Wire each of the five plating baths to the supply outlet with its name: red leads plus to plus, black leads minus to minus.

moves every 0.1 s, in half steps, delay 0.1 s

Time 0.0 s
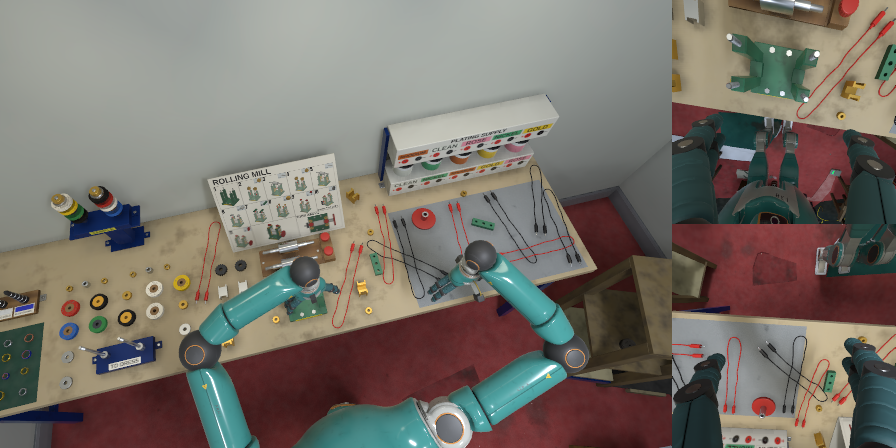C564 R581778338499600500406500466126t500425646i512574647m488574647e630745287 L477781330501600500594499535126t500575645i512426647m488426647e418736287

hold
R500494500 L500492500
R501478498502500501500e502496505 L501476498502500501500e501496503
R501460498e502480505 L501458498e503484502
R498448499502500501500e499466506 L501446498e506468497
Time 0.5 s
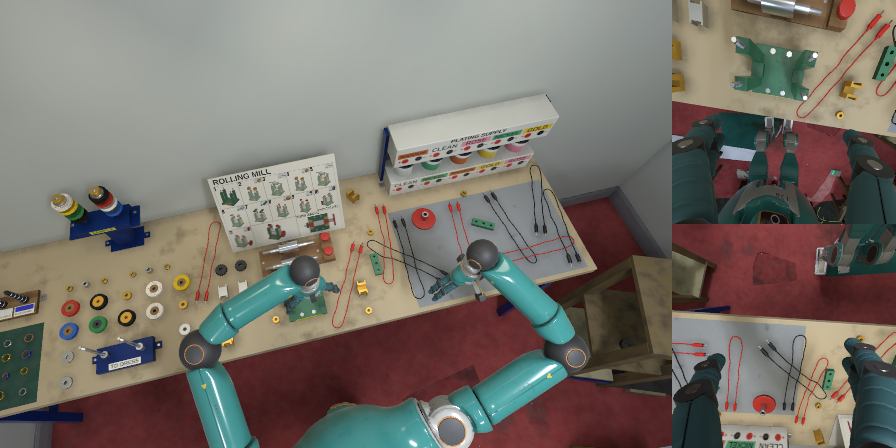C564 R581774337499600501406499466126t500425646i512574647m488574647e630745287 L477777330500600501594499535126t500575645i512426647m488426647e418735287

R498446499e497460505 L500446500500500500500e510466494
R500450500e497456501 L500450500e508464493
R502462501e498452495 L500462500e508468490
R499472502e500452491 L502474501e508472490
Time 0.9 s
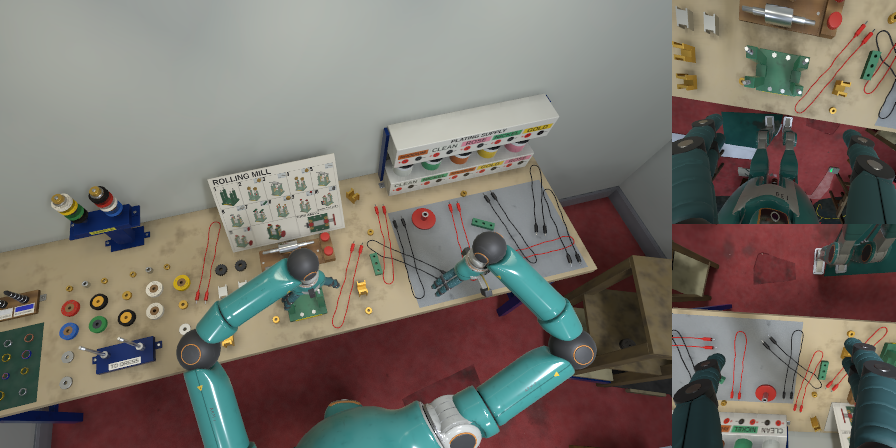C564 R581762337499600501406499466126t500425646i512574647m488574647e630734287 L477765330500600501594499535126t500575645i512426647m488426647e421726285

R498488503498500499500e500452491 L501490503498500499500e507482492
R499502502e500474496 L498504503e503500499
R499506502498500499500e500496500 L499508502498500499500
hold
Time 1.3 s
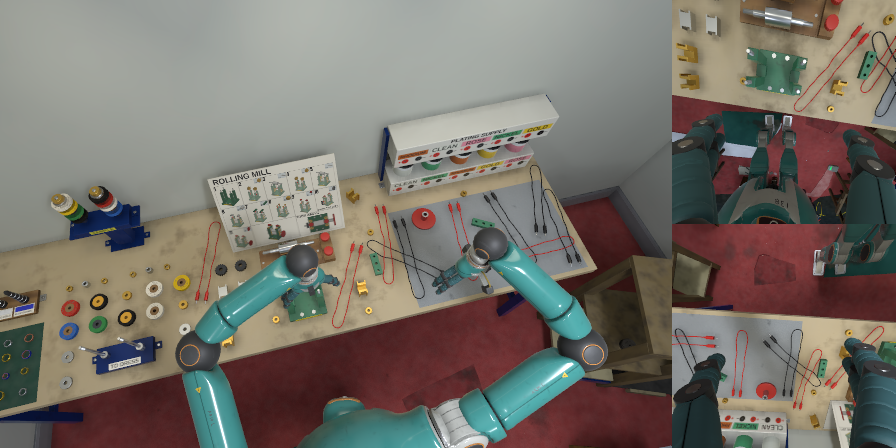C564 R581761337499600500406500466126t500425646i512574647m488574647e630727286 L477764330501600500594499535126t500575645i512426647m488426647e422723284

hold
hold
hold
hold
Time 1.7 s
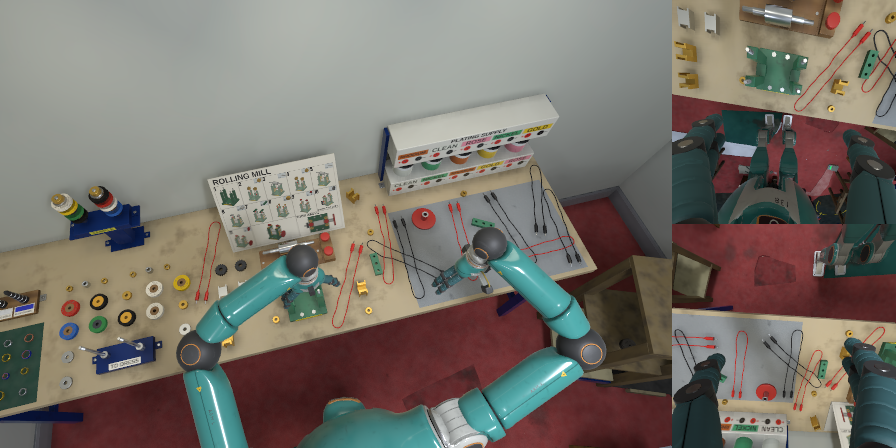C564 R581761338500600500406500466126t500425646i512574647m488574647e630728287 L477764330501600500594499535126t500575645i512426647m488426647e422725285

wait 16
Rt500507500i500493500m500493500 Lt500492500i500508500m500508500
Rt500512500i500488500m500488500 Lt500488500i500512500m500512500
Rt500511500i500489500m500489500 Lt500489500i500511500m500511500
Rt500509499i500490499m500490499 Lt500491499i500511499m500511499
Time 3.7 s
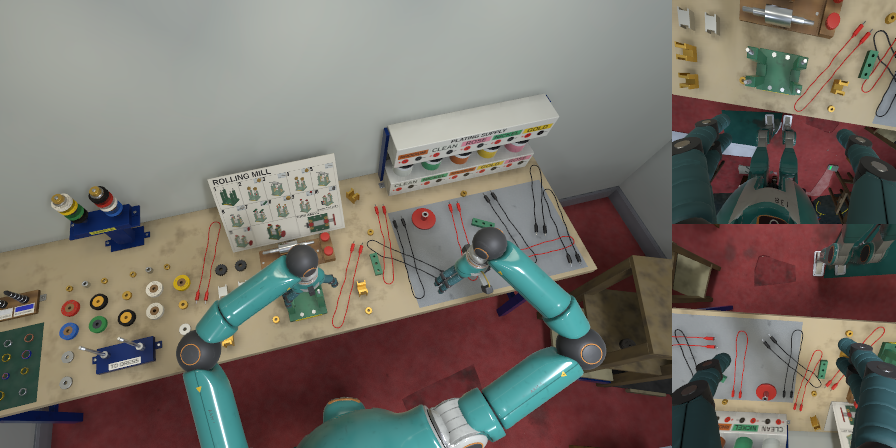C564 R581761338500600500406500466110t500436646i512563647m488563647e630728287 L477764330501600500594499535110t500564646i512437647m488437647e422725285

Rt500507500i500489500m500489500 Lt500493500i500511500m500511500
Rt500506500i500489500m500489500 Lt500494500i500511500m500511500
Rt500506500i500488500m500488500 Lt500494500i500512500m500512500
Rt500507500i500489498m500489498 Lt500493500i500512497m500512497
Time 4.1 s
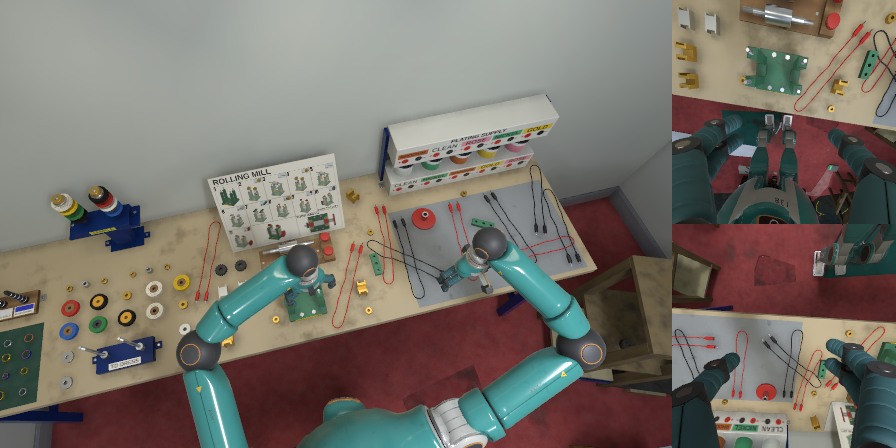C564 R581761338500600500406500466090t500443646i512551647m488551647e630728287 L477764330501600500594499535090t500557646i512450647m488450647e422725285

Rt500507499i500489493m500489493 Lt500493500i500512493m500512493
Rt500508500i500488488m500488488 Lt500492500i500513487m500513487
Rt500508498i500488486m500488486 Lt500491498i500512487m500512487
Rt500509495i500489490m500489490 Lt500491494i500510490m500510490
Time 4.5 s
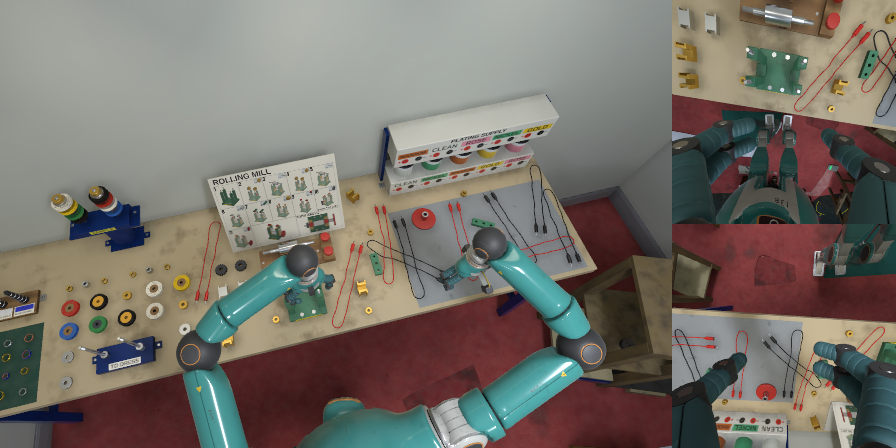C564 R581761338500600500406500466068t500451645i512536638m488536638e630728287 L477764330501600500594499535067t500549646i512465637m488465637e422725285

Rt500509491i500489495m500489495 Lt500491491i500510496m500510496
Rt500510488i500490498m500490498 Lt500490488i500509499m500509499
Rt500512488i500489499m500489499 Lt500489489i500510500m500510500
Rt500510493i500495500m500495500 Lt500490493i500505500m500505500
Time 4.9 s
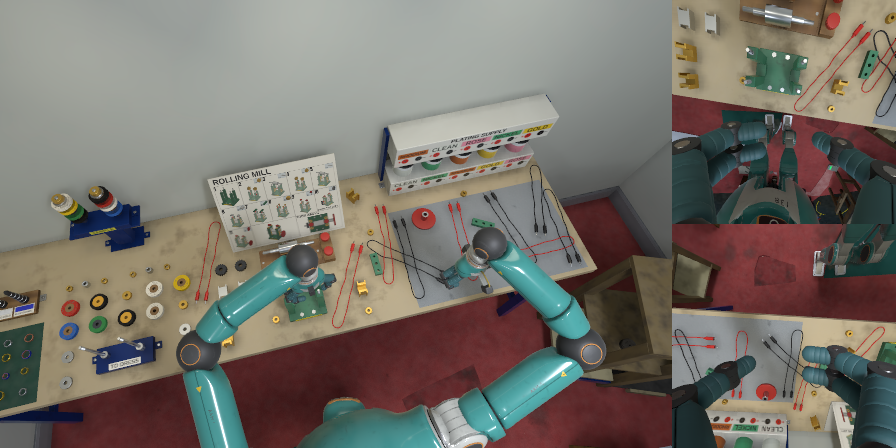C564 R581761338500600500406500466040t500466633i512522631m488522631e630728287 L477764330501600500594499535039t500534633i512478631m488478631e422725285

Rt500508496i500495500m500495500 Lt500493497i500505500m500505500
Rt500506499 Lt500494499
Rt500505500 Lt500495500
Rt500507500 Lt500492500
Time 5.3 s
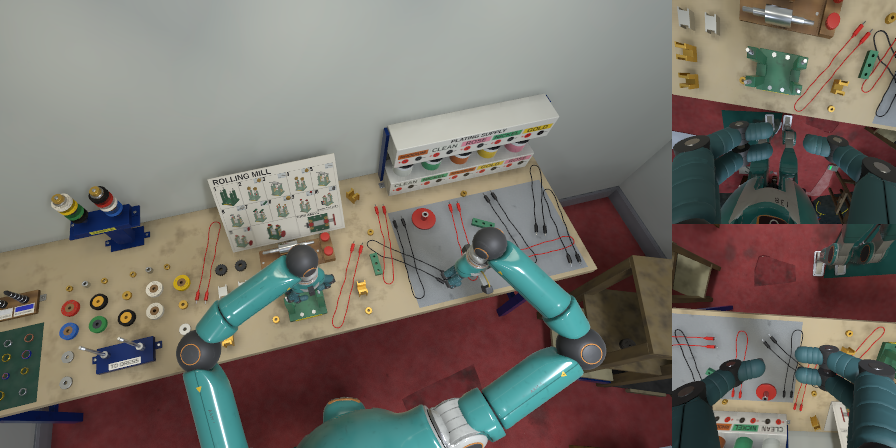C564 R581761338499600500406500466026t500475629i512518631m488518631e630728287 L477764330501600500594499535026t500526630i512482631m488482631e422725285

hold
Rt500505500 Lt500497500
Rt500501499i500498499m500498499 Lt500499499i500502499m500502499
Rt500501500i500500501m500500501 Lt500498500i500500499m500500499
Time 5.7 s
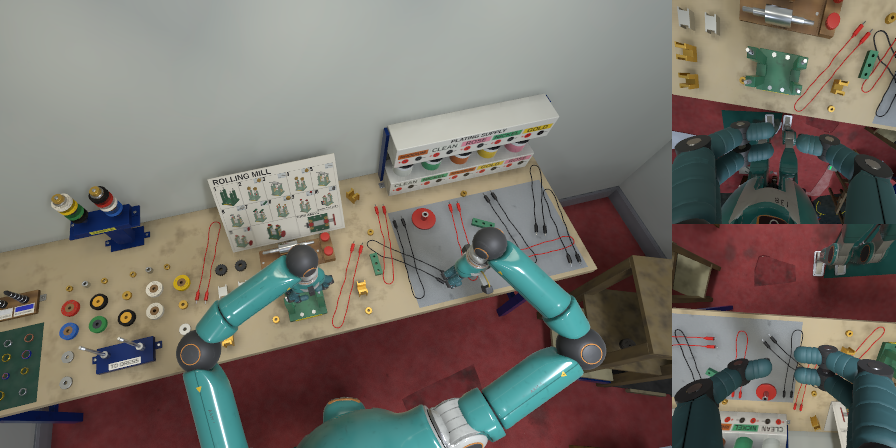C564 R581761338499600500406500466020t500480629i512517630m488517630e630728287 L477764330501600500594499535020t500520630i512483631m488483631e422725285

Rt500501500i500501500m500501500 Lt500498500
Ri500501500m500501500 Li500499500m500499500
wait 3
B501498500
B502495499
B504491499
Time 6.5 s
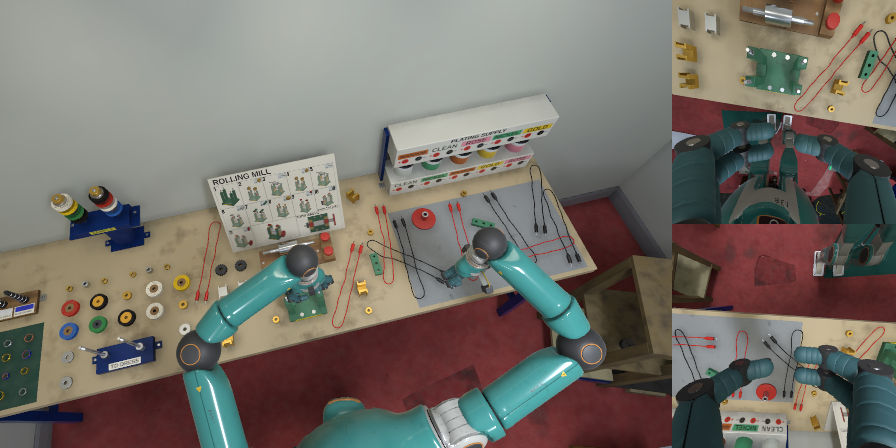C564 R581761338500600500406500466019t500481629i512518630m488518630e630728287 L477764330501600500594499535019t500519630i512483630m488483630e422725285

R503502502 B505488498
B506486498
B508484498
B509481497
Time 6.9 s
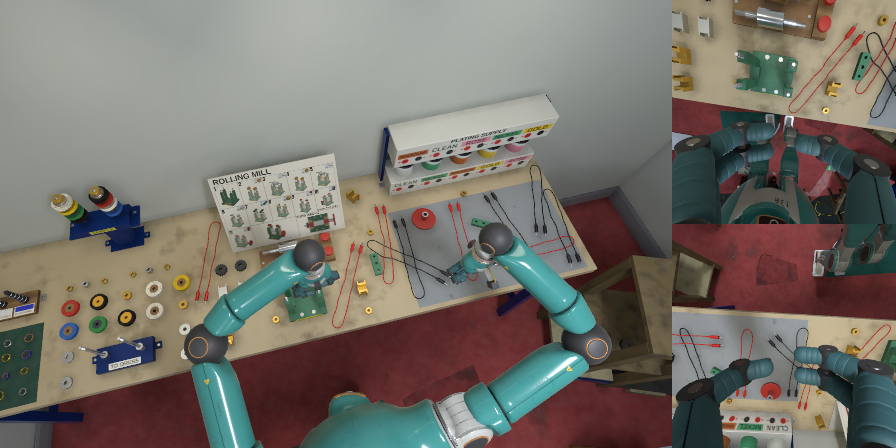C564 R587761342500600500406500466019t500481629i512518630m488518630e636728291 L483764335501600500594499535019t500519630i512483630m488483630e427725291

B510479497
B511476497
B512474496
B512472495
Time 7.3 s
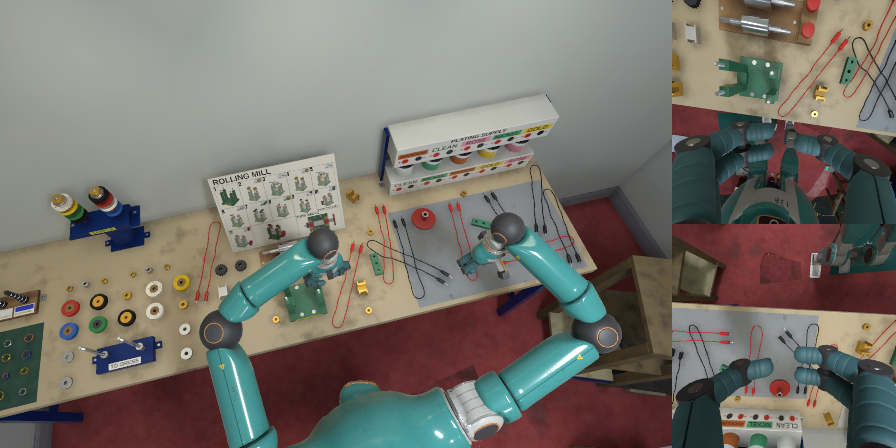C564 R594761348500600500406500467019t500481629i512518630m488518630e642728296 L490764341501600500594499534019t500519630i512483630m488483630e434725297

B513470495
B514468496
B516466496
B516465495
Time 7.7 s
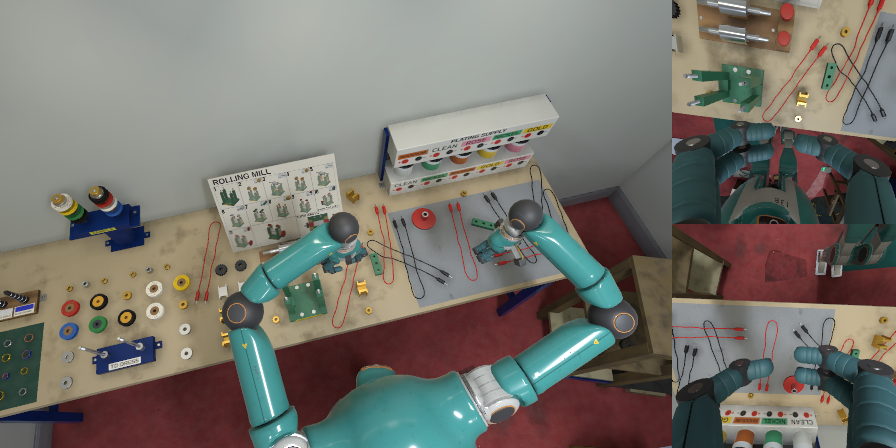C564 R608761357500600500405500469019t500481629i512518630m488518630e657728306 L504764353501600500595499533019t500519630i512483630m488483630e448724311

B516464494
B517463494
B517462495
B517461495
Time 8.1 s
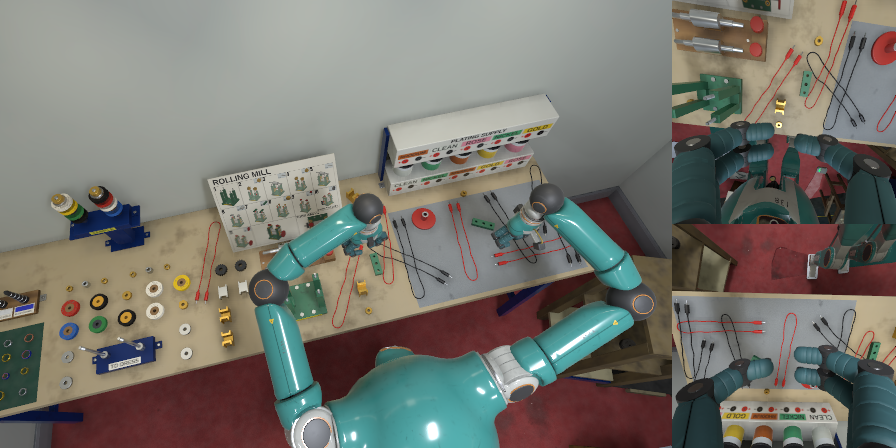C564 R623761368500600500404500470019t500481629i512518630m488518630e671728316 L519764366501600500595499531019t500519630i512483630m488483630e463724325

B518460494
B518460494
B518461494
B517461494
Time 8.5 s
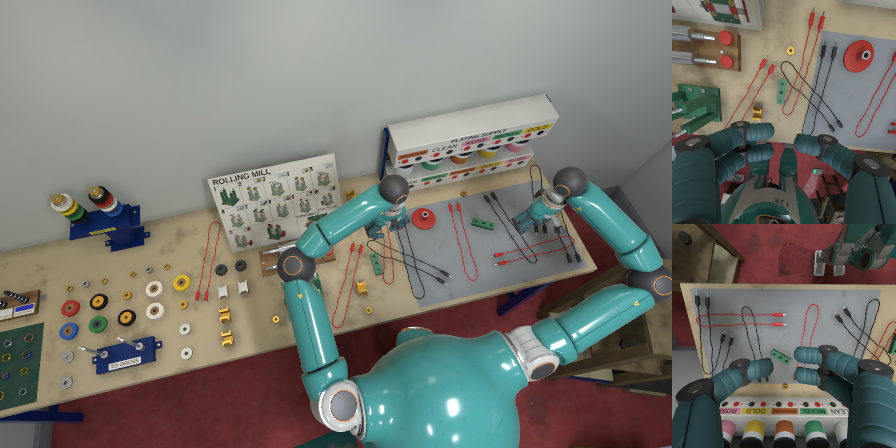C564 R639761380500600500404500472019t500481629i512518630m488518630e687728327 L535764379501600500596499529019t500519630i512483630m488483630e478725339

B517462494
B517462495
B517463495
B516464495
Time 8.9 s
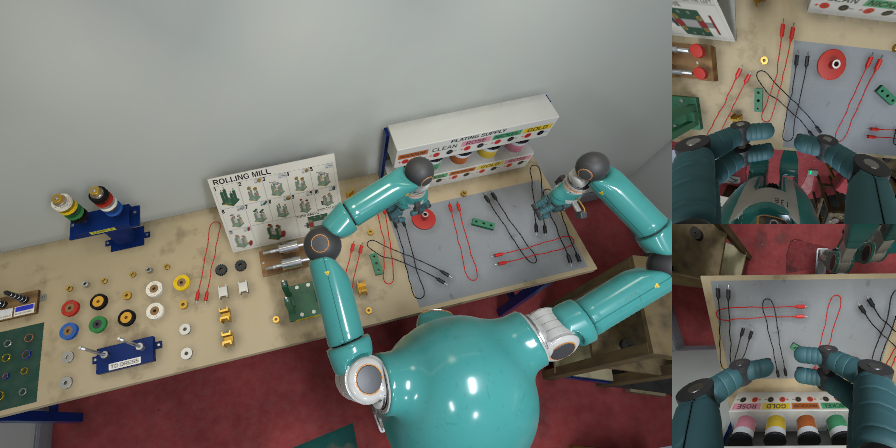C564 R655761390500600500404500474019t500481629i512518630m488518630e702728337 L551764391501600500596499528019t500519630i512483630m488483630e494724352

B516465495
B515466495
B514468495
B514470496
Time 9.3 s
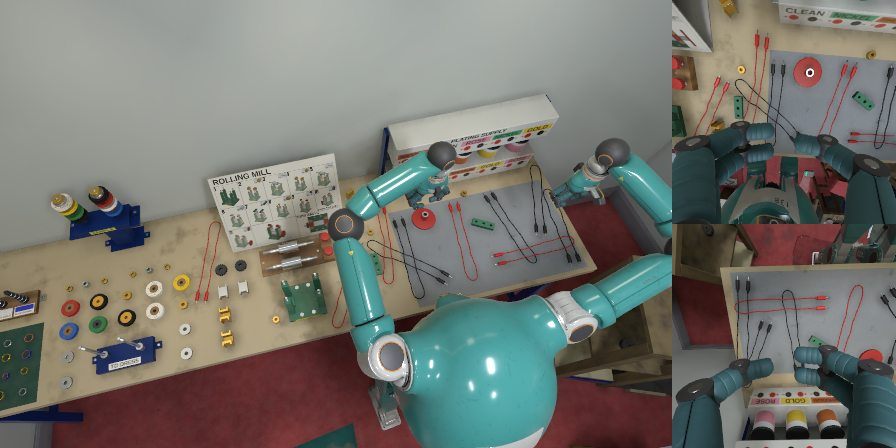C564 R668761399500600500403500475019t500481629i512518630m488518630e712728343 L564764401501600500596499526019t500519630i512483630m488483630e504724361

B513472496
B512475496
B510477496
B509479497
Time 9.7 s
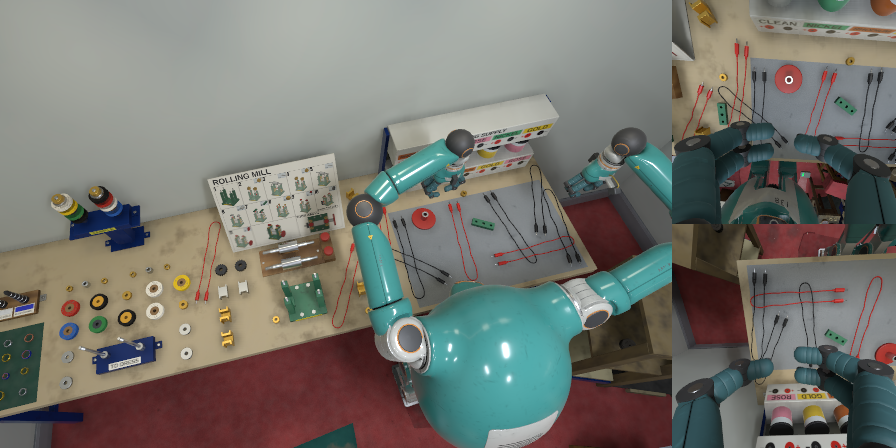C564 R680761407499600500403500476019t500481629i512518630m488518630e723728350 L576764410501600500597499525019t500519630i512483630m488483630e516725371

B508481498
B508484498
B506487498
B505490498
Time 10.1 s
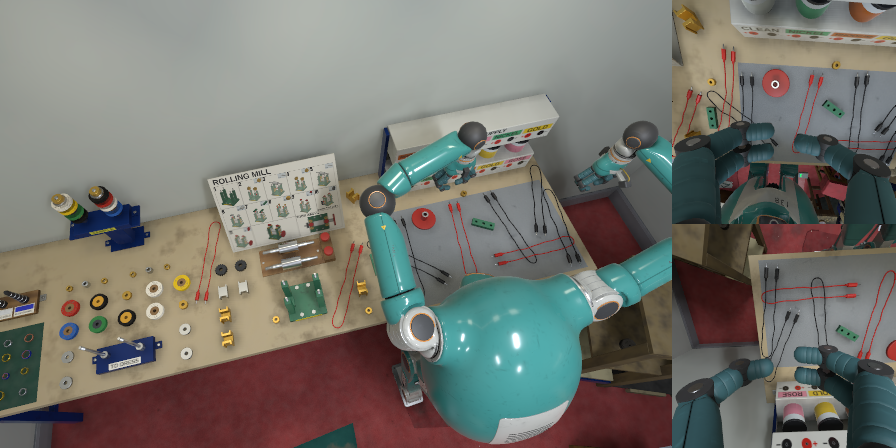C564 R689761411499600500403500477019t500481629i512518630m488518630e731728355 L585764416501600500597499524019t500519630i512483630m488483630e524724377

B504492499
B502495499
hold
hold
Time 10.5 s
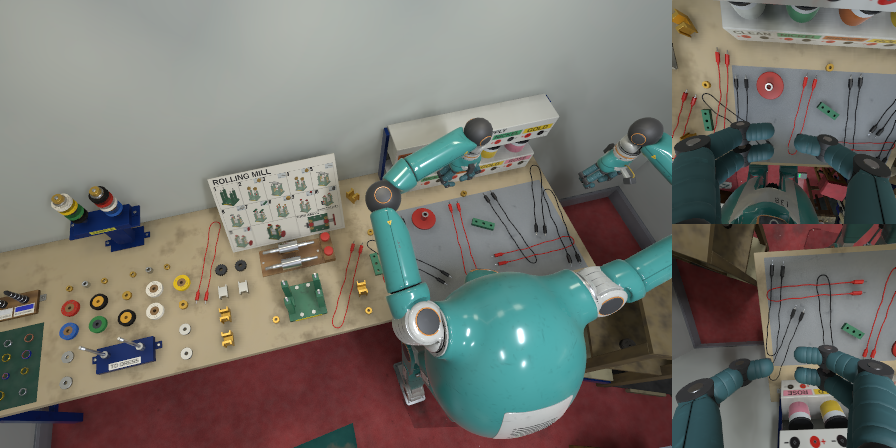C564 R692761414499600500403500477019t500481629i512518630m488518630e734728357 L588764419501600500597499524019t500519630i512483630m488483630e527724380

hold
hold
hold
hold
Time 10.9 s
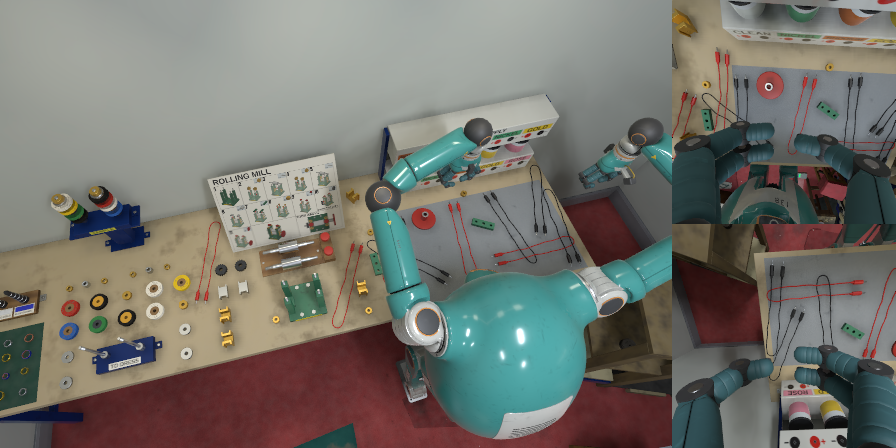C564 R692761413500600500403500477019t500481629i512518630m488518630e734728357 L588764418501600500597499524019t500519630i512483630m488483630e527724380

hold
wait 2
R496502500499498502500
R491504500500494504500
R486506501499492506500
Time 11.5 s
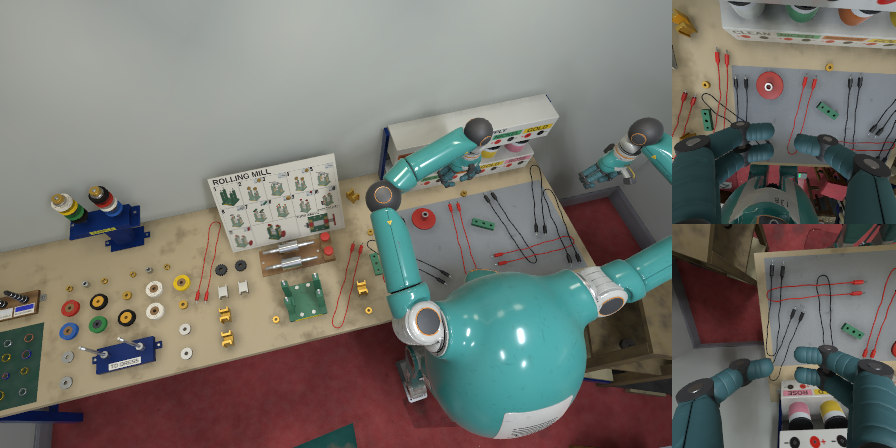C564 R691761413499600500403499476019t500481629i512518630m488518630e734728357 L588764418501600500597499524019t500519630i512483630m488483630e527724380

R481508501499490506500
R475508500498486508500
R470510500498484512500
R467510498498482515500
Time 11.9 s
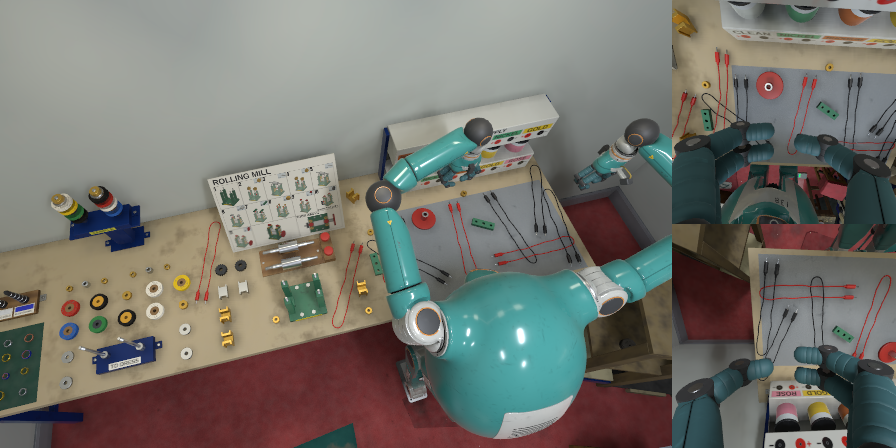C564 R687762413494600499405494469019t500481629i512518630m488518630e734727357 L588764418501600500597499524019t500519630i512483630m488483630e527725380

R463512498498480515500
R458512497499478518500
R454512497500478521500
R450512495499478522500
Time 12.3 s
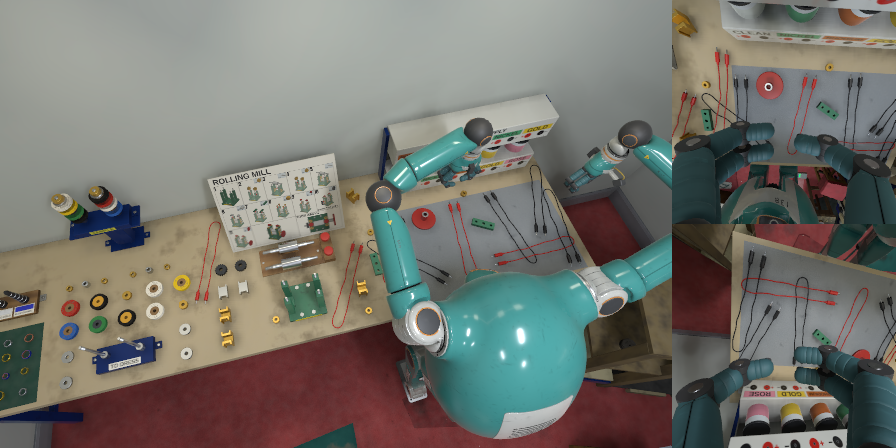C564 R678765412481598495414481454019t500481629i512518630m488518630e733726358 L588764418501600500597499524019t500519630i512483630m488483630e527724380

R448510494500478525500
R447508493502476526500
R444506494502478529500
R443502496503480531500
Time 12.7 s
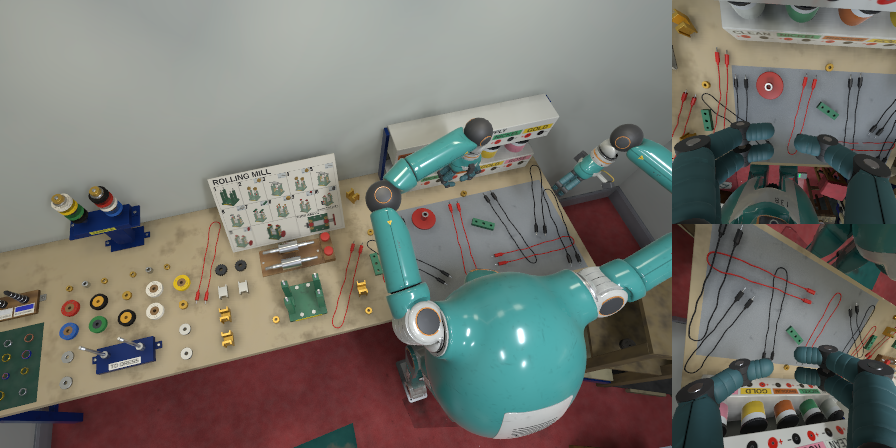C564 R667767411467594491426468441019t500481629i512518630m488518630e732725359 L588764418501600500597499524019t500519630i512483630m488483630e527724380

R445500497505482532500
R445498497507484533500
R445494499508486534500e498492499
R448492503508490534500e500502500
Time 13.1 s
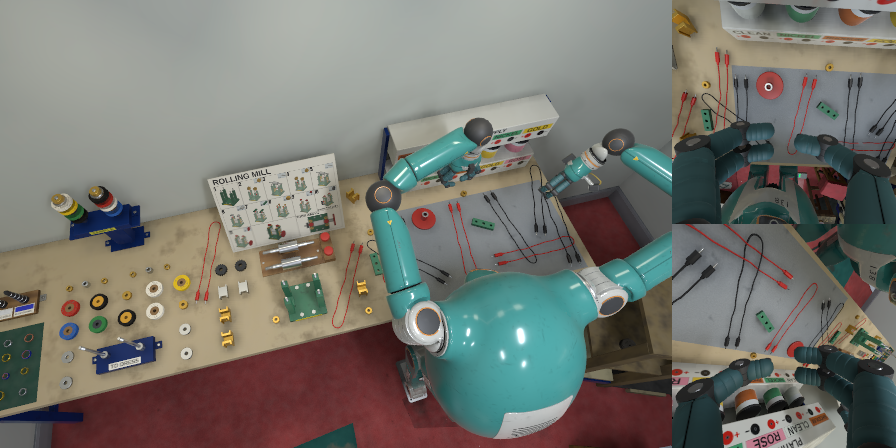C564 R652767410444582487447453430019t500481629i512518630m488518630e732724359 L588764418501600500597499524019t500519630i512483630m488483630e527724380

R451490510511494534500e504510500
R457488515513498535500e507518499
R462480523517502535500e512516495
R471484527517508532500e515530497
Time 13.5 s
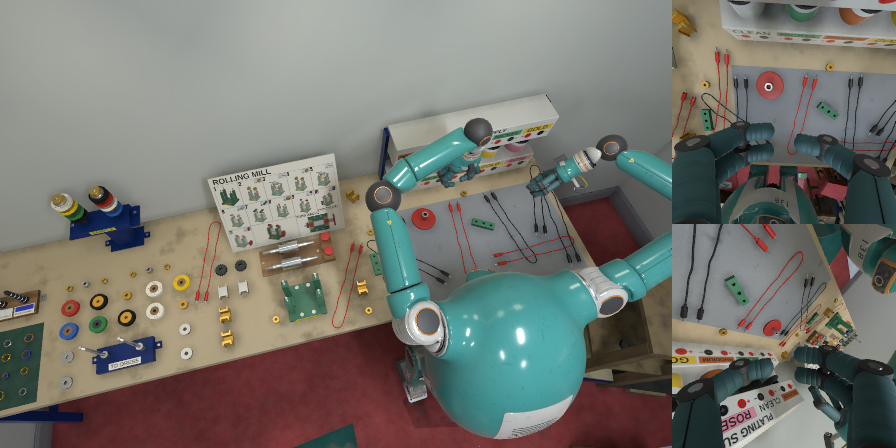C564 R642763412425566491463447424019t500481629i512518630m488518630e733726359 L588764418501600500597499524019t500519630i512483630m488483630e527725380

R477484533518514530500e522564501
R487486541518518529500e475414475
R496486548520522525500e474398472
R517480573529540525500e484416459
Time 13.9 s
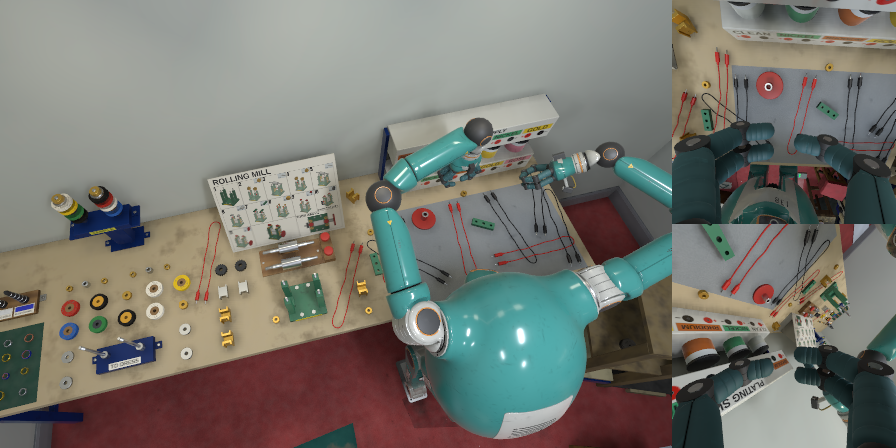C564 R635760417414551500470448420019t500481629i512518630m488518630e733726359 L588764418501600500597499524019t500519630i512483630m488483630e527724380

R531472593539552529500e496454457
R538466597545556523500e504474459
R536474584543552513500e509496471
R527482558533540502500
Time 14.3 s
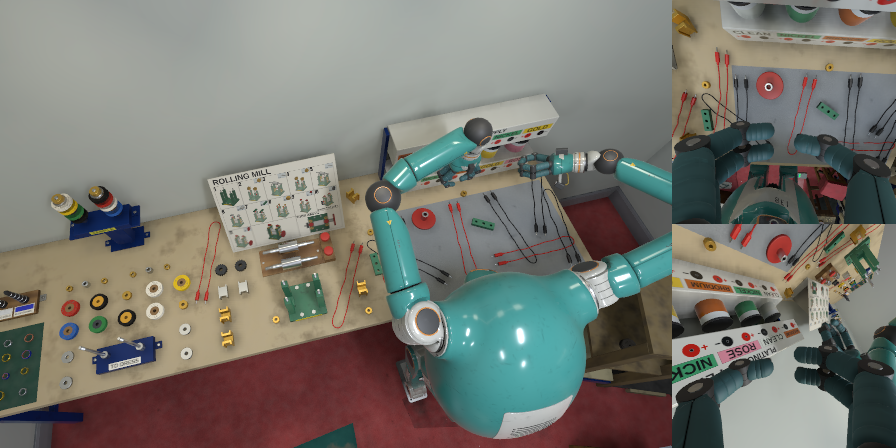C564 R637756431411534531456459420019t500481629i512518630m488518630e732720354 L588764418501600500597499524019t500519630i512483630m488483630e527725380

R525490546525536496500
R532498541523536492500
R538504535517536489500
R537504528509538489500
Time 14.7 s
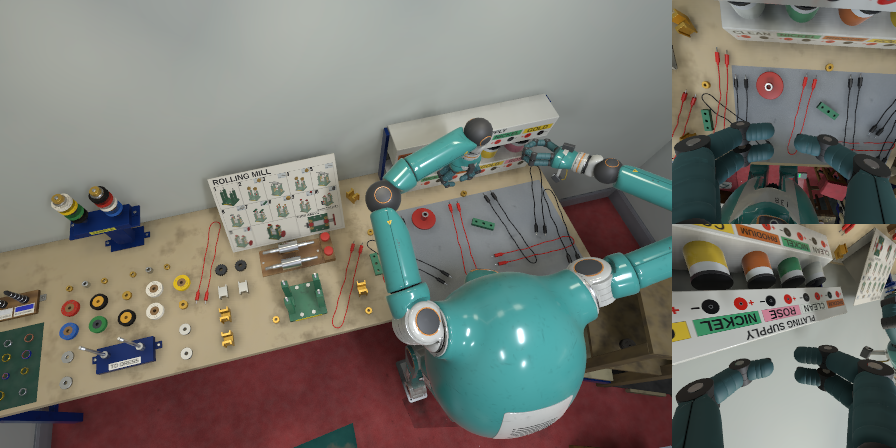C564 R644753443425525561434477429019t500481629i512518630m488518630e734721351 L588764418501600500597499524019t500519630i512483630m488483630e527725380

R531498519498538495500e505506496
R514486508485534506500e503510502
R498480499479528513500
R495484493475526516500
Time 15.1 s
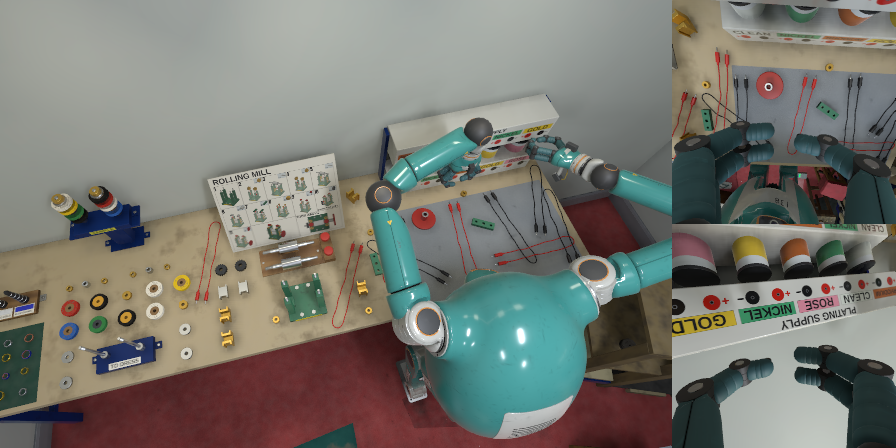C564 R651752448445528579417478450019t500481629i512518630m488518630e735723350 L588764418501600500597499524019t500519630i512483630m488483630e527724380

R501488489474522511500
R514500492474520502500
R532514495475520488500
R549524495472518476500e500506509
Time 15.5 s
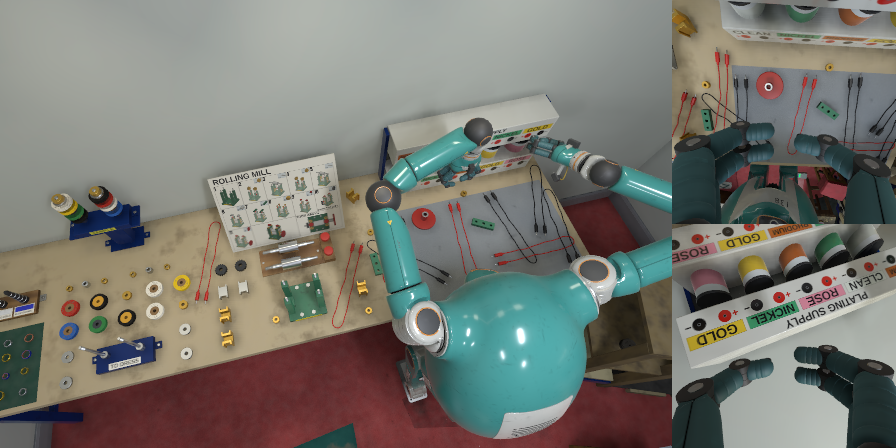C564 R653751446459543581410465473019t500481629i512518630m488518630e734723352 L588764418501600500597499524019t500519630i512483630m488483630e527724380

R557530493470510467500e501508510
R555532487469502465500e500506509
R552532481471498466500e502504505
R543532471469492469500
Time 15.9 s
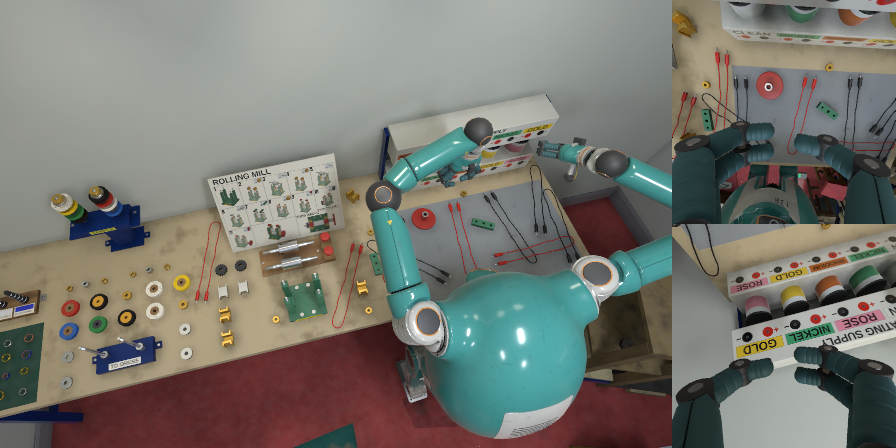C564 R665758444477567571403484484019t500481629i512518630m488518630e734724354 L588764418501600500597499524019t500519630i512483630m488483630e527725380

R535520467469488474500
R529522464468486475500
R526518462470482479500
R522514460472482484500
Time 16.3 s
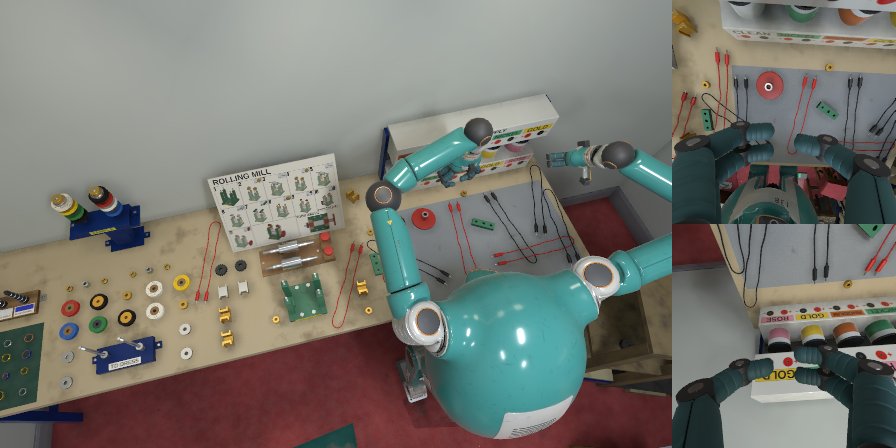C564 R673764436487585552403499476019t500481629i512518630m488518630e734724355 L588764418501600500597499524019t500519630i512483630m488483630e527724380

R522510460473482487500
R522508460475484488500e503508504
R521506462475486491500
R520506463477486492500
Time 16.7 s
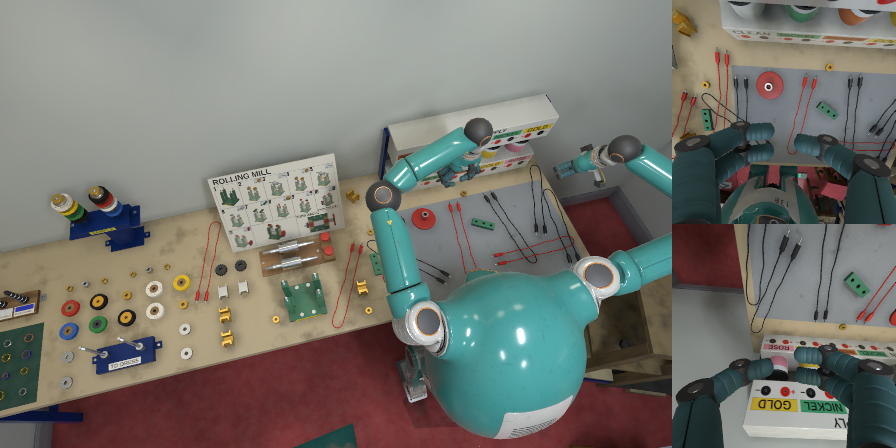C564 R678766427490594533407503463019t500481629i512518630m488518630e735725354 L588764418501600500597499524019t500519630i512483630m488483630e527725380

R520506468481488494500
R516504475486492497500
R513504480488494498500
R509502484491496500500
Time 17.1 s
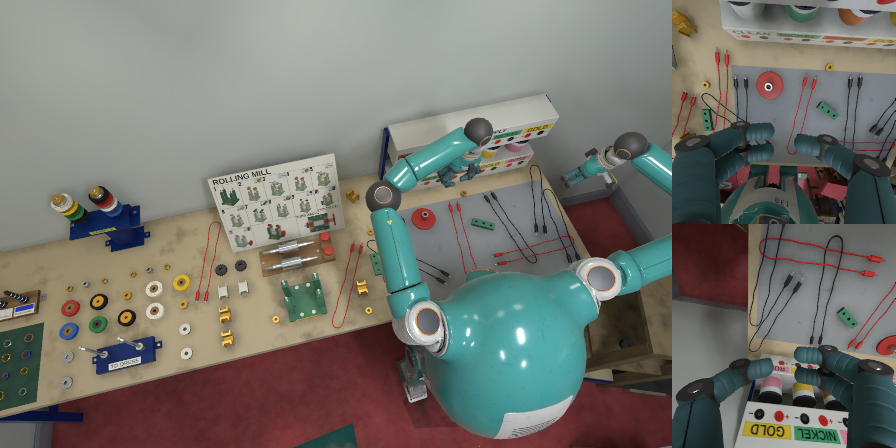C564 R682767420491598520410501455019t500481629i512518630m488518630e735725353 L588764418501600500597499524019t500519630i512483630m488483630e527725380

R505502491494498499500
hold
R500500500
hold
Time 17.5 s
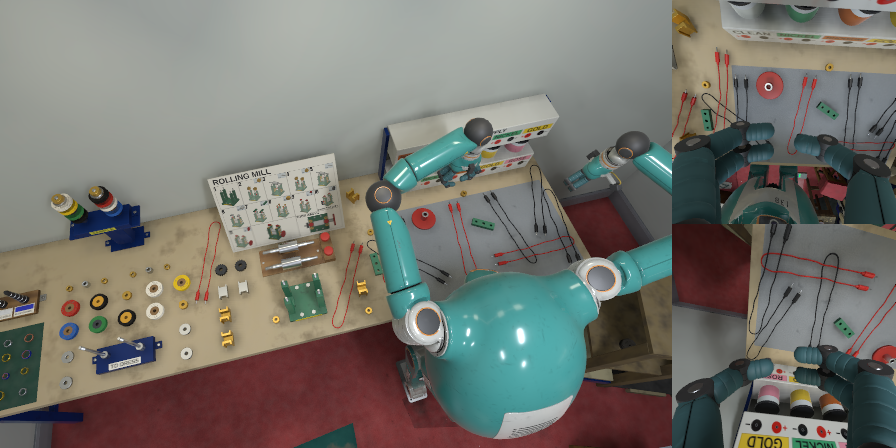C564 R683768419492598516411500454019t500481629i512518630m488518630e735725353 L588764418501600500597499524019t500519630i512483630m488483630e527725380

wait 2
L503502499499500497500
L505504498498498495500
L510508499496494491500
L515510497494492485500
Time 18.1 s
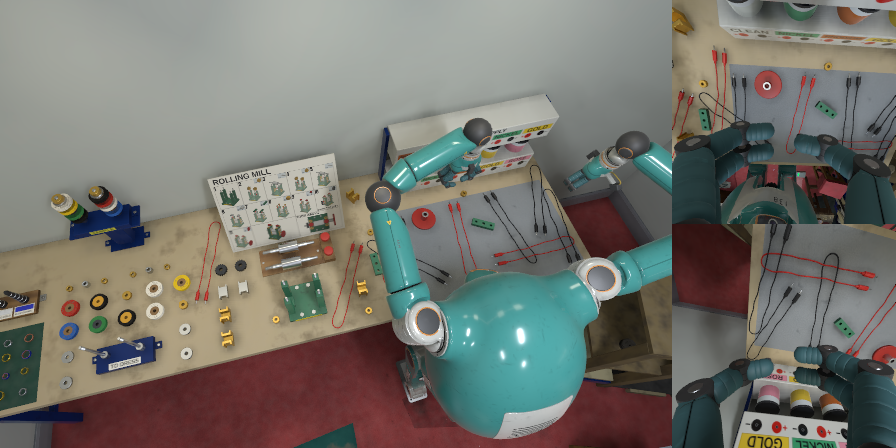C564 R683768419492598516411500454019t500481629i512518630m488518630e735725353 L589764418503600499597497524019t500519630i512483630m488483630e527725380

L521514496495490481500
L525514496492486477500e484518500
L531514494488482473500e482520499
L535512494486480467500e478528499
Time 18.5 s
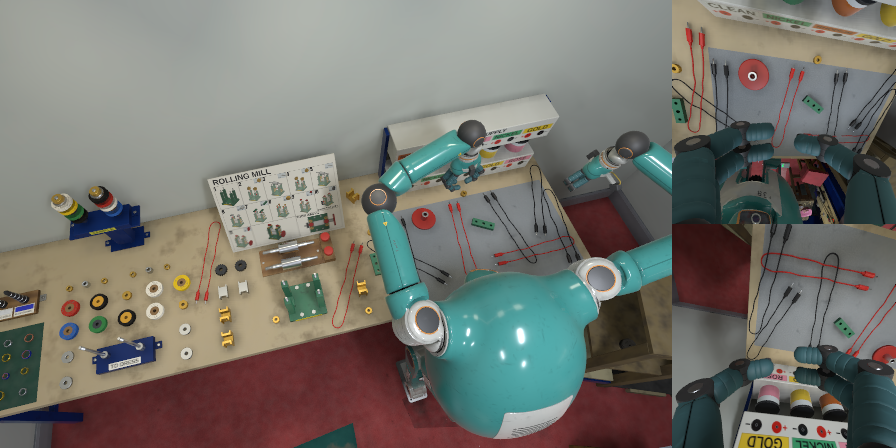C564 R683768419492598516411500454019t500481629i512518630m488518630e735725353 L594767417519598495592484534019t500519630i512483630m488483630e523730380

L538510494482476463500e473534499
L538506494478472461500e471538498
L540498495475468459500e470542497
L539490499471464454500e467546493
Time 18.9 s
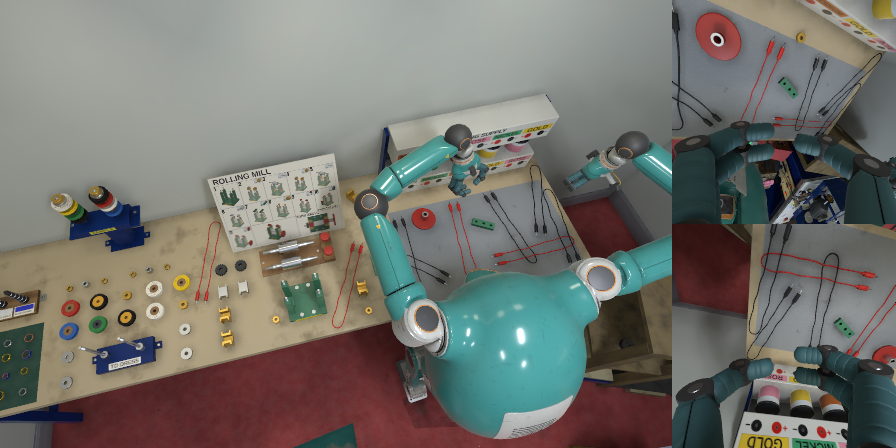C564 R683768419492598516411500454019t500481629i512518630m488518630e735725353 L604769416547587489576466555019t500519630i512483630m488483630e518738380

L537484504465460451500e466552491
Re502504501 L531472510460458448500e464552487
L522470519456456448500e462556486
L510464528449452447500e461558480
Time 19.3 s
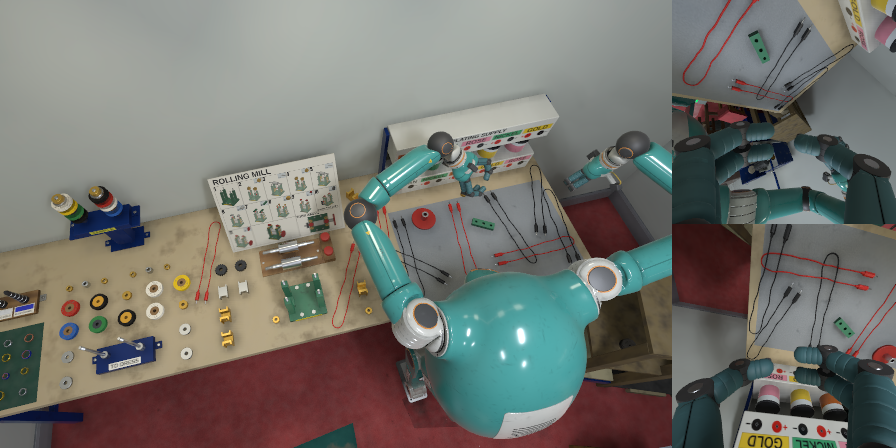C564 R683768419492598516411500454019t500481629i512518630m488518630e735725353 L611765417576564488546461580019t500519630i512483630m488483630e512746378

L500454537446452445500e462556477
L517450523454464447500e478538486
L548450499464480453500e500518500
L568450489469484457500e514504508
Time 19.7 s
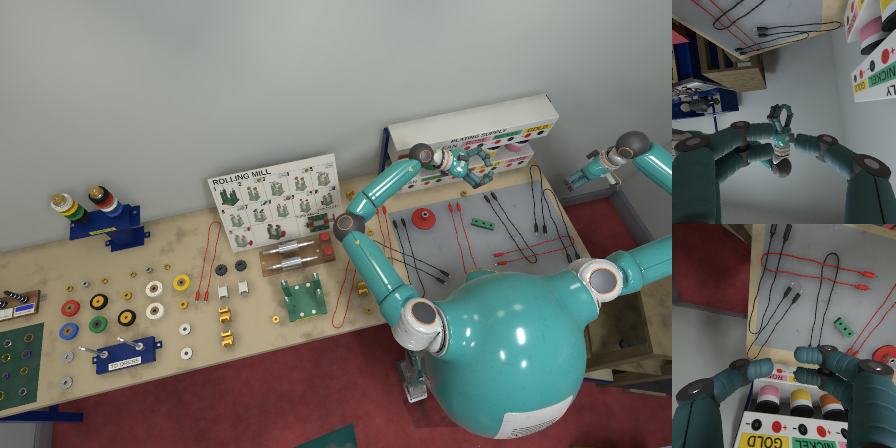C564 R683768419492598516411500454019t500481629i512518630m488518630e735726354 L615753423598521501501487599019t500519630i512483630m488483630e505757375

L565458495466482463500e517502510
L554472502461478467500e517502507
L544488511456476471500e517502507
L539504517454472477500e517500507
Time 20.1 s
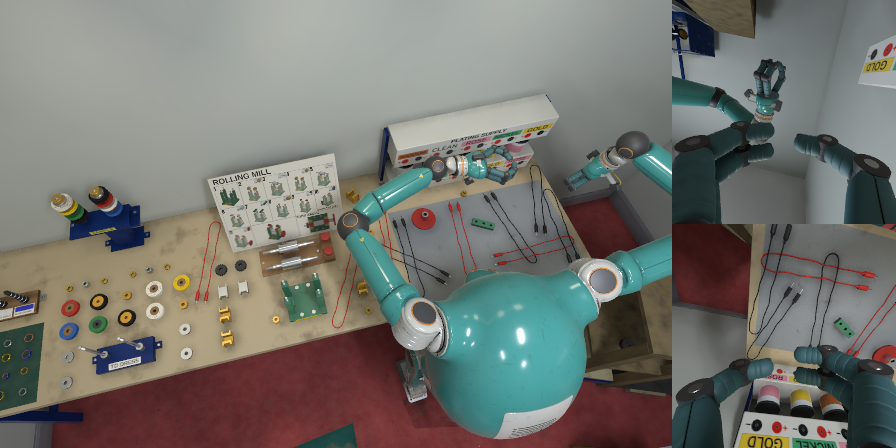C564 R683768419492598516411500454019t500481629i512518630m488518630e735726354 L627745423599498512489512599019t500519630i512483630m488483630e508757376

L533530523450468486500
L534552526451468498500
L535578524454468509500e532488516
L529602518454468520500e534486517
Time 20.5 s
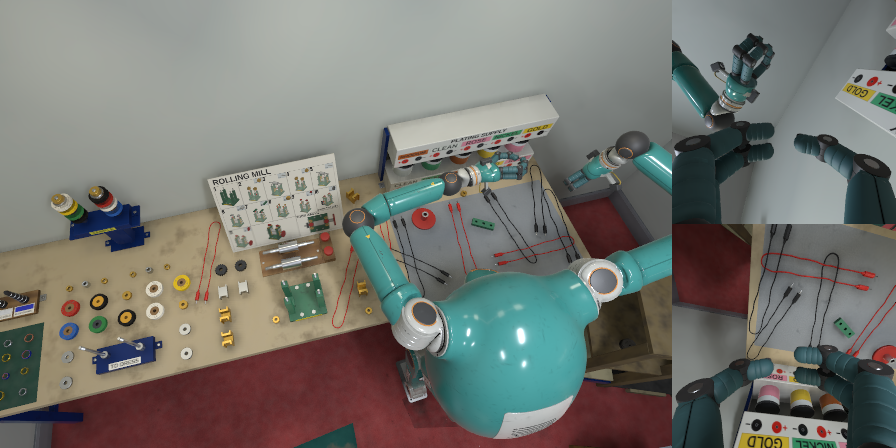C564 R683768419492598516411500454019t500481629i512518630m488518630e735726354 L636753429592497538468551580019t500519630i512483630m488483630e515756379

L517626507455468532500e535484515
L503628504458470538500e536476513
L488606518463472539500e537460511
L474584534467472539500e537450511
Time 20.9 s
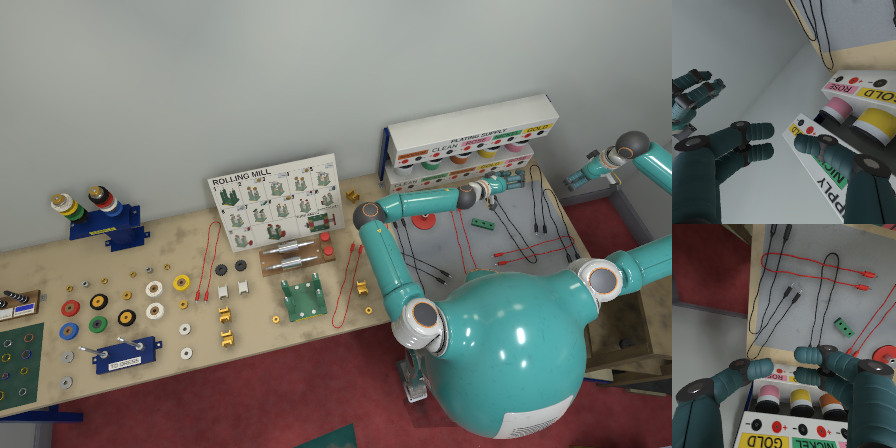C564 R683768419492598516411500454019t500481629i512518630m488518630e735726354 L638780432578532553440562551019t500519630i512483630m488483630e522751382

L465568538471472536500e538444510
L459560532472474535500e537446507
L454548525472474535500
L450542516473476533500
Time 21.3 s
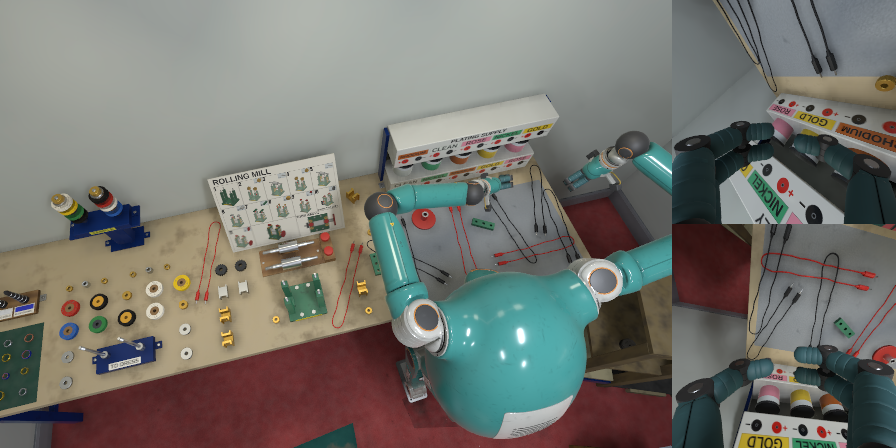C564 R683768419492598516411500454019t500481629i512518630m488518630e735726354 L629795439554562556417551523019t500519630i512483630m488483630e530740384

L451532510474476531500e532456500
L451524505475476529500e536452497
L453516499476478528500e534454496
L455508495477480524500e531458494
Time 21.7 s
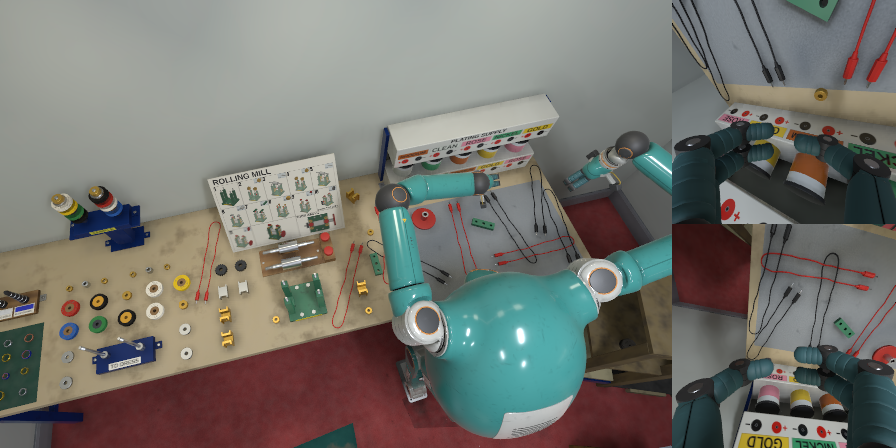C564 R683768419492598516411500454019t500481629i512518630m488518630e735726354 L618802440529582549406534498019t500519630i512483630m488483630e537730383

L459506491477482521500e529464493
L465496490479484518500e527464492
L469494485481484517500e523470492
L474490485482486515500e524474493
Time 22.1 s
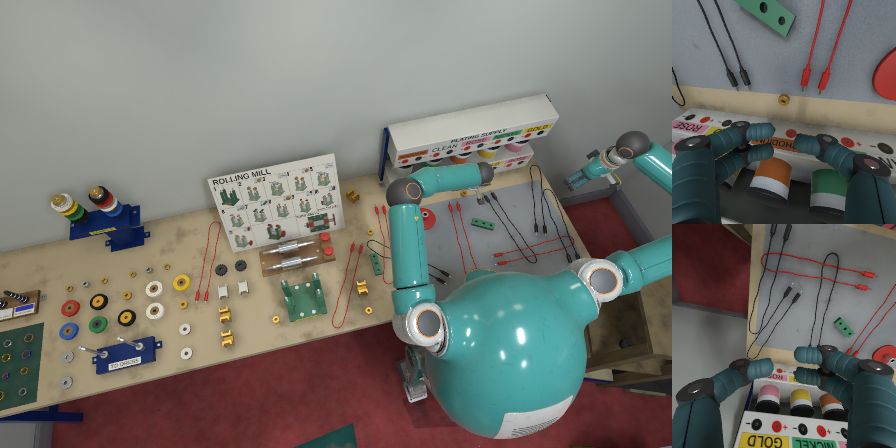C564 R683768419492598516411500454019t500481629i512518630m488518630e735726354 L610803438512592538403520483019t500519630i512483630m488483630e541724382

L477486487483488514500e524472490
L480488487485488510500e518478492
L484488487486490508500e517478491
L489488487487492507500e516482493
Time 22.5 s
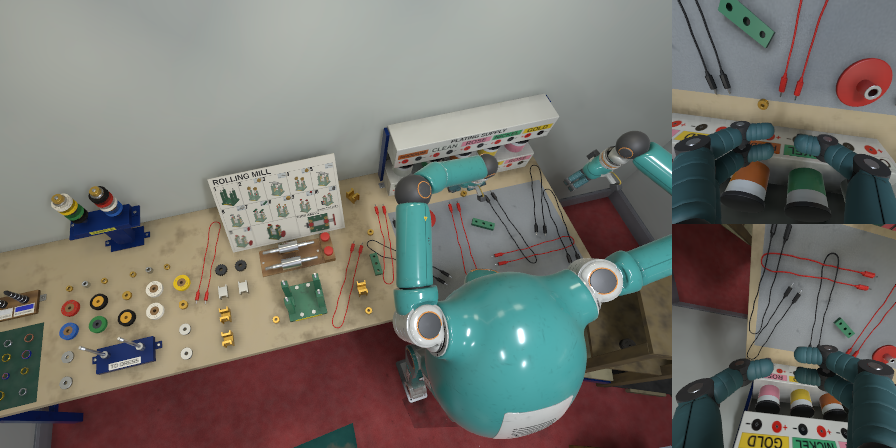C564 R683768419492598516411500454019t500481629i512518630m488518630e735726354 L604800434499597526405507471019t500519630i512483630m488483630e547718380

L491488488490494506500e509490496
L493486492494494503500e509488496
L495492493495496502500e507488495
L496496495496498503500
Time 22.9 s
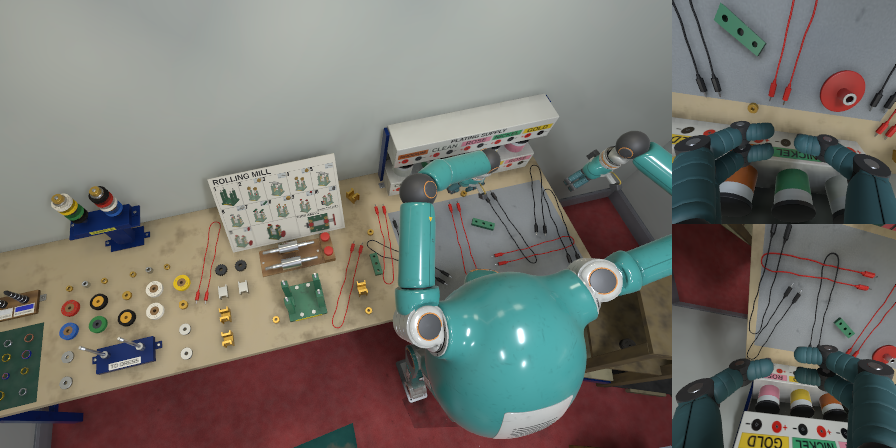C564 R683768419492598516411500454019t500481629i512518630m488518630e735726354 L602797432495598519406501466019t500519630i512483630m488483630e549715379

L498496499
hold
L500500500
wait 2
L500514500500506500500
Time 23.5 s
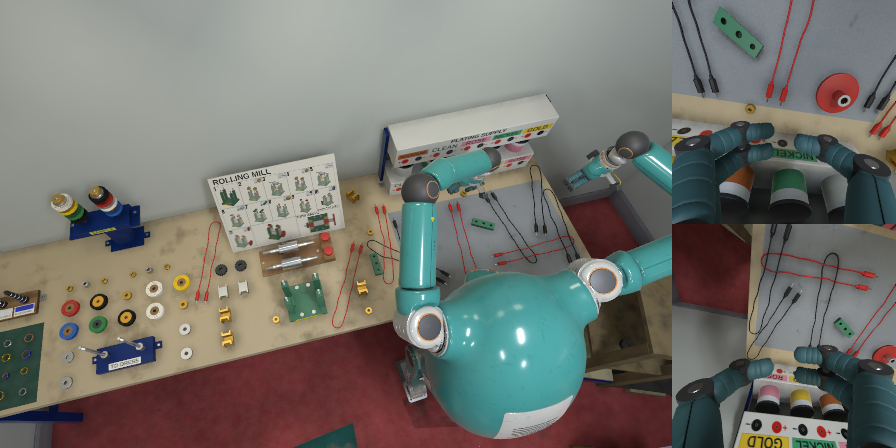C564 R683768419492598516411500454019t500481629i512518630m488518630e735726354 L602797431494598517406500466019t500519630i512483630m488483630e549715379

L502530501500514500500
L502546501498522499500
L503550502498526499500
L503544499500524500500
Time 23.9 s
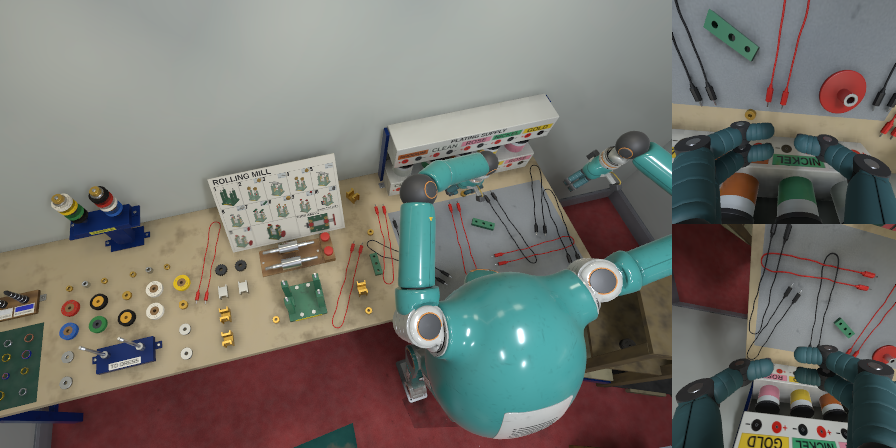C564 R683768419492598516411500454019t500481629i512518630m488518630e735726354 L602804431496598517403500478019t500519630i512483630m488483630e548720381

L502530501500518500500
L500518500500510500500
L500508500
L500502500
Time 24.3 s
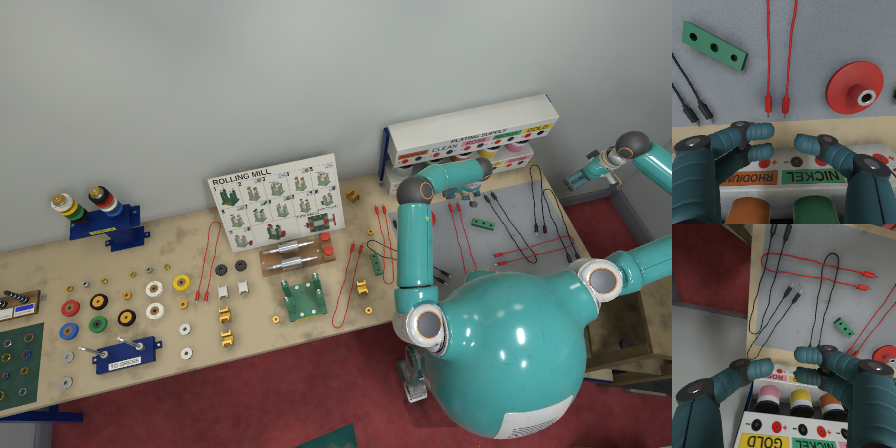C564 R683768419492598516411500454019t500481629i512518630m488518630e735726354 L602810432498598518401500489019t500519630i512483630m488483630e547723382

hold
hold
L498518499500500496500e497502501
L498538499501500494500
L496556500501500489500
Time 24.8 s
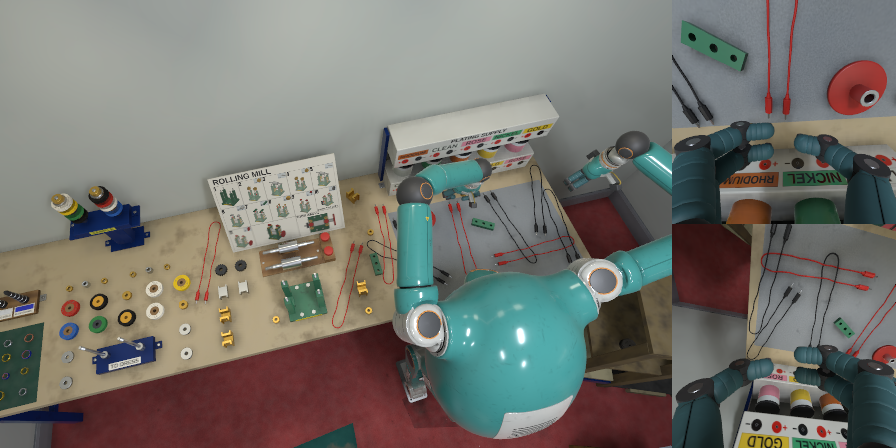C564 R683768419492598516411500454019t500481629i512518630m488518630e735726354 L602812431499598518401501489019t500519630i512483630m488483630e547723382

L496568500502500485500
L493570501502500485500
L496562500502500488500e484538507
L498546499e495524504
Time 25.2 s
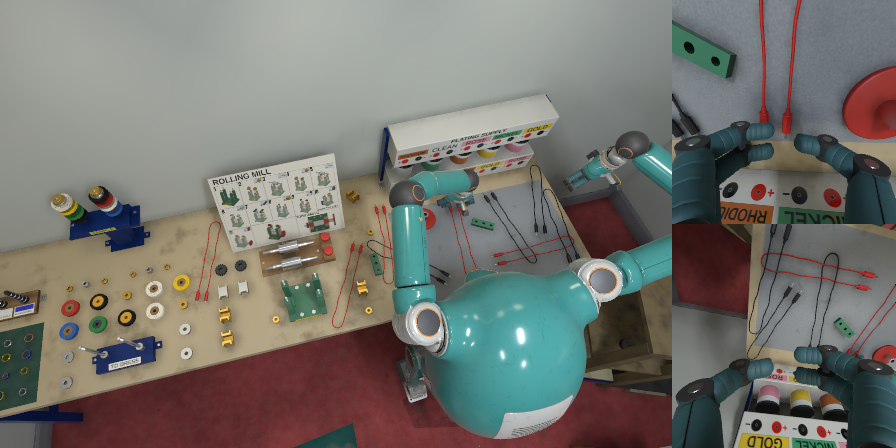C564 R683768419492598516411500454019t500481629i512518630m488518630e735726354 L601827432509598519401512489019t500519630i512483630m488483630e542734384

L498530499e503514502
L489518499498500503500
L482508499499500506500
L479508497500500509500
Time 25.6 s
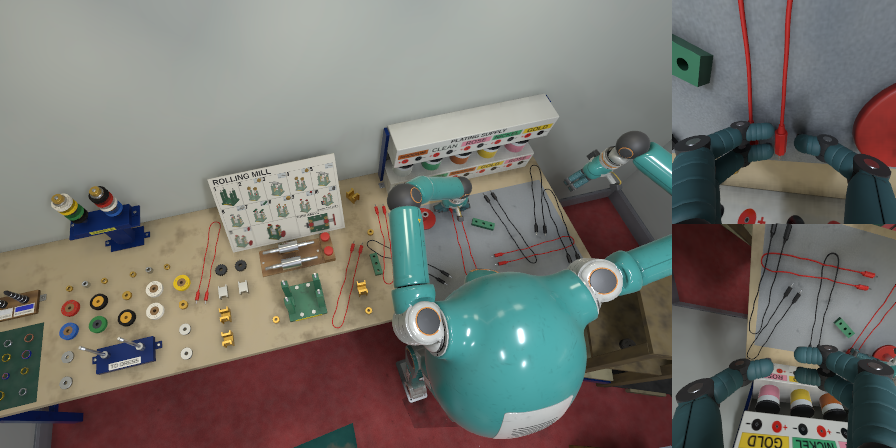C564 R683768419492598516411500454019t500481629i512518630m488518630e735726354 L600833431509598519401512489019t500519630i512483630m488483630e542736385

L480506498500500509500
L488504498
Lt500501500
Lm500500501
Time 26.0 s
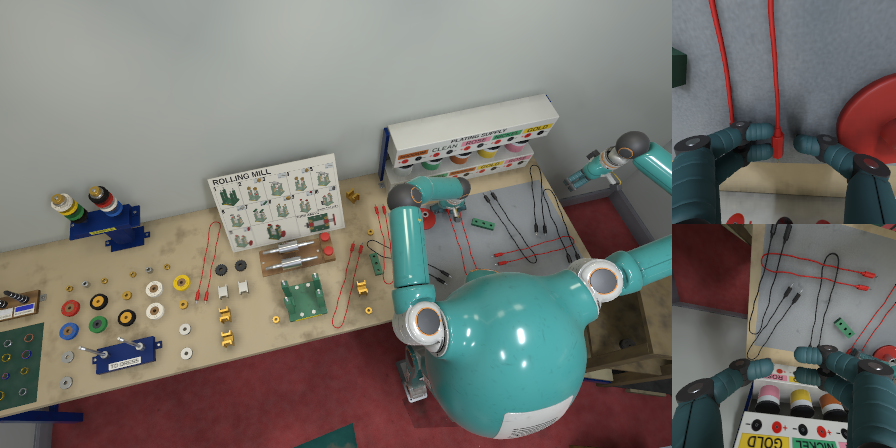C564 R683768418492598516411500454019t500481629i512518630m488518630e735726354 L597834431505598519401507489018t500518629i512483630m488482630e542735385

hold
L496504500
L487506499499500502500m500501501
L479506497
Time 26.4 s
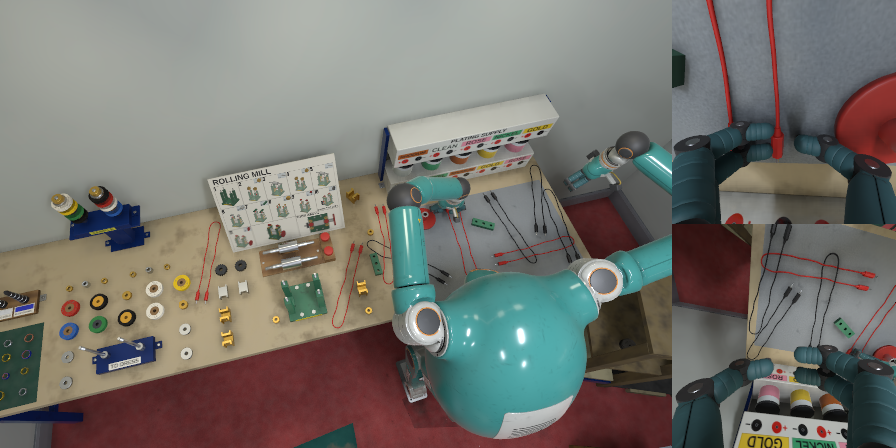C564 R683768419492598516411500454019t500481629i512518630m488518630e735726354 L596834431505598519401507489019t500518629i512482630m488482630e542735385

L483506497t500501501i500500501
hold
Lt500502501m500500499
hold
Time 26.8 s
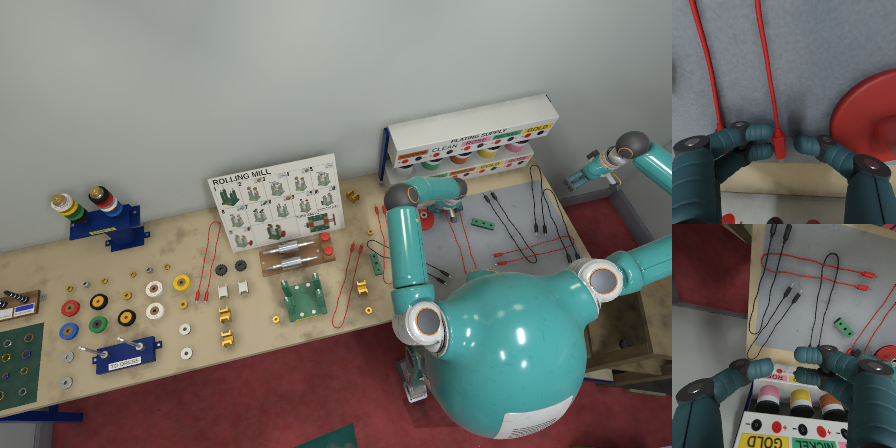C564 R683768418492598516411500454019t500481629i512518630m488518630e735726354 L594834430505598519401507489018t500518629i512482630m488483631e540735385

Lt500497501i500503501m500505499
Lt500496501i500504501m500505500
hold
Lt500497500i500504500m500505500
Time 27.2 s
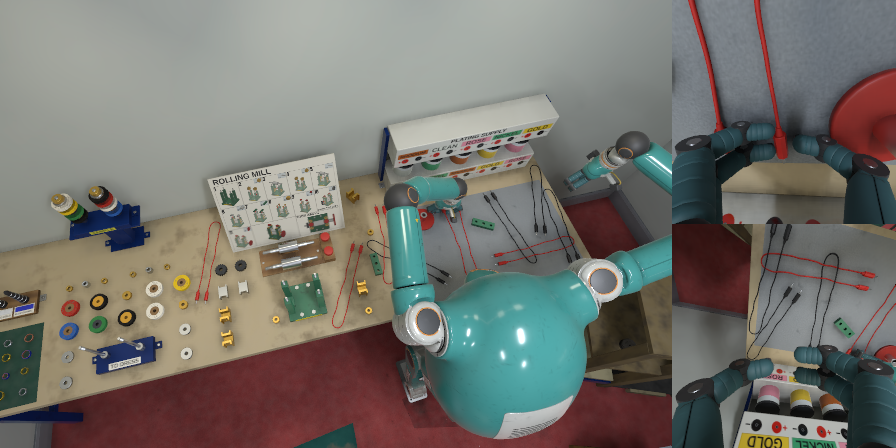C564 R683768418492598516411500454019t500481629i512518630m488518630e735726354 L594834430505598518401507489014t500516629i512484630m488486630e540735385

Lt500497500i500504501m500505500
Li500504501m500505500
Lt500502500i500499501m500501500
Lt500494496i500504498m500505497
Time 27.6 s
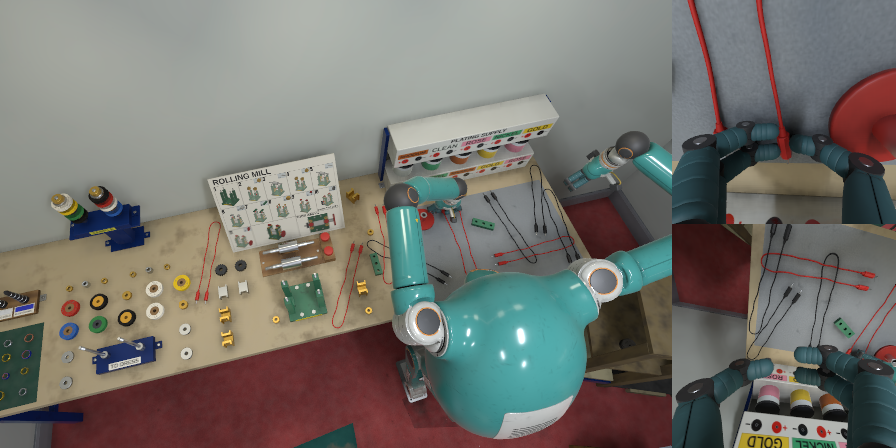C564 R683768418492598516411500454019t500481629i512518630m488518630e735726354 L594834430505598518401507489008t500514629i512488630m488490631e540735385

Lt500487491i500510495m500511493
Lt500482487i500514492m500515490
L498502499t500482487i500515492m500516490
L500492500t500482488
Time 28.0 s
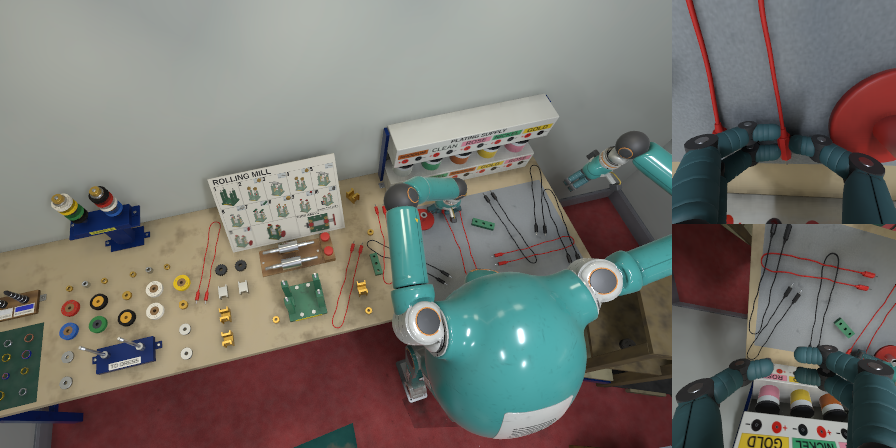C564 R683768419492598516411500454019t500481629i512518630m488518630e735726354 L594834430504598518401507489005t500512628i512490629m488490630e540735385

L500478500
L502454501t500484490i500512494m500514492e497466494
L500444500t500487492i500510495m500513494
L500460500
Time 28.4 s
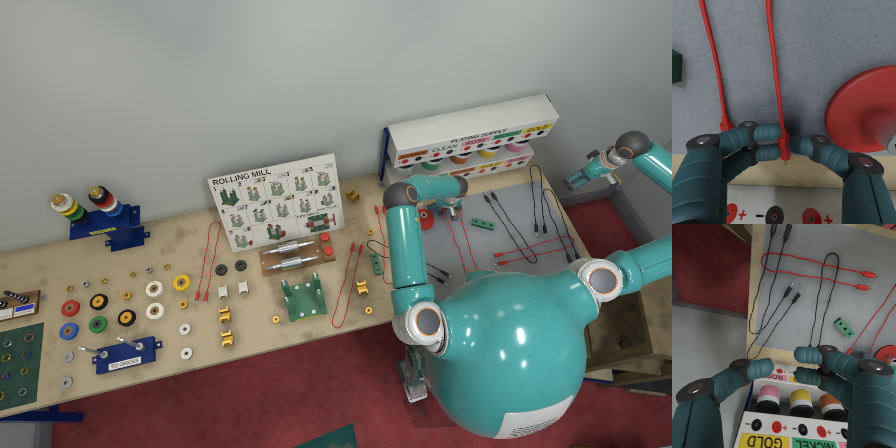C564 R683768419492598516411500454019t500481629i512518630m488518630e735726354 L594827430504598519401507489005t500512628i512490629m488490630e539729383

hold
hold
hold
L494484506501502498500
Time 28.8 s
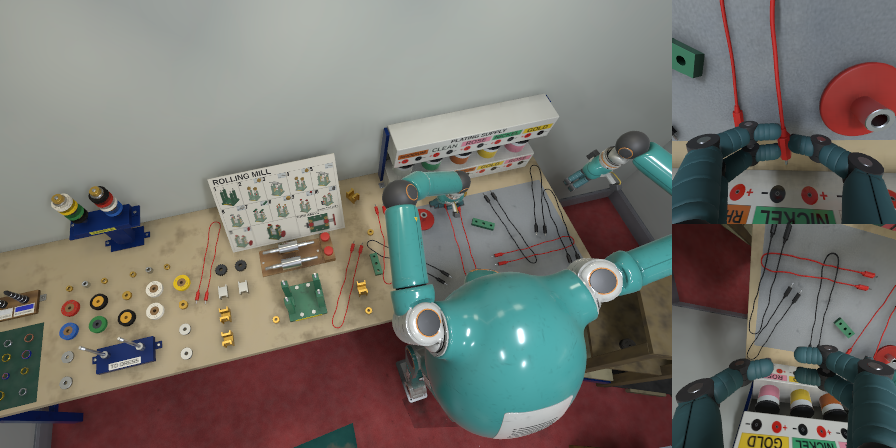C564 R683768419492598516411500454019t500481629i512518630m488518630e735726354 L594824430505598519401507489005t500512629i512490630m488491631e539728383

L486466513500502496500
L468454528499502493500
L457462540498502492500
L461502542498500492500
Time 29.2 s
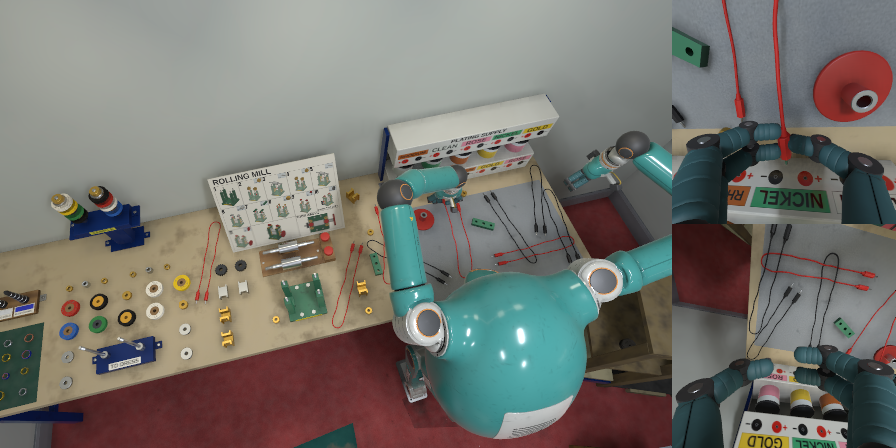C564 R683768419492598516411500454019t500481629i512518630m488518630e735726354 L589817435509598518401510490005t500512629i512490630m488491631e531727382

L475540537e493538508
L488550525e507536508
L496538516e508528507
L498522508e505514503
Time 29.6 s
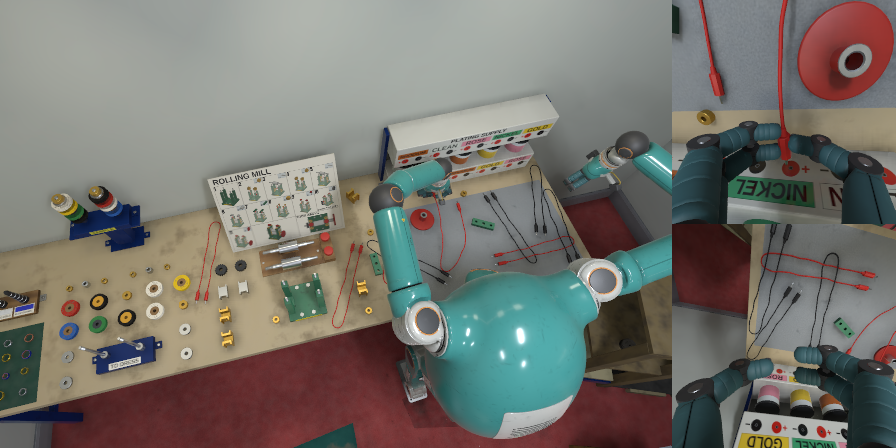C564 R683768419492598516411500454019t500481629i512518630m488518630e735726354 L584824441511598517401513490005t500512629i512490630m488491631e531735383

L499512502
hold
L500502500
hold
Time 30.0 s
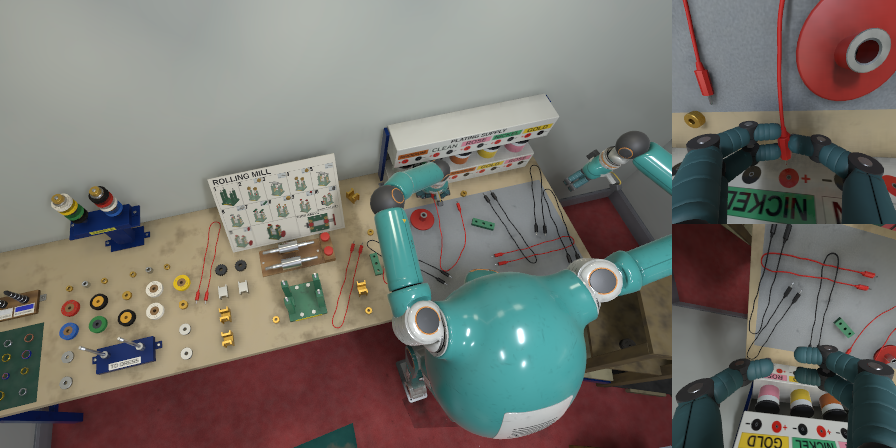C564 R683768419492598516411500454019t500481629i512518630m488518630e735726354 L583826442511598518401513490005t500512629i512490630m488491631e531735383

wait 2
L498500503
L498500508500502500500
L498500508
L498500508501500498500
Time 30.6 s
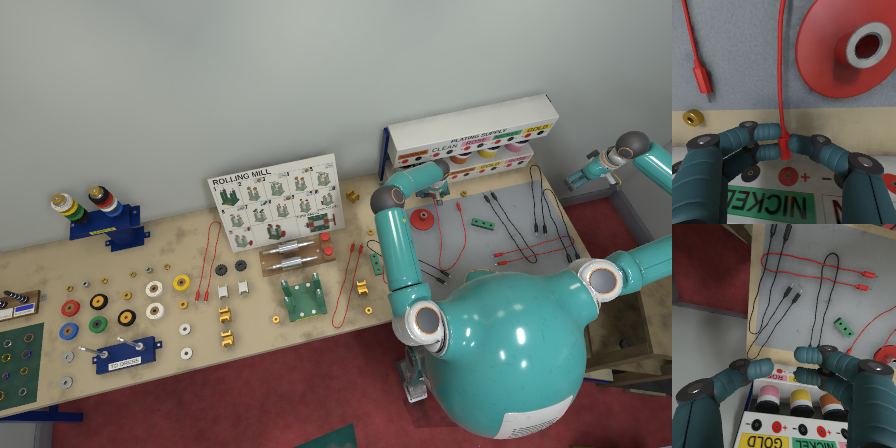C564 R683768419492598516411500454019t500481629i512518630m488518630e735726354 L583826443511598518401513491005t500512629i512490630m488491631e531736384

L498500508
L497500510
L497500510
L498500508
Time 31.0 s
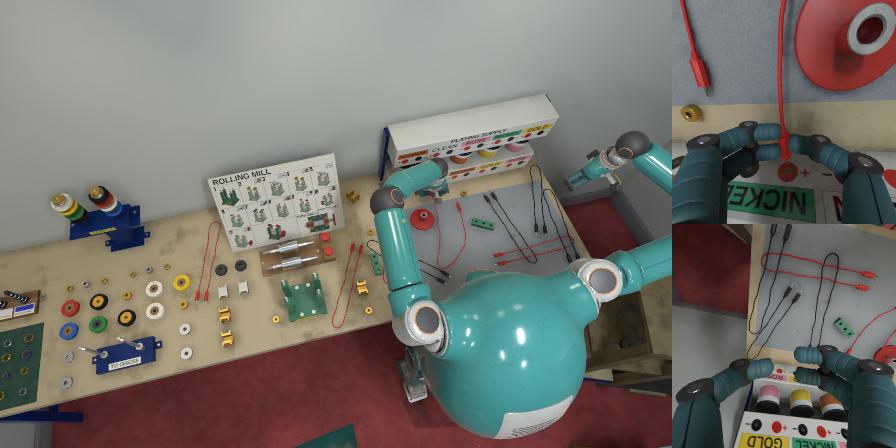C564 R683768419492598516411500454019t500481629i512518630m488518630e735726354 L583826445512598518401514491005t500512629i512490630m488491631e531737384

L500500509
L500500509
L498500508
L497500510
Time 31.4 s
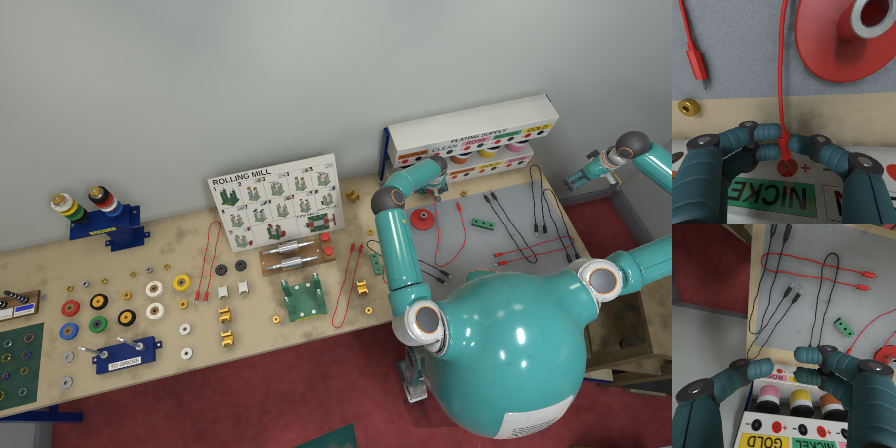C564 R683768419492598516411500454019t500481629i512518630m488518630e735726354 L582826447512598518401514491005t500512629i512490630m488491631e532738384

L499502511
L499502511
L498500512t500485490i500512493m500514492
L497500514t500483489i500513492m500515491
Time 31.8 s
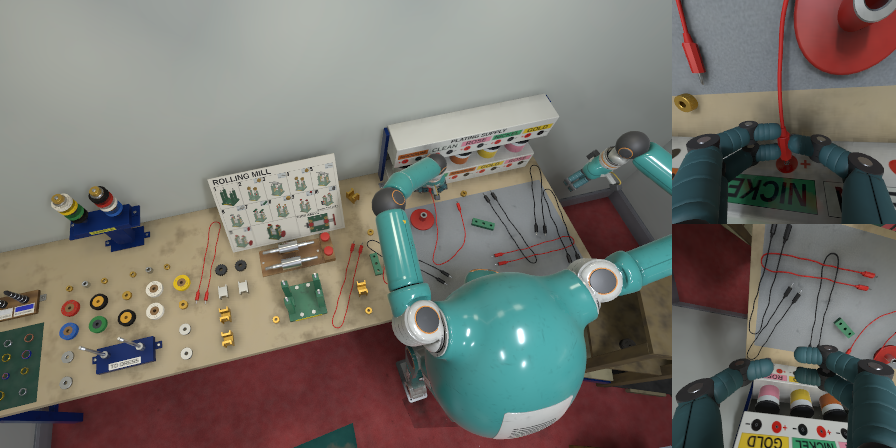C564 R683768418492598516411500454019t500481629i512518630m488518630e735726354 L582826448512598518401514491005t500512629i512490630m488491631e532740384

L497500514t500482487i500515491m500517490
L496498516t500481486m500518489
L496498520
L495500522
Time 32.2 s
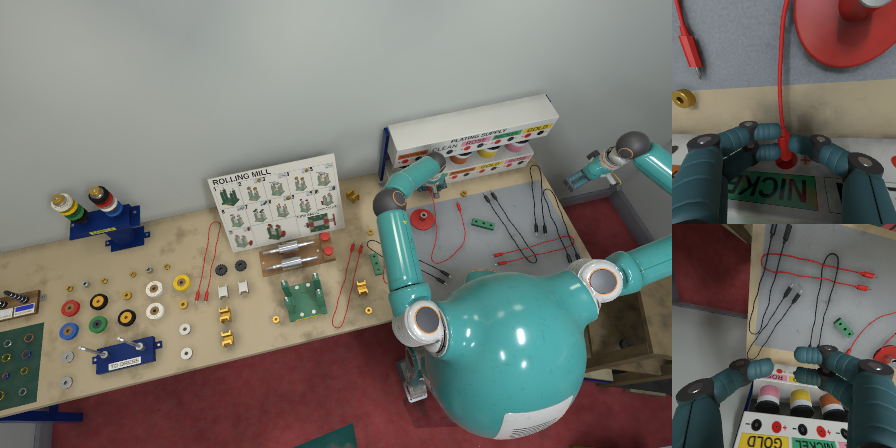C564 R683768418492598516411500454019t500481629i512518630m488518630e735726354 L581826450512598518401514491004t500512629i512490630m488491630e534742385

L496500520
L495500525
L493500528
L499502502
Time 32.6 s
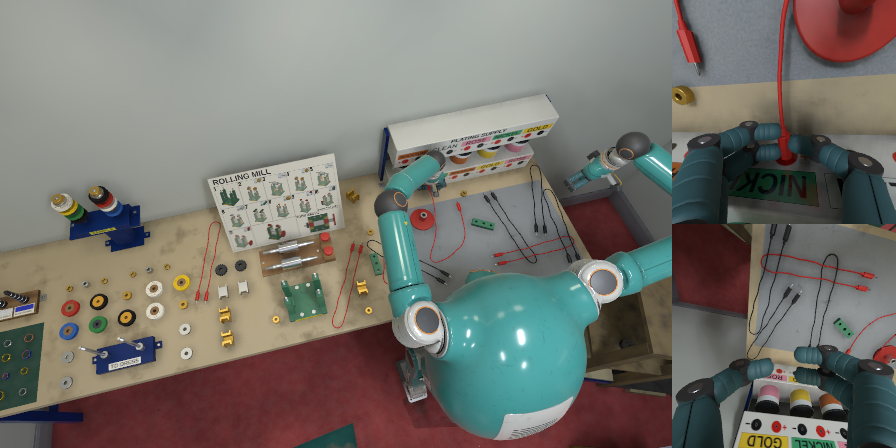C564 R683767418492598516411500454019t500481629i512518630m488518630e735726354 L581826451512598517401513491004t500512629i512490630m488491630e534743385

hold
L500502504
hold
hold
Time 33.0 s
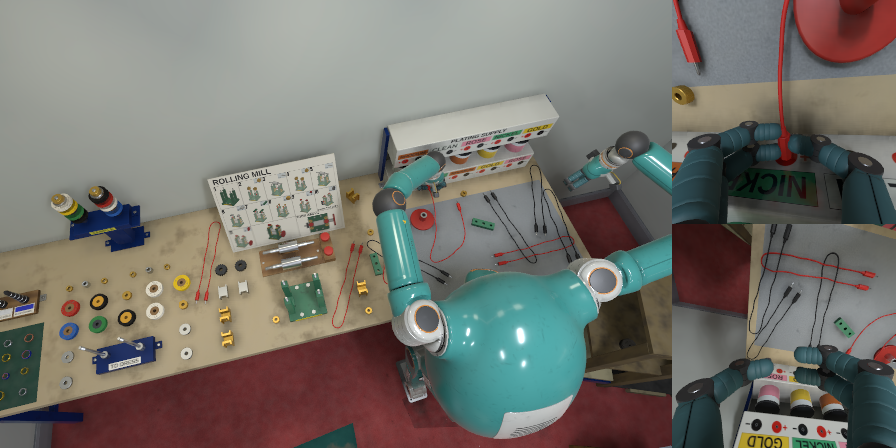C564 R683768418492598516411500454019t500481629i512518630m488518630e735726354 L581826451512598518401514490004t500512629i512490630m488491630e533742385

hold
L502500501
L501500498
hold
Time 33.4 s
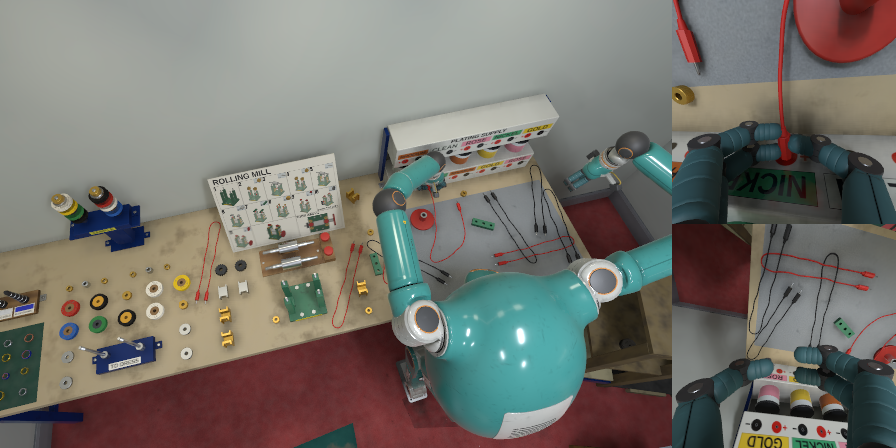C564 R683768419492598516411500454019t500481629i512518630m488518630e735726354 L581826451512598518401514490004t500512629i512490630m488491630e533741385

L501500498500502500500t500482487m500517490
Lt500485490i500512493m500514492
Lt500486491i500511494m500513493
Lt500485490m500514492
Lt500490493i500507496m500509495
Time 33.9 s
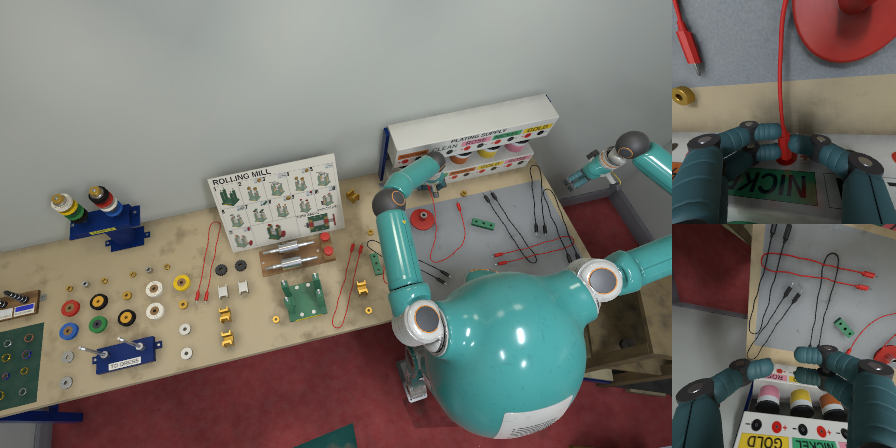C564 R683768419492598516411500454019t500481629i512518630m488518630e735726354 L581826451512598518401514491005t500512629i512490630m488491631e533741384

Lt500499498i500499499m500499498
Lt500506501i500493501m500492500
Lt500507501i500492500m500491500
Lt500506501i500493501m500492501
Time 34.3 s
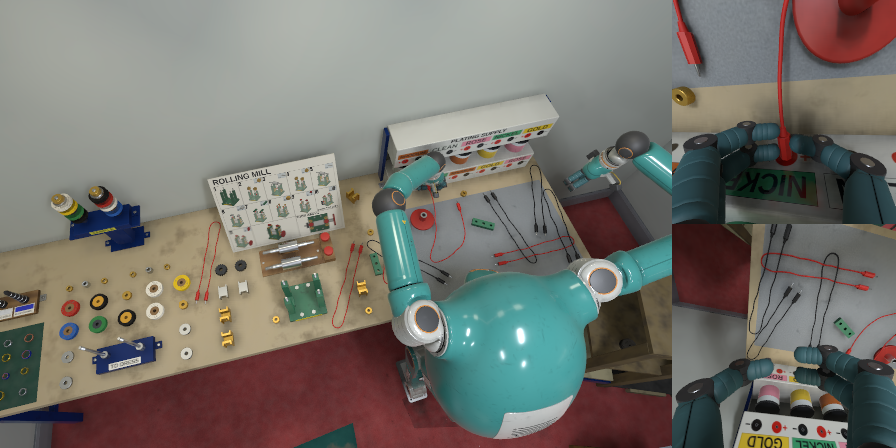C564 R683768419492598516411500454019t500481629i512518630m488518630e735726354 L581826450512598518401514491014t500516629i512485630m488485630e533741384

Lt500503500i500497500m500496500
Lm500499500
Lt500499500
L500498496t500499500m500501500
L500492491
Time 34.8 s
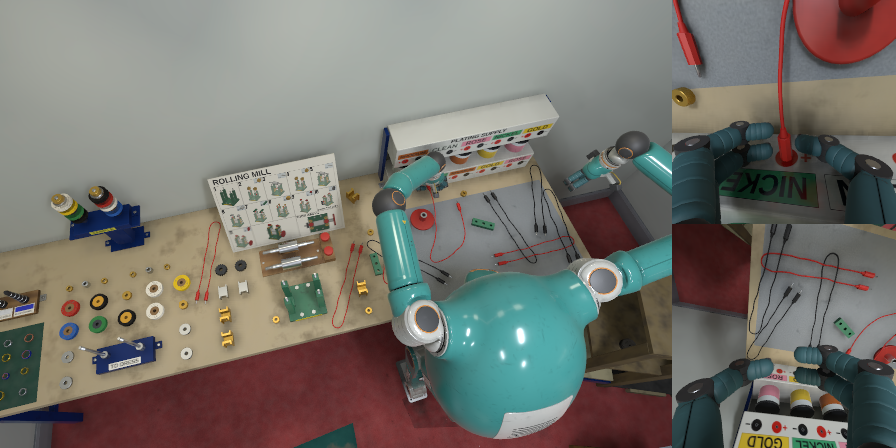C564 R683768419492598516411500454019t500481629i512518630m488518630e735726354 L581826450512598518401514491020t500519630i512482631m488482631e533741384

L499480481
L500468468
L505464446e476444486
L508466431
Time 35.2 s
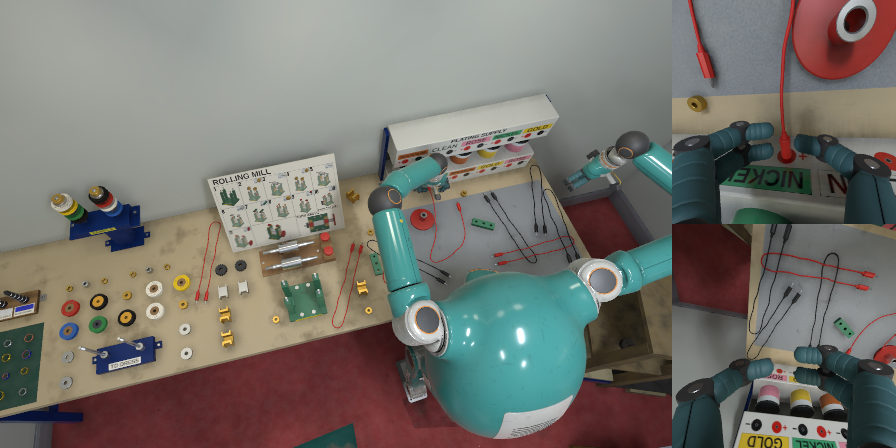C564 R683768419492598516411500454019t500481629i512518630m488518630e735726354 L582820443512598519401514491019t500518629i512482631m488483630e528733382

L506480453
L503494483
hold
L499500502
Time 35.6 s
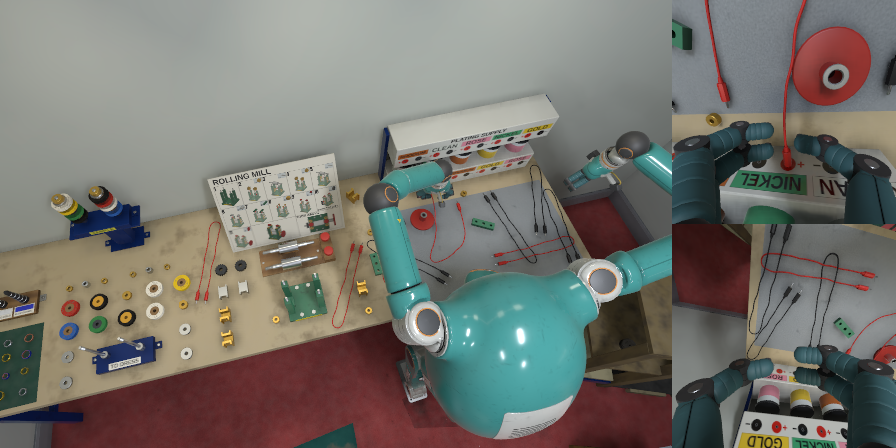C564 R683768419492598516411500454019t500481629i512518630m488518630e735726354 L583817437512598519401514491019t500518629i512482631m488483630e526728381

R497502501 L497498498
R482512504500502500500 L479492488
R461524508500504500500 L460484478501500503500
R440536513500508500500 L440476464500500504500
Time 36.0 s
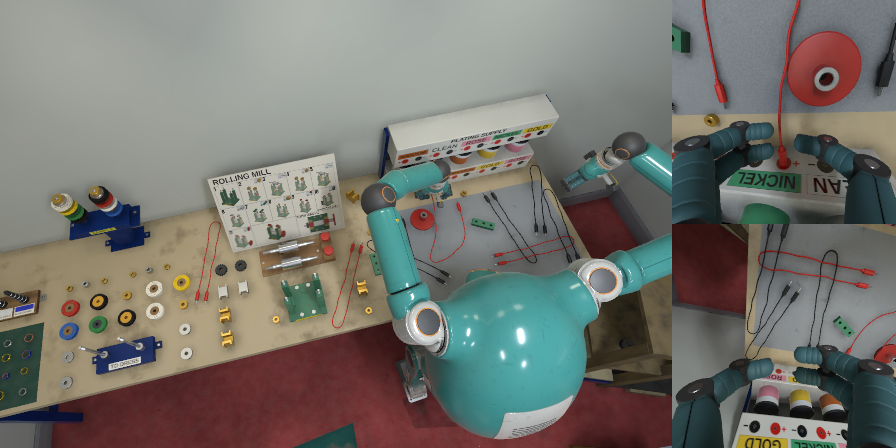C564 R681770419492598516411500455019t500481629i512518630m488518630e735726355 L580816435512598519401513491019t500518629i512482631m488483630e524727380

R425546516500510500500 L427470455e439456462
R420552517501510498500 L419468453500500504500e434456454
R417554518503510499500 L420468451500500504500e432462449
R417554518502510501500 L418470450498500503500
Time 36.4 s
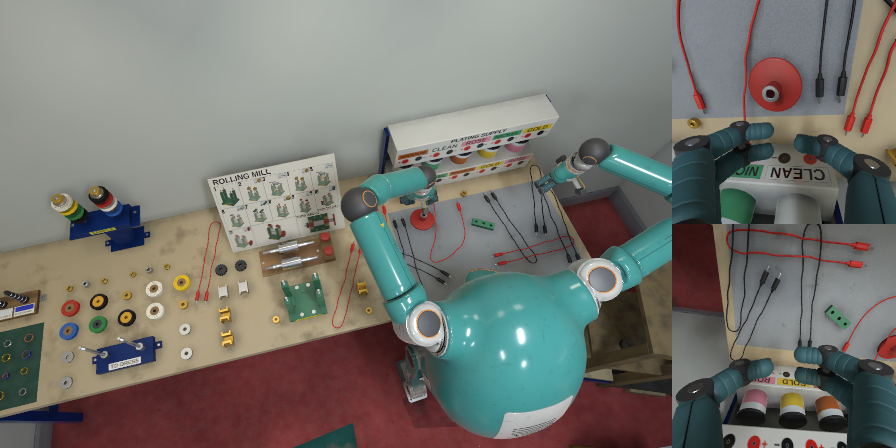C564 R662781423494598517407501463019t500481629i512518630m488518630e727722371 L562809423508598519401510491019t500518629i512482631m488483630e507717369

R417552518502510501500 L417466452500500504500
R416552520502512501500 L418468450499500506500
R416552520502512501500 L420468451
R419552519500510500500e429504570 L419468453498500503500e444484428
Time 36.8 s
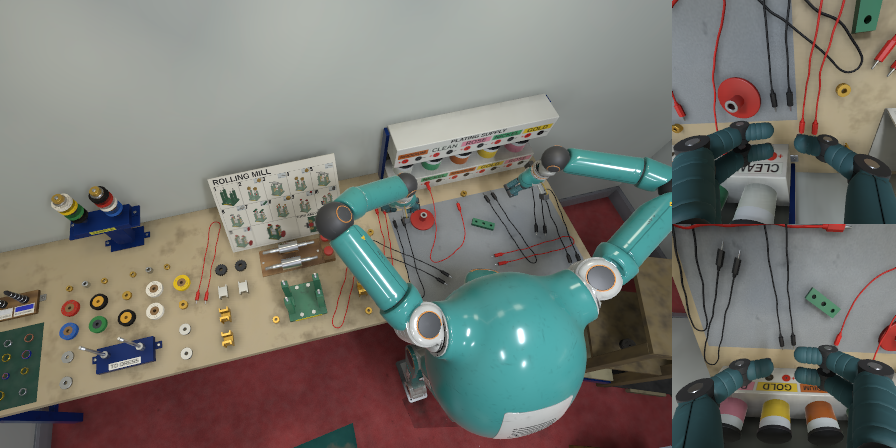C564 R643793427495598517404500471019t500481629i512518630m488518630e714723387 L544801412506598519401507491019t500518629i512482631m488483630e492713354

R419554519500510500500e425506566 L420470451499500506500e448488425
R417552518502510501500e422514562 L420468451e449494419
R417552518502510501500e421520557 L419466453500500504500
R420552517502510501500 L420466451500500504500
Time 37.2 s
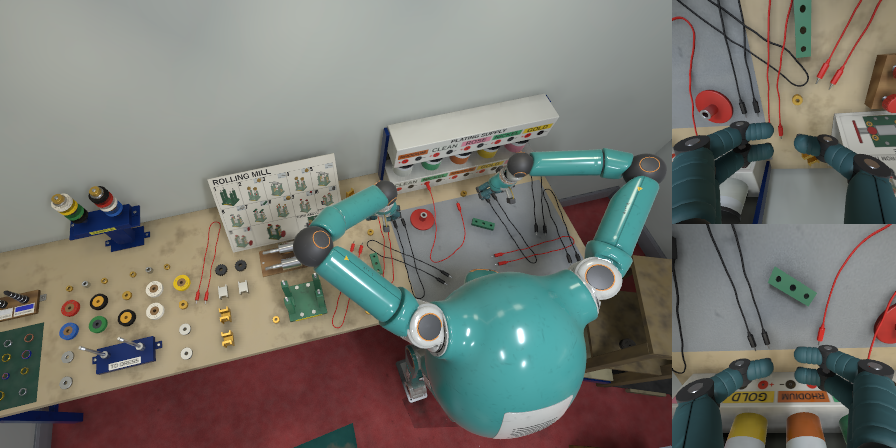C564 R627803430496598517403500477019t500481629i512518630m488518630e700724398 L529795402503598519400505491019t500518629i512482631m488483630e484711340

R424548517502510501500 L420468451499500506500
R441536515502508501500 L421470452
R460526510 L426470457498500503500
R479514504502502501500 L440476464498498503500
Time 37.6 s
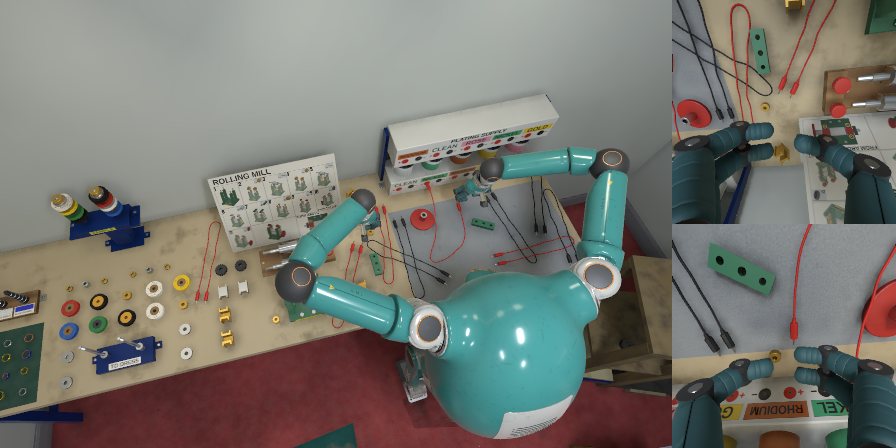C564 R611813433497598518401500484019t500481629i512518630m488518630e682731408 L509788390500598518400501491019t500518629i512482631m488483630e473716316

R492506502 L457482474
L478490486
R500500500
hold
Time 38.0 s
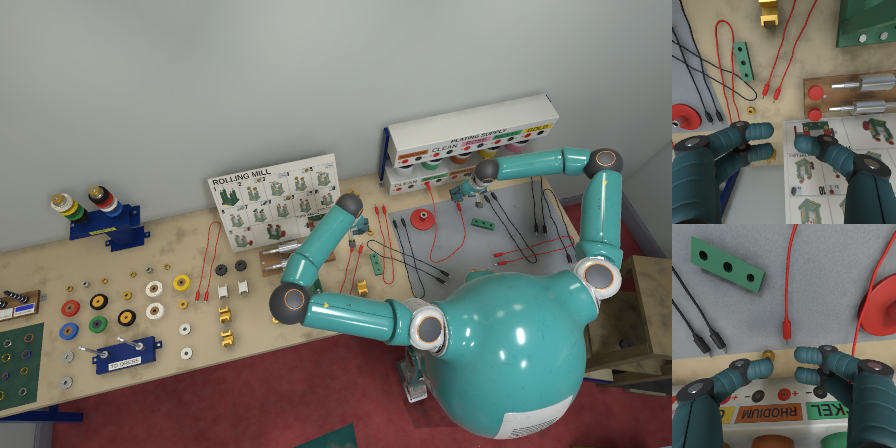C564 R610814433497598518401500485019t500481629i512518630m488518630e681731408 L504785386499598518400501491019t500518629i512482631m488483630e471719310

hold
hold
R497524496499500502500
R497548494499502506500
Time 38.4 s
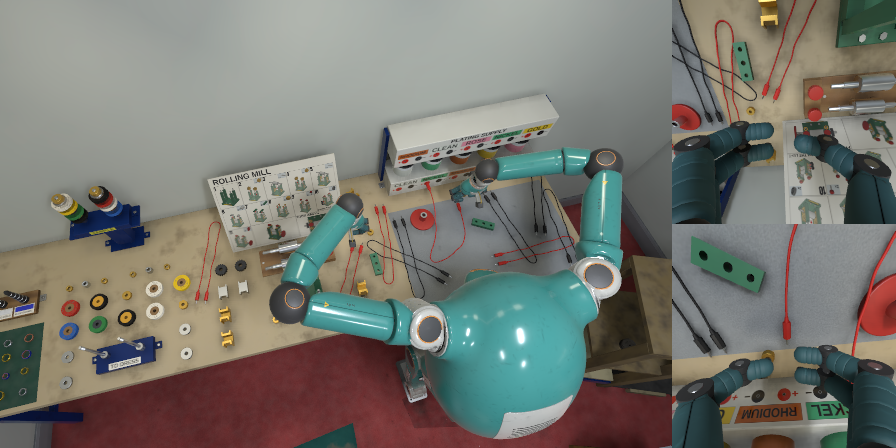C564 R610816433497598518401499485019t500481629i512518630m488518630e681732409 L504785386499598518400500491019t500518629i512482631m488483630e471719310

R496570491500502509500e502534505
R497576489500502509500e499538506
R498564492499500506500e497534505
R500544496
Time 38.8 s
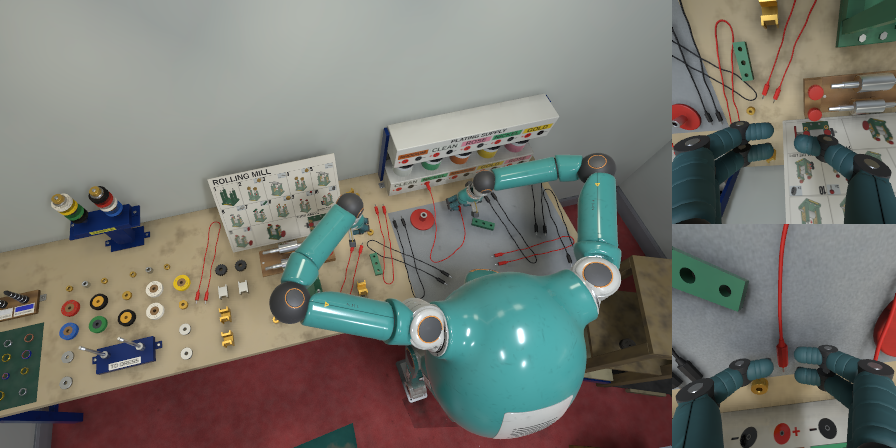C564 R609830431492598517401494486019t500481629i512518630m488518630e680738410 L504785386499598518400500491019t500518629i512482631m488483630e471719310

R497518501
R500506500
hold
hold
Rt500504500i500497501m500496500
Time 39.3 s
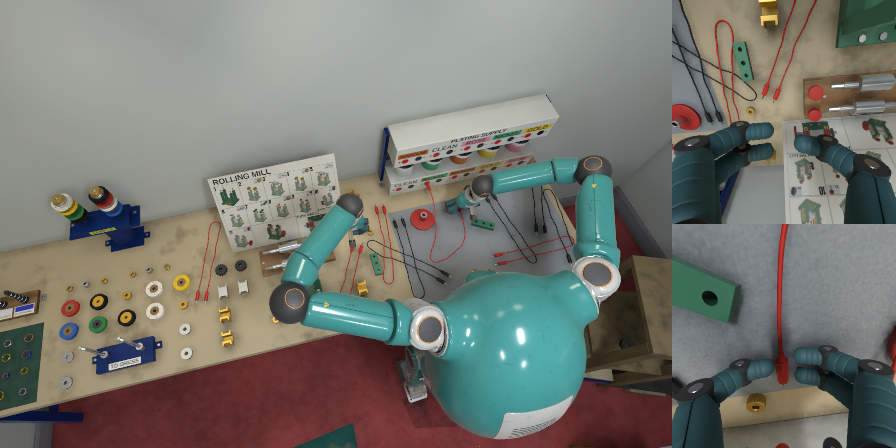C564 R609833431491598517401493486019t500481629i512517629m488518630e680742410 L504785386499598518400500491019t500518629i512482631m488483630e471719310

Ri500496501m500495500
Rt500504500
Rt500503500i500496501m500495500
Rt500503500i500496501m500495500
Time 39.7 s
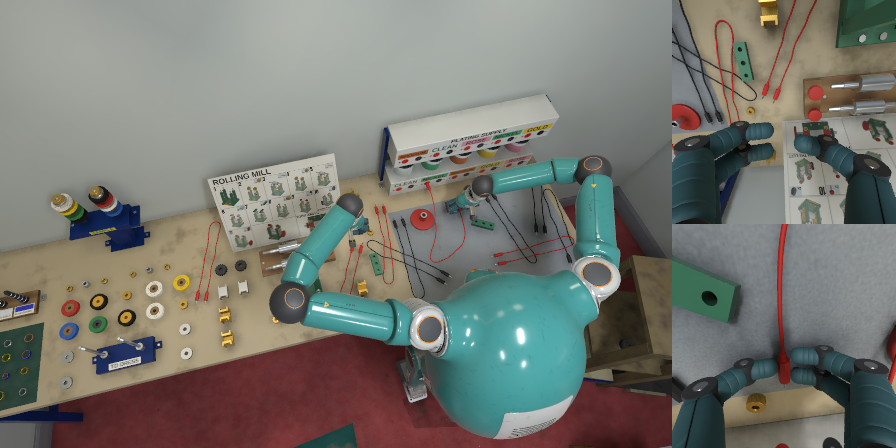C564 R609833431491598517401493486011t500485629i512514629m488513630e680742410 L504785386499598518400500491019t500518629i512482631m488483630e471719310

Rt500498500m500498500
Ri500496501m500501500
Ri500496501
Ri500496501
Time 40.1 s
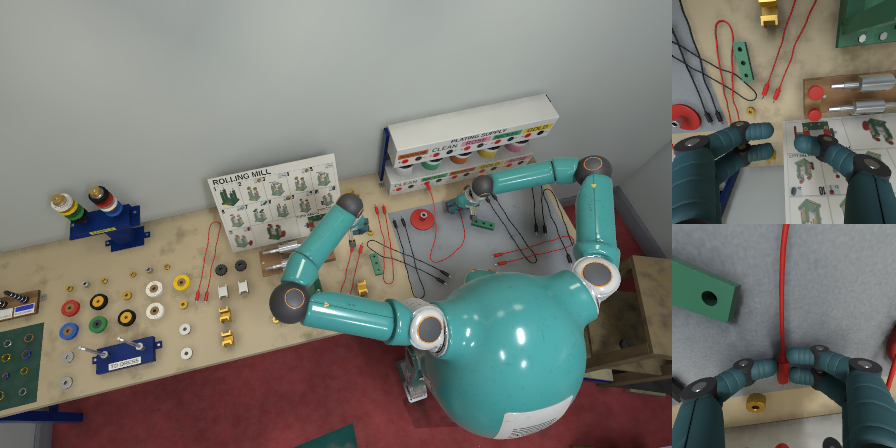C564 R609833431491598517401493486010t500484629i512509629m488512631e680742410 L504785386499598518400500491019t500518629i512482631m488483630e471719310

Ri500496501
Rt500508496i500497498m500494497
Rt500516491i500492495m500488493
Rt500520486i500488491m500484490
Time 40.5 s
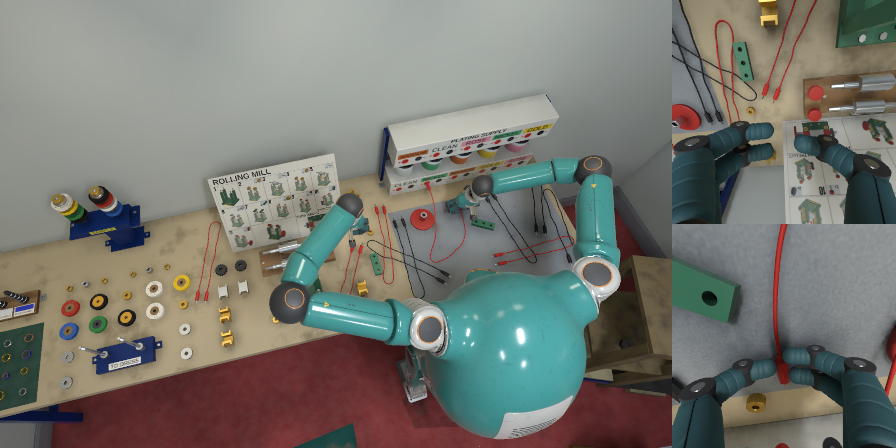C564 R609833431491598517401493486005t500487628i512507629m488511630e680742410 L504785386499598518400500491019t500518629i512482631m488483630e471719310

R500490500t500519488i500486492m500484491
R500476500
R499454502t500515490i500488493m500486492
R500444500t500513491i500489494m500487493
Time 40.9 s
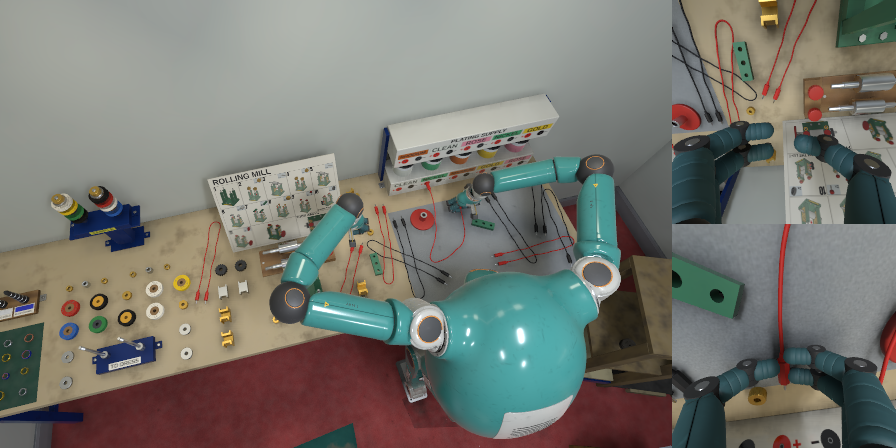C564 R609830431491598517401493486004t500488629i512507629m488511630e680740410 L504785386499598518400500491019t500518629i512482631m488483630e471719310

R500460500t500514492
R500486500
hold
hold
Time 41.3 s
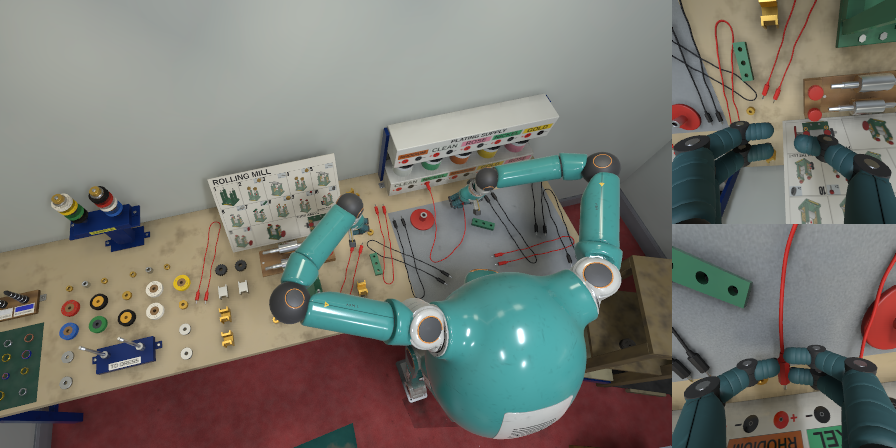C564 R609823431491598517401493486004t500488629i512508630m488511631e682736409 L504785386499598518400500491019t500518629i512482631m488483630e471719310

R500478500498500499500
R503452502497498496500
R521434507499498493500
R540426515498496492500e527454481
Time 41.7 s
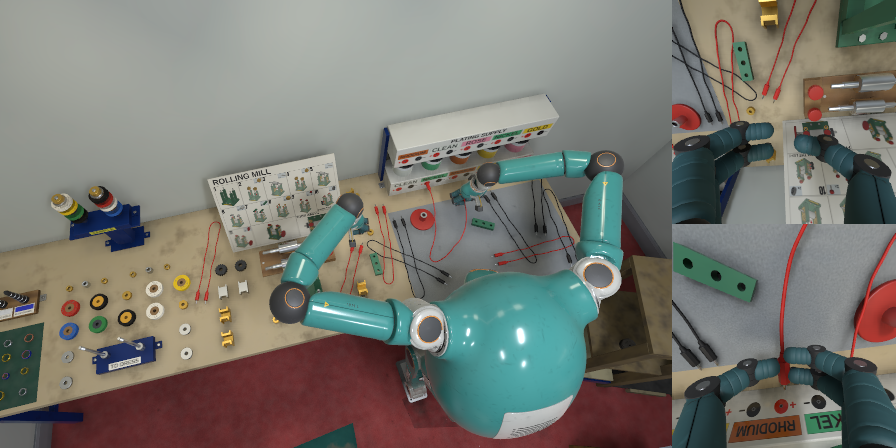C564 R611814432494598517401496485004t500488629i512508630m488511631e684732408 L504785386499598518400500491019t500518629i512482631m488483630e471719310

R555422521498496492500
R563424523499496490500 L500500500
R564426524499496490500
R564428524496496491500
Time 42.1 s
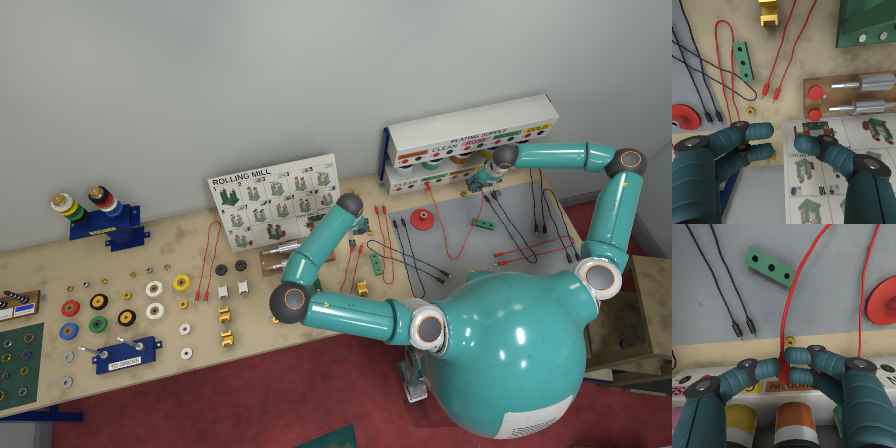C564 R622799436499599516402502482004t500488629i512508630m488511631e690725403 L504785386499598518400500491019t500518629i512482631m488483630e471719310

R564426524496496491500
R562428528499496490500
R551442544499498490500e507480488
R534460558499498493500t500514491e487488502
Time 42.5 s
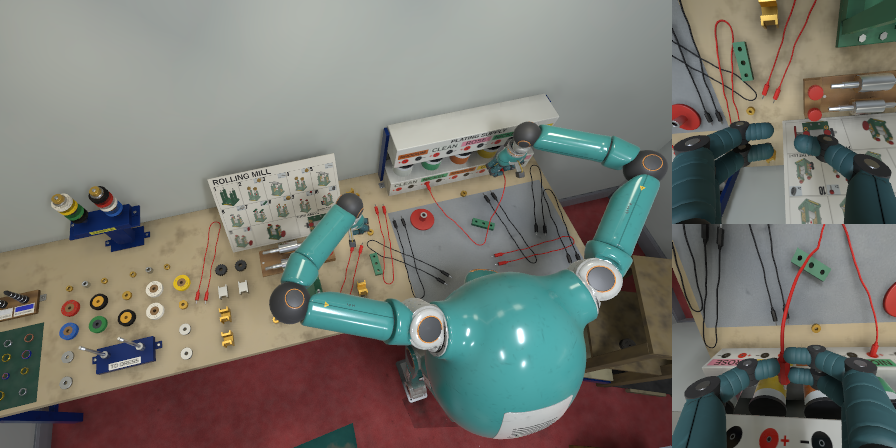C564 R637782444505599514403508479004t500488629i512508630m488511631e698719397 L504785386499598518400500491019t500518629i512482631m488483630e471719310

R513484555e477498512
R501504544499500497500t500515490i500487493m500486492
R496504528t500514490i500488493
R498504512t500514491
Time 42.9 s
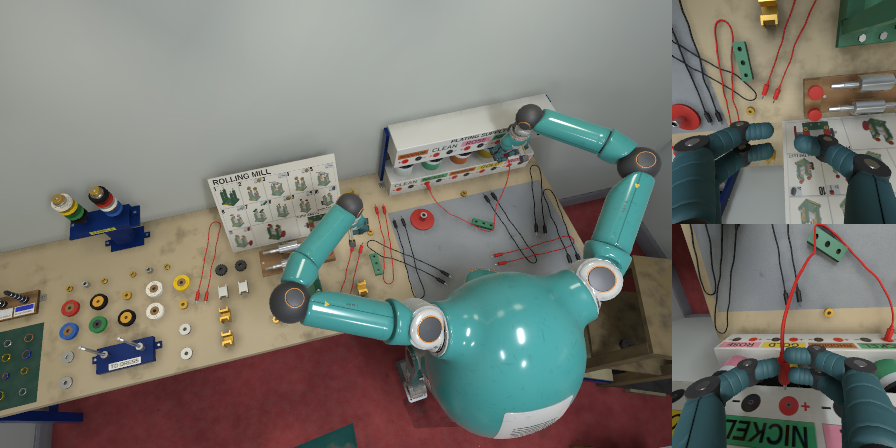C564 R639781454507599513403510478004t500488629i512508630m488511631e693719400 L504785386499598518400500491019t500518629i512482631m488483630e471718310

Ri500488493
hold
hold
R499498502
R496498507
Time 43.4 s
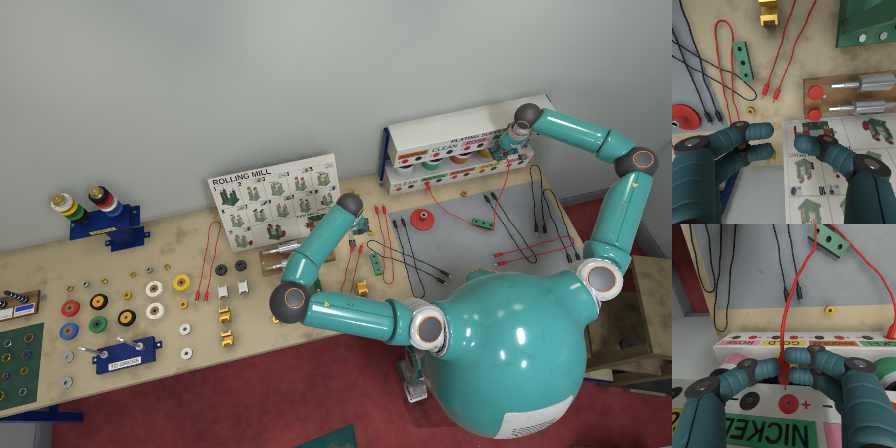C564 R638781454507599514403510478004t500488629i512508630m488511631e693719400 L504785386499598518400500491019t500518629i512482631m488483630e471718310

R495498509503500499500
R495500509
R495498509
R494498510500498500500
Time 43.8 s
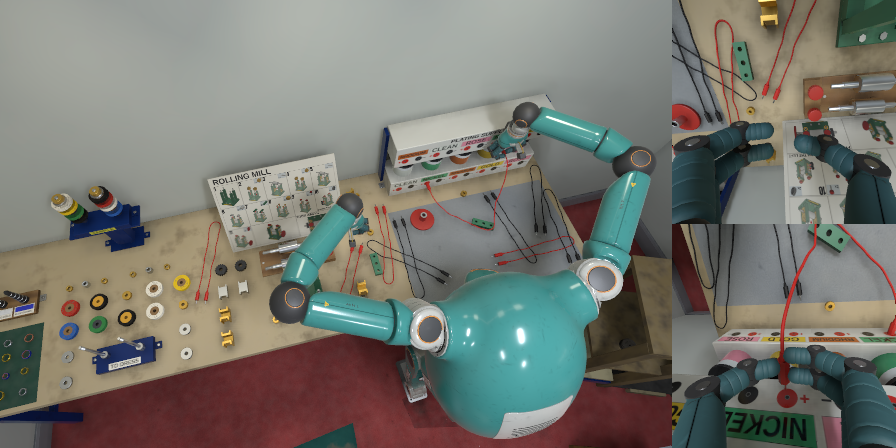C564 R637780457507599515403511478004t500488629i512508630m488511631e691720401 L504785386499598518400500491019t500518629i512482631m488483630e471718310

R494500510
R497500510
R499500511
R499500511
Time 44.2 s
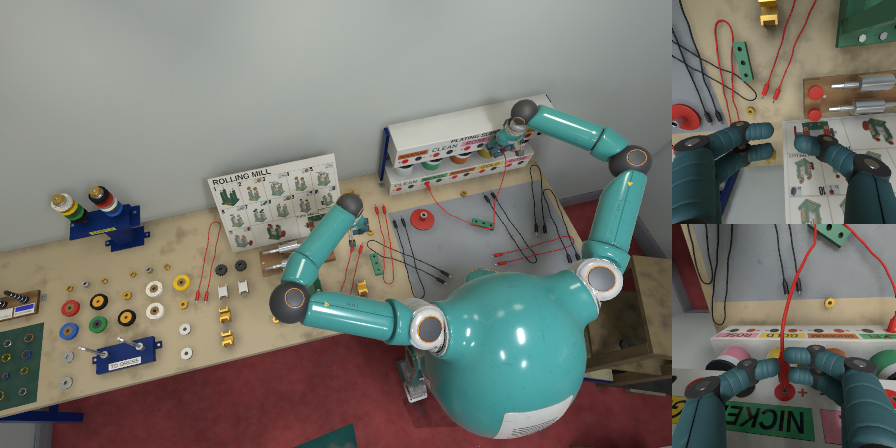C564 R636780459507599515403511477004t500488629i512508630m488511631e690720402 L504785386499598518400500491019t500518629i512482631m488483630e471718310

R497500510
R497500510
R498500512t500515490i500487493
R498500512t500517488i500486491m500484490
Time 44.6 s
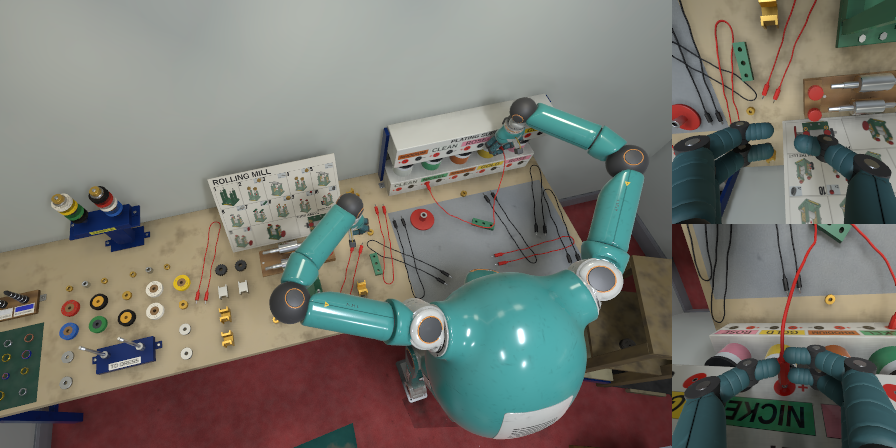C564 R636780461507599515403511477004t500488629i512508630m488511631e688721403 L504785386499598518400500491019t500518629i512482631m488483630e471718310

R498500512t500519487i500484490m500483490
R497500517t500519486m500482489
R497500519
R497500519
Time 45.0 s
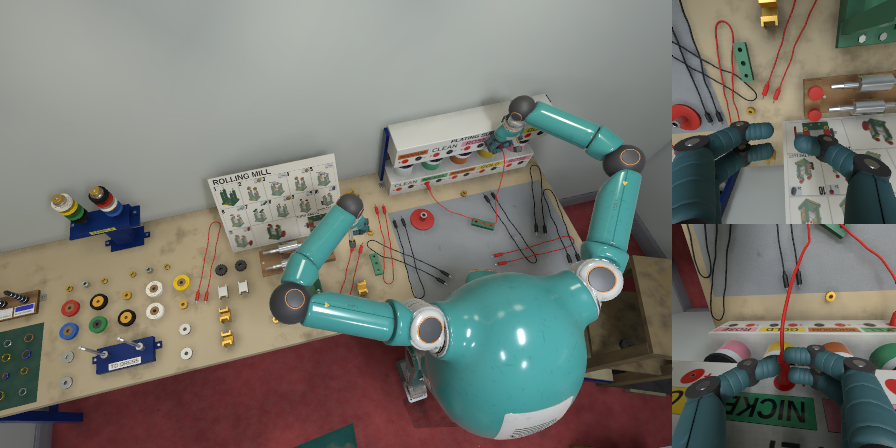C564 R636780462507599514403511477004t500488629i512507630m488511631e686721404 L504785386499598518400500491019t500518629i512482631m488483630e471718310

R496500520
R495500525
R499504506500500500500
R500502504502500501500
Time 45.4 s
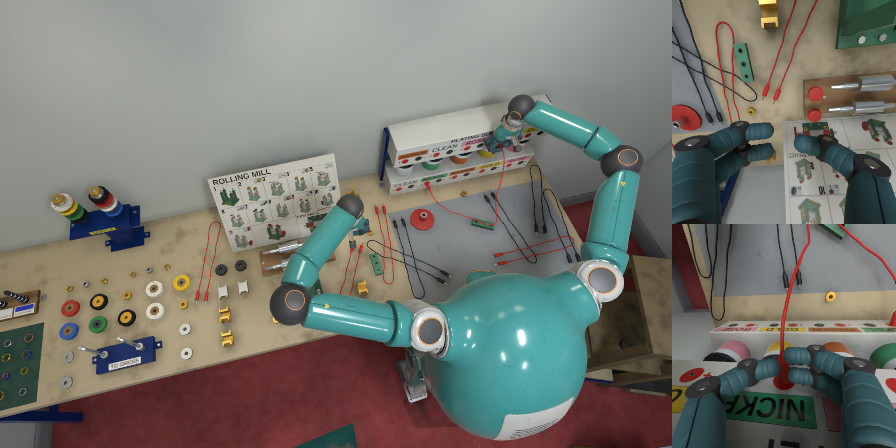C564 R636780462507599515403511477004t500488629i512507630m488511631e686721404 L504785385499598518400500491019t500518629i512482631m488483630e471718310

hold
hold
hold
hold
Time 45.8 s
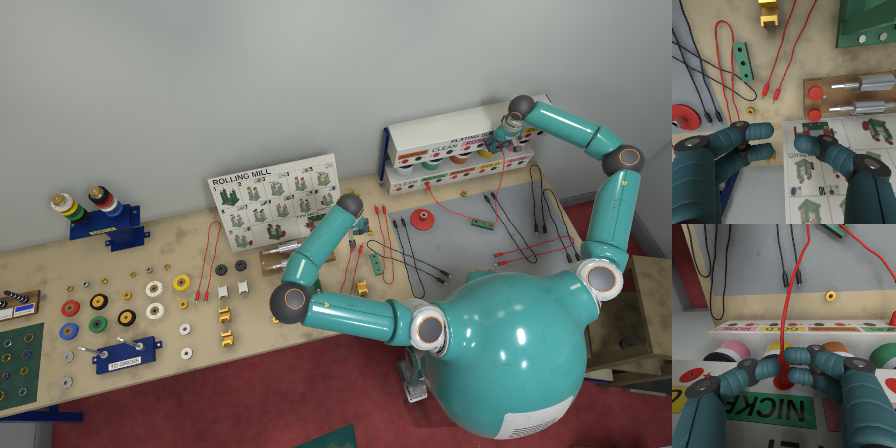C564 R636780462507599515403511477004t500488629i512507630m488510631e686721404 L504785386499598518400500491019t500518629i512482631m488483630e471718310

R498500503502500501500
R500500500
hold
hold
Rt500518487i500485491m500483490
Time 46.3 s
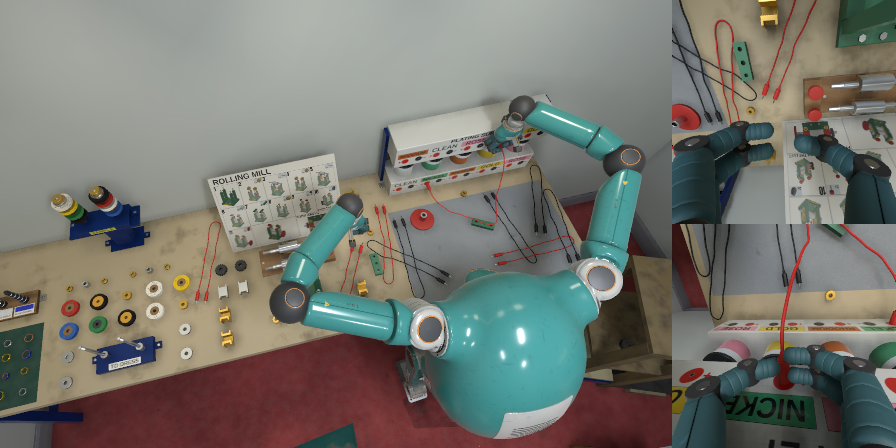C564 R636780462507599515403510477004t500488629i512507630m488510631e687721403 L504785386499598518400500491019t500518629i512482631m488483630e471718310

Rt500515490i500487493m500486492
Rt500514490i500488493
Rt500510493i500493495m500491494
Rt500501498i500503499m500500498
Rt500494500i500509500m500506499
Rt500493501i500510500m500507500
Rt500493501i500509500m500507500
Rt500497500i500504500m500503500
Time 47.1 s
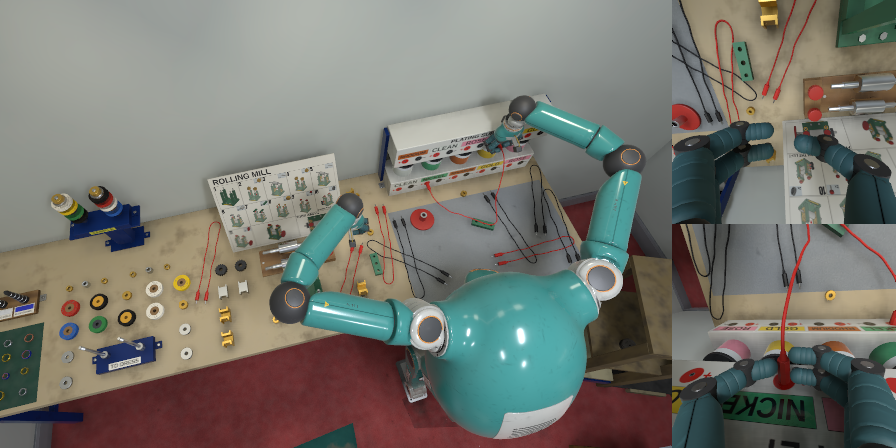C564 R636780462507599515403510477014t500484629i512514630m488515630e687721403 L504785386499598518400500491019t500518629i512482631m488483630e471718310

hold
Rt500501500
R500498496
R500492491i500499500
R502478480
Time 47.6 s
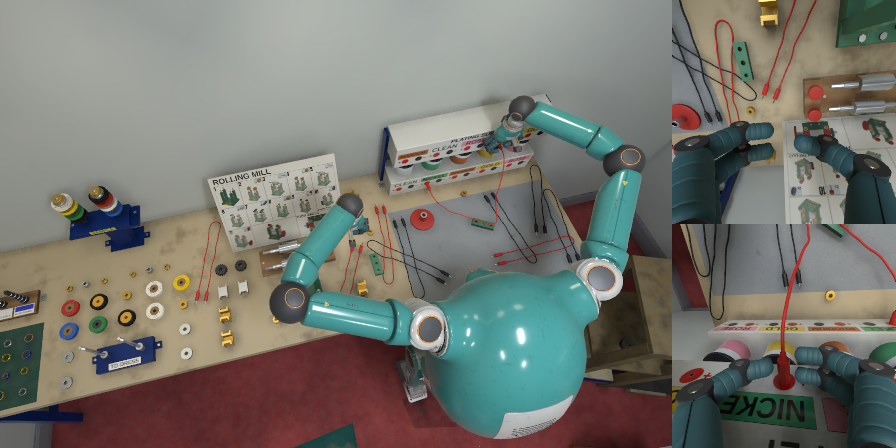C564 R636780462507599515403510477020t500481630i512518630m488518631e688721403 L504785386499598518400500491019t500518629i512482631m488483630e471718310

R504468468
R507464447
R510466432
R508478452
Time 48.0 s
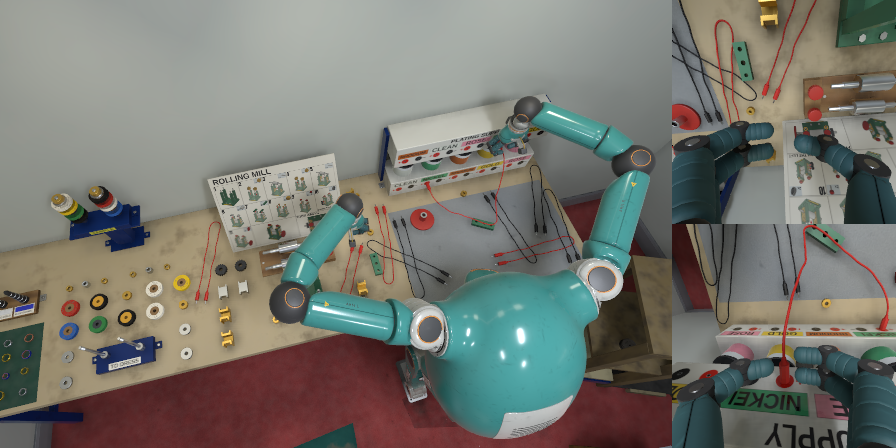C564 R637774455507599516403510477019t500481630i512517630m488518631e692718400 L504785386499598518400500491019t500518629i512482631m488483630e471718310

hold
hold
hold
R500522496499496502500t500504500i500496500m500496500e506502497
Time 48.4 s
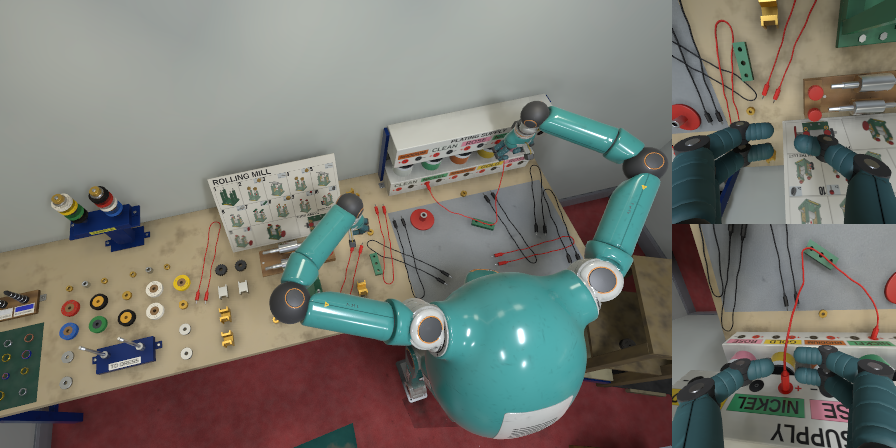C564 R638771449507599516403511477019t500482630i512517630m488518631e695717398 L504785386499598518400500491019t500518629i512482631m488483630e471718310

R500546488499492506500t500505500m500495500
R501570482501488510500i500496500m500495500
R502584480503486511500t500504500i500496500m500495500
R502598480501486510500t500500499i500499500m500499499
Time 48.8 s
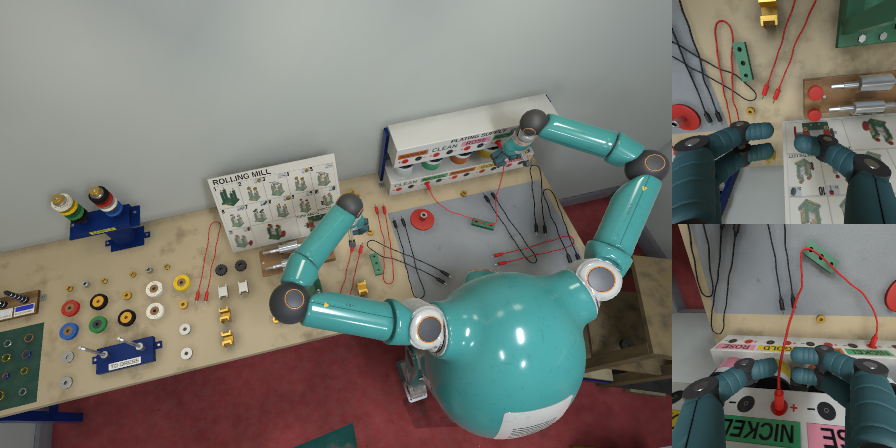C564 R638783446501599516405506471010t500486630i512514630m488513631e701722397 L504785386499598518400500491019t500518629i512482631m488483630e471719310

R501600482500488509500t500506496i500495498m500495497e520532497
R501598482499492506500t500500499i500499500m500499500
R500590484500494504500t500505497i500495498m500495498
R500576488t500499502i500500501m500501502
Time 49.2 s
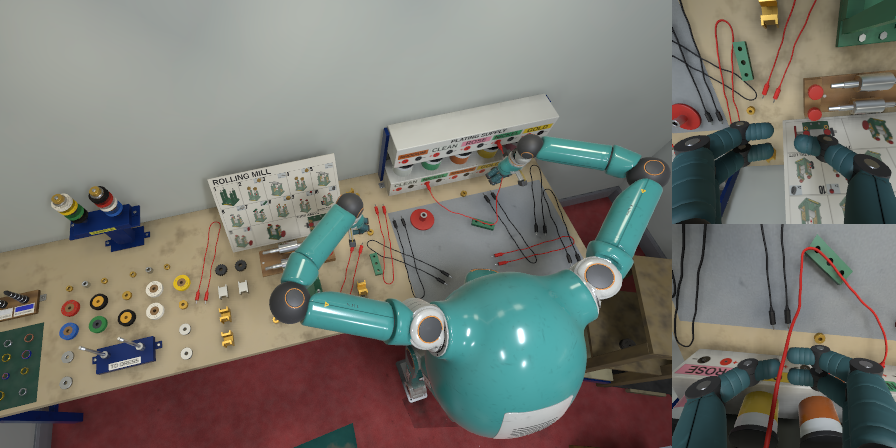C564 R638804442495599516407501464004t500489628i512510629m488510629e704729397 L504785386499598518400500491019t500518629i512482631m488483630e471718310

R499548493501498503500t500502500i500498500m500499500
R499526497t500498503i500502502m500502502
R501512498i500501501
Rt500498501
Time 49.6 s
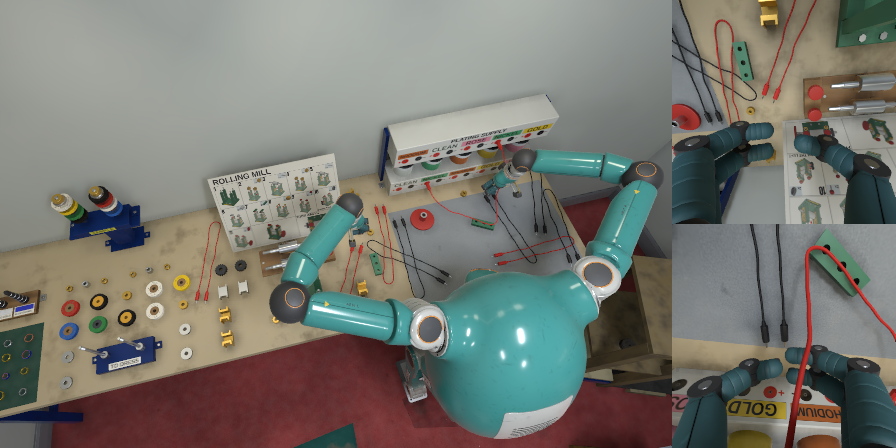C564 R637814441493598516407500462003t500490629i512510630m488510630e704732398 L504785386499598518400500491019t500518629i512482631m488483630e471718310

hold
hold
R500520500504500493500t500493500i500508500m500507500
R499544497505500487500
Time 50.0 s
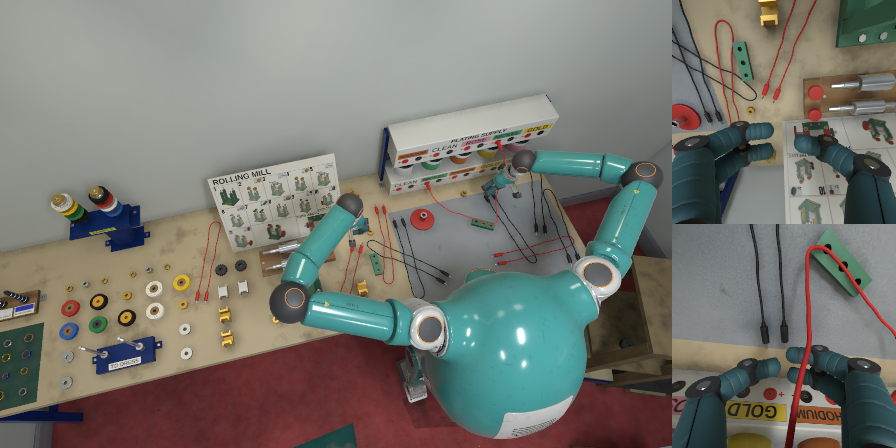C564 R638814441494598517407500463005t500488629i512510630m488510631e704732398 L504785386499598518400500491019t500518629i512482631m488483630e471718310

R497566496507500483500i500506500e465520526
R497572496508502482500
R497558496507500488500
R498540499502500497500
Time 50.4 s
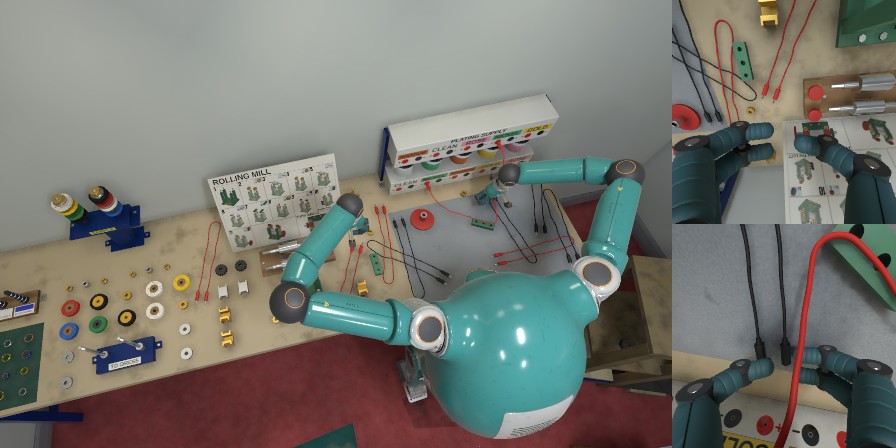C564 R637829440506597522408514463019t500481629i512517631m488517631e696738404 L503785386499598518400500491019t500518629i512482631m488483630e471718310

R493522496496500507500
R486510492495500513500
R483504490495500518500
R481502489492500518500i500501501
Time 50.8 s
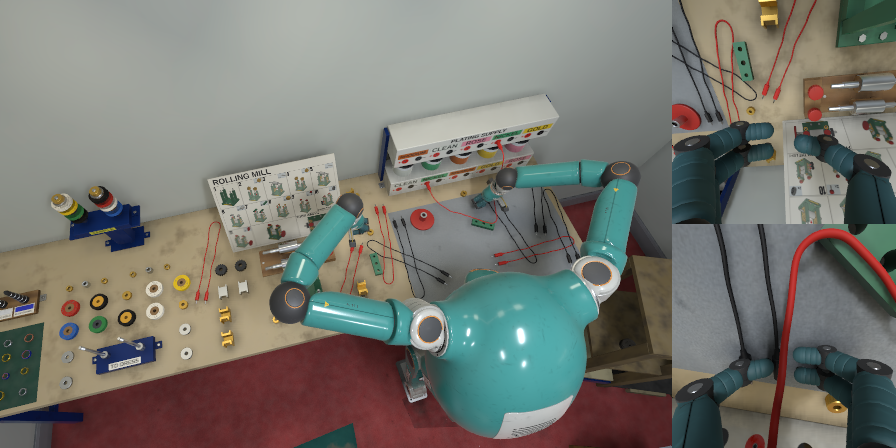C564 R635832439498598519407505463019t500481629i512517630m488517631e697741404 L504785386499598518400500491019t500518629i512482631m488483630e471718310

R480506491493500517500
R482508492496500516500
R490506494496500511500
Ri500503502
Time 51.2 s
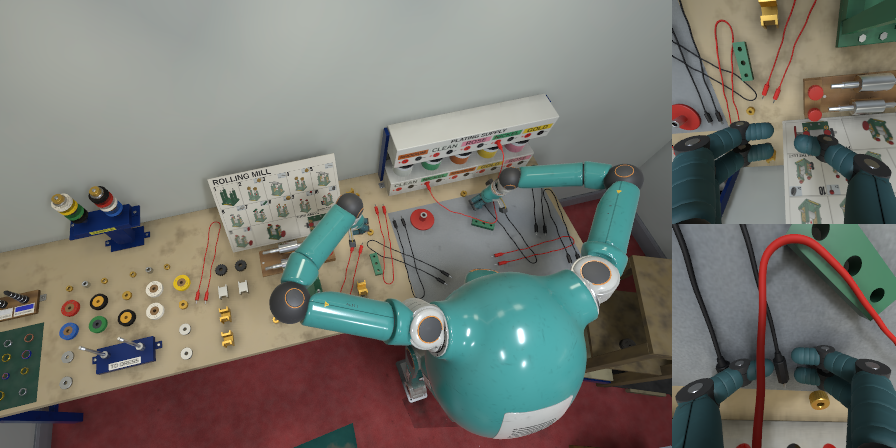C564 R631833437488598515407494463018t500481629i512515629m488517631e700742402 L504785386499598518400500491019t500518629i512482631m488483630e471718310

R498504499i500504502
hold
Rt500500501i500505503
Rt500505501i500497502m500495500
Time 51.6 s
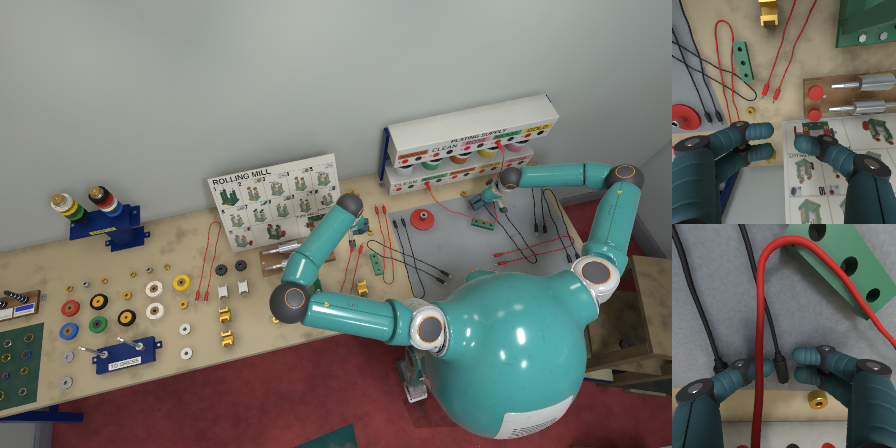C564 R631833437487598515407493463018t500481629i512516629m488517631e700742402 L504785386499598518400500491019t500518629i512482631m488483630e471718310

hold
Ri500496501m500495500
Rt500504500i500496501m500495500
Rt500498500i500496501m500500499
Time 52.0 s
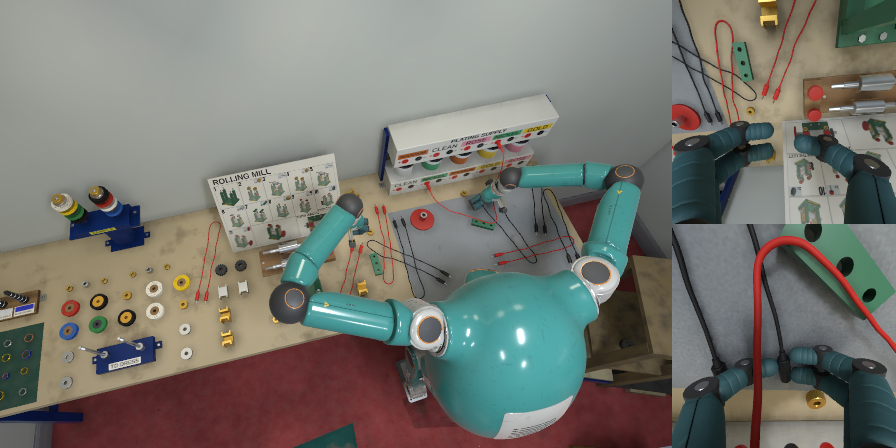C564 R630833437487598514407493463009t500486630i512512630m488513631e700742403 L503785386499598518400500491019t500518629i512482631m488483630e471718310

Rt500498500i500496501
Rt500503498i500498499m500496498
Rt500512493i500494496m500489495
Rt500519488i500489493m500484492
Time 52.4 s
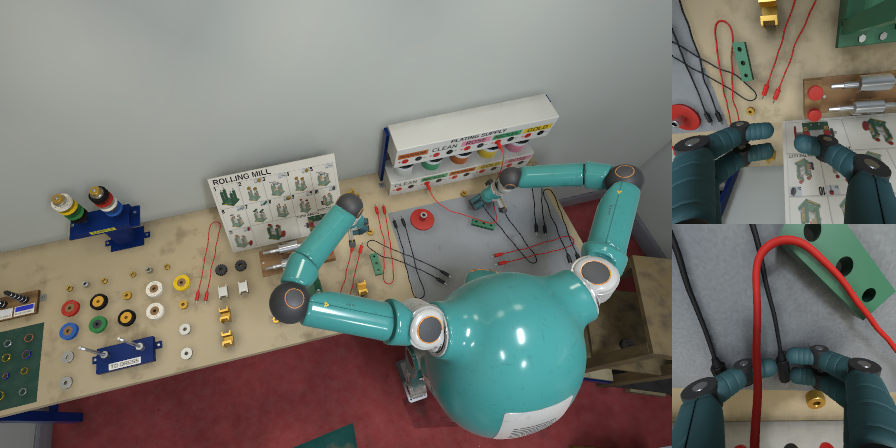C564 R630833437487598514407493463007t500487629i512510629m488511630e700742403 L504785386499598518400500491019t500518629i512482631m488483630e471718310

Rt500518487i500487492m500485491
R502496501t500518488i500486492m500484491
R502486501i500485492
R500466500t500516489i500486493
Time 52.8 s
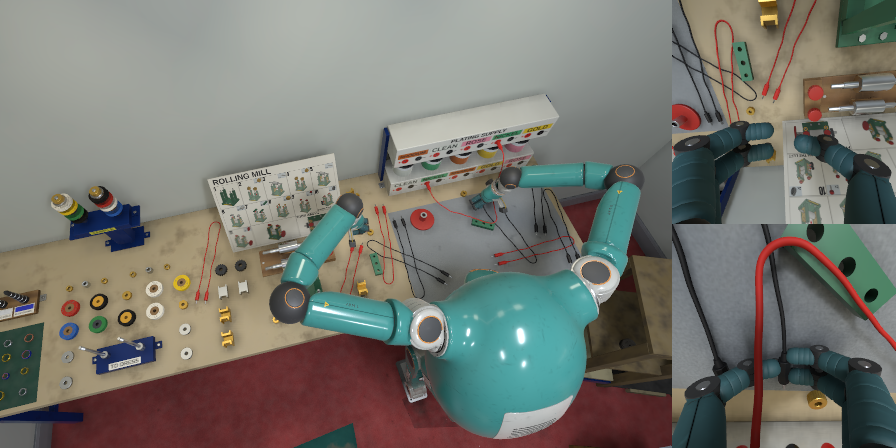C564 R631832437487598514407493463005t500489628i512510630m488511630e700742402 L504785386499598518400500491019t500518629i512482631m488483630e471718310

R498446499t500513491i500488494m500486493
R500450500t500513492i500489494m500487494e504472493
R500474500e499484497
Rm500487493e497496501
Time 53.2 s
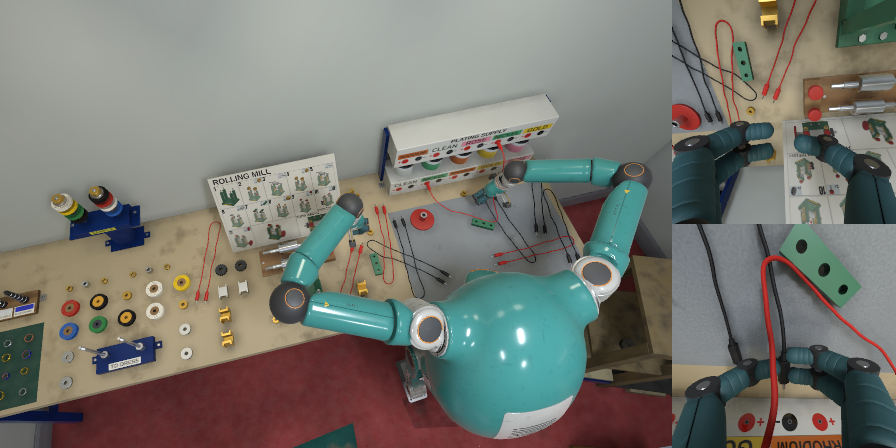C564 R631823437487598515407494463005t500488629i512510630m488510631e701737401 L504785386499598518400500491019t500518629i512482631m488483630e471718310

hold
hold
hold
hold
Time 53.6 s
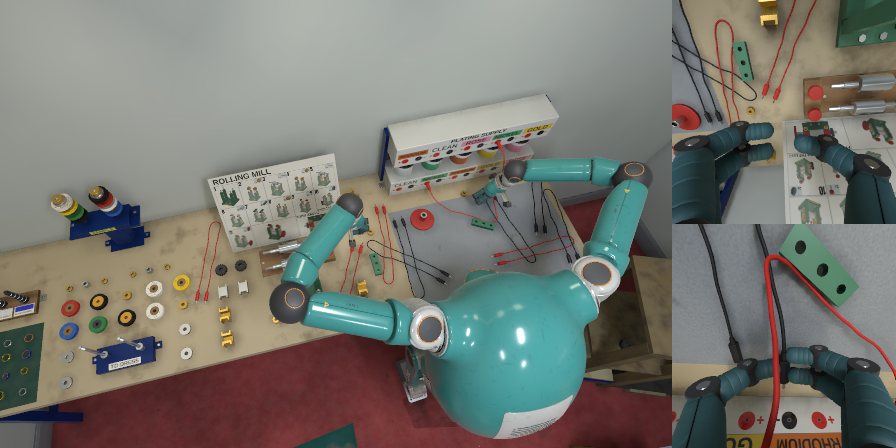C564 R631823437487598514407493463005t500488629i512510630m488510631e701737401 L504785386499598518400500491019t500518629i512482631m488483630e471719310

hold
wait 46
R480490503499502502500
R457480504498504503500
R433474506496506503500
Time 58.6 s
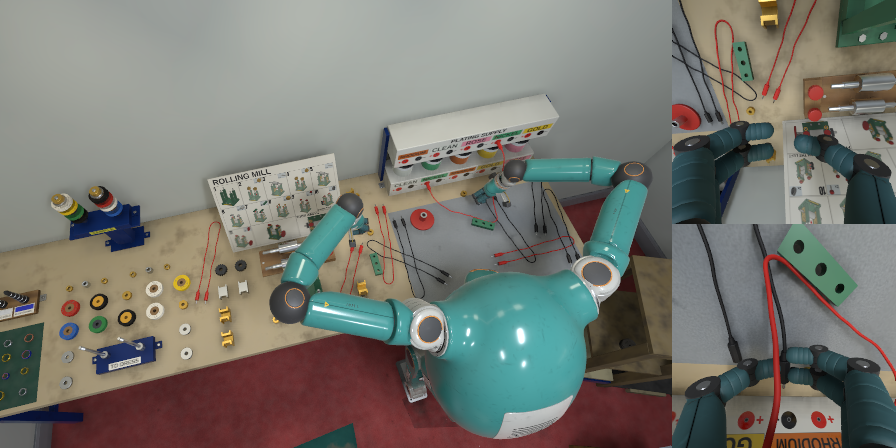C564 R628821437486598514407492464005t500488629i512510630m488510631e698736402 L504785386499598518400500491019t500518629i512482631m488483630e471719310

R416476511495506504500
R403482515497506505500e425500532
R401496518497506505500e416508531
R408510522497506505500e419516526
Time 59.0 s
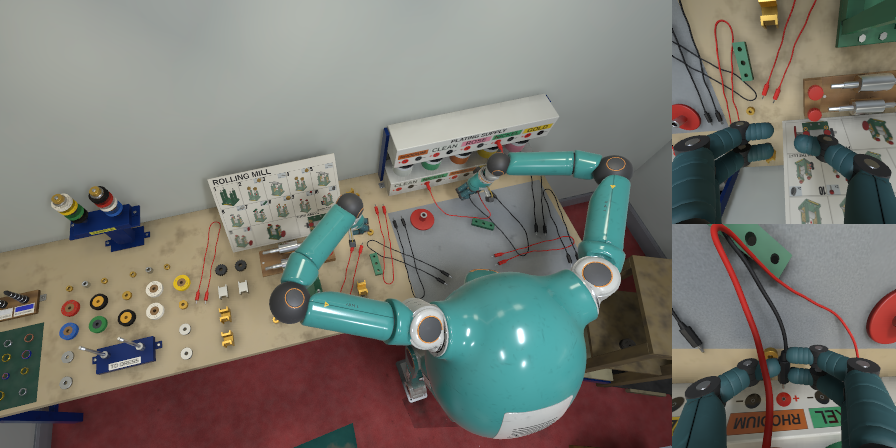C564 R609817439484598512406488469005t500488629i512510630m488510631e683737409 L504785386498598518400500491019t500518629i512482631m488483630e471718310

R420524524498504503500
R452532524501502503500
R483536518
R499524511
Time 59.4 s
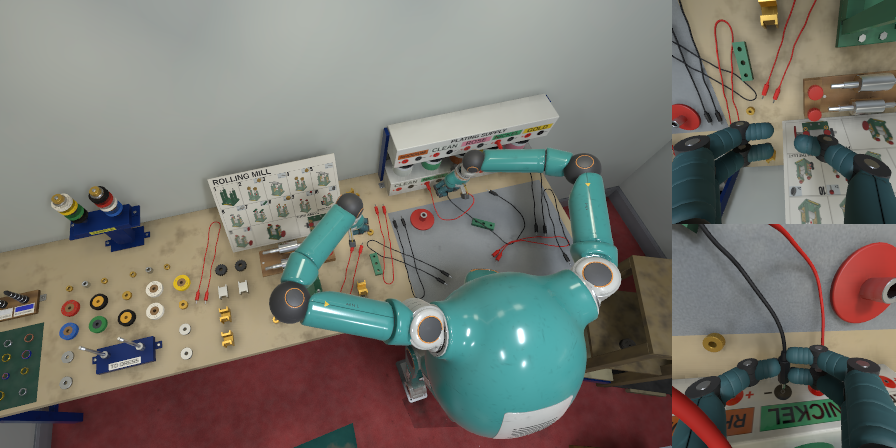C564 R595822443482598510405486471005t500488629i512510630m488510631e672742412 L503785386499598518400500491019t500518629i512482631m488483630e471718310

R499510506
R499504502
hold
hold
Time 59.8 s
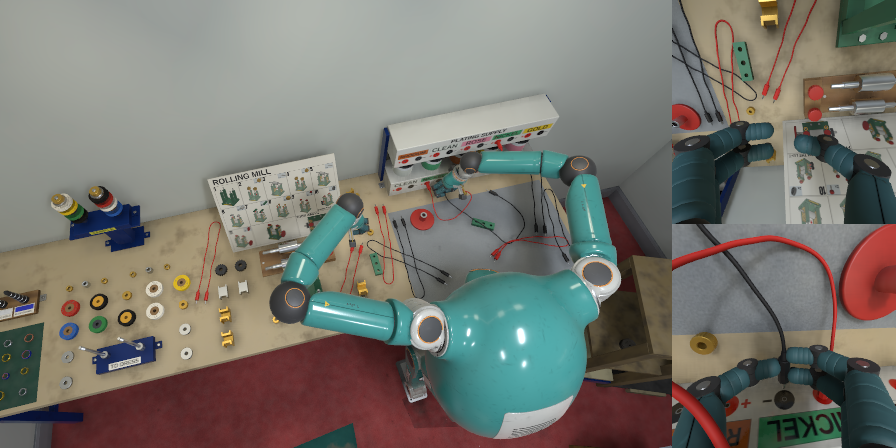C564 R595825445481598511405485471005t500488629i512510630m488510631e671744412 L504785386499598518400500491019t500518629i512482631m488483630e471718310

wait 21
R499500502
R497498505498500499500
R498498508
R497498510
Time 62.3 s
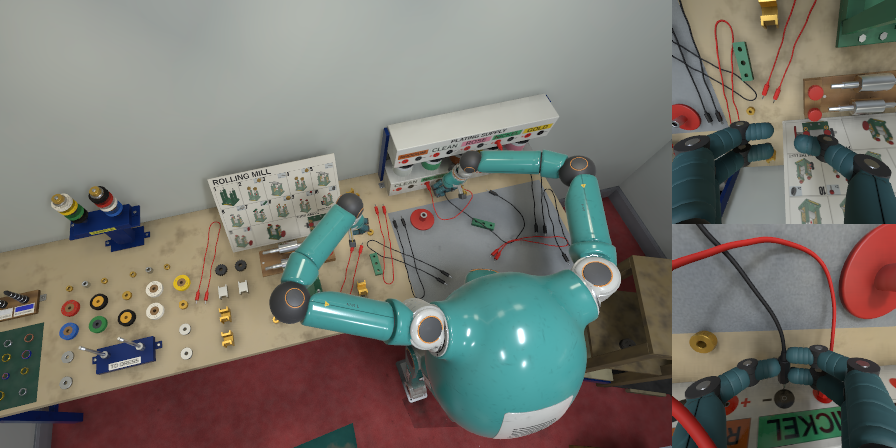C564 R594825446482598510405485472005t500488629i512510630m488510631e670744412 L504785386499598518400500491019t500518629i512482631m488483630e471718310

R497498510
R497498510
R497500510
R499500511
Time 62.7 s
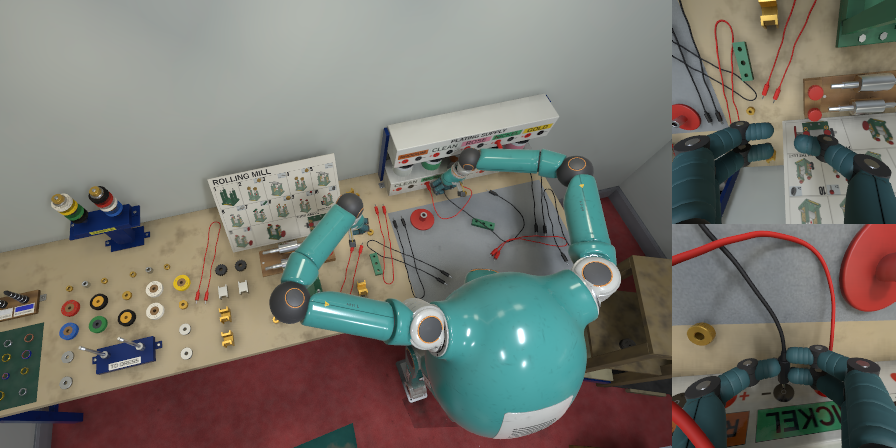C564 R594824448482598510405485471005t500488629i512510630m488510631e669745412 L504785386499598518400500491019t500518629i512482631m488483630e471718310

R499500511
R497500510
R496500511
R498500512
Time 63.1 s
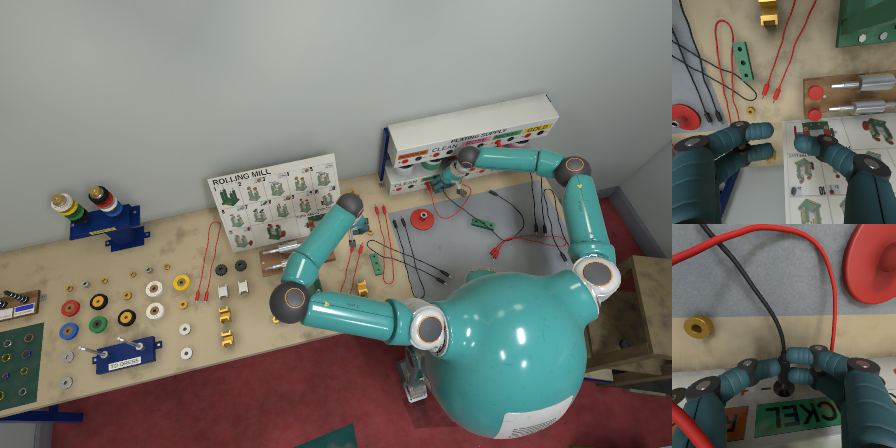C564 R593825450482598510405485471005t500488629i512510630m488510631e668746412 L504785386499598518400500491019t500518629i512482631m488483630e471718310

R497498514t500516489i500487492m500485491
R497498517t500517488i500485491m500484490
R497500517t500519486i500484490m500482489
R497498519
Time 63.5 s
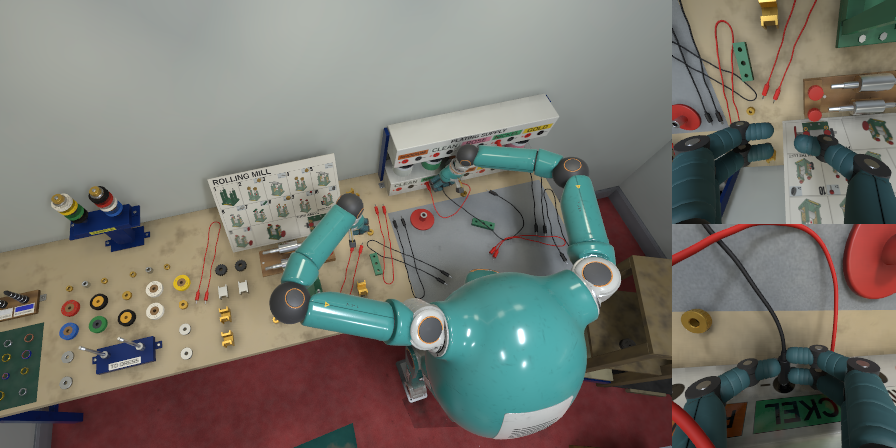C564 R593825451482598509405485471005t500489629i512510630m488510631e667746413 L504785386499598518400500491019t500518629i512482631m488483630e471718310

R496498523
R495498525
R496498528
R495498525
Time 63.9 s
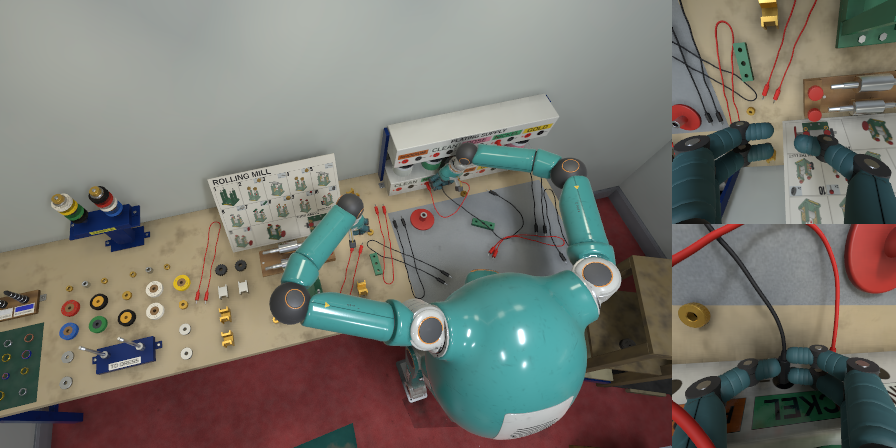C564 R592825453482598509405485471004t500489629i512510630m488510631e666747413 L504785386499598518400500491019t500518629i512482631m488483630e471718310

R499502502500500500500
R501500503
hold
hold
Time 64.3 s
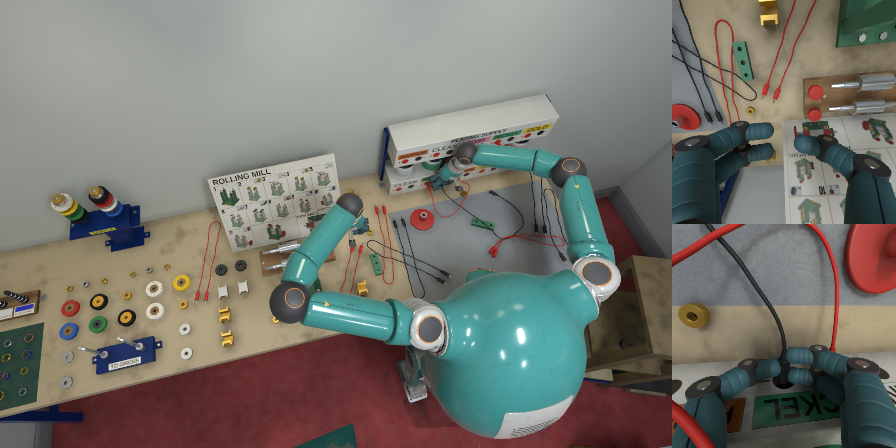C564 R592825452482598509405485471004t500489629i512510630m488510631e666747413 L504785386499598518400500491019t500518629i512482631m488483630e471718310

hold
hold
R500500504502500501500
R500500500
R502500497
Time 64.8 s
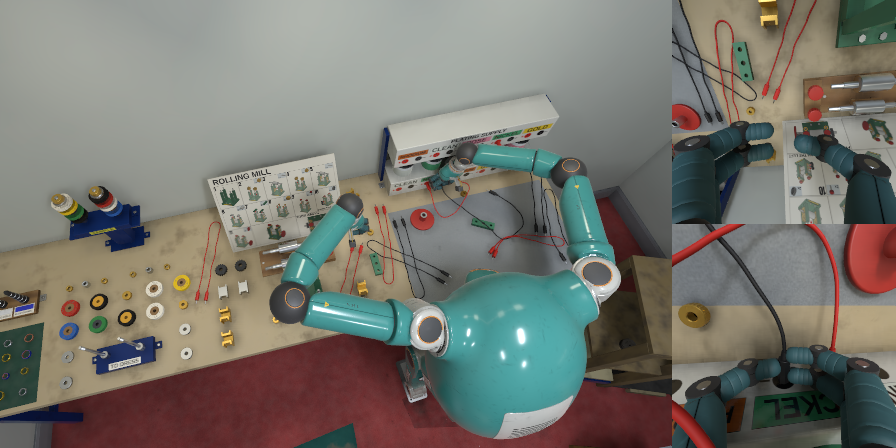C564 R592824452481598510405485471004t500489629i512510630m488510631e667747413 L504785386499598518400500491019t500518629i512482631m488483630e471718310

Rt500518487i500485491m500483490
Rt500515490i500487493m500486492
Rt500517489i500486492m500484491
Rt500518486i500484490m500482489
Rt500519486
Rt500513490i500489493m500487492
Rt500502497i500500497m500498497
Rt500494501i500507500m500506500
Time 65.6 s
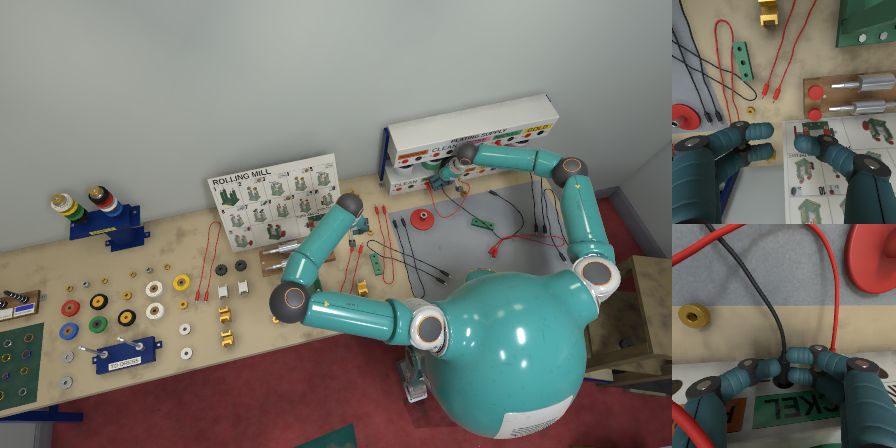C564 R593824452481598510405485471005t500488629i512510631m488510631e667747413 L504785386499598518400500491019t500518629i512482631m488483630e471718310

R502500497501500498500t500492501i500508500m500508500
R501500498t500492501i500508501m500508500
Rt500496500i500504500m500504500
Rt500499500i500501500m500501500
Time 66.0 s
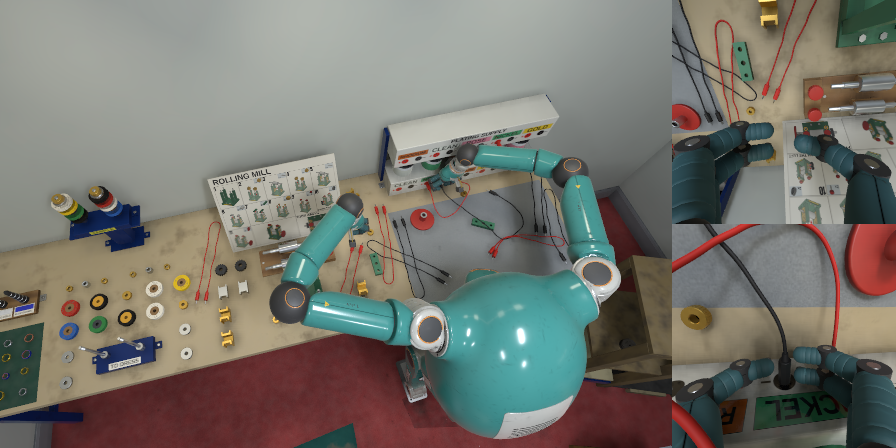C564 R593824452482598510405485471020t500481630i512518631m488518631e667747413 L504785386499598518400500491019t500518629i512482631m488483630e471718310

Rt500501500m500499500
R500498496
R503492490
R507480483
R511468472
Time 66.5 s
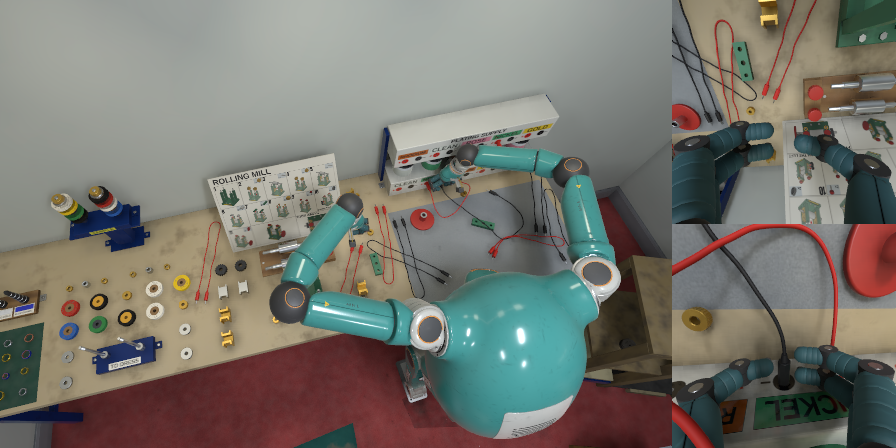C564 R593824451482598510405485471020t500481630i512518630m488518631e668746412 L504785386499598518400500491019t500518629i512482631m488483630e471718310

R517462448
R521466434e543464489
R514480455e527474492
R504494484
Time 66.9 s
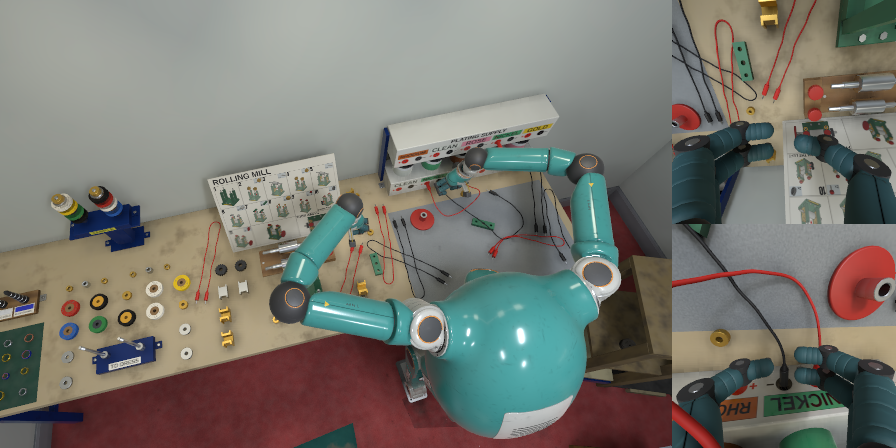C564 R597816441482598511405486471019t500481630i512518630m488518631e675739411 L504785386499598518400500491019t500518629i512482631m488483630e471718310

hold
hold
hold
hold
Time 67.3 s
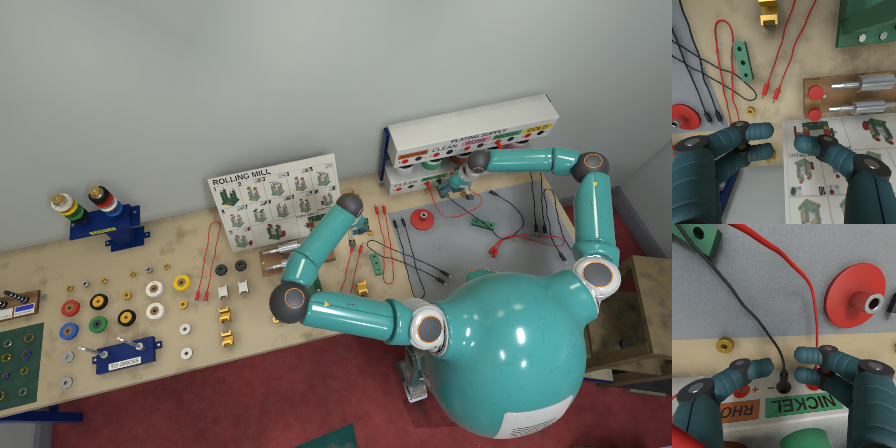C564 R597815439482598510405486471019t500481630i512518630m488518631e676738411 L504785386499598518400500491019t500518629i512482631m488483630e471718310

hold
hold
hold
hold
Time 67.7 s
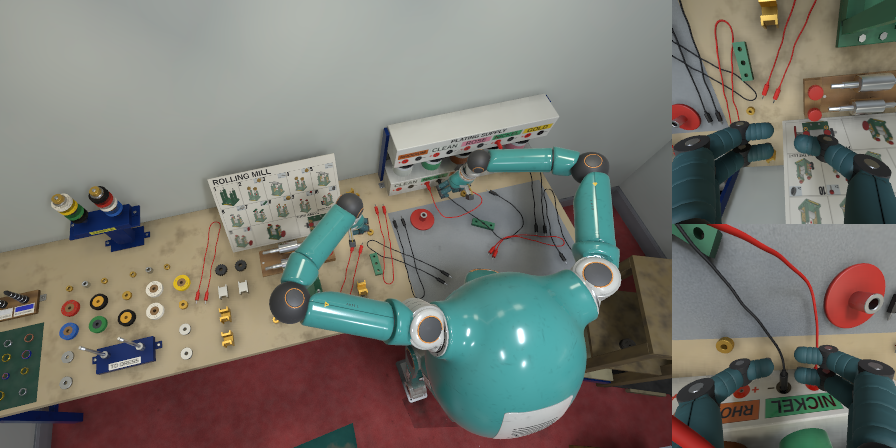C564 R597815439482598510405486471019t500481630i512518630m488518631e676738411 L504785386499598518400500491019t500518629i512482631m488483630e471718310

R524492497501500498500t500491500i500508500m500509500
R550484496502500497500t500484502i500517504m500517504
R574476495504498493500t500482507i500517508m500518508
R589472492503498490500t500486509i500513508m500513508
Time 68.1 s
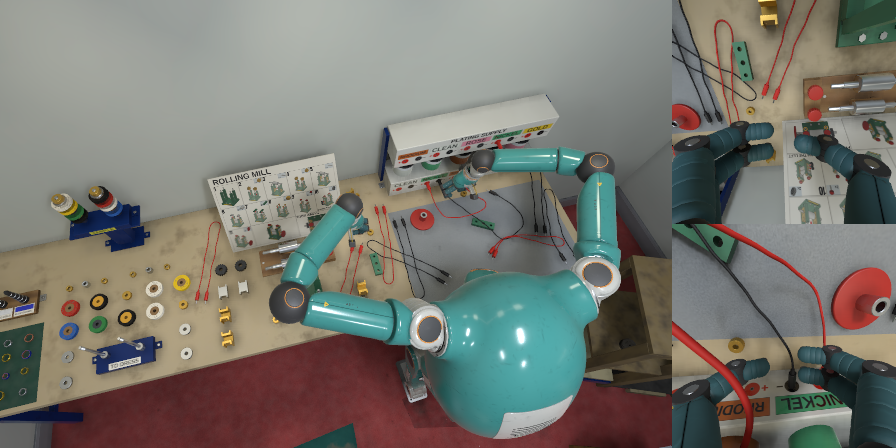C564 R603814439483598511405487471033t500474630i512524631m488524631e681737409 L503785386499598518400500491019t500518629i512482631m488483630e471718310

R597470490503498490500i500508506m500508506e572468465
R597468490505498491500
R591454484505496491500i500502501m500502501
R579442477502496492500
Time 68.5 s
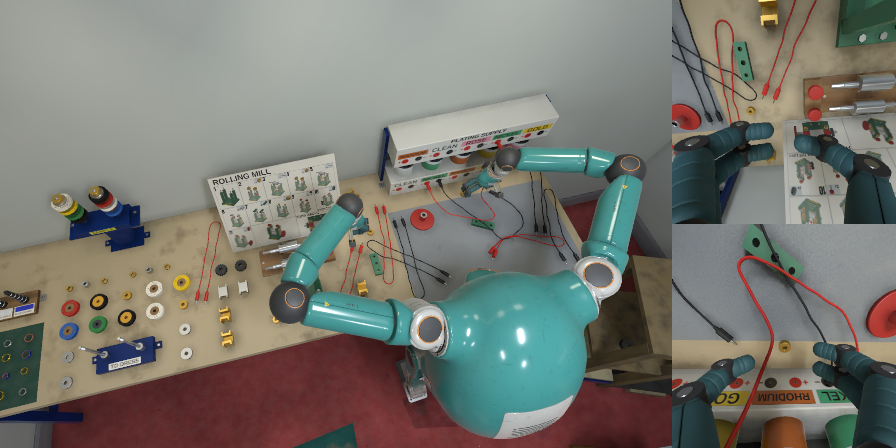C564 R626806437490598516405496469061t500460639i512539640m488539640e700729400 L504785386499598518400500491019t500518629i512482631m488483630e471718310

R553424470501496494500
R528412463500496496500
R515410453499494497500
R513414443498494499500
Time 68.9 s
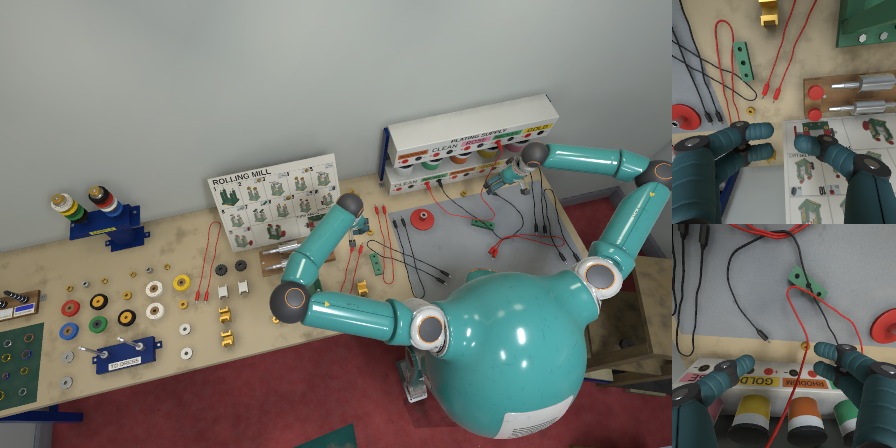C564 R636789430493598517406500465062t500460639i512539640m488539640e710722391 L504785386499598518400500491019t500518629i512482631m488483630e471718310

R518432430499494502500e532470454
R520452422499492502500
R517470432
R513484452498496499500
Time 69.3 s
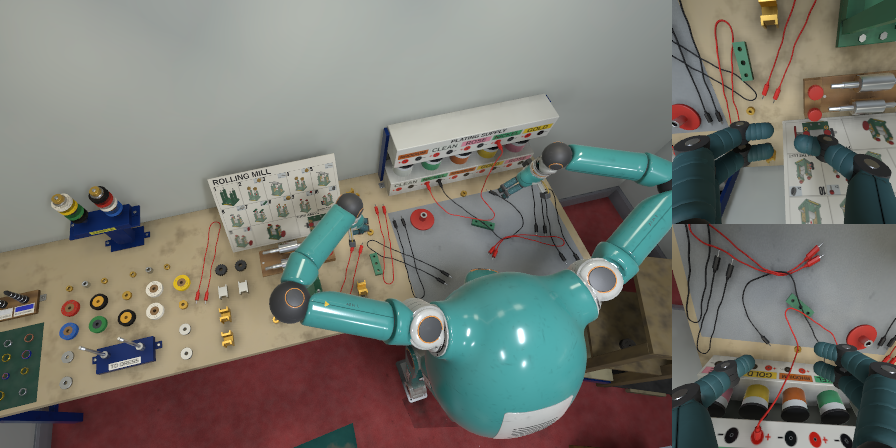C564 R641775414492598517408499460062t500460639i512539640m488539640e717718381 L504785386499598518400500491019t500518629i512482631m488483630e471718310

R507492474
R504496489
hold
hold
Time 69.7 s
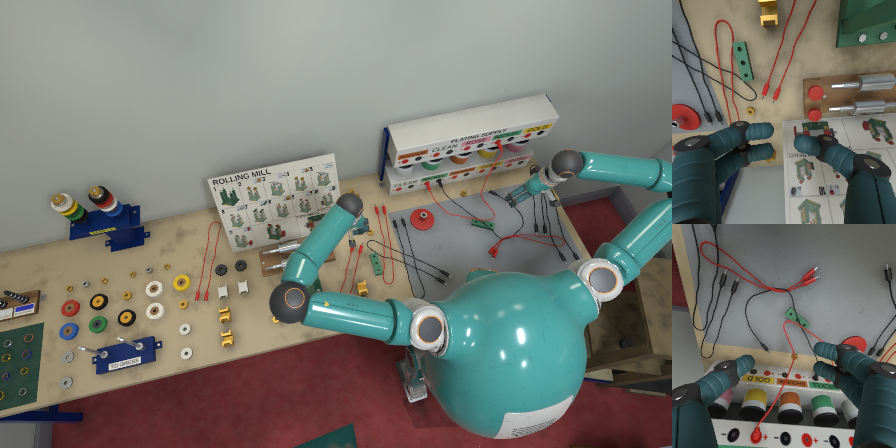C564 R642774409492598516409500459062t500460639i512539640m488539640e719718379 L504785386499598518400500491019t500518629i512482631m488483630e471718310

hold
R478508495t500505495i500492491m500492491
R453516485500502500500t500512490i500488490m500488490
R432524478500504500500i500489492m500489492
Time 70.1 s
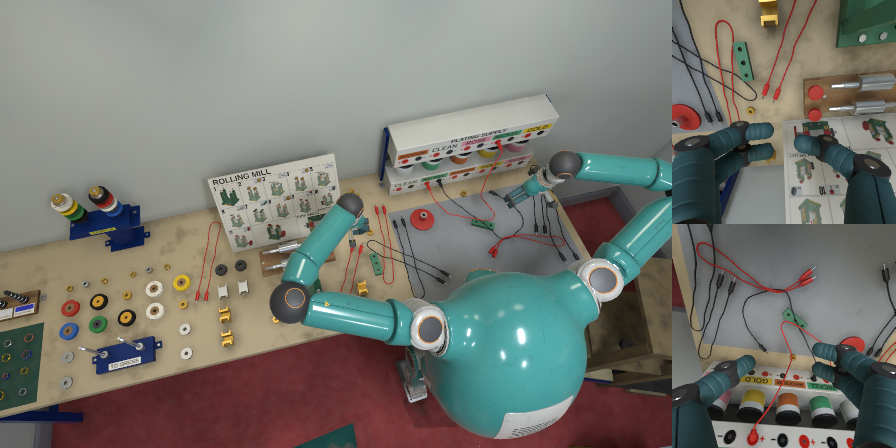C564 R638775408492598516409500459049t500466635i512532634m488532634e715717383 L504785386499598518400500491019t500518629i512482631m488483630e471718310

R418530475500504500500i500491497m500491497e428488560
R412532474502504501500i500489499m500489499e416486561
R411530471502506501500t500502500i500495500m500495500e406488558
R411530471500506500500t500504501i500495500m500495500e399492554
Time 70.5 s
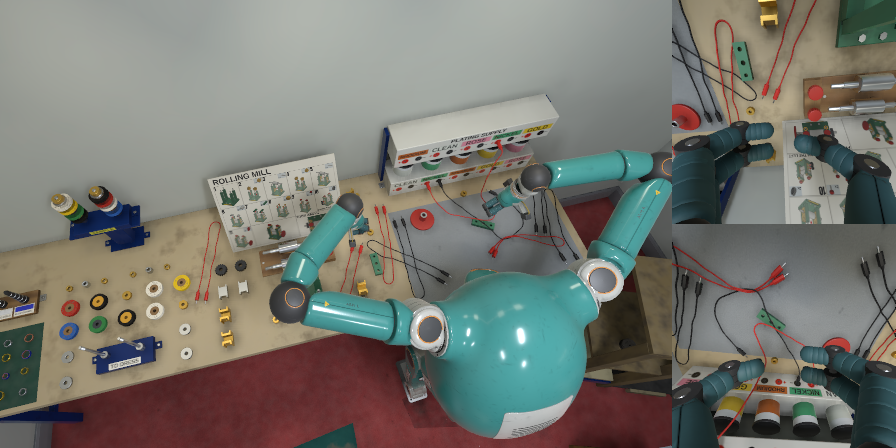C564 R619782401493598517407500463031t500473629i512521630m488521631e697714396 L504785386498598518400500491019t500518629i512482631m488483630e471718310

R410532473500504500500t500506500i500497500m500497500e398498548
R408532472502504501500e395500540
R409532475502504501500t500504500m500498500e390506533
R409534482502504501500t500504500e393510523
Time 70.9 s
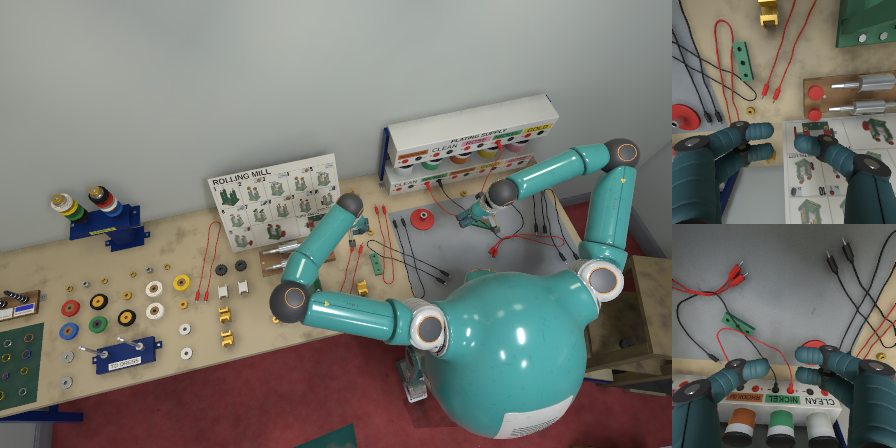C564 R599789395494598517406500466023t500478629i512518630m488518631e672715405 L504785386499598518400500491019t500518629i512482631m488483630e471718310

R409536491499506502500t500500499i500499500m500499500
R411540508499506502500t500503497i500496498m500495498
R414540523502504501500t500501500i500499500m500499500
R420540538502504501500t500504499i500497499m500497499
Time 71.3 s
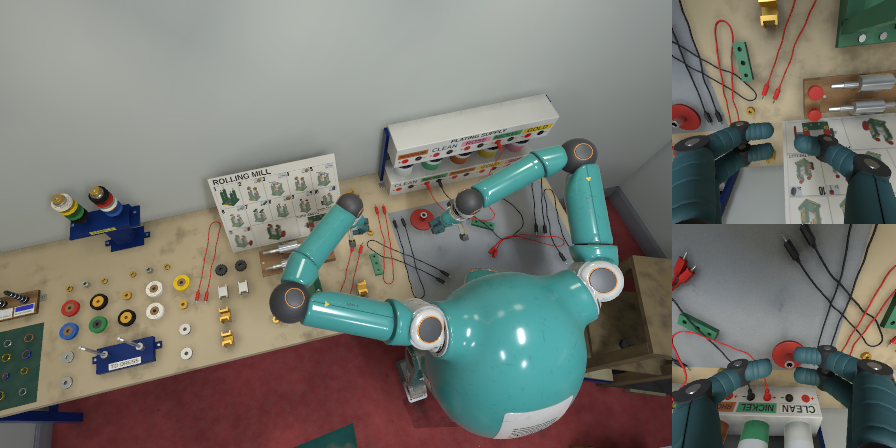C564 R579798395495598517405500470018t500481628i512516629m488515630e651720407 L504785386498598518400500491019t500518629i512482631m488483630e471718310

R422540546500504500500t500500502i500502501m500502501
R424540550502504501500t500500501e431536496
R426540551502504501500e436532492
R426538551502504501500
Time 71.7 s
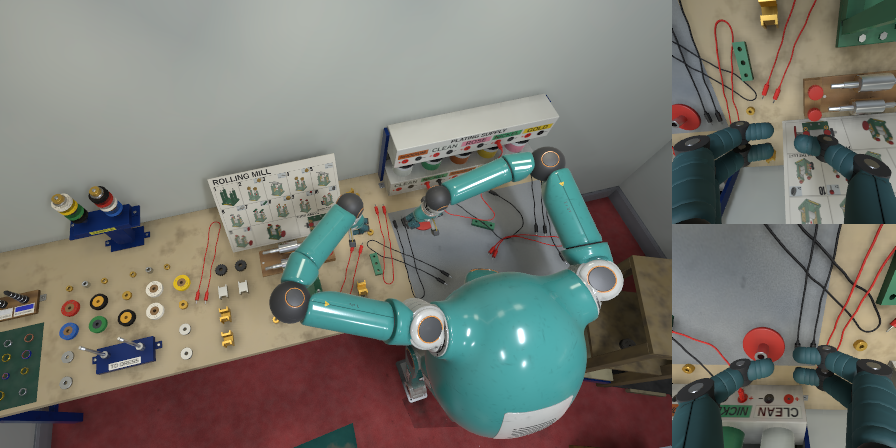C564 R564806404496598517404500473018t500482629i512517630m488517630e639727407 L504785386498598518400500491019t500518629i512482631m488483630e471718310

R430534548502504501500
R445528538
R462518527502502501500
R478510515
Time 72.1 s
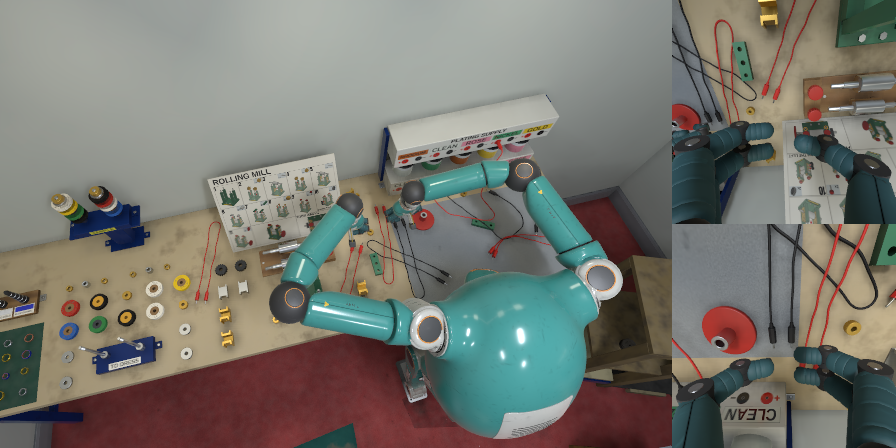C564 R550813413497598517403501476019t500482629i512517630m488517631e624737403 L504785386499598518400500491019t500518629i512482631m488483630e471718310

R490504506
hold
hold
hold
R498522499501502498500
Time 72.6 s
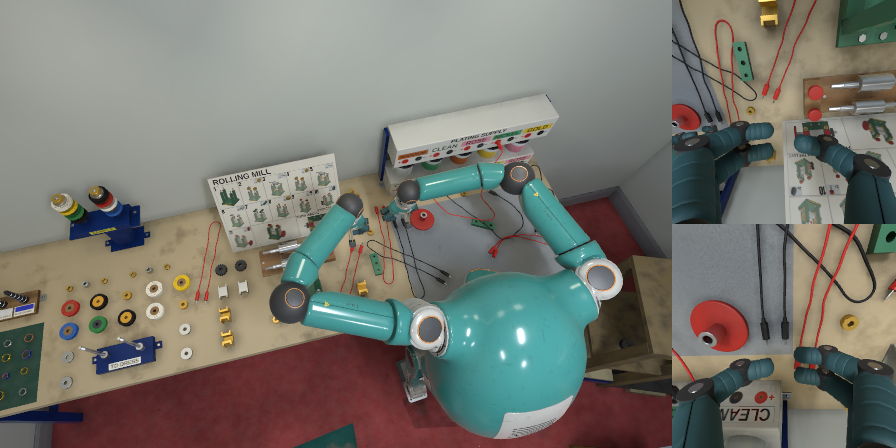C564 R548814414496598517403500476019t500482629i512517630m488517631e623737403 L504785386499598518400500491019t500518629i512482631m488483630e471718310

R496546495503502495500
R496566491502502492500
R496570491502502492500e469538485
R498558495503502495500e476530486
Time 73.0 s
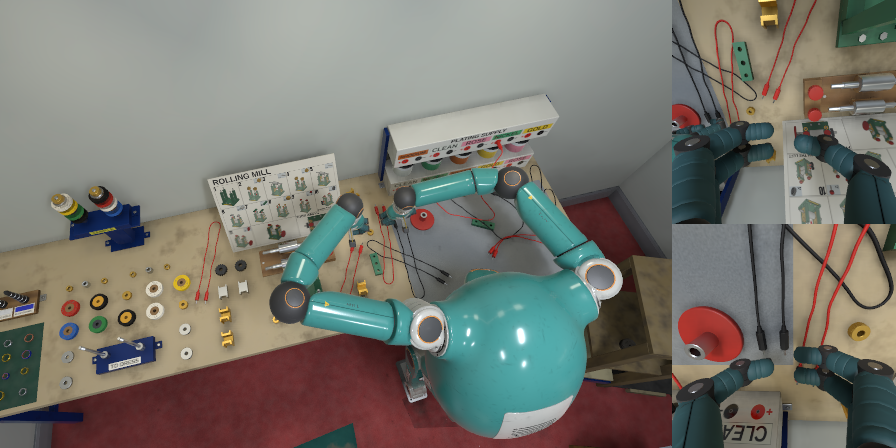C564 R548824413501598519403505478019t500482629i512517630m488517631e617745400 L504785386499598518400500491019t500518629i512482631m488483630e471718310

R497540496e486522492
R492522498
R486512497
R483504497
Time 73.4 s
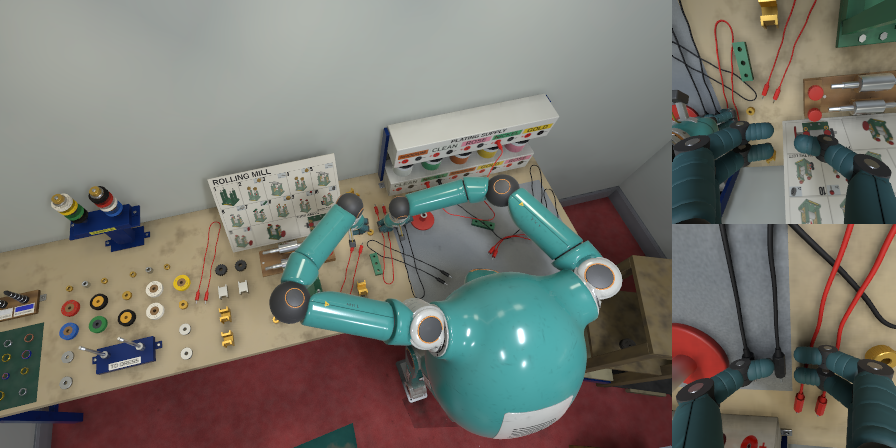C564 R546832412502598519403507479019t500482629i512517630m488517631e614749398 L504785386499598518400500491019t500518629i512482631m488483630e471718310

R484506496
R489506496
Ri500501501
Ri500502502
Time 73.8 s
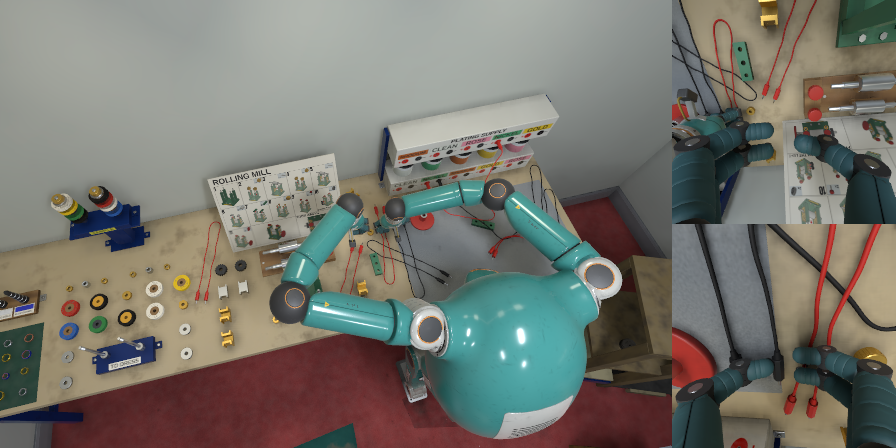C564 R544833412502598520402507479018t500481629i512516629m488517631e612750397 L504785386499598518400500491019t500518629i512482631m488483630e471718310

hold
Rt500500501i500503502
Ri500497502m500495500
Ri500497501
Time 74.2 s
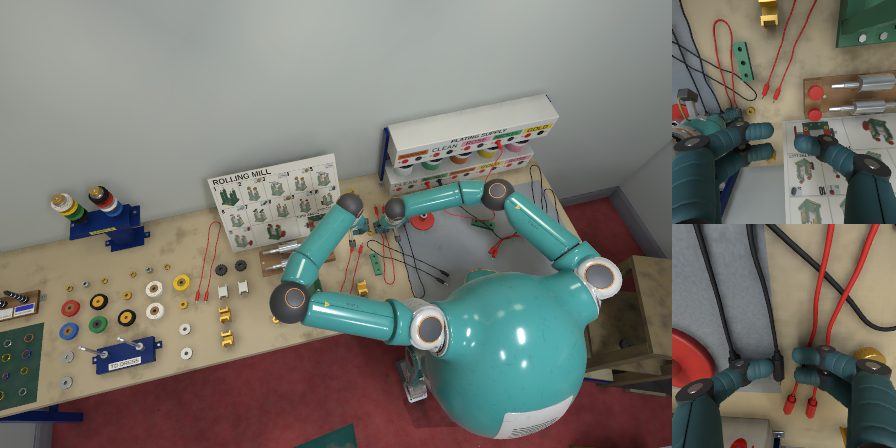C564 R544833412502598520402506479018t500481629i512515629m488517631e612750397 L504785386499598518400500491019t500518629i512482631m488483630e471718310

Ri500496501m500495500
Ri500495500m500495500
R503504499m500495500
Ri500496500m500495500
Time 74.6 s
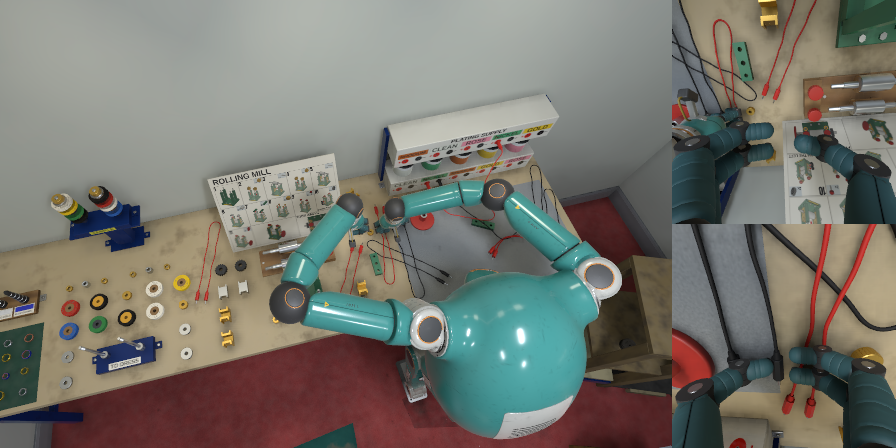C564 R543833411502598519402506479013t500481630i512512630m488511631e612750397 L504785386499598518400500491019t500518629i512482631m488483630e471718310

Ri500496501m500495500
Ri500496501m500495500
Ri500496501m500495500
Ri500495500m500495500
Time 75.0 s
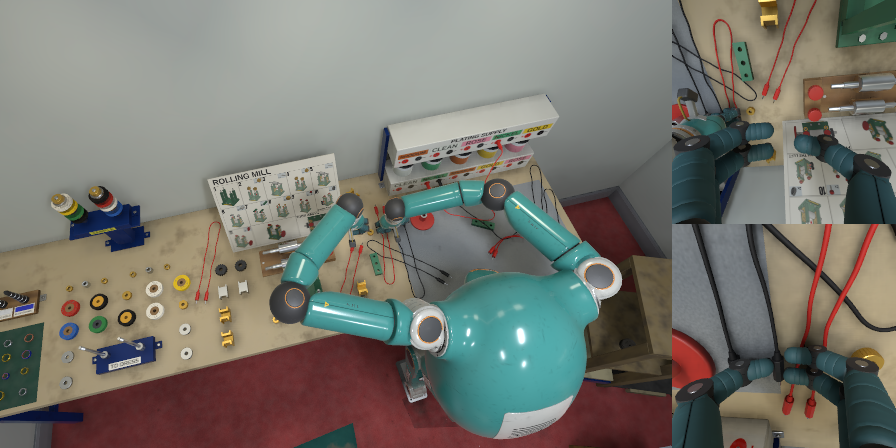C564 R544833411502598519402506479009t500481630i512508630m488506631e612750397 L504785386499598518400500491019t500518629i512482631m488483630e471718310

Ri500495500m500500499
Ri500495500
Rt500506498i500499499m500497498
Rt500514494i500493495m500490495
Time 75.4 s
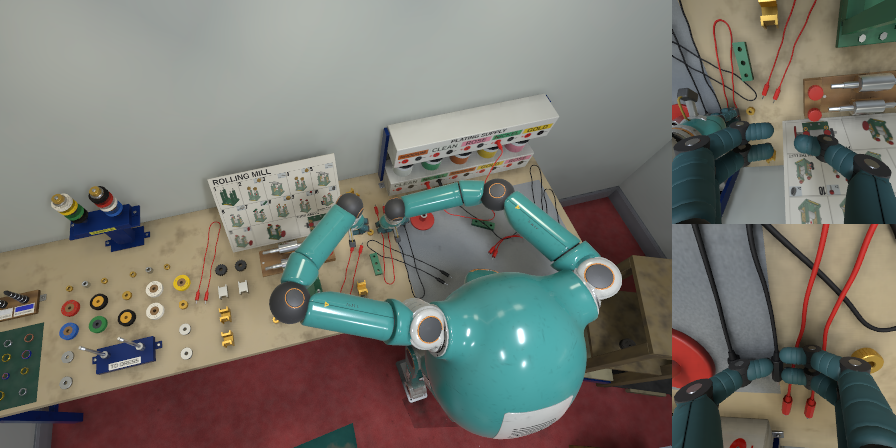C564 R544833411502598519403506479007t500481630i512504631m488505631e612750397 L504785386499598518400500491019t500518629i512482631m488483630e471718310

Rt500520488i500488491m500485491
Rt500522485i500485489m500481487
R500500500t500522485
R500488500m500480487
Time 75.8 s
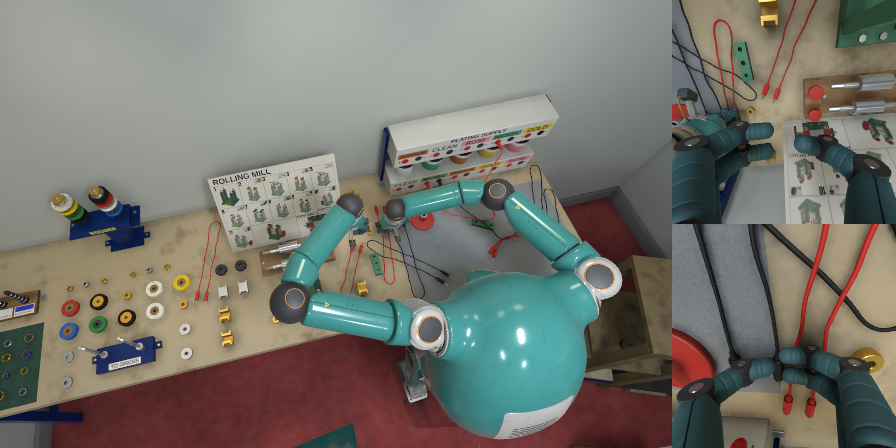C564 R544833411502598520402507479005t500483630i512504630m488506631e612750397 L504785386499598518400500491019t500518629i512482631m488483630e471718310

R500470500t500523484i500484489
R501448503
R502448501
R500470500
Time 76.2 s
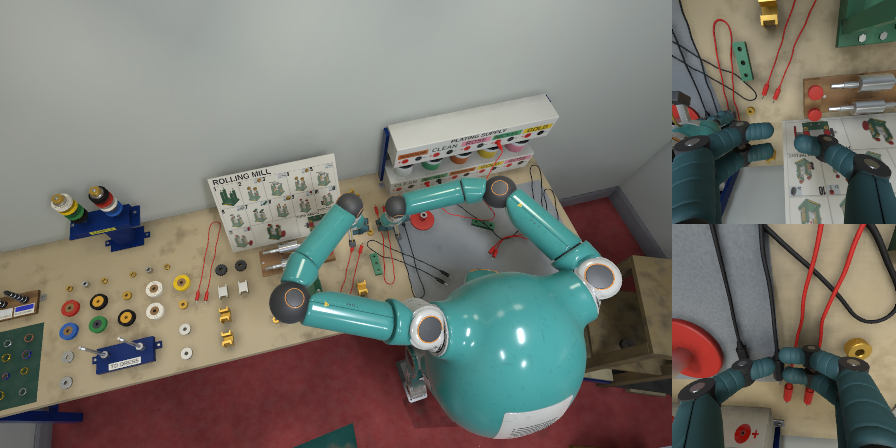C564 R544825412502598520403506479005t500483631i512503631m488506632e614744398 L504785386499598518400500491019t500518629i512482631m488483630e471718310

hold
Rt500524483i500483488m500478486
hold
R503490502
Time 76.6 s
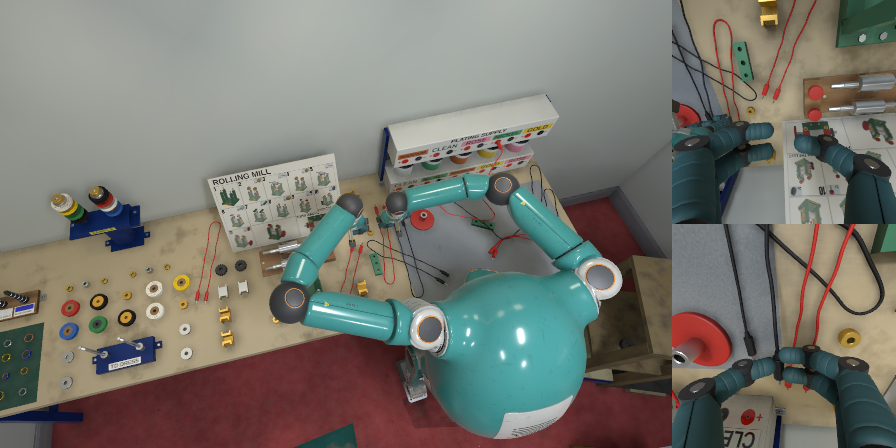C564 R544823411502598520403507479004t500483631i512503631m488506632e614744398 L504785386499598518400500491019t500518629i512482631m488483630e471718310

R511468504499500502500t500524482i500482486m500478484e516472509
R521442507e532452513
R529422509500500504500
R533408511499498506500
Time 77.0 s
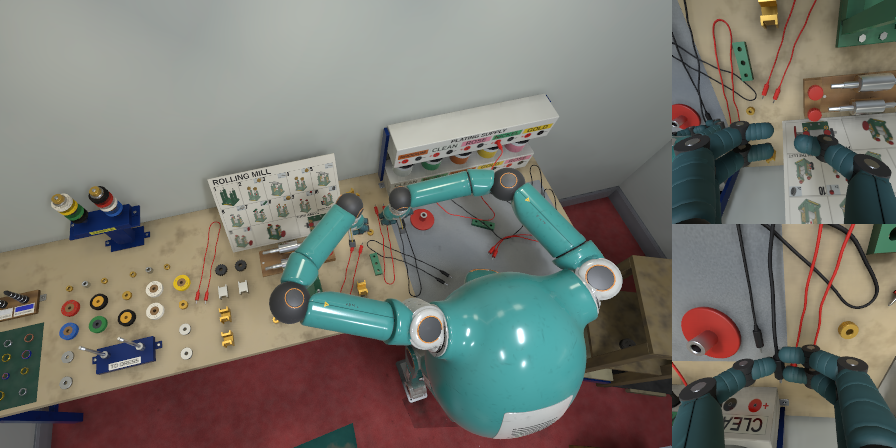C564 R547813413501598520403505478004t500484631i512503632m488506633e620735401 L504785386499598518400500491019t500518629i512482631m488483630e471718310

R536404513
R535402515498500503500
R533400514499500506500e550444505
R536402513499498506500e554446502
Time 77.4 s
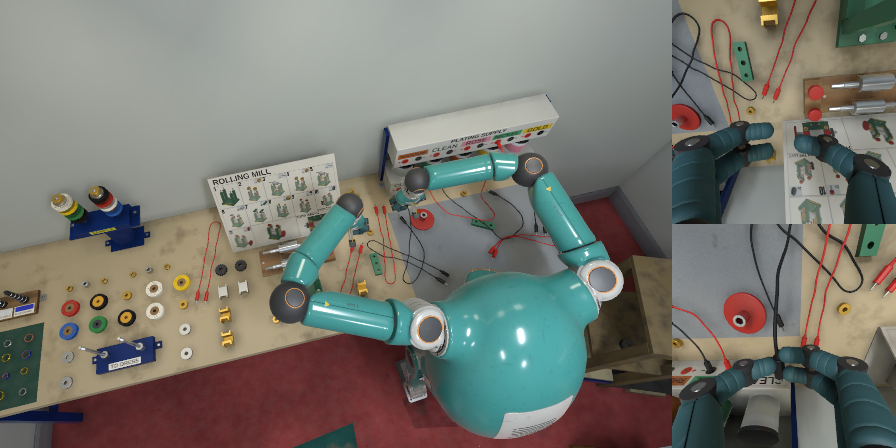C564 R554792416496598519403501477004t500484631i512503632m488506634e632723404 L504785386499598518400500491019t500518629i512482631m488483630e471718310

R544406515e553452500
R555420521498500503500e564460501
R573442529499500506500
R589468533499498506500
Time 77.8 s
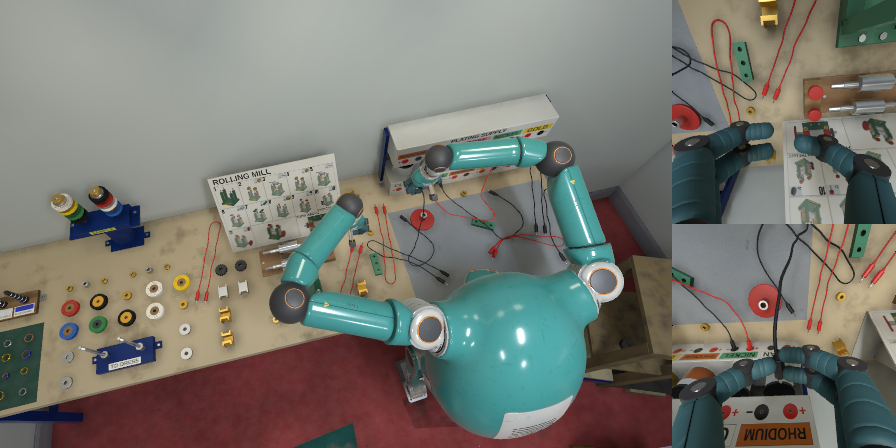C564 R563774419493598519403497476004t500484631i512503632m488506634e642716404 L504785386499598518400500491019t500518629i512482631m488483630e471718310

R599490536498498503500
R598500538498498503500e599506502
R598506538497498505500e600510496
R581520540e580518496
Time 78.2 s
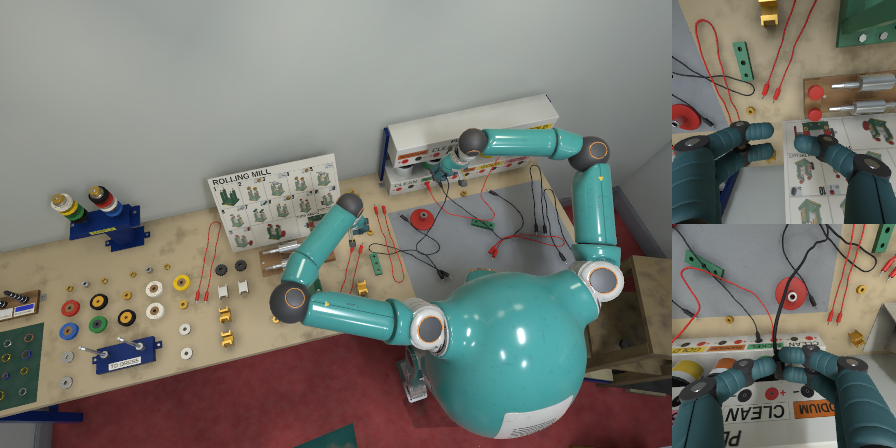C564 R586770429487598518404492475004t500484631i512503632m488506634e670716406 L504785386499598518400500491019t500518629i512482631m488483630e471718310

R546542549499500502500
R514546553
R496530548500500500500
R491512536
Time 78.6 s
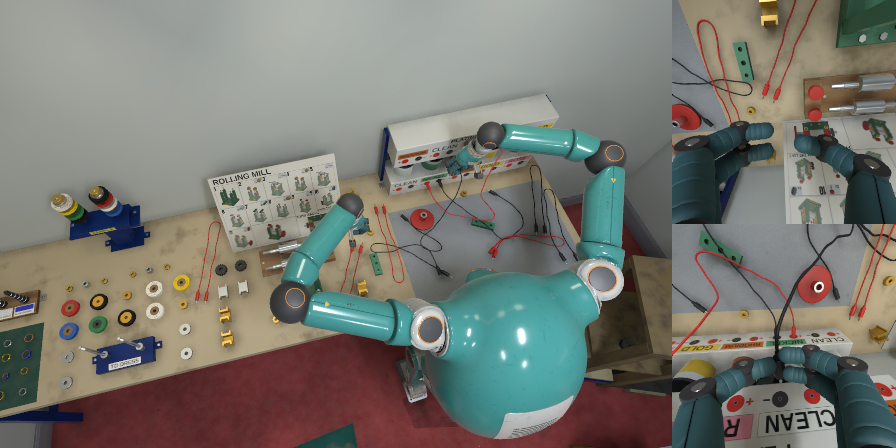C564 R594778439486597517404490475004t500484631i512503632m488506634e673722407 L504785386499598518400500491019t500518629i512482631m488483630e471718310

R496504520
R498502508
hold
hold
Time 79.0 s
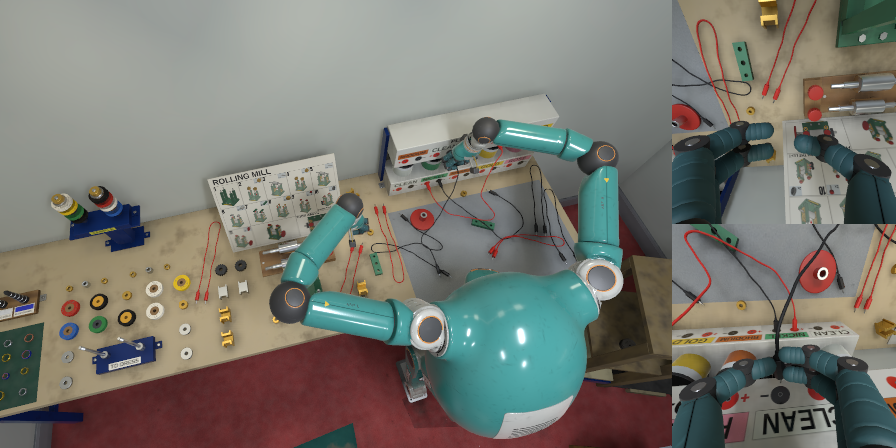C564 R593779444486597518404490475004t500484631i512503632m488506634e672723408 L504785386499598518400500491019t500518629i512482631m488483630e471718310

R500500500
hold
hold
R501500503502500501500
R499498506503502502500
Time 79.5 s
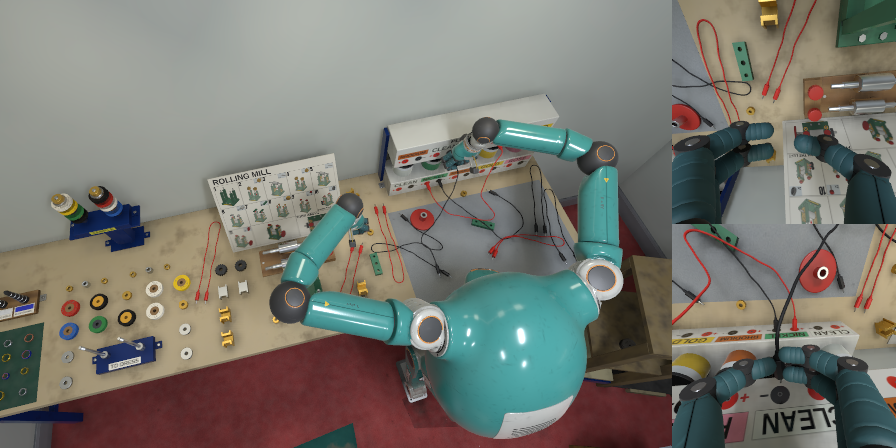C564 R593779444486597518404490475004t500484631i512503632m488506634e672723408 L504785386499598518400500491019t500518629i512482631m488483630e471718310

R500498509505502503500
R499496511505502503500
R499498511505502503500
R499498511
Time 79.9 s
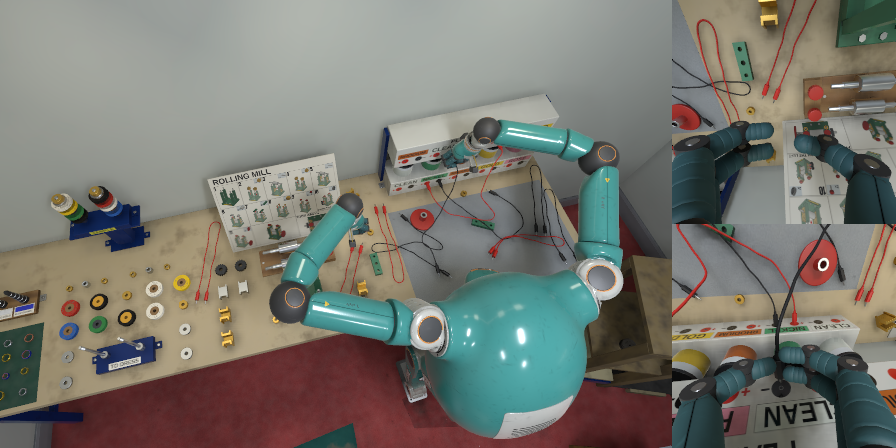C564 R593778446484596522404489476004t500484631i512503632m488506634e673723408 L504785386499598518400500491019t500518629i512482631m488483630e471718310

R500500509
R497500510
R496500511
R499500511
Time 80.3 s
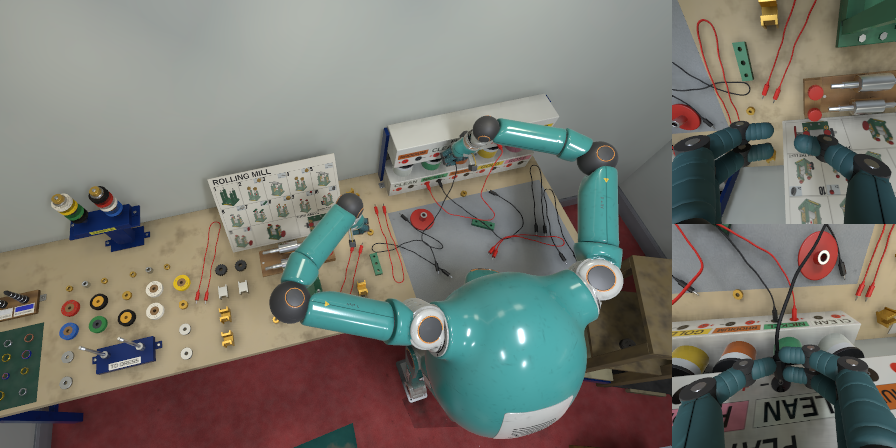C564 R593778448483596522404489476004t500484631i512503632m488506634e672723408 L504785386499598518400500491019t500518629i512482631m488483630e471718310

R499500511
R498498512
R498498512
R498500512
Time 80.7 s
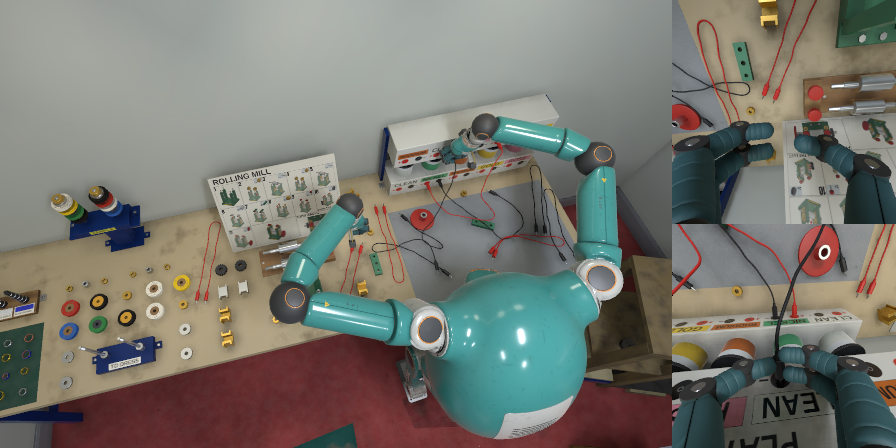C564 R592778450484596522404489476004t500484631i512503632m488506634e670724408 L504785386499598518400500491019t500518629i512482631m488483630e471718310

R496500516
R497498519
R496498520
R497498519
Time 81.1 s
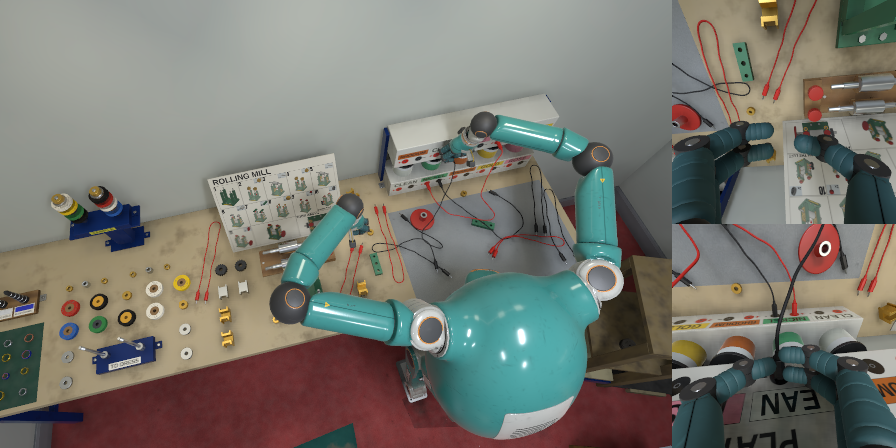C564 R592779451484596521404489476004t500484631i512503632m488506633e669725409 L504785386499598518400500491019t500518629i512482631m488483630e471718310

R496498523e488494500
R496498528
R500502504500500500500
R500500504502500501500
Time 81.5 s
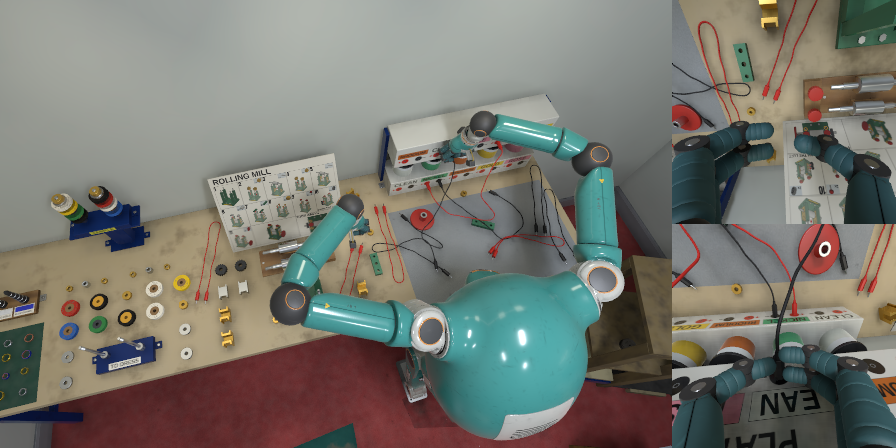C564 R592779451484596521403489476004t500484631i512503632m488506633e668724409 L504785385498598518400500491019t500518629i512482631m488483630e471718310

hold
hold
hold
hold
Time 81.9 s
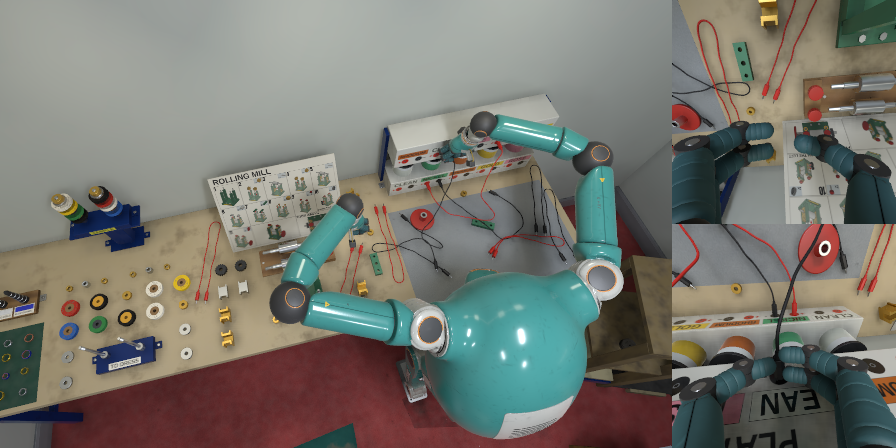C564 R592779451484596521403489476004t500484631i512503632m488506633e669724409 L504785386499598518400500491019t500518629i512482631m488483630e471718310

R501498503
R501498498502500501500
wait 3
Rt500522484i500484488m500481486
Rt500514491i500496494m500493492
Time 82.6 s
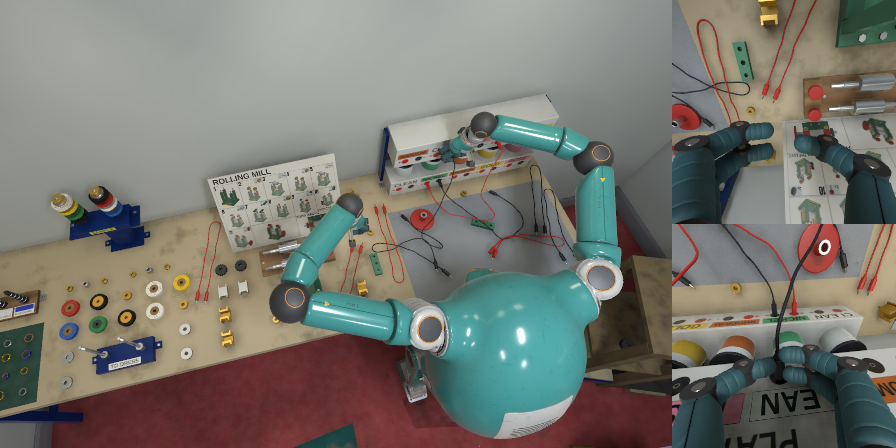C564 R592778451483596522403489476004t500484631i512503632m488506634e670723408 L504785386499598518400500491019t500518629i512482631m488483630e471718310

Rt500502497i500509498m500507497
Rt500498499i500514499m500512498
Rt500496499i500514499m500512498
Rt500495500i500509500m500508499
Rt500498499m500503499
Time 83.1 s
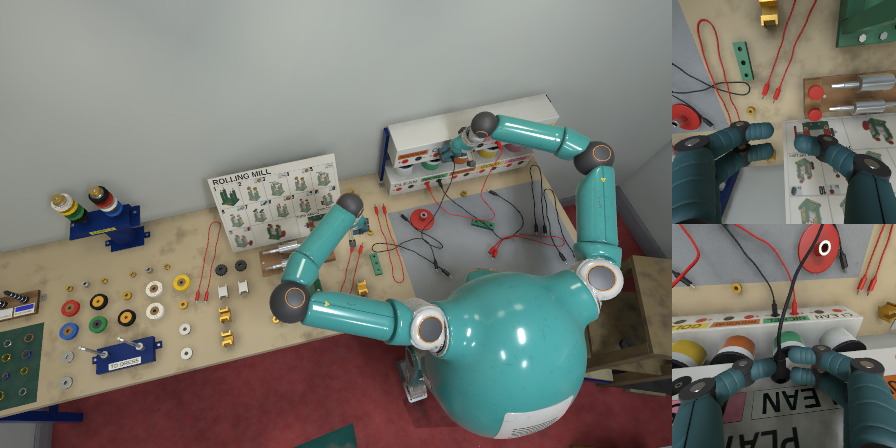C564 R592778451483596522404489476015t500483630i512514630m488515631e670723408 L504785386499598518400500491019t500518629i512482631m488483630e471718310

Ri500500501
R501500498t500501500m500499501
R503496495i500499500
R505486487
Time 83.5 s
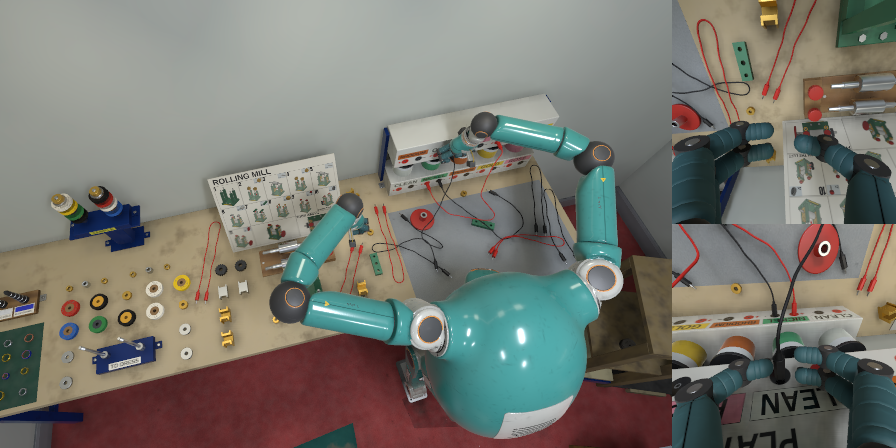C564 R592778451483596522404489476019t500481629i512518631m488518631e670723408 L504785386499598518400500491019t500518629i512482631m488483630e471718310

R508474477
R512464461
R518462439
R514472442
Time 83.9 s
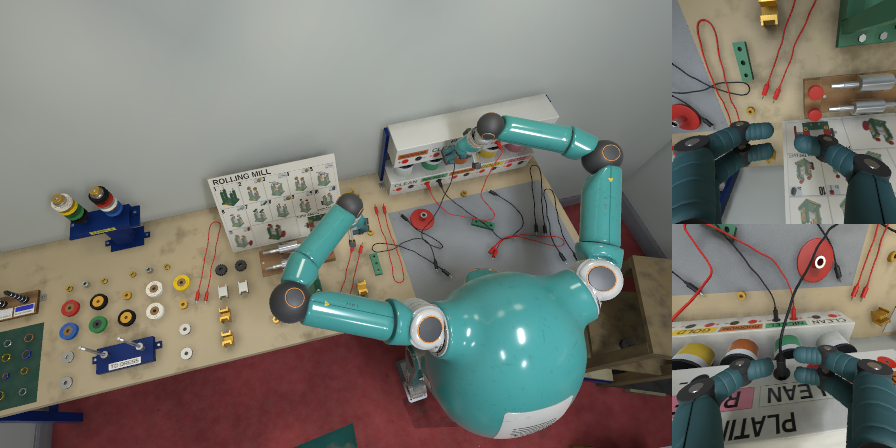C564 R595771442483596523404489476019t500481629i512517630m488517631e676719406 L504785386499598518400500491019t500518629i512482631m488483630e471718310

R508488470
hold
hold
hold
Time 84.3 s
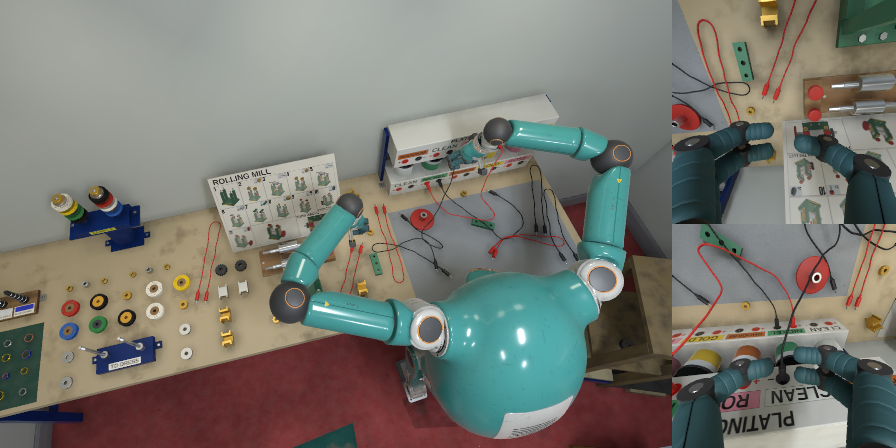C564 R596770438484596522404489476019t500481629i512517630m488517631e677718405 L504785386499598518400500491019t500518629i512482631m488483630e471718310

R500500484500514500500
R501500469501526498500
R501500462499532497500
R499500461498536499500
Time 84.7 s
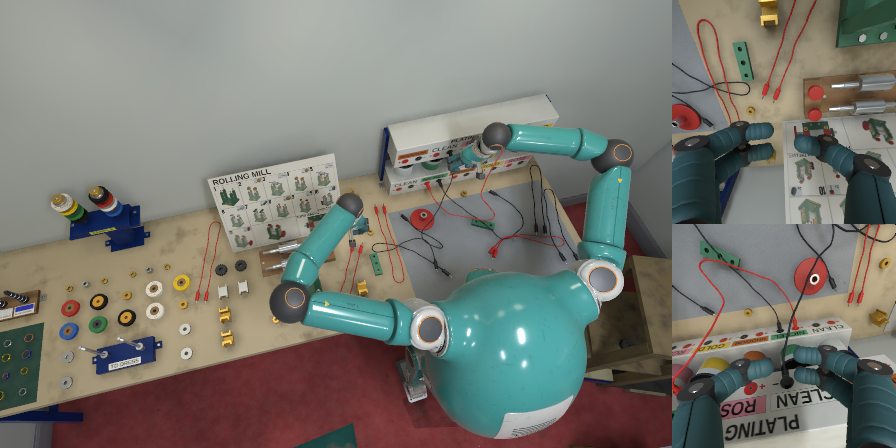C564 R596770434487596524401490489019t500481629i512517630m488517631e677717405 L504785386499598518400500491019t500518629i512482631m488483630e471718310

R498502458498536499500
R500504459501536498500e485480494
R499506461501536498500e481478494
R496510461498536499500
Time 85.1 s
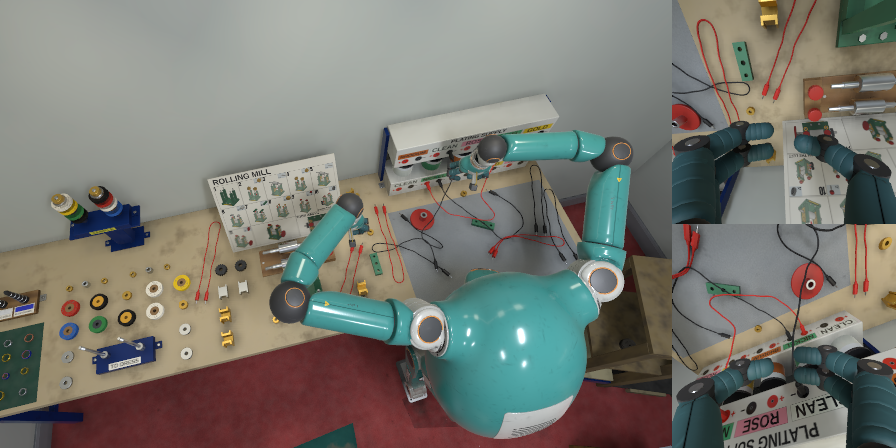C564 R597771424497596526402491519019t500481629i512517630m488517631e673712403 L504785386499598518400500491019t500518629i512482631m488483630e471718310

R496514461498536499500
R497516464498536499500
R496518466498536499500
R496520466498538499500
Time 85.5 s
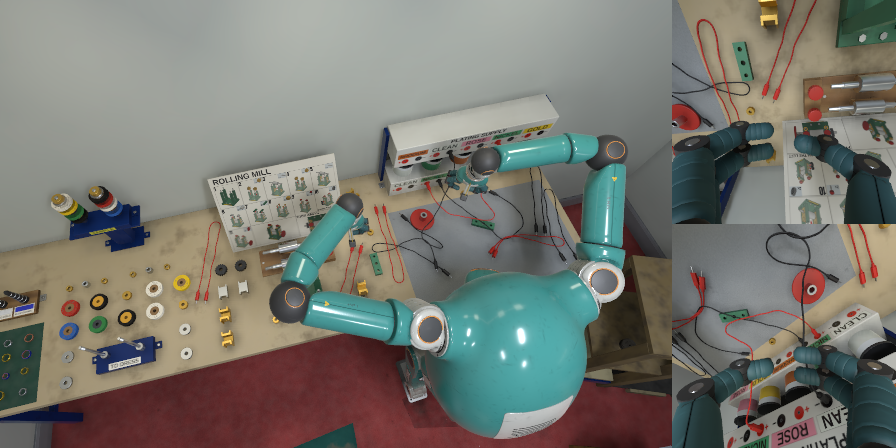C564 R596773416503597525410492542019t500481629i512517630m488517631e669711403 L504785386499598518400500491019t500518629i512482631m488483630e471718310

R494522465500538500500
R493524467500536500500
R495526468497536501500e473496499
R495526468497536501500
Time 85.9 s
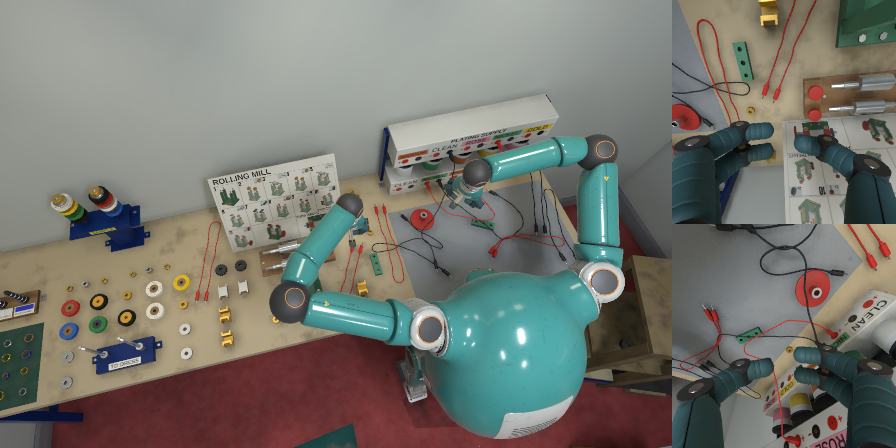C564 R595779408511597521427494568019t500481629i512517630m488517631e662710404 L504785386499598518400500491019t500518629i512482631m488483630e471718310

R495524468500536500500
R495524468500536500500
R494528469497536501500
R494528469497536501500
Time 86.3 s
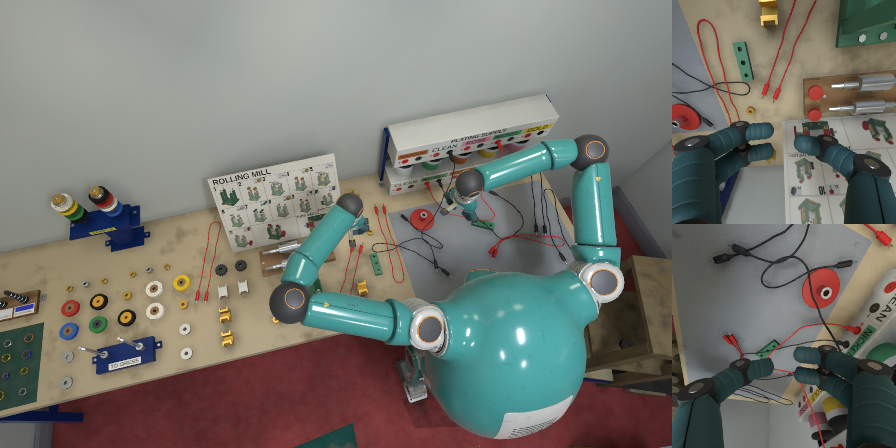C564 R595784401516597517446495584019t500481629i512517630m488517631e657710404 L504785386499598518400500491019t500518629i512482631m488483630e471719310

R494526469499536502500
R495526468499536502500
R495528468499536502500
R495528468499536502500e479504500
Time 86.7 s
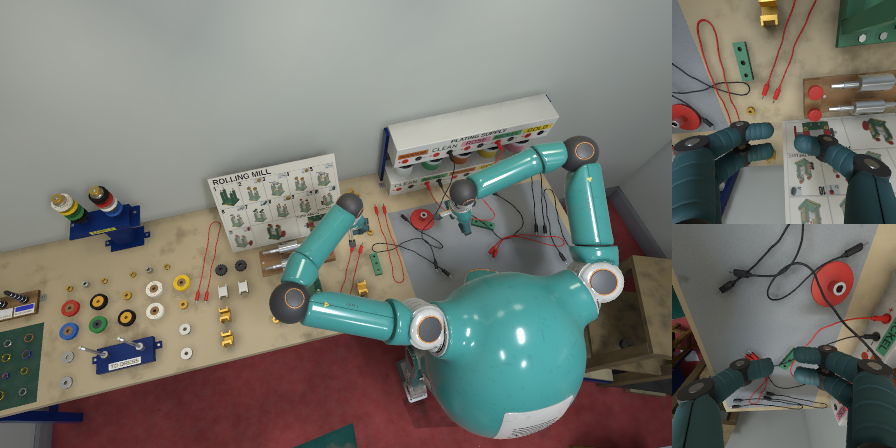C564 R593791393520598510474496596019t500481629i512517630m488517631e651713405 L504785386499598518400500491019t500518629i512482631m488483630e471719310

R494526469499536502500e480502498
R495526468499536502500
R495528468497536501500
R495528468499536502500
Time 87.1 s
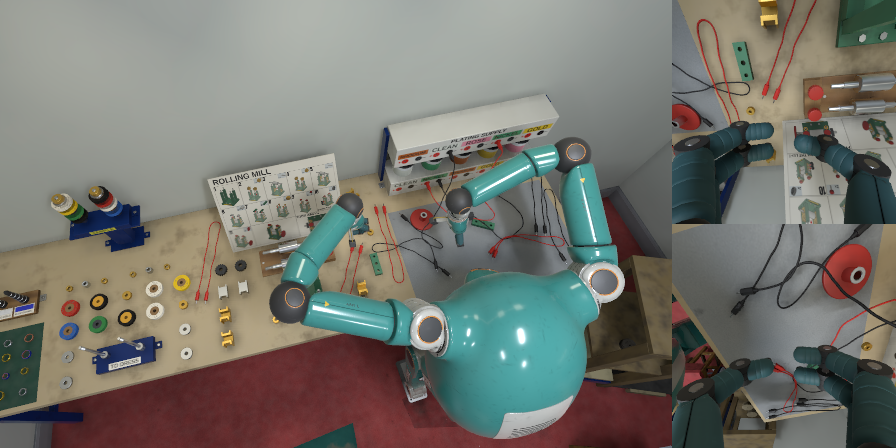C564 R592797386521598502501497600019t500481629i512517630m488517631e647714405 L504785386499598518400500491019t500518629i512482631m488483630e471718310

R496526470499536502500
R497526469499536502500
R495526468499536502500
R495526468499536502500
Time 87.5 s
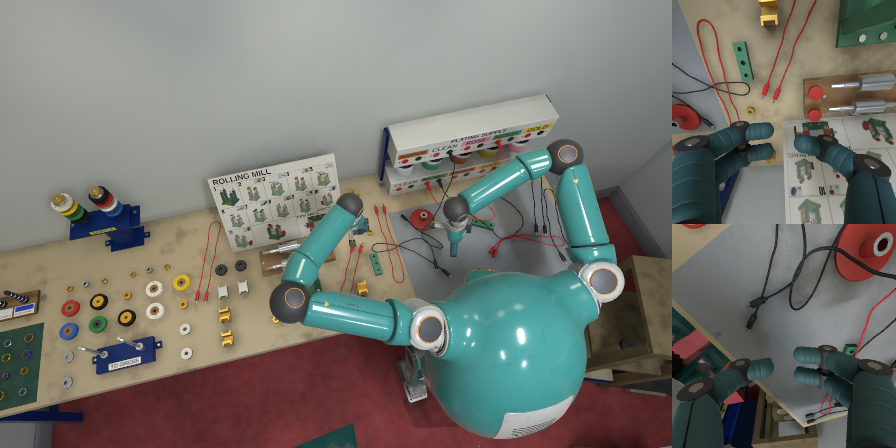C564 R592803379520598496529498596019t500481629i512517630m488517631e644717405 L504785386499598518400500491019t500518629i512482631m488483630e471718310

R495526468500536504500e491504500
R497528469500536504500e489504499
R497526469499536502500e488502498
R495526468499536502500e487506499
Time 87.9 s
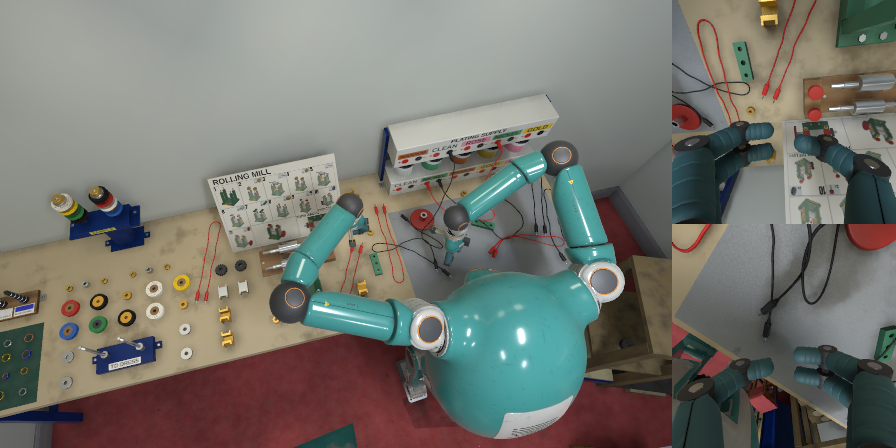C564 R591809371517598490554499584019t500481629i512517630m488517631e642718405 L504785386499598518400500491019t500518629i512482631m488483630e471718310

R495524472501532503500
R497524476499528502500
R497510485501518503500
hold
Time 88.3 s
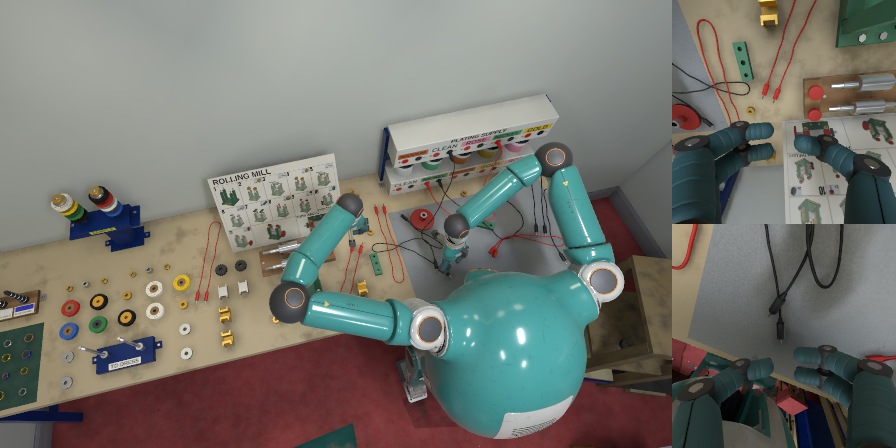C564 R590813366513598487570500571019t500481629i512517630m488517631e640719405 L504785386499598518400500491019t500518629i512482631m488483630e471718310

R501502498500502500500
hold
R500500500
hold
hold
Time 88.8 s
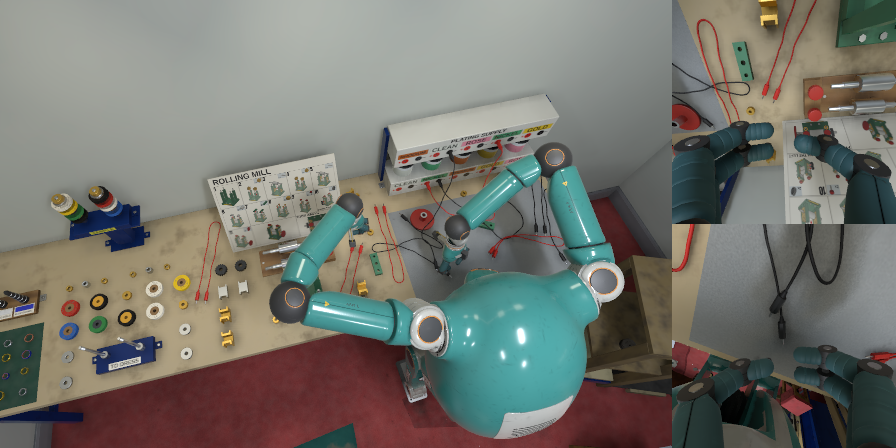C564 R590813366513598487571500571019t500481629i512517630m488517631e640719405 L504785386499598518400500491019t500518629i512482631m488483630e471718310

hold
R496524503501500498500
R494550503505500496500
R493570505507500495500
R493578505508500493500
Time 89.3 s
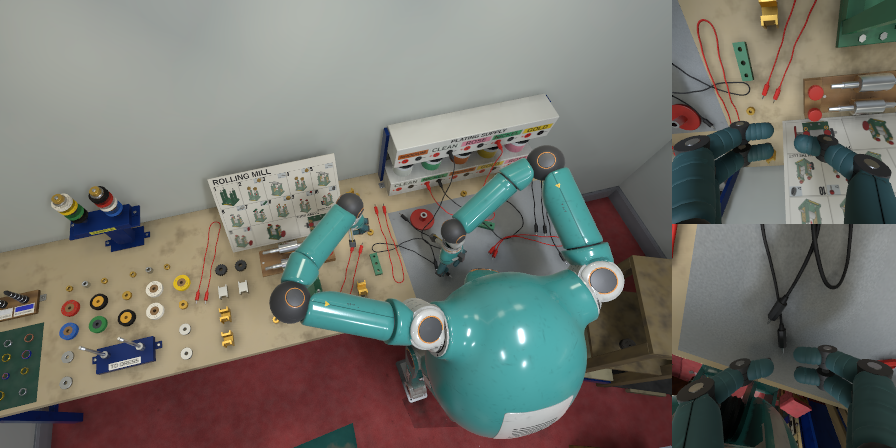C564 R589823367516598490571496571019t500481629i512517630m488517631e634725405 L504785386499598518400500491019t500518629i512482631m488483630e471718310

R496566503
R499542502
R500520500
hold
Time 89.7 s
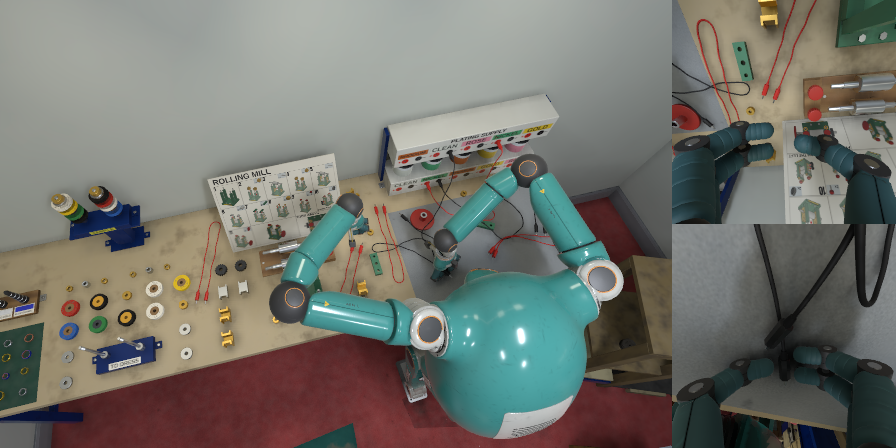C564 R588833367518598491571493570018t500482629i512517630m488517631e629732405 L504785386499598518400500491019t500518629i512482631m488483630e471718310

hold
Rt500503500i500496500m500495499
Rt500504500i500495500
Rm500495499
Rt500503500i500495500m500495500
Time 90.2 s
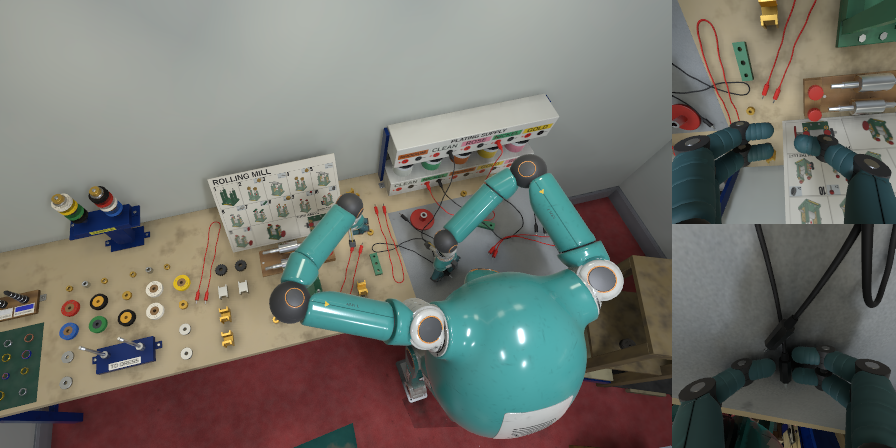C564 R588833367518598492571493570012t500485629i512514630m488513630e629732405 L504785386499598518400500491019t500518629i512482631m488483630e471718310

Rt500503500i500495500
Rt500501500m500500501
Rt500499500i500501500m500499500
Rt500506496i500495497m500494497
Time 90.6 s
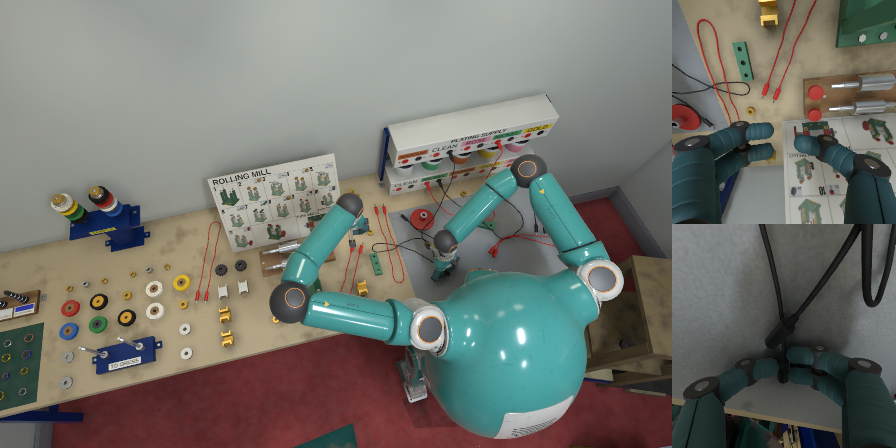C564 R588833367518598492571493570008t500486630i512510631m488511631e629732405 L504785386499598518400500491019t500518629i512482631m488483630e471718310

Rt500514491i500489494m500488493
Rt500519486i500485490m500484490
R500498500t500519487i500485491m500484490
R500488500i500485491m500483490
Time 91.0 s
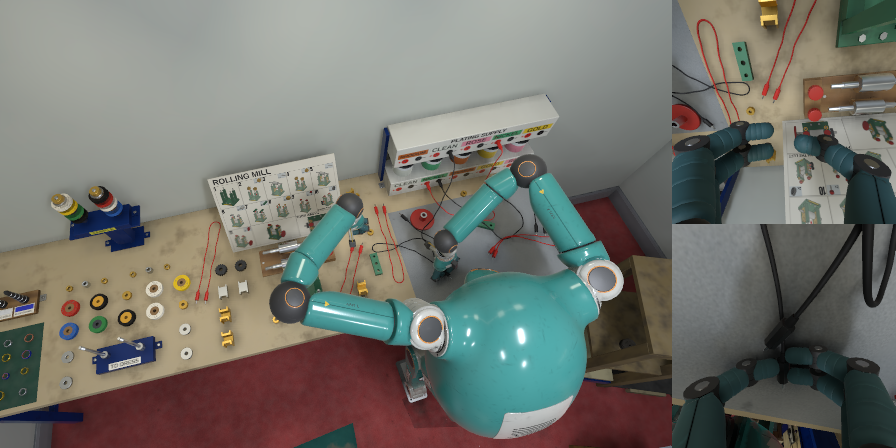C564 R588833367518598492571493570005t500488629i512509630m488510630e629732405 L504785386499598518400500491019t500518629i512482631m488483630e471718310

R499474502e503476495
R500456500t500519486i500485491
R500444500m500482489
R500462500
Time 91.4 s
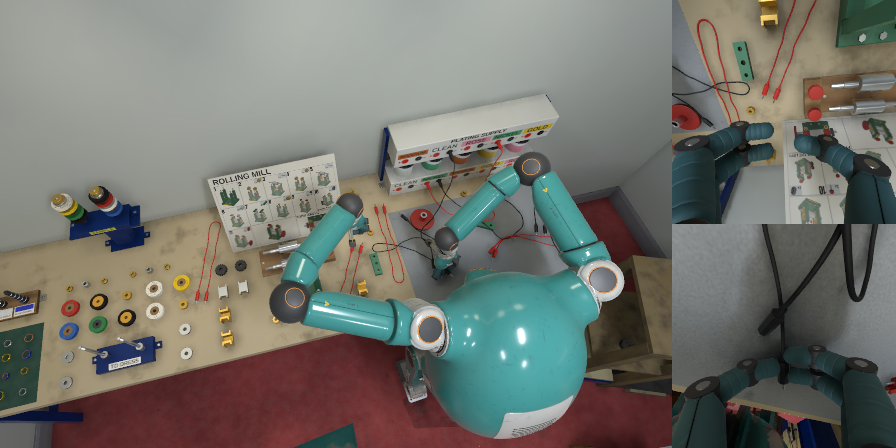C564 R588827367518598492571493570004t500488629i512508630m488510631e630727404 L504785386499598518400500491019t500518629i512482631m488483630e471718310

hold
hold
R500500500
hold
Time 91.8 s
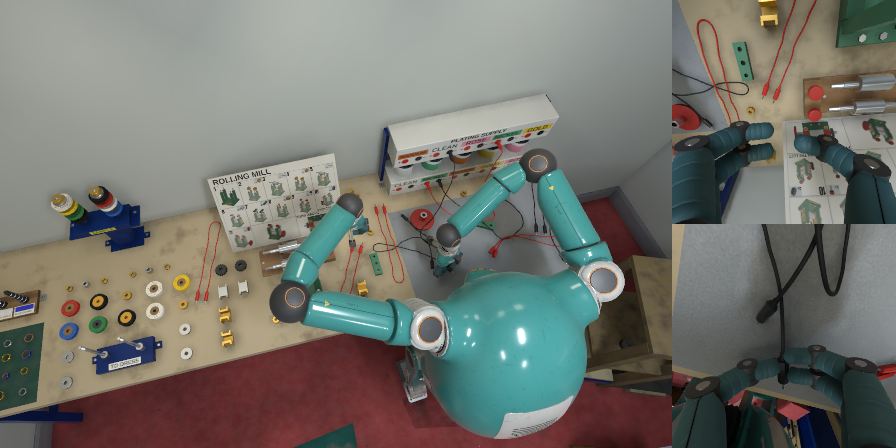C564 R588822367518598492571493570004t500488629i512508630m488510631e632724404 L504785386499598518400500491019t500518629i512482631m488483630e471718310

R506498501500494500500
R517496507501482498500
R525496512501470498500
R531496515500464500500
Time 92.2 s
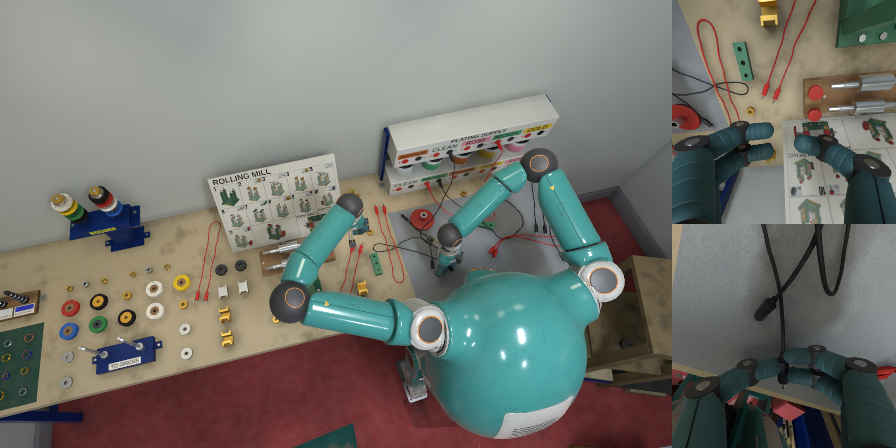C564 R591822368519598494564492577004t500488629i512508630m488510631e633723404 L504785386499598518400500491019t500518629i512482631m488483630e471718310

R532494513500464500500
R532494513501464498500
R531494515501464498500
R533494514501464498500
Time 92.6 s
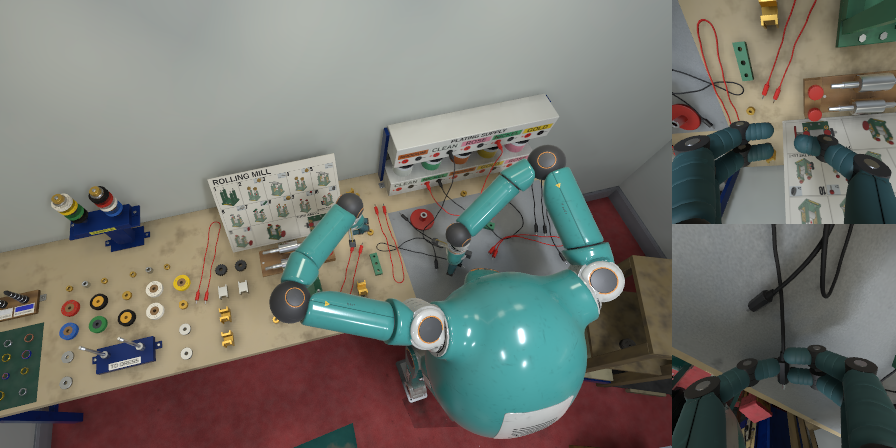C564 R597821371520598499544492590004t500488629i512508630m488510631e637722405 L504785386499598518400500491019t500518629i512482631m488483630e471718310

R533494514500464500500
R532496513500464500500
R531496515503464499500e523482499
R531494515503464499500 Le500502500
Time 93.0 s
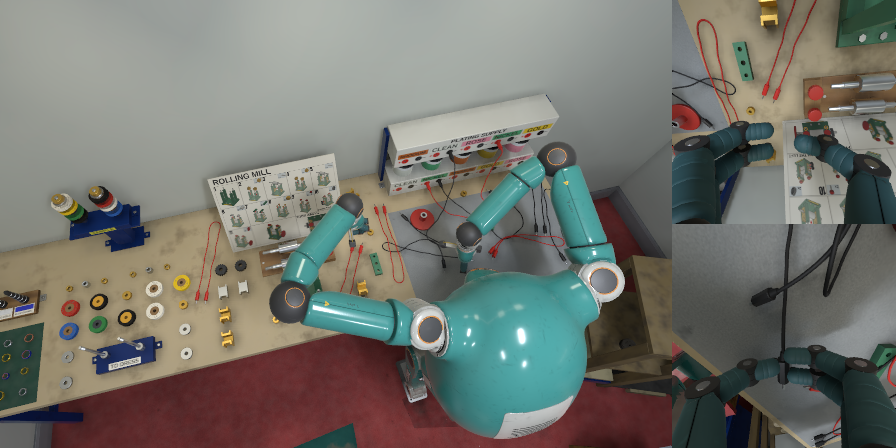C564 R605820375519598506514491599004t500488629i512508630m488510631e645719406 L504785386499598518400500491019t500518629i512482631m488483630e471717310

R532494513500464500500
R534496512498466499500
R531492515500466500500
R529494514500464500500
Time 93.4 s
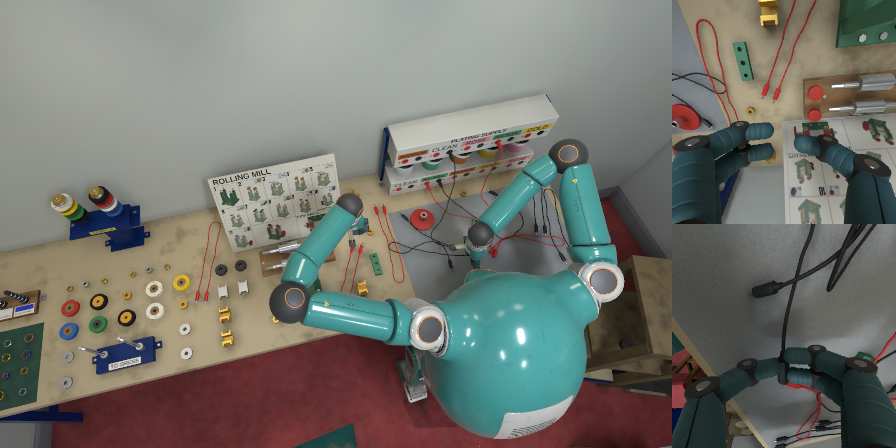C564 R612819378516598512487490599004t500488629i512508630m488510631e652717406 L504785386499598518400500491019t500518629i512482631m488483630e471718310

R526496515500464500500e533484498
R524496518500464500500
R522496519502464501500
R519494520502464501500
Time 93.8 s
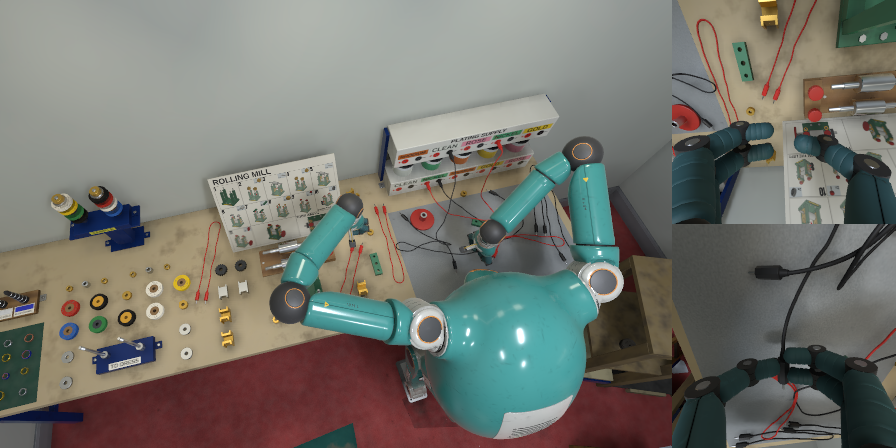C564 R616818382512598515464490593004t500488629i512508630m488510631e658715406 L504786386499598517400500491019t500518629i512482631m488483630e471719310

R514498519500464500500
R511498522500464500500
R508498523500464500500
R503498524500464500500
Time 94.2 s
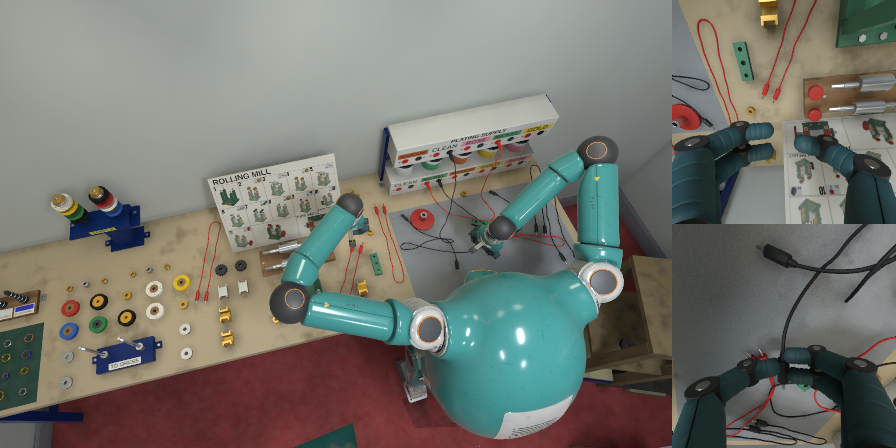C564 R620817387505598519437489577004t500488629i512508630m488510631e669713405 L504785386499598518400500491019t500518629i512482631m488483630e471719310

R500500525500464500500e522492494
R499500527500464500500e522494494
R501500528499464502500e525496491
R503502527499464502500
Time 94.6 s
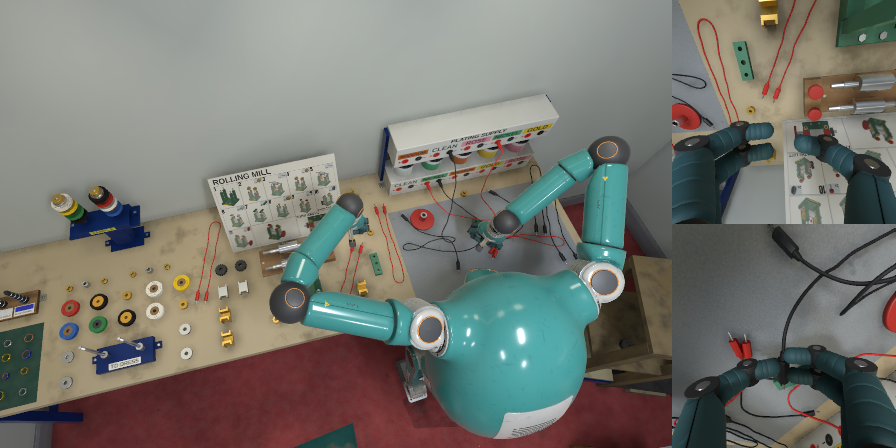C564 R619817392500598520420488559004t500488629i512508630m488510631e672712404 L504785386499598518400500491019t500518629i512482631m488483630e471718310

R506496526502464501500
R510496524500464500500
R513496526499464502500
R518494526499464502500
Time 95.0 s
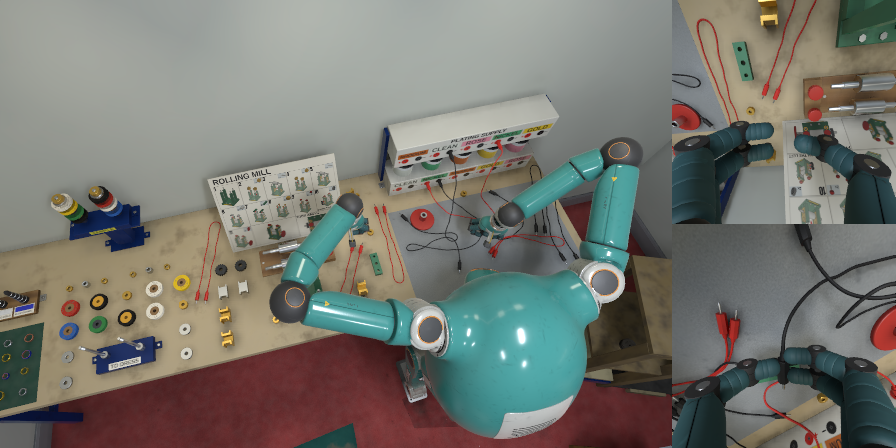C564 R620816398494598519407487535004t500488629i512508630m488510631e680712402 L504785386499598518400500491019t500518629i512482631m488483630e471718310

R520494525500464500500
R523494524500464500500e554510482
R526494528497464501500e562516479
R527494533497464501500e556514478
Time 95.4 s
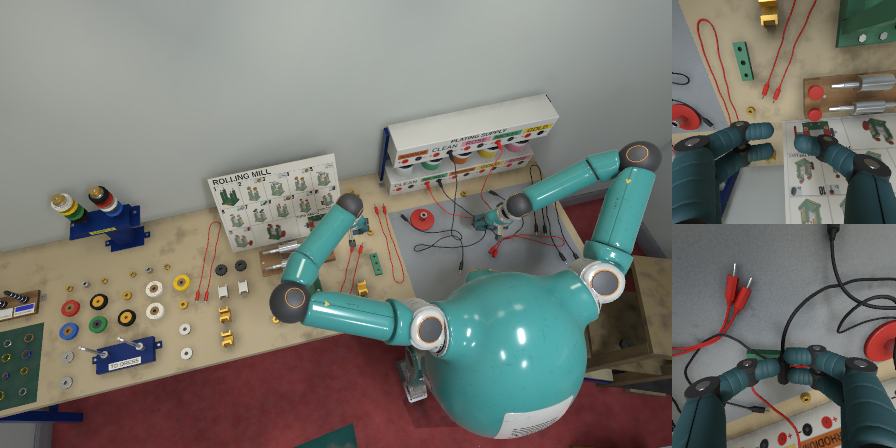C564 R625815404487598516401486506004t500488629i512508630m488510631e694713397 L503785386499598518400500491019t500518629i512482631m488483630e471718310

R521492548500464500500e544516483
R513494567500466500500e529522493
R504496584498474499500e502512505
R492498596500484500500
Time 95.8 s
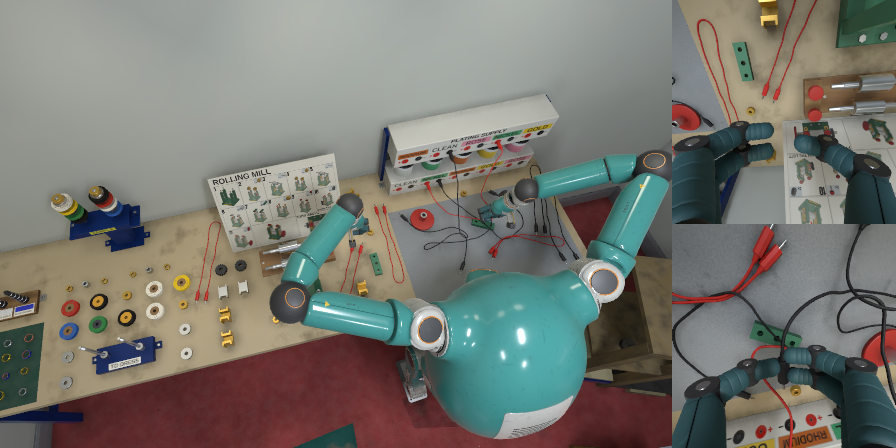C564 R629814414483598512402485484004t500488629i512508630m488510631e700716395 L504785386499598518400500491019t500518629i512482631m488483630e471718310

R482500602501492498500
R478500602501494498500
R480512594e455528532
R485534581500498500500e457534531
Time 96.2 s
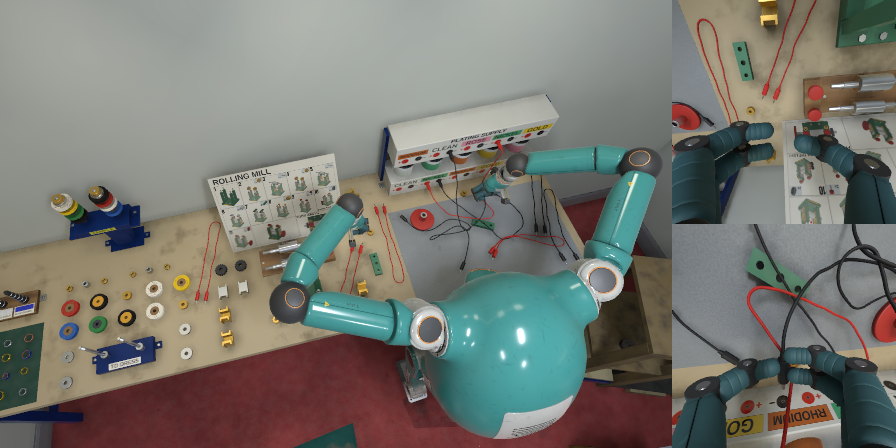C564 R625813436482598510404485476004t500488629i512508630m488510631e693720400 L504785386499598518400500491019t500518629i512482631m488483630e471718310

R488546559502498501500e462536527
R493548533
R497534514
R500520504
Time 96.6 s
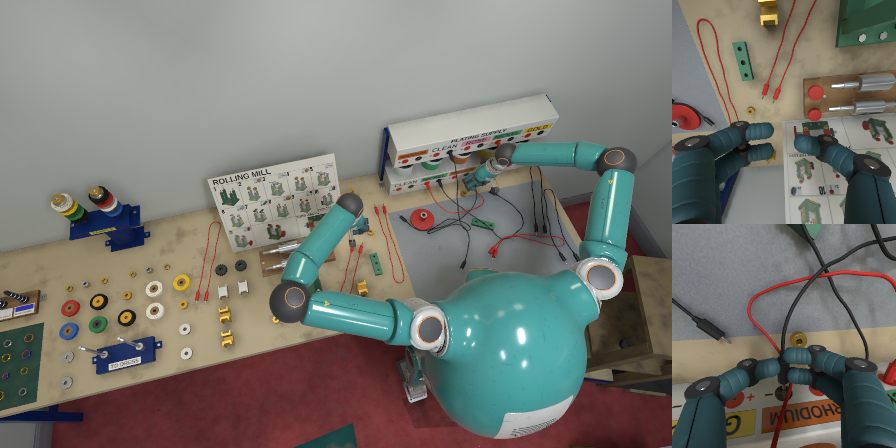C564 R622823450482598510404485475004t500488629i512508630m488510631e685728406 L504785386499598518400500491019t500518629i512482631m488483630e471717310

R501506503
hold
R500502500
hold
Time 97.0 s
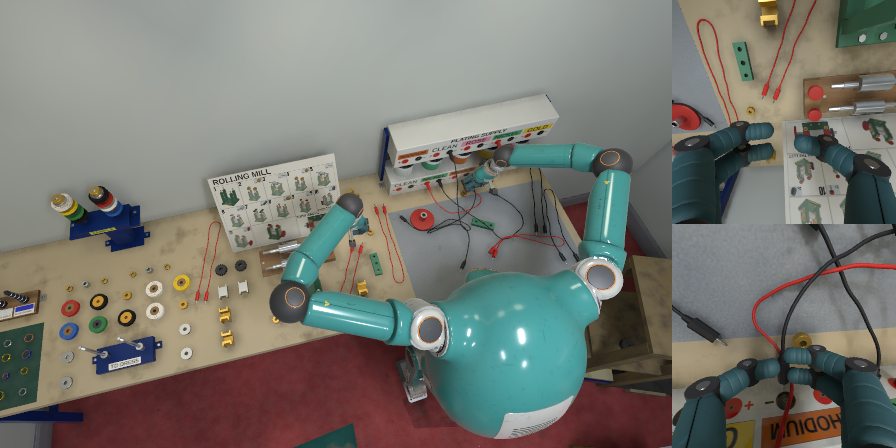C564 R622824450482598511404485474004t500488629i512508630m488510631e685729406 L504785386499598518400500491019t500518629i512482631m488483630e471718310

hold
hold
R501478489
R501454478
R502432467500498500500
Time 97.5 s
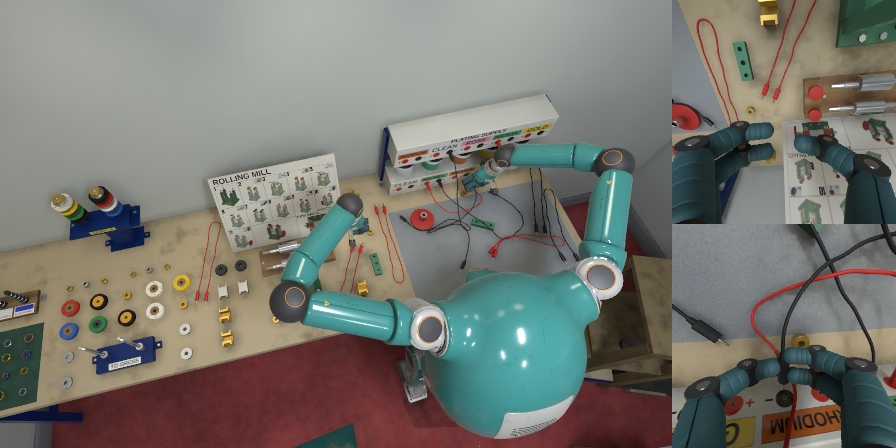C564 R622820448482598511404485474004t500488629i512508630m488510631e687726405 L504785386499598518400500491019t500518629i512482631m488483630e471718310

R503418458498498499500e529448473
R501410453e526444466
R493422455e521454470
R462472474e481482501
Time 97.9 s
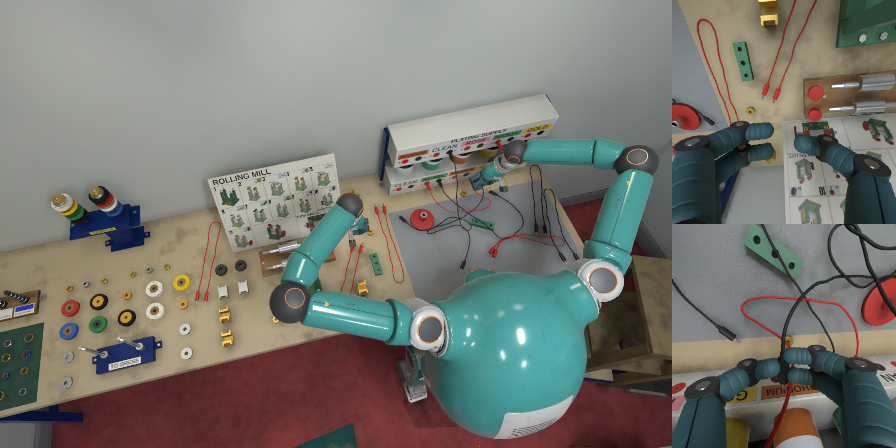C564 R622802438482598510405485473004t500488629i512508630m488510631e693715398 L504785386499598518400500491019t500518629i512482631m488483630e471718310

R434530495e441512532
R449572522e443532537
R483582543e462548531
R517580548e487554523
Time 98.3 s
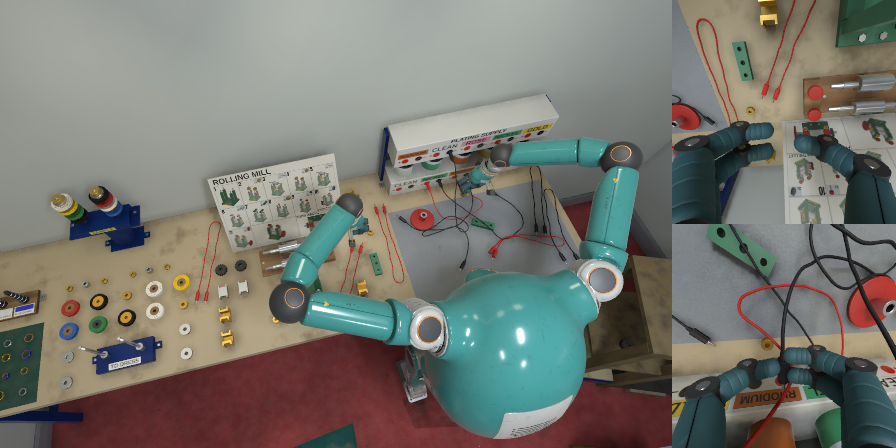C564 R613811440483598509405486474004t500488629i512508630m488510631e683718403 L503786386499598518400500491019t500518629i512482631m488483630e471718310

R534564546e502544513
R541550534e512536507
R535526524e516518500
R523512513
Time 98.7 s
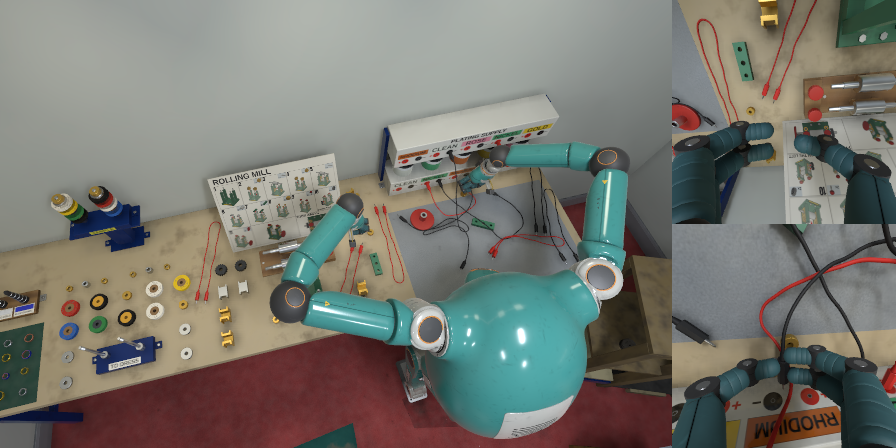C564 R620824449482598509405485474004t500488629i512508630m488510631e683729407 L504785386499598518400500491019t500518629i512482631m488483630e471718310

R510504506
R503504502500498500500
hold
hold
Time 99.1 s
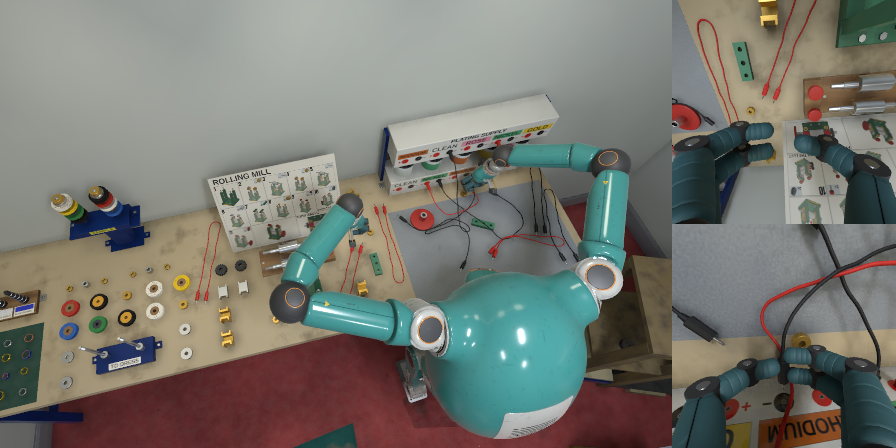C564 R621825450482598510405485473004t500488629i512508630m488510631e684729407 L504785386499598518400500491019t500518629i512482631m488483630e471718310

hold
R504482480
R510464457
R513448439500502500500
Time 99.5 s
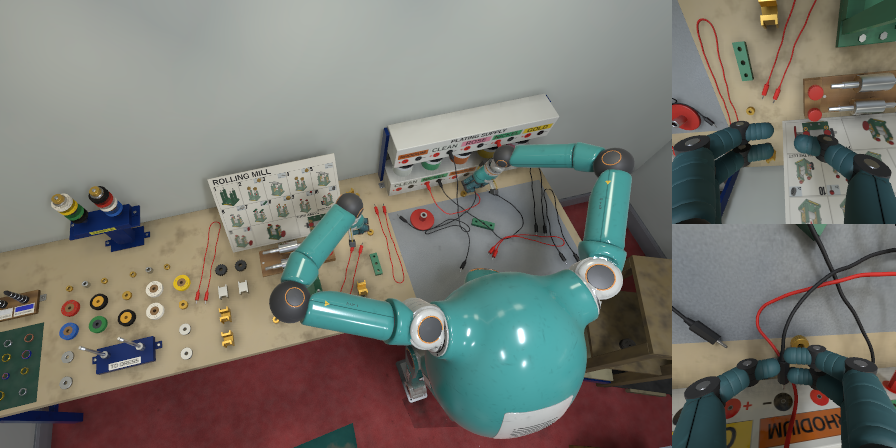C564 R622821446482598510405485473004t500488629i512508630m488510631e687726405 L504785386499598518400500491019t500518629i512482631m488483630e471718310

R517440425e545448463
R516434417e548448455
R514432416e549454454
R514434416e551466453
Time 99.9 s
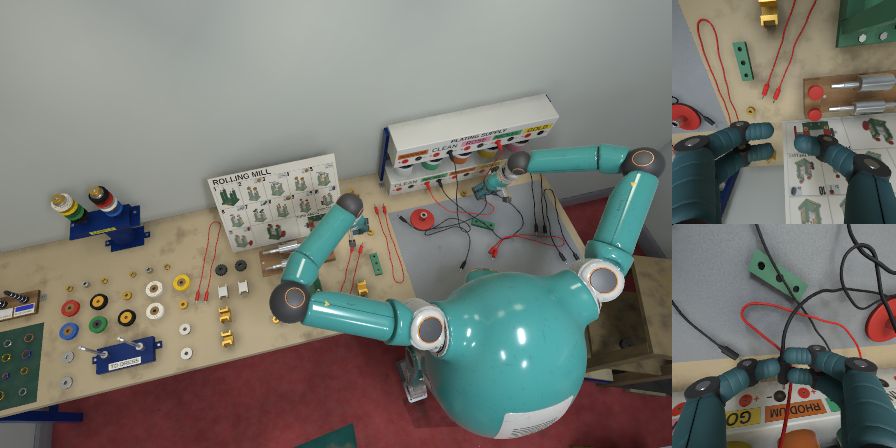C564 R626809431482598510405485473004t500488629i512508630m488510631e695718398 L504785386499598518400500491019t500518629i512482631m488483630e471718310

R504436422499502502500e535466458
R464464446
R421490477
R421522515
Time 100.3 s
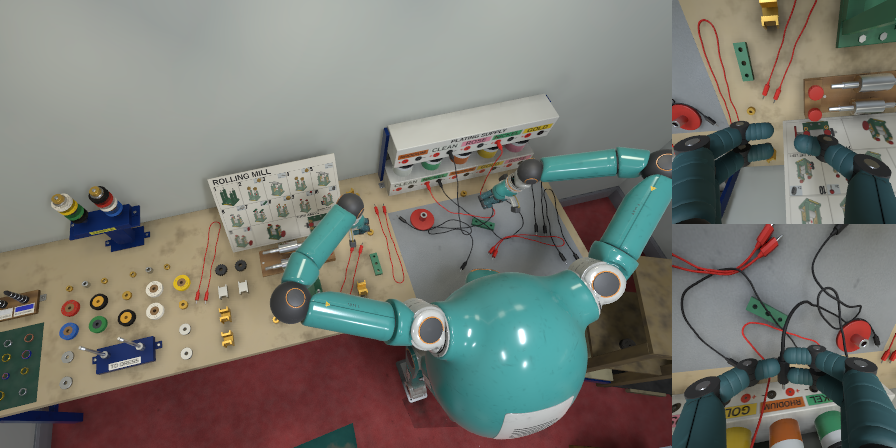C564 R620799416482598510405485474004t500488629i512508630m488510631e696710394 L504785386498598518400500491019t500518629i512482631m488483630e471718310

R445544550
R472556571500498500500e444532540
R484560583e456540538
R488564587e463554534
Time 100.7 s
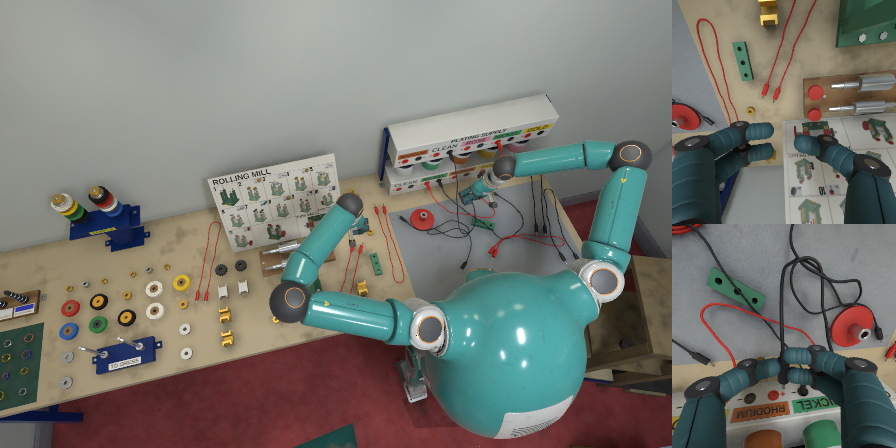C564 R611810430482598509405485474004t500488629i512508630m488510631e683716403 L504785386499598518400500491019t500518629i512482631m488483630e471718310

R494562586e467554530
R524554573
R553546557
R557528541
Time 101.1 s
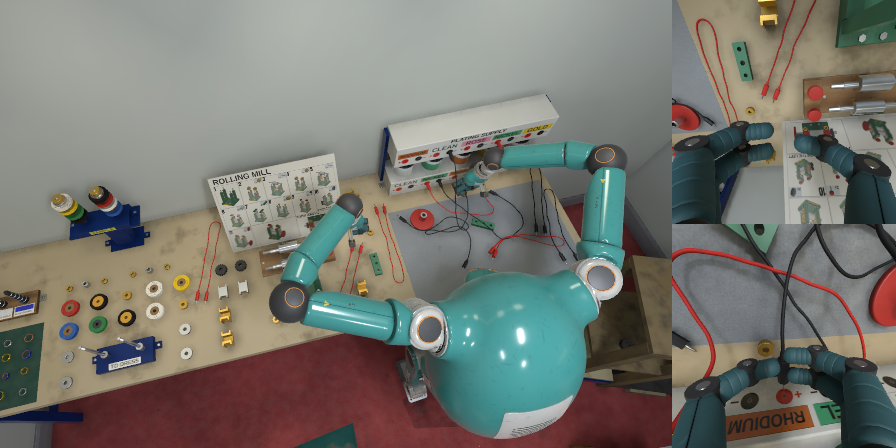C564 R613821445482598509405485474004t500488629i512508630m488510631e679725407 L503785386499598518400500491019t500518629i512482631m488483630e471718310

R545520525
R527510513501500498500
R513504505
hold
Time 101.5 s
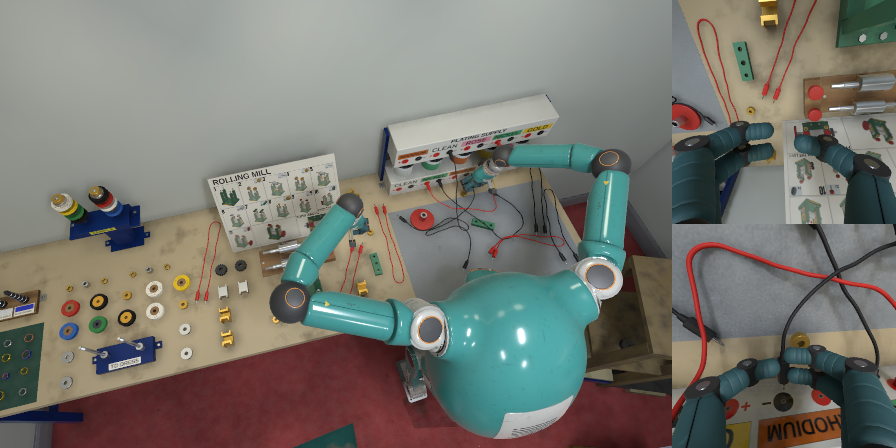C564 R622825450482598510405485474004t500488629i512508630m488510631e685730407 L504785386499598518400500491019t500518629i512482631m488483630e471718310

hold
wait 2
R499500502
R499500506
R497500510
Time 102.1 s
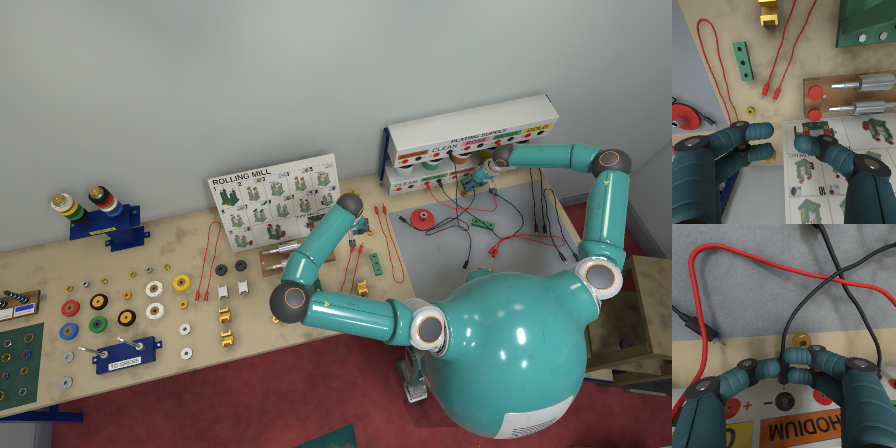C564 R622825450482598510405485474004t500488629i512508630m488510631e685730407 L504785386499598518400500491019t500518629i512482631m488483630e471718310

R497500510
R497500510
R497500510
R497500510
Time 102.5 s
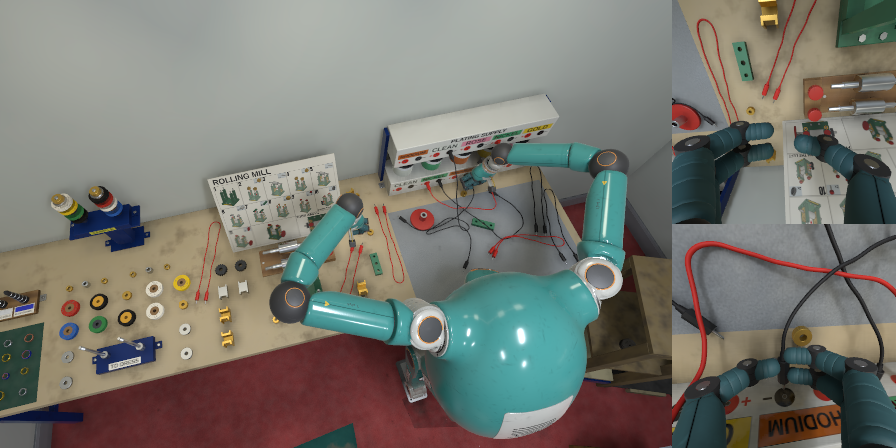C564 R621825453482598510405485474004t500488629i512508630m488510631e683731408 L504785386499598518400500491019t500518629i512482631m488483630e471718310

R499500511500498500500
R499500511
R497500510
R497500510
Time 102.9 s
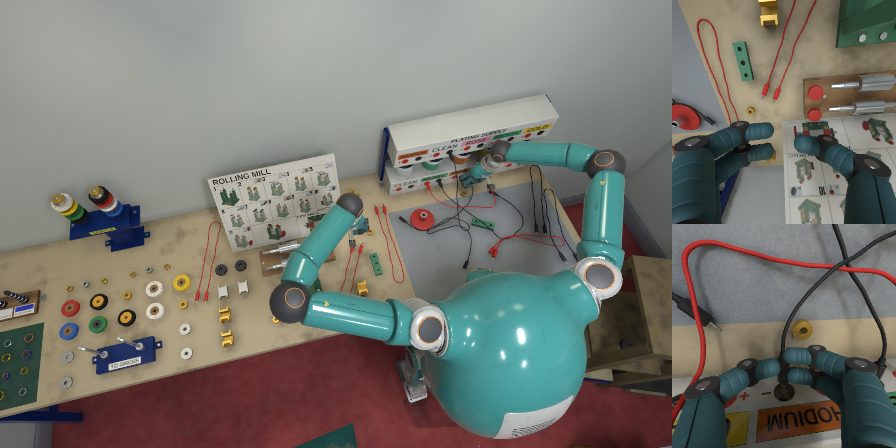C564 R620825455482598510405485473004t500488629i512508630m488510631e682732408 L504785386499598518400500491019t500518629i512482631m488483630e471718310

R497498510
R499498511
R498498512
R497498517e489500503
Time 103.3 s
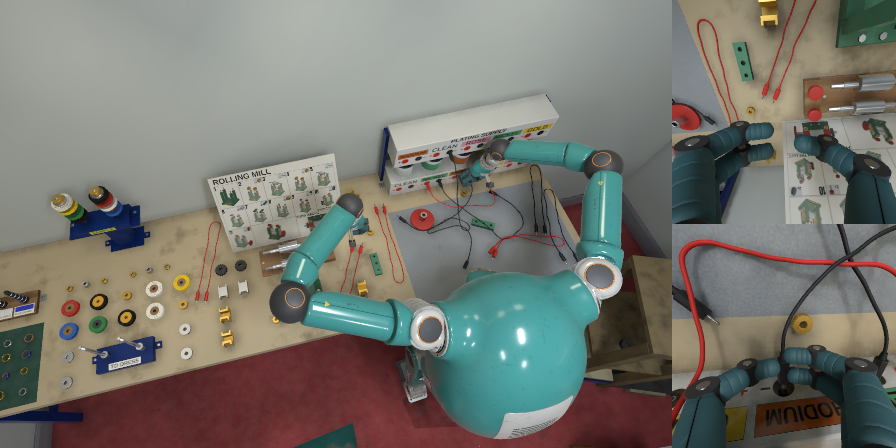C564 R620825456482598510405485473004t500488629i512508630m488510631e681733409 L504785386499598518400500491019t500518629i512482631m488483630e471718310

R497500517
R497498517
R496498520
R495496525
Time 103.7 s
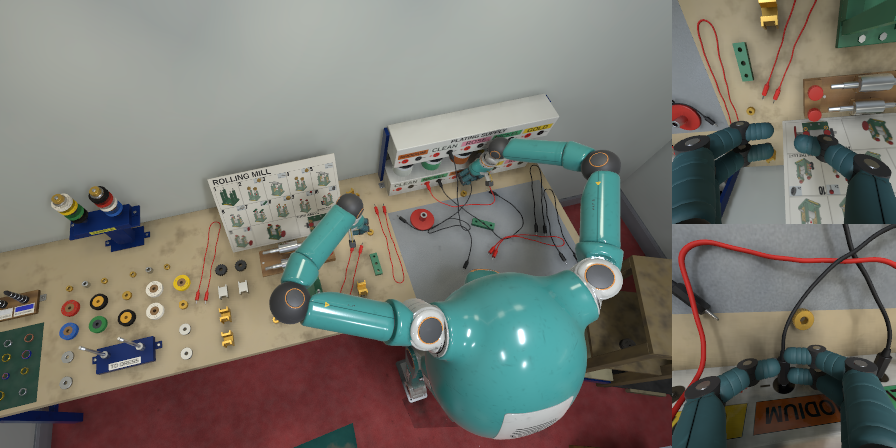C564 R620825458482598509405485473004t500488629i512508630m488510631e680734409 L504785386499598518400500491019t500518629i512482631m488483630e471718310

R494496527
R493498528
R495498529
R501500503502500501500
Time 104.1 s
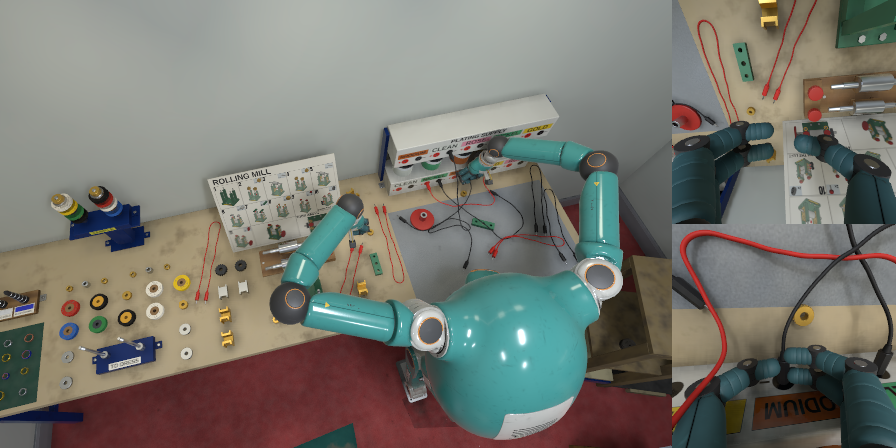C564 R619825459483598508405485473004t500488629i512508630m488510631e679735409 L504785385499598518400500491019t500518629i512482631m488483630e471718310

hold
hold
hold
hold
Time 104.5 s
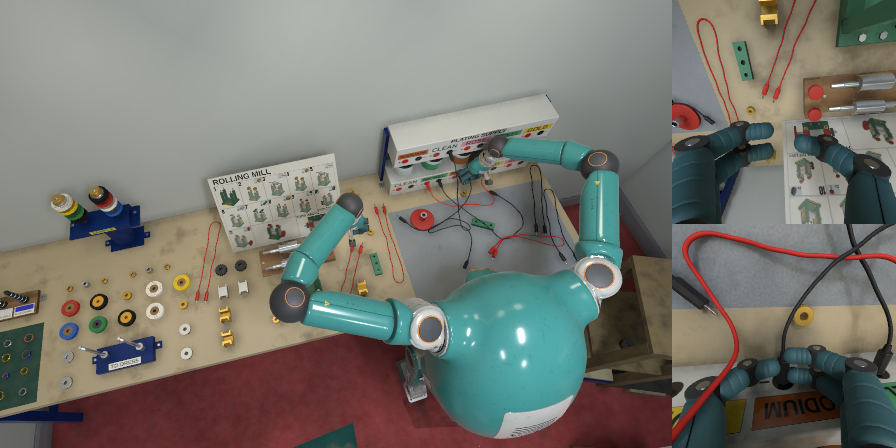C564 R619825459482598509405485473004t500488629i512508630m488510631e680734409 L504785386499598518400500491019t500518629i512482631m488483630e471718310

hold
R500498500502500501500
R501498498
hold
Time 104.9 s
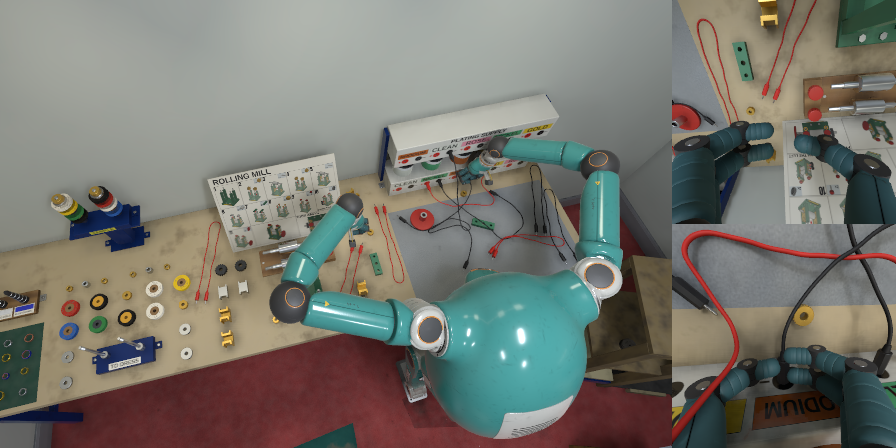C564 R619825459482598510405485473004t500488629i512508630m488510631e680734409 L504785386499598518400500491019t500518629i512482631m488483630e471718310

hold
Ri500485491
Rt500514490i500490494m500488492
Rt500503497i500501498m500499497
Rt500494501i500509501m500507500
Rt500493501i500510501m500508500
R499500497t500492501i500509501m500508500
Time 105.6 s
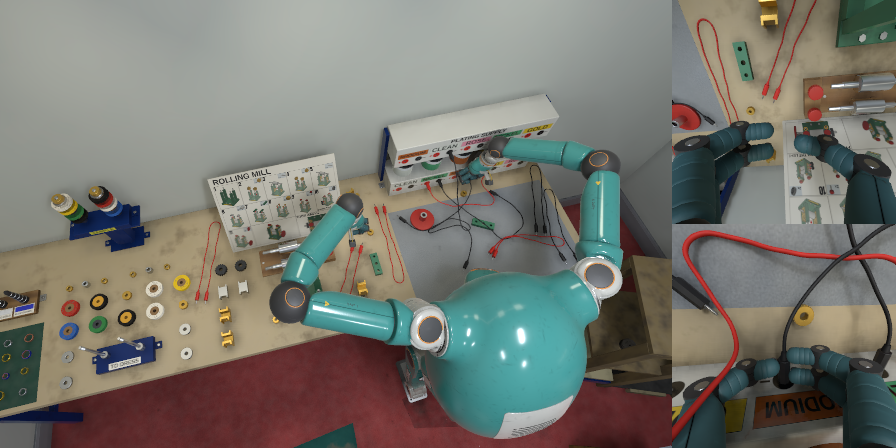C564 R619824458482598510405485473013t500484630i512514630m488515631e680734409 L504785386499598518400500491019t500518629i512482631m488483630e471718310

R501500498t500496500i500504501m500504500
Rt500499500i500501500m500501500
Ri500499500m500499500
R500498496t500501500
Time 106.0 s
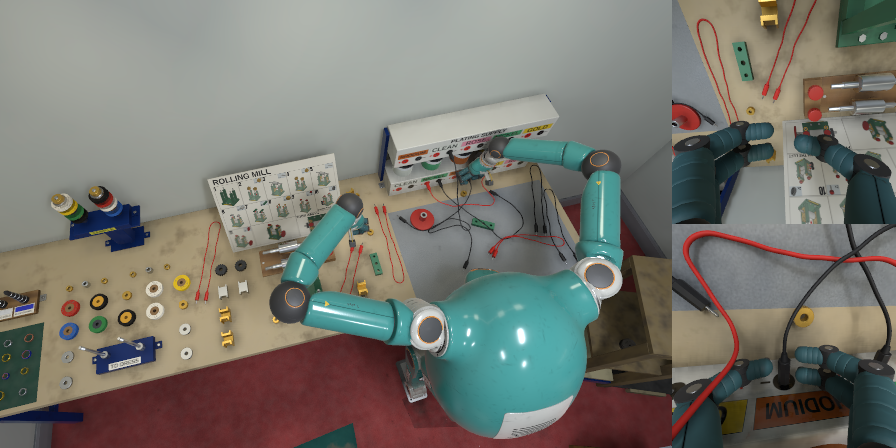C564 R620824458482598510405485473021t500481630i512518631m488518631e681733409 L504785386499598518400500491019t500518629i512482631m488483630e471718310

R502492492
R507480483
R512468470
R517462448
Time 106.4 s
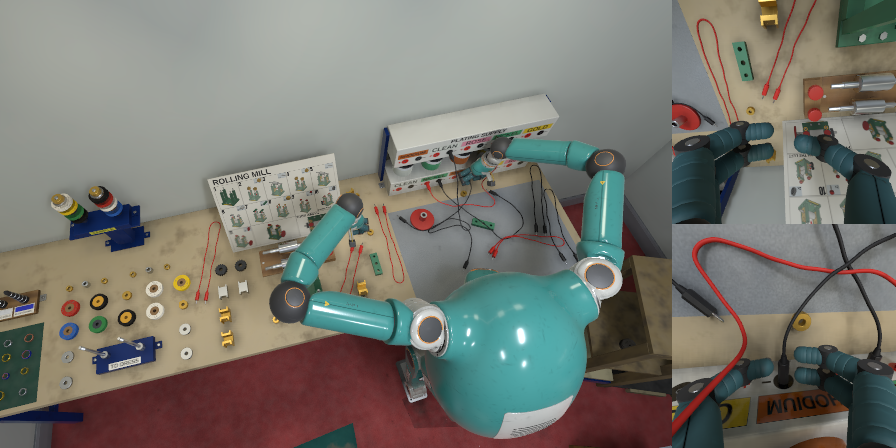C564 R621820454482598510405485473019t500481630i512518631m488518630e684730407 L504785386499598518400500491019t500518629i512482631m488483630e471718310

R520466435499502502500e546458471
R514480455e527472481
R504494484
hold
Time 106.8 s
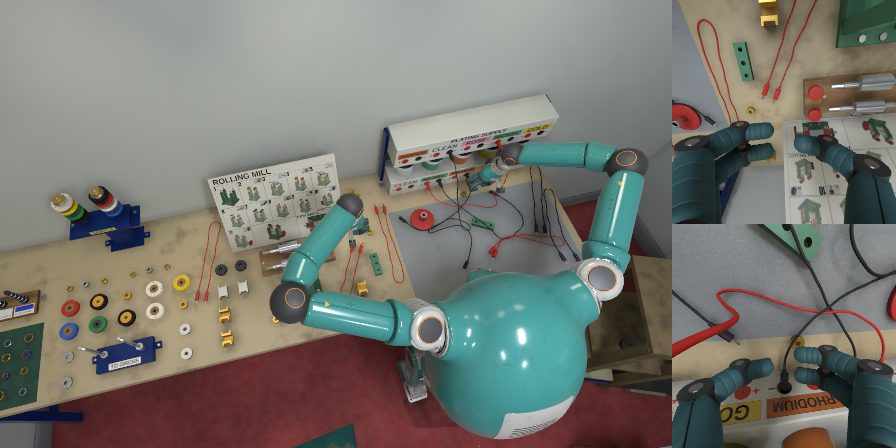C564 R624815445481598510405485474019t500481630i512518631m488518630e690724403 L504785386499598518400500491019t500518629i512482631m488483630e471718310

hold
hold
hold
R505500475 L517510510500492500500
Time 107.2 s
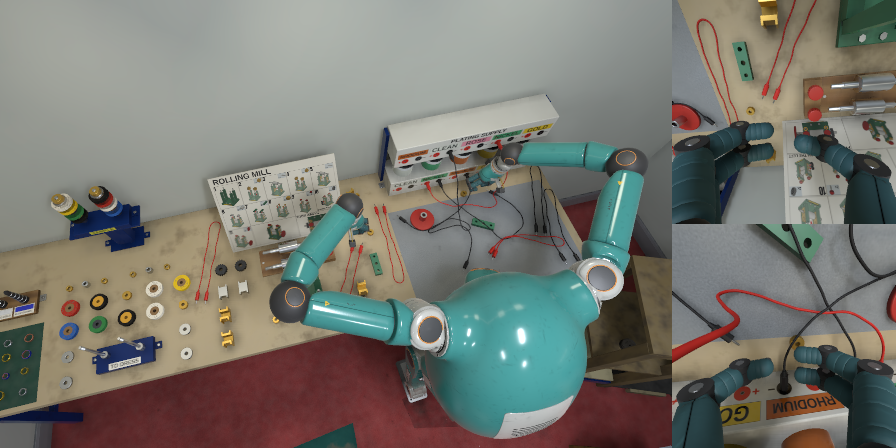C564 R624816445481598510405485474019t500481630i512518631m488518630e690724403 L504785386499598518400500491019t500518629i512482631m488483630e471717310

R510500449 L538520523500484500500
R518500426501500498500 L560530536500478500500
R521500409e536478472 L573540545500472500500
R521500400e537480470 L579544548500468500500
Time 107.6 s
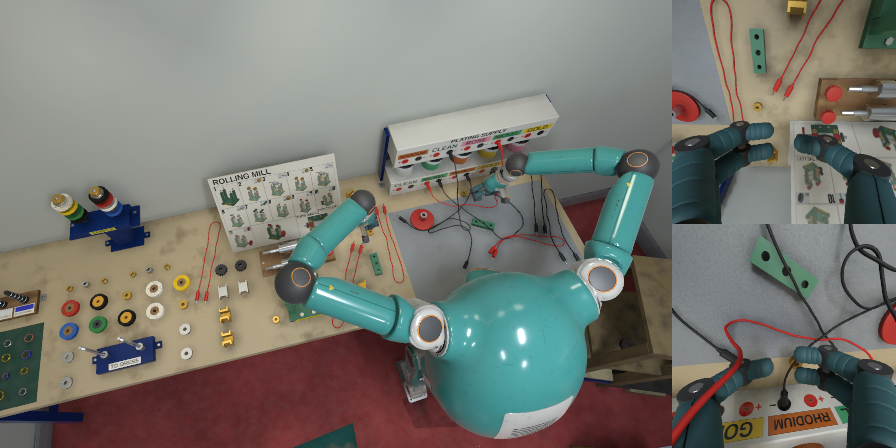C564 R628815430482598511405486473019t500481630i512518631m488517630e697721398 L515792394495598517403500475019t500518629i512482631m488483630e476713326

R524498399e538484469 L580546549500468500500
R529490402501500498500 L582544550503468499500
R540480412 L582544550503466499500e572498602
R555462446500500496500 L582546550501466498500e579504596
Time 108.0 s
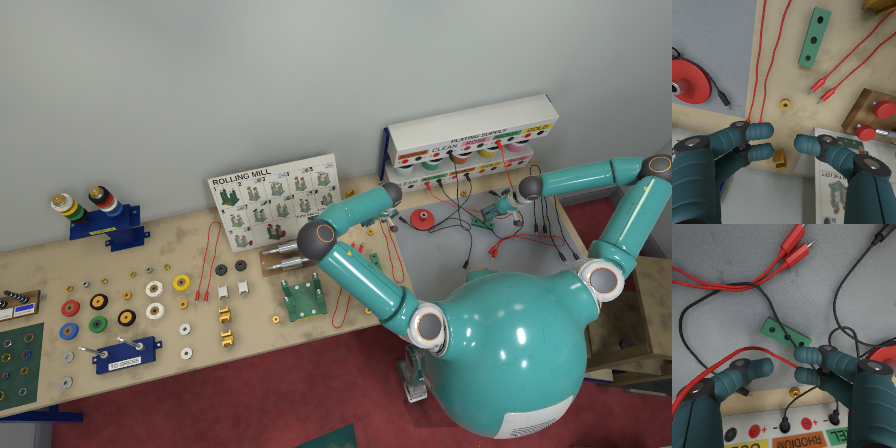C564 R633814411483598512405487473019t500481630i512517631m488517630e704718393 L530800404492598516411500454019t500518629i512482631m488483630e486711344

R571446480499502493500 L582544550500468500500e582516591
R583442498500504491500 L579542546500468500500e581522581
R592436512500504491500t500492502 L580534542503470499500
R598434522499504490500t500487502 L566528530502476501500
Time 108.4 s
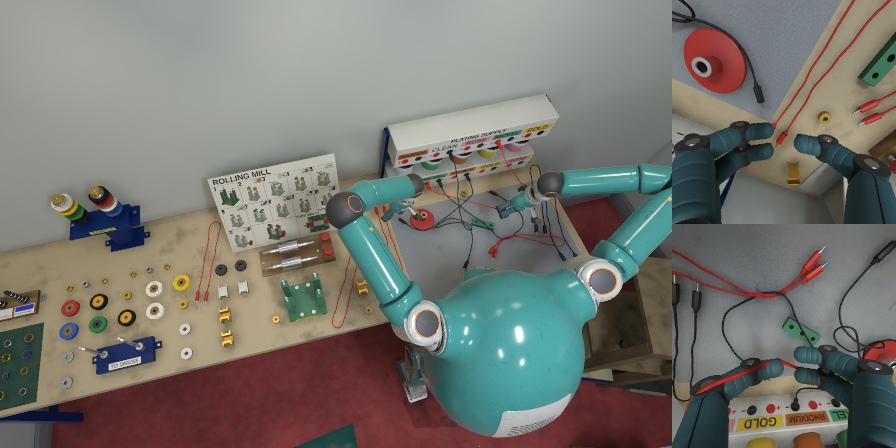C564 R645800414487598515404491472008t500493628i512517631m488517630e719716378 L548812417488598512427500432019t500518629i512482631m488483630e507715368

R505502491502500501500t500487502i500497500m500497500 L504494493502502501500 B500500500
R494516478t500483501 L480480478
Rt500483500
Rt500485500
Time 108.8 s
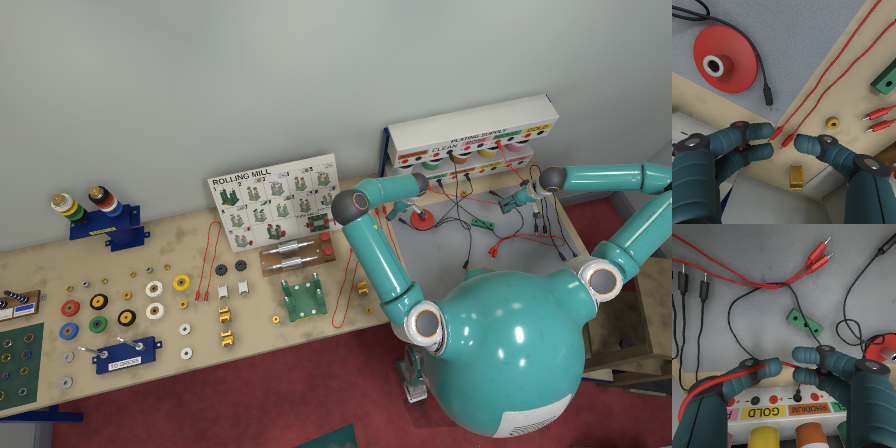C564 R643799415486598517405491471009t500489629i512515631m488515630e717716380 L548811416488598513427500432019t500518629i512482631m488483630e506715367

Rt500485500
Rt500485500
R525496484t500485500
R524496486t500485500
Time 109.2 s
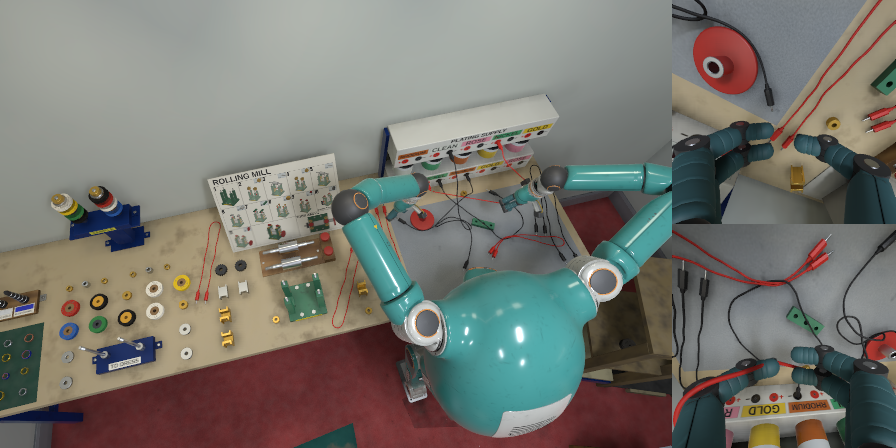C564 R643800415485597517405490471011t500486629i512515631m488515630e718716379 L548811416488598513426500432019t500518629i512482631m488483630e506715367

R525498489t500485500
R524498490
hold
R522498489
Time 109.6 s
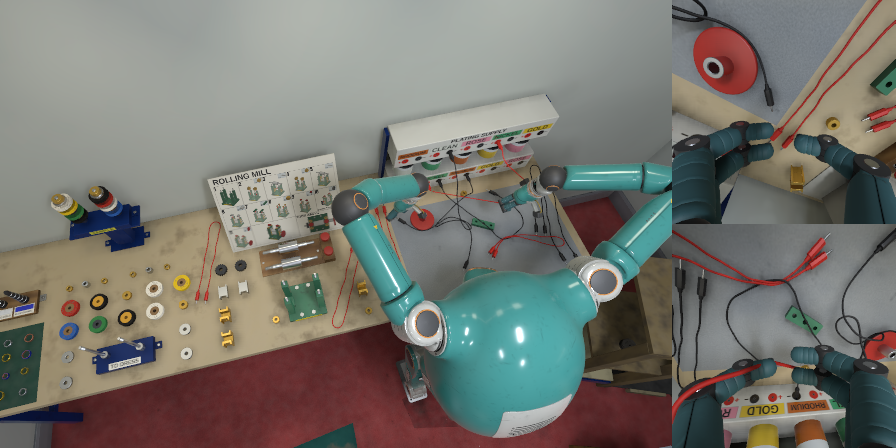C564 R643800416485597517405490471014t500484629i512515631m488515630e717716380 L548811416488598513426500432019t500518629i512482631m488483630e506715367

R522498489
R521498491t500488501
hold
R518498492
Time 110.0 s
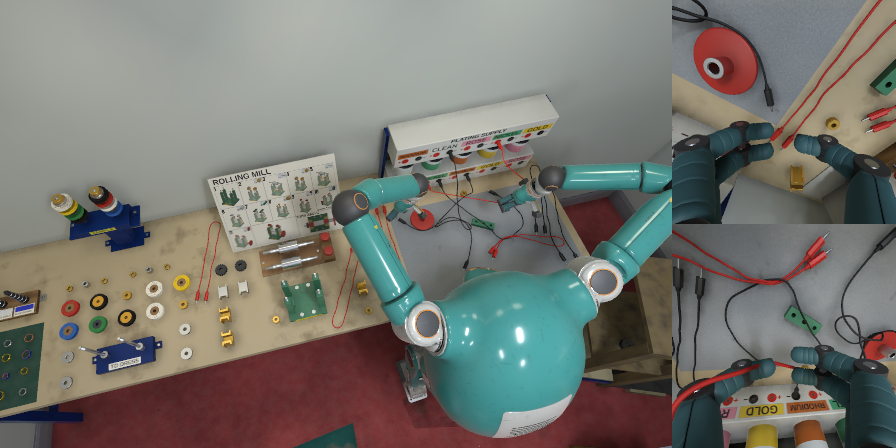C564 R642800416485597516405490471015t500483629i512515631m488515630e717716381 L548811416488598513426500432019t500518629i512482631m488483630e506715367

R510500499t500489501
R502502505t500490501
R494502510t500491501
R489502512t500493501e477488517
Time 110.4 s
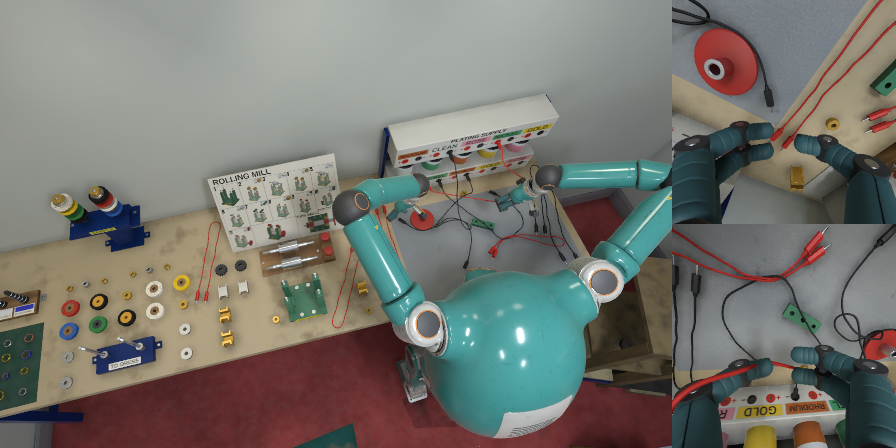C564 R640801417486598516405491471018t500480630i512515631m488515630e714715383 L548811416488598513426500432019t500518629i512482631m488483630e506715368

R484504516t500496501
R481504517t500499501
R486502513t500502500
Rt500507499
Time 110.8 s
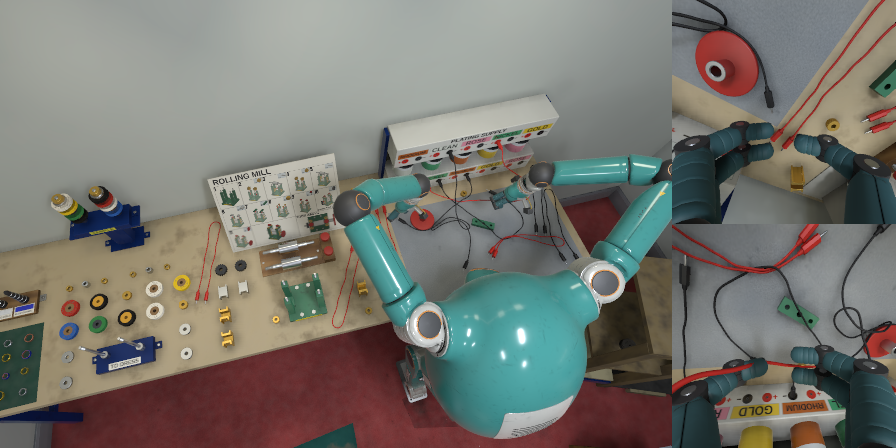C564 R637802420486598516404491472022t500476631i512515631m488515630e708714387 L549811416488598513426500432019t500518629i512482631m488483630e507715368

Rt500508499
Rt500507499
hold
hold
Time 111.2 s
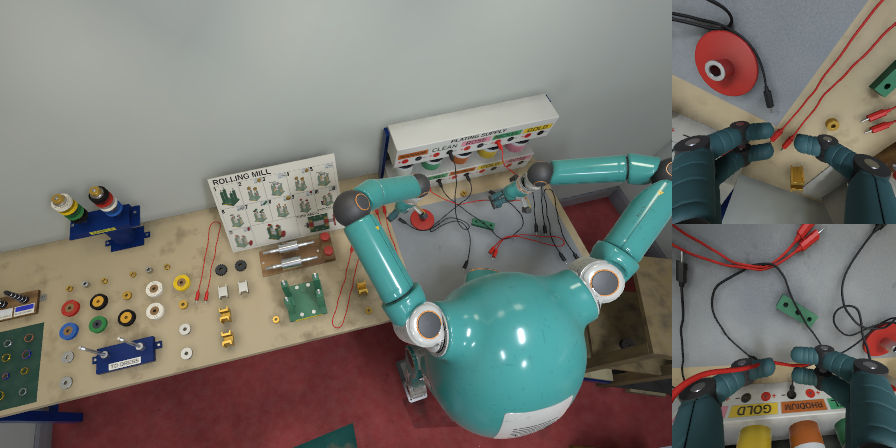C564 R636802420486598516404491472014t500484630i512515631m488515630e708714388 L549811416488598513426500432019t500518629i512482631m488483630e506715368

hold
R495500504501500498500t500491500i500509500m500509500
R490498506t500483501i500518500m500518500
R487498507502500497500t500480506i500525511m500525511
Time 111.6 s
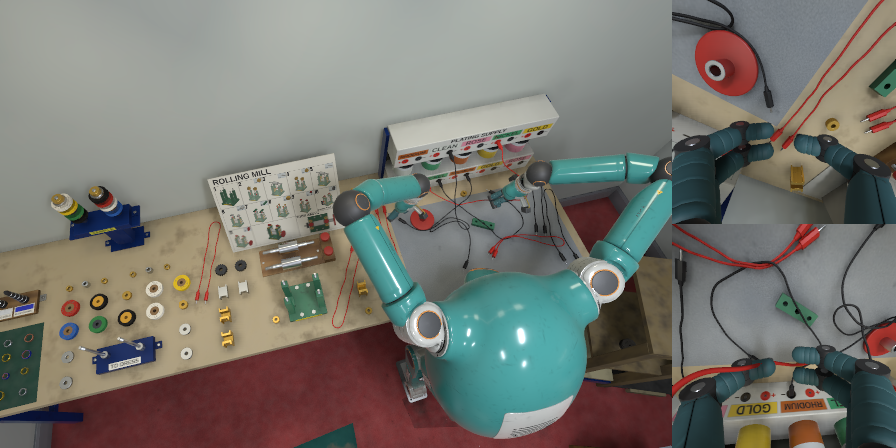C564 R636802421487598516404492472021t500480630i512518631m488518630e708714388 L549811416488598513426500432019t500518629i512482631m488483630e506715368

R488498509t500477514i500523515m500523515
R488498509499500497500t500481514
R489498508500500496500i500509506m500509506
R487498507i500505503m500505503
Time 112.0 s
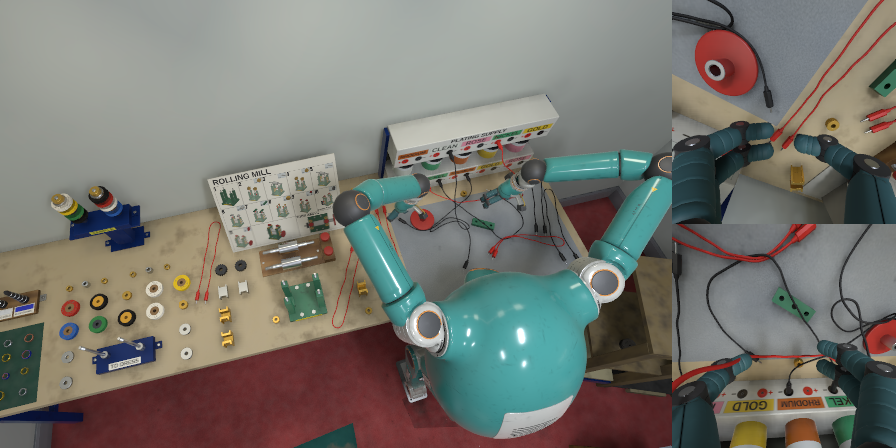C564 R633802423489598516404494472073t500454644i512544645m488544645e704713391 L549811416488598513426500432019t500518629i512482631m488483630e506715368

R486496508501500498500t500498501i500503501
R489498508501500498500
R489498508502500497500
R489498508
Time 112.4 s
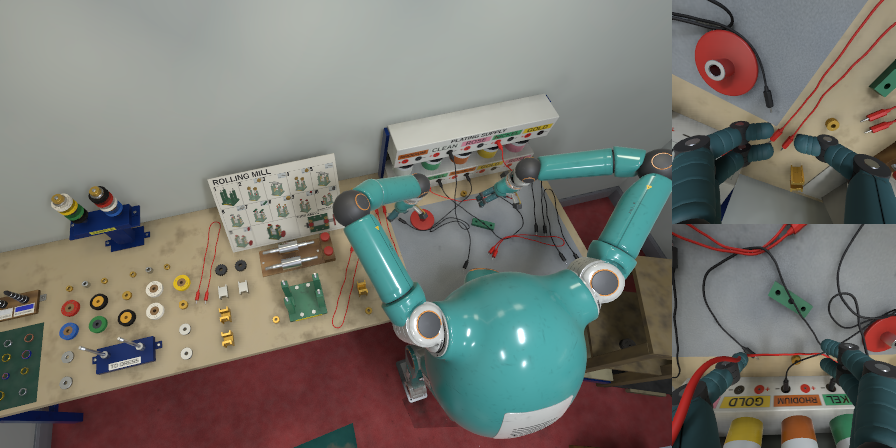C564 R630801424491598517404496472080t500451646i512548647m488548647e700712393 L549811416488598513426500432019t500518629i512482631m488483630e506715368

R488498509502500497500
R489498508
R487498507499500497500
R488498509499500497500
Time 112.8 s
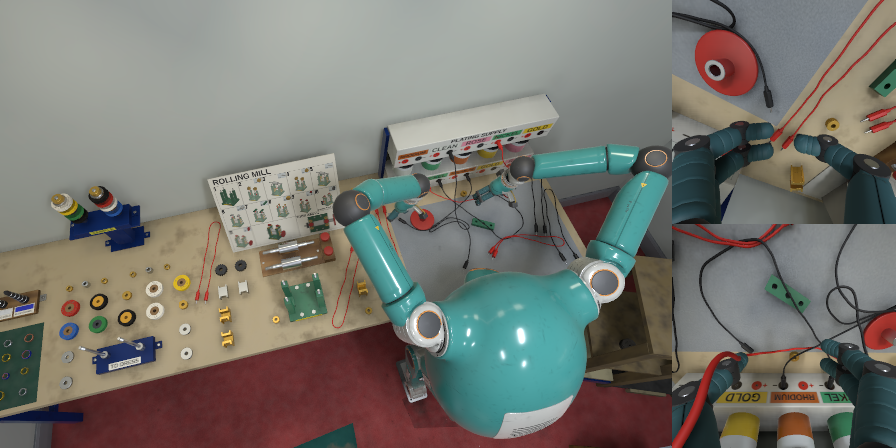C564 R627801426493598518404499472080t500451646i512548647m488548647e695711395 L549811416488598513426500432019t500518629i512482631m488483630e506715368

R489498508502500497500
R494500503
R497500501
hold
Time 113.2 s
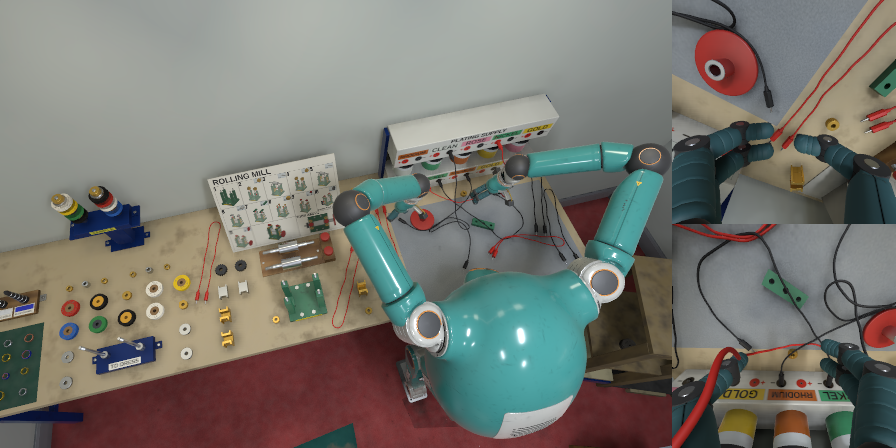C564 R626801427495598518404500472080t500451646i512548647m488548647e693711396 L549811416488598513426500432019t500518629i512482631m488483630e506715368

hold
Rt500498500i500501500m500501500
Rt500492501i500508501m500507501
Rt500484502i500516502m500517501
Rt500481501i500519501m500522500
Rt500483499i500519499
Rt500490499m500511499
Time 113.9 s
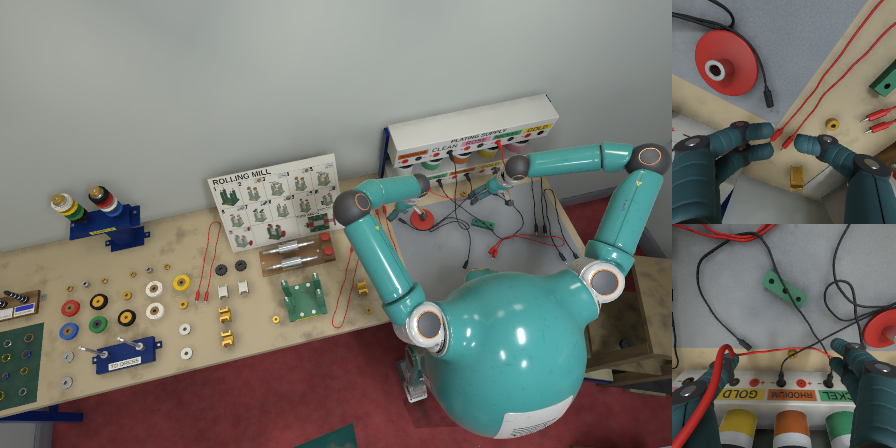C564 R626801427495598518404500472109t500437647i512562648m488563648e693711396 L549811416488598513426500432019t500518629i512482631m488483630e506715367

Rt500492498
Rt500494498
Rt500495498
hold
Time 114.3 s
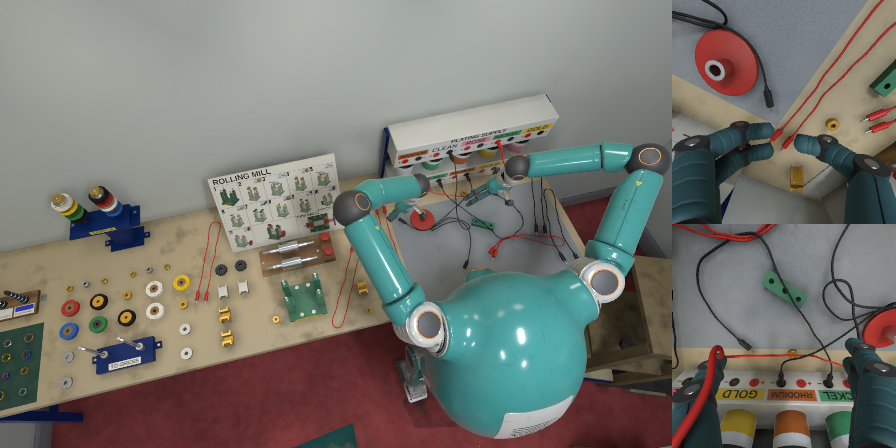C564 R626801427495598518404500472126t500426646i512574647m488574647e693711396 L549811416488598513426500432019t500518629i512482631m488483630e506715367

hold
hold
R490494485497484501500t500499499 L488492489
R478490470494470499500 L473482474
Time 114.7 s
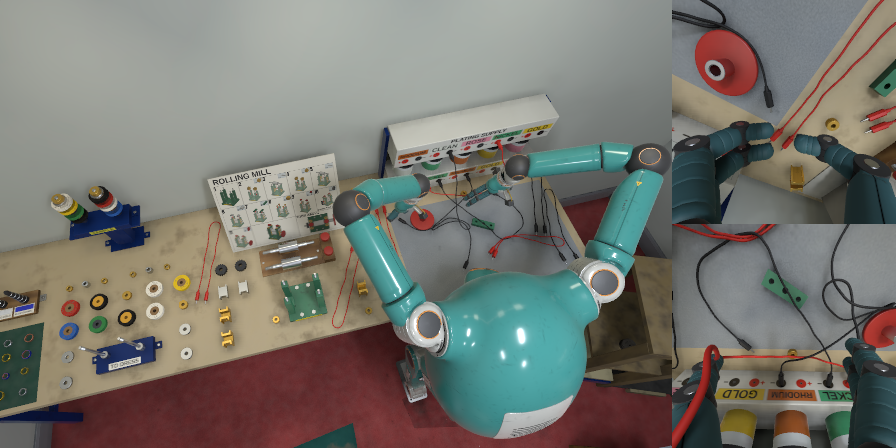C564 R625800426494598517406500467126t500423645i512574647m488574647e693711396 L548810415488598513426500432019t500518629i512482631m488483630e505715367

R473490462493466496500e490490501 L458472461
R475490463495464497500t500501501e486488501 L449468451e453470444
R476490464495464497500 L443464446
R479490463493466496500t500502501 L443462446
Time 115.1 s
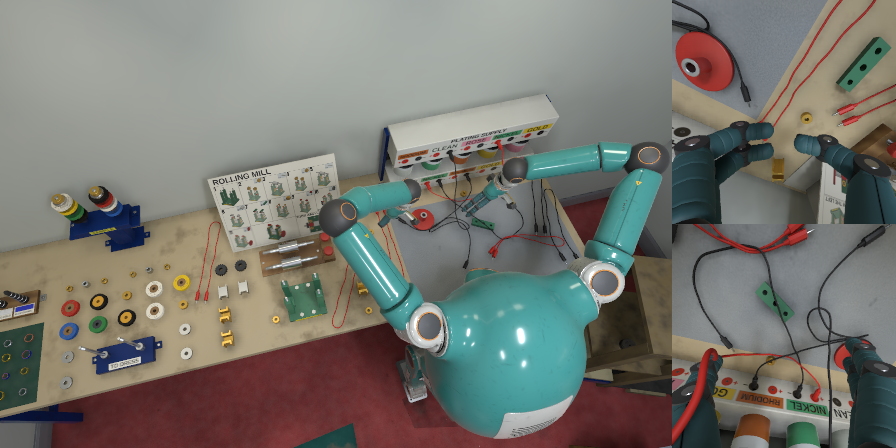C564 R620798417492599512418500443126t500423645i512574647m488574647e691709396 L538803405488598514426500432019t500518629i512482631m488483630e495709355

R481492464493466496500 L443466446
R479490468495464497500 L448468450
R481492469496464495500 L458472461
R482492470496466495500 L469480469
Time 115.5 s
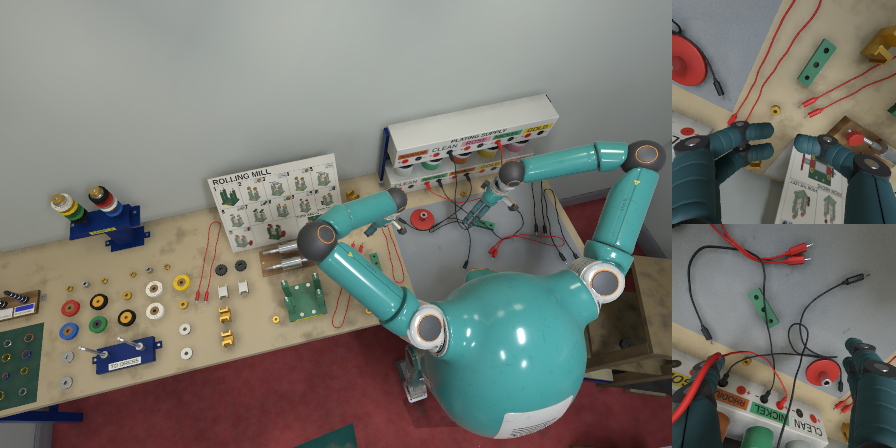C564 R616796410493600506436500423126t500425645i512574647m488574647e688708397 L527796394488598514426501432019t500518629i512482631m488483630e484708339

R484492471494466494500e477490504 L484490484
R483490472496466495500
R485490473497466494500
R487490474497464494500
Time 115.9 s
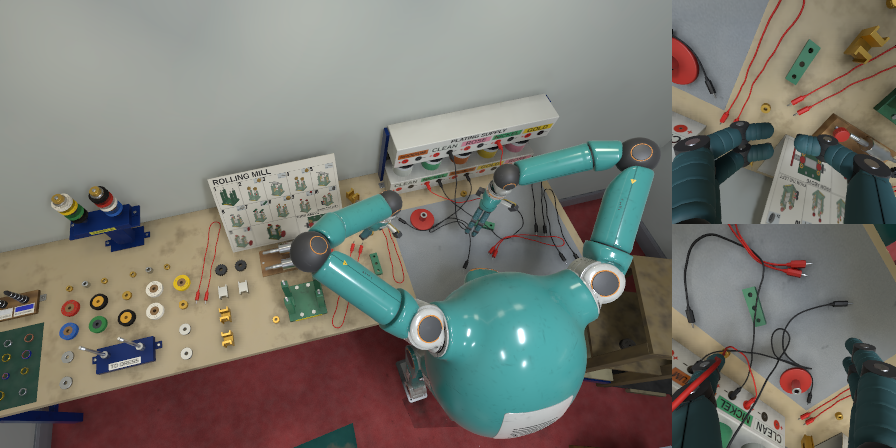C564 R612794403496600502458500409126t500425645i512574647m488574647e683707398 L525795392488598513426500432019t500518629i512482631m488483630e482708336

R484490475497464494500
R486490476497466494500
R486488483498468495500
R487488490499468493500
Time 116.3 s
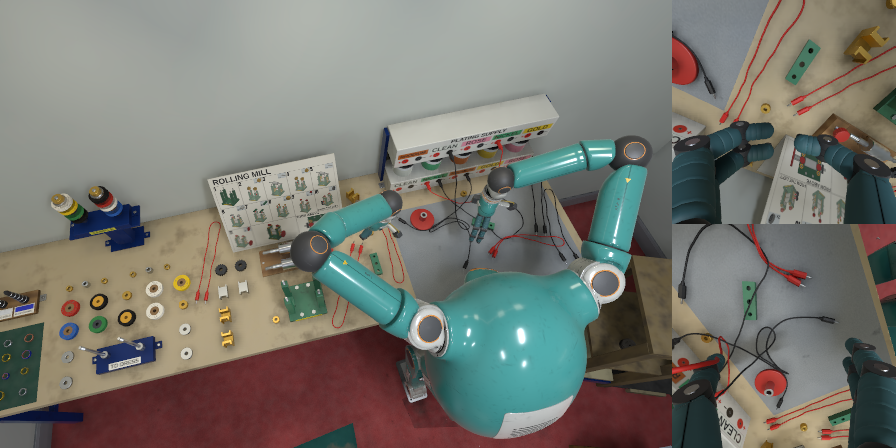C564 R610792398500600500480500402126t500425645i512574647m488574647e680706399 L525795392488598513426500432019t500518629i512482631m488483630e483708336

R488486493499468493500e474492502
R488486493499468493500e475490500
R487486495499468493500e477492501
R486486497499468493500e474494502
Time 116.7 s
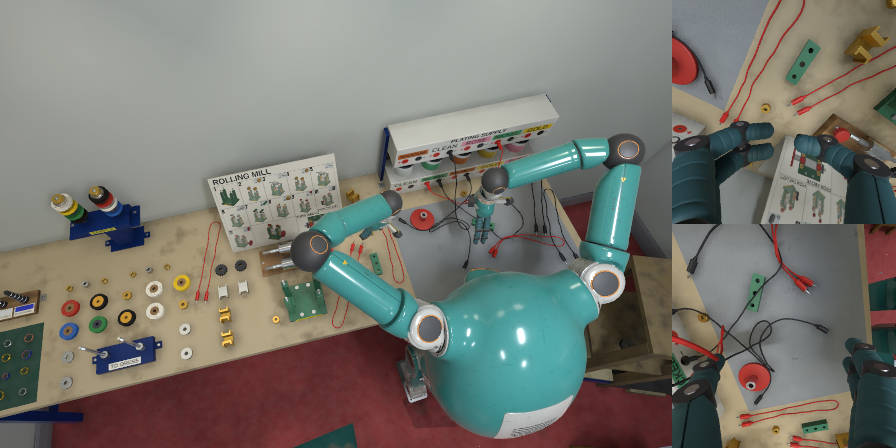C564 R607789397506600501505500400126t500425645i512574647m488574647e675705400 L525795392488598513426500432019t500518629i512482631m488483630e483708336

R488486498499470493500
R488488498502470492500
R487488499502468492500
R487484502502468492500
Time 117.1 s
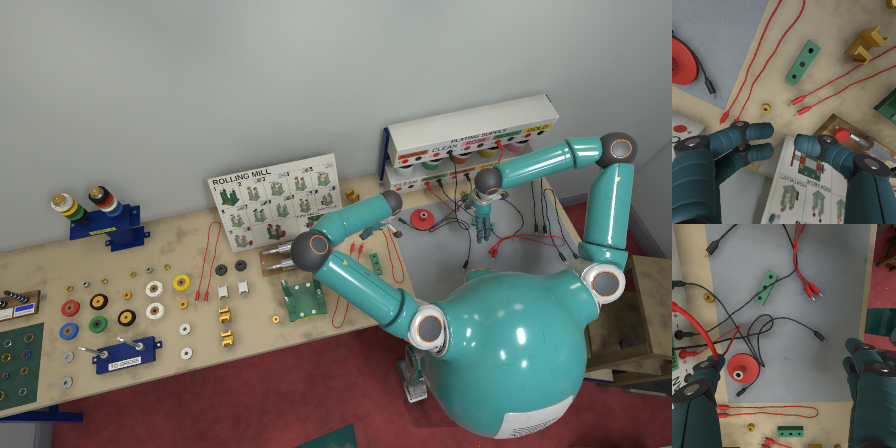C564 R604786396512599504532500405126t500425645i512574647m488574647e668704400 L525795392488598513426500432019t500518629i512482631m488483630e483708336

R498474508502468492500
R508464514505468491500
R514460517505470491500e508480486
R513460518505470491500
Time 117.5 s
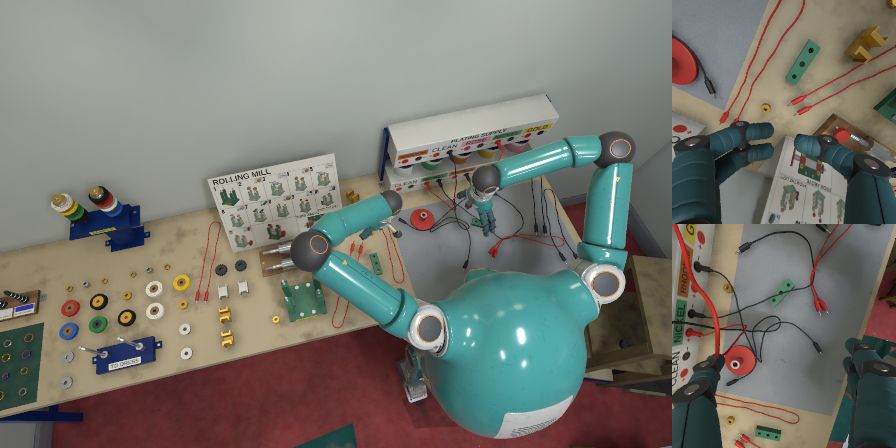C564 R605779399516598510554500416126t500425645i512574647m488574647e668701398 L525795392488598513426500432019t500518629i512482631m488483630e482709336

R512460520506468490500
R512462520507470492500
R507478513503482495500
R503494504
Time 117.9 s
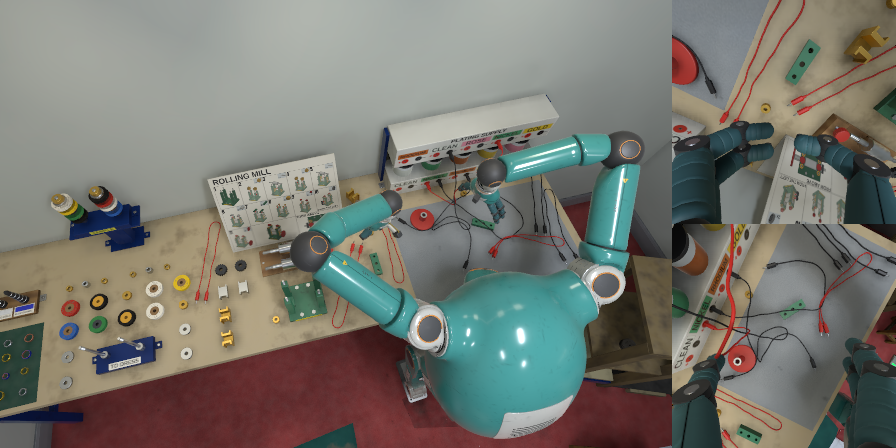C564 R608772403518597517569500428126t500425645i512574647m488574647e669699397 L525795392488598513426500432019t500518629i512482631m488483630e482709336

hold
hold
R497500496
R496500495
R492500493
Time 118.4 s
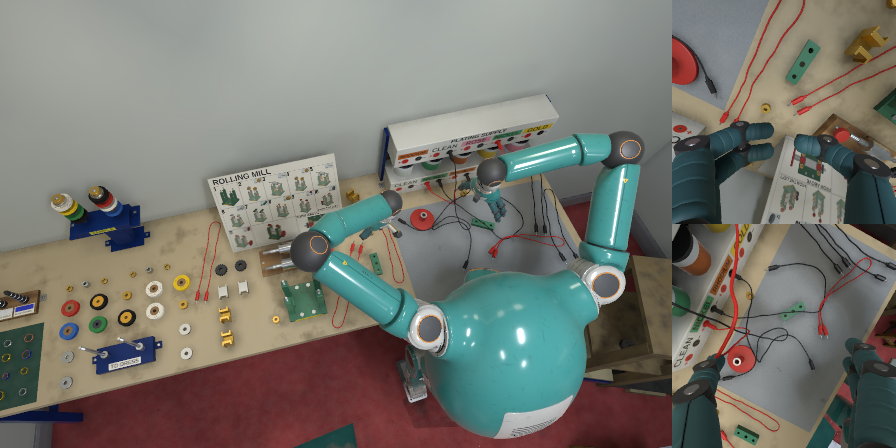C564 R607772403519597517570499428126t500425645i512574647m488574647e669699397 L525795392488598513426500432019t500518629i512482631m488483630e482709336

R490502492
R492502493
R492500493
R492500493
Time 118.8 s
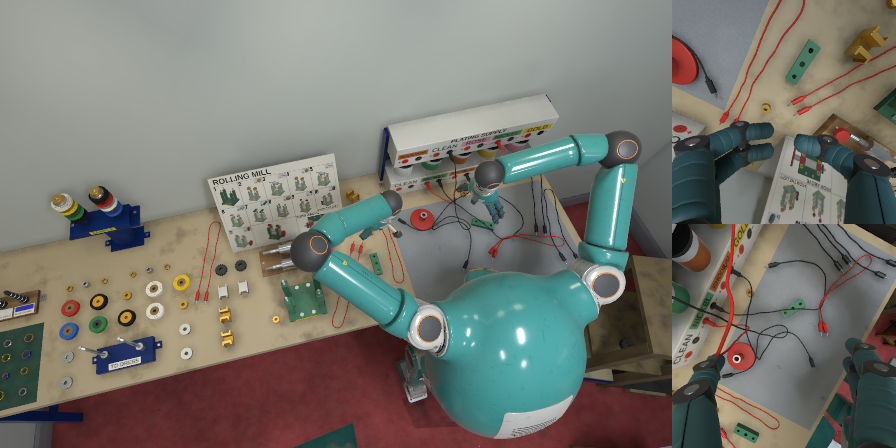C564 R606772401519597517569499428126t500425645i512574647m488574647e667699397 L525795392488598513426500432019t500518629i512482631m488483630e482709336

R492500493
R490502492
R491502491502500501500
R493500492
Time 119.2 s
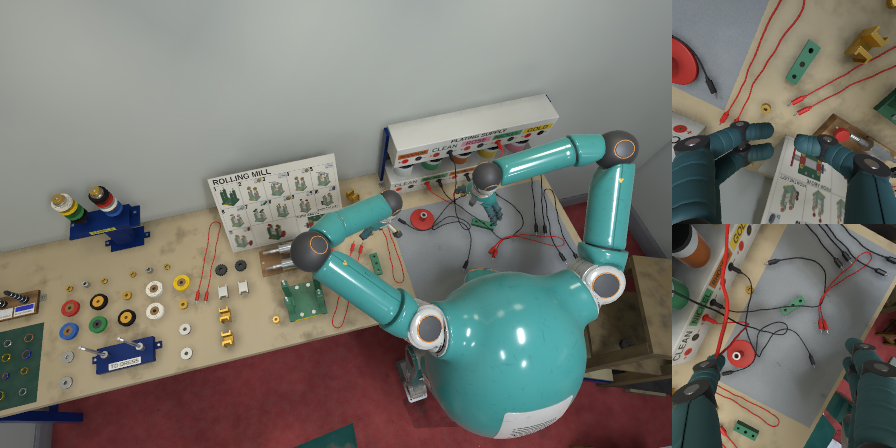C564 R604772400519597517569499428126t500425645i512574647m488574647e665699397 L525795392488598513426500432019t500518629i512482631m488483630e482709336

R492500493
R492502493e490494497
R492502493e491492495
R492500493
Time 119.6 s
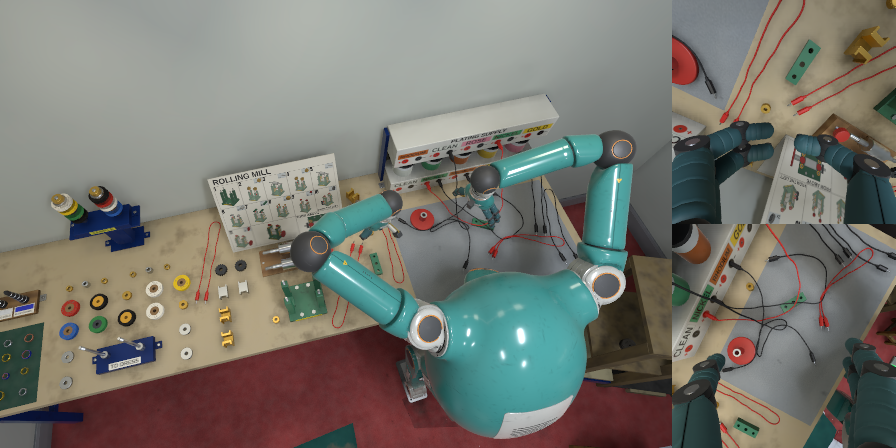C564 R602772398518597518570500428126t500425645i512574647m488574647e663698396 L525795392488598513426500432019t500518629i512482631m488483630e482709336

R492500493
R492500493
R492502493
R492502493
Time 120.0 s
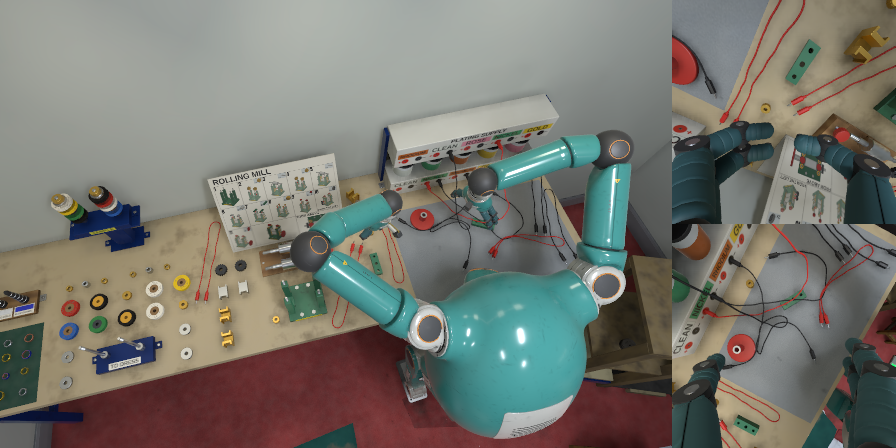C564 R601773396519597518569500428126t500425645i512574647m488574647e661697396 L525795392488598513426500432019t500518629i512482631m488483630e482709336

R493500492
R493500492
R492500493
R492502493
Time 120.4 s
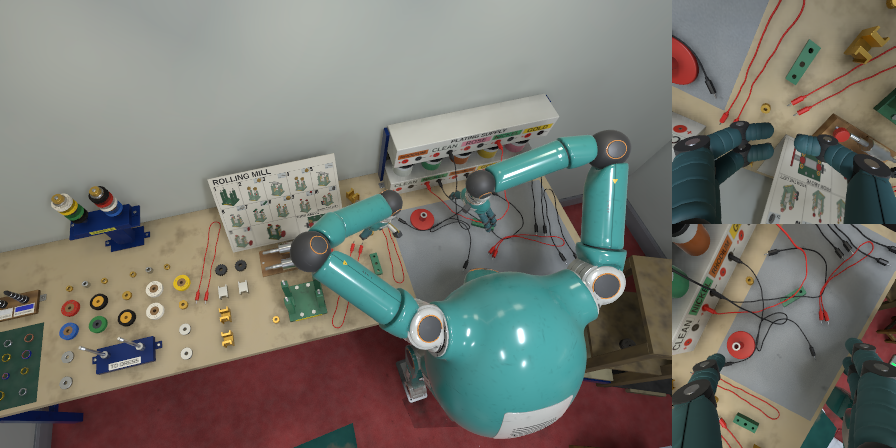C564 R599773395519597518570500428126t500425645i512574647m488574647e660697396 L525795392488598513426500432019t500518629i512482631m488483630e482709336

R492502493
R492500493
R492500493
R492500493
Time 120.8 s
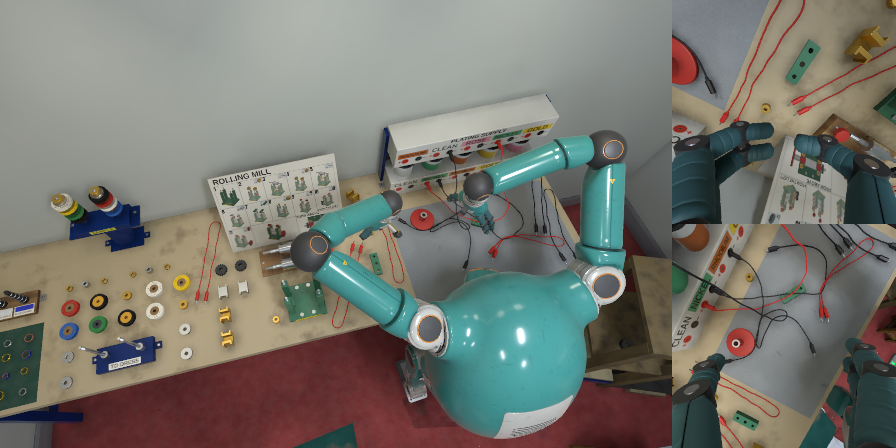C564 R597773393519597518570500428126t500425645i512574647m488574647e657697396 L525795392488598513426500432019t500518629i512482631m488483630e482709336

R490502492
R491502491
R493500492
R496500495
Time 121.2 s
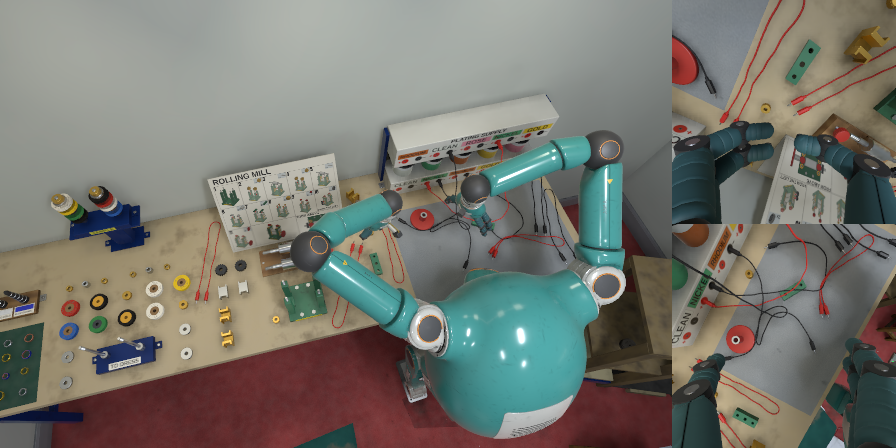C564 R596773391519597518569500428126t500425645i512574647m488574647e655697396 L525795392488598513426500432019t500518629i512482631m488483630e482709336

hold
hold
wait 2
R498500499
hold
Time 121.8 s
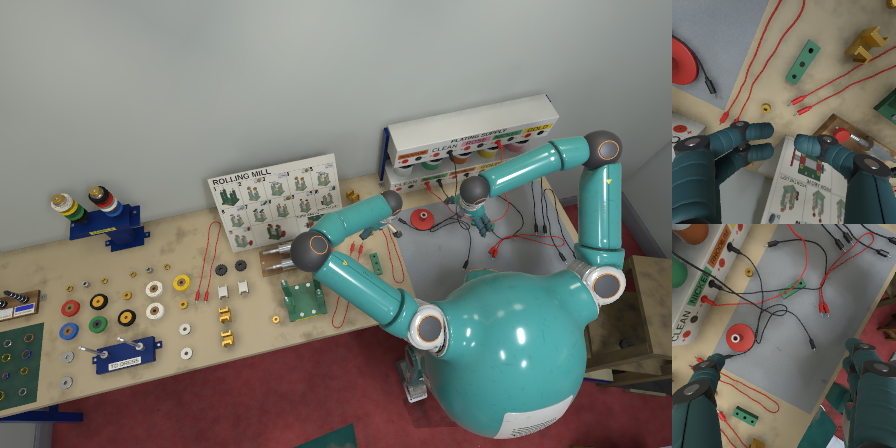C564 R595773391519597518569500428126t500425645i512574647m488574647e655697396 L525795392488598513426500432019t500518629i512482631m488483630e482709336

R500500500
hold
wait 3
R491510509498510503500t500505500i500495500m500495499 L484492496
R481520514497520505500t500513500i500488500m500488499e485510506 L466484491e484498466
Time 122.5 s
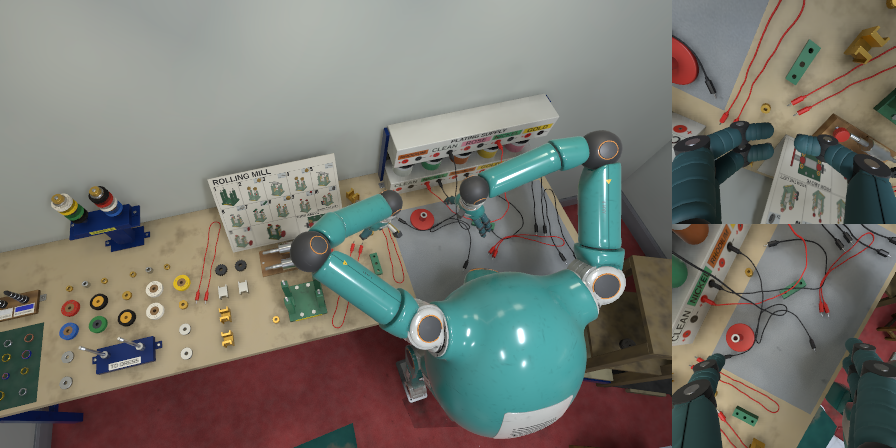C564 R594774392518597517567500426126t500426645i512573647m488573647e654697396 L523794391488598513426500432019t500518629i512482631m488483630e482709335

R474526518494524506500i500489500m500489499e480512507 L450478486
R474526518496526507500t500510500i500490500m500489500e483518511 L439472482
R476528519496526507500t500507500i500489500m500488500e483520511 L435472480
R475526520496526507500t500505500i500489500m500488500 L437472481499502502500
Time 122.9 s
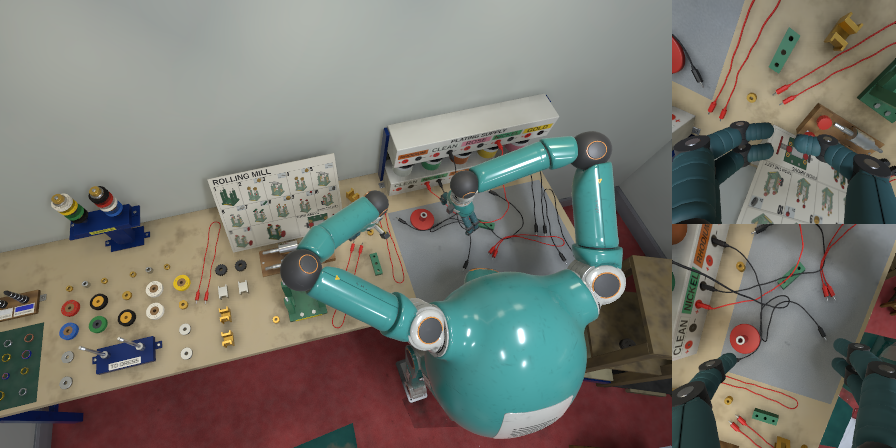C564 R589780395516598510552500415102t500440646i512559647m488558647e650701398 L511789387488598513426500432019t500518629i512482631m488483630e476711322

R473524519498528508500t500505500i500490500m500489500 L449476485
R474526518498528508500t500506500i500490500m500488498 L464482491
R476528519497526510500t500507500i500489496m500488493 L481492497
R476528519499526511500t500508500i500489493m500488489 L494498499
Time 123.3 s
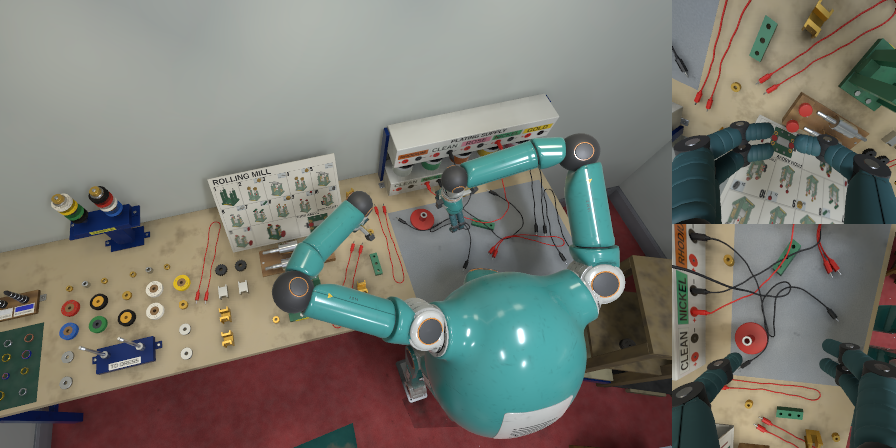C564 R583786399512599504533500406080t500447646i512546646m488543645e647706400 L503785385488598513426500433019t500518629i512482631m488483630e473714314

R476526519500526509500t500509499i500488486m500488486
R476526519500526509500t500509496i500488487m500489490
R474526518500526509500t500509492i500489490m500490494e486512504
R474526518500526509500t500509489i500490496m500490498
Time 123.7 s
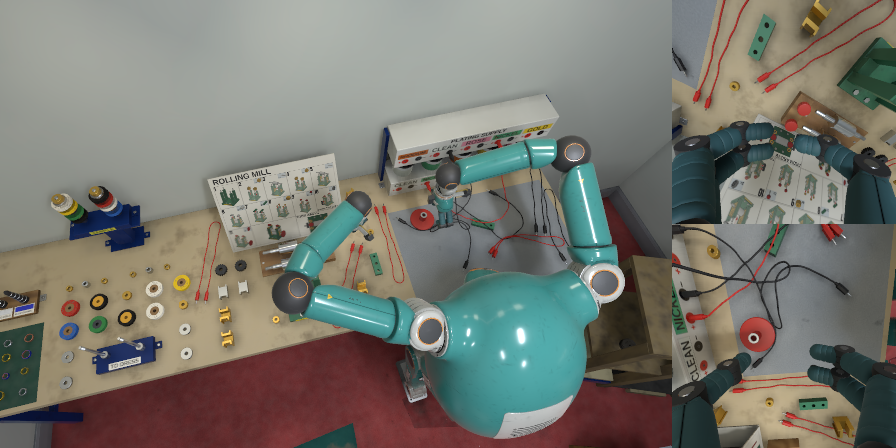C564 R577791403506600501513500401054t500458642i512530632m488528631e644710402 L503785385487598513426499433019t500518629i512482631m488483630e473714314

R476526519500526509500t500512488i500491499m500489500
R476528519500526509500t500510491i500493500m500495500
R474526518501526510500t500508495i500495500m500495500
R474526518502528508500t500506498i500495500
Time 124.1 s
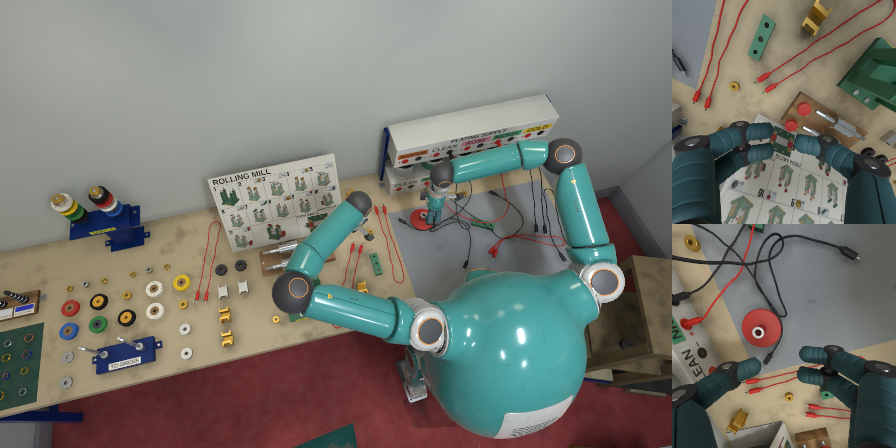C564 R571797407500600500493500400033t500471630i512521631m488520631e642714403 L503785385487598513426499433019t500518629i512482631m488483630e473714314

R476526519502528508500t500505500
R476526519504526509500t500508500e484510500
R475526516504526509500e480508498
R474524518504526509500t500505500e484512500
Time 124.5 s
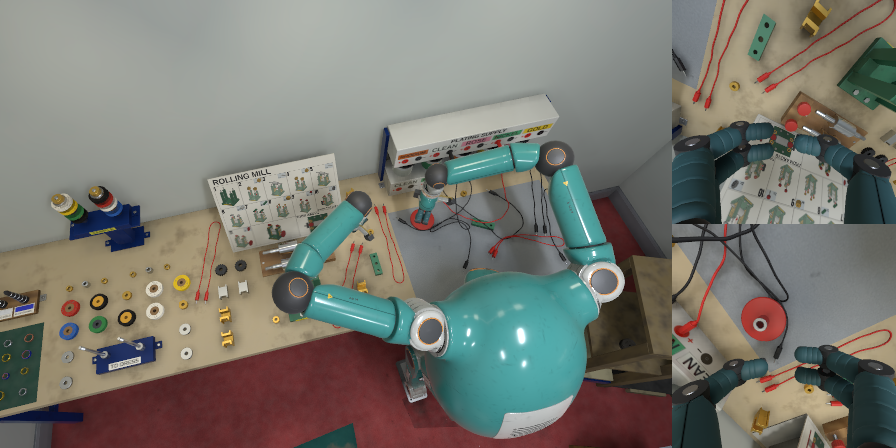C564 R566802410495600502475500403024t500477630i512518631m488518631e639716404 L503785385487598513426499433019t500518629i512482631m488483630e473714314

R474526518504526509500t500500499i500499499m500499499e482512499
R474526518504526509500t500502498i500496498m500496498
R475526516504526509500t500500499i500499500m500499500
R477526517505526507500t500503499i500498499m500498499
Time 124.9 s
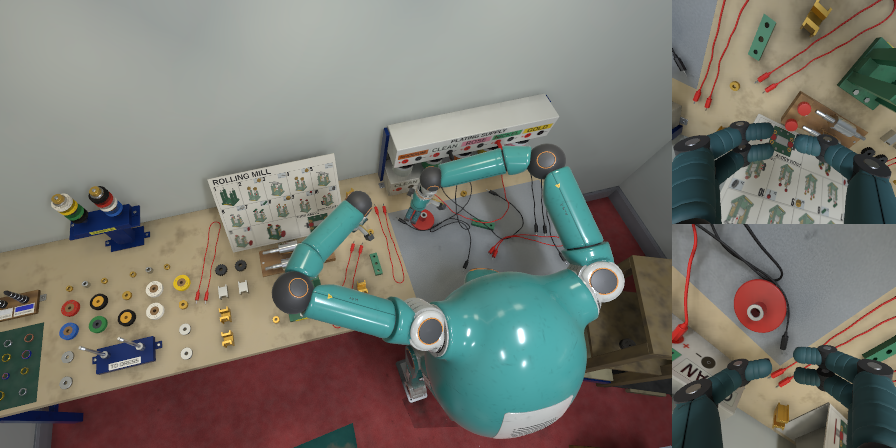C564 R559809414488599506453500412018t500480628i512516630m488516629e634720403 L503785385487598513426499433019t500518629i512482631m488483630e473714314

R478524515505524507500t500501501i500502501m500502501
R479520513505522507500
R486514508503514504500
R495504504502506501500
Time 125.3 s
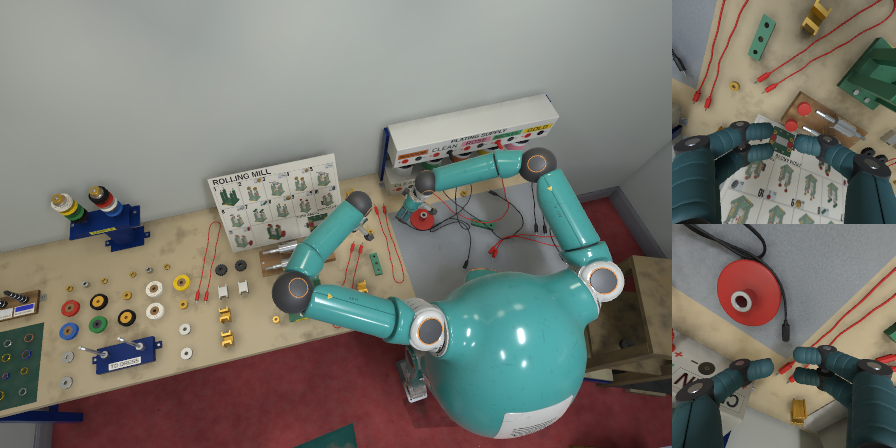C564 R555813417486598511440500420019t500481629i512517630m488517630e630722403 L503785385487598513426499433019t500518629i512482631m488483630e473714314

R499502502
hold
hold
hold
R502524497498500503500e501508503
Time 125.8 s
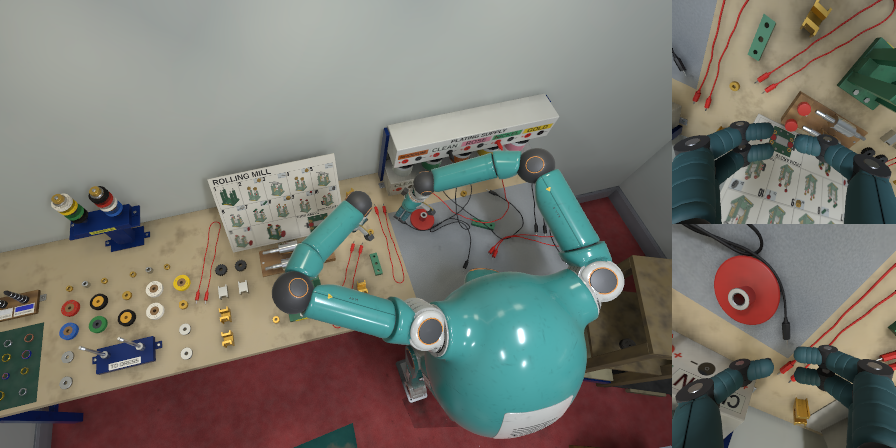C564 R555813417486598511439500420019t500481629i512517630m488517630e630723403 L503785385487598513426499433019t500518629i512482631m488483630e473714314

R503550495495500504500e496526507
R502572492493498505500e498546512
R502580492492498507500e499554513
R503566495
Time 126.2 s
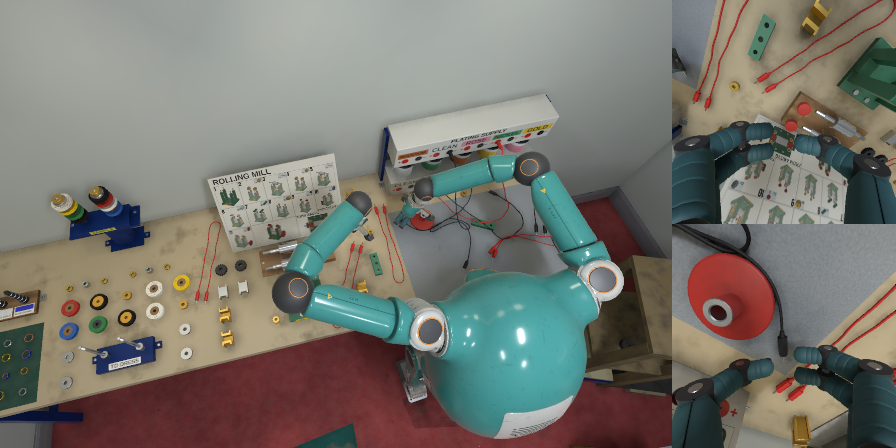C564 R555828416482598506440494420019t500481629i512517630m488517630e629731405 L503785385487598513426499433019t500518629i512482631m488483630e473714314

R501542498
R498520499
R500506500 L500500500
hold
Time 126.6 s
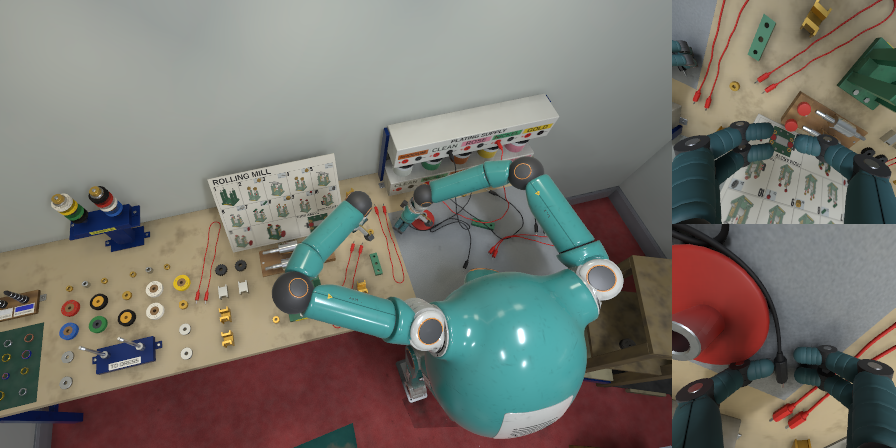C564 R555833416481598506440493420019t500481629i512517630m488517630e628735405 L503785385487598513426499433019t500518629i512482631m488483630e473714314

hold
Rt500505500i500496501m500495500
hold
Rt500505500i500496501
Rt500503500i500496501m500495500
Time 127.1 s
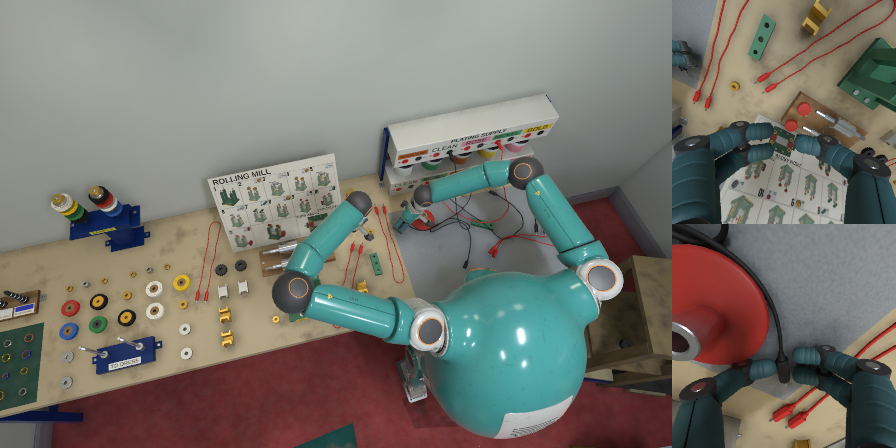C564 R555833415481598506440493420013t500485629i512515630m488514630e628735405 L503785385487598513426499433019t500518629i512482631m488483630e473714314

Rt500498500i500496501m500500501
Ri500496501
Ri500496501m500501500
Ri500496500
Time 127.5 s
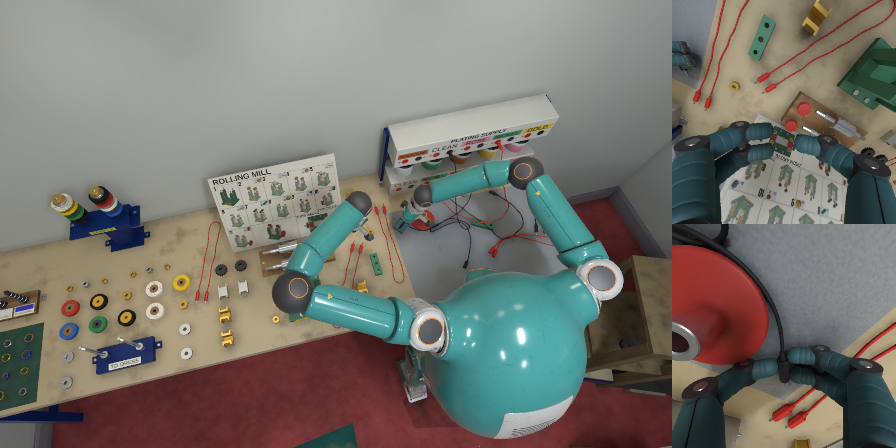C564 R555833415481598506440493420010t500485629i512511630m488513631e628735405 L503785385487598513426499433019t500518629i512482631m488483630e473714314

Rt500501500i500501500m500499499
Rt500509496i500496498m500493497
Rt500516491i500490494m500487493
Rt500517489i500487493m500486492
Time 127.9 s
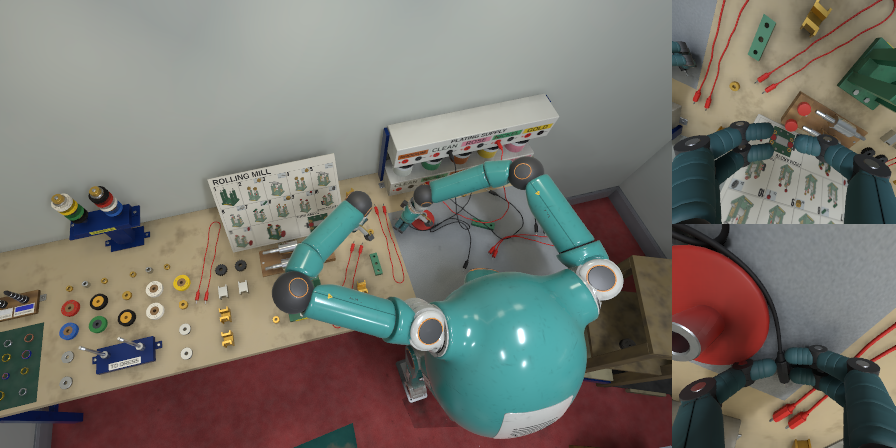C564 R555833416481598506440493420008t500485629i512509629m488512630e628735405 L503785385487598513426499433019t500518629i512482631m488483630e473714314

R500494500t500513492i500488494m500489494
R500484500t500515490i500487492m500486492
R499466502i500487492
R499446502t500513492i500488494m500488494
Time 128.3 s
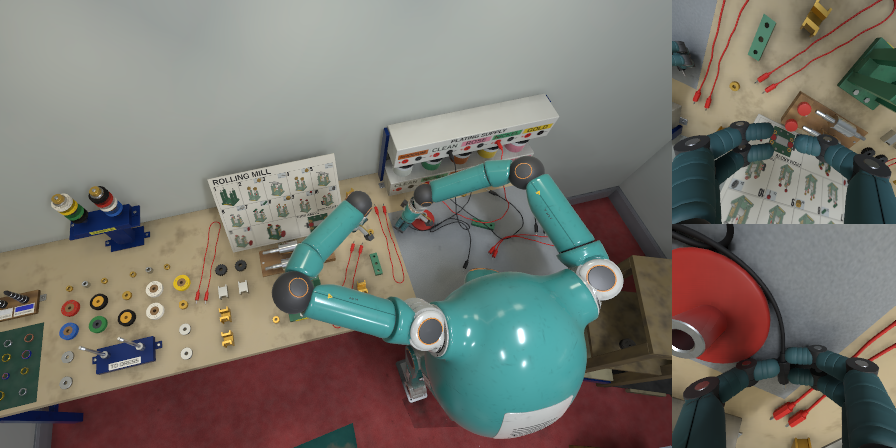C564 R555831416481598506440493420005t500488628i512509630m488511630e629733405 L503785385487598513426499433019t500518629i512482631m488483630e473714314

R498448499
hold
R500496500
R500500500
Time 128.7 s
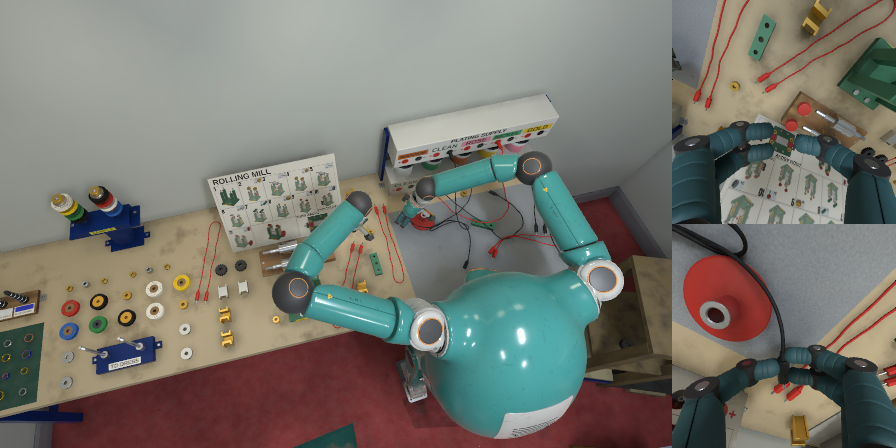C564 R555823416481598506440493420005t500487629i512508631m488510630e631729405 L503785385487598513426499433019t500518629i512482631m488483630e473714314

hold
hold
hold
hold
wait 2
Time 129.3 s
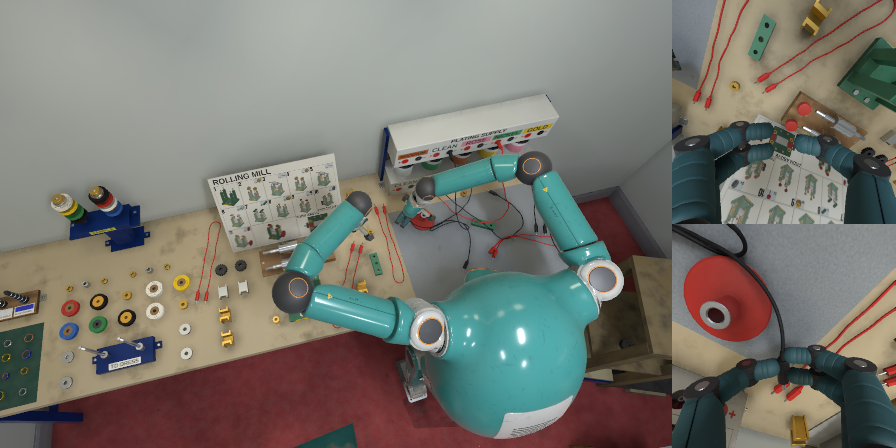C564 R555823416481598506440493420005t500487629i512508631m488510630e631729405 L503785385487598513426499433019t500518629i512482631m488483630e473714314

hold
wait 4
R500484500497510501500e498482495
R501468503497522501500e499472493
R504462509497528501500e507472495
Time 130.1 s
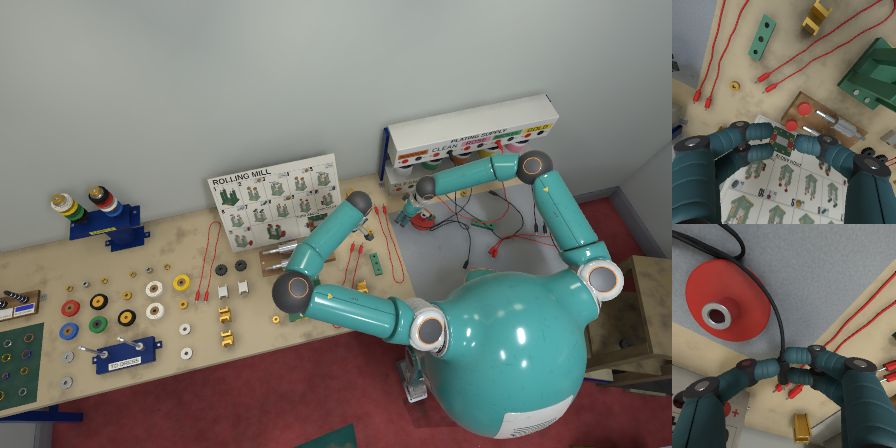C564 R555820416481598506436492424005t500487629i512508631m488510630e631728405 L503785385487598513426499433019t500518629i512482631m488483630e473714314

R513470514496532503500e514478499
R519476527496534503500e518482501
R524486534496532503500e519490503
R529494539496532503500e522496505
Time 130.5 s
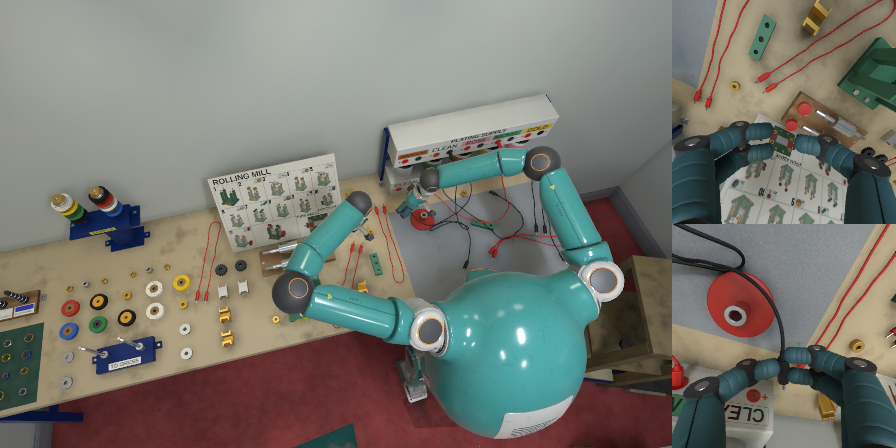C564 R559814421482598507418489444005t500487629i512508631m488510630e635722405 L503785385487598513426499433019t500518629i512482631m488483630e473714314

R530494542496532503500e524498506
R531498543496532503500e522498505
R532508541496532503500
R524522543498526503500
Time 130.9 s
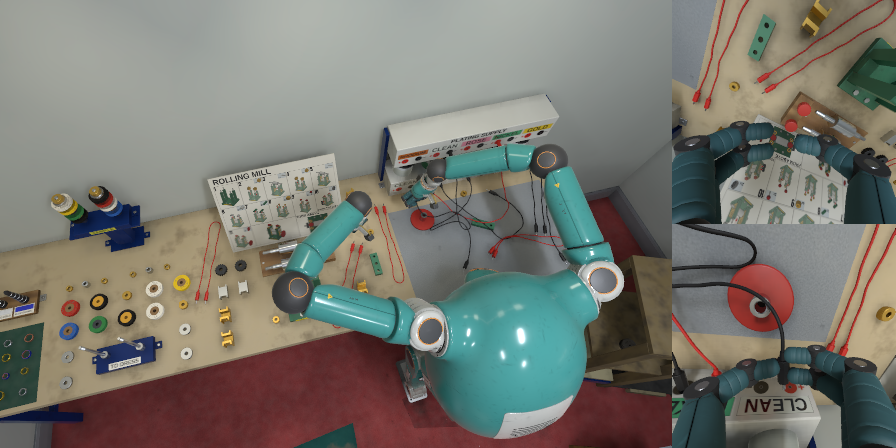C564 R565814431482598509407486466005t500487629i512508631m488510630e639722406 L503785385487598513426499433019t500518629i512482631m488483630e473714314

R515544538499520502500
R506550526
R500540516
R498524508
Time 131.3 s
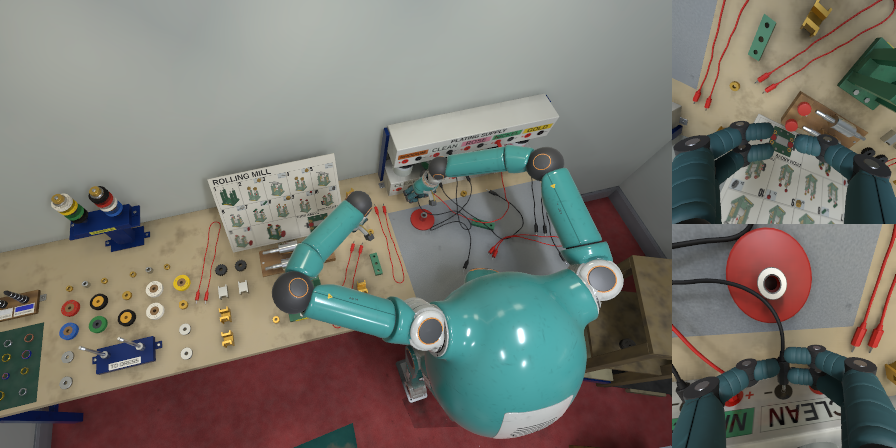C564 R567822437482598510404485474005t500487629i512508631m488510630e639728408 L503785385487598513426499433019t500518629i512482631m488483630e473714314

R498510503
hold
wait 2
R499502502
R497502505
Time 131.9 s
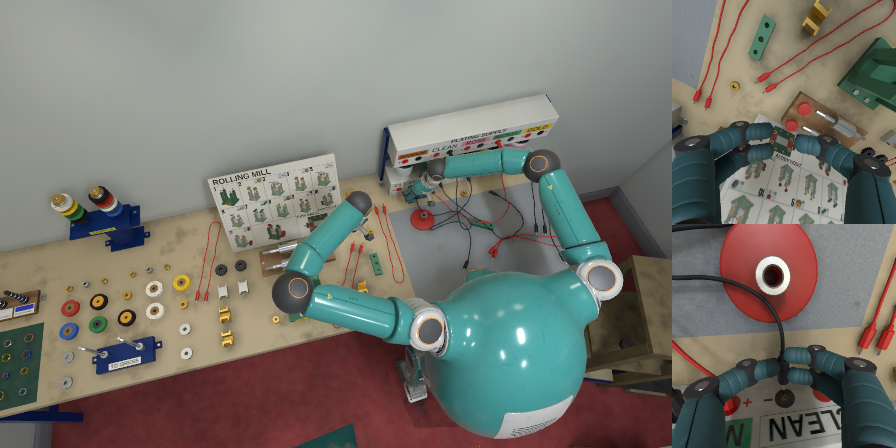C564 R567825437482598510405485474005t500487629i512508631m488510630e638731408 L503785385487598513426499433019t500518629i512482631m488483630e473714314

R498504508499500502500
R497502510t500514491i500488493m500487493
R497502510
R498500508
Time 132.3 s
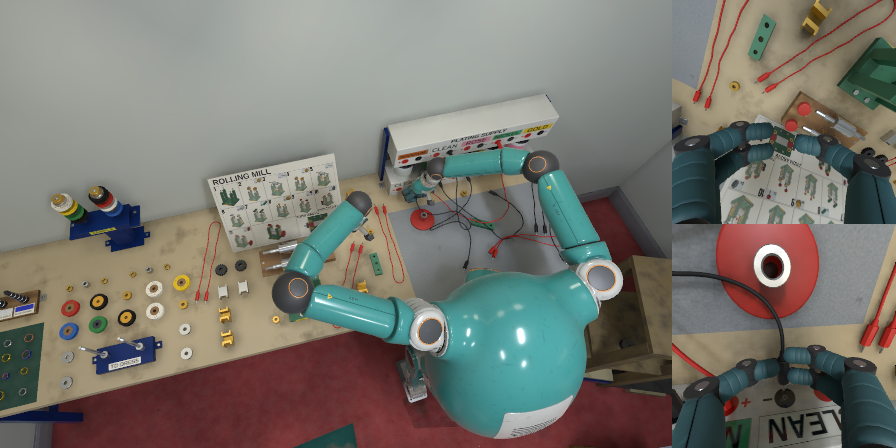C564 R566825439481598510405484474004t500487629i512508630m488510630e638733408 L503785385487598513426499433019t500518629i512482631m488483630e473714314

R497500510
R497500510e492500498
R500502509
R500500509
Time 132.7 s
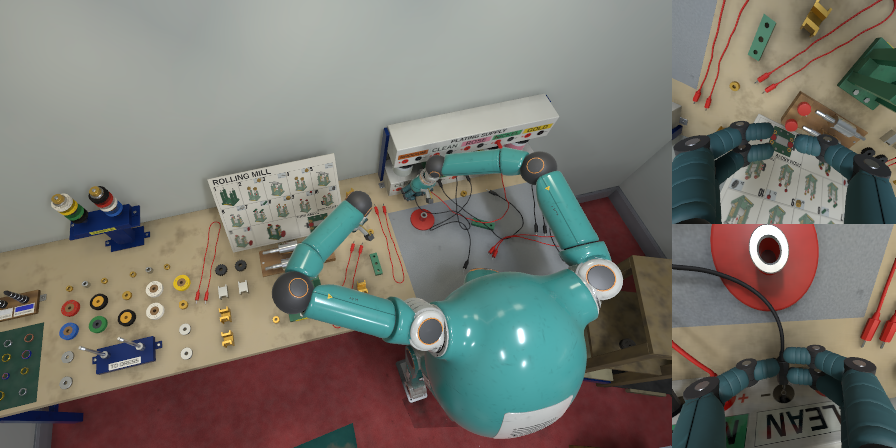C564 R566826441481598509405484475004t500487629i512508630m488510631e637734408 L503785385487598513426499433019t500518629i512482631m488483630e473714314

R499498506
R498496508t500516490i500488492
R499496506t500515491i500488493
R499494506t500517489i500487492m500486492
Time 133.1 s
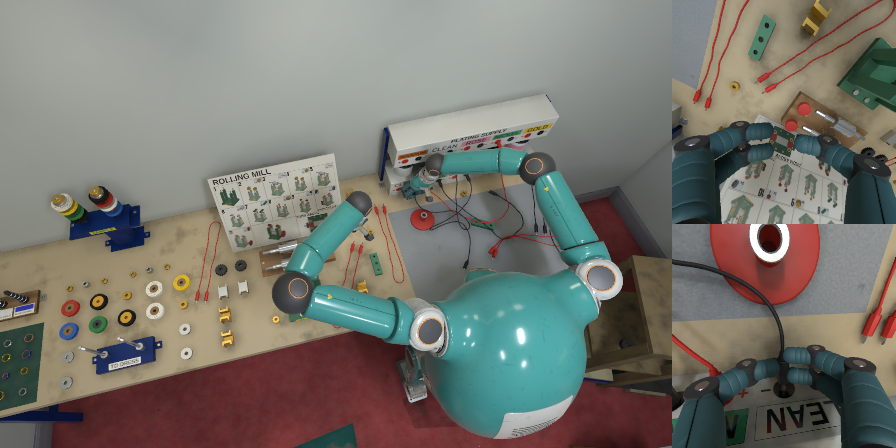C564 R566825442481598509405484474004t500488629i512508630m488510631e637734408 L503785385487598513426499433019t500518629i512482631m488483630e473714314

R497494510t500518487i500485490m500484490
R497496514t500520485i500483489m500482489
R497496517
R496496516
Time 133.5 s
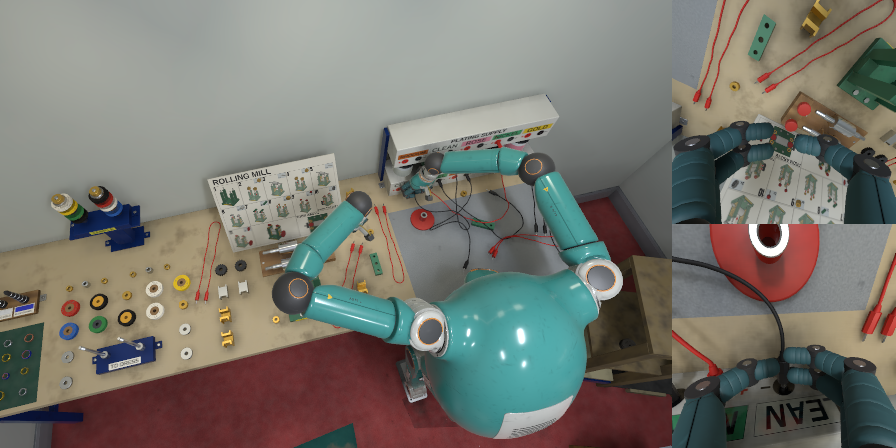C564 R565825443481598509405484474004t500488629i512507630m488510631e636735408 L503785385487598513426499433019t500518629i512482631m488483630e473714314

R497496519
R496496523
R494496527
R495494529503500502500
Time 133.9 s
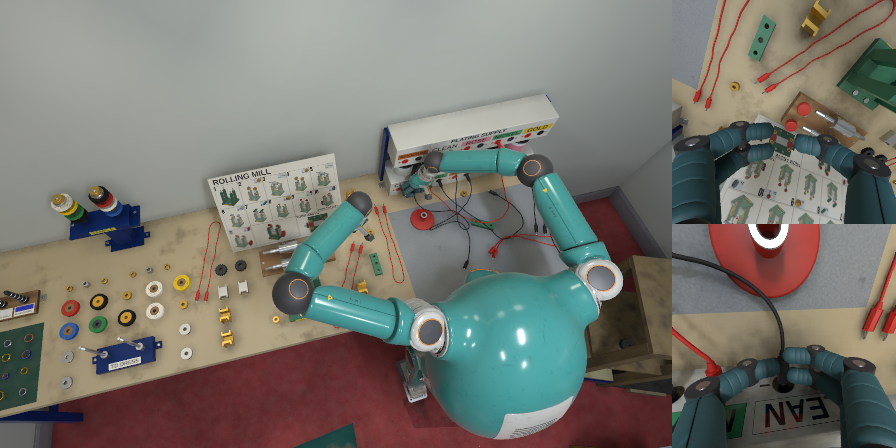C564 R565825444482598508405485474004t500488630i512507630m488510631e635737408 L503785384487598513426500433019t500518629i512482631m488483630e473714314

R499504497498500499500
hold
hold
hold
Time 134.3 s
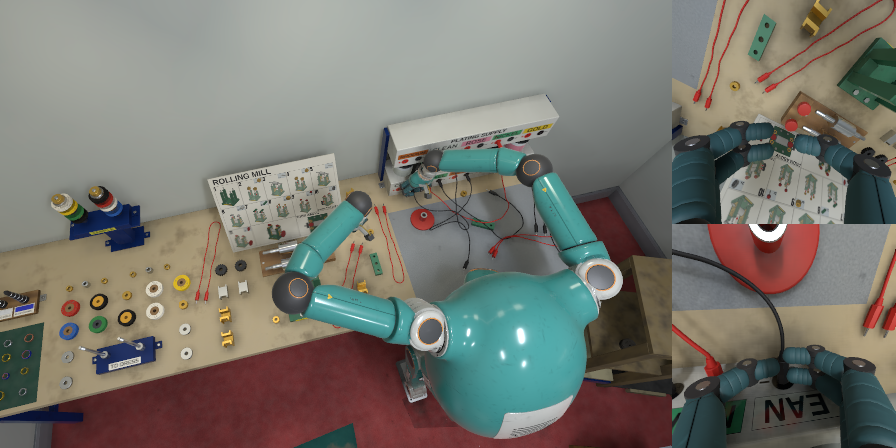C564 R565825445482598508404485475004t500488630i512507630m488510631e636737408 L503785385487598513426499433019t500518629i512482631m488483630e473714314

hold
R499504497
R500504496
R501504494
R501504489
hold
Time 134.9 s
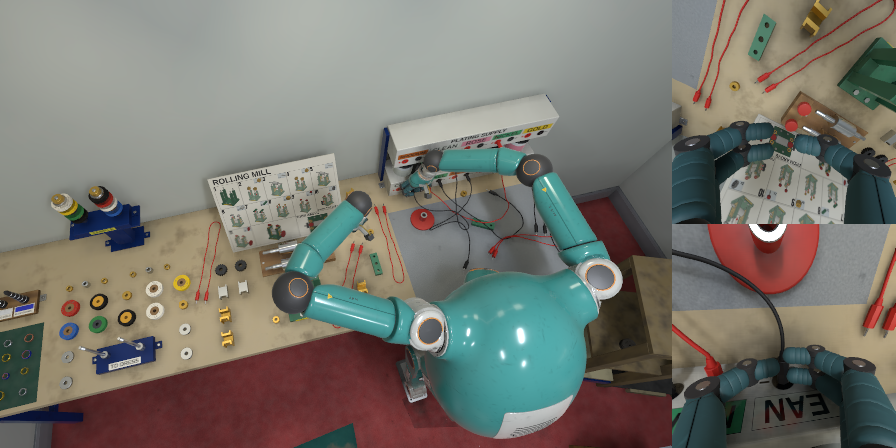C564 R565825445482598509405485475004t500488630i512507630m488510631e636736408 L503785385487598513426499433019t500518629i512482631m488483630e473714314

hold
hold
R501498498500500500500
hold
hold
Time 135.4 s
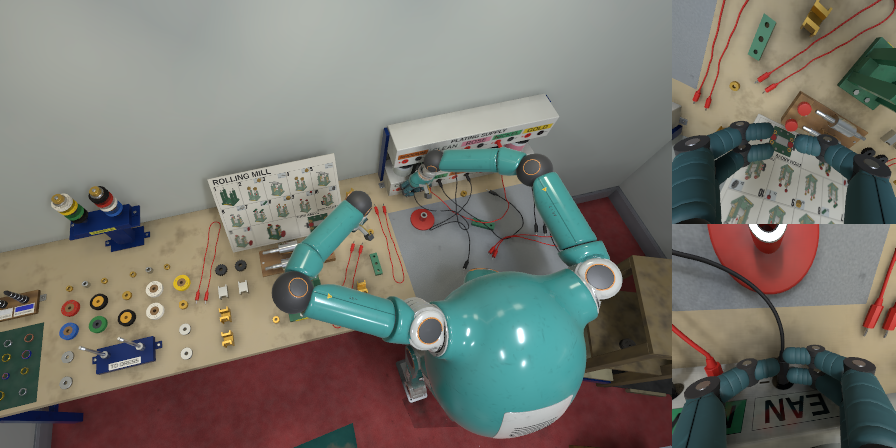C564 R565825445482598508404484475004t500488630i512507630m488510631e636737408 L503785385487598513426499433019t500518629i512482631m488483630e473714314

hold
R500500500
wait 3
Rt500521485
Rt500517488i500488492m500486491
Rt500506495i500499497m500497496
Rt500496500i500508500m500506499
Rt500493501i500510501m500508500
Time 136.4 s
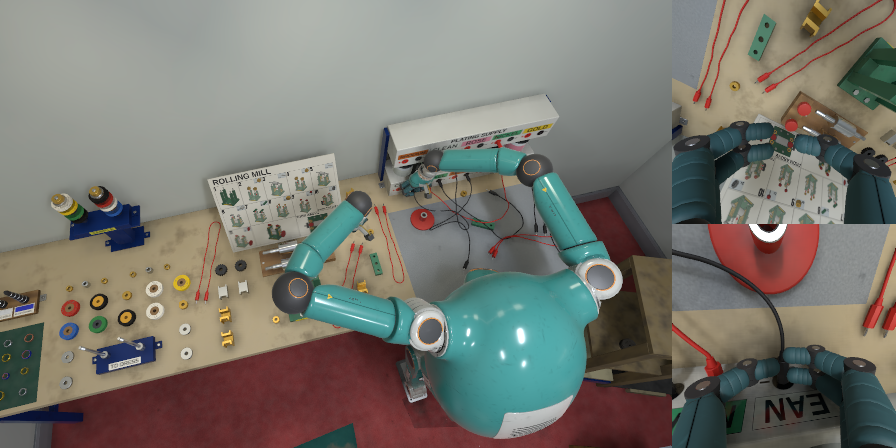C564 R565825445482598508404485475005t500488629i512509630m488510631e636737408 L503785385487598513426499433019t500518629i512482631m488483630e473714314

Rt500492501i500510501m500508500
Rt500495500i500506500m500505500
Rt500499500i500502500m500501500
hold
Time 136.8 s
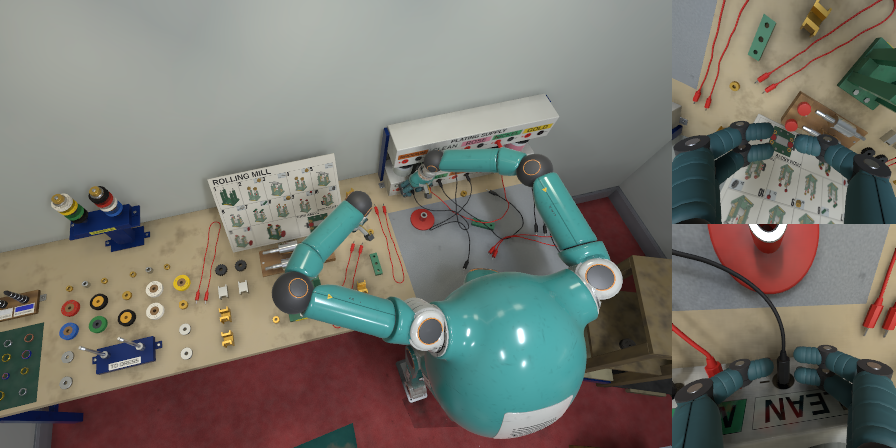C564 R565825445482598509405484475021t500480630i512518630m488518631e636737408 L503785385487598513426499433019t500518629i512482631m488483630e473714314

R502500492t500501500i500499500
R504498484
R508486477
R511472472
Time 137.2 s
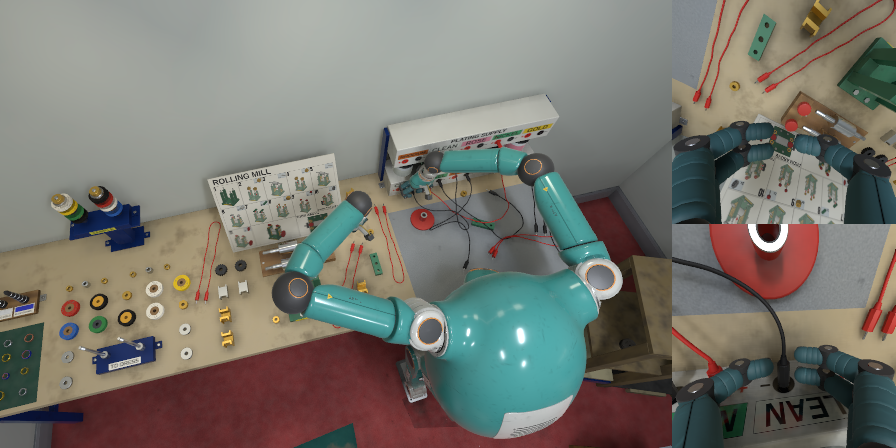C564 R565825443482598509405485475020t500481630i512518630m488518631e637735408 L503785385487598513426499433019t500518629i512482631m488483630e473714314

R516464454
R520464435e528438490
R515476449498500499500e517454491
R507490479
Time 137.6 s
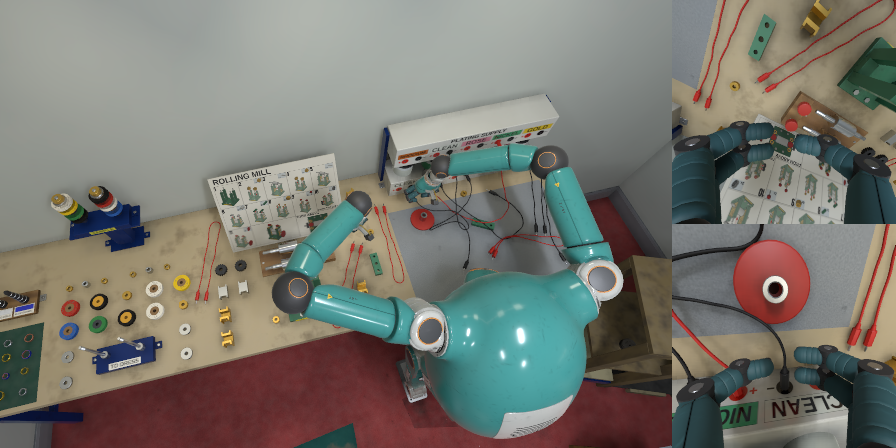C564 R569818433482598509405484474019t500481630i512518630m488518631e642725408 L503785385487598513426499433019t500518629i512482631m488483630e473714314

hold
hold
R515500506505500491500
R531498510512502482500
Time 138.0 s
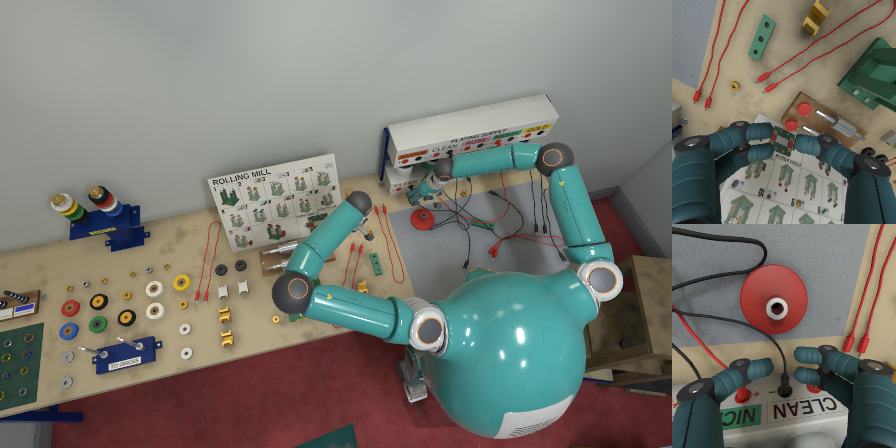C564 R570816431483598509404486475019t500481630i512518630m488518631e643722407 L503785385487598513426499433019t500518629i512482631m488483630e473715314

R541494513516504475500
R542494514516502472500
R540496515515502474500e472480484
R532498513513502480500e476484486
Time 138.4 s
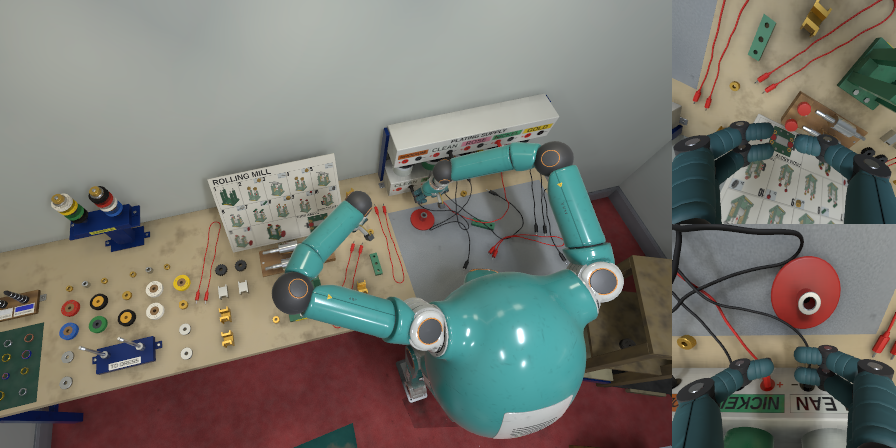C564 R578816433499598519403504475019t500481630i512518630m488517631e639718404 L503785385487598513426499433019t500518629i512482631m488483630e473715314

R519496506509500489500e483488490
R508500502503500495500e493496496
hold
hold
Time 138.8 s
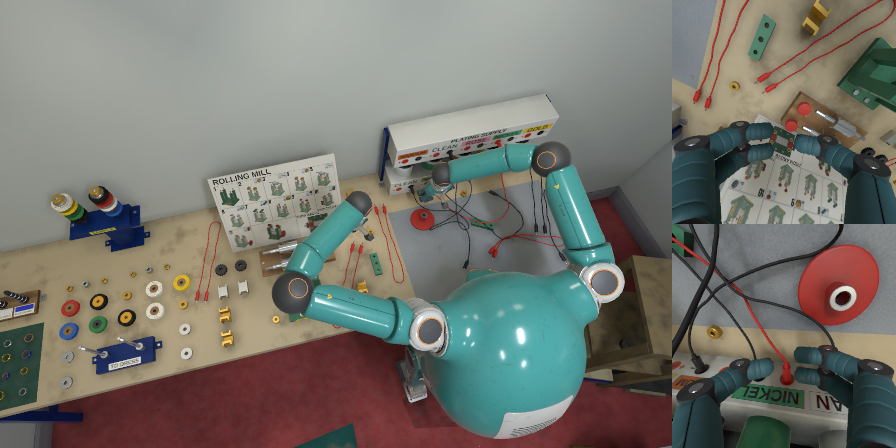C564 R583815435509596525404515477019t500481630i512518630m488517631e636715402 L503785385487598513426499433019t500518629i512482631m488483630e473714314

hold
hold
R497508517
R494518536501500498500
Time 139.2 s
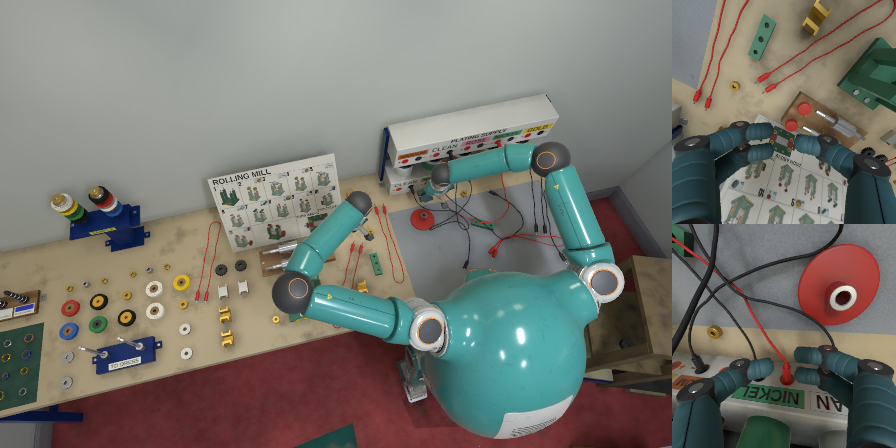C564 R583816437509596525404515477019t500481630i512518630m488517631e636717403 L503785385487598513426499433019t500518629i512482631m488483630e473714314

R493524546
R490524547
R494526536
R498526524
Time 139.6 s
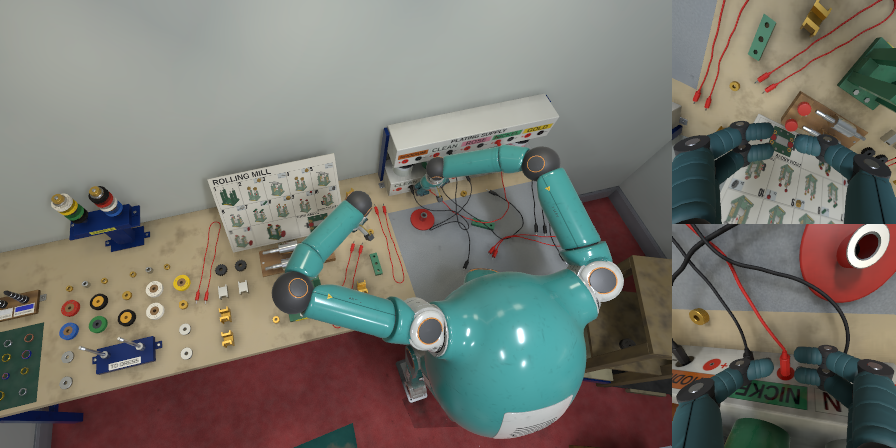C564 R581821445510596525404516477019t500481630i512518630m488517631e634724405 L503785385487598513426499433019t500518629i512482631m488483630e473714314

R500524516
R501520510
R502512505
hold
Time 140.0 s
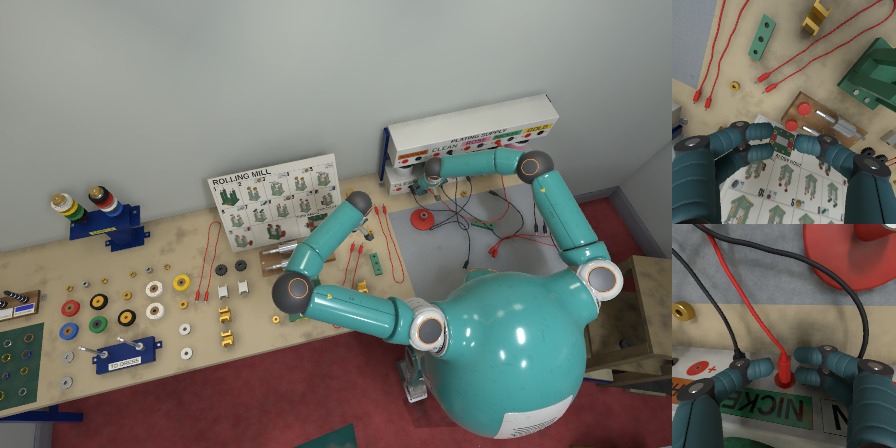C564 R581826449510596525404516477019t500481630i512518630m488517631e633729406 L503785385487598513426499433019t500518629i512482631m488483630e473714314

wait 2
R500500500t500505500i500495500m500495500
hold
Ri500495500m500495500
Rt500504500i500495500m500495500
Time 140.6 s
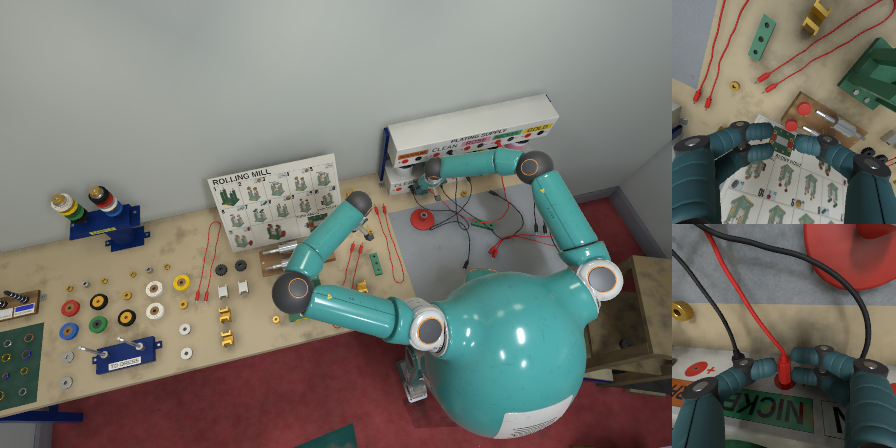C564 R581826449510596526404516477012t500485630i512514630m488514631e633730406 L503785385487598513426499433019t500518629i512482631m488483630e473714314

Rt500498500i500495500m500499500
Ri500495500
Rt500503498i500498499m500496498
Rt500511493i500493495m500490494
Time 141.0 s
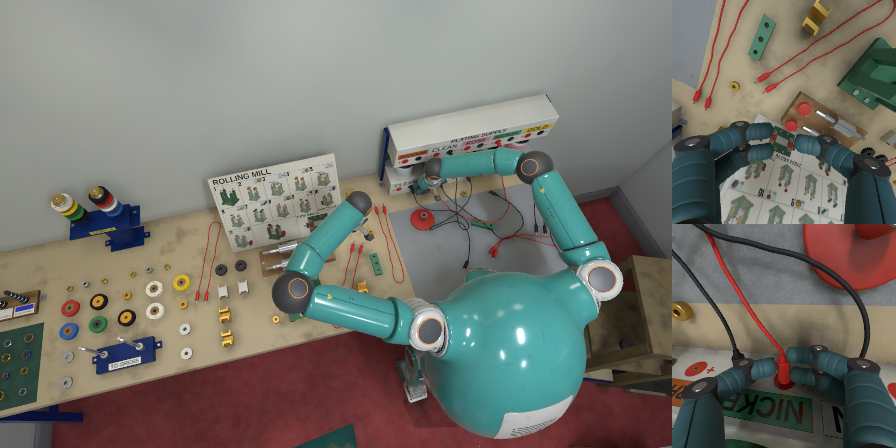C564 R581826449509596526404516477010t500484630i512510631m488512631e633730406 L503785385487598513426499433019t500518629i512482631m488483630e473714314

Rt500513492i500492494m500489494
Rt500512492i500491494m500489494
Rt500514492i500489494m500487493
Rt500516490i500488493m500485492
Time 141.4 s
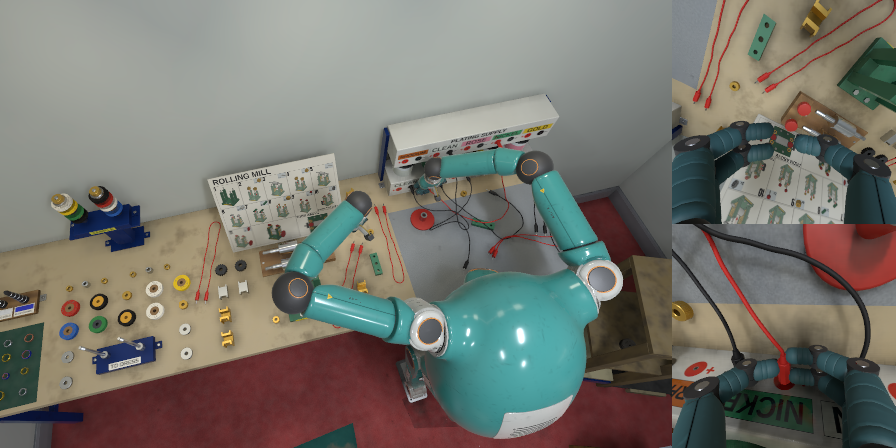C564 R581826449510596526404516477005t500488628i512509630m488511630e633730406 L503785385487598513426499433019t500518629i512482631m488483630e473714314

Rt500517489i500486492m500484491
Rt500518488i500485491m500482490
hold
R501500503
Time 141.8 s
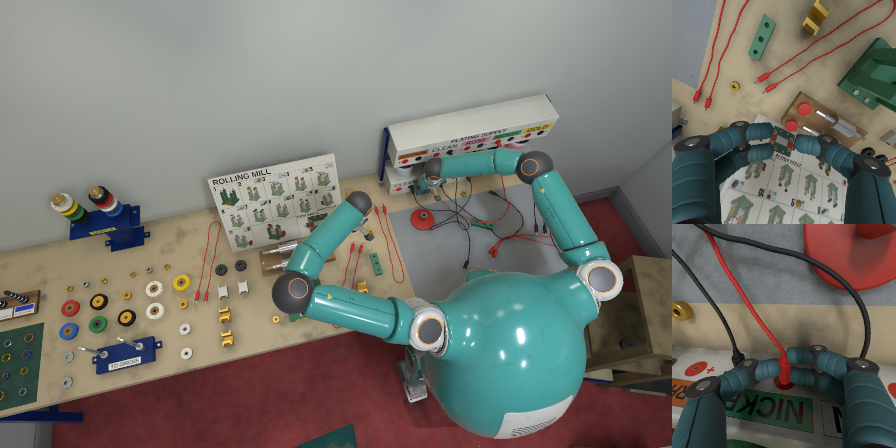C564 R581826449509596526404516477004t500489628i512509630m488512631e633730406 L503785385487598513426499433019t500518629i512482631m488483630e473714314

R499500506e494502499
R498500512e492504498
R497500517500500500500
R497500519
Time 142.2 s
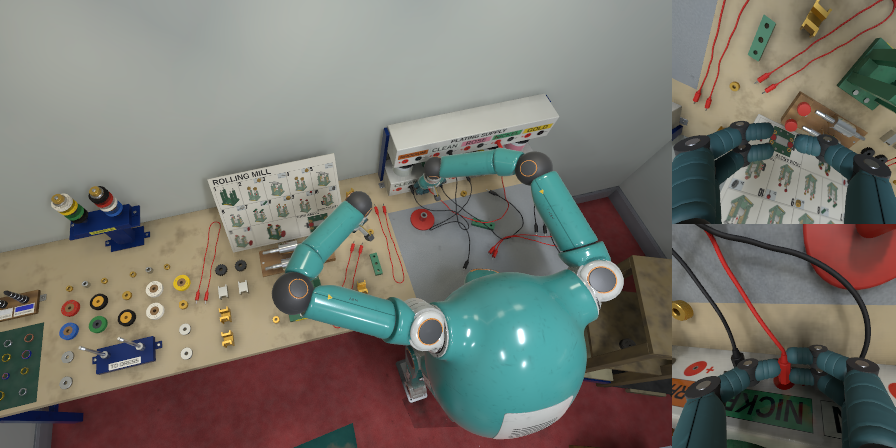C564 R581826449510596525404516477004t500489628i512509630m488511631e632730406 L503785384487598513426500433019t500518629i512482631m488483630e473714314

R496500523
R496498528
R498502503500500500500
R501500503
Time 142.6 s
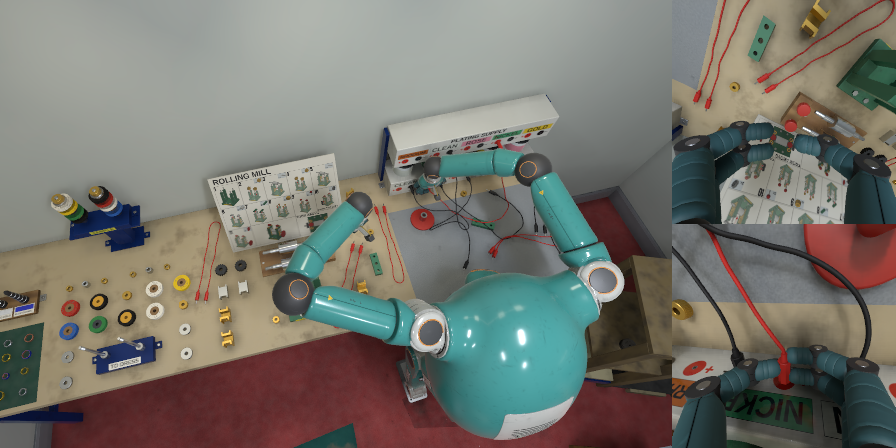C564 R581826449510596525404516476004t500489628i512509630m488511631e632730406 L503785384487598513426500433019t500518629i512482631m488483630e473714314

R500502504
hold
hold
hold
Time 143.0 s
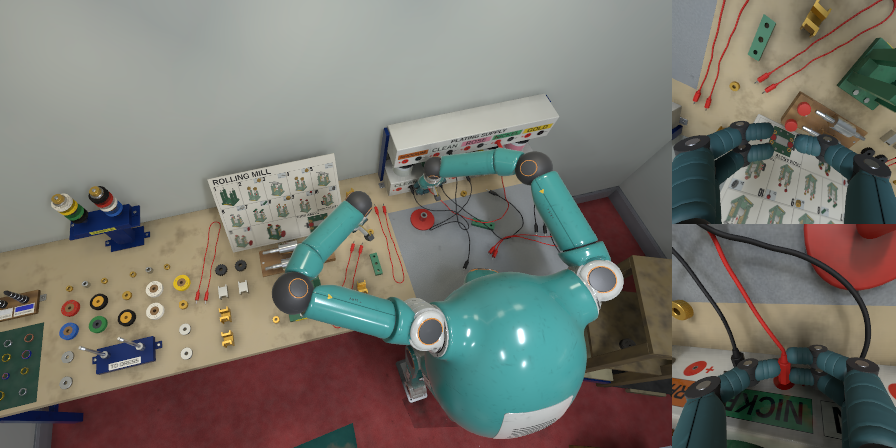C564 R581826449510596525404516476004t500489628i512509630m488511631e632730406 L503785385487598513426499433019t500518629i512482631m488483630e473714314

R501500503502500501500
R500500500
hold
hold
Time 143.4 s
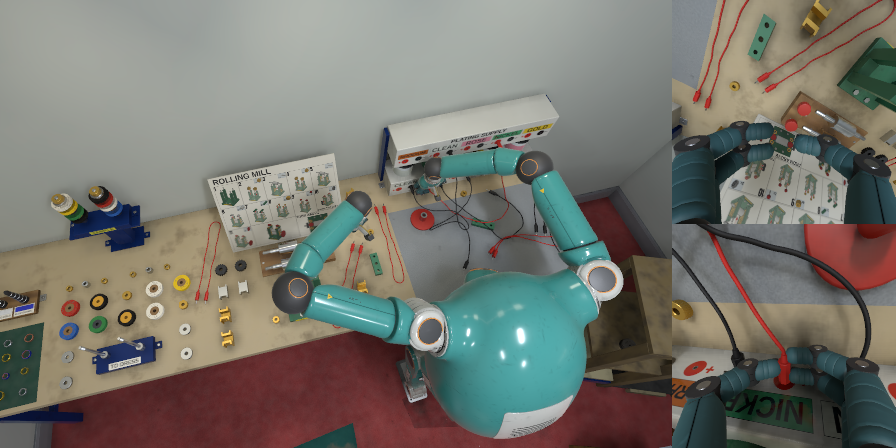C564 R581826449509596526404516476004t500489628i512509630m488511631e632730406 L503785385487598513426499433019t500518629i512482631m488483630e473714314

Rt500516489i500486491m500484490
Rt500507495i500495496m500492495
Rt500497500i500505500m500502499
Rt500493502i500508501m500506500
Rt500492502i500509501m500507500
Rt500493501m500506500
R500500500t500498500i500502500m500502500
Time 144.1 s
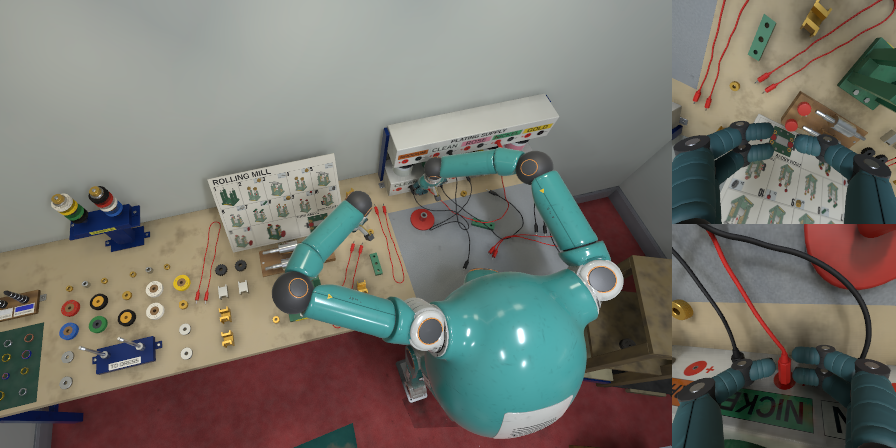C564 R581826449509596526404516476020t500481630i512518631m488518631e632730406 L503785385487598513426499433019t500518629i512482631m488483630e473714314

hold
R501498498
R501496494
R501486487
R499472477
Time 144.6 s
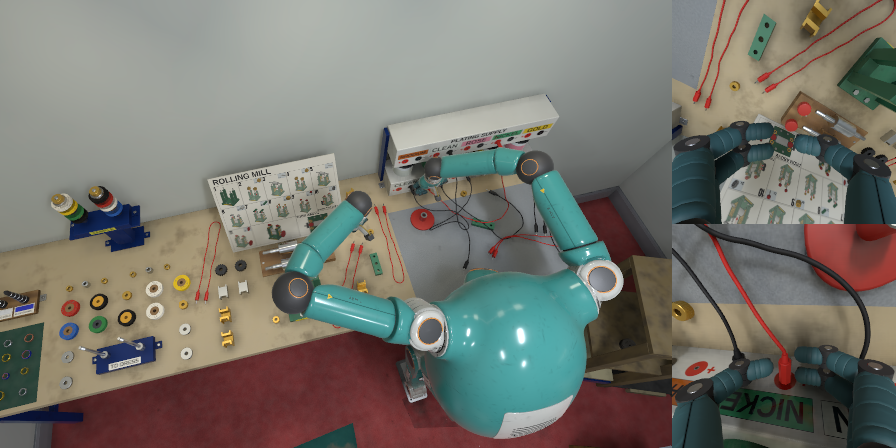C564 R581825448509596526404516476020t500481629i512518631m488518630e633728406 L503785385487598513426499433019t500518629i512482631m488483630e473714314

R503464458
R508464436e511440483
R511472440e505446482
R506488469e500476491
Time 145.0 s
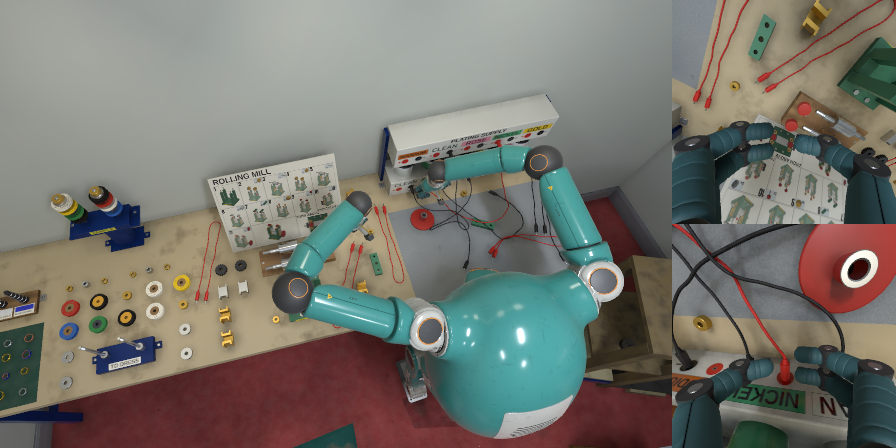C564 R582819439509596526404516476020t500481629i512518631m488518630e635720404 L503785385487598513426499433019t500518629i512482631m488483630e473714314

R501500494498502499500
R499500502
hold
R502492488
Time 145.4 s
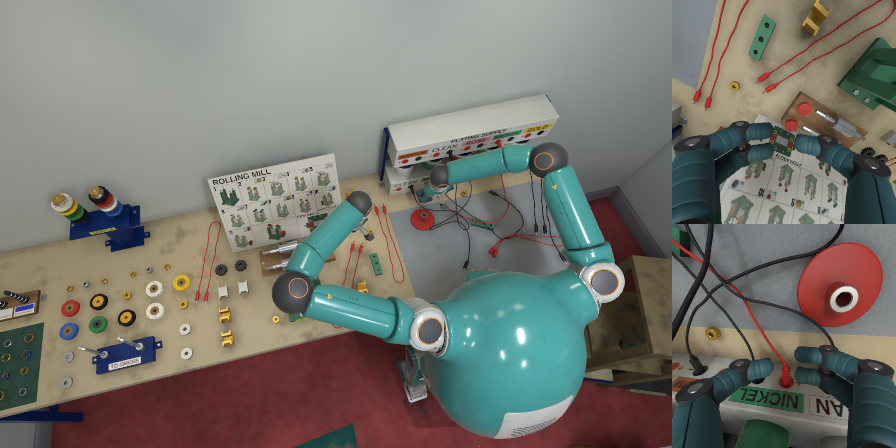C564 R583817435510596525404516477020t500481629i512518631m488518630e635716402 L503785385487598513426499433019t500518629i512482631m488483630e473714314

R506480469
R511466447
R516454426
R517446416500498500500e518432467
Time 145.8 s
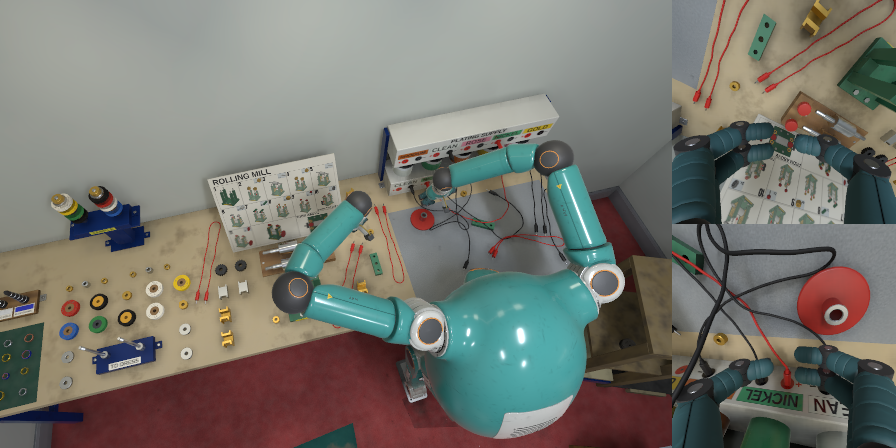C564 R585812427510596526404516477020t500481629i512518631m488518630e638708399 L503785385487598513426499433019t500518629i512482631m488483630e473714314

R517446411500496500500e519432462
R519452412497490501500e524442465
R519462417497478501500e531454474
R515474428497468501500e540480495
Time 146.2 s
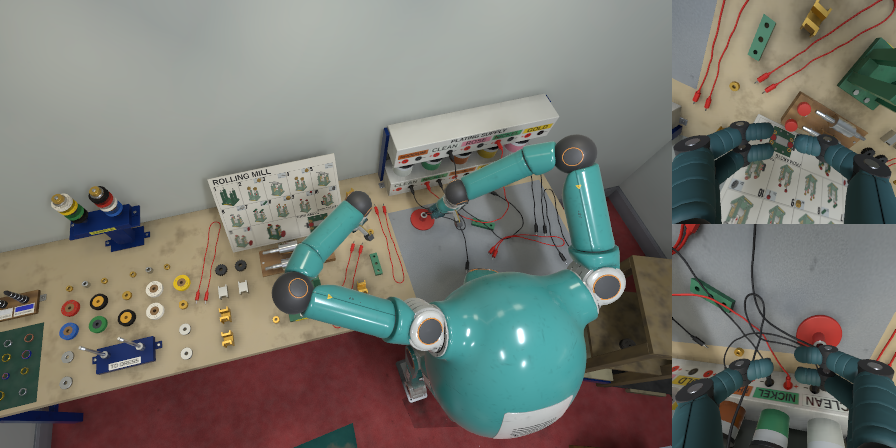C564 R589800407508596526406515470020t500481629i512518631m488518630e643695392 L503785385488598513426499433019t500518629i512482631m488483630e473714314

R512488445497464501500e537498507
R511500460495464502500e530504508
R509504471495464502500e525502505
R509508475497462501500e522504505
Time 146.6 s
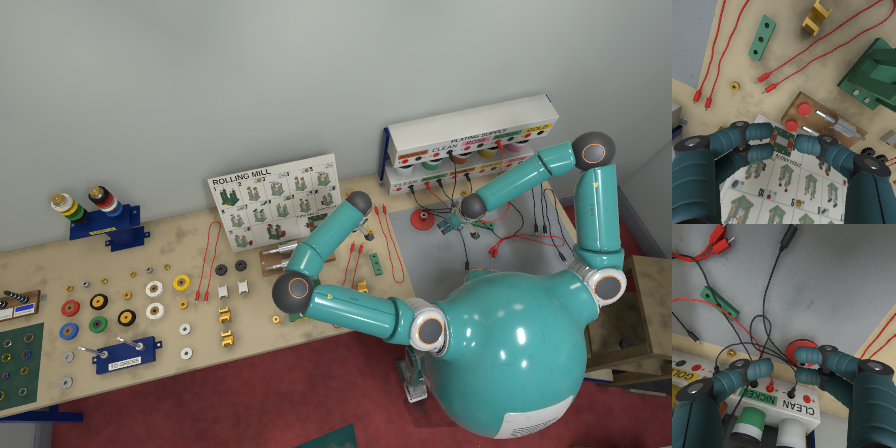C564 R592798396499597525417513446020t500481629i512518631m488518630e650694393 L503785385487598513426499433019t500518629i512482631m488483630e473714314

R509510480497462501500e522504505
R510514483497464501500
R510514485497464501500
R510514487497462501500
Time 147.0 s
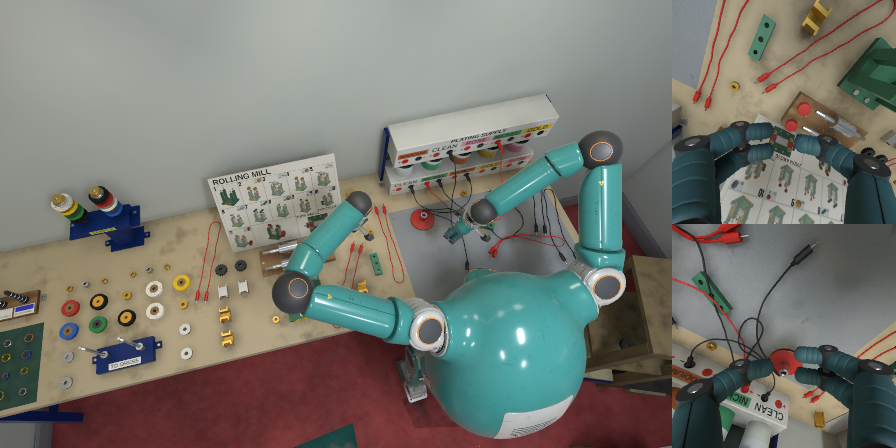C564 R594800392491597523435512425020t500481629i512518631m488518630e655696395 L503785385487598513426499433019t500518629i512482631m488483630e473714314

R510516487496462500500
R509516489496464500500
R510516490497464501500
R511516492497464501500e519510506
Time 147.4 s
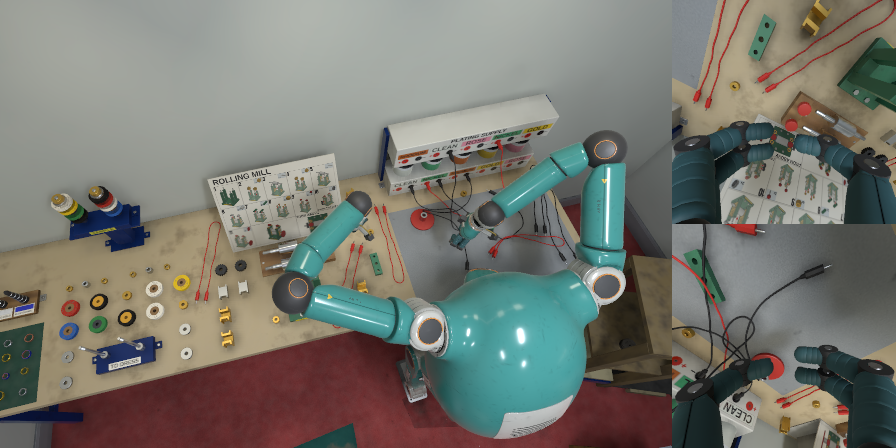C564 R596804389485597517459510409020t500481629i512518631m488518630e660699397 L503785385487598513426499433019t500518629i512482631m488483630e473714314

R512518491496464500500
R509518491496464500500
R509516491498462499500
R509516491498462499500
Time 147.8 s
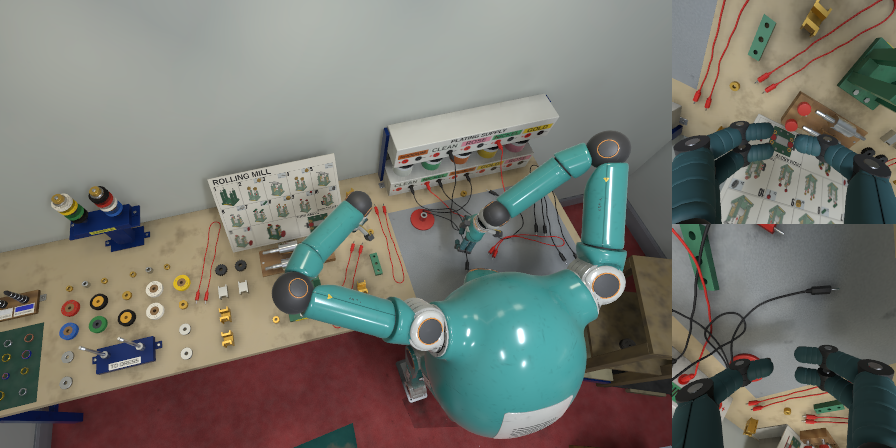C564 R598807387481598510486508401020t500481629i512518631m488518630e664702399 L503785385487598513426499433019t500518629i512482631m488483630e473714314

R510514490497464498500
R510514490497464498500
R510514490497462498500
R510512490497462498500e507508504
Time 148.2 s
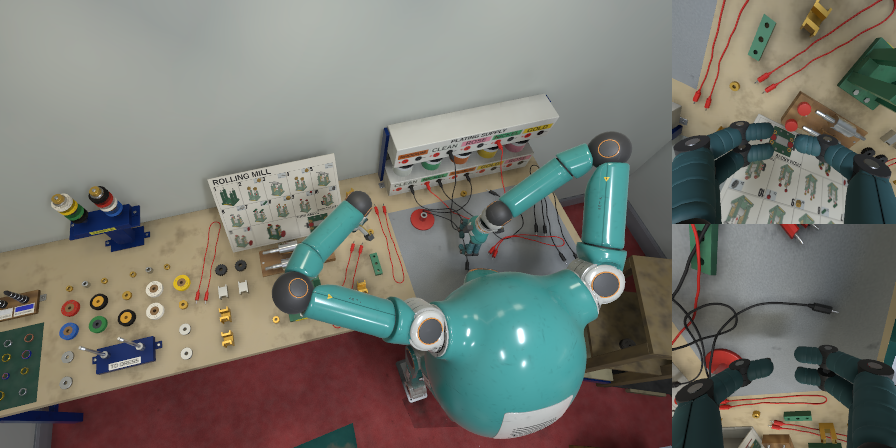C564 R600810385480598504511506401020t500481629i512518631m488518630e666704400 L503785385487598513426499433019t500518629i512482631m488483630e473714314

R511510488497464498500e508502502
R510508487498464499500
R508508486498462499500
R509506484497462498500
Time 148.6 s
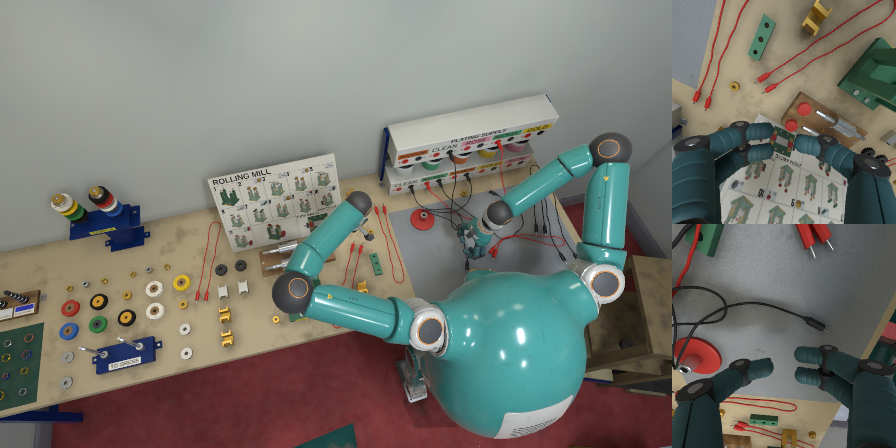C564 R603812382481598496538504408020t500481629i512518631m488518630e668706401 L503785385487598513426499433019t500518629i512482631m488483630e473714314

R510506485497464498500
R509502484498464499500
R510500483499462497500
R511500481497462496500
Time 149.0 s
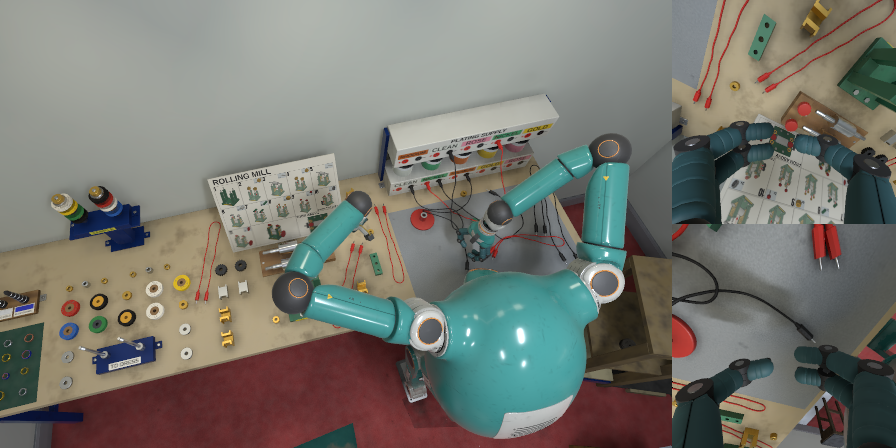C564 R605813379483598490562503422020t500481629i512518631m488518630e669708402 L503785385487598513426499433019t500518629i512482631m488483630e473714314

R509500480497462496500e496500503
R508500482499464497500e492502502
R509500484499468497500e496500503
R506500490498478499500e499502502
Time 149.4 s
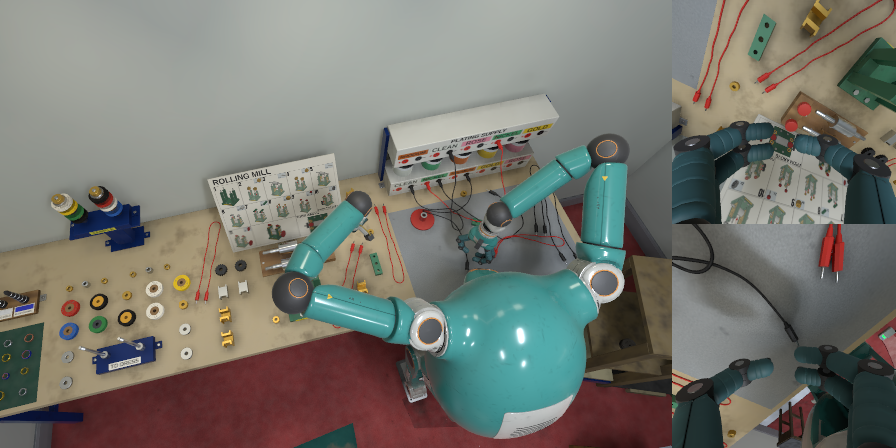C564 R607813374490598485584500445020t500481629i512518631m488518630e668709403 L503785385487598513426499433019t500518629i512482631m488483630e473714314

R503502495498488499500e499500502
R501500498
hold
hold
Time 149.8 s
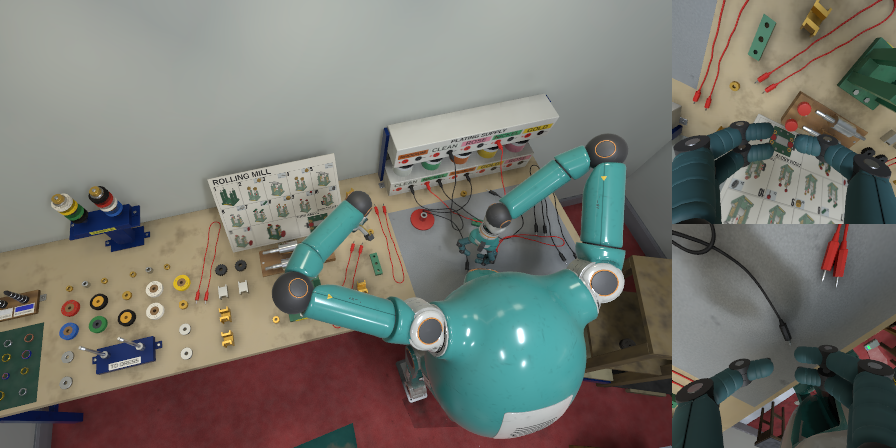C564 R608813373491598484588500452020t500481629i512518631m488518630e668709403 L503785385487598513426499433019t500518629i512482631m488483630e473714314

hold
R500516500499490497500
R502534501497480496500
R502548501498474495500
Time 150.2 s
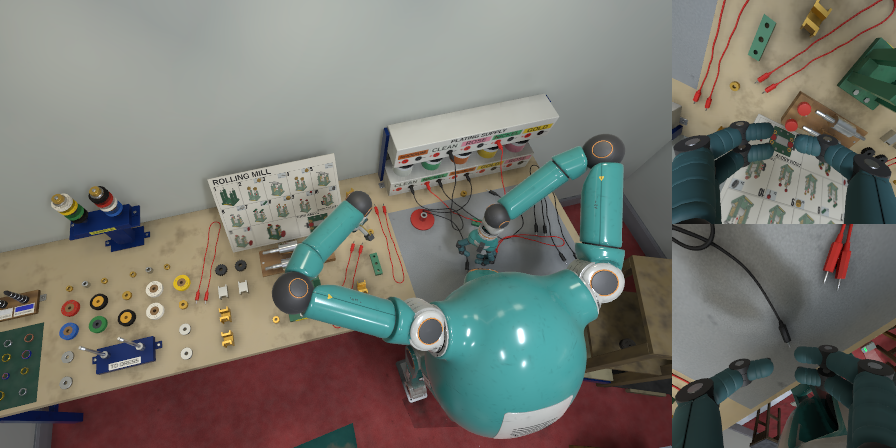C564 R608817373494598482591498459020t500481629i512518631m488518630e665712405 L503785385487598513426499433019t500518629i512482631m488483630e473714314

R503554502498472495500
R503558502498472495500
R503556502498474495500e456538512
R502544501500484496500e466528508
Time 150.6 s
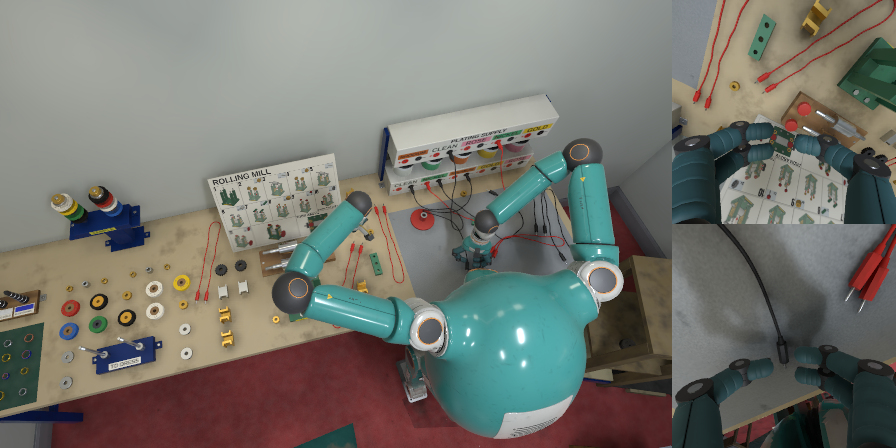C564 R609829374502598481597494479020t500481629i512518631m488518630e657721408 L503785385487598513426499433019t500518629i512482631m488483630e473714314

R499530502501494498500e481520505
R500516500
hold
hold
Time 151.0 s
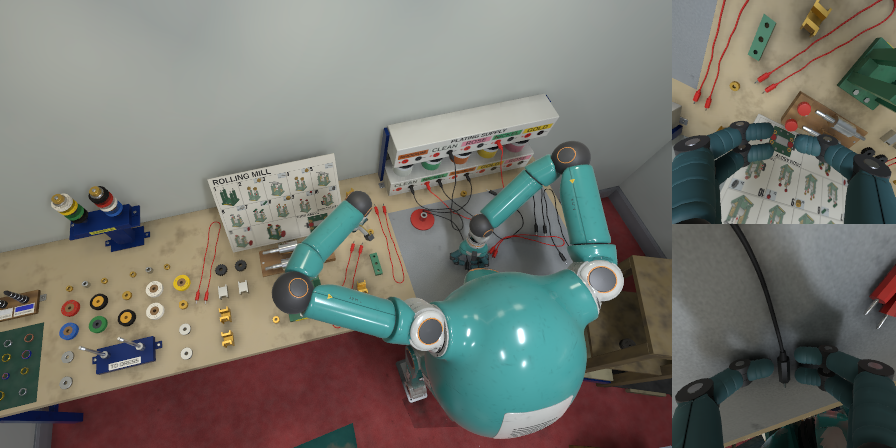C564 R609833374503598481598493481019t500481629i512518630m488518630e655724409 L503785385487598513426499433019t500518629i512482631m488483630e473714314

Rt500505500i500495500m500495500
hold
Rm500495500
R500502500t500503501i500496501m500495500
R500502500i500496501m500495500
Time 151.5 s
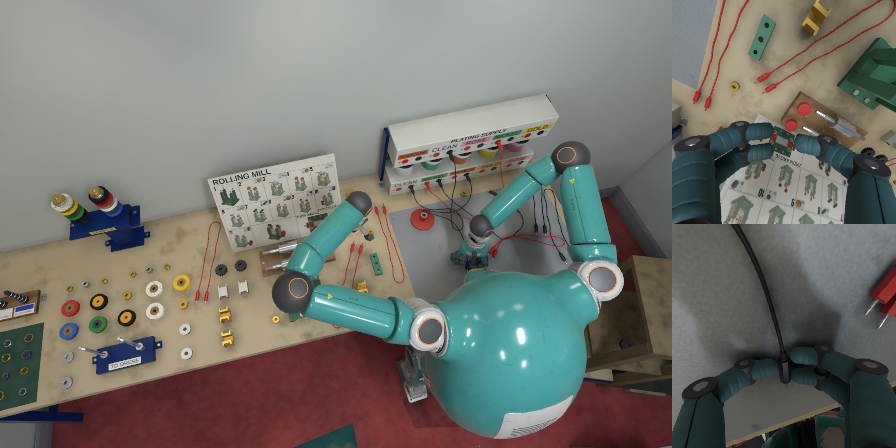C564 R609833374503598481598493481010t500486629i512513630m488513631e655724409 L503785385487598513426499433019t500518629i512482631m488483630e473714314

Rt500497501i500496501m500501500
Rt500499500i500500501m500499499
Rt500506496i500496497m500494496
Rt500514491i500490494m500487493
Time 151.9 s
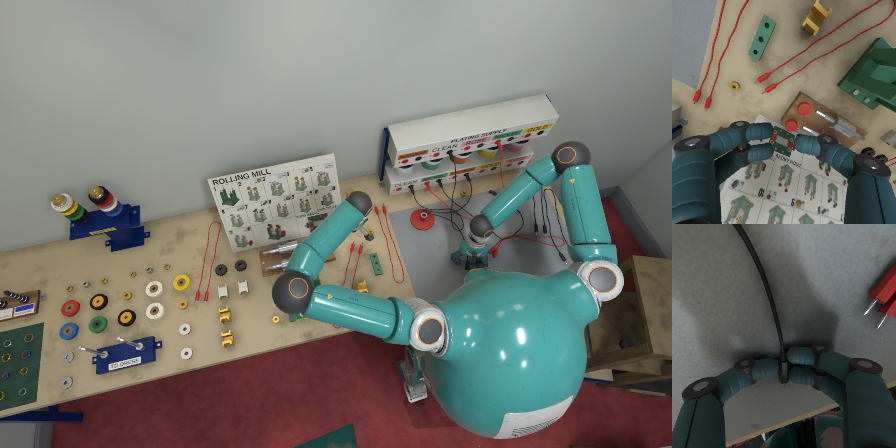C564 R609833374504598481598493481009t500485629i512511630m488512631e655724409 L503785385487598513426499433019t500518629i512482631m488483630e473714314

Rt500519487i500486491m500484490
R500494500i500486492m500484491
R500482500t500516489i500487493m500485492
R500464500t500513492i500489495m500487494
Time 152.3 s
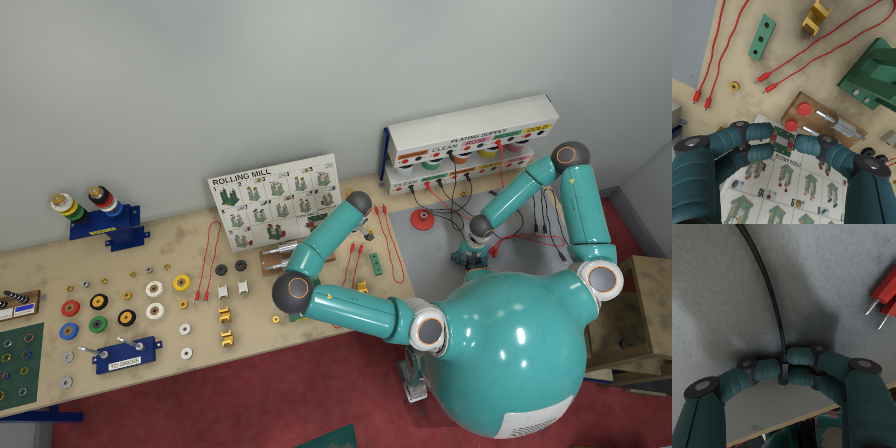C564 R609832374503598481598493481005t500488628i512510629m488510629e655723409 L503785385487598513426499433019t500518629i512482631m488483630e473714314

R500446500m500488494
R500452500t500513492
R498476499m500487494
hold
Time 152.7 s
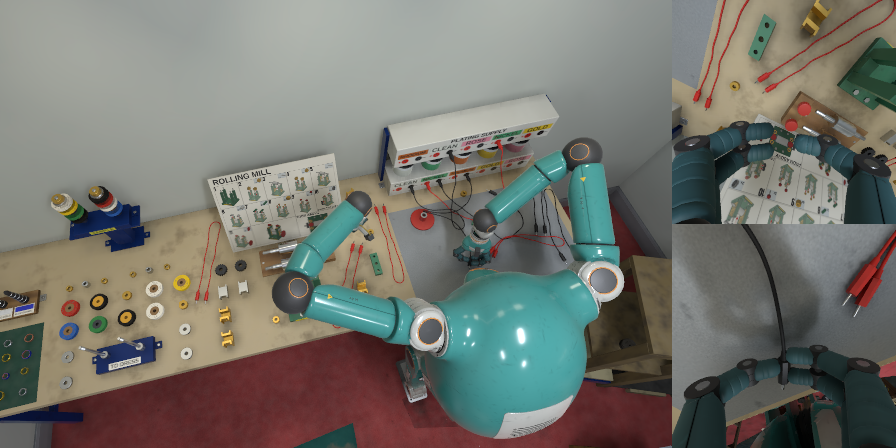C564 R609823374503598481598493481005t500488628i512510630m488510630e659717407 L503785385487598513426499433019t500518629i512482631m488483630e473714314

R500500500
hold
R500494504500508500500
R498486512500520500500e510486494
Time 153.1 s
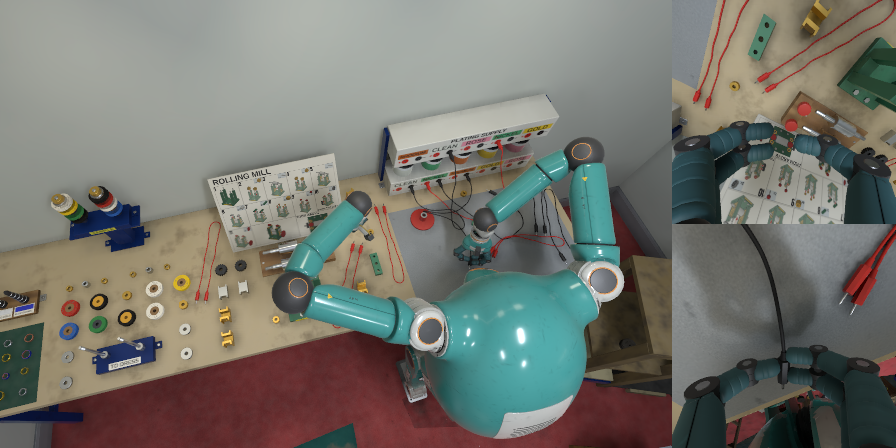C564 R609823374503598481598493481005t500488629i512509630m488510631e660717407 L503785385487598513426499433019t500518629i512482631m488483630e473714314

R497478519500530500500
R496474520500536500500
R493472521502538501500
R491474520501538498500
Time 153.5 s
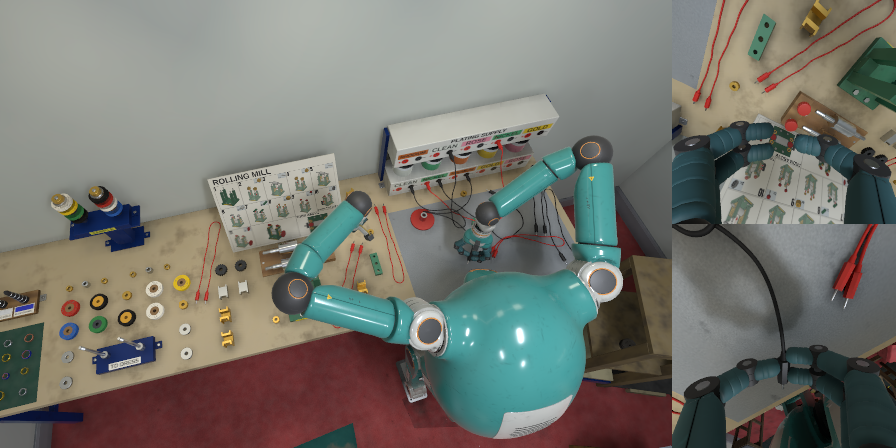C564 R608818378499598481591493458005t500488629i512509630m488510631e665713405 L503785385487598513426500433019t500518629i512482631m488483630e473715314

R489474519501536498500e509478489
R486474517500536500500e507474488
R485474515500538500500e502478488
R483476514501538498500e499482490
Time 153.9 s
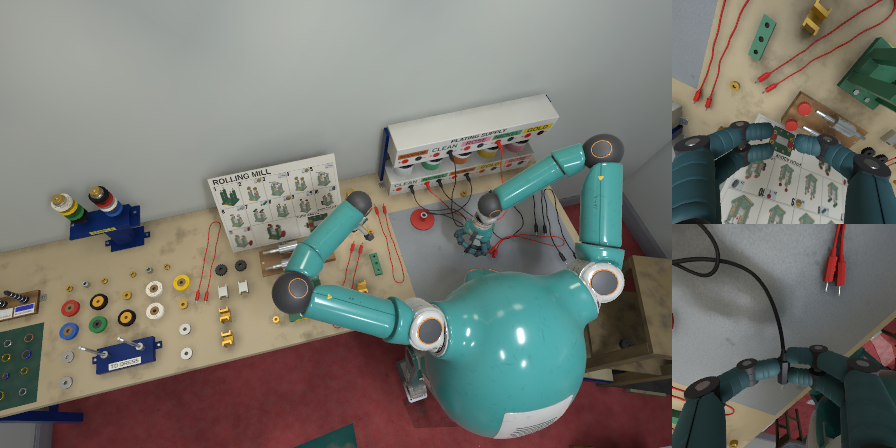C564 R605812381495598482578493438005t500488629i512509630m488510631e666709403 L503785385487598513426500433019t500518629i512482631m488483630e473714314

R482476513501538498500
R479472513502536501500
R480474512502536501500
R480474512500538500500e492476486
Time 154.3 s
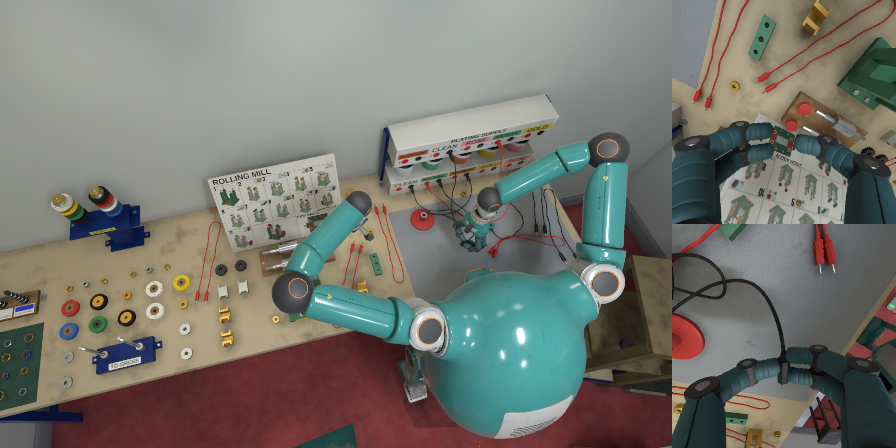C564 R601806384490598485554492416005t500488629i512509630m488510631e667704400 L503785385487598513426499433019t500518629i512482631m488483630e473714314

R480474512500538500500
R477474512501536498500
R478476511501536498500
R480474512500538500500
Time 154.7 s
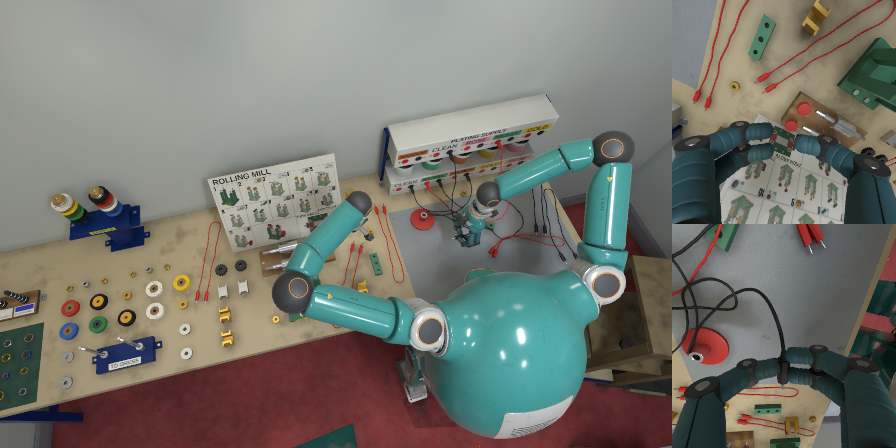C564 R596801387487598488528492404005t500488629i512509630m488510631e664699397 L503785385487598513426499433019t500518629i512482631m488483630e473714314

R480474512500538500500e489476483
R480474512500536500500e484472480
R478474511500536500500
R477472512500538500500
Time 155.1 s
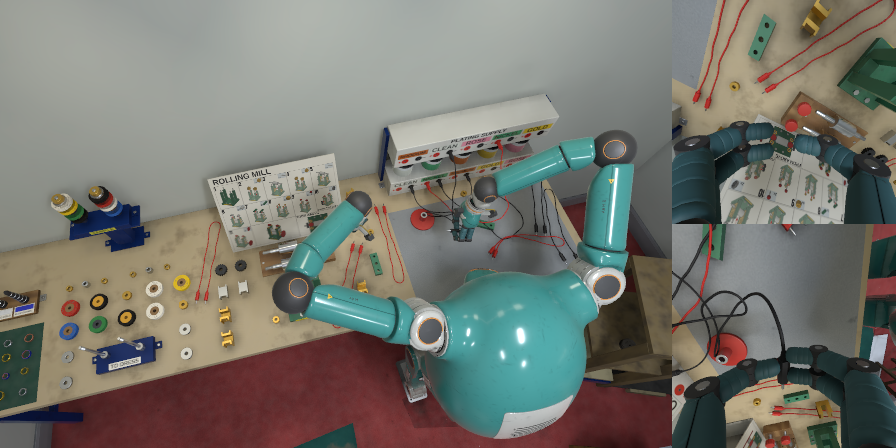C564 R591795389485598492500491400005t500488629i512509630m488510631e661694394 L503785385487598513426499433019t500518629i512482631m488483630e473714314

R480476512500538500500e496494495
R479474513500536500500e496494495
R480476512500536500500e487490490
R478474511500538500500e488492493
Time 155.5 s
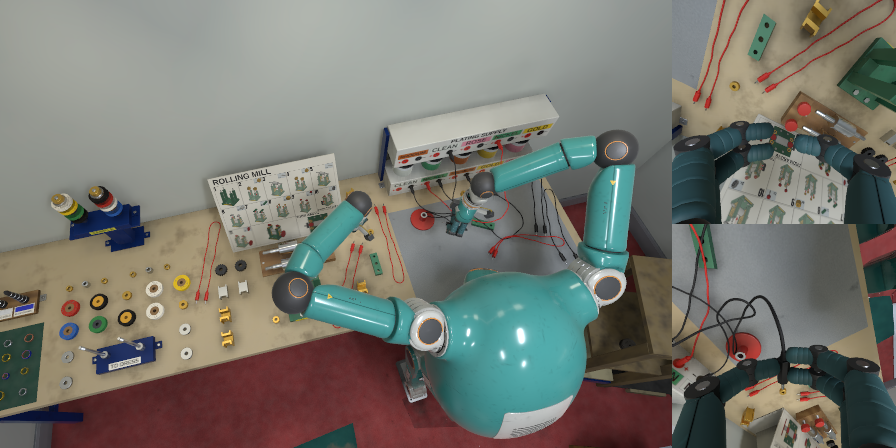C564 R587789392483598496472491405005t500488629i512509630m488510631e659692392 L503785385487598513426499433019t500518629i512482631m488483630e473714314

R478474511500538500500e489496496
R478474515500538500500e489496496
R478476515500536500500e488502500
R478476520500536500500
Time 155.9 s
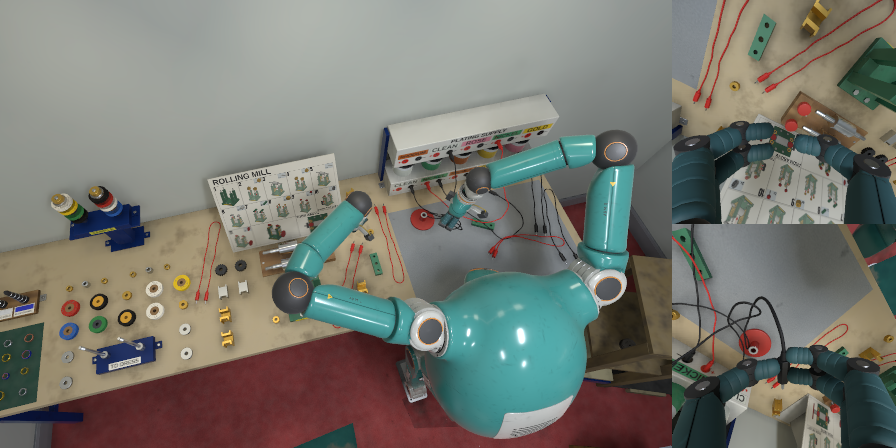C564 R582784395483599500446491417005t500488629i512509630m488510631e657691391 L503785385487598513426499433019t500518629i512482631m488483630e473714314

R479480525500538500500
R480480532500538500500
R479484546500536500500e483512509
R479488559500536500500e481522517
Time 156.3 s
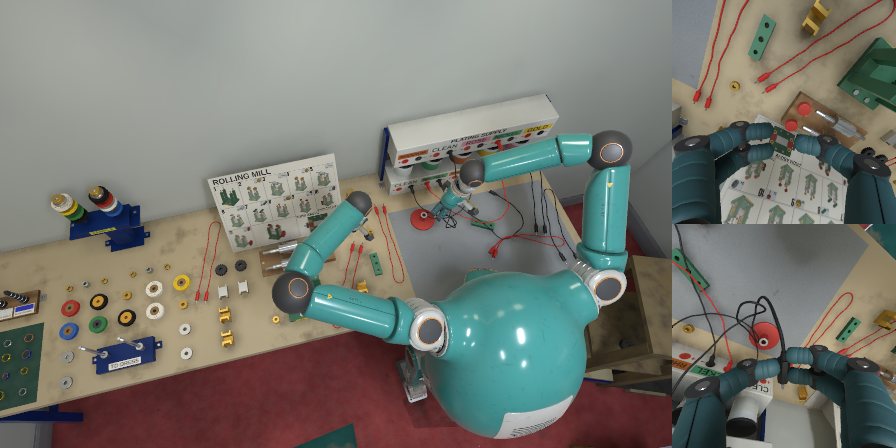C564 R577779401484599504424491435005t500488629i512509630m488510631e653691391 L503785385487598513426499433019t500518629i512482631m488483630e473714314

R481496576500538500500e473522515
R479498591500538500500e467522514
R478502598500532500500e462532520
R477506599502526501500e458540522
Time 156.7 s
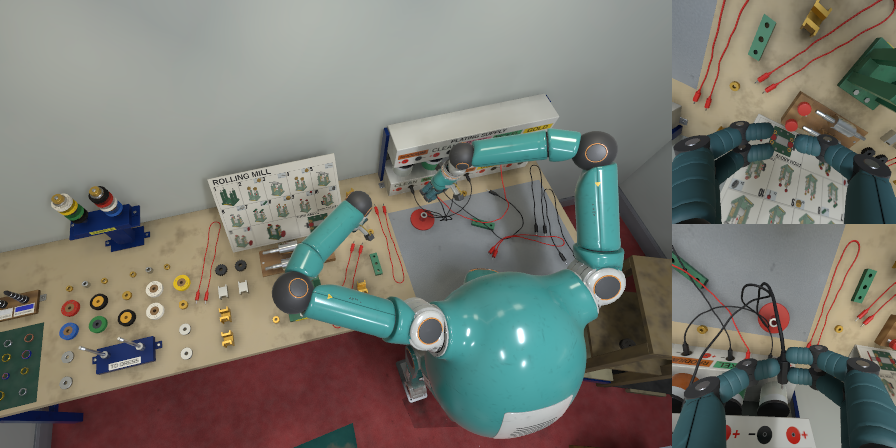C564 R572778419486599507409490459005t500488629i512509630m488510631e647697395 L503785385487598513426499433019t500518629i512482631m488483630e473714314

R481512588502518501500t500516490i500487493m500486492e463542521
R486510566t500518488i500486491m500484490e471534516
R491504541t500517488m500484491
R497504519t500514491i500489493m500487493
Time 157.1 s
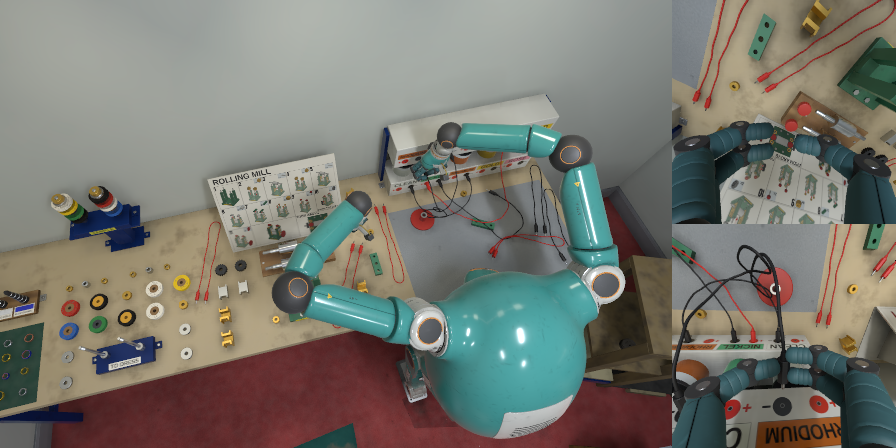C564 R568780436487599508405490469005t500488629i512509630m488510631e640705398 L503785385487598513426499433019t500518629i512482631m488483630e473714314

R499502506
hold
hold
R500500500
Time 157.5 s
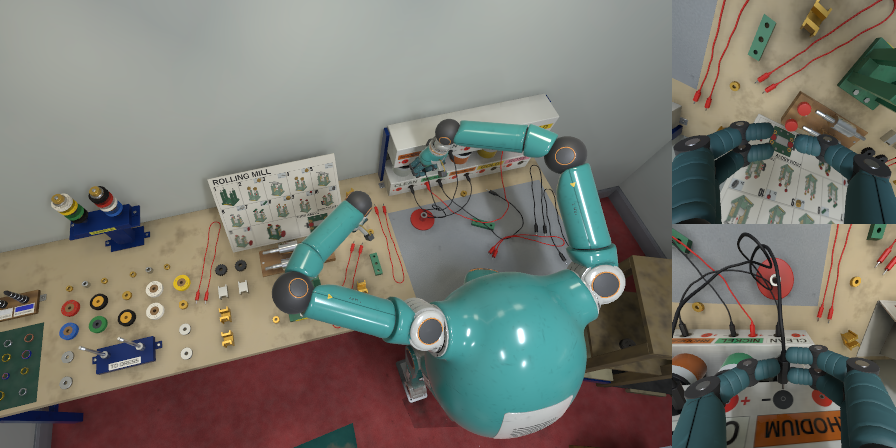C564 R567781437487599509406490469005t500488629i512509630m488510631e640706399 L503785385487598513426499433019t500518629i512482631m488483630e473714314

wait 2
R499500502
R499500506501500498500
R497500510
R496500511
R496500511
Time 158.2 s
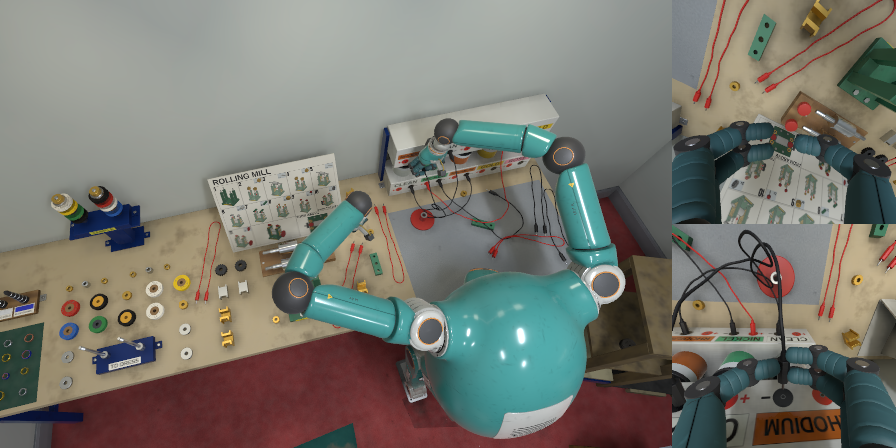C564 R567781439487599509405491469005t500488629i512509630m488510631e638707399 L503785385487598513426499433019t500518629i512482631m488483630e473714314

R497500510
R499500511
R499500511
R497500510
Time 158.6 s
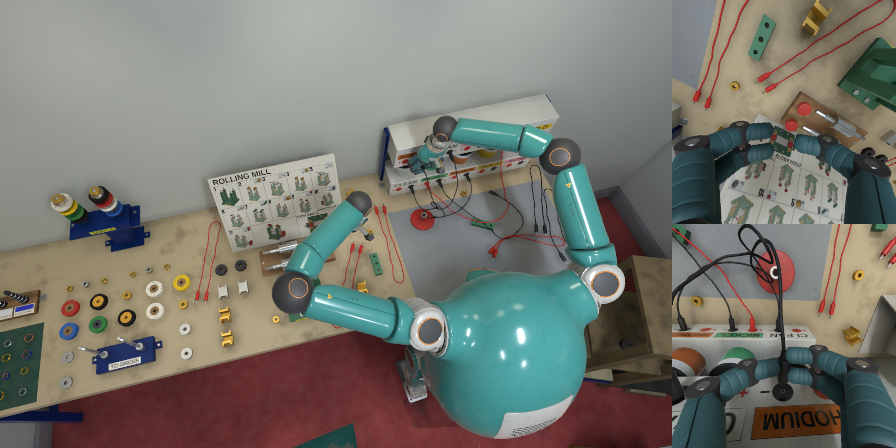C564 R566781441487599509405491469005t500488629i512509630m488510631e637708399 L503785385487598513426499433019t500518629i512482631m488483630e473714314

R497500510
R496500511
R498500512t500515490i500488493m500486492
R498500515t500517488i500486491m500485491
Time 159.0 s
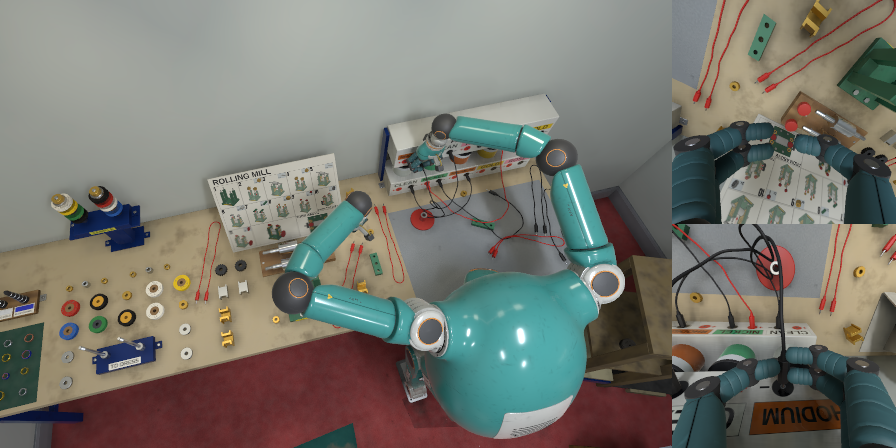C564 R566781443487599509405491469005t500488629i512510630m488510631e636710400 L503785385487598513426499433019t500518629i512482631m488483630e473714314

R497500514t500519487i500485491m500483490
R497498517t500519486i500484490m500482489
R496498520
R496500523
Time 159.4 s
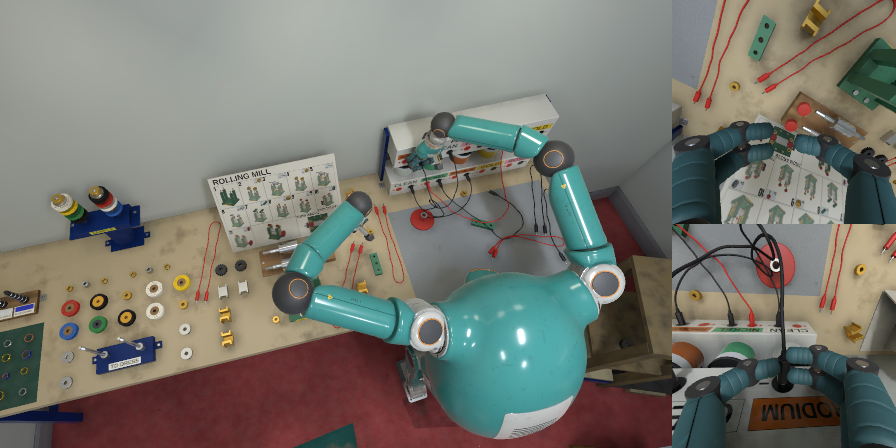C564 R565781444487599509406491469004t500488629i512509630m488510631e635712400 L503785384487598513426499433019t500518629i512482631m488483630e473714314

R496500523
R496500523
R496500528
R497504505500500500500
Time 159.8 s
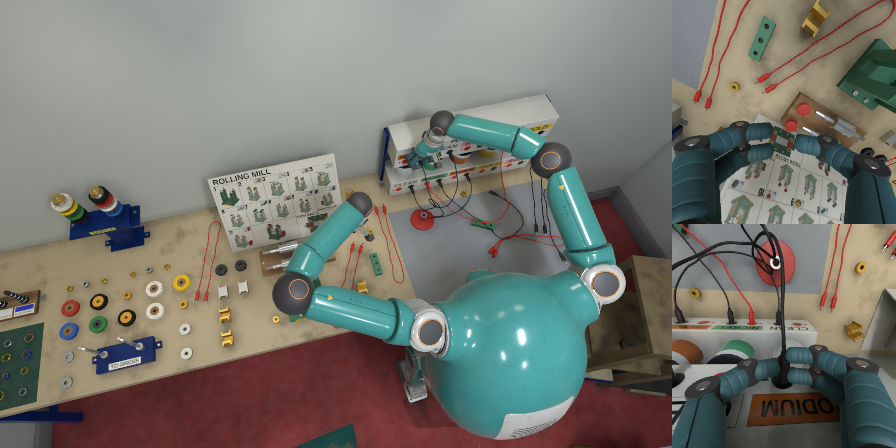C564 R565781445488599508406491468004t500488629i512509630m488510631e634713400 L503785384487598513426500433019t500518629i512482631m488483630e473714314

R500502504502500501500
hold
hold
hold
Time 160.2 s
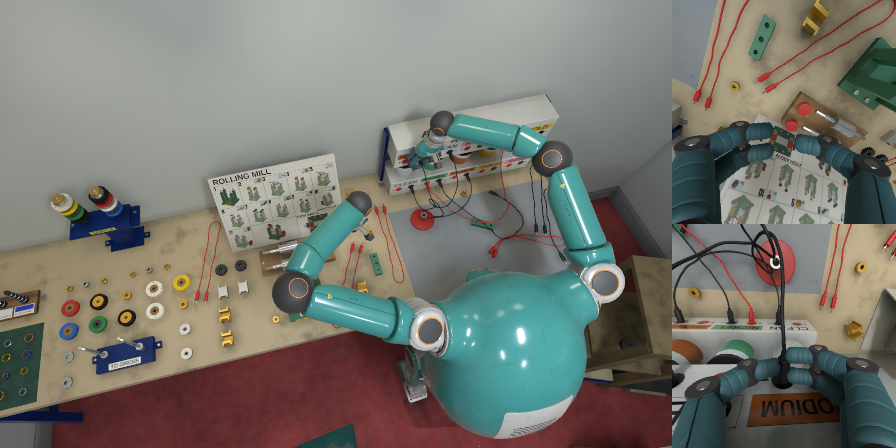C564 R565781445487599509406491468004t500488629i512509630m488510631e635712401 L503785385487598513426499433019t500518629i512482631m488483630e473714314

hold
R500500504
R502500501
hold
hold
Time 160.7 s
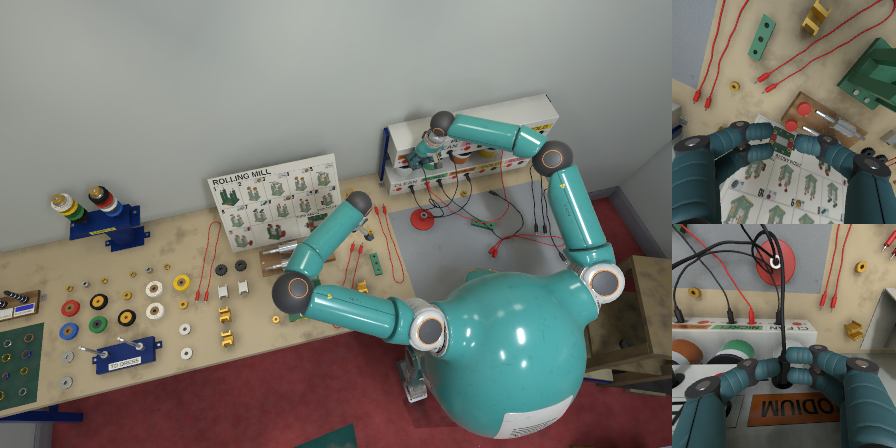C564 R565781445487599509406491468004t500488629i512509630m488510631e635712401 L503785385487598513426499433019t500518629i512482631m488483630e473714314

hold
Rt500518488i500486491m500484491
Rt500509494i500494495m500493495
Rt500497499i500504499m500504499
Rt500493501i500508500m500508500
Rt500492501i500508500m500508500
Ri500507501m500507500
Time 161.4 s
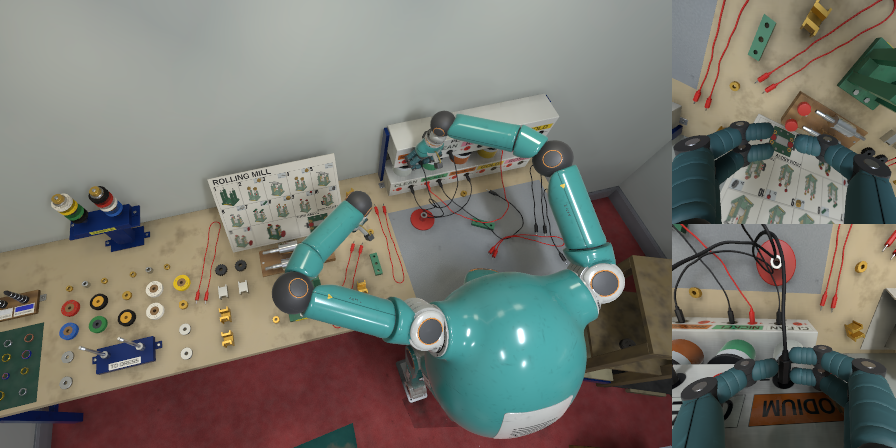C564 R565781445487599509406491468016t500483629i512516630m488516630e635712401 L503785385487598513426499433019t500518629i512482631m488483630e473714314

Rt500498500i500503500m500502500
Ri500500501
R499498497t500501500i500499500
R501496494
R505486487
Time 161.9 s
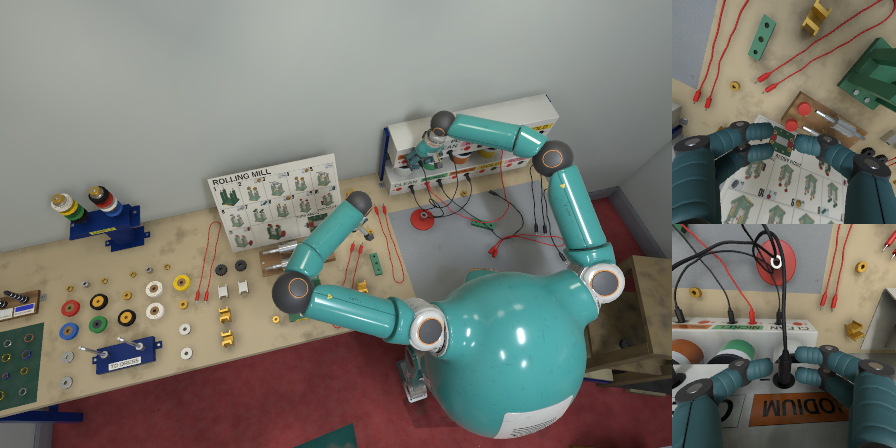C564 R565781445487599509406491468020t500481629i512518631m488518630e635712401 L503785385487598513426499433019t500518629i512482631m488483630e473714314

R508474477
R512464461
R516462438500502500500e534444476
R517472441
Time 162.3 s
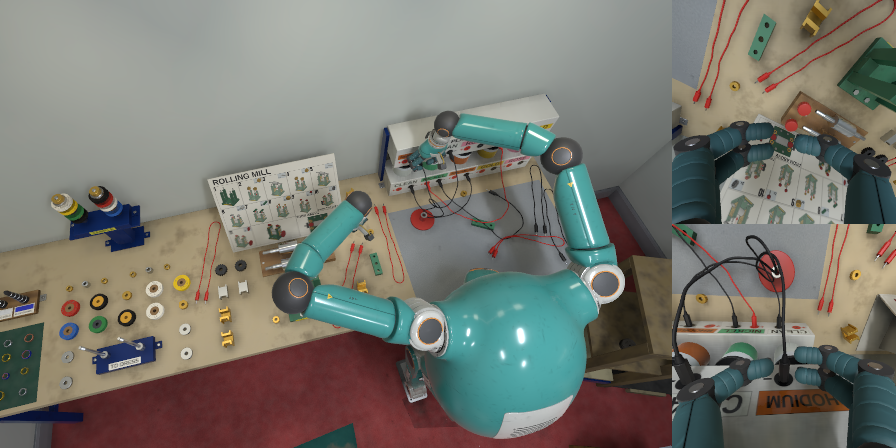C564 R568774438487599509406491468020t500481630i512518631m488518630e641703397 L503785385487598513426499433019t500518629i512482631m488483630e473714314

R510488469500500500500
hold
hold
hold
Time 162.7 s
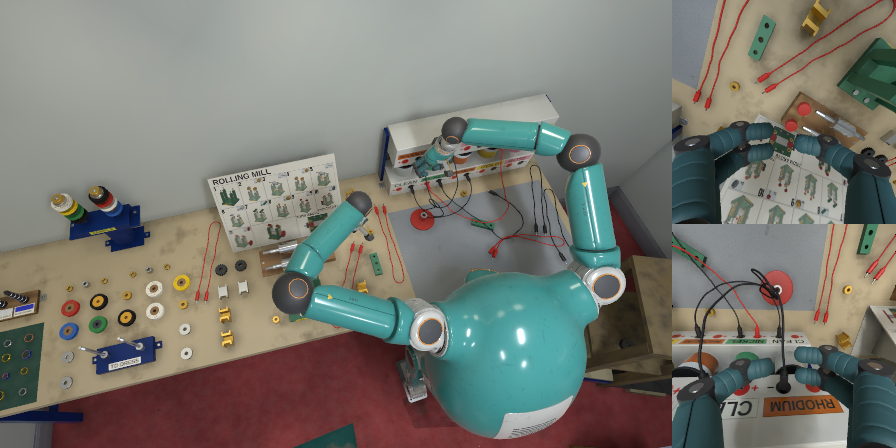C564 R570772432487599510405491469020t500481630i512518631m488518630e644700396 L503785385487598513426499433019t500518629i512482631m488483630e473714314

R522498489500498500500t500505500i500495500m500495500
R547494481500494500500
R573490472501492498500i500495500m500495500
R589490463501490498500t500503500i500496500m500496500e586468481
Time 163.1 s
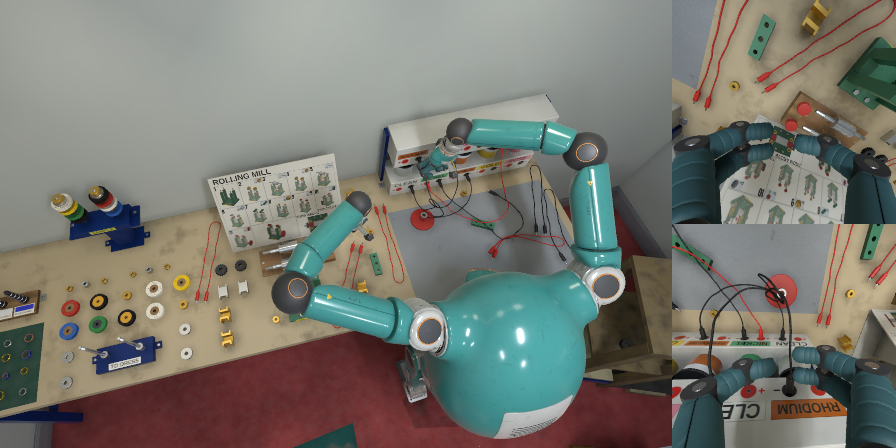C564 R574771430487599510406491467013t500485630i512515631m488515630e649698396 L503785385488598513426500433019t500518629i512482631m488483630e473714314

R596490459498490499500t500500499i500499499m500499499e596472475
R598490459498488499500t500505496i500495497m500495497e599482475
R599494461499488497500t500500499i500499499m500499499e605502480
R598496467501490498500t500505498i500495499m500496499e608518482
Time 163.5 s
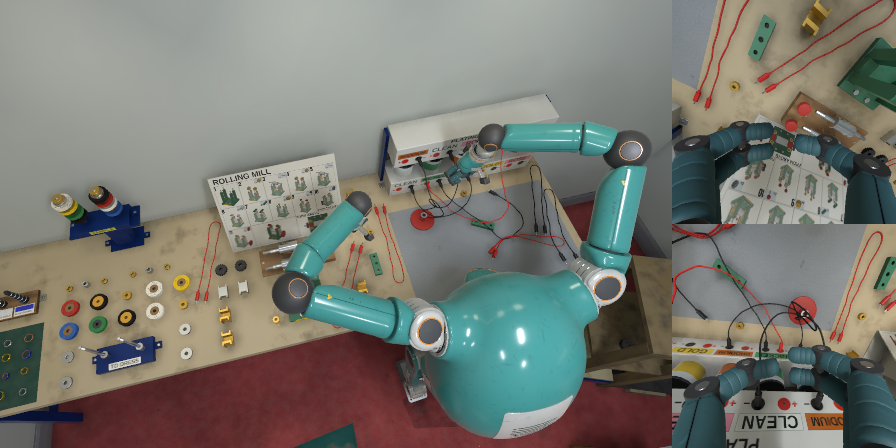C564 R598769421487599510410492458005t500488628i512510629m488510629e677693390 L503785385488598513426500433019t500518629i512482631m488483630e473714314

R604508478499490497500t500500502i500501502m500501502e603526479
R604514487499490497500t500502500i500499500m500499500e598528472
R602524497499490497500t500498502i500502501m500501501e593536472
R600532505499490497500m500501501e591552475
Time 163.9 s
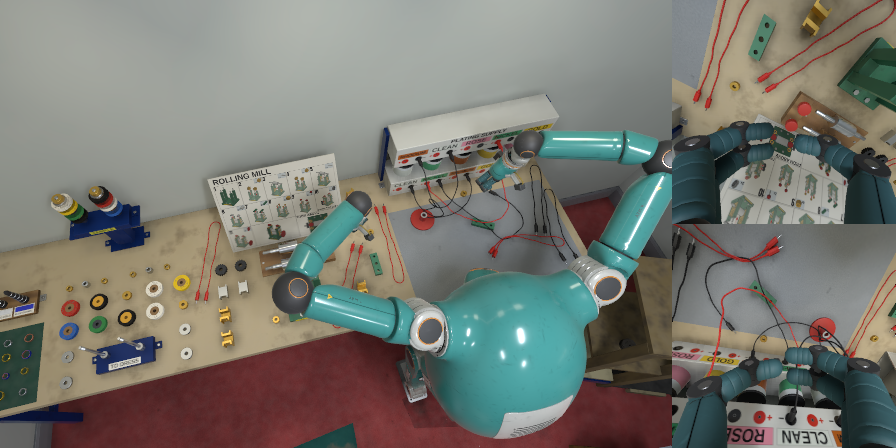C564 R618770418487599510412493452003t500490628i512509630m488510630e694697386 L503785385488598513426500433019t500518629i512482631m488483630e473714314

R600532510501490498500
R600536510501490498500
R600536510500492500500
R598538513498492499500
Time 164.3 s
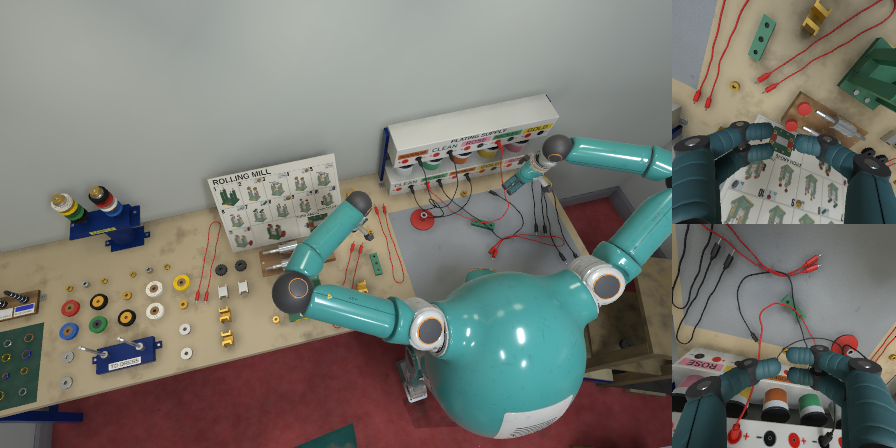C564 R642778420487599510417494445005t500488629i512510630m488510630e717712377 L503785385488598513426500433019t500518629i512482631m488483630e473714314

R590550520501488498500
R573564529502484497500
R542576539502482497500e499512511
R510584549504482497500e474500538
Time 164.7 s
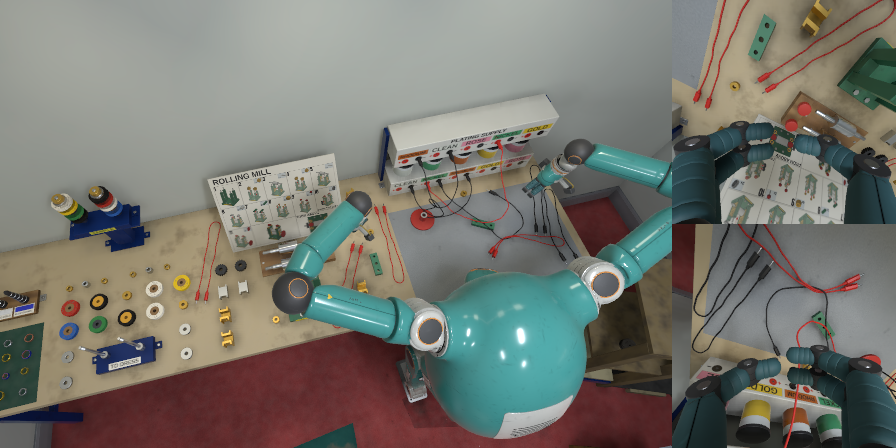C564 R660790426487599509423496437005t500488629i512510630m488510630e723719374 L503785385487598513426499433019t500518629i512482631m488483630e473714314

R485584556504480497500
R467578559503478499500
R448560560504476500500
R438542557505478498500
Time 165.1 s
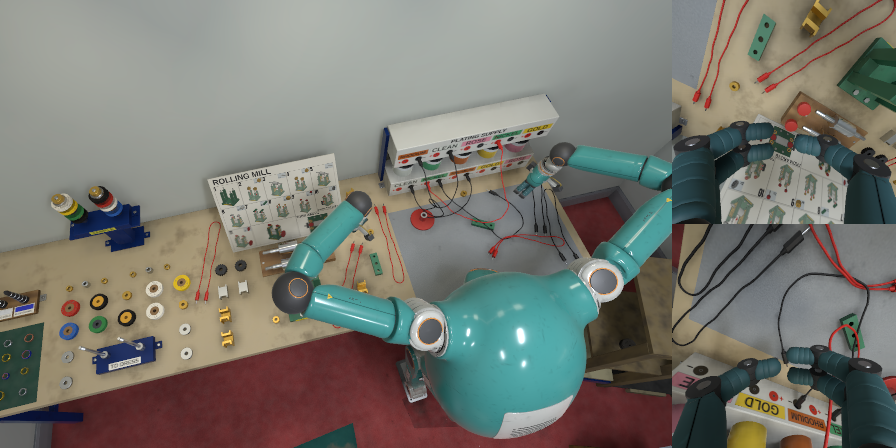C564 R655808438486599509434497425005t500488629i512510630m488510630e711720388 L503785385487598513426499433019t500518629i512482631m488483630e473714314

R444526547504482500500
R460516531503488499500e458506534
R478508515503494499500e474498518
R492502507502496501500
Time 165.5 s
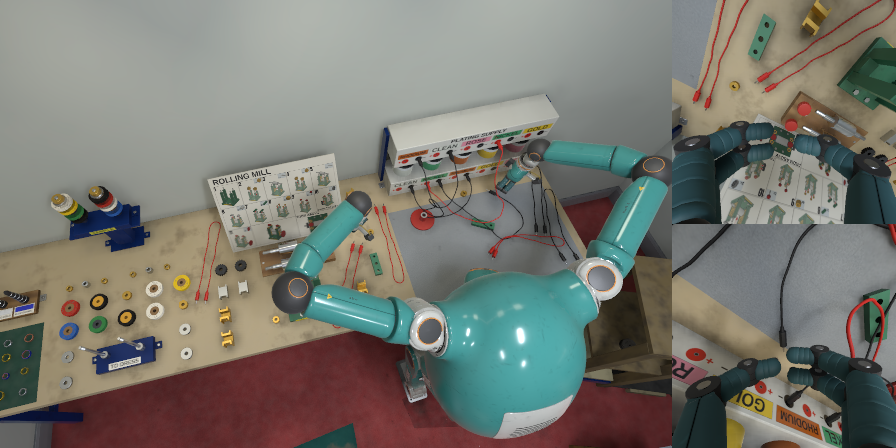C564 R645813447486599509443500418005t500488629i512510630m488510630e702721396 L503785385487598513426499433019t500518629i512482631m488483630e473714314

hold
R499500502
hold
hold
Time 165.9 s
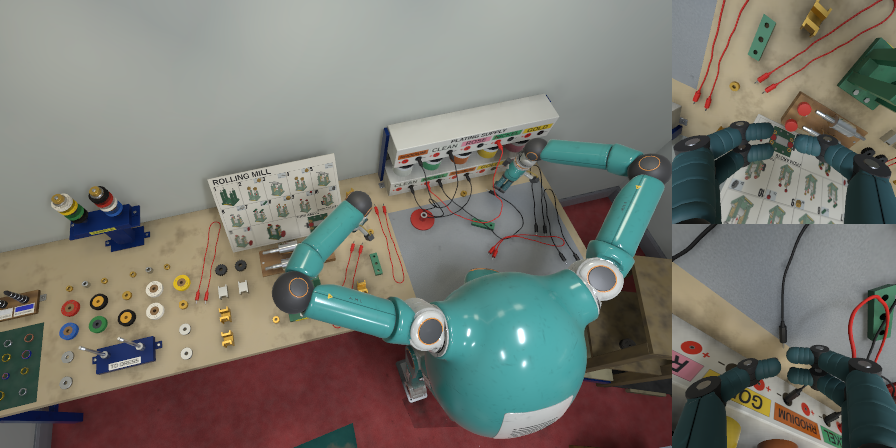C564 R644813447485598510444500417005t500488629i512510630m488510630e702722396 L503785385487598513426499433019t500518629i512482631m488483630e473714314

hold
R501524498497502501500t500493500i500507500m500507500
R501550498495504504500
R503572499494504506500
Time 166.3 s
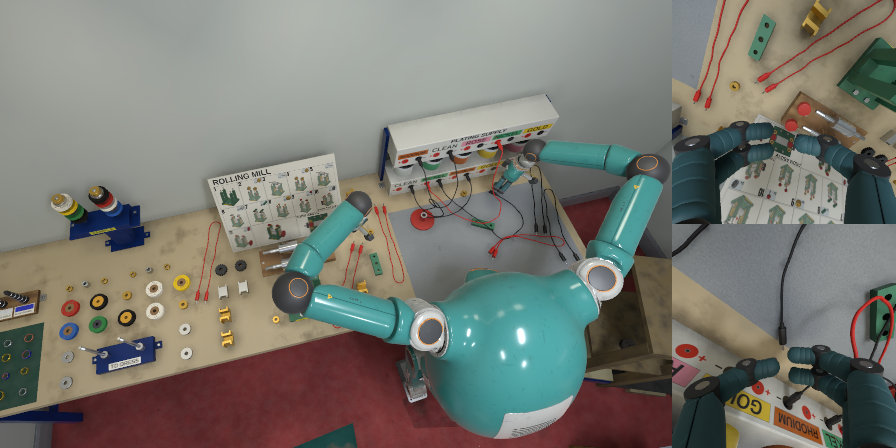C564 R644819447484598508443497418014t500484629i512515630m488515630e701725398 L503785385487598513426499433019t500518629i512482631m488483630e473714314

R503578502494502506500e487538520
R502564501496502503500
R500542500
R500520500500500500500
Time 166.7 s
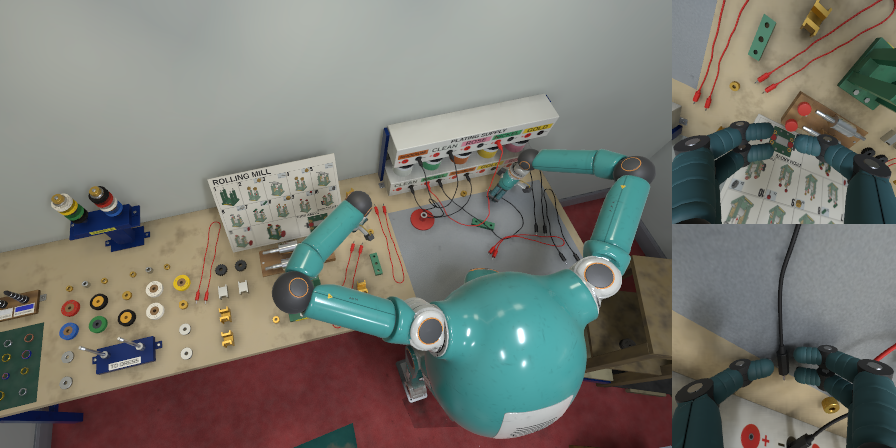C564 R644831447482598505442493419019t500481629i512517630m488517631e699730401 L503785385487598513426499433019t500518629i512482631m488483630e473714314

hold
Ri500500501
hold
Rt500505500i500497501m500496500
Ri500495500m500495500
Rt500505500i500495500m500495500
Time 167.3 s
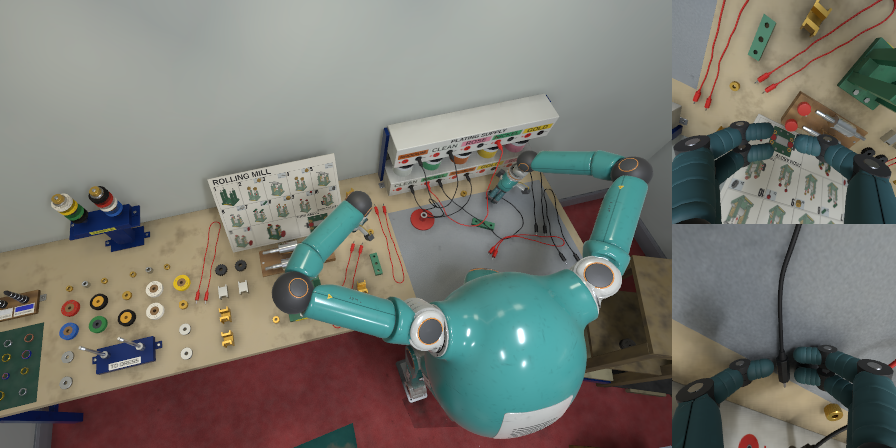C564 R644833447482598505442493419016t500483629i512516631m488516631e698732402 L503785385487598513426499433019t500518629i512482631m488483630e473714314

Rt500503500i500495500m500495500
Rt500503500i500495500m500495500
Rt500498500i500495500m500501500
Rt500506496i500494497m500494497
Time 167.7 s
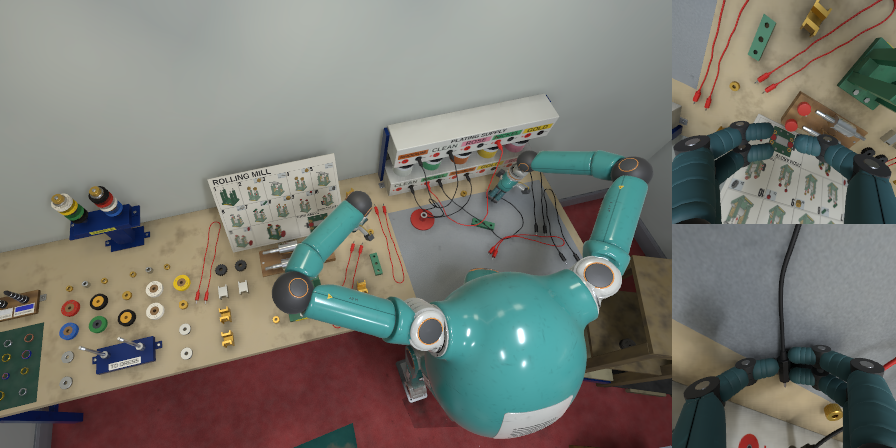C564 R644833447482598505442493419008t500486630i512512630m488512631e698732402 L503785385487598513426499433019t500518629i512482631m488483630e473714314

R500502500t500514490i500489493m500487492
R500500500t500518488i500487491m500485491
R500488500t500514492i500490494m500489494
R500474500m500488494
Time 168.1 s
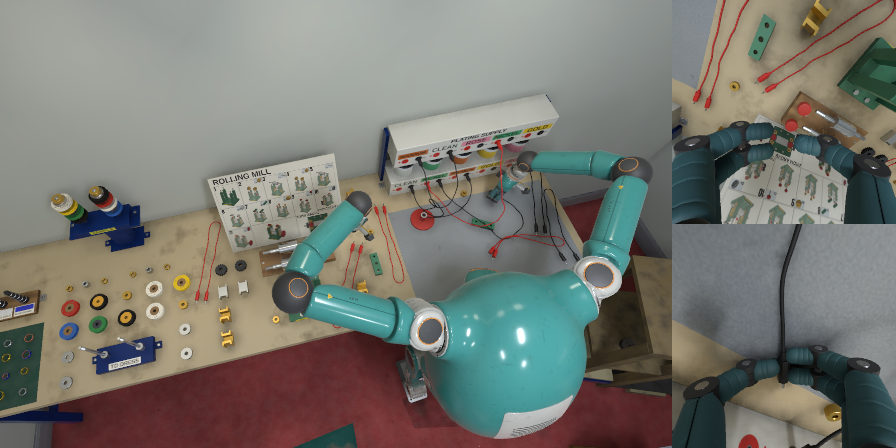C564 R644833447482598505442493419005t500488628i512509630m488510630e698732402 L503785385487598513426499433019t500518629i512482631m488483630e473714314

R500454500i500489494
R500444500t500514491
R498462499
Rt500515490i500488492m500486492
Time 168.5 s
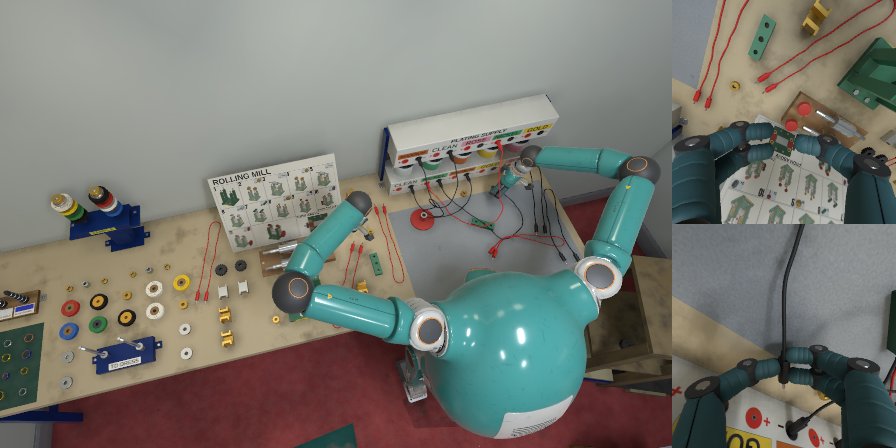C564 R644824447482598505442494419005t500488629i512510631m488511630e701728399 L503785385487598513426499433019t500518629i512482631m488483630e473714314

R500500500i500487492
hold
Rt500516489m500485492
Ri500486492
Ri500486491
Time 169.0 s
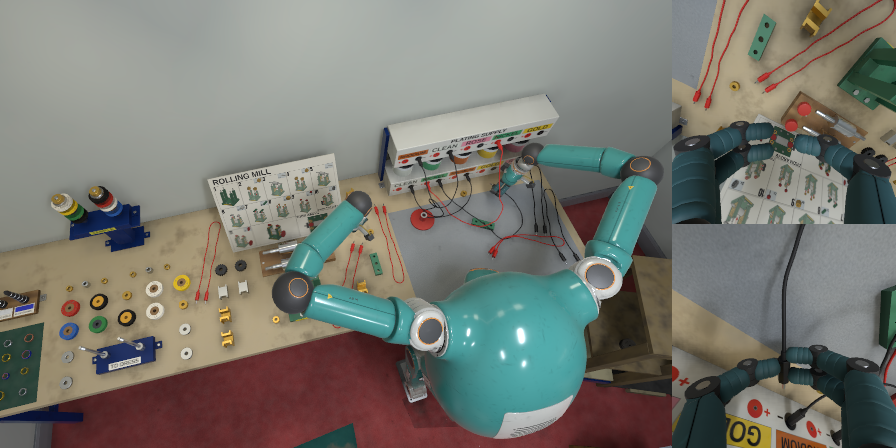C564 R644822447482598505442493419005t500488629i512510631m488511631e701727399 L503785385487598513426499433019t500518629i512482631m488483630e473714314

Rt500517488m500484491
Ri500485491
Rt500518487i500485490m500483490
hold
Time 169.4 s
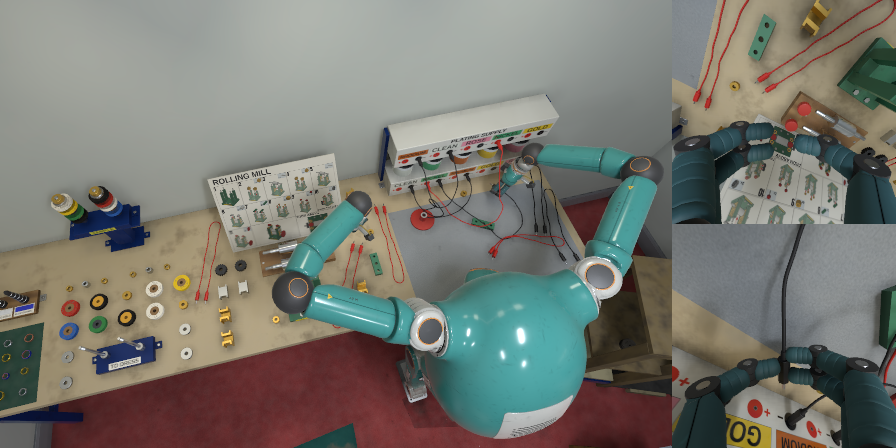C564 R644822447482598505442493419005t500488629i512509631m488510631e701727399 L503785385487598513426499433019t500518629i512482631m488483630e473714314

Rt500519487i500484490
Ri500484489
Rt500519486m500482489
Ri500483489
R500486500500506500500
R500468500500512500500e502478492
R502448501498520499500e505470487
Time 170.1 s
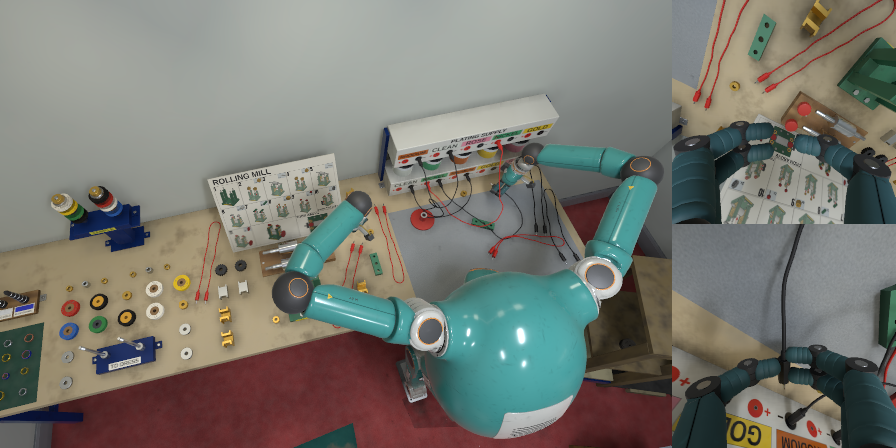C564 R644820447482598506439493421004t500488629i512509631m488511631e701725398 L503785385487598513426499433019t500518629i512482631m488483630e473714314

R505434498496528500500e509468480
R510424499497532501500e514464476
R514422499498532499500
R515422497497532498500
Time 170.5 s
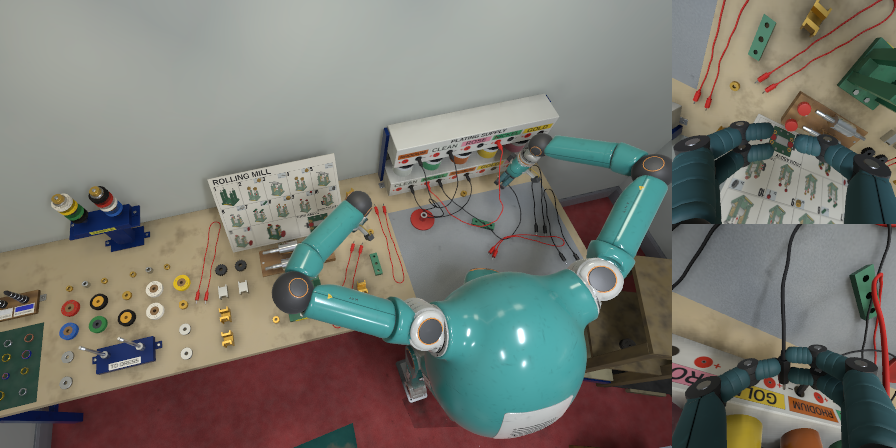C564 R646808447483598507426492433004t500488629i512509631m488511631e703720394 L503785385487598513426499433019t500518629i512482631m488483630e473714314

R514420499496534500500
R514422499496534500500
R515422502497532501500e508472477
R511434517497528501500
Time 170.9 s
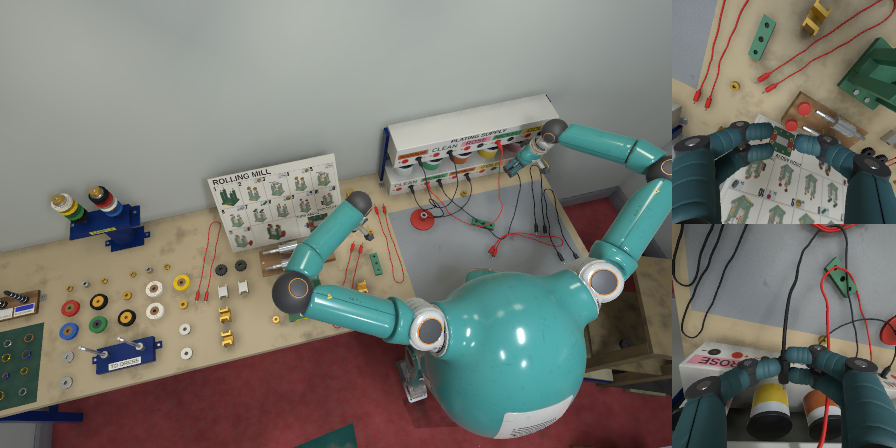C564 R649788447486599508411491456004t500488629i512509631m488511631e707712388 L503785385487598513426499433019t500518629i512482631m488483630e473714314

R504450539498524499500
R495476545498516499500
R493496542
R495506529
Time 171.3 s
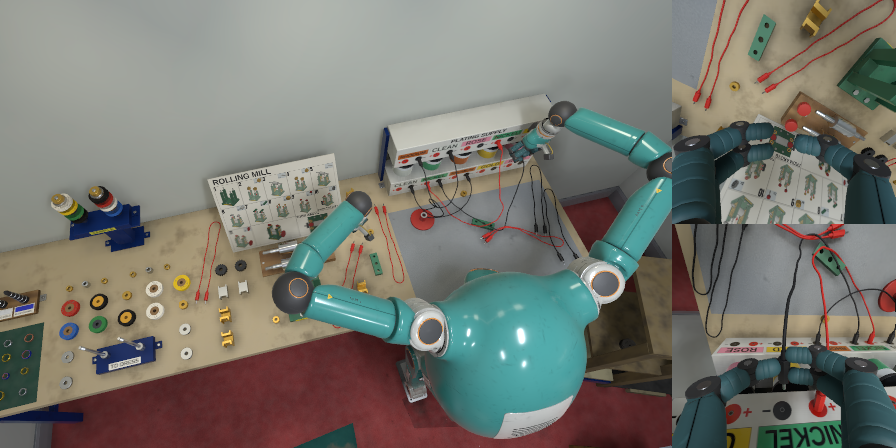C564 R650779453487599509405490470004t500488629i512509631m488511631e703711390 L503785385487598513426499433019t500518629i512482631m488483630e473714314

R497502514
R499500506
hold
hold
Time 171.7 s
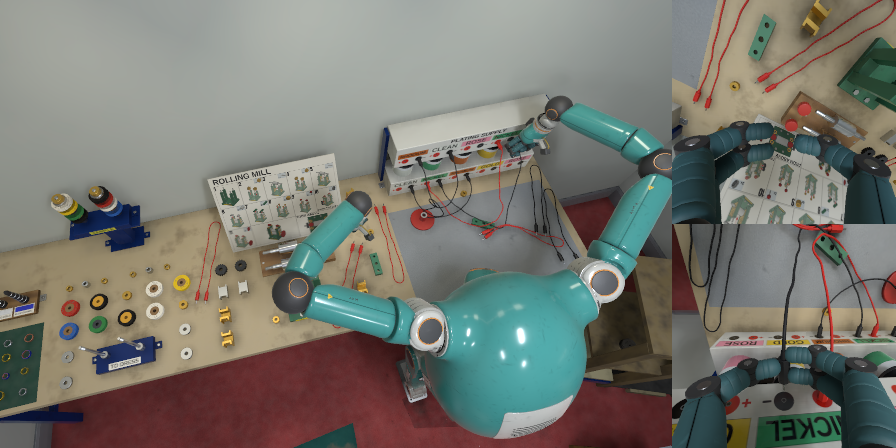C564 R649780457487599509405490470004t500488629i512509631m488511631e700712392 L503785385487598513426499433019t500518629i512482631m488483630e473714314

hold
R499500502498500499500
R497500505497500498500
R497500510495500497500
R497500510494500499500
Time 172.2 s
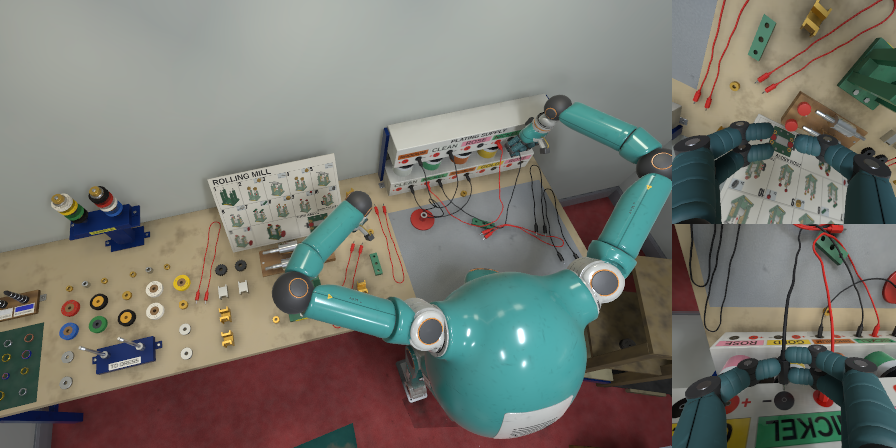C564 R649780458487599508405490471004t500488629i512509631m488510631e699712393 L503785385487598513426499433019t500518629i512482631m488483630e473714314

R497500510496502500500
R499500511497502498500
R499500511
R497500510
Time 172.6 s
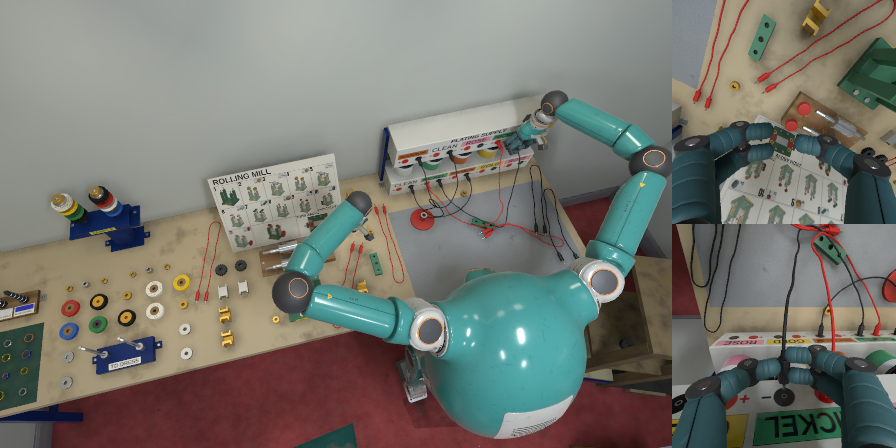C564 R648780460489599504405490472004t500488629i512509631m488510631e695713396 L503785385487598513426499433019t500518629i512482631m488483630e473714314

R497498510e488496505
R497498510
R499498511
R499502511t500516489i500486491m500484492
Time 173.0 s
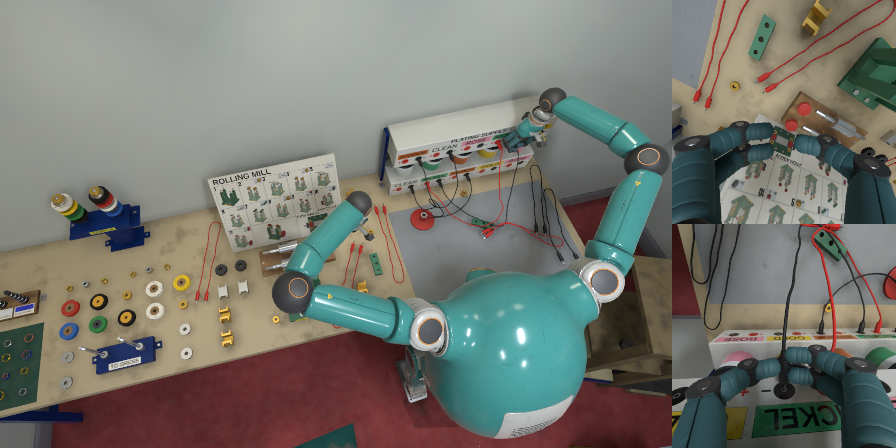C564 R648780463489599504405490472004t500488629i512509631m488511631e693713397 L503785385487598513426499433019t500518629i512482631m488483630e473714314

R498500512t500515490i500488492m500485492
R497500514t500517488i500486490m500484491
R498500515t500519486i500484489m500482489
R497500517t500520485i500483488m500481489
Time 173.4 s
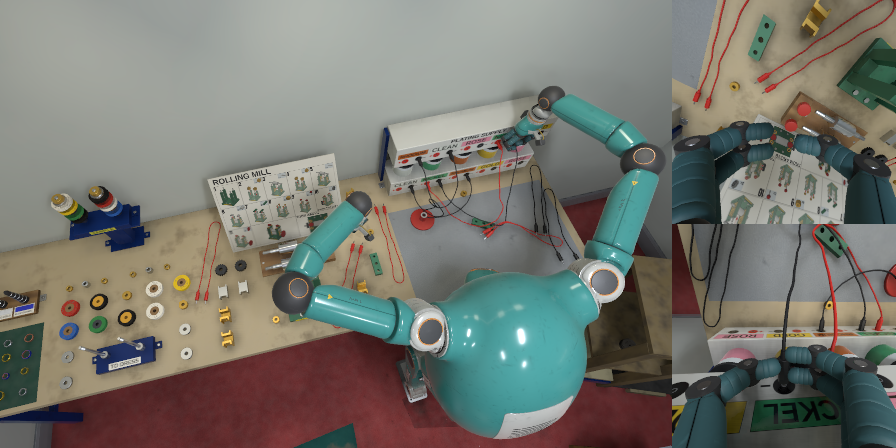C564 R647780464489599504405490471004t500488629i512509632m488510631e692713398 L503785385487598513426499433019t500518629i512482631m488483630e473714314

R497500519
R496498523
R494498527
R496500523
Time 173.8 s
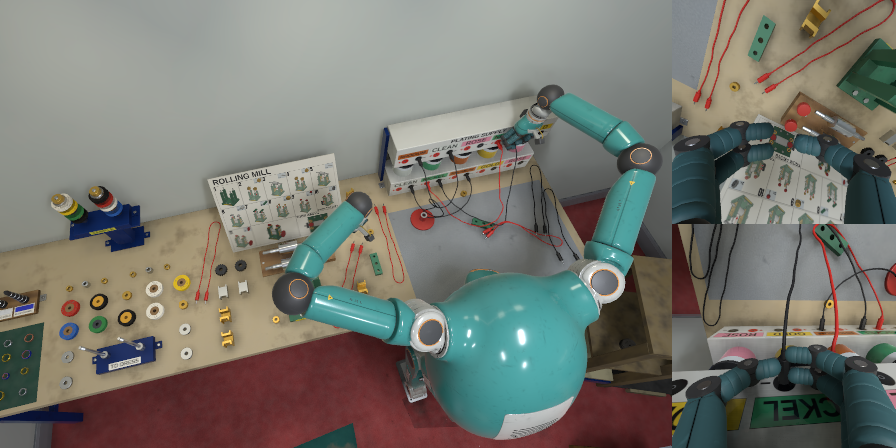C564 R647780465489599503405490471004t500489629i512509632m488511631e689714400 L503785384487598513426500433019t500518629i512482631m488483630e473714314

R500502504500500500500
R501502503502500501500
hold
hold
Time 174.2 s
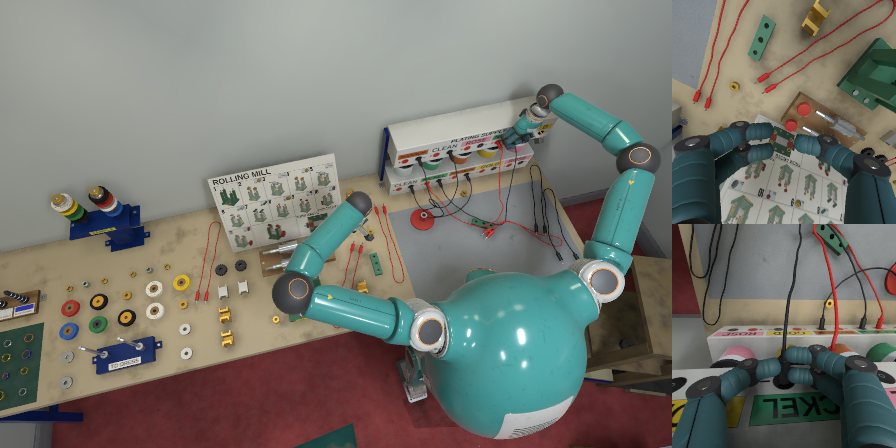C564 R647780465489599503405490471004t500489629i512509632m488510631e690714399 L503785385487598513426499433019t500518629i512482631m488483630e473714314

hold
hold
R499500502
R500500500
R501500498
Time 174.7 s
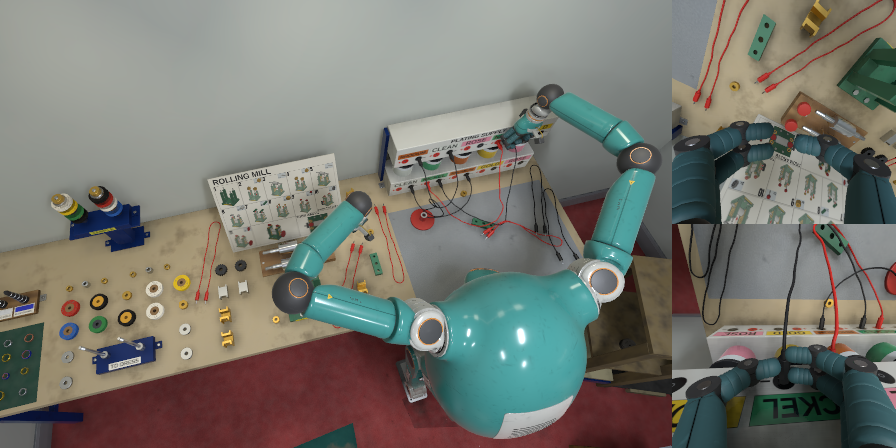C564 R647780465489599504405490471004t500489630i512509632m488510631e691714399 L503785385487598513426499433019t500518629i512482631m488483630e473714314

Rt500517488i500485490m500483491
Rt500515490i500487492m500486492
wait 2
Rt500510493i500492494m500491494
Rt500501498i500501497m500500498
Rt500494500i500508499m500506500
Rt500493500i500509499m500507500
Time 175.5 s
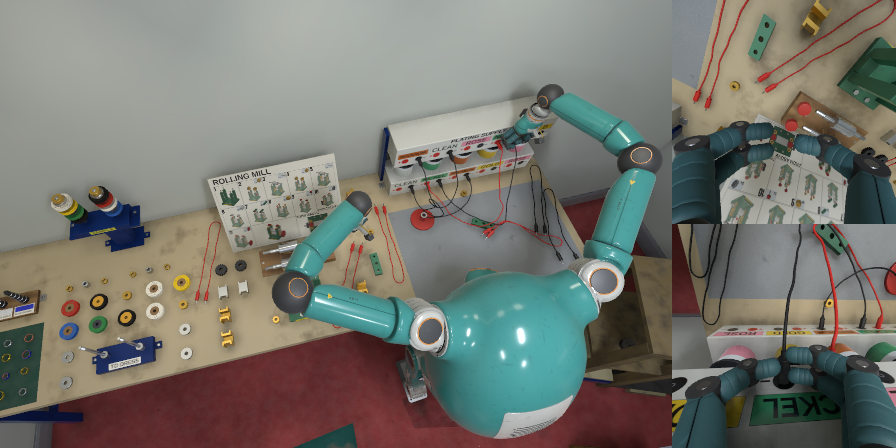C564 R647780465489599504405490471006t500488629i512510631m488511630e691714399 L503785385487598513426499433019t500518629i512482631m488483630e473714314

Rt500492501i500508500m500507500
Rt500496500i500503500m500504500
Rt500499500m500501500
Rt500501500
R501498498
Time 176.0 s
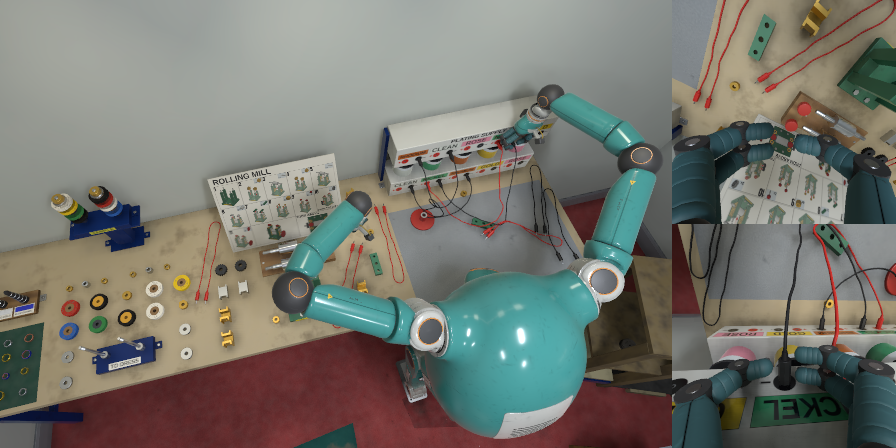C564 R647780465489599503405490471020t500480629i512518630m488518631e691714399 L503785385487598513426499433019t500518629i512482631m488483630e473714314

R502492492
R506480481
R510468469
R516462450
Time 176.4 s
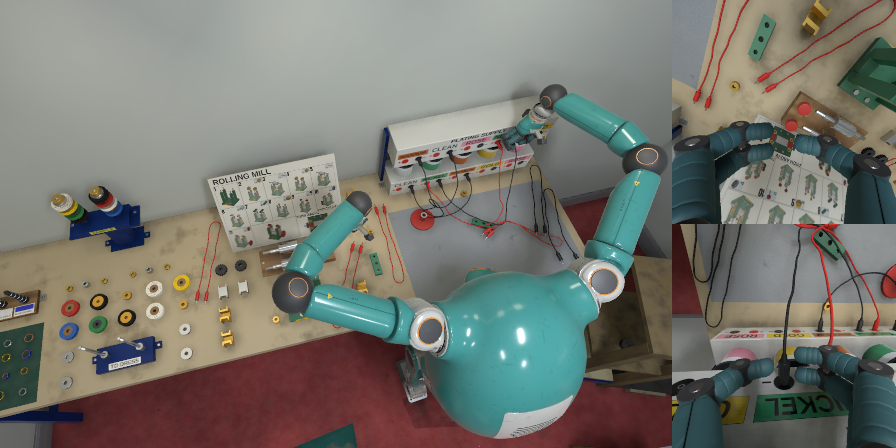C564 R648776461489599504405490471019t500481630i512518630m488518631e695712396 L503785385487598513426499433019t500518629i512482631m488483630e473714314

R518466435e549474454
R512480454e534486468
R504494484e511500492
hold
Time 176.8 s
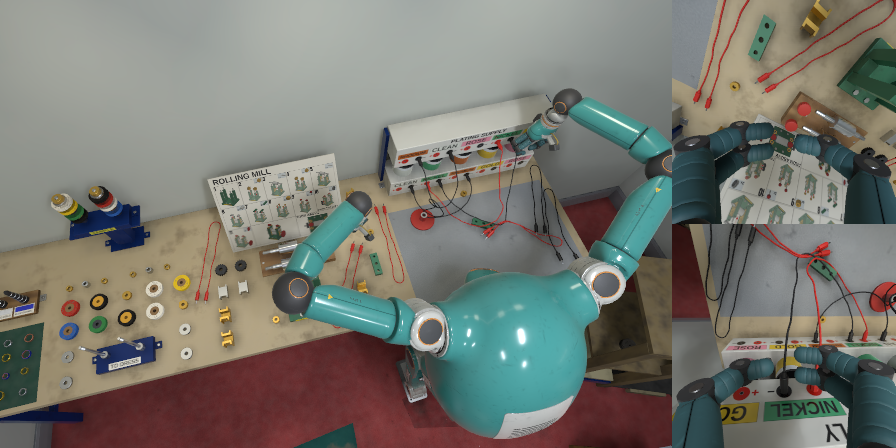C564 R651771452489599504405490471019t500481630i512518630m488518631e702709390 L503785384487598513426499433019t500518629i512482631m488483630e473714314

hold
R507498492500514500500
R513498484502528501500
R518498480503534499500
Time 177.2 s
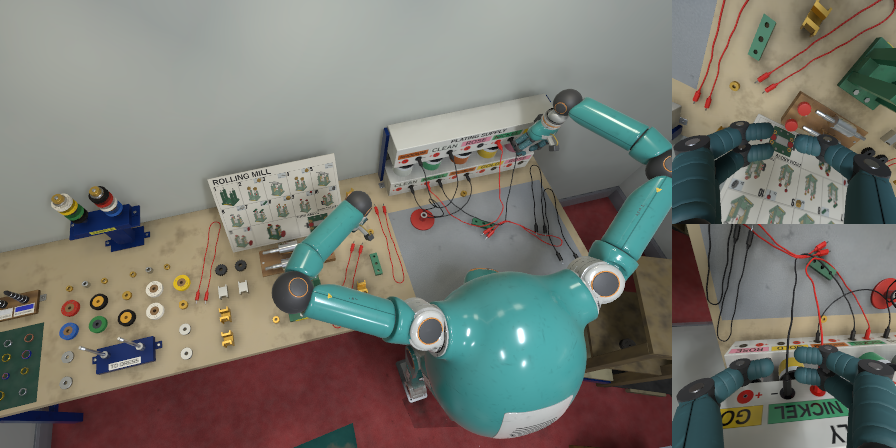C564 R653771451489599505402490481019t500481630i512518630m488518631e704709388 L503785385487598513426499433019t500518629i512482631m488483630e473714314

R520500481501536498500e519492478
R519498483500536500500e518494480
R517498482501536498500e518496480
R520500481501536498500e520500481
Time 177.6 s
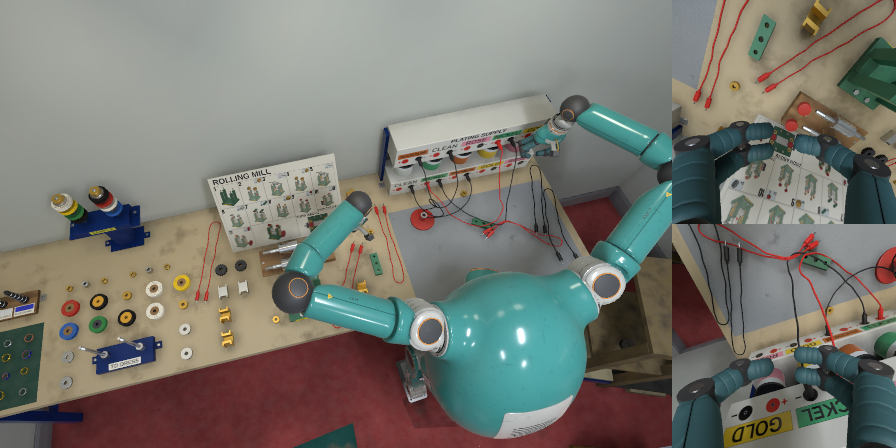C564 R656771447491599508401491505019t500481630i512518630m488518631e707708385 L503785385487598513426499433019t500518629i512482631m488483630e473714314

R520500481501536498500e522510485
R519498483501536498500
R517500482501536498500
R514500483501536498500
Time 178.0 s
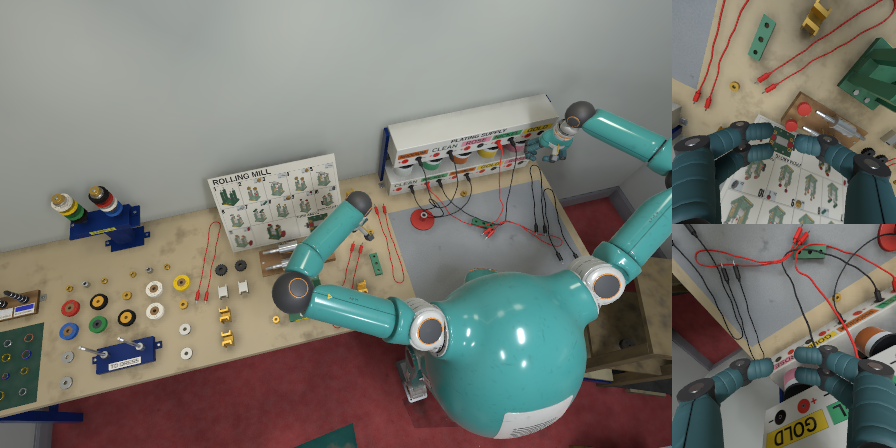C564 R661771443496599511407492535019t500481630i512518630m488518631e713709380 L503785385487598513426499433019t500518629i512482631m488483630e473714314

R514504483501536498500
R514506483501536498500
R514506483501536498500
R513508484501536498500
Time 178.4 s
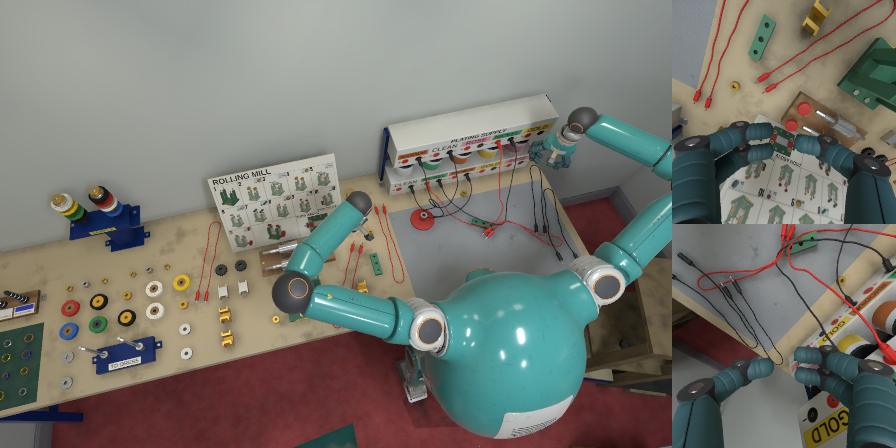C564 R664772440500599512418493557019t500481630i512518630m488518631e715710378 L503785385487598513426499433019t500518629i512482631m488483630e473714314

R511508483500536500500
R511510483500536500500
R510512483499536497500
R509514484499536497500
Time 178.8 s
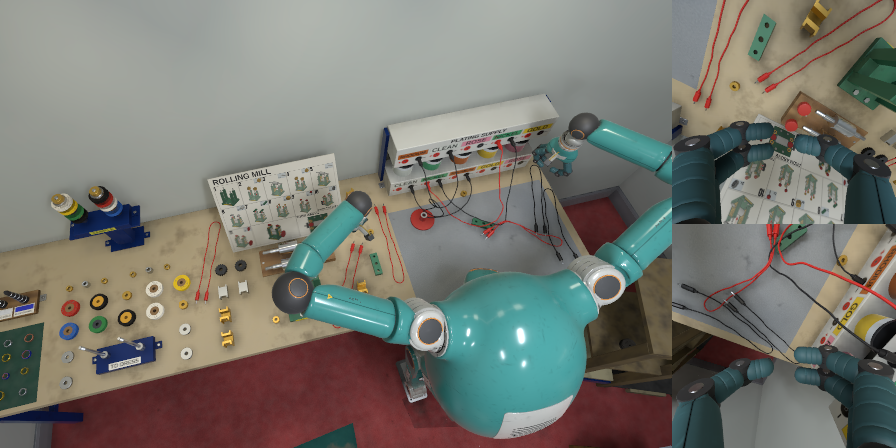C564 R667774435504599511439494579019t500481630i512518630m488518631e717711376 L503785385487598513426499433019t500518629i512482631m488483630e473714314

R508514486501536498500
R508516486501538498500
R508516486499538497500
R506516485498536499500
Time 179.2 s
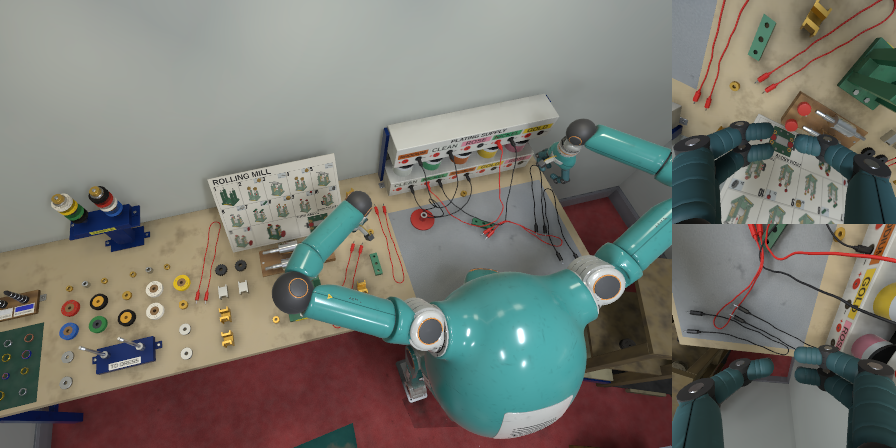C564 R669777432509599509464495593019t500481630i512518630m488518631e718712376 L503785385487598513426499433019t500518629i512482631m488483630e473714314

R506518485500536500500
R506520485501536498500
R505520487499536497500
R502522488498536499500e502508505
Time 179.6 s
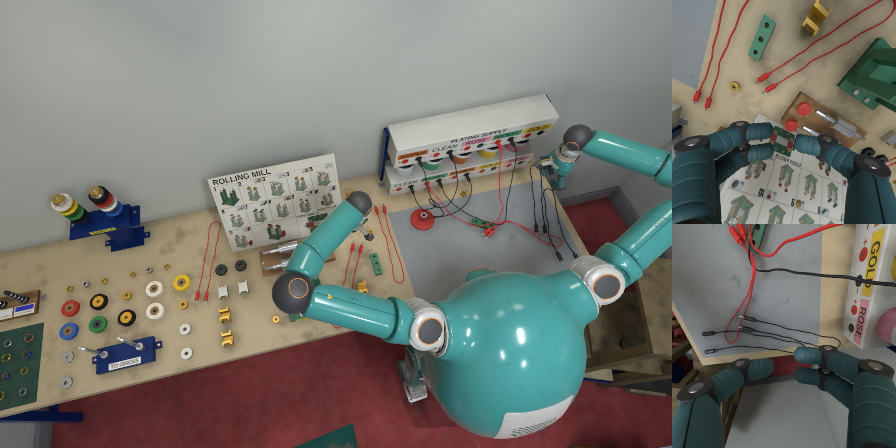C564 R670781429512599506487495599019t500481630i512518630m488518631e718712376 L503785385487598513426499433019t500518629i512482631m488483630e473714314

R503522486498536499500e504512505
R505522487501536498500
R505522487501536498500
R503522486498536499500
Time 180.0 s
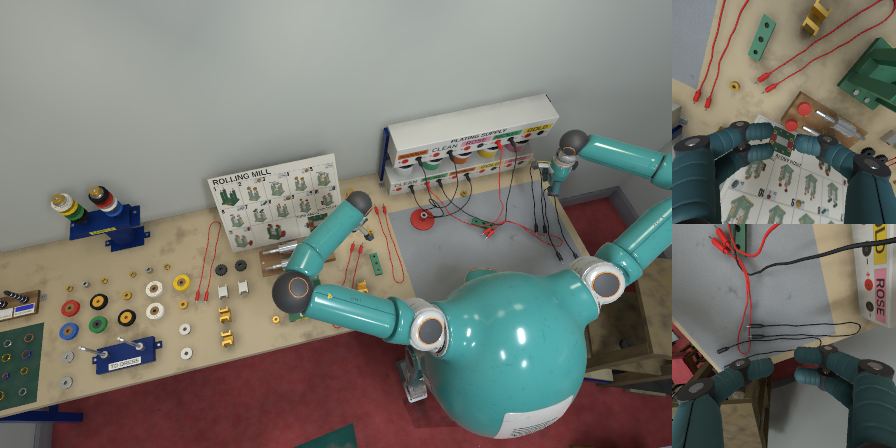C564 R672786426514599502518496598019t500481630i512518630m488518631e719715377 L503785385487598513426499433019t500518629i512482631m488483630e473714314

R503522486498536499500
R505522487498534499500
R505522487500536500500
R503522486500536500500
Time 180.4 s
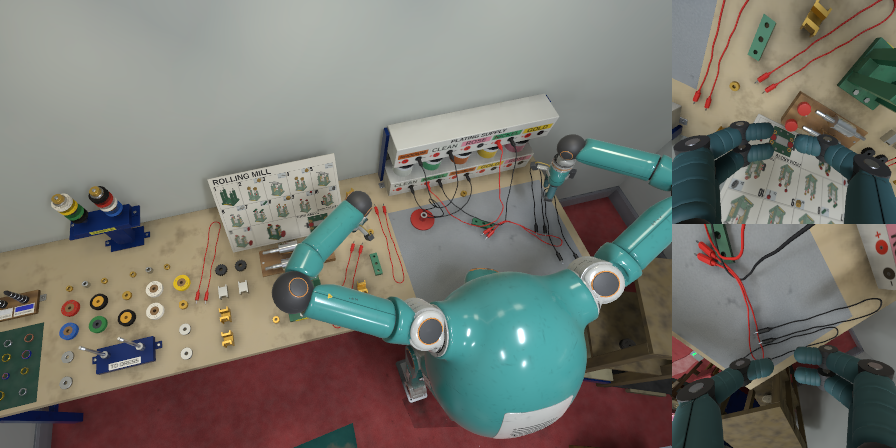C564 R672791423514599497541497591019t500481630i512518630m488518631e719715378 L503785385487598513426499433019t500518629i512482631m488483630e473714314

R503522486498536499500
R505522487498536499500
R504522489498536499500
R505522487500536500500
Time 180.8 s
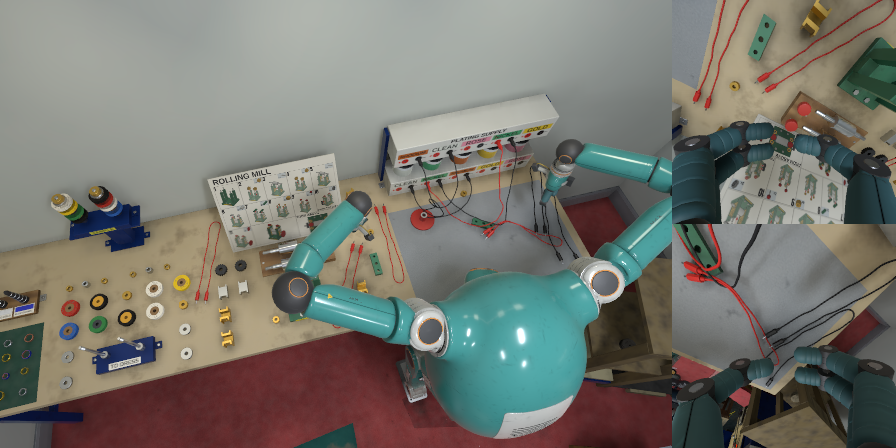C564 R673796420513599491567498574019t500481630i512518630m488518631e720717378 L503785385487598513426499433019t500518629i512482631m488483630e473714314

R505522487500536500500
R505520487500536500500
R503522486497536501500
R503522486497536501500
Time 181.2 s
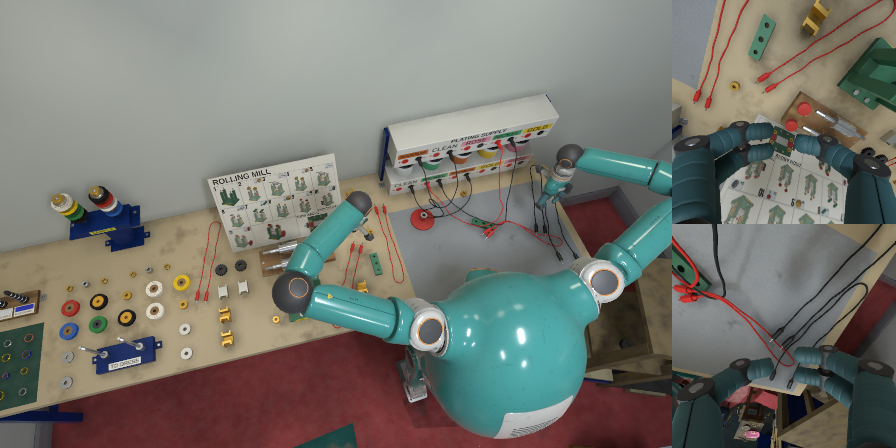C564 R674800417510599488583498556019t500481630i512518630m488518631e721719377 L503785385487598513426499433019t500518629i512482631m488483630e473714314

R505522487500536500500
R506522485500536500500
R506522485500534500500
R505522487499534502500
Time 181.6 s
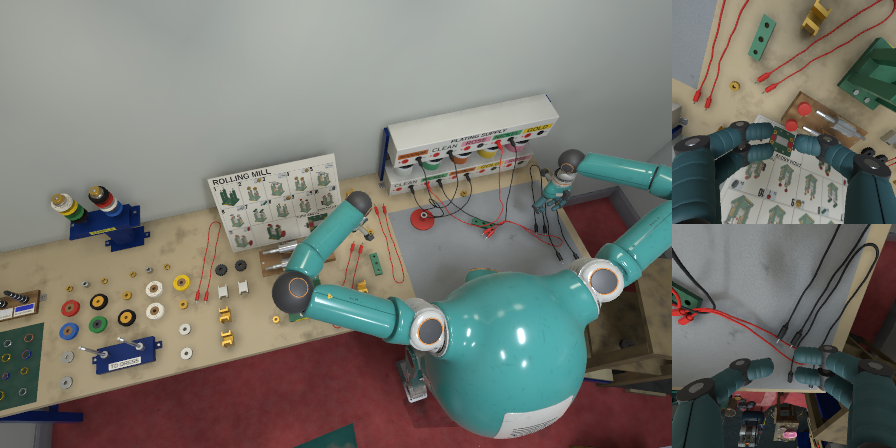C564 R675805414506599484595499531019t500481630i512518630m488518631e722721376 L503785385487598513426499433019t500518629i512482631m488483630e473714314

R505522487497536501500
R505522487497536501500
R503522486500536500500
R503520486500534500500
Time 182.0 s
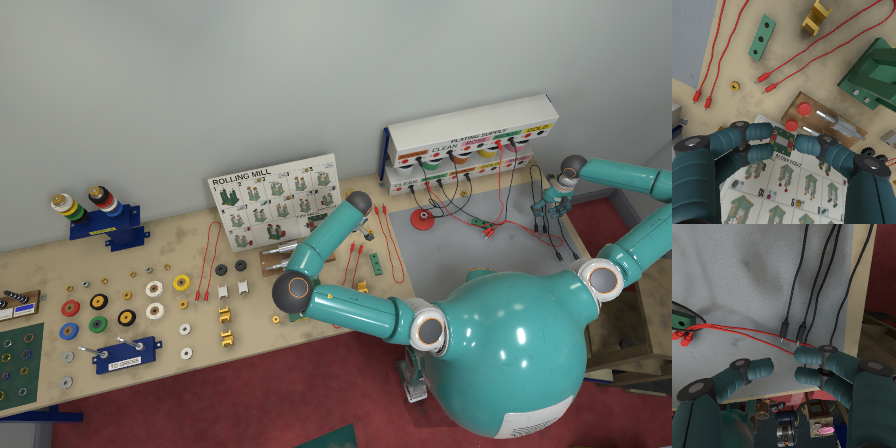C564 R676811411500598482600500501019t500481630i512518630m488518631e725723374 L503785385487598513426499433019t500518629i512482631m488483630e473714314

R504518489500530500500
R504512493499518502500
R502506497499508502500
hold
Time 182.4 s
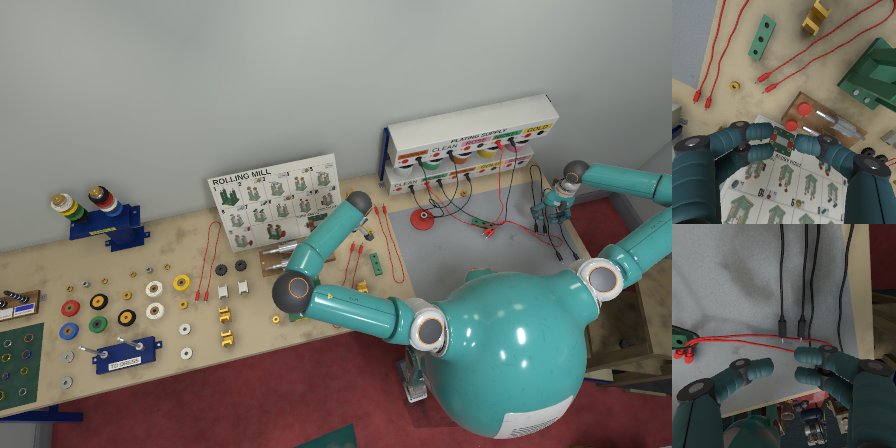C564 R677813409497598481599500485019t500481630i512518630m488518631e726724372 L503785385487598513426499433019t500518629i512482631m488483630e473714314

hold
hold
R498520503500502491500
R498544508499502481500
R499564511497504473500
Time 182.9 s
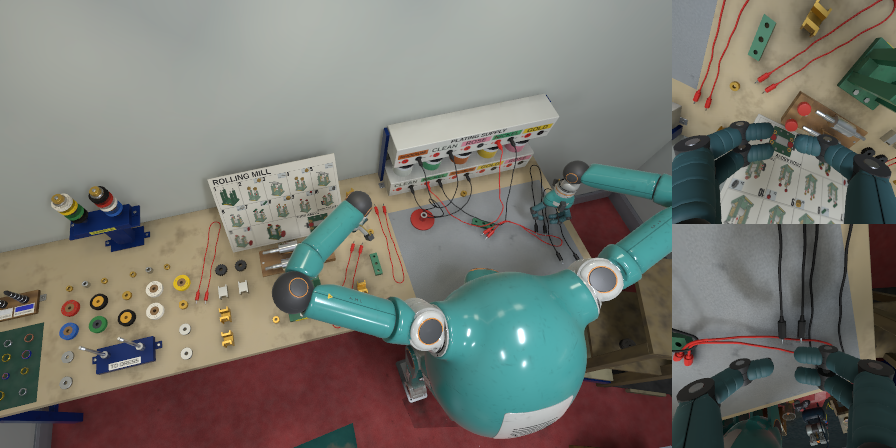C564 R677815409499598481599498484019t500481630i512518630m488518631e725724374 L503785385487598513426499433019t500518629i512482631m488483630e473714314

R499572513496506470500
R500560509497504480500e460524556
R498542503e488526525
R492522502503500504500e502516505
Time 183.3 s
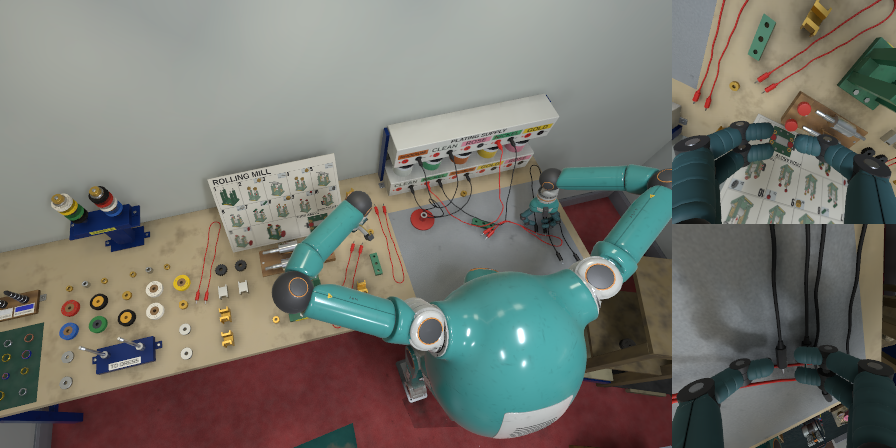C564 R677830412517596478596479482019t500481630i512518630m488518631e714729389 L503785385487598513426499433019t500518629i512482631m488483630e473714314

R486508504504500509500
R484502505503498511500
R484504505502500513500
R484506505502500513500
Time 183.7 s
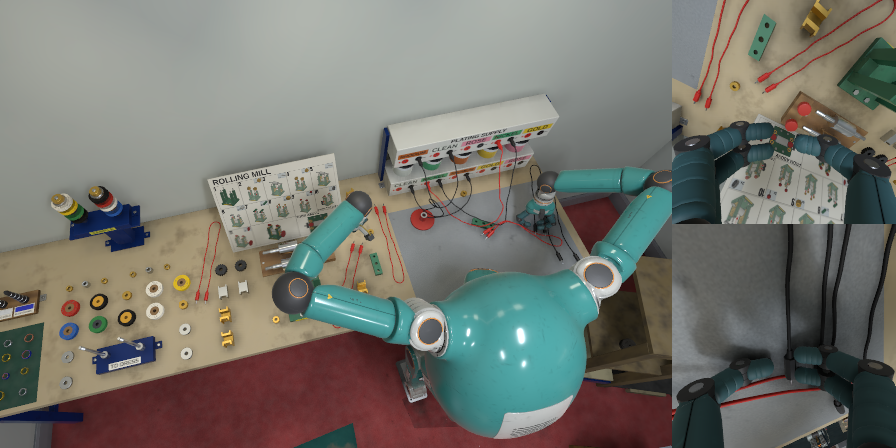C564 R674832412512597480597485482019t500481630i512518630m488518631e715730389 L503785385487598513426499433019t500518629i512482631m488483630e473714314

R484504505502500513500
R489504503
hold
hold
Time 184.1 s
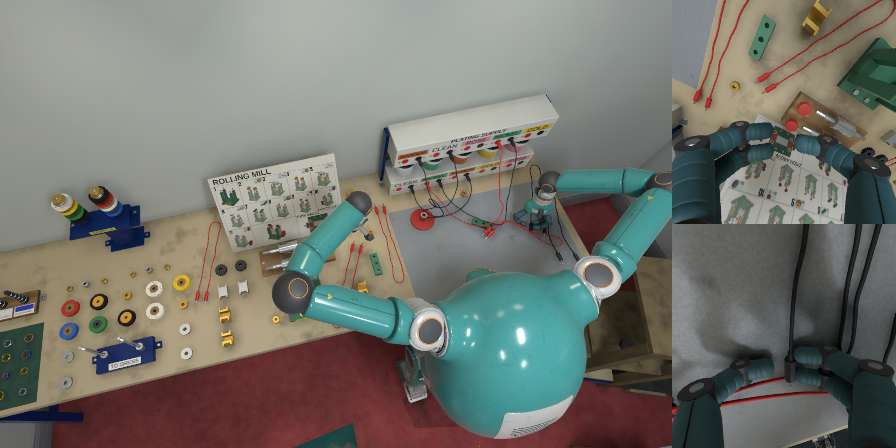C564 R671833413504598481598493481019t500482629i512518630m488518630e716730388 L503785385487598513426499433019t500518629i512482631m488483630e473714314

Rm500499500
R498502499
R490504501
R483506502t500499500
R487504499500500500500t500498501
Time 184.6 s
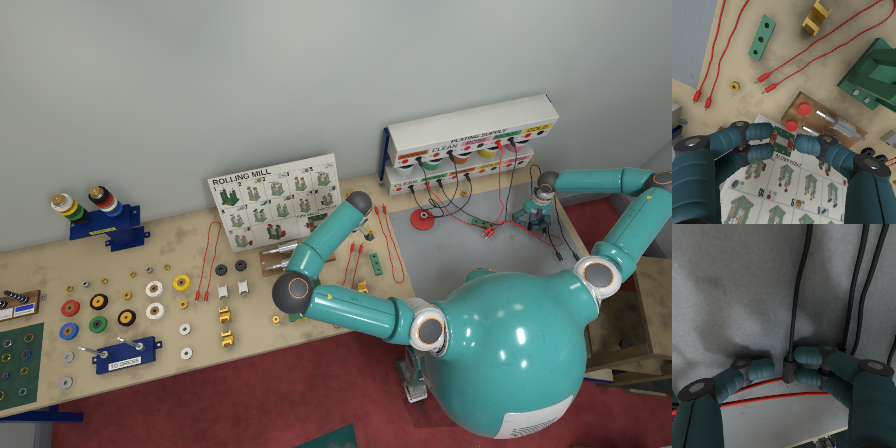C564 R669833413504598481598493481018t500483628i512518630m488517630e715730389 L503785385487598513426499433019t500518629i512482631m488483630e473714314

hold
Ri500500501
R500504500t500497502
Rt500502502i500497501m500496501
Rt500503501i500496501m500495500
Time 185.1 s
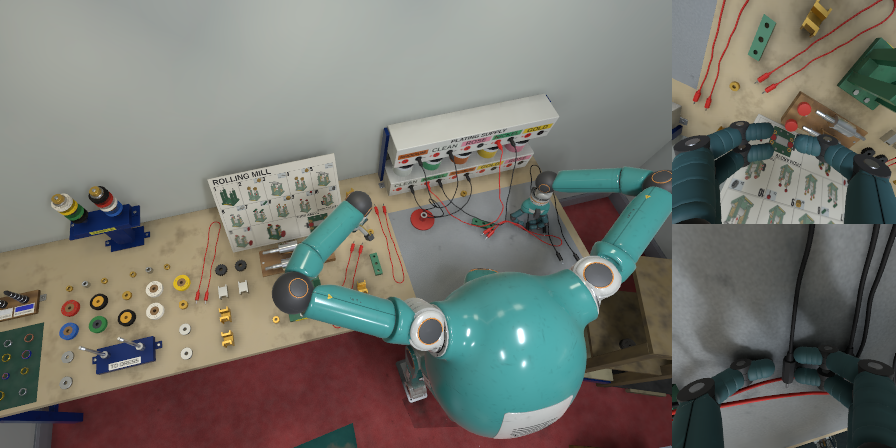C564 R668833413503598481598493481018t500482629i512517630m488517630e714731389 L503785385487598513426499433019t500518629i512482631m488483630e473714314

Rt500504501m500495500
Rt500504500i500495500m500495499
Ri500495500m500495500
Rt500503500m500500501
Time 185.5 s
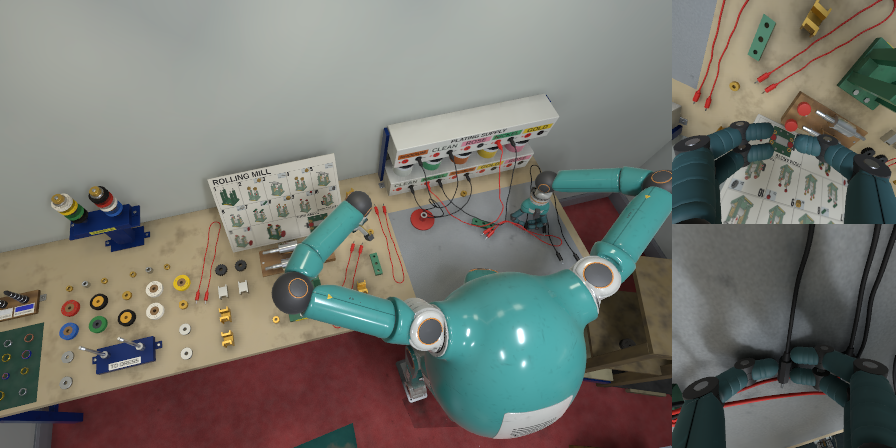C564 R668833414503598482598493481009t500487629i512513630m488512630e714731390 L503785385487598513426499433019t500518629i512482631m488483630e473714314

Rt500501499i500499500m500498499
Rt500509494i500493496m500492495
Rt500516489i500486492m500485491
Rt500518487i500484491m500484490
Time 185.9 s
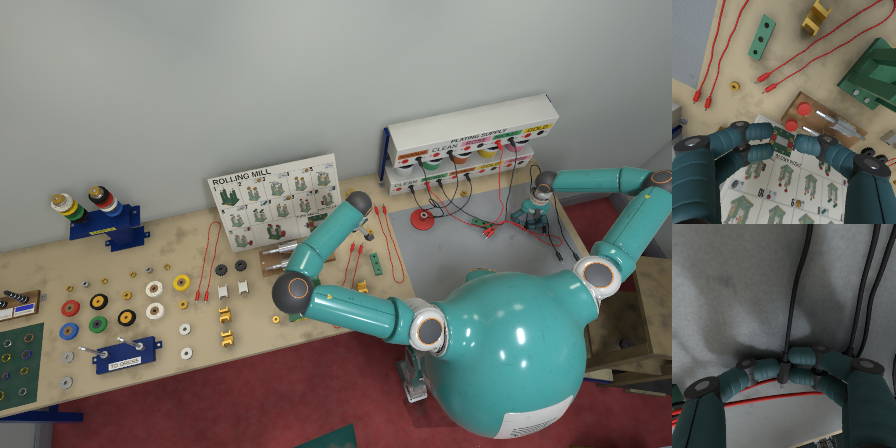C564 R668833413503598481598493481007t500488628i512512629m488511630e714731390 L503785385487598513426499433019t500518629i512482631m488483630e473714314

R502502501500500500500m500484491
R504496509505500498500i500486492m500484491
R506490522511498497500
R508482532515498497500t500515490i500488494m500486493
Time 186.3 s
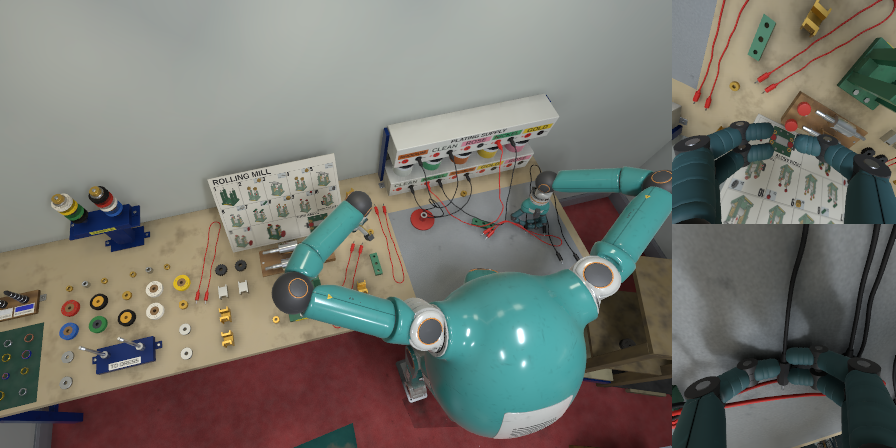C564 R669833415504599484598493481005t500488628i512509629m488510630e715730389 L503785385487598513426499433019t500518629i512482631m488483630e473714314

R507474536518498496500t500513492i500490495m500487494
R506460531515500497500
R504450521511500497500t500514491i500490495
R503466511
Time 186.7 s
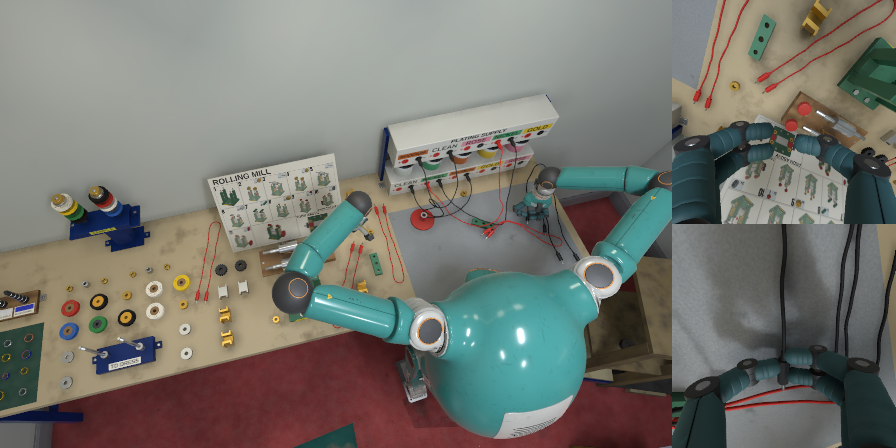C564 R670827422506600495598493481004t500488629i512509629m488510631e716728387 L503785385487598513426499433019t500518629i512482631m488483630e473714314

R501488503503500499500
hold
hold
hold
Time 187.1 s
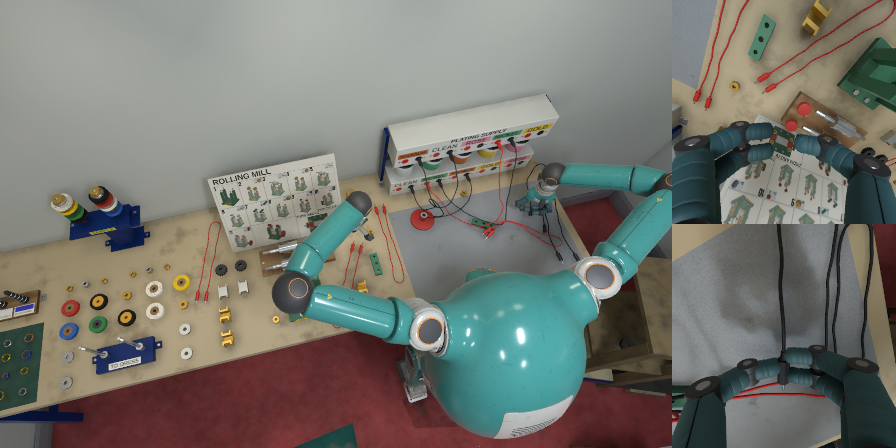C564 R670823423507600498598493481004t500488629i512509630m488510631e718727385 L503785385487598513426499433019t500518629i512482631m488483630e473714314

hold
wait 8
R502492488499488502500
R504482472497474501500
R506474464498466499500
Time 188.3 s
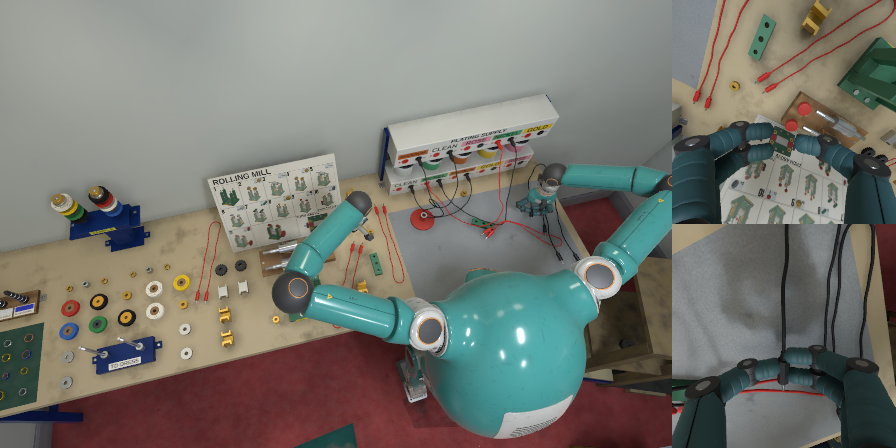C564 R671821420506600498599493490004t500488629i512509630m488510631e720726382 L503785385487598513426499433019t500518629i512482631m488483630e473714314

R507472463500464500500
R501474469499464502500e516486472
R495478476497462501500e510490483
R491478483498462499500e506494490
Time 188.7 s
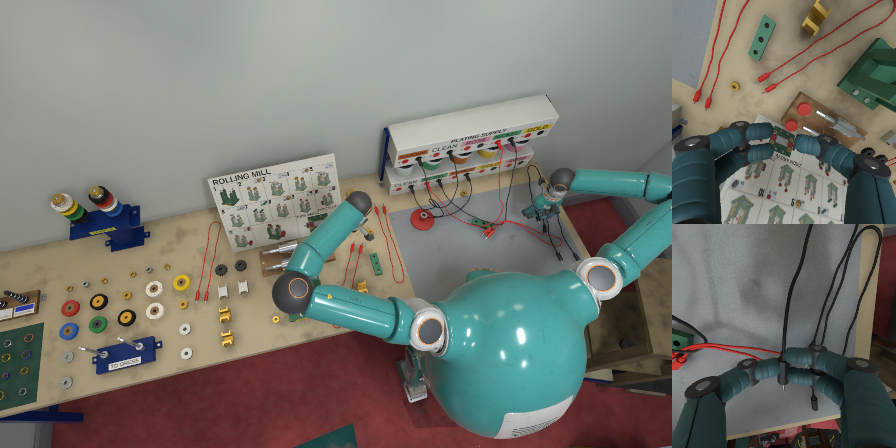C564 R671815414506600500599494515004t500488629i512509630m488510631e723725377 L503785385487598513426500433019t500518629i512482631m488483630e473714314

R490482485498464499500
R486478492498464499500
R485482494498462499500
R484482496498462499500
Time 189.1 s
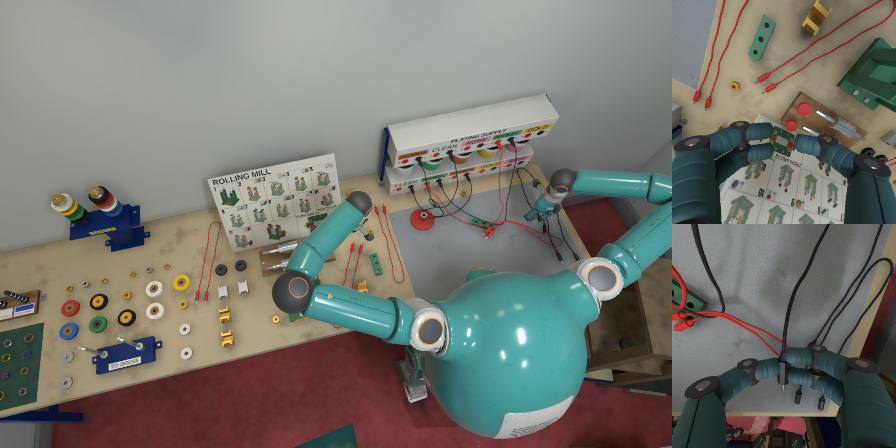C564 R669811411508600501589493546004t500488629i512509630m488510631e724723376 L503785385487598513426499433019t500518629i512482631m488483630e473714314

R481482497498464499500
R480482498500464500500
R480482498499462502500
R482482499498462499500
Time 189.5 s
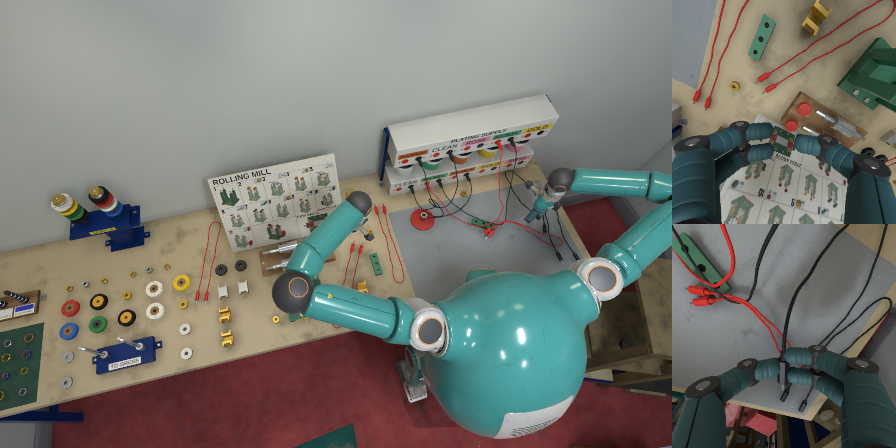C564 R665807411507600503575493566004t500488629i512509630m488510631e723723377 L503785385487598513426499433019t500518629i512482631m488483630e473714314

R481482501500464500500
R479482500500464500500
R479484500498464499500
R479484500498462499500e489486508
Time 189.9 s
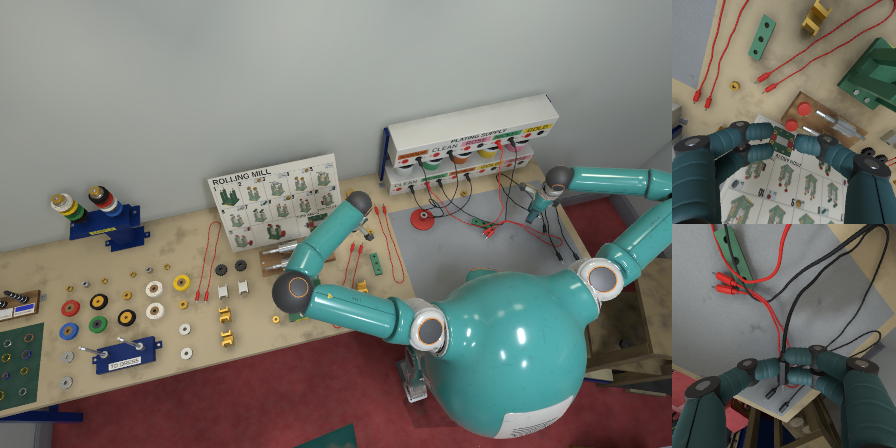C564 R661803410507600505553492584004t500488629i512509630m488510631e722722378 L503785385487598513426499433019t500518629i512482631m488483630e473714314

R479482500500462500500
R479482500500464500500
R481482501500464500500
R481484501500462500500
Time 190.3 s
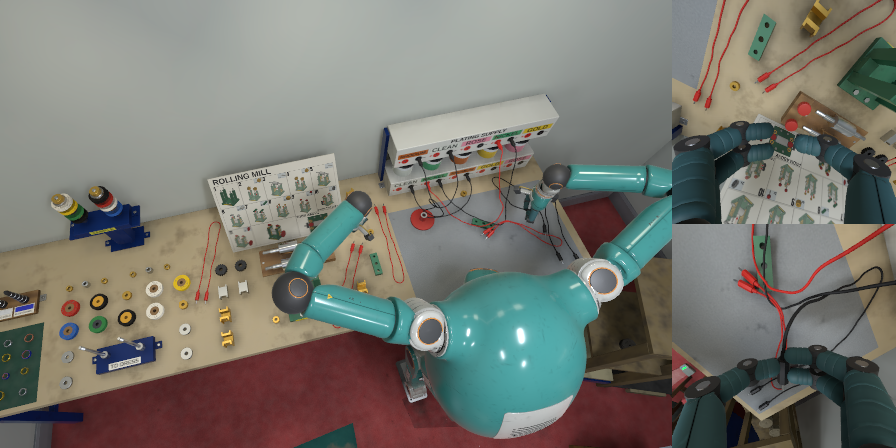C564 R656799410506600506527492596004t500488629i512509630m488510631e719719379 L503785385487598513426499433019t500518629i512482631m488483630e473714314

R479484500500462500500
R479482500500464500500
R480482498500464500500
R480484498498464499500
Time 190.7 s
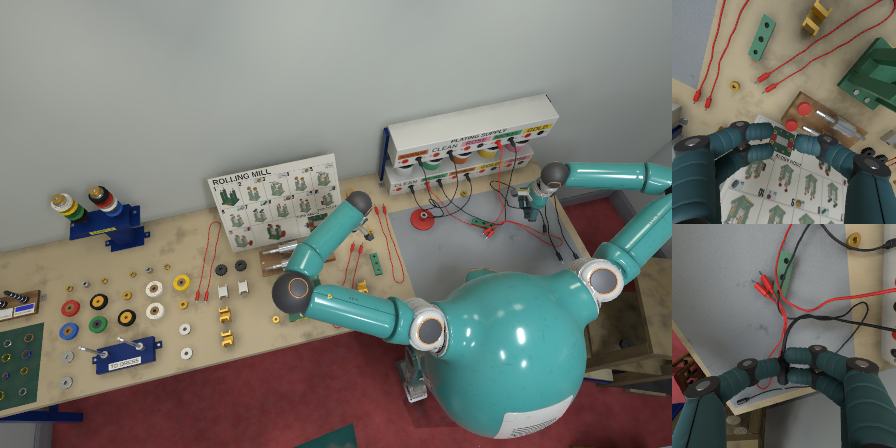C564 R651795410503600508496492600004t500488629i512509630m488510631e717718381 L503785385487598513426499433019t500518629i512482631m488483630e473714314

R481484501499462497500
R481482501501462498500
R479482500500464500500e494488503
R479482500500464500500e491486504
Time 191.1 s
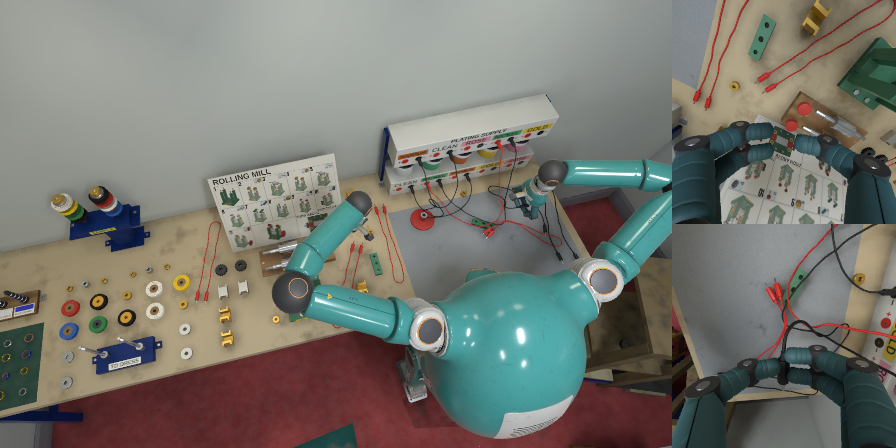C564 R647791410502600509468492594004t500488629i512509630m488510631e715716382 L503785385487598513426499433019t500518629i512482631m488483630e473714314

R481482501500464500500e491490504
R481484501500464500500e493496505
R479484500500462500500e493494505
R479482500500462500500
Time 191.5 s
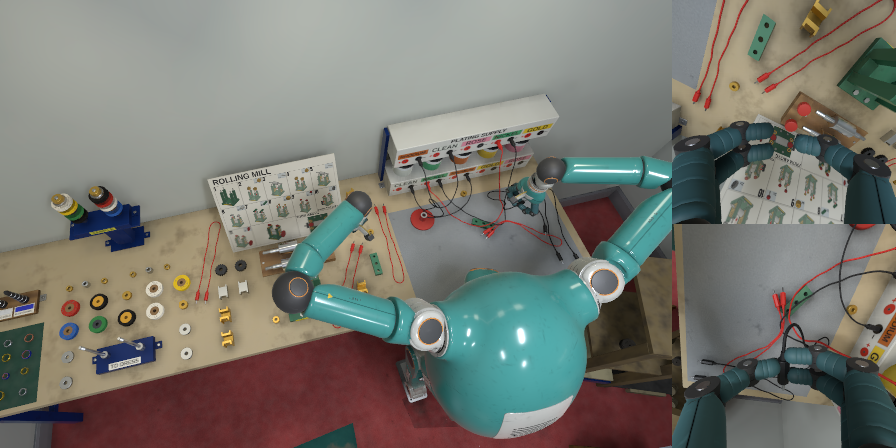C564 R643788410499599510442491581004t500488629i512509630m488510631e713714383 L503785385487598513426499433019t500518629i512482631m488483630e473714314

R479482500500464500500
R481484501500464500500
R480484503502462501500
R480484503500462500500
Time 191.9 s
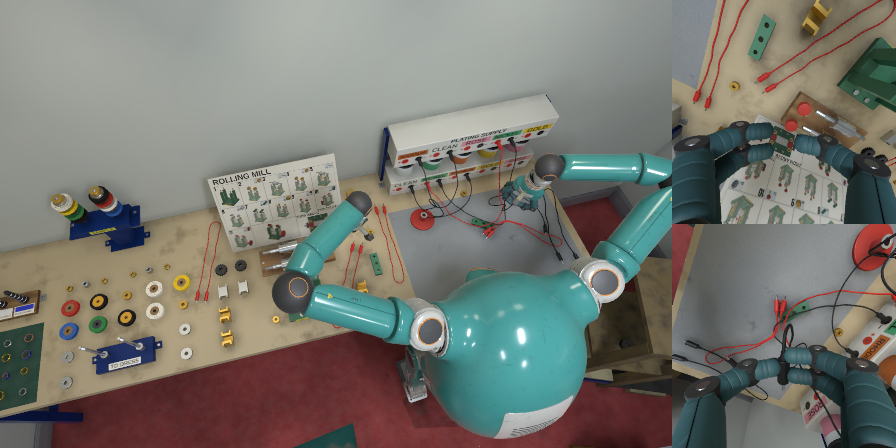C564 R638784410496599510422491562004t500488629i512509630m488510631e711713385 L503785385487598513426499433019t500518629i512482631m488483630e473714314

R481484505500464500500
R482486508500464500500
R483486511500462500500
R482486515502462501500e487494507
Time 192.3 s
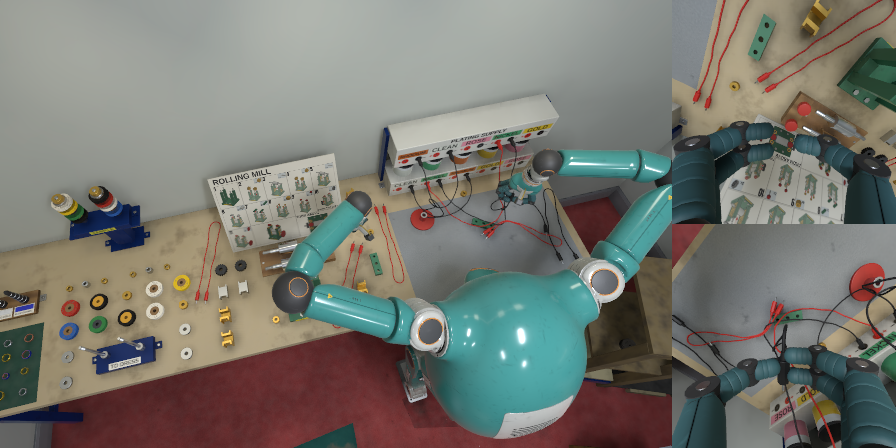C564 R634780412494599509408491537004t500488629i512509630m488510631e709713386 L503785385487598513426499433019t500518629i512482631m488483630e473714314

R481488522502464501500e486494508
R482488529500464500500e484496512
R482492536500462500500
R484496550500462500500
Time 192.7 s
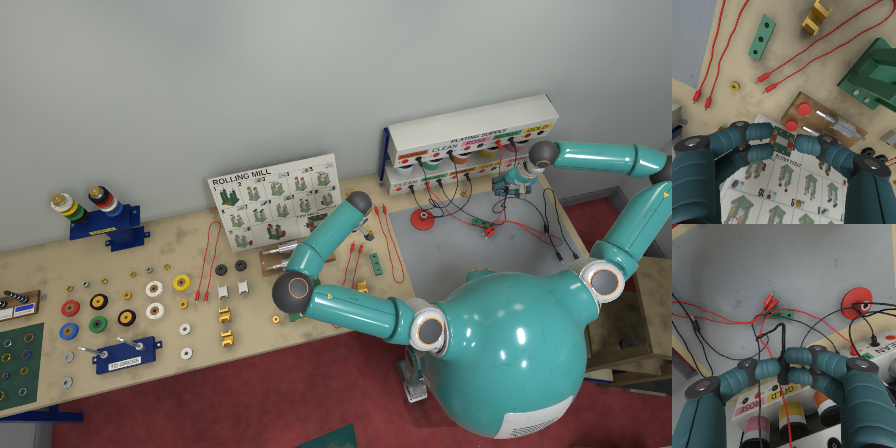C564 R630778416491599508401490513004t500488629i512509630m488510631e706712388 L503785385487598513426499433019t500518629i512482631m488483630e473714314

R484498562500464500500
R485500572502464501500
R484502578502462501500
R482506586502466501500e457512533
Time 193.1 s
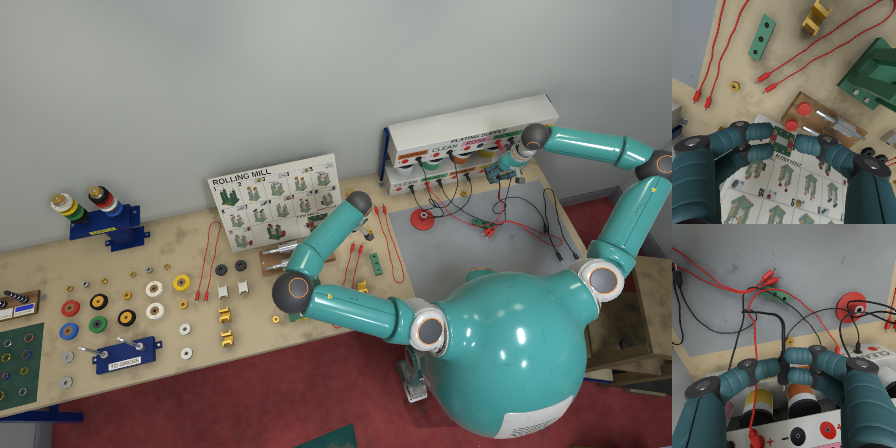C564 R626778433488599505402489482004t500488629i512509630m488510631e699715395 L503785385487598513426499433019t500518629i512482631m488483630e473714314

R481510588503474499500t500515490i500489494m500486492e448512535
R484510574503484499500e456516530
R487510552t500517488i500487493m500484491e465512522
R493508528i500488493
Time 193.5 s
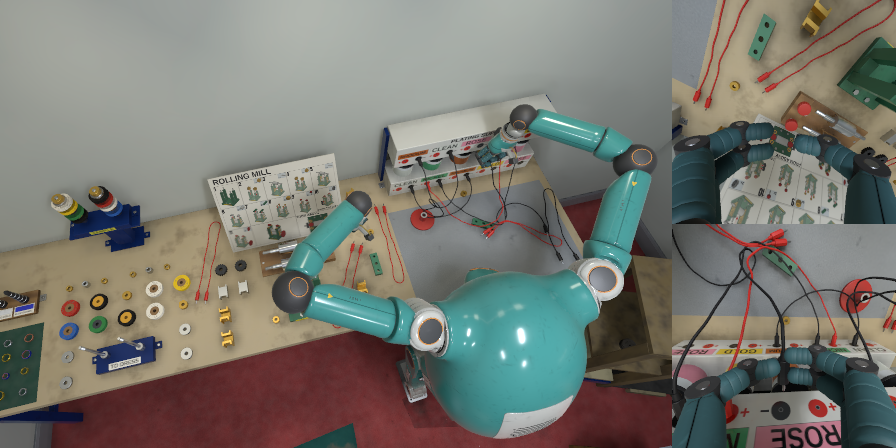C564 R622780449488599504405490469004t500488629i512508630m488510631e689718402 L503785385487598513426499433019t500518629i512482631m488483630e473714314

R498500512t500515490i500490494m500486492
hold
hold
hold
R500498504
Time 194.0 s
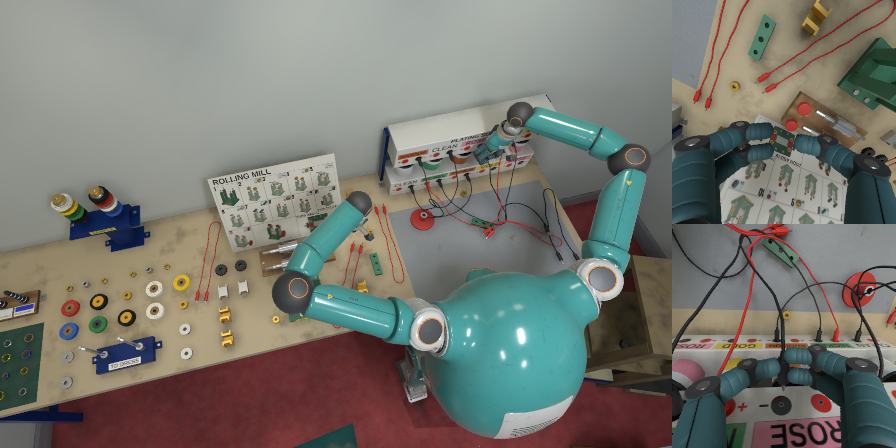C564 R622780450488599505405490469004t500488629i512508630m488510631e688718402 L503785385487598513426499433019t500518629i512482631m488483630e473714314

R501498507498502499500
R500498509497502498500
R499498511
R499498511498502499500
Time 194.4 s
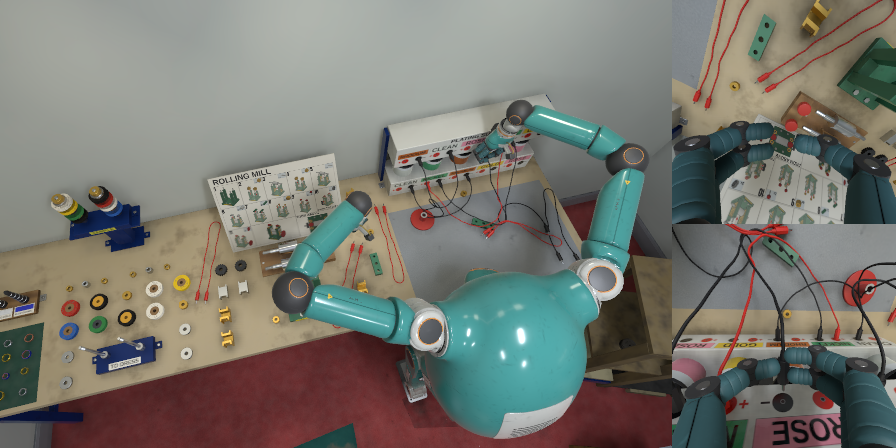C564 R622780451488599504405490470004t500488629i512508630m488510631e687719403 L503785385487598513426499433019t500518629i512482631m488483630e473714314

R499498511498502499500
R499500511
R497500510
R497500510
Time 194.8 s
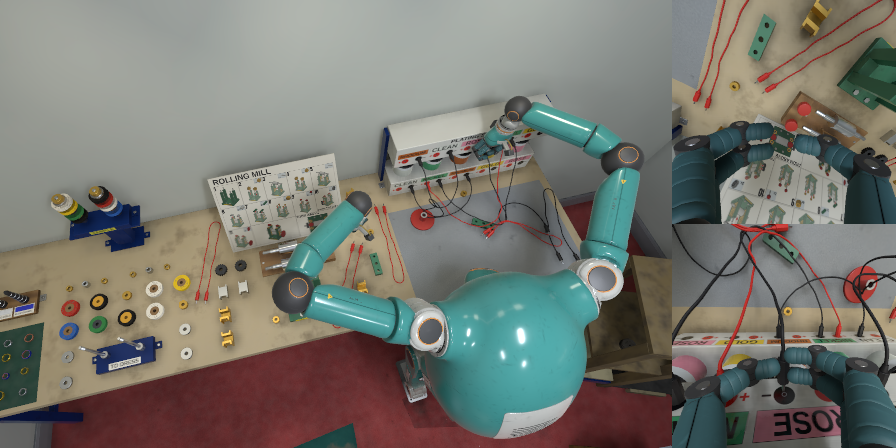C564 R621780454489599503405490471004t500488629i512508630m488510631e684719404 L503785385487598513426499433019t500518629i512482631m488483630e473714314

R499500511
R499500511
R499500511
R498500512t500516490i500489494m500485492
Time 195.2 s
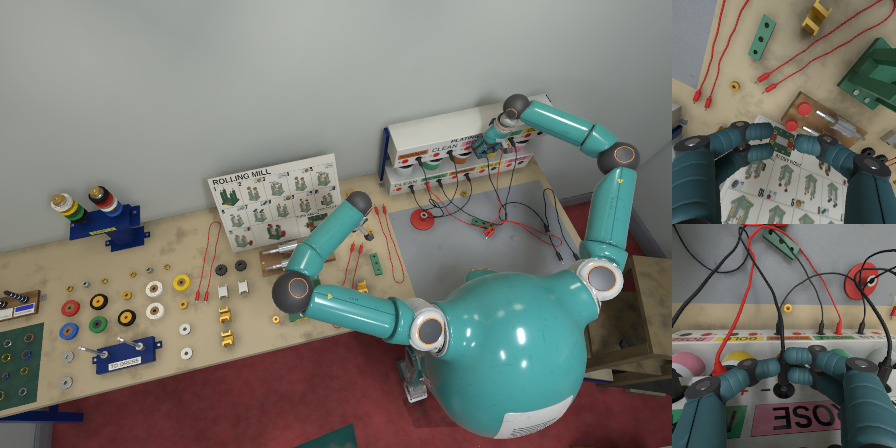C564 R621780456489599502405490471004t500488629i512508630m488510631e682720405 L503785385487598513426499433019t500518629i512482631m488483630e473714314

R497500514t500518488i500487493m500484491
R498500515t500519486i500486491m500482489
R497500517t500520485i500485490m500481488
R497500519
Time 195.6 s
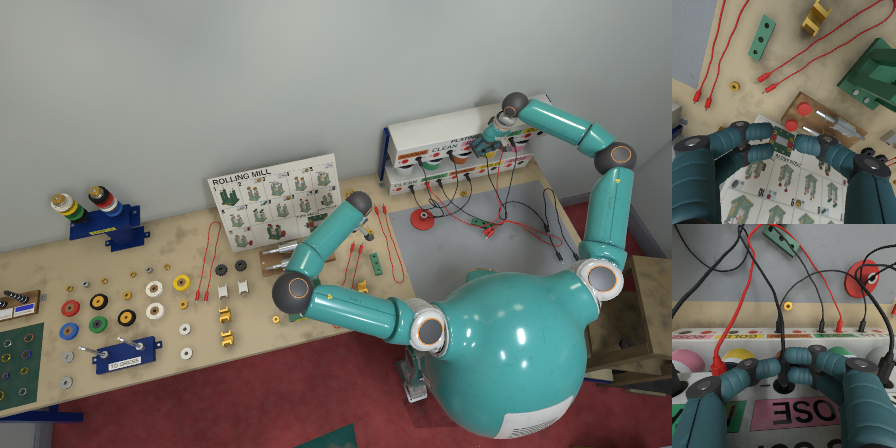C564 R620780457489599502405490471004t500488630i512508630m488510631e681720405 L503785385487598513426499433019t500518629i512482631m488483630e473714314

R496500523
R495500525
R496500523
R500502504500500500500
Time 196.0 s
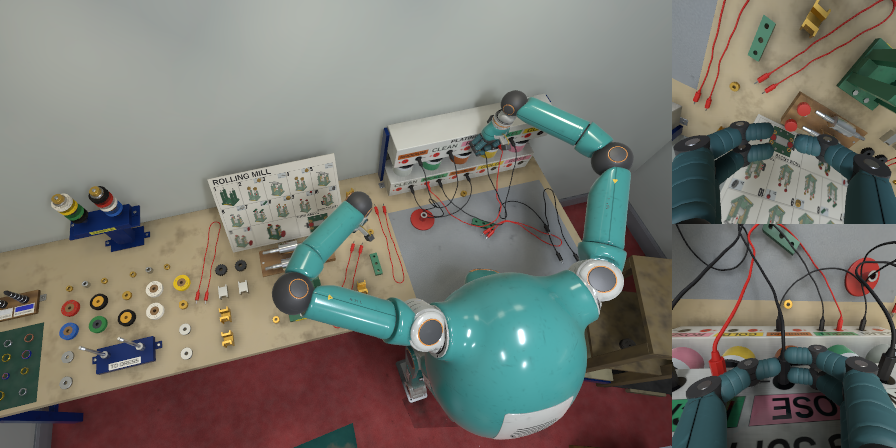C564 R620780459489599502405490471004t500489630i512509630m488510631e679721406 L503785384487598513426500433019t500518629i512482631m488483630e473714314

hold
R500502504
R500500504
hold
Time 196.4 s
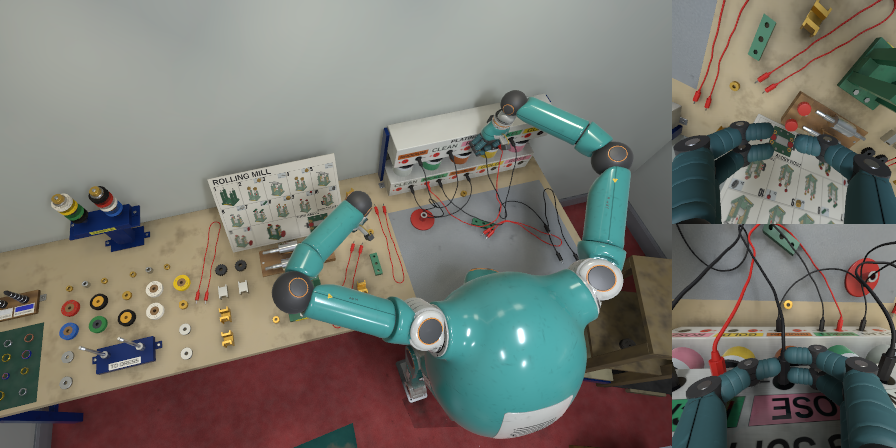C564 R620780459489599502405490471004t500489630i512509630m488510631e680721406 L503785385487598513426499433019t500518629i512482631m488483630e473714314

hold
R501500503502502501500
R500500500
hold
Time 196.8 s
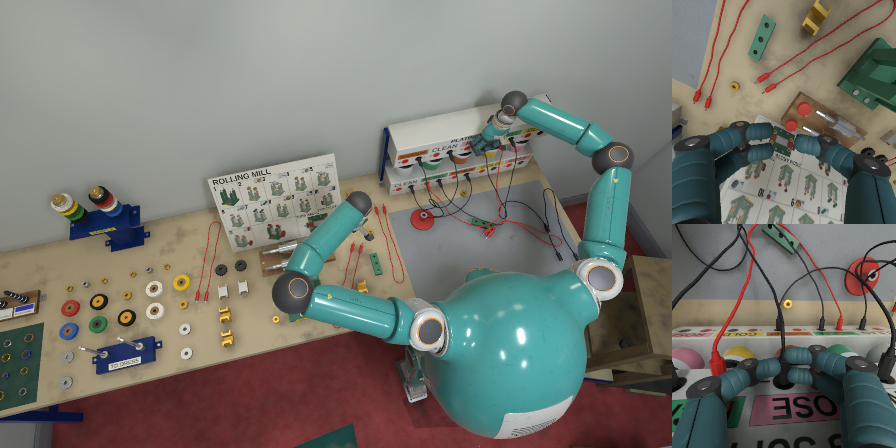C564 R620780459489599502405490471004t500489630i512509630m488510631e680721406 L503785385487598513426499433019t500518629i512482631m488483630e473714314

Rt500519486i500486491m500482489
Rt500516489i500488493m500485491
Rt500515490i500489494m500485492
Rm500486492
Rt500510493i500494496m500491495
Rt500501498i500502499m500500498
Rt500494499i500508500m500506499
Rt500493500i500509500m500507499
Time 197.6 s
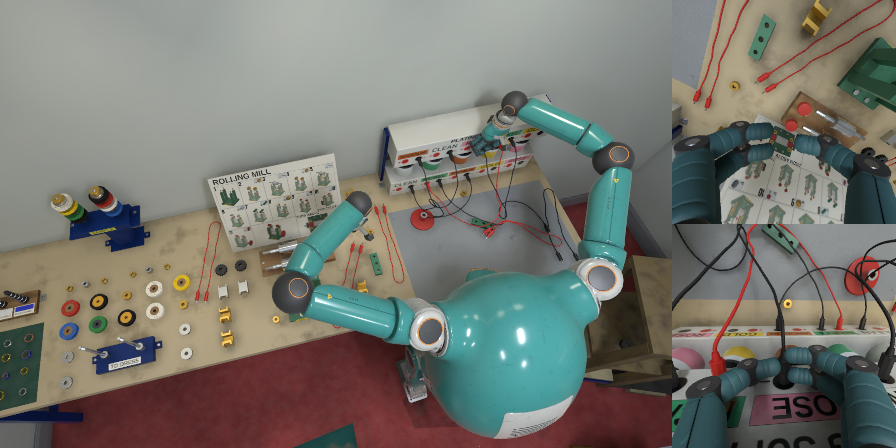C564 R620780458489599502405490471005t500488630i512509630m488511631e680721406 L503785385487598513426499433019t500518629i512482631m488483630e473714314

Rt500492501i500508501m500507500
R501500498t500496500i500504500m500504500
Rt500499500i500501500m500501500
hold
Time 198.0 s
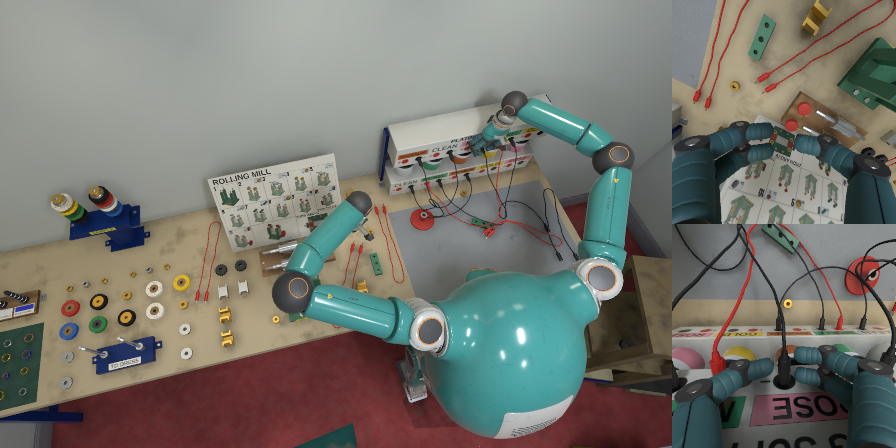C564 R620780458489599502405490472021t500480629i512518630m488518631e681721406 L503785385487598513426499433019t500518629i512482631m488483630e473714314

R501496498t500501500
R502492492
R506480481
R510468469
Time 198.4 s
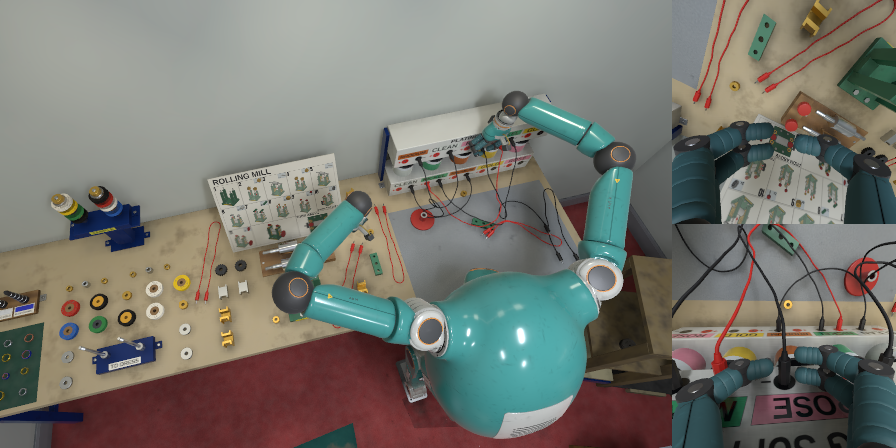C564 R621779457489599502405490472020t500481629i512518630m488518631e683720405 L503785385487598513426499433019t500518629i512482631m488483630e473714314

R516462450
R518466435
R512480454
R504494484e510490490
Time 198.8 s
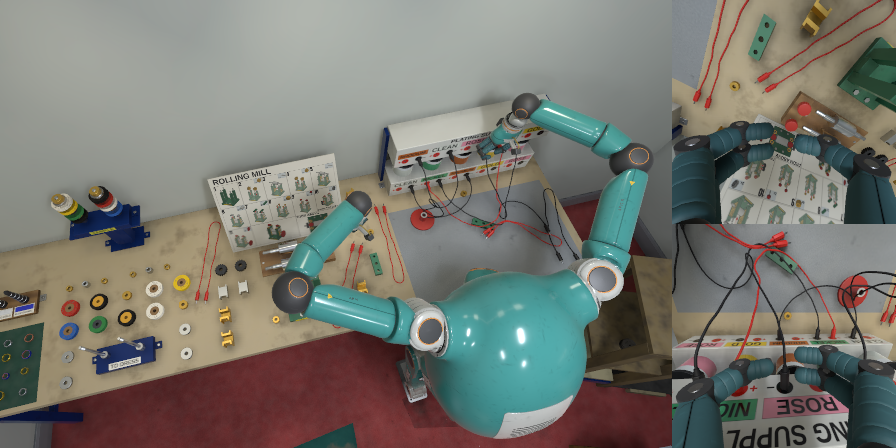C564 R624771446489599503405490471020t500481629i512518630m488518631e691716400 L503785385487598513426499433019t500518629i512482631m488483630e473714314

hold
hold
R511496492500512500500
R522498485500526500500
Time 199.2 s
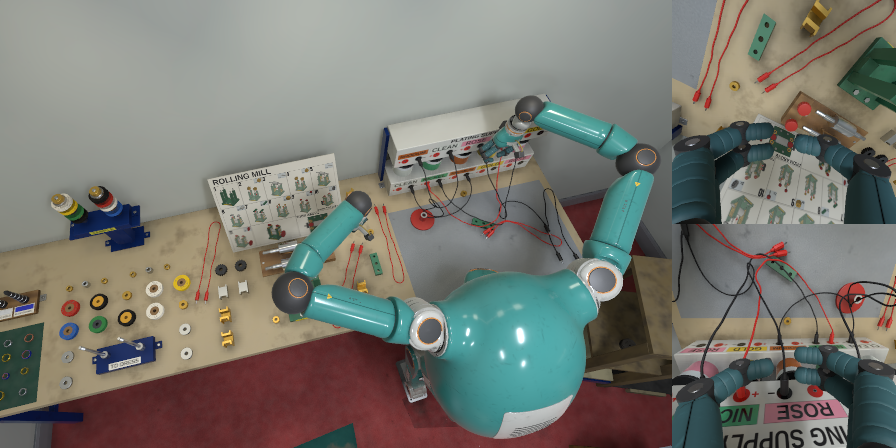C564 R624771445489599503405490471020t500481629i512518630m488518631e691715399 L503785385487598513426499433019t500518629i512482631m488483630e473715314

R529498482502534501500
R531500481503538499500
R531500481501538498500
R530498480501536498500
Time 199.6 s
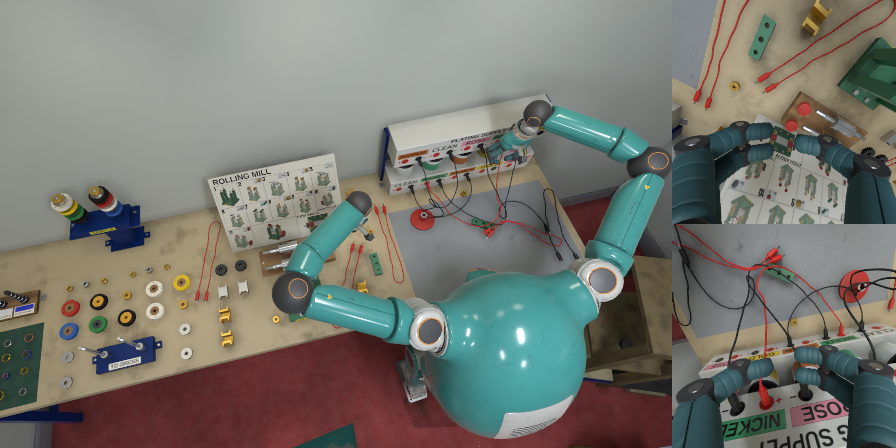C564 R630771442490599506401491495020t500481629i512518630m488518631e697714396 L503785385487598513426499433019t500518629i512482631m488483630e473715314

R530498478501536498500e526490478
R530500478501538498500e523490479
R530500480501538498500e523492479
R529504482501536498500
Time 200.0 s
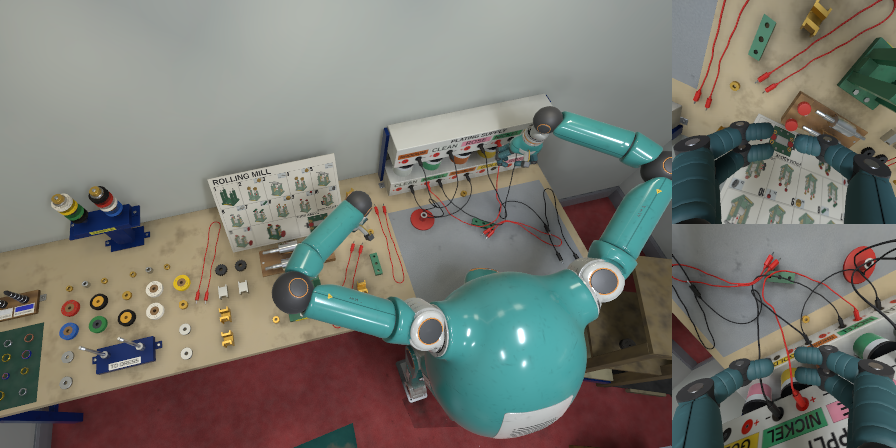C564 R637770437493599509403492523020t500481629i512518630m488518631e703712391 L503785385487598513426500433019t500518629i512482631m488483630e473714314

R529502482501536498500
R529506482501538498500
R529506482501538498500
R529508482501536498500
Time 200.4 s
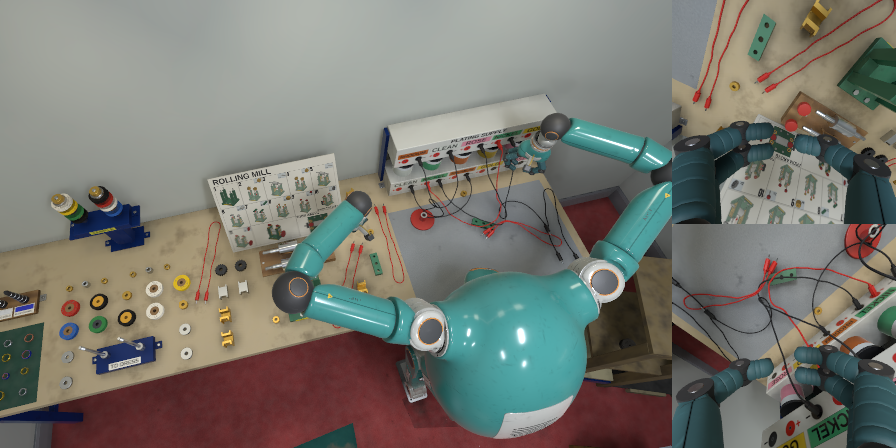C564 R644771433498599511415493552020t500481629i512518630m488518631e709713386 L503785385487598513426499433019t500518629i512482631m488483630e473714314

R529510482501536498500
R528512483499536497500
R527512485499536497500
R527514485501538498500
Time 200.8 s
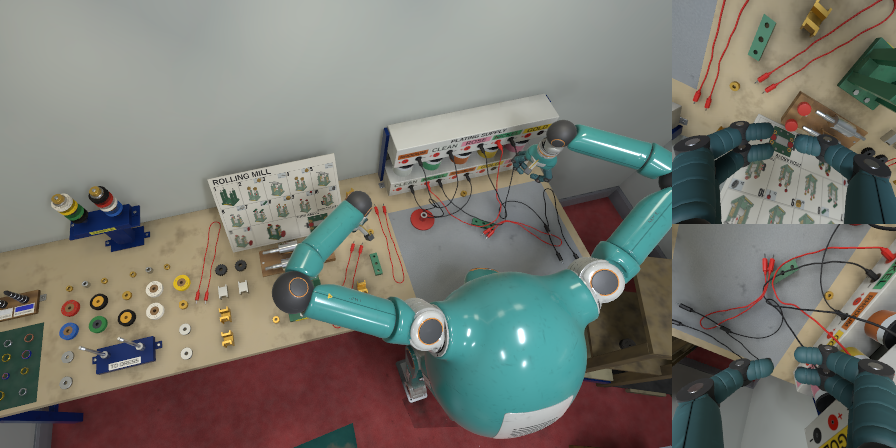C564 R651774429503599511432494573020t500481629i512518630m488518631e713714383 L503785385487598513426499433019t500518629i512482631m488483630e473714314

R528516483501538498500
R528518483499536497500e512500486
R527518485499536497500
R525518484499536497500
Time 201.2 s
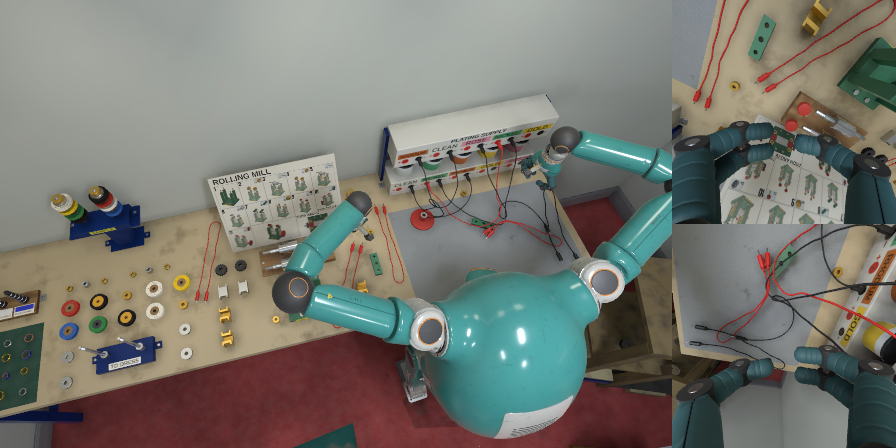C564 R657777426507599510456495590020t500481629i512518630m488518631e716714380 L503785385487598513426499433019t500518629i512482631m488483630e473714314

R526520482499538497500
R527520485499538497500
R527520485498536499500
R527520485500536500500
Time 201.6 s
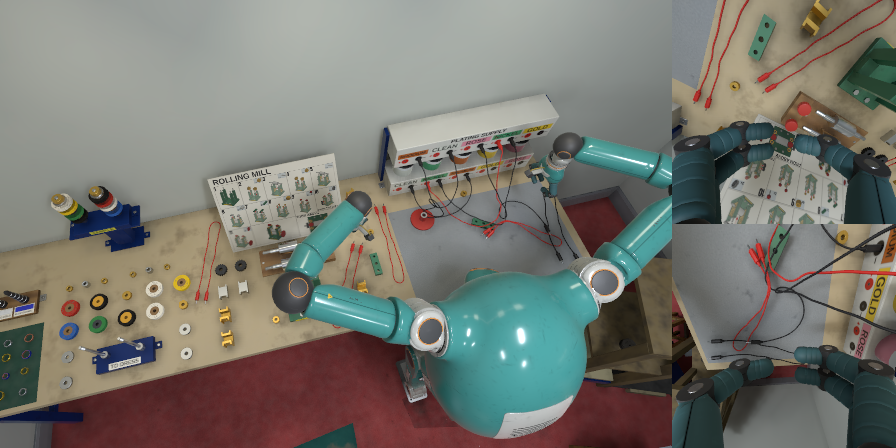C564 R662781423511599507480496598020t500481629i512518630m488518631e718716379 L503785385487598513426499433019t500518629i512482631m488483630e473714314

R527520485501536498500
R527520485499536497500
R524520486498536499500
R524520486498538499500
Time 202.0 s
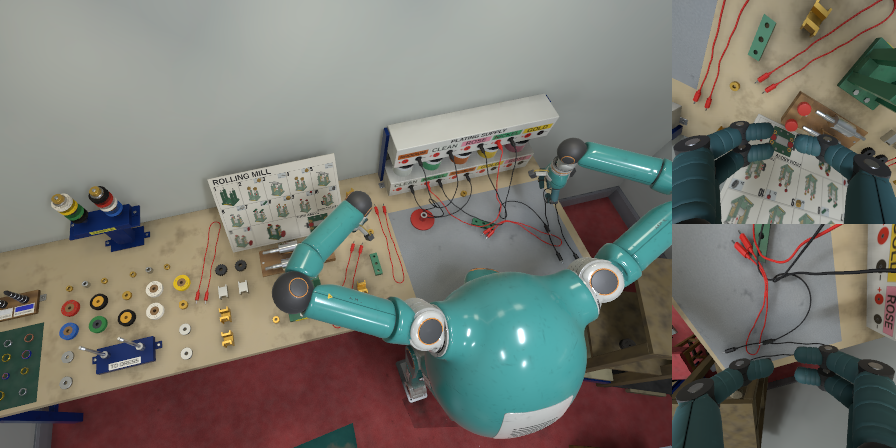C564 R669786419513599502511497599020t500481629i512518630m488518631e722719375 L503785385487598513426499433019t500518629i512482631m488483630e473714314

R524522486498538499500
R524524486499536497500
R523524488499536497500
R522524489498536499500
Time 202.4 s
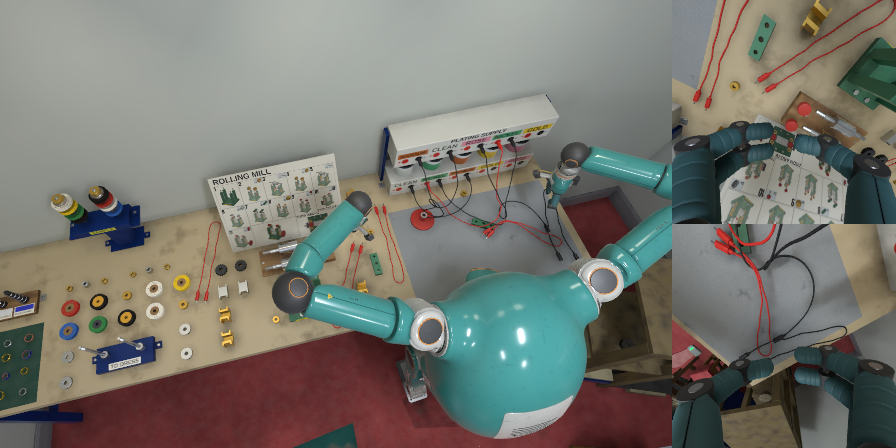C564 R673790416514599497535497594020t500481629i512518630m488518631e724720374 L503785385487598513426499433019t500518629i512482631m488483630e473714314

R522526489498536499500
R520526488498538499500
R520526488498538499500
R517528489498536499500
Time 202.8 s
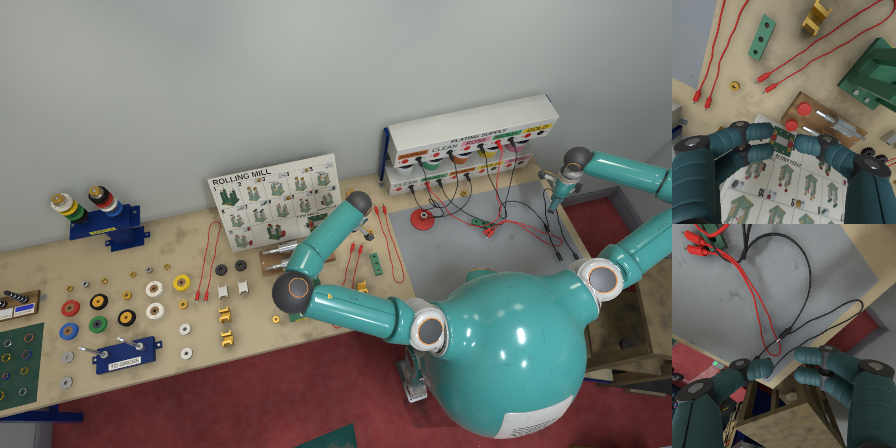C564 R678796414513599492560498580020t500481629i512518630m488518631e726722372 L503785385487598513426499433019t500518629i512482631m488483630e473714314

R517530491500536500500
R517532491500536500500
R517532491498536499500
R514532492498536499500e502500497
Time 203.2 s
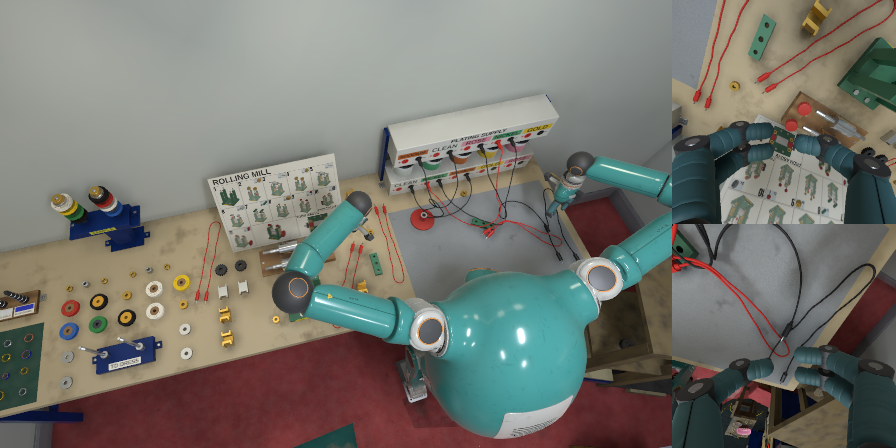C564 R682803411510599487582499558020t500481629i512518630m488518631e728725370 L503785385487598513426499433019t500518629i512482631m488483630e473714314

R514532492497536501500
R514532492499536502500
R515530490500534500500
R513524493500528500500
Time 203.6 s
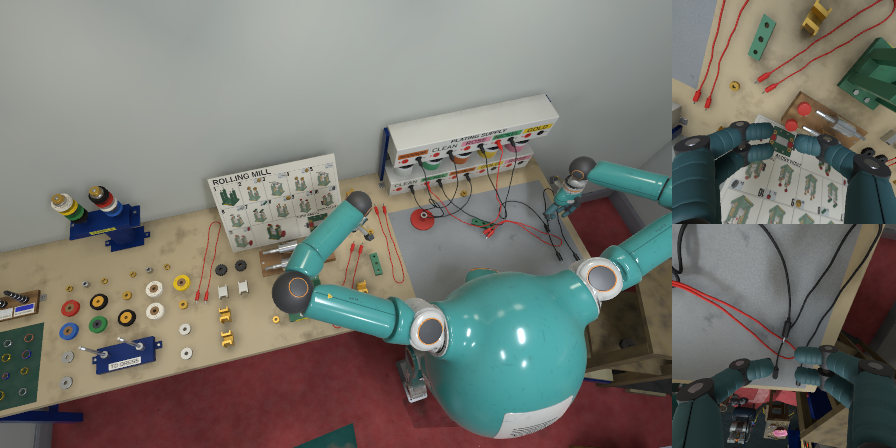C564 R685811410506598483594500533020t500481629i512518630m488518631e729726368 L503785385487598513426499433019t500518629i512482631m488483630e473714314

R506514497500516500500
R503506499500506500500
hold
hold
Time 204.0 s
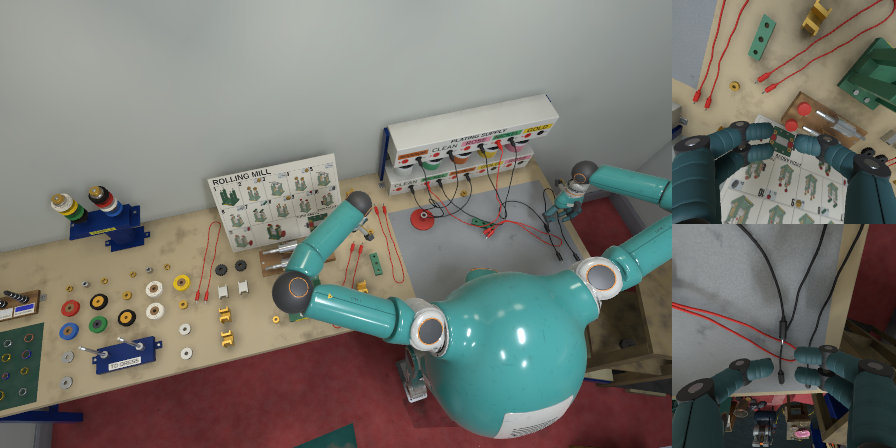C564 R687813409504598482597500522020t500481629i512518630m488518631e729726368 L503785385487598513426499433019t500518629i512482631m488483630e473714314

hold
R499522502500504500500
R497546505500508500500
R497564510500512500500
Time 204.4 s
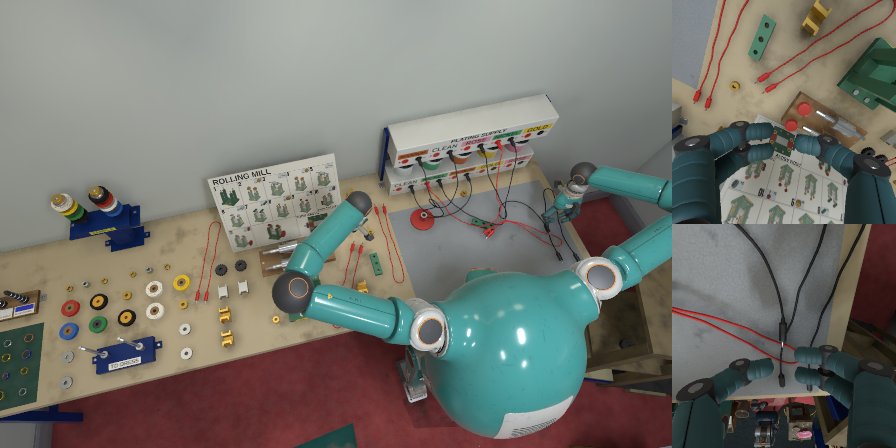C564 R686818410503598482598500520020t500481629i512518630m488518631e728727370 L503785385487598513426499433019t500518629i512482631m488483630e473714314

R497572510501512498500
R497560505501508498500
R496538503
R495520502502500497500
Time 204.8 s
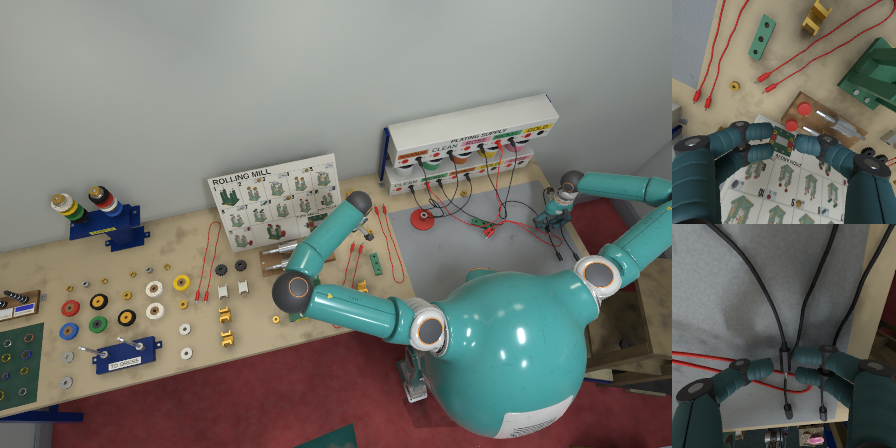C564 R686831411503598481599500513020t500481629i512518630m488518631e725729377 L503785385487598513426499433019t500518629i512482631m488483630e473714314

R491508500502500492500
R487504499502500492500
R487506499502500492500
R491506500
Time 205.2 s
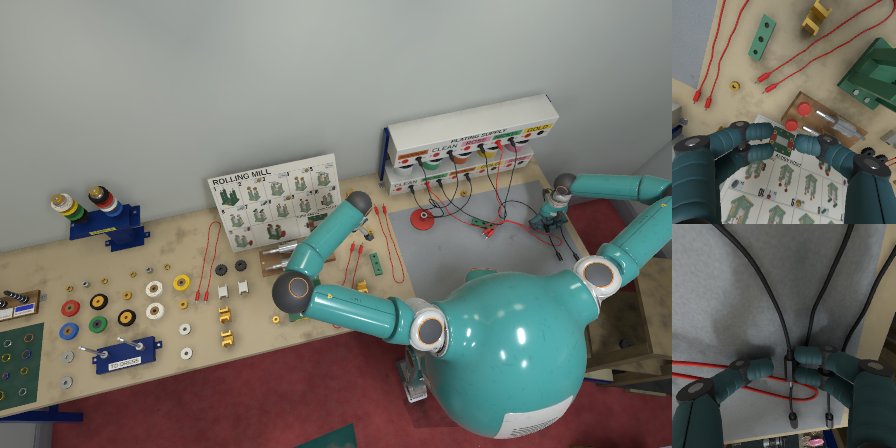C564 R684832411508598483599495513020t500481629i512518630m488518631e723730380 L503785385487598513426499433019t500518629i512482631m488483630e473714314

hold
hold
hold
Rt500505500i500495500m500495500
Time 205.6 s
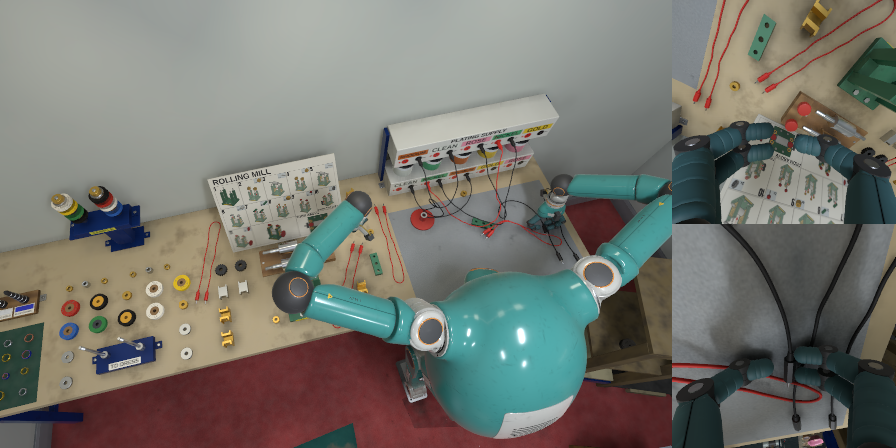C564 R683833411509598483599493513020t500481629i512518630m488518631e722730381 L503785385487598513426499433019t500518629i512482631m488483630e473714314

hold
Ri500495500m500495500
Rt500503500i500495500m500495500
Rt500503500i500495500m500495500
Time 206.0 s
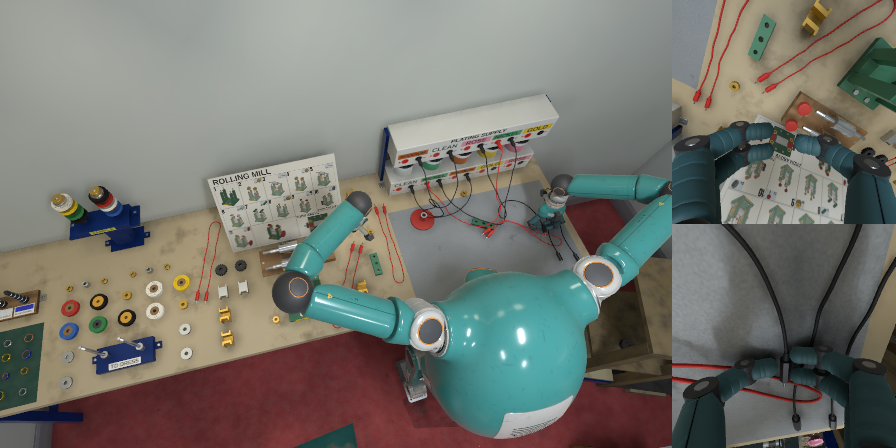C564 R683833411509598483599493513009t500486629i512513630m488513631e722730381 L503785385487598513426499433019t500518629i512482631m488483630e473714314

Rt500503500i500495500m500495500
Rt500499500i500499500m500499500
Rt500504497i500497498m500496498
R499498506503500499500t500505497i500496498m500495498
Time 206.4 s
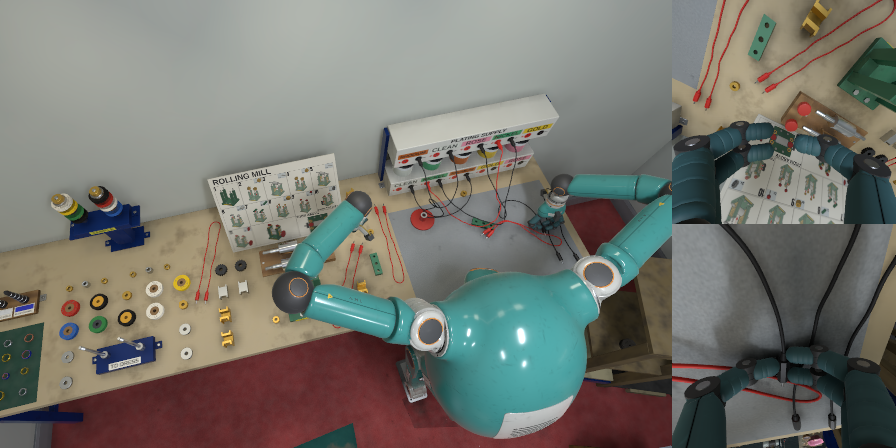C564 R683833411509598483599493513007t500486630i512510631m488511631e722730381 L503785385487598513426499433019t500518629i512482631m488483630e473714314

R497492517509500500500m500495498
R496484528513498501500t500506497i500496498m500495497
R498478533517498503500i500495498m500494497
R496468532517500503500t500507496
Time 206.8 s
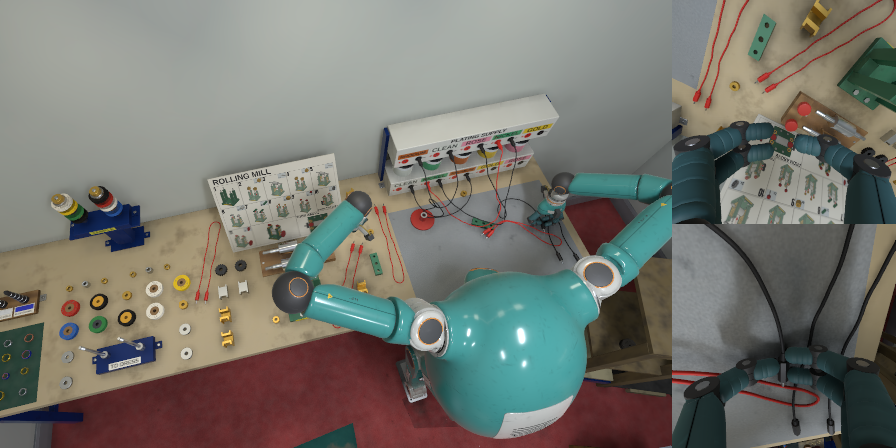C564 R682830415509599490599493513006t500487630i512509630m488510631e722729380 L503785385487598513426499433019t500518629i512482631m488483630e473714314

R496452528515500502500
R497456519t500508495i500495497m500493496
R498478508504500500500
Rt500509495i500494497m500492496
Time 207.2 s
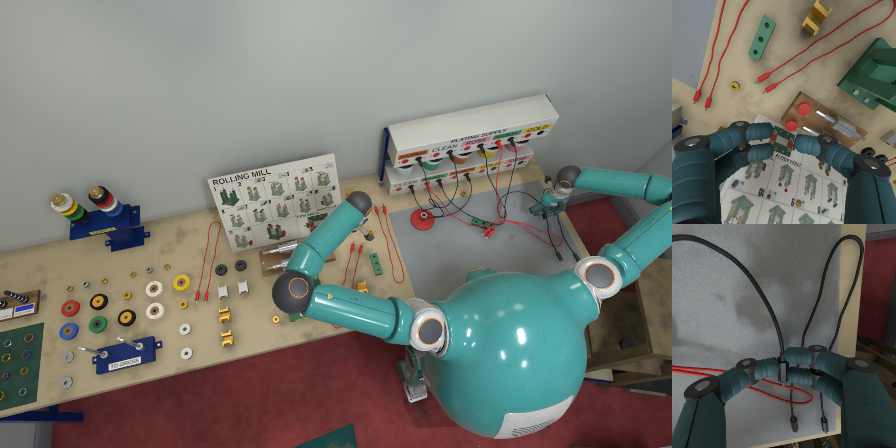C564 R681822421507600499599493513005t500487630i512508630m488510631e725727376 L503785385487598513426499433019t500518629i512482631m488483630e473714314

hold
Rt500510494i500493496m500491495
hold
Rt500511493i500492496m500490494
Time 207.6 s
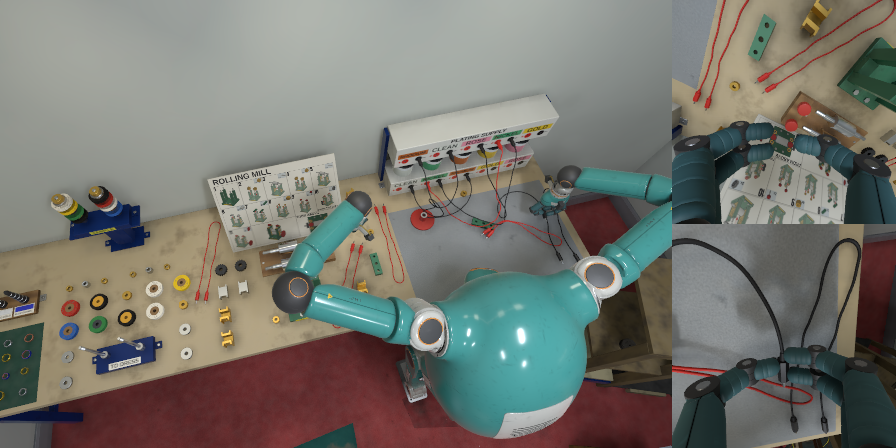C564 R681822421507600500599493513005t500487630i512508630m488511631e725727376 L503785385487598513426499433019t500518629i512482631m488483630e473714314

hold
Rt500512492i500492495m500489494
R500500500500498500500
R500498504498486499500t500513492i500491495m500488494
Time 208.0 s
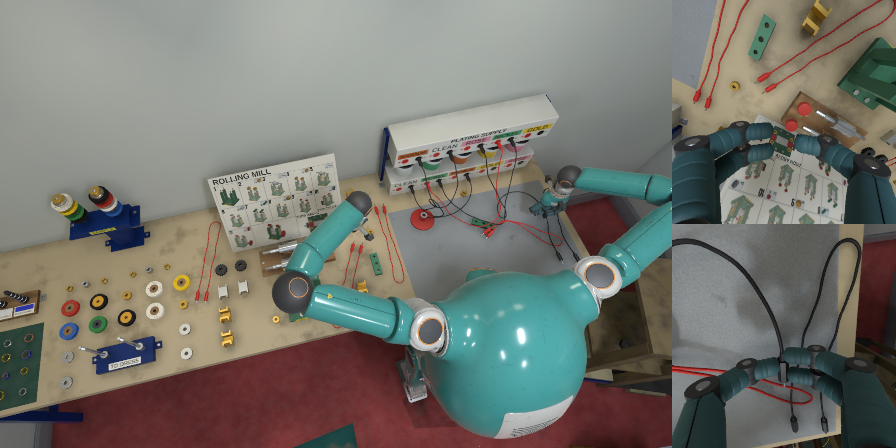C564 R681822421507600500599493513005t500487630i512508630m488511631e725727376 L503785385487598513426499433019t500518629i512482631m488483630e473714314

R499498511498474499500
R497498514497466501500t500514491i500490494m500487493
R496496516497464501500t500515490m500486492
R496496516498464499500
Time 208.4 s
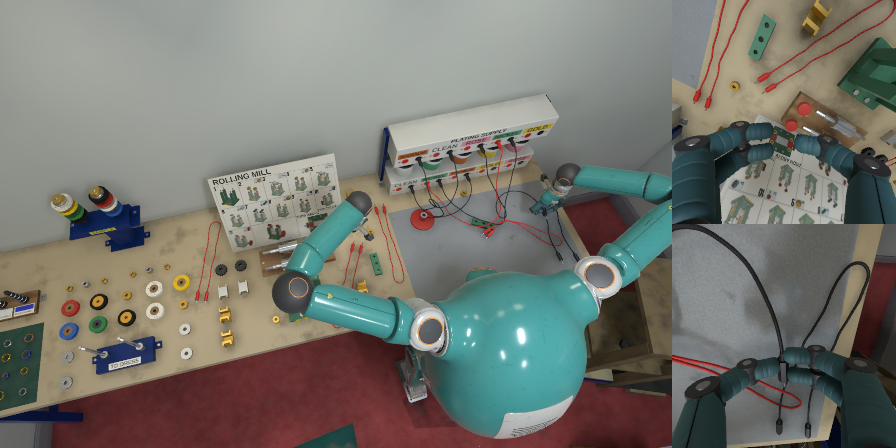C564 R681821423507600500594493533005t500487630i512508630m488511631e724727377 L503785385487598513426499433019t500518629i512482631m488483630e473714314

R497496514499464497500t500516489i500489493
R497496514499464497500e490494510
R497496514498464499500i500488493m500485491
R496496516498464499500t500517488i500488492m500484491
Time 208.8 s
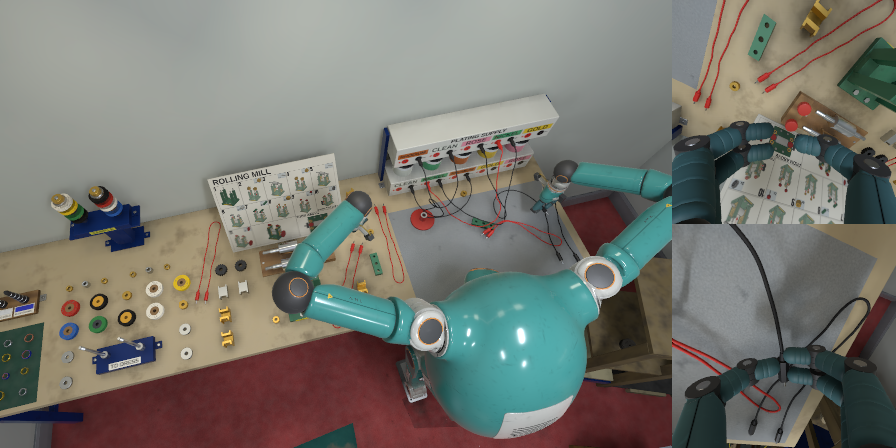C564 R680820426509600502582492557005t500488630i512508630m488511632e722727379 L503785385487598513426499433019t500518629i512482631m488483630e473714314

R498496515498464499500
R497496514499464497500t500518487i500487492m500483490
R497496514499464497500
R497496514499464497500t500519486i500486491m500483489
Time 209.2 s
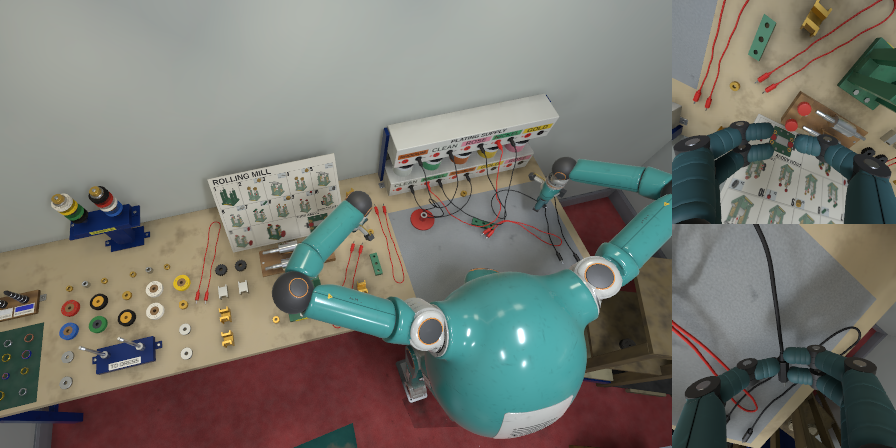C564 R679819430510599503562491578005t500488630i512508630m488511632e721727381 L503785385487598513426499433019t500518629i512482631m488483630e473714314

R497498514498464499500
R498498515498464499500
R498496515499464497500t500520485i500485490m500481488
R496494516499464497500
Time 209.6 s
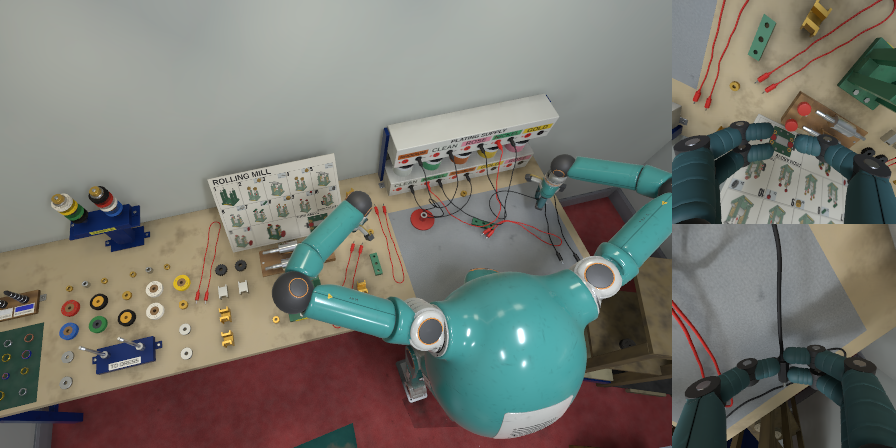C564 R679819433510599506535491593005t500488630i512508630m488511632e720727382 L503785385487598513426499433019t500518629i512482631m488483630e473714314

R496496516501464498500t500521484i500484490e493492505
R498496515501464498500e496494503
R498496515501464498500e496496503
R499498513499464497500e499500502
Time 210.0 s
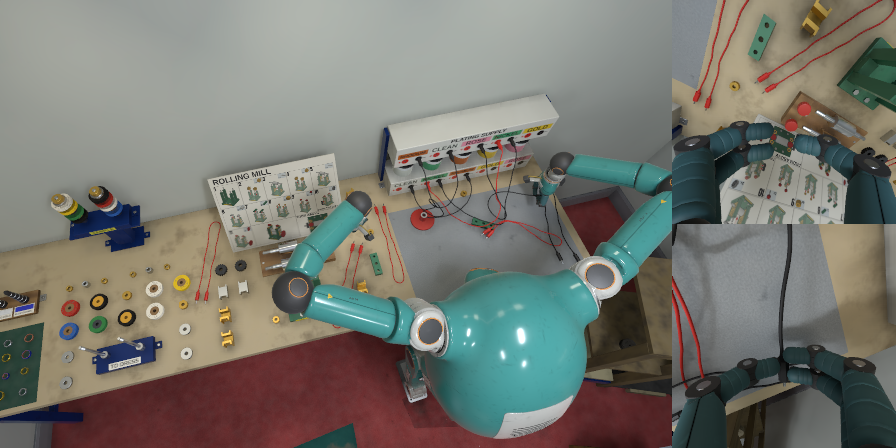C564 R678818437509599509508490599004t500488630i512507631m488511632e719726383 L503785385487598513426499433019t500518629i512482631m488483630e473714314

R499496513499464497500e499502502
R498496515501464498500
R498496515501464498500
R499496513501464498500
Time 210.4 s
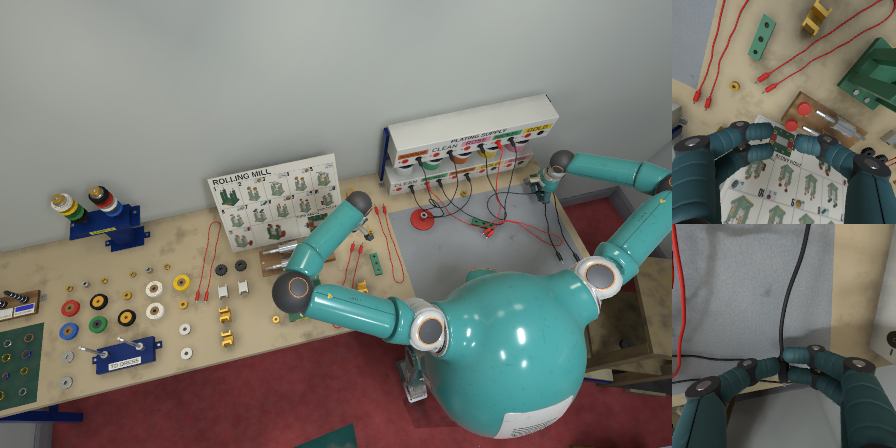C564 R678817440508599512481489598004t500488630i512507631m488511632e719726384 L503785385487598513426499433019t500518629i512482631m488483630e473714314

R499496513500466500500
R499496513500466500500
R498496515501464498500
R500496516503464499500
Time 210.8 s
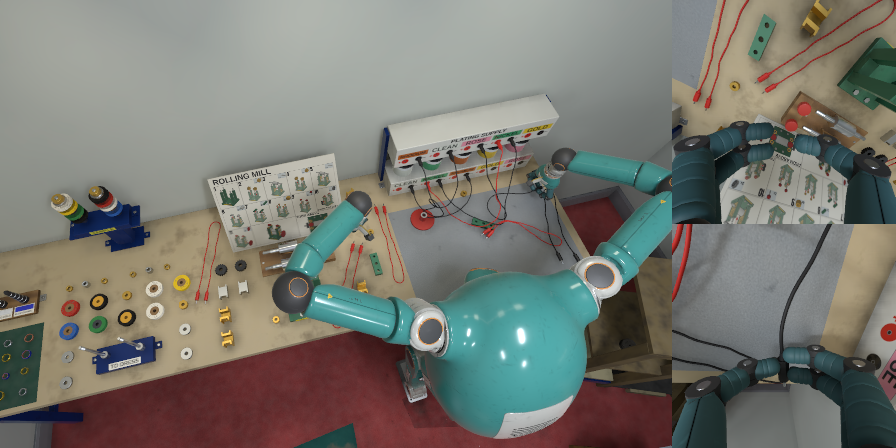C564 R677816443506599514459489590004t500488630i512507631m488511632e719727384 L503785385487598513426499433019t500518629i512482631m488483630e473714314

R501496514503464499500
R501496514501464498500
R501496514501464498500
R500496516502464501500e497496501
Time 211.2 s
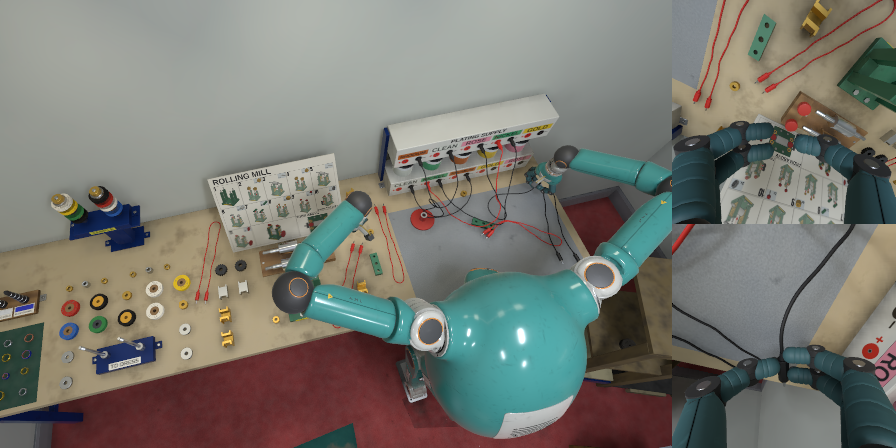C564 R677815447502598518433488573004t500488630i512507631m488511632e719727383 L503785385487598513426499433019t500518629i512482631m488483630e473714314

R501496514502464501500
R499496513503464499500
R501498514501464498500
R500496516500462500500
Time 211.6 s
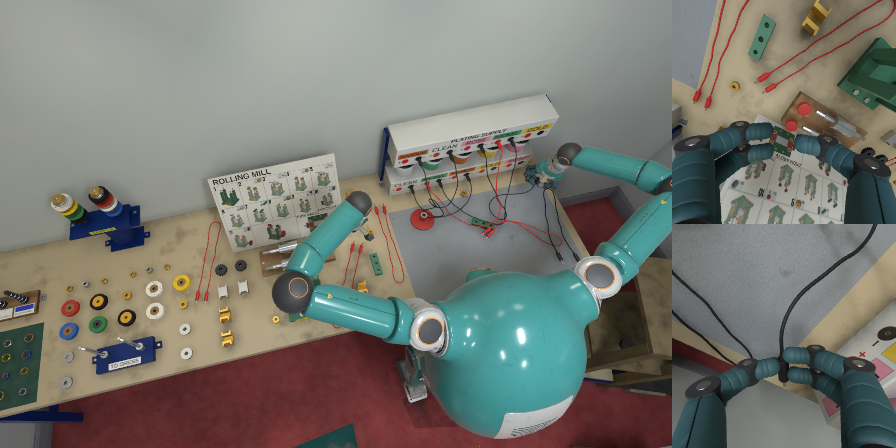C564 R677814450497598519415487552004t500488630i512507631m488511632e719727383 L503785385487598513426499433019t500518629i512482631m488483630e473714314

R500496516502464501500
R501498514502464501500
R501498514503464499500
R501498514503464499500
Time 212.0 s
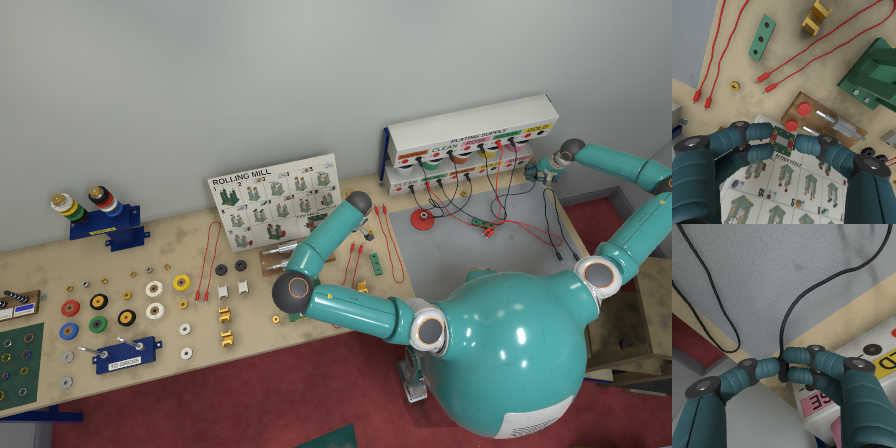C564 R677814453491598519404486526004t500488630i512507631m488511632e719728384 L503785385487598513426499433019t500518629i512482631m488483630e473714314

R500498516502464501500
R498498515502464501500
R498500515502464501500
R499500518502462501500e490504510
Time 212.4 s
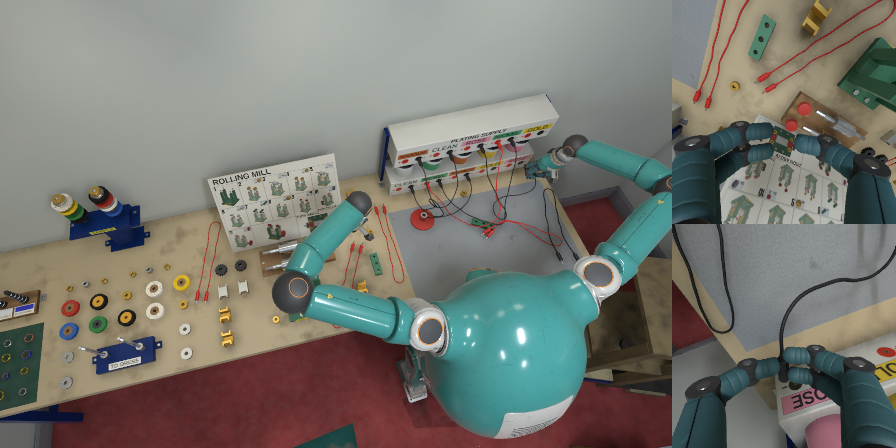C564 R677813456487597518401486503004t500488630i512507631m488511632e719729384 L503785385487598513426499433019t500518629i512482631m488483630e473714314

R499506518502464501500e488502514
R498522520502468501500
R496538523502472501500
R498546520500482500500
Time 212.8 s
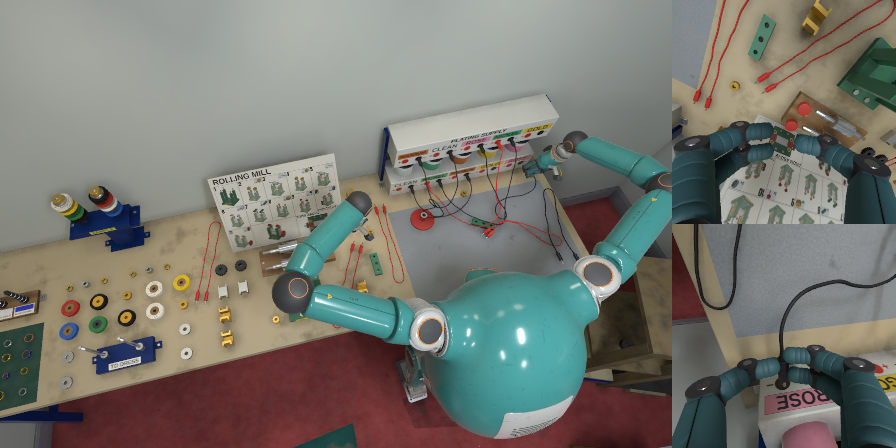C564 R676818461481597515404485475004t500488630i512507631m488511632e715733389 L503785385487598513426499433019t500518629i512482631m488483630e473714314

R497542514
R498528508
R500512504
R499504502
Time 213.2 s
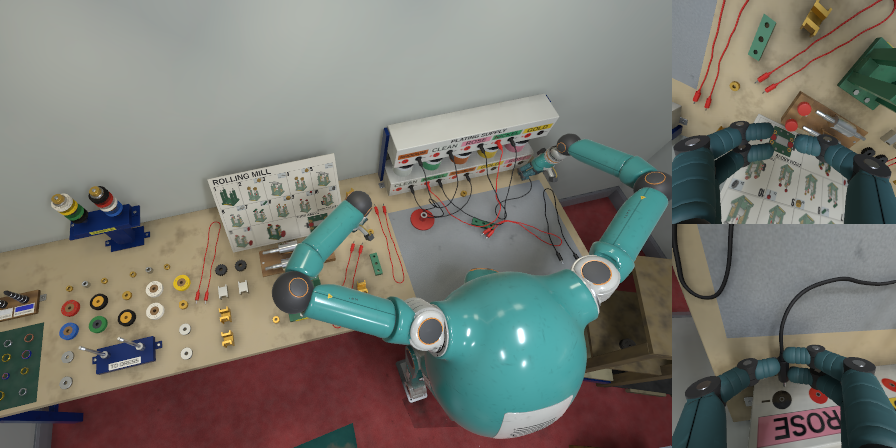C564 R676824463481597514405485472004t500488630i512507631m488511632e713736392 L503785385487598513426499433019t500518629i512482631m488483630e473714314

hold
hold
hold
R500498504
R500498509499502502500
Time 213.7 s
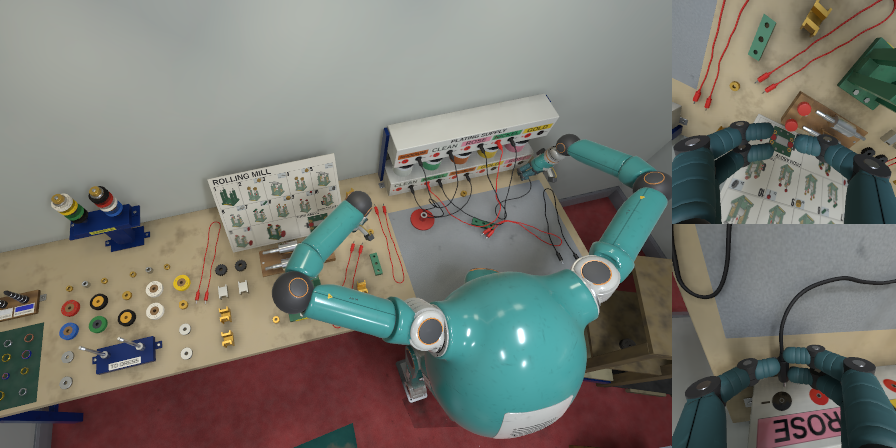C564 R676824464481597515405485472004t500488630i512507631m488511632e713736392 L503785385487598513426499433019t500518629i512482631m488483630e473714314

R500498512
R500498512498502499500
R499498511498502499500
R499498511500502500500
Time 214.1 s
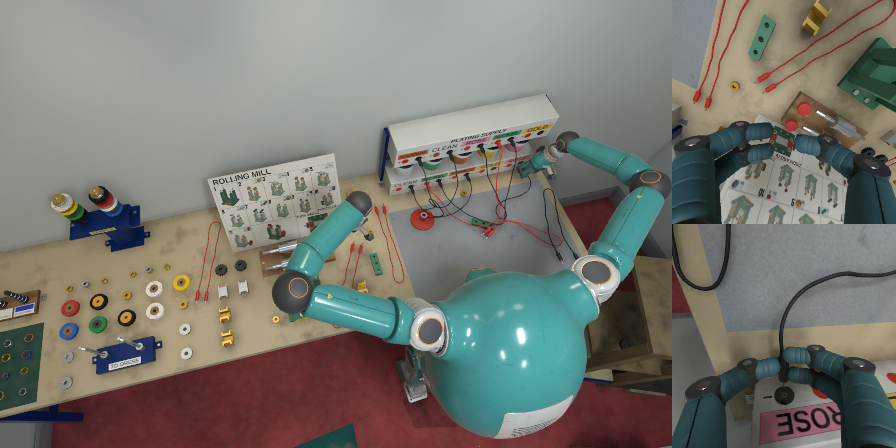C564 R676824466481597514405485474004t500488630i512507631m488511632e712737394 L503785385487598513426499433019t500518629i512482631m488483630e473714314

R499498511500502500500
R499500511
R497500510
R497500510
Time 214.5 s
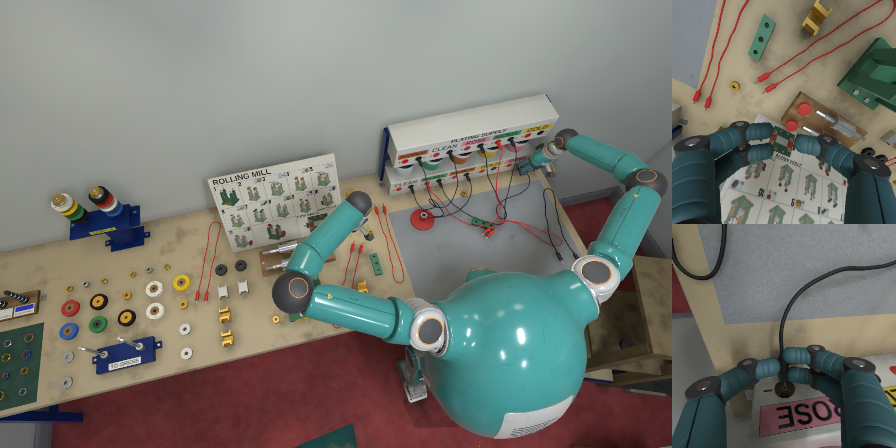C564 R675824468481597514404484475004t500488630i512507631m488511632e710738395 L503785385487598513426499433019t500518629i512482631m488483630e473714314

R499500511
R499500511
R498500512
R497500514
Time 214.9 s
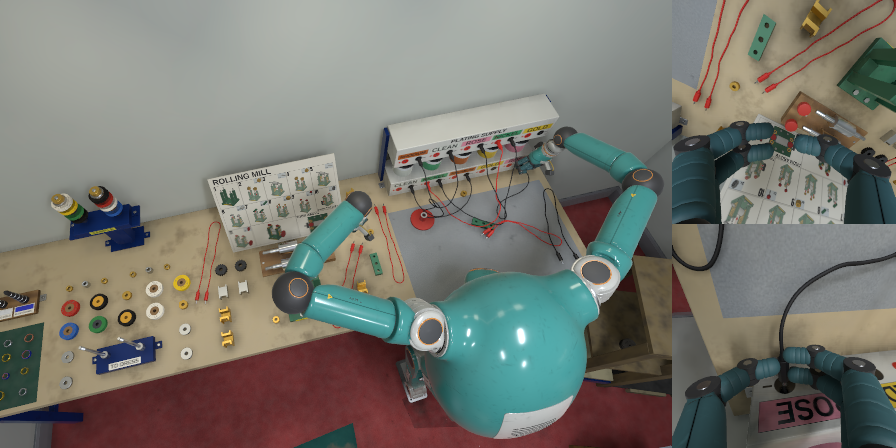C564 R675824470481597514404484475004t500488630i512507631m488511632e708739397 L503785385487598513426499433019t500518629i512482631m488483630e473714314

R497500514
R497500514
R497500519
R496498520
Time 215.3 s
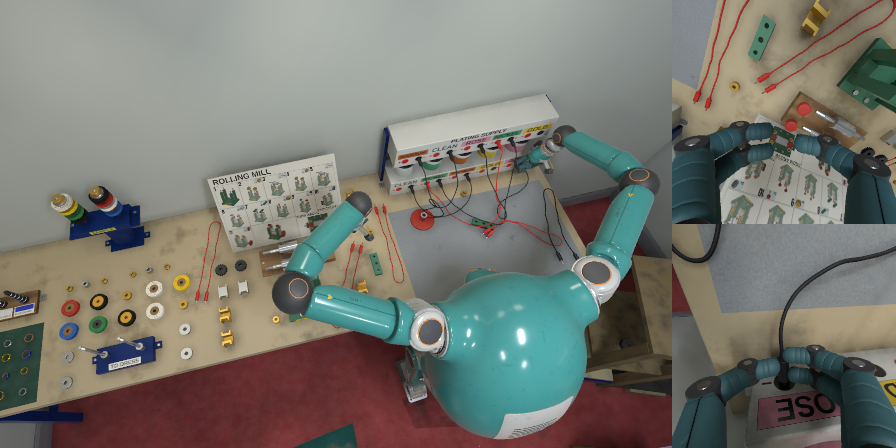C564 R675824471481597513404484475004t500488630i512507631m488511632e707740398 L503785384487598513426499433019t500518629i512482631m488483630e473714314

R496498520
R495498522
R494498527
R500504504500500500500
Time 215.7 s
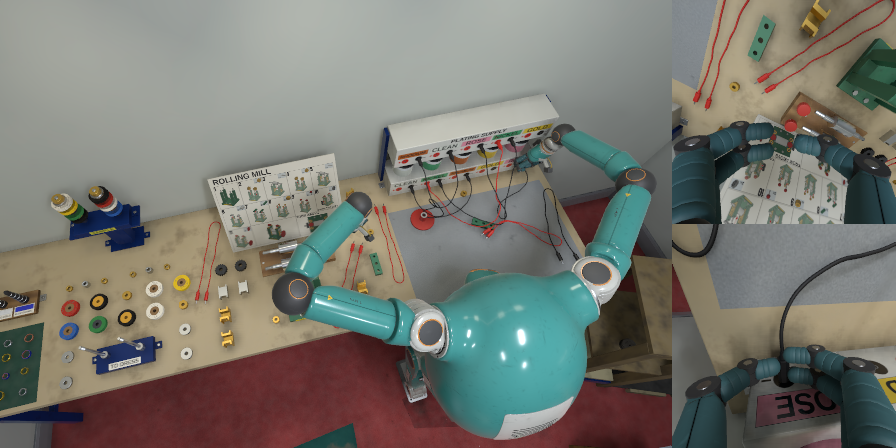C564 R674824472481597512404484475004t500488630i512507631m488511632e705741399 L503785384487598513426500433019t500518629i512482631m488483630e473714314

R501500503502500501500
hold
hold
hold
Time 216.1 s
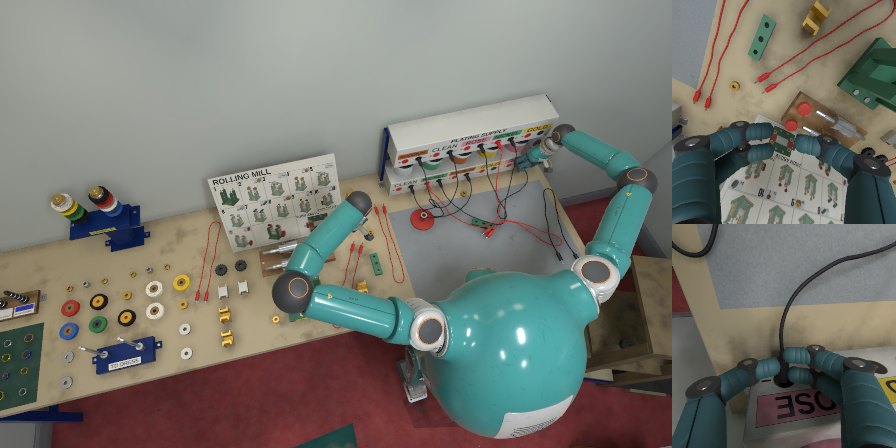C564 R674824472481597513404484475004t500488630i512507631m488511632e706740398 L503785385487598513426499433019t500518629i512482631m488483630e473714314

hold
R497500505502500501500
R499498502
R500498500
hold
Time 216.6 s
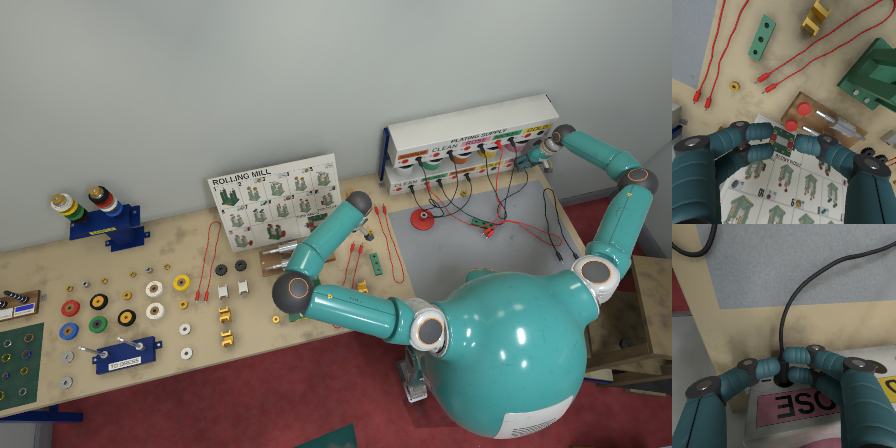C564 R674824472480597513404484475004t500488630i512507631m488511632e707740398 L503785385487598513426499433019t500518629i512482631m488483630e473714314

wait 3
R501500498t500519485i500486490m500482489
Rt500510493i500495495m500492494
Rt500498498i500506499m500503498
Rt500494499i500510500m500507499
Rt500492499i500510500m500507499
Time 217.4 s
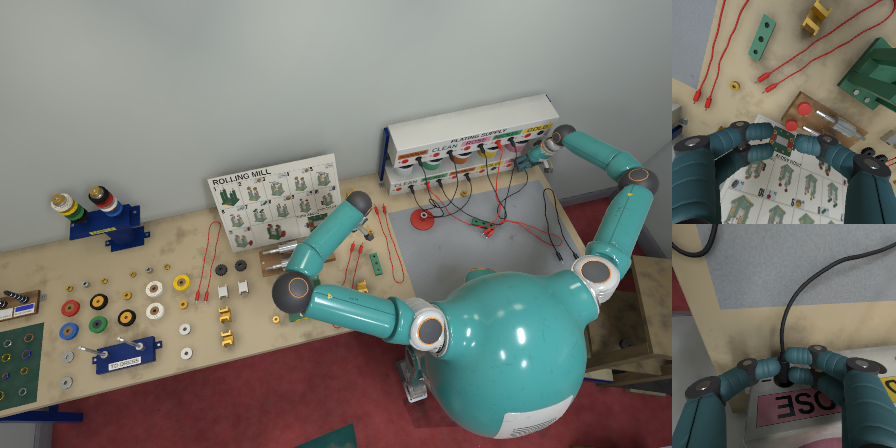C564 R674824472480597513404484475007t500487629i512510630m488512631e707740398 L503785385487598513426499433019t500518629i512482631m488483630e473714314

hold
Rt500498500i500503500m500502500
hold
R501498498
R500496496i500499500
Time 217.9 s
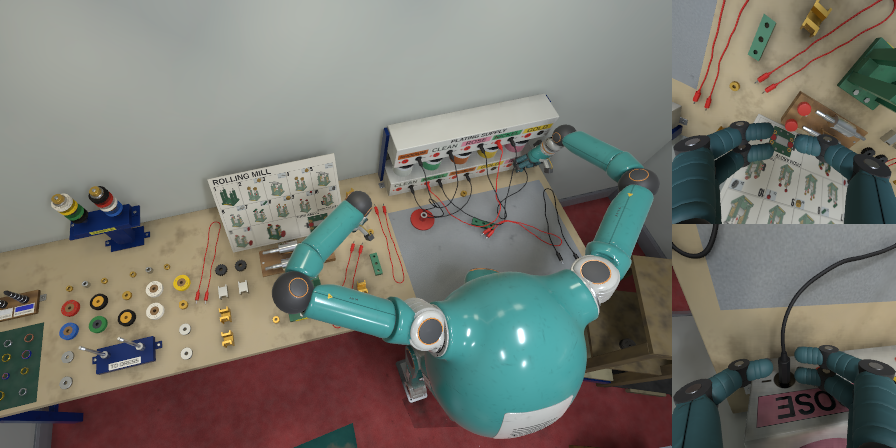C564 R674824472480597513404484475020t500481629i512518630m488518630e707740398 L503785385487598513426499433019t500518629i512482631m488483630e473714314

R504486489
R510472478
R516464459
R522464436
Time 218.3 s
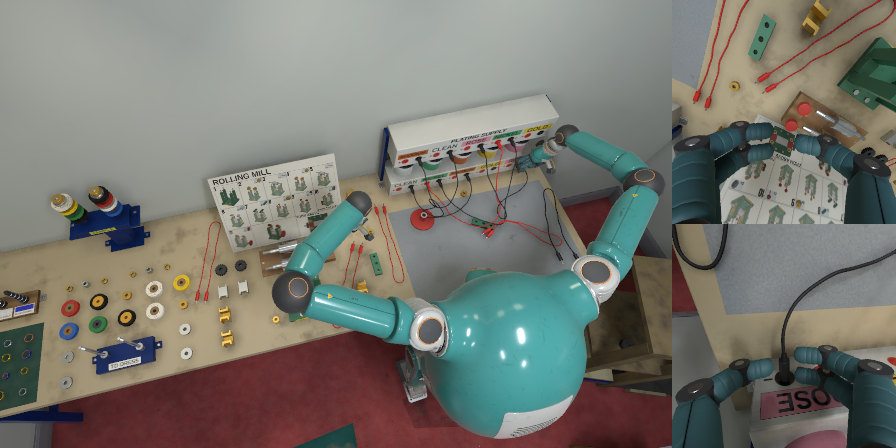C564 R676819468480597514404484475019t500481629i512517630m488518630e712736393 L503785385487598513426499433019t500518629i512482631m488483630e473714314

R517474441
R508488470
hold
hold
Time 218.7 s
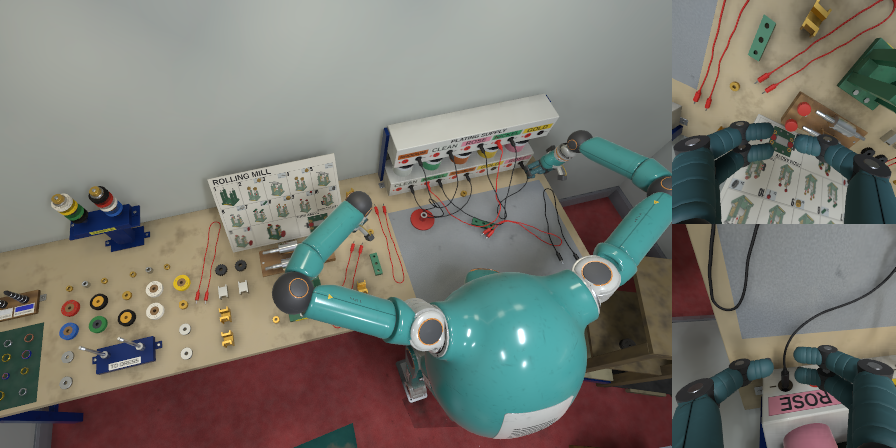C564 R679815459481597514404484475019t500481629i512517630m488518630e718733386 L503785385487598513426500433019t500518629i512482631m488483630e473714314

hold
R505488478
R510476453
R515462431
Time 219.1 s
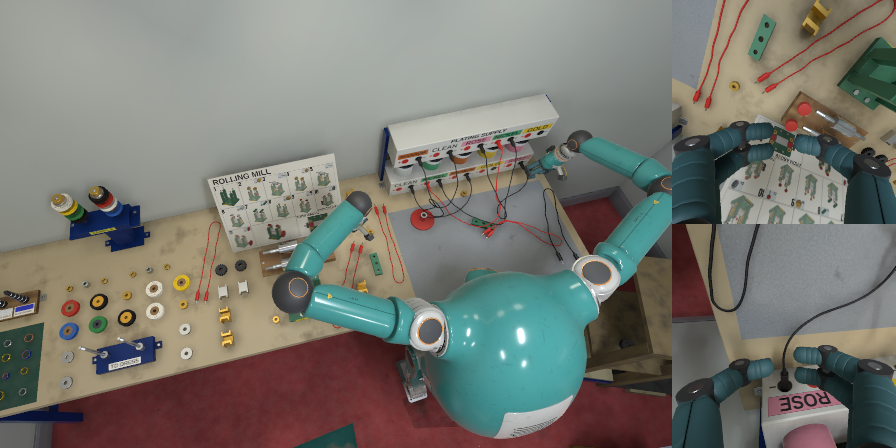C564 R680813456481597514404484475019t500481629i512517630m488518630e721731382 L503785385487598513426499433019t500518629i512482631m488483630e473714314

R519454417
R519452408499502502500
R517454407499508502500
R518460409500518500500
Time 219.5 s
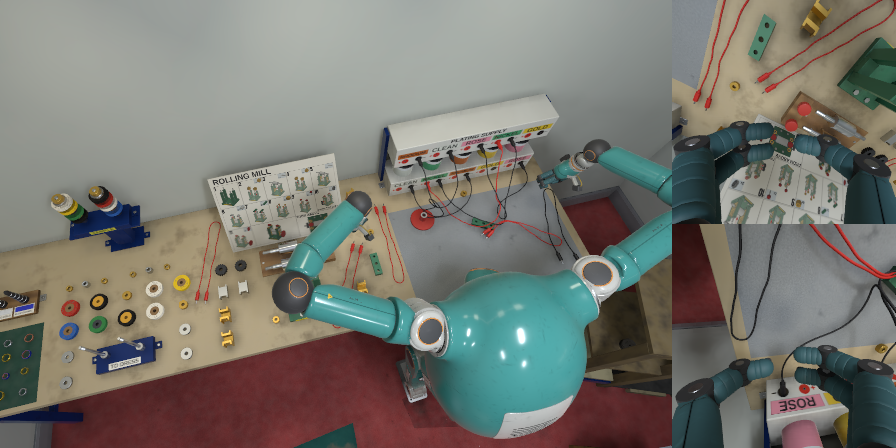C564 R684803438481597515404484476019t500481629i512517630m488518630e732727364 L503785385488598513426499433019t500518629i512482631m488483630e473714314

R517470416498528499500
R514484434498534499500e519502433
R510496453498536499500e513506452
R505504466499536497500e508504470
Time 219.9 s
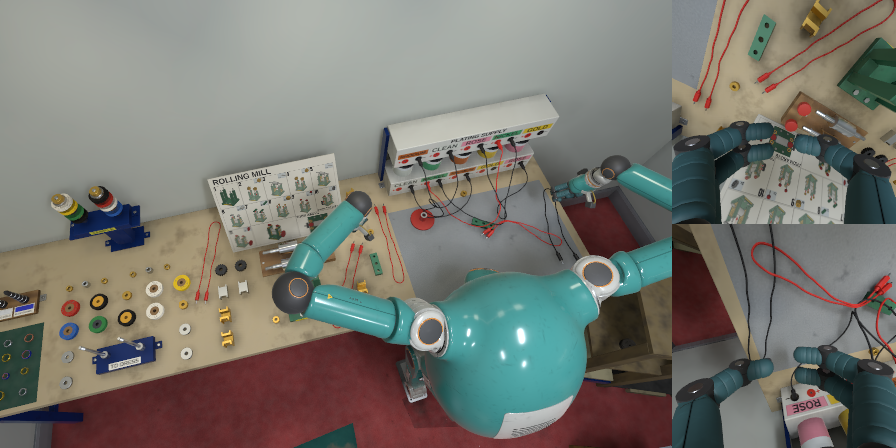C564 R688798422485597518401485494019t500481629i512517630m488518630e736726350 L503785385487598513426499433019t500518629i512482631m488483630e473714314

R502508476499536497500
R499512481498538499500
R499514486499538497500
R497516489499538497500
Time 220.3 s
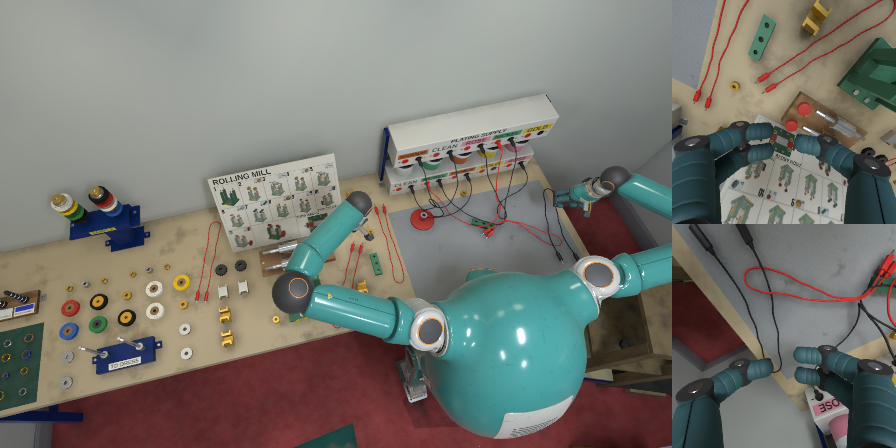C564 R689800416491597520403487522019t500481629i512517630m488518630e737727346 L503785385487598513426499433019t500518629i512482631m488483630e473714314

R496518491501538498500
R496520495501536498500
R495522497498536499500
R495522497498538499500
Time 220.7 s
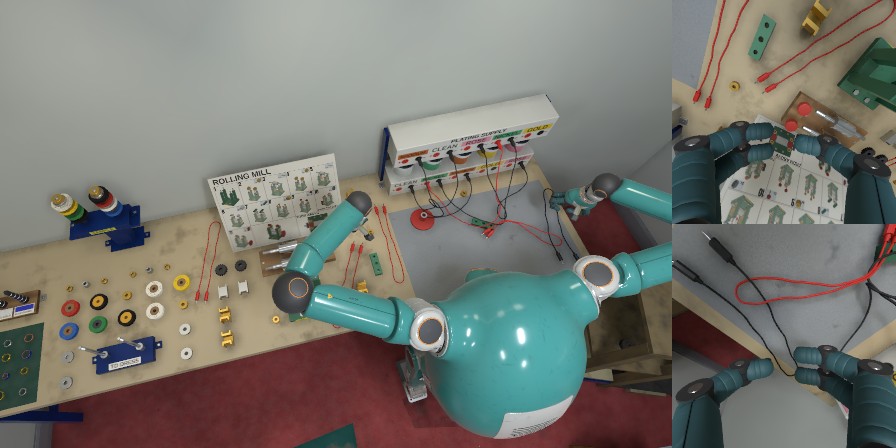C564 R688804414500598522415488551019t500481629i512517630m488518630e736726349 L503785385487598513426499433019t500518629i512482631m488483630e473714314

R496520495499538497500
R497518494499538497500
R497516494498538499500
R498514492498538499500
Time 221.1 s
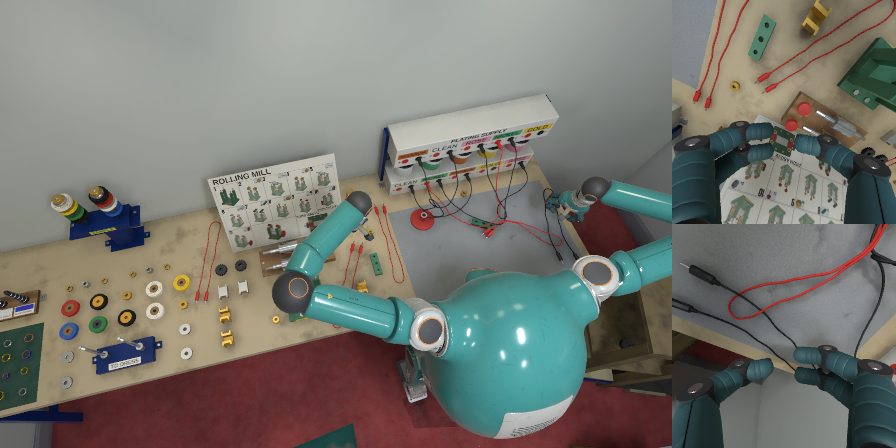C564 R687808413506598520430490571019t500481629i512517630m488518630e735726353 L503785385487598513426499433019t500518629i512482631m488483630e473714314

R497512489498536499500
R498510487499536497500
R499508486499538497500
R502508485498538499500
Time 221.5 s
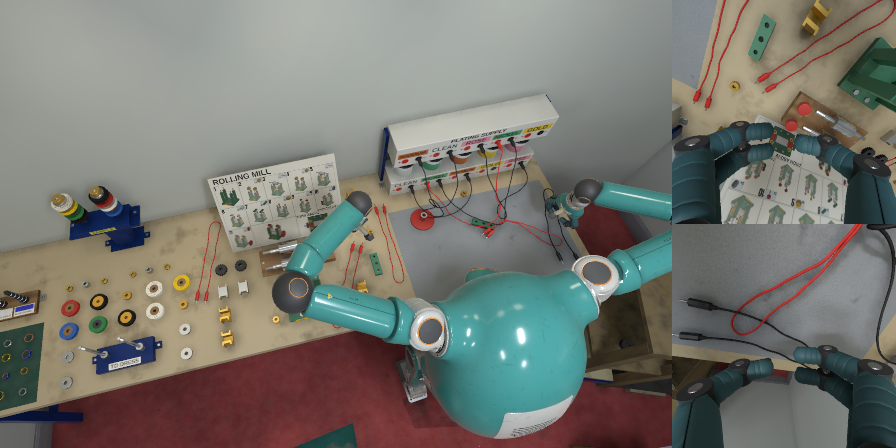C564 R687811411512598516453491588019t500481629i512517630m488518630e734727358 L503785385487598513426499433019t500518629i512482631m488483630e473714314

R500508484500538500500
R500506484500538500500
R501504482498536499500
R503502481498536499500
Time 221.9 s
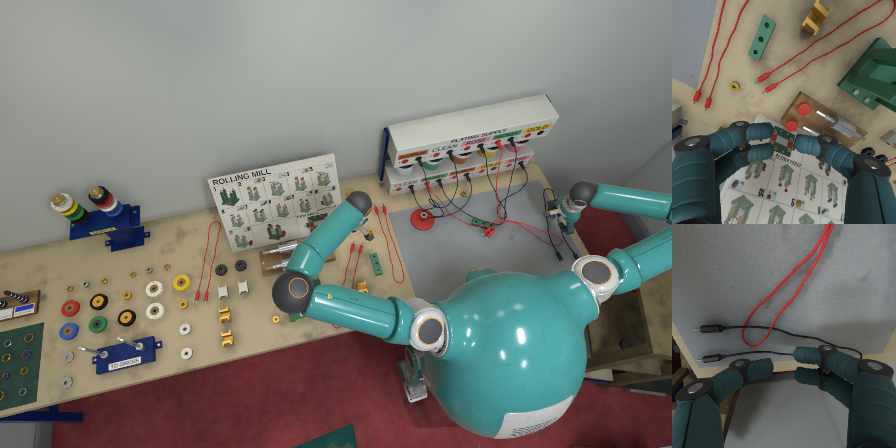C564 R687813407517598510483492598019t500481629i512517630m488518630e733727360 L503785385487598513426499433019t500518629i512482631m488483630e473714314

R503502481497538501500
R502502480497538501500
R502502480498536499500
R503502479498536499500
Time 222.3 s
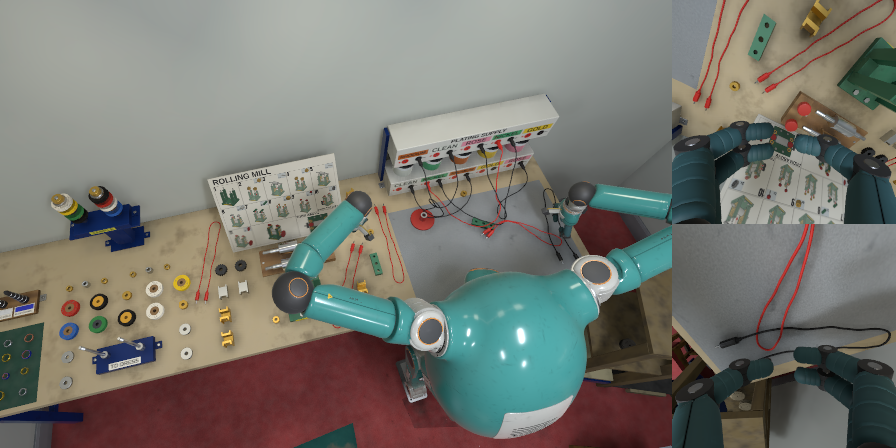C564 R688813402519598504512494599019t500481629i512517630m488518630e733727360 L503785385487598513426499433019t500518629i512482631m488483630e473714314

R504502477499538502500
R504500477499538502500
R504500477497536501500
R504500480498536499500
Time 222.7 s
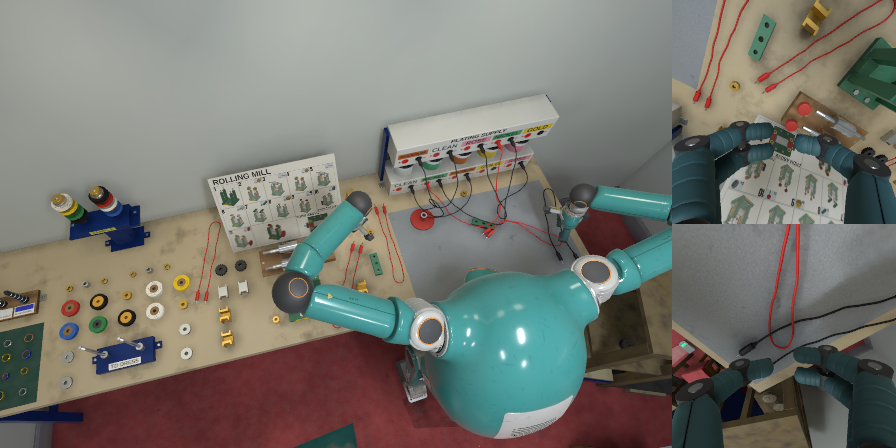C564 R689813398518598498536495593019t500481629i512517630m488518630e734727359 L503785385487598513426499433019t500518629i512482631m488483630e473714314

R503500479498538499500
R504500477499538502500
R504500477499536502500
R505500478499536502500
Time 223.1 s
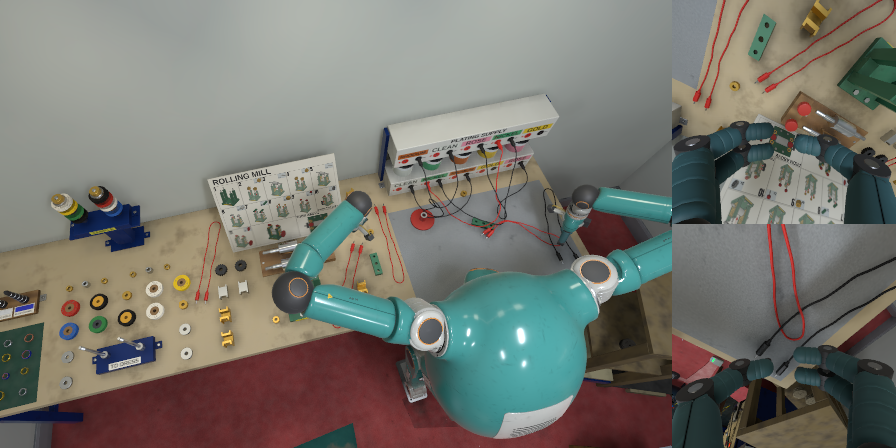C564 R690813392516598491564497577019t500481629i512517630m488518630e735727355 L503785385487598513426499433019t500518629i512482631m488483630e473714314

R505500478499538502500e509506475
R504500477499538502500e507506474
R504500477499536502500
R505502475497536501500
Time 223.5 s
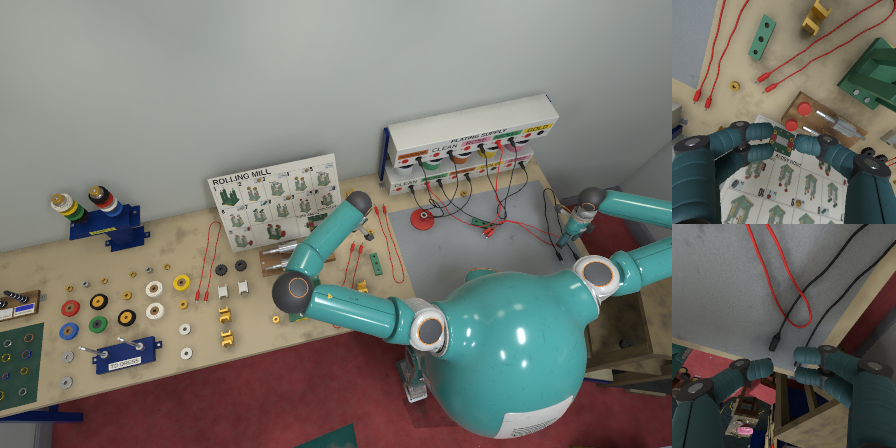C564 R691813387511598486583499556019t500481629i512517630m488518630e736727350 L503785385487598513426499433019t500518629i512482631m488483630e473714314

R504498477499536502500
R503500479499534502500
R503500481500530500500
R503500490500518500500
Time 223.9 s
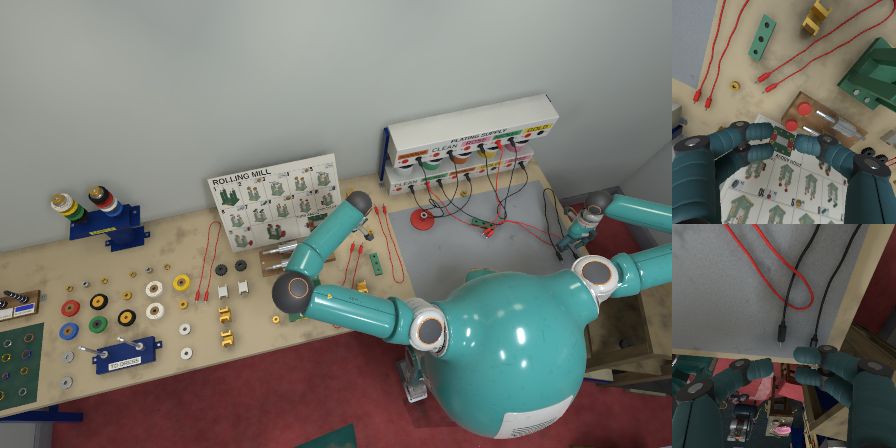C564 R691813382506598483594500533019t500481629i512517630m488518630e737726344 L503785385487598513426499433019t500518629i512482631m488483630e473714314

R502500497500508500500
hold
hold
hold
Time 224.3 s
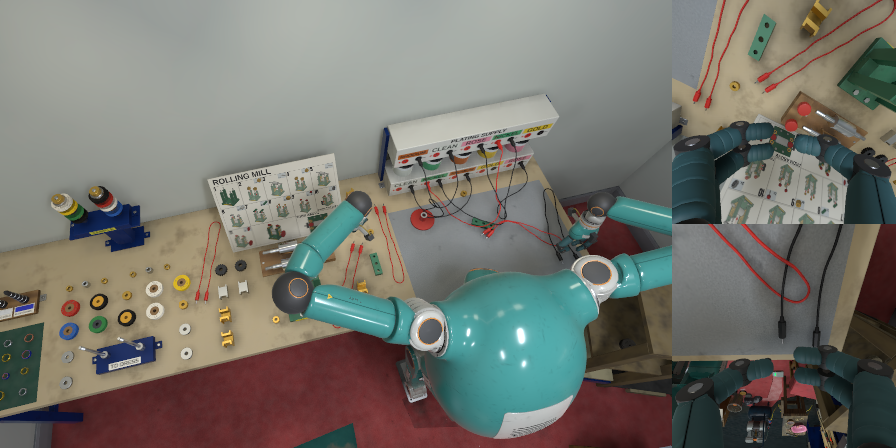C564 R692813381505598483596500527019t500481629i512517630m488518630e737726343 L503785385487598513426499433019t500518629i512482631m488483630e473714314

R498524503501502498500
R496550507501504494500
R496572511502506492500
R495580513502506492500
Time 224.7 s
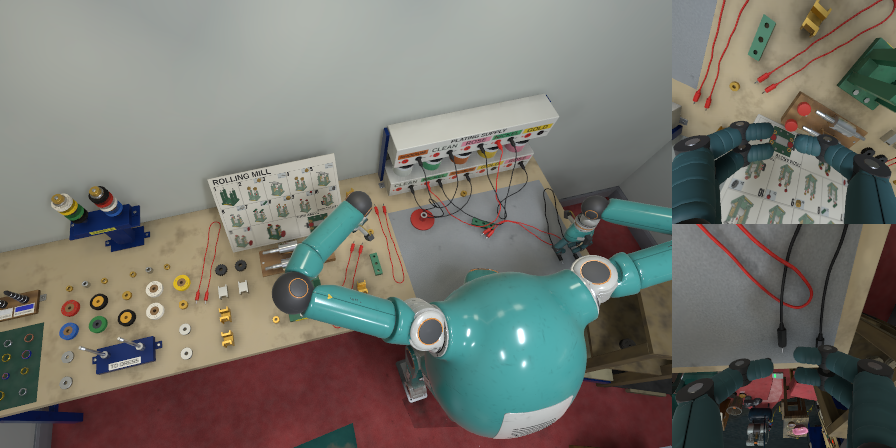C564 R691821382507598483597497525019t500481629i512517630m488518630e737727348 L503785385487598513426499433019t500518629i512482631m488483630e473714314

R496566507501504494500
R499542502502502497500
R500520500
hold
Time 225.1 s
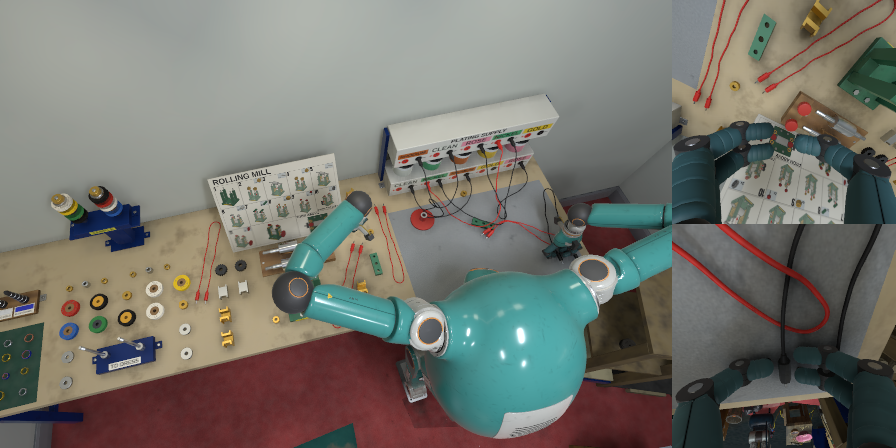C564 R690833384511598484597493522019t500481629i512517630m488518630e734730361 L503785385487598513426499433019t500518629i512482631m488483630e473714314

Rt500500501
Ri500500501
Rt500503501i500497501m500496500
Rt500504501i500496501m500495500
hold
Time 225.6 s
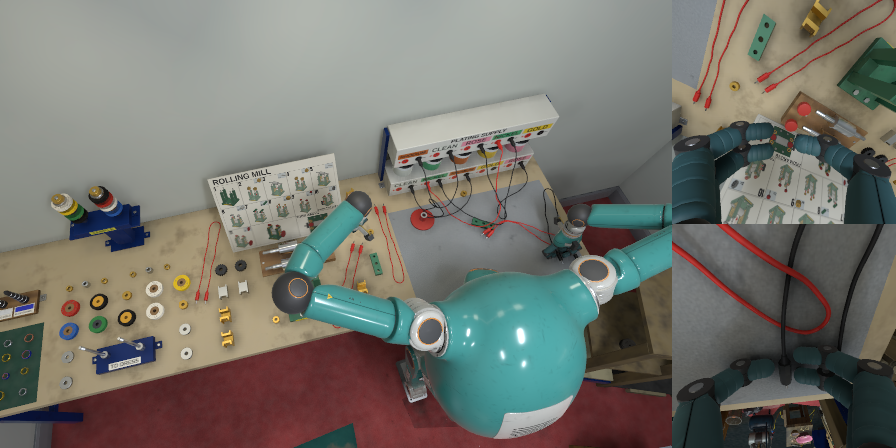C564 R690833384510598484597493522016t500483629i512516630m488516630e734730361 L503785385487598513426499433019t500518629i512482631m488483630e473714314

Rt500503500i500496500m500495500
Rt500503500i500496500m500495500
Ri500496501m500495500
Rt500498501i500496501m500501500
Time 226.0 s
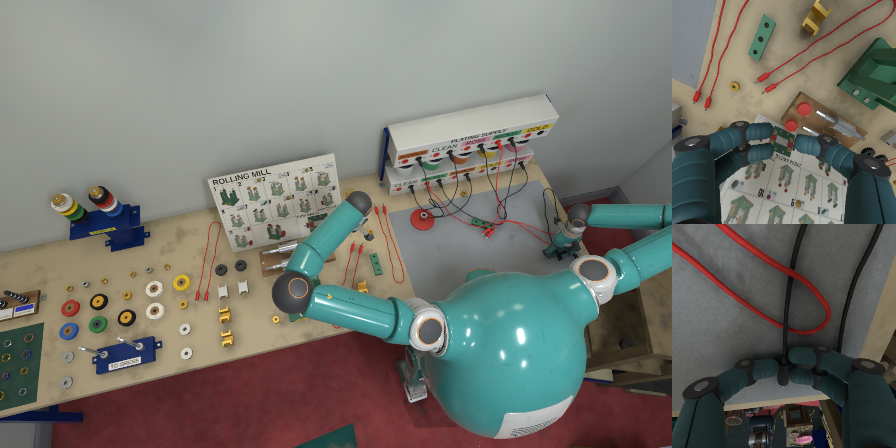C564 R690833384510598484597493522008t500486629i512512629m488511631e734730361 L503785385487598513426499433019t500518629i512482631m488483630e473714314

Ri500496501
Rt500506496i500496498m500493496
Rt500514491i500492495m500487493
R501500498t500520486i500487491m500482489
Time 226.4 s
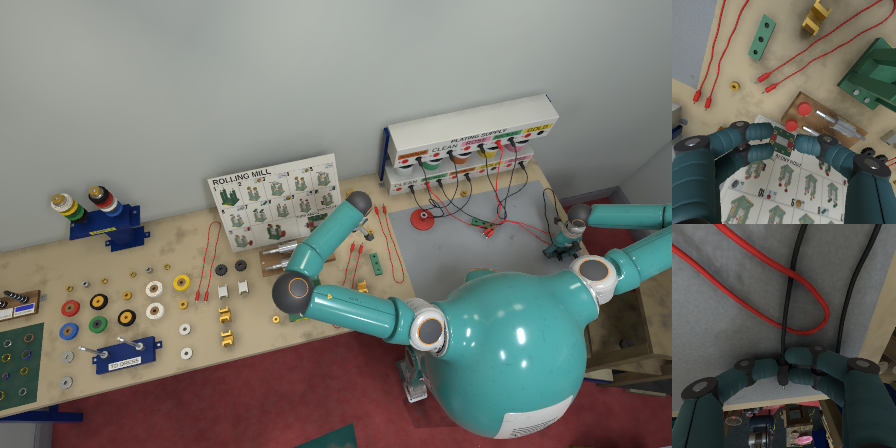C564 R691833384510598484597493521006t500487628i512509629m488510630e734730361 L503785385487598513426499433019t500518629i512482631m488483630e473714314

R500490500t500518488m500483490
R500474500t500517489i500488493m500484491
R498454499t500514491i500490495m500486493
R498444499t500514492i500491496
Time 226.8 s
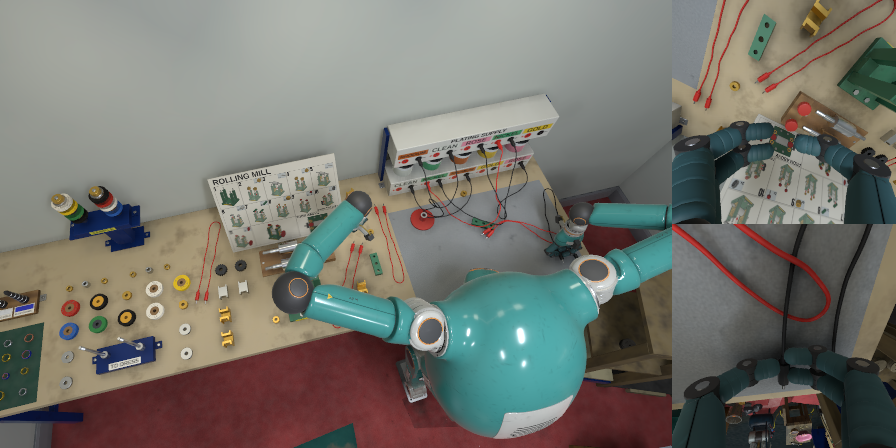C564 R691828384510598484597493522005t500488629i512509629m488510631e735729357 L503785385487598513426499433019t500518629i512482631m488483630e473714314

R500462500i500490495
Rt500514491
hold
R499500502
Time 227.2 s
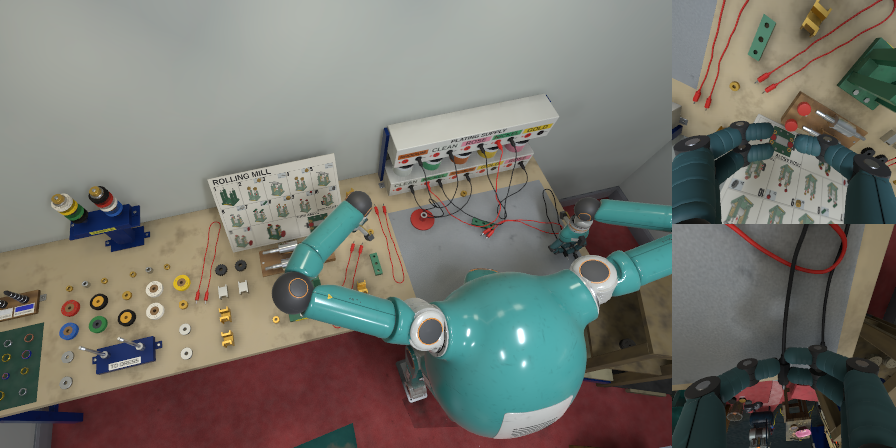C564 R691823384511598484597493522005t500488629i512509630m488510631e735728354 L503785385487598513426499433019t500518629i512482631m488483630e473714314

hold
R500498504500494500500
R501492510500480500500
R501488514500470500500
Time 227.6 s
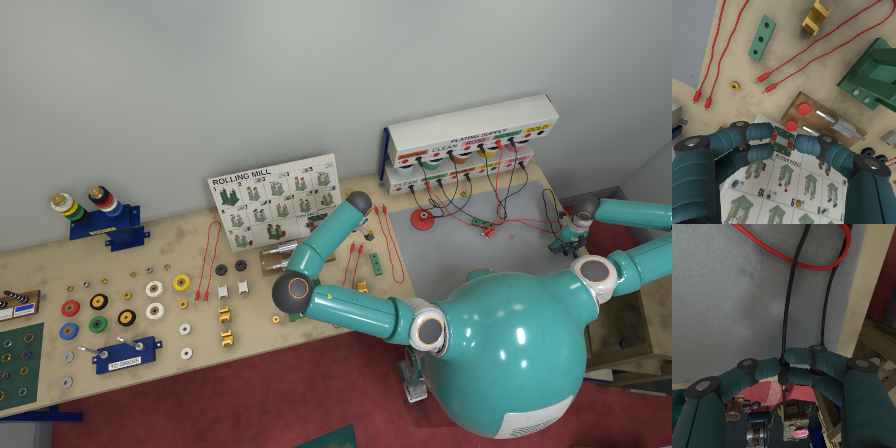C564 R691822385512598484596493528005t500488629i512509630m488510631e735728355 L503785385487598513426499433019t500518629i512482631m488483630e473714314

R500486516498466499500
R499486518498464499500
R500486516500464500500
R500486516500464500500
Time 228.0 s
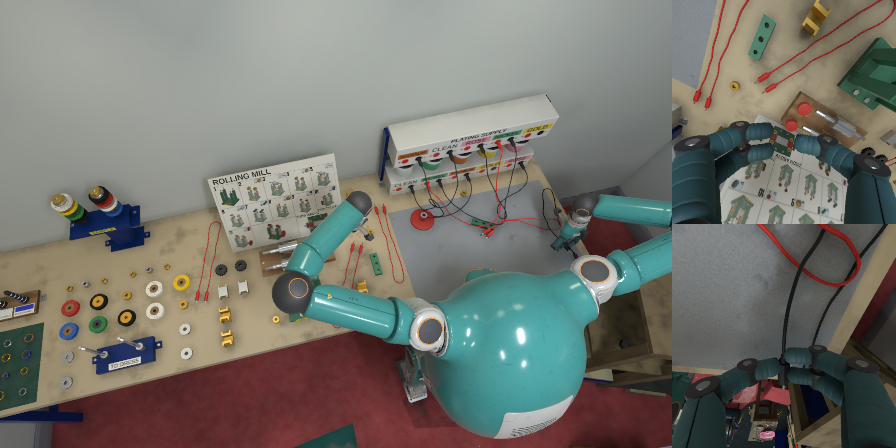C564 R691819388515598487586493550005t500488629i512509630m488510631e735728356 L503785385487598513426499433019t500518629i512482631m488483630e473714314

R500486516499464497500
R500486516499464497500
R499486518500464500500
R500486516500464500500
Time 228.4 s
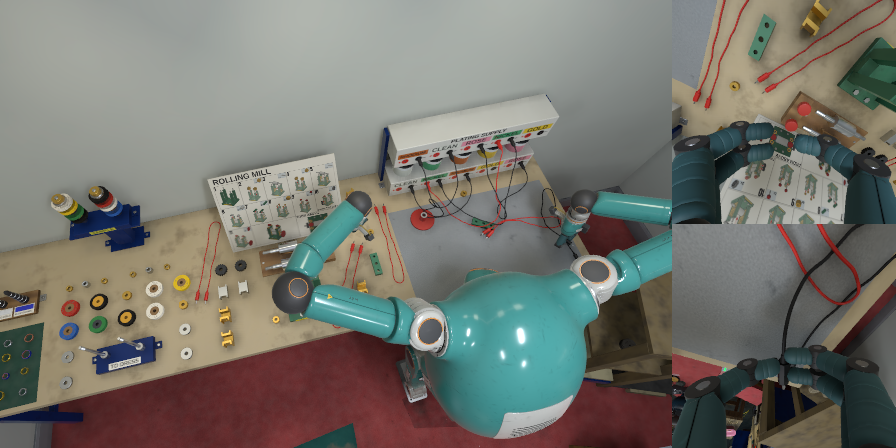C564 R691816392520598493567492574005t500488629i512509630m488510631e734727357 L503785385487598513426499433019t500518629i512482631m488483630e473714314

R500484516500464500500
R500484516500464500500
R500486516500464500500
R500486516501464498500
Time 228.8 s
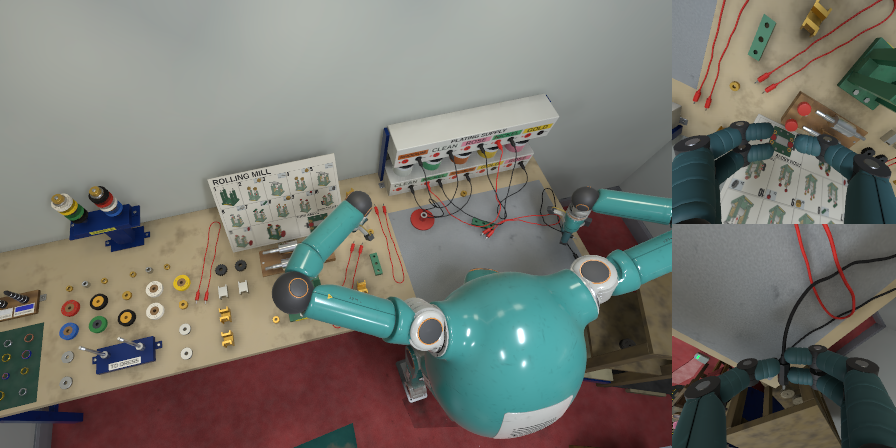C564 R691813396521598499544492589005t500488629i512509630m488510631e734727356 L503785385487598513426499433019t500518629i512482631m488483630e473714314

R502486517501464498500
R502486517500464500500
R500486516500464500500
R500488516500464500500
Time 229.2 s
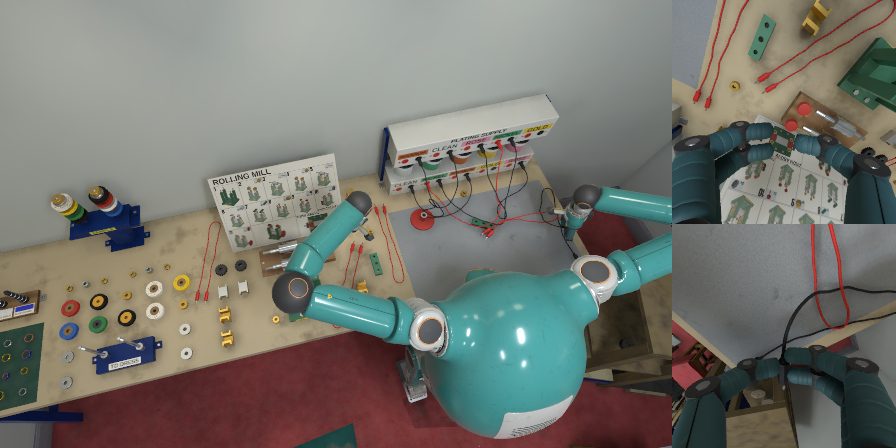C564 R691809400521598505518491598005t500488629i512509630m488510631e735726355 L503785385487598513426499433019t500518629i512482631m488483630e473714314

R500488516500464500500
R499488518500464500500e505502491
R498488520502464501500e505506491
R498488520503464499500
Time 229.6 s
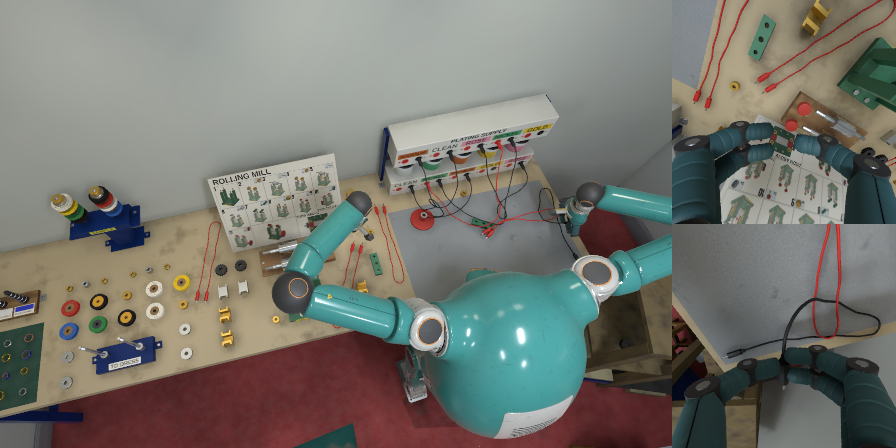C564 R691807403519598511493491599005t500488629i512509630m488510631e735726354 L503785385487598513426499433019t500518629i512482631m488483630e473714314

R498490520501464498500
R498492520500464500500
R497492521500464500500
R496492523500464500500
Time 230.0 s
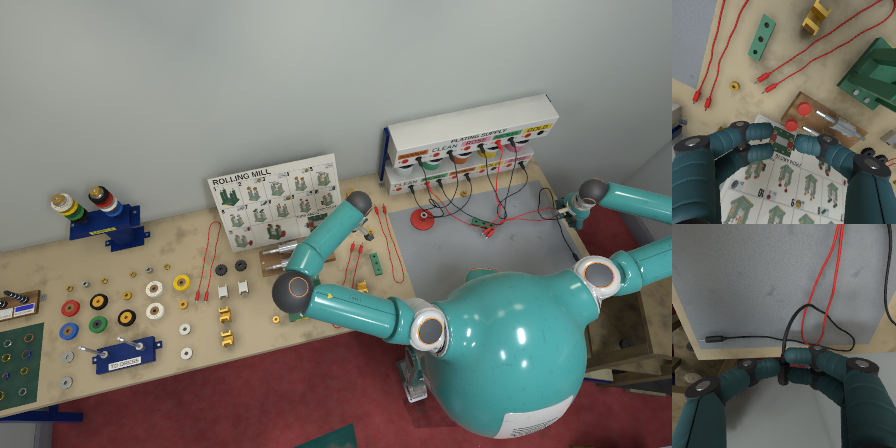C564 R690805408516597517467490594005t500488629i512509630m488510631e736727352 L503785385487598513426499433019t500518629i512482631m488483630e473714314

R495494525502464501500
R493496526502464501500
R492496527502464501500
R491498529500464500500
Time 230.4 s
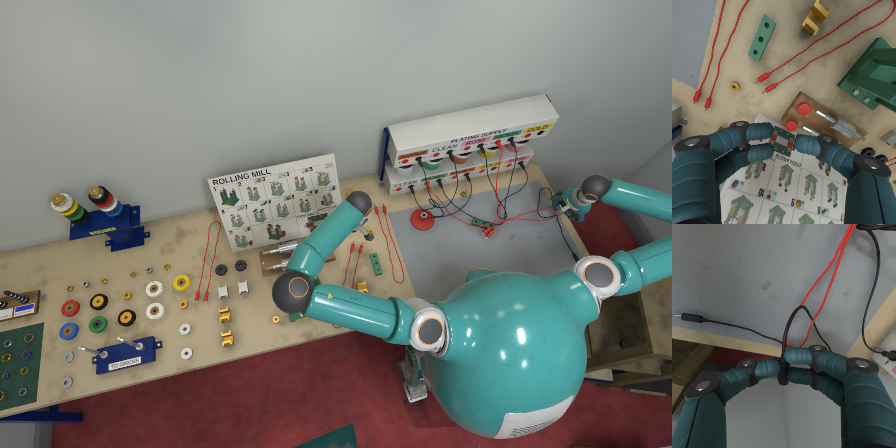C564 R689804413511597521442489581005t500488629i512509630m488510631e736726353 L503785385487598513426499433019t500518629i512482631m488483630e473714314

R490500531500464500500
R489502533502464501500
R489504533502464501500
R489504533500464500500
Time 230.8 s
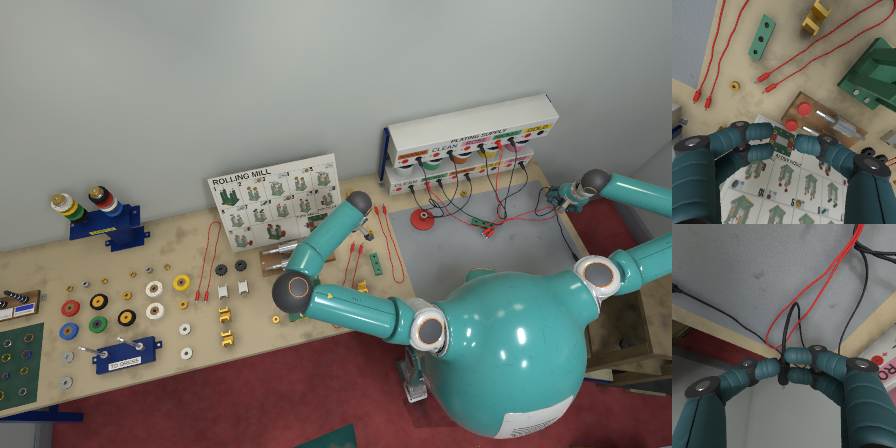C564 R686804421503597524420488559005t500488629i512509630m488510631e734726356 L503785385487598513426499433019t500518629i512482631m488483630e473714314

R488502534500464500500
R488502534502464501500
R488502534502462501500
R488502534502464501500
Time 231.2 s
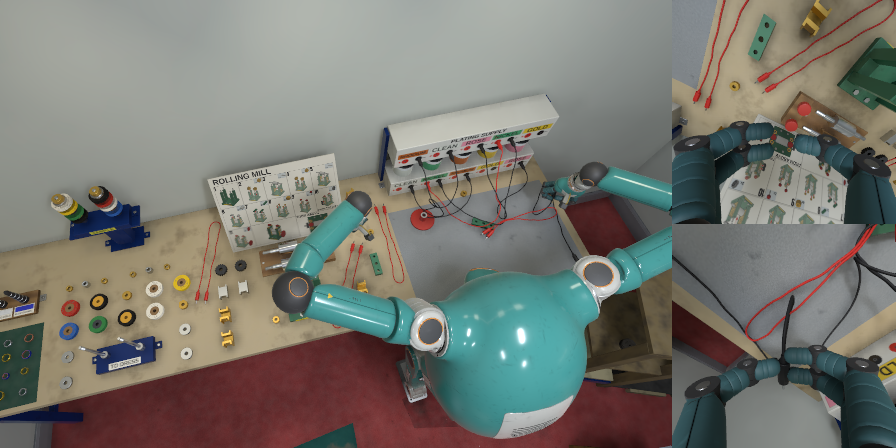C564 R683804429496597525407487535005t500488629i512509630m488510631e733726361 L503785385487598513426499433019t500518629i512482631m488483630e473714314

R488502534502464501500
R488504534500464500500
R485504535500464500500
R482506536502464501500
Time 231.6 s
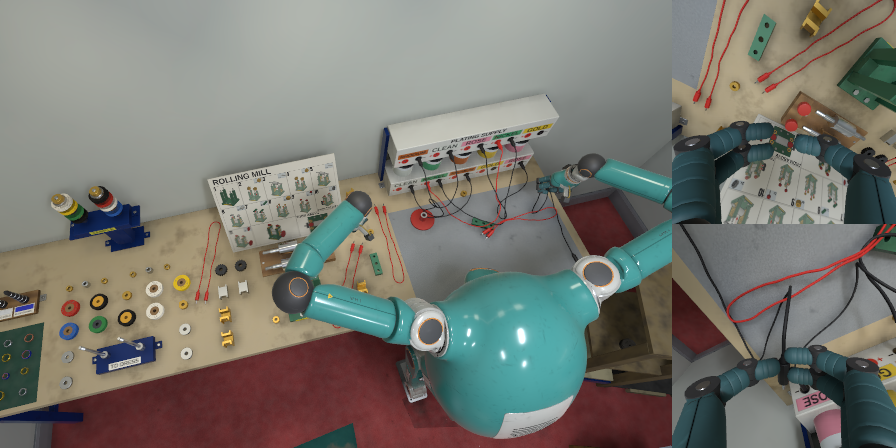C564 R679805437489597523401487508005t500488629i512509630m488510631e730727367 L503785385487598513426499433019t500518629i512482631m488483630e473714314

R477508538501464503500
R464512540499464502500
R446520543500466500500
R427528544503472499500e452508570
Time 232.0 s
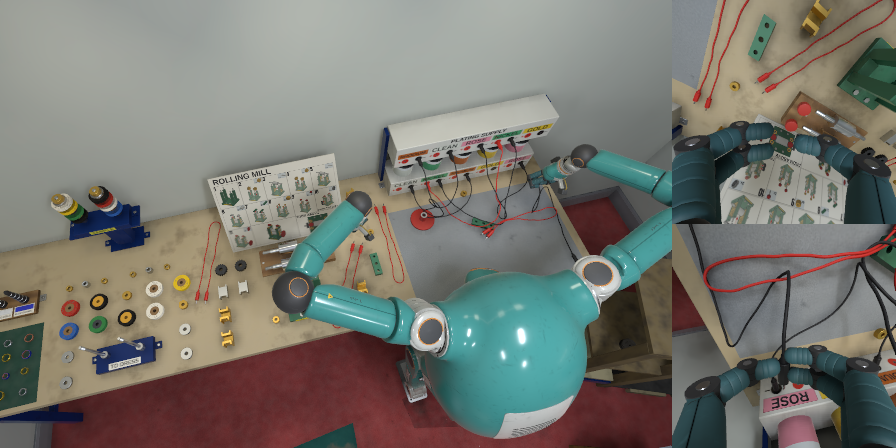C564 R671808445482596520403486482005t500488629i512509630m488510631e725729377 L503785385487598513426499433019t500518629i512482631m488483630e473714314

R416534540503482499500e446508573
R416538536500490500500
R425548536500494500500
R445552533502494501500
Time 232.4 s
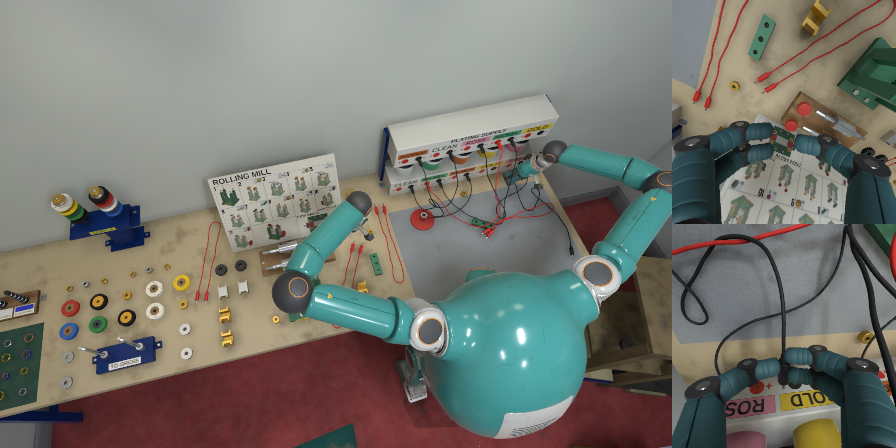C564 R655815452480596518405486472005t500488629i512509630m488510631e715731389 L503785385487598513426499433019t500518629i512482631m488483630e473714314

R471550523
R492536514
R501518507
R501508503
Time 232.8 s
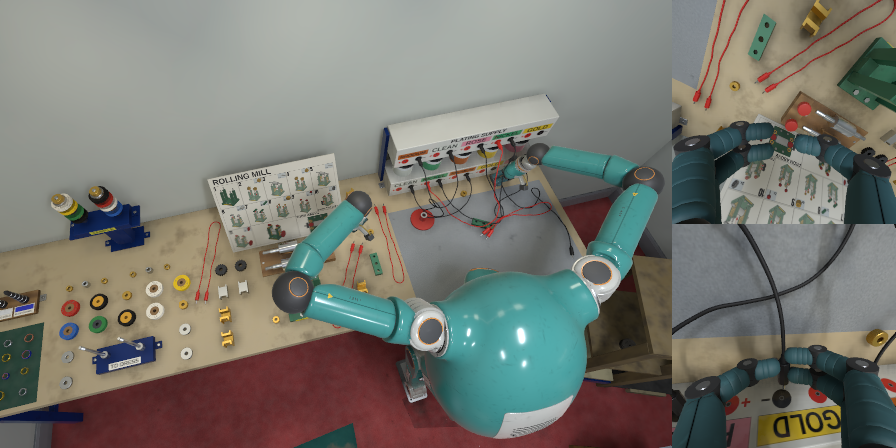C564 R649824457479596518406485471005t500488629i512509630m488510631e708737397 L503785385487598513426499433019t500518629i512482631m488483630e473714314

hold
hold
R500500500
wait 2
R499500502
R499498506
R500498509
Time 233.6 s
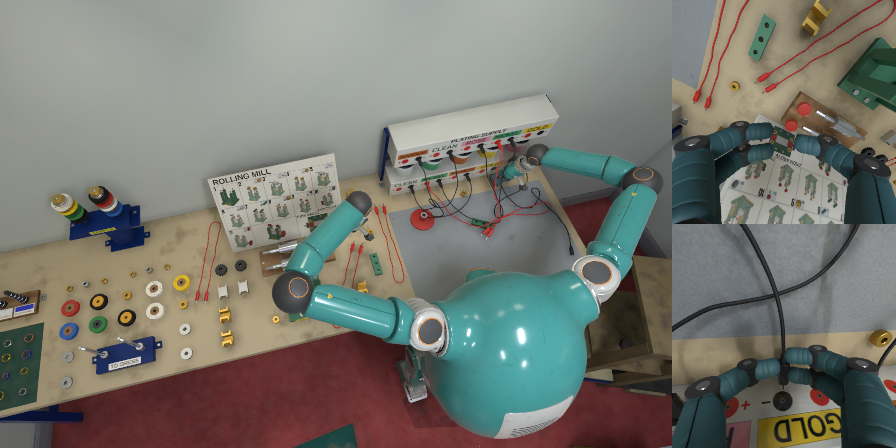C564 R649825457479596518406485470005t500488629i512509630m488510631e707738397 L503785385487598513426499433019t500518629i512482631m488483630e473714314

R499498511
R499498511
R500498509
R500500509499500497500
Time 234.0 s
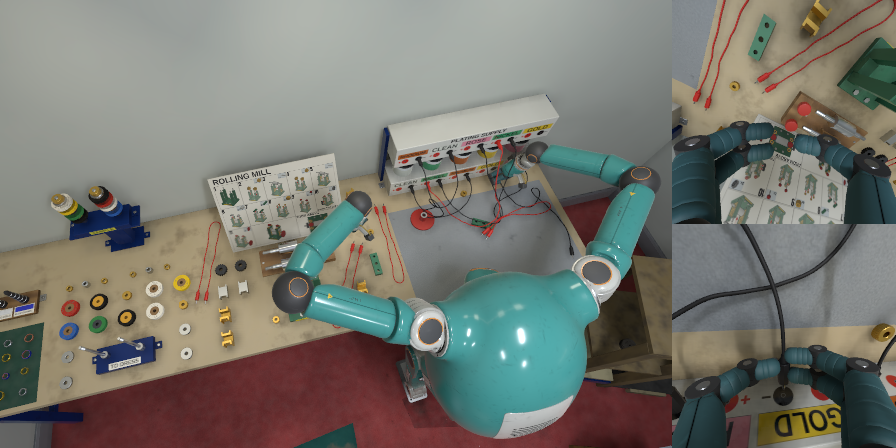C564 R649825459479596518406485471005t500488629i512509630m488510631e706738398 L503785385487598513426499433019t500518629i512482631m488483630e473714314

R499500511
R497500510500500500500
R499500511
R499500511
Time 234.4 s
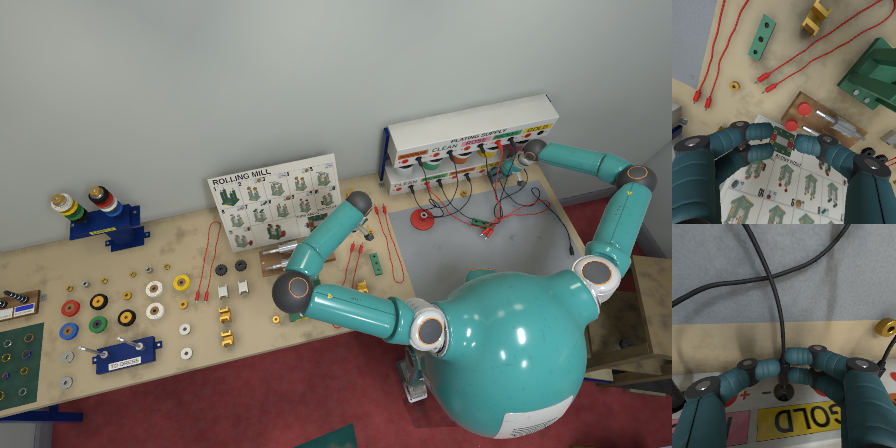C564 R648825462480596518405486471005t500488629i512509630m488510631e704739399 L503785385487598513426499433019t500518629i512482631m488483630e473714314

R498500508
R498500508e494494503
R498498508t500515490i500489494m500485492
R498494508t500517488i500487492m500483490
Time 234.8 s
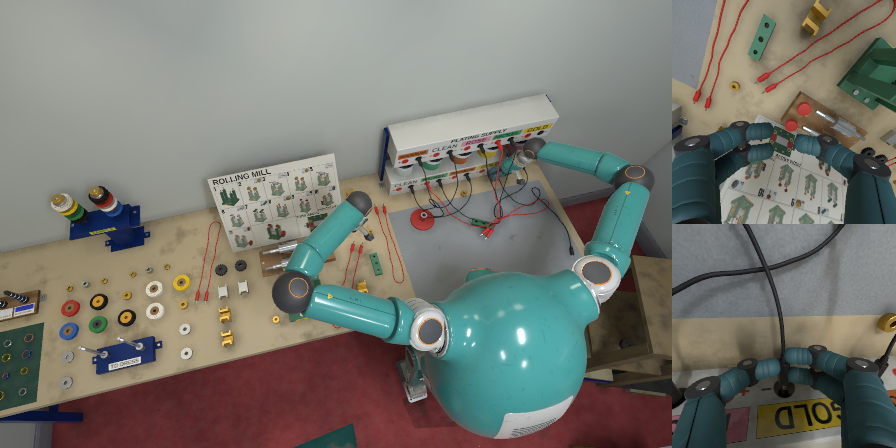C564 R648825463480596518406486471004t500488629i512509630m488510631e703738400 L503785385487598513426499433019t500518629i512482631m488483630e473714314

R498494508t500519486i500486491m500482489
R497494510i500485491m500481488
R496496511t500520485
R497496514
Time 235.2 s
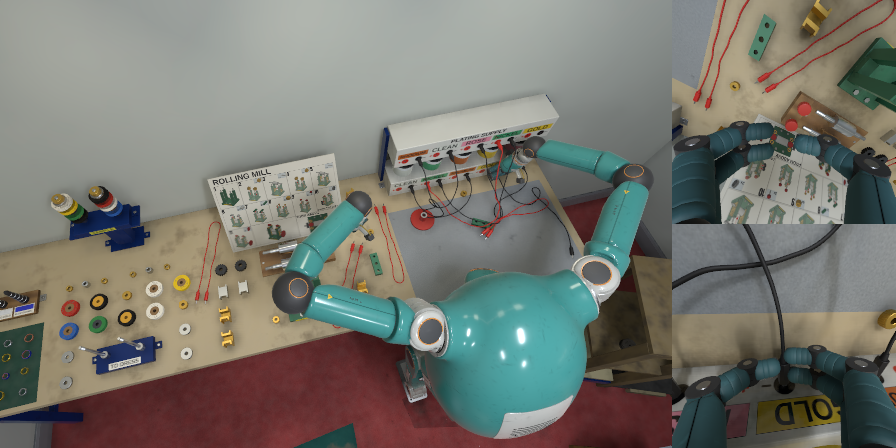C564 R648824464480596517405486471004t500488629i512508629m488511632e703738400 L503785385487598513426499433019t500518629i512482631m488483630e473714314

R497496519
R496496520
R494496524
R494496524
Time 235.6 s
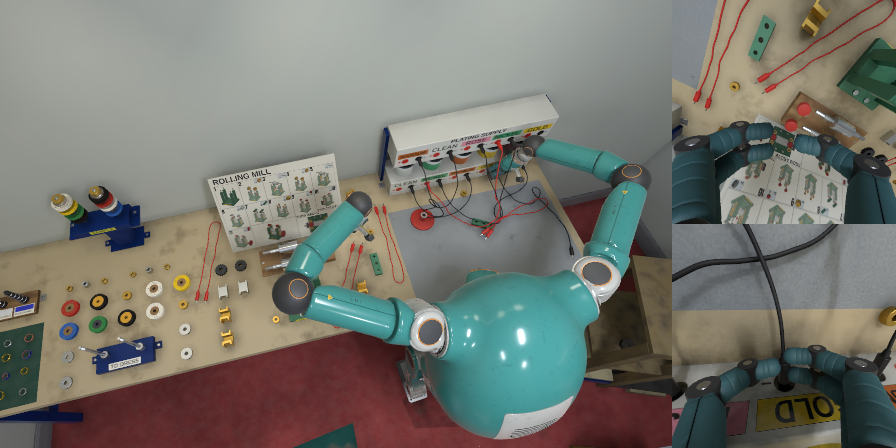C564 R647824465480597517405486471004t500488629i512508629m488511632e701739401 L503785384487598513426500433019t500518629i512482631m488483630e473714314

R494496527
R492496530
R501502503500500500500
hold
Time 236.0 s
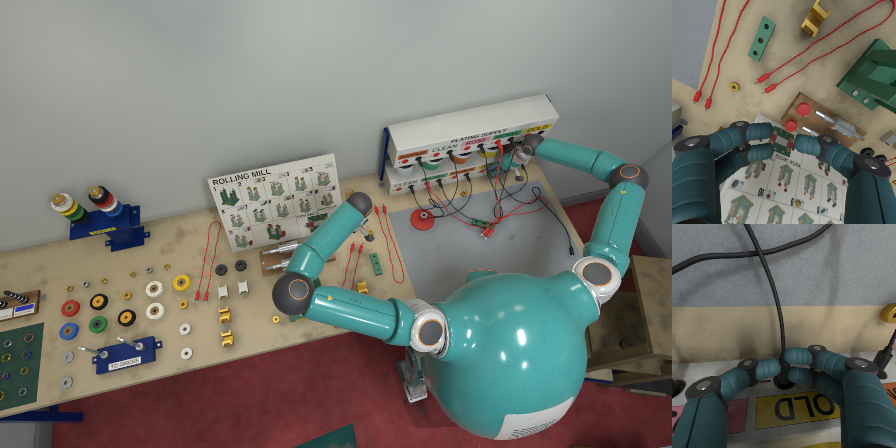C564 R647824465480597517405486471004t500488630i512508629m488511632e701740401 L503785384487598513426500433019t500518629i512482631m488483630e473714314

hold
hold
hold
hold
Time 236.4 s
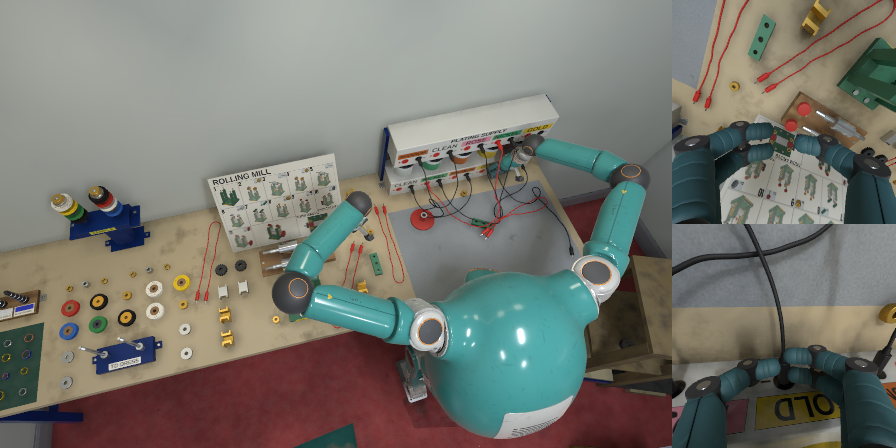C564 R647824465480596517405485471004t500488630i512508629m488511632e701740401 L503785384487598513426499433019t500518629i512482631m488483630e473714314

R499502502
R501502498
hold
hold
hold
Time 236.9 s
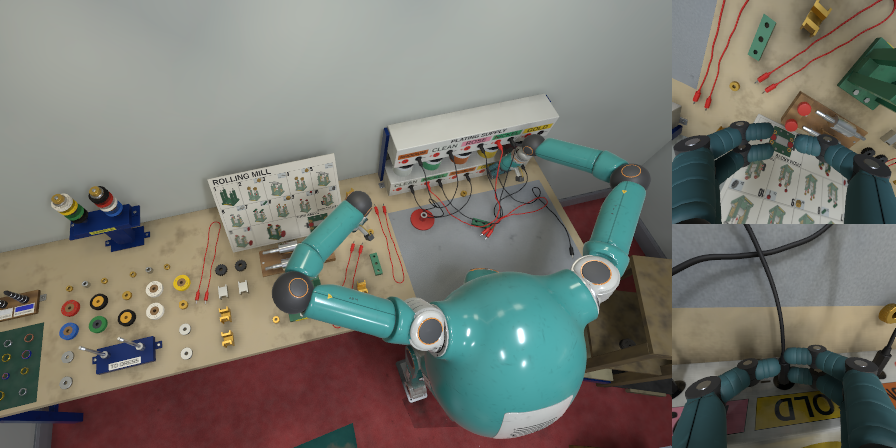C564 R647824465480596517405485471004t500488630i512508629m488510632e702739401 L503785385487598513426499433019t500518629i512482631m488483630e473714314

Rt500518487i500487492m500482489
Rt500509494i500496497m500492494
Rt500497498i500506500m500503498
Rt500493500i500509501m500507499
Rt500492501i500509501m500508499
Rt500494501m500507500
Rt500498500i500503500m500502500
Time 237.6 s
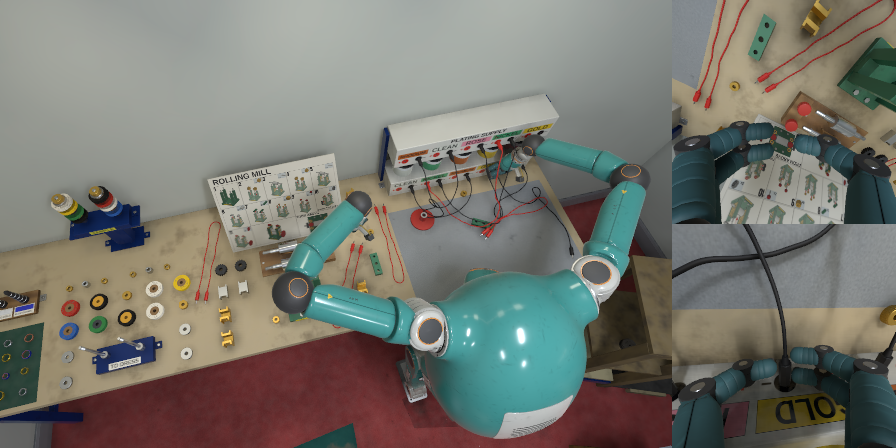C564 R647825465480597516405485471016t500483629i512515630m488516630e702740401 L503785385487598513426499433019t500518629i512482631m488483630e473714314

Ri500500501
R499498497t500501500i500499500
R501496494
R504486489
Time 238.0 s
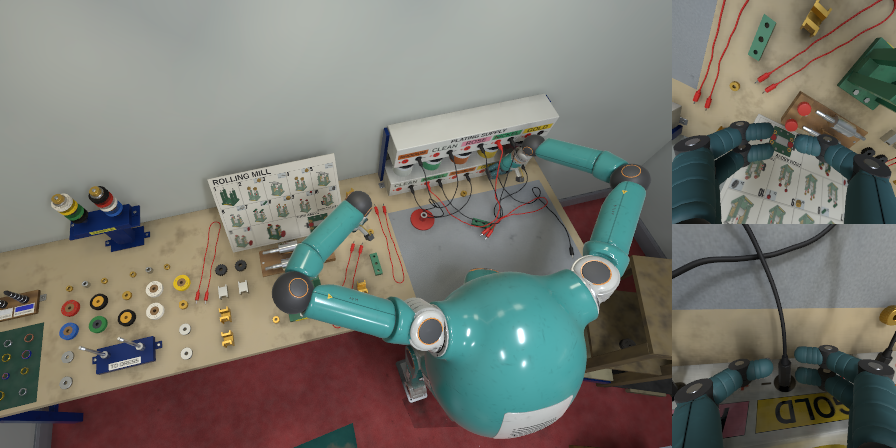C564 R647824465480597517405485471020t500481629i512518631m488518630e702739401 L503785385487598513426499433019t500518629i512482631m488483630e473714314

R509472480
R515464460
R521464438
R519472442
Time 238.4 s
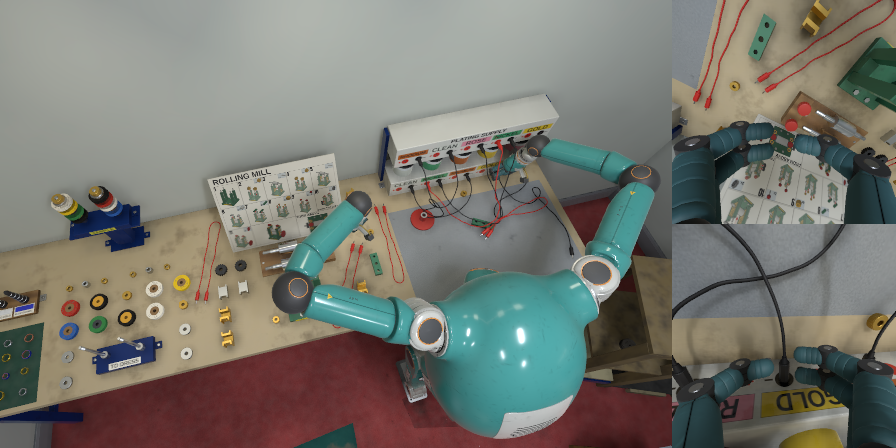C564 R650818458480597517405486471019t500482629i512517630m488518630e710734395 L503785385487598513426499433019t500518629i512482631m488483630e473714314

R509488468
hold
hold
hold
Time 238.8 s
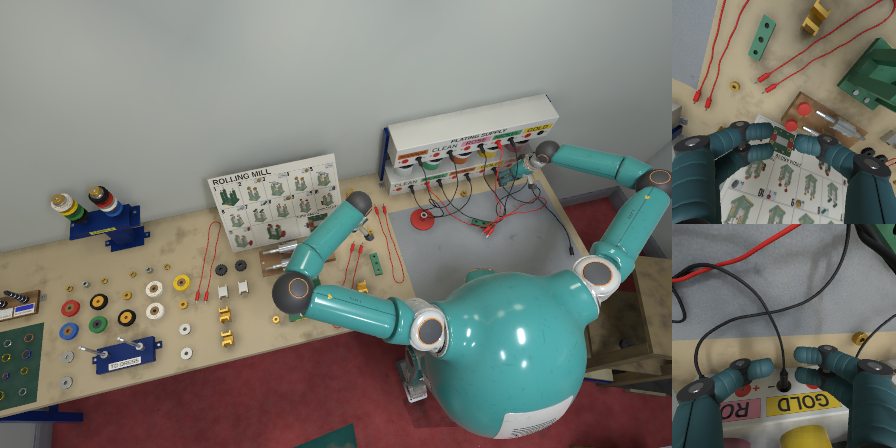C564 R652816452480597517405486471019t500482629i512517630m488518630e712733392 L503785385487598513426499433019t500518629i512482631m488483630e473714314

hold
R512488491500490500500e509486489
R523476479498480499500e520484477
R534468468498472499500e533488466
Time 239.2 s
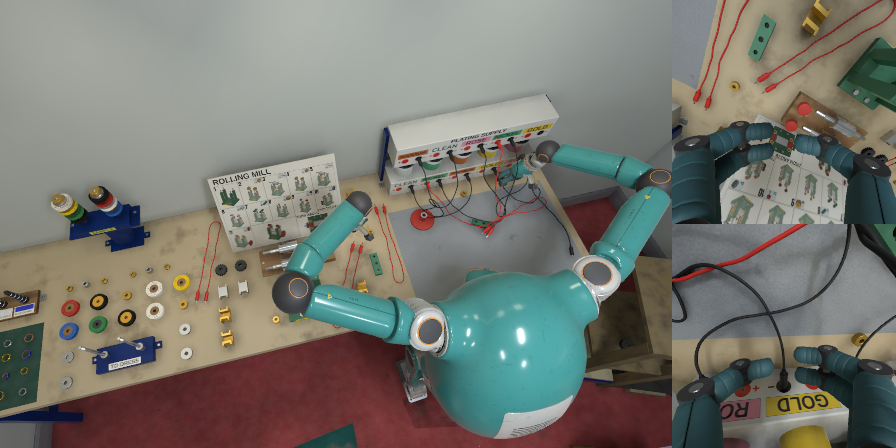C564 R654814451480597516407486466019t500482629i512517630m488518630e714731390 L503785385487598513426499433019t500518629i512482631m488483630e473714314

R537466461499466497500e534488459
R537462461501464498500e532486458
R536464460501464498500
R533470457499466497500
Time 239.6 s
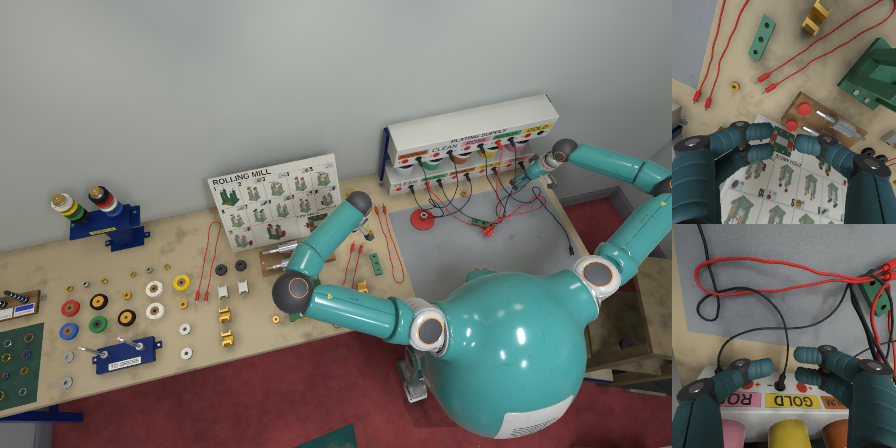C564 R662806443478597511418488444019t500482629i512517630m488518630e722728380 L503785385487598513426500433019t500518629i512482631m488483630e473714314

R529474452499466497500
R524478449498464499500
R520484447498464499500
R517488445501464498500
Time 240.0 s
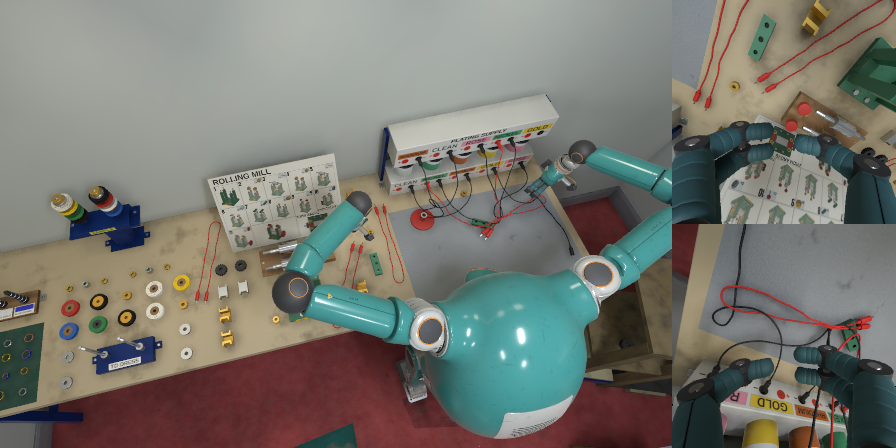C564 R667801433478597506433490426019t500482629i512517630m488518630e727727373 L503785385487598513426499433019t500518629i512482631m488483630e473714314

R511492442501464498500
R505498441501466498500
R498500442501466498500
R487502445501464498500
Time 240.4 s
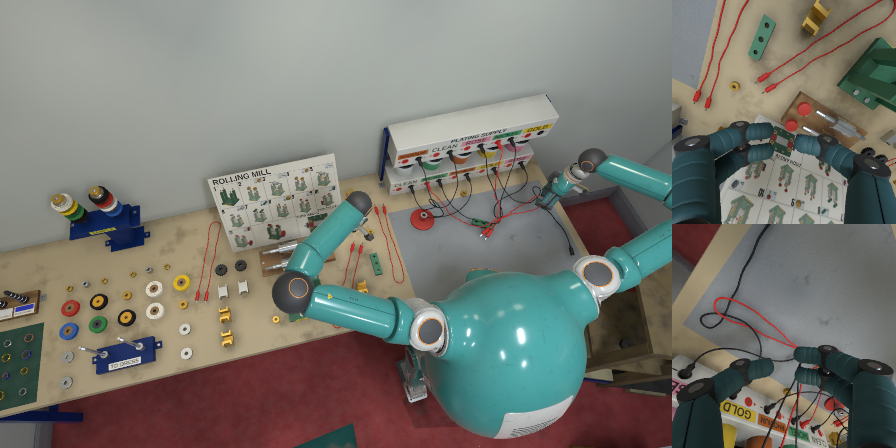C564 R670800419478598501458492409019t500482629i512517630m488518630e732726363 L503785385487598513426499433019t500518629i512482631m488483630e473714314

R477504446500464500500
R467508448500464500500
R459510450503464499500
R453512453503464499500
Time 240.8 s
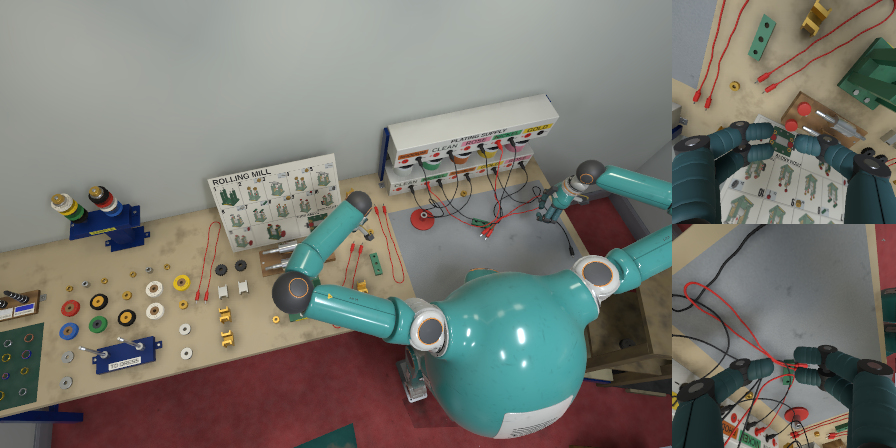C564 R665801407480598497485494401019t500482629i512517630m488518630e732726362 L503785385487598513426499433019t500518629i512482631m488483630e473714314

R448514457502466501500
R446516465502466501500
R447516475503464499500
R450516486503464499500e470502554
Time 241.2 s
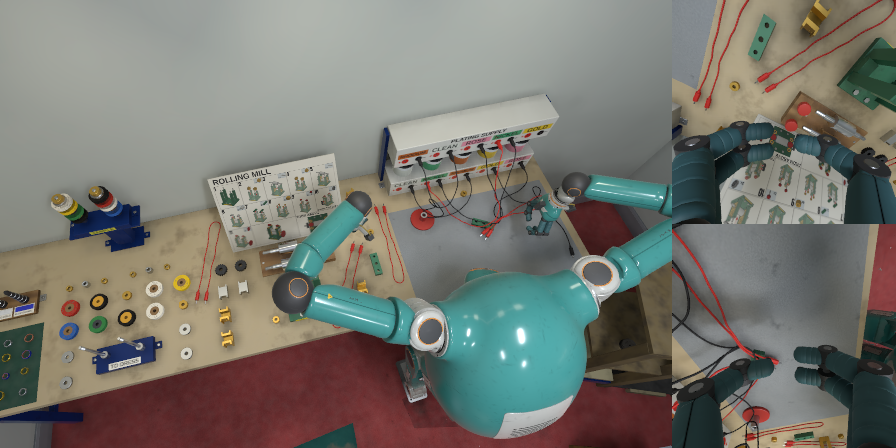C564 R654804398481598494511496401019t500482629i512517630m488518630e728727370 L503785385487598513426499433019t500518629i512482631m488483630e473714314

R452514496502466501500e465496554
R456514505502466501500e460502556
R460516514502464501500
R461516522502464501500
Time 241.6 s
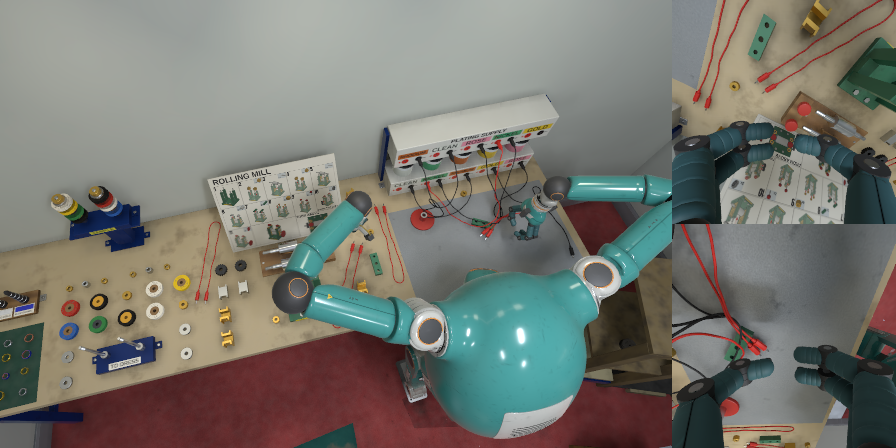C564 R645807397483598491534497406019t500482629i512517630m488518630e722727380 L503785385487598513426499433019t500518629i512482631m488483630e473714314

R463516525502466501500
R467514523503470499500
R474510518502476501500
R485506510502486501500
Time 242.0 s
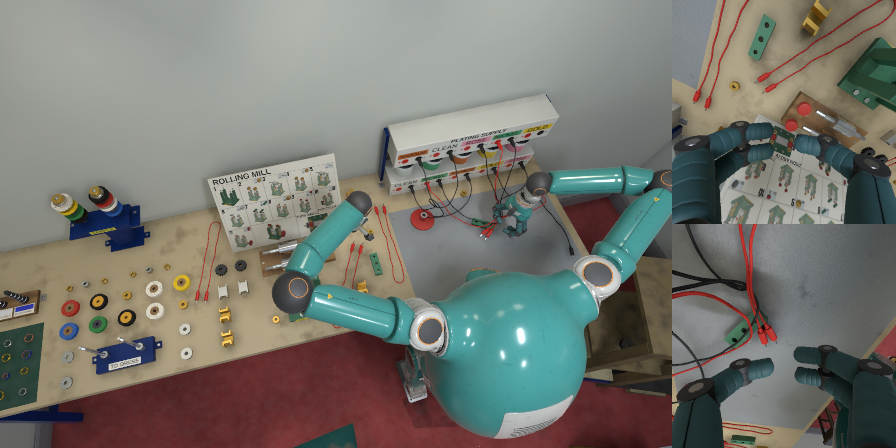C564 R637810401485598488557499418019t500482629i512517630m488518630e714729390 L503785385487598513426499433019t500518629i512482631m488483630e473714314

R495502504
R499500502
hold
hold
R497516496509490500500
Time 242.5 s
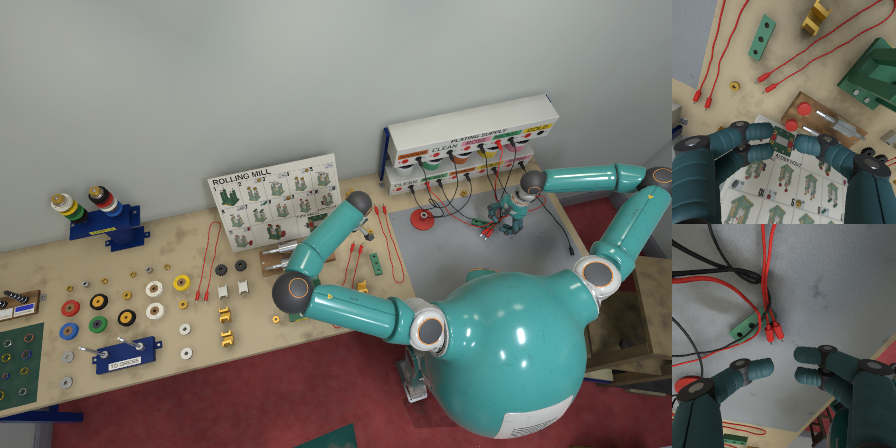C564 R635811403486598488562500422019t500482629i512517630m488518630e711730392 L503785385487598513426499433019t500518629i512482631m488483630e473714314

R494532494515480502500
R493540492520474502500
R493542492523472504500
R491544491522472505500e496516507
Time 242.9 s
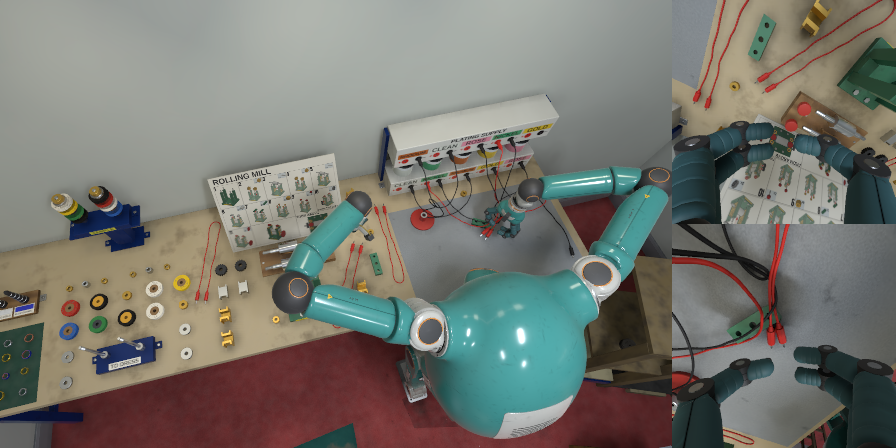C564 R633818402486599498573509433019t500482629i512517630m488518630e711734394 L503785385487598513426499433019t500518629i512482631m488483630e473714314

R491544491521474507500
R493546492519476506500
R495546493516480504500
R496540495510490503500
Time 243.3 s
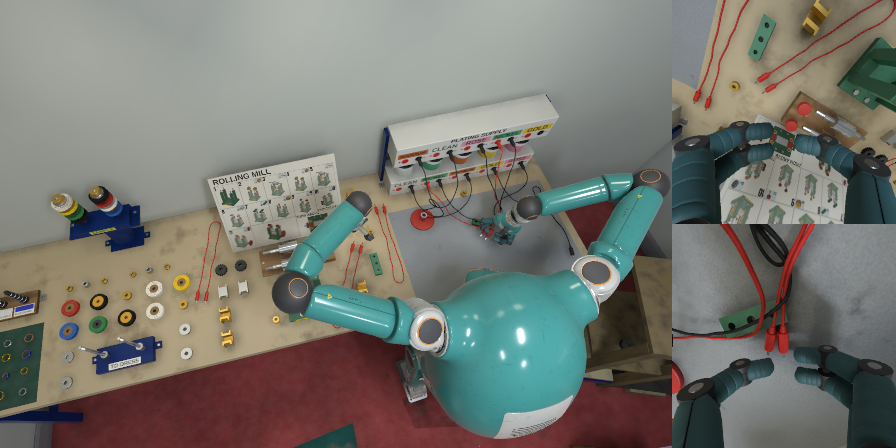C564 R631828400480598510584522450019t500482629i512517630m488518630e710739395 L503785385487598513426499433019t500518629i512482631m488483630e473714314

R502532497
R516516493499500497500
R529508484497500494500i500501501
R539508478495500493500m500502502
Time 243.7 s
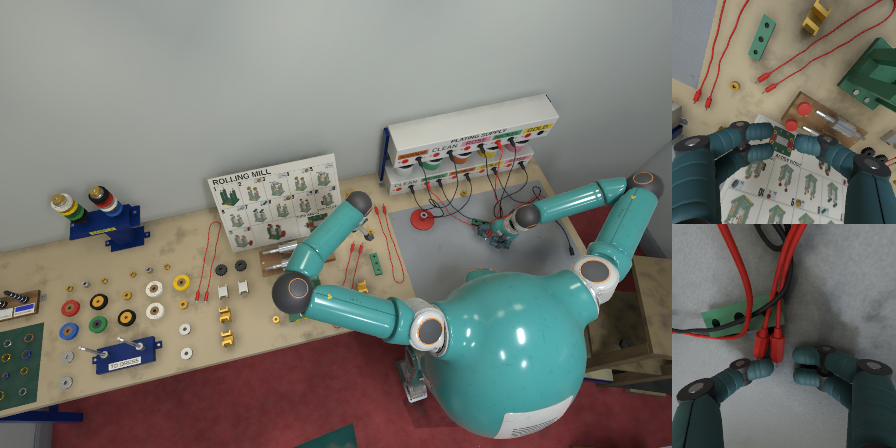C564 R633833399481597511585523453017t500481629i512516629m488515629e711741395 L503785385488598513426500433019t500518629i512482631m488483630e473714314

R539504478493500492500m500503502
R526490487492502489500i500503502m500504503
R507474499492502489500i500504502
R497454514488500489500i500502501m500501501
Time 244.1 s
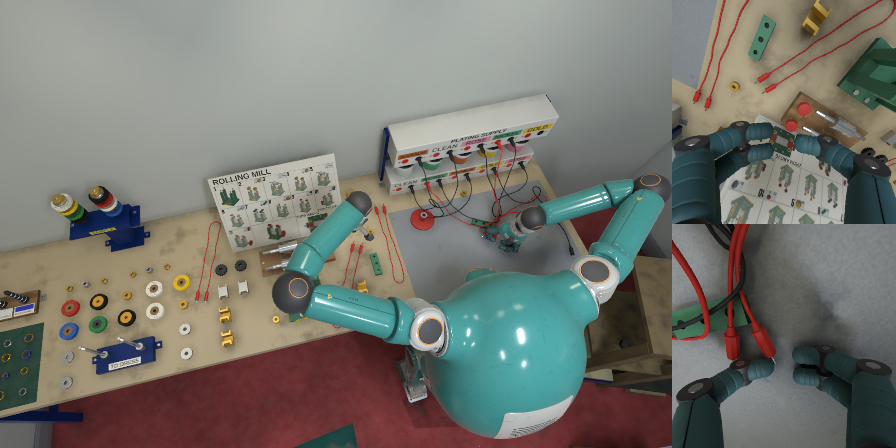C564 R639832395487599507586515452018t500482629i512517630m488517630e713740393 L503785385487598513426499433019t500518629i512482631m488483630e473714314

R493442521480498491500i500500499m500500499
R492440527477500496500i500499499m500499499
R490444531477500501500
R493456526483500502500
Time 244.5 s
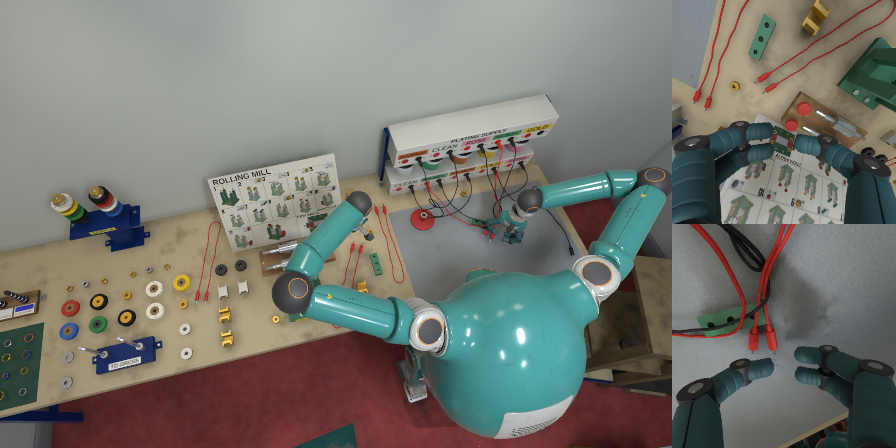C564 R638821399492600495587504451019t500482629i512518630m488518631e710733394 L503785385487598513426499433019t500518629i512482631m488483630e473714314

R495470518487500502500
R497484510
R498494503497500501500
hold
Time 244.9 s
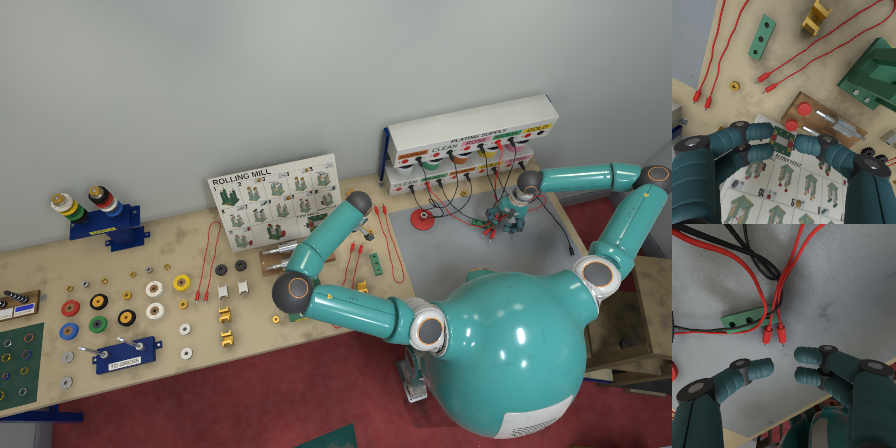C564 R637814403491598485587500451019t500482629i512518630m488518631e710731394 L503785385487598513426499433019t500518629i512482631m488483630e473714314

R500500500
hold
hold
R497516496508494502500e503498499
R495532493517490507500e504504497
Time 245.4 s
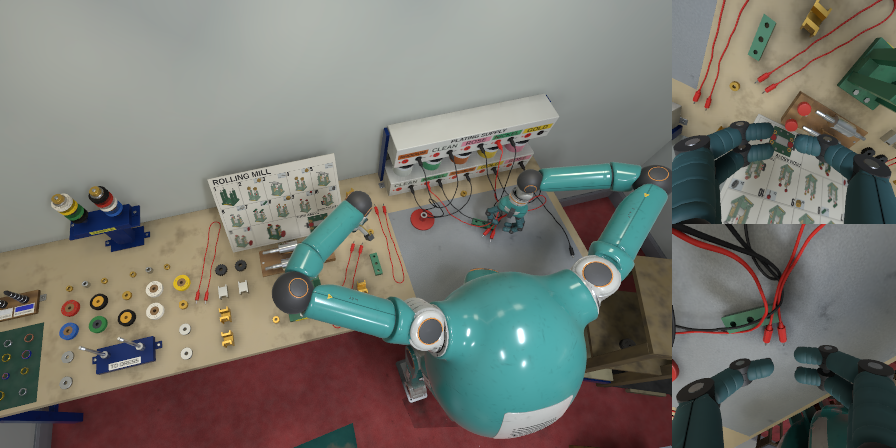C564 R636814403491598485588501452019t500482629i512518630m488518631e710731394 L503785385487598513426499433019t500518629i512482631m488483630e473714314

R494542490522488510500
R494546490524488511500
R494548490524488511500
R496548491520490509500
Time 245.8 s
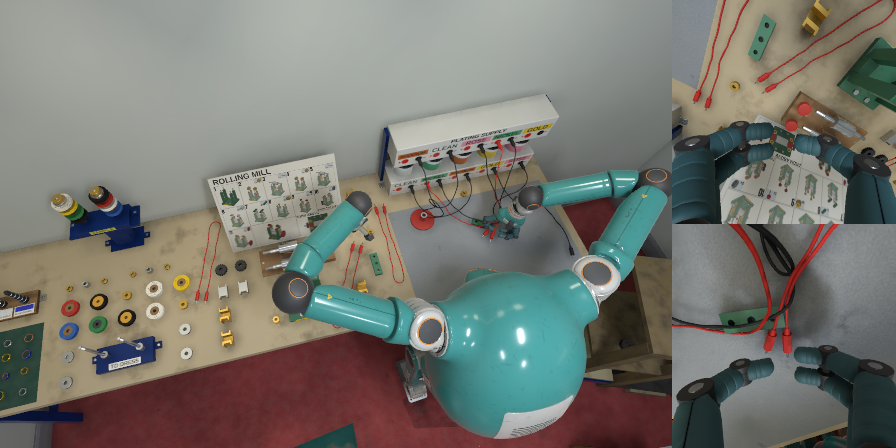C564 R635823402484599500591515461019t500482629i512518630m488518631e711733393 L503785385487598513426499433019t500518629i512482631m488483630e473714314

R497540494510494506500
R499530497503496502500
R510516499501488498500
R520506497499478497500
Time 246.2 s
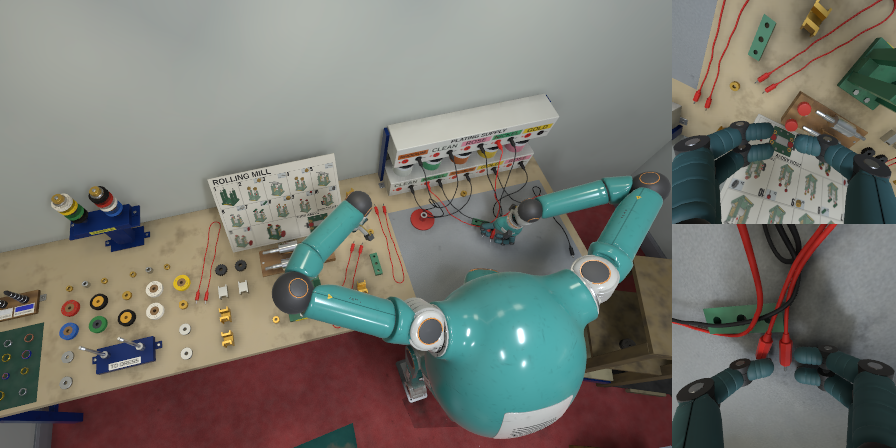C564 R635831400481598506593520469019t500482629i512518630m488518631e712739394 L503785385487598513426499433019t500518629i512482631m488483630e473714314

R522502498497472494500
R516502500497470494500e495482502
R501504498496474495500e467458518
R499504497495484497500e439428528
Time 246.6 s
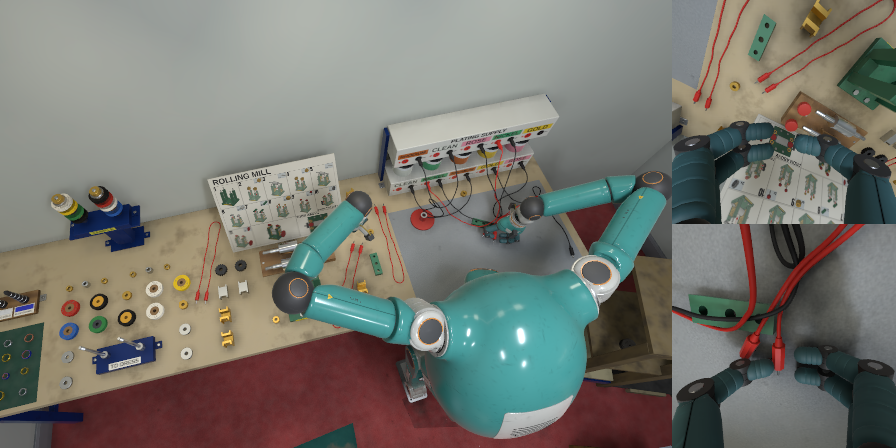C564 R638832400483599501598517487019t500482629i512518630m488518631e712737393 L503785385487598513426499433019t500518629i512482631m488483630e473714314

R511498509500492496500e430408523
R516498509500494496500e435420514 Le501500498
R510498506500494496500e439438512
R509500505500496496500e444454510
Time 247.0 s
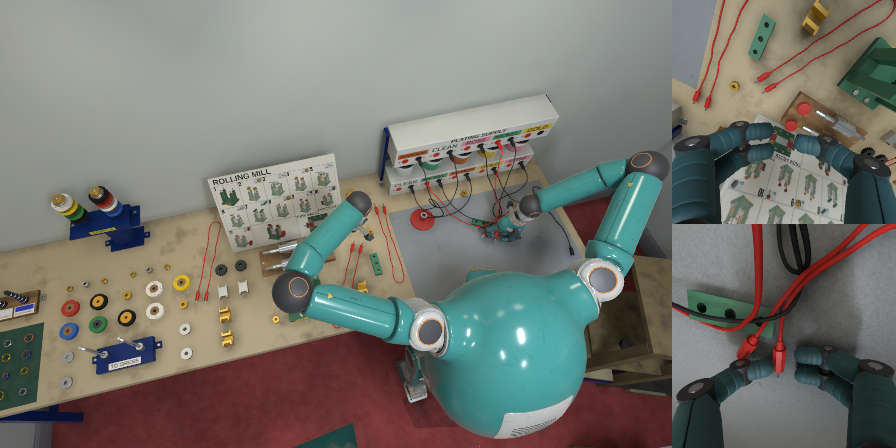C564 R639832401486599499599514494019t500482629i512518630m488518631e699720397 L503785385487598513426499433019t500518629i512482631m488483630e473713314

R506498506e460466505 Le498504499
hold
R500502500499498497500
hold
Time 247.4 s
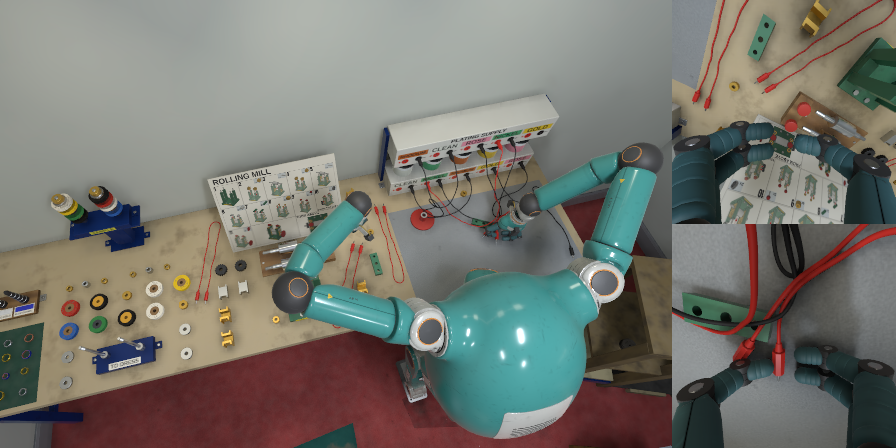C564 R640832402488599499599512496019t500482629i512518630m488518631e690713399 L503785385487598513426499433019t500518629i512482631m488483630e473714314

R500502500500500500500
hold
hold
hold
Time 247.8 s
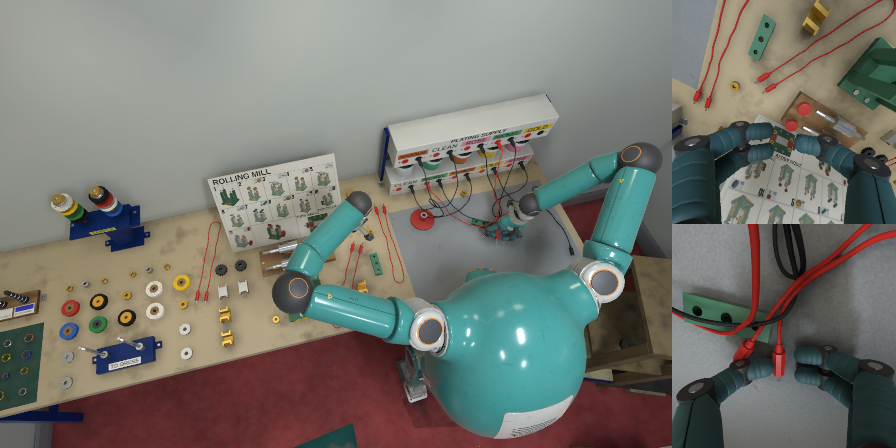C564 R640832402488599499599512496019t500482629i512518630m488518631e690713399 L503785385487598513426499433019t500518629i512482631m488483630e473714314

hold
R496500500499504502500
R492498502500506504500e513510498
R495500509502506505500
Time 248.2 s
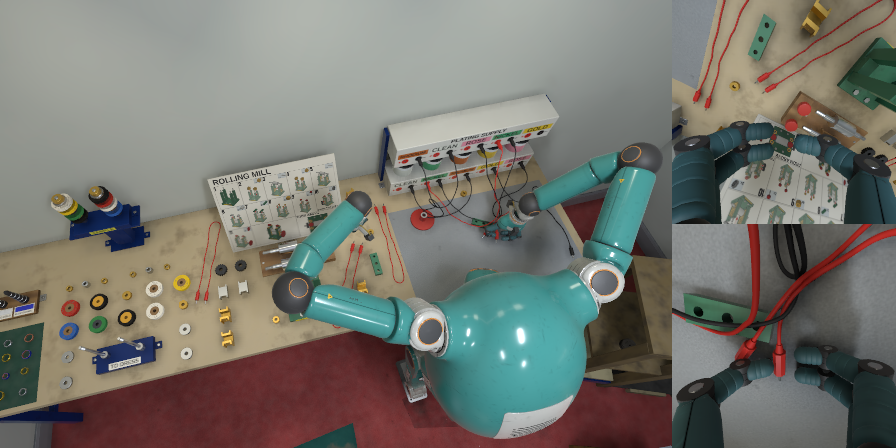C564 R639832402487599499599513494019t500482629i512518630m488518631e690713399 L503785385487598513426499433019t500518629i512482631m488483630e473714314

R499500513503506504500e521510496
R500500512
hold
hold
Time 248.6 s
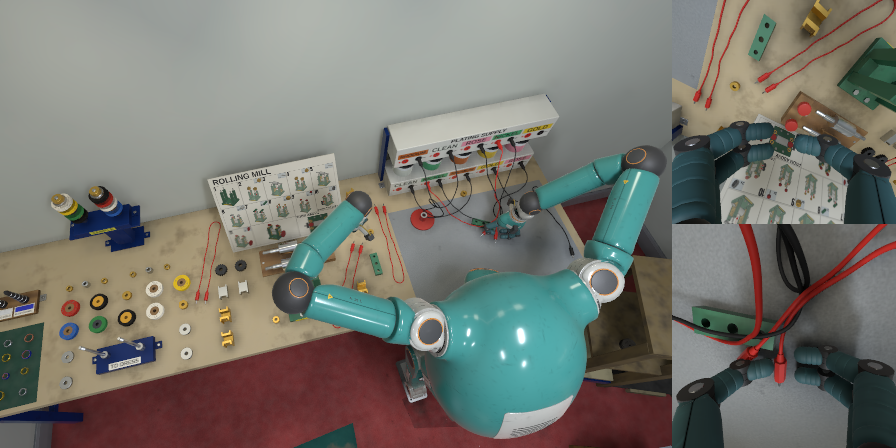C564 R639832404485599501598515491019t500482629i512518630m488518631e694715398 L503785385487598513426499433019t500518629i512482631m488483630e473714314

hold
hold
hold
Rt500504500i500495500m500495500
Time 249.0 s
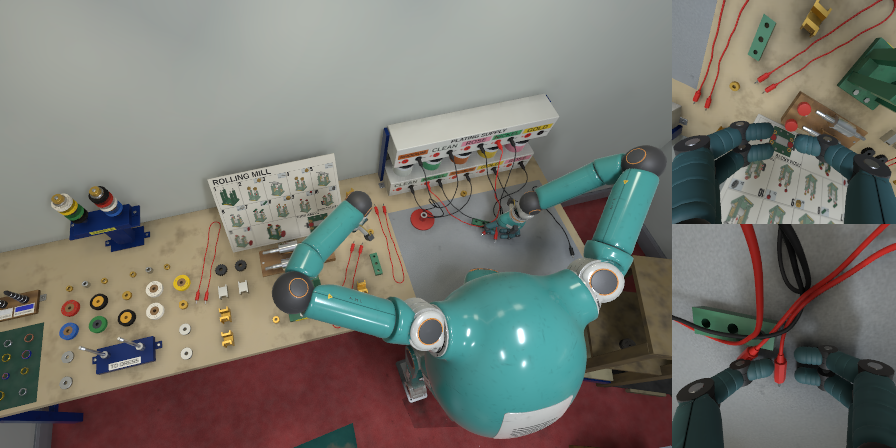C564 R639832404485599501598515491019t500482629i512518630m488518631e694715398 L503785385487598513426499433019t500518629i512482631m488483630e473714314

hold
Rt500504500m500495500
Rt500503500i500495500m500495500
Rt500503500i500495500m500495500
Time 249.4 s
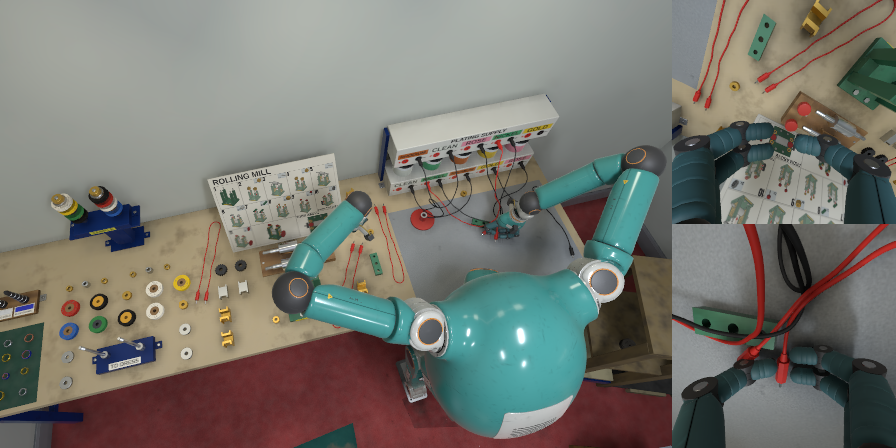C564 R639832404485599501598515491010t500486629i512513630m488512631e694715398 L503785385487598513426499433019t500518629i512482631m488483630e473714314

Rt500503500m500495500
Rt500498500i500500501m500495500
Rt500503497i500497498m500497498
Rt500511492i500491494m500492494
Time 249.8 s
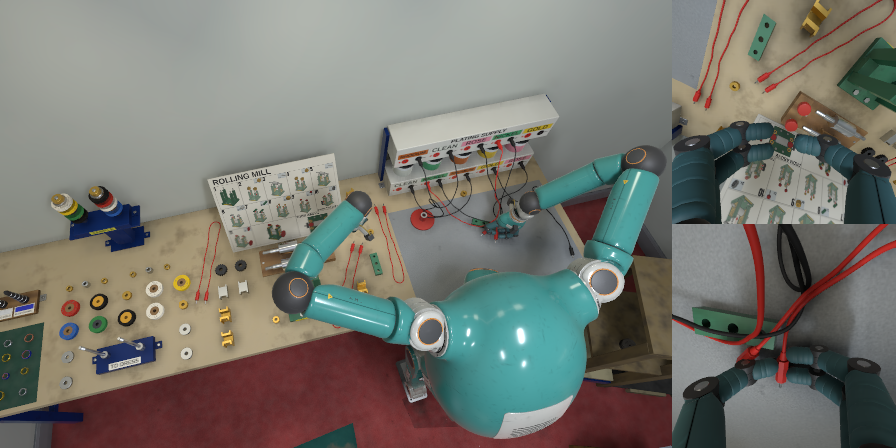C564 R639832404485599501598515491007t500485630i512510631m488509631e694715398 L503785385487598513426499433019t500518629i512482631m488483630e473714314

Rt500519487i500486491m500487490
R499494497t500516490i500488494m500487492
R500486496t500515491i500490495m500487493e494482494
R495474484496506495500e488474493
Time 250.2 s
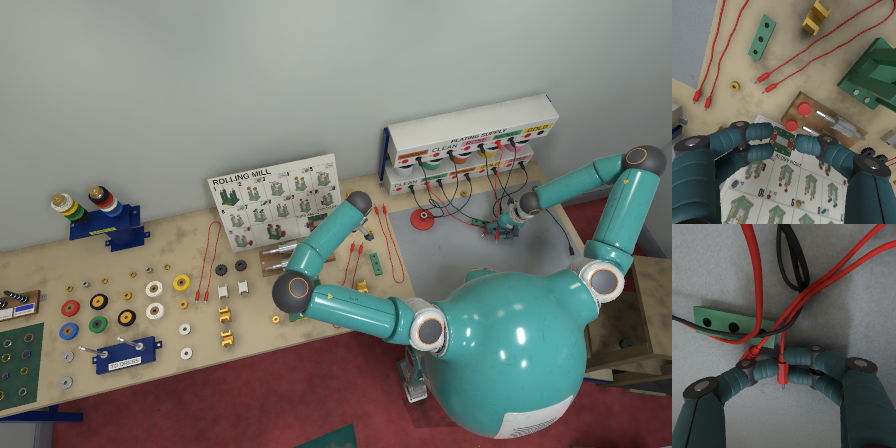C564 R639831403485599501598515491005t500487629i512507630m488510631e693713397 L503785385487598513426499433019t500518629i512482631m488483630e473714314

R484462463491516488500i500490494e491482495
R485468462491516488500m500486492e499494497
R493482480495510493500
hold
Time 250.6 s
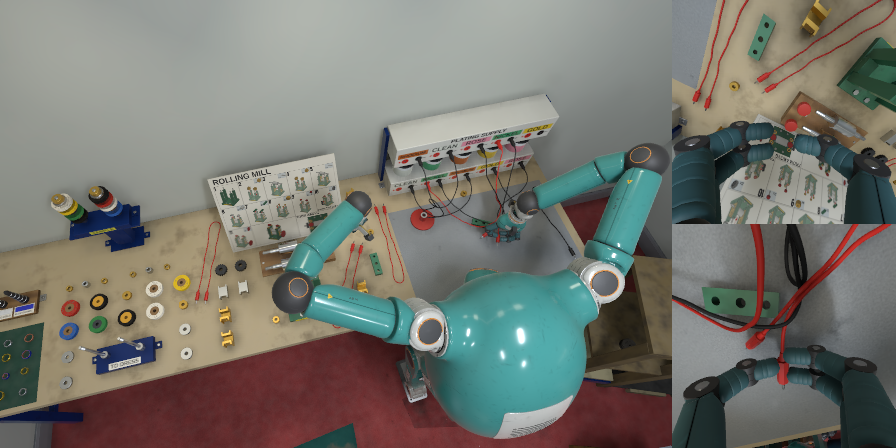C564 R637825397491600497598508482004t500487629i512507630m488510631e693711397 L503785385487598513426499433019t500518629i512482631m488483630e473714314

hold
hold
hold
hold
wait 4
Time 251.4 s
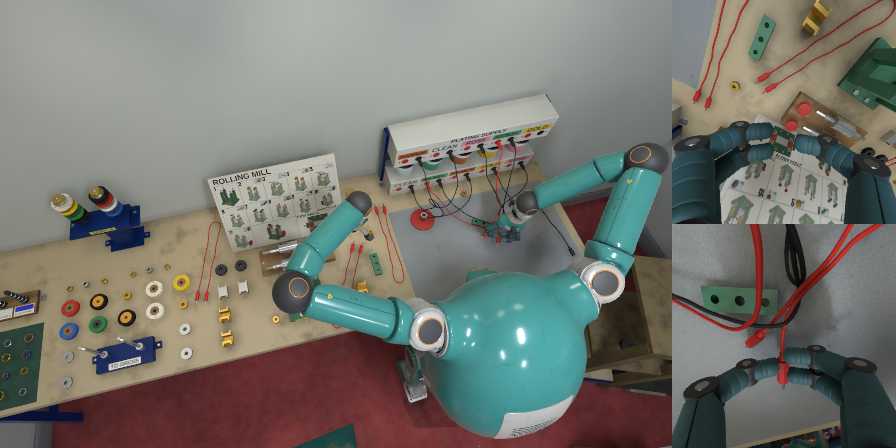C564 R637824397492600496598507481004t500487629i512507630m488510631e692711397 L503785385487598513426499433019t500518629i512482631m488483630e473714314

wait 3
R490498485496510500500e503510504
R478494470491522500500e501518507
R472492459488530498500e503524511
R468490455487532499500e503528511
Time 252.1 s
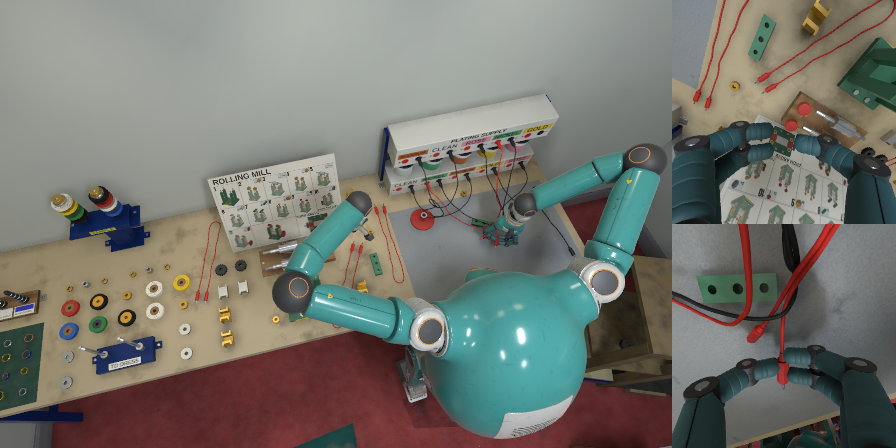C564 R633823391492599491594504467004t500487629i512507630m488510631e692714398 L503785385487598513426499433019t500518629i512482631m488483630e473714314

R462488456488534500500e498524512
R460490457490536501500e483514514
R453488460493536501500
R450486463495536502500
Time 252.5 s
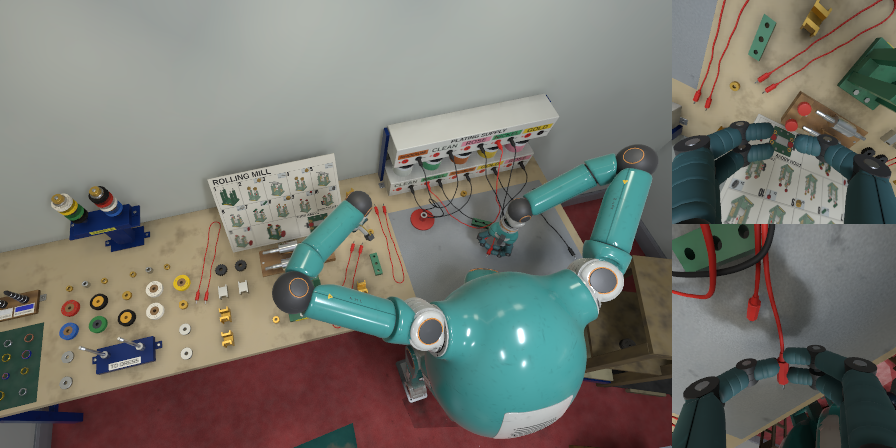C564 R625821382489598486582501443004t500487629i512507630m488510631e689717401 L503785385487598513426499433019t500518629i512482631m488483630e473714314

R446484465497538501500
R443486466499538502500
R441486470499538502500
R443484471499536502500
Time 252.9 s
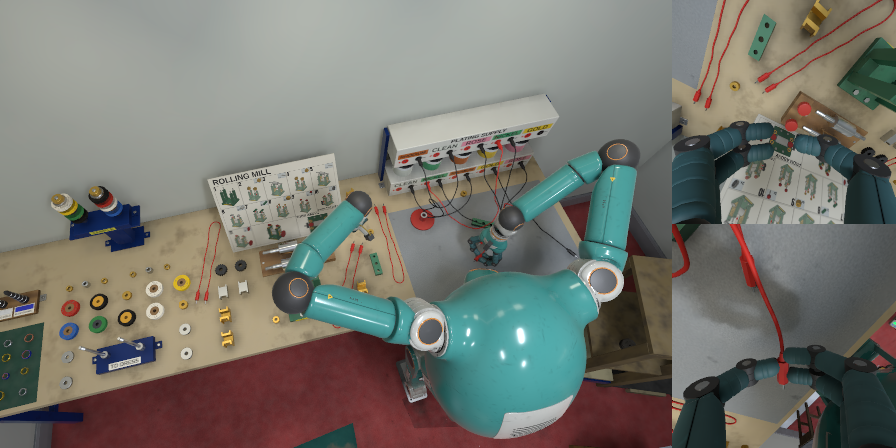C564 R613817374485598488563500423004t500487629i512507630m488510631e677715404 L503785385487598513426499433019t500518629i512482631m488483630e473714314

R449486472500532500500e436488508
R460490478500526500500
R476494489501516503500
hold
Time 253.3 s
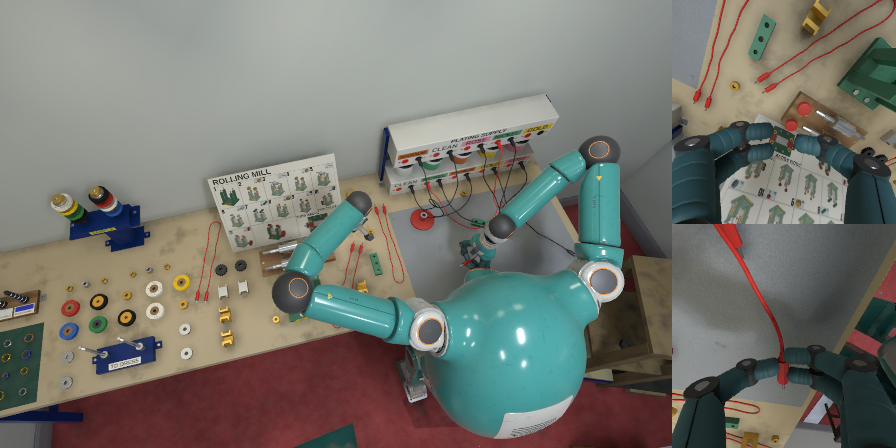C564 R604815369483598491548500412004t500487629i512507630m488510631e666714405 L503785385487598513426499433019t500518629i512482631m488483630e473714314

R500500500500500500500
hold
hold
hold
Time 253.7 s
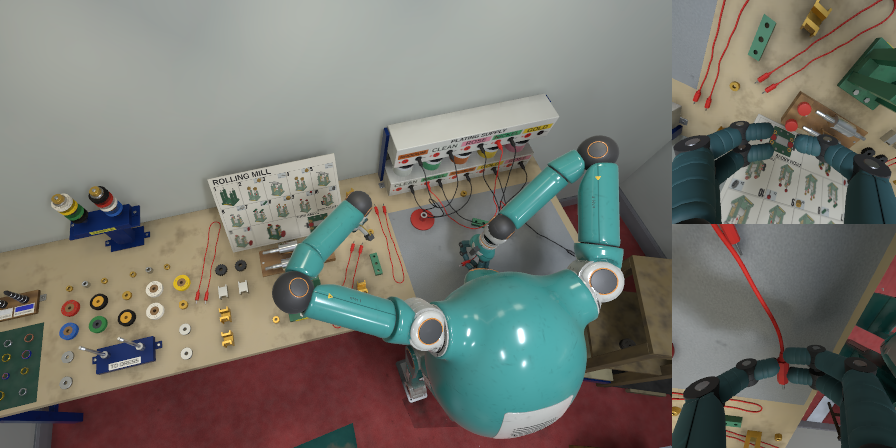C564 R604815369483598491548500412004t500487629i512507630m488510631e666714405 L503785385487598513426499433019t500518629i512482631m488483630e473714314

hold
hold
hold
hold
hold
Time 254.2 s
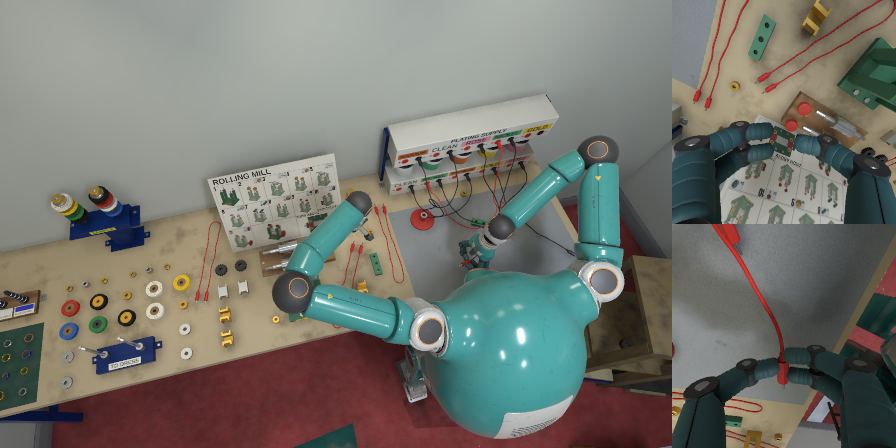C564 R604815369483598491548500412004t500487629i512507630m488510631e666714405 L503785385487598513426499433019t500518629i512482631m488483630e473714314

hold
hold
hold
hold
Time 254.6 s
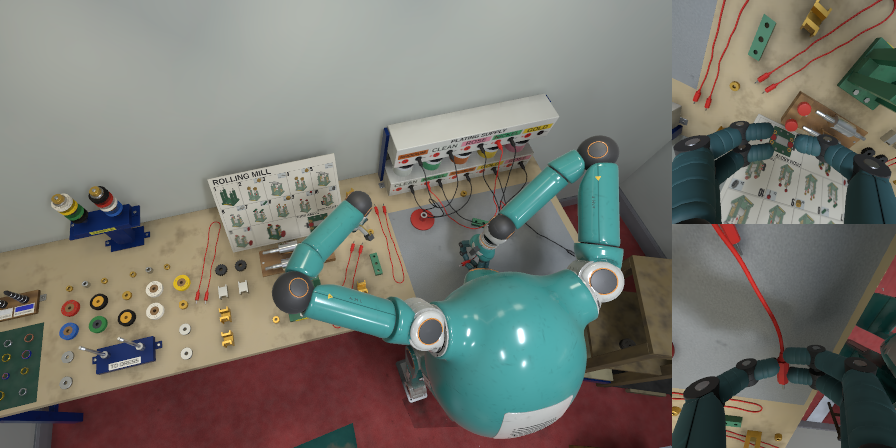C564 R604815369483598491548500412004t500487629i512507630m488510631e666714405 L503785385487598513426499433019t500518629i512482631m488483630e473714314

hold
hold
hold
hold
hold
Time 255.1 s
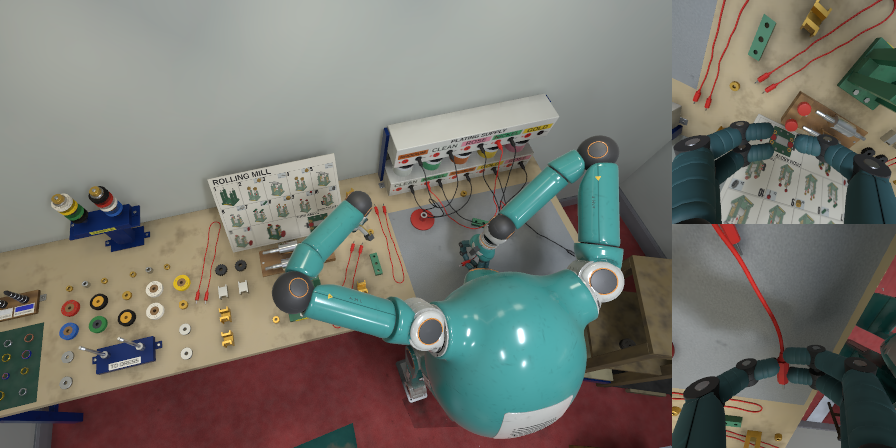C564 R604815369483598491548500412004t500487629i512507630m488510631e666714405 L503785385487598513426499433019t500518629i512482631m488483630e473714314

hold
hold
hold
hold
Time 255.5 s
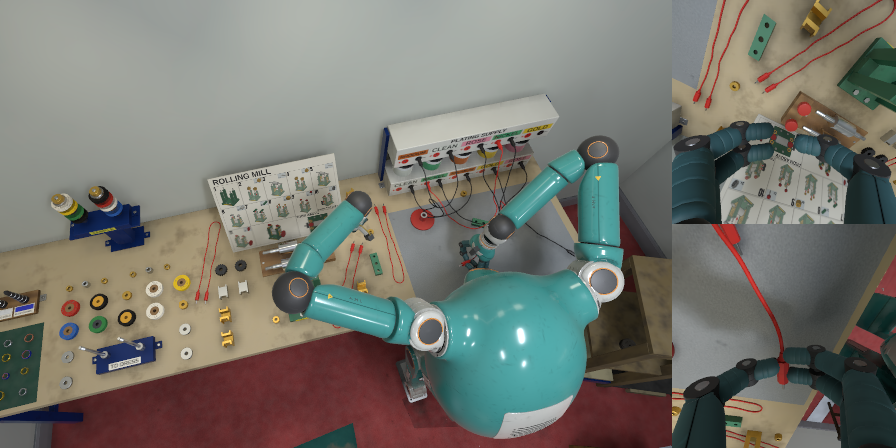C564 R604815369483598491548500412004t500487629i512507630m488510631e666714405 L503785385487598513426499433019t500518629i512482631m488483630e473714314

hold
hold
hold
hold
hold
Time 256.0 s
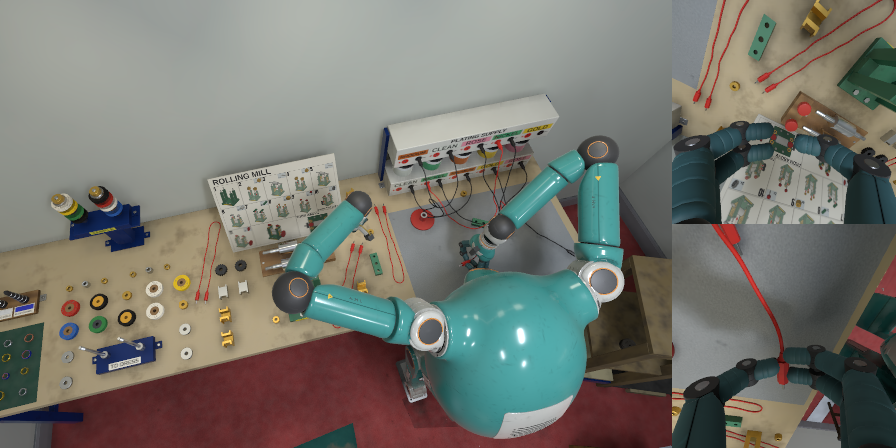C564 R604815369483598491548500412004t500487629i512507630m488510631e666714405 L503785385487598513426499433019t500518629i512482631m488483630e473714314

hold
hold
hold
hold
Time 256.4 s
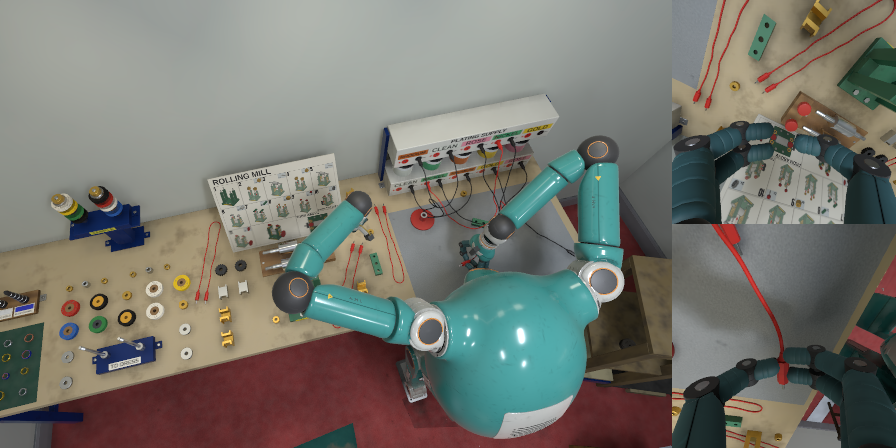C564 R604815369483598491548500412004t500487629i512507630m488510631e666714405 L503785385487598513426499433019t500518629i512482631m488483630e473714314

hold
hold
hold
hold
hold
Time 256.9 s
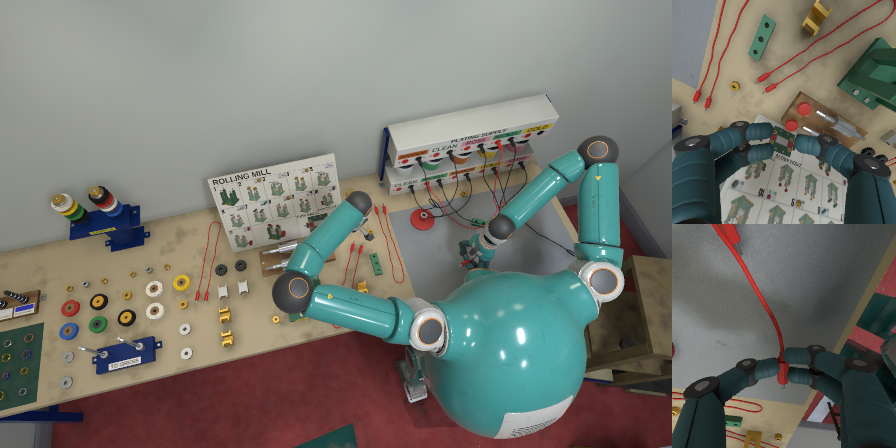C564 R604815369483598491548500412004t500487629i512507630m488510631e666714405 L503785385487598513426499433019t500518629i512482631m488483630e473714314

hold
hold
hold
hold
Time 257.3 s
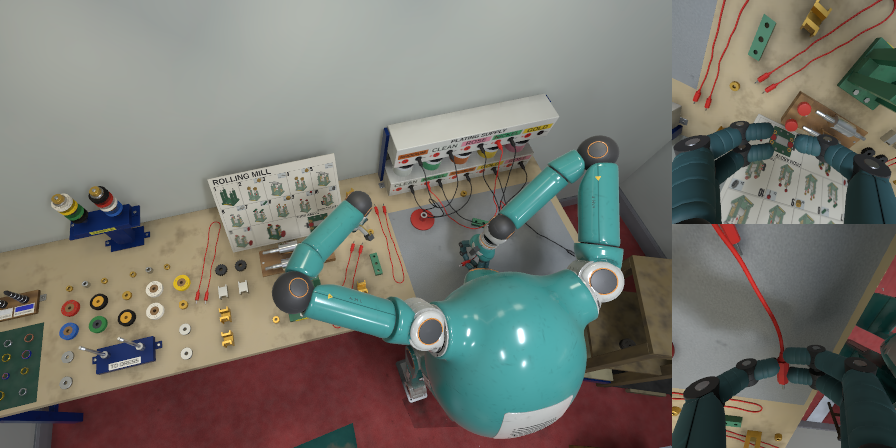C564 R604815369483598491548500412004t500487629i512507630m488510631e666714405 L503785385487598513426499433019t500518629i512482631m488483630e473714314

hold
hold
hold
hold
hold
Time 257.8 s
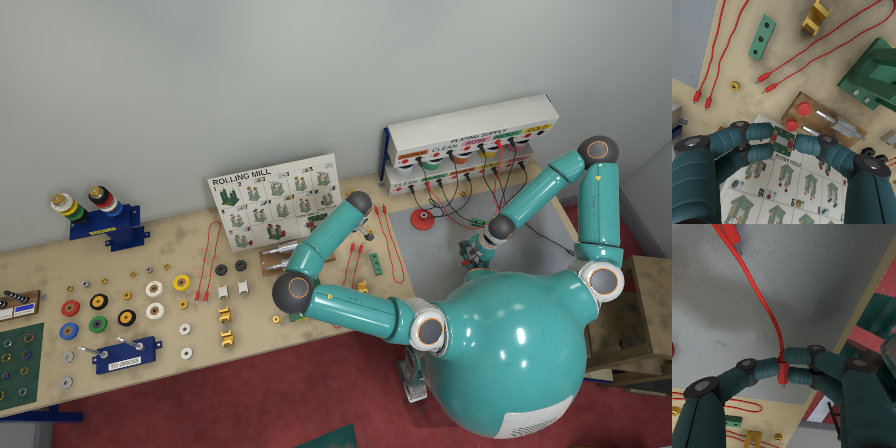C564 R604815369483598491548500412004t500487629i512507630m488510631e666714405 L503785385487598513426499433019t500518629i512482631m488483630e473714314

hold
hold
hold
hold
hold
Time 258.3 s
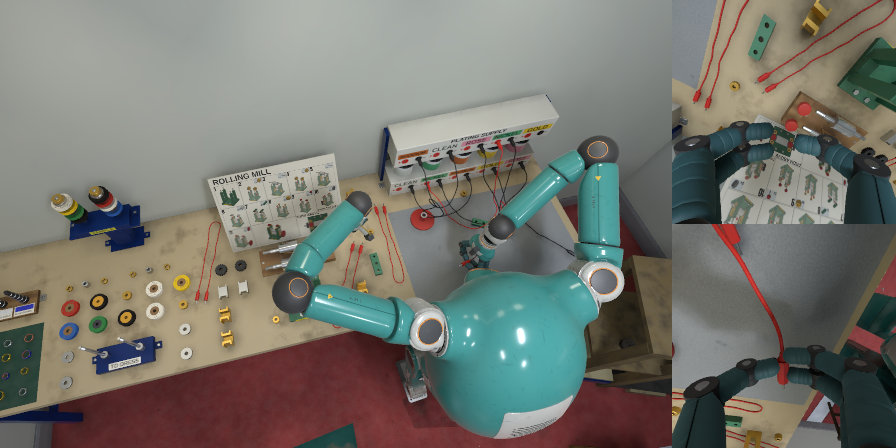C564 R604815369483598491548500412004t500487629i512507630m488510631e666714405 L503785385487598513426499433019t500518629i512482631m488483630e473714314

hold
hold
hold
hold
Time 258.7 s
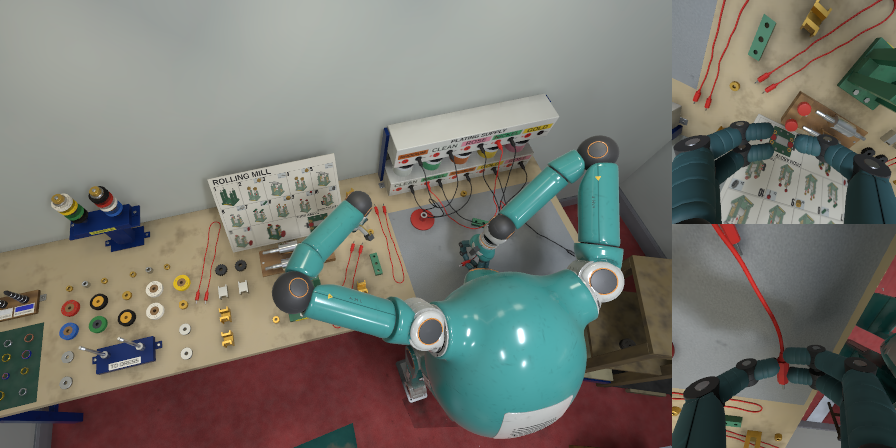C564 R604815369483598491548500412004t500487629i512507630m488510631e666714405 L503785385487598513426499433019t500518629i512482631m488483630e473714314

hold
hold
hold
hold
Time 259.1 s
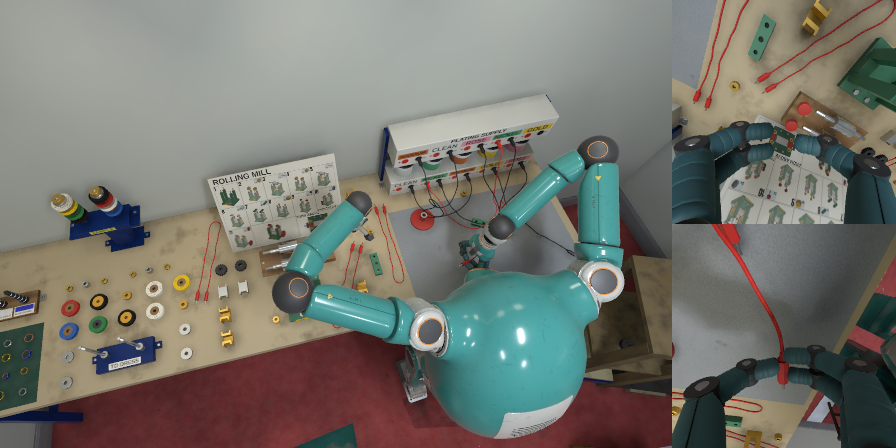C564 R604815369483598491548500412004t500487629i512507630m488510631e666714405 L503785385487598513426499433019t500518629i512482631m488483630e473714314

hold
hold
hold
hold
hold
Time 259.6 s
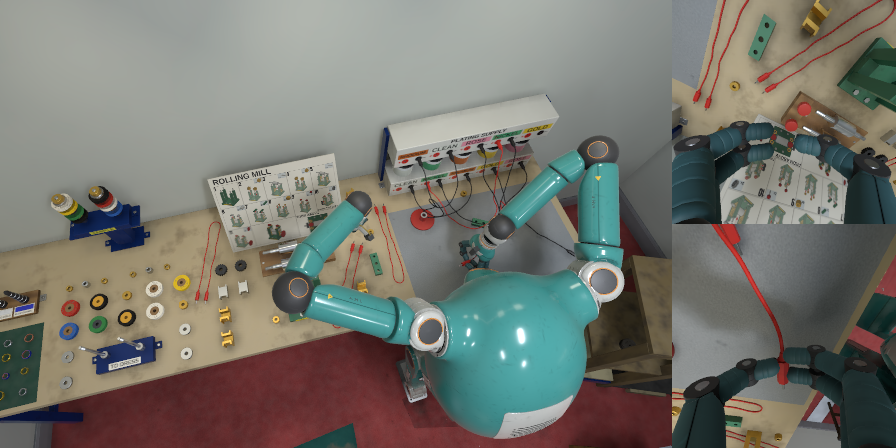C564 R604815369483598491548500412004t500487629i512507630m488510631e666714405 L503785385487598513426499433019t500518629i512482631m488483630e473714314

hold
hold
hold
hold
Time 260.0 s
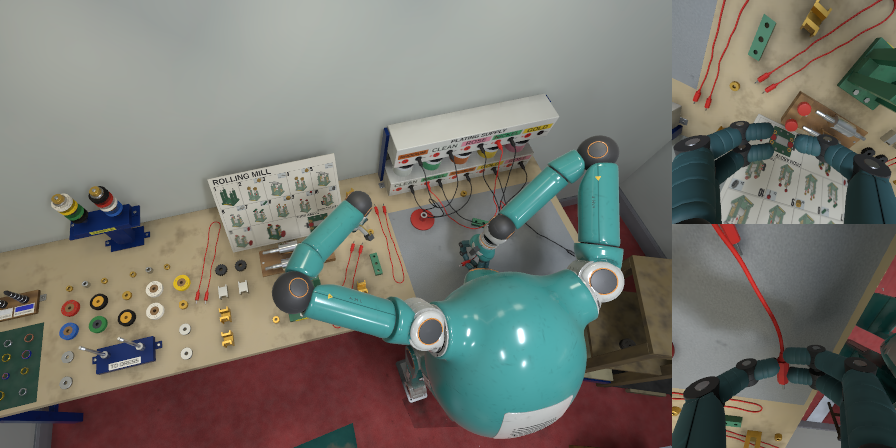C564 R604815369483598491548500412004t500487629i512507630m488510631e666714405 L503785385487598513426499433019t500518629i512482631m488483630e473714314

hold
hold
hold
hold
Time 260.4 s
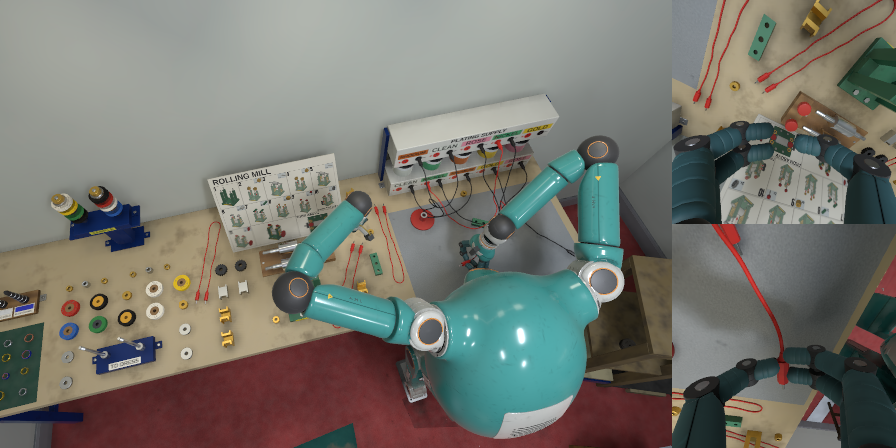C564 R604815369483598491548500412004t500487629i512507630m488510631e666714405 L503785385487598513426499433019t500518629i512482631m488483630e473714314

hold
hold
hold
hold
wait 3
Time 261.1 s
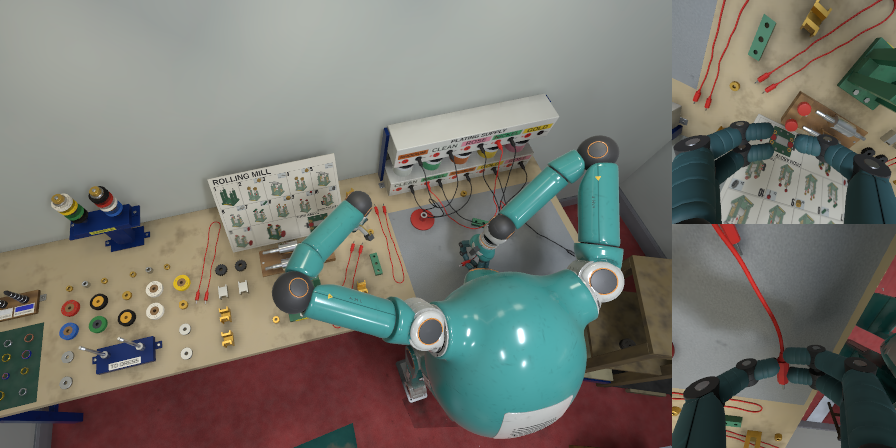C564 R604815369483598491548500412004t500487629i512507630m488510631e666714405 L503785385487598513426499433019t500518629i512482631m488483630e473714314

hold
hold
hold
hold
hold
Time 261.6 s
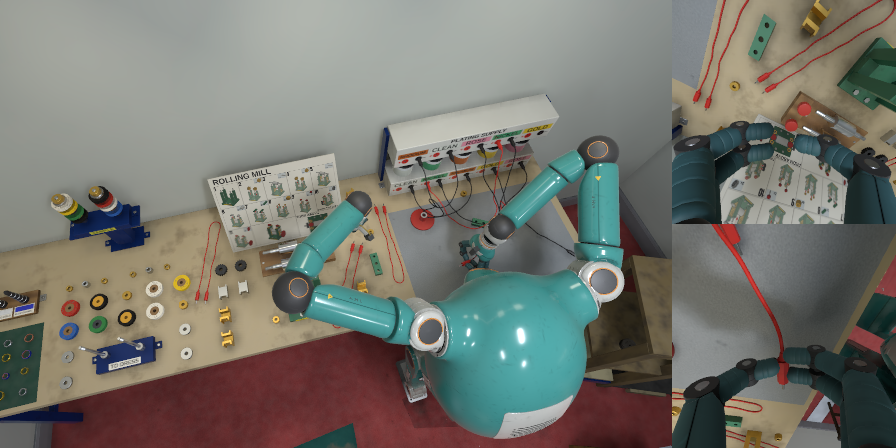C564 R604815369483598491548500412004t500487629i512507630m488510631e666714405 L503785385487598513426499433019t500518629i512482631m488483630e473714314

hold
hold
R516486513500504500500
R532472529500510500500
R546460544500514500500
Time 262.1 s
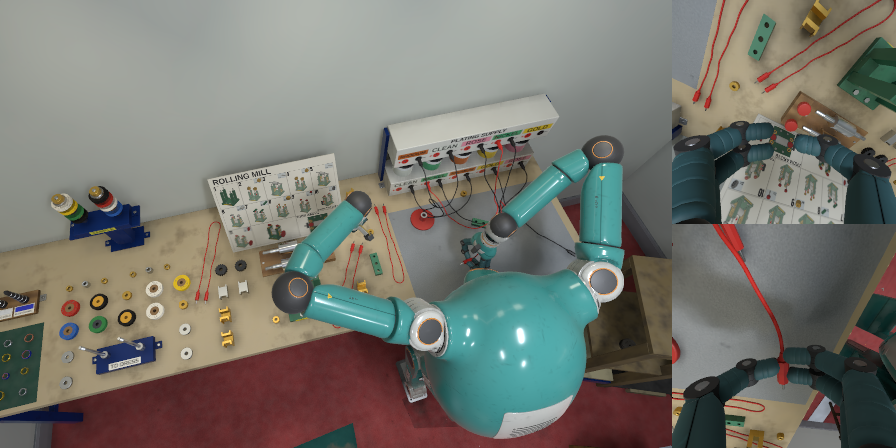C564 R606813371483598492546500411004t500487629i512507630m488510631e669713405 L503785385488598513426499433019t500518629i512482631m488483630e473714314

R557452554502518501500
R561446559502520501500
R563444560503520499500t500516489i500489493m500485491
R566448559503522499500t500518488i500487492m500484490
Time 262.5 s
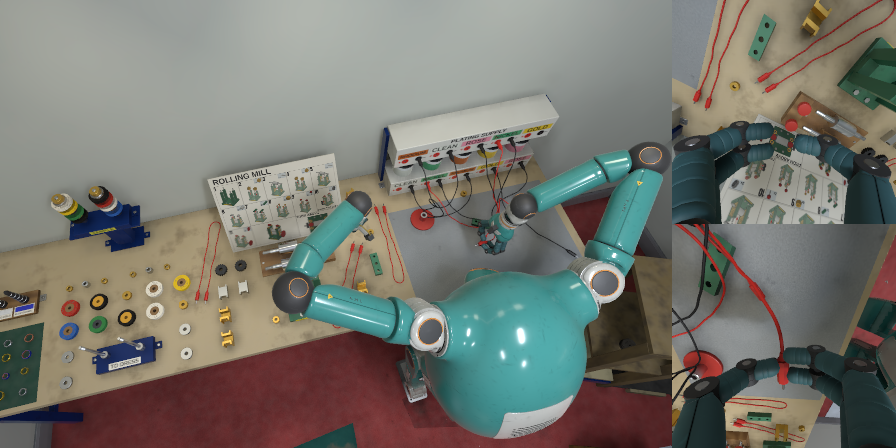C564 R618802384481598495533502406004t500487629i512507630m488510631e691709396 L503785385488598513426500433019t500518629i512482631m488483630e473714314

R567454556502526501500t500519486i500486491m500482489e586508436
R566464546502532501500t500520485i500485490m500481488e573510438
R560476536503534499500t500519487i500486492m500483490
R554486526504536500500t500520485i500485490m500481488
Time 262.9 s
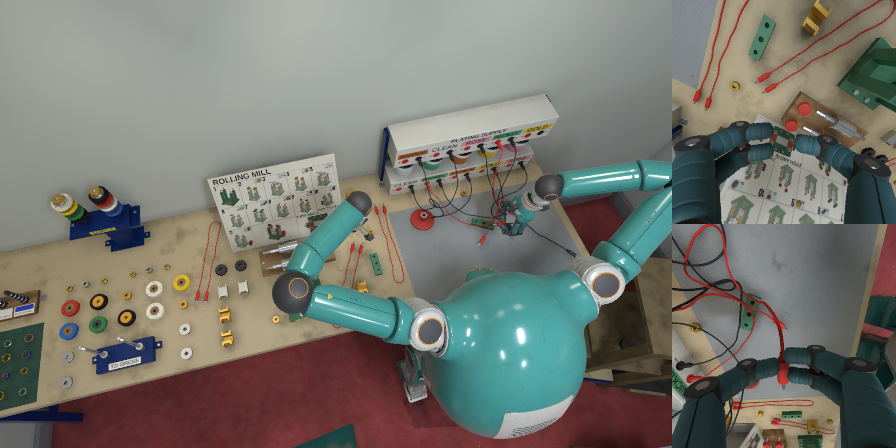C564 R633793395480598501512503401004t500487630i512507630m488510631e712710382 L503785385488598513426499433019t500518629i512482631m488483630e473714314

R553492520504536500500t500518488i500487492m500483490
R550494516503536499500t500515490i500489493m500485492
R550496516504536497500
R549496516504536497500
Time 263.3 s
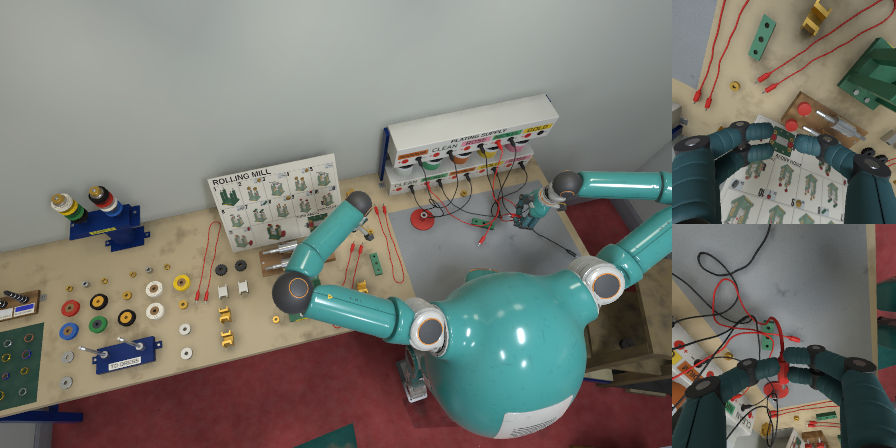C564 R644791400481598509485506401004t500488630i512507630m488510632e723716372 L503785385488598513426500433019t500518629i512482631m488483630e473714314

R548498517504536500500
R547498519505536498500
R546498521504536497500
R544500524504536497500
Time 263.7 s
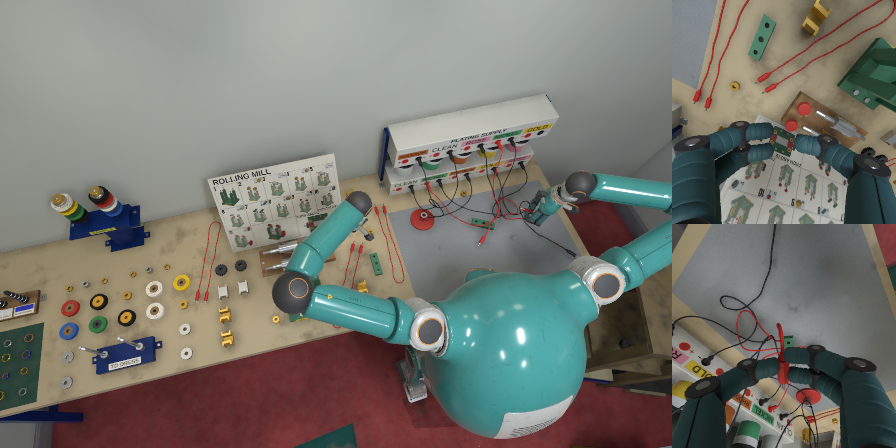C564 R655791405485597517459509409004t500488630i512507630m488510632e730722364 L503785385487598513426499433019t500518629i512482631m488483630e473714314

R542504528504536497500
R540506531504536497500
R538506535504536497500
R534508537504536497500
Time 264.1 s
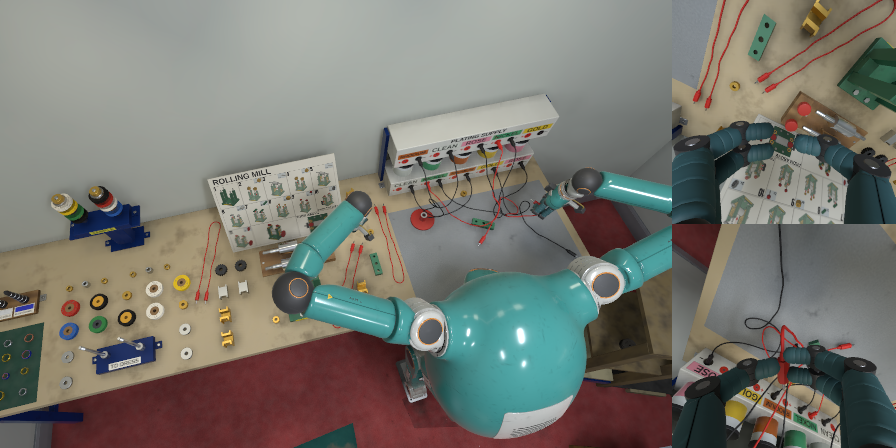C564 R665792413492597523433512427004t500488630i512507630m488510632e732725360 L503785385487598513426499433019t500518629i512482631m488483630e473714314

R531510543504536497500
R527514547502536497500
R521516553502536497500
R508522564505534496500
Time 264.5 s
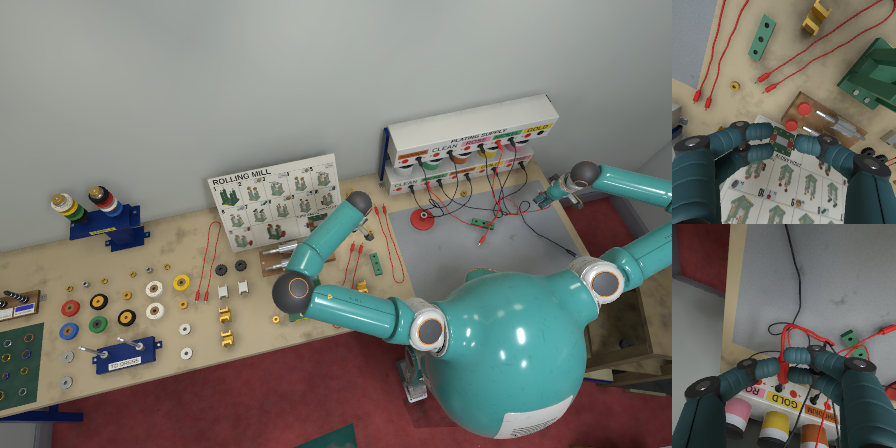C564 R671795423501597525416514448004t500488630i512507630m488510632e730723365 L503785385487598513426499433019t500518629i512482631m488483630e473714314

R493526574505534496500
R471532580504528497500t500517489i500488493m500484491e436472583
R454536579504522497500t500518487i500486491m500483489e421474589
R437540568501516498500t500520485i500485490m500481488
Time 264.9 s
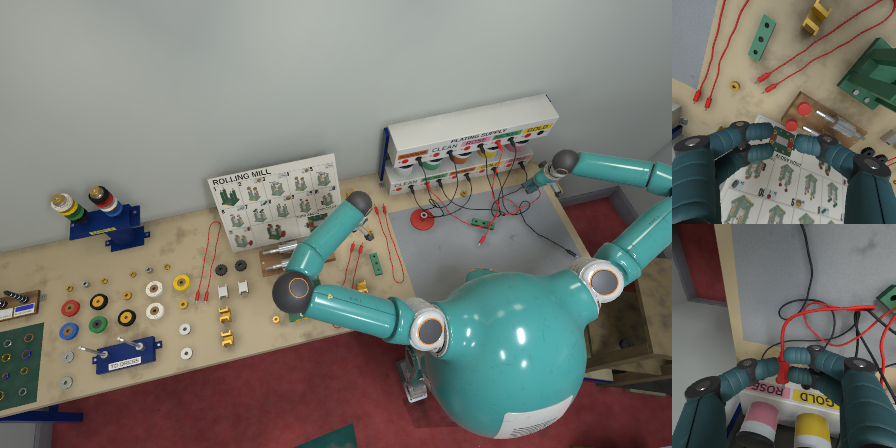C564 R665801440508596526407517468004t500488630i512508631m488510632e715717383 L503785385487598513426499433019t500518629i512482631m488483630e473714314

R424544554501510498500t500521484i500484489m500480487
R416546540
R415546530
R424554526502500501500t500520485i500485490m500481488
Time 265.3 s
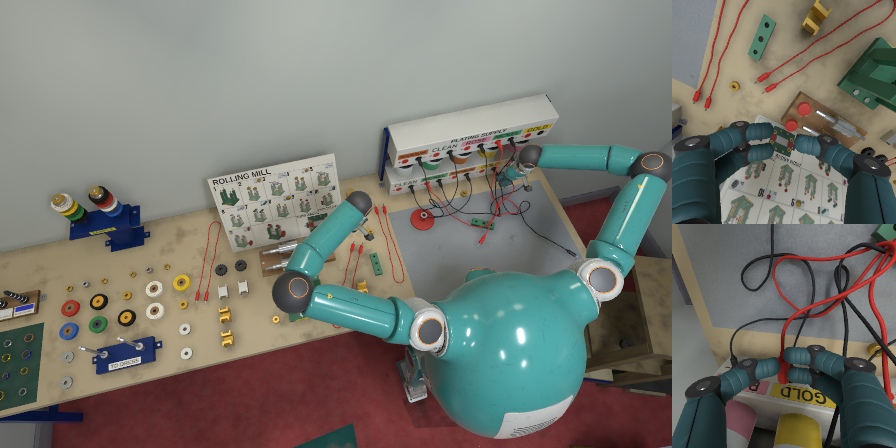C564 R647812449510596525406517472004t500488630i512507631m488510632e696720399 L503785385487598513426499433019t500518629i512482631m488483630e473714314

R435560526t500516488i500487492m500484490e429532545
R462556523t500516489i500488493m500485491e451528530
R486544517e474526518
R499526511e491518509
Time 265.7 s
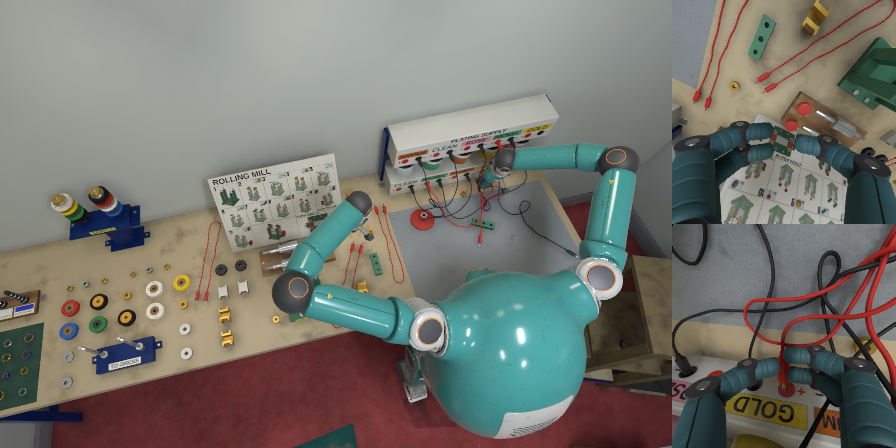C564 R638824454510596525405517473004t500488630i512507631m488510632e685726406 L503785385487598513426499433019t500518629i512482631m488483630e473714314

R500510504e496504503
R500504500
Rt500518488i500487492m500483490
Rt500519485i500485490m500482488
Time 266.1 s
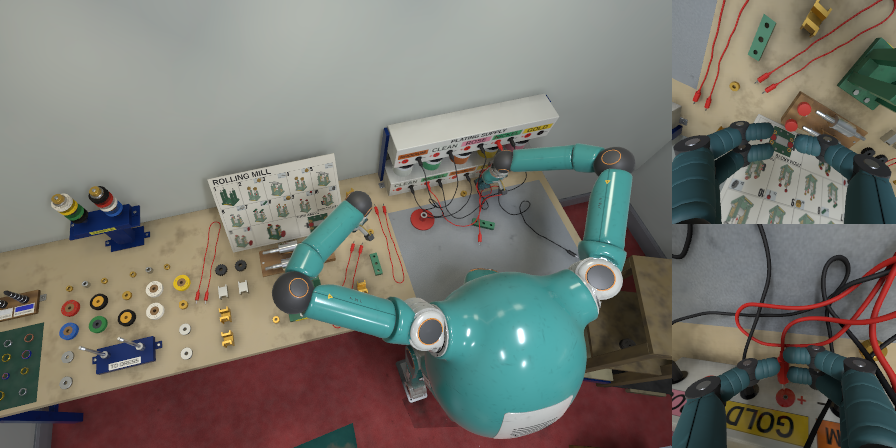C564 R638825454510596525405517473004t500488630i512507631m488510632e685727406 L503785385487598513426499433019t500518629i512482631m488483630e473714314

Rt500521484i500484489m500480487
Rt500520485i500485490m500481488
Rt500517488i500488492m500484490
R499502502t500516489i500488493m500485491
R497502505
R496504507
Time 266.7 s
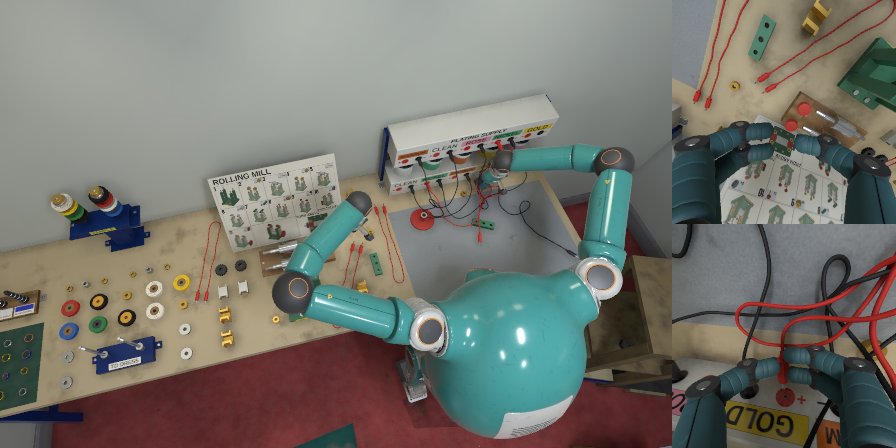C564 R638825454510596525405517473004t500488630i512507631m488510632e685727406 L503785385487598513426499433019t500518629i512482631m488483630e473714314

R497504510
R497504510t500518487i500487491m500483489
R497504510t500519485i500485490m500482488
R497504510t500521484i500484489m500480487
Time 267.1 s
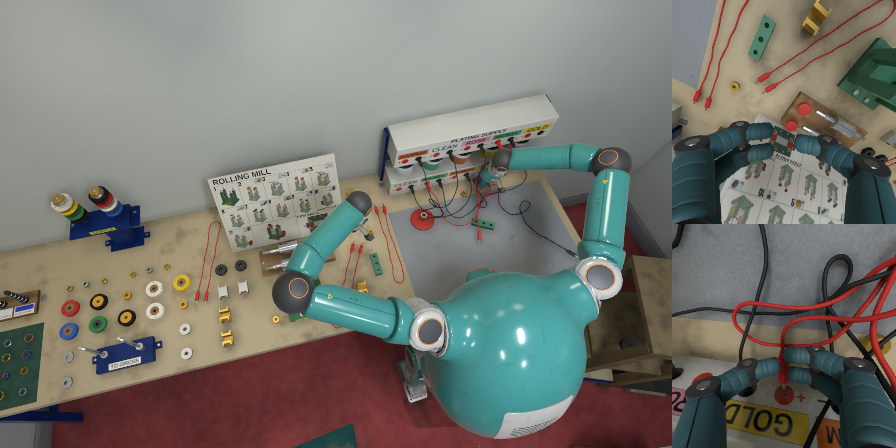C564 R637826457509596525405517472004t500488630i512507631m488510632e683728407 L503785385487598513426499433019t500518629i512482631m488483630e473714314

R497502510
R497500510
R497500510
R497502510
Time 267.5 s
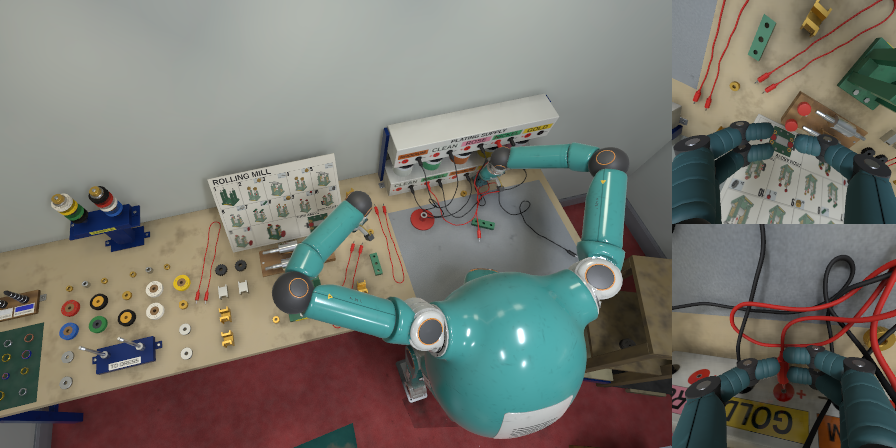C564 R636826459509596525405517473004t500488630i512507631m488510632e682729407 L503785385487598513426499433019t500518629i512482631m488483630e473714314

R497502510
R498500508
R499498506
R499494506
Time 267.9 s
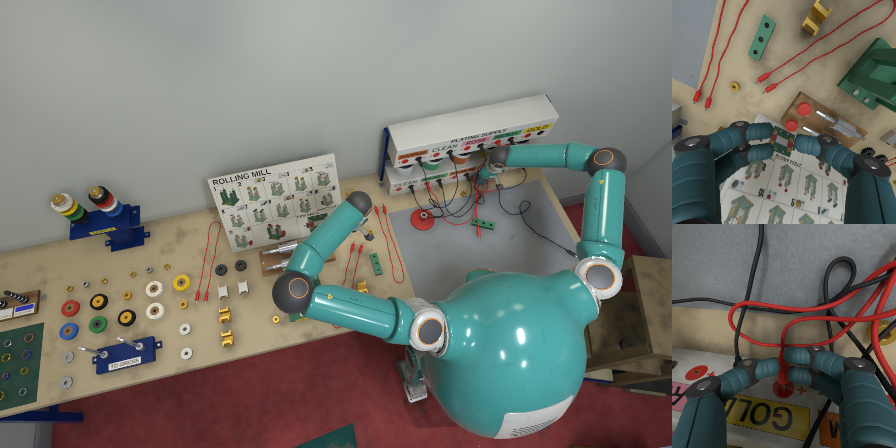C564 R636826460509596525405517472004t500488630i512507631m488510632e682730408 L503785385487598513426499433019t500518629i512482631m488483630e473714314

R498490508
R497488510502502501500
R497490514
R497492514
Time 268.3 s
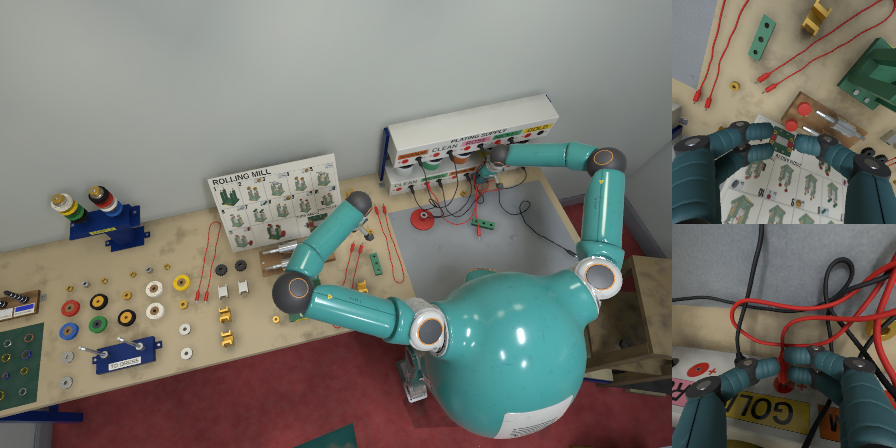C564 R636825461509596525405516473004t500488631i512507631m488510633e681729408 L503785385487598513426499433019t500518629i512482631m488483630e473714314

R496494516
R496494520
R496494523
R496494523
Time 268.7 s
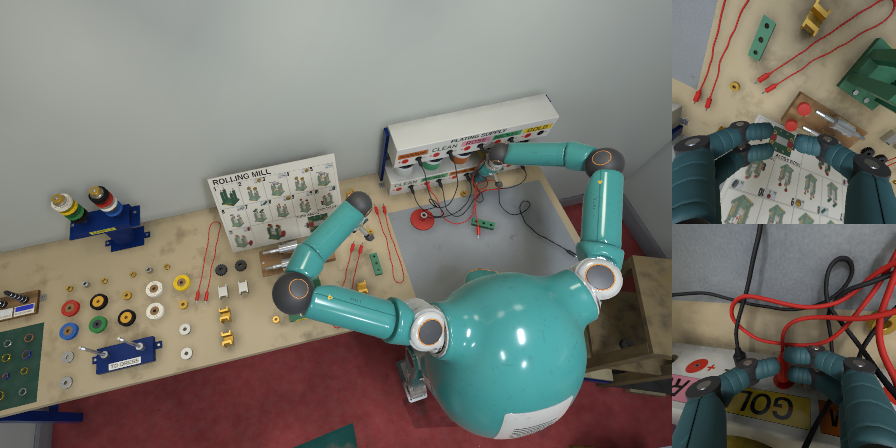C564 R635825462510596525405517473004t500488631i512507631m488510633e681730408 L503785384487598513426500433019t500518629i512482631m488483630e473714314

R496494528
R495494529
R501502503500500500500
hold
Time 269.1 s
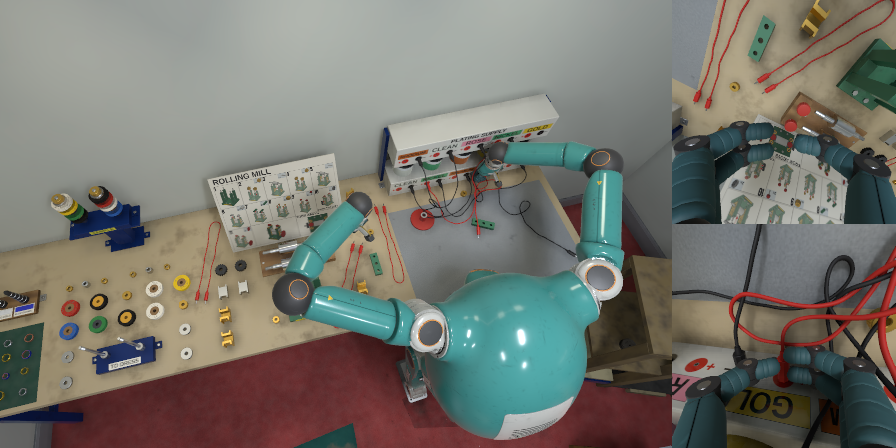C564 R635825462510596525405517473004t500488631i512507631m488510633e680731408 L503785384487598513426500433019t500518629i512482631m488483630e473714314

hold
R500502504
hold
hold
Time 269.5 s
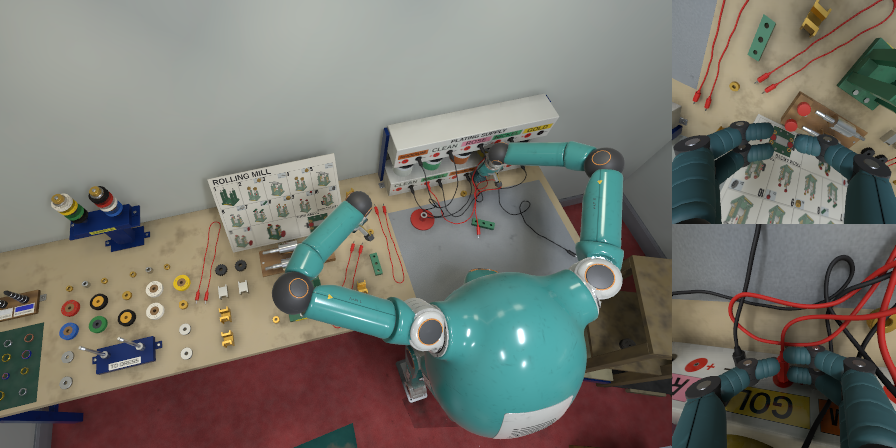C564 R635825462510596526405517474004t500488631i512507631m488510633e680730408 L503785385487598513426499433019t500518629i512482631m488483630e473714314

R500502500
R501502498
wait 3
Rt500516488i500489493m500486490
Rt500504496i500501498m500498495
Rt500495500i500509500m500507498
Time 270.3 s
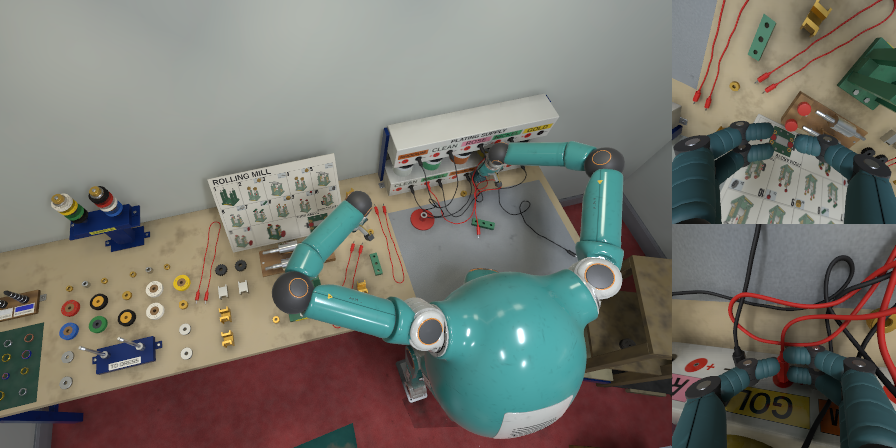C564 R635825462510596526405517473004t500488630i512508630m488510632e681730408 L503785385487598513426499433019t500518629i512482631m488483630e473714314

R501502498t500493500i500510500m500508498
Rt500492500i500510501m500508499
Rt500496500i500505501m500507500
Rt500499499
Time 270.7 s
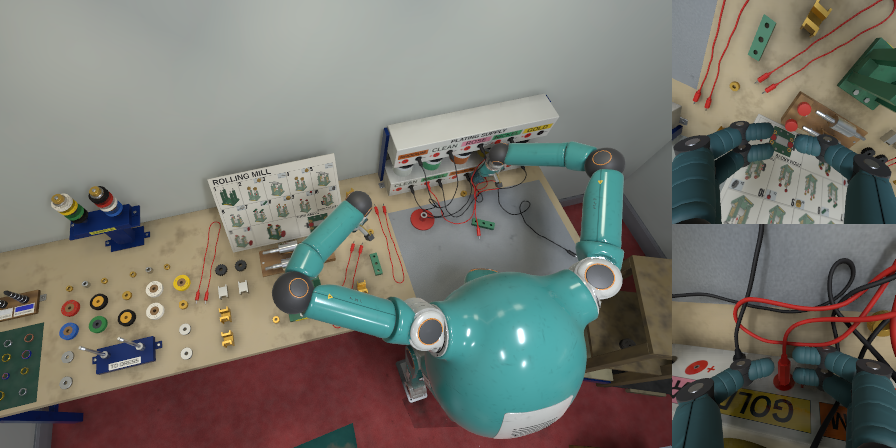C564 R636825462510596525405517473019t500481630i512517630m488517630e681730408 L503785385487598513426499433019t500518629i512482631m488483630e473714314

Rm500504501
R499498497t500501500i500499500
R500492491m500502501
R501480482m500501501
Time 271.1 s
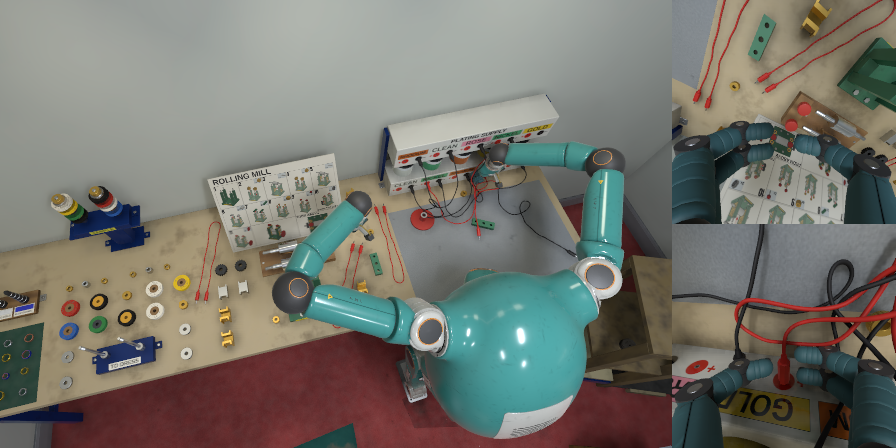C564 R636824461510596525405517473021t500481630i512517631m488520630e682730408 L503785385487598513426499433019t500518629i512482631m488483630e473714314

R501468469m500500501
R505462446m500498501
R510466432m500497500e534462476
R507480454
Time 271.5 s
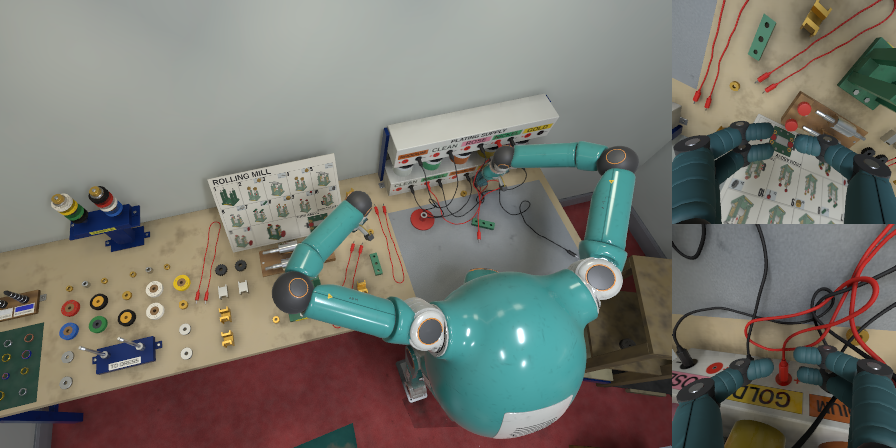C564 R637818452510596525405517473020t500481630i512517631m488520631e686725405 L503785385488598513426499433019t500518629i512482631m488483630e473714314

R503494483
hold
hold
hold
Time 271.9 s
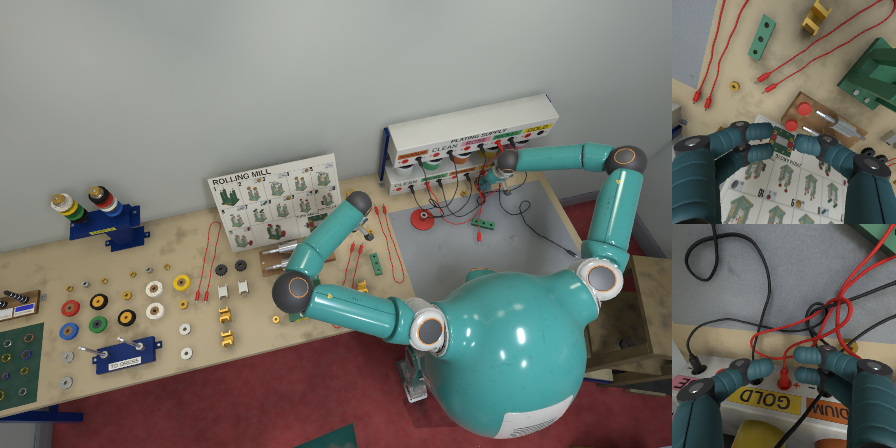C564 R637816448510596525405517473019t500481630i512517631m488518631e688722403 L503785385487598513426499433019t500518629i512482631m488483630e473714314

R519490499
R542478498
R566468493499504502500
R580462487498508503500
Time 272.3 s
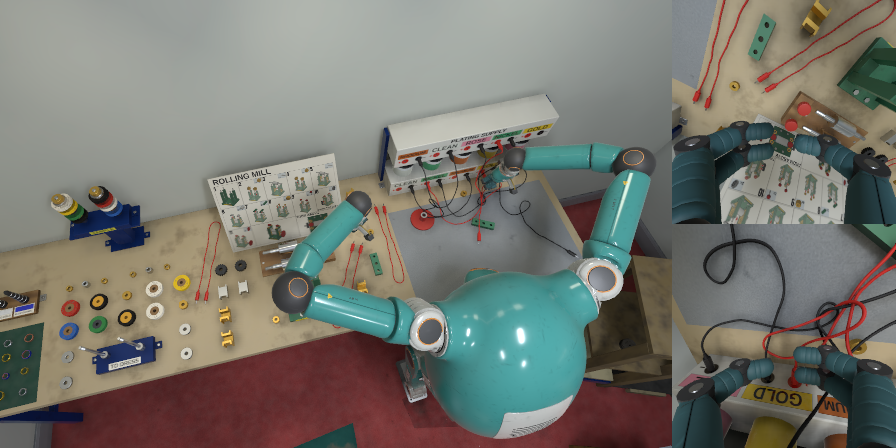C564 R643813448510596525405517474019t500481630i512517631m488518631e693721401 L503785385488598513426499433019t500518629i512482631m488483630e473714314

R582462477496518507500
R575466468495528509500
R564474462497532510500e558492445
R555478459497534510500
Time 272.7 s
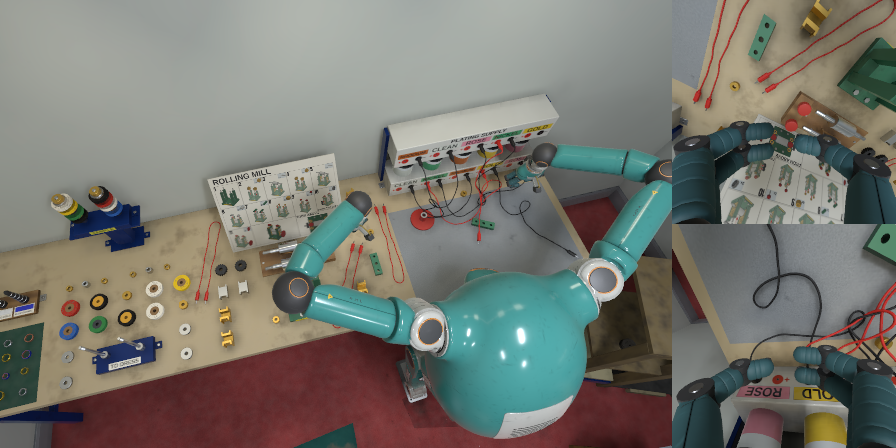C564 R661805443508597521401511489019t500481630i512517631m488518631e709719390 L503785385488598513426499433019t500518629i512482631m488483630e473714314

R552480460496534511500
R550480464498532512500
R541484468500526509500
R530488475499520506500
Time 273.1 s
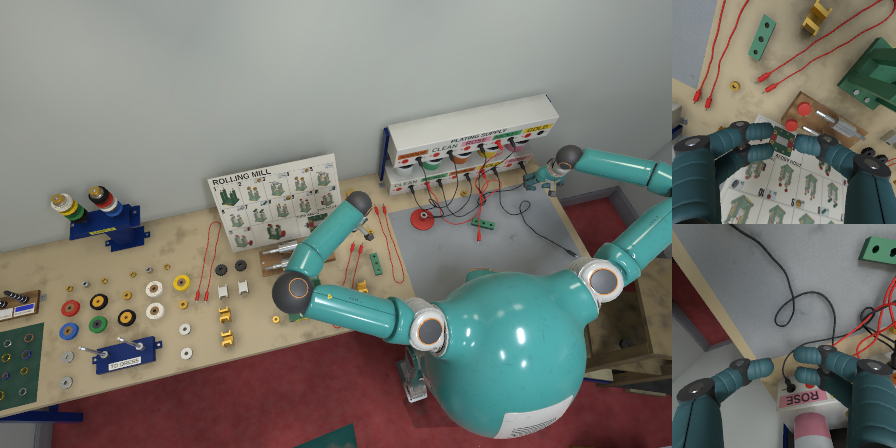C564 R673800434504598518401501515019t500481630i512517631m488518631e723720375 L503785385487598513426500433019t500518629i512482631m488483630e473714314

R517494486498512503500
R506498497499506502500
hold
hold
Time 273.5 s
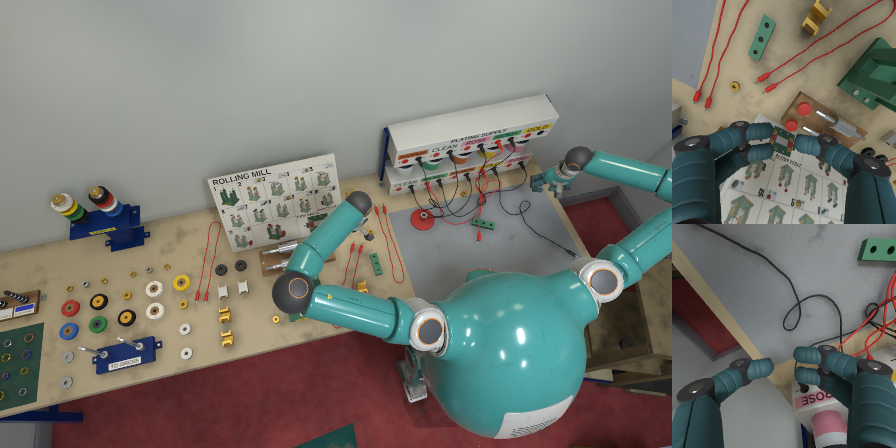C564 R675799432503598517402500521019t500481630i512517631m488518631e725721372 L503785385487598513426499433019t500518629i512482631m488483630e473714314

R500500500
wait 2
R504500480500510500500
R509500455500520500500
R513500439500528500500
R517500432500534500500
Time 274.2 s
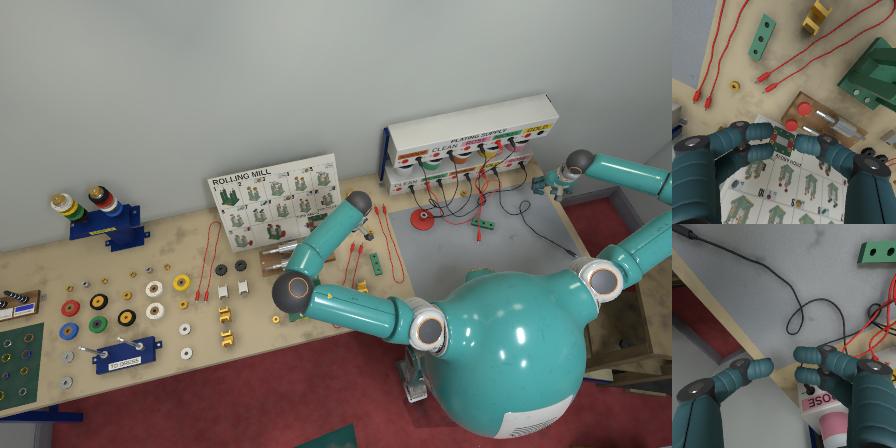C564 R677799426505598517405500530019t500481630i512517631m488518631e729723367 L503785385487598513426499433019t500518629i512482631m488483630e473714314

R518502439500536500500
R518506451500536500500
R520508463500538500500
R521508470500538500500
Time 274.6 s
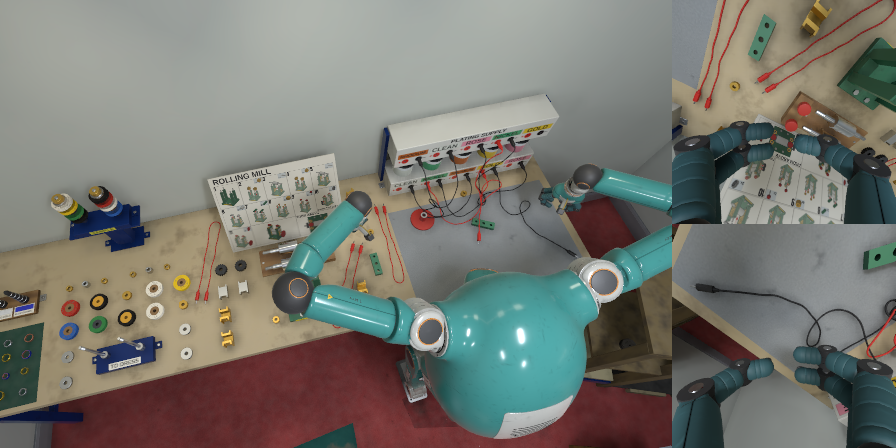C564 R681800413509598515417500555019t500481630i512517631m488518631e734727359 L503785385487598513426499433019t500518629i512482631m488483630e473714314

R522508473500536500500
R524510477500536500500
R522510480500538500500
R522510485499538497500
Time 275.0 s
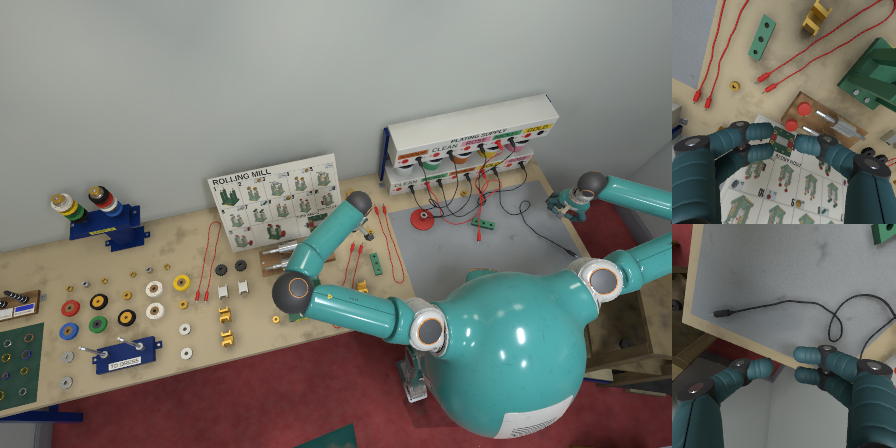C564 R686801408513598513433499574019t500481630i512517631m488518631e735728355 L503785385487598513426499433019t500518629i512482631m488483630e473714314

R522510485499536497500
R520510484500536500500
R521510482500538500500e506512485
R520512481500538500500e506514485
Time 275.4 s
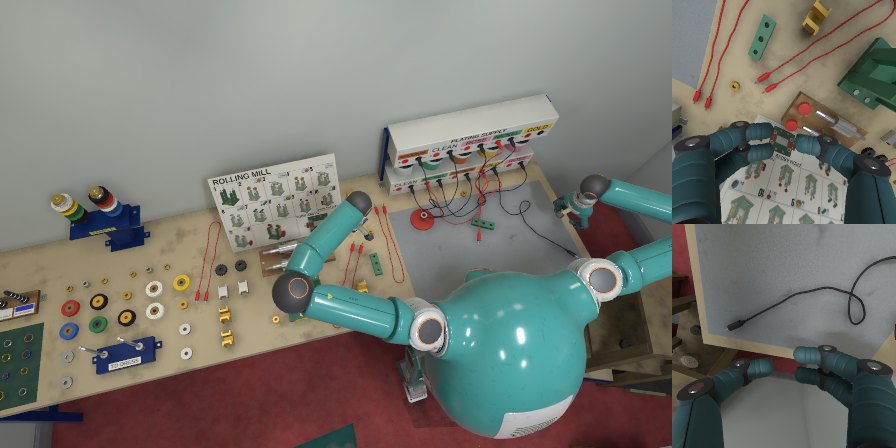C564 R691804404516598507460500592019t500481630i512517631m488518631e737730352 L503785385487598513426499433019t500518629i512482631m488483630e473714314

R517510482500536500500
R517510482500536500500
R516510479500536500500
R516512479501536498500
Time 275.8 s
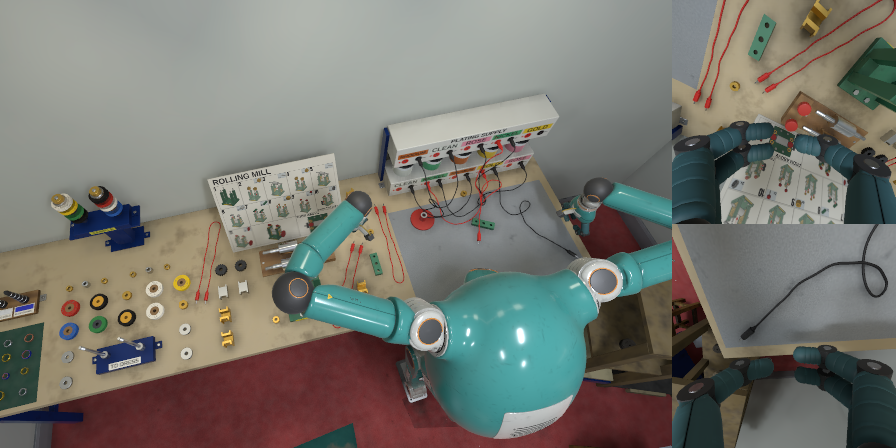C564 R696806400518598502487500599019t500481630i512517631m488518631e738732348 L503785385487598513426499433019t500518629i512482631m488483630e473714314

R514512478501538498500
R513510477500538500500
R511510476500536500500e506514481
R512512475500536500500
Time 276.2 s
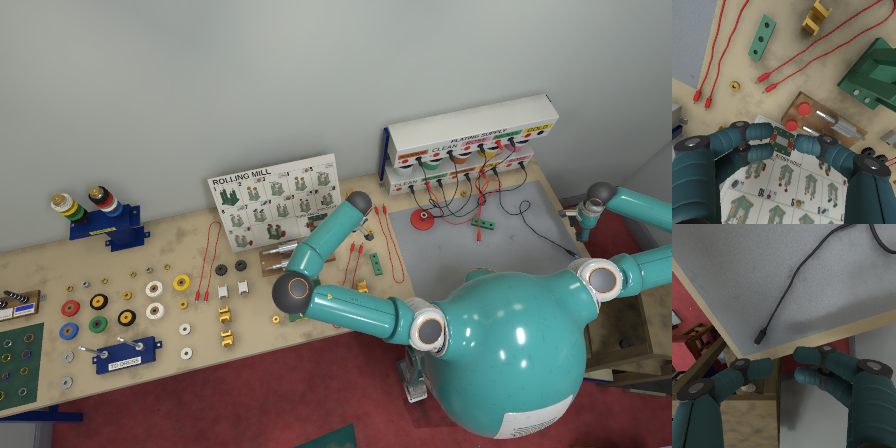C564 R699809395518598497516500599019t500481630i512517631m488518631e739734344 L503785385487598513426499433019t500518629i512482631m488483630e473714314

R509510475500536500500
R510512474500536500500
R509510475500538500500
R509510475500536500500
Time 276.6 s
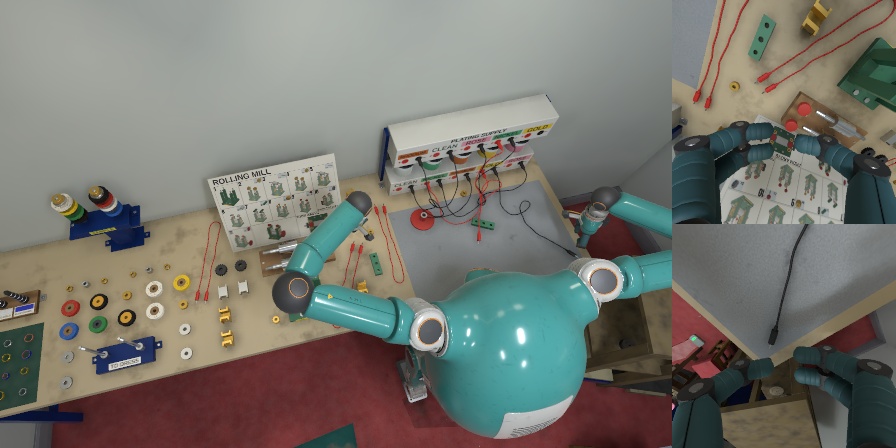C564 R701811390517598493539500592019t500481630i512517631m488518631e739735341 L503785385487598513426499433019t500518629i512482631m488483630e473714314

R508510477500532500500
R507508479500528500500
R505504487500518500500e499494490
R503502495500508500500
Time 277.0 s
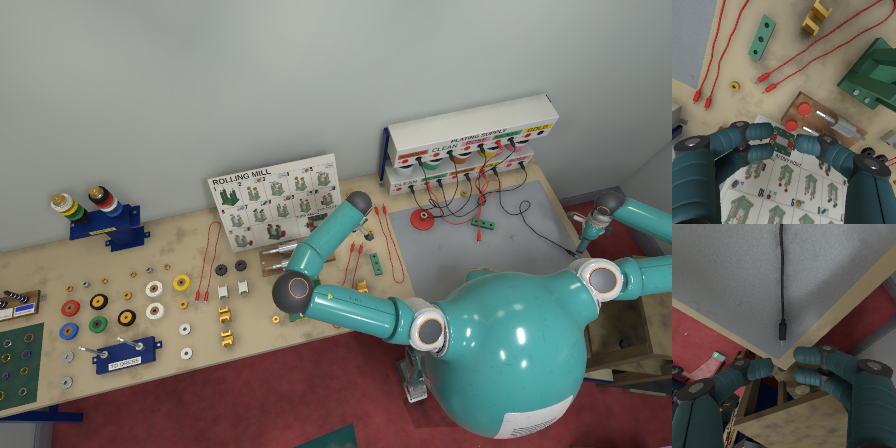C564 R703813385514598489561500579019t500481630i512517631m488518631e740736336 L503785385487598513426499433019t500518629i512482631m488483630e473714314

hold
hold
hold
R498524503502502497500
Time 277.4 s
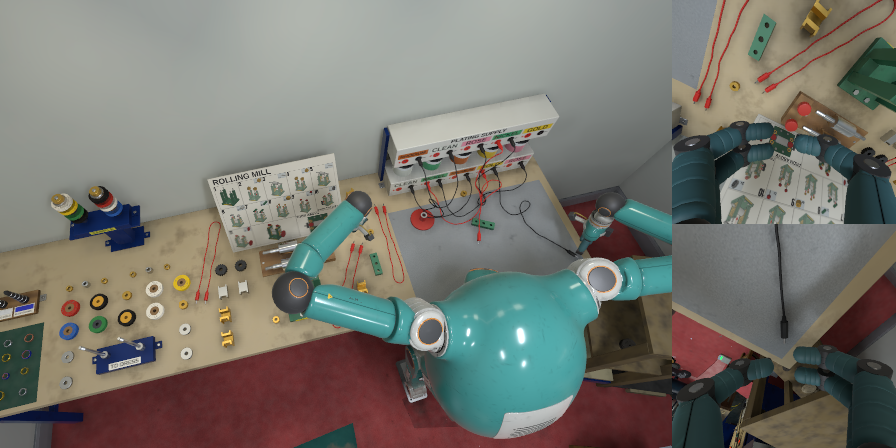C564 R703813385514598489564500577019t500481630i512517631m488518631e740735335 L503785385487598513426499433019t500518629i512482631m488483630e473714314

R495550504503504495500
R494570506506504494500e490472559
R496578507508504493500e484468574
R495566504
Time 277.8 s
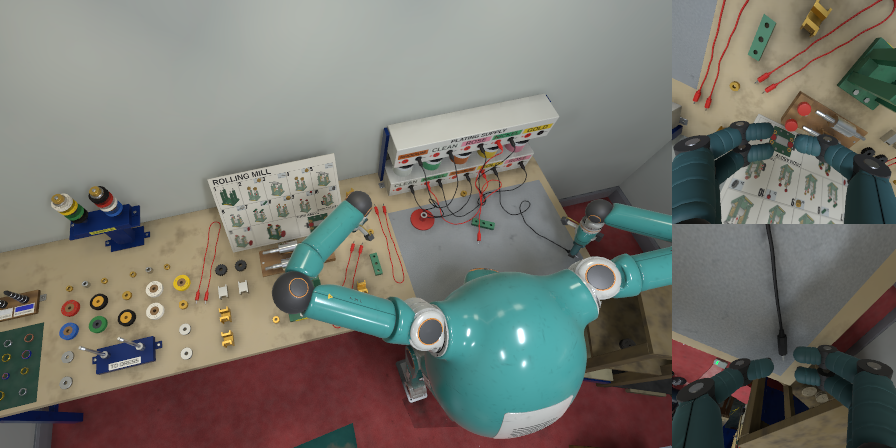C564 R702825386518598491566495575019t500481630i512517631m488518631e739732343 L503785385487598513426499433019t500518629i512482631m488483630e473714314

R497544501503502499500
R500520500
hold
hold
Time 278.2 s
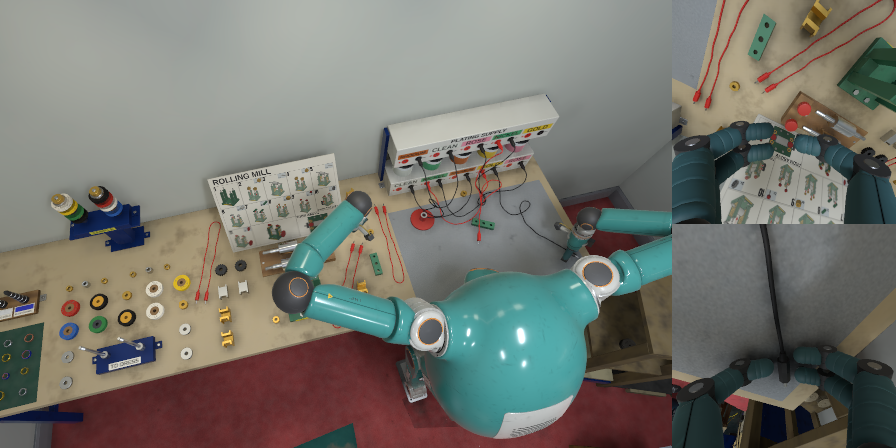C564 R702833386518598493567493574019t500482629i512517630m488518631e736730353 L503785385487598513426499433019t500518629i512482631m488483630e473714314

Ri500501501
Rt500503501i500496501m500495500
Rt500504500
Rt500504500i500495500m500495500
Rt500504500i500495501m500495500
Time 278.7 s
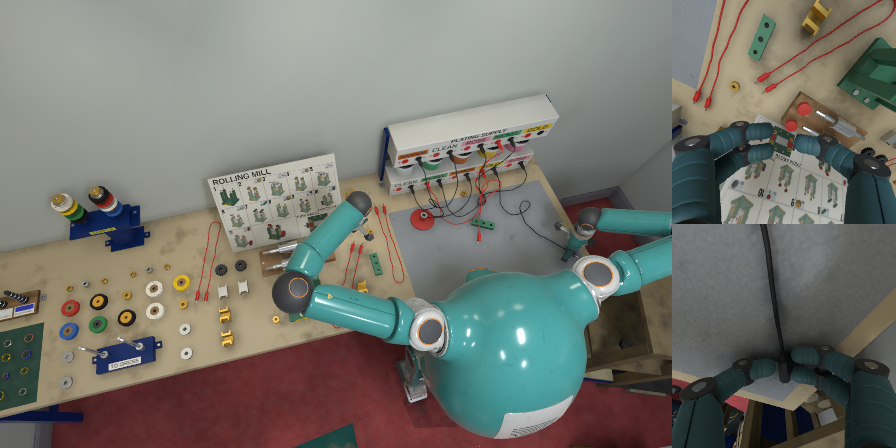C564 R702833386518598493567493574012t500485629i512514630m488513631e736730353 L503785385487598513426499433019t500518629i512482631m488483630e473714314

Rt500503500i500495501m500495500
Rt500498500m500499500
Ri500495501m500500499
Rt500504498i500498499m500496498
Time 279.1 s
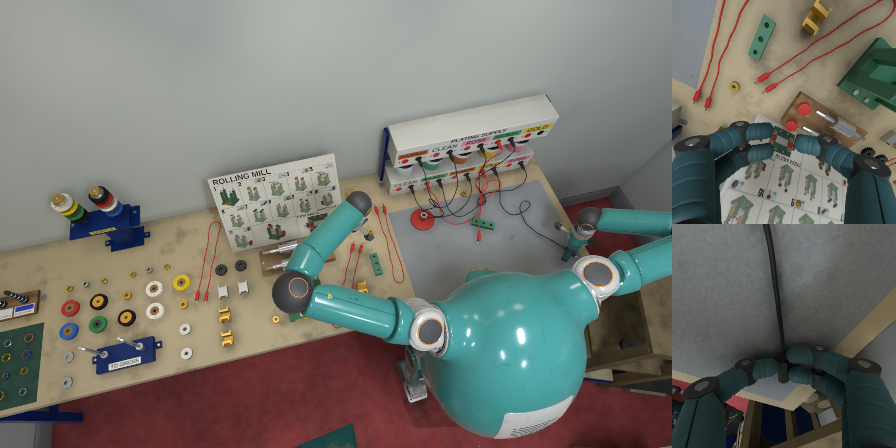C564 R702833386518598493567493574009t500485630i512510630m488511631e736730353 L503785385487598513426499433019t500518629i512482631m488483630e473714314

Rt500513493i500493496m500490494
Rt500519488i500489493m500485491
Rt500519487i500486491m500483490
R500490500i500485491
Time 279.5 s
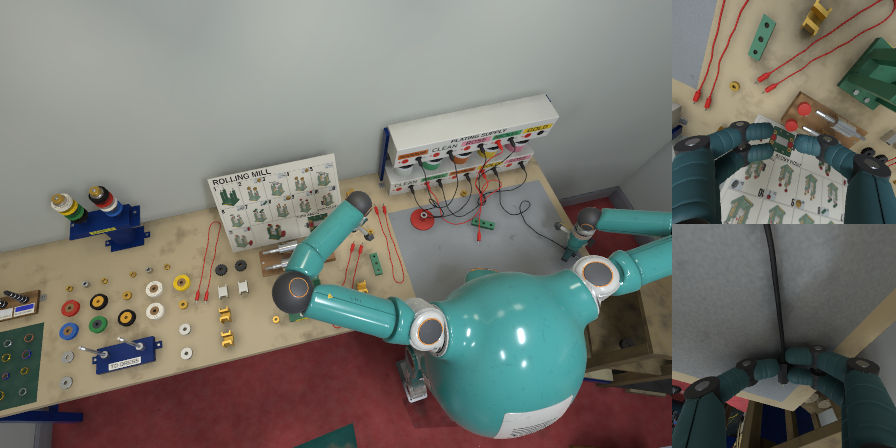C564 R702833386518598493567493574005t500488629i512509629m488511630e736730353 L503785385487598513426499433019t500518629i512482631m488483630e473714314

R500476500i500486492
R499454502t500515490i500489494m500486492
R500444500t500514491m500486493
R498462499
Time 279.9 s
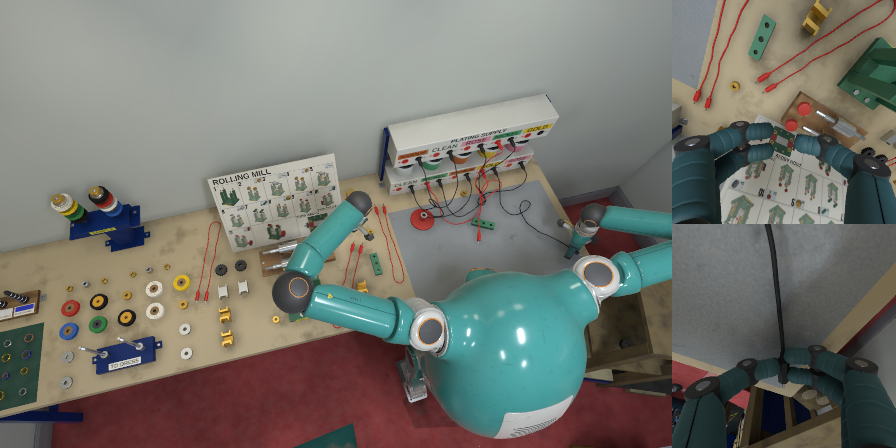C564 R702826386518598493567493574005t500488629i512508630m488510631e737729349 L503785385487598513426499433019t500518629i512482631m488483630e473714314

hold
Ri500489494m500486492
R502500501t500515490
hold
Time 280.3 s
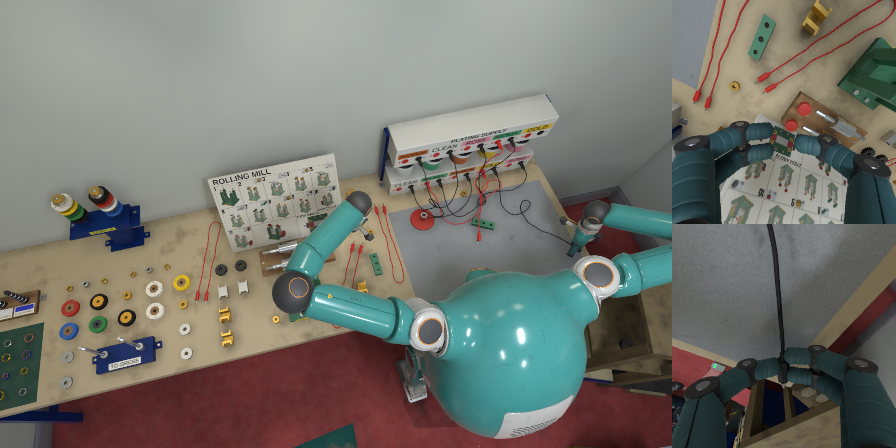C564 R702823386518598493566493574005t500488629i512508630m488510631e738729345 L503785385487598513426499433019t500518629i512482631m488483630e473714314

R499498502500498500500
R496494511500486500500
R495488522500474500500
R493484528500468500500
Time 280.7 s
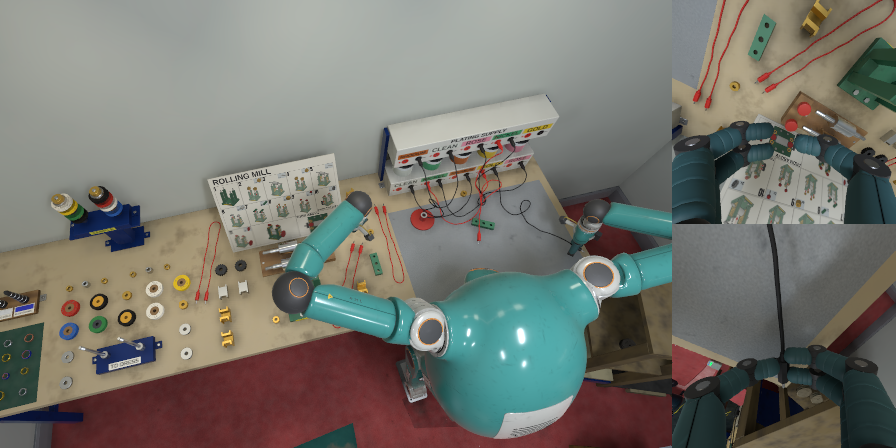C564 R701822388519598494561493579005t500488629i512508630m488510631e738729346 L503785385487598513426499433019t500518629i512482631m488483630e473714314

R492482530500464500500
R494482531500462500500
R495482529500464500500
R493482528500464500500
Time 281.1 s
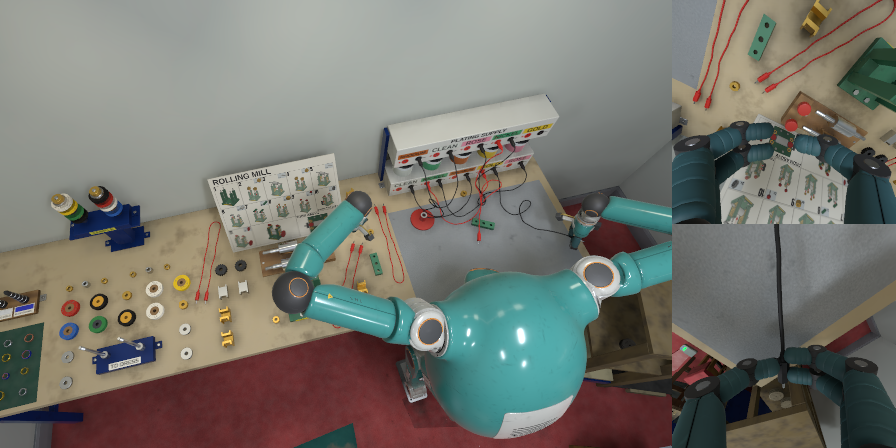C564 R700818395520598500537493592005t500488629i512508630m488510631e737729348 L503785385487598513426499433019t500518629i512482631m488483630e473714314

R492480527500464500500
R493478526500462500500
R494478524500462500500
R492476523500464500500
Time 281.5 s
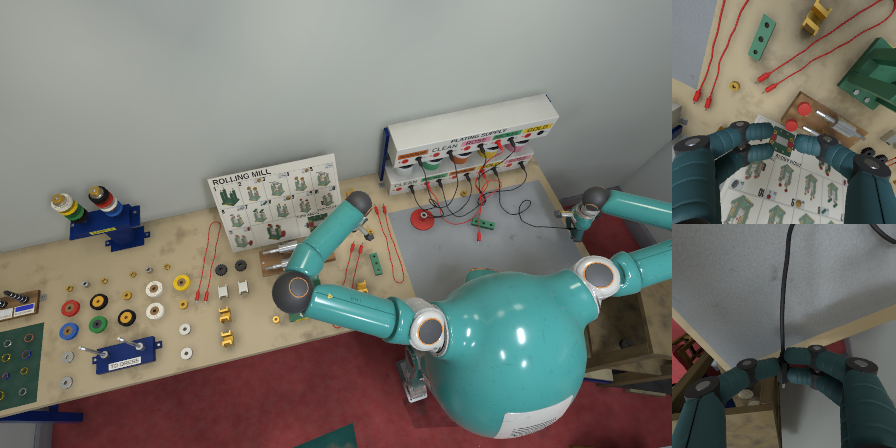C564 R698813401519598506506492600005t500488629i512508630m488510631e737728349 L503785385487598513426499433019t500518629i512482631m488483630e473714314

R491476520499464502500
R491474520499464502500e503508495
R491472520500464500500e504506493
R492472518502464501500
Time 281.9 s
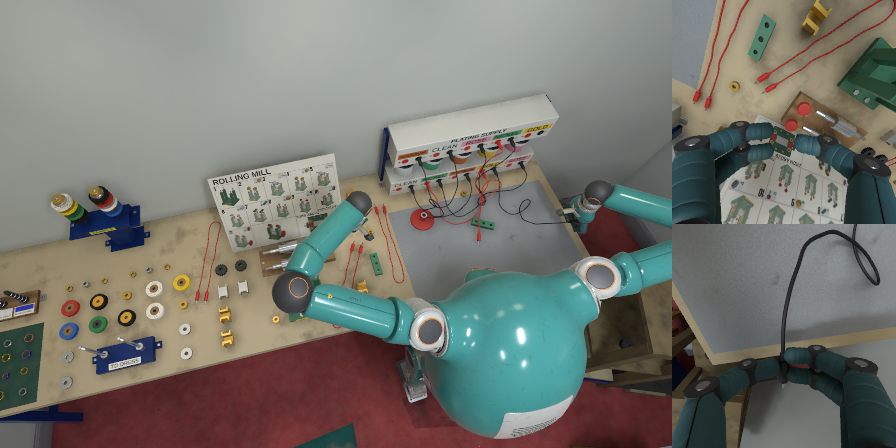C564 R696807406516598511479492597005t500488629i512508630m488510631e737729349 L503785385487598513426499433019t500518629i512482631m488483630e473714314

R491472516500464500500
R490470517500464500500
R490470517500462500500
R490470517499462502500
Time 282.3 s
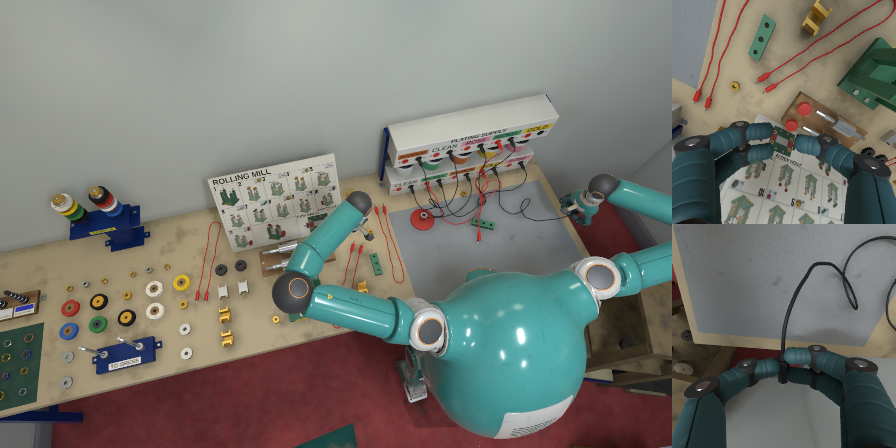C564 R694800410512598516452492588005t500488629i512508630m488510631e737728348 L503785385487598513426499433019t500518629i512482631m488483630e473714314

R490470517499464502500
R490470517500464500500
R491470516500464500500
R493470517500464500500
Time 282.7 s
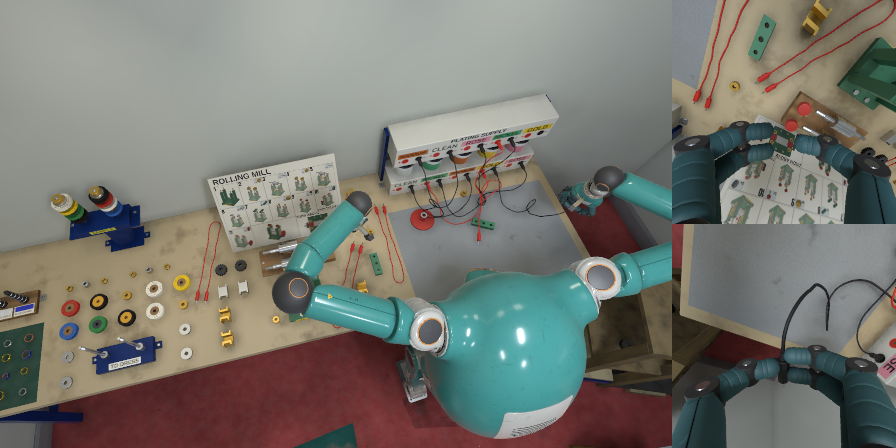C564 R691794413507598518430492571005t500488629i512508630m488510631e737728348 L503785385487598513426499433019t500518629i512482631m488483630e473714314

R492470518499462502500
R490472517499462502500
R490470517500464500500
R491470520500464500500
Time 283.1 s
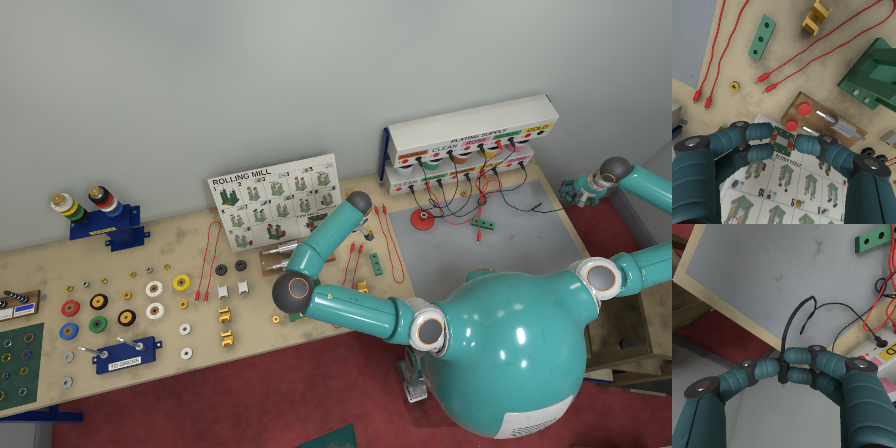C564 R689787417501598519413492549005t500488629i512508630m488510631e737728349 L503785385487598513426499433019t500518629i512482631m488483630e473714314

R490472522500464500500
R491474525500464500500
R489474528499462502500
R488476534499462502500
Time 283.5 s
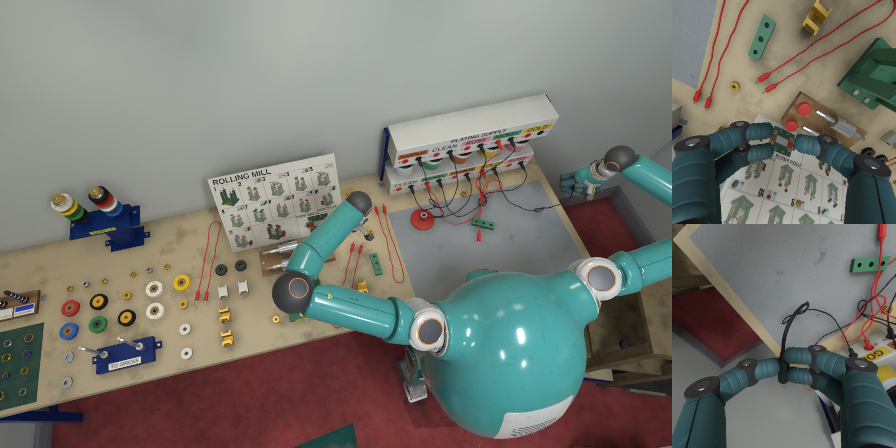C564 R687781422495598519403491523005t500488629i512508630m488510631e735726353 L503785385487598513426499433019t500518629i512482631m488483630e473714314

R487480543500464500500
R487486561500464500500
R485492576500464500500
R482498591500464500500e462484573
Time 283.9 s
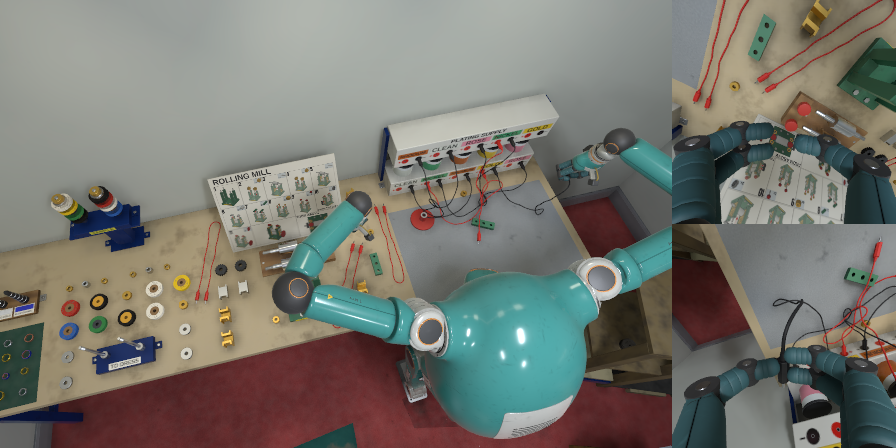C564 R684778433491598517400491498005t500488629i512508630m488510631e732725360 L503785385487598513426499433019t500518629i512482631m488483630e473714314

R480502599502464501500e452480579
R479504600502470501500t500516489i500488493m500485491
R480508594501478498500t500518488i500487492m500484490
R483510575501488498500t500519486i500485491m500482489
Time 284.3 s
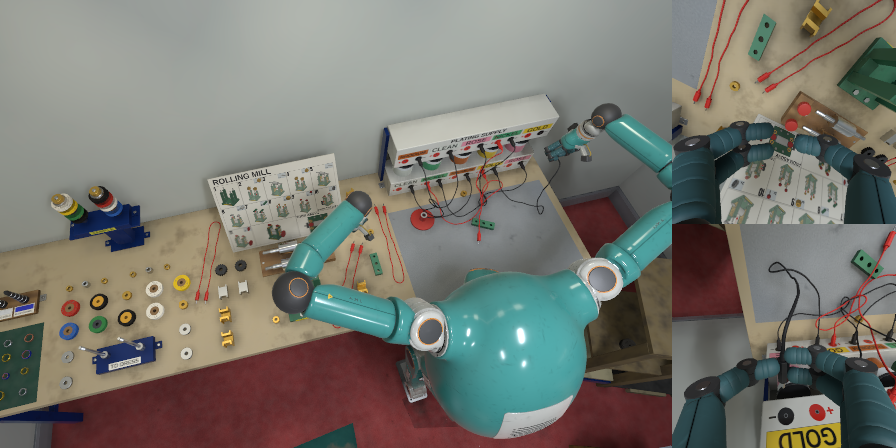C564 R678779456486598514404490473004t500488630i512508630m488510631e719721381 L503785385487598513426499433019t500518629i512482631m488483630e473714314

R489510553t500520485m500481488
R496506528t500519486m500482489
R499502511t500516489i500488493m500485491
R501500503t500515490i500489494m500485492
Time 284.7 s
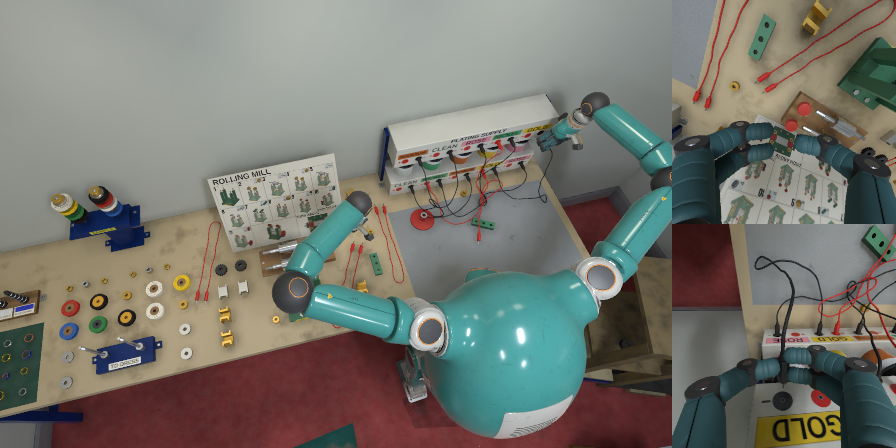C564 R676780464486598514405490471004t500488630i512508630m488510632e714722387 L503785385487598513426499433019t500518629i512482631m488483630e473714314

hold
hold
R499500502
R499498506
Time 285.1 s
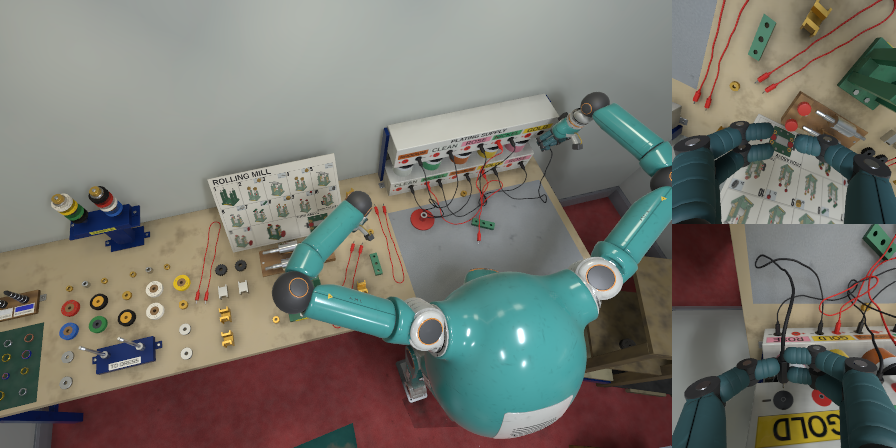C564 R676780464486598514405491471004t500488630i512508630m488510632e713722387 L503785385487598513426499433019t500518629i512482631m488483630e473714314

R500498509
R499498511497500501500
R499498511
R499498511
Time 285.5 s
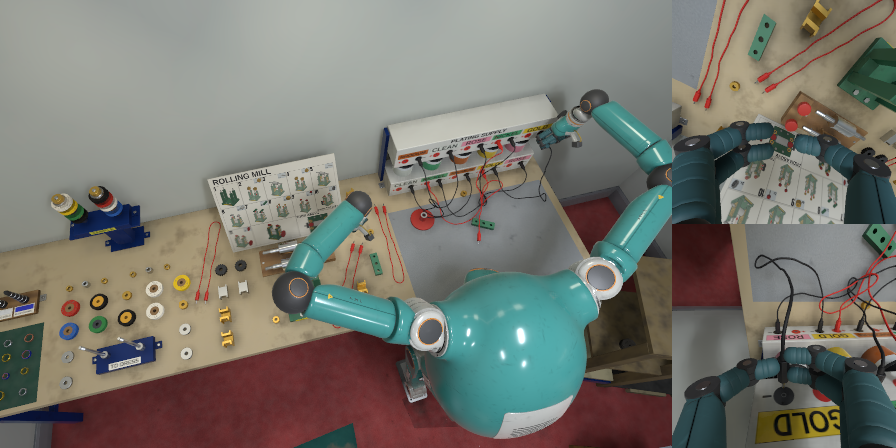C564 R676780466486598513405490471004t500488630i512508630m488510632e712722389 L503785385487598513426499433019t500518629i512482631m488483630e473714314

R498498508
R498500508
R497500510
R499500511
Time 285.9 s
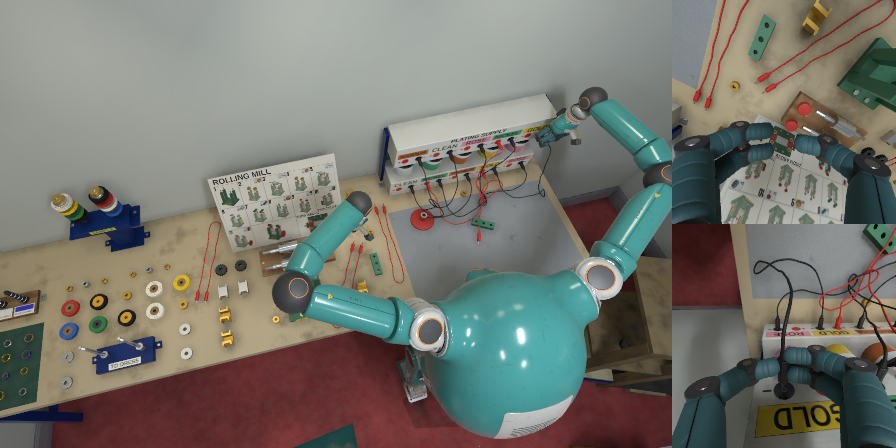C564 R675779468486598513405490471004t500488630i512508630m488510632e710723391 L503785385487598513426499433019t500518629i512482631m488483630e473714314

R499500511
R497500510
R498500512m500485491
R498500512t500517488i500487492m500484490
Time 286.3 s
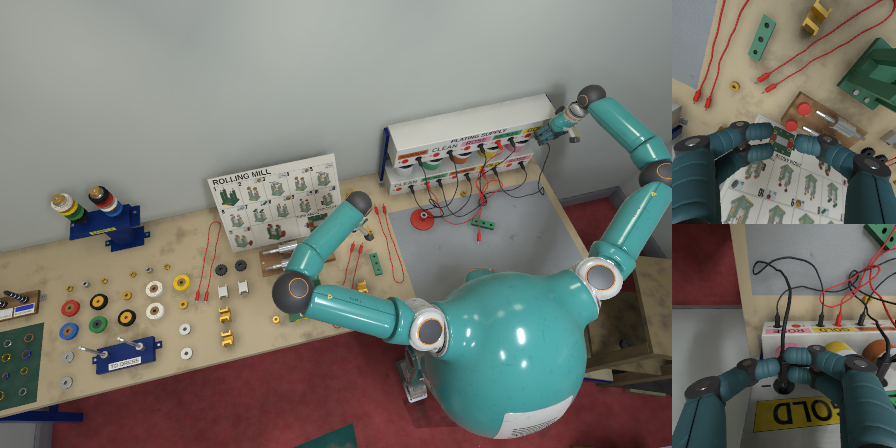C564 R675779470486598513405490471004t500488630i512508630m488510632e708723392 L503785385487598513426499433019t500518629i512482631m488483630e473714314

R498500512t500519486i500486491m500482488
R497498514t500521485i500484490m500481487
R497498519
R496498520
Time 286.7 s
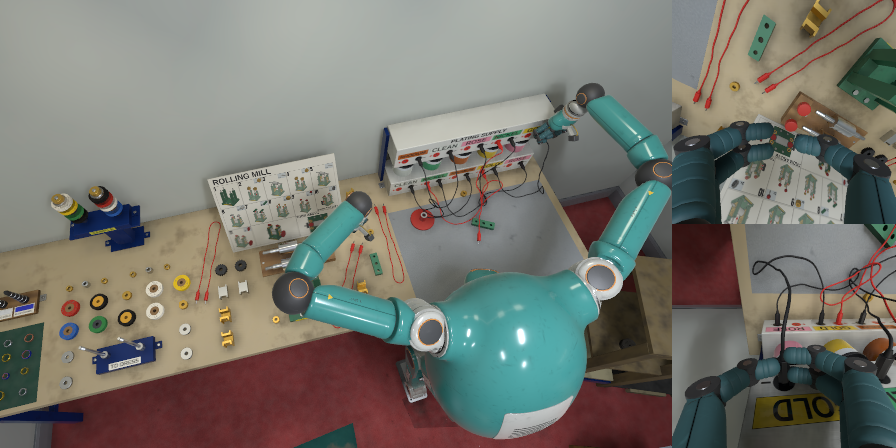C564 R674780472486598512405490471004t500488630i512508630m488510632e706724394 L503785384487598513426499433019t500518629i512482631m488483630e473714314

R497500519t500521484m500480487
R496498523
R494498527e481496514
R500502504500500500500e504500497
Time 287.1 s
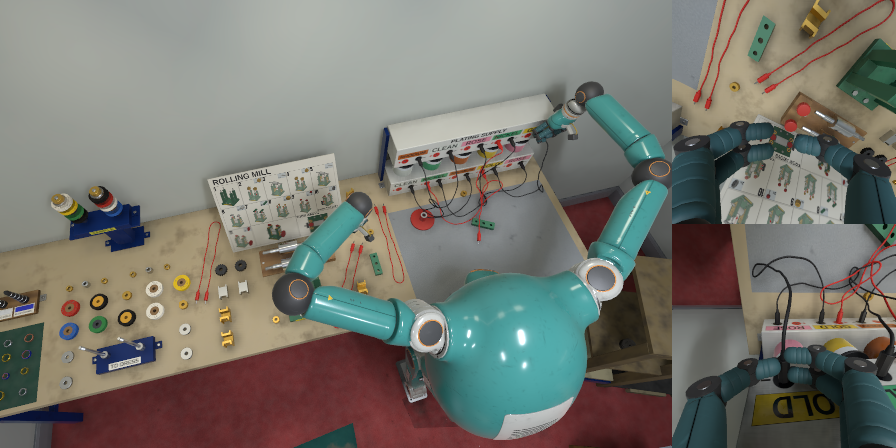C564 R674780472486598511405490472004t500488630i512508630m488510632e705724395 L503785384487598513426500433019t500518629i512482631m488483630e473714314

R500502504502500501500
R499502506500500500500
hold
hold
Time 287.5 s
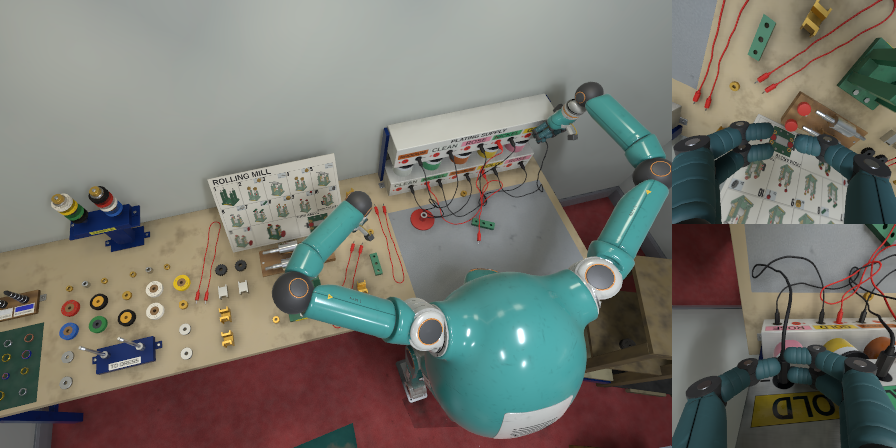C564 R674780472486598512405490472004t500488630i512508630m488510632e706724395 L503785384487598513426500433019t500518629i512482631m488483630e473714314

hold
R499498502503500499500
R500498500
hold
R500498500t500519486i500485491m500482489
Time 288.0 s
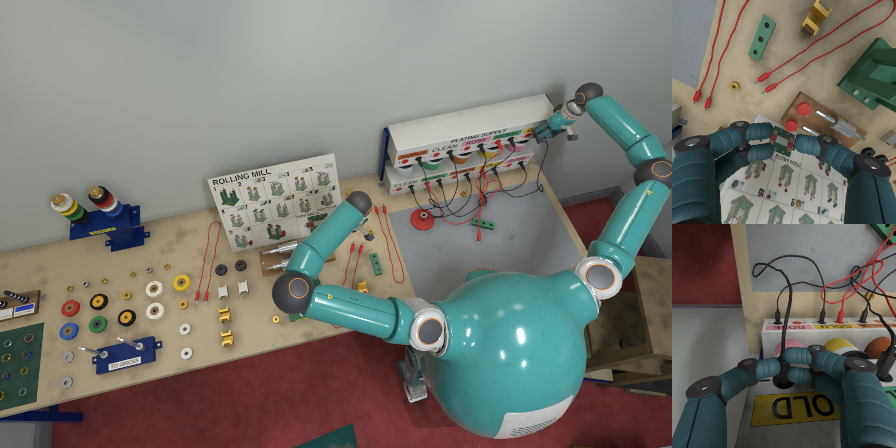C564 R674780472486598513405490472004t500488630i512508630m488510632e706724394 L503785385487598513426499433019t500518629i512482631m488483630e473714314

Rt500516489i500487493m500484491
Ri500488493m500485491
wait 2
R501498498
hold
R503498499t500517488i500487492m500484490
Rt500519486i500486491m500482489
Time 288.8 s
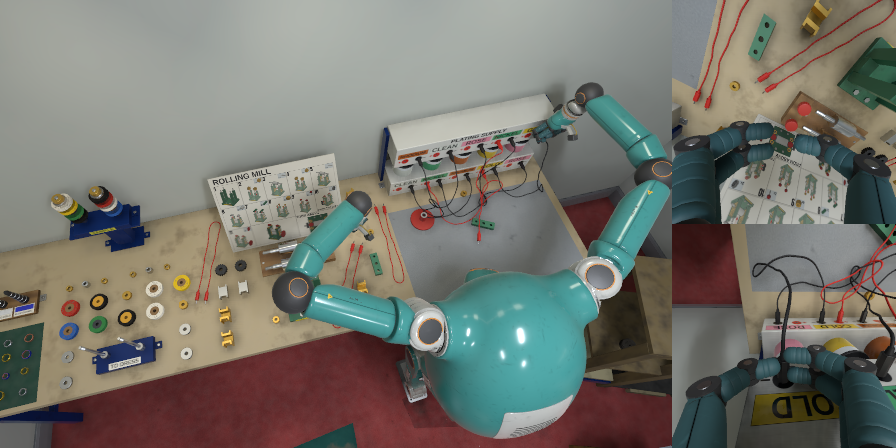C564 R674780472486598513405490472004t500488631i512508631m488510632e706724394 L503785385487598513426499433019t500518629i512482631m488483630e473714314

Rt500520484i500484490m500481487
Rt500521483i500483489m500480486
Rt500519486i500486491m500482488
Rt500509492i500495495m500492493
Rt500498497i500506499m500503497
Rt500493499i500509500m500507498
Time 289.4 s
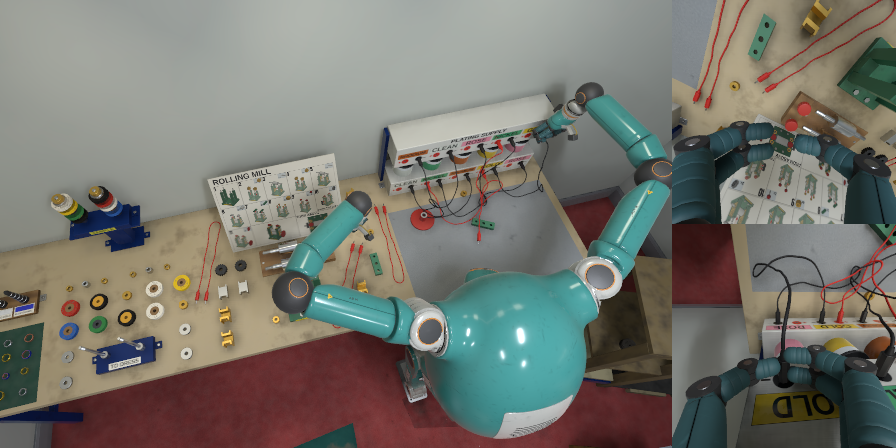C564 R675780472486598513405490472005t500488629i512509630m488511631e706724394 L503785385487598513426499433019t500518629i512482631m488483630e473714314

Rt500493500i500510501m500508499
Rt500494501i500507501
Rt500498500i500503500m500503500
hold
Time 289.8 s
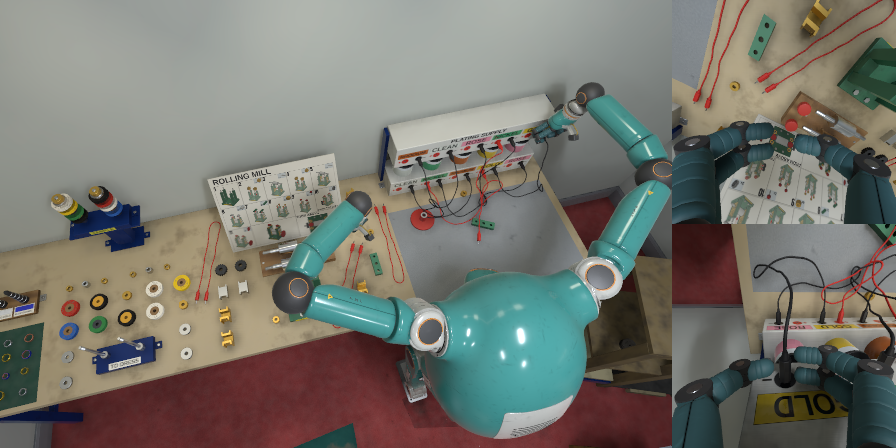C564 R675779472486598513405490472020t500481629i512518630m488518630e707723394 L503785385487598513426499433019t500518629i512482631m488483630e473714314

R499498497i500499500m500499500
R501496494
R505486487
R508474477t500500501
R512466458499500502500
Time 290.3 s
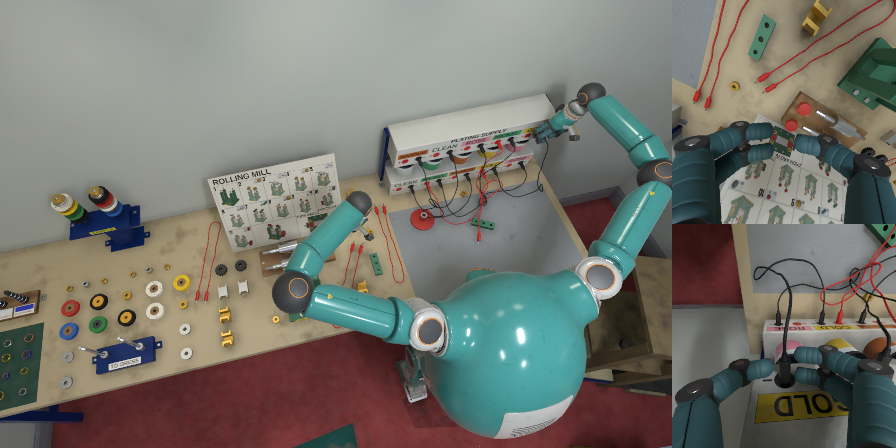C564 R675777470486598513405490472019t500481629i512518631m488517630e709722391 L503785385487598513426499433019t500518629i512482631m488483630e473714314

R519464437
R516472442
R508488470
R501498494
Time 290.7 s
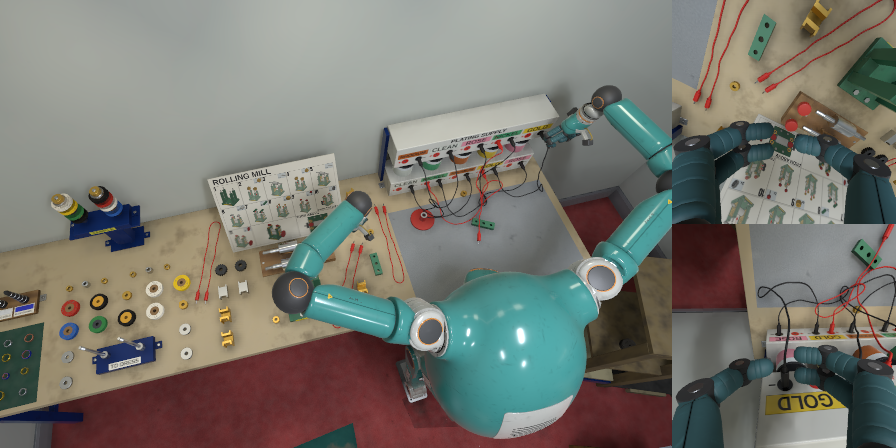C564 R679770459486598513405490472019t500481630i512517631m488517630e717721383 L503785385487598513426500433019t500518629i512482631m488483630e473714314

hold
hold
hold
R495500484500488500500t500504500i500496500m500496500
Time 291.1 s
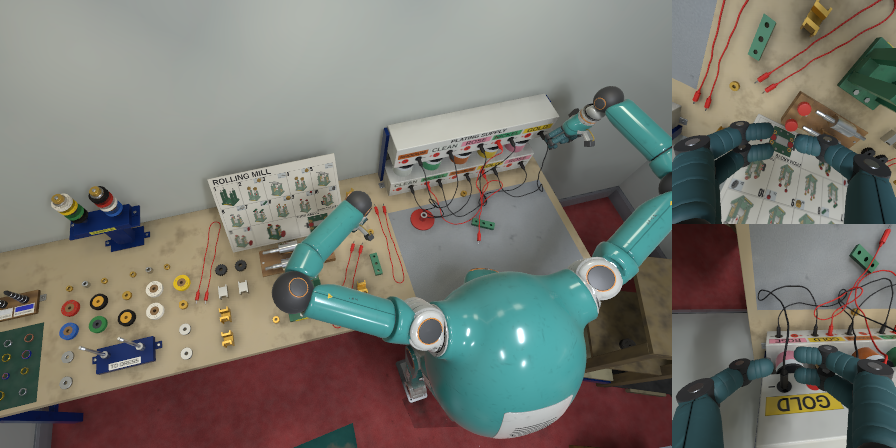C564 R679770459486598513405490472019t500481630i512517631m488517630e717721383 L503785385487598513426499433019t500518629i512482631m488483630e473714314

R491500467500474500500t500505500i500495500m500495500
R489500457501466498500t500505500i500495500m500495500
R489500455501464498500t500504500i500496500m500496500
R487502454500464500500t500499500i500499500m500499500
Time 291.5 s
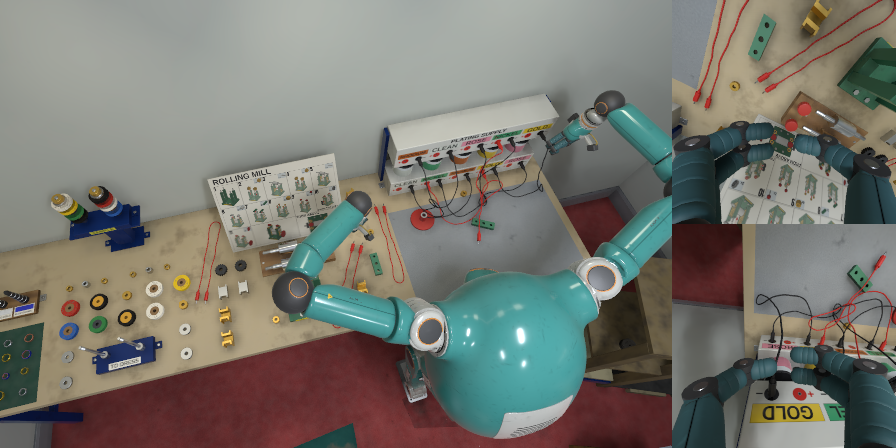C564 R677770453485598511410491457011t500485630i512513631m488513630e720721380 L503785385487598513426499433019t500518629i512482631m488483630e473714314

R486504456498464499500t500503497i500497498m500497498e514498478
R483504456500462500500t500502500i500499500m500499500e512494479
R482506458500462500500t500503498i500497499m500497499
R479510459500462500500t500506497i500495498m500495498
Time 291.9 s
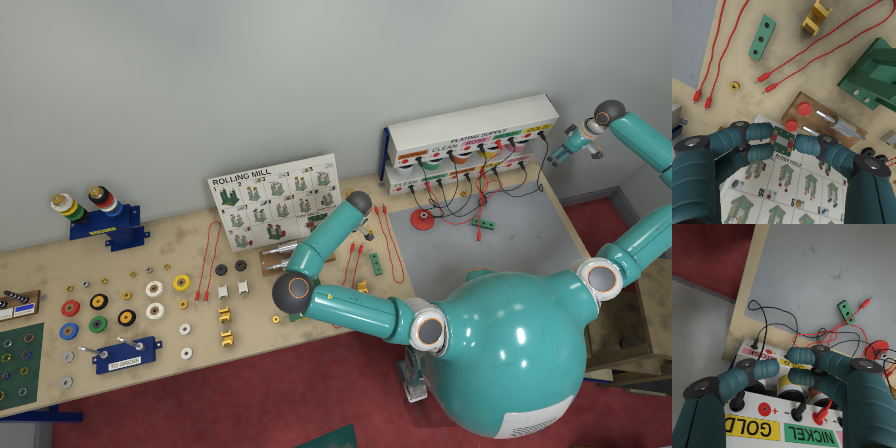C564 R674771443483598507426492433006t500488628i512511630m488511630e723721375 L503785385487598513426499433019t500518629i512482631m488483630e473714314

R478512461500464500500t500501500i500499500m500499500
R477514462500464500500t500499502i500501501m500501501
R476518464500462500500m500503502
R474520465500462500500i500502501
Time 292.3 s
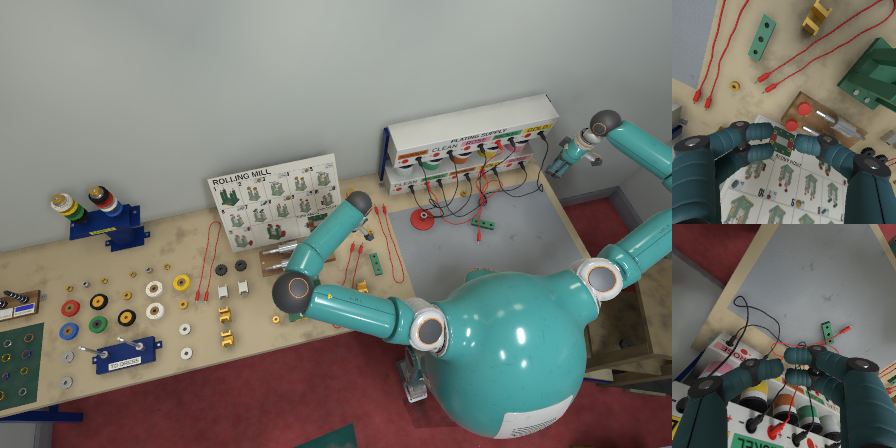C564 R670774434482598503447493415001t500490628i512509629m488509629e725721372 L503785385487598513426499433019t500518629i512482631m488483630e473714314

R474520465500464500500
R473520467500464500500
R471522466500462500500
R471522466500462500500
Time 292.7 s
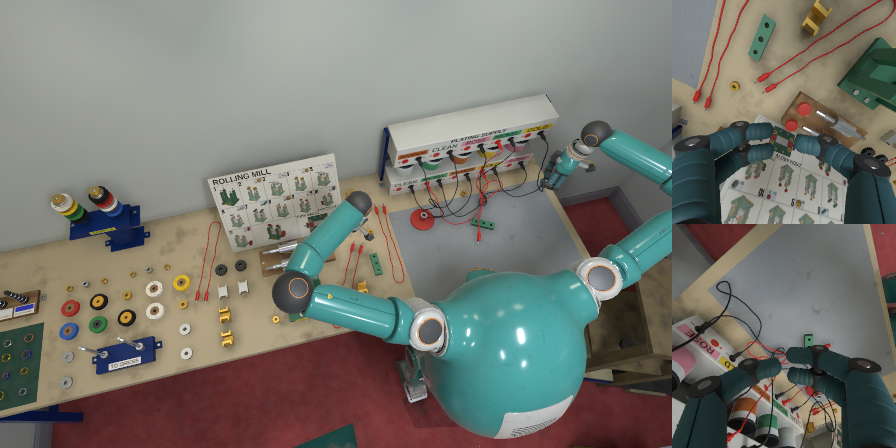C564 R663779425483598498477494403005t500489630i512510630m488510631e726722372 L503785385487598513426499433019t500518629i512482631m488483630e473714314

R472522468502464501500
R472522468501464503500
R473522467499462502500
R472522468500462500500
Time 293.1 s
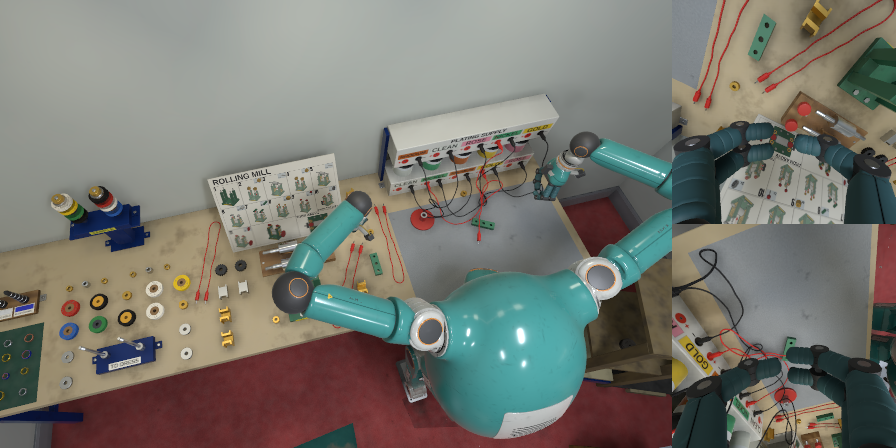C564 R658783418483598495501495400005t500489630i512510630m488510631e725723373 L503785385487598513426499433019t500518629i512482631m488483630e473714314

R469524469502464501500
R469524469502464501500e490498515
R472524473502462501500e486494517
R470524476500462500500
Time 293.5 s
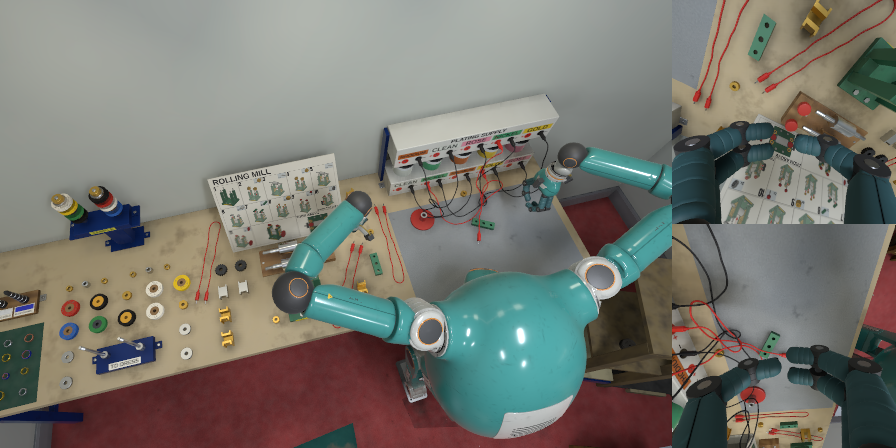C564 R652788411485598491529496405005t500489630i512510630m488510631e723723376 L503785385487598513426499433019t500518629i512482631m488483630e473714314

R469528478499464502500
R468528480501464503500
R469528483502462501500
R467530486500464500500
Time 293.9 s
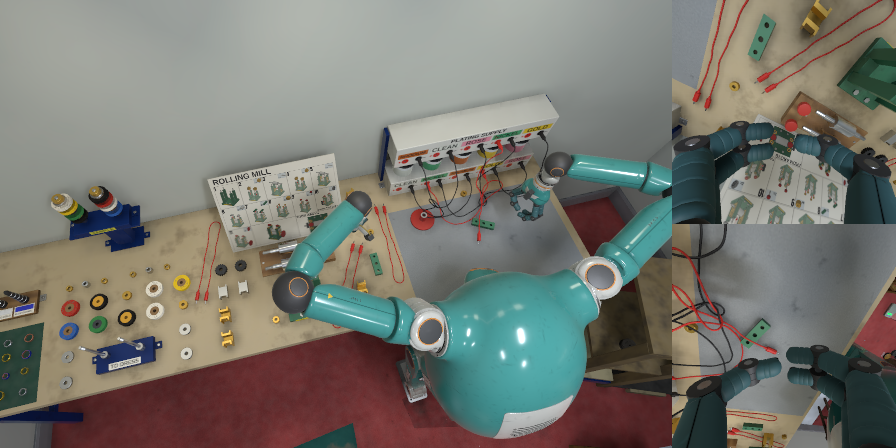C564 R644795405487598488558497419005t500489630i512510630m488510631e718724383 L503785385487598513426499433019t500518629i512482631m488483630e473714314

R465530490499464502500
R465532492501462503500
R465532492501462503500e463508534
R464532494502464501500
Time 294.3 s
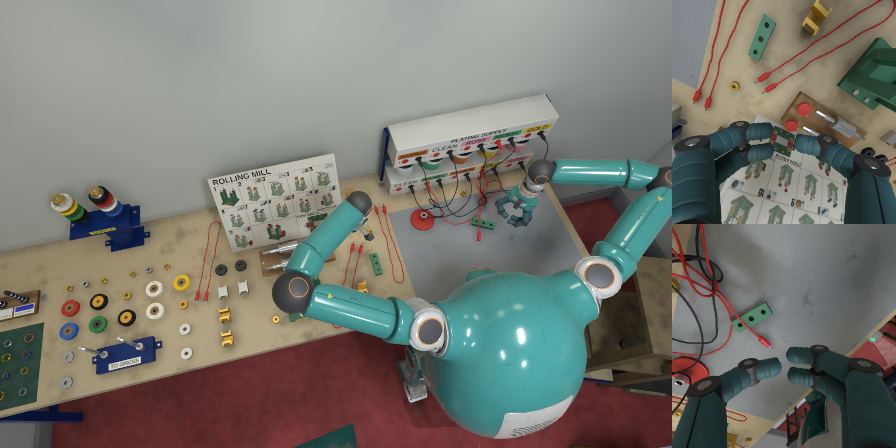C564 R638801403490598485577498436005t500489630i512510630m488510631e712726390 L503785385487598513426499433019t500518629i512482631m488483630e473714314

R463532496502464501500
R463534496499464502500
R464534494499464502500
R469530494500468500500
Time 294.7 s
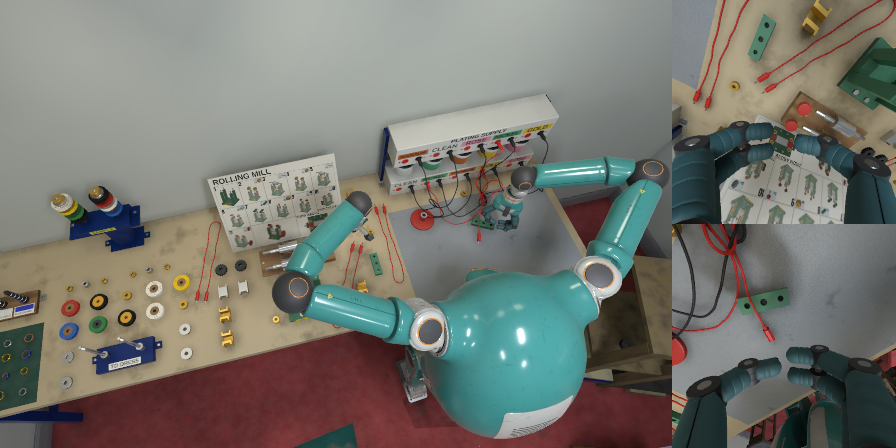C564 R630808401494598483591499460005t500489630i512510630m488510631e703728398 L503785385487598513426499433019t500518629i512482631m488483630e473714314

R475524495502474501500
R485514498501484503500
hold
R498500499500498500500
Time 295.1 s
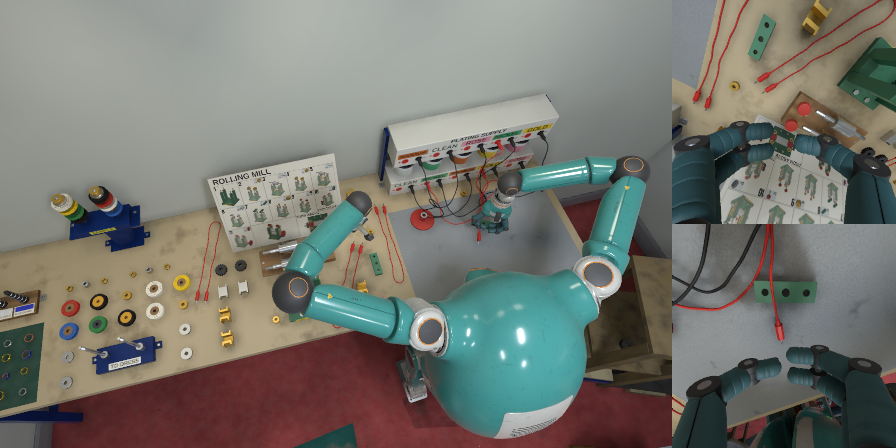C564 R624814400496598482598500478005t500489630i512510630m488510631e697732402 L503785385487598513426499433019t500518629i512482631m488483630e473714314

hold
R500500500
hold
hold
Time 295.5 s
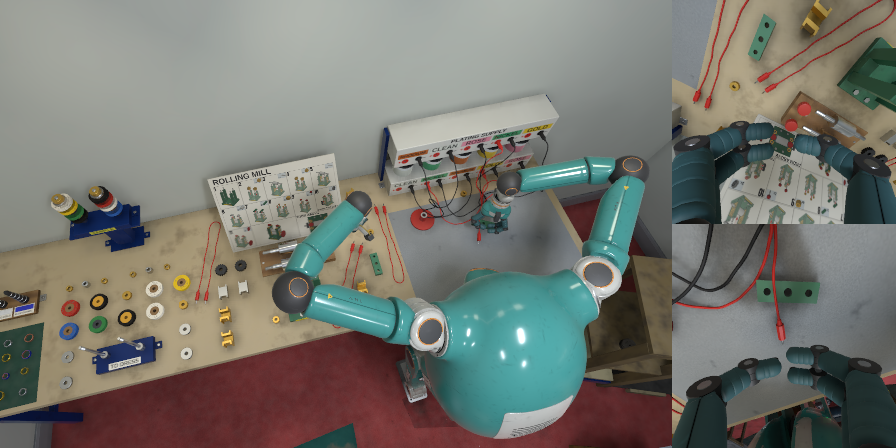C564 R624814400496598482598500479005t500489630i512510630m488510631e696732403 L503785385487598513426499433019t500518629i512482631m488483630e473714314

hold
R498520503507498499500t500493500i500507500m500507500e488498505
R497544505515496497500e480508512
R498562508522492494500t500494500
R498570508524492495500
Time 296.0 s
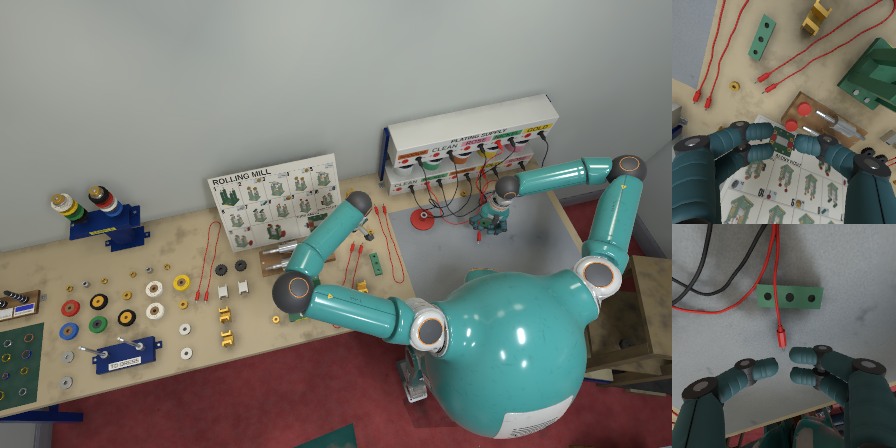C564 R624818401498599488598500480014t500484630i512515630m488515631e694733404 L503785385487598513426499433019t500518629i512482631m488483630e473714314

R497558505517494498500
R499540502
R500520500
hold
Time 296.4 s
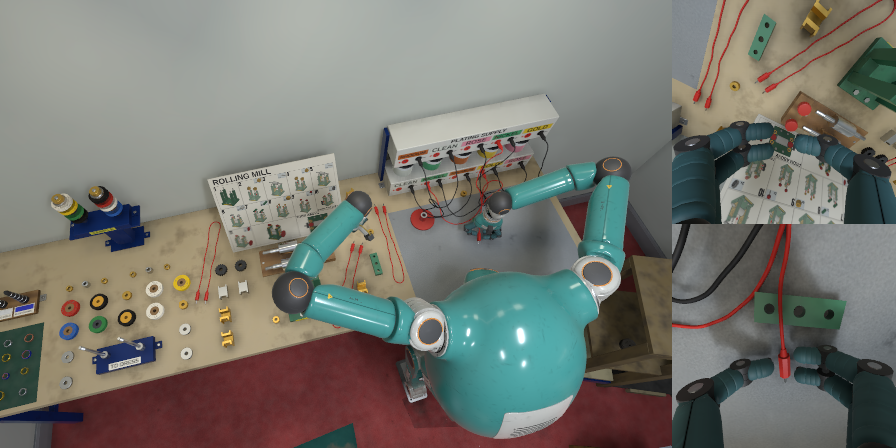C564 R623831402500600499599500485019t500482630i512517630m488517631e690740407 L503785385487598513426499433019t500518629i512482631m488483630e473714314

R500500500
hold
Rt500505500i500496500m500496500
Rt500506500i500495500m500495500
Rt500506500m500495500
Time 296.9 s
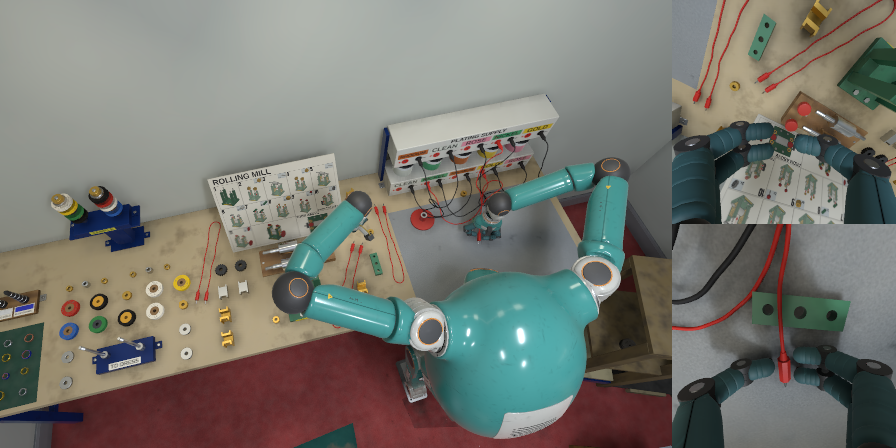C564 R623832402500600499599500485013t500485630i512515630m488515631e690740407 L503785385487598513426499433019t500518629i512482631m488483630e473714314

Rt500504500i500495500m500495500
Rt500503500i500495500m500495500
Rt500498500i500495500m500500499
Rt500502497i500498498m500497498
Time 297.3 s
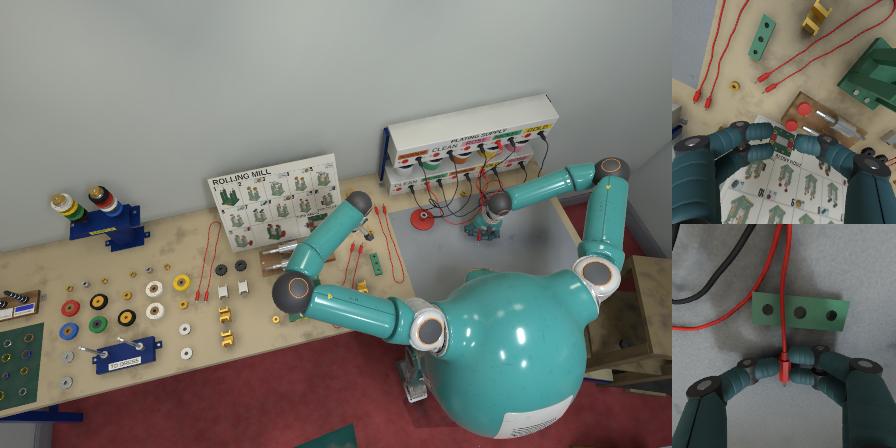C564 R623831402500600499599500485007t500487630i512511631m488512631e690739407 L503785385487598513426499433019t500518629i512482631m488483630e473714314

Rt500511492i500493495m500491495
Rt500518487i500488492m500486492
Rt500515490i500488493m500487493
R500498500t500514491i500489494m500487493
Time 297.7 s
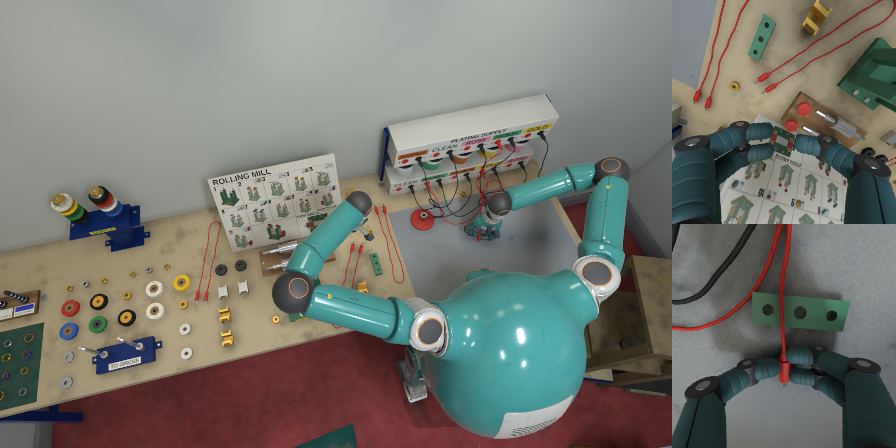C564 R623832402500600499599500485005t500488629i512509630m488512630e690740407 L503785385487598513426499433019t500518629i512482631m488483630e473714314

R500488500
R500474500
R500456500t500515490i500490494m500487493
R500446500
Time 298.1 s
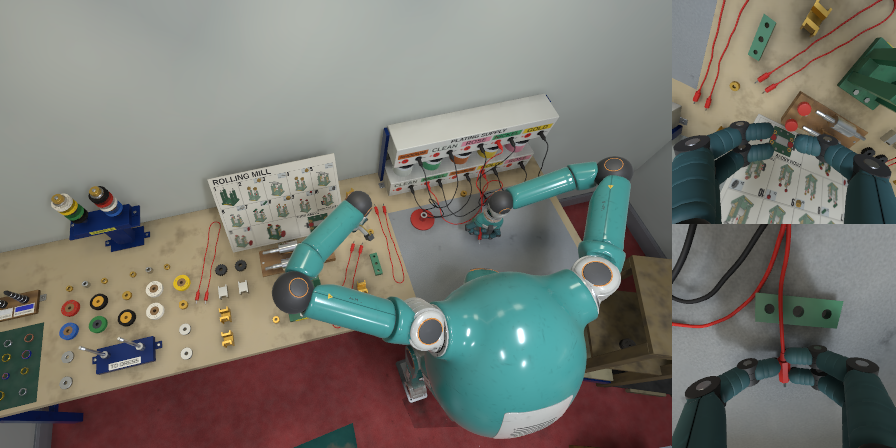C564 R623828402500600500599500485005t500488630i512509630m488511630e691738406 L503785385487598513426499433019t500518629i512482631m488483630e473714314

R500462500
Rt500516489i500488493m500485492
R500500500
Rt500517488
Rm500484491
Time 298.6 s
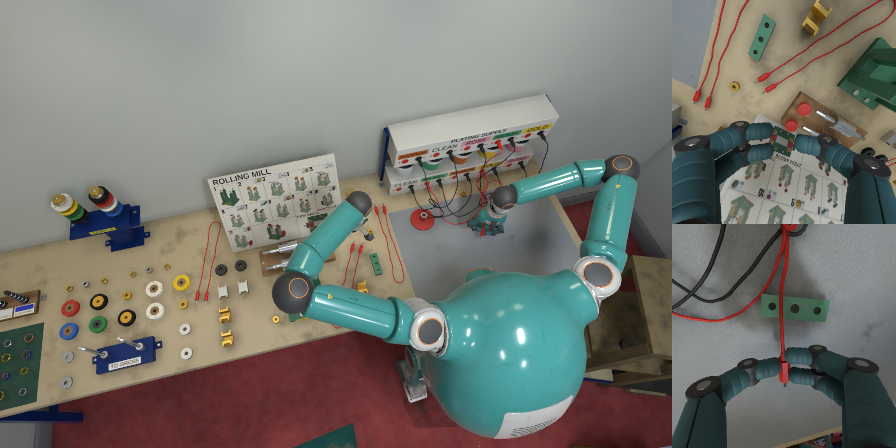C564 R623821402500600500599500485005t500488630i512508630m488511631e692734405 L503785385487598513426499433019t500518629i512482631m488483630e473714314

Rt500518487i500487492
hold
R499500502t500518486m500483490
Rt500519486i500486491
hold
Rt500519485i500485491m500482489
Rt500520485
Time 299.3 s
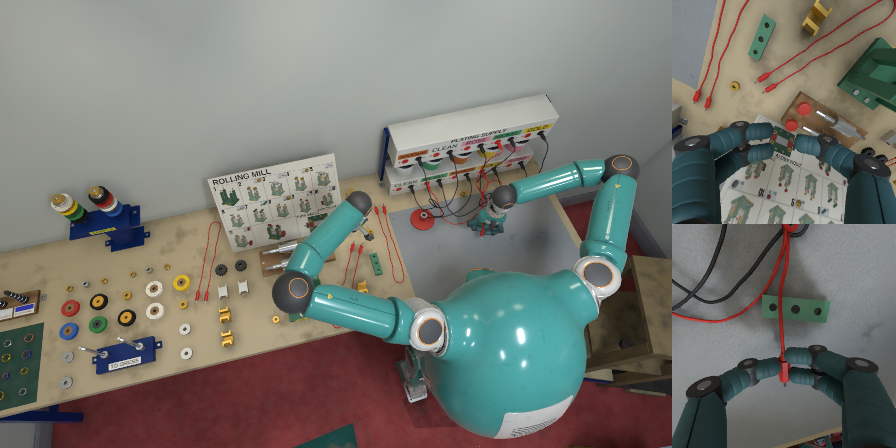C564 R623821403500600499599500485005t500488630i512508630m488512631e692734405 L503785385487598513426499433019t500518629i512482631m488483630e473714314

R502494501500508500500t500520484i500485490m500481489
R504484505500522500500e510486494
R507476508499530502500e515482490
R510472510498534503500e519482486
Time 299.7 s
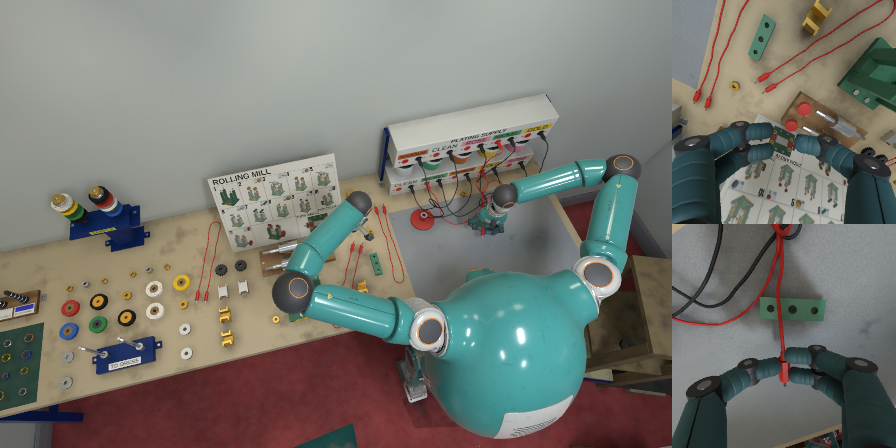C564 R624819403500600499597500474005t500488630i512508630m488511631e694732404 L503785385487598513426499433019t500518629i512482631m488483630e473714314

R510470510498536503500
R510468510499536502500
R510470510499536502500
R508470511499536502500
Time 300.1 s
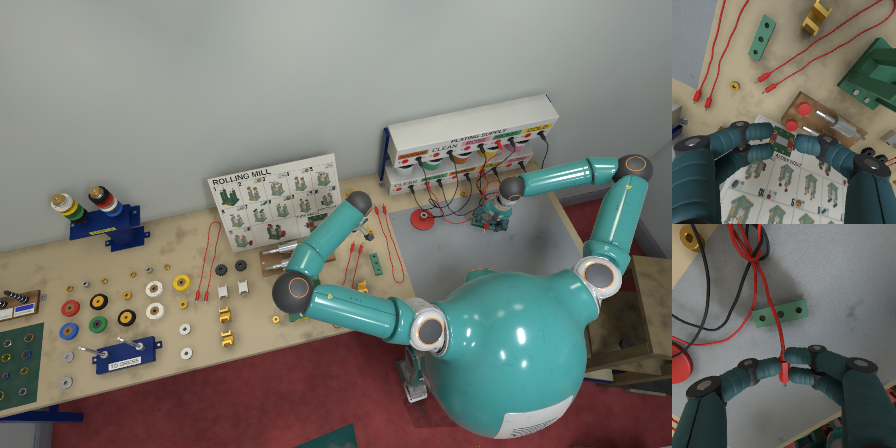C564 R626812405497600498586501449004t500488630i512508630m488511631e698728401 L503785385487598513426499433019t500518629i512482631m488483630e473714314

R509470509499536502500
R510470510501538503500
R510470510500536504500
R510470510500536504500
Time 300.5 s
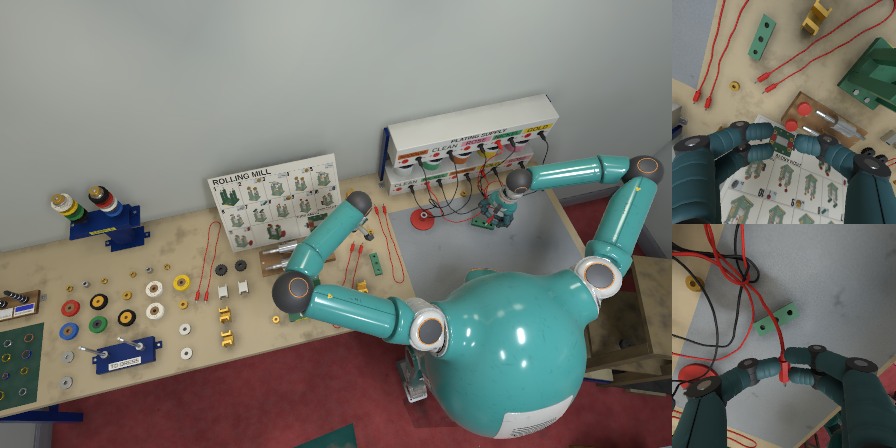C564 R628806408495600499569503427004t500488630i512508630m488511631e703726397 L503785385487598513426499433019t500518629i512482631m488483630e473714314

R512472511501536503500e518484485
R512474511499536502500e514482483
R514474512501536503500
R516476513501536503500
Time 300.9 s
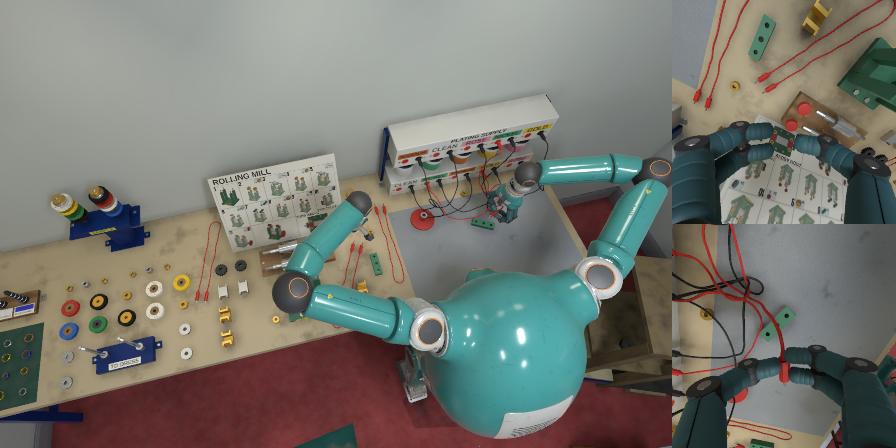C564 R631799410492600500546504411004t500488630i512508630m488511631e706723393 L503785385487598513426499433019t500518629i512482631m488483630e473714314

R517478514501536503500
R517480514501536503500
R520480513501536503500
R520480513501536503500
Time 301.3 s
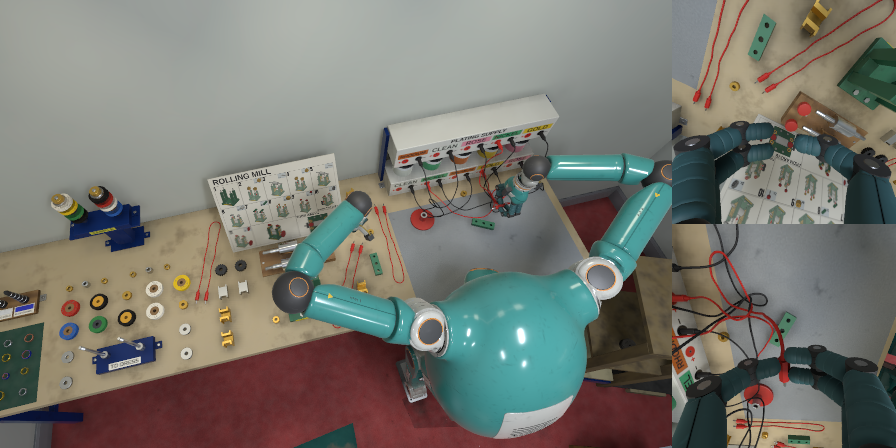C564 R634795413490599503520505402004t500488630i512508630m488511631e711722390 L503785385487598513426499433019t500518629i512482631m488483630e473714314

R521482516503536502500
R523484517503536502500
R524484518501536503500
R524484518501536503500
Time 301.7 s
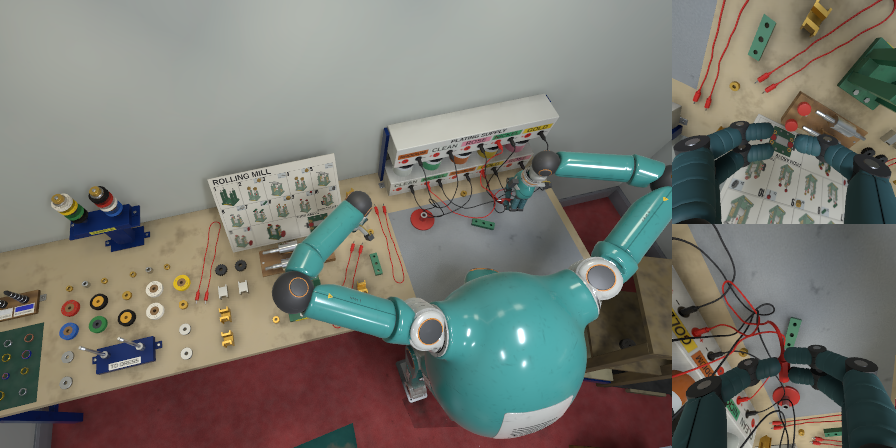C564 R639791417490599507492506400004t500488630i512508630m488511631e714721386 L503785385487598513426499433019t500518629i512482631m488483630e473714314

R524486518503536502500
R524486518503536502500e511494483
R525486516503536502500e509492484
R525486516502536501500
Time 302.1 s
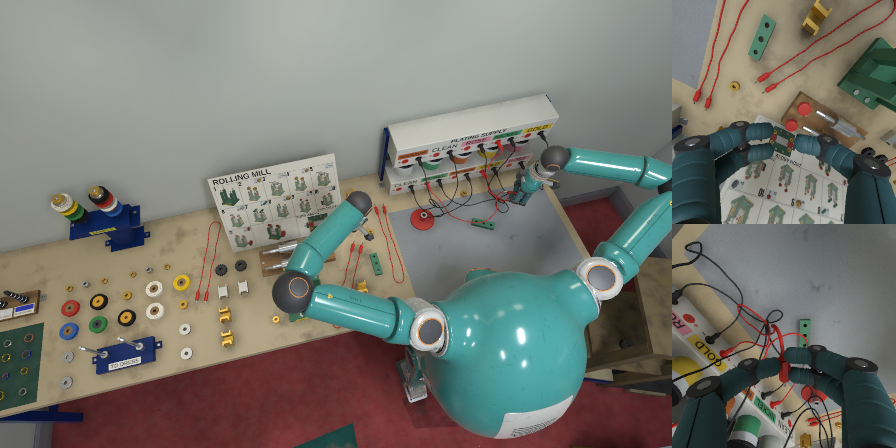C564 R644788421490599511469507405004t500488630i512508630m488511631e717721383 L503785385487598513426499433019t500518629i512482631m488483630e473714314

R526486519502536501500
R525488521504536500500
R525486521504536500500
R526484523503536502500
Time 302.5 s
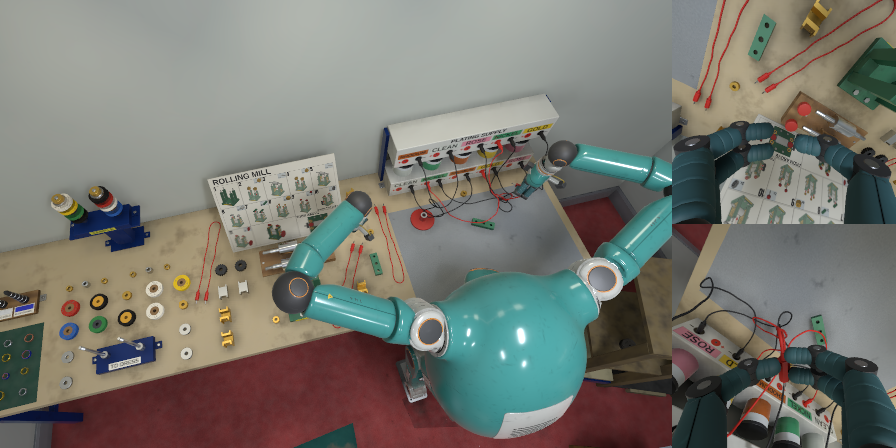C564 R650785426493599516441509420004t500488630i512508630m488511631e719720380 L503785385487598513426499433019t500518629i512482631m488483630e473714314

R528484527504536500500
R529486530503534499500
R528486536503534499500
R531488543503536499500
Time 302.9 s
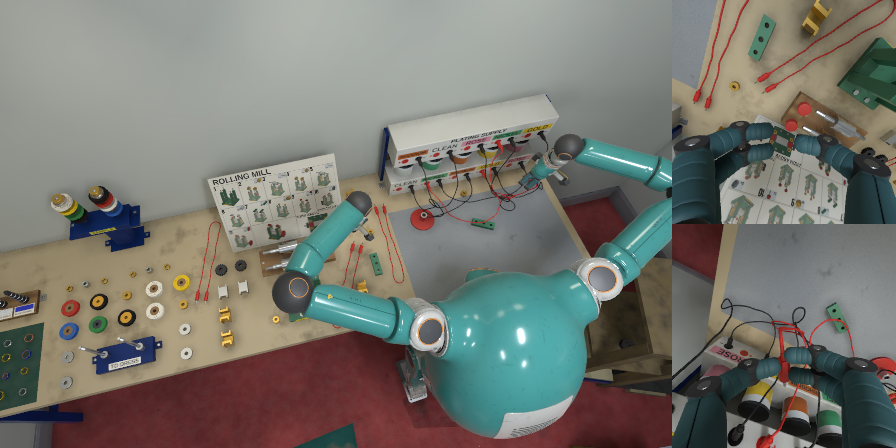C564 R656782431497598519424509436004t500488630i512508630m488511631e720720379 L503785385487598513426499433019t500518629i512482631m488483630e473714314

R534488551504536500500
R536488559504536500500e487492511
R535490570504534497500
R526494581504530497500
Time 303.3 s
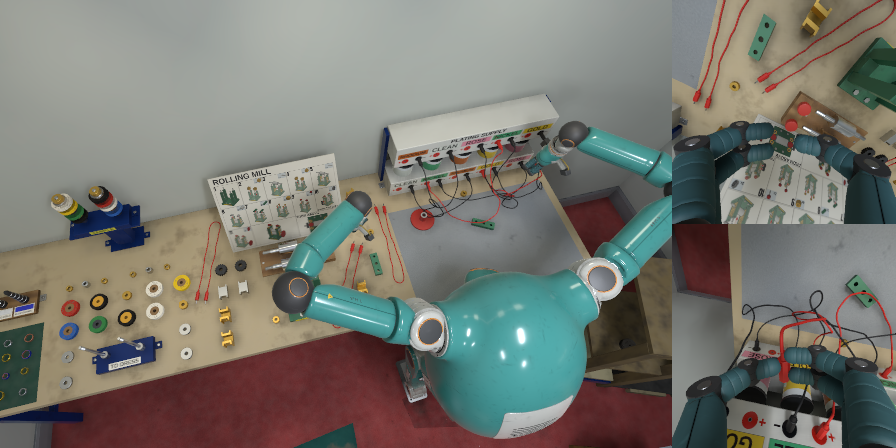C564 R664779444502598521408510463004t500488630i512508630m488511631e716719383 L503785385487598513426499433019t500518629i512482631m488483630e473714314

R512502578503520499500
R498508561
R495506538503502499500
R497504519
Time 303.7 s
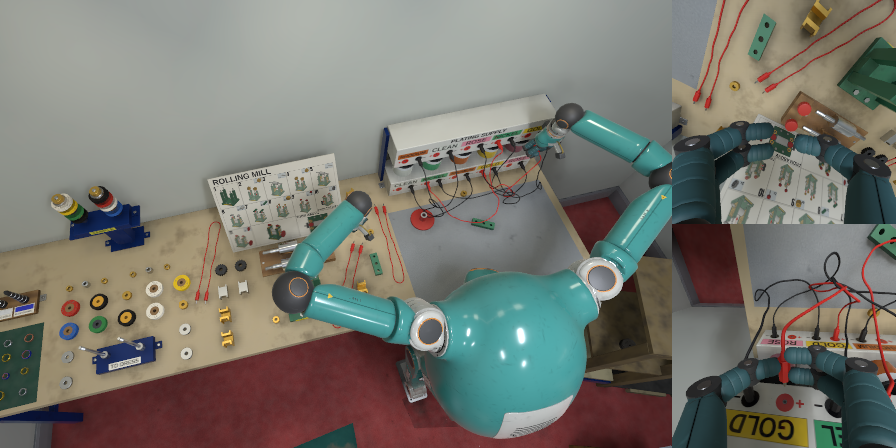C564 R665779459505598521404511474004t500488630i512508630m488511631e710720390 L503785385487598513426499433019t500518629i512482631m488483630e473714314

hold
R499500502
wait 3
R499500502
R499500506497500501500
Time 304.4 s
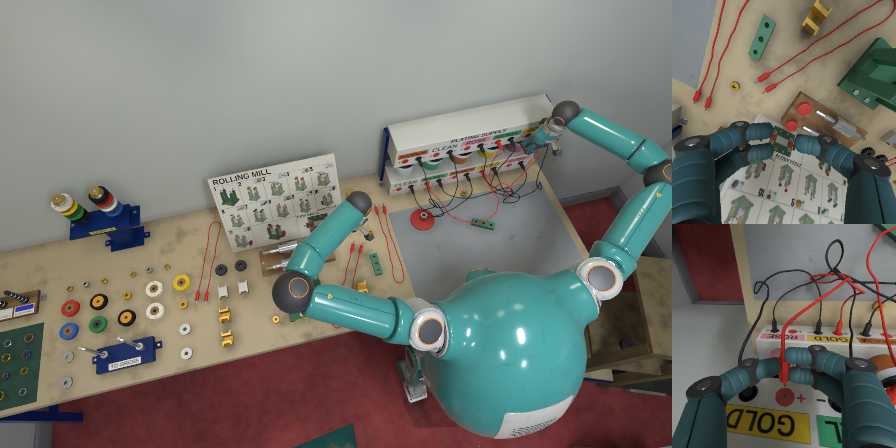C564 R665780461506597522404511475004t500488630i512508630m488511631e709720390 L503785385487598513426499433019t500518629i512482631m488483630e473714314

R500500509
R499500511
R499498511
R497498510498498499500
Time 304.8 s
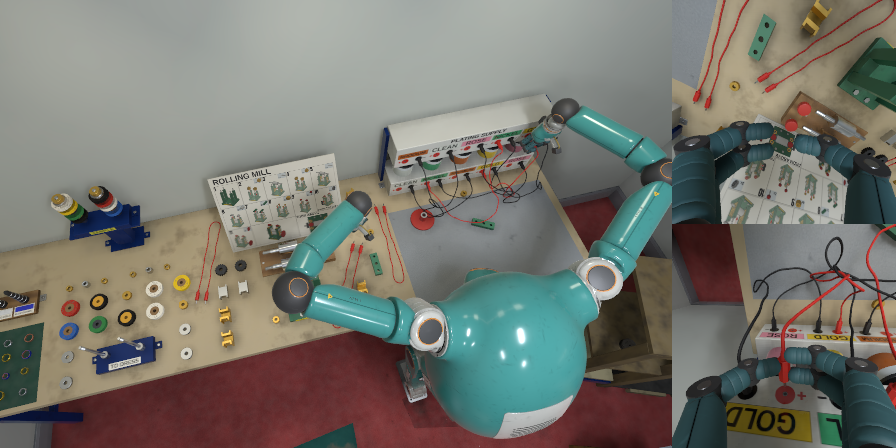C564 R665780463505598521404511474004t500488630i512508630m488511631e707721392 L503785385487598513426499433019t500518629i512482631m488483630e473714314

R497500510
R499500511
R500500509
R499500511
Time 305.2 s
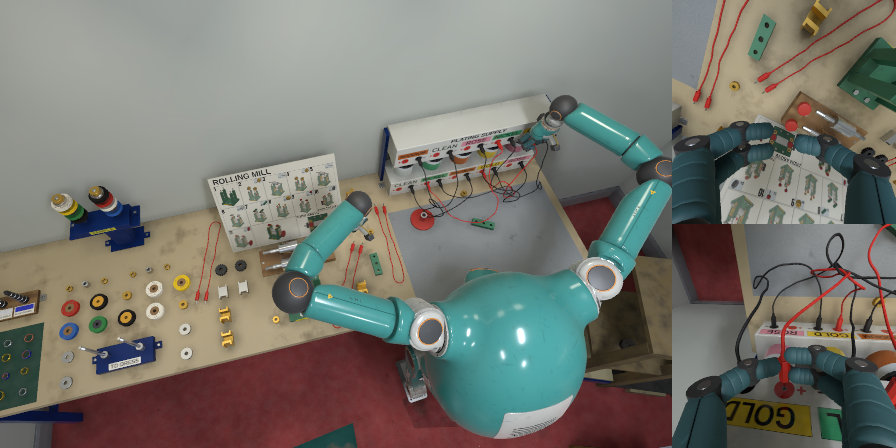C564 R664779465505598520404511473004t500488630i512508630m488511631e706721393 L503785385487598513426499433019t500518629i512482631m488483630e473714314

R497500510
R497500510
R499500511
R498500512
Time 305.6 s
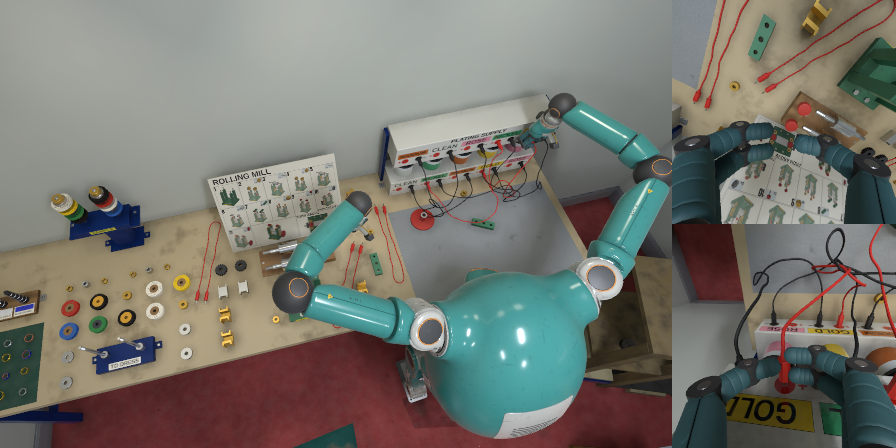C564 R664779467505598520404511473004t500488630i512508630m488511631e704721395 L503785385487598513426499433019t500518629i512482631m488483630e473714314

R497500514
R497500514e486496508
R496500516e487494507
R496498520
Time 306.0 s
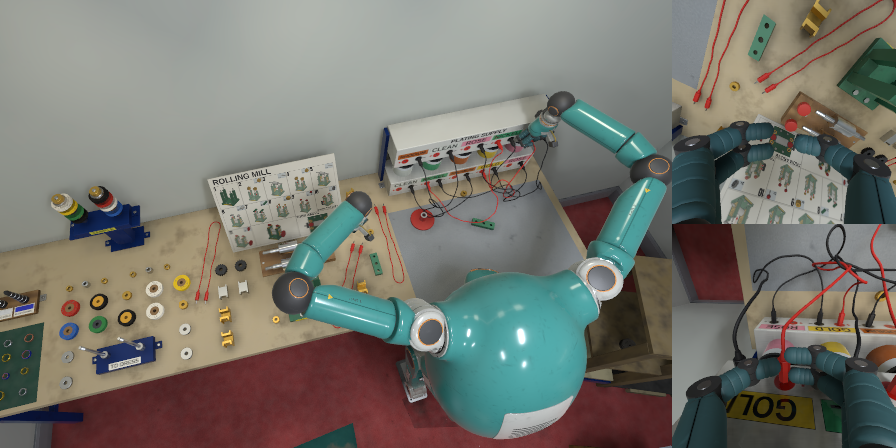C564 R663780468505598520404511473004t500488630i512508630m488511631e702721396 L503785384487598513426499433019t500518629i512482631m488483630e473714314

R496498520
R495498522
R494498527
R500502504500500500500
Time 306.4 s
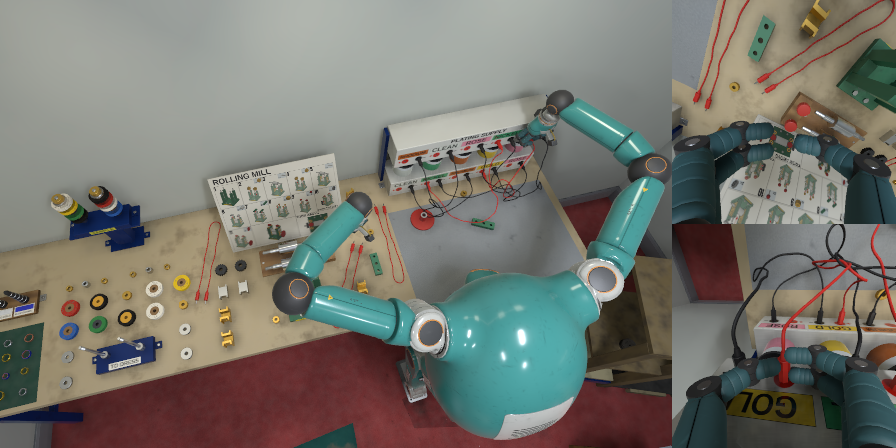C564 R663780469506598519404511473004t500489630i512509630m488511631e701721397 L503785384487598513426500433019t500518629i512482631m488483630e473714314

R500500504502500501500
hold
hold
hold
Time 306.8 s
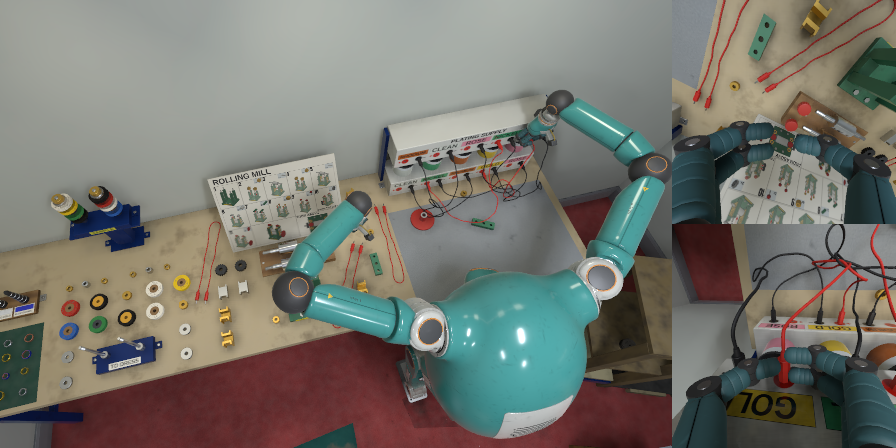C564 R663780469506598519404511474004t500488630i512508630m488511631e701721396 L503785385487598513426499433019t500518629i512482631m488483630e473714314

hold
R501498503503500499500
R501498498
R501498498502500501500
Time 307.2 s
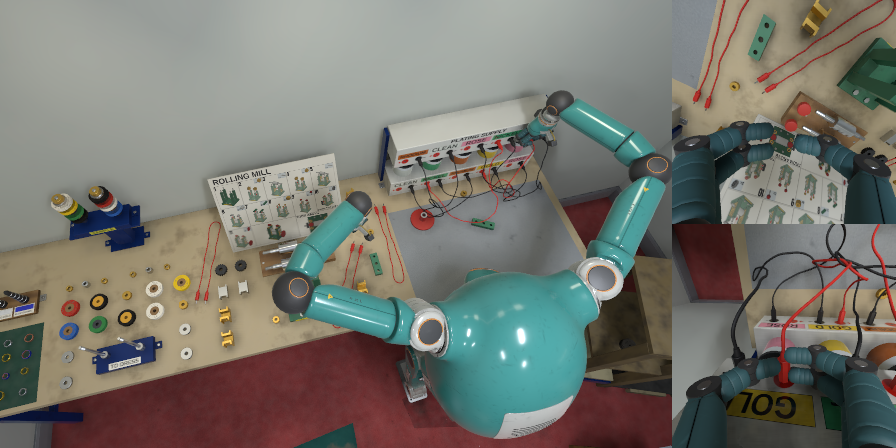C564 R663780469506598520404511474004t500488630i512508630m488511631e702721396 L503785385487598513426499433019t500518629i512482631m488483630e473714314

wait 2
Rt500518486i500486492m500483490
Rt500509493i500495496m500492495
Rt500497498i500505500m500502499
Rt500493499i500509500m500506499
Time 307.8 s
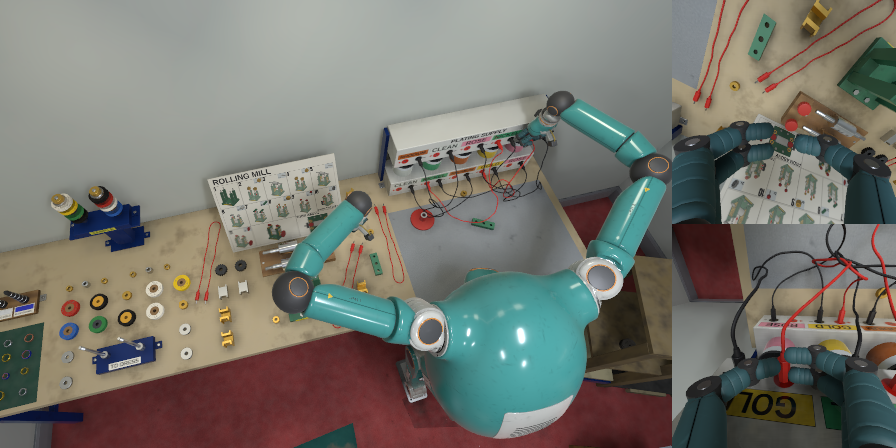C564 R663780469505598521404511474006t500488630i512509630m488512631e702721396 L503785385487598513426499433019t500518629i512482631m488483630e473714314

Rt500492500i500510501m500507500
Ri500507501m500506500
Rt500498500i500503500m500502500
hold
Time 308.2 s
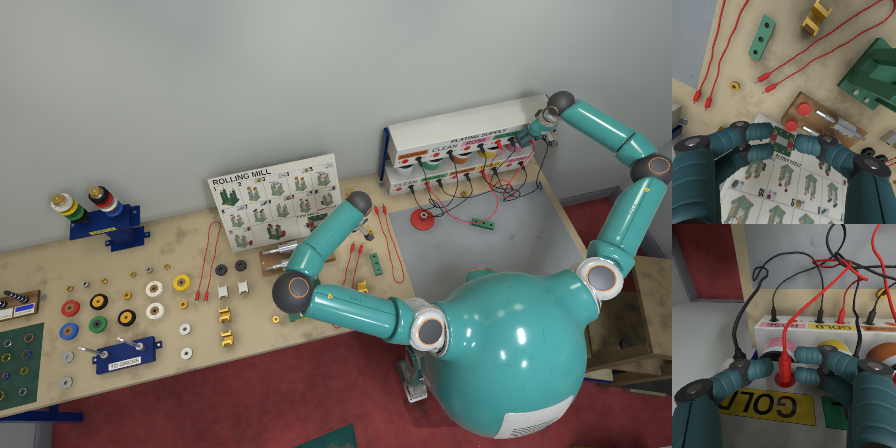C564 R663779469505598521404511474020t500481629i512518631m488518631e702721395 L503785385487598513426499433019t500518629i512482631m488483630e473714314

R501498498i500499500
R501496494
R501486487
R502474476
R504464459
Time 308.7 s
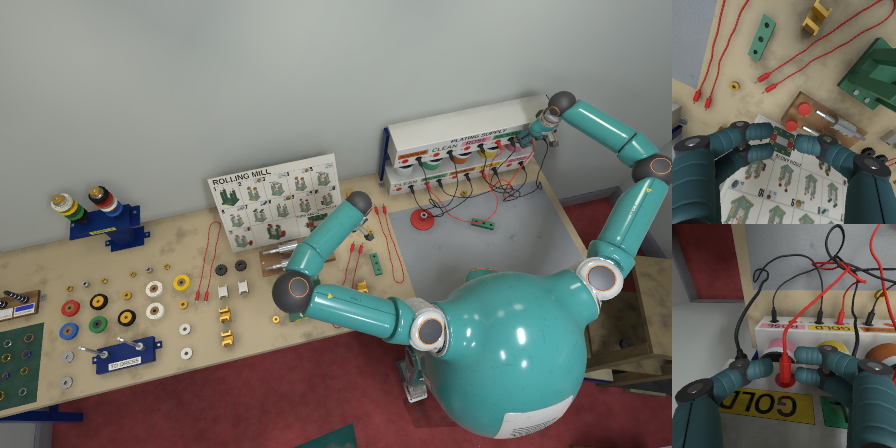C564 R663777467505598521404511474020t500481629i512518631m488518631e705720394 L503785385487598513426499433019t500518629i512482631m488483630e473714314

R510464437
R511472440
R506486469
R501498494
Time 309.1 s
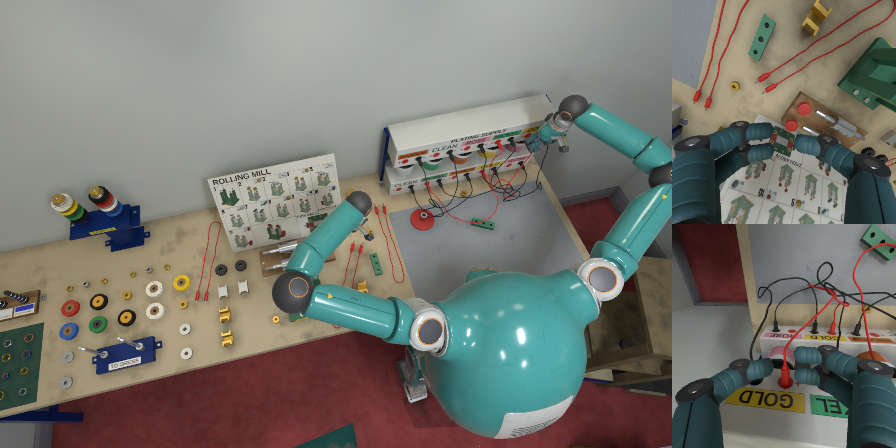C564 R665771456506598521404511474020t500481629i512517631m488518631e711718388 L503785385487598513426499433019t500518629i512482631m488483630e473714314

hold
hold
R503498486498500503500 L516510513500506500500
R506496469496500507500 L533524527500512500500
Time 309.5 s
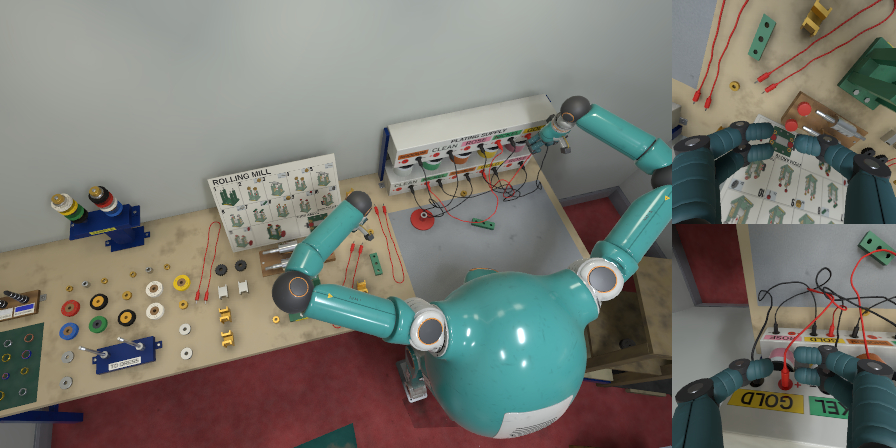C564 R665770455505598521404511474020t500481629i512517631m488518631e712718386 L503785385488598513425500433019t500518629i512482631m488483630e474713316

R508494456496500511500 L547536542500518500500
R509490450496500511500 L558544553500524500500
R509490455497500510500 L565548556500526500500
R505492466497500510500 L566550557501526498500e543496588
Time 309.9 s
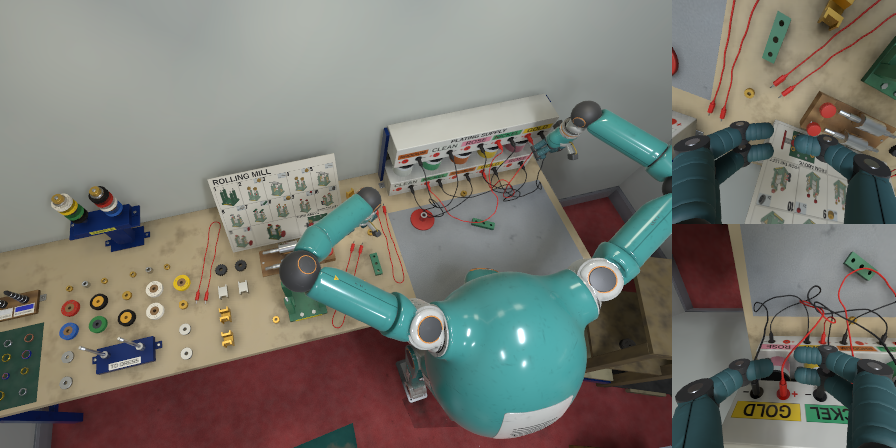C564 R668769445498598518404503474019t500481629i512517631m488518631e719719379 L514794395489598514416499446019t500518629i512482631m488483630e480711333

R503494483e510496483 L566550559501528498500e546502587
L565550561501528498500e547514583
L563548564503528499500e549522580
L559548567502528501500e550528576
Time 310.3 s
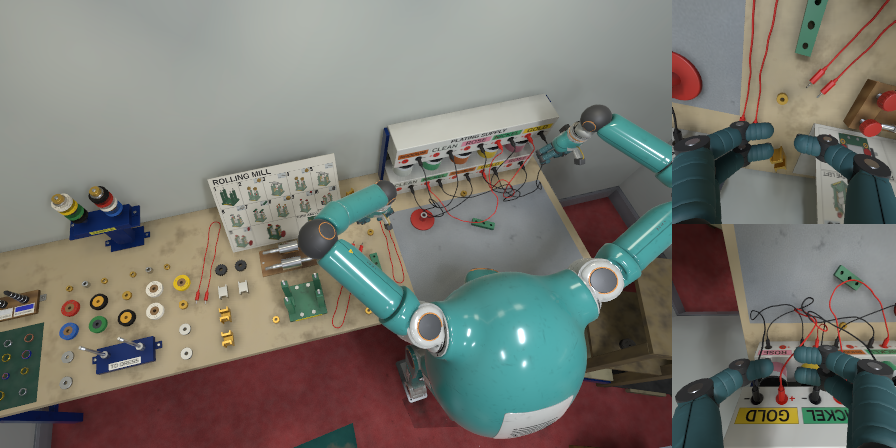C564 R668767442495598517404499473019t500481629i512517631m488518631e721718377 L528805409493598516407500464019t500518629i512482631m488483630e490713352

R500500500 L549540573500526500500e547530567
L538532576501524498500
L522524563501518498500
L513510546503514499500
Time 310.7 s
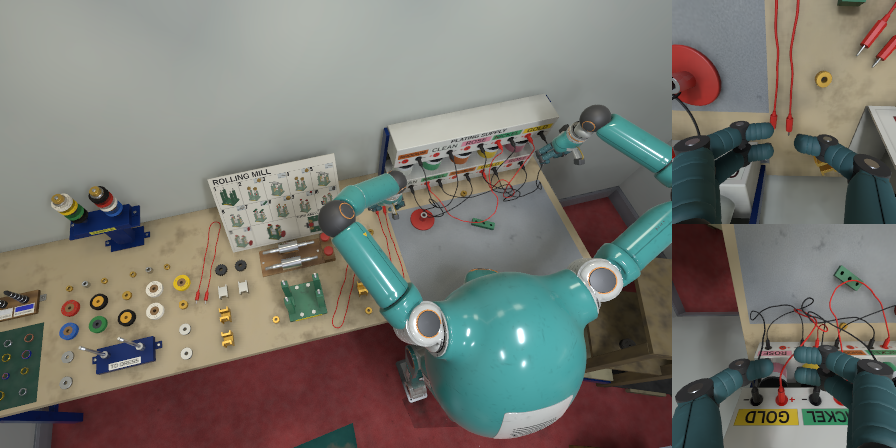C564 R668768442495598517404500473019t500481629i512517631m488518631e721719377 L537813423496598517402499481019t500518629i512482631m488483630e498719363

L505508524
L503502511
L501500503
L500500500500502500500
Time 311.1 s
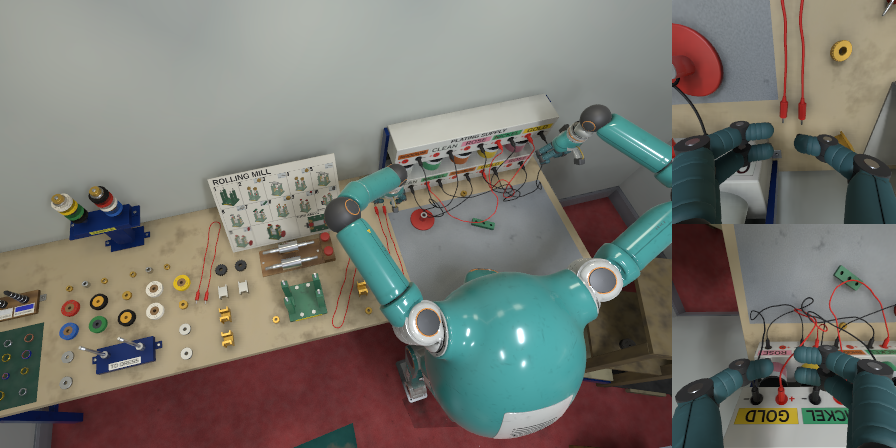C564 R668768442495598517404499473019t500481629i512517631m488518631e721719377 L539814430497598518401500487019t500518629i512482631m488483630e501722367

hold
hold
L499522497499498506500
L500546496499498513500
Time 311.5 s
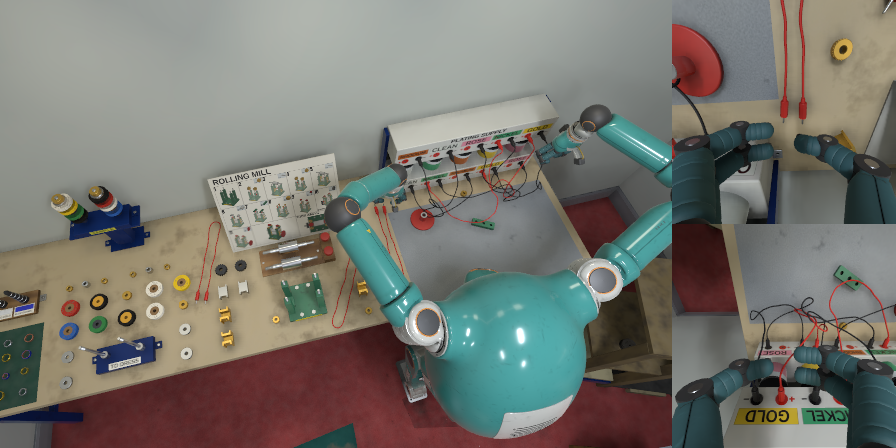C564 R668768442495598517404500473019t500481629i512517631m488518631e721719377 L539815430497598518401499487019t500518629i512482631m488483630e502723368

L503566495497500517500e536522529
L503572495499500518500e542528532
L502562497500500512500e530528524
L502546497e513526514
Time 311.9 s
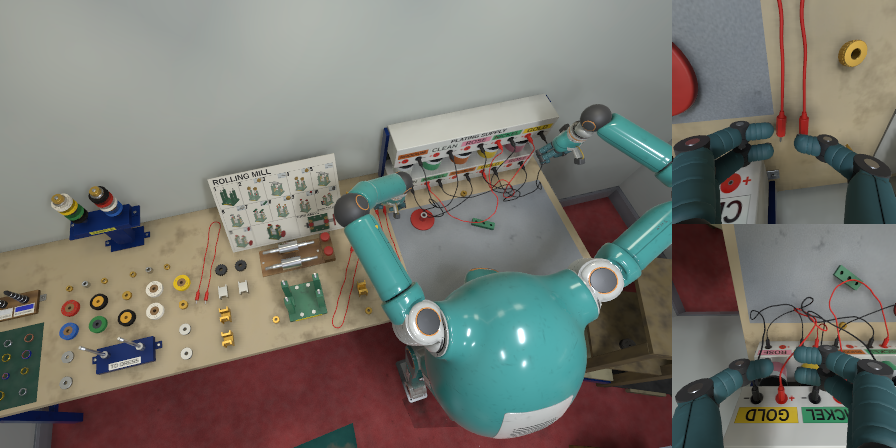C564 R668768442495598517404499473019t500481629i512517631m488518631e721718377 L539829429485597517402487487019t500518629i512482631m488483630e509729374

L507518499500500496500e501510503
L514510499501500489500
L518502501502500485500
L518502501502500485500
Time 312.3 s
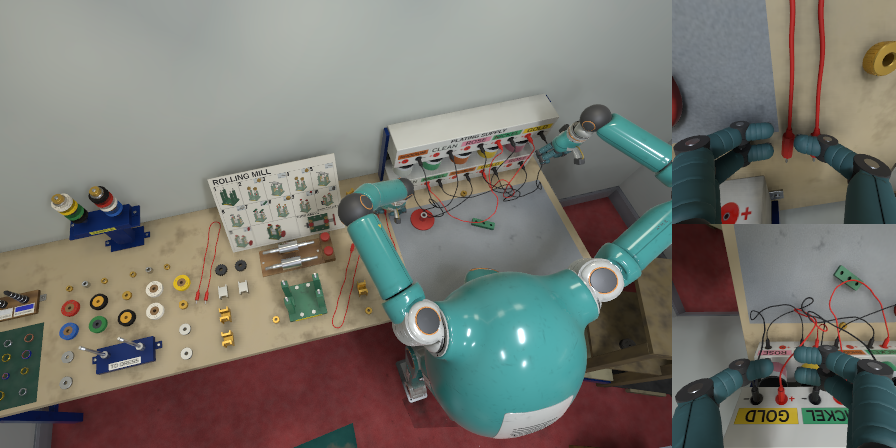C564 R668767442495598517404499473019t500481629i512517631m488518631e721718377 L541833429488598517401490487019t500518629i512482631m488483630e509731374

L521504500502500485500
L521506500501500487500
L519508499501500487500
L515508502502500485500t500501501
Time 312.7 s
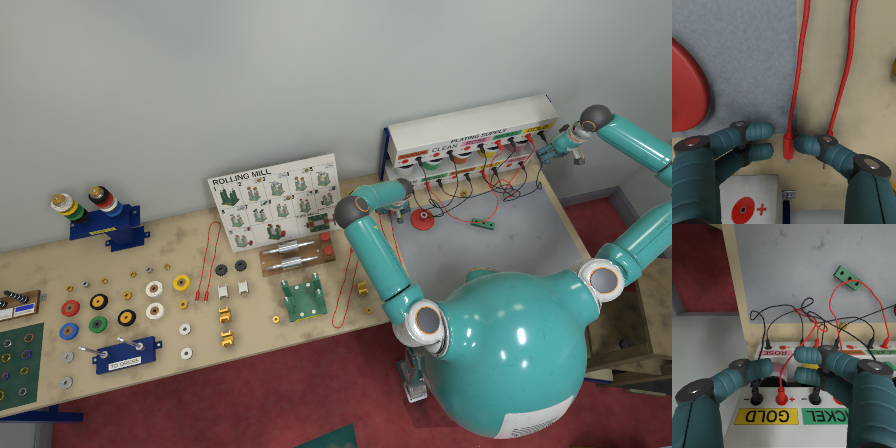C564 R668768442495598517404499473019t500481629i512517631m488518631e721718377 L545833429498598518401500487018t500518629i512482631m488483630e507732373

L511504501
hold
hold
hold
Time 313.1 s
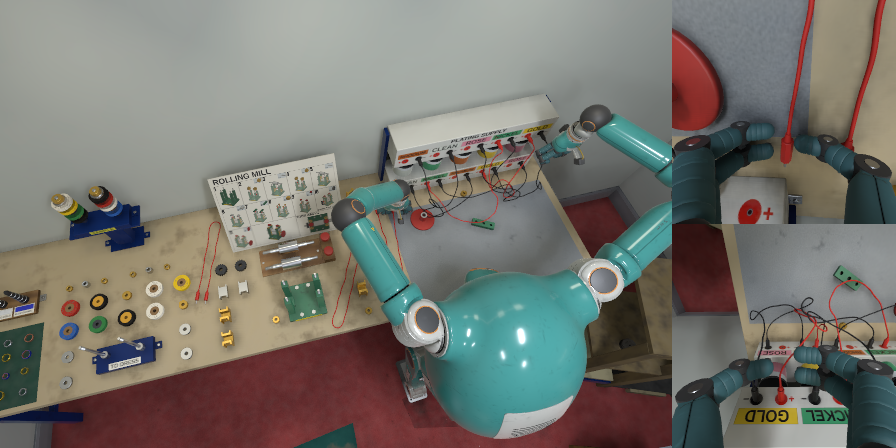C564 R668768442495598517404499473019t500481629i512517631m488518631e721718377 L548834429504598519401506487019t500519629i512483630m488483630e505734373

Li500499501
Lt500497500i500502501m500503500
Lt500495500i500504501m500505500
Li500505500
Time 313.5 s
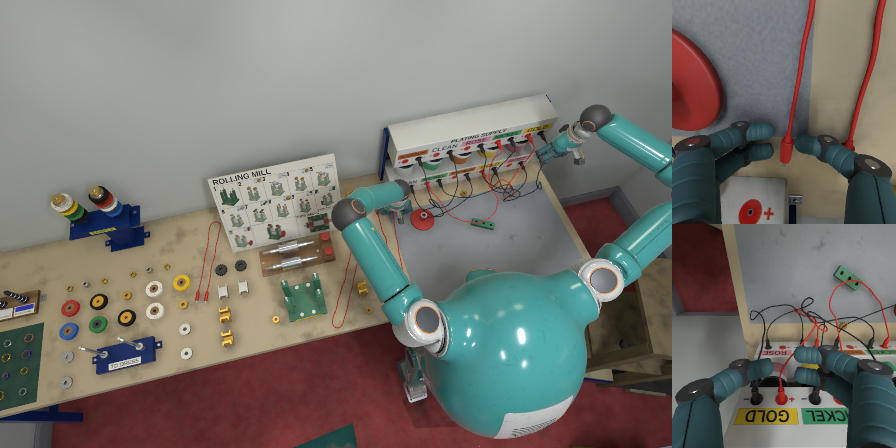C564 R668768442495598517404499473019t500481629i512517631m488518631e721718377 L548834429504598519401507487017t500518629i512483630m488484631e505734373

Lt500496500i500505500m500505500
Lt500497500i500504500m500505500
Lt500502500i500504501m500500501
Li500504501m500499500
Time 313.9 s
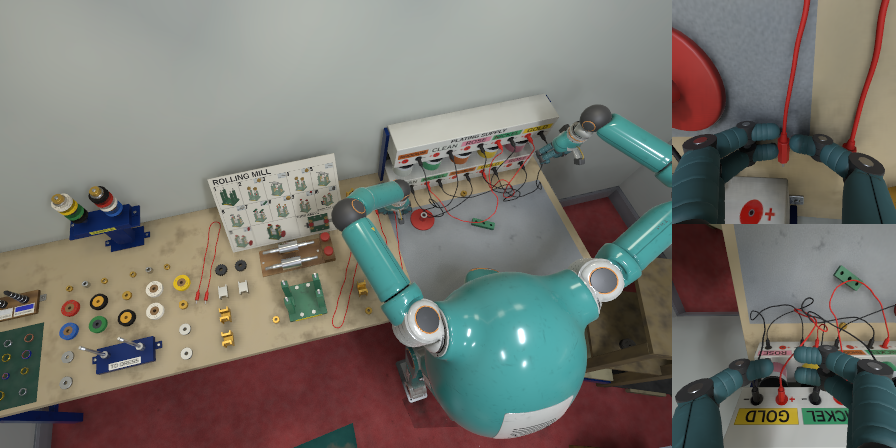C564 R668768442495598517404499473019t500481629i512517631m488518631e721718377 L548834429504598519401507487008t500514629i512488630m488488631e505734373

Li500504501
Li500504500
Li500504501
Li500504501
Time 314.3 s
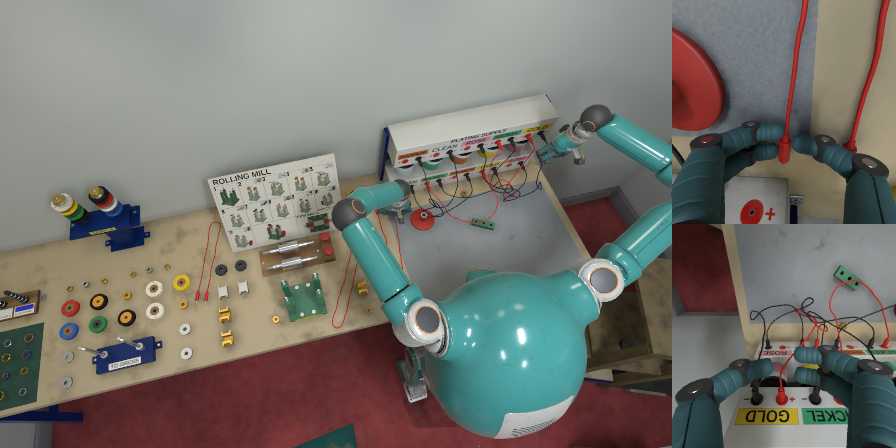C564 R668768442495598517404499473019t500481629i512517631m488518631e721718377 L548834429504598519401507487009t500516629i512492630m488487631e505734373

Lt500496499i500501500m500503499
Lt500488494i500506496m500509495
Lt500482488i500511492m500515491
L500500500t500480487i500514491m500517490
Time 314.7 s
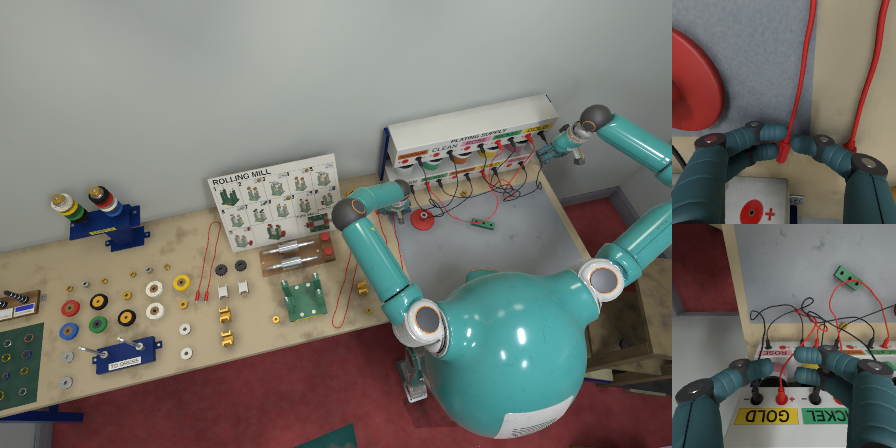C564 R668768442495598517404499473019t500481629i512517631m488518631e721718377 L548834429504598519401507487005t500514629i512495629m488488631e505734373

L500490500t500483489i500513492
L500478500t500486491i500511494m500514492
L500456500t500487492i500510495m500514493
L500444500e493464487
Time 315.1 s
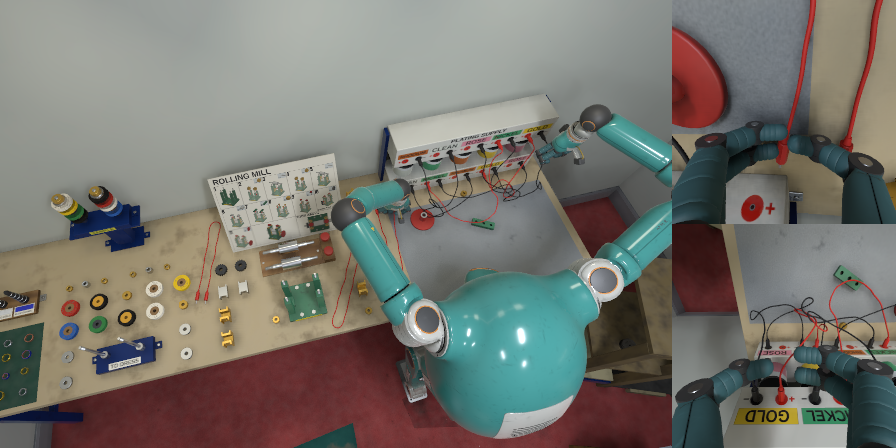C564 R668768442495598517404499473019t500481629i512517631m488518631e721718377 L548831429504598519401507487003t500512628i512495629m488488631e504731371

L500458500i500511494
hold
hold
hold
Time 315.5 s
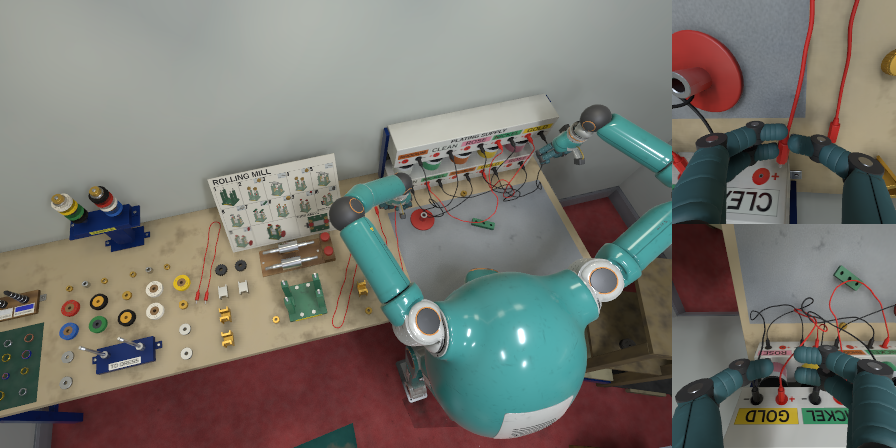C564 R668768442495598517404499473019t500481629i512517631m488518631e721718377 L548824429504598519401507487003t500512629i512496630m488489632e503728370

L503484483499496497500
L509466468498490495500
L523454476499482490500
L535460494499476486500
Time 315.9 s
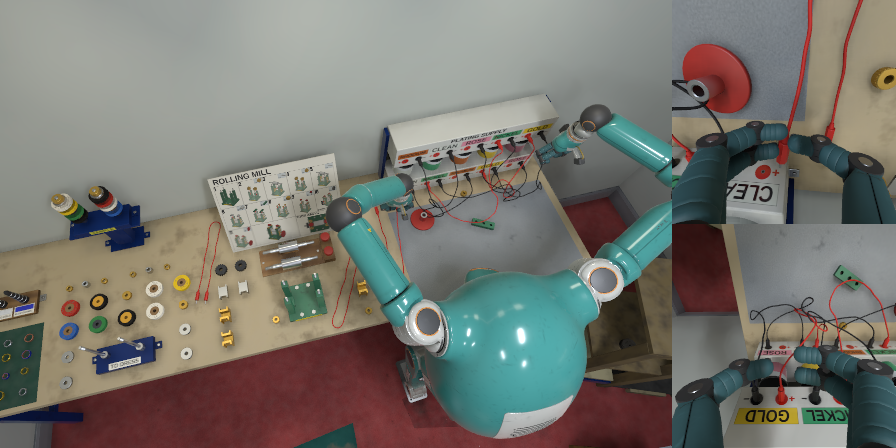C564 R668767442495598517404499473019t500481629i512517631m488518631e721718377 L550818425507598519403511480003t500512629i512496630m488489632e501724367

L539494529498478487500
L533534552498486492500e540532536
L519550545500492496500
R500500500 L503544524t500485490i500512493m500515491
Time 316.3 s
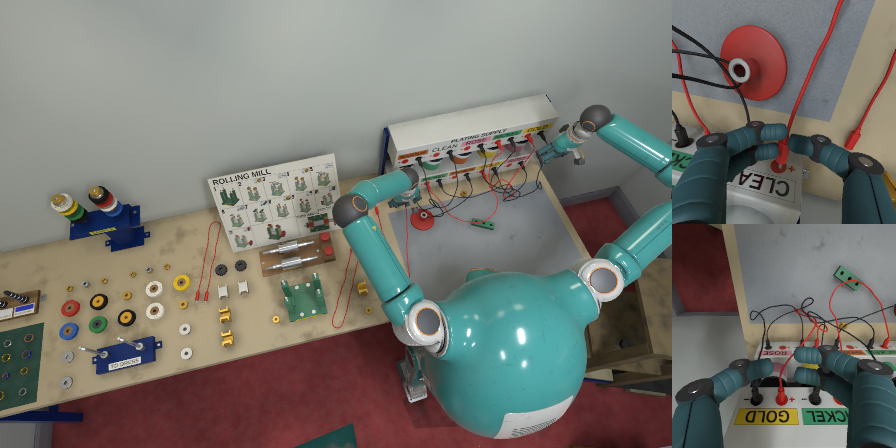C564 R668768442495598517404499473019t500481629i512517631m488518631e721718377 L557822433511597519407517468003t500512629i512496630m488489632e507728373

L497528510i500511493
L498512503t500485491m500514492
hold
L500502500
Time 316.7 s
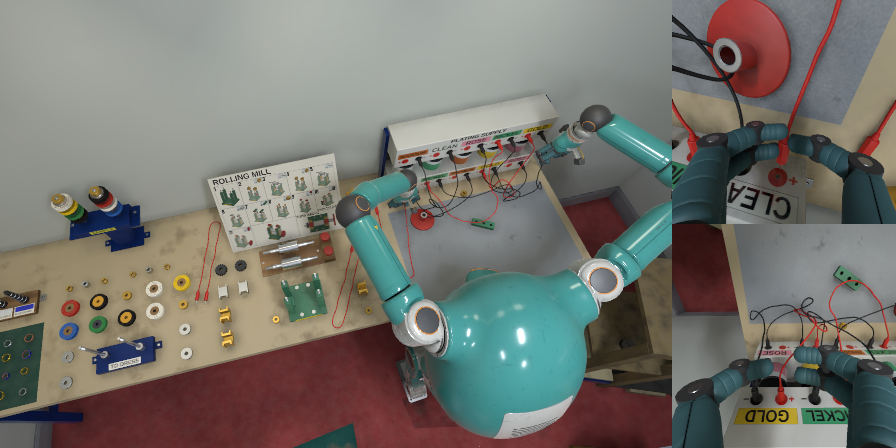C564 R668768442495598517404500473019t500481629i512517631m488518631e721718377 L556825434511597520407517468003t500512629i512496630m488489632e508731374

hold
hold
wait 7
L499500502
L499500506
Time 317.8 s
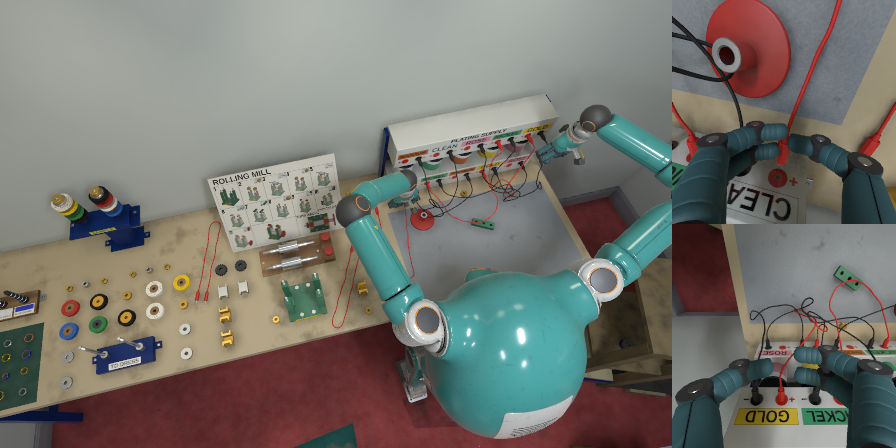C564 R668768442495598517404499473019t500481629i512517631m488518631e721718377 L556826434511597520407517468003t500512629i512496630m488489632e508731374

L500500509497502501500
L499498511
L499498511
L497498510
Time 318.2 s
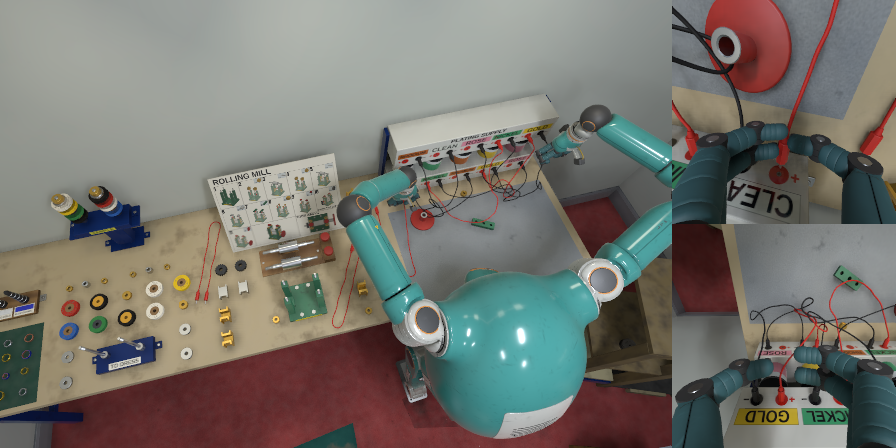C564 R668768442495598517404499473019t500481629i512517631m488518631e721718377 L556825436511598519407517469003t500512629i512496630m488489632e508733375

L497500510
L498500512
L498500512
L499500511
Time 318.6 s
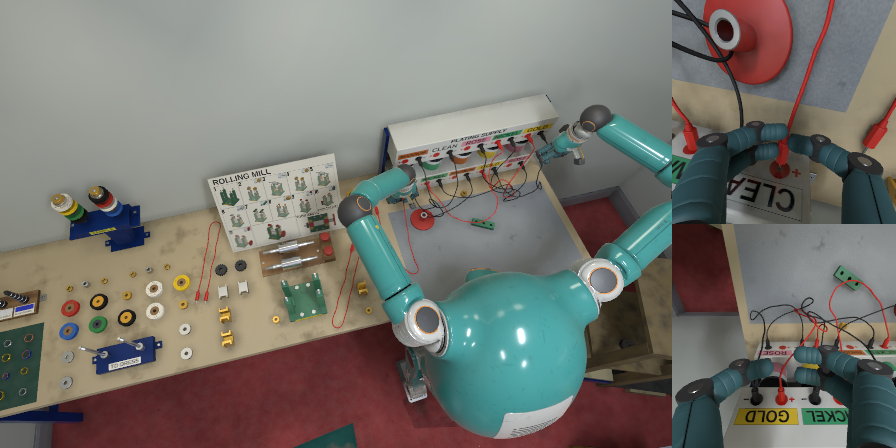C564 R668768442495598517404499473019t500481629i512517631m488518631e721718377 L555825439511598519407517468003t500512629i512496630m488489632e509734375

L499500511
L499500511
L498500512t500485490i500512493m500515491
L497498514t500483488i500513492m500516490
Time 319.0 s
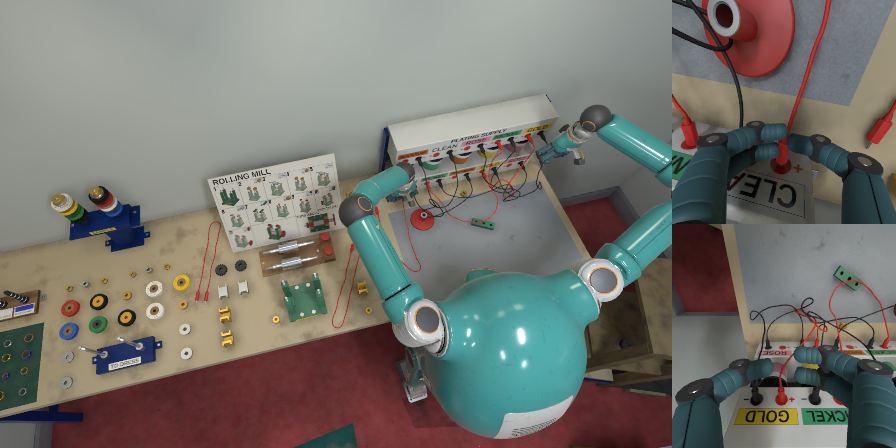C564 R668768442495598517404500473019t500481629i512517631m488518631e721718377 L555825440511598519407517468003t500512629i512496630m488489632e510735376

L497498514t500481486i500515490m500518488
L496498516t500480485i500516489m500519488
L495498518
L495498518
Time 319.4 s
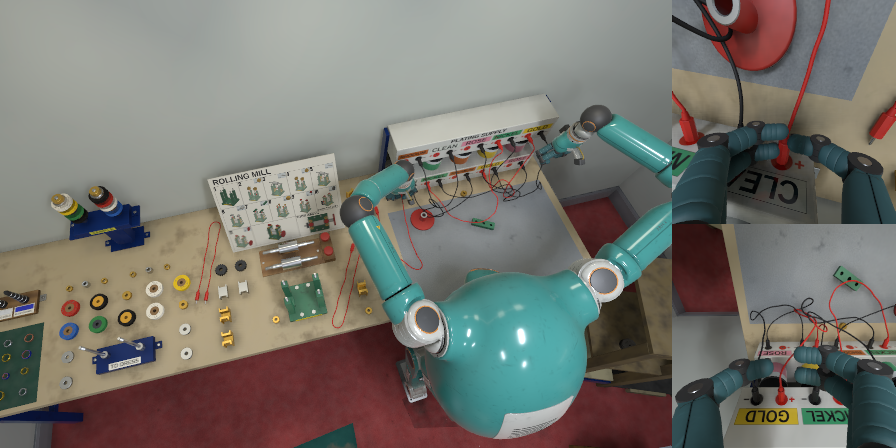C564 R668768442495598517404500473019t500481629i512517631m488518631e721718377 L555826442511598518407516468002t500512629i512496630m488489632e510736376

L495498522
L494498527
L492498530
L499500502500500500500
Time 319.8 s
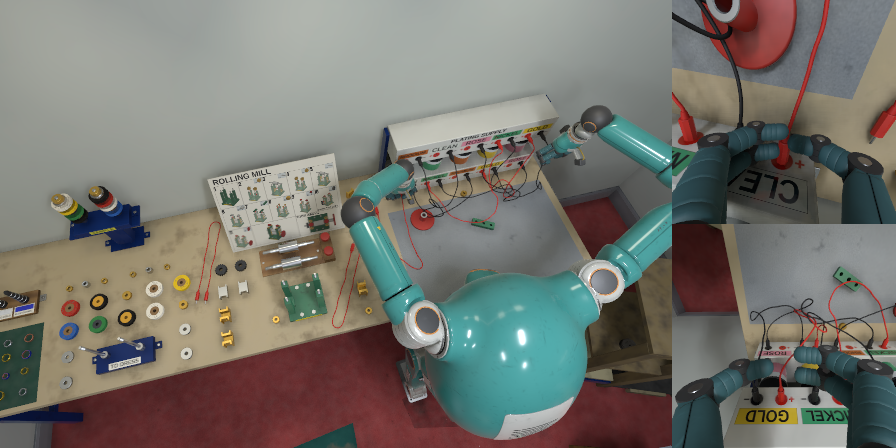C564 R668767441495598517404500473019t500481629i512517631m488518631e721718377 L555826442511598517406516469002t500512629i512496630m488489632e511737377

L499500502
L500502504500500500500
hold
hold
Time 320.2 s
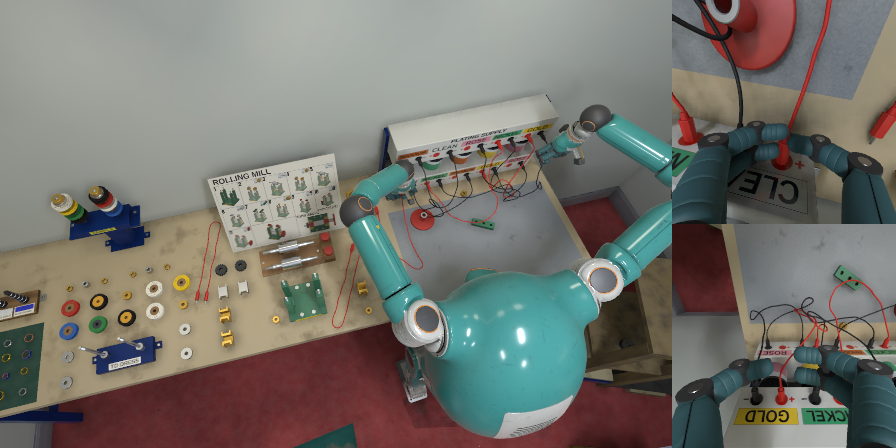C564 R668768442495598517404500473019t500481629i512517631m488518631e721718377 L555826442511598518406516469002t500512629i512496630m488489632e510736376

hold
L502498501
L501498498
hold
L501498498t500482488i500513492m500517490
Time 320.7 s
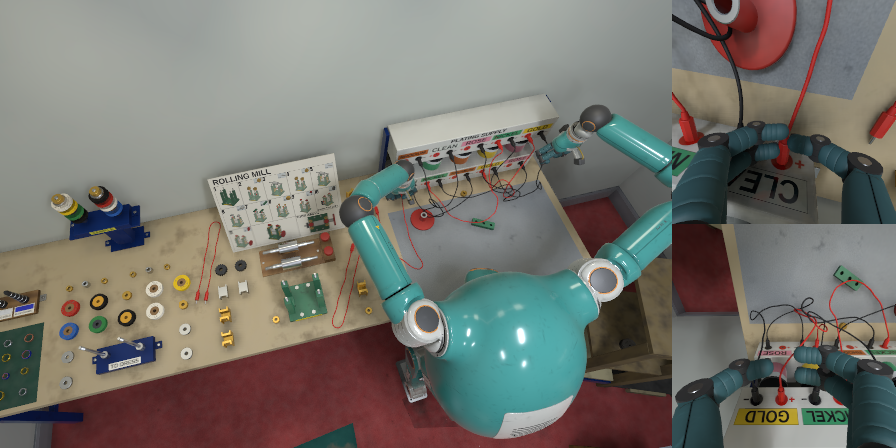C564 R668768442495598517404500473019t500481629i512517631m488518631e721718377 L555826442511598518406516469002t500512629i512496630m488489632e510736376

Lt500485490i500511493m500514491
Lm500515491
L501500498t500484489i500512492
Lt500489492i500506495m500510493
Lt500499498i500495499m500501497
Lt500506500i500487500m500494498
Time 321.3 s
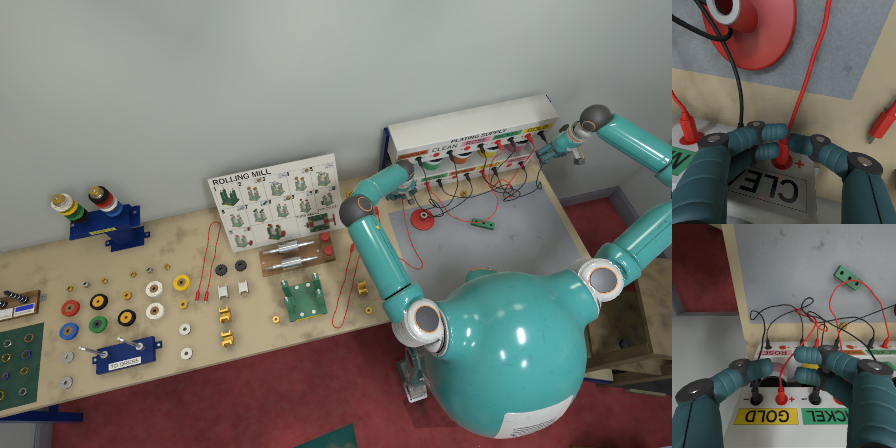C564 R668768442495598517404499473019t500481629i512517631m488518631e721718377 L555825442511598518406516469002t500512630i512496630m488489632e510736376

Lt500507501i500487501m500493499
Lt500507501i500489501m500493500
Lt500503500i500495500m500497500
Li500499500
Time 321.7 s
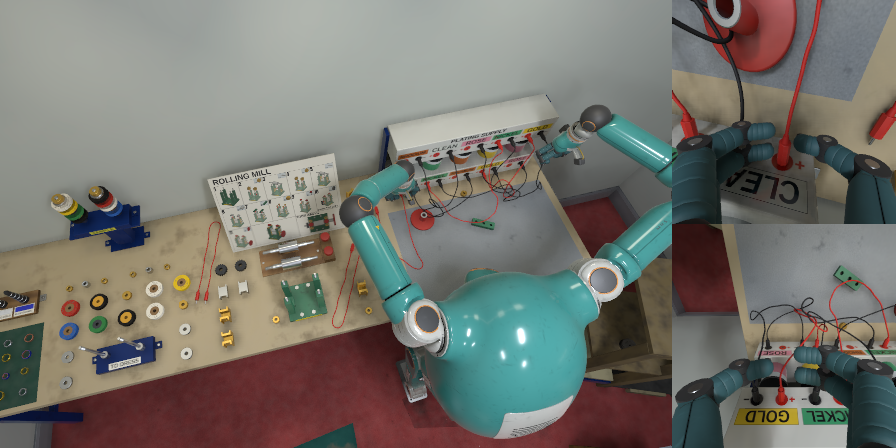C564 R668768442495598517404499473019t500481629i512517631m488518631e721718377 L555825441511598518406516469019t500519630i512483631m488482631e510736376

hold
L500496496
L500492491
L502480480
L502468467
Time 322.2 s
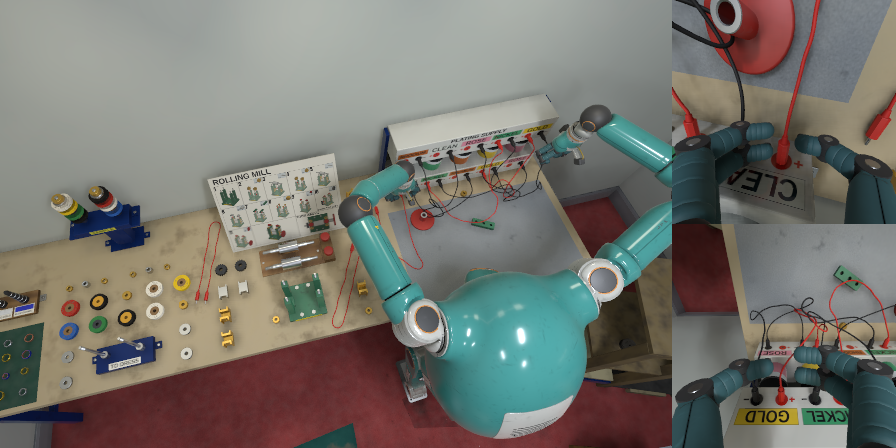C564 R668768442495598517404499473019t500481629i512517631m488518631e721718377 L555824440511598518406516469020t500519629i512483631m488482630e509735375

L505462446e477452476
L508468431
L507480454
L503494483
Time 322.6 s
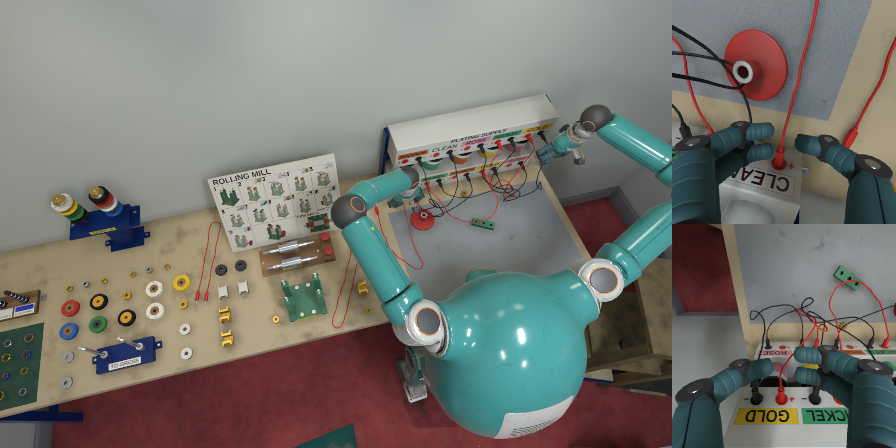C564 R668768442495598517404499473019t500481629i512517631m488518631e721718377 L557817428511598519406517469020t500519629i512483631m488482630e505726371

hold
hold
L481498489501502503500
L459496475499504506500
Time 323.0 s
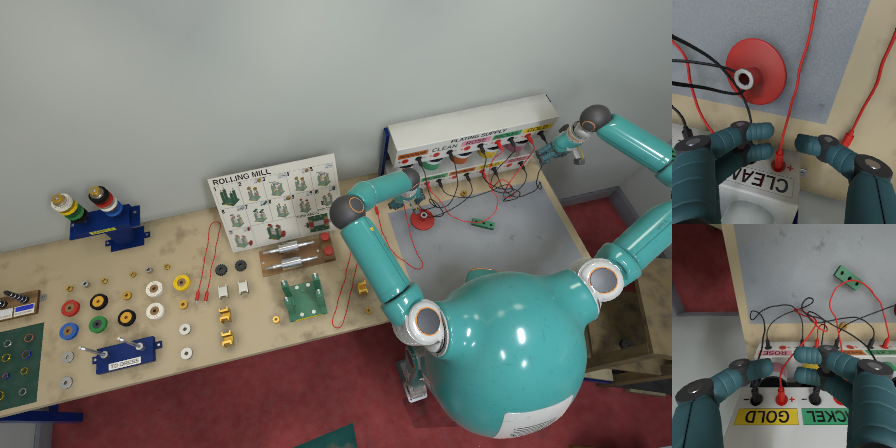C564 R668768442495598517404499473019t500481629i512517631m488518631e721718377 L555816427510598518406516469020t500519629i512483631m488482630e503725369

L435494464500506509500
L421494465499510513500e460480462
L420494497500512516500e477486476
L429494529500510516500
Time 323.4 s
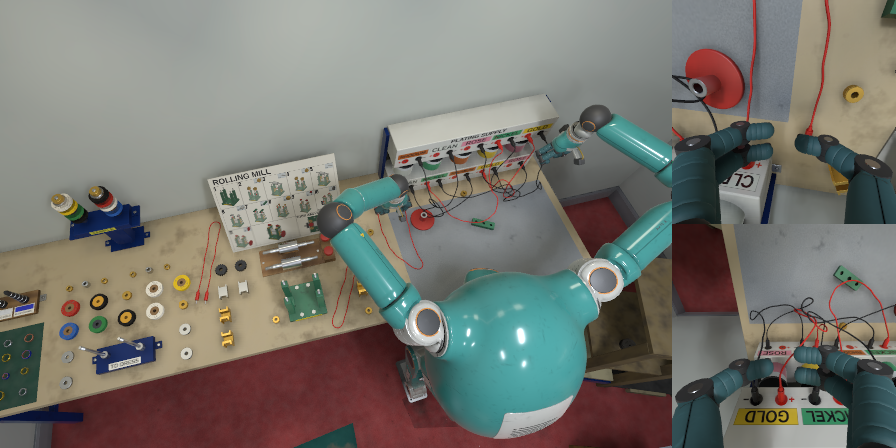C564 R668768442495598517404500473019t500481629i512517631m488518631e721718377 L539815421503598518403507476020t500519629i512483631m488482630e495722362

L451496544500508512500
L471500539500506509500
L488500525
L496498511
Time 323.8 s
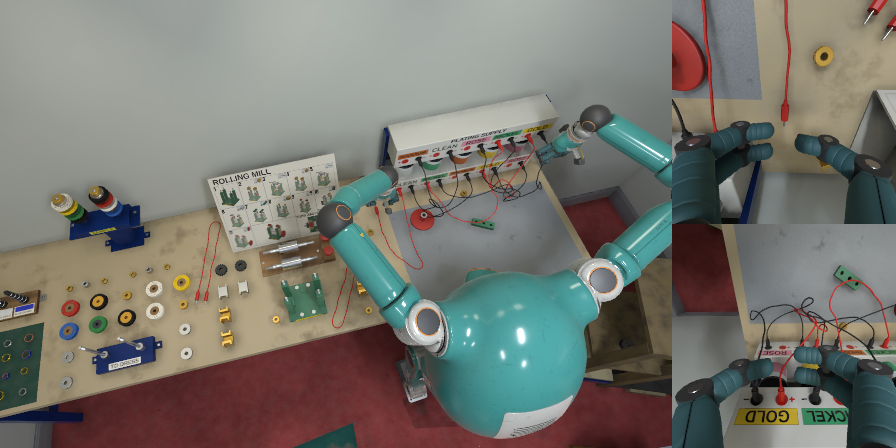C564 R668768442495598517404499473019t500481629i512517631m488518631e721718377 L531815429497598517402500480020t500519629i512483631m488482630e496724364

L500500504
hold
hold
hold
L500522500501500498500
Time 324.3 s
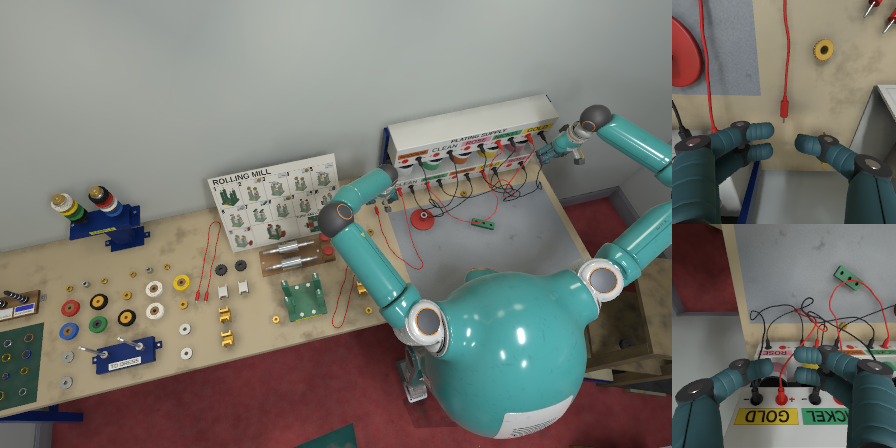C564 R668768442495598517404499473019t500481629i512517631m488518631e721718377 L531815429497598518402500480020t500519629i512483631m488482630e496724364

L501550498501500494500
L499574497502498492500e497536510
L498580499503498490500e499540511
L501564498
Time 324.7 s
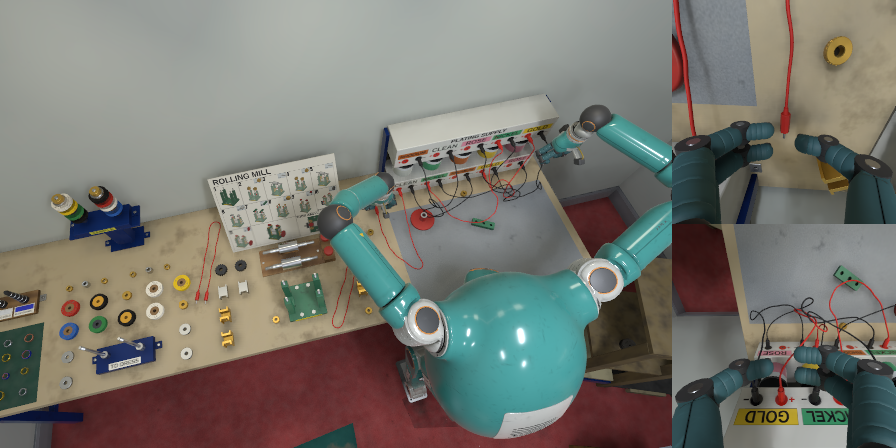C564 R668768442495598517404500473019t500481629i512517631m488518631e721718377 L531827429501598519402505479020t500519629i512483631m488482630e496729365

L500542500
L500520500
hold
hold
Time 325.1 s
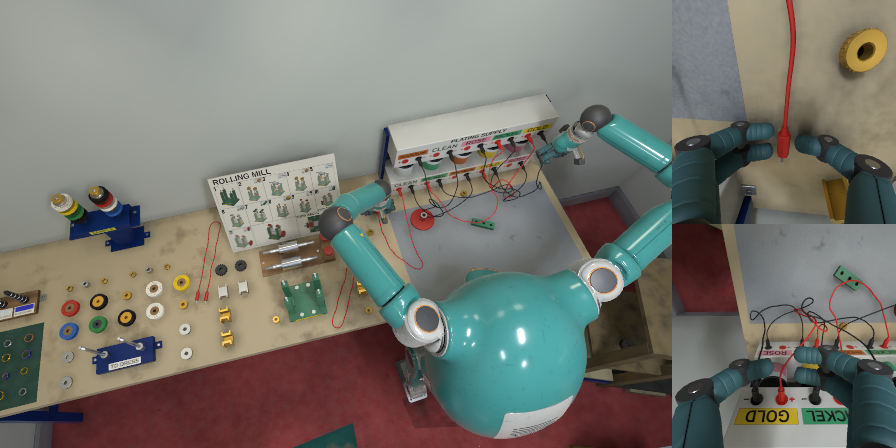C564 R668768442495598517404499473019t500481629i512517631m488518631e721718377 L531834429503598520402507479019t500519629i512483630m488482630e496735367

Lt500495500i500505500m500505500
hold
Lt500495500
Lt500497500i500504500m500505500
Lt500497500i500504501m500505500
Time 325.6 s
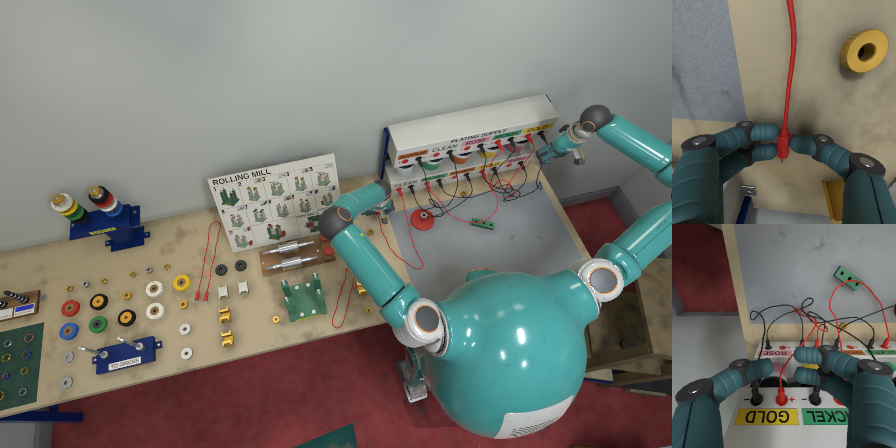C564 R668768442495598517404499473019t500481629i512517631m488518631e721718377 L532834429503598519402507479009t500514629i512488630m488487630e496735367

Lt500502500i500504501m500500501
Lt500498498i500502499m500502498
Lt500490493i500507496m500508495
Lt500483488i500512492m500514491
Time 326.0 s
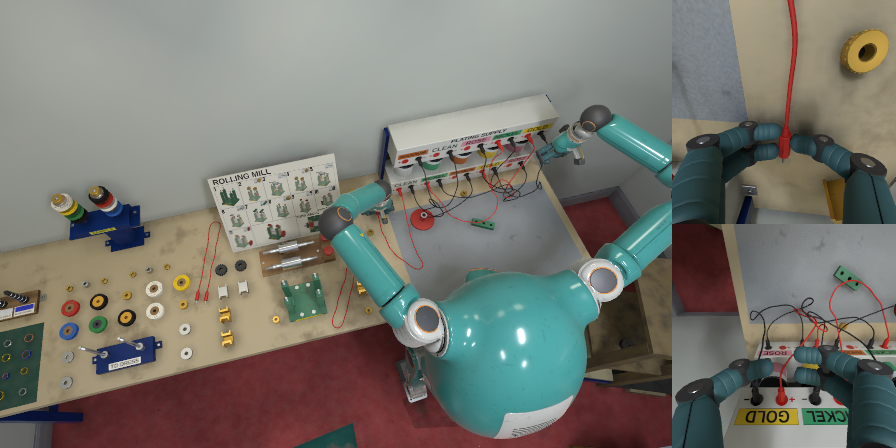C564 R668768442495598517404499473019t500481629i512517631m488518631e721718377 L532834429503598519402507479006t500513628i512490629m488489630e496735367

Lt500483488i500513492m500514491
L500494500t500482488i500515492m500516491
L500484500
L500464500t500482488
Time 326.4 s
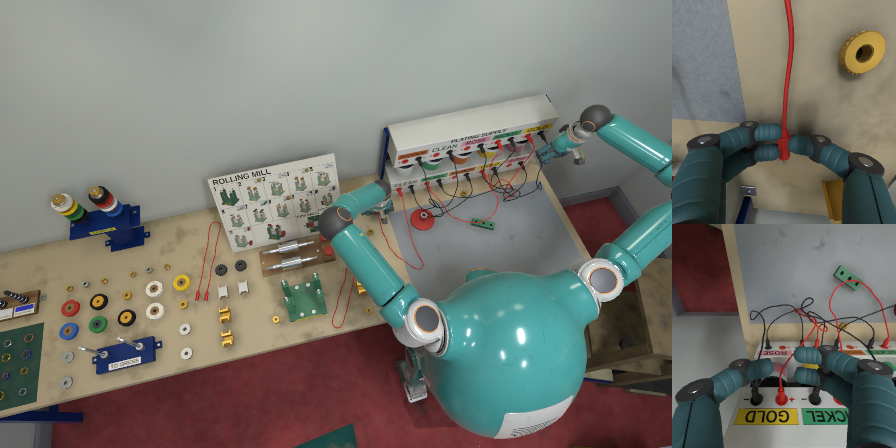C564 R668768442495598517404499473019t500481629i512517631m488518631e721718377 L532833429503598519402507479005t500512628i512491630m488489630e496734366

L500446500m500517490
L500450500
L500476500t500481487i500516490
hold
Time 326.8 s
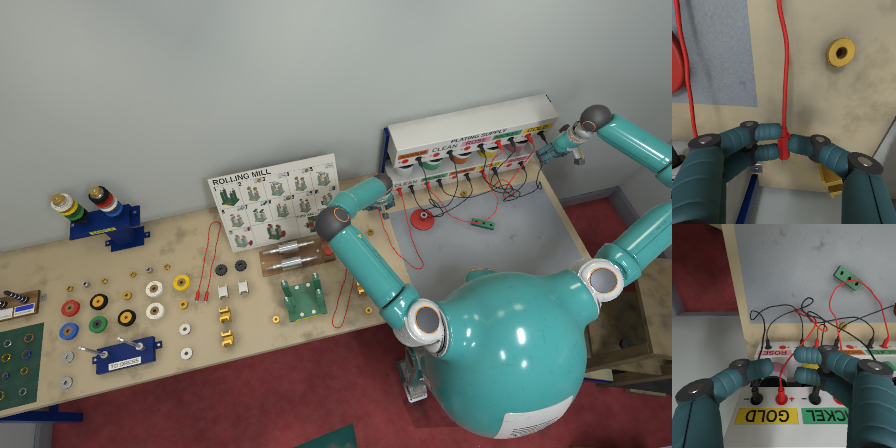C564 R668768442495598517404499473019t500481629i512517631m488518631e721718377 L532824429503598520402507479004t500511629i512491630m488489630e494730364

hold
hold
L501476494
L502450488e494466483
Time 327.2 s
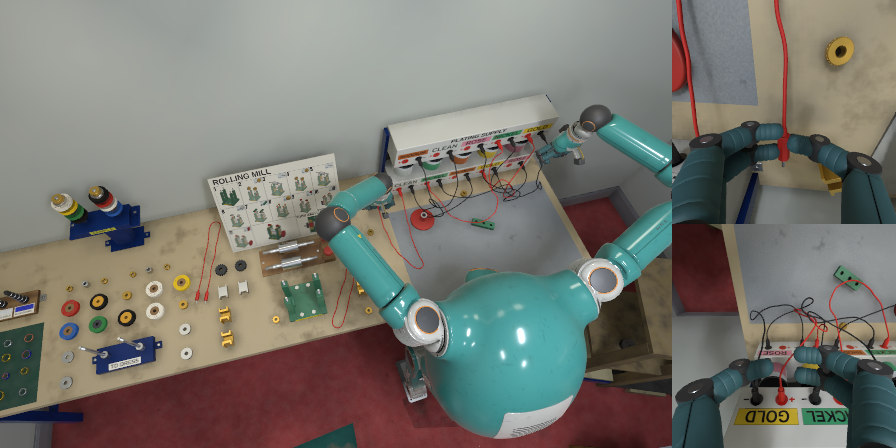C564 R668768442495598517404499473019t500481629i512517631m488518631e721718377 L532824429503598519402507479004t500511629i512491630m488489630e494729364

L503428481498500499500e488456473
L504414477e486452467
L506406473e487452465
L506402473e487454461
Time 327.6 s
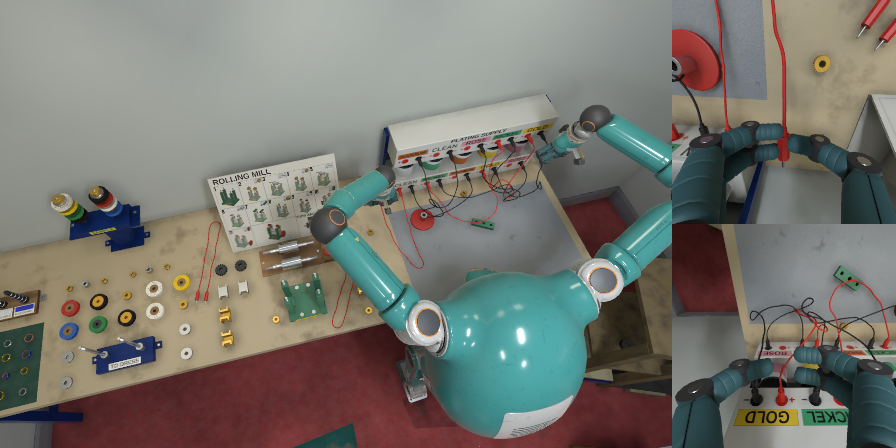C564 R668768442495598517404499473019t500481629i512517631m488518631e721718377 L533804424503598519402507479004t500511629i512491630m488489630e491718357

L506404473498502499500e490460465
L505404475e494458465
L508402477498500499500
L516408479
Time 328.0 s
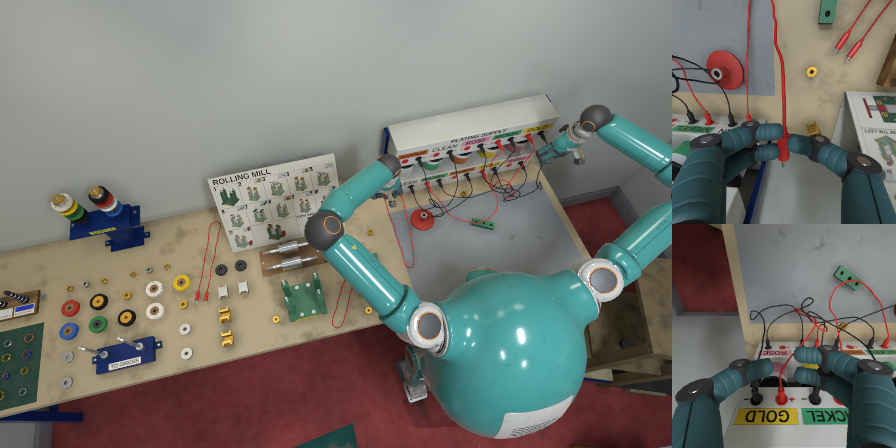C564 R668768442495598517404499473019t500481629i512517631m488518631e721718377 L534785419504598519402508480004t500511629i512491630m488489630e490711350

L542426491498500499500
L568444506
L588470519498502499500e558478544
L595492527e566484550
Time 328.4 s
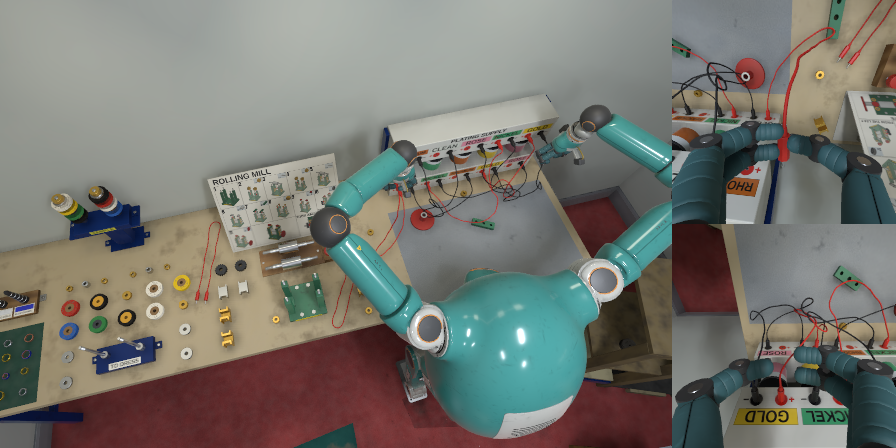C564 R668768442495598517404500473019t500481629i512517631m488518631e721718377 L545770418505598518402508480004t500511629i512491630m488489630e494705350

L595500530498500499500e574488552
L596500528
L596500528
L596504528499500497500
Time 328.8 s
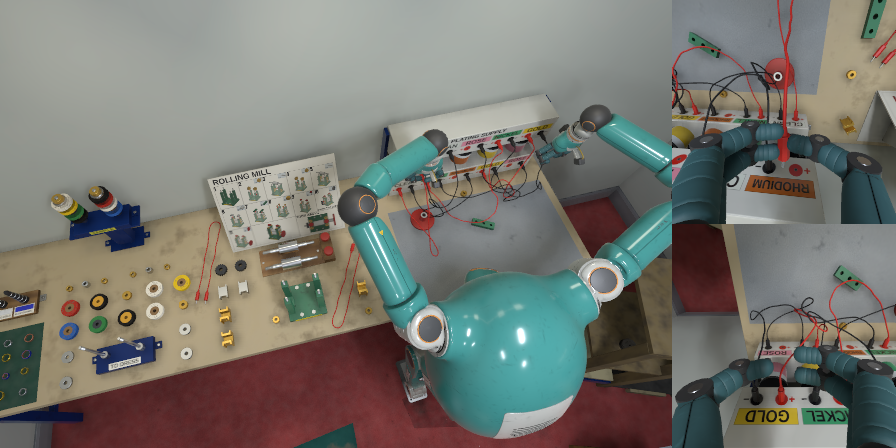C564 R668768442495598517404500473019t500481629i512517631m488518631e721718377 L569770426505598517402508480004t500511629i512491630m488489630e514702364

L594514529e579508539
L582526529
L548542538501502498500
L508554548
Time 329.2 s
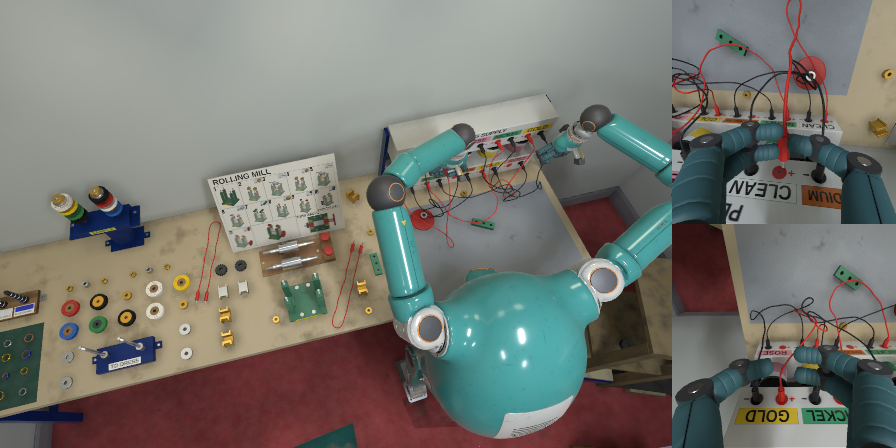C564 R668768442495598517404499474019t500481629i512517631m488518631e721718377 L585775433506599516402509481004t500511629i512491630m488489630e529707373

L489540549
L489518540
L495506525
L498502512
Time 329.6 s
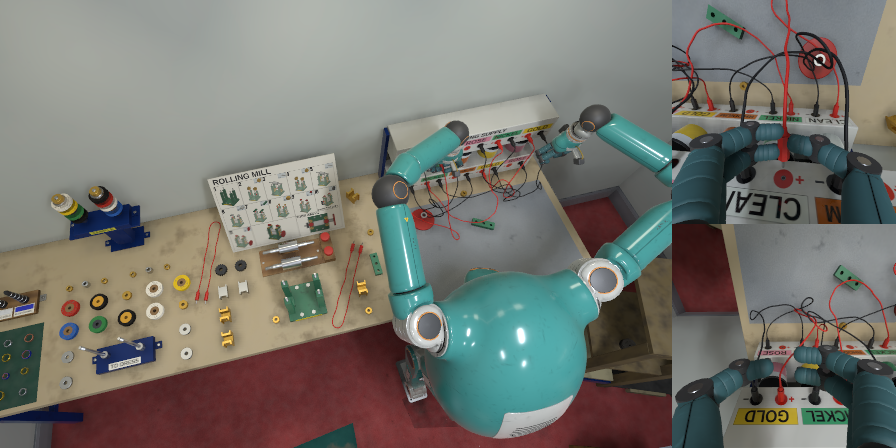C564 R668768442495598517404500473019t500481629i512517631m488518631e721718377 L583781442507599516402510481004t500511629i512491630m488489630e531714377

hold
hold
L500500500
hold
hold
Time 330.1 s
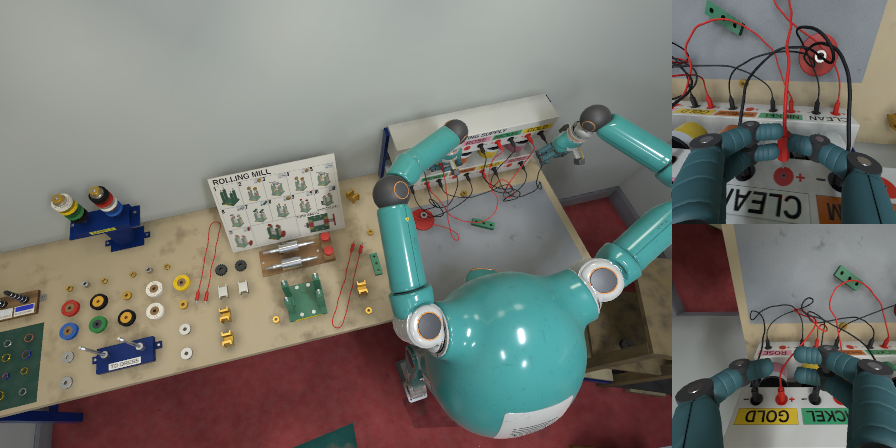C564 R668768442495598517404499473019t500481629i512517631m488518631e721718377 L583781442507598516402510481004t500511629i512491630m488489630e531714377

hold
hold
L499500506494498499500
L499498511488498498500
L498500512483498497500
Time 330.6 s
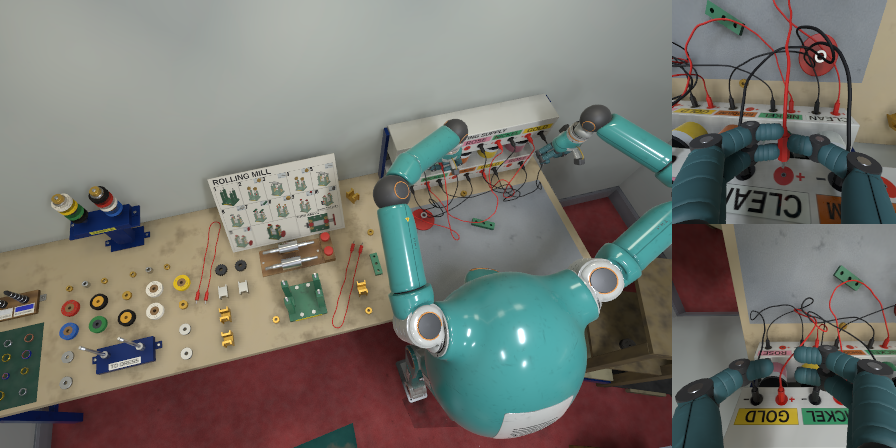C564 R668768442495598517404500473019t500481629i512517631m488518631e721718377 L583781443507599515403510480004t500511629i512491630m488489630e532715377

L498500512486500497500
L497500510492500498500
L497498510
L499498511
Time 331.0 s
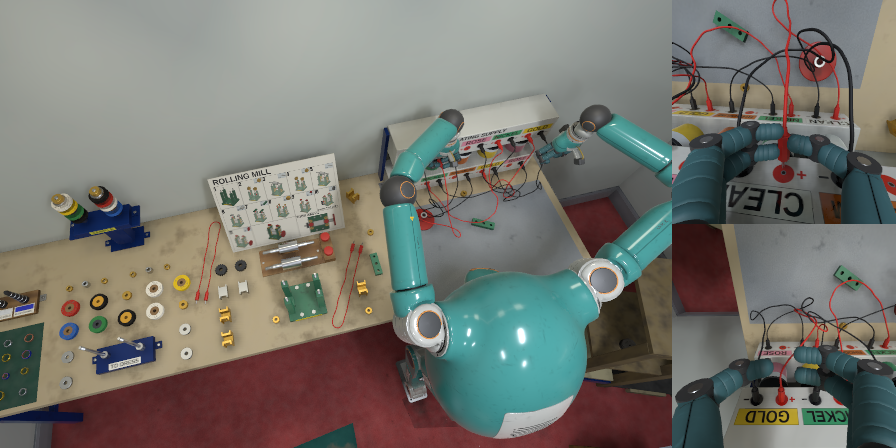C564 R668768442495598517404500473019t500481629i512517631m488518631e721718377 L582781445509599505403510479004t500511629i512491630m488489630e537720380

L499500511
L496502511
L496500511
L498498512
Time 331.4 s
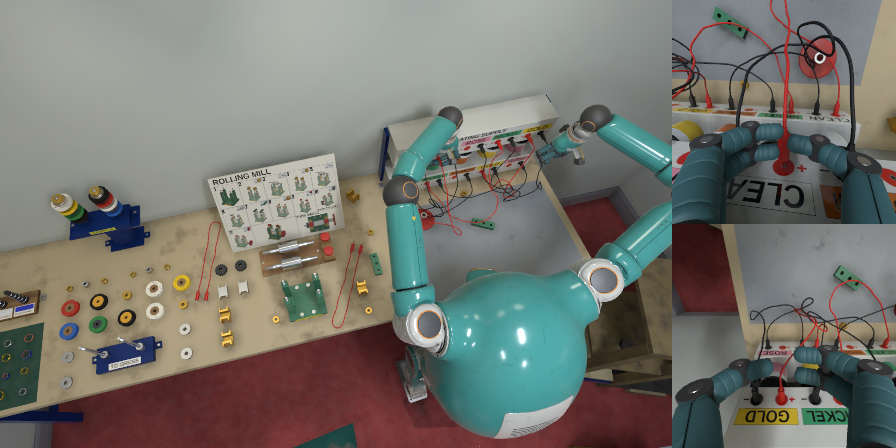C564 R668768442495598517404500473019t500481629i512517631m488518631e721718377 L582781448509599505403510479004t500511629i512491630m488489630e539721381

L497500514
L496500516
L497500514
L495500518
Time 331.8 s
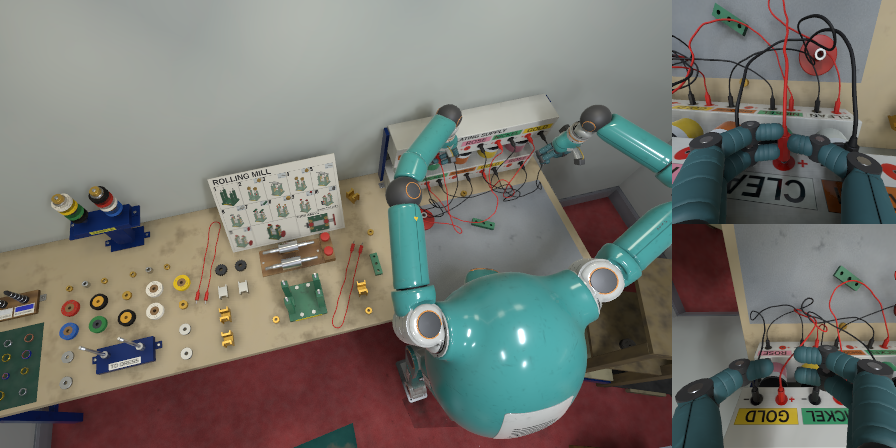C564 R668768442495598517404500473019t500481629i512517631m488518631e721718377 L582781449509599504403510479004t500511629i512491630m488489630e541723381

L493500521
L494498524
L495498522
L493500526
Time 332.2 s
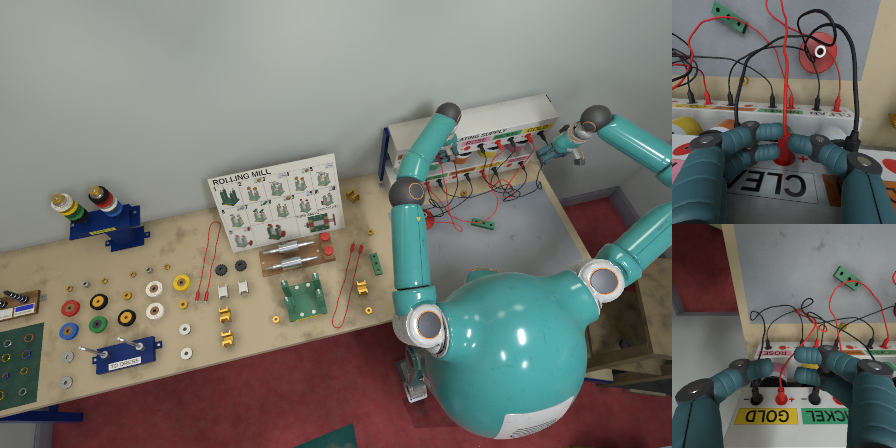C564 R668767441495598517404500473019t500481629i512517631m488518631e721718377 L581781450509600504403510479004t500512629i512491630m488490630e543724382

L500502504500500500500
hold
L500500504
L500500504
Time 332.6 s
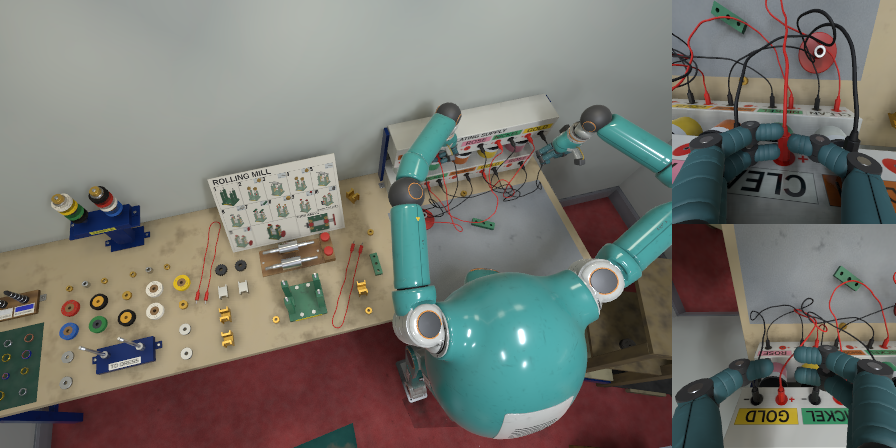C564 R668768442495598517404500473019t500481629i512517631m488518631e721718377 L581781450509600503403510479004t500511629i512491630m488490630e542724382

hold
hold
L500500500503498499500
L501500498
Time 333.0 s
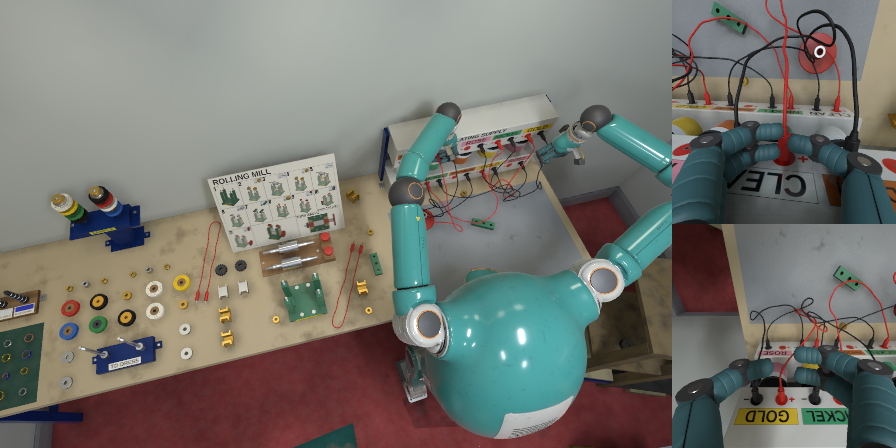C564 R668768442495598517404500473019t500481629i512517631m488518631e721718377 L581781450509599504403510479004t500511629i512491630m488490630e541723382

L502500497
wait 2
Lt500481486i500515491m500518490
Lt500486490i500510494m500512493
Lt500498497i500499498m500502497
Lt500506500i500492501m500494500
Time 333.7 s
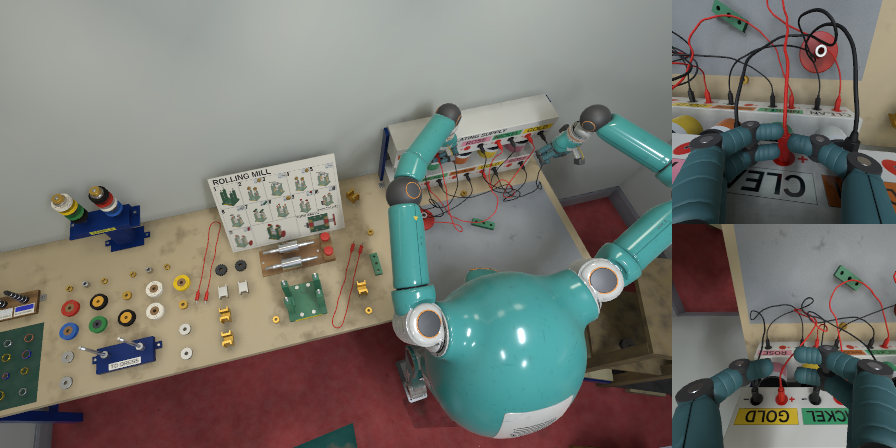C564 R668768442495598517404499473019t500481629i512517631m488518631e721718377 L581781450509599505403510478004t500512629i512491630m488489631e541723382

Lt500507500i500491501m500493500
Lt500508501i500491501m500493500
Lt500504500i500496500m500496500
Lt500501500i500499500m500499500
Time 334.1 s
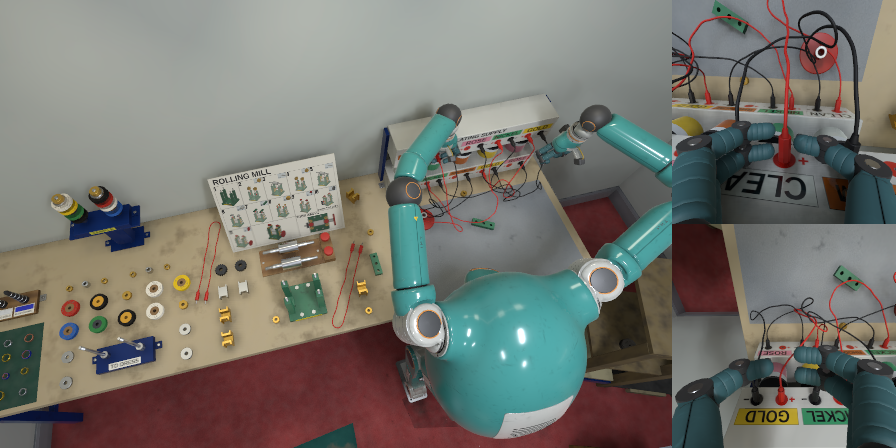C564 R668768442495598517404499473019t500481629i512517631m488518631e721718377 L581781450509599505403510478020t500519629i512482630m488482630e540723382

L498498499
L500496496
L500492491
L501480482
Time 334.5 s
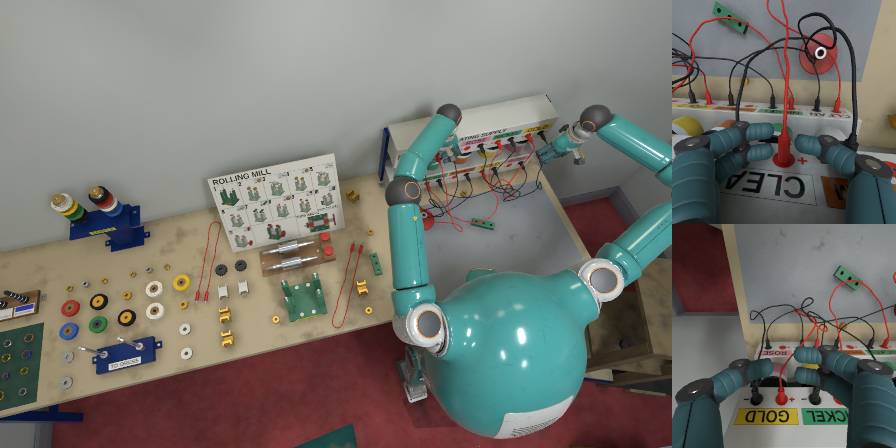C564 R668768442495598517404499473019t500481629i512517631m488518631e721718377 L581780449509599505403510478019t500519629i512482630m488482630e540722381

L503468470
L508464445
L511466431e459450475
L507478454
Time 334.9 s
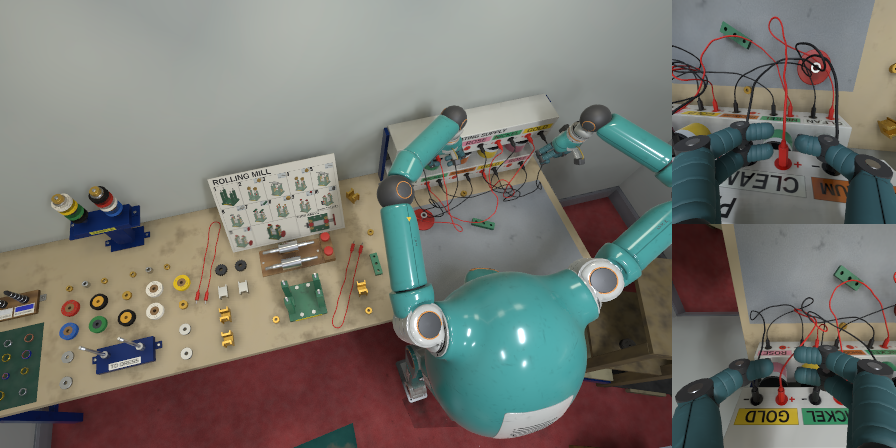C564 R668768442495598517404499473019t500481629i512517631m488518631e721718377 L583773438510599505403510478019t500519629i512482630m488482630e532713377

L503494483
hold
hold
hold
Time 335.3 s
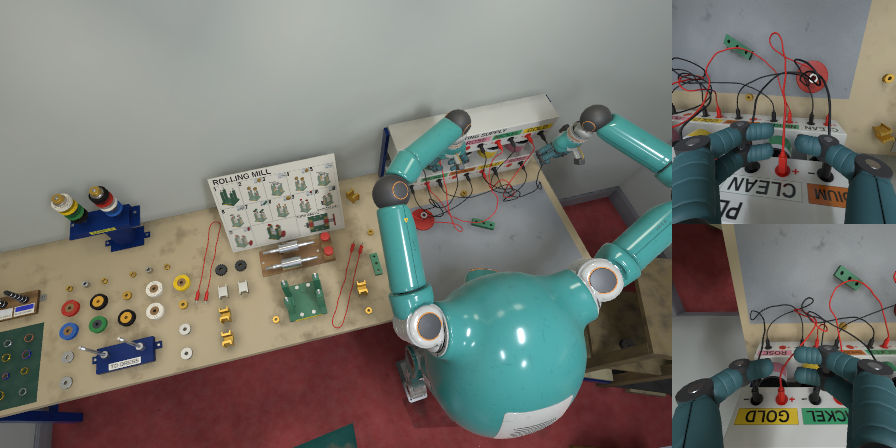C564 R668768442495598517404499473019t500481629i512517631m488518631e721718377 L584772436510599505403510478019t500519629i512482630m488482630e531712376

B500501500
B500503500
B500505500
L497500501 B500507500
B500510500
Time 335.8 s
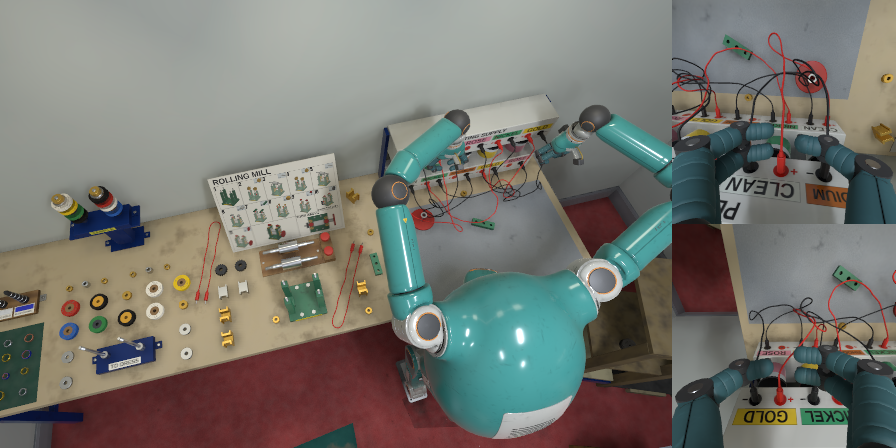C564 R667768442495598517404499473019t500481629i512517631m488518631e719718377 L582772436510599505403510478019t500519629i512482630m488482630e529712376

B501512500
B501514500
B501515500
B501517500
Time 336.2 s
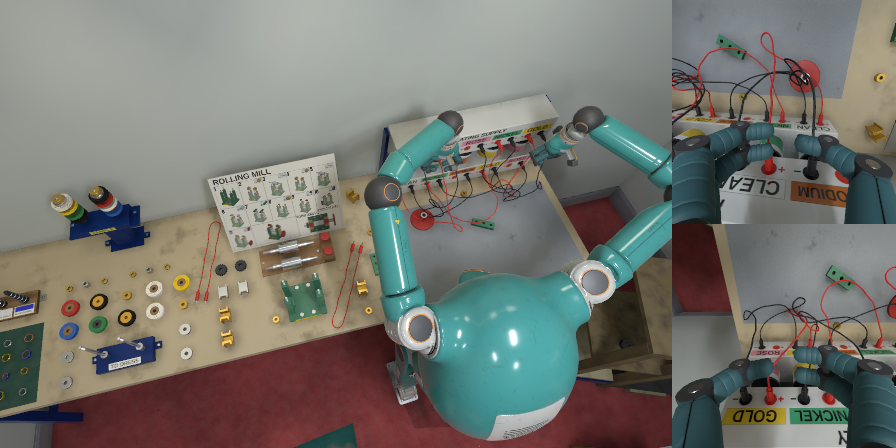C564 R661768441495598517404499473019t500481629i512517631m488518631e713718375 L577772435510599505403510478019t500519629i512482630m488482630e523712375

B501519500
B500522500
B500523500
B501525500
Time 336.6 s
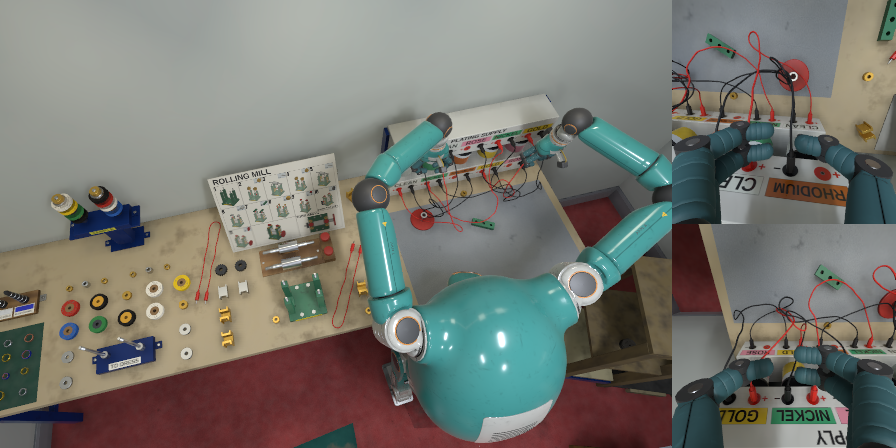C564 R653768439495598517404499473019t500481629i512517631m488518631e704718374 L568772433510599505403510478019t500519629i512482630m488482630e514712373

B502526500
B501528500
B501530500
B501531500
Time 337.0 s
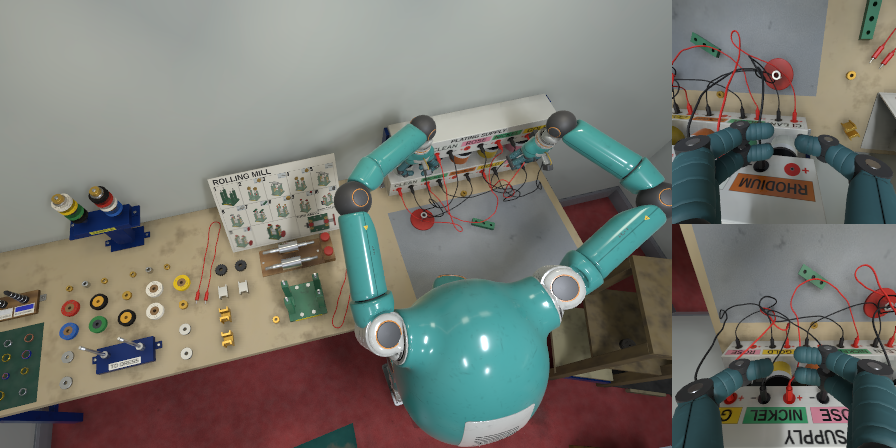C564 R641768437495598517404499473019t500481629i512517631m488518631e692718371 L557772431510599505403510478019t500519629i512482630m488482630e502712370

B501532500
B502533500
B502535500
B501536500
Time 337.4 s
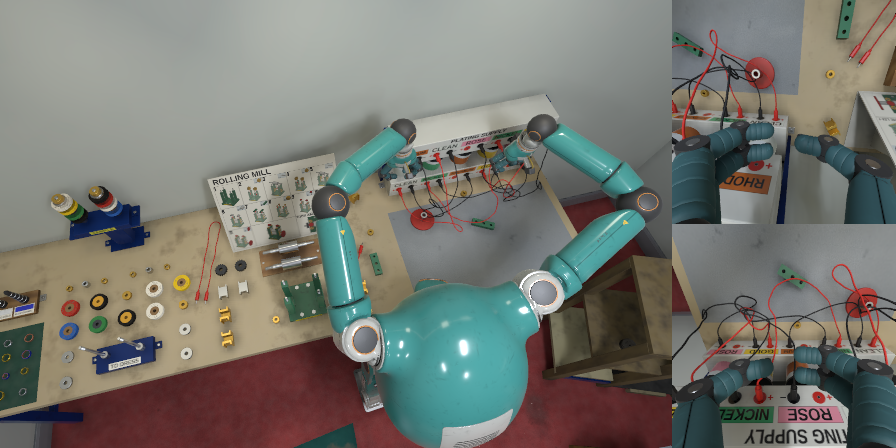C564 R627768434495598517404499473019t500481629i512517631m488518631e678718369 L542772428510599505403510478019t500519629i512482630m488482630e488712368

B501537500
B502537500
B502538500
B502539500
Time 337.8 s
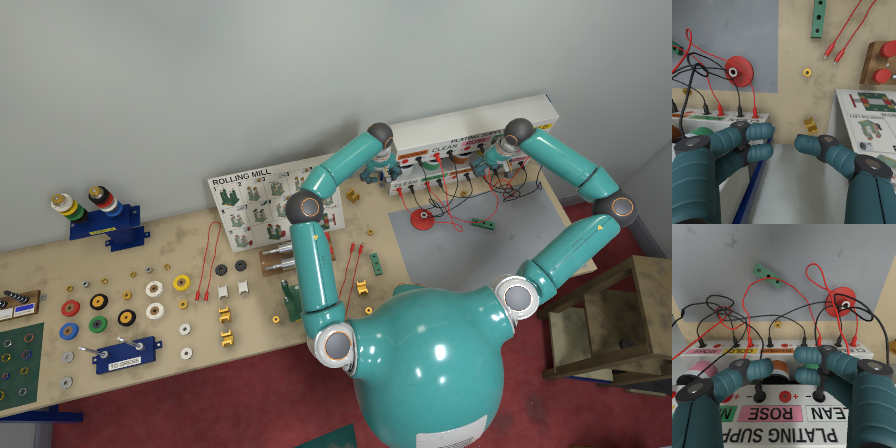C564 R611768431495598517404499473019t500481629i512517631m488518631e661718365 L526772425510599505403510478019t500519629i512482630m488482630e471712364

B501539500
B501540500
B502540500
B502540500
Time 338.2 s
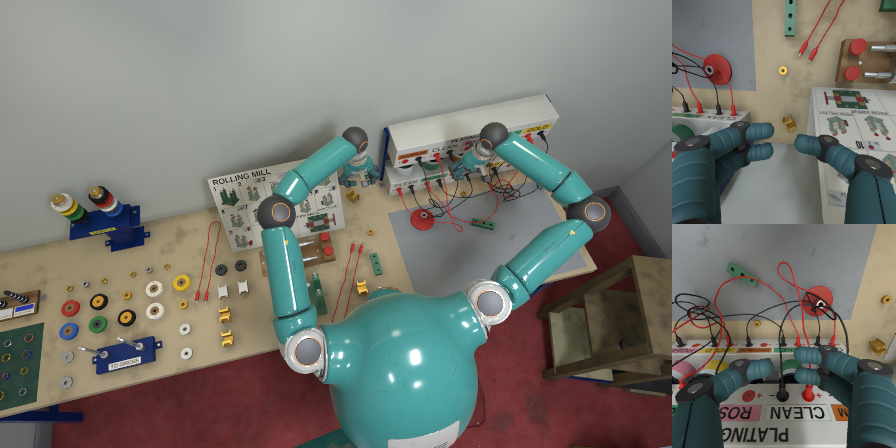C564 R594768427495598517404499473019t500481629i512517631m488518631e644718362 L509772421510599505403510478019t500519629i512482630m488482630e454712361

B502540501
B501540501
B501540500
B502540499
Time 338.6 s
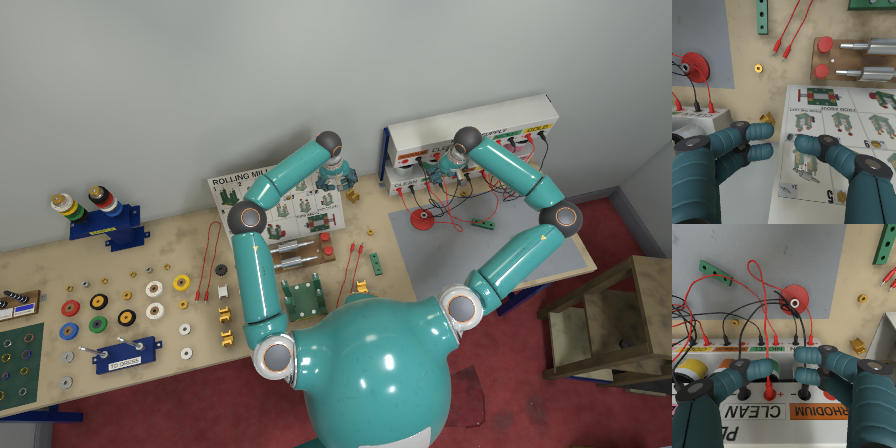C564 R578768425495598517404499473019t500481629i512517631m488518631e631718360 L494772419510599505403510478019t500519629i512482630m488482630e441712358

B502539500
B502539500
B501538500
B501537500
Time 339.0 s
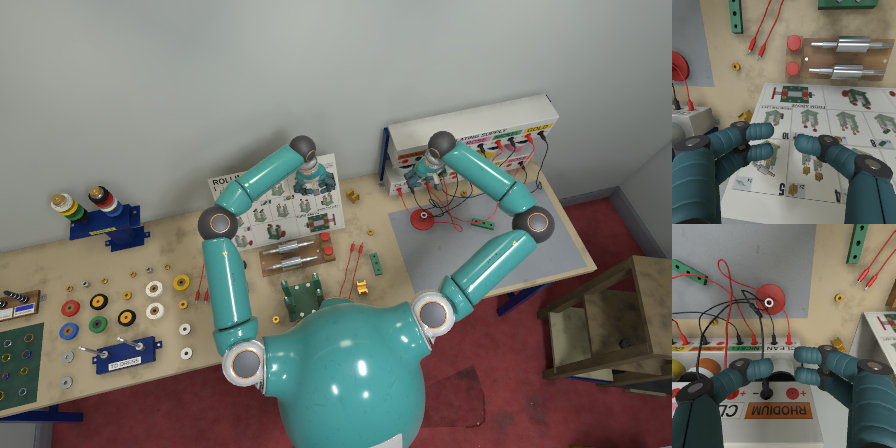C564 R559768421495598517404499473019t500481629i512517631m488518631e610718355 L475772415510599505403510478019t500519629i512482630m488482630e420712354

B501536500
B502536500
B502535500
B502533500
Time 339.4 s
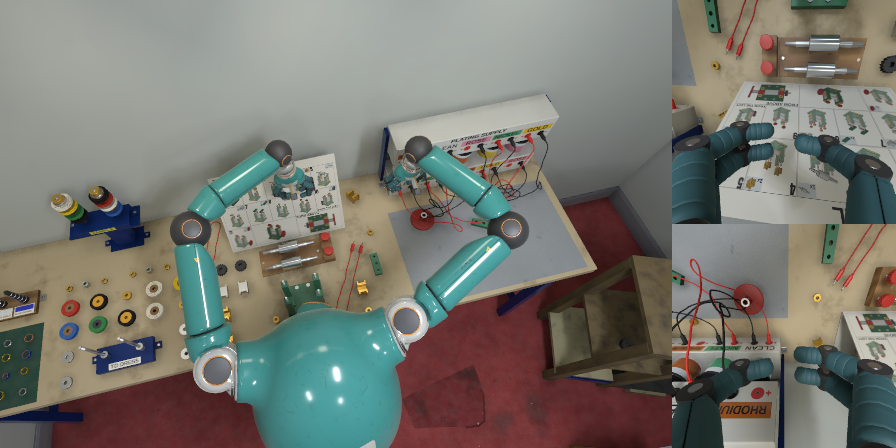C564 R543768417495598517404499473019t500481629i512517631m488518631e594718352 L459772412510599505403510478019t500519629i512482630m488482630e404712351

B501532500
B501531500
B501529500
B501528500
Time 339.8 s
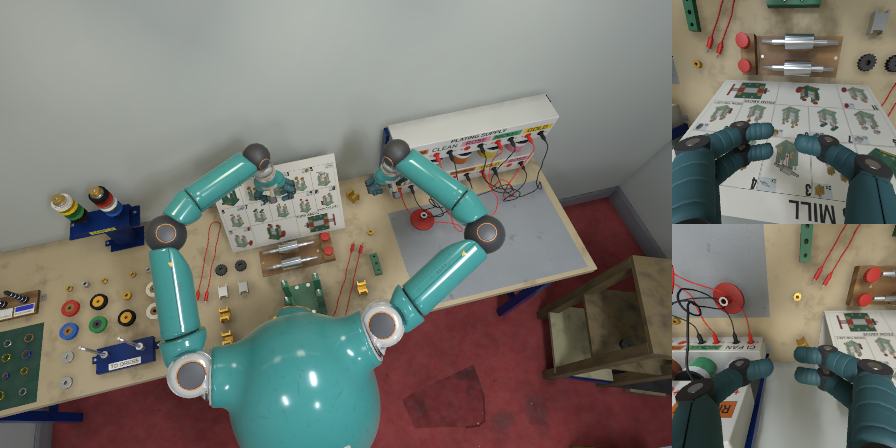C564 R531768415495598517404499473019t500481629i512517631m488518631e584718350 L447772409510599505403510478019t500519629i512482630m488482630e394712349

B501526500
B501524500
B501523500
B501521500
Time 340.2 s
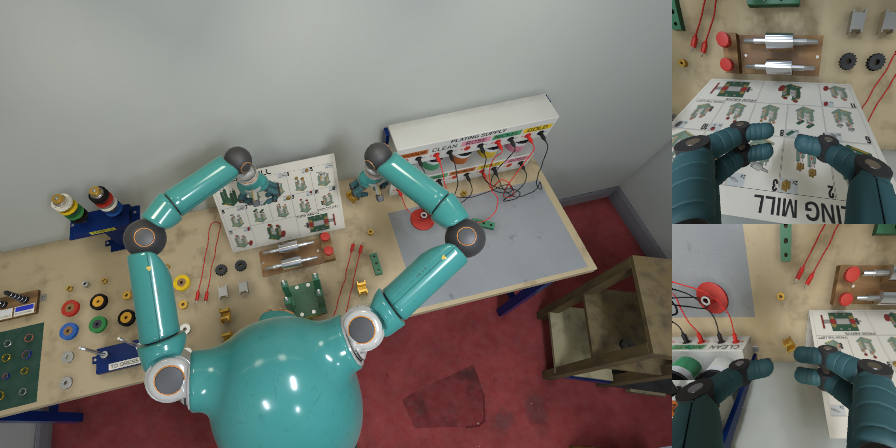C564 R520768413495598517404500473019t500481629i512517631m488518631e573718348 L435772407510599505403510478019t500519629i512482630m488482630e383712347

B501519500
B501517500
B501516500
B500514500
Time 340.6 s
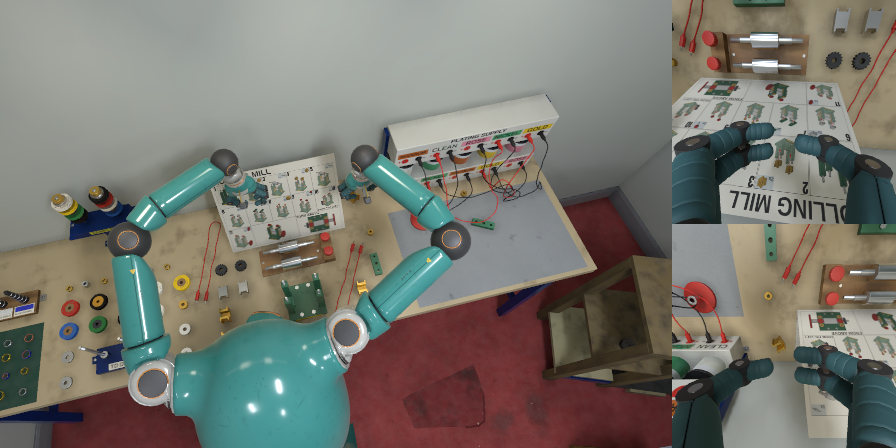C564 R511768411495598517404500473019t500481629i512517631m488518631e564718346 L427772405510599505403510478019t500519629i512482630m488482630e374712345

B500511500
B500509500
B500507500
B500505500
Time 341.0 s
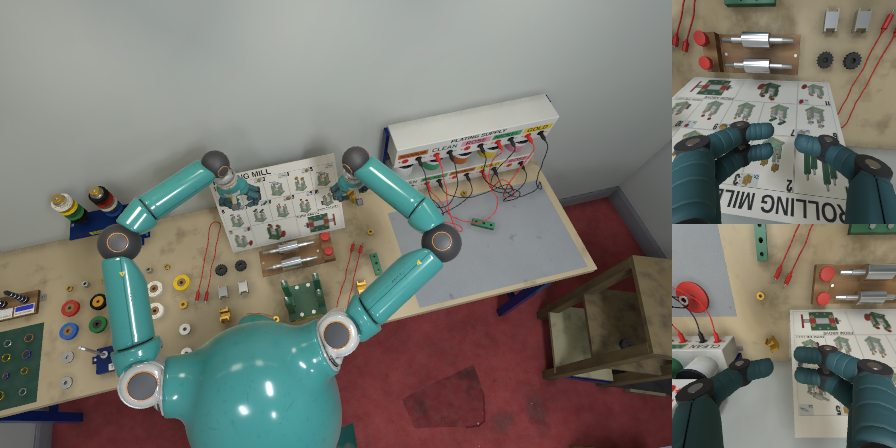C564 R506768410495598517404500473019t500481629i512517631m488518631e559718345 L422772404510599505403510478019t500519629i512482630m488482630e369712344

hold
hold
hold
hold
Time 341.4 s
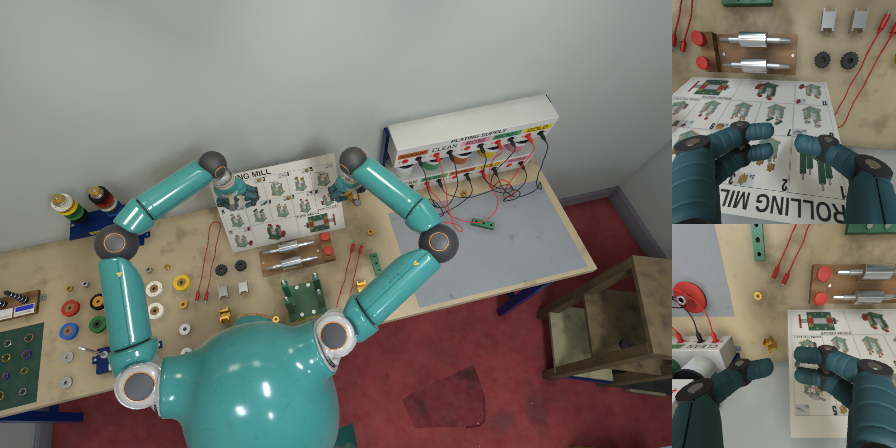C564 R505768410495598517404500473019t500481629i512517631m488518631e558718345 L421772404510599505403510478019t500519629i512482630m488482630e368712344

hold
R480506491500488500500 L477500487
R461514480500476500500 L453498474502500501500
R447518475500468500500 L430498461
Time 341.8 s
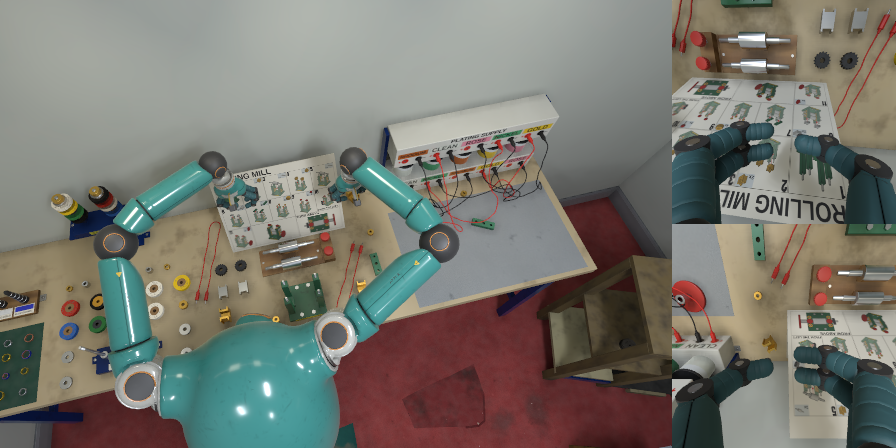C564 R502769409494598517405500468019t500481629i512517631m488518631e557718346 L418772402509599505403510478019t500519629i512482630m488482630e362711342

R442518472500464500500 L416496453502500501500e417478456
R440520471500464500500 L407498449503500504500
R442520472499464502500 L408496447
R442520472499464502500 L408496447501500503500
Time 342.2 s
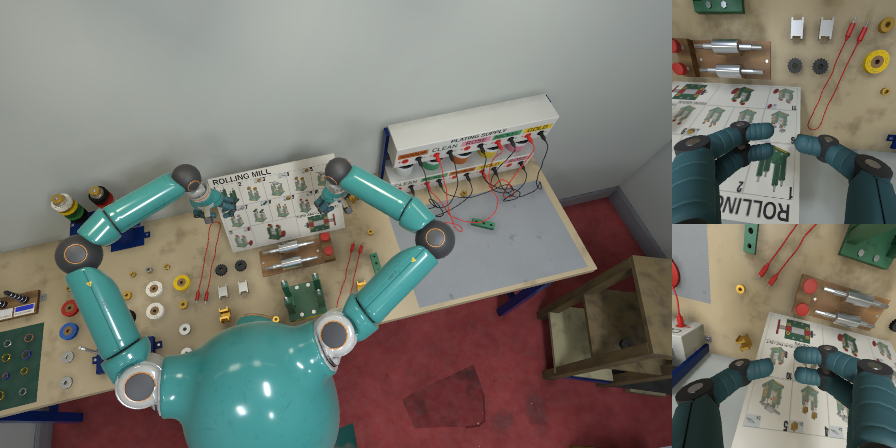C564 R490773402490598515417500444019t500481629i512517631m488518631e555719349 L399771391508599507403509479019t500519629i512482630m488482630e343707330

R440520471500464500500e479492521 L407498449501500503500e426496436
R442520472500464500500 L406498450501500503500e429498431
R441518474500462500500 L404496454501500503500e432504428
R442522472497462501500 L402500462501500503500e441510433
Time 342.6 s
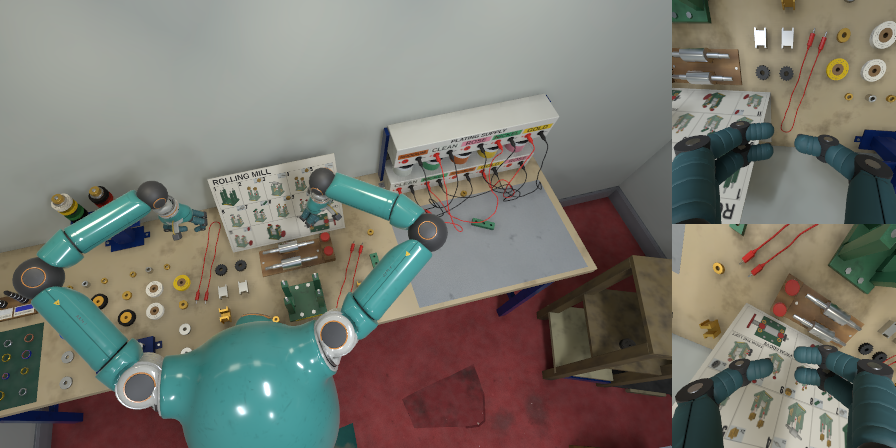C564 R479777397487598512433500426019t500481629i512517631m488518631e551718352 L382771381506599509403508479019t500519629i512482630m488482630e331707319

R442520472499464502500 L400498474503500504500e449512435
R442520472500464500500 L397496484503500504500
R442520472500464500500 L396496490503498504500
R439520473500464500500 L395496496
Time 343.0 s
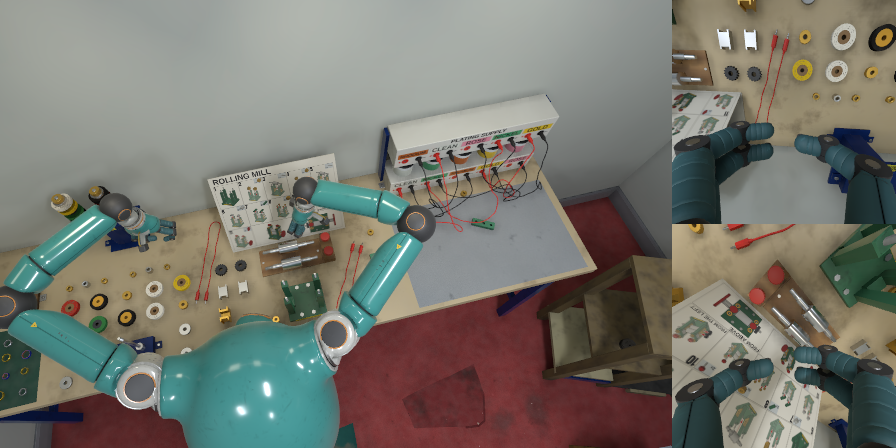C564 R466781390484598507457500410019t500481629i512517631m488518631e544718359 L360770374504599510403507479019t500519629i512482630m488482630e319710304

R441520474500464500500 L394498498501500503500
R441520474499464502500 L394498501503500504500e481512464
R442520472499464502500 L395498499503500504500e485508469
R442520472500464500500 L395496499503500504500e486512472
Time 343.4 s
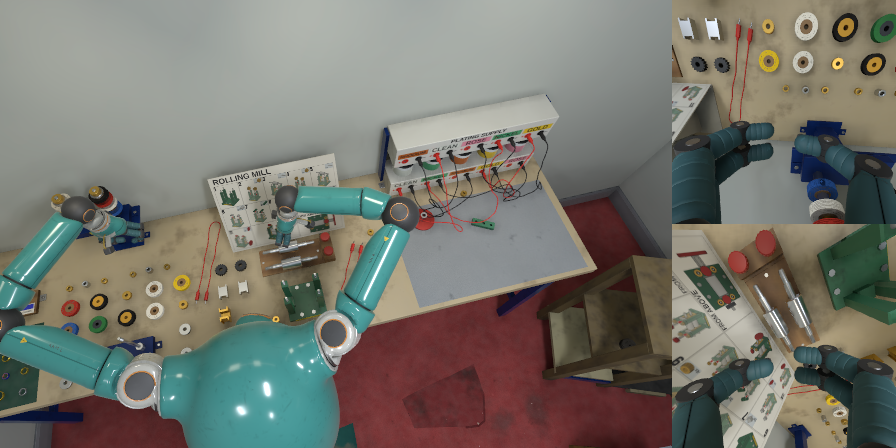C564 R451786383482598502486500401019t500481629i512517631m488518631e533720367 L333770373502599512403505478019t500519629i512482630m488482630e312715293

R441520474500464500500 L395498499503500504500e488514480
R441522474500464500500e444506526 L393498500503500504500e491512483
R441520474500464500500e443506524 L393496500503500504500e494508490
R442520472500464500500e442510523 L395498499503500504500e497508498
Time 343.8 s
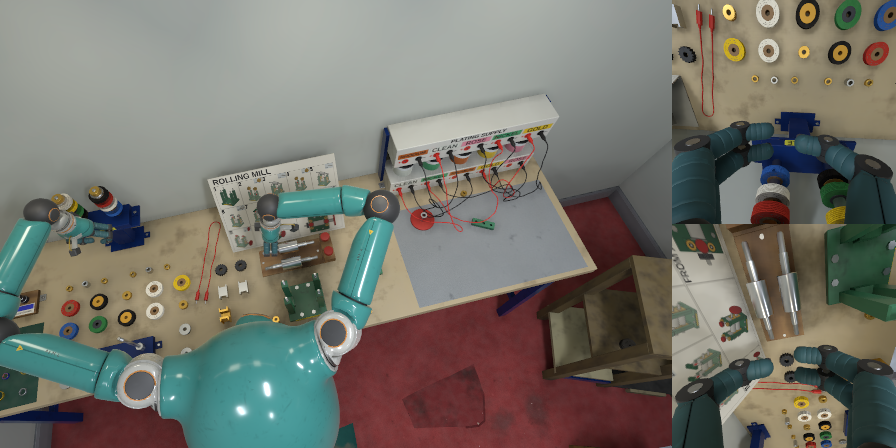C564 R440790377482598498511500401019t500481629i512517631m488518631e524721372 L313769372501599514402504478019t500519629i512482630m488482630e310717290

R440522471499462502500e440514522 L397500500503500504500e498508503
R439520473499464502500 L394498501503500504500
R439518473500464500500 L394494501504500505500
R442522472500464500500 L395498499
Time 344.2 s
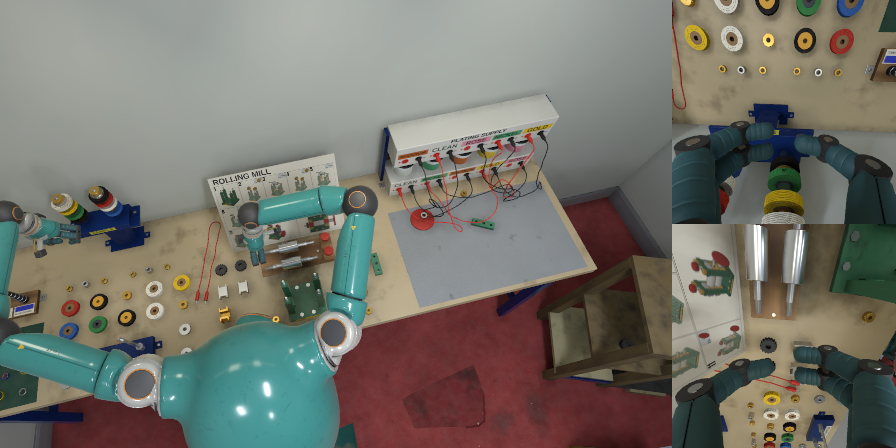C564 R425795370484598492541500409019t500481629i512517631m488518631e506725377 L286768371499599516402502479019t500519629i512482630m488482630e310719292

R442520472500464500500 L400498499503498504500
R442520472500464500500 L415500501503498504500
R440520471500464500500e432516503 L434498500503500504500
R441520474500464500500e432512499 L463498500
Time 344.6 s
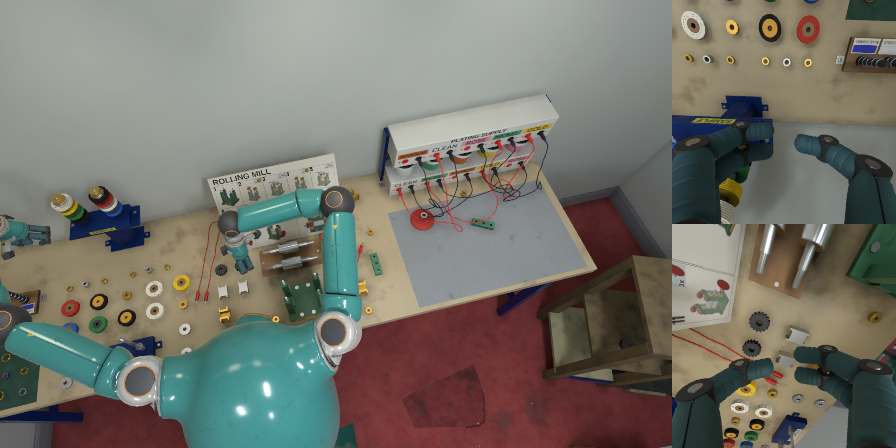C564 R413800363487598488564499424019t500481629i512517631m488518631e491729378 L267768370497598518402501478019t500519629i512482630m488482630e312723302

R441520474500464500500
R440520471500464500500
R440520471500464500500
R442520472500464500500 L498500499
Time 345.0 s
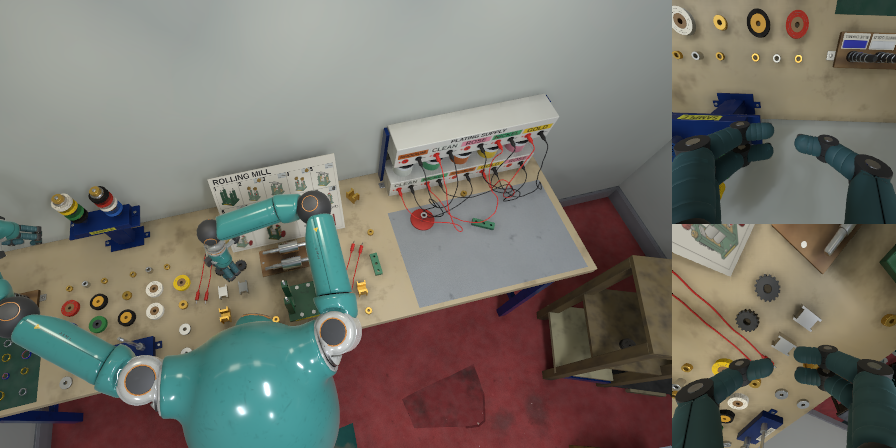C564 R400804357491598485583499444019t500481629i512517631m488518631e476734377 L264768370496598518402500478019t500519629i512482630m488482630e313723303

R439520473499464502500e433520481
R440520471499464502500
R440520471502464501500
R440522471502462501500
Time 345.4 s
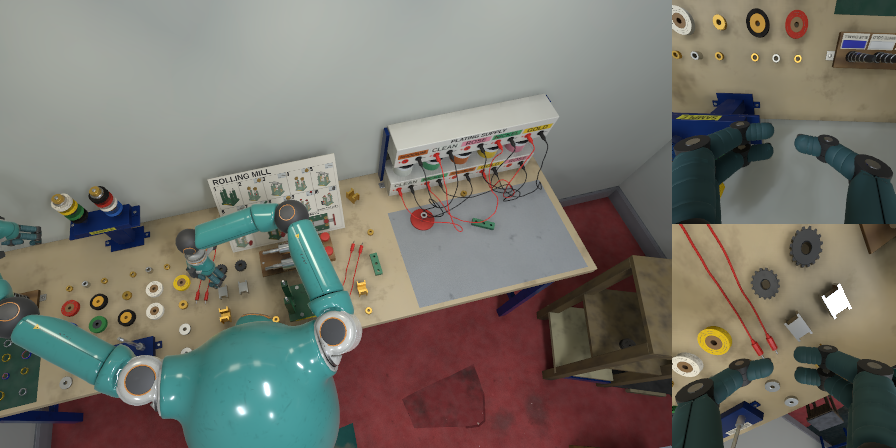C564 R388808351494598482594499466019t500481629i512517631m488518631e464738373 L263768370496598518402500478019t500519629i512482630m488482630e313723303

R441520474500464500500
R451516477500470500500
R462512481500476500500
R478506490502486501500e474502481
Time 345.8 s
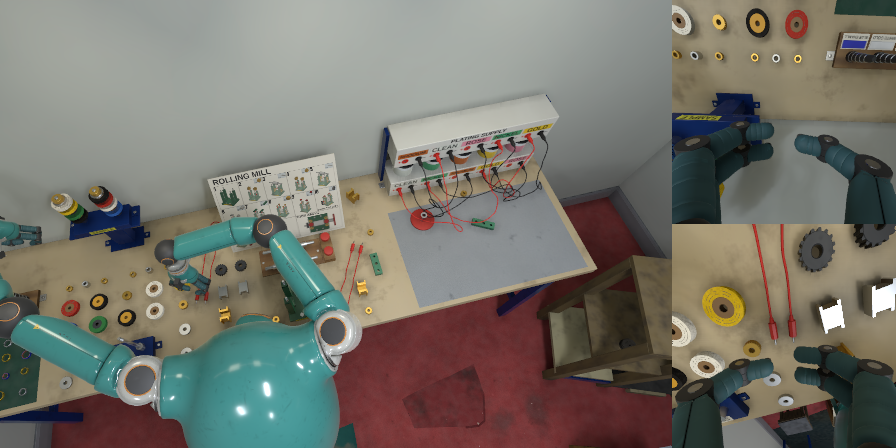C564 R376812345499598481600500492019t500481629i512517631m488518631e450744365 L263768370496598518402500478019t500519629i512482630m488482630e313723303

R490502497e490496492
Re498496499
R500502500
R500500500500500500500
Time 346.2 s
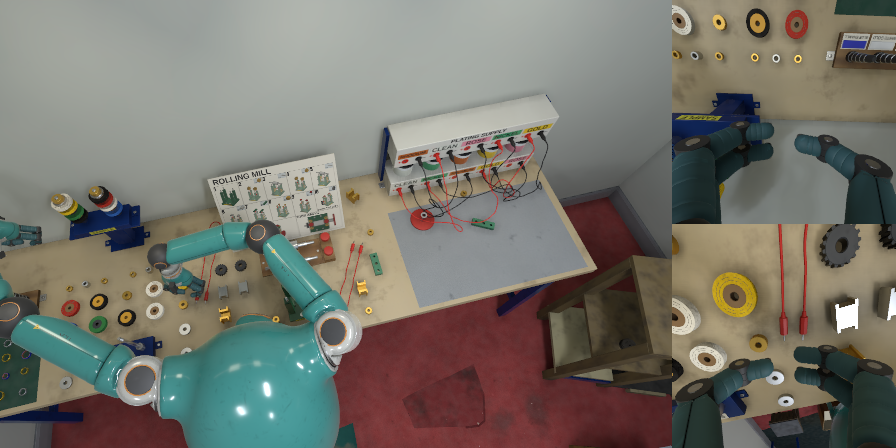C564 R373813344500598482600500498019t500481629i512517631m488518631e446744363 L263768370496598518402500478019t500519629i512482630m488482630e313723303

hold
hold
R502520505498504495500
R500544512498508487500
R499562513498510483500
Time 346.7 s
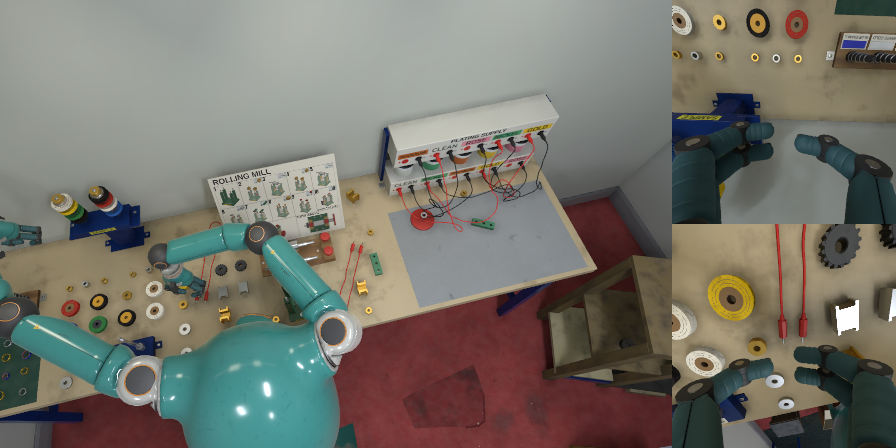C564 R373818345504598481600495495019t500481629i512517631m488518631e444747361 L264768370496598518402500478019t500519629i512482630m488482630e313723303

R498568515499512481500
R499560511
R498540503502502497500
R492516502502502501500
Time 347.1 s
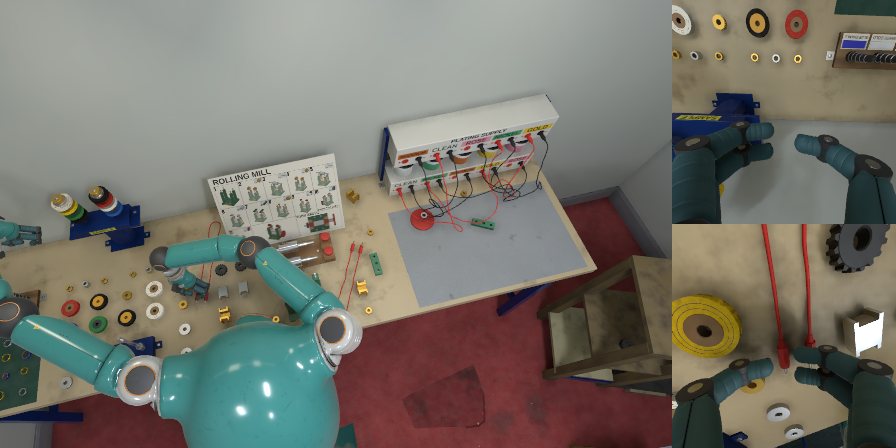C564 R373830347512597480599486490019t500481629i512517631m488518631e439756355 L263768370496598518402500478019t500519629i512482630m488482630e313723303

R486502501502504505500
R483496502501504507500
R483496502502504505500
R483508502502504505500
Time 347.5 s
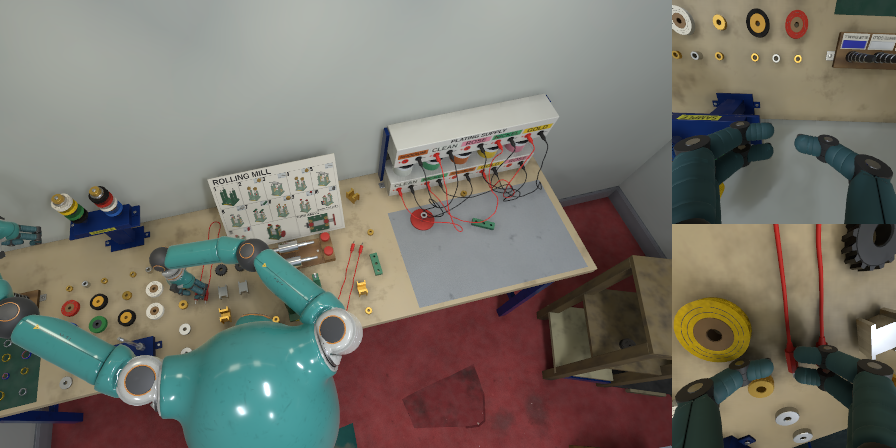C564 R370830347508598480599489487020t500481629i512517631m488518631e438757354 L263768370496598518402500478019t500519629i512482630m488482630e313723303

R483518502501506507500
R490518501
Ri500503504
Ri500504505
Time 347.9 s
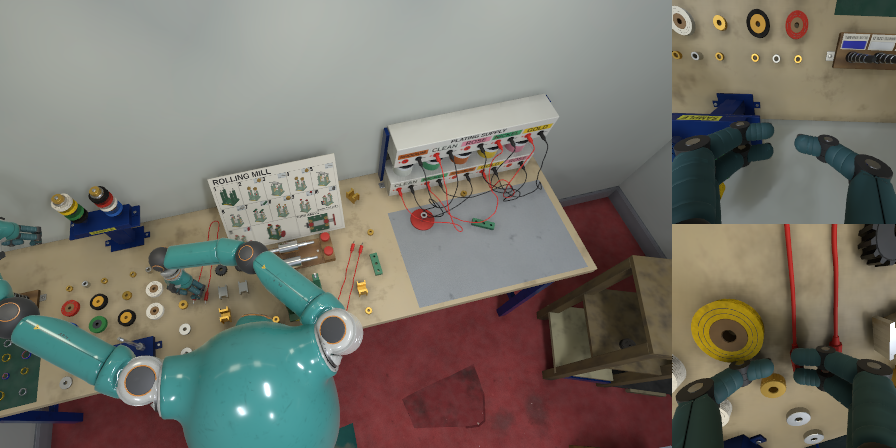C564 R367831348504598481598493484017t500482629i512515627m488516629e437758353 L264768370496598518402500478019t500519629i512482630m488482630e313723303

Rt500500501i500505506m500502502
Ri500505507
R499506497i500506508
R501492498i500506508m500502503
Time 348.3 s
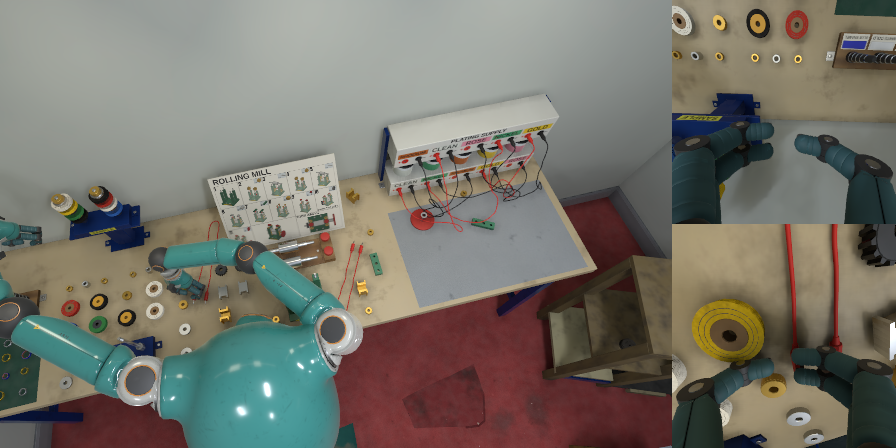C564 R367831348504598481598493484018t500482630i512515628m488517630e437757353 L264768370496598518402500478019t500519629i512482630m488482630e313723303

R505476496500500504500i500507507
R510462490501500507500m500499500
R515456490501500510500i500500499m500499499e535462536
R514460492501500510500i500497497e531464531
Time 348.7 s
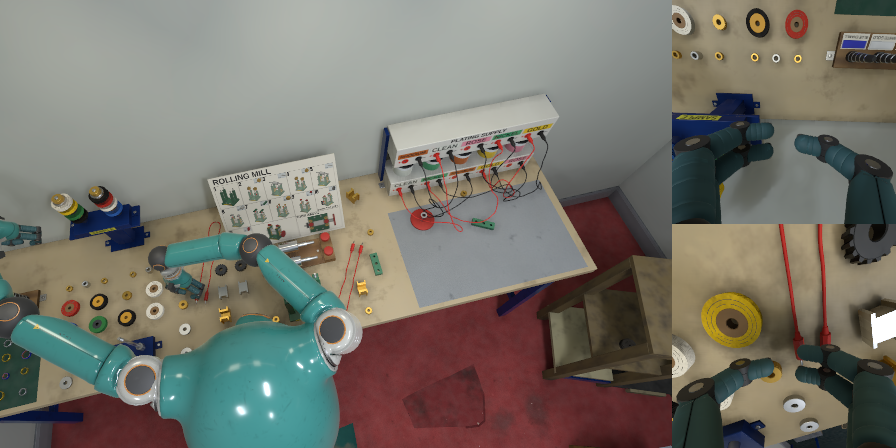C564 R369823346500598482599498484021t500481630i512521635m488518632e443752359 L263768370496598518402500478019t500519629i512482630m488482630e313723303

R510472494i500496496
R505490496499500502500
hold
R500500500
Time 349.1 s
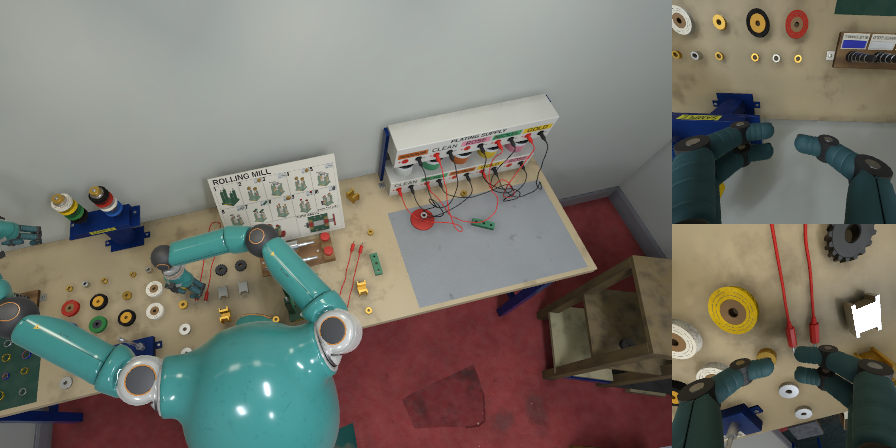C564 R370820345497598482599500484019t500481630i512518631m488518631e445749362 L263768370496598518402500478019t500519629i512482630m488482630e313723303

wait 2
R504512505499498493500
R509526509497496485500
R510538508496494482500
R511542509498494483500
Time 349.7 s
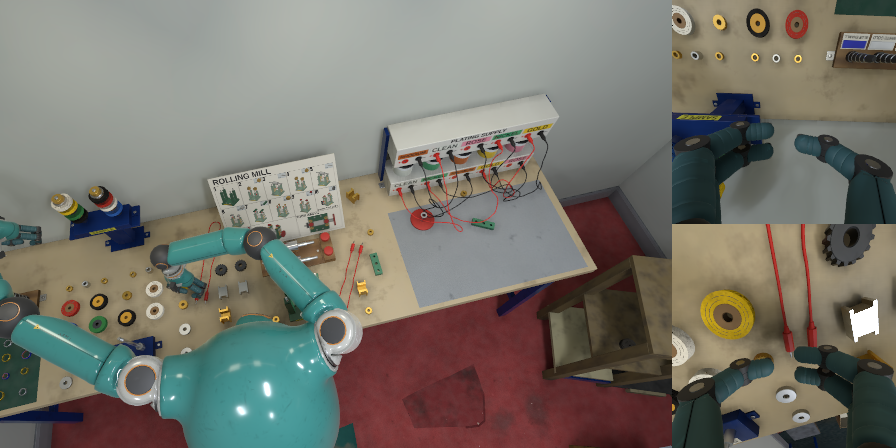C564 R371822346502598481599495486019t500481630i512518631m488518631e443751360 L264768370496598518402500478019t500519629i512482630m488482630e313723303

R508538507500496488500
R501528503
R494516499501502498500
R488508498500506500500
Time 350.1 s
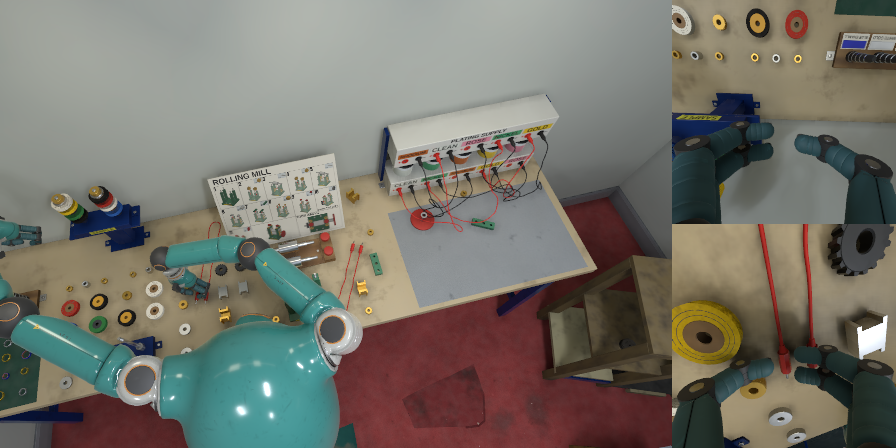C564 R373831348512597480598486489019t500481630i512518631m488518631e438757354 L263768370496598518402500478019t500519629i512482630m488482630e313723303

R485504498501506503500
R483504497502504505500
R484504496501500507500
R488504498501500507500
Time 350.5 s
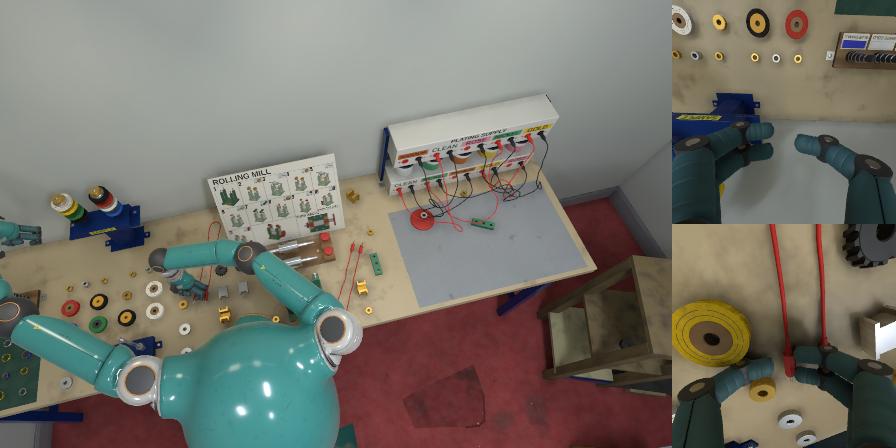C564 R370832347509598480598488485019t500482630i512518631m488518631e437758353 L263768370496598518402500478019t500519629i512482630m488482630e313723303

R494504499502500505500
R497502501
hold
hold
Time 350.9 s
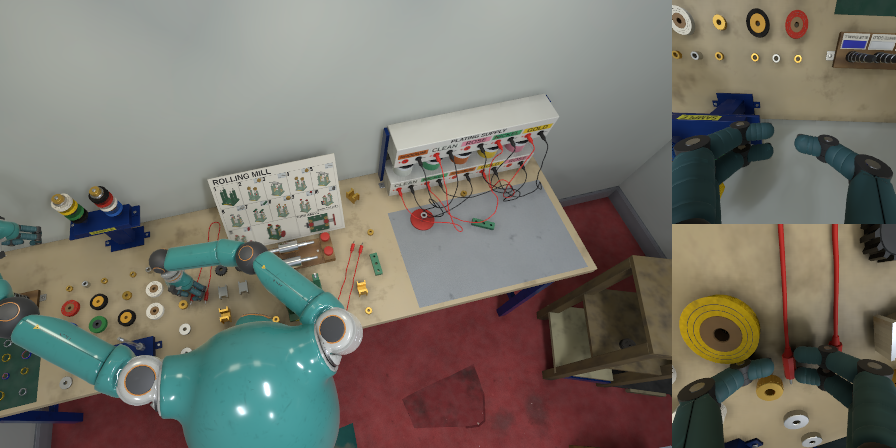C564 R368832347506598481599491485019t500482630i512518631m488518631e437759353 L263768370496598518402500478019t500519629i512482630m488482630e313723303

R503500499
R504500500
R504502505
R503502506
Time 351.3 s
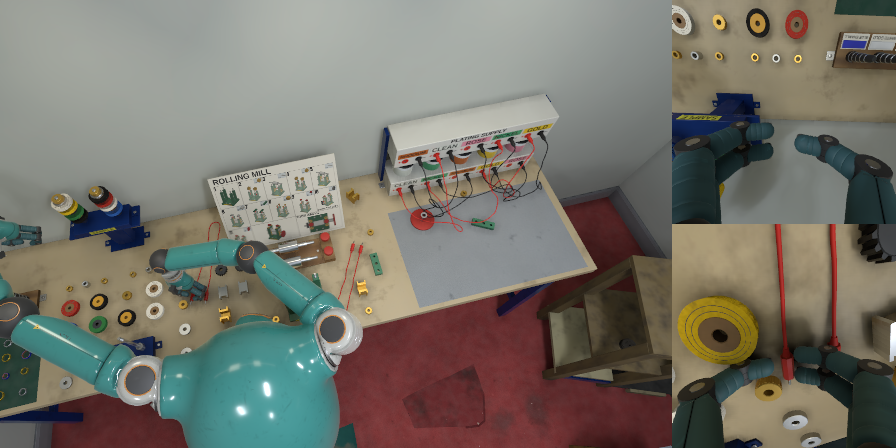C564 R369833347506598481599491485019t500482630i512518631m488518631e438759354 L263768370496598518402500478019t500519629i512482630m488482630e313723303

hold
R501500503
hold
hold
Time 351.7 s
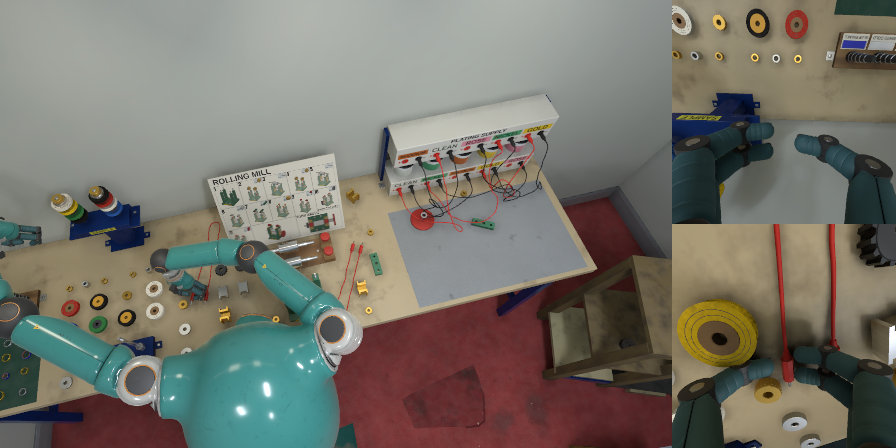C564 R369833347506598481599491485019t500482630i512518631m488518631e438759354 L263768370496598518402500478019t500519629i512482630m488482630e313723303

Rt500500499
Rt500503500i500497500m500496500
Rt500504500i500495500m500495500
Rt500505500i500495500m500495500
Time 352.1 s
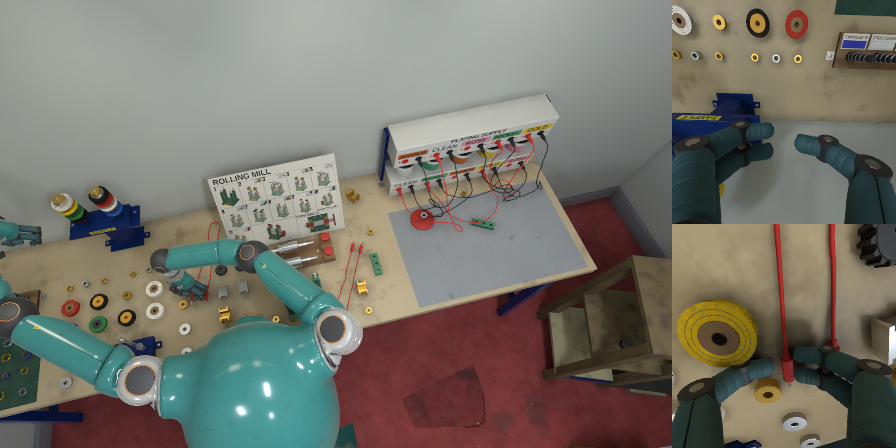C564 R369833347506598481599491486015t500483630i512515631m488515631e438759354 L263768370496598518402500478019t500519629i512482630m488482630e313723303

Ri500495500m500499500
Rt500504500i500495500
Rt500504500i500495500
Rt500504500i500495500
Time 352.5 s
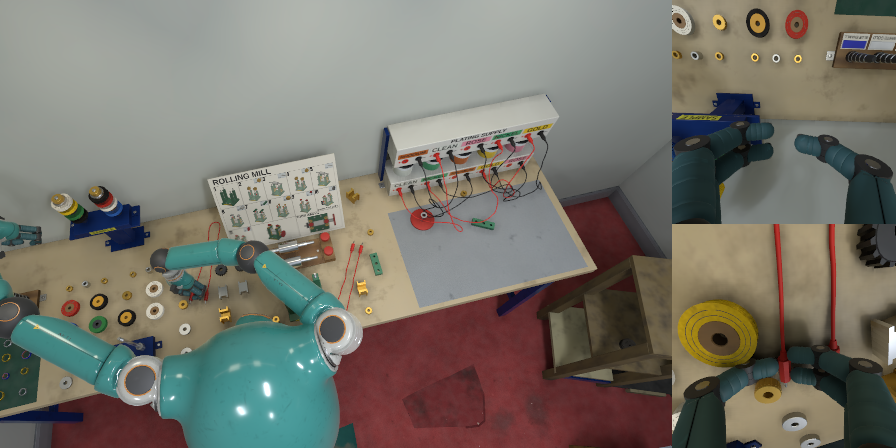C564 R369833348506598481599491485008t500487630i512510631m488514631e438759354 L263768370496598518402500478019t500519629i512482630m488482630e313723303

Rt500505496i500495497m500494497
Rt500512490i500489492m500488493
Rt500518485i500484488m500483490
R499498502t500519486i500483489m500483490
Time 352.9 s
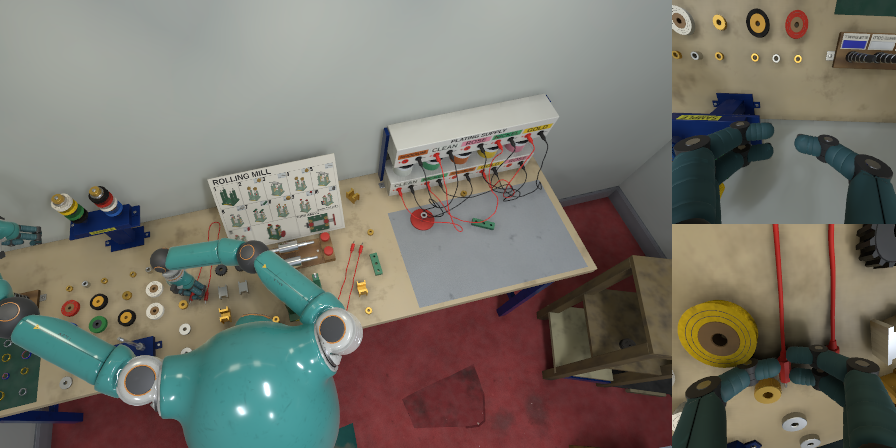C564 R369833348506598481599491485006t500488629i512510631m488512630e438759354 L263768370496598518402500478019t500519629i512482630m488482630e313723303

R499490502
R500476500
R500458500t500518487m500483491e502468508
R500444500t500515490i500486491m500486493e502460508
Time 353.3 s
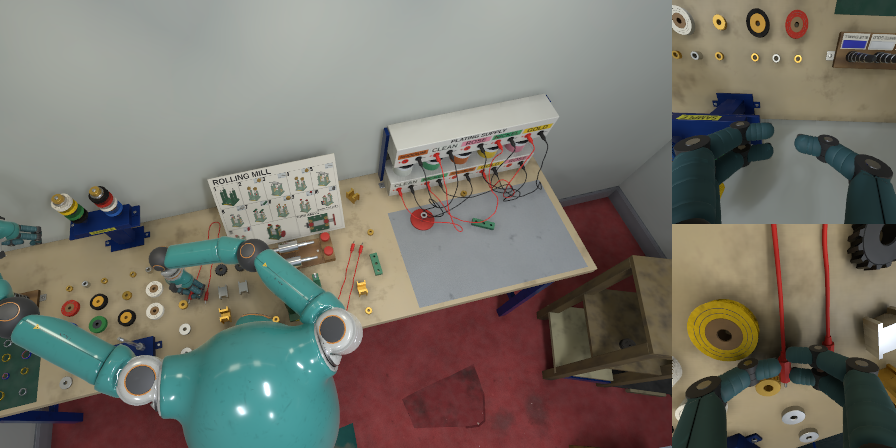C564 R369827348506598481599491485005t500489629i512509631m488512630e439755355 L263768370496598518402500478019t500519629i512482630m488482630e313723303

R499458497t500514491i500487492m500487493
hold
hold
hold
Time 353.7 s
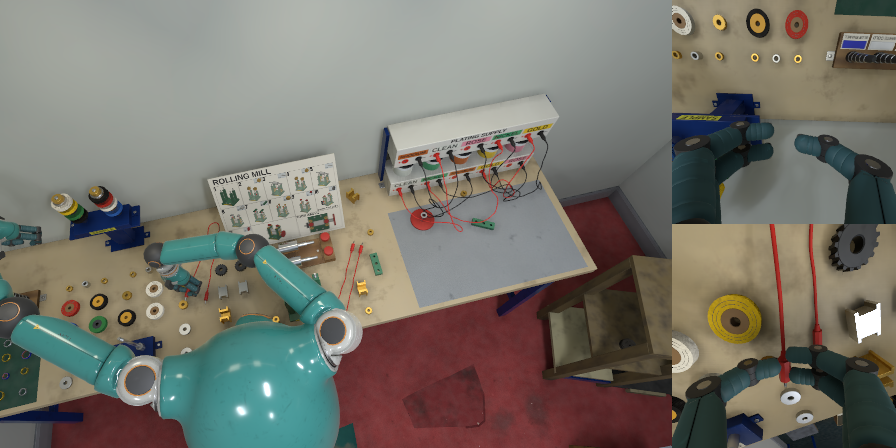C564 R369822348506598481599491485005t500488629i512509631m488512631e439752356 L263768370496598518402500478019t500519629i512482630m488482630e313723303

R503486506500510500500 L521498491
R508470514501522503500 L543500480
R512458520501528503500 L566500468
R513454521501532503500 L580498462
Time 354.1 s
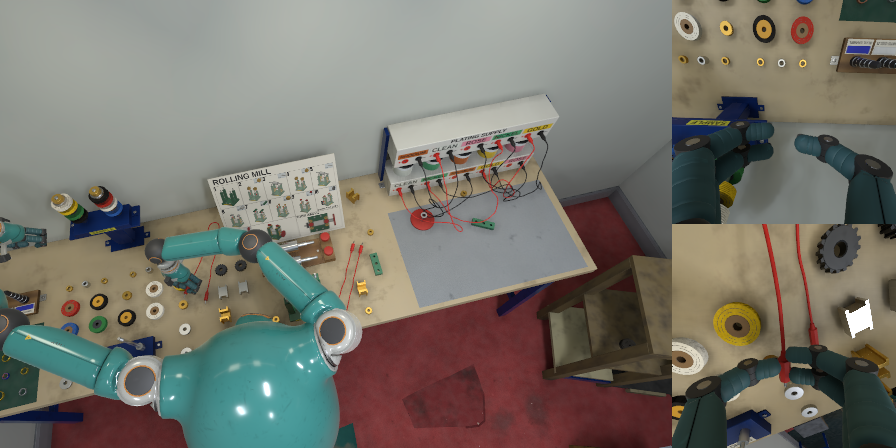C564 R370816350502598481596493472005t500488629i512509631m488512631e443748359 L272768367496598518402500478019t500519629i512483630m488482630e309721291

R514450524501536503500 L589498460
R514448524503536504500e534458526 L591498459
R514448524503536504500e534456521 L591498459
R514448524501536503500e533462518 L589500460
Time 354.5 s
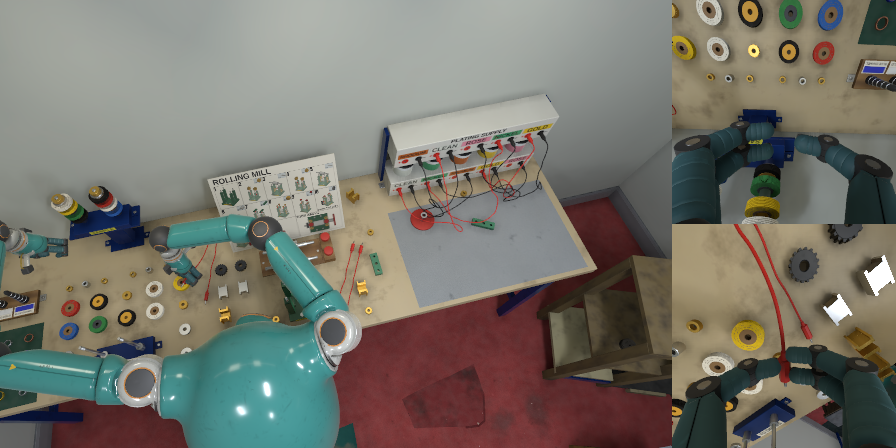C564 R373805356495598482585495447005t500488629i512509631m488512631e450740365 L292768358495598518402499478019t500519629i512483630m488482630e307721275

R512446523501536503500 L573500467
R513448521501538503500 L552500476
R512444520503538504500 L528498486
R511442517502536505500
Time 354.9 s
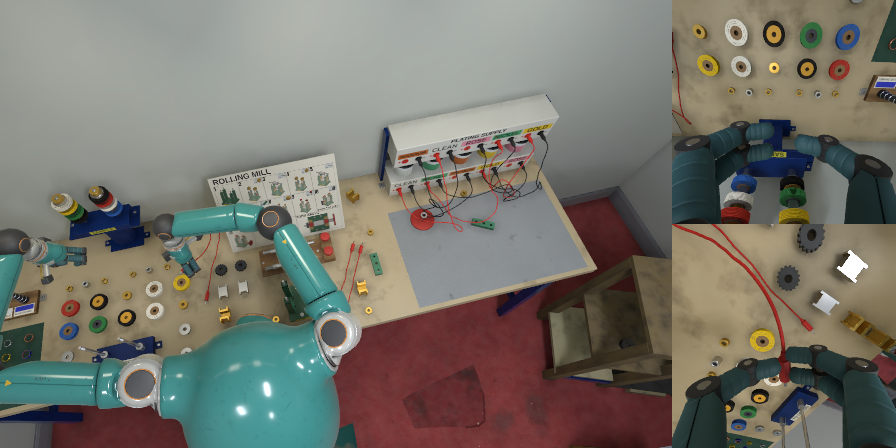C564 R376793361488598486567497425005t500488629i512509631m488512631e457732368 L304767353495598518402499478019t500519629i512483630m488482630e306722269

R510440515499536506500e531458506
R509438512499536506500
R508434507498536508500
R508432502496534511500 L500502500
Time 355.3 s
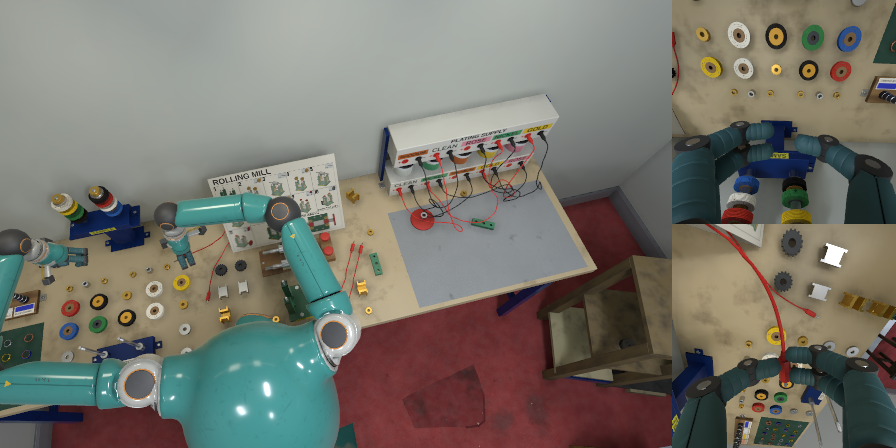C564 R377779363480597489544499410005t500488629i512509631m488512631e464723370 L304767353496598518402500478019t500519629i512483630m488482630e306722269

R506430497497534514500e538458501
R506428494496532516500e540454497
R504426489495532518500
R502424485497532519500
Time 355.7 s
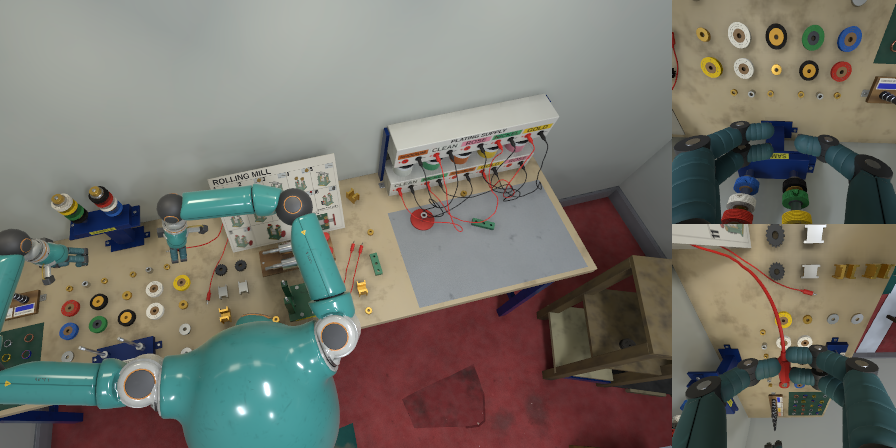C564 R379763362466594493520499402005t500488629i512509631m488512631e473714370 L304767353496598518402500478019t500519629i512483630m488482630e306722269

R500424484498530520500
R500424484500530521500
R501424482500530521500e534450480
R501424482502530522500
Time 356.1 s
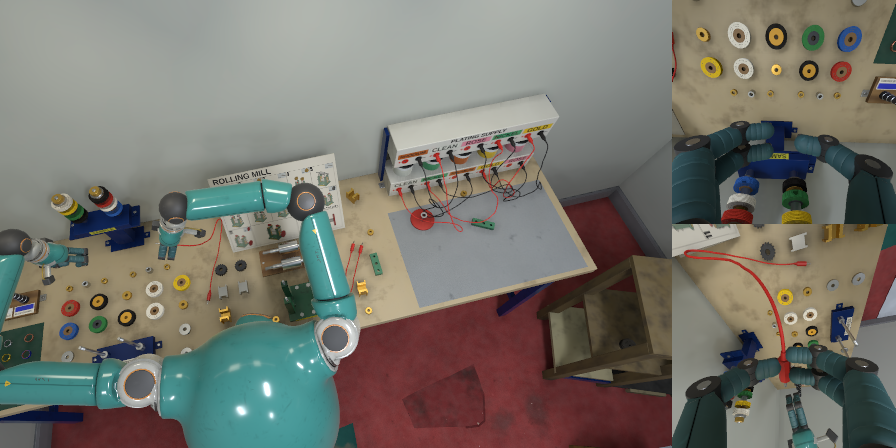C564 R379746358452587501497500400005t500488629i512509631m488512631e480704367 L304768353496598518402500478019t500519629i512483630m488482630e306722270

R501424482502530522500
R501422482502530522500
R501418482504530521500e521446462
R501414482506530522500e518442455
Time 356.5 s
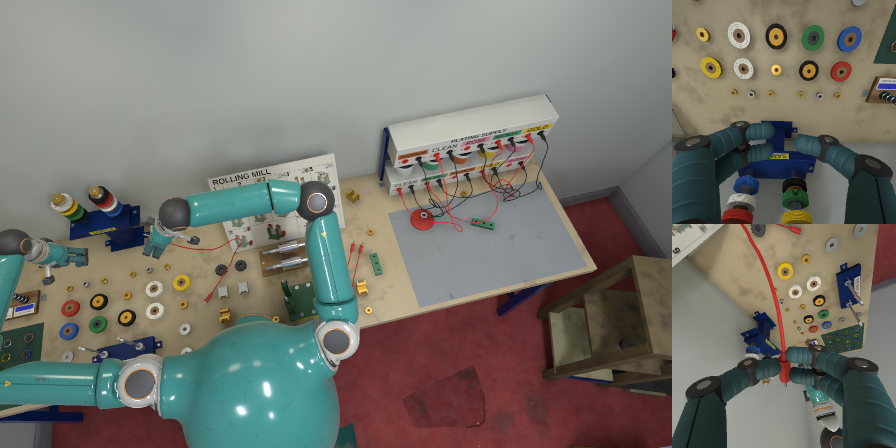C564 R379729355440579515474499403005t500488629i512509631m488512631e486694360 L304768353496598518402500478019t500519629i512483630m488482630e306722270

R500406484508528523500e514448455
R499400486511526522500e508460461
R499398490511524522500e499474472
R497396494511520522500e494486483
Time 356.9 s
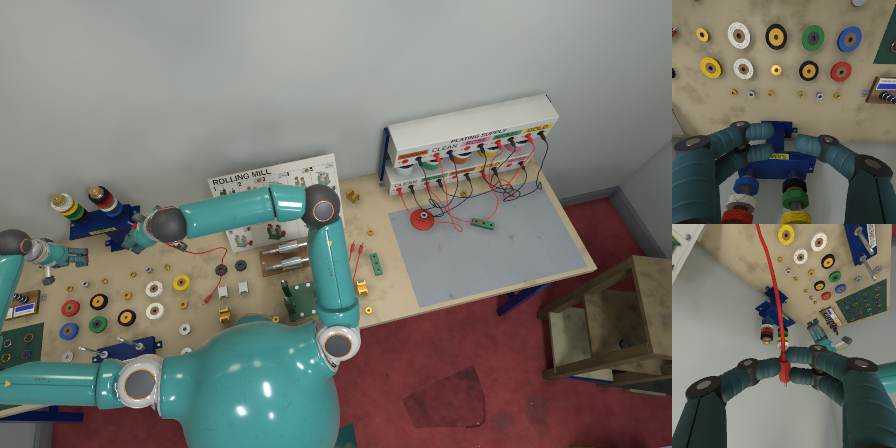C564 R379710352434568531457500409005t500488629i512509631m488512631e488686353 L304768353496598518402500478019t500519629i512483630m488482630e306722270

R497396496512514520500e489490487
R498396499513510518500e486492488
R498394499513510518500e484490484
R500396500513510518500e479490484
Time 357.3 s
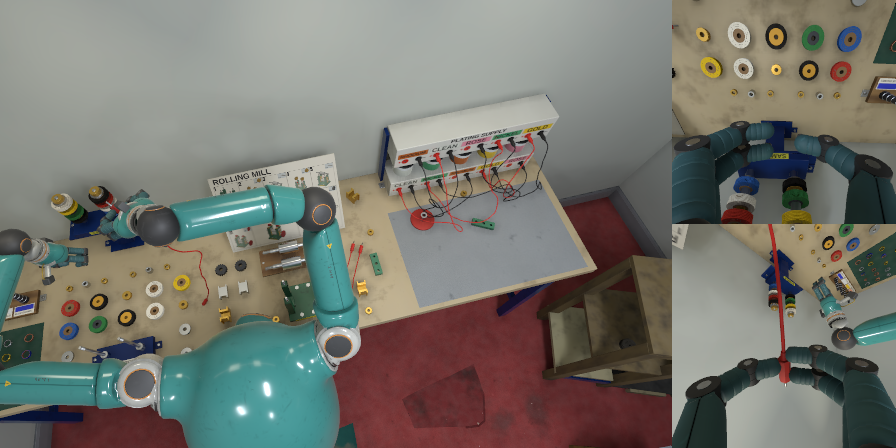C564 R378684352428553545447500415005t500488629i512509631m488512631e485683349 L304768353496598518402500478019t500519629i512483630m488482630e306722270

R499396497514510519500e475492484
R498396499514510519500t500516489i500485491m500485492e474486477
R497396501514510519500t500518487i500484489m500484491e470486472
R498394499515510518500t500519485i500482488m500482489e466488470
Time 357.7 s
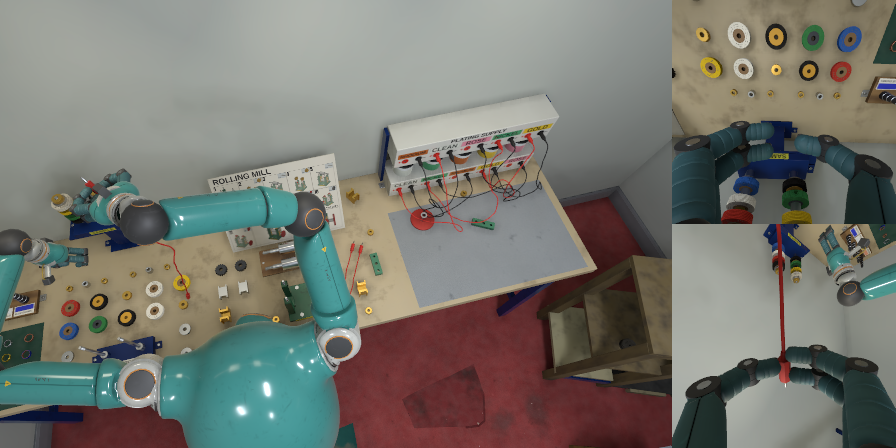C564 R378660352425537555441500419005t500488629i512509632m488512631e479680344 L304767353496598518402500478019t500519629i512483630m488482630e306722270

R498406499512510516500e465490469
R499414497513508514500e474484465
R500434500509504509500e482486467
R500450500504502505500e482492471
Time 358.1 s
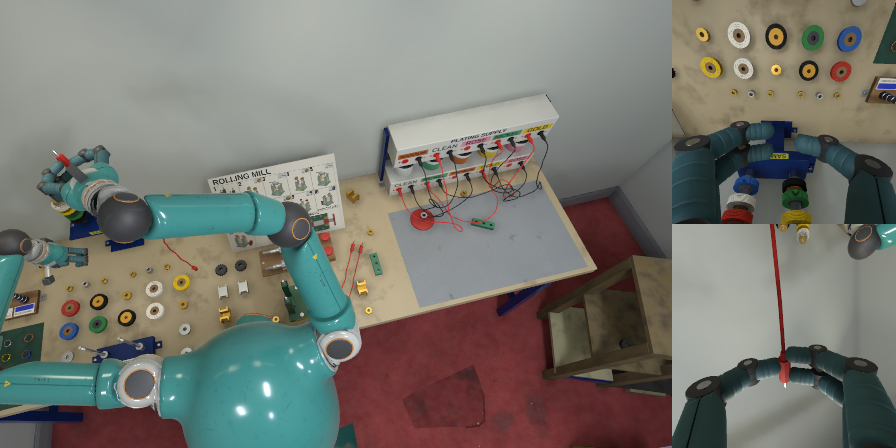C564 R378642352425526561437500422005t500488629i512509632m488512631e473677336 L304768353496598518402500478019t500519629i512483630m488482630e306722270

R499472502e485498485
Re496500495
R502500501
Rt500517488i500484490m500484491
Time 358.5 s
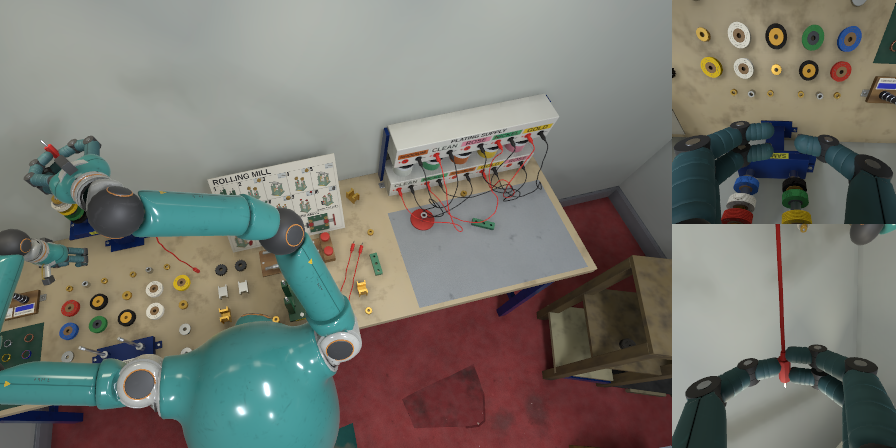C564 R377638352425525561437500423005t500488629i512509632m488512631e471676334 L304768353496598518402500478019t500519629i512483630m488482630e307722269

R500500500502500501500t500514490i500487491m500486493
hold
Rt500515490
hold
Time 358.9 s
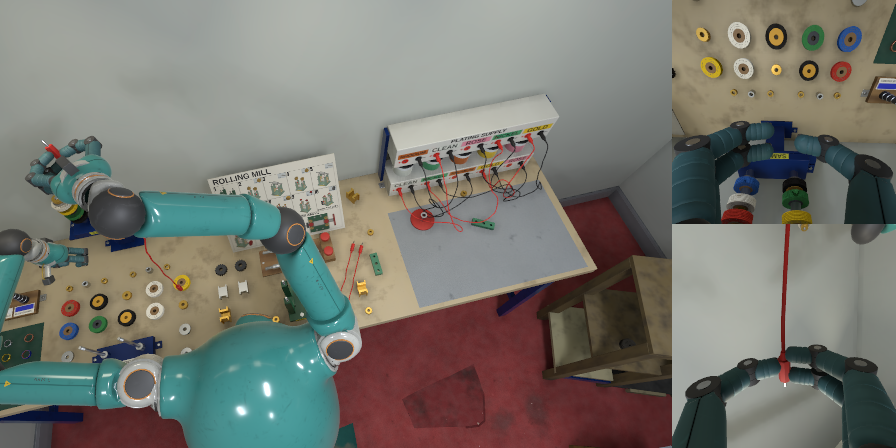C564 R378638352425524562437500423005t500488630i512509632m488512631e471677334 L304768353496598518402500478019t500519629i512483630m488482630e307722270

hold
hold
hold
hold
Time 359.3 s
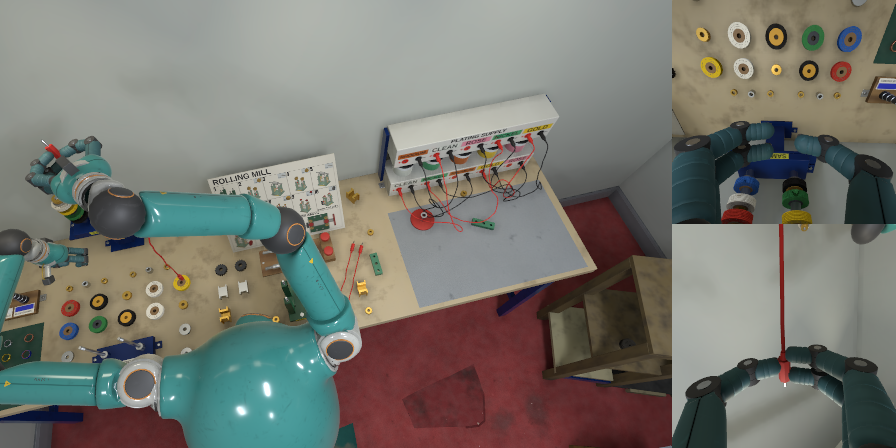C564 R378638352425524562437500423005t500488630i512509632m488512631e471677334 L304767353496598518402500478019t500519629i512483630m488482630e307722270

hold
hold
hold
hold
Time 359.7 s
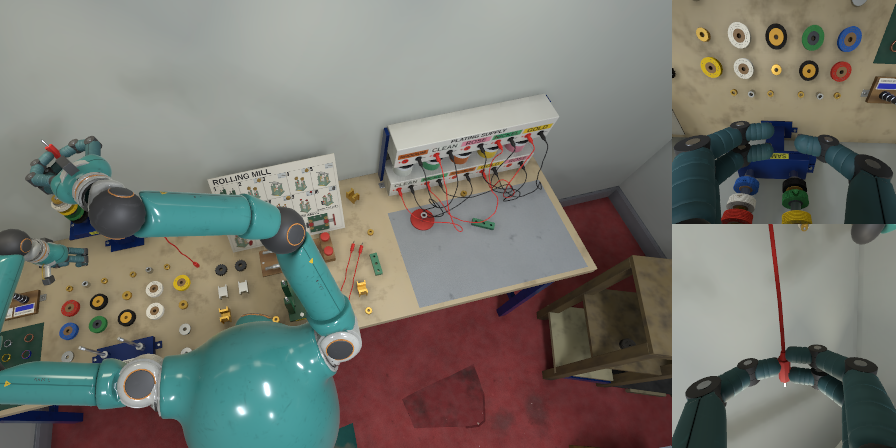C564 R378638352425524562437500423005t500488630i512509632m488512631e471677334 L304767353496598518402500478019t500519629i512483630m488482630e307722270

hold
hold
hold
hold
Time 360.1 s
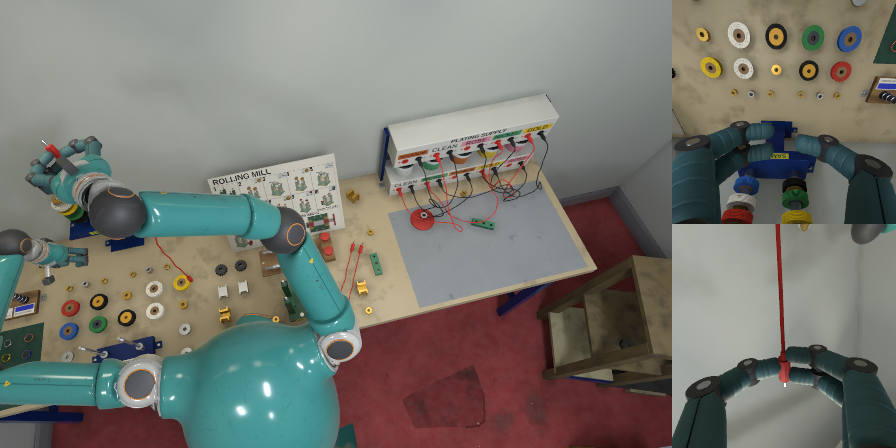C564 R378638352425524562437500423005t500488630i512509632m488512631e471677334 L304768353496598518402500478019t500519629i512483630m488482630e307722270

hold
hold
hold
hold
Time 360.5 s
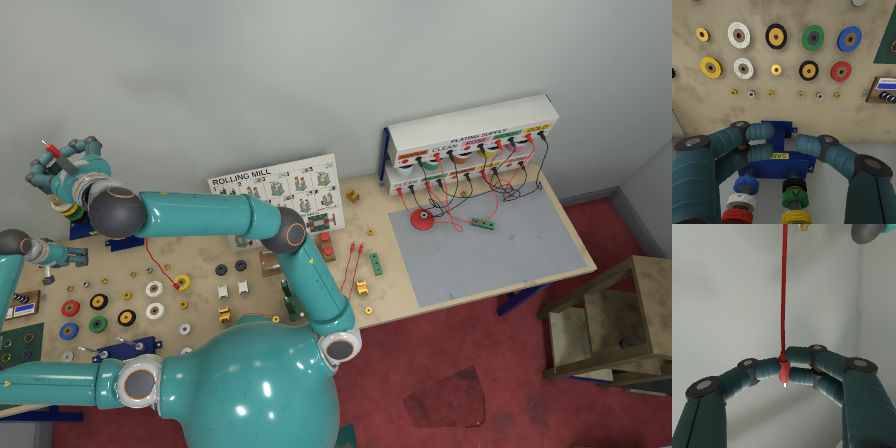C564 R378638352425524562437500423005t500488630i512509632m488512631e471677334 L304768353496598518402500478019t500519629i512483630m488482630e307722270

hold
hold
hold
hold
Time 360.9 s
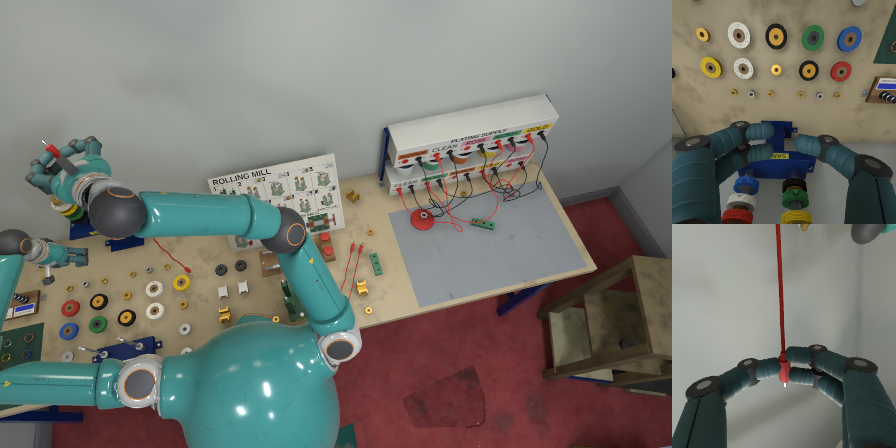C564 R378638352425524562437500423005t500488630i512509632m488512631e471677334 L304768353496598518402500478019t500519629i512483630m488482630e307722270

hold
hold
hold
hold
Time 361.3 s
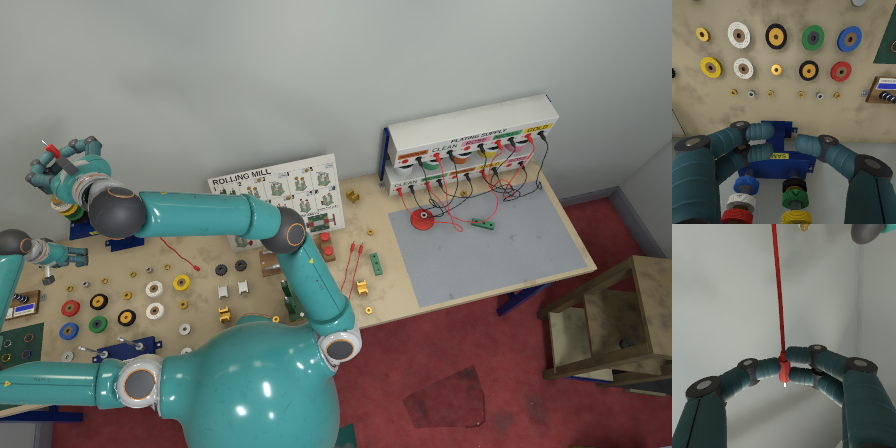C564 R378638352425524562437500423005t500488630i512509632m488512631e471677334 L304768353496598518402500478019t500519629i512483630m488482630e307722270

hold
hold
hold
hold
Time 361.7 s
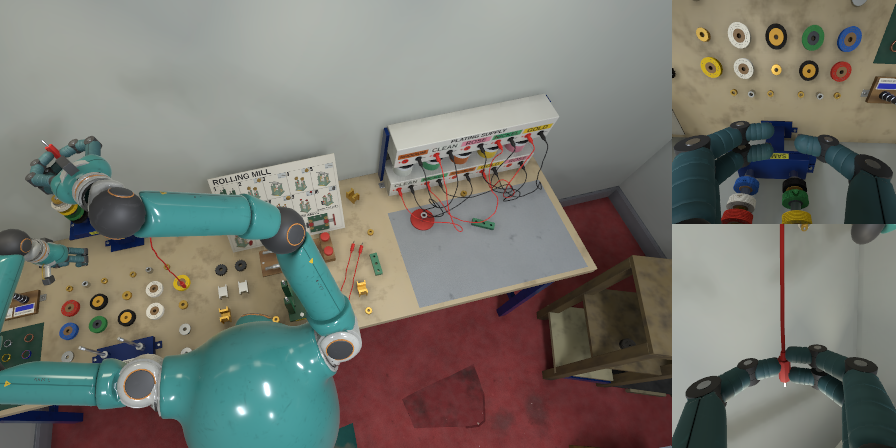C564 R378638352425524562437500423005t500488630i512509632m488512631e471677334 L304768353496598518402500478019t500519629i512483630m488482630e307722270

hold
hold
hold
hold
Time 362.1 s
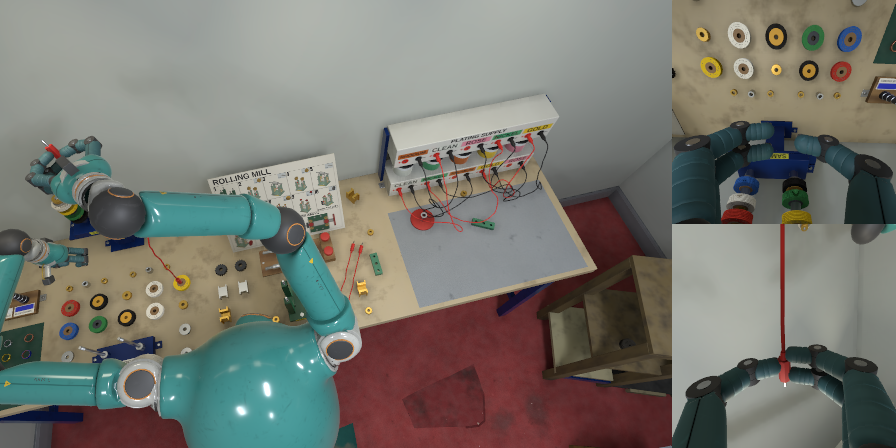C564 R378638352425524562437500423005t500488630i512509632m488512631e471677334 L304768353496598518402500478019t500519629i512483630m488482630e307722270

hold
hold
B500499500
B500498500
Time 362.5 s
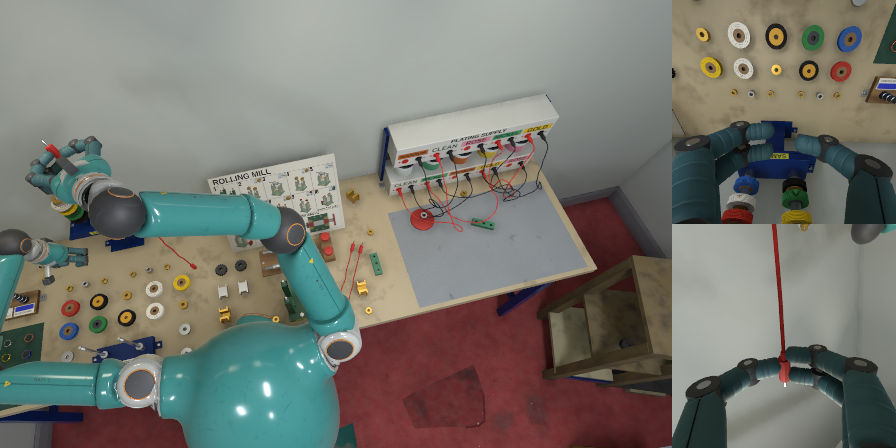C564 R378638352425524562437500423005t500488630i512509632m488512631e471677334 L304768353496598518402500478019t500519629i512483630m488482630e307722270

B500496500
B500494500
B500491500
B500490500
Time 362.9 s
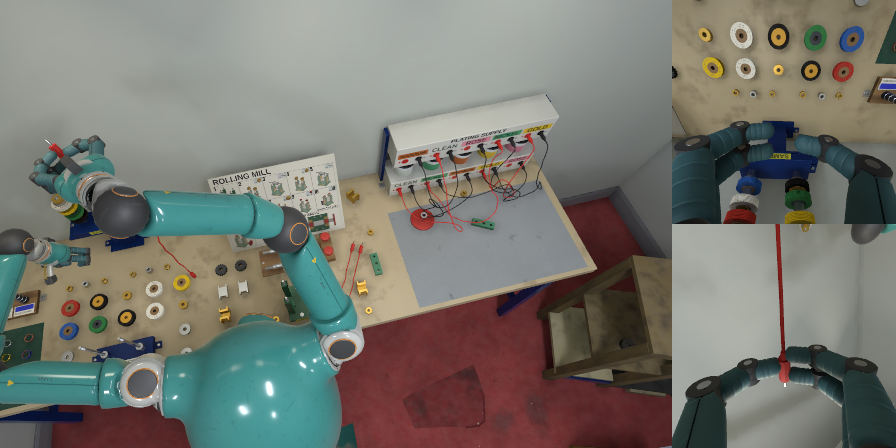C564 R380638353425524562437500423005t500488630i512509632m488512631e474677335 L306768354496598518402500478019t500519629i512483630m488482630e309722270

B500488500
B500486500
B500485500
B500483500
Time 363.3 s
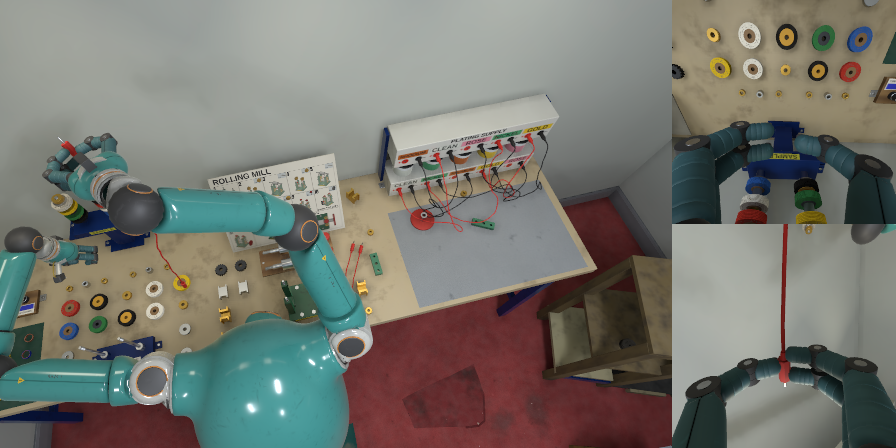C564 R386638354425524562437500423005t500488630i512509632m488512631e479677336 L312768355496598518402500478019t500519629i512483630m488482630e315722271

B500481500
B499479500
B499478500
B500476500
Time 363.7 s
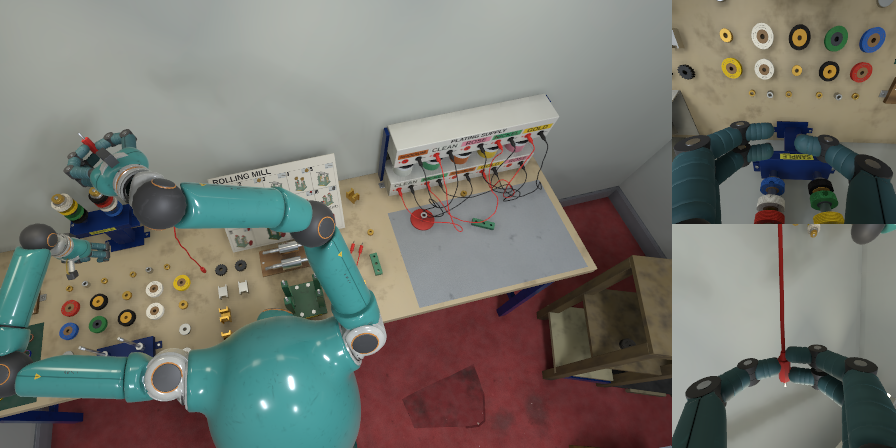C564 R393638356425524562437500423005t500488630i512509632m488512631e486677338 L319768357496598518402500478019t500519629i512483630m488482630e321722273

B500475499
B500473499
R502500501 B500472500
B500471500
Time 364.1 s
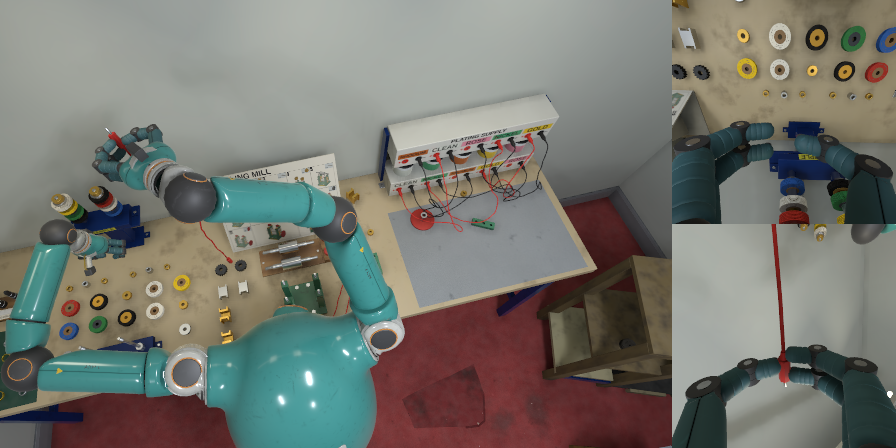C564 R406638359425524562436500423005t500488630i512509632m488512631e500677341 L332768360496598518402500478019t500519629i512483630m488482630e335722276

B500469500
B500468500
B499467500
B499466500
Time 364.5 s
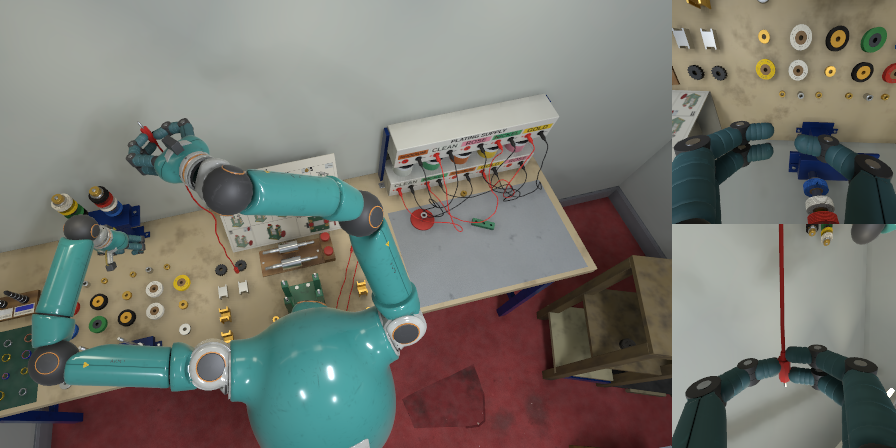C564 R420638362425524562436500423005t500488630i512509632m488512631e513677344 L346768363496598518402500478019t500519629i512483630m488482630e349722279

B500465500
B500464500
B500463500
B500462499
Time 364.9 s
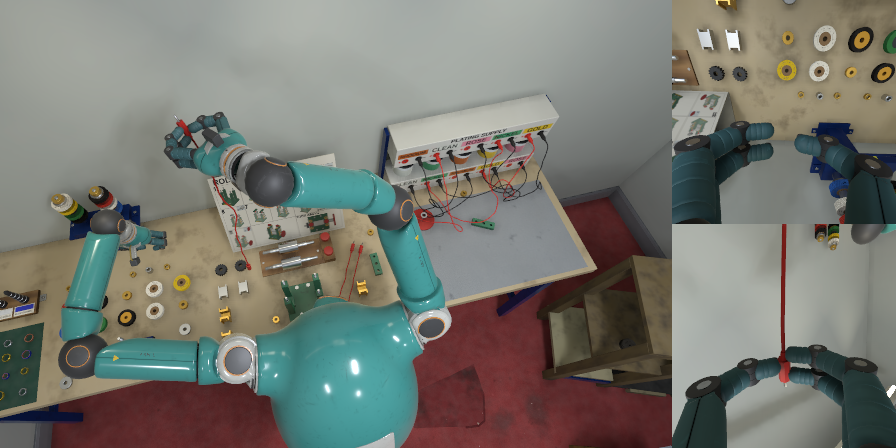C564 R433638365425524562436500423005t500488630i512509632m488512631e525677347 L359768366496598518402500478019t500519629i512483630m488482630e360722282

B499462499
B499461500
B500460500
B500460500
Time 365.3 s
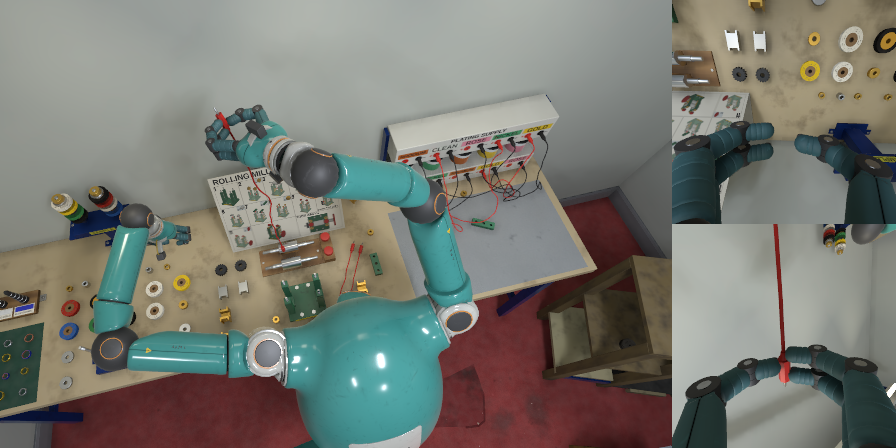C564 R452638369425524562436500423005t500488630i512509632m488512631e546677351 L378767370496598518402500479019t500519629i512483630m488482630e381722287

B500460500
B500460500
B500460500
B499460500
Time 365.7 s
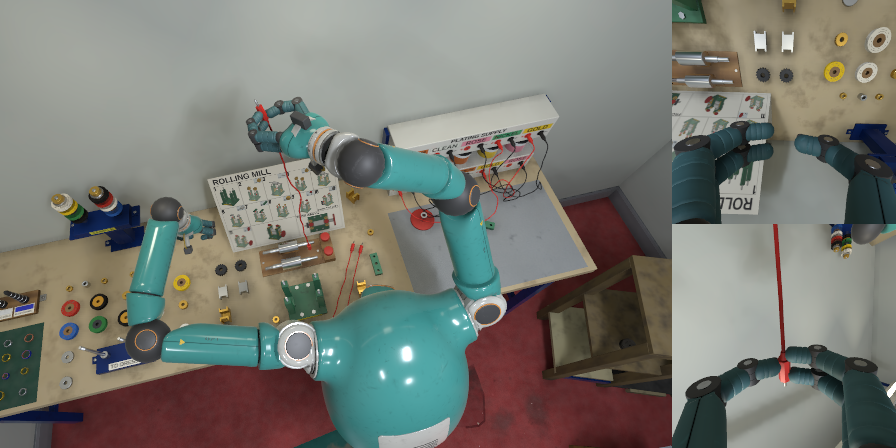C564 R469638373425524562436500423005t500488630i512509632m488512631e563677355 L395768375496598518402500479019t500519629i512483630m488482630e398722291

B499460500
B500460499
B500460499
B500460500
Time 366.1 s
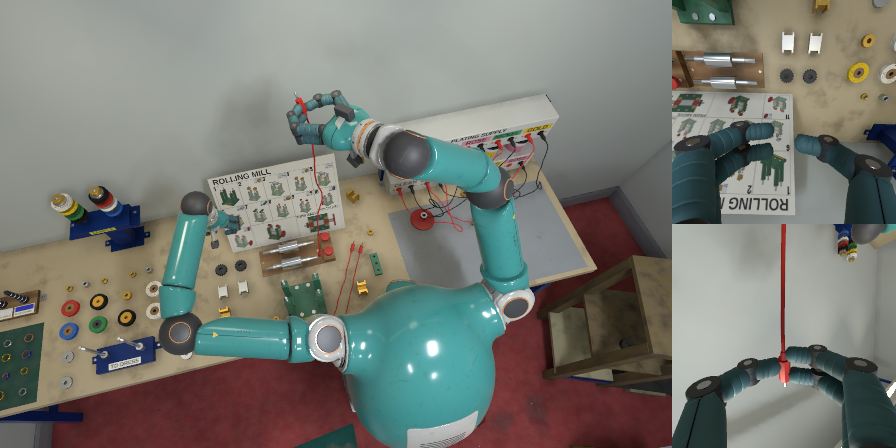C564 R487638377425524562436500423005t500488630i512509632m488512631e580677359 L413767379496598518402500479019t500519629i512483630m488482630e415722295

B500460500
B499461500
B499462500
B500463500
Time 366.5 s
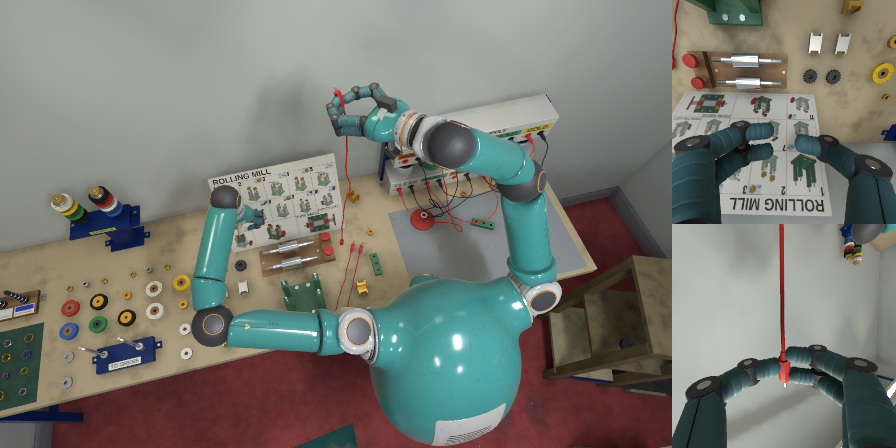C564 R504638381425524562436500423005t500488630i512509632m488512631e597677363 L430767382496598518402500479019t500519629i512483630m488482630e432722299

B500464500
B500464500
B500465499
B499466499
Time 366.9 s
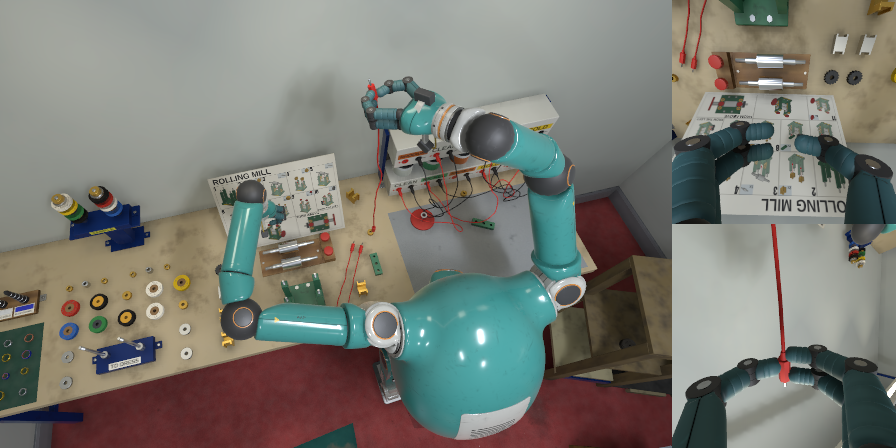C564 R517638385425524562436500423005t500488630i512509632m488512631e609677366 L443768386496598518402500479019t500519629i512483630m488482630e444722302

B499467500
B500468500
B500470500
B500471500
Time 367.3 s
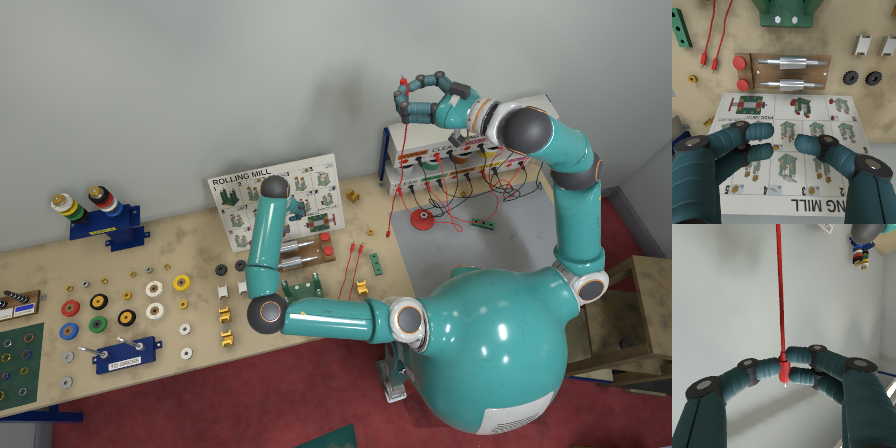C564 R533638388425524562436500423005t500488630i512509632m488512631e626677369 L459767389496598518402500479019t500519629i512483630m488482630e461722306

B500472500
B500474500
B500476500
B500477500
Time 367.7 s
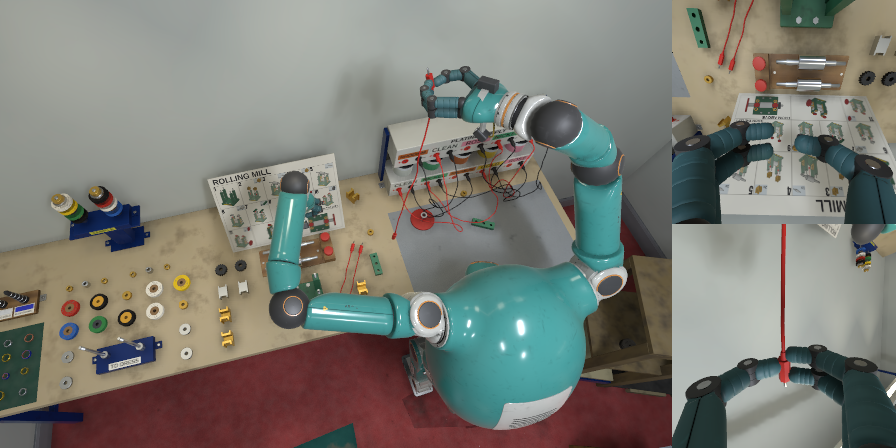C564 R543638390425524562436500423005t500488630i512509632m488512631e635677371 L469767392496598518402500479019t500519629i512483630m488482630e470722308

B499478500
B499480500
B500482500
B500483500
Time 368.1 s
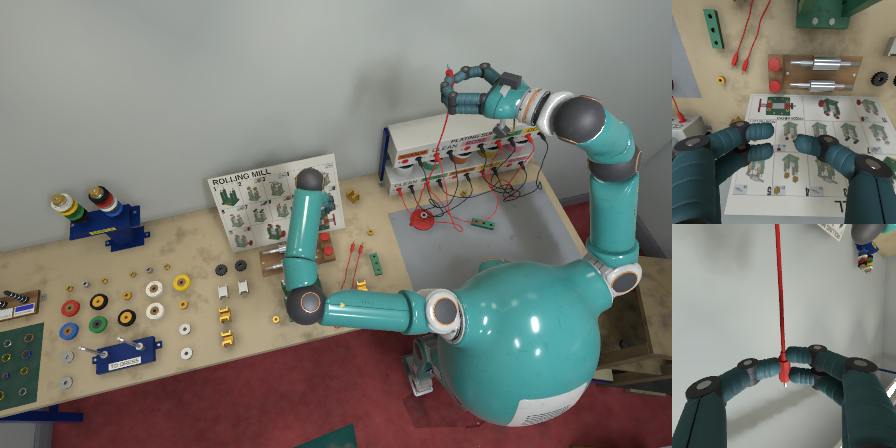C564 R553638392425524562436500423005t500488630i512509632m488512631e646677374 L479767394496598518402500479019t500519629i512483630m488482630e481722310

B500485500
B500487500
B500489500
B500491500
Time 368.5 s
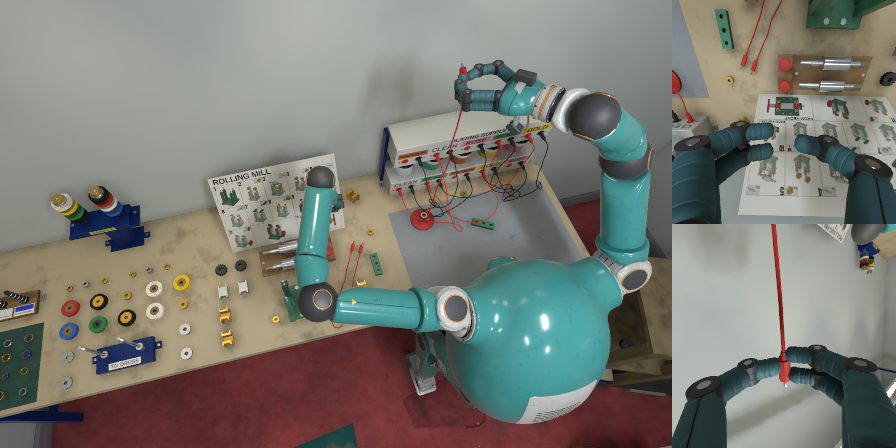C564 R559638394425524562436500423005t500488630i512509632m488512631e652677375 L485767395496598518402500479019t500519629i512483630m488482630e487722312

B500493499
B500494499
hold
B500498501
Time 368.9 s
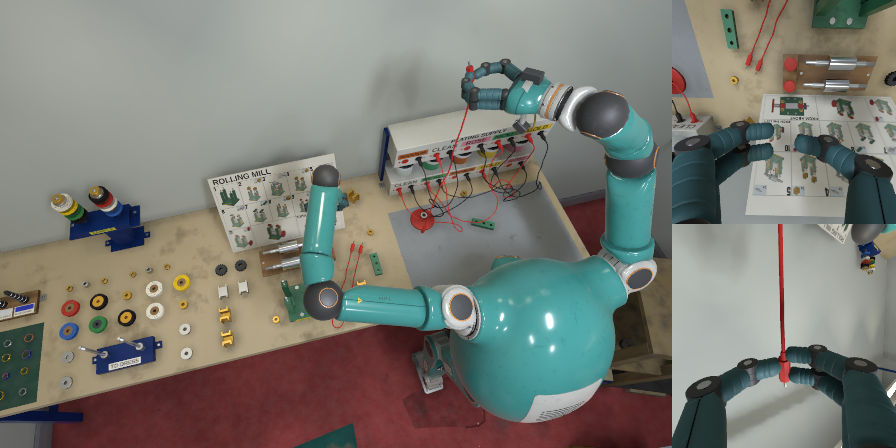C564 R562638395425524562436500423005t500488630i512509632m488512631e655677376 L488767396496598518402500479019t500519629i512483630m488482630e490722312

hold
hold
hold
hold
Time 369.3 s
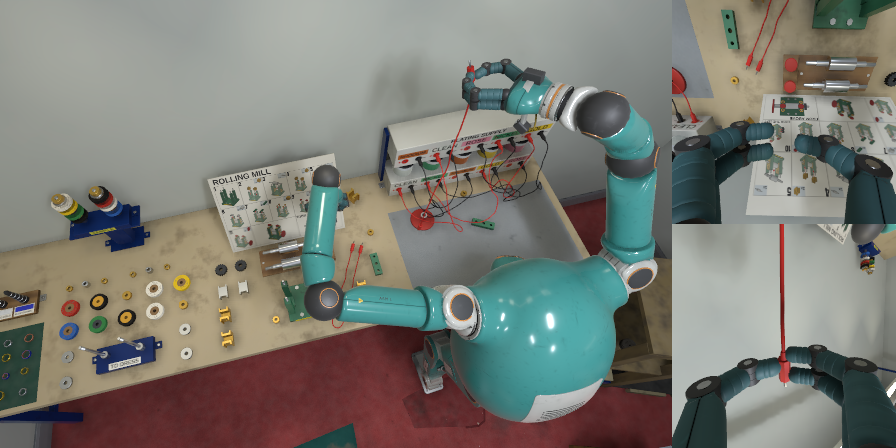C564 R562638394425524562436500423005t500488630i512509632m488512631e655677376 L488768396496598518402500479019t500519629i512483630m488482630e490722312

hold
hold
hold
hold
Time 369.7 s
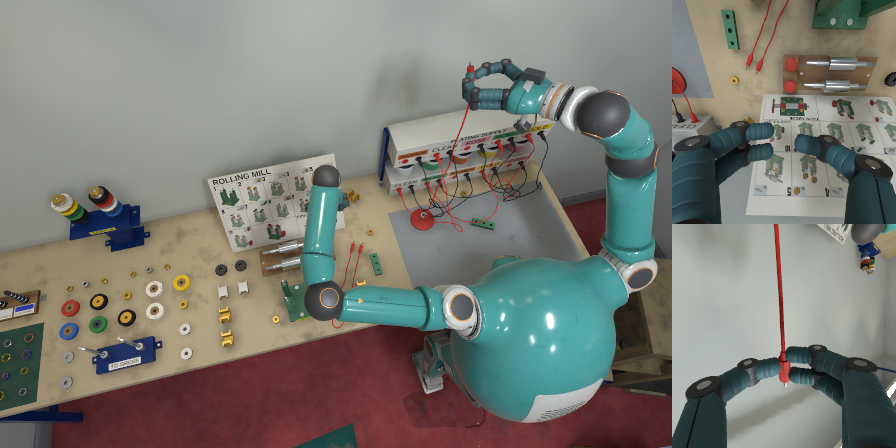C564 R562638394425524562436500423005t500488630i512509632m488512631e655677376 L488768396496598518402500479019t500519629i512483630m488482630e490722312

hold
hold
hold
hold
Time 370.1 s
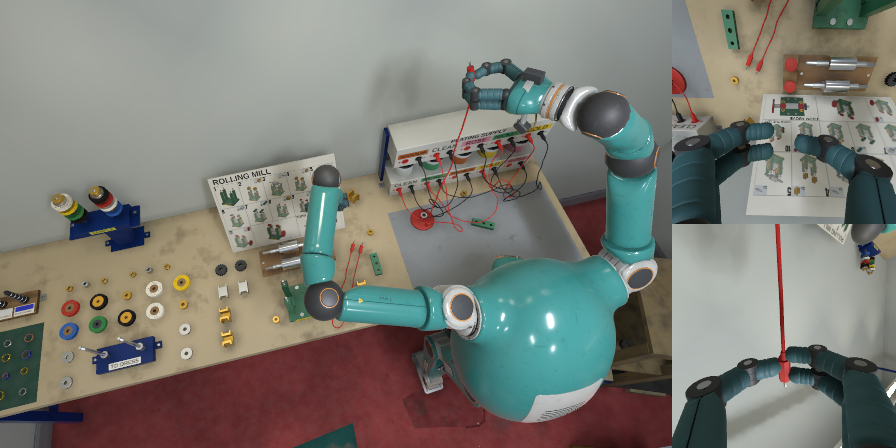C564 R562638394425524562436500423005t500488630i512509632m488512631e655677376 L488768396496598518402500479019t500519629i512483630m488482630e490722312

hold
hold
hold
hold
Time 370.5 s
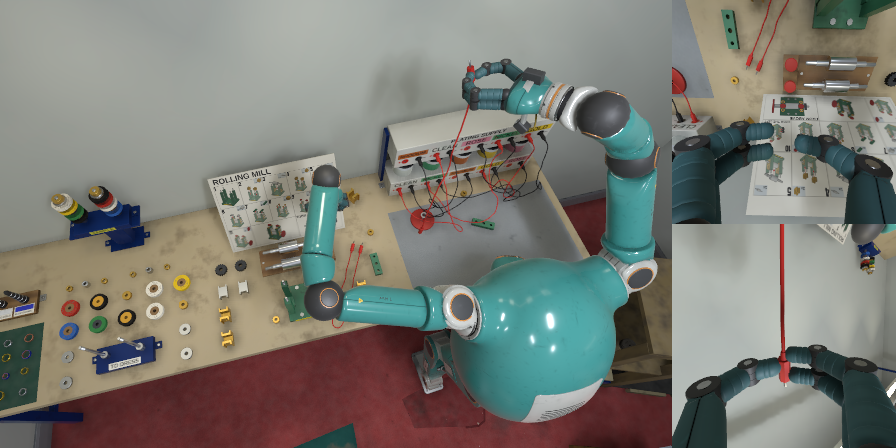C564 R562638394425524562436500423005t500488630i512509632m488512631e655677376 L488768396496598518402500479019t500519629i512483630m488482630e490722312

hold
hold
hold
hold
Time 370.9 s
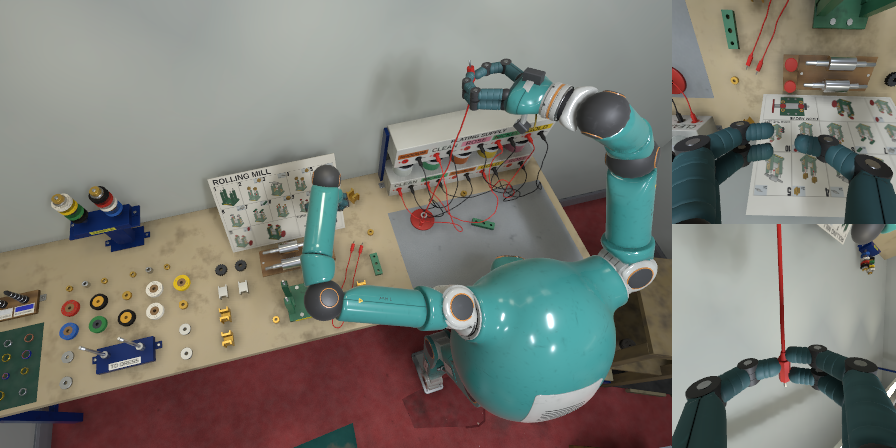C564 R562638394425524562436500423005t500488630i512509632m488512631e655677376 L488768396496598518402500479019t500519629i512483630m488482630e490722312

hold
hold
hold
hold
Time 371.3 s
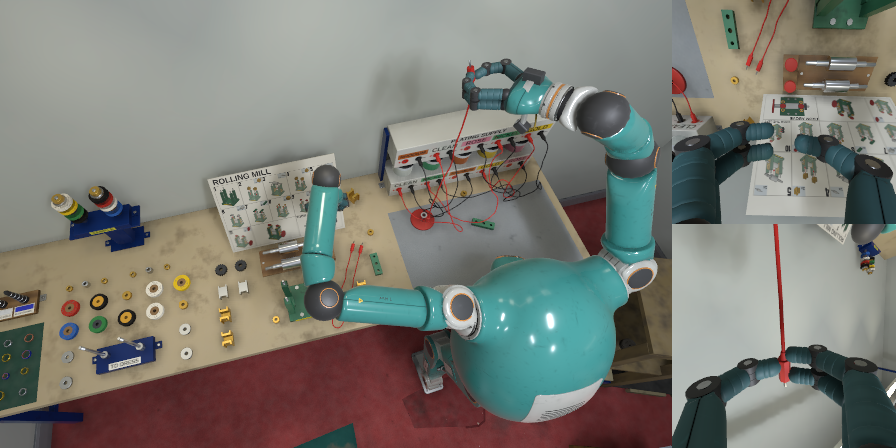C564 R562638394425524562436500423005t500488630i512509632m488512631e655677376 L488768396496598518402500479019t500519629i512483630m488482630e490722312

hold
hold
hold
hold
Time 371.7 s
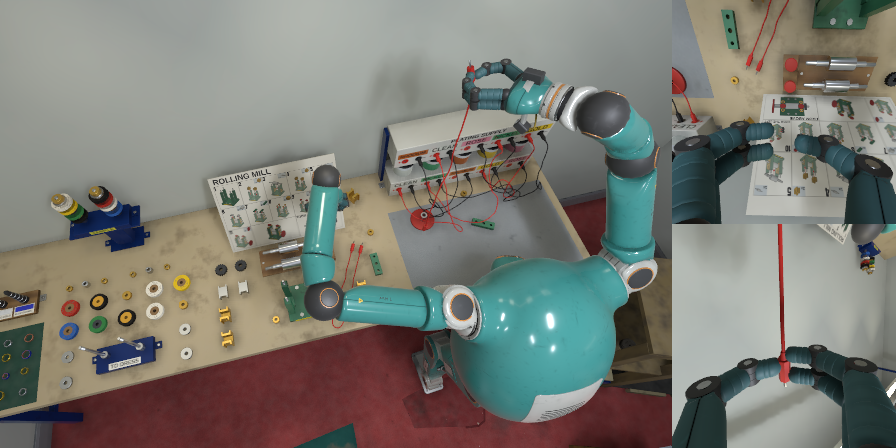C564 R562638394425524562436500423005t500488630i512509632m488512631e655677376 L488768396496598518402500479019t500519629i512483630m488482630e490722312

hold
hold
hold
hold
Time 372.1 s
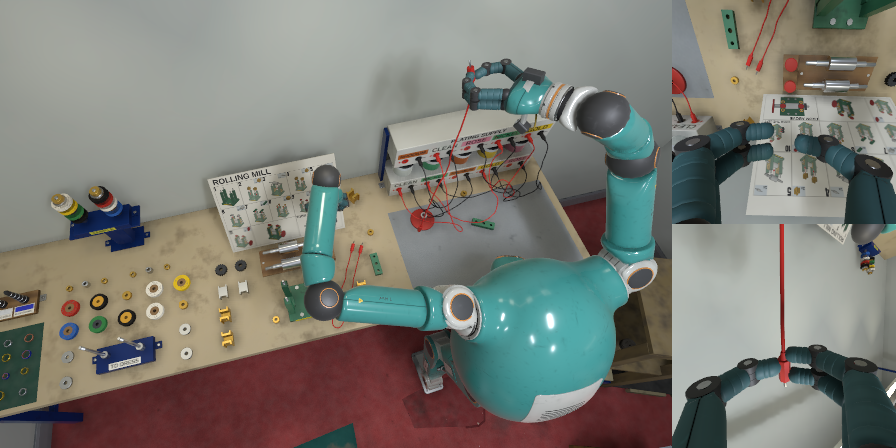C564 R562638394425524562436500423005t500488630i512509632m488512631e655677376 L488768396496598518402500479019t500519629i512483630m488482630e490722312

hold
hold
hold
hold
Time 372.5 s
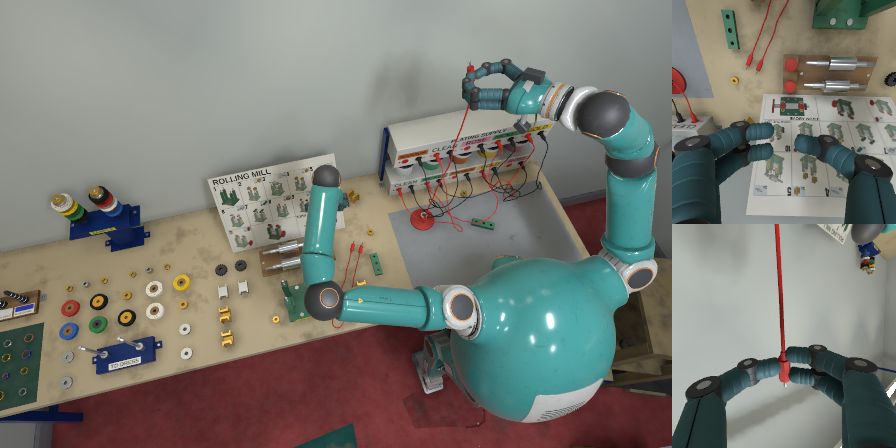C564 R562638394425524562436500423005t500488630i512509632m488512631e655677376 L488768396496598518402500479019t500519629i512483630m488482630e490722312

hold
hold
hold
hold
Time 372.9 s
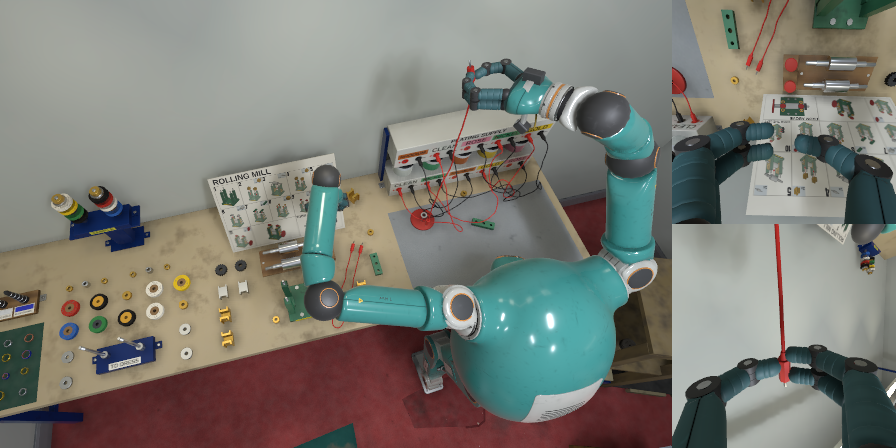C564 R562638394425524562436500423005t500488630i512509632m488512631e655677376 L488768396496598518402500479019t500519629i512483630m488482630e490722312

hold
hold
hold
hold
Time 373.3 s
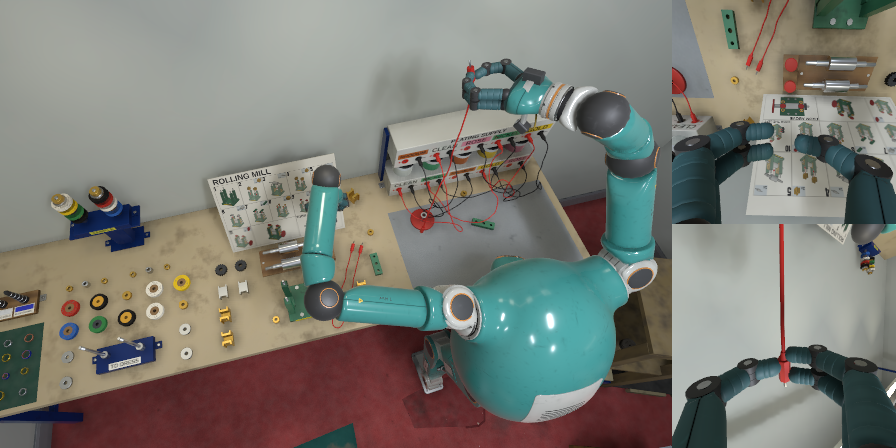C564 R562638394425524562436500423005t500488630i512509632m488512631e655677376 L488768396496598518402500479019t500519629i512483630m488482630e490722312

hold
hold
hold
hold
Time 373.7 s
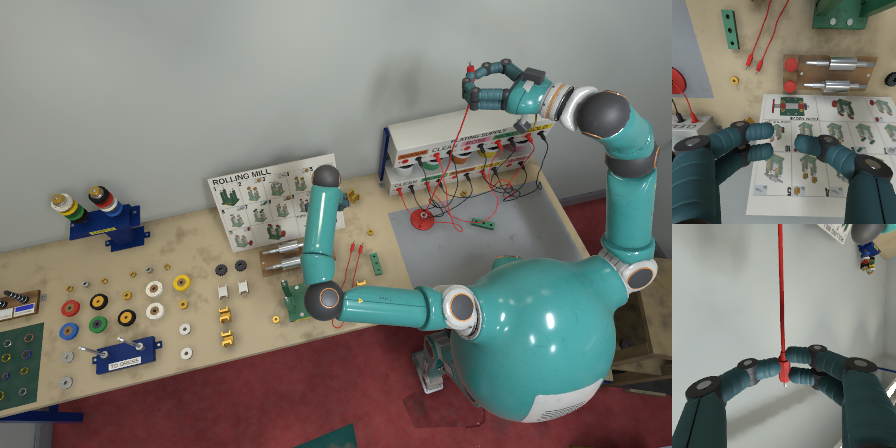C564 R562638394425524562436500423005t500488630i512509632m488512631e655677376 L488768396496598518402500479019t500519629i512483630m488482630e490722312

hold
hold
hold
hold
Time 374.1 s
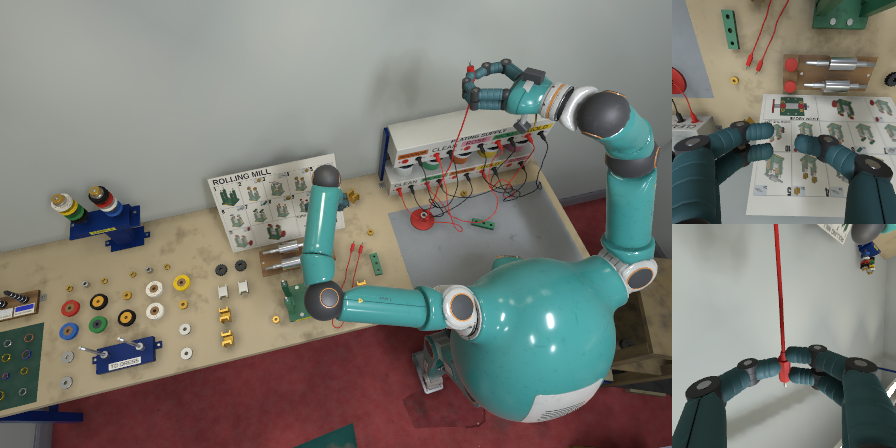C564 R562638394425524562436500423005t500488630i512509632m488512631e655677376 L488768396496598518402500479019t500519629i512483630m488482630e490722312

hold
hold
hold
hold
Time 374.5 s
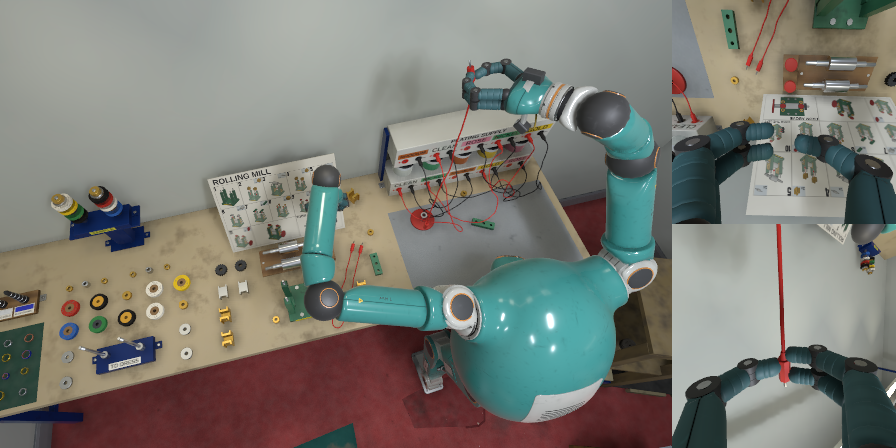C564 R562638394425524562436500423005t500488630i512509632m488512631e655677376 L488768396496598518402500479019t500519629i512483630m488482630e490722312

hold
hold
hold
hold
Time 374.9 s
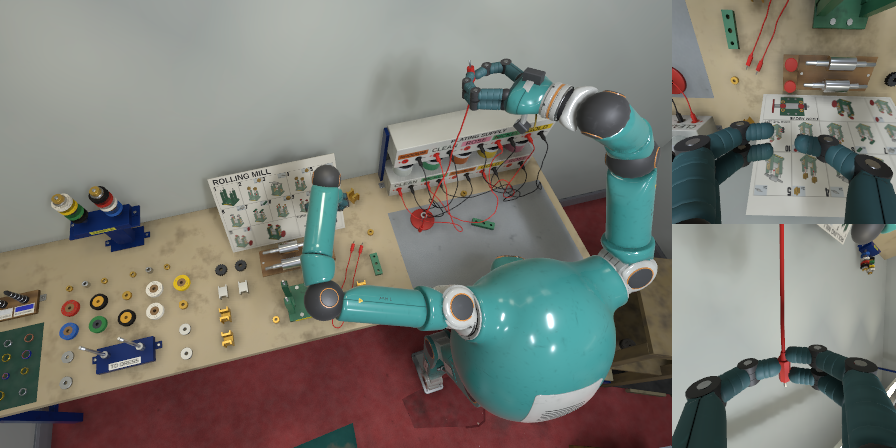C564 R562638394425524562436500423005t500488630i512509632m488512631e655677376 L488768396496598518402500479019t500519629i512483630m488482630e490722312

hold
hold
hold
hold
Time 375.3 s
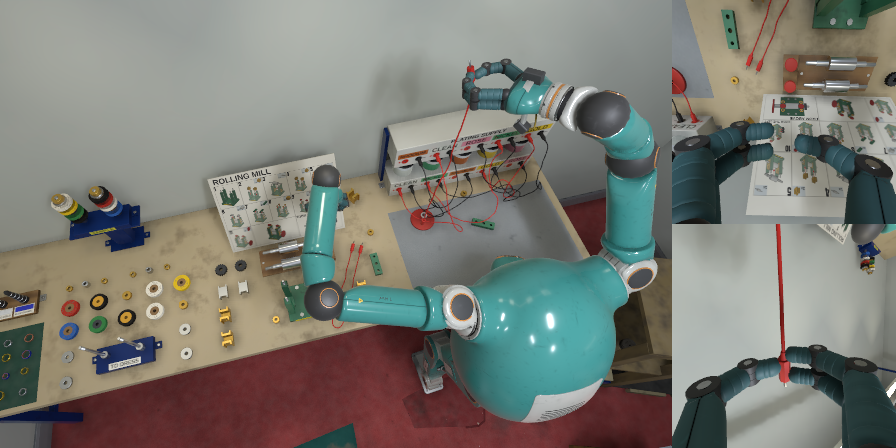C564 R562638394425524562436500423005t500488630i512509632m488512631e655677376 L488768396496598518402500479019t500519629i512483630m488482630e490722312

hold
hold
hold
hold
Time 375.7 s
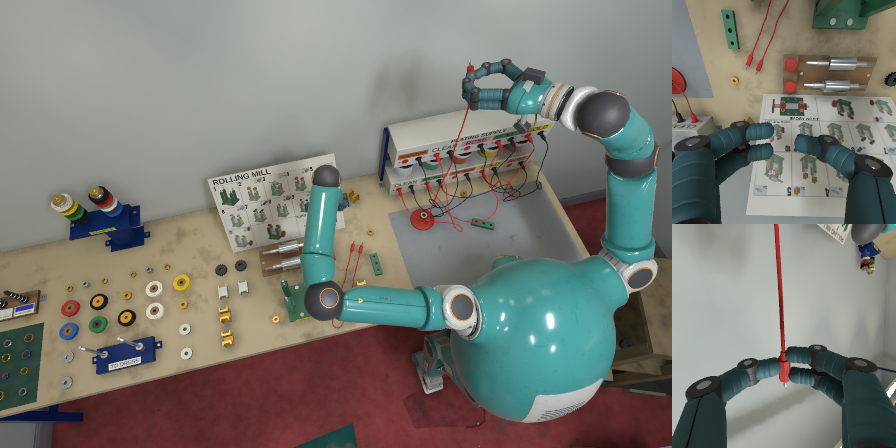C564 R562638394425524562436500423005t500488630i512509632m488512631e655677376 L488768396496598518402500479019t500519629i512483630m488482630e490722312

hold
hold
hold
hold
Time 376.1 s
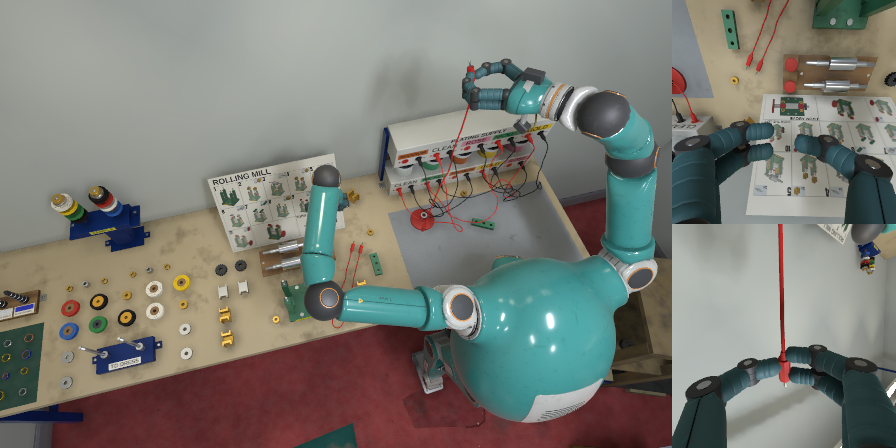C564 R562638394425524562436500423005t500488630i512509632m488512631e655677376 L488768396496598518402500479019t500519629i512483630m488482630e490722312

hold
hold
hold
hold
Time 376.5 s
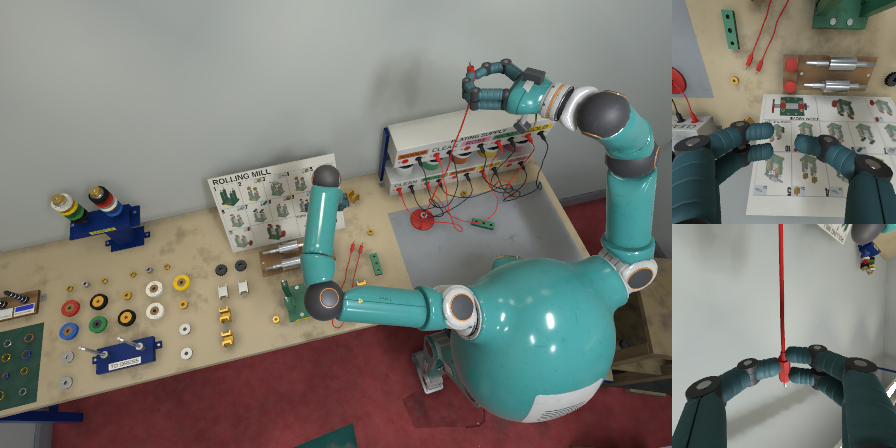C564 R562638394425524562436500423005t500488630i512509632m488512631e655677376 L488768396496598518402500479019t500519629i512483630m488482630e490722312

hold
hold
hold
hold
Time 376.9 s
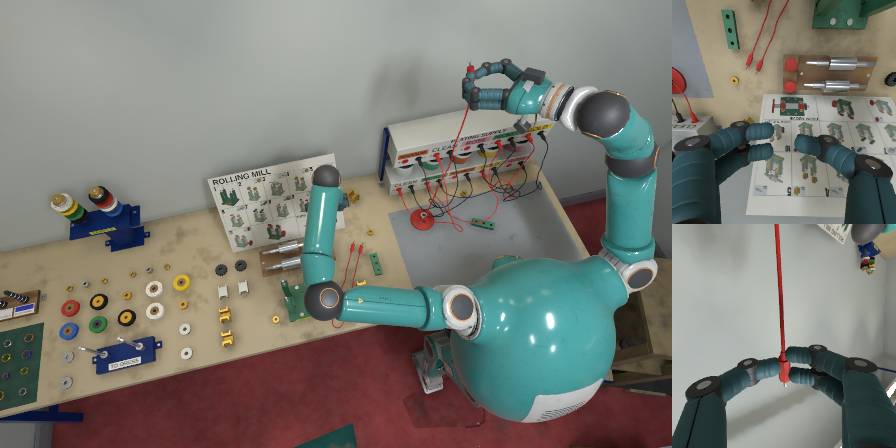C564 R562638394425524562436500423005t500488630i512509632m488512631e655677376 L488768396496598518402500479019t500519629i512483630m488482630e490722312

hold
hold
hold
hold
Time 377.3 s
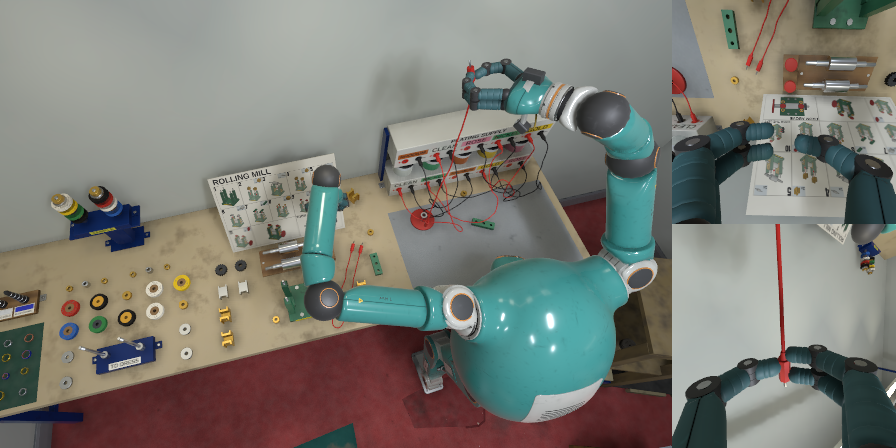C564 R562638394425524562436500423005t500488630i512509632m488512631e655677376 L488768396496598518402500479019t500519629i512483630m488482630e490722312

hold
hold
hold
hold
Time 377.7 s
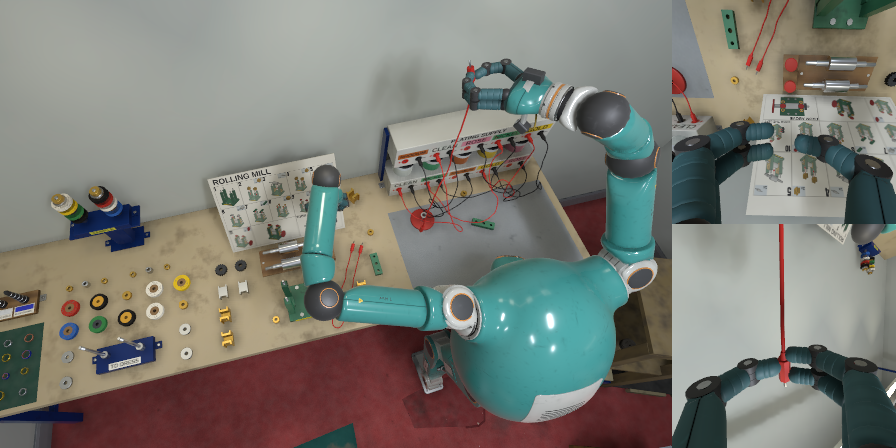C564 R562638394425524562436500423005t500488630i512509632m488512631e655677376 L488768396496598518402500479019t500519629i512483630m488482630e490722312

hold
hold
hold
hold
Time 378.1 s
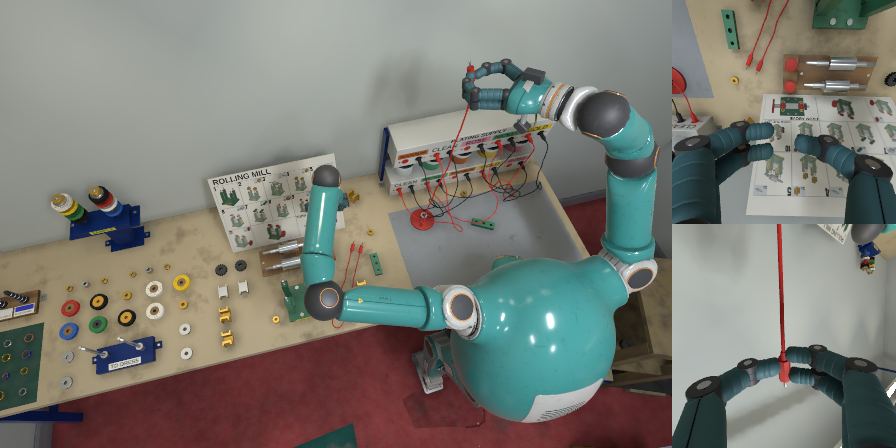C564 R562638394425524562436500423005t500488630i512509632m488512631e655677376 L488768396496598518402500479019t500519629i512483630m488482630e490722312

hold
R521502503500504500500
R543502505500508500500
R557502509500510500500
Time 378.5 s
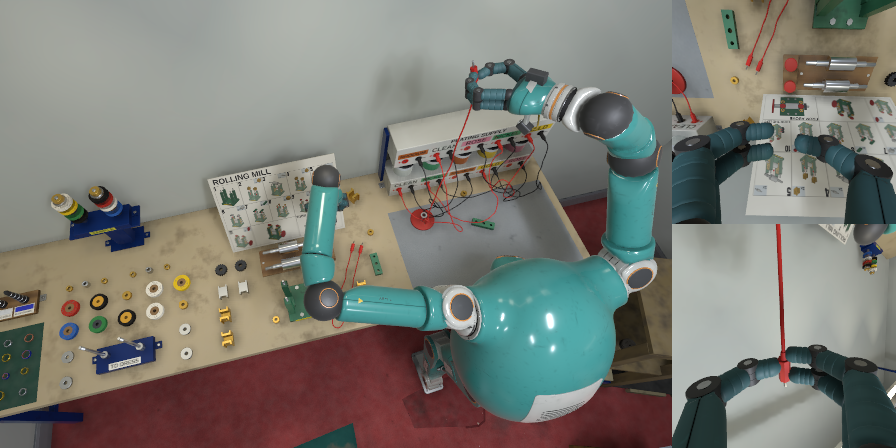C564 R565638395427524564434500424005t500488630i512509632m488512631e656676377 L487768396496598518402500479019t500519629i512483630m488482630e490722312

R560504508500512500500e529504523
R560504508500512500500e527506522
R558504507498512499500t500516489i500486491m500486492
R560504508498512499500
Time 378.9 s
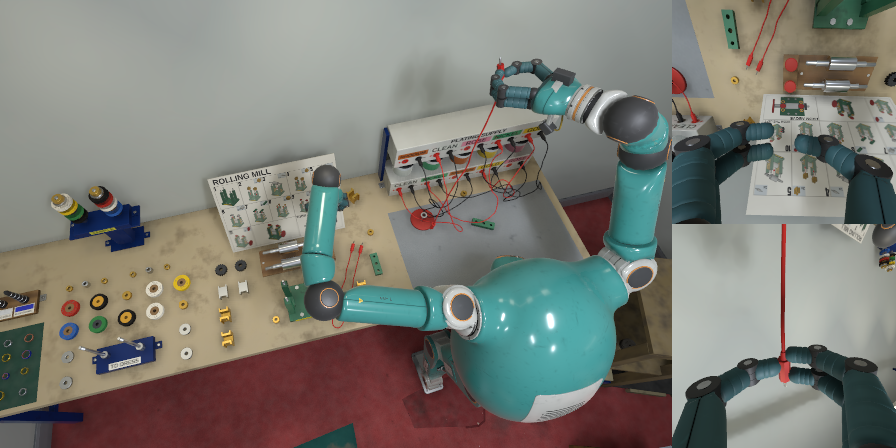C564 R579639397433524570428500431005t500488630i512509632m488512631e665677382 L488768396496598518402500479019t500519629i512483630m488482630e490722312

R561502506500512500500t500515490
R561504509500512500500
R559504510498512499500
R559504510498510499500
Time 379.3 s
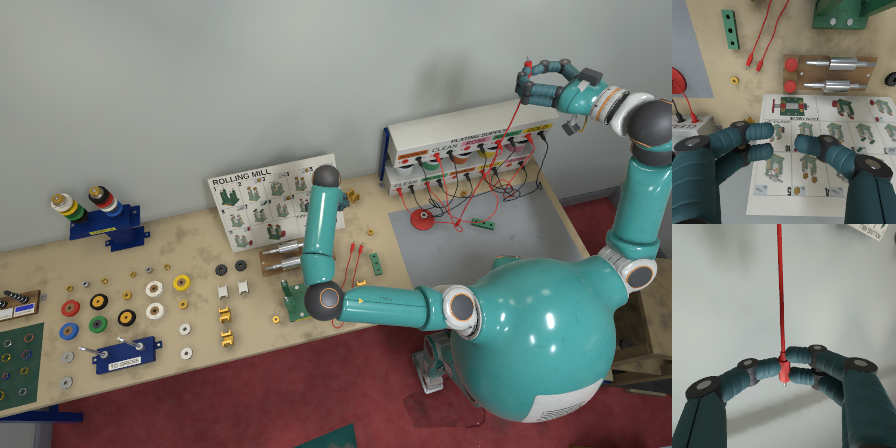C564 R593640399440524576422500438005t500488630i512509632m488512631e674677384 L488767396496598518402500479019t500519629i512483630m488482630e490722312

R558504507500510500500
R561504506500512500500
R561504506500512500500e542498498
R560502508498512499500e548498492
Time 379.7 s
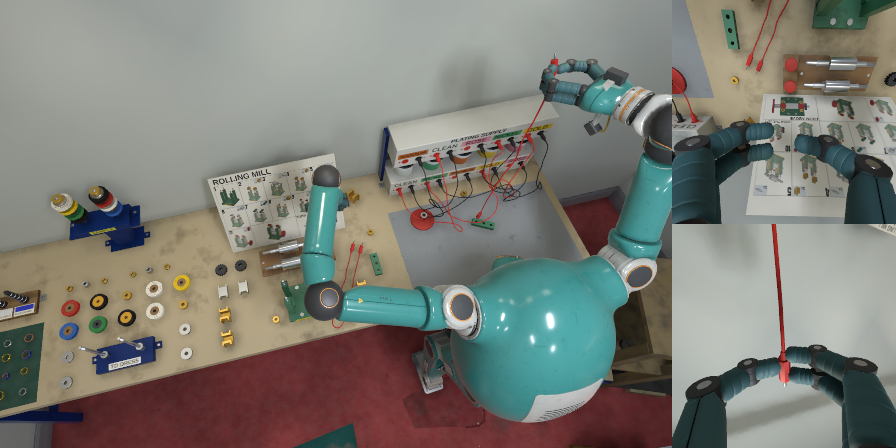C564 R604641401445524580417500444005t500488630i512509632m488512631e680678386 L488767396496598518402500479019t500519629i512483630m488482630e490722312

R560502508498512499500e544500495
R559504510500512500500e539504499
R560504508500512500500
R559506510498512499500
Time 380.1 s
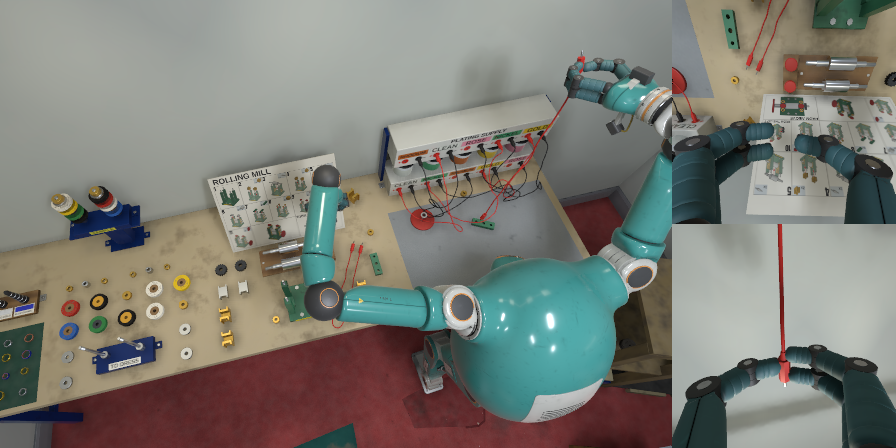C564 R619642404454524585412500452005t500488630i512509632m488512631e692678385 L488768396496598518402500479019t500519629i512483630m488482630e490722312

R560502508498512499500
R560502508500512500500
R560504508500512500500
R560504508500512500500
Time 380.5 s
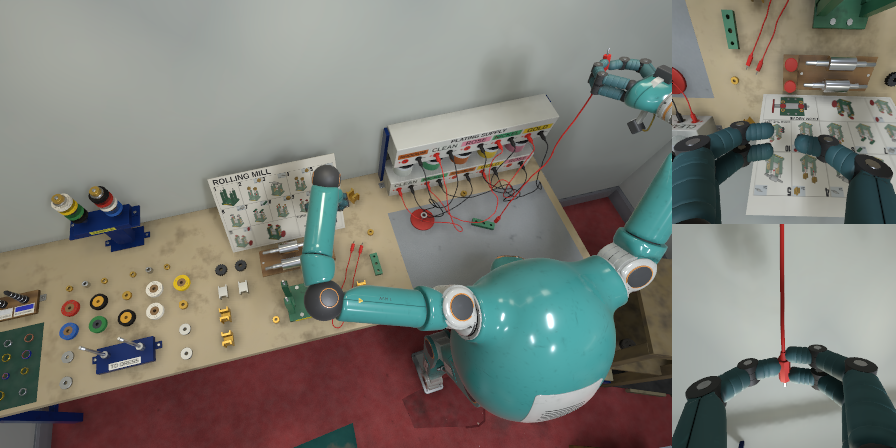C564 R631642405460524589409500459005t500488630i512509632m488512631e697679385 L488767396496598518402500479019t500519629i512483630m488482630e490722312

R560504508500510500500
R560504508498512499500
R560504508498512499500
R560502508500512500500
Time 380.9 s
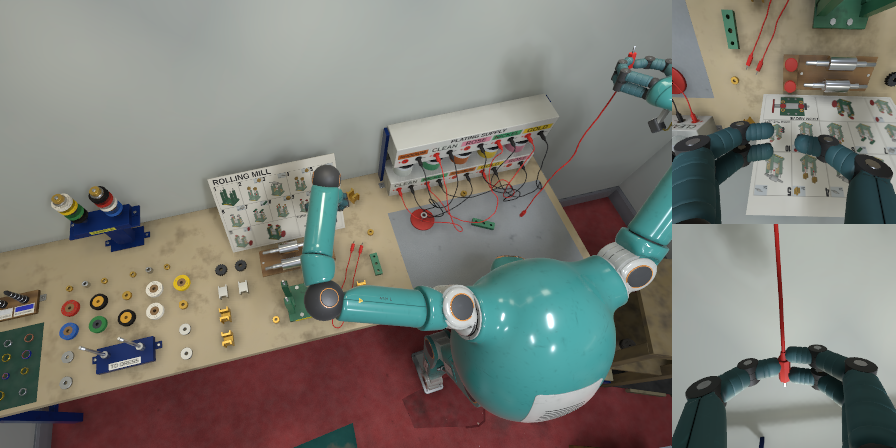C564 R644644408468524592405500467005t500488630i512509632m488512631e705682385 L488767396496598518402500479019t500519629i512483630m488482630e490722312

R557508509500512500500
R551528508497510501500e544518495
R543552505494508499500e553526495
R526578503490504497500e549534502
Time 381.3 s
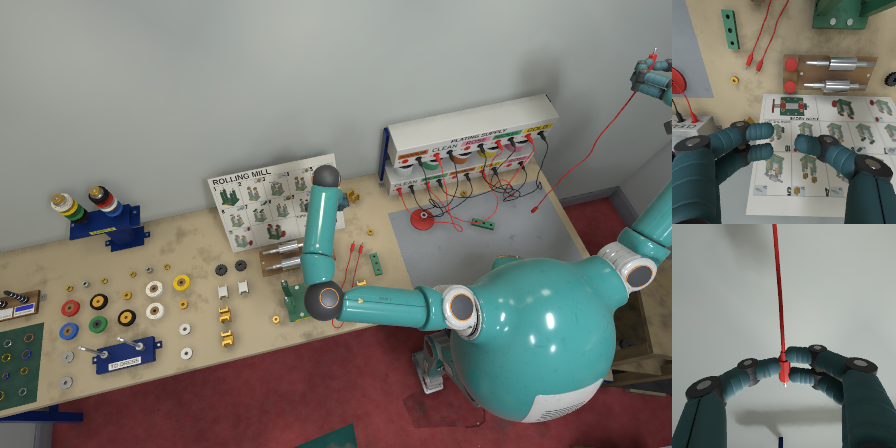C564 R657650409476526594403500476005t500488630i512509632m488512631e716686384 L488767396496598518402500479019t500519629i512483630m488482630e490722312

R508598502489502496500t500517488i500485490m500485491e542538512
R502604501489500496500t500518487i500483489m500483490e537540511
R506604497487500495500t500520485i500482488m500482489e539538503
R520600488485500494500
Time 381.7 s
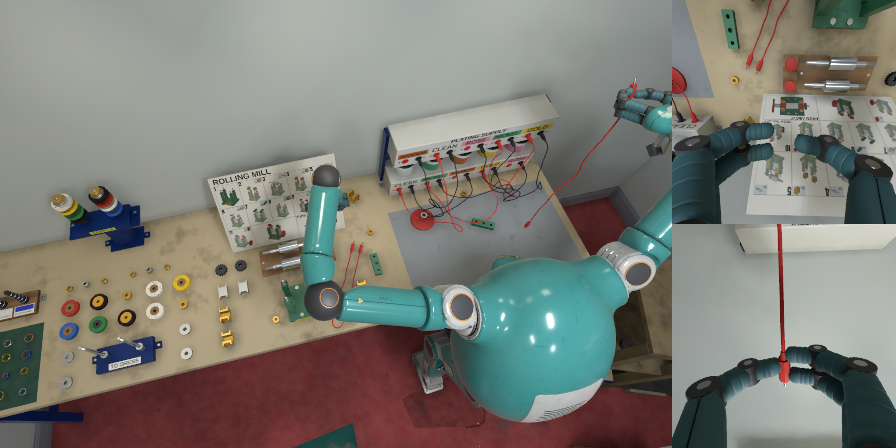C564 R659672410478534592403502477005t500488630i512509632m488512631e725695386 L488768396496598518402500479019t500519629i512483630m488482630e490723312

R534590476482500495500
R548584467481500494500
R558576461479500493500
R563570460477500492500
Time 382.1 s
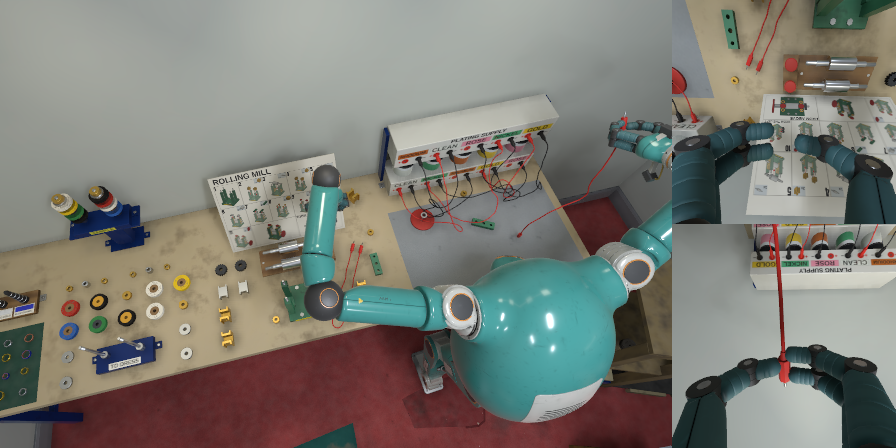C564 R669691403481546586403503476005t500488630i512509632m488512631e737704381 L488767396496598518402500479019t500519629i512483630m488482630e490722312

R566568459477500492500
R567570462479502493500
R568570464477502492500
R568572472477500492500
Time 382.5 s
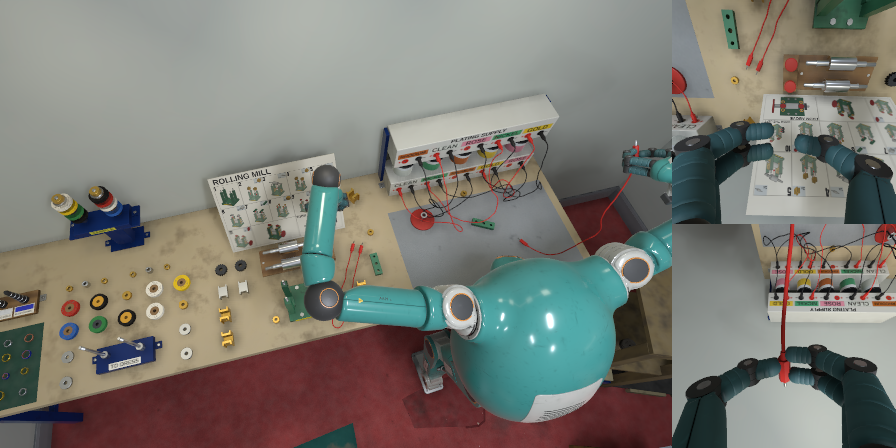C564 R684707395485561578403506477005t500488630i512509632m488512631e751715366 L488768396496598518402500479019t500519629i512483630m488482630e490722312

R566578480477500492500
R558584498475502491500t500518486i500483488m500483490e536562399
R548586517474502490500t500520485i500482487m500482489e522550423
R533590535474502490500e509532450
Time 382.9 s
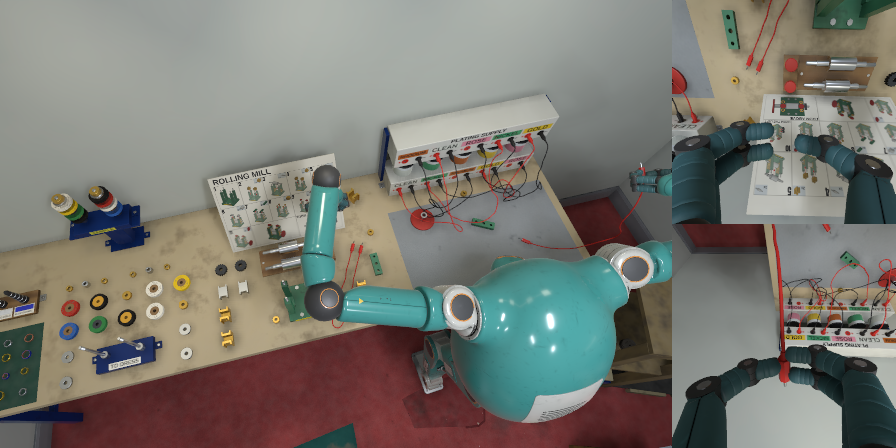C564 R697726394490574566403509476005t500488630i512509632m488512631e760729345 L488767396496598518402500479019t500519629i512483630m488482630e490722312

R519590547474504490500e505510475
R504588555475504491500e498490508
R489586558476504489500
R478584561478504490500
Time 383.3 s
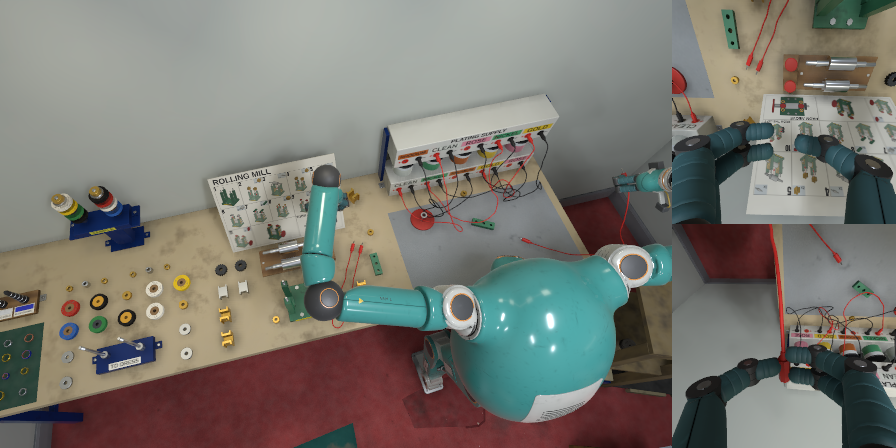C564 R699743403497585552403511477005t500488630i512509632m488512631e760729342 L488767396496598518402500479019t500519629i512483630m488482630e490722312

R470582563478502490500
R468580562478502490500
R466580561480504491500
R464580560482504492500
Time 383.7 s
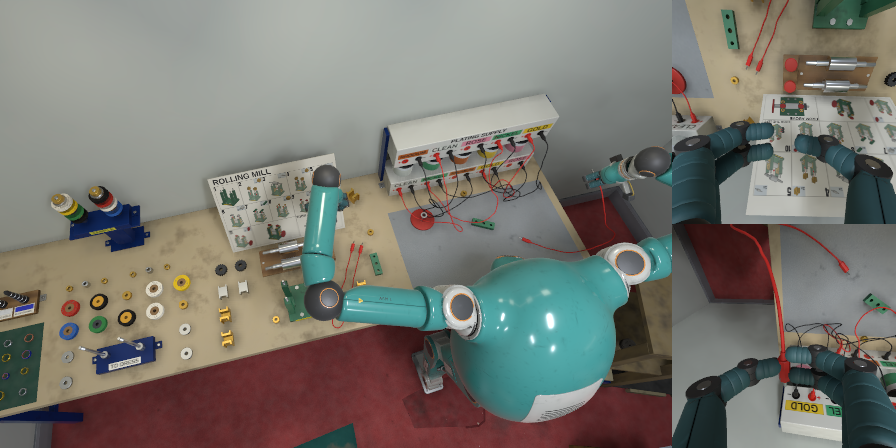C564 R692762416505593537404514476005t500488630i512509632m488512631e756723359 L488768396496598518402500479019t500519629i512483630m488482630e490722312

R463580559483502493500
R462582557489502496500
R464580558495502497500e463518575
R463578559e459518569
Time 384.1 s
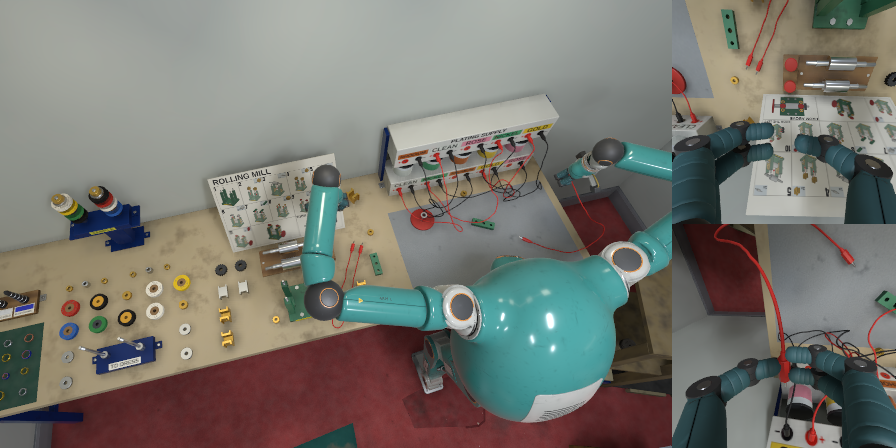C564 R683782431510596525404516477005t500488630i512509632m488512631e745725385 L488768396496598518402500479019t500519629i512483630m488482630e490722312

R463578559
R464580558500500500500
R464580558
R463578559
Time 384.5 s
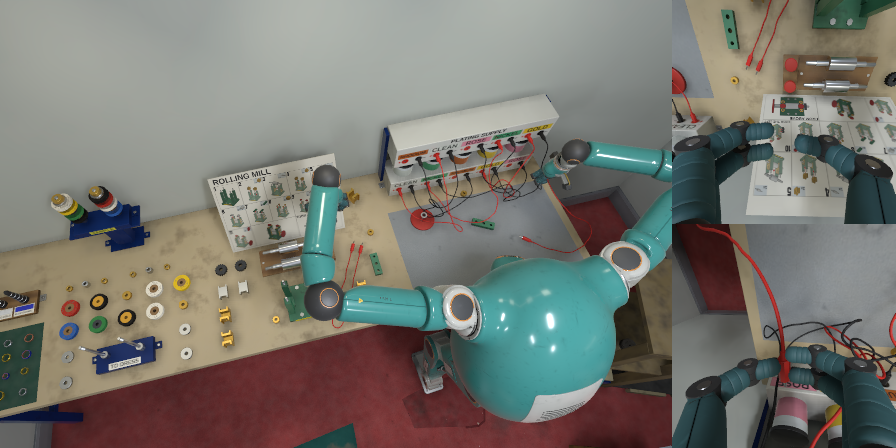C564 R674799444510597524404516477005t500488630i512509632m488512631e736732399 L488768396496598518402500479019t500519629i512483630m488482630e490722312

R465578558503498499500
R471582552
R477582545e464538532
R488566530
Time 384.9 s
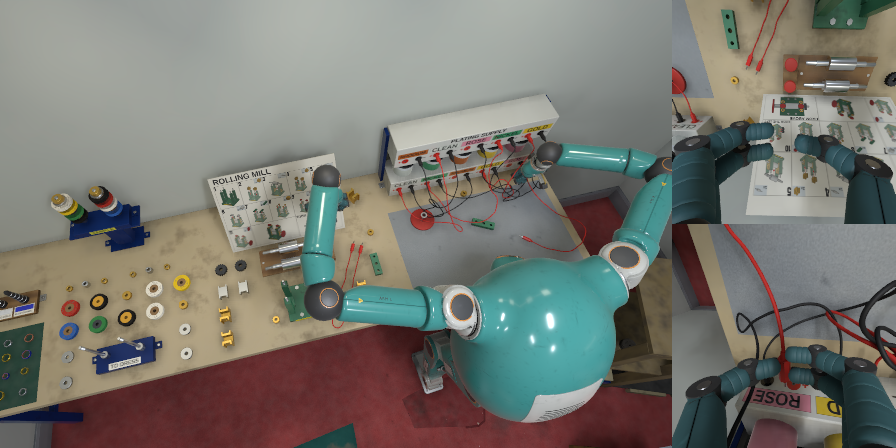C564 R668818455510596525404516477005t500488630i512509632m488512631e726741408 L488767396496598518402500479019t500519629i512483630m488482630e490722312

R495546518
R498528508t500519486i500483488m500483490
R498512503t500516489i500486491m500486492
R501502503t500515490
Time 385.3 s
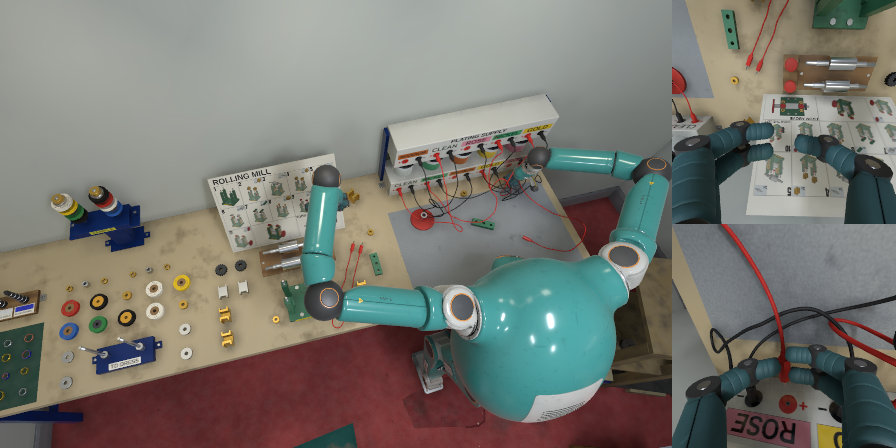C564 R667824457510596525404516477005t500488630i512509632m488512631e724745410 L488768396496598518402500479019t500519629i512483630m488482630e490722312

hold
hold
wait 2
R498500503
R496500507
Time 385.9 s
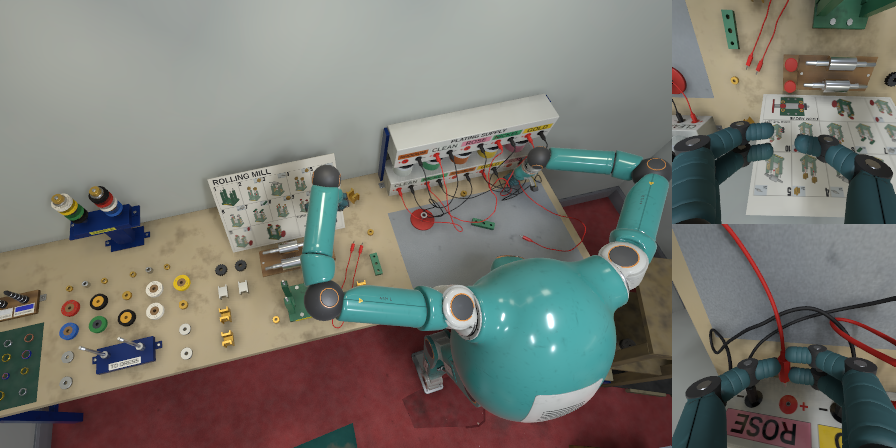C564 R667825458510596525404516477005t500488630i512509632m488511631e724745410 L488768396496598518402500479019t500519629i512483630m488482630e490722312

R497500510
R496500511
R496500511
R497500510
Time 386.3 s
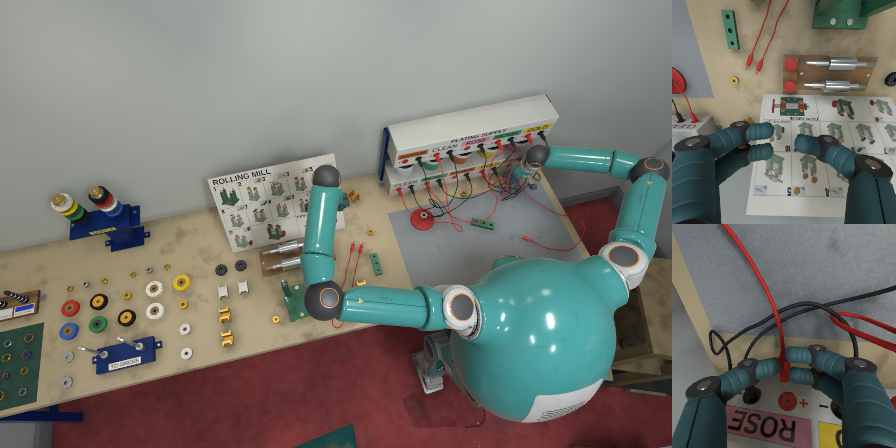C564 R666825460510596525404516477005t500488630i512509632m488511631e722746411 L488768396496598518402500479019t500519629i512483630m488482630e490722312

R497500510
R496498511
R496498511
R497500510
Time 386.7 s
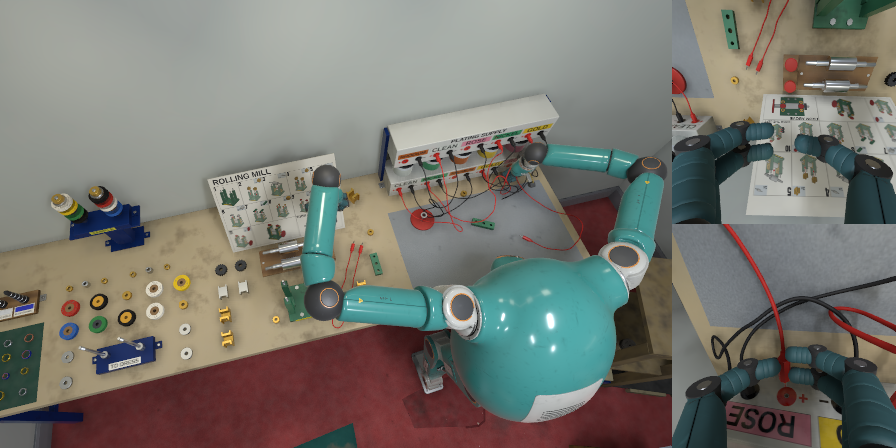C564 R665825462510596525404516477005t500488630i512509632m488511631e721746412 L488767396496598518402500479019t500519629i512483630m488482630e490722312

R497500510
R497500510
R497500510
R499500511
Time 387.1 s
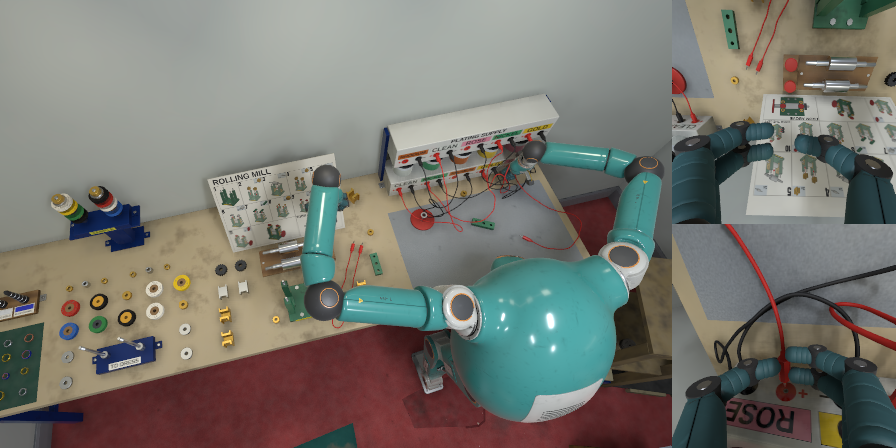C564 R664825465510596525404516477005t500488630i512509632m488511631e719747412 L488767396496598518402500479019t500519629i512483630m488482630e490722312

R499500511
R499500511
R499500511
R498500508
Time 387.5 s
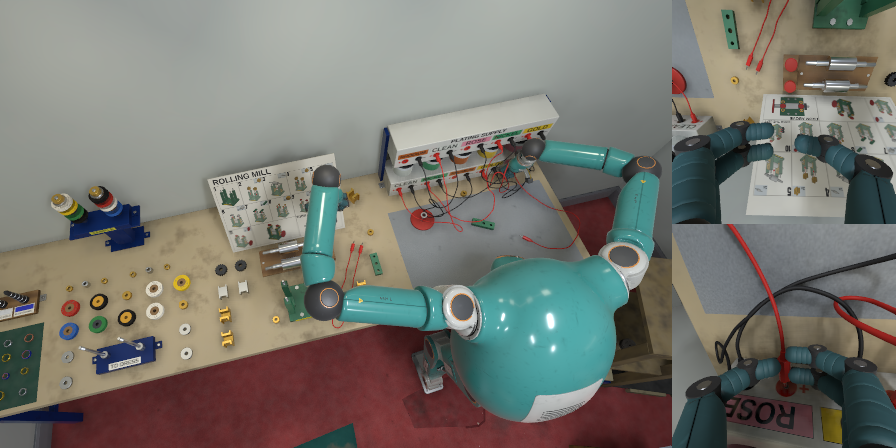C564 R664825466510596525404516477005t500488630i512509632m488512631e719747413 L488767396496598518402500479019t500519629i512483630m488482630e490722312

R500498509t500517488i500485490m500485491
R500498509t500519486i500483488m500483490
R500496509t500520485i500482487m500482489
R499496511
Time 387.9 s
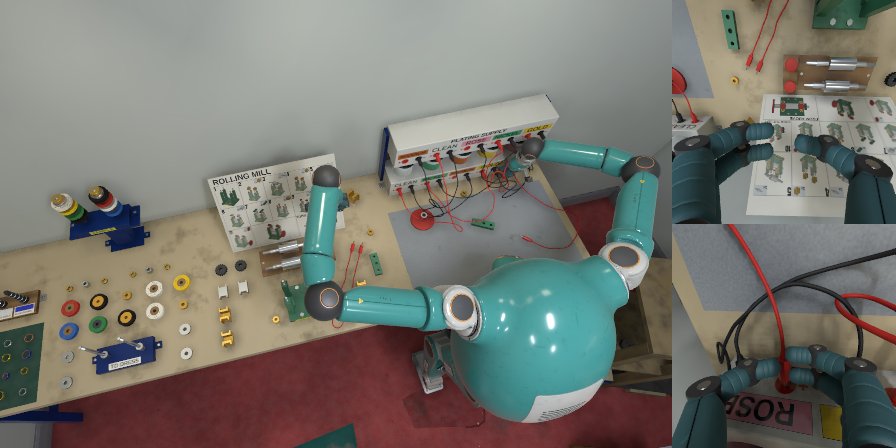C564 R664824467510596525404516476005t500488630i512509632m488512631e718747413 L488767396496598518402500479019t500519629i512483630m488482630e490722312

R499496513
R499496513
R497496517
R497498519
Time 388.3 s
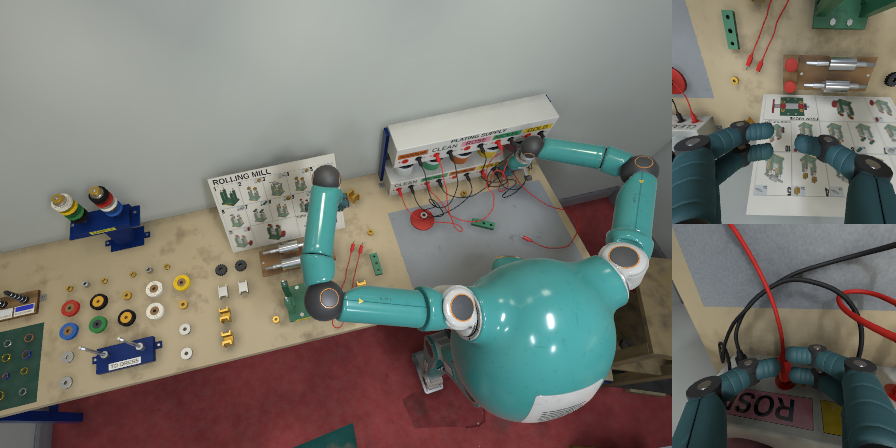C564 R664824468510596525404516476005t500489630i512509632m488512631e717747414 L488767395496598518402500479019t500519629i512483630m488482630e490722312

R497498521
R496498523
R496498523
R496498528
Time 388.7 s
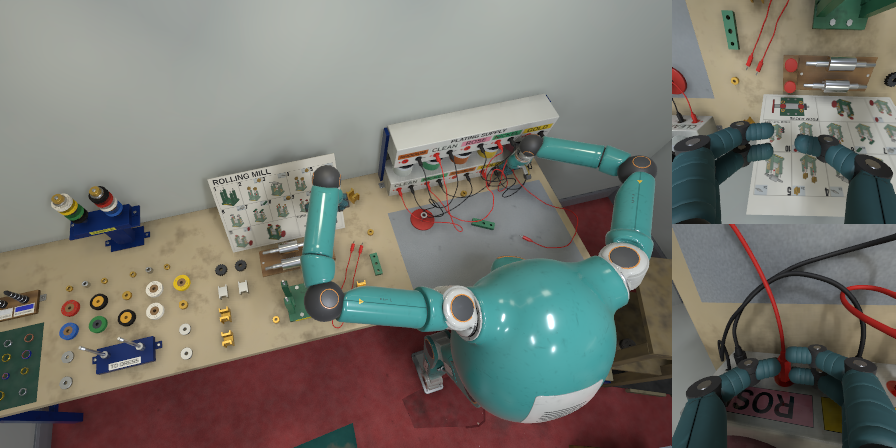C564 R663824470510596524404516476005t500489630i512509632m488512631e716748414 L488767395496598518402500479019t500519629i512483630m488482630e490722312

R501500503
hold
hold
hold
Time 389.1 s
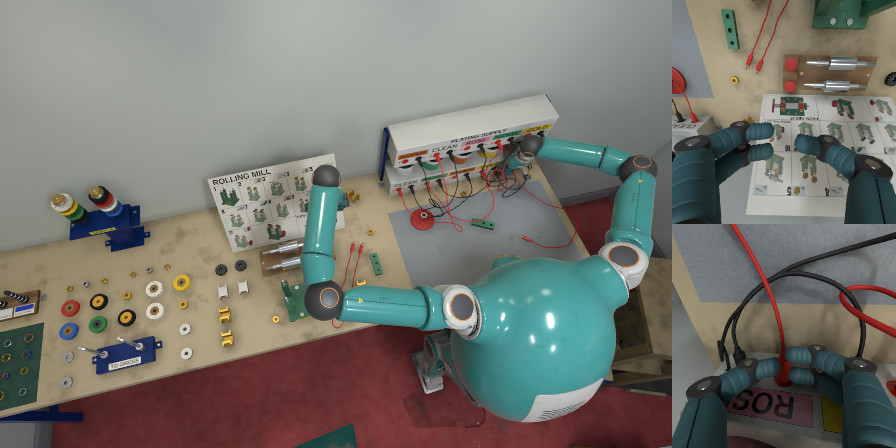C564 R663824470510596525404516477005t500489630i512509632m488512631e717748414 L488767396496598518402500479019t500519629i512483630m488482630e490722312

hold
hold
R502498501
R502498497
hold
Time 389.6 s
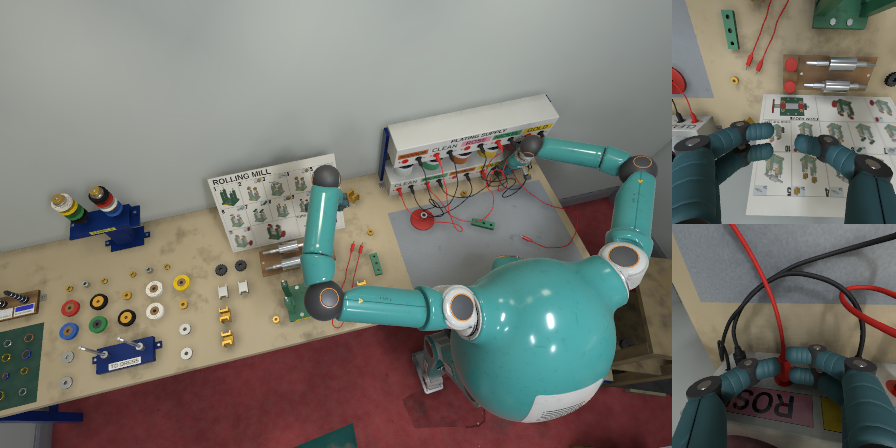C564 R663824469509596526404516477005t500489630i512509632m488512631e717748414 L488768396496598518402500479019t500519629i512483630m488482630e490722312

hold
Rt500518487i500484489m500484490
Rt500517488i500485490m500484491
Rt500519486i500483489m500483490
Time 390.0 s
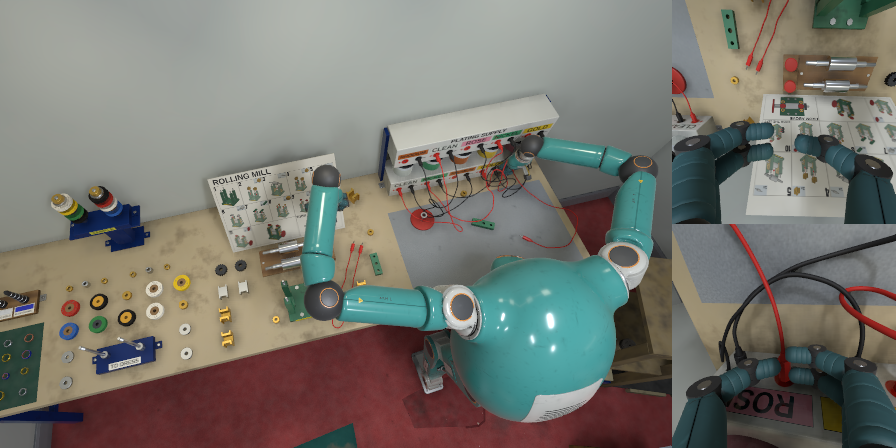C564 R663824469510596525404516477005t500488630i512509632m488512631e717747414 L488768396496598518402500479019t500519629i512483630m488482630e490722312

Rt500518486i500485489m500484490
Rt500509492i500493493m500491494
Rt500498498i500504498m500501498
Rt500493500i500509499m500506500
Rt500492501i500509500m500506500
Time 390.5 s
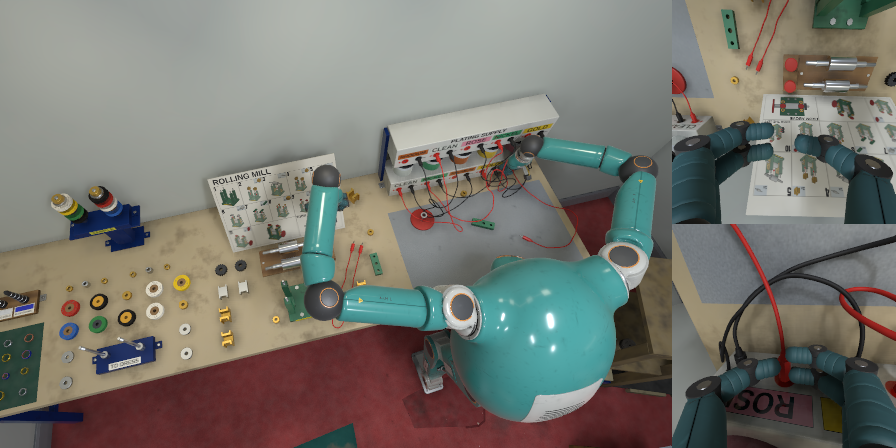C564 R663824469510596525404516477007t500488629i512511631m488512630e717747414 L488768396496598518402500479019t500519629i512483630m488482630e490722312

Rt500493501i500507500m500506500
Rt500498500i500503500m500502500
Ri500501500
R501498498i500499500
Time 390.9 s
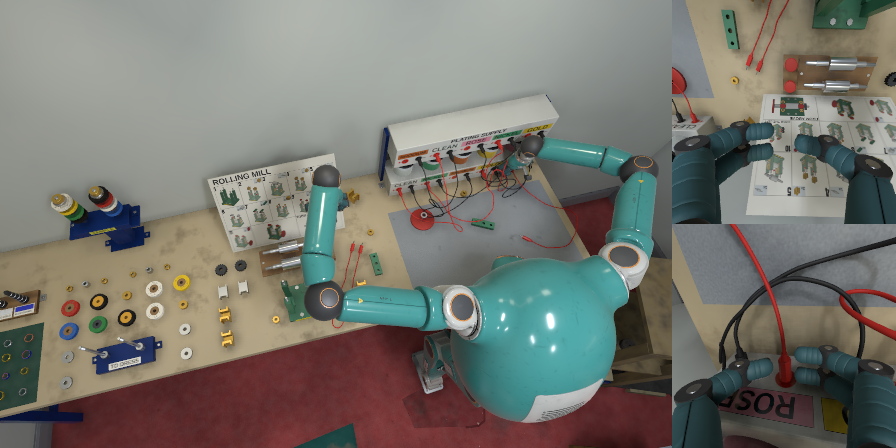C564 R663824469510596525404516477020t500481629i512518631m488518631e717747414 L488768396496598518402500479019t500519629i512483630m488482630e490722312

R500496496
R500486488
R501474478
R503466461
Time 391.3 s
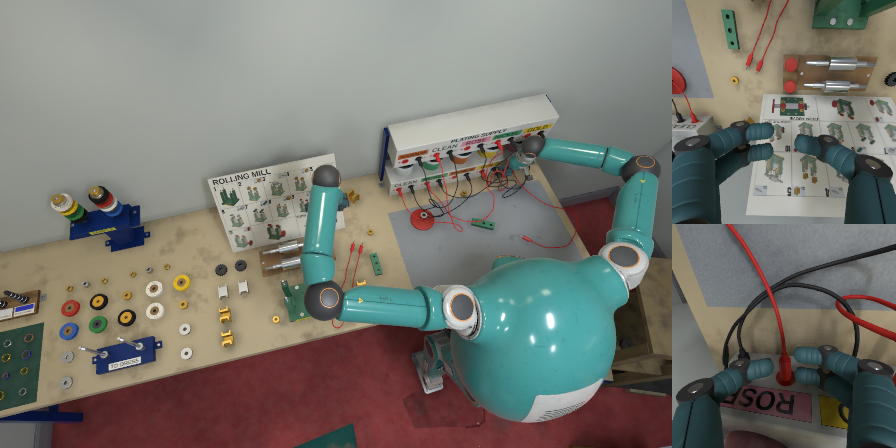C564 R664822467510596525404516477019t500481629i512517630m488518631e718747413 L488768396496598518402500479019t500519629i512483630m488482630e490722312

R507464438
R508470436
R506484464500500500500
hold
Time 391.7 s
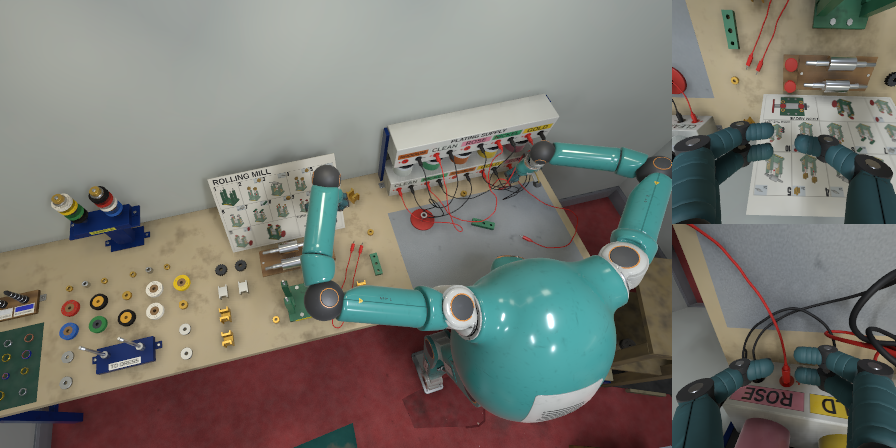C564 R665815455510596526404516477019t500481629i512517630m488518631e725742409 L488767396496598518402500479019t500519629i512483630m488482630e490722312

hold
hold
hold
R502480485499500502500 L511518497500506500500
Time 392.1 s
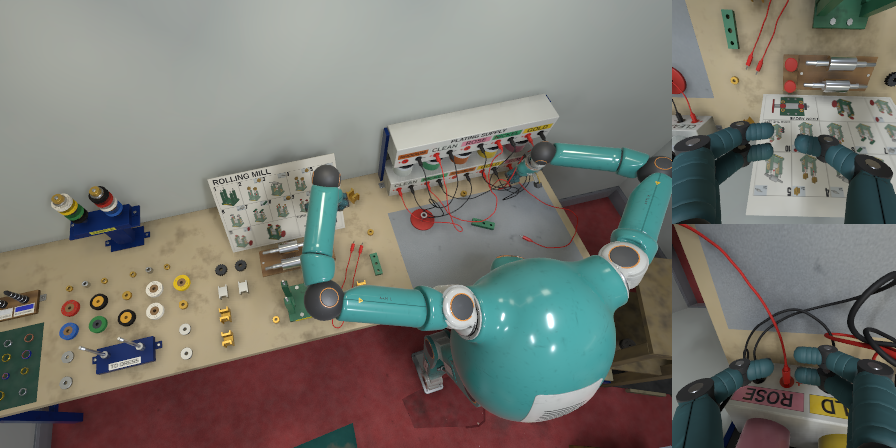C564 R665815455510596526404516477019t500481629i512517630m488518631e725742409 L488768396496598518402500479019t500519629i512483630m488482630e490722312

R507460467 L524540495500512500500
R511440451499500502500 L536562493500516500500
R512426441499500502500e532458467 L544576490500520500500
R514420437498500503500e533452461 L550584489500524500500
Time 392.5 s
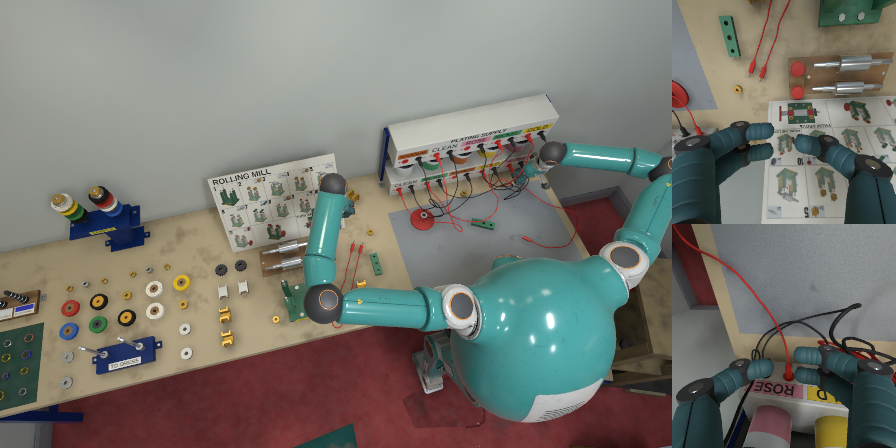C564 R667805447509596525404515476019t500481629i512517630m488518631e729738405 L494778395498598518401500488019t500519629i512483630m488482630e490723311

R515418435 L550586489501526498500
R515418435 L551588490501526498500
R515418435496502503500 L551588490500524500500
R519420437 L549586490500524500500
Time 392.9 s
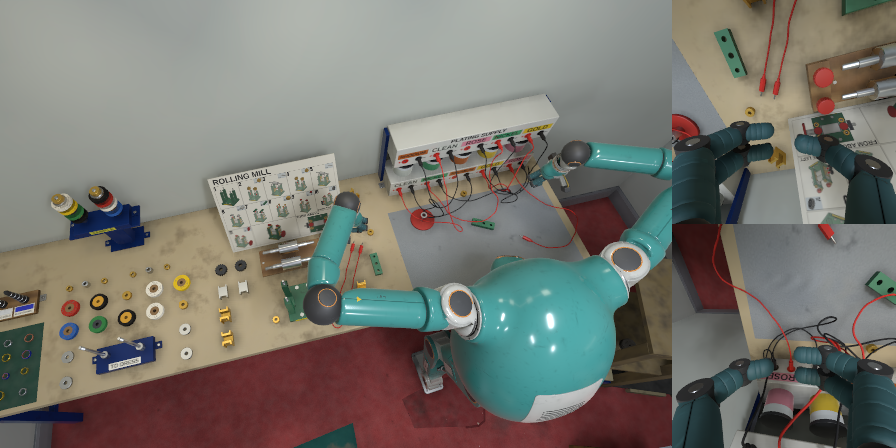C564 R671785431507597525404513476019t500481629i512517630m488518631e738726394 L506799392501598518400500510019t500519629i512483630m488482630e489726311

R529422443496500503500 L546578491500522500500
R555436459495500504500 L536560493501518498500
R577458481493500508500 L525542496501512498500
R588494510495500509500 L514522496500506500500
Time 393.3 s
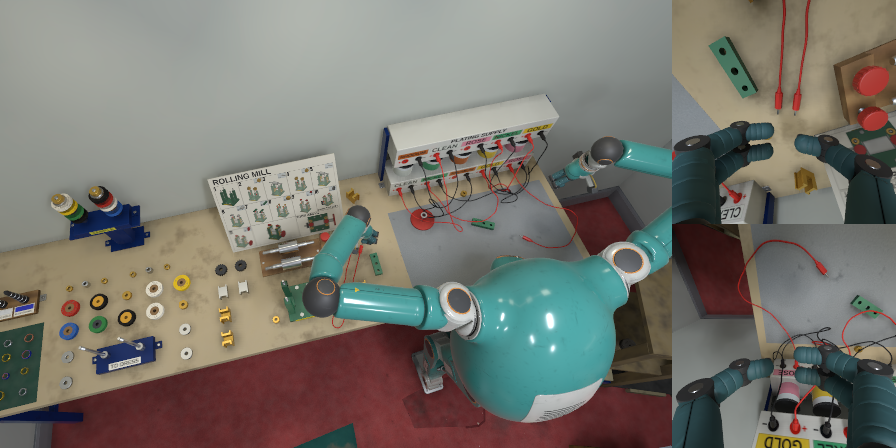C564 R680772422504597523403510476019t500481629i512517630m488518631e745723384 L514812391504598518403500522019t500519629i512483630m488482630e488727315

R585524536495500509500 L505508498
R569548552493500508500 L502502501
R550560558494500506500
R533556548497500505500
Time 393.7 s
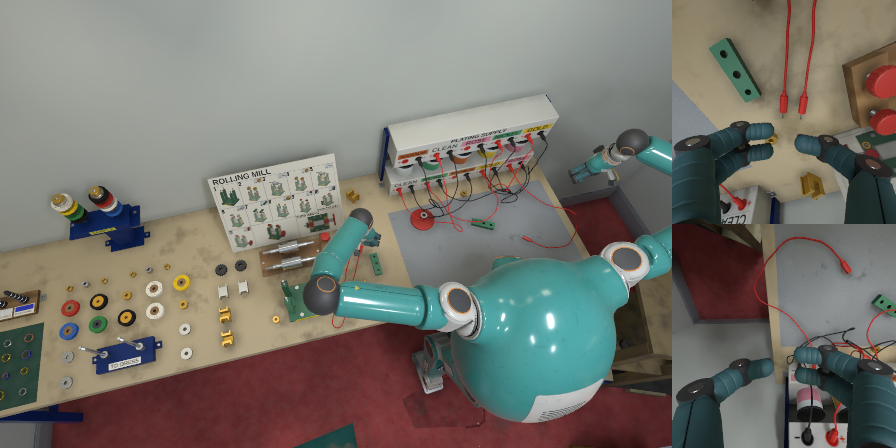C564 R698780433497598518403502476019t500481629i512517630m488518631e753724370 L515814391504598518403500524019t500519629i512483630m488482630e488728317

R522542535
R513522518
hold
hold
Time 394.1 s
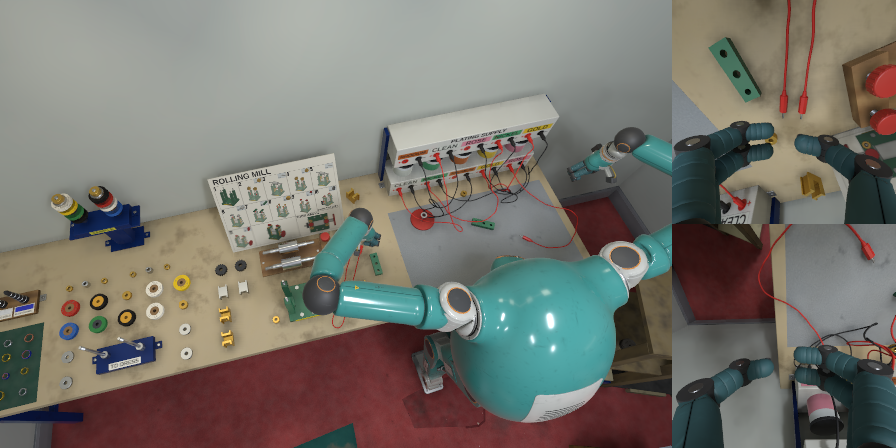C564 R701785438496598518403500476019t500481629i512517630m488518631e753725372 L515814391504598518403500524019t500519629i512483630m488482630e488728317

hold
hold
hold
L501512498502488501500t500508500i500492500m500492500
L500522496501476503500
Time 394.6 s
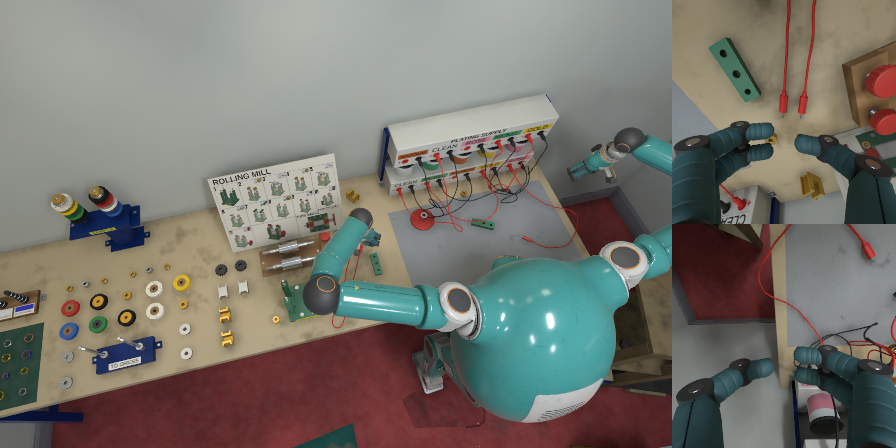C564 R700785437496598518403500476019t500481629i512517630m488518631e753725372 L515815391503598518402499520022t500520629i512481630m488481630e488728317

L501528494501470503500e504498518
L502528497501468503500e504498523
L502528497500466504500e501504523
L501532494498466503500
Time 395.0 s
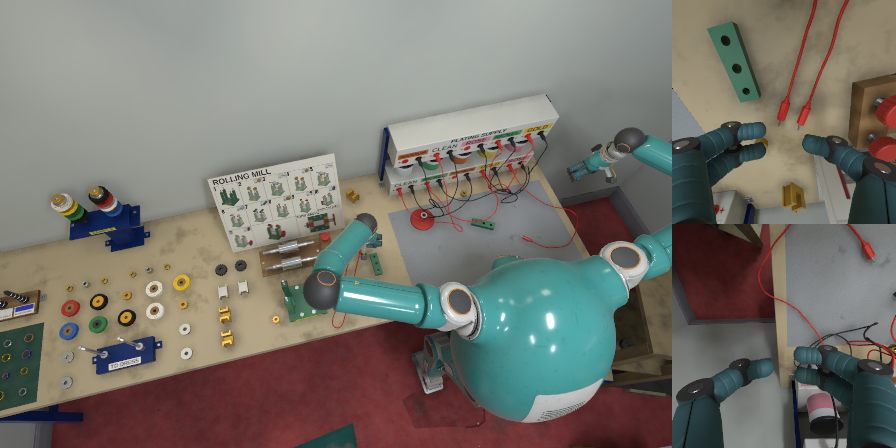C564 R700785437496598518403500476019t500481629i512517630m488518631e753725372 L515820390497598519400497500035t500527629i512475630m488475630e489727320

L502530497499466502500
L502530497501466503500
L500532496500468504500
L500534496498470503500
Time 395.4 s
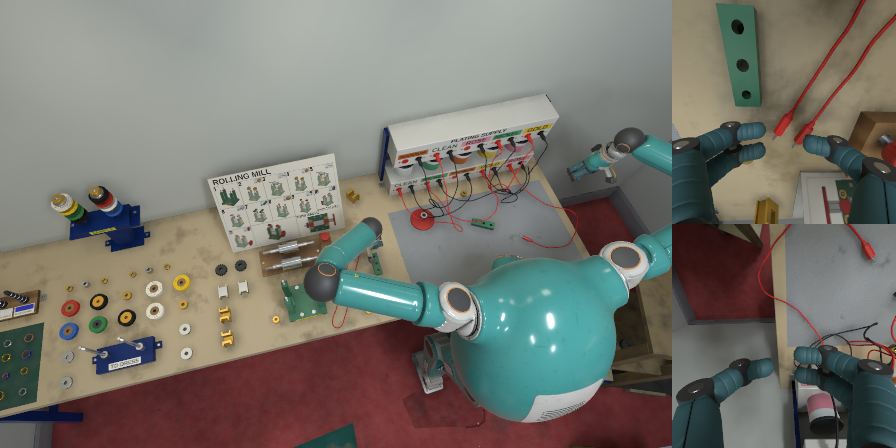C564 R700785437496598518403500476019t500481629i512517630m488518631e753725372 L515828389489598516404494472035t500527629i512475630m488474630e489730327

L500534496499480502500
L501530498500492500500
L500516500500498500500
L500506500
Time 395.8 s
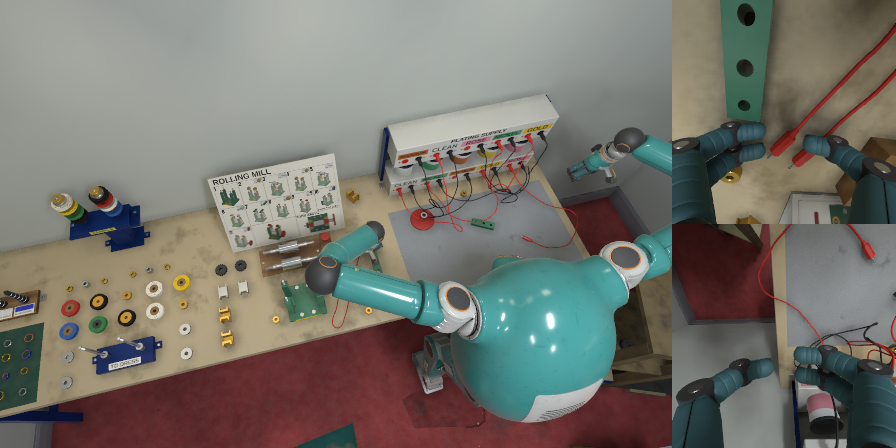C564 R700785437496598518403500476019t500481629i512517630m488518631e753725372 L516834388487598515407493463035t500527629i512476629m488474630e489732331

Li500498502
hold
Lt500494500i500502502m500504500
Li500508502m500510500
L498506499i500508502m500505500
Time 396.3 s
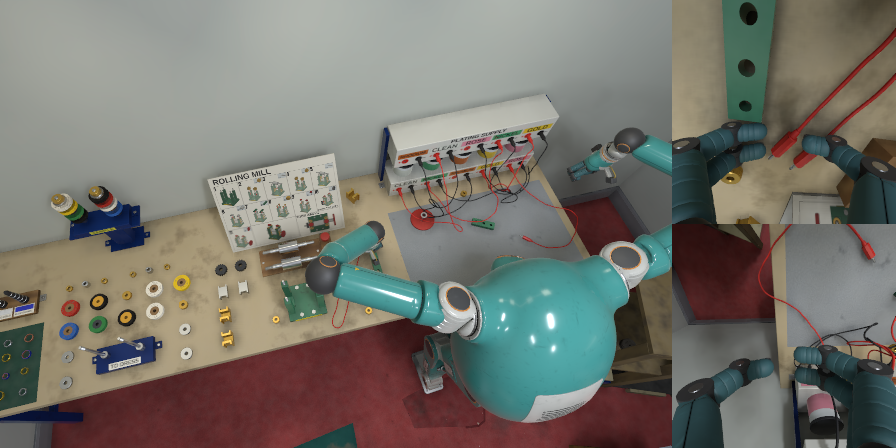C564 R701785437496598518403500476019t500481629i512517630m488518631e753725372 L516834389487598515407494463028t500523629i512478629m488478631e489733331

Lt500497500i500503502m500505500
L497508498i500503502m500504500
Lt500498500
L495508497t500499499i500501501m500502499
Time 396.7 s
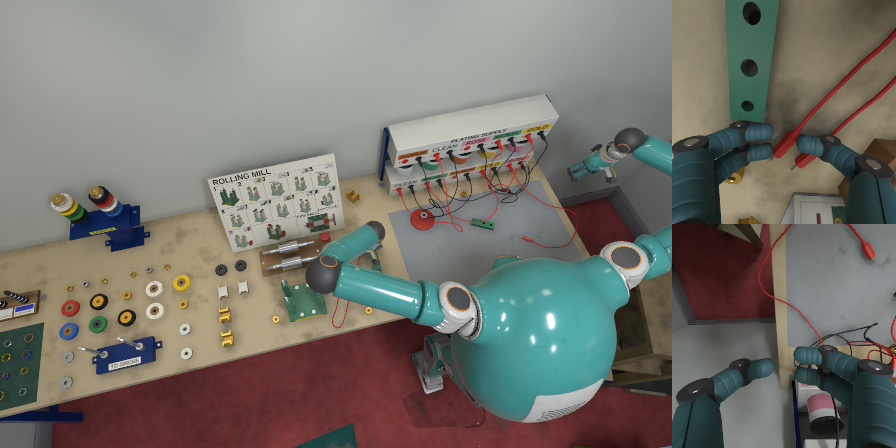C564 R701785437496598518403500476019t500481629i512517630m488518631e753725372 L516834389488598515407494463021t500521629i512483629m488483631e489733331

Lt500492495i500506498m500507496
Lt500484490i500513495m500514492
Lt500486492m500512494
Lt500492497i500508499m500508497
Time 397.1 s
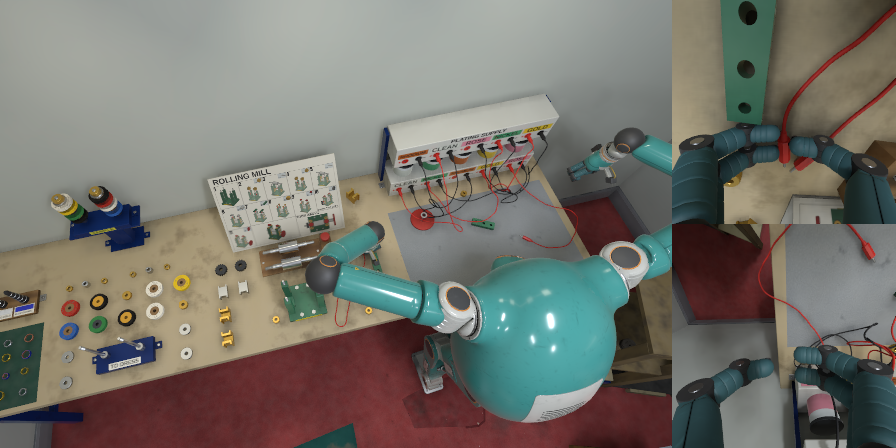C564 R700785437496598518403500476019t500481629i512517630m488518631e753725372 L516835388487598515407494463007t500513625i512490626m488488628e489733331

Lt500494499i500504501m500507499
Lt500496500i500501502m500505500
L496504503t500498500i500500502m500504500
L495504504t500499500i500499502m500503500
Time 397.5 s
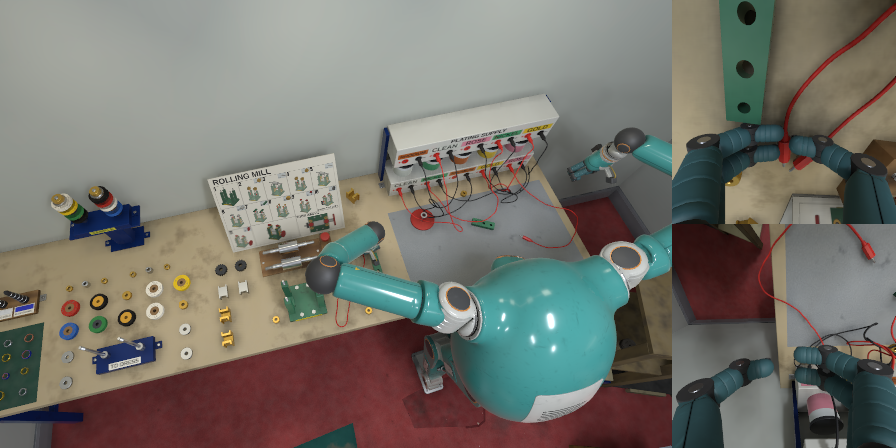C564 R701785437496598518403500476019t500481629i512517630m488518631e753725372 L516834388487598515407493463006t500513627i512492627m488489629e489733331

L497504505t500499501i500499503
L497506505t500500501m500502500
Li500498503m500501501
Lt500500501
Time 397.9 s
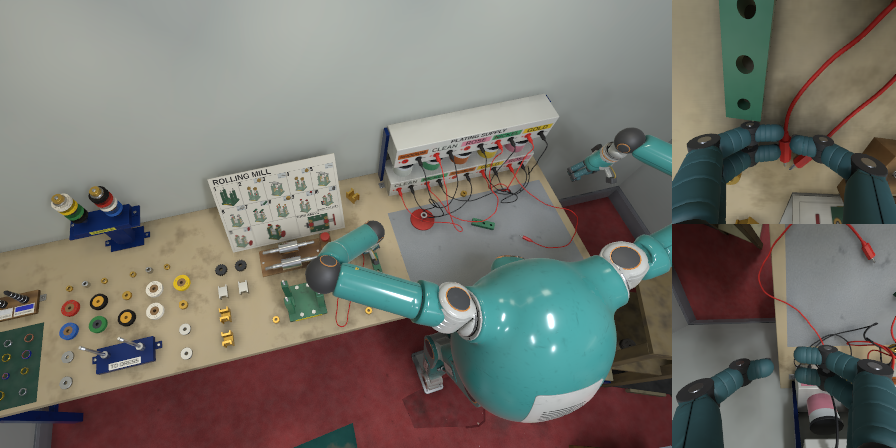C564 R701785437496598518403500476019t500481629i512517630m488518631e753725372 L515834389487598515407493463006t500514628i512492627m488490629e489733331

L497506501
Lt500497499i500500501m500503499
Lt500490496i500505499m500508497
Lt500484490i500511495m500513492
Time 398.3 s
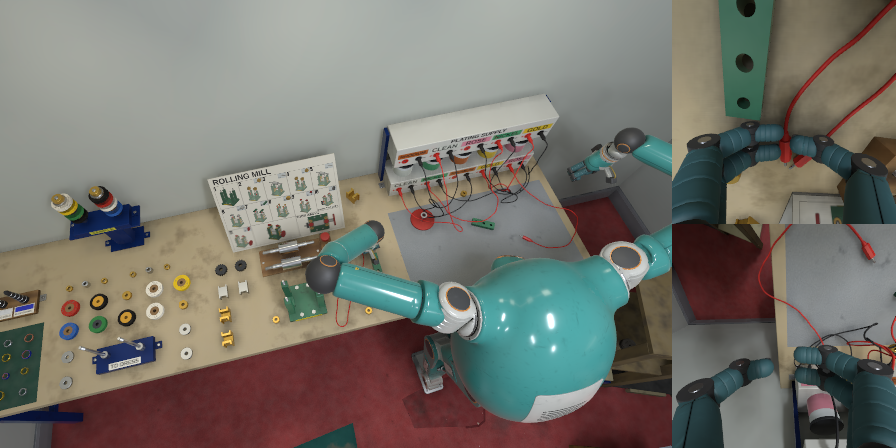C564 R701785437496598518403500476019t500481629i512517630m488518631e753725372 L515834389487598515407493463006t500514628i512492628m488490630e489733331

Lt500482489i500513494m500516491
L498502499t500482488
L498490499
L498474499t500481487i500513493m500517490
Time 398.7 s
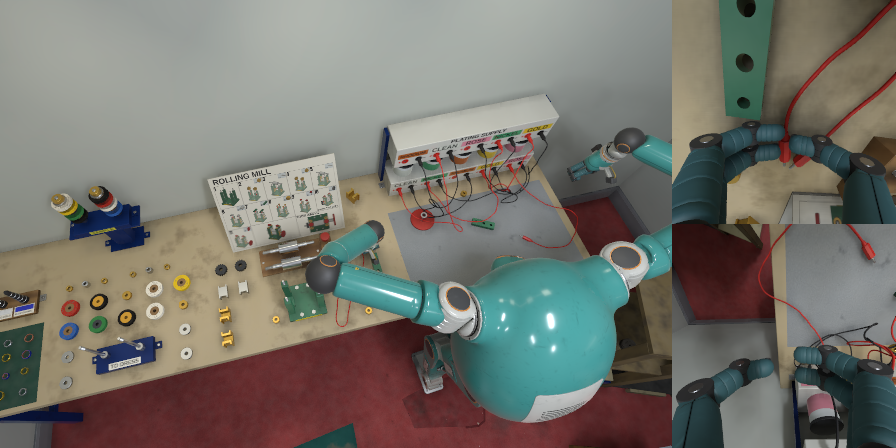C564 R700785437496598518403500476019t500481629i512517630m488518631e753725372 L515834389487598514407493463004t500513629i512493629m488490630e489733331

L499450502t500483489i500512494m500516491
L500446500t500486491i500510495m500514493
L500468500
L500492500
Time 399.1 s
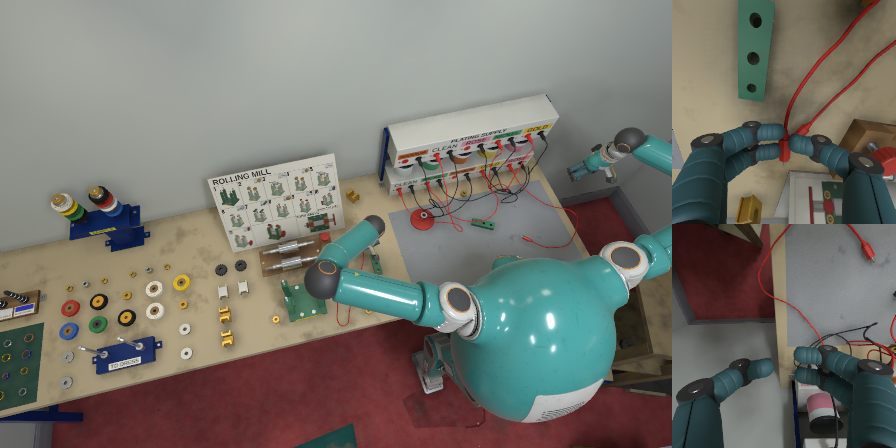C564 R700785437496598518403500476019t500481629i512517630m488518631e753725372 L515824389487598515407493463004t500513629i512493629m488490631e489730326

hold
hold
L501474503
L502446505499502497500
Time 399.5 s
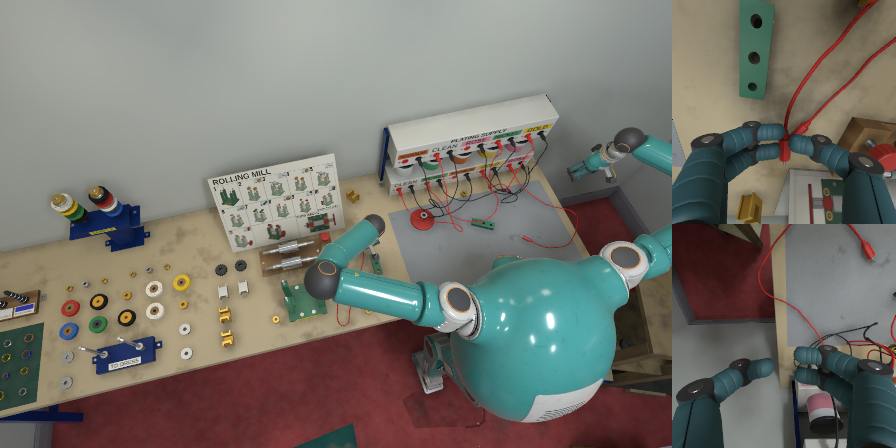C564 R700785437496598518403500476019t500481629i512517630m488518631e753725372 L515824389487598514407493463004t500513629i512493629m488490631e489730326

L502420508500506496500
L503404511500506496500
L503394511500504496500
L503392511500506496500t500483489i500512493m500516491
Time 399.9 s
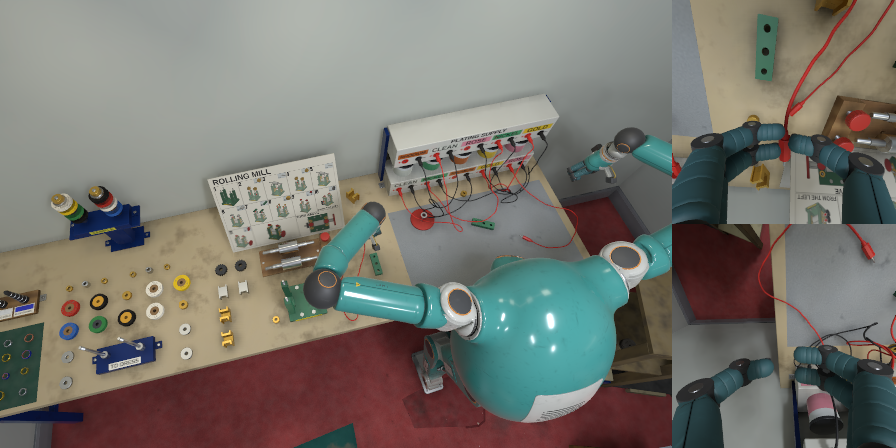C564 R700785437496598518403500476019t500481629i512517630m488518631e753725372 L516802392491598516406497466004t500513629i512493629m488490631e489725318

L505392512500506496500t500481487i500514492m500518489
L509396517498506495500t500480485i500515491m500519488
L528412527499506493500e510474524
L551432540501506494500
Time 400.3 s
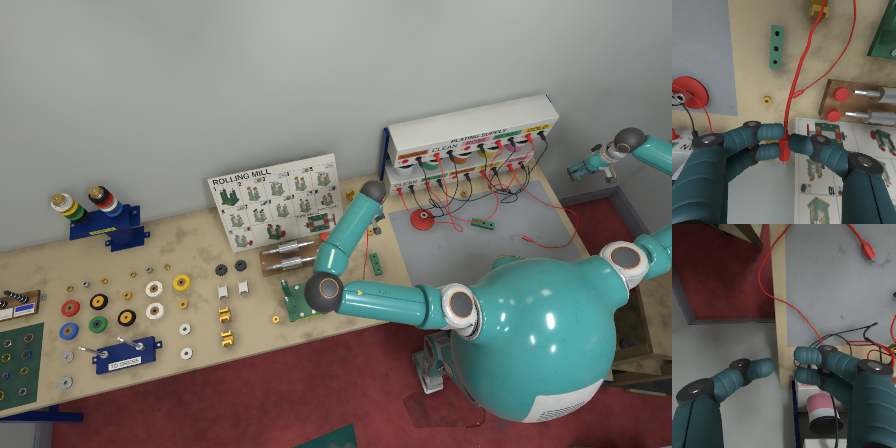C564 R700785437496598518403500476019t500481629i512517630m488518631e753725372 L518782395496599516405501470004t500512630i512493630m488490632e490722317

L570464550500506496500
L584494558498506495500t500482488i500513492m500517490
L590508561498506495500t500485490i500511494m500515492
L591510559501504494500m500515491e537484587
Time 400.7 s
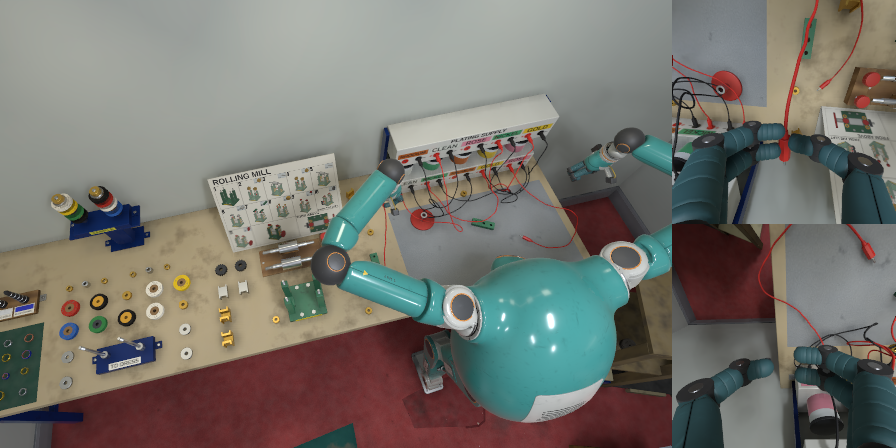C564 R700785437496598518403500476019t500481629i512517630m488518631e753725372 L536776408501599516403505475004t500512630i512493630m488490632e495716337

L589510558501504494500t500484489e543484583
L585510561500506496500e546490583
L572512572500506496500e548500582
L552516579500504496500e545506571
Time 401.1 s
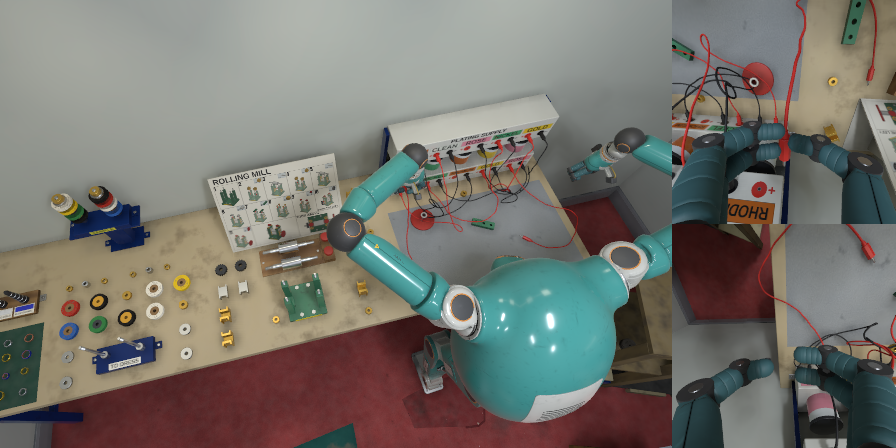C564 R700785437496598518403500476019t500481629i512517630m488518631e753725371 L554778423505599516403509479004t500512630i512493630m488490632e505714356

L522518567i500512492m500516490e532512550
L501508551503500499500t500482487i500514491m500518489e518508526
L494508527m500517489
L496502511t500484489i500511493m500515491
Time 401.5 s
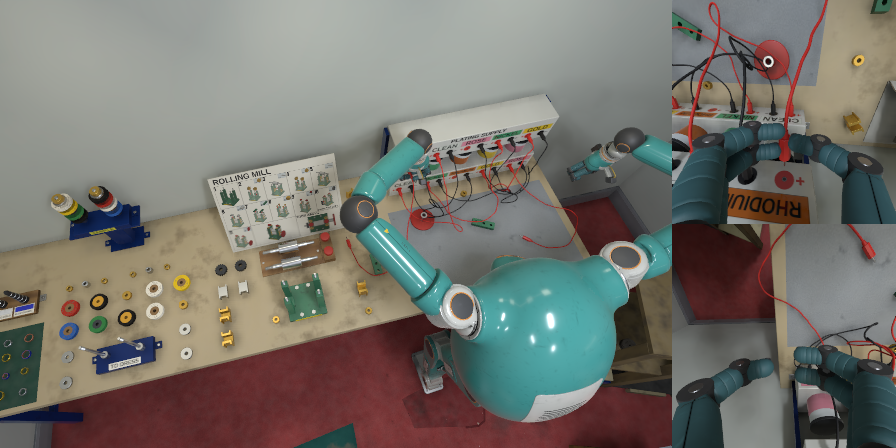C564 R700785437496598518403500476019t500481629i512517630m488518631e753725372 L556781434506599516403510480004t500512630i512493630m488490632e511716364

hold
L499500502
hold
hold
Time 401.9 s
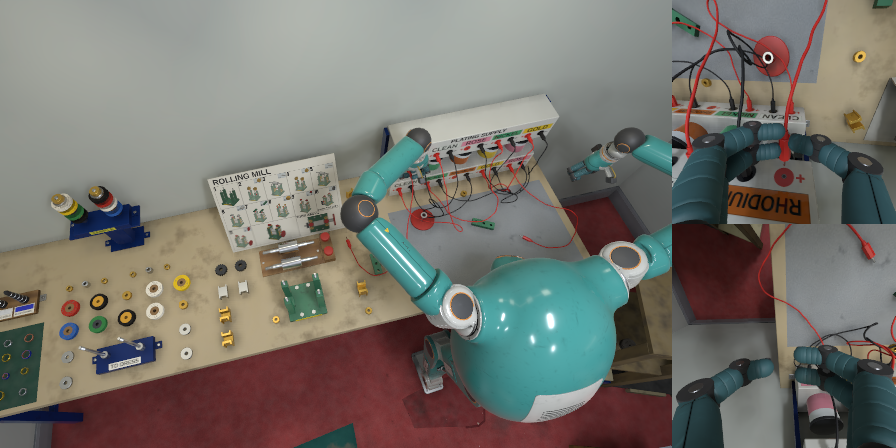C564 R700785437496598518403500476019t500481629i512517630m488518631e753725372 L556781435506599516403510480004t500512630i512493630m488490632e511716364

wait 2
L499500502
L499500506
L498498508
L498498508
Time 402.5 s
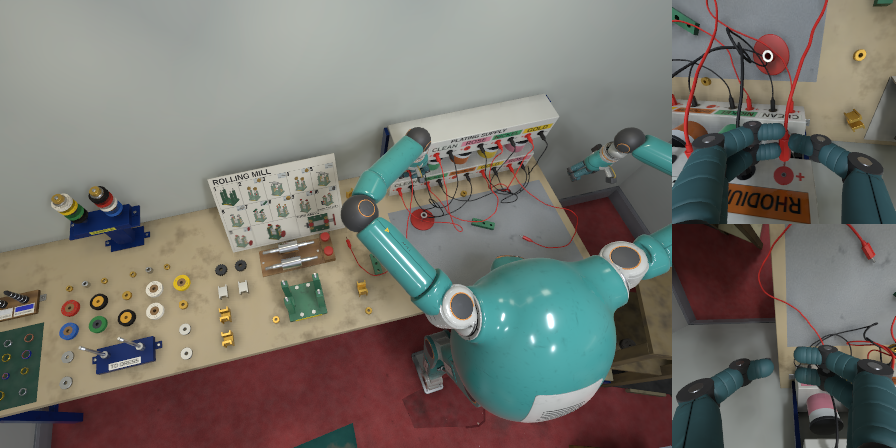C564 R700785437496598518403500476019t500481629i512517630m488518631e753725372 L556781436506599516403510480004t500512630i512493630m488490632e511716365

L498498508501502498500
L498500508
L497500510
L500500509
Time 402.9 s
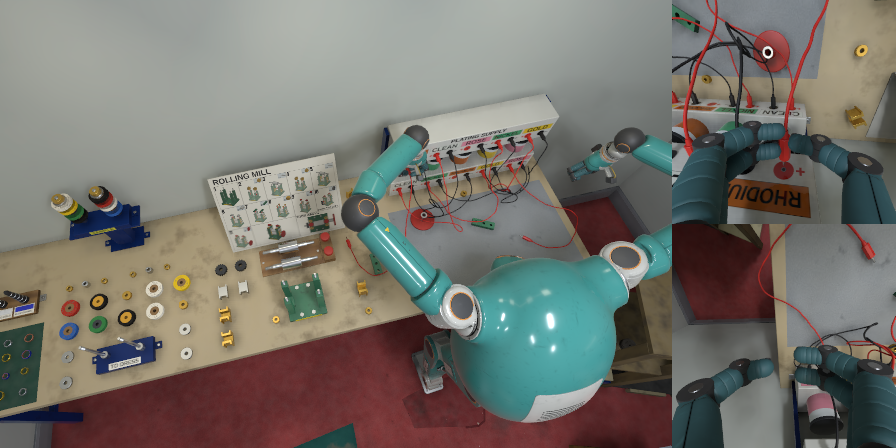C564 R700785437496598518403500476019t500481629i512517630m488518631e753725372 L555781438507598516402510481004t500512630i512493630m488490632e512717365

L500500509
L499500511
L496500511
L497500510
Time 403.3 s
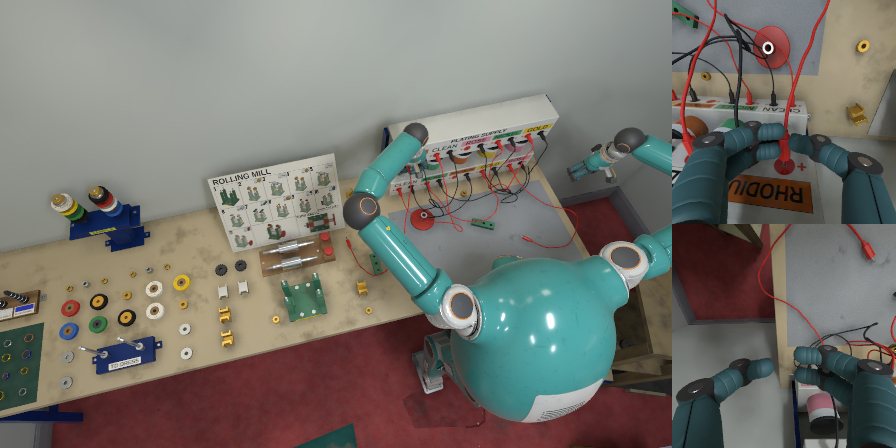C564 R700785437496598518403500476019t500481629i512517630m488518631e753725372 L555781440507598516402510481004t500512630i512493630m488490632e513718367

L499498511
L497498514t500482488i500513492m500517490
L496500516t500481486i500514491m500518489
L497500517t500479484i500516490m500520487
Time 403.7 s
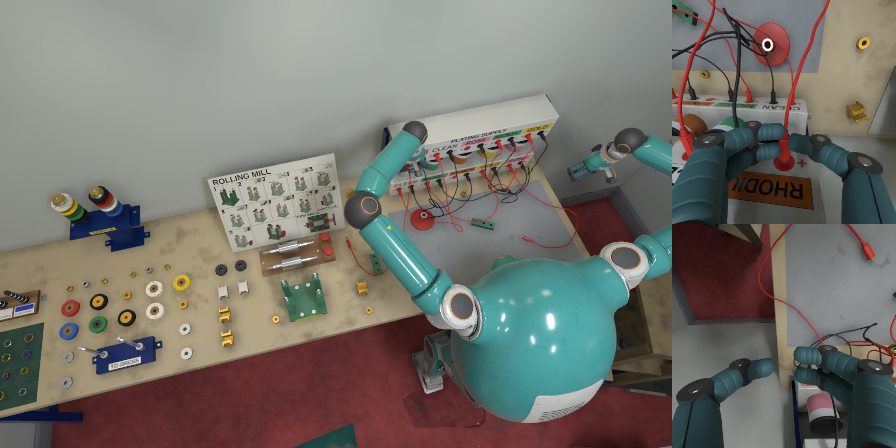C564 R700785437496598518403500476019t500481629i512517630m488518631e753725372 L554781441507598516402510481004t500512630i512493630m488490632e513718368

L497498519i500516489
L496498520
L494498524
L494498527
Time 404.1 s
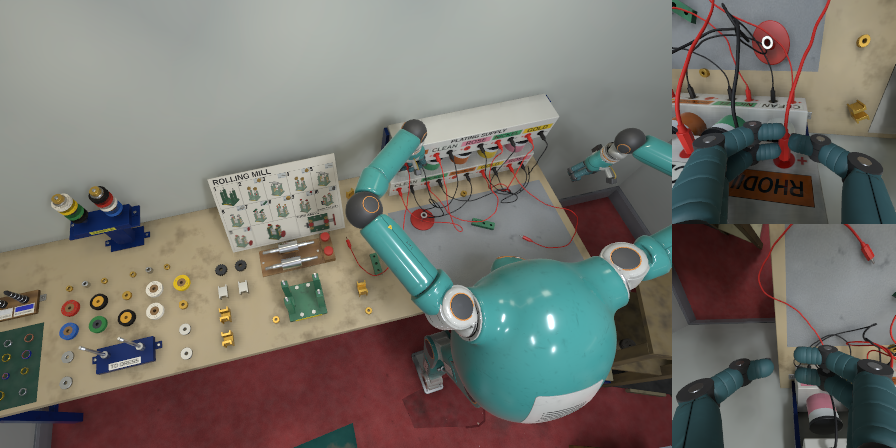C564 R700785437496598518403500476019t500481629i512517630m488518631e753725372 L554781442507598516402510481004t500512630i512493630m488490632e514719369

L495498525
L500502504500500500500
L498500503
L500500504500500500500
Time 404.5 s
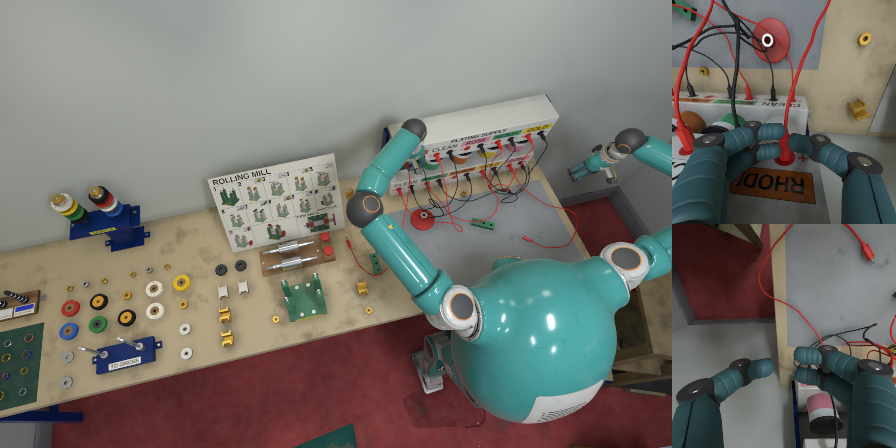C564 R700785437496598518403500476019t500481629i512517630m488518631e753725371 L554781443507599515402510480003t500512630i512493630m488490632e514719369

L500500504
hold
hold
L500498500
L501498498
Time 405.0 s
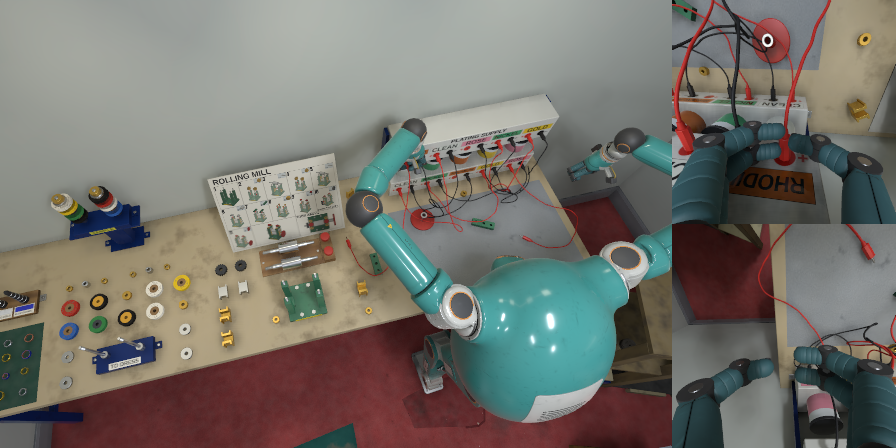C564 R700785437496598518403500476019t500481629i512517630m488518631e753725372 L554781443507599516403510480003t500512630i512493630m488490632e514719369

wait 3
Lt500485489i500510493m500514491
Lt500496496i500499498m500502496
Lt500505500i500490500m500493498
Lt500507500i500489500m500492498
Lt500507500i500490501m500491499
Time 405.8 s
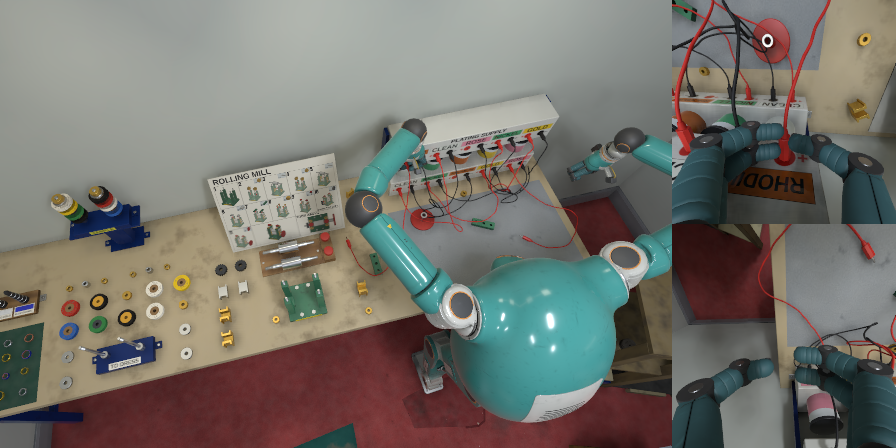C564 R700785437496598518403500476019t500481629i512517630m488518631e753725372 L554781443507599516402510480006t500513630i512491630m488489631e514719369

Lt500504499i500496500m500496500
Lt500501499i500499500
Lt500499500
L500498496
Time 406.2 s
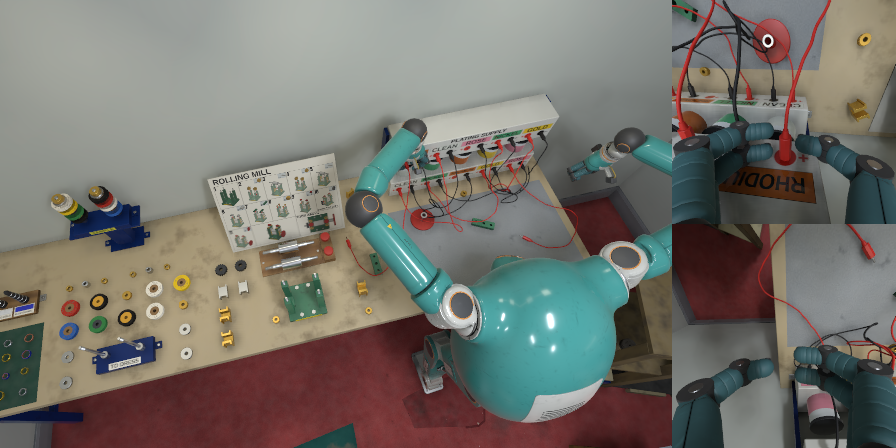C564 R700785437496598518403500476019t500481629i512517630m488518631e753725372 L554780442507599516402510480020t500519629i512482630m488482630e514719369

L501492489
L502480480
L503468470
L507462447
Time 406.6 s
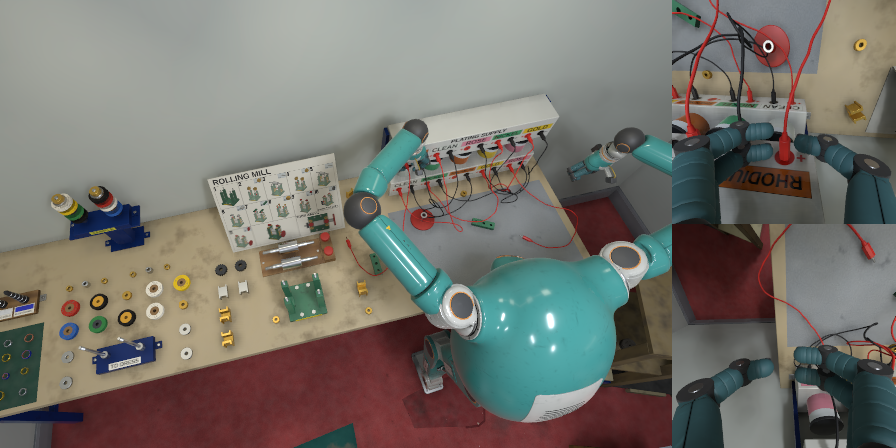C564 R700785437496598518403500476019t500481629i512517630m488518631e753725372 L555776438507598516402510480019t500519630i512482630m488482630e512717366

L511466431
L508480452e486482472
L503494483
hold
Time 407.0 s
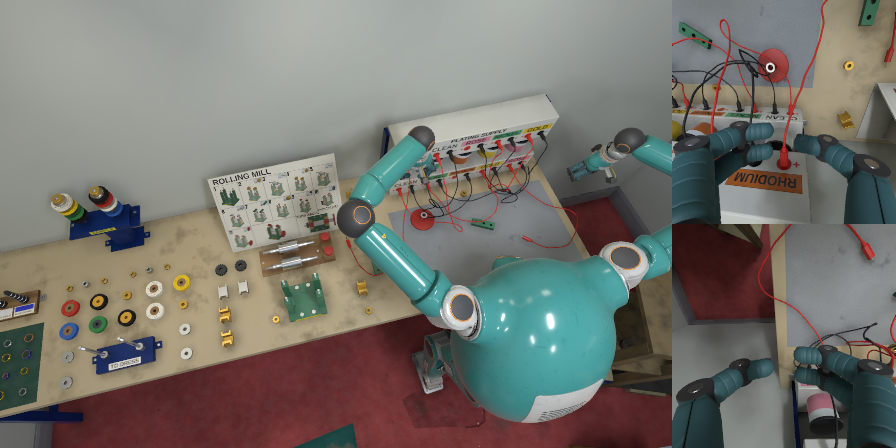C564 R700785437496598518403500476019t500481629i512517630m488518631e753725372 L557772428507598516402510480019t500519630i512482630m488482630e509713360

hold
hold
hold
L481504485502498501500
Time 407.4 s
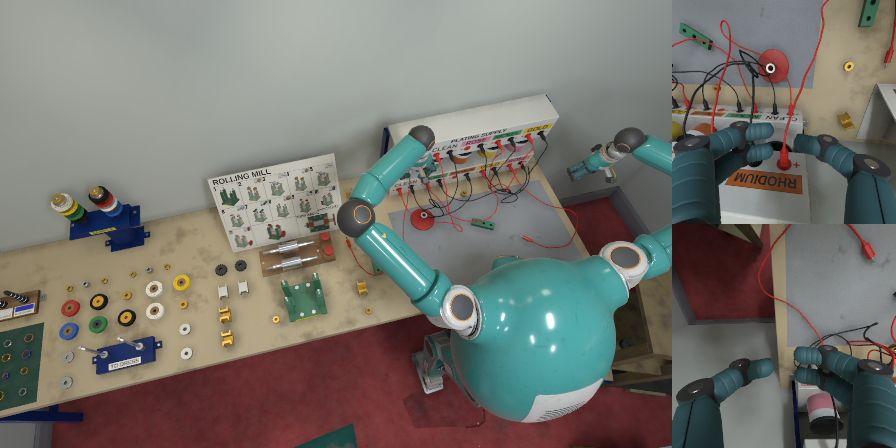C564 R700785437496598518403500476019t500481629i512517630m488518631e753725372 L557772429507598516402510480019t500519630i512482630m488482630e509713360

L459506466
L440510448501496503500
L427512439500496504500
L421514433500496504500e454510417
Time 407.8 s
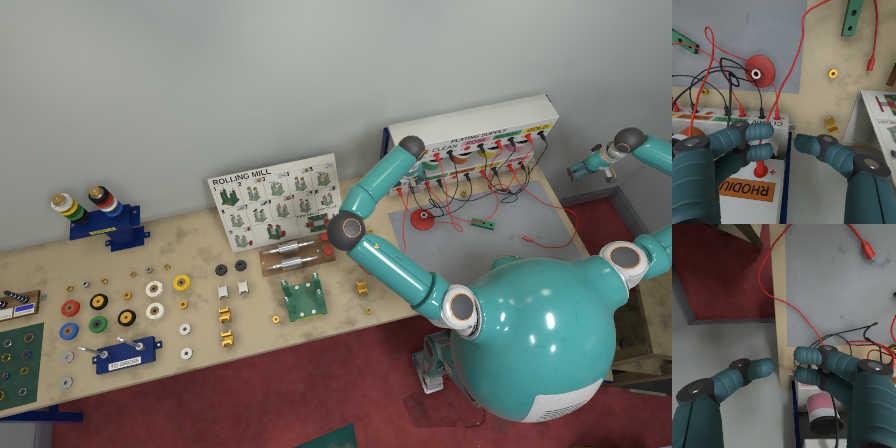C564 R700785437496598518403500476019t500481629i512517630m488518631e753725372 L545774418505598517403508478019t500519630i512482630m488482630e500715347

L419516432500494504500e458510410
L420528438500494504500
L423544446500494504500
L428560458500496504500
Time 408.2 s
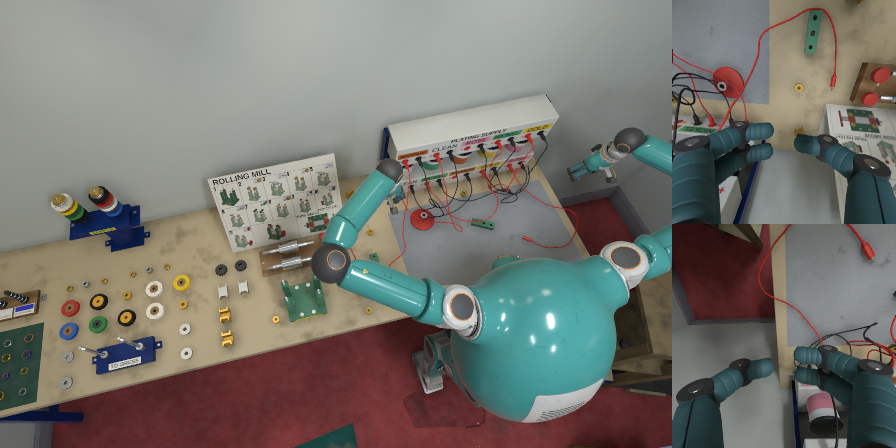C564 R700785437496598518403500476019t500481629i512517630m488518631e753725372 L529778405501598517404506474019t500519630i512482630m488482630e494718333

L435574469500496504500
L442586477500494504500
L445590483
L449590485501496503500
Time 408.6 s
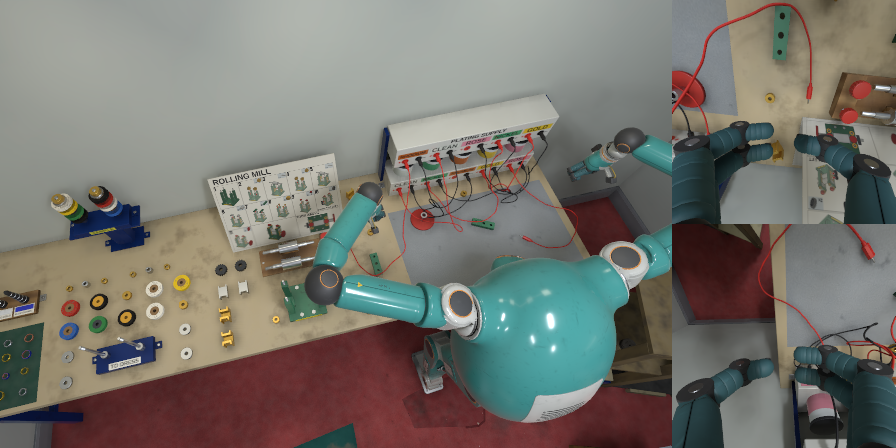C564 R700785437496598518403500476019t500481629i512517630m488518631e753725372 L515795398498598517404503471019t500519630i512482630m488482630e490723321

L450586486500494504500
L460568489
L473548492501498503500
L486526497
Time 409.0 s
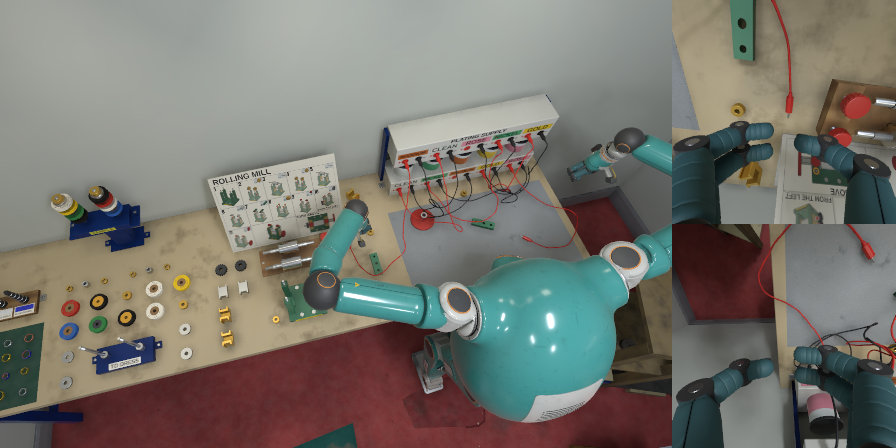C564 R700785437496598518403500476019t500481629i512517630m488518631e753725372 L506812395495598517405501468019t500519630i512482630m488482630e489727320

L494510499
L498502499
hold
hold
L501522498499500506500
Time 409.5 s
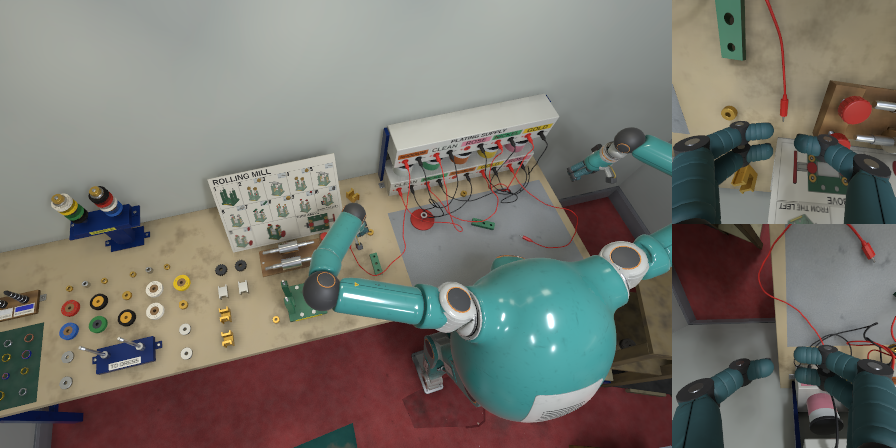C564 R700785437496598518403500476019t500481629i512517630m488518631e753725372 L504814395494598517405500468019t500519630i512482630m488482630e488728319

L503548495496500511500e503502531
L504568493494500515500e503510545
L506572494495500518500e506520556
L504562493495500513500
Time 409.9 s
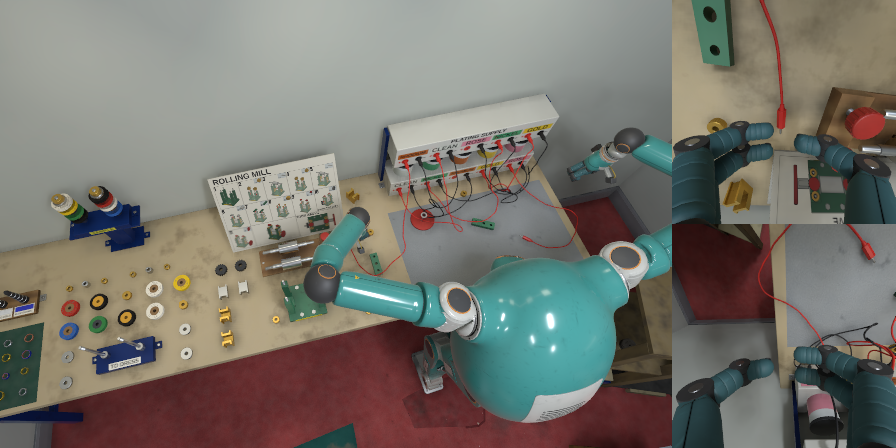C564 R700785437496598518403500476019t500481629i512517630m488518631e753725372 L505826394485598514406490468019t500519630i512482630m488482630e489731329

L503542499500500504500
L508522502505500491500
L517510503507500479500
L520506504508500473500i500499501
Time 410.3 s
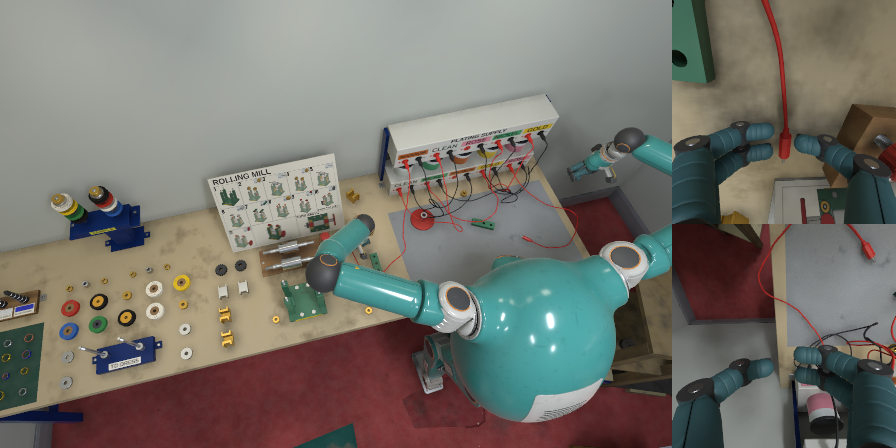C564 R700785437496598518403500476019t500481629i512517630m488518631e753725372 L506833394484598514406489468019t500519630i512483630m488482630e489733331

L518506505507500474500
L511504504504500484500i500498502
hold
Li500498502
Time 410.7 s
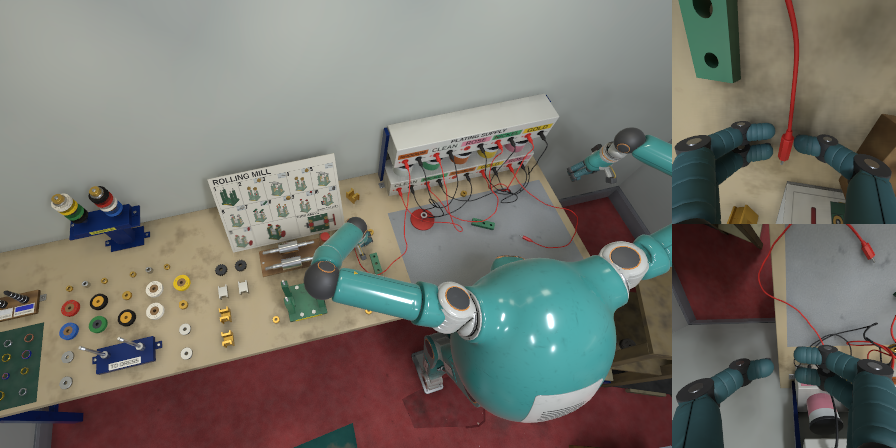C564 R700785437496598518403500476019t500481629i512517630m488518631e753725372 L509834395500598519406507468018t500518629i512483630m488482630e488733327

hold
hold
L512506502t500501501
L520508504500502500500
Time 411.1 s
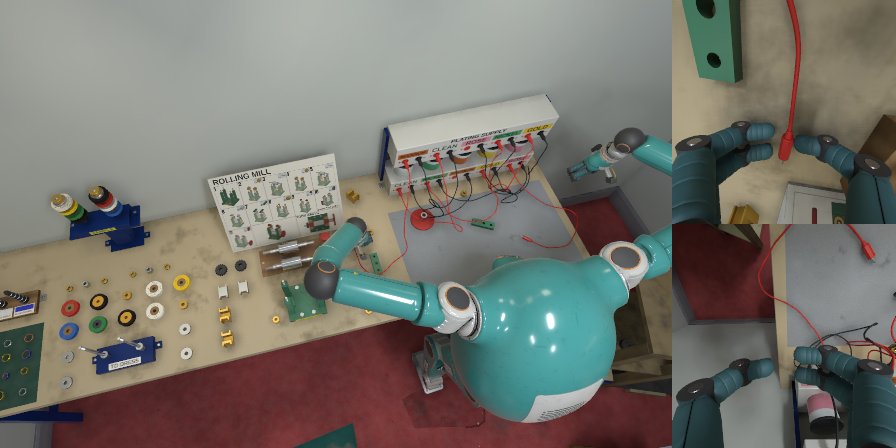C564 R700785437496598518403500476019t500481629i512517630m488518631e753725372 L510834395500598519406507468018t500518629i512484630m488482630e488733328

L517508503i500497502
hold
hold
Li500496503
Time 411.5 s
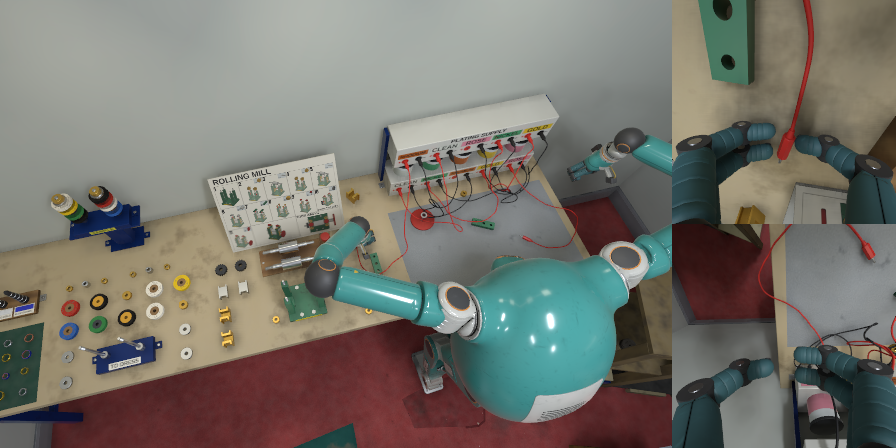C564 R700785437496598518403500476019t500481629i512517630m488518631e753725372 L512834395500598519405507469019t500519629i512484630m488482630e488733329

Lt500496501i500502502m500504501
Lt500495501i500504501
Li500504501m500505501
Lt500497501i500504501m500505500
Lt500502501i500504501m500501500
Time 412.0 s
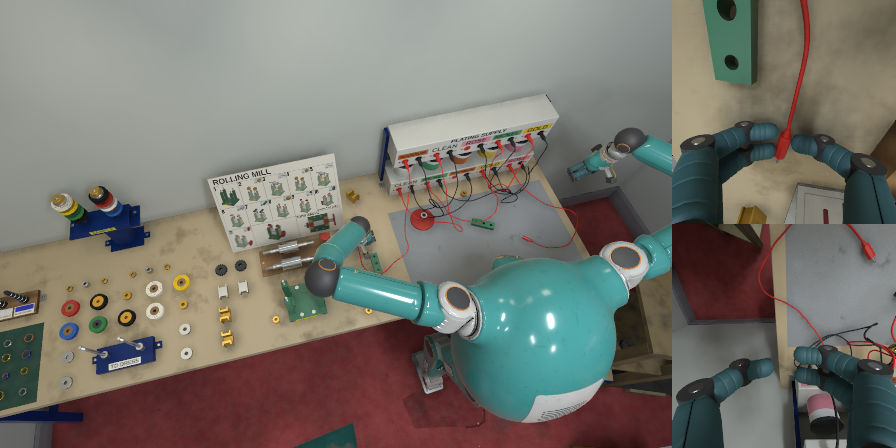C564 R701785437496598518403500476019t500481629i512517630m488518631e753725372 L513834396501598520405507469011t500515629i512487630m488486631e488733329

Li500504501m500500499
L498508499500500500500i500504501
Li500504501
Lt500500501i500499501
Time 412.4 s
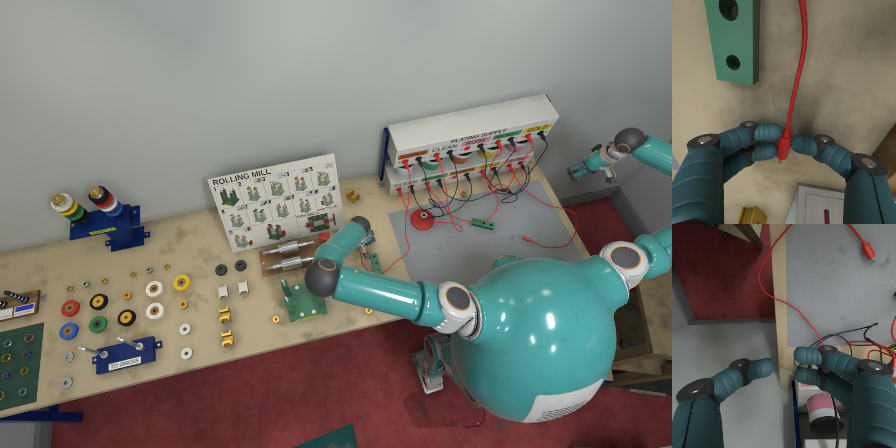C564 R701785437496598518403500476019t500481629i512517630m488518631e753725372 L513834396501598520405507469010t500516629i512491630m488486631e488733329

Lt500493497i500504498m500506497
Lt500485492i500509495m500512494
Lt500481487i500514491m500516490
L499504497t500483489i500515492m500516491
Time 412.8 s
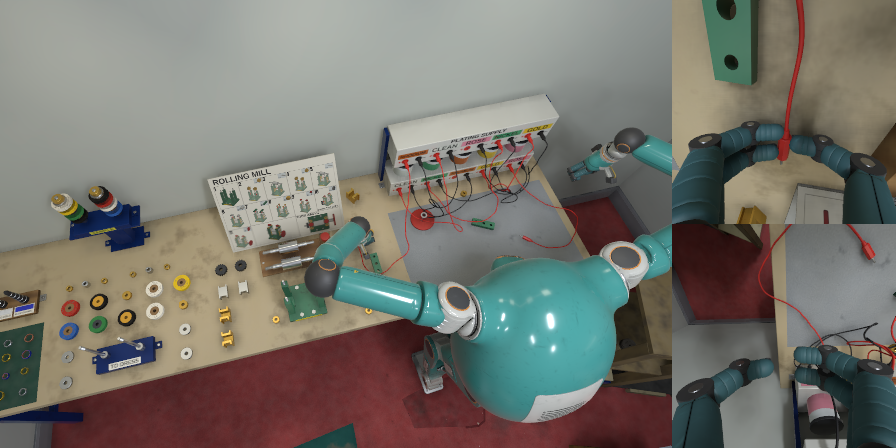C564 R700785437496598518403500476019t500481629i512517630m488518631e753725372 L513834396501598520405507469005t500512628i512492629m488488630e488733329

L499494497t500483489
L499480497
L497456501i500514492m500516491
L498444499t500486491i500512494m500513493
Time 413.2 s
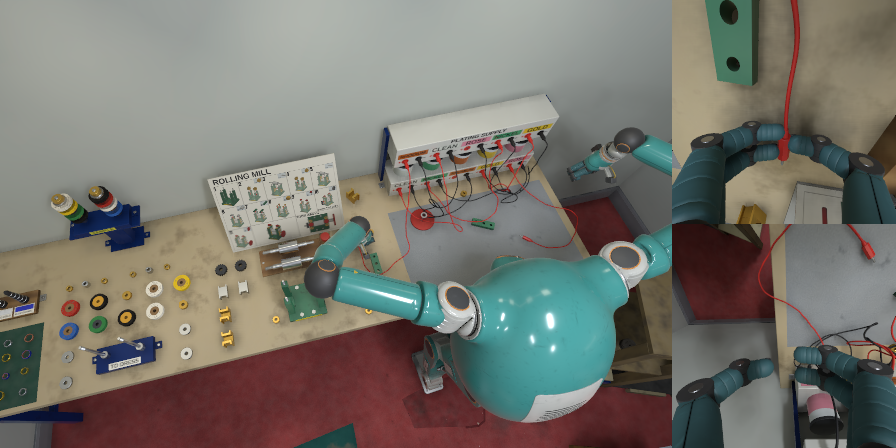C564 R700785437496598518403500476019t500481629i512517630m488518631e753725372 L512831395501598520405507469004t500512628i512493629m488488630e488732326

L500460500t500487492i500511494
Lm500513493
hold
hold
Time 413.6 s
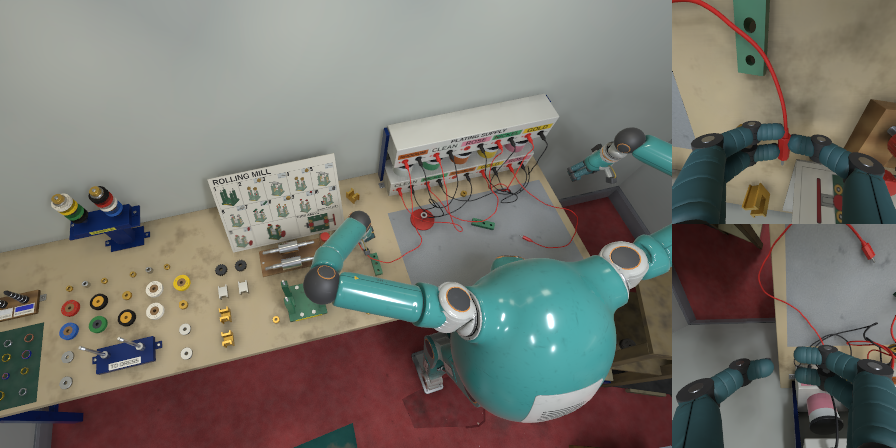C564 R700785437496598518403500476019t500481629i512517630m488518631e753725372 L512824395501598520405507469005t500512629i512492630m488489631e488730324

hold
hold
hold
hold
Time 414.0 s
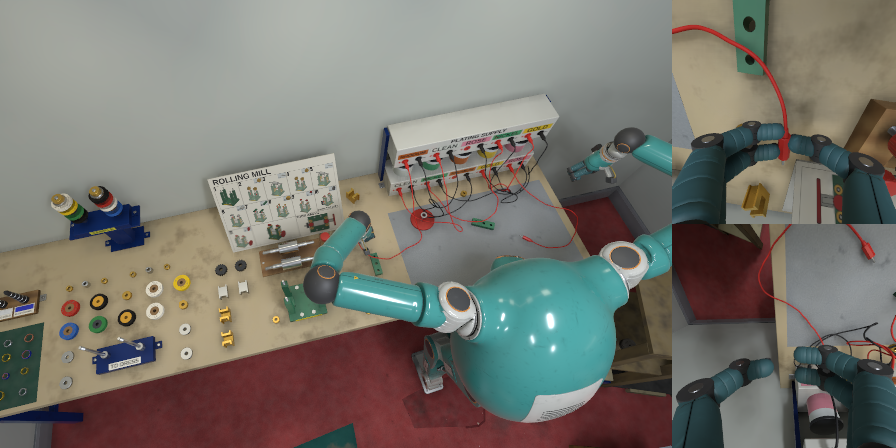C564 R700785437496598518403500476019t500481629i512517630m488518631e753725372 L512825395501598520405507469005t500512629i512492630m488489631e488730324

hold
L504474493
L506446485
L507422479
L509408475
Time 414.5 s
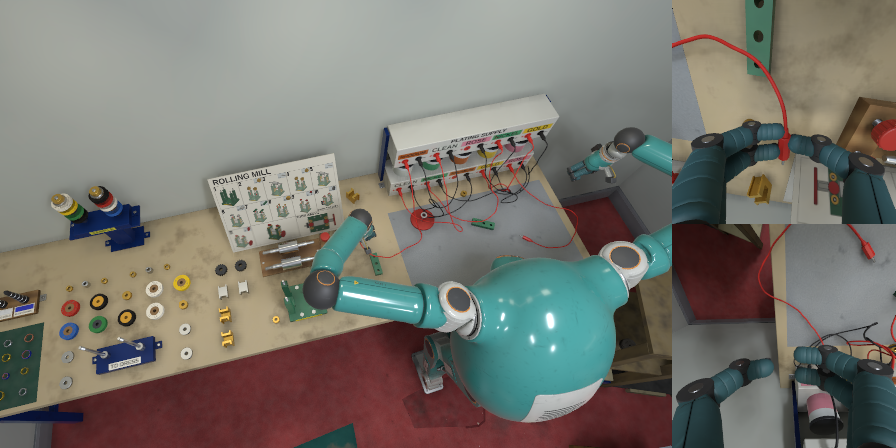C564 R700785437496598518403500476019t500481629i512517630m488518631e753725372 L513814393501598520405507468004t500512629i512492630m488489631e488728317

L510400474t500485491i500513493m500513493
L508400473t500483489i500514492m500515491
L508398473498502499500t500482487i500516490m500516490
L510398474t500481486i500517489m500518489
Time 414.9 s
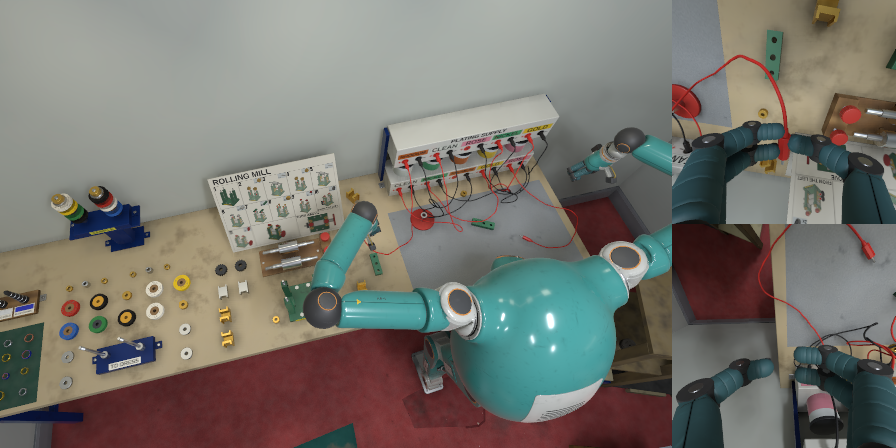C564 R700785437496598518403500476019t500481629i512517630m488518631e753725372 L515795388501598520405507469004t500512629i512493630m488489631e489725308

L511400472
L511400472
L510398474
L511400476499500497500
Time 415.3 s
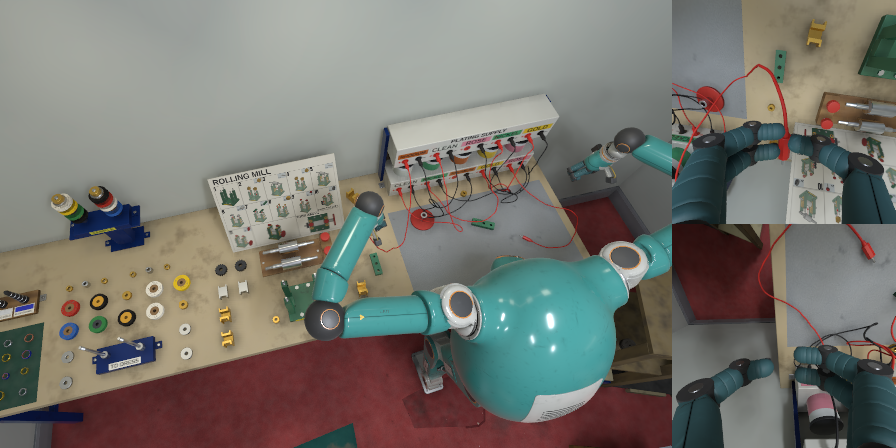C564 R700785437496598518403500476019t500481629i512517630m488518631e753725372 L518772381502598520405508469004t500512629i512493630m488489631e490724302

L528406483
L547416494
L571444512498502499500
L590474527e509464574
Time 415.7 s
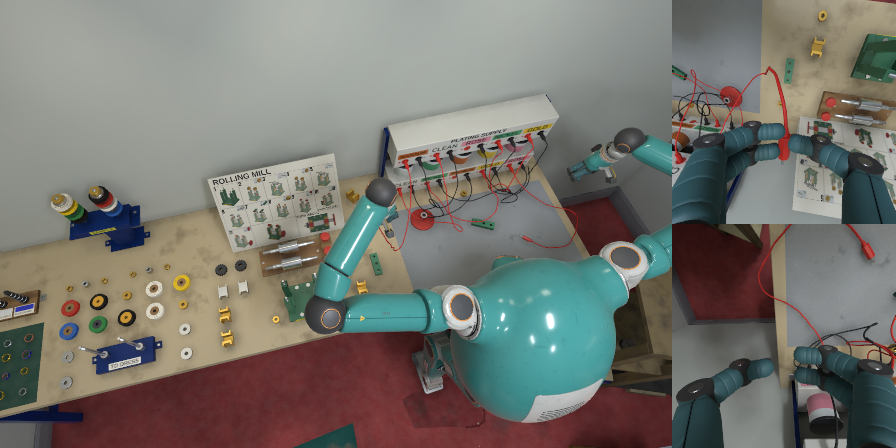C564 R700785437496598518403500476019t500481629i512517630m488518631e753725372 L528752380503598520405509470004t500512629i512493630m488489631e491720309

L598490534t500481487i500516490m500517490
L599494536499500497500t500485490i500513493m500514492
L600498537i500512493
L599498539499502497500t500483489i500514492m500515491
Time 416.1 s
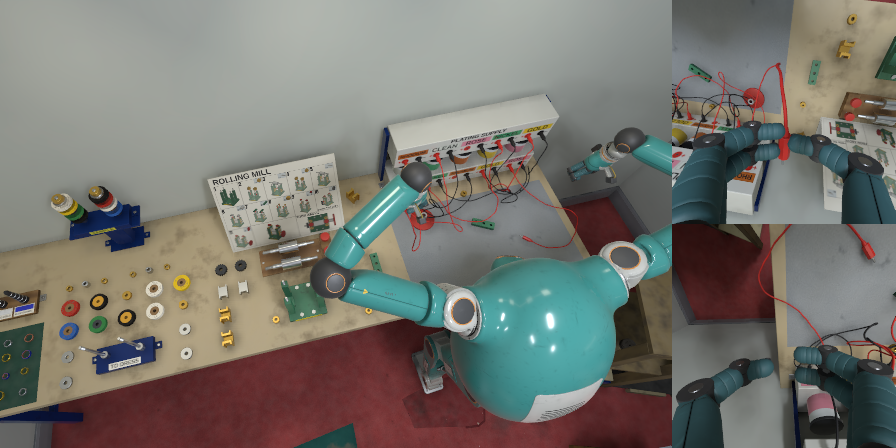C564 R700785437496598518403500476019t500481629i512517630m488518631e753725372 L550750388504598519405510470004t500512629i512493631m488489631e495711328

L598500538t500485490i500513492m500513492
L599508536502502497500e548468579
L594524536502502497500e549474573
L588540535499502497500t500484490i500514492m500514492e551484574
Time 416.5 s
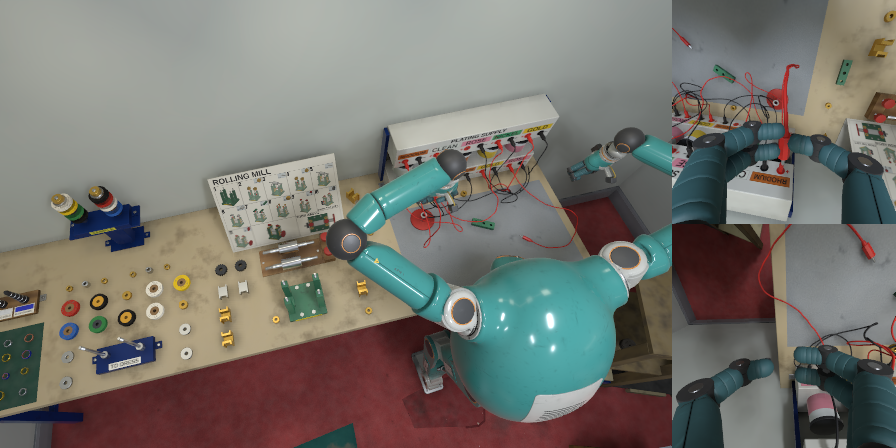C564 R700785437496598518403500476019t500481629i512517630m488518631e753725372 L571752397506598519405511471004t500512630i512493631m488489631e506704346

L584552535t500482487i500515490m500516490
L581558536500500496500t500481486i500517489m500517489
L580562533t500480485m500518488
L578562532501502498500
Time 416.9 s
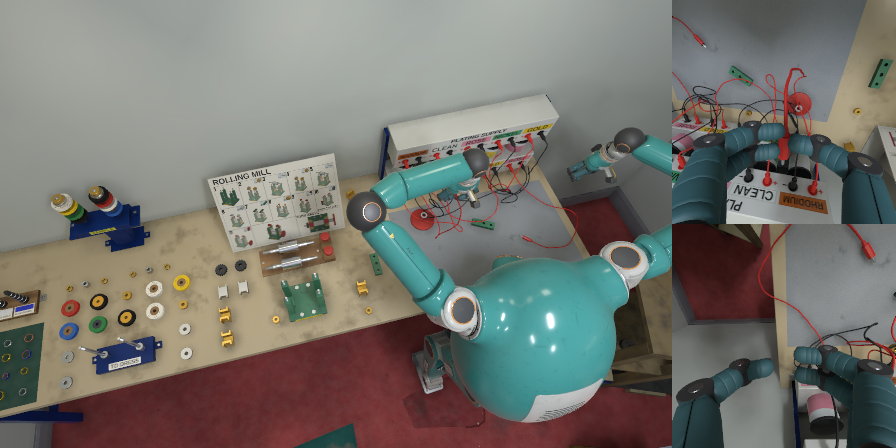C564 R700785437496598518403500476019t500481629i512517630m488518631e753725372 L587763404507598518405512471004t500512630i512493631m488489631e515704359

L577560534501502498500e562512562
L573562538502502497500e565516556
L561566547
L544574556499502497500
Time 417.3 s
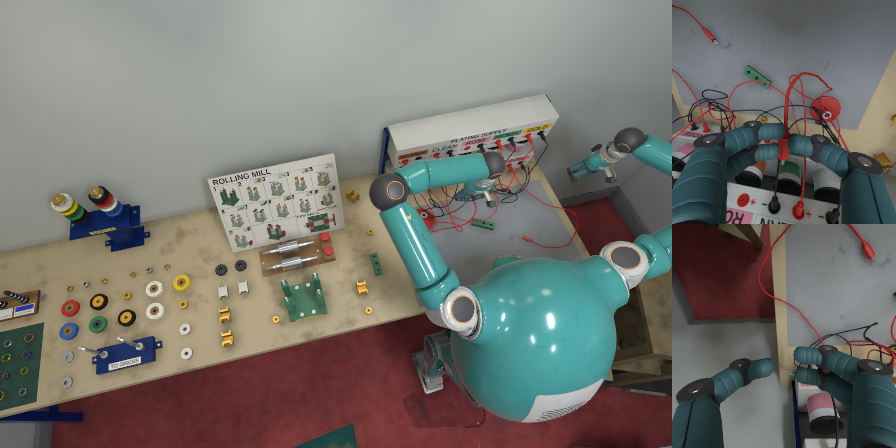C564 R700785437496598518403500476019t500481629i512517630m488518631e753725372 L604777412509598518405513473004t500512630i512493631m488489631e529707374

L524574568499502497500
L508574573500502496500
L503574573
L505578569e527554529
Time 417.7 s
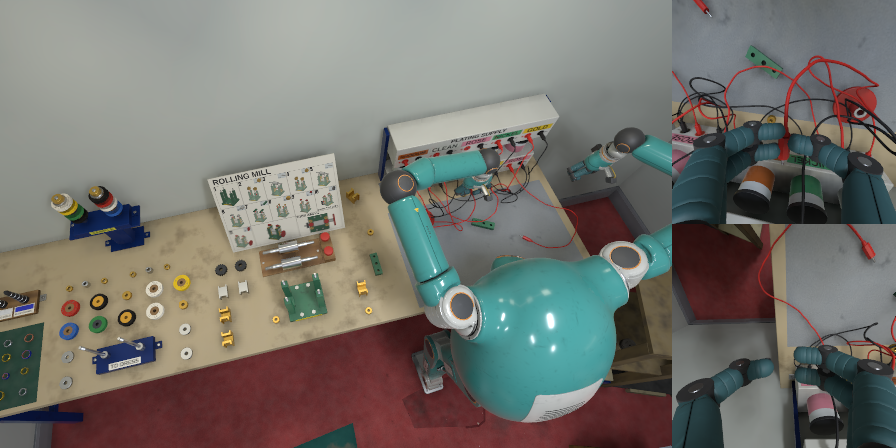C564 R700785437496598518403500476019t500481629i512517630m488518631e753725372 L608795429511598517405515474004t500512630i512493631m488489631e538722386

L510582565e531554526
L512584561e537558525
L513586555501500498500e538560523
L510582549e535562519
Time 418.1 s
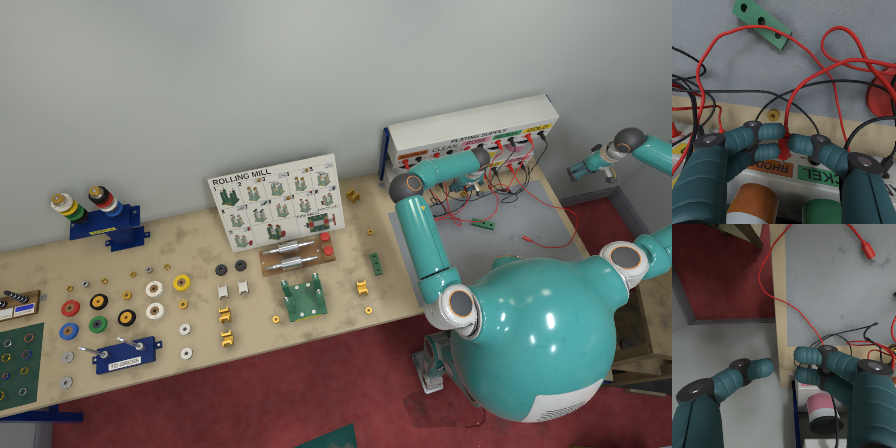C564 R700785437496598518403500476019t500481629i512517630m488518631e753725372 L610814443511598517405516474004t500512630i512493631m488489631e546735392

L504570534e524550511
L499546522
L499526511t500481486m500517489
L500512504t500484490i500513492m500515492
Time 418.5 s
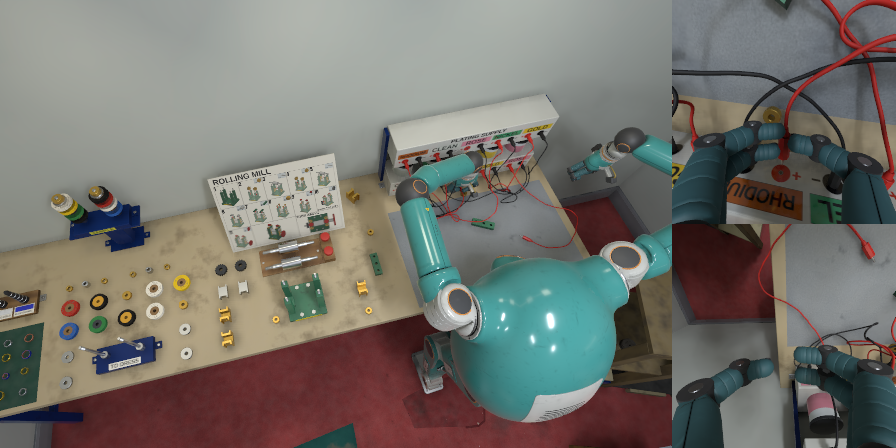C564 R700785437496598518403500476019t500481629i512517630m488518631e753725372 L610825448511598517405516474004t500512630i512493631m488489631e550743393

Lt500485490m500514492
hold
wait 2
L499500502
L498500503
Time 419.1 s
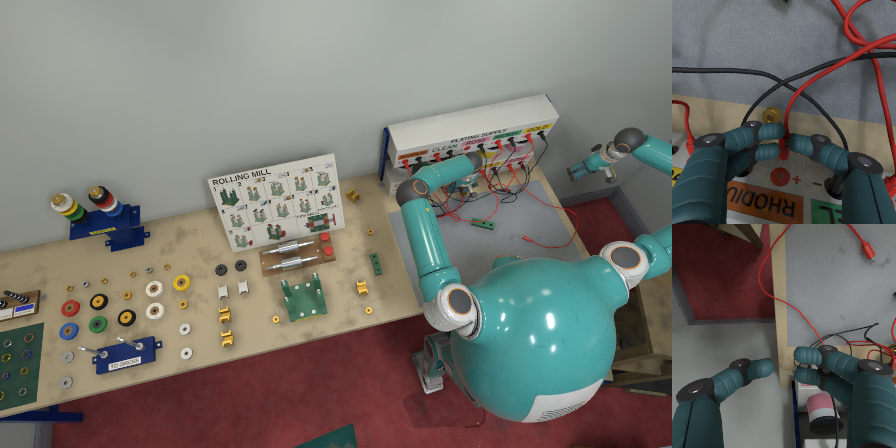C564 R700785437496598518403500476019t500481629i512517630m488518631e753725372 L610826448512598517405516474004t500512630i512493631m488489632e550743393

L499500506500502500500
L500500509
L500500509
L500500509502502501500
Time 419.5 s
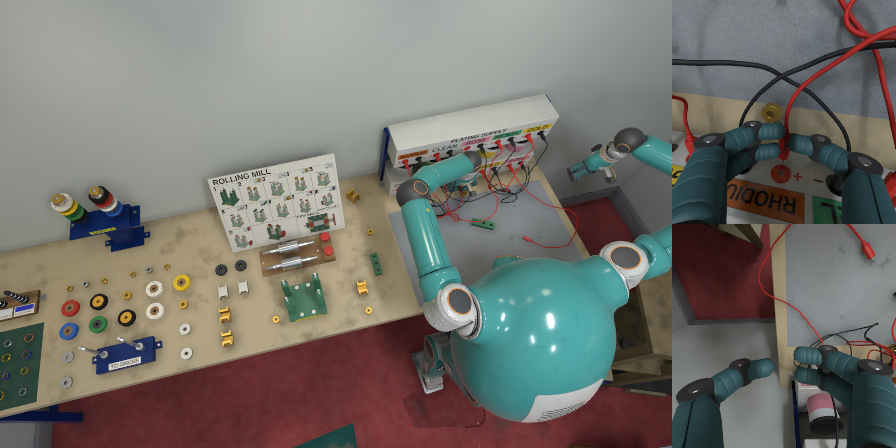C564 R700785437496598518403500476019t500481629i512517630m488518631e753725372 L610826450512598517405516475004t500512630i512493631m488489632e551744394

L500498509
L497498510
L497500510
L499500511
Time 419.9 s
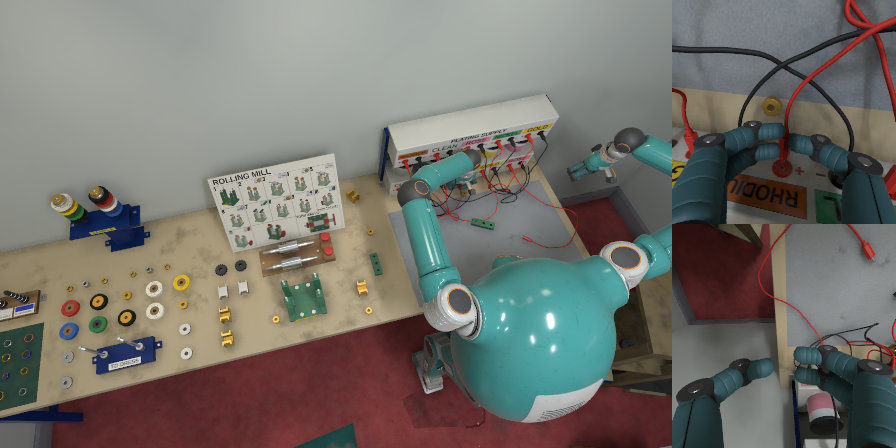C564 R700785437496598518403500476019t500481629i512517630m488518631e753725372 L609825452511598518404515476004t500512630i512493631m488489632e551745394

L499500511
L496500511
L497500510
L498498512
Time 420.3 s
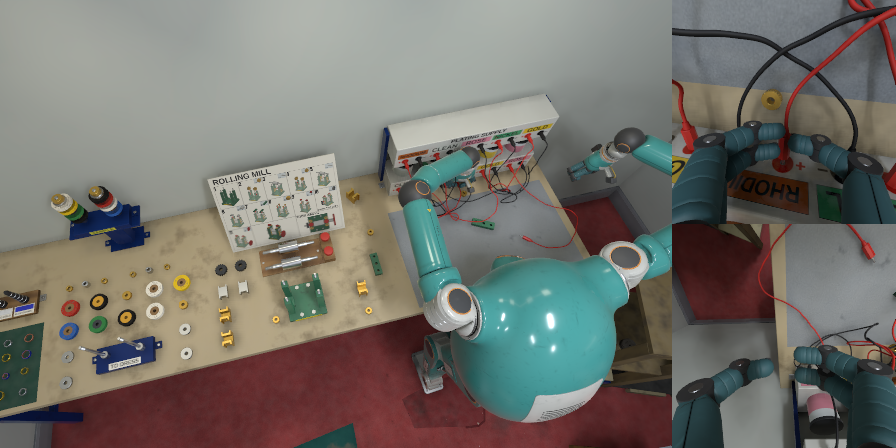C564 R700785437496598518403500476019t500481629i512517630m488518631e753725372 L609826454511598518404516476004t500512630i512493631m488489632e552746394

L498498512t500484489i500514492m500515491
L498500512t500482487i500515490m500516490
L496500516t500480486i500517489m500517489
L495498518t500479484i500517488m500518488
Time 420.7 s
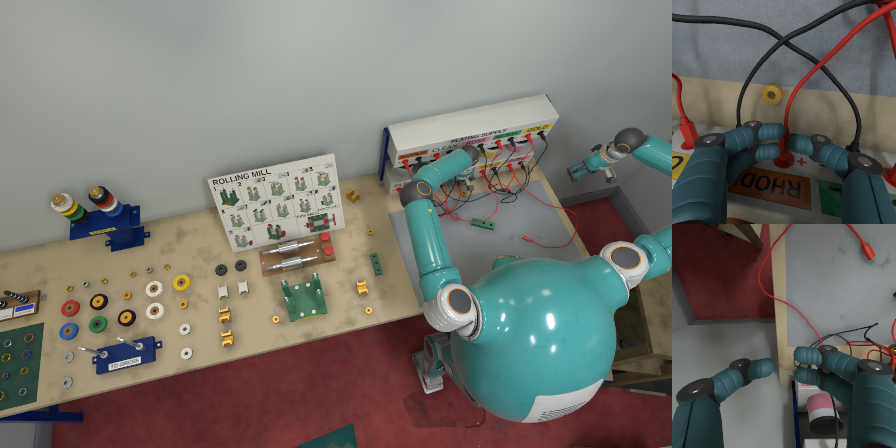C564 R700785437496598518403500476019t500481629i512517630m488518631e753725372 L609826456511598517404515476004t500512630i512493631m488489631e554747394

L495498518
L495500518
L495498522
L492498527
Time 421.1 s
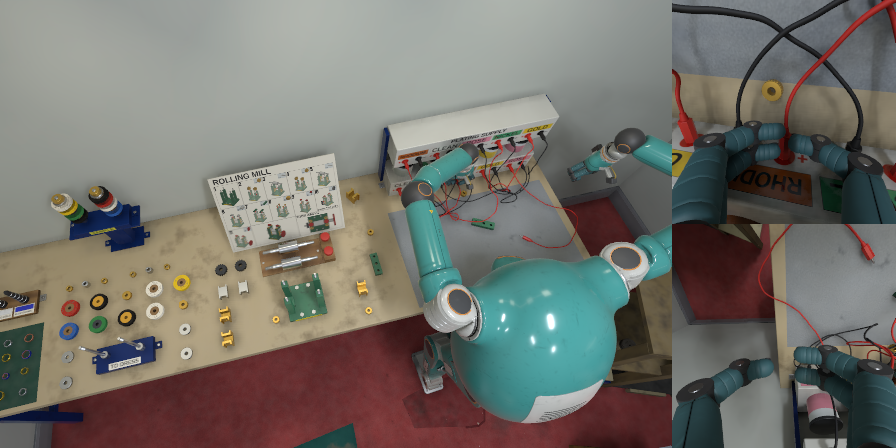C564 R700785437496598518403500476019t500481629i512517630m488518631e753725372 L608826457511598517404515476004t500512630i512493631m488490631e555747394

L491498532
L498502503502500501500
hold
L500502504
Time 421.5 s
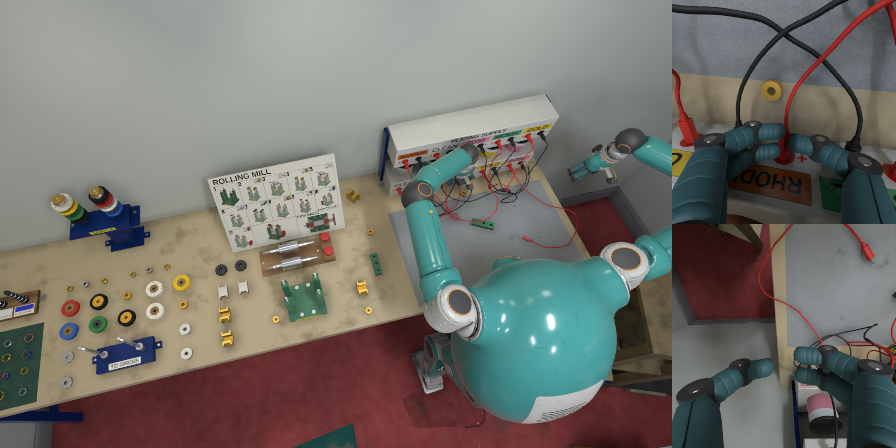C564 R700785437496598518403500476019t500481629i512517630m488518631e753725371 L608825457511598517404515476004t500512630i512493631m488489632e554747394

L498500503501500498500
hold
hold
L499500502
L499500497
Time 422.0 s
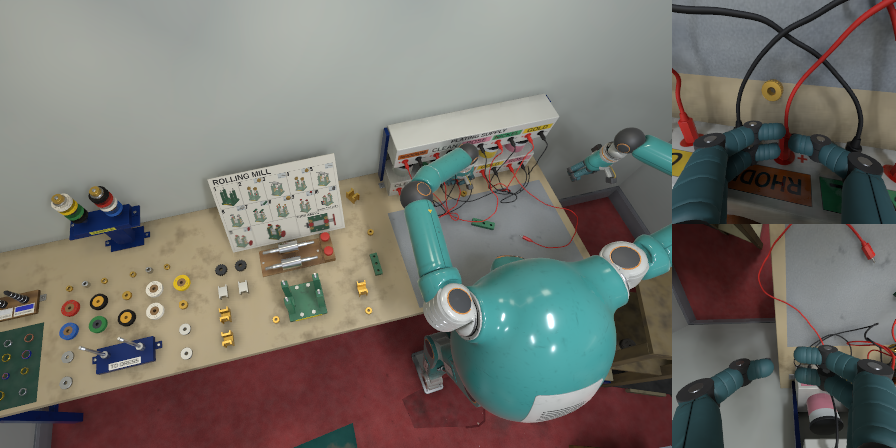C564 R700785437496598518403500476019t500481629i512517630m488518631e753725372 L608825457512598517404516476004t500512630i512493631m488490631e553747394

hold
Lt500482487i500515491m500516490
Lt500485490i500513493m500514492
Lt500483488i500514491m500515490
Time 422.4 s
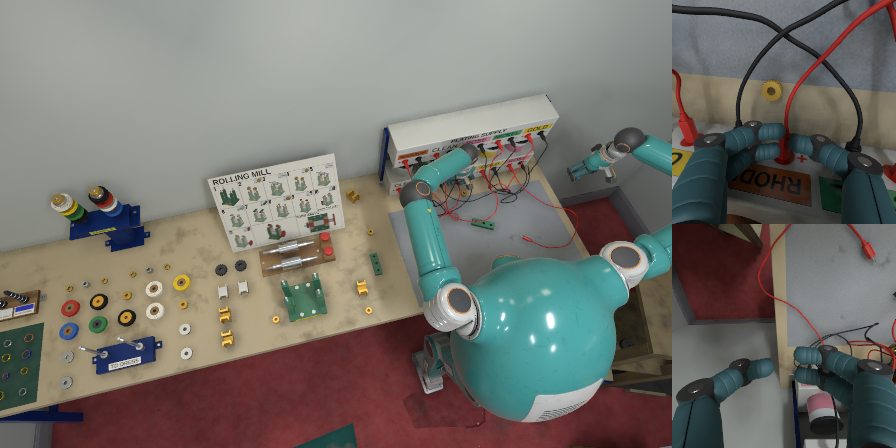C564 R700785437496598518403500476019t500481629i512517630m488518631e753725372 L608825457512598517404516476004t500512630i512493631m488489632e553747394

Lt500482487i500515491m500516490
Lt500487491i500509494m500511493
Lt500498497i500498498m500501497
Lt500506500i500490499m500494498
Lt500507501i500489500m500493499
Lt500507501i500490501m500493500
Lt500503500i500496501m500496501
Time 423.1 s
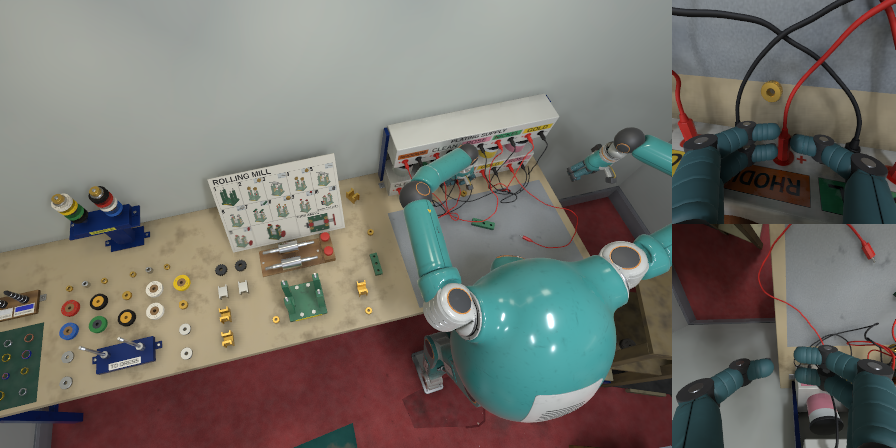C564 R700785437496598518403500476019t500481629i512517630m488518631e753725372 L608826456512598517404516476016t500517630i512484630m488484630e553747394

Li500499500m500499500
L500498500
L500496496t500499500
L500492491
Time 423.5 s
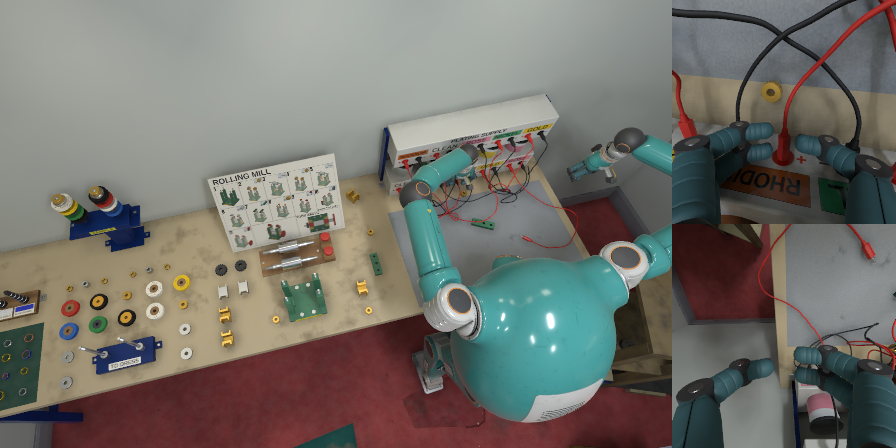C564 R700785437496598518403500476019t500481629i512517630m488518631e753725372 L608825456512598517404516476020t500519630i512482631m488482631e553747394

L502480480
L501468469
L505462446
L509466430500498500500e469454490
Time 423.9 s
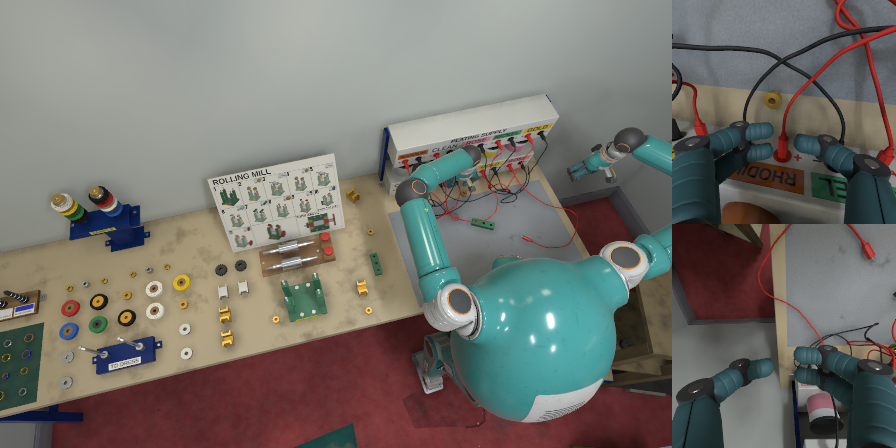C564 R700785437496598518403500476019t500481629i512517630m488518631e753725372 L609820451512598518404516476019t500518630i512482631m488482631e550743393

L507480451e483468493
hold
hold
hold
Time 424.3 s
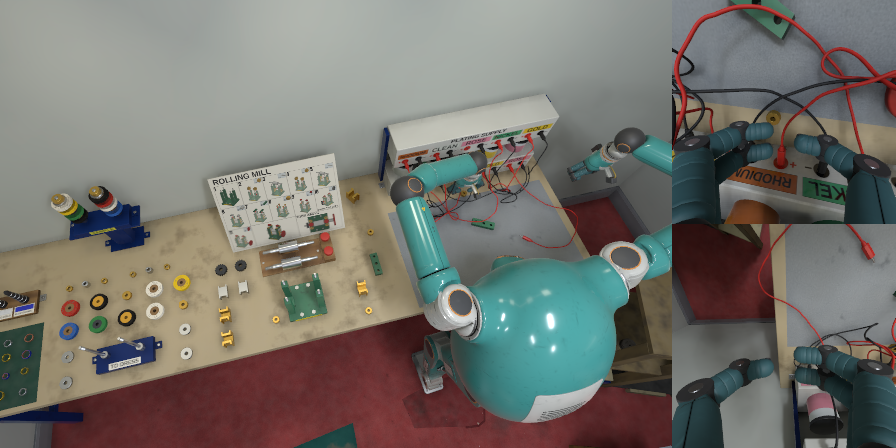C564 R700785437496598518403500476019t500481629i512517630m488518631e753725372 L610817443511598518404516475019t500518630i512482631m488482631e545737392

hold
L502480488499492502500
L505460475500484504500
L508440461502476505500
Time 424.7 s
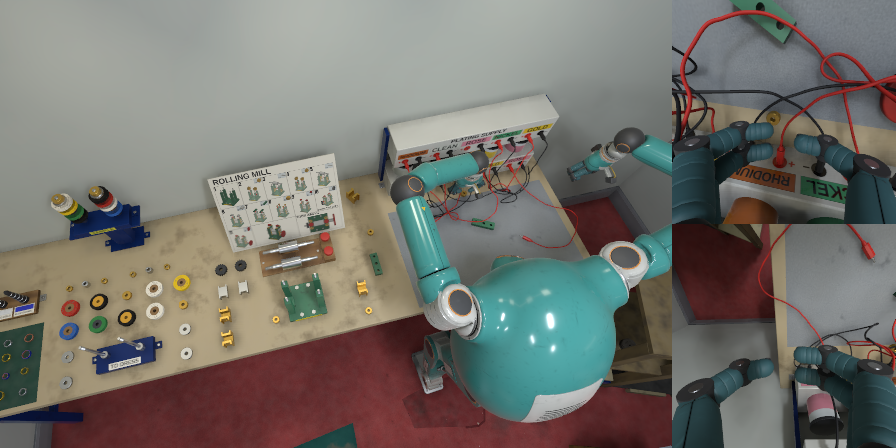C564 R700785437496598518403500476019t500481629i512517630m488518631e753725372 L611812440509598518406514470019t500518630i512482631m488482631e545733391

L513432448499468506500
L518434430498464508500e520436488
L525446418498464508500e532436488
L533462408496468507500e540446490
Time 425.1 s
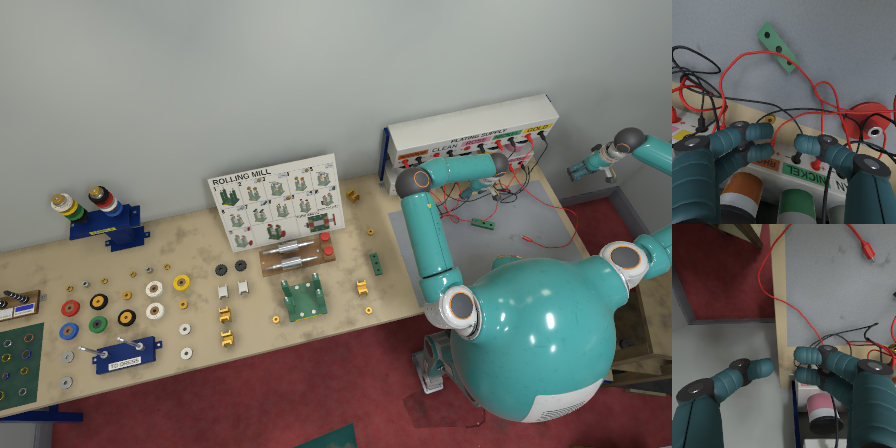C564 R700785437496598518403500476019t500481629i512517630m488518631e753725372 L615798426499598519416510447019t500518630i512482631m488482631e549720389

L542478409496470507500
L557496417496470507500
L575510432497472505500
L586530452496478503500
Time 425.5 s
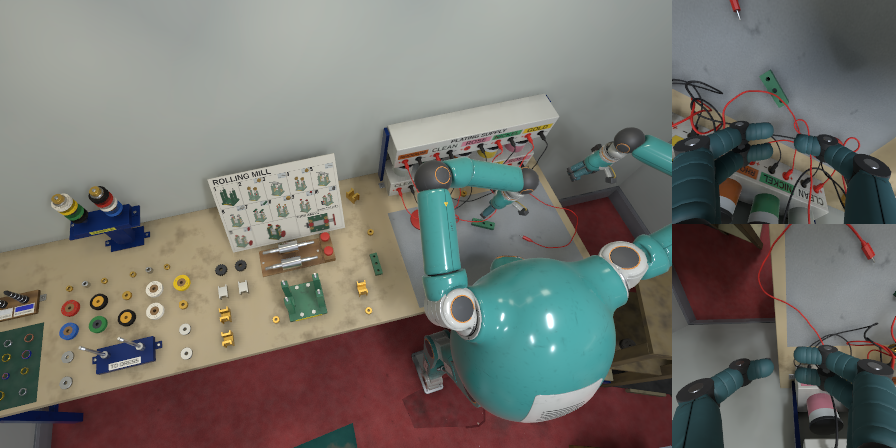C564 R700785437496598518403500476019t500481629i512517630m488518631e753725372 L628796408491598516429505430019t500518630i512482631m488482631e564715389

L593540469496480503500e605524504
L595546477496482503500e609530497
L596546480499484502500
L593548481499486502500
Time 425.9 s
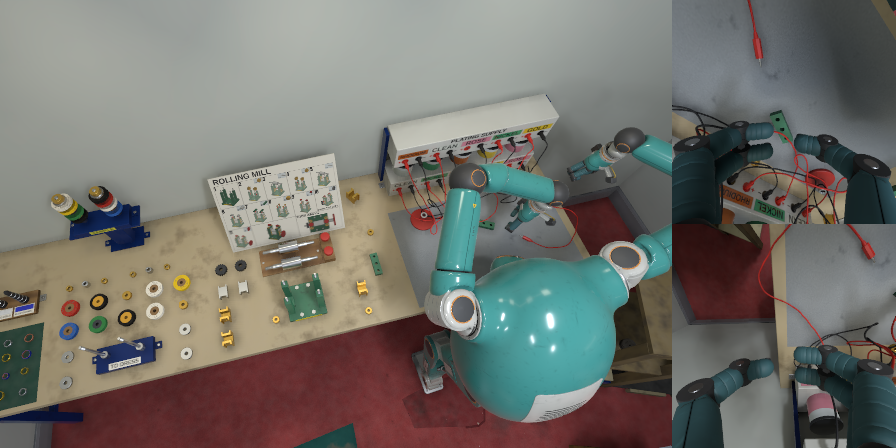C564 R700785437496598518403500476019t500481629i512517630m488518631e753725372 L648806402487598512440502420019t500518630i512482631m488482631e587722389

L586546481499486502500
L570534486500488500500
L549524490500492500500
L528514495500496500500
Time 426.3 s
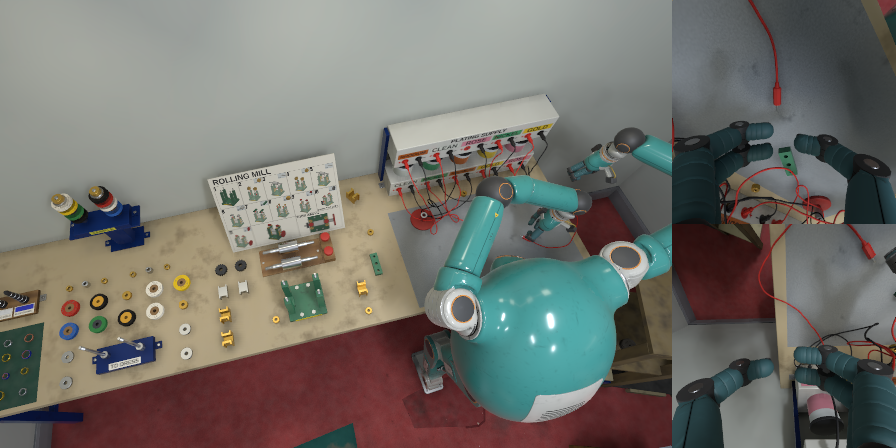C564 R700785437496598518403500476019t500481629i512517630m488518631e753725372 L664814399484598510447500415019t500518630i512482631m488482631e604731385

hold
L502500501
L502500501
hold
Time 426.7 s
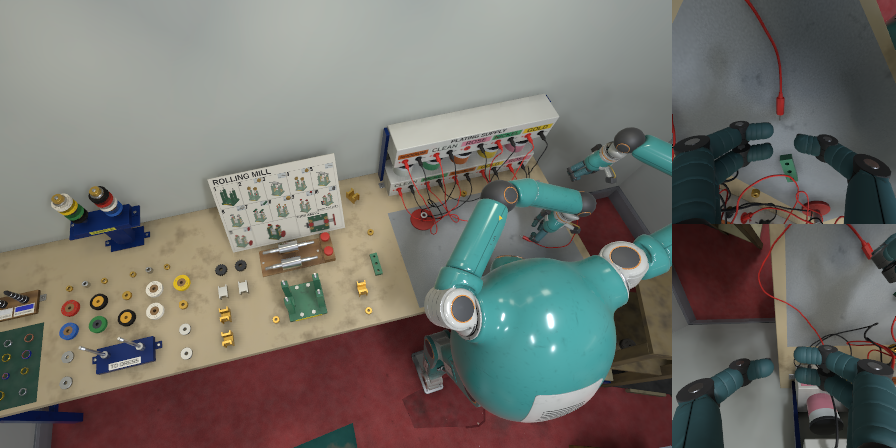C564 R700785437496598518403500476019t500481629i512517630m488518631e753725372 L665814399484598510448500415019t500518630i512482631m488482631e605732384

L500500500
hold
hold
L503524499501498498500
L507548499505498496500e510522499
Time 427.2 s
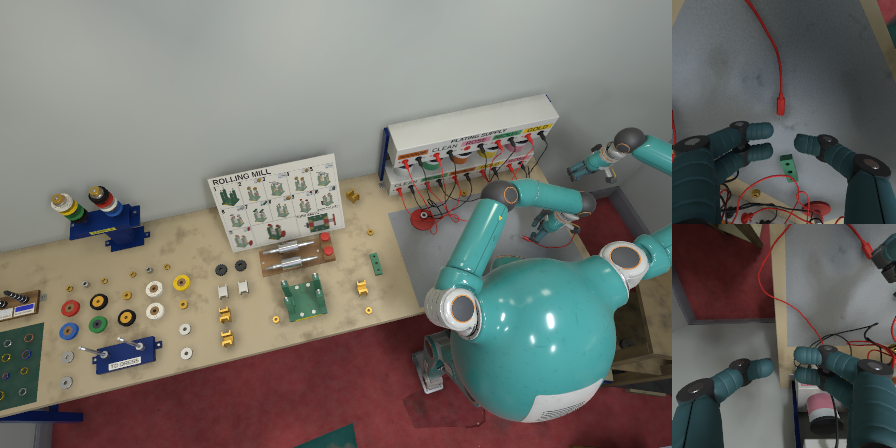C564 R700785437496598518403500476019t500481629i512517630m488518631e753725372 L666816399485598510448501415019t500518630i512482631m488482631e606733384

L511570501507498495500e516530495
L511576501508498493500
L507564499
L504540500
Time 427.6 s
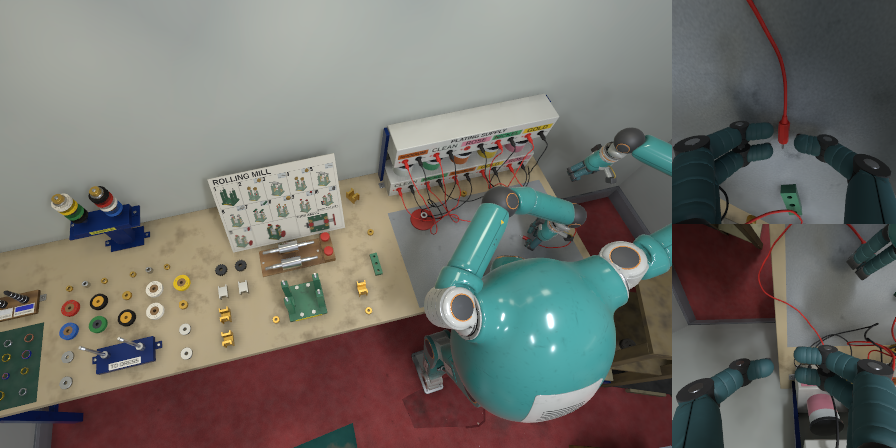C564 R700785437496598518403500476019t500481629i512517630m488518631e753725372 L668831400488598514449506414019t500518630i512482631m488482631e609741384

L500520500
L500506500
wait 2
Lt500496500i500505500m500505500
hold
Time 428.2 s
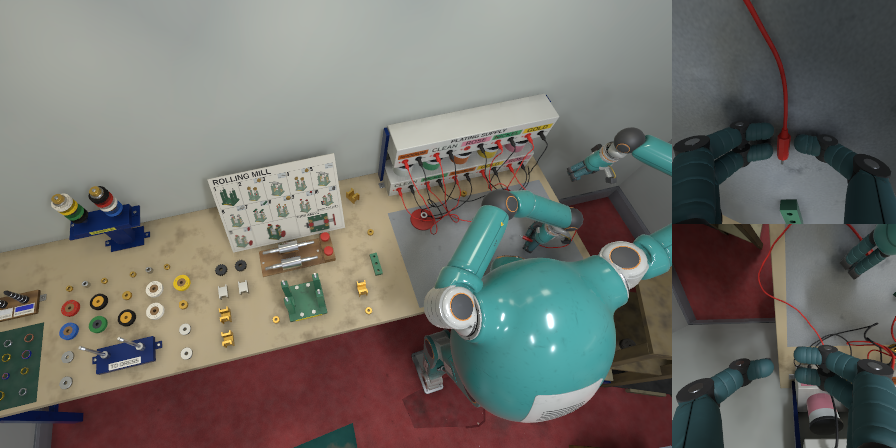C564 R700785437496598518403500476019t500481629i512517630m488518631e753725372 L668834400488598514449507414019t500518629i512482630m488482631e609743384

Lt500496500m500505500
Lt500497500i500504501m500505500
Lt500497500i500504501m500505500
Lt500502500i500504501m500501500
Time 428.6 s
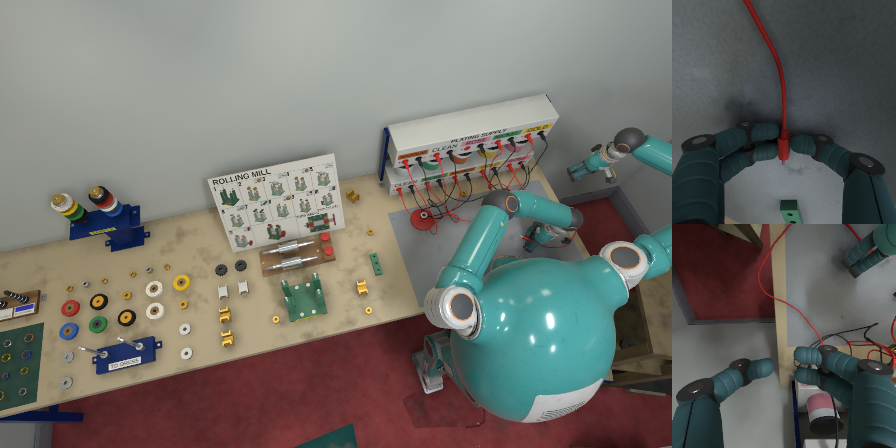C564 R700785437496598518403500476019t500481629i512517630m488518631e753725372 L668834400488598514449507414009t500514629i512488630m488488631e609743384

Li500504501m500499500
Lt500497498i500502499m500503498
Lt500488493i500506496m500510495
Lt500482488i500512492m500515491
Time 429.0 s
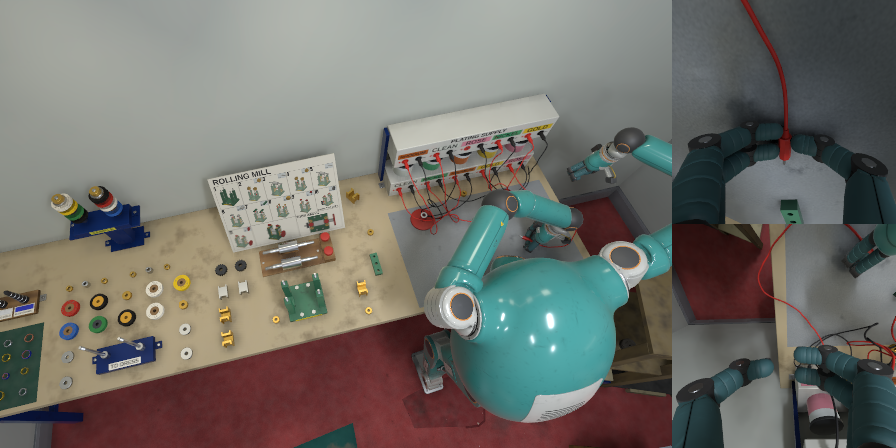C564 R700785437496598518403500476019t500481629i512517630m488518631e753725372 L668834400488598514449507414006t500513628i512491629m488489630e609743384

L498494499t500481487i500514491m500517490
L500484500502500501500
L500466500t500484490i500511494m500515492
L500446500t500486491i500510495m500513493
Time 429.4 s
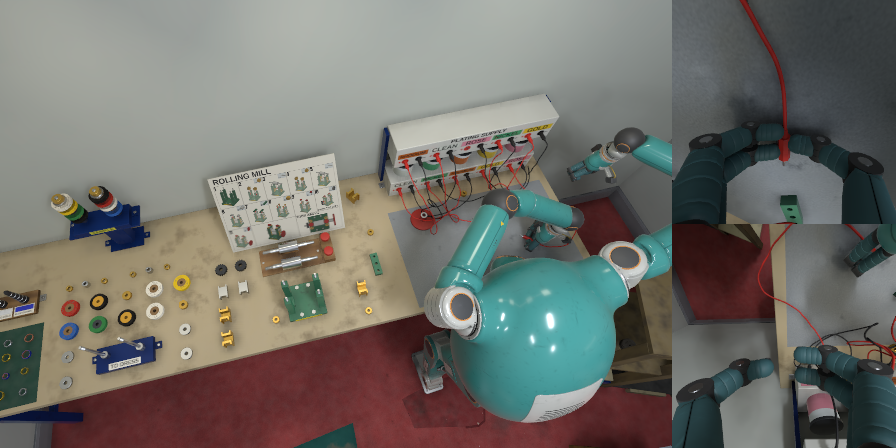C564 R700785437496598518403500476019t500481629i512517630m488518631e753725372 L668831399488598515449507414004t500512629i512492629m488489630e609742384

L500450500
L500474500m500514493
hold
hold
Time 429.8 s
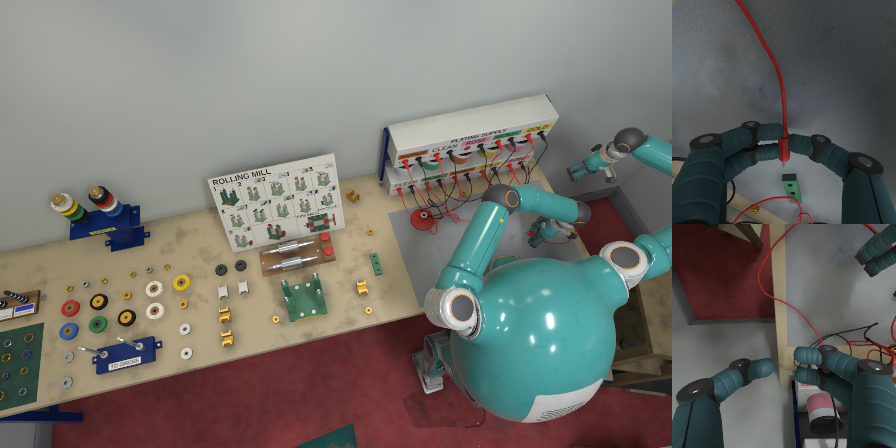C564 R700785437496598518403500476019t500481629i512517630m488518631e753725372 L668823399488598515449507414004t500512629i512492629m488490631e607736384

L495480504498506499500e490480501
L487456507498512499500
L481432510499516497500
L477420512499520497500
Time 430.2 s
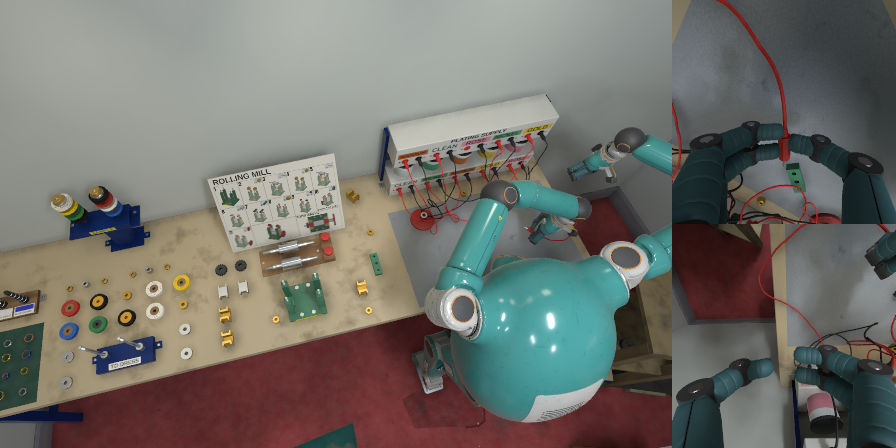C564 R700785437496598518403500476019t500481629i512517630m488518631e753725372 L665815401490598515443507418004t500512629i512492629m488490631e602730385

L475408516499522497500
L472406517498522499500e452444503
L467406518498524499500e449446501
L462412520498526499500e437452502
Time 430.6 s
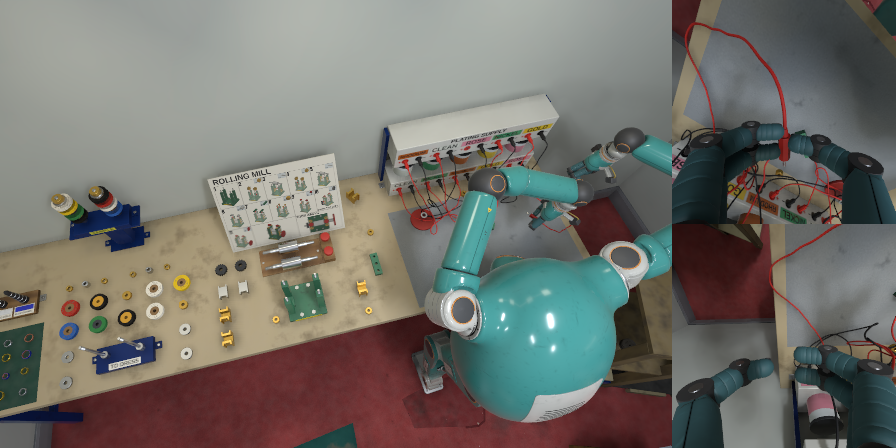C564 R700785437496598518403500476019t500481629i512517630m488518631e753725372 L659794404495599516429508430004t500512629i512492629m488490631e591718386

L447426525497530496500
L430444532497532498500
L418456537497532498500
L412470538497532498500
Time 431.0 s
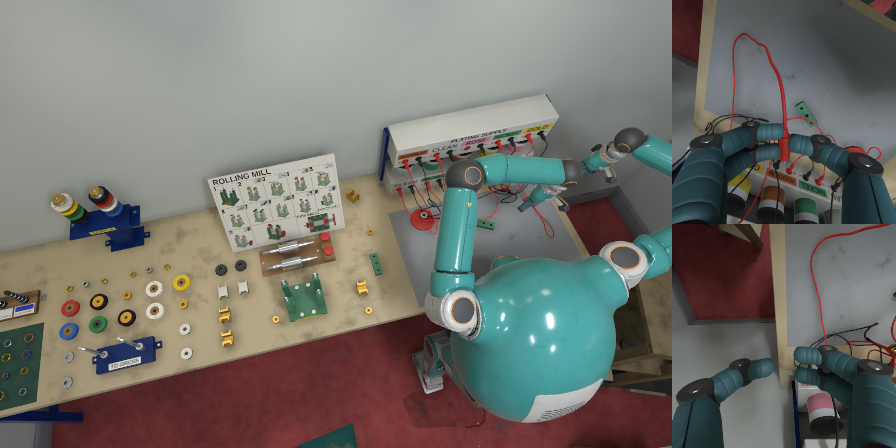C564 R700785437496598518403500476019t500481629i512517630m488518631e753725372 L645781411501599515415509448004t500512629i512492629m488490631e572713388

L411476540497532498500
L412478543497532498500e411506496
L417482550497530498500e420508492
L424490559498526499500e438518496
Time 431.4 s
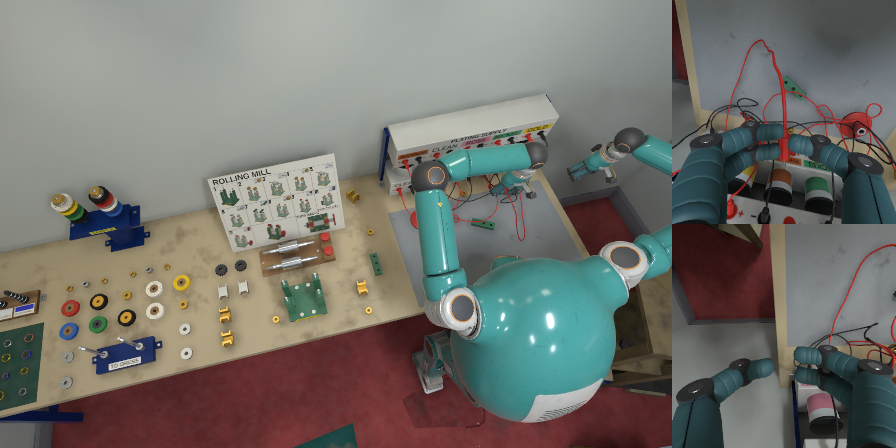C564 R700785437496598518403500476019t500481629i512517630m488518631e753725371 L625776420507599512405510469004t500512629i512492630m488490631e552715387

L437504573498520499500e464526503
L453514584500512500500e487526507
L465522588500506500500e507530513
L473522586500504500500t500485490i500511494m500514492e519530515
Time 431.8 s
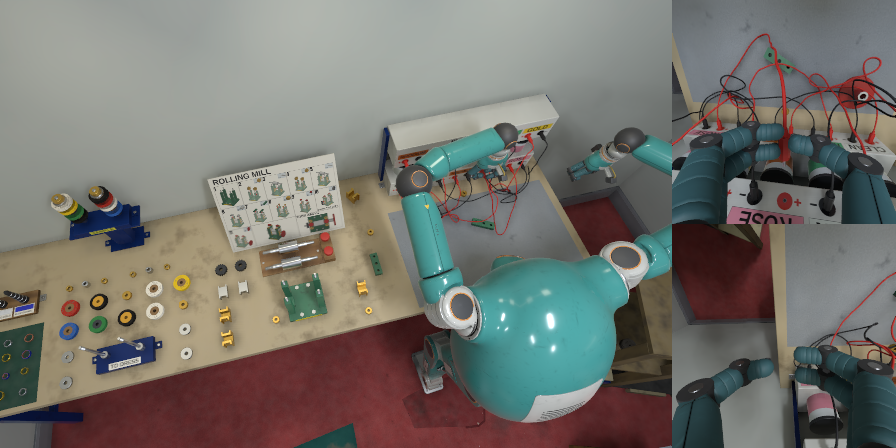C564 R700785437496598518403500476019t500481629i512517630m488518631e753725372 L613779437508599510403510479004t500512629i512492630m488490631e548721389

L483516568
L490510547t500483488i500513492m500516490
L495504525i500512493m500516491
L499502511t500485490i500510494m500514492
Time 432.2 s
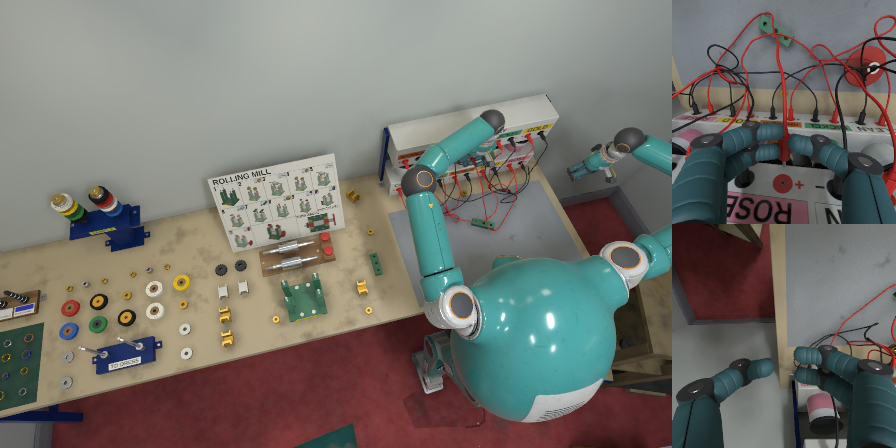C564 R700785437496598518403500476019t500481629i512517630m488518631e753725372 L610781448508599510403510480004t500512629i512492630m488490631e552725391

hold
hold
L500500500
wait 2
L499500502
L499500506
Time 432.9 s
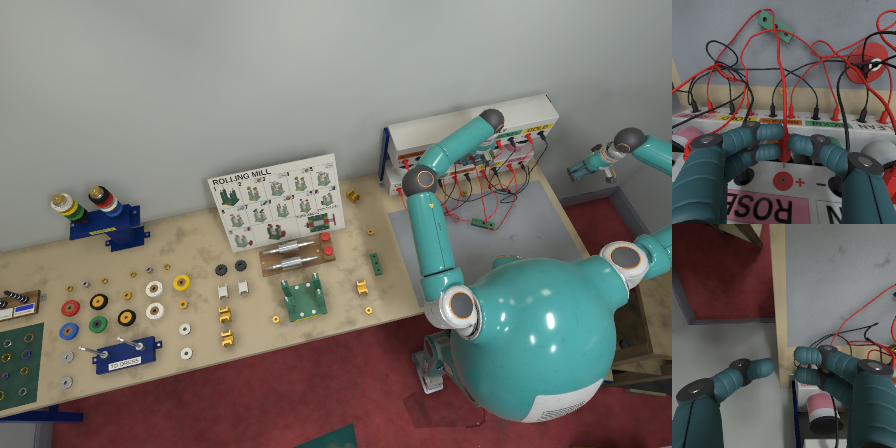C564 R700785437496598518403500476019t500481629i512517630m488518631e753725372 L610781448508599510403510480004t500512629i512492630m488490631e552725391

L499500511498502499500
L499498511496502500500
L499498511
L499500511
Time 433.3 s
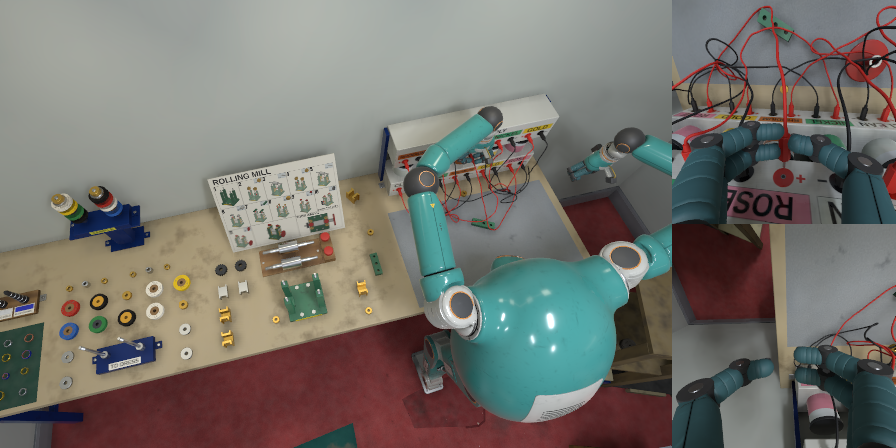C564 R700785437496598518403500476019t500481629i512517630m488518631e753725372 L610781450509599508402510481004t500512629i512492630m488490631e554726392

L499500511
L497500510
L497500510
L499500511
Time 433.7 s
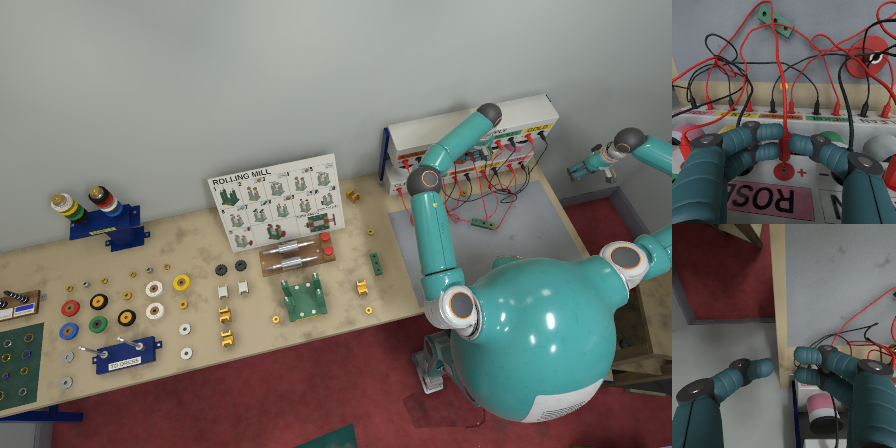C564 R700785437496598518403500476019t500481629i512517630m488518631e753725372 L609781452509599508402510481004t500512629i512492630m488490631e556727392

L499500511
L499500511
L499498511
L498498512
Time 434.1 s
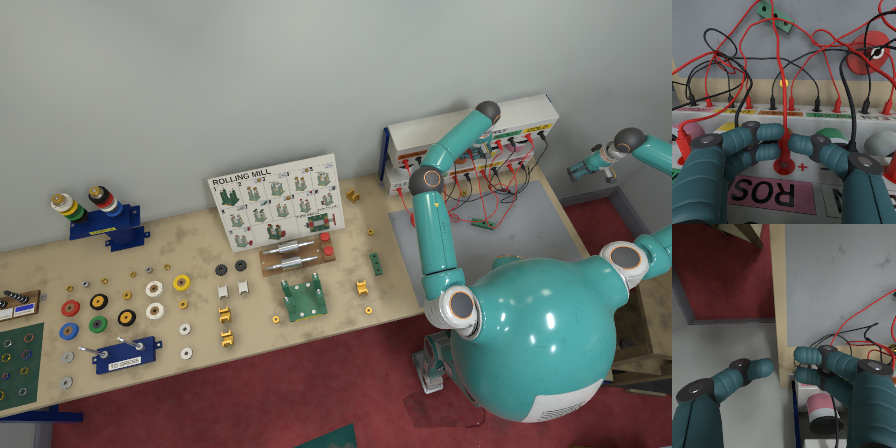C564 R700785437496598518403500476019t500481629i512517630m488518631e753725372 L609781454509599508402510481004t500512629i512492630m488490631e557727392

L497500514t500483489i500512493m500515491
L497500514t500482487i500514492m500517490
L496500516t500480485i500515490m500518489
L495500518
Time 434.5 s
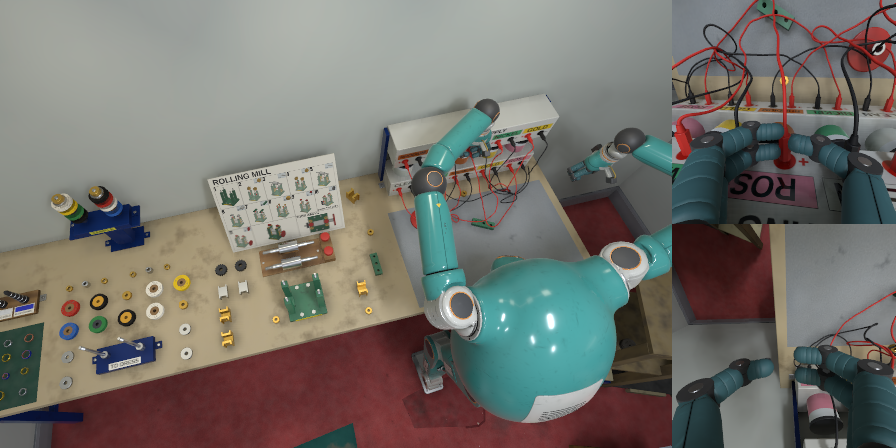C564 R700785437496598518403500476019t500481629i512517630m488518631e753725372 L609781456509599508402510481004t500512630i512492630m488490631e559728393

L495500518
L495500522
L493500526
L500502504500500500500
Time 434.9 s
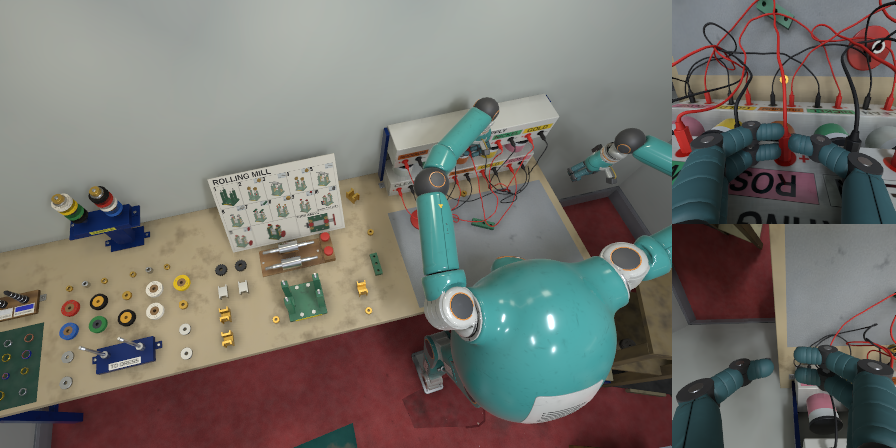C564 R700785437496598518403500476019t500481629i512517630m488518631e753725372 L609781457509599507402510481004t500512630i512492630m488491631e561729393

L498502503
hold
hold
L499502506
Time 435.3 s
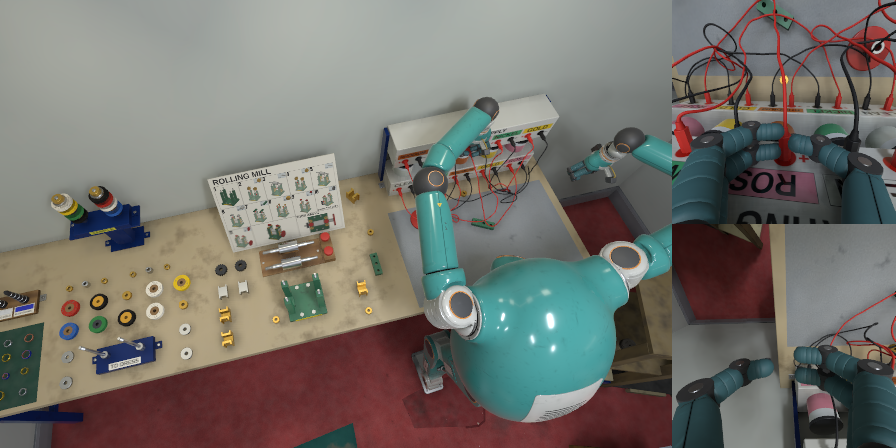C564 R700785437496598518403500476019t500481629i512517630m488518631e753725372 L608781457509599507402510481004t500512630i512492630m488490631e560728393

hold
hold
L498500503503500499500
L498500499
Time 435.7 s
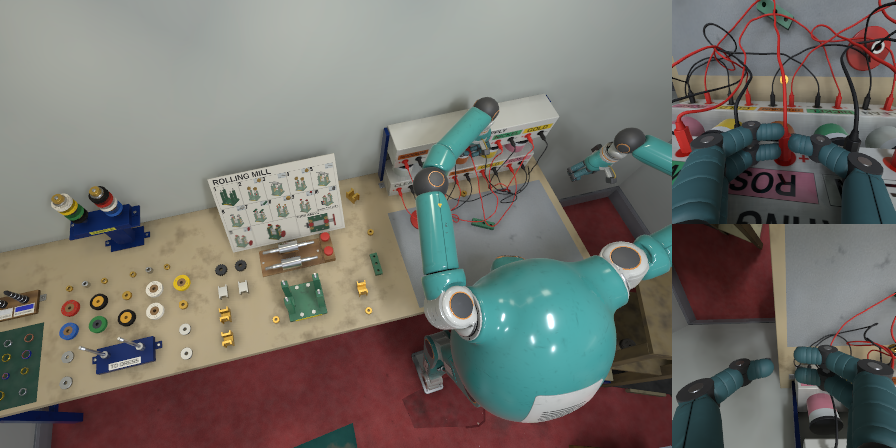C564 R700785437496598518403500476019t500481629i512517630m488518631e753725372 L608781457509599508402510481004t500512630i512492630m488490631e559728393

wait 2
Lt500483489i500513493m500515491
Lt500485490i500511494m500514492
hold
L500502500t500488492i500508495m500511493
Lt500496496i500500498m500503496
Lt500504499i500493500m500494499
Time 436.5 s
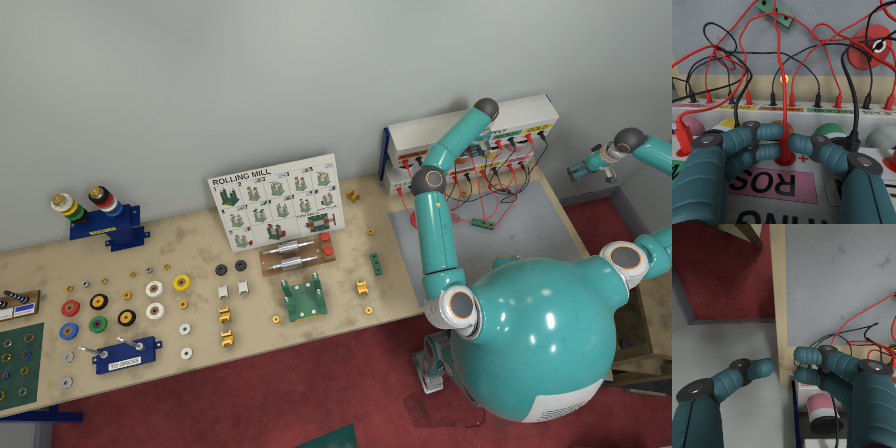C564 R700785437496598518403500476019t500481629i512517630m488518631e753725372 L608781456509599508402510481004t500512630i512492630m488490631e559728393

Lt500507500i500491501m500493500
L500500500t500507501i500490501m500492500
Li500495501m500495500
Lt500501500m500498500
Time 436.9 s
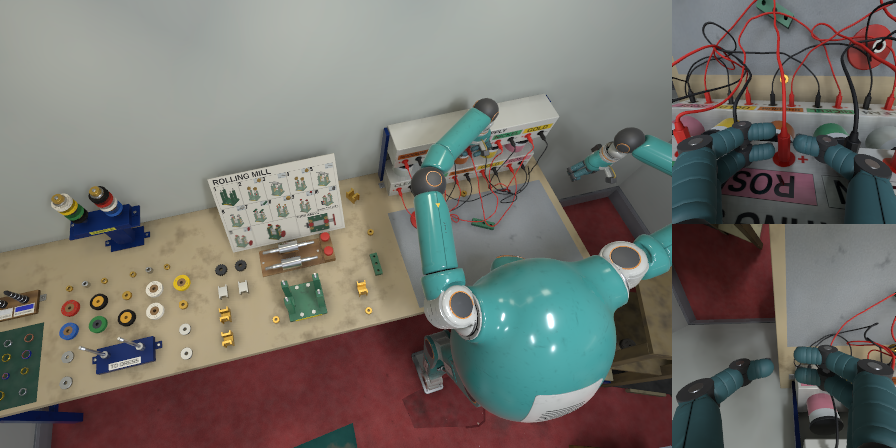C564 R700785437496598518403500476019t500481629i512517630m488518631e753725372 L608781456509599508402510481020t500519630i512482631m488482631e558728393

hold
L502498497m500501500
L501494494
L502484485
L503472474
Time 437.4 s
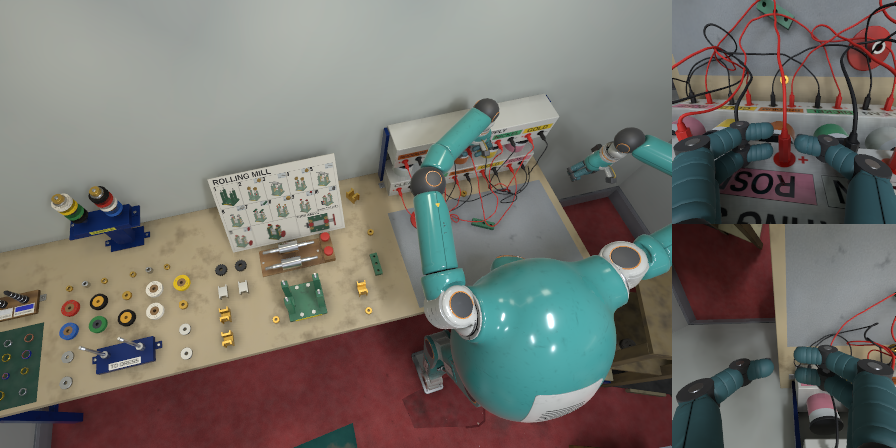C564 R700785437496598518403500476019t500481629i512517630m488518631e753725372 L608780456509599508402510481019t500519629i512482631m488482631e558728393

L506464453
L511464431
L509474443e473472487
hold
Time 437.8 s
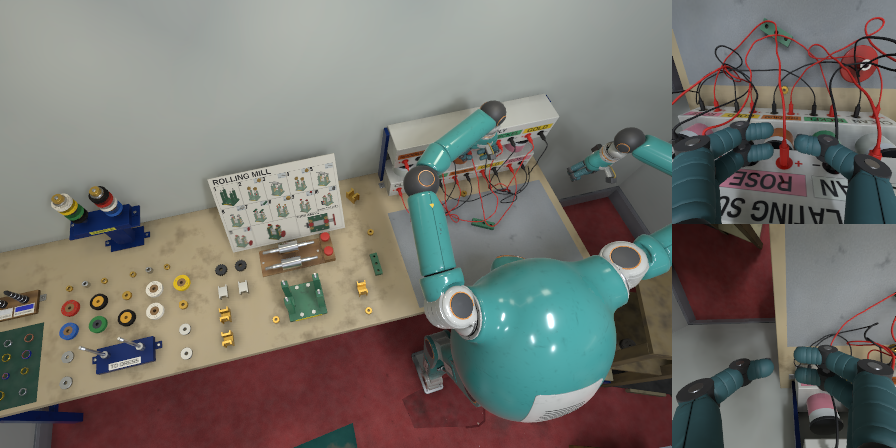C564 R700785437496598518403500476019t500481629i512517630m488518631e753725372 L611773444509599509402510481019t500519629i512482631m488483631e550721389

L499500497
hold
Rt500498500i500502500m500502500 L500500500t500502500i500499500m500498500
R502498488t500490500i500511500m500510500 L504498484499500502500t500510500i500490500m500490500
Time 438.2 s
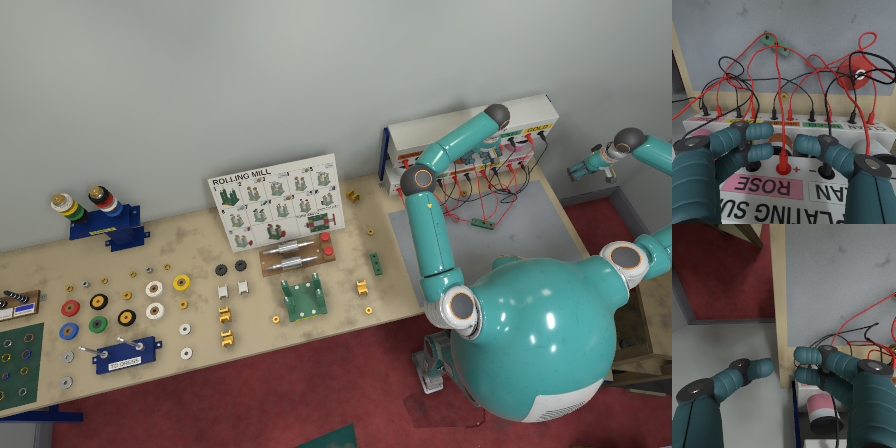C564 R700785438496598518403500476019t500481629i512517630m488518631e753725372 L611772443509599508402510481019t500519629i512482631m488483631e550721389

R506500473t500490500 L509500464501500503500t500510500m500490500
R510500457i500508500 L514500442504500505500
R512500445 L519500421505498507500m500496500
R511500447499500502500 L521498409507498508500e488468484
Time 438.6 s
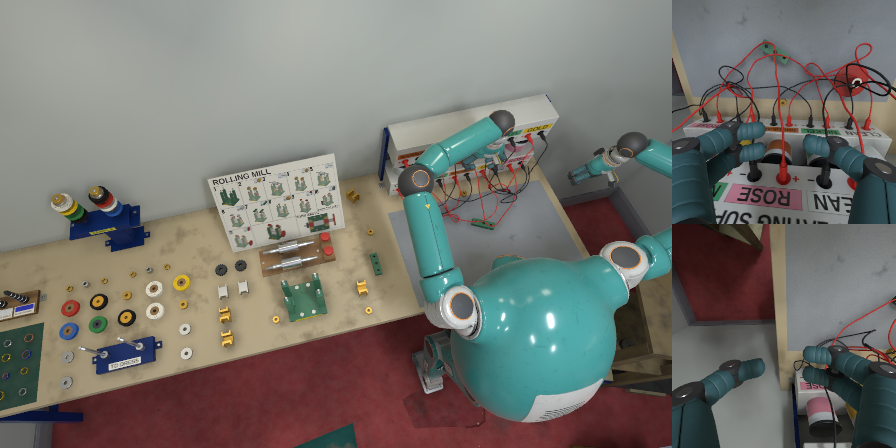C564 R702785432496598518403501476038t500472629i512527631m488526631e754724367 L613772436507599509402508481037t500528629i512473631m488474631e548719388

R509500459 L521500404507500508500e497464485
R506500476 L520500406505500507500e502470488
L518502409505500507500e509474491
L516498426503500506500e517474491
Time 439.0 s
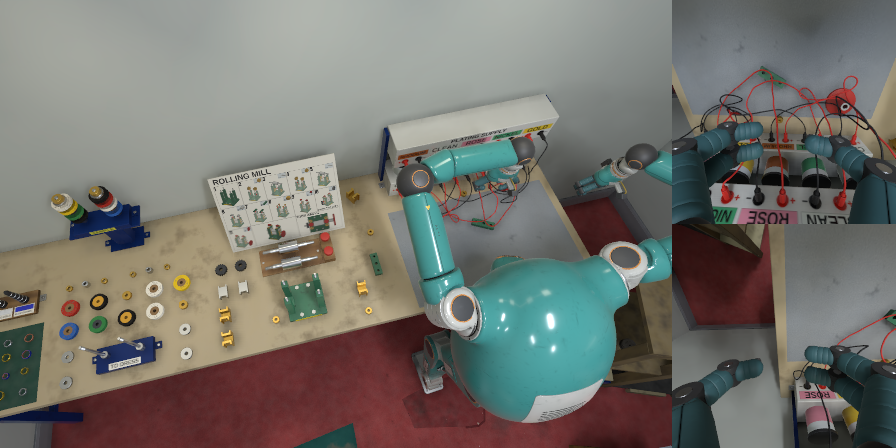C564 R704785423496598518403500476040t500471629i512528631m488528631e756722357 L618772413500599516402503481040t500529629i512472631m488472631e547711384

L512500445502500505500
R500500500 L507500467
L502502488
hold
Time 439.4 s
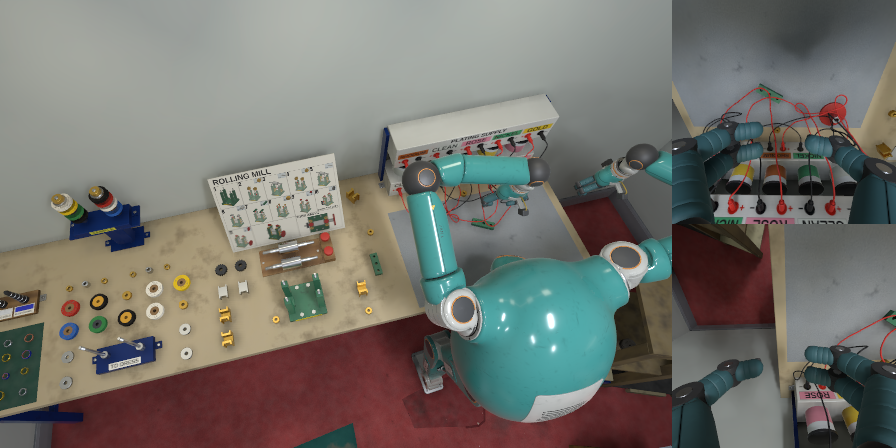C564 R704785423495598518403500476040t500471629i512528631m488528631e756722357 L621772403497598518402500481040t500529629i512472631m488472631e549708383

hold
L500500500500500500500
hold
hold
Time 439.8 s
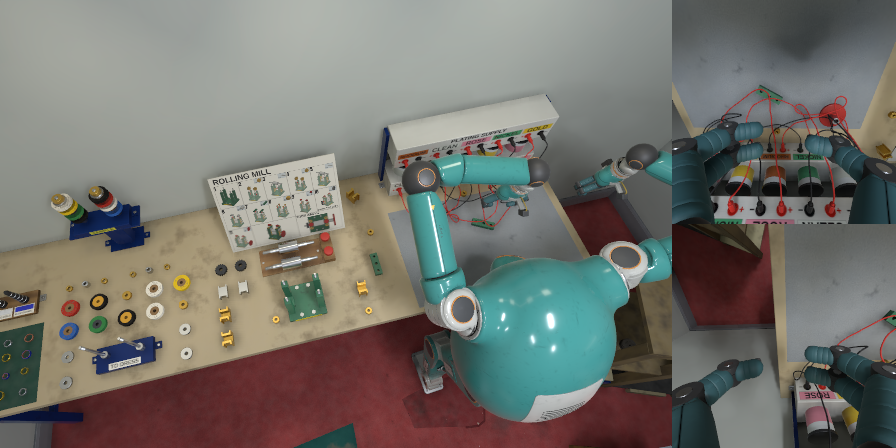C564 R704785423496598518403500476040t500471629i512528631m488528631e756722357 L621772403497598517402500481040t500529629i512472631m488472631e549708384

hold
hold
hold
hold
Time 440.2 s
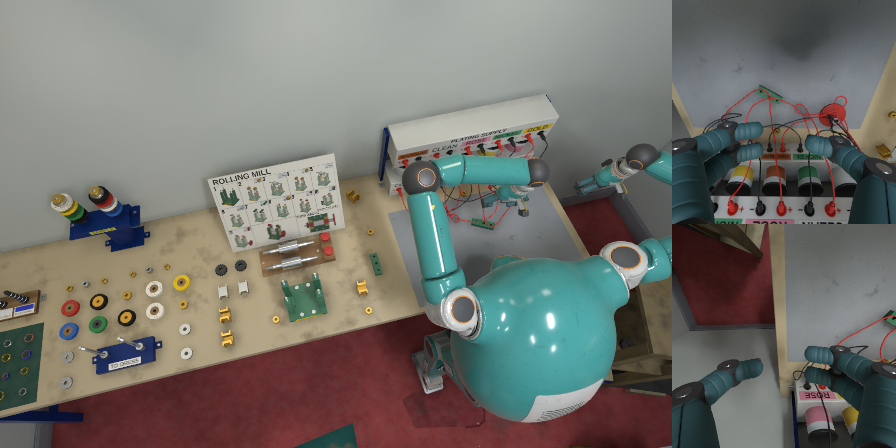C564 R704785423496598518403500476040t500471629i512528631m488528631e756722357 L620772403497598517402500481040t500529629i512472631m488472631e549708384

hold
hold
hold
hold
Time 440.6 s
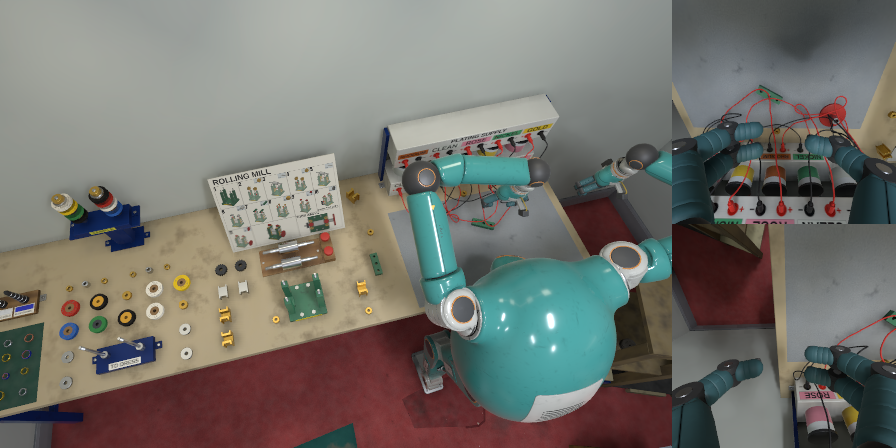C564 R704785423496598518403500476040t500471629i512528631m488528631e756722357 L620772403497598517402500481040t500529629i512472631m488472631e549708384

done
